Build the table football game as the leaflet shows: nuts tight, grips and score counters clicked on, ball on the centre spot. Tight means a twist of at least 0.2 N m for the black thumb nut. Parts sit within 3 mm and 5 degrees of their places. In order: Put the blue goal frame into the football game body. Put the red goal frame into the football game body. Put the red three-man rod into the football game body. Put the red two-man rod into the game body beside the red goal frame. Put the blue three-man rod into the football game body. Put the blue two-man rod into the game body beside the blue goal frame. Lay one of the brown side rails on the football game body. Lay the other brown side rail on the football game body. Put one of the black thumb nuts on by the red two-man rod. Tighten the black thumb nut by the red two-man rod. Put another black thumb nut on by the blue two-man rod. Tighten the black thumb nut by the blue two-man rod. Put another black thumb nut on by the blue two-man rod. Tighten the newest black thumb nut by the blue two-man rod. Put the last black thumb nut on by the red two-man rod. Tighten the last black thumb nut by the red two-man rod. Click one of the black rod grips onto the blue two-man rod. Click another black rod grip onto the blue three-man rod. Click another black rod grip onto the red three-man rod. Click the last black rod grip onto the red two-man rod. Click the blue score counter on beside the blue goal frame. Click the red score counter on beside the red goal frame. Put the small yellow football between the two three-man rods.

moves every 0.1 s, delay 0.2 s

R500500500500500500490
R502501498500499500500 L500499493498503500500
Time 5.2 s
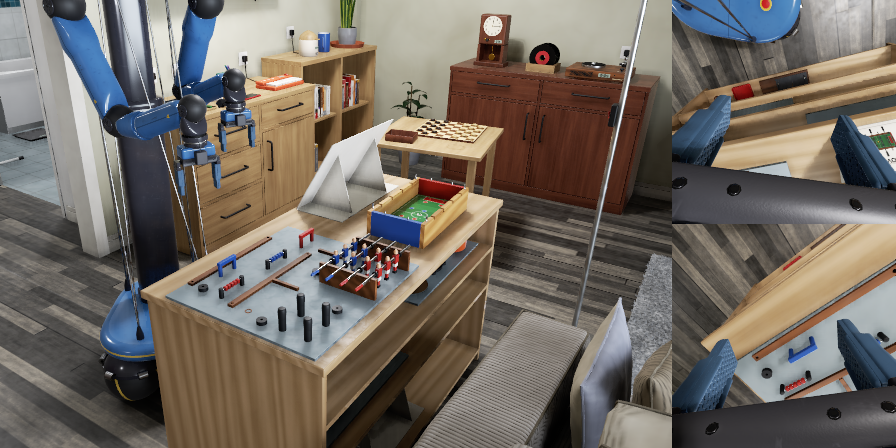C524 R406651637500600500584500554094e341613679 L418651737500600500584500554094e364612792

R505503493500496500500 L500498482494507500500
R508505489500494500500 L500497472491511500500
R511507487500493500500 L499496465489514500500
R512507485500492500500 L496494460488516500500
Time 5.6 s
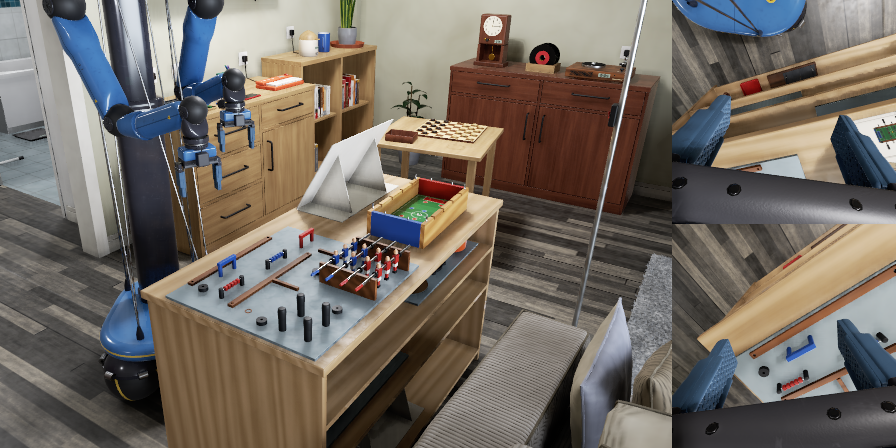C524 R408653634500600500581500558094e343612677 L418651730500600492589504545094e367614792

R513508483500491500500 L492491457486517500500
R514509483500491499500 L488489455485518501500
R514509483500490499500 L484487454484519501500
R514508482499490500500 L481484455484519501500
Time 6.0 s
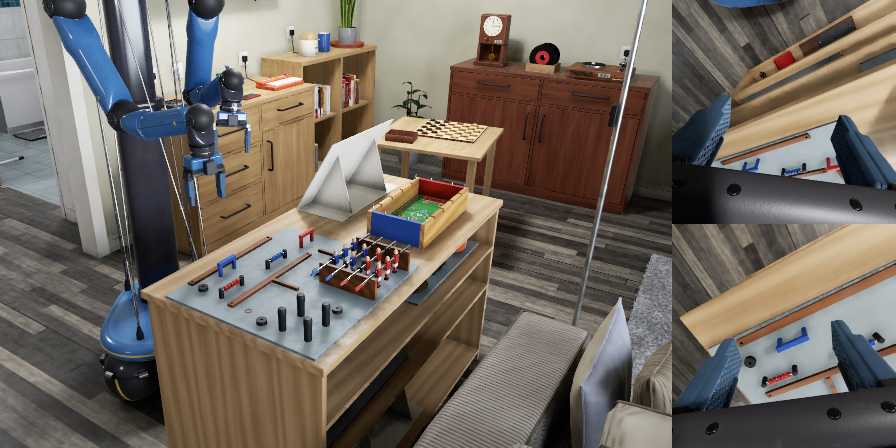C524 R414657627500600501573500568084e349607672 L414647711494596473598511519094e376617790

R514508482499491500500 L478482457484519501500
R513508483500491499500 L477482461485517502500
R512507485500491499500 L476483467486515503500
R510506487499493500500 L477483473488513502500
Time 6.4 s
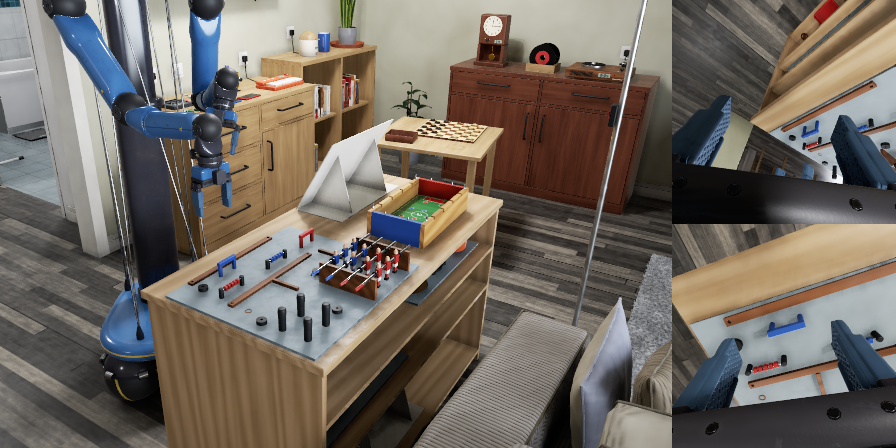C524 R420661619500600500562500579084e355599665 L404640692482587455598514488094e384620785

R509505489499494500500 L480485478490511502500
R506503493500496499500 L487490486493508502500
L495495495
R500499500500500500500
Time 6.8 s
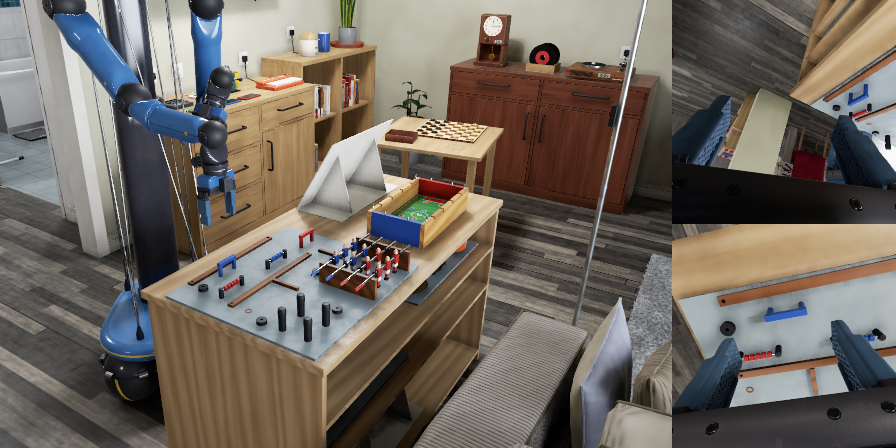C524 R424663614500600500554500584084e360592661 L396634682471580447594514469094e387621781

hold
L500500500
R499500500
R498500499 B500500501
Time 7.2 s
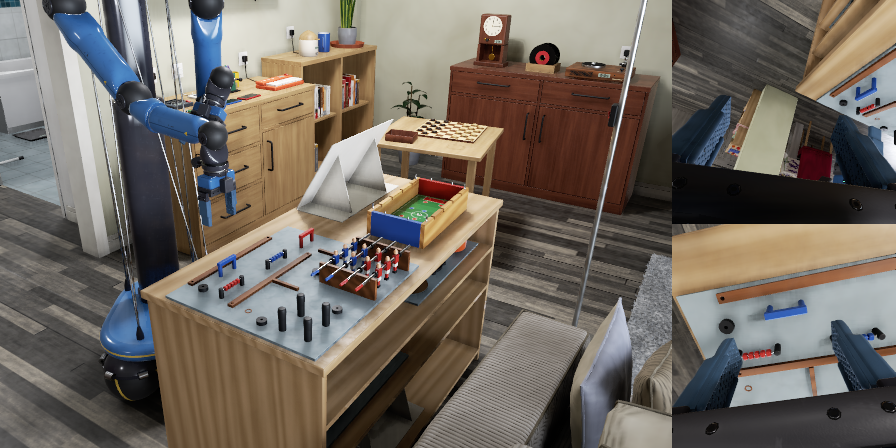C524 R424663614500600500554500584084e360592661 L396633682471579446594514469094e387621781

R498500499 B500500502
R497500499500501500500 B501501502
R495500498 B501501503
R495500498 B501501504
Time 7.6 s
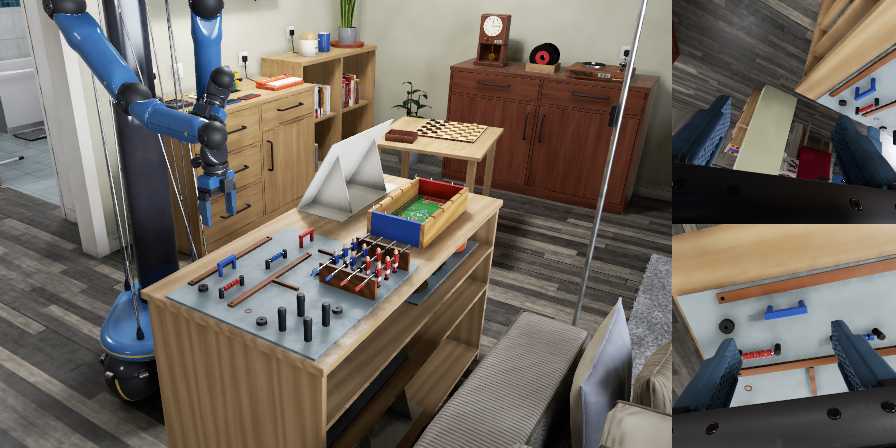C524 R424663614500600500554500584084e360593661 L396633682471579446594514469094e387621781

R494500497500501500500 B501501505
R492500497 B501502506
R492500497500501500500 B501502507
R491499496500502500500 B502502507
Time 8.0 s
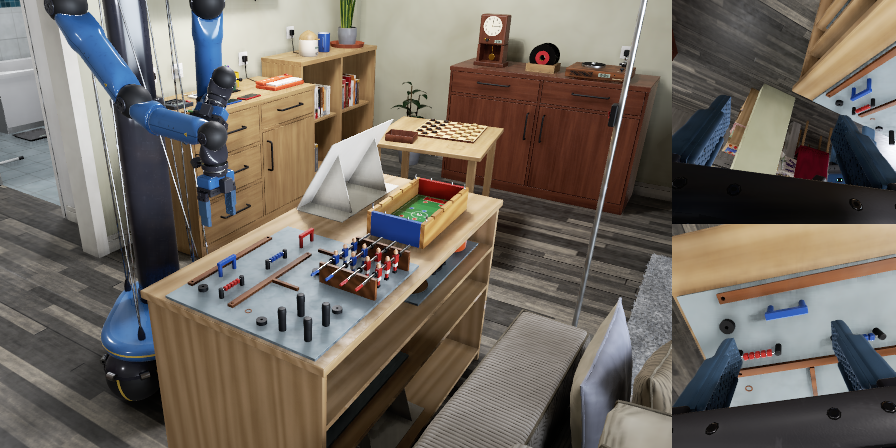C524 R424663614500600500554500584084e360595661 L398634683472579446595514471094e387621782

R490499496500502500500 B502501508
R489500495500502500500 B502502509
R487500494500502500500 B502502510
R486500494500502500500 B502503510
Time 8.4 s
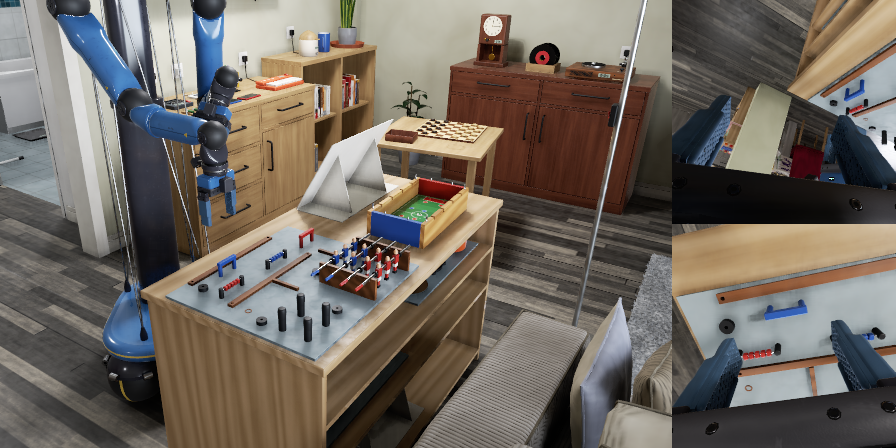C524 R424663614500600500554500584084e360598662 L401634685473579445595514473094e388621783

R487500495500502500500 B502503511
R485500495500502501500 B503503512
R485500493500503500500 B503503512
R484500492500503500500 B503503513
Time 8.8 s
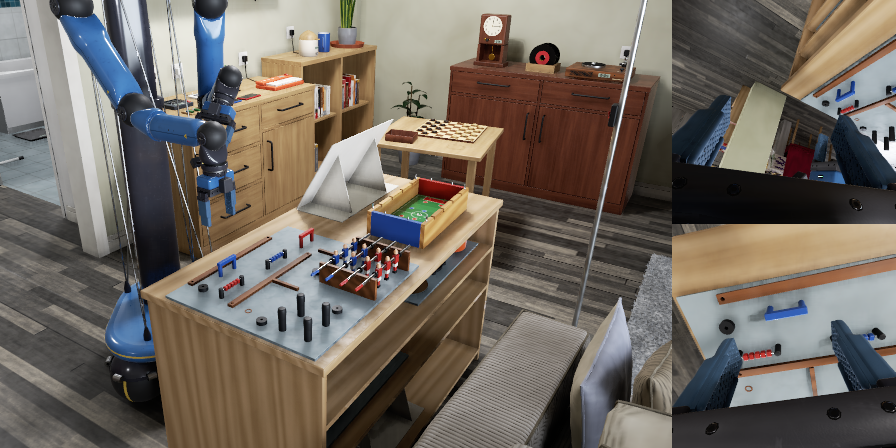C524 R423663614500600500554500584084e360601662 L404633687475579444596514476094e388621784

R482500492500503500500 B503503514
R481500492500503500500 B503503514
R480500492500503501500 B503504515
R480499492500503500500 B504504516
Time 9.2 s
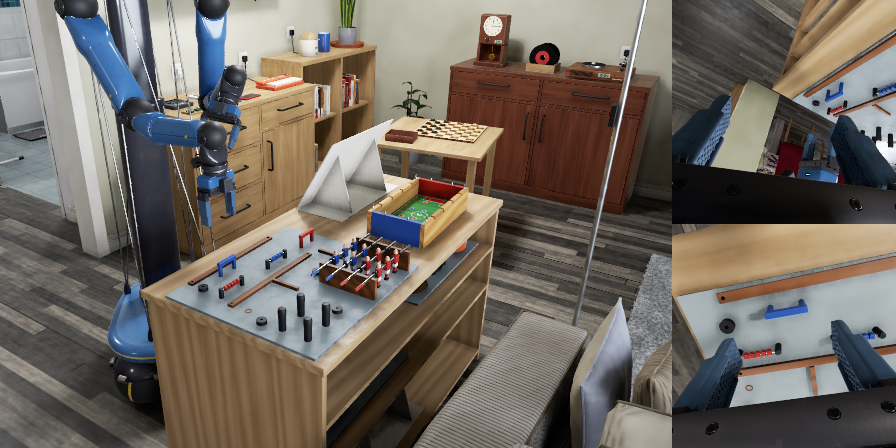C524 R423663613500600500555500584084e360605663 L409634689477579443597514480094e388621786

R480500492500503500500 B504504517
R479501491500503501500 L500500500 B504504517
R478500490500503500500 B504505517
R477500490500504500500 B504505518
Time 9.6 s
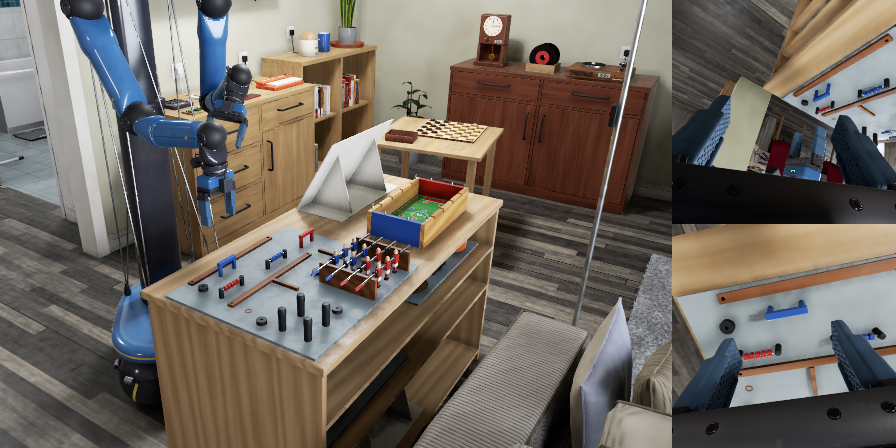C524 R423663614500600500554500584084e361608664 L414634692480579442598514486094e389621788

R475500490500504500500 B504504519
R475499491500504500500 B504504519
R475500490500504500500 B504505519
R474500489500504501500 B504505520
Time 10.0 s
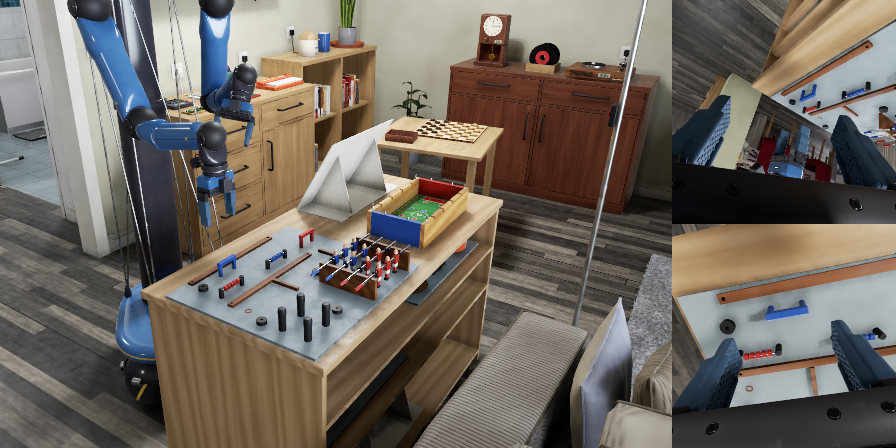C524 R423663613501600500554499584084e362612665 L420633696484579441599514491094e389621791

R475500489500504501500 B505505521
R474500489500504500500 B505505522
R473500488500504500500 B505506522
R472500489500504500500 B504506522
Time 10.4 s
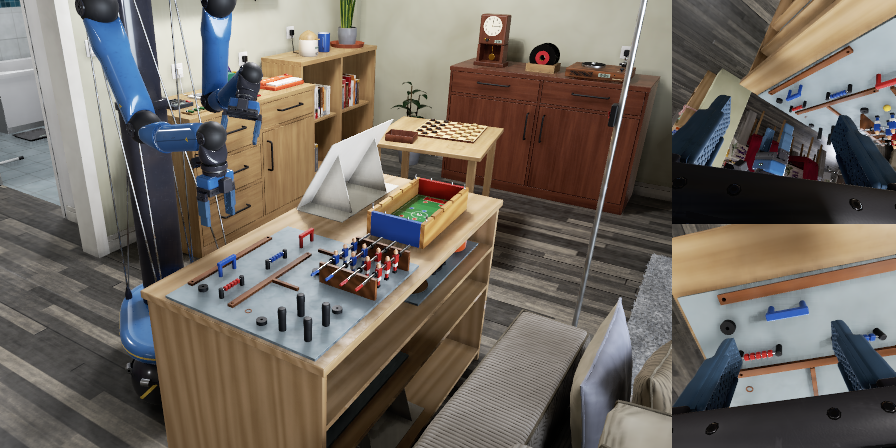C524 R423663613500600500554499584084e364614666 L426634701488579440599514498094e389621793

R472499489499505500500 B505505522
R471500488499505501500 B505505522
R471500487500505501500 B505506523
R471500488500505500500 B505506523
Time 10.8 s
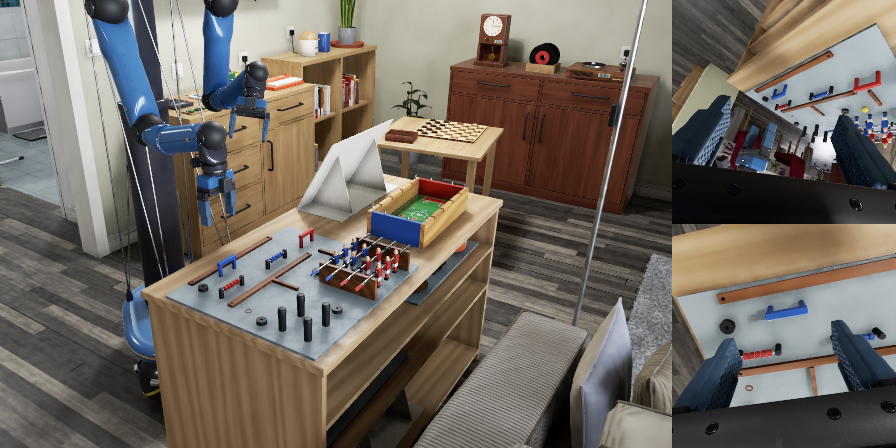C524 R423663613500600500554500584084e366617668 L432633707492579439599514504094e389621796

R470500488500504500500 B505505523
R470500488500504500500 B505506524
R470499487500505500500 B505506524
R469500487500505501500 B505506524
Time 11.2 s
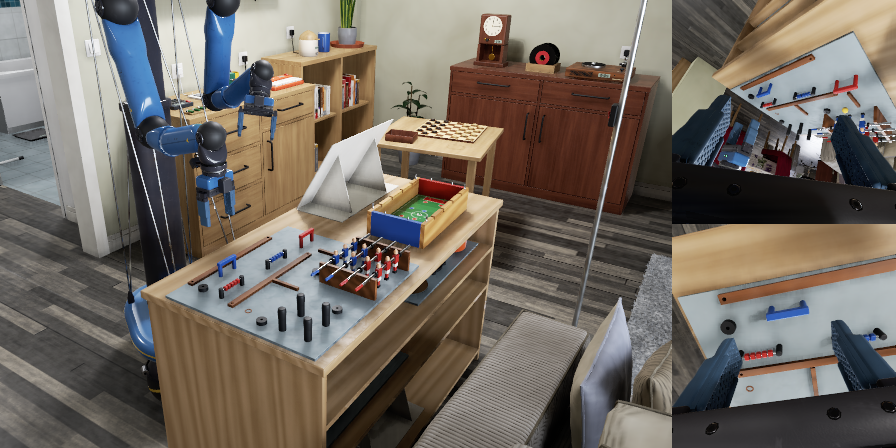C524 R423663614501600500554500584084e369619671 L439634713496579439598514512094e389621799

R469500487500505501500 B505506524
R469500488500505500500 B506506525
R469500487500505500500 B506506525
R469500487500505501500 B505506525
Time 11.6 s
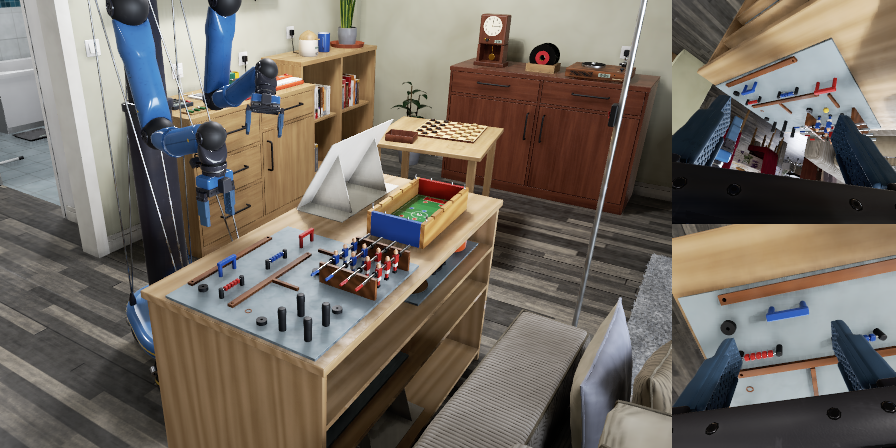C524 R423663614501600500554499584084e372621673 L445633721501579439597514519094e389621803

R469500487499505501500 B505506524
R469499487499505500500 B505506524
R468500487500505500500 B505506525
R469500487500505500500 B506506525
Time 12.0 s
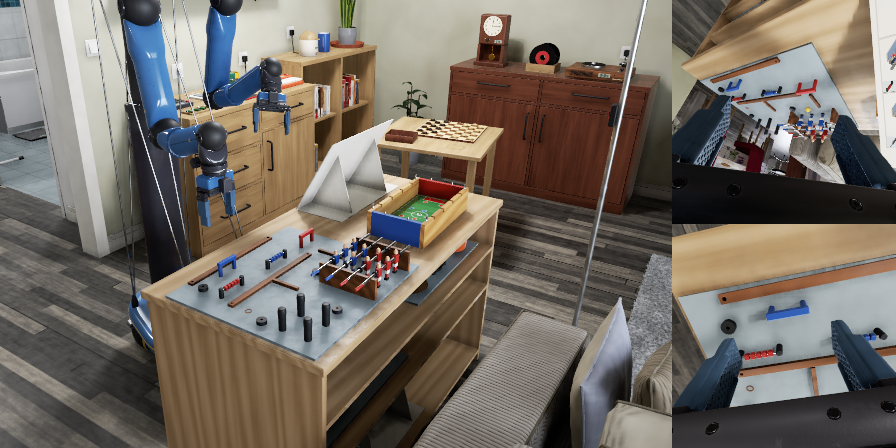C524 R423663613500600500554500584084e376622676 L450634728506579439595514527094e388621806

R469500488500505501500 B506506524
R469500487500505501500 B505506524
R469500487500505500500 B505506525
R469499488500505500500 B506506525
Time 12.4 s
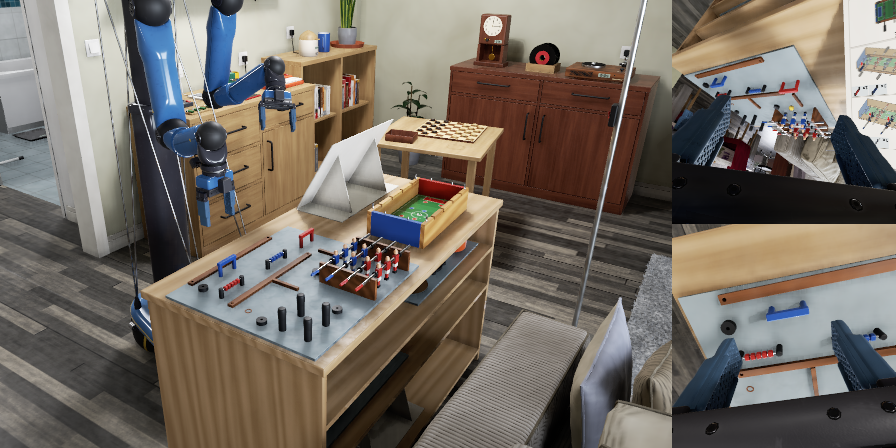C524 R423663613500600500555500584084e381622679 L455634736510579440593514534094e387621809

R470499488500505501500 B505506524
R470500487500505501500 B505506524
R470500487499505500500 B505506524
R470500488499504500500 B505506523
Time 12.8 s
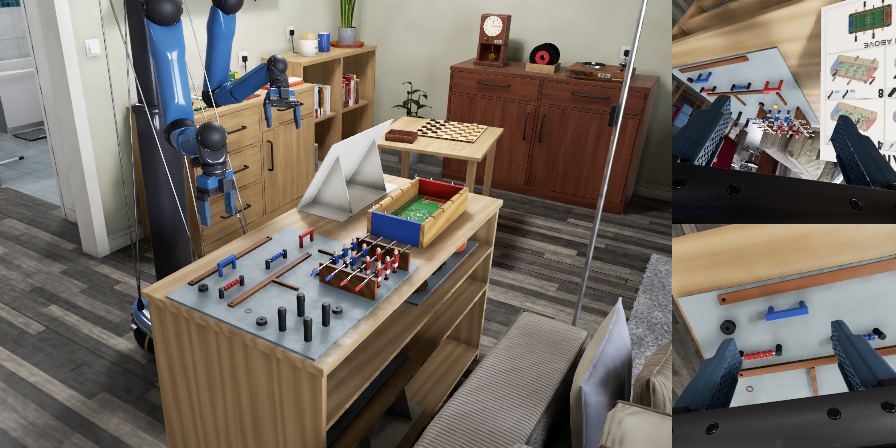C524 R423663614500600501555499584084e386623682 L459634745515579441590514541094e385621812

R471500488500504501500 B505506523
R471500488500505501500 B505506523
R471500488500505500500 B505505523
R472500488500504500500 B505505522
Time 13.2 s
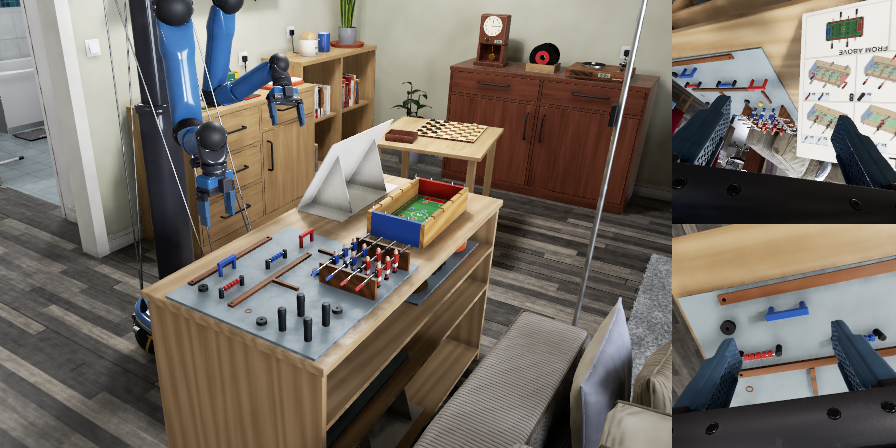C524 R423663614500600500554500584084e392623685 L462633753519579442587514547094e384621815

R472499488500504500500 B505505522
R473499488500504501500 B505506522
R474500489499504501500 B505505521
R474500490499505500500 B504505521
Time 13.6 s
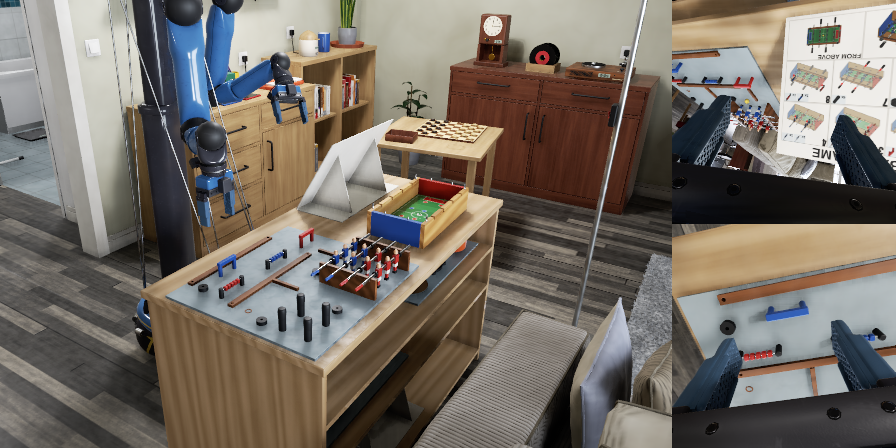C524 R423663613500600500554499584084e397623687 L465633761523579443583514553094e383621817

R474500489500505500500 B504505520
R475499489500504500500 B505505520
R475499490500503501500 B505505520
R476500490500504501500 B504505519
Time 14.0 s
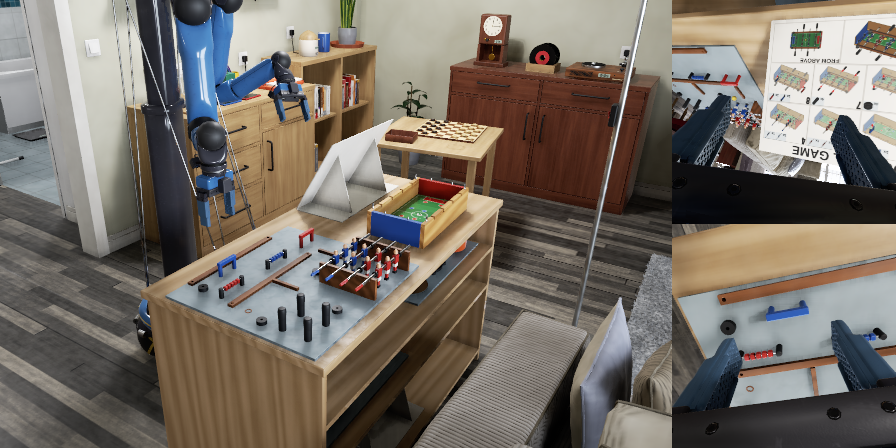C524 R423663614501600500554500584084e402623689 L467633769527579445580514558094e381621819

R478500490500504500500 B504504518
R478500491500503500500 B504504517
R478500491500503500500 B503504517
R479500491500504500500 B503504517
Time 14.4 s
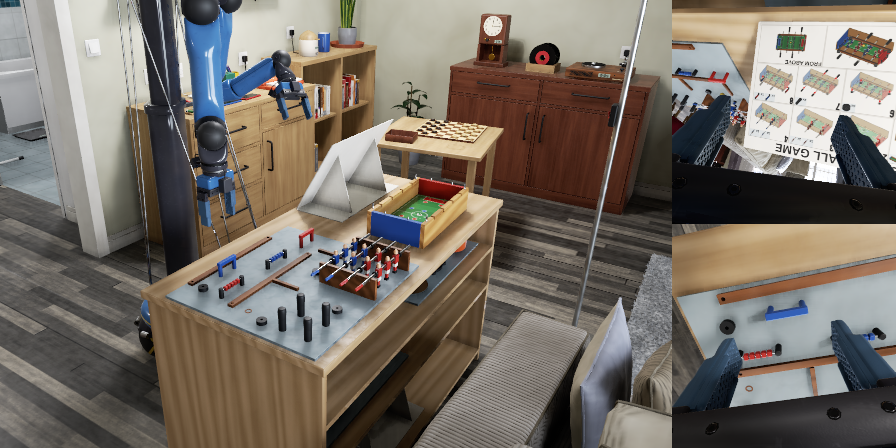C524 R423663614500600500554500584084e407622690 L468634775530579446576514563094e380621821

R480499491500503501500 B504504516
R481500492500503501500 B504504515
R482500493500503500500 B503504515
R483499493499503500500 B503503514
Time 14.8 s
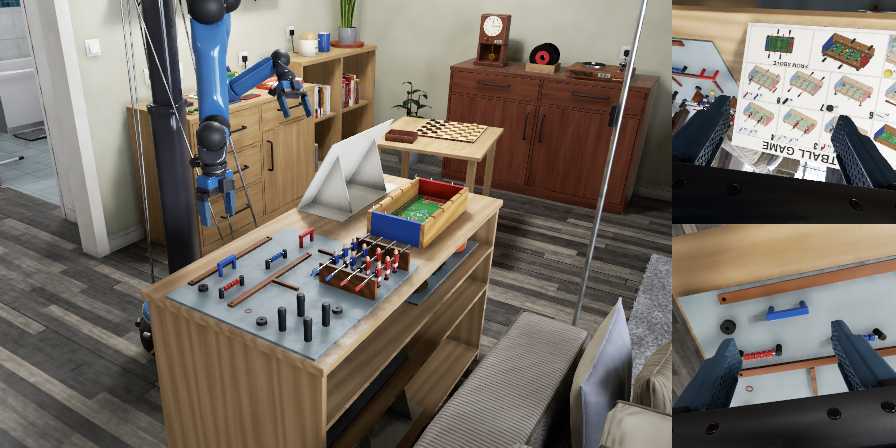C524 R423663614500600500554500584084e410622690 L469633782532579448573514567094e378621823

R483499492499503500500 B503503513
R483500492500502500500 B503503513
R485500494500502500500 B502503512
R486500495500502501500 B502503511
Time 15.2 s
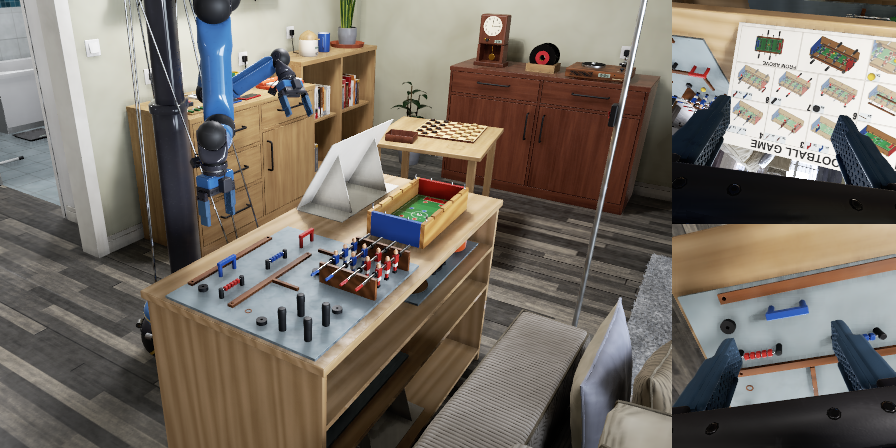C524 R423663613501600500554500584084e413621691 L469633787535579449570514570094e377621824

R487500494500502501500 B502503510
R488499495500502500500 B503502510
R489499495500502500500 B502502509
R490500495500502500500 B502502508
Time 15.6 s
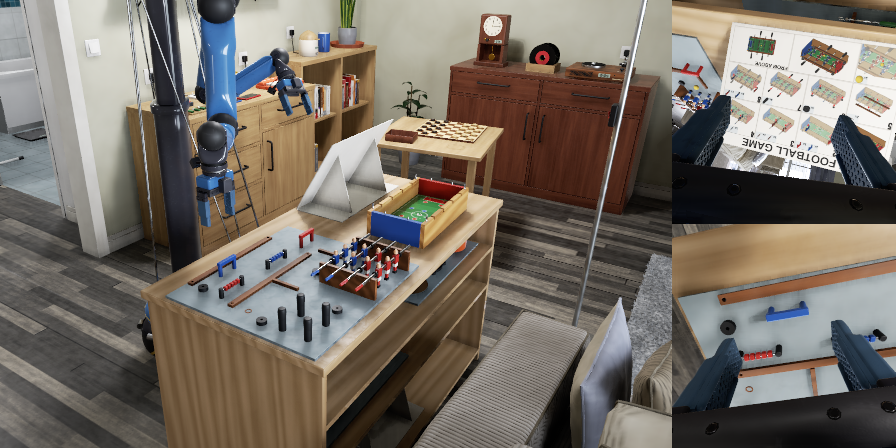C524 R423663614500600500554500584084e415621692 L469633791536579451568514572094e376621825

R491500496 B502502507
R491500497500501500500 B502502507
R493500497 B501502506
R494500497500501500500 B501501505
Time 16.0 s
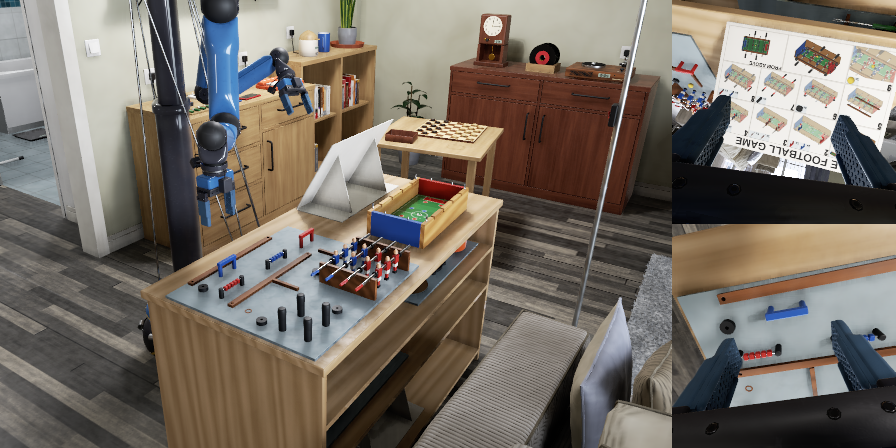C524 R423663614500600500554500584084e417620692 L470633794537579452566514574094e376621826

R494500497500502500500 B501501504
R495500498 B501501504
R497500499
R499499499 B500500502
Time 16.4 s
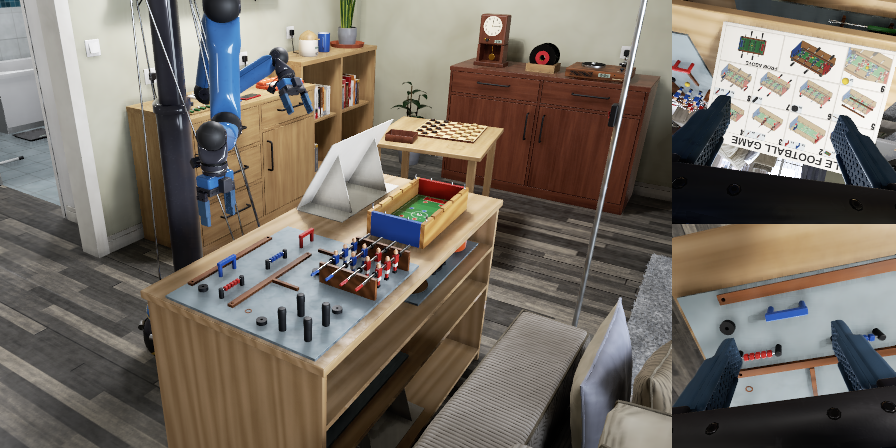C524 R423663614500600500554500584084e418620692 L470633795538579452565514575094e375621826

R499499499
hold
R499500500
hold
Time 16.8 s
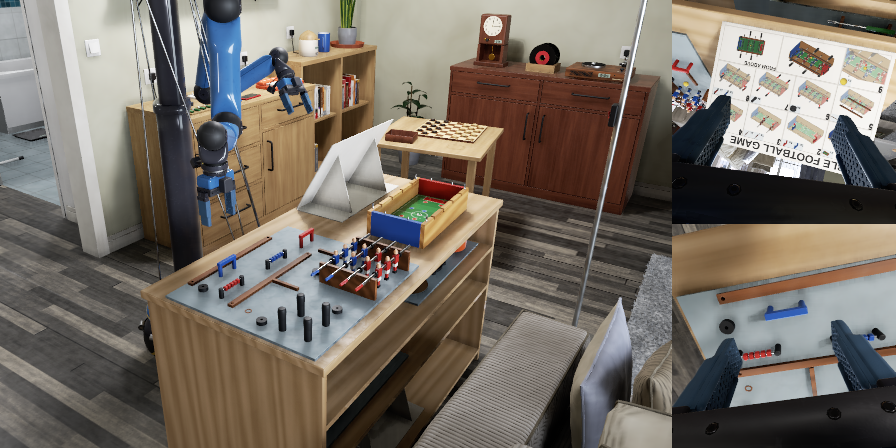C524 R423663614500600500554500584084e418620692 L469633796538579452565514575094e375621826

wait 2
R500503500e500503500 L500503500e500503500
R500510500e500511500 L500510500e500511500
R500518500e500518500 L500518500e500518500
R500523500e500521501 L500524500e498520500
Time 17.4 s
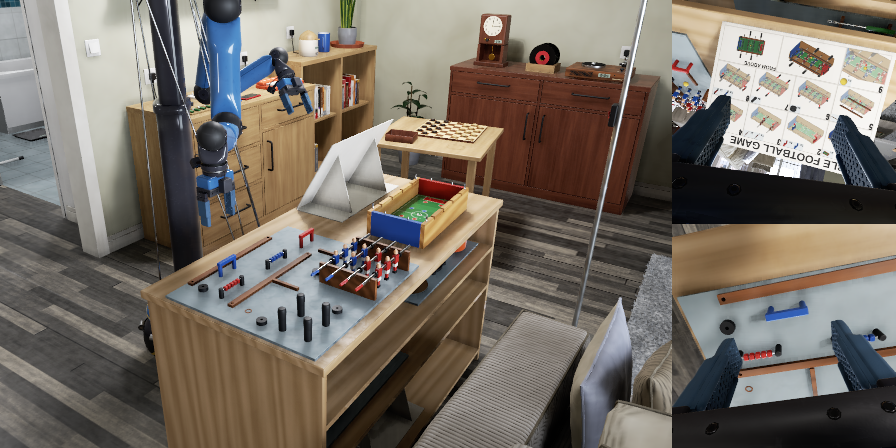C524 R423664614500600500554500584084e418622692 L470635796538579452565514575094e375623826

R500525500e500521501 L500525500e497520500
R500523500e500521501 L500522500e499520500
R500520500e500520500 L500520500e500520500
R500518500e500520500 L500519500e500520500
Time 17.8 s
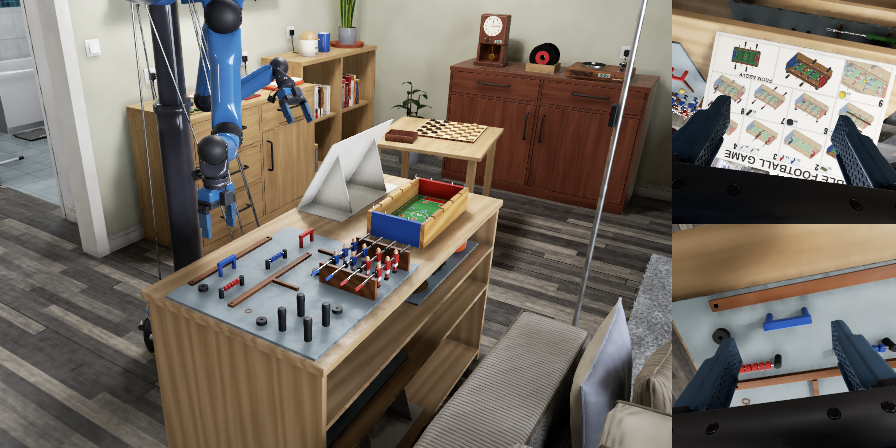C524 R423675614500600500554500584084e418631692 L469645796538579452565514575094e374633826

R500516500e500520499 L500516500e502520500
R500510500e500517499 L500510500e503518500
hold
hold
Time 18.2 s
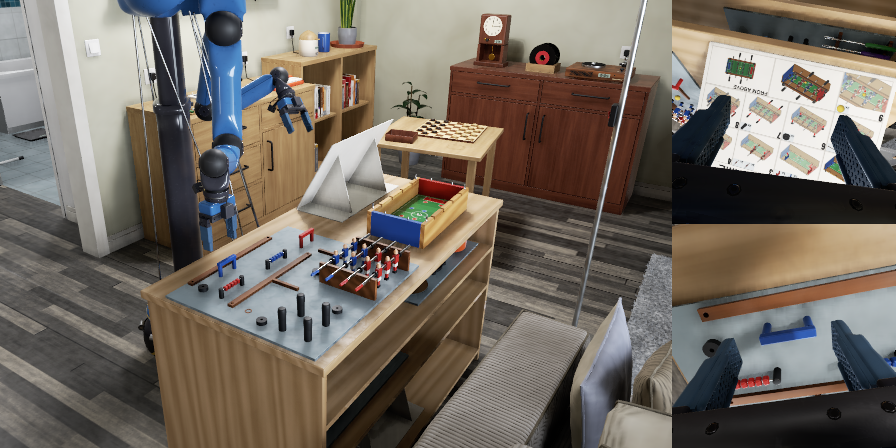C524 R423683614500600500554500584084e418640692 L469653796538579452565514575094e375641826

hold
hold
hold
R508511496
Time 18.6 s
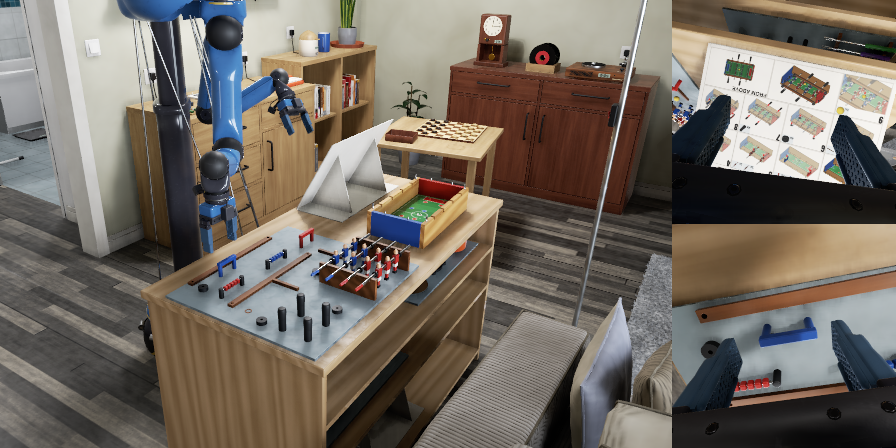C524 R423683614500600500554500584084e418640692 L470653796538579452565514575094e375641826

R514521493
R510526495
R503527498500500500460
R500518500499500500460
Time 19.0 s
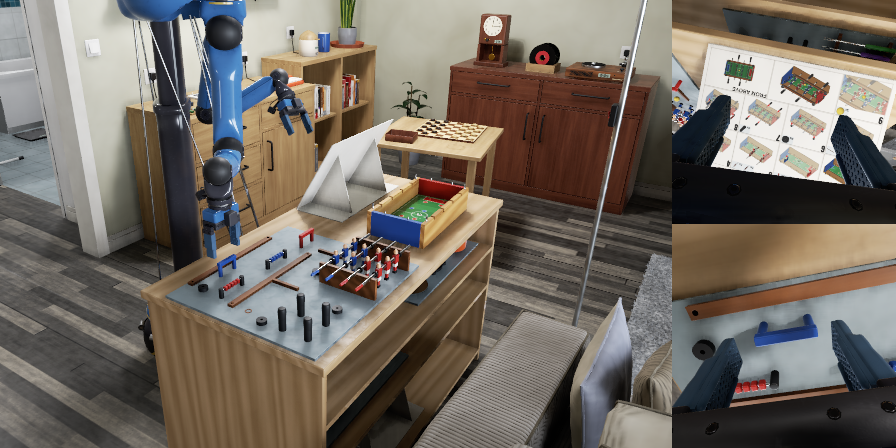C524 R427689612500600500554500584084e419640690 L469653796538579452565514575094e375641826

R500506501499500500460
hold
R500500500500500500460
R500500500500500500490
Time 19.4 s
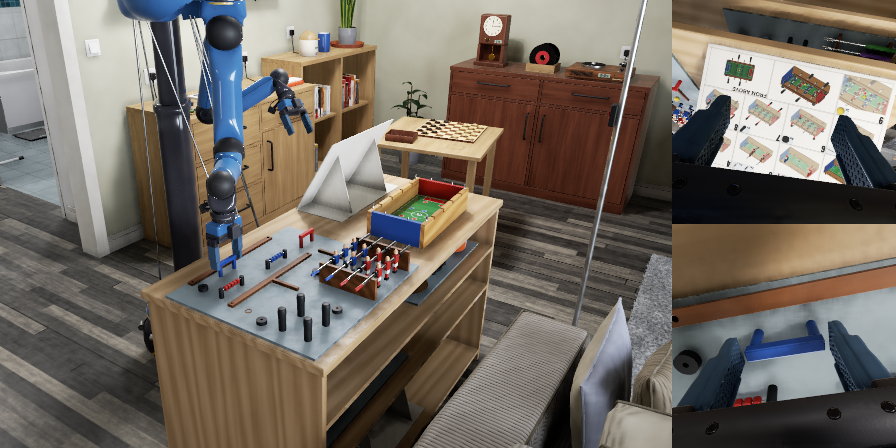C524 R427696612500600500554500584068e419640691 L469653796538579452565514575094e375641826

R500500500500500500490
R500500500500500500490
hold
hold
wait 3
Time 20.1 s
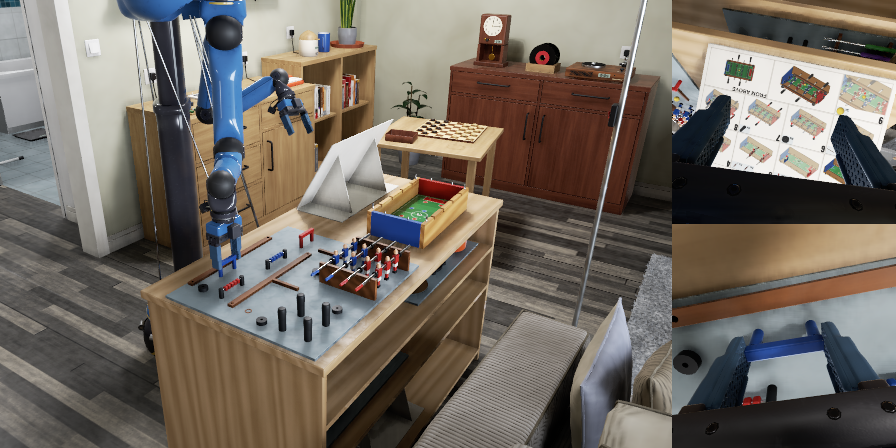C524 R427696612500600500554500584067e419640691 L470654796538579452565514575094e375641826

R500491500
R500482500
R500475500
R500473500
R500483500
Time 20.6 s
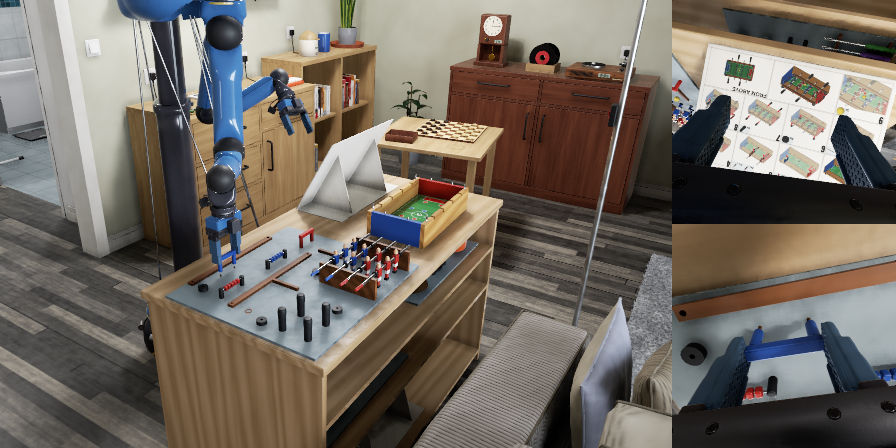C524 R427689612500600500554500584067e419640691 L470654796538579452565514575094e375641826

R500495500
hold
hold
R518497503500494500500 L497503505501498502500
R537494506500487500500 L495507509502496503500
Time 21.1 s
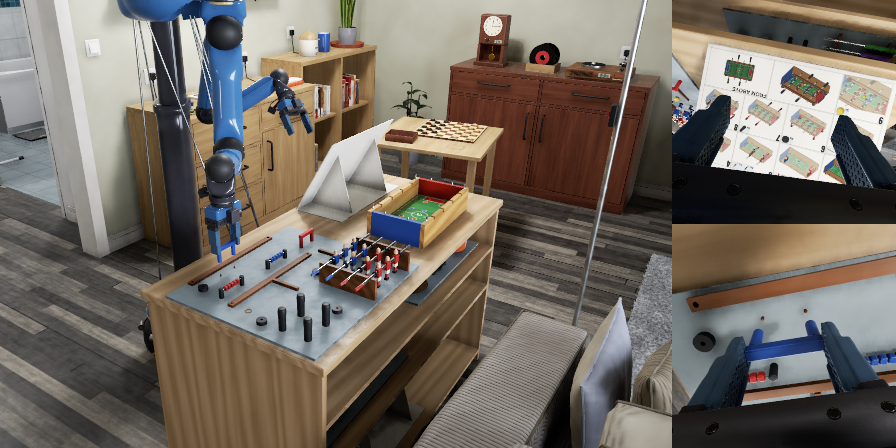C524 R427684612500600500554500584067e419639690 L470654796538579452565514575094e375641826

R549492510500483500500 L494508512502495504500
R556491513500481500500 L493509513502494505500
R558491514500480500500 L491510514503493506500
R558491516501480499500 L489511515503493506500
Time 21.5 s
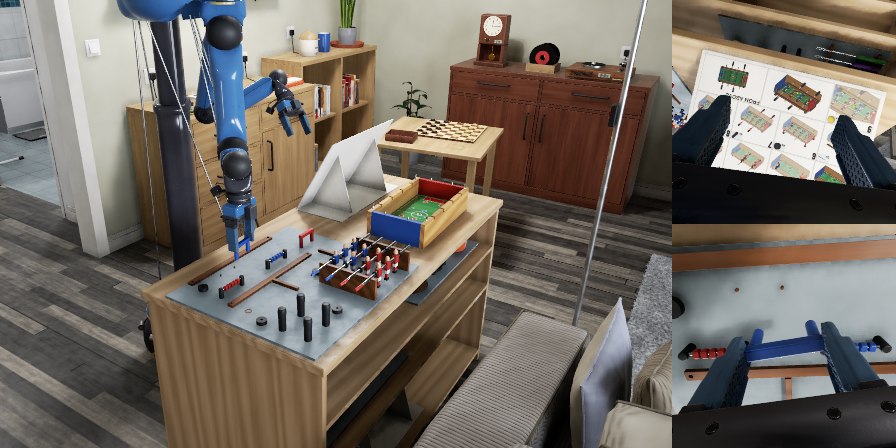C524 R444682615499600500536500593067e425639690 L467656800537582457559515579094e372641825

R557491518501481499500 L488511516503493506500
R556490520500481499500 L487512517504492507500
R556490522500481499500 L486512518504491508500
R555490523501481500500 L484512518504491508500
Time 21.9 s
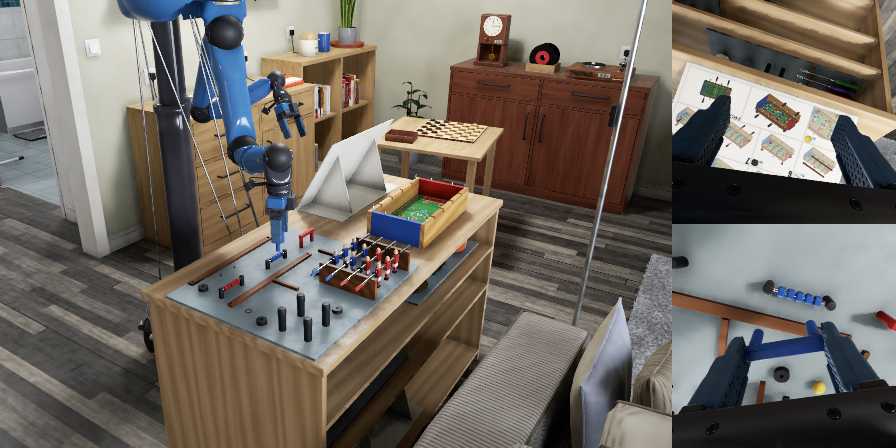C524 R470678621500600500506500600067e434637689 L462661807533587465549516586094e368639824

R554490525501481500500 L482512518504490508500
R553490527500482499500 L481511517504490508500
R552490529500482499500 L480511517504490508500
R552489530500482499500 L480510517504490508500
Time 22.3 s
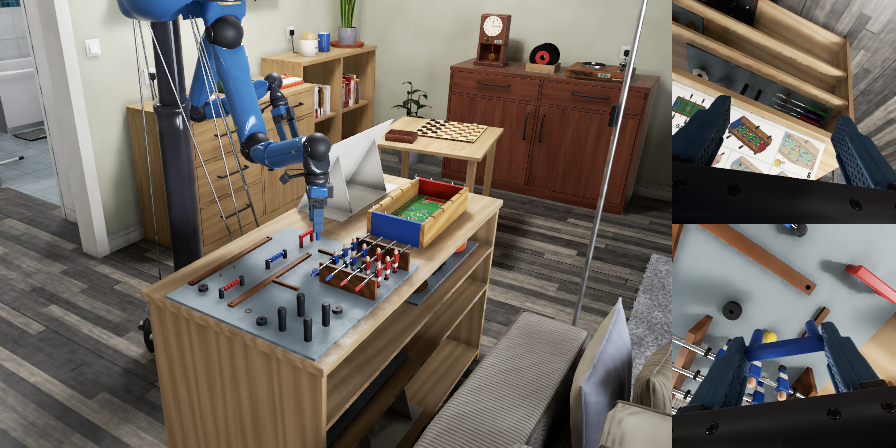C524 R495673632499600500476500597067e445634689 L455667815527593475533516593094e363638822

R551489531500482499500 L479510516504490509500
R550490533500482500500 L479509516504490509500
R548490535501482500500 L479508515504490508500
R547489536501481499500 L478507513504490508500
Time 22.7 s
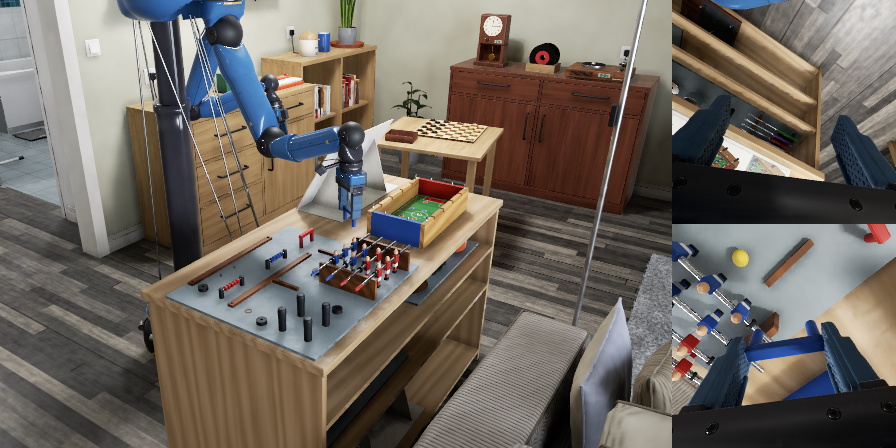C524 R519669645500600500450500587067e458629691 L446671822518597484516513598094e359636819

R546488538500482499500 L479506511504491507500
R544490539500482500500 L479505511503492507500
R542500539500482500500 L480504510503492507500
R538513537500484499500 L481504508503492507500
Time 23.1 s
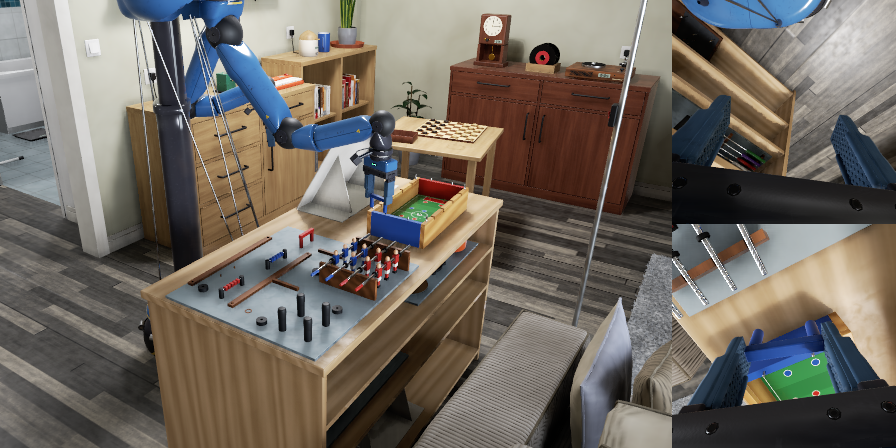C524 R540664661500600500428500569067e471621695 L437675828509599492501508600094e356633815

R525531526500489499500 L483503507503493506500
R511544512500495499500 L484502506502494505500
R503543503 L486502505502495504500
R500533500 L488501504502495504500
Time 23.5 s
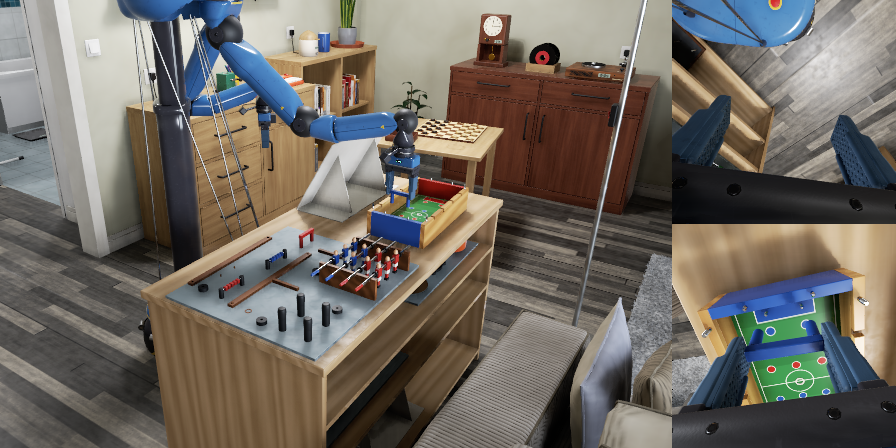C524 R554673675499600500415499553067e479616699 L429676832500600496488503599094e353632812

R499518499 L493500502
hold
R499500500500500500500
hold
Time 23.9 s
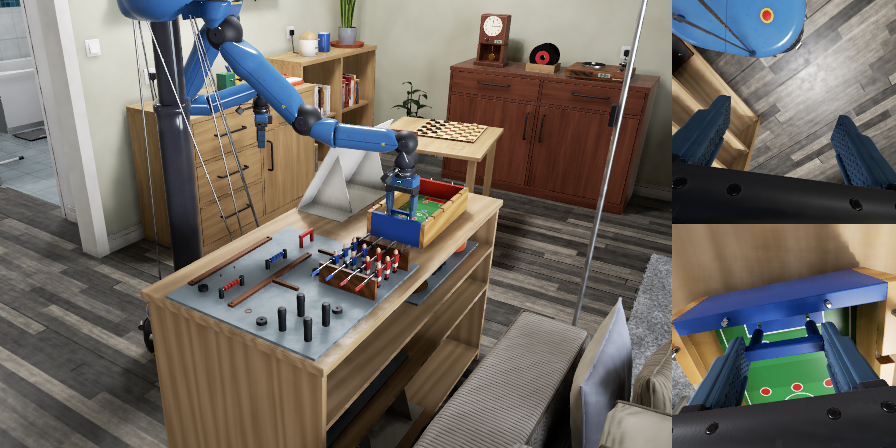C524 R555685675500600500415500552067e479616699 L425677834496600498483501599094e352631811

R500500499
R500503498 L500500500
R499506498
R499509499
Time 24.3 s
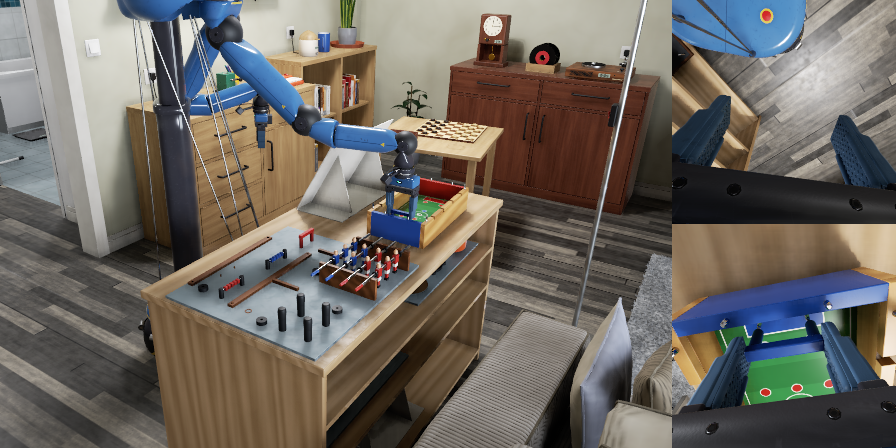C524 R555685675500600500415500552067e479615699 L425677834496600498483501599094e352631811

R500511500
R500507500
hold
hold
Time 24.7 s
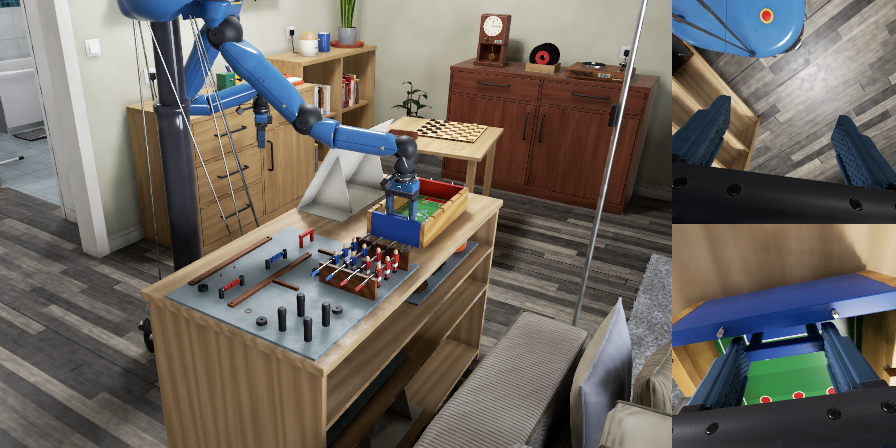C524 R554690674500600500415500552067e480615698 L425677834496600498483501599094e352631811

hold
R500502500
R500505500500500500517
R500504500
hold
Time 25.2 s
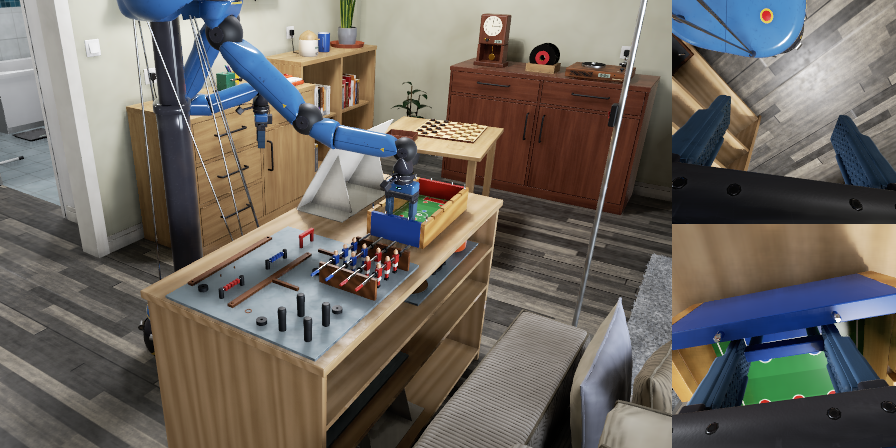C524 R554691674500600500415500552067e480614698 L425677834496600498483501599094e352631811

R500500500
hold
hold
hold
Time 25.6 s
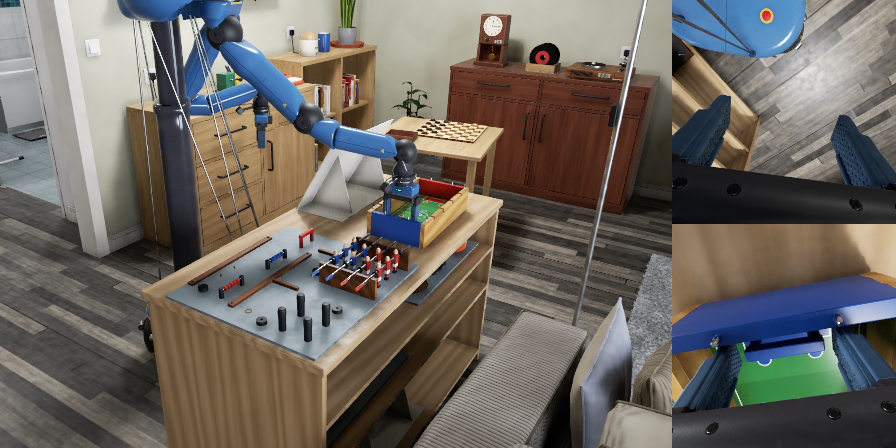C524 R554691674500600500415500552084e480614698 L425677834496600498483501599094e352631811

hold
R500487500
R500473500
R498459499500501500500
R492451498500504501500
R475459494500515501500
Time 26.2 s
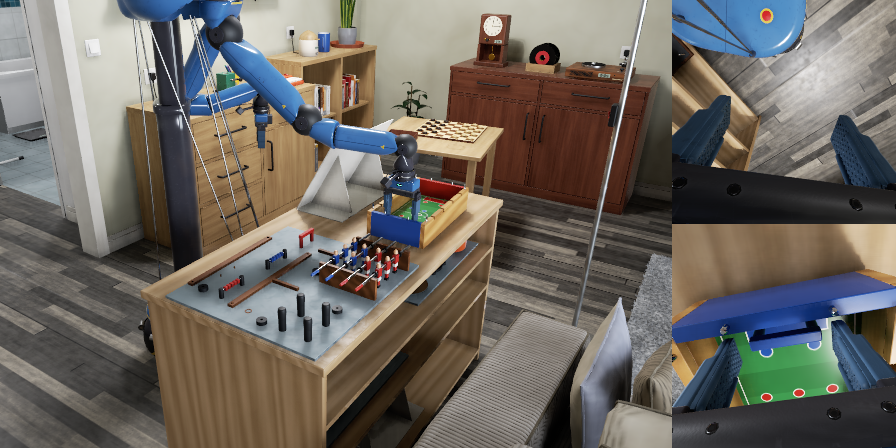C524 R554683674500600500415500552084e478617699 L425677834495600498483501599094e352631811

R456475489500527500500
R444495485500534500500
R439510484501537501500
R438516484501538501500
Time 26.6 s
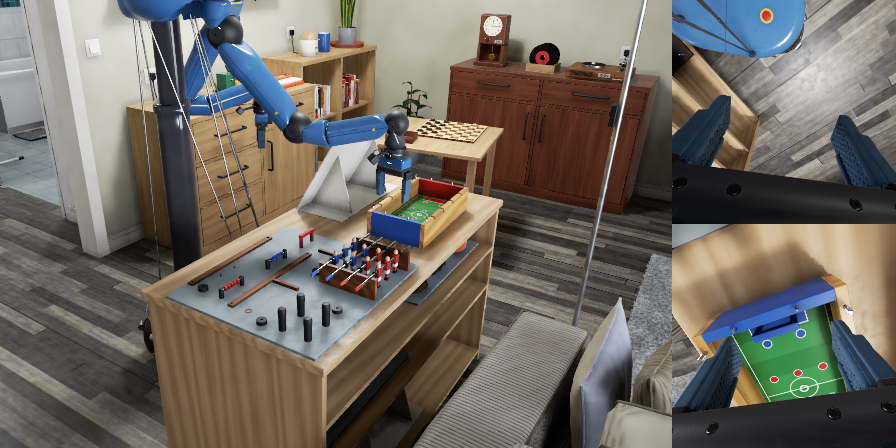C524 R541668671501600499434501575084e465628700 L425677834495600498483501599094e352631811

R438517485500538501500
R438518485500539501500
R438518484500539501500
R440517484500537501500
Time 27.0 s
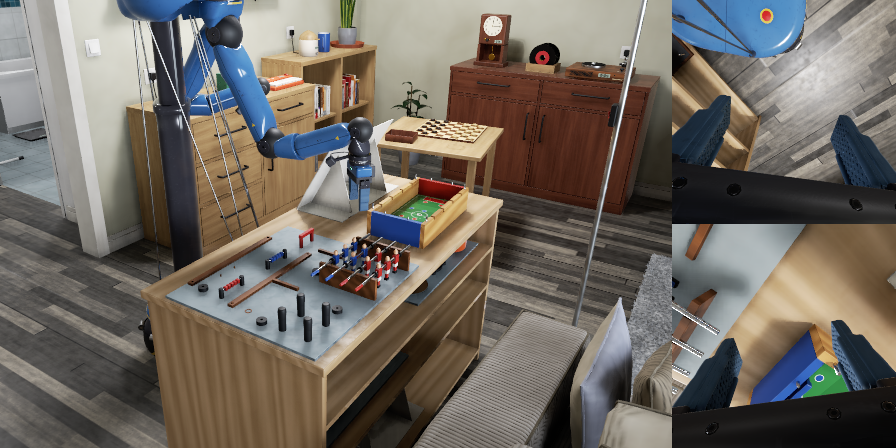C524 R514675665501600500485500599084e443639703 L425677834495600498483501599094e352631811

R443516485500535501500
R452513488500530500500
R463510492500523500500
R480506495500513501500 L500500500
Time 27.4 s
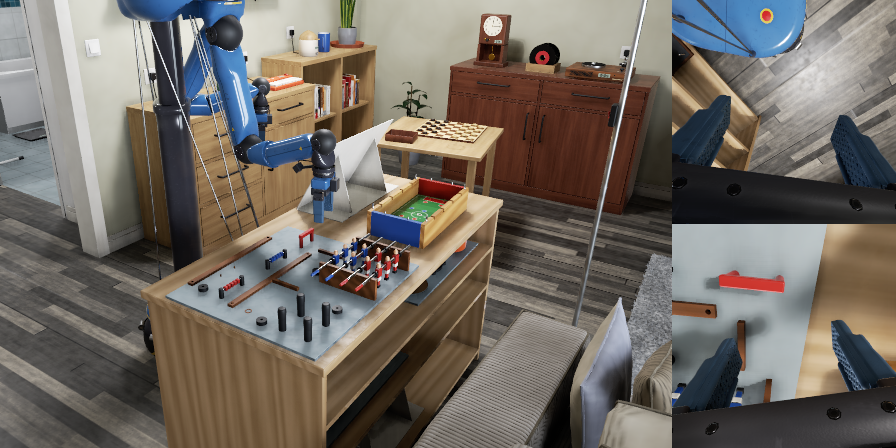C524 R488682659500600500540500592084e427643709 L425677834496600498483501599094e352631811

R494502498
hold
hold
R500511501
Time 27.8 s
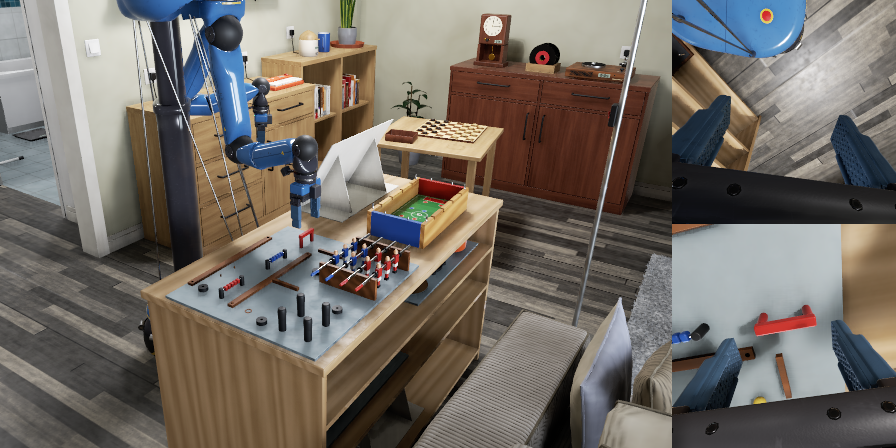C524 R480684657500600500555500584084e424644711 L425677834496600498483501599094e352631811

R500522501
R499525501
R500521500500500500460
R500513500500500500460
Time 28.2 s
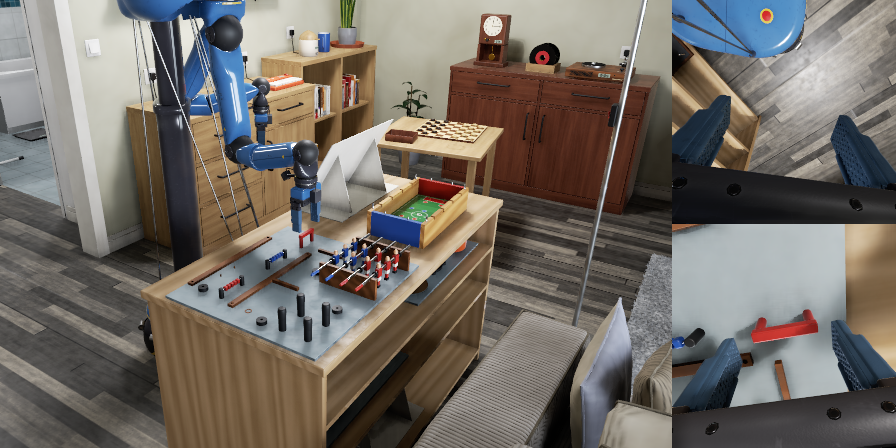C524 R480690657500600500554500584084e423644712 L425677834496600498483501599094e352631811

R500505500500500499460
R500501500500500499460
R500500500500500500460
R500500500500500500490
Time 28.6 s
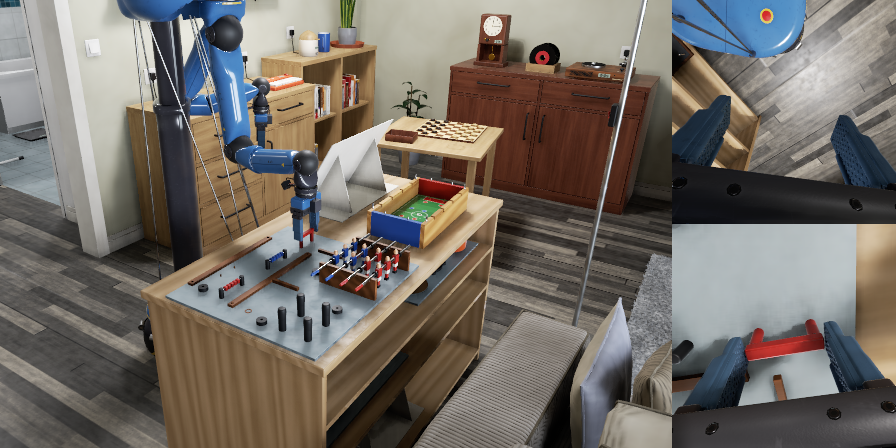C524 R480695657500600500554500584067e423644712 L425677834496600498483501599094e352631811

R500500500500500500490
R500500500500500500490
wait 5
R500491500
R501482499
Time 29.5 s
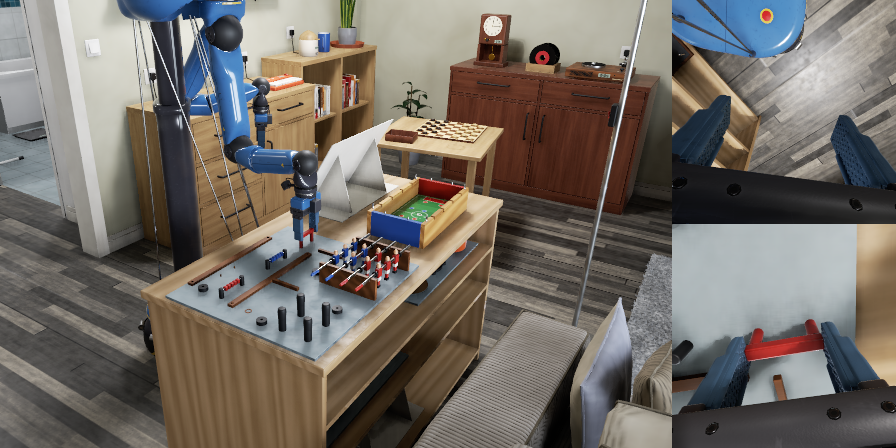C524 R480695657500600500554500584067e423644712 L425677834496600498483501599094e352631811

R507475494
R514471487
R524474478
R533480470
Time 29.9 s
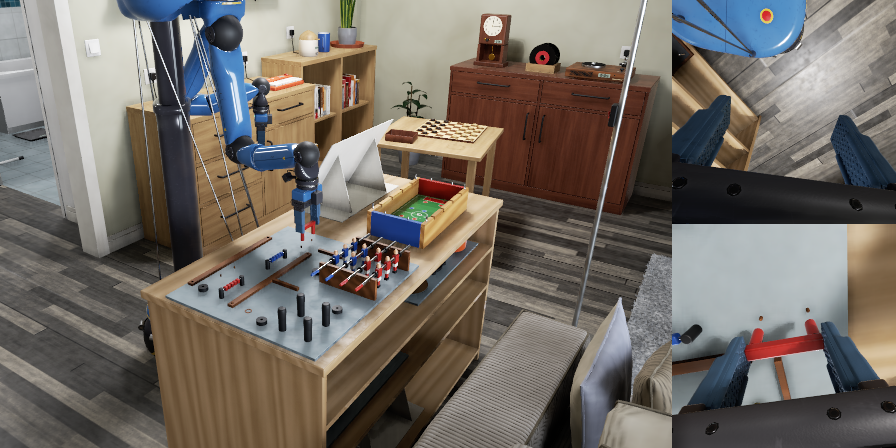C524 R483685654500600500554500584067e427643708 L425677834496600498483501599094e352631811

R536483467
R536483467
R535483468
R535482468
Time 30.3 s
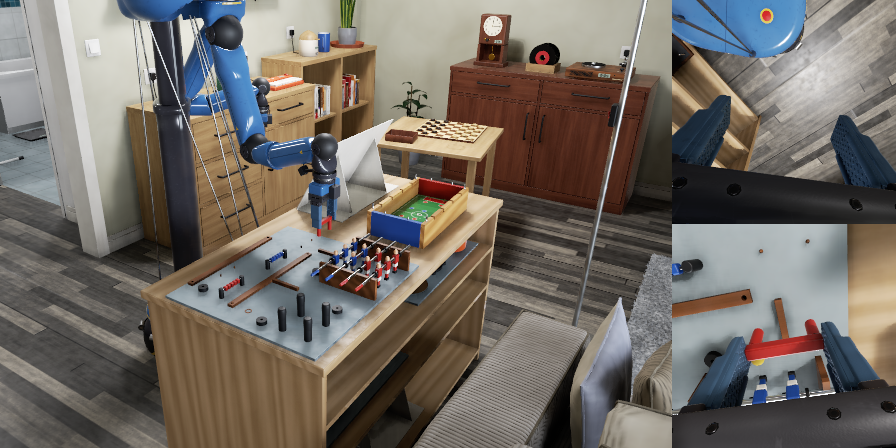C524 R498677640500600501554499584067e442637694 L425677834496600498483501599094e352631811

R535482468
R534483469
R530486472
R524488478
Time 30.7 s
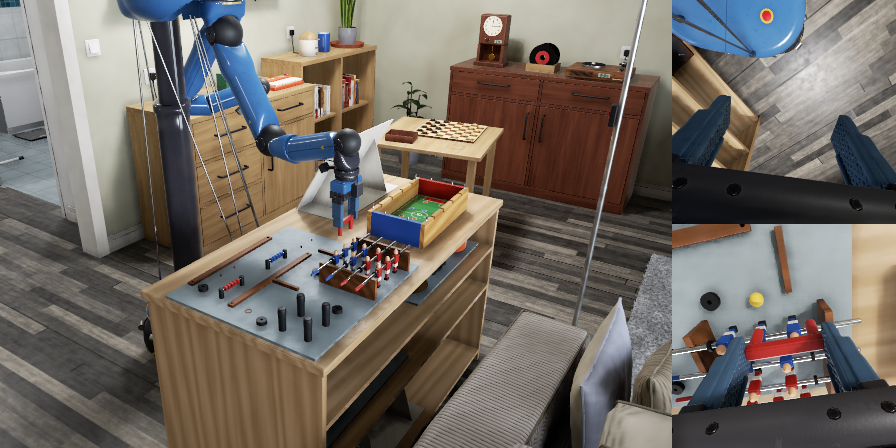C524 R514669626500600501554499584067e457624680 L425677834496600498483501599094e352631811

R513493488
R504497497
hold
hold
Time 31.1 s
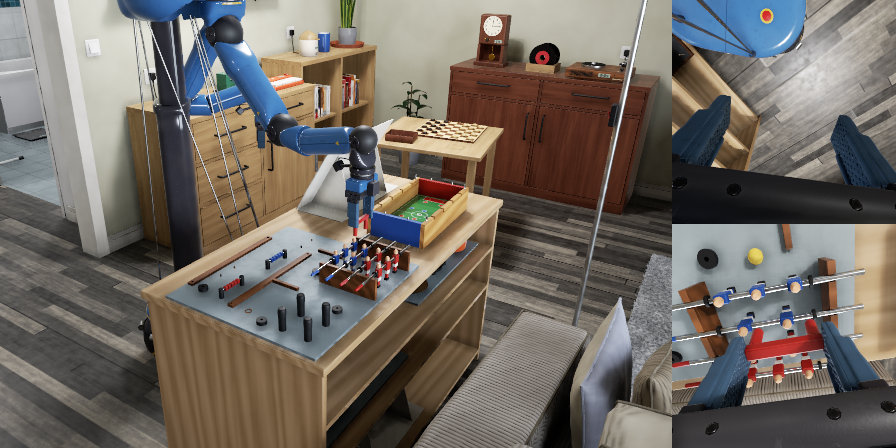C524 R520666619500600500554500584067e463617674 L425677834495600498483501599094e352631811

B500500501
B500501511
B501503528
B501504544
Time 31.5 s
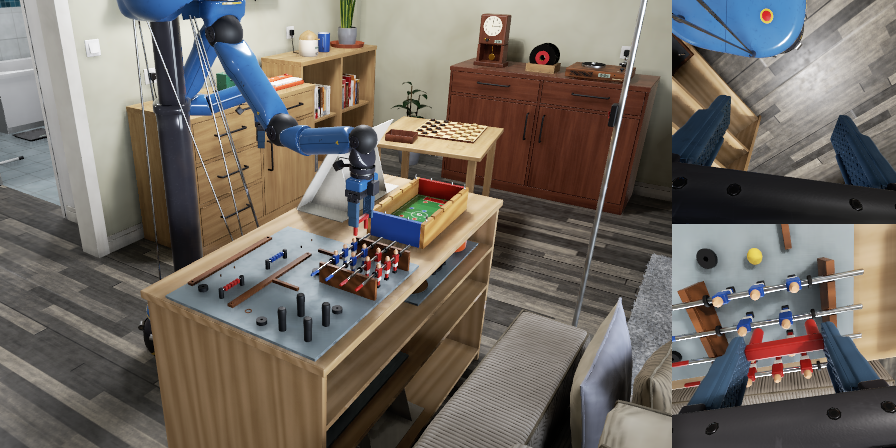C524 R522666621500600501553499585067e464617675 L424677834496600498482501598094e352631811

B501505553
B502505557
B502505552
B501504540
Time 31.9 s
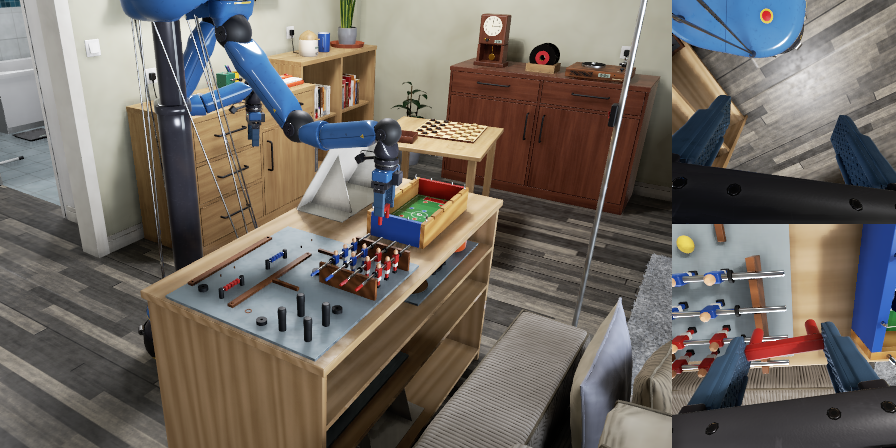C524 R544666646500600500539500592067e478617691 L414677842496600498467501594094e346631807

B500502523
R499500498 B500500513
B501500519
B503501535
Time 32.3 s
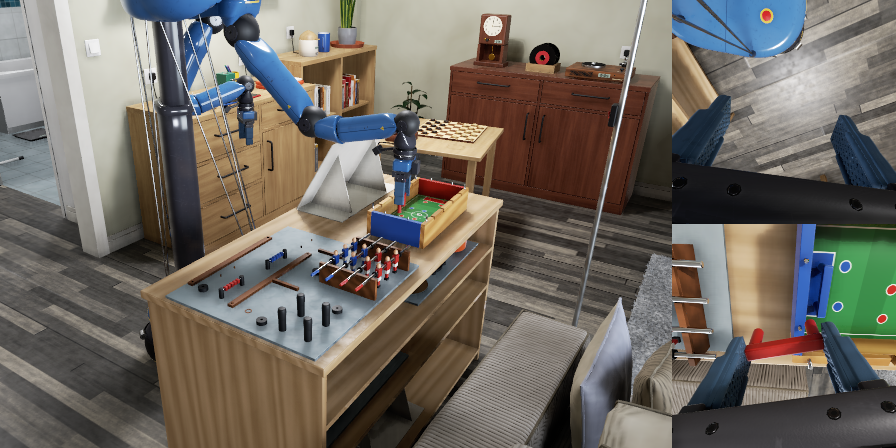C524 R554666661500600500532500595067e484617700 L407677845496600497459501591094e343631805

B505501549
B505501556
B505502556
B504502548
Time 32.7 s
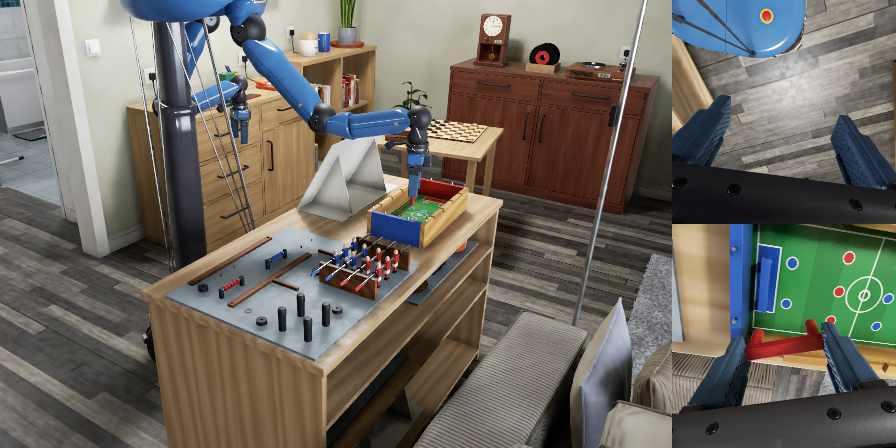C524 R569666686500600500518500598067e495617715 L399677848496600497446501584094e340631799

B502500534
B500500516
B501499512
B503498525
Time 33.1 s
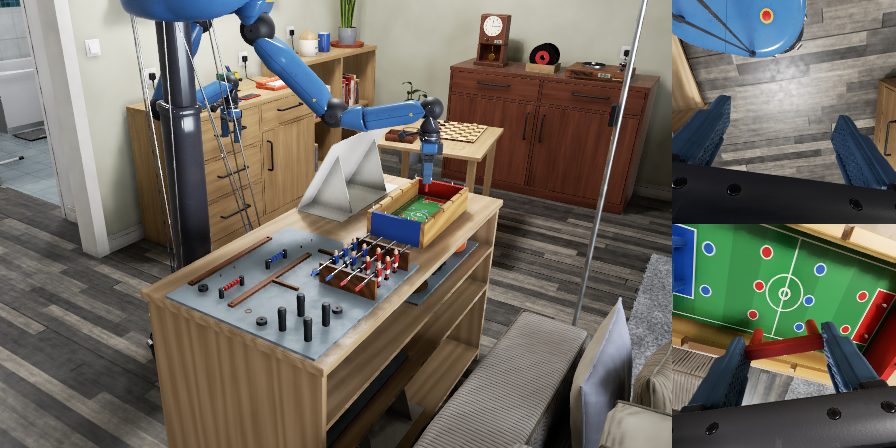C524 R578666707500600500507500600067e501617728 L391677850497600496438501578094e338631795

B504497542
B505497552
B506496556
B506496554
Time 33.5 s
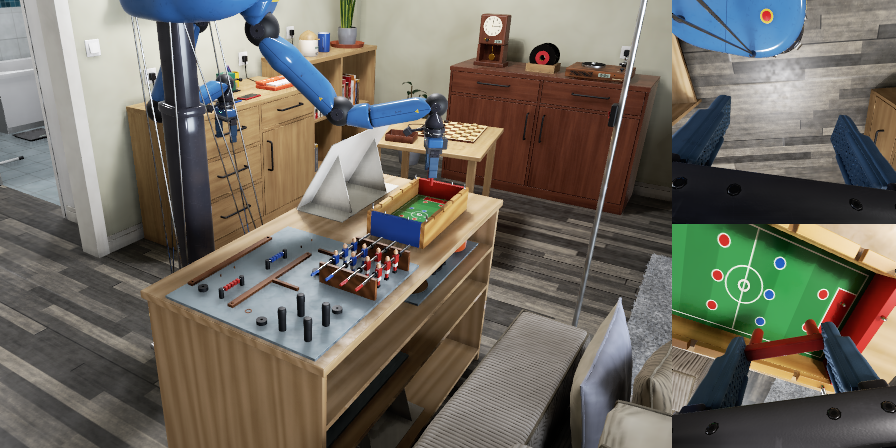C524 R586666729500600501496499600067e508617741 L385677849497600496429501571094e338631789

B505497544
B503498528
hold
hold
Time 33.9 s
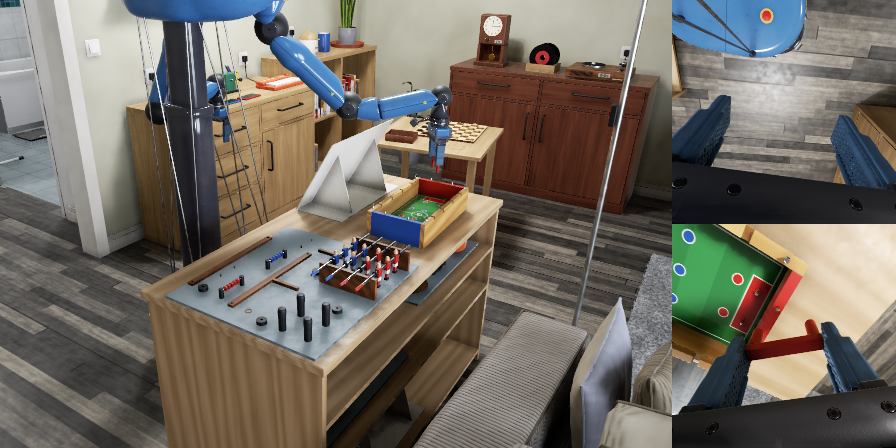C524 R593666756500600500483500598067e514617757 L377677848498600496420501561094e339631782

hold
hold
hold
R501487495500493500500
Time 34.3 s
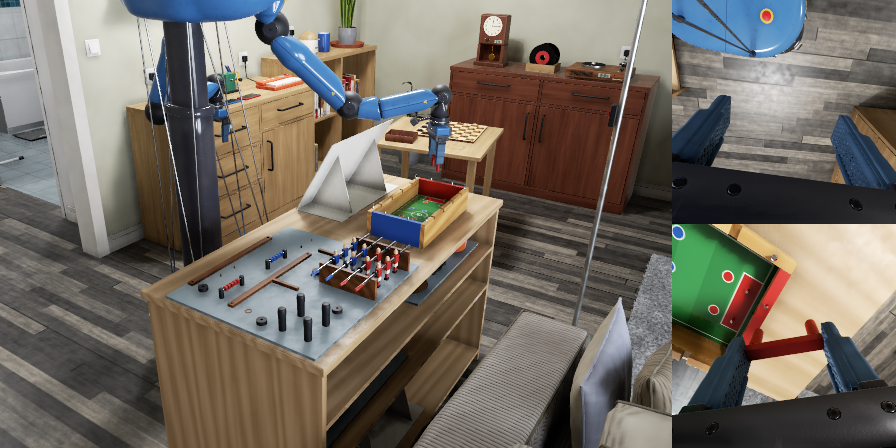C524 R593666756500600500482500598067e514617757 L377677848498600496420501560094e339631782

R501476488500484500500
R502481480500472500500
R502495473500462500500
R502514471500460500500
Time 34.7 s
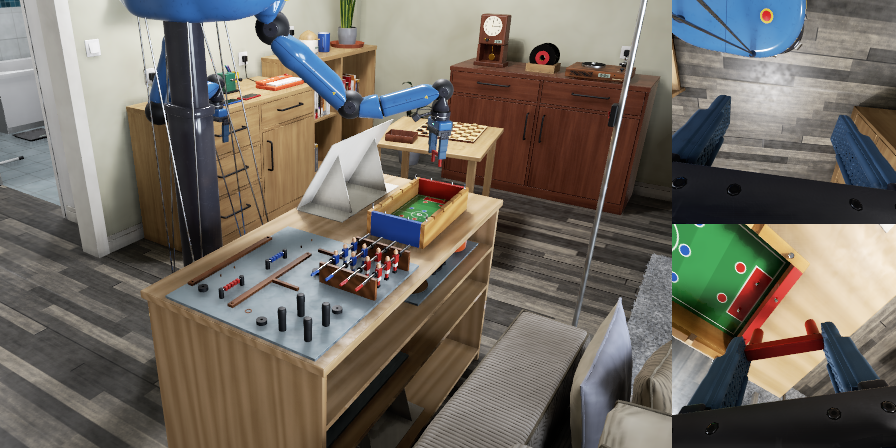C524 R593660752500600500458500591067e515616755 L377677848498600496420501560094e339631782

R503532473499463500500
R502543482499474500500
R501546491500486499500
R500540497500493499500
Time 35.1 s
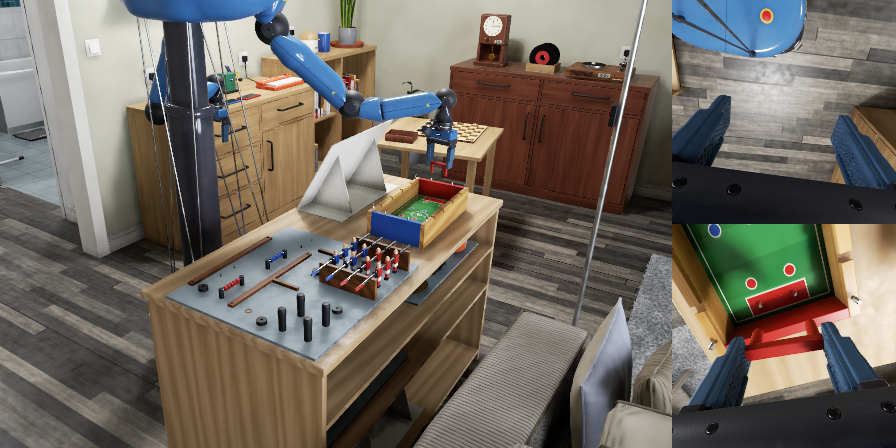C524 R594672740499600500418499558067e515615750 L377677848498600496420501560094e339631782

R500529499
R500515499
hold
R500500500
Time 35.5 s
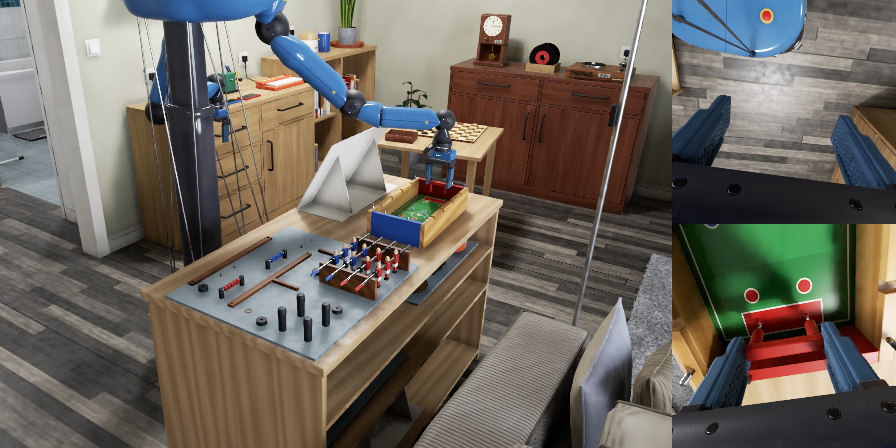C524 R594685739500600500415500552067e516614749 L377677848498600496420501560094e339631782

hold
R500500501
R500502500
R500506500
R501509500
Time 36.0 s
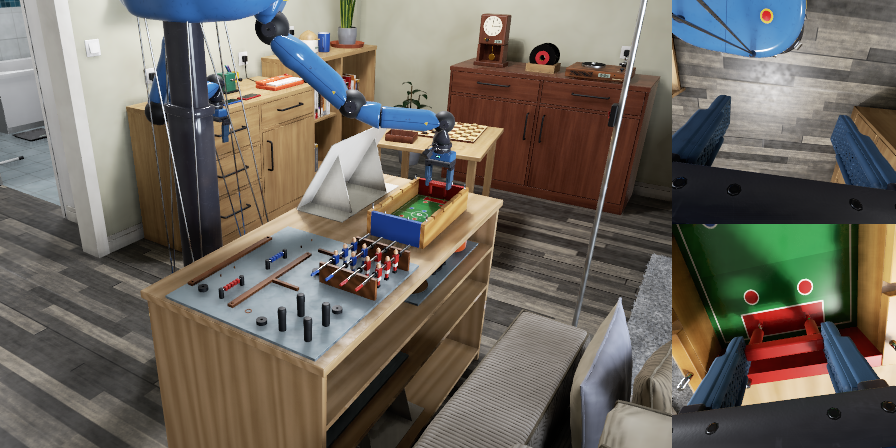C524 R594686739500600500415500553067e516614750 L377677848498600496420501560094e339631782

R500510500
R499506500
hold
R500500500
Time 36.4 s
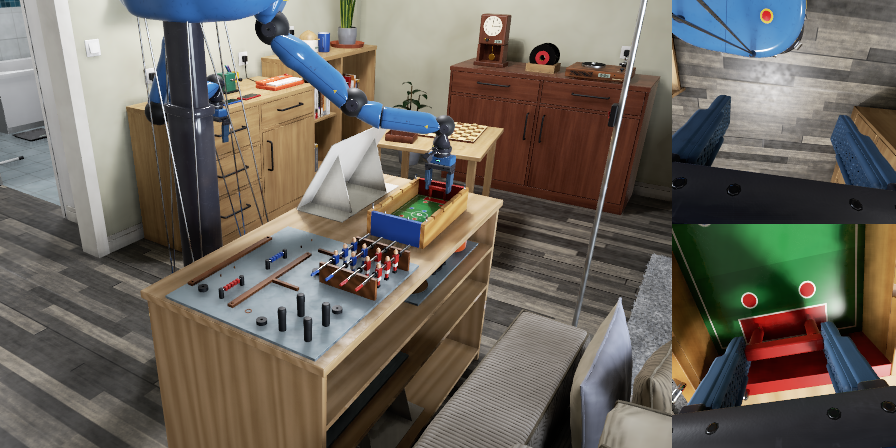C524 R594689739500600500415500553067e517613749 L377677848498600496420501560094e339631782

hold
hold
R500503500
R500506500500500500517
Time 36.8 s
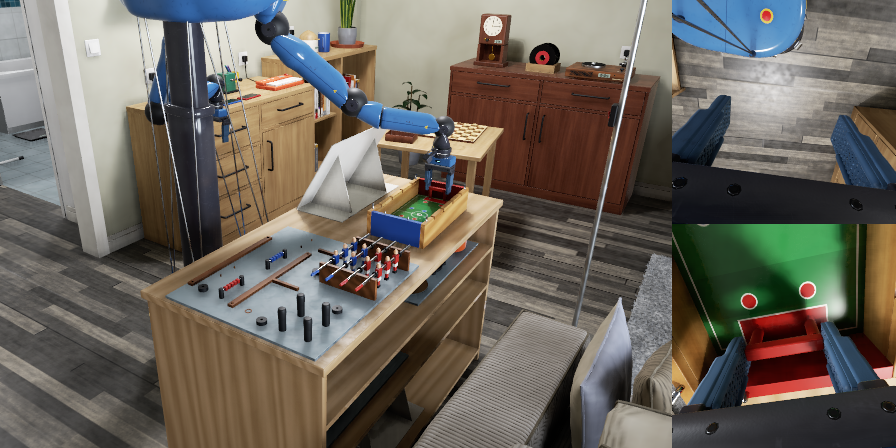C524 R594689739500600500415500553067e517613749 L377677848498600496420501560094e339631782

hold
R500501500
hold
hold
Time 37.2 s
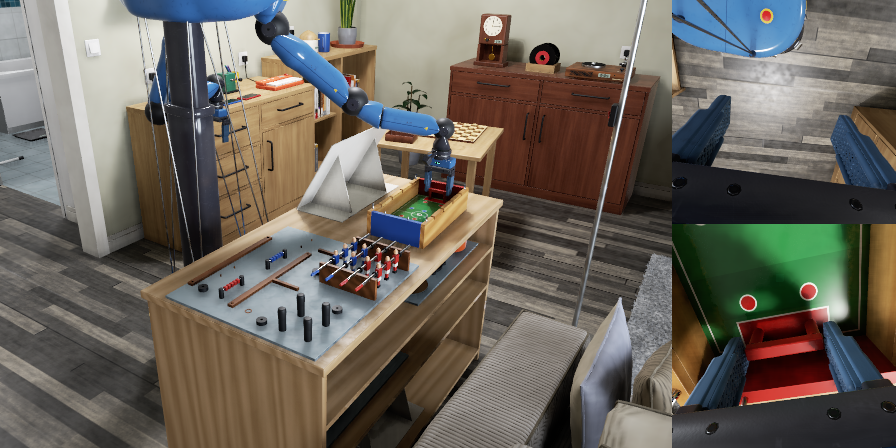C524 R594691739500600500415500553084e518612749 L377677848498600496420501560094e339631782

hold
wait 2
R500486499
R500473496
R498468484
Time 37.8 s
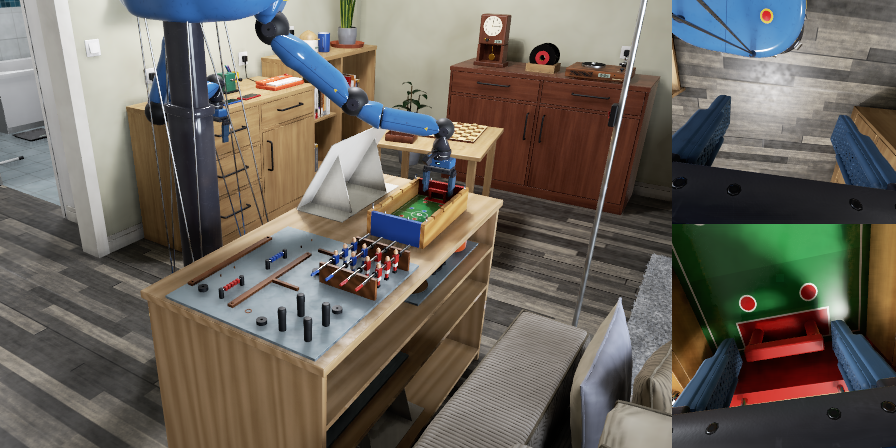C524 R594689739500600500415500553084e517613749 L377677848498600496420501560094e339631782

R496468472
R496474467
R496482470
R498491483
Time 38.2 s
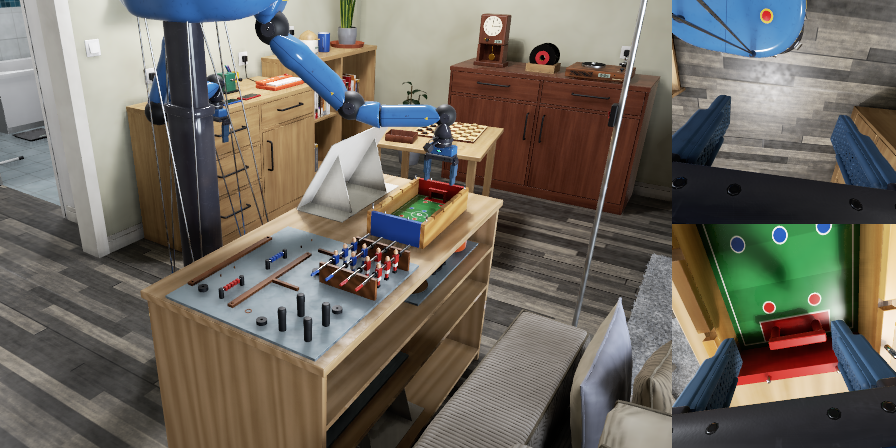C524 R593676729500600500415500553084e515615745 L377677848498600496420501560094e339631782

R500497495
hold
hold
hold
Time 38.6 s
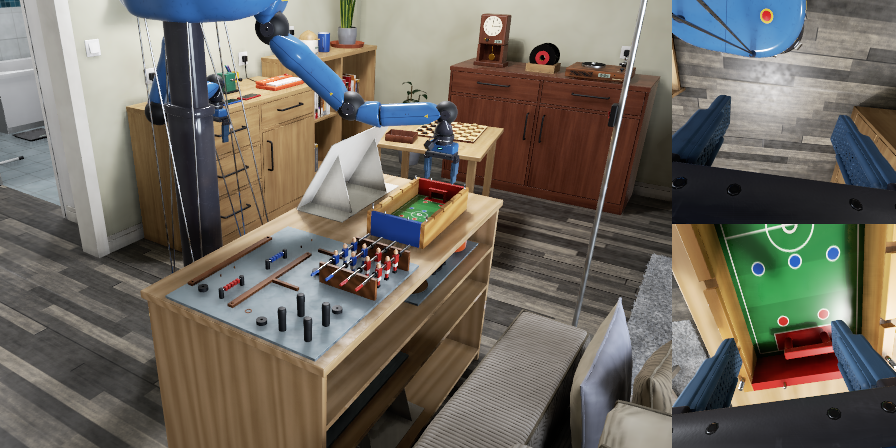C524 R592673724500600500415500553084e515614743 L377677848498600496420501560094e339631782

hold
B496500499
B484499494
B468498488
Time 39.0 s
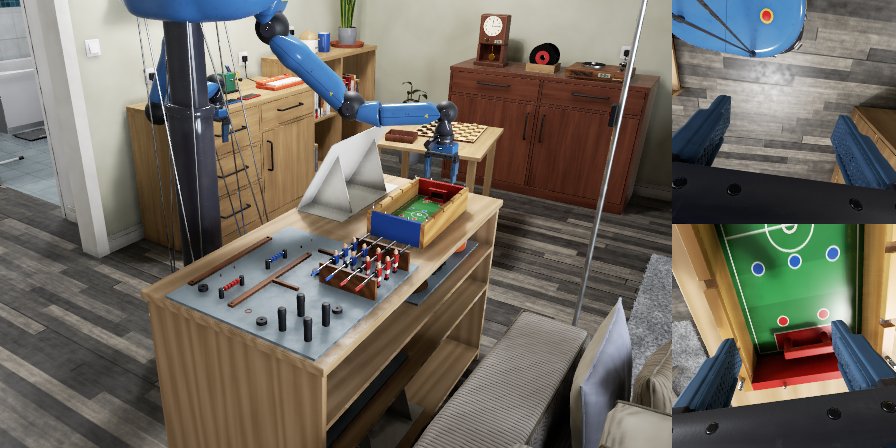C524 R592673724500600500415500553084e514614742 L377677848498600496420501560094e339631782

B456498483
B453498482
B457498483
B469498488
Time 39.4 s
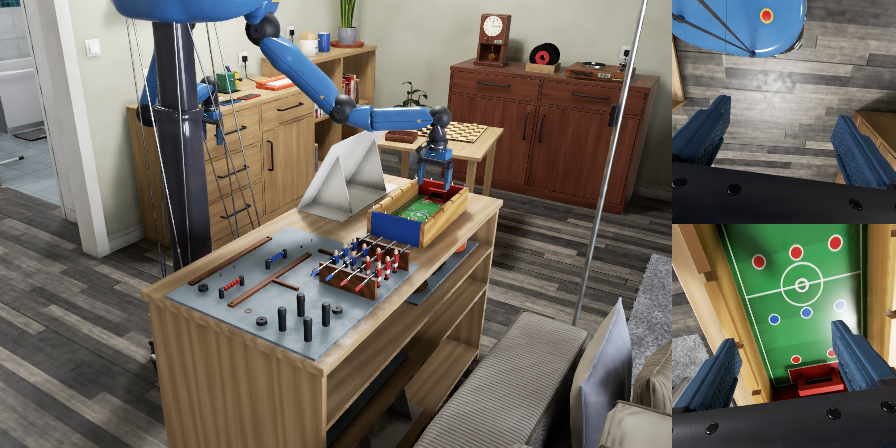C524 R580673700500600500418500557084e503614722 L370677834498600496423501564094e329631770

B486499494
B492499496
B481497492
B465495486
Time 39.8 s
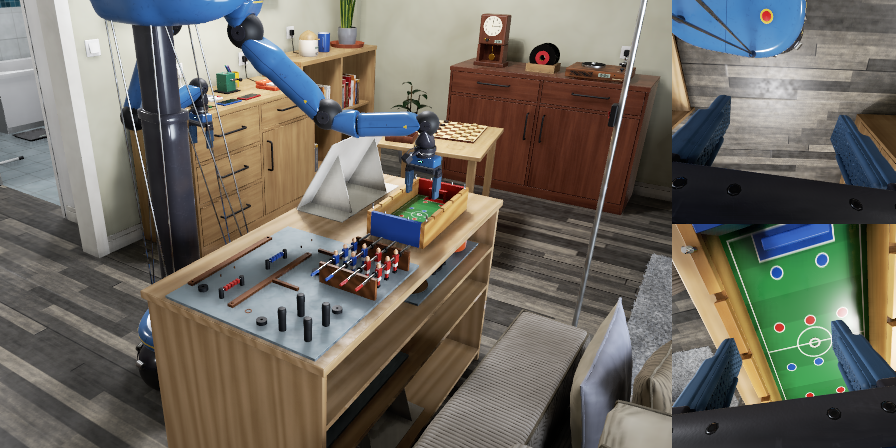C524 R572673688500600500419500559084e496614712 L367677827498600496425501566094e324631764

B455494482
B452494482
B458494484
B472496489
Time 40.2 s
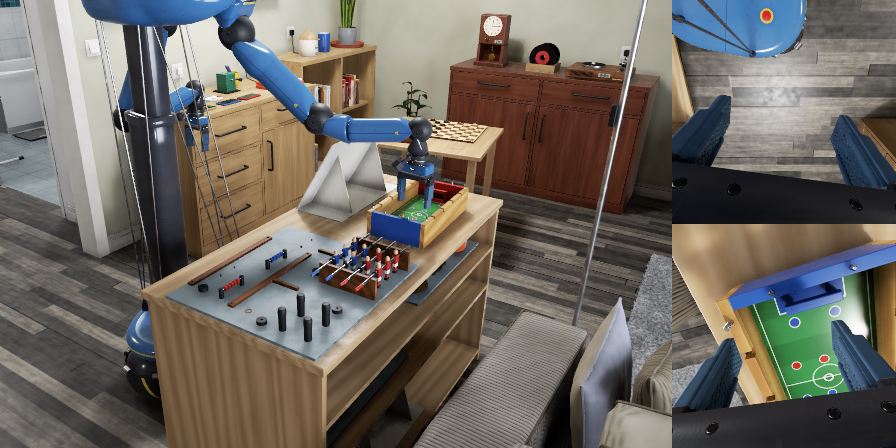C524 R558673662500600500422500563084e484614691 L360676812497600496428501570094e315631752

hold
hold
hold
hold
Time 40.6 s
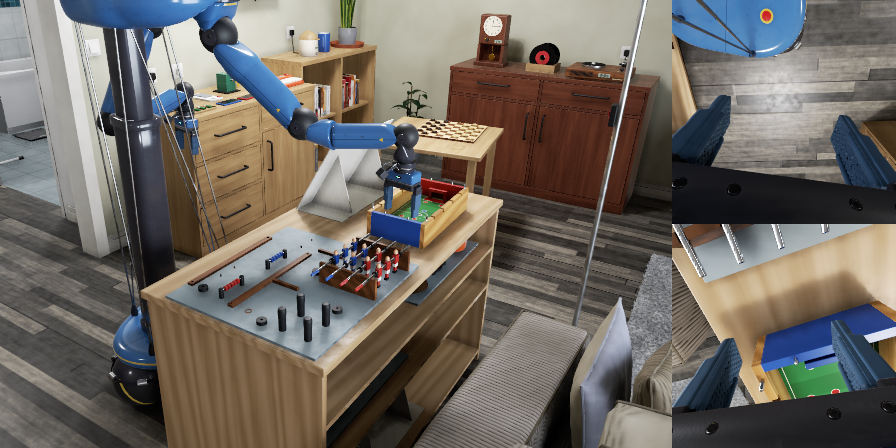C524 R553673654500600500423500564084e479614683 L358677807497600496430501571094e311631747

hold
hold
hold
hold
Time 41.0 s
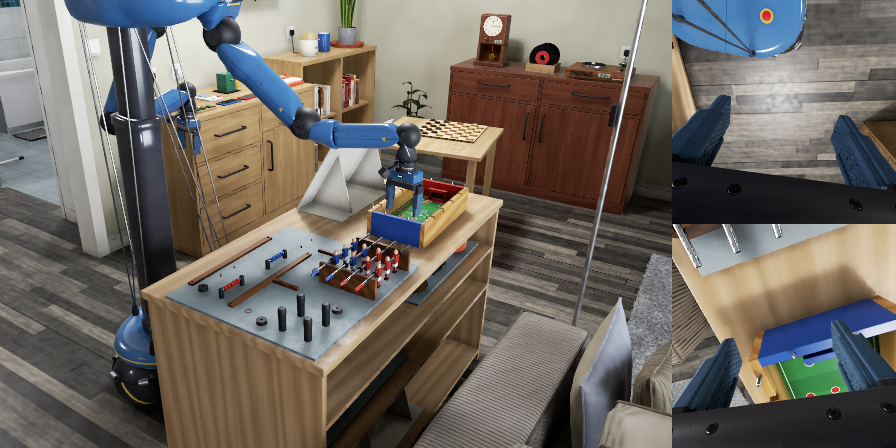C524 R553673653500600500423500564084e479614683 L357676806497600496430501571094e311631747

hold
hold
R497498490500513499460
R495497481499528498460
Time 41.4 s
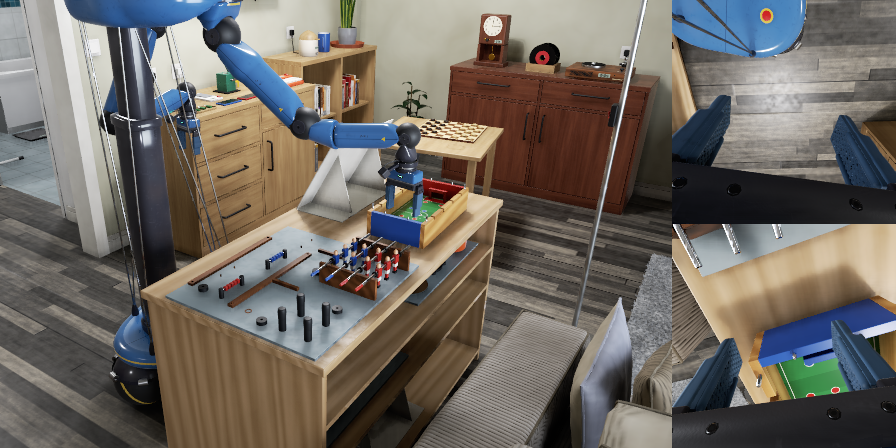C524 R553673654500600500423500564084e479614683 L358677807497600496430501571094e311631747

R494497476499538497460
R493497472499544496500
R493497470500547495460
R492497470501548495461
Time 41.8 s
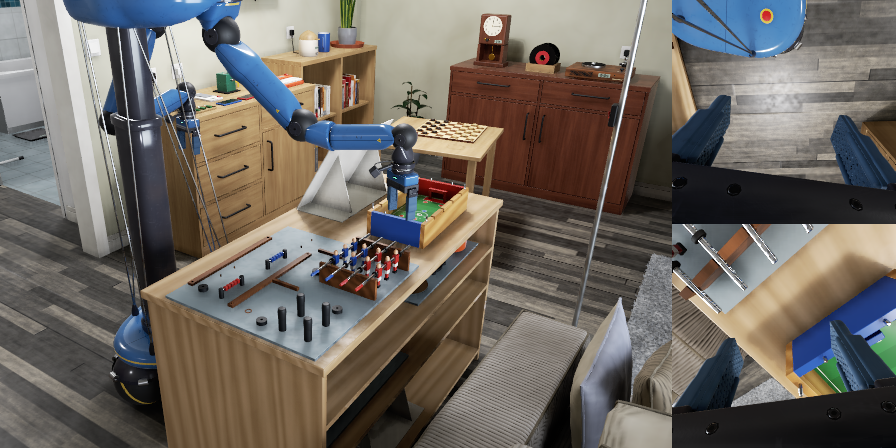C524 R550672644504600498468503595067e476615679 L358677807497600496430501571094e311631747

R492497470501548495500
R493496469502548495500
R493496469502548494500
R492496470503548493500
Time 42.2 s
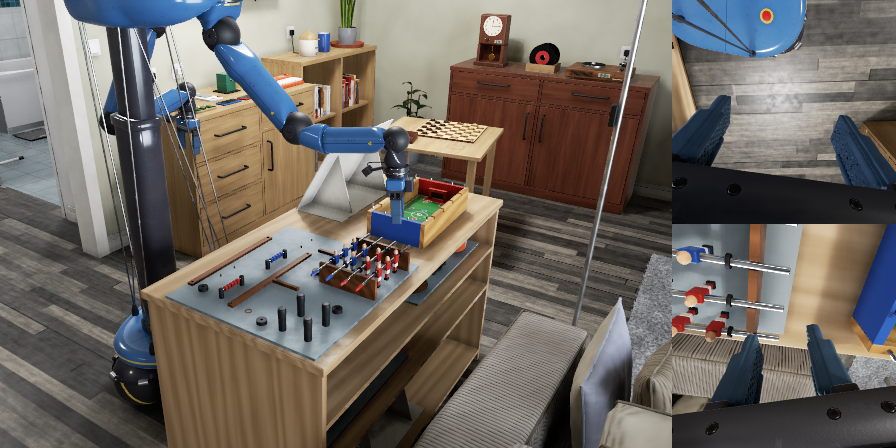C524 R547671630509599495541501591028e473615674 L358677807497600496430501571094e311631747

R492497470504548493500
R493496470504548493500
R493496470505548493500
R492496470506547492500
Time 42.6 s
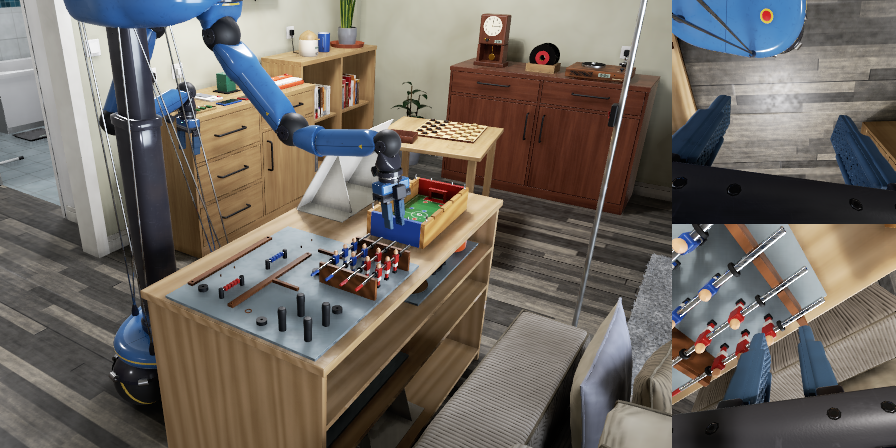C524 R543669616514599491592490539028e470615668 L358677807497600496430501571094e311631747

R492496470506545492500
R493497473506542492500
R495497478505535493500
R496498484504526495500
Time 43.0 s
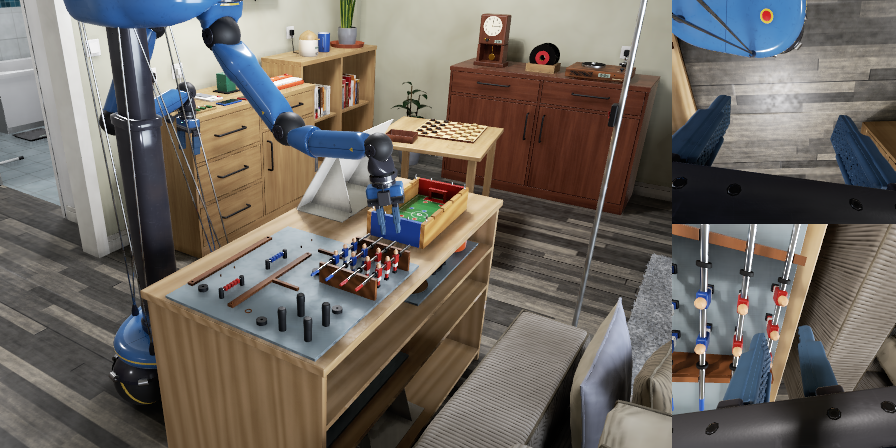C524 R540668603520597488593478470028e468613663 L358677807497600496430501571094e311631747

R498498491502514497500
hold
hold
hold
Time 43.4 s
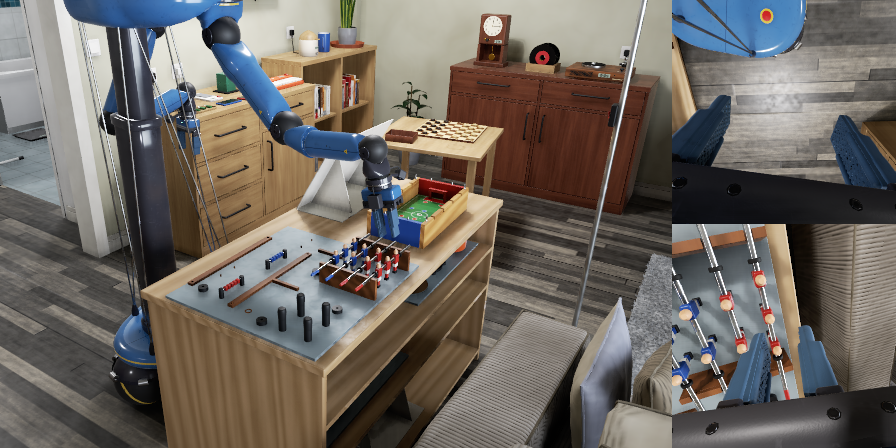C524 R539667599521597487581475447028e467612661 L358677807497600496430501571094e311631747

R500502500 L500502500
R500509500e501509500 L500509500e500509500
R500516500e500518500 L500517500e500518500
R500521500e500522500 L500520500e500521500
R500520500e500520500 L500520500e500520500
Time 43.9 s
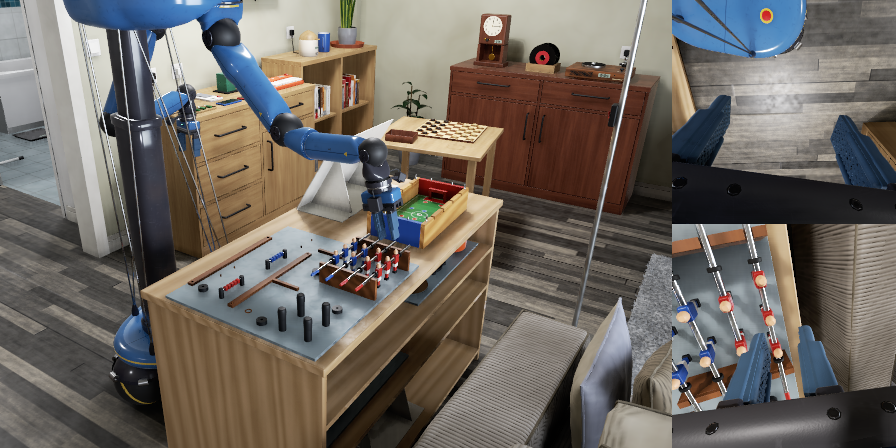C524 R538671599521597487581475448028e467616661 L358681807497600496430501571094e311635747

R500516500e500518500 L500516500e500519500
R500508500e501511500 L500509500e500511500
hold
hold
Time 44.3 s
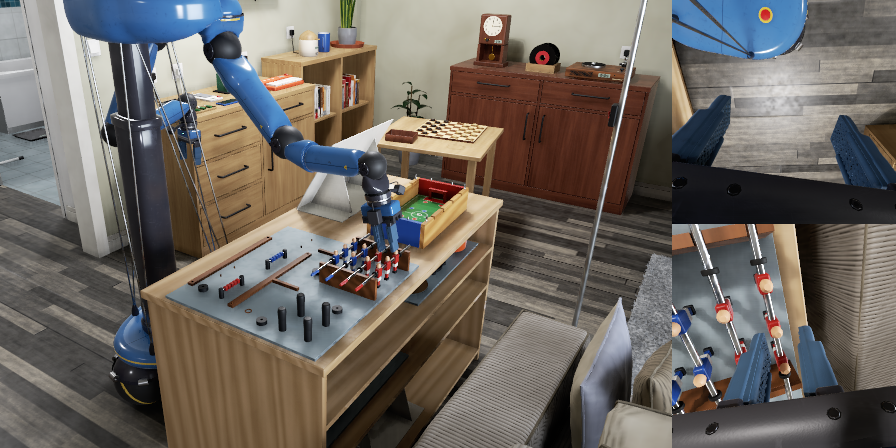C524 R539678599521597487582475448028e467623661 L358688807497600496430501571094e311642747

hold
hold
R499512500
R499523500500501501500
R499525501
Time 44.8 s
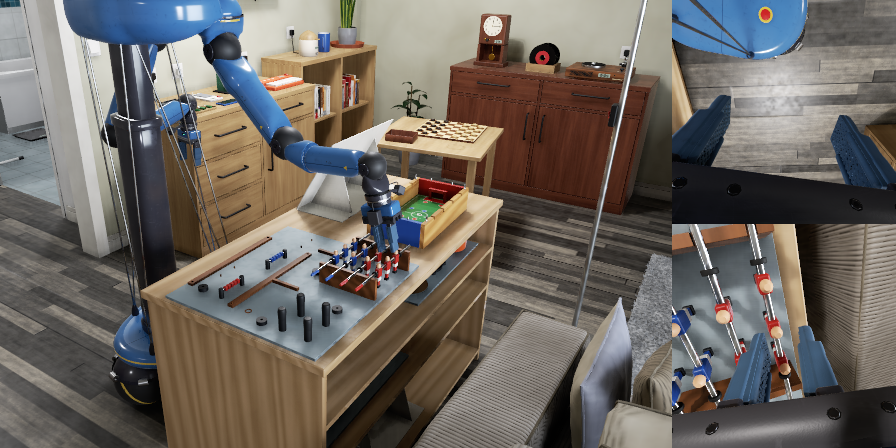C524 R539679599521597487581475448028e467623661 L358688807497600496430501571094e311642747

R500520501499500500472
R500513500
R500505500
hold
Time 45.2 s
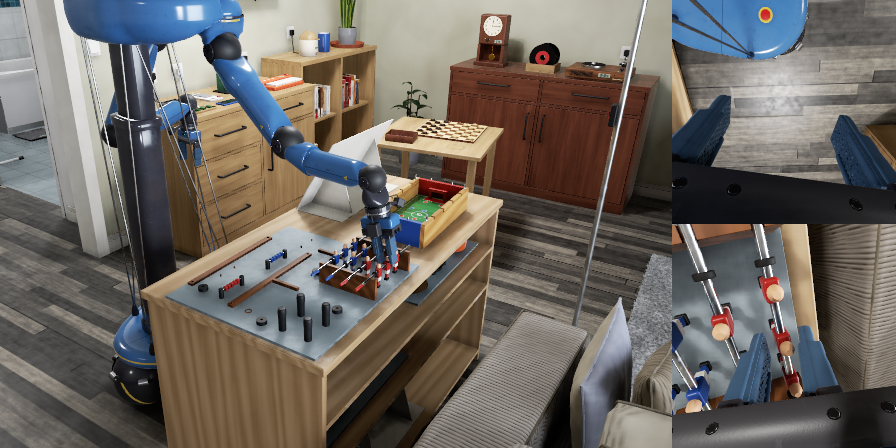C524 R538689599520597486581476447028e468623661 L358688807497600496430501571094e311642747

R500500500
hold
hold
hold
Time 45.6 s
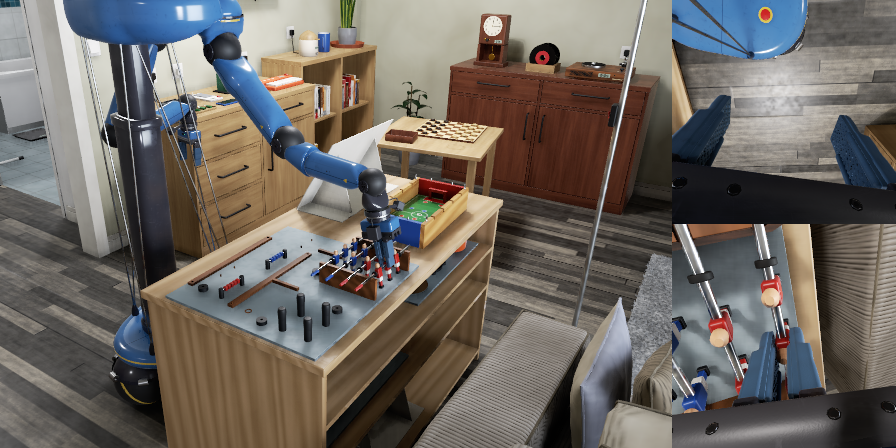C524 R538690599520597486581475447012e468622661 L358688807497600496430501571094e311642747

hold
R500494500
R500487500
R500479500
R500474501
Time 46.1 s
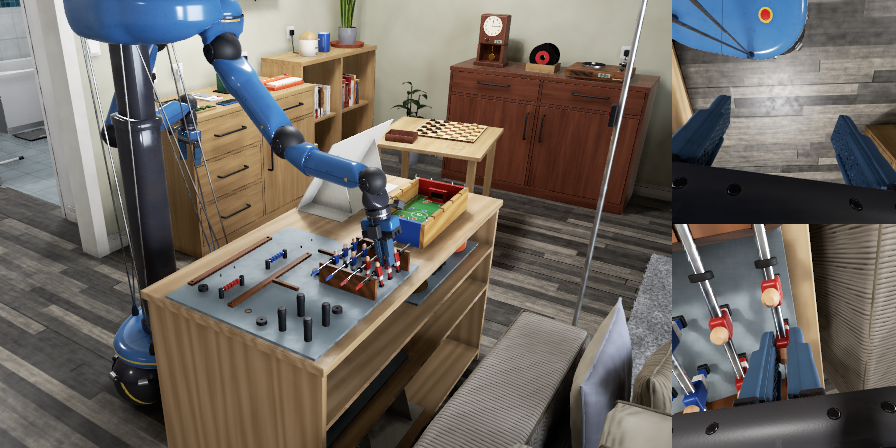C524 R538687599521597486581475447012e467623661 L358688807497600496430501571094e311642747

R500473500
R500476500
R500485500
R500495500
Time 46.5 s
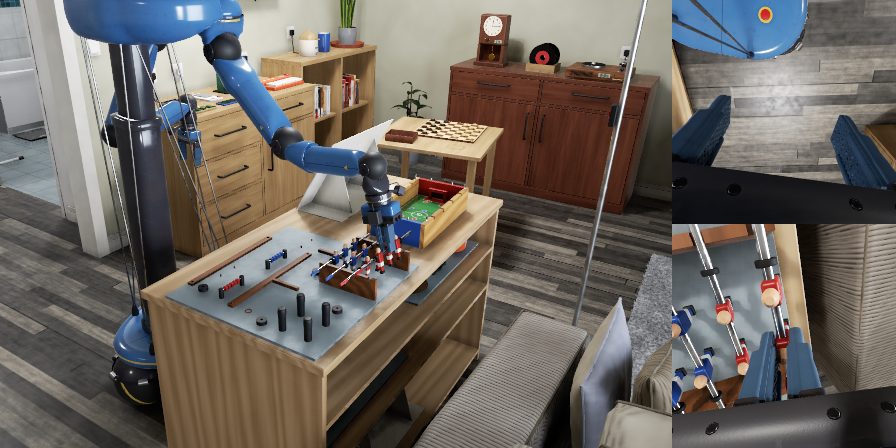C524 R538676599521597486581475447012e467623661 L358688807497600496430501571094e311642747

hold
hold
R502488508498489502500
R505478518496476504500
R508479528494465506500
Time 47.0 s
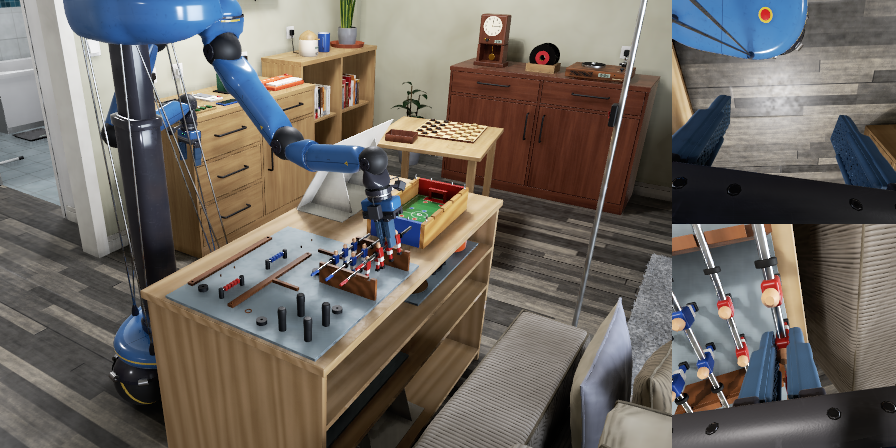C524 R538674600520597487583476449012e468623661 L358688807497600496430501571094e311642747

R509485533493457507500
R510489536493453508500
R510492536493452508500
R510493536493452508500
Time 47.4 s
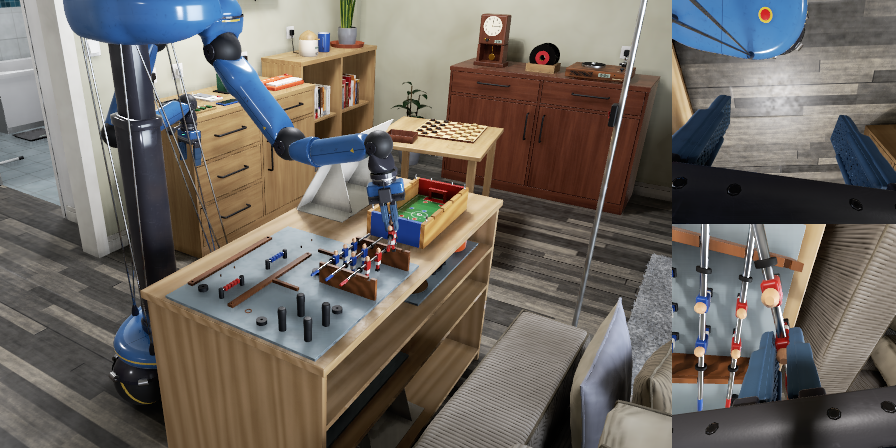C524 R542666612518598488598482506012e470625667 L358688807497600496430501571094e311642747

R510495536493452507500
R510496536494451507500
R510496536495451507500
R510495536495452506500
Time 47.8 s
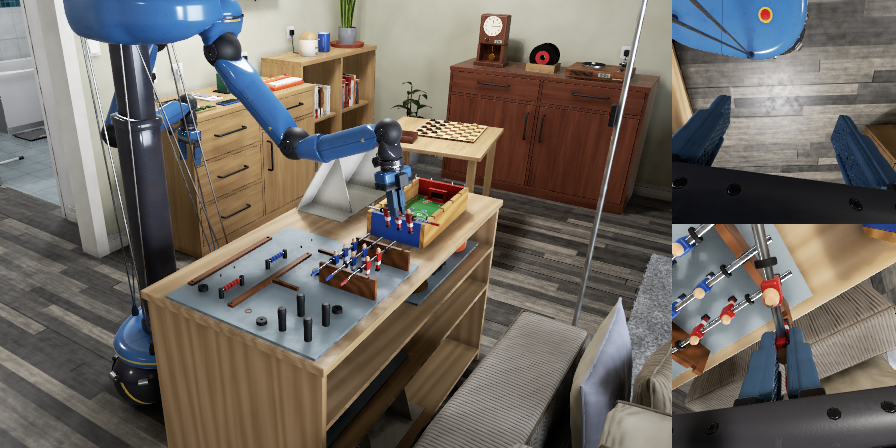C524 R548663628515598490569497573012e473627675 L358688807497600496430501571094e311642747

R510496536495452506500
R510496536496451506500
R511496536496451506500
R511496536496451505500
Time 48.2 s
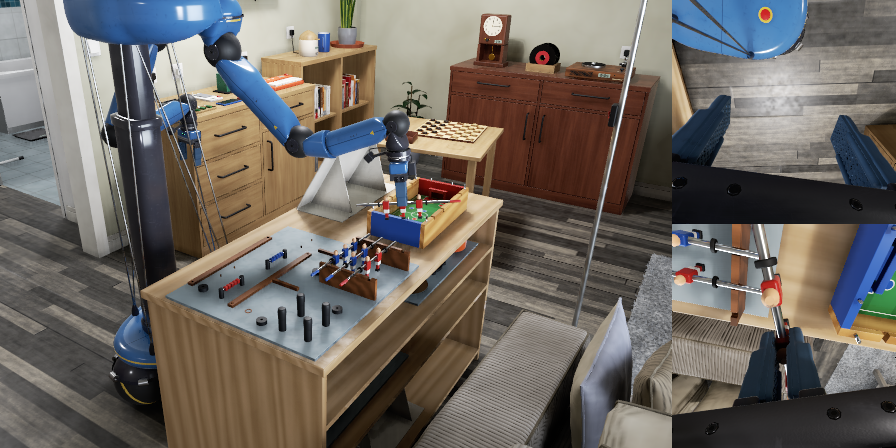C524 R552662644511599492500508600012e477627681 L358688807497600496430501571094e311642747

R510496537497451505500
R510496537498451505500
R510496536498451504500
R510496535498451504500
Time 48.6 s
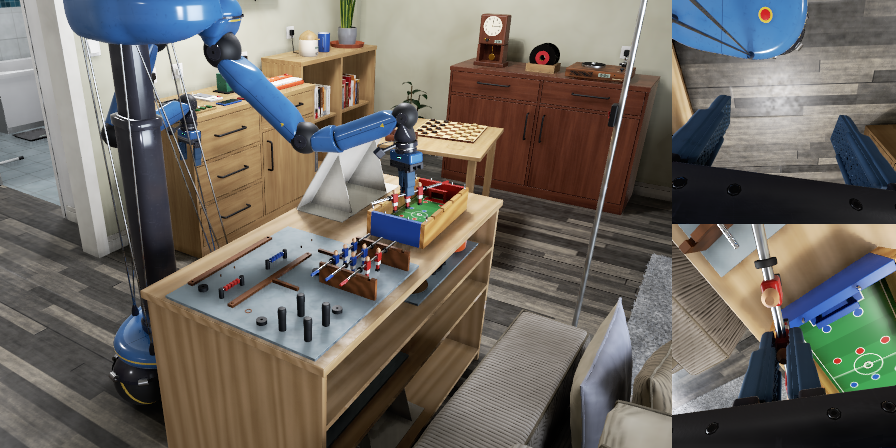C524 R558660661508600495431509571012e481625688 L358688807497600496430501571094e311642747

R510498536499451504500
R510501536500451503500
R510504536500451503500
R510510536500451503500
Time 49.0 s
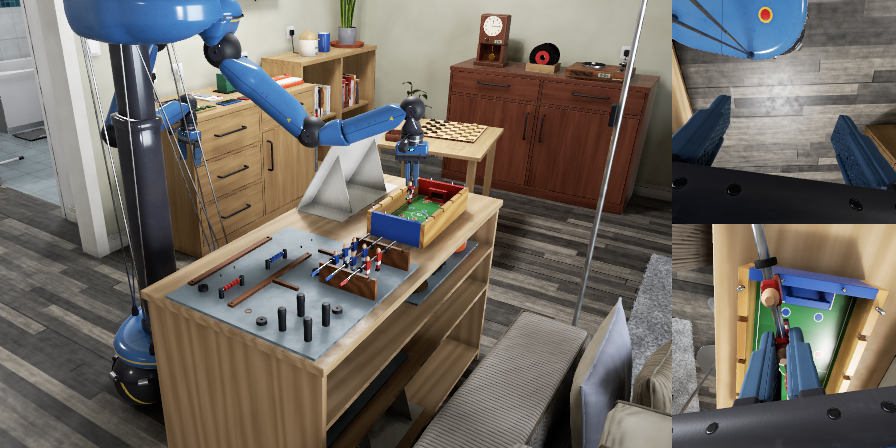C524 R563659677504600497400504503012e485622695 L358688807497600496430501571094e311642747

R510517535500452502500
R509528532500456501500
R507538527501463501500
R505538516501477501500
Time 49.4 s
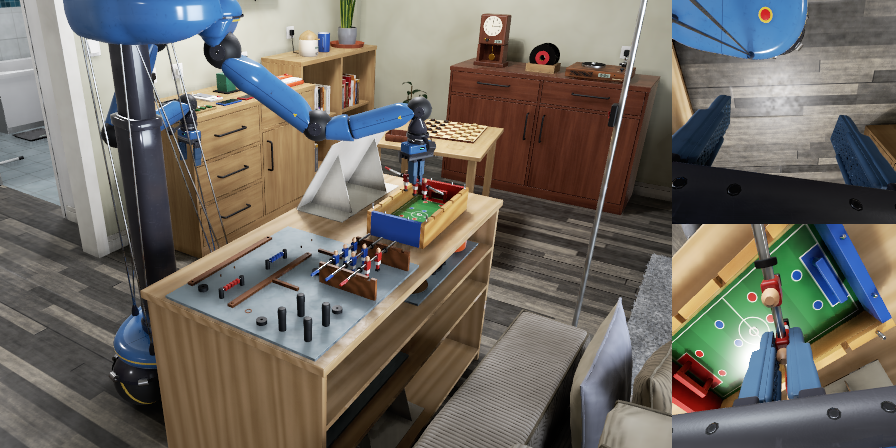C524 R567666692501600499424500434012e488619701 L358688807497600496430501571094e311642747

R502531507500490500500
R500517502
L499499500
R500499499
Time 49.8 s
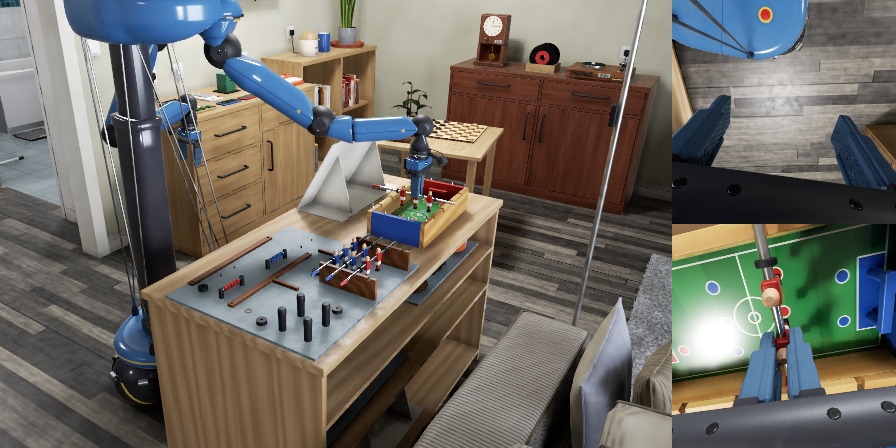C524 R569681699499600500448499415012e490618704 L358688807497600496430501571094e311642747

hold
hold
R500502499
R500506499 L500500500
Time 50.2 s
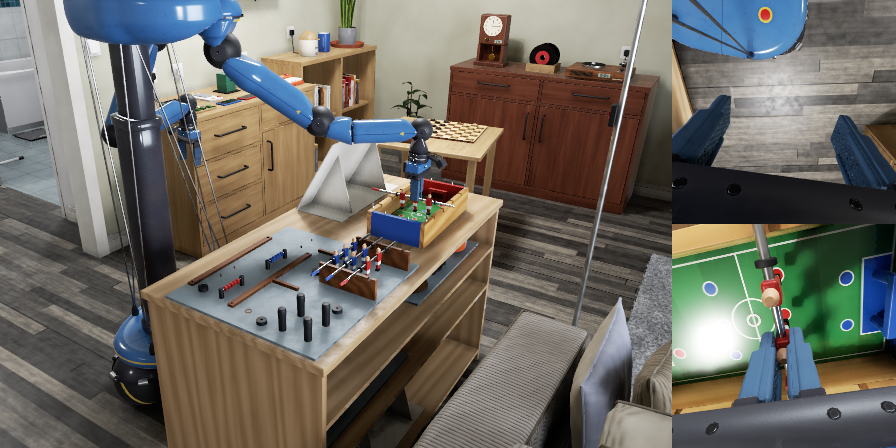C524 R569681699500600500447500415012e490618704 L358688807497600496430501571094e311642747

R500509499
R500511500500499500516
R500509500
R500505500
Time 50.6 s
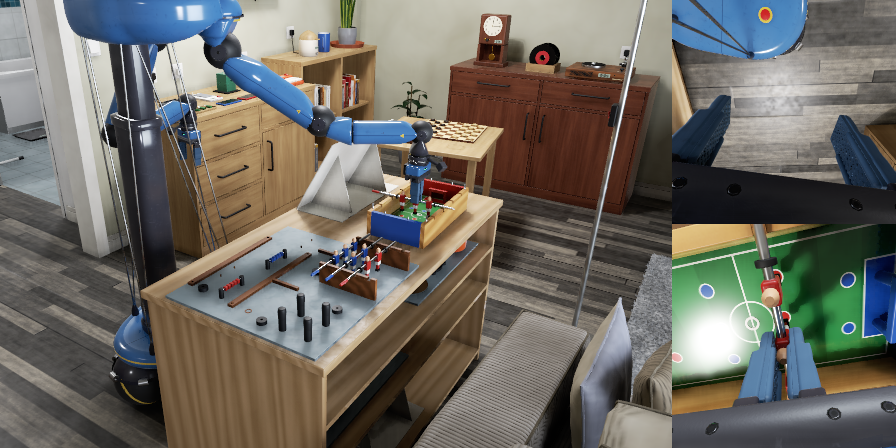C524 R569684698500600500447500415012e490617703 L358688807497600496430501571094e311642747

R500502500
hold
hold
hold
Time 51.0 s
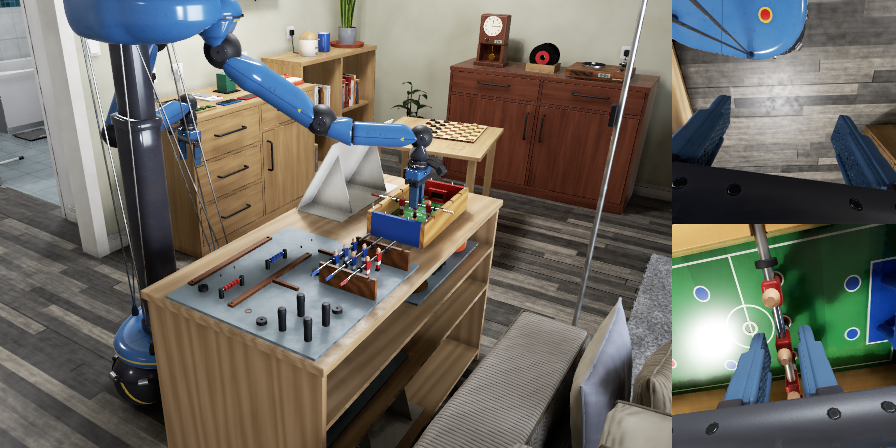C524 R569687698500600500448500415028e490616703 L358688807497600496430501571094e311642747

hold
hold
R500487500
R499474499500502500500
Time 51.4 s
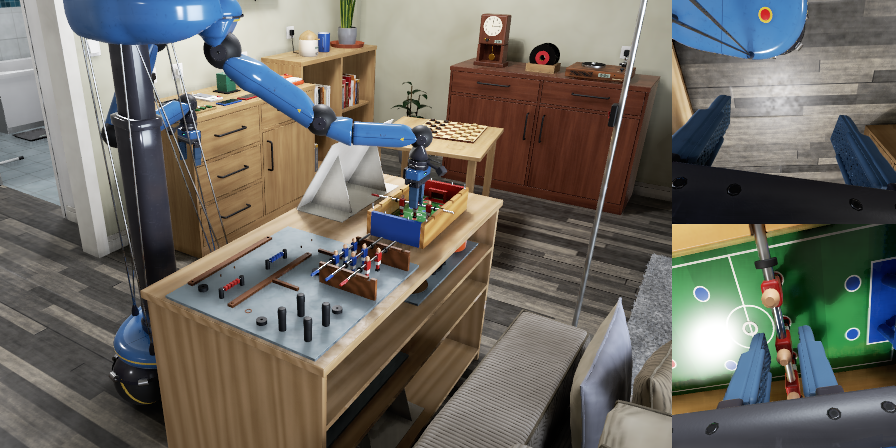C524 R569687698500600500448500415028e490616703 L358688807497600496430501571094e311642747

R497463494500508500500
R494461488500517500500
R491474478500532500500
R487492468500546501500
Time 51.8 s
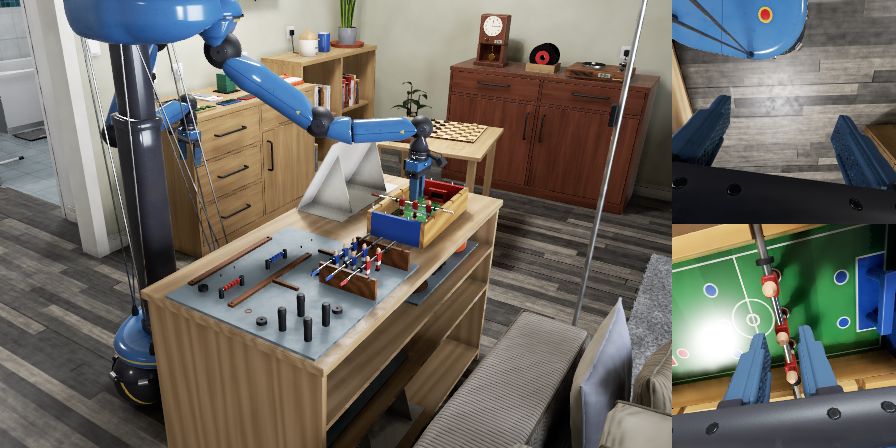C524 R569674697500600500440500420028e488619702 L358688807497600496430501571094e311642747

R485502464501551501500
R486504464500551500500
R485504464500552500500
R485503465500552500500
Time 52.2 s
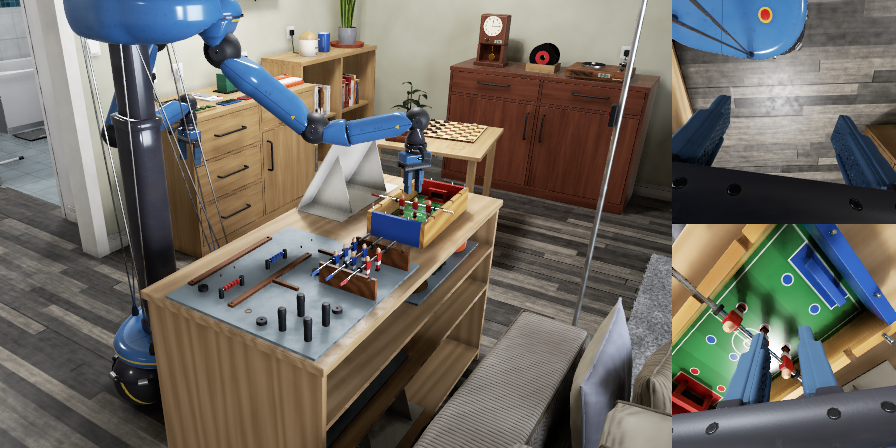C524 R563671683500600500403500476028e484624695 L358688807497600496430501571094e311642747

R485503465500551501500
R486503465500551501500
R486503464500552500500
R485503464500552500500
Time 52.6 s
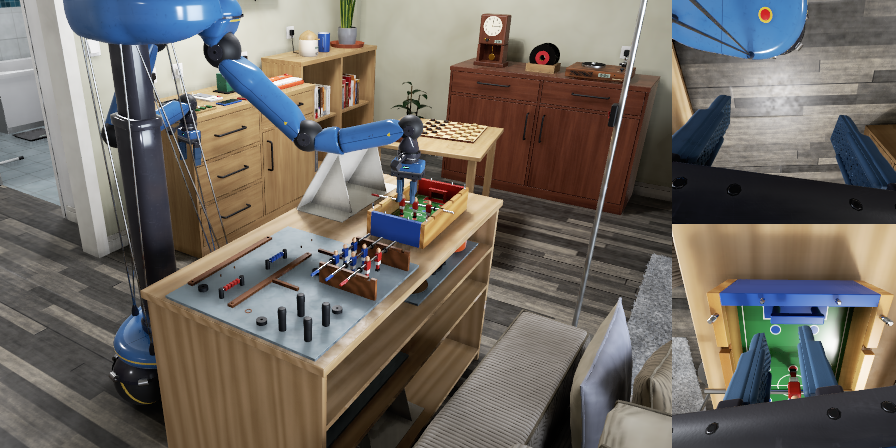C524 R556672667500600500415500553028e480626688 L358688807497600496430501571094e311642747

R485503465500551500500
R486503465499551501500
R486503465499552501500
R486503465500551500500
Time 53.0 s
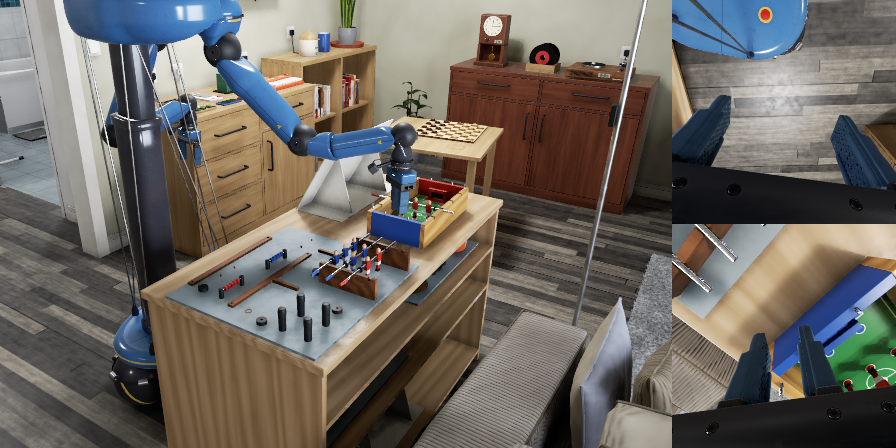C524 R549674651500600500479500598028e476627681 L358688807497600496430501571094e311642747

R485503464500551500500
R485503464500552500500
R486503465500552500500
R486503465500551500500
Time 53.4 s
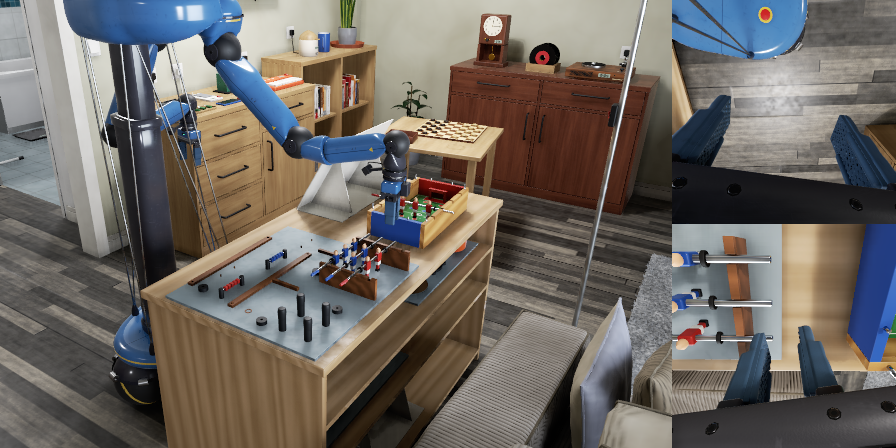C524 R542675636500600500555500583028e473627674 L358688807497600496430501571094e311642747

R485503465499551500500
R485503465499551500500
R486502466500550500500
R487502467500547500500
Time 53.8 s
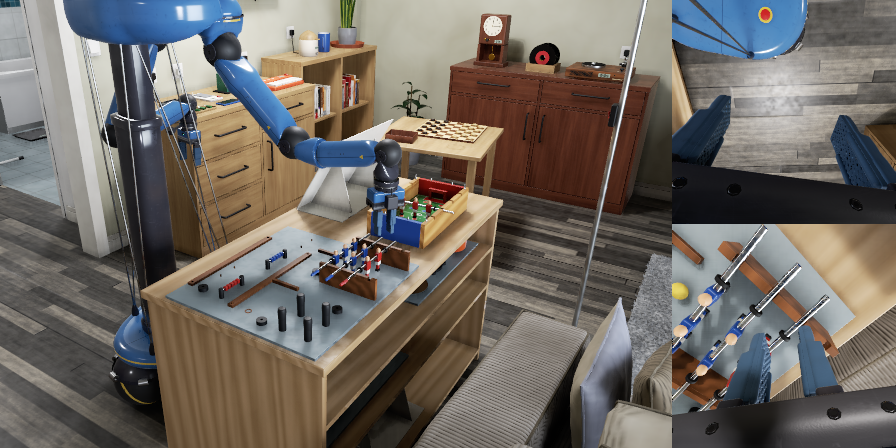C524 R535677620500600500598500519028e471624666 L358688807497600496430501571094e311642747

R489502472500540500500
R491502479499531500500
R495500489499517500500
R499500498500505500500
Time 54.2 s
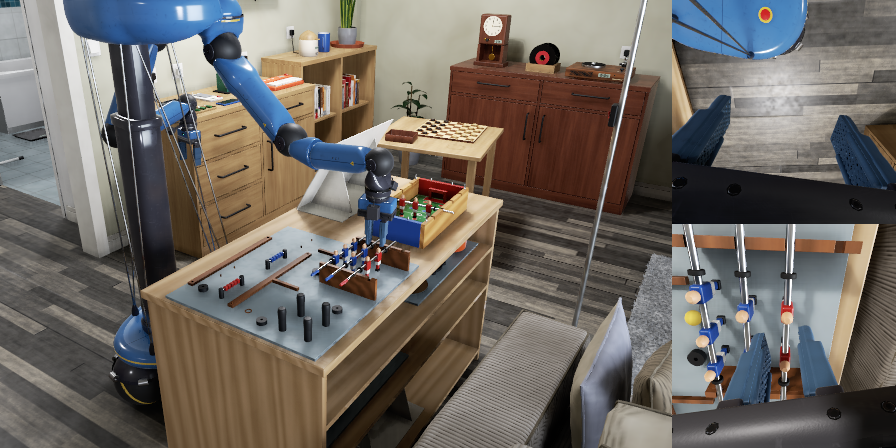C524 R529678607500600501589500454028e470619659 L358688807497600496430501571094e311642747

hold
hold
R500511500
R500522501
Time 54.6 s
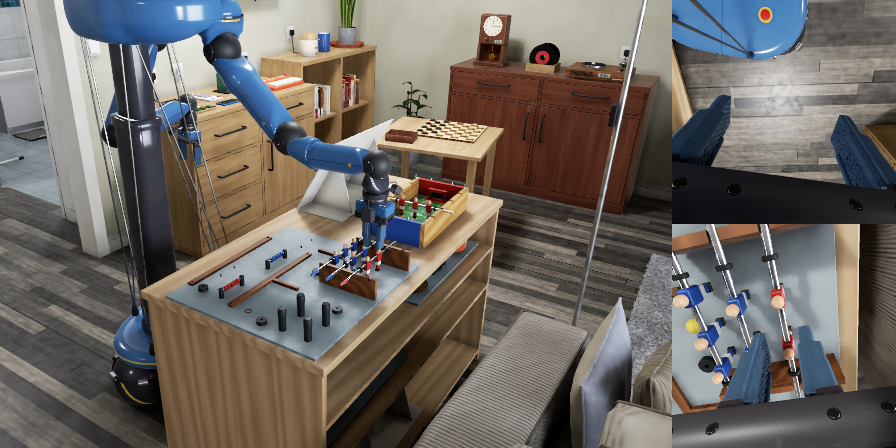C524 R529678605500600500584500446028e470619659 L358688807497600496430501571094e311642747

R500524501
R501520500500500500472
R500512500
R500505500
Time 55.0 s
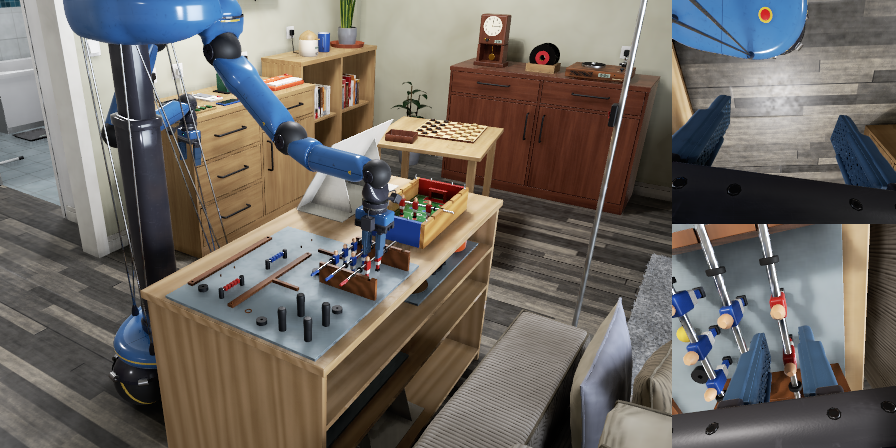C524 R529687605500600501584501446028e470618658 L358688807497600496430501571094e311642747

hold
hold
hold
hold
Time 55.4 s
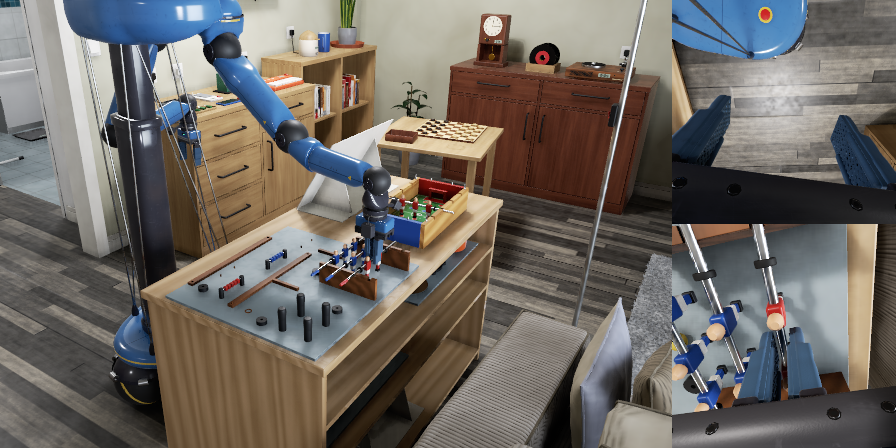C524 R529689605500600501584500446007e471617658 L358688807497600496430501571094e311642747

hold
hold
R500491501
R500481500
R500470500
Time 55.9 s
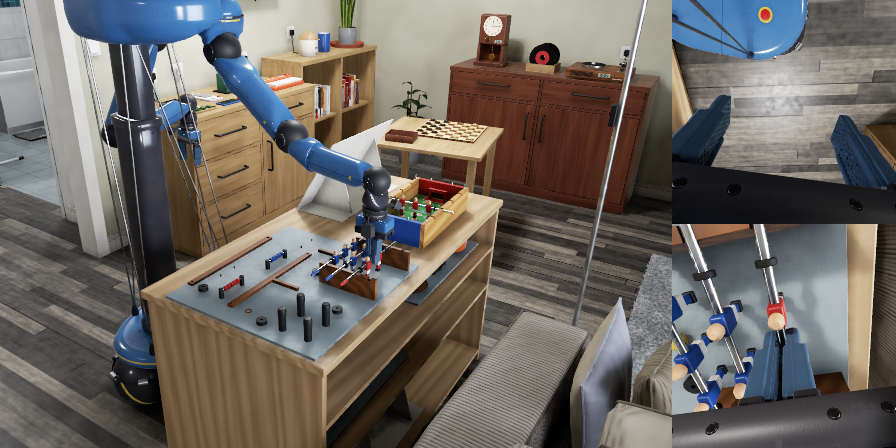C524 R529688605500600501584500446007e470618658 L358688807497600496430501571094e311642747

R499463500
R499462500
R500467500
R500481500
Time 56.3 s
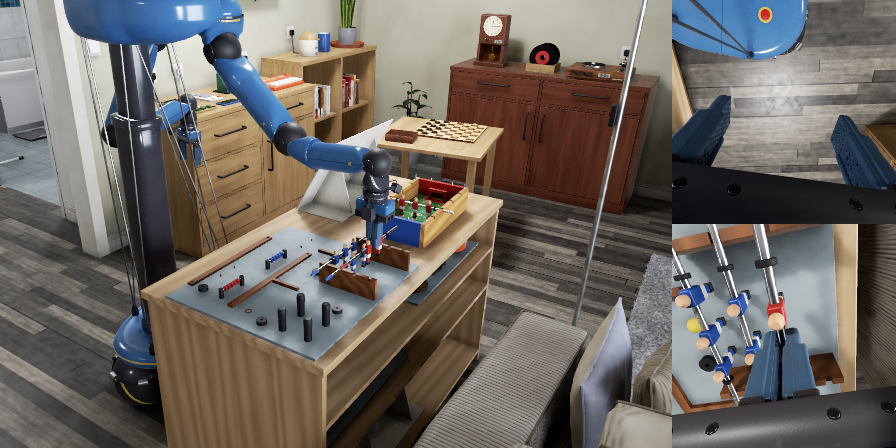C524 R529673605500600500584500446007e470619659 L358688807497600496430501571094e311642747

R500494500
hold
hold
hold
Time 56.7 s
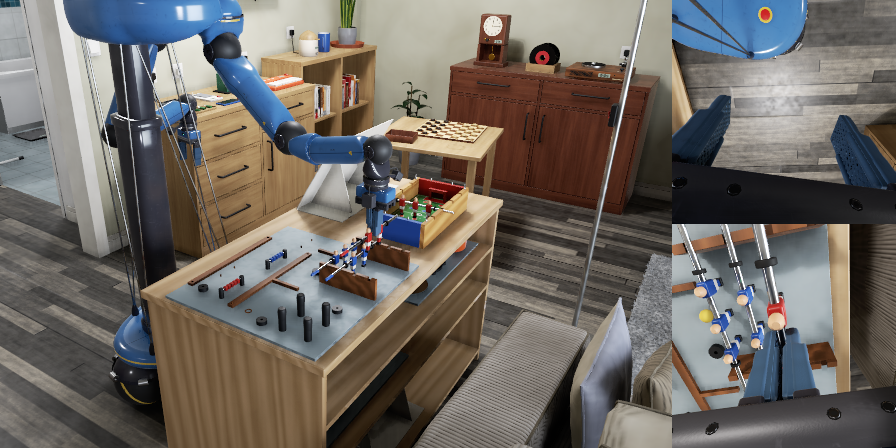C524 R529668605500600501584500446007e470618658 L358688807497600496430501571094e311642747

B505501500
B514502500
B523504499
B531505499
B537506499
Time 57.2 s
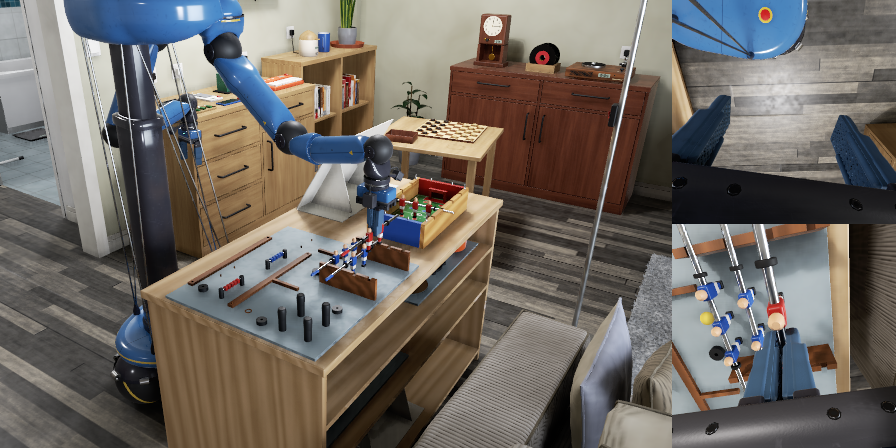C524 R531668608500600501584500446007e473618663 L360688809498600497430501571094e314642752

R501499502499500500500 B539507499
B539507498
B536506498
B531505499
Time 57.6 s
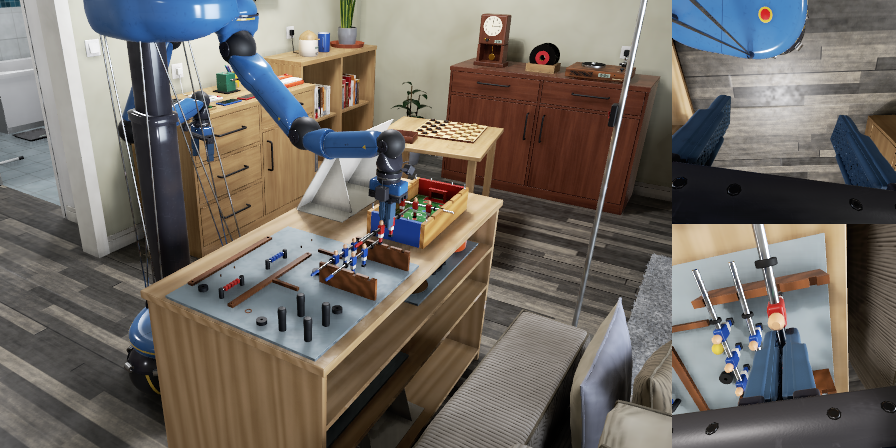C524 R541669622500600500584500445007e483619677 L370688824497600496430501571094e324642766

B524505500
B516503500
B507501500
hold
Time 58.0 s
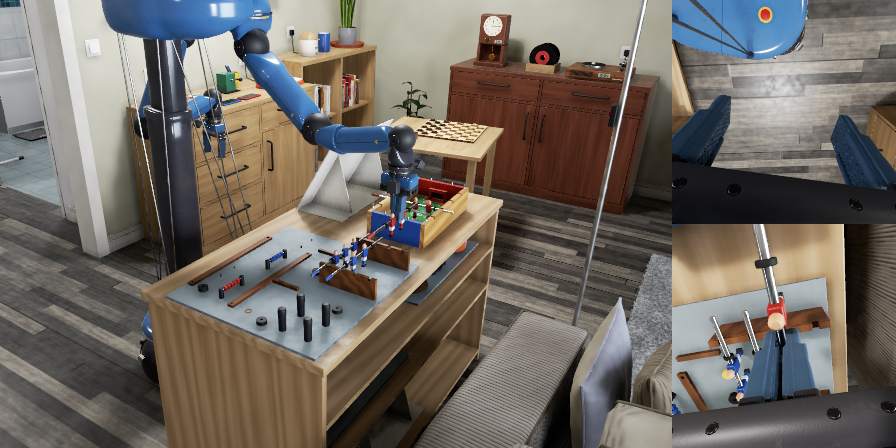C524 R548669632500600500584500445007e489619686 L378688835497600496430501572094e331642775

hold
hold
hold
hold
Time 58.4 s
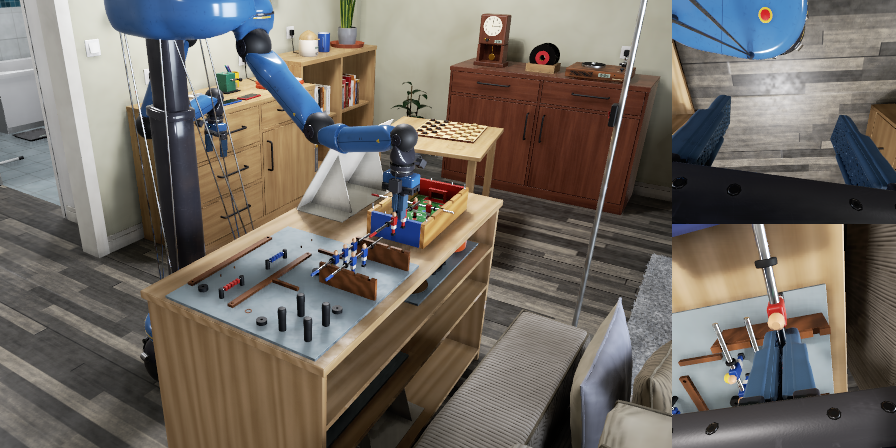C524 R548668632500600500584500445007e490619686 L378688835497600496430501572094e331642775

hold
hold
hold
R506489507500489500500
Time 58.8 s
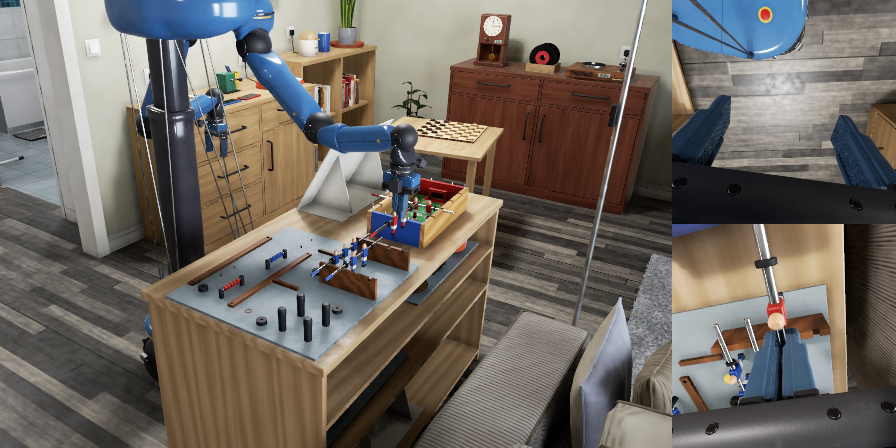C524 R548668632500600500584500445007e490619686 L378688835497600496430501572094e331642775

R513479515500475500500
R519479523500464500500
R522486529500456500500
R524491532500452500500
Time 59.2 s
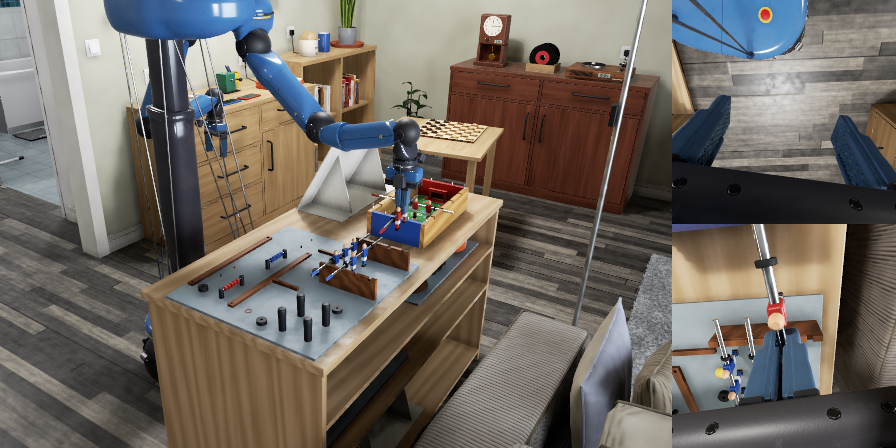C524 R552663636500600500595500468007e493618688 L378688835497600496430501572094e331642775

R523494532500451500500
R522496533500450500500
R522497534500450500500
R521497535500451500500
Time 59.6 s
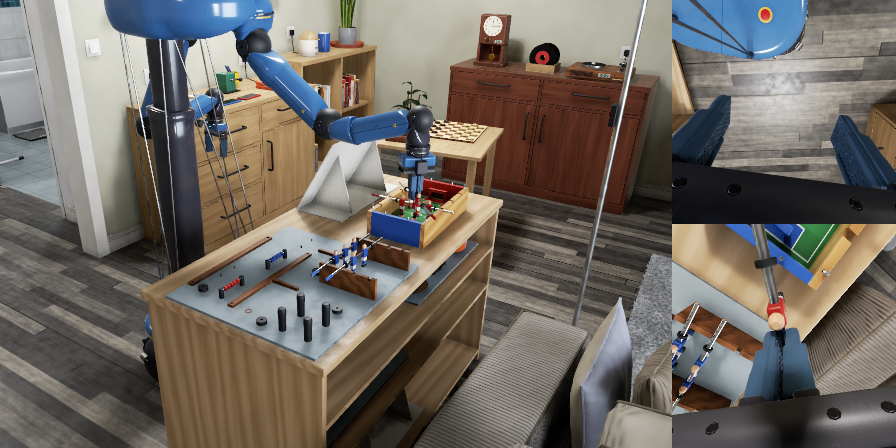C524 R563659650500600500591500541007e498617695 L378688835497600496430501572094e331642775

R519497535500451500500
R518498535500450500500
R517498536500451500500
R516498537500451500500
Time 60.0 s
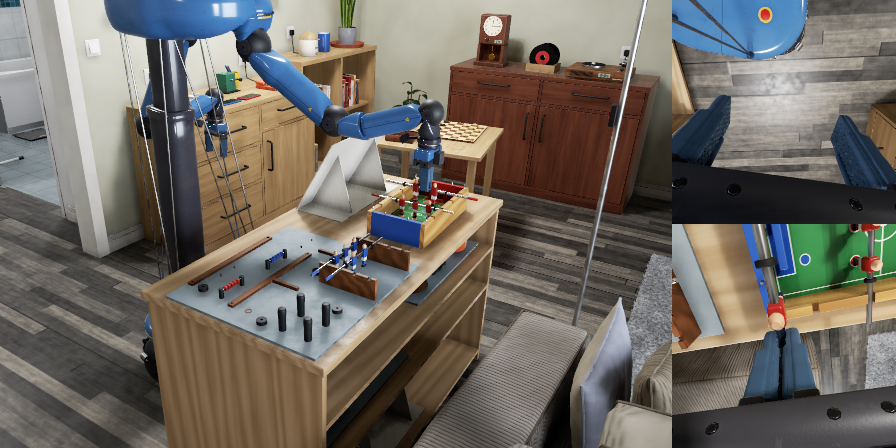C524 R572658666500600500537500593007e503616702 L378688835497600496430501572094e331642775

R515498537500450500500
R514498537500450500500
R512498538500451500500
R511498538500451500500
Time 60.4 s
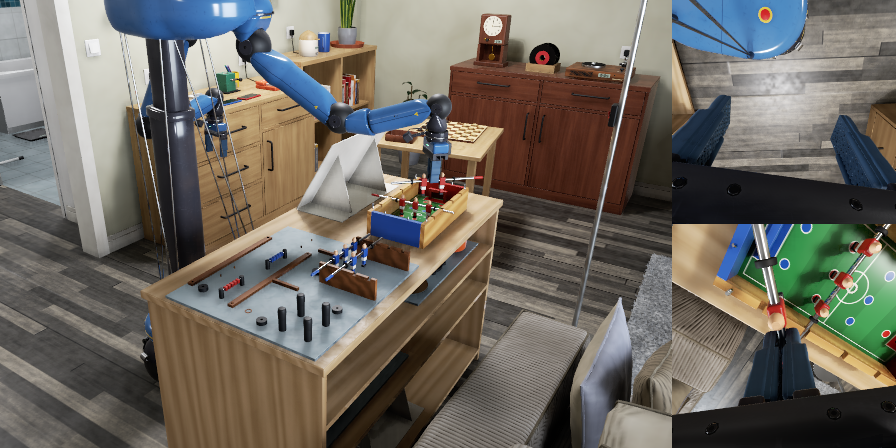C524 R580658682500600500462500592007e507616710 L378688835497600496430501572094e331642775

R510499539500450500500
R509499539500450500500
R508500539500451500500
R507503539501451500500
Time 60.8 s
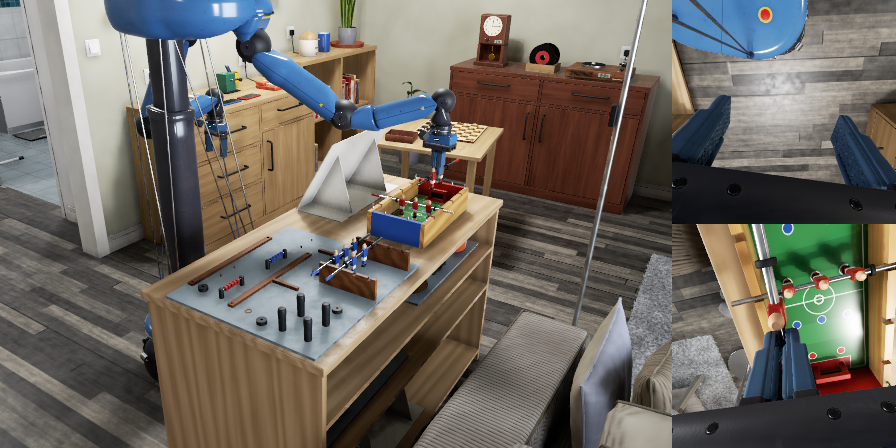C524 R585657699500600500408500539007e509615719 L378688835497600496430501572094e331642775

R506506540501450500500
R504512540500450500500
R503520539500451500500
R502531535500457500500
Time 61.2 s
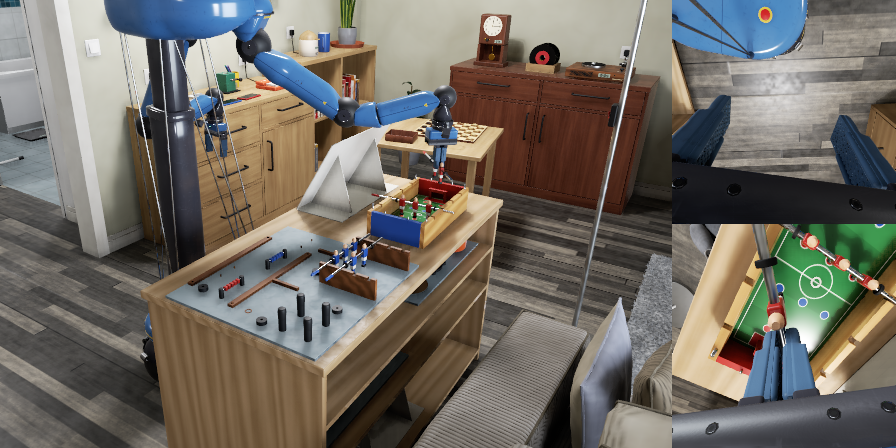C524 R589659717500600500407500464007e511616728 L378688835497600496430501572094e331642775

R501539529500465499500
R500539517500478499500
R500532507501490499500
R500517502
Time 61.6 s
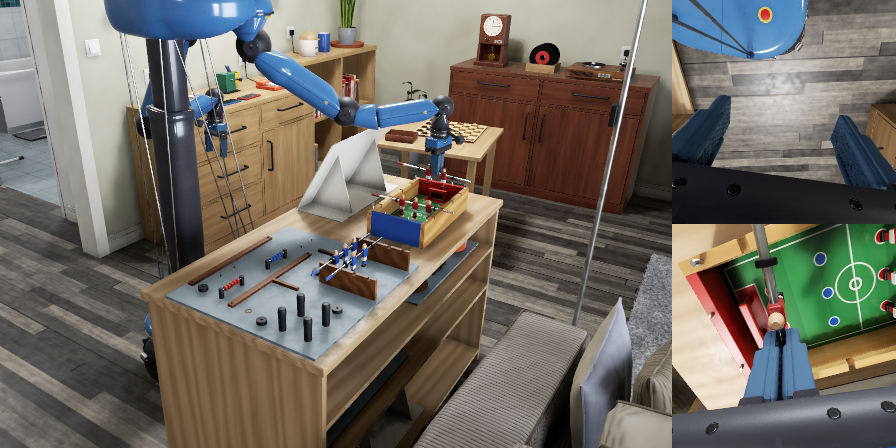C524 R590674732500600500443500418007e510617734 L378688835497600496430501572094e331642775

R499505500500500500500
hold
hold
hold
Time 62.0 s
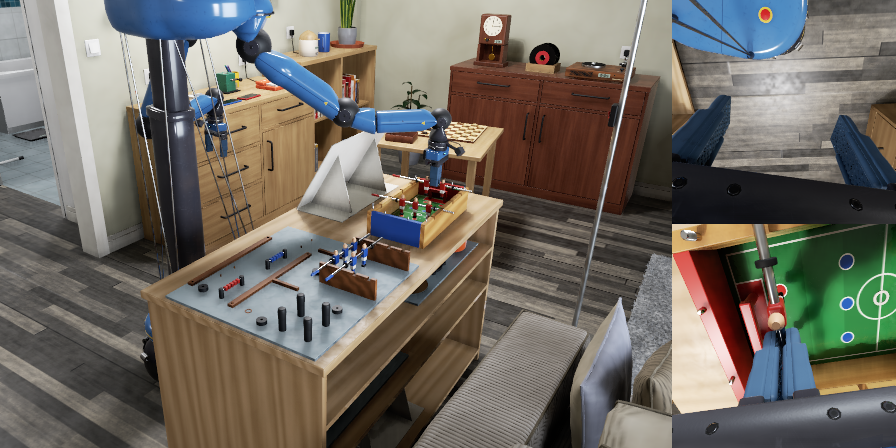C524 R590681732500600500448500415007e510618734 L378688835497600496430501572094e331642775

hold
R501502499
R501506499
R500509499
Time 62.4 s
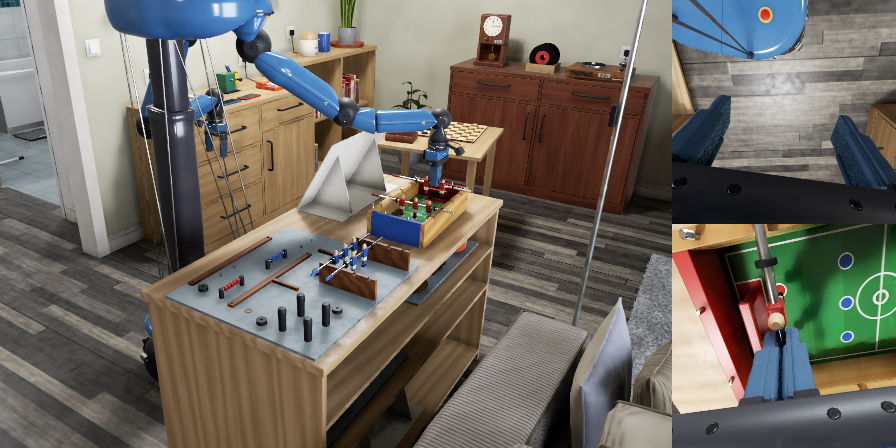C524 R590682732500600500447500415007e510617734 L378688835497600496430501572094e331642775

R500511500500500500521
R500509500
R500506500
hold
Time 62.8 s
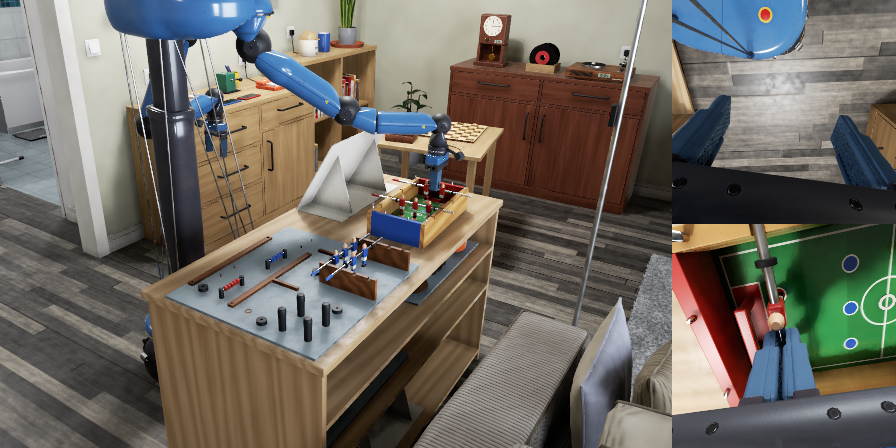C524 R590686732500600500447500415007e511616734 L378688835497600496430501572094e331642775

hold
hold
hold
hold
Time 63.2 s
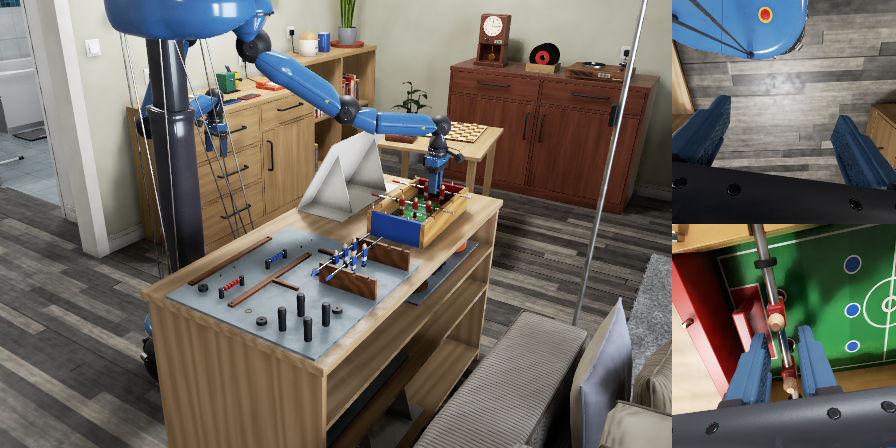C524 R590687732500600500447500415028e511616734 L378688835497600496430501572094e331642775

hold
R500487499500501500500
R500472496500503500500
R499461488500512500500
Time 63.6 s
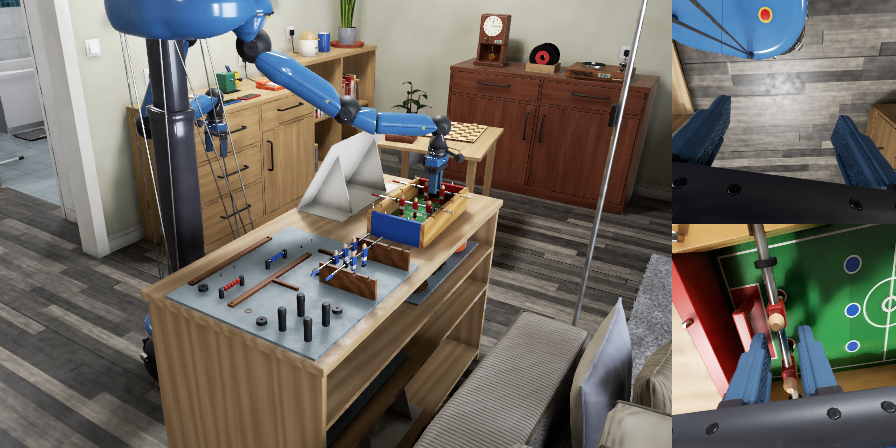C524 R590685732500600500447500415028e511616734 L378688835497600496430501572094e331642775

R498456478500522500500
R497462464500535500500
R496473453500546501500
R494486448500550501500
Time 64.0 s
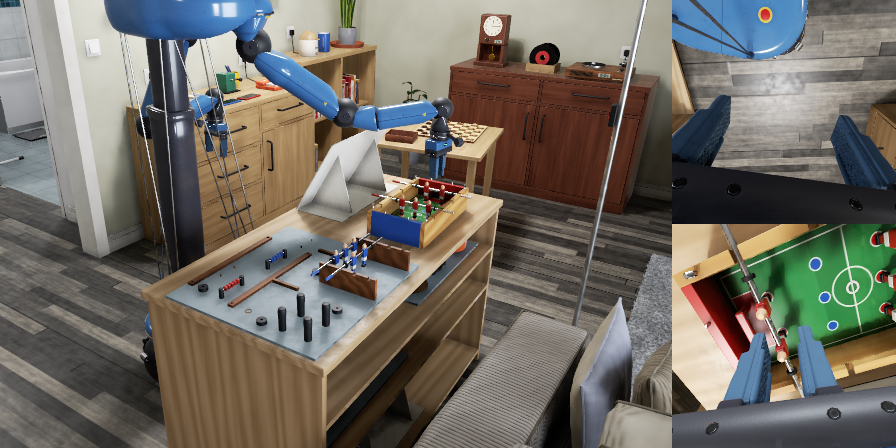C524 R589667722501600500422501438028e510617729 L378688835497600496430501572094e331642775

R492496447500550501500
R489503447500551500500
R486505447500551500500
R483506447500551500500
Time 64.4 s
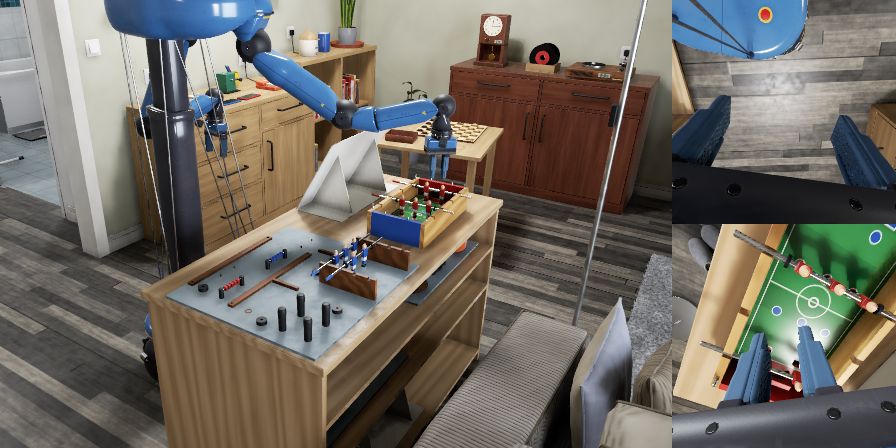C524 R585664699500600500401500511028e508617718 L378688835497600496430501572094e331642775

R481507447499551500500
R477507447499551500500
R474507448500550500500
R472507450500550500500
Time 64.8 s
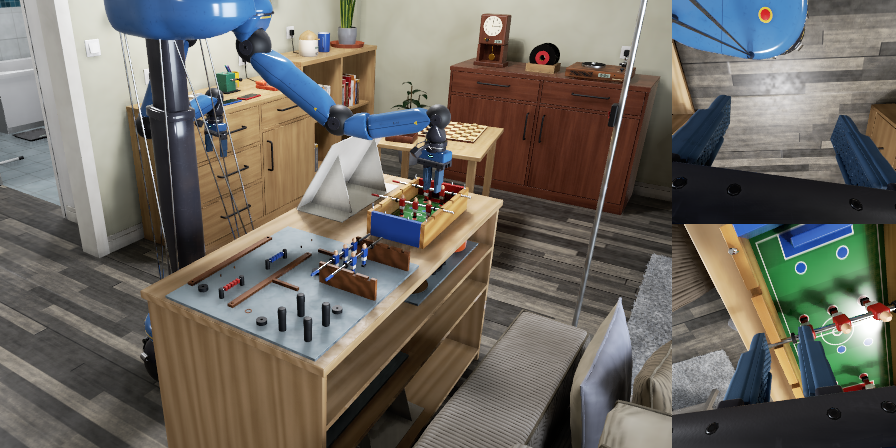C524 R576667675500600500438500578028e503619707 L378688835497600496430501572094e331642775

R469507452500551500500
R465507454500551500500
R463506455500551500500
R461507457500551501500
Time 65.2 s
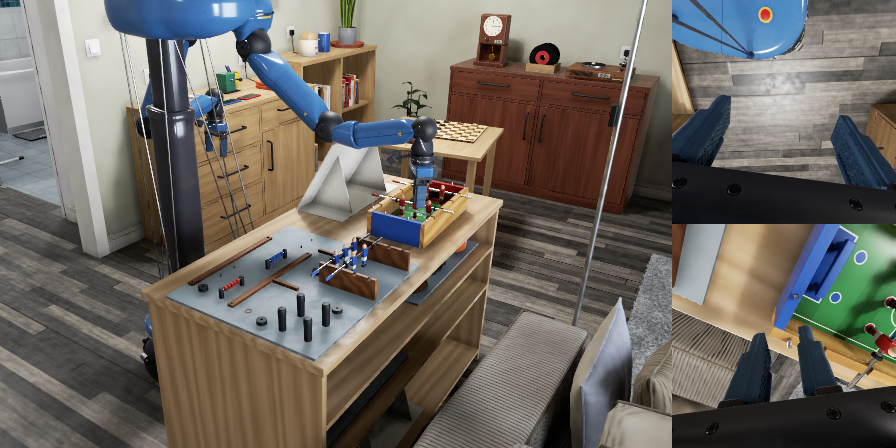C524 R562670654501600500512500599028e495622697 L378688835497600496430501572094e331642775

R459507460500550501500
R457506463500551500500
R456506465500551500500
R455506468500551500500
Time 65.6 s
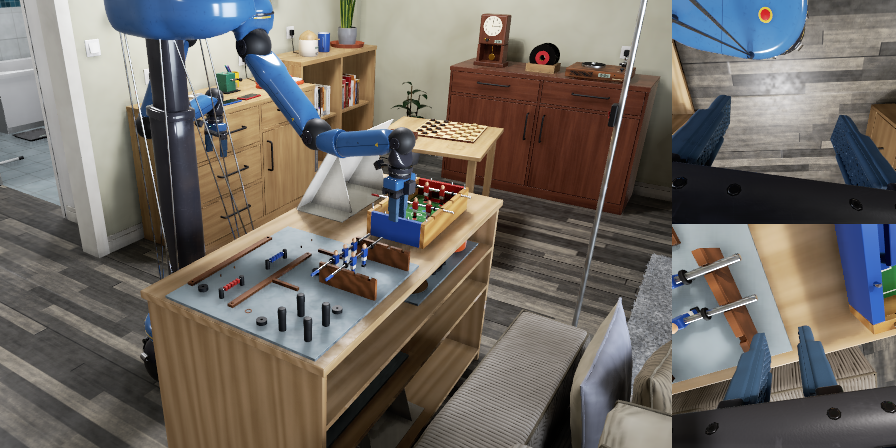C524 R543673636500600500579500561028e485626690 L378688835497600496430501572094e331642775

R454507471500550501500
R455507474500549501500
R458506477500546500500
R465505482499539500500
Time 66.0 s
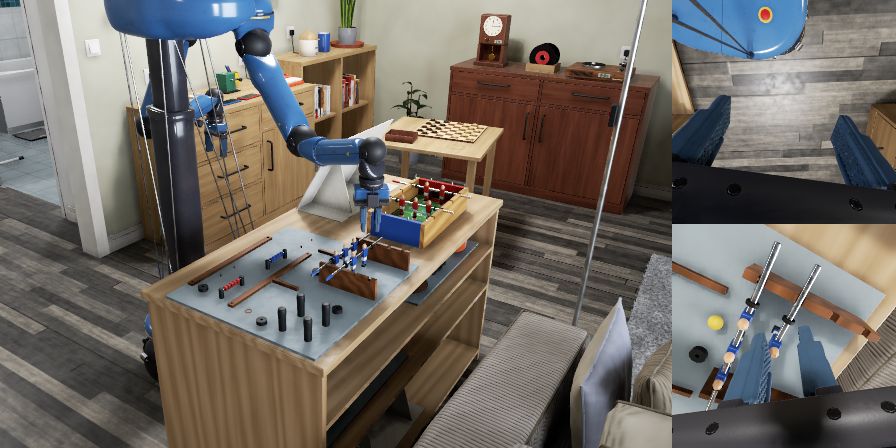C524 R522677623500600501599500488028e474630685 L378688835497600496430501572094e331642775

R473504487500530501500
R485501493500516501500
hold
hold
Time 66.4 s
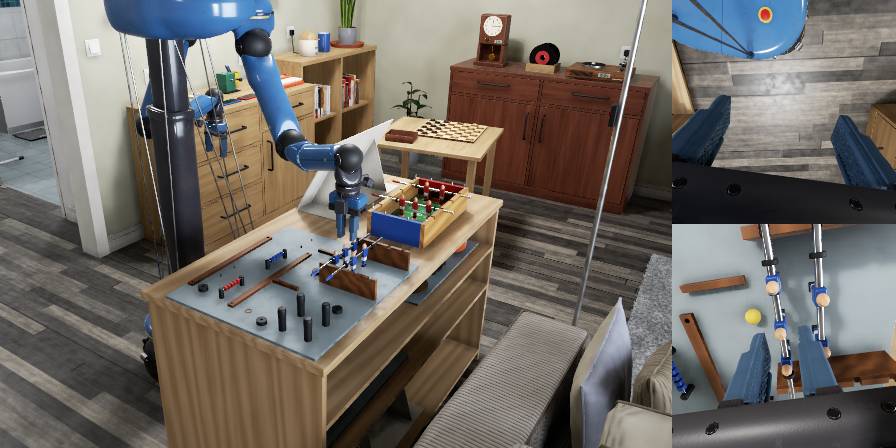C524 R510678617500600500584500446028e468632684 L378688835497600496430501572094e331642775

R501500500500500500500
R500500500
R500502500
R500511501
R500521501
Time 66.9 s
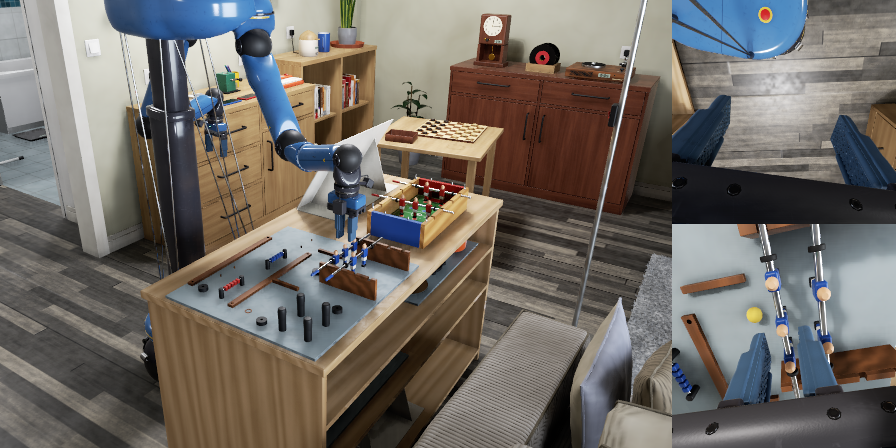C524 R510678617500600500584500446028e468632684 L378688835497600496430501572094e331642775

R500524501
R499521501500500500472
R499513500
R500505500
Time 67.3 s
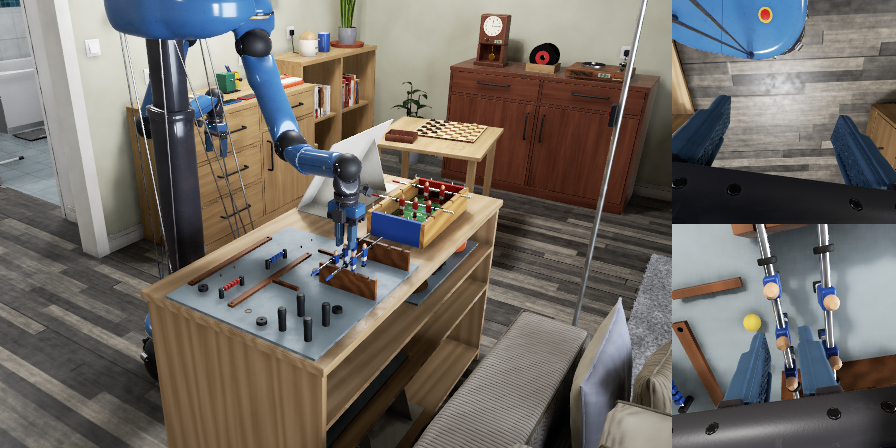C524 R510687618500600501584501446028e468633685 L378688835497600496430501572094e331642775

hold
hold
hold
hold
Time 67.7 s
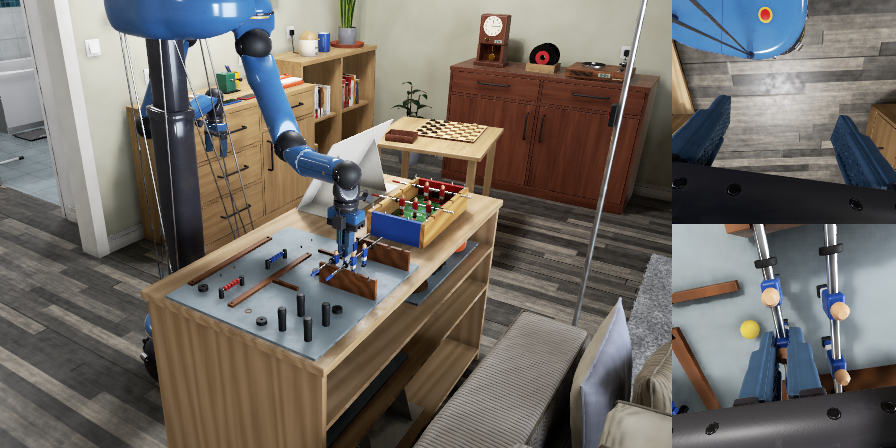C524 R510690618500600501584500446012e468633685 L378688835497600496430501572094e331642775

R500491500
R500481500
R500470499
R500463500
R499462500500500500500
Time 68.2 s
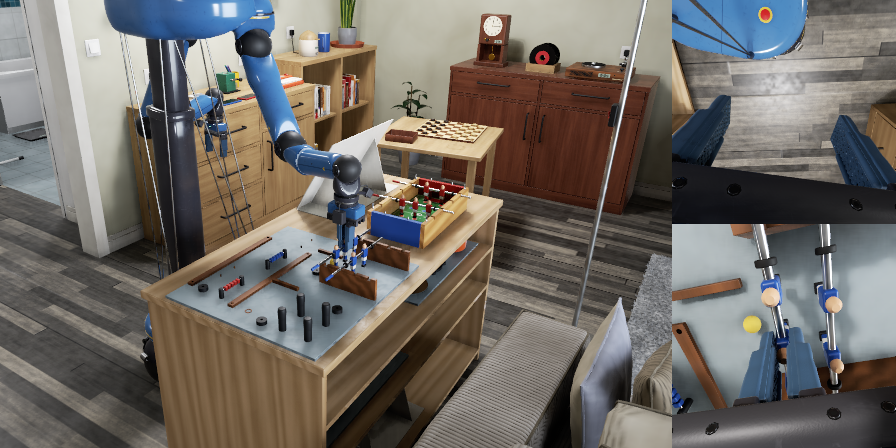C524 R510682617500600500584500446012e468633685 L378688835497600496430501572094e331642775

R499468500
R500481500
hold
hold
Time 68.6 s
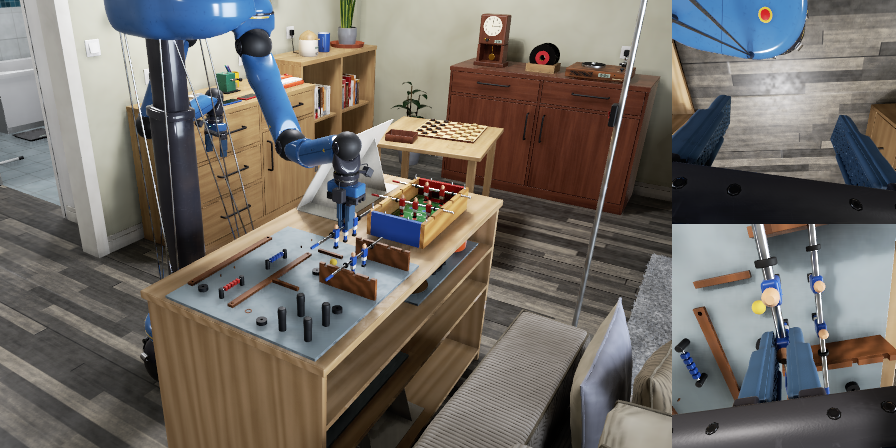C524 R510669618500600500584500446012e469631683 L378688835497600496430501572094e331642775

R500500500
B500500499
B496499489
B489498472
B483498457
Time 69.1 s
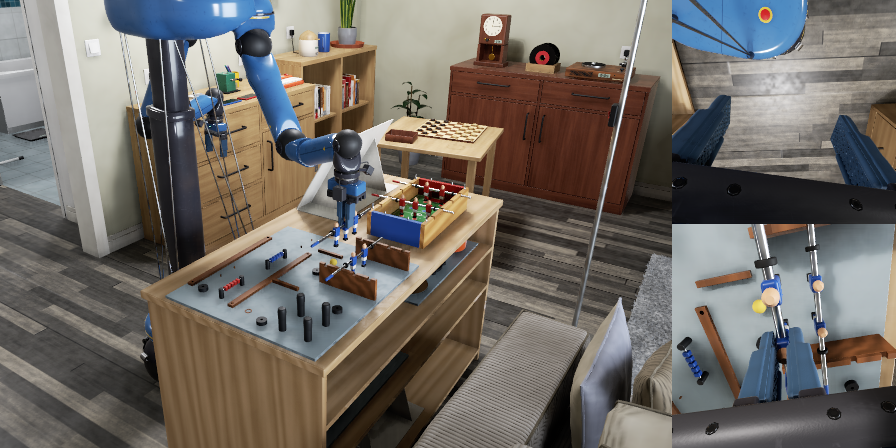C524 R509669617500600500584500445012e468631681 L379688835497600496431501572094e331642776

B482498454
B485498461
B492499478
hold
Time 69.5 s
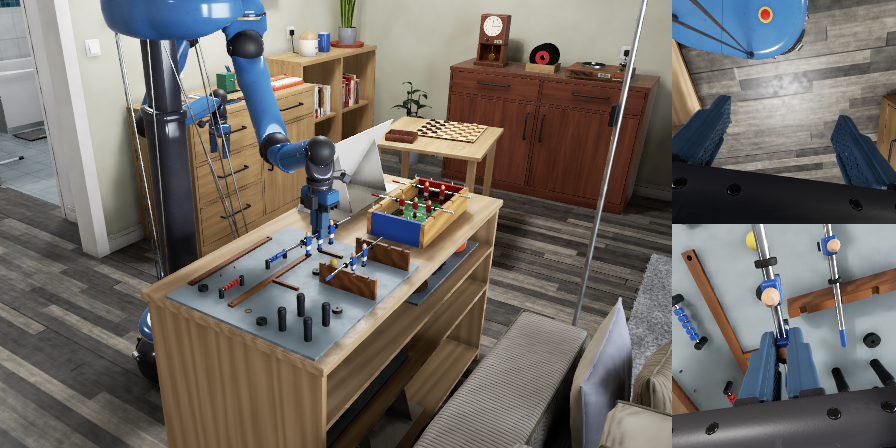C524 R486669596500600501576500435012e452631665 L383688829497600497440501580094e329642777

hold
hold
hold
hold
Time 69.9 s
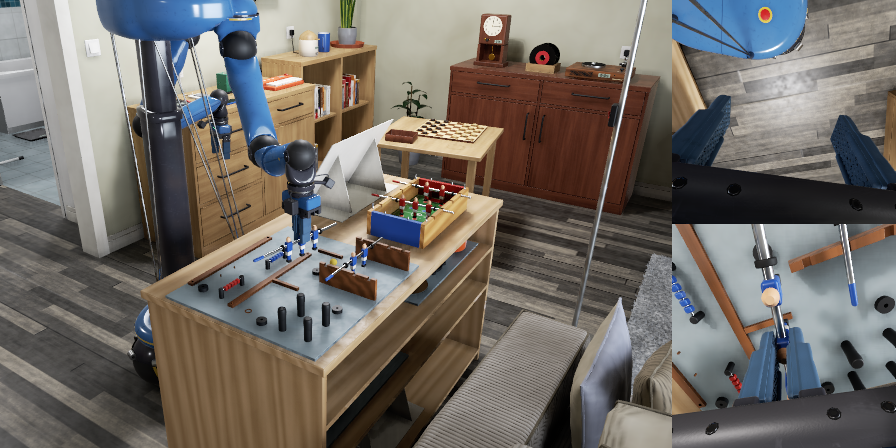C524 R482668594500600500575500433012e451631664 L385688829497600496442501581094e329642777

hold
hold
hold
hold
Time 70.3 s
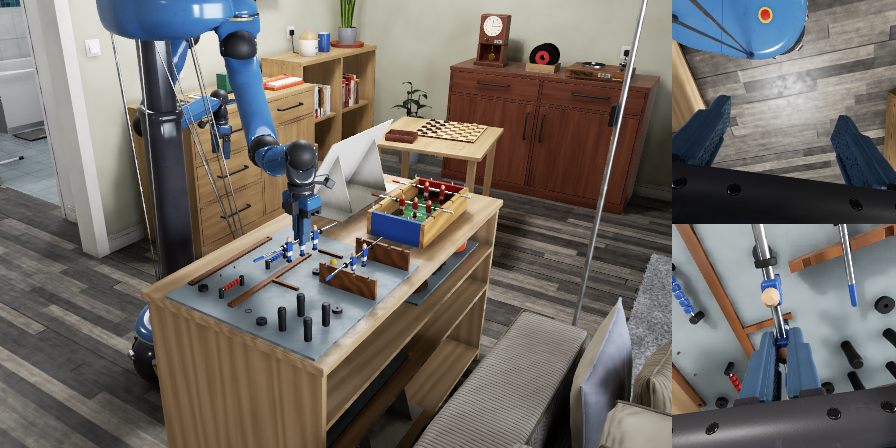C524 R481669593500600500575500433012e451631664 L384688828497600497442501581094e328642777

R503499501500499500500
R517498506500494500500
R533497512500489500500
R546496519500485500500
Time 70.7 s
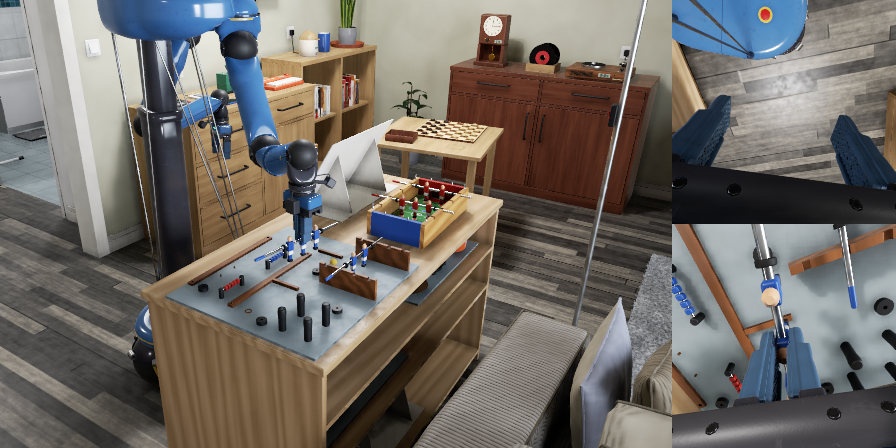C524 R483668594500600500576500435012e452631665 L384688829497600497442501581094e329642777

R553495525500482500500
R555494528500481500500
R553494530500481499500
R550495533500481499500
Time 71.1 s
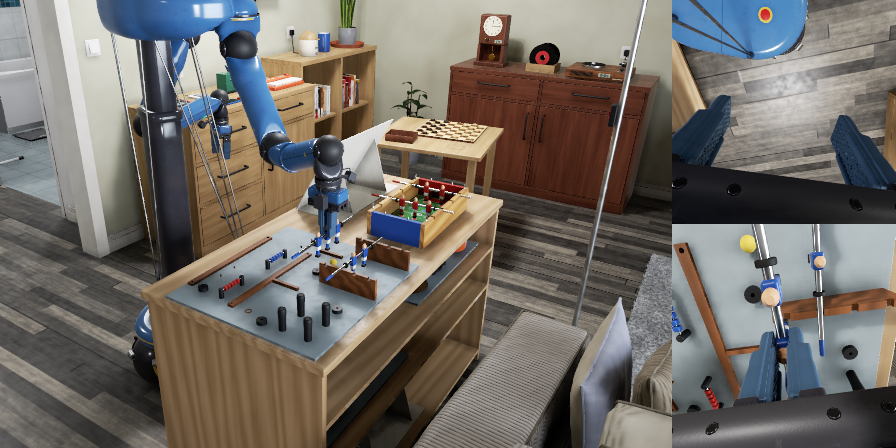C524 R504667603499600500590501455012e463628668 L384688829497600497442501581094e329642777

R548495536500481500500
R547495538500481500500
R546495540500482499500
R544494543500482499500
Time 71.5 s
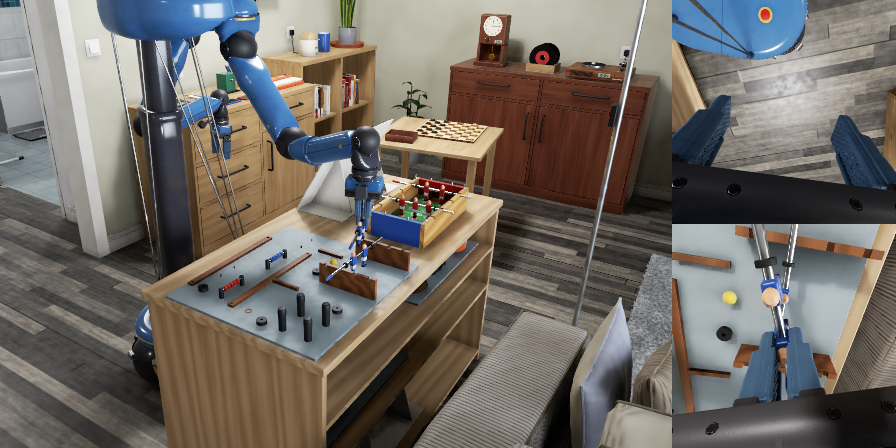C524 R527665618499600500599501484012e474625674 L384688829497600497442501581094e328642777

R541494545501482500500
R538495546501482500500
R536495548500482500500
R534495550500482500500
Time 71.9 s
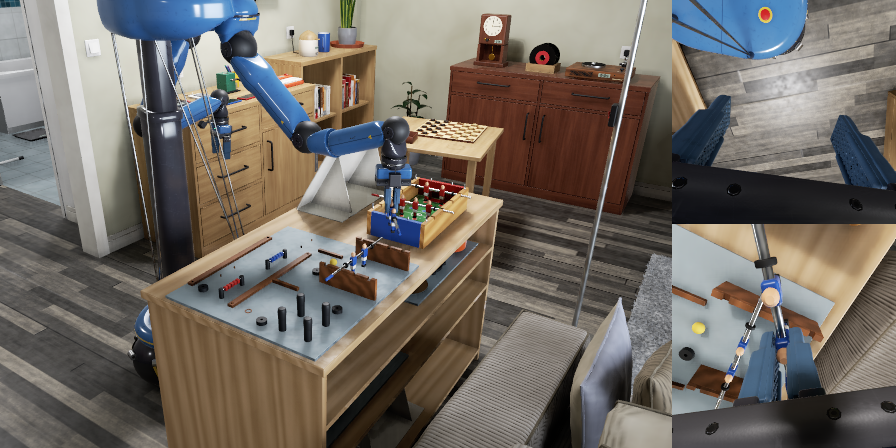C524 R547663636500600500599500512012e484622682 L384688829497600497442501581094e329642777

R532494552500482499500
R529494553500482499500
R526495554500482500500
R524495556500482500500
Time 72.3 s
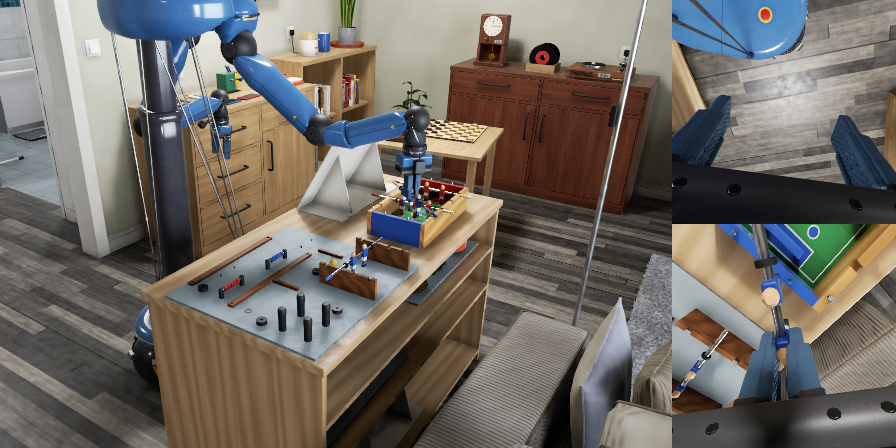C524 R562661659500600500592500539012e492620693 L384688829497600497442501581094e329642777

R521495557501482500500
R518497557501482500500
R516501558500482499500
R513510558500483500500
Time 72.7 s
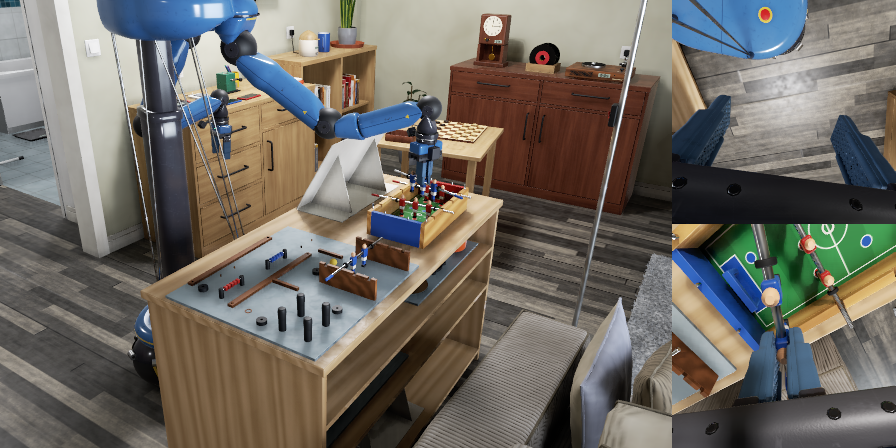C524 R573659684500600500577500563012e498617705 L384688829497600497442501581094e329642777

R509519555500484500500
R506530545501487499500
R504539533501490500500
R501539518500494500500
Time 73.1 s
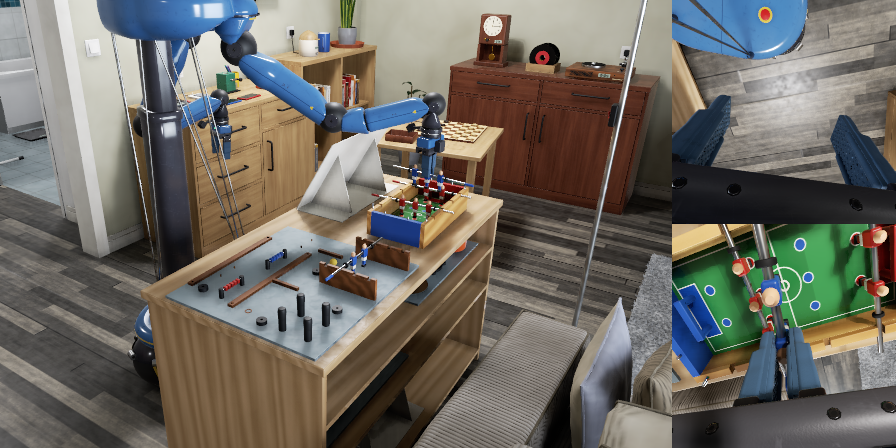C524 R579665709500600500559500581012e500618716 L384688829497600497442501581094e328642777

R500531507500498499500
R500517502
R500505500
hold
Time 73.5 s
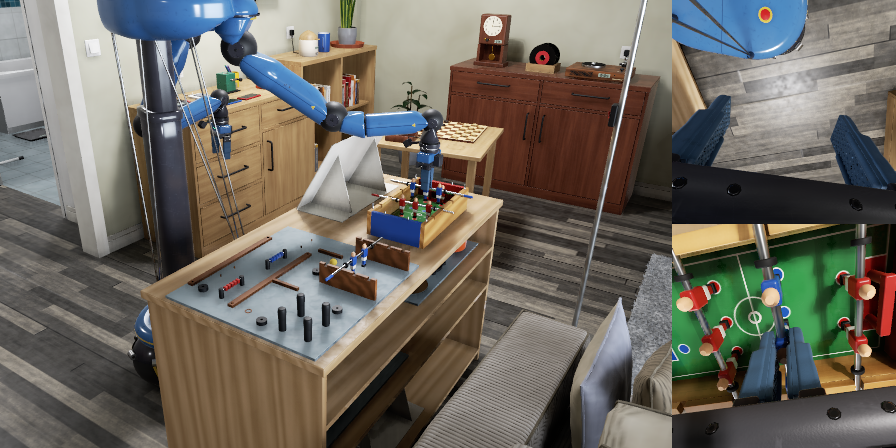C524 R580681716500600500552500585012e500618719 L384688829497600497442501581094e329642777

hold
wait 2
R500499499
hold
hold
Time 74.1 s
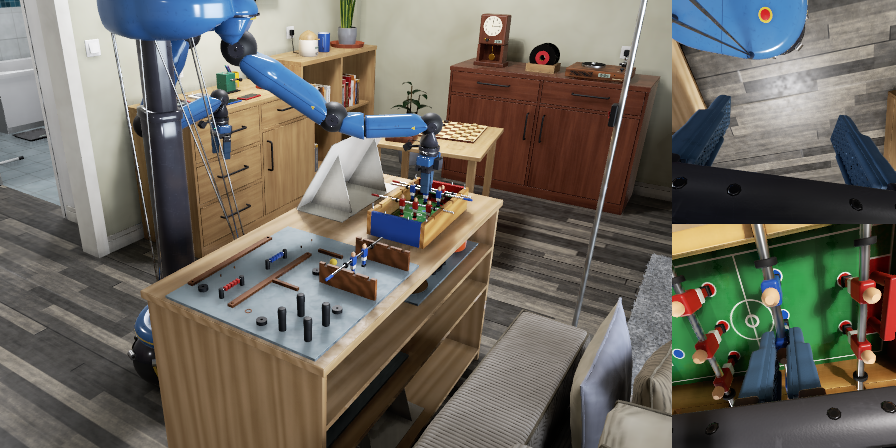C524 R580681716500600500552500585012e500618719 L384688829497600497442501581094e329642777

hold
R499502500
R499506499
R499510499
R499511500500500500516
R500509500
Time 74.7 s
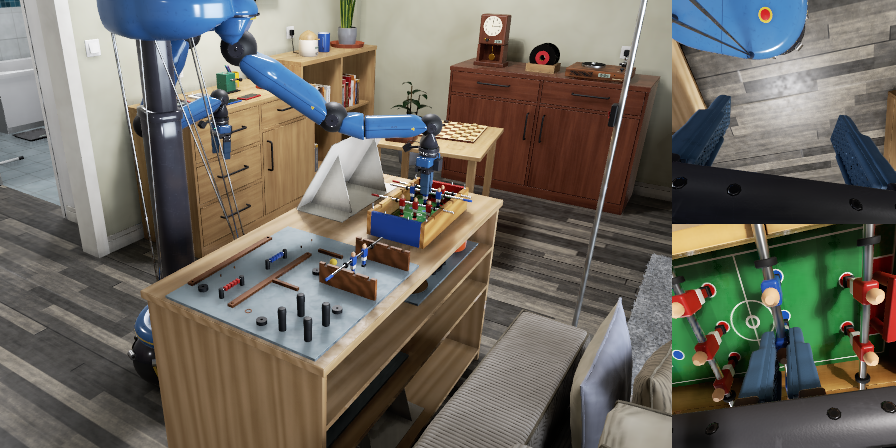C524 R579683715500600500552500585012e500618719 L384688829497600497442501581094e329642777

R500506500
hold
hold
hold
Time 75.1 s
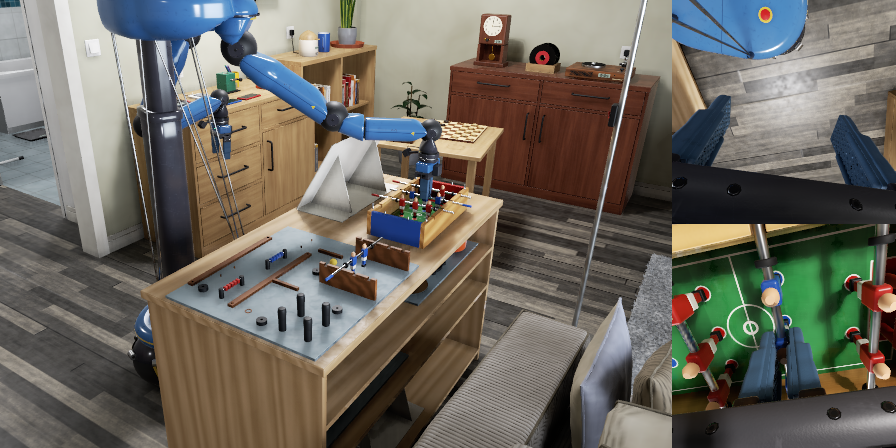C524 R580687716500600500552500585014e500617719 L384688829497600497442501581094e329642777

hold
hold
hold
R500488500
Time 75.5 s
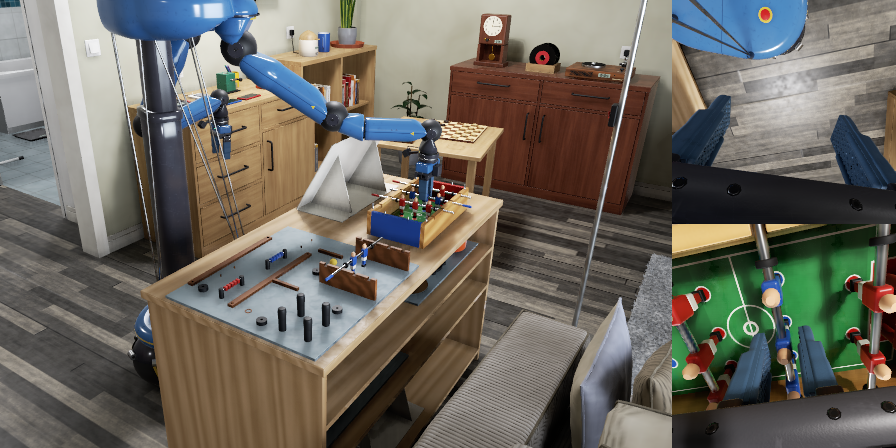C524 R579687716500600500552500585028e500617719 L384688829497600497442501581094e329642777

R500474499
R499463492500502500500
R498459482500506500500
R495474463500514500500
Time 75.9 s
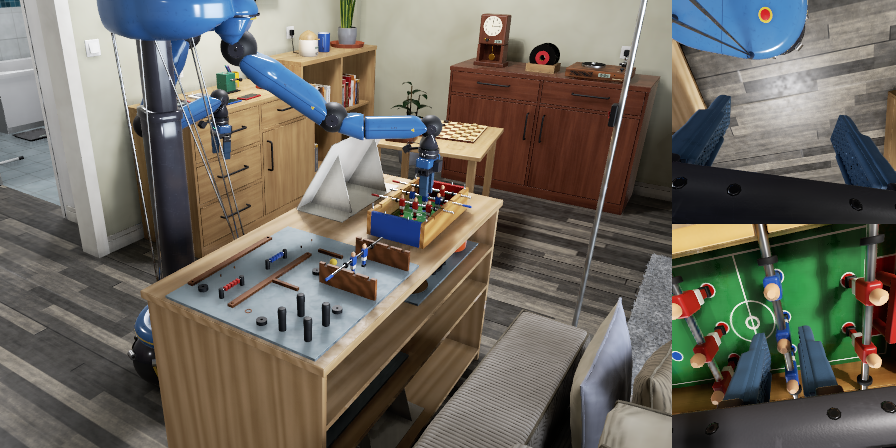C524 R579679715500600500553500585028e499619718 L384688829497600497442501581094e329642777

R492494445500521501500
R489504437501523501500
R486505437500523500500
R482505438500523500500
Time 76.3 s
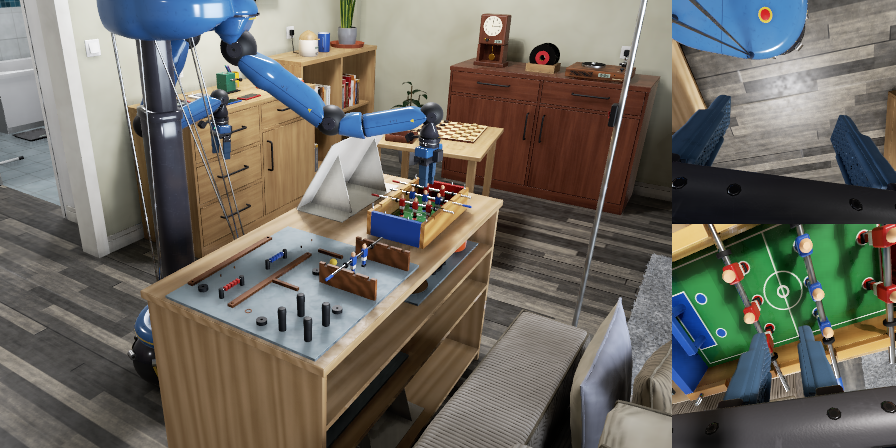C524 R576670696500600500571500570028e497619708 L384688829497600497442501581094e329642777

R479505440500523500500
R476504442499523500500
R474504443499523500500
R471504444500523500500
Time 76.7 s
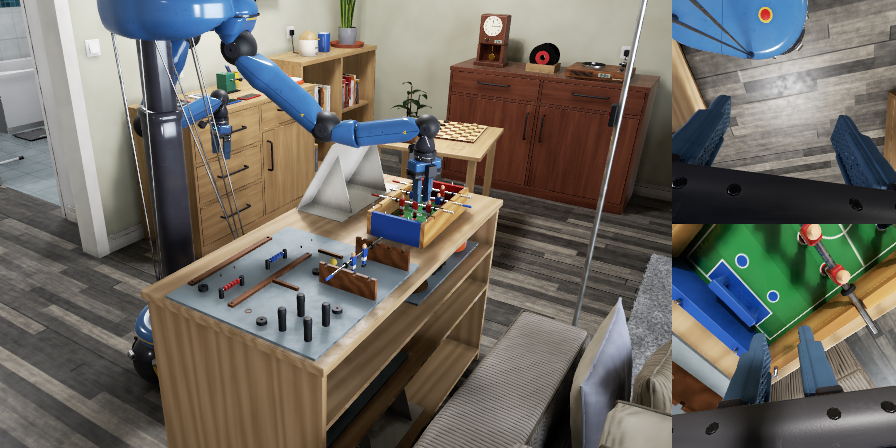C524 R567673669500600501592499540028e492622695 L384688829497600497442501581094e329642777

R468504445500523500500
R465504447500523501500
R463504449500523501500
R460504451499523500500
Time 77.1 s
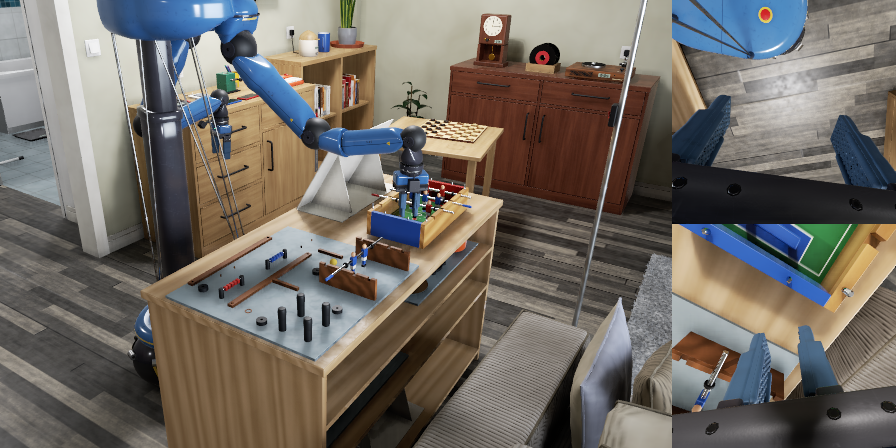C524 R553675644500600501600499505028e484624684 L384688829497600497442501581094e329642777

R458504454499524500500
R457504457500523500500
R457504461500522500500
R463503469499518501500
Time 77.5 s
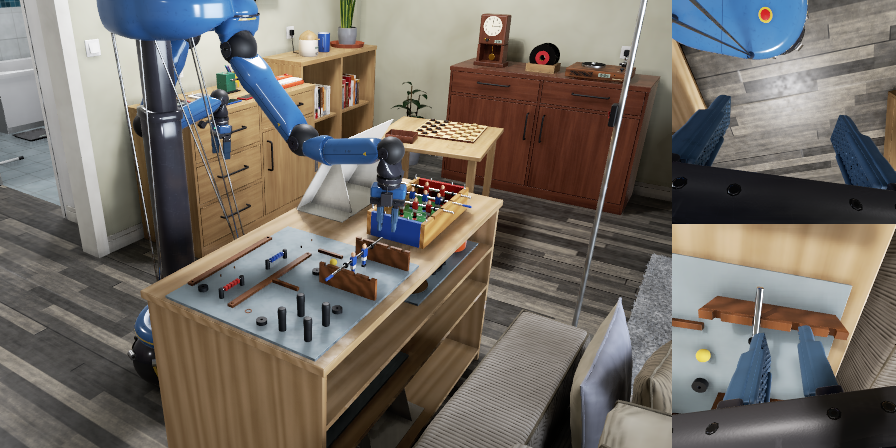C524 R535677623500600500595500469028e474627676 L384688829497600497442501581094e329642777

R472502477499513501500
R485501488500507500500
hold
hold
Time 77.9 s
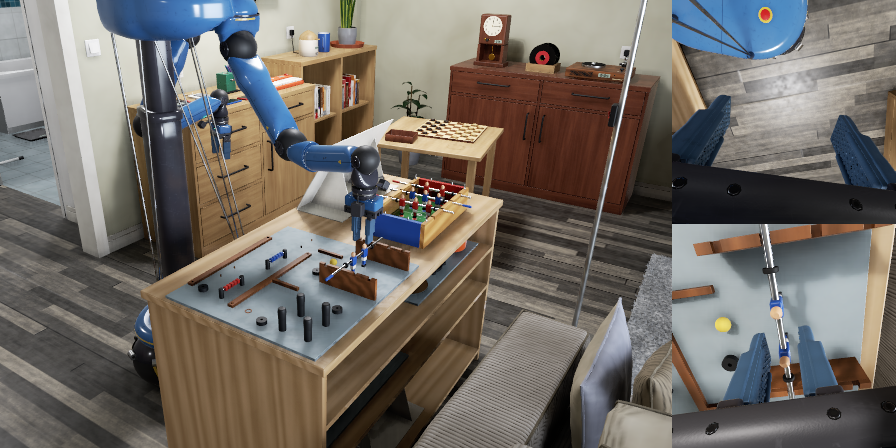C524 R520678611500600500584500446028e468628672 L384688829497600497442501581094e329642777

hold
hold
R500511500
R500522501
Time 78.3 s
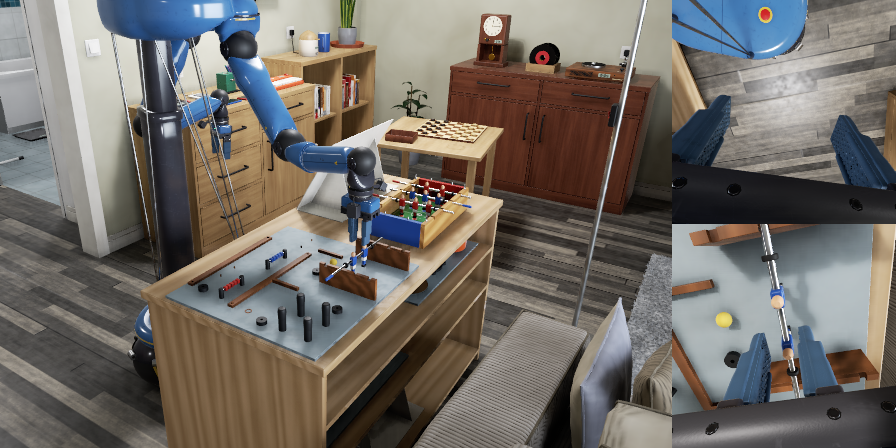C524 R519678611500600500584500446028e468628672 L384688829497600497442501581094e329642777

R500525501
R500521501500500500472
R500513500
R500505500
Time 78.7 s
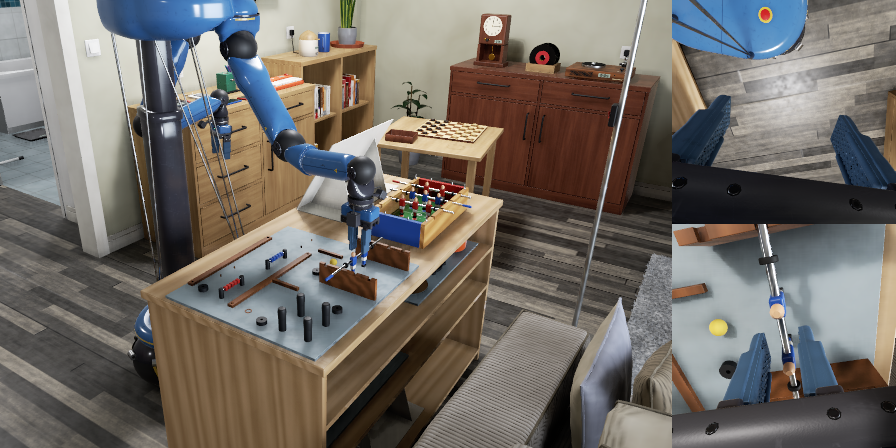C524 R519687611500600501584500446028e468629672 L384688829497600497442501581094e329642777

R500500500
hold
R500500500
hold
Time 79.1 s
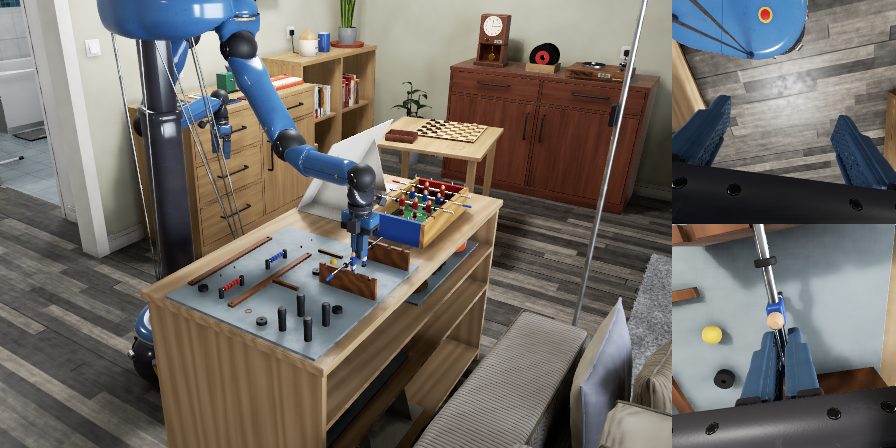C524 R519689611500600500584500446007e468629672 L384688829497600497442501581094e329642777

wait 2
R500491500
R500481500
R500471500
R500463500
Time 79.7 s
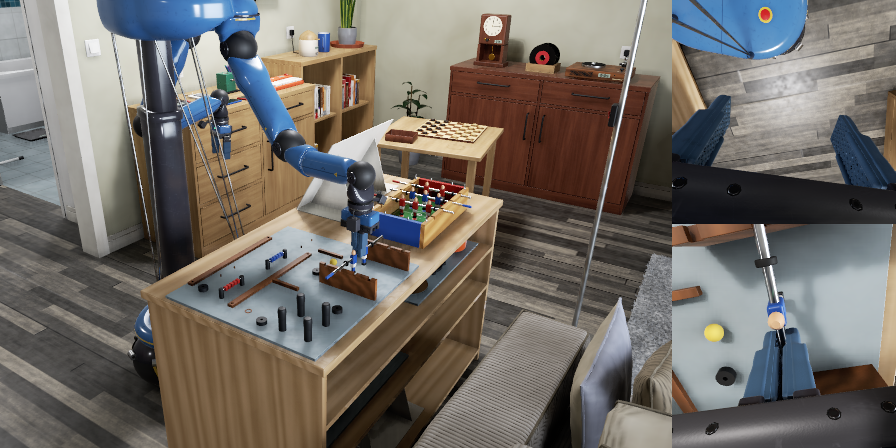C524 R519685611500600500584500446007e468629672 L384688829497600497442501581094e329642777

R500462500
R500467500
R500481500
R500494500
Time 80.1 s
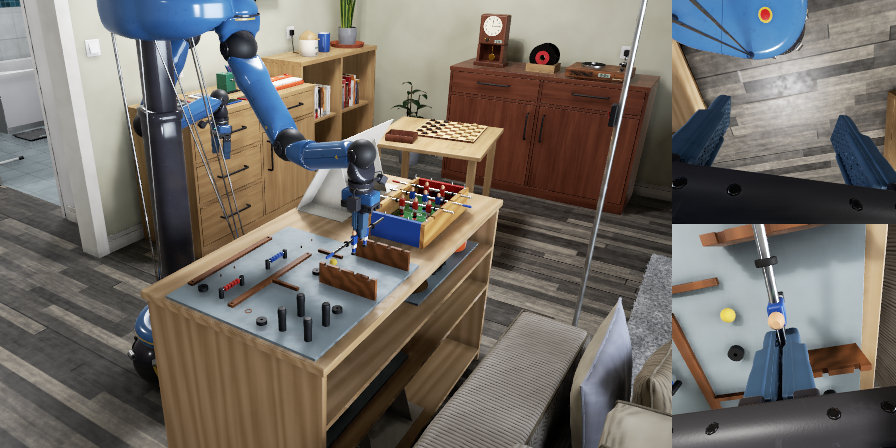C524 R519670611500600500584500446007e469627671 L384688829497600497442501581094e329642777

hold
hold
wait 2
R499499501
hold
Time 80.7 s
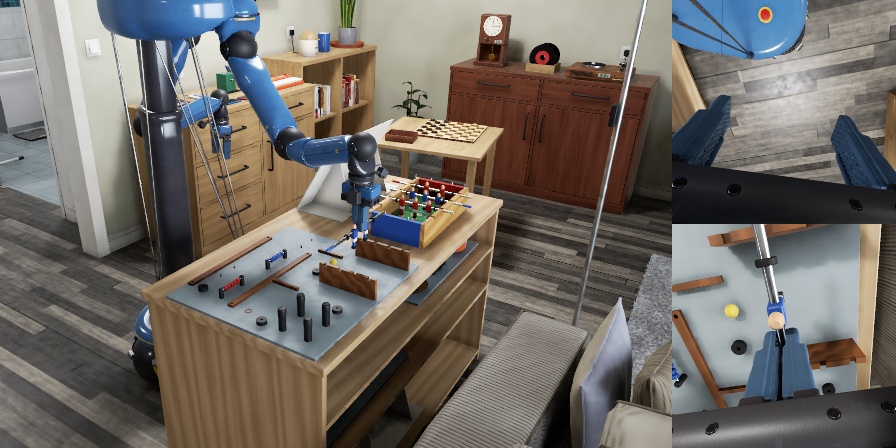C524 R519668611500600500584500446007e469627671 L384688829497600497442501581094e329642777

hold
hold
B496499495
B486496483
B473493468
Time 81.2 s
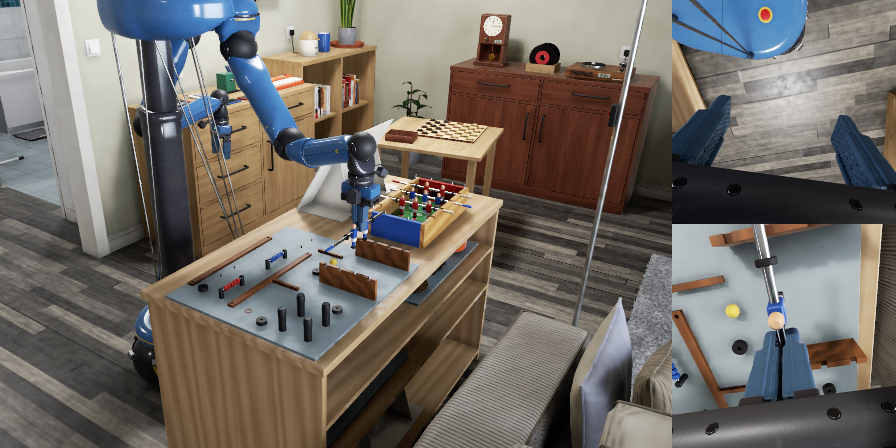C524 R519668611500600500584500446007e468627670 L384688829497600497442501581094e328642777

B465491459
B465491459
R498500498 B473493468
B486496483
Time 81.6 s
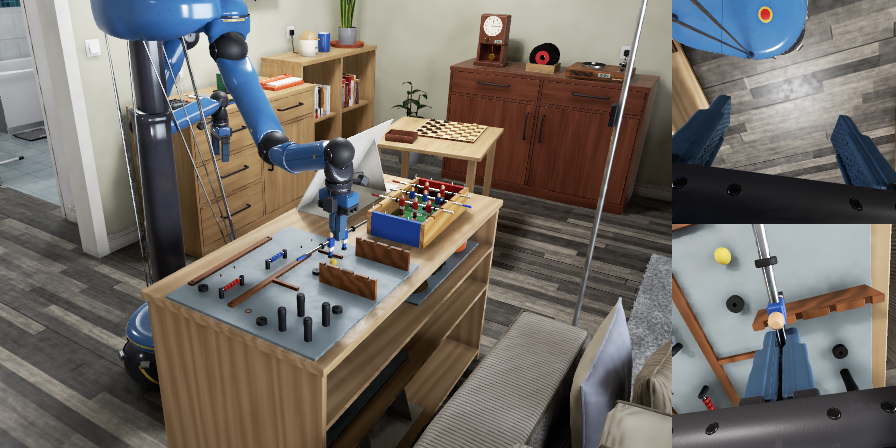C524 R496668588500600500578500438007e449627650 L384688818496600497451501587094e322642772

hold
hold
hold
hold
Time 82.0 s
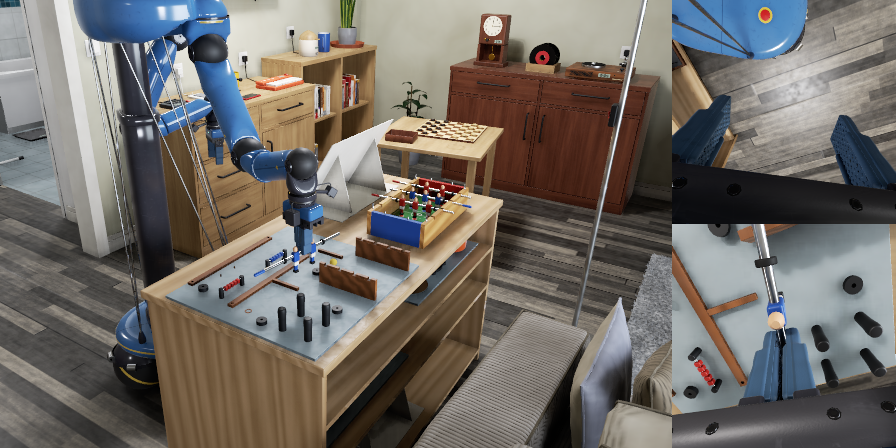C524 R484668579500600500575500434007e443627645 L383688813496600497455501589094e320642771

hold
hold
hold
hold
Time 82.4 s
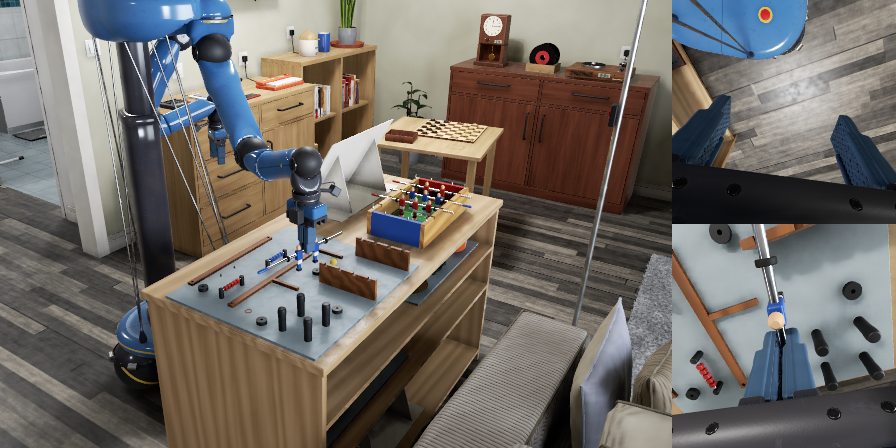C524 R484669578500600501575500434007e443627645 L383688813496600497455501589094e320642770

hold
R516498510500493500500
R533496520500485500500
R544494529500479500500
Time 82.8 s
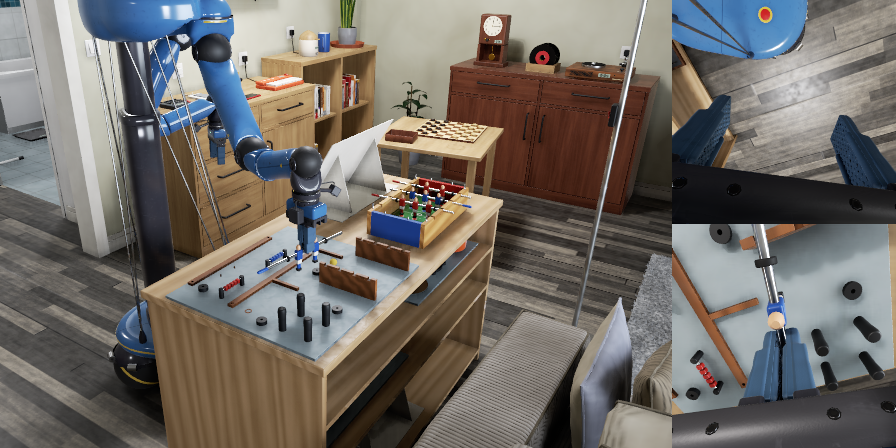C524 R486668579500600500576500435007e445627646 L383688814496600497455501589094e320642771

R549493535500477500500
R550493540500476500500
R548493542500476499500
R545493544500476499500
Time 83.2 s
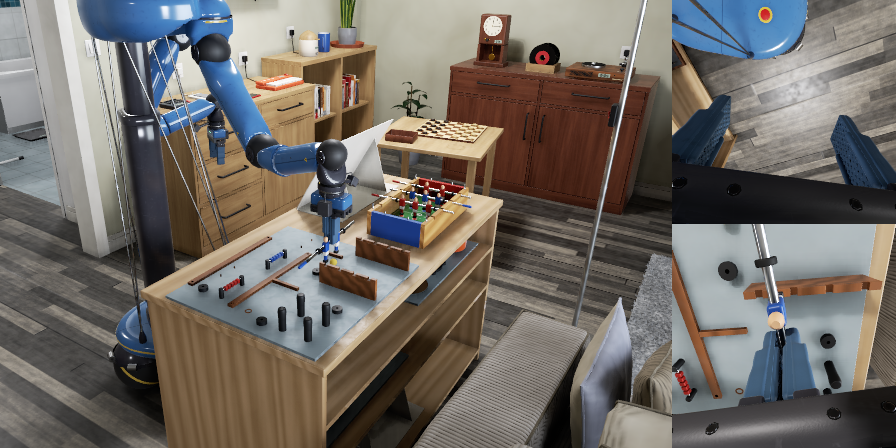C524 R506666593500600500593500463007e456625652 L383688813496600497455501589094e320642771

R543493546500476500500
R540493548500476500500
R538493550501476499500
R536493553501476499500
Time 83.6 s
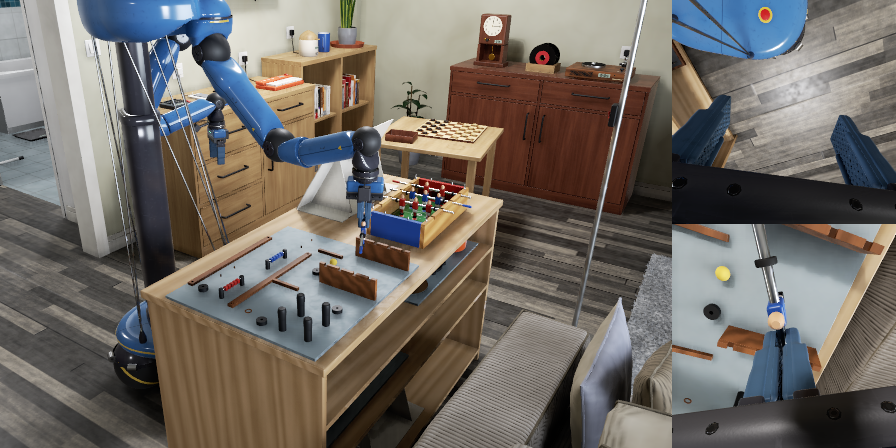C524 R527663612500600500600500500007e466623661 L383688813496600497455501589094e320642771

R533493554500476500500
R530493556500476500500
R528493557500477500500
R525495558500477500500
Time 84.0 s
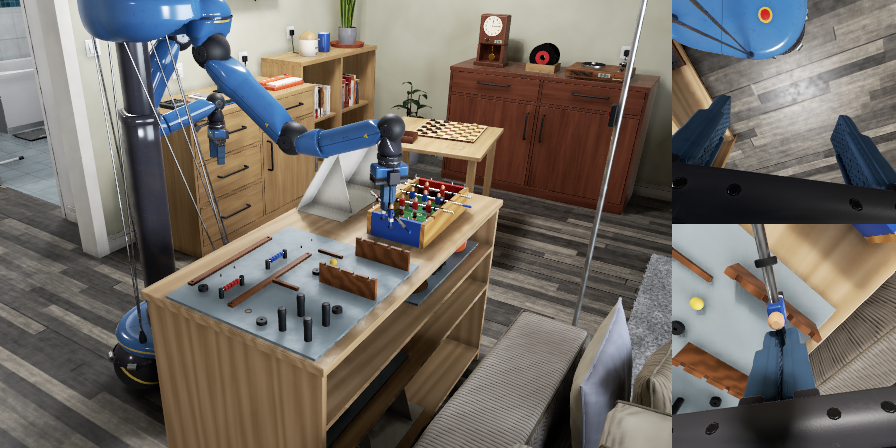C524 R543660636500600500593500537007e474620671 L383688813496600497455501589094e320642771

R521498559500476500500
R518505560501477500500
R515514558501478499500
R511529548500482499500
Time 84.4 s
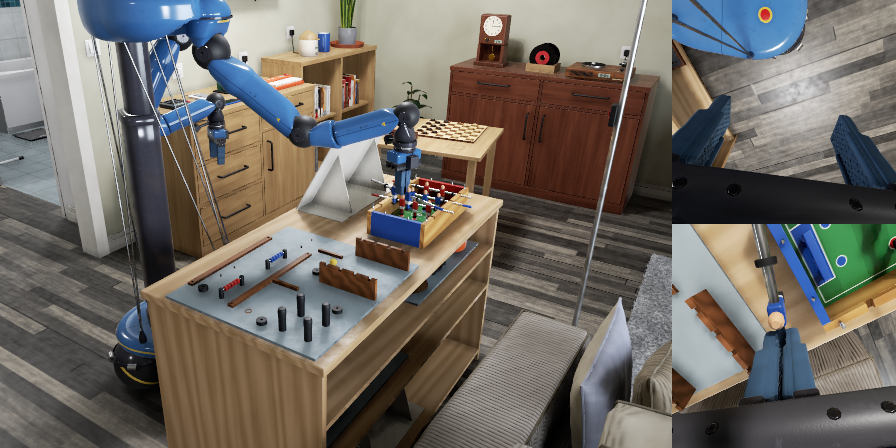C524 R554659662500600500573500568007e480619684 L383688813496600497455501589094e320642771

R507540536500486500500
R503541521501492500500
R501534508500497499500
R500519501
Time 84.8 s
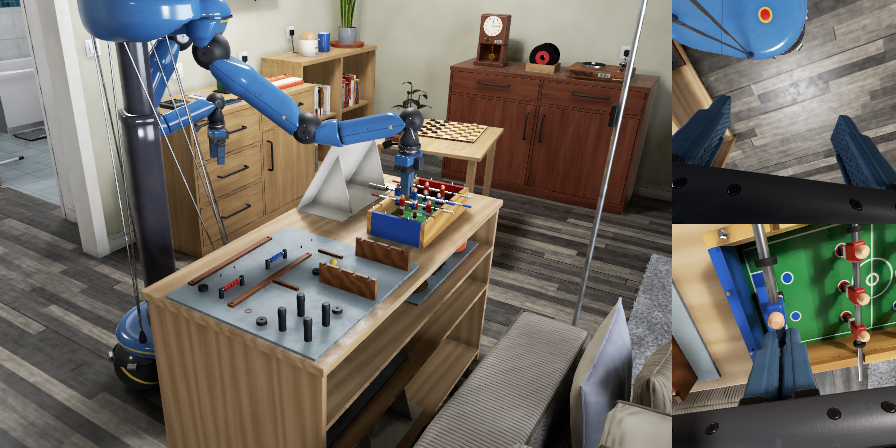C524 R559673682499600500553500585007e480620692 L383688814496600497455501589094e320642771

R500505500
hold
hold
hold
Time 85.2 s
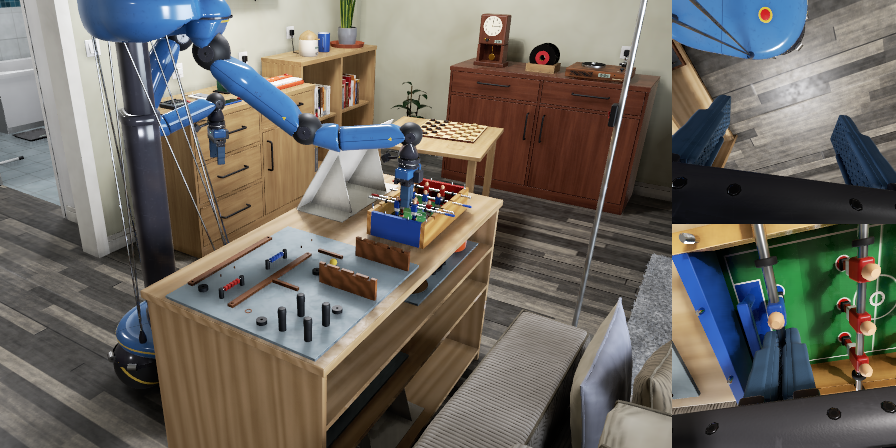C524 R559680683500600500552500585007e479621693 L383688813496600497455501589094e320642771

hold
R500499499
R500499498
R500499499
hold
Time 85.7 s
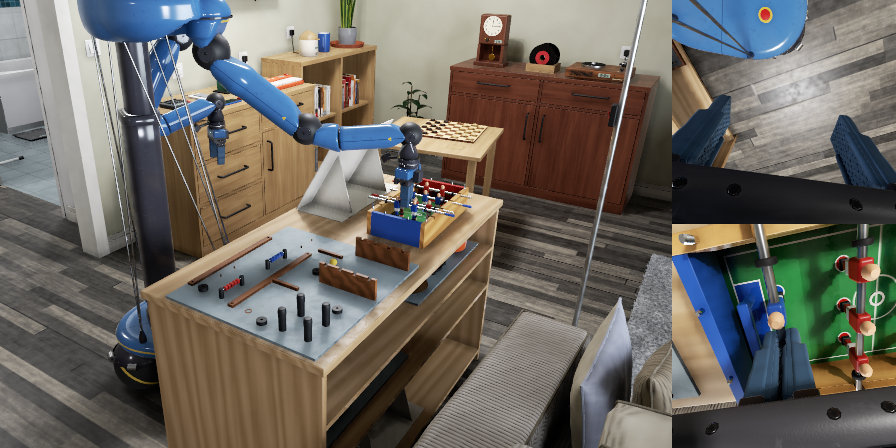C524 R559680682500600500552500585007e480621692 L383688813496600497455501589094e320642771

hold
R500504499
R499508499
R499511499
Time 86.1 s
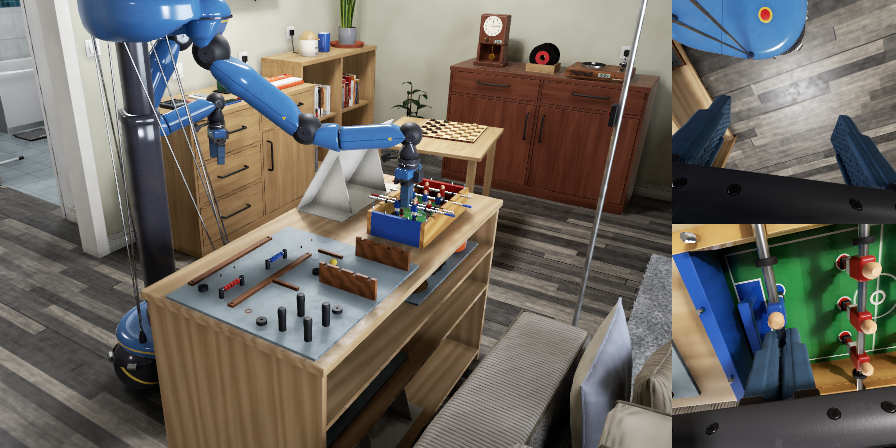C524 R559681682500600500552500585007e480621692 L383688813496600497455501589094e320642771

R499512500500500500521
R500509500
R500505500
hold
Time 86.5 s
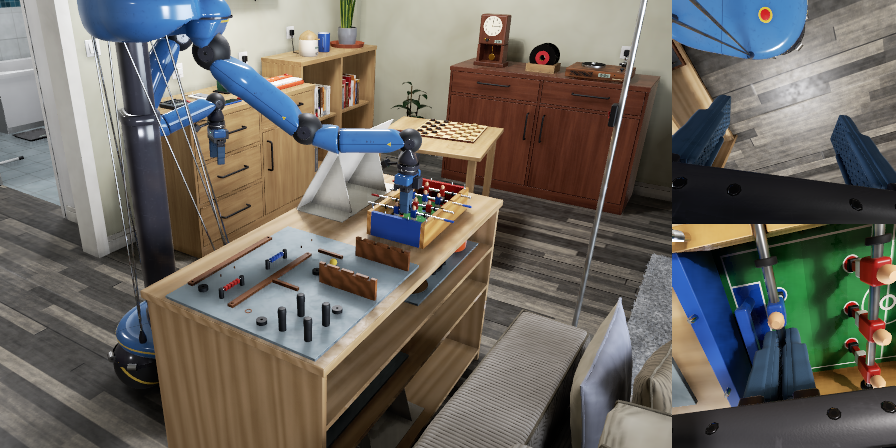C524 R559686682500600500552500585007e480621692 L383688813496600497455501589094e320642771

hold
hold
hold
hold
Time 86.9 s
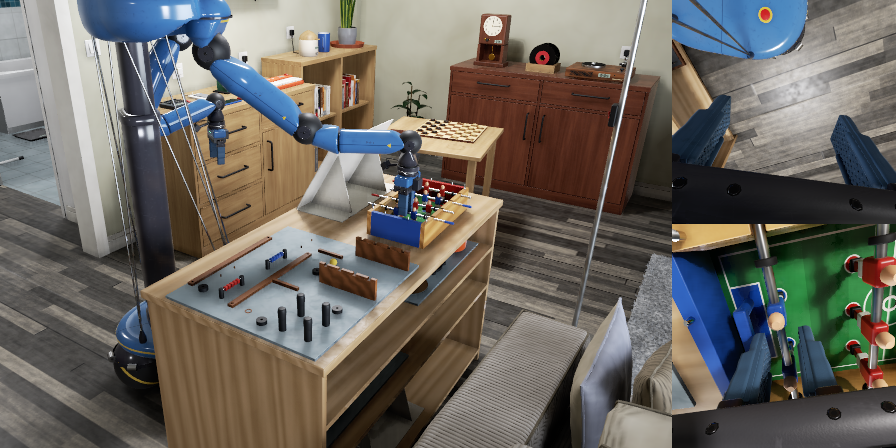C524 R559686682500600500552500585028e480621692 L383688813496600497455501589094e320642771

R499487498500499500500
R495475494500497500506
R486470482500493500500
R476471468500488501500
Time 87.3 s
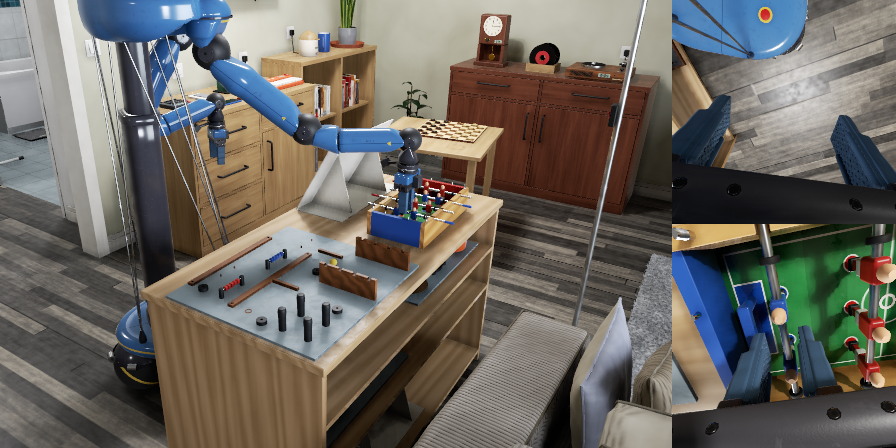C524 R558681681501600500550500586028e478622692 L383688813496600497455501589094e320642771

R469481456500484501500
R464493450500482500500
R461502448500481501500
R461506448500482501500
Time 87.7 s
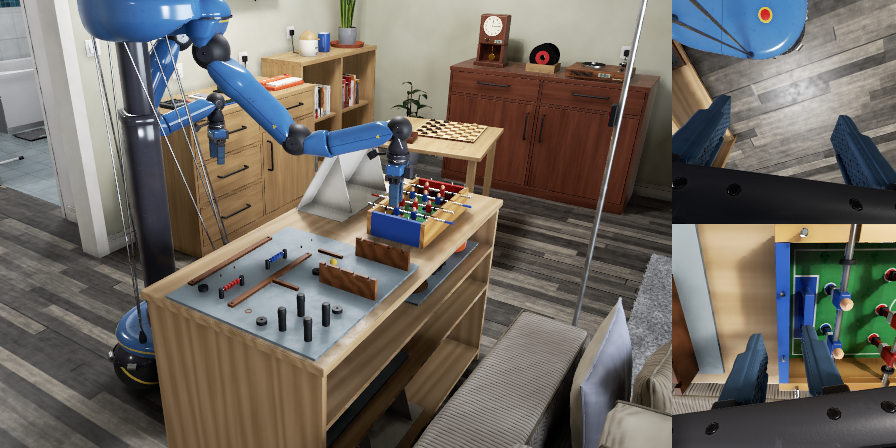C524 R545672663501600500530500595034e469630684 L383688813496600497455501589094e320642771

R460508449500482501500
R459508450500482500500
R458507451500483500500
R457507452499483501500
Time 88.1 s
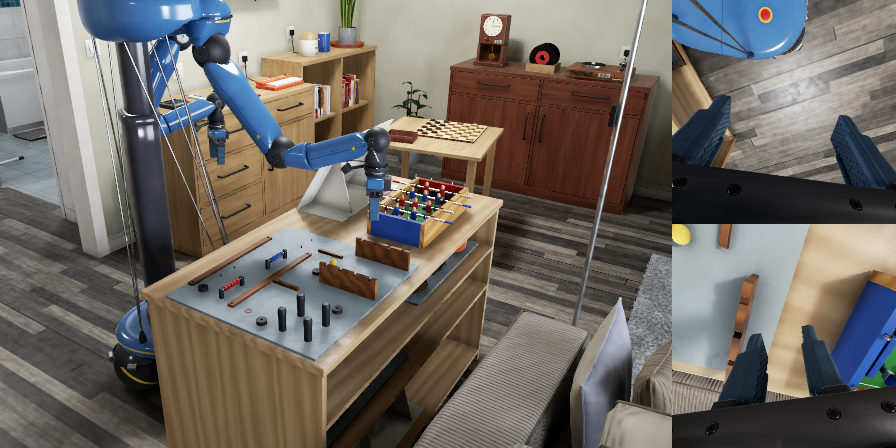C524 R527675641501600501502499600034e458637676 L383688813496600497455501589094e320642770

R457507453499483501500
R456507454500484500500
R454507456500484500500
R453506457499484501500
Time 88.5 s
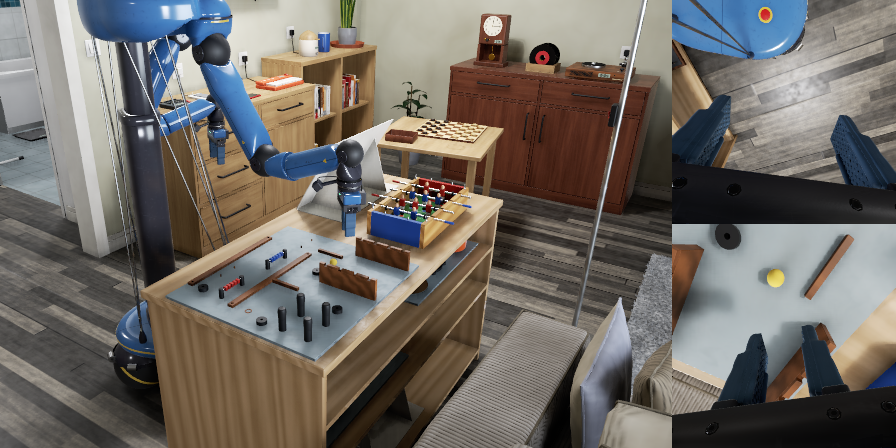C524 R507679620501600501476499597034e447641669 L383688813496600497455501589094e320642770

R452506459499483501500
R451506460500483500500
R450507461500484500500
R449507462499483500500
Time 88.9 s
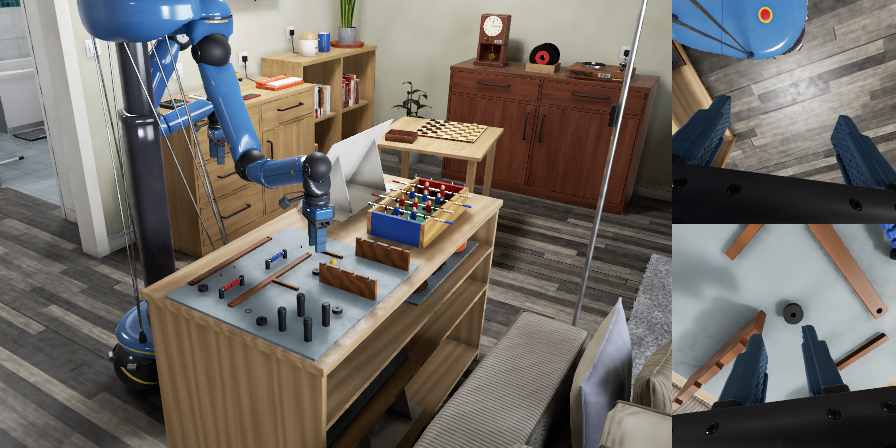C524 R485681602500600501452499588034e438642663 L383688813496600497455501589094e320642770

R449507463499483500500
R448507464499483501500
R449506466499482501500
R452506468500483500500
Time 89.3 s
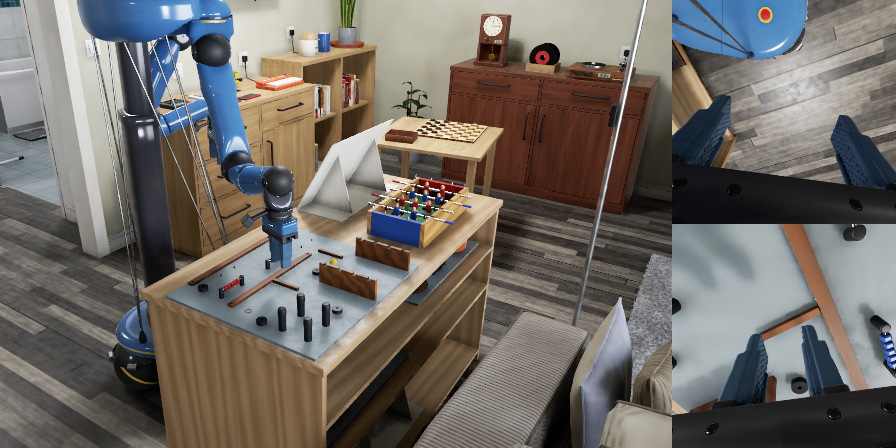C524 R461685586500600500431500573034e429642657 L383688813496600497455501589094e320642770

R459505474500486500500
R469504480499489501500
R484502489499494501500
R496500497
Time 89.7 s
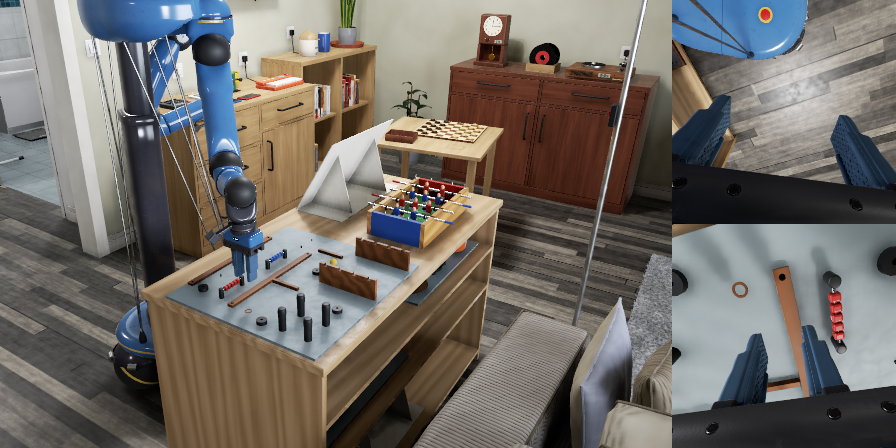C524 R443687575500600501417500556034e422639651 L383688813496600497455501589094e320642770

hold
R501500501500500500500
R501500502
R507502511
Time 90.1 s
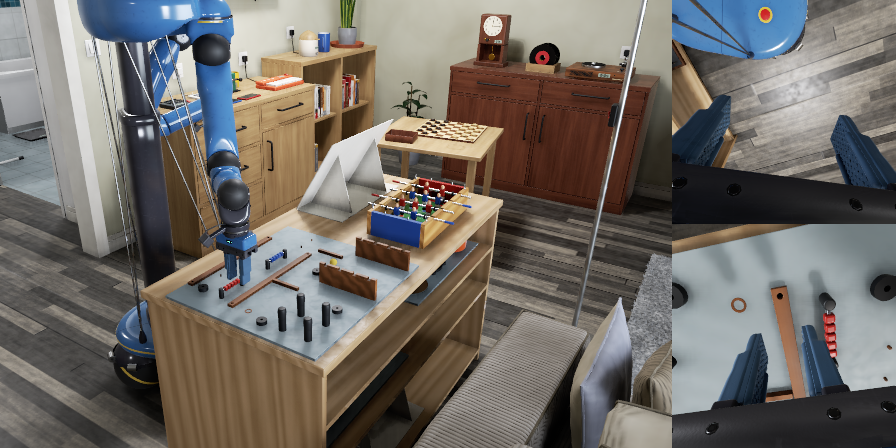C524 R442687574500600500416500554034e422639651 L383688813496600497455501589094e320642771

R514504523
R519505532
R523506537
R524507539
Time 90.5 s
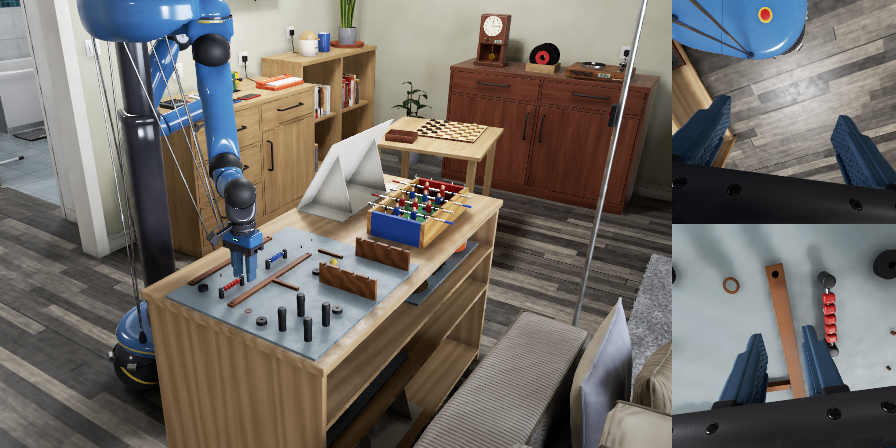C524 R447689583500600500416500554034e423643658 L383688813496600497455501589094e320642771

R523507539
R521506537
R519506533
R516508525
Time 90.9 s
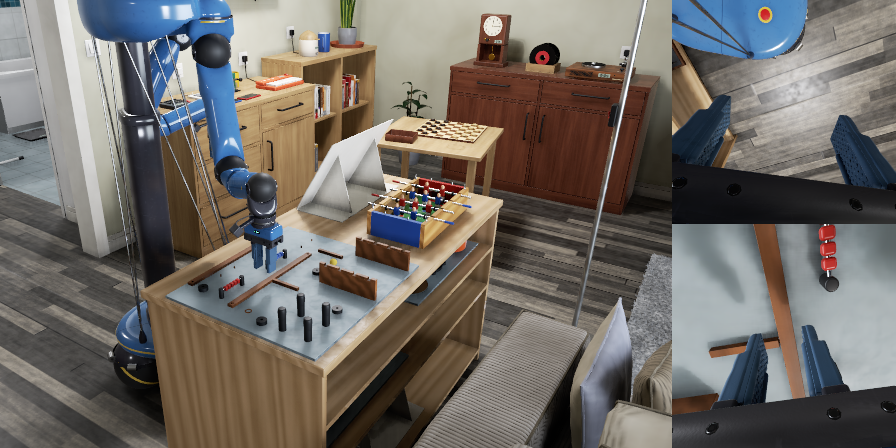C524 R458692600500600500416500554034e424649670 L383688813496600497455501589094e320642771

R511508517
R505505509
hold
hold
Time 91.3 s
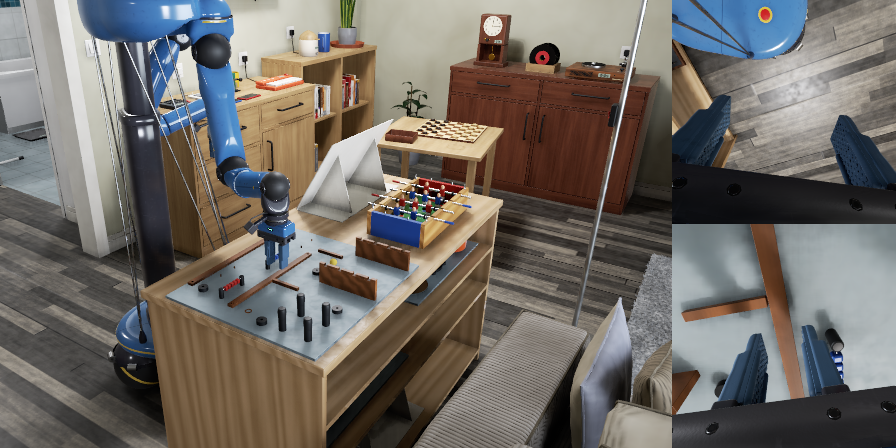C524 R463695608500600500416500554034e424651676 L383688813496600497455501589094e320642771

R500507500
R501515500
R501516500
R500513500
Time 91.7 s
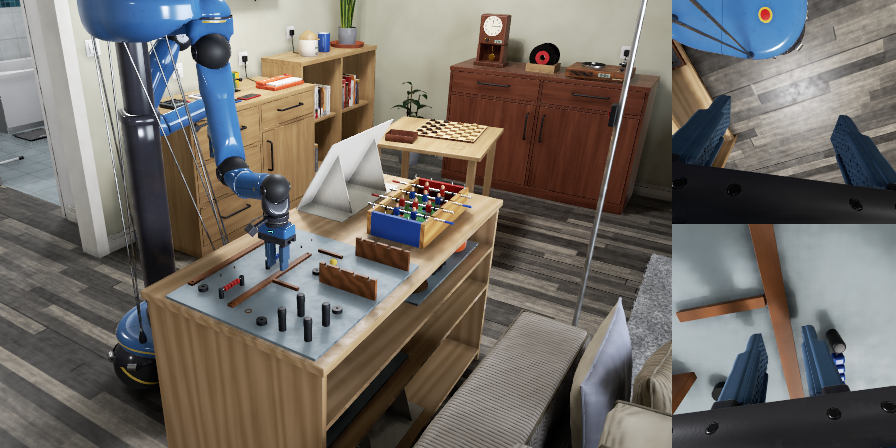C524 R463698608500600500416500554034e423651676 L383688813496600497455501589094e320642771

R499508501
R500504500
R500501500
hold
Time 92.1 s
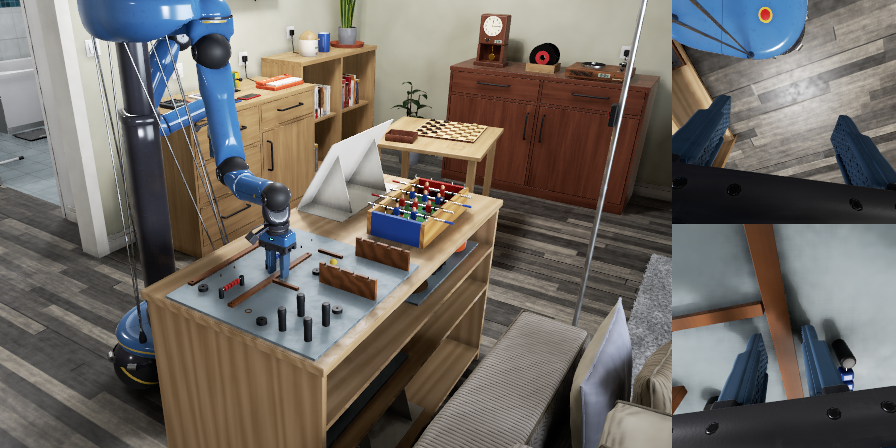C524 R463702608500600500416500554034e423651676 L383688813496600497455501589094e320642771

R500500500500500500466
hold
hold
hold
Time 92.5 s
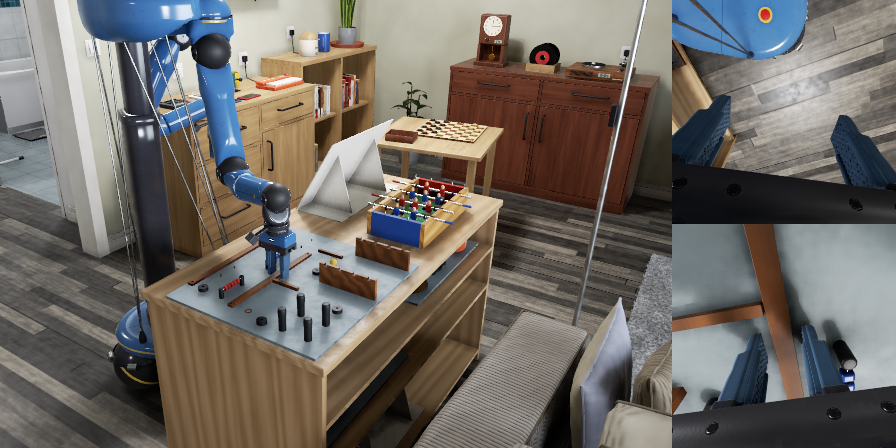C524 R463703608500600500416500554034e423651676 L383688813496600497455501589094e320642771

hold
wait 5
R499499501
hold
hold
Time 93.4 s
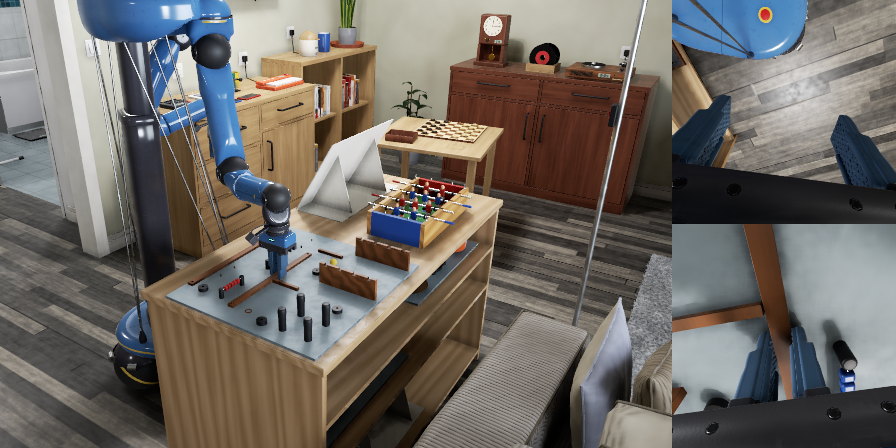C524 R463703608500600500416500554017e423651677 L383688813496600497455501589094e320642771

R500500500
hold
R500499500
R500492500
R500483500
R503475496
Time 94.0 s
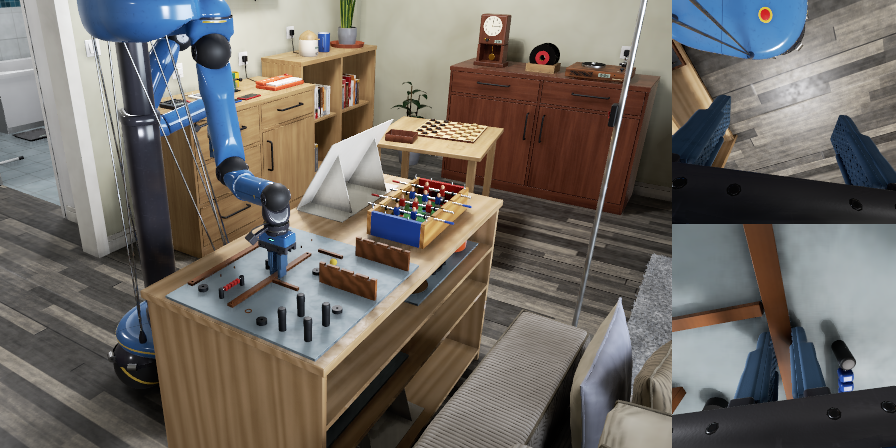C524 R463702608500600500416500554017e423651677 L383688813496600497455501589094e320642771

R506470490
R512468480
R518470471
R520471467
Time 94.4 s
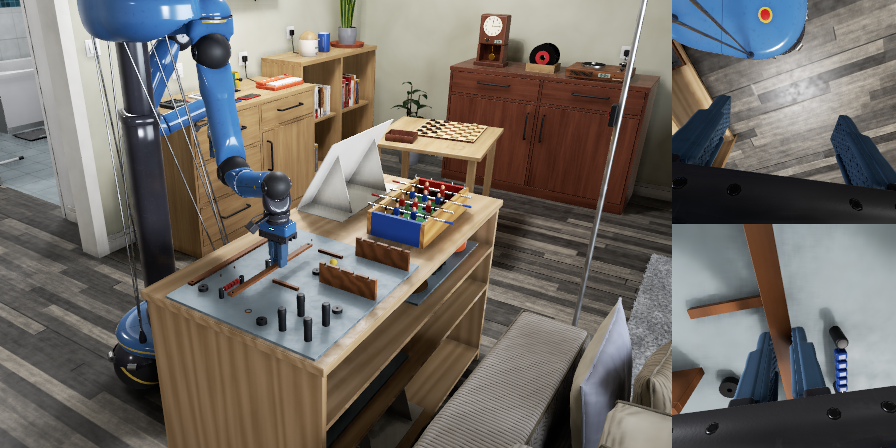C524 R465690605500600500416500554017e427648670 L383688813496600497455501589094e320642771

R520471467
R520471467
R520471467
R520472468
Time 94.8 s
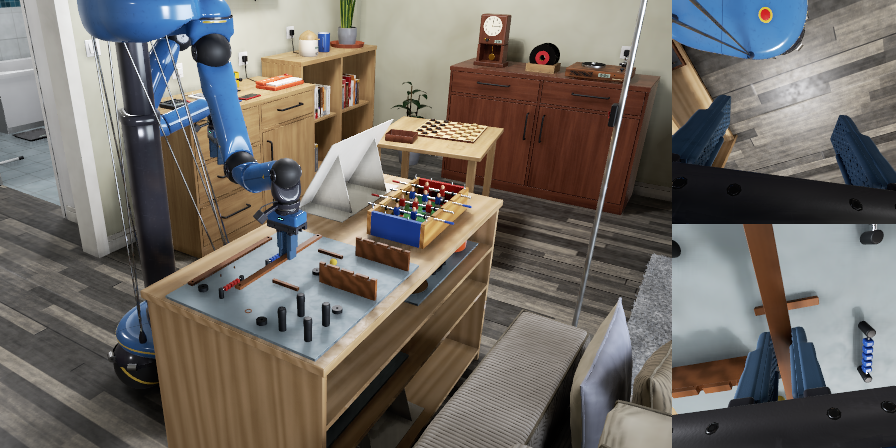C524 R474678590500600501416499554017e436638655 L383688813496600497455501589094e320642770

R520473469
R517476473
R513480478
R507489488
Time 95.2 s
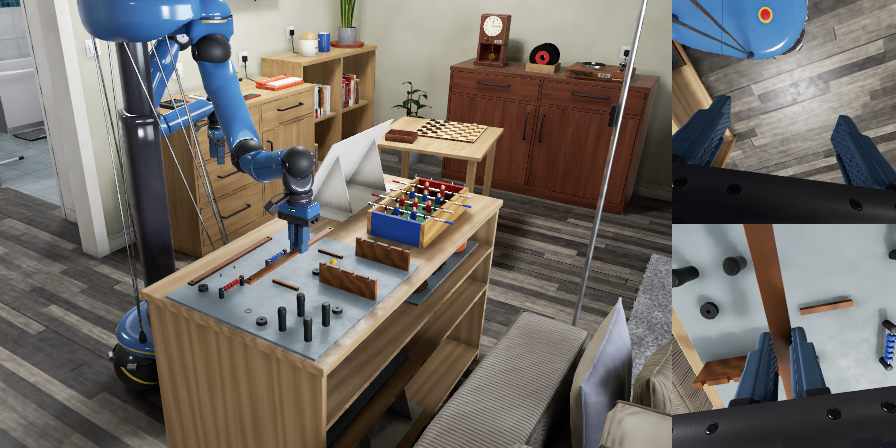C524 R482665576500600501416499554017e444623641 L383688813496600497455501589094e320642770

R502496497
hold
hold
B500500501
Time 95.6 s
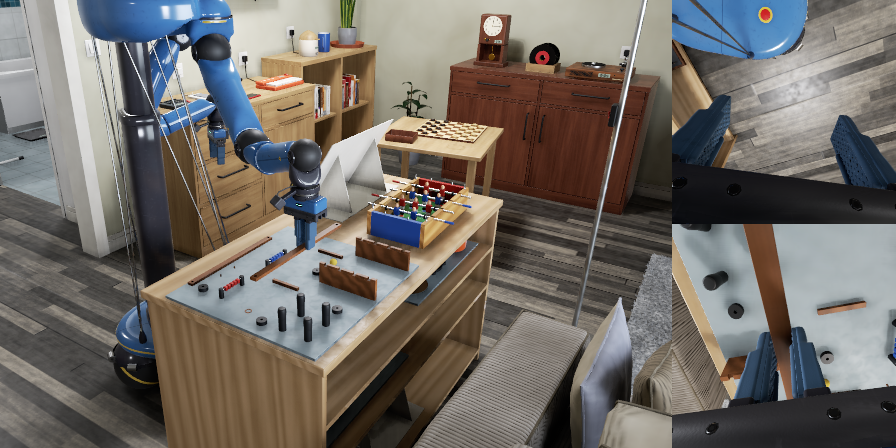C524 R485662571500600500416500554017e445619639 L383688813496600497455501589094e320642771

B506502508
B515506520
B525509533
B532512543
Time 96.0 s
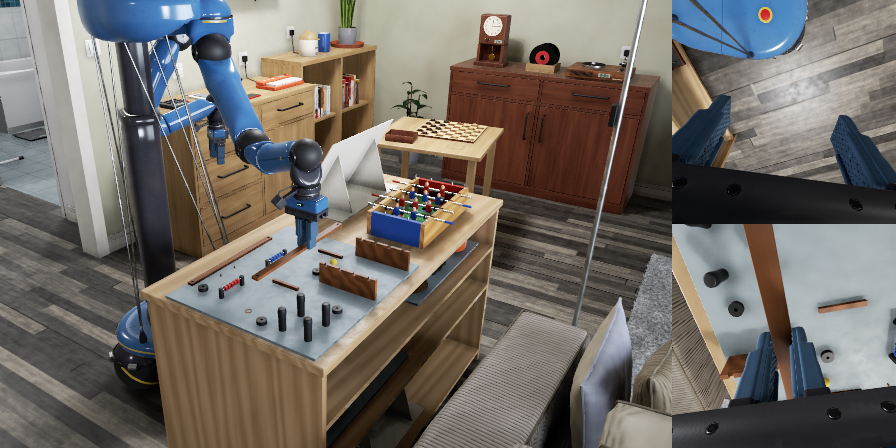C524 R488662574500600501415500553017e450619643 L383688814497600497453501588094e322642772

B536514548
B535514547
B531512541
B523509532
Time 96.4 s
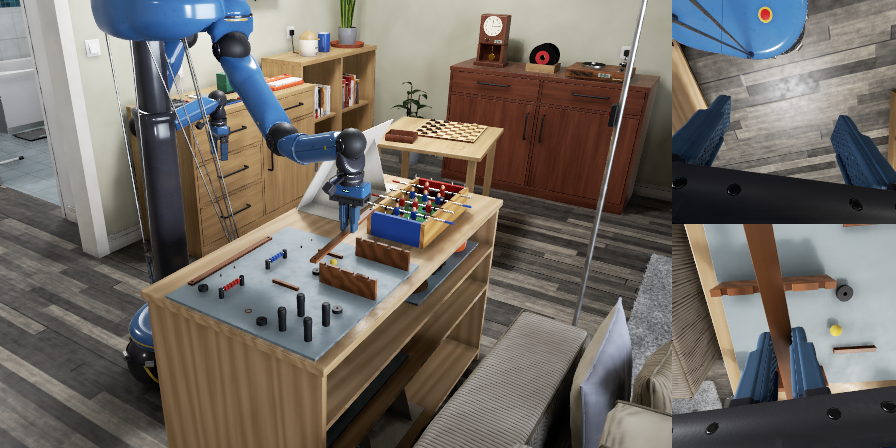C524 R521662605500600500409500541017e474619669 L383688829496600497442501581094e328642777

B513505519
B506501509
B508500511
B518501522
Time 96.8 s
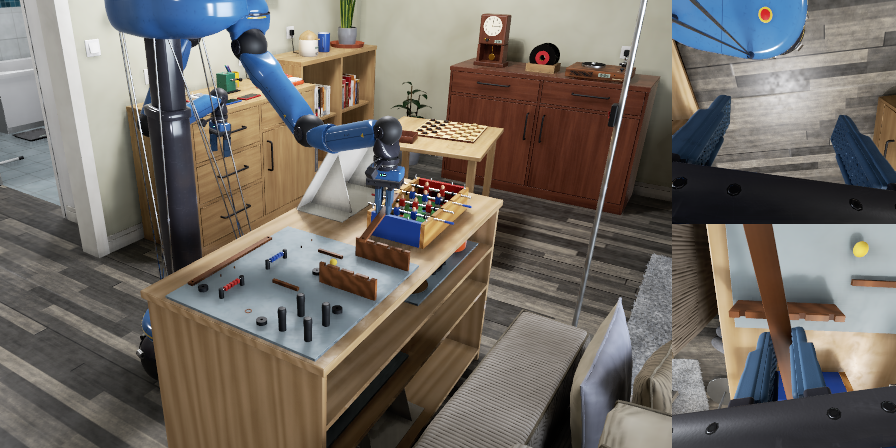C524 R537661625500600500406500533017e483619681 L382688837497600496435501576094e331642780

B528501533
B535502540
B537503544
B536503543
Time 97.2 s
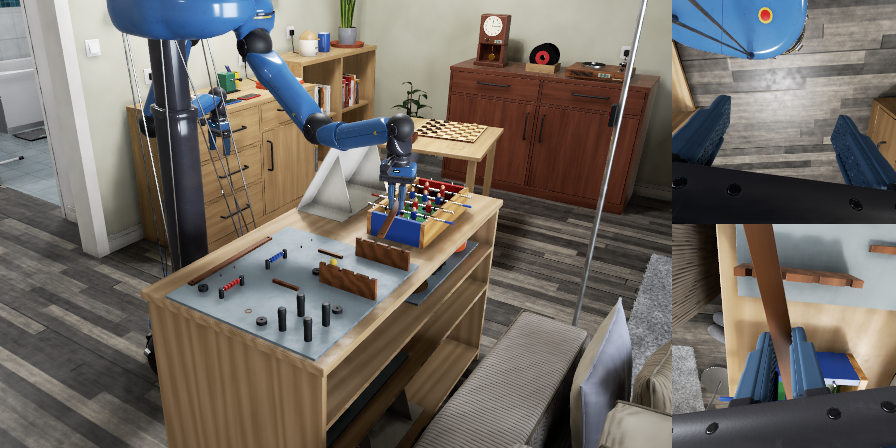C524 R553662643500600501403500526017e498619699 L382688842498600496429501571094e337642783

B531502538
B524501530
B514501519
hold
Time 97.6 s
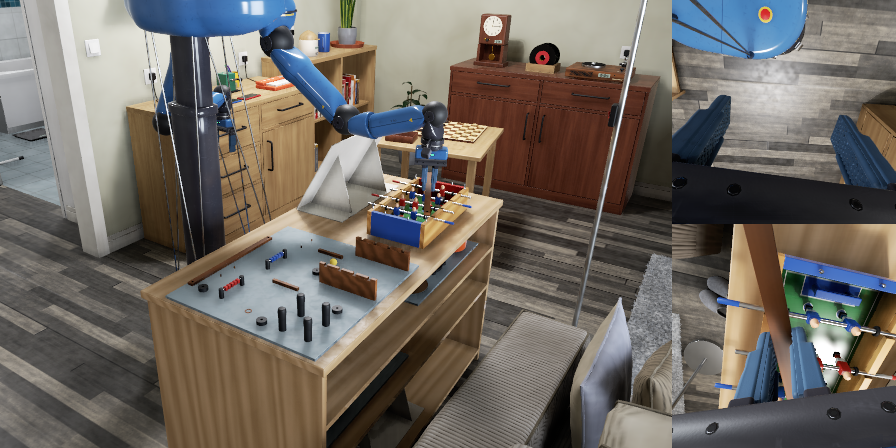C524 R578662677500600500401500513017e515619723 L383688853498600496421501561094e345642788

hold
hold
hold
hold
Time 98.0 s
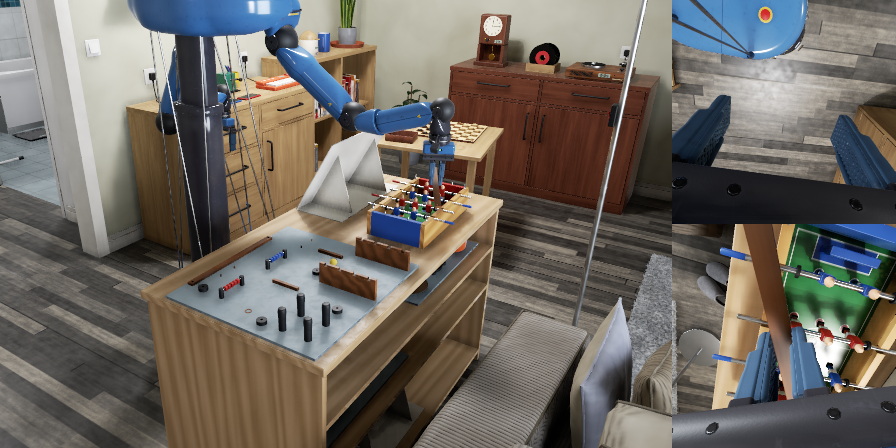C524 R581662683500600500401500511017e516619725 L382688854498600496420501560094e345642788

hold
hold
hold
hold
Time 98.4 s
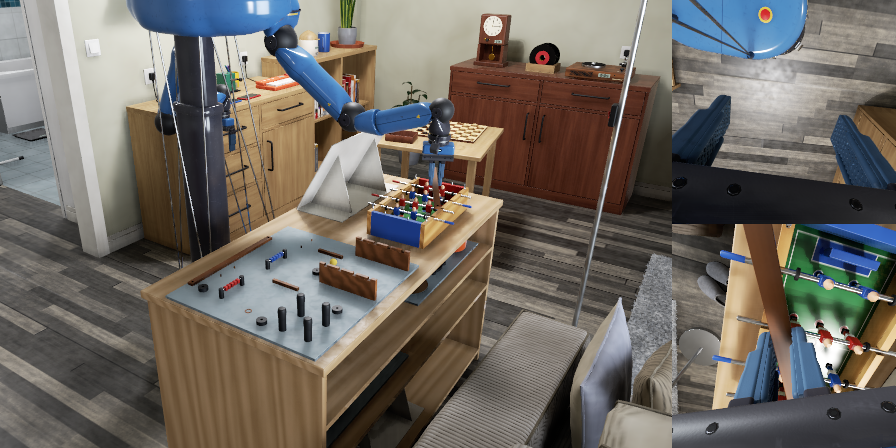C524 R581662683500600500401500511017e516619725 L383688855498600496420501560094e345642788

R509508511500508500500
R520518523500516500500
R527524530500520500500
R529525532500522500500
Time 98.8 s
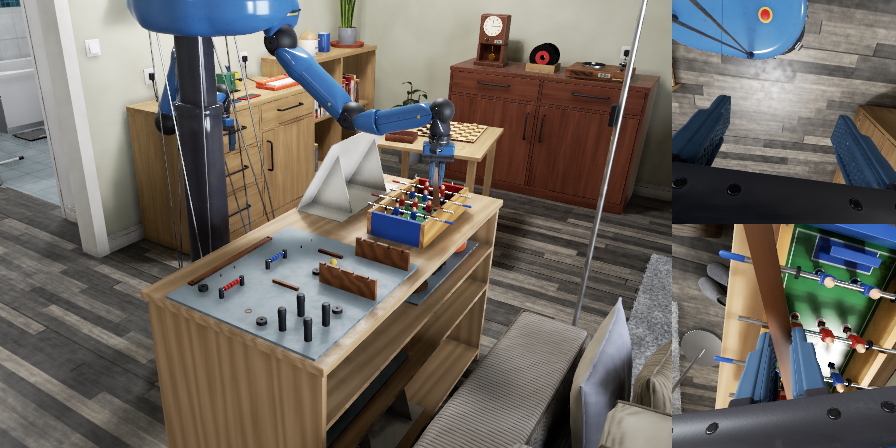C524 R584664686500600501402500520017e518619728 L382688854498600496420501560094e345642788

R525522528500520500500
R519516521500515499500
R510508511500508499500
hold
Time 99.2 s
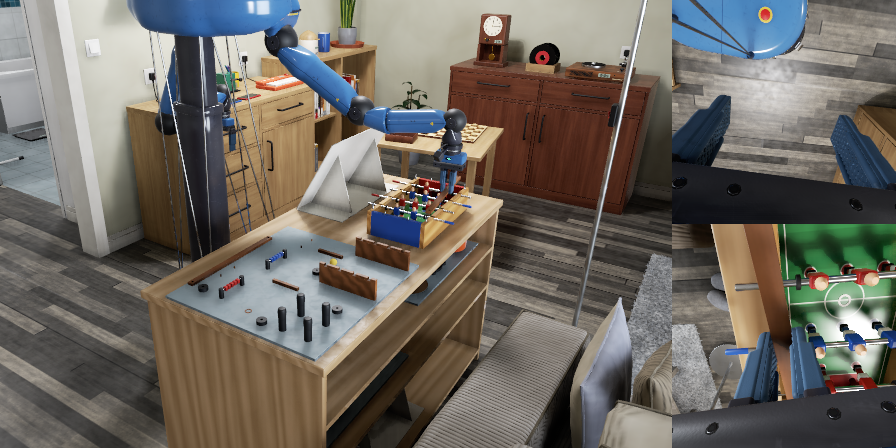C524 R596675698499600501413499548017e524614733 L383688854498600496420501560094e345642788

hold
R500501500
R500504500499500500500
R500507500
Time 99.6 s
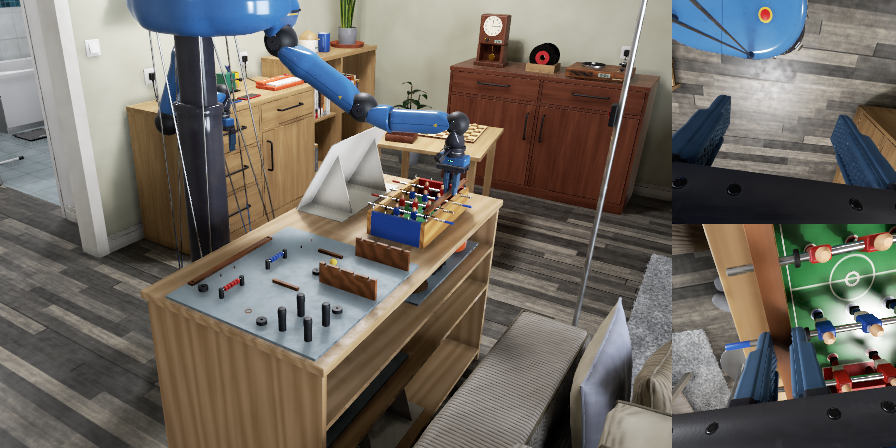C524 R597676700500600501415500552017e525613733 L382688854498600496420501560094e345642788

R500510500
R500506500
hold
R499500500
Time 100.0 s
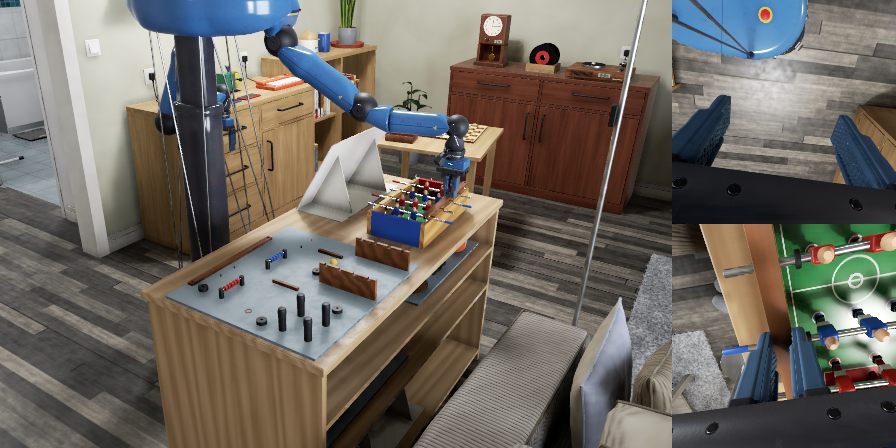C524 R597680700500600500415500552017e525613733 L382688854498600496420501560094e345642788

hold
R500500500
R500504500
R500508500
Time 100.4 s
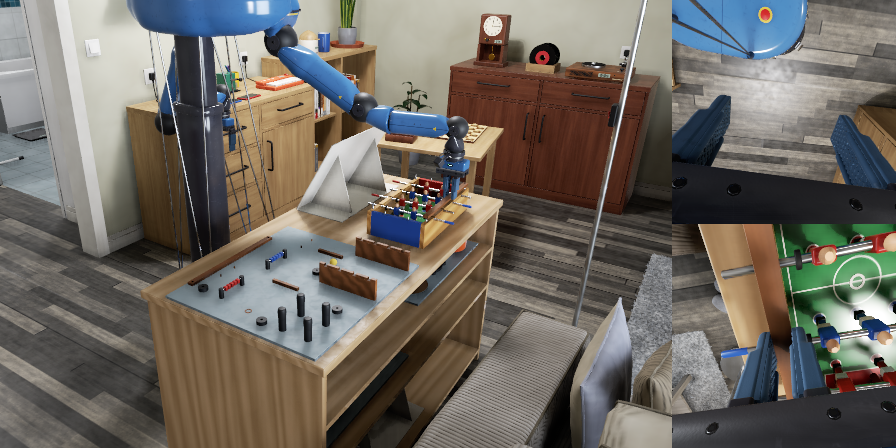C524 R597680700500600500415500552017e525613733 L382688854498600496420501560094e345642788

R500507500
R500504500500500500514
R500502500500500500506
hold
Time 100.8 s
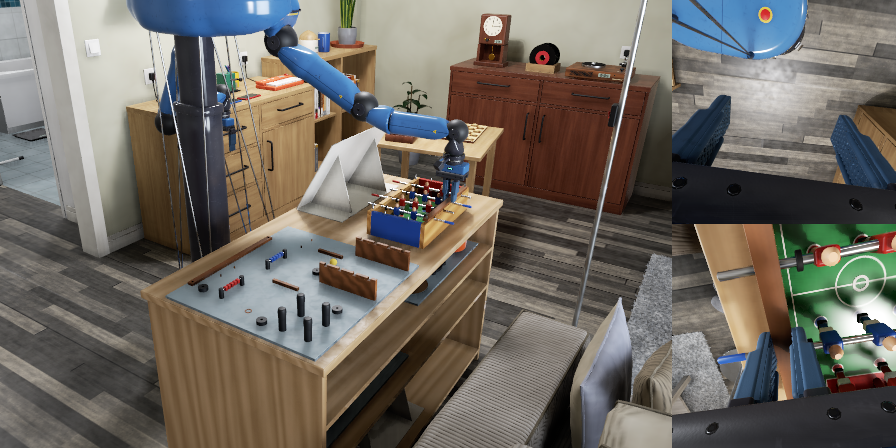C524 R597683700500600500415500552017e526612733 L383688854498600496420501560094e345642788

hold
hold
hold
hold
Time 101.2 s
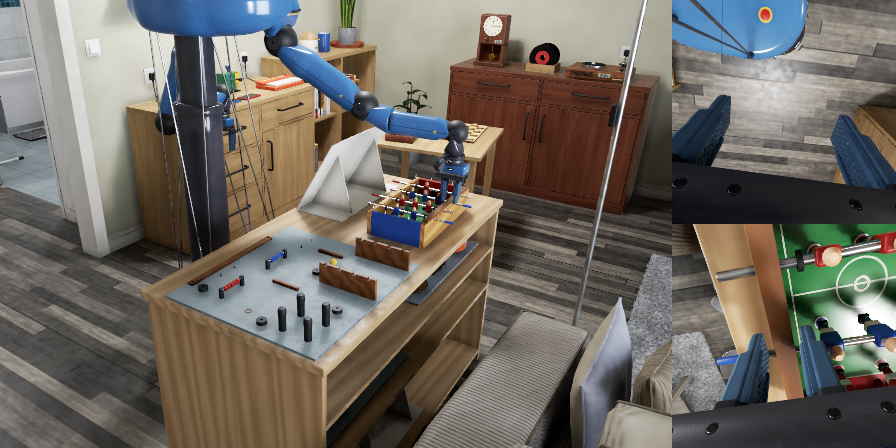C524 R597683700500600500415500552031e526612733 L382688854498600496420501560094e345642788

hold
hold
hold
hold
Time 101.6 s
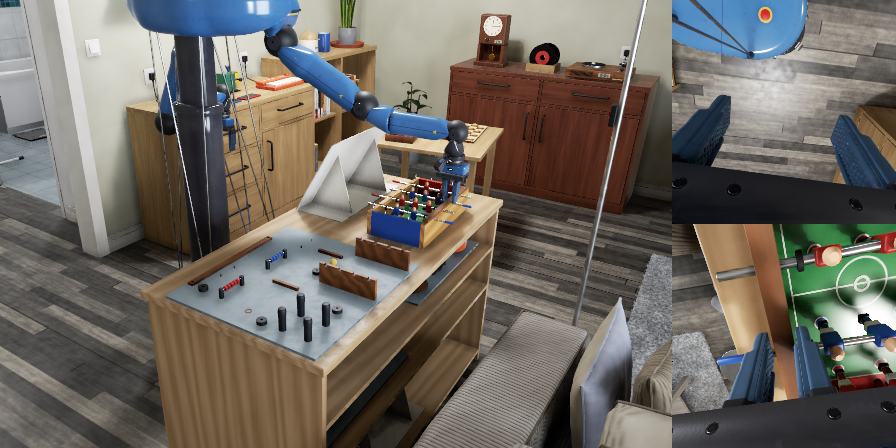C524 R597683700500600500415500552023e526612733 L382688854498600496420501560094e345642788

hold
hold
hold
hold
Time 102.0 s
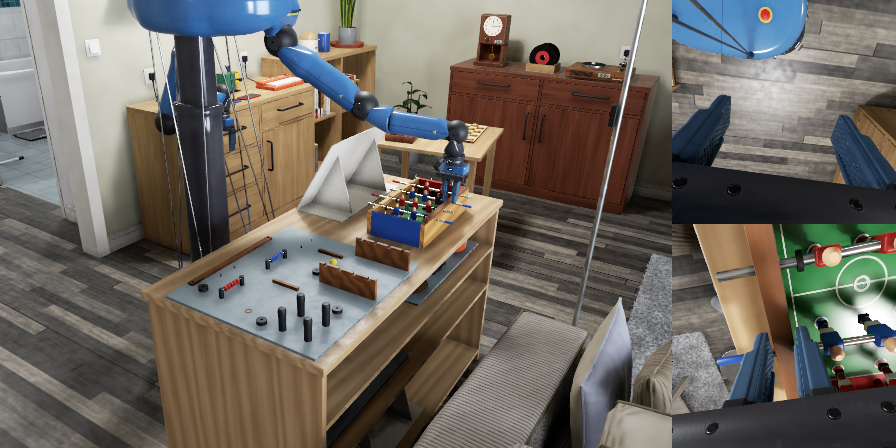C524 R597683700500600500415500552023e526612733 L382688854498600496420501560094e345642788

hold
R501498501 L500498500
R501491501e500491500 L500491500e500491500
R500482500e500483500 L500482500e500482500
R499476500e499480500 L500477500e500479500
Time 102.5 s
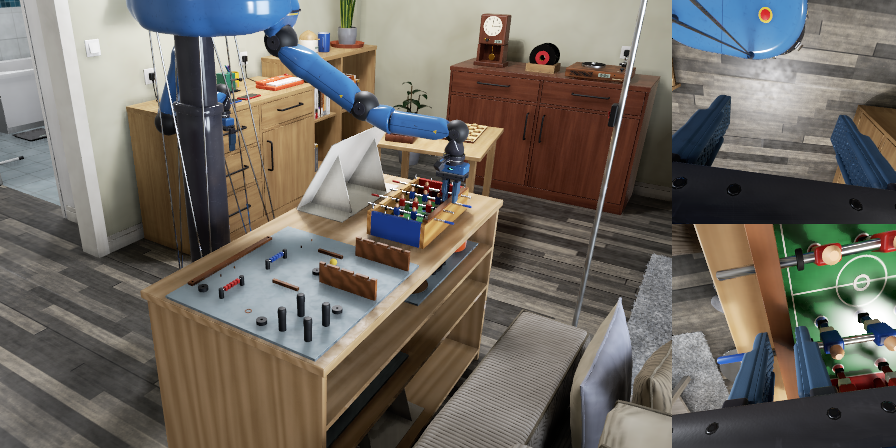C524 R598681700500600500415500552023e526611733 L383686854498600496420501560094e345641788

R499476500e499481500 L499476500e501480501
R500478500e500481500 L500478500e501481500
R500482500e500481500 L500482500e500481500
R500488500e501480499 L500488500e499481499
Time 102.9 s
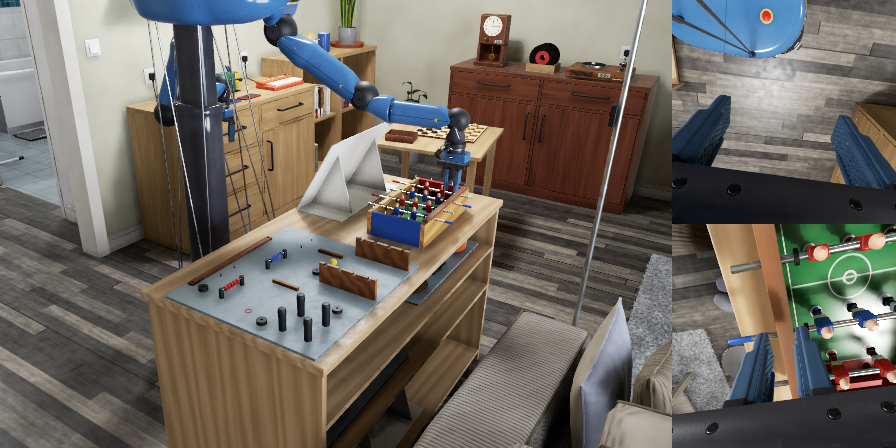C524 R597671700500600500415500552023e526602733 L382676854498600496420501560094e345632788

hold
L500500500
hold
hold
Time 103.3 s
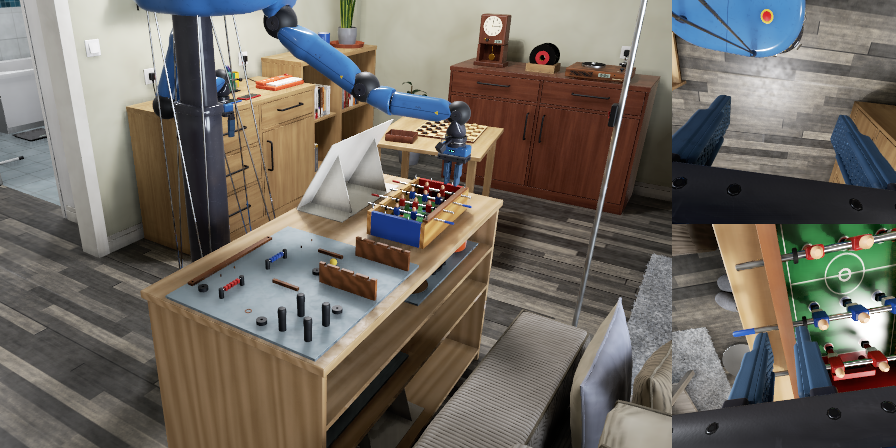C524 R597668700500600500415500552023e526597733 L382673854498600496420501560094e345627788

hold
B499500496
B495501484
B489502466
B483503452
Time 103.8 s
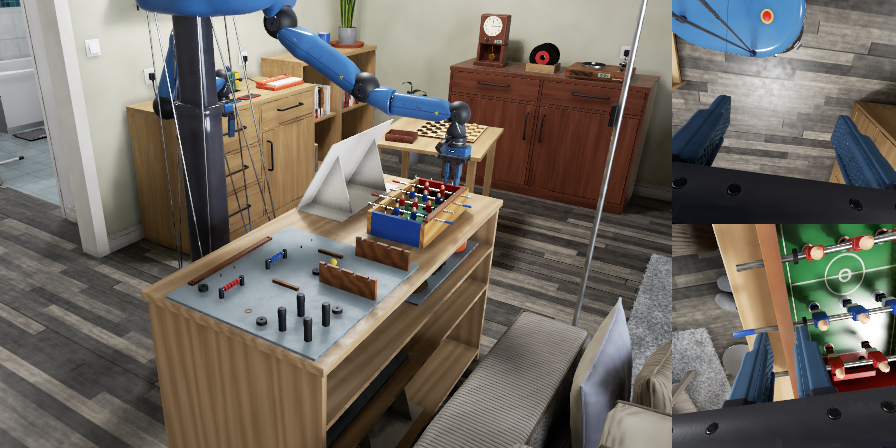C524 R597668698500600500415500553023e524597730 L383673854498600496420501560094e345627789

B481503444
B481504443
B483503450
B488502464
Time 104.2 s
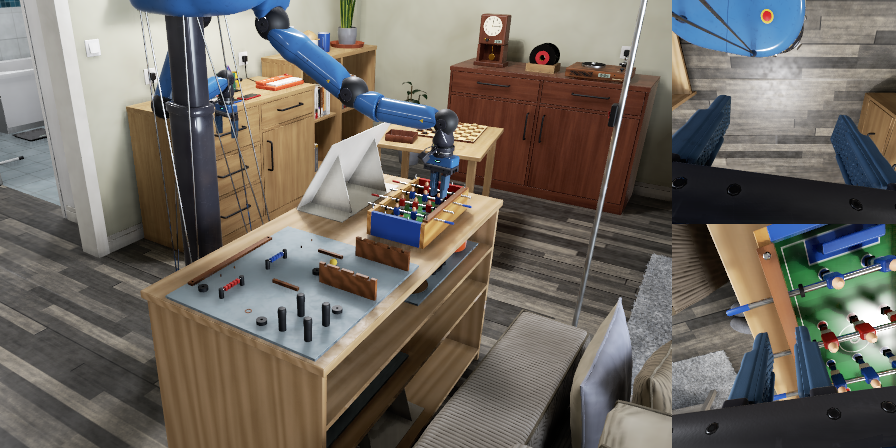C524 R576668664500600500424500565023e508597705 L389673851497600496430501572094e341627792

B495501481
B497500488
R502501502 B494498479
B488496462
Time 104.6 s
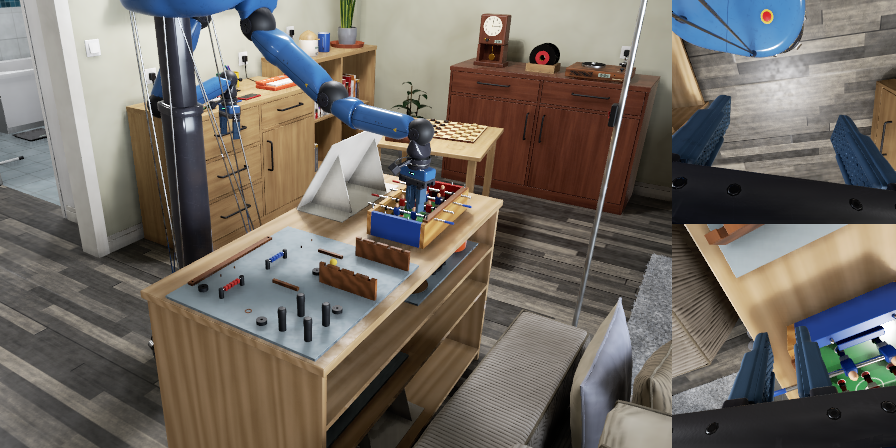C524 R560668645500600500431500572023e499597694 L392673848497600497437501578094e339627794

B483495449
B481495443
B482495445
B485496454
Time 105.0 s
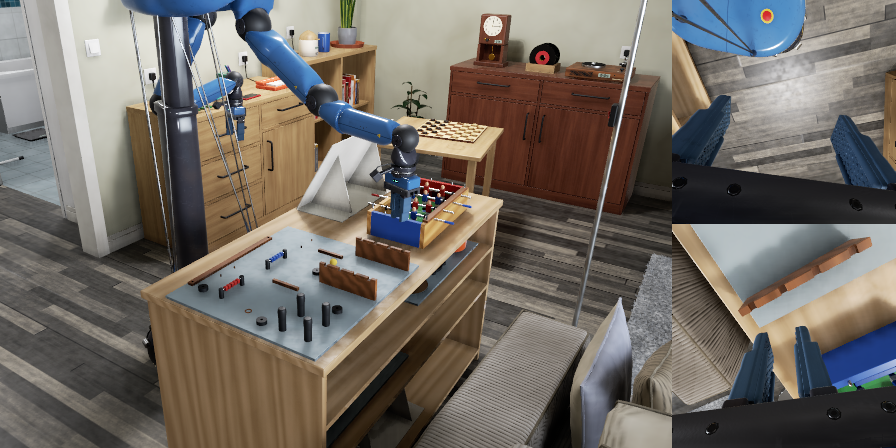C524 R540668619499600500441500580023e482597674 L398673843496600497448501585094e338627796

B491497469
B497499485
B498498487
B494494473
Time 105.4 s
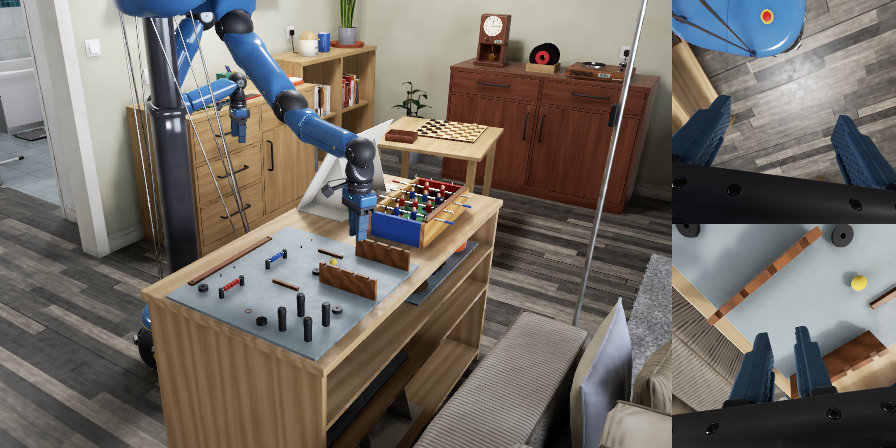C524 R516668597500600500451500587023e469597661 L403673836496600498459501591094e338627797

B489489457
B487487446
B486487443
B487488447
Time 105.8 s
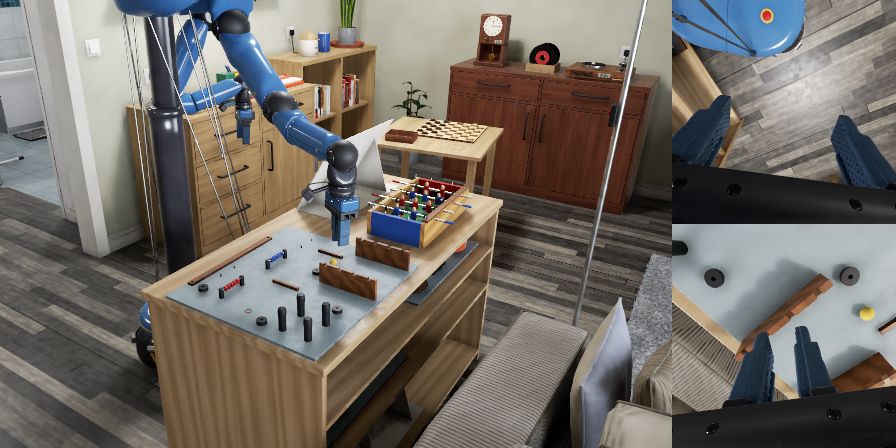C524 R498668582499600500460500592023e454597646 L409673831496600497468501595094e341627797

B490491459
B495495476
hold
hold
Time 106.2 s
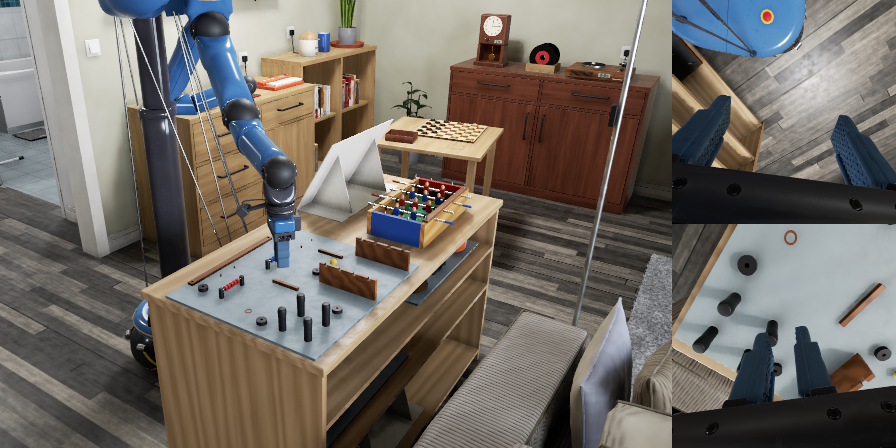C524 R466669559500600501473499596023e436597632 L414673819496600499482500598094e342627797

hold
hold
hold
hold
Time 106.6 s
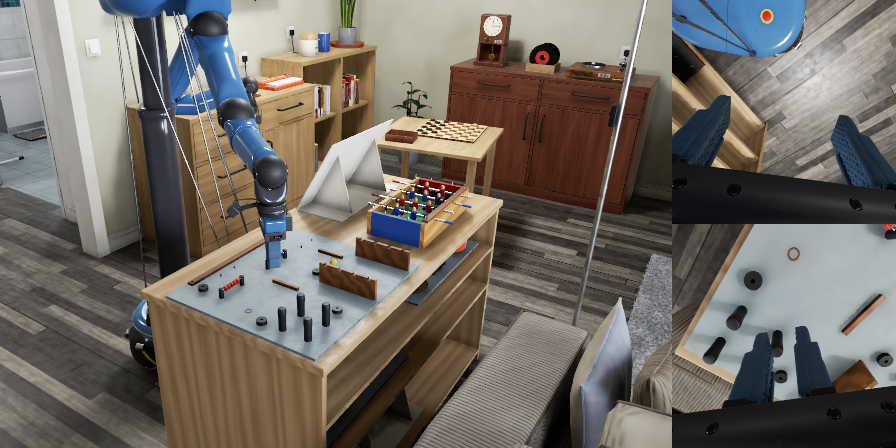C524 R466668560500600500474500597023e436597633 L415673819495600498483501598094e343627797

hold
hold
R487504510500495500511
R472509519500490500500
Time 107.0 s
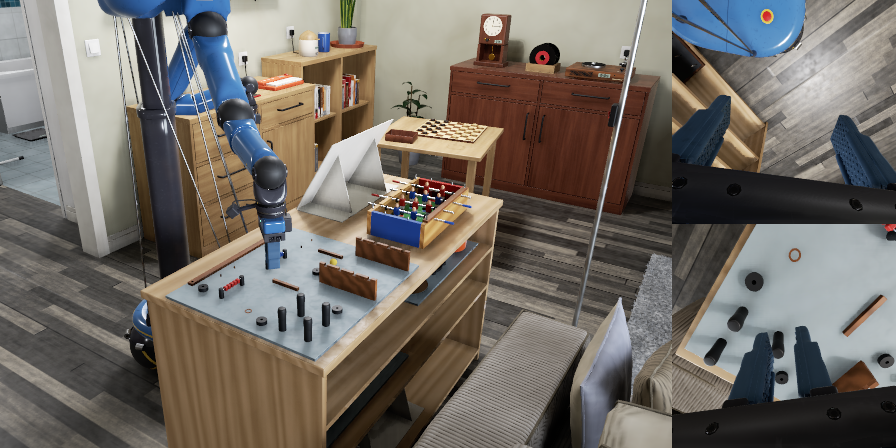C524 R465668559500600500474500597023e436597632 L415673819496600498483501598094e342627797

R460514528500486500500
R453516533500482500500
R450518536500481500500
R450517536501481500500
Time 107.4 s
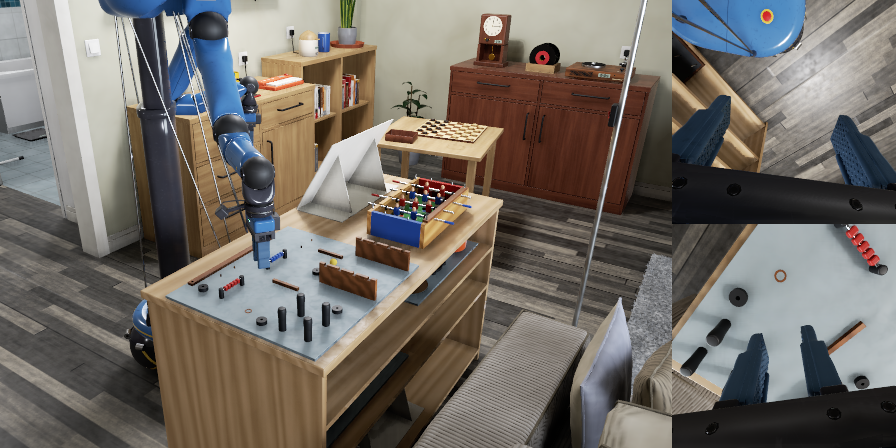C524 R453672569500600500458500591034e425618647 L415673819495600498482501598094e342627797

R449518537501481500500
R449518536500481500500
R451517535500481501500
R453516533501482501500
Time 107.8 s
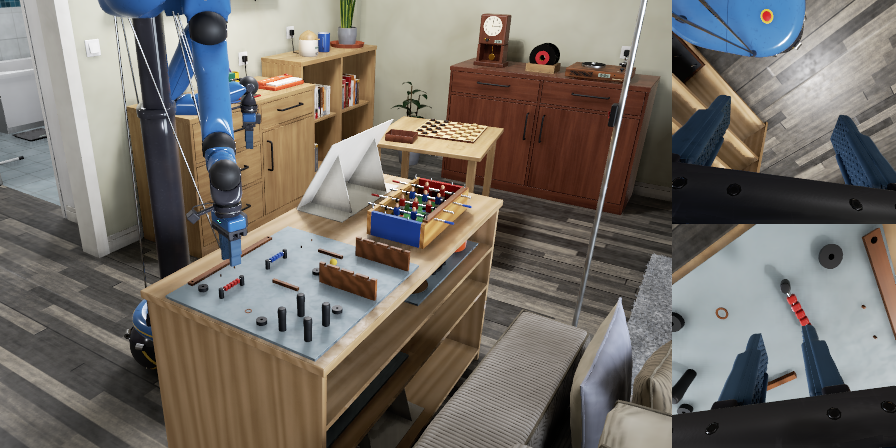C524 R431680585501600500433501575034e414632666 L415673819496600498482501598094e342627797

R461513528501486500500
R471510521500489500500
R484506511500494501500
R495502504
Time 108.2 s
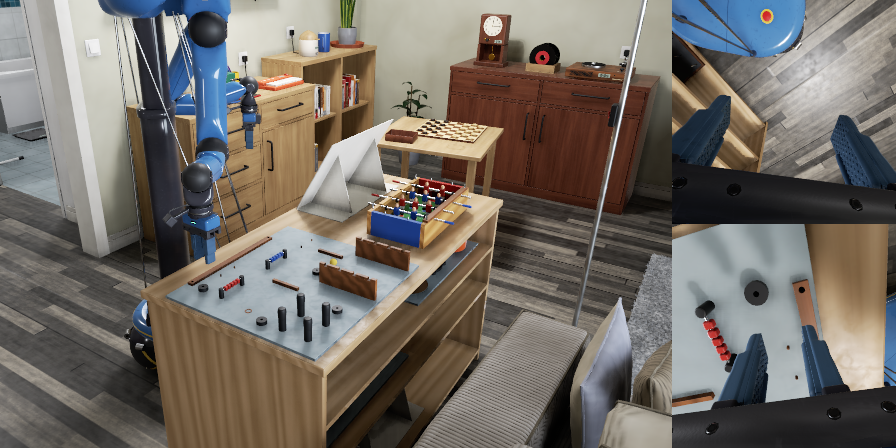C524 R412686599501600500417501556034e408637679 L415673819496600498482501598094e342627797

R500500500
hold
hold
hold
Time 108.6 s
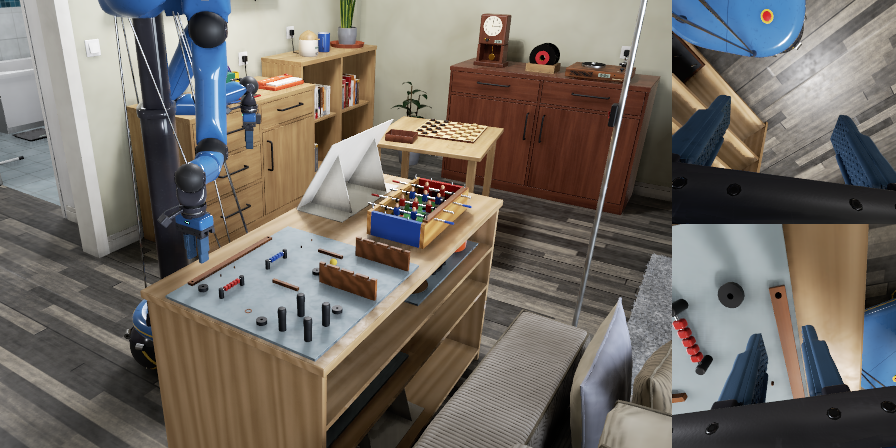C524 R410687601500600500415500553034e408637680 L415673819496600498482501598094e342627797

hold
R499500500
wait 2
R508502513
R517505527
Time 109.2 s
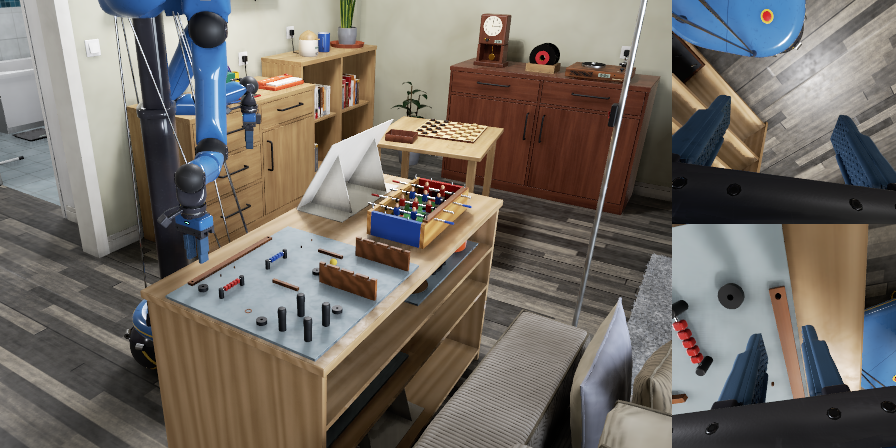C524 R410687601500600500416500554034e407637680 L415673819496600498482501598094e342627797

R522507536
R524508540
R524509541
R522509538
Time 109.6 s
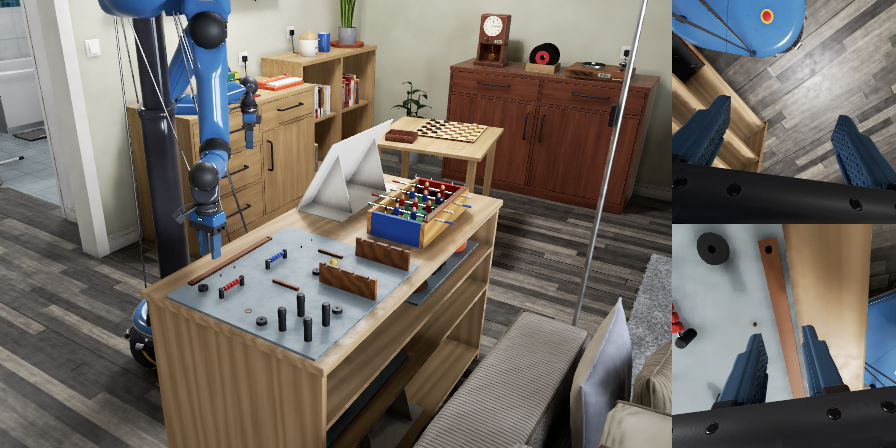C524 R419690615500600500416500554034e408640694 L415673819496600498482501598094e342627797

R518509529
R513509520
R506506510
hold
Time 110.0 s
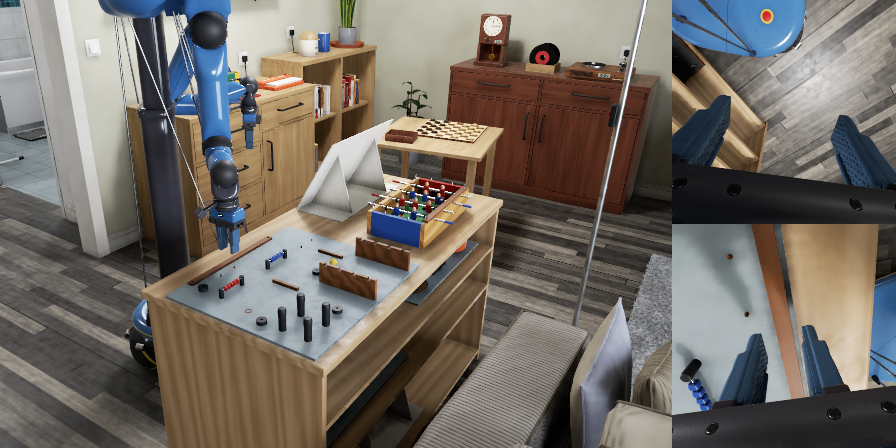C524 R427694628499600500416500554034e407641706 L415673819496600498483501598094e342627797

R500500500
hold
R500501500
R501507500
R501514500
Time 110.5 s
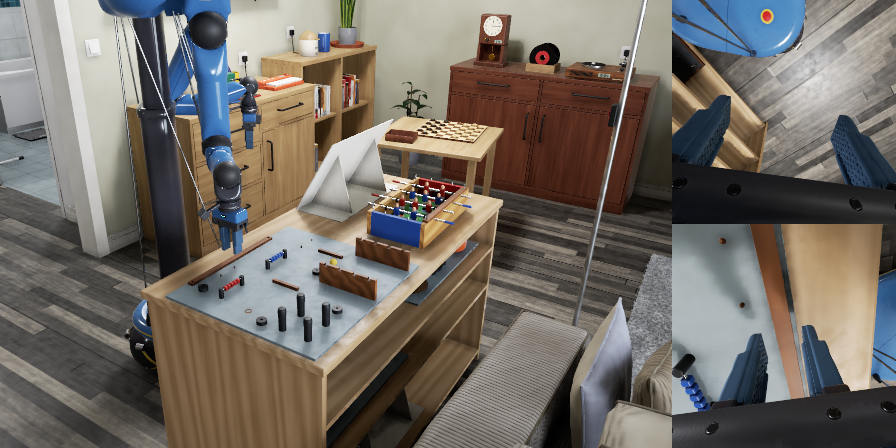C524 R428695629500600500416500554034e406641706 L415673819496600498482501598094e342627797

R500516500
R500513500
R500508500
R500503500
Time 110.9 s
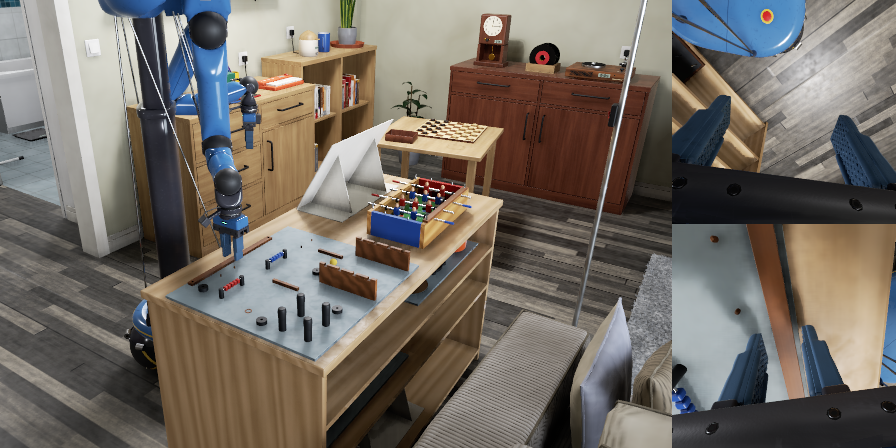C524 R428701629500600500416500554034e406641706 L415673819496600498482501598094e342627797

hold
R500500500500500500466
hold
hold
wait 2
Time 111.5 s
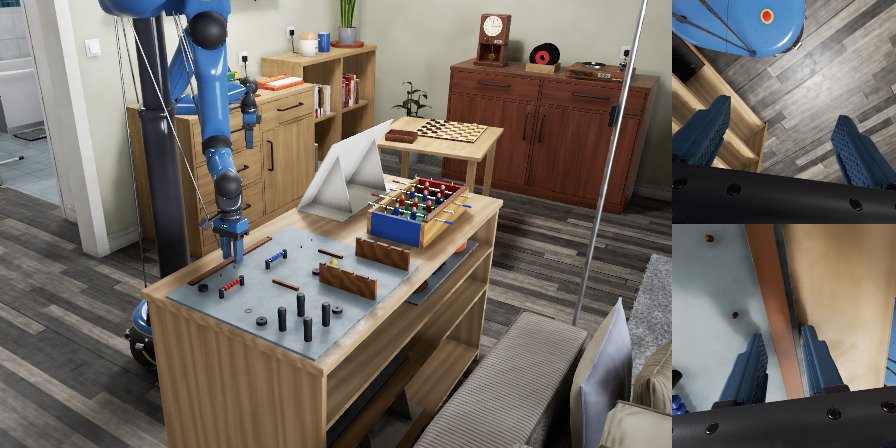C524 R428702629500600500416500554033e406641706 L415673819496600498482501598094e342627797

hold
hold
hold
R500493500
R500485500
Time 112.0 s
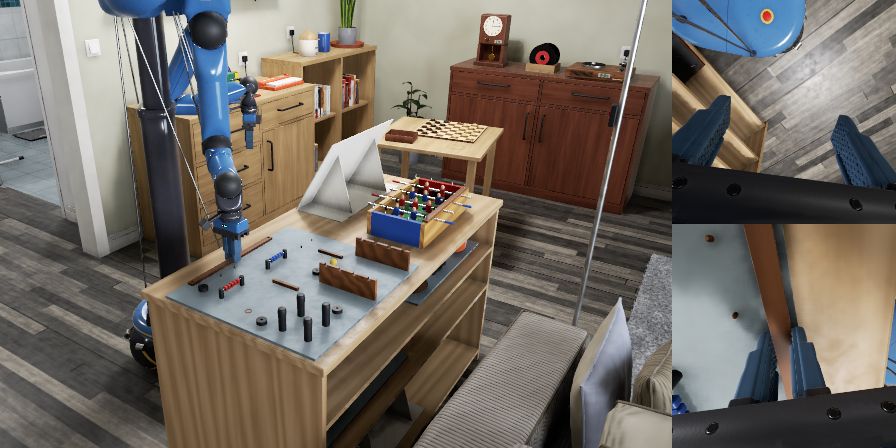C524 R428702629500600500416500554017e406641706 L415673819496600498482501598094e342627797

R500477501
R500471501
R500470500
R500473499
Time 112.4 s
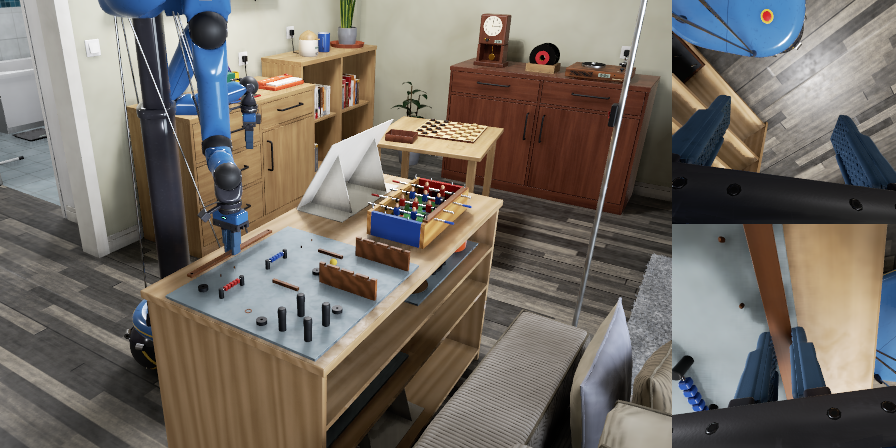C524 R428693629500600500416500554017e406641706 L415673819496600498482501598094e342627797

R500484500
R500495500
hold
hold
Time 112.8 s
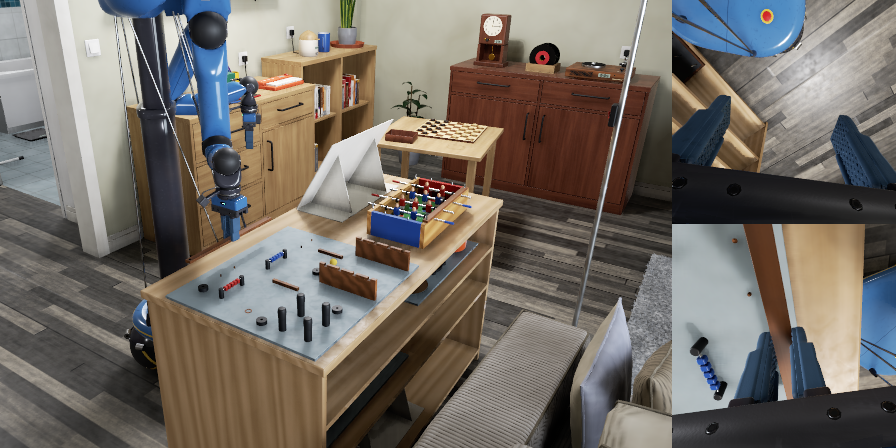C524 R428685629500600500416500554017e407641705 L415673819496600498482501598094e342627797

R514497510498500499500
R529494521497500498500
R540492529497500497500
R546491534497500497500
R548490536498499497500
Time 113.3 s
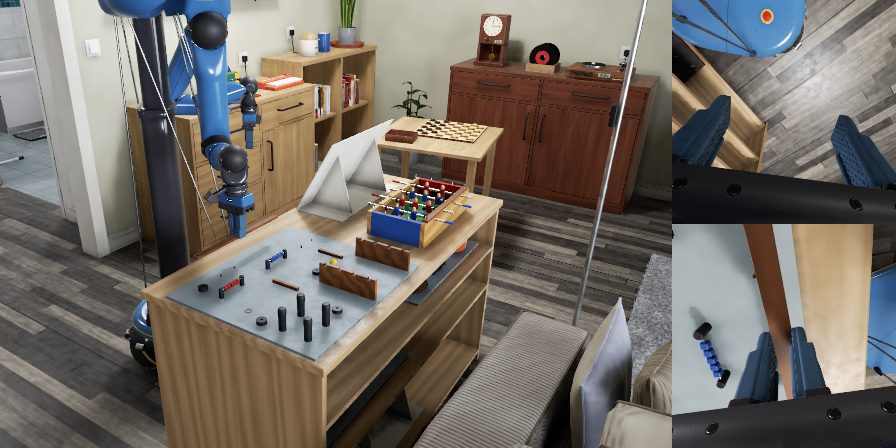C524 R437684635501600497416503554017e404640710 L415673819496600498482501598094e342627797

R548490535499499496500
R548491535500500496500
R549491536501500496500
R549490536501500496500
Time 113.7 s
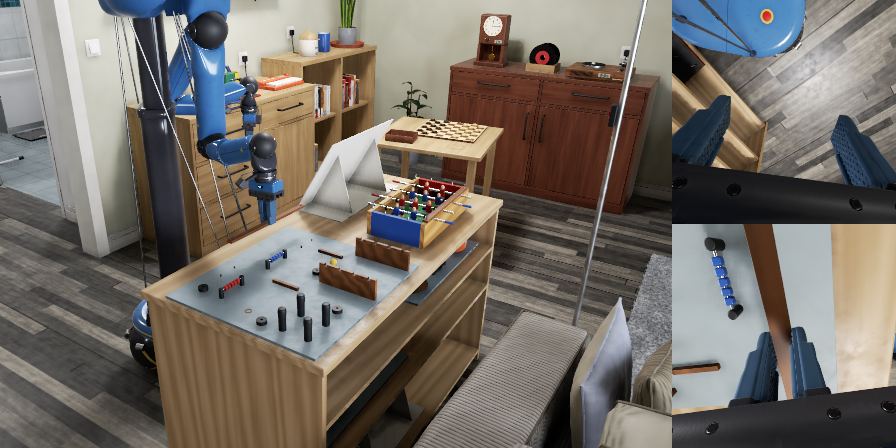C524 R458679650505600493416508553017e402640710 L415673819496600498483501598094e342627797

R549490536502500497500
R549490537502499497500
R548490537502499498500
R548490536503500499500
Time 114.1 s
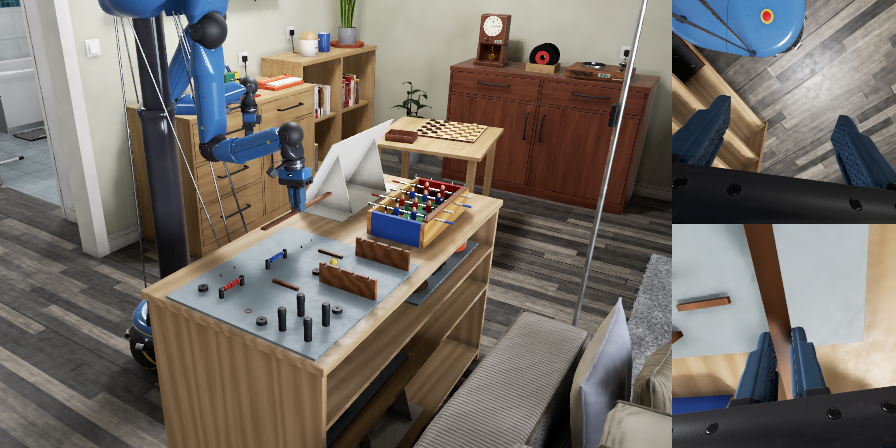C524 R480675666510599494416511553017e408641704 L415673819496600498482501598094e342627797

R549490536503500499500
R548490536502499500500
R548490536502499500500
R548490536502500501500
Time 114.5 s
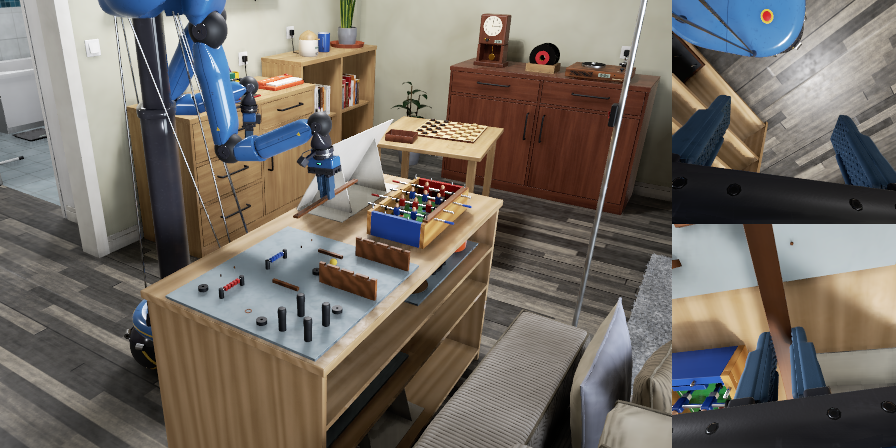C524 R502671681511599497416511553017e424639701 L415673819496600498482501598094e342627797

R548490537502500502500
R548490536
R548490536501500502500
R547493536501500503500
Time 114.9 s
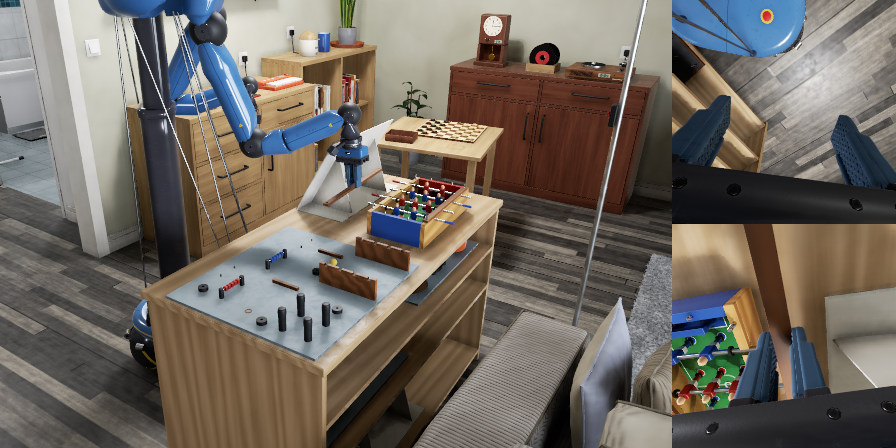C524 R523667697508600499415508553017e445632703 L415673819496600498482501598094e342627797

R546497535501500503500
R542506532500499503500
R537514528500499503500
R526521519
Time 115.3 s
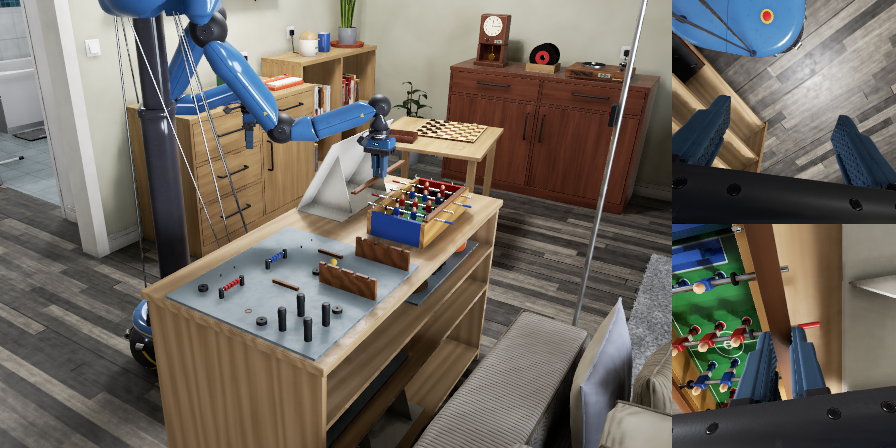C524 R544666712503600500415503553017e466619709 L415673819496600498482501598094e342627797

R514524510500500500500
R505517503500500500500
R501506500
hold
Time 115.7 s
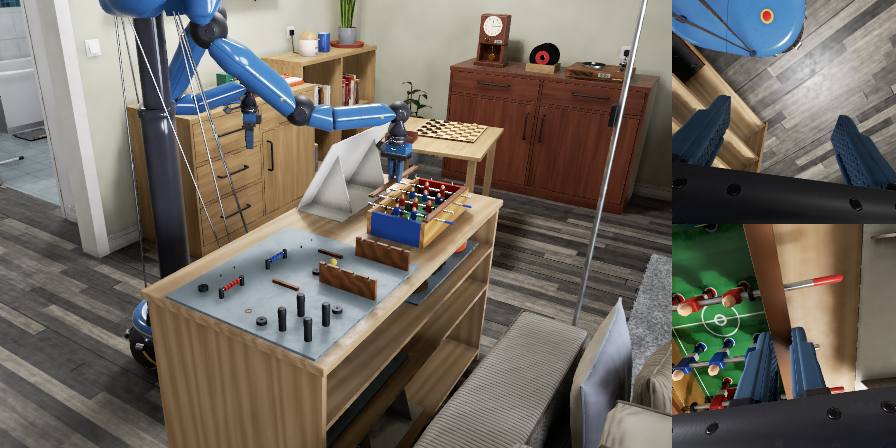C524 R554675720500600499415500552017e475610712 L415673819495600498482501598094e342627797

hold
hold
hold
hold
R501500499
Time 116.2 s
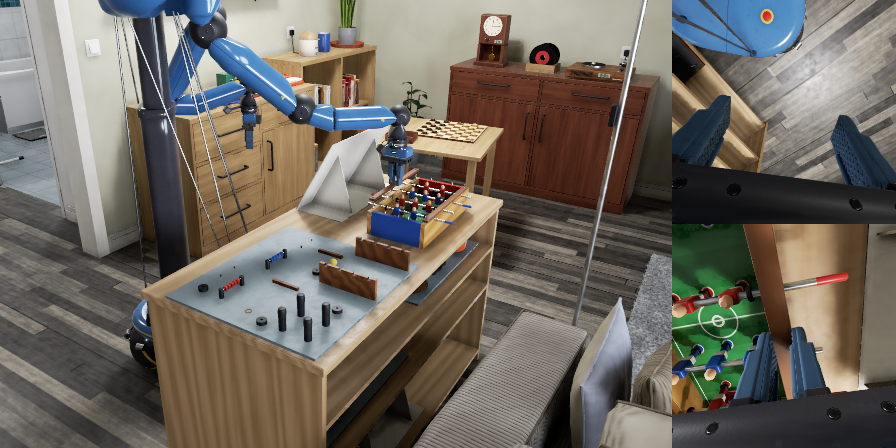C524 R554676720500600500415500552017e475610712 L415673819496600498482501598094e342627797

hold
hold
hold
R500502500
R500505500500501500500
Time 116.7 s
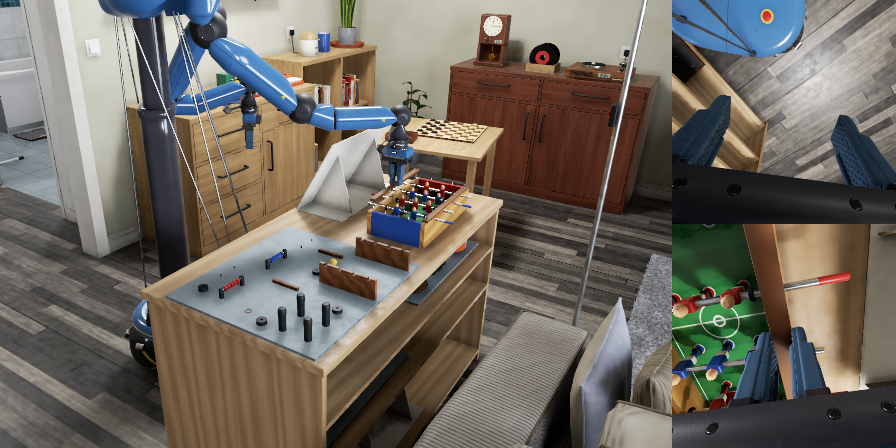C524 R554676719500600500415500552017e475609711 L415673819496600498482501598094e342627797

R500508500
R500510500
R500507500
R500502500
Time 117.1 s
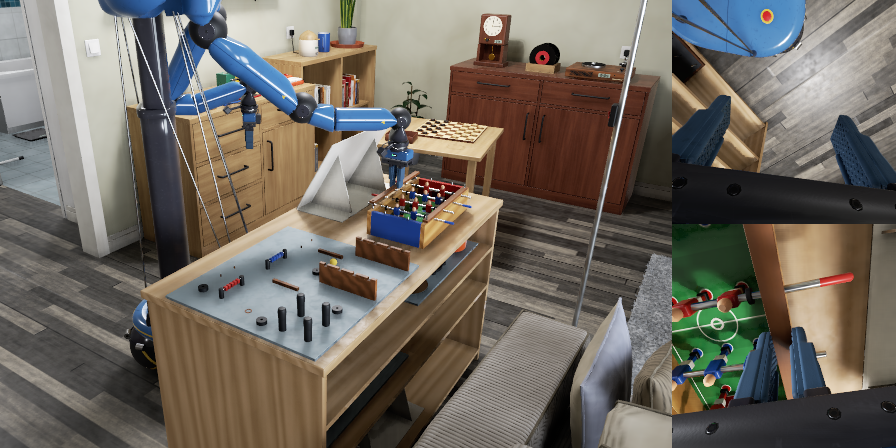C524 R554679719500600499415500553017e476609712 L415673819496600498482501598094e342627797

hold
hold
R500505500
R500509500
R500507500
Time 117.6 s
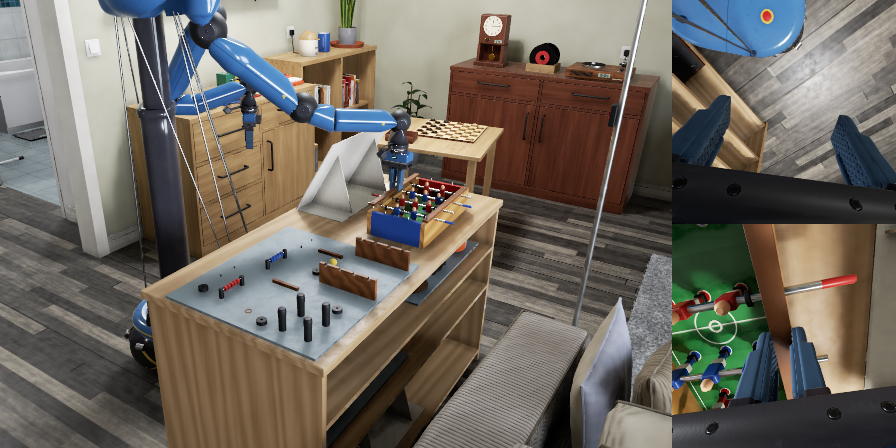C524 R554680719500600500415501553017e476608712 L415673819496600498482501598094e342627797

R500504500500500500517
R500502500
R500501500
hold
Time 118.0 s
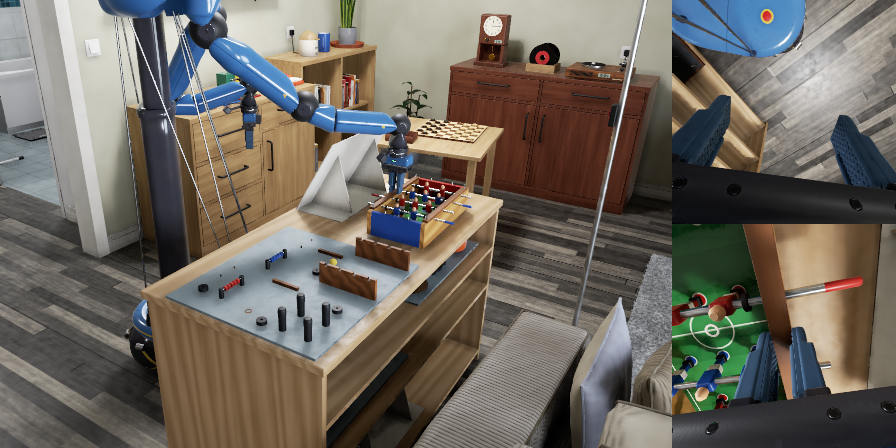C524 R555683719500600500415500552017e477607712 L415673819496600498482501598094e342627797

hold
hold
hold
hold
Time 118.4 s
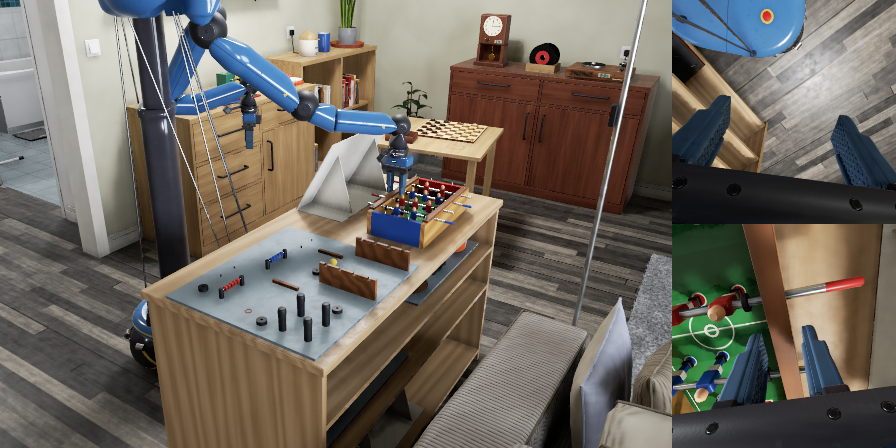C524 R555684719500600500415500553034e477607712 L415673819495600498482501598094e342627797

hold
R499488498
R496476494500502500508
R487471483500506500500
R477472471500510501500
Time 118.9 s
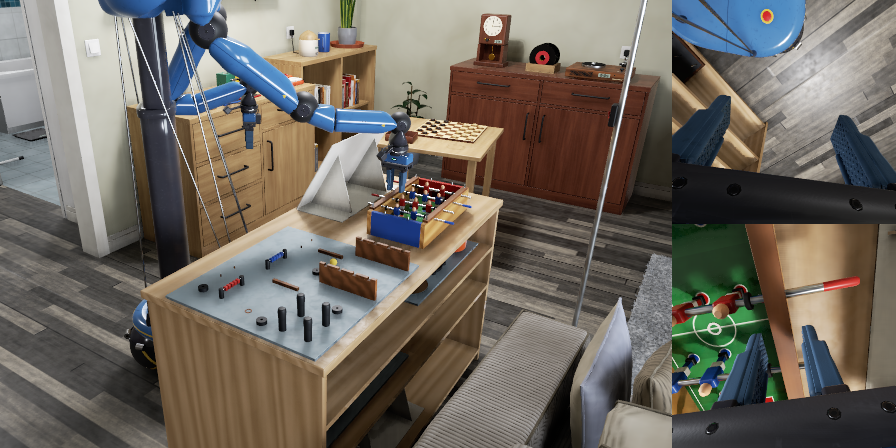C524 R554678718500600500416501554034e474610711 L415673819495600498482501598094e342627797

R469481461500513501500
R464492454500515500500
R462501451500516500500
R462506451500515501500
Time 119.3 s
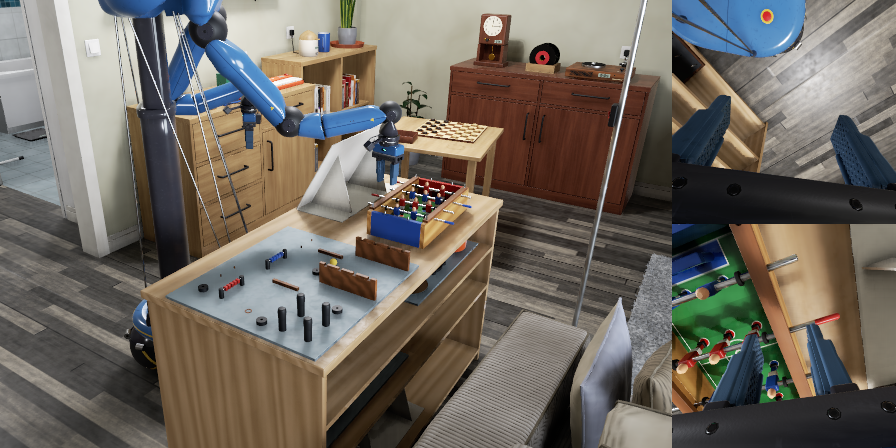C524 R541670702501600500427501568042e461622704 L415673819496600498482501598094e342627797

R462509451500515501500
R463509451500515501500
R462508451500515500500
R461507452500515500500
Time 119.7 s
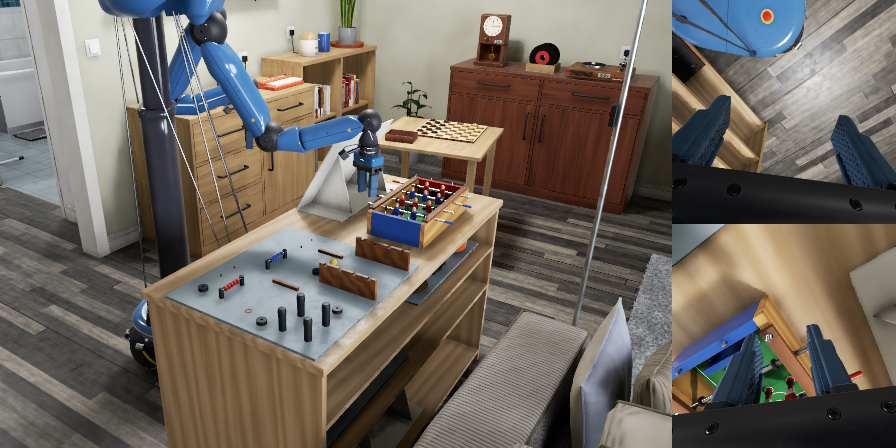C524 R524673681500600500445500583042e447631696 L415673819496600498482501598094e343627797

R461508453499514501500
R461508453499513501500
R460507454500513500500
R459507454500514500500
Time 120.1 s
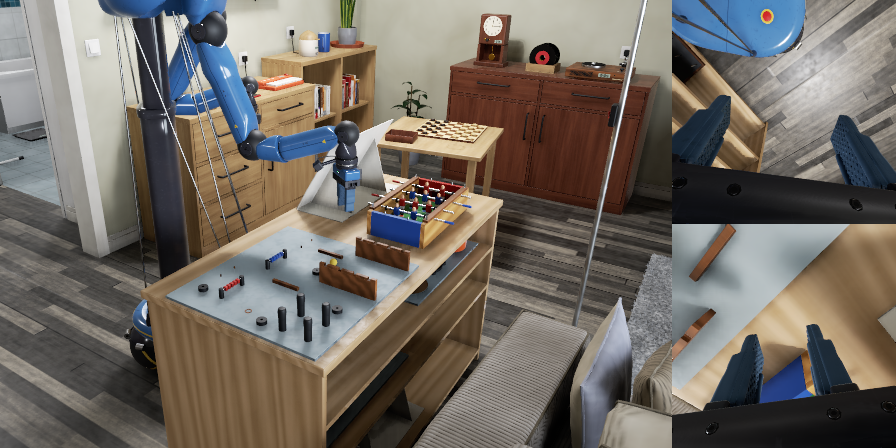C524 R506676660500600500464500593042e435635692 L415673819496600498482501598094e342627797

R458507455499514501500
R457507456499513501500
R456508457500513501500
R456507458499513500500
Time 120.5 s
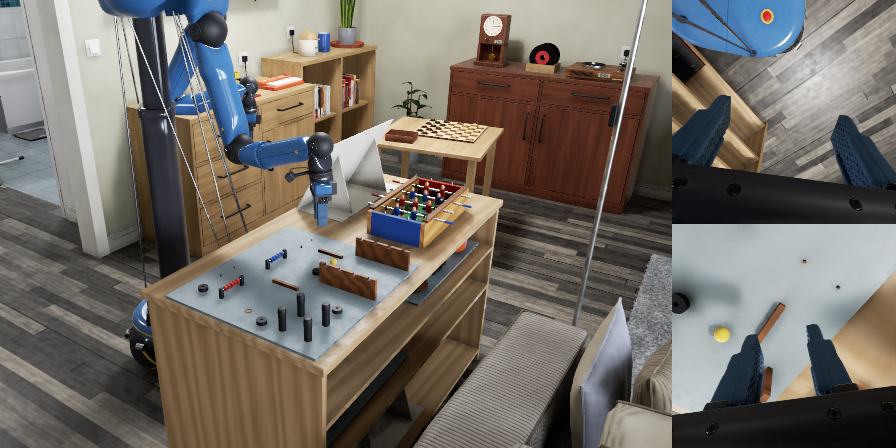C524 R487679641500600500484500599042e426637689 L415673819496600498482501598094e342627797

R455507459499513500500
R454507459500513501500
R454507460500513501500
R453507461499514500500
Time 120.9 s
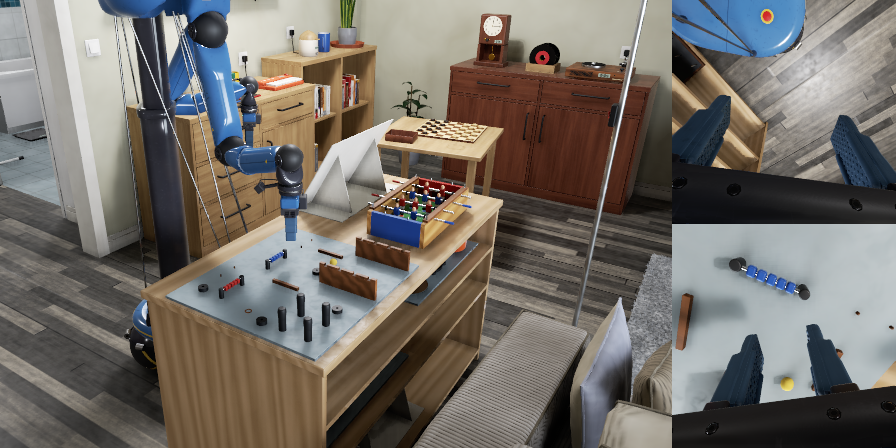C524 R466683623500600501505499600042e420638686 L415673819496600498482501598094e342627797

R452507461499514500500
R452508462499514501500
R451508462499514501500
R451508463500514501500
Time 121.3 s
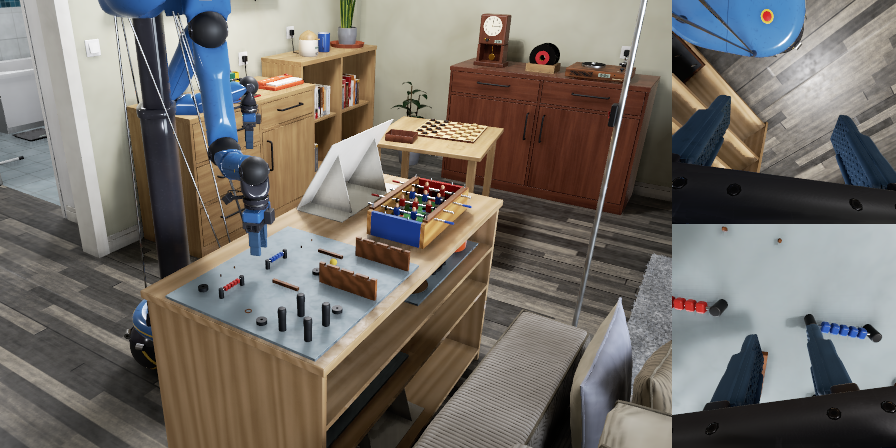C524 R445686606501600500526499597042e416637680 L415673819496600498482501598094e342627797

R453507464500515501500
R456507466499514500500
R462506471499512500500
R471504478499509501500
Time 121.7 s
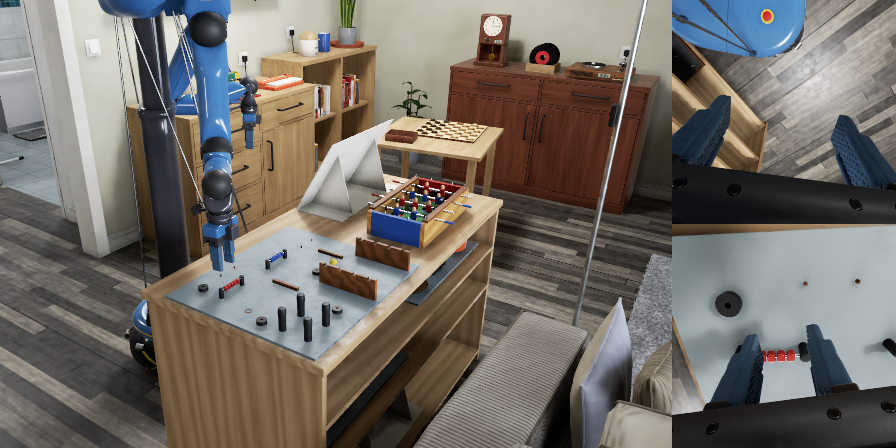C524 R423690591501600501547499588042e412634670 L415673819496600498482501598094e342627797

R485502488499505501500
R496500496
hold
hold
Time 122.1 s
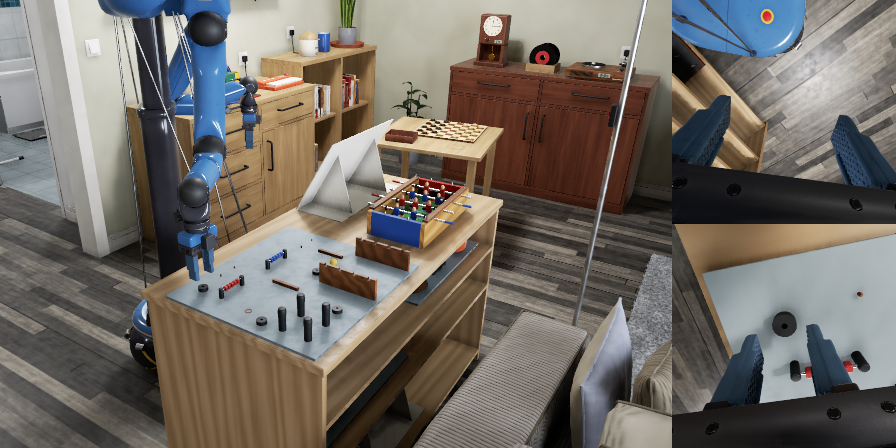C524 R415691585500600500554500584042e410632665 L415673819496600498482501598094e342627797

R500511500
R500521500
R500523501
R500520501500500500460
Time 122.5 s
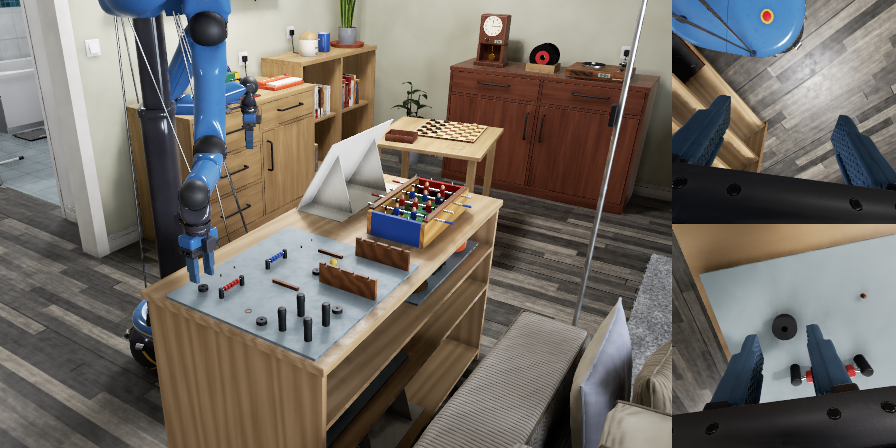C524 R415696586500600500554500584042e410631665 L415673819496600498482501598094e342627797

R500513500500500500460
R500505500500500500460
R500501500500500500462
hold
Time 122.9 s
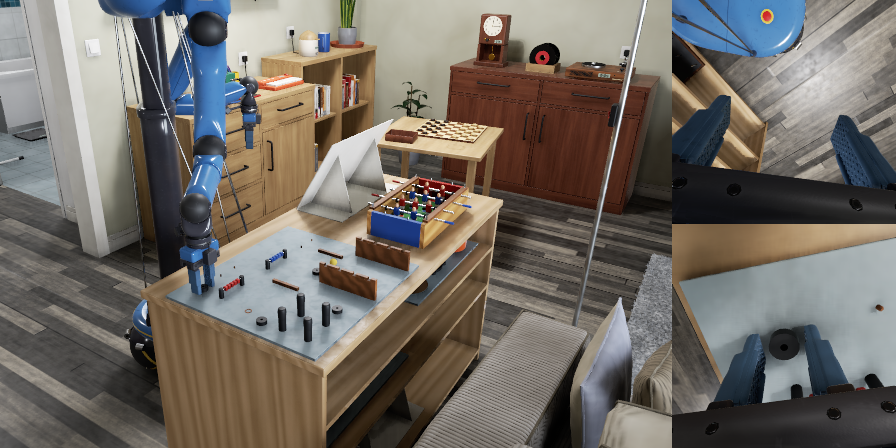C524 R415702586500600500554500584026e410631664 L415673819496600498482501598094e342627797

hold
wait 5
R499500501
hold
R500500500
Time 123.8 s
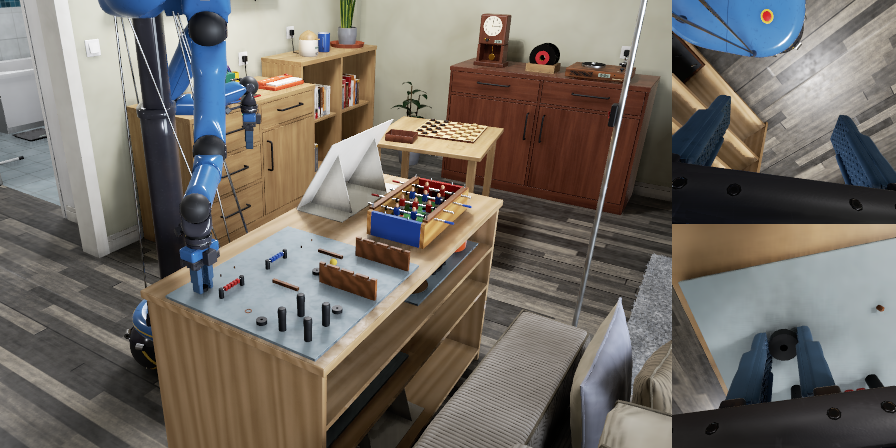C524 R415702586500600500554500584026e410631665 L415673819496600498482501598094e342627797

hold
R500498500
R500489500
R500478500
R500469500
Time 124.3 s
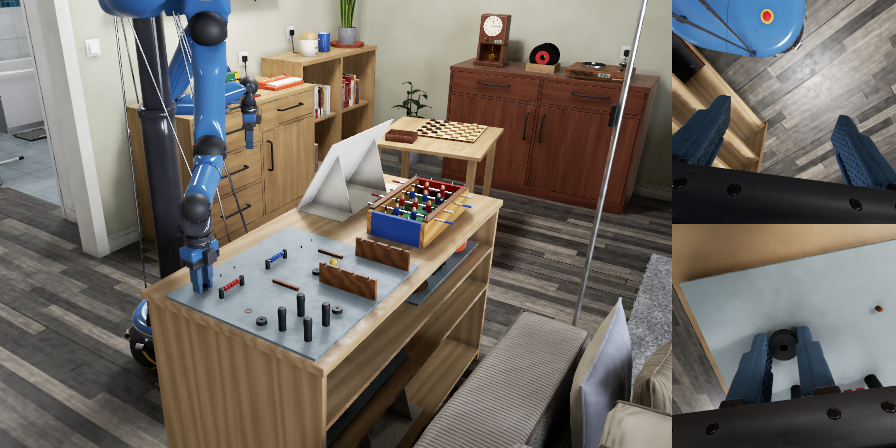C524 R415700586500600500554500584026e410631665 L415673819496600498482501598094e342627797

R500467501
R500479500
R500493500
hold
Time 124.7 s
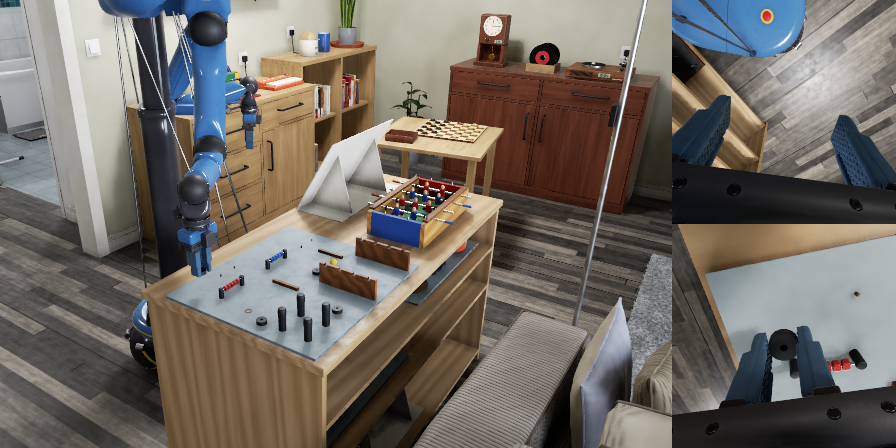C524 R415688586500600500554500584026e410632666 L415673819496600498482501598094e342627797

hold
B500500501
B501501511
B502503528
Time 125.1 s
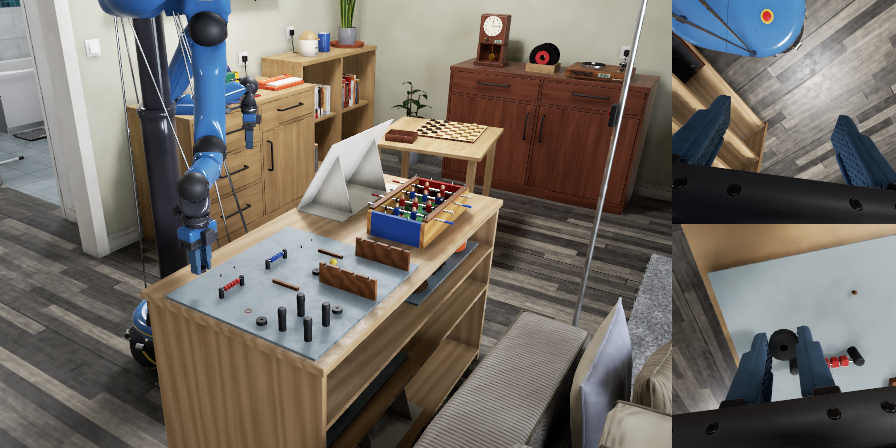C524 R415688586500600500554500584026e410632665 L415673819496600498482501598094e342627797

B503506543
B503507552
B503507555
B503506549
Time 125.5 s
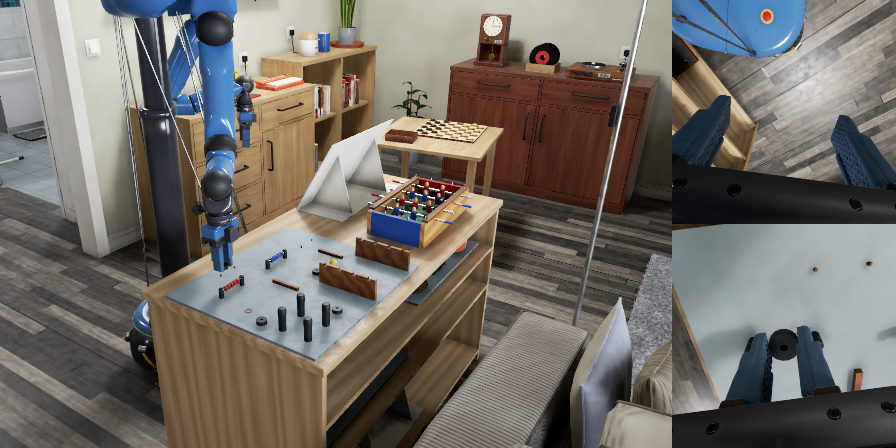C524 R436688594500600500544500590026e421632672 L408673825496600498471501596094e338627794

B502504534
B501502516
B501501513
B503501526
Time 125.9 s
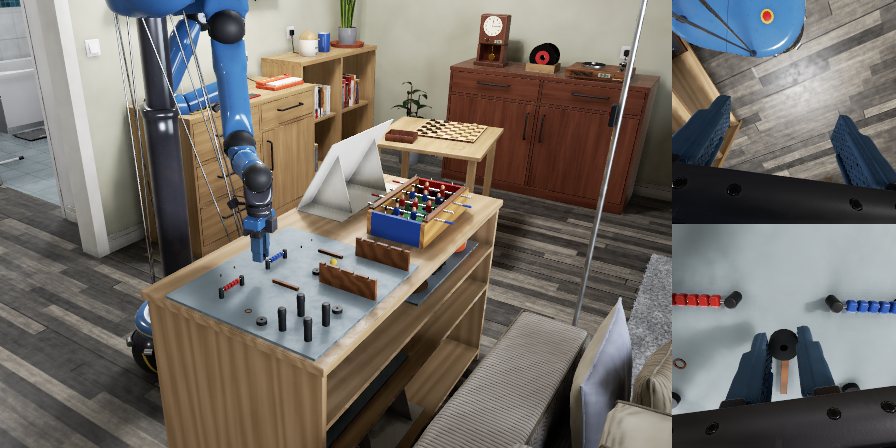C524 R453687604500600500534500594026e430632680 L400673831496600497461501592094e335627792

B506502542
B507503551
B507504553
B506503548
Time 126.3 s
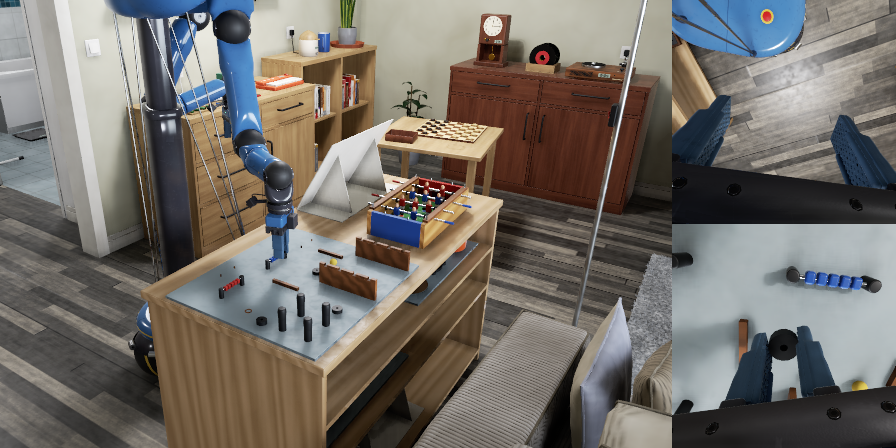C524 R473688614500600500523500597026e440632688 L393673834496600497450501587094e333627788

B505502534
B502501516
hold
hold
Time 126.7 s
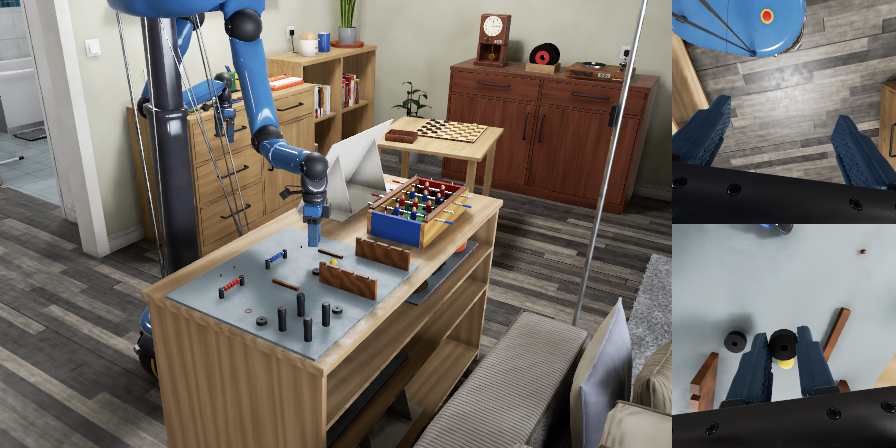C524 R489687627500600500512500599026e449632696 L387673837497600496441501581094e331627785

hold
hold
hold
R504483502500497500500
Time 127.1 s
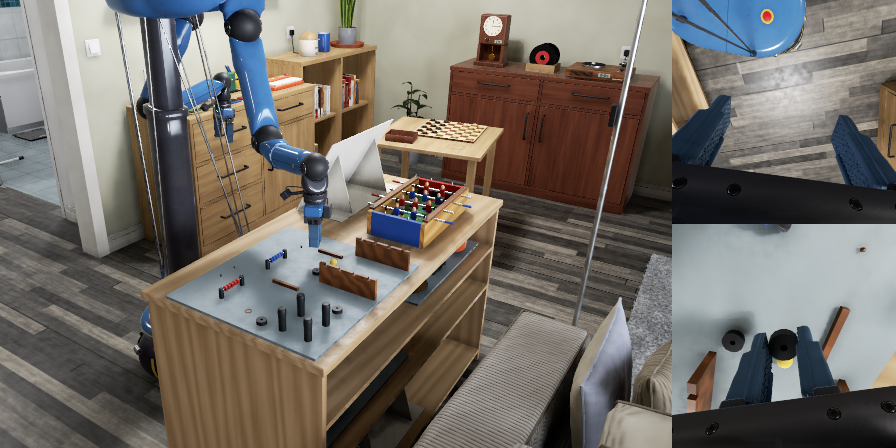C524 R488688627500600500512500599026e449632696 L387673837497600497441501581094e331627785

R511468504500493500500
R526465509500484500500
R540469516500474500500
R548477522500468500500
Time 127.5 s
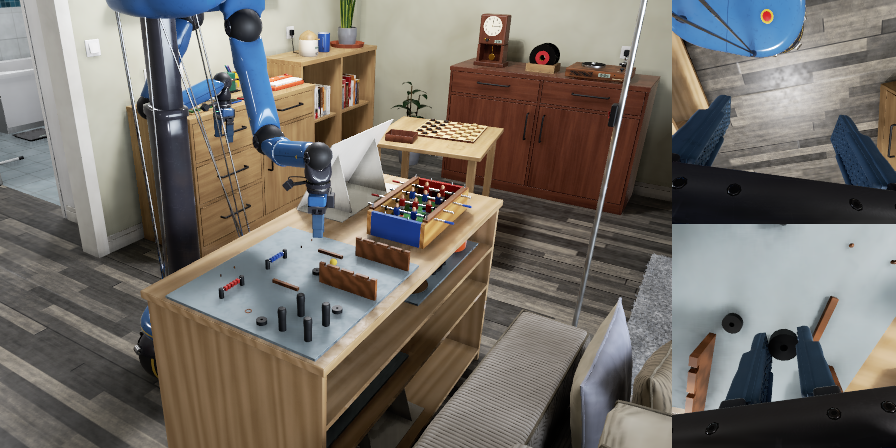C524 R494677629500600500499500600026e452631696 L387673837497600497441501581094e331627785

R552486527501466500500
R552493531501465500500
R550496533500465500500
R548498536500465499500
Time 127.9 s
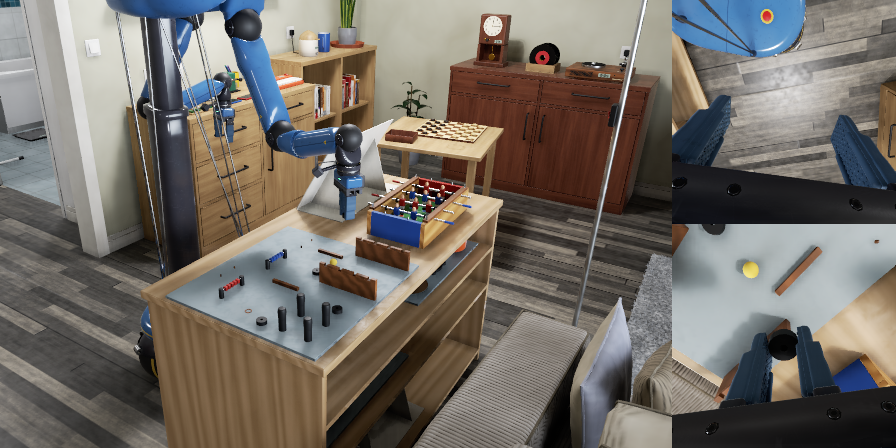C524 R517670640499600500450499586026e463627696 L387673837497600497441501581094e331627785

R546498539500465499500
R543497542500466499500
R542497544500467499500
R539497546500467500500
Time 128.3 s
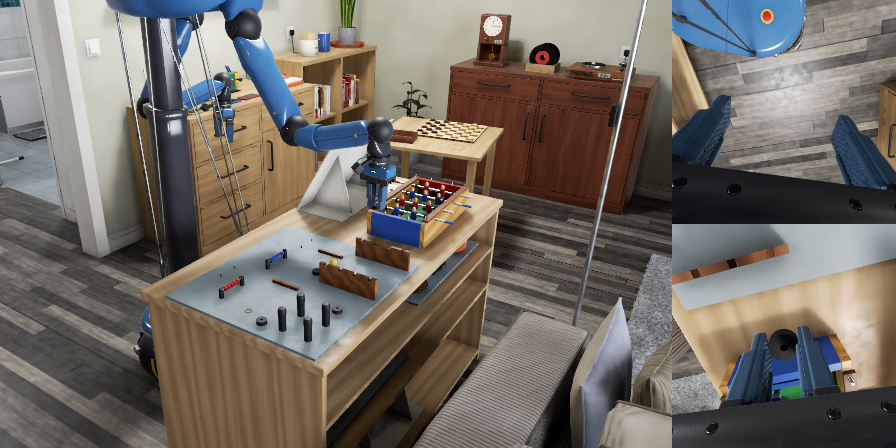C524 R538669657500600500412500548026e473624701 L387673837497600497441501581094e331627785

R536497548501467500500
R533497550501467499500
R531496552500467499500
R528496554500468500500
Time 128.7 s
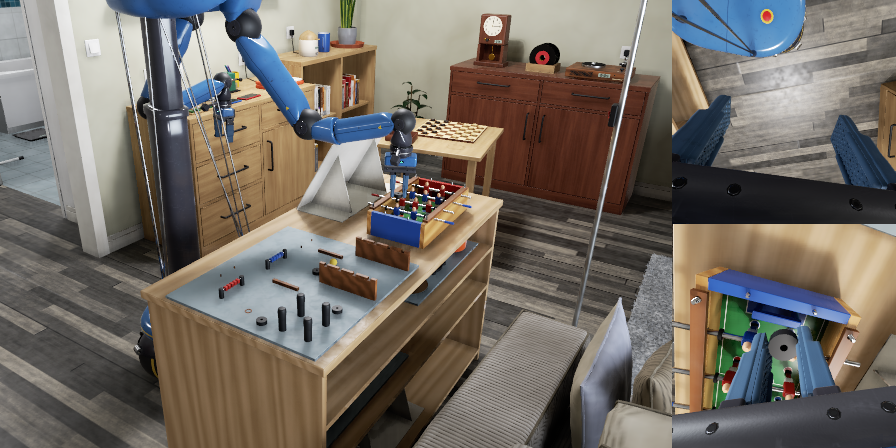C524 R555668678500600500400500498026e482620708 L387673837497600497441501581094e331627785

R525496555500468500500
R522496556501468500500
R520496557501469500500
R517496557500469499500
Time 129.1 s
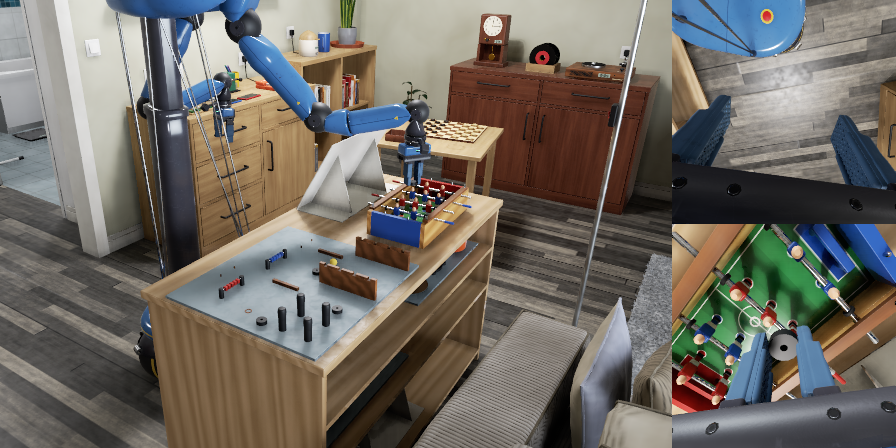C524 R567666703499600500414499449026e490616718 L387673837497600497441501581094e331627785

R513496559500469499500
R510497559501469500500
R508499559501469500500
R505502558500471500500
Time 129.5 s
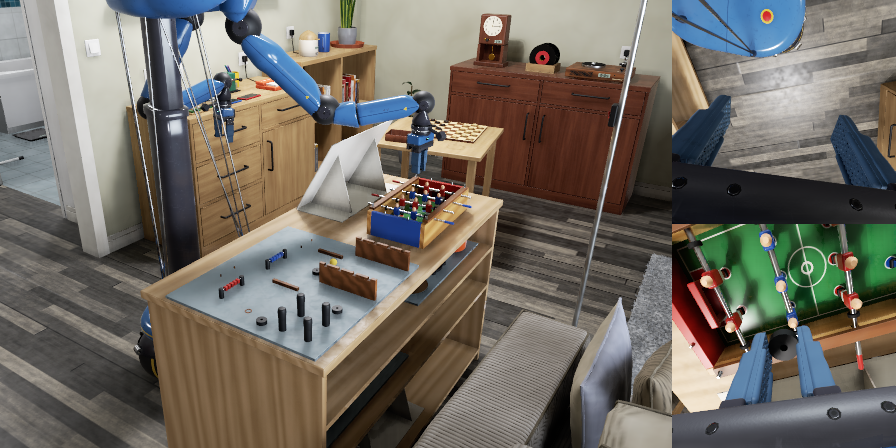C524 R574665729500600500447500415026e495613730 L387673837497600497441501581094e331627785

R502505553500474500500
R500511540501480500500
R500514526501487499500
R500509512501494499500
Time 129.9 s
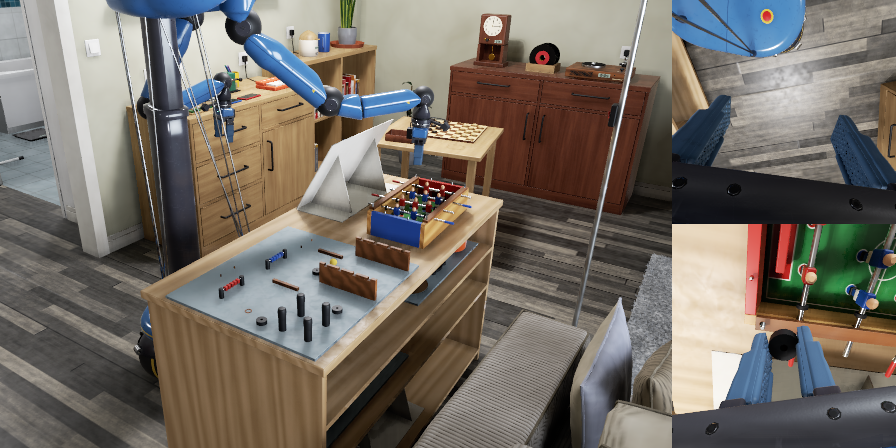C524 R576668751499600500485500401026e497609740 L387673837497600497441501581094e331627785

R500503503500498500500
hold
hold
R500505499
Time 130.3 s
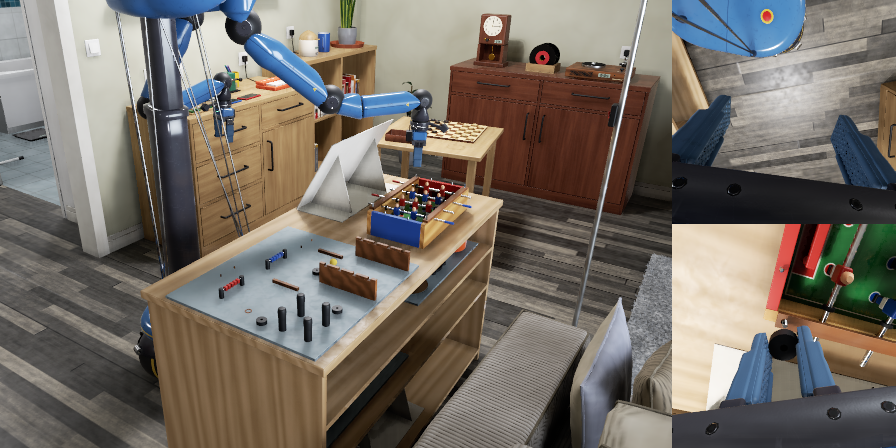C524 R576670755500600500491500400026e497609742 L387673837497600497441501581094e331627785

R500511499
R500513499
R500512499
R500512500
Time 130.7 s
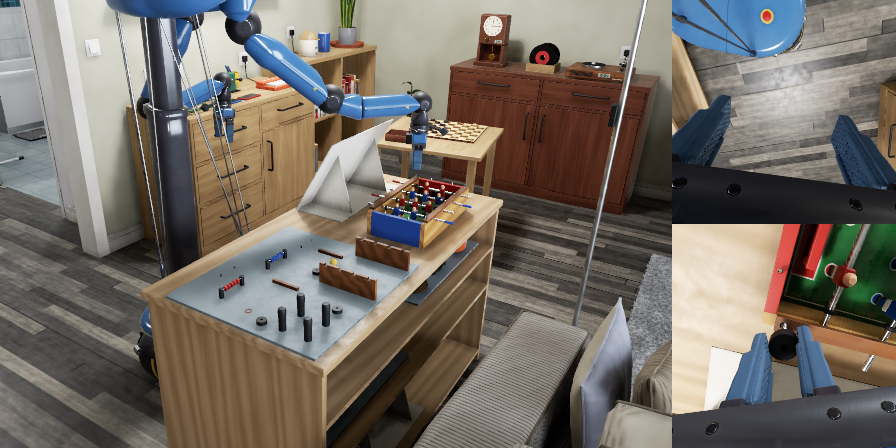C524 R576674754500600500490500400026e498608742 L387673837497600497441501581094e331627785

R500511500
R500508500
R500505500
R500503500
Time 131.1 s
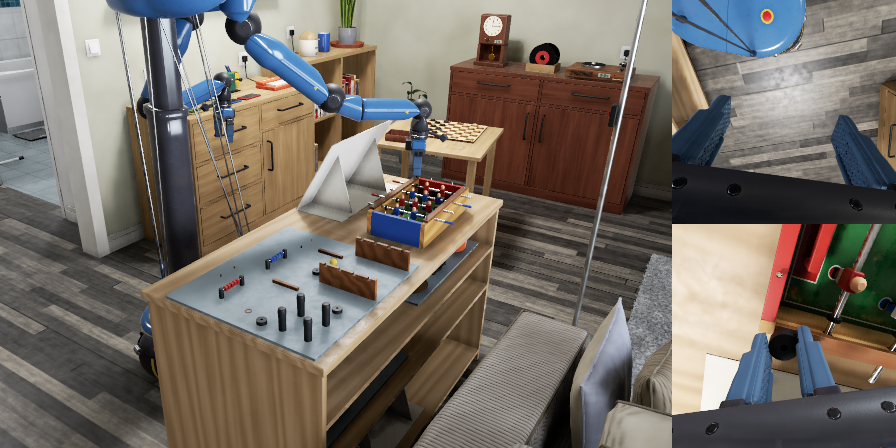C524 R576679754500600500490500400026e498608742 L387673837497600497441501581094e331627785

hold
hold
hold
R500501500500525500500
R500501500500549500500
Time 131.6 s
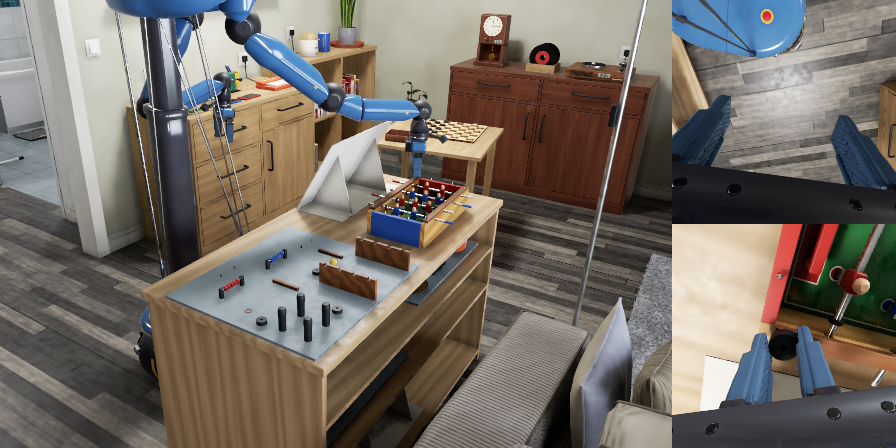C524 R576680754500600500490500400026e499607742 L387673837497600497441501581094e331627785

R500501500500557500500
R500501500500557500500
R500501500500557500500
R500501500500557500500
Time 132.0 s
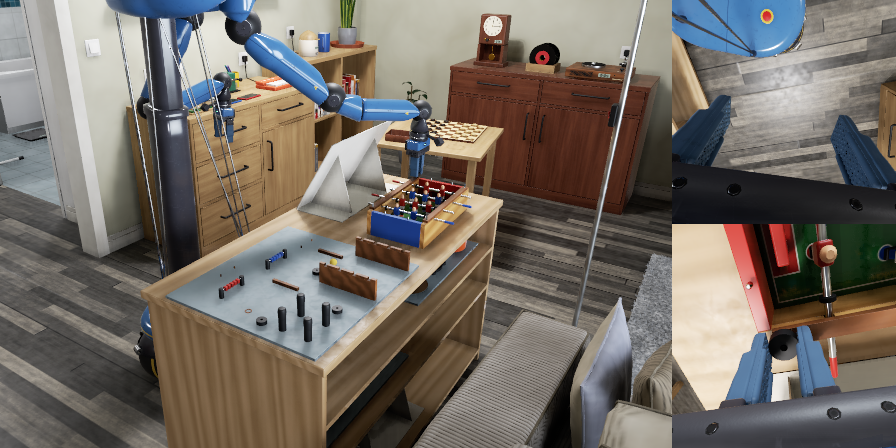C524 R576680754500600500428500430026e499607742 L387673837497600497441501581094e331627785

R500501500500557500500
R500501500500558500500
R501501500500558500500
R501501500500557500500
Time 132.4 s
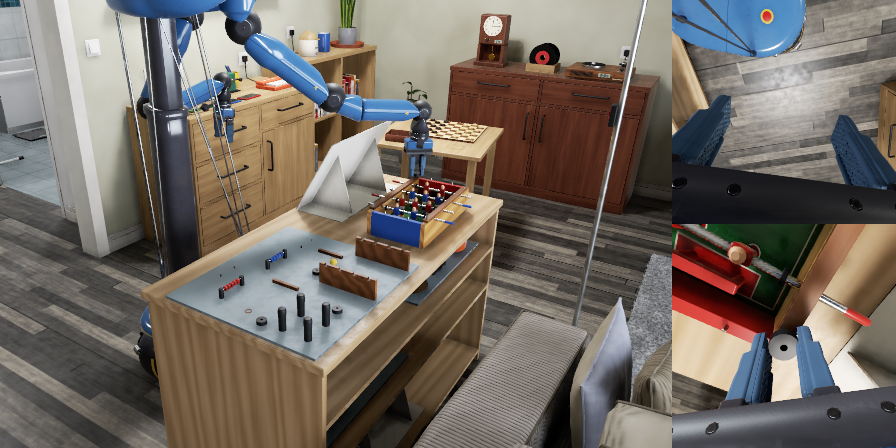C524 R576680754500600500401500511026e499607742 L387673837497600497441501581094e331627785

R501501500500557500500
R501501500500557500500
R501501500500557500500
R501501500500557500500
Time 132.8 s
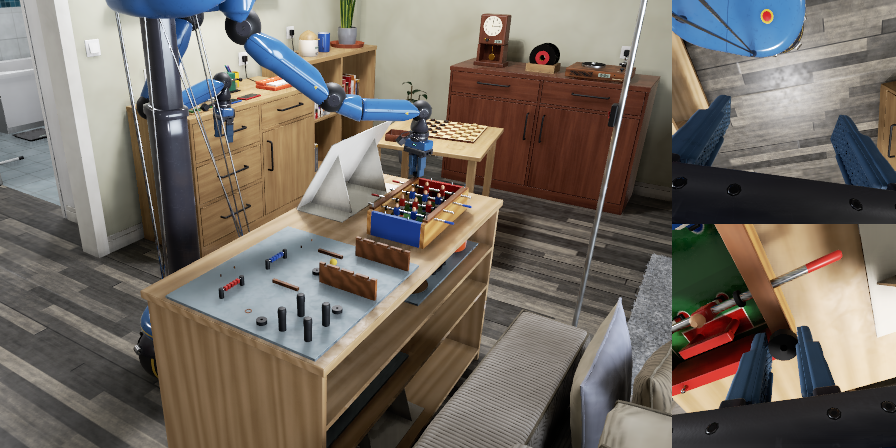C524 R576680754500600500446500584026e499607742 L387673837497600497441501581094e331627785

R501500500500557500500
R501500500500558500500
R501500499500558500500
R501500499500557500500
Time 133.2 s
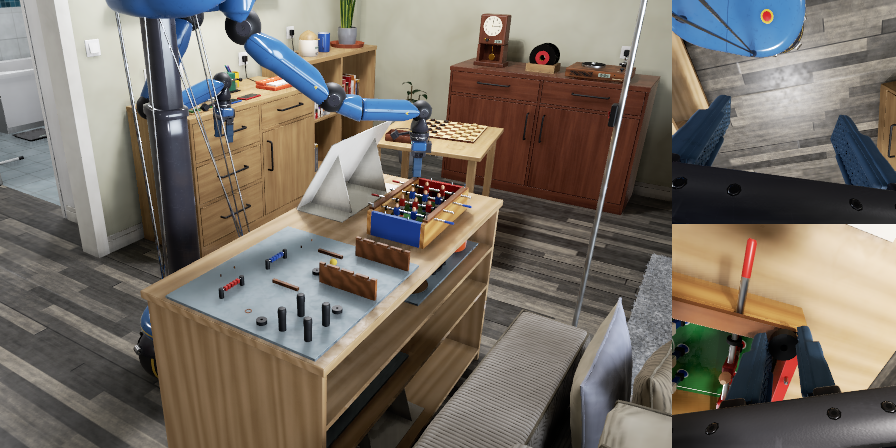C524 R576680754500600500530500595026e499607742 L387673837497600497441501581094e331627785

R500500499500557500500
R500500500500557500500
R500500500500557500500
R500500500500557500500
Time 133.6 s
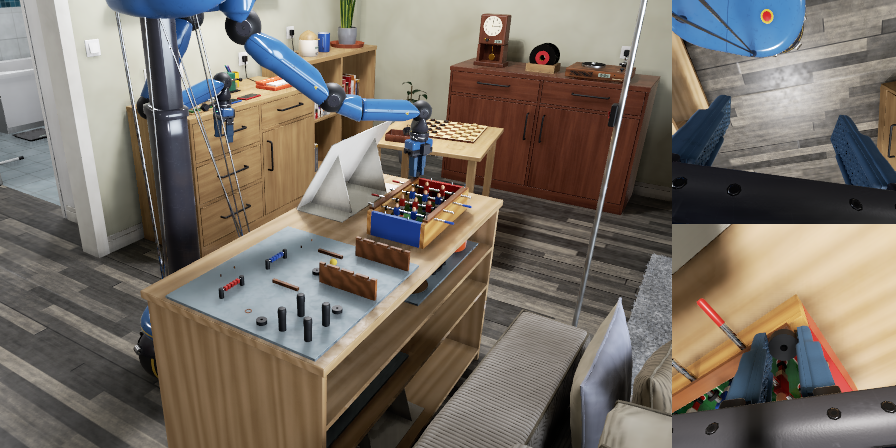C524 R576680754500600500593500537026e498607741 L387673837497600497441501581094e331627785

R500500499500557500500
R500500500500558500500
R500500500500558501500
R500500500500553501514
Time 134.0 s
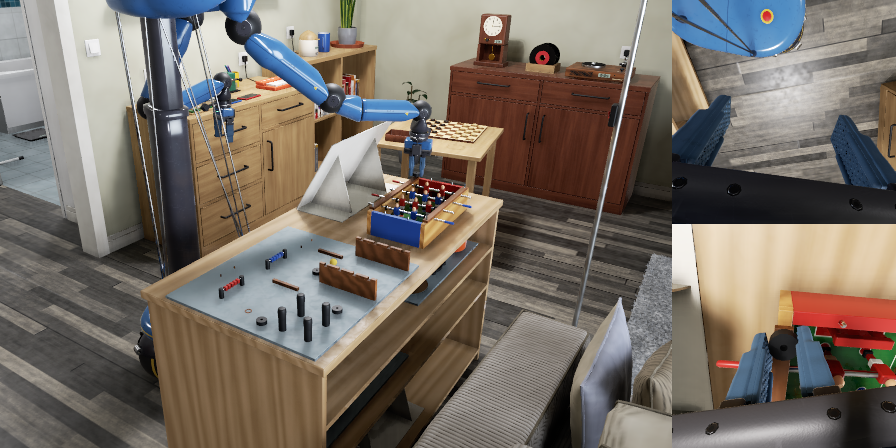C524 R576680754500600500588500452026e498608741 L387673837497600497441501581094e331627785

R500500500500531500506
R500500500500505500500
R500500499500477500500
R500500500500455500500
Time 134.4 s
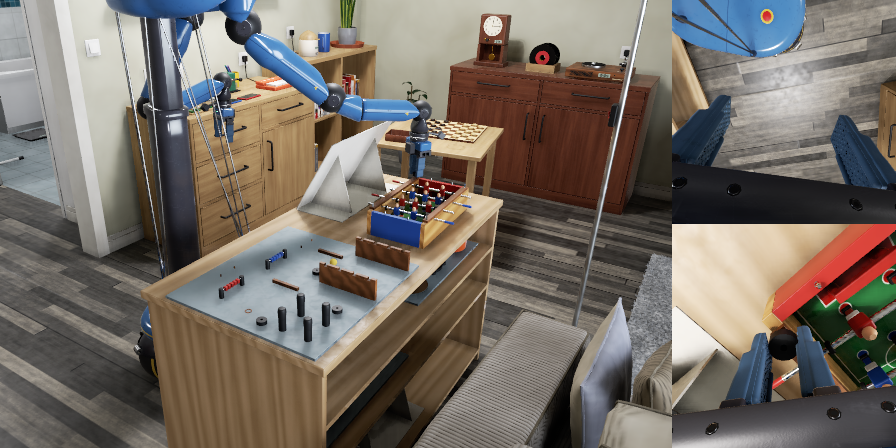C524 R576680754500600500545500411034e498608742 L387673837497600497441501581094e331627785

R500500500500446500500
R500499500500444500500
R500499500500443500500
R500500500500443500500
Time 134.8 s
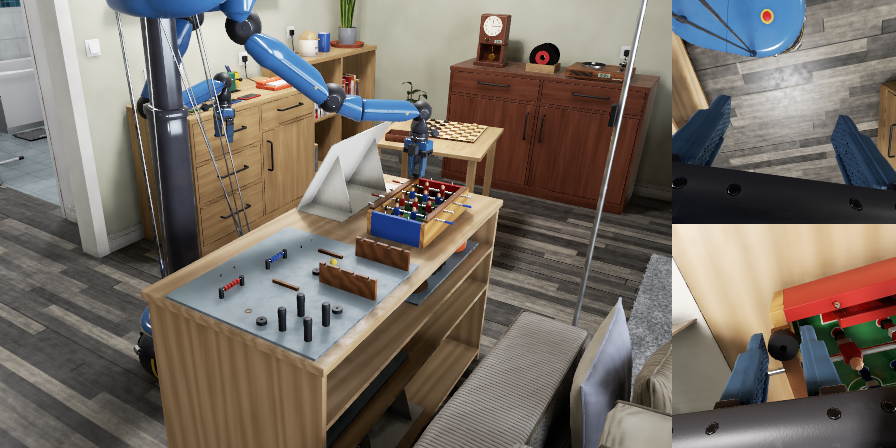C524 R576680754500600500591500458032e499607742 L387673837497600497441501581094e331627785

R500500500500443500500
R500500500500443500500
R500500500500443500500
R500500500500443500500
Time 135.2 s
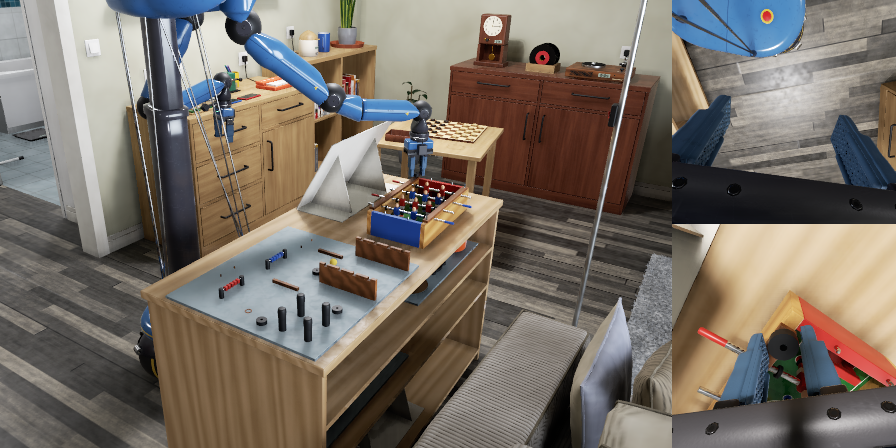C524 R576680754500600500590500544032e498607742 L387673837497600497441501581094e331627785

R500499500500443500500
R500499500500443500500
R500500500500443500500
R500500500500443500500
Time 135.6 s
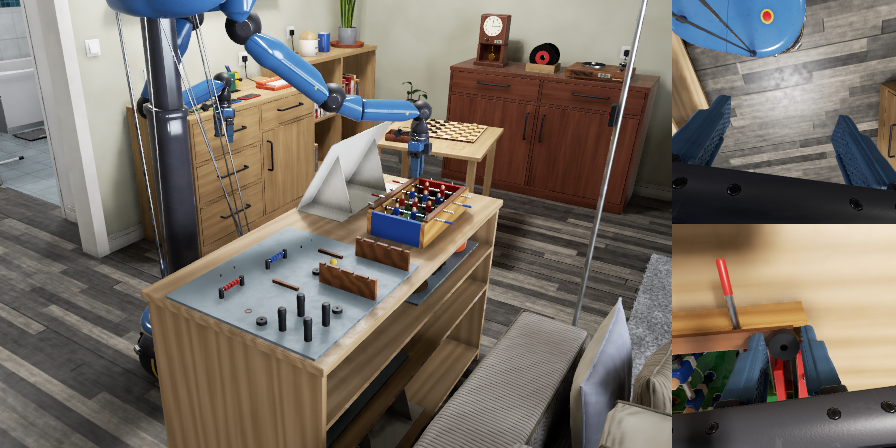C524 R576680754500600500524500597032e499607742 L387673837497600497441501581094e331627785

R500500501500443500500
R499500500500443500500
R499499500500443500500
R500499500500444500500
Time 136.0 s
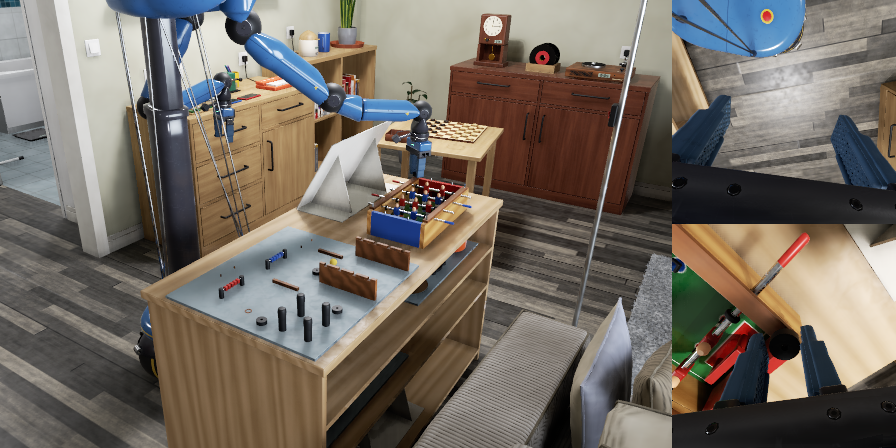C524 R576680754500600500440500580032e499607742 L387673837497600497441501581094e331627785

R500500500500443500500
R500500500500443500500
R500500500500443500500
R500499500500443500500
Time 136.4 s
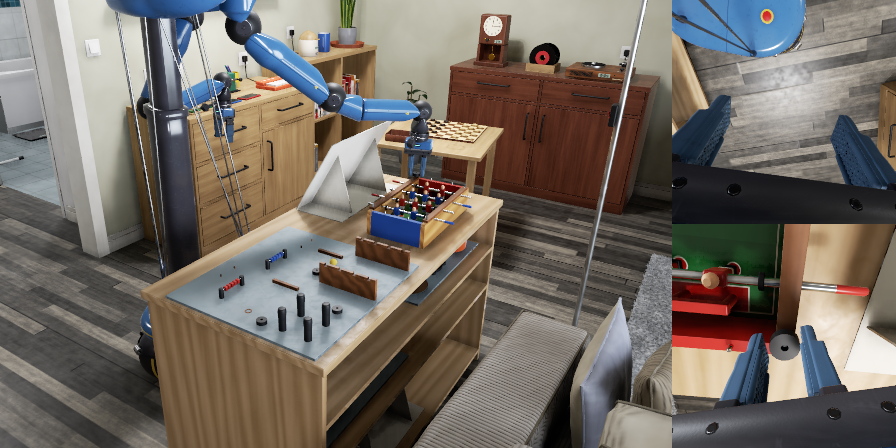C524 R576680754500600500400500505032e499607742 L387673837497600497441501581094e331627785

R499500500500443500500
R500500500500443499468
R500500500500444499500
R500499500500448500500
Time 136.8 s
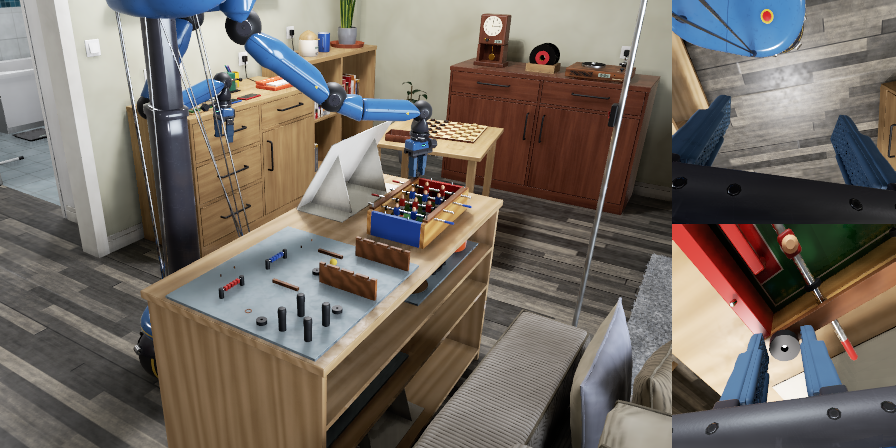C524 R576680754499600500433500426032e499607742 L387673837497600497441501581094e331627785

R500499500500467500500
R500500500
hold
R500500500500500500500
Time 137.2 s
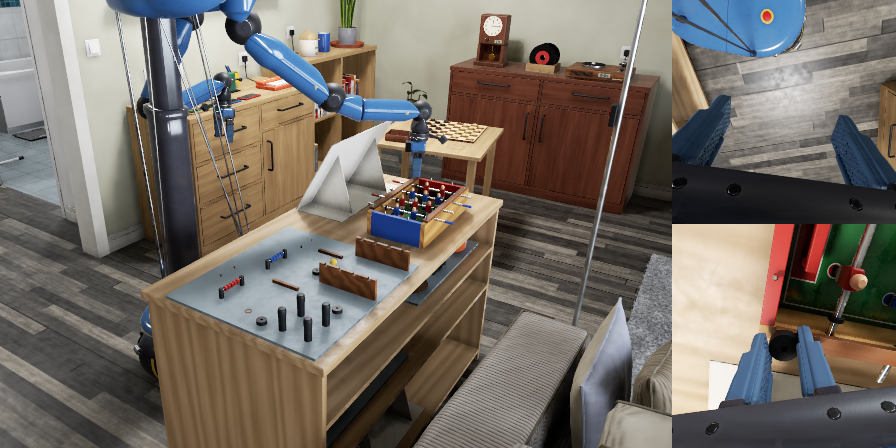C524 R576680754500600500488500401026e498607742 L387673837497600497441501581094e331627785

hold
hold
R500500500500525500500
R500500500500549500500
R500500500500556500500
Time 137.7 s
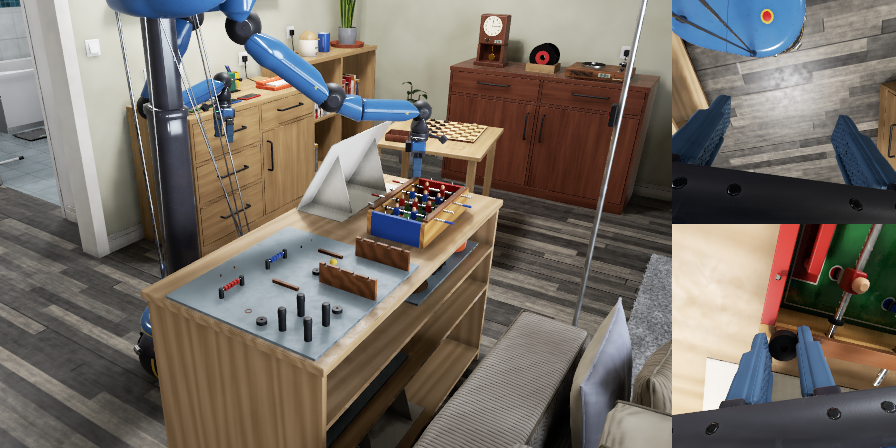C524 R576680754500600500483500402026e499607742 L387673837497600497441501581094e331627785

R500500500500557500500
R500500500500557500500
R500500500500557500500
R500500500500557500500
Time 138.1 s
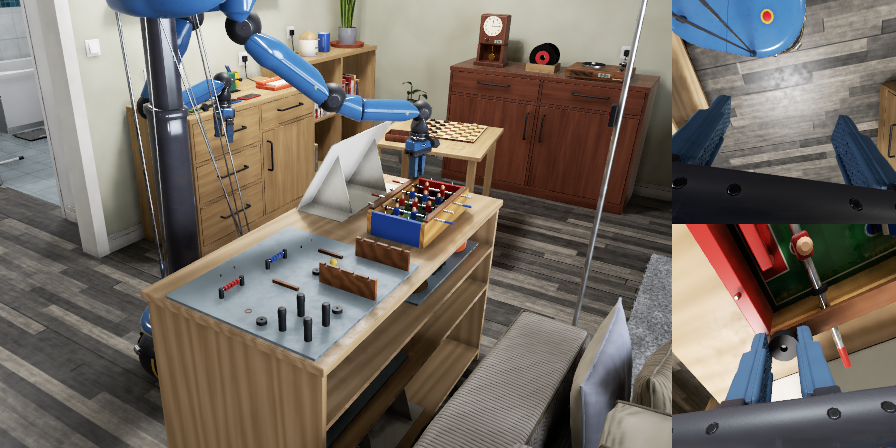C524 R576680754500600500414500449026e499607742 L387673837497600497441501581094e331627785

R500500500500557500500
R500500500500557500500
R500499500500557500500
R500499500500557500500
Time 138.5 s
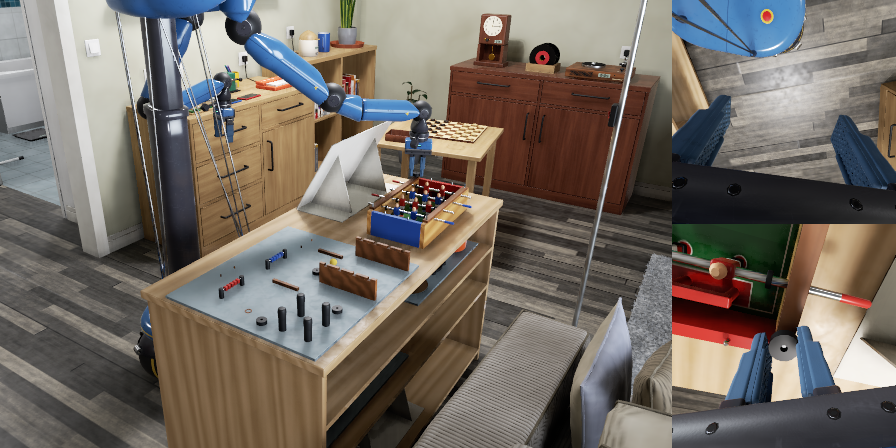C524 R576680754500600500406500534026e499607742 L387673837497600497441501581094e331627785

R500499500500557500500
R500499500500557500500
R500499500500557500500
R500499500500557500500
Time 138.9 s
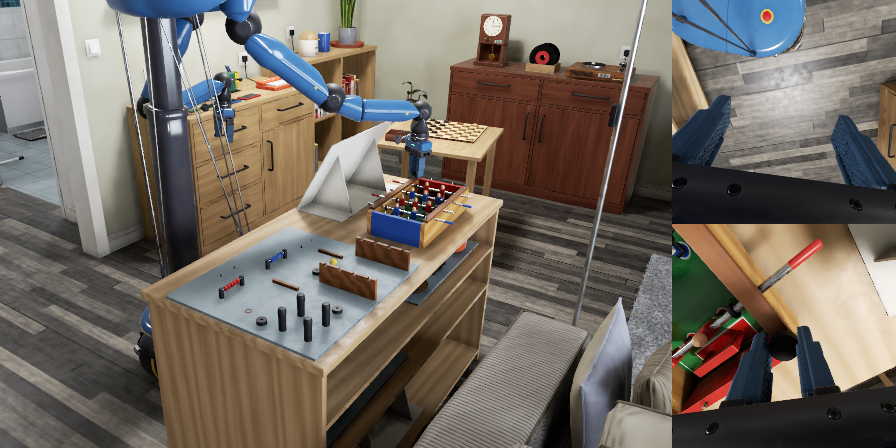C524 R576680754500600500466500594026e498608742 L387673837497600497441501581094e331627785

R500499500500557500500
R500499500500557500500
R500499500500557500500
R500499500500557500500
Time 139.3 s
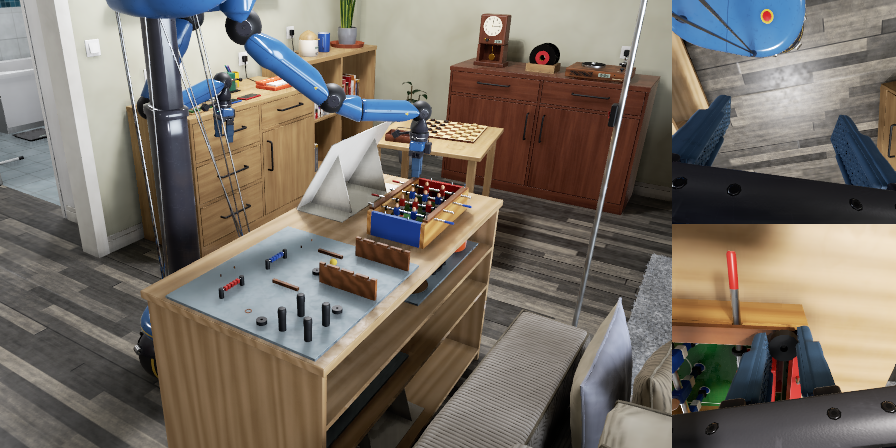C524 R576680754500600500551500586026e498608742 L387673837497600497441501581094e331627785

R500499500500557500500
R500499500500557500500
R500499500500557500500
R500499500500557500500
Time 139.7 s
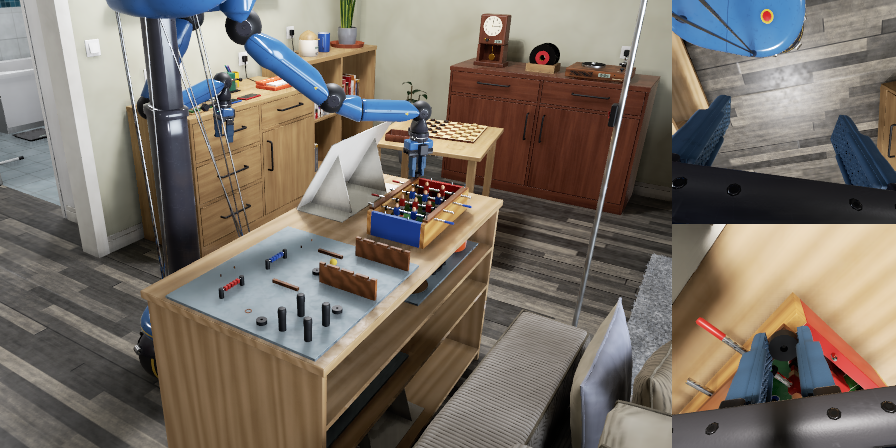C524 R576680754500600500599500515026e498608742 L387673837497600497441501581094e331627785

R500499500500557500500
R500499500500557500500
R500499500500553500515
R500499500500532500506
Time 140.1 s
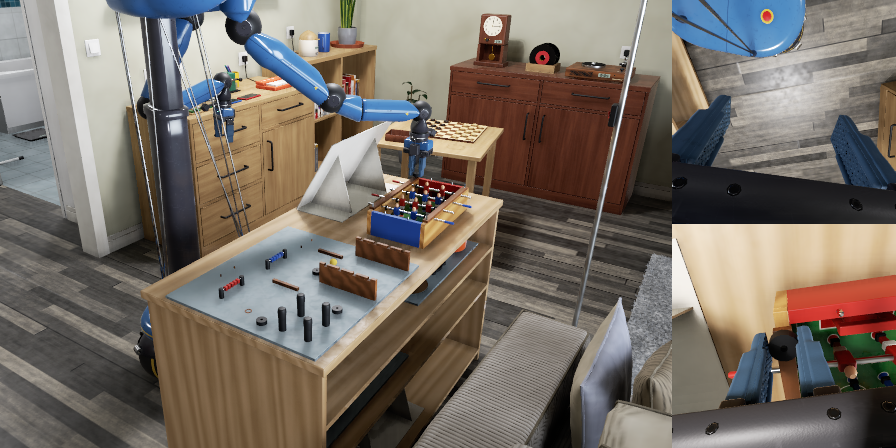C524 R576680754500600500575500434026e498607742 L387673837497600497441501581094e331627785

R500499500500505500500
R500499500500477500500
R500500500500455500500
R500500500500446500500
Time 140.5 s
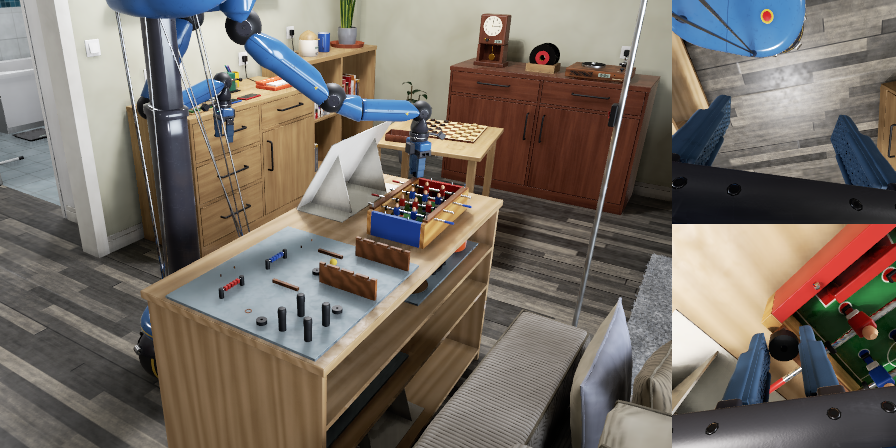C524 R576680754500600500551500414041e499607742 L387673837497600497441501581094e331627785

R499500499500444501500
R499500499500443501500
R500500500500443500500
R500500500500443500500
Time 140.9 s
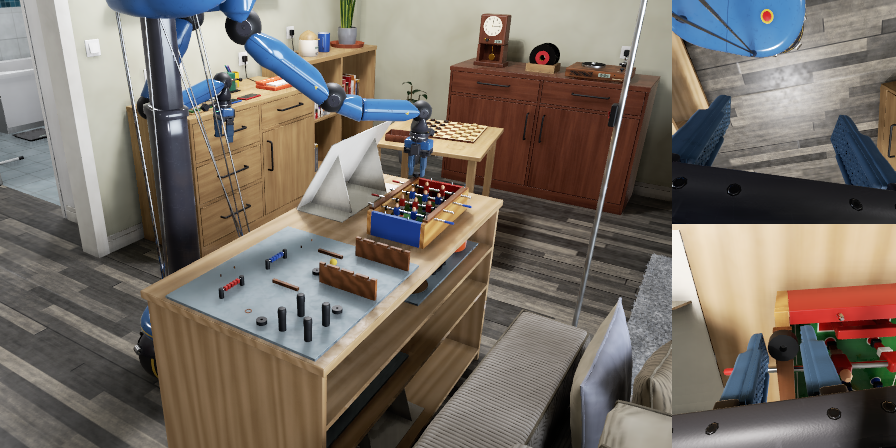C524 R576680754500600500598500479032e499607742 L387673837497600497441501581094e331627785

R500500500500443500500
R500499500501443500500
R499500500501443500500
R500500500500443500500
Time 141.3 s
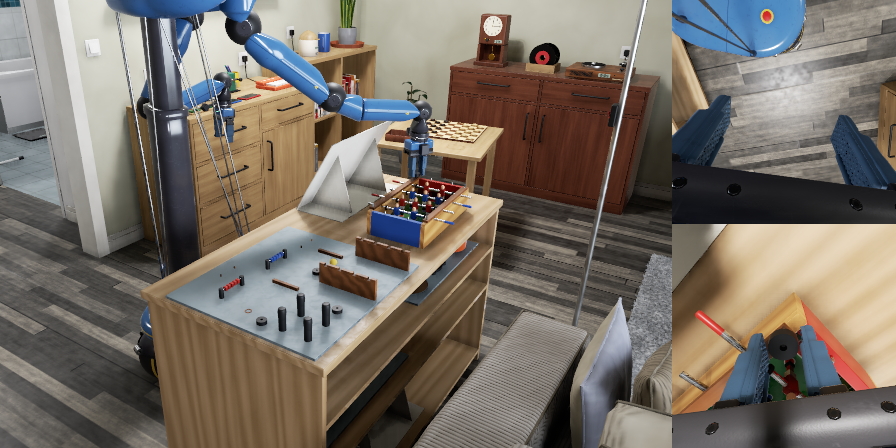C524 R576680754500600500578500562032e499607742 L387673837497600497441501581094e331627785

R500500500500443500500
R500499500500443500500
R499500500500443500500
R500500500500443500500
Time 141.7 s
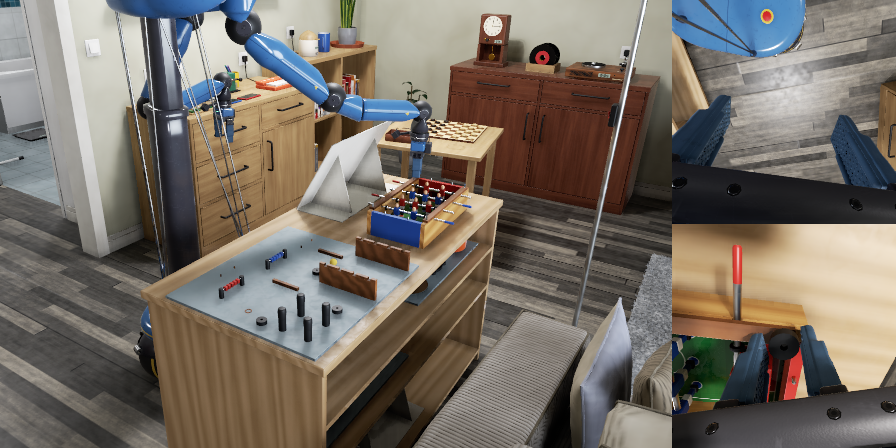C524 R576680754500600500502500600032e499607741 L387673837497600497441501581094e331627785

R500499500500443500500
R500499500500443500500
R500500500500444500500
R500500500500443500500
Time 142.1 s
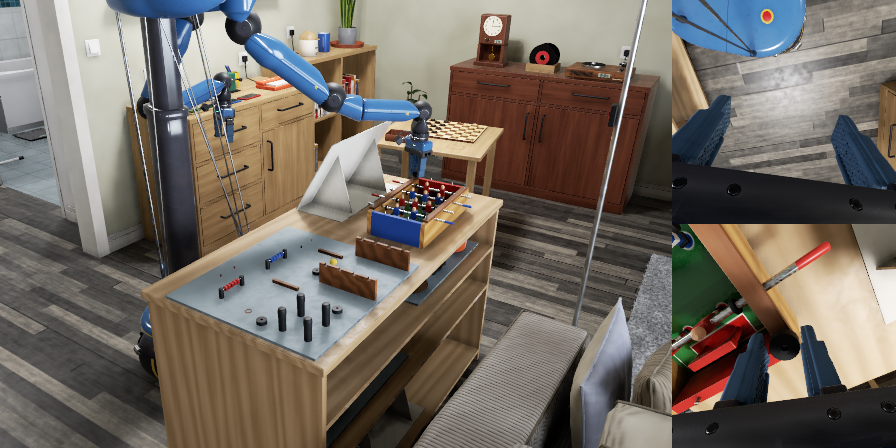C524 R576680754500600500424500565032e499607742 L387673837497600497441501581094e331627785

R500500500500443500500
R500500500500443500500
R500499500500443500500
R499499500500443500500
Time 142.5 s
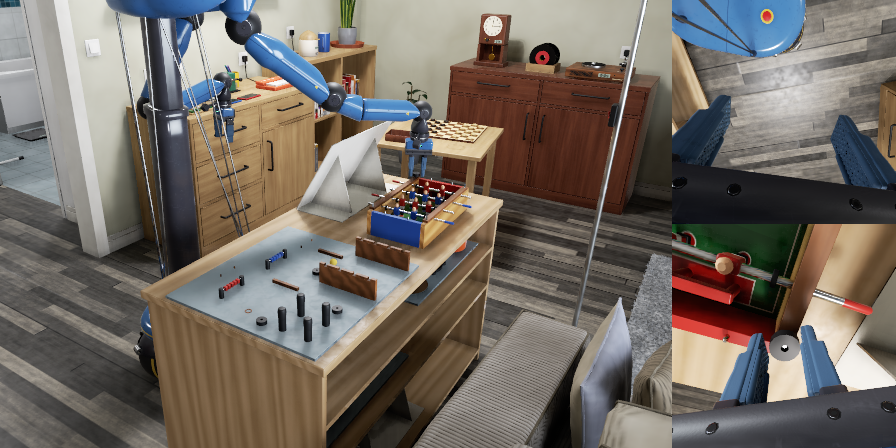C524 R576680754499600500401499483032e499607742 L387673837497600497441501581094e331627785

R499500500500443500468
R500500500501443500500
R500500500501447500500
R500500500500468500500
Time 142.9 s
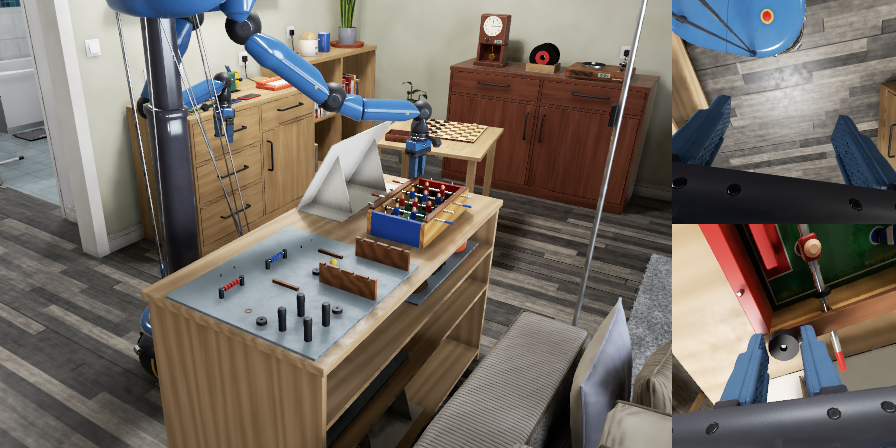C524 R576680754499600500450499413032e499607742 L387673837497600497441501581094e331627785

R500500500500489500500
hold
hold
hold
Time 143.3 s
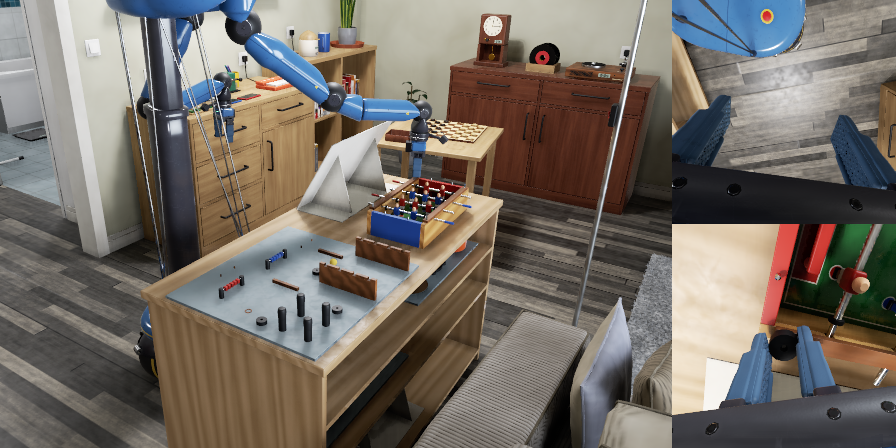C524 R576680754499600500489500401026e499607742 L387673837497600497441501581094e331627785

hold
R500500500500525500500
R500500500500549500500
R500500500500556500500
R500500500500557500500
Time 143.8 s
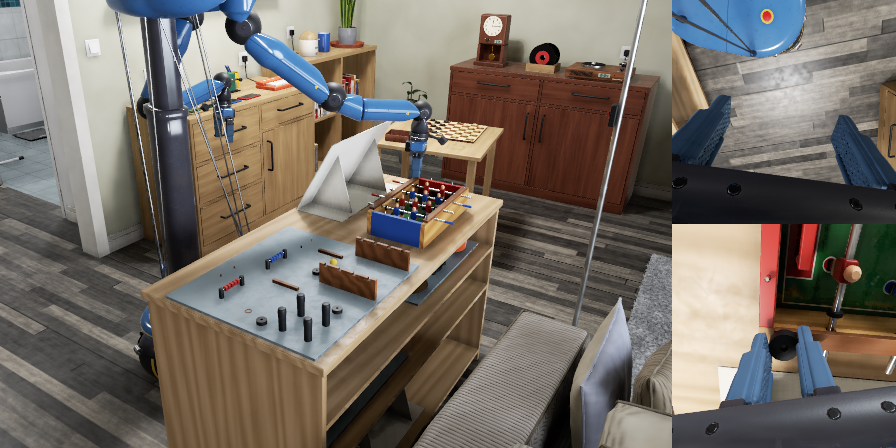C524 R576680754499600500453500412026e499607742 L387673837497600497441501581094e331627785

R500500500499557500500
R500500500499557500500
R500500500500557500500
R500500500500557500500
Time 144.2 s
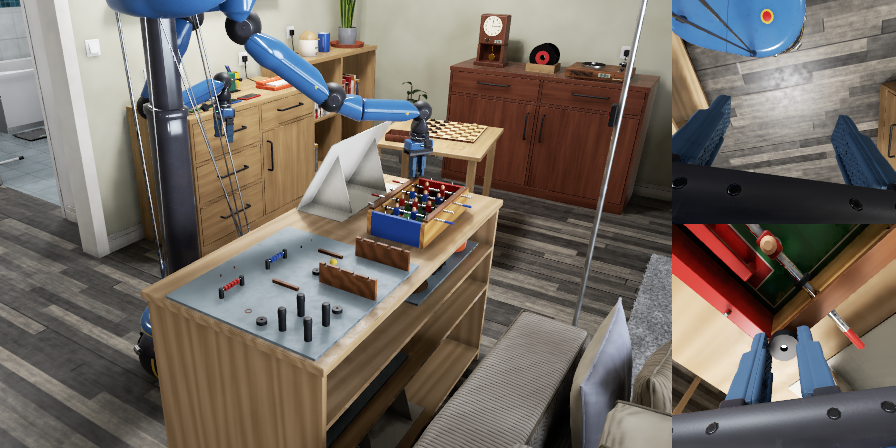C524 R576680754500600500402500480026e499607742 L387673837497600497441501581094e331627785

R500500500500557500500
R500500500500557500500
R500500500500557500500
R500500500500557500500
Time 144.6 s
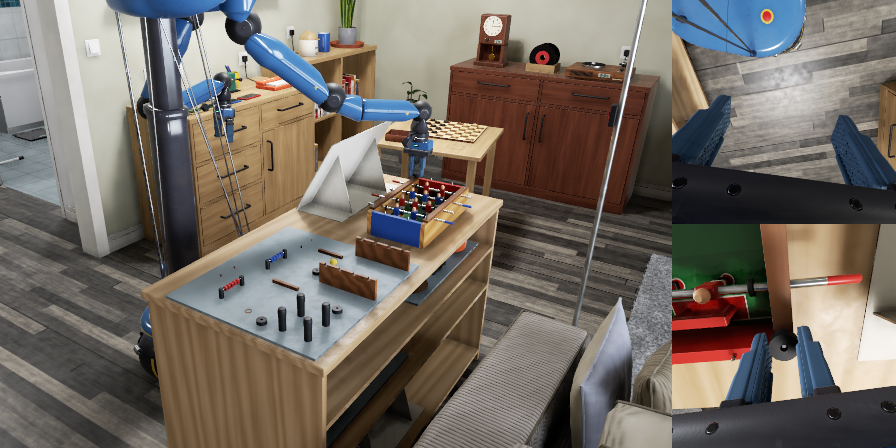C524 R576680754500600500422500562026e499607742 L387673837497600497441501581094e331627785

R500500500500557500500
R500500500500557500500
R501500500500557500500
R501500500500557500500
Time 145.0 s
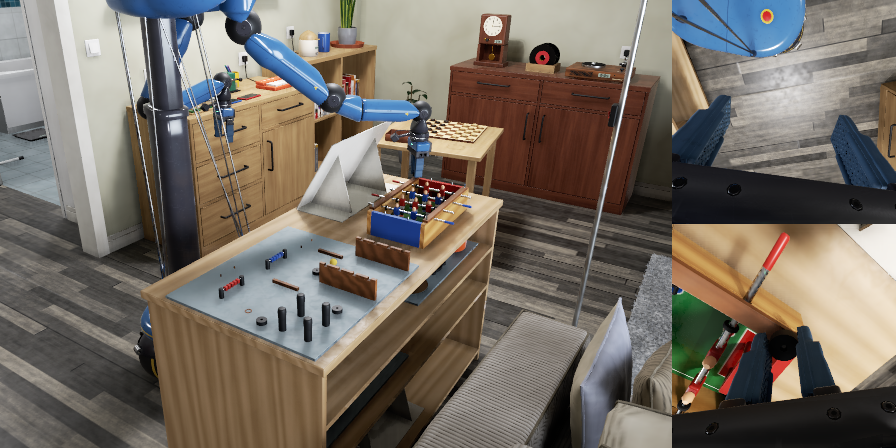C524 R576680754500600500498500600026e498608742 L387673837497600497441501581094e331627785

R501500500500557500500
R500500500500557500500
R500500500500558500500
R500499500500557500500
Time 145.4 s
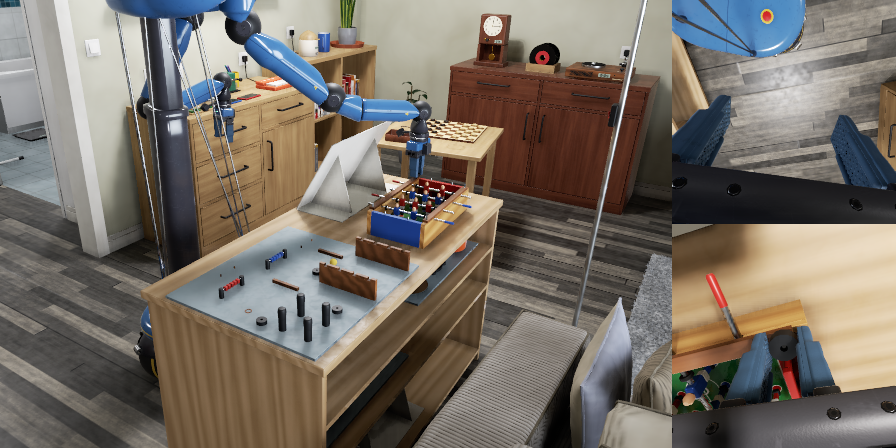C524 R576680754500600500576500565026e498607742 L387673837497600497441501581094e331627785

R500499500500557500500
R500499500500557501500
R500499500500557501500
R500499500500557500500
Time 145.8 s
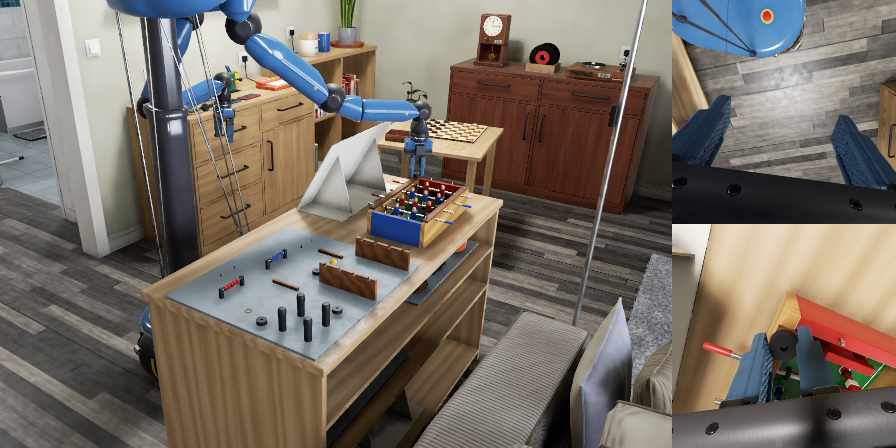C524 R576680754500600500598500483026e499607742 L387673837497600497441501581094e331627785

R500499500500557500500
R500499500500553500514
R500499500500531500506
R500499500500505500500
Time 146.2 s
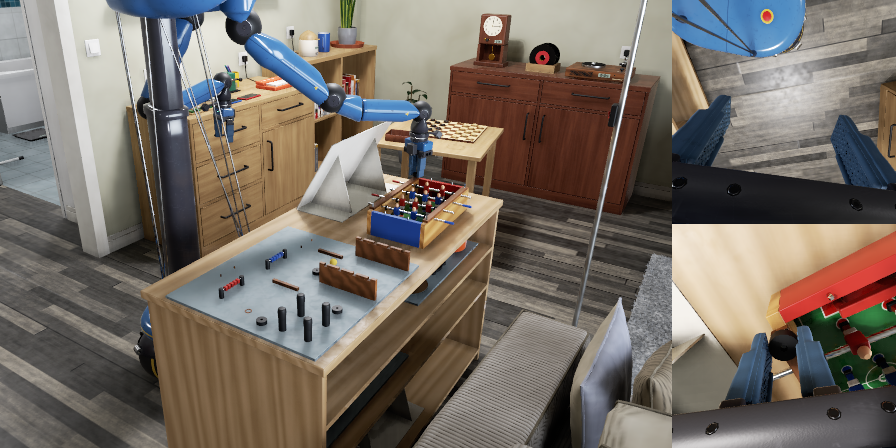C524 R576680754500600500551500414026e499607742 L387673837497600497441501581094e331627785

R500500500500477500500
R500500500500455500500
R500500500500446500500
R499500500500444500500
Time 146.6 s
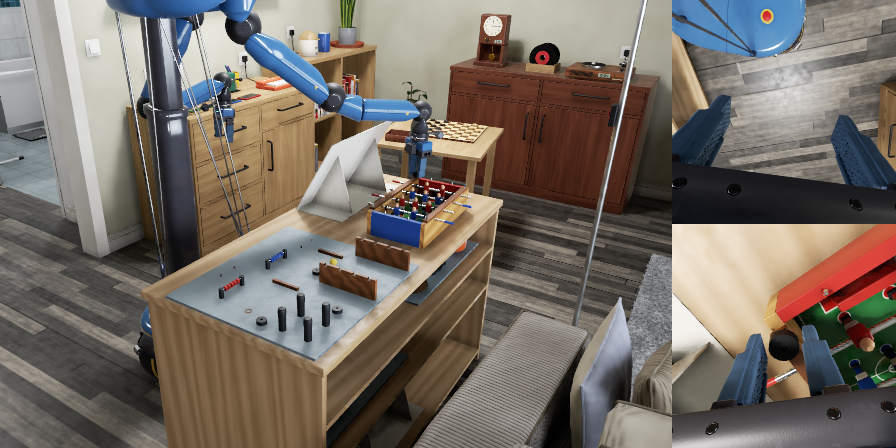C524 R576680754500600500573500432032e499607742 L387673837497600497441501581094e331627785

R499500500500443500500
R500500500500443500500
R500500500500443500500
R500500499500443500500
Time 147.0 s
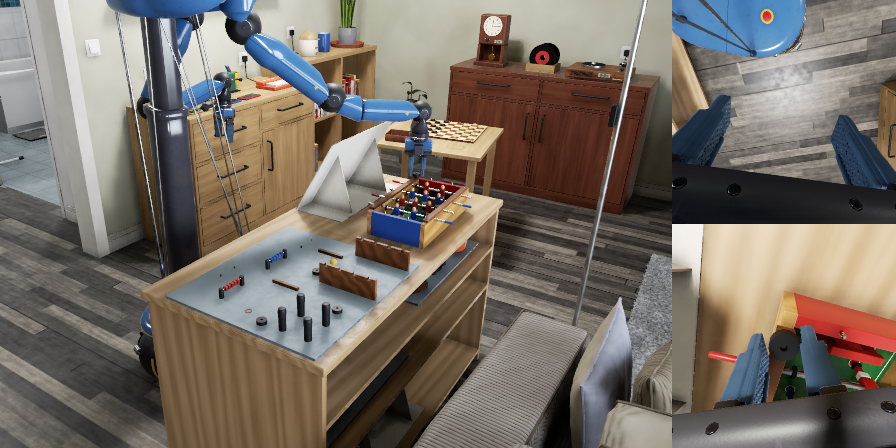C524 R576680754500600500599500512032e499607742 L387673837497600497441501581094e331627785

R500500499500443500500
R500499500500443500500
R500499500500443500500
R499500500500444500500
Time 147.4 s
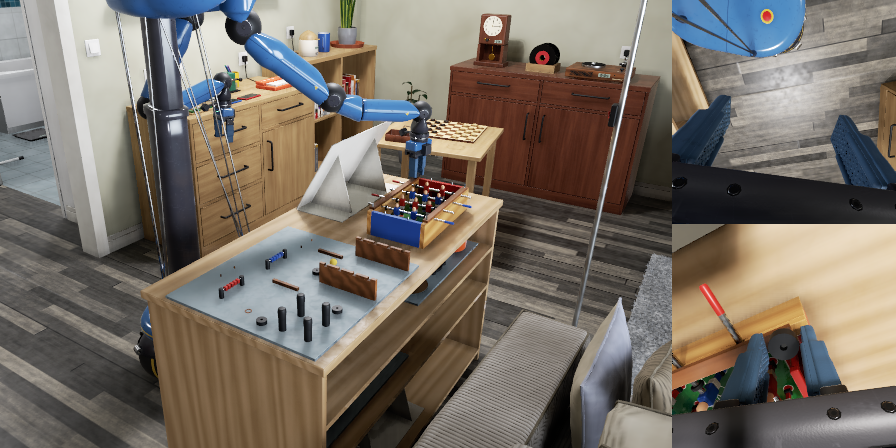C524 R576680754500600500554500584032e499607742 L387673837497600497441501581094e331627785

R499500500500443500500
R500500500500443500500
R500500500500443500500
R500500500500443500500
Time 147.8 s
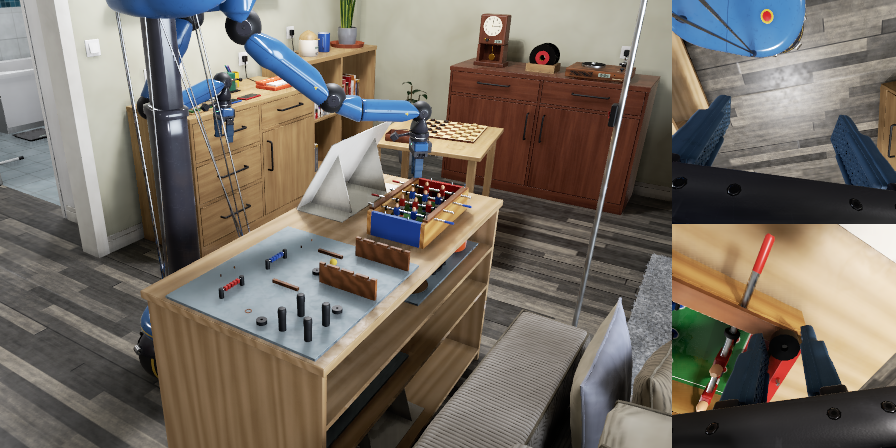C524 R576680754500600500469500595032e498607742 L387673837497600497441501581094e331627785

R500500500500443500500
R500499500500443500500
R500499500500443500500
R500500500500443500500
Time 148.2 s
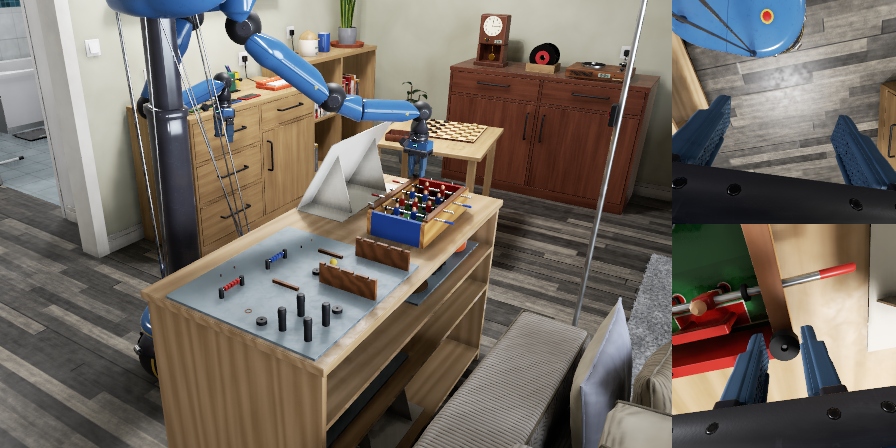C524 R576680754500600500407500537032e499607742 L387673837497600497441501581094e331627785

R500500500500443500500
R500500500500443500500
R500500500500443500500
R500499500500443500468
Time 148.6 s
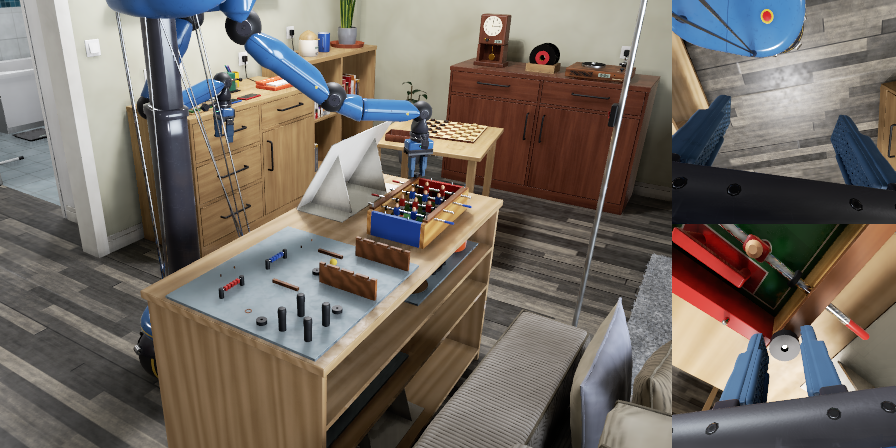C524 R576680754500600500412500452032e499607742 L387673837497600497441501581094e331627785

R500499500500444500500
R499500500500448500500
R499500500500467500500
hold
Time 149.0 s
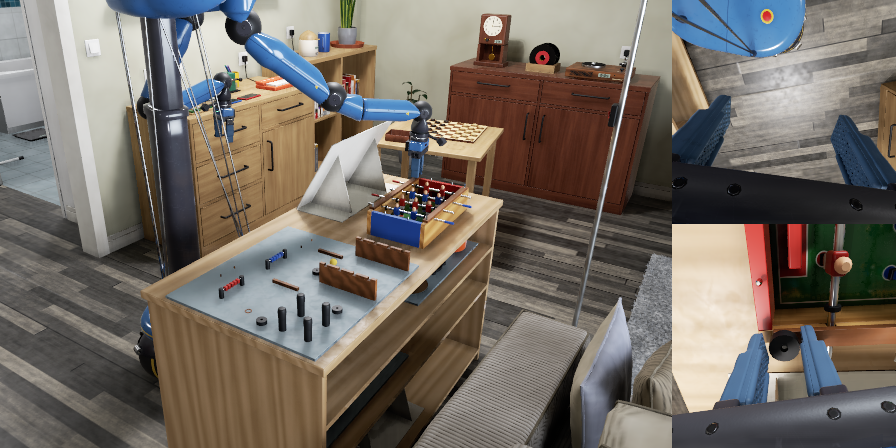C524 R576680754500600500478499402026e499607742 L387673837497600497441501581094e331627785

hold
R499500500501500500500
hold
hold
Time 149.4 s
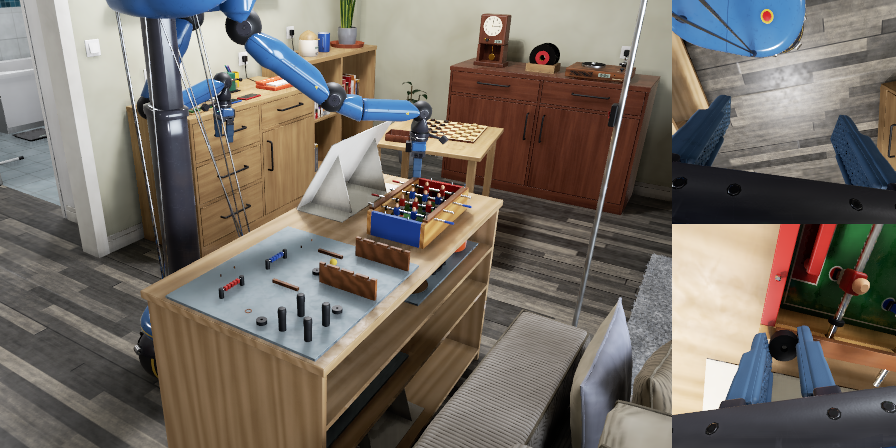C524 R576680754500600500488500401026e499607742 L387673837497600497441501581094e331627785

R500500500500525500500
R500500500500549500500
R500500500500556500500
R500500500500557500500
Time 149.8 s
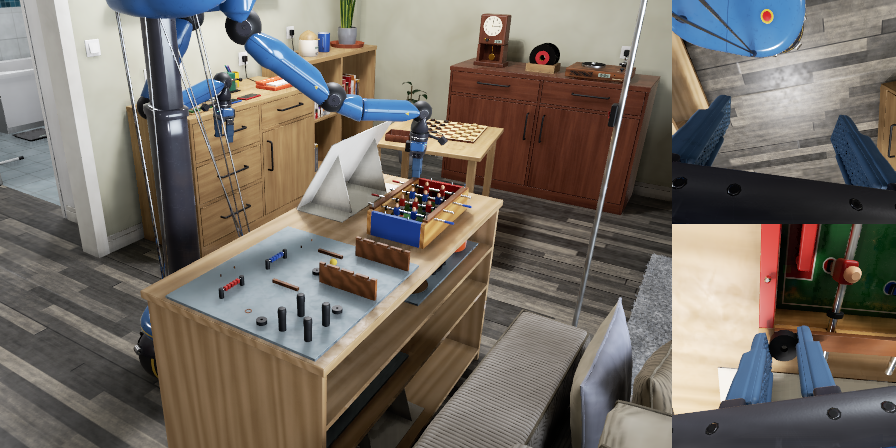C524 R576680754500600500453500412026e499607742 L387673837497600497441501581094e331627785

R500500500500557500500
R500500500500557500500
R500500500500557500500
R500500500500557500500
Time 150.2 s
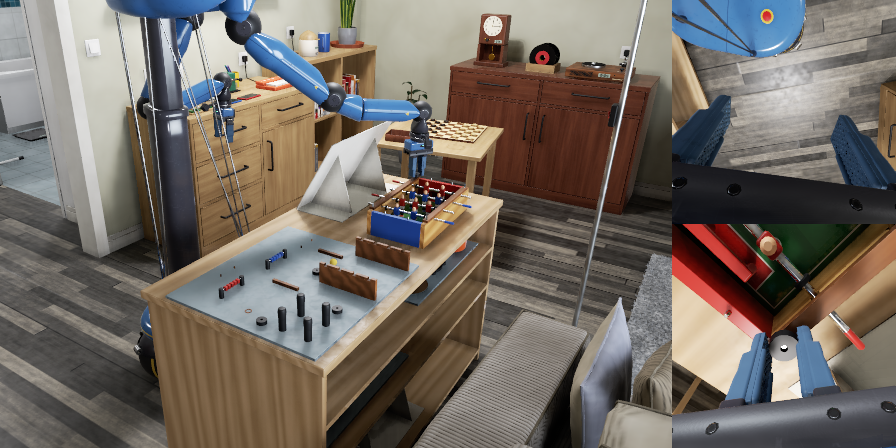C524 R576680754500600500402500480026e499607742 L387673837497600497441501581094e331627785

R500500501500557500500
R500500501500557500500
R501500500500557500500
R501500500500557500500
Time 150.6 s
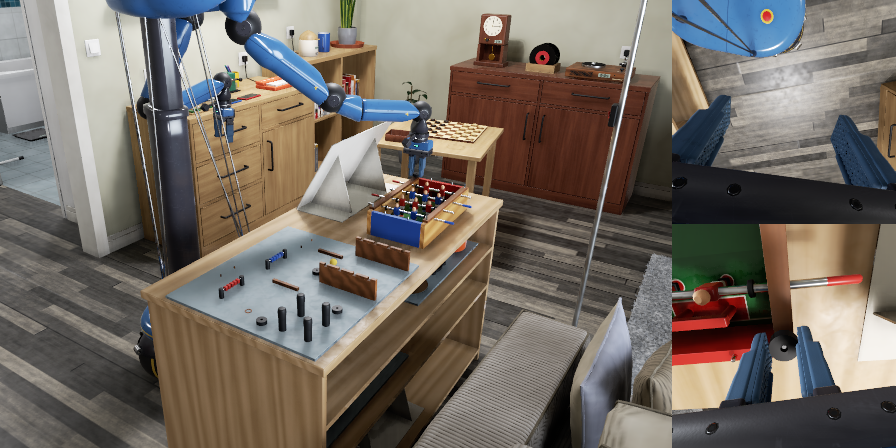C524 R576680754500600500422500563026e499607741 L387673837497600497441501581094e331627785

R501500500500557500500
R501500500500557500500
R501500500500557500500
R501500500500557500500
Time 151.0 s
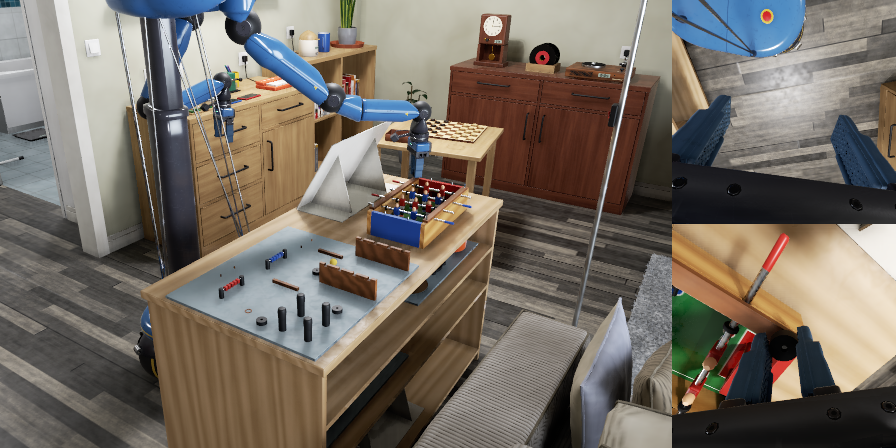C524 R576680754500600500499500600026e498607742 L387673837497600497441501581094e331627785

R501500500500557500500
R501500500500557500500
R501500499500557500500
R501499499500557500500
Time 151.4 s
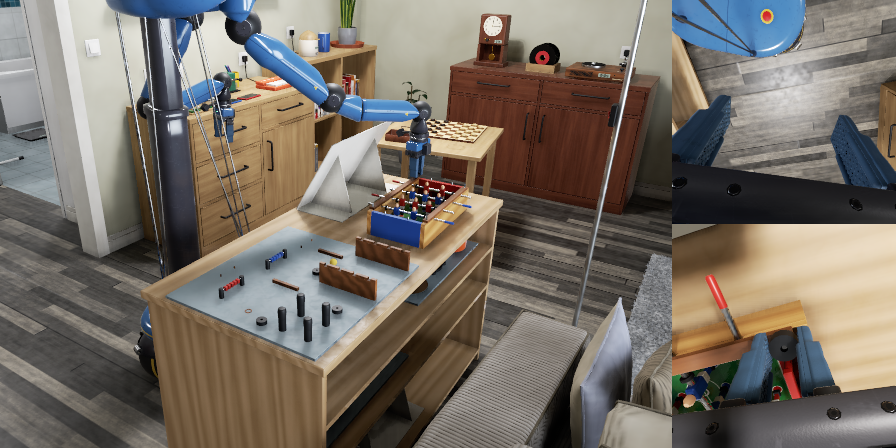C524 R576680755500600500576500565026e498607742 L387673837497600497441501581094e331627785

R501499499500557500500
R500499499500557500500
R500499499500557500500
R500499499500557501500
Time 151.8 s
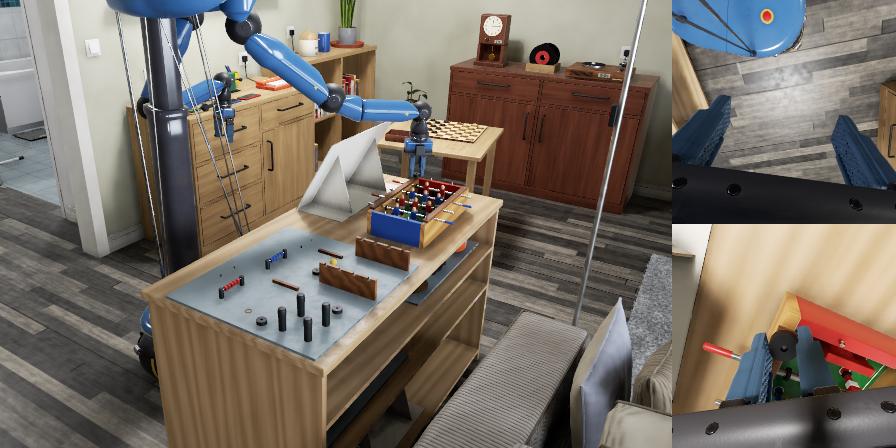C524 R576680755500600500598500482026e498608742 L387673837497600497441501581094e331627785

R500499499500557501500
R500499499500553500514
R500499499500531500506
R500499499500505501500
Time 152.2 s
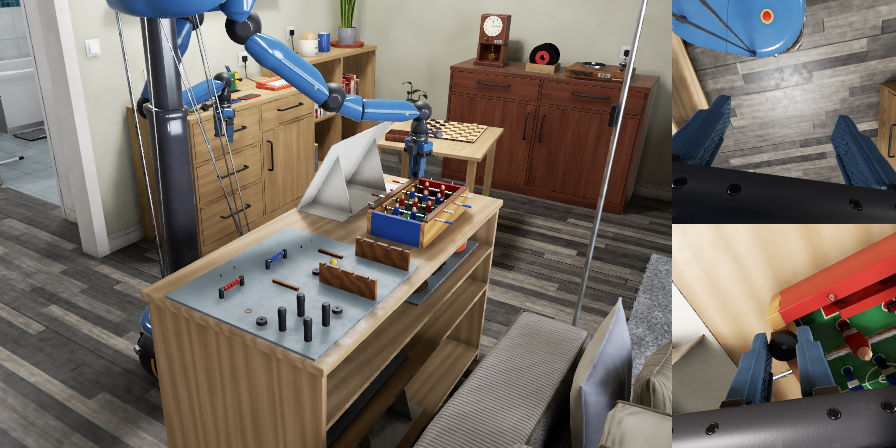C524 R576680754500600500551500414026e498607742 L387673837497600497441501581094e331627785

R500499500500477500500
R499500500500454500500
R499501500500444500500
R500500500500442500500
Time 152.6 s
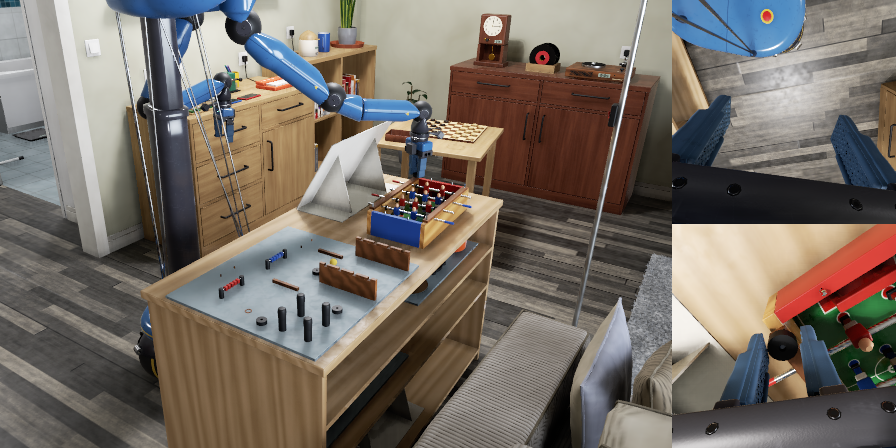C524 R576680754500600500573500432032e499607741 L387673837497600497441501581094e331627785

R500499500500442500500
R500499500500442500500
R500500500500442500500
R499500500500442500500
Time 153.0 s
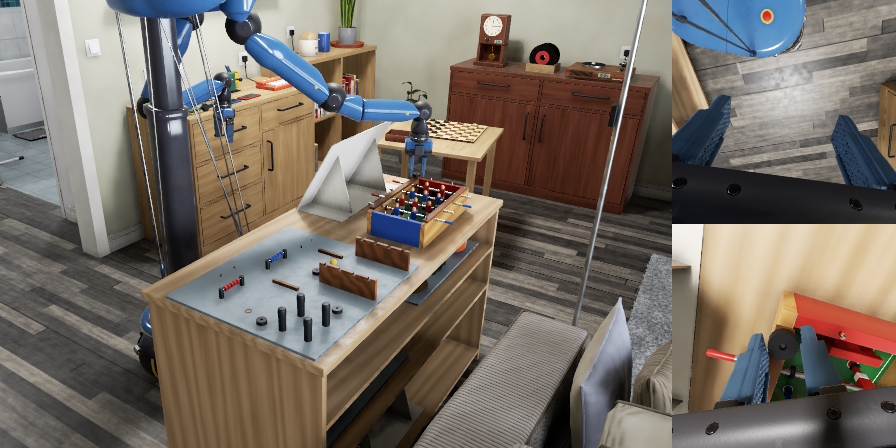C524 R576680754500600500599500515032e499607742 L387673837497600497441501581094e331627785

R499500500500442500500
R500500500500442500500
R500500500500442500500
R500500500500442500500
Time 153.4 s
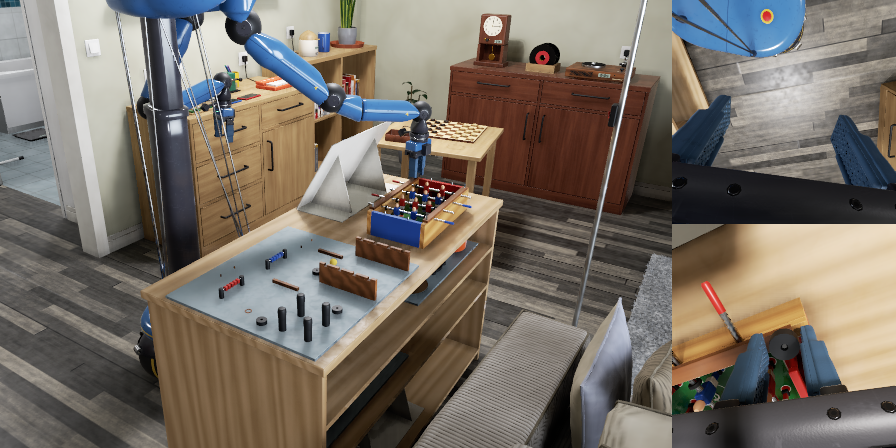C524 R576680754500600500550500586032e499607742 L387673837497600497441501581094e331627785

R500500500500442500500
R500499500500442500500
R500499500500442500500
R500500500500442500500
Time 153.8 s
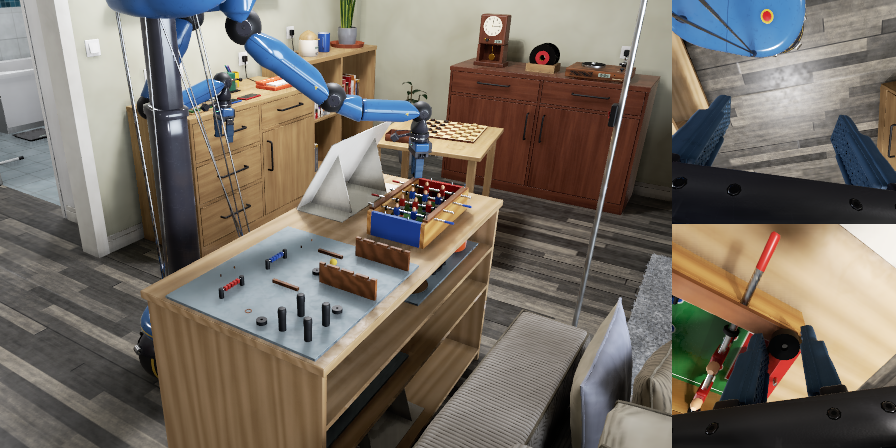C524 R576680754500600500464500593032e499607742 L387673837497600497441501581094e331627785

R500500500500442500500
R499500500500442500500
R499500500500442500500
R500500500500442500500
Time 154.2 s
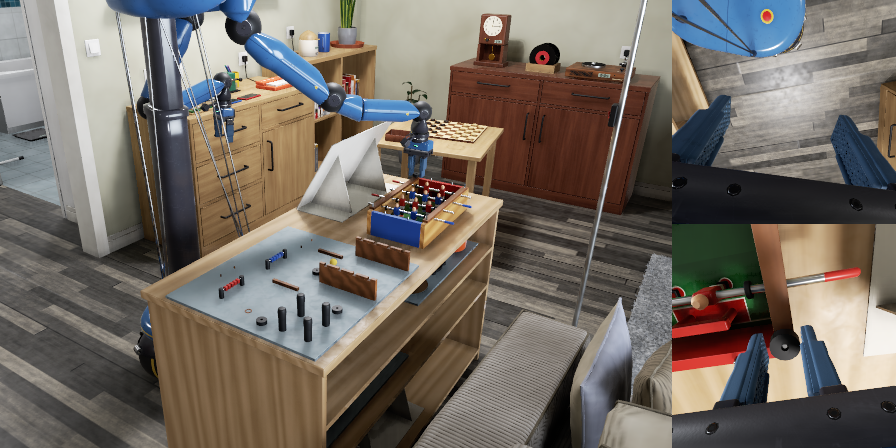C524 R576680754500600500405500530032e499607742 L387673837497600497441501581094e331627785

R500499500500442500500
R500499500500442500468
R500500500500442500500
R500500500500446500500
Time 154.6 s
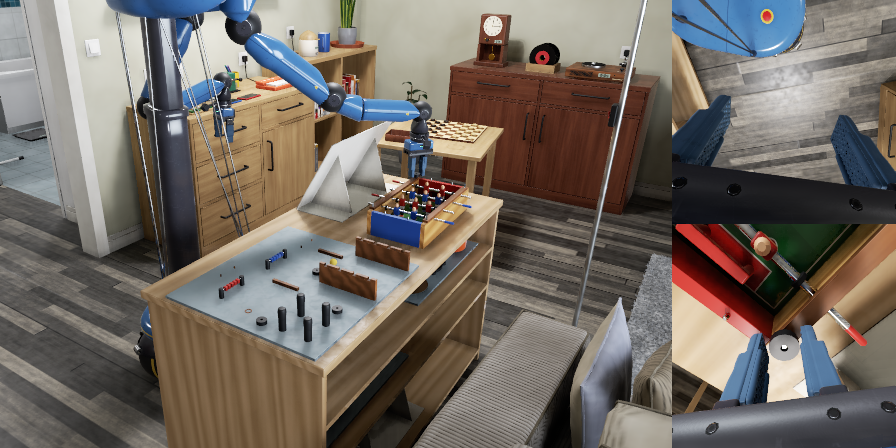C524 R576680754500600500417500444032e499607742 L387673837497600497441501581094e331627785

R500500500500466500500
hold
hold
hold
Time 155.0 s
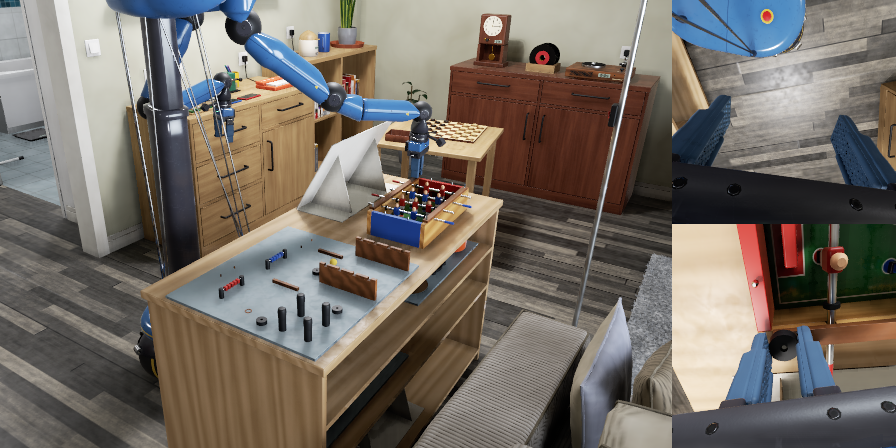C524 R576680754500600500456500410025e499607742 L387673837497600497441501581094e331627785

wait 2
R500500500500525500500
R500500500500550500500
R500500500500557500500
R500500500500558500500
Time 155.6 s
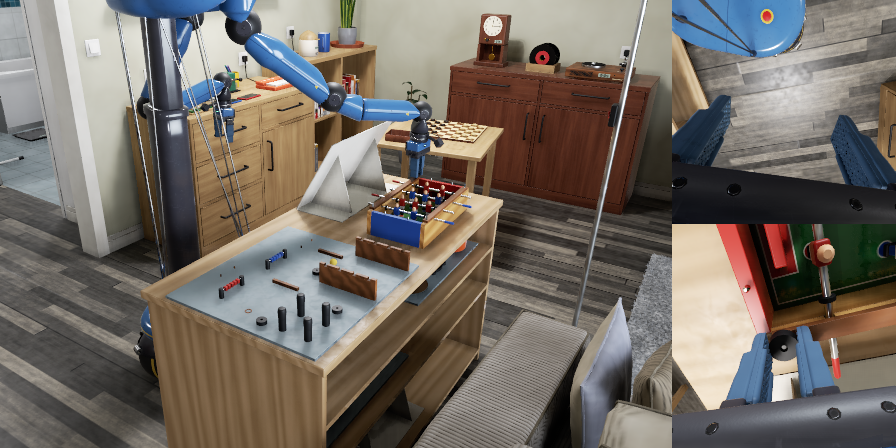C524 R576680754499600500426500433025e499607742 L387673837497600497441501581094e331627785

R500500500500558500500
R500499500500558500500
R500499500499558500500
R500499500499558500500
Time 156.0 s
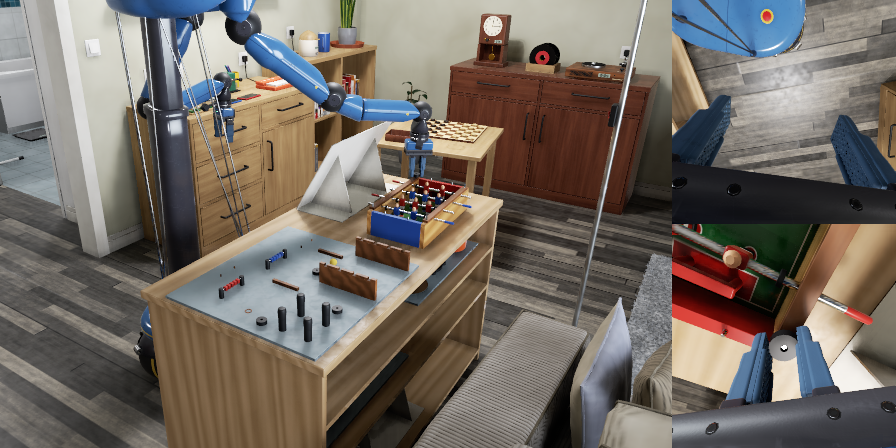C524 R576680754500600500401499516025e499607742 L387673837497600497441501581094e331627785

R500499500500558500500
R501499500500558499500
R501499500500558500500
R501499500500558500500
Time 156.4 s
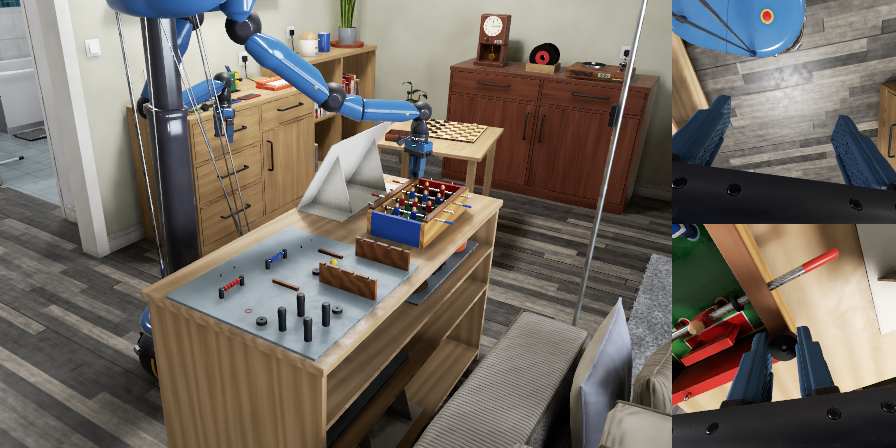C524 R576680754500600500451500587025e499607742 L387673837497600497441501581094e331627785

R500499500500558500500
R500499500500558500500
R500499500499558500500
R500499500499559500500
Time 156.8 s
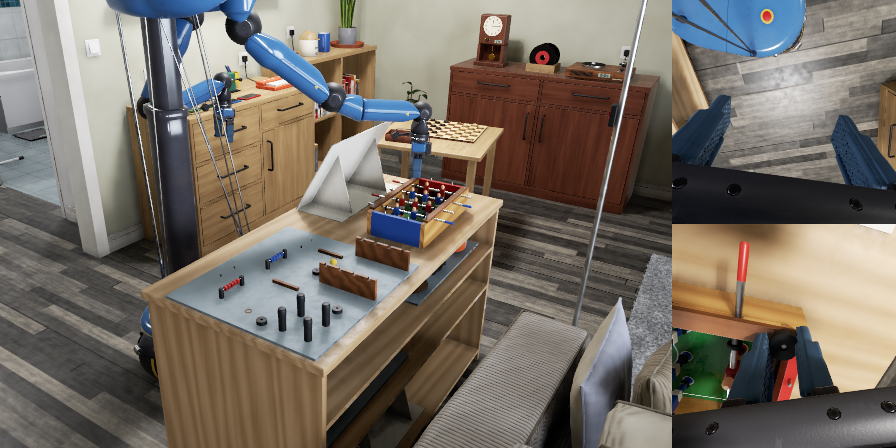C524 R576680754499600500537500593024e499607742 L387673837497600497441501581094e331627785

R500499500500559500500
R500499500500559500500
R500499500500560500500
R500499501500555500500
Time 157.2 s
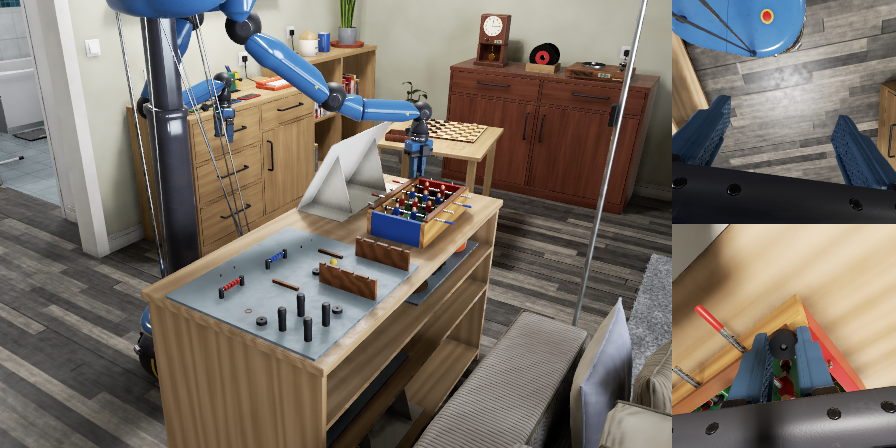C524 R576680754499600500595501530026e499607741 L387673837497600497441501581094e331627785

R500500501499534500500
R500500500499512500500
hold
hold
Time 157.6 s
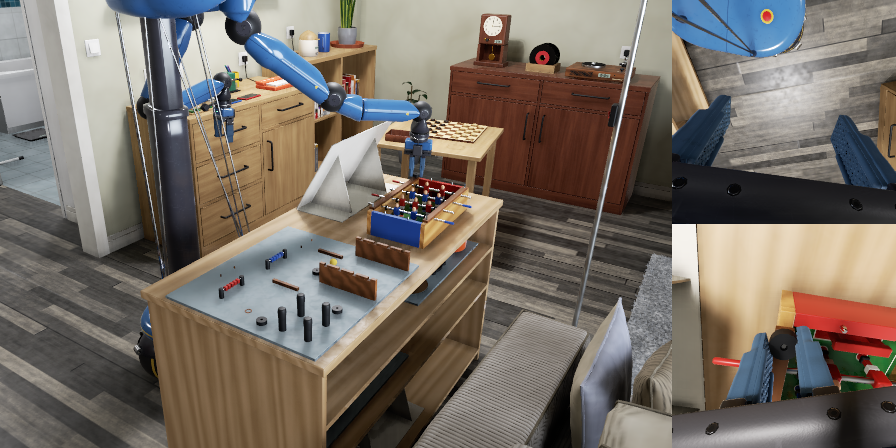C524 R576680754500600500597500478024e499607742 L387673837497600497441501581094e331627785

R500500500500511500500
R500500500500520500500
R500500500500515500500
R500500500500507500500
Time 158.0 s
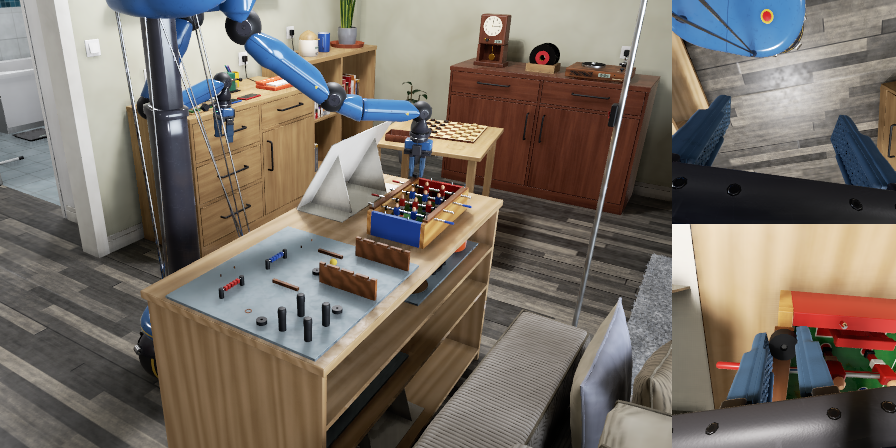C524 R576680754500600500593500464025e499607742 L387673837497600497441501581094e331627785

hold
hold
R500500500500512500500
R500500500500521500500
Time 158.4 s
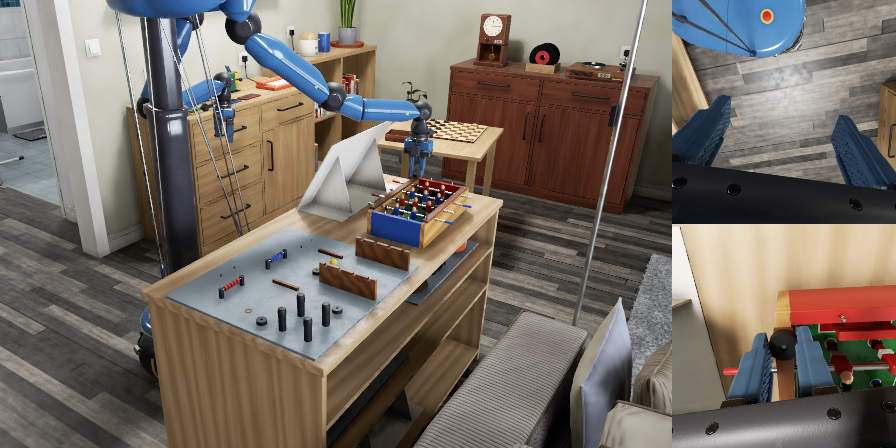C524 R576680754499600500591500459025e499607742 L387673837497600497441501581094e331627785

R500500500500515500500
hold
hold
R500500500500501500516
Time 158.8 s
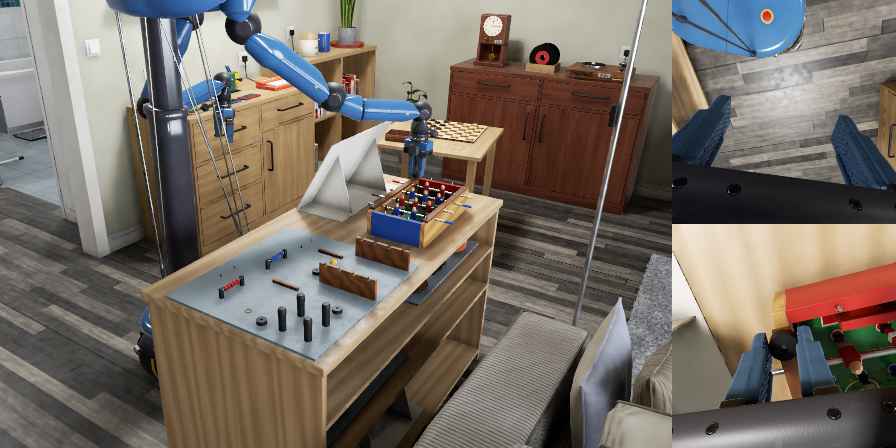C524 R576680754499600500582500443026e499607742 L387673837497600497441501581094e331627785

hold
hold
hold
hold
hold
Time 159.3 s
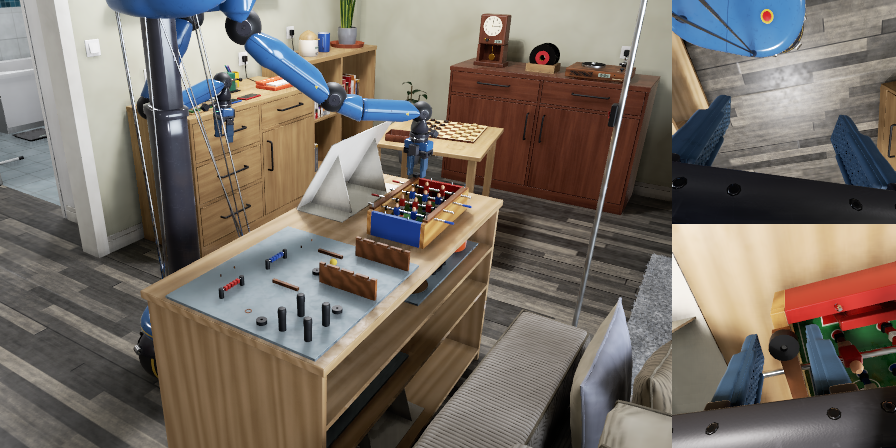C524 R576681754499600500581500442042e499607742 L387673837497600497441501581094e331627785

R500497499
R500487497
R501477492
R502471479500498500500
R503469465500497500500
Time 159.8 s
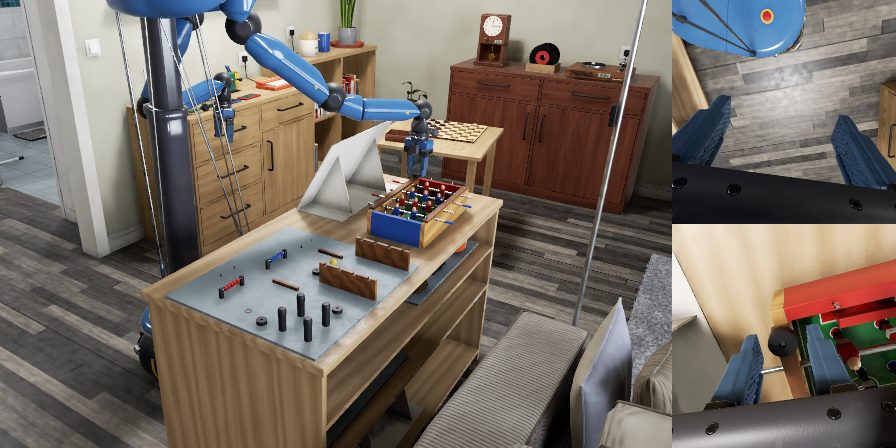C524 R576677753500600500581500442042e498608741 L387673837497600497441501581094e331627785

R503476451500497500500
R501485443500496500500
R499492439500496500500
R497496439500496500500
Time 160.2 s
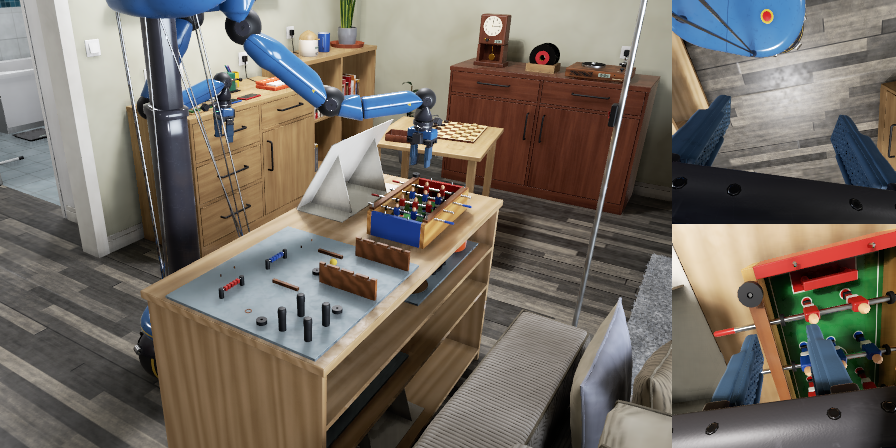C524 R577665736500600500584500446042e497610731 L387673837497600496441501581094e331627785

R493498439500496501500
R490500440500496500500
R487501441499496500500
R484501441499496500500
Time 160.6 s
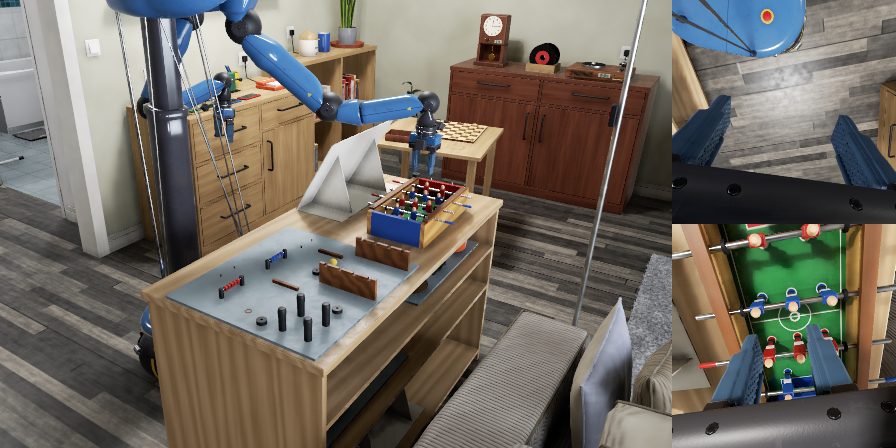C524 R574663709500600501587501451042e495611719 L387673837497600497441501581094e331627785

R481500441500496500500
R478500443500496500500
R475500445499496500500
R472500446499496500500
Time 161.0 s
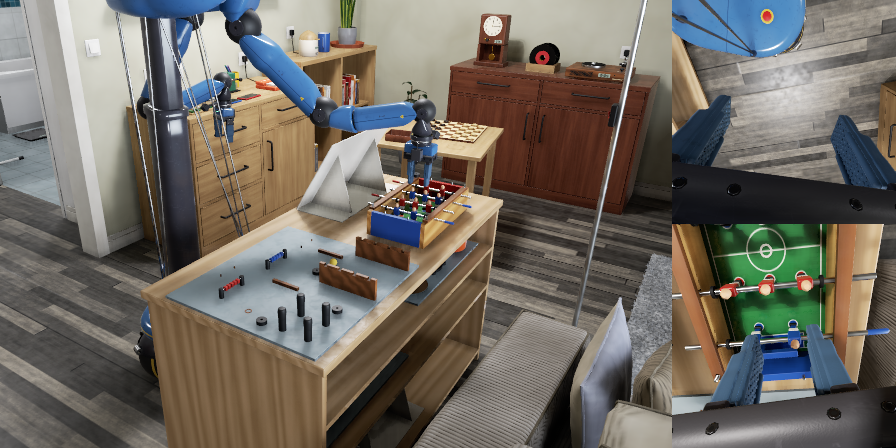C524 R566664682500600501590500457042e490613707 L387673837497600497441501581094e331627785

R470500447500496500500
R468500448500496500500
R465500450499496500500
R462500452499496501500
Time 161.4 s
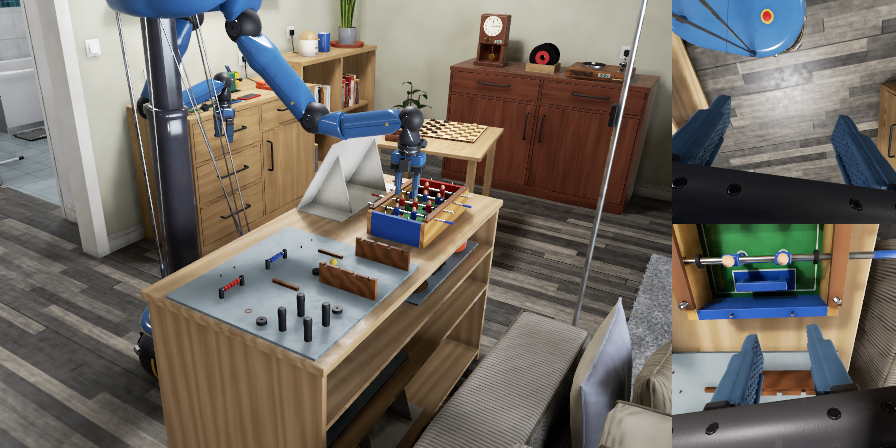C524 R553664658500600501593500463042e483615697 L387673837497600497441501581094e331627785

R459501454500496501500
R458500457500496500500
R455500459500495500500
R453500461500495500500
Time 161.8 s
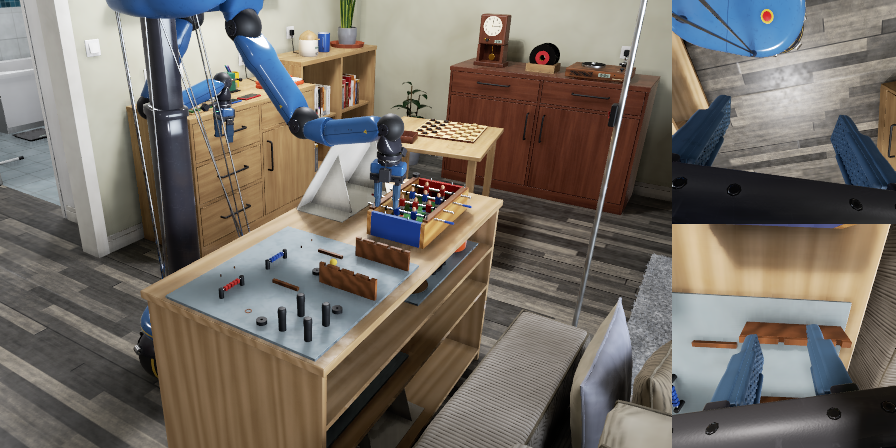C524 R535664638500600500595500469042e474617689 L387673837497600497441501581094e331627785

R451500464499496500500
R450500466499496501500
R450500470500496501500
R451500474500496500500
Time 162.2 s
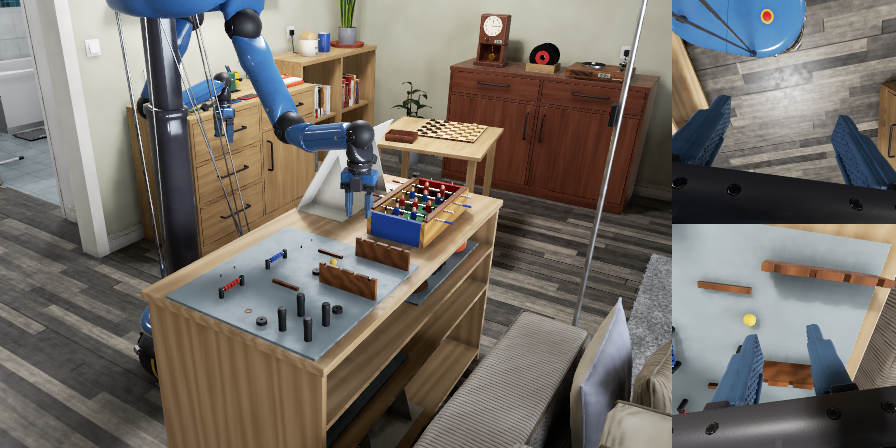C524 R513664621501600500597499476042e464619683 L387673837497600497441501581094e331627785

R458500480500497500500
R468500485500498501500
R482500492
hold
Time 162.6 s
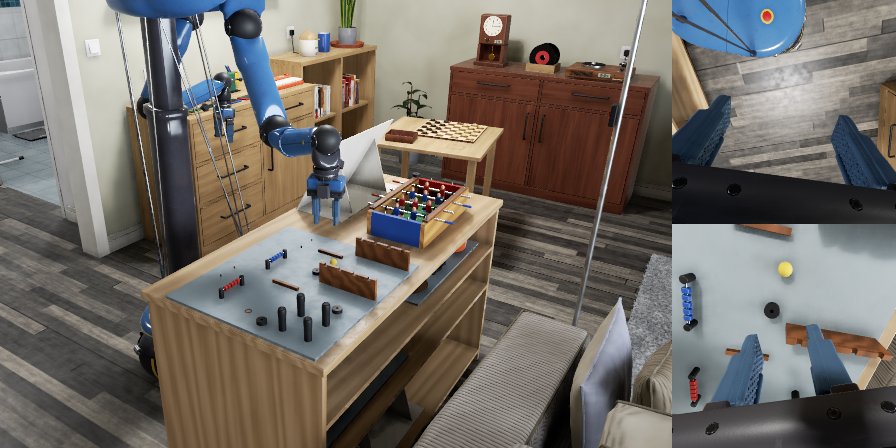C524 R493664611501600500598499481042e455621680 L387673837497600497441501581094e331627785

hold
hold
hold
R500499500
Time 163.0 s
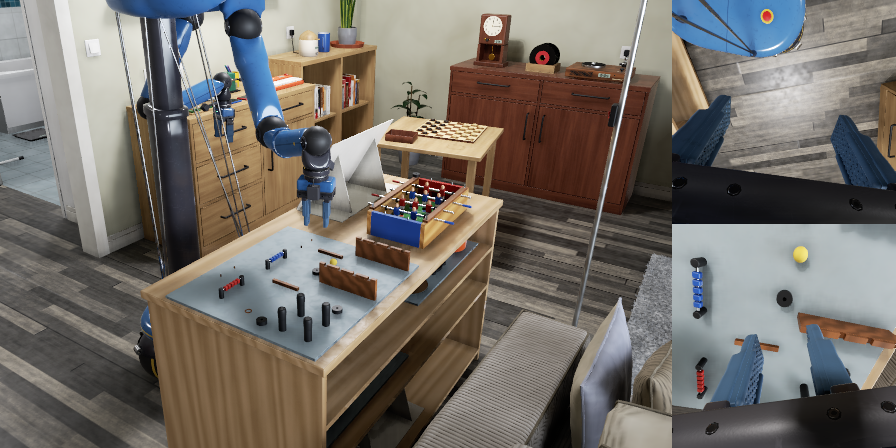C524 R490665610500600500598500481042e455621680 L387673837497600497441501581094e331627785

hold
R500499500
R501499500
hold
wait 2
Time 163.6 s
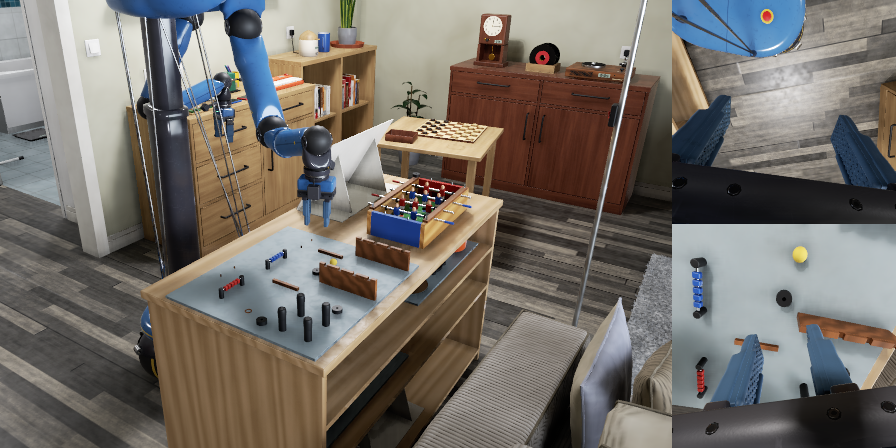C524 R490664610500600500598500481042e455620679 L387673837497600497441501581094e331627785

R499501500 L500502500
R499507500e499508501 L500507500e500507500
R500515501e500517501 L500514500e500516500
R500521501500499500500e500522501 L500520500e500521500
R501525500e499522501 L500525500e500521499
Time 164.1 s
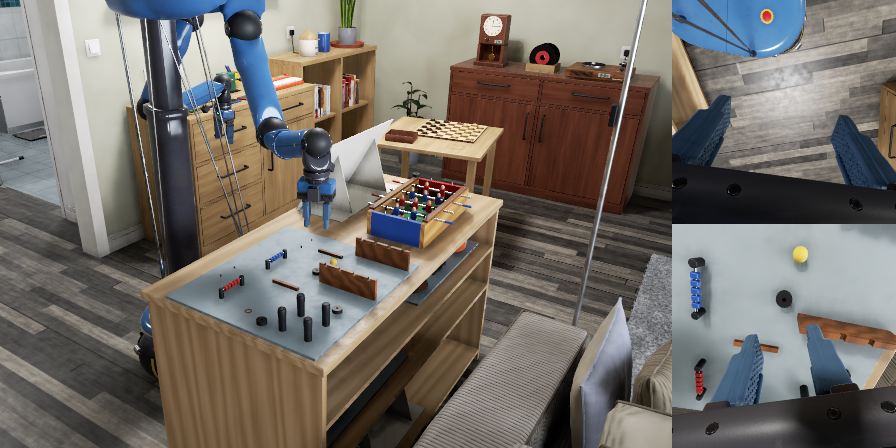C524 R490668610500600500598500481042e455624680 L387676837497600497441501581094e331631785

R500526500e499521501 L500526500e499520499
R500521500e500520501 L500522500e500520500
R500519500e500520500 L500520500e500520500
R500519500e500520500 L500519500e500520500
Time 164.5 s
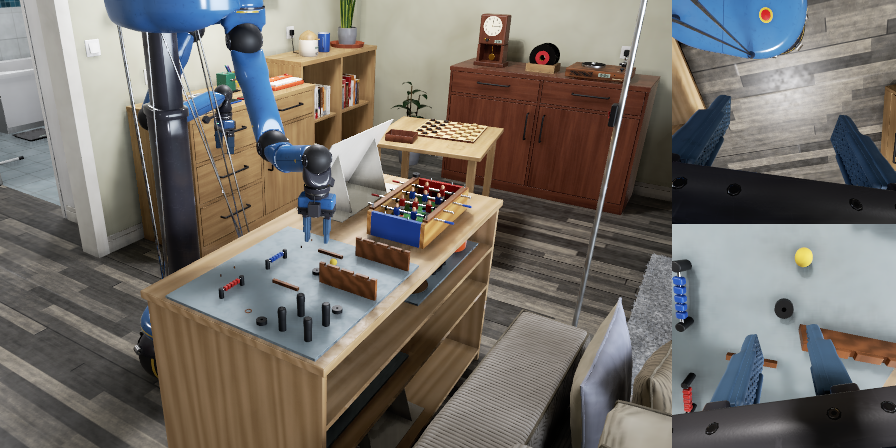C524 R490679610500600500598500482042e455634680 L387687837497600497441501581094e331640785

R500519500e500520500 L500518500e500520500
R500519500e500520500 L500519500e500520500
R500517500e500520500 L500517500e501520500
R500511500e500517499 L500511500e501519500
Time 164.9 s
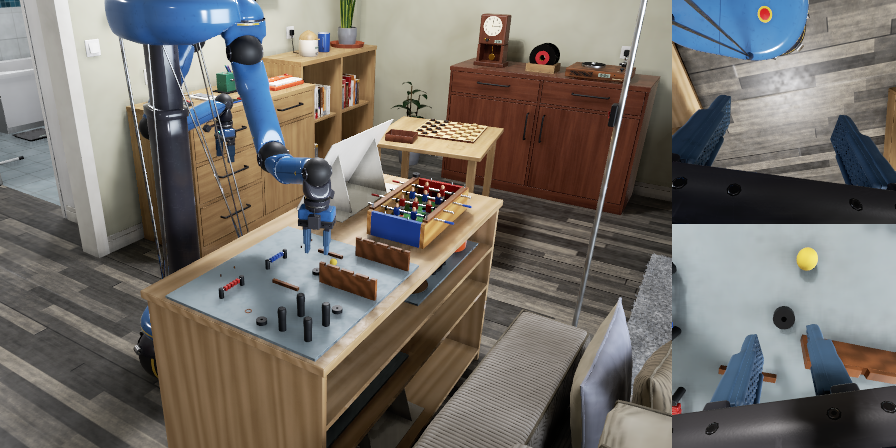C524 R490688610500600500598500482042e455643680 L387696837497600497441501581094e331649785

hold
hold
hold
hold
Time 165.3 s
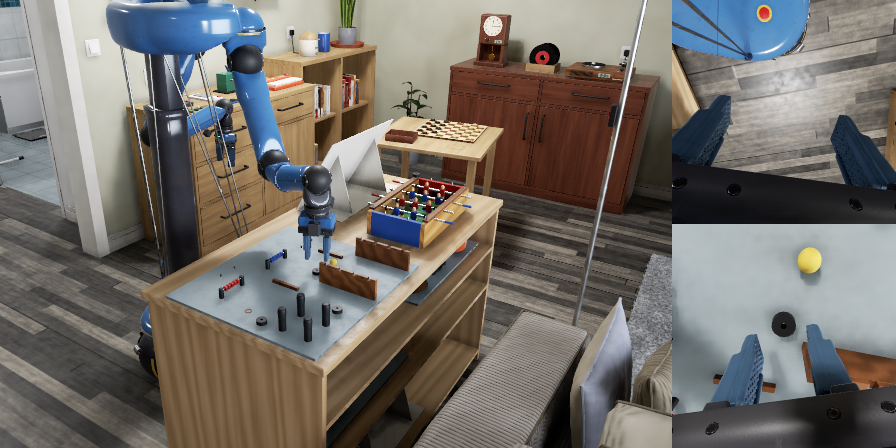C524 R490690610500600500598500482042e455647680 L387699837497600497441501581094e331653785

hold
R500512501
R499523501
R499525501
R500521500500500499460
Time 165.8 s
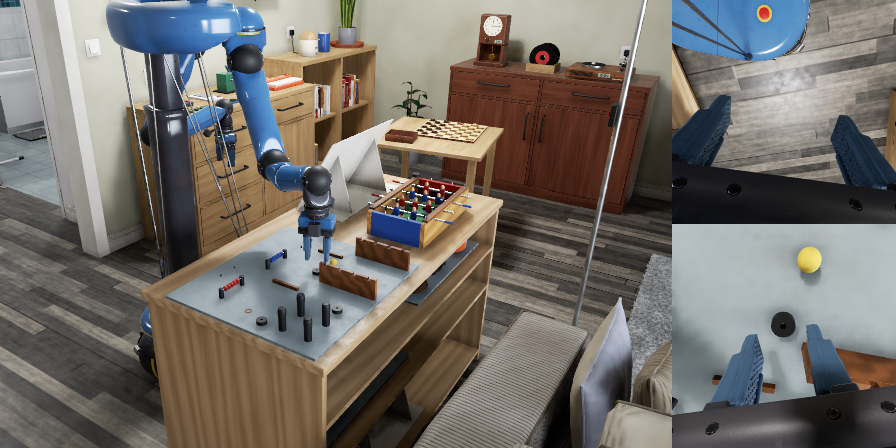C524 R490694610500600500598500482042e454648680 L387699837497600497441501581094e331653785

R500513500500500499460
R500505500499500500460
hold
R500500500500500500473
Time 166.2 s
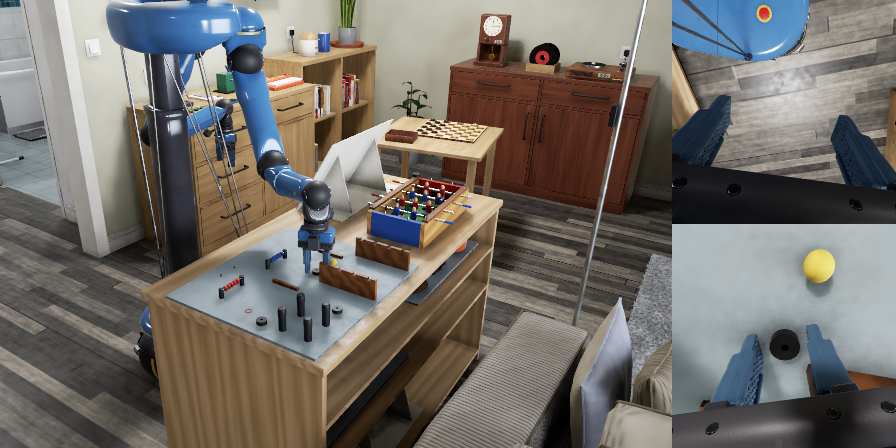C524 R490702610500600500598500482034e454648681 L387699837497600497441501581094e331653785

hold
hold
hold
hold
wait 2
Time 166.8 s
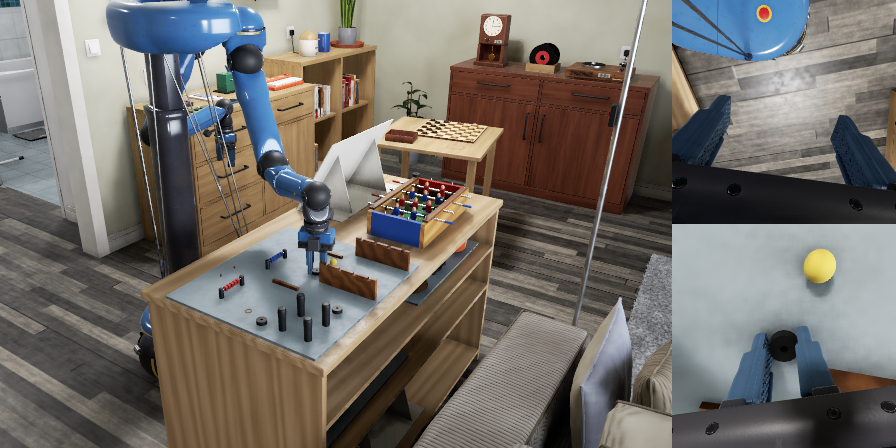C524 R490702610500600500598500482025e454648681 L387699837497600497441501581094e331653785

hold
hold
R500501500
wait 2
R500493500 L500500500
R500483500
R500475500
R500473500
R500482500
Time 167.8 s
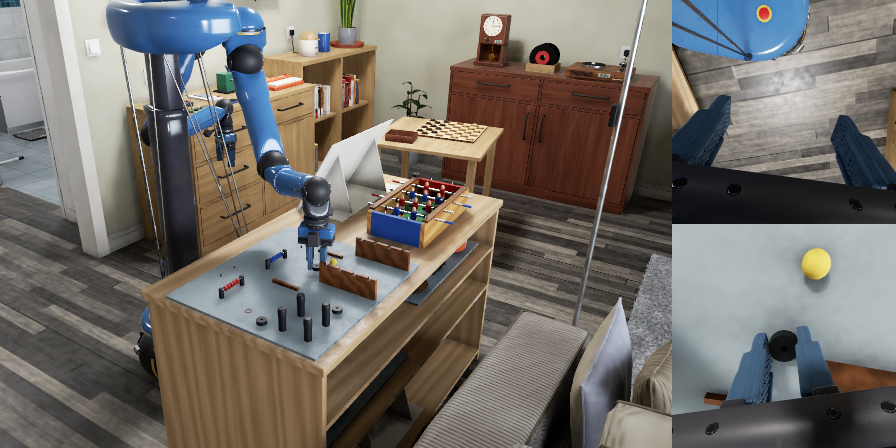C524 R490695610500600500598500482025e454648681 L387699837497600497441501581094e331653785

hold
hold
hold
R511497503500487500500
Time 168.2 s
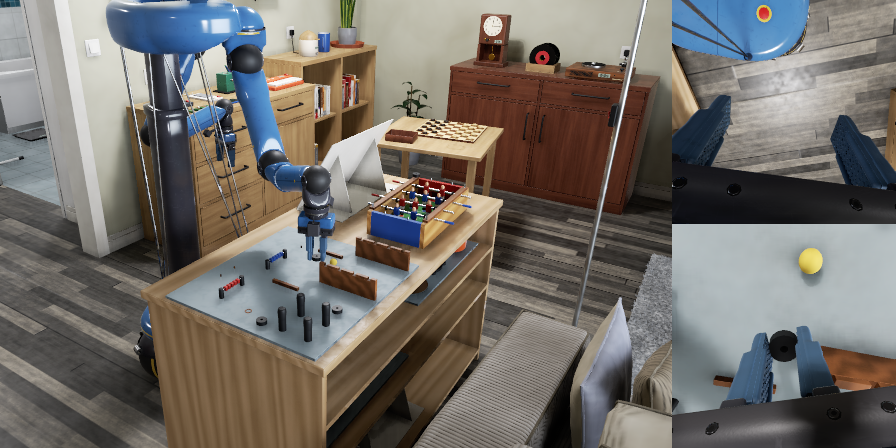C524 R490691610500600500598500482025e455647680 L387699837497600497441501581094e331653785

R523495506500472500500
R532493509500462500500
R537492510500456500500
R539492512500453500500
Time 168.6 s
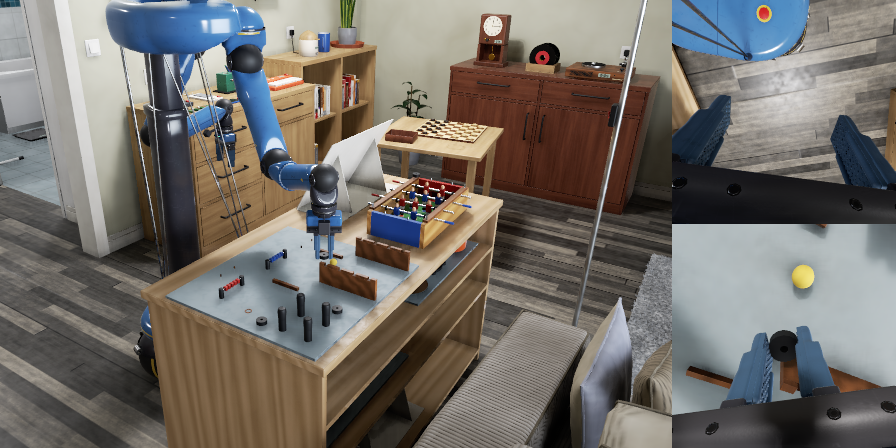C524 R499689612500600500598500519025e459645680 L387699837497600497441501581094e331653785

R541491513500451500500
R540491515500451500500
R539491516500452499500
R539491517500452499500
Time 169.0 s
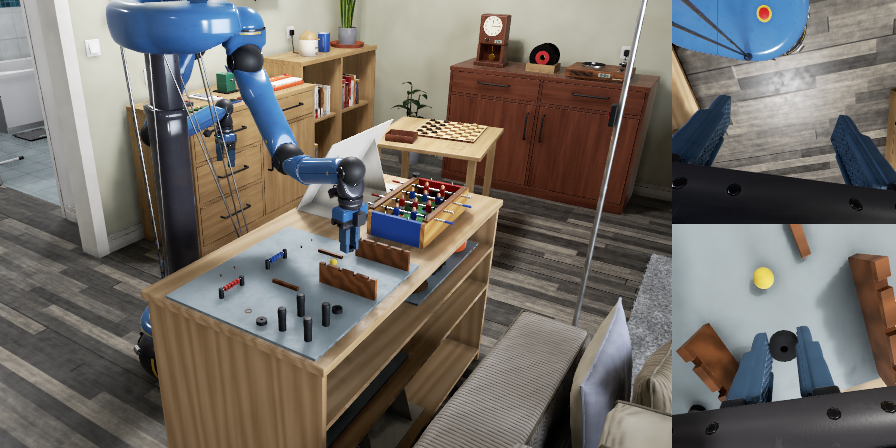C524 R517685618499600500559500581025e469640680 L387699837497600497441501581094e331653785

R539491519500451500500
R537491520500451500500
R535491521500452499500
R534491523500451499500
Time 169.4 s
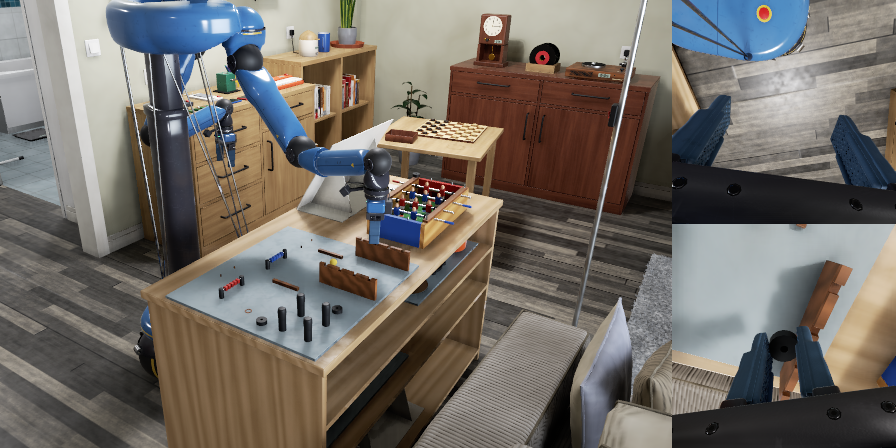C524 R534682625499600500488500599025e479634681 L387699837497600497441501581094e331653785

R533491524500451500500
R532491525500452500500
R530492525500452499500
R528492526500451499500
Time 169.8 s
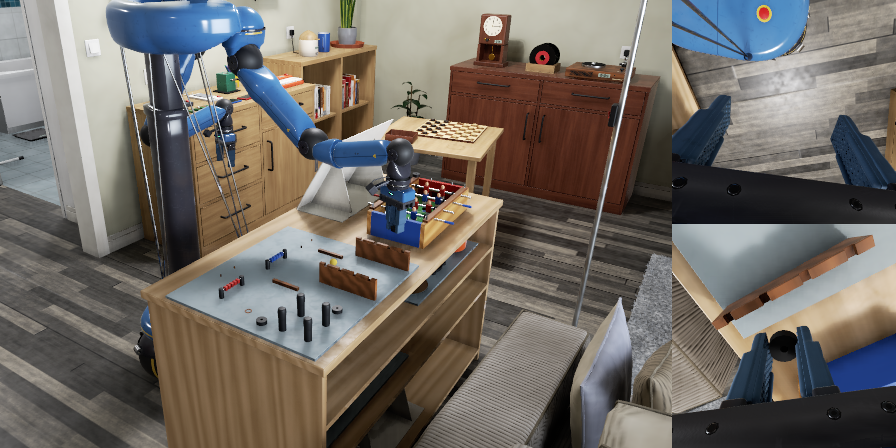C524 R550678636500600500423500564025e487629685 L387699837497600497441501581094e331653785

R527491527500451500500
R526491527500451500500
R524491527500452500500
R522492526500454499500
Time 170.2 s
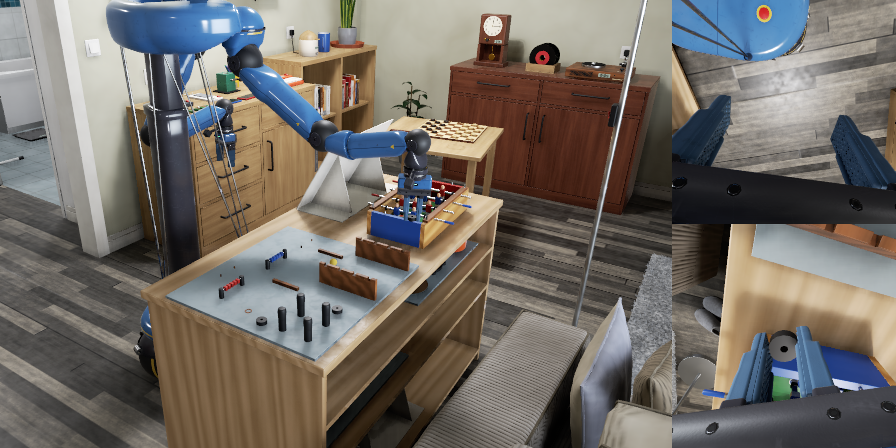C524 R562674647500600500400500493025e495624689 L387699837497600497441501581094e331653785

R521492524500456499500
R516493519500464500500
R511495514500473500500
R506497508500485500500
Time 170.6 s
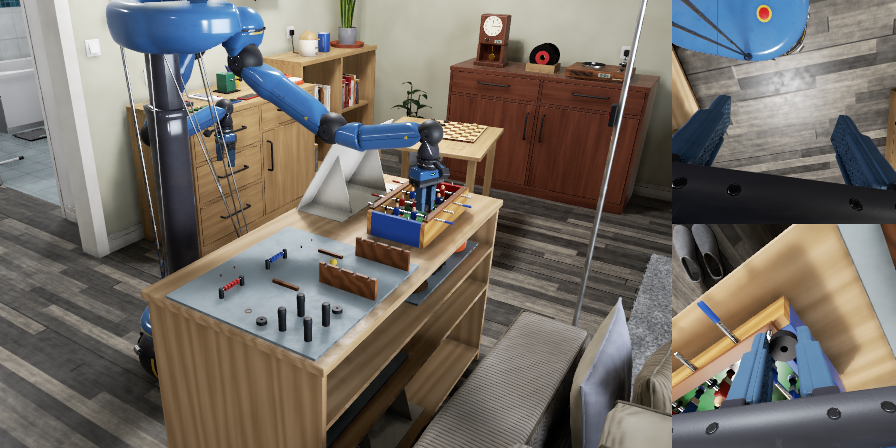C524 R571671658500600500425500434025e500619694 L387699837497600497441501581094e331653785

hold
hold
hold
R500500500
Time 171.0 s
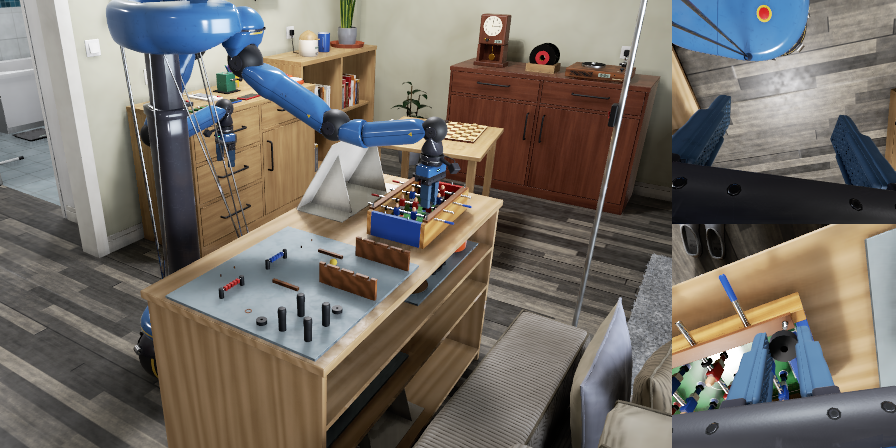C524 R573670660500600500434500425025e501618695 L387699837497600497441501581094e331653785

R500501500
R499505500
R499511500
R499514500
R499513500
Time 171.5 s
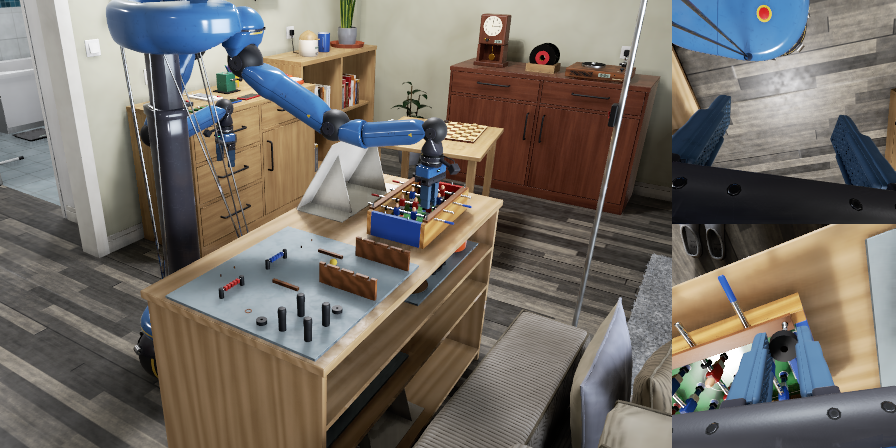C524 R573672660500600500434500425025e501619695 L387699837497600497441501581094e331653785

R500512500
R500512500
R500509500
R500505500
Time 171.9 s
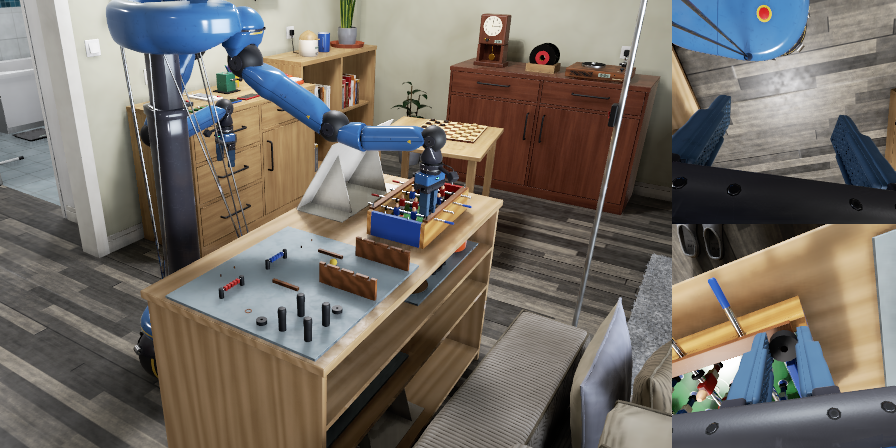C524 R573678660500600500434500425025e501619695 L387699837497600497441501581094e331653785

R500502500
hold
hold
R500502500500524500500
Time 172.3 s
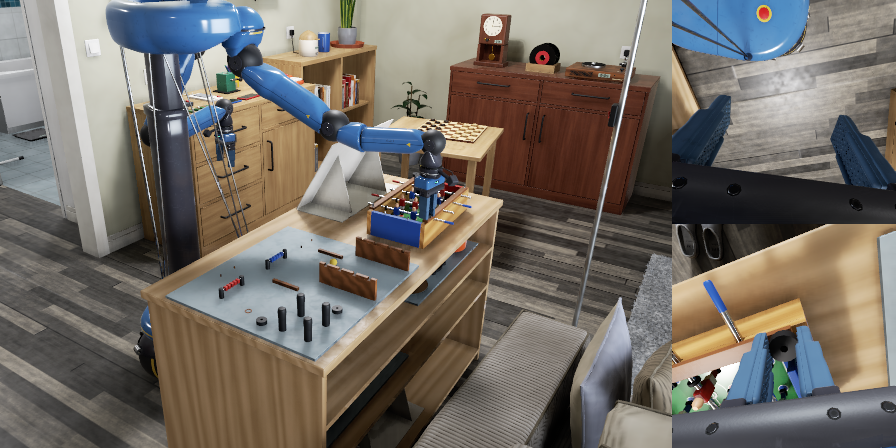C524 R573680660500600500434500425025e501619695 L387699837497600497441501581094e331653785

R500502500500548500500
R500502500500557500500
R500502500500558500500
R500502500500558500500
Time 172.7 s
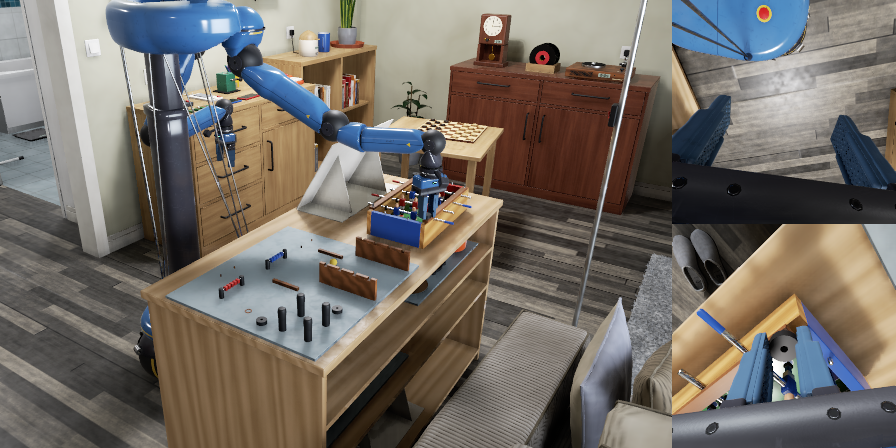C524 R573680660500600500403500474025e501619695 L387699837497600497441501581094e331653785

R501502500500558500500
R501502501500557500500
R501502501500557499500
R501502500500558499500
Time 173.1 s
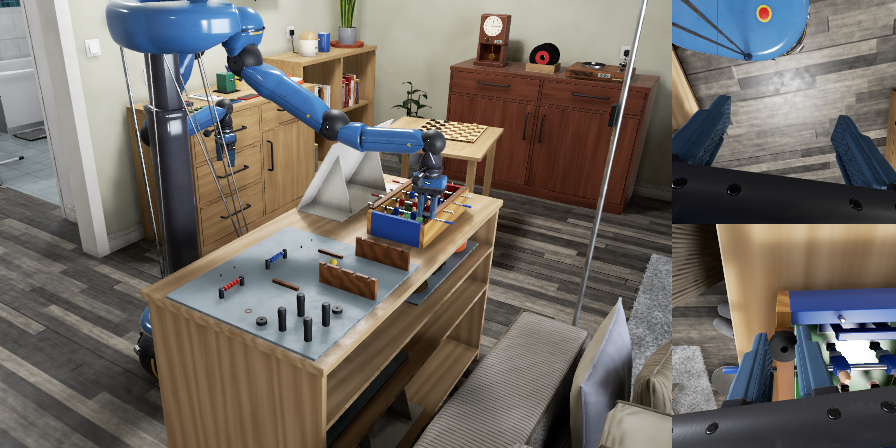C524 R572680660500600500418500558024e501619695 L387699837497600497441501581094e331653785

R501502500500558500500
R502502500500558499500
R502502500500558499500
R502502500500558500500
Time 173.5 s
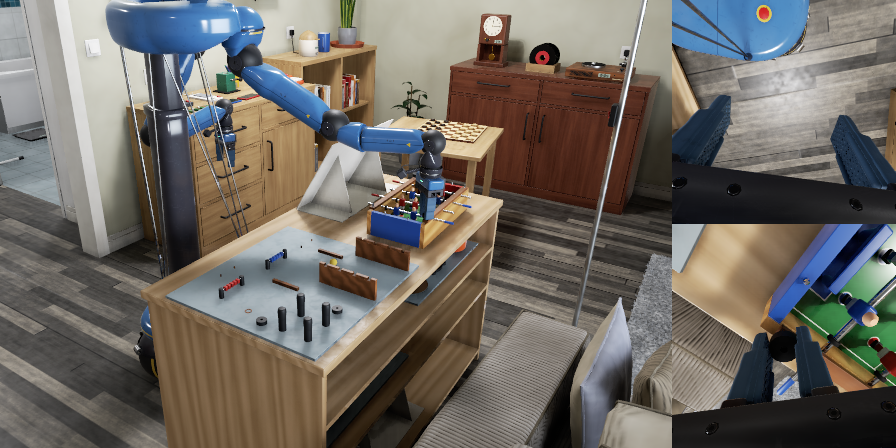C524 R572680660500600500493500600024e501619695 L387699837497600497441501581094e331653785

R502502499500558500500
R502502499500558499500
R502502499499558499500
R501502499500558500500
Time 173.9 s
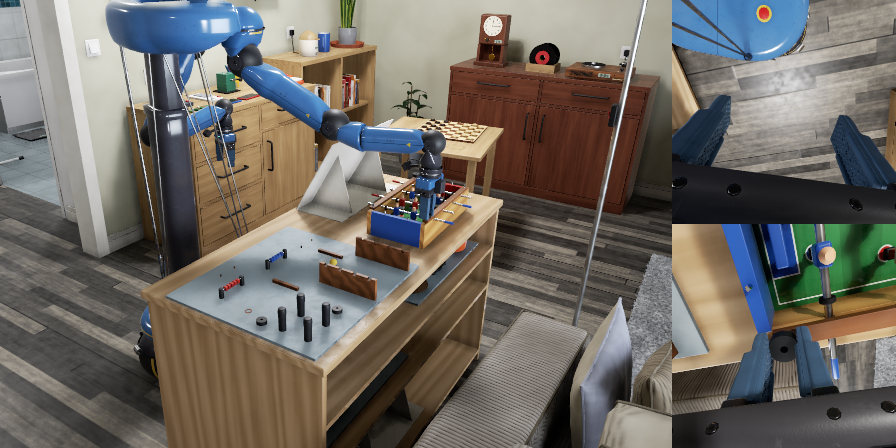C524 R572680660500600500572500569024e501619695 L387699837497600496441501581094e331653785

R501502499500558500500
R501502499499558500500
R501502499499558500500
R501502499500558500500
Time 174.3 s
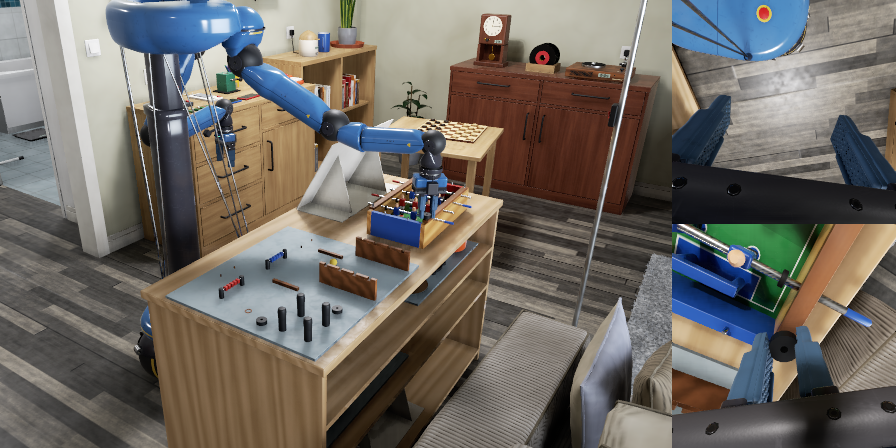C524 R573680660500600500599500488024e501619695 L387699837497600496441501581094e331653785

R500501499500558500500
R500501499499558500500
R500501499500558500500
R500501499500557500500
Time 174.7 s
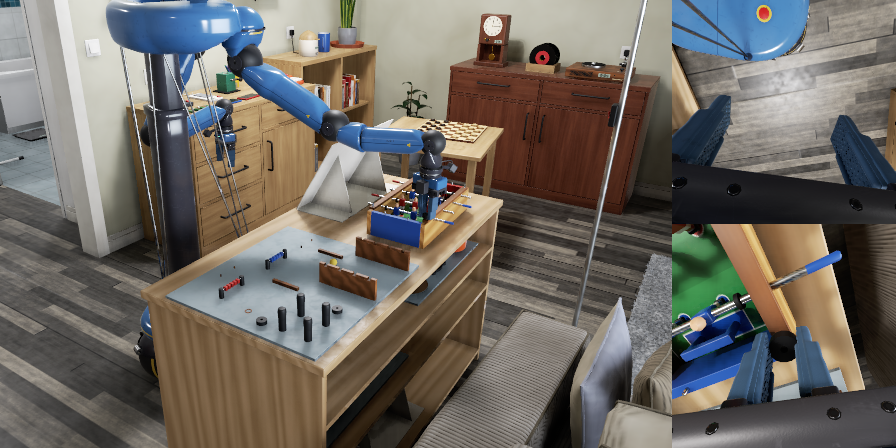C524 R573680660500600500553500415024e501619695 L387699837497600497441501581094e331653785

R500501499500553500514
R500501499500532500508
R500501500500505500500
R500501500500477500500
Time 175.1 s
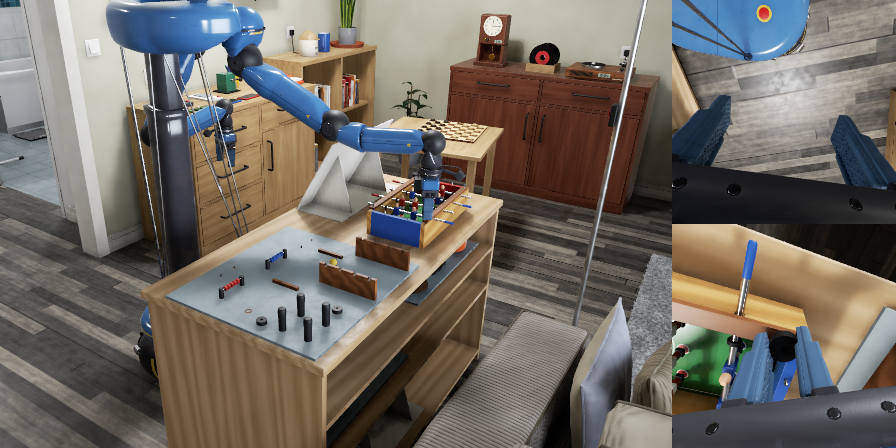C524 R573680660500600500484500401032e501619695 L387699837497600497441501581094e331653785

R500500500500455500500
R500499500500446500500
R500499500500444500500
R500499500500443500500
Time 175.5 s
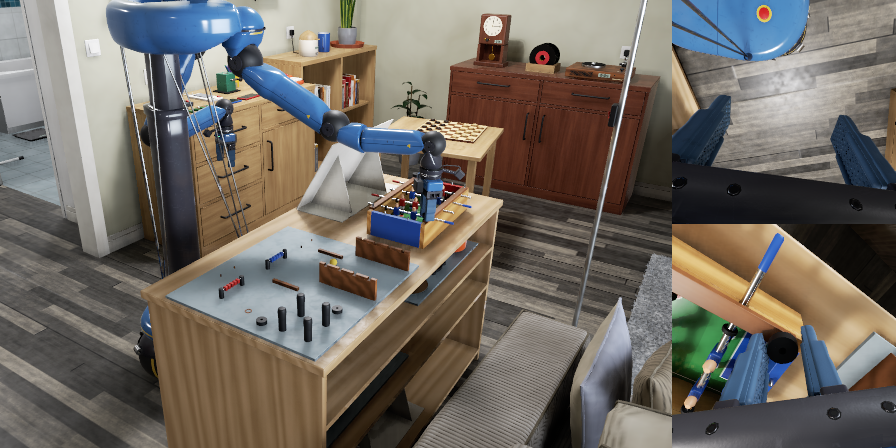C524 R573680659500600500540500408032e501619695 L387699837497600497441501581094e331653785

R500500500500443500500
R500500500500443500500
R500500500500443500500
R500499500500443500500
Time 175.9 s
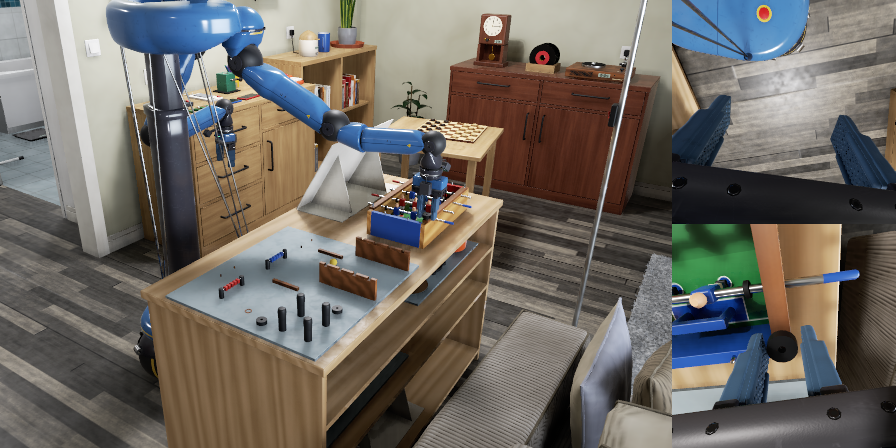C524 R573680659500600500596500472032e501619695 L387699837497600497441501581094e331653785

R499499500500443500500
R499500500500443500500
R500500500500443500500
R500500500500443500500
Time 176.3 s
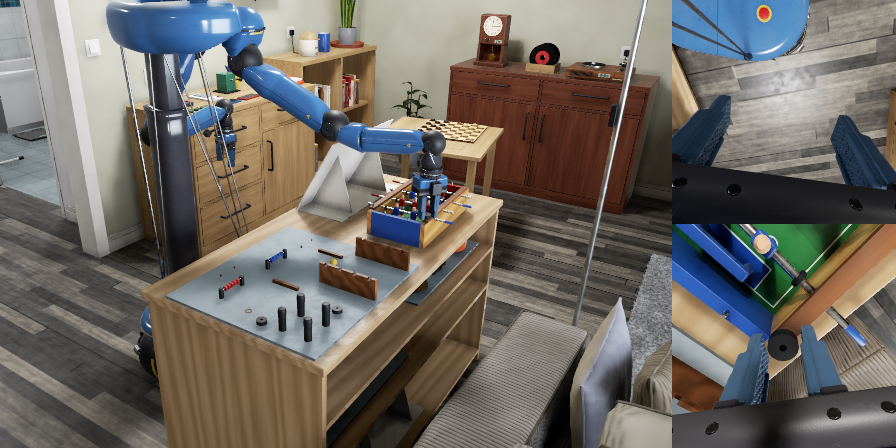C524 R573680659500600500582500557032e501619695 L387699837497600497441501581094e331653785

R500500501500443500500
R500500501500443500500
R500499500500443500500
R500499500500443500500
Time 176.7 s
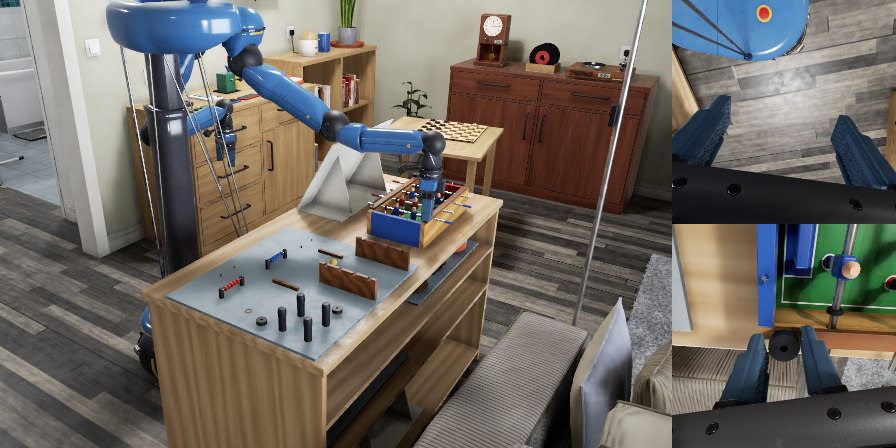C524 R573680660500600500509500600032e501619695 L387699837497600497441501581094e331653785

R499500500500443500500
R499500500499443500500
R500500500499444500500
R500500500500443500500
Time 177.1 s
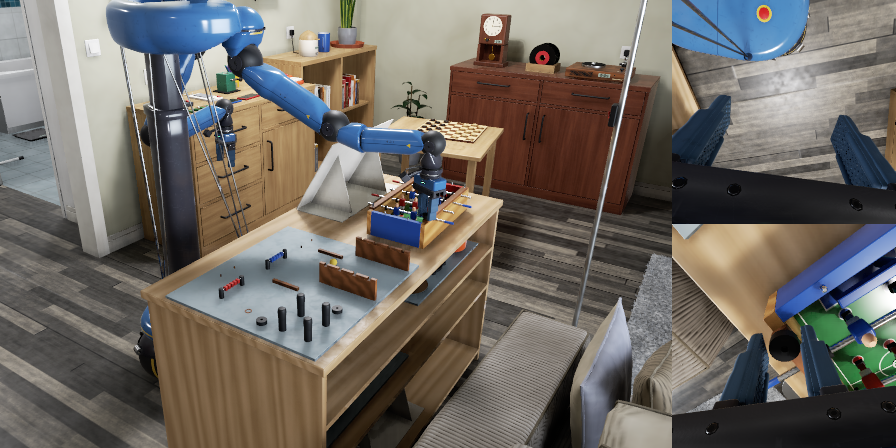C524 R573680660500600500429500570032e501619695 L387699837497600497441501581094e331653785

R500499500500443500500
R500499500500443500500
R500500500500443500468
R500500500500443500500
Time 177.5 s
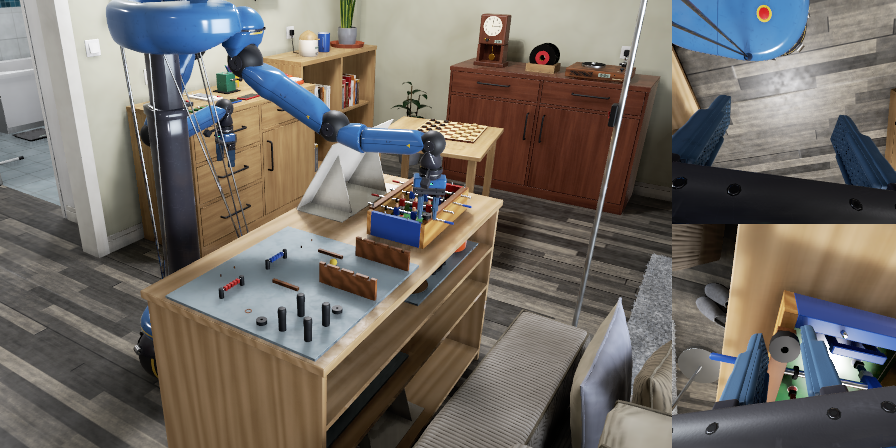C524 R573680660500600500401500490032e501619695 L387699837497600497441501581094e331653785

R500500500500447500500
R500500500500468500500
R500500500500489500500
hold
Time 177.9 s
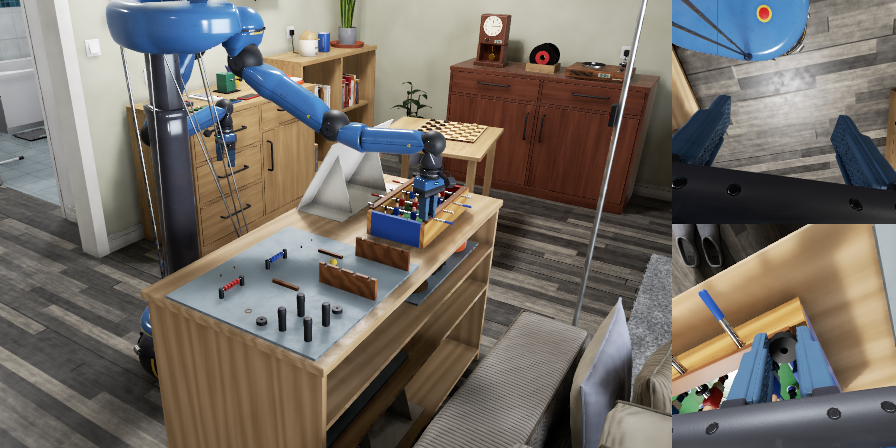C524 R573680660500600500431500427024e501619695 L387699837497600497441501581094e331653785

hold
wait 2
R500500500500525500500
R500500500500549500500
R500500500500556500500
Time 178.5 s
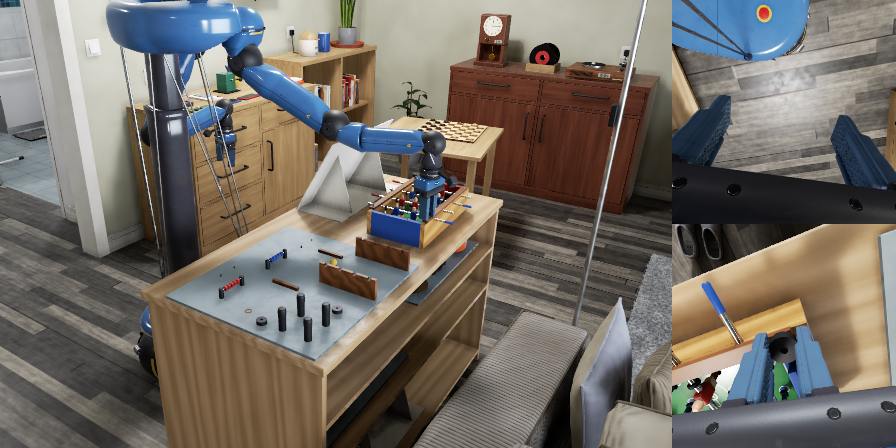C524 R573680660500600500429500430024e501619695 L387699837497600497441501581094e331653785

R500500500500557500500
R500500500500557500500
R501499500500557500500
R501499500500557500500
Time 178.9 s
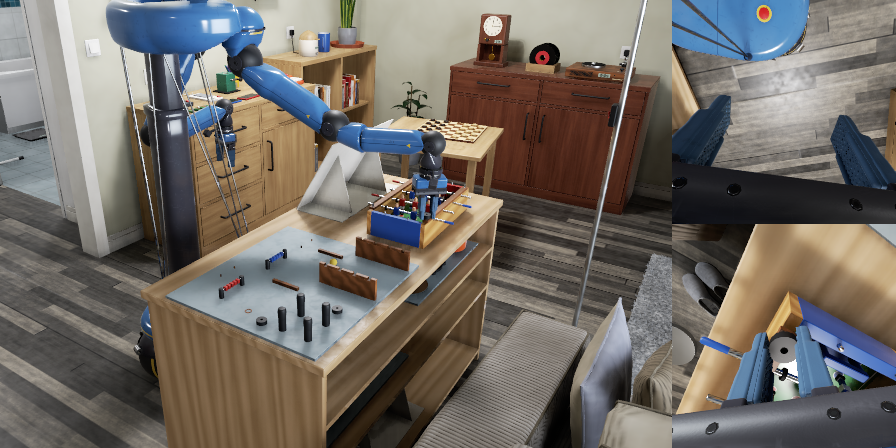C524 R573680659500600500400500508024e501619695 L387699837497600497441501581094e331653785

R501499500500557500500
R501499500500557500500 L500500500
R501499500500557500500
R501499500500557500500
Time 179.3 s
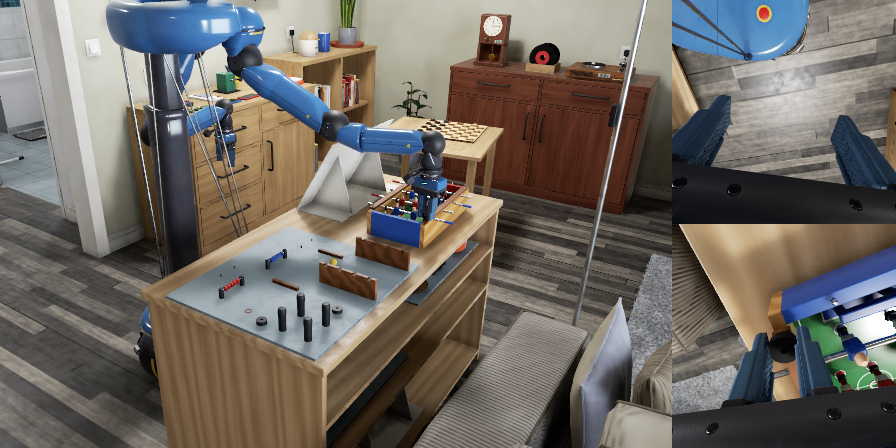C524 R572680660500600500443500582024e501619695 L387699837497600497441501581094e331653785

R501499500500557500500
R501499500500557500500
R502499500500557500500
R501499499500557500500
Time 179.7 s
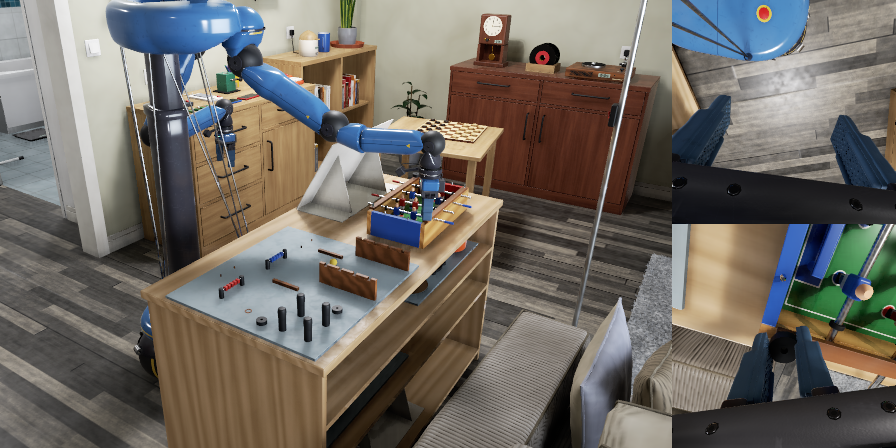C524 R572680660500600500527500596024e501619695 L387699837497600497441501581094e331653785

R501499499500557500500
R501499499500557500500
R501499499500557500500
R501499499499557500500
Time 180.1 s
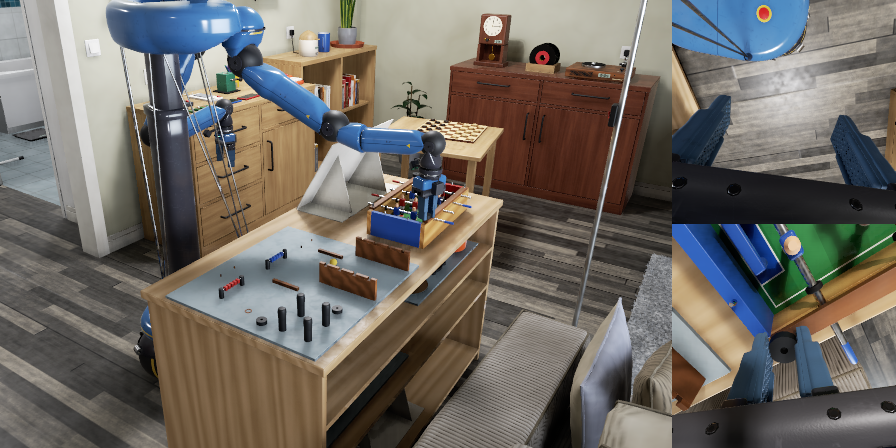C524 R573680660500600500591500541024e501619695 L387699837497600497441501581094e331653785

R501499499499557500500
R501499499500557500500
R500499499500557500500
R500499499499557500500
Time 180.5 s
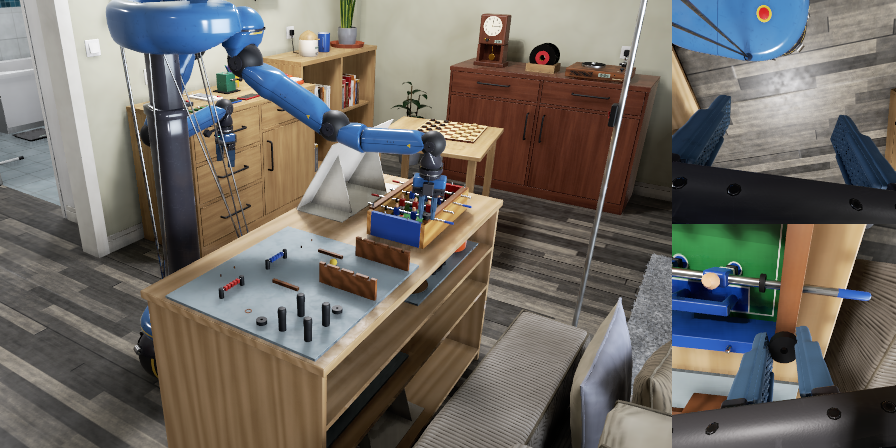C524 R573681660500600500590500455024e501619695 L387699837497600497441501581094e331653785

R500499499499557500500
R500499499500557500500
R500499499500553500515
R500499499499532500508
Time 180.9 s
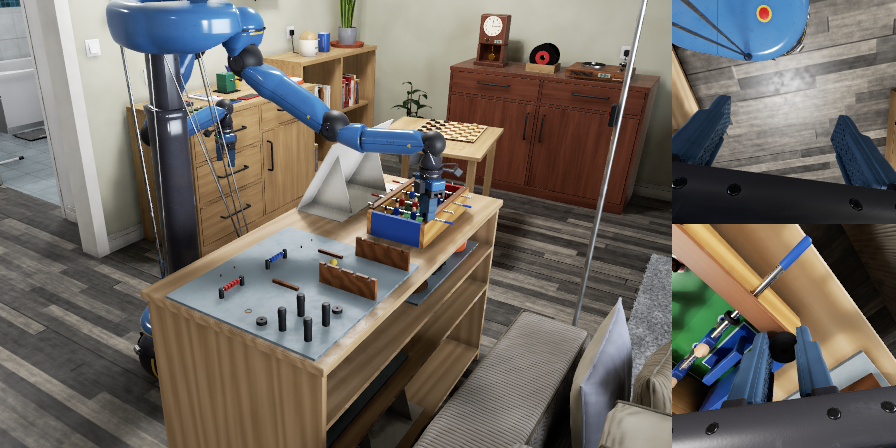C524 R573681660500600500523500403024e501619695 L387699837497600497441501581094e331653785

R500499500500505500500
R500499500500477500500
R499500500500455500500
R499500501500446500500
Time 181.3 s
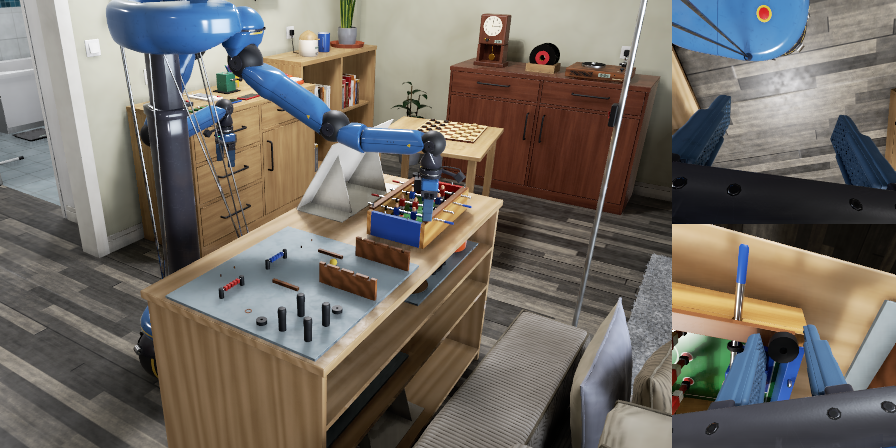C524 R573680659500600500492500400039e501619695 L387699837497600497441501581094e331653785

R500500500500444500500
R500500500500443500500
R500500500500443500500
R500500500500443500500
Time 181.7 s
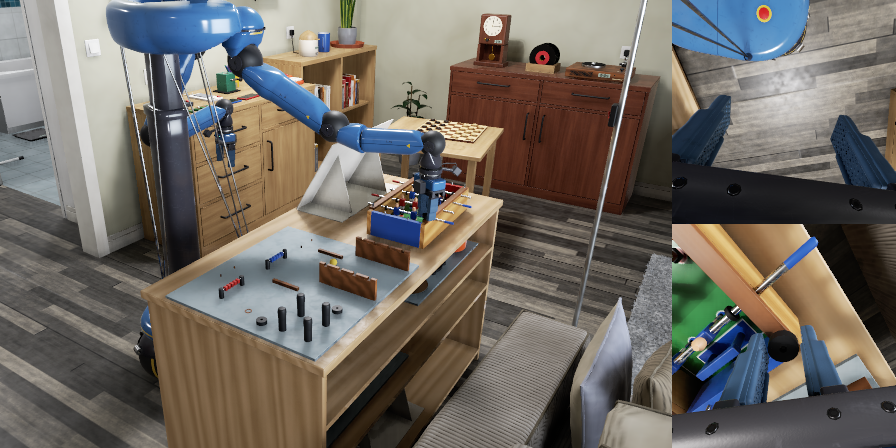C524 R573680659500600500568500426032e501619695 L387699837497600497441501581094e331653785

R500499500500443500500
R500499500500443500500
R500500500500443500500
R499500500500443500500
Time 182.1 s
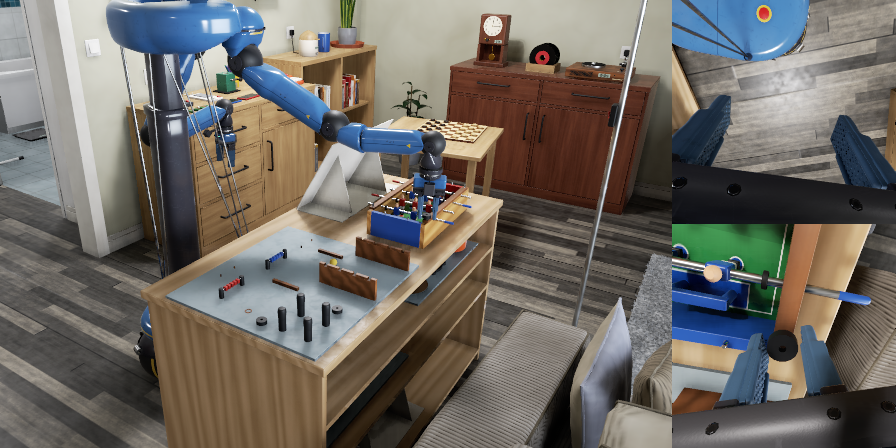C524 R573680660500600500600500505032e501619695 L387699837497600497441501581094e331653785

R499500500500443500500
R500500500500443500500
R500499500499443500500
R500499500499443500500
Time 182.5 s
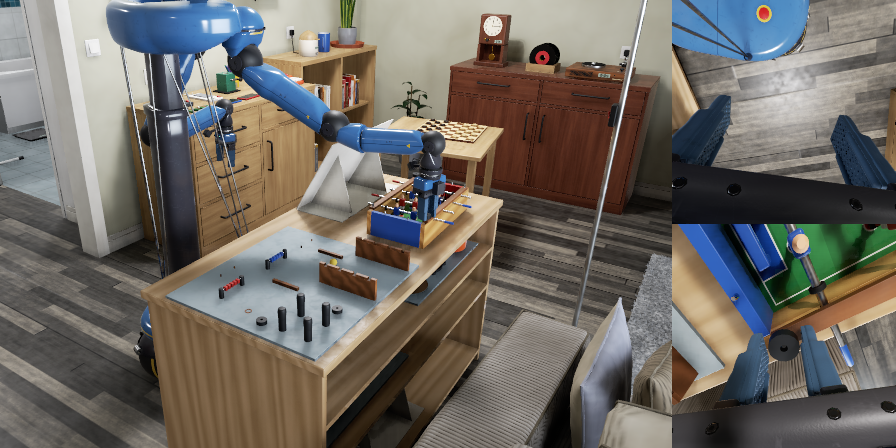C524 R573681660500600500560500580032e501619695 L387699837497600497441501581094e331653785

R500500501500443501500
R500500500500443500500
R500500500500443500500
R500500500500444500500
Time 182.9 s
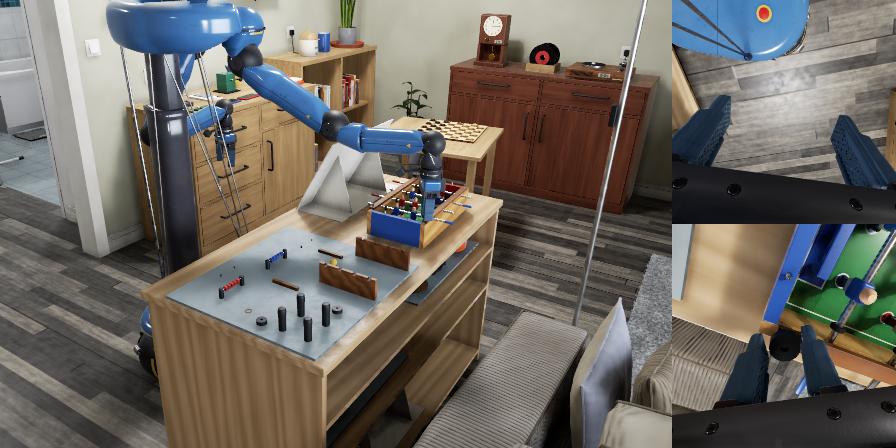C524 R573680660500600500476500597032e501619695 L387699837497600497441501581094e331653785

R500499500500444500500
R499500500500443500500
R500500500500443500500
R500500500500443500500
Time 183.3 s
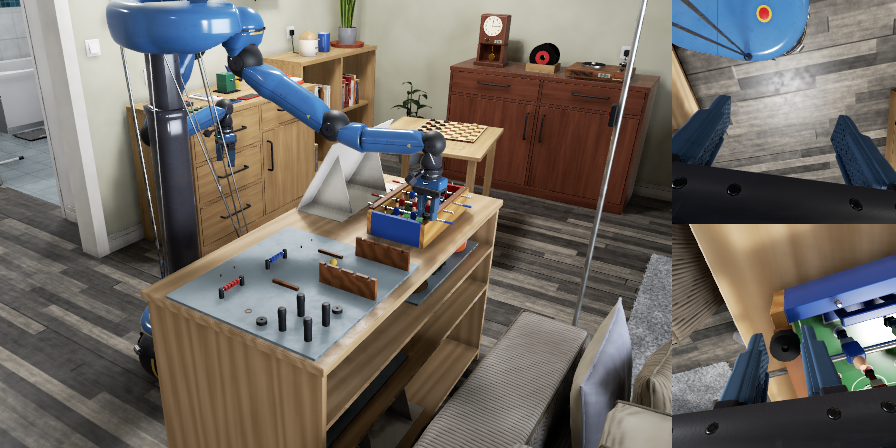C524 R573680660500600500410500544032e501619695 L387699837497600497441501581094e331653785

R500499500500443500468
R500500500500443500500
R500500500500447500500
R500499500500467500500
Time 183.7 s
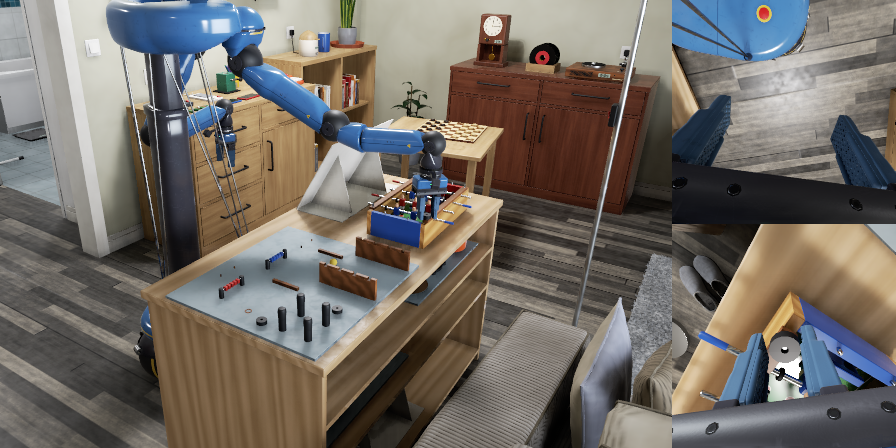C524 R573680660500600500409500458032e501619695 L387699837497600497441501581094e331653785

hold
hold
hold
hold
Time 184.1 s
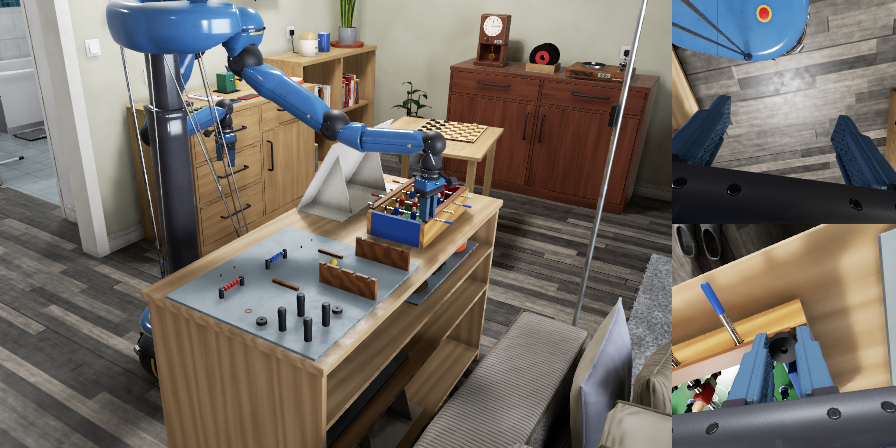C524 R573681660500600500433500426024e501619695 L387699837497600497441501581094e331653785

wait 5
R500498500500524500500
R500498500500548500500
R500498500500556500500
R500498500499557500500
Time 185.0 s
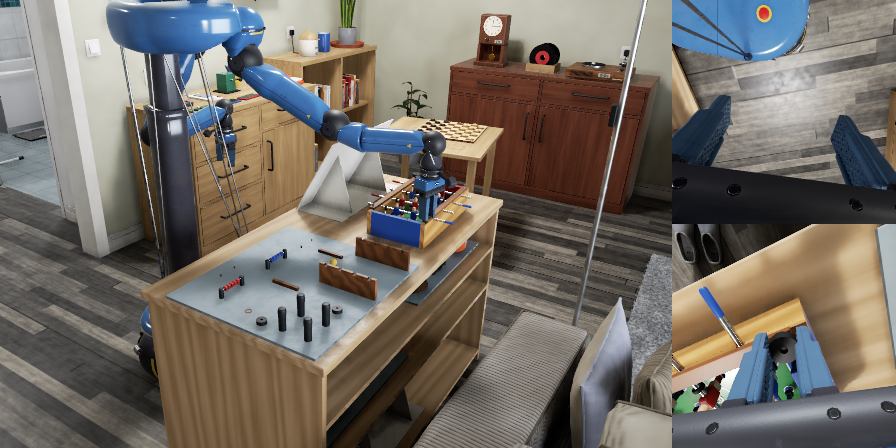C524 R573681660500600500416500446024e501619695 L387699837497600497441501581094e331653785

R500498500499557500500
R500498500500557500500
R500498500500557500500
R501498500499557500500
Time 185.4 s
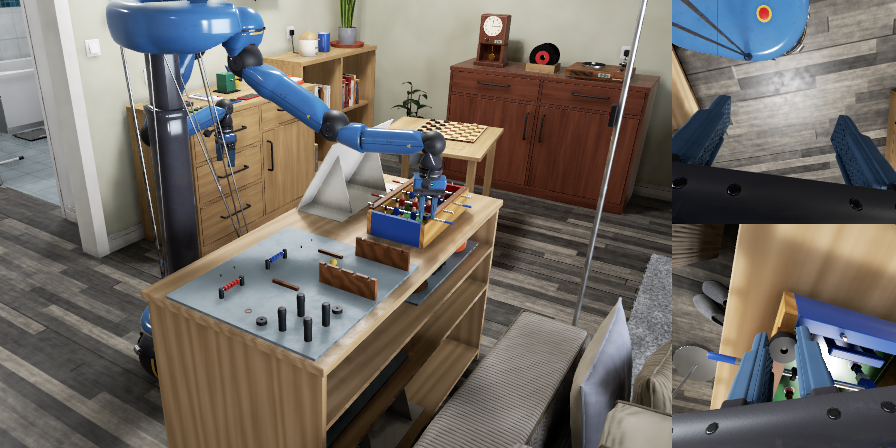C524 R573681659500600500405500530024e501619695 L387699837497600497441501581094e331653785

R501498500499557500500
R501498500500557500500
R501498500500557500500
R501498500500557500500
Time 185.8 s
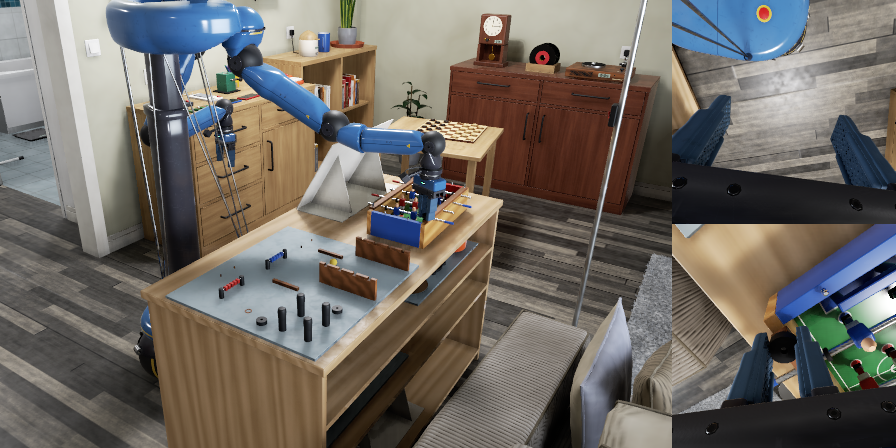C524 R572681660500600500462500593024e501619695 L387699837497600497441501581094e331653785

R501498500500557500500
R501498500500557500500
R501498499499557500500
R501498499499557500500
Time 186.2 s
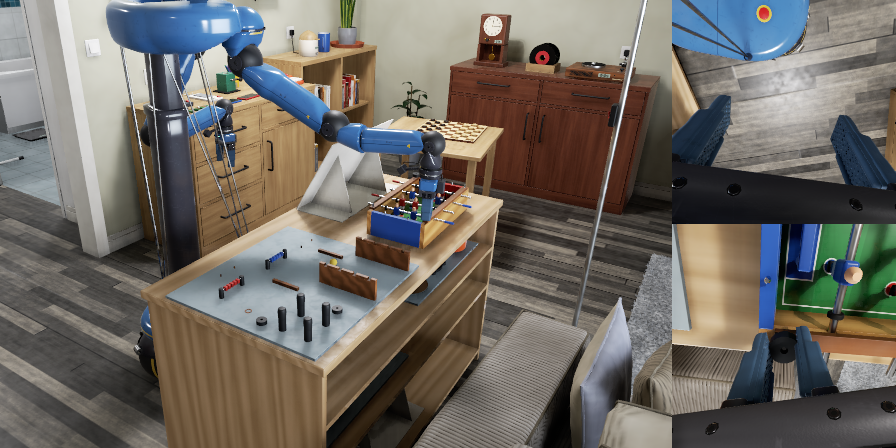C524 R572681660500600500547500588024e501619695 L387699837497600497441501581094e331653785

R501498499499557500500
R501498499499557500500
R501498499499557500500
R501498499499557500500
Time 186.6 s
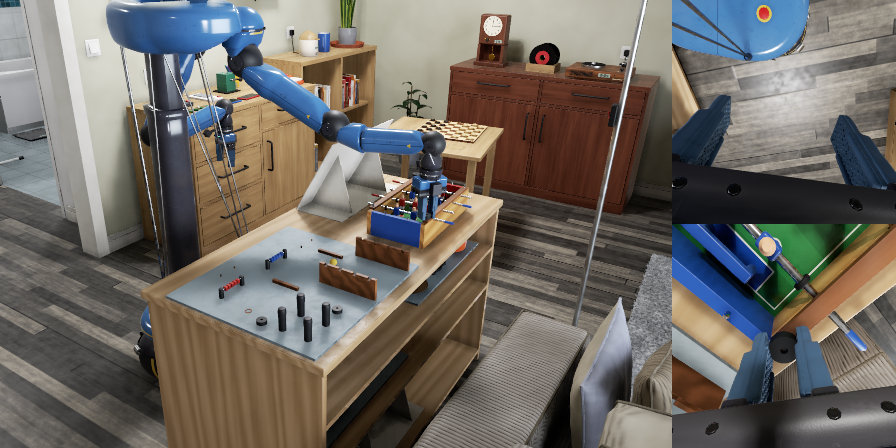C524 R573681660500600500598500520024e501619695 L387699837497600497441501581094e331653785

R500498499499557500500
R500498499499557500500
R500498499499557500500
R500498499499557500500
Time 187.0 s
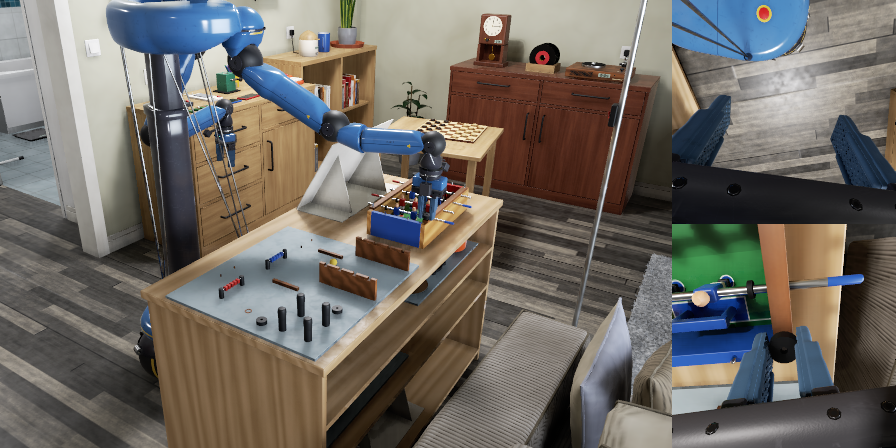C524 R573681660500600500578500437024e501619695 L387699837497600497441501581094e331653785

R500498499500557500500
R500498499500553500515
R500498500500532500508
R500498500500505500500
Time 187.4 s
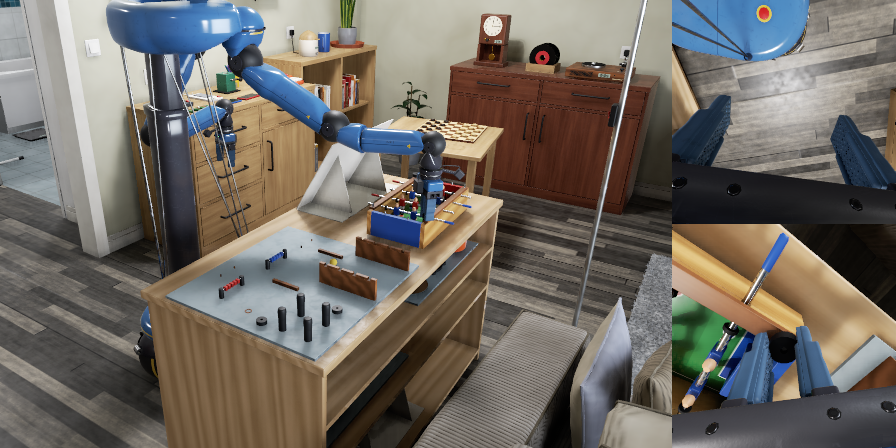C524 R573681660500600500502500400024e501619695 L387699837497600497441501581094e331653785

R500498500500477500500
R499499500500455501500
R499500500500446500500
R500500501500444500500
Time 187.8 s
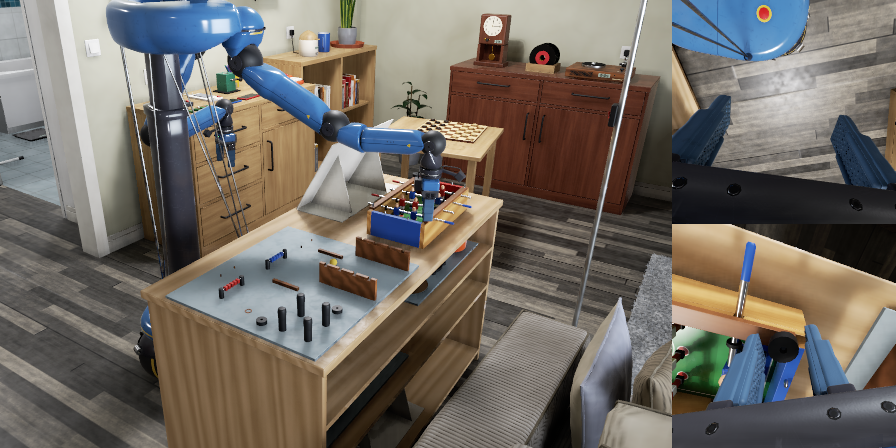C524 R573680659500600500509500400032e501618695 L387699837497600497441501581094e331653785

R499501500500443500500
R499500500500443500500
R499500500500443500500
R500500501500443500500
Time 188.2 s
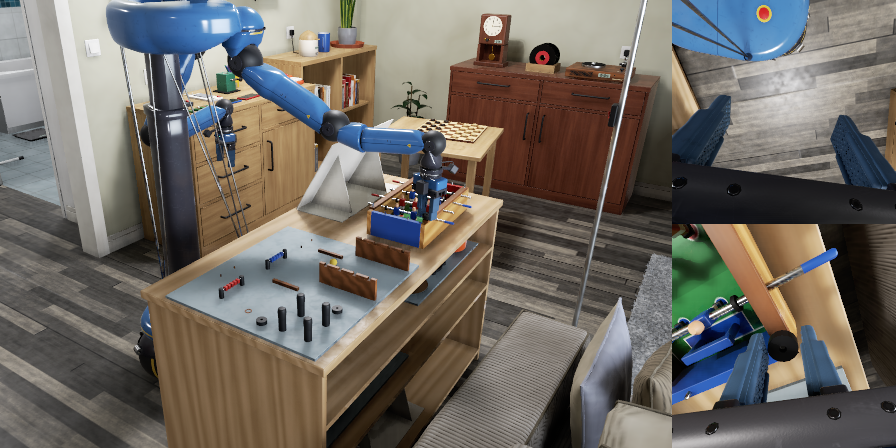C524 R573680659500600500582500443032e501619695 L387699837497600497441501581094e331653785

R500500500500443500500
R500499500500443500500
R500499500500443500500
R500500500500443500500
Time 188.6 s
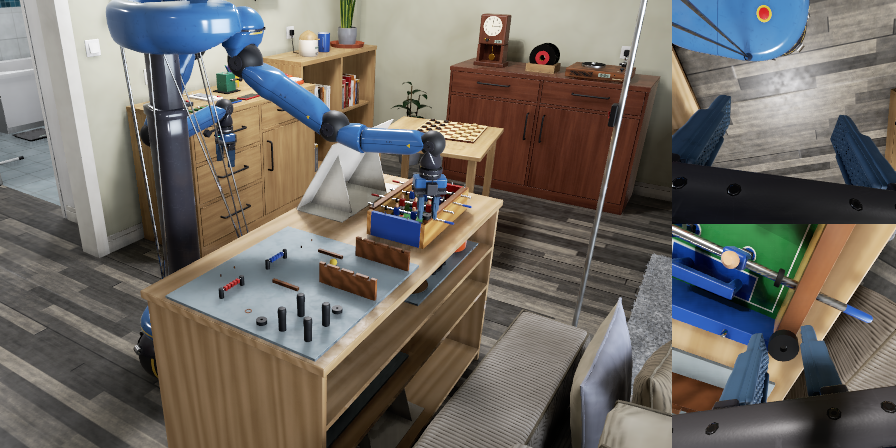C524 R573680660500600500596500527032e501619695 L387699837497600497441501581094e331653785

R500500500500443500500
R500499500500443500500
R500500500500443500500
R499500500500443500500
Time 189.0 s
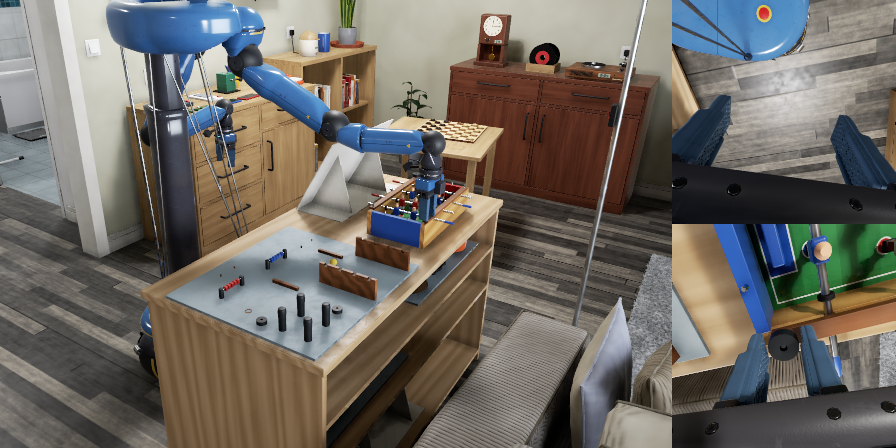C524 R573680660500600500541500591032e501619695 L387699837497600497441501581094e331653785

R499500500499443500500
R500500500499444500500
R500499500500443500500
R500499500500443500500
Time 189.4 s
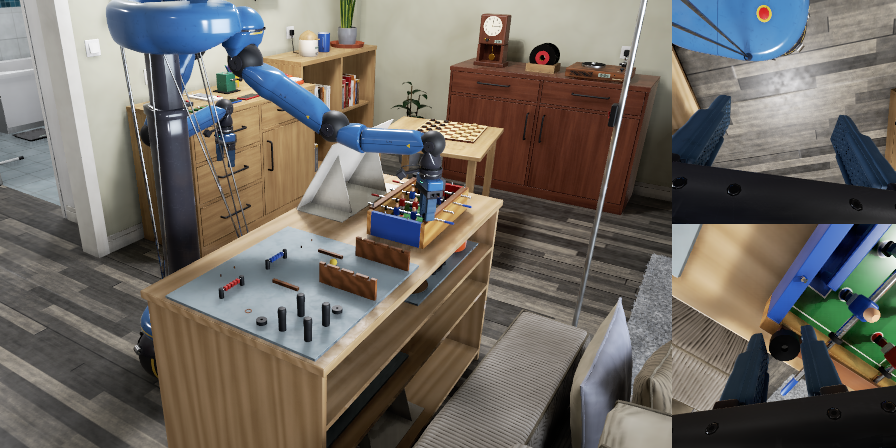C524 R573681660500600500456500590032e501620695 L387699837497600497441501581094e331653785

R500500500500443500500
R500500500500443500500
R500499500500443500500
R500500500500443500468
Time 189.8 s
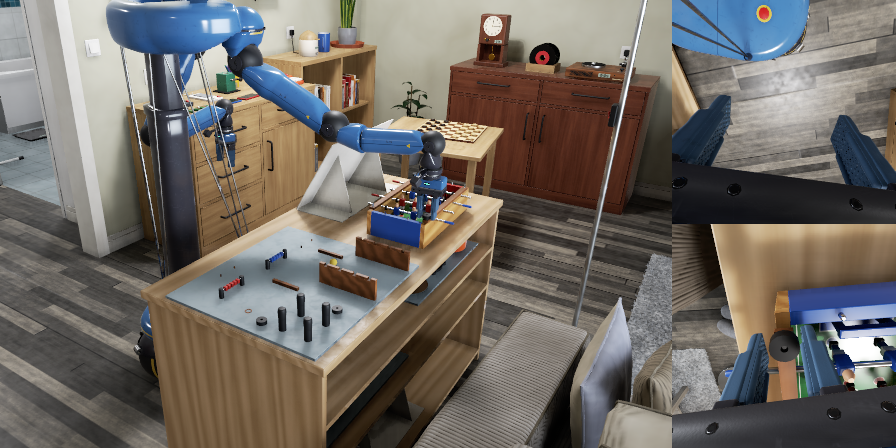C524 R573680660500600500403500523032e501619695 L387699837497600497441501581094e331653785

R500500500500443500500
R500500500500447500500
R500499500500468500500
R500499500500489500500
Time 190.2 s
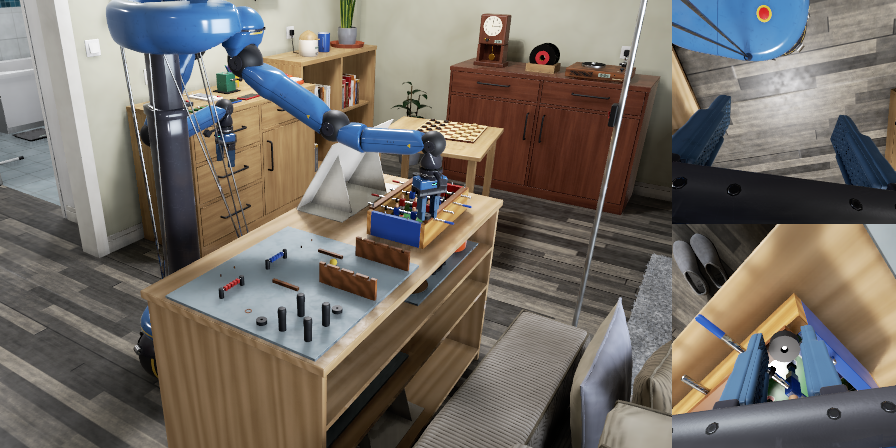C524 R573680660500600500420500440032e501619695 L387699837497600497441501581094e331653785

hold
hold
hold
hold
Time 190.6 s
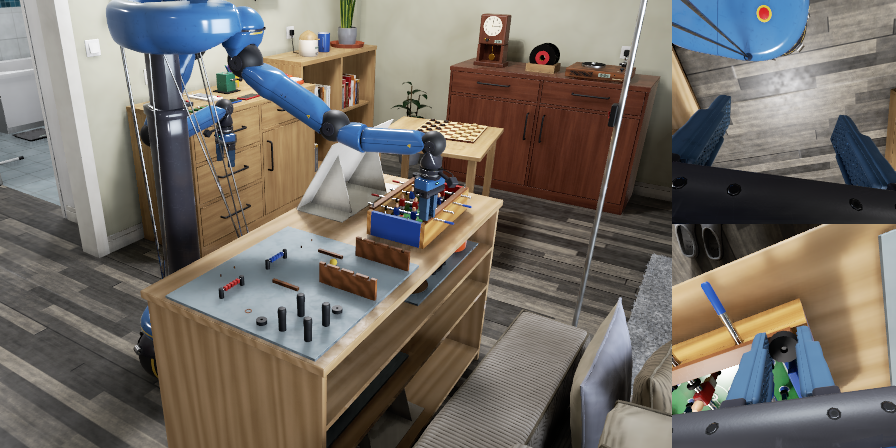C524 R573681660500600500433500426025e501619695 L387699837497600497441501581094e331653785

R500499500500525500500
R500499500500549500500
R500499500500556500500
R500499500499557500500
R500499500499557500500
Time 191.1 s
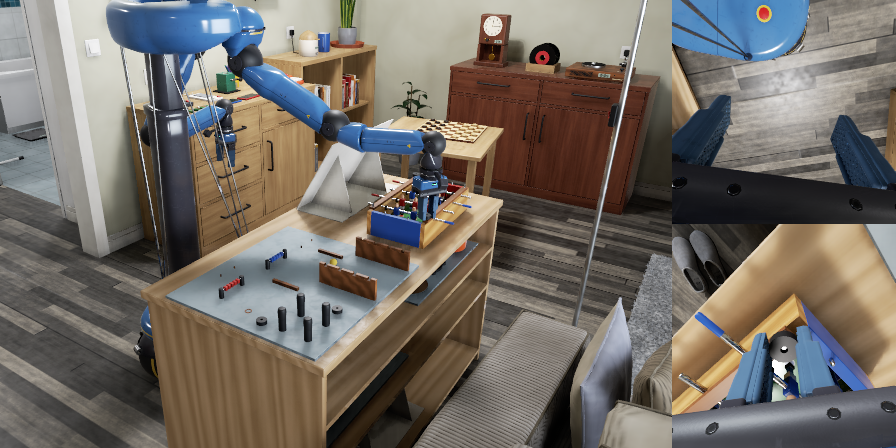C524 R573681660500600500403500476025e501619695 L387699837497600497441501581094e331653785

R500499500500557500500
R500499500500557500500
R501499500500557500500
R501499500500557500500
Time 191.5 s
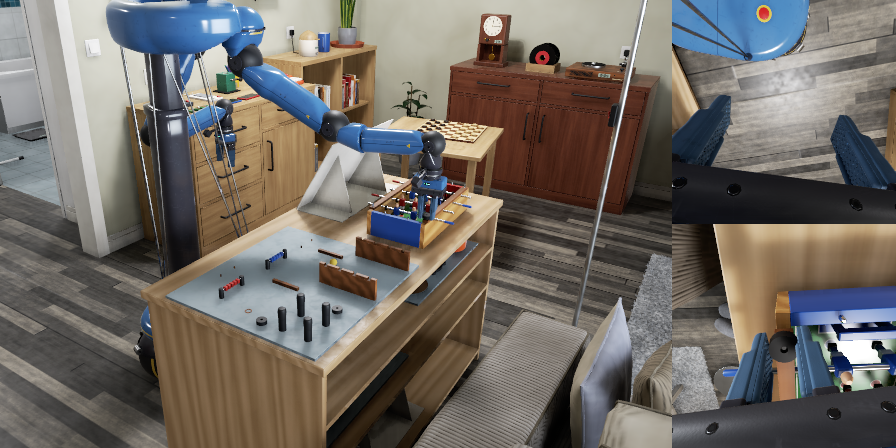C524 R572681660500600500420500560025e501619695 L387699837497600497441501581094e331653785

R501499500500557500500
R501499500500557500500
R501499500500557500500
R501499500499557499500
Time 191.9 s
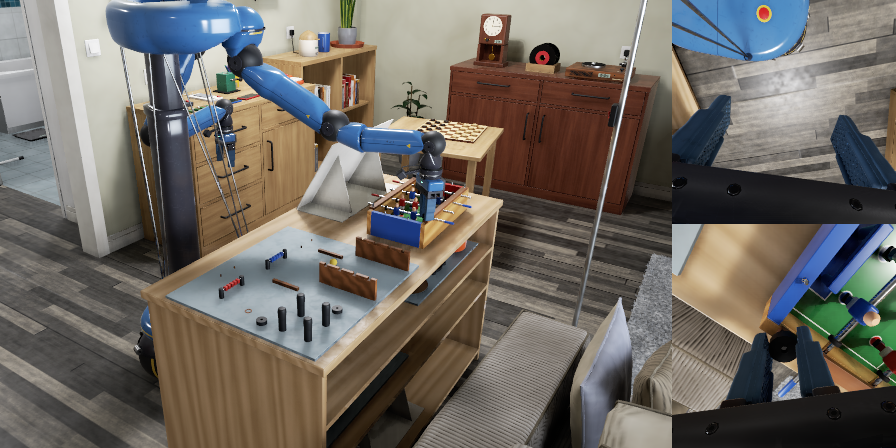C524 R572681660499600500495500600025e501619695 L387699837497600497441501581094e331653785

R500499500499557499500
R500499500500557500500
R500499500500557500500
R500499500500557500500
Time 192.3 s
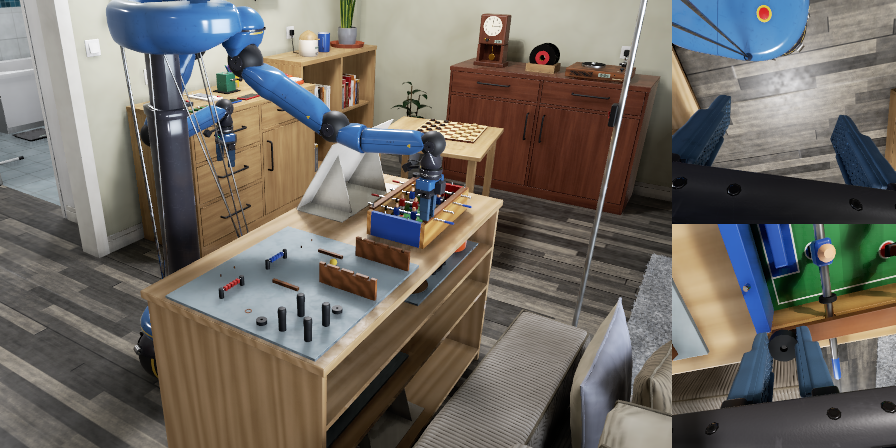C524 R573681660500600500574500568024e501619695 L387699837497600497441501581094e331653785

R500499500500557500500
R500499500500557500500
R500499500500557500500
R500499500500557500500
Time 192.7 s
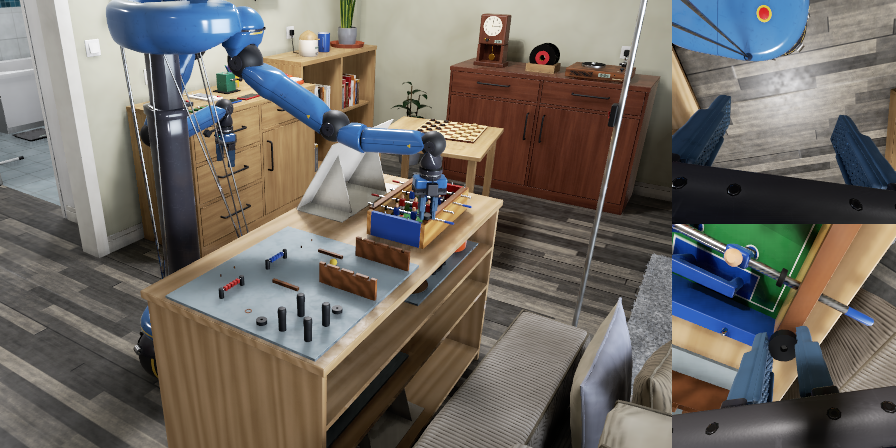C524 R573681660500600500599500486024e501619695 L387699837497600497441501581094e331653785

R500499500500557500500
R501499500499557500500
R501499500499557500500
R501499500500557500500
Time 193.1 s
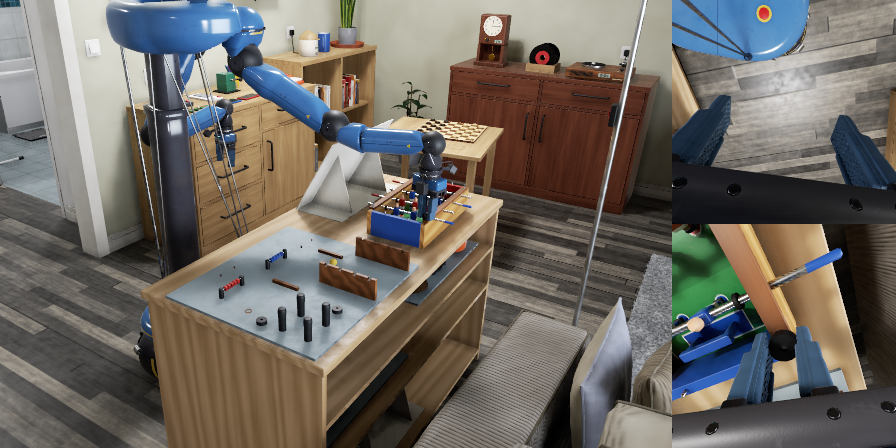C524 R573681660500600500553500415024e501619695 L387699837497600497441501581094e331653785

R501499500500553500514
R501499500500531500508
R501499500500505500500
R501499500500477500500
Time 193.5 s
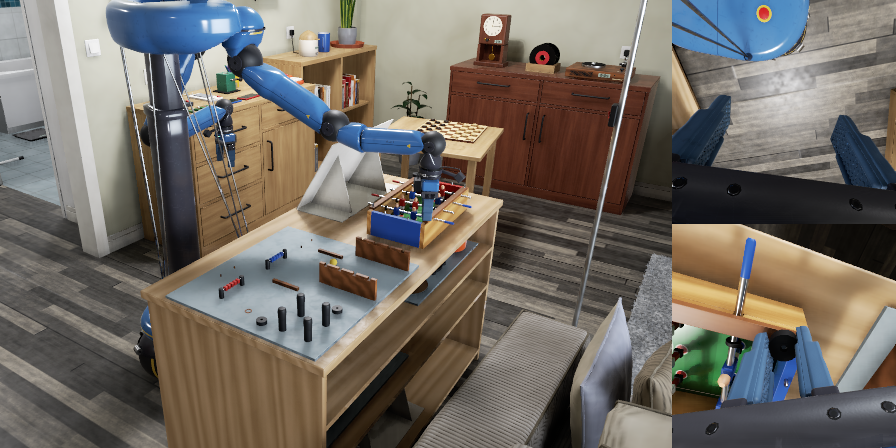C524 R573681660500600500485500401024e501619695 L387699837497600497441501581094e331653785

R501499500500454500500
R499500500500444500500
R499499500500442500500
R499500500500442500500
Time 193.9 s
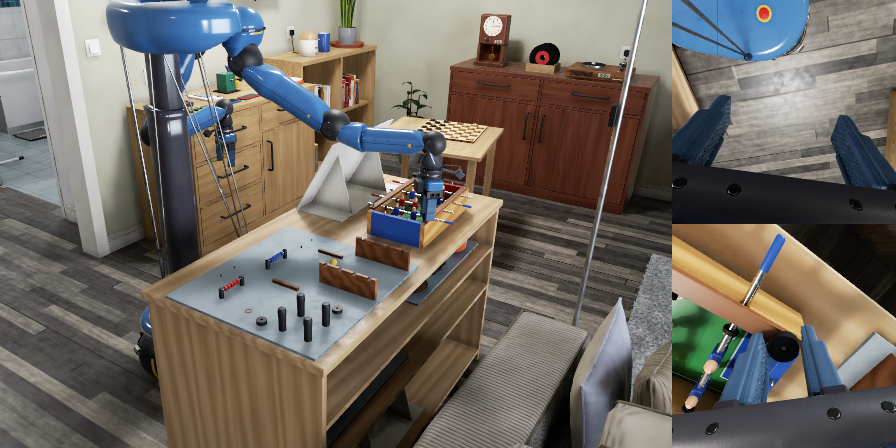C524 R573680660500600500541500409032e501619695 L387699837497600497441501581094e331653785

R500500500500442500500
R500500500500442500500
R500500500500442500500
R499500500500442500500
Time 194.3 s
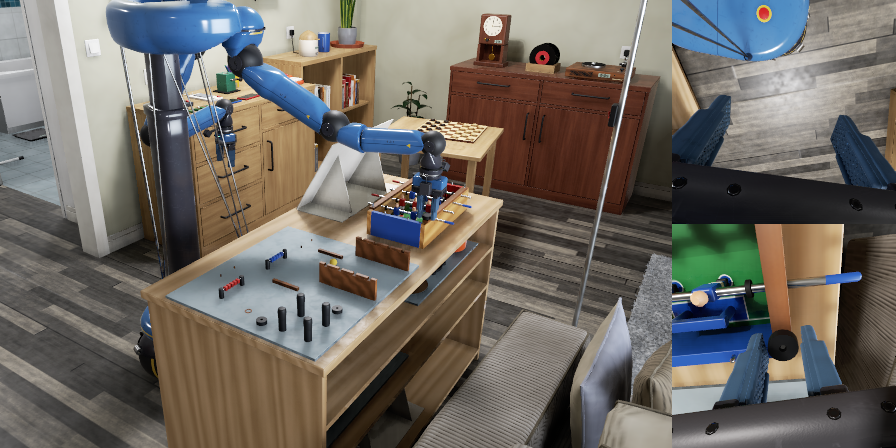C524 R573680660500600500597500475032e501619695 L387699837497600497441501581094e331653785

R499500500500442500500
R500500500500442501500
R500499500500442501500
R500499500500442500500
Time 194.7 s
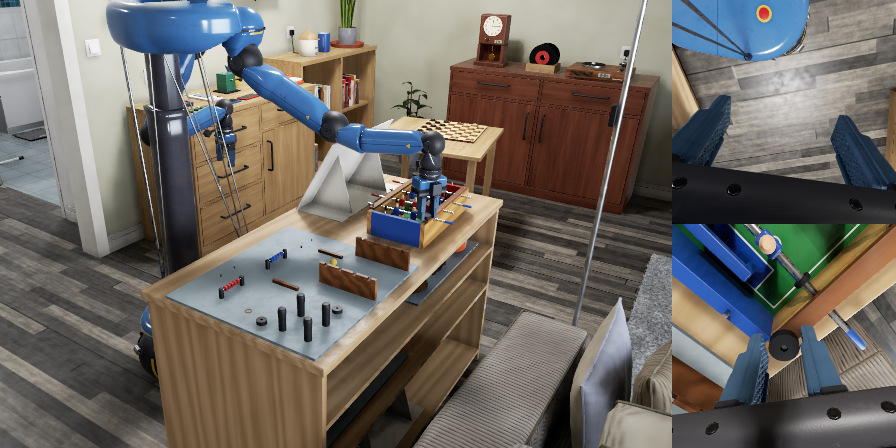C524 R573681660500600500580500560032e501619695 L387699837497600497441501581094e331653785

R500500500500442500500
R500500500500441500500
R500500500500441500500
R499500500500442500500
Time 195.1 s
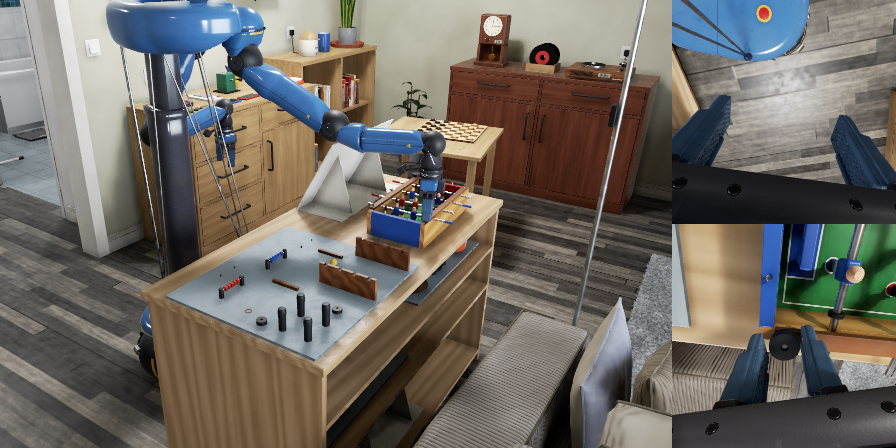C524 R573680660500600500502500600032e501619695 L387699837497600497441501581094e331653785

R500500500500442500500
R500500500500442500500
R500499500500442500500
R500499500500442500500
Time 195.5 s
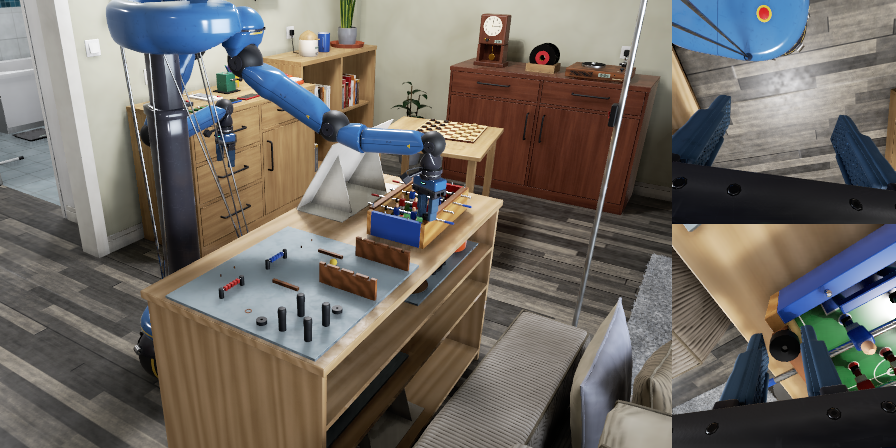C524 R573681660500600500423500564032e501619695 L387699837497600497441501581094e331653785

R500500500500442500468
R500500500500442500500
R500499500500446500500
R500499500500467500500
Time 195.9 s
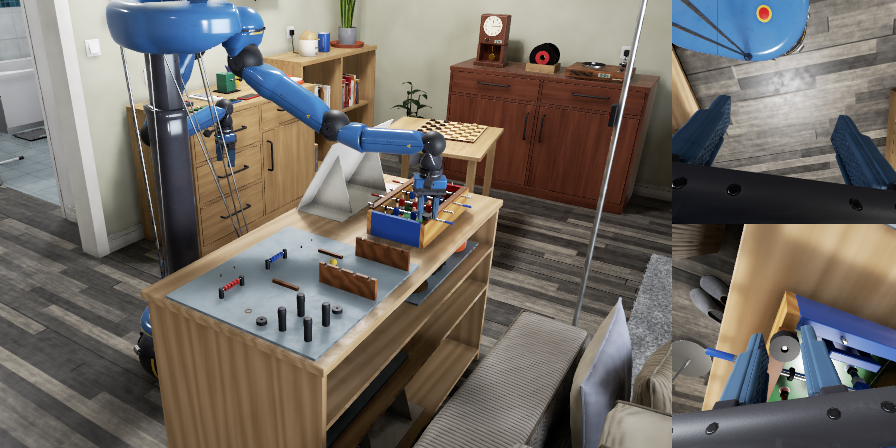C524 R573681660500600500402500480032e501619695 L387699837497600497441501581094e331653785

R500500500500489500500
hold
hold
hold
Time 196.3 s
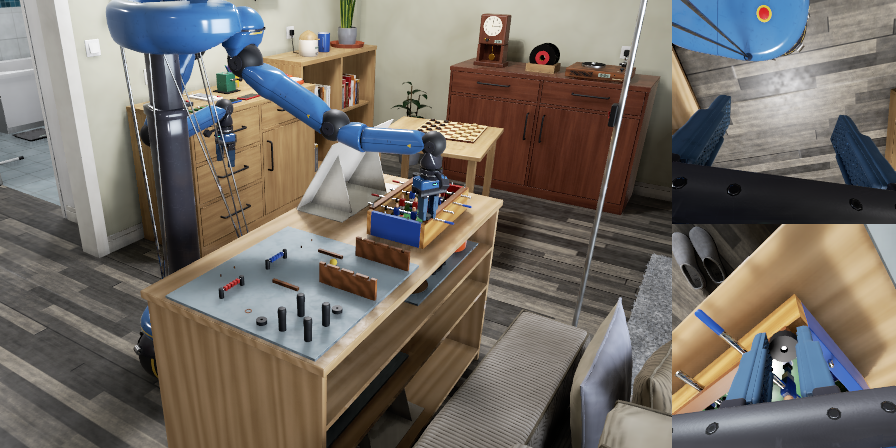C524 R573681660500600500412500452025e501618695 L387699837497600497441501581094e331653785

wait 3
R500501500
hold
hold
R500501501500525500500
R500501501500550500500
R500501500499557500500
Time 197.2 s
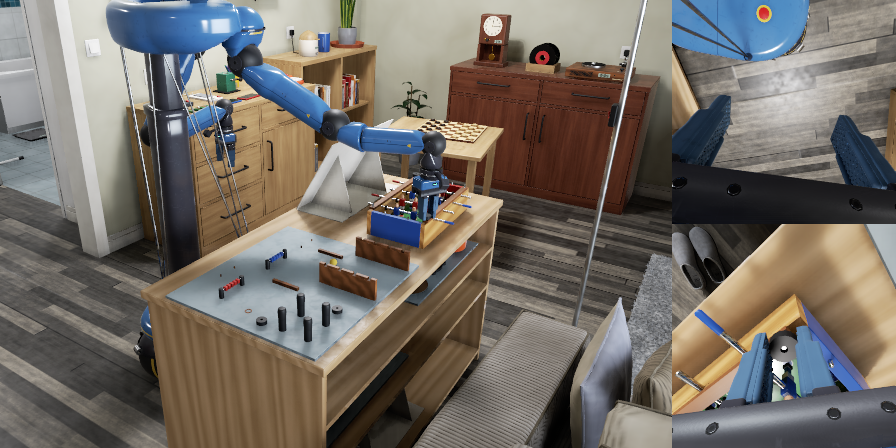C524 R573681660500600500410500457025e501618695 L387699837497600497441501581094e331653785

R500501500499558500500
R500501500500559500500
R501501501500558499500
R501501500500558499500
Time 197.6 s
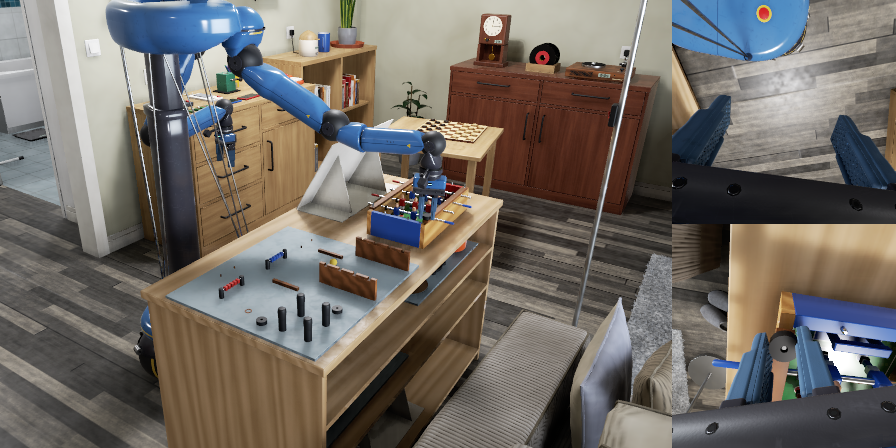C524 R573681659500600500410500543025e501619695 L387699837497600497441501581094e331653785

R501501500500558500500
R501501500500558500500
R501501500500558500500
R501501500500558500500
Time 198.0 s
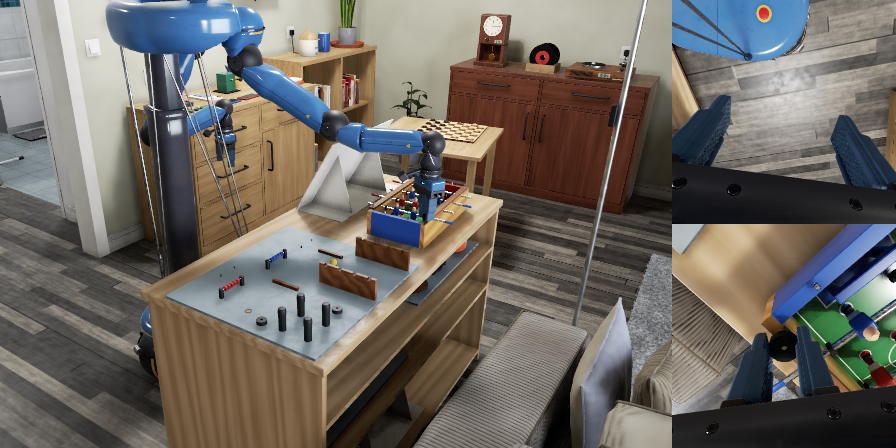C524 R572681660500600500477500597025e501619695 L387699837497600497441501581094e331653785

R501501500500558500500
R501501500499558500500
R501500499499559500500
R501500499500559500500
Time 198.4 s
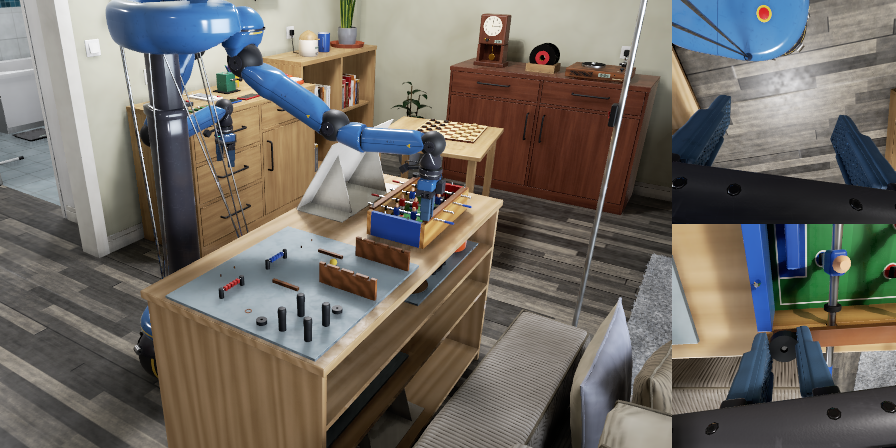C524 R572681660500600500561500579025e501619695 L387699837497600497441501581094e331653785

R501500499500558499500
R501500499499558500500
R501500499500559500500
R500500500500560499500
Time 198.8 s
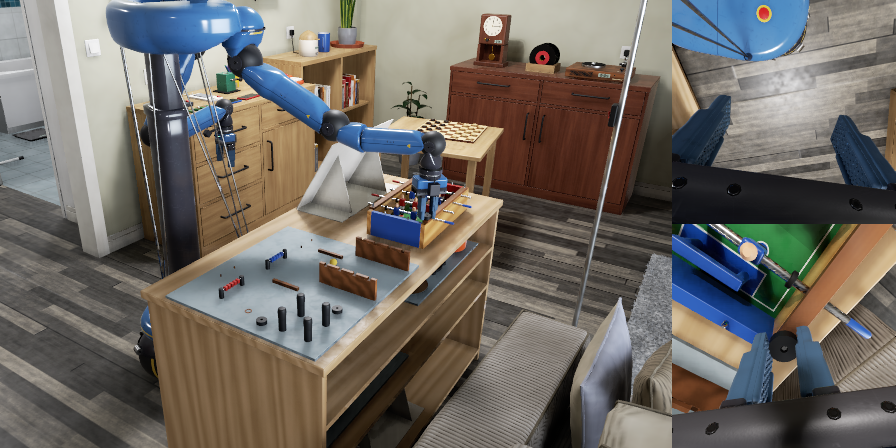C524 R573681660500600500600500502026e501619695 L387699837497600497441501581094e331653785

R501500500499555499500
R501500501500534500500
hold
hold
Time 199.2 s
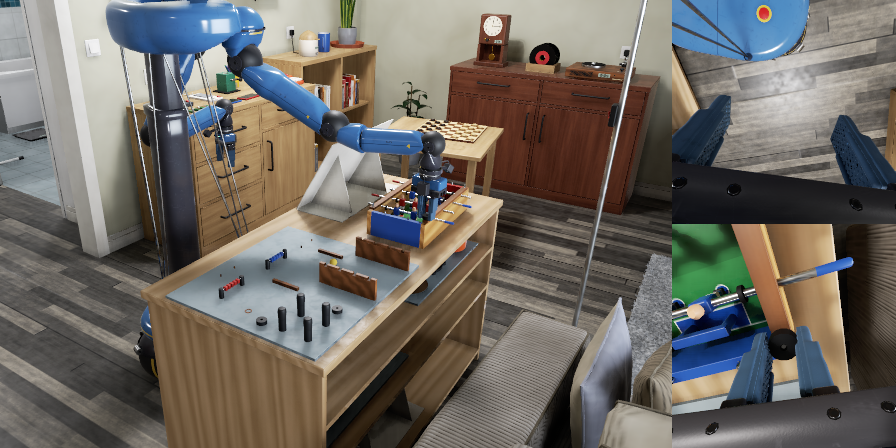C524 R573681660500600500570500429025e501619695 L387699837497600497441501581094e331653785

hold
R500500500500512500500
R500500500500521500500
R500500500500515500500
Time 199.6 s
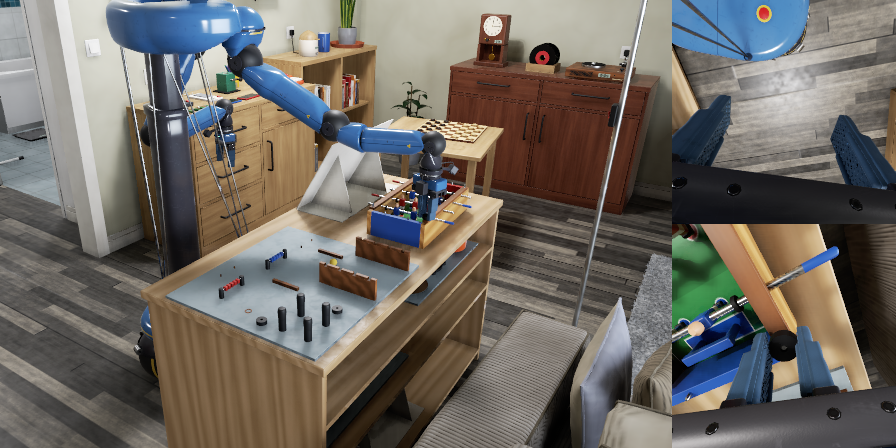C524 R573681660500600500565500424025e501619695 L387699837497600497441501581094e331653785

R500500500500506500500
hold
hold
R500500499500511500500
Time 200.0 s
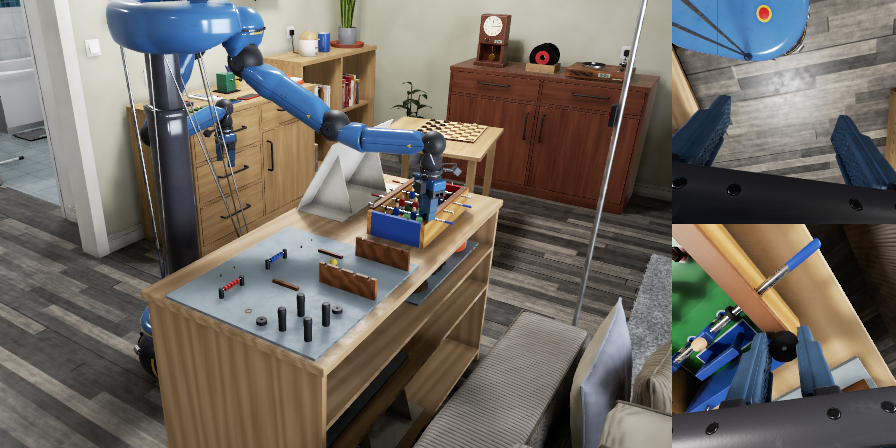C524 R573681660500600500551500414026e501619695 L387699837497600497441501581094e331653785

R500500499500520500500
R500500500500515500500
hold
hold
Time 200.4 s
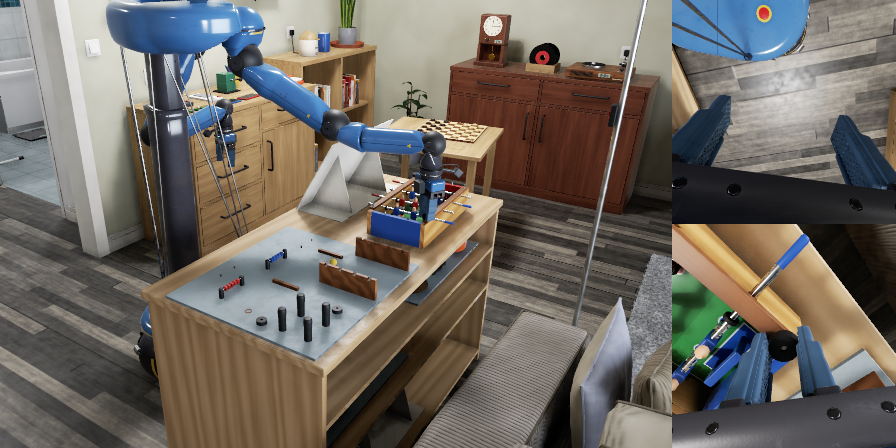C524 R573681660500600500535500406026e501618695 L387699837497600497441501581094e331653785

R500500500500511500500
R500500500500521500500
R500500500500515500500
hold
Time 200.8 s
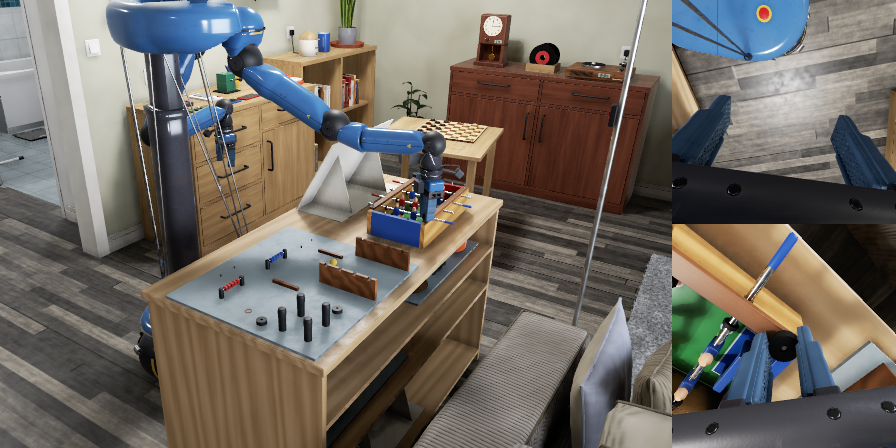C524 R573681660500600500522500402025e501619695 L387699837497600497441501581094e331653785

hold
R500500500499510500500
R500500500500520500500
R500500500500516500500
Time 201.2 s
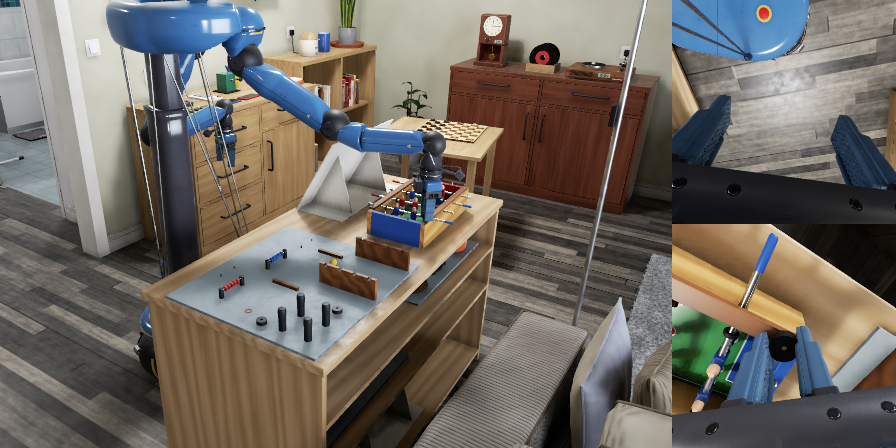C524 R573681660500600500511500401024e501619695 L387699837497600497441501581094e331653785

hold
hold
R499500500500501500517
hold
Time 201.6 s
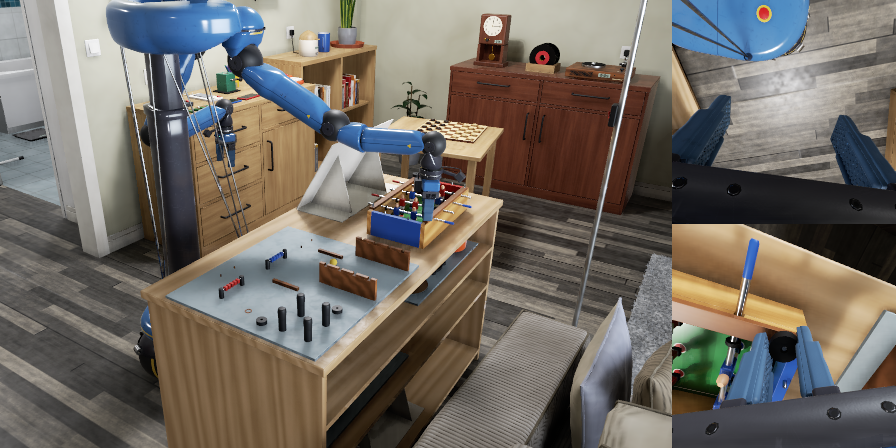C524 R573681660500600500495500400025e501619695 L387699837497600497441501581094e331653785

hold
hold
hold
hold
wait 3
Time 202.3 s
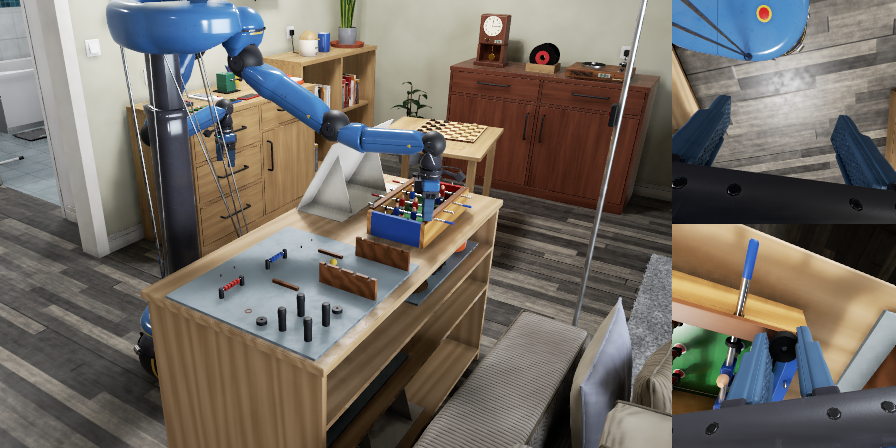C524 R573681660500600500495500400025e501619695 L387699837497600497441501581094e331653785

hold
R501498500
R501491500
R500484500
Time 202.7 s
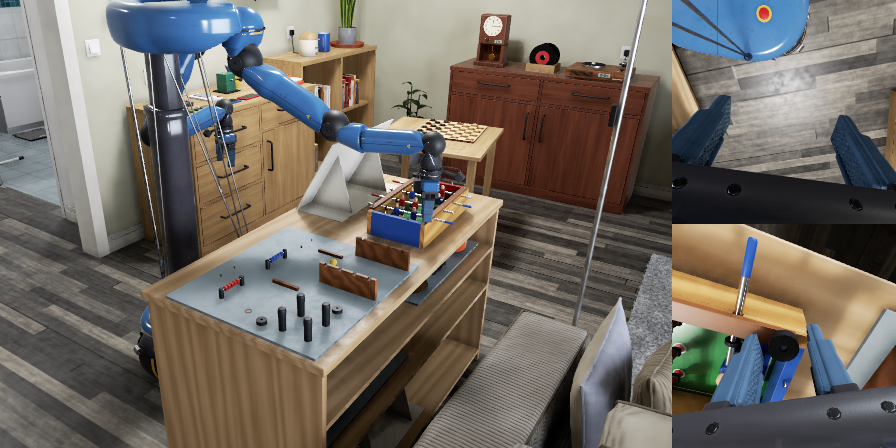C524 R573681660500600500494500400042e501619695 L387699837497600497441501581094e331653785

R499480500
R499480500
R500488500
R500496500
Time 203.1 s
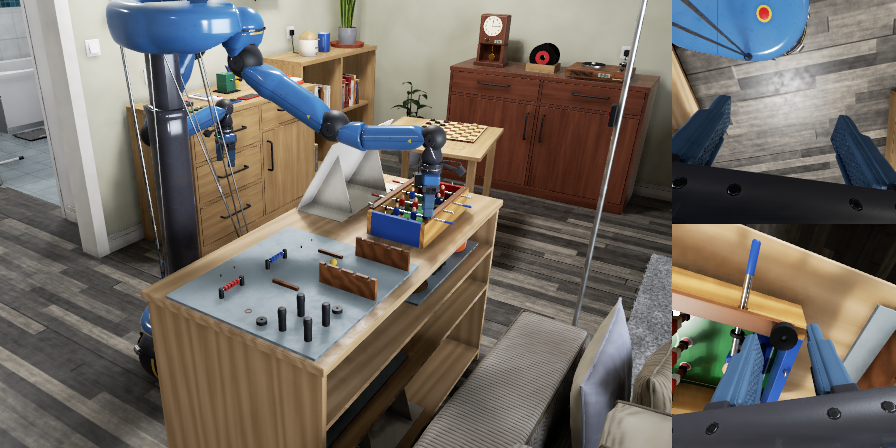C524 R573674660500600500494500400042e501619695 L387699837497600497441501581094e331653785

hold
hold
hold
B496499501
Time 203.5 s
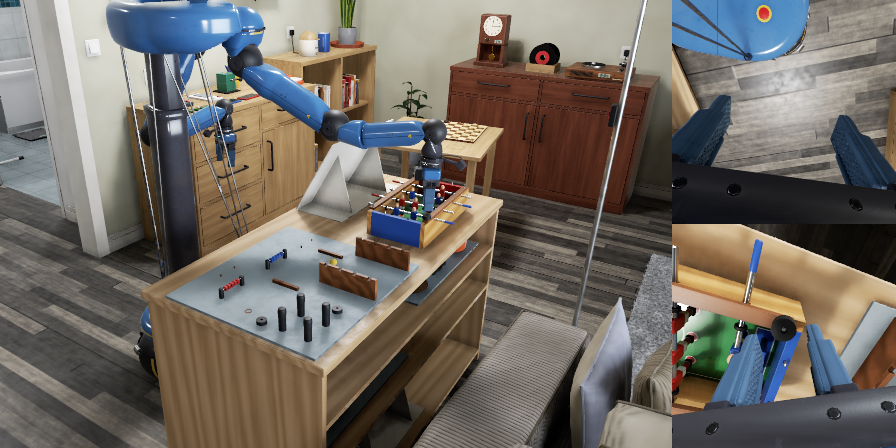C524 R573672660500600500494500400042e501619695 L387699837497600497441501581094e331653785

B490496503
B483494504
B476492505
B470489506
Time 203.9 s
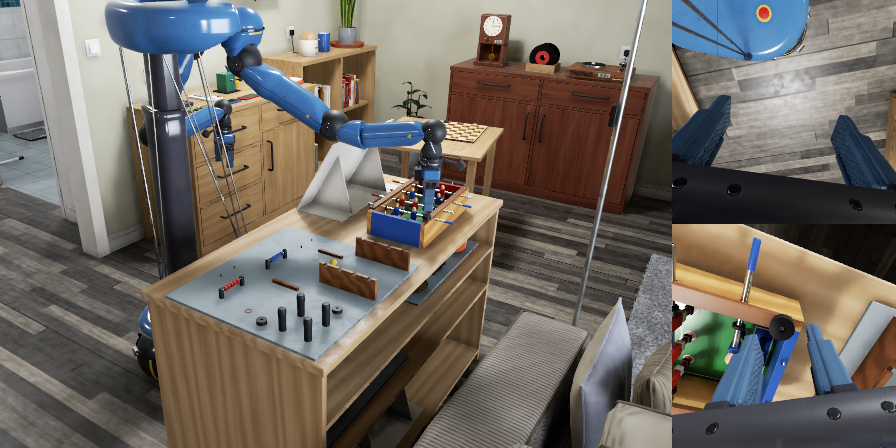C524 R571672658500600500495500400042e499619692 L384699834497600496441501581094e329653781

B464487508
B459485509
B455484510
B451482511
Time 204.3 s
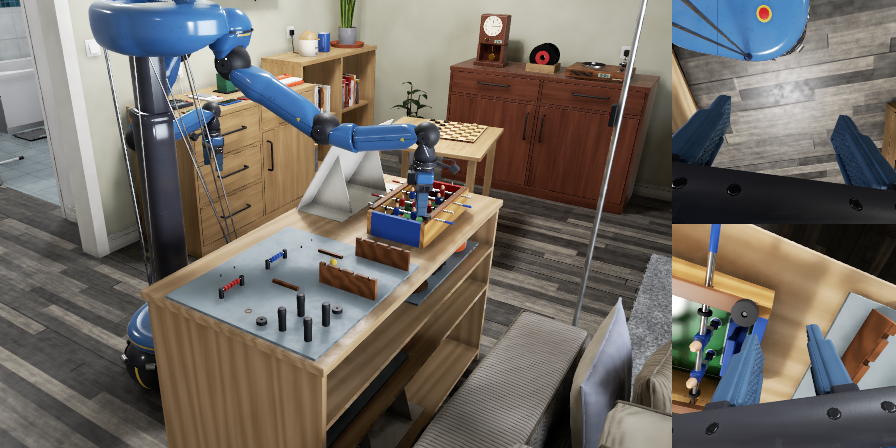C524 R564672648500600500497500400042e492619681 L373699820497600496439501579094e319653766

B448481512
B446480512
B444480512
B444480512
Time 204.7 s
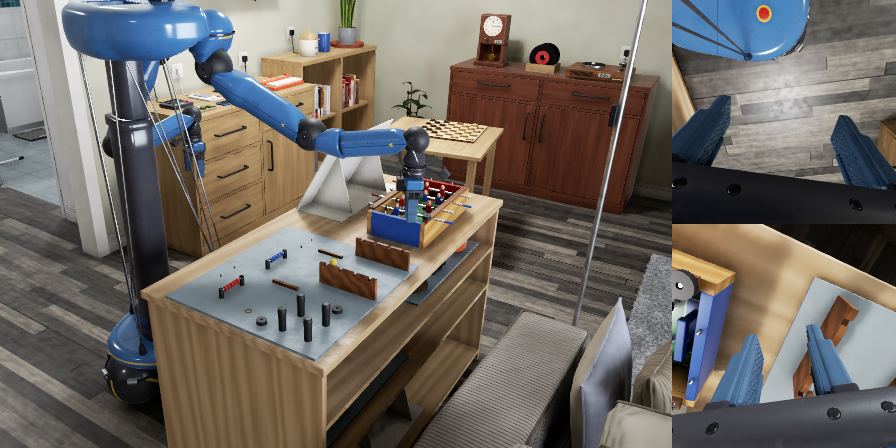C524 R555672634500600500501500400042e481619665 L357699799497600496436501577094e305653744

B445480512
B446480512
B448481512
B452482511
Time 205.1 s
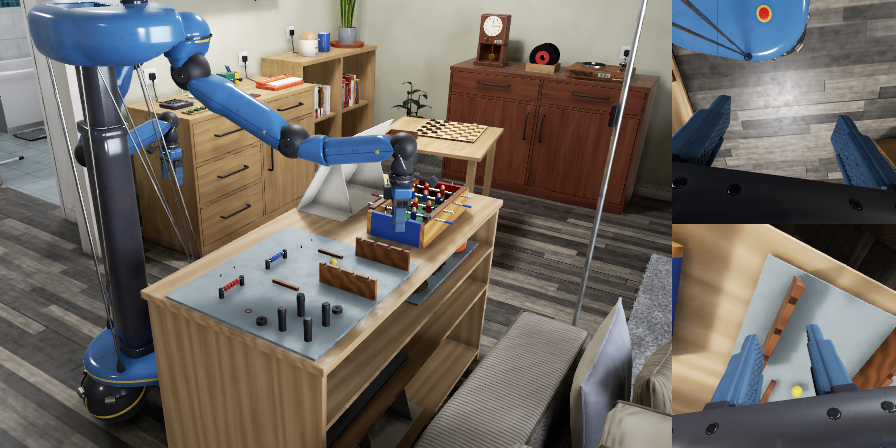C524 R544672619500600500504500400042e470619647 L341699776497600496433501574094e291653719

B456484510
B460486509
B465488508
B471489506
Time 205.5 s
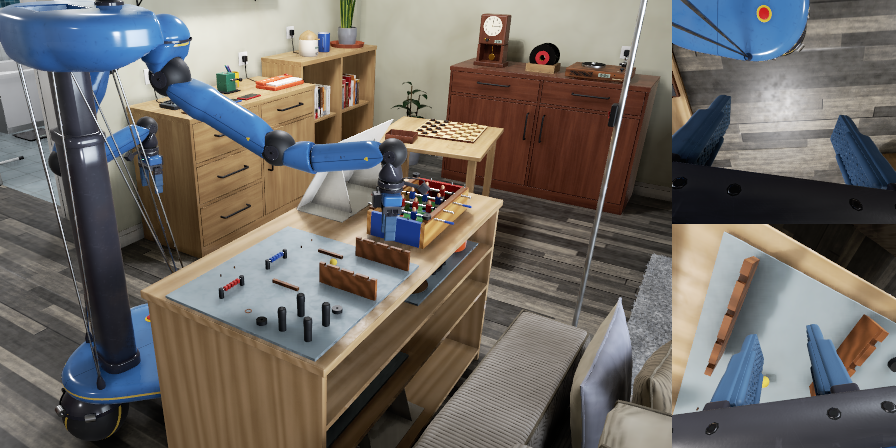C524 R537672606500600500508500400042e462619632 L329699757497600496431501572094e281653698

B477492505
B484494504
B491497502
hold
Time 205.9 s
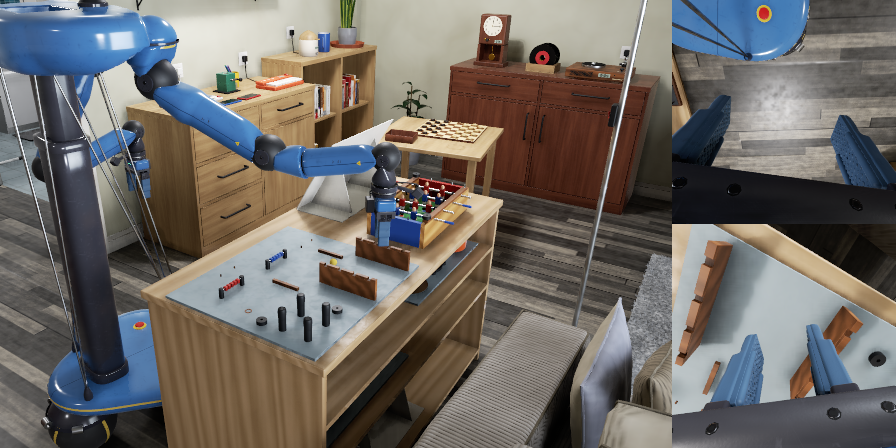C524 R533672599500600500509500400042e457619624 L322699746497600496430501571094e276653687

hold
hold
hold
hold
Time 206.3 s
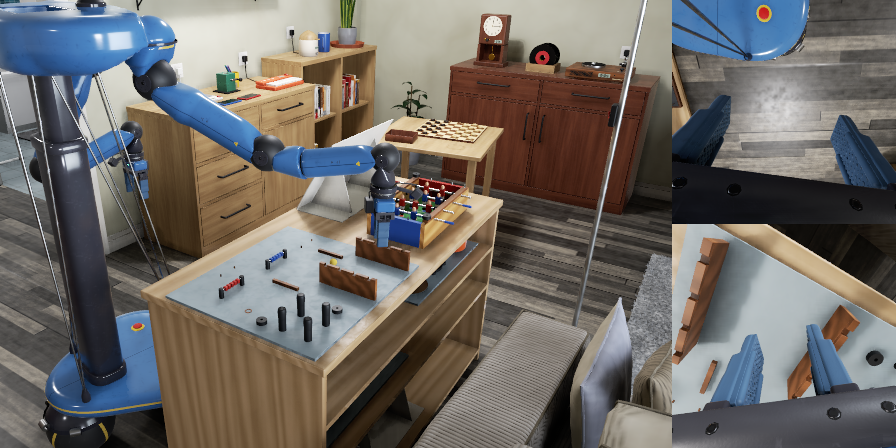C524 R533672600500600500509500400042e457619623 L322699746497600496430501571094e275653686

R489502486499489498500
R477505474498477496500
R467508465497470495500
R462508460496465496500
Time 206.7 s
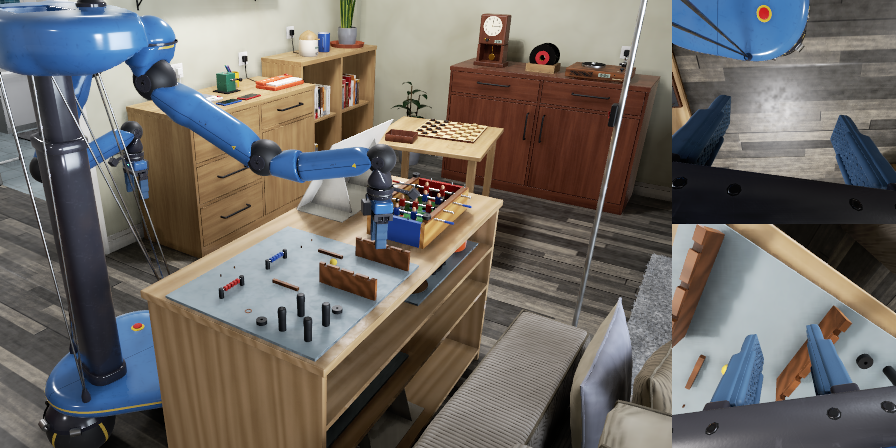C524 R528673594503600499526498404042e452626621 L322699746497600496430501571094e275653686

R458509459495462498500
R456509460495462499500
R454508462495461501500
R452508463494461502500
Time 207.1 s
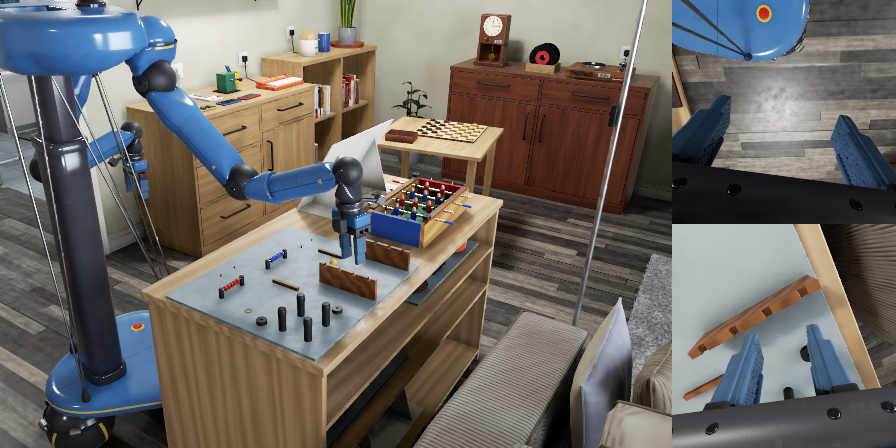C524 R509677576510599495573490433042e437640616 L322699746497600496430501571094e275653686

R451508465495461503500
R450507467496461505500
R449508468497461506500
R448510471499461507500
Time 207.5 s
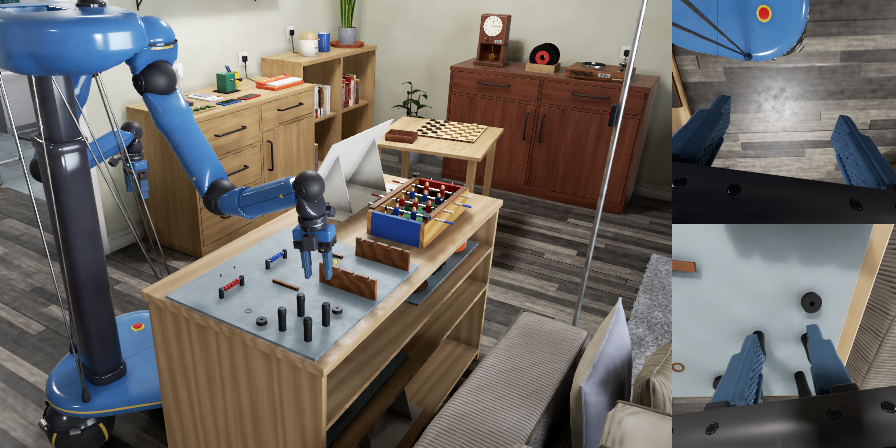C524 R487680561509599493599490487042e423648612 L322699746497600496430501571094e275653686

R449512474501462506500
R454514477502465506500
R465518484502474505500
R478519491502483503500
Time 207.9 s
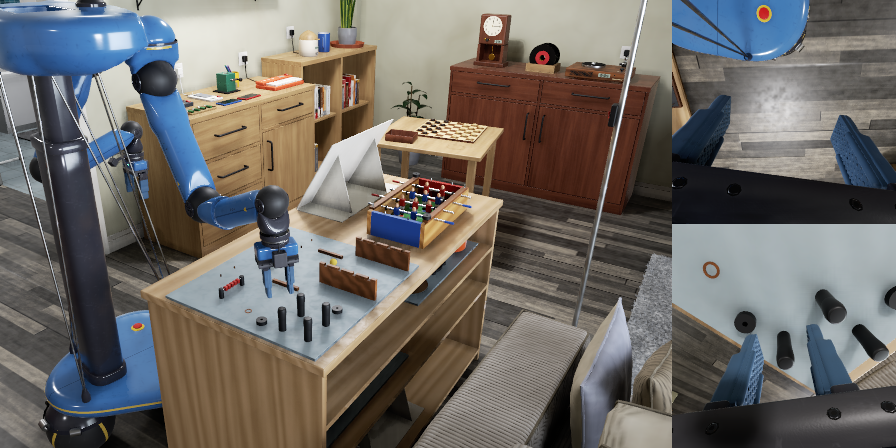C524 R465686550503600498590498543042e413651609 L322699746497600496430501571094e275653686

R490512496501492502500
R498504499500498501500
hold
hold
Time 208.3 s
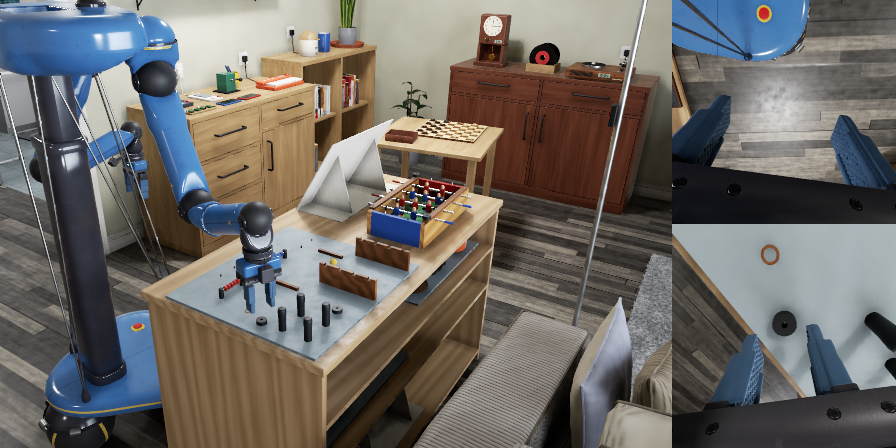C524 R459691547500600500582500557042e411652608 L322699746497600496430501571094e275653686

R499510501
R499521502
R499524501
R500520500500500500460
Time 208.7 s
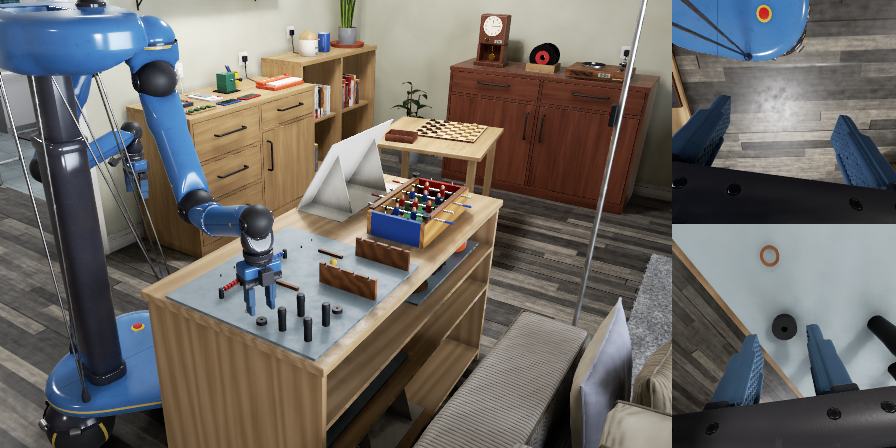C524 R458696548500600500582500557042e410653609 L322699746497600496430501571094e275653686

R500512500500500500460
R500505500500500500460
R500501500500500500465
hold
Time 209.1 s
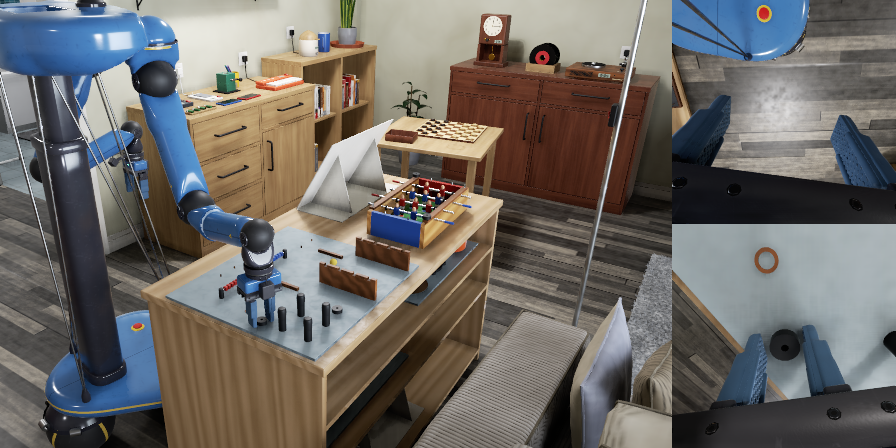C524 R458702548500600500582500557026e410653610 L322699746497600496430501571094e275653686

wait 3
R500492500
R500482500
R500475500
R500473500
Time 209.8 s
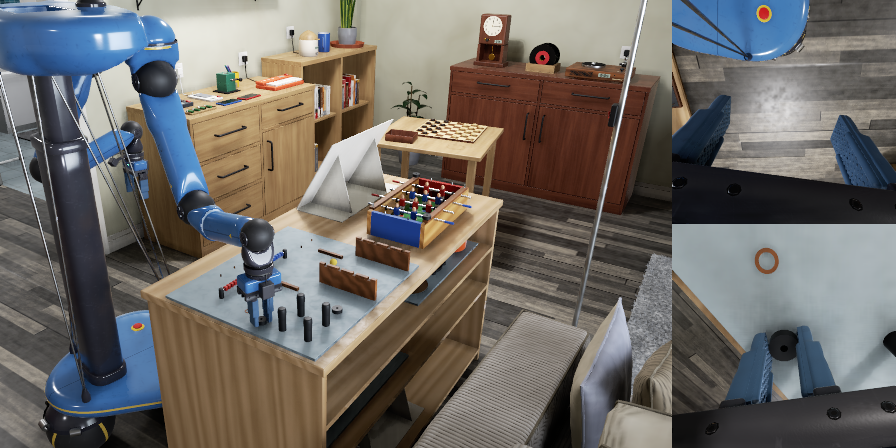C524 R458699548500600500582500557026e410653609 L322699746497600496430501571094e275653686

R500482500
hold
hold
R500500500
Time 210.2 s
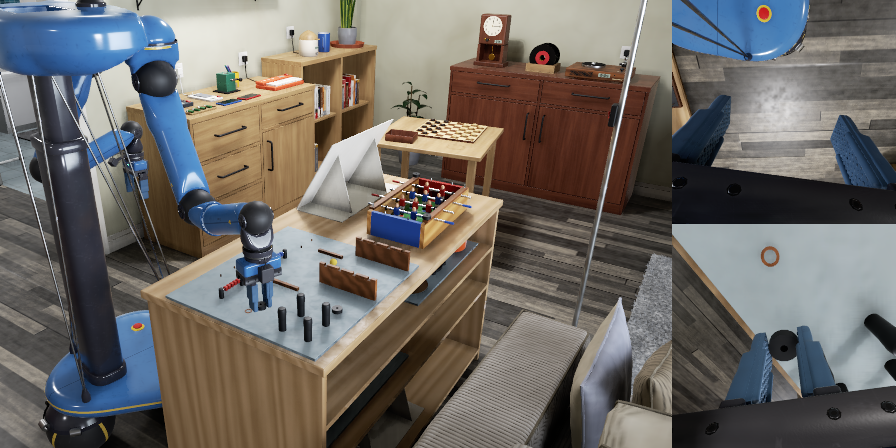C524 R458690548500600500582500557026e411652608 L322699746497600496430501571094e275653686

R501499503499498500500
R509497515497487498500
R518495530494474496500
R525493543493463495500
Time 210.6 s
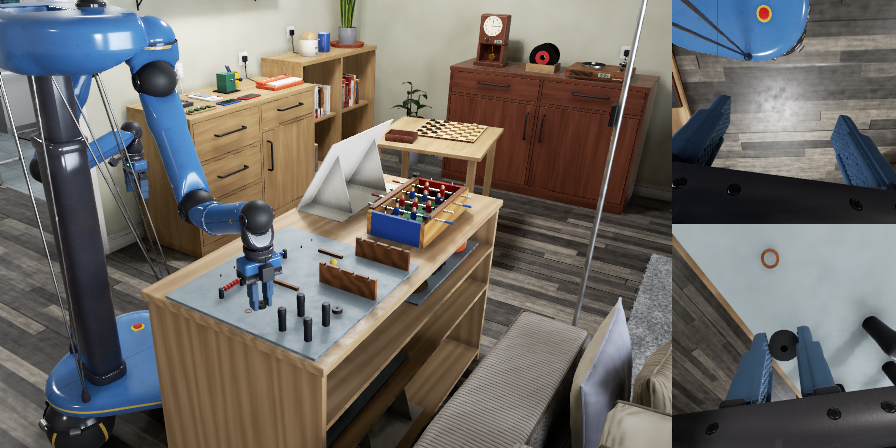C524 R460690550501600499577500564026e411653611 L322699746497600496430501571094e275653686

R528492551493456496500
R530492553492454497500
R530492554492453497500
R530492555493453498500
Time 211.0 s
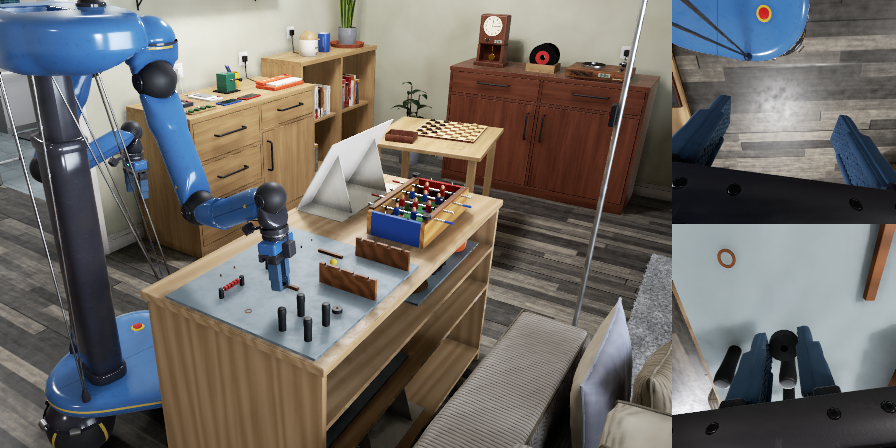C524 R473687572511599490524507597026e409659624 L322699746497600496430501571094e275653686

R530492555493453499500
R530492556493453500500
R530491556493454500500
R530491556493454500500
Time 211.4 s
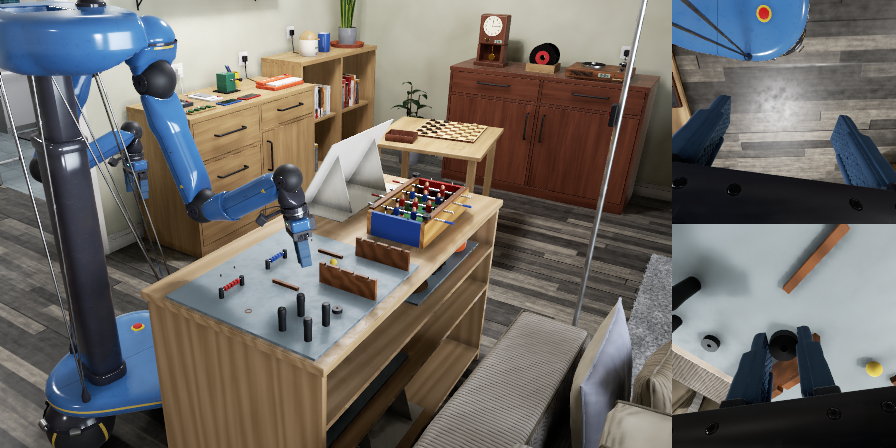C524 R487683596520597490454519587026e410661633 L322699746497600496430501571094e275653686

R530492556493454501500
R529492556493454502500
R529491556493453502500
R528492556493453503500
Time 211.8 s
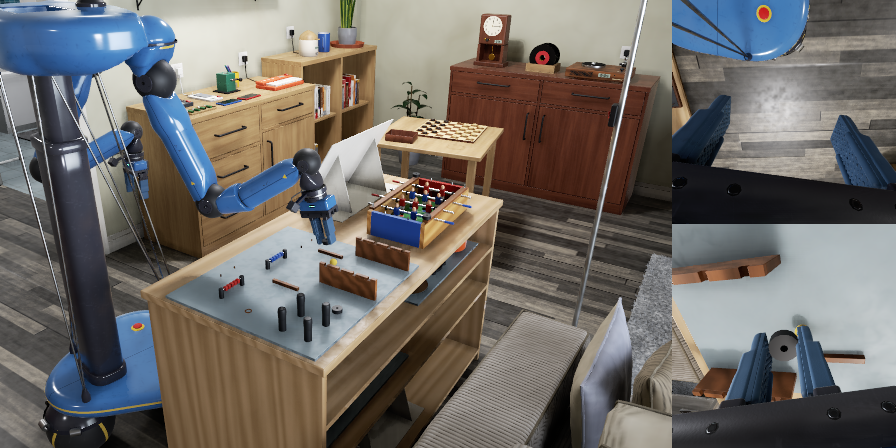C524 R501679621524597494409524533026e417659639 L322699746497600496430501571094e275653686

R528492556493454504500
R528491555493454504500
R528491555494453504500
R527492556494453505500
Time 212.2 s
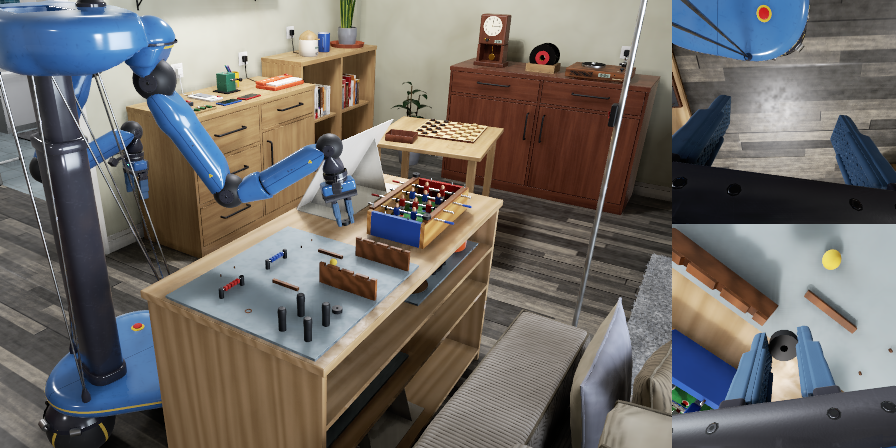C524 R514676646520598499410518461026e430652647 L322699746497600496430501571094e275653686

R526492555495454506500
R526491553495455507500
R525491550496457507500
R520493541497464506500
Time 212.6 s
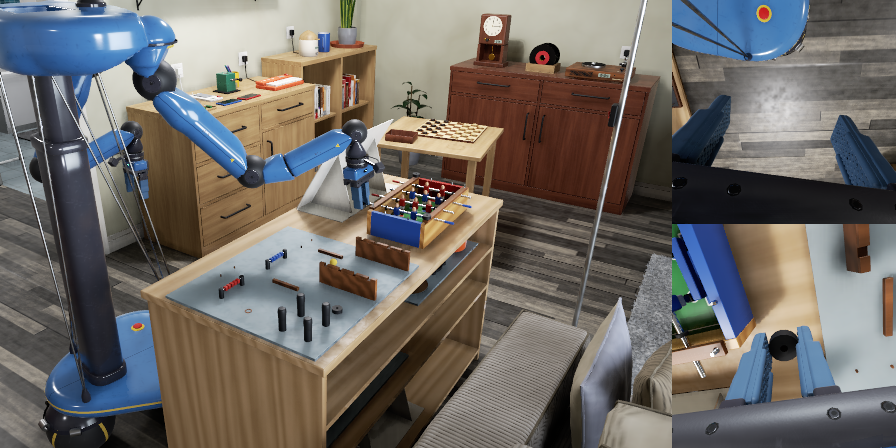C524 R526673670509600501457505410026e446638657 L322699746497600496430501571094e275653686

R514494530498473505500
R507496516500486503500
R503498504500496501500
hold
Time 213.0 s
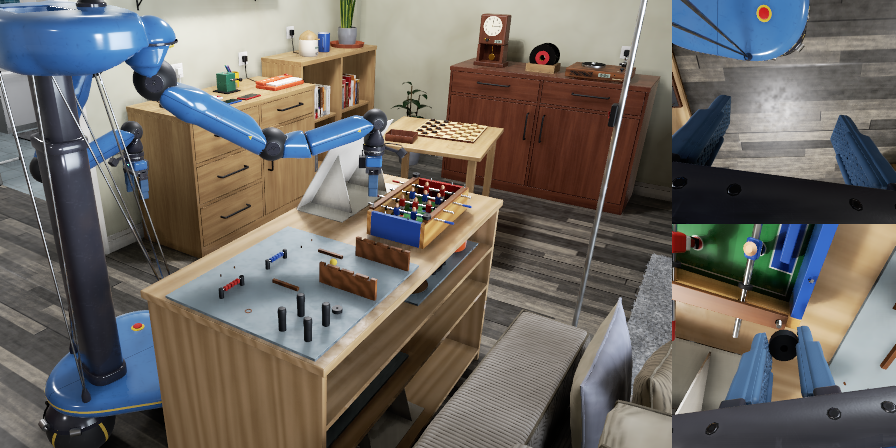C524 R533670684500600500497500400026e456623665 L322699746497600496430501571094e275653686

hold
hold
hold
R500505500
R500511500
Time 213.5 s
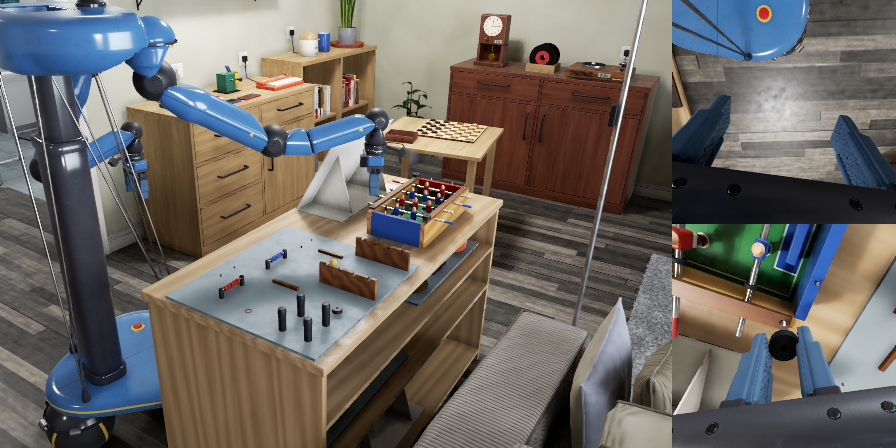C524 R533670684500600500498500400026e456623665 L322699746497600496430501571094e275653686

R499513500
R500513500
R500513500
R500511500
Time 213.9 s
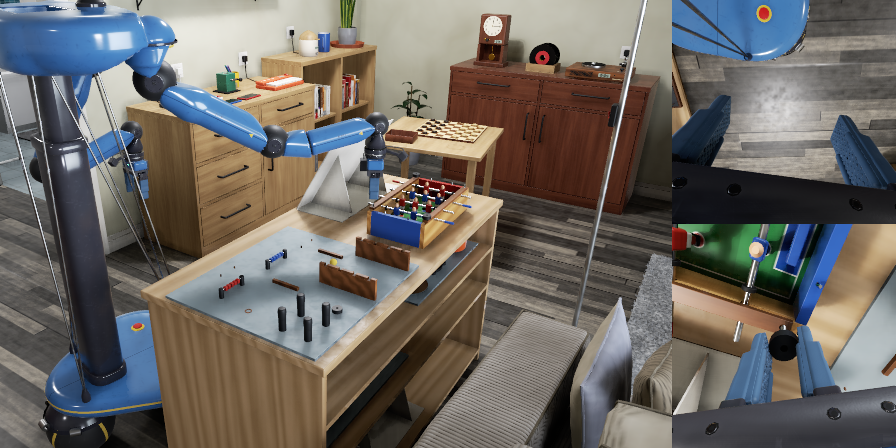C524 R533675684500600500497500400026e456624665 L322699746497600496430501571094e275653686

R499509500
R499506500
hold
hold
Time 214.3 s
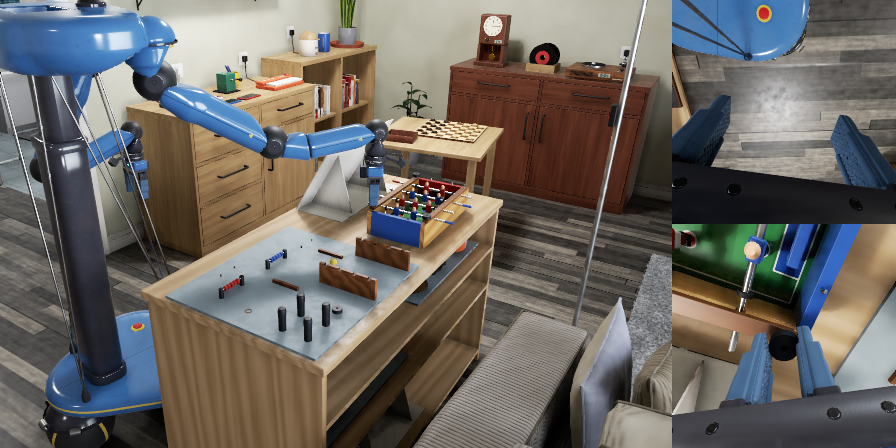C524 R533679684500600500497500400026e455624665 L322699746497600496430501571094e275653686

R500502500500524501500
R500502500500549501500
R500502500500557500500
R500502500500558500500
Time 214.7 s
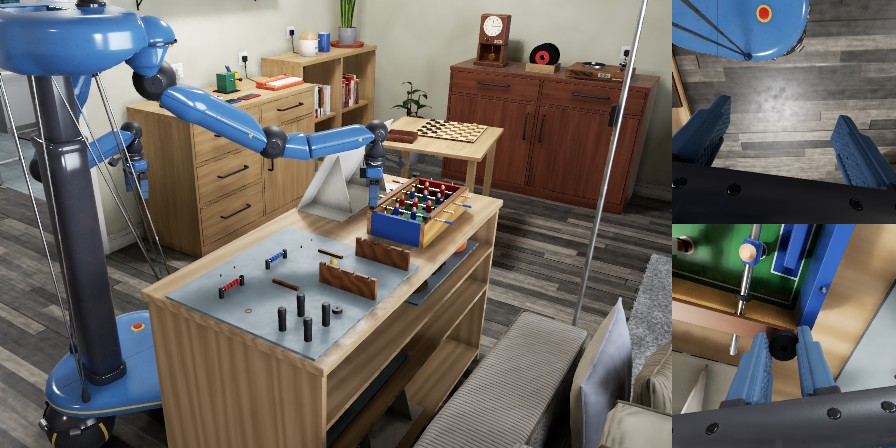C524 R533679684500600500472500404026e456623665 L322699746497600496430501571094e275653686

R500502500500558500500
R500502500500558500500
R500502500500558500500
R500502500500558500500
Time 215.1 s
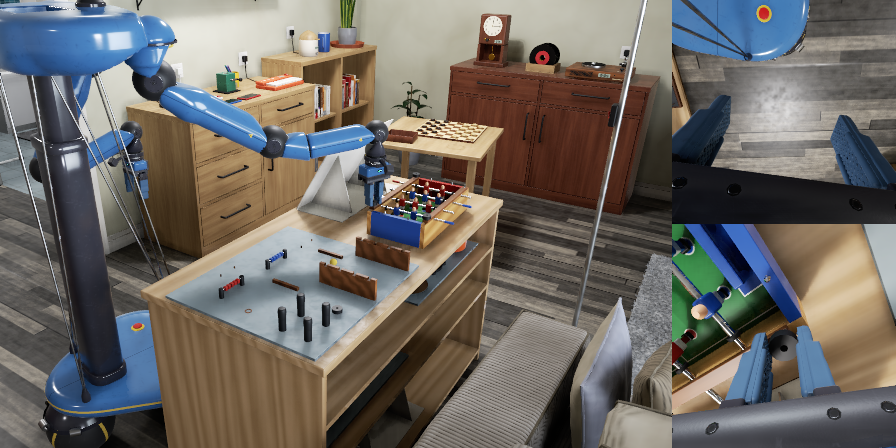C524 R533679684500600500408500460026e456624665 L322699746497600496430501571094e275653686

R500502500500558500500
R500502500500558500500
R500502500500558500500
R501502500500558500500
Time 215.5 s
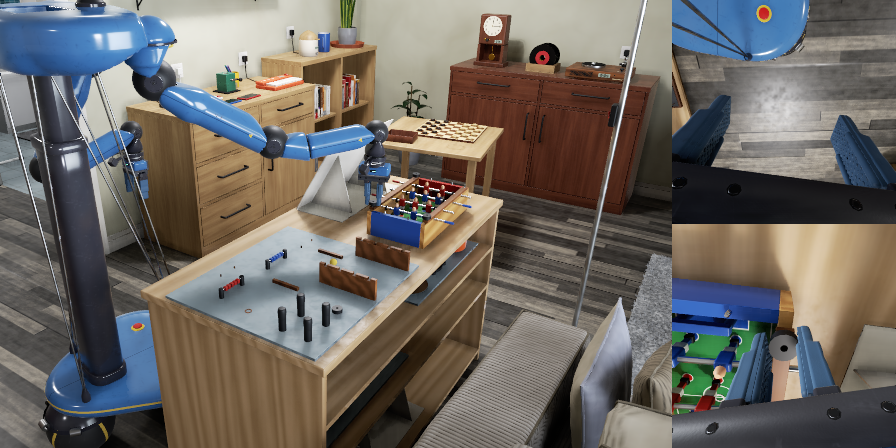C524 R533680684500600500411500546026e456624665 L322699746497600496430501571094e275653686

R501502500500558500500
R501502500500558500500
R501502500500558500500
R501502500500558500500
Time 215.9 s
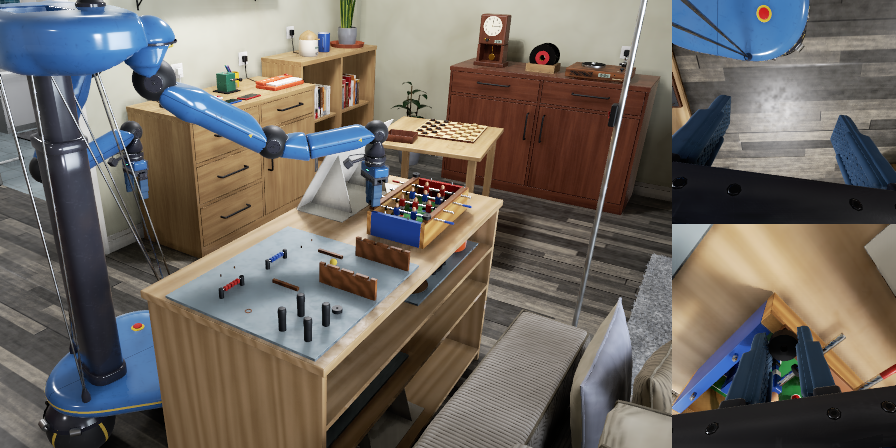C524 R533680684500600500479500598026e456624665 L322699746497600496430501571094e275653686

R501502500500558500500
R501501500499558500500
R501501499500557500500
R501501499500558500500
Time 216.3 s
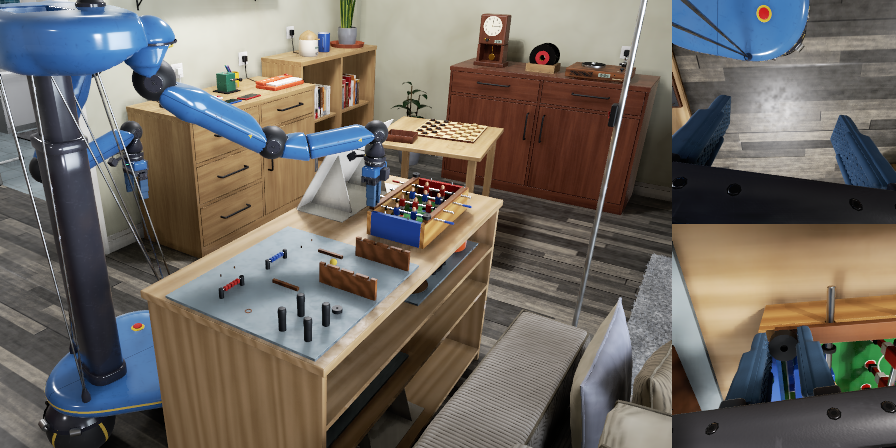C524 R533680684500600500562500578026e456624665 L322699746497600496430501571094e275653686

R501501499500558500500
R501501499500558500500
R500501499499558500500
R500501499499558500500
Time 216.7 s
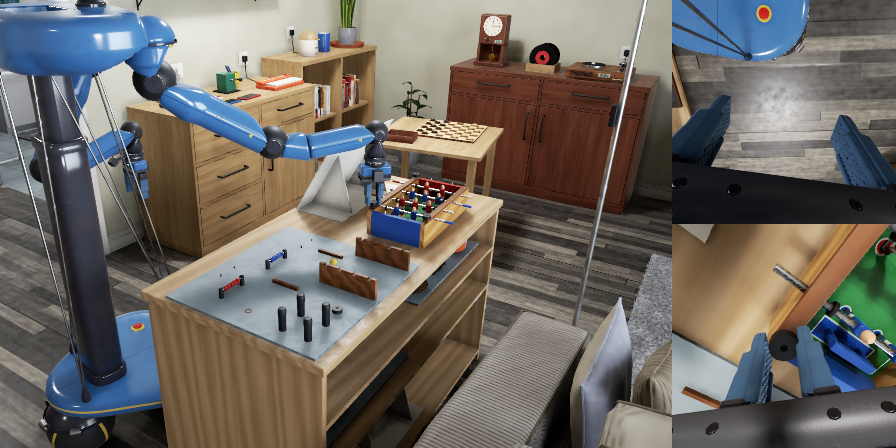C524 R533680684500600500600500502026e456624665 L322699746497600496430501571094e275653686

R500501499500558500500
R500501499500553500515
R500501499500532500506
R500501499500505500500
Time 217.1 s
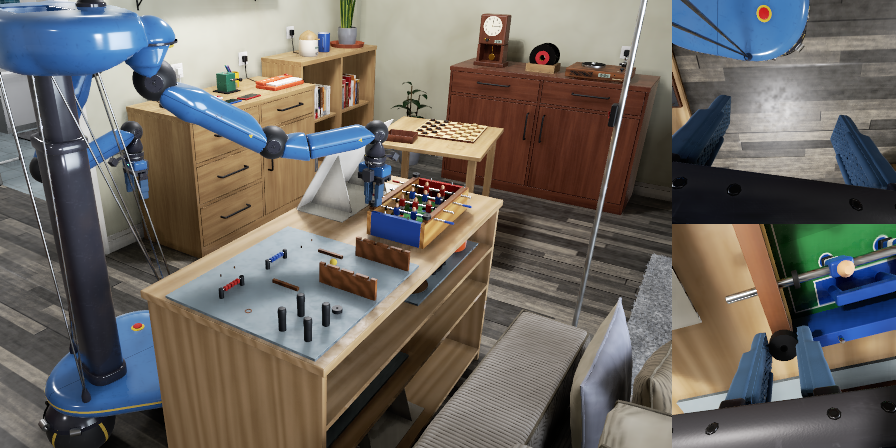C524 R533680684500600500565500424026e456624665 L322699746497600496430501571094e275653686

R500501499500477500500
R500501500500455500500
R500500500500445500500
R500499500500443500500
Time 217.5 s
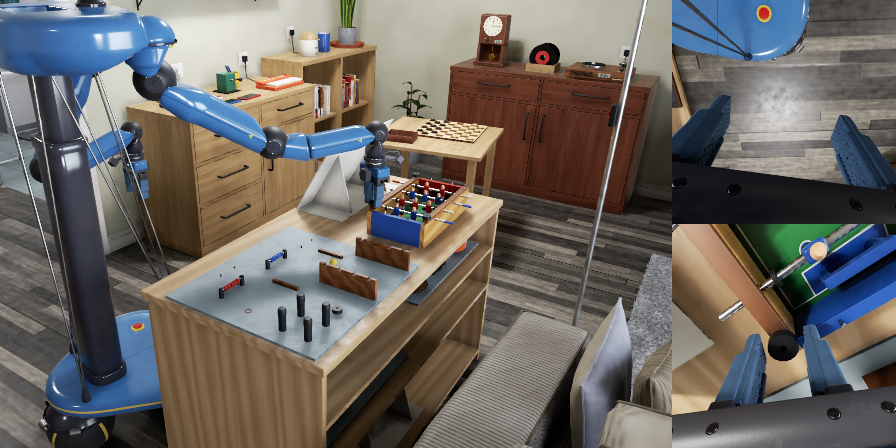C524 R533680684500600500571500429037e455624665 L322699746497600496430501571094e275653686

R500499500500443500500
R500499500500443500500
R500500500500444500500
R500500500500443500500
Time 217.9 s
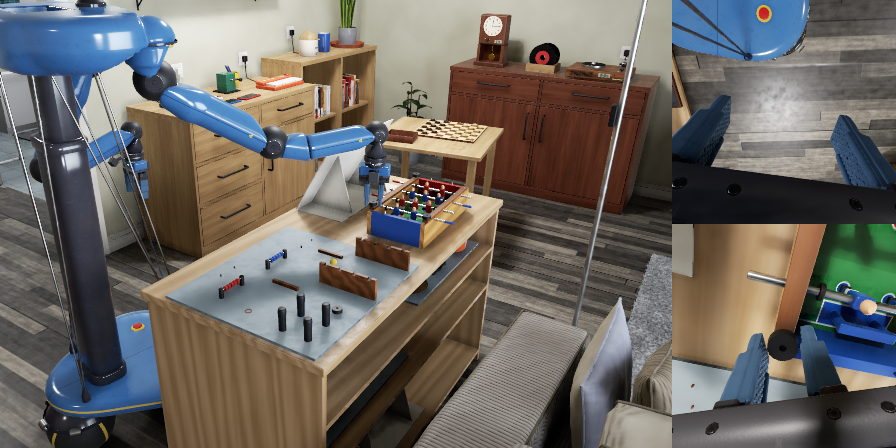C524 R533680684500600500600500509032e455624665 L322699746497600496430501571094e275653686

R499500500500443501500
R499499500500443501500
R500499500500443500500
R500500500500443500500
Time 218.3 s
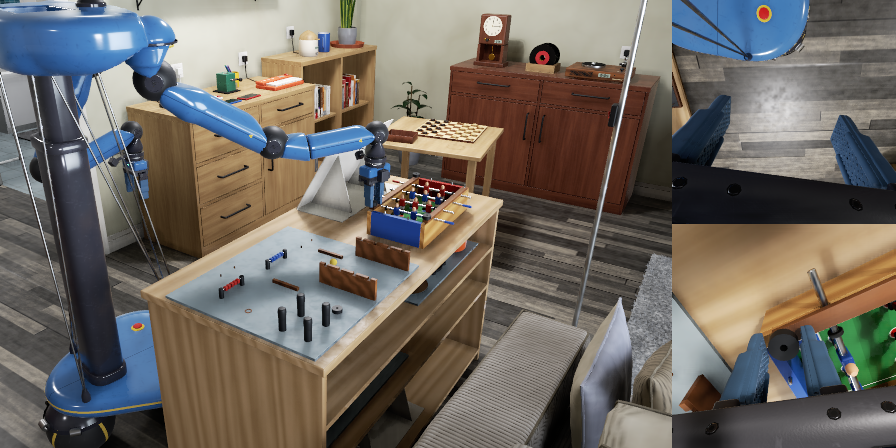C524 R533680684499600500557500582032e456624665 L322699746497600496430501571094e275653686

R500500500500443500500
R500500501501443500500
R500500500500443500500
R500500500500443500500
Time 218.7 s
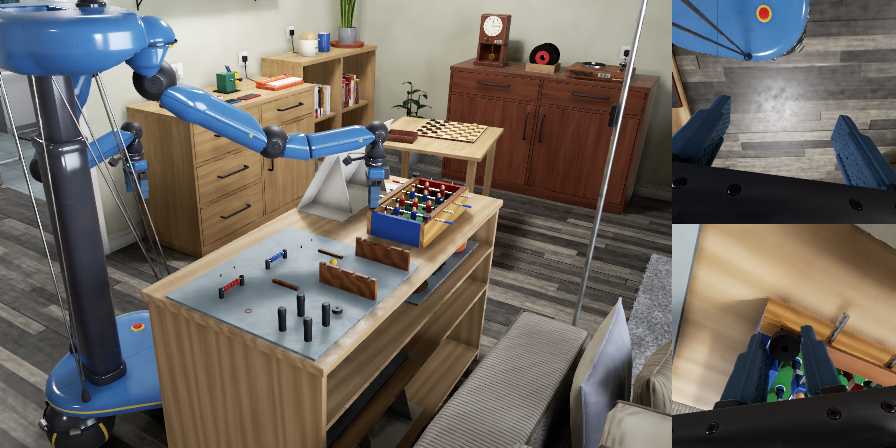C524 R533680684500600500473500596032e456624665 L322699746497600496430501571094e275653686

R499499500500443500500
R500499500500443500500
R500500500500443500500
R500500500500443500500
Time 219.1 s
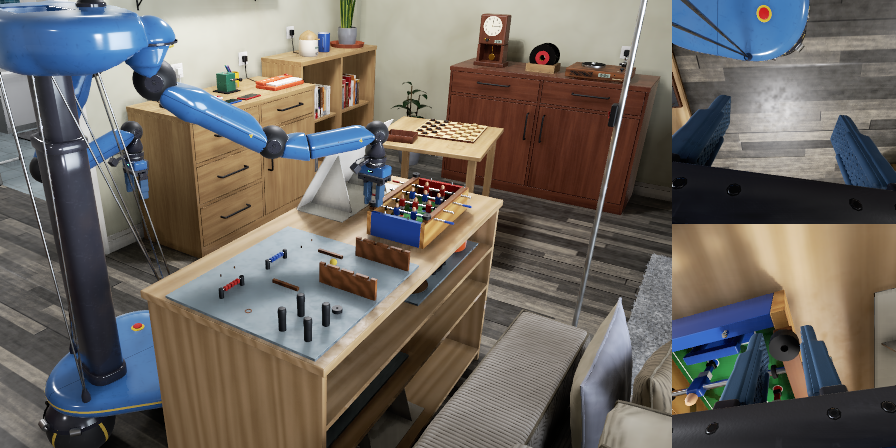C524 R533680684500600500408500540032e456624665 L322699746497600496430501571094e275653686

R500500500500443500500
R500499500500444500500
R500499500500444500500
R500500500500443500468
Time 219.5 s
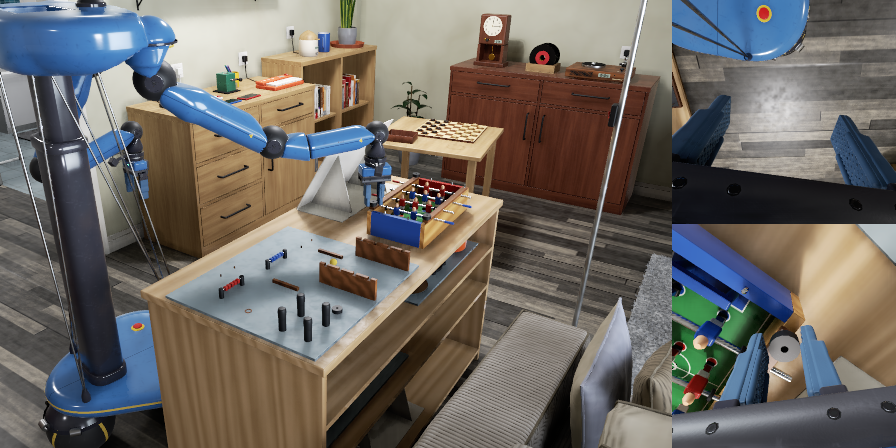C524 R533680684500600500411500455032e456624665 L322699746497600496430501571094e275653686

R500500500500443500500
R499500500500447500500
R499500500500467500500
hold
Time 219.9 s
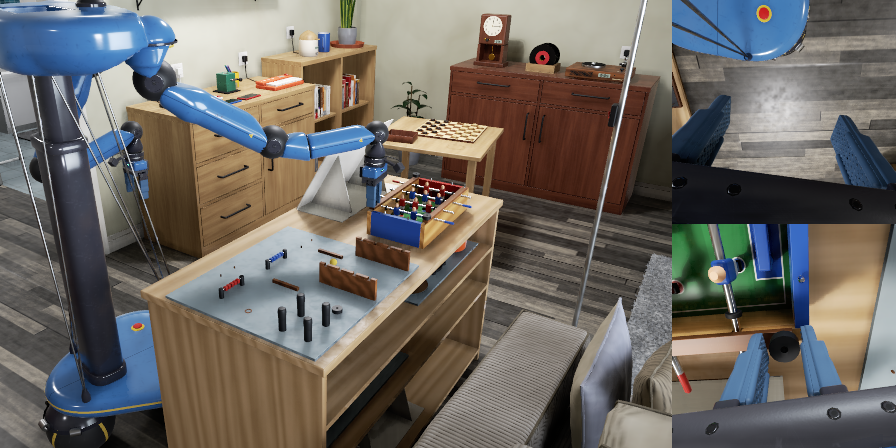C524 R533680684500600500476500403028e456624665 L322699746497600496430501571094e275653686

hold
R500500500500500500500
hold
hold
R500500500500524500500
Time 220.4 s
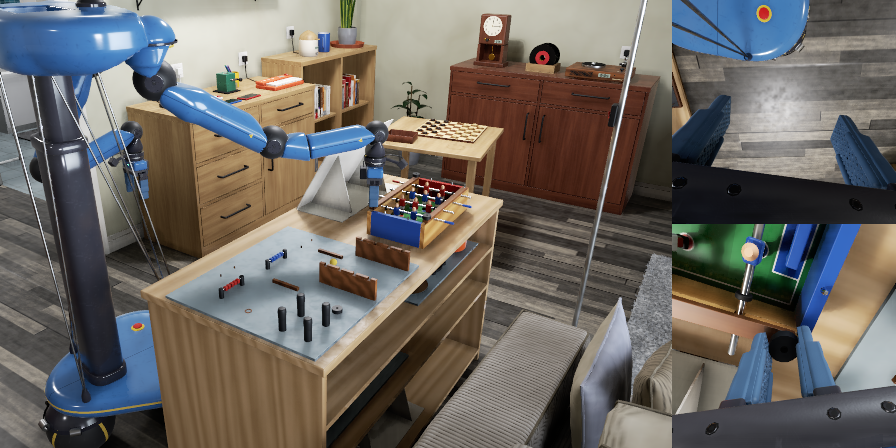C524 R533680684500600500495500400026e456624665 L322699746497600496430501571094e275653686

R500500500500549500500
R500500500500556500500
R500500500500557500500
R500500500500557500500
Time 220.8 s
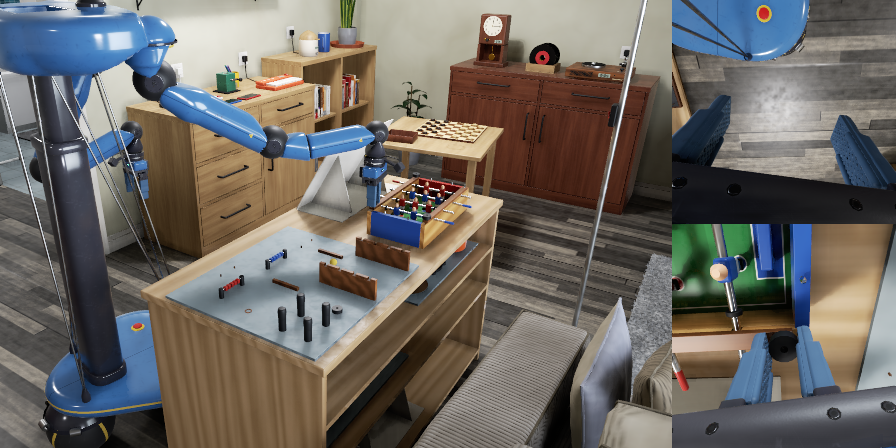C524 R533680684500600500441500419026e456624665 L322699746497600496430501571094e275653686

R500500500500557500500
R500500500500557500500
R500500500500557500500
R500500500500557500500
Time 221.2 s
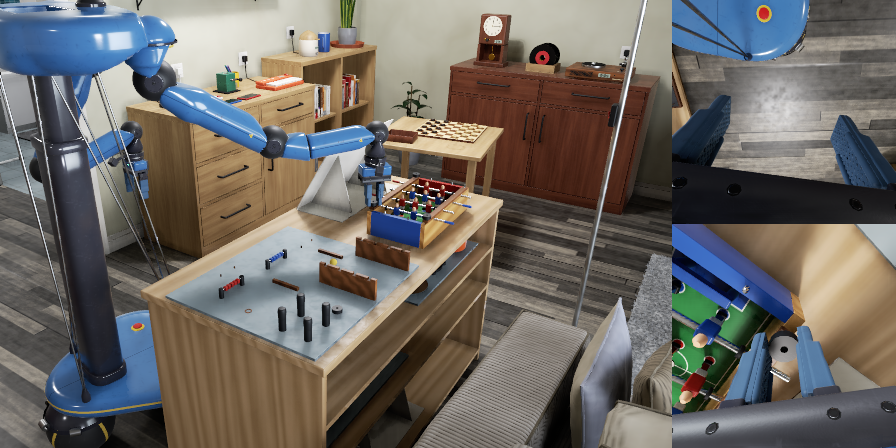C524 R533680684500600500400500494026e456624665 L322699746497600496430501571094e275653686

R500500500500557500500
R500500500500557500500
R501500500499557500500
R501499500499557500500
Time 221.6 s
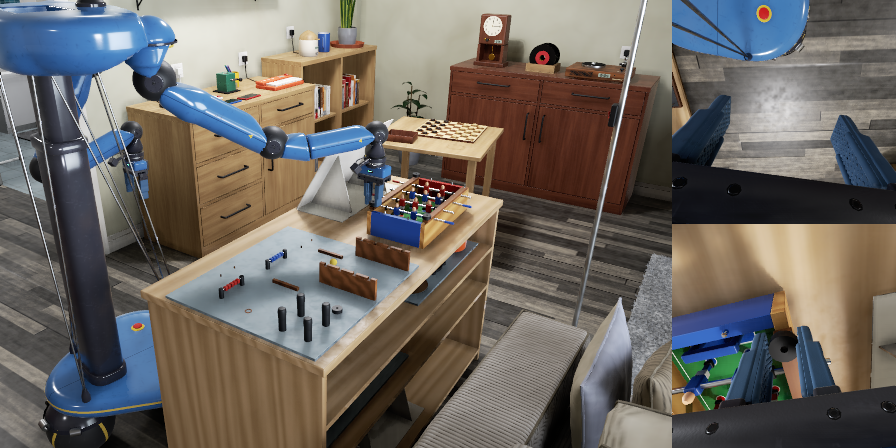C524 R533680684500600500432500573026e455624665 L322699746497600496430501571094e275653686

R501499500500557500500
R501499500500557499500
R501499500499557499500
R501499500500557500500
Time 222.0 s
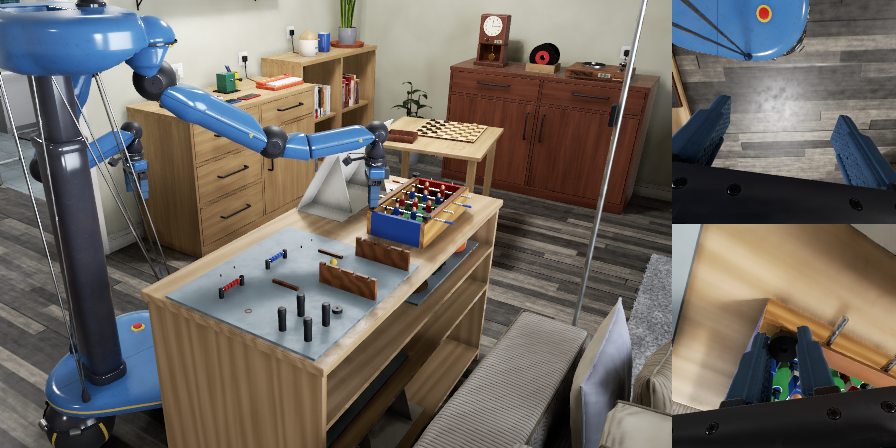C524 R533680684499600500513500599026e455624665 L322699746497600496430501571094e275653686

R501499500500557500500
R501499499499557500500
R501499499499557500500
R501499499499557500500
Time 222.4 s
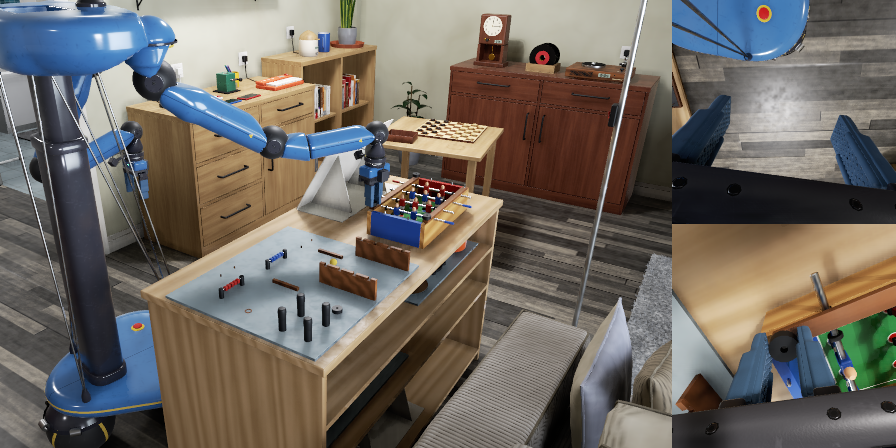C524 R533680684499600500585500553026e456624665 L322699746497600496430501571094e275653686

R501499499499557500500
R500499499499557500500
R500499499499558500500
R500499499499558500500
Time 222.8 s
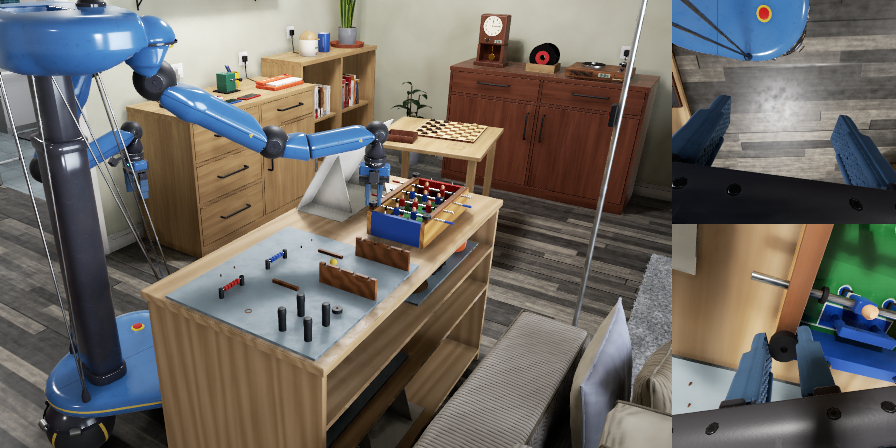C524 R533680684500600500595500469026e456624665 L322699746497600496430501571094e275653686

R500499499500553500515
R500499499500531500506
R500499499499505500500
R500499499500477500500
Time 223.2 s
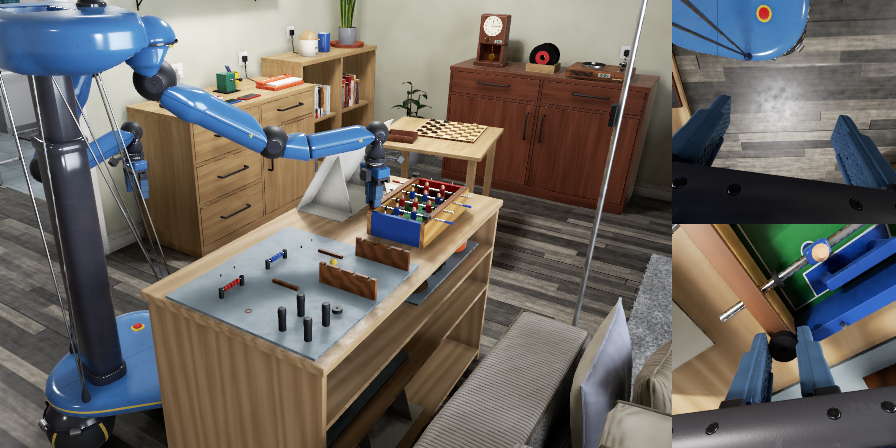C524 R533680684500600500551501414026e456624665 L322699746497600496430501571094e275653686

R500499499500455500500
R499500500500446500500
R499500501500444500500
R500500501500443500500
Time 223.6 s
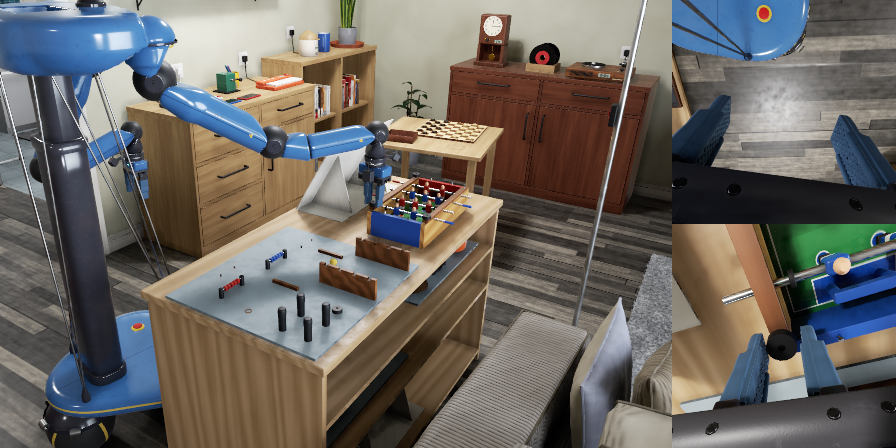C524 R533680684500600500589500455032e456624665 L322699746497600496430501571094e275653686

R500500500500443500500
R500500500500443500500
R499500500500443500500
R499500500500443500500
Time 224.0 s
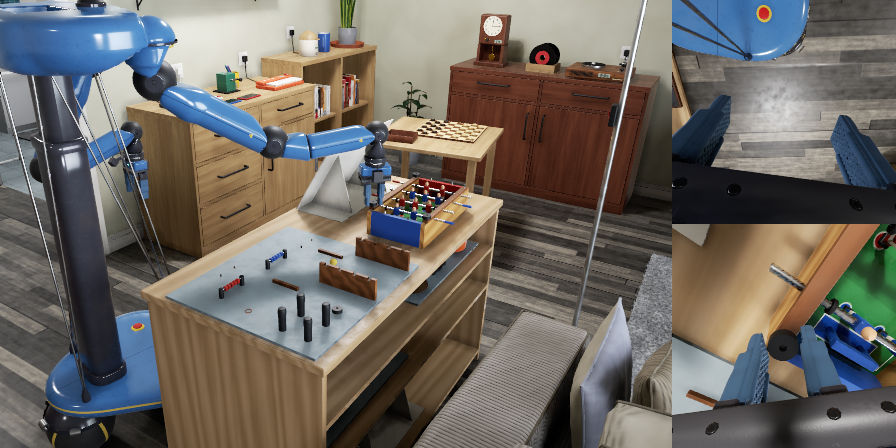C524 R533680684500600500592500540032e456624665 L322699746497600496430501571094e275653686

R500500500500443500500
R500499500500443500500
R500499500500443501500
R500500500500443501500
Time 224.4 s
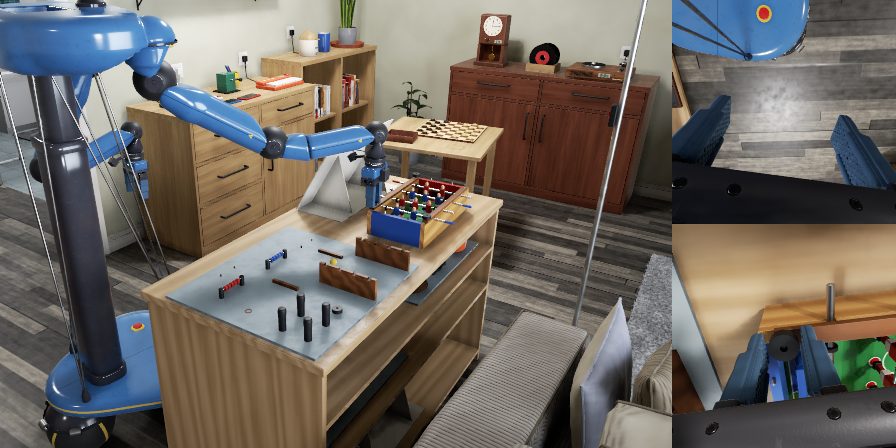C524 R533680684500600500527500596032e455624665 L322699746497600496430501571094e275653686

R500500500500443500500
R500500500500443500500
R500499500500443500500
R500499500500443500500
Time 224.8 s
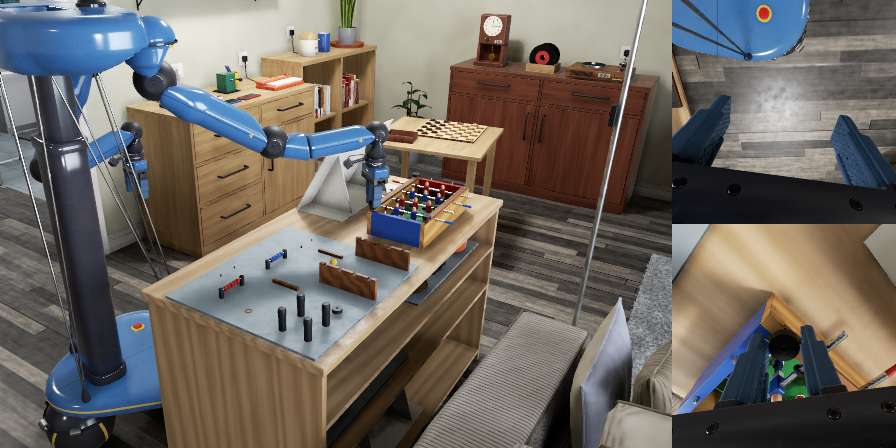C524 R533680684500600500443500582032e456624665 L322699746497600496430501571094e275653686

R499500500500443500500
R500500500500443500500
R500500500500443500500
R500500500500443500500
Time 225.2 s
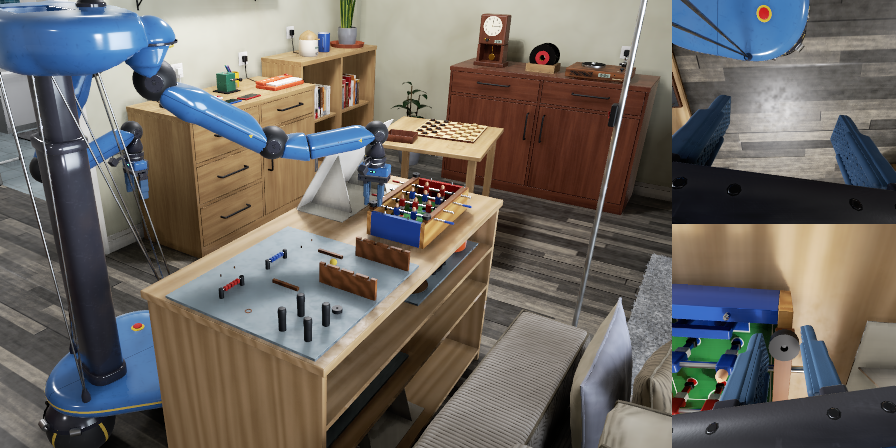C524 R533680684500600500400500508032e455624665 L322699746497600496430501571094e275653686

R500500500500443501500
R500499500500443500500
R500499500501443500468
R499500500500443500500
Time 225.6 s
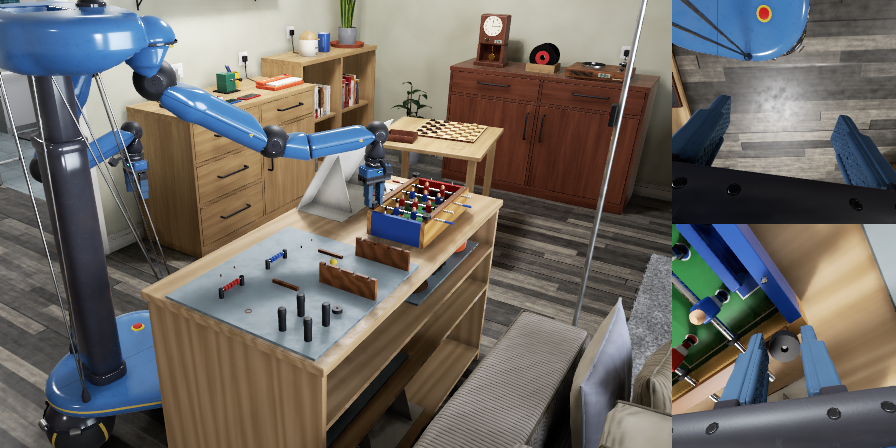C524 R533680684500600500430500428032e456624665 L322699746497600496430501571094e275653686

R500500499500447500500
R500500500500468500500
R500500500500490500500
hold
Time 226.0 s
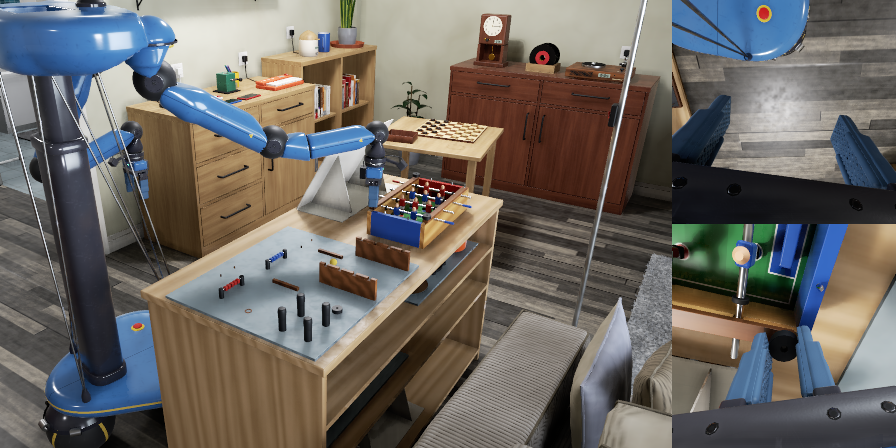C524 R533680684500600500494500400025e456624665 L322699746497600496430501571094e275653686

R500500500500500500500
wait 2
R500500500500524500500
R500500500500549500500
R500500500500557500500
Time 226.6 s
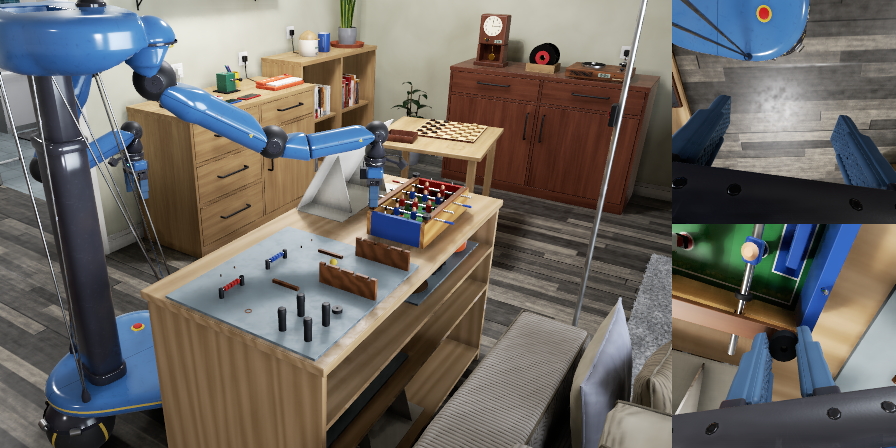C524 R533680684500600500480500402025e456624665 L322699746497600496430501571094e275653686

R500500500500557500500
R500500500500557500500
R500500500500557500500
R500500500500557500500
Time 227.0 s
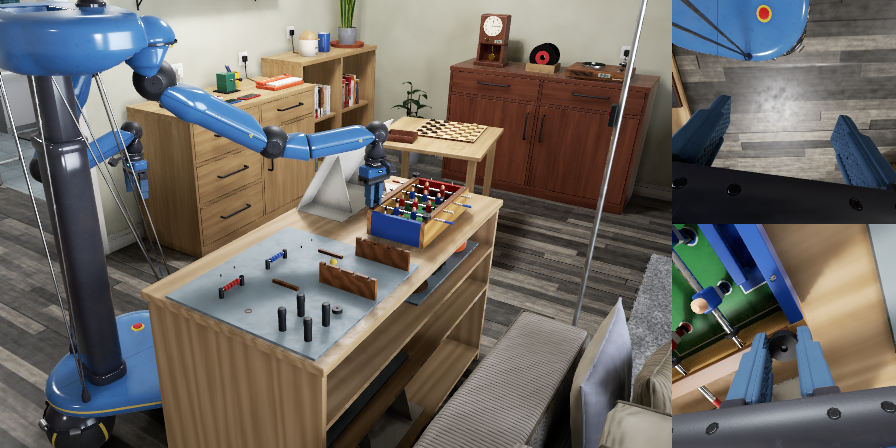C524 R533680684500600500412500453025e456624665 L322699746497600496430501571094e275653686

R500500500500557500500
R500500500499557500500
R500500500499557500500
R500500500500557500500
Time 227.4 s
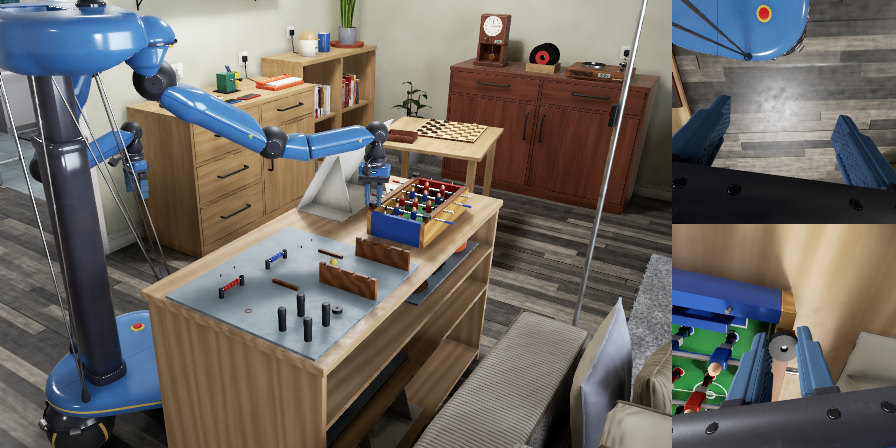C524 R533680684500600500407500538025e455624665 L322699746497600496430501571094e275653686

R501500500500557500500
R501500500500557500500
R501500500500557500500
R501500500500557499500
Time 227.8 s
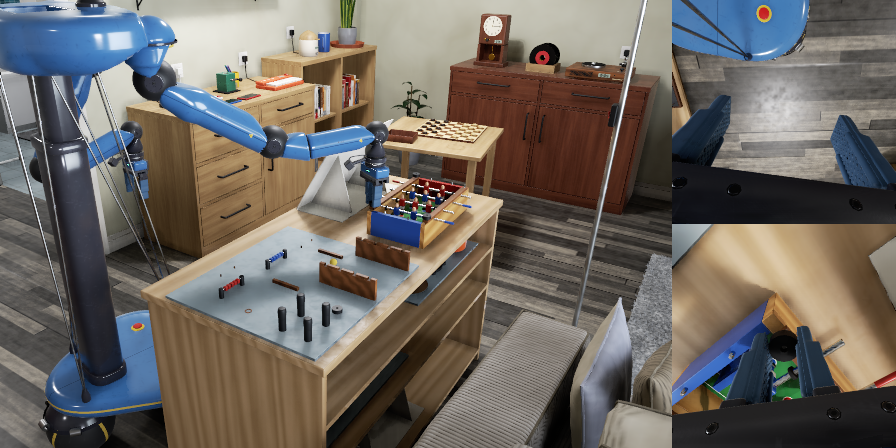C524 R533680684499600500470500595025e456623665 L322699746497600496430501571094e275653686

R501500500500557499500
R501500500500557500500
R501500500499557500500
R501500499499557500500
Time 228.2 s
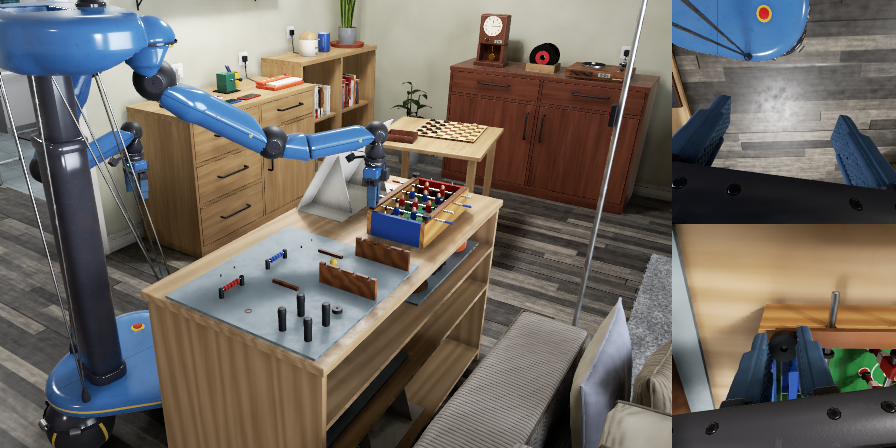C524 R533680684499600500554500584025e456624665 L322699746497600496430501571094e275653686

R500499499500557500500
R500499499500557500500
R500499500499557500500
R500499500499557500500
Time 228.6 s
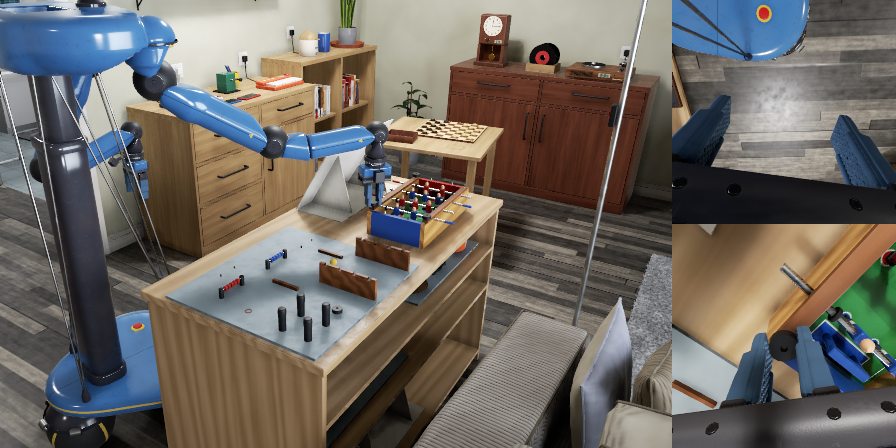C524 R533680684499600500599501512025e456624665 L322699746497600496430501571094e275653686

R500499500500557500500
R500499499500557500500
R500499499499553500514
R500499499499531500507
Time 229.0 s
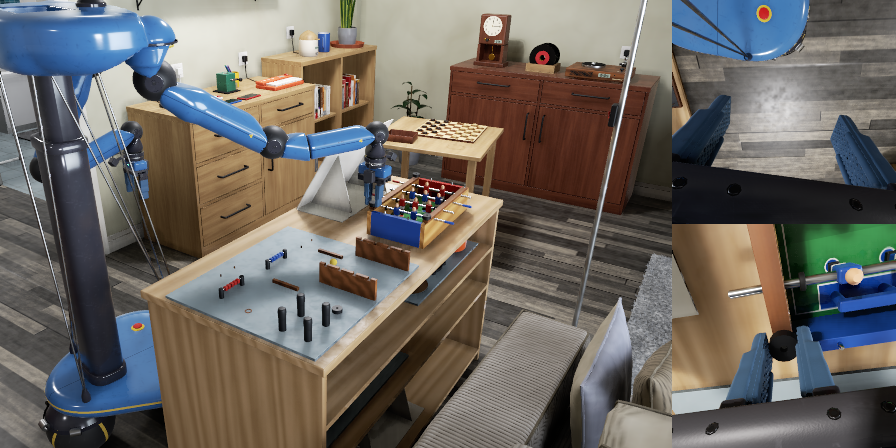C524 R533680684499600500572501431025e456624665 L322699746497600496430501571094e275653686

R500499500500505500500
R500499500500477500500
R500500500500455500500
R500500500500446500500
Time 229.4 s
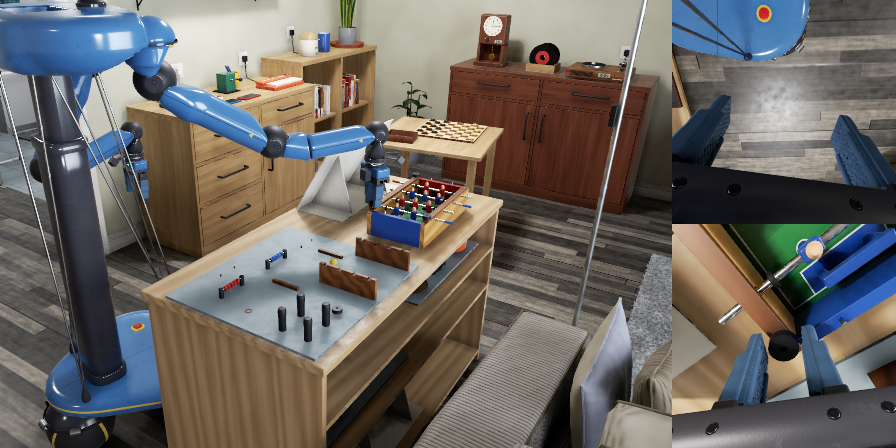C524 R533680684499600500564500423032e456623665 L322699746497600496430501571094e275653686

R500500500500444500500
R499500500500443500500
R499500500501443500500
R500500500501443500500
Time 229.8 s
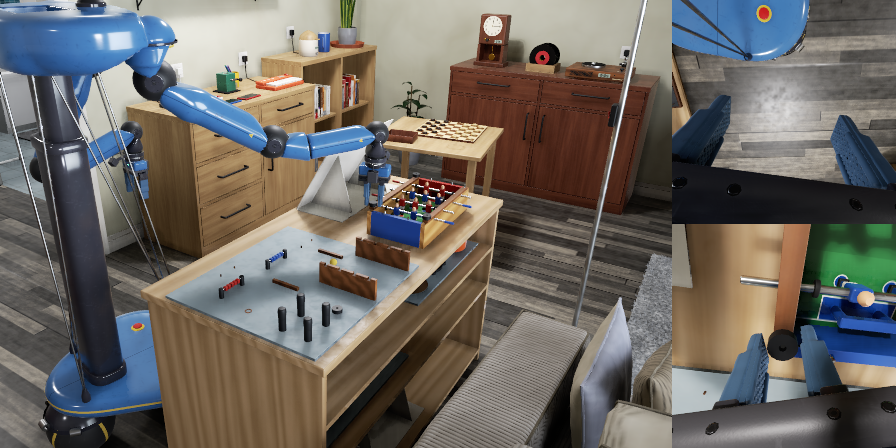C524 R533680684500600499600500497032e456624665 L322699746497600496430501571094e275653686

R500500500500443500500
R500500500500443500500
R500499500500443500500
R500499500500443500500
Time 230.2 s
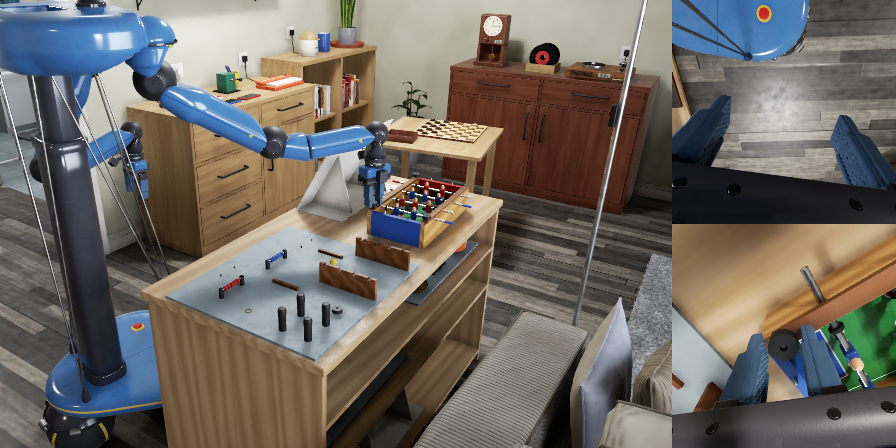C524 R533680684500600500566500575032e455624665 L322699746497600496430501571094e275653686

R499500500500443500500
R499500500500443500500
R500500500500443500500
R500500500500443500500
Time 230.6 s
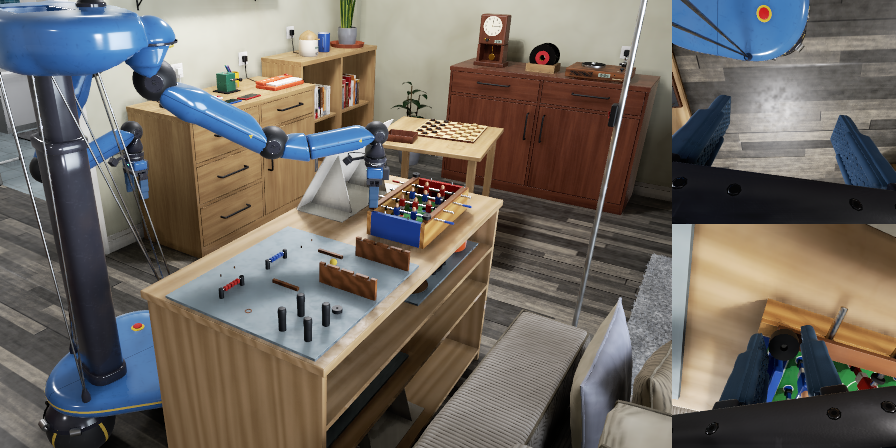C524 R533680684500600500483500599032e455624665 L322699746497600496430501571094e275653686

R500500500500443500500
R500500500500443500500
R500499500500443500500
R500499500500443500500
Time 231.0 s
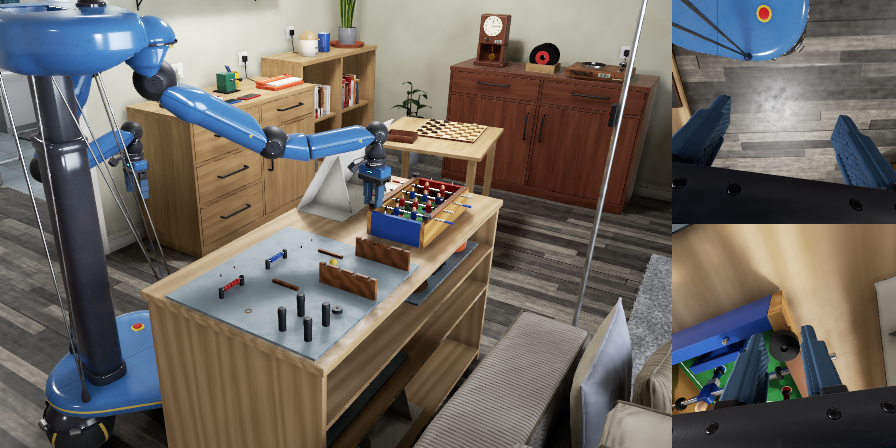C524 R533680684500600500413500550032e455624665 L322699746497600496430501571094e275653686

R500500500500443500500
R500500500500443500500
R500499500500443500500
R500499500500444500500
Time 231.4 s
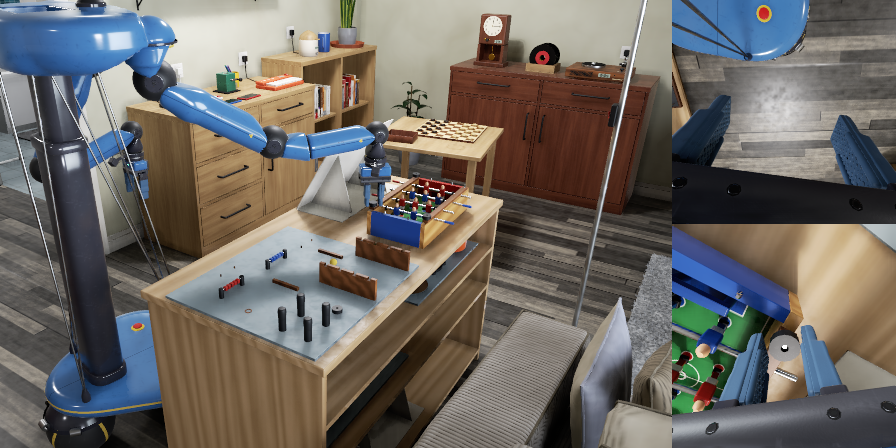C524 R533680684500600500406500465032e456624665 L322699746497600496430501571094e275653686

R500500500500443500468
R500500500500443500500
R500500500500447500500
R500499500501468500500
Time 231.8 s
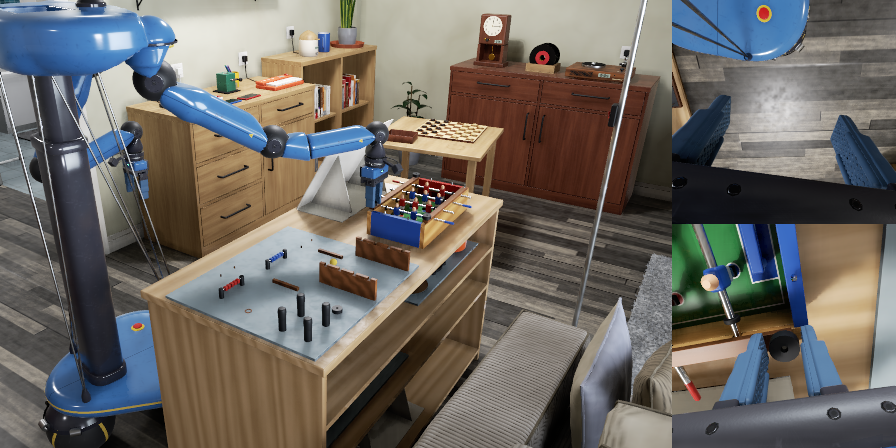C524 R533680684499600500467499406032e456623665 L322699746497600496430501571094e275653686

R499499500501489500500
hold
R500500500500500500500
hold
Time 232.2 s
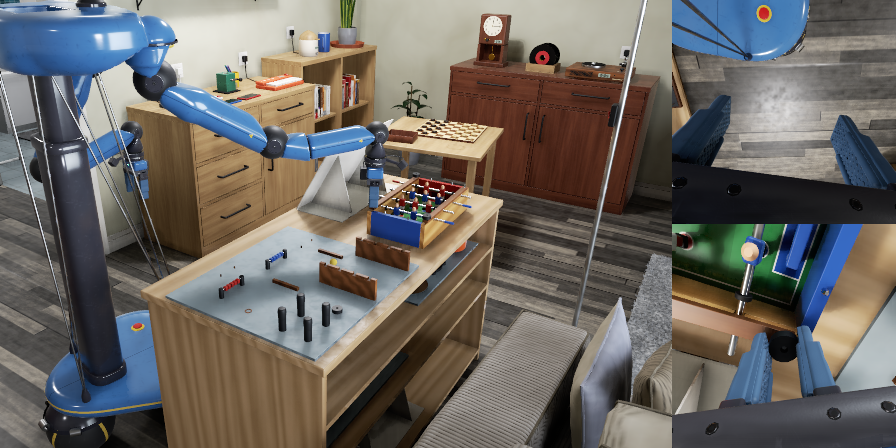C524 R533680684500600500496500400026e456624665 L322699746497600496430501571094e275653686

hold
hold
R500500500500525500500
R500500500500549500500
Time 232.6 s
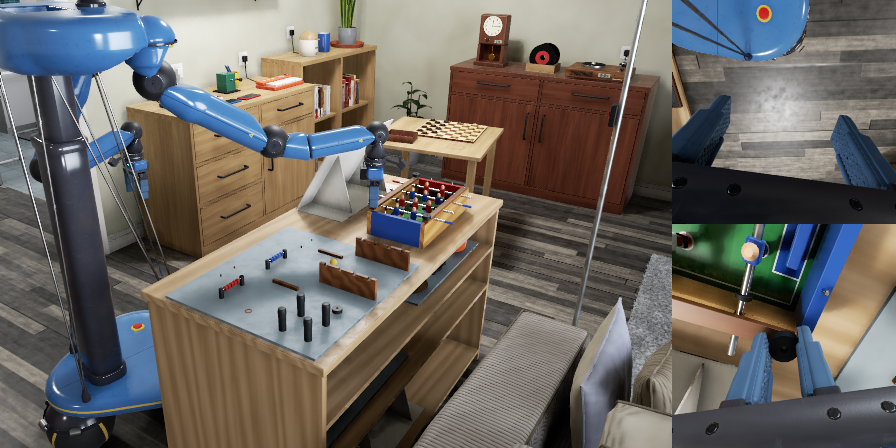C524 R533680684500600500496500400026e456623665 L322699746497600496430501571094e275653686

R500499500500556500500
R500499500500557500500
R500499500500557500500
R500499500499557500500
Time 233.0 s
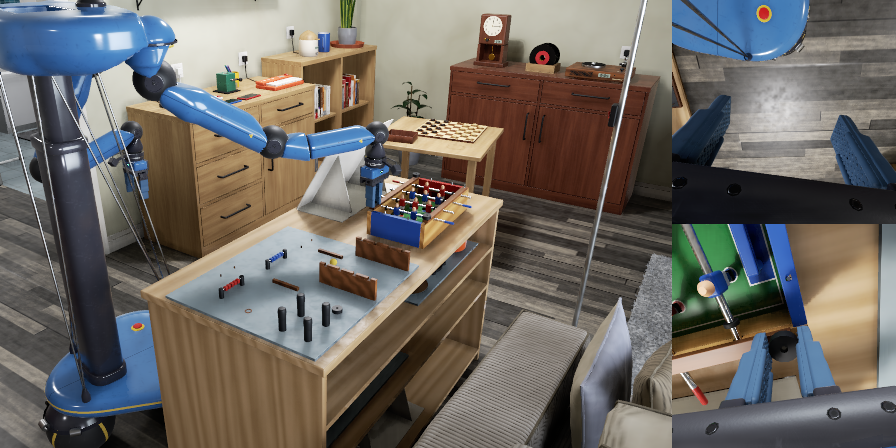C524 R533680684500600500425500434026e456624665 L322699746497600496430501571094e275653686

R500499500499557500500
R500499500500557500500
R500499500500557500500
R500499500500557500500
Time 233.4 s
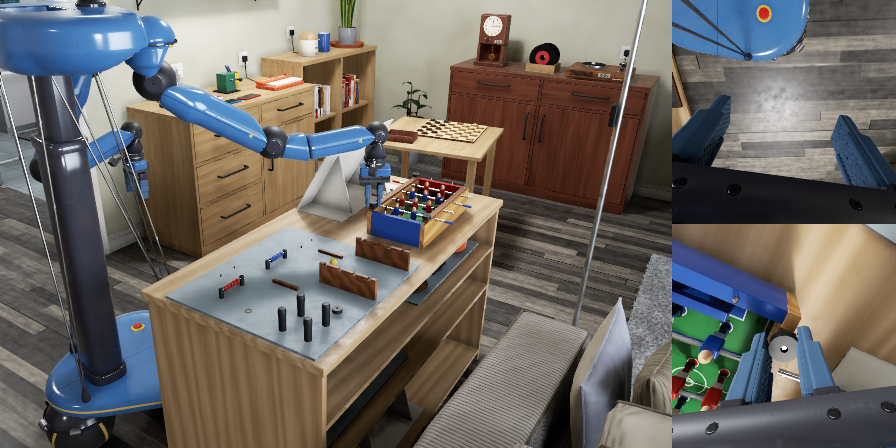C524 R533680684500600500401500516026e455624665 L322699746497600496430501571094e275653686

R500499500500557500500
R501499500500557500500
R501499500500557500500
R501499500500557500500
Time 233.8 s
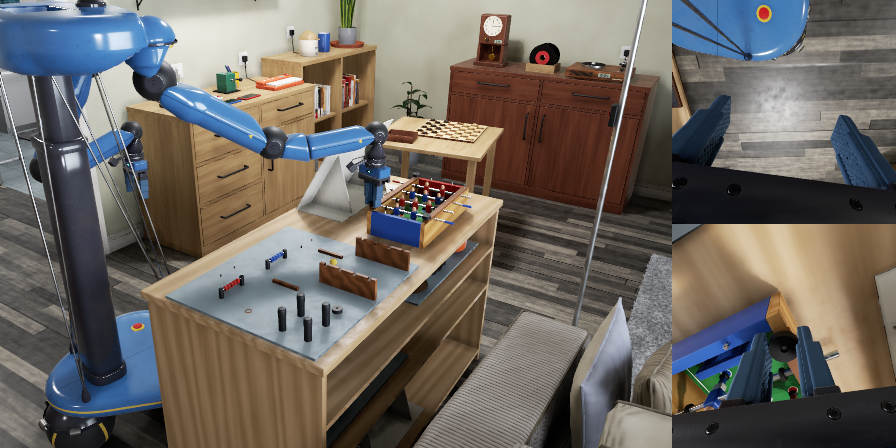C524 R533681684500600500450500586026e455624665 L322699746497600496430501571094e275653686

R501499500500557500500
R501499500499557500500
R501499500499557500500
R501499500499557499500
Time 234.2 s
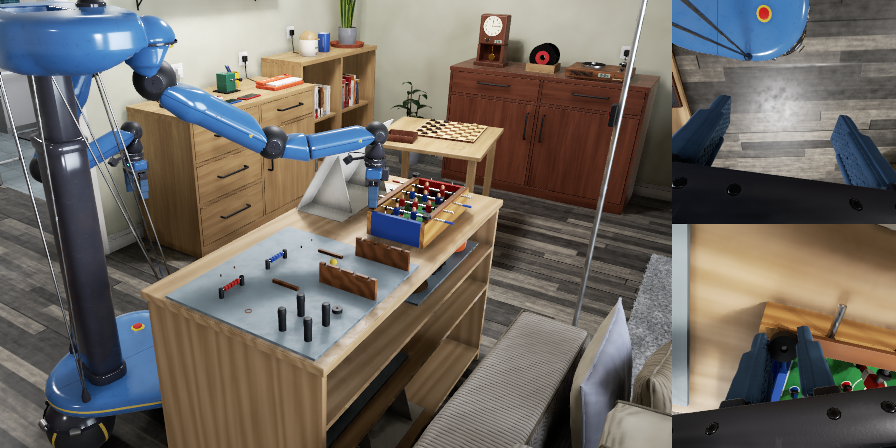C524 R533681684499600500534500594026e456624665 L322699746497600496430501571094e275653686

R501499499499557499500
R501499499500557500500
R501499499500557500500
R501499499499557500500
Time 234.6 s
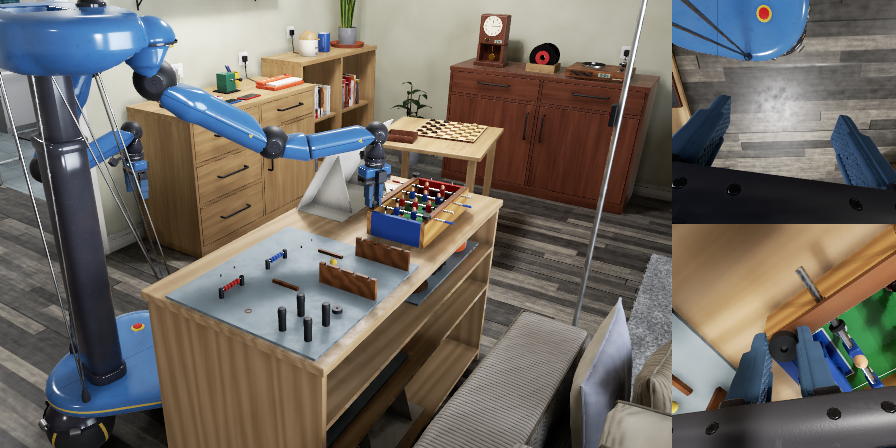C524 R533681684499600500594500533026e456624665 L322699746497600496430501571094e275653686

R500499499499557500500
R500499499499557500500
R500499499500557500500
R500499499500553500514
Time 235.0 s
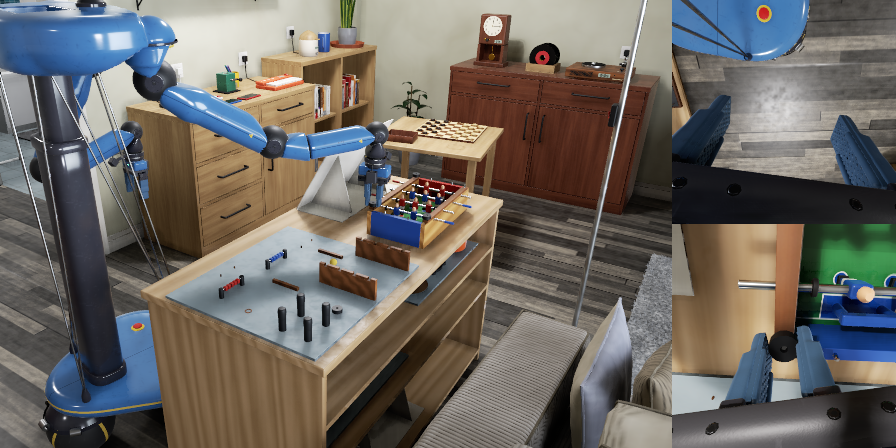C524 R533681684499600500586501449026e456624665 L322699746497600496430501571094e275653686

R500499499499532500506
R500499499499505500500
R500499499500476500500
R500499499500454500500
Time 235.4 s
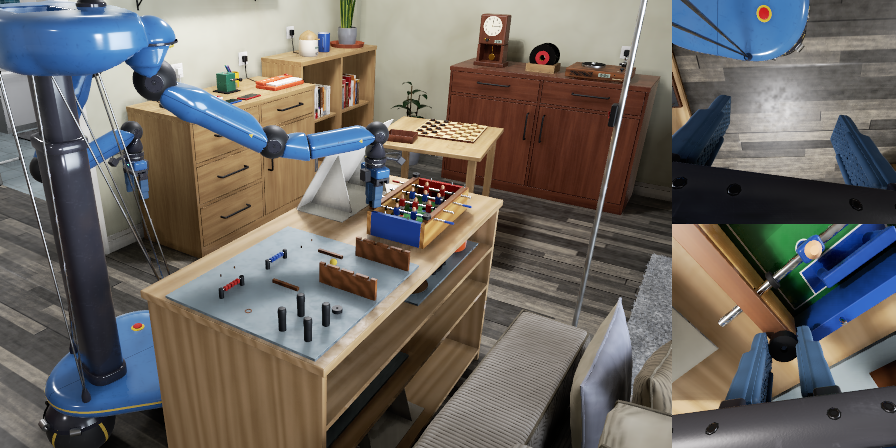C524 R533681684499600500553500415026e456623665 L322699746497600496430501571094e275653686

R500499499500444500500
R500499499500442500500
R500499500500441500500
R499500500501441500500
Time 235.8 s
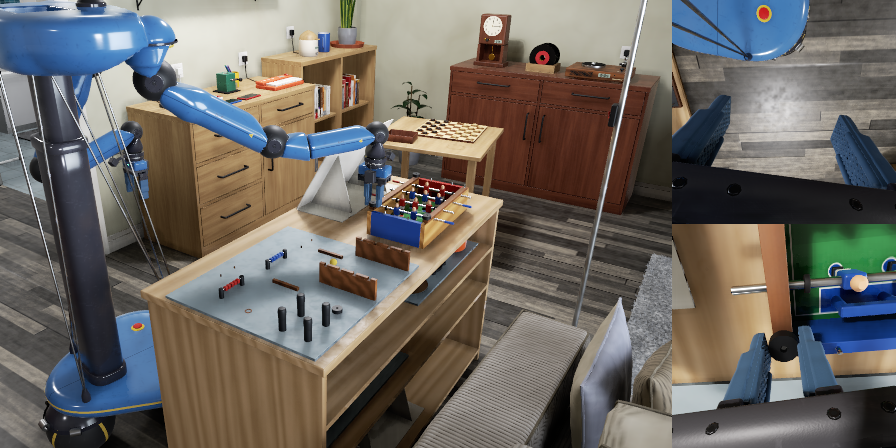C524 R533680684500600500597500477032e456623665 L322699746497600496430501571094e275653686

R499500500501442500500
R500500500500442500500
R500500500500442500500
R500500500500442500500
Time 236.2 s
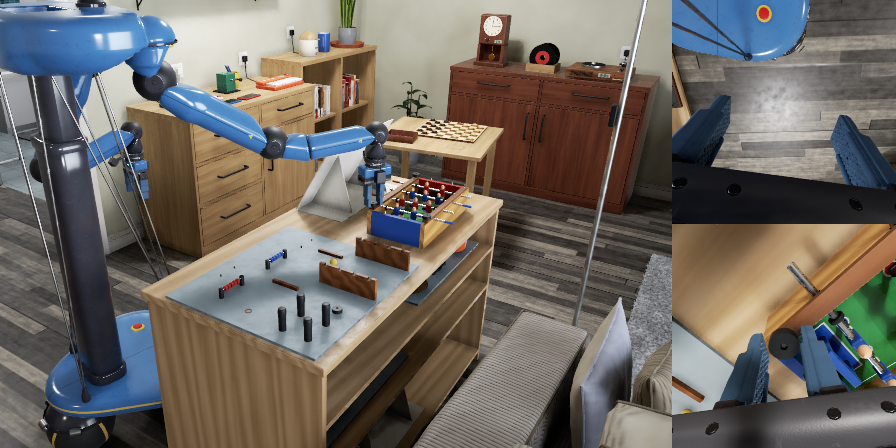C524 R533680684500600500578500562032e455624665 L322699746497600496430501571094e275653686

R499500500500442500500
R499500500500442500500
R500500500500442500500
R500499500500442500500
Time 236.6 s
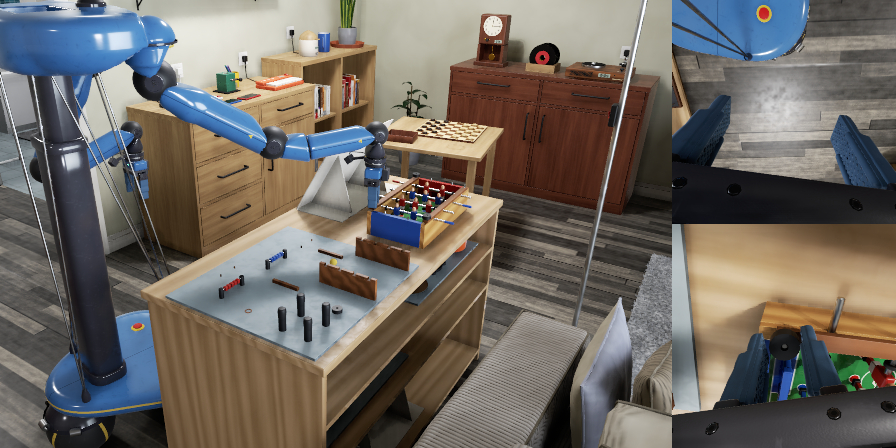C524 R533681684500600500501500600032e455624665 L322699746497600496430501571094e275653686

R500499500500442500500
R500500500500442500500
R500500500500442500500
R500500500500442500500
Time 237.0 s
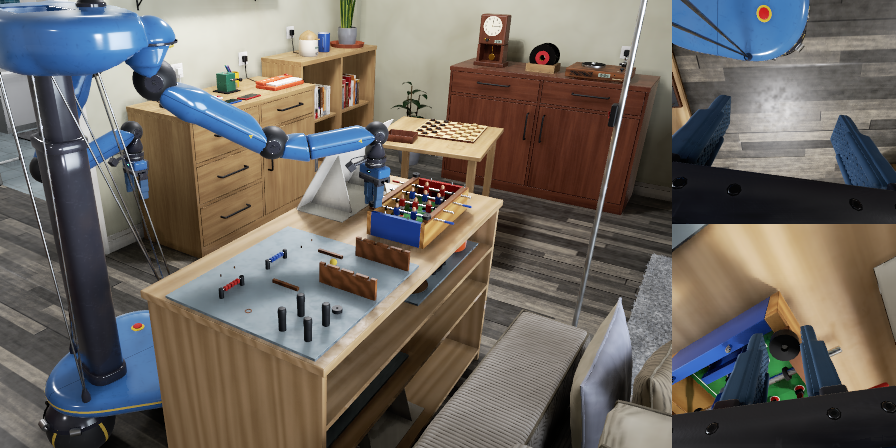C524 R533680684500600500422500563032e455624665 L322699746497600496430501571094e275653686

R500500500500442500500
R500499500500442500500
R500499500500442500500
R500500500500442500468
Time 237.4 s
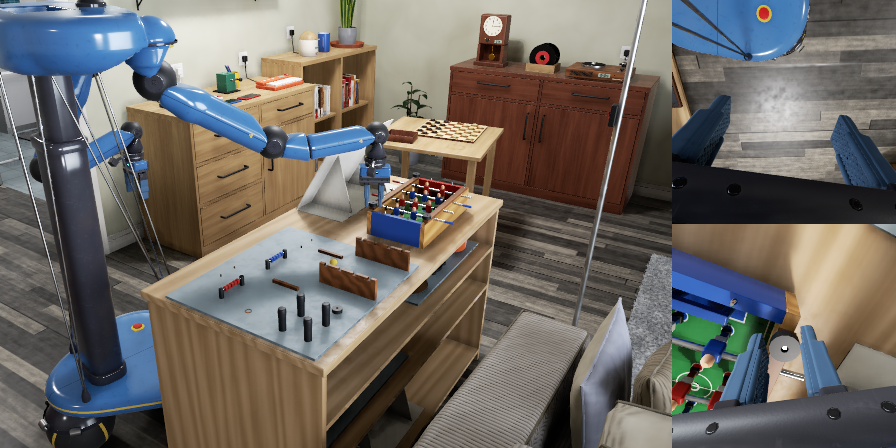C524 R533681684499600500402499478032e456624665 L322699746497600496430501571094e275653686

R500500500500442500500
R500499500500446500500
R500499500500466500500
hold
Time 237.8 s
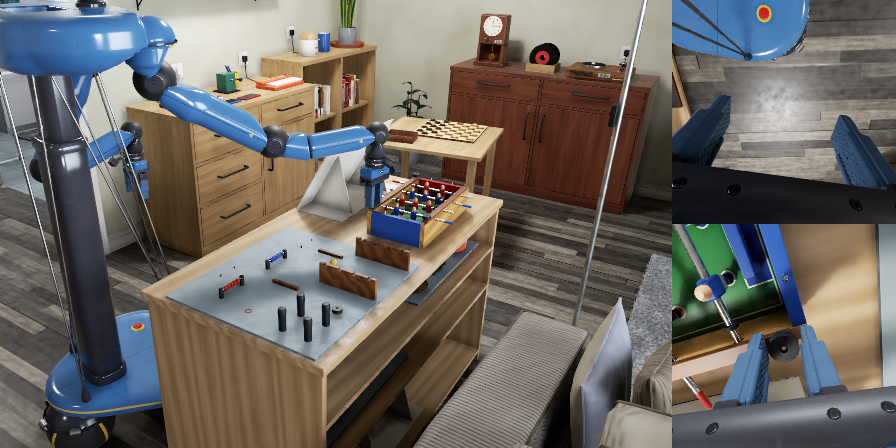C524 R533681684499600500454499411026e456623665 L322699746497600496430501571094e275653686

hold
hold
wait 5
R499498500
hold
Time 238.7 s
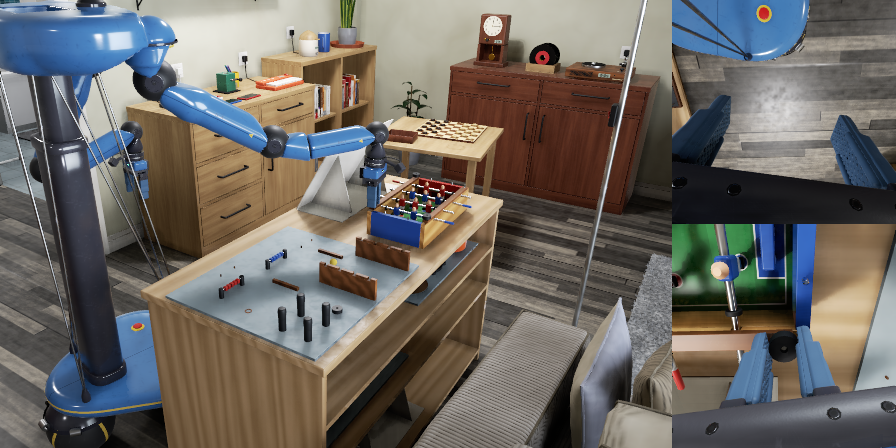C524 R533681684499600499463499407025e456623665 L322699746497600496430501571094e275653686

hold
hold
R499498500500524500500
R499498500500549500500
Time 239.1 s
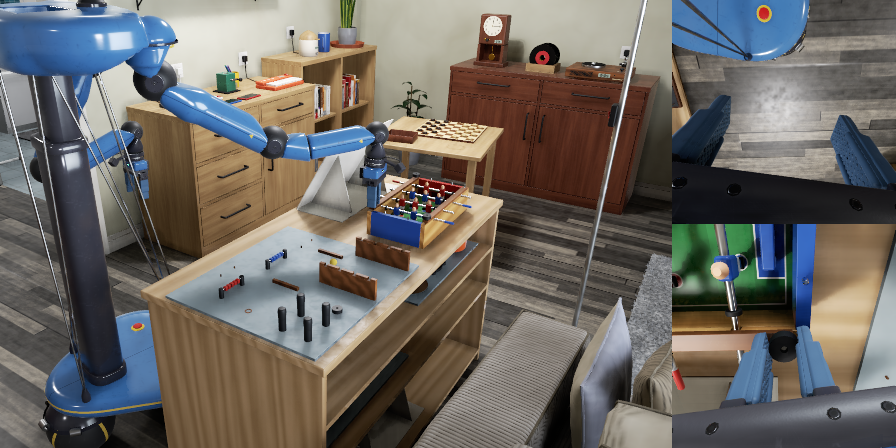C524 R533681684500600499462499407025e456624665 L322699746497600496430501571094e275653686

R499498500500557500500
R500498500500558500500
R500498500500558500500
R500498500500559500500
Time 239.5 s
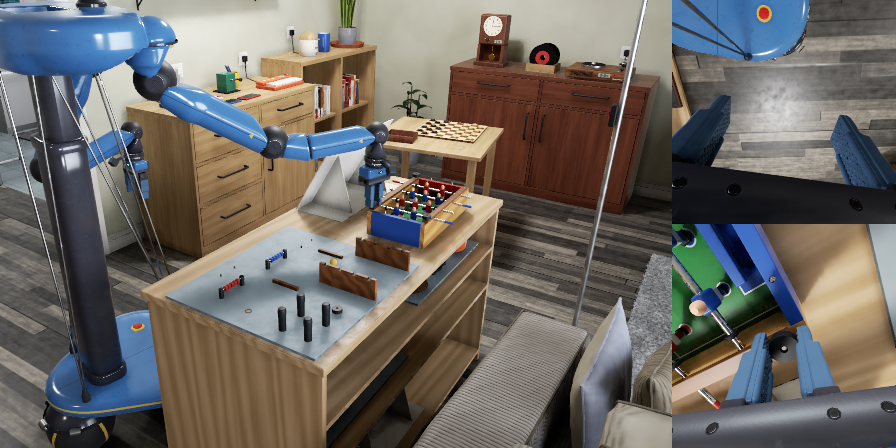C524 R533681684499600500411499454025e456624665 L322699746497600496430501571094e275653686

R500498500499558500500
R500498500499558500500
R500498500500558500500
R500498500500558499500
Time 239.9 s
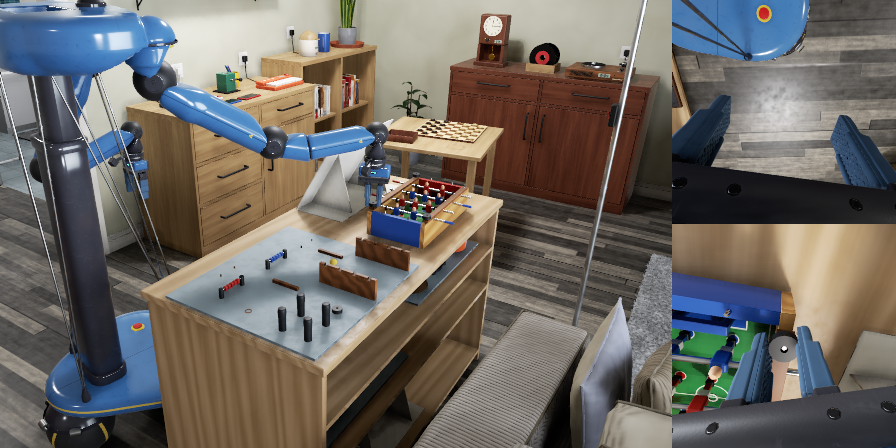C524 R533681684499600500409500540025e456624665 L322699746497600496430501571094e275653686

R501498500500558499500
R501498500500558500500
R501498500500558500500
R501498500500559500500
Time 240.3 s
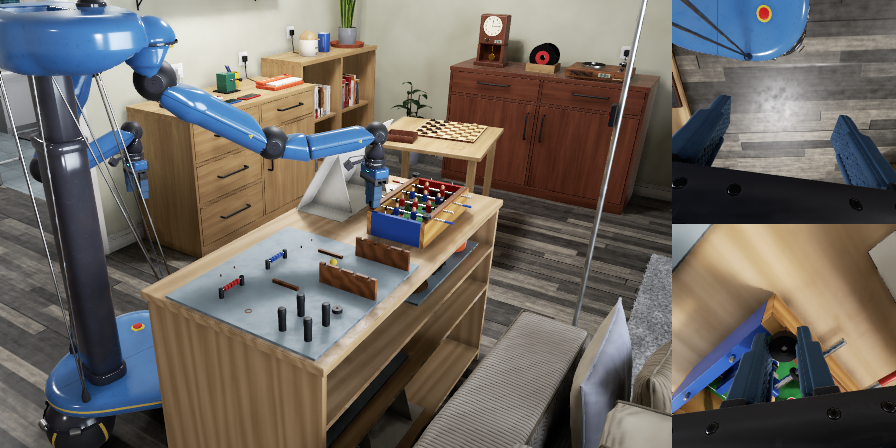C524 R533681684499600500474500597025e455624665 L322699746497600496430501571094e275653686

R501498499499559499500
R501498499499558499500
R501498499499558500500
R501498499500558500500
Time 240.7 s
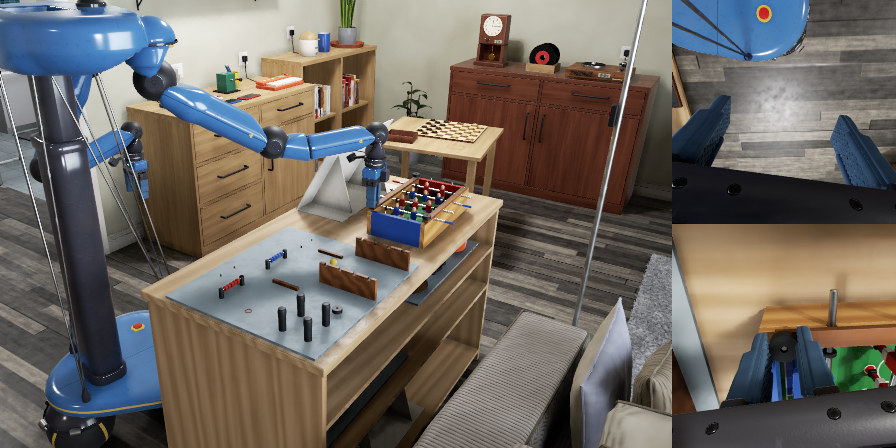C524 R533681684499600500560500580025e455624665 L322699746497600496430501571094e275653686

R500498500500558499500
R500498500499554499500
R500498500500534500500
R500498500500513500500
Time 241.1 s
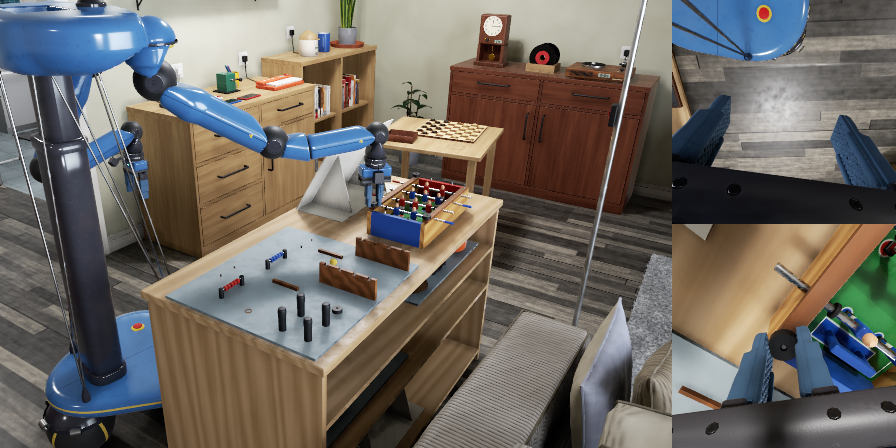C524 R533681684499600500600501505024e455624665 L322699746497600496430501571094e275653686

hold
hold
R500498500500512500500
R500498500500521500500
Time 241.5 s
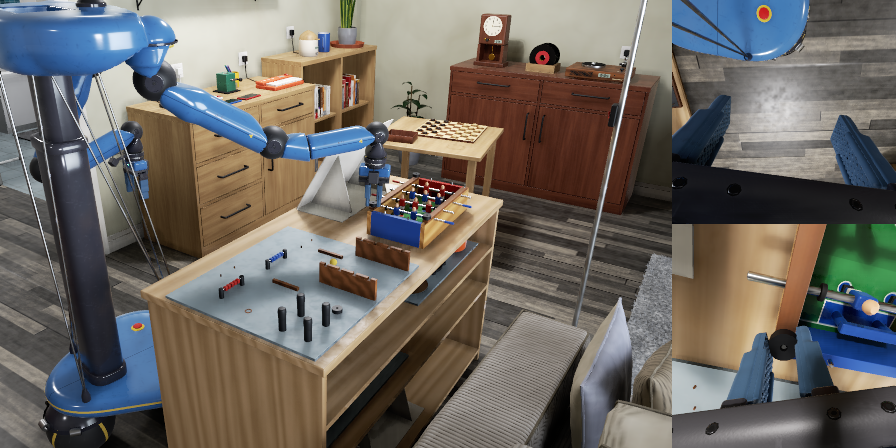C524 R533681684499600500599501485024e456624665 L322699746497600496430501571094e275653686

R500498500500515499500
R500498500500506499500
hold
hold
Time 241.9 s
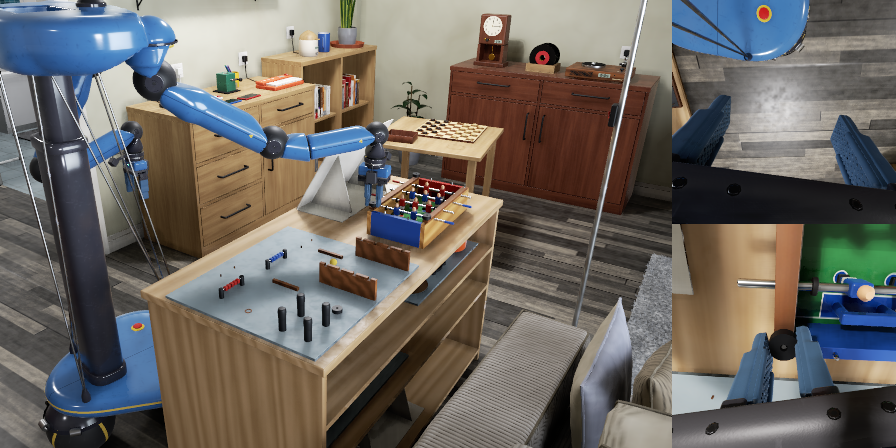C524 R533681684500600500595500467024e455624665 L322699746497600496430501571094e275653686

R500498500500512500500
R500498500500521500500
R500498500500516500500
hold
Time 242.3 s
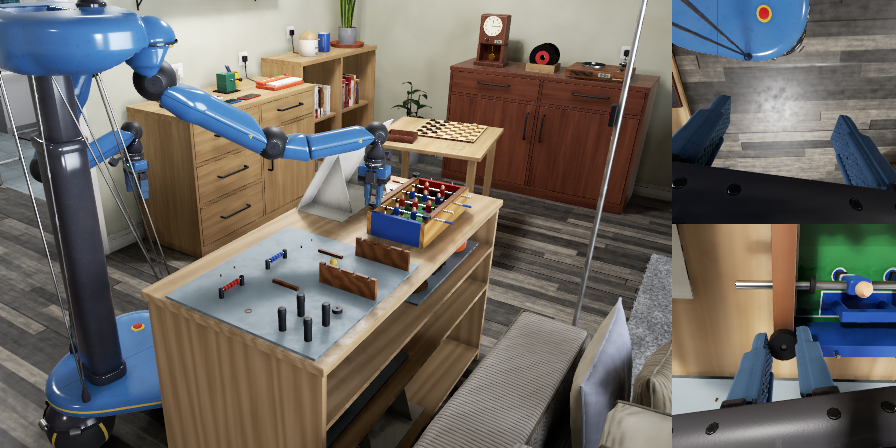C524 R533681684500600500590500457026e455624665 L322699746497600496430501571094e275653686

hold
R500499500500501500516
hold
hold
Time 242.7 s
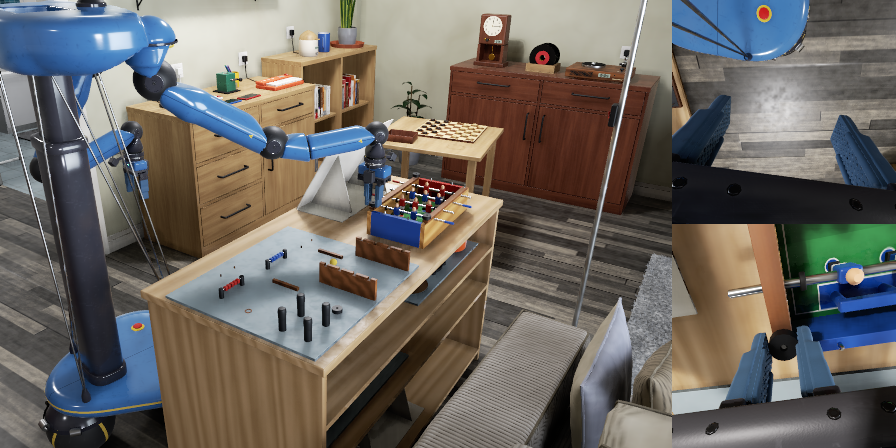C524 R533681684500600500586500449026e455624665 L322699746497600496430501571094e275653686

hold
hold
hold
R499498499
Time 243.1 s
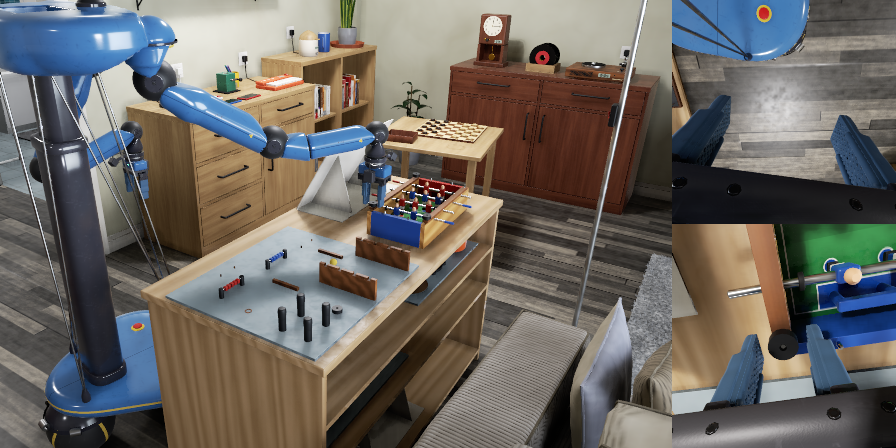C524 R533680684500600500586500448042e456624665 L322699746497600496430501571094e275653686

R499490495500498500500
R498482488500494500500
R494482472500485500500
R490488456500476500500
R488497445500470500500
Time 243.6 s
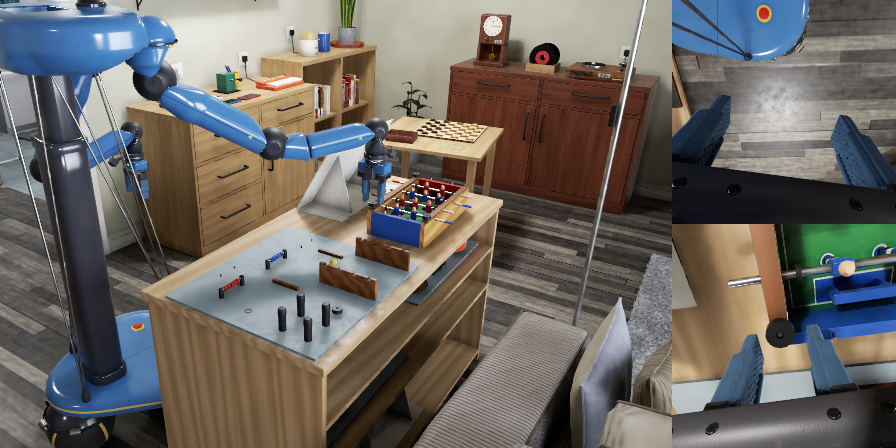C524 R532675680500600500589500455042e454627662 L322699746497600496430501571094e275653686

R488503440500468501500
R487506439500468501500
R487506440500467500500
R487506440499467500500
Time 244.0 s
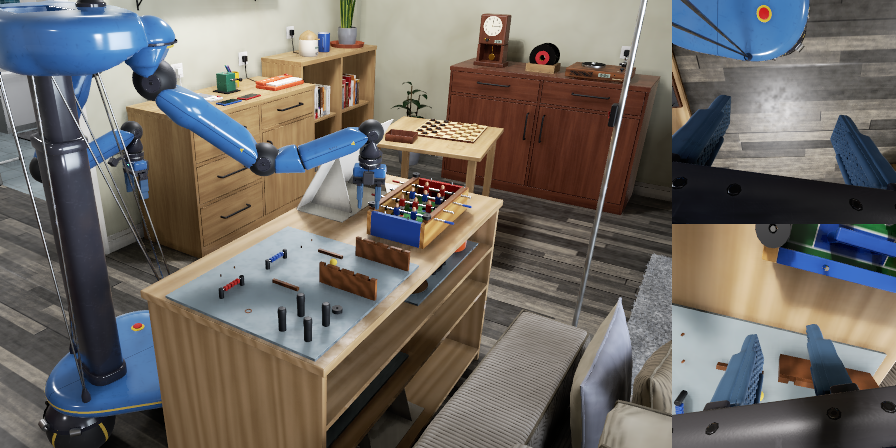C524 R527674655500600500600500499042e448636649 L322699746497600496430501571094e275653686

R488505440499467500500
R488505440500467500500
R487506440500467501500
R487506440499467500500
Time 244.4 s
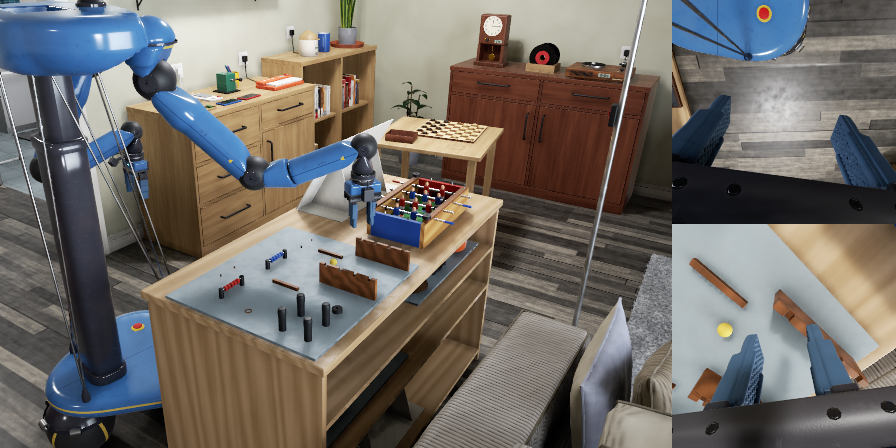C524 R520677629500600500588499548042e444641637 L322699746497600496430501571094e275653686

R488505440499467500500
R488505440500467500500
R487505440500467500500
R487505440499467500500
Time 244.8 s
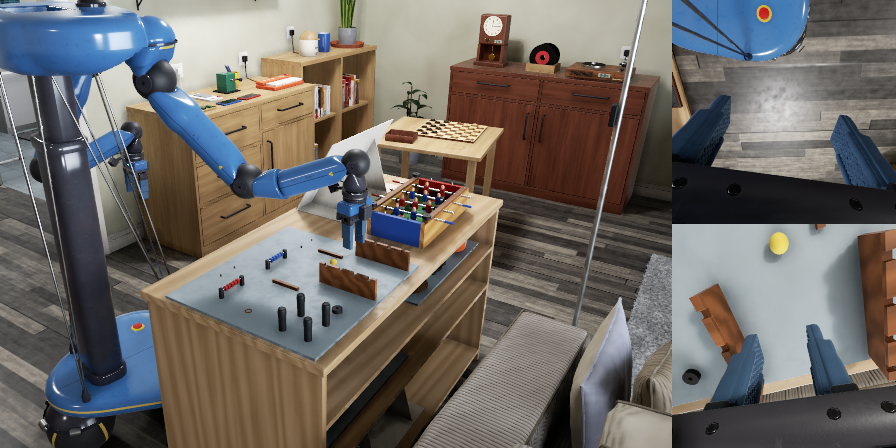C524 R514679602500600500553500585042e441640625 L322699746497600496430501571094e275653686

R488506440499467500500
R488509443500469500500
R489513449500472500500
R492518464499480500500
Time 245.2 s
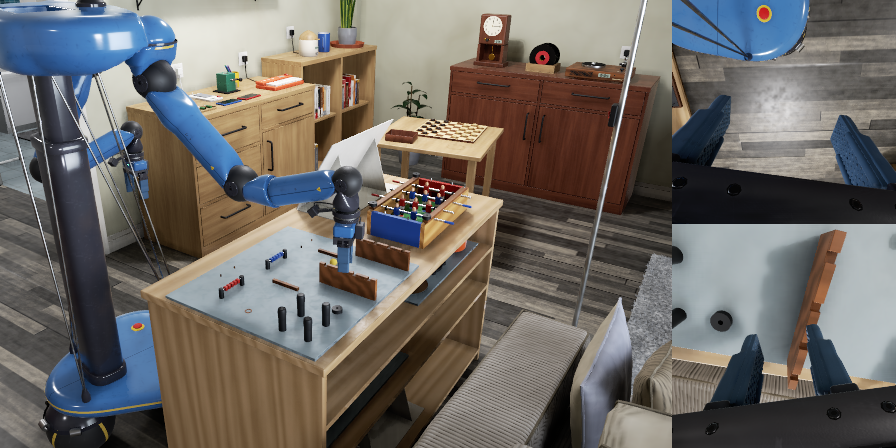C524 R508682575500600501506499600042e439636612 L322699746497600496430501571094e275653686

R496521480499488500500
R499514492
R500504498499499499500
hold
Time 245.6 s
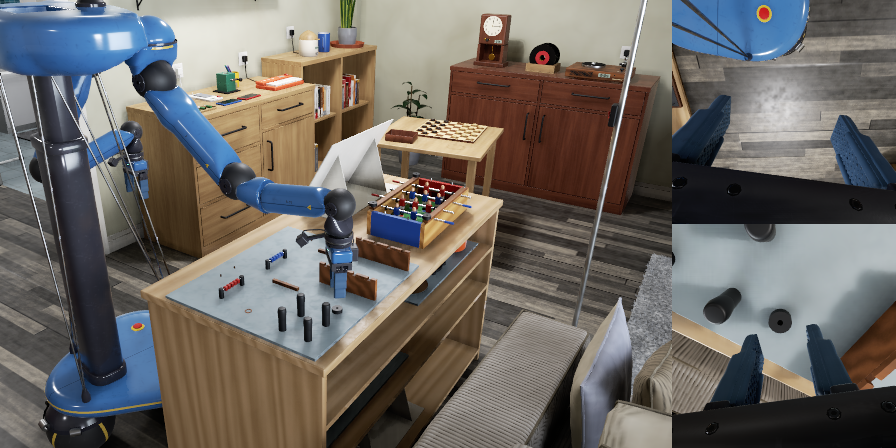C524 R504690561499600501479499598042e439632606 L322699746497600496430501571094e275653686

R500499501
R500501501
R500511501
R500521501
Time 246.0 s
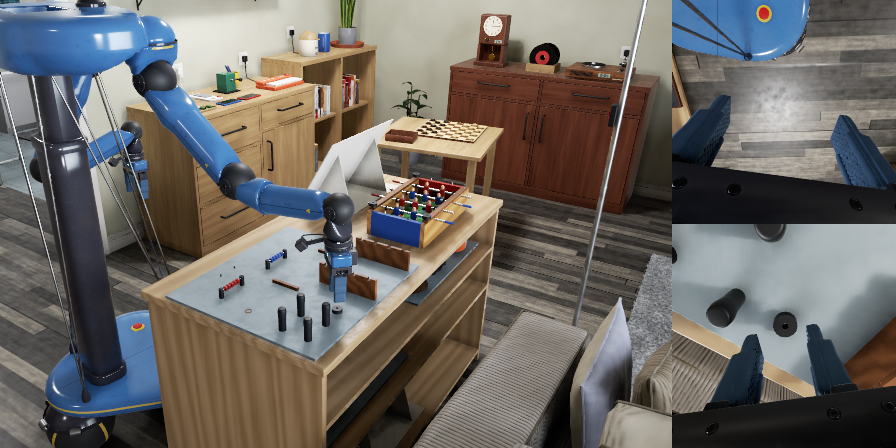C524 R504691561500600500479500598042e439633607 L322699746497600496430501571094e275653686

R499523500
R499520500500500500460
R500513500500500500460
R501505500500500500460
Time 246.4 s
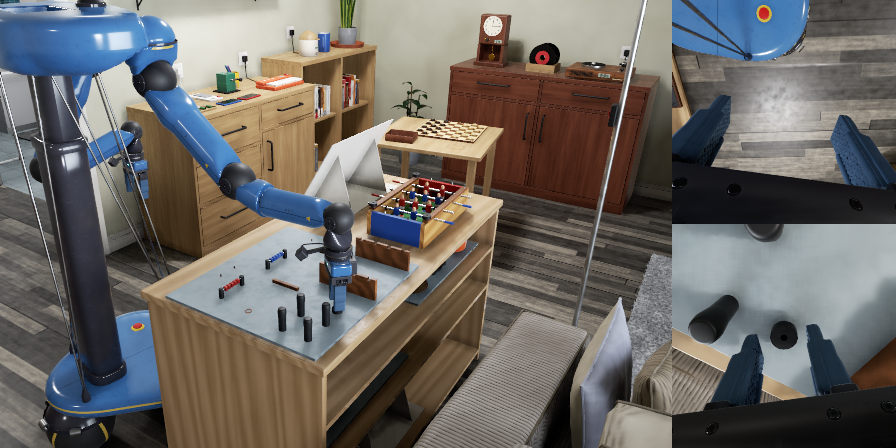C524 R504699561500600500479500598042e439632606 L322699746497600496430501571094e275653686

hold
hold
R500500500500500500471
hold
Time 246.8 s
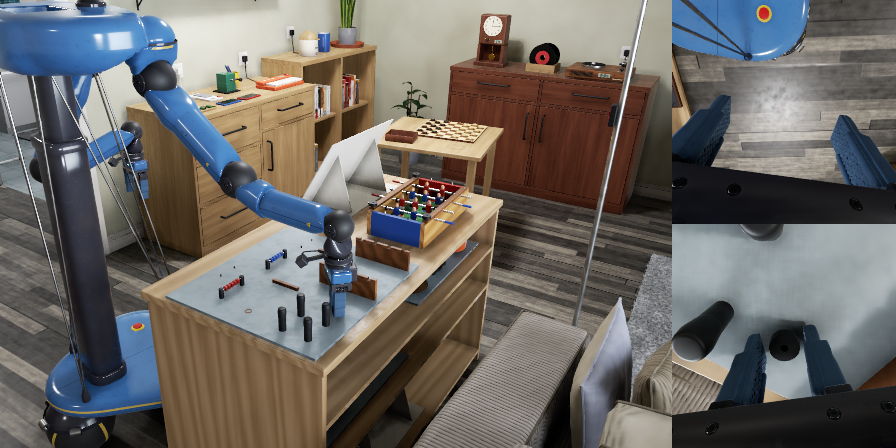C524 R504702561500600500479500598026e439632606 L322699746497600496430501571094e275653686

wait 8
R500501500
hold
hold
R500492500
R500481500
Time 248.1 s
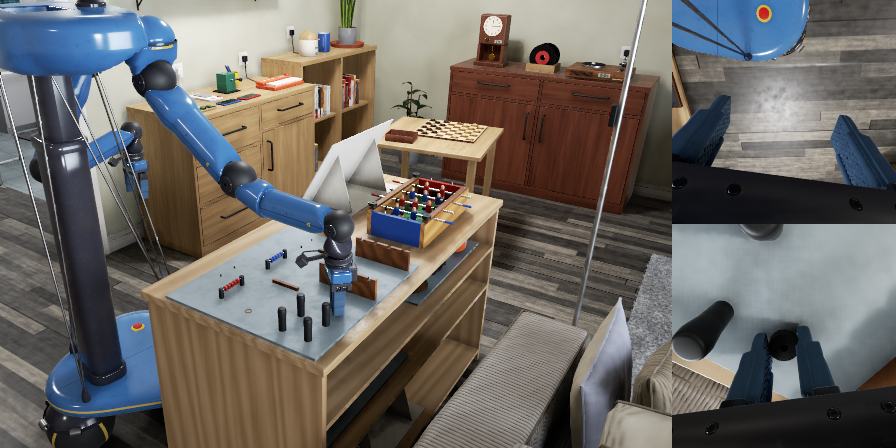C524 R504702561500600500479500598025e440631606 L322699746497600496430501571094e275653686

R502470499
R504461497
R509454494
R512453492
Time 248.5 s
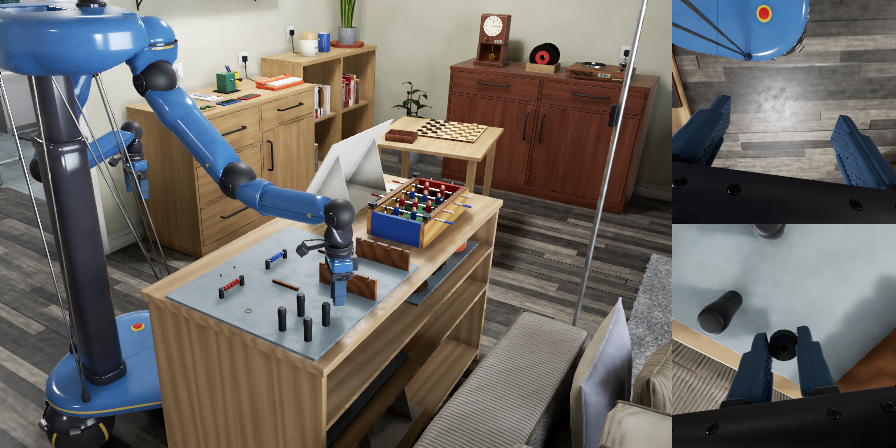C524 R505689560500600500479500598025e440631606 L322699746497600496430501571094e275653686

R511458493
R509467494
R505481496
hold
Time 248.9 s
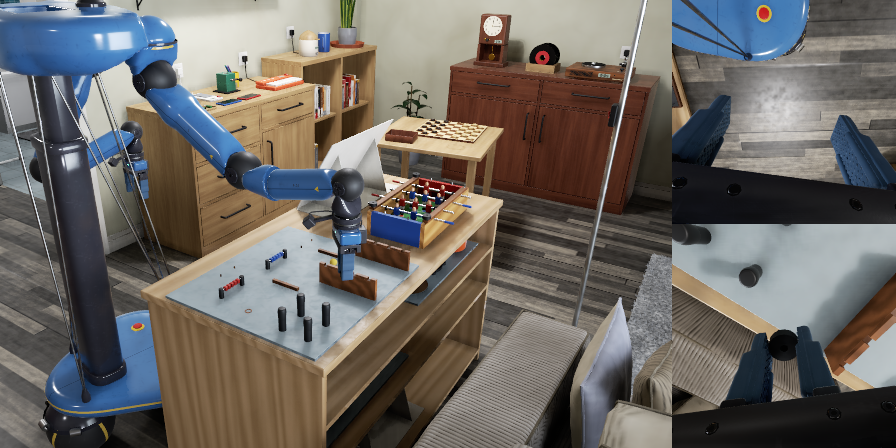C524 R510671557500600500479500598025e445622602 L322699746497600496430501571094e275653686

R500500500
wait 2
B502500500
B505501500
B508502500
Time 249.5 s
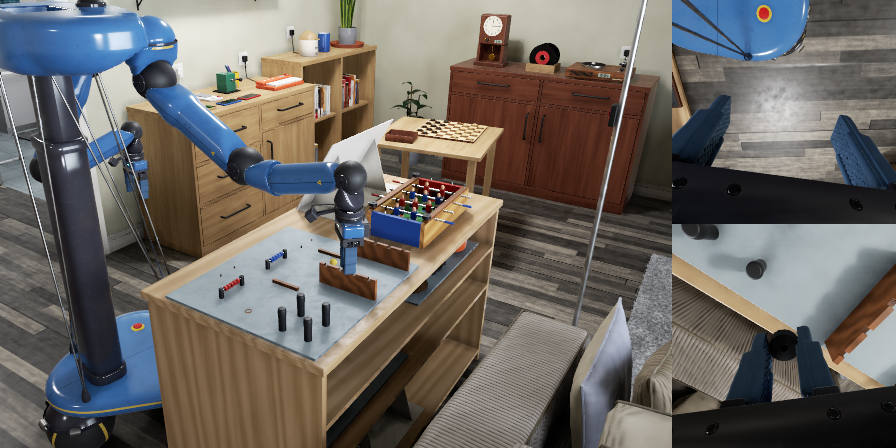C524 R511670557500600500479500598025e446621602 L322699746497600496430501571094e275653687

B511503500
B515503500
B518504500
B521505500
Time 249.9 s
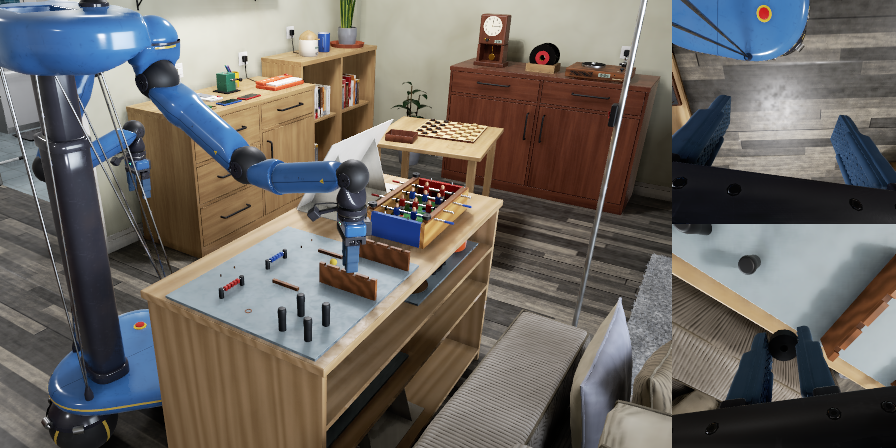C524 R513670560500600500479500598025e448621606 L324699750497600496430501571094e278653691

B524505500
B527506500
B529507500
B532507499
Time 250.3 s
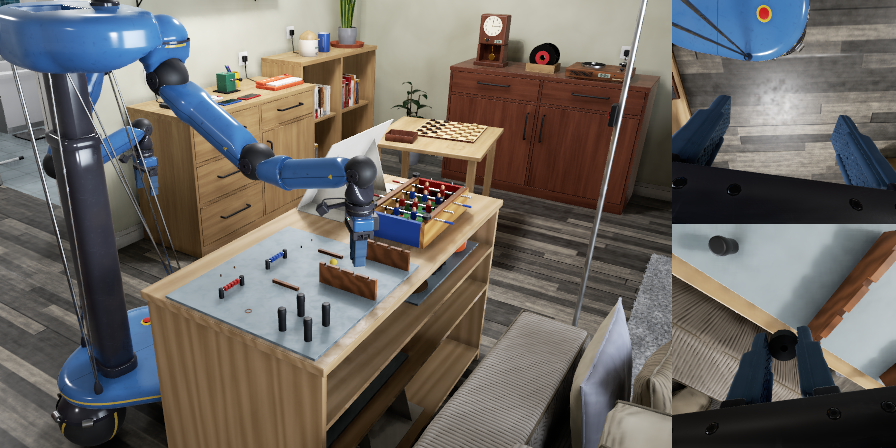C524 R518670569500600500479500598025e454621616 L330699758497600496430501571094e284653700

B534507499
B537508500
B539509500
B541509500
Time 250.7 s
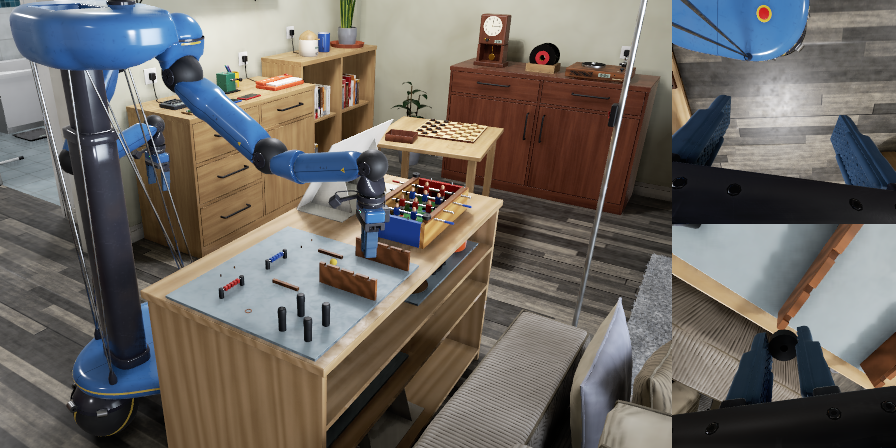C524 R526670581500600500479500598025e463621629 L338699771497600496430501571094e292653713

B542509500
B544510500
B545510500
B546510500
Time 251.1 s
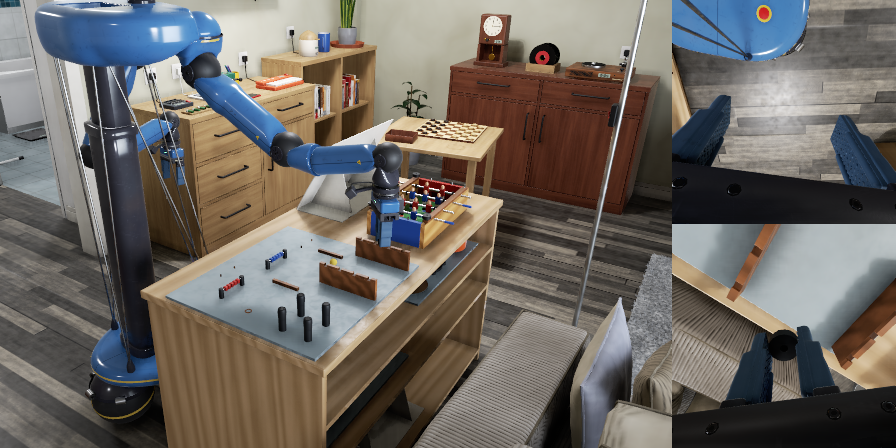C524 R537670597500600500479500598025e473621645 L349699787497600496430501571094e303653729

B547510499
B548511499
B549511500
B549511500
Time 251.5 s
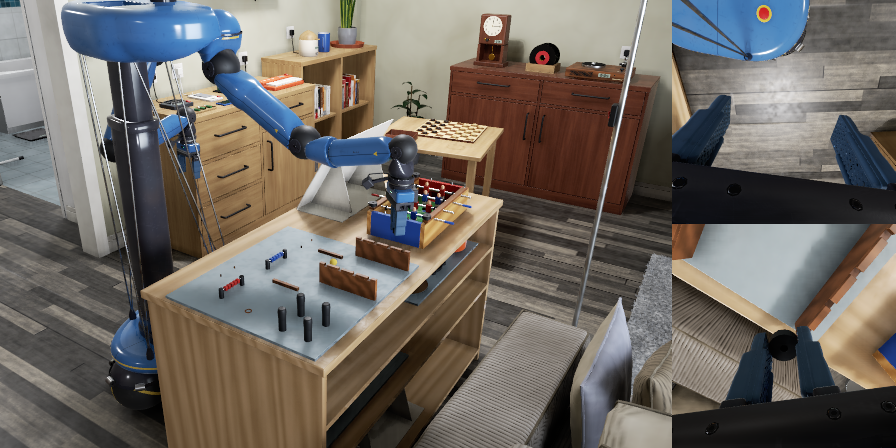C524 R548670615500600500480500598025e485621663 L360699805497600496430501571094e315653748

B548511500
B548511500
B548510499
B547510499
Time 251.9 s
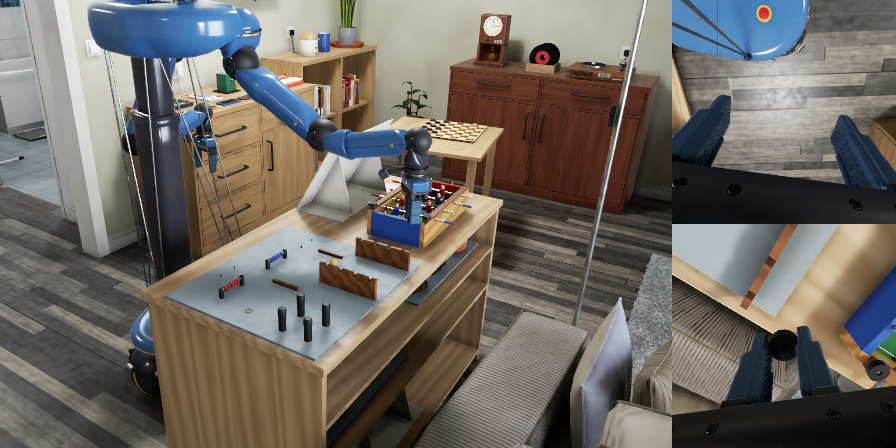C524 R560670634500600500480500598025e497621682 L372699824497600496430501571094e327653766

B546510500
B545510500
B543510500
B541509500
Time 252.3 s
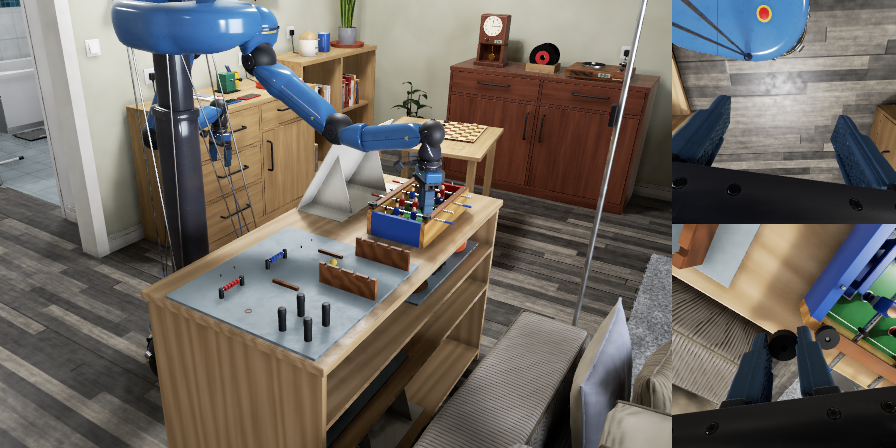C524 R572670652500600500480500598025e508621699 L384699842497600496430501571094e338653784

B540509500
B538508499
B536508499
B534507500
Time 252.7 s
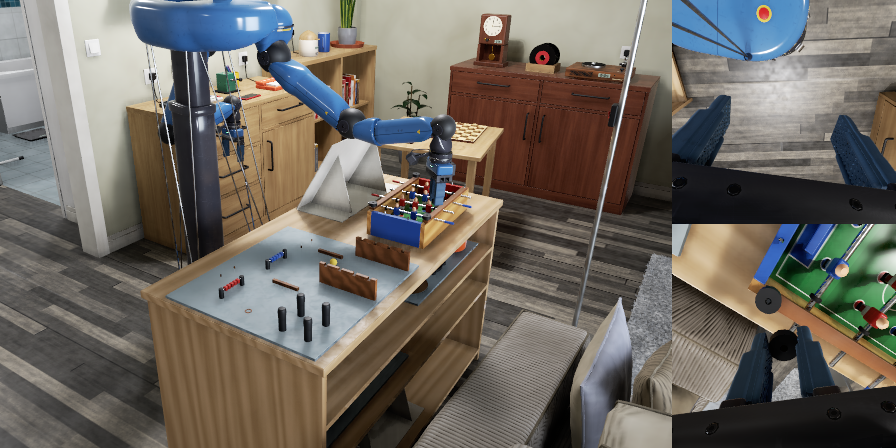C524 R582670667500600500480500598025e518621714 L395699858497600496430501571094e348653800

B531507500
B528506500
B526506500
B523505500
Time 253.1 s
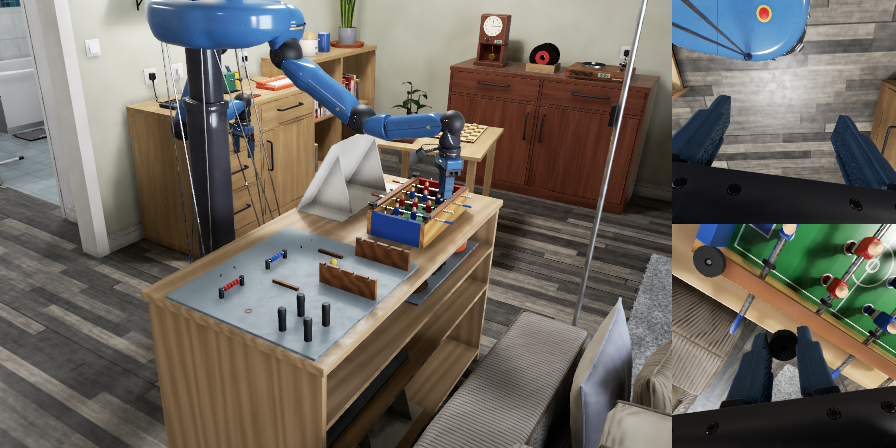C524 R590670680500600500480500598025e526621726 L403699870497600496430501572094e356653812

B520505500
B517504500
B513503500
B510502500
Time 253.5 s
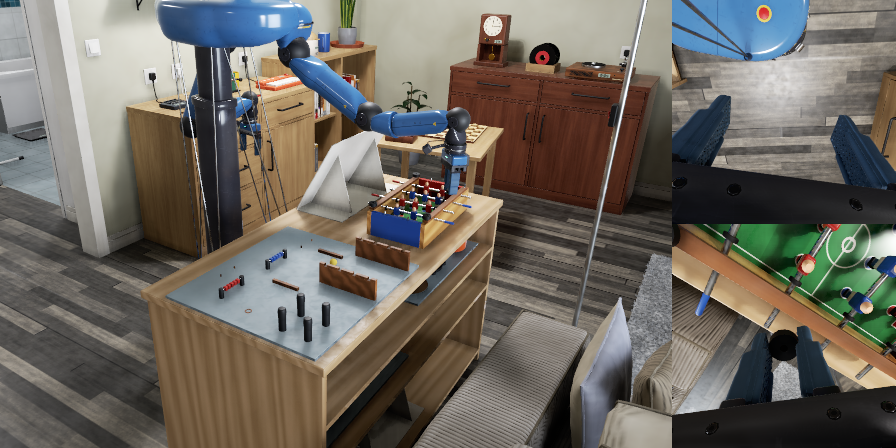C524 R596670688500600500480500598025e531621735 L409699879497600496430501572094e362653820

B507501500
hold
hold
hold
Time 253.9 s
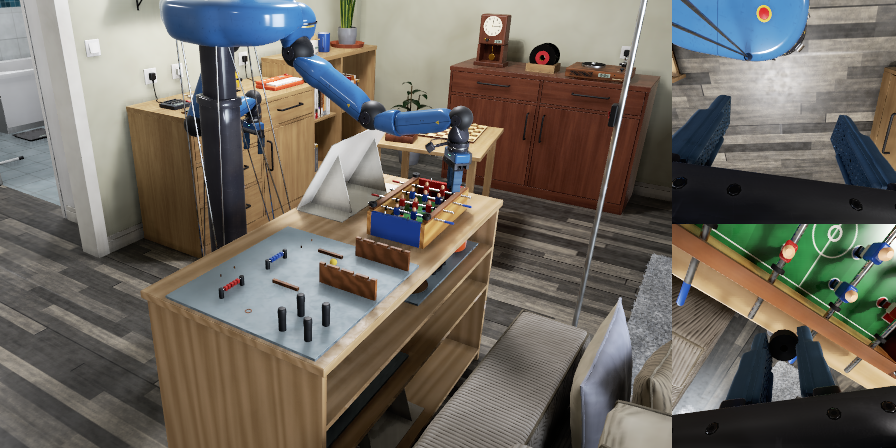C524 R598670692500600500480500598025e533621737 L411699882497600496430501572094e363653822

hold
hold
hold
R500498500 L500498500
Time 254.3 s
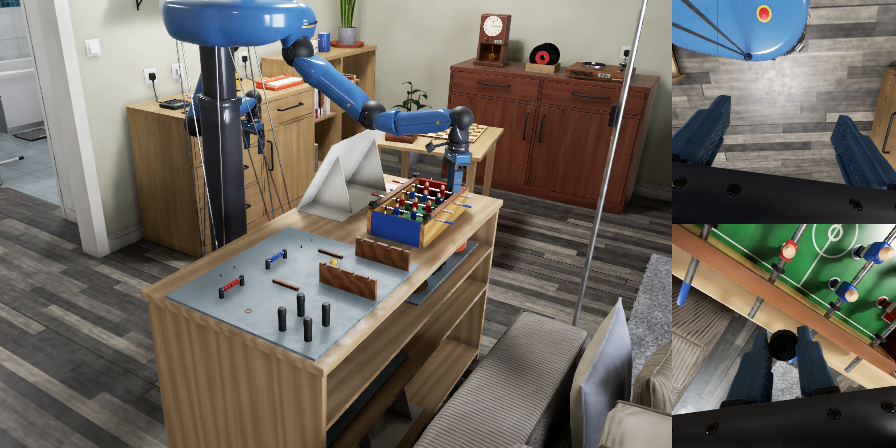C524 R598670691500600500480500598025e533621737 L411699882497600496430501572094e363653822

R500492500e500493500 L500492500e500493500
R500487500e500487500 L500488500e500487500
R500488500e500487500 L500489500e500487500
Re500494500 Le500493500
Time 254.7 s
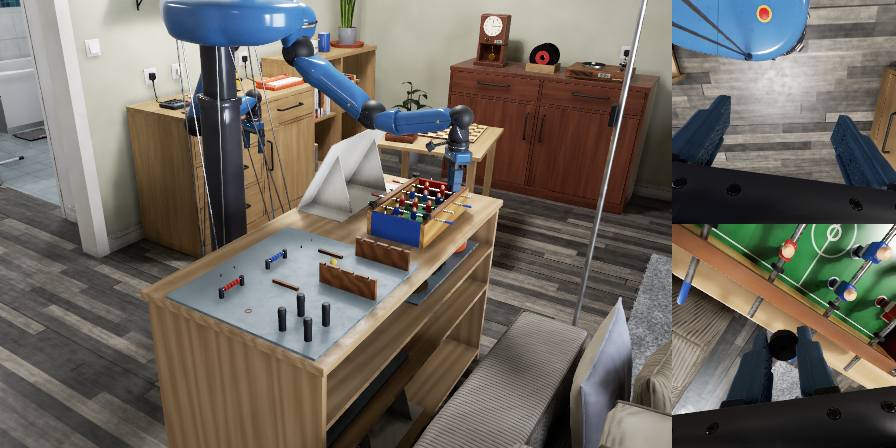C524 R598667691500600500480500598025e533618737 L411696882497600496430501572094e363651822

L500499500
R500500500
hold
hold
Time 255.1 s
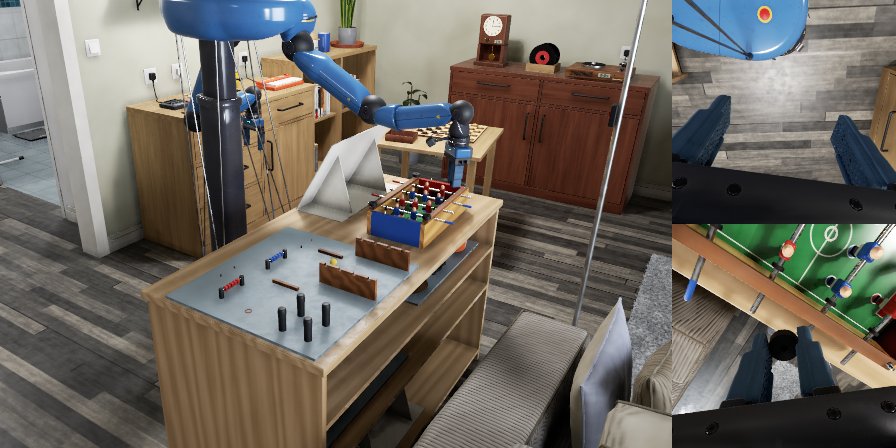C524 R598665691500600500480500598025e533616737 L411695882497600496430501572094e363649822

R503500508500486500500
R507501517500471500500
R510503524500461500500
R511504527500454500500
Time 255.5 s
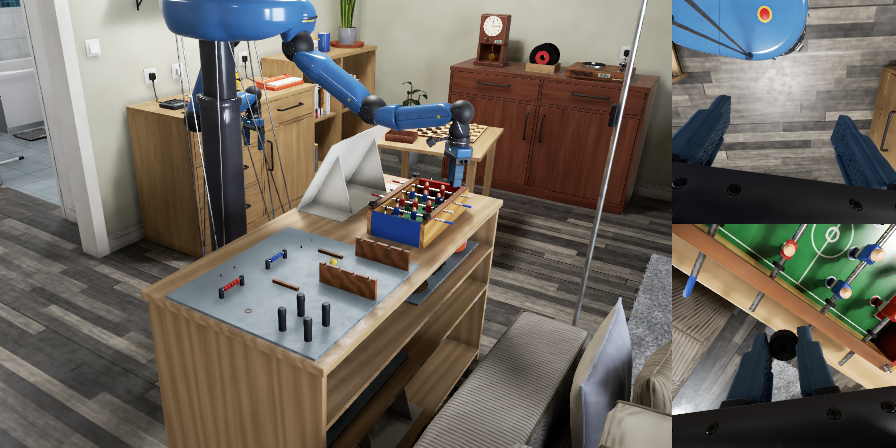C524 R599665694500600500465500594025e534617739 L411695882497600496430501572094e363649822

R512503528500451500500
R513503528500450500500
R513504528501450500500
R512504529501450500500
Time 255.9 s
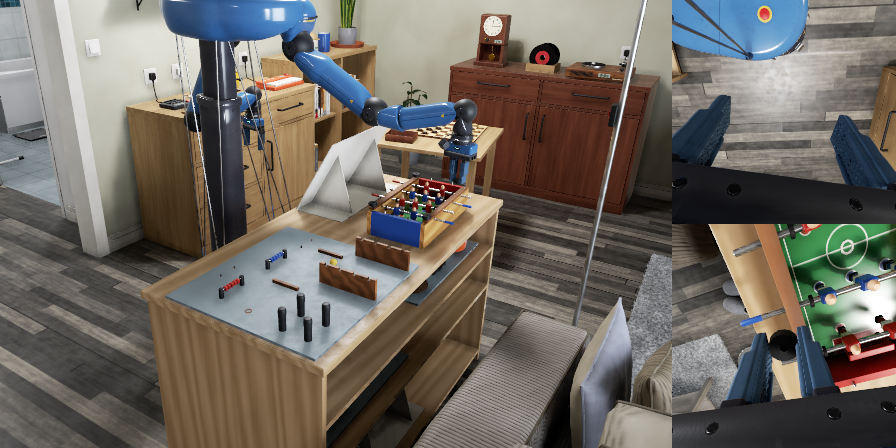C524 R604667706499600500412500548025e536619745 L411695882497600496430501572094e363649822

R512503529500450499500
R512503529500450499500
R512503528500451500500
R511503526500455500500
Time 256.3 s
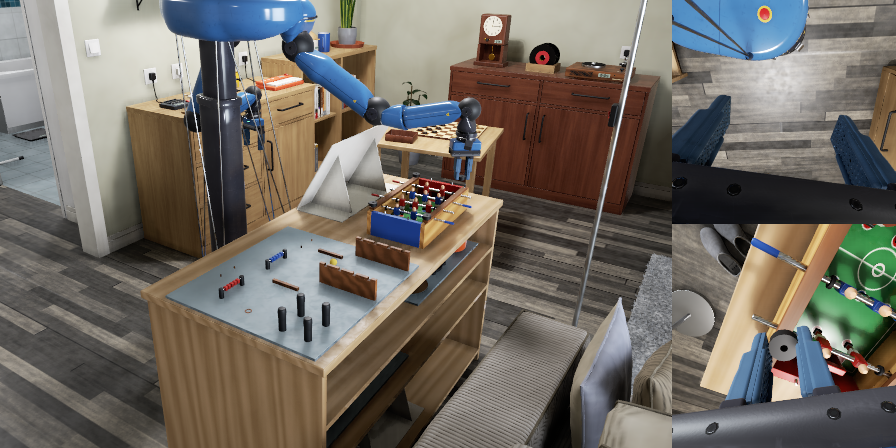C524 R610669718500600500404500473025e538621752 L411695882497600496430501572094e363649822

R509502521500463500500
R507502515501472500500
R504501508501485500500
hold
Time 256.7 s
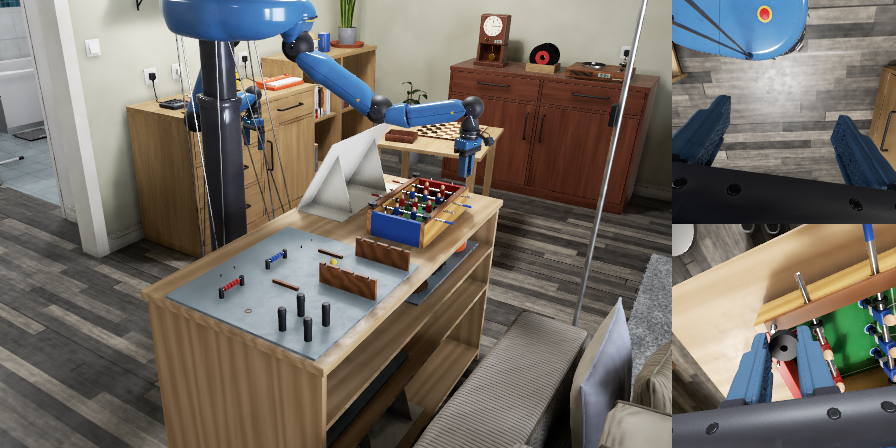C524 R615670729500600500438500421025e541620756 L411695882497600496430501572094e363649822

hold
hold
hold
hold
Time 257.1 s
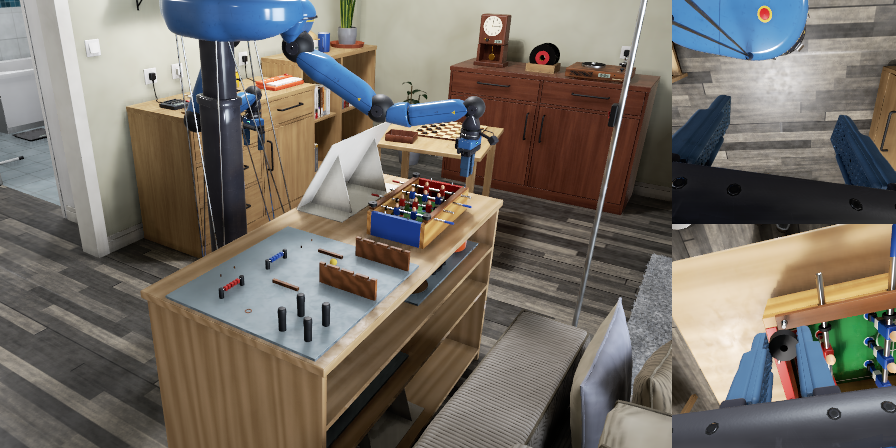C524 R616670730500600500445500417025e541619756 L411695882497600496430501572094e363649822

R499499500
hold
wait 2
R501505499
R501511499499499500500
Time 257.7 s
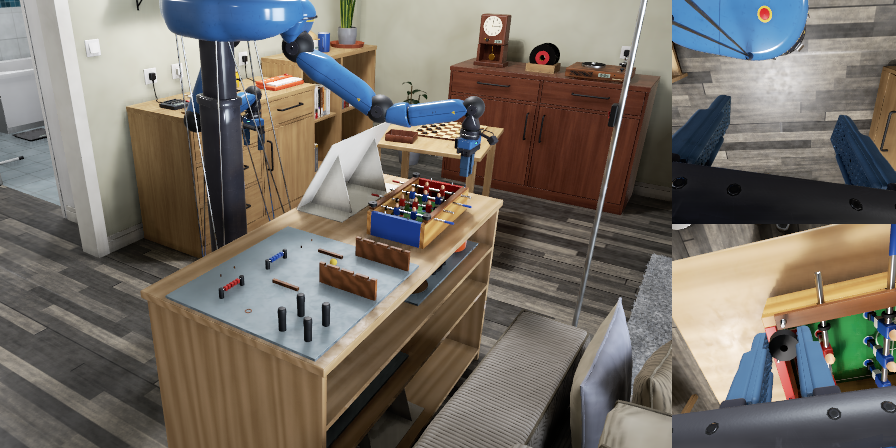C524 R615670730500600500445500417025e541620756 L411695882497600496430501572094e363649822

R500513500
R500513501
R500513500
R500511500
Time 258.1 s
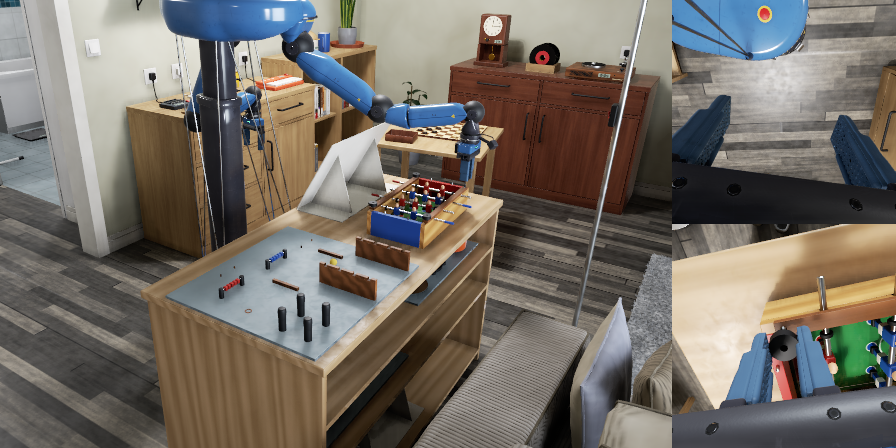C524 R616676730499600500445499416025e541620757 L411695882497600496430501572094e363649822

R500508500
R500506500
hold
hold
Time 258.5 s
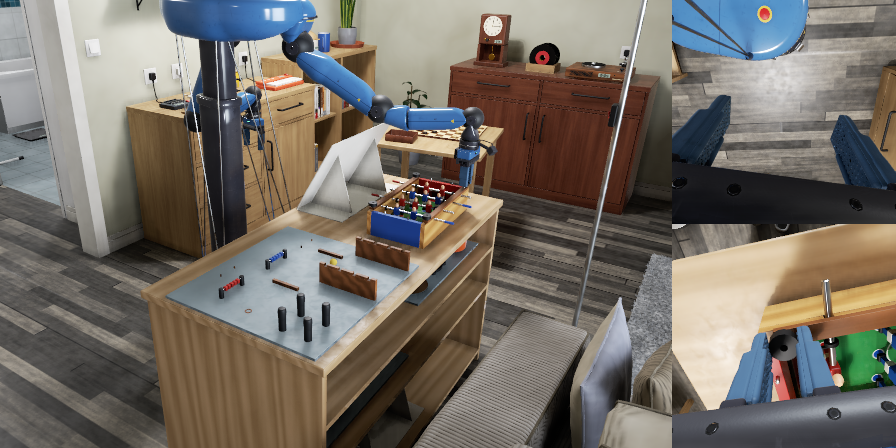C524 R616679730500600500445500416025e541620757 L411695882497600496430501572094e363649822

hold
R500502500500525500500
R500502500500549500500
R500502500500557500500
R500502500500558500500
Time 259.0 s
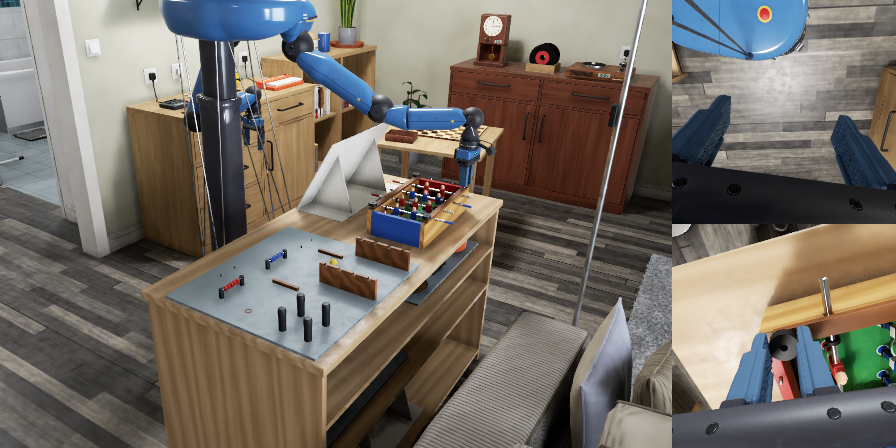C524 R616679730500600500426500433025e541620757 L411695882497600496430501572094e363649822

R500502500500558500500
R500502500500558500500
R500502499500558500500
R500502499500558500500
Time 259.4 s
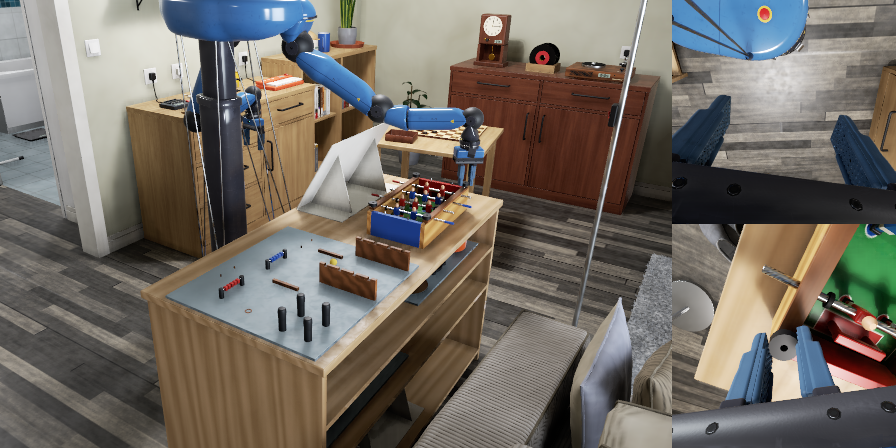C524 R616680730500600500401500515025e541620757 L411695882497600496430501572094e363649822

R500502499500558500500
R500502500500558500500
R501502500500558500500
R501502499500558500500
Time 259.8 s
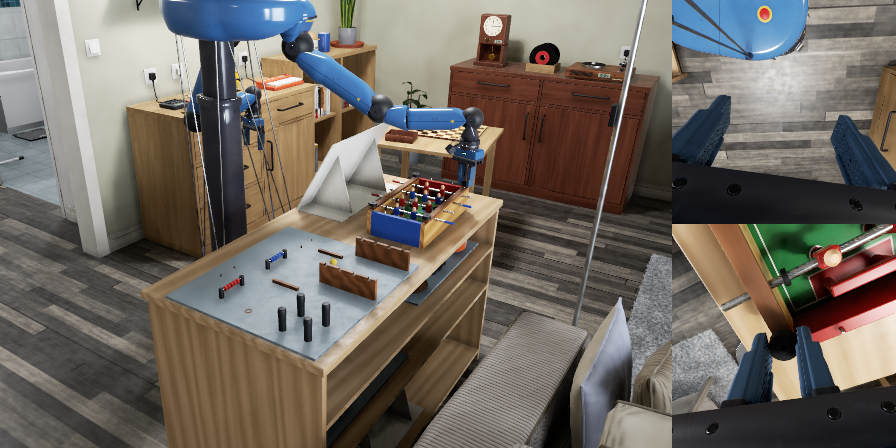C524 R616680730500600500449500586025e541620757 L411695882497600496430501572094e363649822

R501502499499557500500
R501502499499558500500
R501502499500558500500
R500502499500558500500
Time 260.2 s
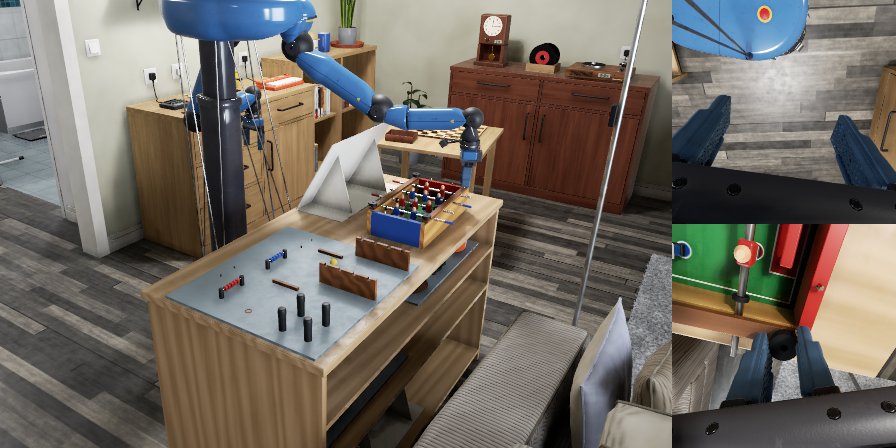C524 R616680730500600500533500594025e541620757 L411695882497600496430501572094e363649822

R500501499500558499500
R500501499500558499500
R500501499500558500500
R500501499500558500500
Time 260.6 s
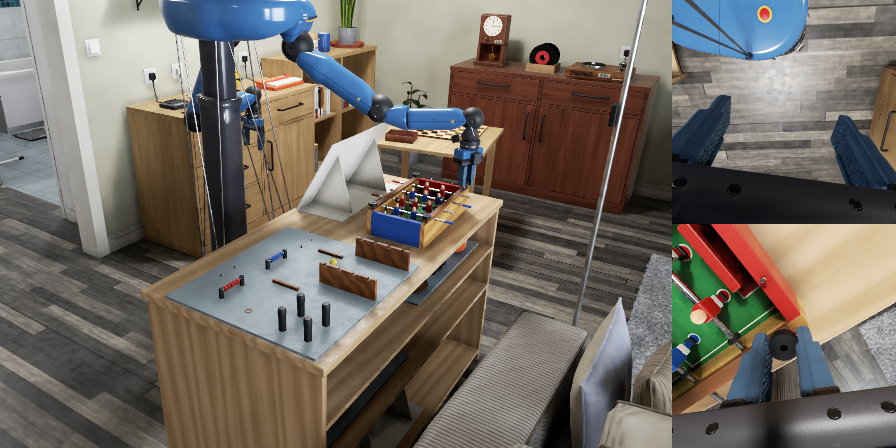C524 R616680730500600500594500534025e541620757 L411695882497600496430501572094e363649822

R500501499500558500500
R500501499500557500500
R500501499500557500500
R500501499499557500500
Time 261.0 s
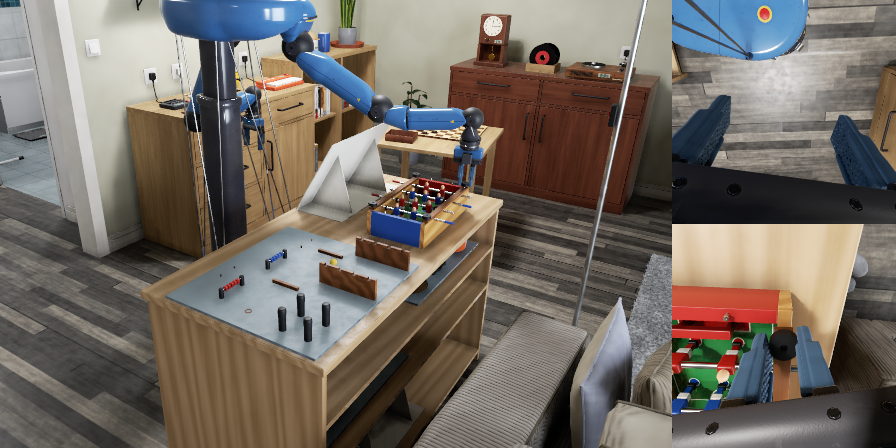C524 R616680730500600500586500448025e541620757 L411695882497600496430501572094e363649822

R500501499499557500500
R500501499500553500514
R500501499500532500507
R500501499500506500500
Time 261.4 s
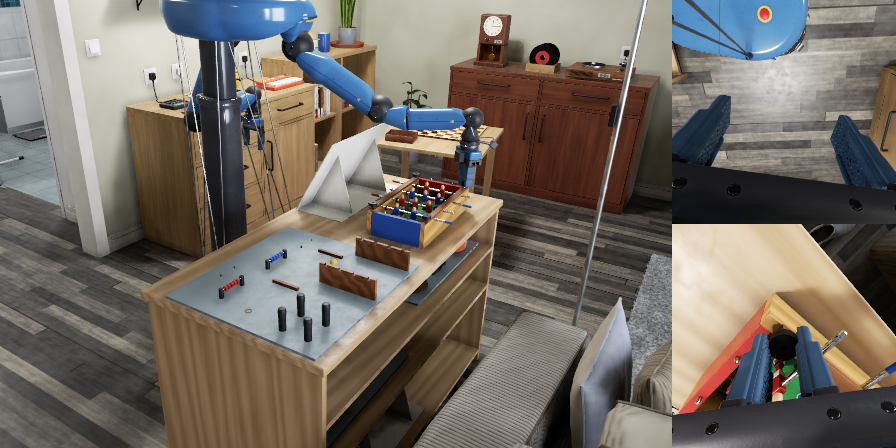C524 R616680730500600500516500401025e541620757 L411695882497600496430501572094e363649822

R500501499500477500500
R500500500500455500500
R500499500500446500500
R500499500500443500500
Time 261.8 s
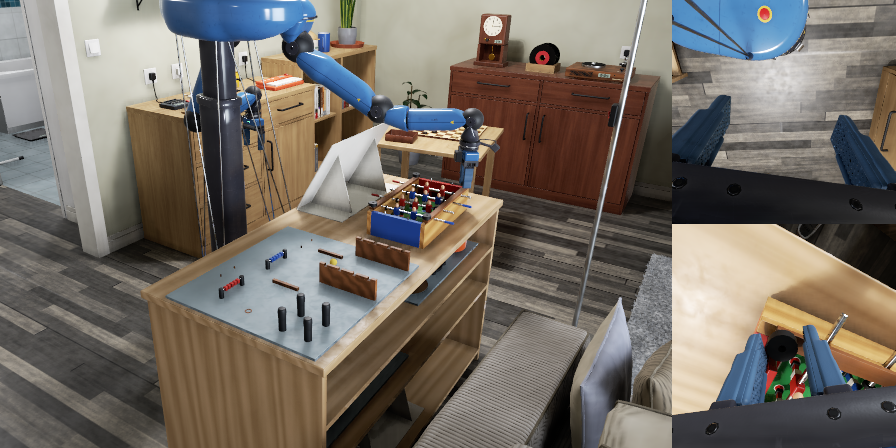C524 R616680729500600500523500403032e541620756 L411695882497600496430501572094e363649822

R500499500500443500500
R500500500500443500500
R500500500500443500500
R500500500500443500500
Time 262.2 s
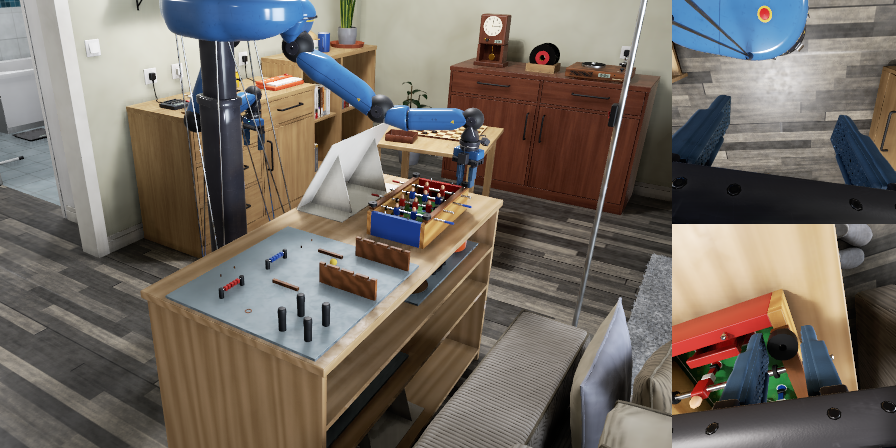C524 R616680730500600500589500455032e541620757 L411695882497600496430501572094e363649822

R500500500500443500500
R500500500500443500500
R500499500500443500500
R500499501500443500500
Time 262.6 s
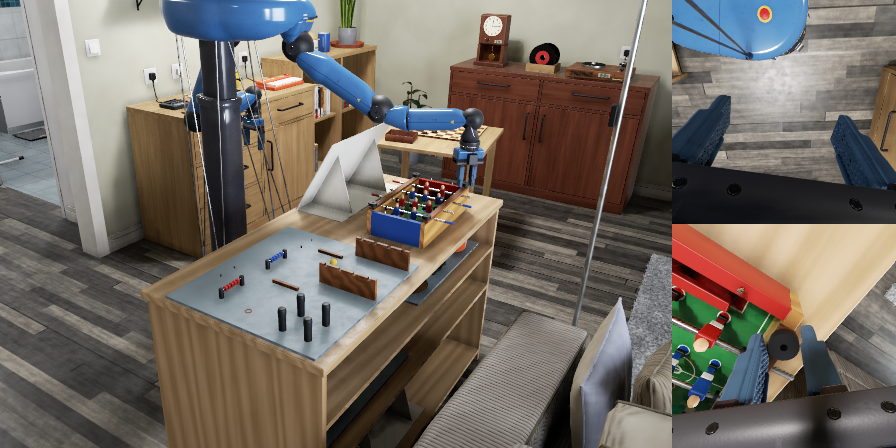C524 R616680730500600500592500540032e541620757 L411695882497600496430501572094e363649822

R500500501500443501500
R500500500500443501500
R500499500500443500500
R500500500500443500500
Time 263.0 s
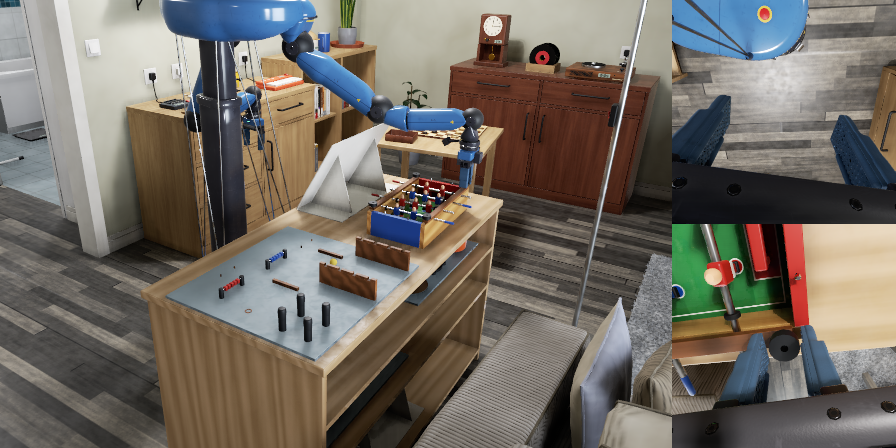C524 R616680730500600500528500596032e541620757 L411695882497600496430501572094e363649822

R500500500500443500500
R500499500500443500500
R499500500500443500500
R499500500500444500500
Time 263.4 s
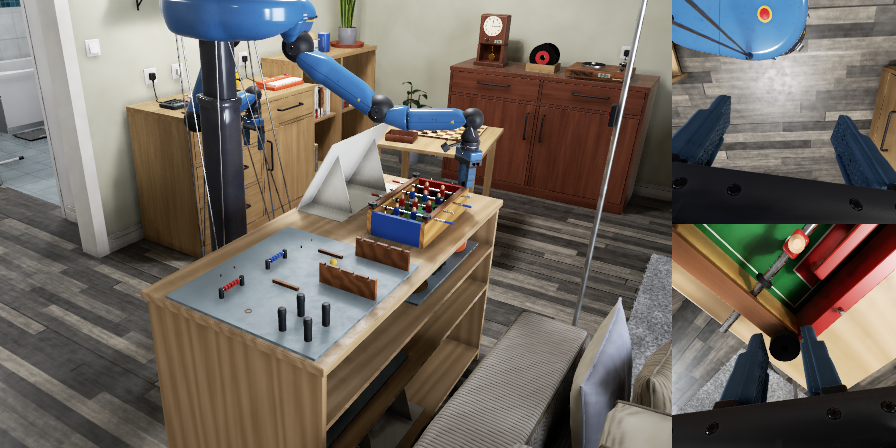C524 R616680730500600500443500582032e541620757 L411695882497600496430501572094e363649822

R500500500500444500500
R500499500500443500500
R500499500500443500500
R500500500500443500468
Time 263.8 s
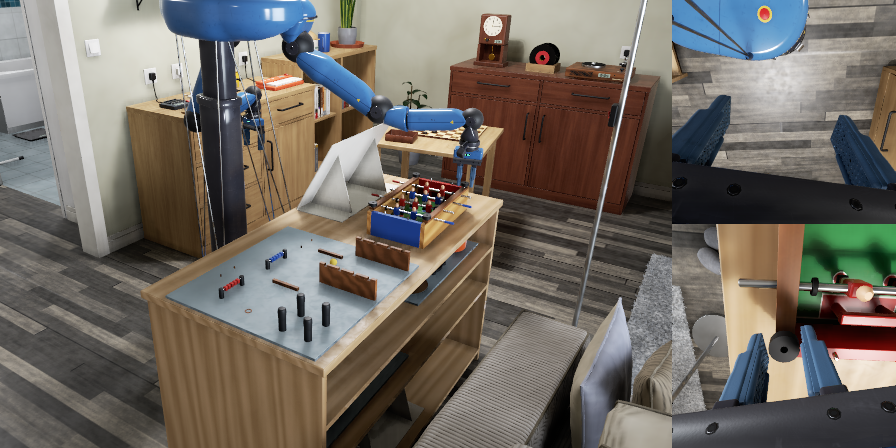C524 R616680730500600500400500510032e540620757 L411695882497600496430501572094e363649822

R500500500500443500500
R500500500500447500500
R500499500500467500500
R500499500500489500500
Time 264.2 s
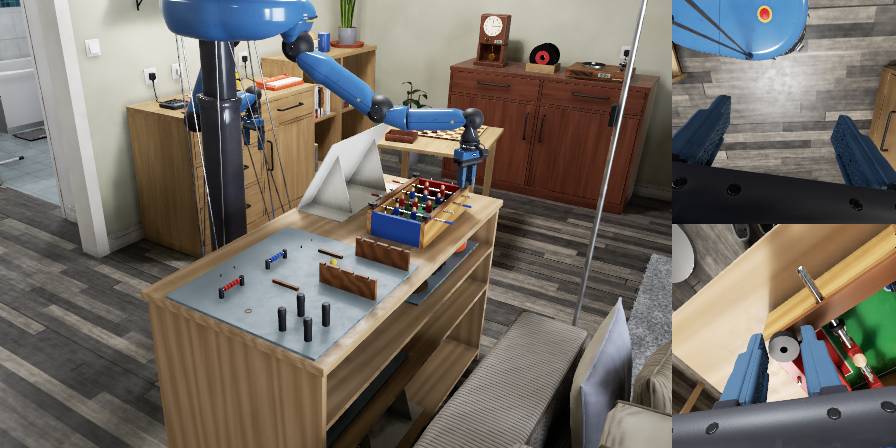C524 R616680730500600500429500430032e541620757 L411695882497600496430501572094e363649822

hold
hold
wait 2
R500499499500524500500
R500499499500549500500
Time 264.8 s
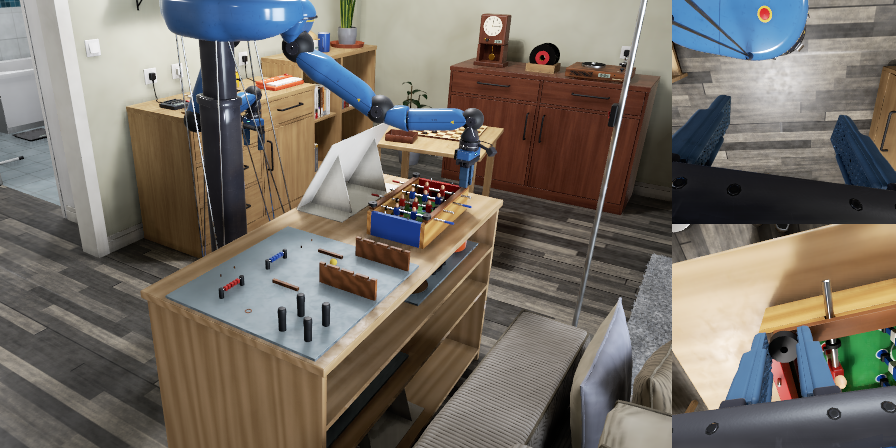C524 R616680730500600500443500418026e541620757 L411695882497600496430501572094e363649822

R500499500499557500500
R500499500499557500500
R500499500500557500500
R500499500500557500500
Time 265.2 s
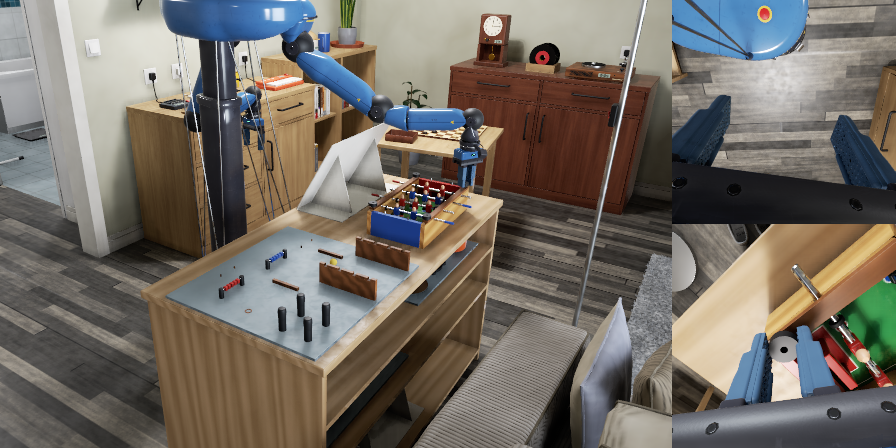C524 R616680730500600500404500473026e541620757 L411695882497600496430501572094e363649822

R500499500500557500500
R500499500500557500500
R500499500500557500500
R500499499500557500500
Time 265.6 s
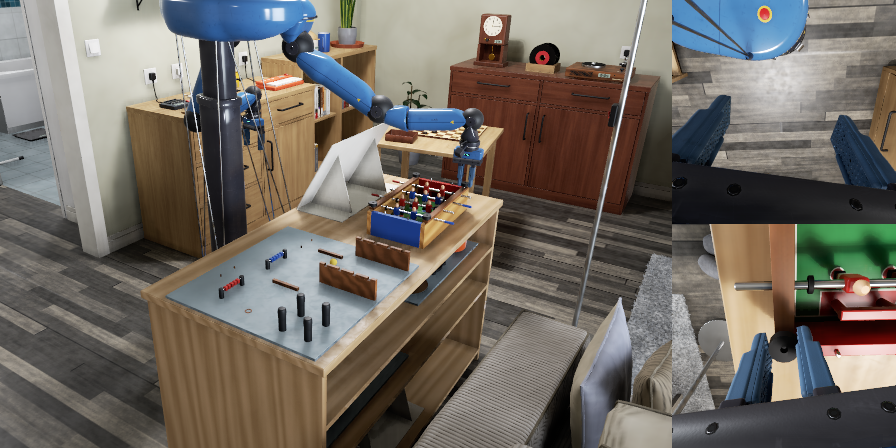C524 R616680730500600500418500557026e541620757 L411695882497600496430501572094e363649822

R501499499500557500500
R501499499500557500500
R501499499499557500500
R501499499499557500500
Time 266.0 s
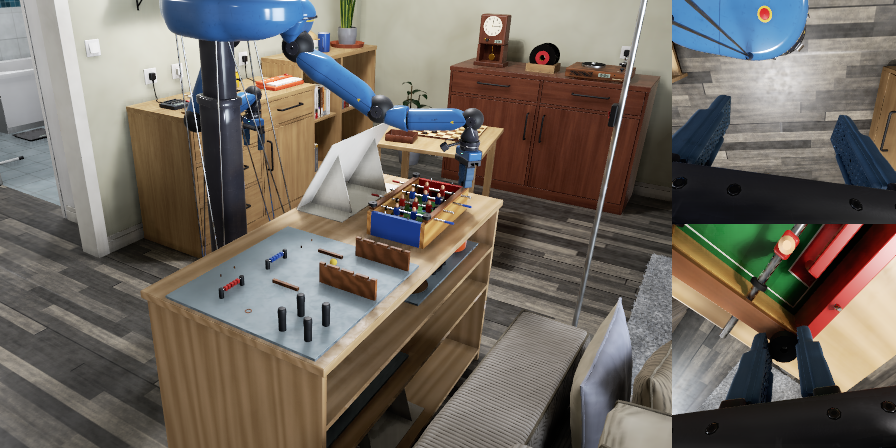C524 R616680730500600500492500600026e541620757 L411695882497600496430501572094e363649822

R501499499500557499500
R501499499499557499500
R501499499499557500500
R501499499500557500500
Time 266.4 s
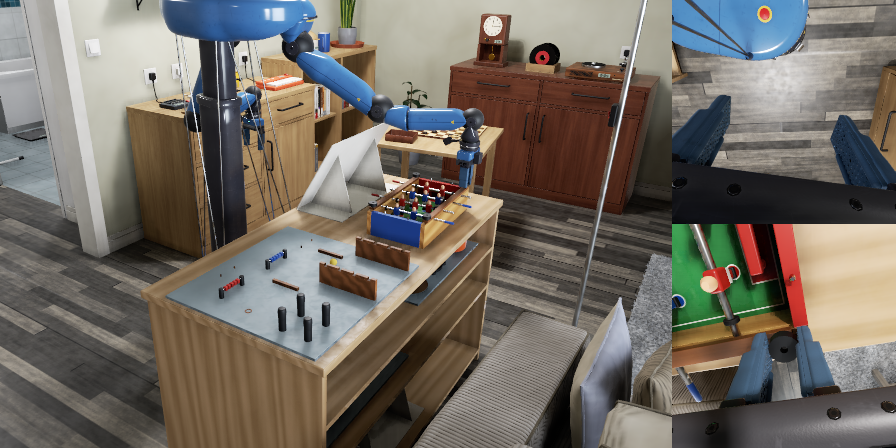C524 R616680730500600500572500570026e541620757 L411695882497600496430501572094e363649822

R500499499499557500500
R500499498499557500500
R500499499499557500500
R500499499499557500500
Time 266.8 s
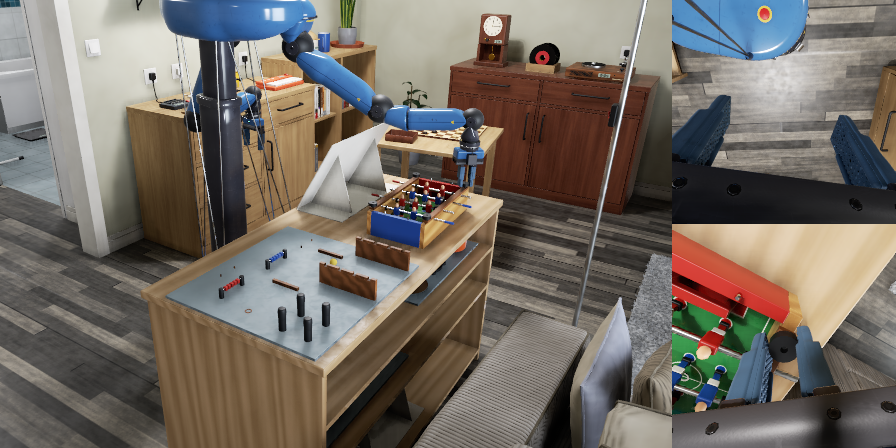C524 R616680730500600500599500490026e541620757 L411695882497600496430501572094e363649822

R500499499500557500500
R500499499500557500500
R500499499499557500500
R500499499499553500515
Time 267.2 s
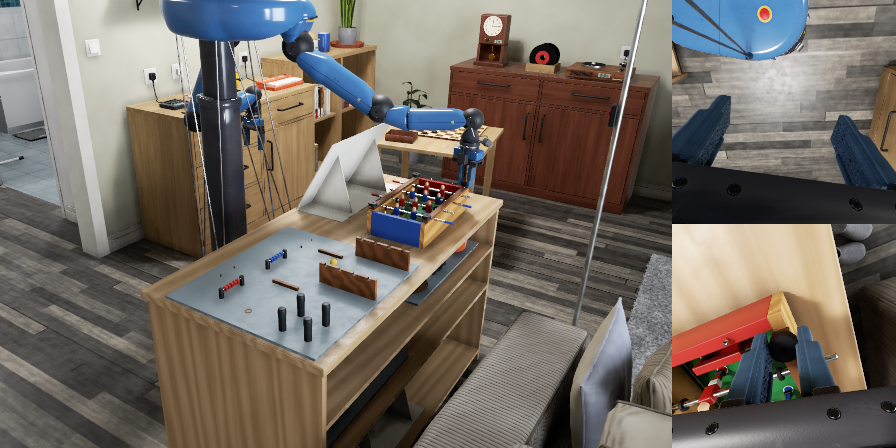C524 R616680730500600500555501417026e541620757 L411695882497600496430501572094e363649822

R500499499500532500506
R500499499500506500500
R499499499499477500500
R499499500500455500500
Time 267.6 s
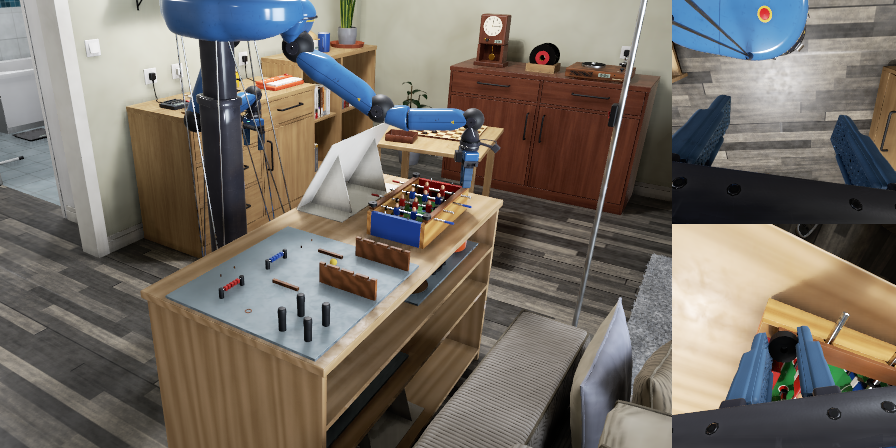C524 R616680730500600501498501400026e541619756 L411695882497600496430501572094e363649822

R500500501500446500500
R500500500500443500500
R499500500500443500500
R500500500500443500500
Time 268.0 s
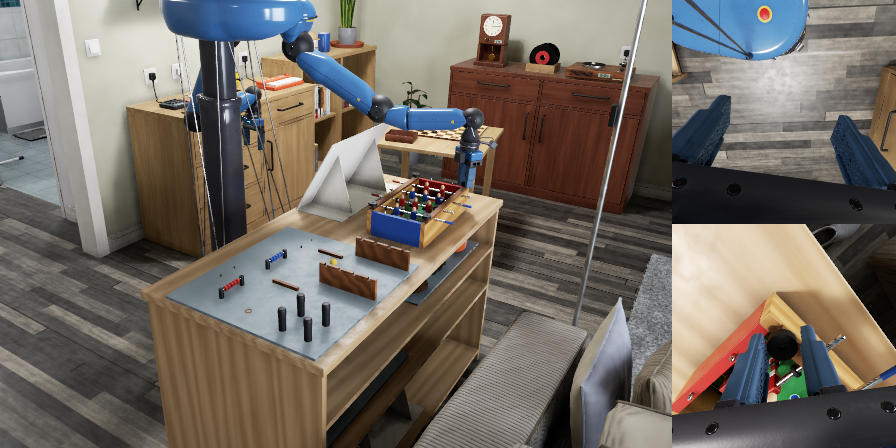C524 R616680730500600500561500421032e541620757 L411695882497600496430501572094e363649822

R500500500500443500500
R500499500500443500500
R499500500500443501500
R500500500500443501500
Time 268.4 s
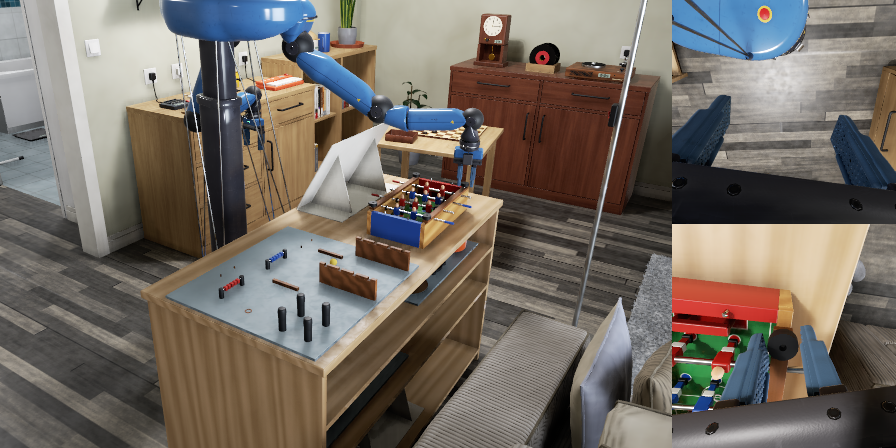C524 R616680730500600500600500497032e540620757 L411695882497600496430501572094e363649822

R500500500500443500500
R500499500501443500500
R500500500500443500500
R500499500500443500500
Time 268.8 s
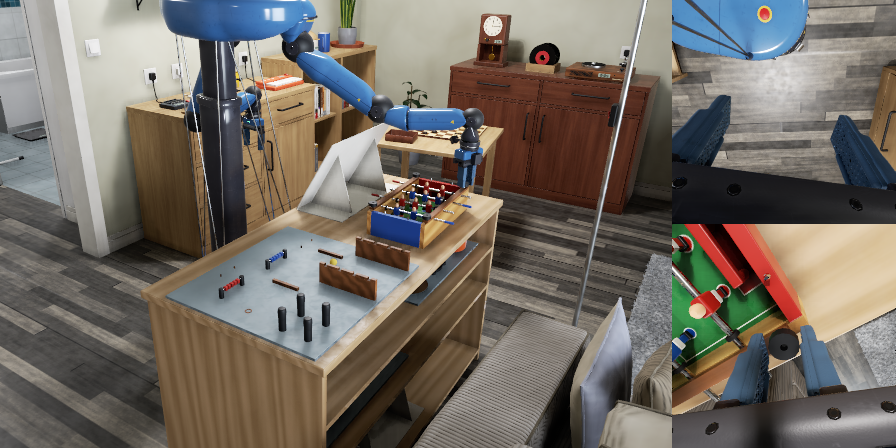C524 R616680730500600500566500575032e541620757 L411695882497600496430501572094e363649822

R499500501500443501500
R500500500500443500500
R500500500500443500500
R500500500500443500500
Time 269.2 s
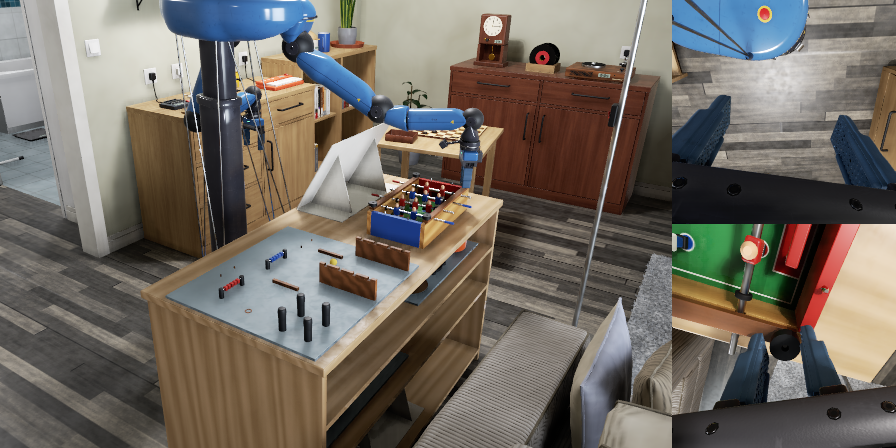C524 R616680730500600500484500599032e541620757 L411695882497600496430501572094e363649822

R500499500500443500500
R500499500500443500500
R500500500500443500500
R500500500500443500500
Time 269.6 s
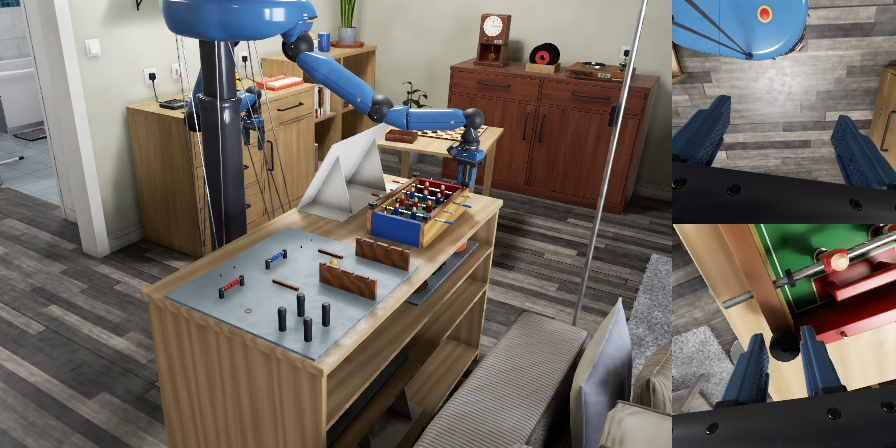C524 R616680730500600500414500551032e541620757 L411695882497600496430501572094e363649822

R500500500500444500500
R500499500500444500468
R500499500500443500500
R500500500500447500500
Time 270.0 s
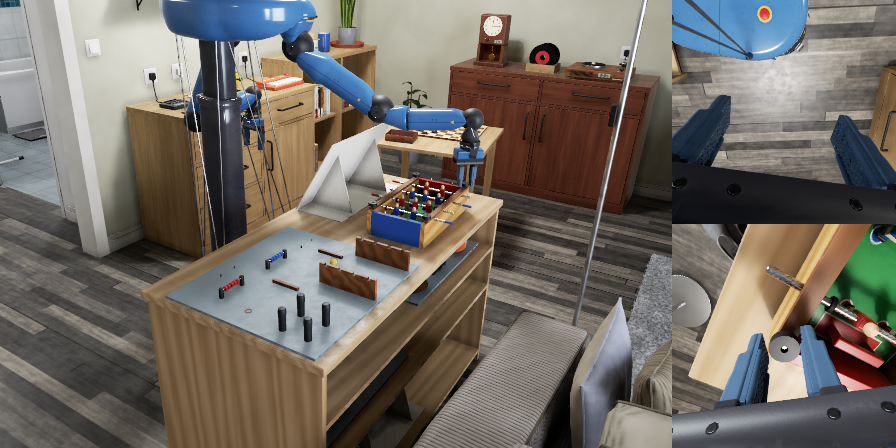C524 R616680730500600500406500466032e541620757 L411695882497600496430501572094e363649822

R500500500500467500500
hold
hold
R499500500500500500500
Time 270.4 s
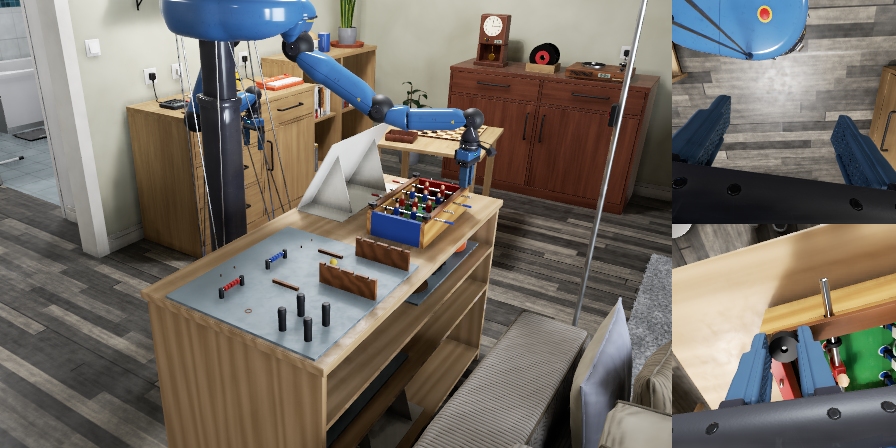C524 R616680730500600500443500418026e541620757 L411695882497600496430501572094e363649822

hold
hold
R499500500500524500500
R499500500500549500500
R499500500500557500500
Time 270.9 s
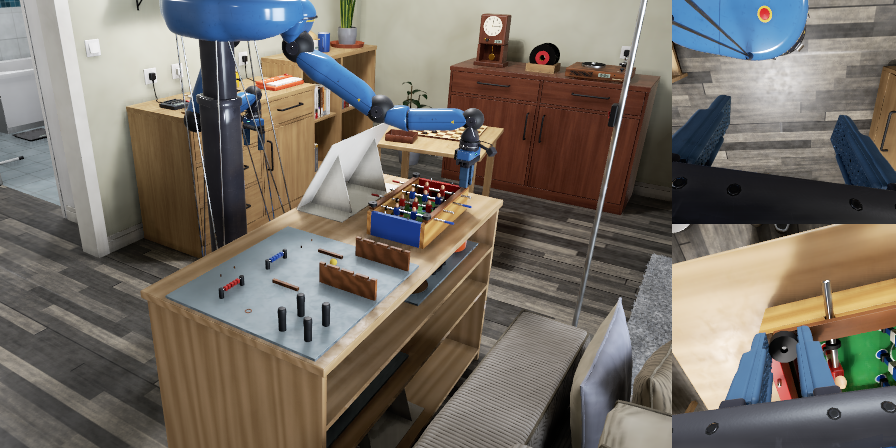C524 R616680730500600500432500427026e541620757 L411695882497600496430501572094e363649822

R500500500500557500500
R500500500500557500500
R500500500500557500500
R500499500500557500500
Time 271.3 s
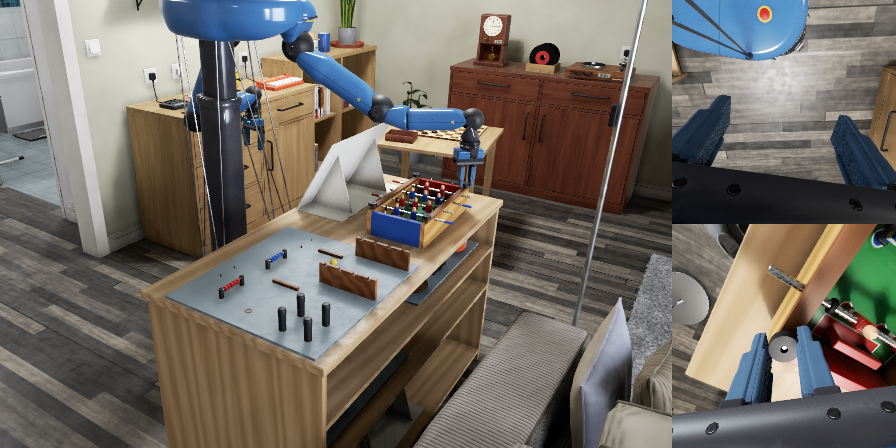C524 R616680730500600500400500506026e541620757 L411695882497600496430501572094e363649822

R500499500500557500500
R500499500499557500500
R501499500499557500500
R501499500500557500500
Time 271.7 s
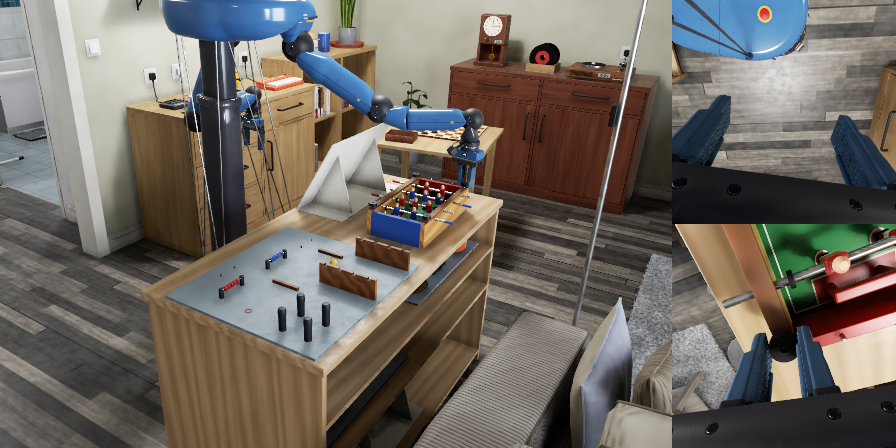C524 R616680730500600500441500581026e541620757 L411695882497600496430501572094e363649822

R501499500500557499500
R501499499500557499500
R501499499499557500500
R501499499499557500500
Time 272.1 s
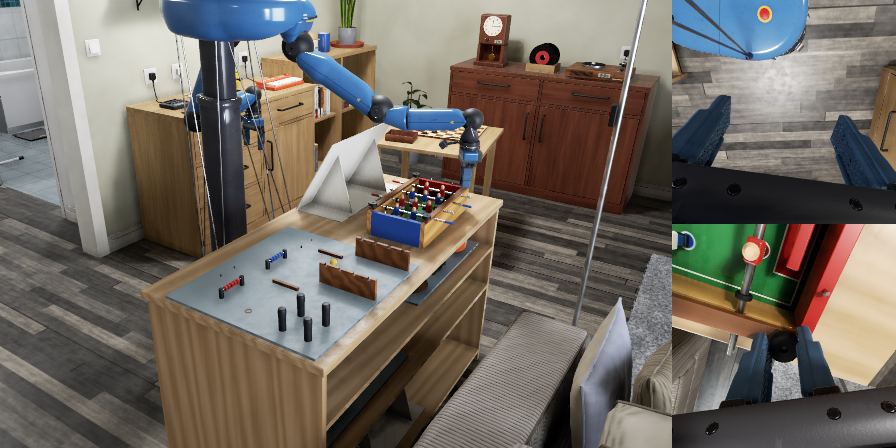C524 R616680730500600500525500597026e541620757 L411695882497600496430501572094e363649822

R501499499499557499500
R501499499499557499500
R501499499500557500500
R501499498500557500500
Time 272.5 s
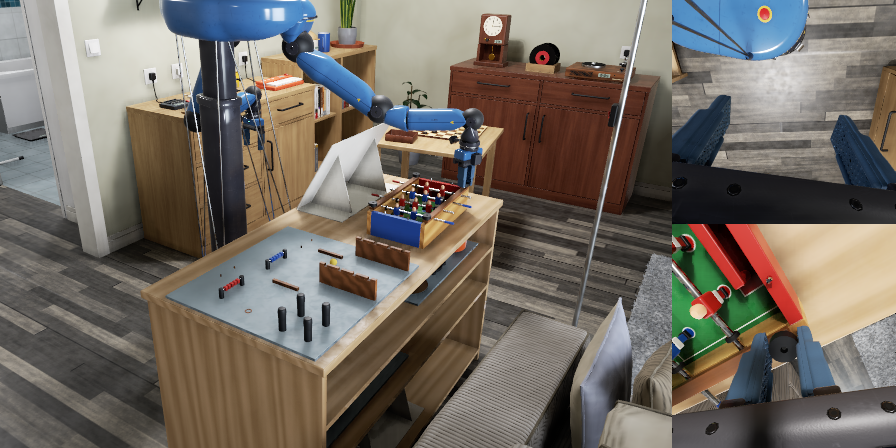C524 R616680730500600500590500543026e541620757 L411695882497600496430501572094e363649822

R500499498499557500500
R500499498499557500500
R500499498499557500500
R500499498499557500500
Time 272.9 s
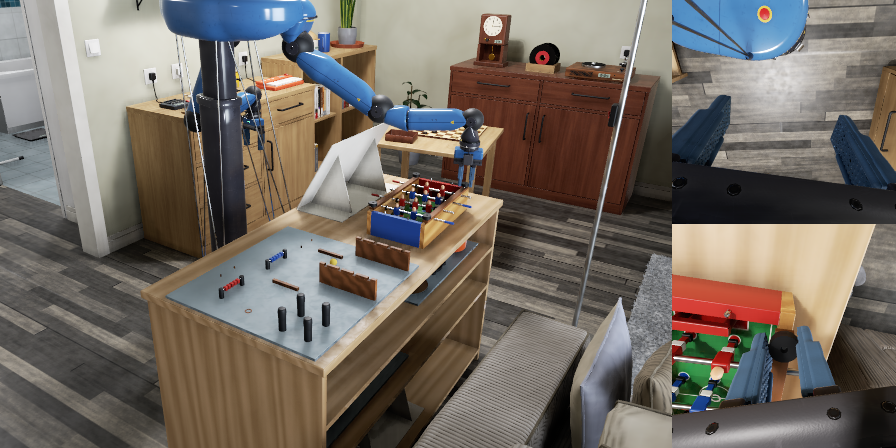C524 R616680730500600500591500458026e541620757 L411695882497600496430501572094e363649822

R500499499499557500500
R499499499499557500500
R499499499499553500514
R499499499499532500506
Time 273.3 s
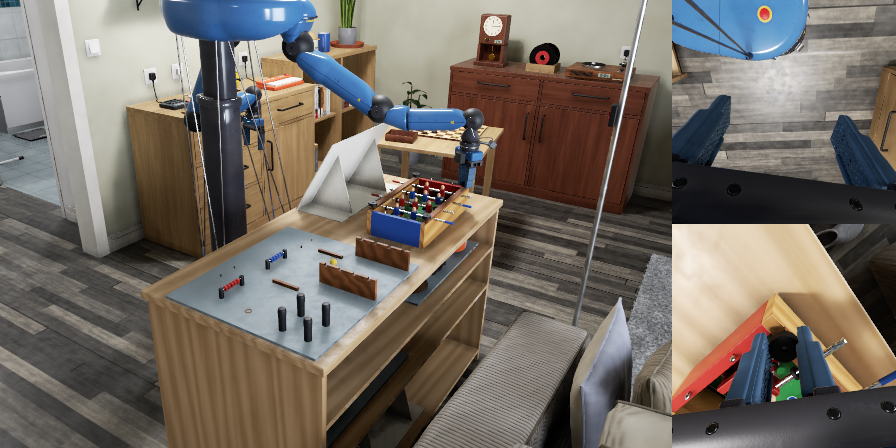C524 R616680730500600500525500403026e541620757 L411695882497600496430501572094e363649822

R499499499499506500500
R499499499500477500500
R499499499500455500500
R500500500500445500500
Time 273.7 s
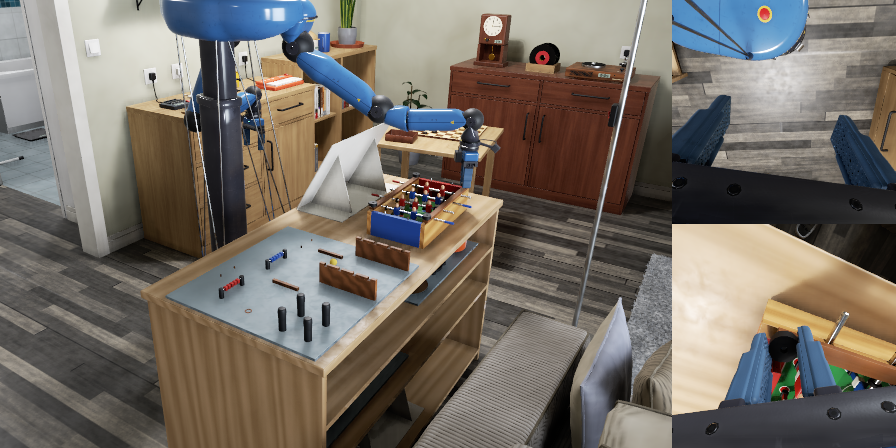C524 R616680730500600500513500401032e541620756 L411695882497600496430501572094e363649822

R500500500500443500500
R500499500500443500500
R500500500500443500500
R500500500500443500500
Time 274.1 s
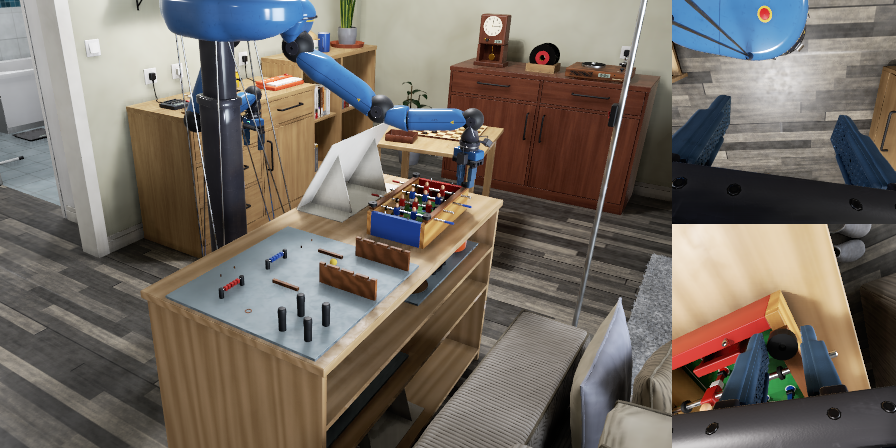C524 R616680730500600500583500445032e541620756 L411695882497600496430501572094e363649822

R500499500500443500500
R500500500500443500500
R500500500500443500500
R500500500500443500500
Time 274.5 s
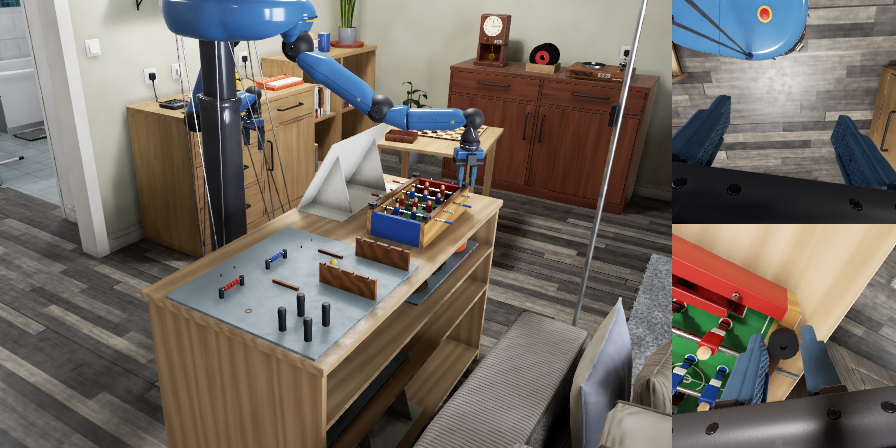C524 R616680730500600500596500530032e541620757 L411695882497600496430501572094e363649822

R499500500500443500500
R499500501500443500500
R500499500500443500500
R500499500500443500500
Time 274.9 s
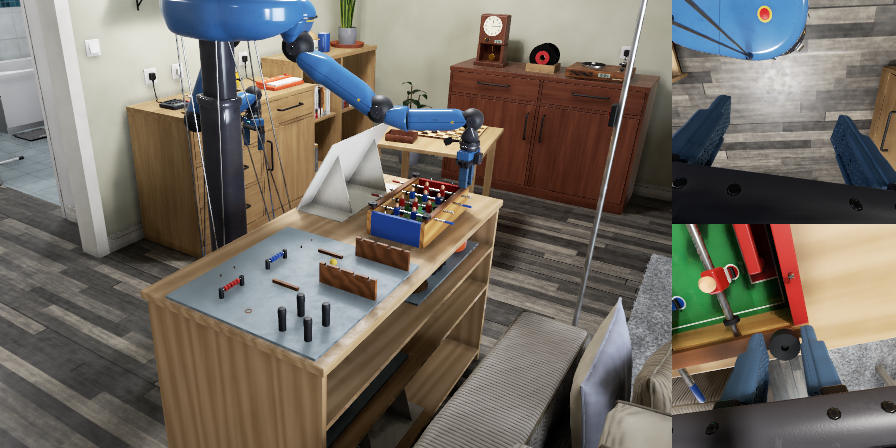C524 R616680730500600500538500592032e540620757 L411695882497600496430501572094e363649822

R500500500500444500500
R500500500500443500500
R500499500500443500500
R500500500500443500500
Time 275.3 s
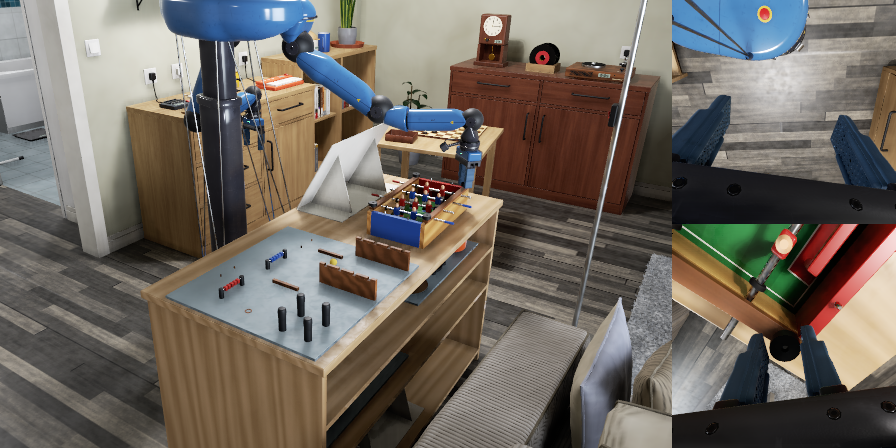C524 R616680730500600500453500588032e540620757 L411695882497600496430501572094e363649822

R500500500500443500500
R500499500500443500500
R500499500500443500500
R500500500500443500500
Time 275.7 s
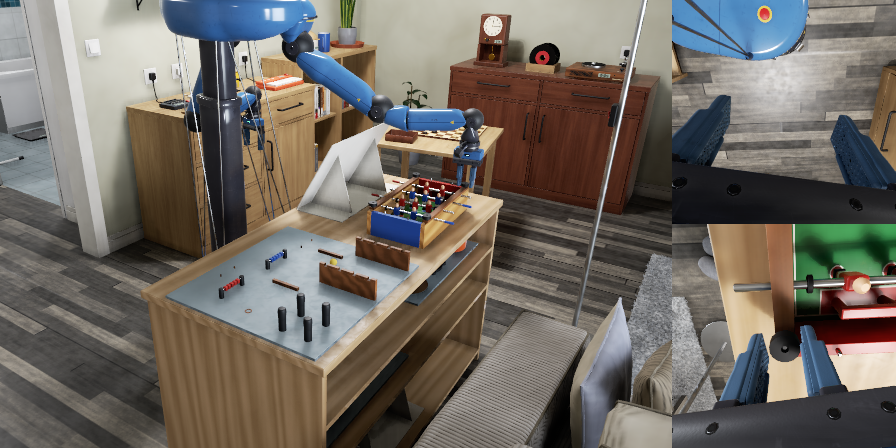C524 R616680730500600500402500520032e541620757 L411695882497600496430501572094e363649822

R500500500500443500468
R500500500500443500500
R500500500500448500500
R499500500500468500500
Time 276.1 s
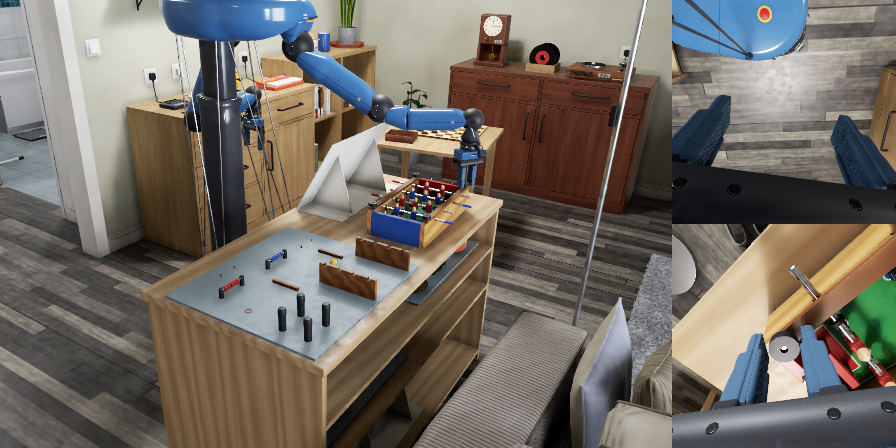C524 R616680730500600500422500437032e541619756 L411695882497600496430501572094e363649822

R499500500500489500500
R499500500
hold
hold
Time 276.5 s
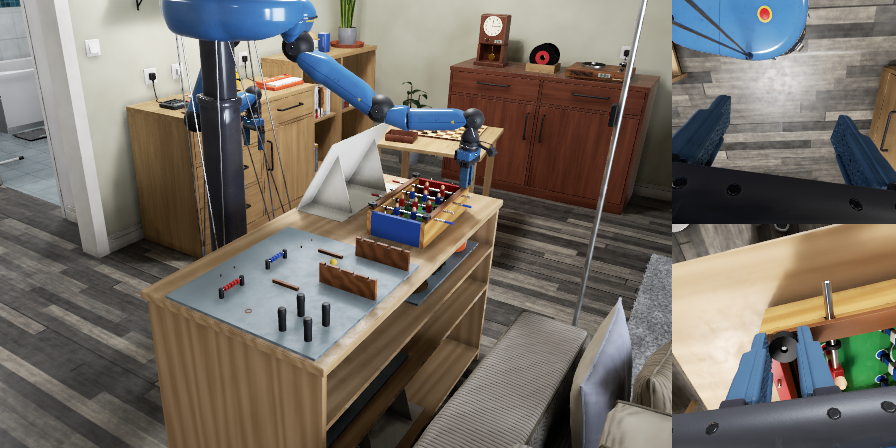C524 R616680730500600500444500417026e541620757 L411695882497600496430501572094e363649822

hold
R499500500500525500500
R499500500500549500500
R499500500500556500500
R499500500500557500500
R500500500500557500500
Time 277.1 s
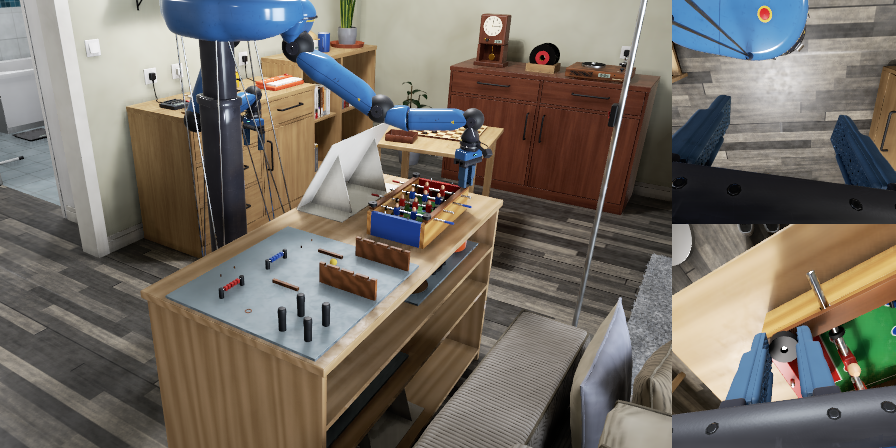C524 R616680730500600500412500453026e541620757 L411695882497600496430501572094e363649822

R500500500500557500500
R500500500499557500500
R500500500499557500500
R501500500500557500500
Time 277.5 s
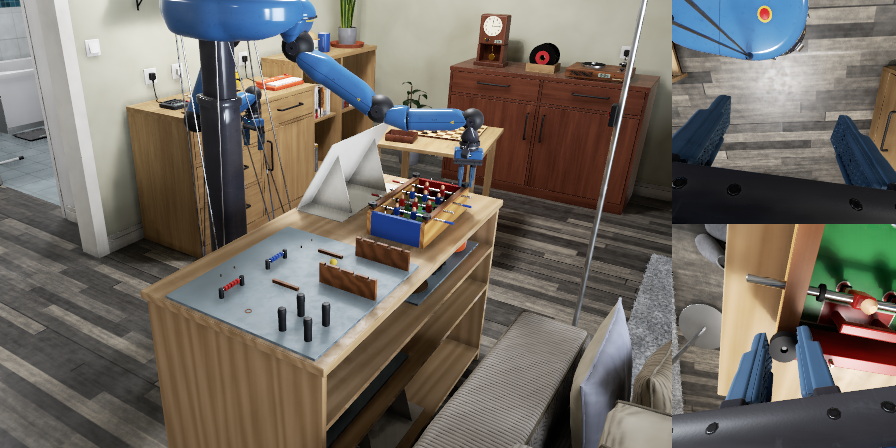C524 R616680730500600500407500538026e541620757 L411695882497600496430501572094e363649822

R501500500500557499500
R501500500500557499500
R501499500500557500500
R501499499500557500500
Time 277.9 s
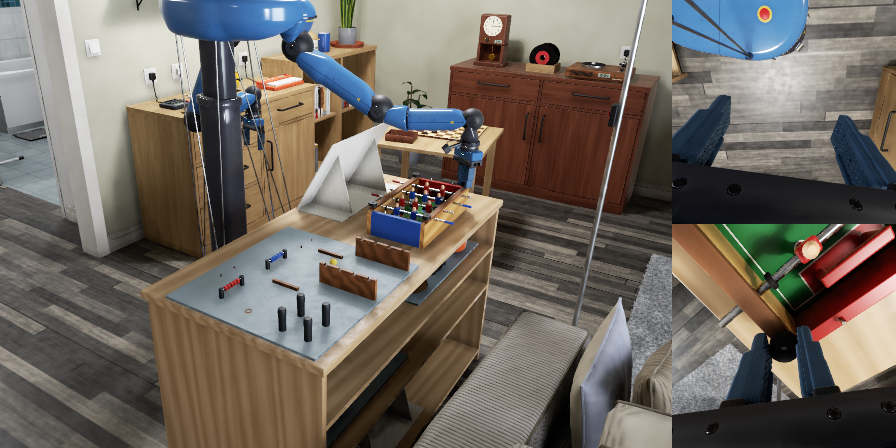C524 R616680730500600500470500595026e540620757 L411695882497600496430501572094e363649822

R501499499499557500500
R501499499499557500500
R501499499499557500500
R501499499499557499500
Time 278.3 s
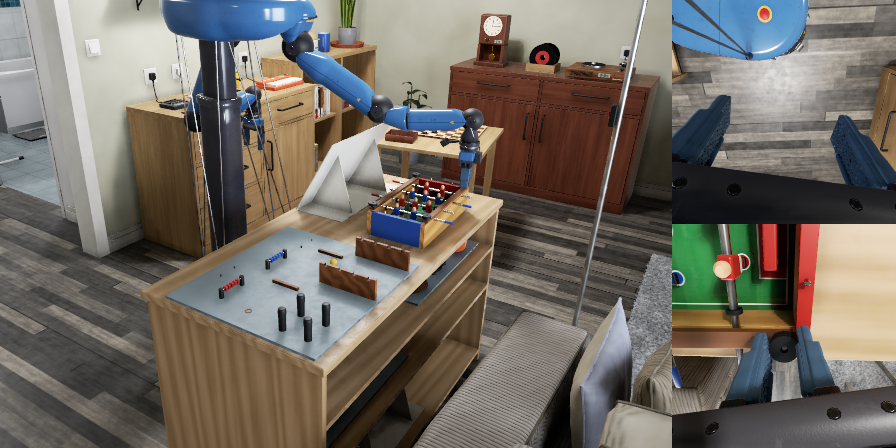C524 R616680730499600500554500584026e541620757 L411695882497600496430501572094e363649822

R501499498499557500500
R501499498500557500500
R501499498499557499500
R500499498499557500500
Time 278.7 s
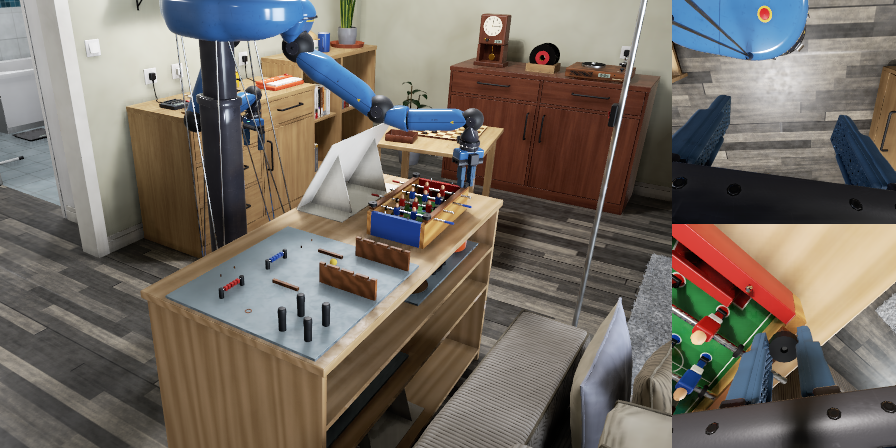C524 R616681730499600500599501512026e541620757 L411695882497600496430501572094e363649822

R500499498500557500500
R500499498499557500500
R499499498499557500500
R499499498499558500500
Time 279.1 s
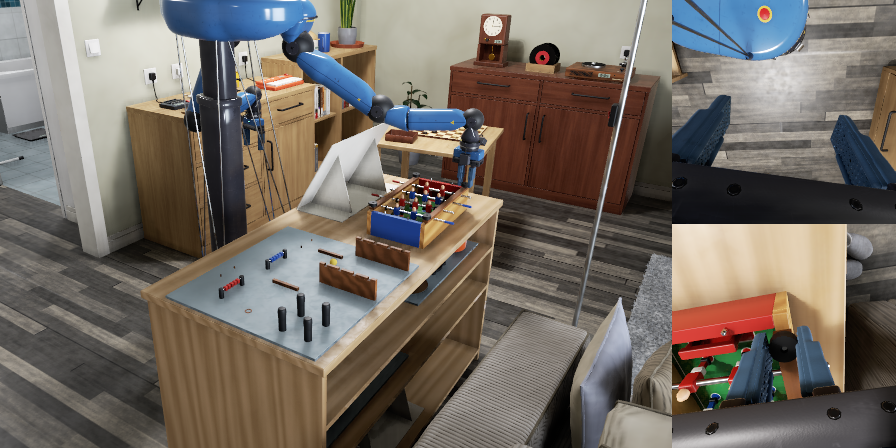C524 R616681730500600500572501431026e541620757 L411695882497600496430501572094e363649822

R499499499499553500515
R499499499499532500506
R499499499499505500500
R499499499500476500500
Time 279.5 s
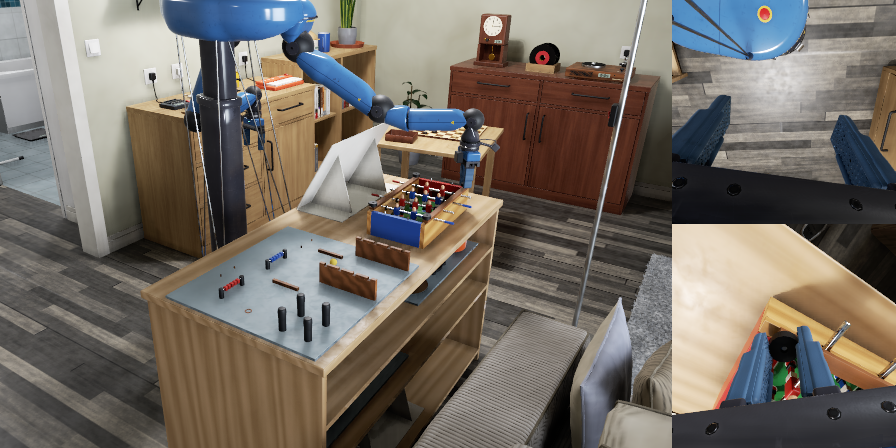C524 R616681730500600500501500400026e541620757 L411695882497600496430501572094e363649822

R499499499500454500500
R500500500500445500500
R500500500500443500500
R500499500500442500500
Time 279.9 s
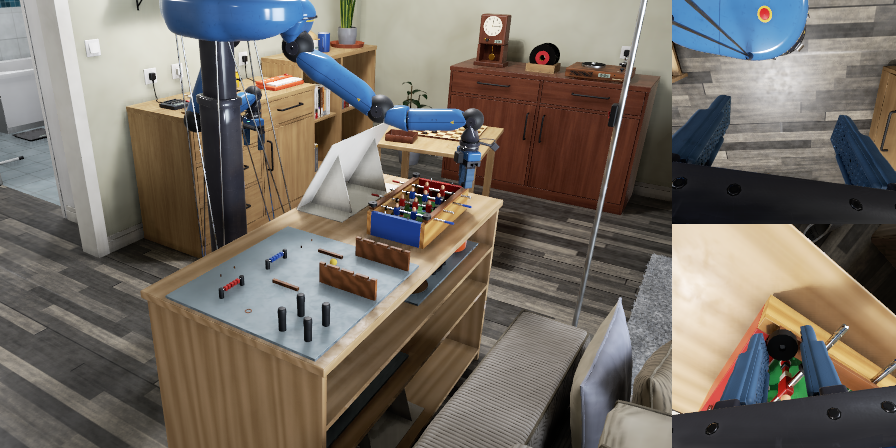C524 R616680730500600500544500410032e541620756 L411695882497600496430501572094e363649822

R500500500500442500500
R500500500500442500500
R500499500500441500500
R499500500500442500500
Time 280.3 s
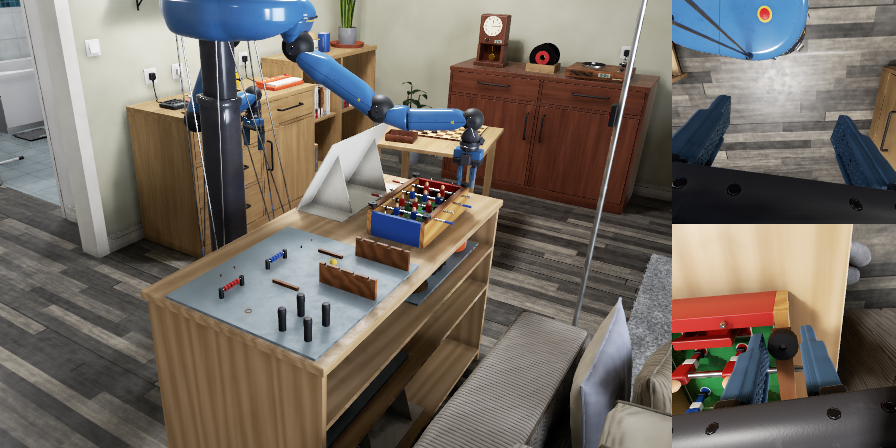C524 R616681730500600500597500477032e541620757 L411695882497600496430501572094e363649822

R499500500500442500500
R500500500500442500500
R500500500500442500500
R500499500500442500500
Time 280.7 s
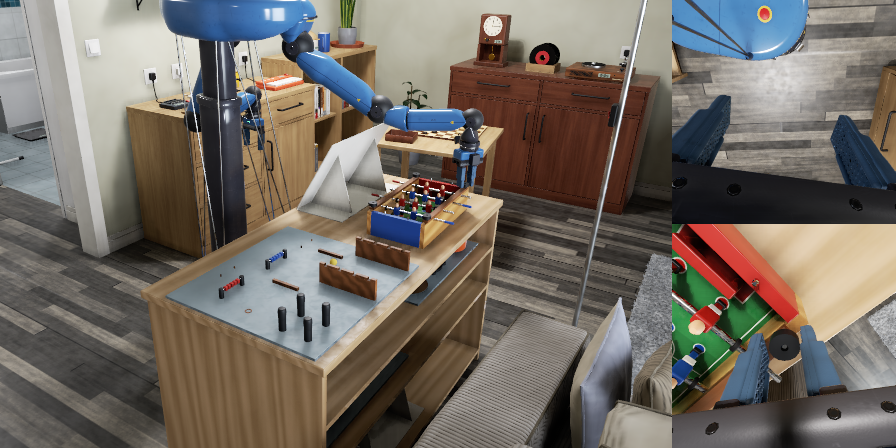C524 R616680730500600500578500562032e541620757 L411695882497600496430501572094e363649822

R500499500500442500500
R500500500500442500500
R500500500500442500500
R500500500500442500500
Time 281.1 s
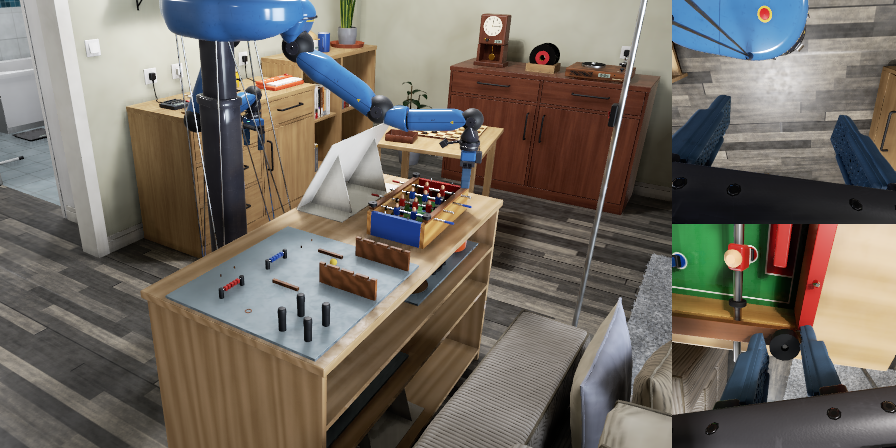C524 R616680730500600500500500600032e540620757 L411695882497600496430501572094e363649822

R500500500500442500500
R500499500500442500500
R500499500500442500500
R500500500500442500500
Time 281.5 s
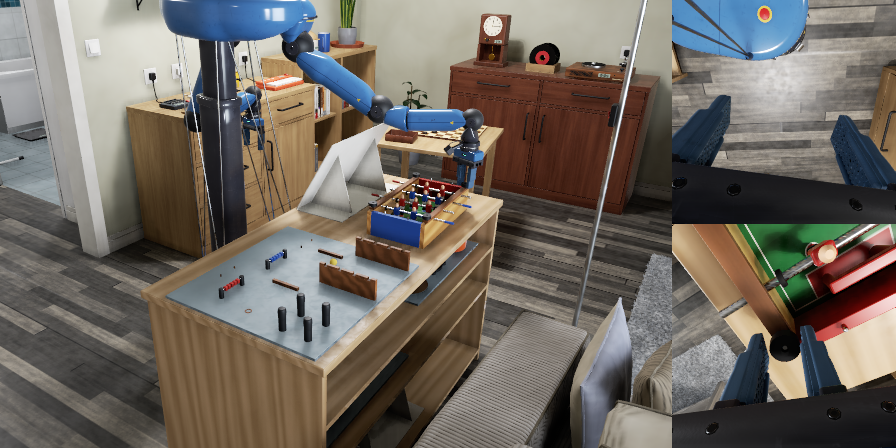C524 R616681730500600500422500562032e541620757 L411695882497600496430501572094e363649822

R500500500499442500468
R500500500499442500500
R499500500500446500500
R500499500500466500500
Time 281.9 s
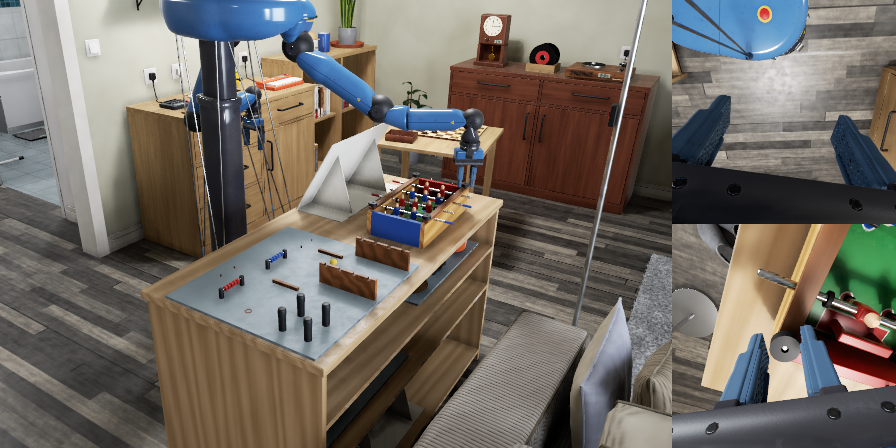C524 R616681730500600500402500478032e541620757 L411695882497600496430501572094e363649822

hold
hold
hold
R500500500500500500500
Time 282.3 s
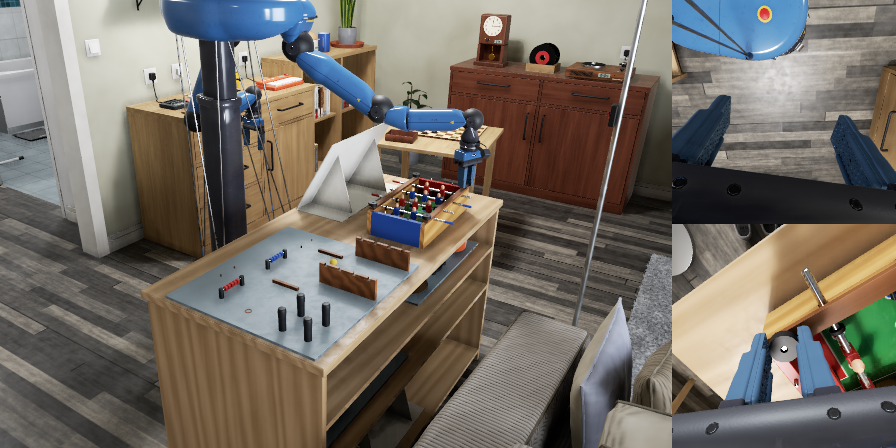C524 R616681730500600500419500441026e541620757 L411695882497600496430501572094e363649822

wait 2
R499500500500525500500
R499500500500550500500
R500500500500557500500
R500500500500558500500
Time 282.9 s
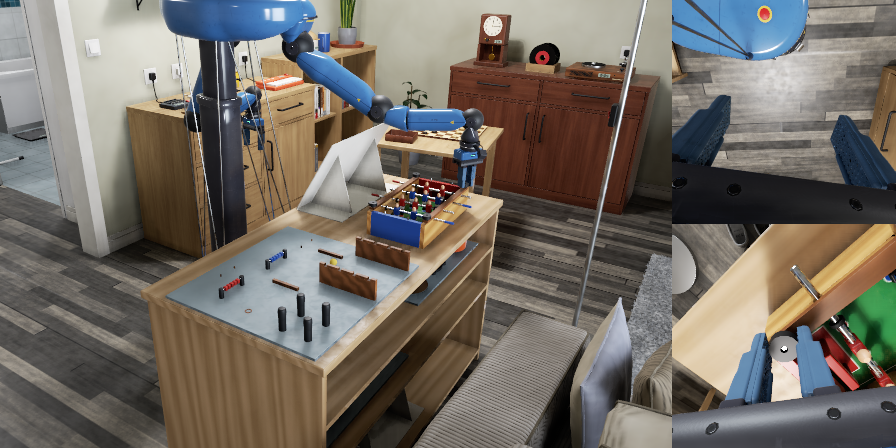C524 R616681730500600500403500475026e541620757 L411695882497600496430501572094e363649822

R500500500500558500500
R500500500500558500500
R500499500500558500500
R501499500500558500500
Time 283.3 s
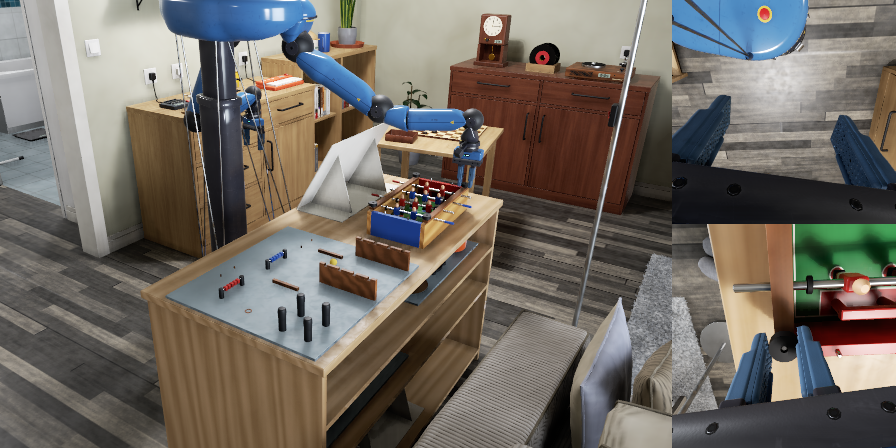C524 R616681730500600500420500560026e541620757 L411695882497600496430501572094e363649822

R501499500500558500500
R501499500500558500500
R501499499499558500500
R501499499499558500500
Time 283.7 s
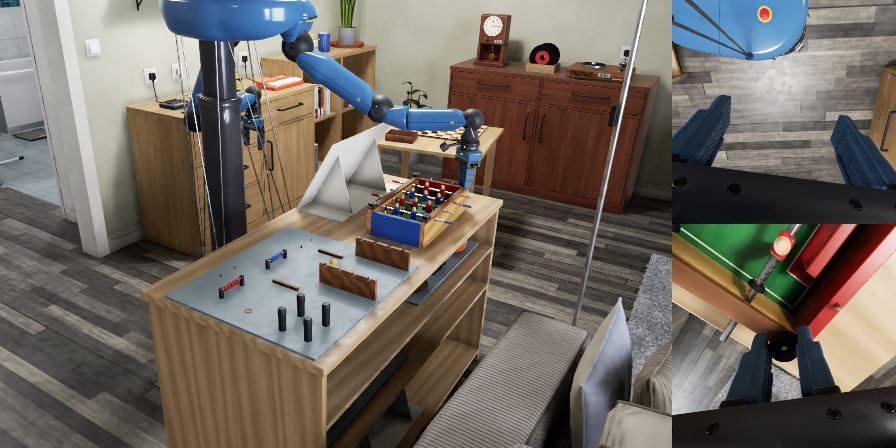C524 R616681730499600500496500600026e541620757 L411695882497600496430501572094e363649822

R501499499499558499500
R501499499499559499500
R501499499500559500500
R500499500500559500500
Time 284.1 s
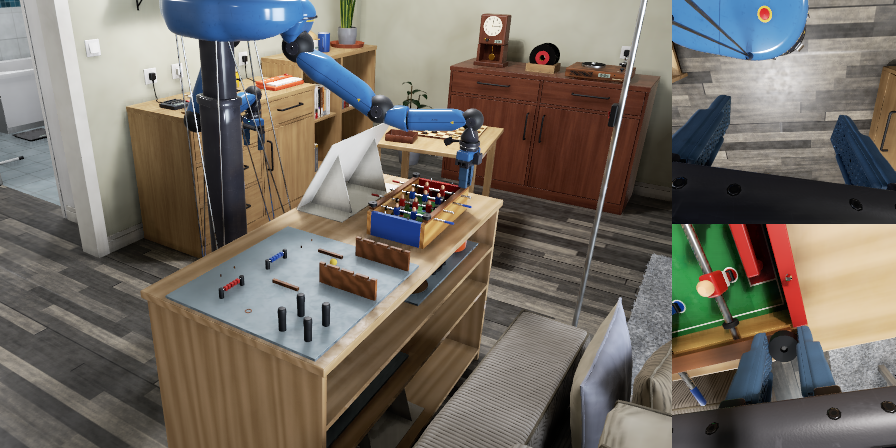C524 R616681730500600500576500565026e541620757 L411695882497600496430501572094e363649822

R500499500499559500500
R500499500500559500500
R500499500500559500500
R500500500500555500500
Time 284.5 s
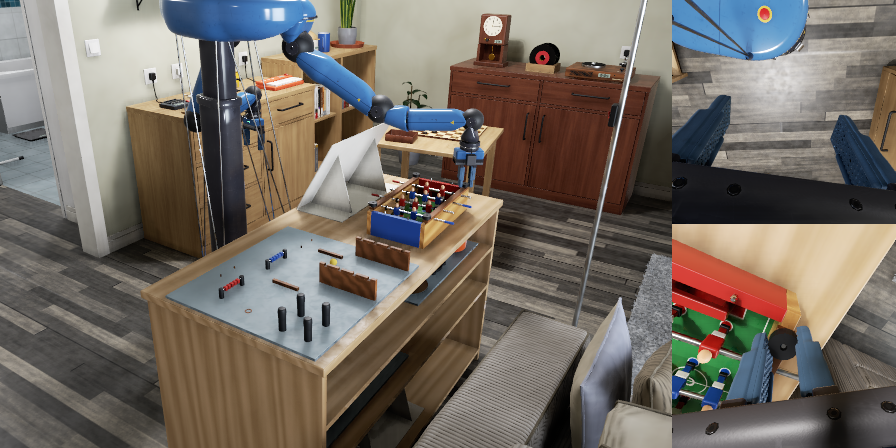C524 R616681730500600500598500482027e541620757 L411695882497600496430501572094e363649822

R501500500500534500500
R501500500500512500500
hold
hold
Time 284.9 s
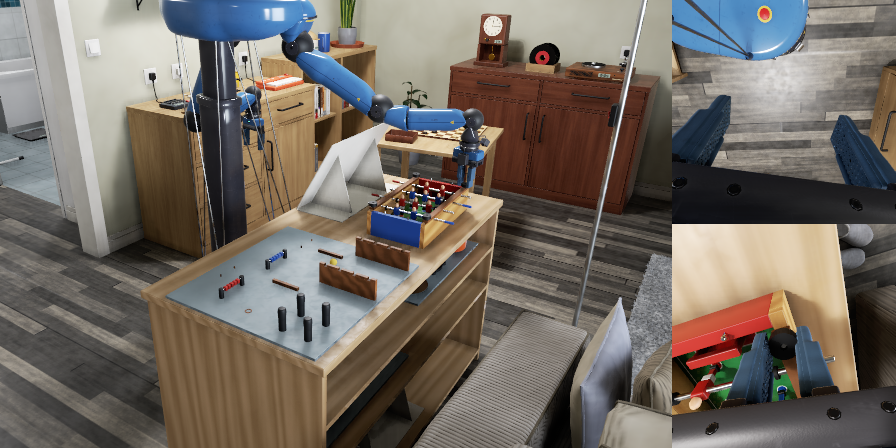C524 R616681730500600500576500435024e541620757 L411695882497600496430501572094e363649822

R501500500500511500500
R501500500500520500500
R501500500499516499500
hold
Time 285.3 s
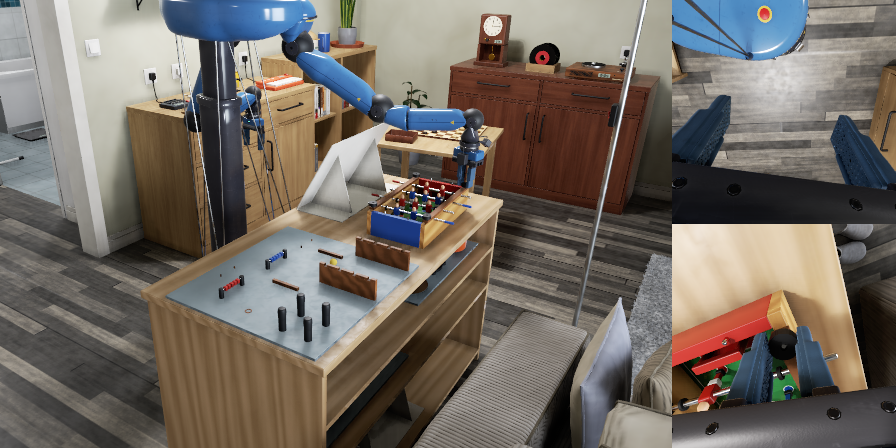C524 R616681730499600500566501425026e541619757 L411695882497600496430501572094e363649822

hold
R500500499500501500516
hold
hold
hold
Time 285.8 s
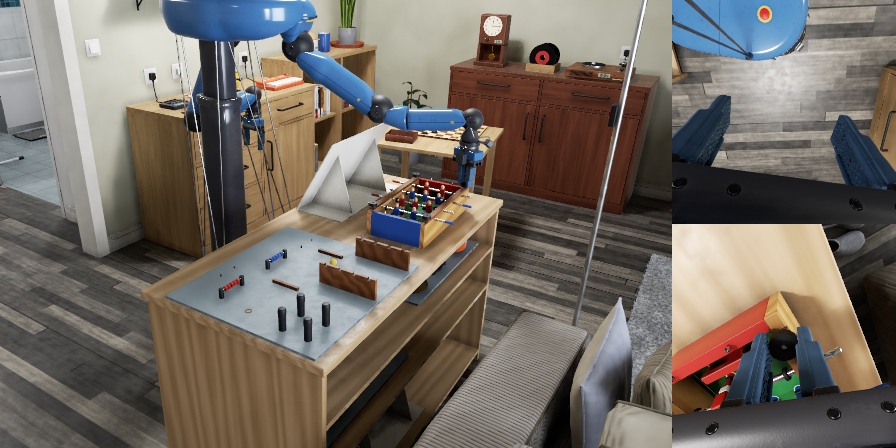C524 R616681730500600500562500422025e541620757 L411695882497600496430501572094e363649822

R500500500
hold
R500498501
R500489501
R500479500
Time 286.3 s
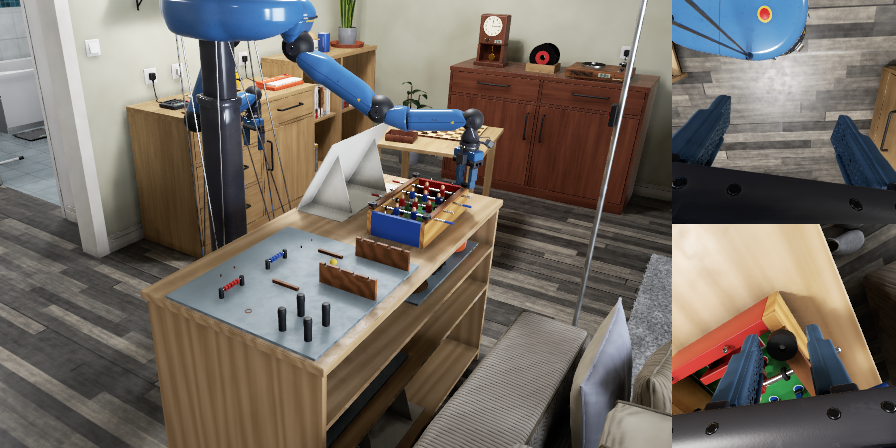C524 R616681730500600500561500421042e541620757 L411695882497600496430501572094e363649822

R499473500
R499473500
R499484500
R500495500
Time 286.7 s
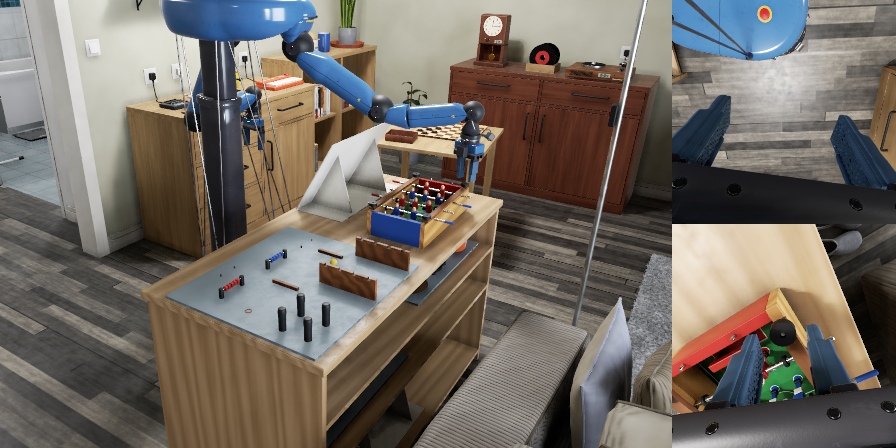C524 R616671730500600500562500421042e541620757 L411695882497600496430501572094e363649822

hold
hold
B499500499
B495499492
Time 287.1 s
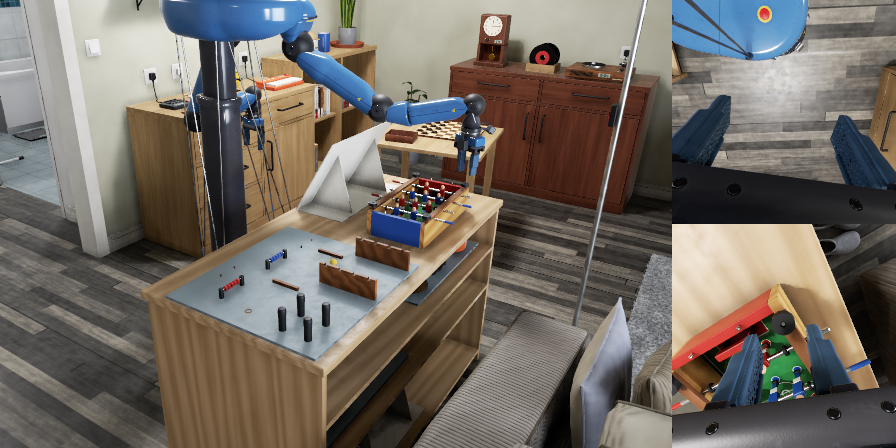C524 R616669730500600500562500421042e541619757 L411695882497600496430501572094e363649822

B487498478
B477497463
B468496451
B462496441
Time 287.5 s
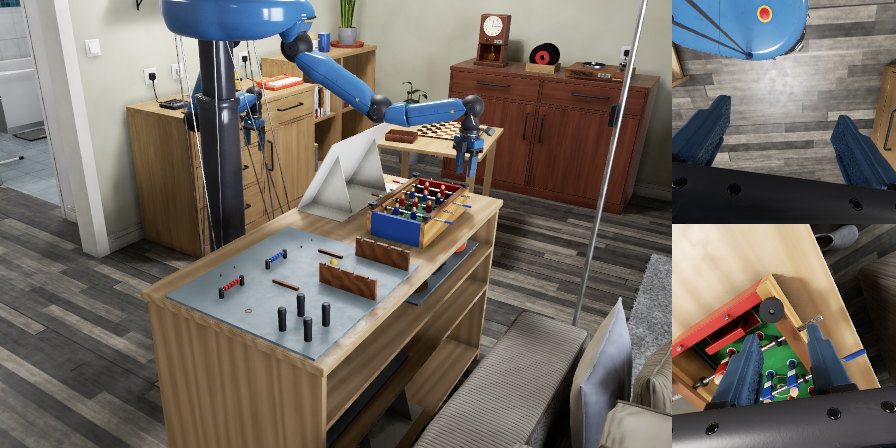C524 R610669718499600499558499418042e534619744 L412695880497600496434501575094e361649821

B458496434
B457496432
B458496433
B462497438
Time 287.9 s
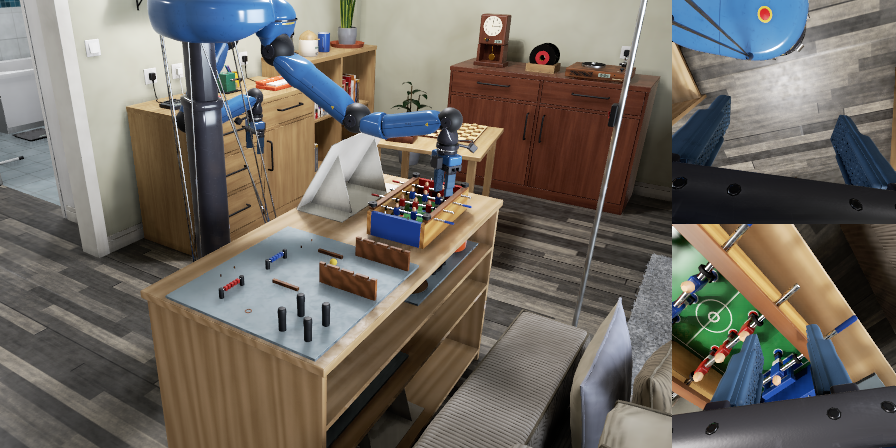C524 R578669669500600500541500409042e507619708 L414695865496600497449501586094e353649818

L500500501 B467497446
B474497457
B483498471
B492499486
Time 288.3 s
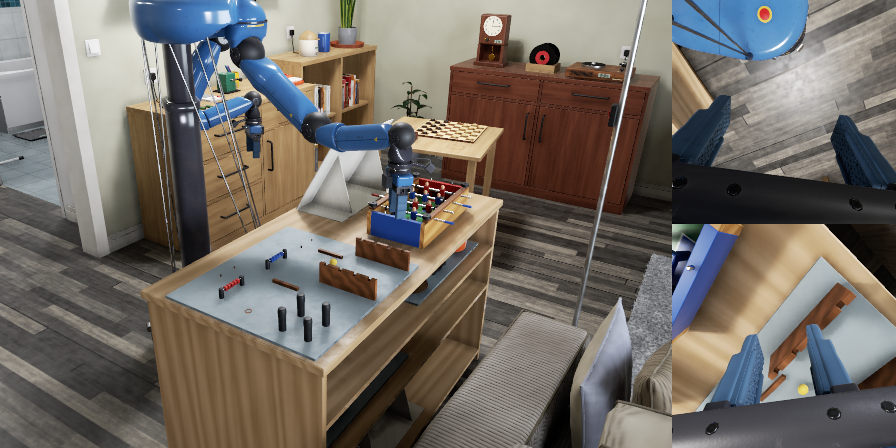C524 R539669630500600500524500403042e479619684 L413694852496600498465501594094e345649818

B497497492
B496491485
B492483472
B487476460
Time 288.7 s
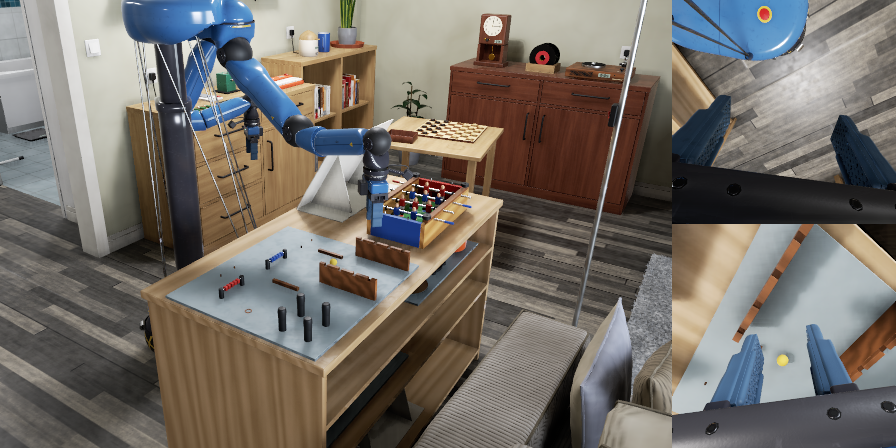C524 R529668621500600500520500402042e473619677 L414695849496600498470501595094e345649817

B483471451
B481468444
B481466439
B480466438
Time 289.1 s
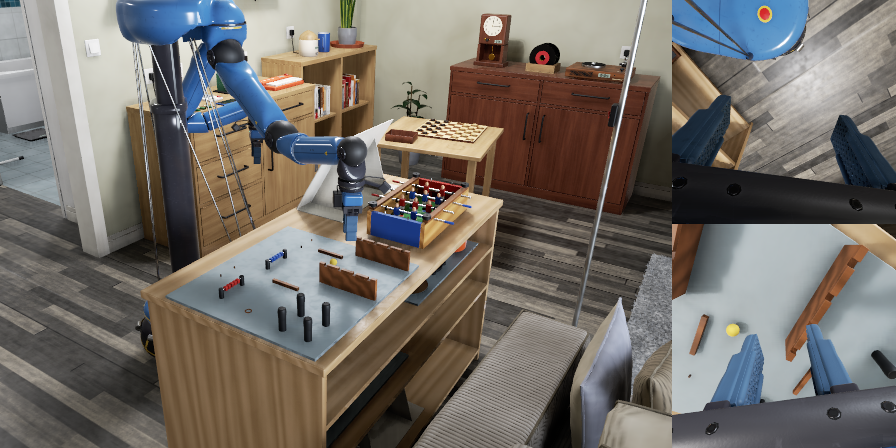C524 R503669590500600500506500400042e453619651 L420694832495600498483501599094e348649809

B481467440
B482469445
B485473452
B488479462
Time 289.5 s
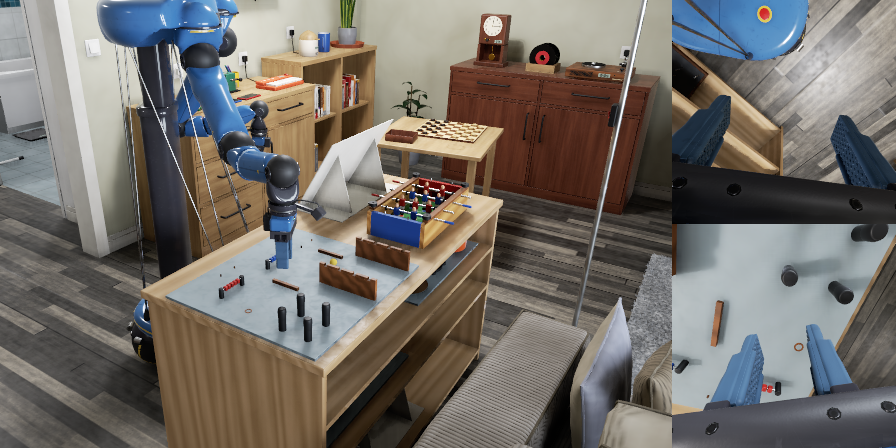C524 R462669555500600500487500401042e425619624 L425695808495600499502501600094e350649798

B492486473
B496493486
hold
hold
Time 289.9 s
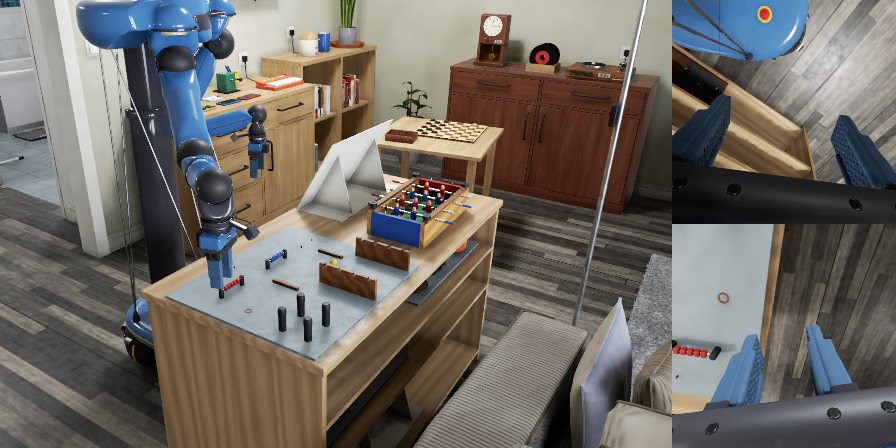C524 R435669538500600500477500403042e409619614 L425694794495600500512500599094e350649794

hold
hold
hold
hold
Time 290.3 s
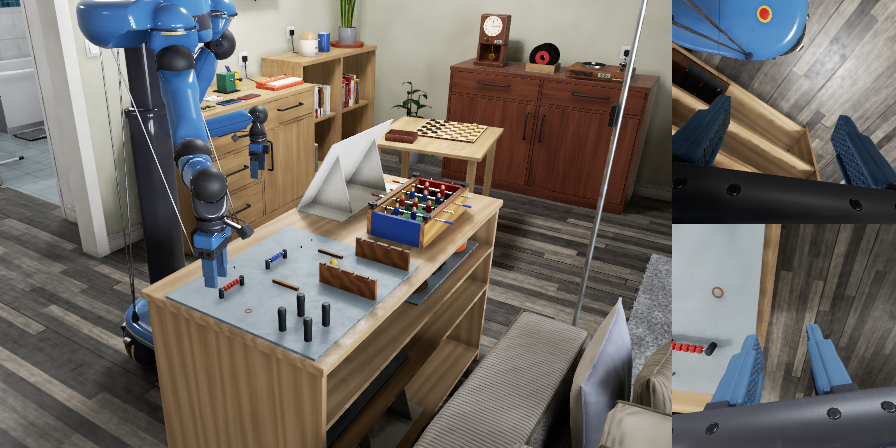C524 R435668539500600500477500403042e409619614 L426695794495600500512501599094e350649794

hold
hold
R508500504500499492500
R515500508499498484500
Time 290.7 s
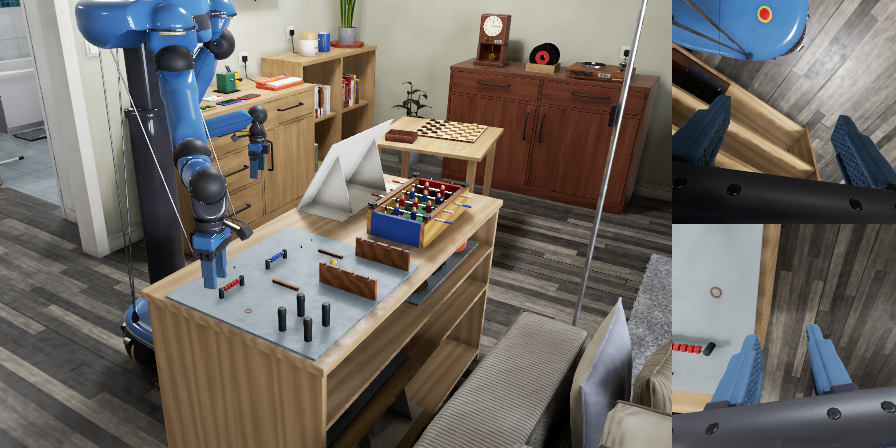C524 R435669539500600500477500403042e409619614 L426695794495600500512501599094e350649794

R520500510499497478500
R524499512499497474500
R525499513498497472500
R526498513498497471500
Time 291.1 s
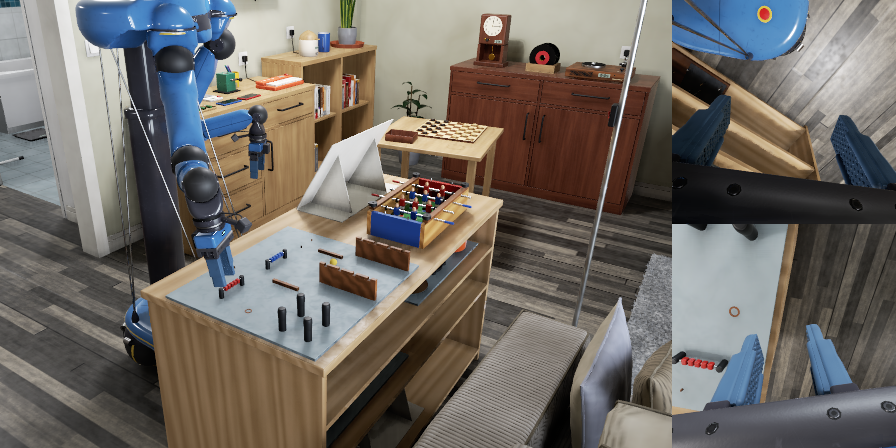C524 R443669542526597498481504402042e404629619 L426695794495600500512501599094e350649794

R526497513498497471500
R525497513498497471500
R524496513497498471500
R524495513497498471500
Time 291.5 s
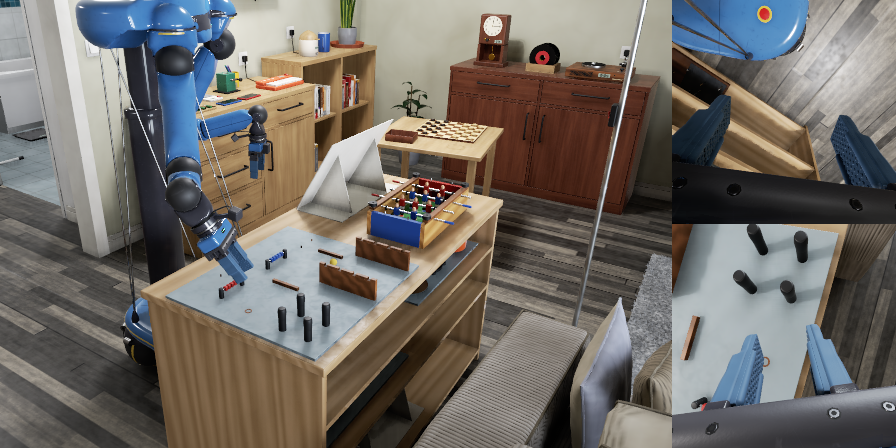C524 R454668548564577497488506401042e398638627 L426695794495600500512501599094e350649794

R524495513497498471500
R522495513496499472500
R521495513496499473500
R519495513496499474500
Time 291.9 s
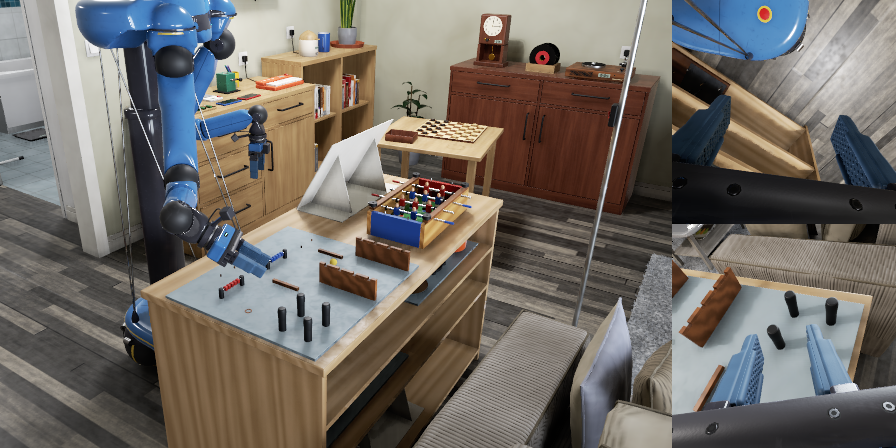C524 R465666553590543496493504400042e395645635 L426695794495600500512501599094e350649794

R515496510497499478500
R511497507498500484500
R506497503499500491500
hold
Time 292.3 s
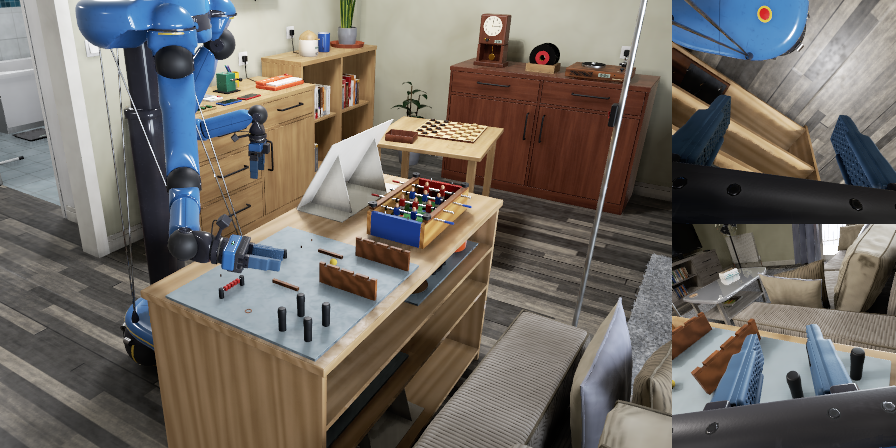C524 R472664558600509495495500400042e396647638 L426695794495600500512501599094e350649794

hold
hold
R500502501 L500502500
R500508501e500509501 L500508500e500508500
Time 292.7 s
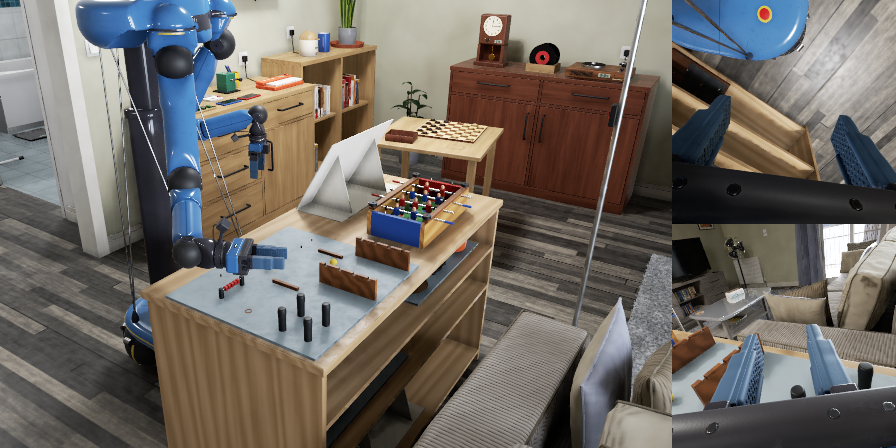C524 R473663559600503495495500400042e396647638 L426695794495600500512501599094e350649794

R500516500e500518501 L500516500e500517500
R500522500e500522500 L500522500e500521500
R500525499e500520499 L500525500e499520500
R500523500e500520499 L500523500e500520500
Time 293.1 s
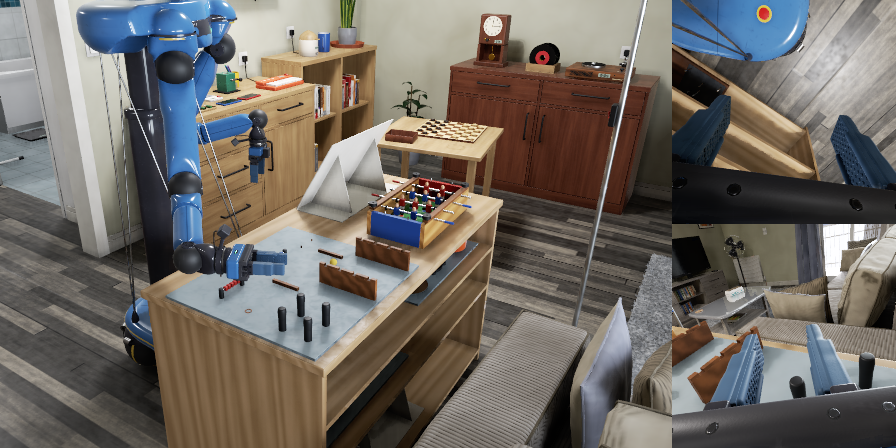C524 R473670559600504495495500400042e396653638 L426701794495600500512501599094e350655794

R500521500e500520500 L500520500e500520500
R500520500e500520501 L500520500e500520500
R500517500e500521501 L500518500e500520500
R500512500e499520502 L500512500e501519500
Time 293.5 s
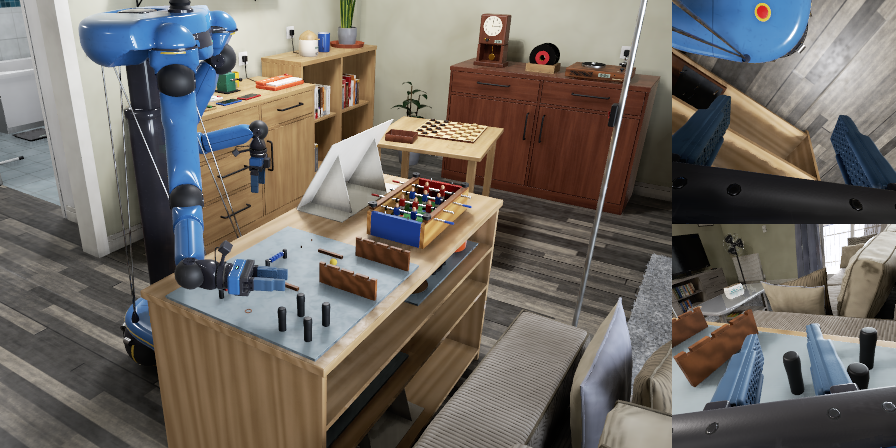C524 R473680559600504495495500400042e396662637 L426712794495600500512501599094e349664794

hold
hold
hold
hold
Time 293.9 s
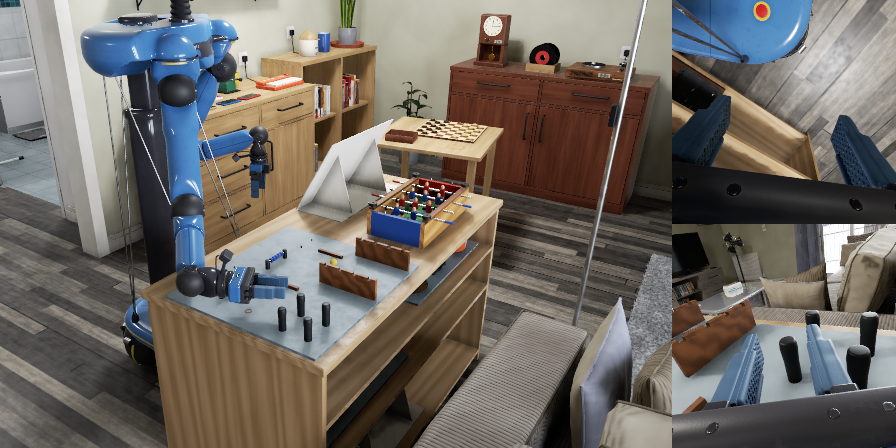C524 R473683559600504495495500400042e396667638 L426714794495600500512501599094e350669794

hold
R510510500
R520518499
R525516499
R524509499500501500460
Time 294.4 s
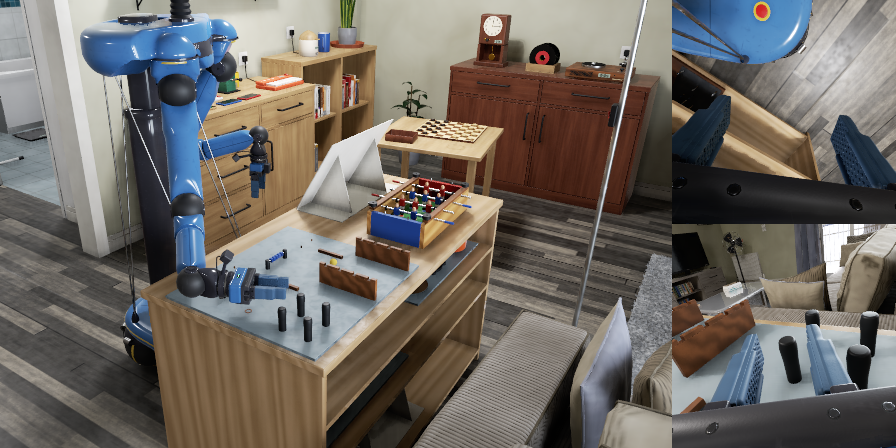C524 R476686559600504496496500400042e398665635 L426715794495600500512501599094e350669794

R516504500500501500460
R506501500500500500460
hold
R500500500500500500474
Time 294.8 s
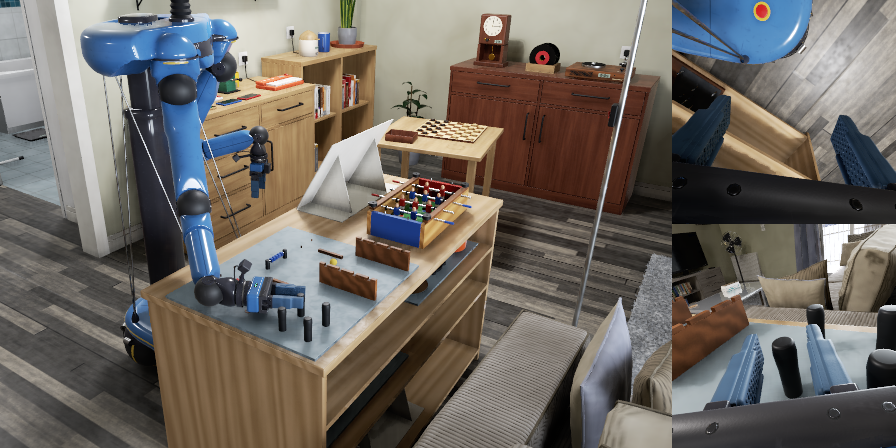C524 R485690558600503495495500400033e402662633 L426715794495600500512501599094e350669794

hold
hold
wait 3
R500490500
R500479500
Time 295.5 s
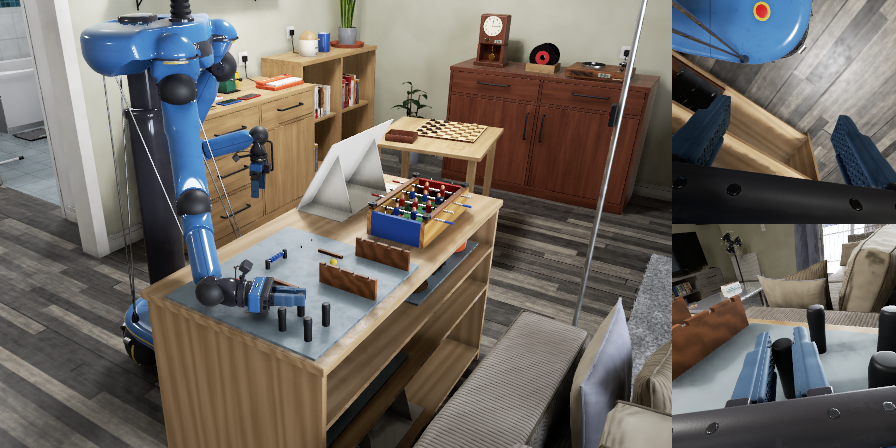C524 R485690558600503495495500400020e402662632 L426715794495600500512501599094e350669794

R500468498
R501459495
R502453488
R504451482500500500500
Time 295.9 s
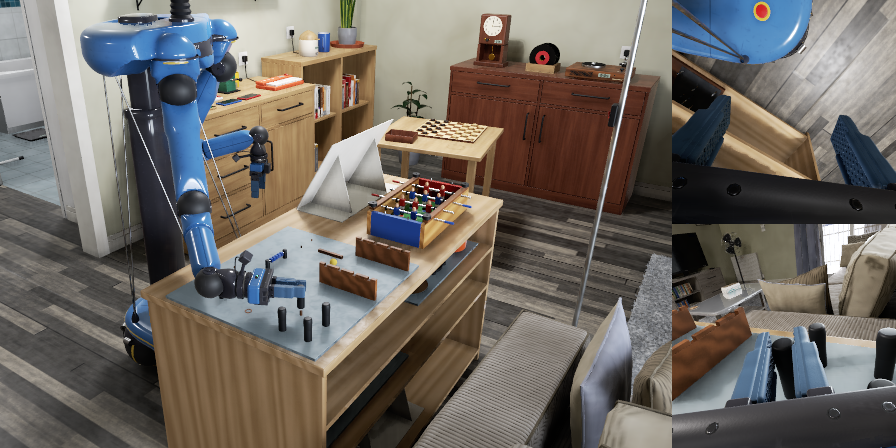C524 R485679557600503495495500400020e401664635 L426715794495600500512501599094e350669794

R504450479
R504450479
R504449479
R504449479
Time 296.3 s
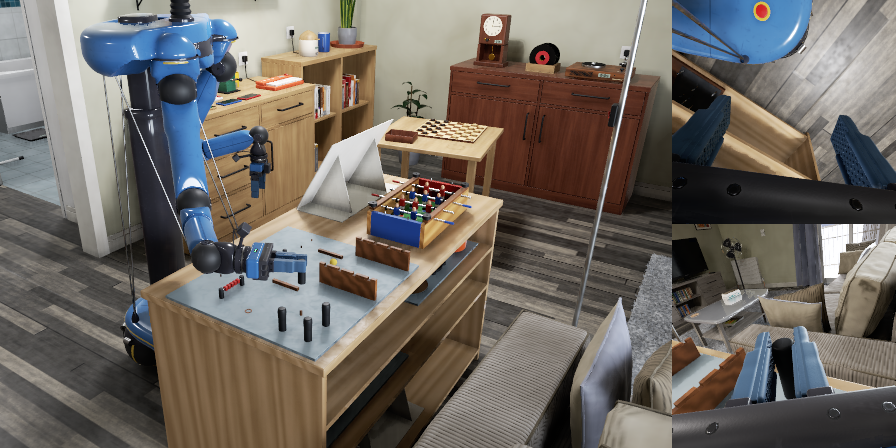C524 R486657549600504495495500400020e403657627 L426715794495600500512501599094e350669794

R504450479
R504450479
R504450479
R503451479
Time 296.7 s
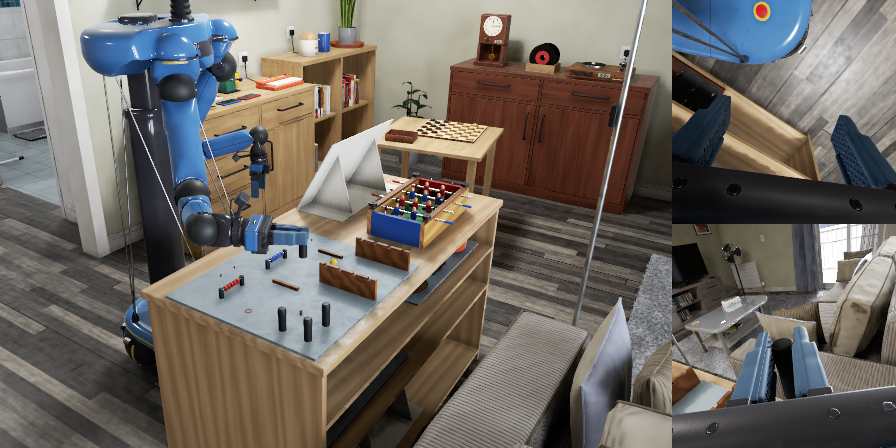C524 R488635540600504495495500400020e406644616 L426715794495600500512501599094e350669794

R503451479
R504451480
R503457482
R502465485
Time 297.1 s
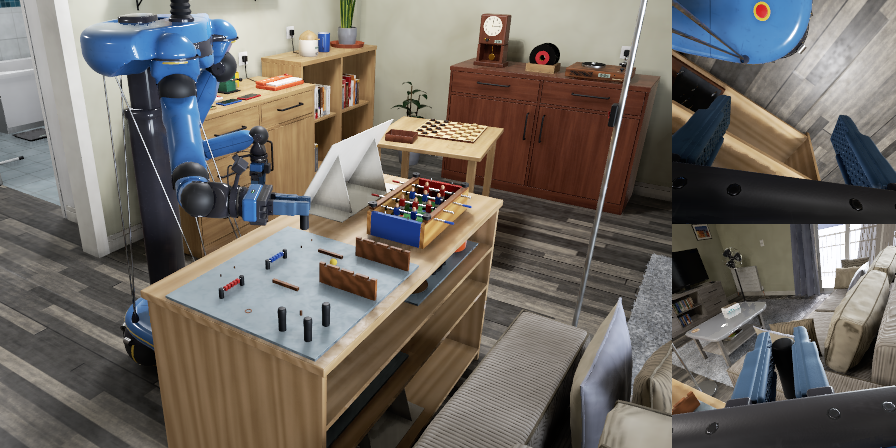C524 R490613530600503495495500400020e409626607 L426715794495600500512501599094e350669794

R501480492
hold
hold
R501500500
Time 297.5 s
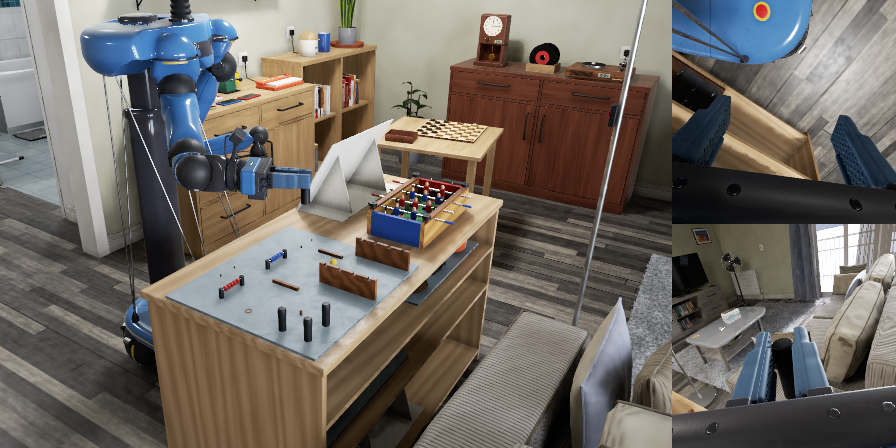C524 R490601525600504495495500400020e409616603 L426715794495600500512501599094e350669794

hold
hold
B501503499
B503509498
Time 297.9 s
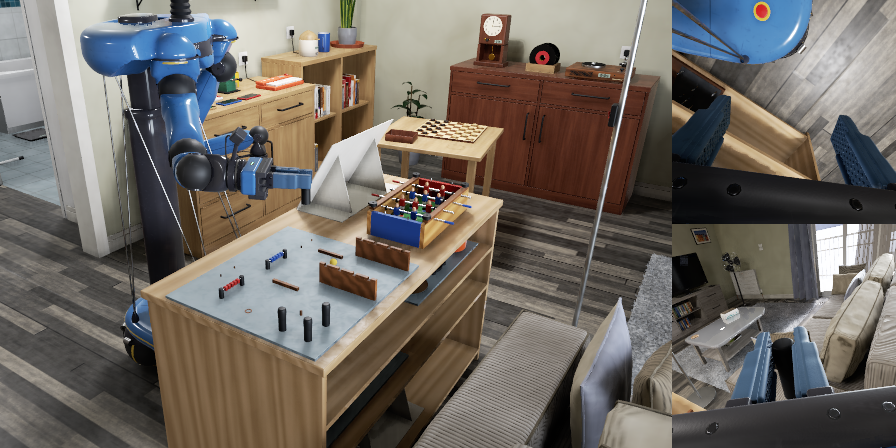C524 R491601525600504495495500400020e409616603 L426715794495600500512501599094e350669794

R500499501 L500500501 B505515496
B508521495
B510527493
B512533492
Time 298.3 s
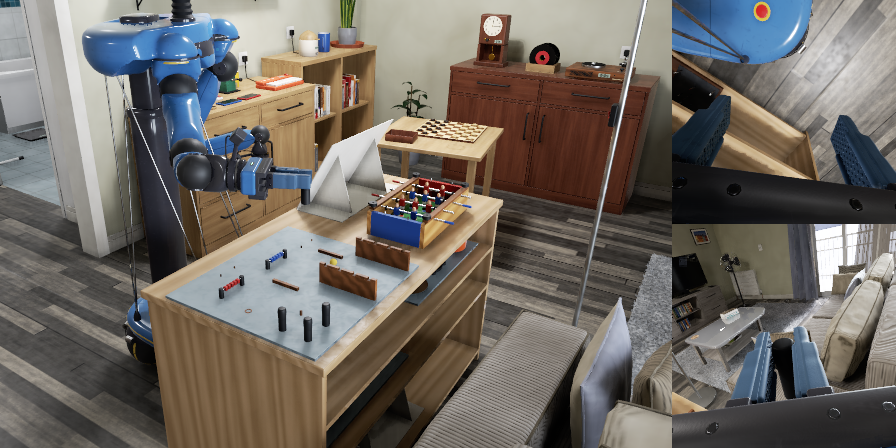C524 R490601528600503494494500400020e411615608 L428714798495600500513501599094e353669800

B513538490
B515543489
B517548488
B519552487
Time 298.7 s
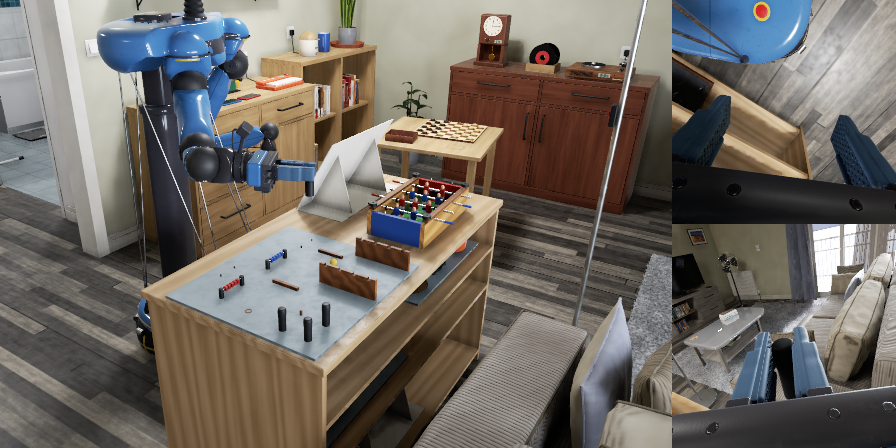C524 R492601540600504491491500400020e415615623 L437714811495600500516501599094e363669816

B520555486
B521558485
B522561485
B523563484
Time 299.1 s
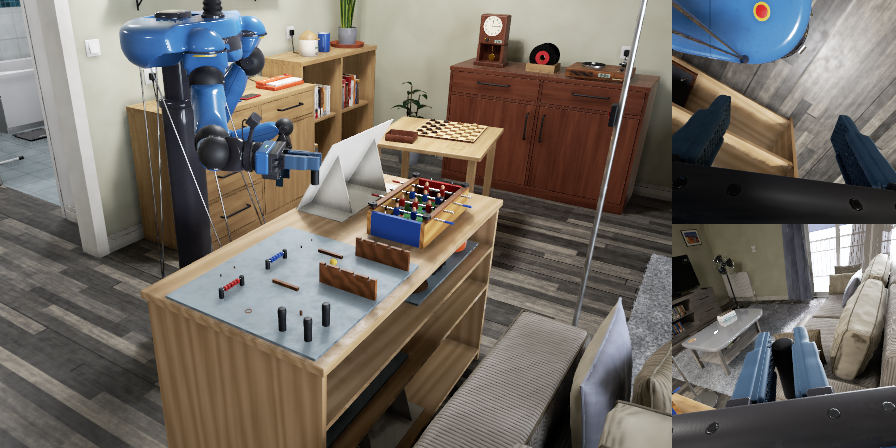C524 R495601558599504487487500401020e421615645 L452715831495600500520501598094e378669840

B524565484
B525566483
B525567483
B524566483
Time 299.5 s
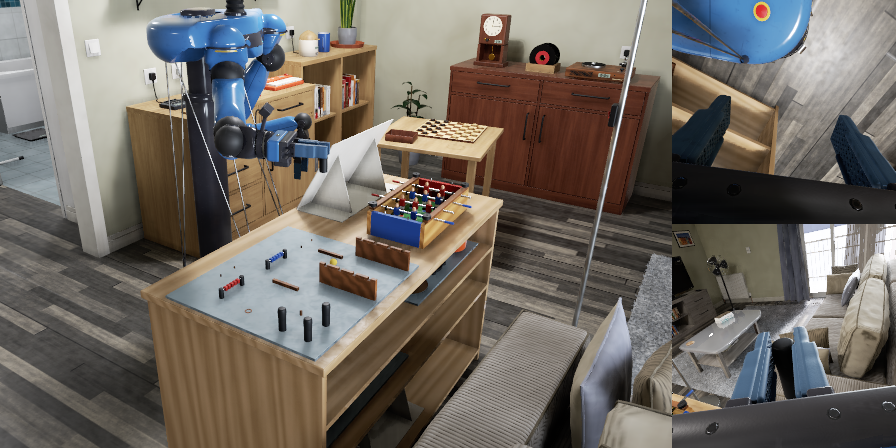C524 R500601579598503482482500402020e431616669 L470714854495600500525501597094e397669867

B523566484
B523564484
B523562484
B522560485
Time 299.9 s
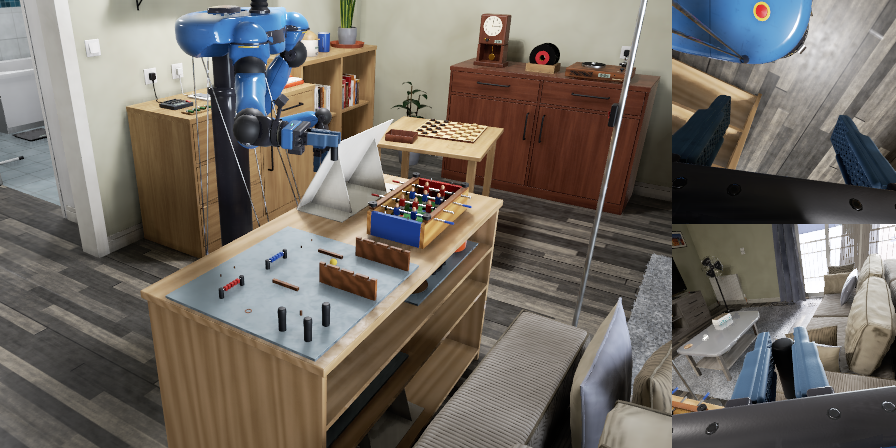C524 R506601600597504477477500403020e441616694 L490715876495600501530501595094e418669893

B521557486
B520554486
B518550487
B516545488
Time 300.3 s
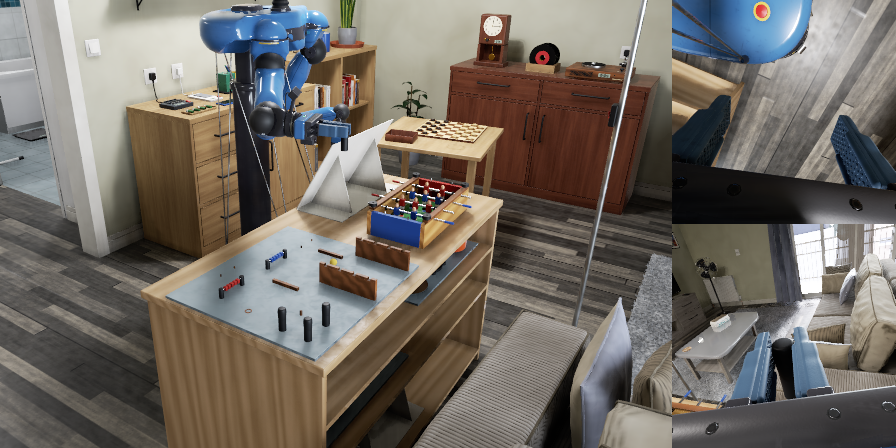C524 R512600619596504473473500404020e452616715 L510715895495600501534501594094e438669915

B514540490
B513536491
B511530493
B509524494
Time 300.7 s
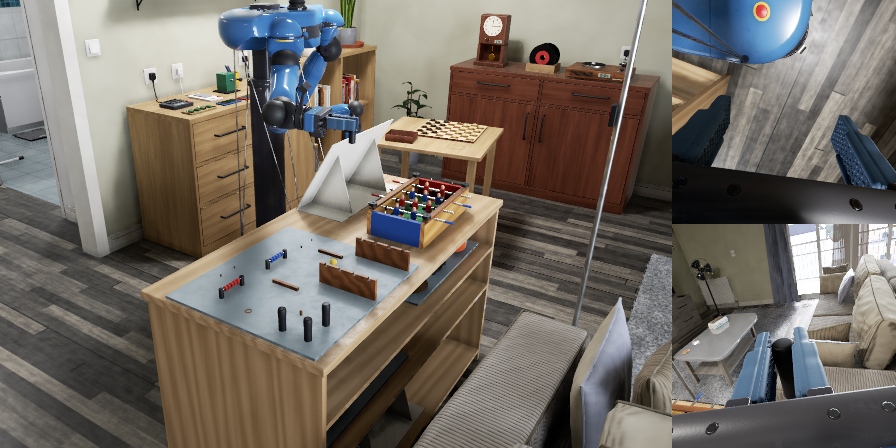C524 R517600633595504469469500405020e460616730 L524715909495600501537501593094e452669930

B506518495
B504512497
B502506499
B502506498
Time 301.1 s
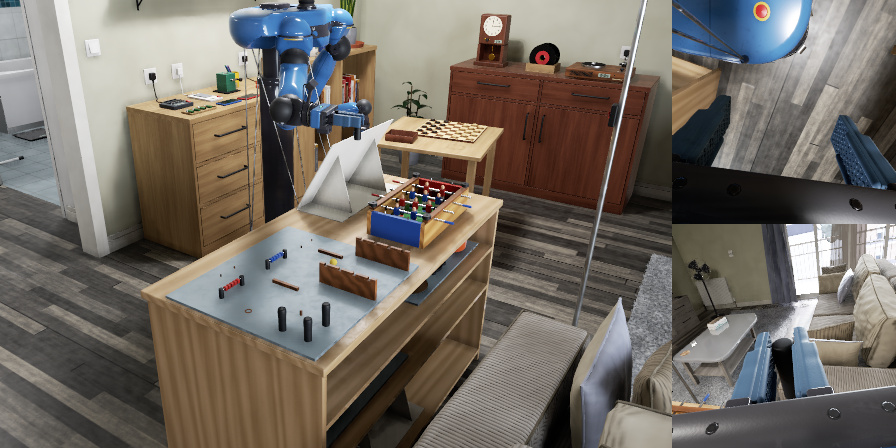C524 R520600640595504468467500405020e464616737 L532715916495600501539501592094e459669937

B503515496
B506529493
B509542490
B511551488
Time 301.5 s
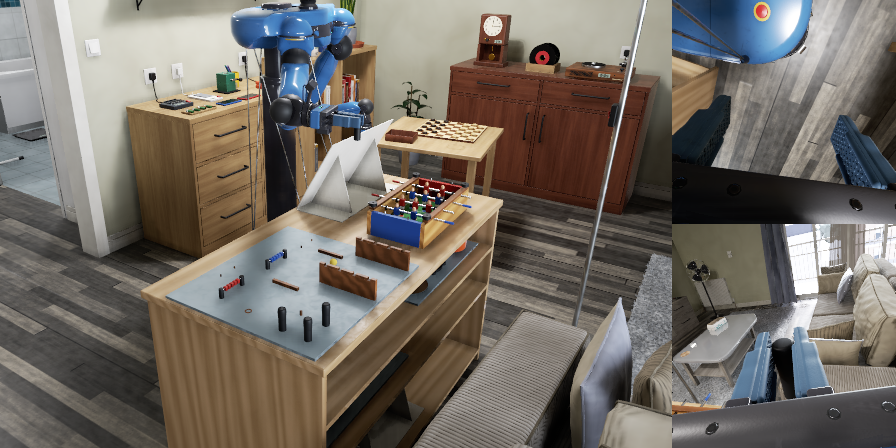C524 R520602642594503467467501406020e466615743 L535714919496600502540500592094e464669943

B512555488
B513554487
B512549488
B509541490
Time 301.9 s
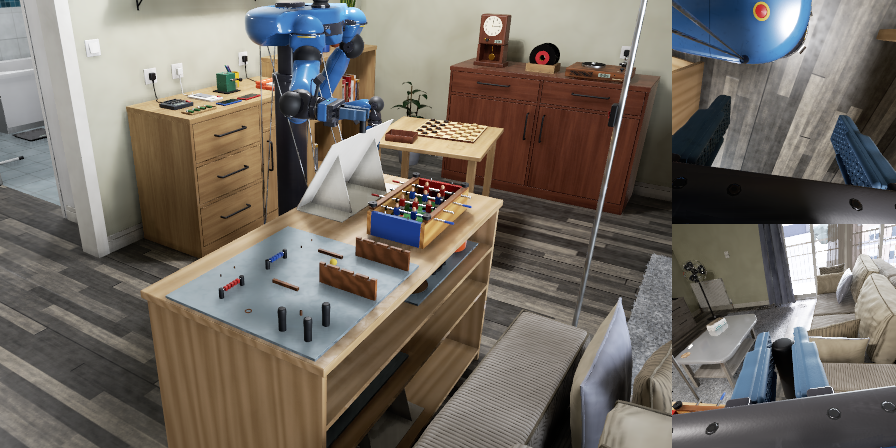C524 R526600661593504463463500407020e475616762 L551715936495600501543501590094e481669962

B506529493
B503515496
B503507498
B509511497
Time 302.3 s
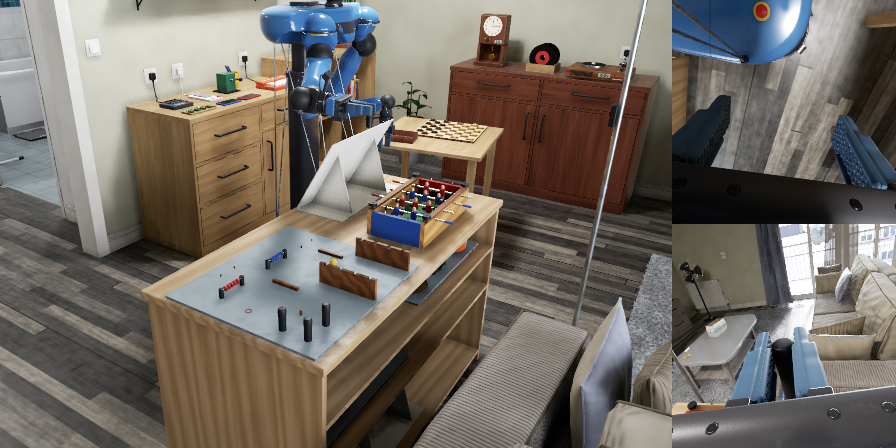C524 R530600673592504461461500408020e480616774 L562715947495600501546501589094e491669973

B518521494
B527531491
B533539490
B536544489
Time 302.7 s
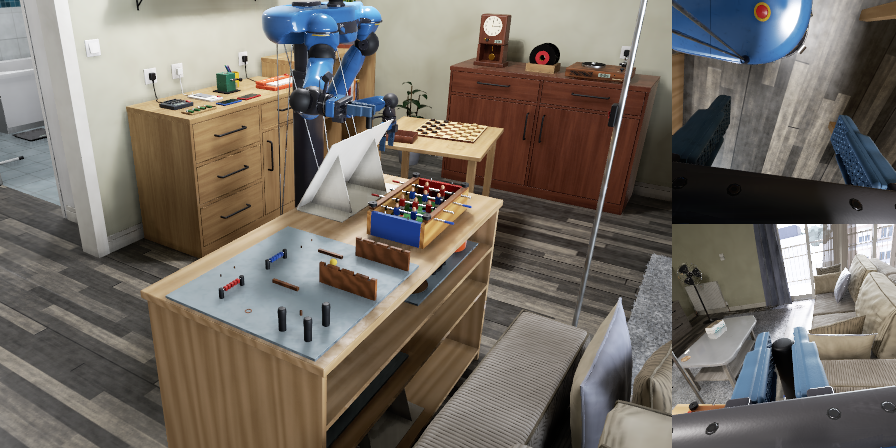C524 R532602674591503459459501409020e488615778 L569714948496600502547500588094e502669978

B536544488
B535541488
B530535489
B524528492
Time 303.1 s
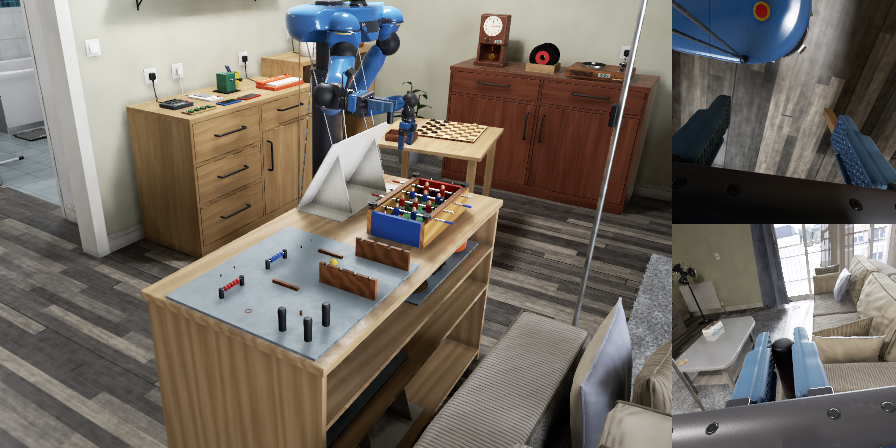C524 R549600684590504456456500410020e506616788 L595715956495600501550501586094e527669987

B516519495
B507508497
B504502498
B509501498
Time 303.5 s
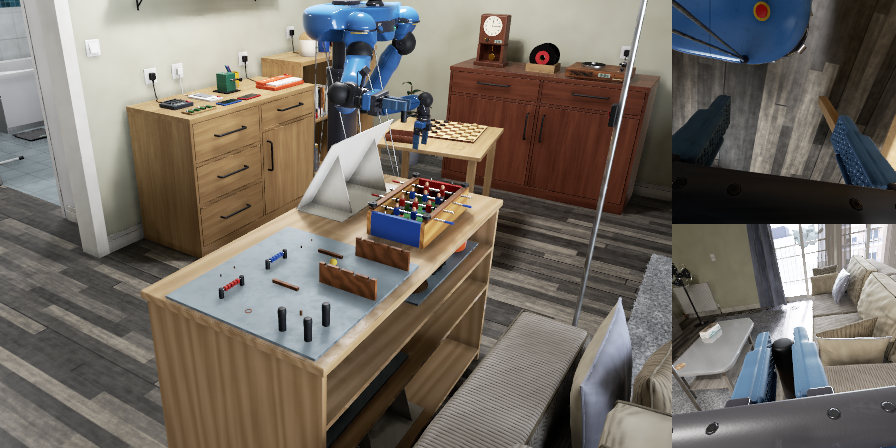C524 R558600688589504454454500411020e515616792 L609715959495600502552501585094e539669990

B517503496
B524505495
B530507494
B535507492
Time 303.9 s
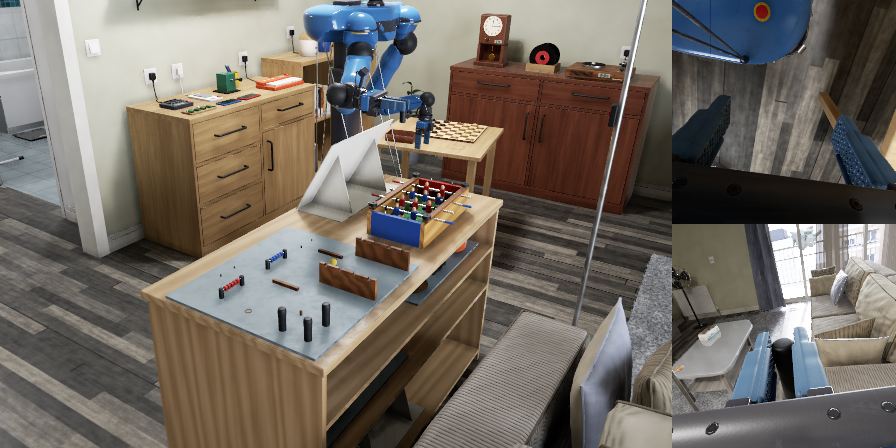C524 R557601685588503453453500412020e519615790 L613714956496600502553501585094e546669988

B538507491
B540507491
B540507491
B539507491
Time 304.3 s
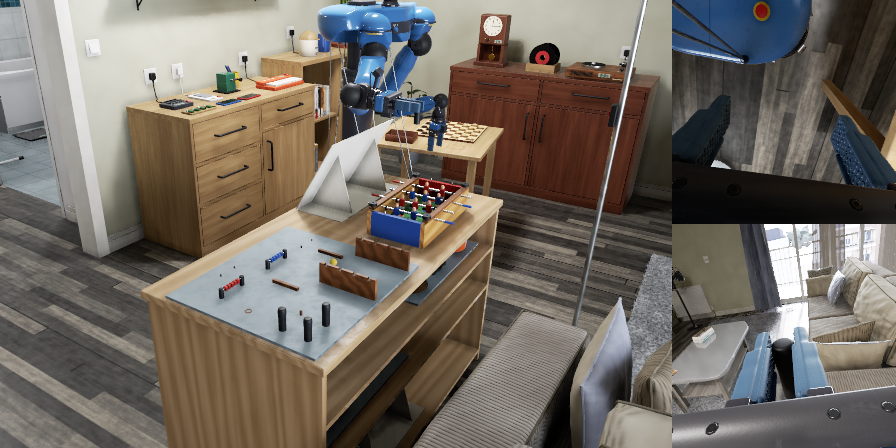C524 R568601679587503451451500413020e532616784 L629714949496600502555501584094e564669982

B537507491
B533507492
B528506494
B522504495
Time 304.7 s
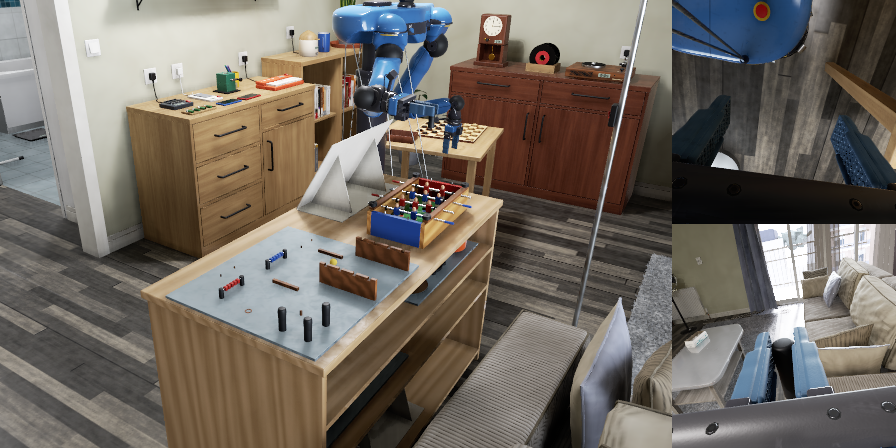C524 R578601672586504449449500414020e543615778 L646715940496600502557501582094e581669975

B516503496
B508502498
B503501499
B505500499
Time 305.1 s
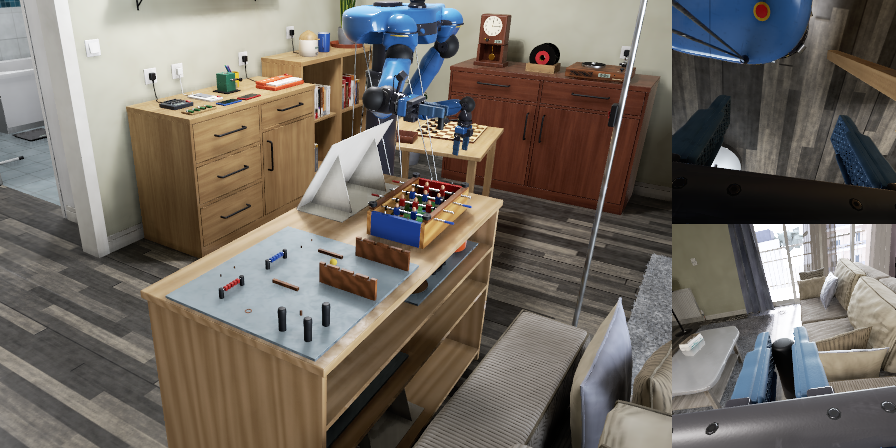C524 R582601668585504448448500415020e548615776 L655715935495600502558501581094e588669972

B512500497
B519500495
B524501494
B529501494
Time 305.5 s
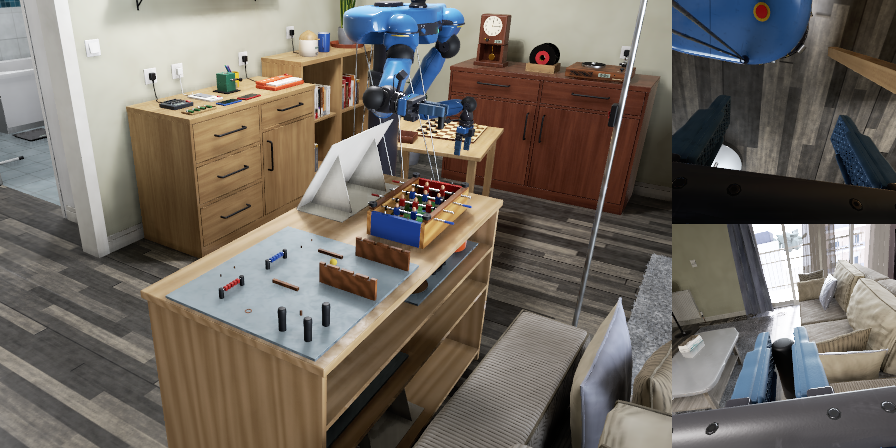C524 R582600667585503447447500415020e551616773 L657714933496600502559501581094e592669969

B533501492
B537501491
B539502490
B541502490
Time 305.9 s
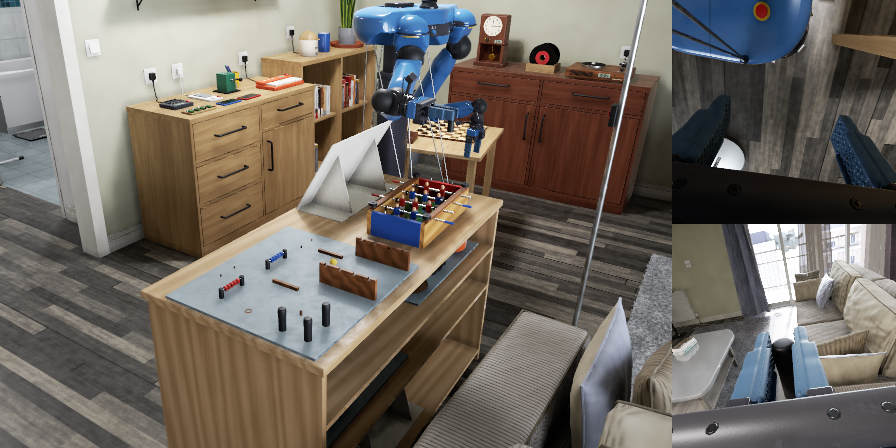C524 R589600659583503445445500416020e560616766 L669715924496600502561501579094e606669961

B542501490
B542501490
B540501490
B538501490
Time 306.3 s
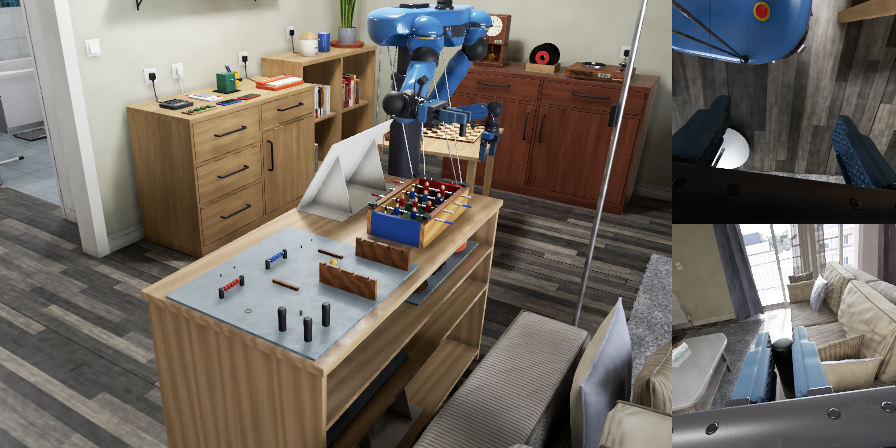C524 R596601648582504442442500418020e570615756 L685715910496600502563501577094e622669949

B535501491
B532502493
B527501494
B521501495
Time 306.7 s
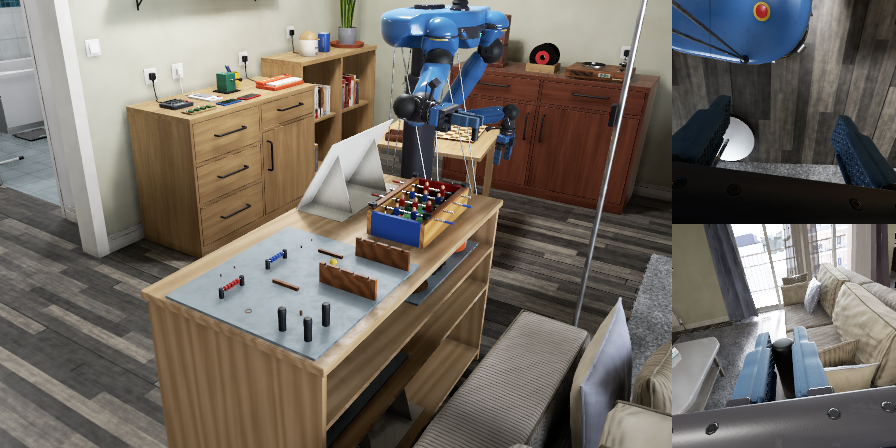C524 R602601639580504440440500420020e579615748 L698715898496600503566501576094e637669939

B515501496
B509500497
hold
hold
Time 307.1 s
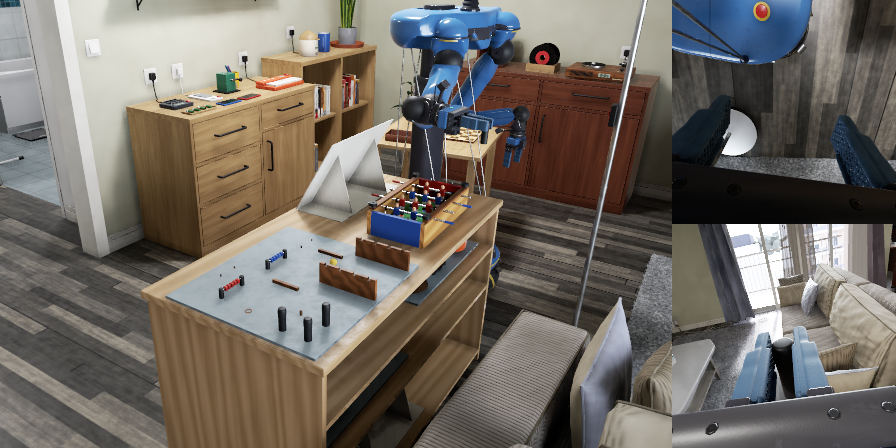C524 R606601634579504439439500421020e583615744 L705715891496600503567501575094e643669935

hold
hold
hold
hold
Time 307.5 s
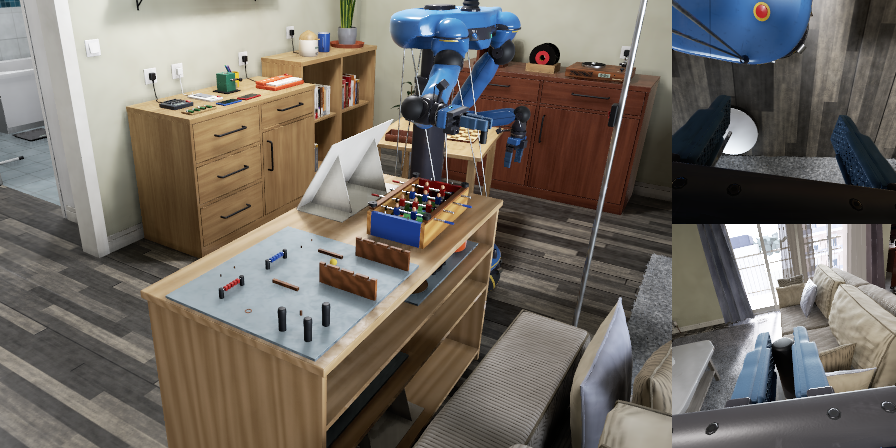C524 R605601634579503439439500421020e583615744 L705714891496600502567501575094e643669935

hold
hold
R498505506503502508500
R495512511506504517500
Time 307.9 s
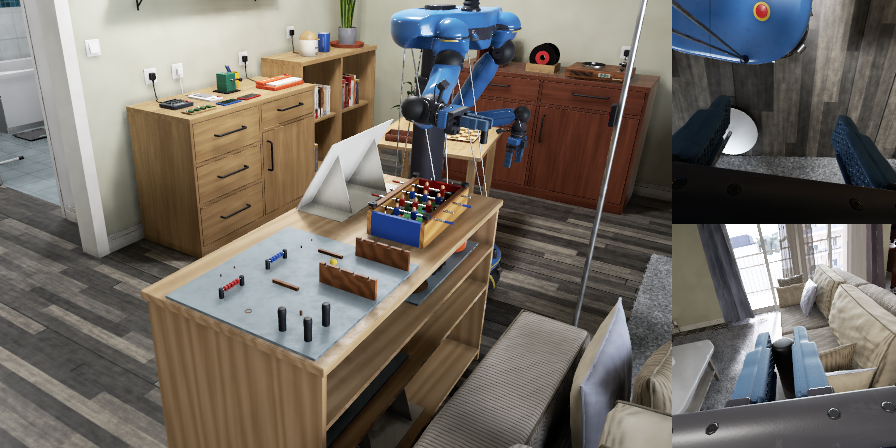C524 R605601634579504439439500421020e583616744 L705715891496600503567501575094e643669935

R493515514508505522500
R491517516509505525500
R490519517510505526500
R490520517510506527500
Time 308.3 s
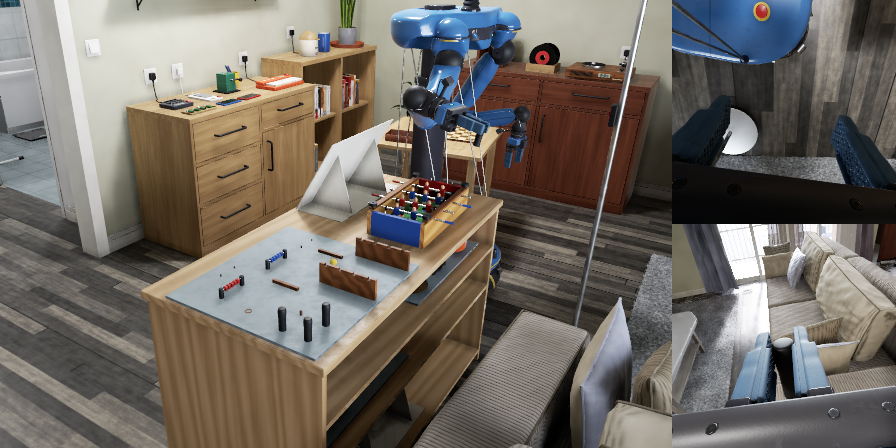C524 R603606639571530436435491424020e584622746 L705715891496600503567501575094e643669935

R490521517510506527500
R490523518510505527500
R488524518510505528500
R488526518509506528500
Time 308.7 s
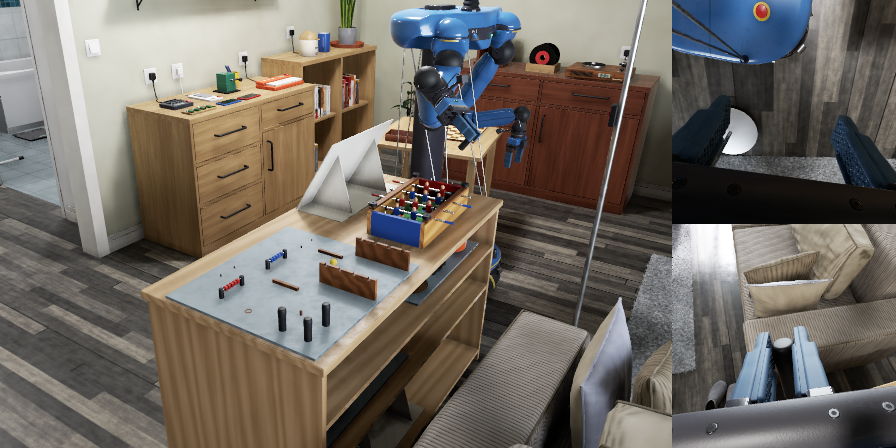C524 R598615646545564438435476428020e589625746 L705715891496600503567501575094e643669935

R488529519509506528500
R488534519510506528500
R488542519510506527500
R489550518509505526500
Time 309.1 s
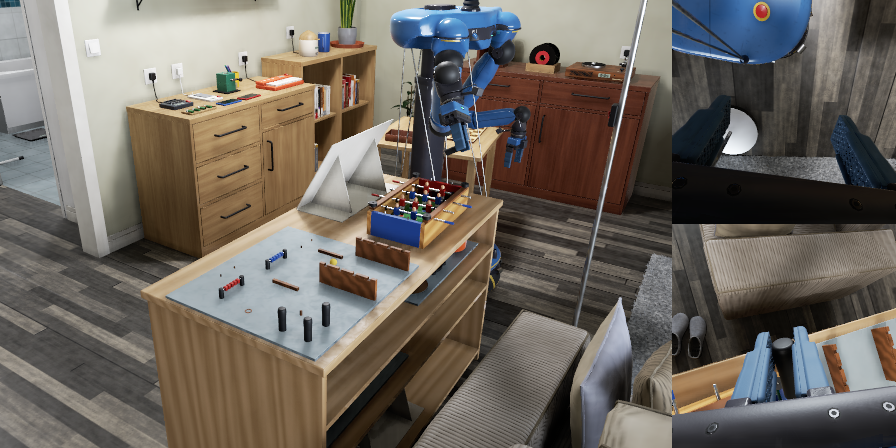C524 R592628655508584446442460429020e598632747 L705715891496600503567501575094e643669935

R492557513506503520500
R495561508504502513500
R497561504502501506500
R499557502501500502500
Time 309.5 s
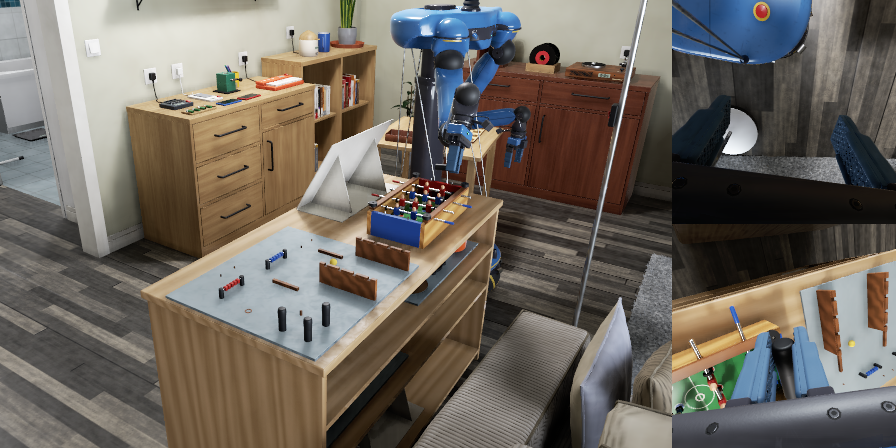C524 R588651662476587457451451428020e606646754 L705715891496600503567501575094e643669935

R501546501
R501534500
R501518500
hold
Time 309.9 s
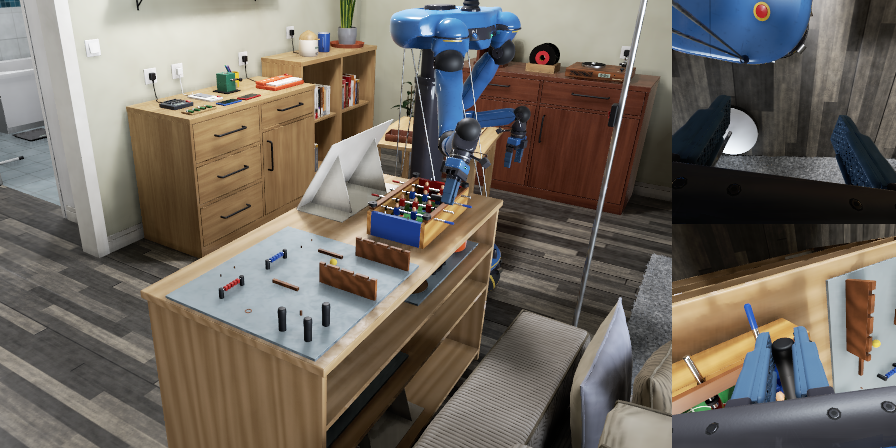C524 R588673662473587459453450427020e607653761 L705715891496600503567501575094e643669935

hold
hold
hold
R500500500
R506501496
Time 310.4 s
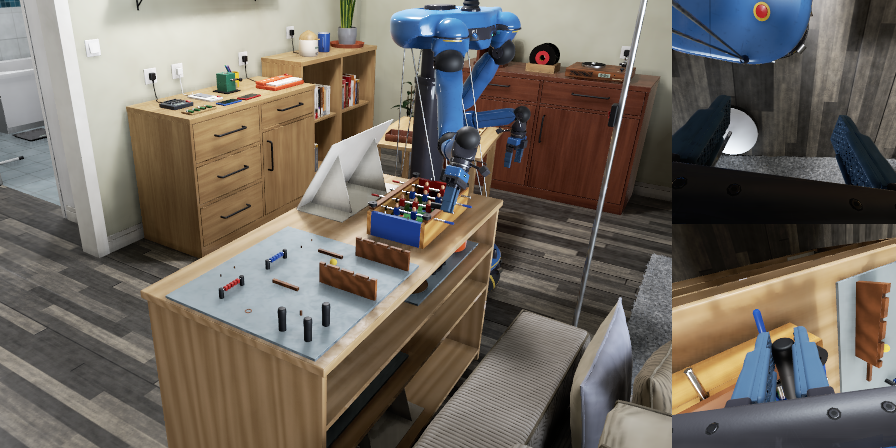C524 R588676662473587458453450427020e607654761 L705715891496600502567501575094e643669935

R517502490
R527503485500499500500
R531507482
R530512483500499501500
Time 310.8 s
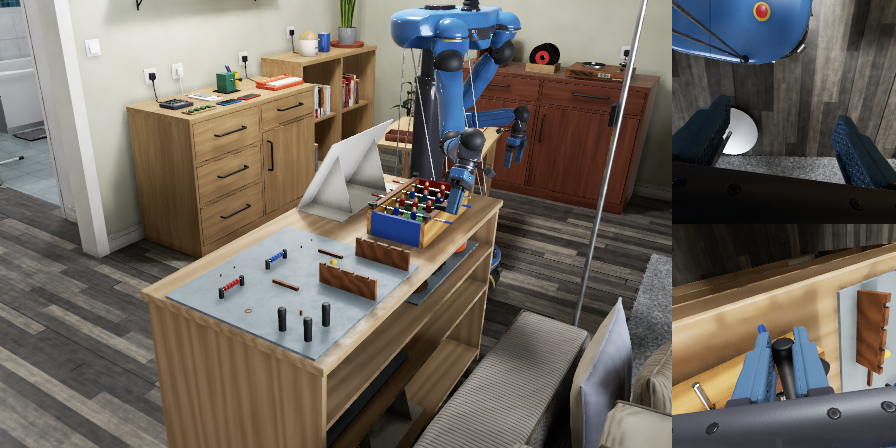C524 R594677658473587458453451427020e610651759 L705715891496600502567501575094e643669935

R525518486500499502500
R516520491
R507518496500500501500
R500512500
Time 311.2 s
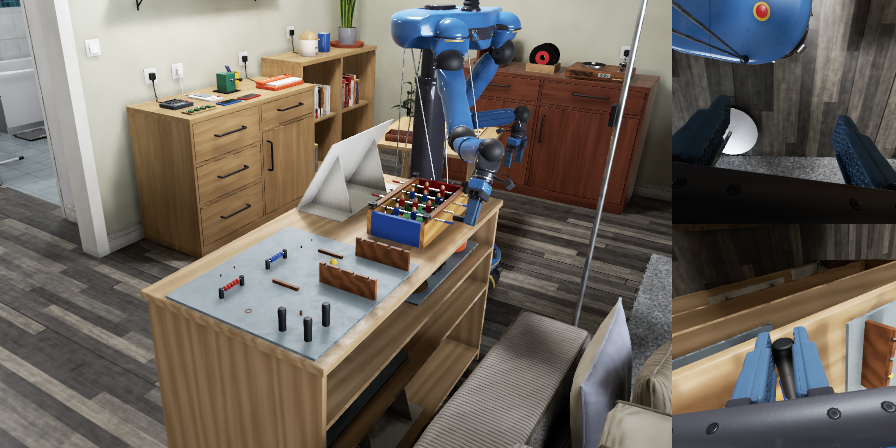C524 R605685652472586459455450426020e616646755 L705715891496600503567501575094e643669935

R495505503
R493501504
R493500504
R492499504
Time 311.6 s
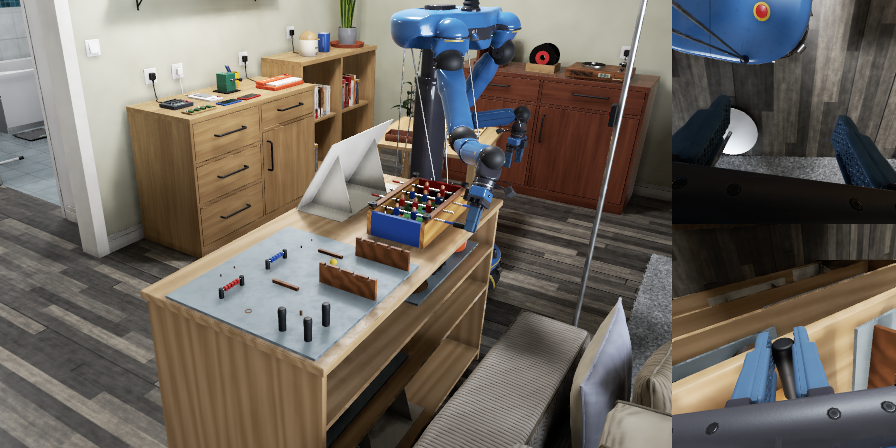C524 R604688652471586459455450426020e615647756 L705715891496600502567501575094e643669935

R491499506
R489500507
R488500507
R488500507
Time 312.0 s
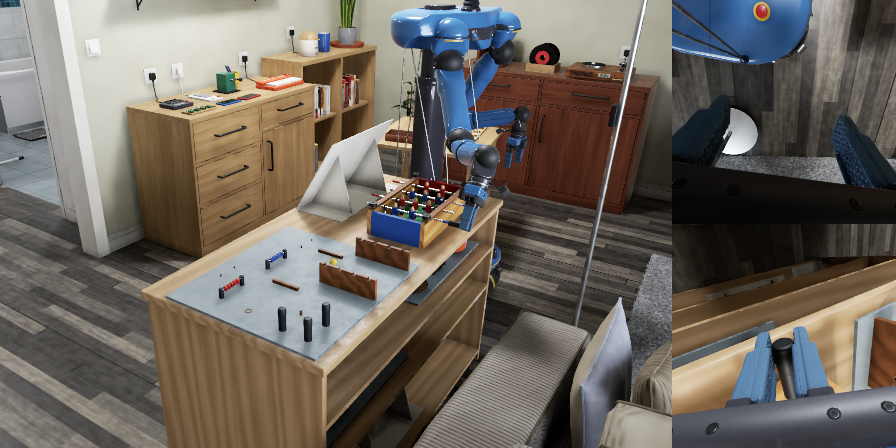C524 R600688655471586459455450426020e613650758 L705715891496600503567501575094e643669935

R489500507
R492500505
R495500503
R497500502
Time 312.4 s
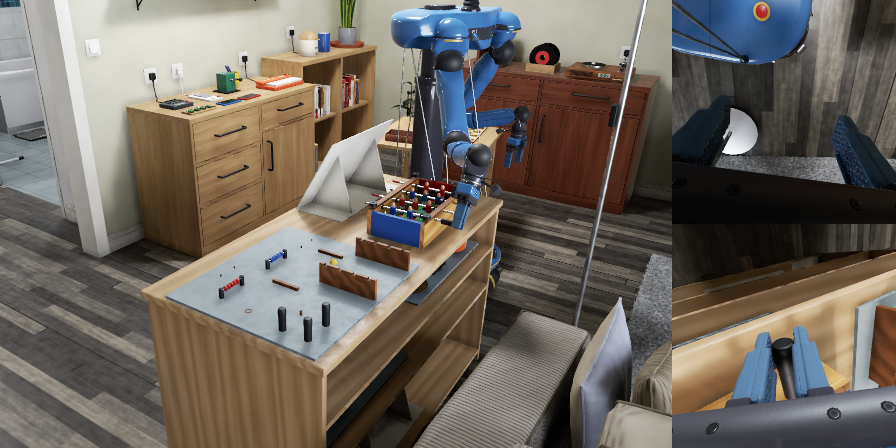C524 R595688658471586459455450426020e611653760 L705715891496600502567501575094e643669935

hold
hold
R504500497
R511500493
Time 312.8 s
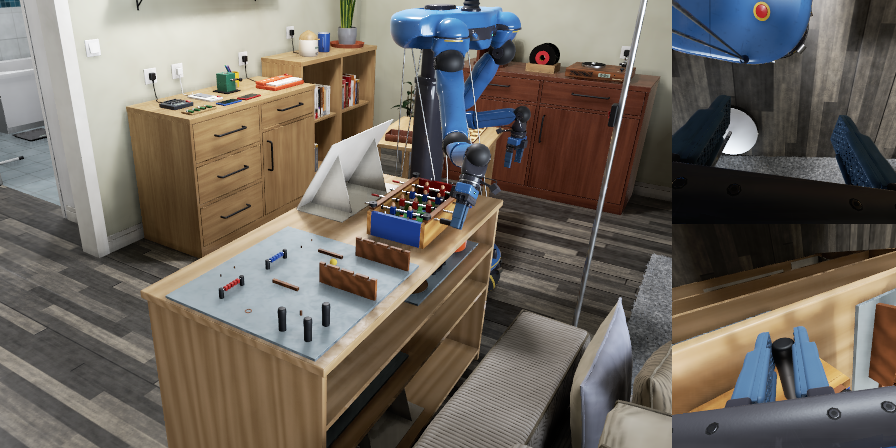C524 R595688658471586458455450426020e611653761 L706715891496600503567501575094e643669935

R514500492
R512500493
R508500495
R504499498
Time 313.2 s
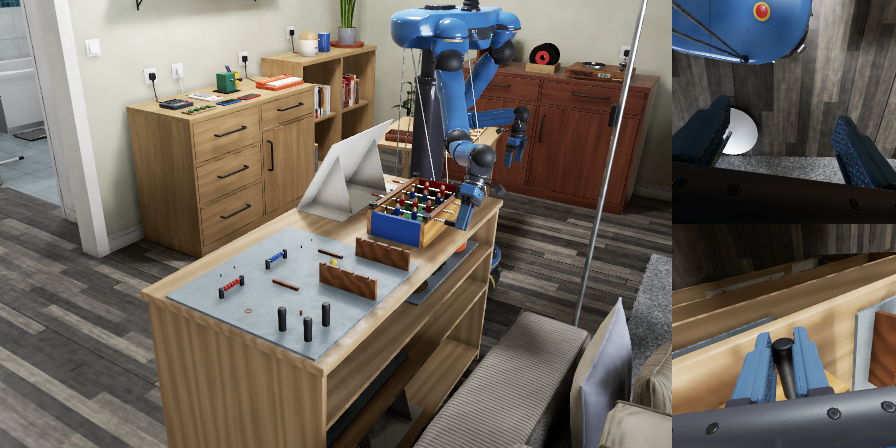C524 R600688655471586459455450426020e613650758 L705715891496600502567501574094e643669935

R502499499500500499500
hold
hold
hold
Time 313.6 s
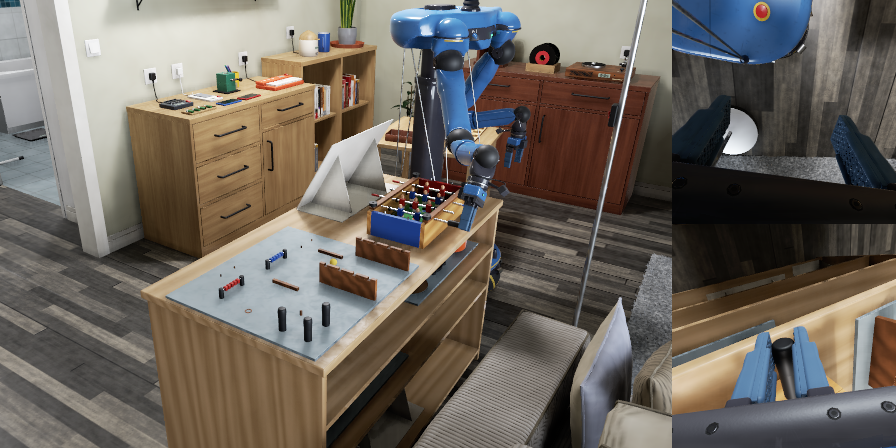C524 R601688654471587459455450426020e614649757 L705715891496600502567501575094e643669935

hold
R496500503
R492500505
R492500505
R494500503500500500520
hold
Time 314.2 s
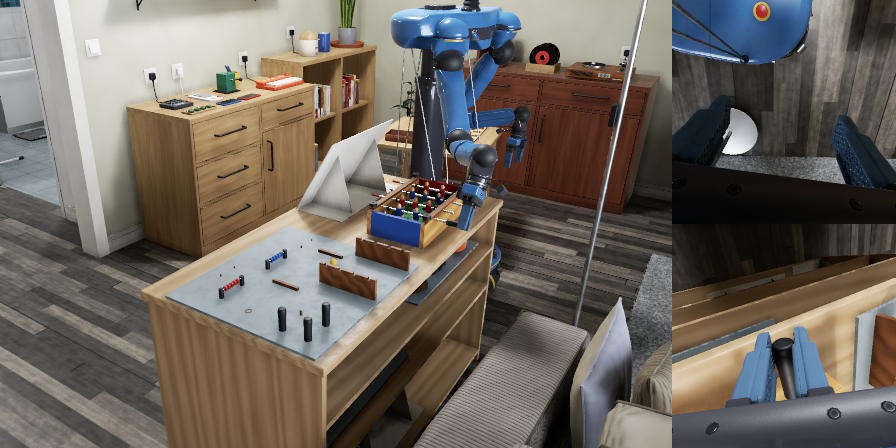C524 R599688656472587459455450426020e613651759 L705715891496600503567501575094e643669935

hold
hold
hold
hold
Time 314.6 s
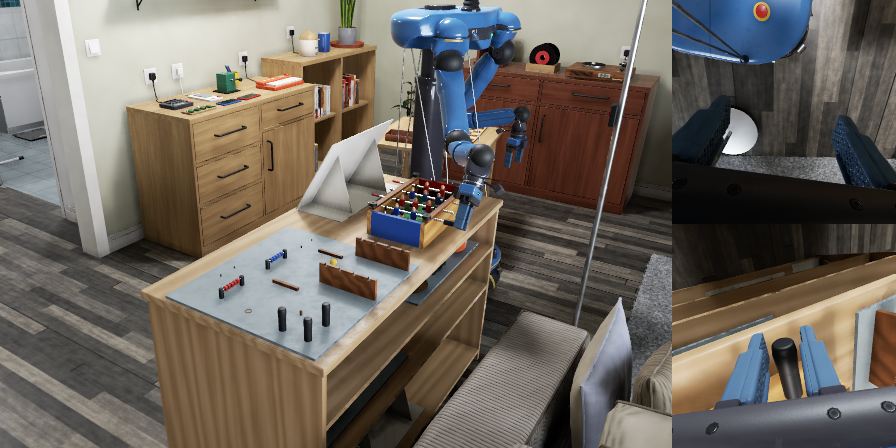C524 R598688656472587459455450426040e612651759 L705715891496600502567501575094e643669935

hold
hold
R501496502
R502493504
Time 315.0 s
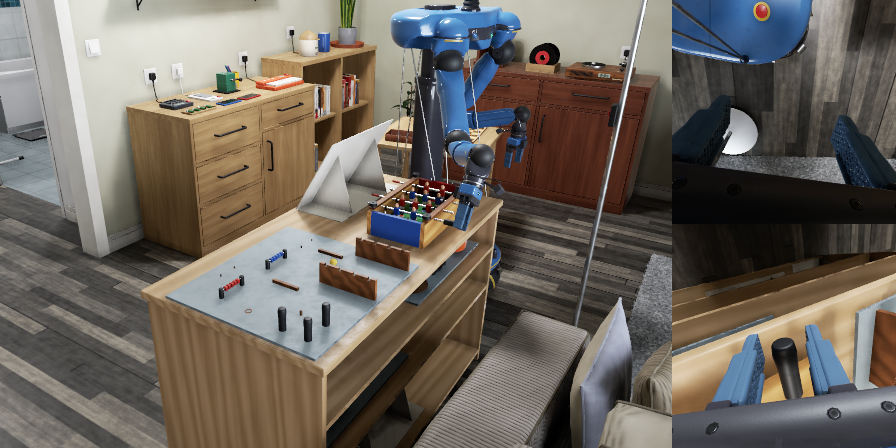C524 R598688656472587459455450426040e612651759 L705715891496600502567501575094e643669935

R503490505
R503486506
R502480504
R501474500
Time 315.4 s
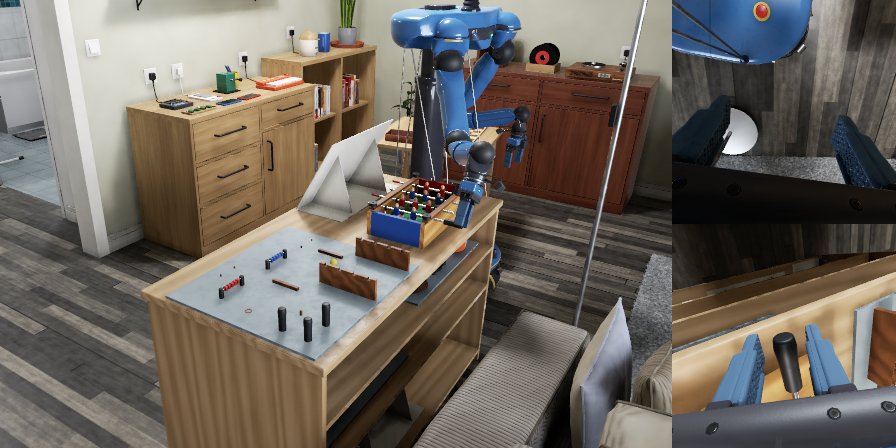C524 R599685658472587459455450426040e613652760 L705715891496600503567501575094e643669935

R500466493
R499459487
R499455482
R499454477
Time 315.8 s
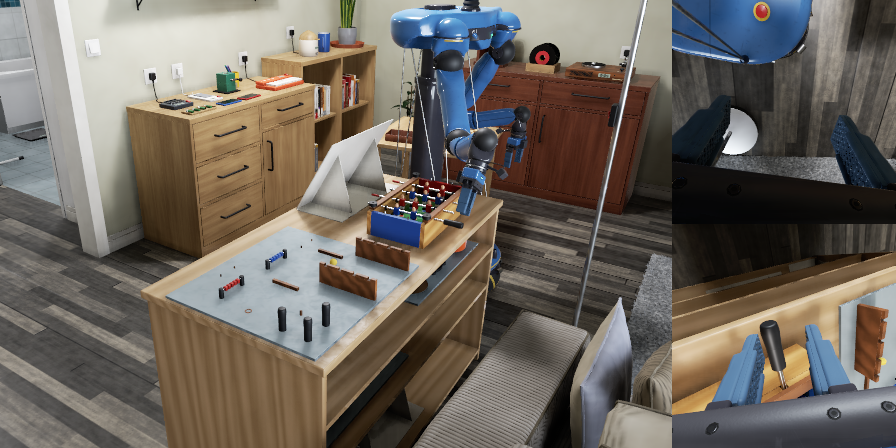C524 R599672656472586459455450426040e613646755 L705715891496600502567501575094e643669935

R499454476
R499456477
R500463480
R500471485
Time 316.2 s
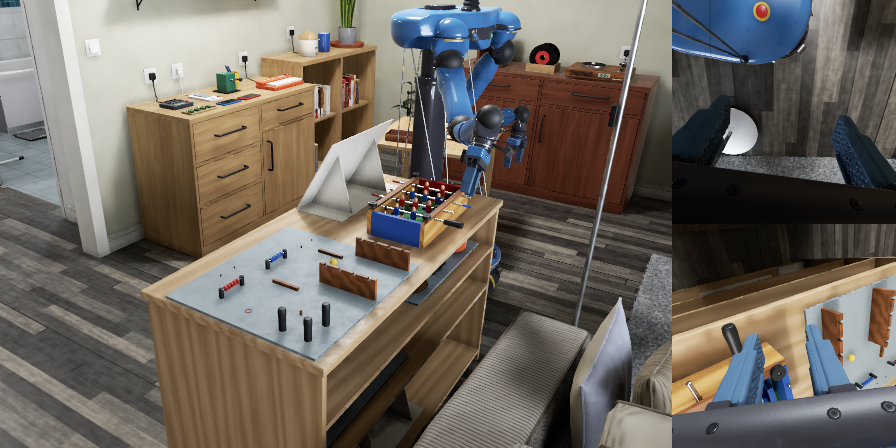C524 R598651646471587459455450426040e613627744 L705715891496600502567501575094e643669935

R500484492
hold
hold
hold
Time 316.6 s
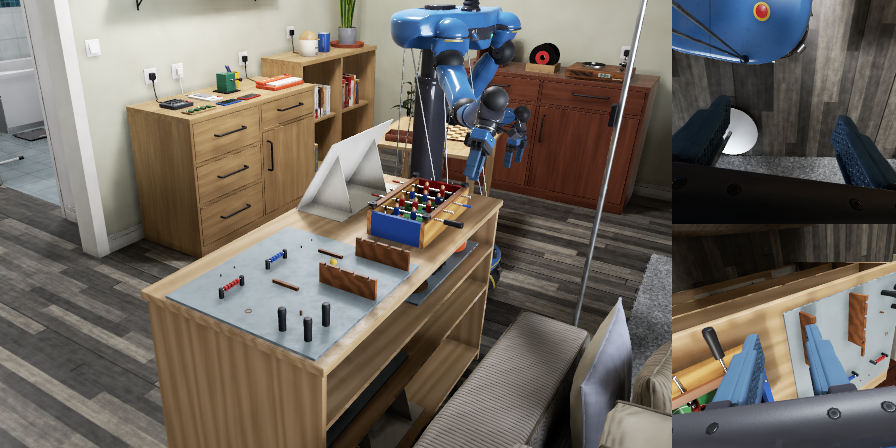C524 R598641641472587459455450426040e613618740 L705715891496600502567501575094e643669935

hold
hold
B497500501
B488500504
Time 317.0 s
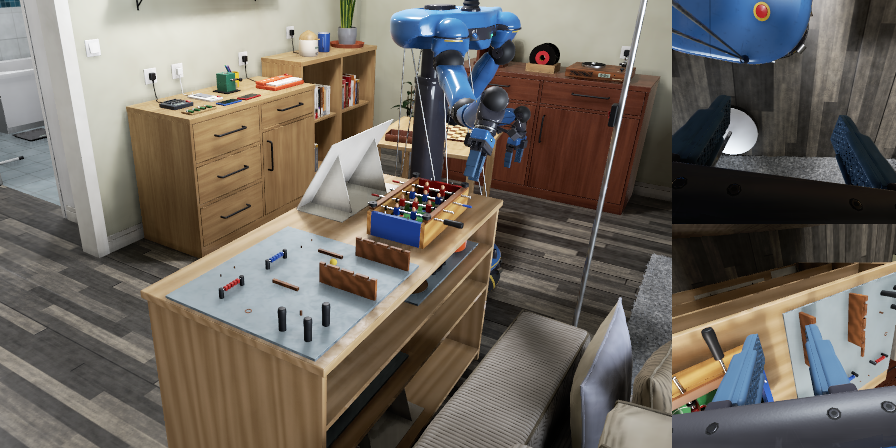C524 R598641641472587459455450426040e613618740 L705715891496600502567501575094e643669935

R499499501 B475499509
B462498513
B452497516
B445497518
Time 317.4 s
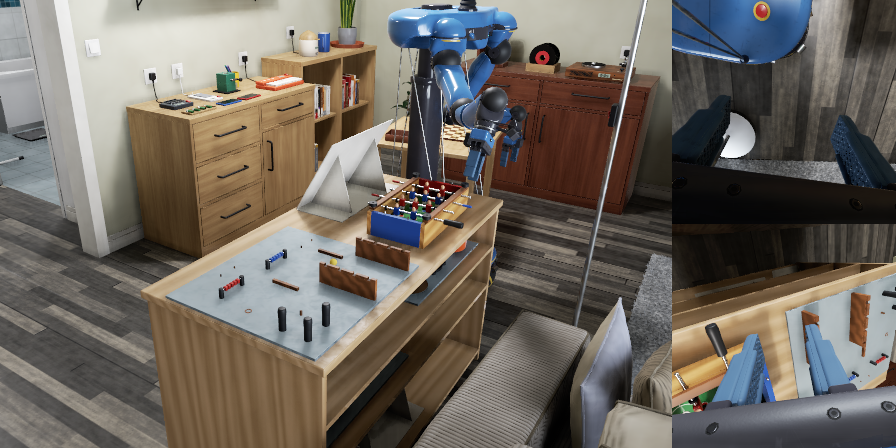C524 R597642646472587458457450425040e609618746 L698715899495600503565501576094e634669941

B441497520
B440497520
B442497520
B447497518
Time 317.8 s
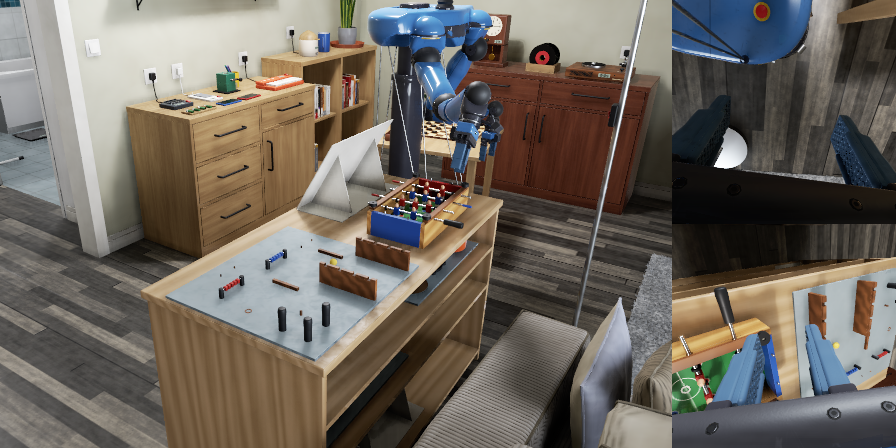C524 R590641661475587457461450423040e596618761 L676715919496600502560501580094e610669957

B455497515
B465498512
B478499508
B490500504
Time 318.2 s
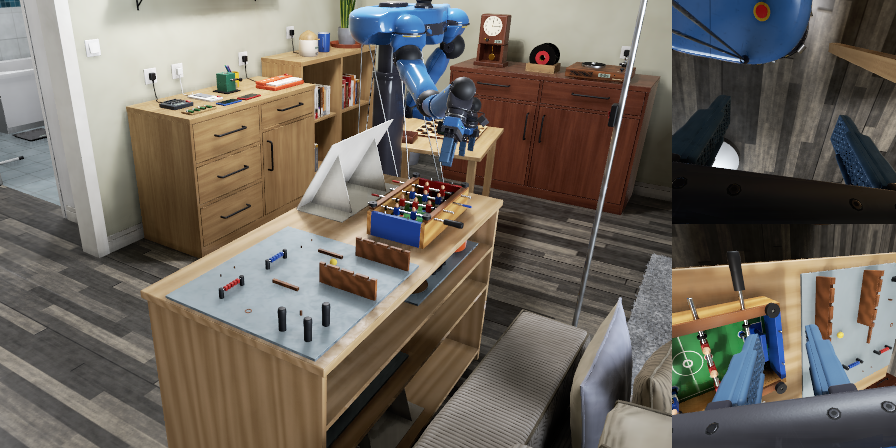C524 R584641672478587455465450421040e586618772 L657714934496600502556501583094e590669969

B492499503
B482497505
B467495509
B455493513
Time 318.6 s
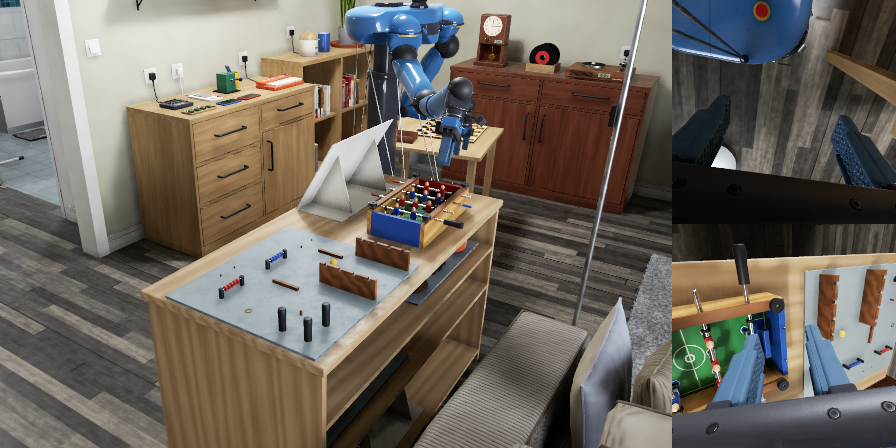C524 R584642674477587455467450420040e583618775 L653715937495600502555501584094e584669972

B447492515
B443491517
B444491517
B449491516
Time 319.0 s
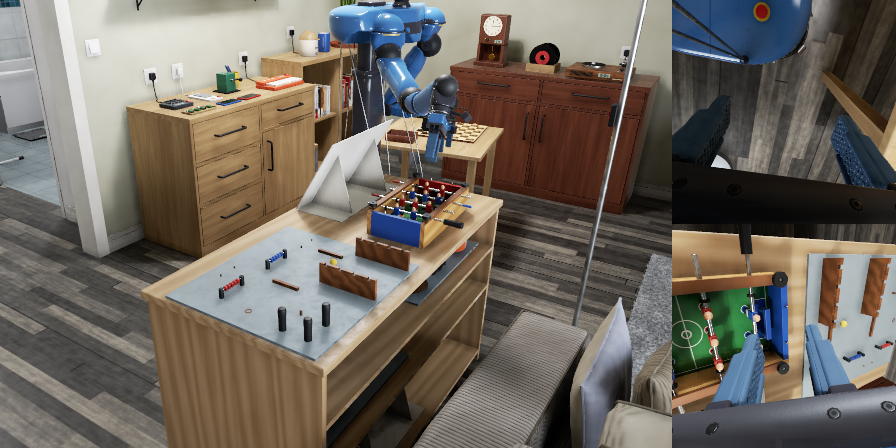C524 R572641685480587454470450419040e568618784 L630714951496600502551501586094e560669981

B456493513
B466495510
B479497506
B492498503
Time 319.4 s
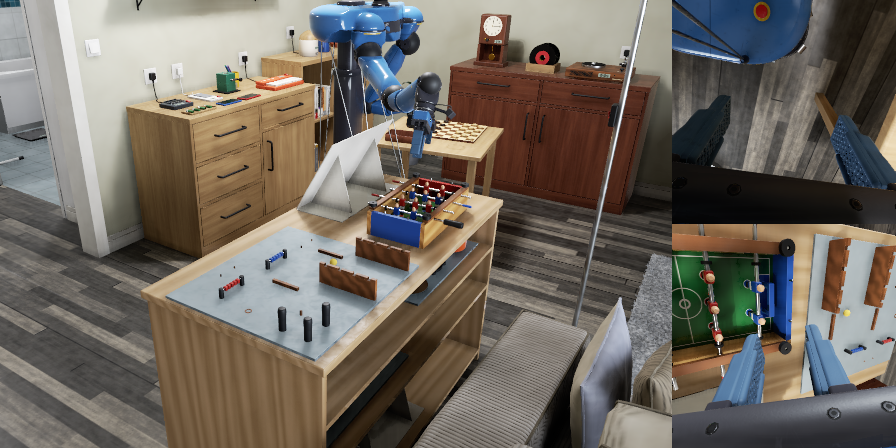C524 R563641693482587453473450418040e555618792 L610714961496600501548501588094e539669988

B496496502
B490490504
B482484507
B476479509
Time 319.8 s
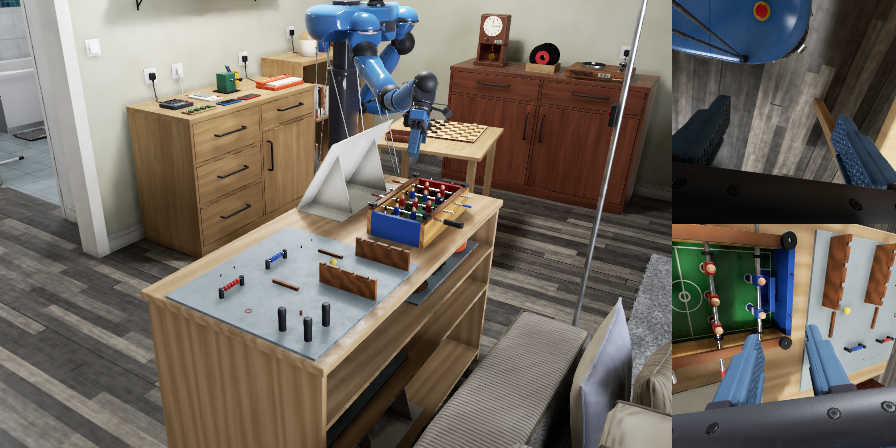C524 R564642692482586453475450417040e552618792 L606715961495600501547501588094e534669988

B471475510
B467472512
B466471513
B467470514
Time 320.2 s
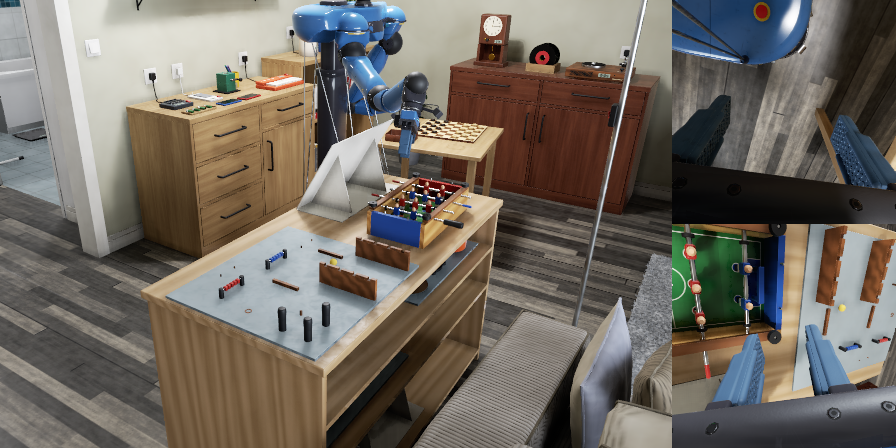C524 R553641690484587453477450417040e540618789 L588715960495600501544501590094e516669984

B468471513
B470473512
B473477510
B478482508
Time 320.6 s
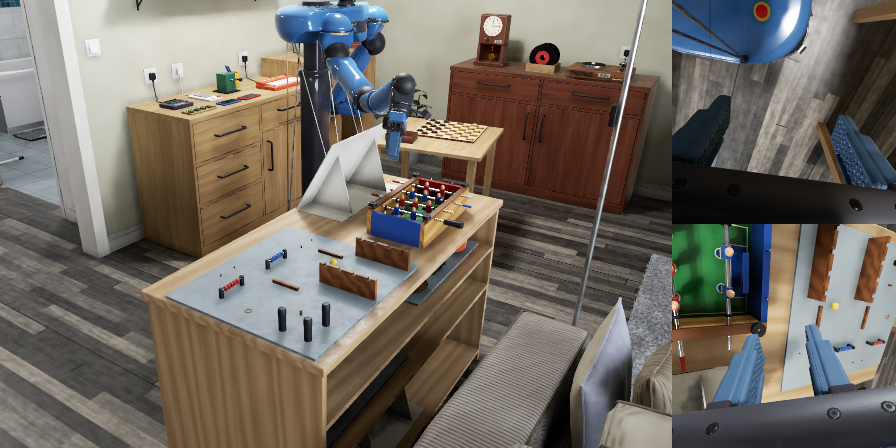C524 R544641686486587452480450416040e528618784 L568714957496600501540501592094e495669979

B485487506
B492492503
B497496501
B498494502
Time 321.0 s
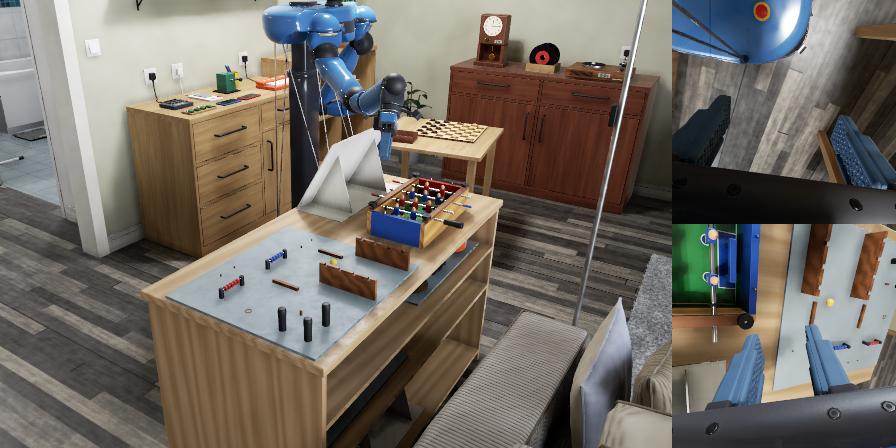C524 R540641684487587452482450415040e521618782 L558714955496600501538501592094e485669976

B495486505
B492477508
B489470510
B487464511
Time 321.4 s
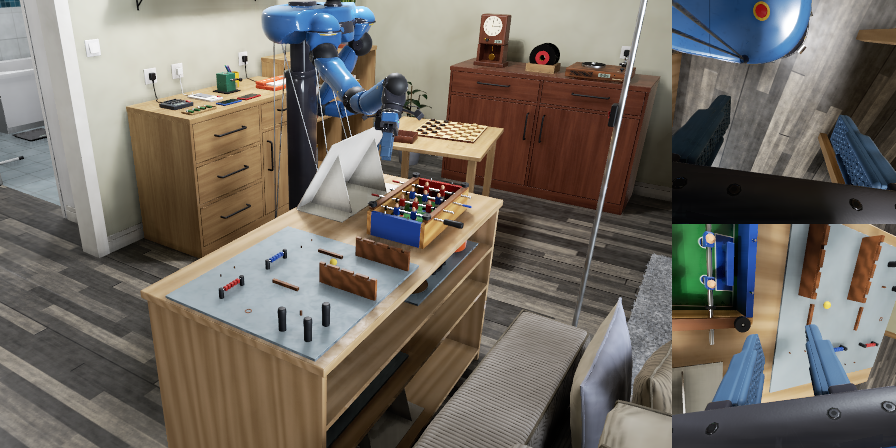C524 R540641681487586451483450415040e519618778 L554715952495600501537501593094e480669971

B486461512
B486459513
B486460513
B486461513
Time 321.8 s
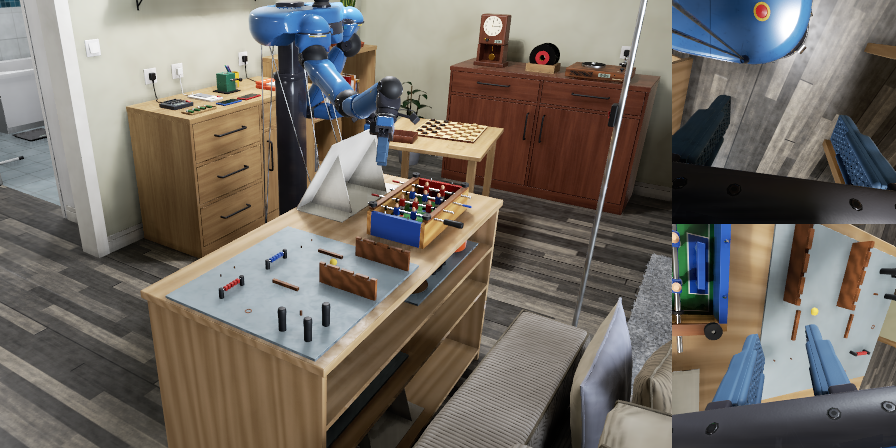C524 R536641668489587451486450414040e512618765 L541715940495600501534501594094e466669957

B487464512
B489469510
B491476508
B494483506
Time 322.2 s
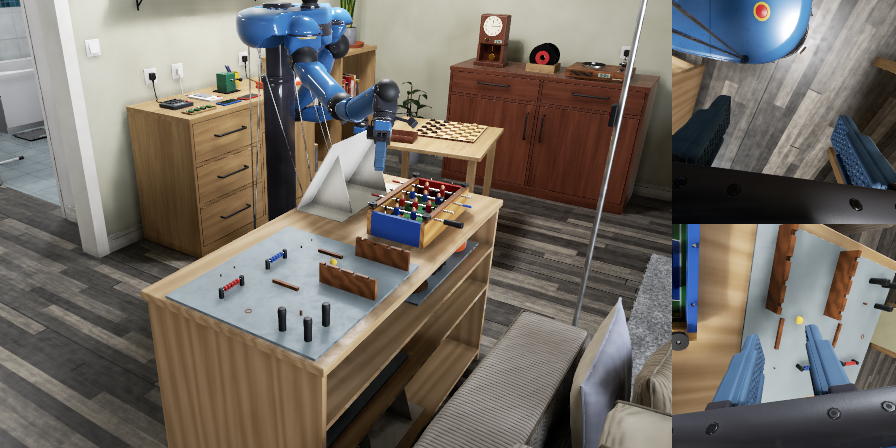C524 R534642657491587451489450414040e506618754 L528714929495600501530501595094e454669943

B497491503
B499496501
B498497501
B497493503
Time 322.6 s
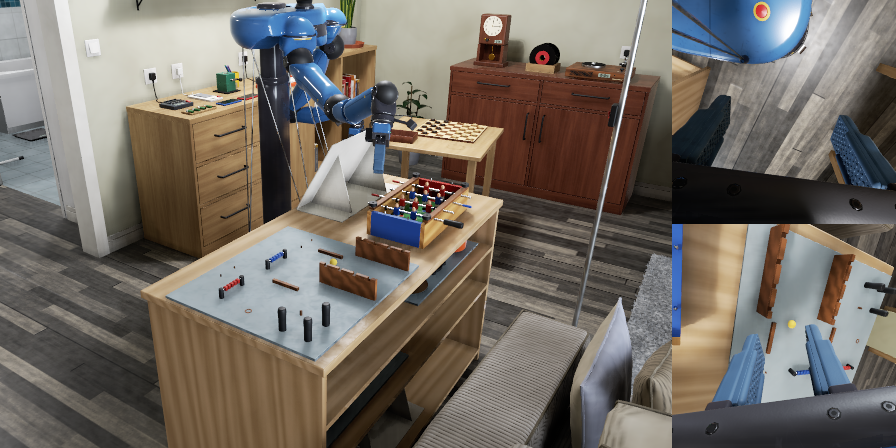C524 R534642654492587451490450414040e505618750 L525714926495600501529501596094e450669939

B495489504
B494485505
B492482505
B491479507
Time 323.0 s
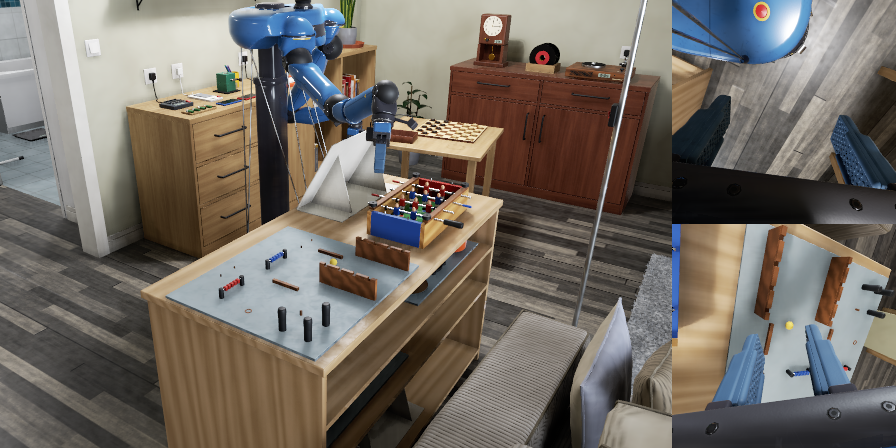C524 R533641651492587450491450414040e503618747 L521715923495600500528501596094e446669935

B489476509
B488473510
B487470510
B486467511
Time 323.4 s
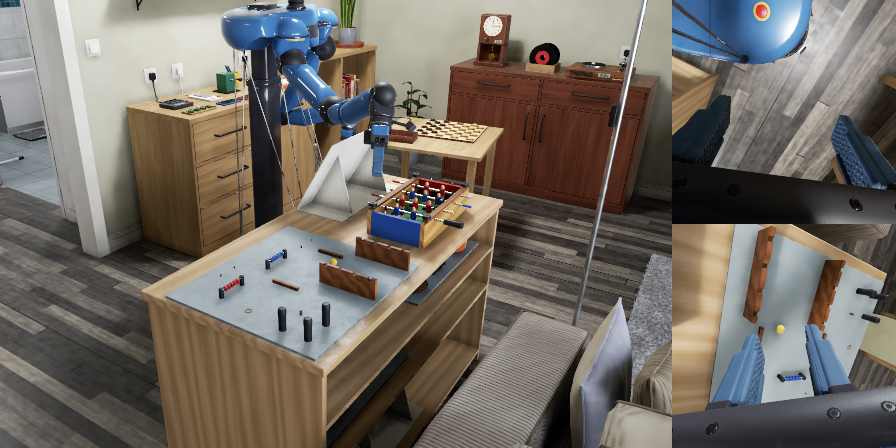C524 R532641644493586450494450414040e499618739 L513715916495600500525501597094e437669925

B485465512
B484462513
B483460513
B482459514
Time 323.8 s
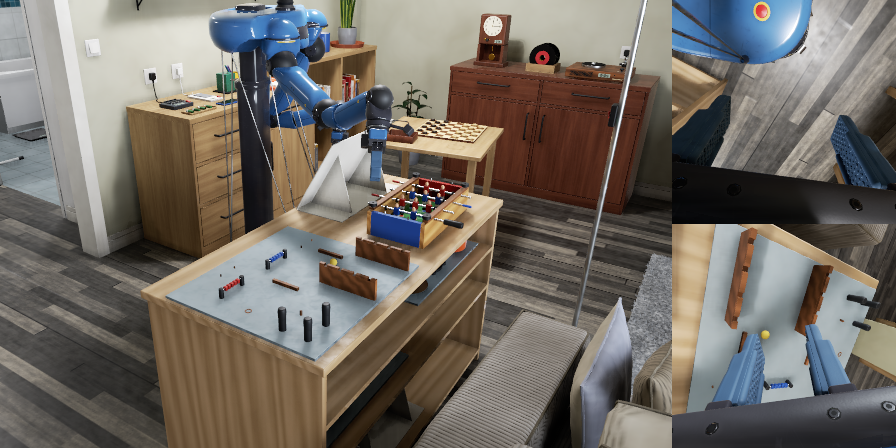C524 R530641634495587450497450413040e494618727 L501715904495600500522501598094e425669911

B482458514
B482456515
B481455516
B480454516
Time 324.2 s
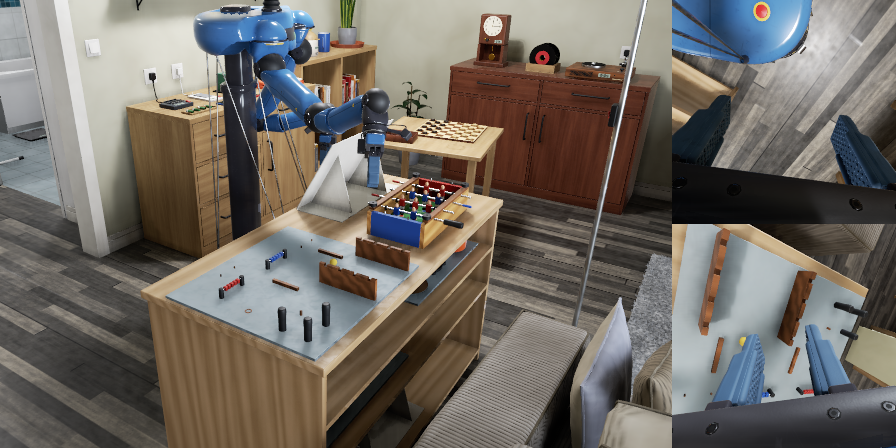C524 R528641621498587450501450413040e488618713 L487715890495600500517501598094e411669894

B480454515
B481454515
B481454516
B481455516
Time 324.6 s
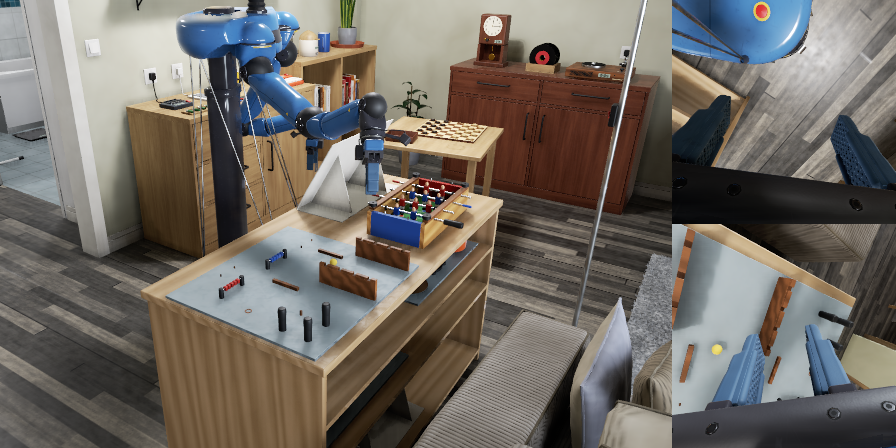C524 R526641607500587450505450414040e482618697 L472714874495600500513501599094e396669874

B481456515
B482457514
B482458514
B483460514
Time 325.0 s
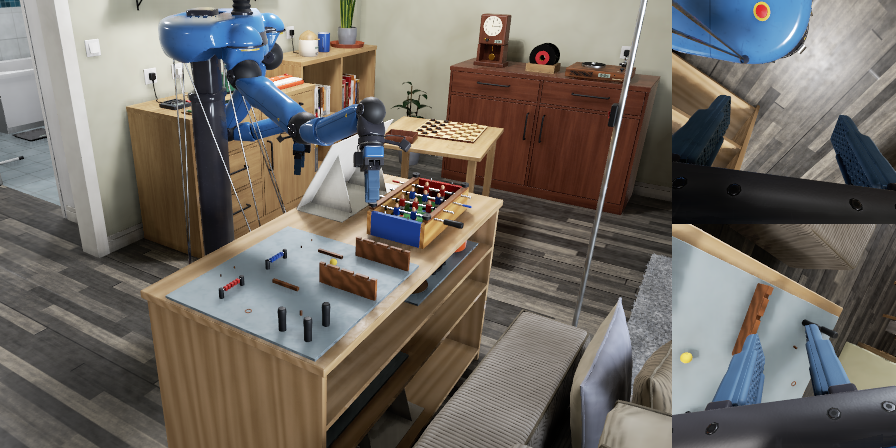C524 R526641593502587450509450414040e477618681 L459715857495600500508501600094e383669854

B484462513
B485465512
B486467511
B487469510
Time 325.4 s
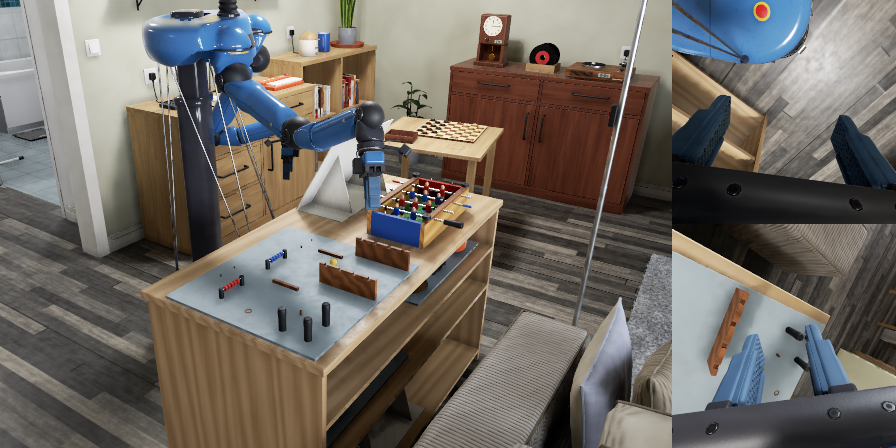C524 R526642582504587450512450414040e474618668 L449714843495600499504501600094e373669836

B488472509
B489476509
B490479508
B492482506
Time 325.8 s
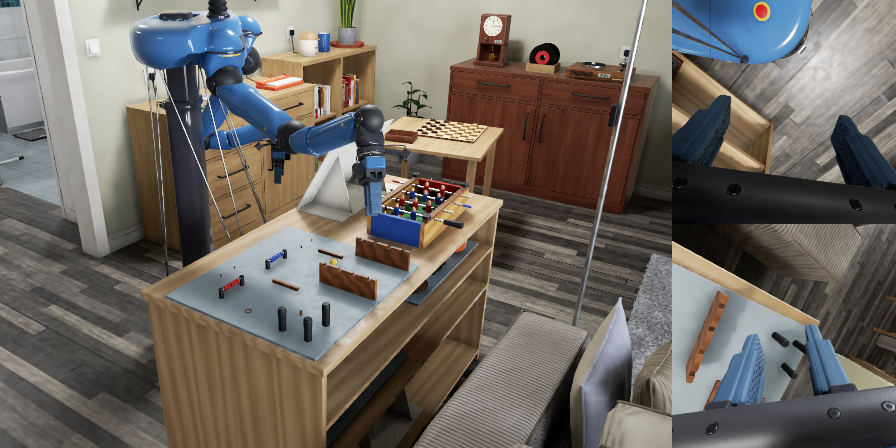C524 R526642573506587450515450415040e472618657 L441714832495600499501501600094e366669823

B494485505
B495489504
B497492502
B498496501
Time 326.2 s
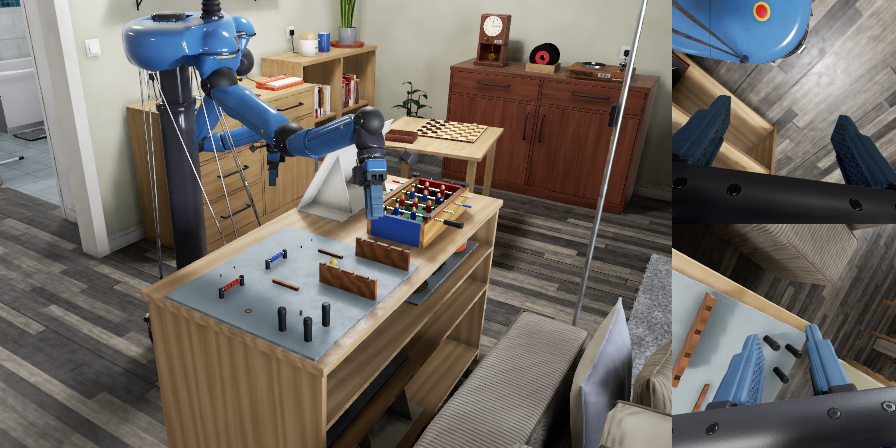C524 R527642569507587451516450415040e470618652 L437714826495600499499501600094e362669816

hold
hold
hold
hold
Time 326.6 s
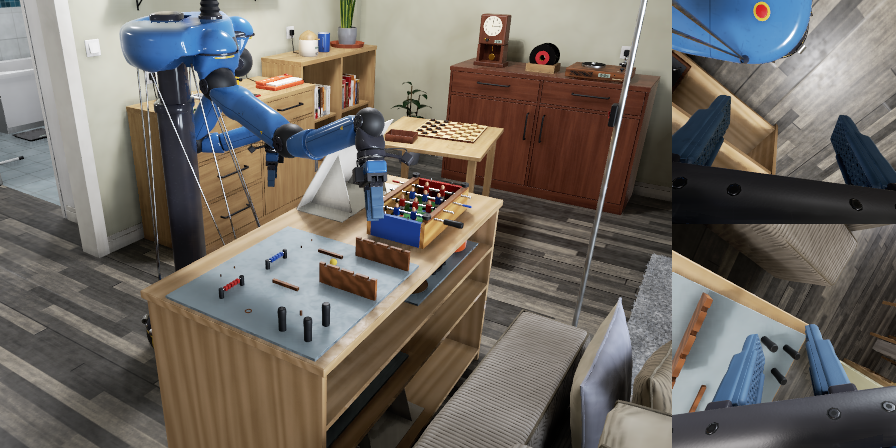C524 R526641568507587450517450415040e470618651 L437715825495600499499501600094e361669815

hold
hold
hold
hold
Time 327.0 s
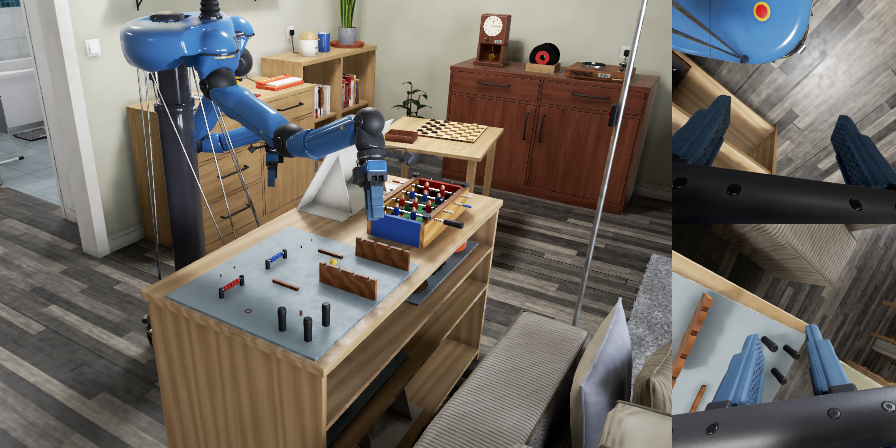C524 R526641568507587450517450415040e470618651 L437715825495600499499501600094e361669815

R493506496497504491500
R485514492494508480500
R479521489493511472500
R475522487492512467500
R473522488493512464500
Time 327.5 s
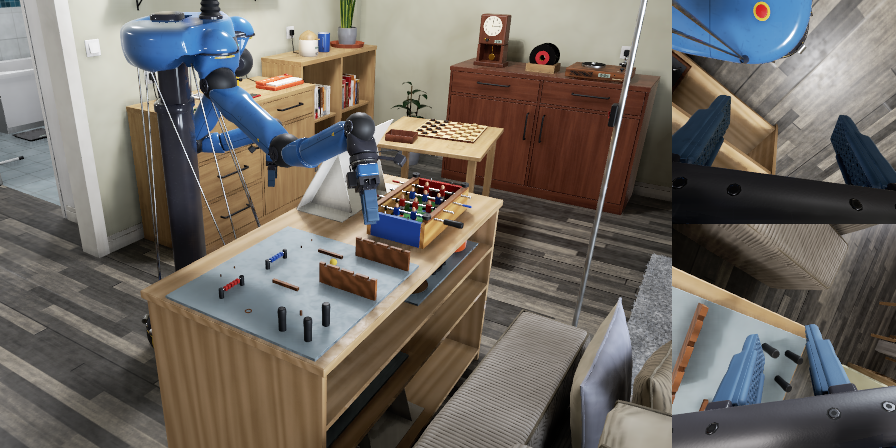C524 R522645566519581444499443418040e461636653 L437715825495600499499501600094e361669815

R472522489495511463500
R472524488496509462500
R472525488497507461500
R473527489498505462500
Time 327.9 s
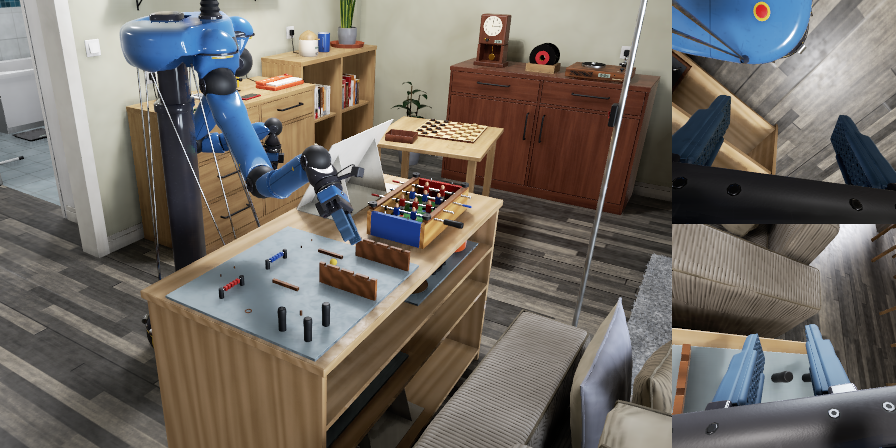C524 R510656561546556431455448428040e441660663 L437715825495600499499501600094e361669815

R474528490499503464500
R478526493499502472500
R483522495500501481500
R488519496500500485500
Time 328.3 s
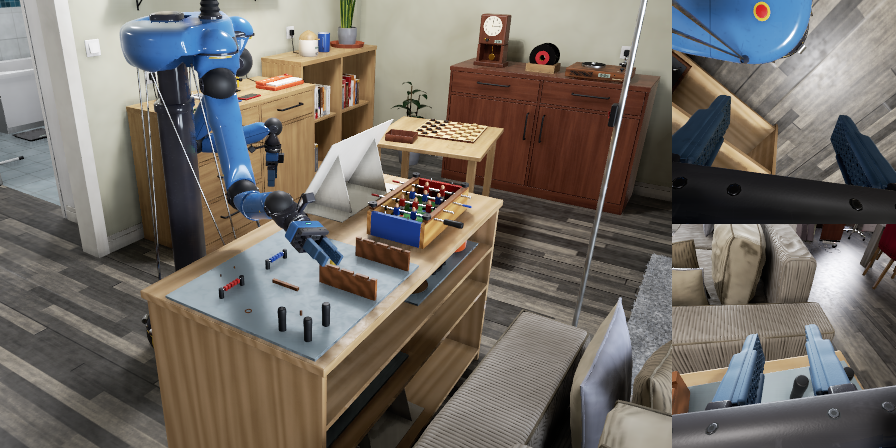C524 R499668557563523426429479433040e428670672 L437715825495600499499501600094e361669815

R490519497500500486500
R490522497500500488500
R493525497500500492500
R496520498500500495500
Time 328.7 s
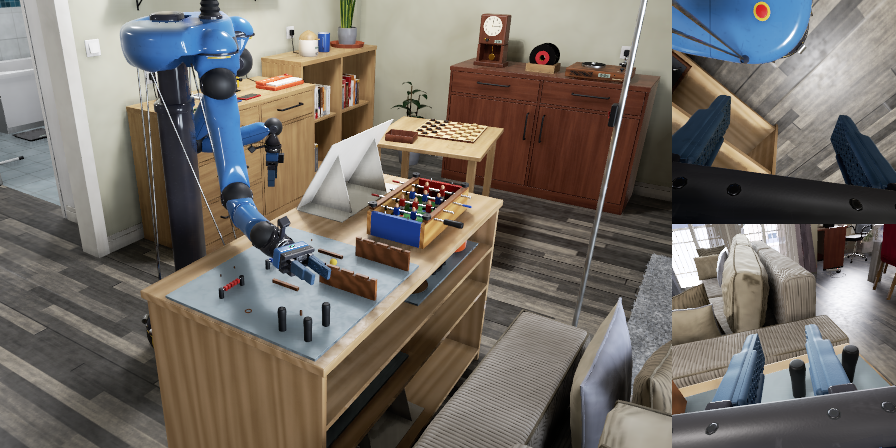C524 R494677555567508426426495433040e425671673 L437715825495600499499501600094e361669815

R498508500
hold
hold
hold
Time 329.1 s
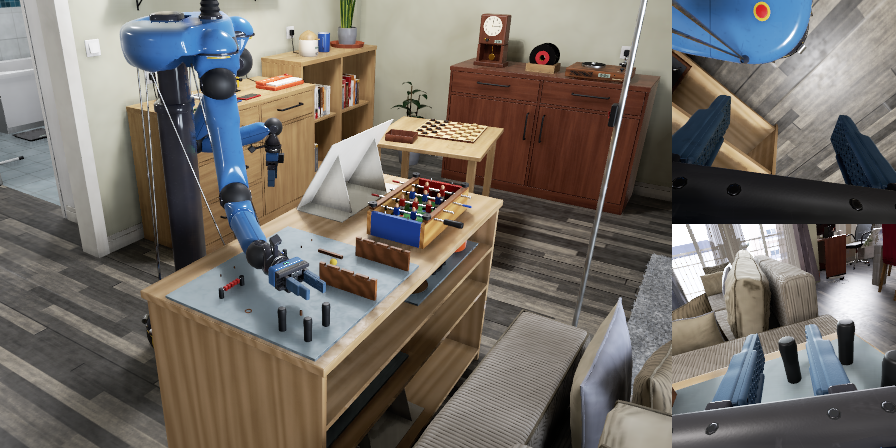C524 R492683554567503426426500433040e425671672 L437715825495600499499501600094e361669815

hold
hold
R501500500
hold
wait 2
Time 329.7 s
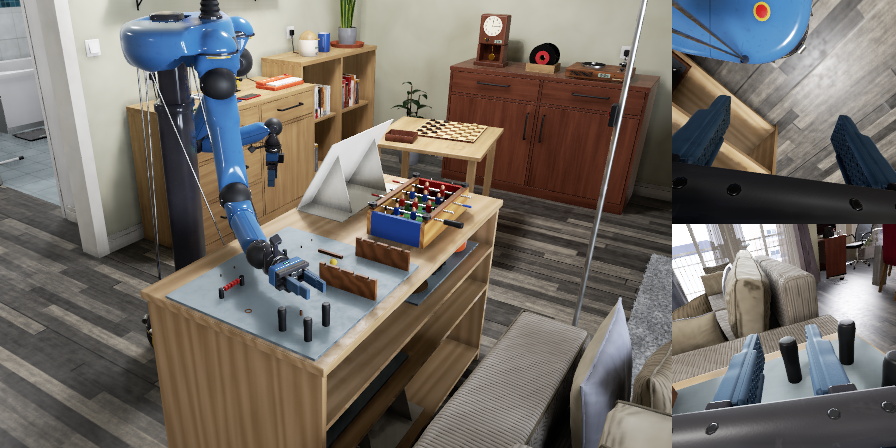C524 R492683555567503426426500433040e425671672 L437715825495600499499501600094e361669815

R508507491
R516513483
R518514481
R515514483500500500460
R510508490
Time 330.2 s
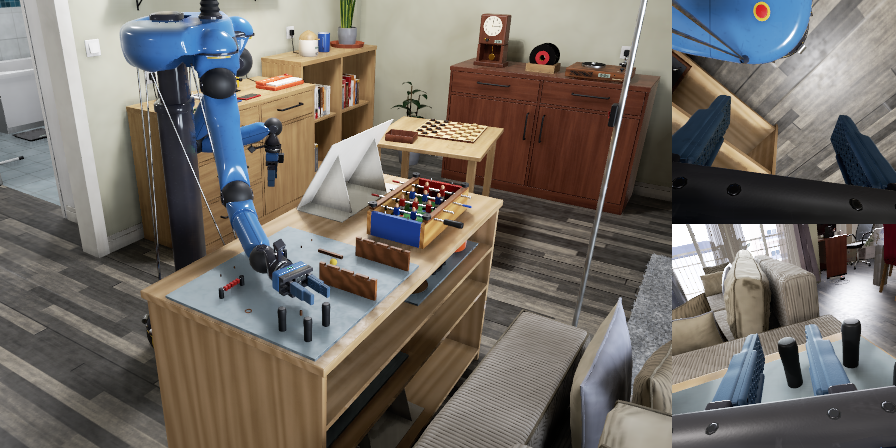C524 R496687550567503426426500433040e429665664 L437715825495600499499501600094e361669815

R504502496
hold
hold
hold
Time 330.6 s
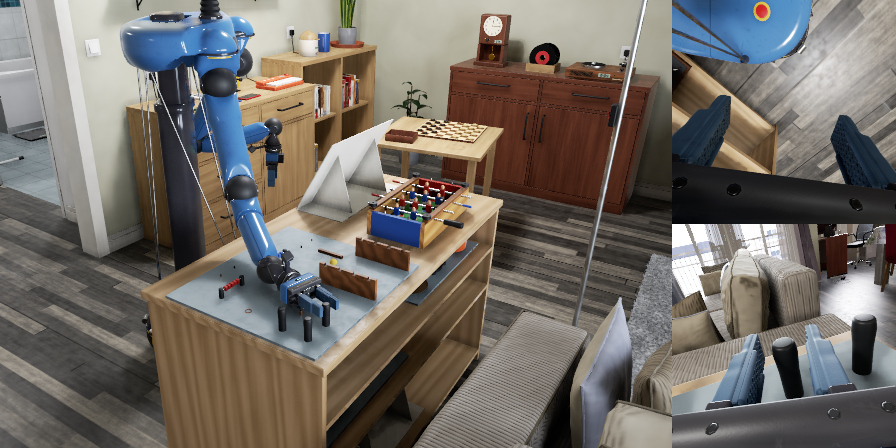C524 R500690546567503426426500433030e432660658 L437715825495600499499501600094e361669815

hold
hold
hold
R500491500
R500482500
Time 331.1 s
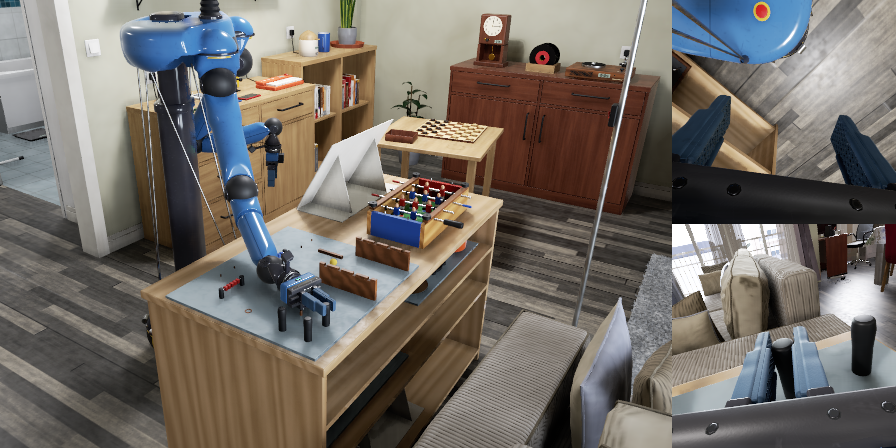C524 R500690546567503426426500433020e432660658 L437715825495600499499501600094e361669815

R500475500
R500473501
R500481501
hold
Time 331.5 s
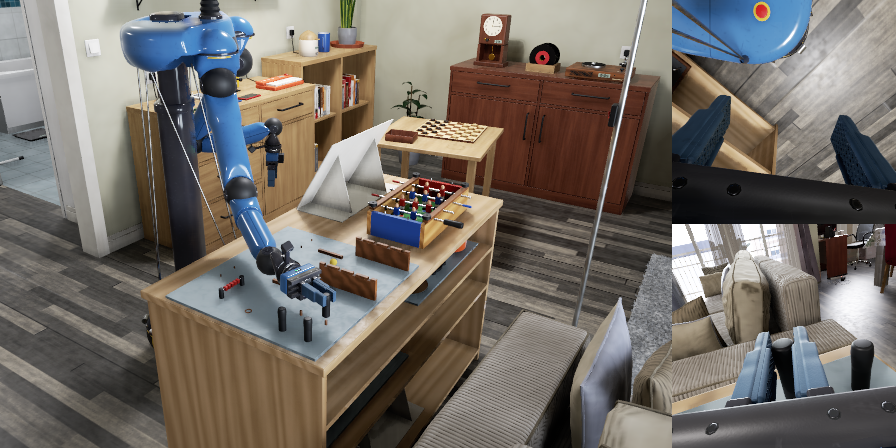C524 R500680546567503426426500433020e431663662 L437715825495600499499501600094e361669815

hold
hold
R497493499501500503500
R495486498503501506500
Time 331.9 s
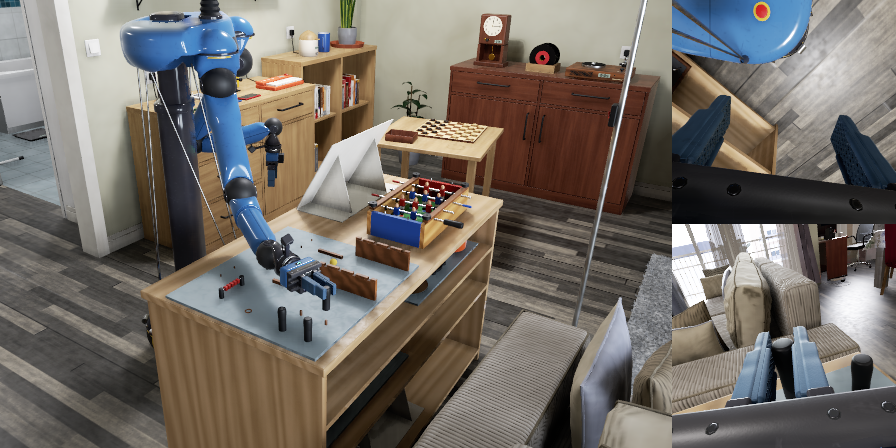C524 R500679546567503426426500433020e431663662 L437715825495600499499501600094e361669815

R494484498503501507500
R493486498503501508500
R490487496504502511500
R486487495506503514500
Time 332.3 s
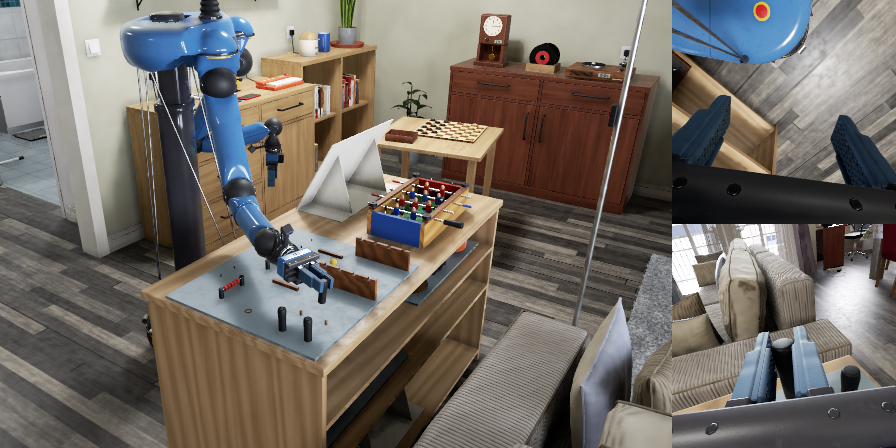C524 R497673545566513426426495433020e430664663 L437715825495600499499501600094e361669815

R484486494507504515500
R481485493508504519500
R477483492510504524500
R473483492511504526500
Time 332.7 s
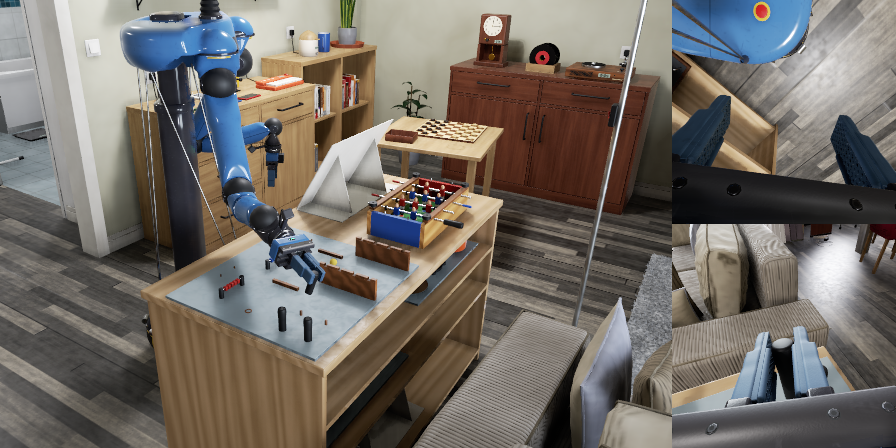C524 R491667543556536425425484436020e430662660 L437715825495600499499501600094e361669815

R472483493511504527500
R472483493511504527500
R473483494512504527500
R473484494513503527500
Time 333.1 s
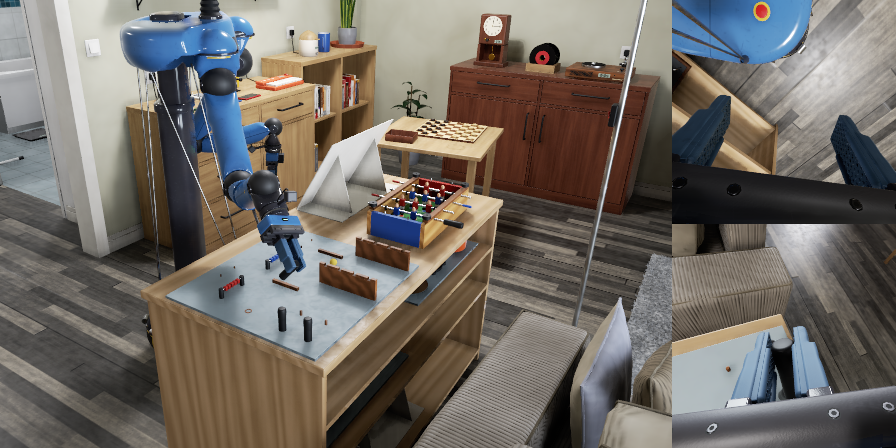C524 R478659540530566431431466436020e434651649 L437715825495600499499501600094e361669815

R472483494513502527500
R473483495512502526500
R474483495511502525500
R478485496510502521500
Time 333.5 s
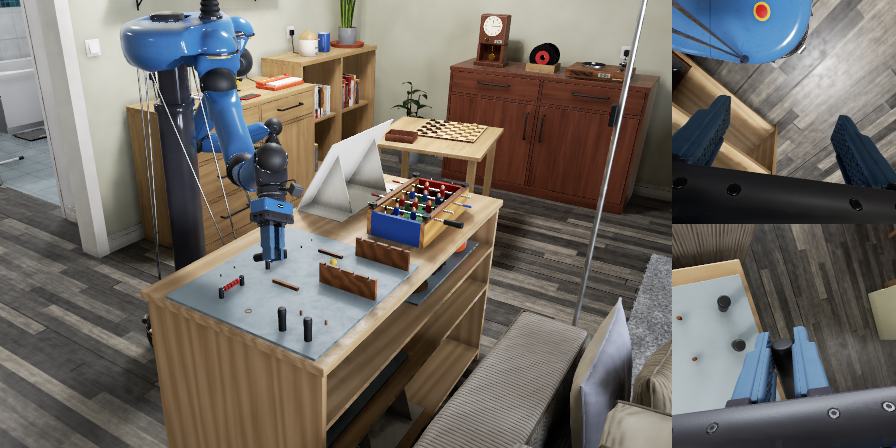C524 R465652537497584446444454431020e440632638 L437715825495600499499501600094e361669815

R484488498508502516500
R491493499505501510500
hold
R500499500
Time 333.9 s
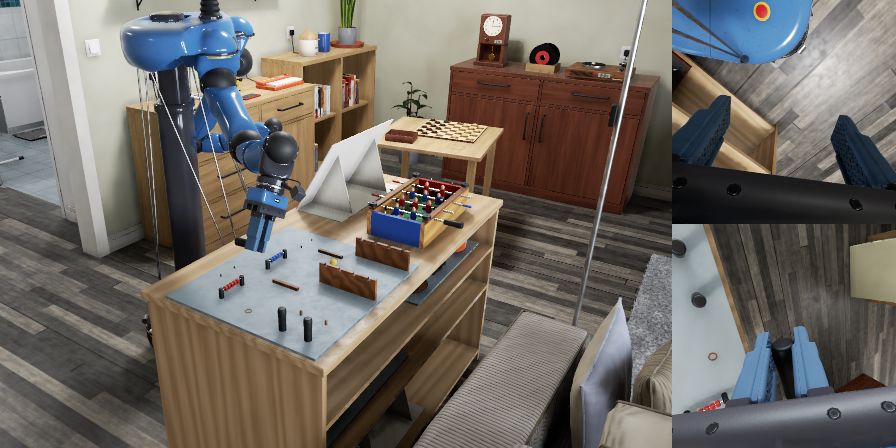C524 R458647536474587457454450426020e443616632 L437715825495600499499501600094e361669815

hold
hold
B501502500
B504507500
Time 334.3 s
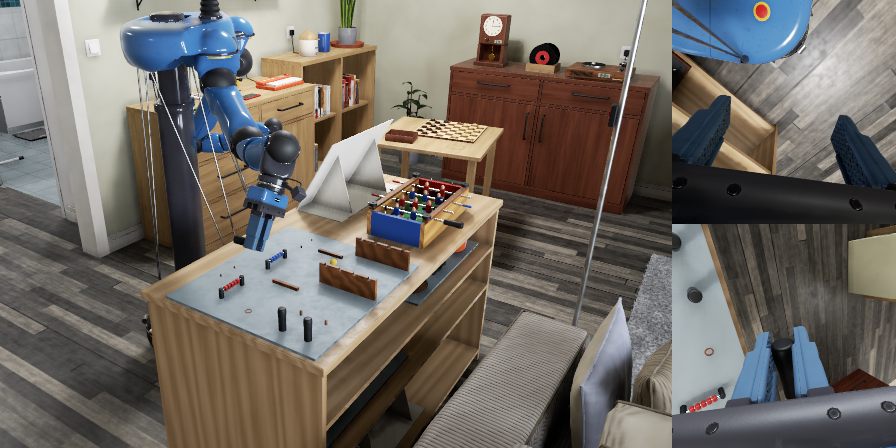C524 R458646536474587457454450426020e443615632 L437715825495600499499501600094e361669815

B509514500
B513521500
B517527500
B520533500
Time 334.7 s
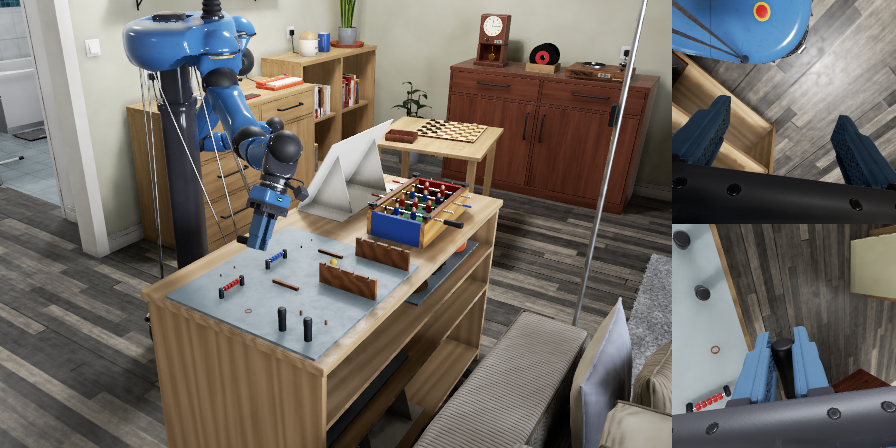C524 R461647541474587458454450426020e447615638 L440714830496600499499501600094e365669821

B523538499
B526543499
B529547500
B531551500
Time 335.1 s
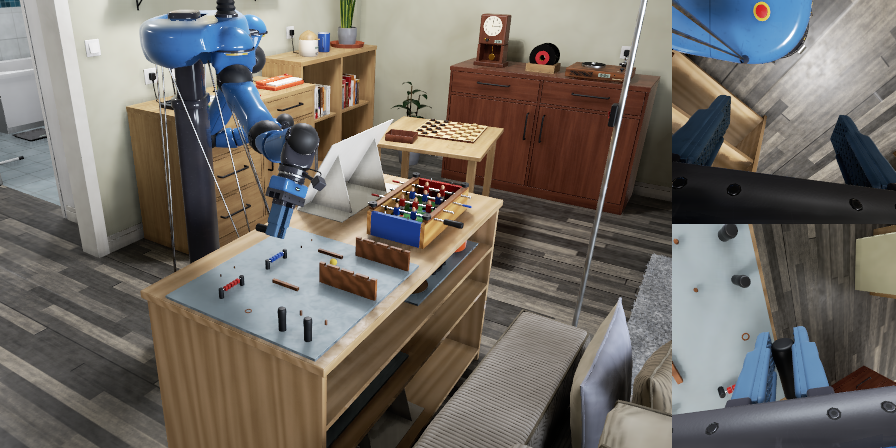C524 R470647558474587458454450426020e456616655 L450714847495600499499501600094e375669837

B533554499
B535557499
B536558500
B536559500
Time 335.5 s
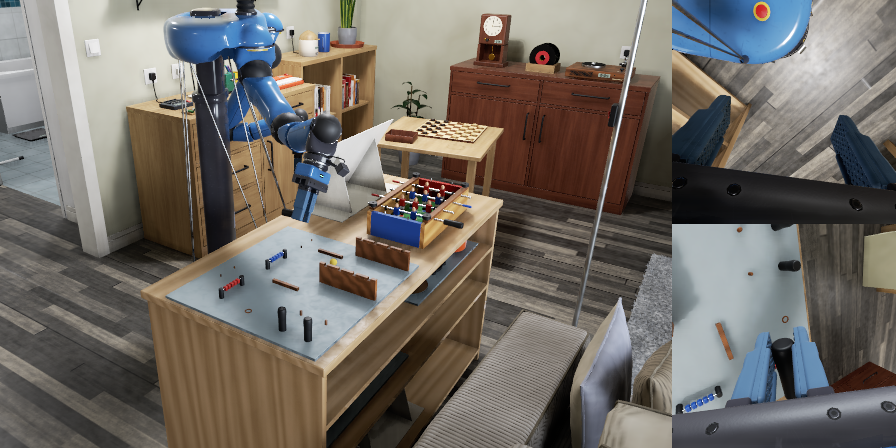C524 R485646582474587458454450426020e471616679 L465715872495600499499501600094e389669862

B536559500
B536559499
B535557499
B533555500
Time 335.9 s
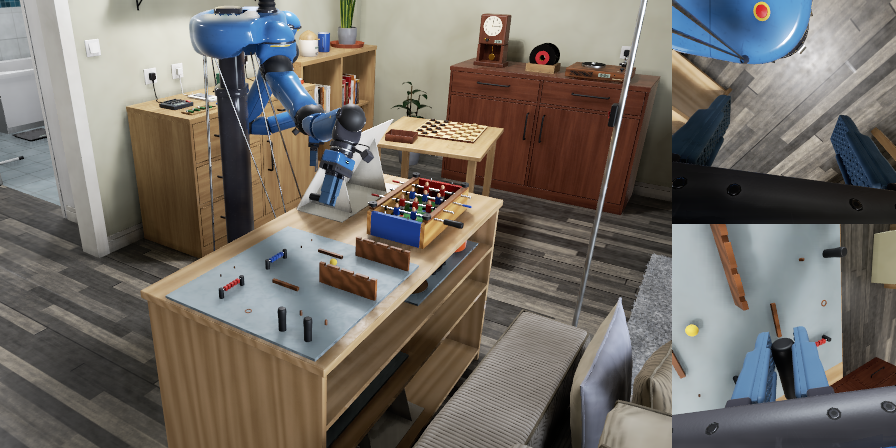C524 R501646609474587457454450427020e487616706 L481715898495600499499501600094e405669888

B532552500
B530548499
B527544499
R499501499 B524540500
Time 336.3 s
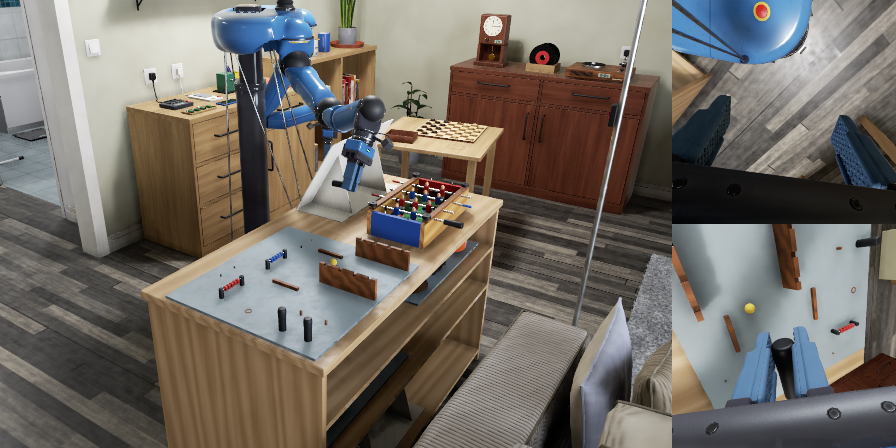C524 R514646633474587457454450427020e500616729 L495715922495600499500501600094e420669912

B521535500
B518529500
B514522500
B510516500
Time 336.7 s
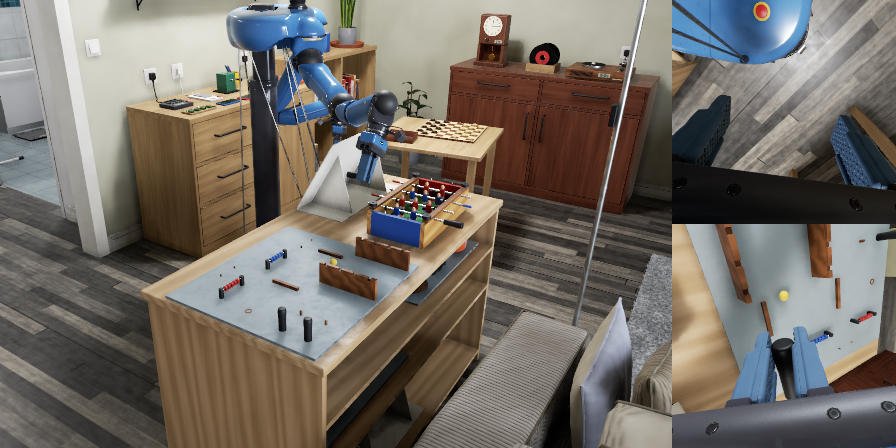C524 R524646649474587457454450427020e510616745 L505715938495600499500501600094e429669928

B506510500
B503505500
B506508500
B514518500
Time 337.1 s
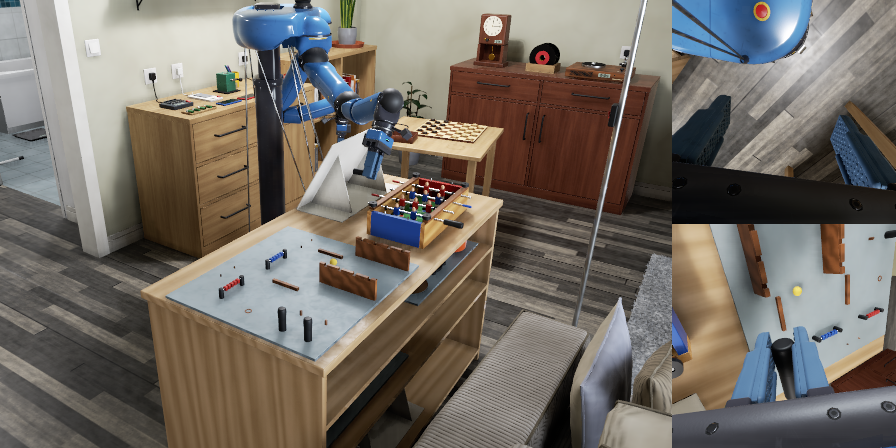C524 R527646654474587457454450427020e513616750 L508715943495600499500501600094e432669933

B523530499
B530538499
B534543500
B534544500
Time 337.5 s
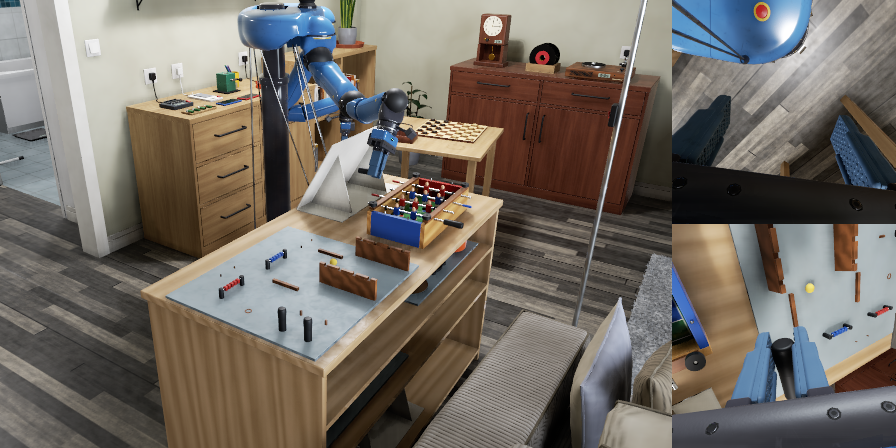C524 R535647665474587458454450427020e522616762 L517714954496600499500501600094e441669945

B531541499
B526534499
B519524499
B510512500
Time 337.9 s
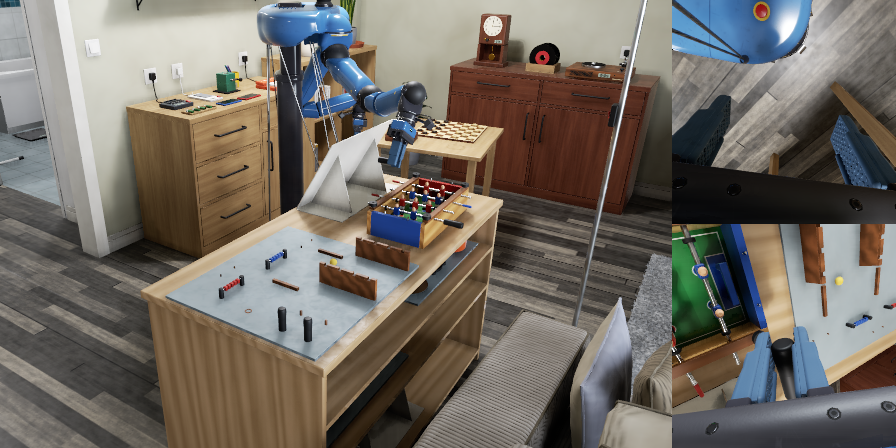C524 R549646684473586457454450427020e536616780 L531715973495600499500501600094e455669963

B504503500
B508501500
B516502499
B525504499
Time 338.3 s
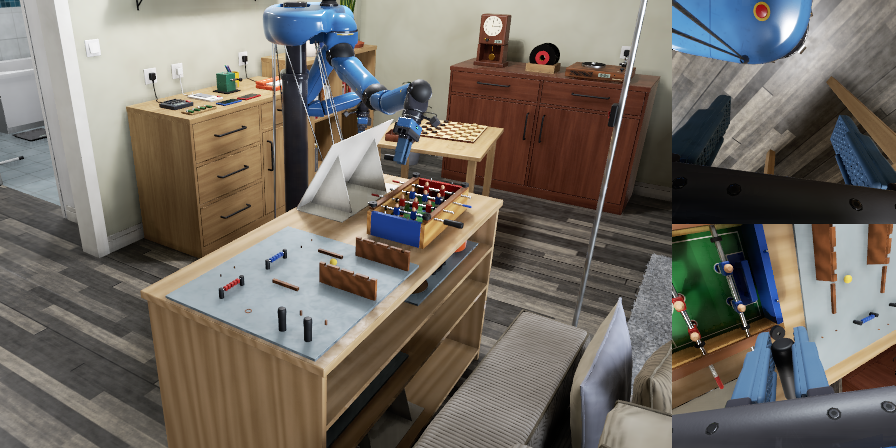C524 R552647686474587458453450427020e539616783 L534714976496600499500501600094e459669966

B531506500
B536507500
B539507500
B540507499
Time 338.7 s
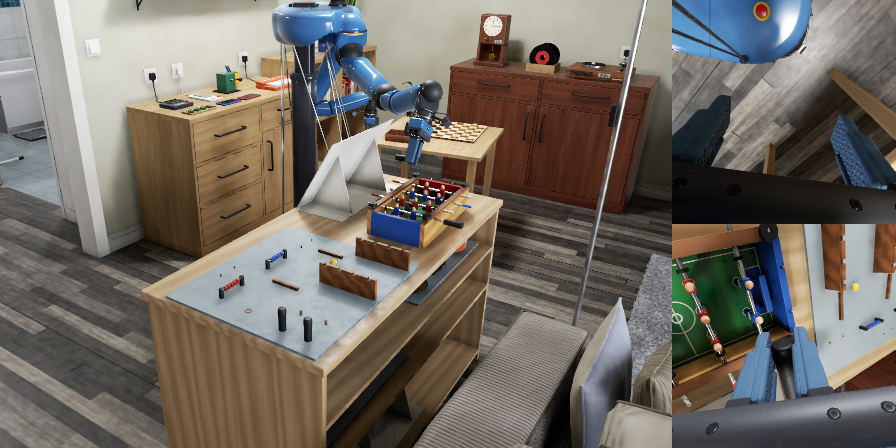C524 R566646689473587458454450427020e552616785 L548715978495600499500501600094e473669969

B538507499
B536506499
B532505499
B526505500
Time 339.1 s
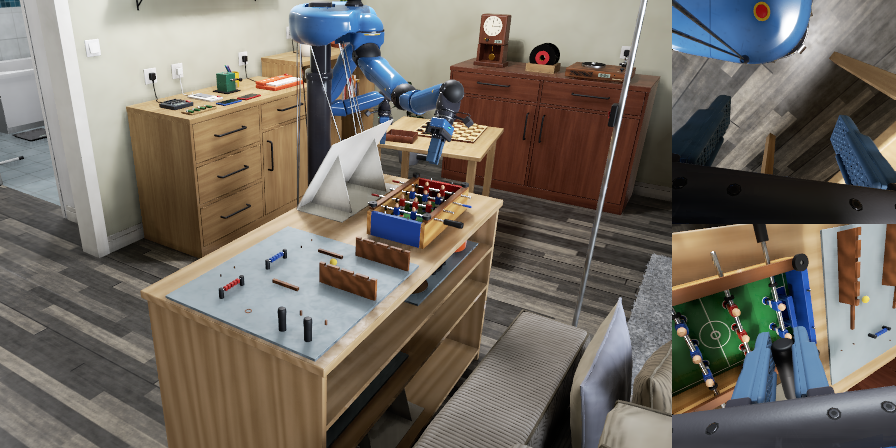C524 R582647692473587458453450427020e569616788 L566715981495600499500501600094e490669972

B519504500
B511502500
hold
B500499500
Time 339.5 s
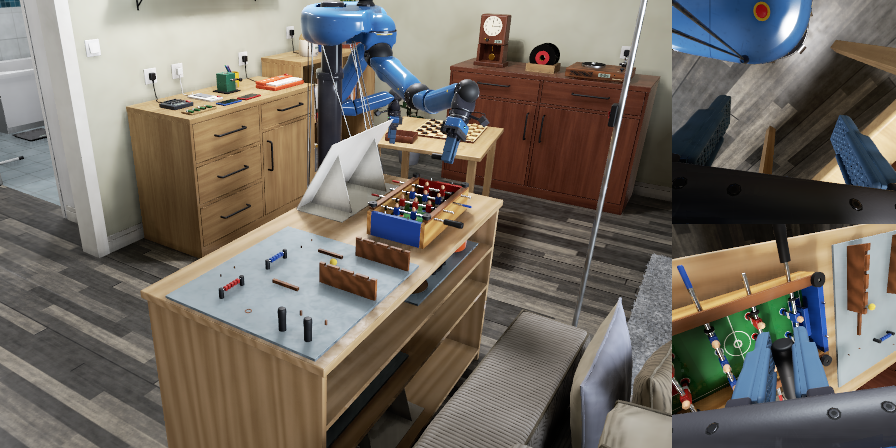C524 R592646693473587458453450427020e578616790 L575715983495600499500501600094e499669973

B501499500
B502499500
B504498500
B505497500
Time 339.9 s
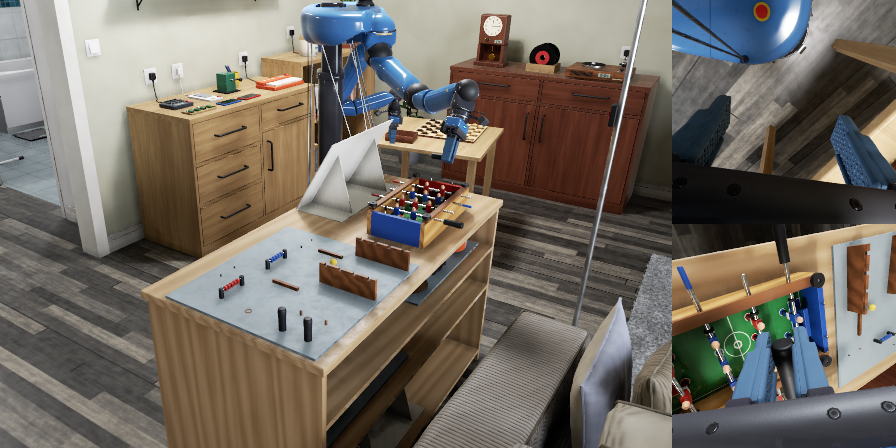C524 R591646693473587458453450427020e578616789 L575714982495600499500501600094e499669973

B505497500
B505497500
B506496500
B507496500
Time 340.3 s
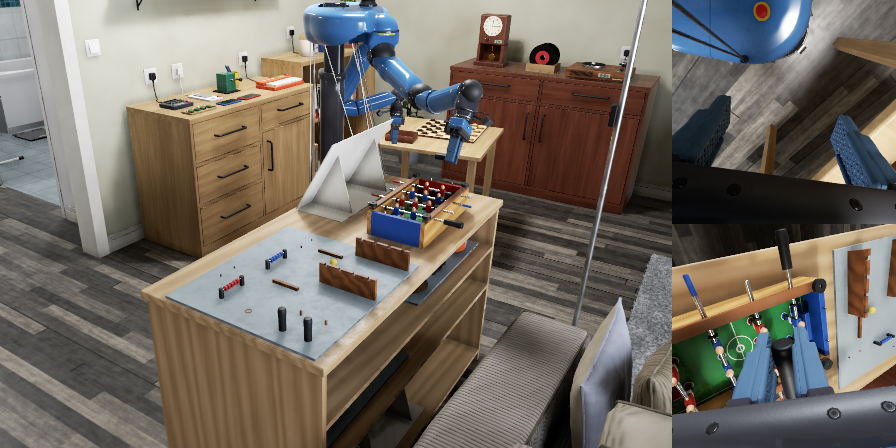C524 R594647691473587458453450427020e581616788 L577715981495600499500501600094e502669972

B507496500
B508496500
B508495500
B509495499
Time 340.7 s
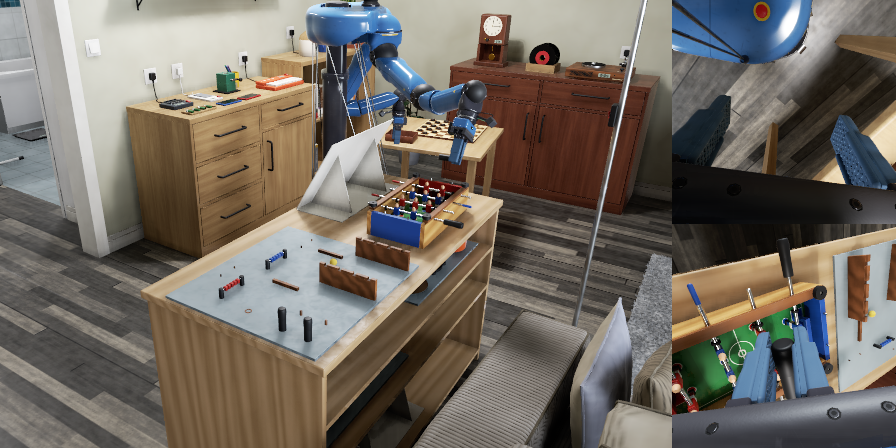C524 R597646690473587458453450427020e584616786 L580715979495600499500501600094e505669970

B509495499
B509495500
B509494501
B509495500
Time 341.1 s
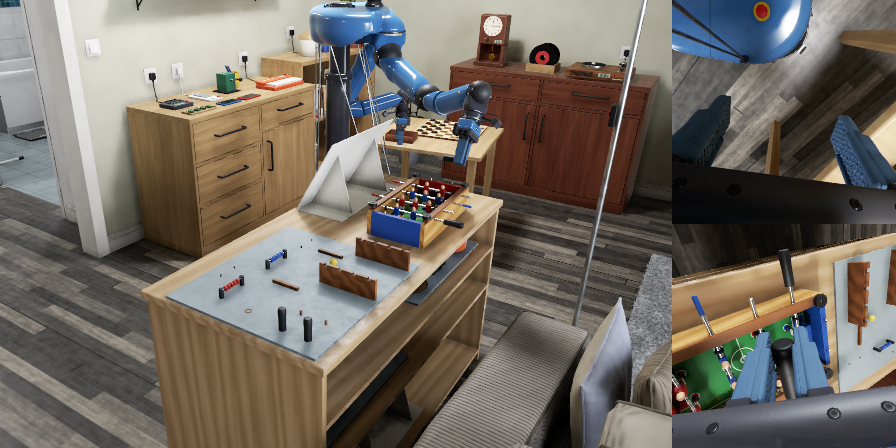C524 R601647687473587458453450427020e588616784 L584715977495600499501501600094e509669968

B509495500
B508495500
B508495500
B508495500
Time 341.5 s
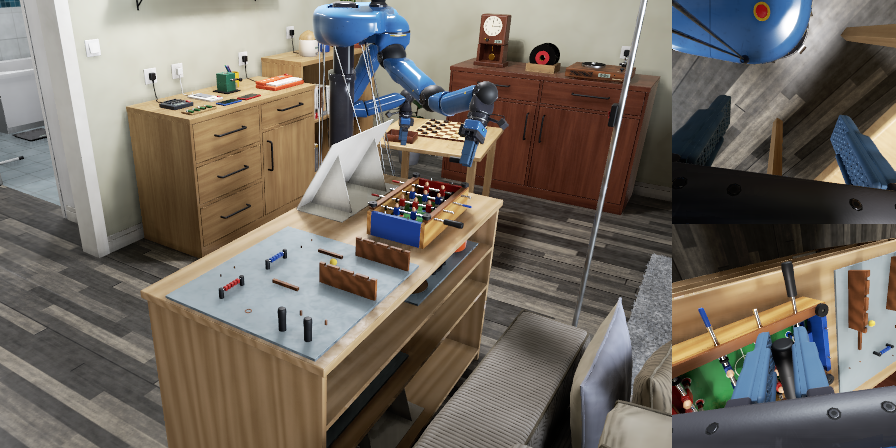C524 R605646685473587458453450427020e592616782 L588715974495600499500501600094e513669965

B508495500
B507496500
B506497500
B506497500
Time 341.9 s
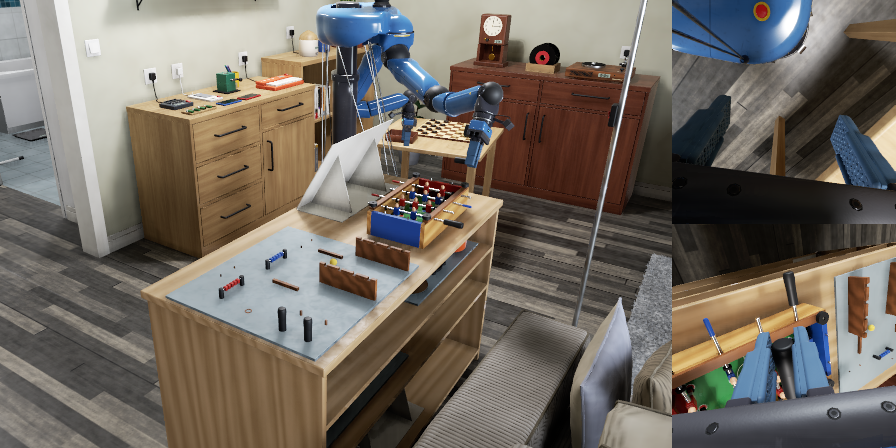C524 R608647683473587458453450427020e595616780 L592715972495600499500501600094e516669963

B505497499
B504497500
B503498500
B503499500
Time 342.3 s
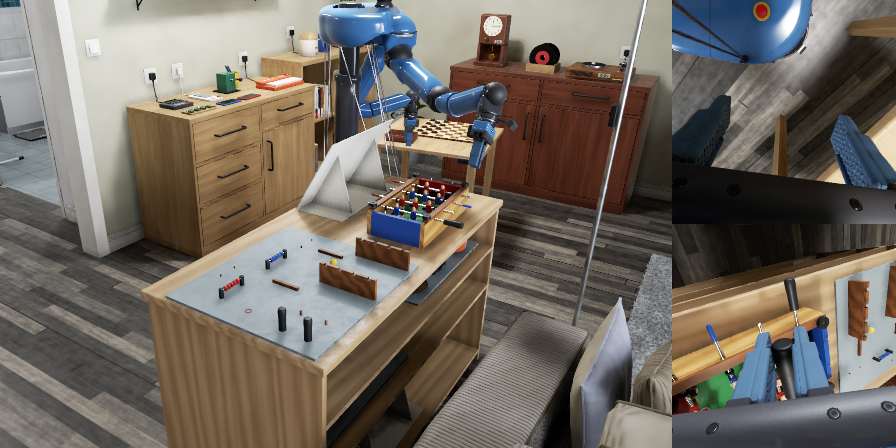C524 R610646681473587458453450427020e597616778 L594715971495600499501501600094e518669962

B502499500
hold
hold
hold
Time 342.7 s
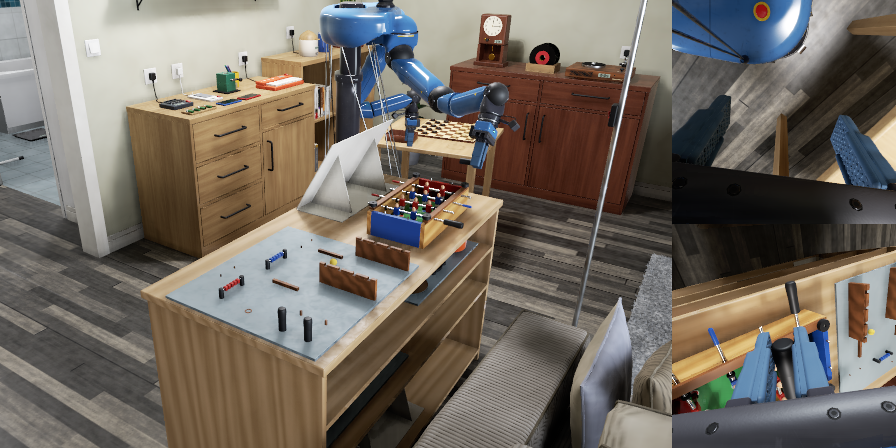C524 R611646681473587458453450427020e598616778 L595715970495600499501501600094e519669961

hold
hold
hold
hold
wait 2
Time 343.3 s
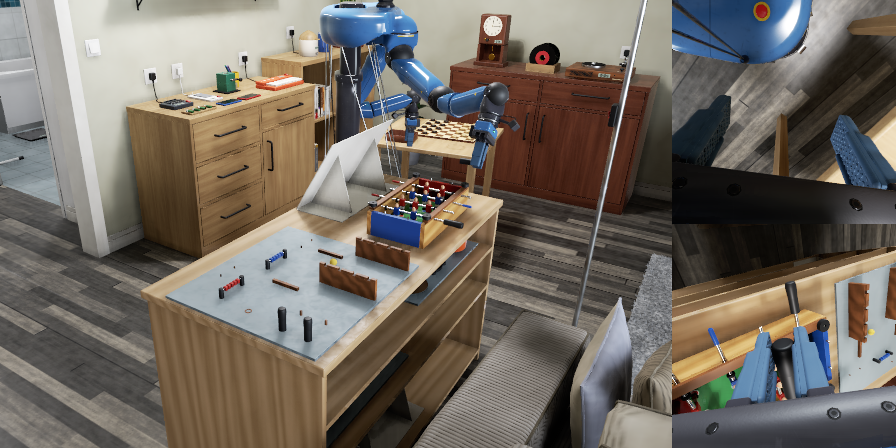C524 R611646681473587458453450427020e598616778 L595715970495600499501501600094e519669961

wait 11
R498499513499500499500
R495498526498500497500
R494499531498500497500
R494498530499500498500
R496499522500500498500
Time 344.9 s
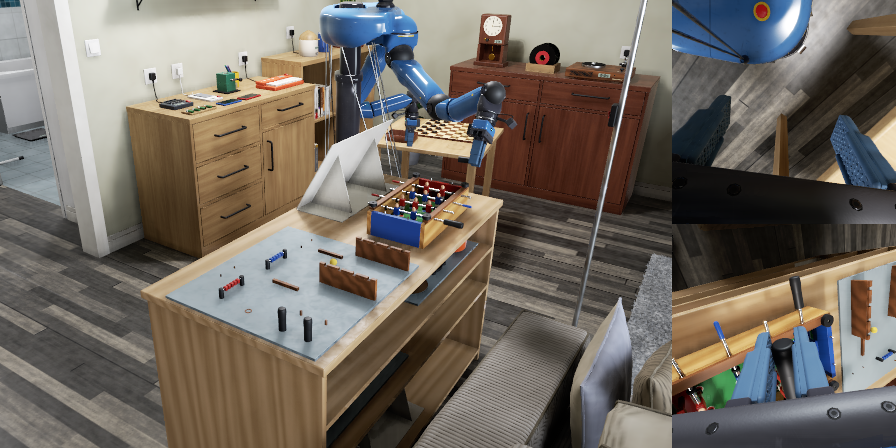C524 R610646688476586456452450428020e597630783 L595715970495600499501501600094e519669961

R498500510
R499500502
hold
hold
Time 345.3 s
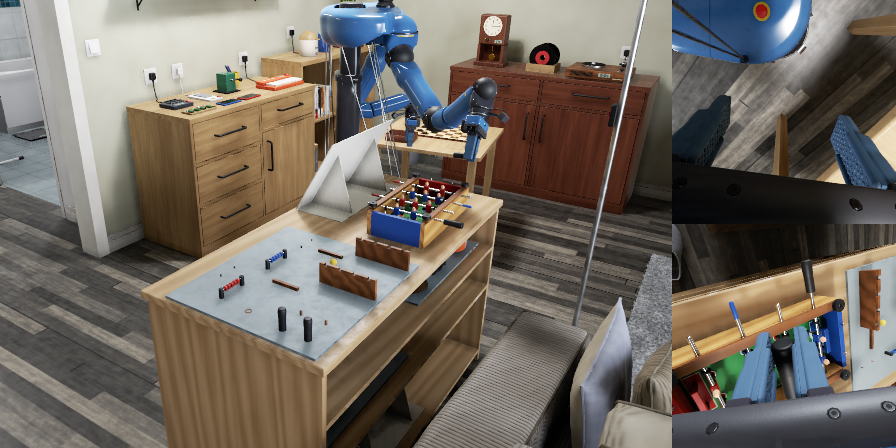C524 R609646696478587455451450428020e596636786 L595715970495600499501501600094e519669961

R500501500 L500502500
R500506500e500508500 L500507500e500508500
R500514500e501516500 L500514500e500516500
R500521500e500521501 L500520500e500520500
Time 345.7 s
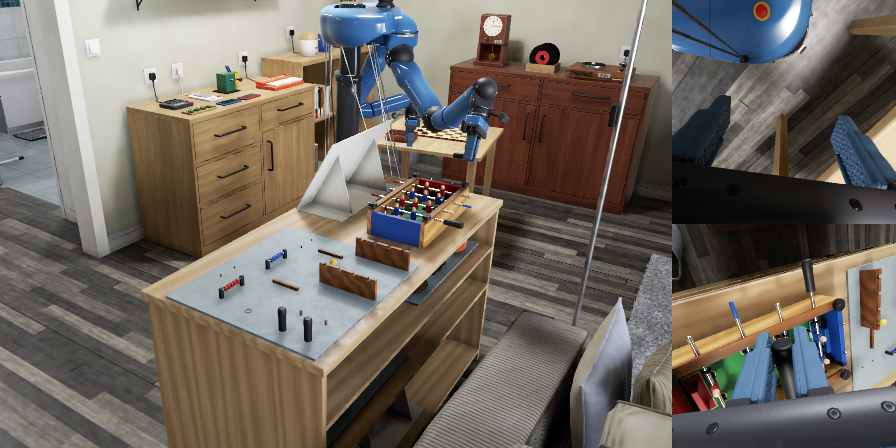C524 R609646696478587455451450428020e596637786 L595715970495600499501501600094e519670961

R500525500e500523502 L500525500e499519500
R500524500e500522502 L500525500e499519500
R500520500e500520501 L500521500e500519500
R500519501e500519500 L500519500e500519500
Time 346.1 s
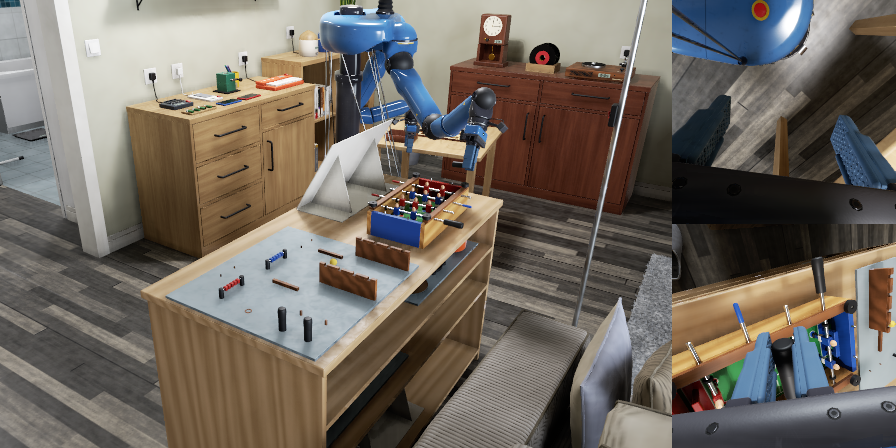C524 R609657696478587455451450428020e596647786 L595725970495600499501501600094e519679961

R500517501e501519500 L500517500e500519500
R500518500e500519500 L500518500e500520499
R500519500e500520500 L500519500e500520499
R500520500e500520500 L500520500e500520500
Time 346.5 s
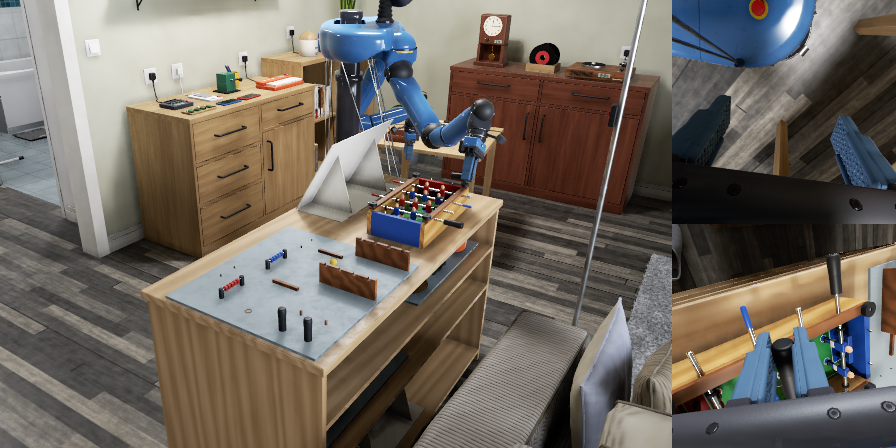C524 R609665696478587455451450428020e596655786 L595734970495600499501501600094e519687961

R500519500e500519500 L500519500e500520500
R500516500e501518499 L500516501e500520500
R500510500e501514498 L500510501e501518500
L500504500e501510500
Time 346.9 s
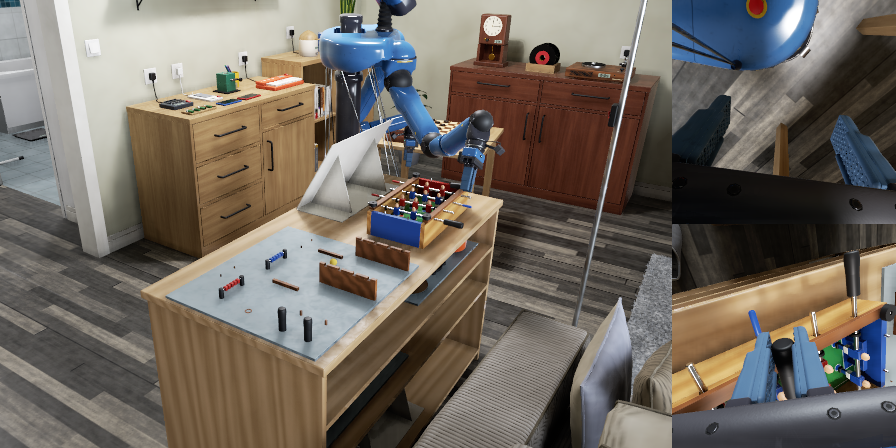C524 R609674696478587455451450428020e596664786 L595743970495600499501501600094e519696961

hold
hold
hold
hold
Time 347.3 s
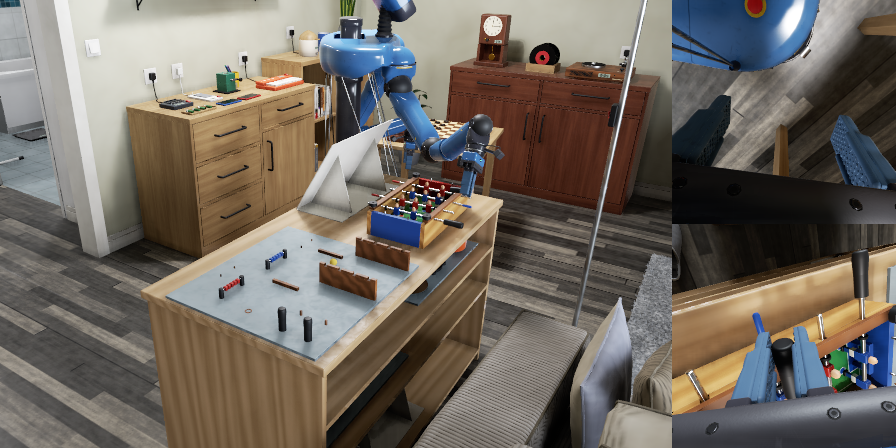C524 R609675696478587455451450428020e596666786 L595744970495600499501501600094e519699961

R511502493
R523504486500501500500
R530506483
R532510482500500501500
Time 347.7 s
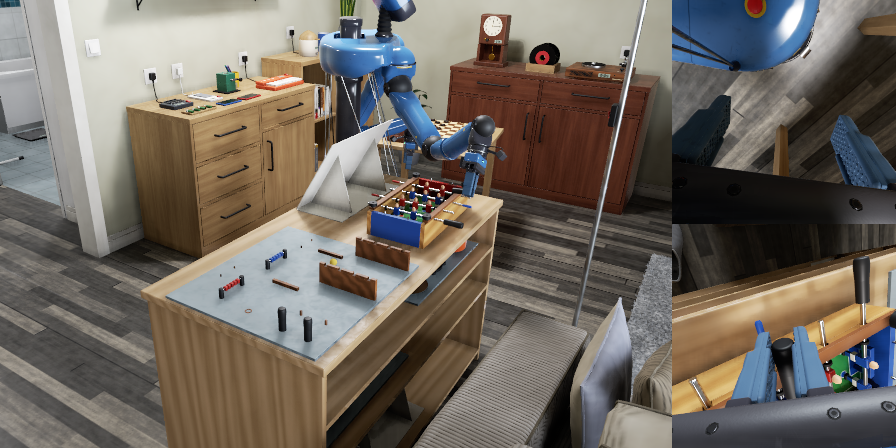C524 R613676693477587456450451429020e598661784 L595744970495600499501501600094e519699961

R528515484
R522519488500500501500
R512519493
R504516498500499500500
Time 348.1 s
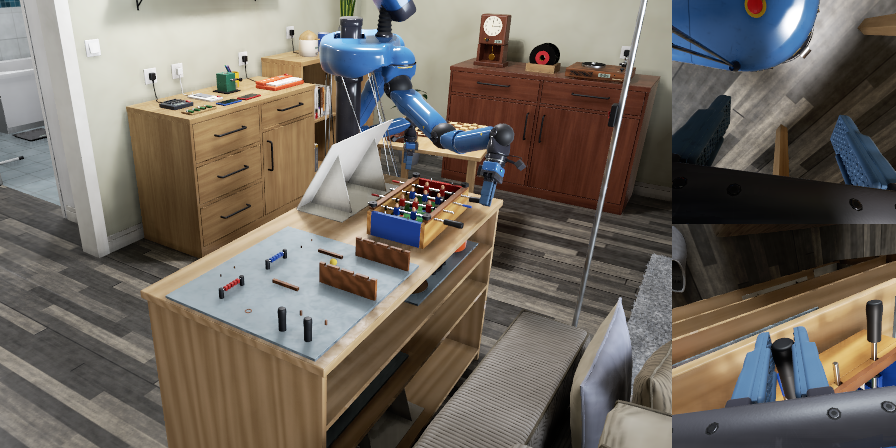C524 R625683685475587457451450428020e605647781 L595745970495600499501501600094e519699961

R498510502500499501500
R494504504
R493501504501500502500
R493501504502500503500
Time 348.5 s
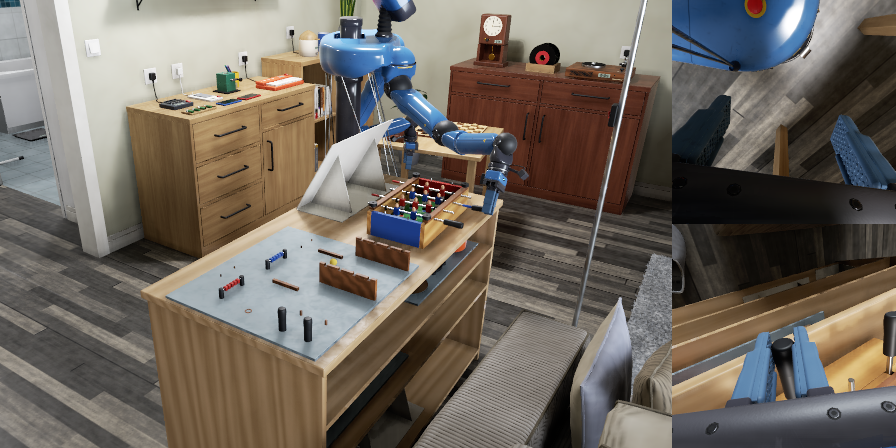C524 R625688686475586456452450428020e605650782 L595744970495600499501501600094e519699961

R492501505502500503500
R489501506502501502500
R488501507
R488500508500500501500
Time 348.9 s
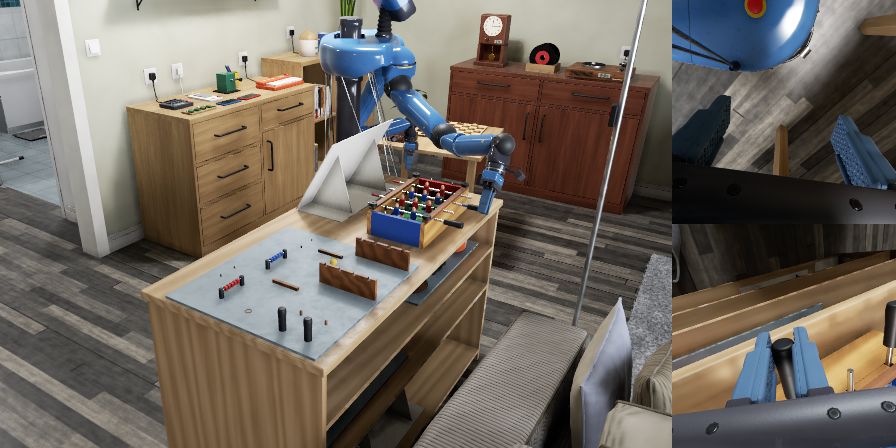C524 R621688688471587459454450427020e603652782 L595745970495600499501501600094e519699961

R488500507
R490500506
R493500504
R495500502
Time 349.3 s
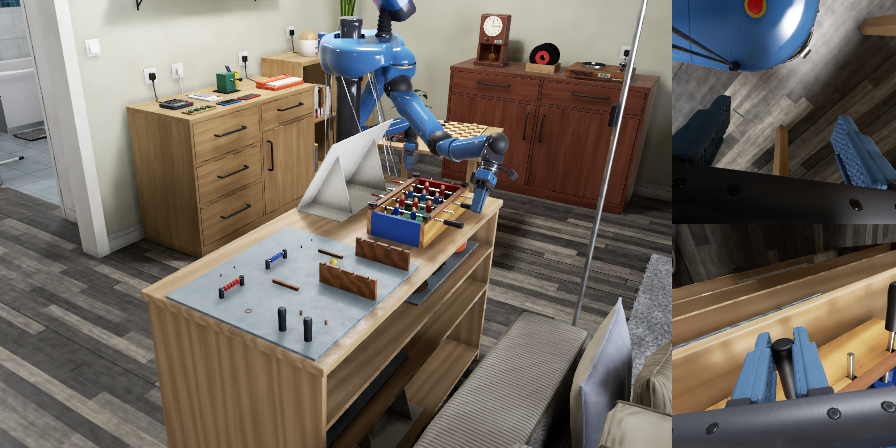C524 R616688691471586459454450427020e601660785 L595744970495600499501501600094e519699961

hold
hold
R505500497
R511500494
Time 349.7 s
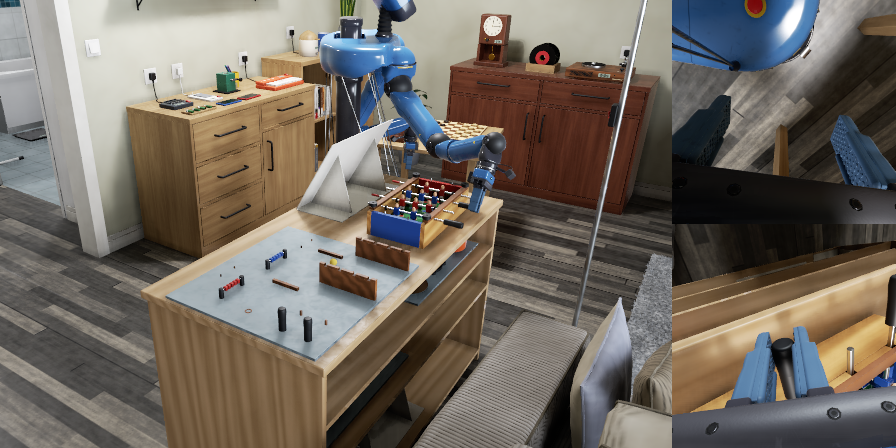C524 R616688691471586459454450427020e600661785 L595745970495600499500501600094e519699961

R513500493
R512500493 L500500500
R508500495
R504499498
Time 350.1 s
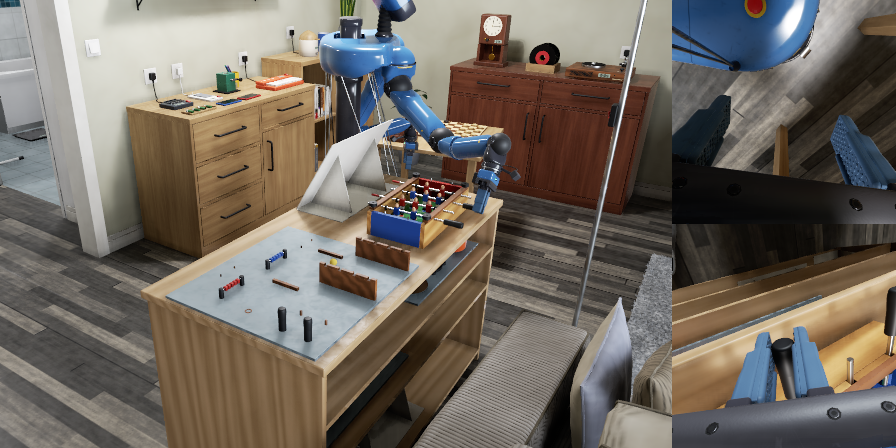C524 R620688688470586459454450427020e603653783 L595745970495600499501501600094e519699961

hold
hold
R496500503503500498500
R492500506505500497500
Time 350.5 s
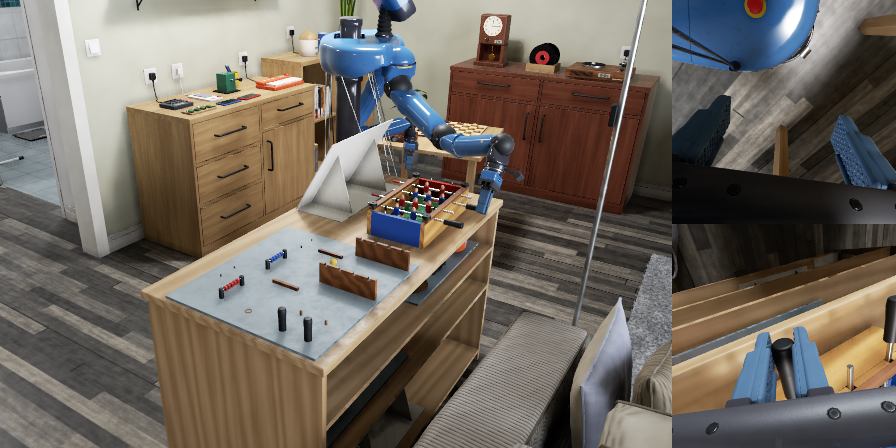C524 R621688688471586459454450427020e604652782 L595745970495600499501501600094e519699961

R492500505504500498500
R495500502501500499520
R498500501500500500500
hold
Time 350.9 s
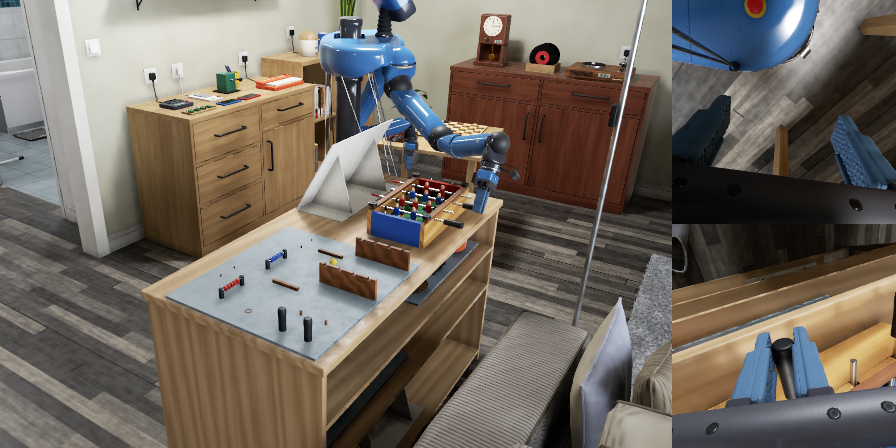C524 R618688690474589463453455425020e601654782 L595745970495600499501501600094e519699961

hold
hold
hold
hold
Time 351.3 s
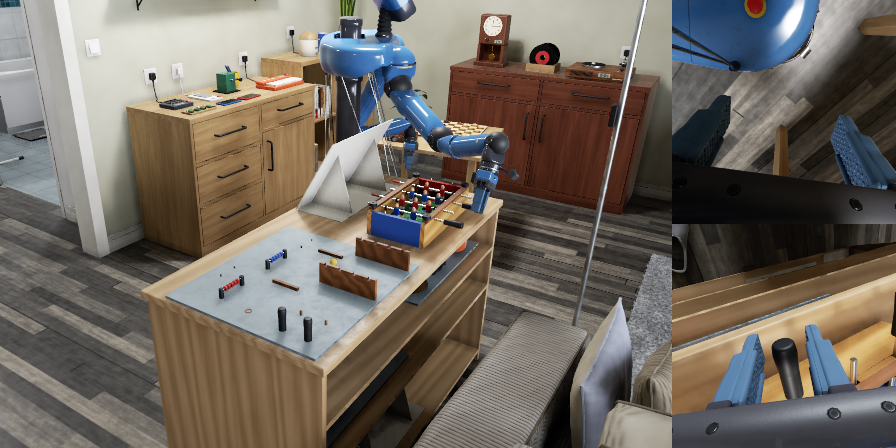C524 R618688690473589463453455424040e601654782 L595745970495600499501501600094e519699961

hold
hold
hold
R501496502
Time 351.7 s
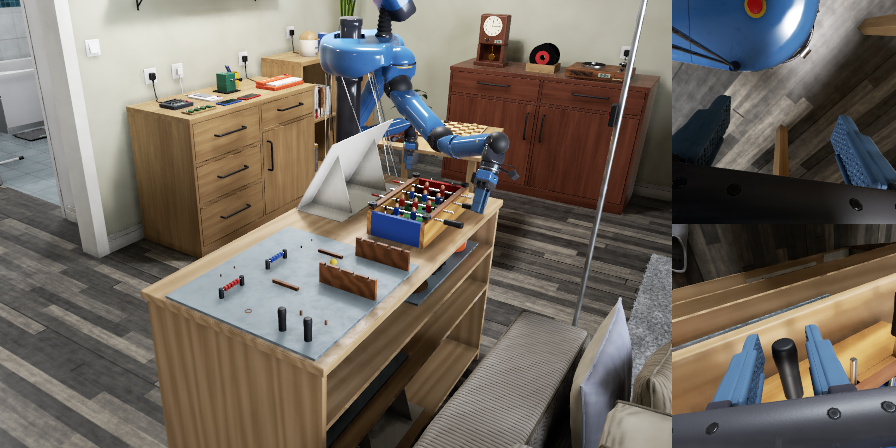C524 R618688690473589463453455424040e601654782 L595745970495600499501501600094e519699961

R502492504
R502489505
R502486505
R502480503
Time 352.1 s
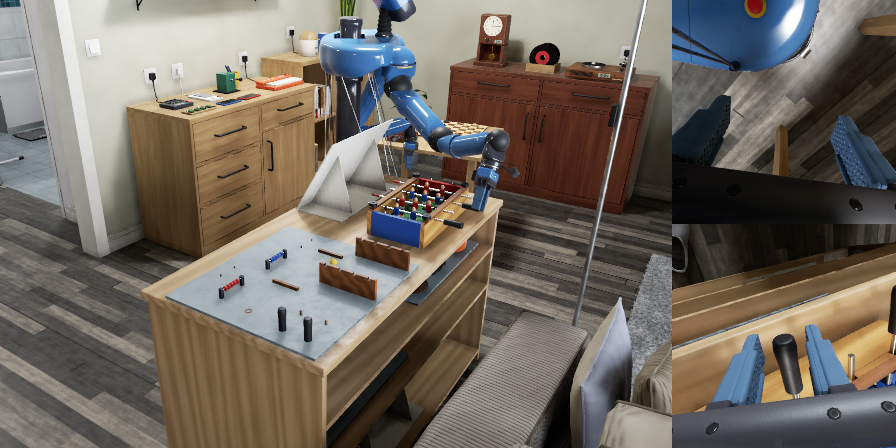C524 R619685691473589463453455424040e602655783 L595745970495600499501501600094e519699961

R501472501501499500500
R501460501503491503500
R503450501505482506500
R506452502509469510500
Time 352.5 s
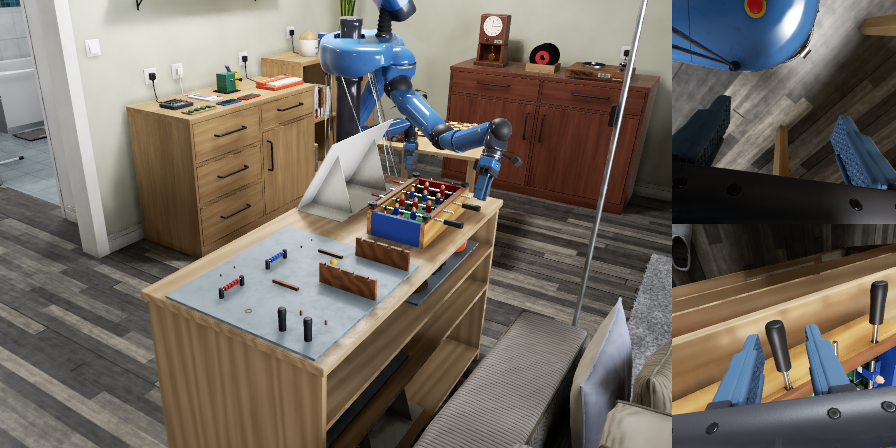C524 R620673692474589463458455421040e603649781 L595745970495600499501501600094e519699961

R507460503512458513500
R508469503513453515500
R508475502512452515500
R508479503511452514500
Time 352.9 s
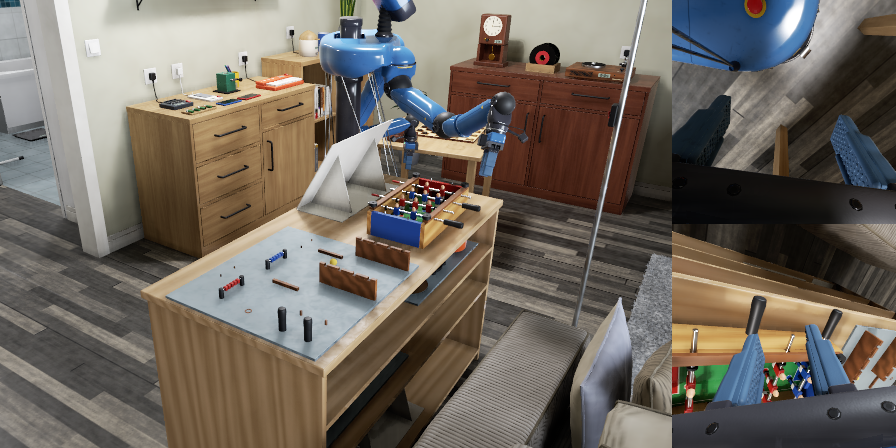C524 R623655693479591465518468407040e605637778 L595745970495600499501501600094e519699961

R508482503510452514500
R508485503509451514500
R508486503509451514500
R508487503508451514500
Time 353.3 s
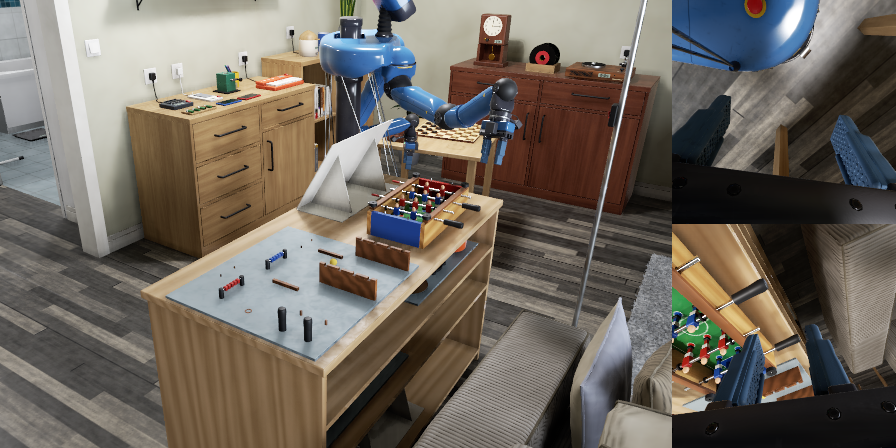C524 R627646694485593466582492443040e605630778 L595745970495600499501501600094e519699961

R508488503507450513500
R509489503506450513500
R508490503505450513500
R508490503504450512500
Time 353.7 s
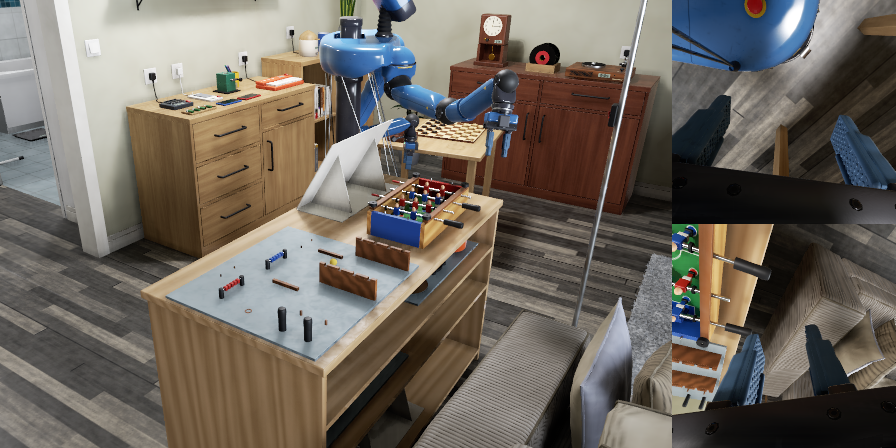C524 R631641695491594468598515516040e605625777 L595745970495600499501501600094e519699961

R508491503504450512500
R508492503503450512500
R508492503501450512500
R508492503500450512500
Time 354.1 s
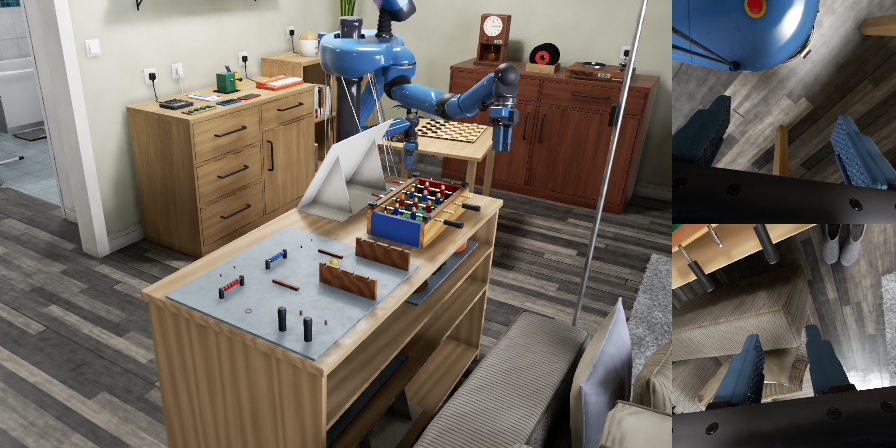C524 R634637697498595470554526580040e605621777 L595745970495600499501501600094e519699961

R509493503500450512500
R509494503500450511500
R508493503499450511500
R507494503497451510500
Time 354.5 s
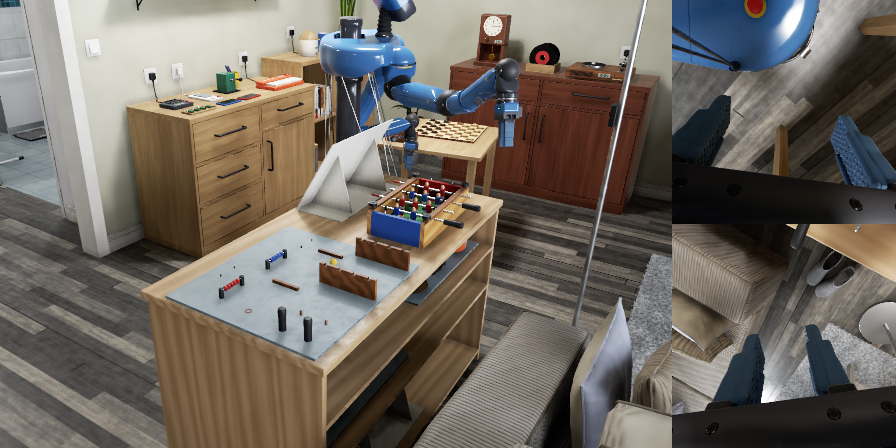C524 R638634698504596471478529593040e605618777 L595745970495600499501501600094e519699961

R508495503497452509500
R508495502496453510500
R507495502496457509500
R504497502497473505500
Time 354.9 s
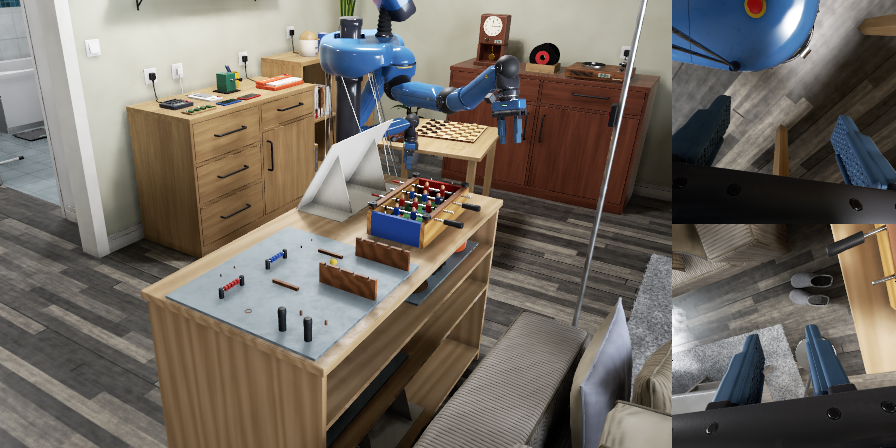C524 R642632699510596473417524551040e605616777 L595745970495600499501501600094e519699961

hold
R500500500500499500500
hold
hold
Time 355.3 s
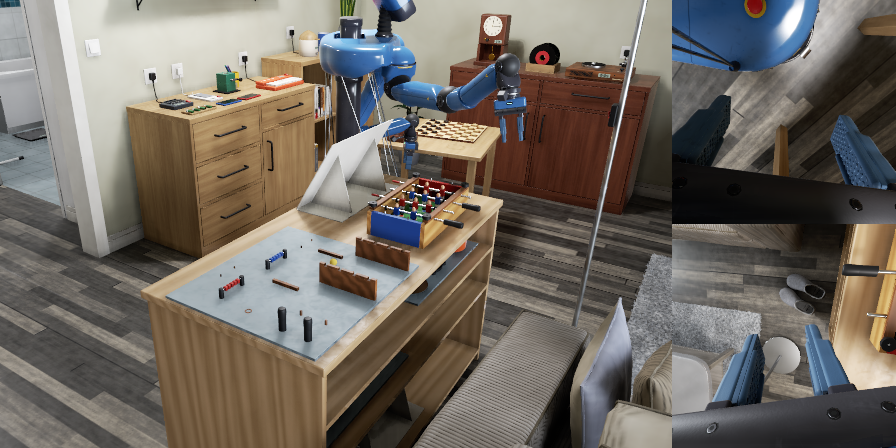C524 R643631699513595473407520529040e605615777 L595745970495600499501501600094e519699961

B499501500
B493506501
B482515502
B472524502
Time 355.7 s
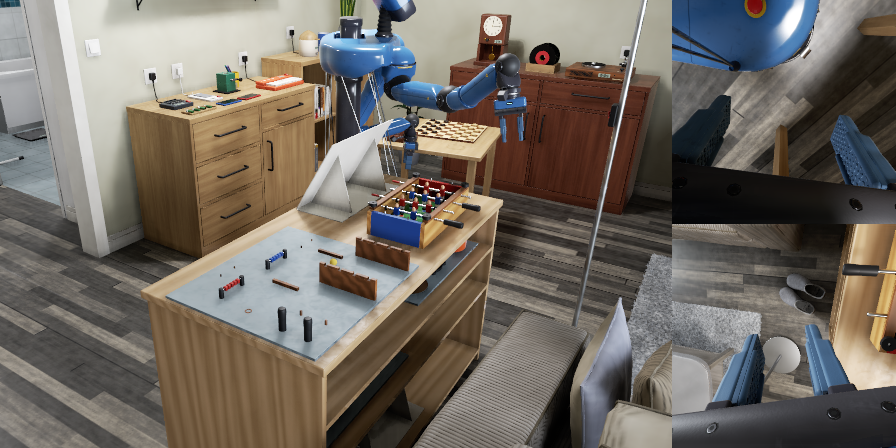C524 R642632700512596473406520529040e604615778 L594745971495600499500501600094e518699962

B468528502
B471525502
B479517502
B490507501
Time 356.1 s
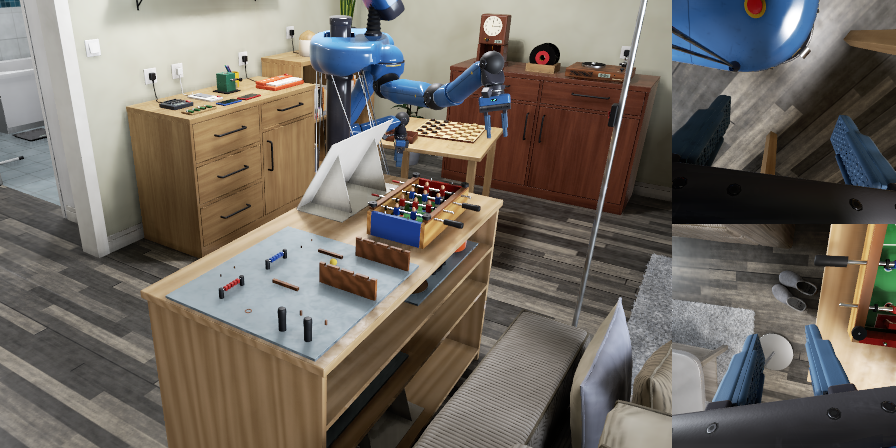C524 R629629713513595473406521528040e592615790 L580745983496600499500501600094e505699973

B491502501
B478502503
B462504505
B453506506
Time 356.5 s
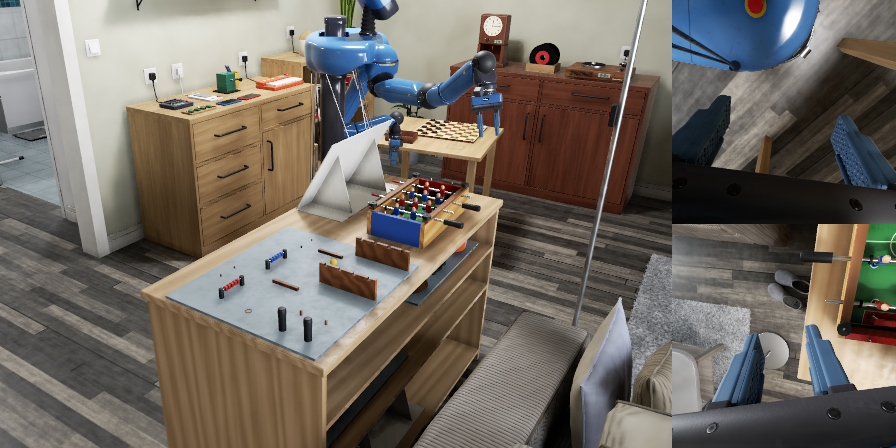C524 R627633714512596474406520528040e586615793 L574745985494600499499501600094e498699975

B450507506
B455506506
B466504505
B482502503
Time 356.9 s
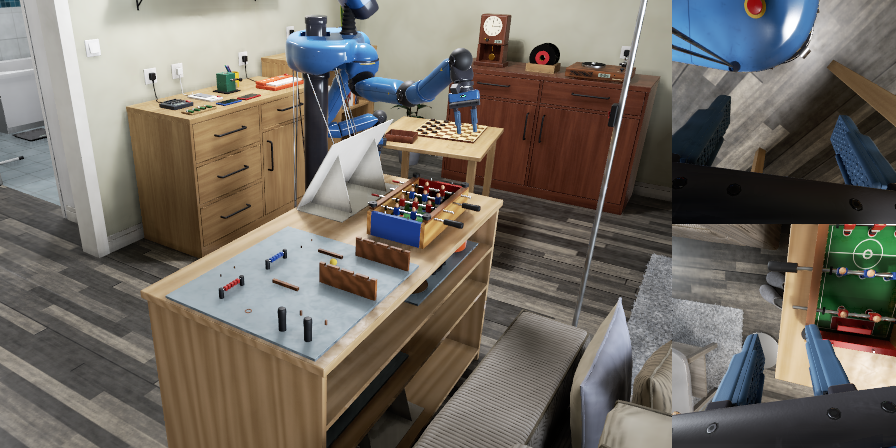C524 R606630720514595473406521526040e568615796 L550744989496600499497501600094e476699977

B493499501
B493494501
B485489503
B477483505
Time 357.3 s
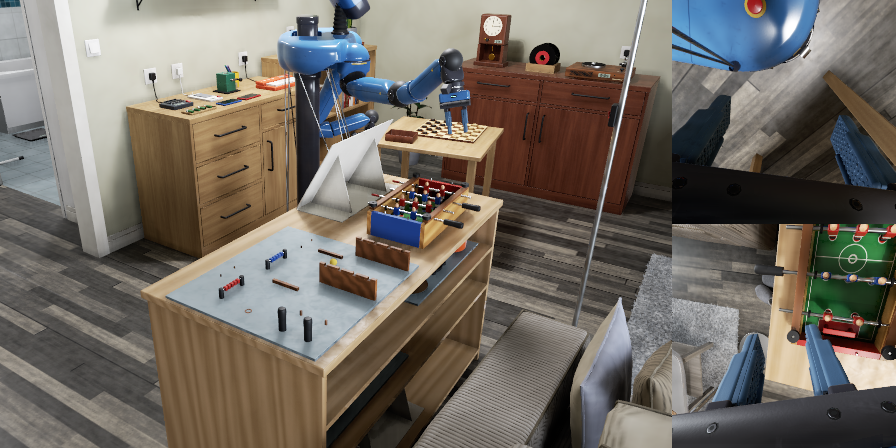C524 R604631720513595473405520526040e563615796 L545745989495600499497501600094e470699976

B470479506
B466476507
B464475507
B465474508
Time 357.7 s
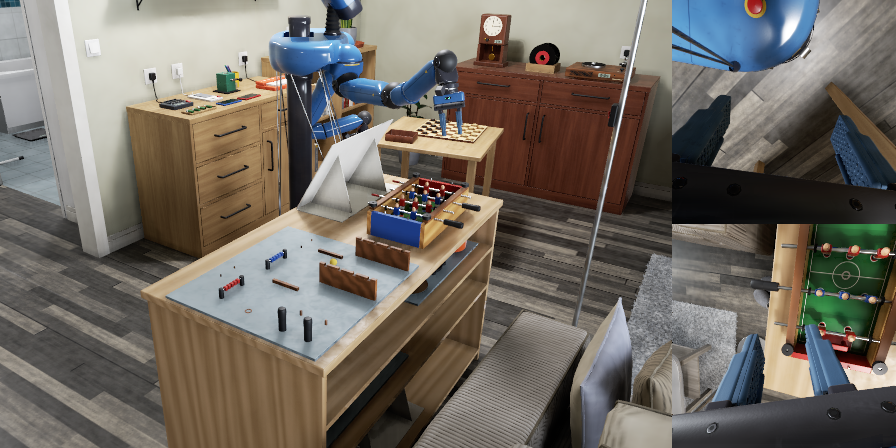C524 R594631712514595474405521524040e553615788 L531745980495600499495501600094e457699966

B467476507
B471479506
B477484505
B485489504
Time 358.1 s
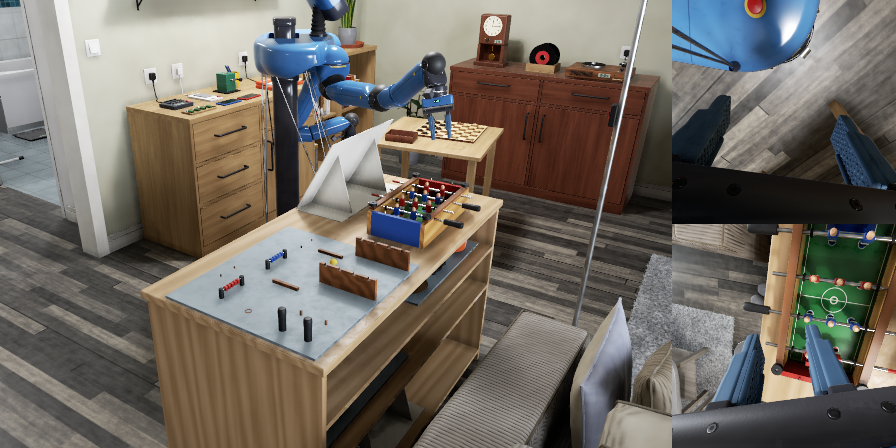C524 R585631702515596474405521522040e542615778 L516744969496600499493501600094e441699954

B493495502
B498498500
B498499500
B497497501
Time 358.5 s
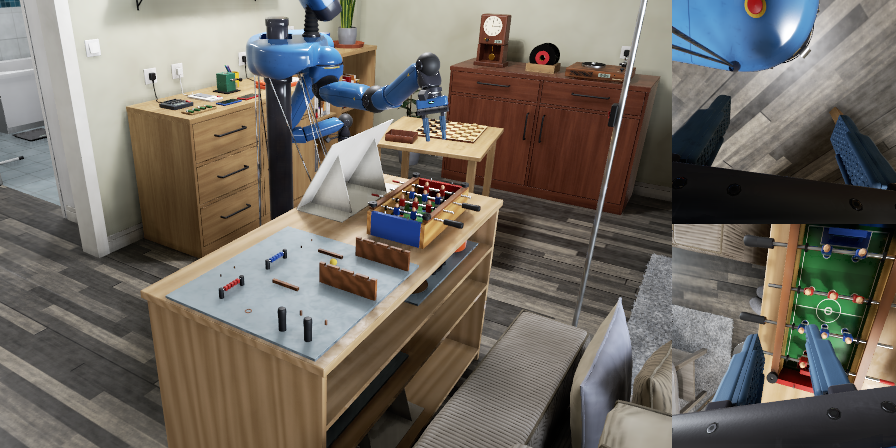C524 R582631700515595474404521521040e539615775 L512745966495600499492501600094e437699951

B495495501
B494494501
B492493502
B491492502
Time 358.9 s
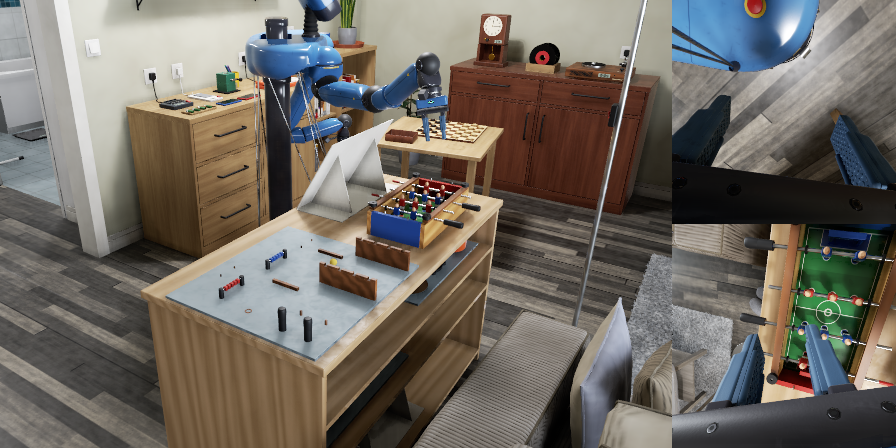C524 R581631699515595474404521521040e537615773 L510745964495600499492501600094e435699949

B489490502
B488489503
B487487503
B486486503
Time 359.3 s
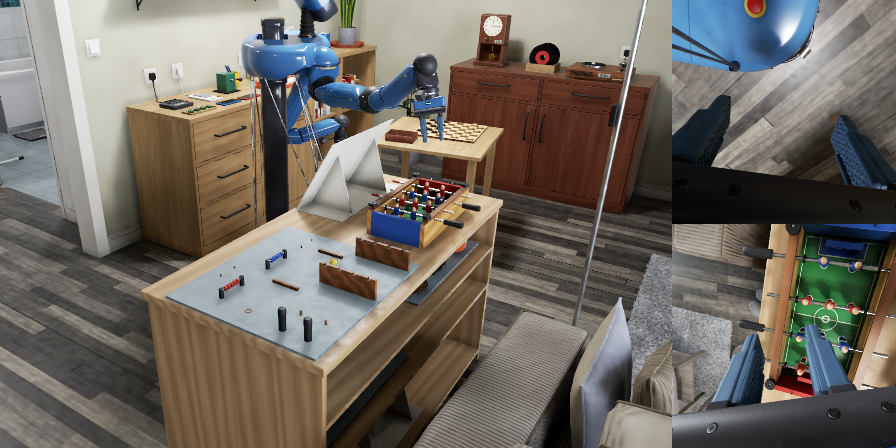C524 R579631695515595474404521520040e534615769 L505745960495600499491501600094e431699944

B484485504
B482484504
B481482504
B480481505
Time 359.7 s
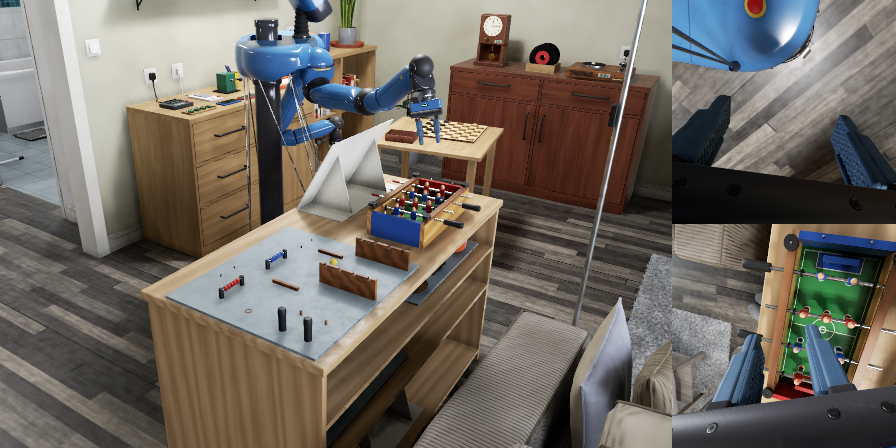C524 R575631689515595475404520519040e529615762 L498745953495600499490501599094e424699936

B479480505
B478479505
B477478505
B475477506
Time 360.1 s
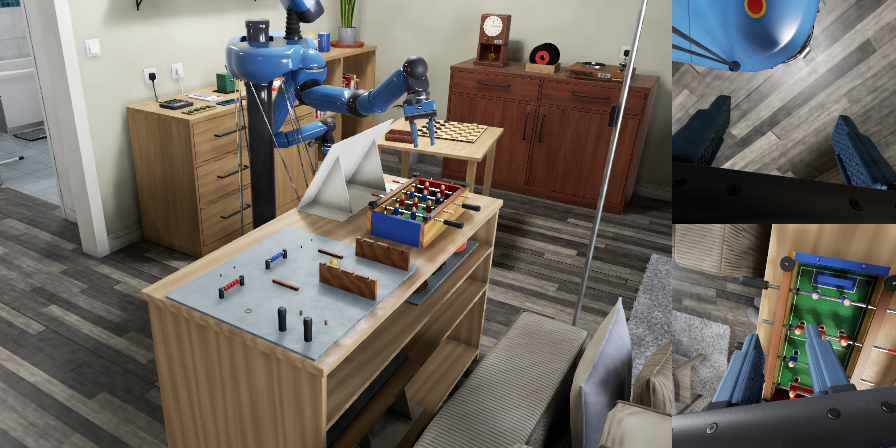C524 R569631681516595475404521518040e522615754 L489745944495600499488501599094e415699926

B474476506
B473474506
B472473506
B471472507
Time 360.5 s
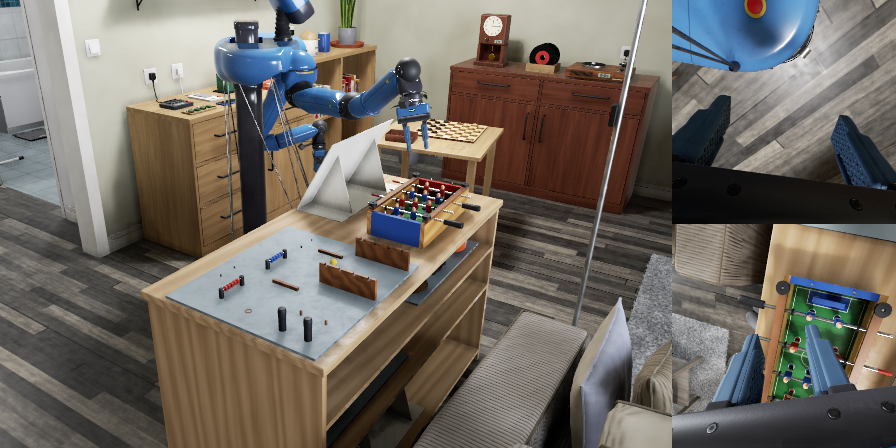C524 R563631671516595475403521516040e515615743 L477745932495600498487501599094e404699913

B470472507
B469471507
B469470508
B468469508
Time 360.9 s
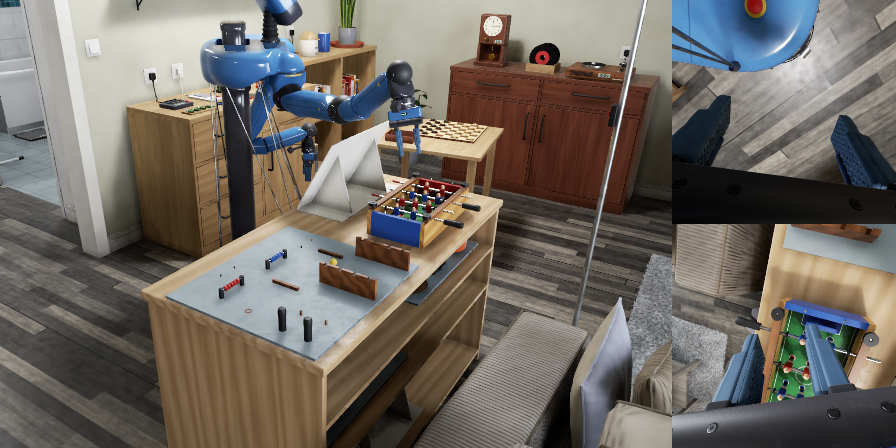C524 R555631659517595475403521514040e506615730 L464745919495600498484501599094e391699898

B467469507
B466468508
B466467508
B465466508
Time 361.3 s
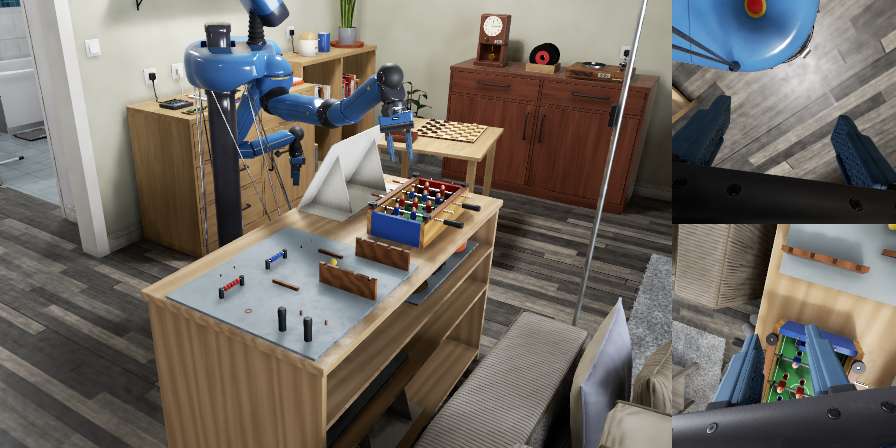C524 R548631646517595476403521511040e497615716 L450745903496600498482501598094e378699881

B464466508
B463466509
B463466509
B463465508
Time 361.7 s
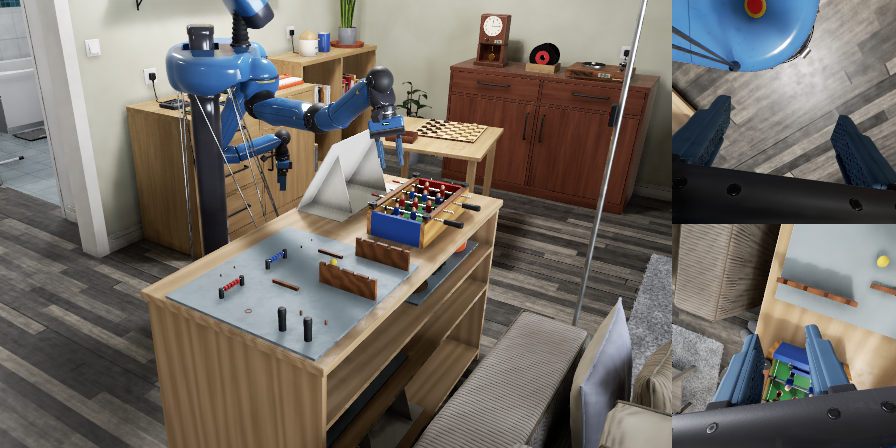C524 R540631632518596476403521509040e487615700 L436745886496600498479501598094e364699862

B463464508
B463464509
B462464509
B462464509
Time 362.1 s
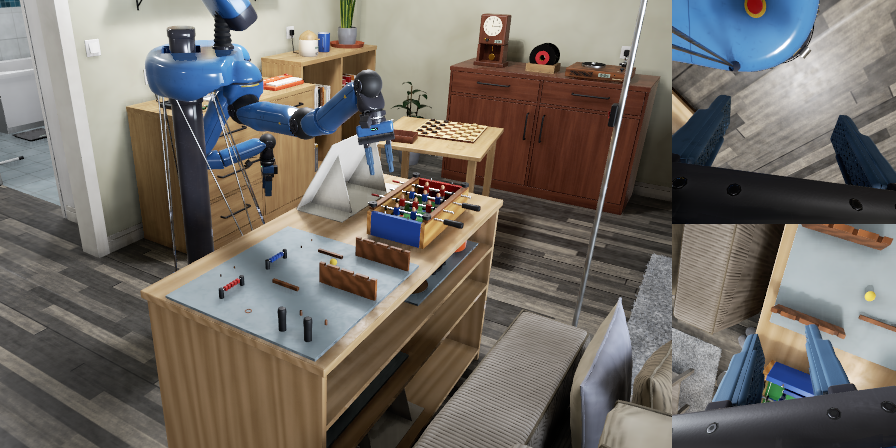C524 R532631616519595477402521506040e477615683 L421745868496600498477501597094e350699842

B462464509
B462464509
B462464509
B462464509
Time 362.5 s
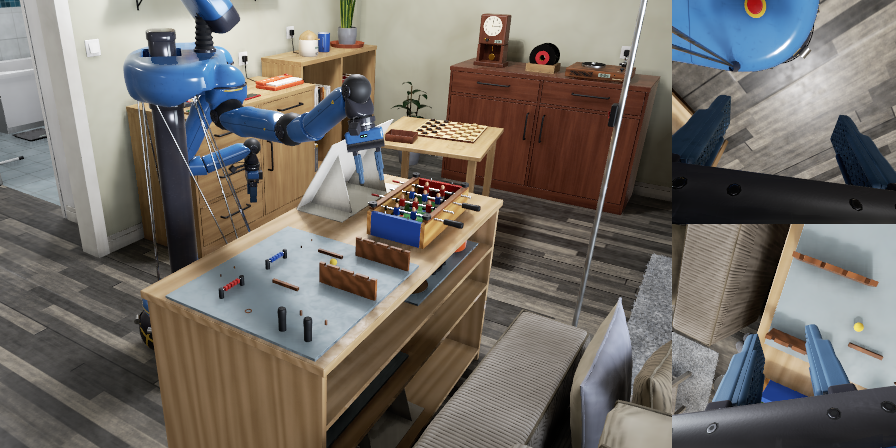C524 R524631601519595477402521504040e468615666 L406745849496600498474501597094e336699821

B462463508
B462464508
B462464509
B463465509
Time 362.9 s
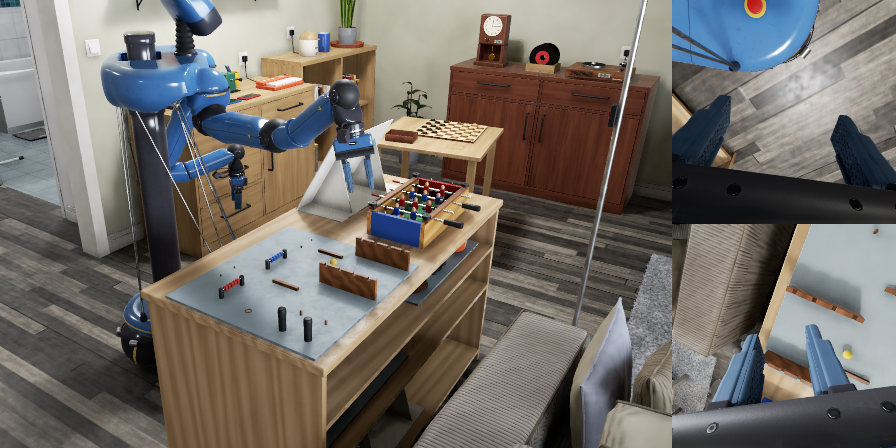C524 R517631584520595478402521501040e459615648 L393745830496600498472501596094e323699799

B463465509
B463465508
B464465508
B465466508
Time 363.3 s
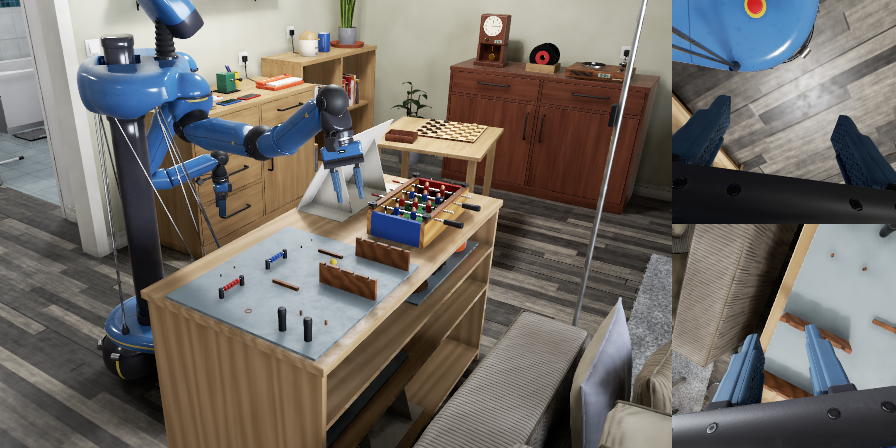C524 R510631569520595478402521498040e450615631 L379745811496600498469501595094e310699778

B465467508
B466468508
B466468508
B467468508
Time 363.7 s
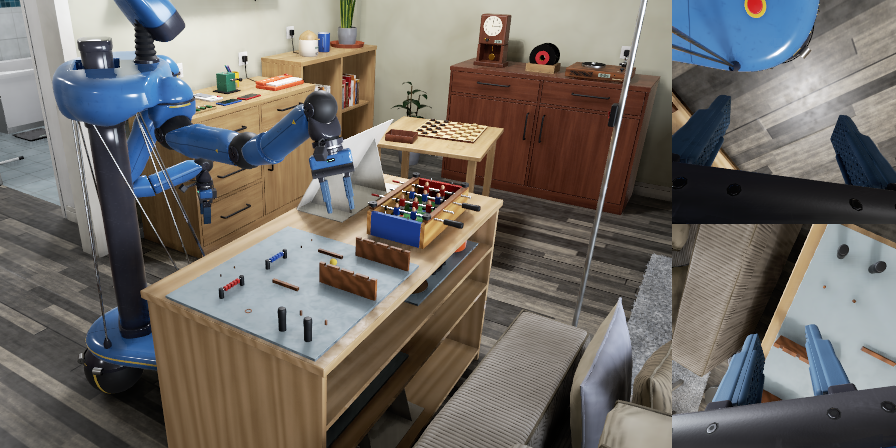C524 R505631554521595479402521496040e443615614 L367745792496600498467501594094e299699758

B468469508
B469470507
B469471507
B470472507
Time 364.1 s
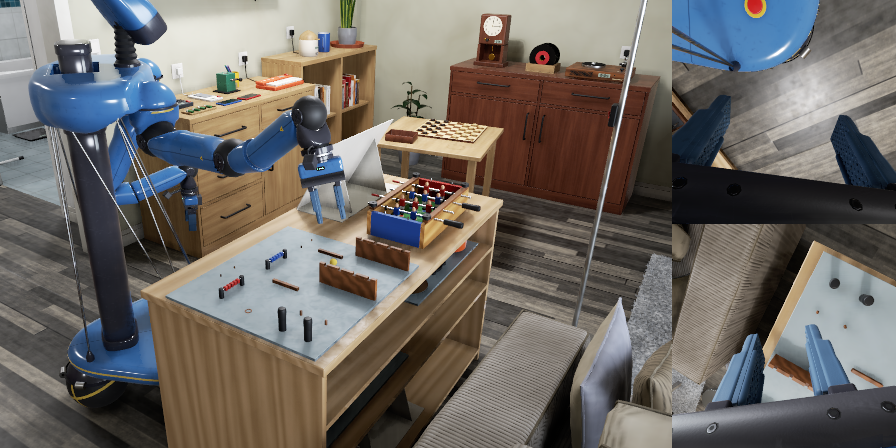C524 R500631539521596480402521493040e437615599 L357745775496600498464501593094e290699739

B471473507
B472474506
B473475506
B474476506
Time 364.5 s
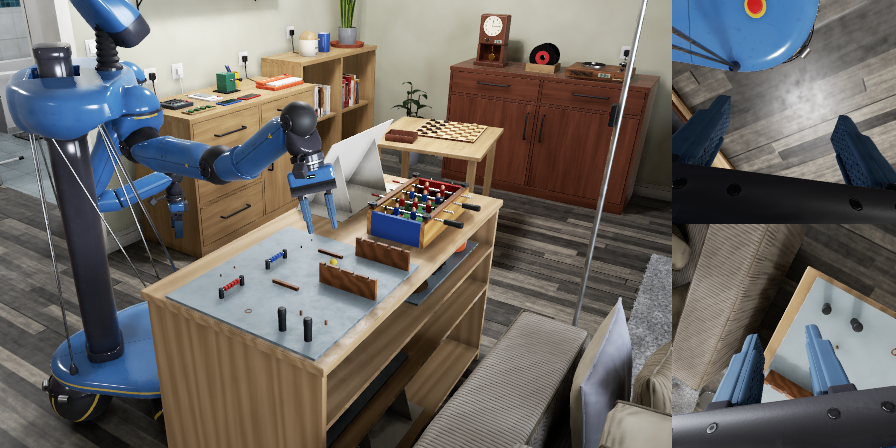C524 R495631527522595480403521491040e431615585 L348745759496600498462501593094e281699722

B476477506
B477478505
B478479505
B479480505
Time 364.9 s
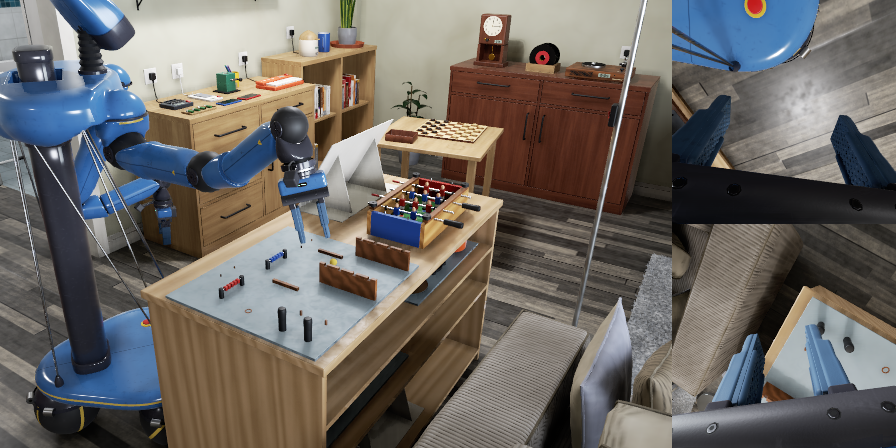C524 R492631516522595480403521490040e427615573 L340745746496600497461501592094e274699707

B480481505
B481482504
B483484504
B485485504
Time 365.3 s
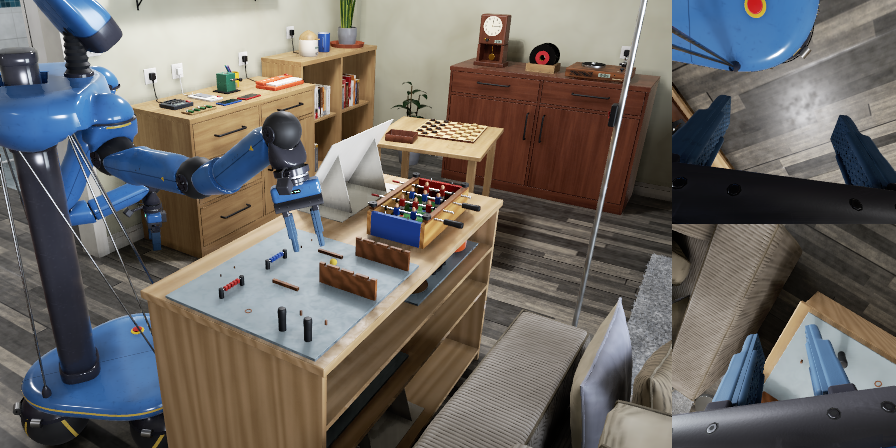C524 R489631507523595481403521488040e423615563 L334745734496600497459501591094e269699695

B486487503
B487488503
B488489503
B489490502
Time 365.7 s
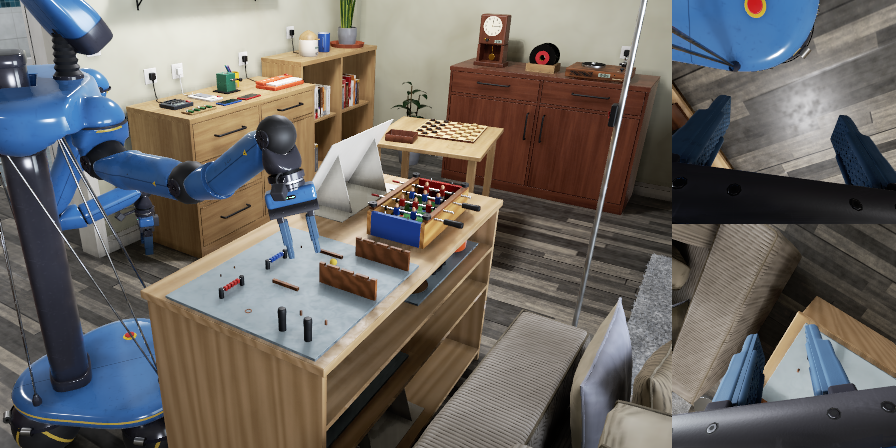C524 R488631501523596481403521487040e421615556 L330745727496600497458501591094e265699687

B491492502
B493493502
B494494501
B496496501
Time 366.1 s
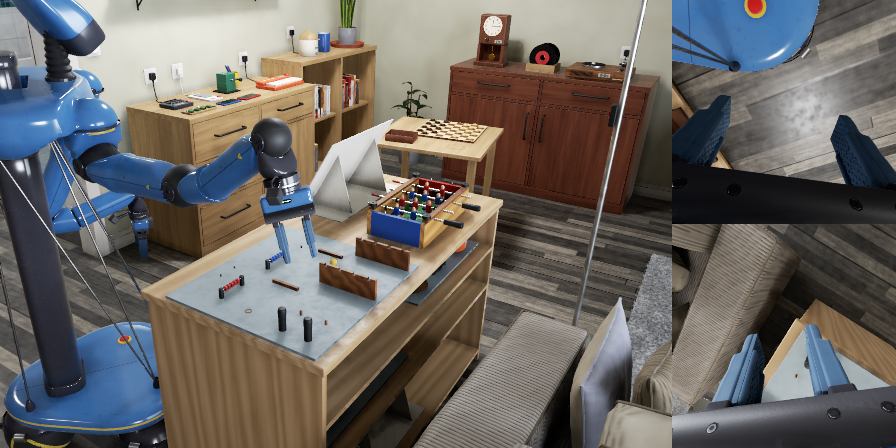C524 R486631497523595481403521487040e419615552 L327745721496600497458501591094e263699681

B497498501
hold
hold
hold
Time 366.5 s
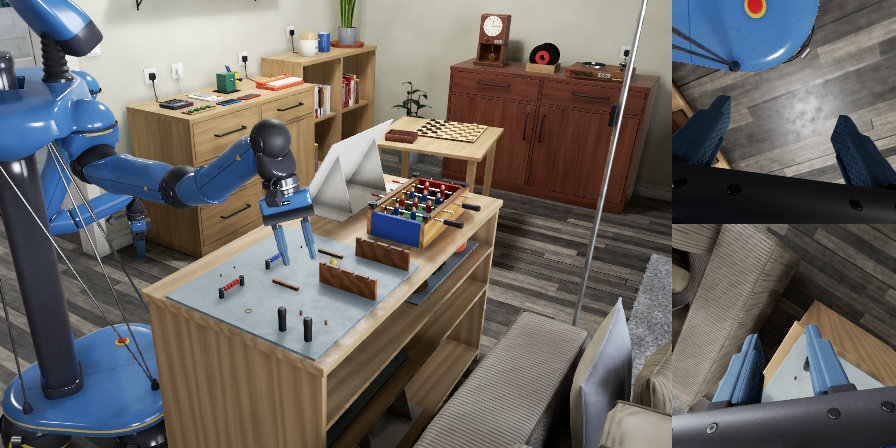C524 R486631496523595481403521486040e419615550 L326745720496600497458501591094e262699679

hold
hold
hold
R501503504508503496500
R502508509517505491500
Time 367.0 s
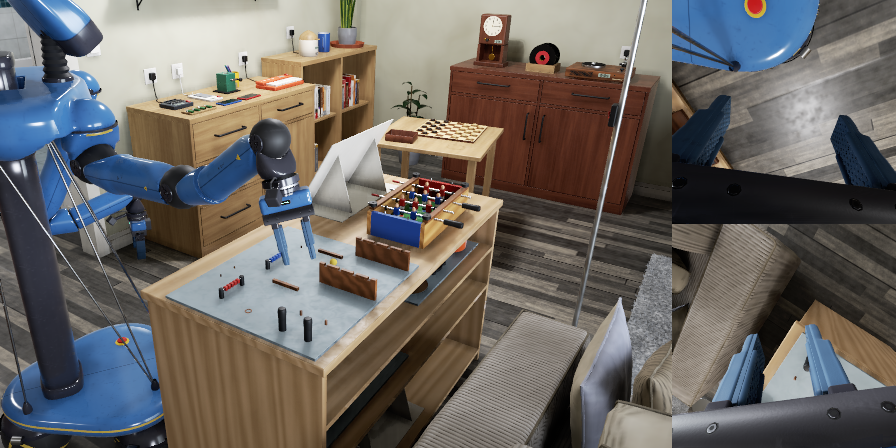C524 R486631496523595481403521486040e419615550 L326745720496600497458501591094e262699679

R502511511523507488500
R502512513527508487500
R500512516529508487500
R498511518530508487500
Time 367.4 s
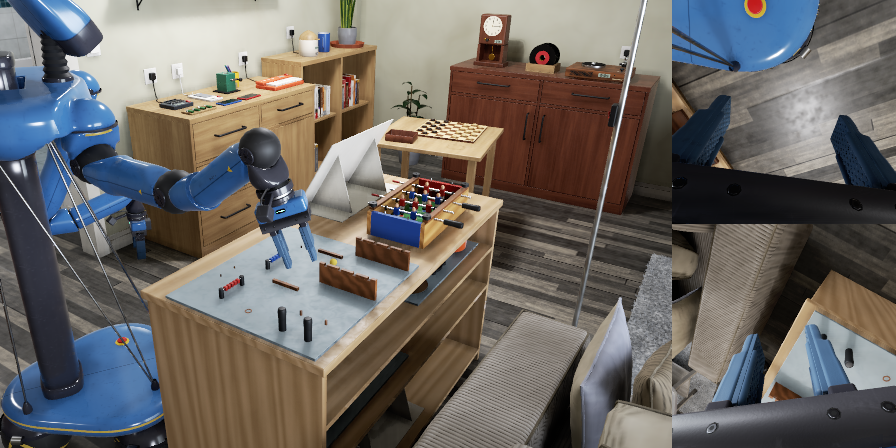C524 R487635500536593504407536502040e414620544 L326745720496600497458501591094e262699679

R496511520532508489500
R493512521533506490500
R490513523533505491500
R487514525533504492500
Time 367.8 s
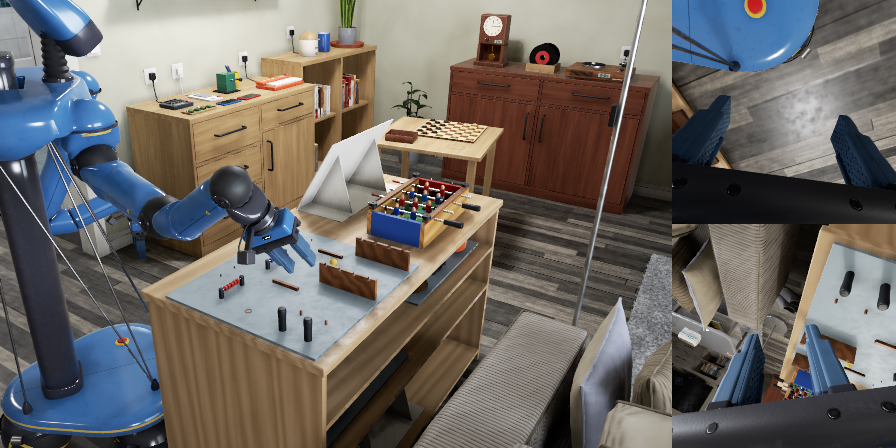C524 R486640508555575538417545533040e406636539 L326745720496600497458501591094e262699679

R484516526533503492500
R481519527533502493500
R478524529534501494500
R475529529534499494500
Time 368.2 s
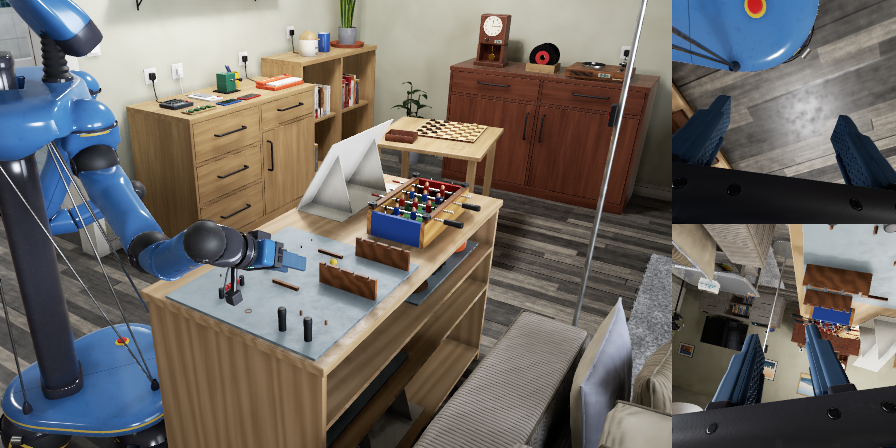C524 R480647519566541563425533558040e397660541 L326745720496600497458501591094e262699679

R475537527531498494500
R477544524528497495500
R482550518521497496500
R488552511513498497500
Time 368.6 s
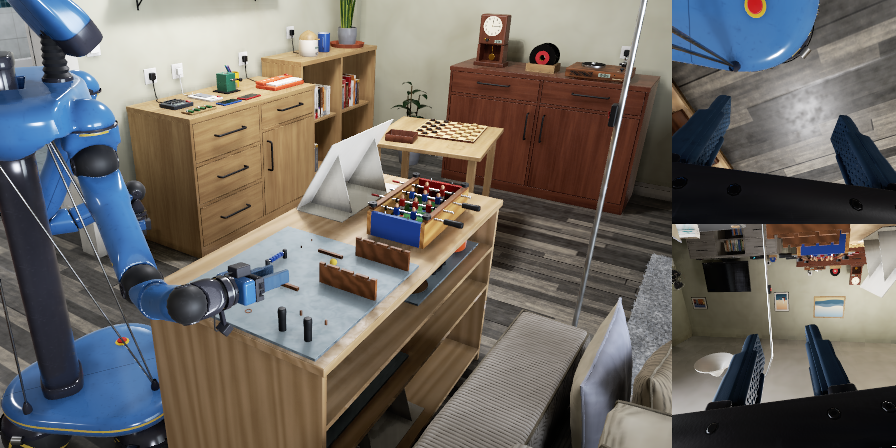C524 R470661531568502574427509567040e385684553 L326745720496600497458501591094e262699679

R494544506506499499500
R497534502502499500500
R499519501
hold
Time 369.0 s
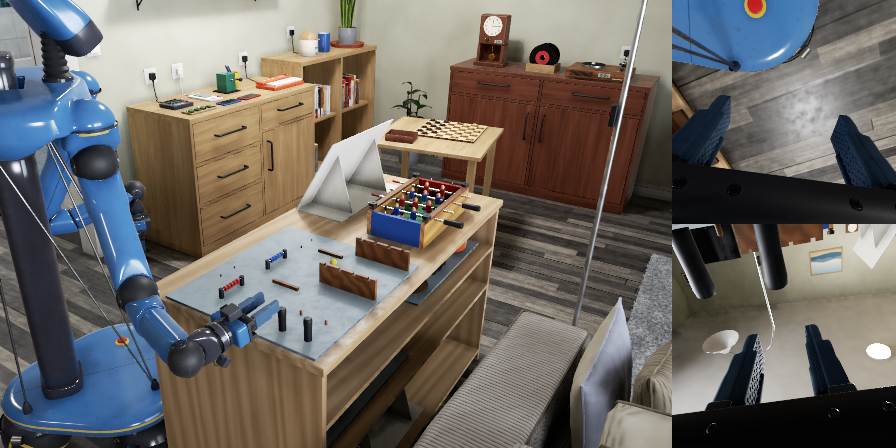C524 R466682536566486574425500566040e382690558 L326745720496600497458501591094e262699679

hold
hold
hold
R507510507
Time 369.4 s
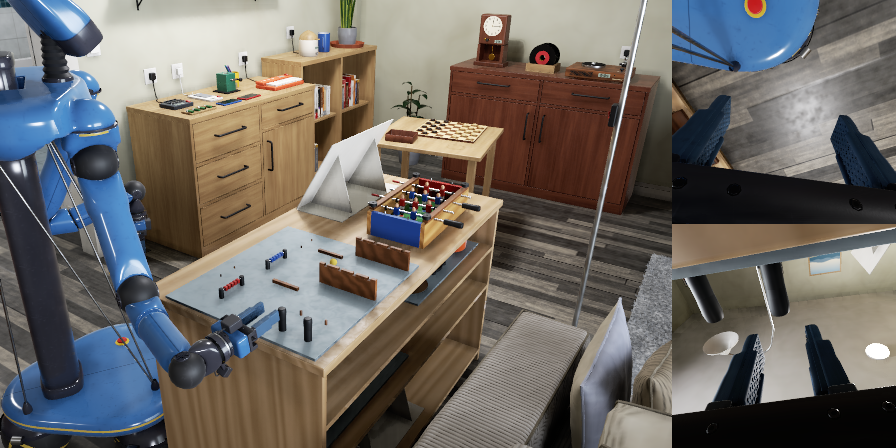C524 R466685536565486574425500566040e382690558 L326745720496600497458501591094e262699679

R513519515
R516516520
R516508520500500500460
R511503513
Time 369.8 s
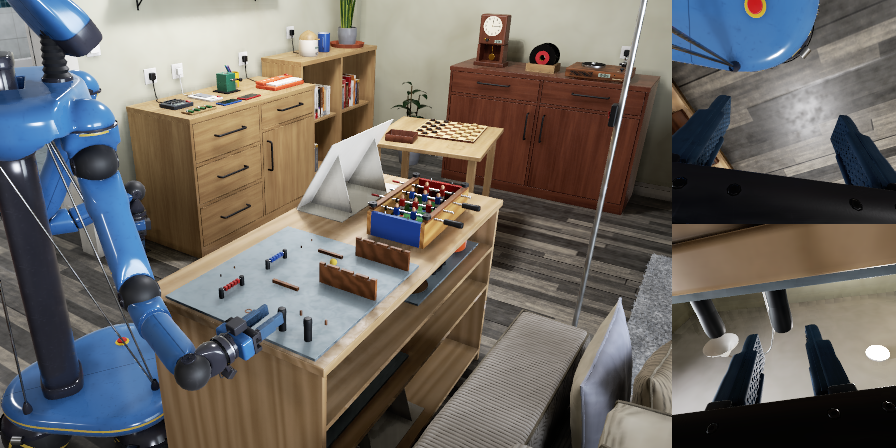C524 R470690540565486574425500566040e384691560 L326745720496600497458501591094e262699679

R504500505
hold
R500500500
hold
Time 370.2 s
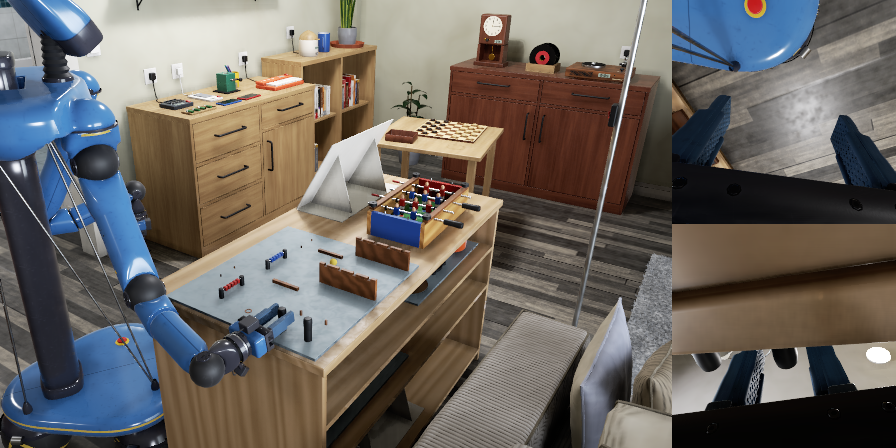C524 R474691545565486574425500566030e385691562 L326745720496600497458501591094e262699679

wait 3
R500499500 L500499500
R500497500 L500497500
R500494500e499494500 L500494500e500493500
R500490500e500489500 L500490500e500488500
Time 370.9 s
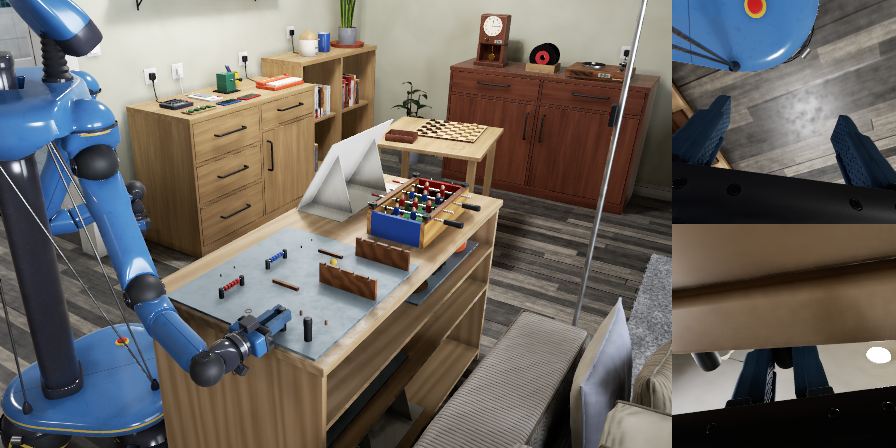C524 R474691544565486574425500566020e385691562 L326744720496600497458501591094e262699679

R500487500e500486500 L500487500e500485500
R500484500e500484500 L500485500e500484500
R500481500e499482500 L500482500e500481500
R500479500e499481501 L500479500e500480500
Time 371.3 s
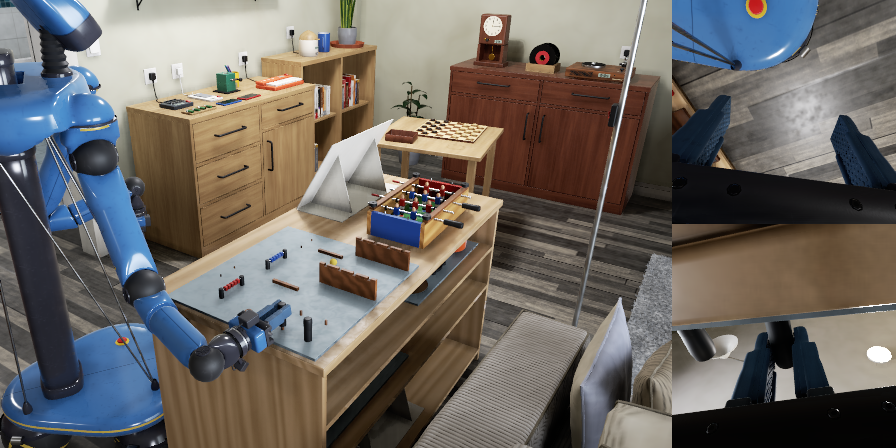C524 R474686544565486574425500566020e385685562 L326739720496600497458501591094e262693679

R500476500e499481501 L500476500e501480500
R500476500e499481501 L500476500e501481500
R500478500e499481501 L500478500e501481500
R500480500e499481501 L500480500e500481500
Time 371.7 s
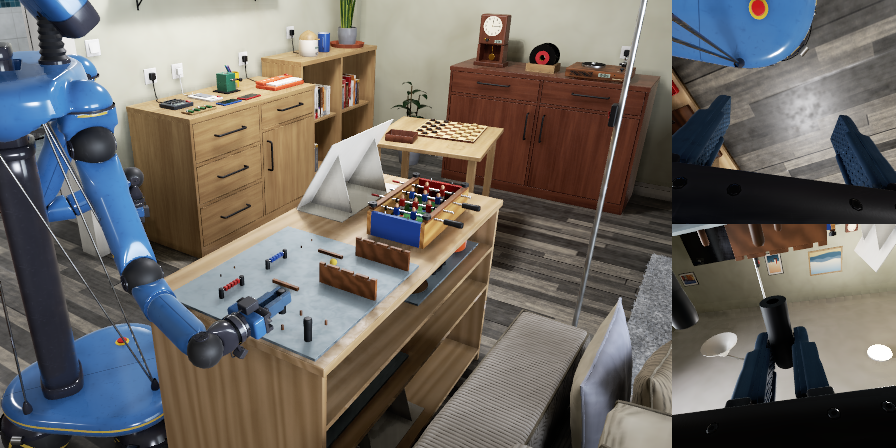C524 R474676544565486574425500566020e385677562 L326729720496600497458501591094e262684679

R500481500e499481500 L500481500e500481500
R500481500e499481500 L500481500e500481500
R500481500e499481500 L500482500e500481500
R500480500e499481501 L500481500e500481500
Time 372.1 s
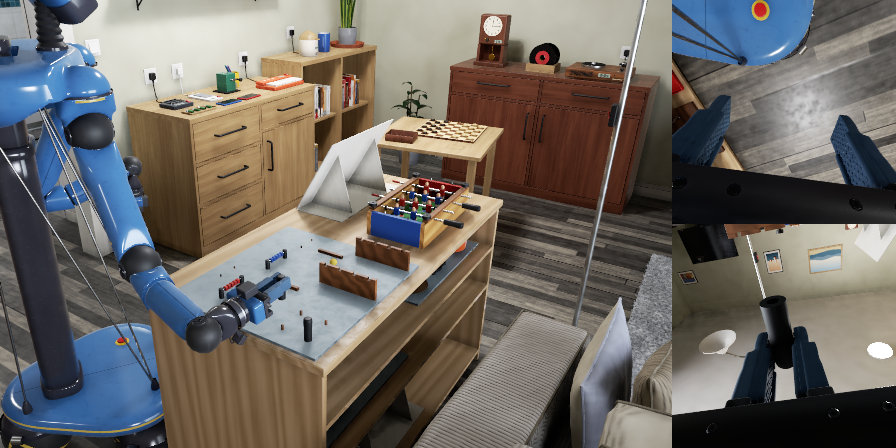C524 R474667544565486574425500566020e385668562 L326720720496600497458501591094e262676680

R500481500e499481501 L500481500e500481500
R500482500e499481501 L500482501e500480499
R500480500e499481501 L500480501e500480500
R500480500e499481501 L500480500e500480500
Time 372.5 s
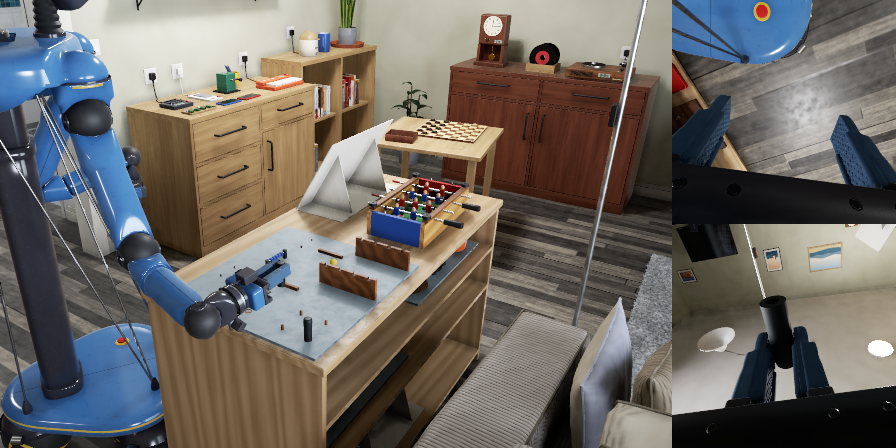C524 R474659544565486574425500566020e385659562 L326712720496600497458501591094e262667679

R500481500e499481500 L500481500e500480500
R500481500e499481500 L500481500e500480500
R500480500e499481501 L500481500e500480500
R500481500e499481501 L500481500e500480500
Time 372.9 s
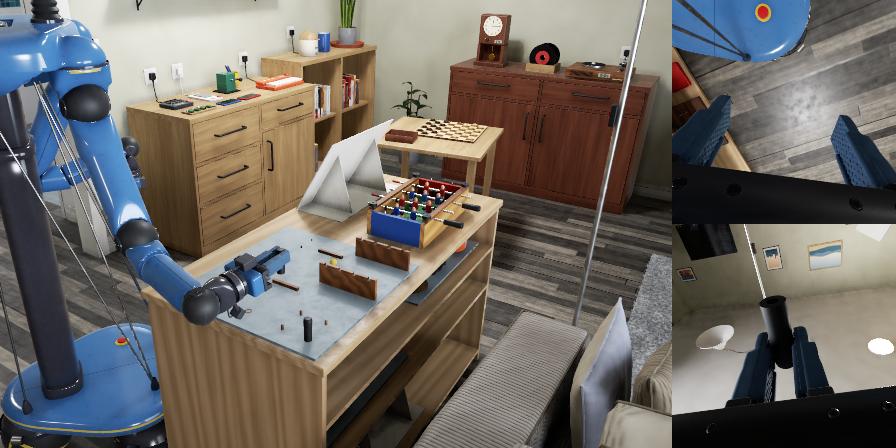C524 R474650544565486574425500566020e385651562 L326703720496600497458501591094e262658679

R500481500e499481501 L500481500e500480500
R500481500e499481500 L500481500e500480500
R500480500e499481501 L500481500e500480500
R500478500e499481501 L500479500e500480500
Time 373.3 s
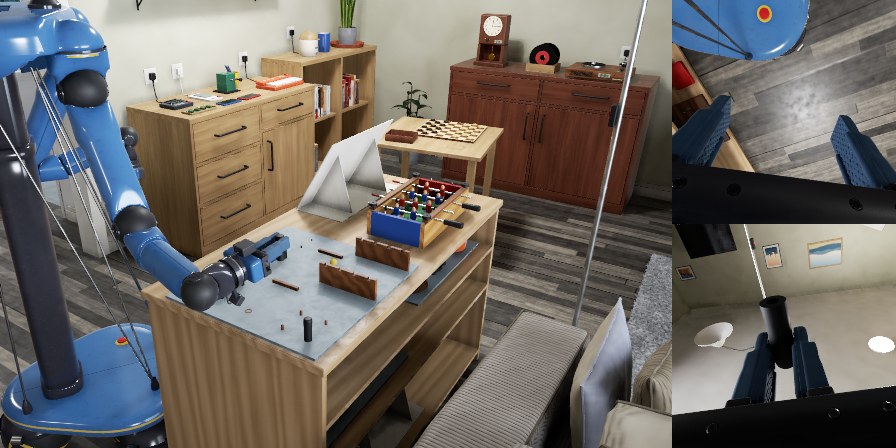C524 R474642544565486574425500566020e385642562 L326695720496600497458501591094e262650679

R499479500e499481501 L500479500e500480500
R499481500e499481501 L500480500e500480500
R500481500e500481500 L500481500e500480500
R500481500e500481500 L500482500e500480499
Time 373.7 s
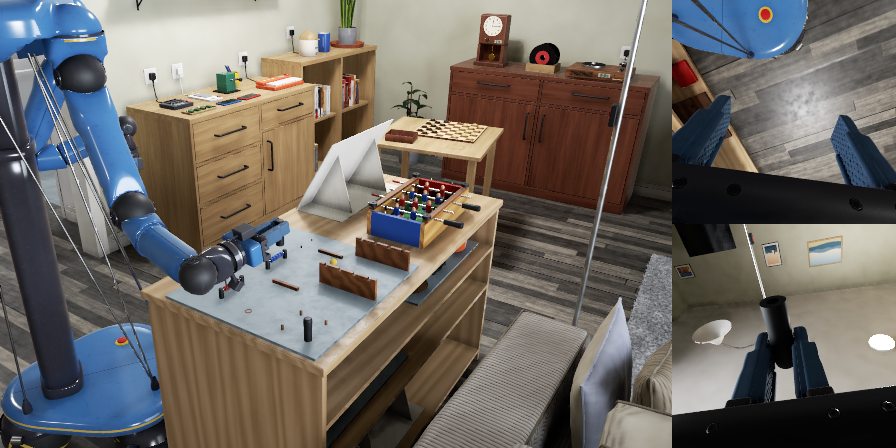C524 R474632544565486574425500566020e385633562 L326686720496600497458501591094e262641680

R500480500e500481500 L500480500e500480500
R500480500e500481500 L499480500e500480500
R500481500e500481500 L500481500e500480499
R500481500e500481501 L500481500e500480500
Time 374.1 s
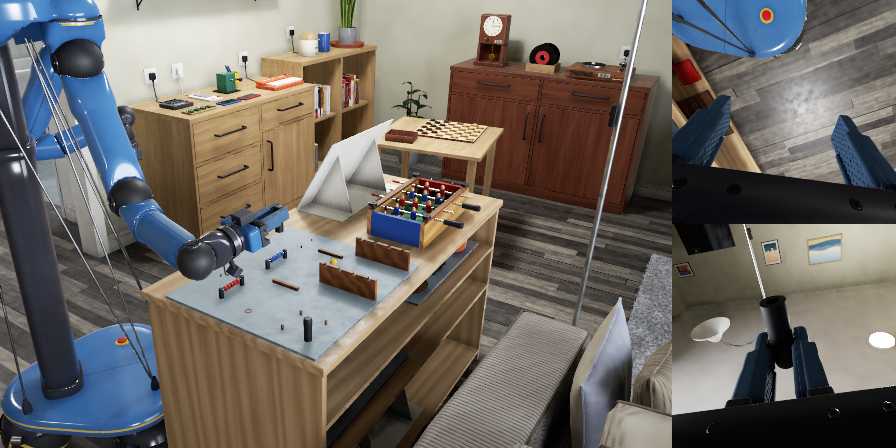C524 R474624544565486574425500566020e385624562 L326677720496600497458501591094e262632679

R500480500e500481501 L500480500e500480500
R500480500e500481501 L500480500e500480500
R500480500e500481501 L500481500e500480500
R500480500e499481501 L500480500e500480500
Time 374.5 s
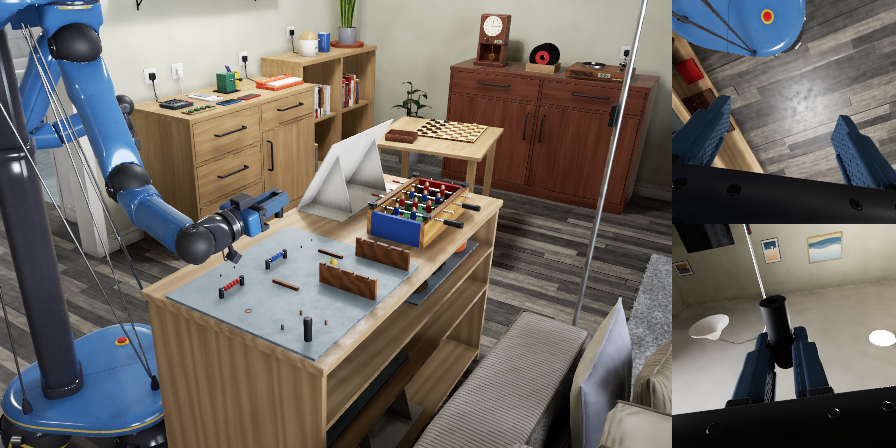C524 R474615544565486574425500566020e385616562 L326668720496600497458501591094e262623680

R500481500e500481501 L500481500e500480500
R500481500e500481500 L500481501e500480499
R500480500e500481501 L500481500e500480499
R500480500e499481501 L500480500e500480500
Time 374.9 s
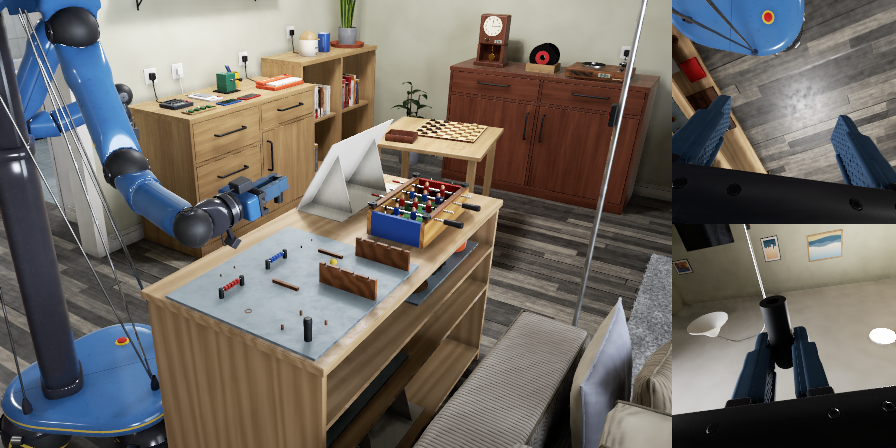C524 R474607544565486574425500566020e385607562 L326660720496600497458501591094e262615679

R500480500e499481501 L500480500e500480500
R500481500e499481501 L500481500e500480500
R500483500e500481500 L500483500e500480499
R500486500e500481500 L500486500e499480499
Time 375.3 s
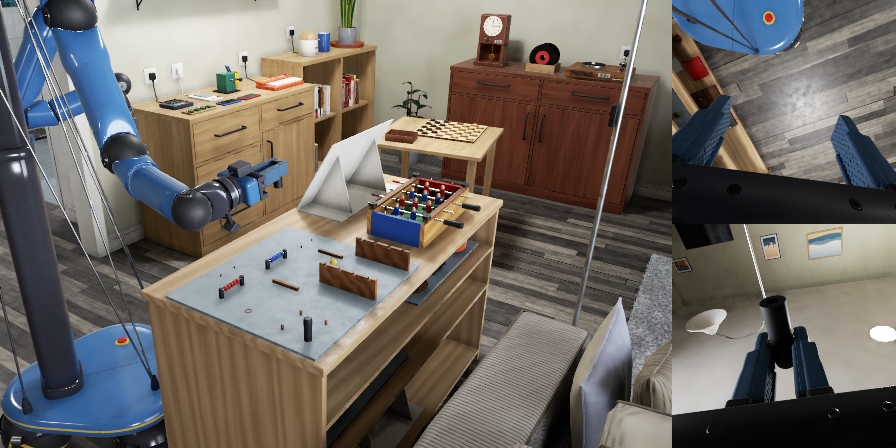C524 R474598544565486574425500566020e385598562 L326651720496600497458501591094e262606680

R500489500e500485500 L500489500e499484499
R500492500e499491501 L499493500e500490499
R500495500e499497501 L499496500e500496499
R500498500e499500501 Le500499500
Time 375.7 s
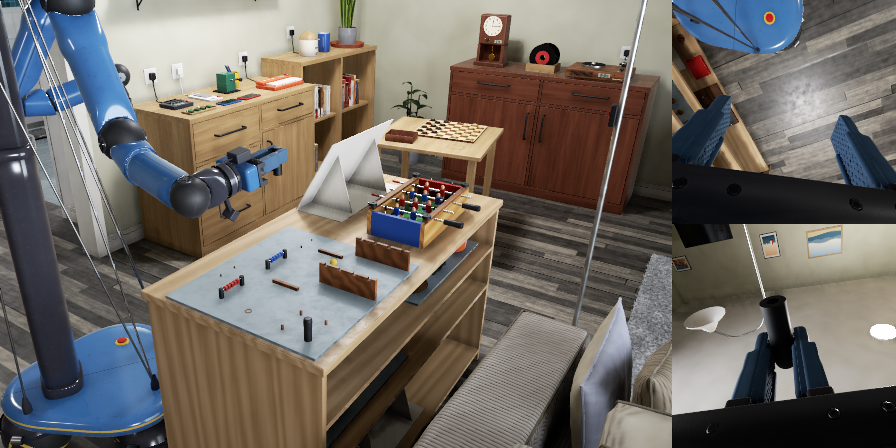C524 R474592544565486574425500566020e385591562 L326645720496600497458501591094e262599679

Re499500501
hold
hold
R497508501491500501500
R494518501482499503500
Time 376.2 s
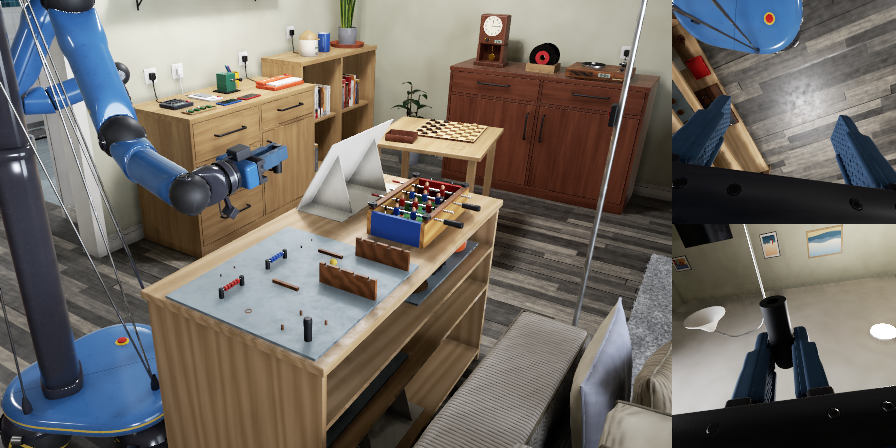C524 R474592544565486574425500566020e385591562 L326645720496600497458501591094e262599679

R491525501476498504500
R490528502472496504500
R489530501470493504500
R488531501470491505500
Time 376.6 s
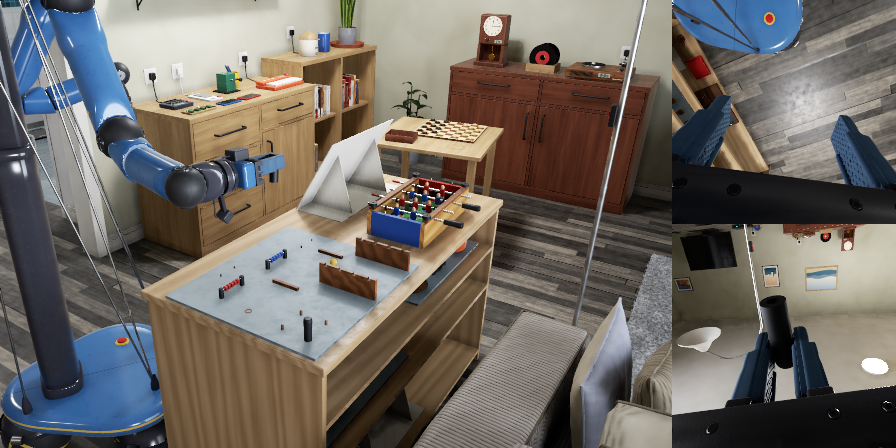C524 R471601545564511576423515562020e383593563 L326645720496600497458501591094e262599679

R488532500471489505500
R488532500472488505500
R487532499473486506500
R486533499474485507500
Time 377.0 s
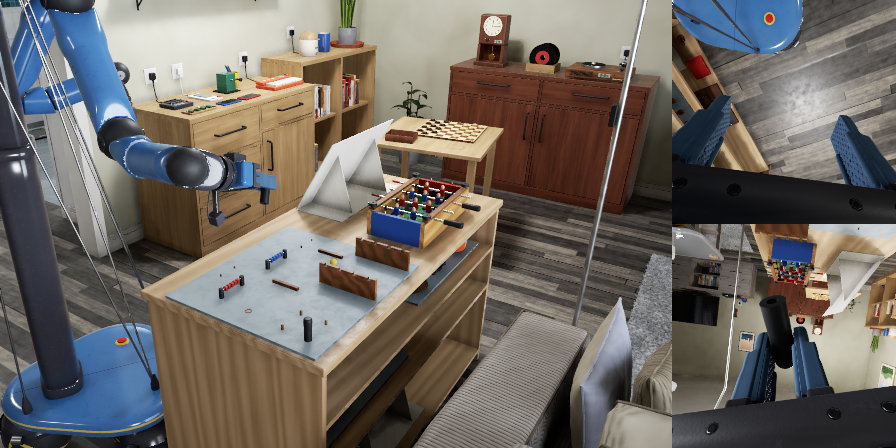C524 R466615545550549571414532539020e385593565 L326645720496600497458501591094e262599679

R486533499475483508500
R486534498477482509500
R486536497478481510500
R486538498479480511500
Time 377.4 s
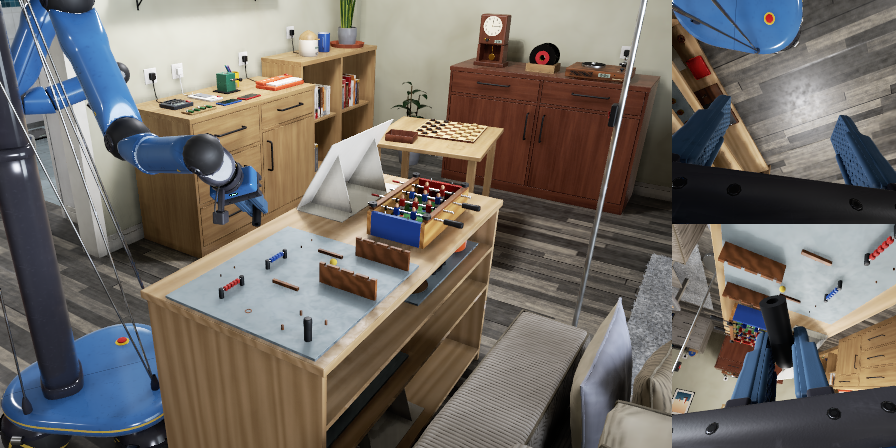C524 R459630545527579555405530503020e388594569 L326645720496600497458501591094e262599679

R486541498481480512500
R487543497484482512500
R491538498489487508500
R495530499494493504500
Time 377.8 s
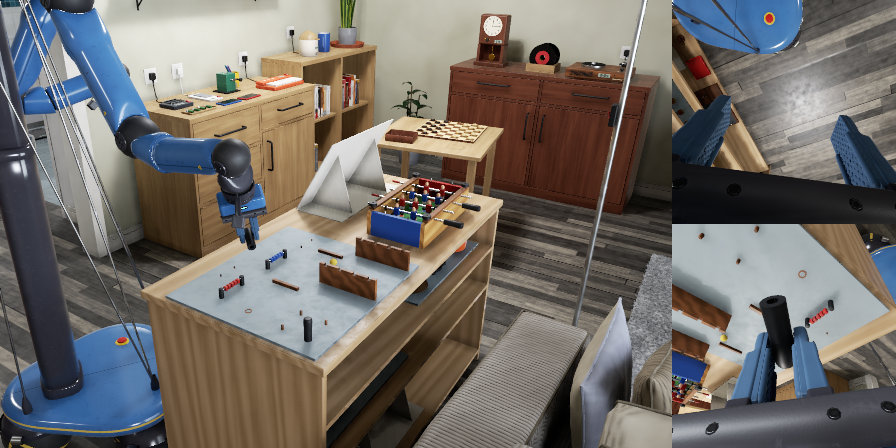C524 R453648544498594533406509468020e392594574 L326645720496600497458501591094e262599679

R498517499497497502500
hold
R500500500
hold
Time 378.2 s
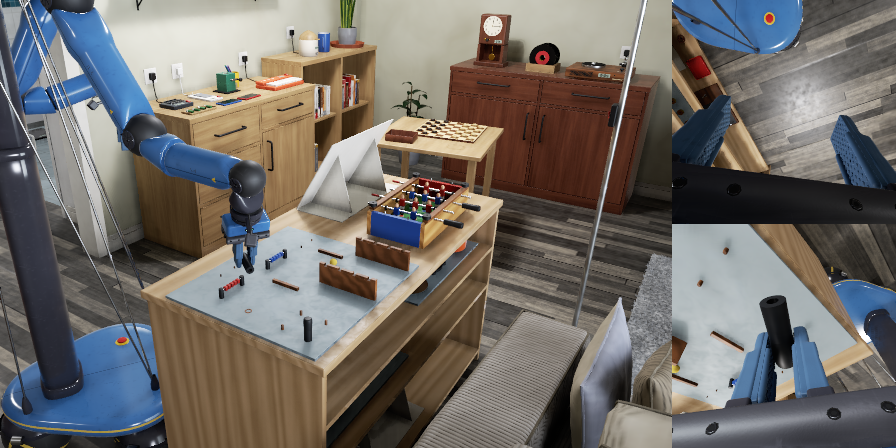C524 R451659543488596525409499458020e393593575 L326645720496600497458501591094e262599679

hold
hold
B502501502
B507504508
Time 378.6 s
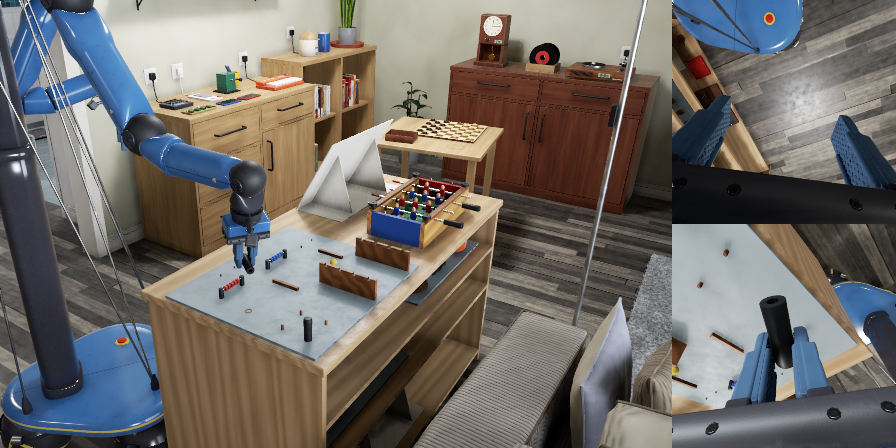C524 R451659544488596525409500458020e393593575 L326645720496600497458501591094e262599679

B515508516
B522513523
B528517530
B532519535
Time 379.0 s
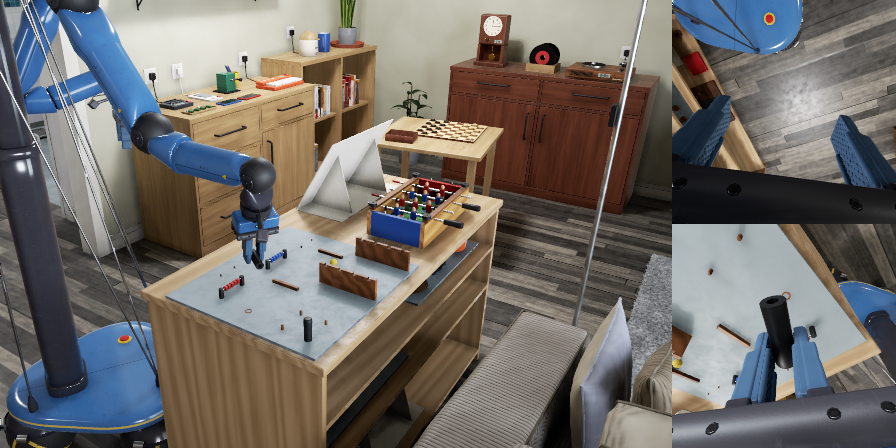C524 R459659555488596525411500454020e400593585 L326644725497600498453501589094e264599683

B535521539
B537522540
B537522540
B534521538
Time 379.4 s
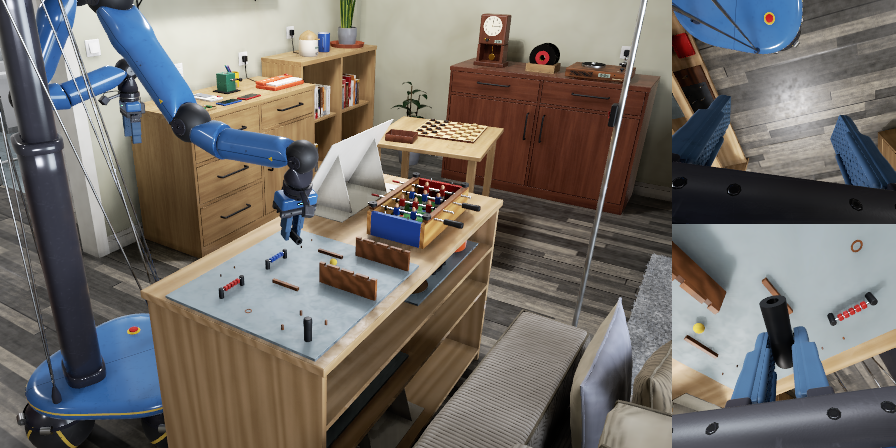C524 R479659590484596522417499444020e417593611 L327645743497600497443501582094e270599693

B531519535
B527516530
L499499499 B521512523
R499499498501500500500 B513508515
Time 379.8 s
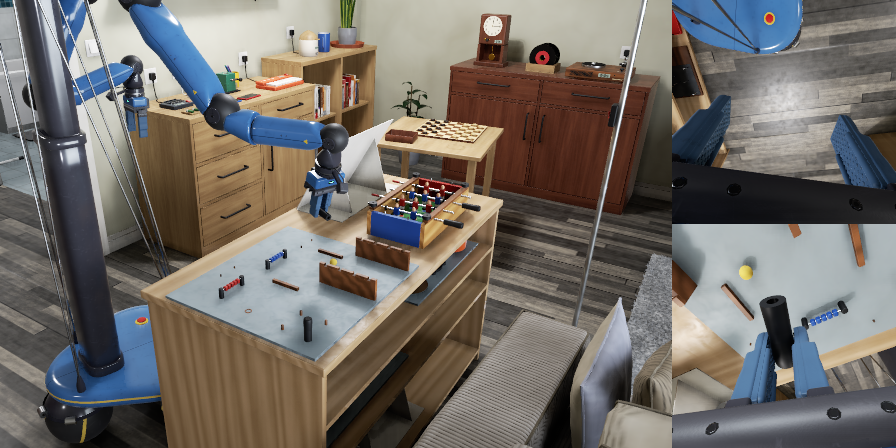C524 R493659623482596520424499435020e429593637 L326645759497600496435501576094e275599702

B506504507
R499500496 B504500504
B508498507
B515498513
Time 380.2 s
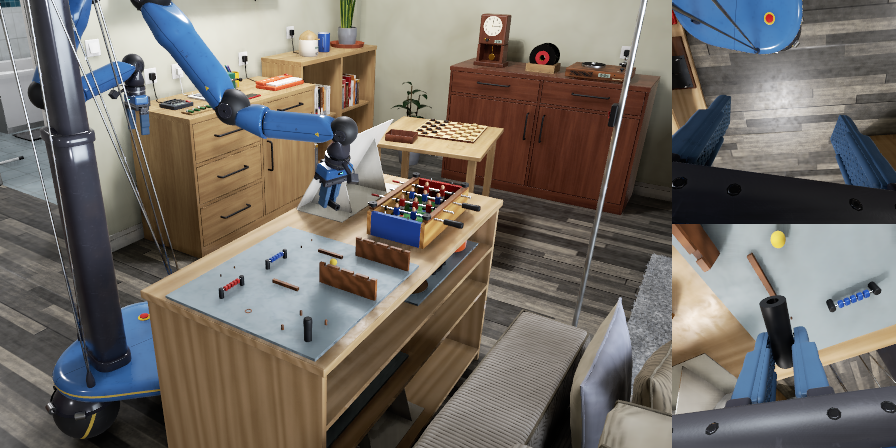C524 R496659632481596520426500433020e432593645 L325645763497600496432501574094e276599705

B522498519
B528497524
B533497528
B536497531
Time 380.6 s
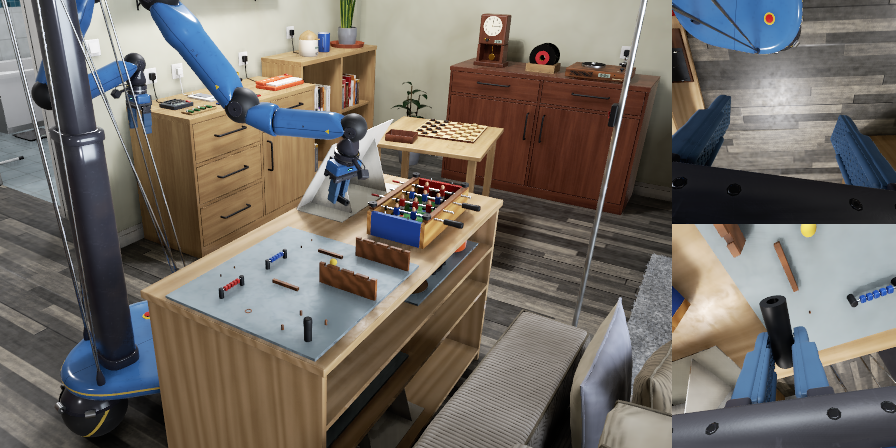C524 R507659646480596520430500429020e442593656 L328644768497600496428501570094e282599707

B537497533
B538496533
B538496533
B537497533
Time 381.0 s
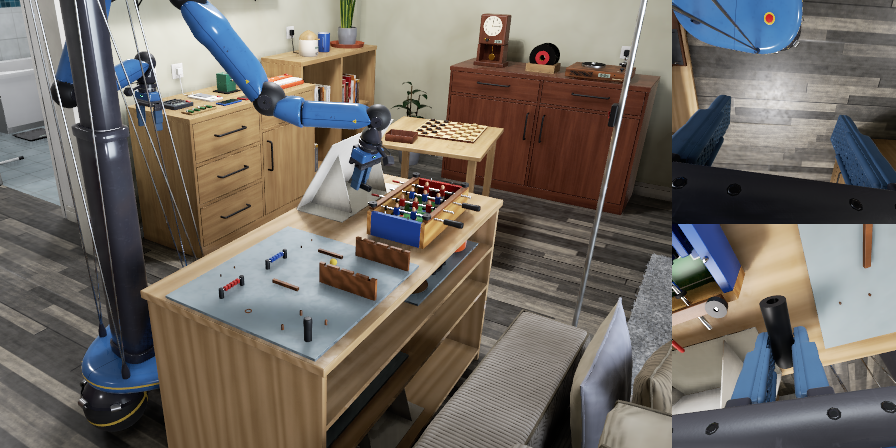C524 R523659675478596517437500422020e457593678 L333645778498600496422501562094e294599713

B534497530
B530497526
B525498522
B519498517
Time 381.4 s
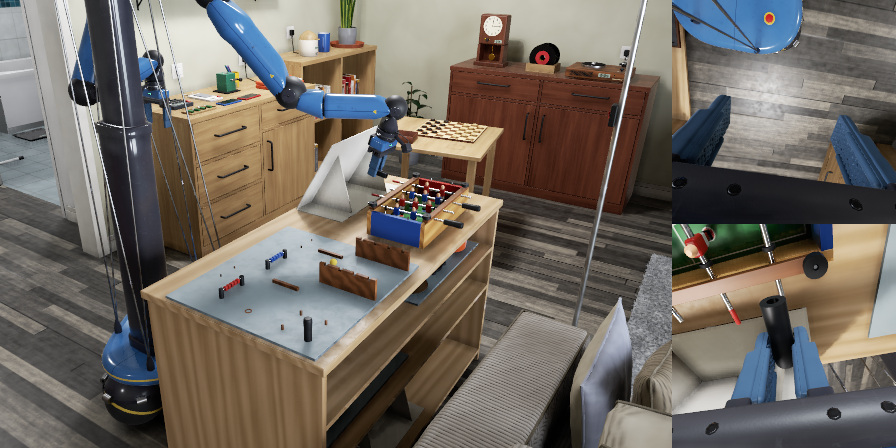C524 R536659704477596515445499417020e470593699 L337645788498600495416501555094e303599719

B512498511
hold
hold
hold
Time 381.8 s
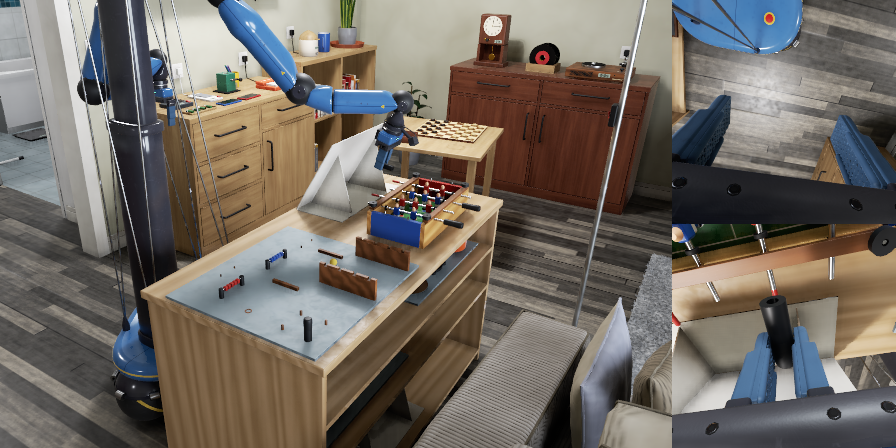C524 R540659714476596514448499415020e474593708 L338645792498600495414501552094e307599722

hold
hold
hold
hold
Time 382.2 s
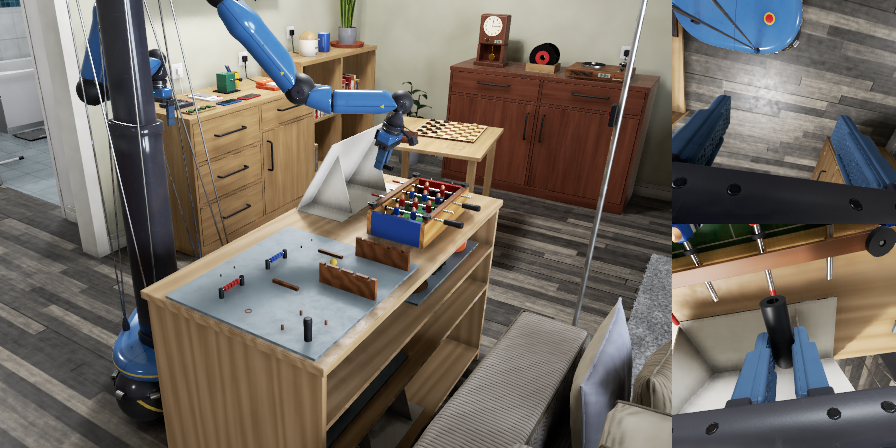C524 R539659713476596515448500415020e474593708 L338645791498600496414501552094e307599722

hold
hold
R488511508
R476524518
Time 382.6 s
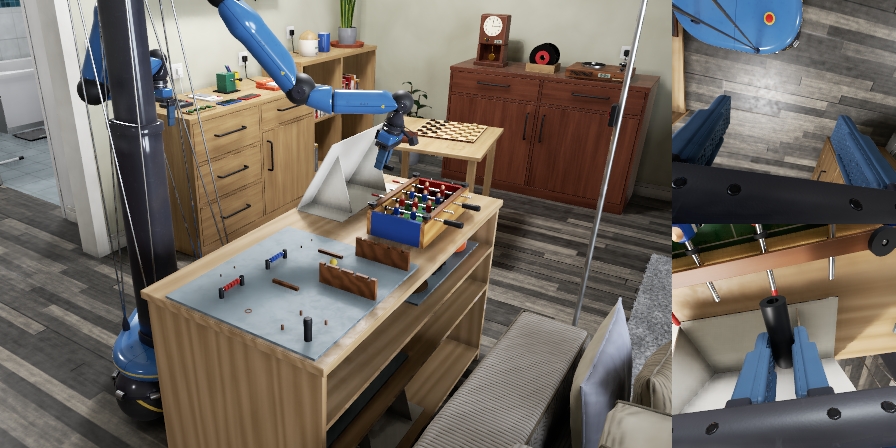C524 R540659714476596514448500415020e474593708 L338645791498600496414501552094e307599722

R469534524
R469538524
R476537518
R486530510
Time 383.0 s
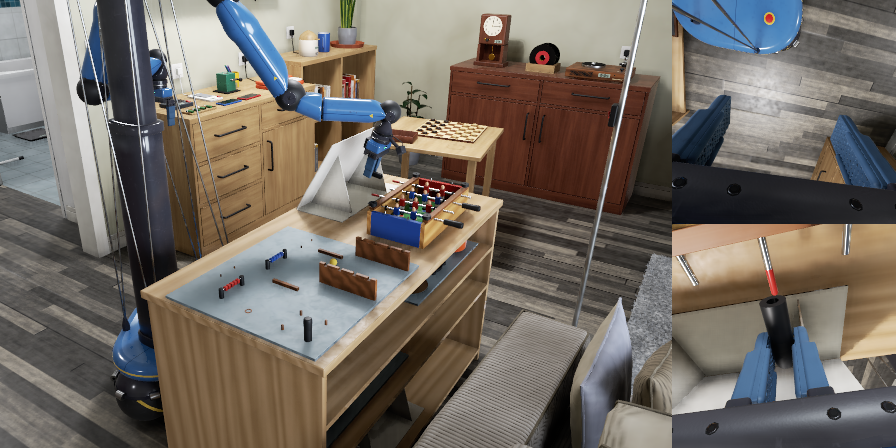C524 R528673723476596514448499415020e463600711 L338645791498600496414501552094e307599722

R493517504
hold
hold
hold
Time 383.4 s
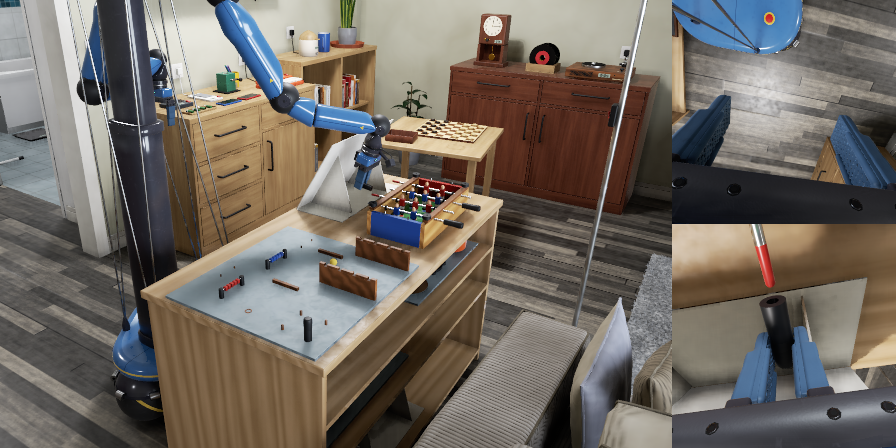C524 R524681726476596514448500415020e461602712 L338645791498600496414501552094e307599722

R497505502500500499500
R496511503499500498500
R497512502
R499511501
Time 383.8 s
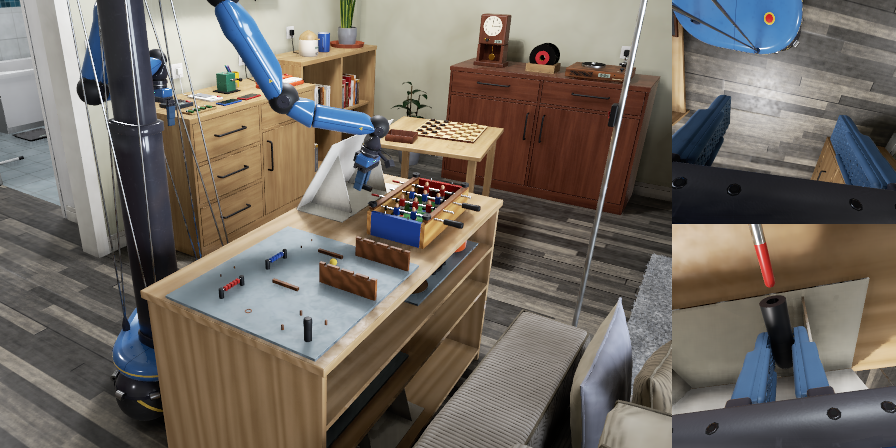C524 R523684727478597514448500415020e460602713 L338645791498600496414501552094e307599722

R503507499500500499500
R507502496499500498500
R508501495498500496500
R507502496496500494500
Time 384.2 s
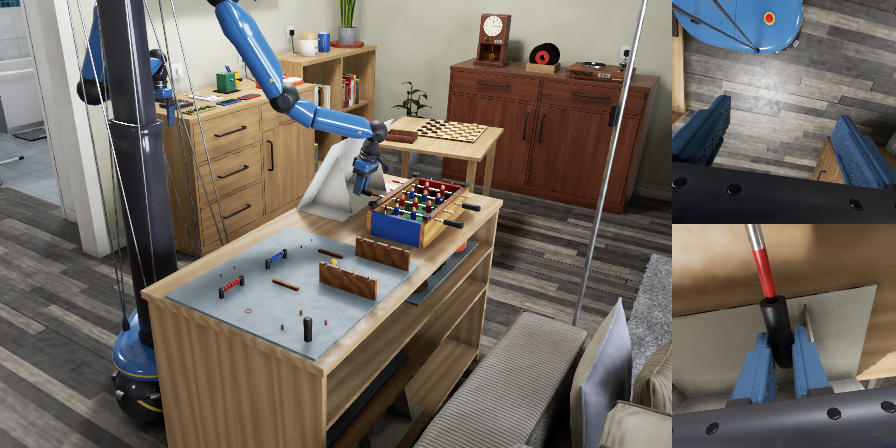C524 R524687726479597513448500415020e462601713 L338645791498600496414501552094e307599722

R508502495496500494500
R510502494497500495500
R511501493
R512500493
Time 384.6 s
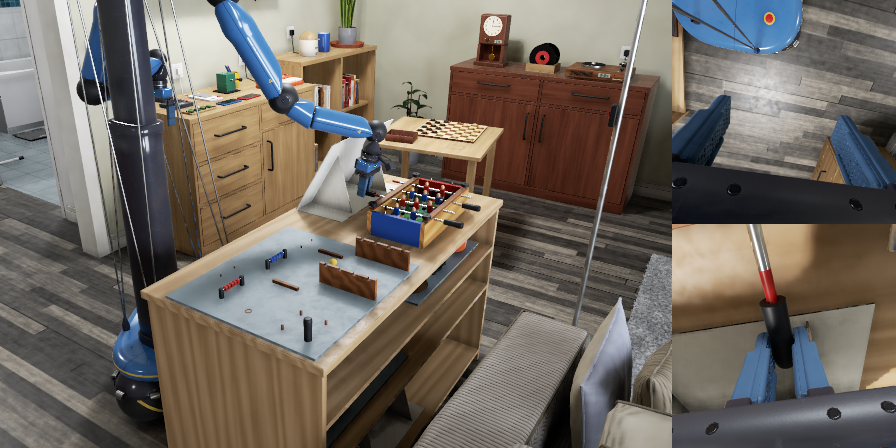C524 R528688724487599508448500415020e461602713 L338645791498600496414501552094e307599722

R512500493500500499500
R510500494
R507499496
R504499498
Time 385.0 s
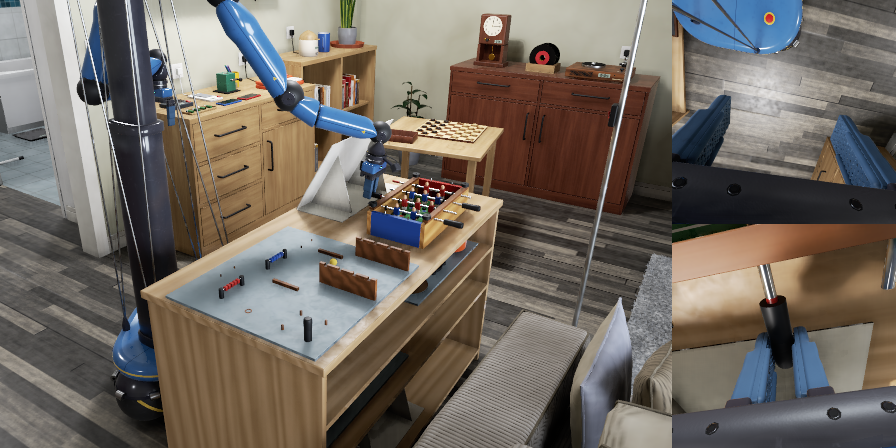C524 R533688721488599508448500415020e466599712 L338645791498600496414501552094e307599722

hold
R502499499
hold
hold
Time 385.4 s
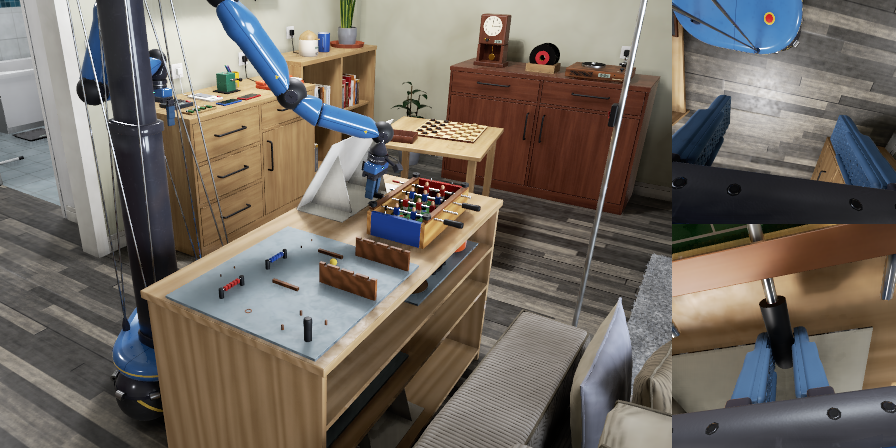C524 R533688720488599508448500415020e467598712 L338645791498600495414501552094e307599722

R495499503
R489499506
R486500508
R488500507
R492500505
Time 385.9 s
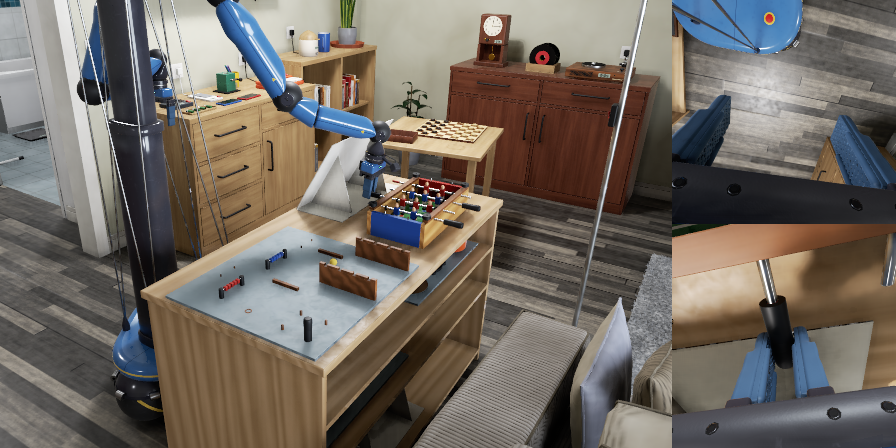C524 R530688723489599507448500415020e462601713 L338645791498600496414501552094e307599722

R496500502
R498500501
hold
hold
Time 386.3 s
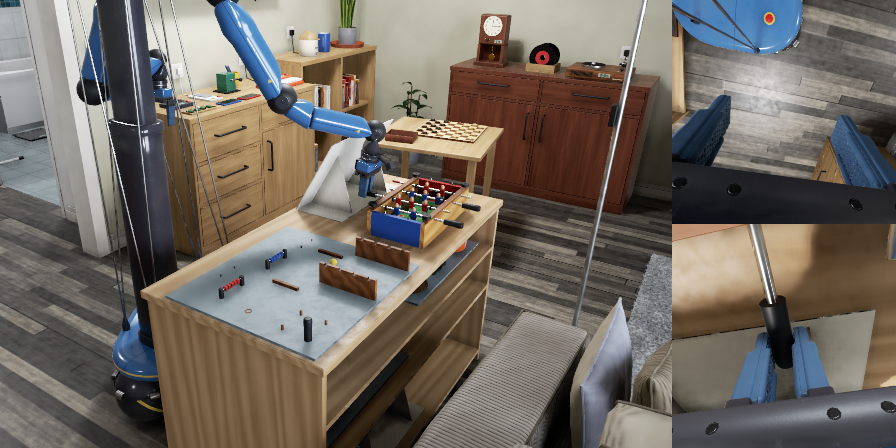C524 R528688724489599507448500415020e459602713 L338645791498600496414501552094e307599722

hold
R504499497
R508499495
R508499496
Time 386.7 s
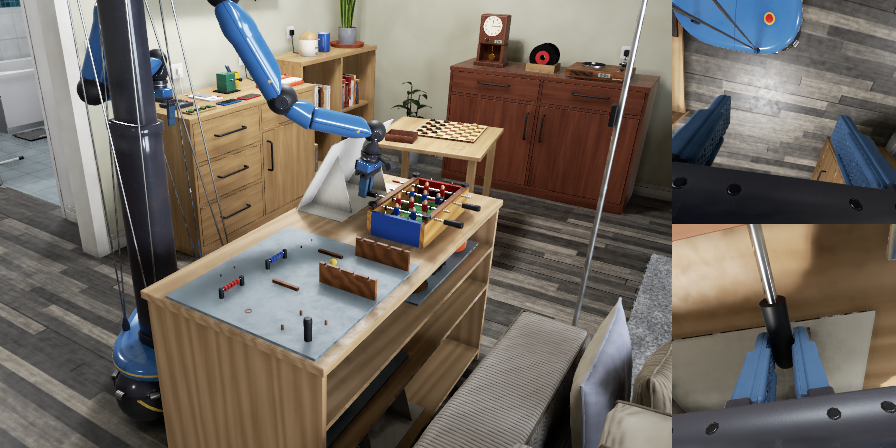C524 R528688723488599507448500415020e460602713 L338645791498600496414501552094e307599722

R505500497500500500520
hold
hold
hold
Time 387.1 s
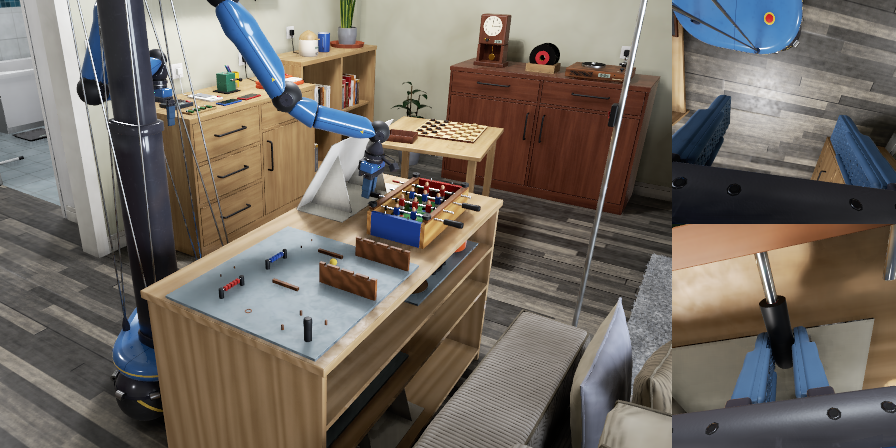C524 R531688722488599508448500415020e463600713 L338645791498600496414501552094e307599722

hold
hold
hold
hold
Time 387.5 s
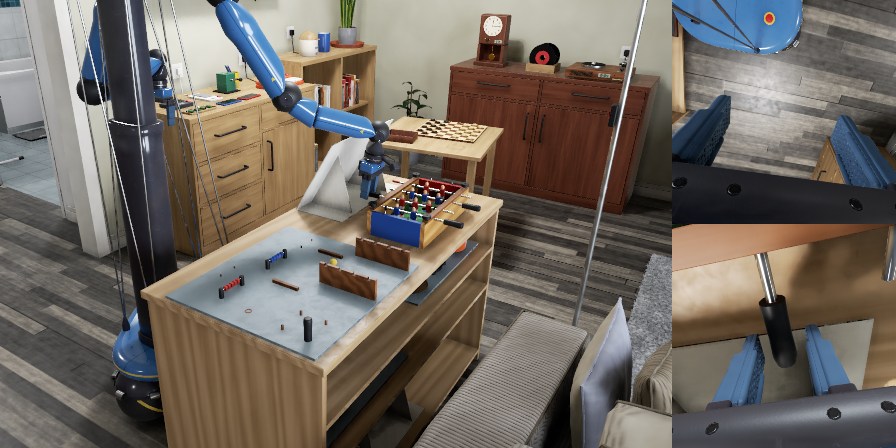C524 R530688722488599508448500415040e463600713 L338645791498600496414501552094e307599722

R500486500500501500500
R499470499499502500500
R498455498498507499500
R496445496497514499500
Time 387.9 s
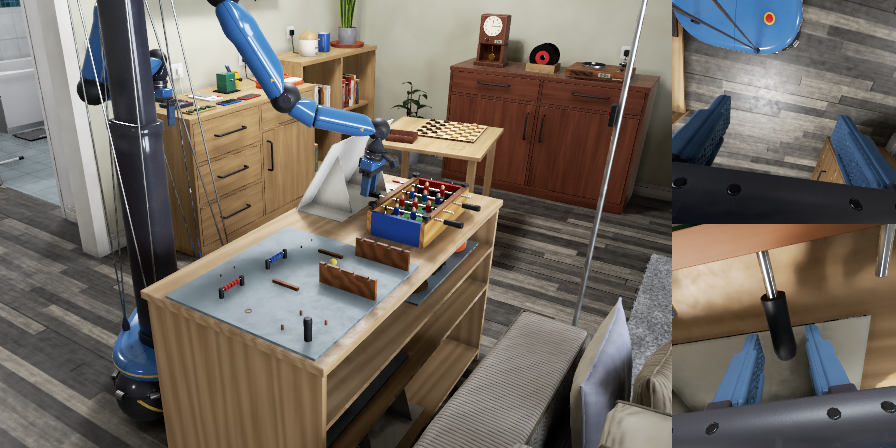C524 R531682722489599507446500416040e460602712 L338645791498600496414501552094e307599722

R493443492495526497500
R492447489494535496500
R492461489495535496500
R493476490496530496500
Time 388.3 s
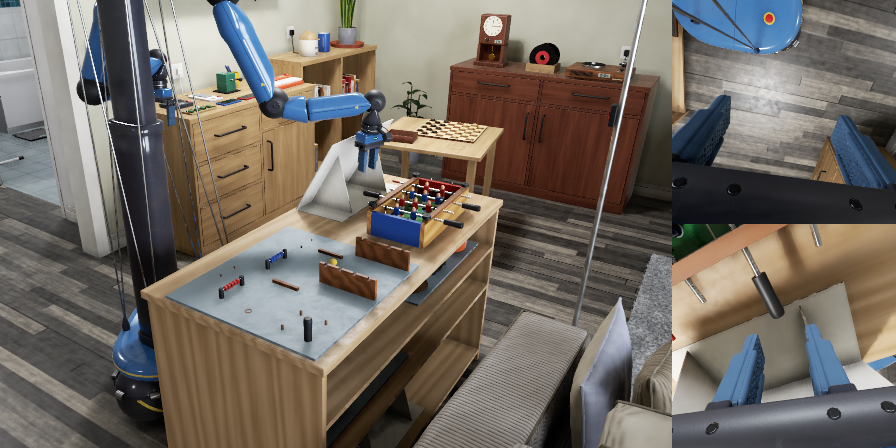C524 R528658719496600503420498440040e451606712 L338645791498600496414501552094e307599722

R496489494498517498500
hold
R500500500
hold
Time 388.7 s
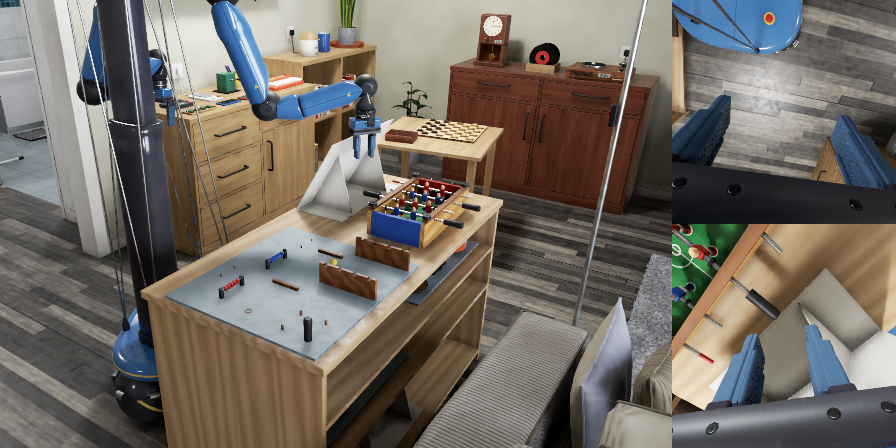C524 R526651716500600500406500465040e448607711 L338645791498600496414501552094e307599722

hold
B495501500
B487501500
B477502500
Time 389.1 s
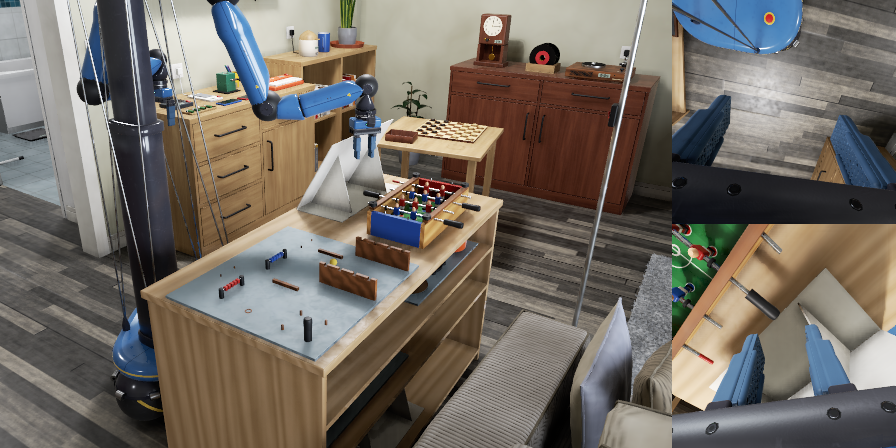C524 R526651716500600500406500465040e447607711 L338645791498600495414501552094e306599721

B468503500
B460505500
B453505500
B447506500
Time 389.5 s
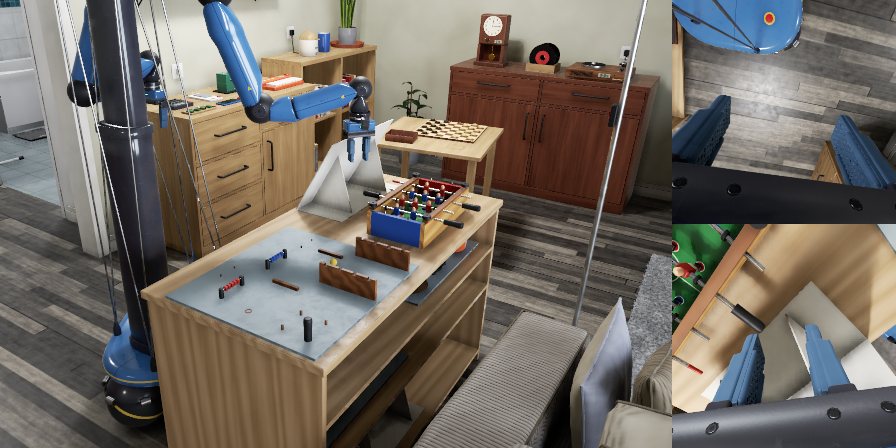C524 R518651705500600500406500465040e439607700 L330645780498600495414501552094e298599711

B442506501
R499500500500501500500 B438507501
B435507500
B433507500
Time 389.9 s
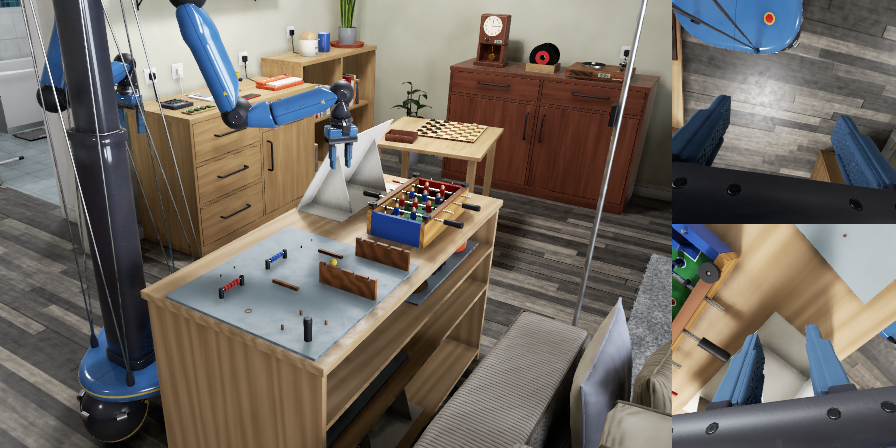C524 R502651685500600500406500465040e423607680 L314645760498600495414501552094e283599690

B433507500
R500499499 B434507500
B437507500
B441506500
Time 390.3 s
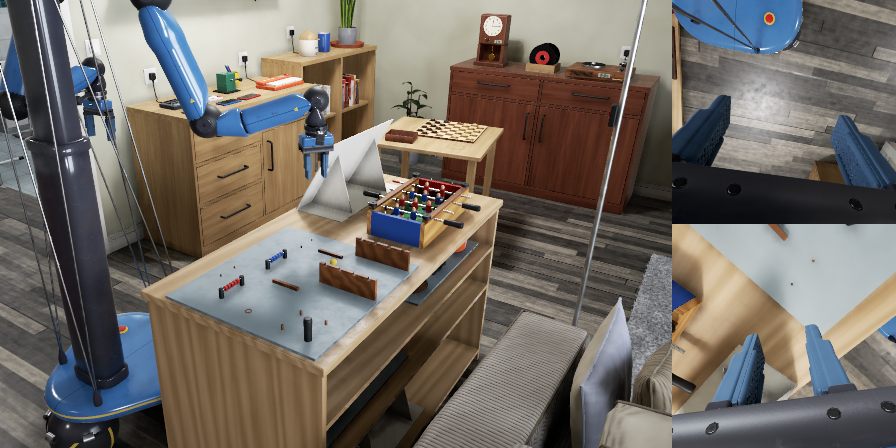C524 R483651660500600500406500465040e405607656 L295644735498600496414501552094e265599666

B447506500
B453505500
B459505500
B467504500
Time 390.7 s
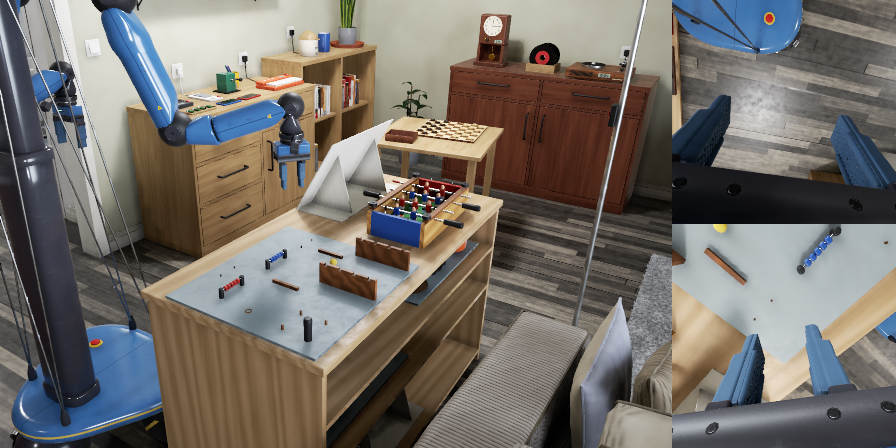C524 R468651641500600501406500465040e390607636 L280644716498600496414501552094e250599646

B476503500
B485501500
B493500500
B492500500
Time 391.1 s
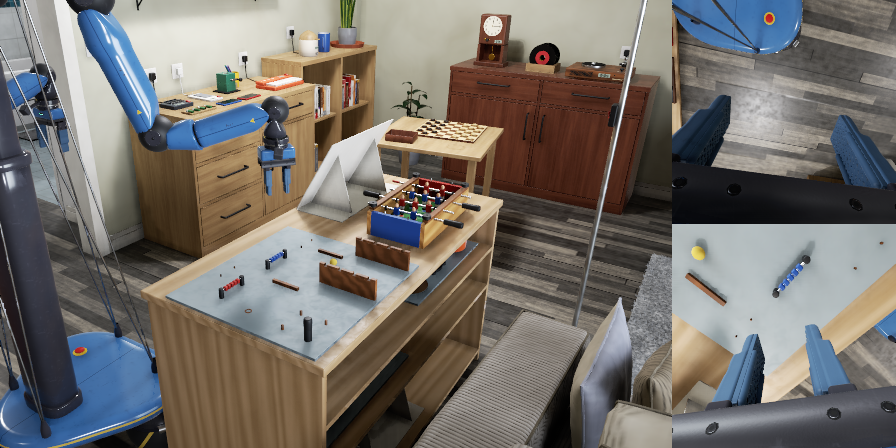C524 R461651632500600501406500465040e383607627 L273644706499600496414501552094e243599637

B481500500
B465499500
B453499499
B446499499
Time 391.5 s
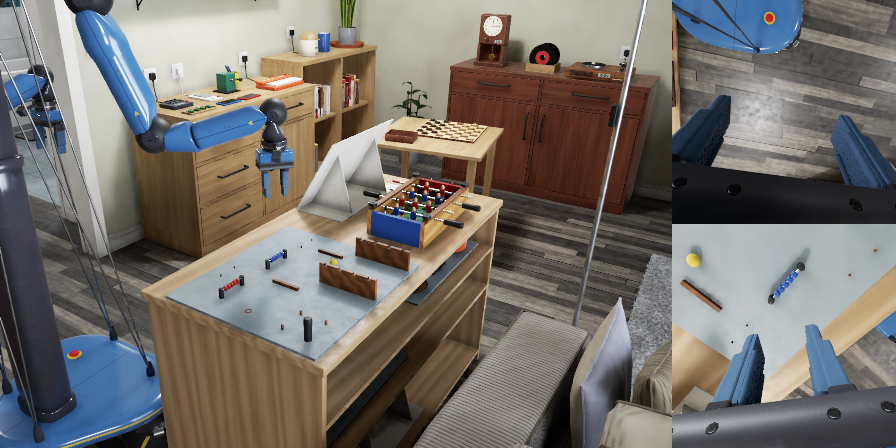C524 R459652627499600499406499465040e379607620 L271645702498600495414501552094e239599630

B442499499
B443498499
B448499500
B458499500
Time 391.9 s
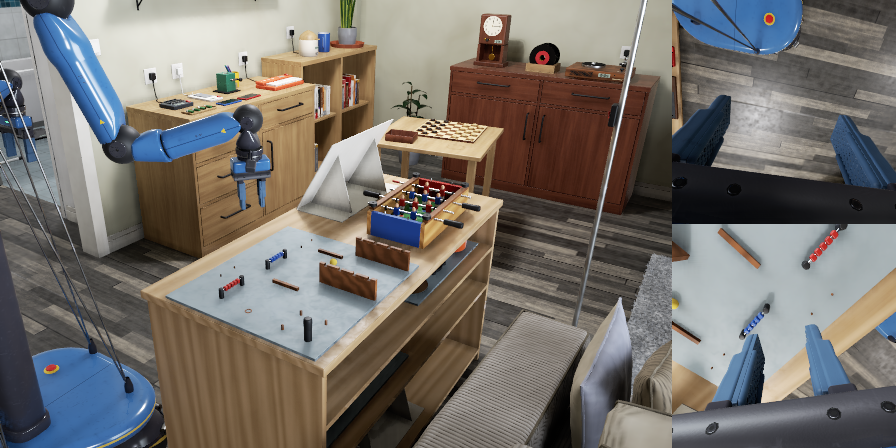C524 R444651601500600501406500466040e367607597 L256644677499600496415501552094e226599608

B469499500
B483499500
B493499500
B495496499
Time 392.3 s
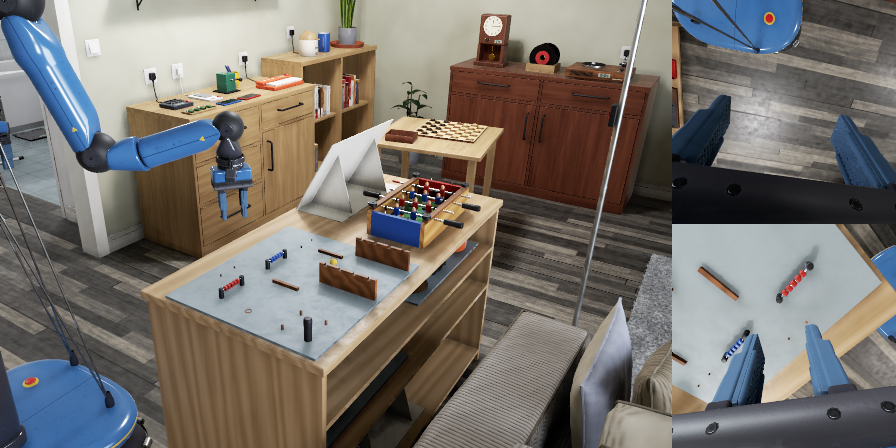C524 R437651589500600501406500466040e360607585 L249644664499600496415501552094e219599596

B490490500
B484483500
B479478500
B474475500
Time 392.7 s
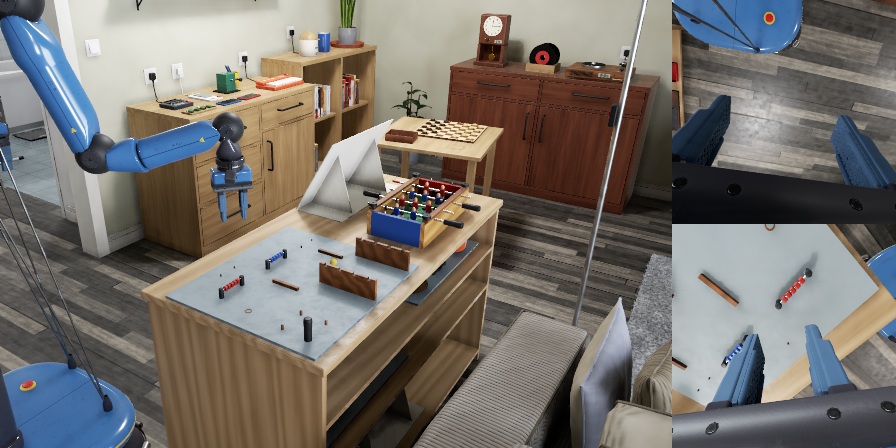C524 R439651586500600499406500466040e361607579 L251645661498600495415501552094e220599590

B471472500
B470470500
B470470500
B470471500
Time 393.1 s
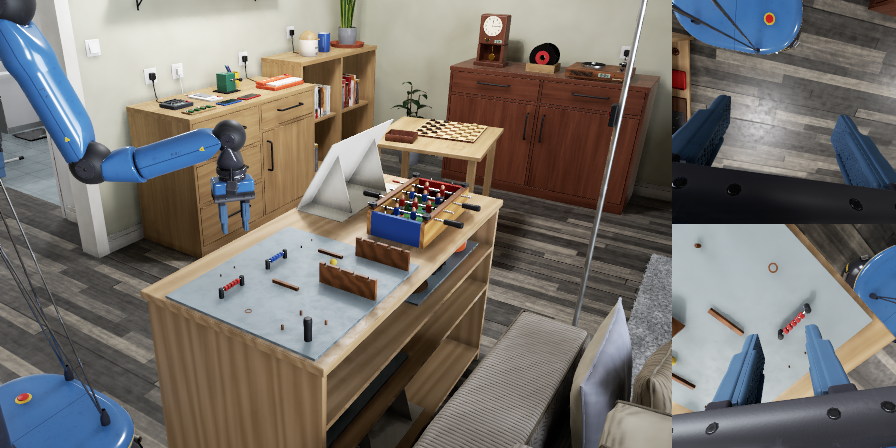C524 R443651566500600501406500466040e365607562 L255644642498600496415501552094e224599573

B472472500
B475475500
B479479500
B483483500
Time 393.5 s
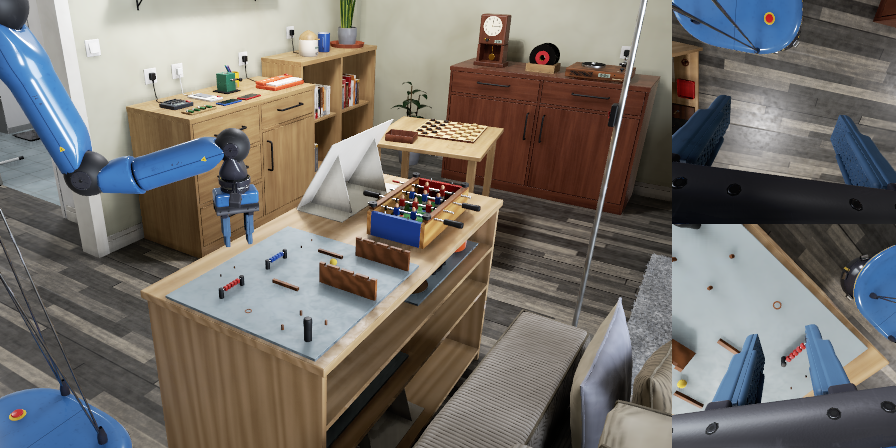C524 R448651549500600500406500466040e369607545 L260644625498600496415501552094e228599556

B489488500
B495495500
B499496500
B502488500
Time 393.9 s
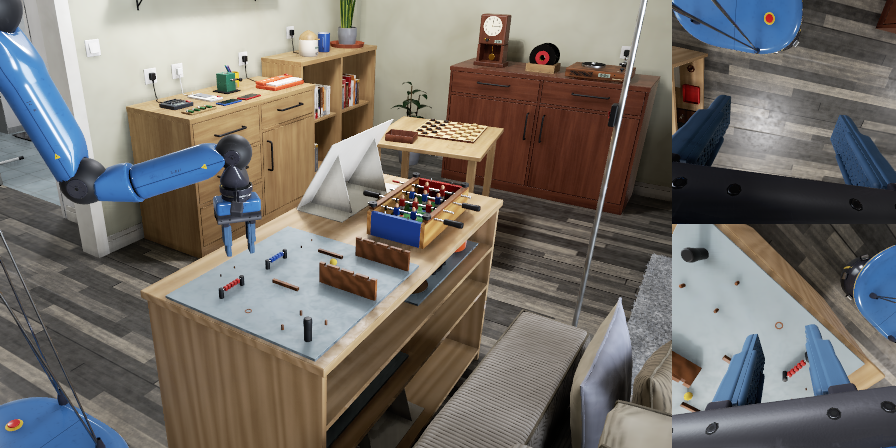C524 R449651542500600501406500466040e371607538 L262644617498600496415501552094e230599548

B503477500
B504467499
B504459499
B505453500
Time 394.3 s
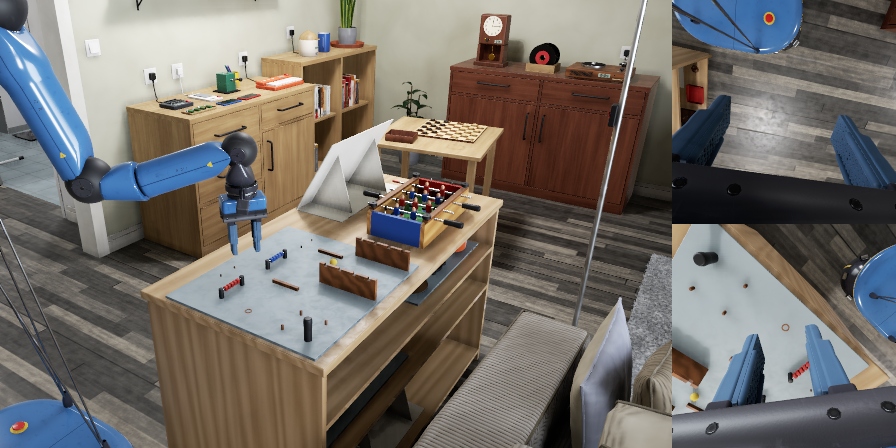C524 R456650539500600500406500466040e379607534 L269645615499600495415502552094e239599545

B506451500
B506452500
B505455500
B505460500
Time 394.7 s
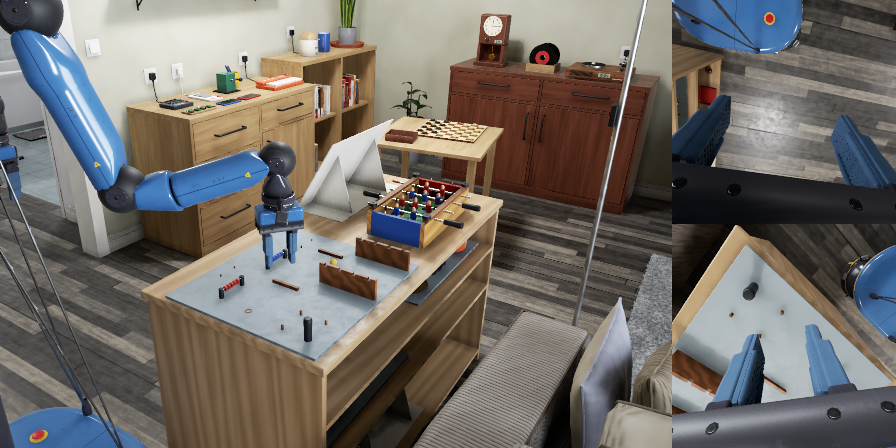C524 R478652529500600501406500466040e399607525 L290644605498600496415501552094e258599536

B504467499
B503476499
B501486500
hold
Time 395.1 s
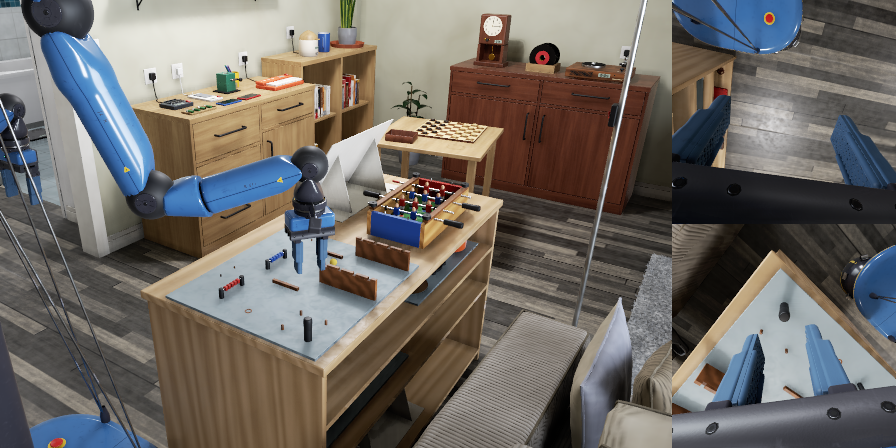C524 R492652522499600501406500466040e413607518 L304644599498600496415500552094e272599530

hold
hold
hold
hold
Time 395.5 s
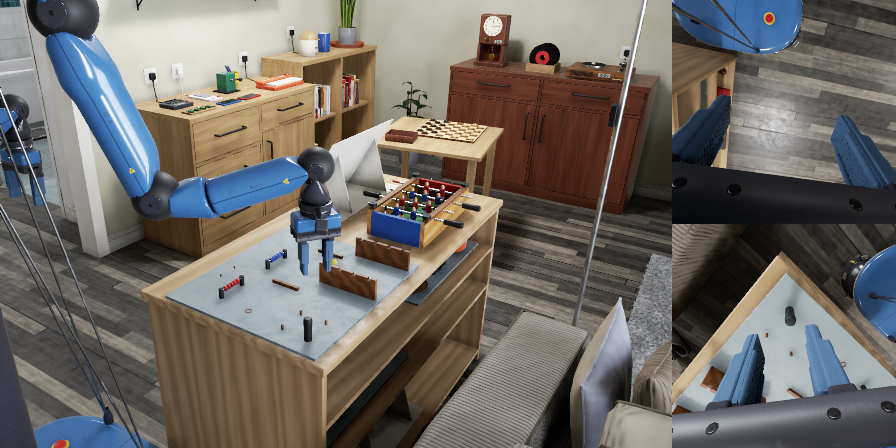C524 R492651523500600500406500466040e414607518 L304645599498600495415501552094e273599529

hold
R500502500506505496500
R497502502513510491500
R495501504518513487500
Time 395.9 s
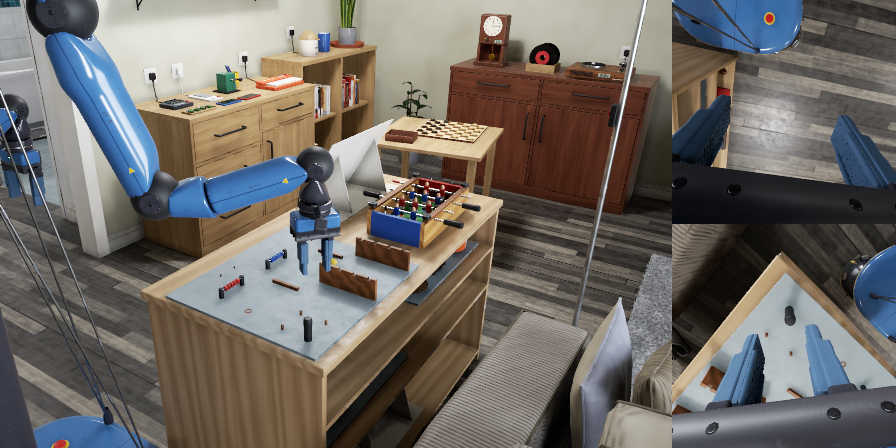C524 R492652522502600504405503469040e412608517 L305644598498600496415501552094e273599529

R495501504521515486500
R496501503524516487500
R497502503526516488500
R497502503527515489500
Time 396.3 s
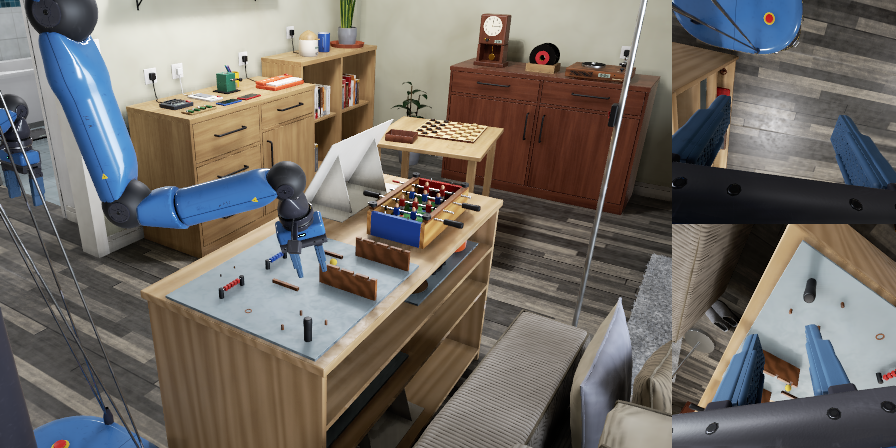C524 R490652524526591531404529496040e397611515 L304645598498600496415501552094e273599529

R496500502527513490500
R495499502528512492500
R494499503529511493500
R494499502530510493500
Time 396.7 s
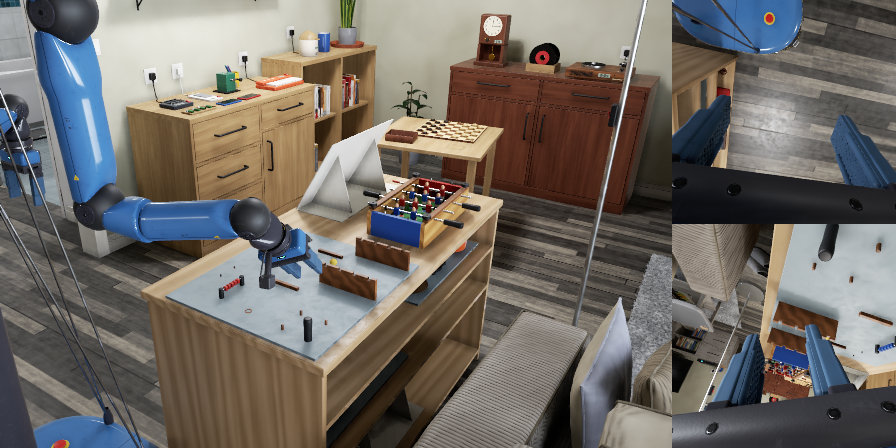C524 R489653525548567557412537530040e384612516 L304645598498600496415501552094e273599529

R494498501530508494500
R494498501531506495500
R494497500531505495500
R494497499530504495500
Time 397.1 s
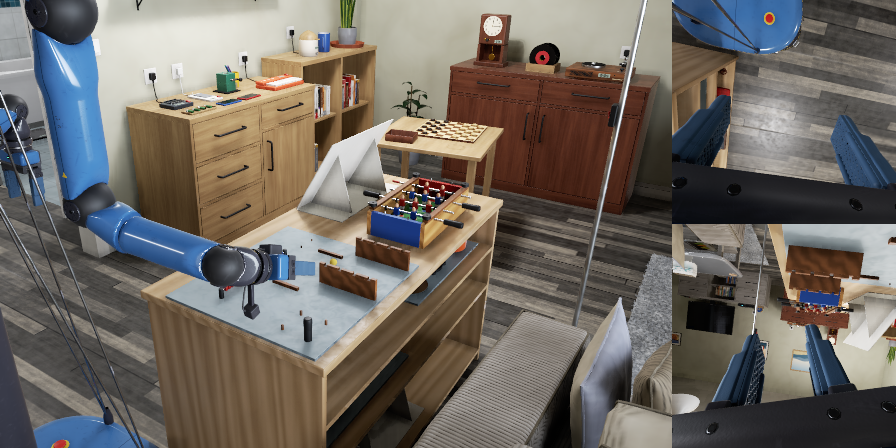C524 R486652526561530573421525556040e381612518 L304645598498600496415501552094e273599529

R494497499529502496500
R494497499524500497500
R496497499518500497500
R498499499509500498500
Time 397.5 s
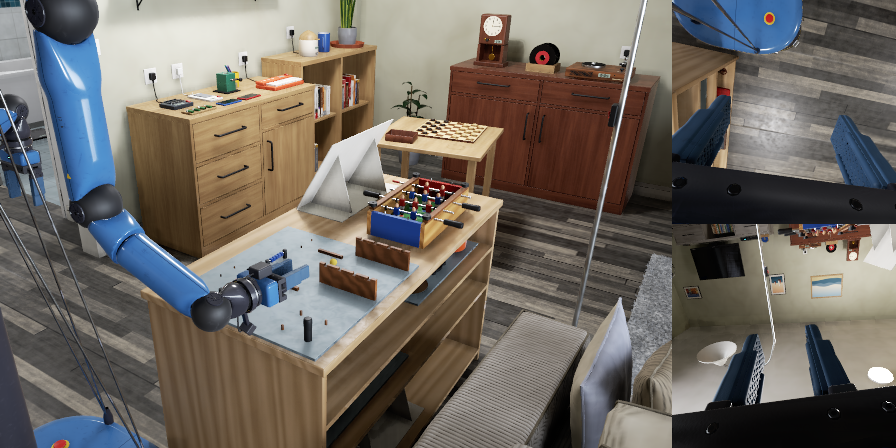C524 R483651525565494576424504565040e386612515 L304645598498600496415501552094e273599529

R499500500
hold
hold
hold
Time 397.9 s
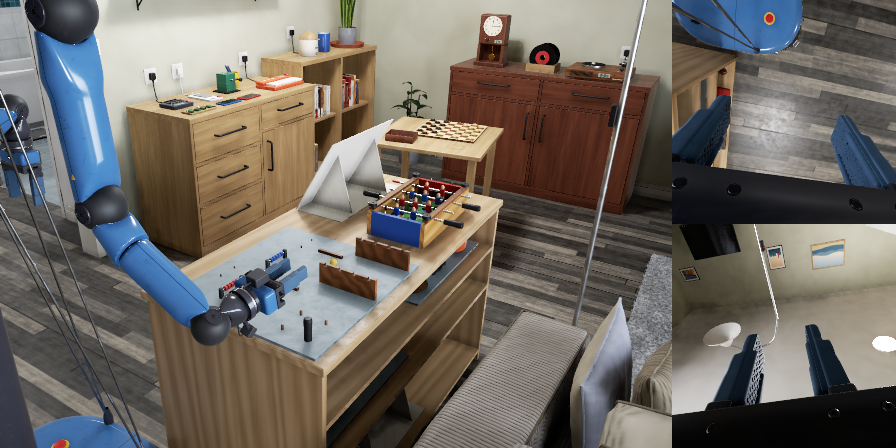C524 R482651525565486575425500566040e388612514 L304645598498600496415501552094e273599529

hold
R500500500501500500500
hold
hold
hold
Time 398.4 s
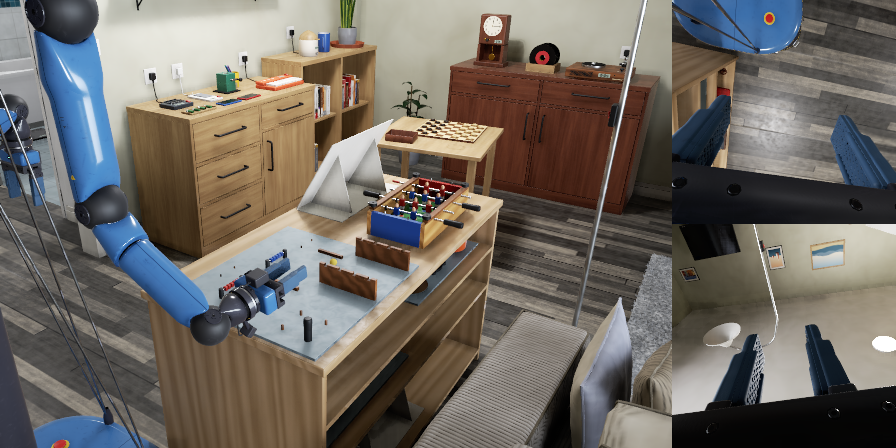C524 R482651525565486575425500566040e388612514 L304645598498600496415501552094e273599529

R499501500 L500501500
R499506500e499506500 L500506500e500506500
R500513500e499514500 L500513500e500514500
R501518500e500519500 L500519500e500519500
R501523500e502520499 L500523500e500520499
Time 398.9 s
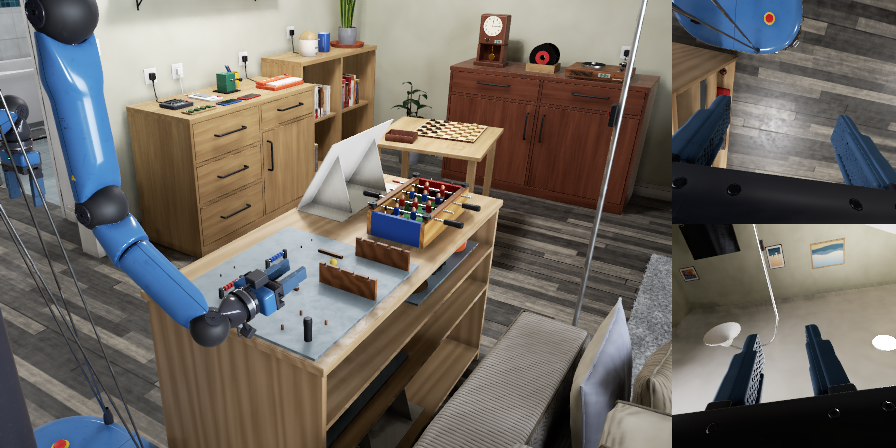C524 R482653525565486575425500566040e388615514 L304647598498600496415501552094e273602529

R500525500e503520498 L500524500e500520499
R500523500e502520499 L500523500e500520500
R500521500e500520500 L500521500e500520500
R500519500e499520500 L500519500e500520500
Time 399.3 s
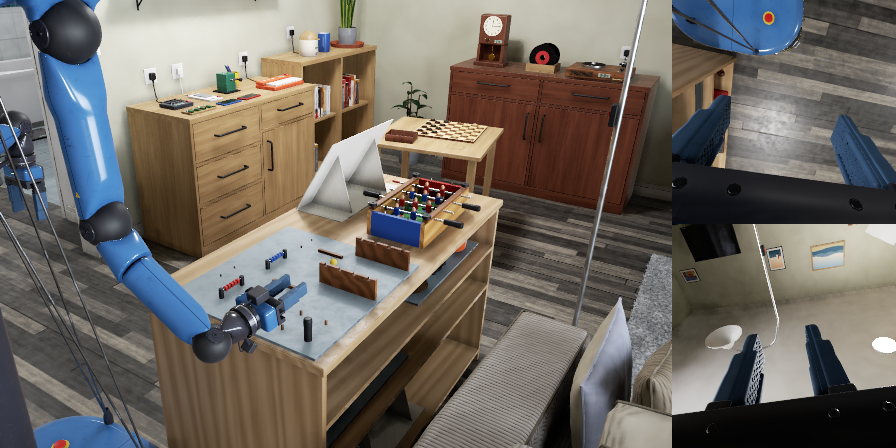C524 R482663525565486575425500566040e389624513 L304657598498600496415501552094e273611529

R500519500e499520500 L500519500e500520500
R500519500e499520500 L500519500e500520500
R500520500e500520500 L500520500e500520500
R500520500e500520500 L500520500e500520500
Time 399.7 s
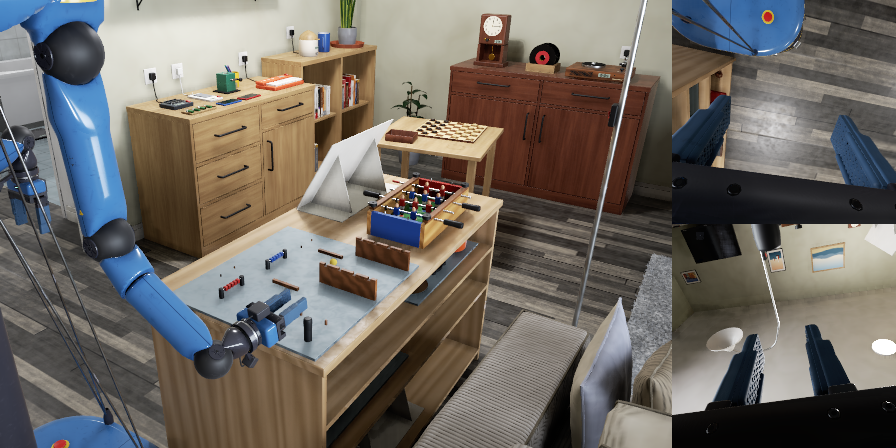C524 R482672525565486575425500566040e389633513 L304666598498600496415501552094e273620529

R500519500e499520500 L500520500e500520500
R500518500e499520501 L500519500e500520500
R500517500e498520501 L500516500e500520500
R500512500e495519502 L500511500e501520501
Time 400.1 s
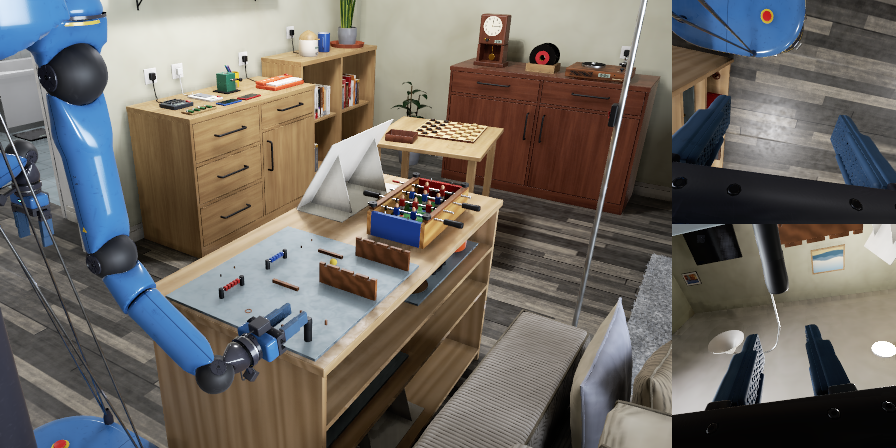C524 R482681525565486575425500566040e389642513 L304675598498600496415501552094e273629529

R500506500e496511502 L500505500e501511501
hold
hold
hold
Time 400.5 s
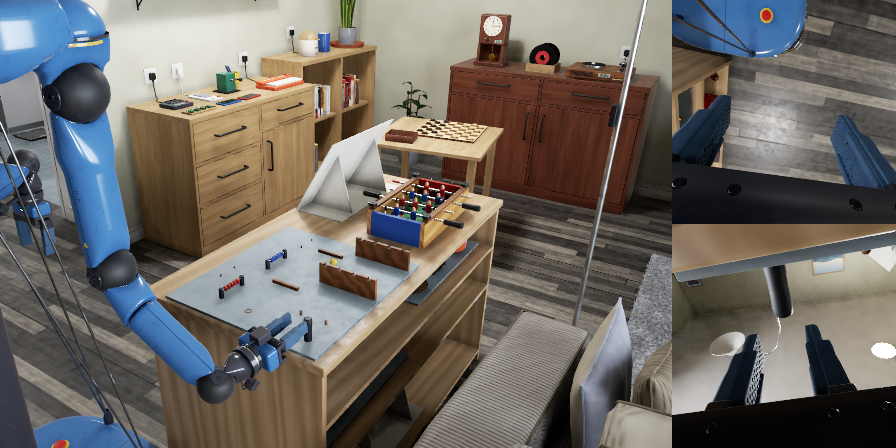C524 R482686525565486575425500566040e388647514 L304679598498600496415501552094e273634529

L500501500
hold
R504508506
R510517514
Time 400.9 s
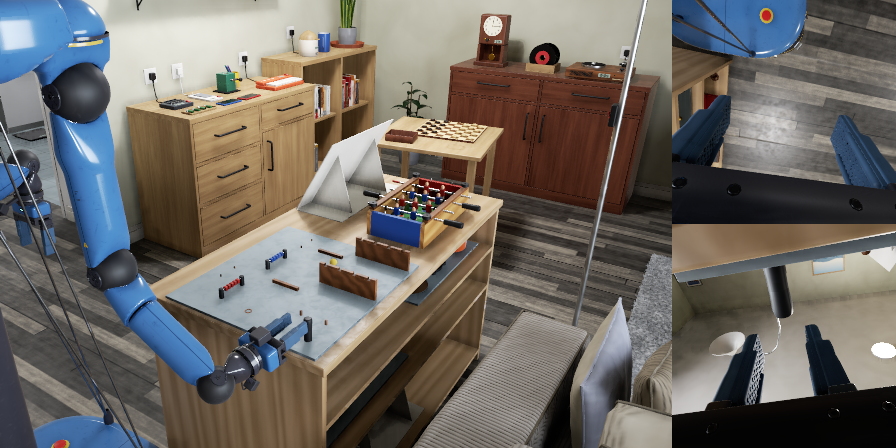C524 R482686525565486575425500566040e388647514 L304680598498600496415501552094e273634529

R514515520499499500500
R516509521499499501460
R511504514
R504500506
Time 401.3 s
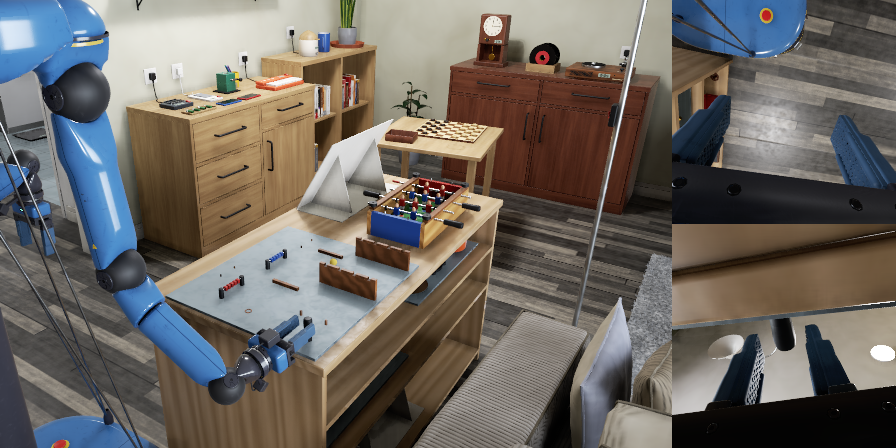C524 R488691533564486575424500565040e395647512 L304680598498600496415501552094e273634529

hold
hold
hold
R501500500
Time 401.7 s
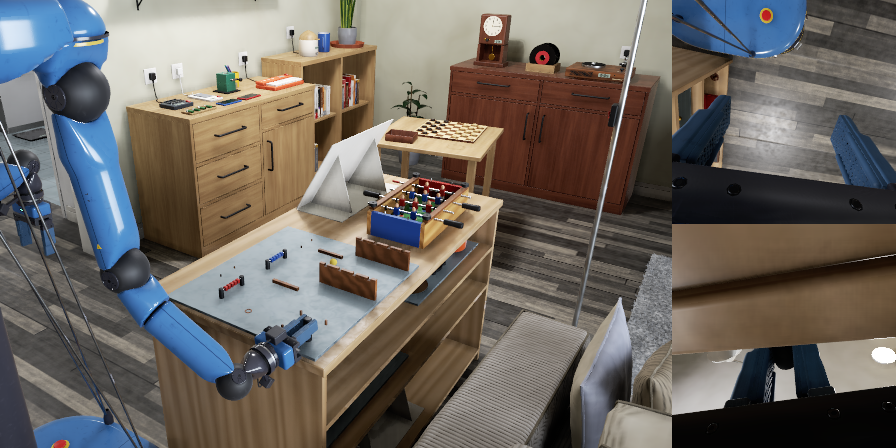C524 R489691534564487575424500565020e395647512 L304680598498600496415501552094e273634529

hold
R500500500
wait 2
R500499500 L500499500
R500496500e500496500 L500495500e500495500
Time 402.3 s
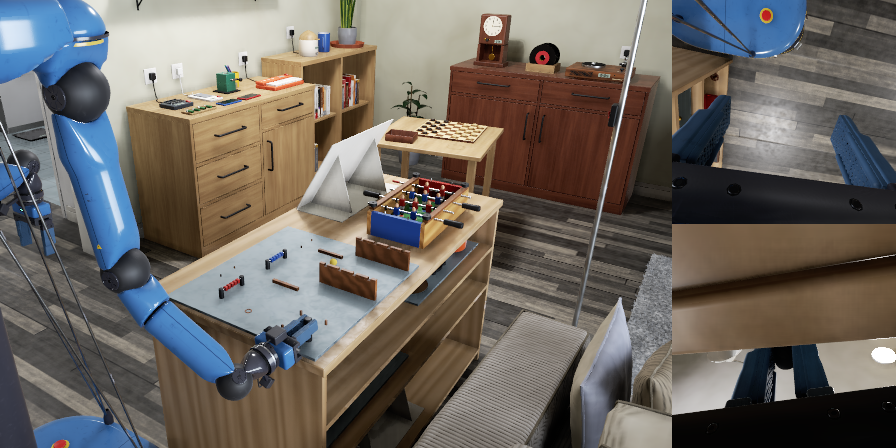C524 R489692534564487575424500565020e396647512 L304680598498600496415501552094e273634529

R500490500e500489500 L500490500e500489500
R500484500e501483500 L500485500e500483500
R500479500e499481500 L499480500e500480500
R500475500e496480502 L500475500e501480501
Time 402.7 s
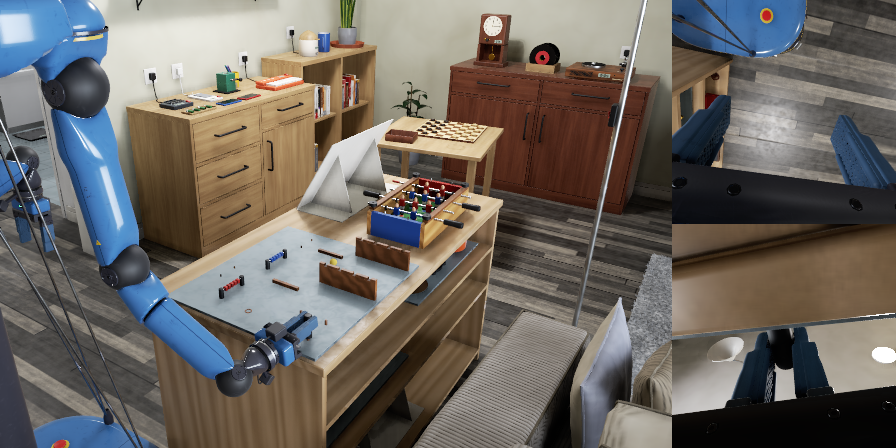C524 R489687534564487575424500565020e395642512 L304675598498600496415501552094e273630529

R499476500e496480501 L500475500e500480501
R500477500e498480501 L500477500e500480500
R500478500e499480500 L500479500e500480500
R500479500e500480500 L500480500e500480500
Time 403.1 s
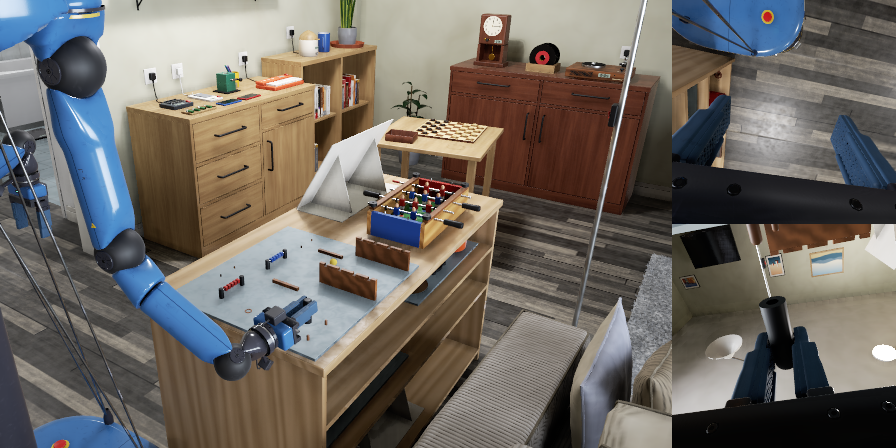C524 R489676534564487575424500565020e394633512 L304664598498600496415501552094e273621529

R500481500e501480500 L500481500e500480500
R500481500e501480500 L500481500e500480500
R500480500e500480500 L500480500e500480500
R500480500e500480500 L500479500e500480500
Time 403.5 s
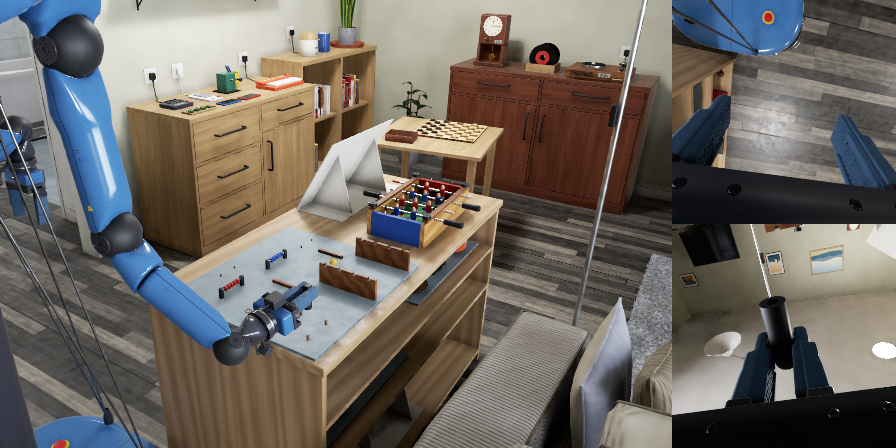C524 R489667534564487575424499565020e394624512 L304655598498600496415501552094e273612529

R500480500e500480500 L500480500e500480500
R500481500e501480500 L500481500e500480500
R500481500e501480500 L500481500e500480500
R500481500e501480500 L500481500e500480500
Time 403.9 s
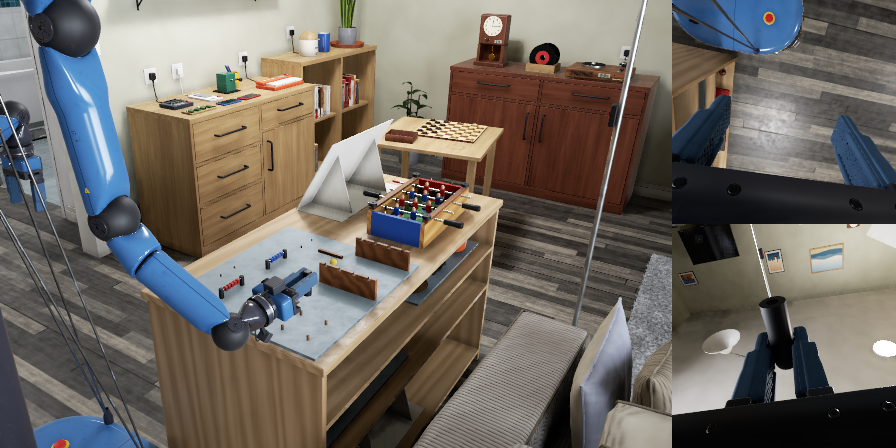C524 R489659534564487575424500565020e394615512 L304646598498600496415501552094e273603529

R500480500e500480500 L500480500e500480500
R500480500e500480500 L500481500e500480500
R500484500e503480499 L500484500e500480499
R500489500e506483498 L500490500e500483499
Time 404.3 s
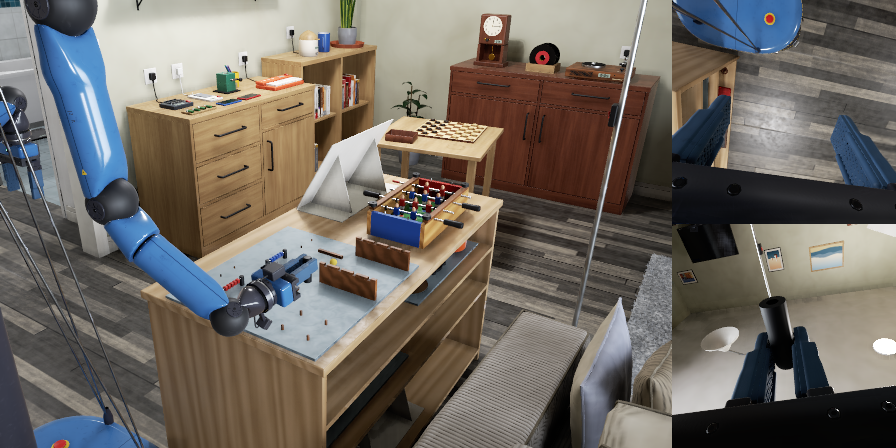C524 R489650534564487575424500565020e394607512 L304638598498600496415501552094e273594529

Re504491499 L500496500e500491499
hold
hold
hold
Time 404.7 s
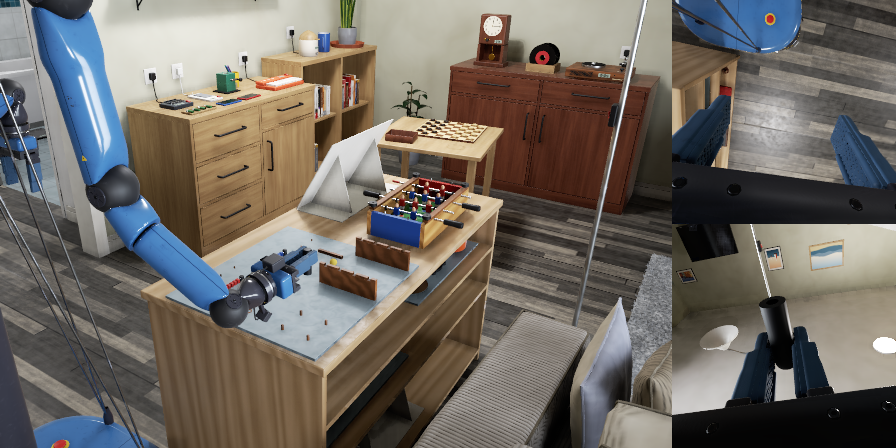C524 R490647534564487575424500565020e396602512 L304635598498600495415501552094e273589529

hold
R502502501489500498500
R505504502476499497500 L500499500
R507505502468497496500
R507507502463495496500
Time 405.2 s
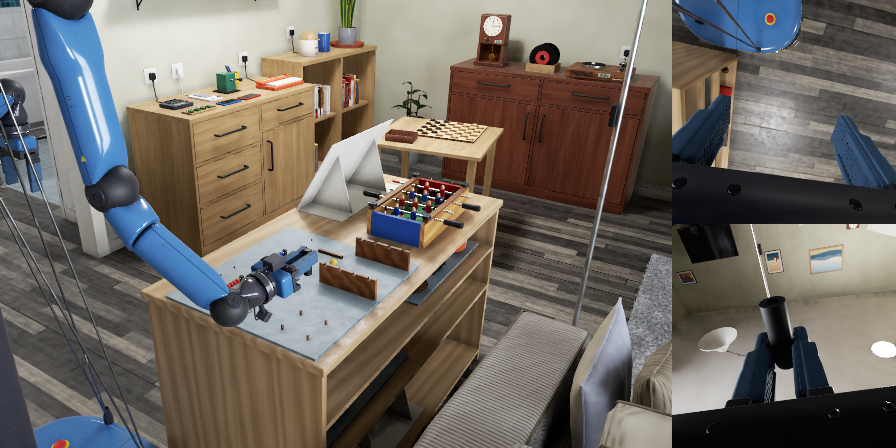C524 R490648535564495577424509564020e392602513 L304635598498600496415501552094e273590529

R507507501462491496500
R507507501462487496500
R507507500463484497500
R506507499465481498500
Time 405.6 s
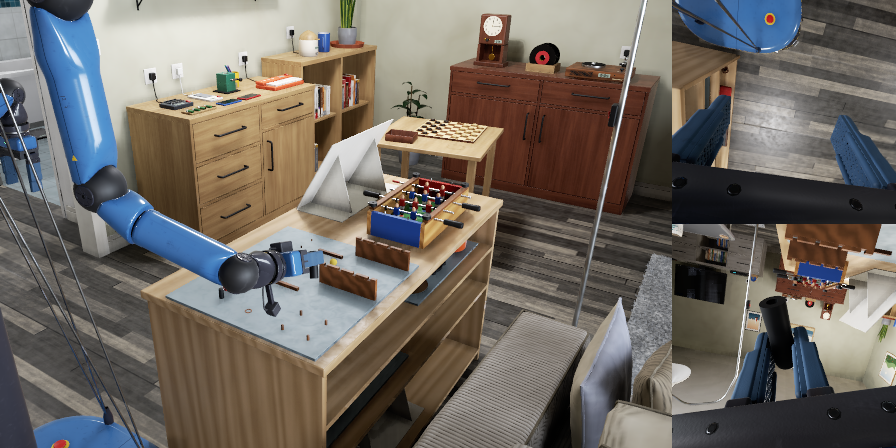C524 R493651536556535575419544540020e389603515 L304635598498600496415501552094e273590529

R505507499467478500500
R505506499468475501500
R505505499470472503500
R504504498473471505500
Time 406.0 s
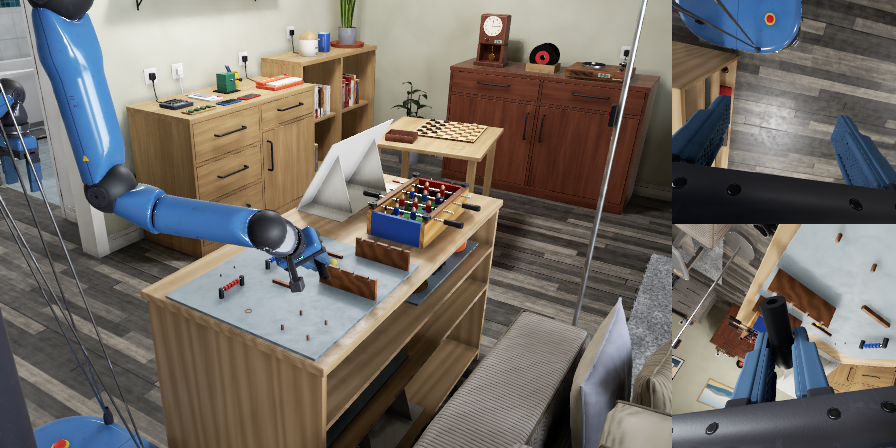C524 R496654535535571560416553487020e399602514 L304635598498600496415501552094e273590529

R504504497476469507500
R504503497478468509500
R504501498481468511500
R503500498484469512500
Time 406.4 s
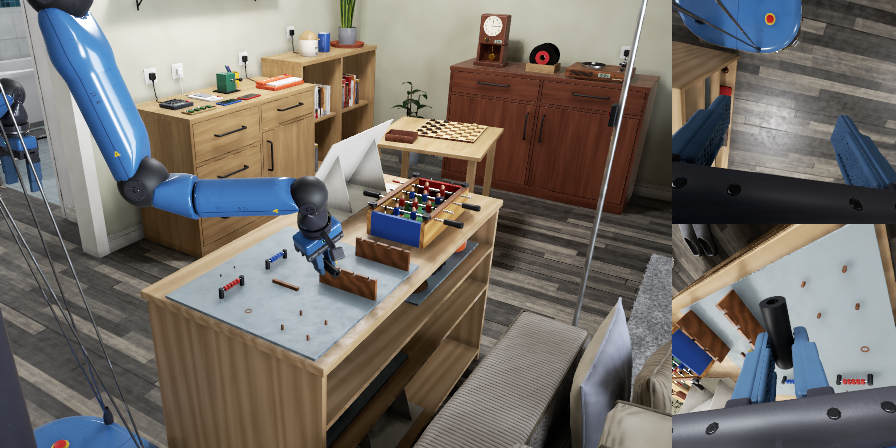C524 R498656534505593536432530433020e418596516 L304635598498600496415501552094e273590529

R503500498488474511500
R502499498492481509500
R500499499496490505500
R500499500
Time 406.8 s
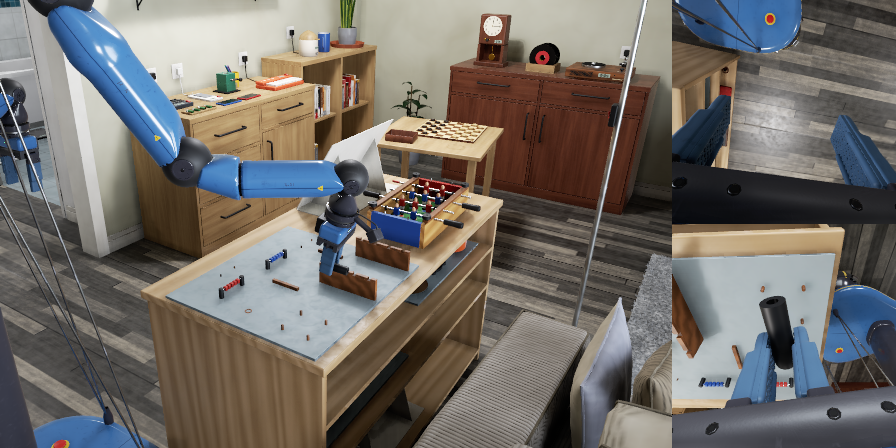C524 R499657533477597511465503406020e435587521 L305635598498600496415501552094e273590529

hold
hold
B500501500
R500500500 B499507499
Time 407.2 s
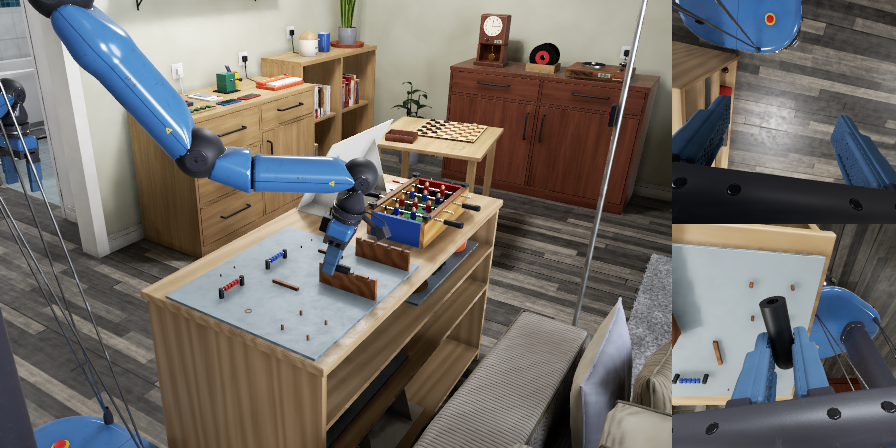C524 R499656533474596508470500405020e436586521 L304635598498600496415501552094e273590529

B499518498
R498498501500500500500 B498529497
R495496502 B498539497
B497546496
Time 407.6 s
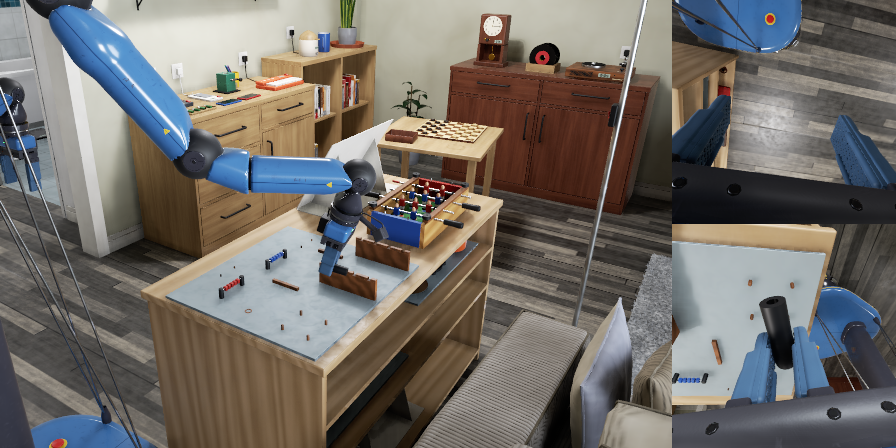C524 R496658534473596509470500405020e430586524 L301635600498600496415500553094e266590533

B497550495
B497551495
B497548495
B497542496
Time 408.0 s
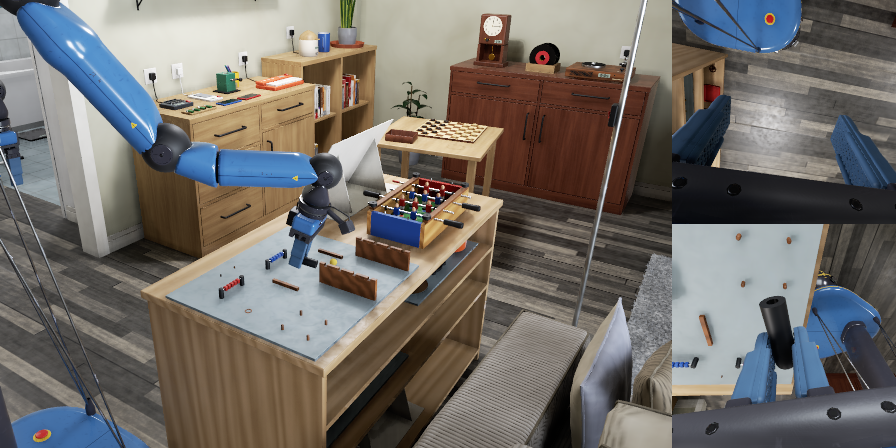C524 R476656543474596509468500405020e410587533 L282635611498600496416501554094e247590544

B498534497
B499524498
B499512498
B502506499
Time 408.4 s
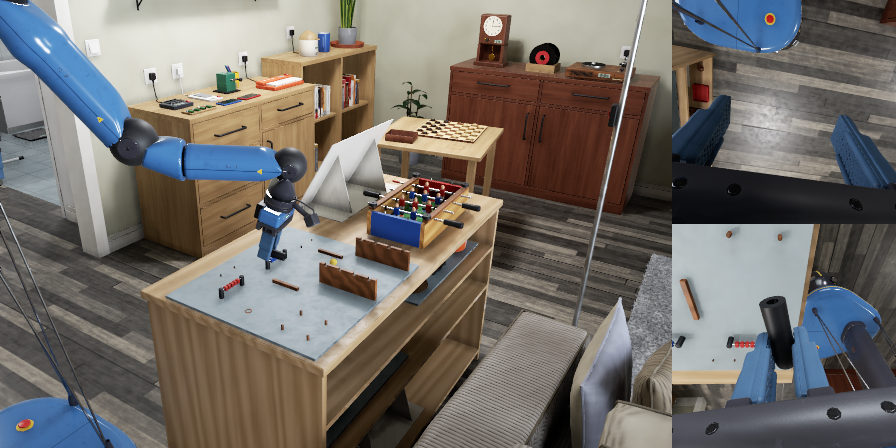C524 R460656549474596509467500406020e397587539 L267635620498600495416501555094e234590552

B509510499
B517520497
B524529496
B530537496
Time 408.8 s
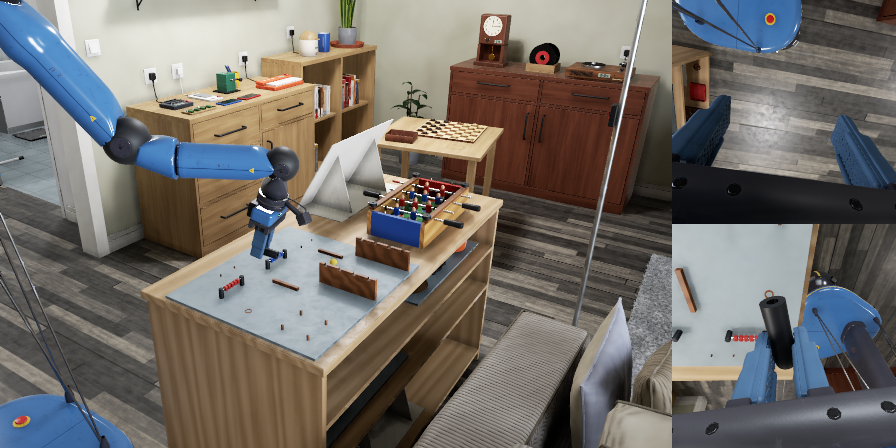C524 R459657552474596510467501406020e394586544 L266635623498600496417500555094e231589558

B534542495
B535543494
B534540494
B531536495
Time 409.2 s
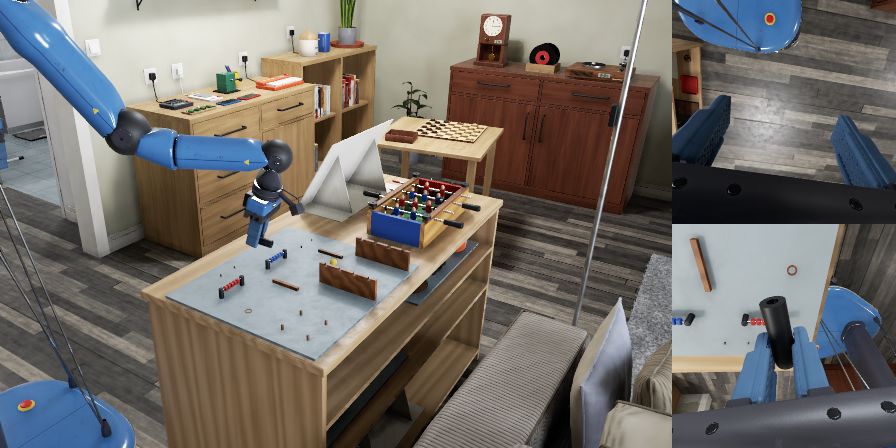C524 R451656572474596509465500406020e387587565 L260635646498600496417501556094e225590581

B525529496
B518521497
B510512498
B505505500
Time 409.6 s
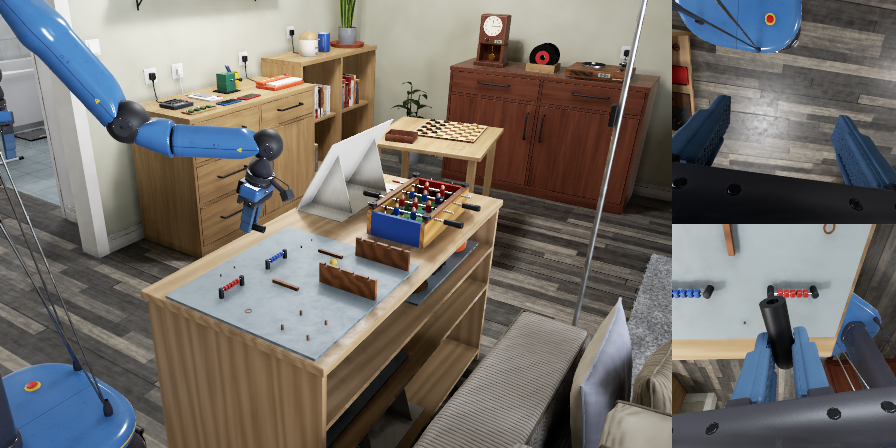C524 R447657588474596509464500407020e383587580 L256635665498600495418501558094e220590599

B506502500
B512502499
B519503498
B525505497
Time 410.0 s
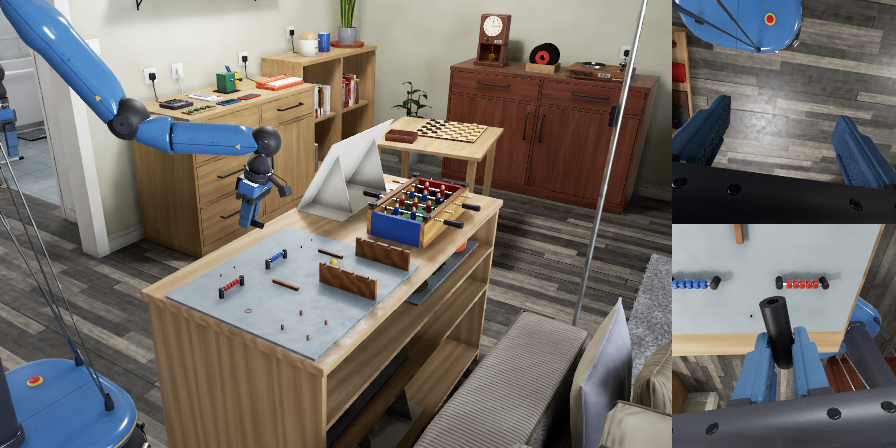C524 R446656591475596510464500407020e383587584 L256635669498600496418501558094e221590603

B530506497
B534507497
B536507496
B537507496
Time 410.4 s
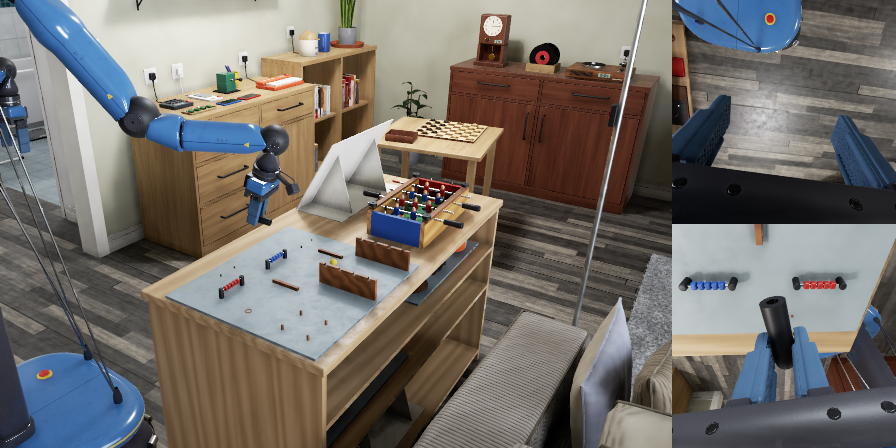C524 R452657601474596510463500407020e389587595 L262635680498600496419501558094e226590615

B538507496
B537507496
L500500501 B534506496
B531506497
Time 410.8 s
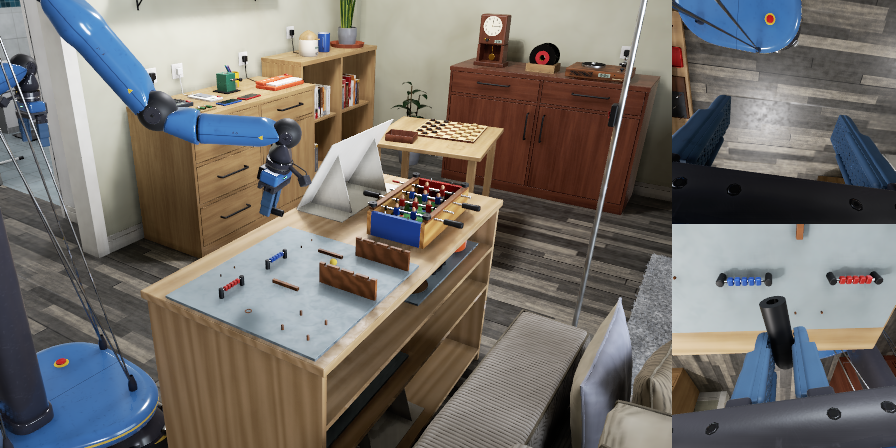C524 R459656614475596511462500408020e396587609 L270635696498600496420501559094e234590632

B527505497
B521504498
B515503499
B508502499
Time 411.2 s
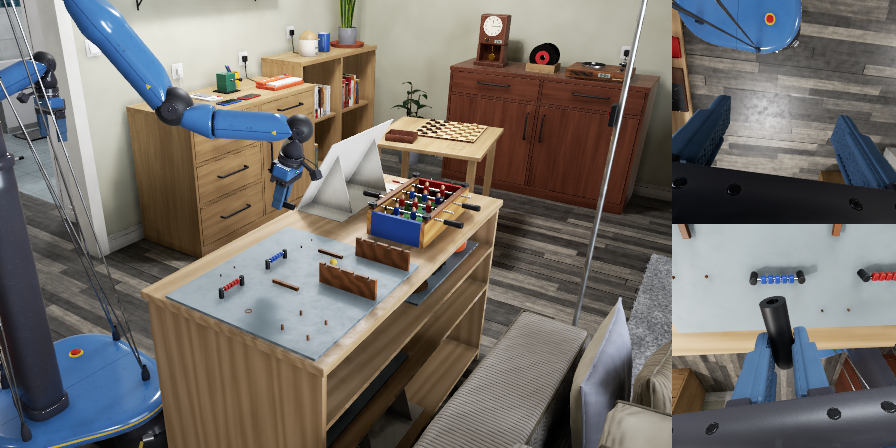C524 R465657625475596510461500408020e401586619 L277635709498600495420501560094e239590643

hold
B502500500
B505500500
B507501499
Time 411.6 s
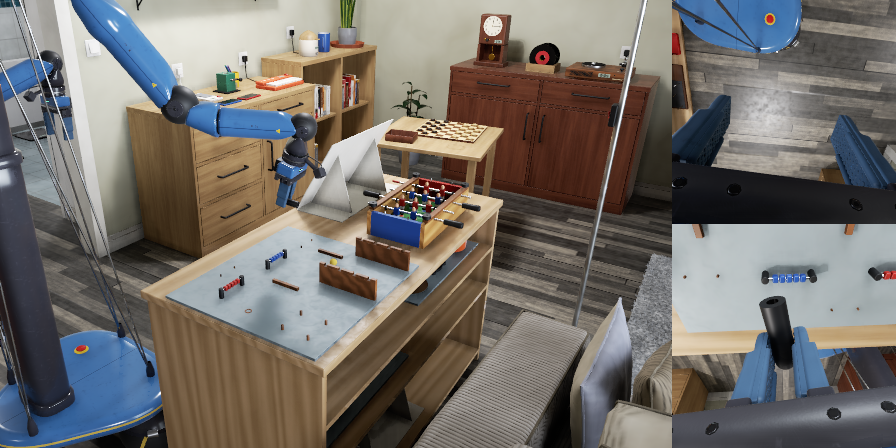C524 R466657627475596511461500408020e402586621 L278635711498600496420501560094e240590645

B509501499
B512502499
B515502498
B517502497
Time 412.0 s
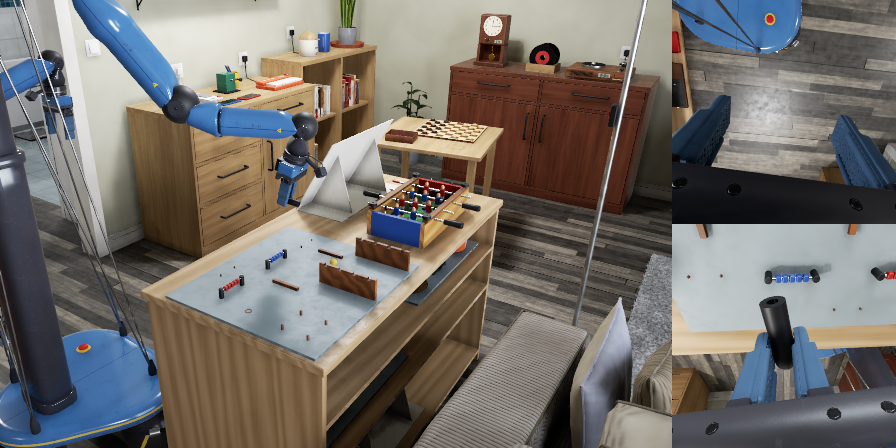C524 R468656629475596511461500408020e404587624 L280635714498600496420501561094e242589649

B519502498
B521502498
B523502497
B525503497
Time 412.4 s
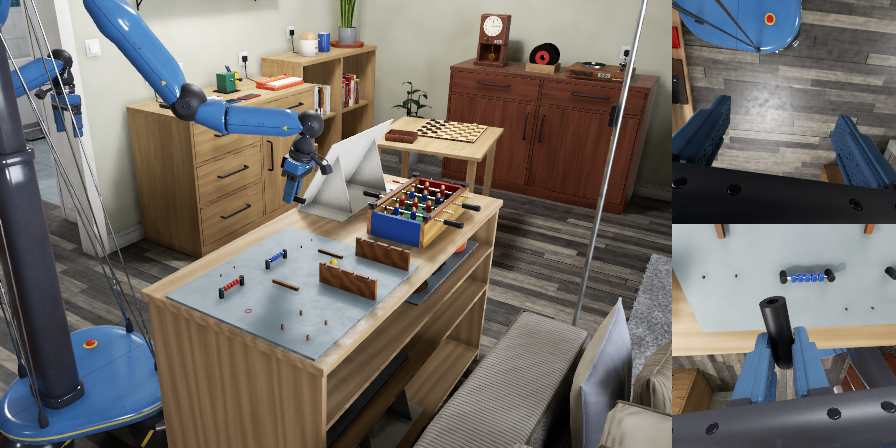C524 R471656635475596511460500408020e408587631 L285635721498600496421501561094e247590657

B528503497
B530503496
B531504496
B532504496
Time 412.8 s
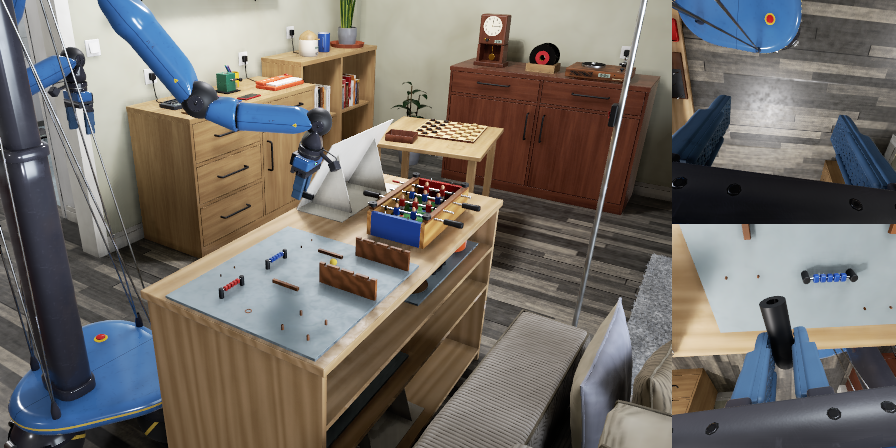C524 R478656644475596511459500409020e415587640 L292635731498600496421501562094e254590668

B534504496
B536504495
B538504495
B539504495
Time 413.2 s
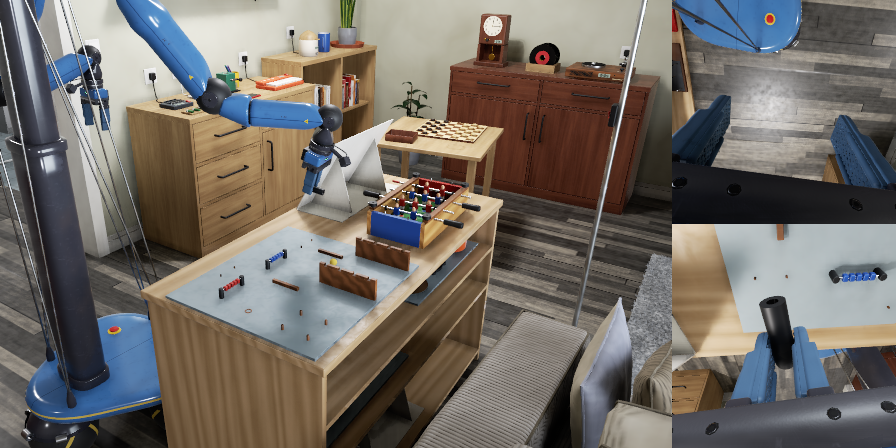C524 R485656654475596512458500409020e422587652 L300635744498600496422501563094e262590681

B539504495
B540504495
B542505495
B543505495
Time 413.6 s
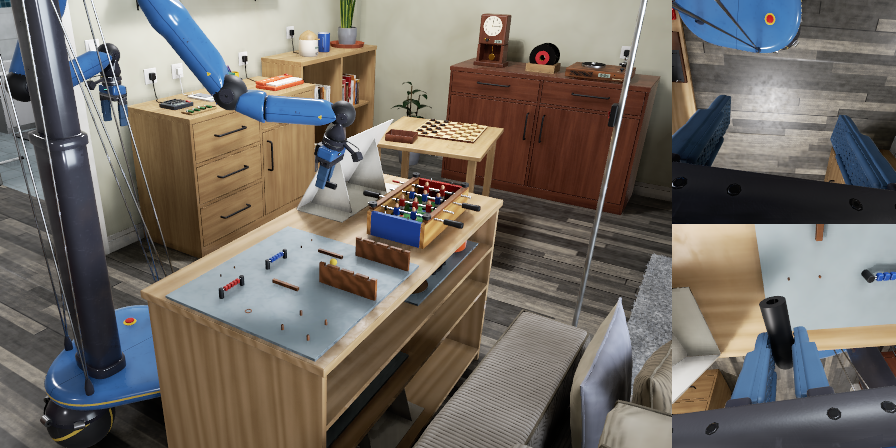C524 R495657666475596512456500410020e432587665 L311635759498600496423501564094e272590697

B543505495
B543504495
B543505495
B544505495
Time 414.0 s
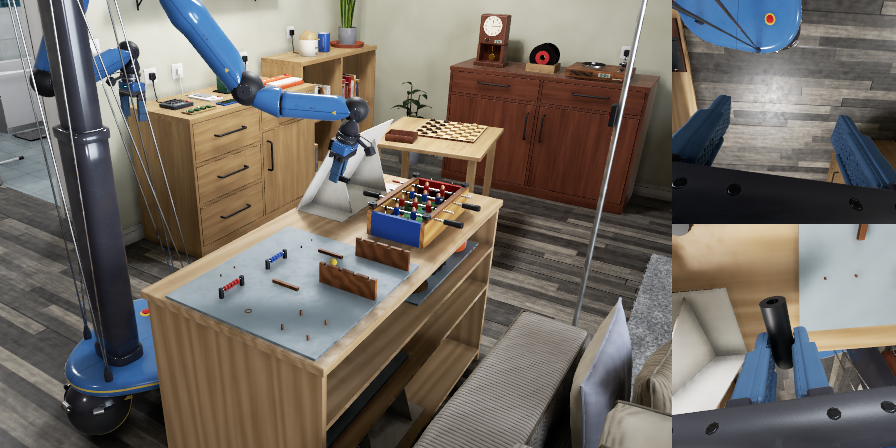C524 R505656680475596512455500411020e442587679 L323635775498600496424501565094e283590714

B544505494
B543504494
B543505495
B543505495
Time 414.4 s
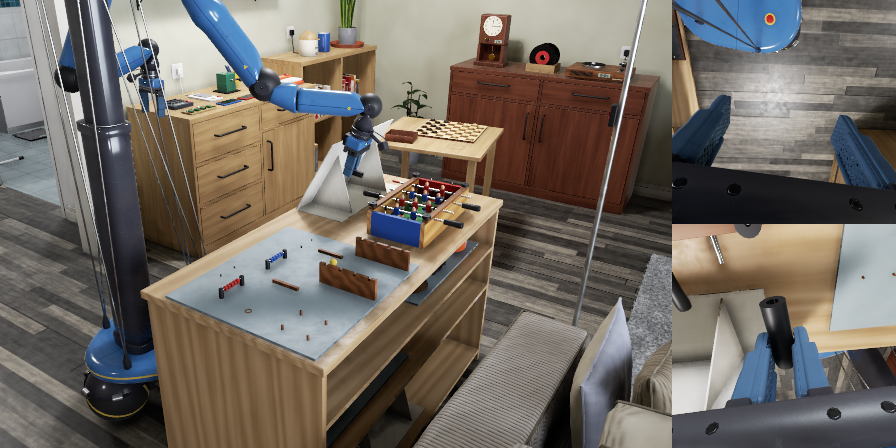C524 R516656693476596513453500412020e453587694 L336635792498600496425501567094e294590731

B543505495
B542504495
B541504495
B539504495
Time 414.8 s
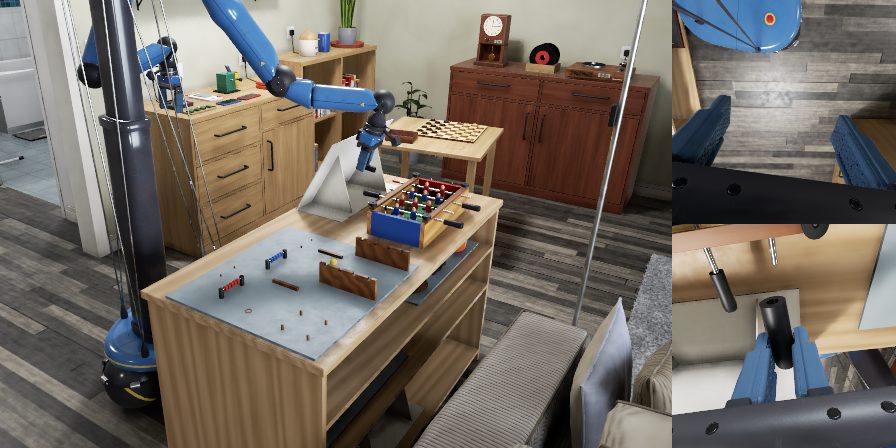C524 R527656706476596513452500412020e464587708 L348635808497600496426501568094e305590748

B538504495
B538504495
B537504496
B535504496
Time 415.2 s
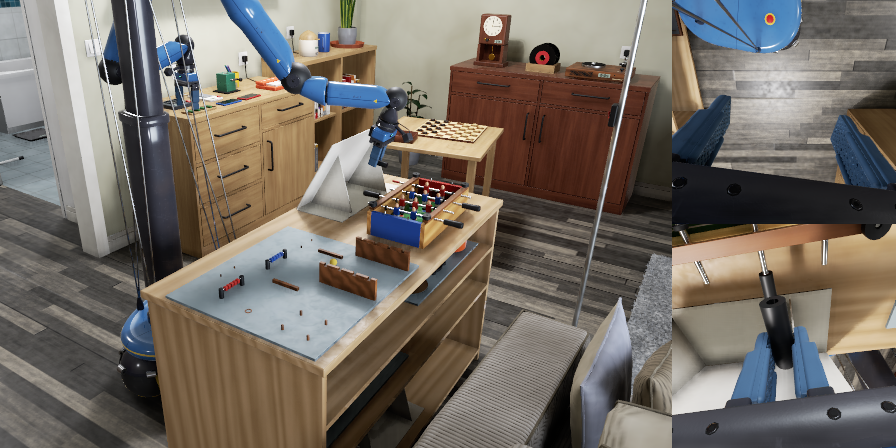C524 R537657717476596513451500413020e474587720 L360635822497600496428501569094e316590762

B533504496
B531504496
B530503496
B528503496
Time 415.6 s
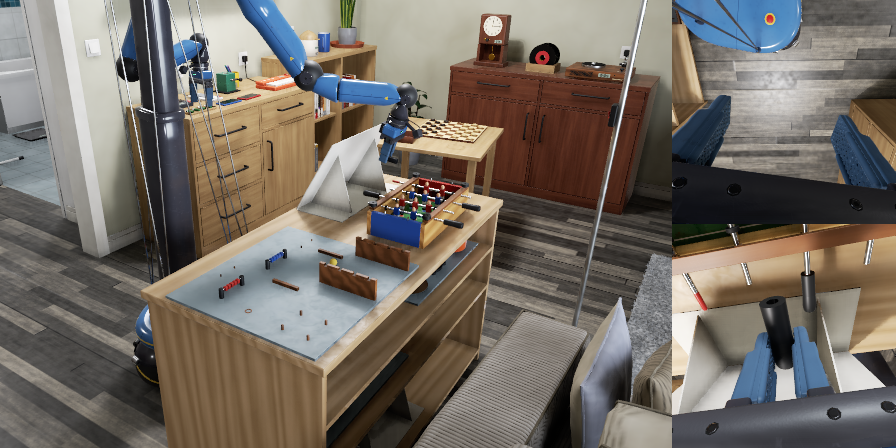C524 R546657728476596514450500414020e483587731 L370635835497600496428501570094e325590775

B526503497
B524503497
B522502497
B519502498
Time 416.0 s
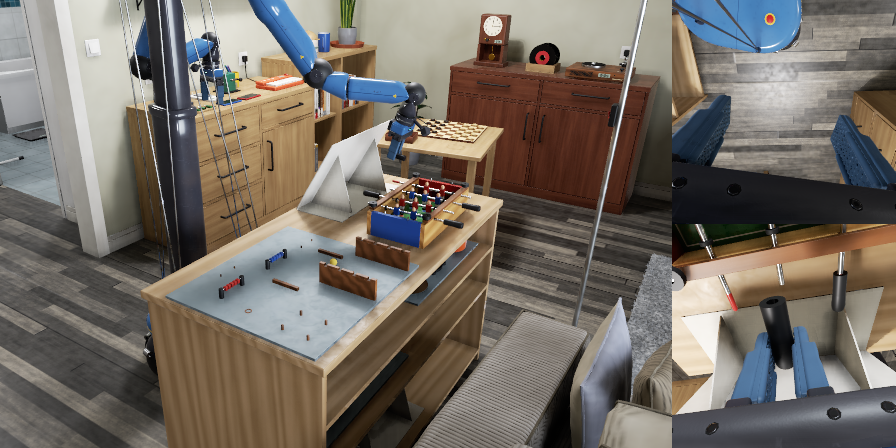C524 R553657736476596514449500414020e490587739 L379635844497600496429501571094e333590785

B517502498
B515502498
B512501499
B510501499
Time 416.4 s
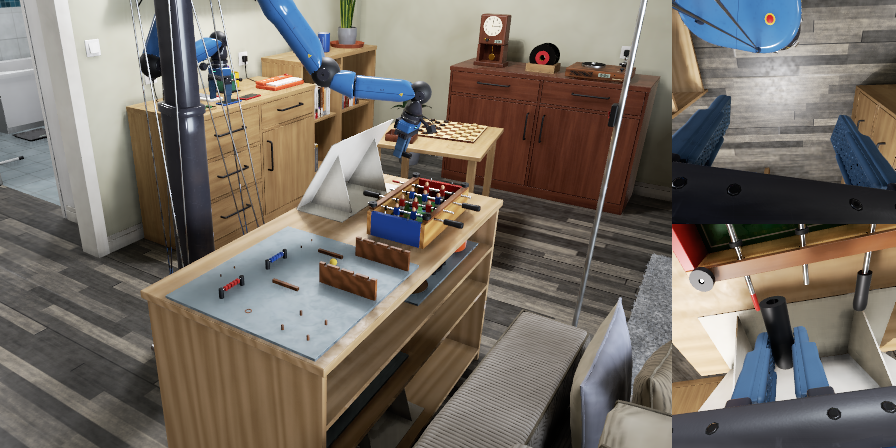C524 R558657741476596514448500415020e494587745 L385635851497600496430501571094e338590792

B508501499
B505501499
hold
hold
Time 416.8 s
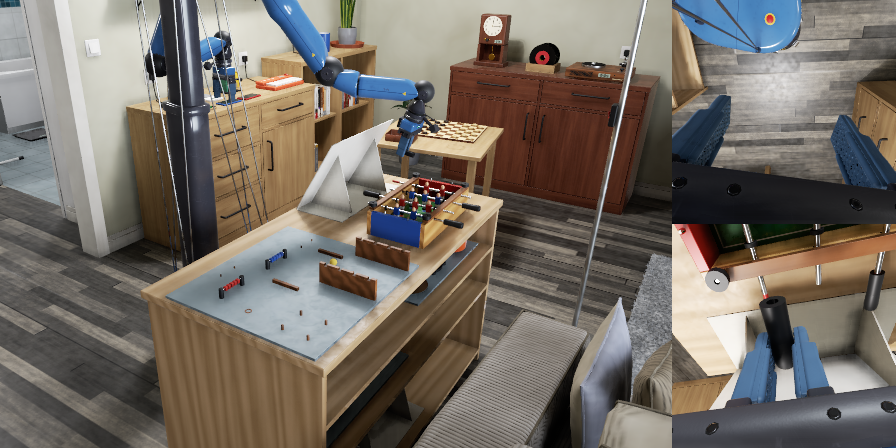C524 R561657744476596514448500415020e497587747 L387635854497600496430501571094e340590795

hold
R491508507
R483518516
R477526523
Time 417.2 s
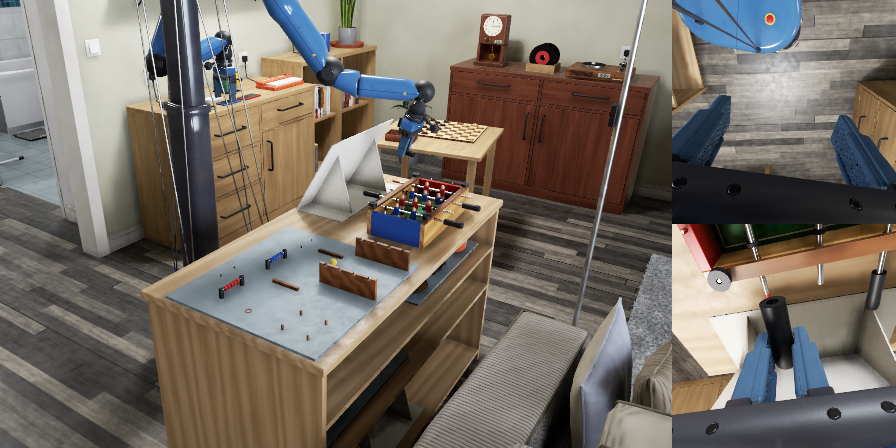C524 R560657744477596514448500415020e495588748 L387635854497600496430501571094e340590795

R474530525
R474533524
R478532520
R485528514
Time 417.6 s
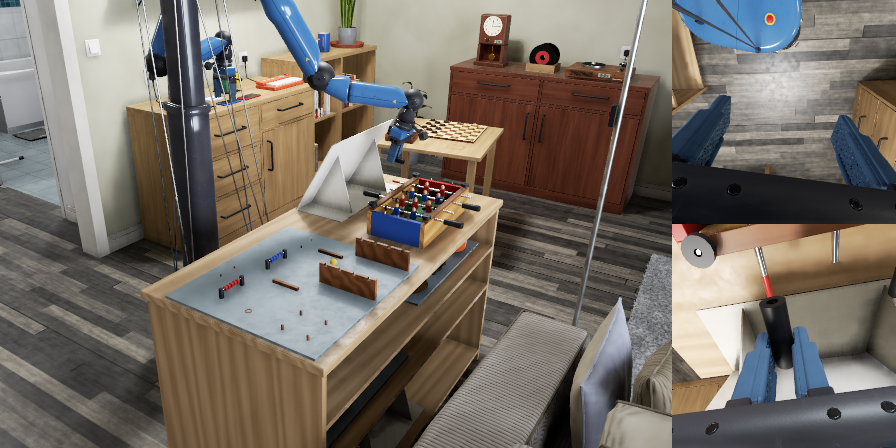C524 R550669754476596514448500415020e486593752 L388635854497600496430501571094e340590795

R492523508
R497513503
hold
R500500500
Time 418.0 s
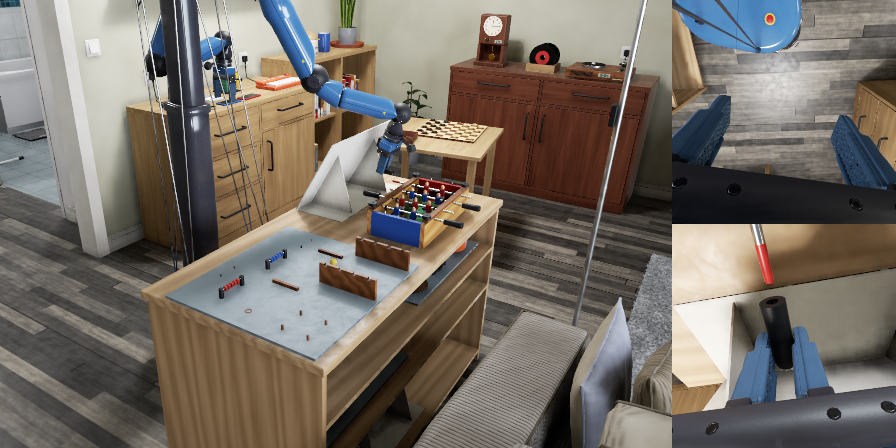C524 R544681760476596514448500415020e484594754 L387635854497600496430501571094e340590795

hold
R499500500
R498505501499500499500
R496511503499500498500
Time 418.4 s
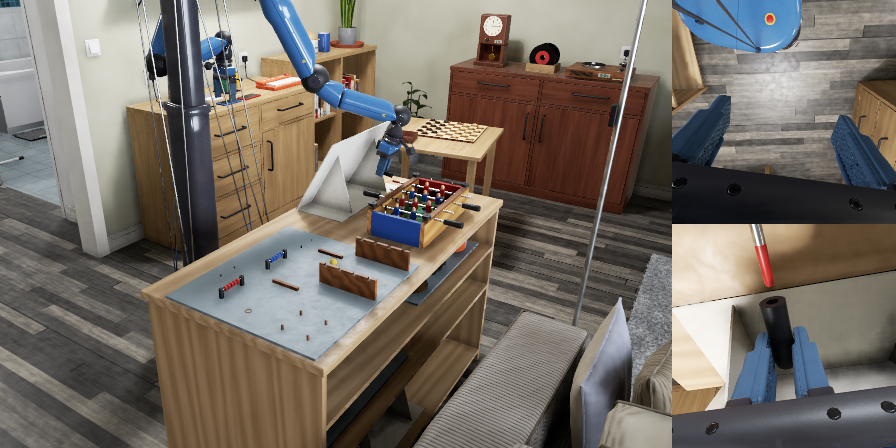C524 R544681760477596514448500415020e484594754 L387635854497600496430501571094e340590795

R497513503
R500511501500500499500
R504506498499500498500
R506502496498500497500
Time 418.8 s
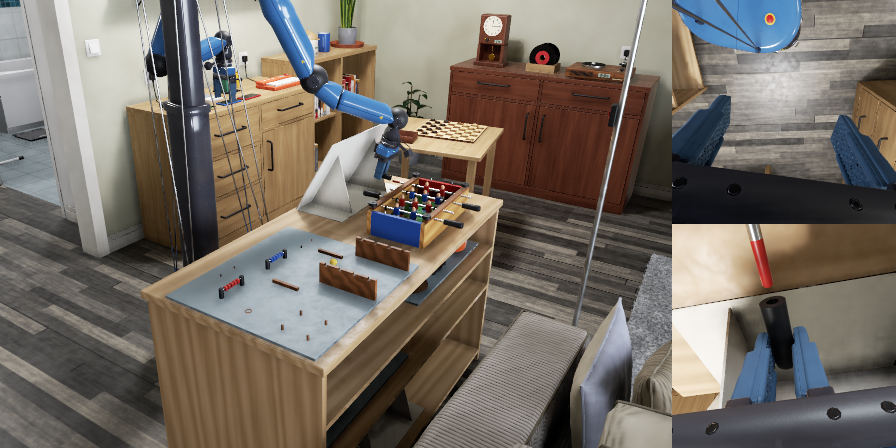C524 R543686761478597513448500415020e484594754 L387635854497600496430501571094e340590795

R507501496498500496500
R507502496497500494500
R508503495496500494500
R510502494497500495500
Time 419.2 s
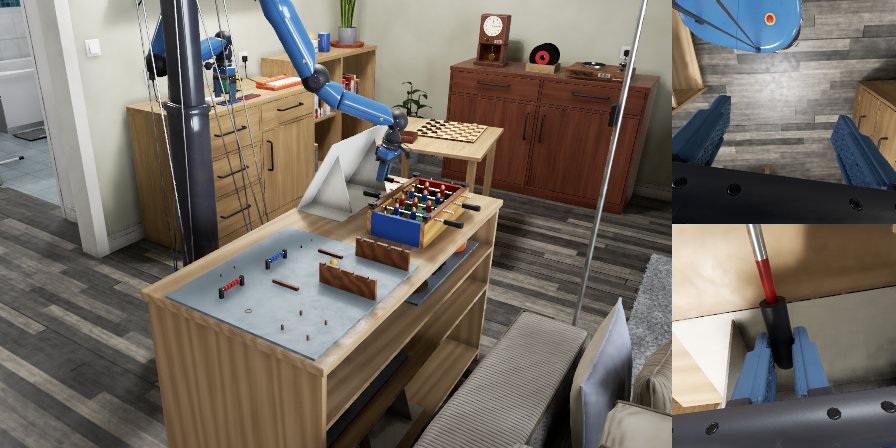C524 R546687759483598511448500415020e484594754 L387635854497600496430501571094e340590795

R512500493
R513500493
R512500493
R510499494
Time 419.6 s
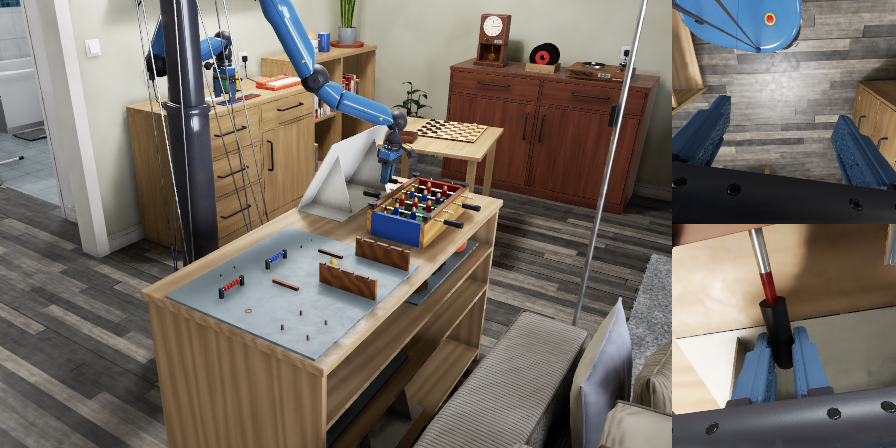C524 R550688756489599507448500415020e487593754 L387635854497600496430501571094e340590795

R507499496
R504500498
hold
R502499499
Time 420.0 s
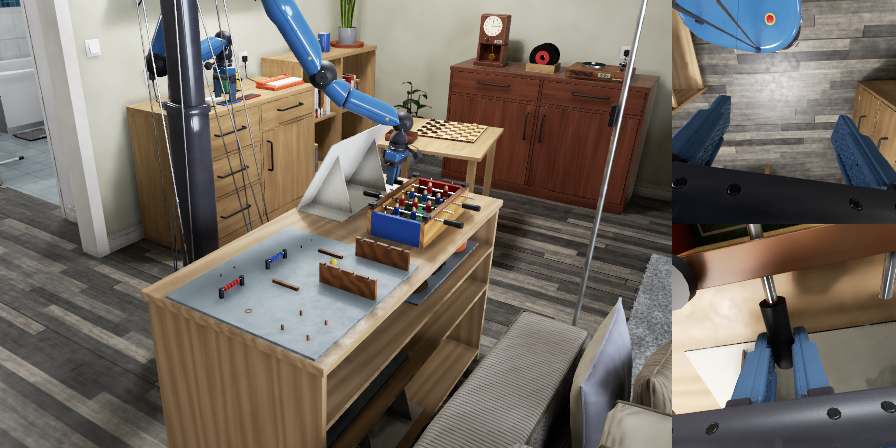C524 R554688754488599507448500415020e492590753 L388635854497600496430501571094e340590795

hold
hold
R495499503
R489499507
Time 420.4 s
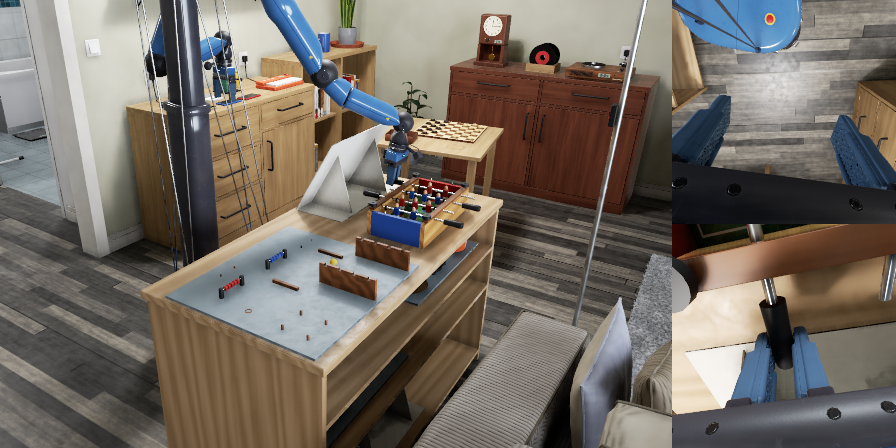C524 R554688754488599507448500415020e492590753 L387635854497600496430501571094e340590795

R486500508
R488499507
R492500504
R496500502
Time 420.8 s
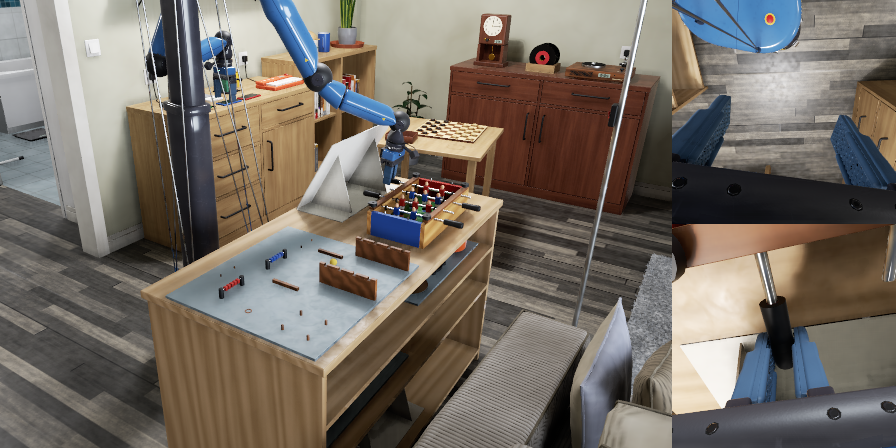C524 R550688757489599507448500415020e484594754 L388635854497600496430501571094e340590795

R498500501
hold
hold
hold
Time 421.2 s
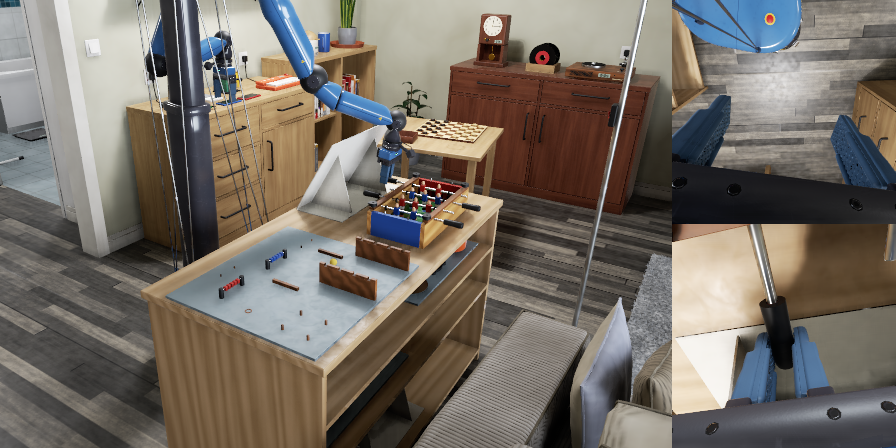C524 R548688757489599507448500415020e483595754 L388635854497600496430501571094e340590795

R504499498
R508499495
R508499496
R505500497500500500520
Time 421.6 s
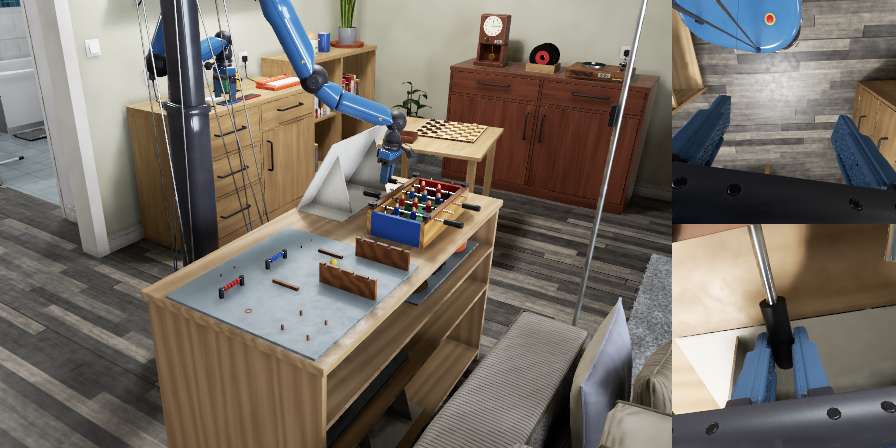C524 R550688757489599507448500415020e486593754 L387635854497600496430501571094e340590795

hold
hold
hold
hold
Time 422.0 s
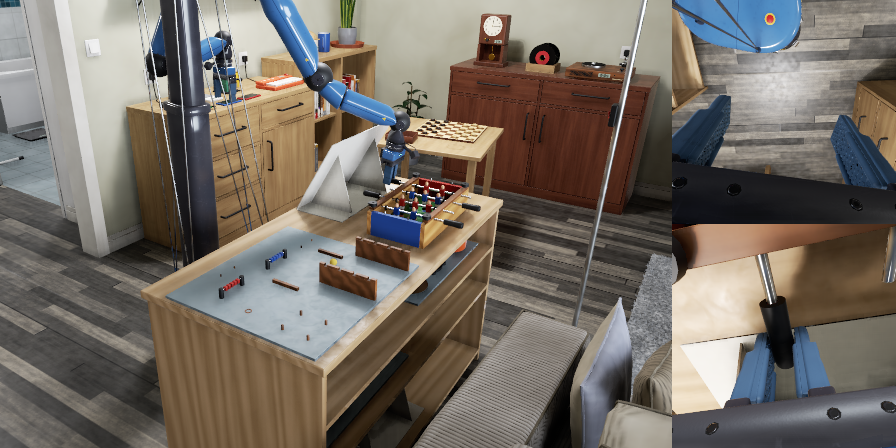C524 R551688756489599507448500415035e487592754 L388635854497600496430501571094e340590795

hold
hold
hold
hold
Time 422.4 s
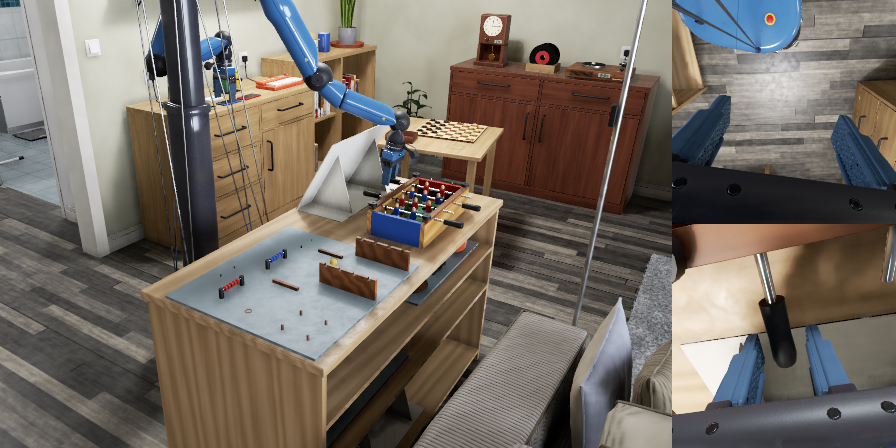C524 R551688756489599507448500415040e487592754 L387635854497600496430501571094e340590795

R500500500
hold
R500498500
R499488500
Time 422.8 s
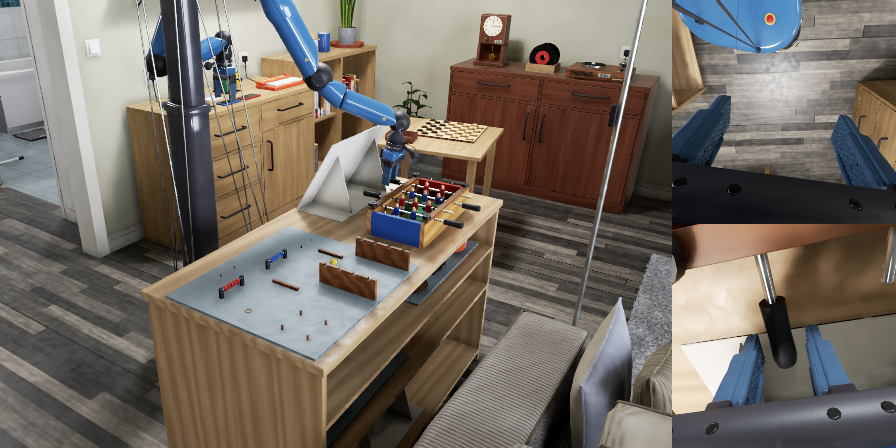C524 R551688756489599507448500415040e487592754 L387635854497600496430501571094e340590795

R498477497
R493472484
R486473471
R483479467
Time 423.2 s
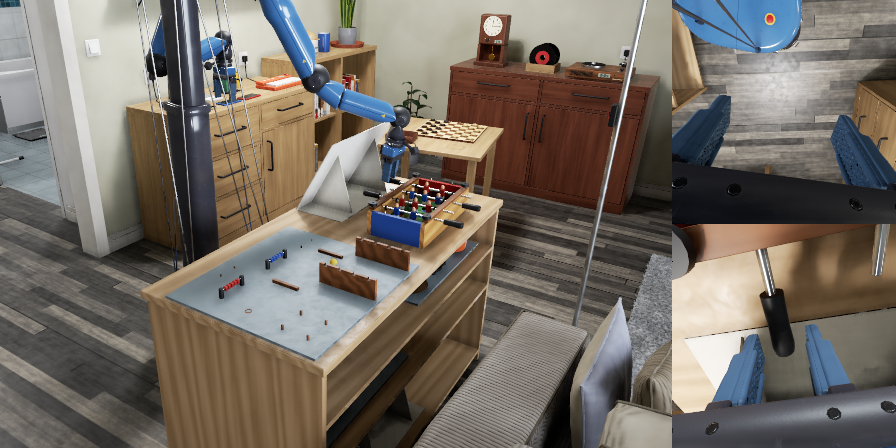C524 R551681754489599507448500415040e481596753 L388635854497600496430501571094e340590795

R485487470
R491494481
hold
hold
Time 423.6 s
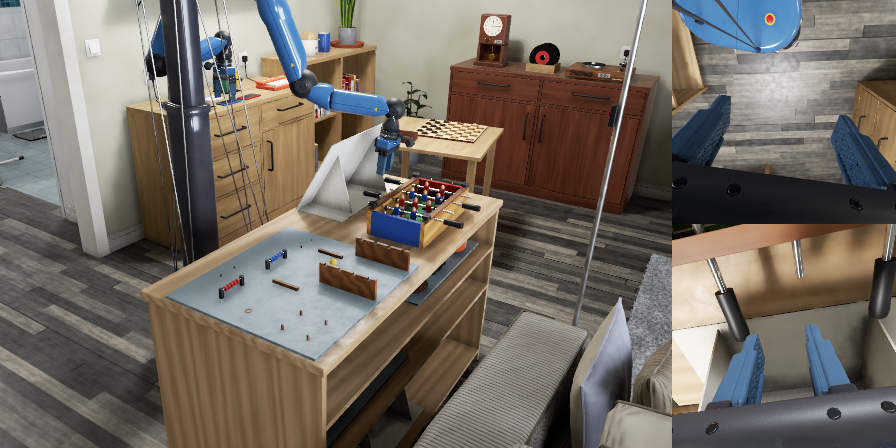C524 R544673741489599508447501415040e473598750 L387635854497600496430501571094e340590795

hold
hold
hold
R500499499
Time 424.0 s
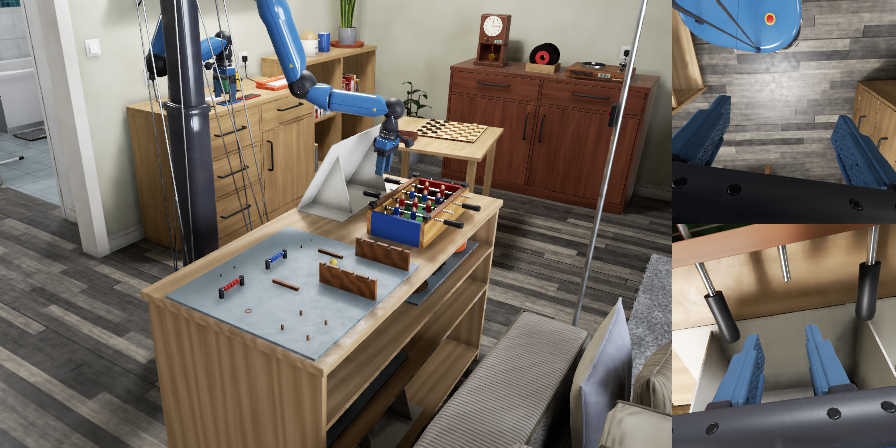C524 R544673741489599507448500415040e473598750 L388635854497600496430501571094e340590795

R500499499
hold
hold
B500500496
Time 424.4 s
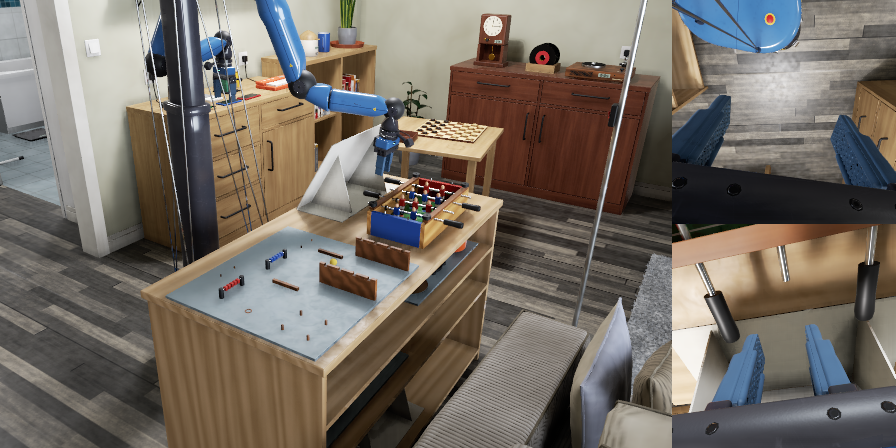C524 R544673741489599507448500415040e473598750 L387635854497600496430501571094e340590795

B497499484
B494499467
B491498453
B489498444
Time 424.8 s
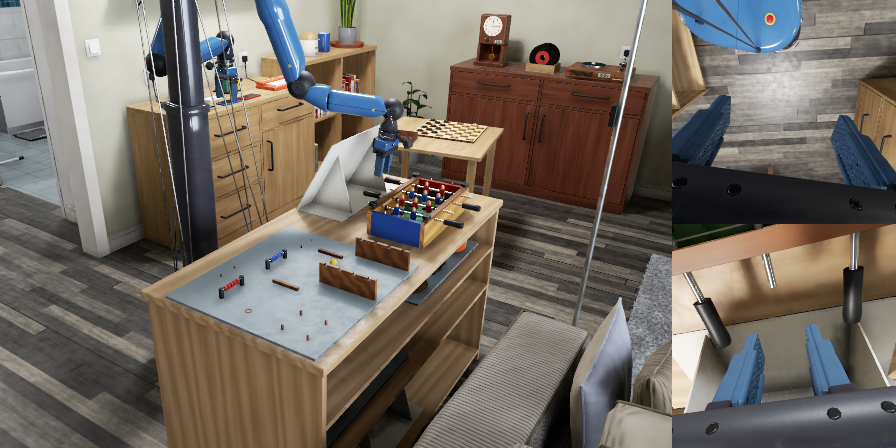C524 R541673732489599507443500418040e471598745 L391635854497600496434501575094e340590796

B489497440
B490498444
B492498454
B494499469
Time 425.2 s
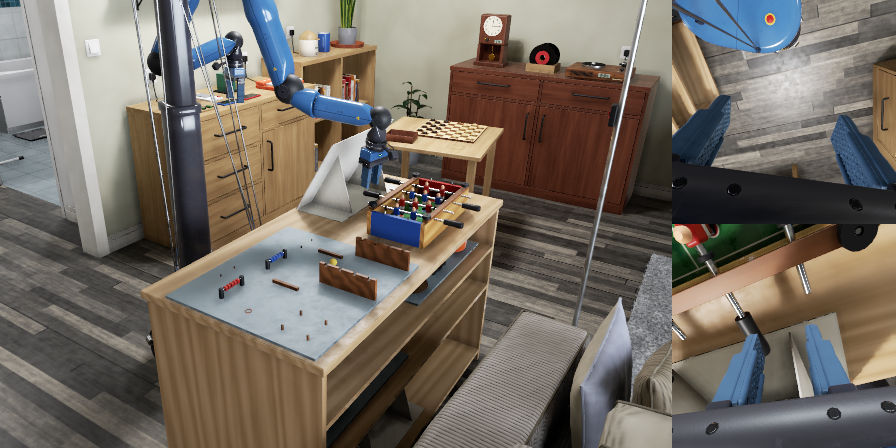C524 R527673702491599510430500429040e461598728 L401635848496600497448501585094e341590801

B497499485
B499499488
B498496474
B495493457
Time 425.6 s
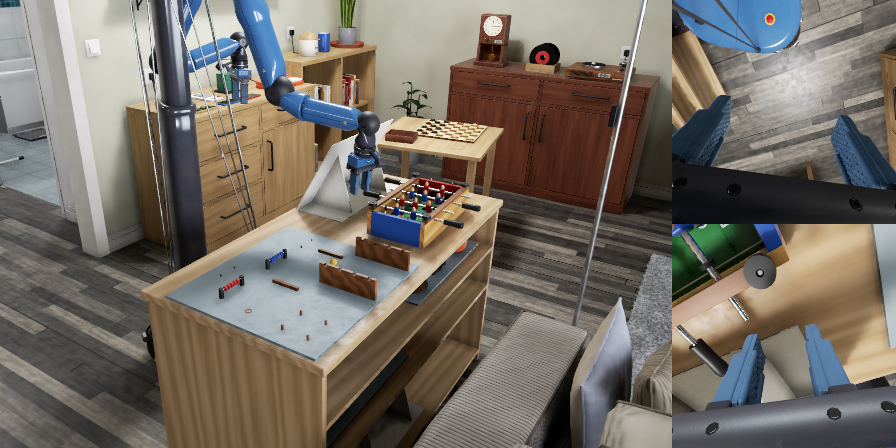C524 R521673692491599510425500434040e456598721 L405635847496600497454501589094e342590803

B493491446
B492490441
B492490442
B494492450
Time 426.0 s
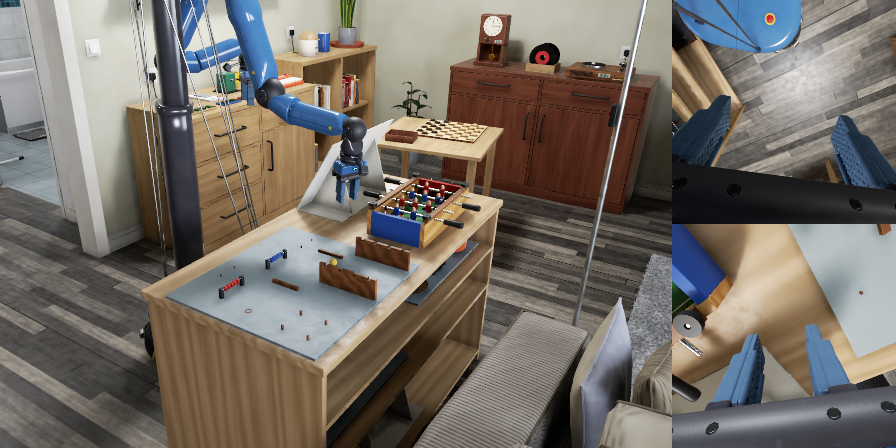C524 R506673668493599511416500446040e447598707 L415635839496600498468501595094e347590806

B496495464
B498498482
hold
hold
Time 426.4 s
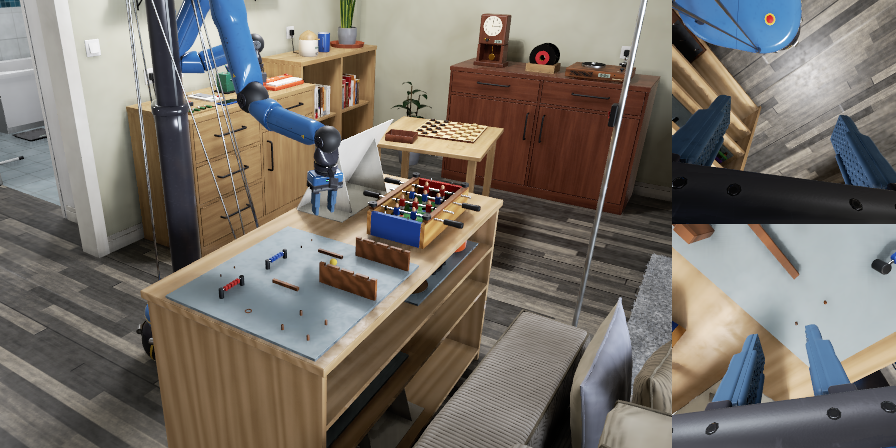C524 R492673652494599513410501456040e438598698 L421635831496600498479501598094e350590807

R500500500
hold
hold
hold
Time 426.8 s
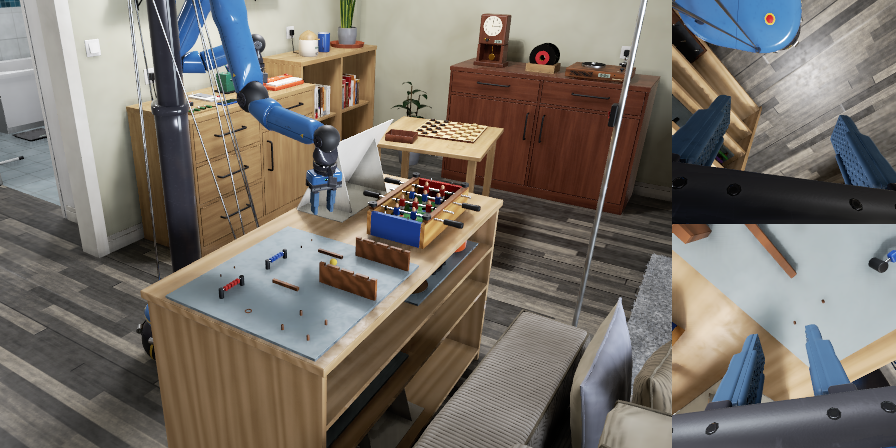C524 R493673652494599512410500456040e438598698 L422635832496600498479501598094e350590807

hold
hold
R490490492498509500494
R480479483497519501500
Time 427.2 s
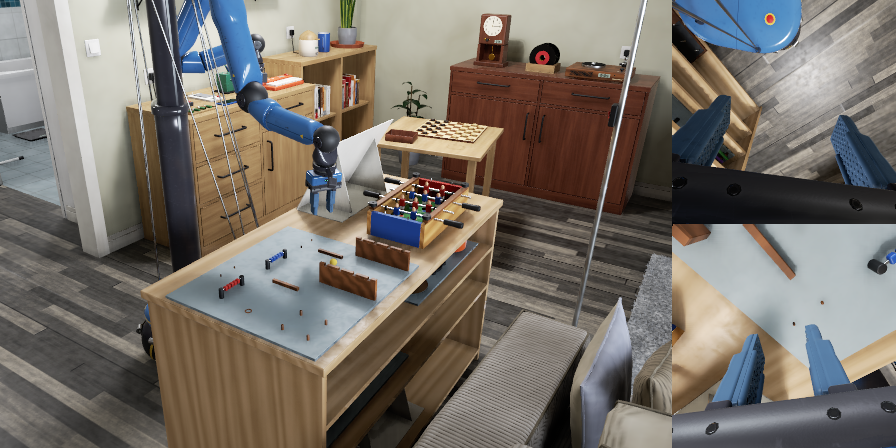C524 R493673652494599512410500456040e438598698 L422635832496600498479501598094e350590807

R472472476496526501500
R466467471495530501500
R464465470495532501500
R464465470496533501500
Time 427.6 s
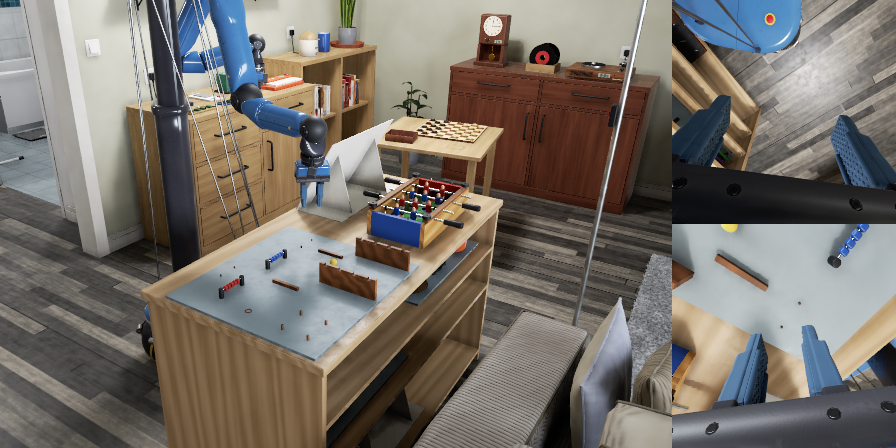C524 R481661642497600507400498492034e432600700 L422635832496600498479501598094e350590807

R466466471496532500500
R469468473496529500500
R474474478497524500500
R481480483498518500500
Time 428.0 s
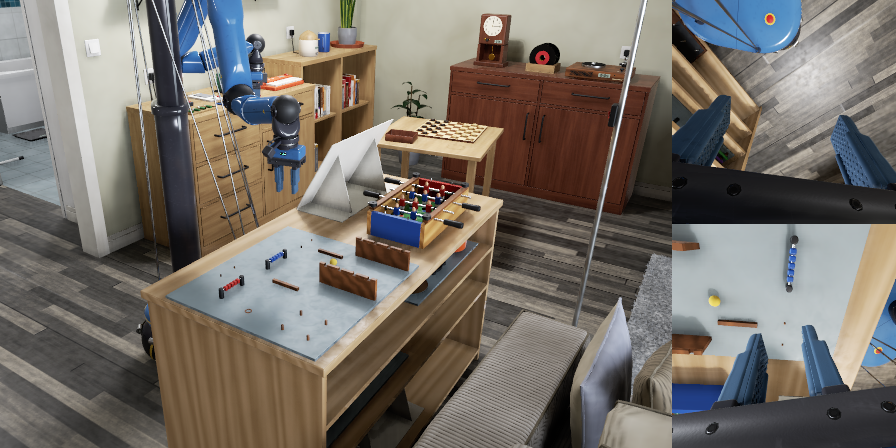C524 R465646630500600502408499539034e427600698 L422635832496600498479501598094e350590807

R490489490499510500500
R497497497
hold
hold
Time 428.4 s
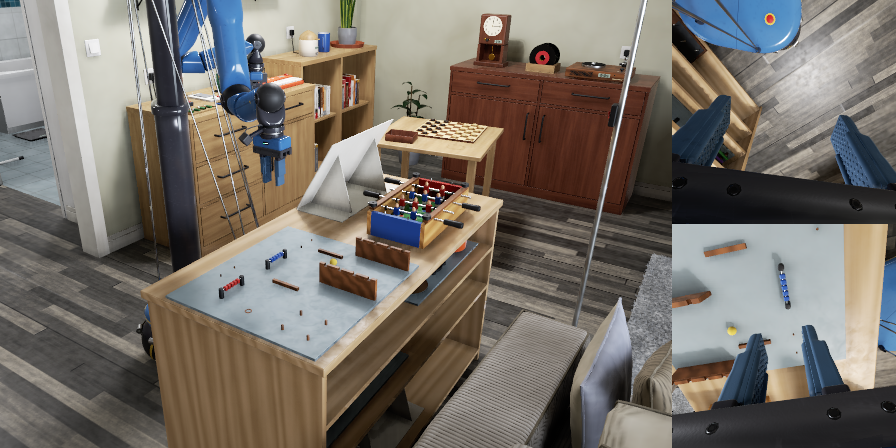C524 R460641626501600500416500555034e427600696 L422635832496600498479501598094e350590807

hold
hold
R500503500 L500503500
R500508500e500508500 L500508500e500508500
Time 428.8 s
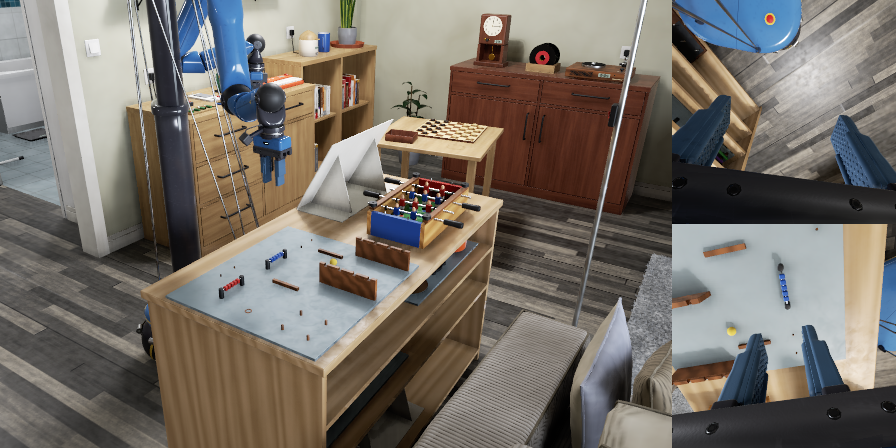C524 R460641626500600500416500554034e427600696 L422635832496600498479501598094e350590807

R500513500e500516500 L500513500e500516500
R500518500e500520500 L500517500e500520500
R500522500e500520500 L500522500e500520500
R500525500e500521501 L500525500e499520500
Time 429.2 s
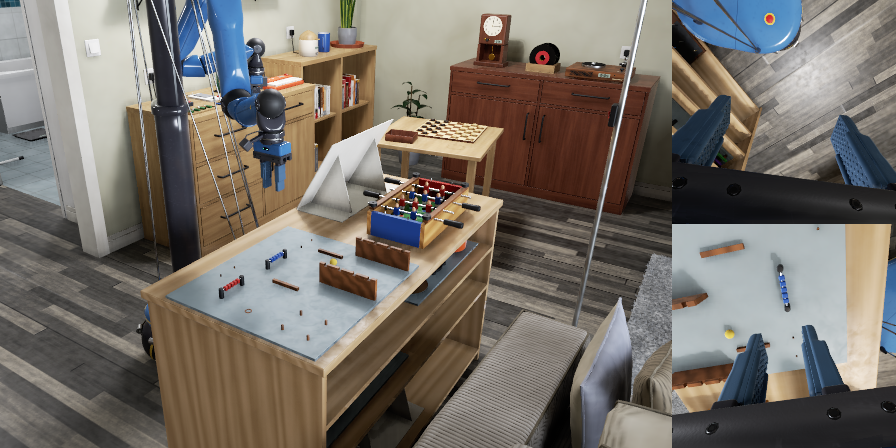C524 R460647626500600500416500554034e427605696 L422641832496600498479501598094e350595807

R500524500e500521501 L500524500e499520500
R500521500e500520500 L500521500e500520500
R500519500e500520500 L500520500e500520500
R500519500e500520500 L500520500e500520500
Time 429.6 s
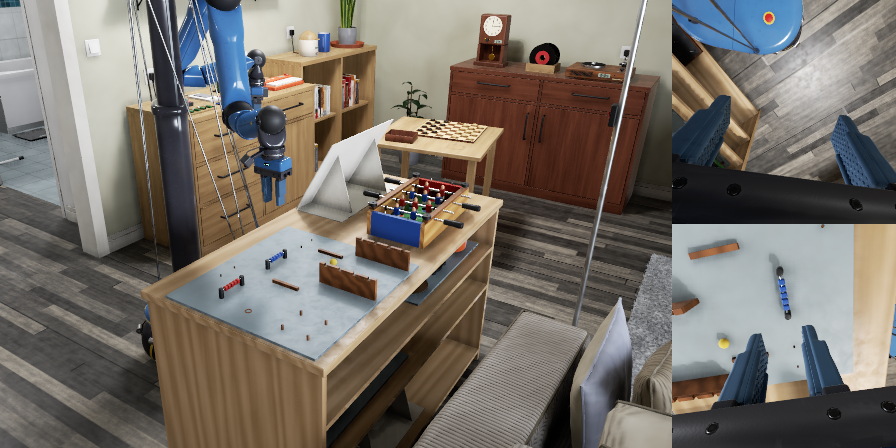C524 R460658626500600500416500554034e427615696 L422652832496600498479501598094e350604807

R500519500e500520500 L500519500e500520500
R500519500e500520500 L500519500e500520500
R500520500e500520500 L500520500e500520500
R500520500e500520500 L500520500e500520500
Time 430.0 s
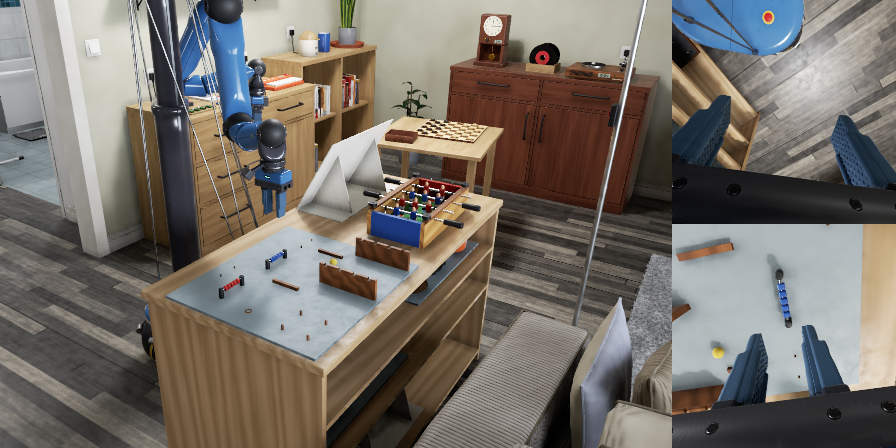C524 R460667626500600500416500554034e427624696 L422661832496600498479501598094e350613807

R500520500e500520500 L499520500e500520500
R500519500e500520500 L500519500e500520500
R500518500e500520500 L500518500e500520500
R500519500e500520500 L500519500e500520500
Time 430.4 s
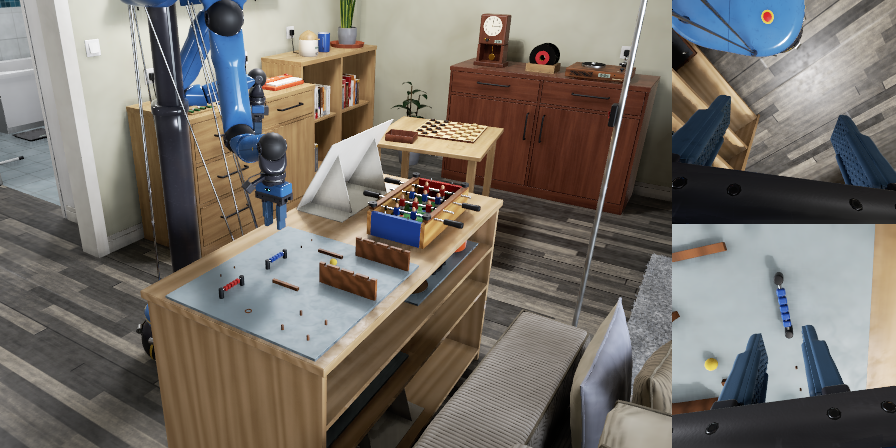C524 R460676626500600500416500554034e427633697 L422670832496600498479501598094e350622807

R500520500e500520500 L500520500e500520500
R500520500e500520500 L500520500e500520500
R500518500e500520500 L500518500e500520500
R500514500e501520499 L500515500e501520500
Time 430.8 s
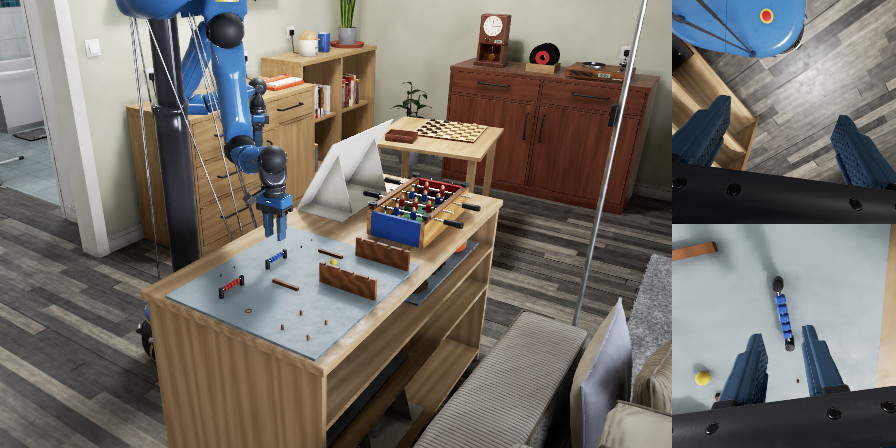C524 R460685626500600500416500554034e427642696 L422679832496600498479501598094e350631807

R500509500e501515499 L500509500e501516500
L500504501
hold
hold
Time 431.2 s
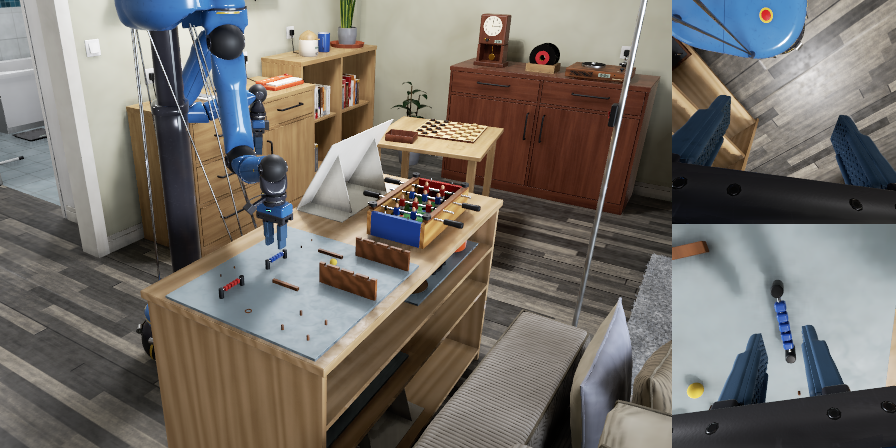C524 R460689626500600500416500554034e427648696 L422683832496600498479501598094e350638807

hold
hold
R500512500
R499524501
R499526501
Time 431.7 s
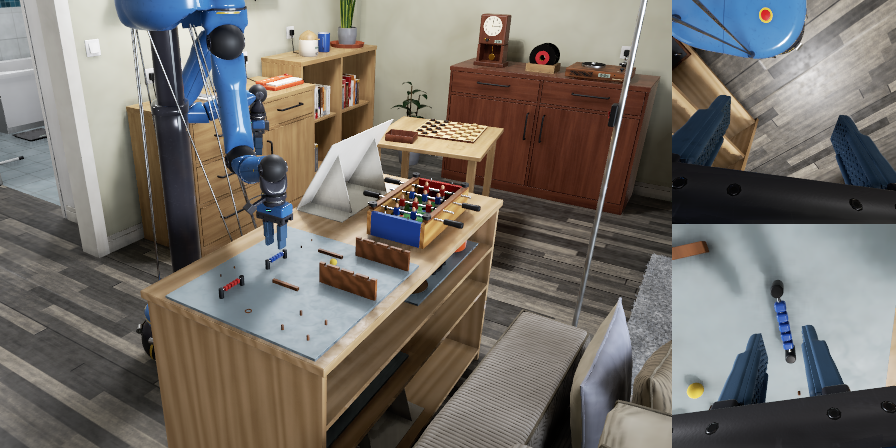C524 R460689626500600500416500554034e427648696 L422683832496600498479501598094e350637807

R500522500500500500466
R500513500
R500505500
hold
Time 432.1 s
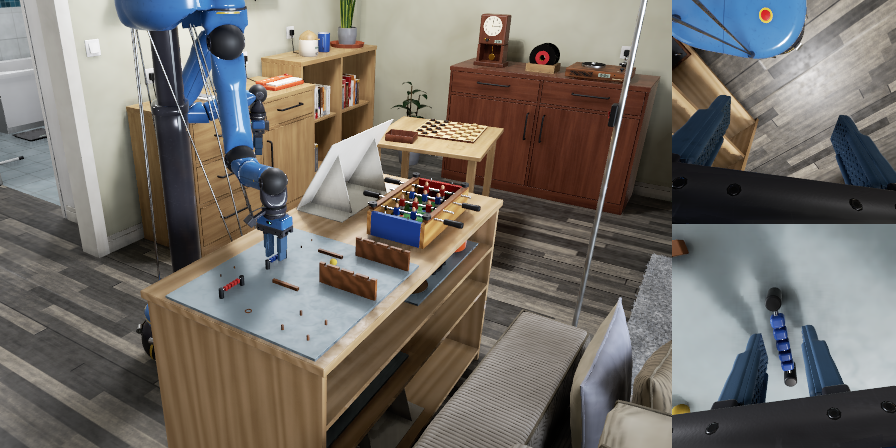C524 R460700626500600501416500554034e426648698 L422683832496600498479501598094e350637807

hold
hold
hold
hold
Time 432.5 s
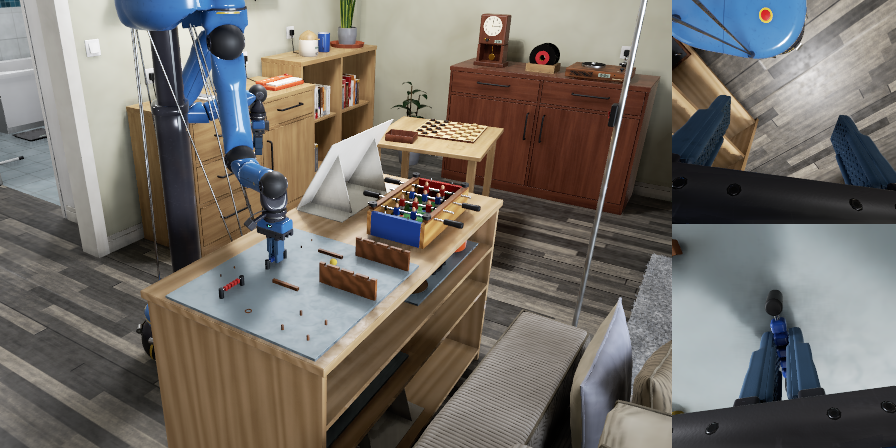C524 R460701626500600500416500554011e426648698 L422683832496600498479501598094e350637807

hold
R500491500
R500482500
R500475500
R500473500
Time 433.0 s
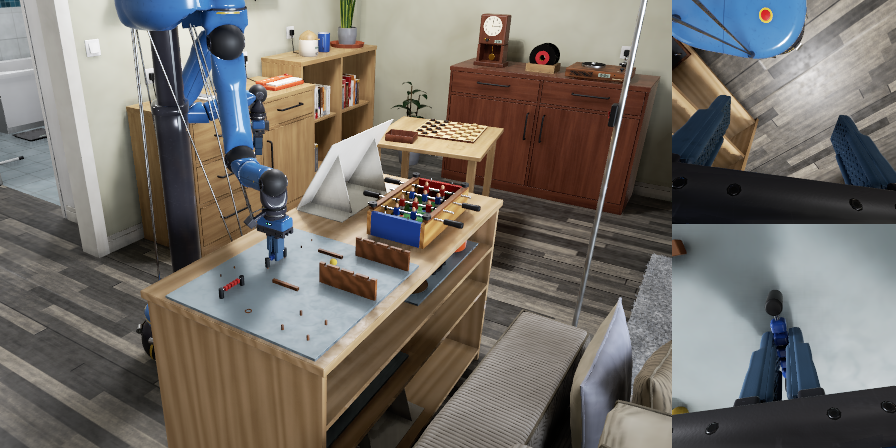C524 R460697626500600500416500554011e426648698 L422683832496600498479501598094e350637807

R500483500
R500495500
hold
hold
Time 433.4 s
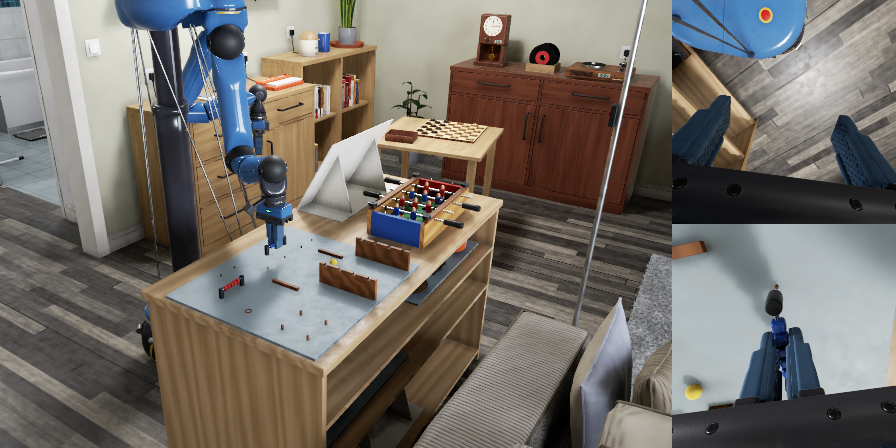C524 R460689626500600500416500554011e427648696 L422683832496600498479501598094e350637807

hold
R516497508500491500500
R533494517500482500500
R546492523500477500500
R553491526500474500500
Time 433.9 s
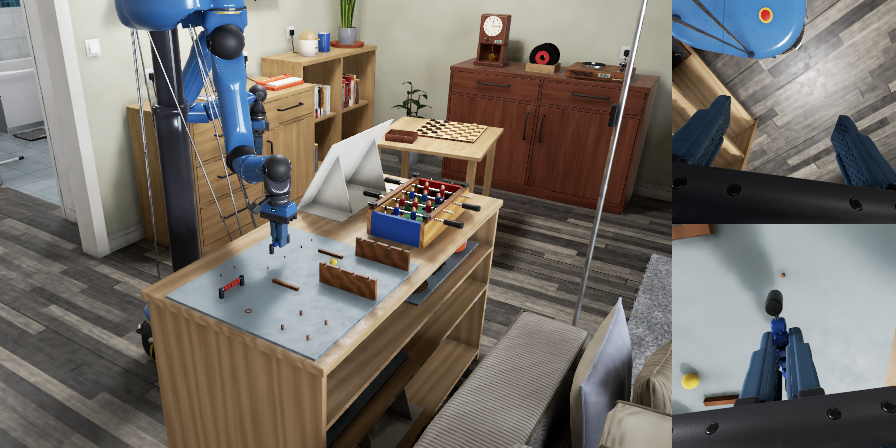C524 R467688629500600500409500542011e429648697 L422683832496600498479501598094e350637807

R555490527500472500500
R556490528500471499500
R556490528500471499500
R556490528501471499500
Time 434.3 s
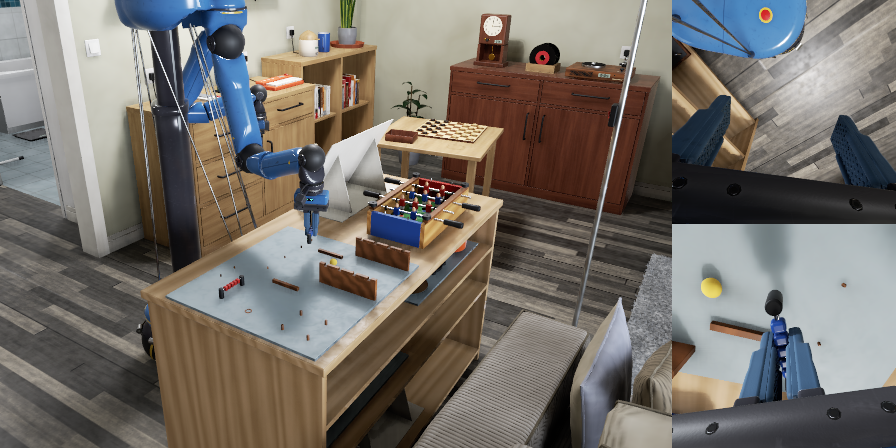C524 R492684641499600500400499501011e438646696 L422683832496600498479501598094e350637807

R557490528501471499500
R557490528500471499500
R557489528500471500500
R556489528500471500500
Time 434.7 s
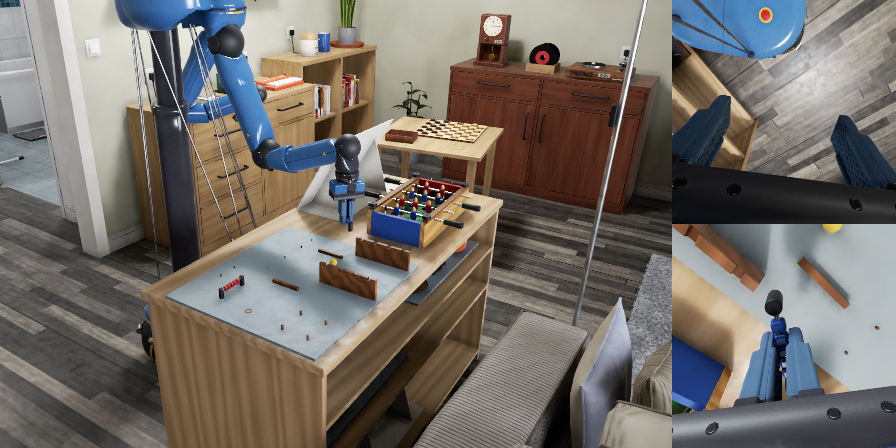C524 R517680653500600500410500457011e452641695 L422683832496600498479501598094e350637807

R554490527500472499500
R551491525501474499500
R543492521501479499500
R532493515500484499500
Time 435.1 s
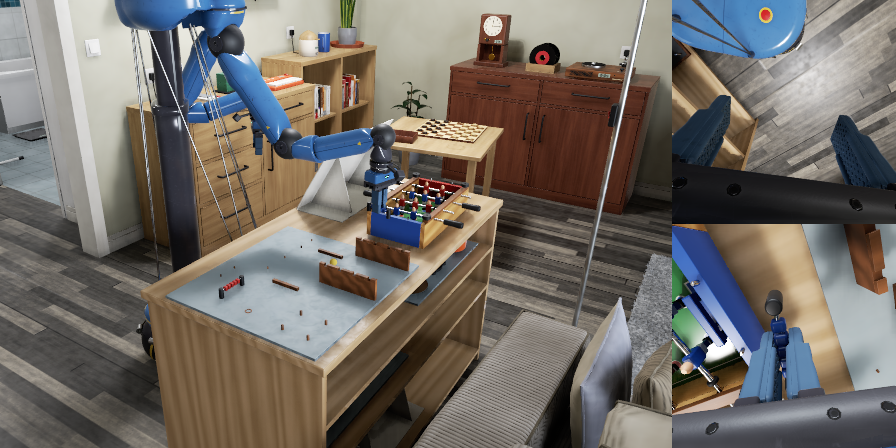C524 R541676664499600500436499423011e469631695 L422683832496600498479501598094e350637807

R516496508500491499500
R504498502
hold
hold
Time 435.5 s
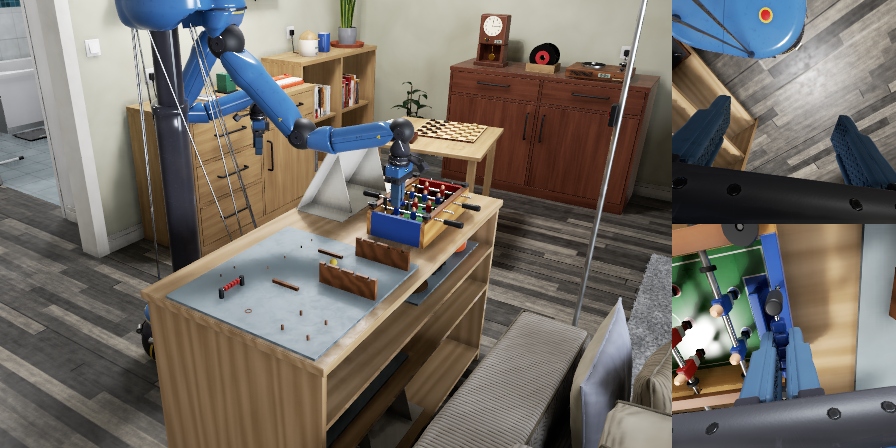C524 R550674669500600500448500414011e476626696 L422683832496600498479501598094e350637807

hold
hold
R500500500
R500500499
hold
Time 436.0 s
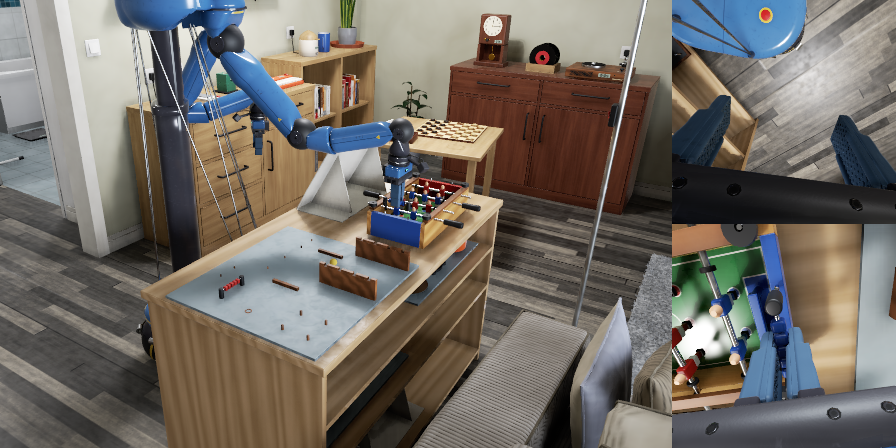C524 R550674668500600500448500415011e476626696 L422683832496600498479501598094e350637807

R500500500
hold
hold
R500507500
R501514499
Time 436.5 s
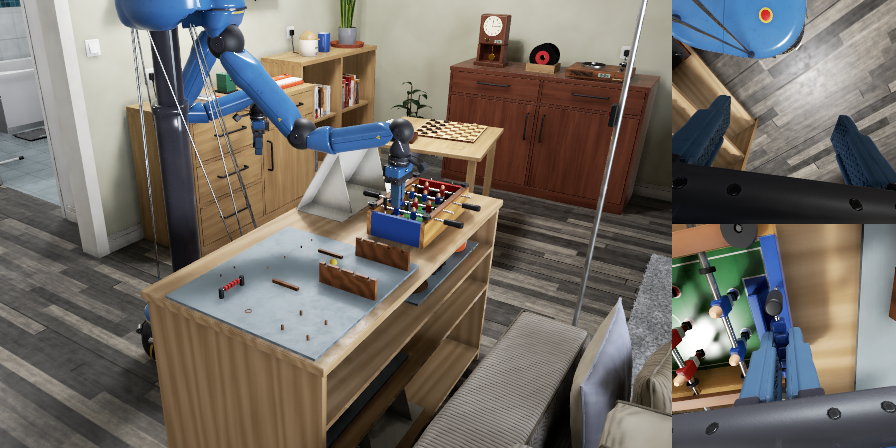C524 R550674668500600500448500415011e476626696 L422683832496600498479501598094e350637807

R501516499
R500515500
R500511500
R500508500
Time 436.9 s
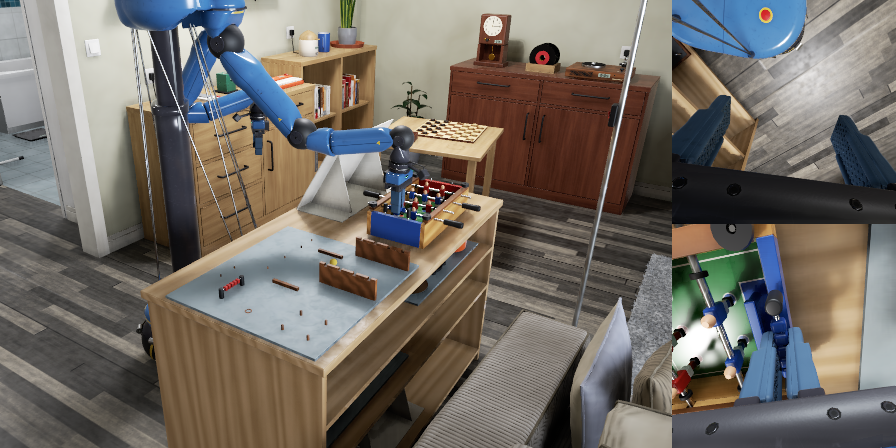C524 R551681668500600500448500415011e476626696 L422683832496600498479501598094e350637807

hold
hold
L501499499
hold
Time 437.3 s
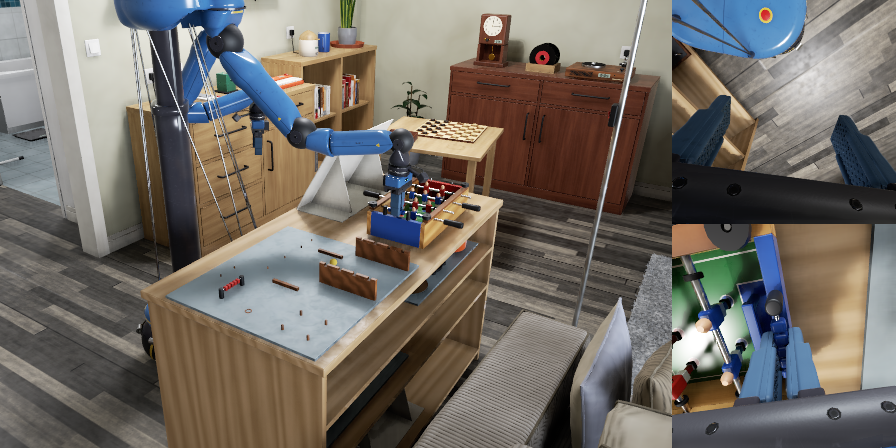C524 R551681668500600500448500415011e476626695 L421683832496600498479501598094e350637807

hold
hold
R500502500
R500500500
R500499500
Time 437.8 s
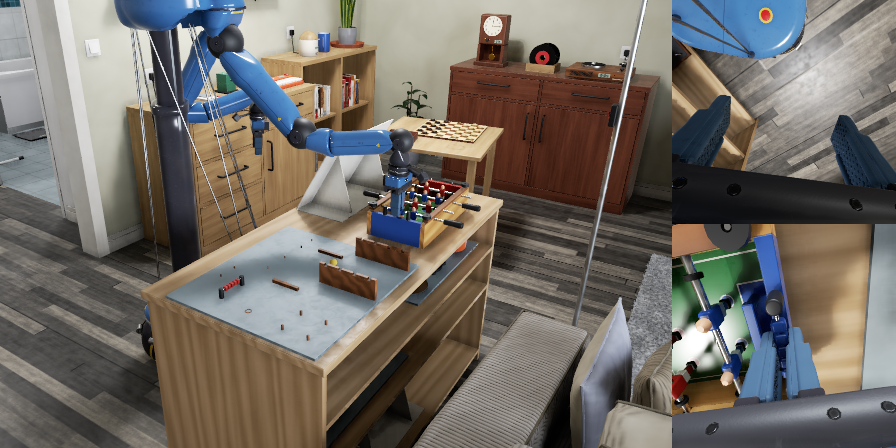C524 R551681668500600500448500415011e476626695 L421683832496600498479501598094e350637807

hold
L500500500
hold
hold
hold
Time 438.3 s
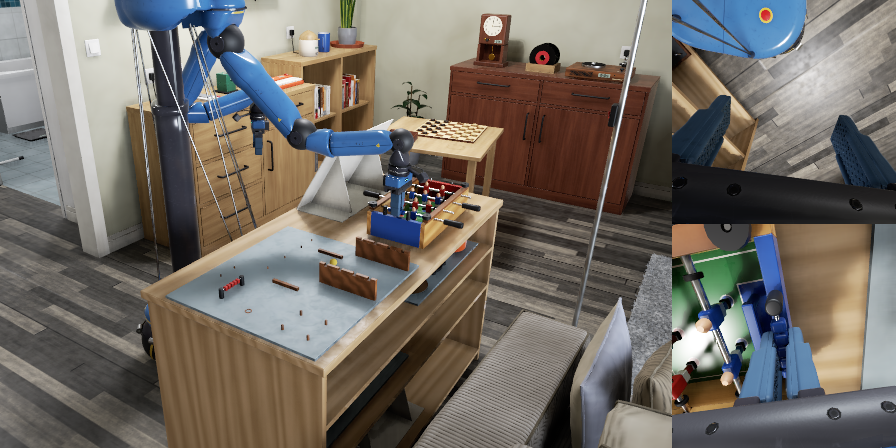C524 R551681668500600500448500415011e476626696 L422683832496600498479501598094e350637807

hold
R500498500
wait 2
R500499500
R500500500500500500523
hold
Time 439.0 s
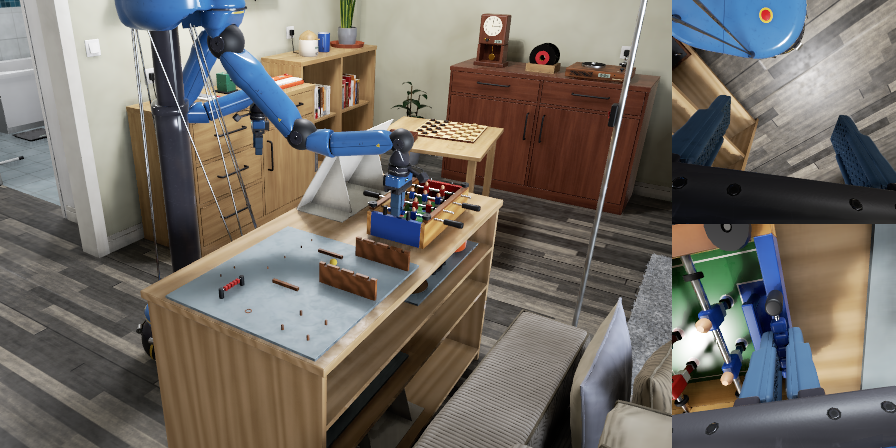C524 R551681668500600500448500415011e476626696 L422683832496600498479501598094e350637807

hold
hold
hold
hold
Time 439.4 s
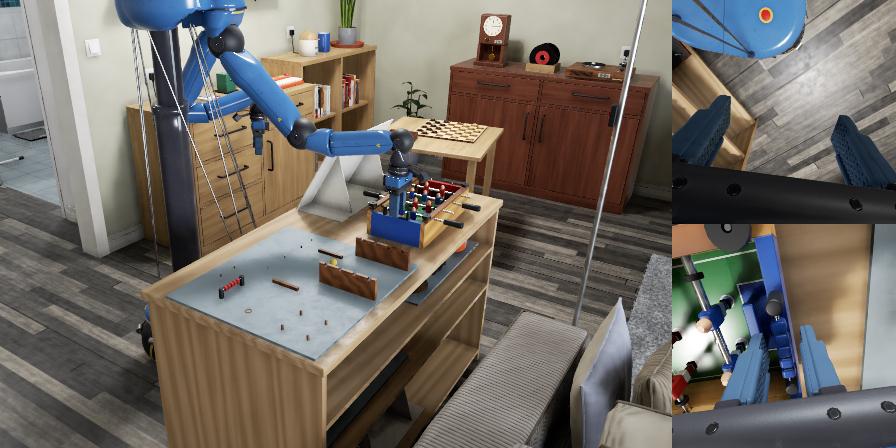C524 R551681668500600500448500415034e476626696 L422683832496600498479501598094e350637807

R499498501
R499488500
R498476497500502500500
R490467487500506500500
R480466475500510500500
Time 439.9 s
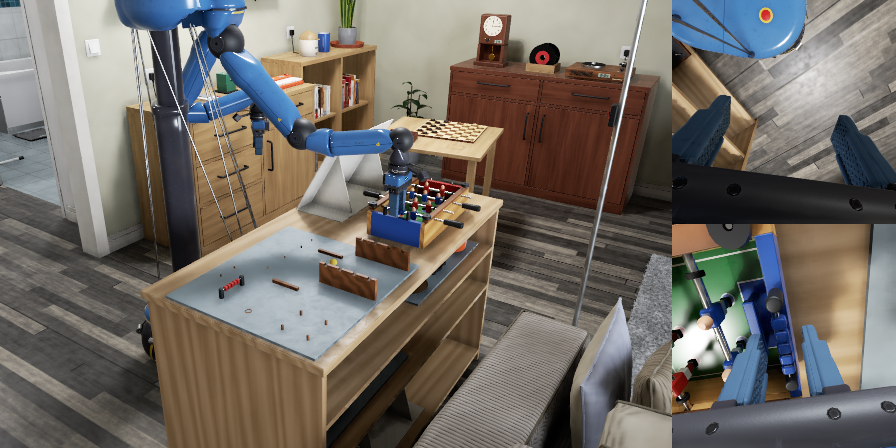C524 R550678668500600500448500415034e476626695 L422683832496600498479501598094e350637807

R468482463500515500500
R461499454500519500500
R457509452500520501500
R456511453500520501500
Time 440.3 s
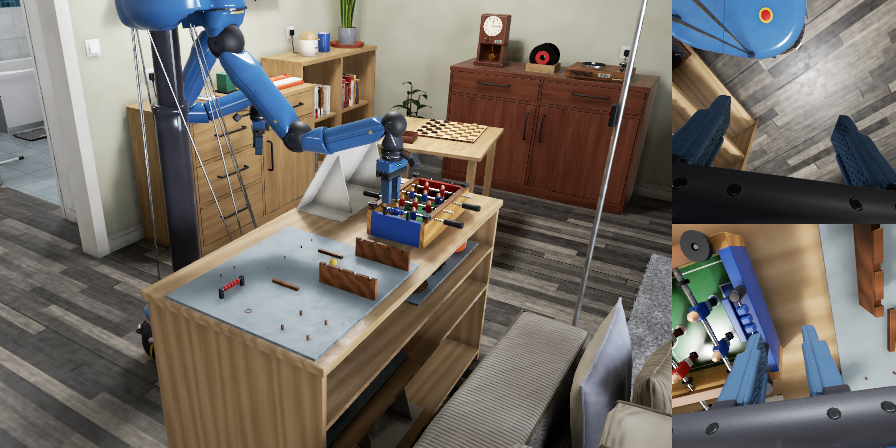C524 R539667655501600500433500426034e469629689 L422683832496600498479501598094e350637807

R454511455500520500500
R453511457500520500500
R452511458500520501500
R451511459500520501500
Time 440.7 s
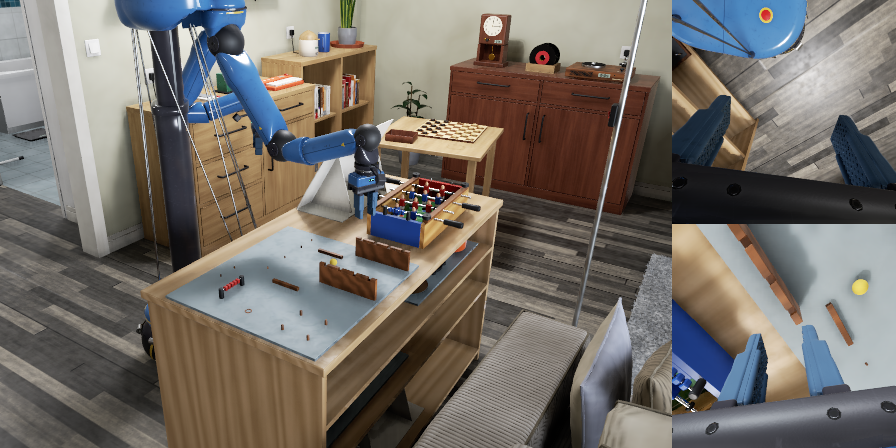C524 R519672635501600500413501450034e457634683 L422683832496600498479501598094e350637807

R450511461499520500500
R449511462499520500500
R448510463500520501500
R447511465500520501500
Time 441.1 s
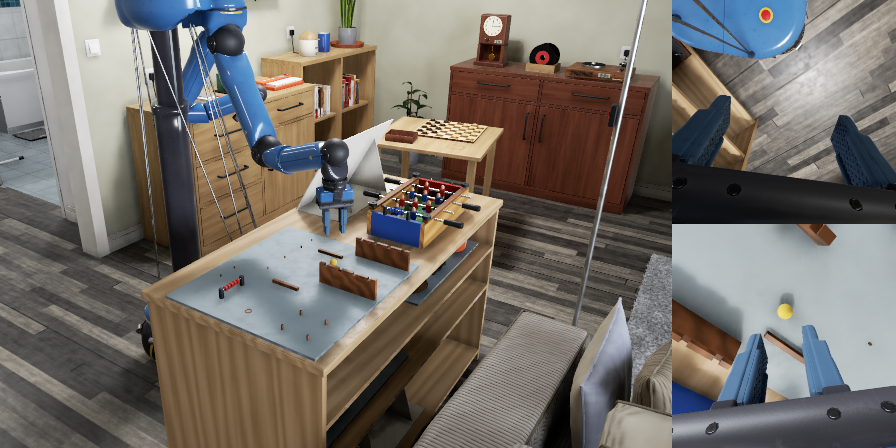C524 R496677617501600500402501480034e446636678 L422683832496600498479501598094e350637807

R446511467500520500500
R445510468499520500500
R445510469499520501500
R444511471500520501500
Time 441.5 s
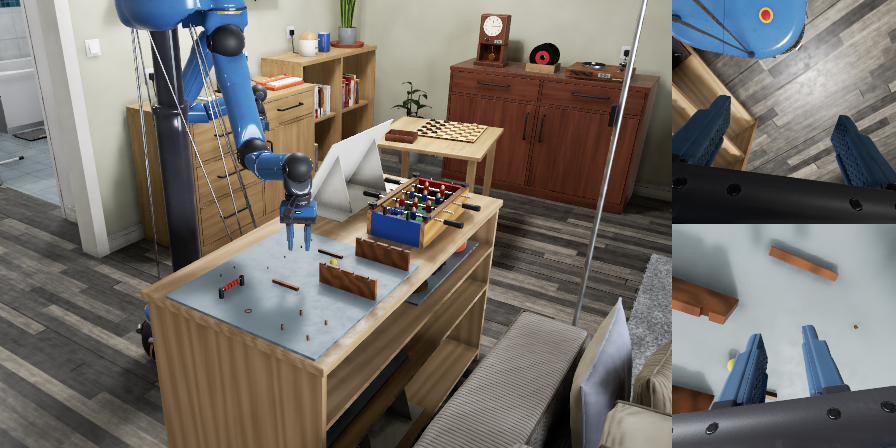C524 R472682602501600501401501511034e437637673 L422683832496600498479501598094e350637807

R445510473500520500500
R447510476499519500500
R455508480499516501500
R465506486500512501500
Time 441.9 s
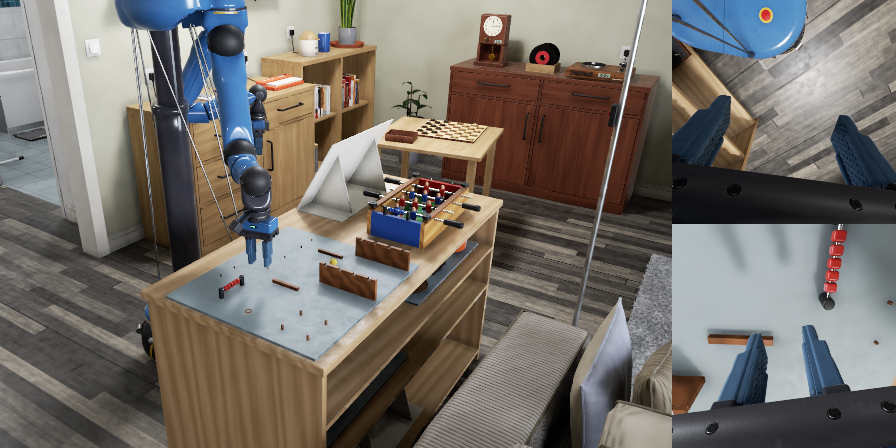C524 R447687590501600500409500541034e427635667 L422683832496600498479501598094e350637807

R482503493500506500500
R495500498
hold
hold
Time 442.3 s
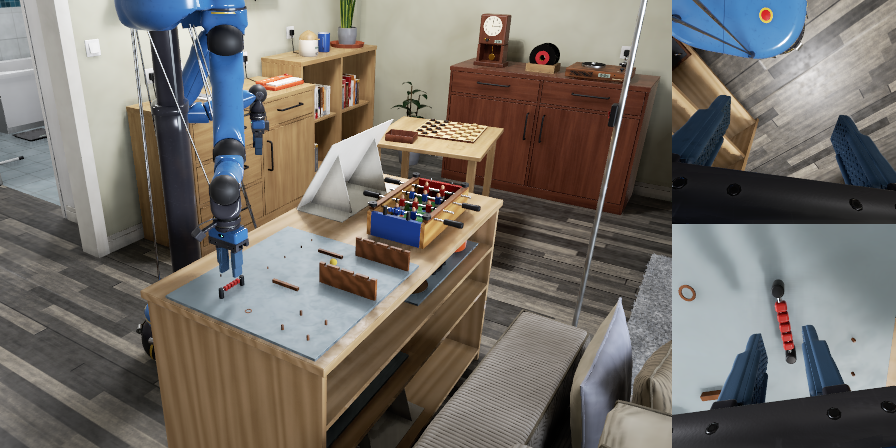C524 R434689586501600500416500554034e424634665 L422683832496600498479501598094e350637807

R501511501
R500522501
R500524501
R500521500500500500466
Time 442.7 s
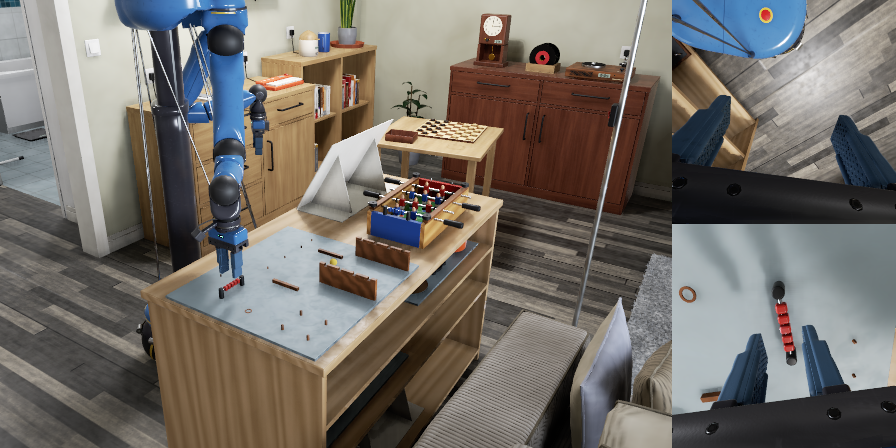C524 R435693586500600500416500554034e424634665 L422683832496600498479501598094e350637807

R500513500
R500505500
hold
hold
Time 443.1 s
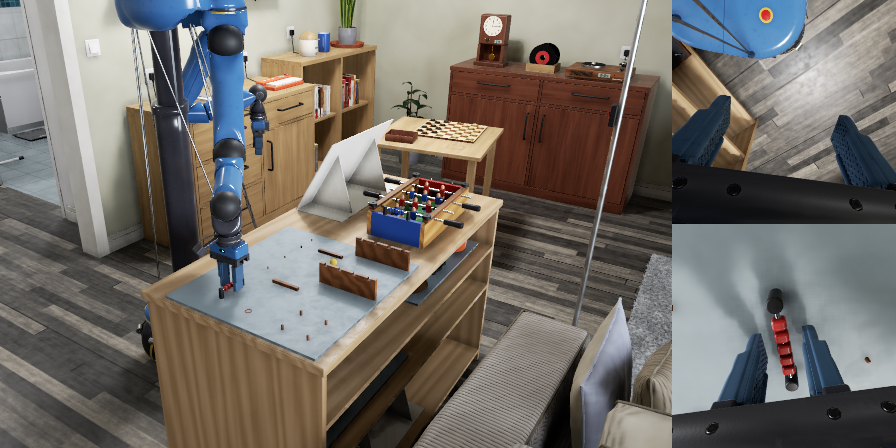C524 R434700586500600501416500554034e424634664 L422683832496600498479501598094e350637807

hold
hold
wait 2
R500491500
R500482500
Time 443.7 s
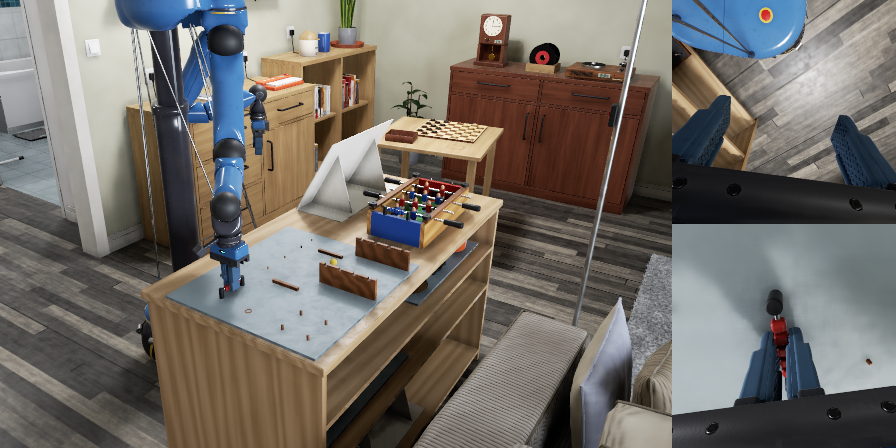C524 R434700586500600500416500554011e424634665 L422683832496600498479501598094e350637807

R500475500
R500473500
R500483500
R500495500
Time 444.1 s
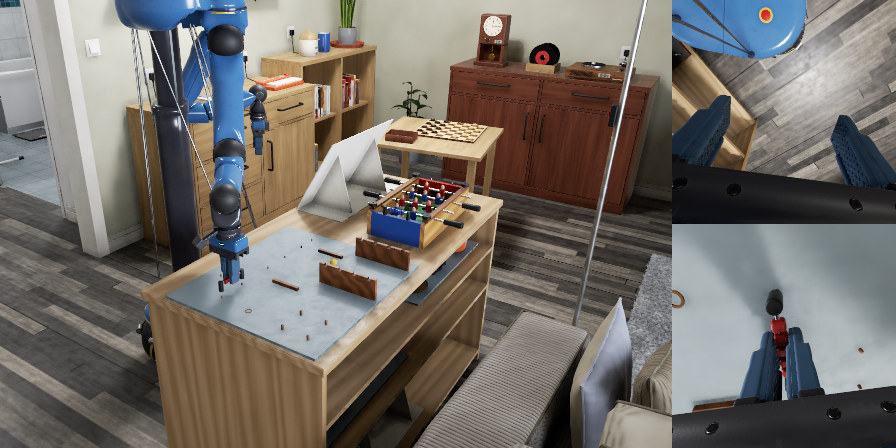C524 R435692586500600500416500554011e424634665 L422683832496600498479501598094e350637807

hold
R500500500
B500501501
B504506511
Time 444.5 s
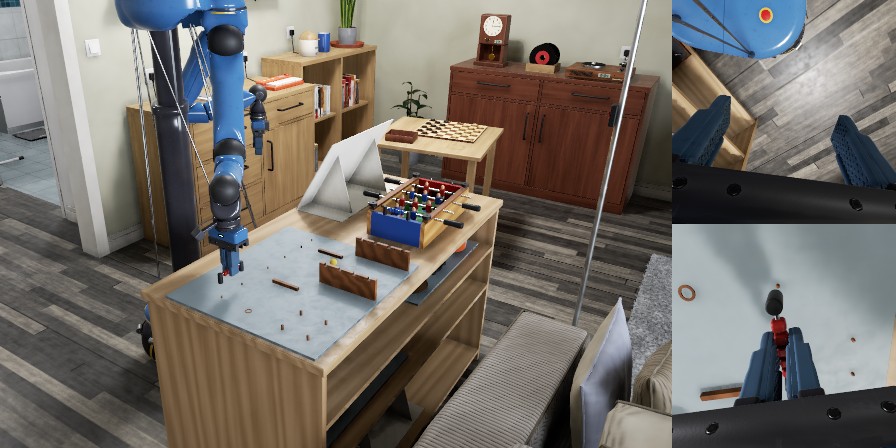C524 R435689586500600500416500554011e424634665 L422683832496600498479501598094e350637807

B510515528
R501498502499500501500 B514523542
R502496504 B515526547
B514523541
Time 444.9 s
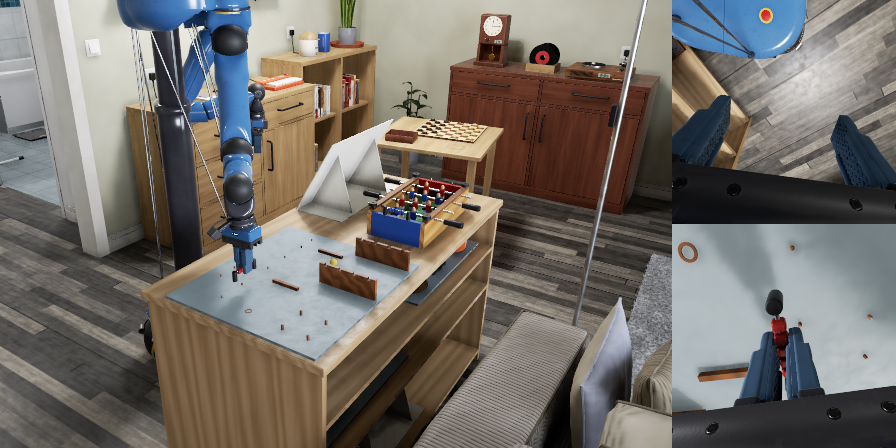C524 R450690596500600501412500547011e434634675 L418683840496600498472500596094e349637811

B509515526
B505506514
B509503518
B519506533
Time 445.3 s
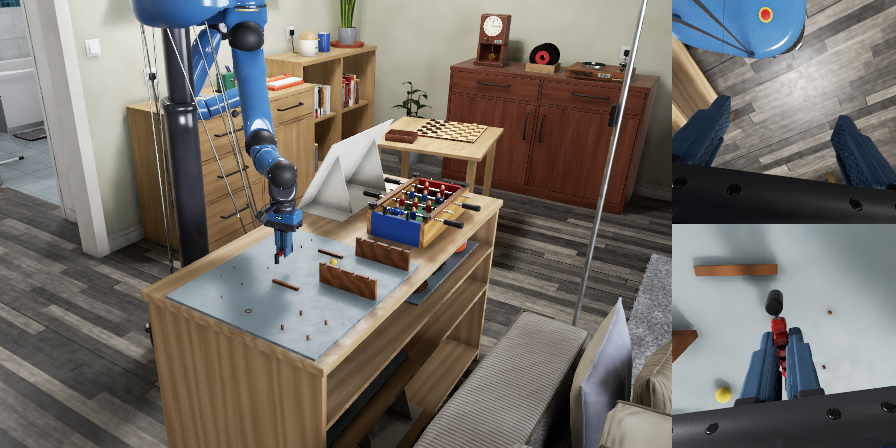C524 R468688612500600499408500539011e445634688 L415684853496600497463501593094e348637815

B526510545
B527511546
B522509536
B511505518
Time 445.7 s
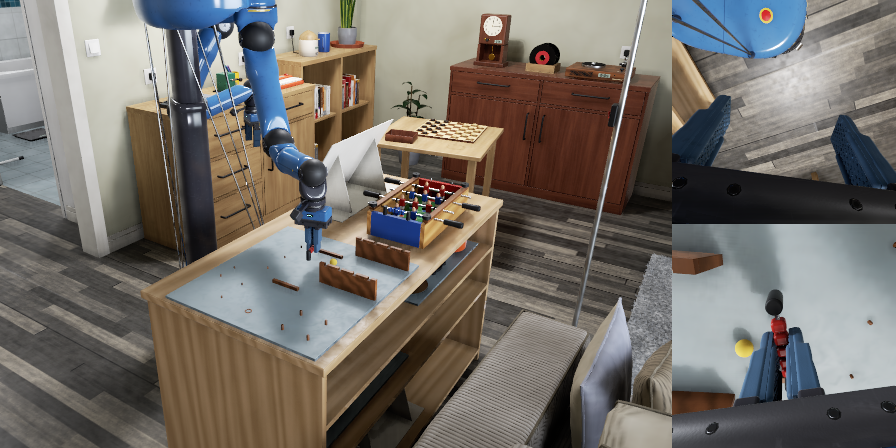C524 R496689629499600500404500528011e463634702 L414683861496600497452501588094e352637817

hold
hold
hold
hold
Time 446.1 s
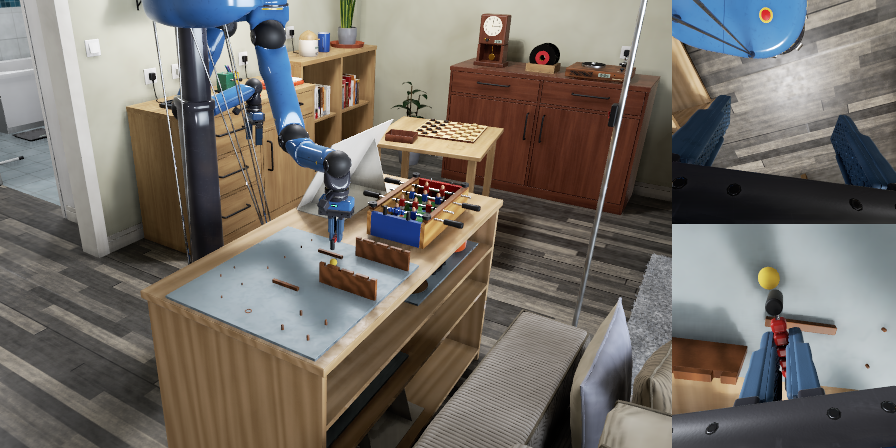C524 R502689634500600500403500525011e468634706 L412683864497600497450501586094e353637818

hold
hold
hold
hold
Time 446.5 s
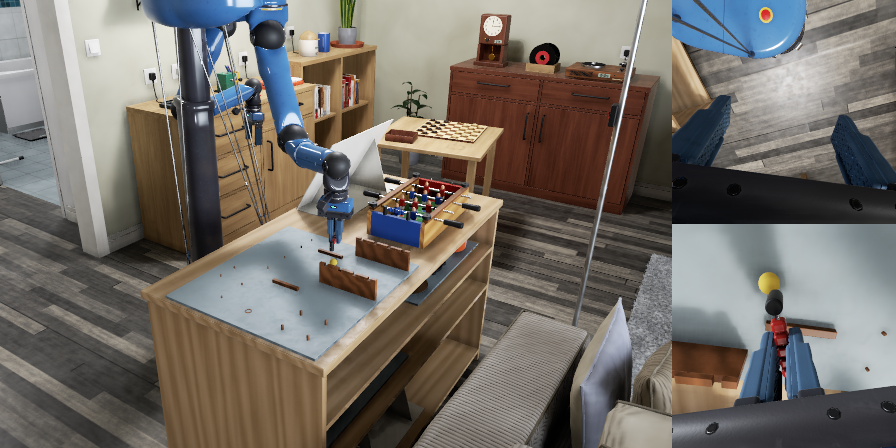C524 R503689635500600500403500525011e468634706 L413683865496600497450501586094e353637818

hold
R506483501500499500500
R514466502500497500500
R529463504500493500500
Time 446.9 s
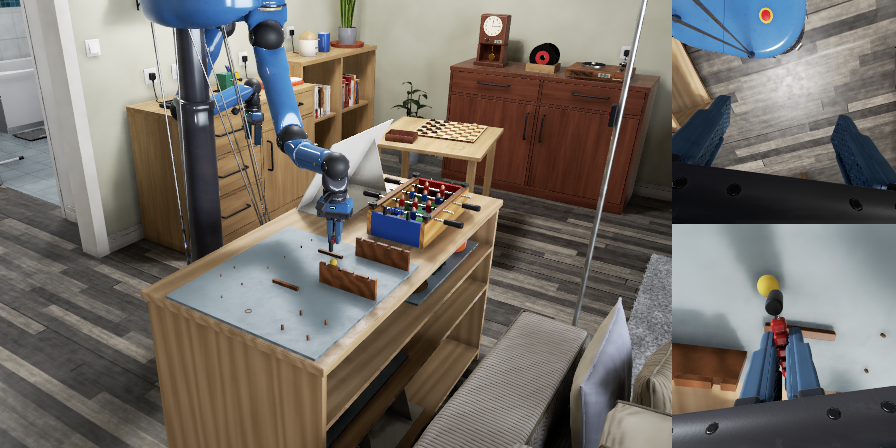C524 R503686634500600500403500524011e468634706 L413683864496600497450501586094e353637818

R543468506500490500500
R553475509500488500500
R557484513500487500500
R558490518500486500500
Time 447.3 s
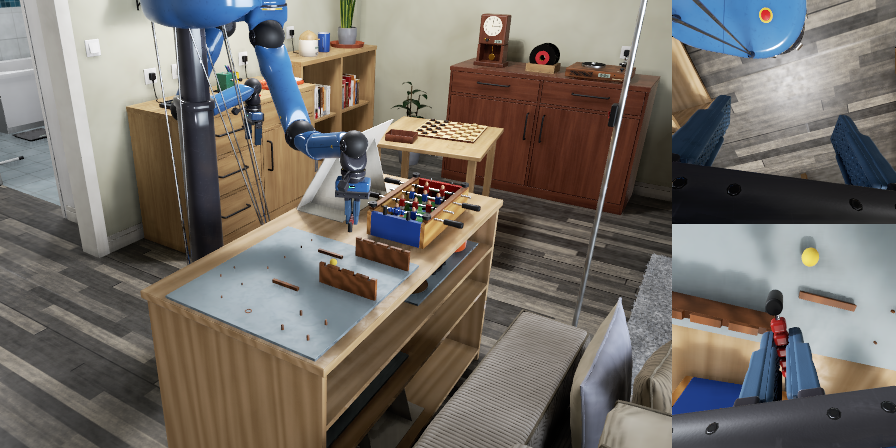C524 R521672637500600500401500510011e478627703 L413683864496600497450501586094e353637818

R558493522500486500500
R556494526500487499500
R553494530500487499500
R551495534500486500500
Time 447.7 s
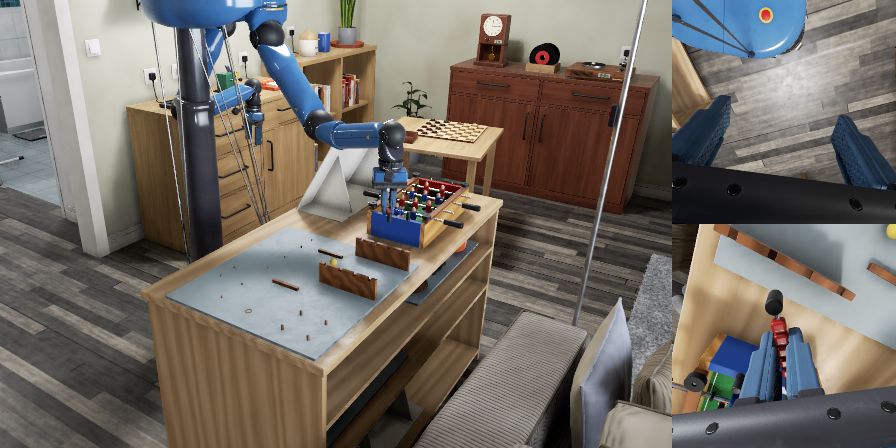C524 R547669646499600500401499489011e493619703 L413683864496600497450501586094e353637818

R549495537500486500500
R546495541500487499500
R543495544500487499500
R539495547500487499500
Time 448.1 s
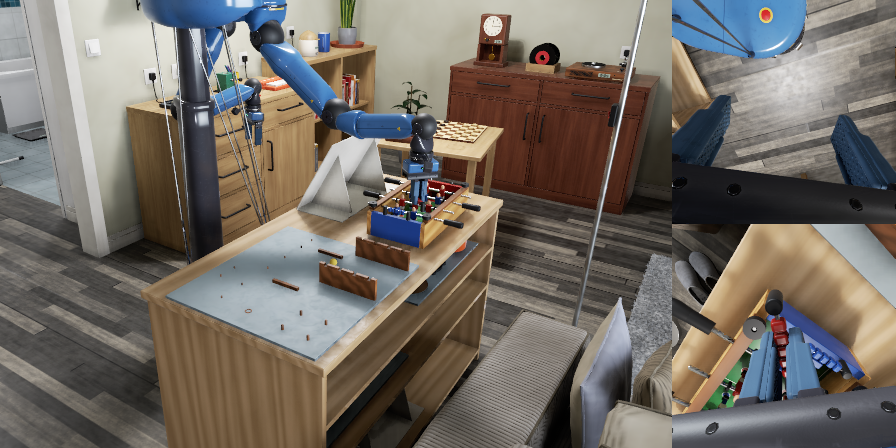C524 R569667662499600500405499468011e505611709 L413683864496600497450501586094e353637818

R535495550501487500500
R531494553501487500500
R528494555500487500500
R524495557500487500500
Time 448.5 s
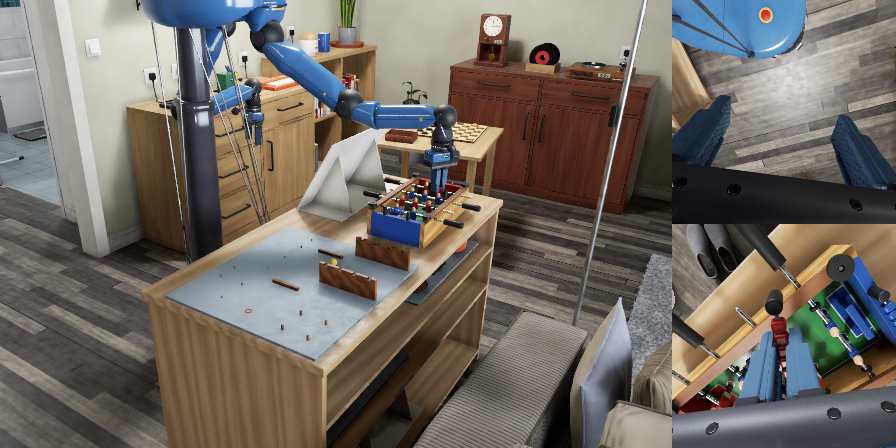C524 R586665684500600500414500450011e515607719 L413683864496600497450501586094e353637818

R519494558500486499500
R515494559500486499500
R511496560501487500500
R507499561501487501500
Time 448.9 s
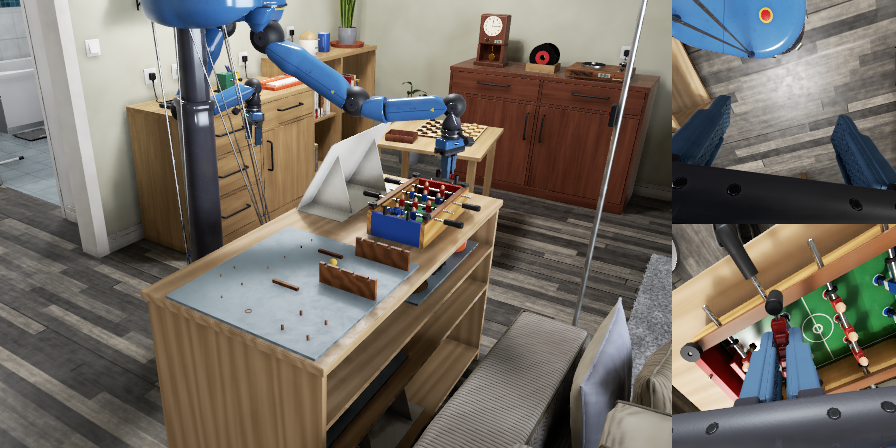C524 R596662709500600499426500432011e519608732 L413683864496600497450501586094e353637818

R504503561500486500500
R501510557500487500500
R498519550501489500500
R498525534501493500500
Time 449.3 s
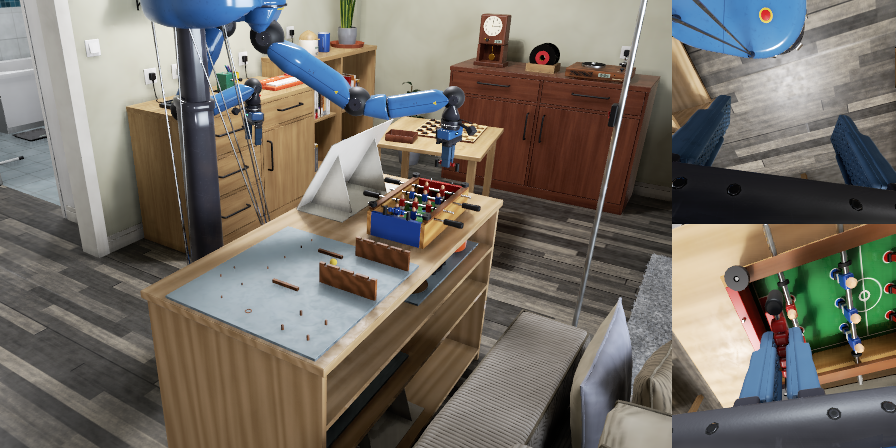C524 R599664736500600499442499419011e519611745 L413683864496600497450501586094e353637818

R499525517500496500500
R499516506
hold
hold
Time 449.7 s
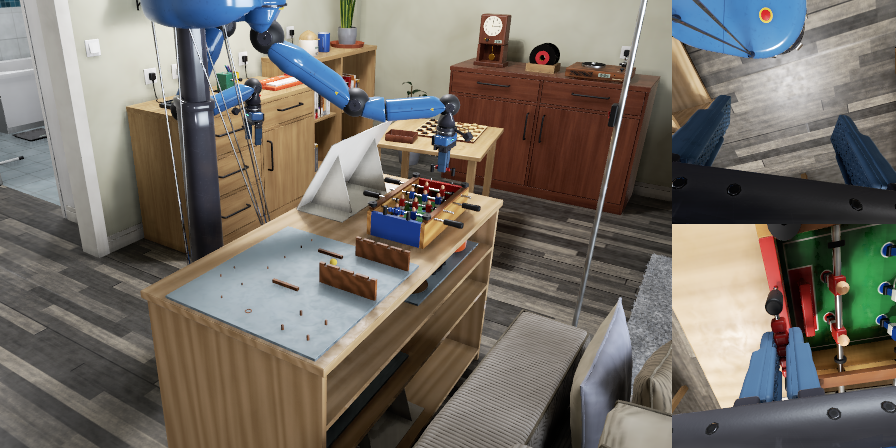C524 R598674746500600500448499415011e518613750 L413683864496600497450501586094e353637818

hold
hold
hold
R500500500
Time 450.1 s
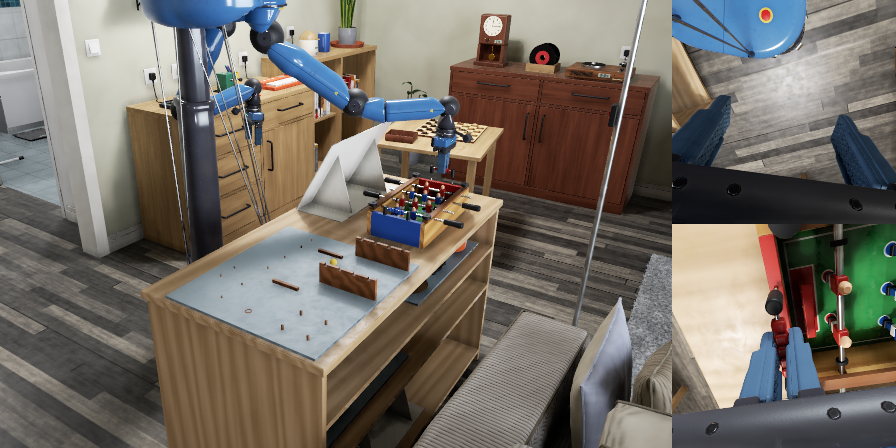C524 R598674746500600500448500415011e518613750 L413683864496600497450501586094e353637818

hold
R500500500
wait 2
R501506500
R502513500
R501515499
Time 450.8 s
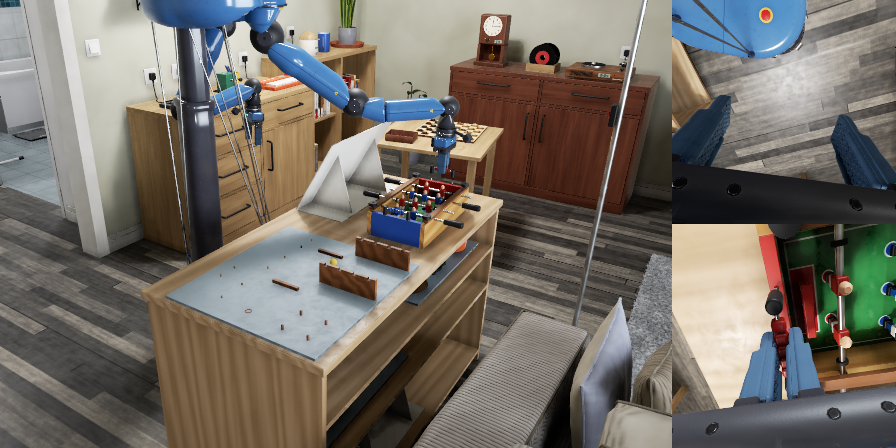C524 R598675746500600500448500415011e519613750 L413683864496600497450501586094e353637818

R500514499
R500511500
R500507500
R500505500
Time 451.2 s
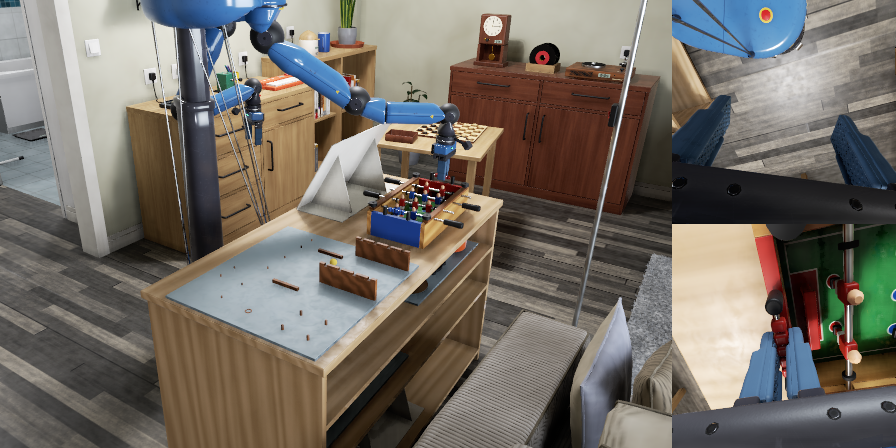C524 R599681746500600500448499415011e520611750 L413683864496600497450501586094e353637818

hold
hold
R500501500
R500499500
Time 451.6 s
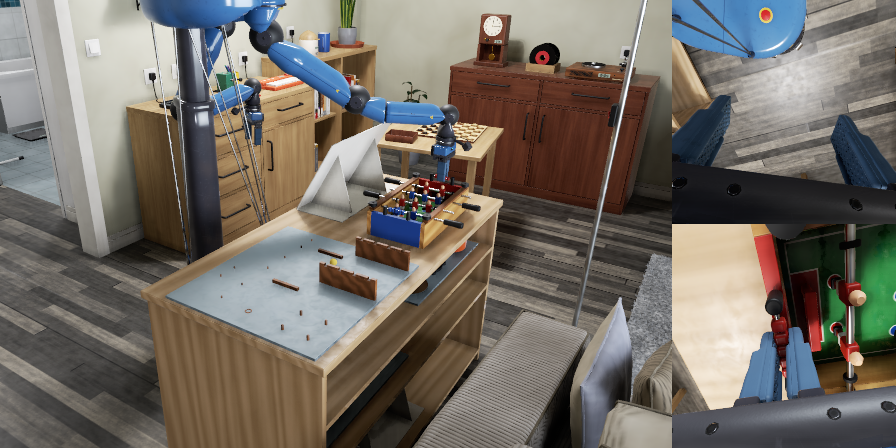C524 R598681746500600500448500415011e520611750 L413683864497600497450501586094e353637818

hold
R500498500
hold
hold
R501499500
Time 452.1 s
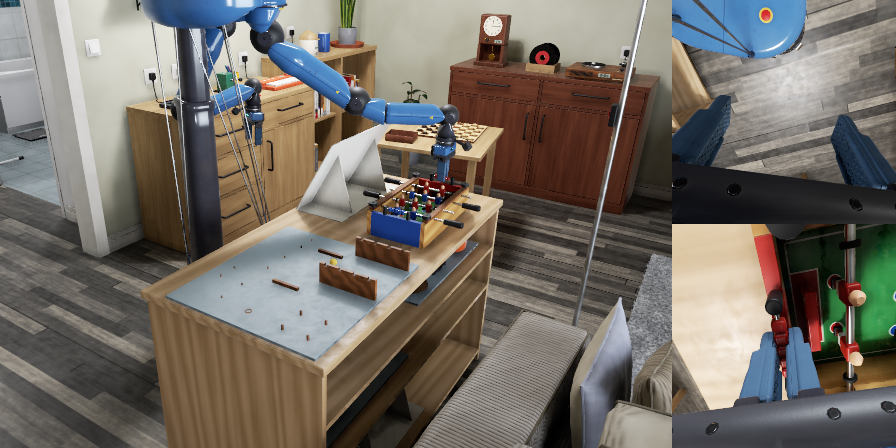C524 R598681746500600500448500415011e519612750 L413683864496600497450501586094e353637818

R501500500500500500523
hold
hold
R500501500
R500501500
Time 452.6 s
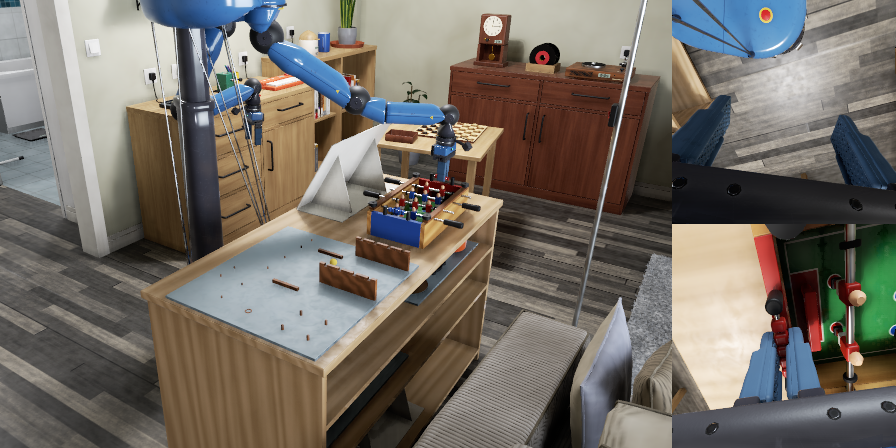C524 R598681746500600500448500415011e520611750 L413683864496600497450501586094e353637818

hold
R500497500
R499486499500501500500
R500474496500502500506
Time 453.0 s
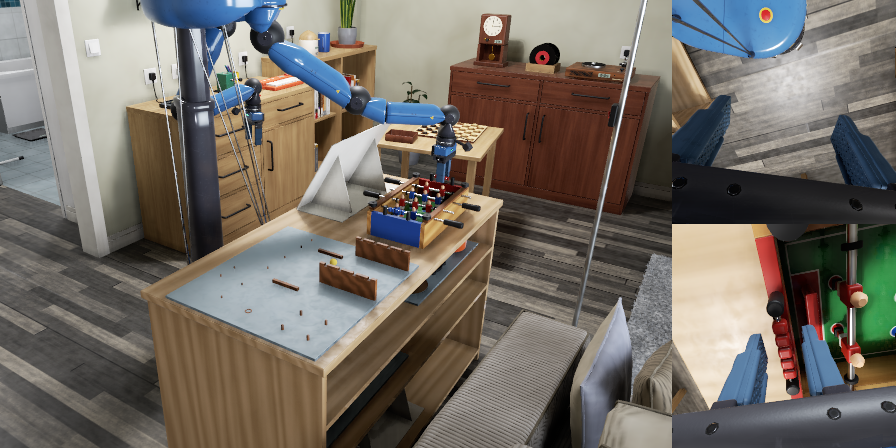C524 R599681746500600500448500415034e520611750 L413683864496600497450501586094e353637818

R501463486500505500500
R502457475500510500500
R503464459500516500500
R502476446500521500500
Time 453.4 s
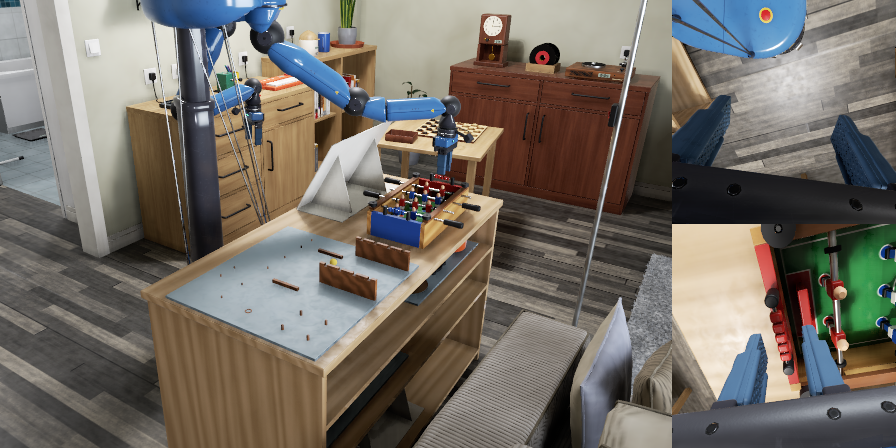C524 R599668742500600500443500418036e519611747 L413683864496600497450501586094e353637818

R500490440500524501500
R497499438500524501500
R493506438500524500500
R489509439500524499500
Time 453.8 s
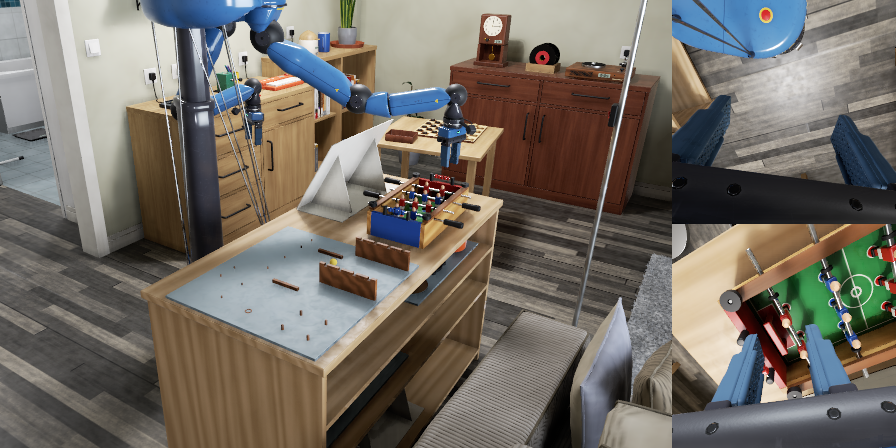C524 R599660718500600500419500441040e521605734 L413683864496600497450501586094e353637818

R485509440500524500500
R481510441500524500500
R478510442499523500500
R474511444499523500500
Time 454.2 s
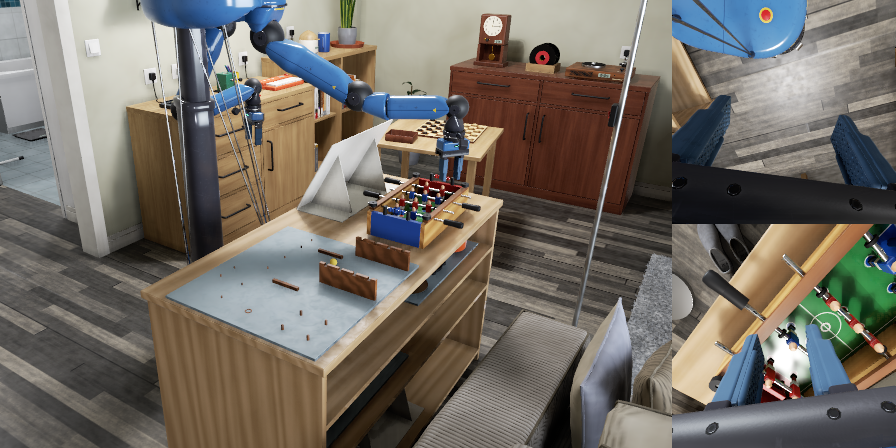C524 R593664690500600501403500475040e519600720 L413683864496600497450501586094e353637818

R471510446499524500500
R467510448500524500500
R463509451500523500500
R459509453499523500500
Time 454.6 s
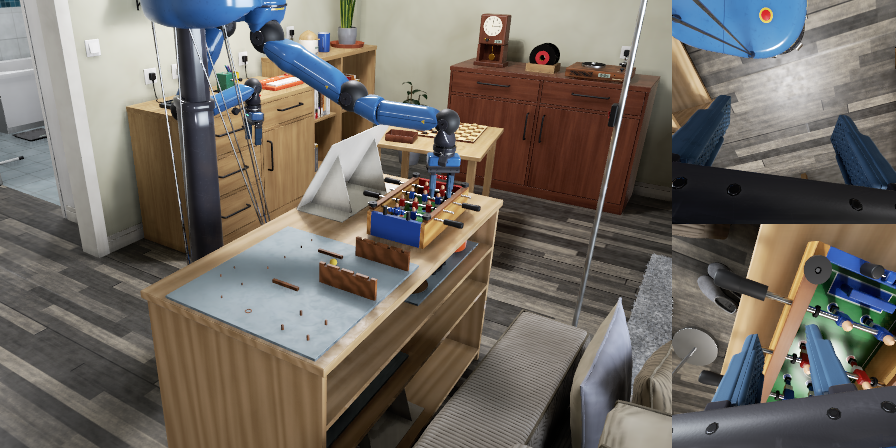C524 R580669666500600500401500512040e513599707 L413683864496600497450501586094e353637818

R456510456499523500500
R454510460500524500500
R451510463500524500500
R448510466500523500500
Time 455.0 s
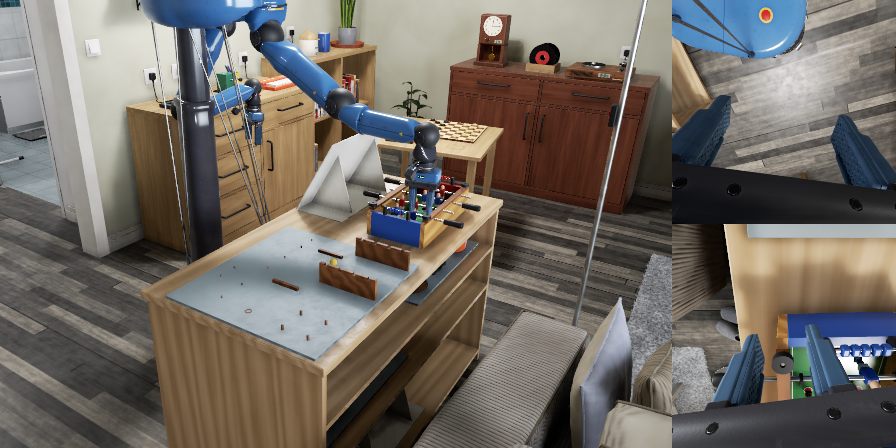C524 R561673646500600500411500546040e501606699 L413683864496600497450501586094e353637818

R445510470500524500500
R444510474500524501500
R443512478500524501500
R442513481499524500500
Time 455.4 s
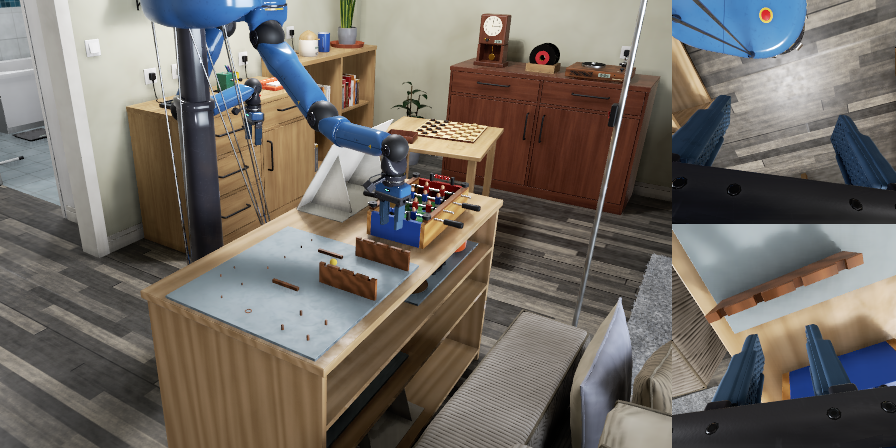C524 R537678632501600500435500576040e487615695 L413683864496600497450501586094e353637818

R443516485500523500500
R448519489500521501500
R462521493500516501500
R476521496500510500500
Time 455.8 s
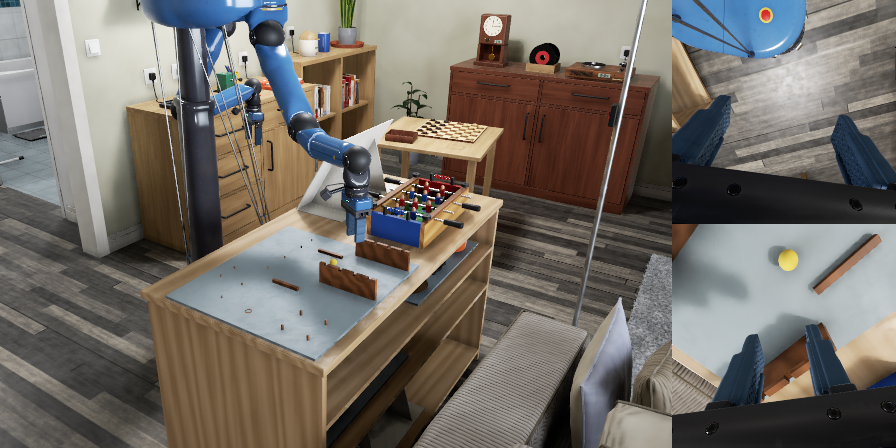C524 R511684624501600500466500594040e473624696 L413683864496600497450501586094e353637818

R489513498500505500500
hold
R500500500
hold
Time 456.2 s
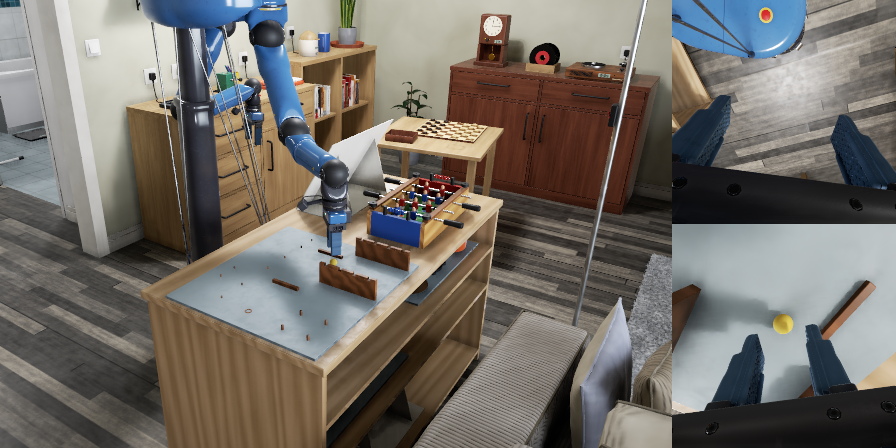C524 R502691623501600501479500598040e470625696 L413683864496600497450501586094e353637818

R500501500
R499510500
R499520500
R499523500
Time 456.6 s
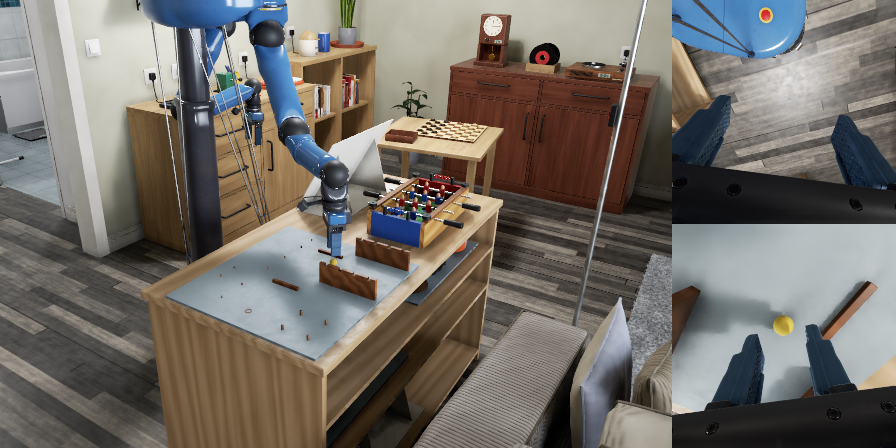C524 R502693623500600500479500598040e470625696 L413683864496600497450501586094e353637818

R500521500499500500460
R500513500
R500505500
hold
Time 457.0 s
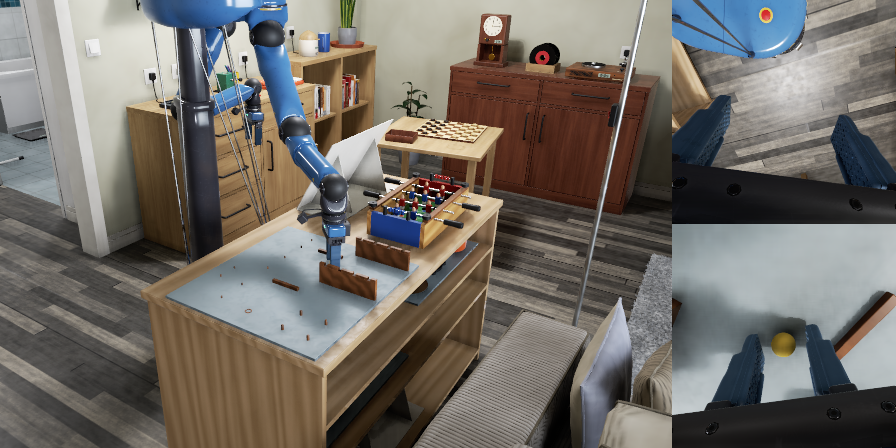C524 R502702623500600500479500598040e471624694 L413683864496600497450501586094e353637818

hold
hold
hold
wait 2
R500497500 L500498500
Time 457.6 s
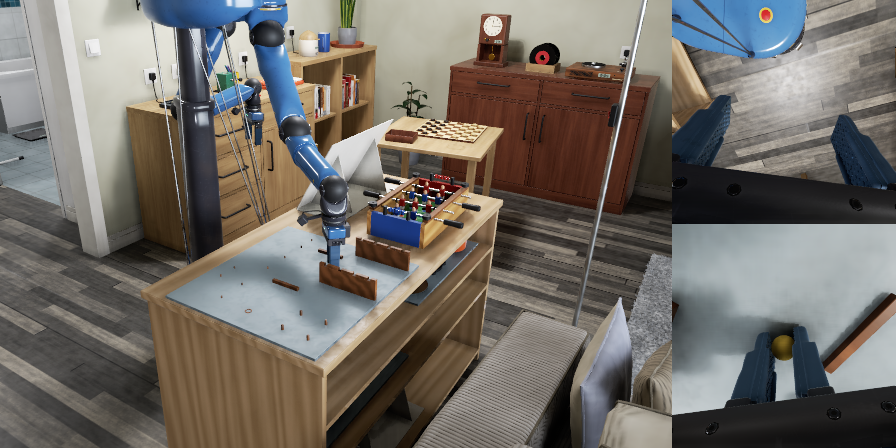C524 R502702623500600500479500598020e471624694 L413683864496600497450501586094e353637818

R500491500e501490499 L500491500e500491500
R500483500e501480499 L500483500e500482500
R500476500e500477499 L500477500e500478500
R500475501e500480501 L500475500e501479500
R500475500e500480500 L500476501e501480500
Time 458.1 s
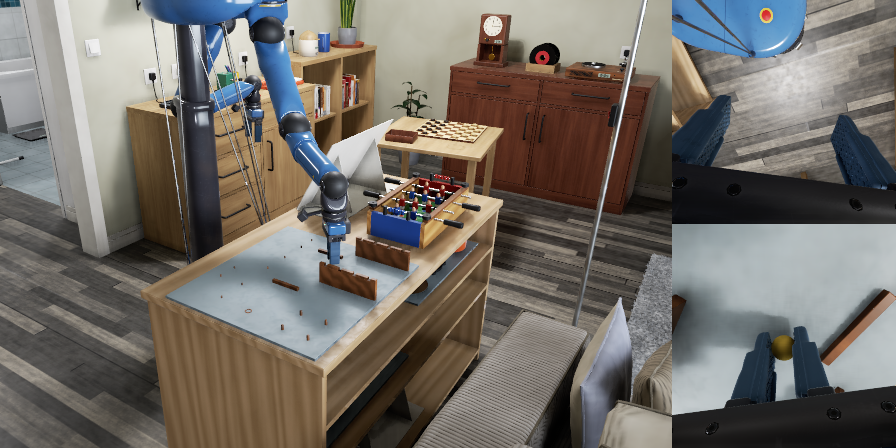C524 R502697623500600500479500598020e471617694 L413678864496600497450501586094e353631818

R500479500e500479499 L500480501e500480500
R500487500e501479498 L500486500e499480499
hold
hold
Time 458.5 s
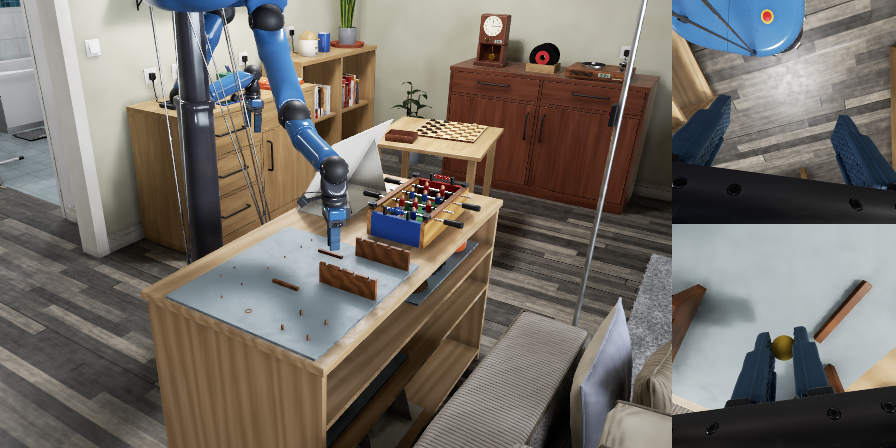C524 R502687623500600500479500598020e471608694 L413668864496600497450501586094e353622818

hold
hold
hold
R508487507500498500500
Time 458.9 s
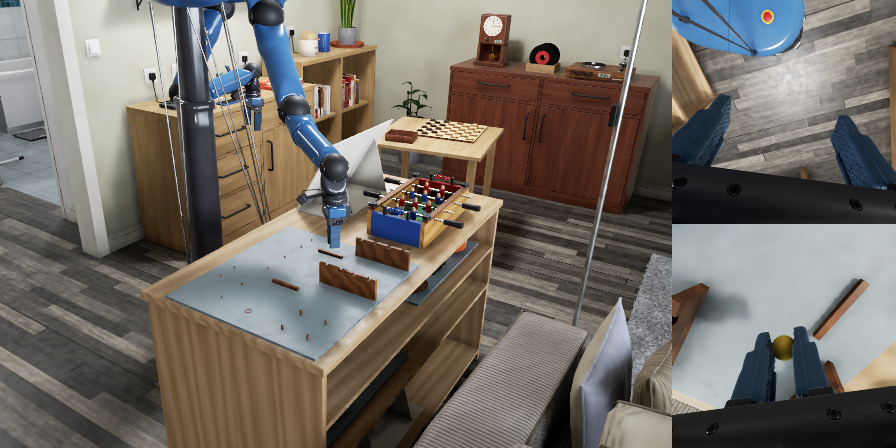C524 R502686623500600500479500598020e471608694 L413667864496600497450501586094e353621818

R518476515500495500500
R529476525500492500500
R539481534501490500500
R543486539501488501500
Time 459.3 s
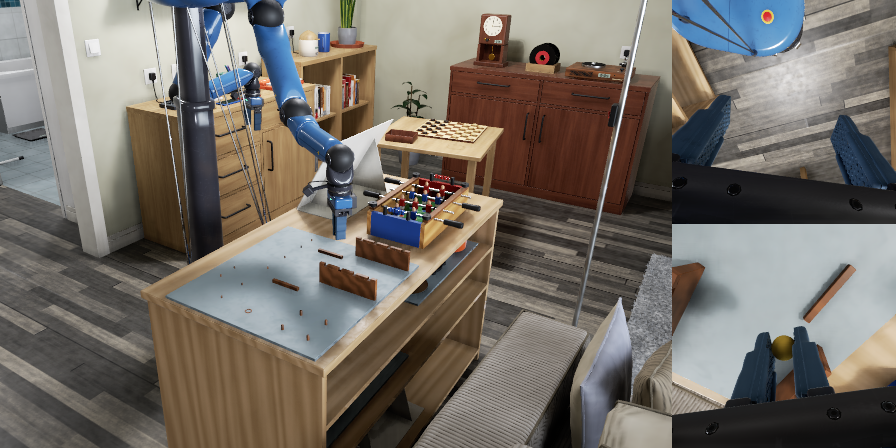C524 R509679629500600499472501596020e472612700 L413667864496600497450501586094e353621818

R544489541500487500500
R543492543500487500500
R542493543501488500500
R540494545501488500500
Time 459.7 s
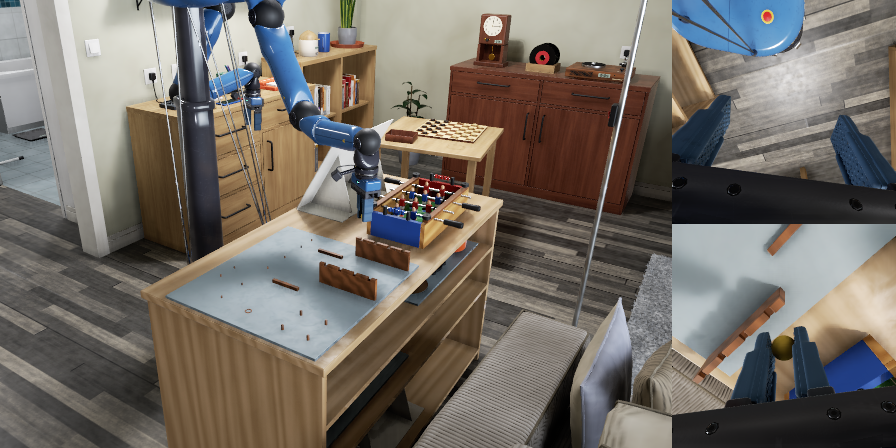C524 R529674647500600499454500589020e479616710 L413667864496600497450501586094e353621818

R539493546500487500500
R538493546500487499500
R537493547501488499500
R536494549501488500500
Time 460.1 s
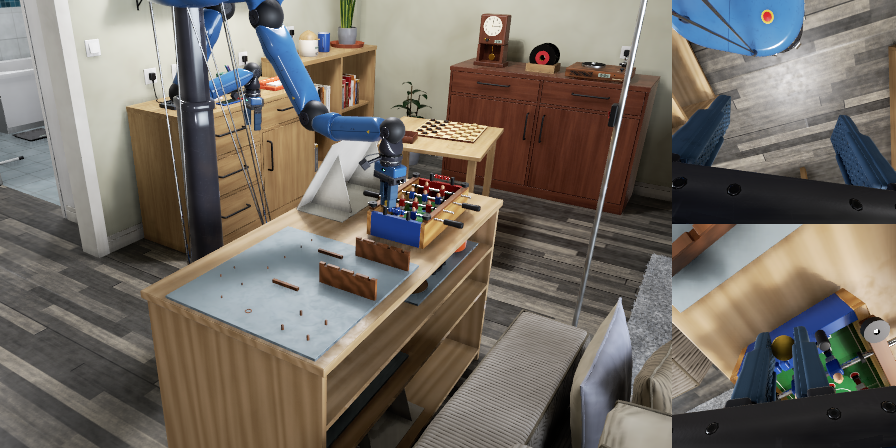C524 R547671667500600499438500578020e486617718 L413667864496600497450501586094e353621818

R535494549500488500500
R533497550500488500500 L500500500
R531501550501488500500
R528510547501488500500
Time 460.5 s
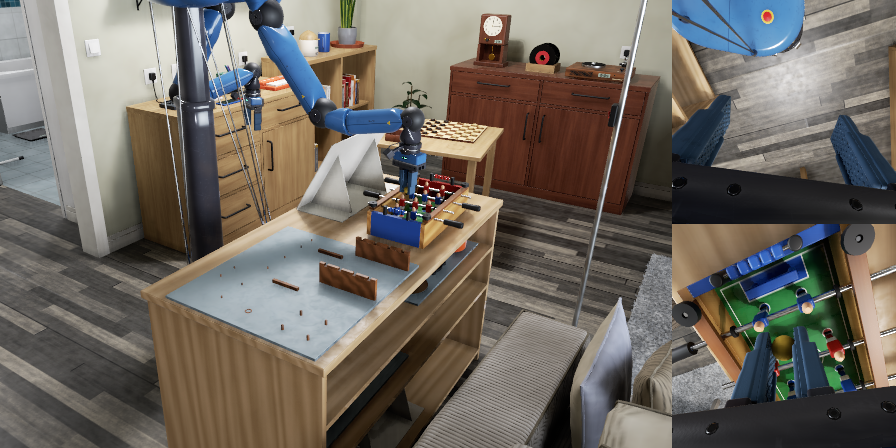C524 R563669688500600499424500565020e493616727 L413667864496600497450501586094e353621818

R524519541500490499500
R515525528500493499500
R507525514
R502516504
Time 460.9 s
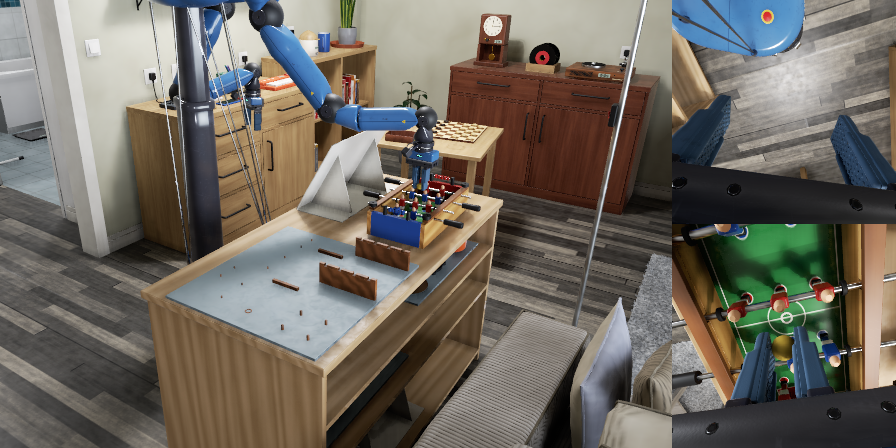C524 R574676706499600500415500553020e499614734 L413667864496600497450501586094e353621818

hold
R499500499500499500500
hold
R500499500500500500500
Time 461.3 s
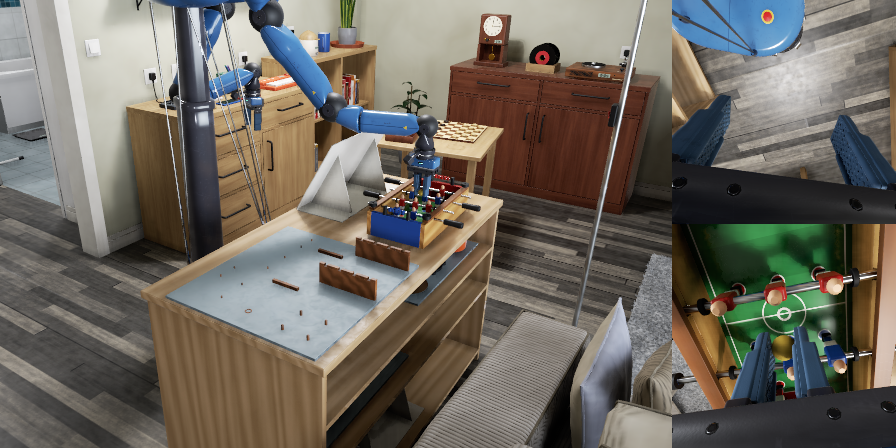C524 R574680707500600500415500552020e500614734 L413667864496600497450501586094e353621818

R500501500
R500511500
R499520500
R499525500
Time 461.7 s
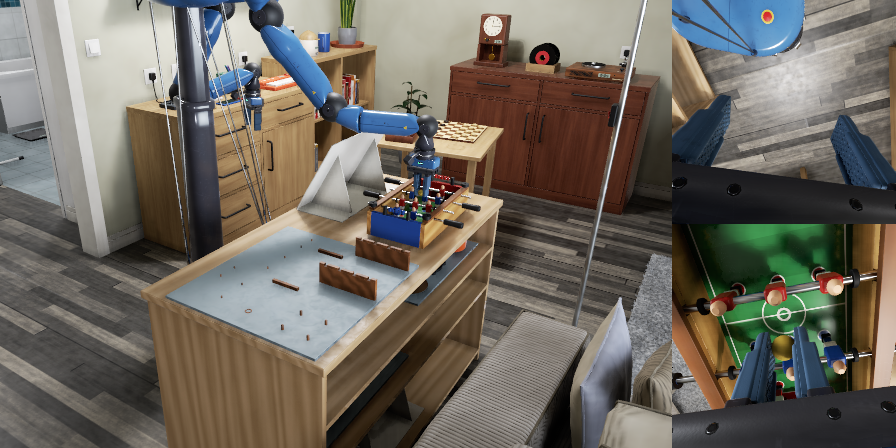C524 R575683707500600500415500552020e500613734 L413667864496600497450501586094e353621818

R500527499
R501523499
R500518500
R500512500
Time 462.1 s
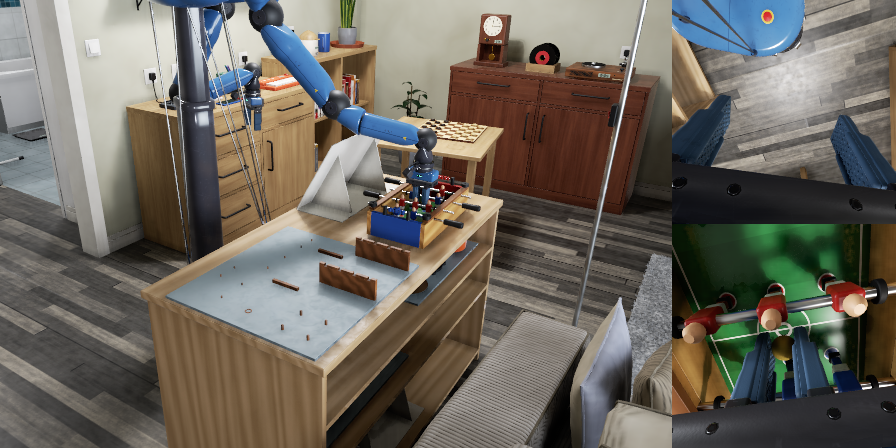C524 R574694707499600500415499552020e503610733 L413667864496600497450501586094e353621818

R500507500500500500514
R500503500500500500511
hold
hold
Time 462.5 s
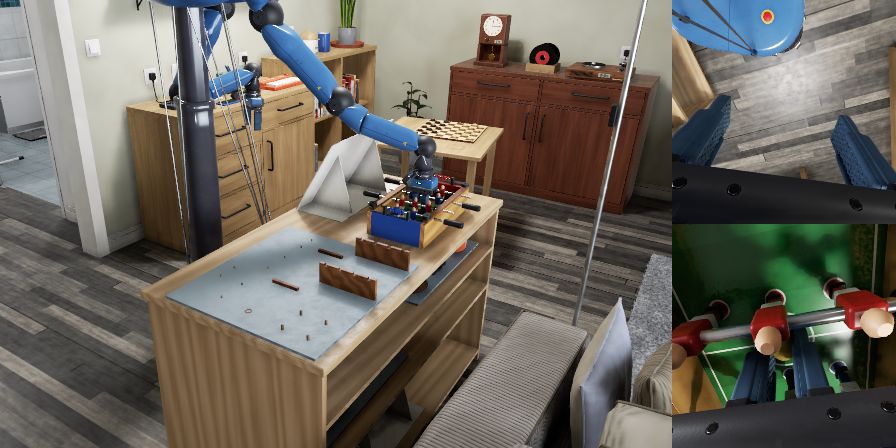C524 R574698707500600500415500552020e505608732 L413667864496600497450501586094e353621818

hold
hold
hold
hold
R500492500
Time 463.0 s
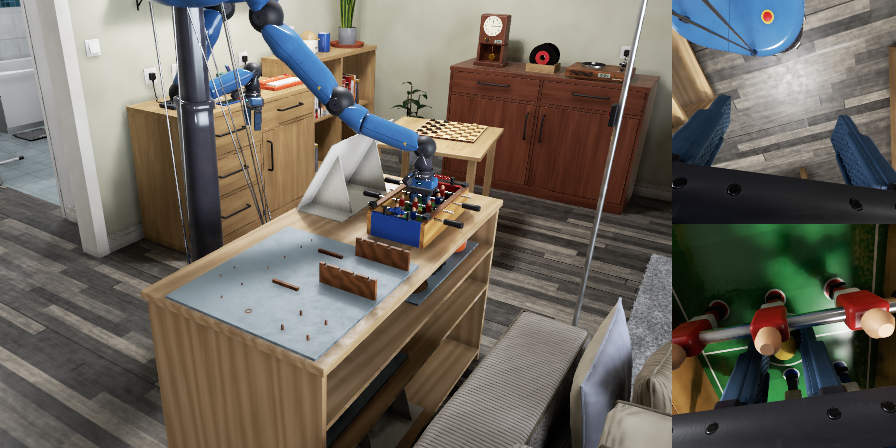C524 R574698707500600500415500552031e505608732 L413667864496600497450501586094e353621818

R500483500
R500475500
R499469501
R500462500
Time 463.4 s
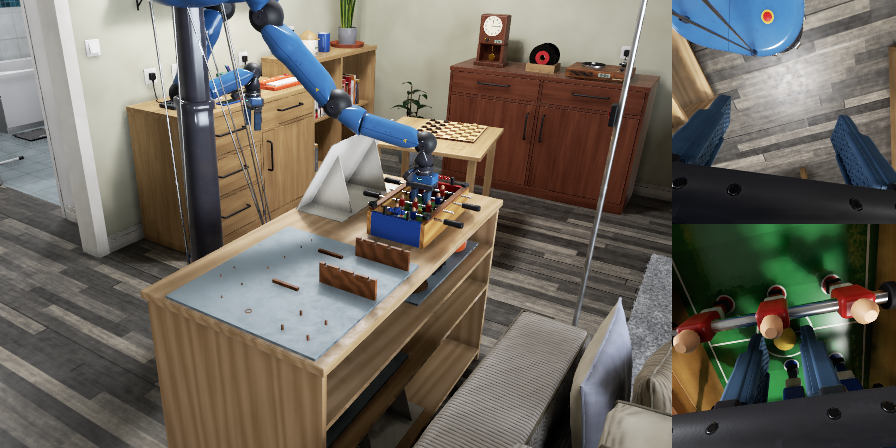C524 R574691707500600500415500552031e502612733 L413667864496600497450501586094e353621818

R499457500
R495454502
R491455503
R489460504
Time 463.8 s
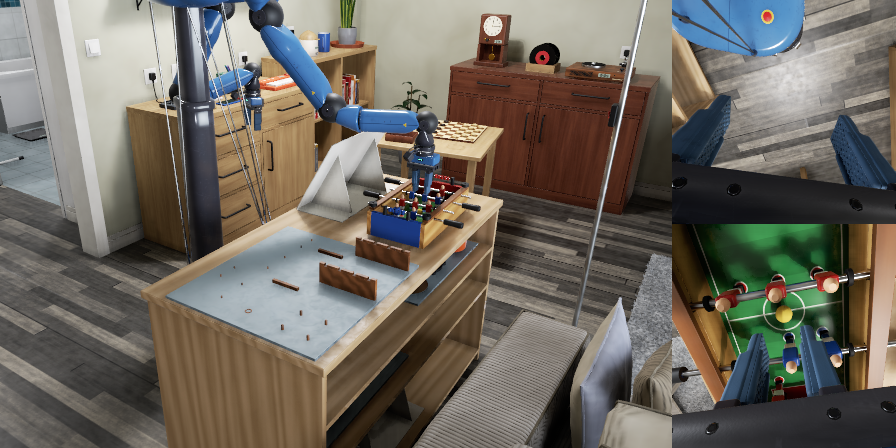C524 R574672707500600500415500552031e498615734 L413667864496600497450501586094e353621818

R487466504
R489473504
R491480503
R495489501
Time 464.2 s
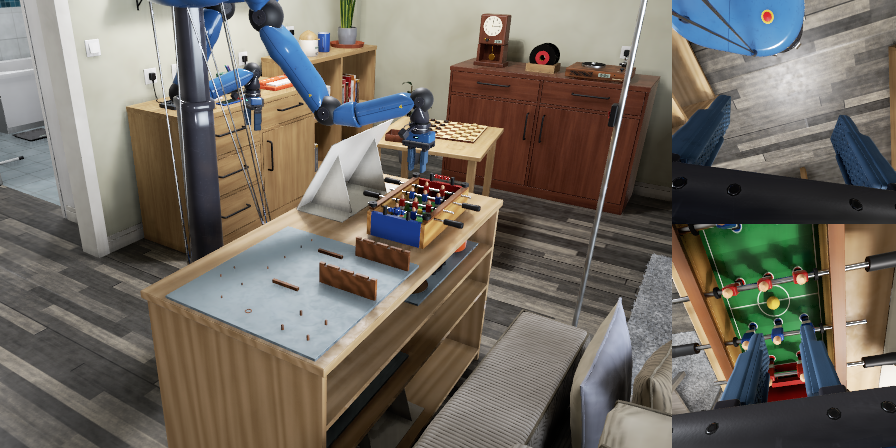C524 R568657709500600500415500552031e495617735 L413667864496600497450501586094e353621818

hold
hold
hold
hold
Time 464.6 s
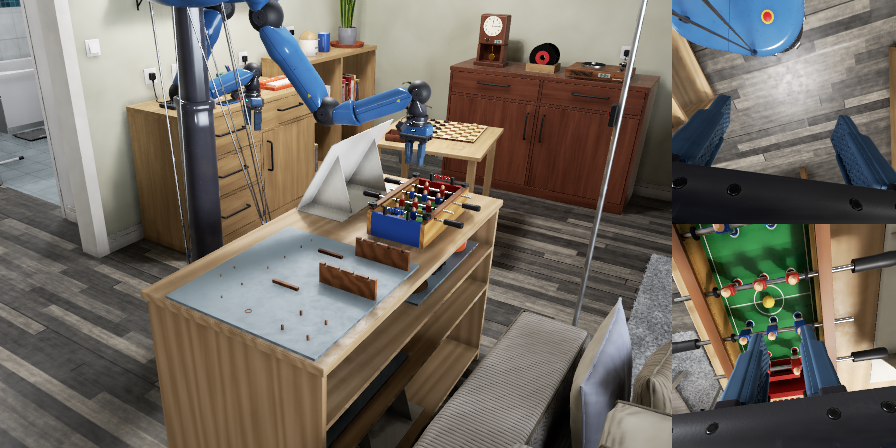C524 R567654709500600500415500552031e495617735 L413667864496600497450501586094e353621818

hold
hold
hold
hold
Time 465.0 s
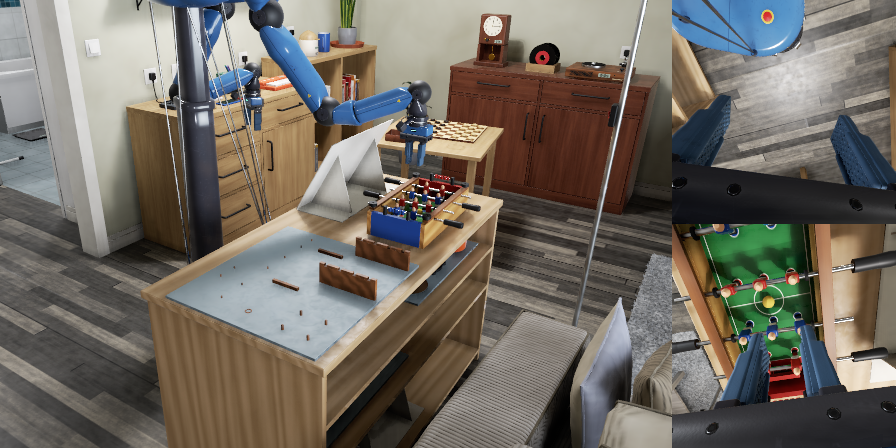C524 R567654709500600500415500552031e495617735 L413667864496600497450501586094e353621818

hold
hold
hold
hold
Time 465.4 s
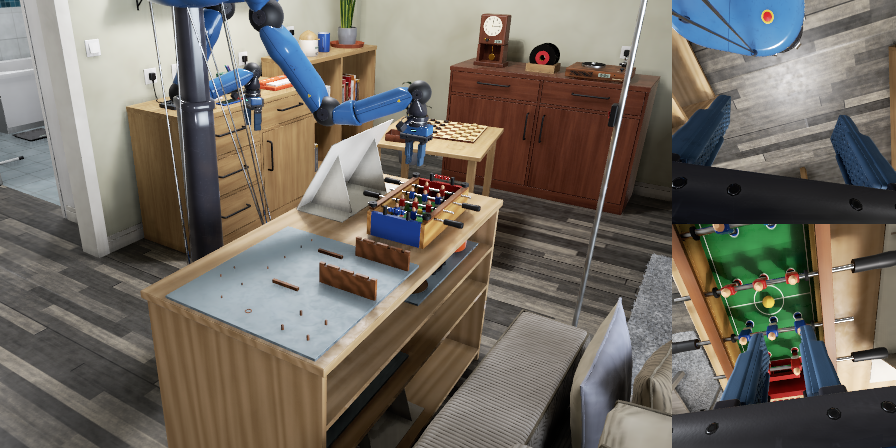C524 R567654709500600500415500552031e495617735 L413667864496600497450501586094e353621818

done
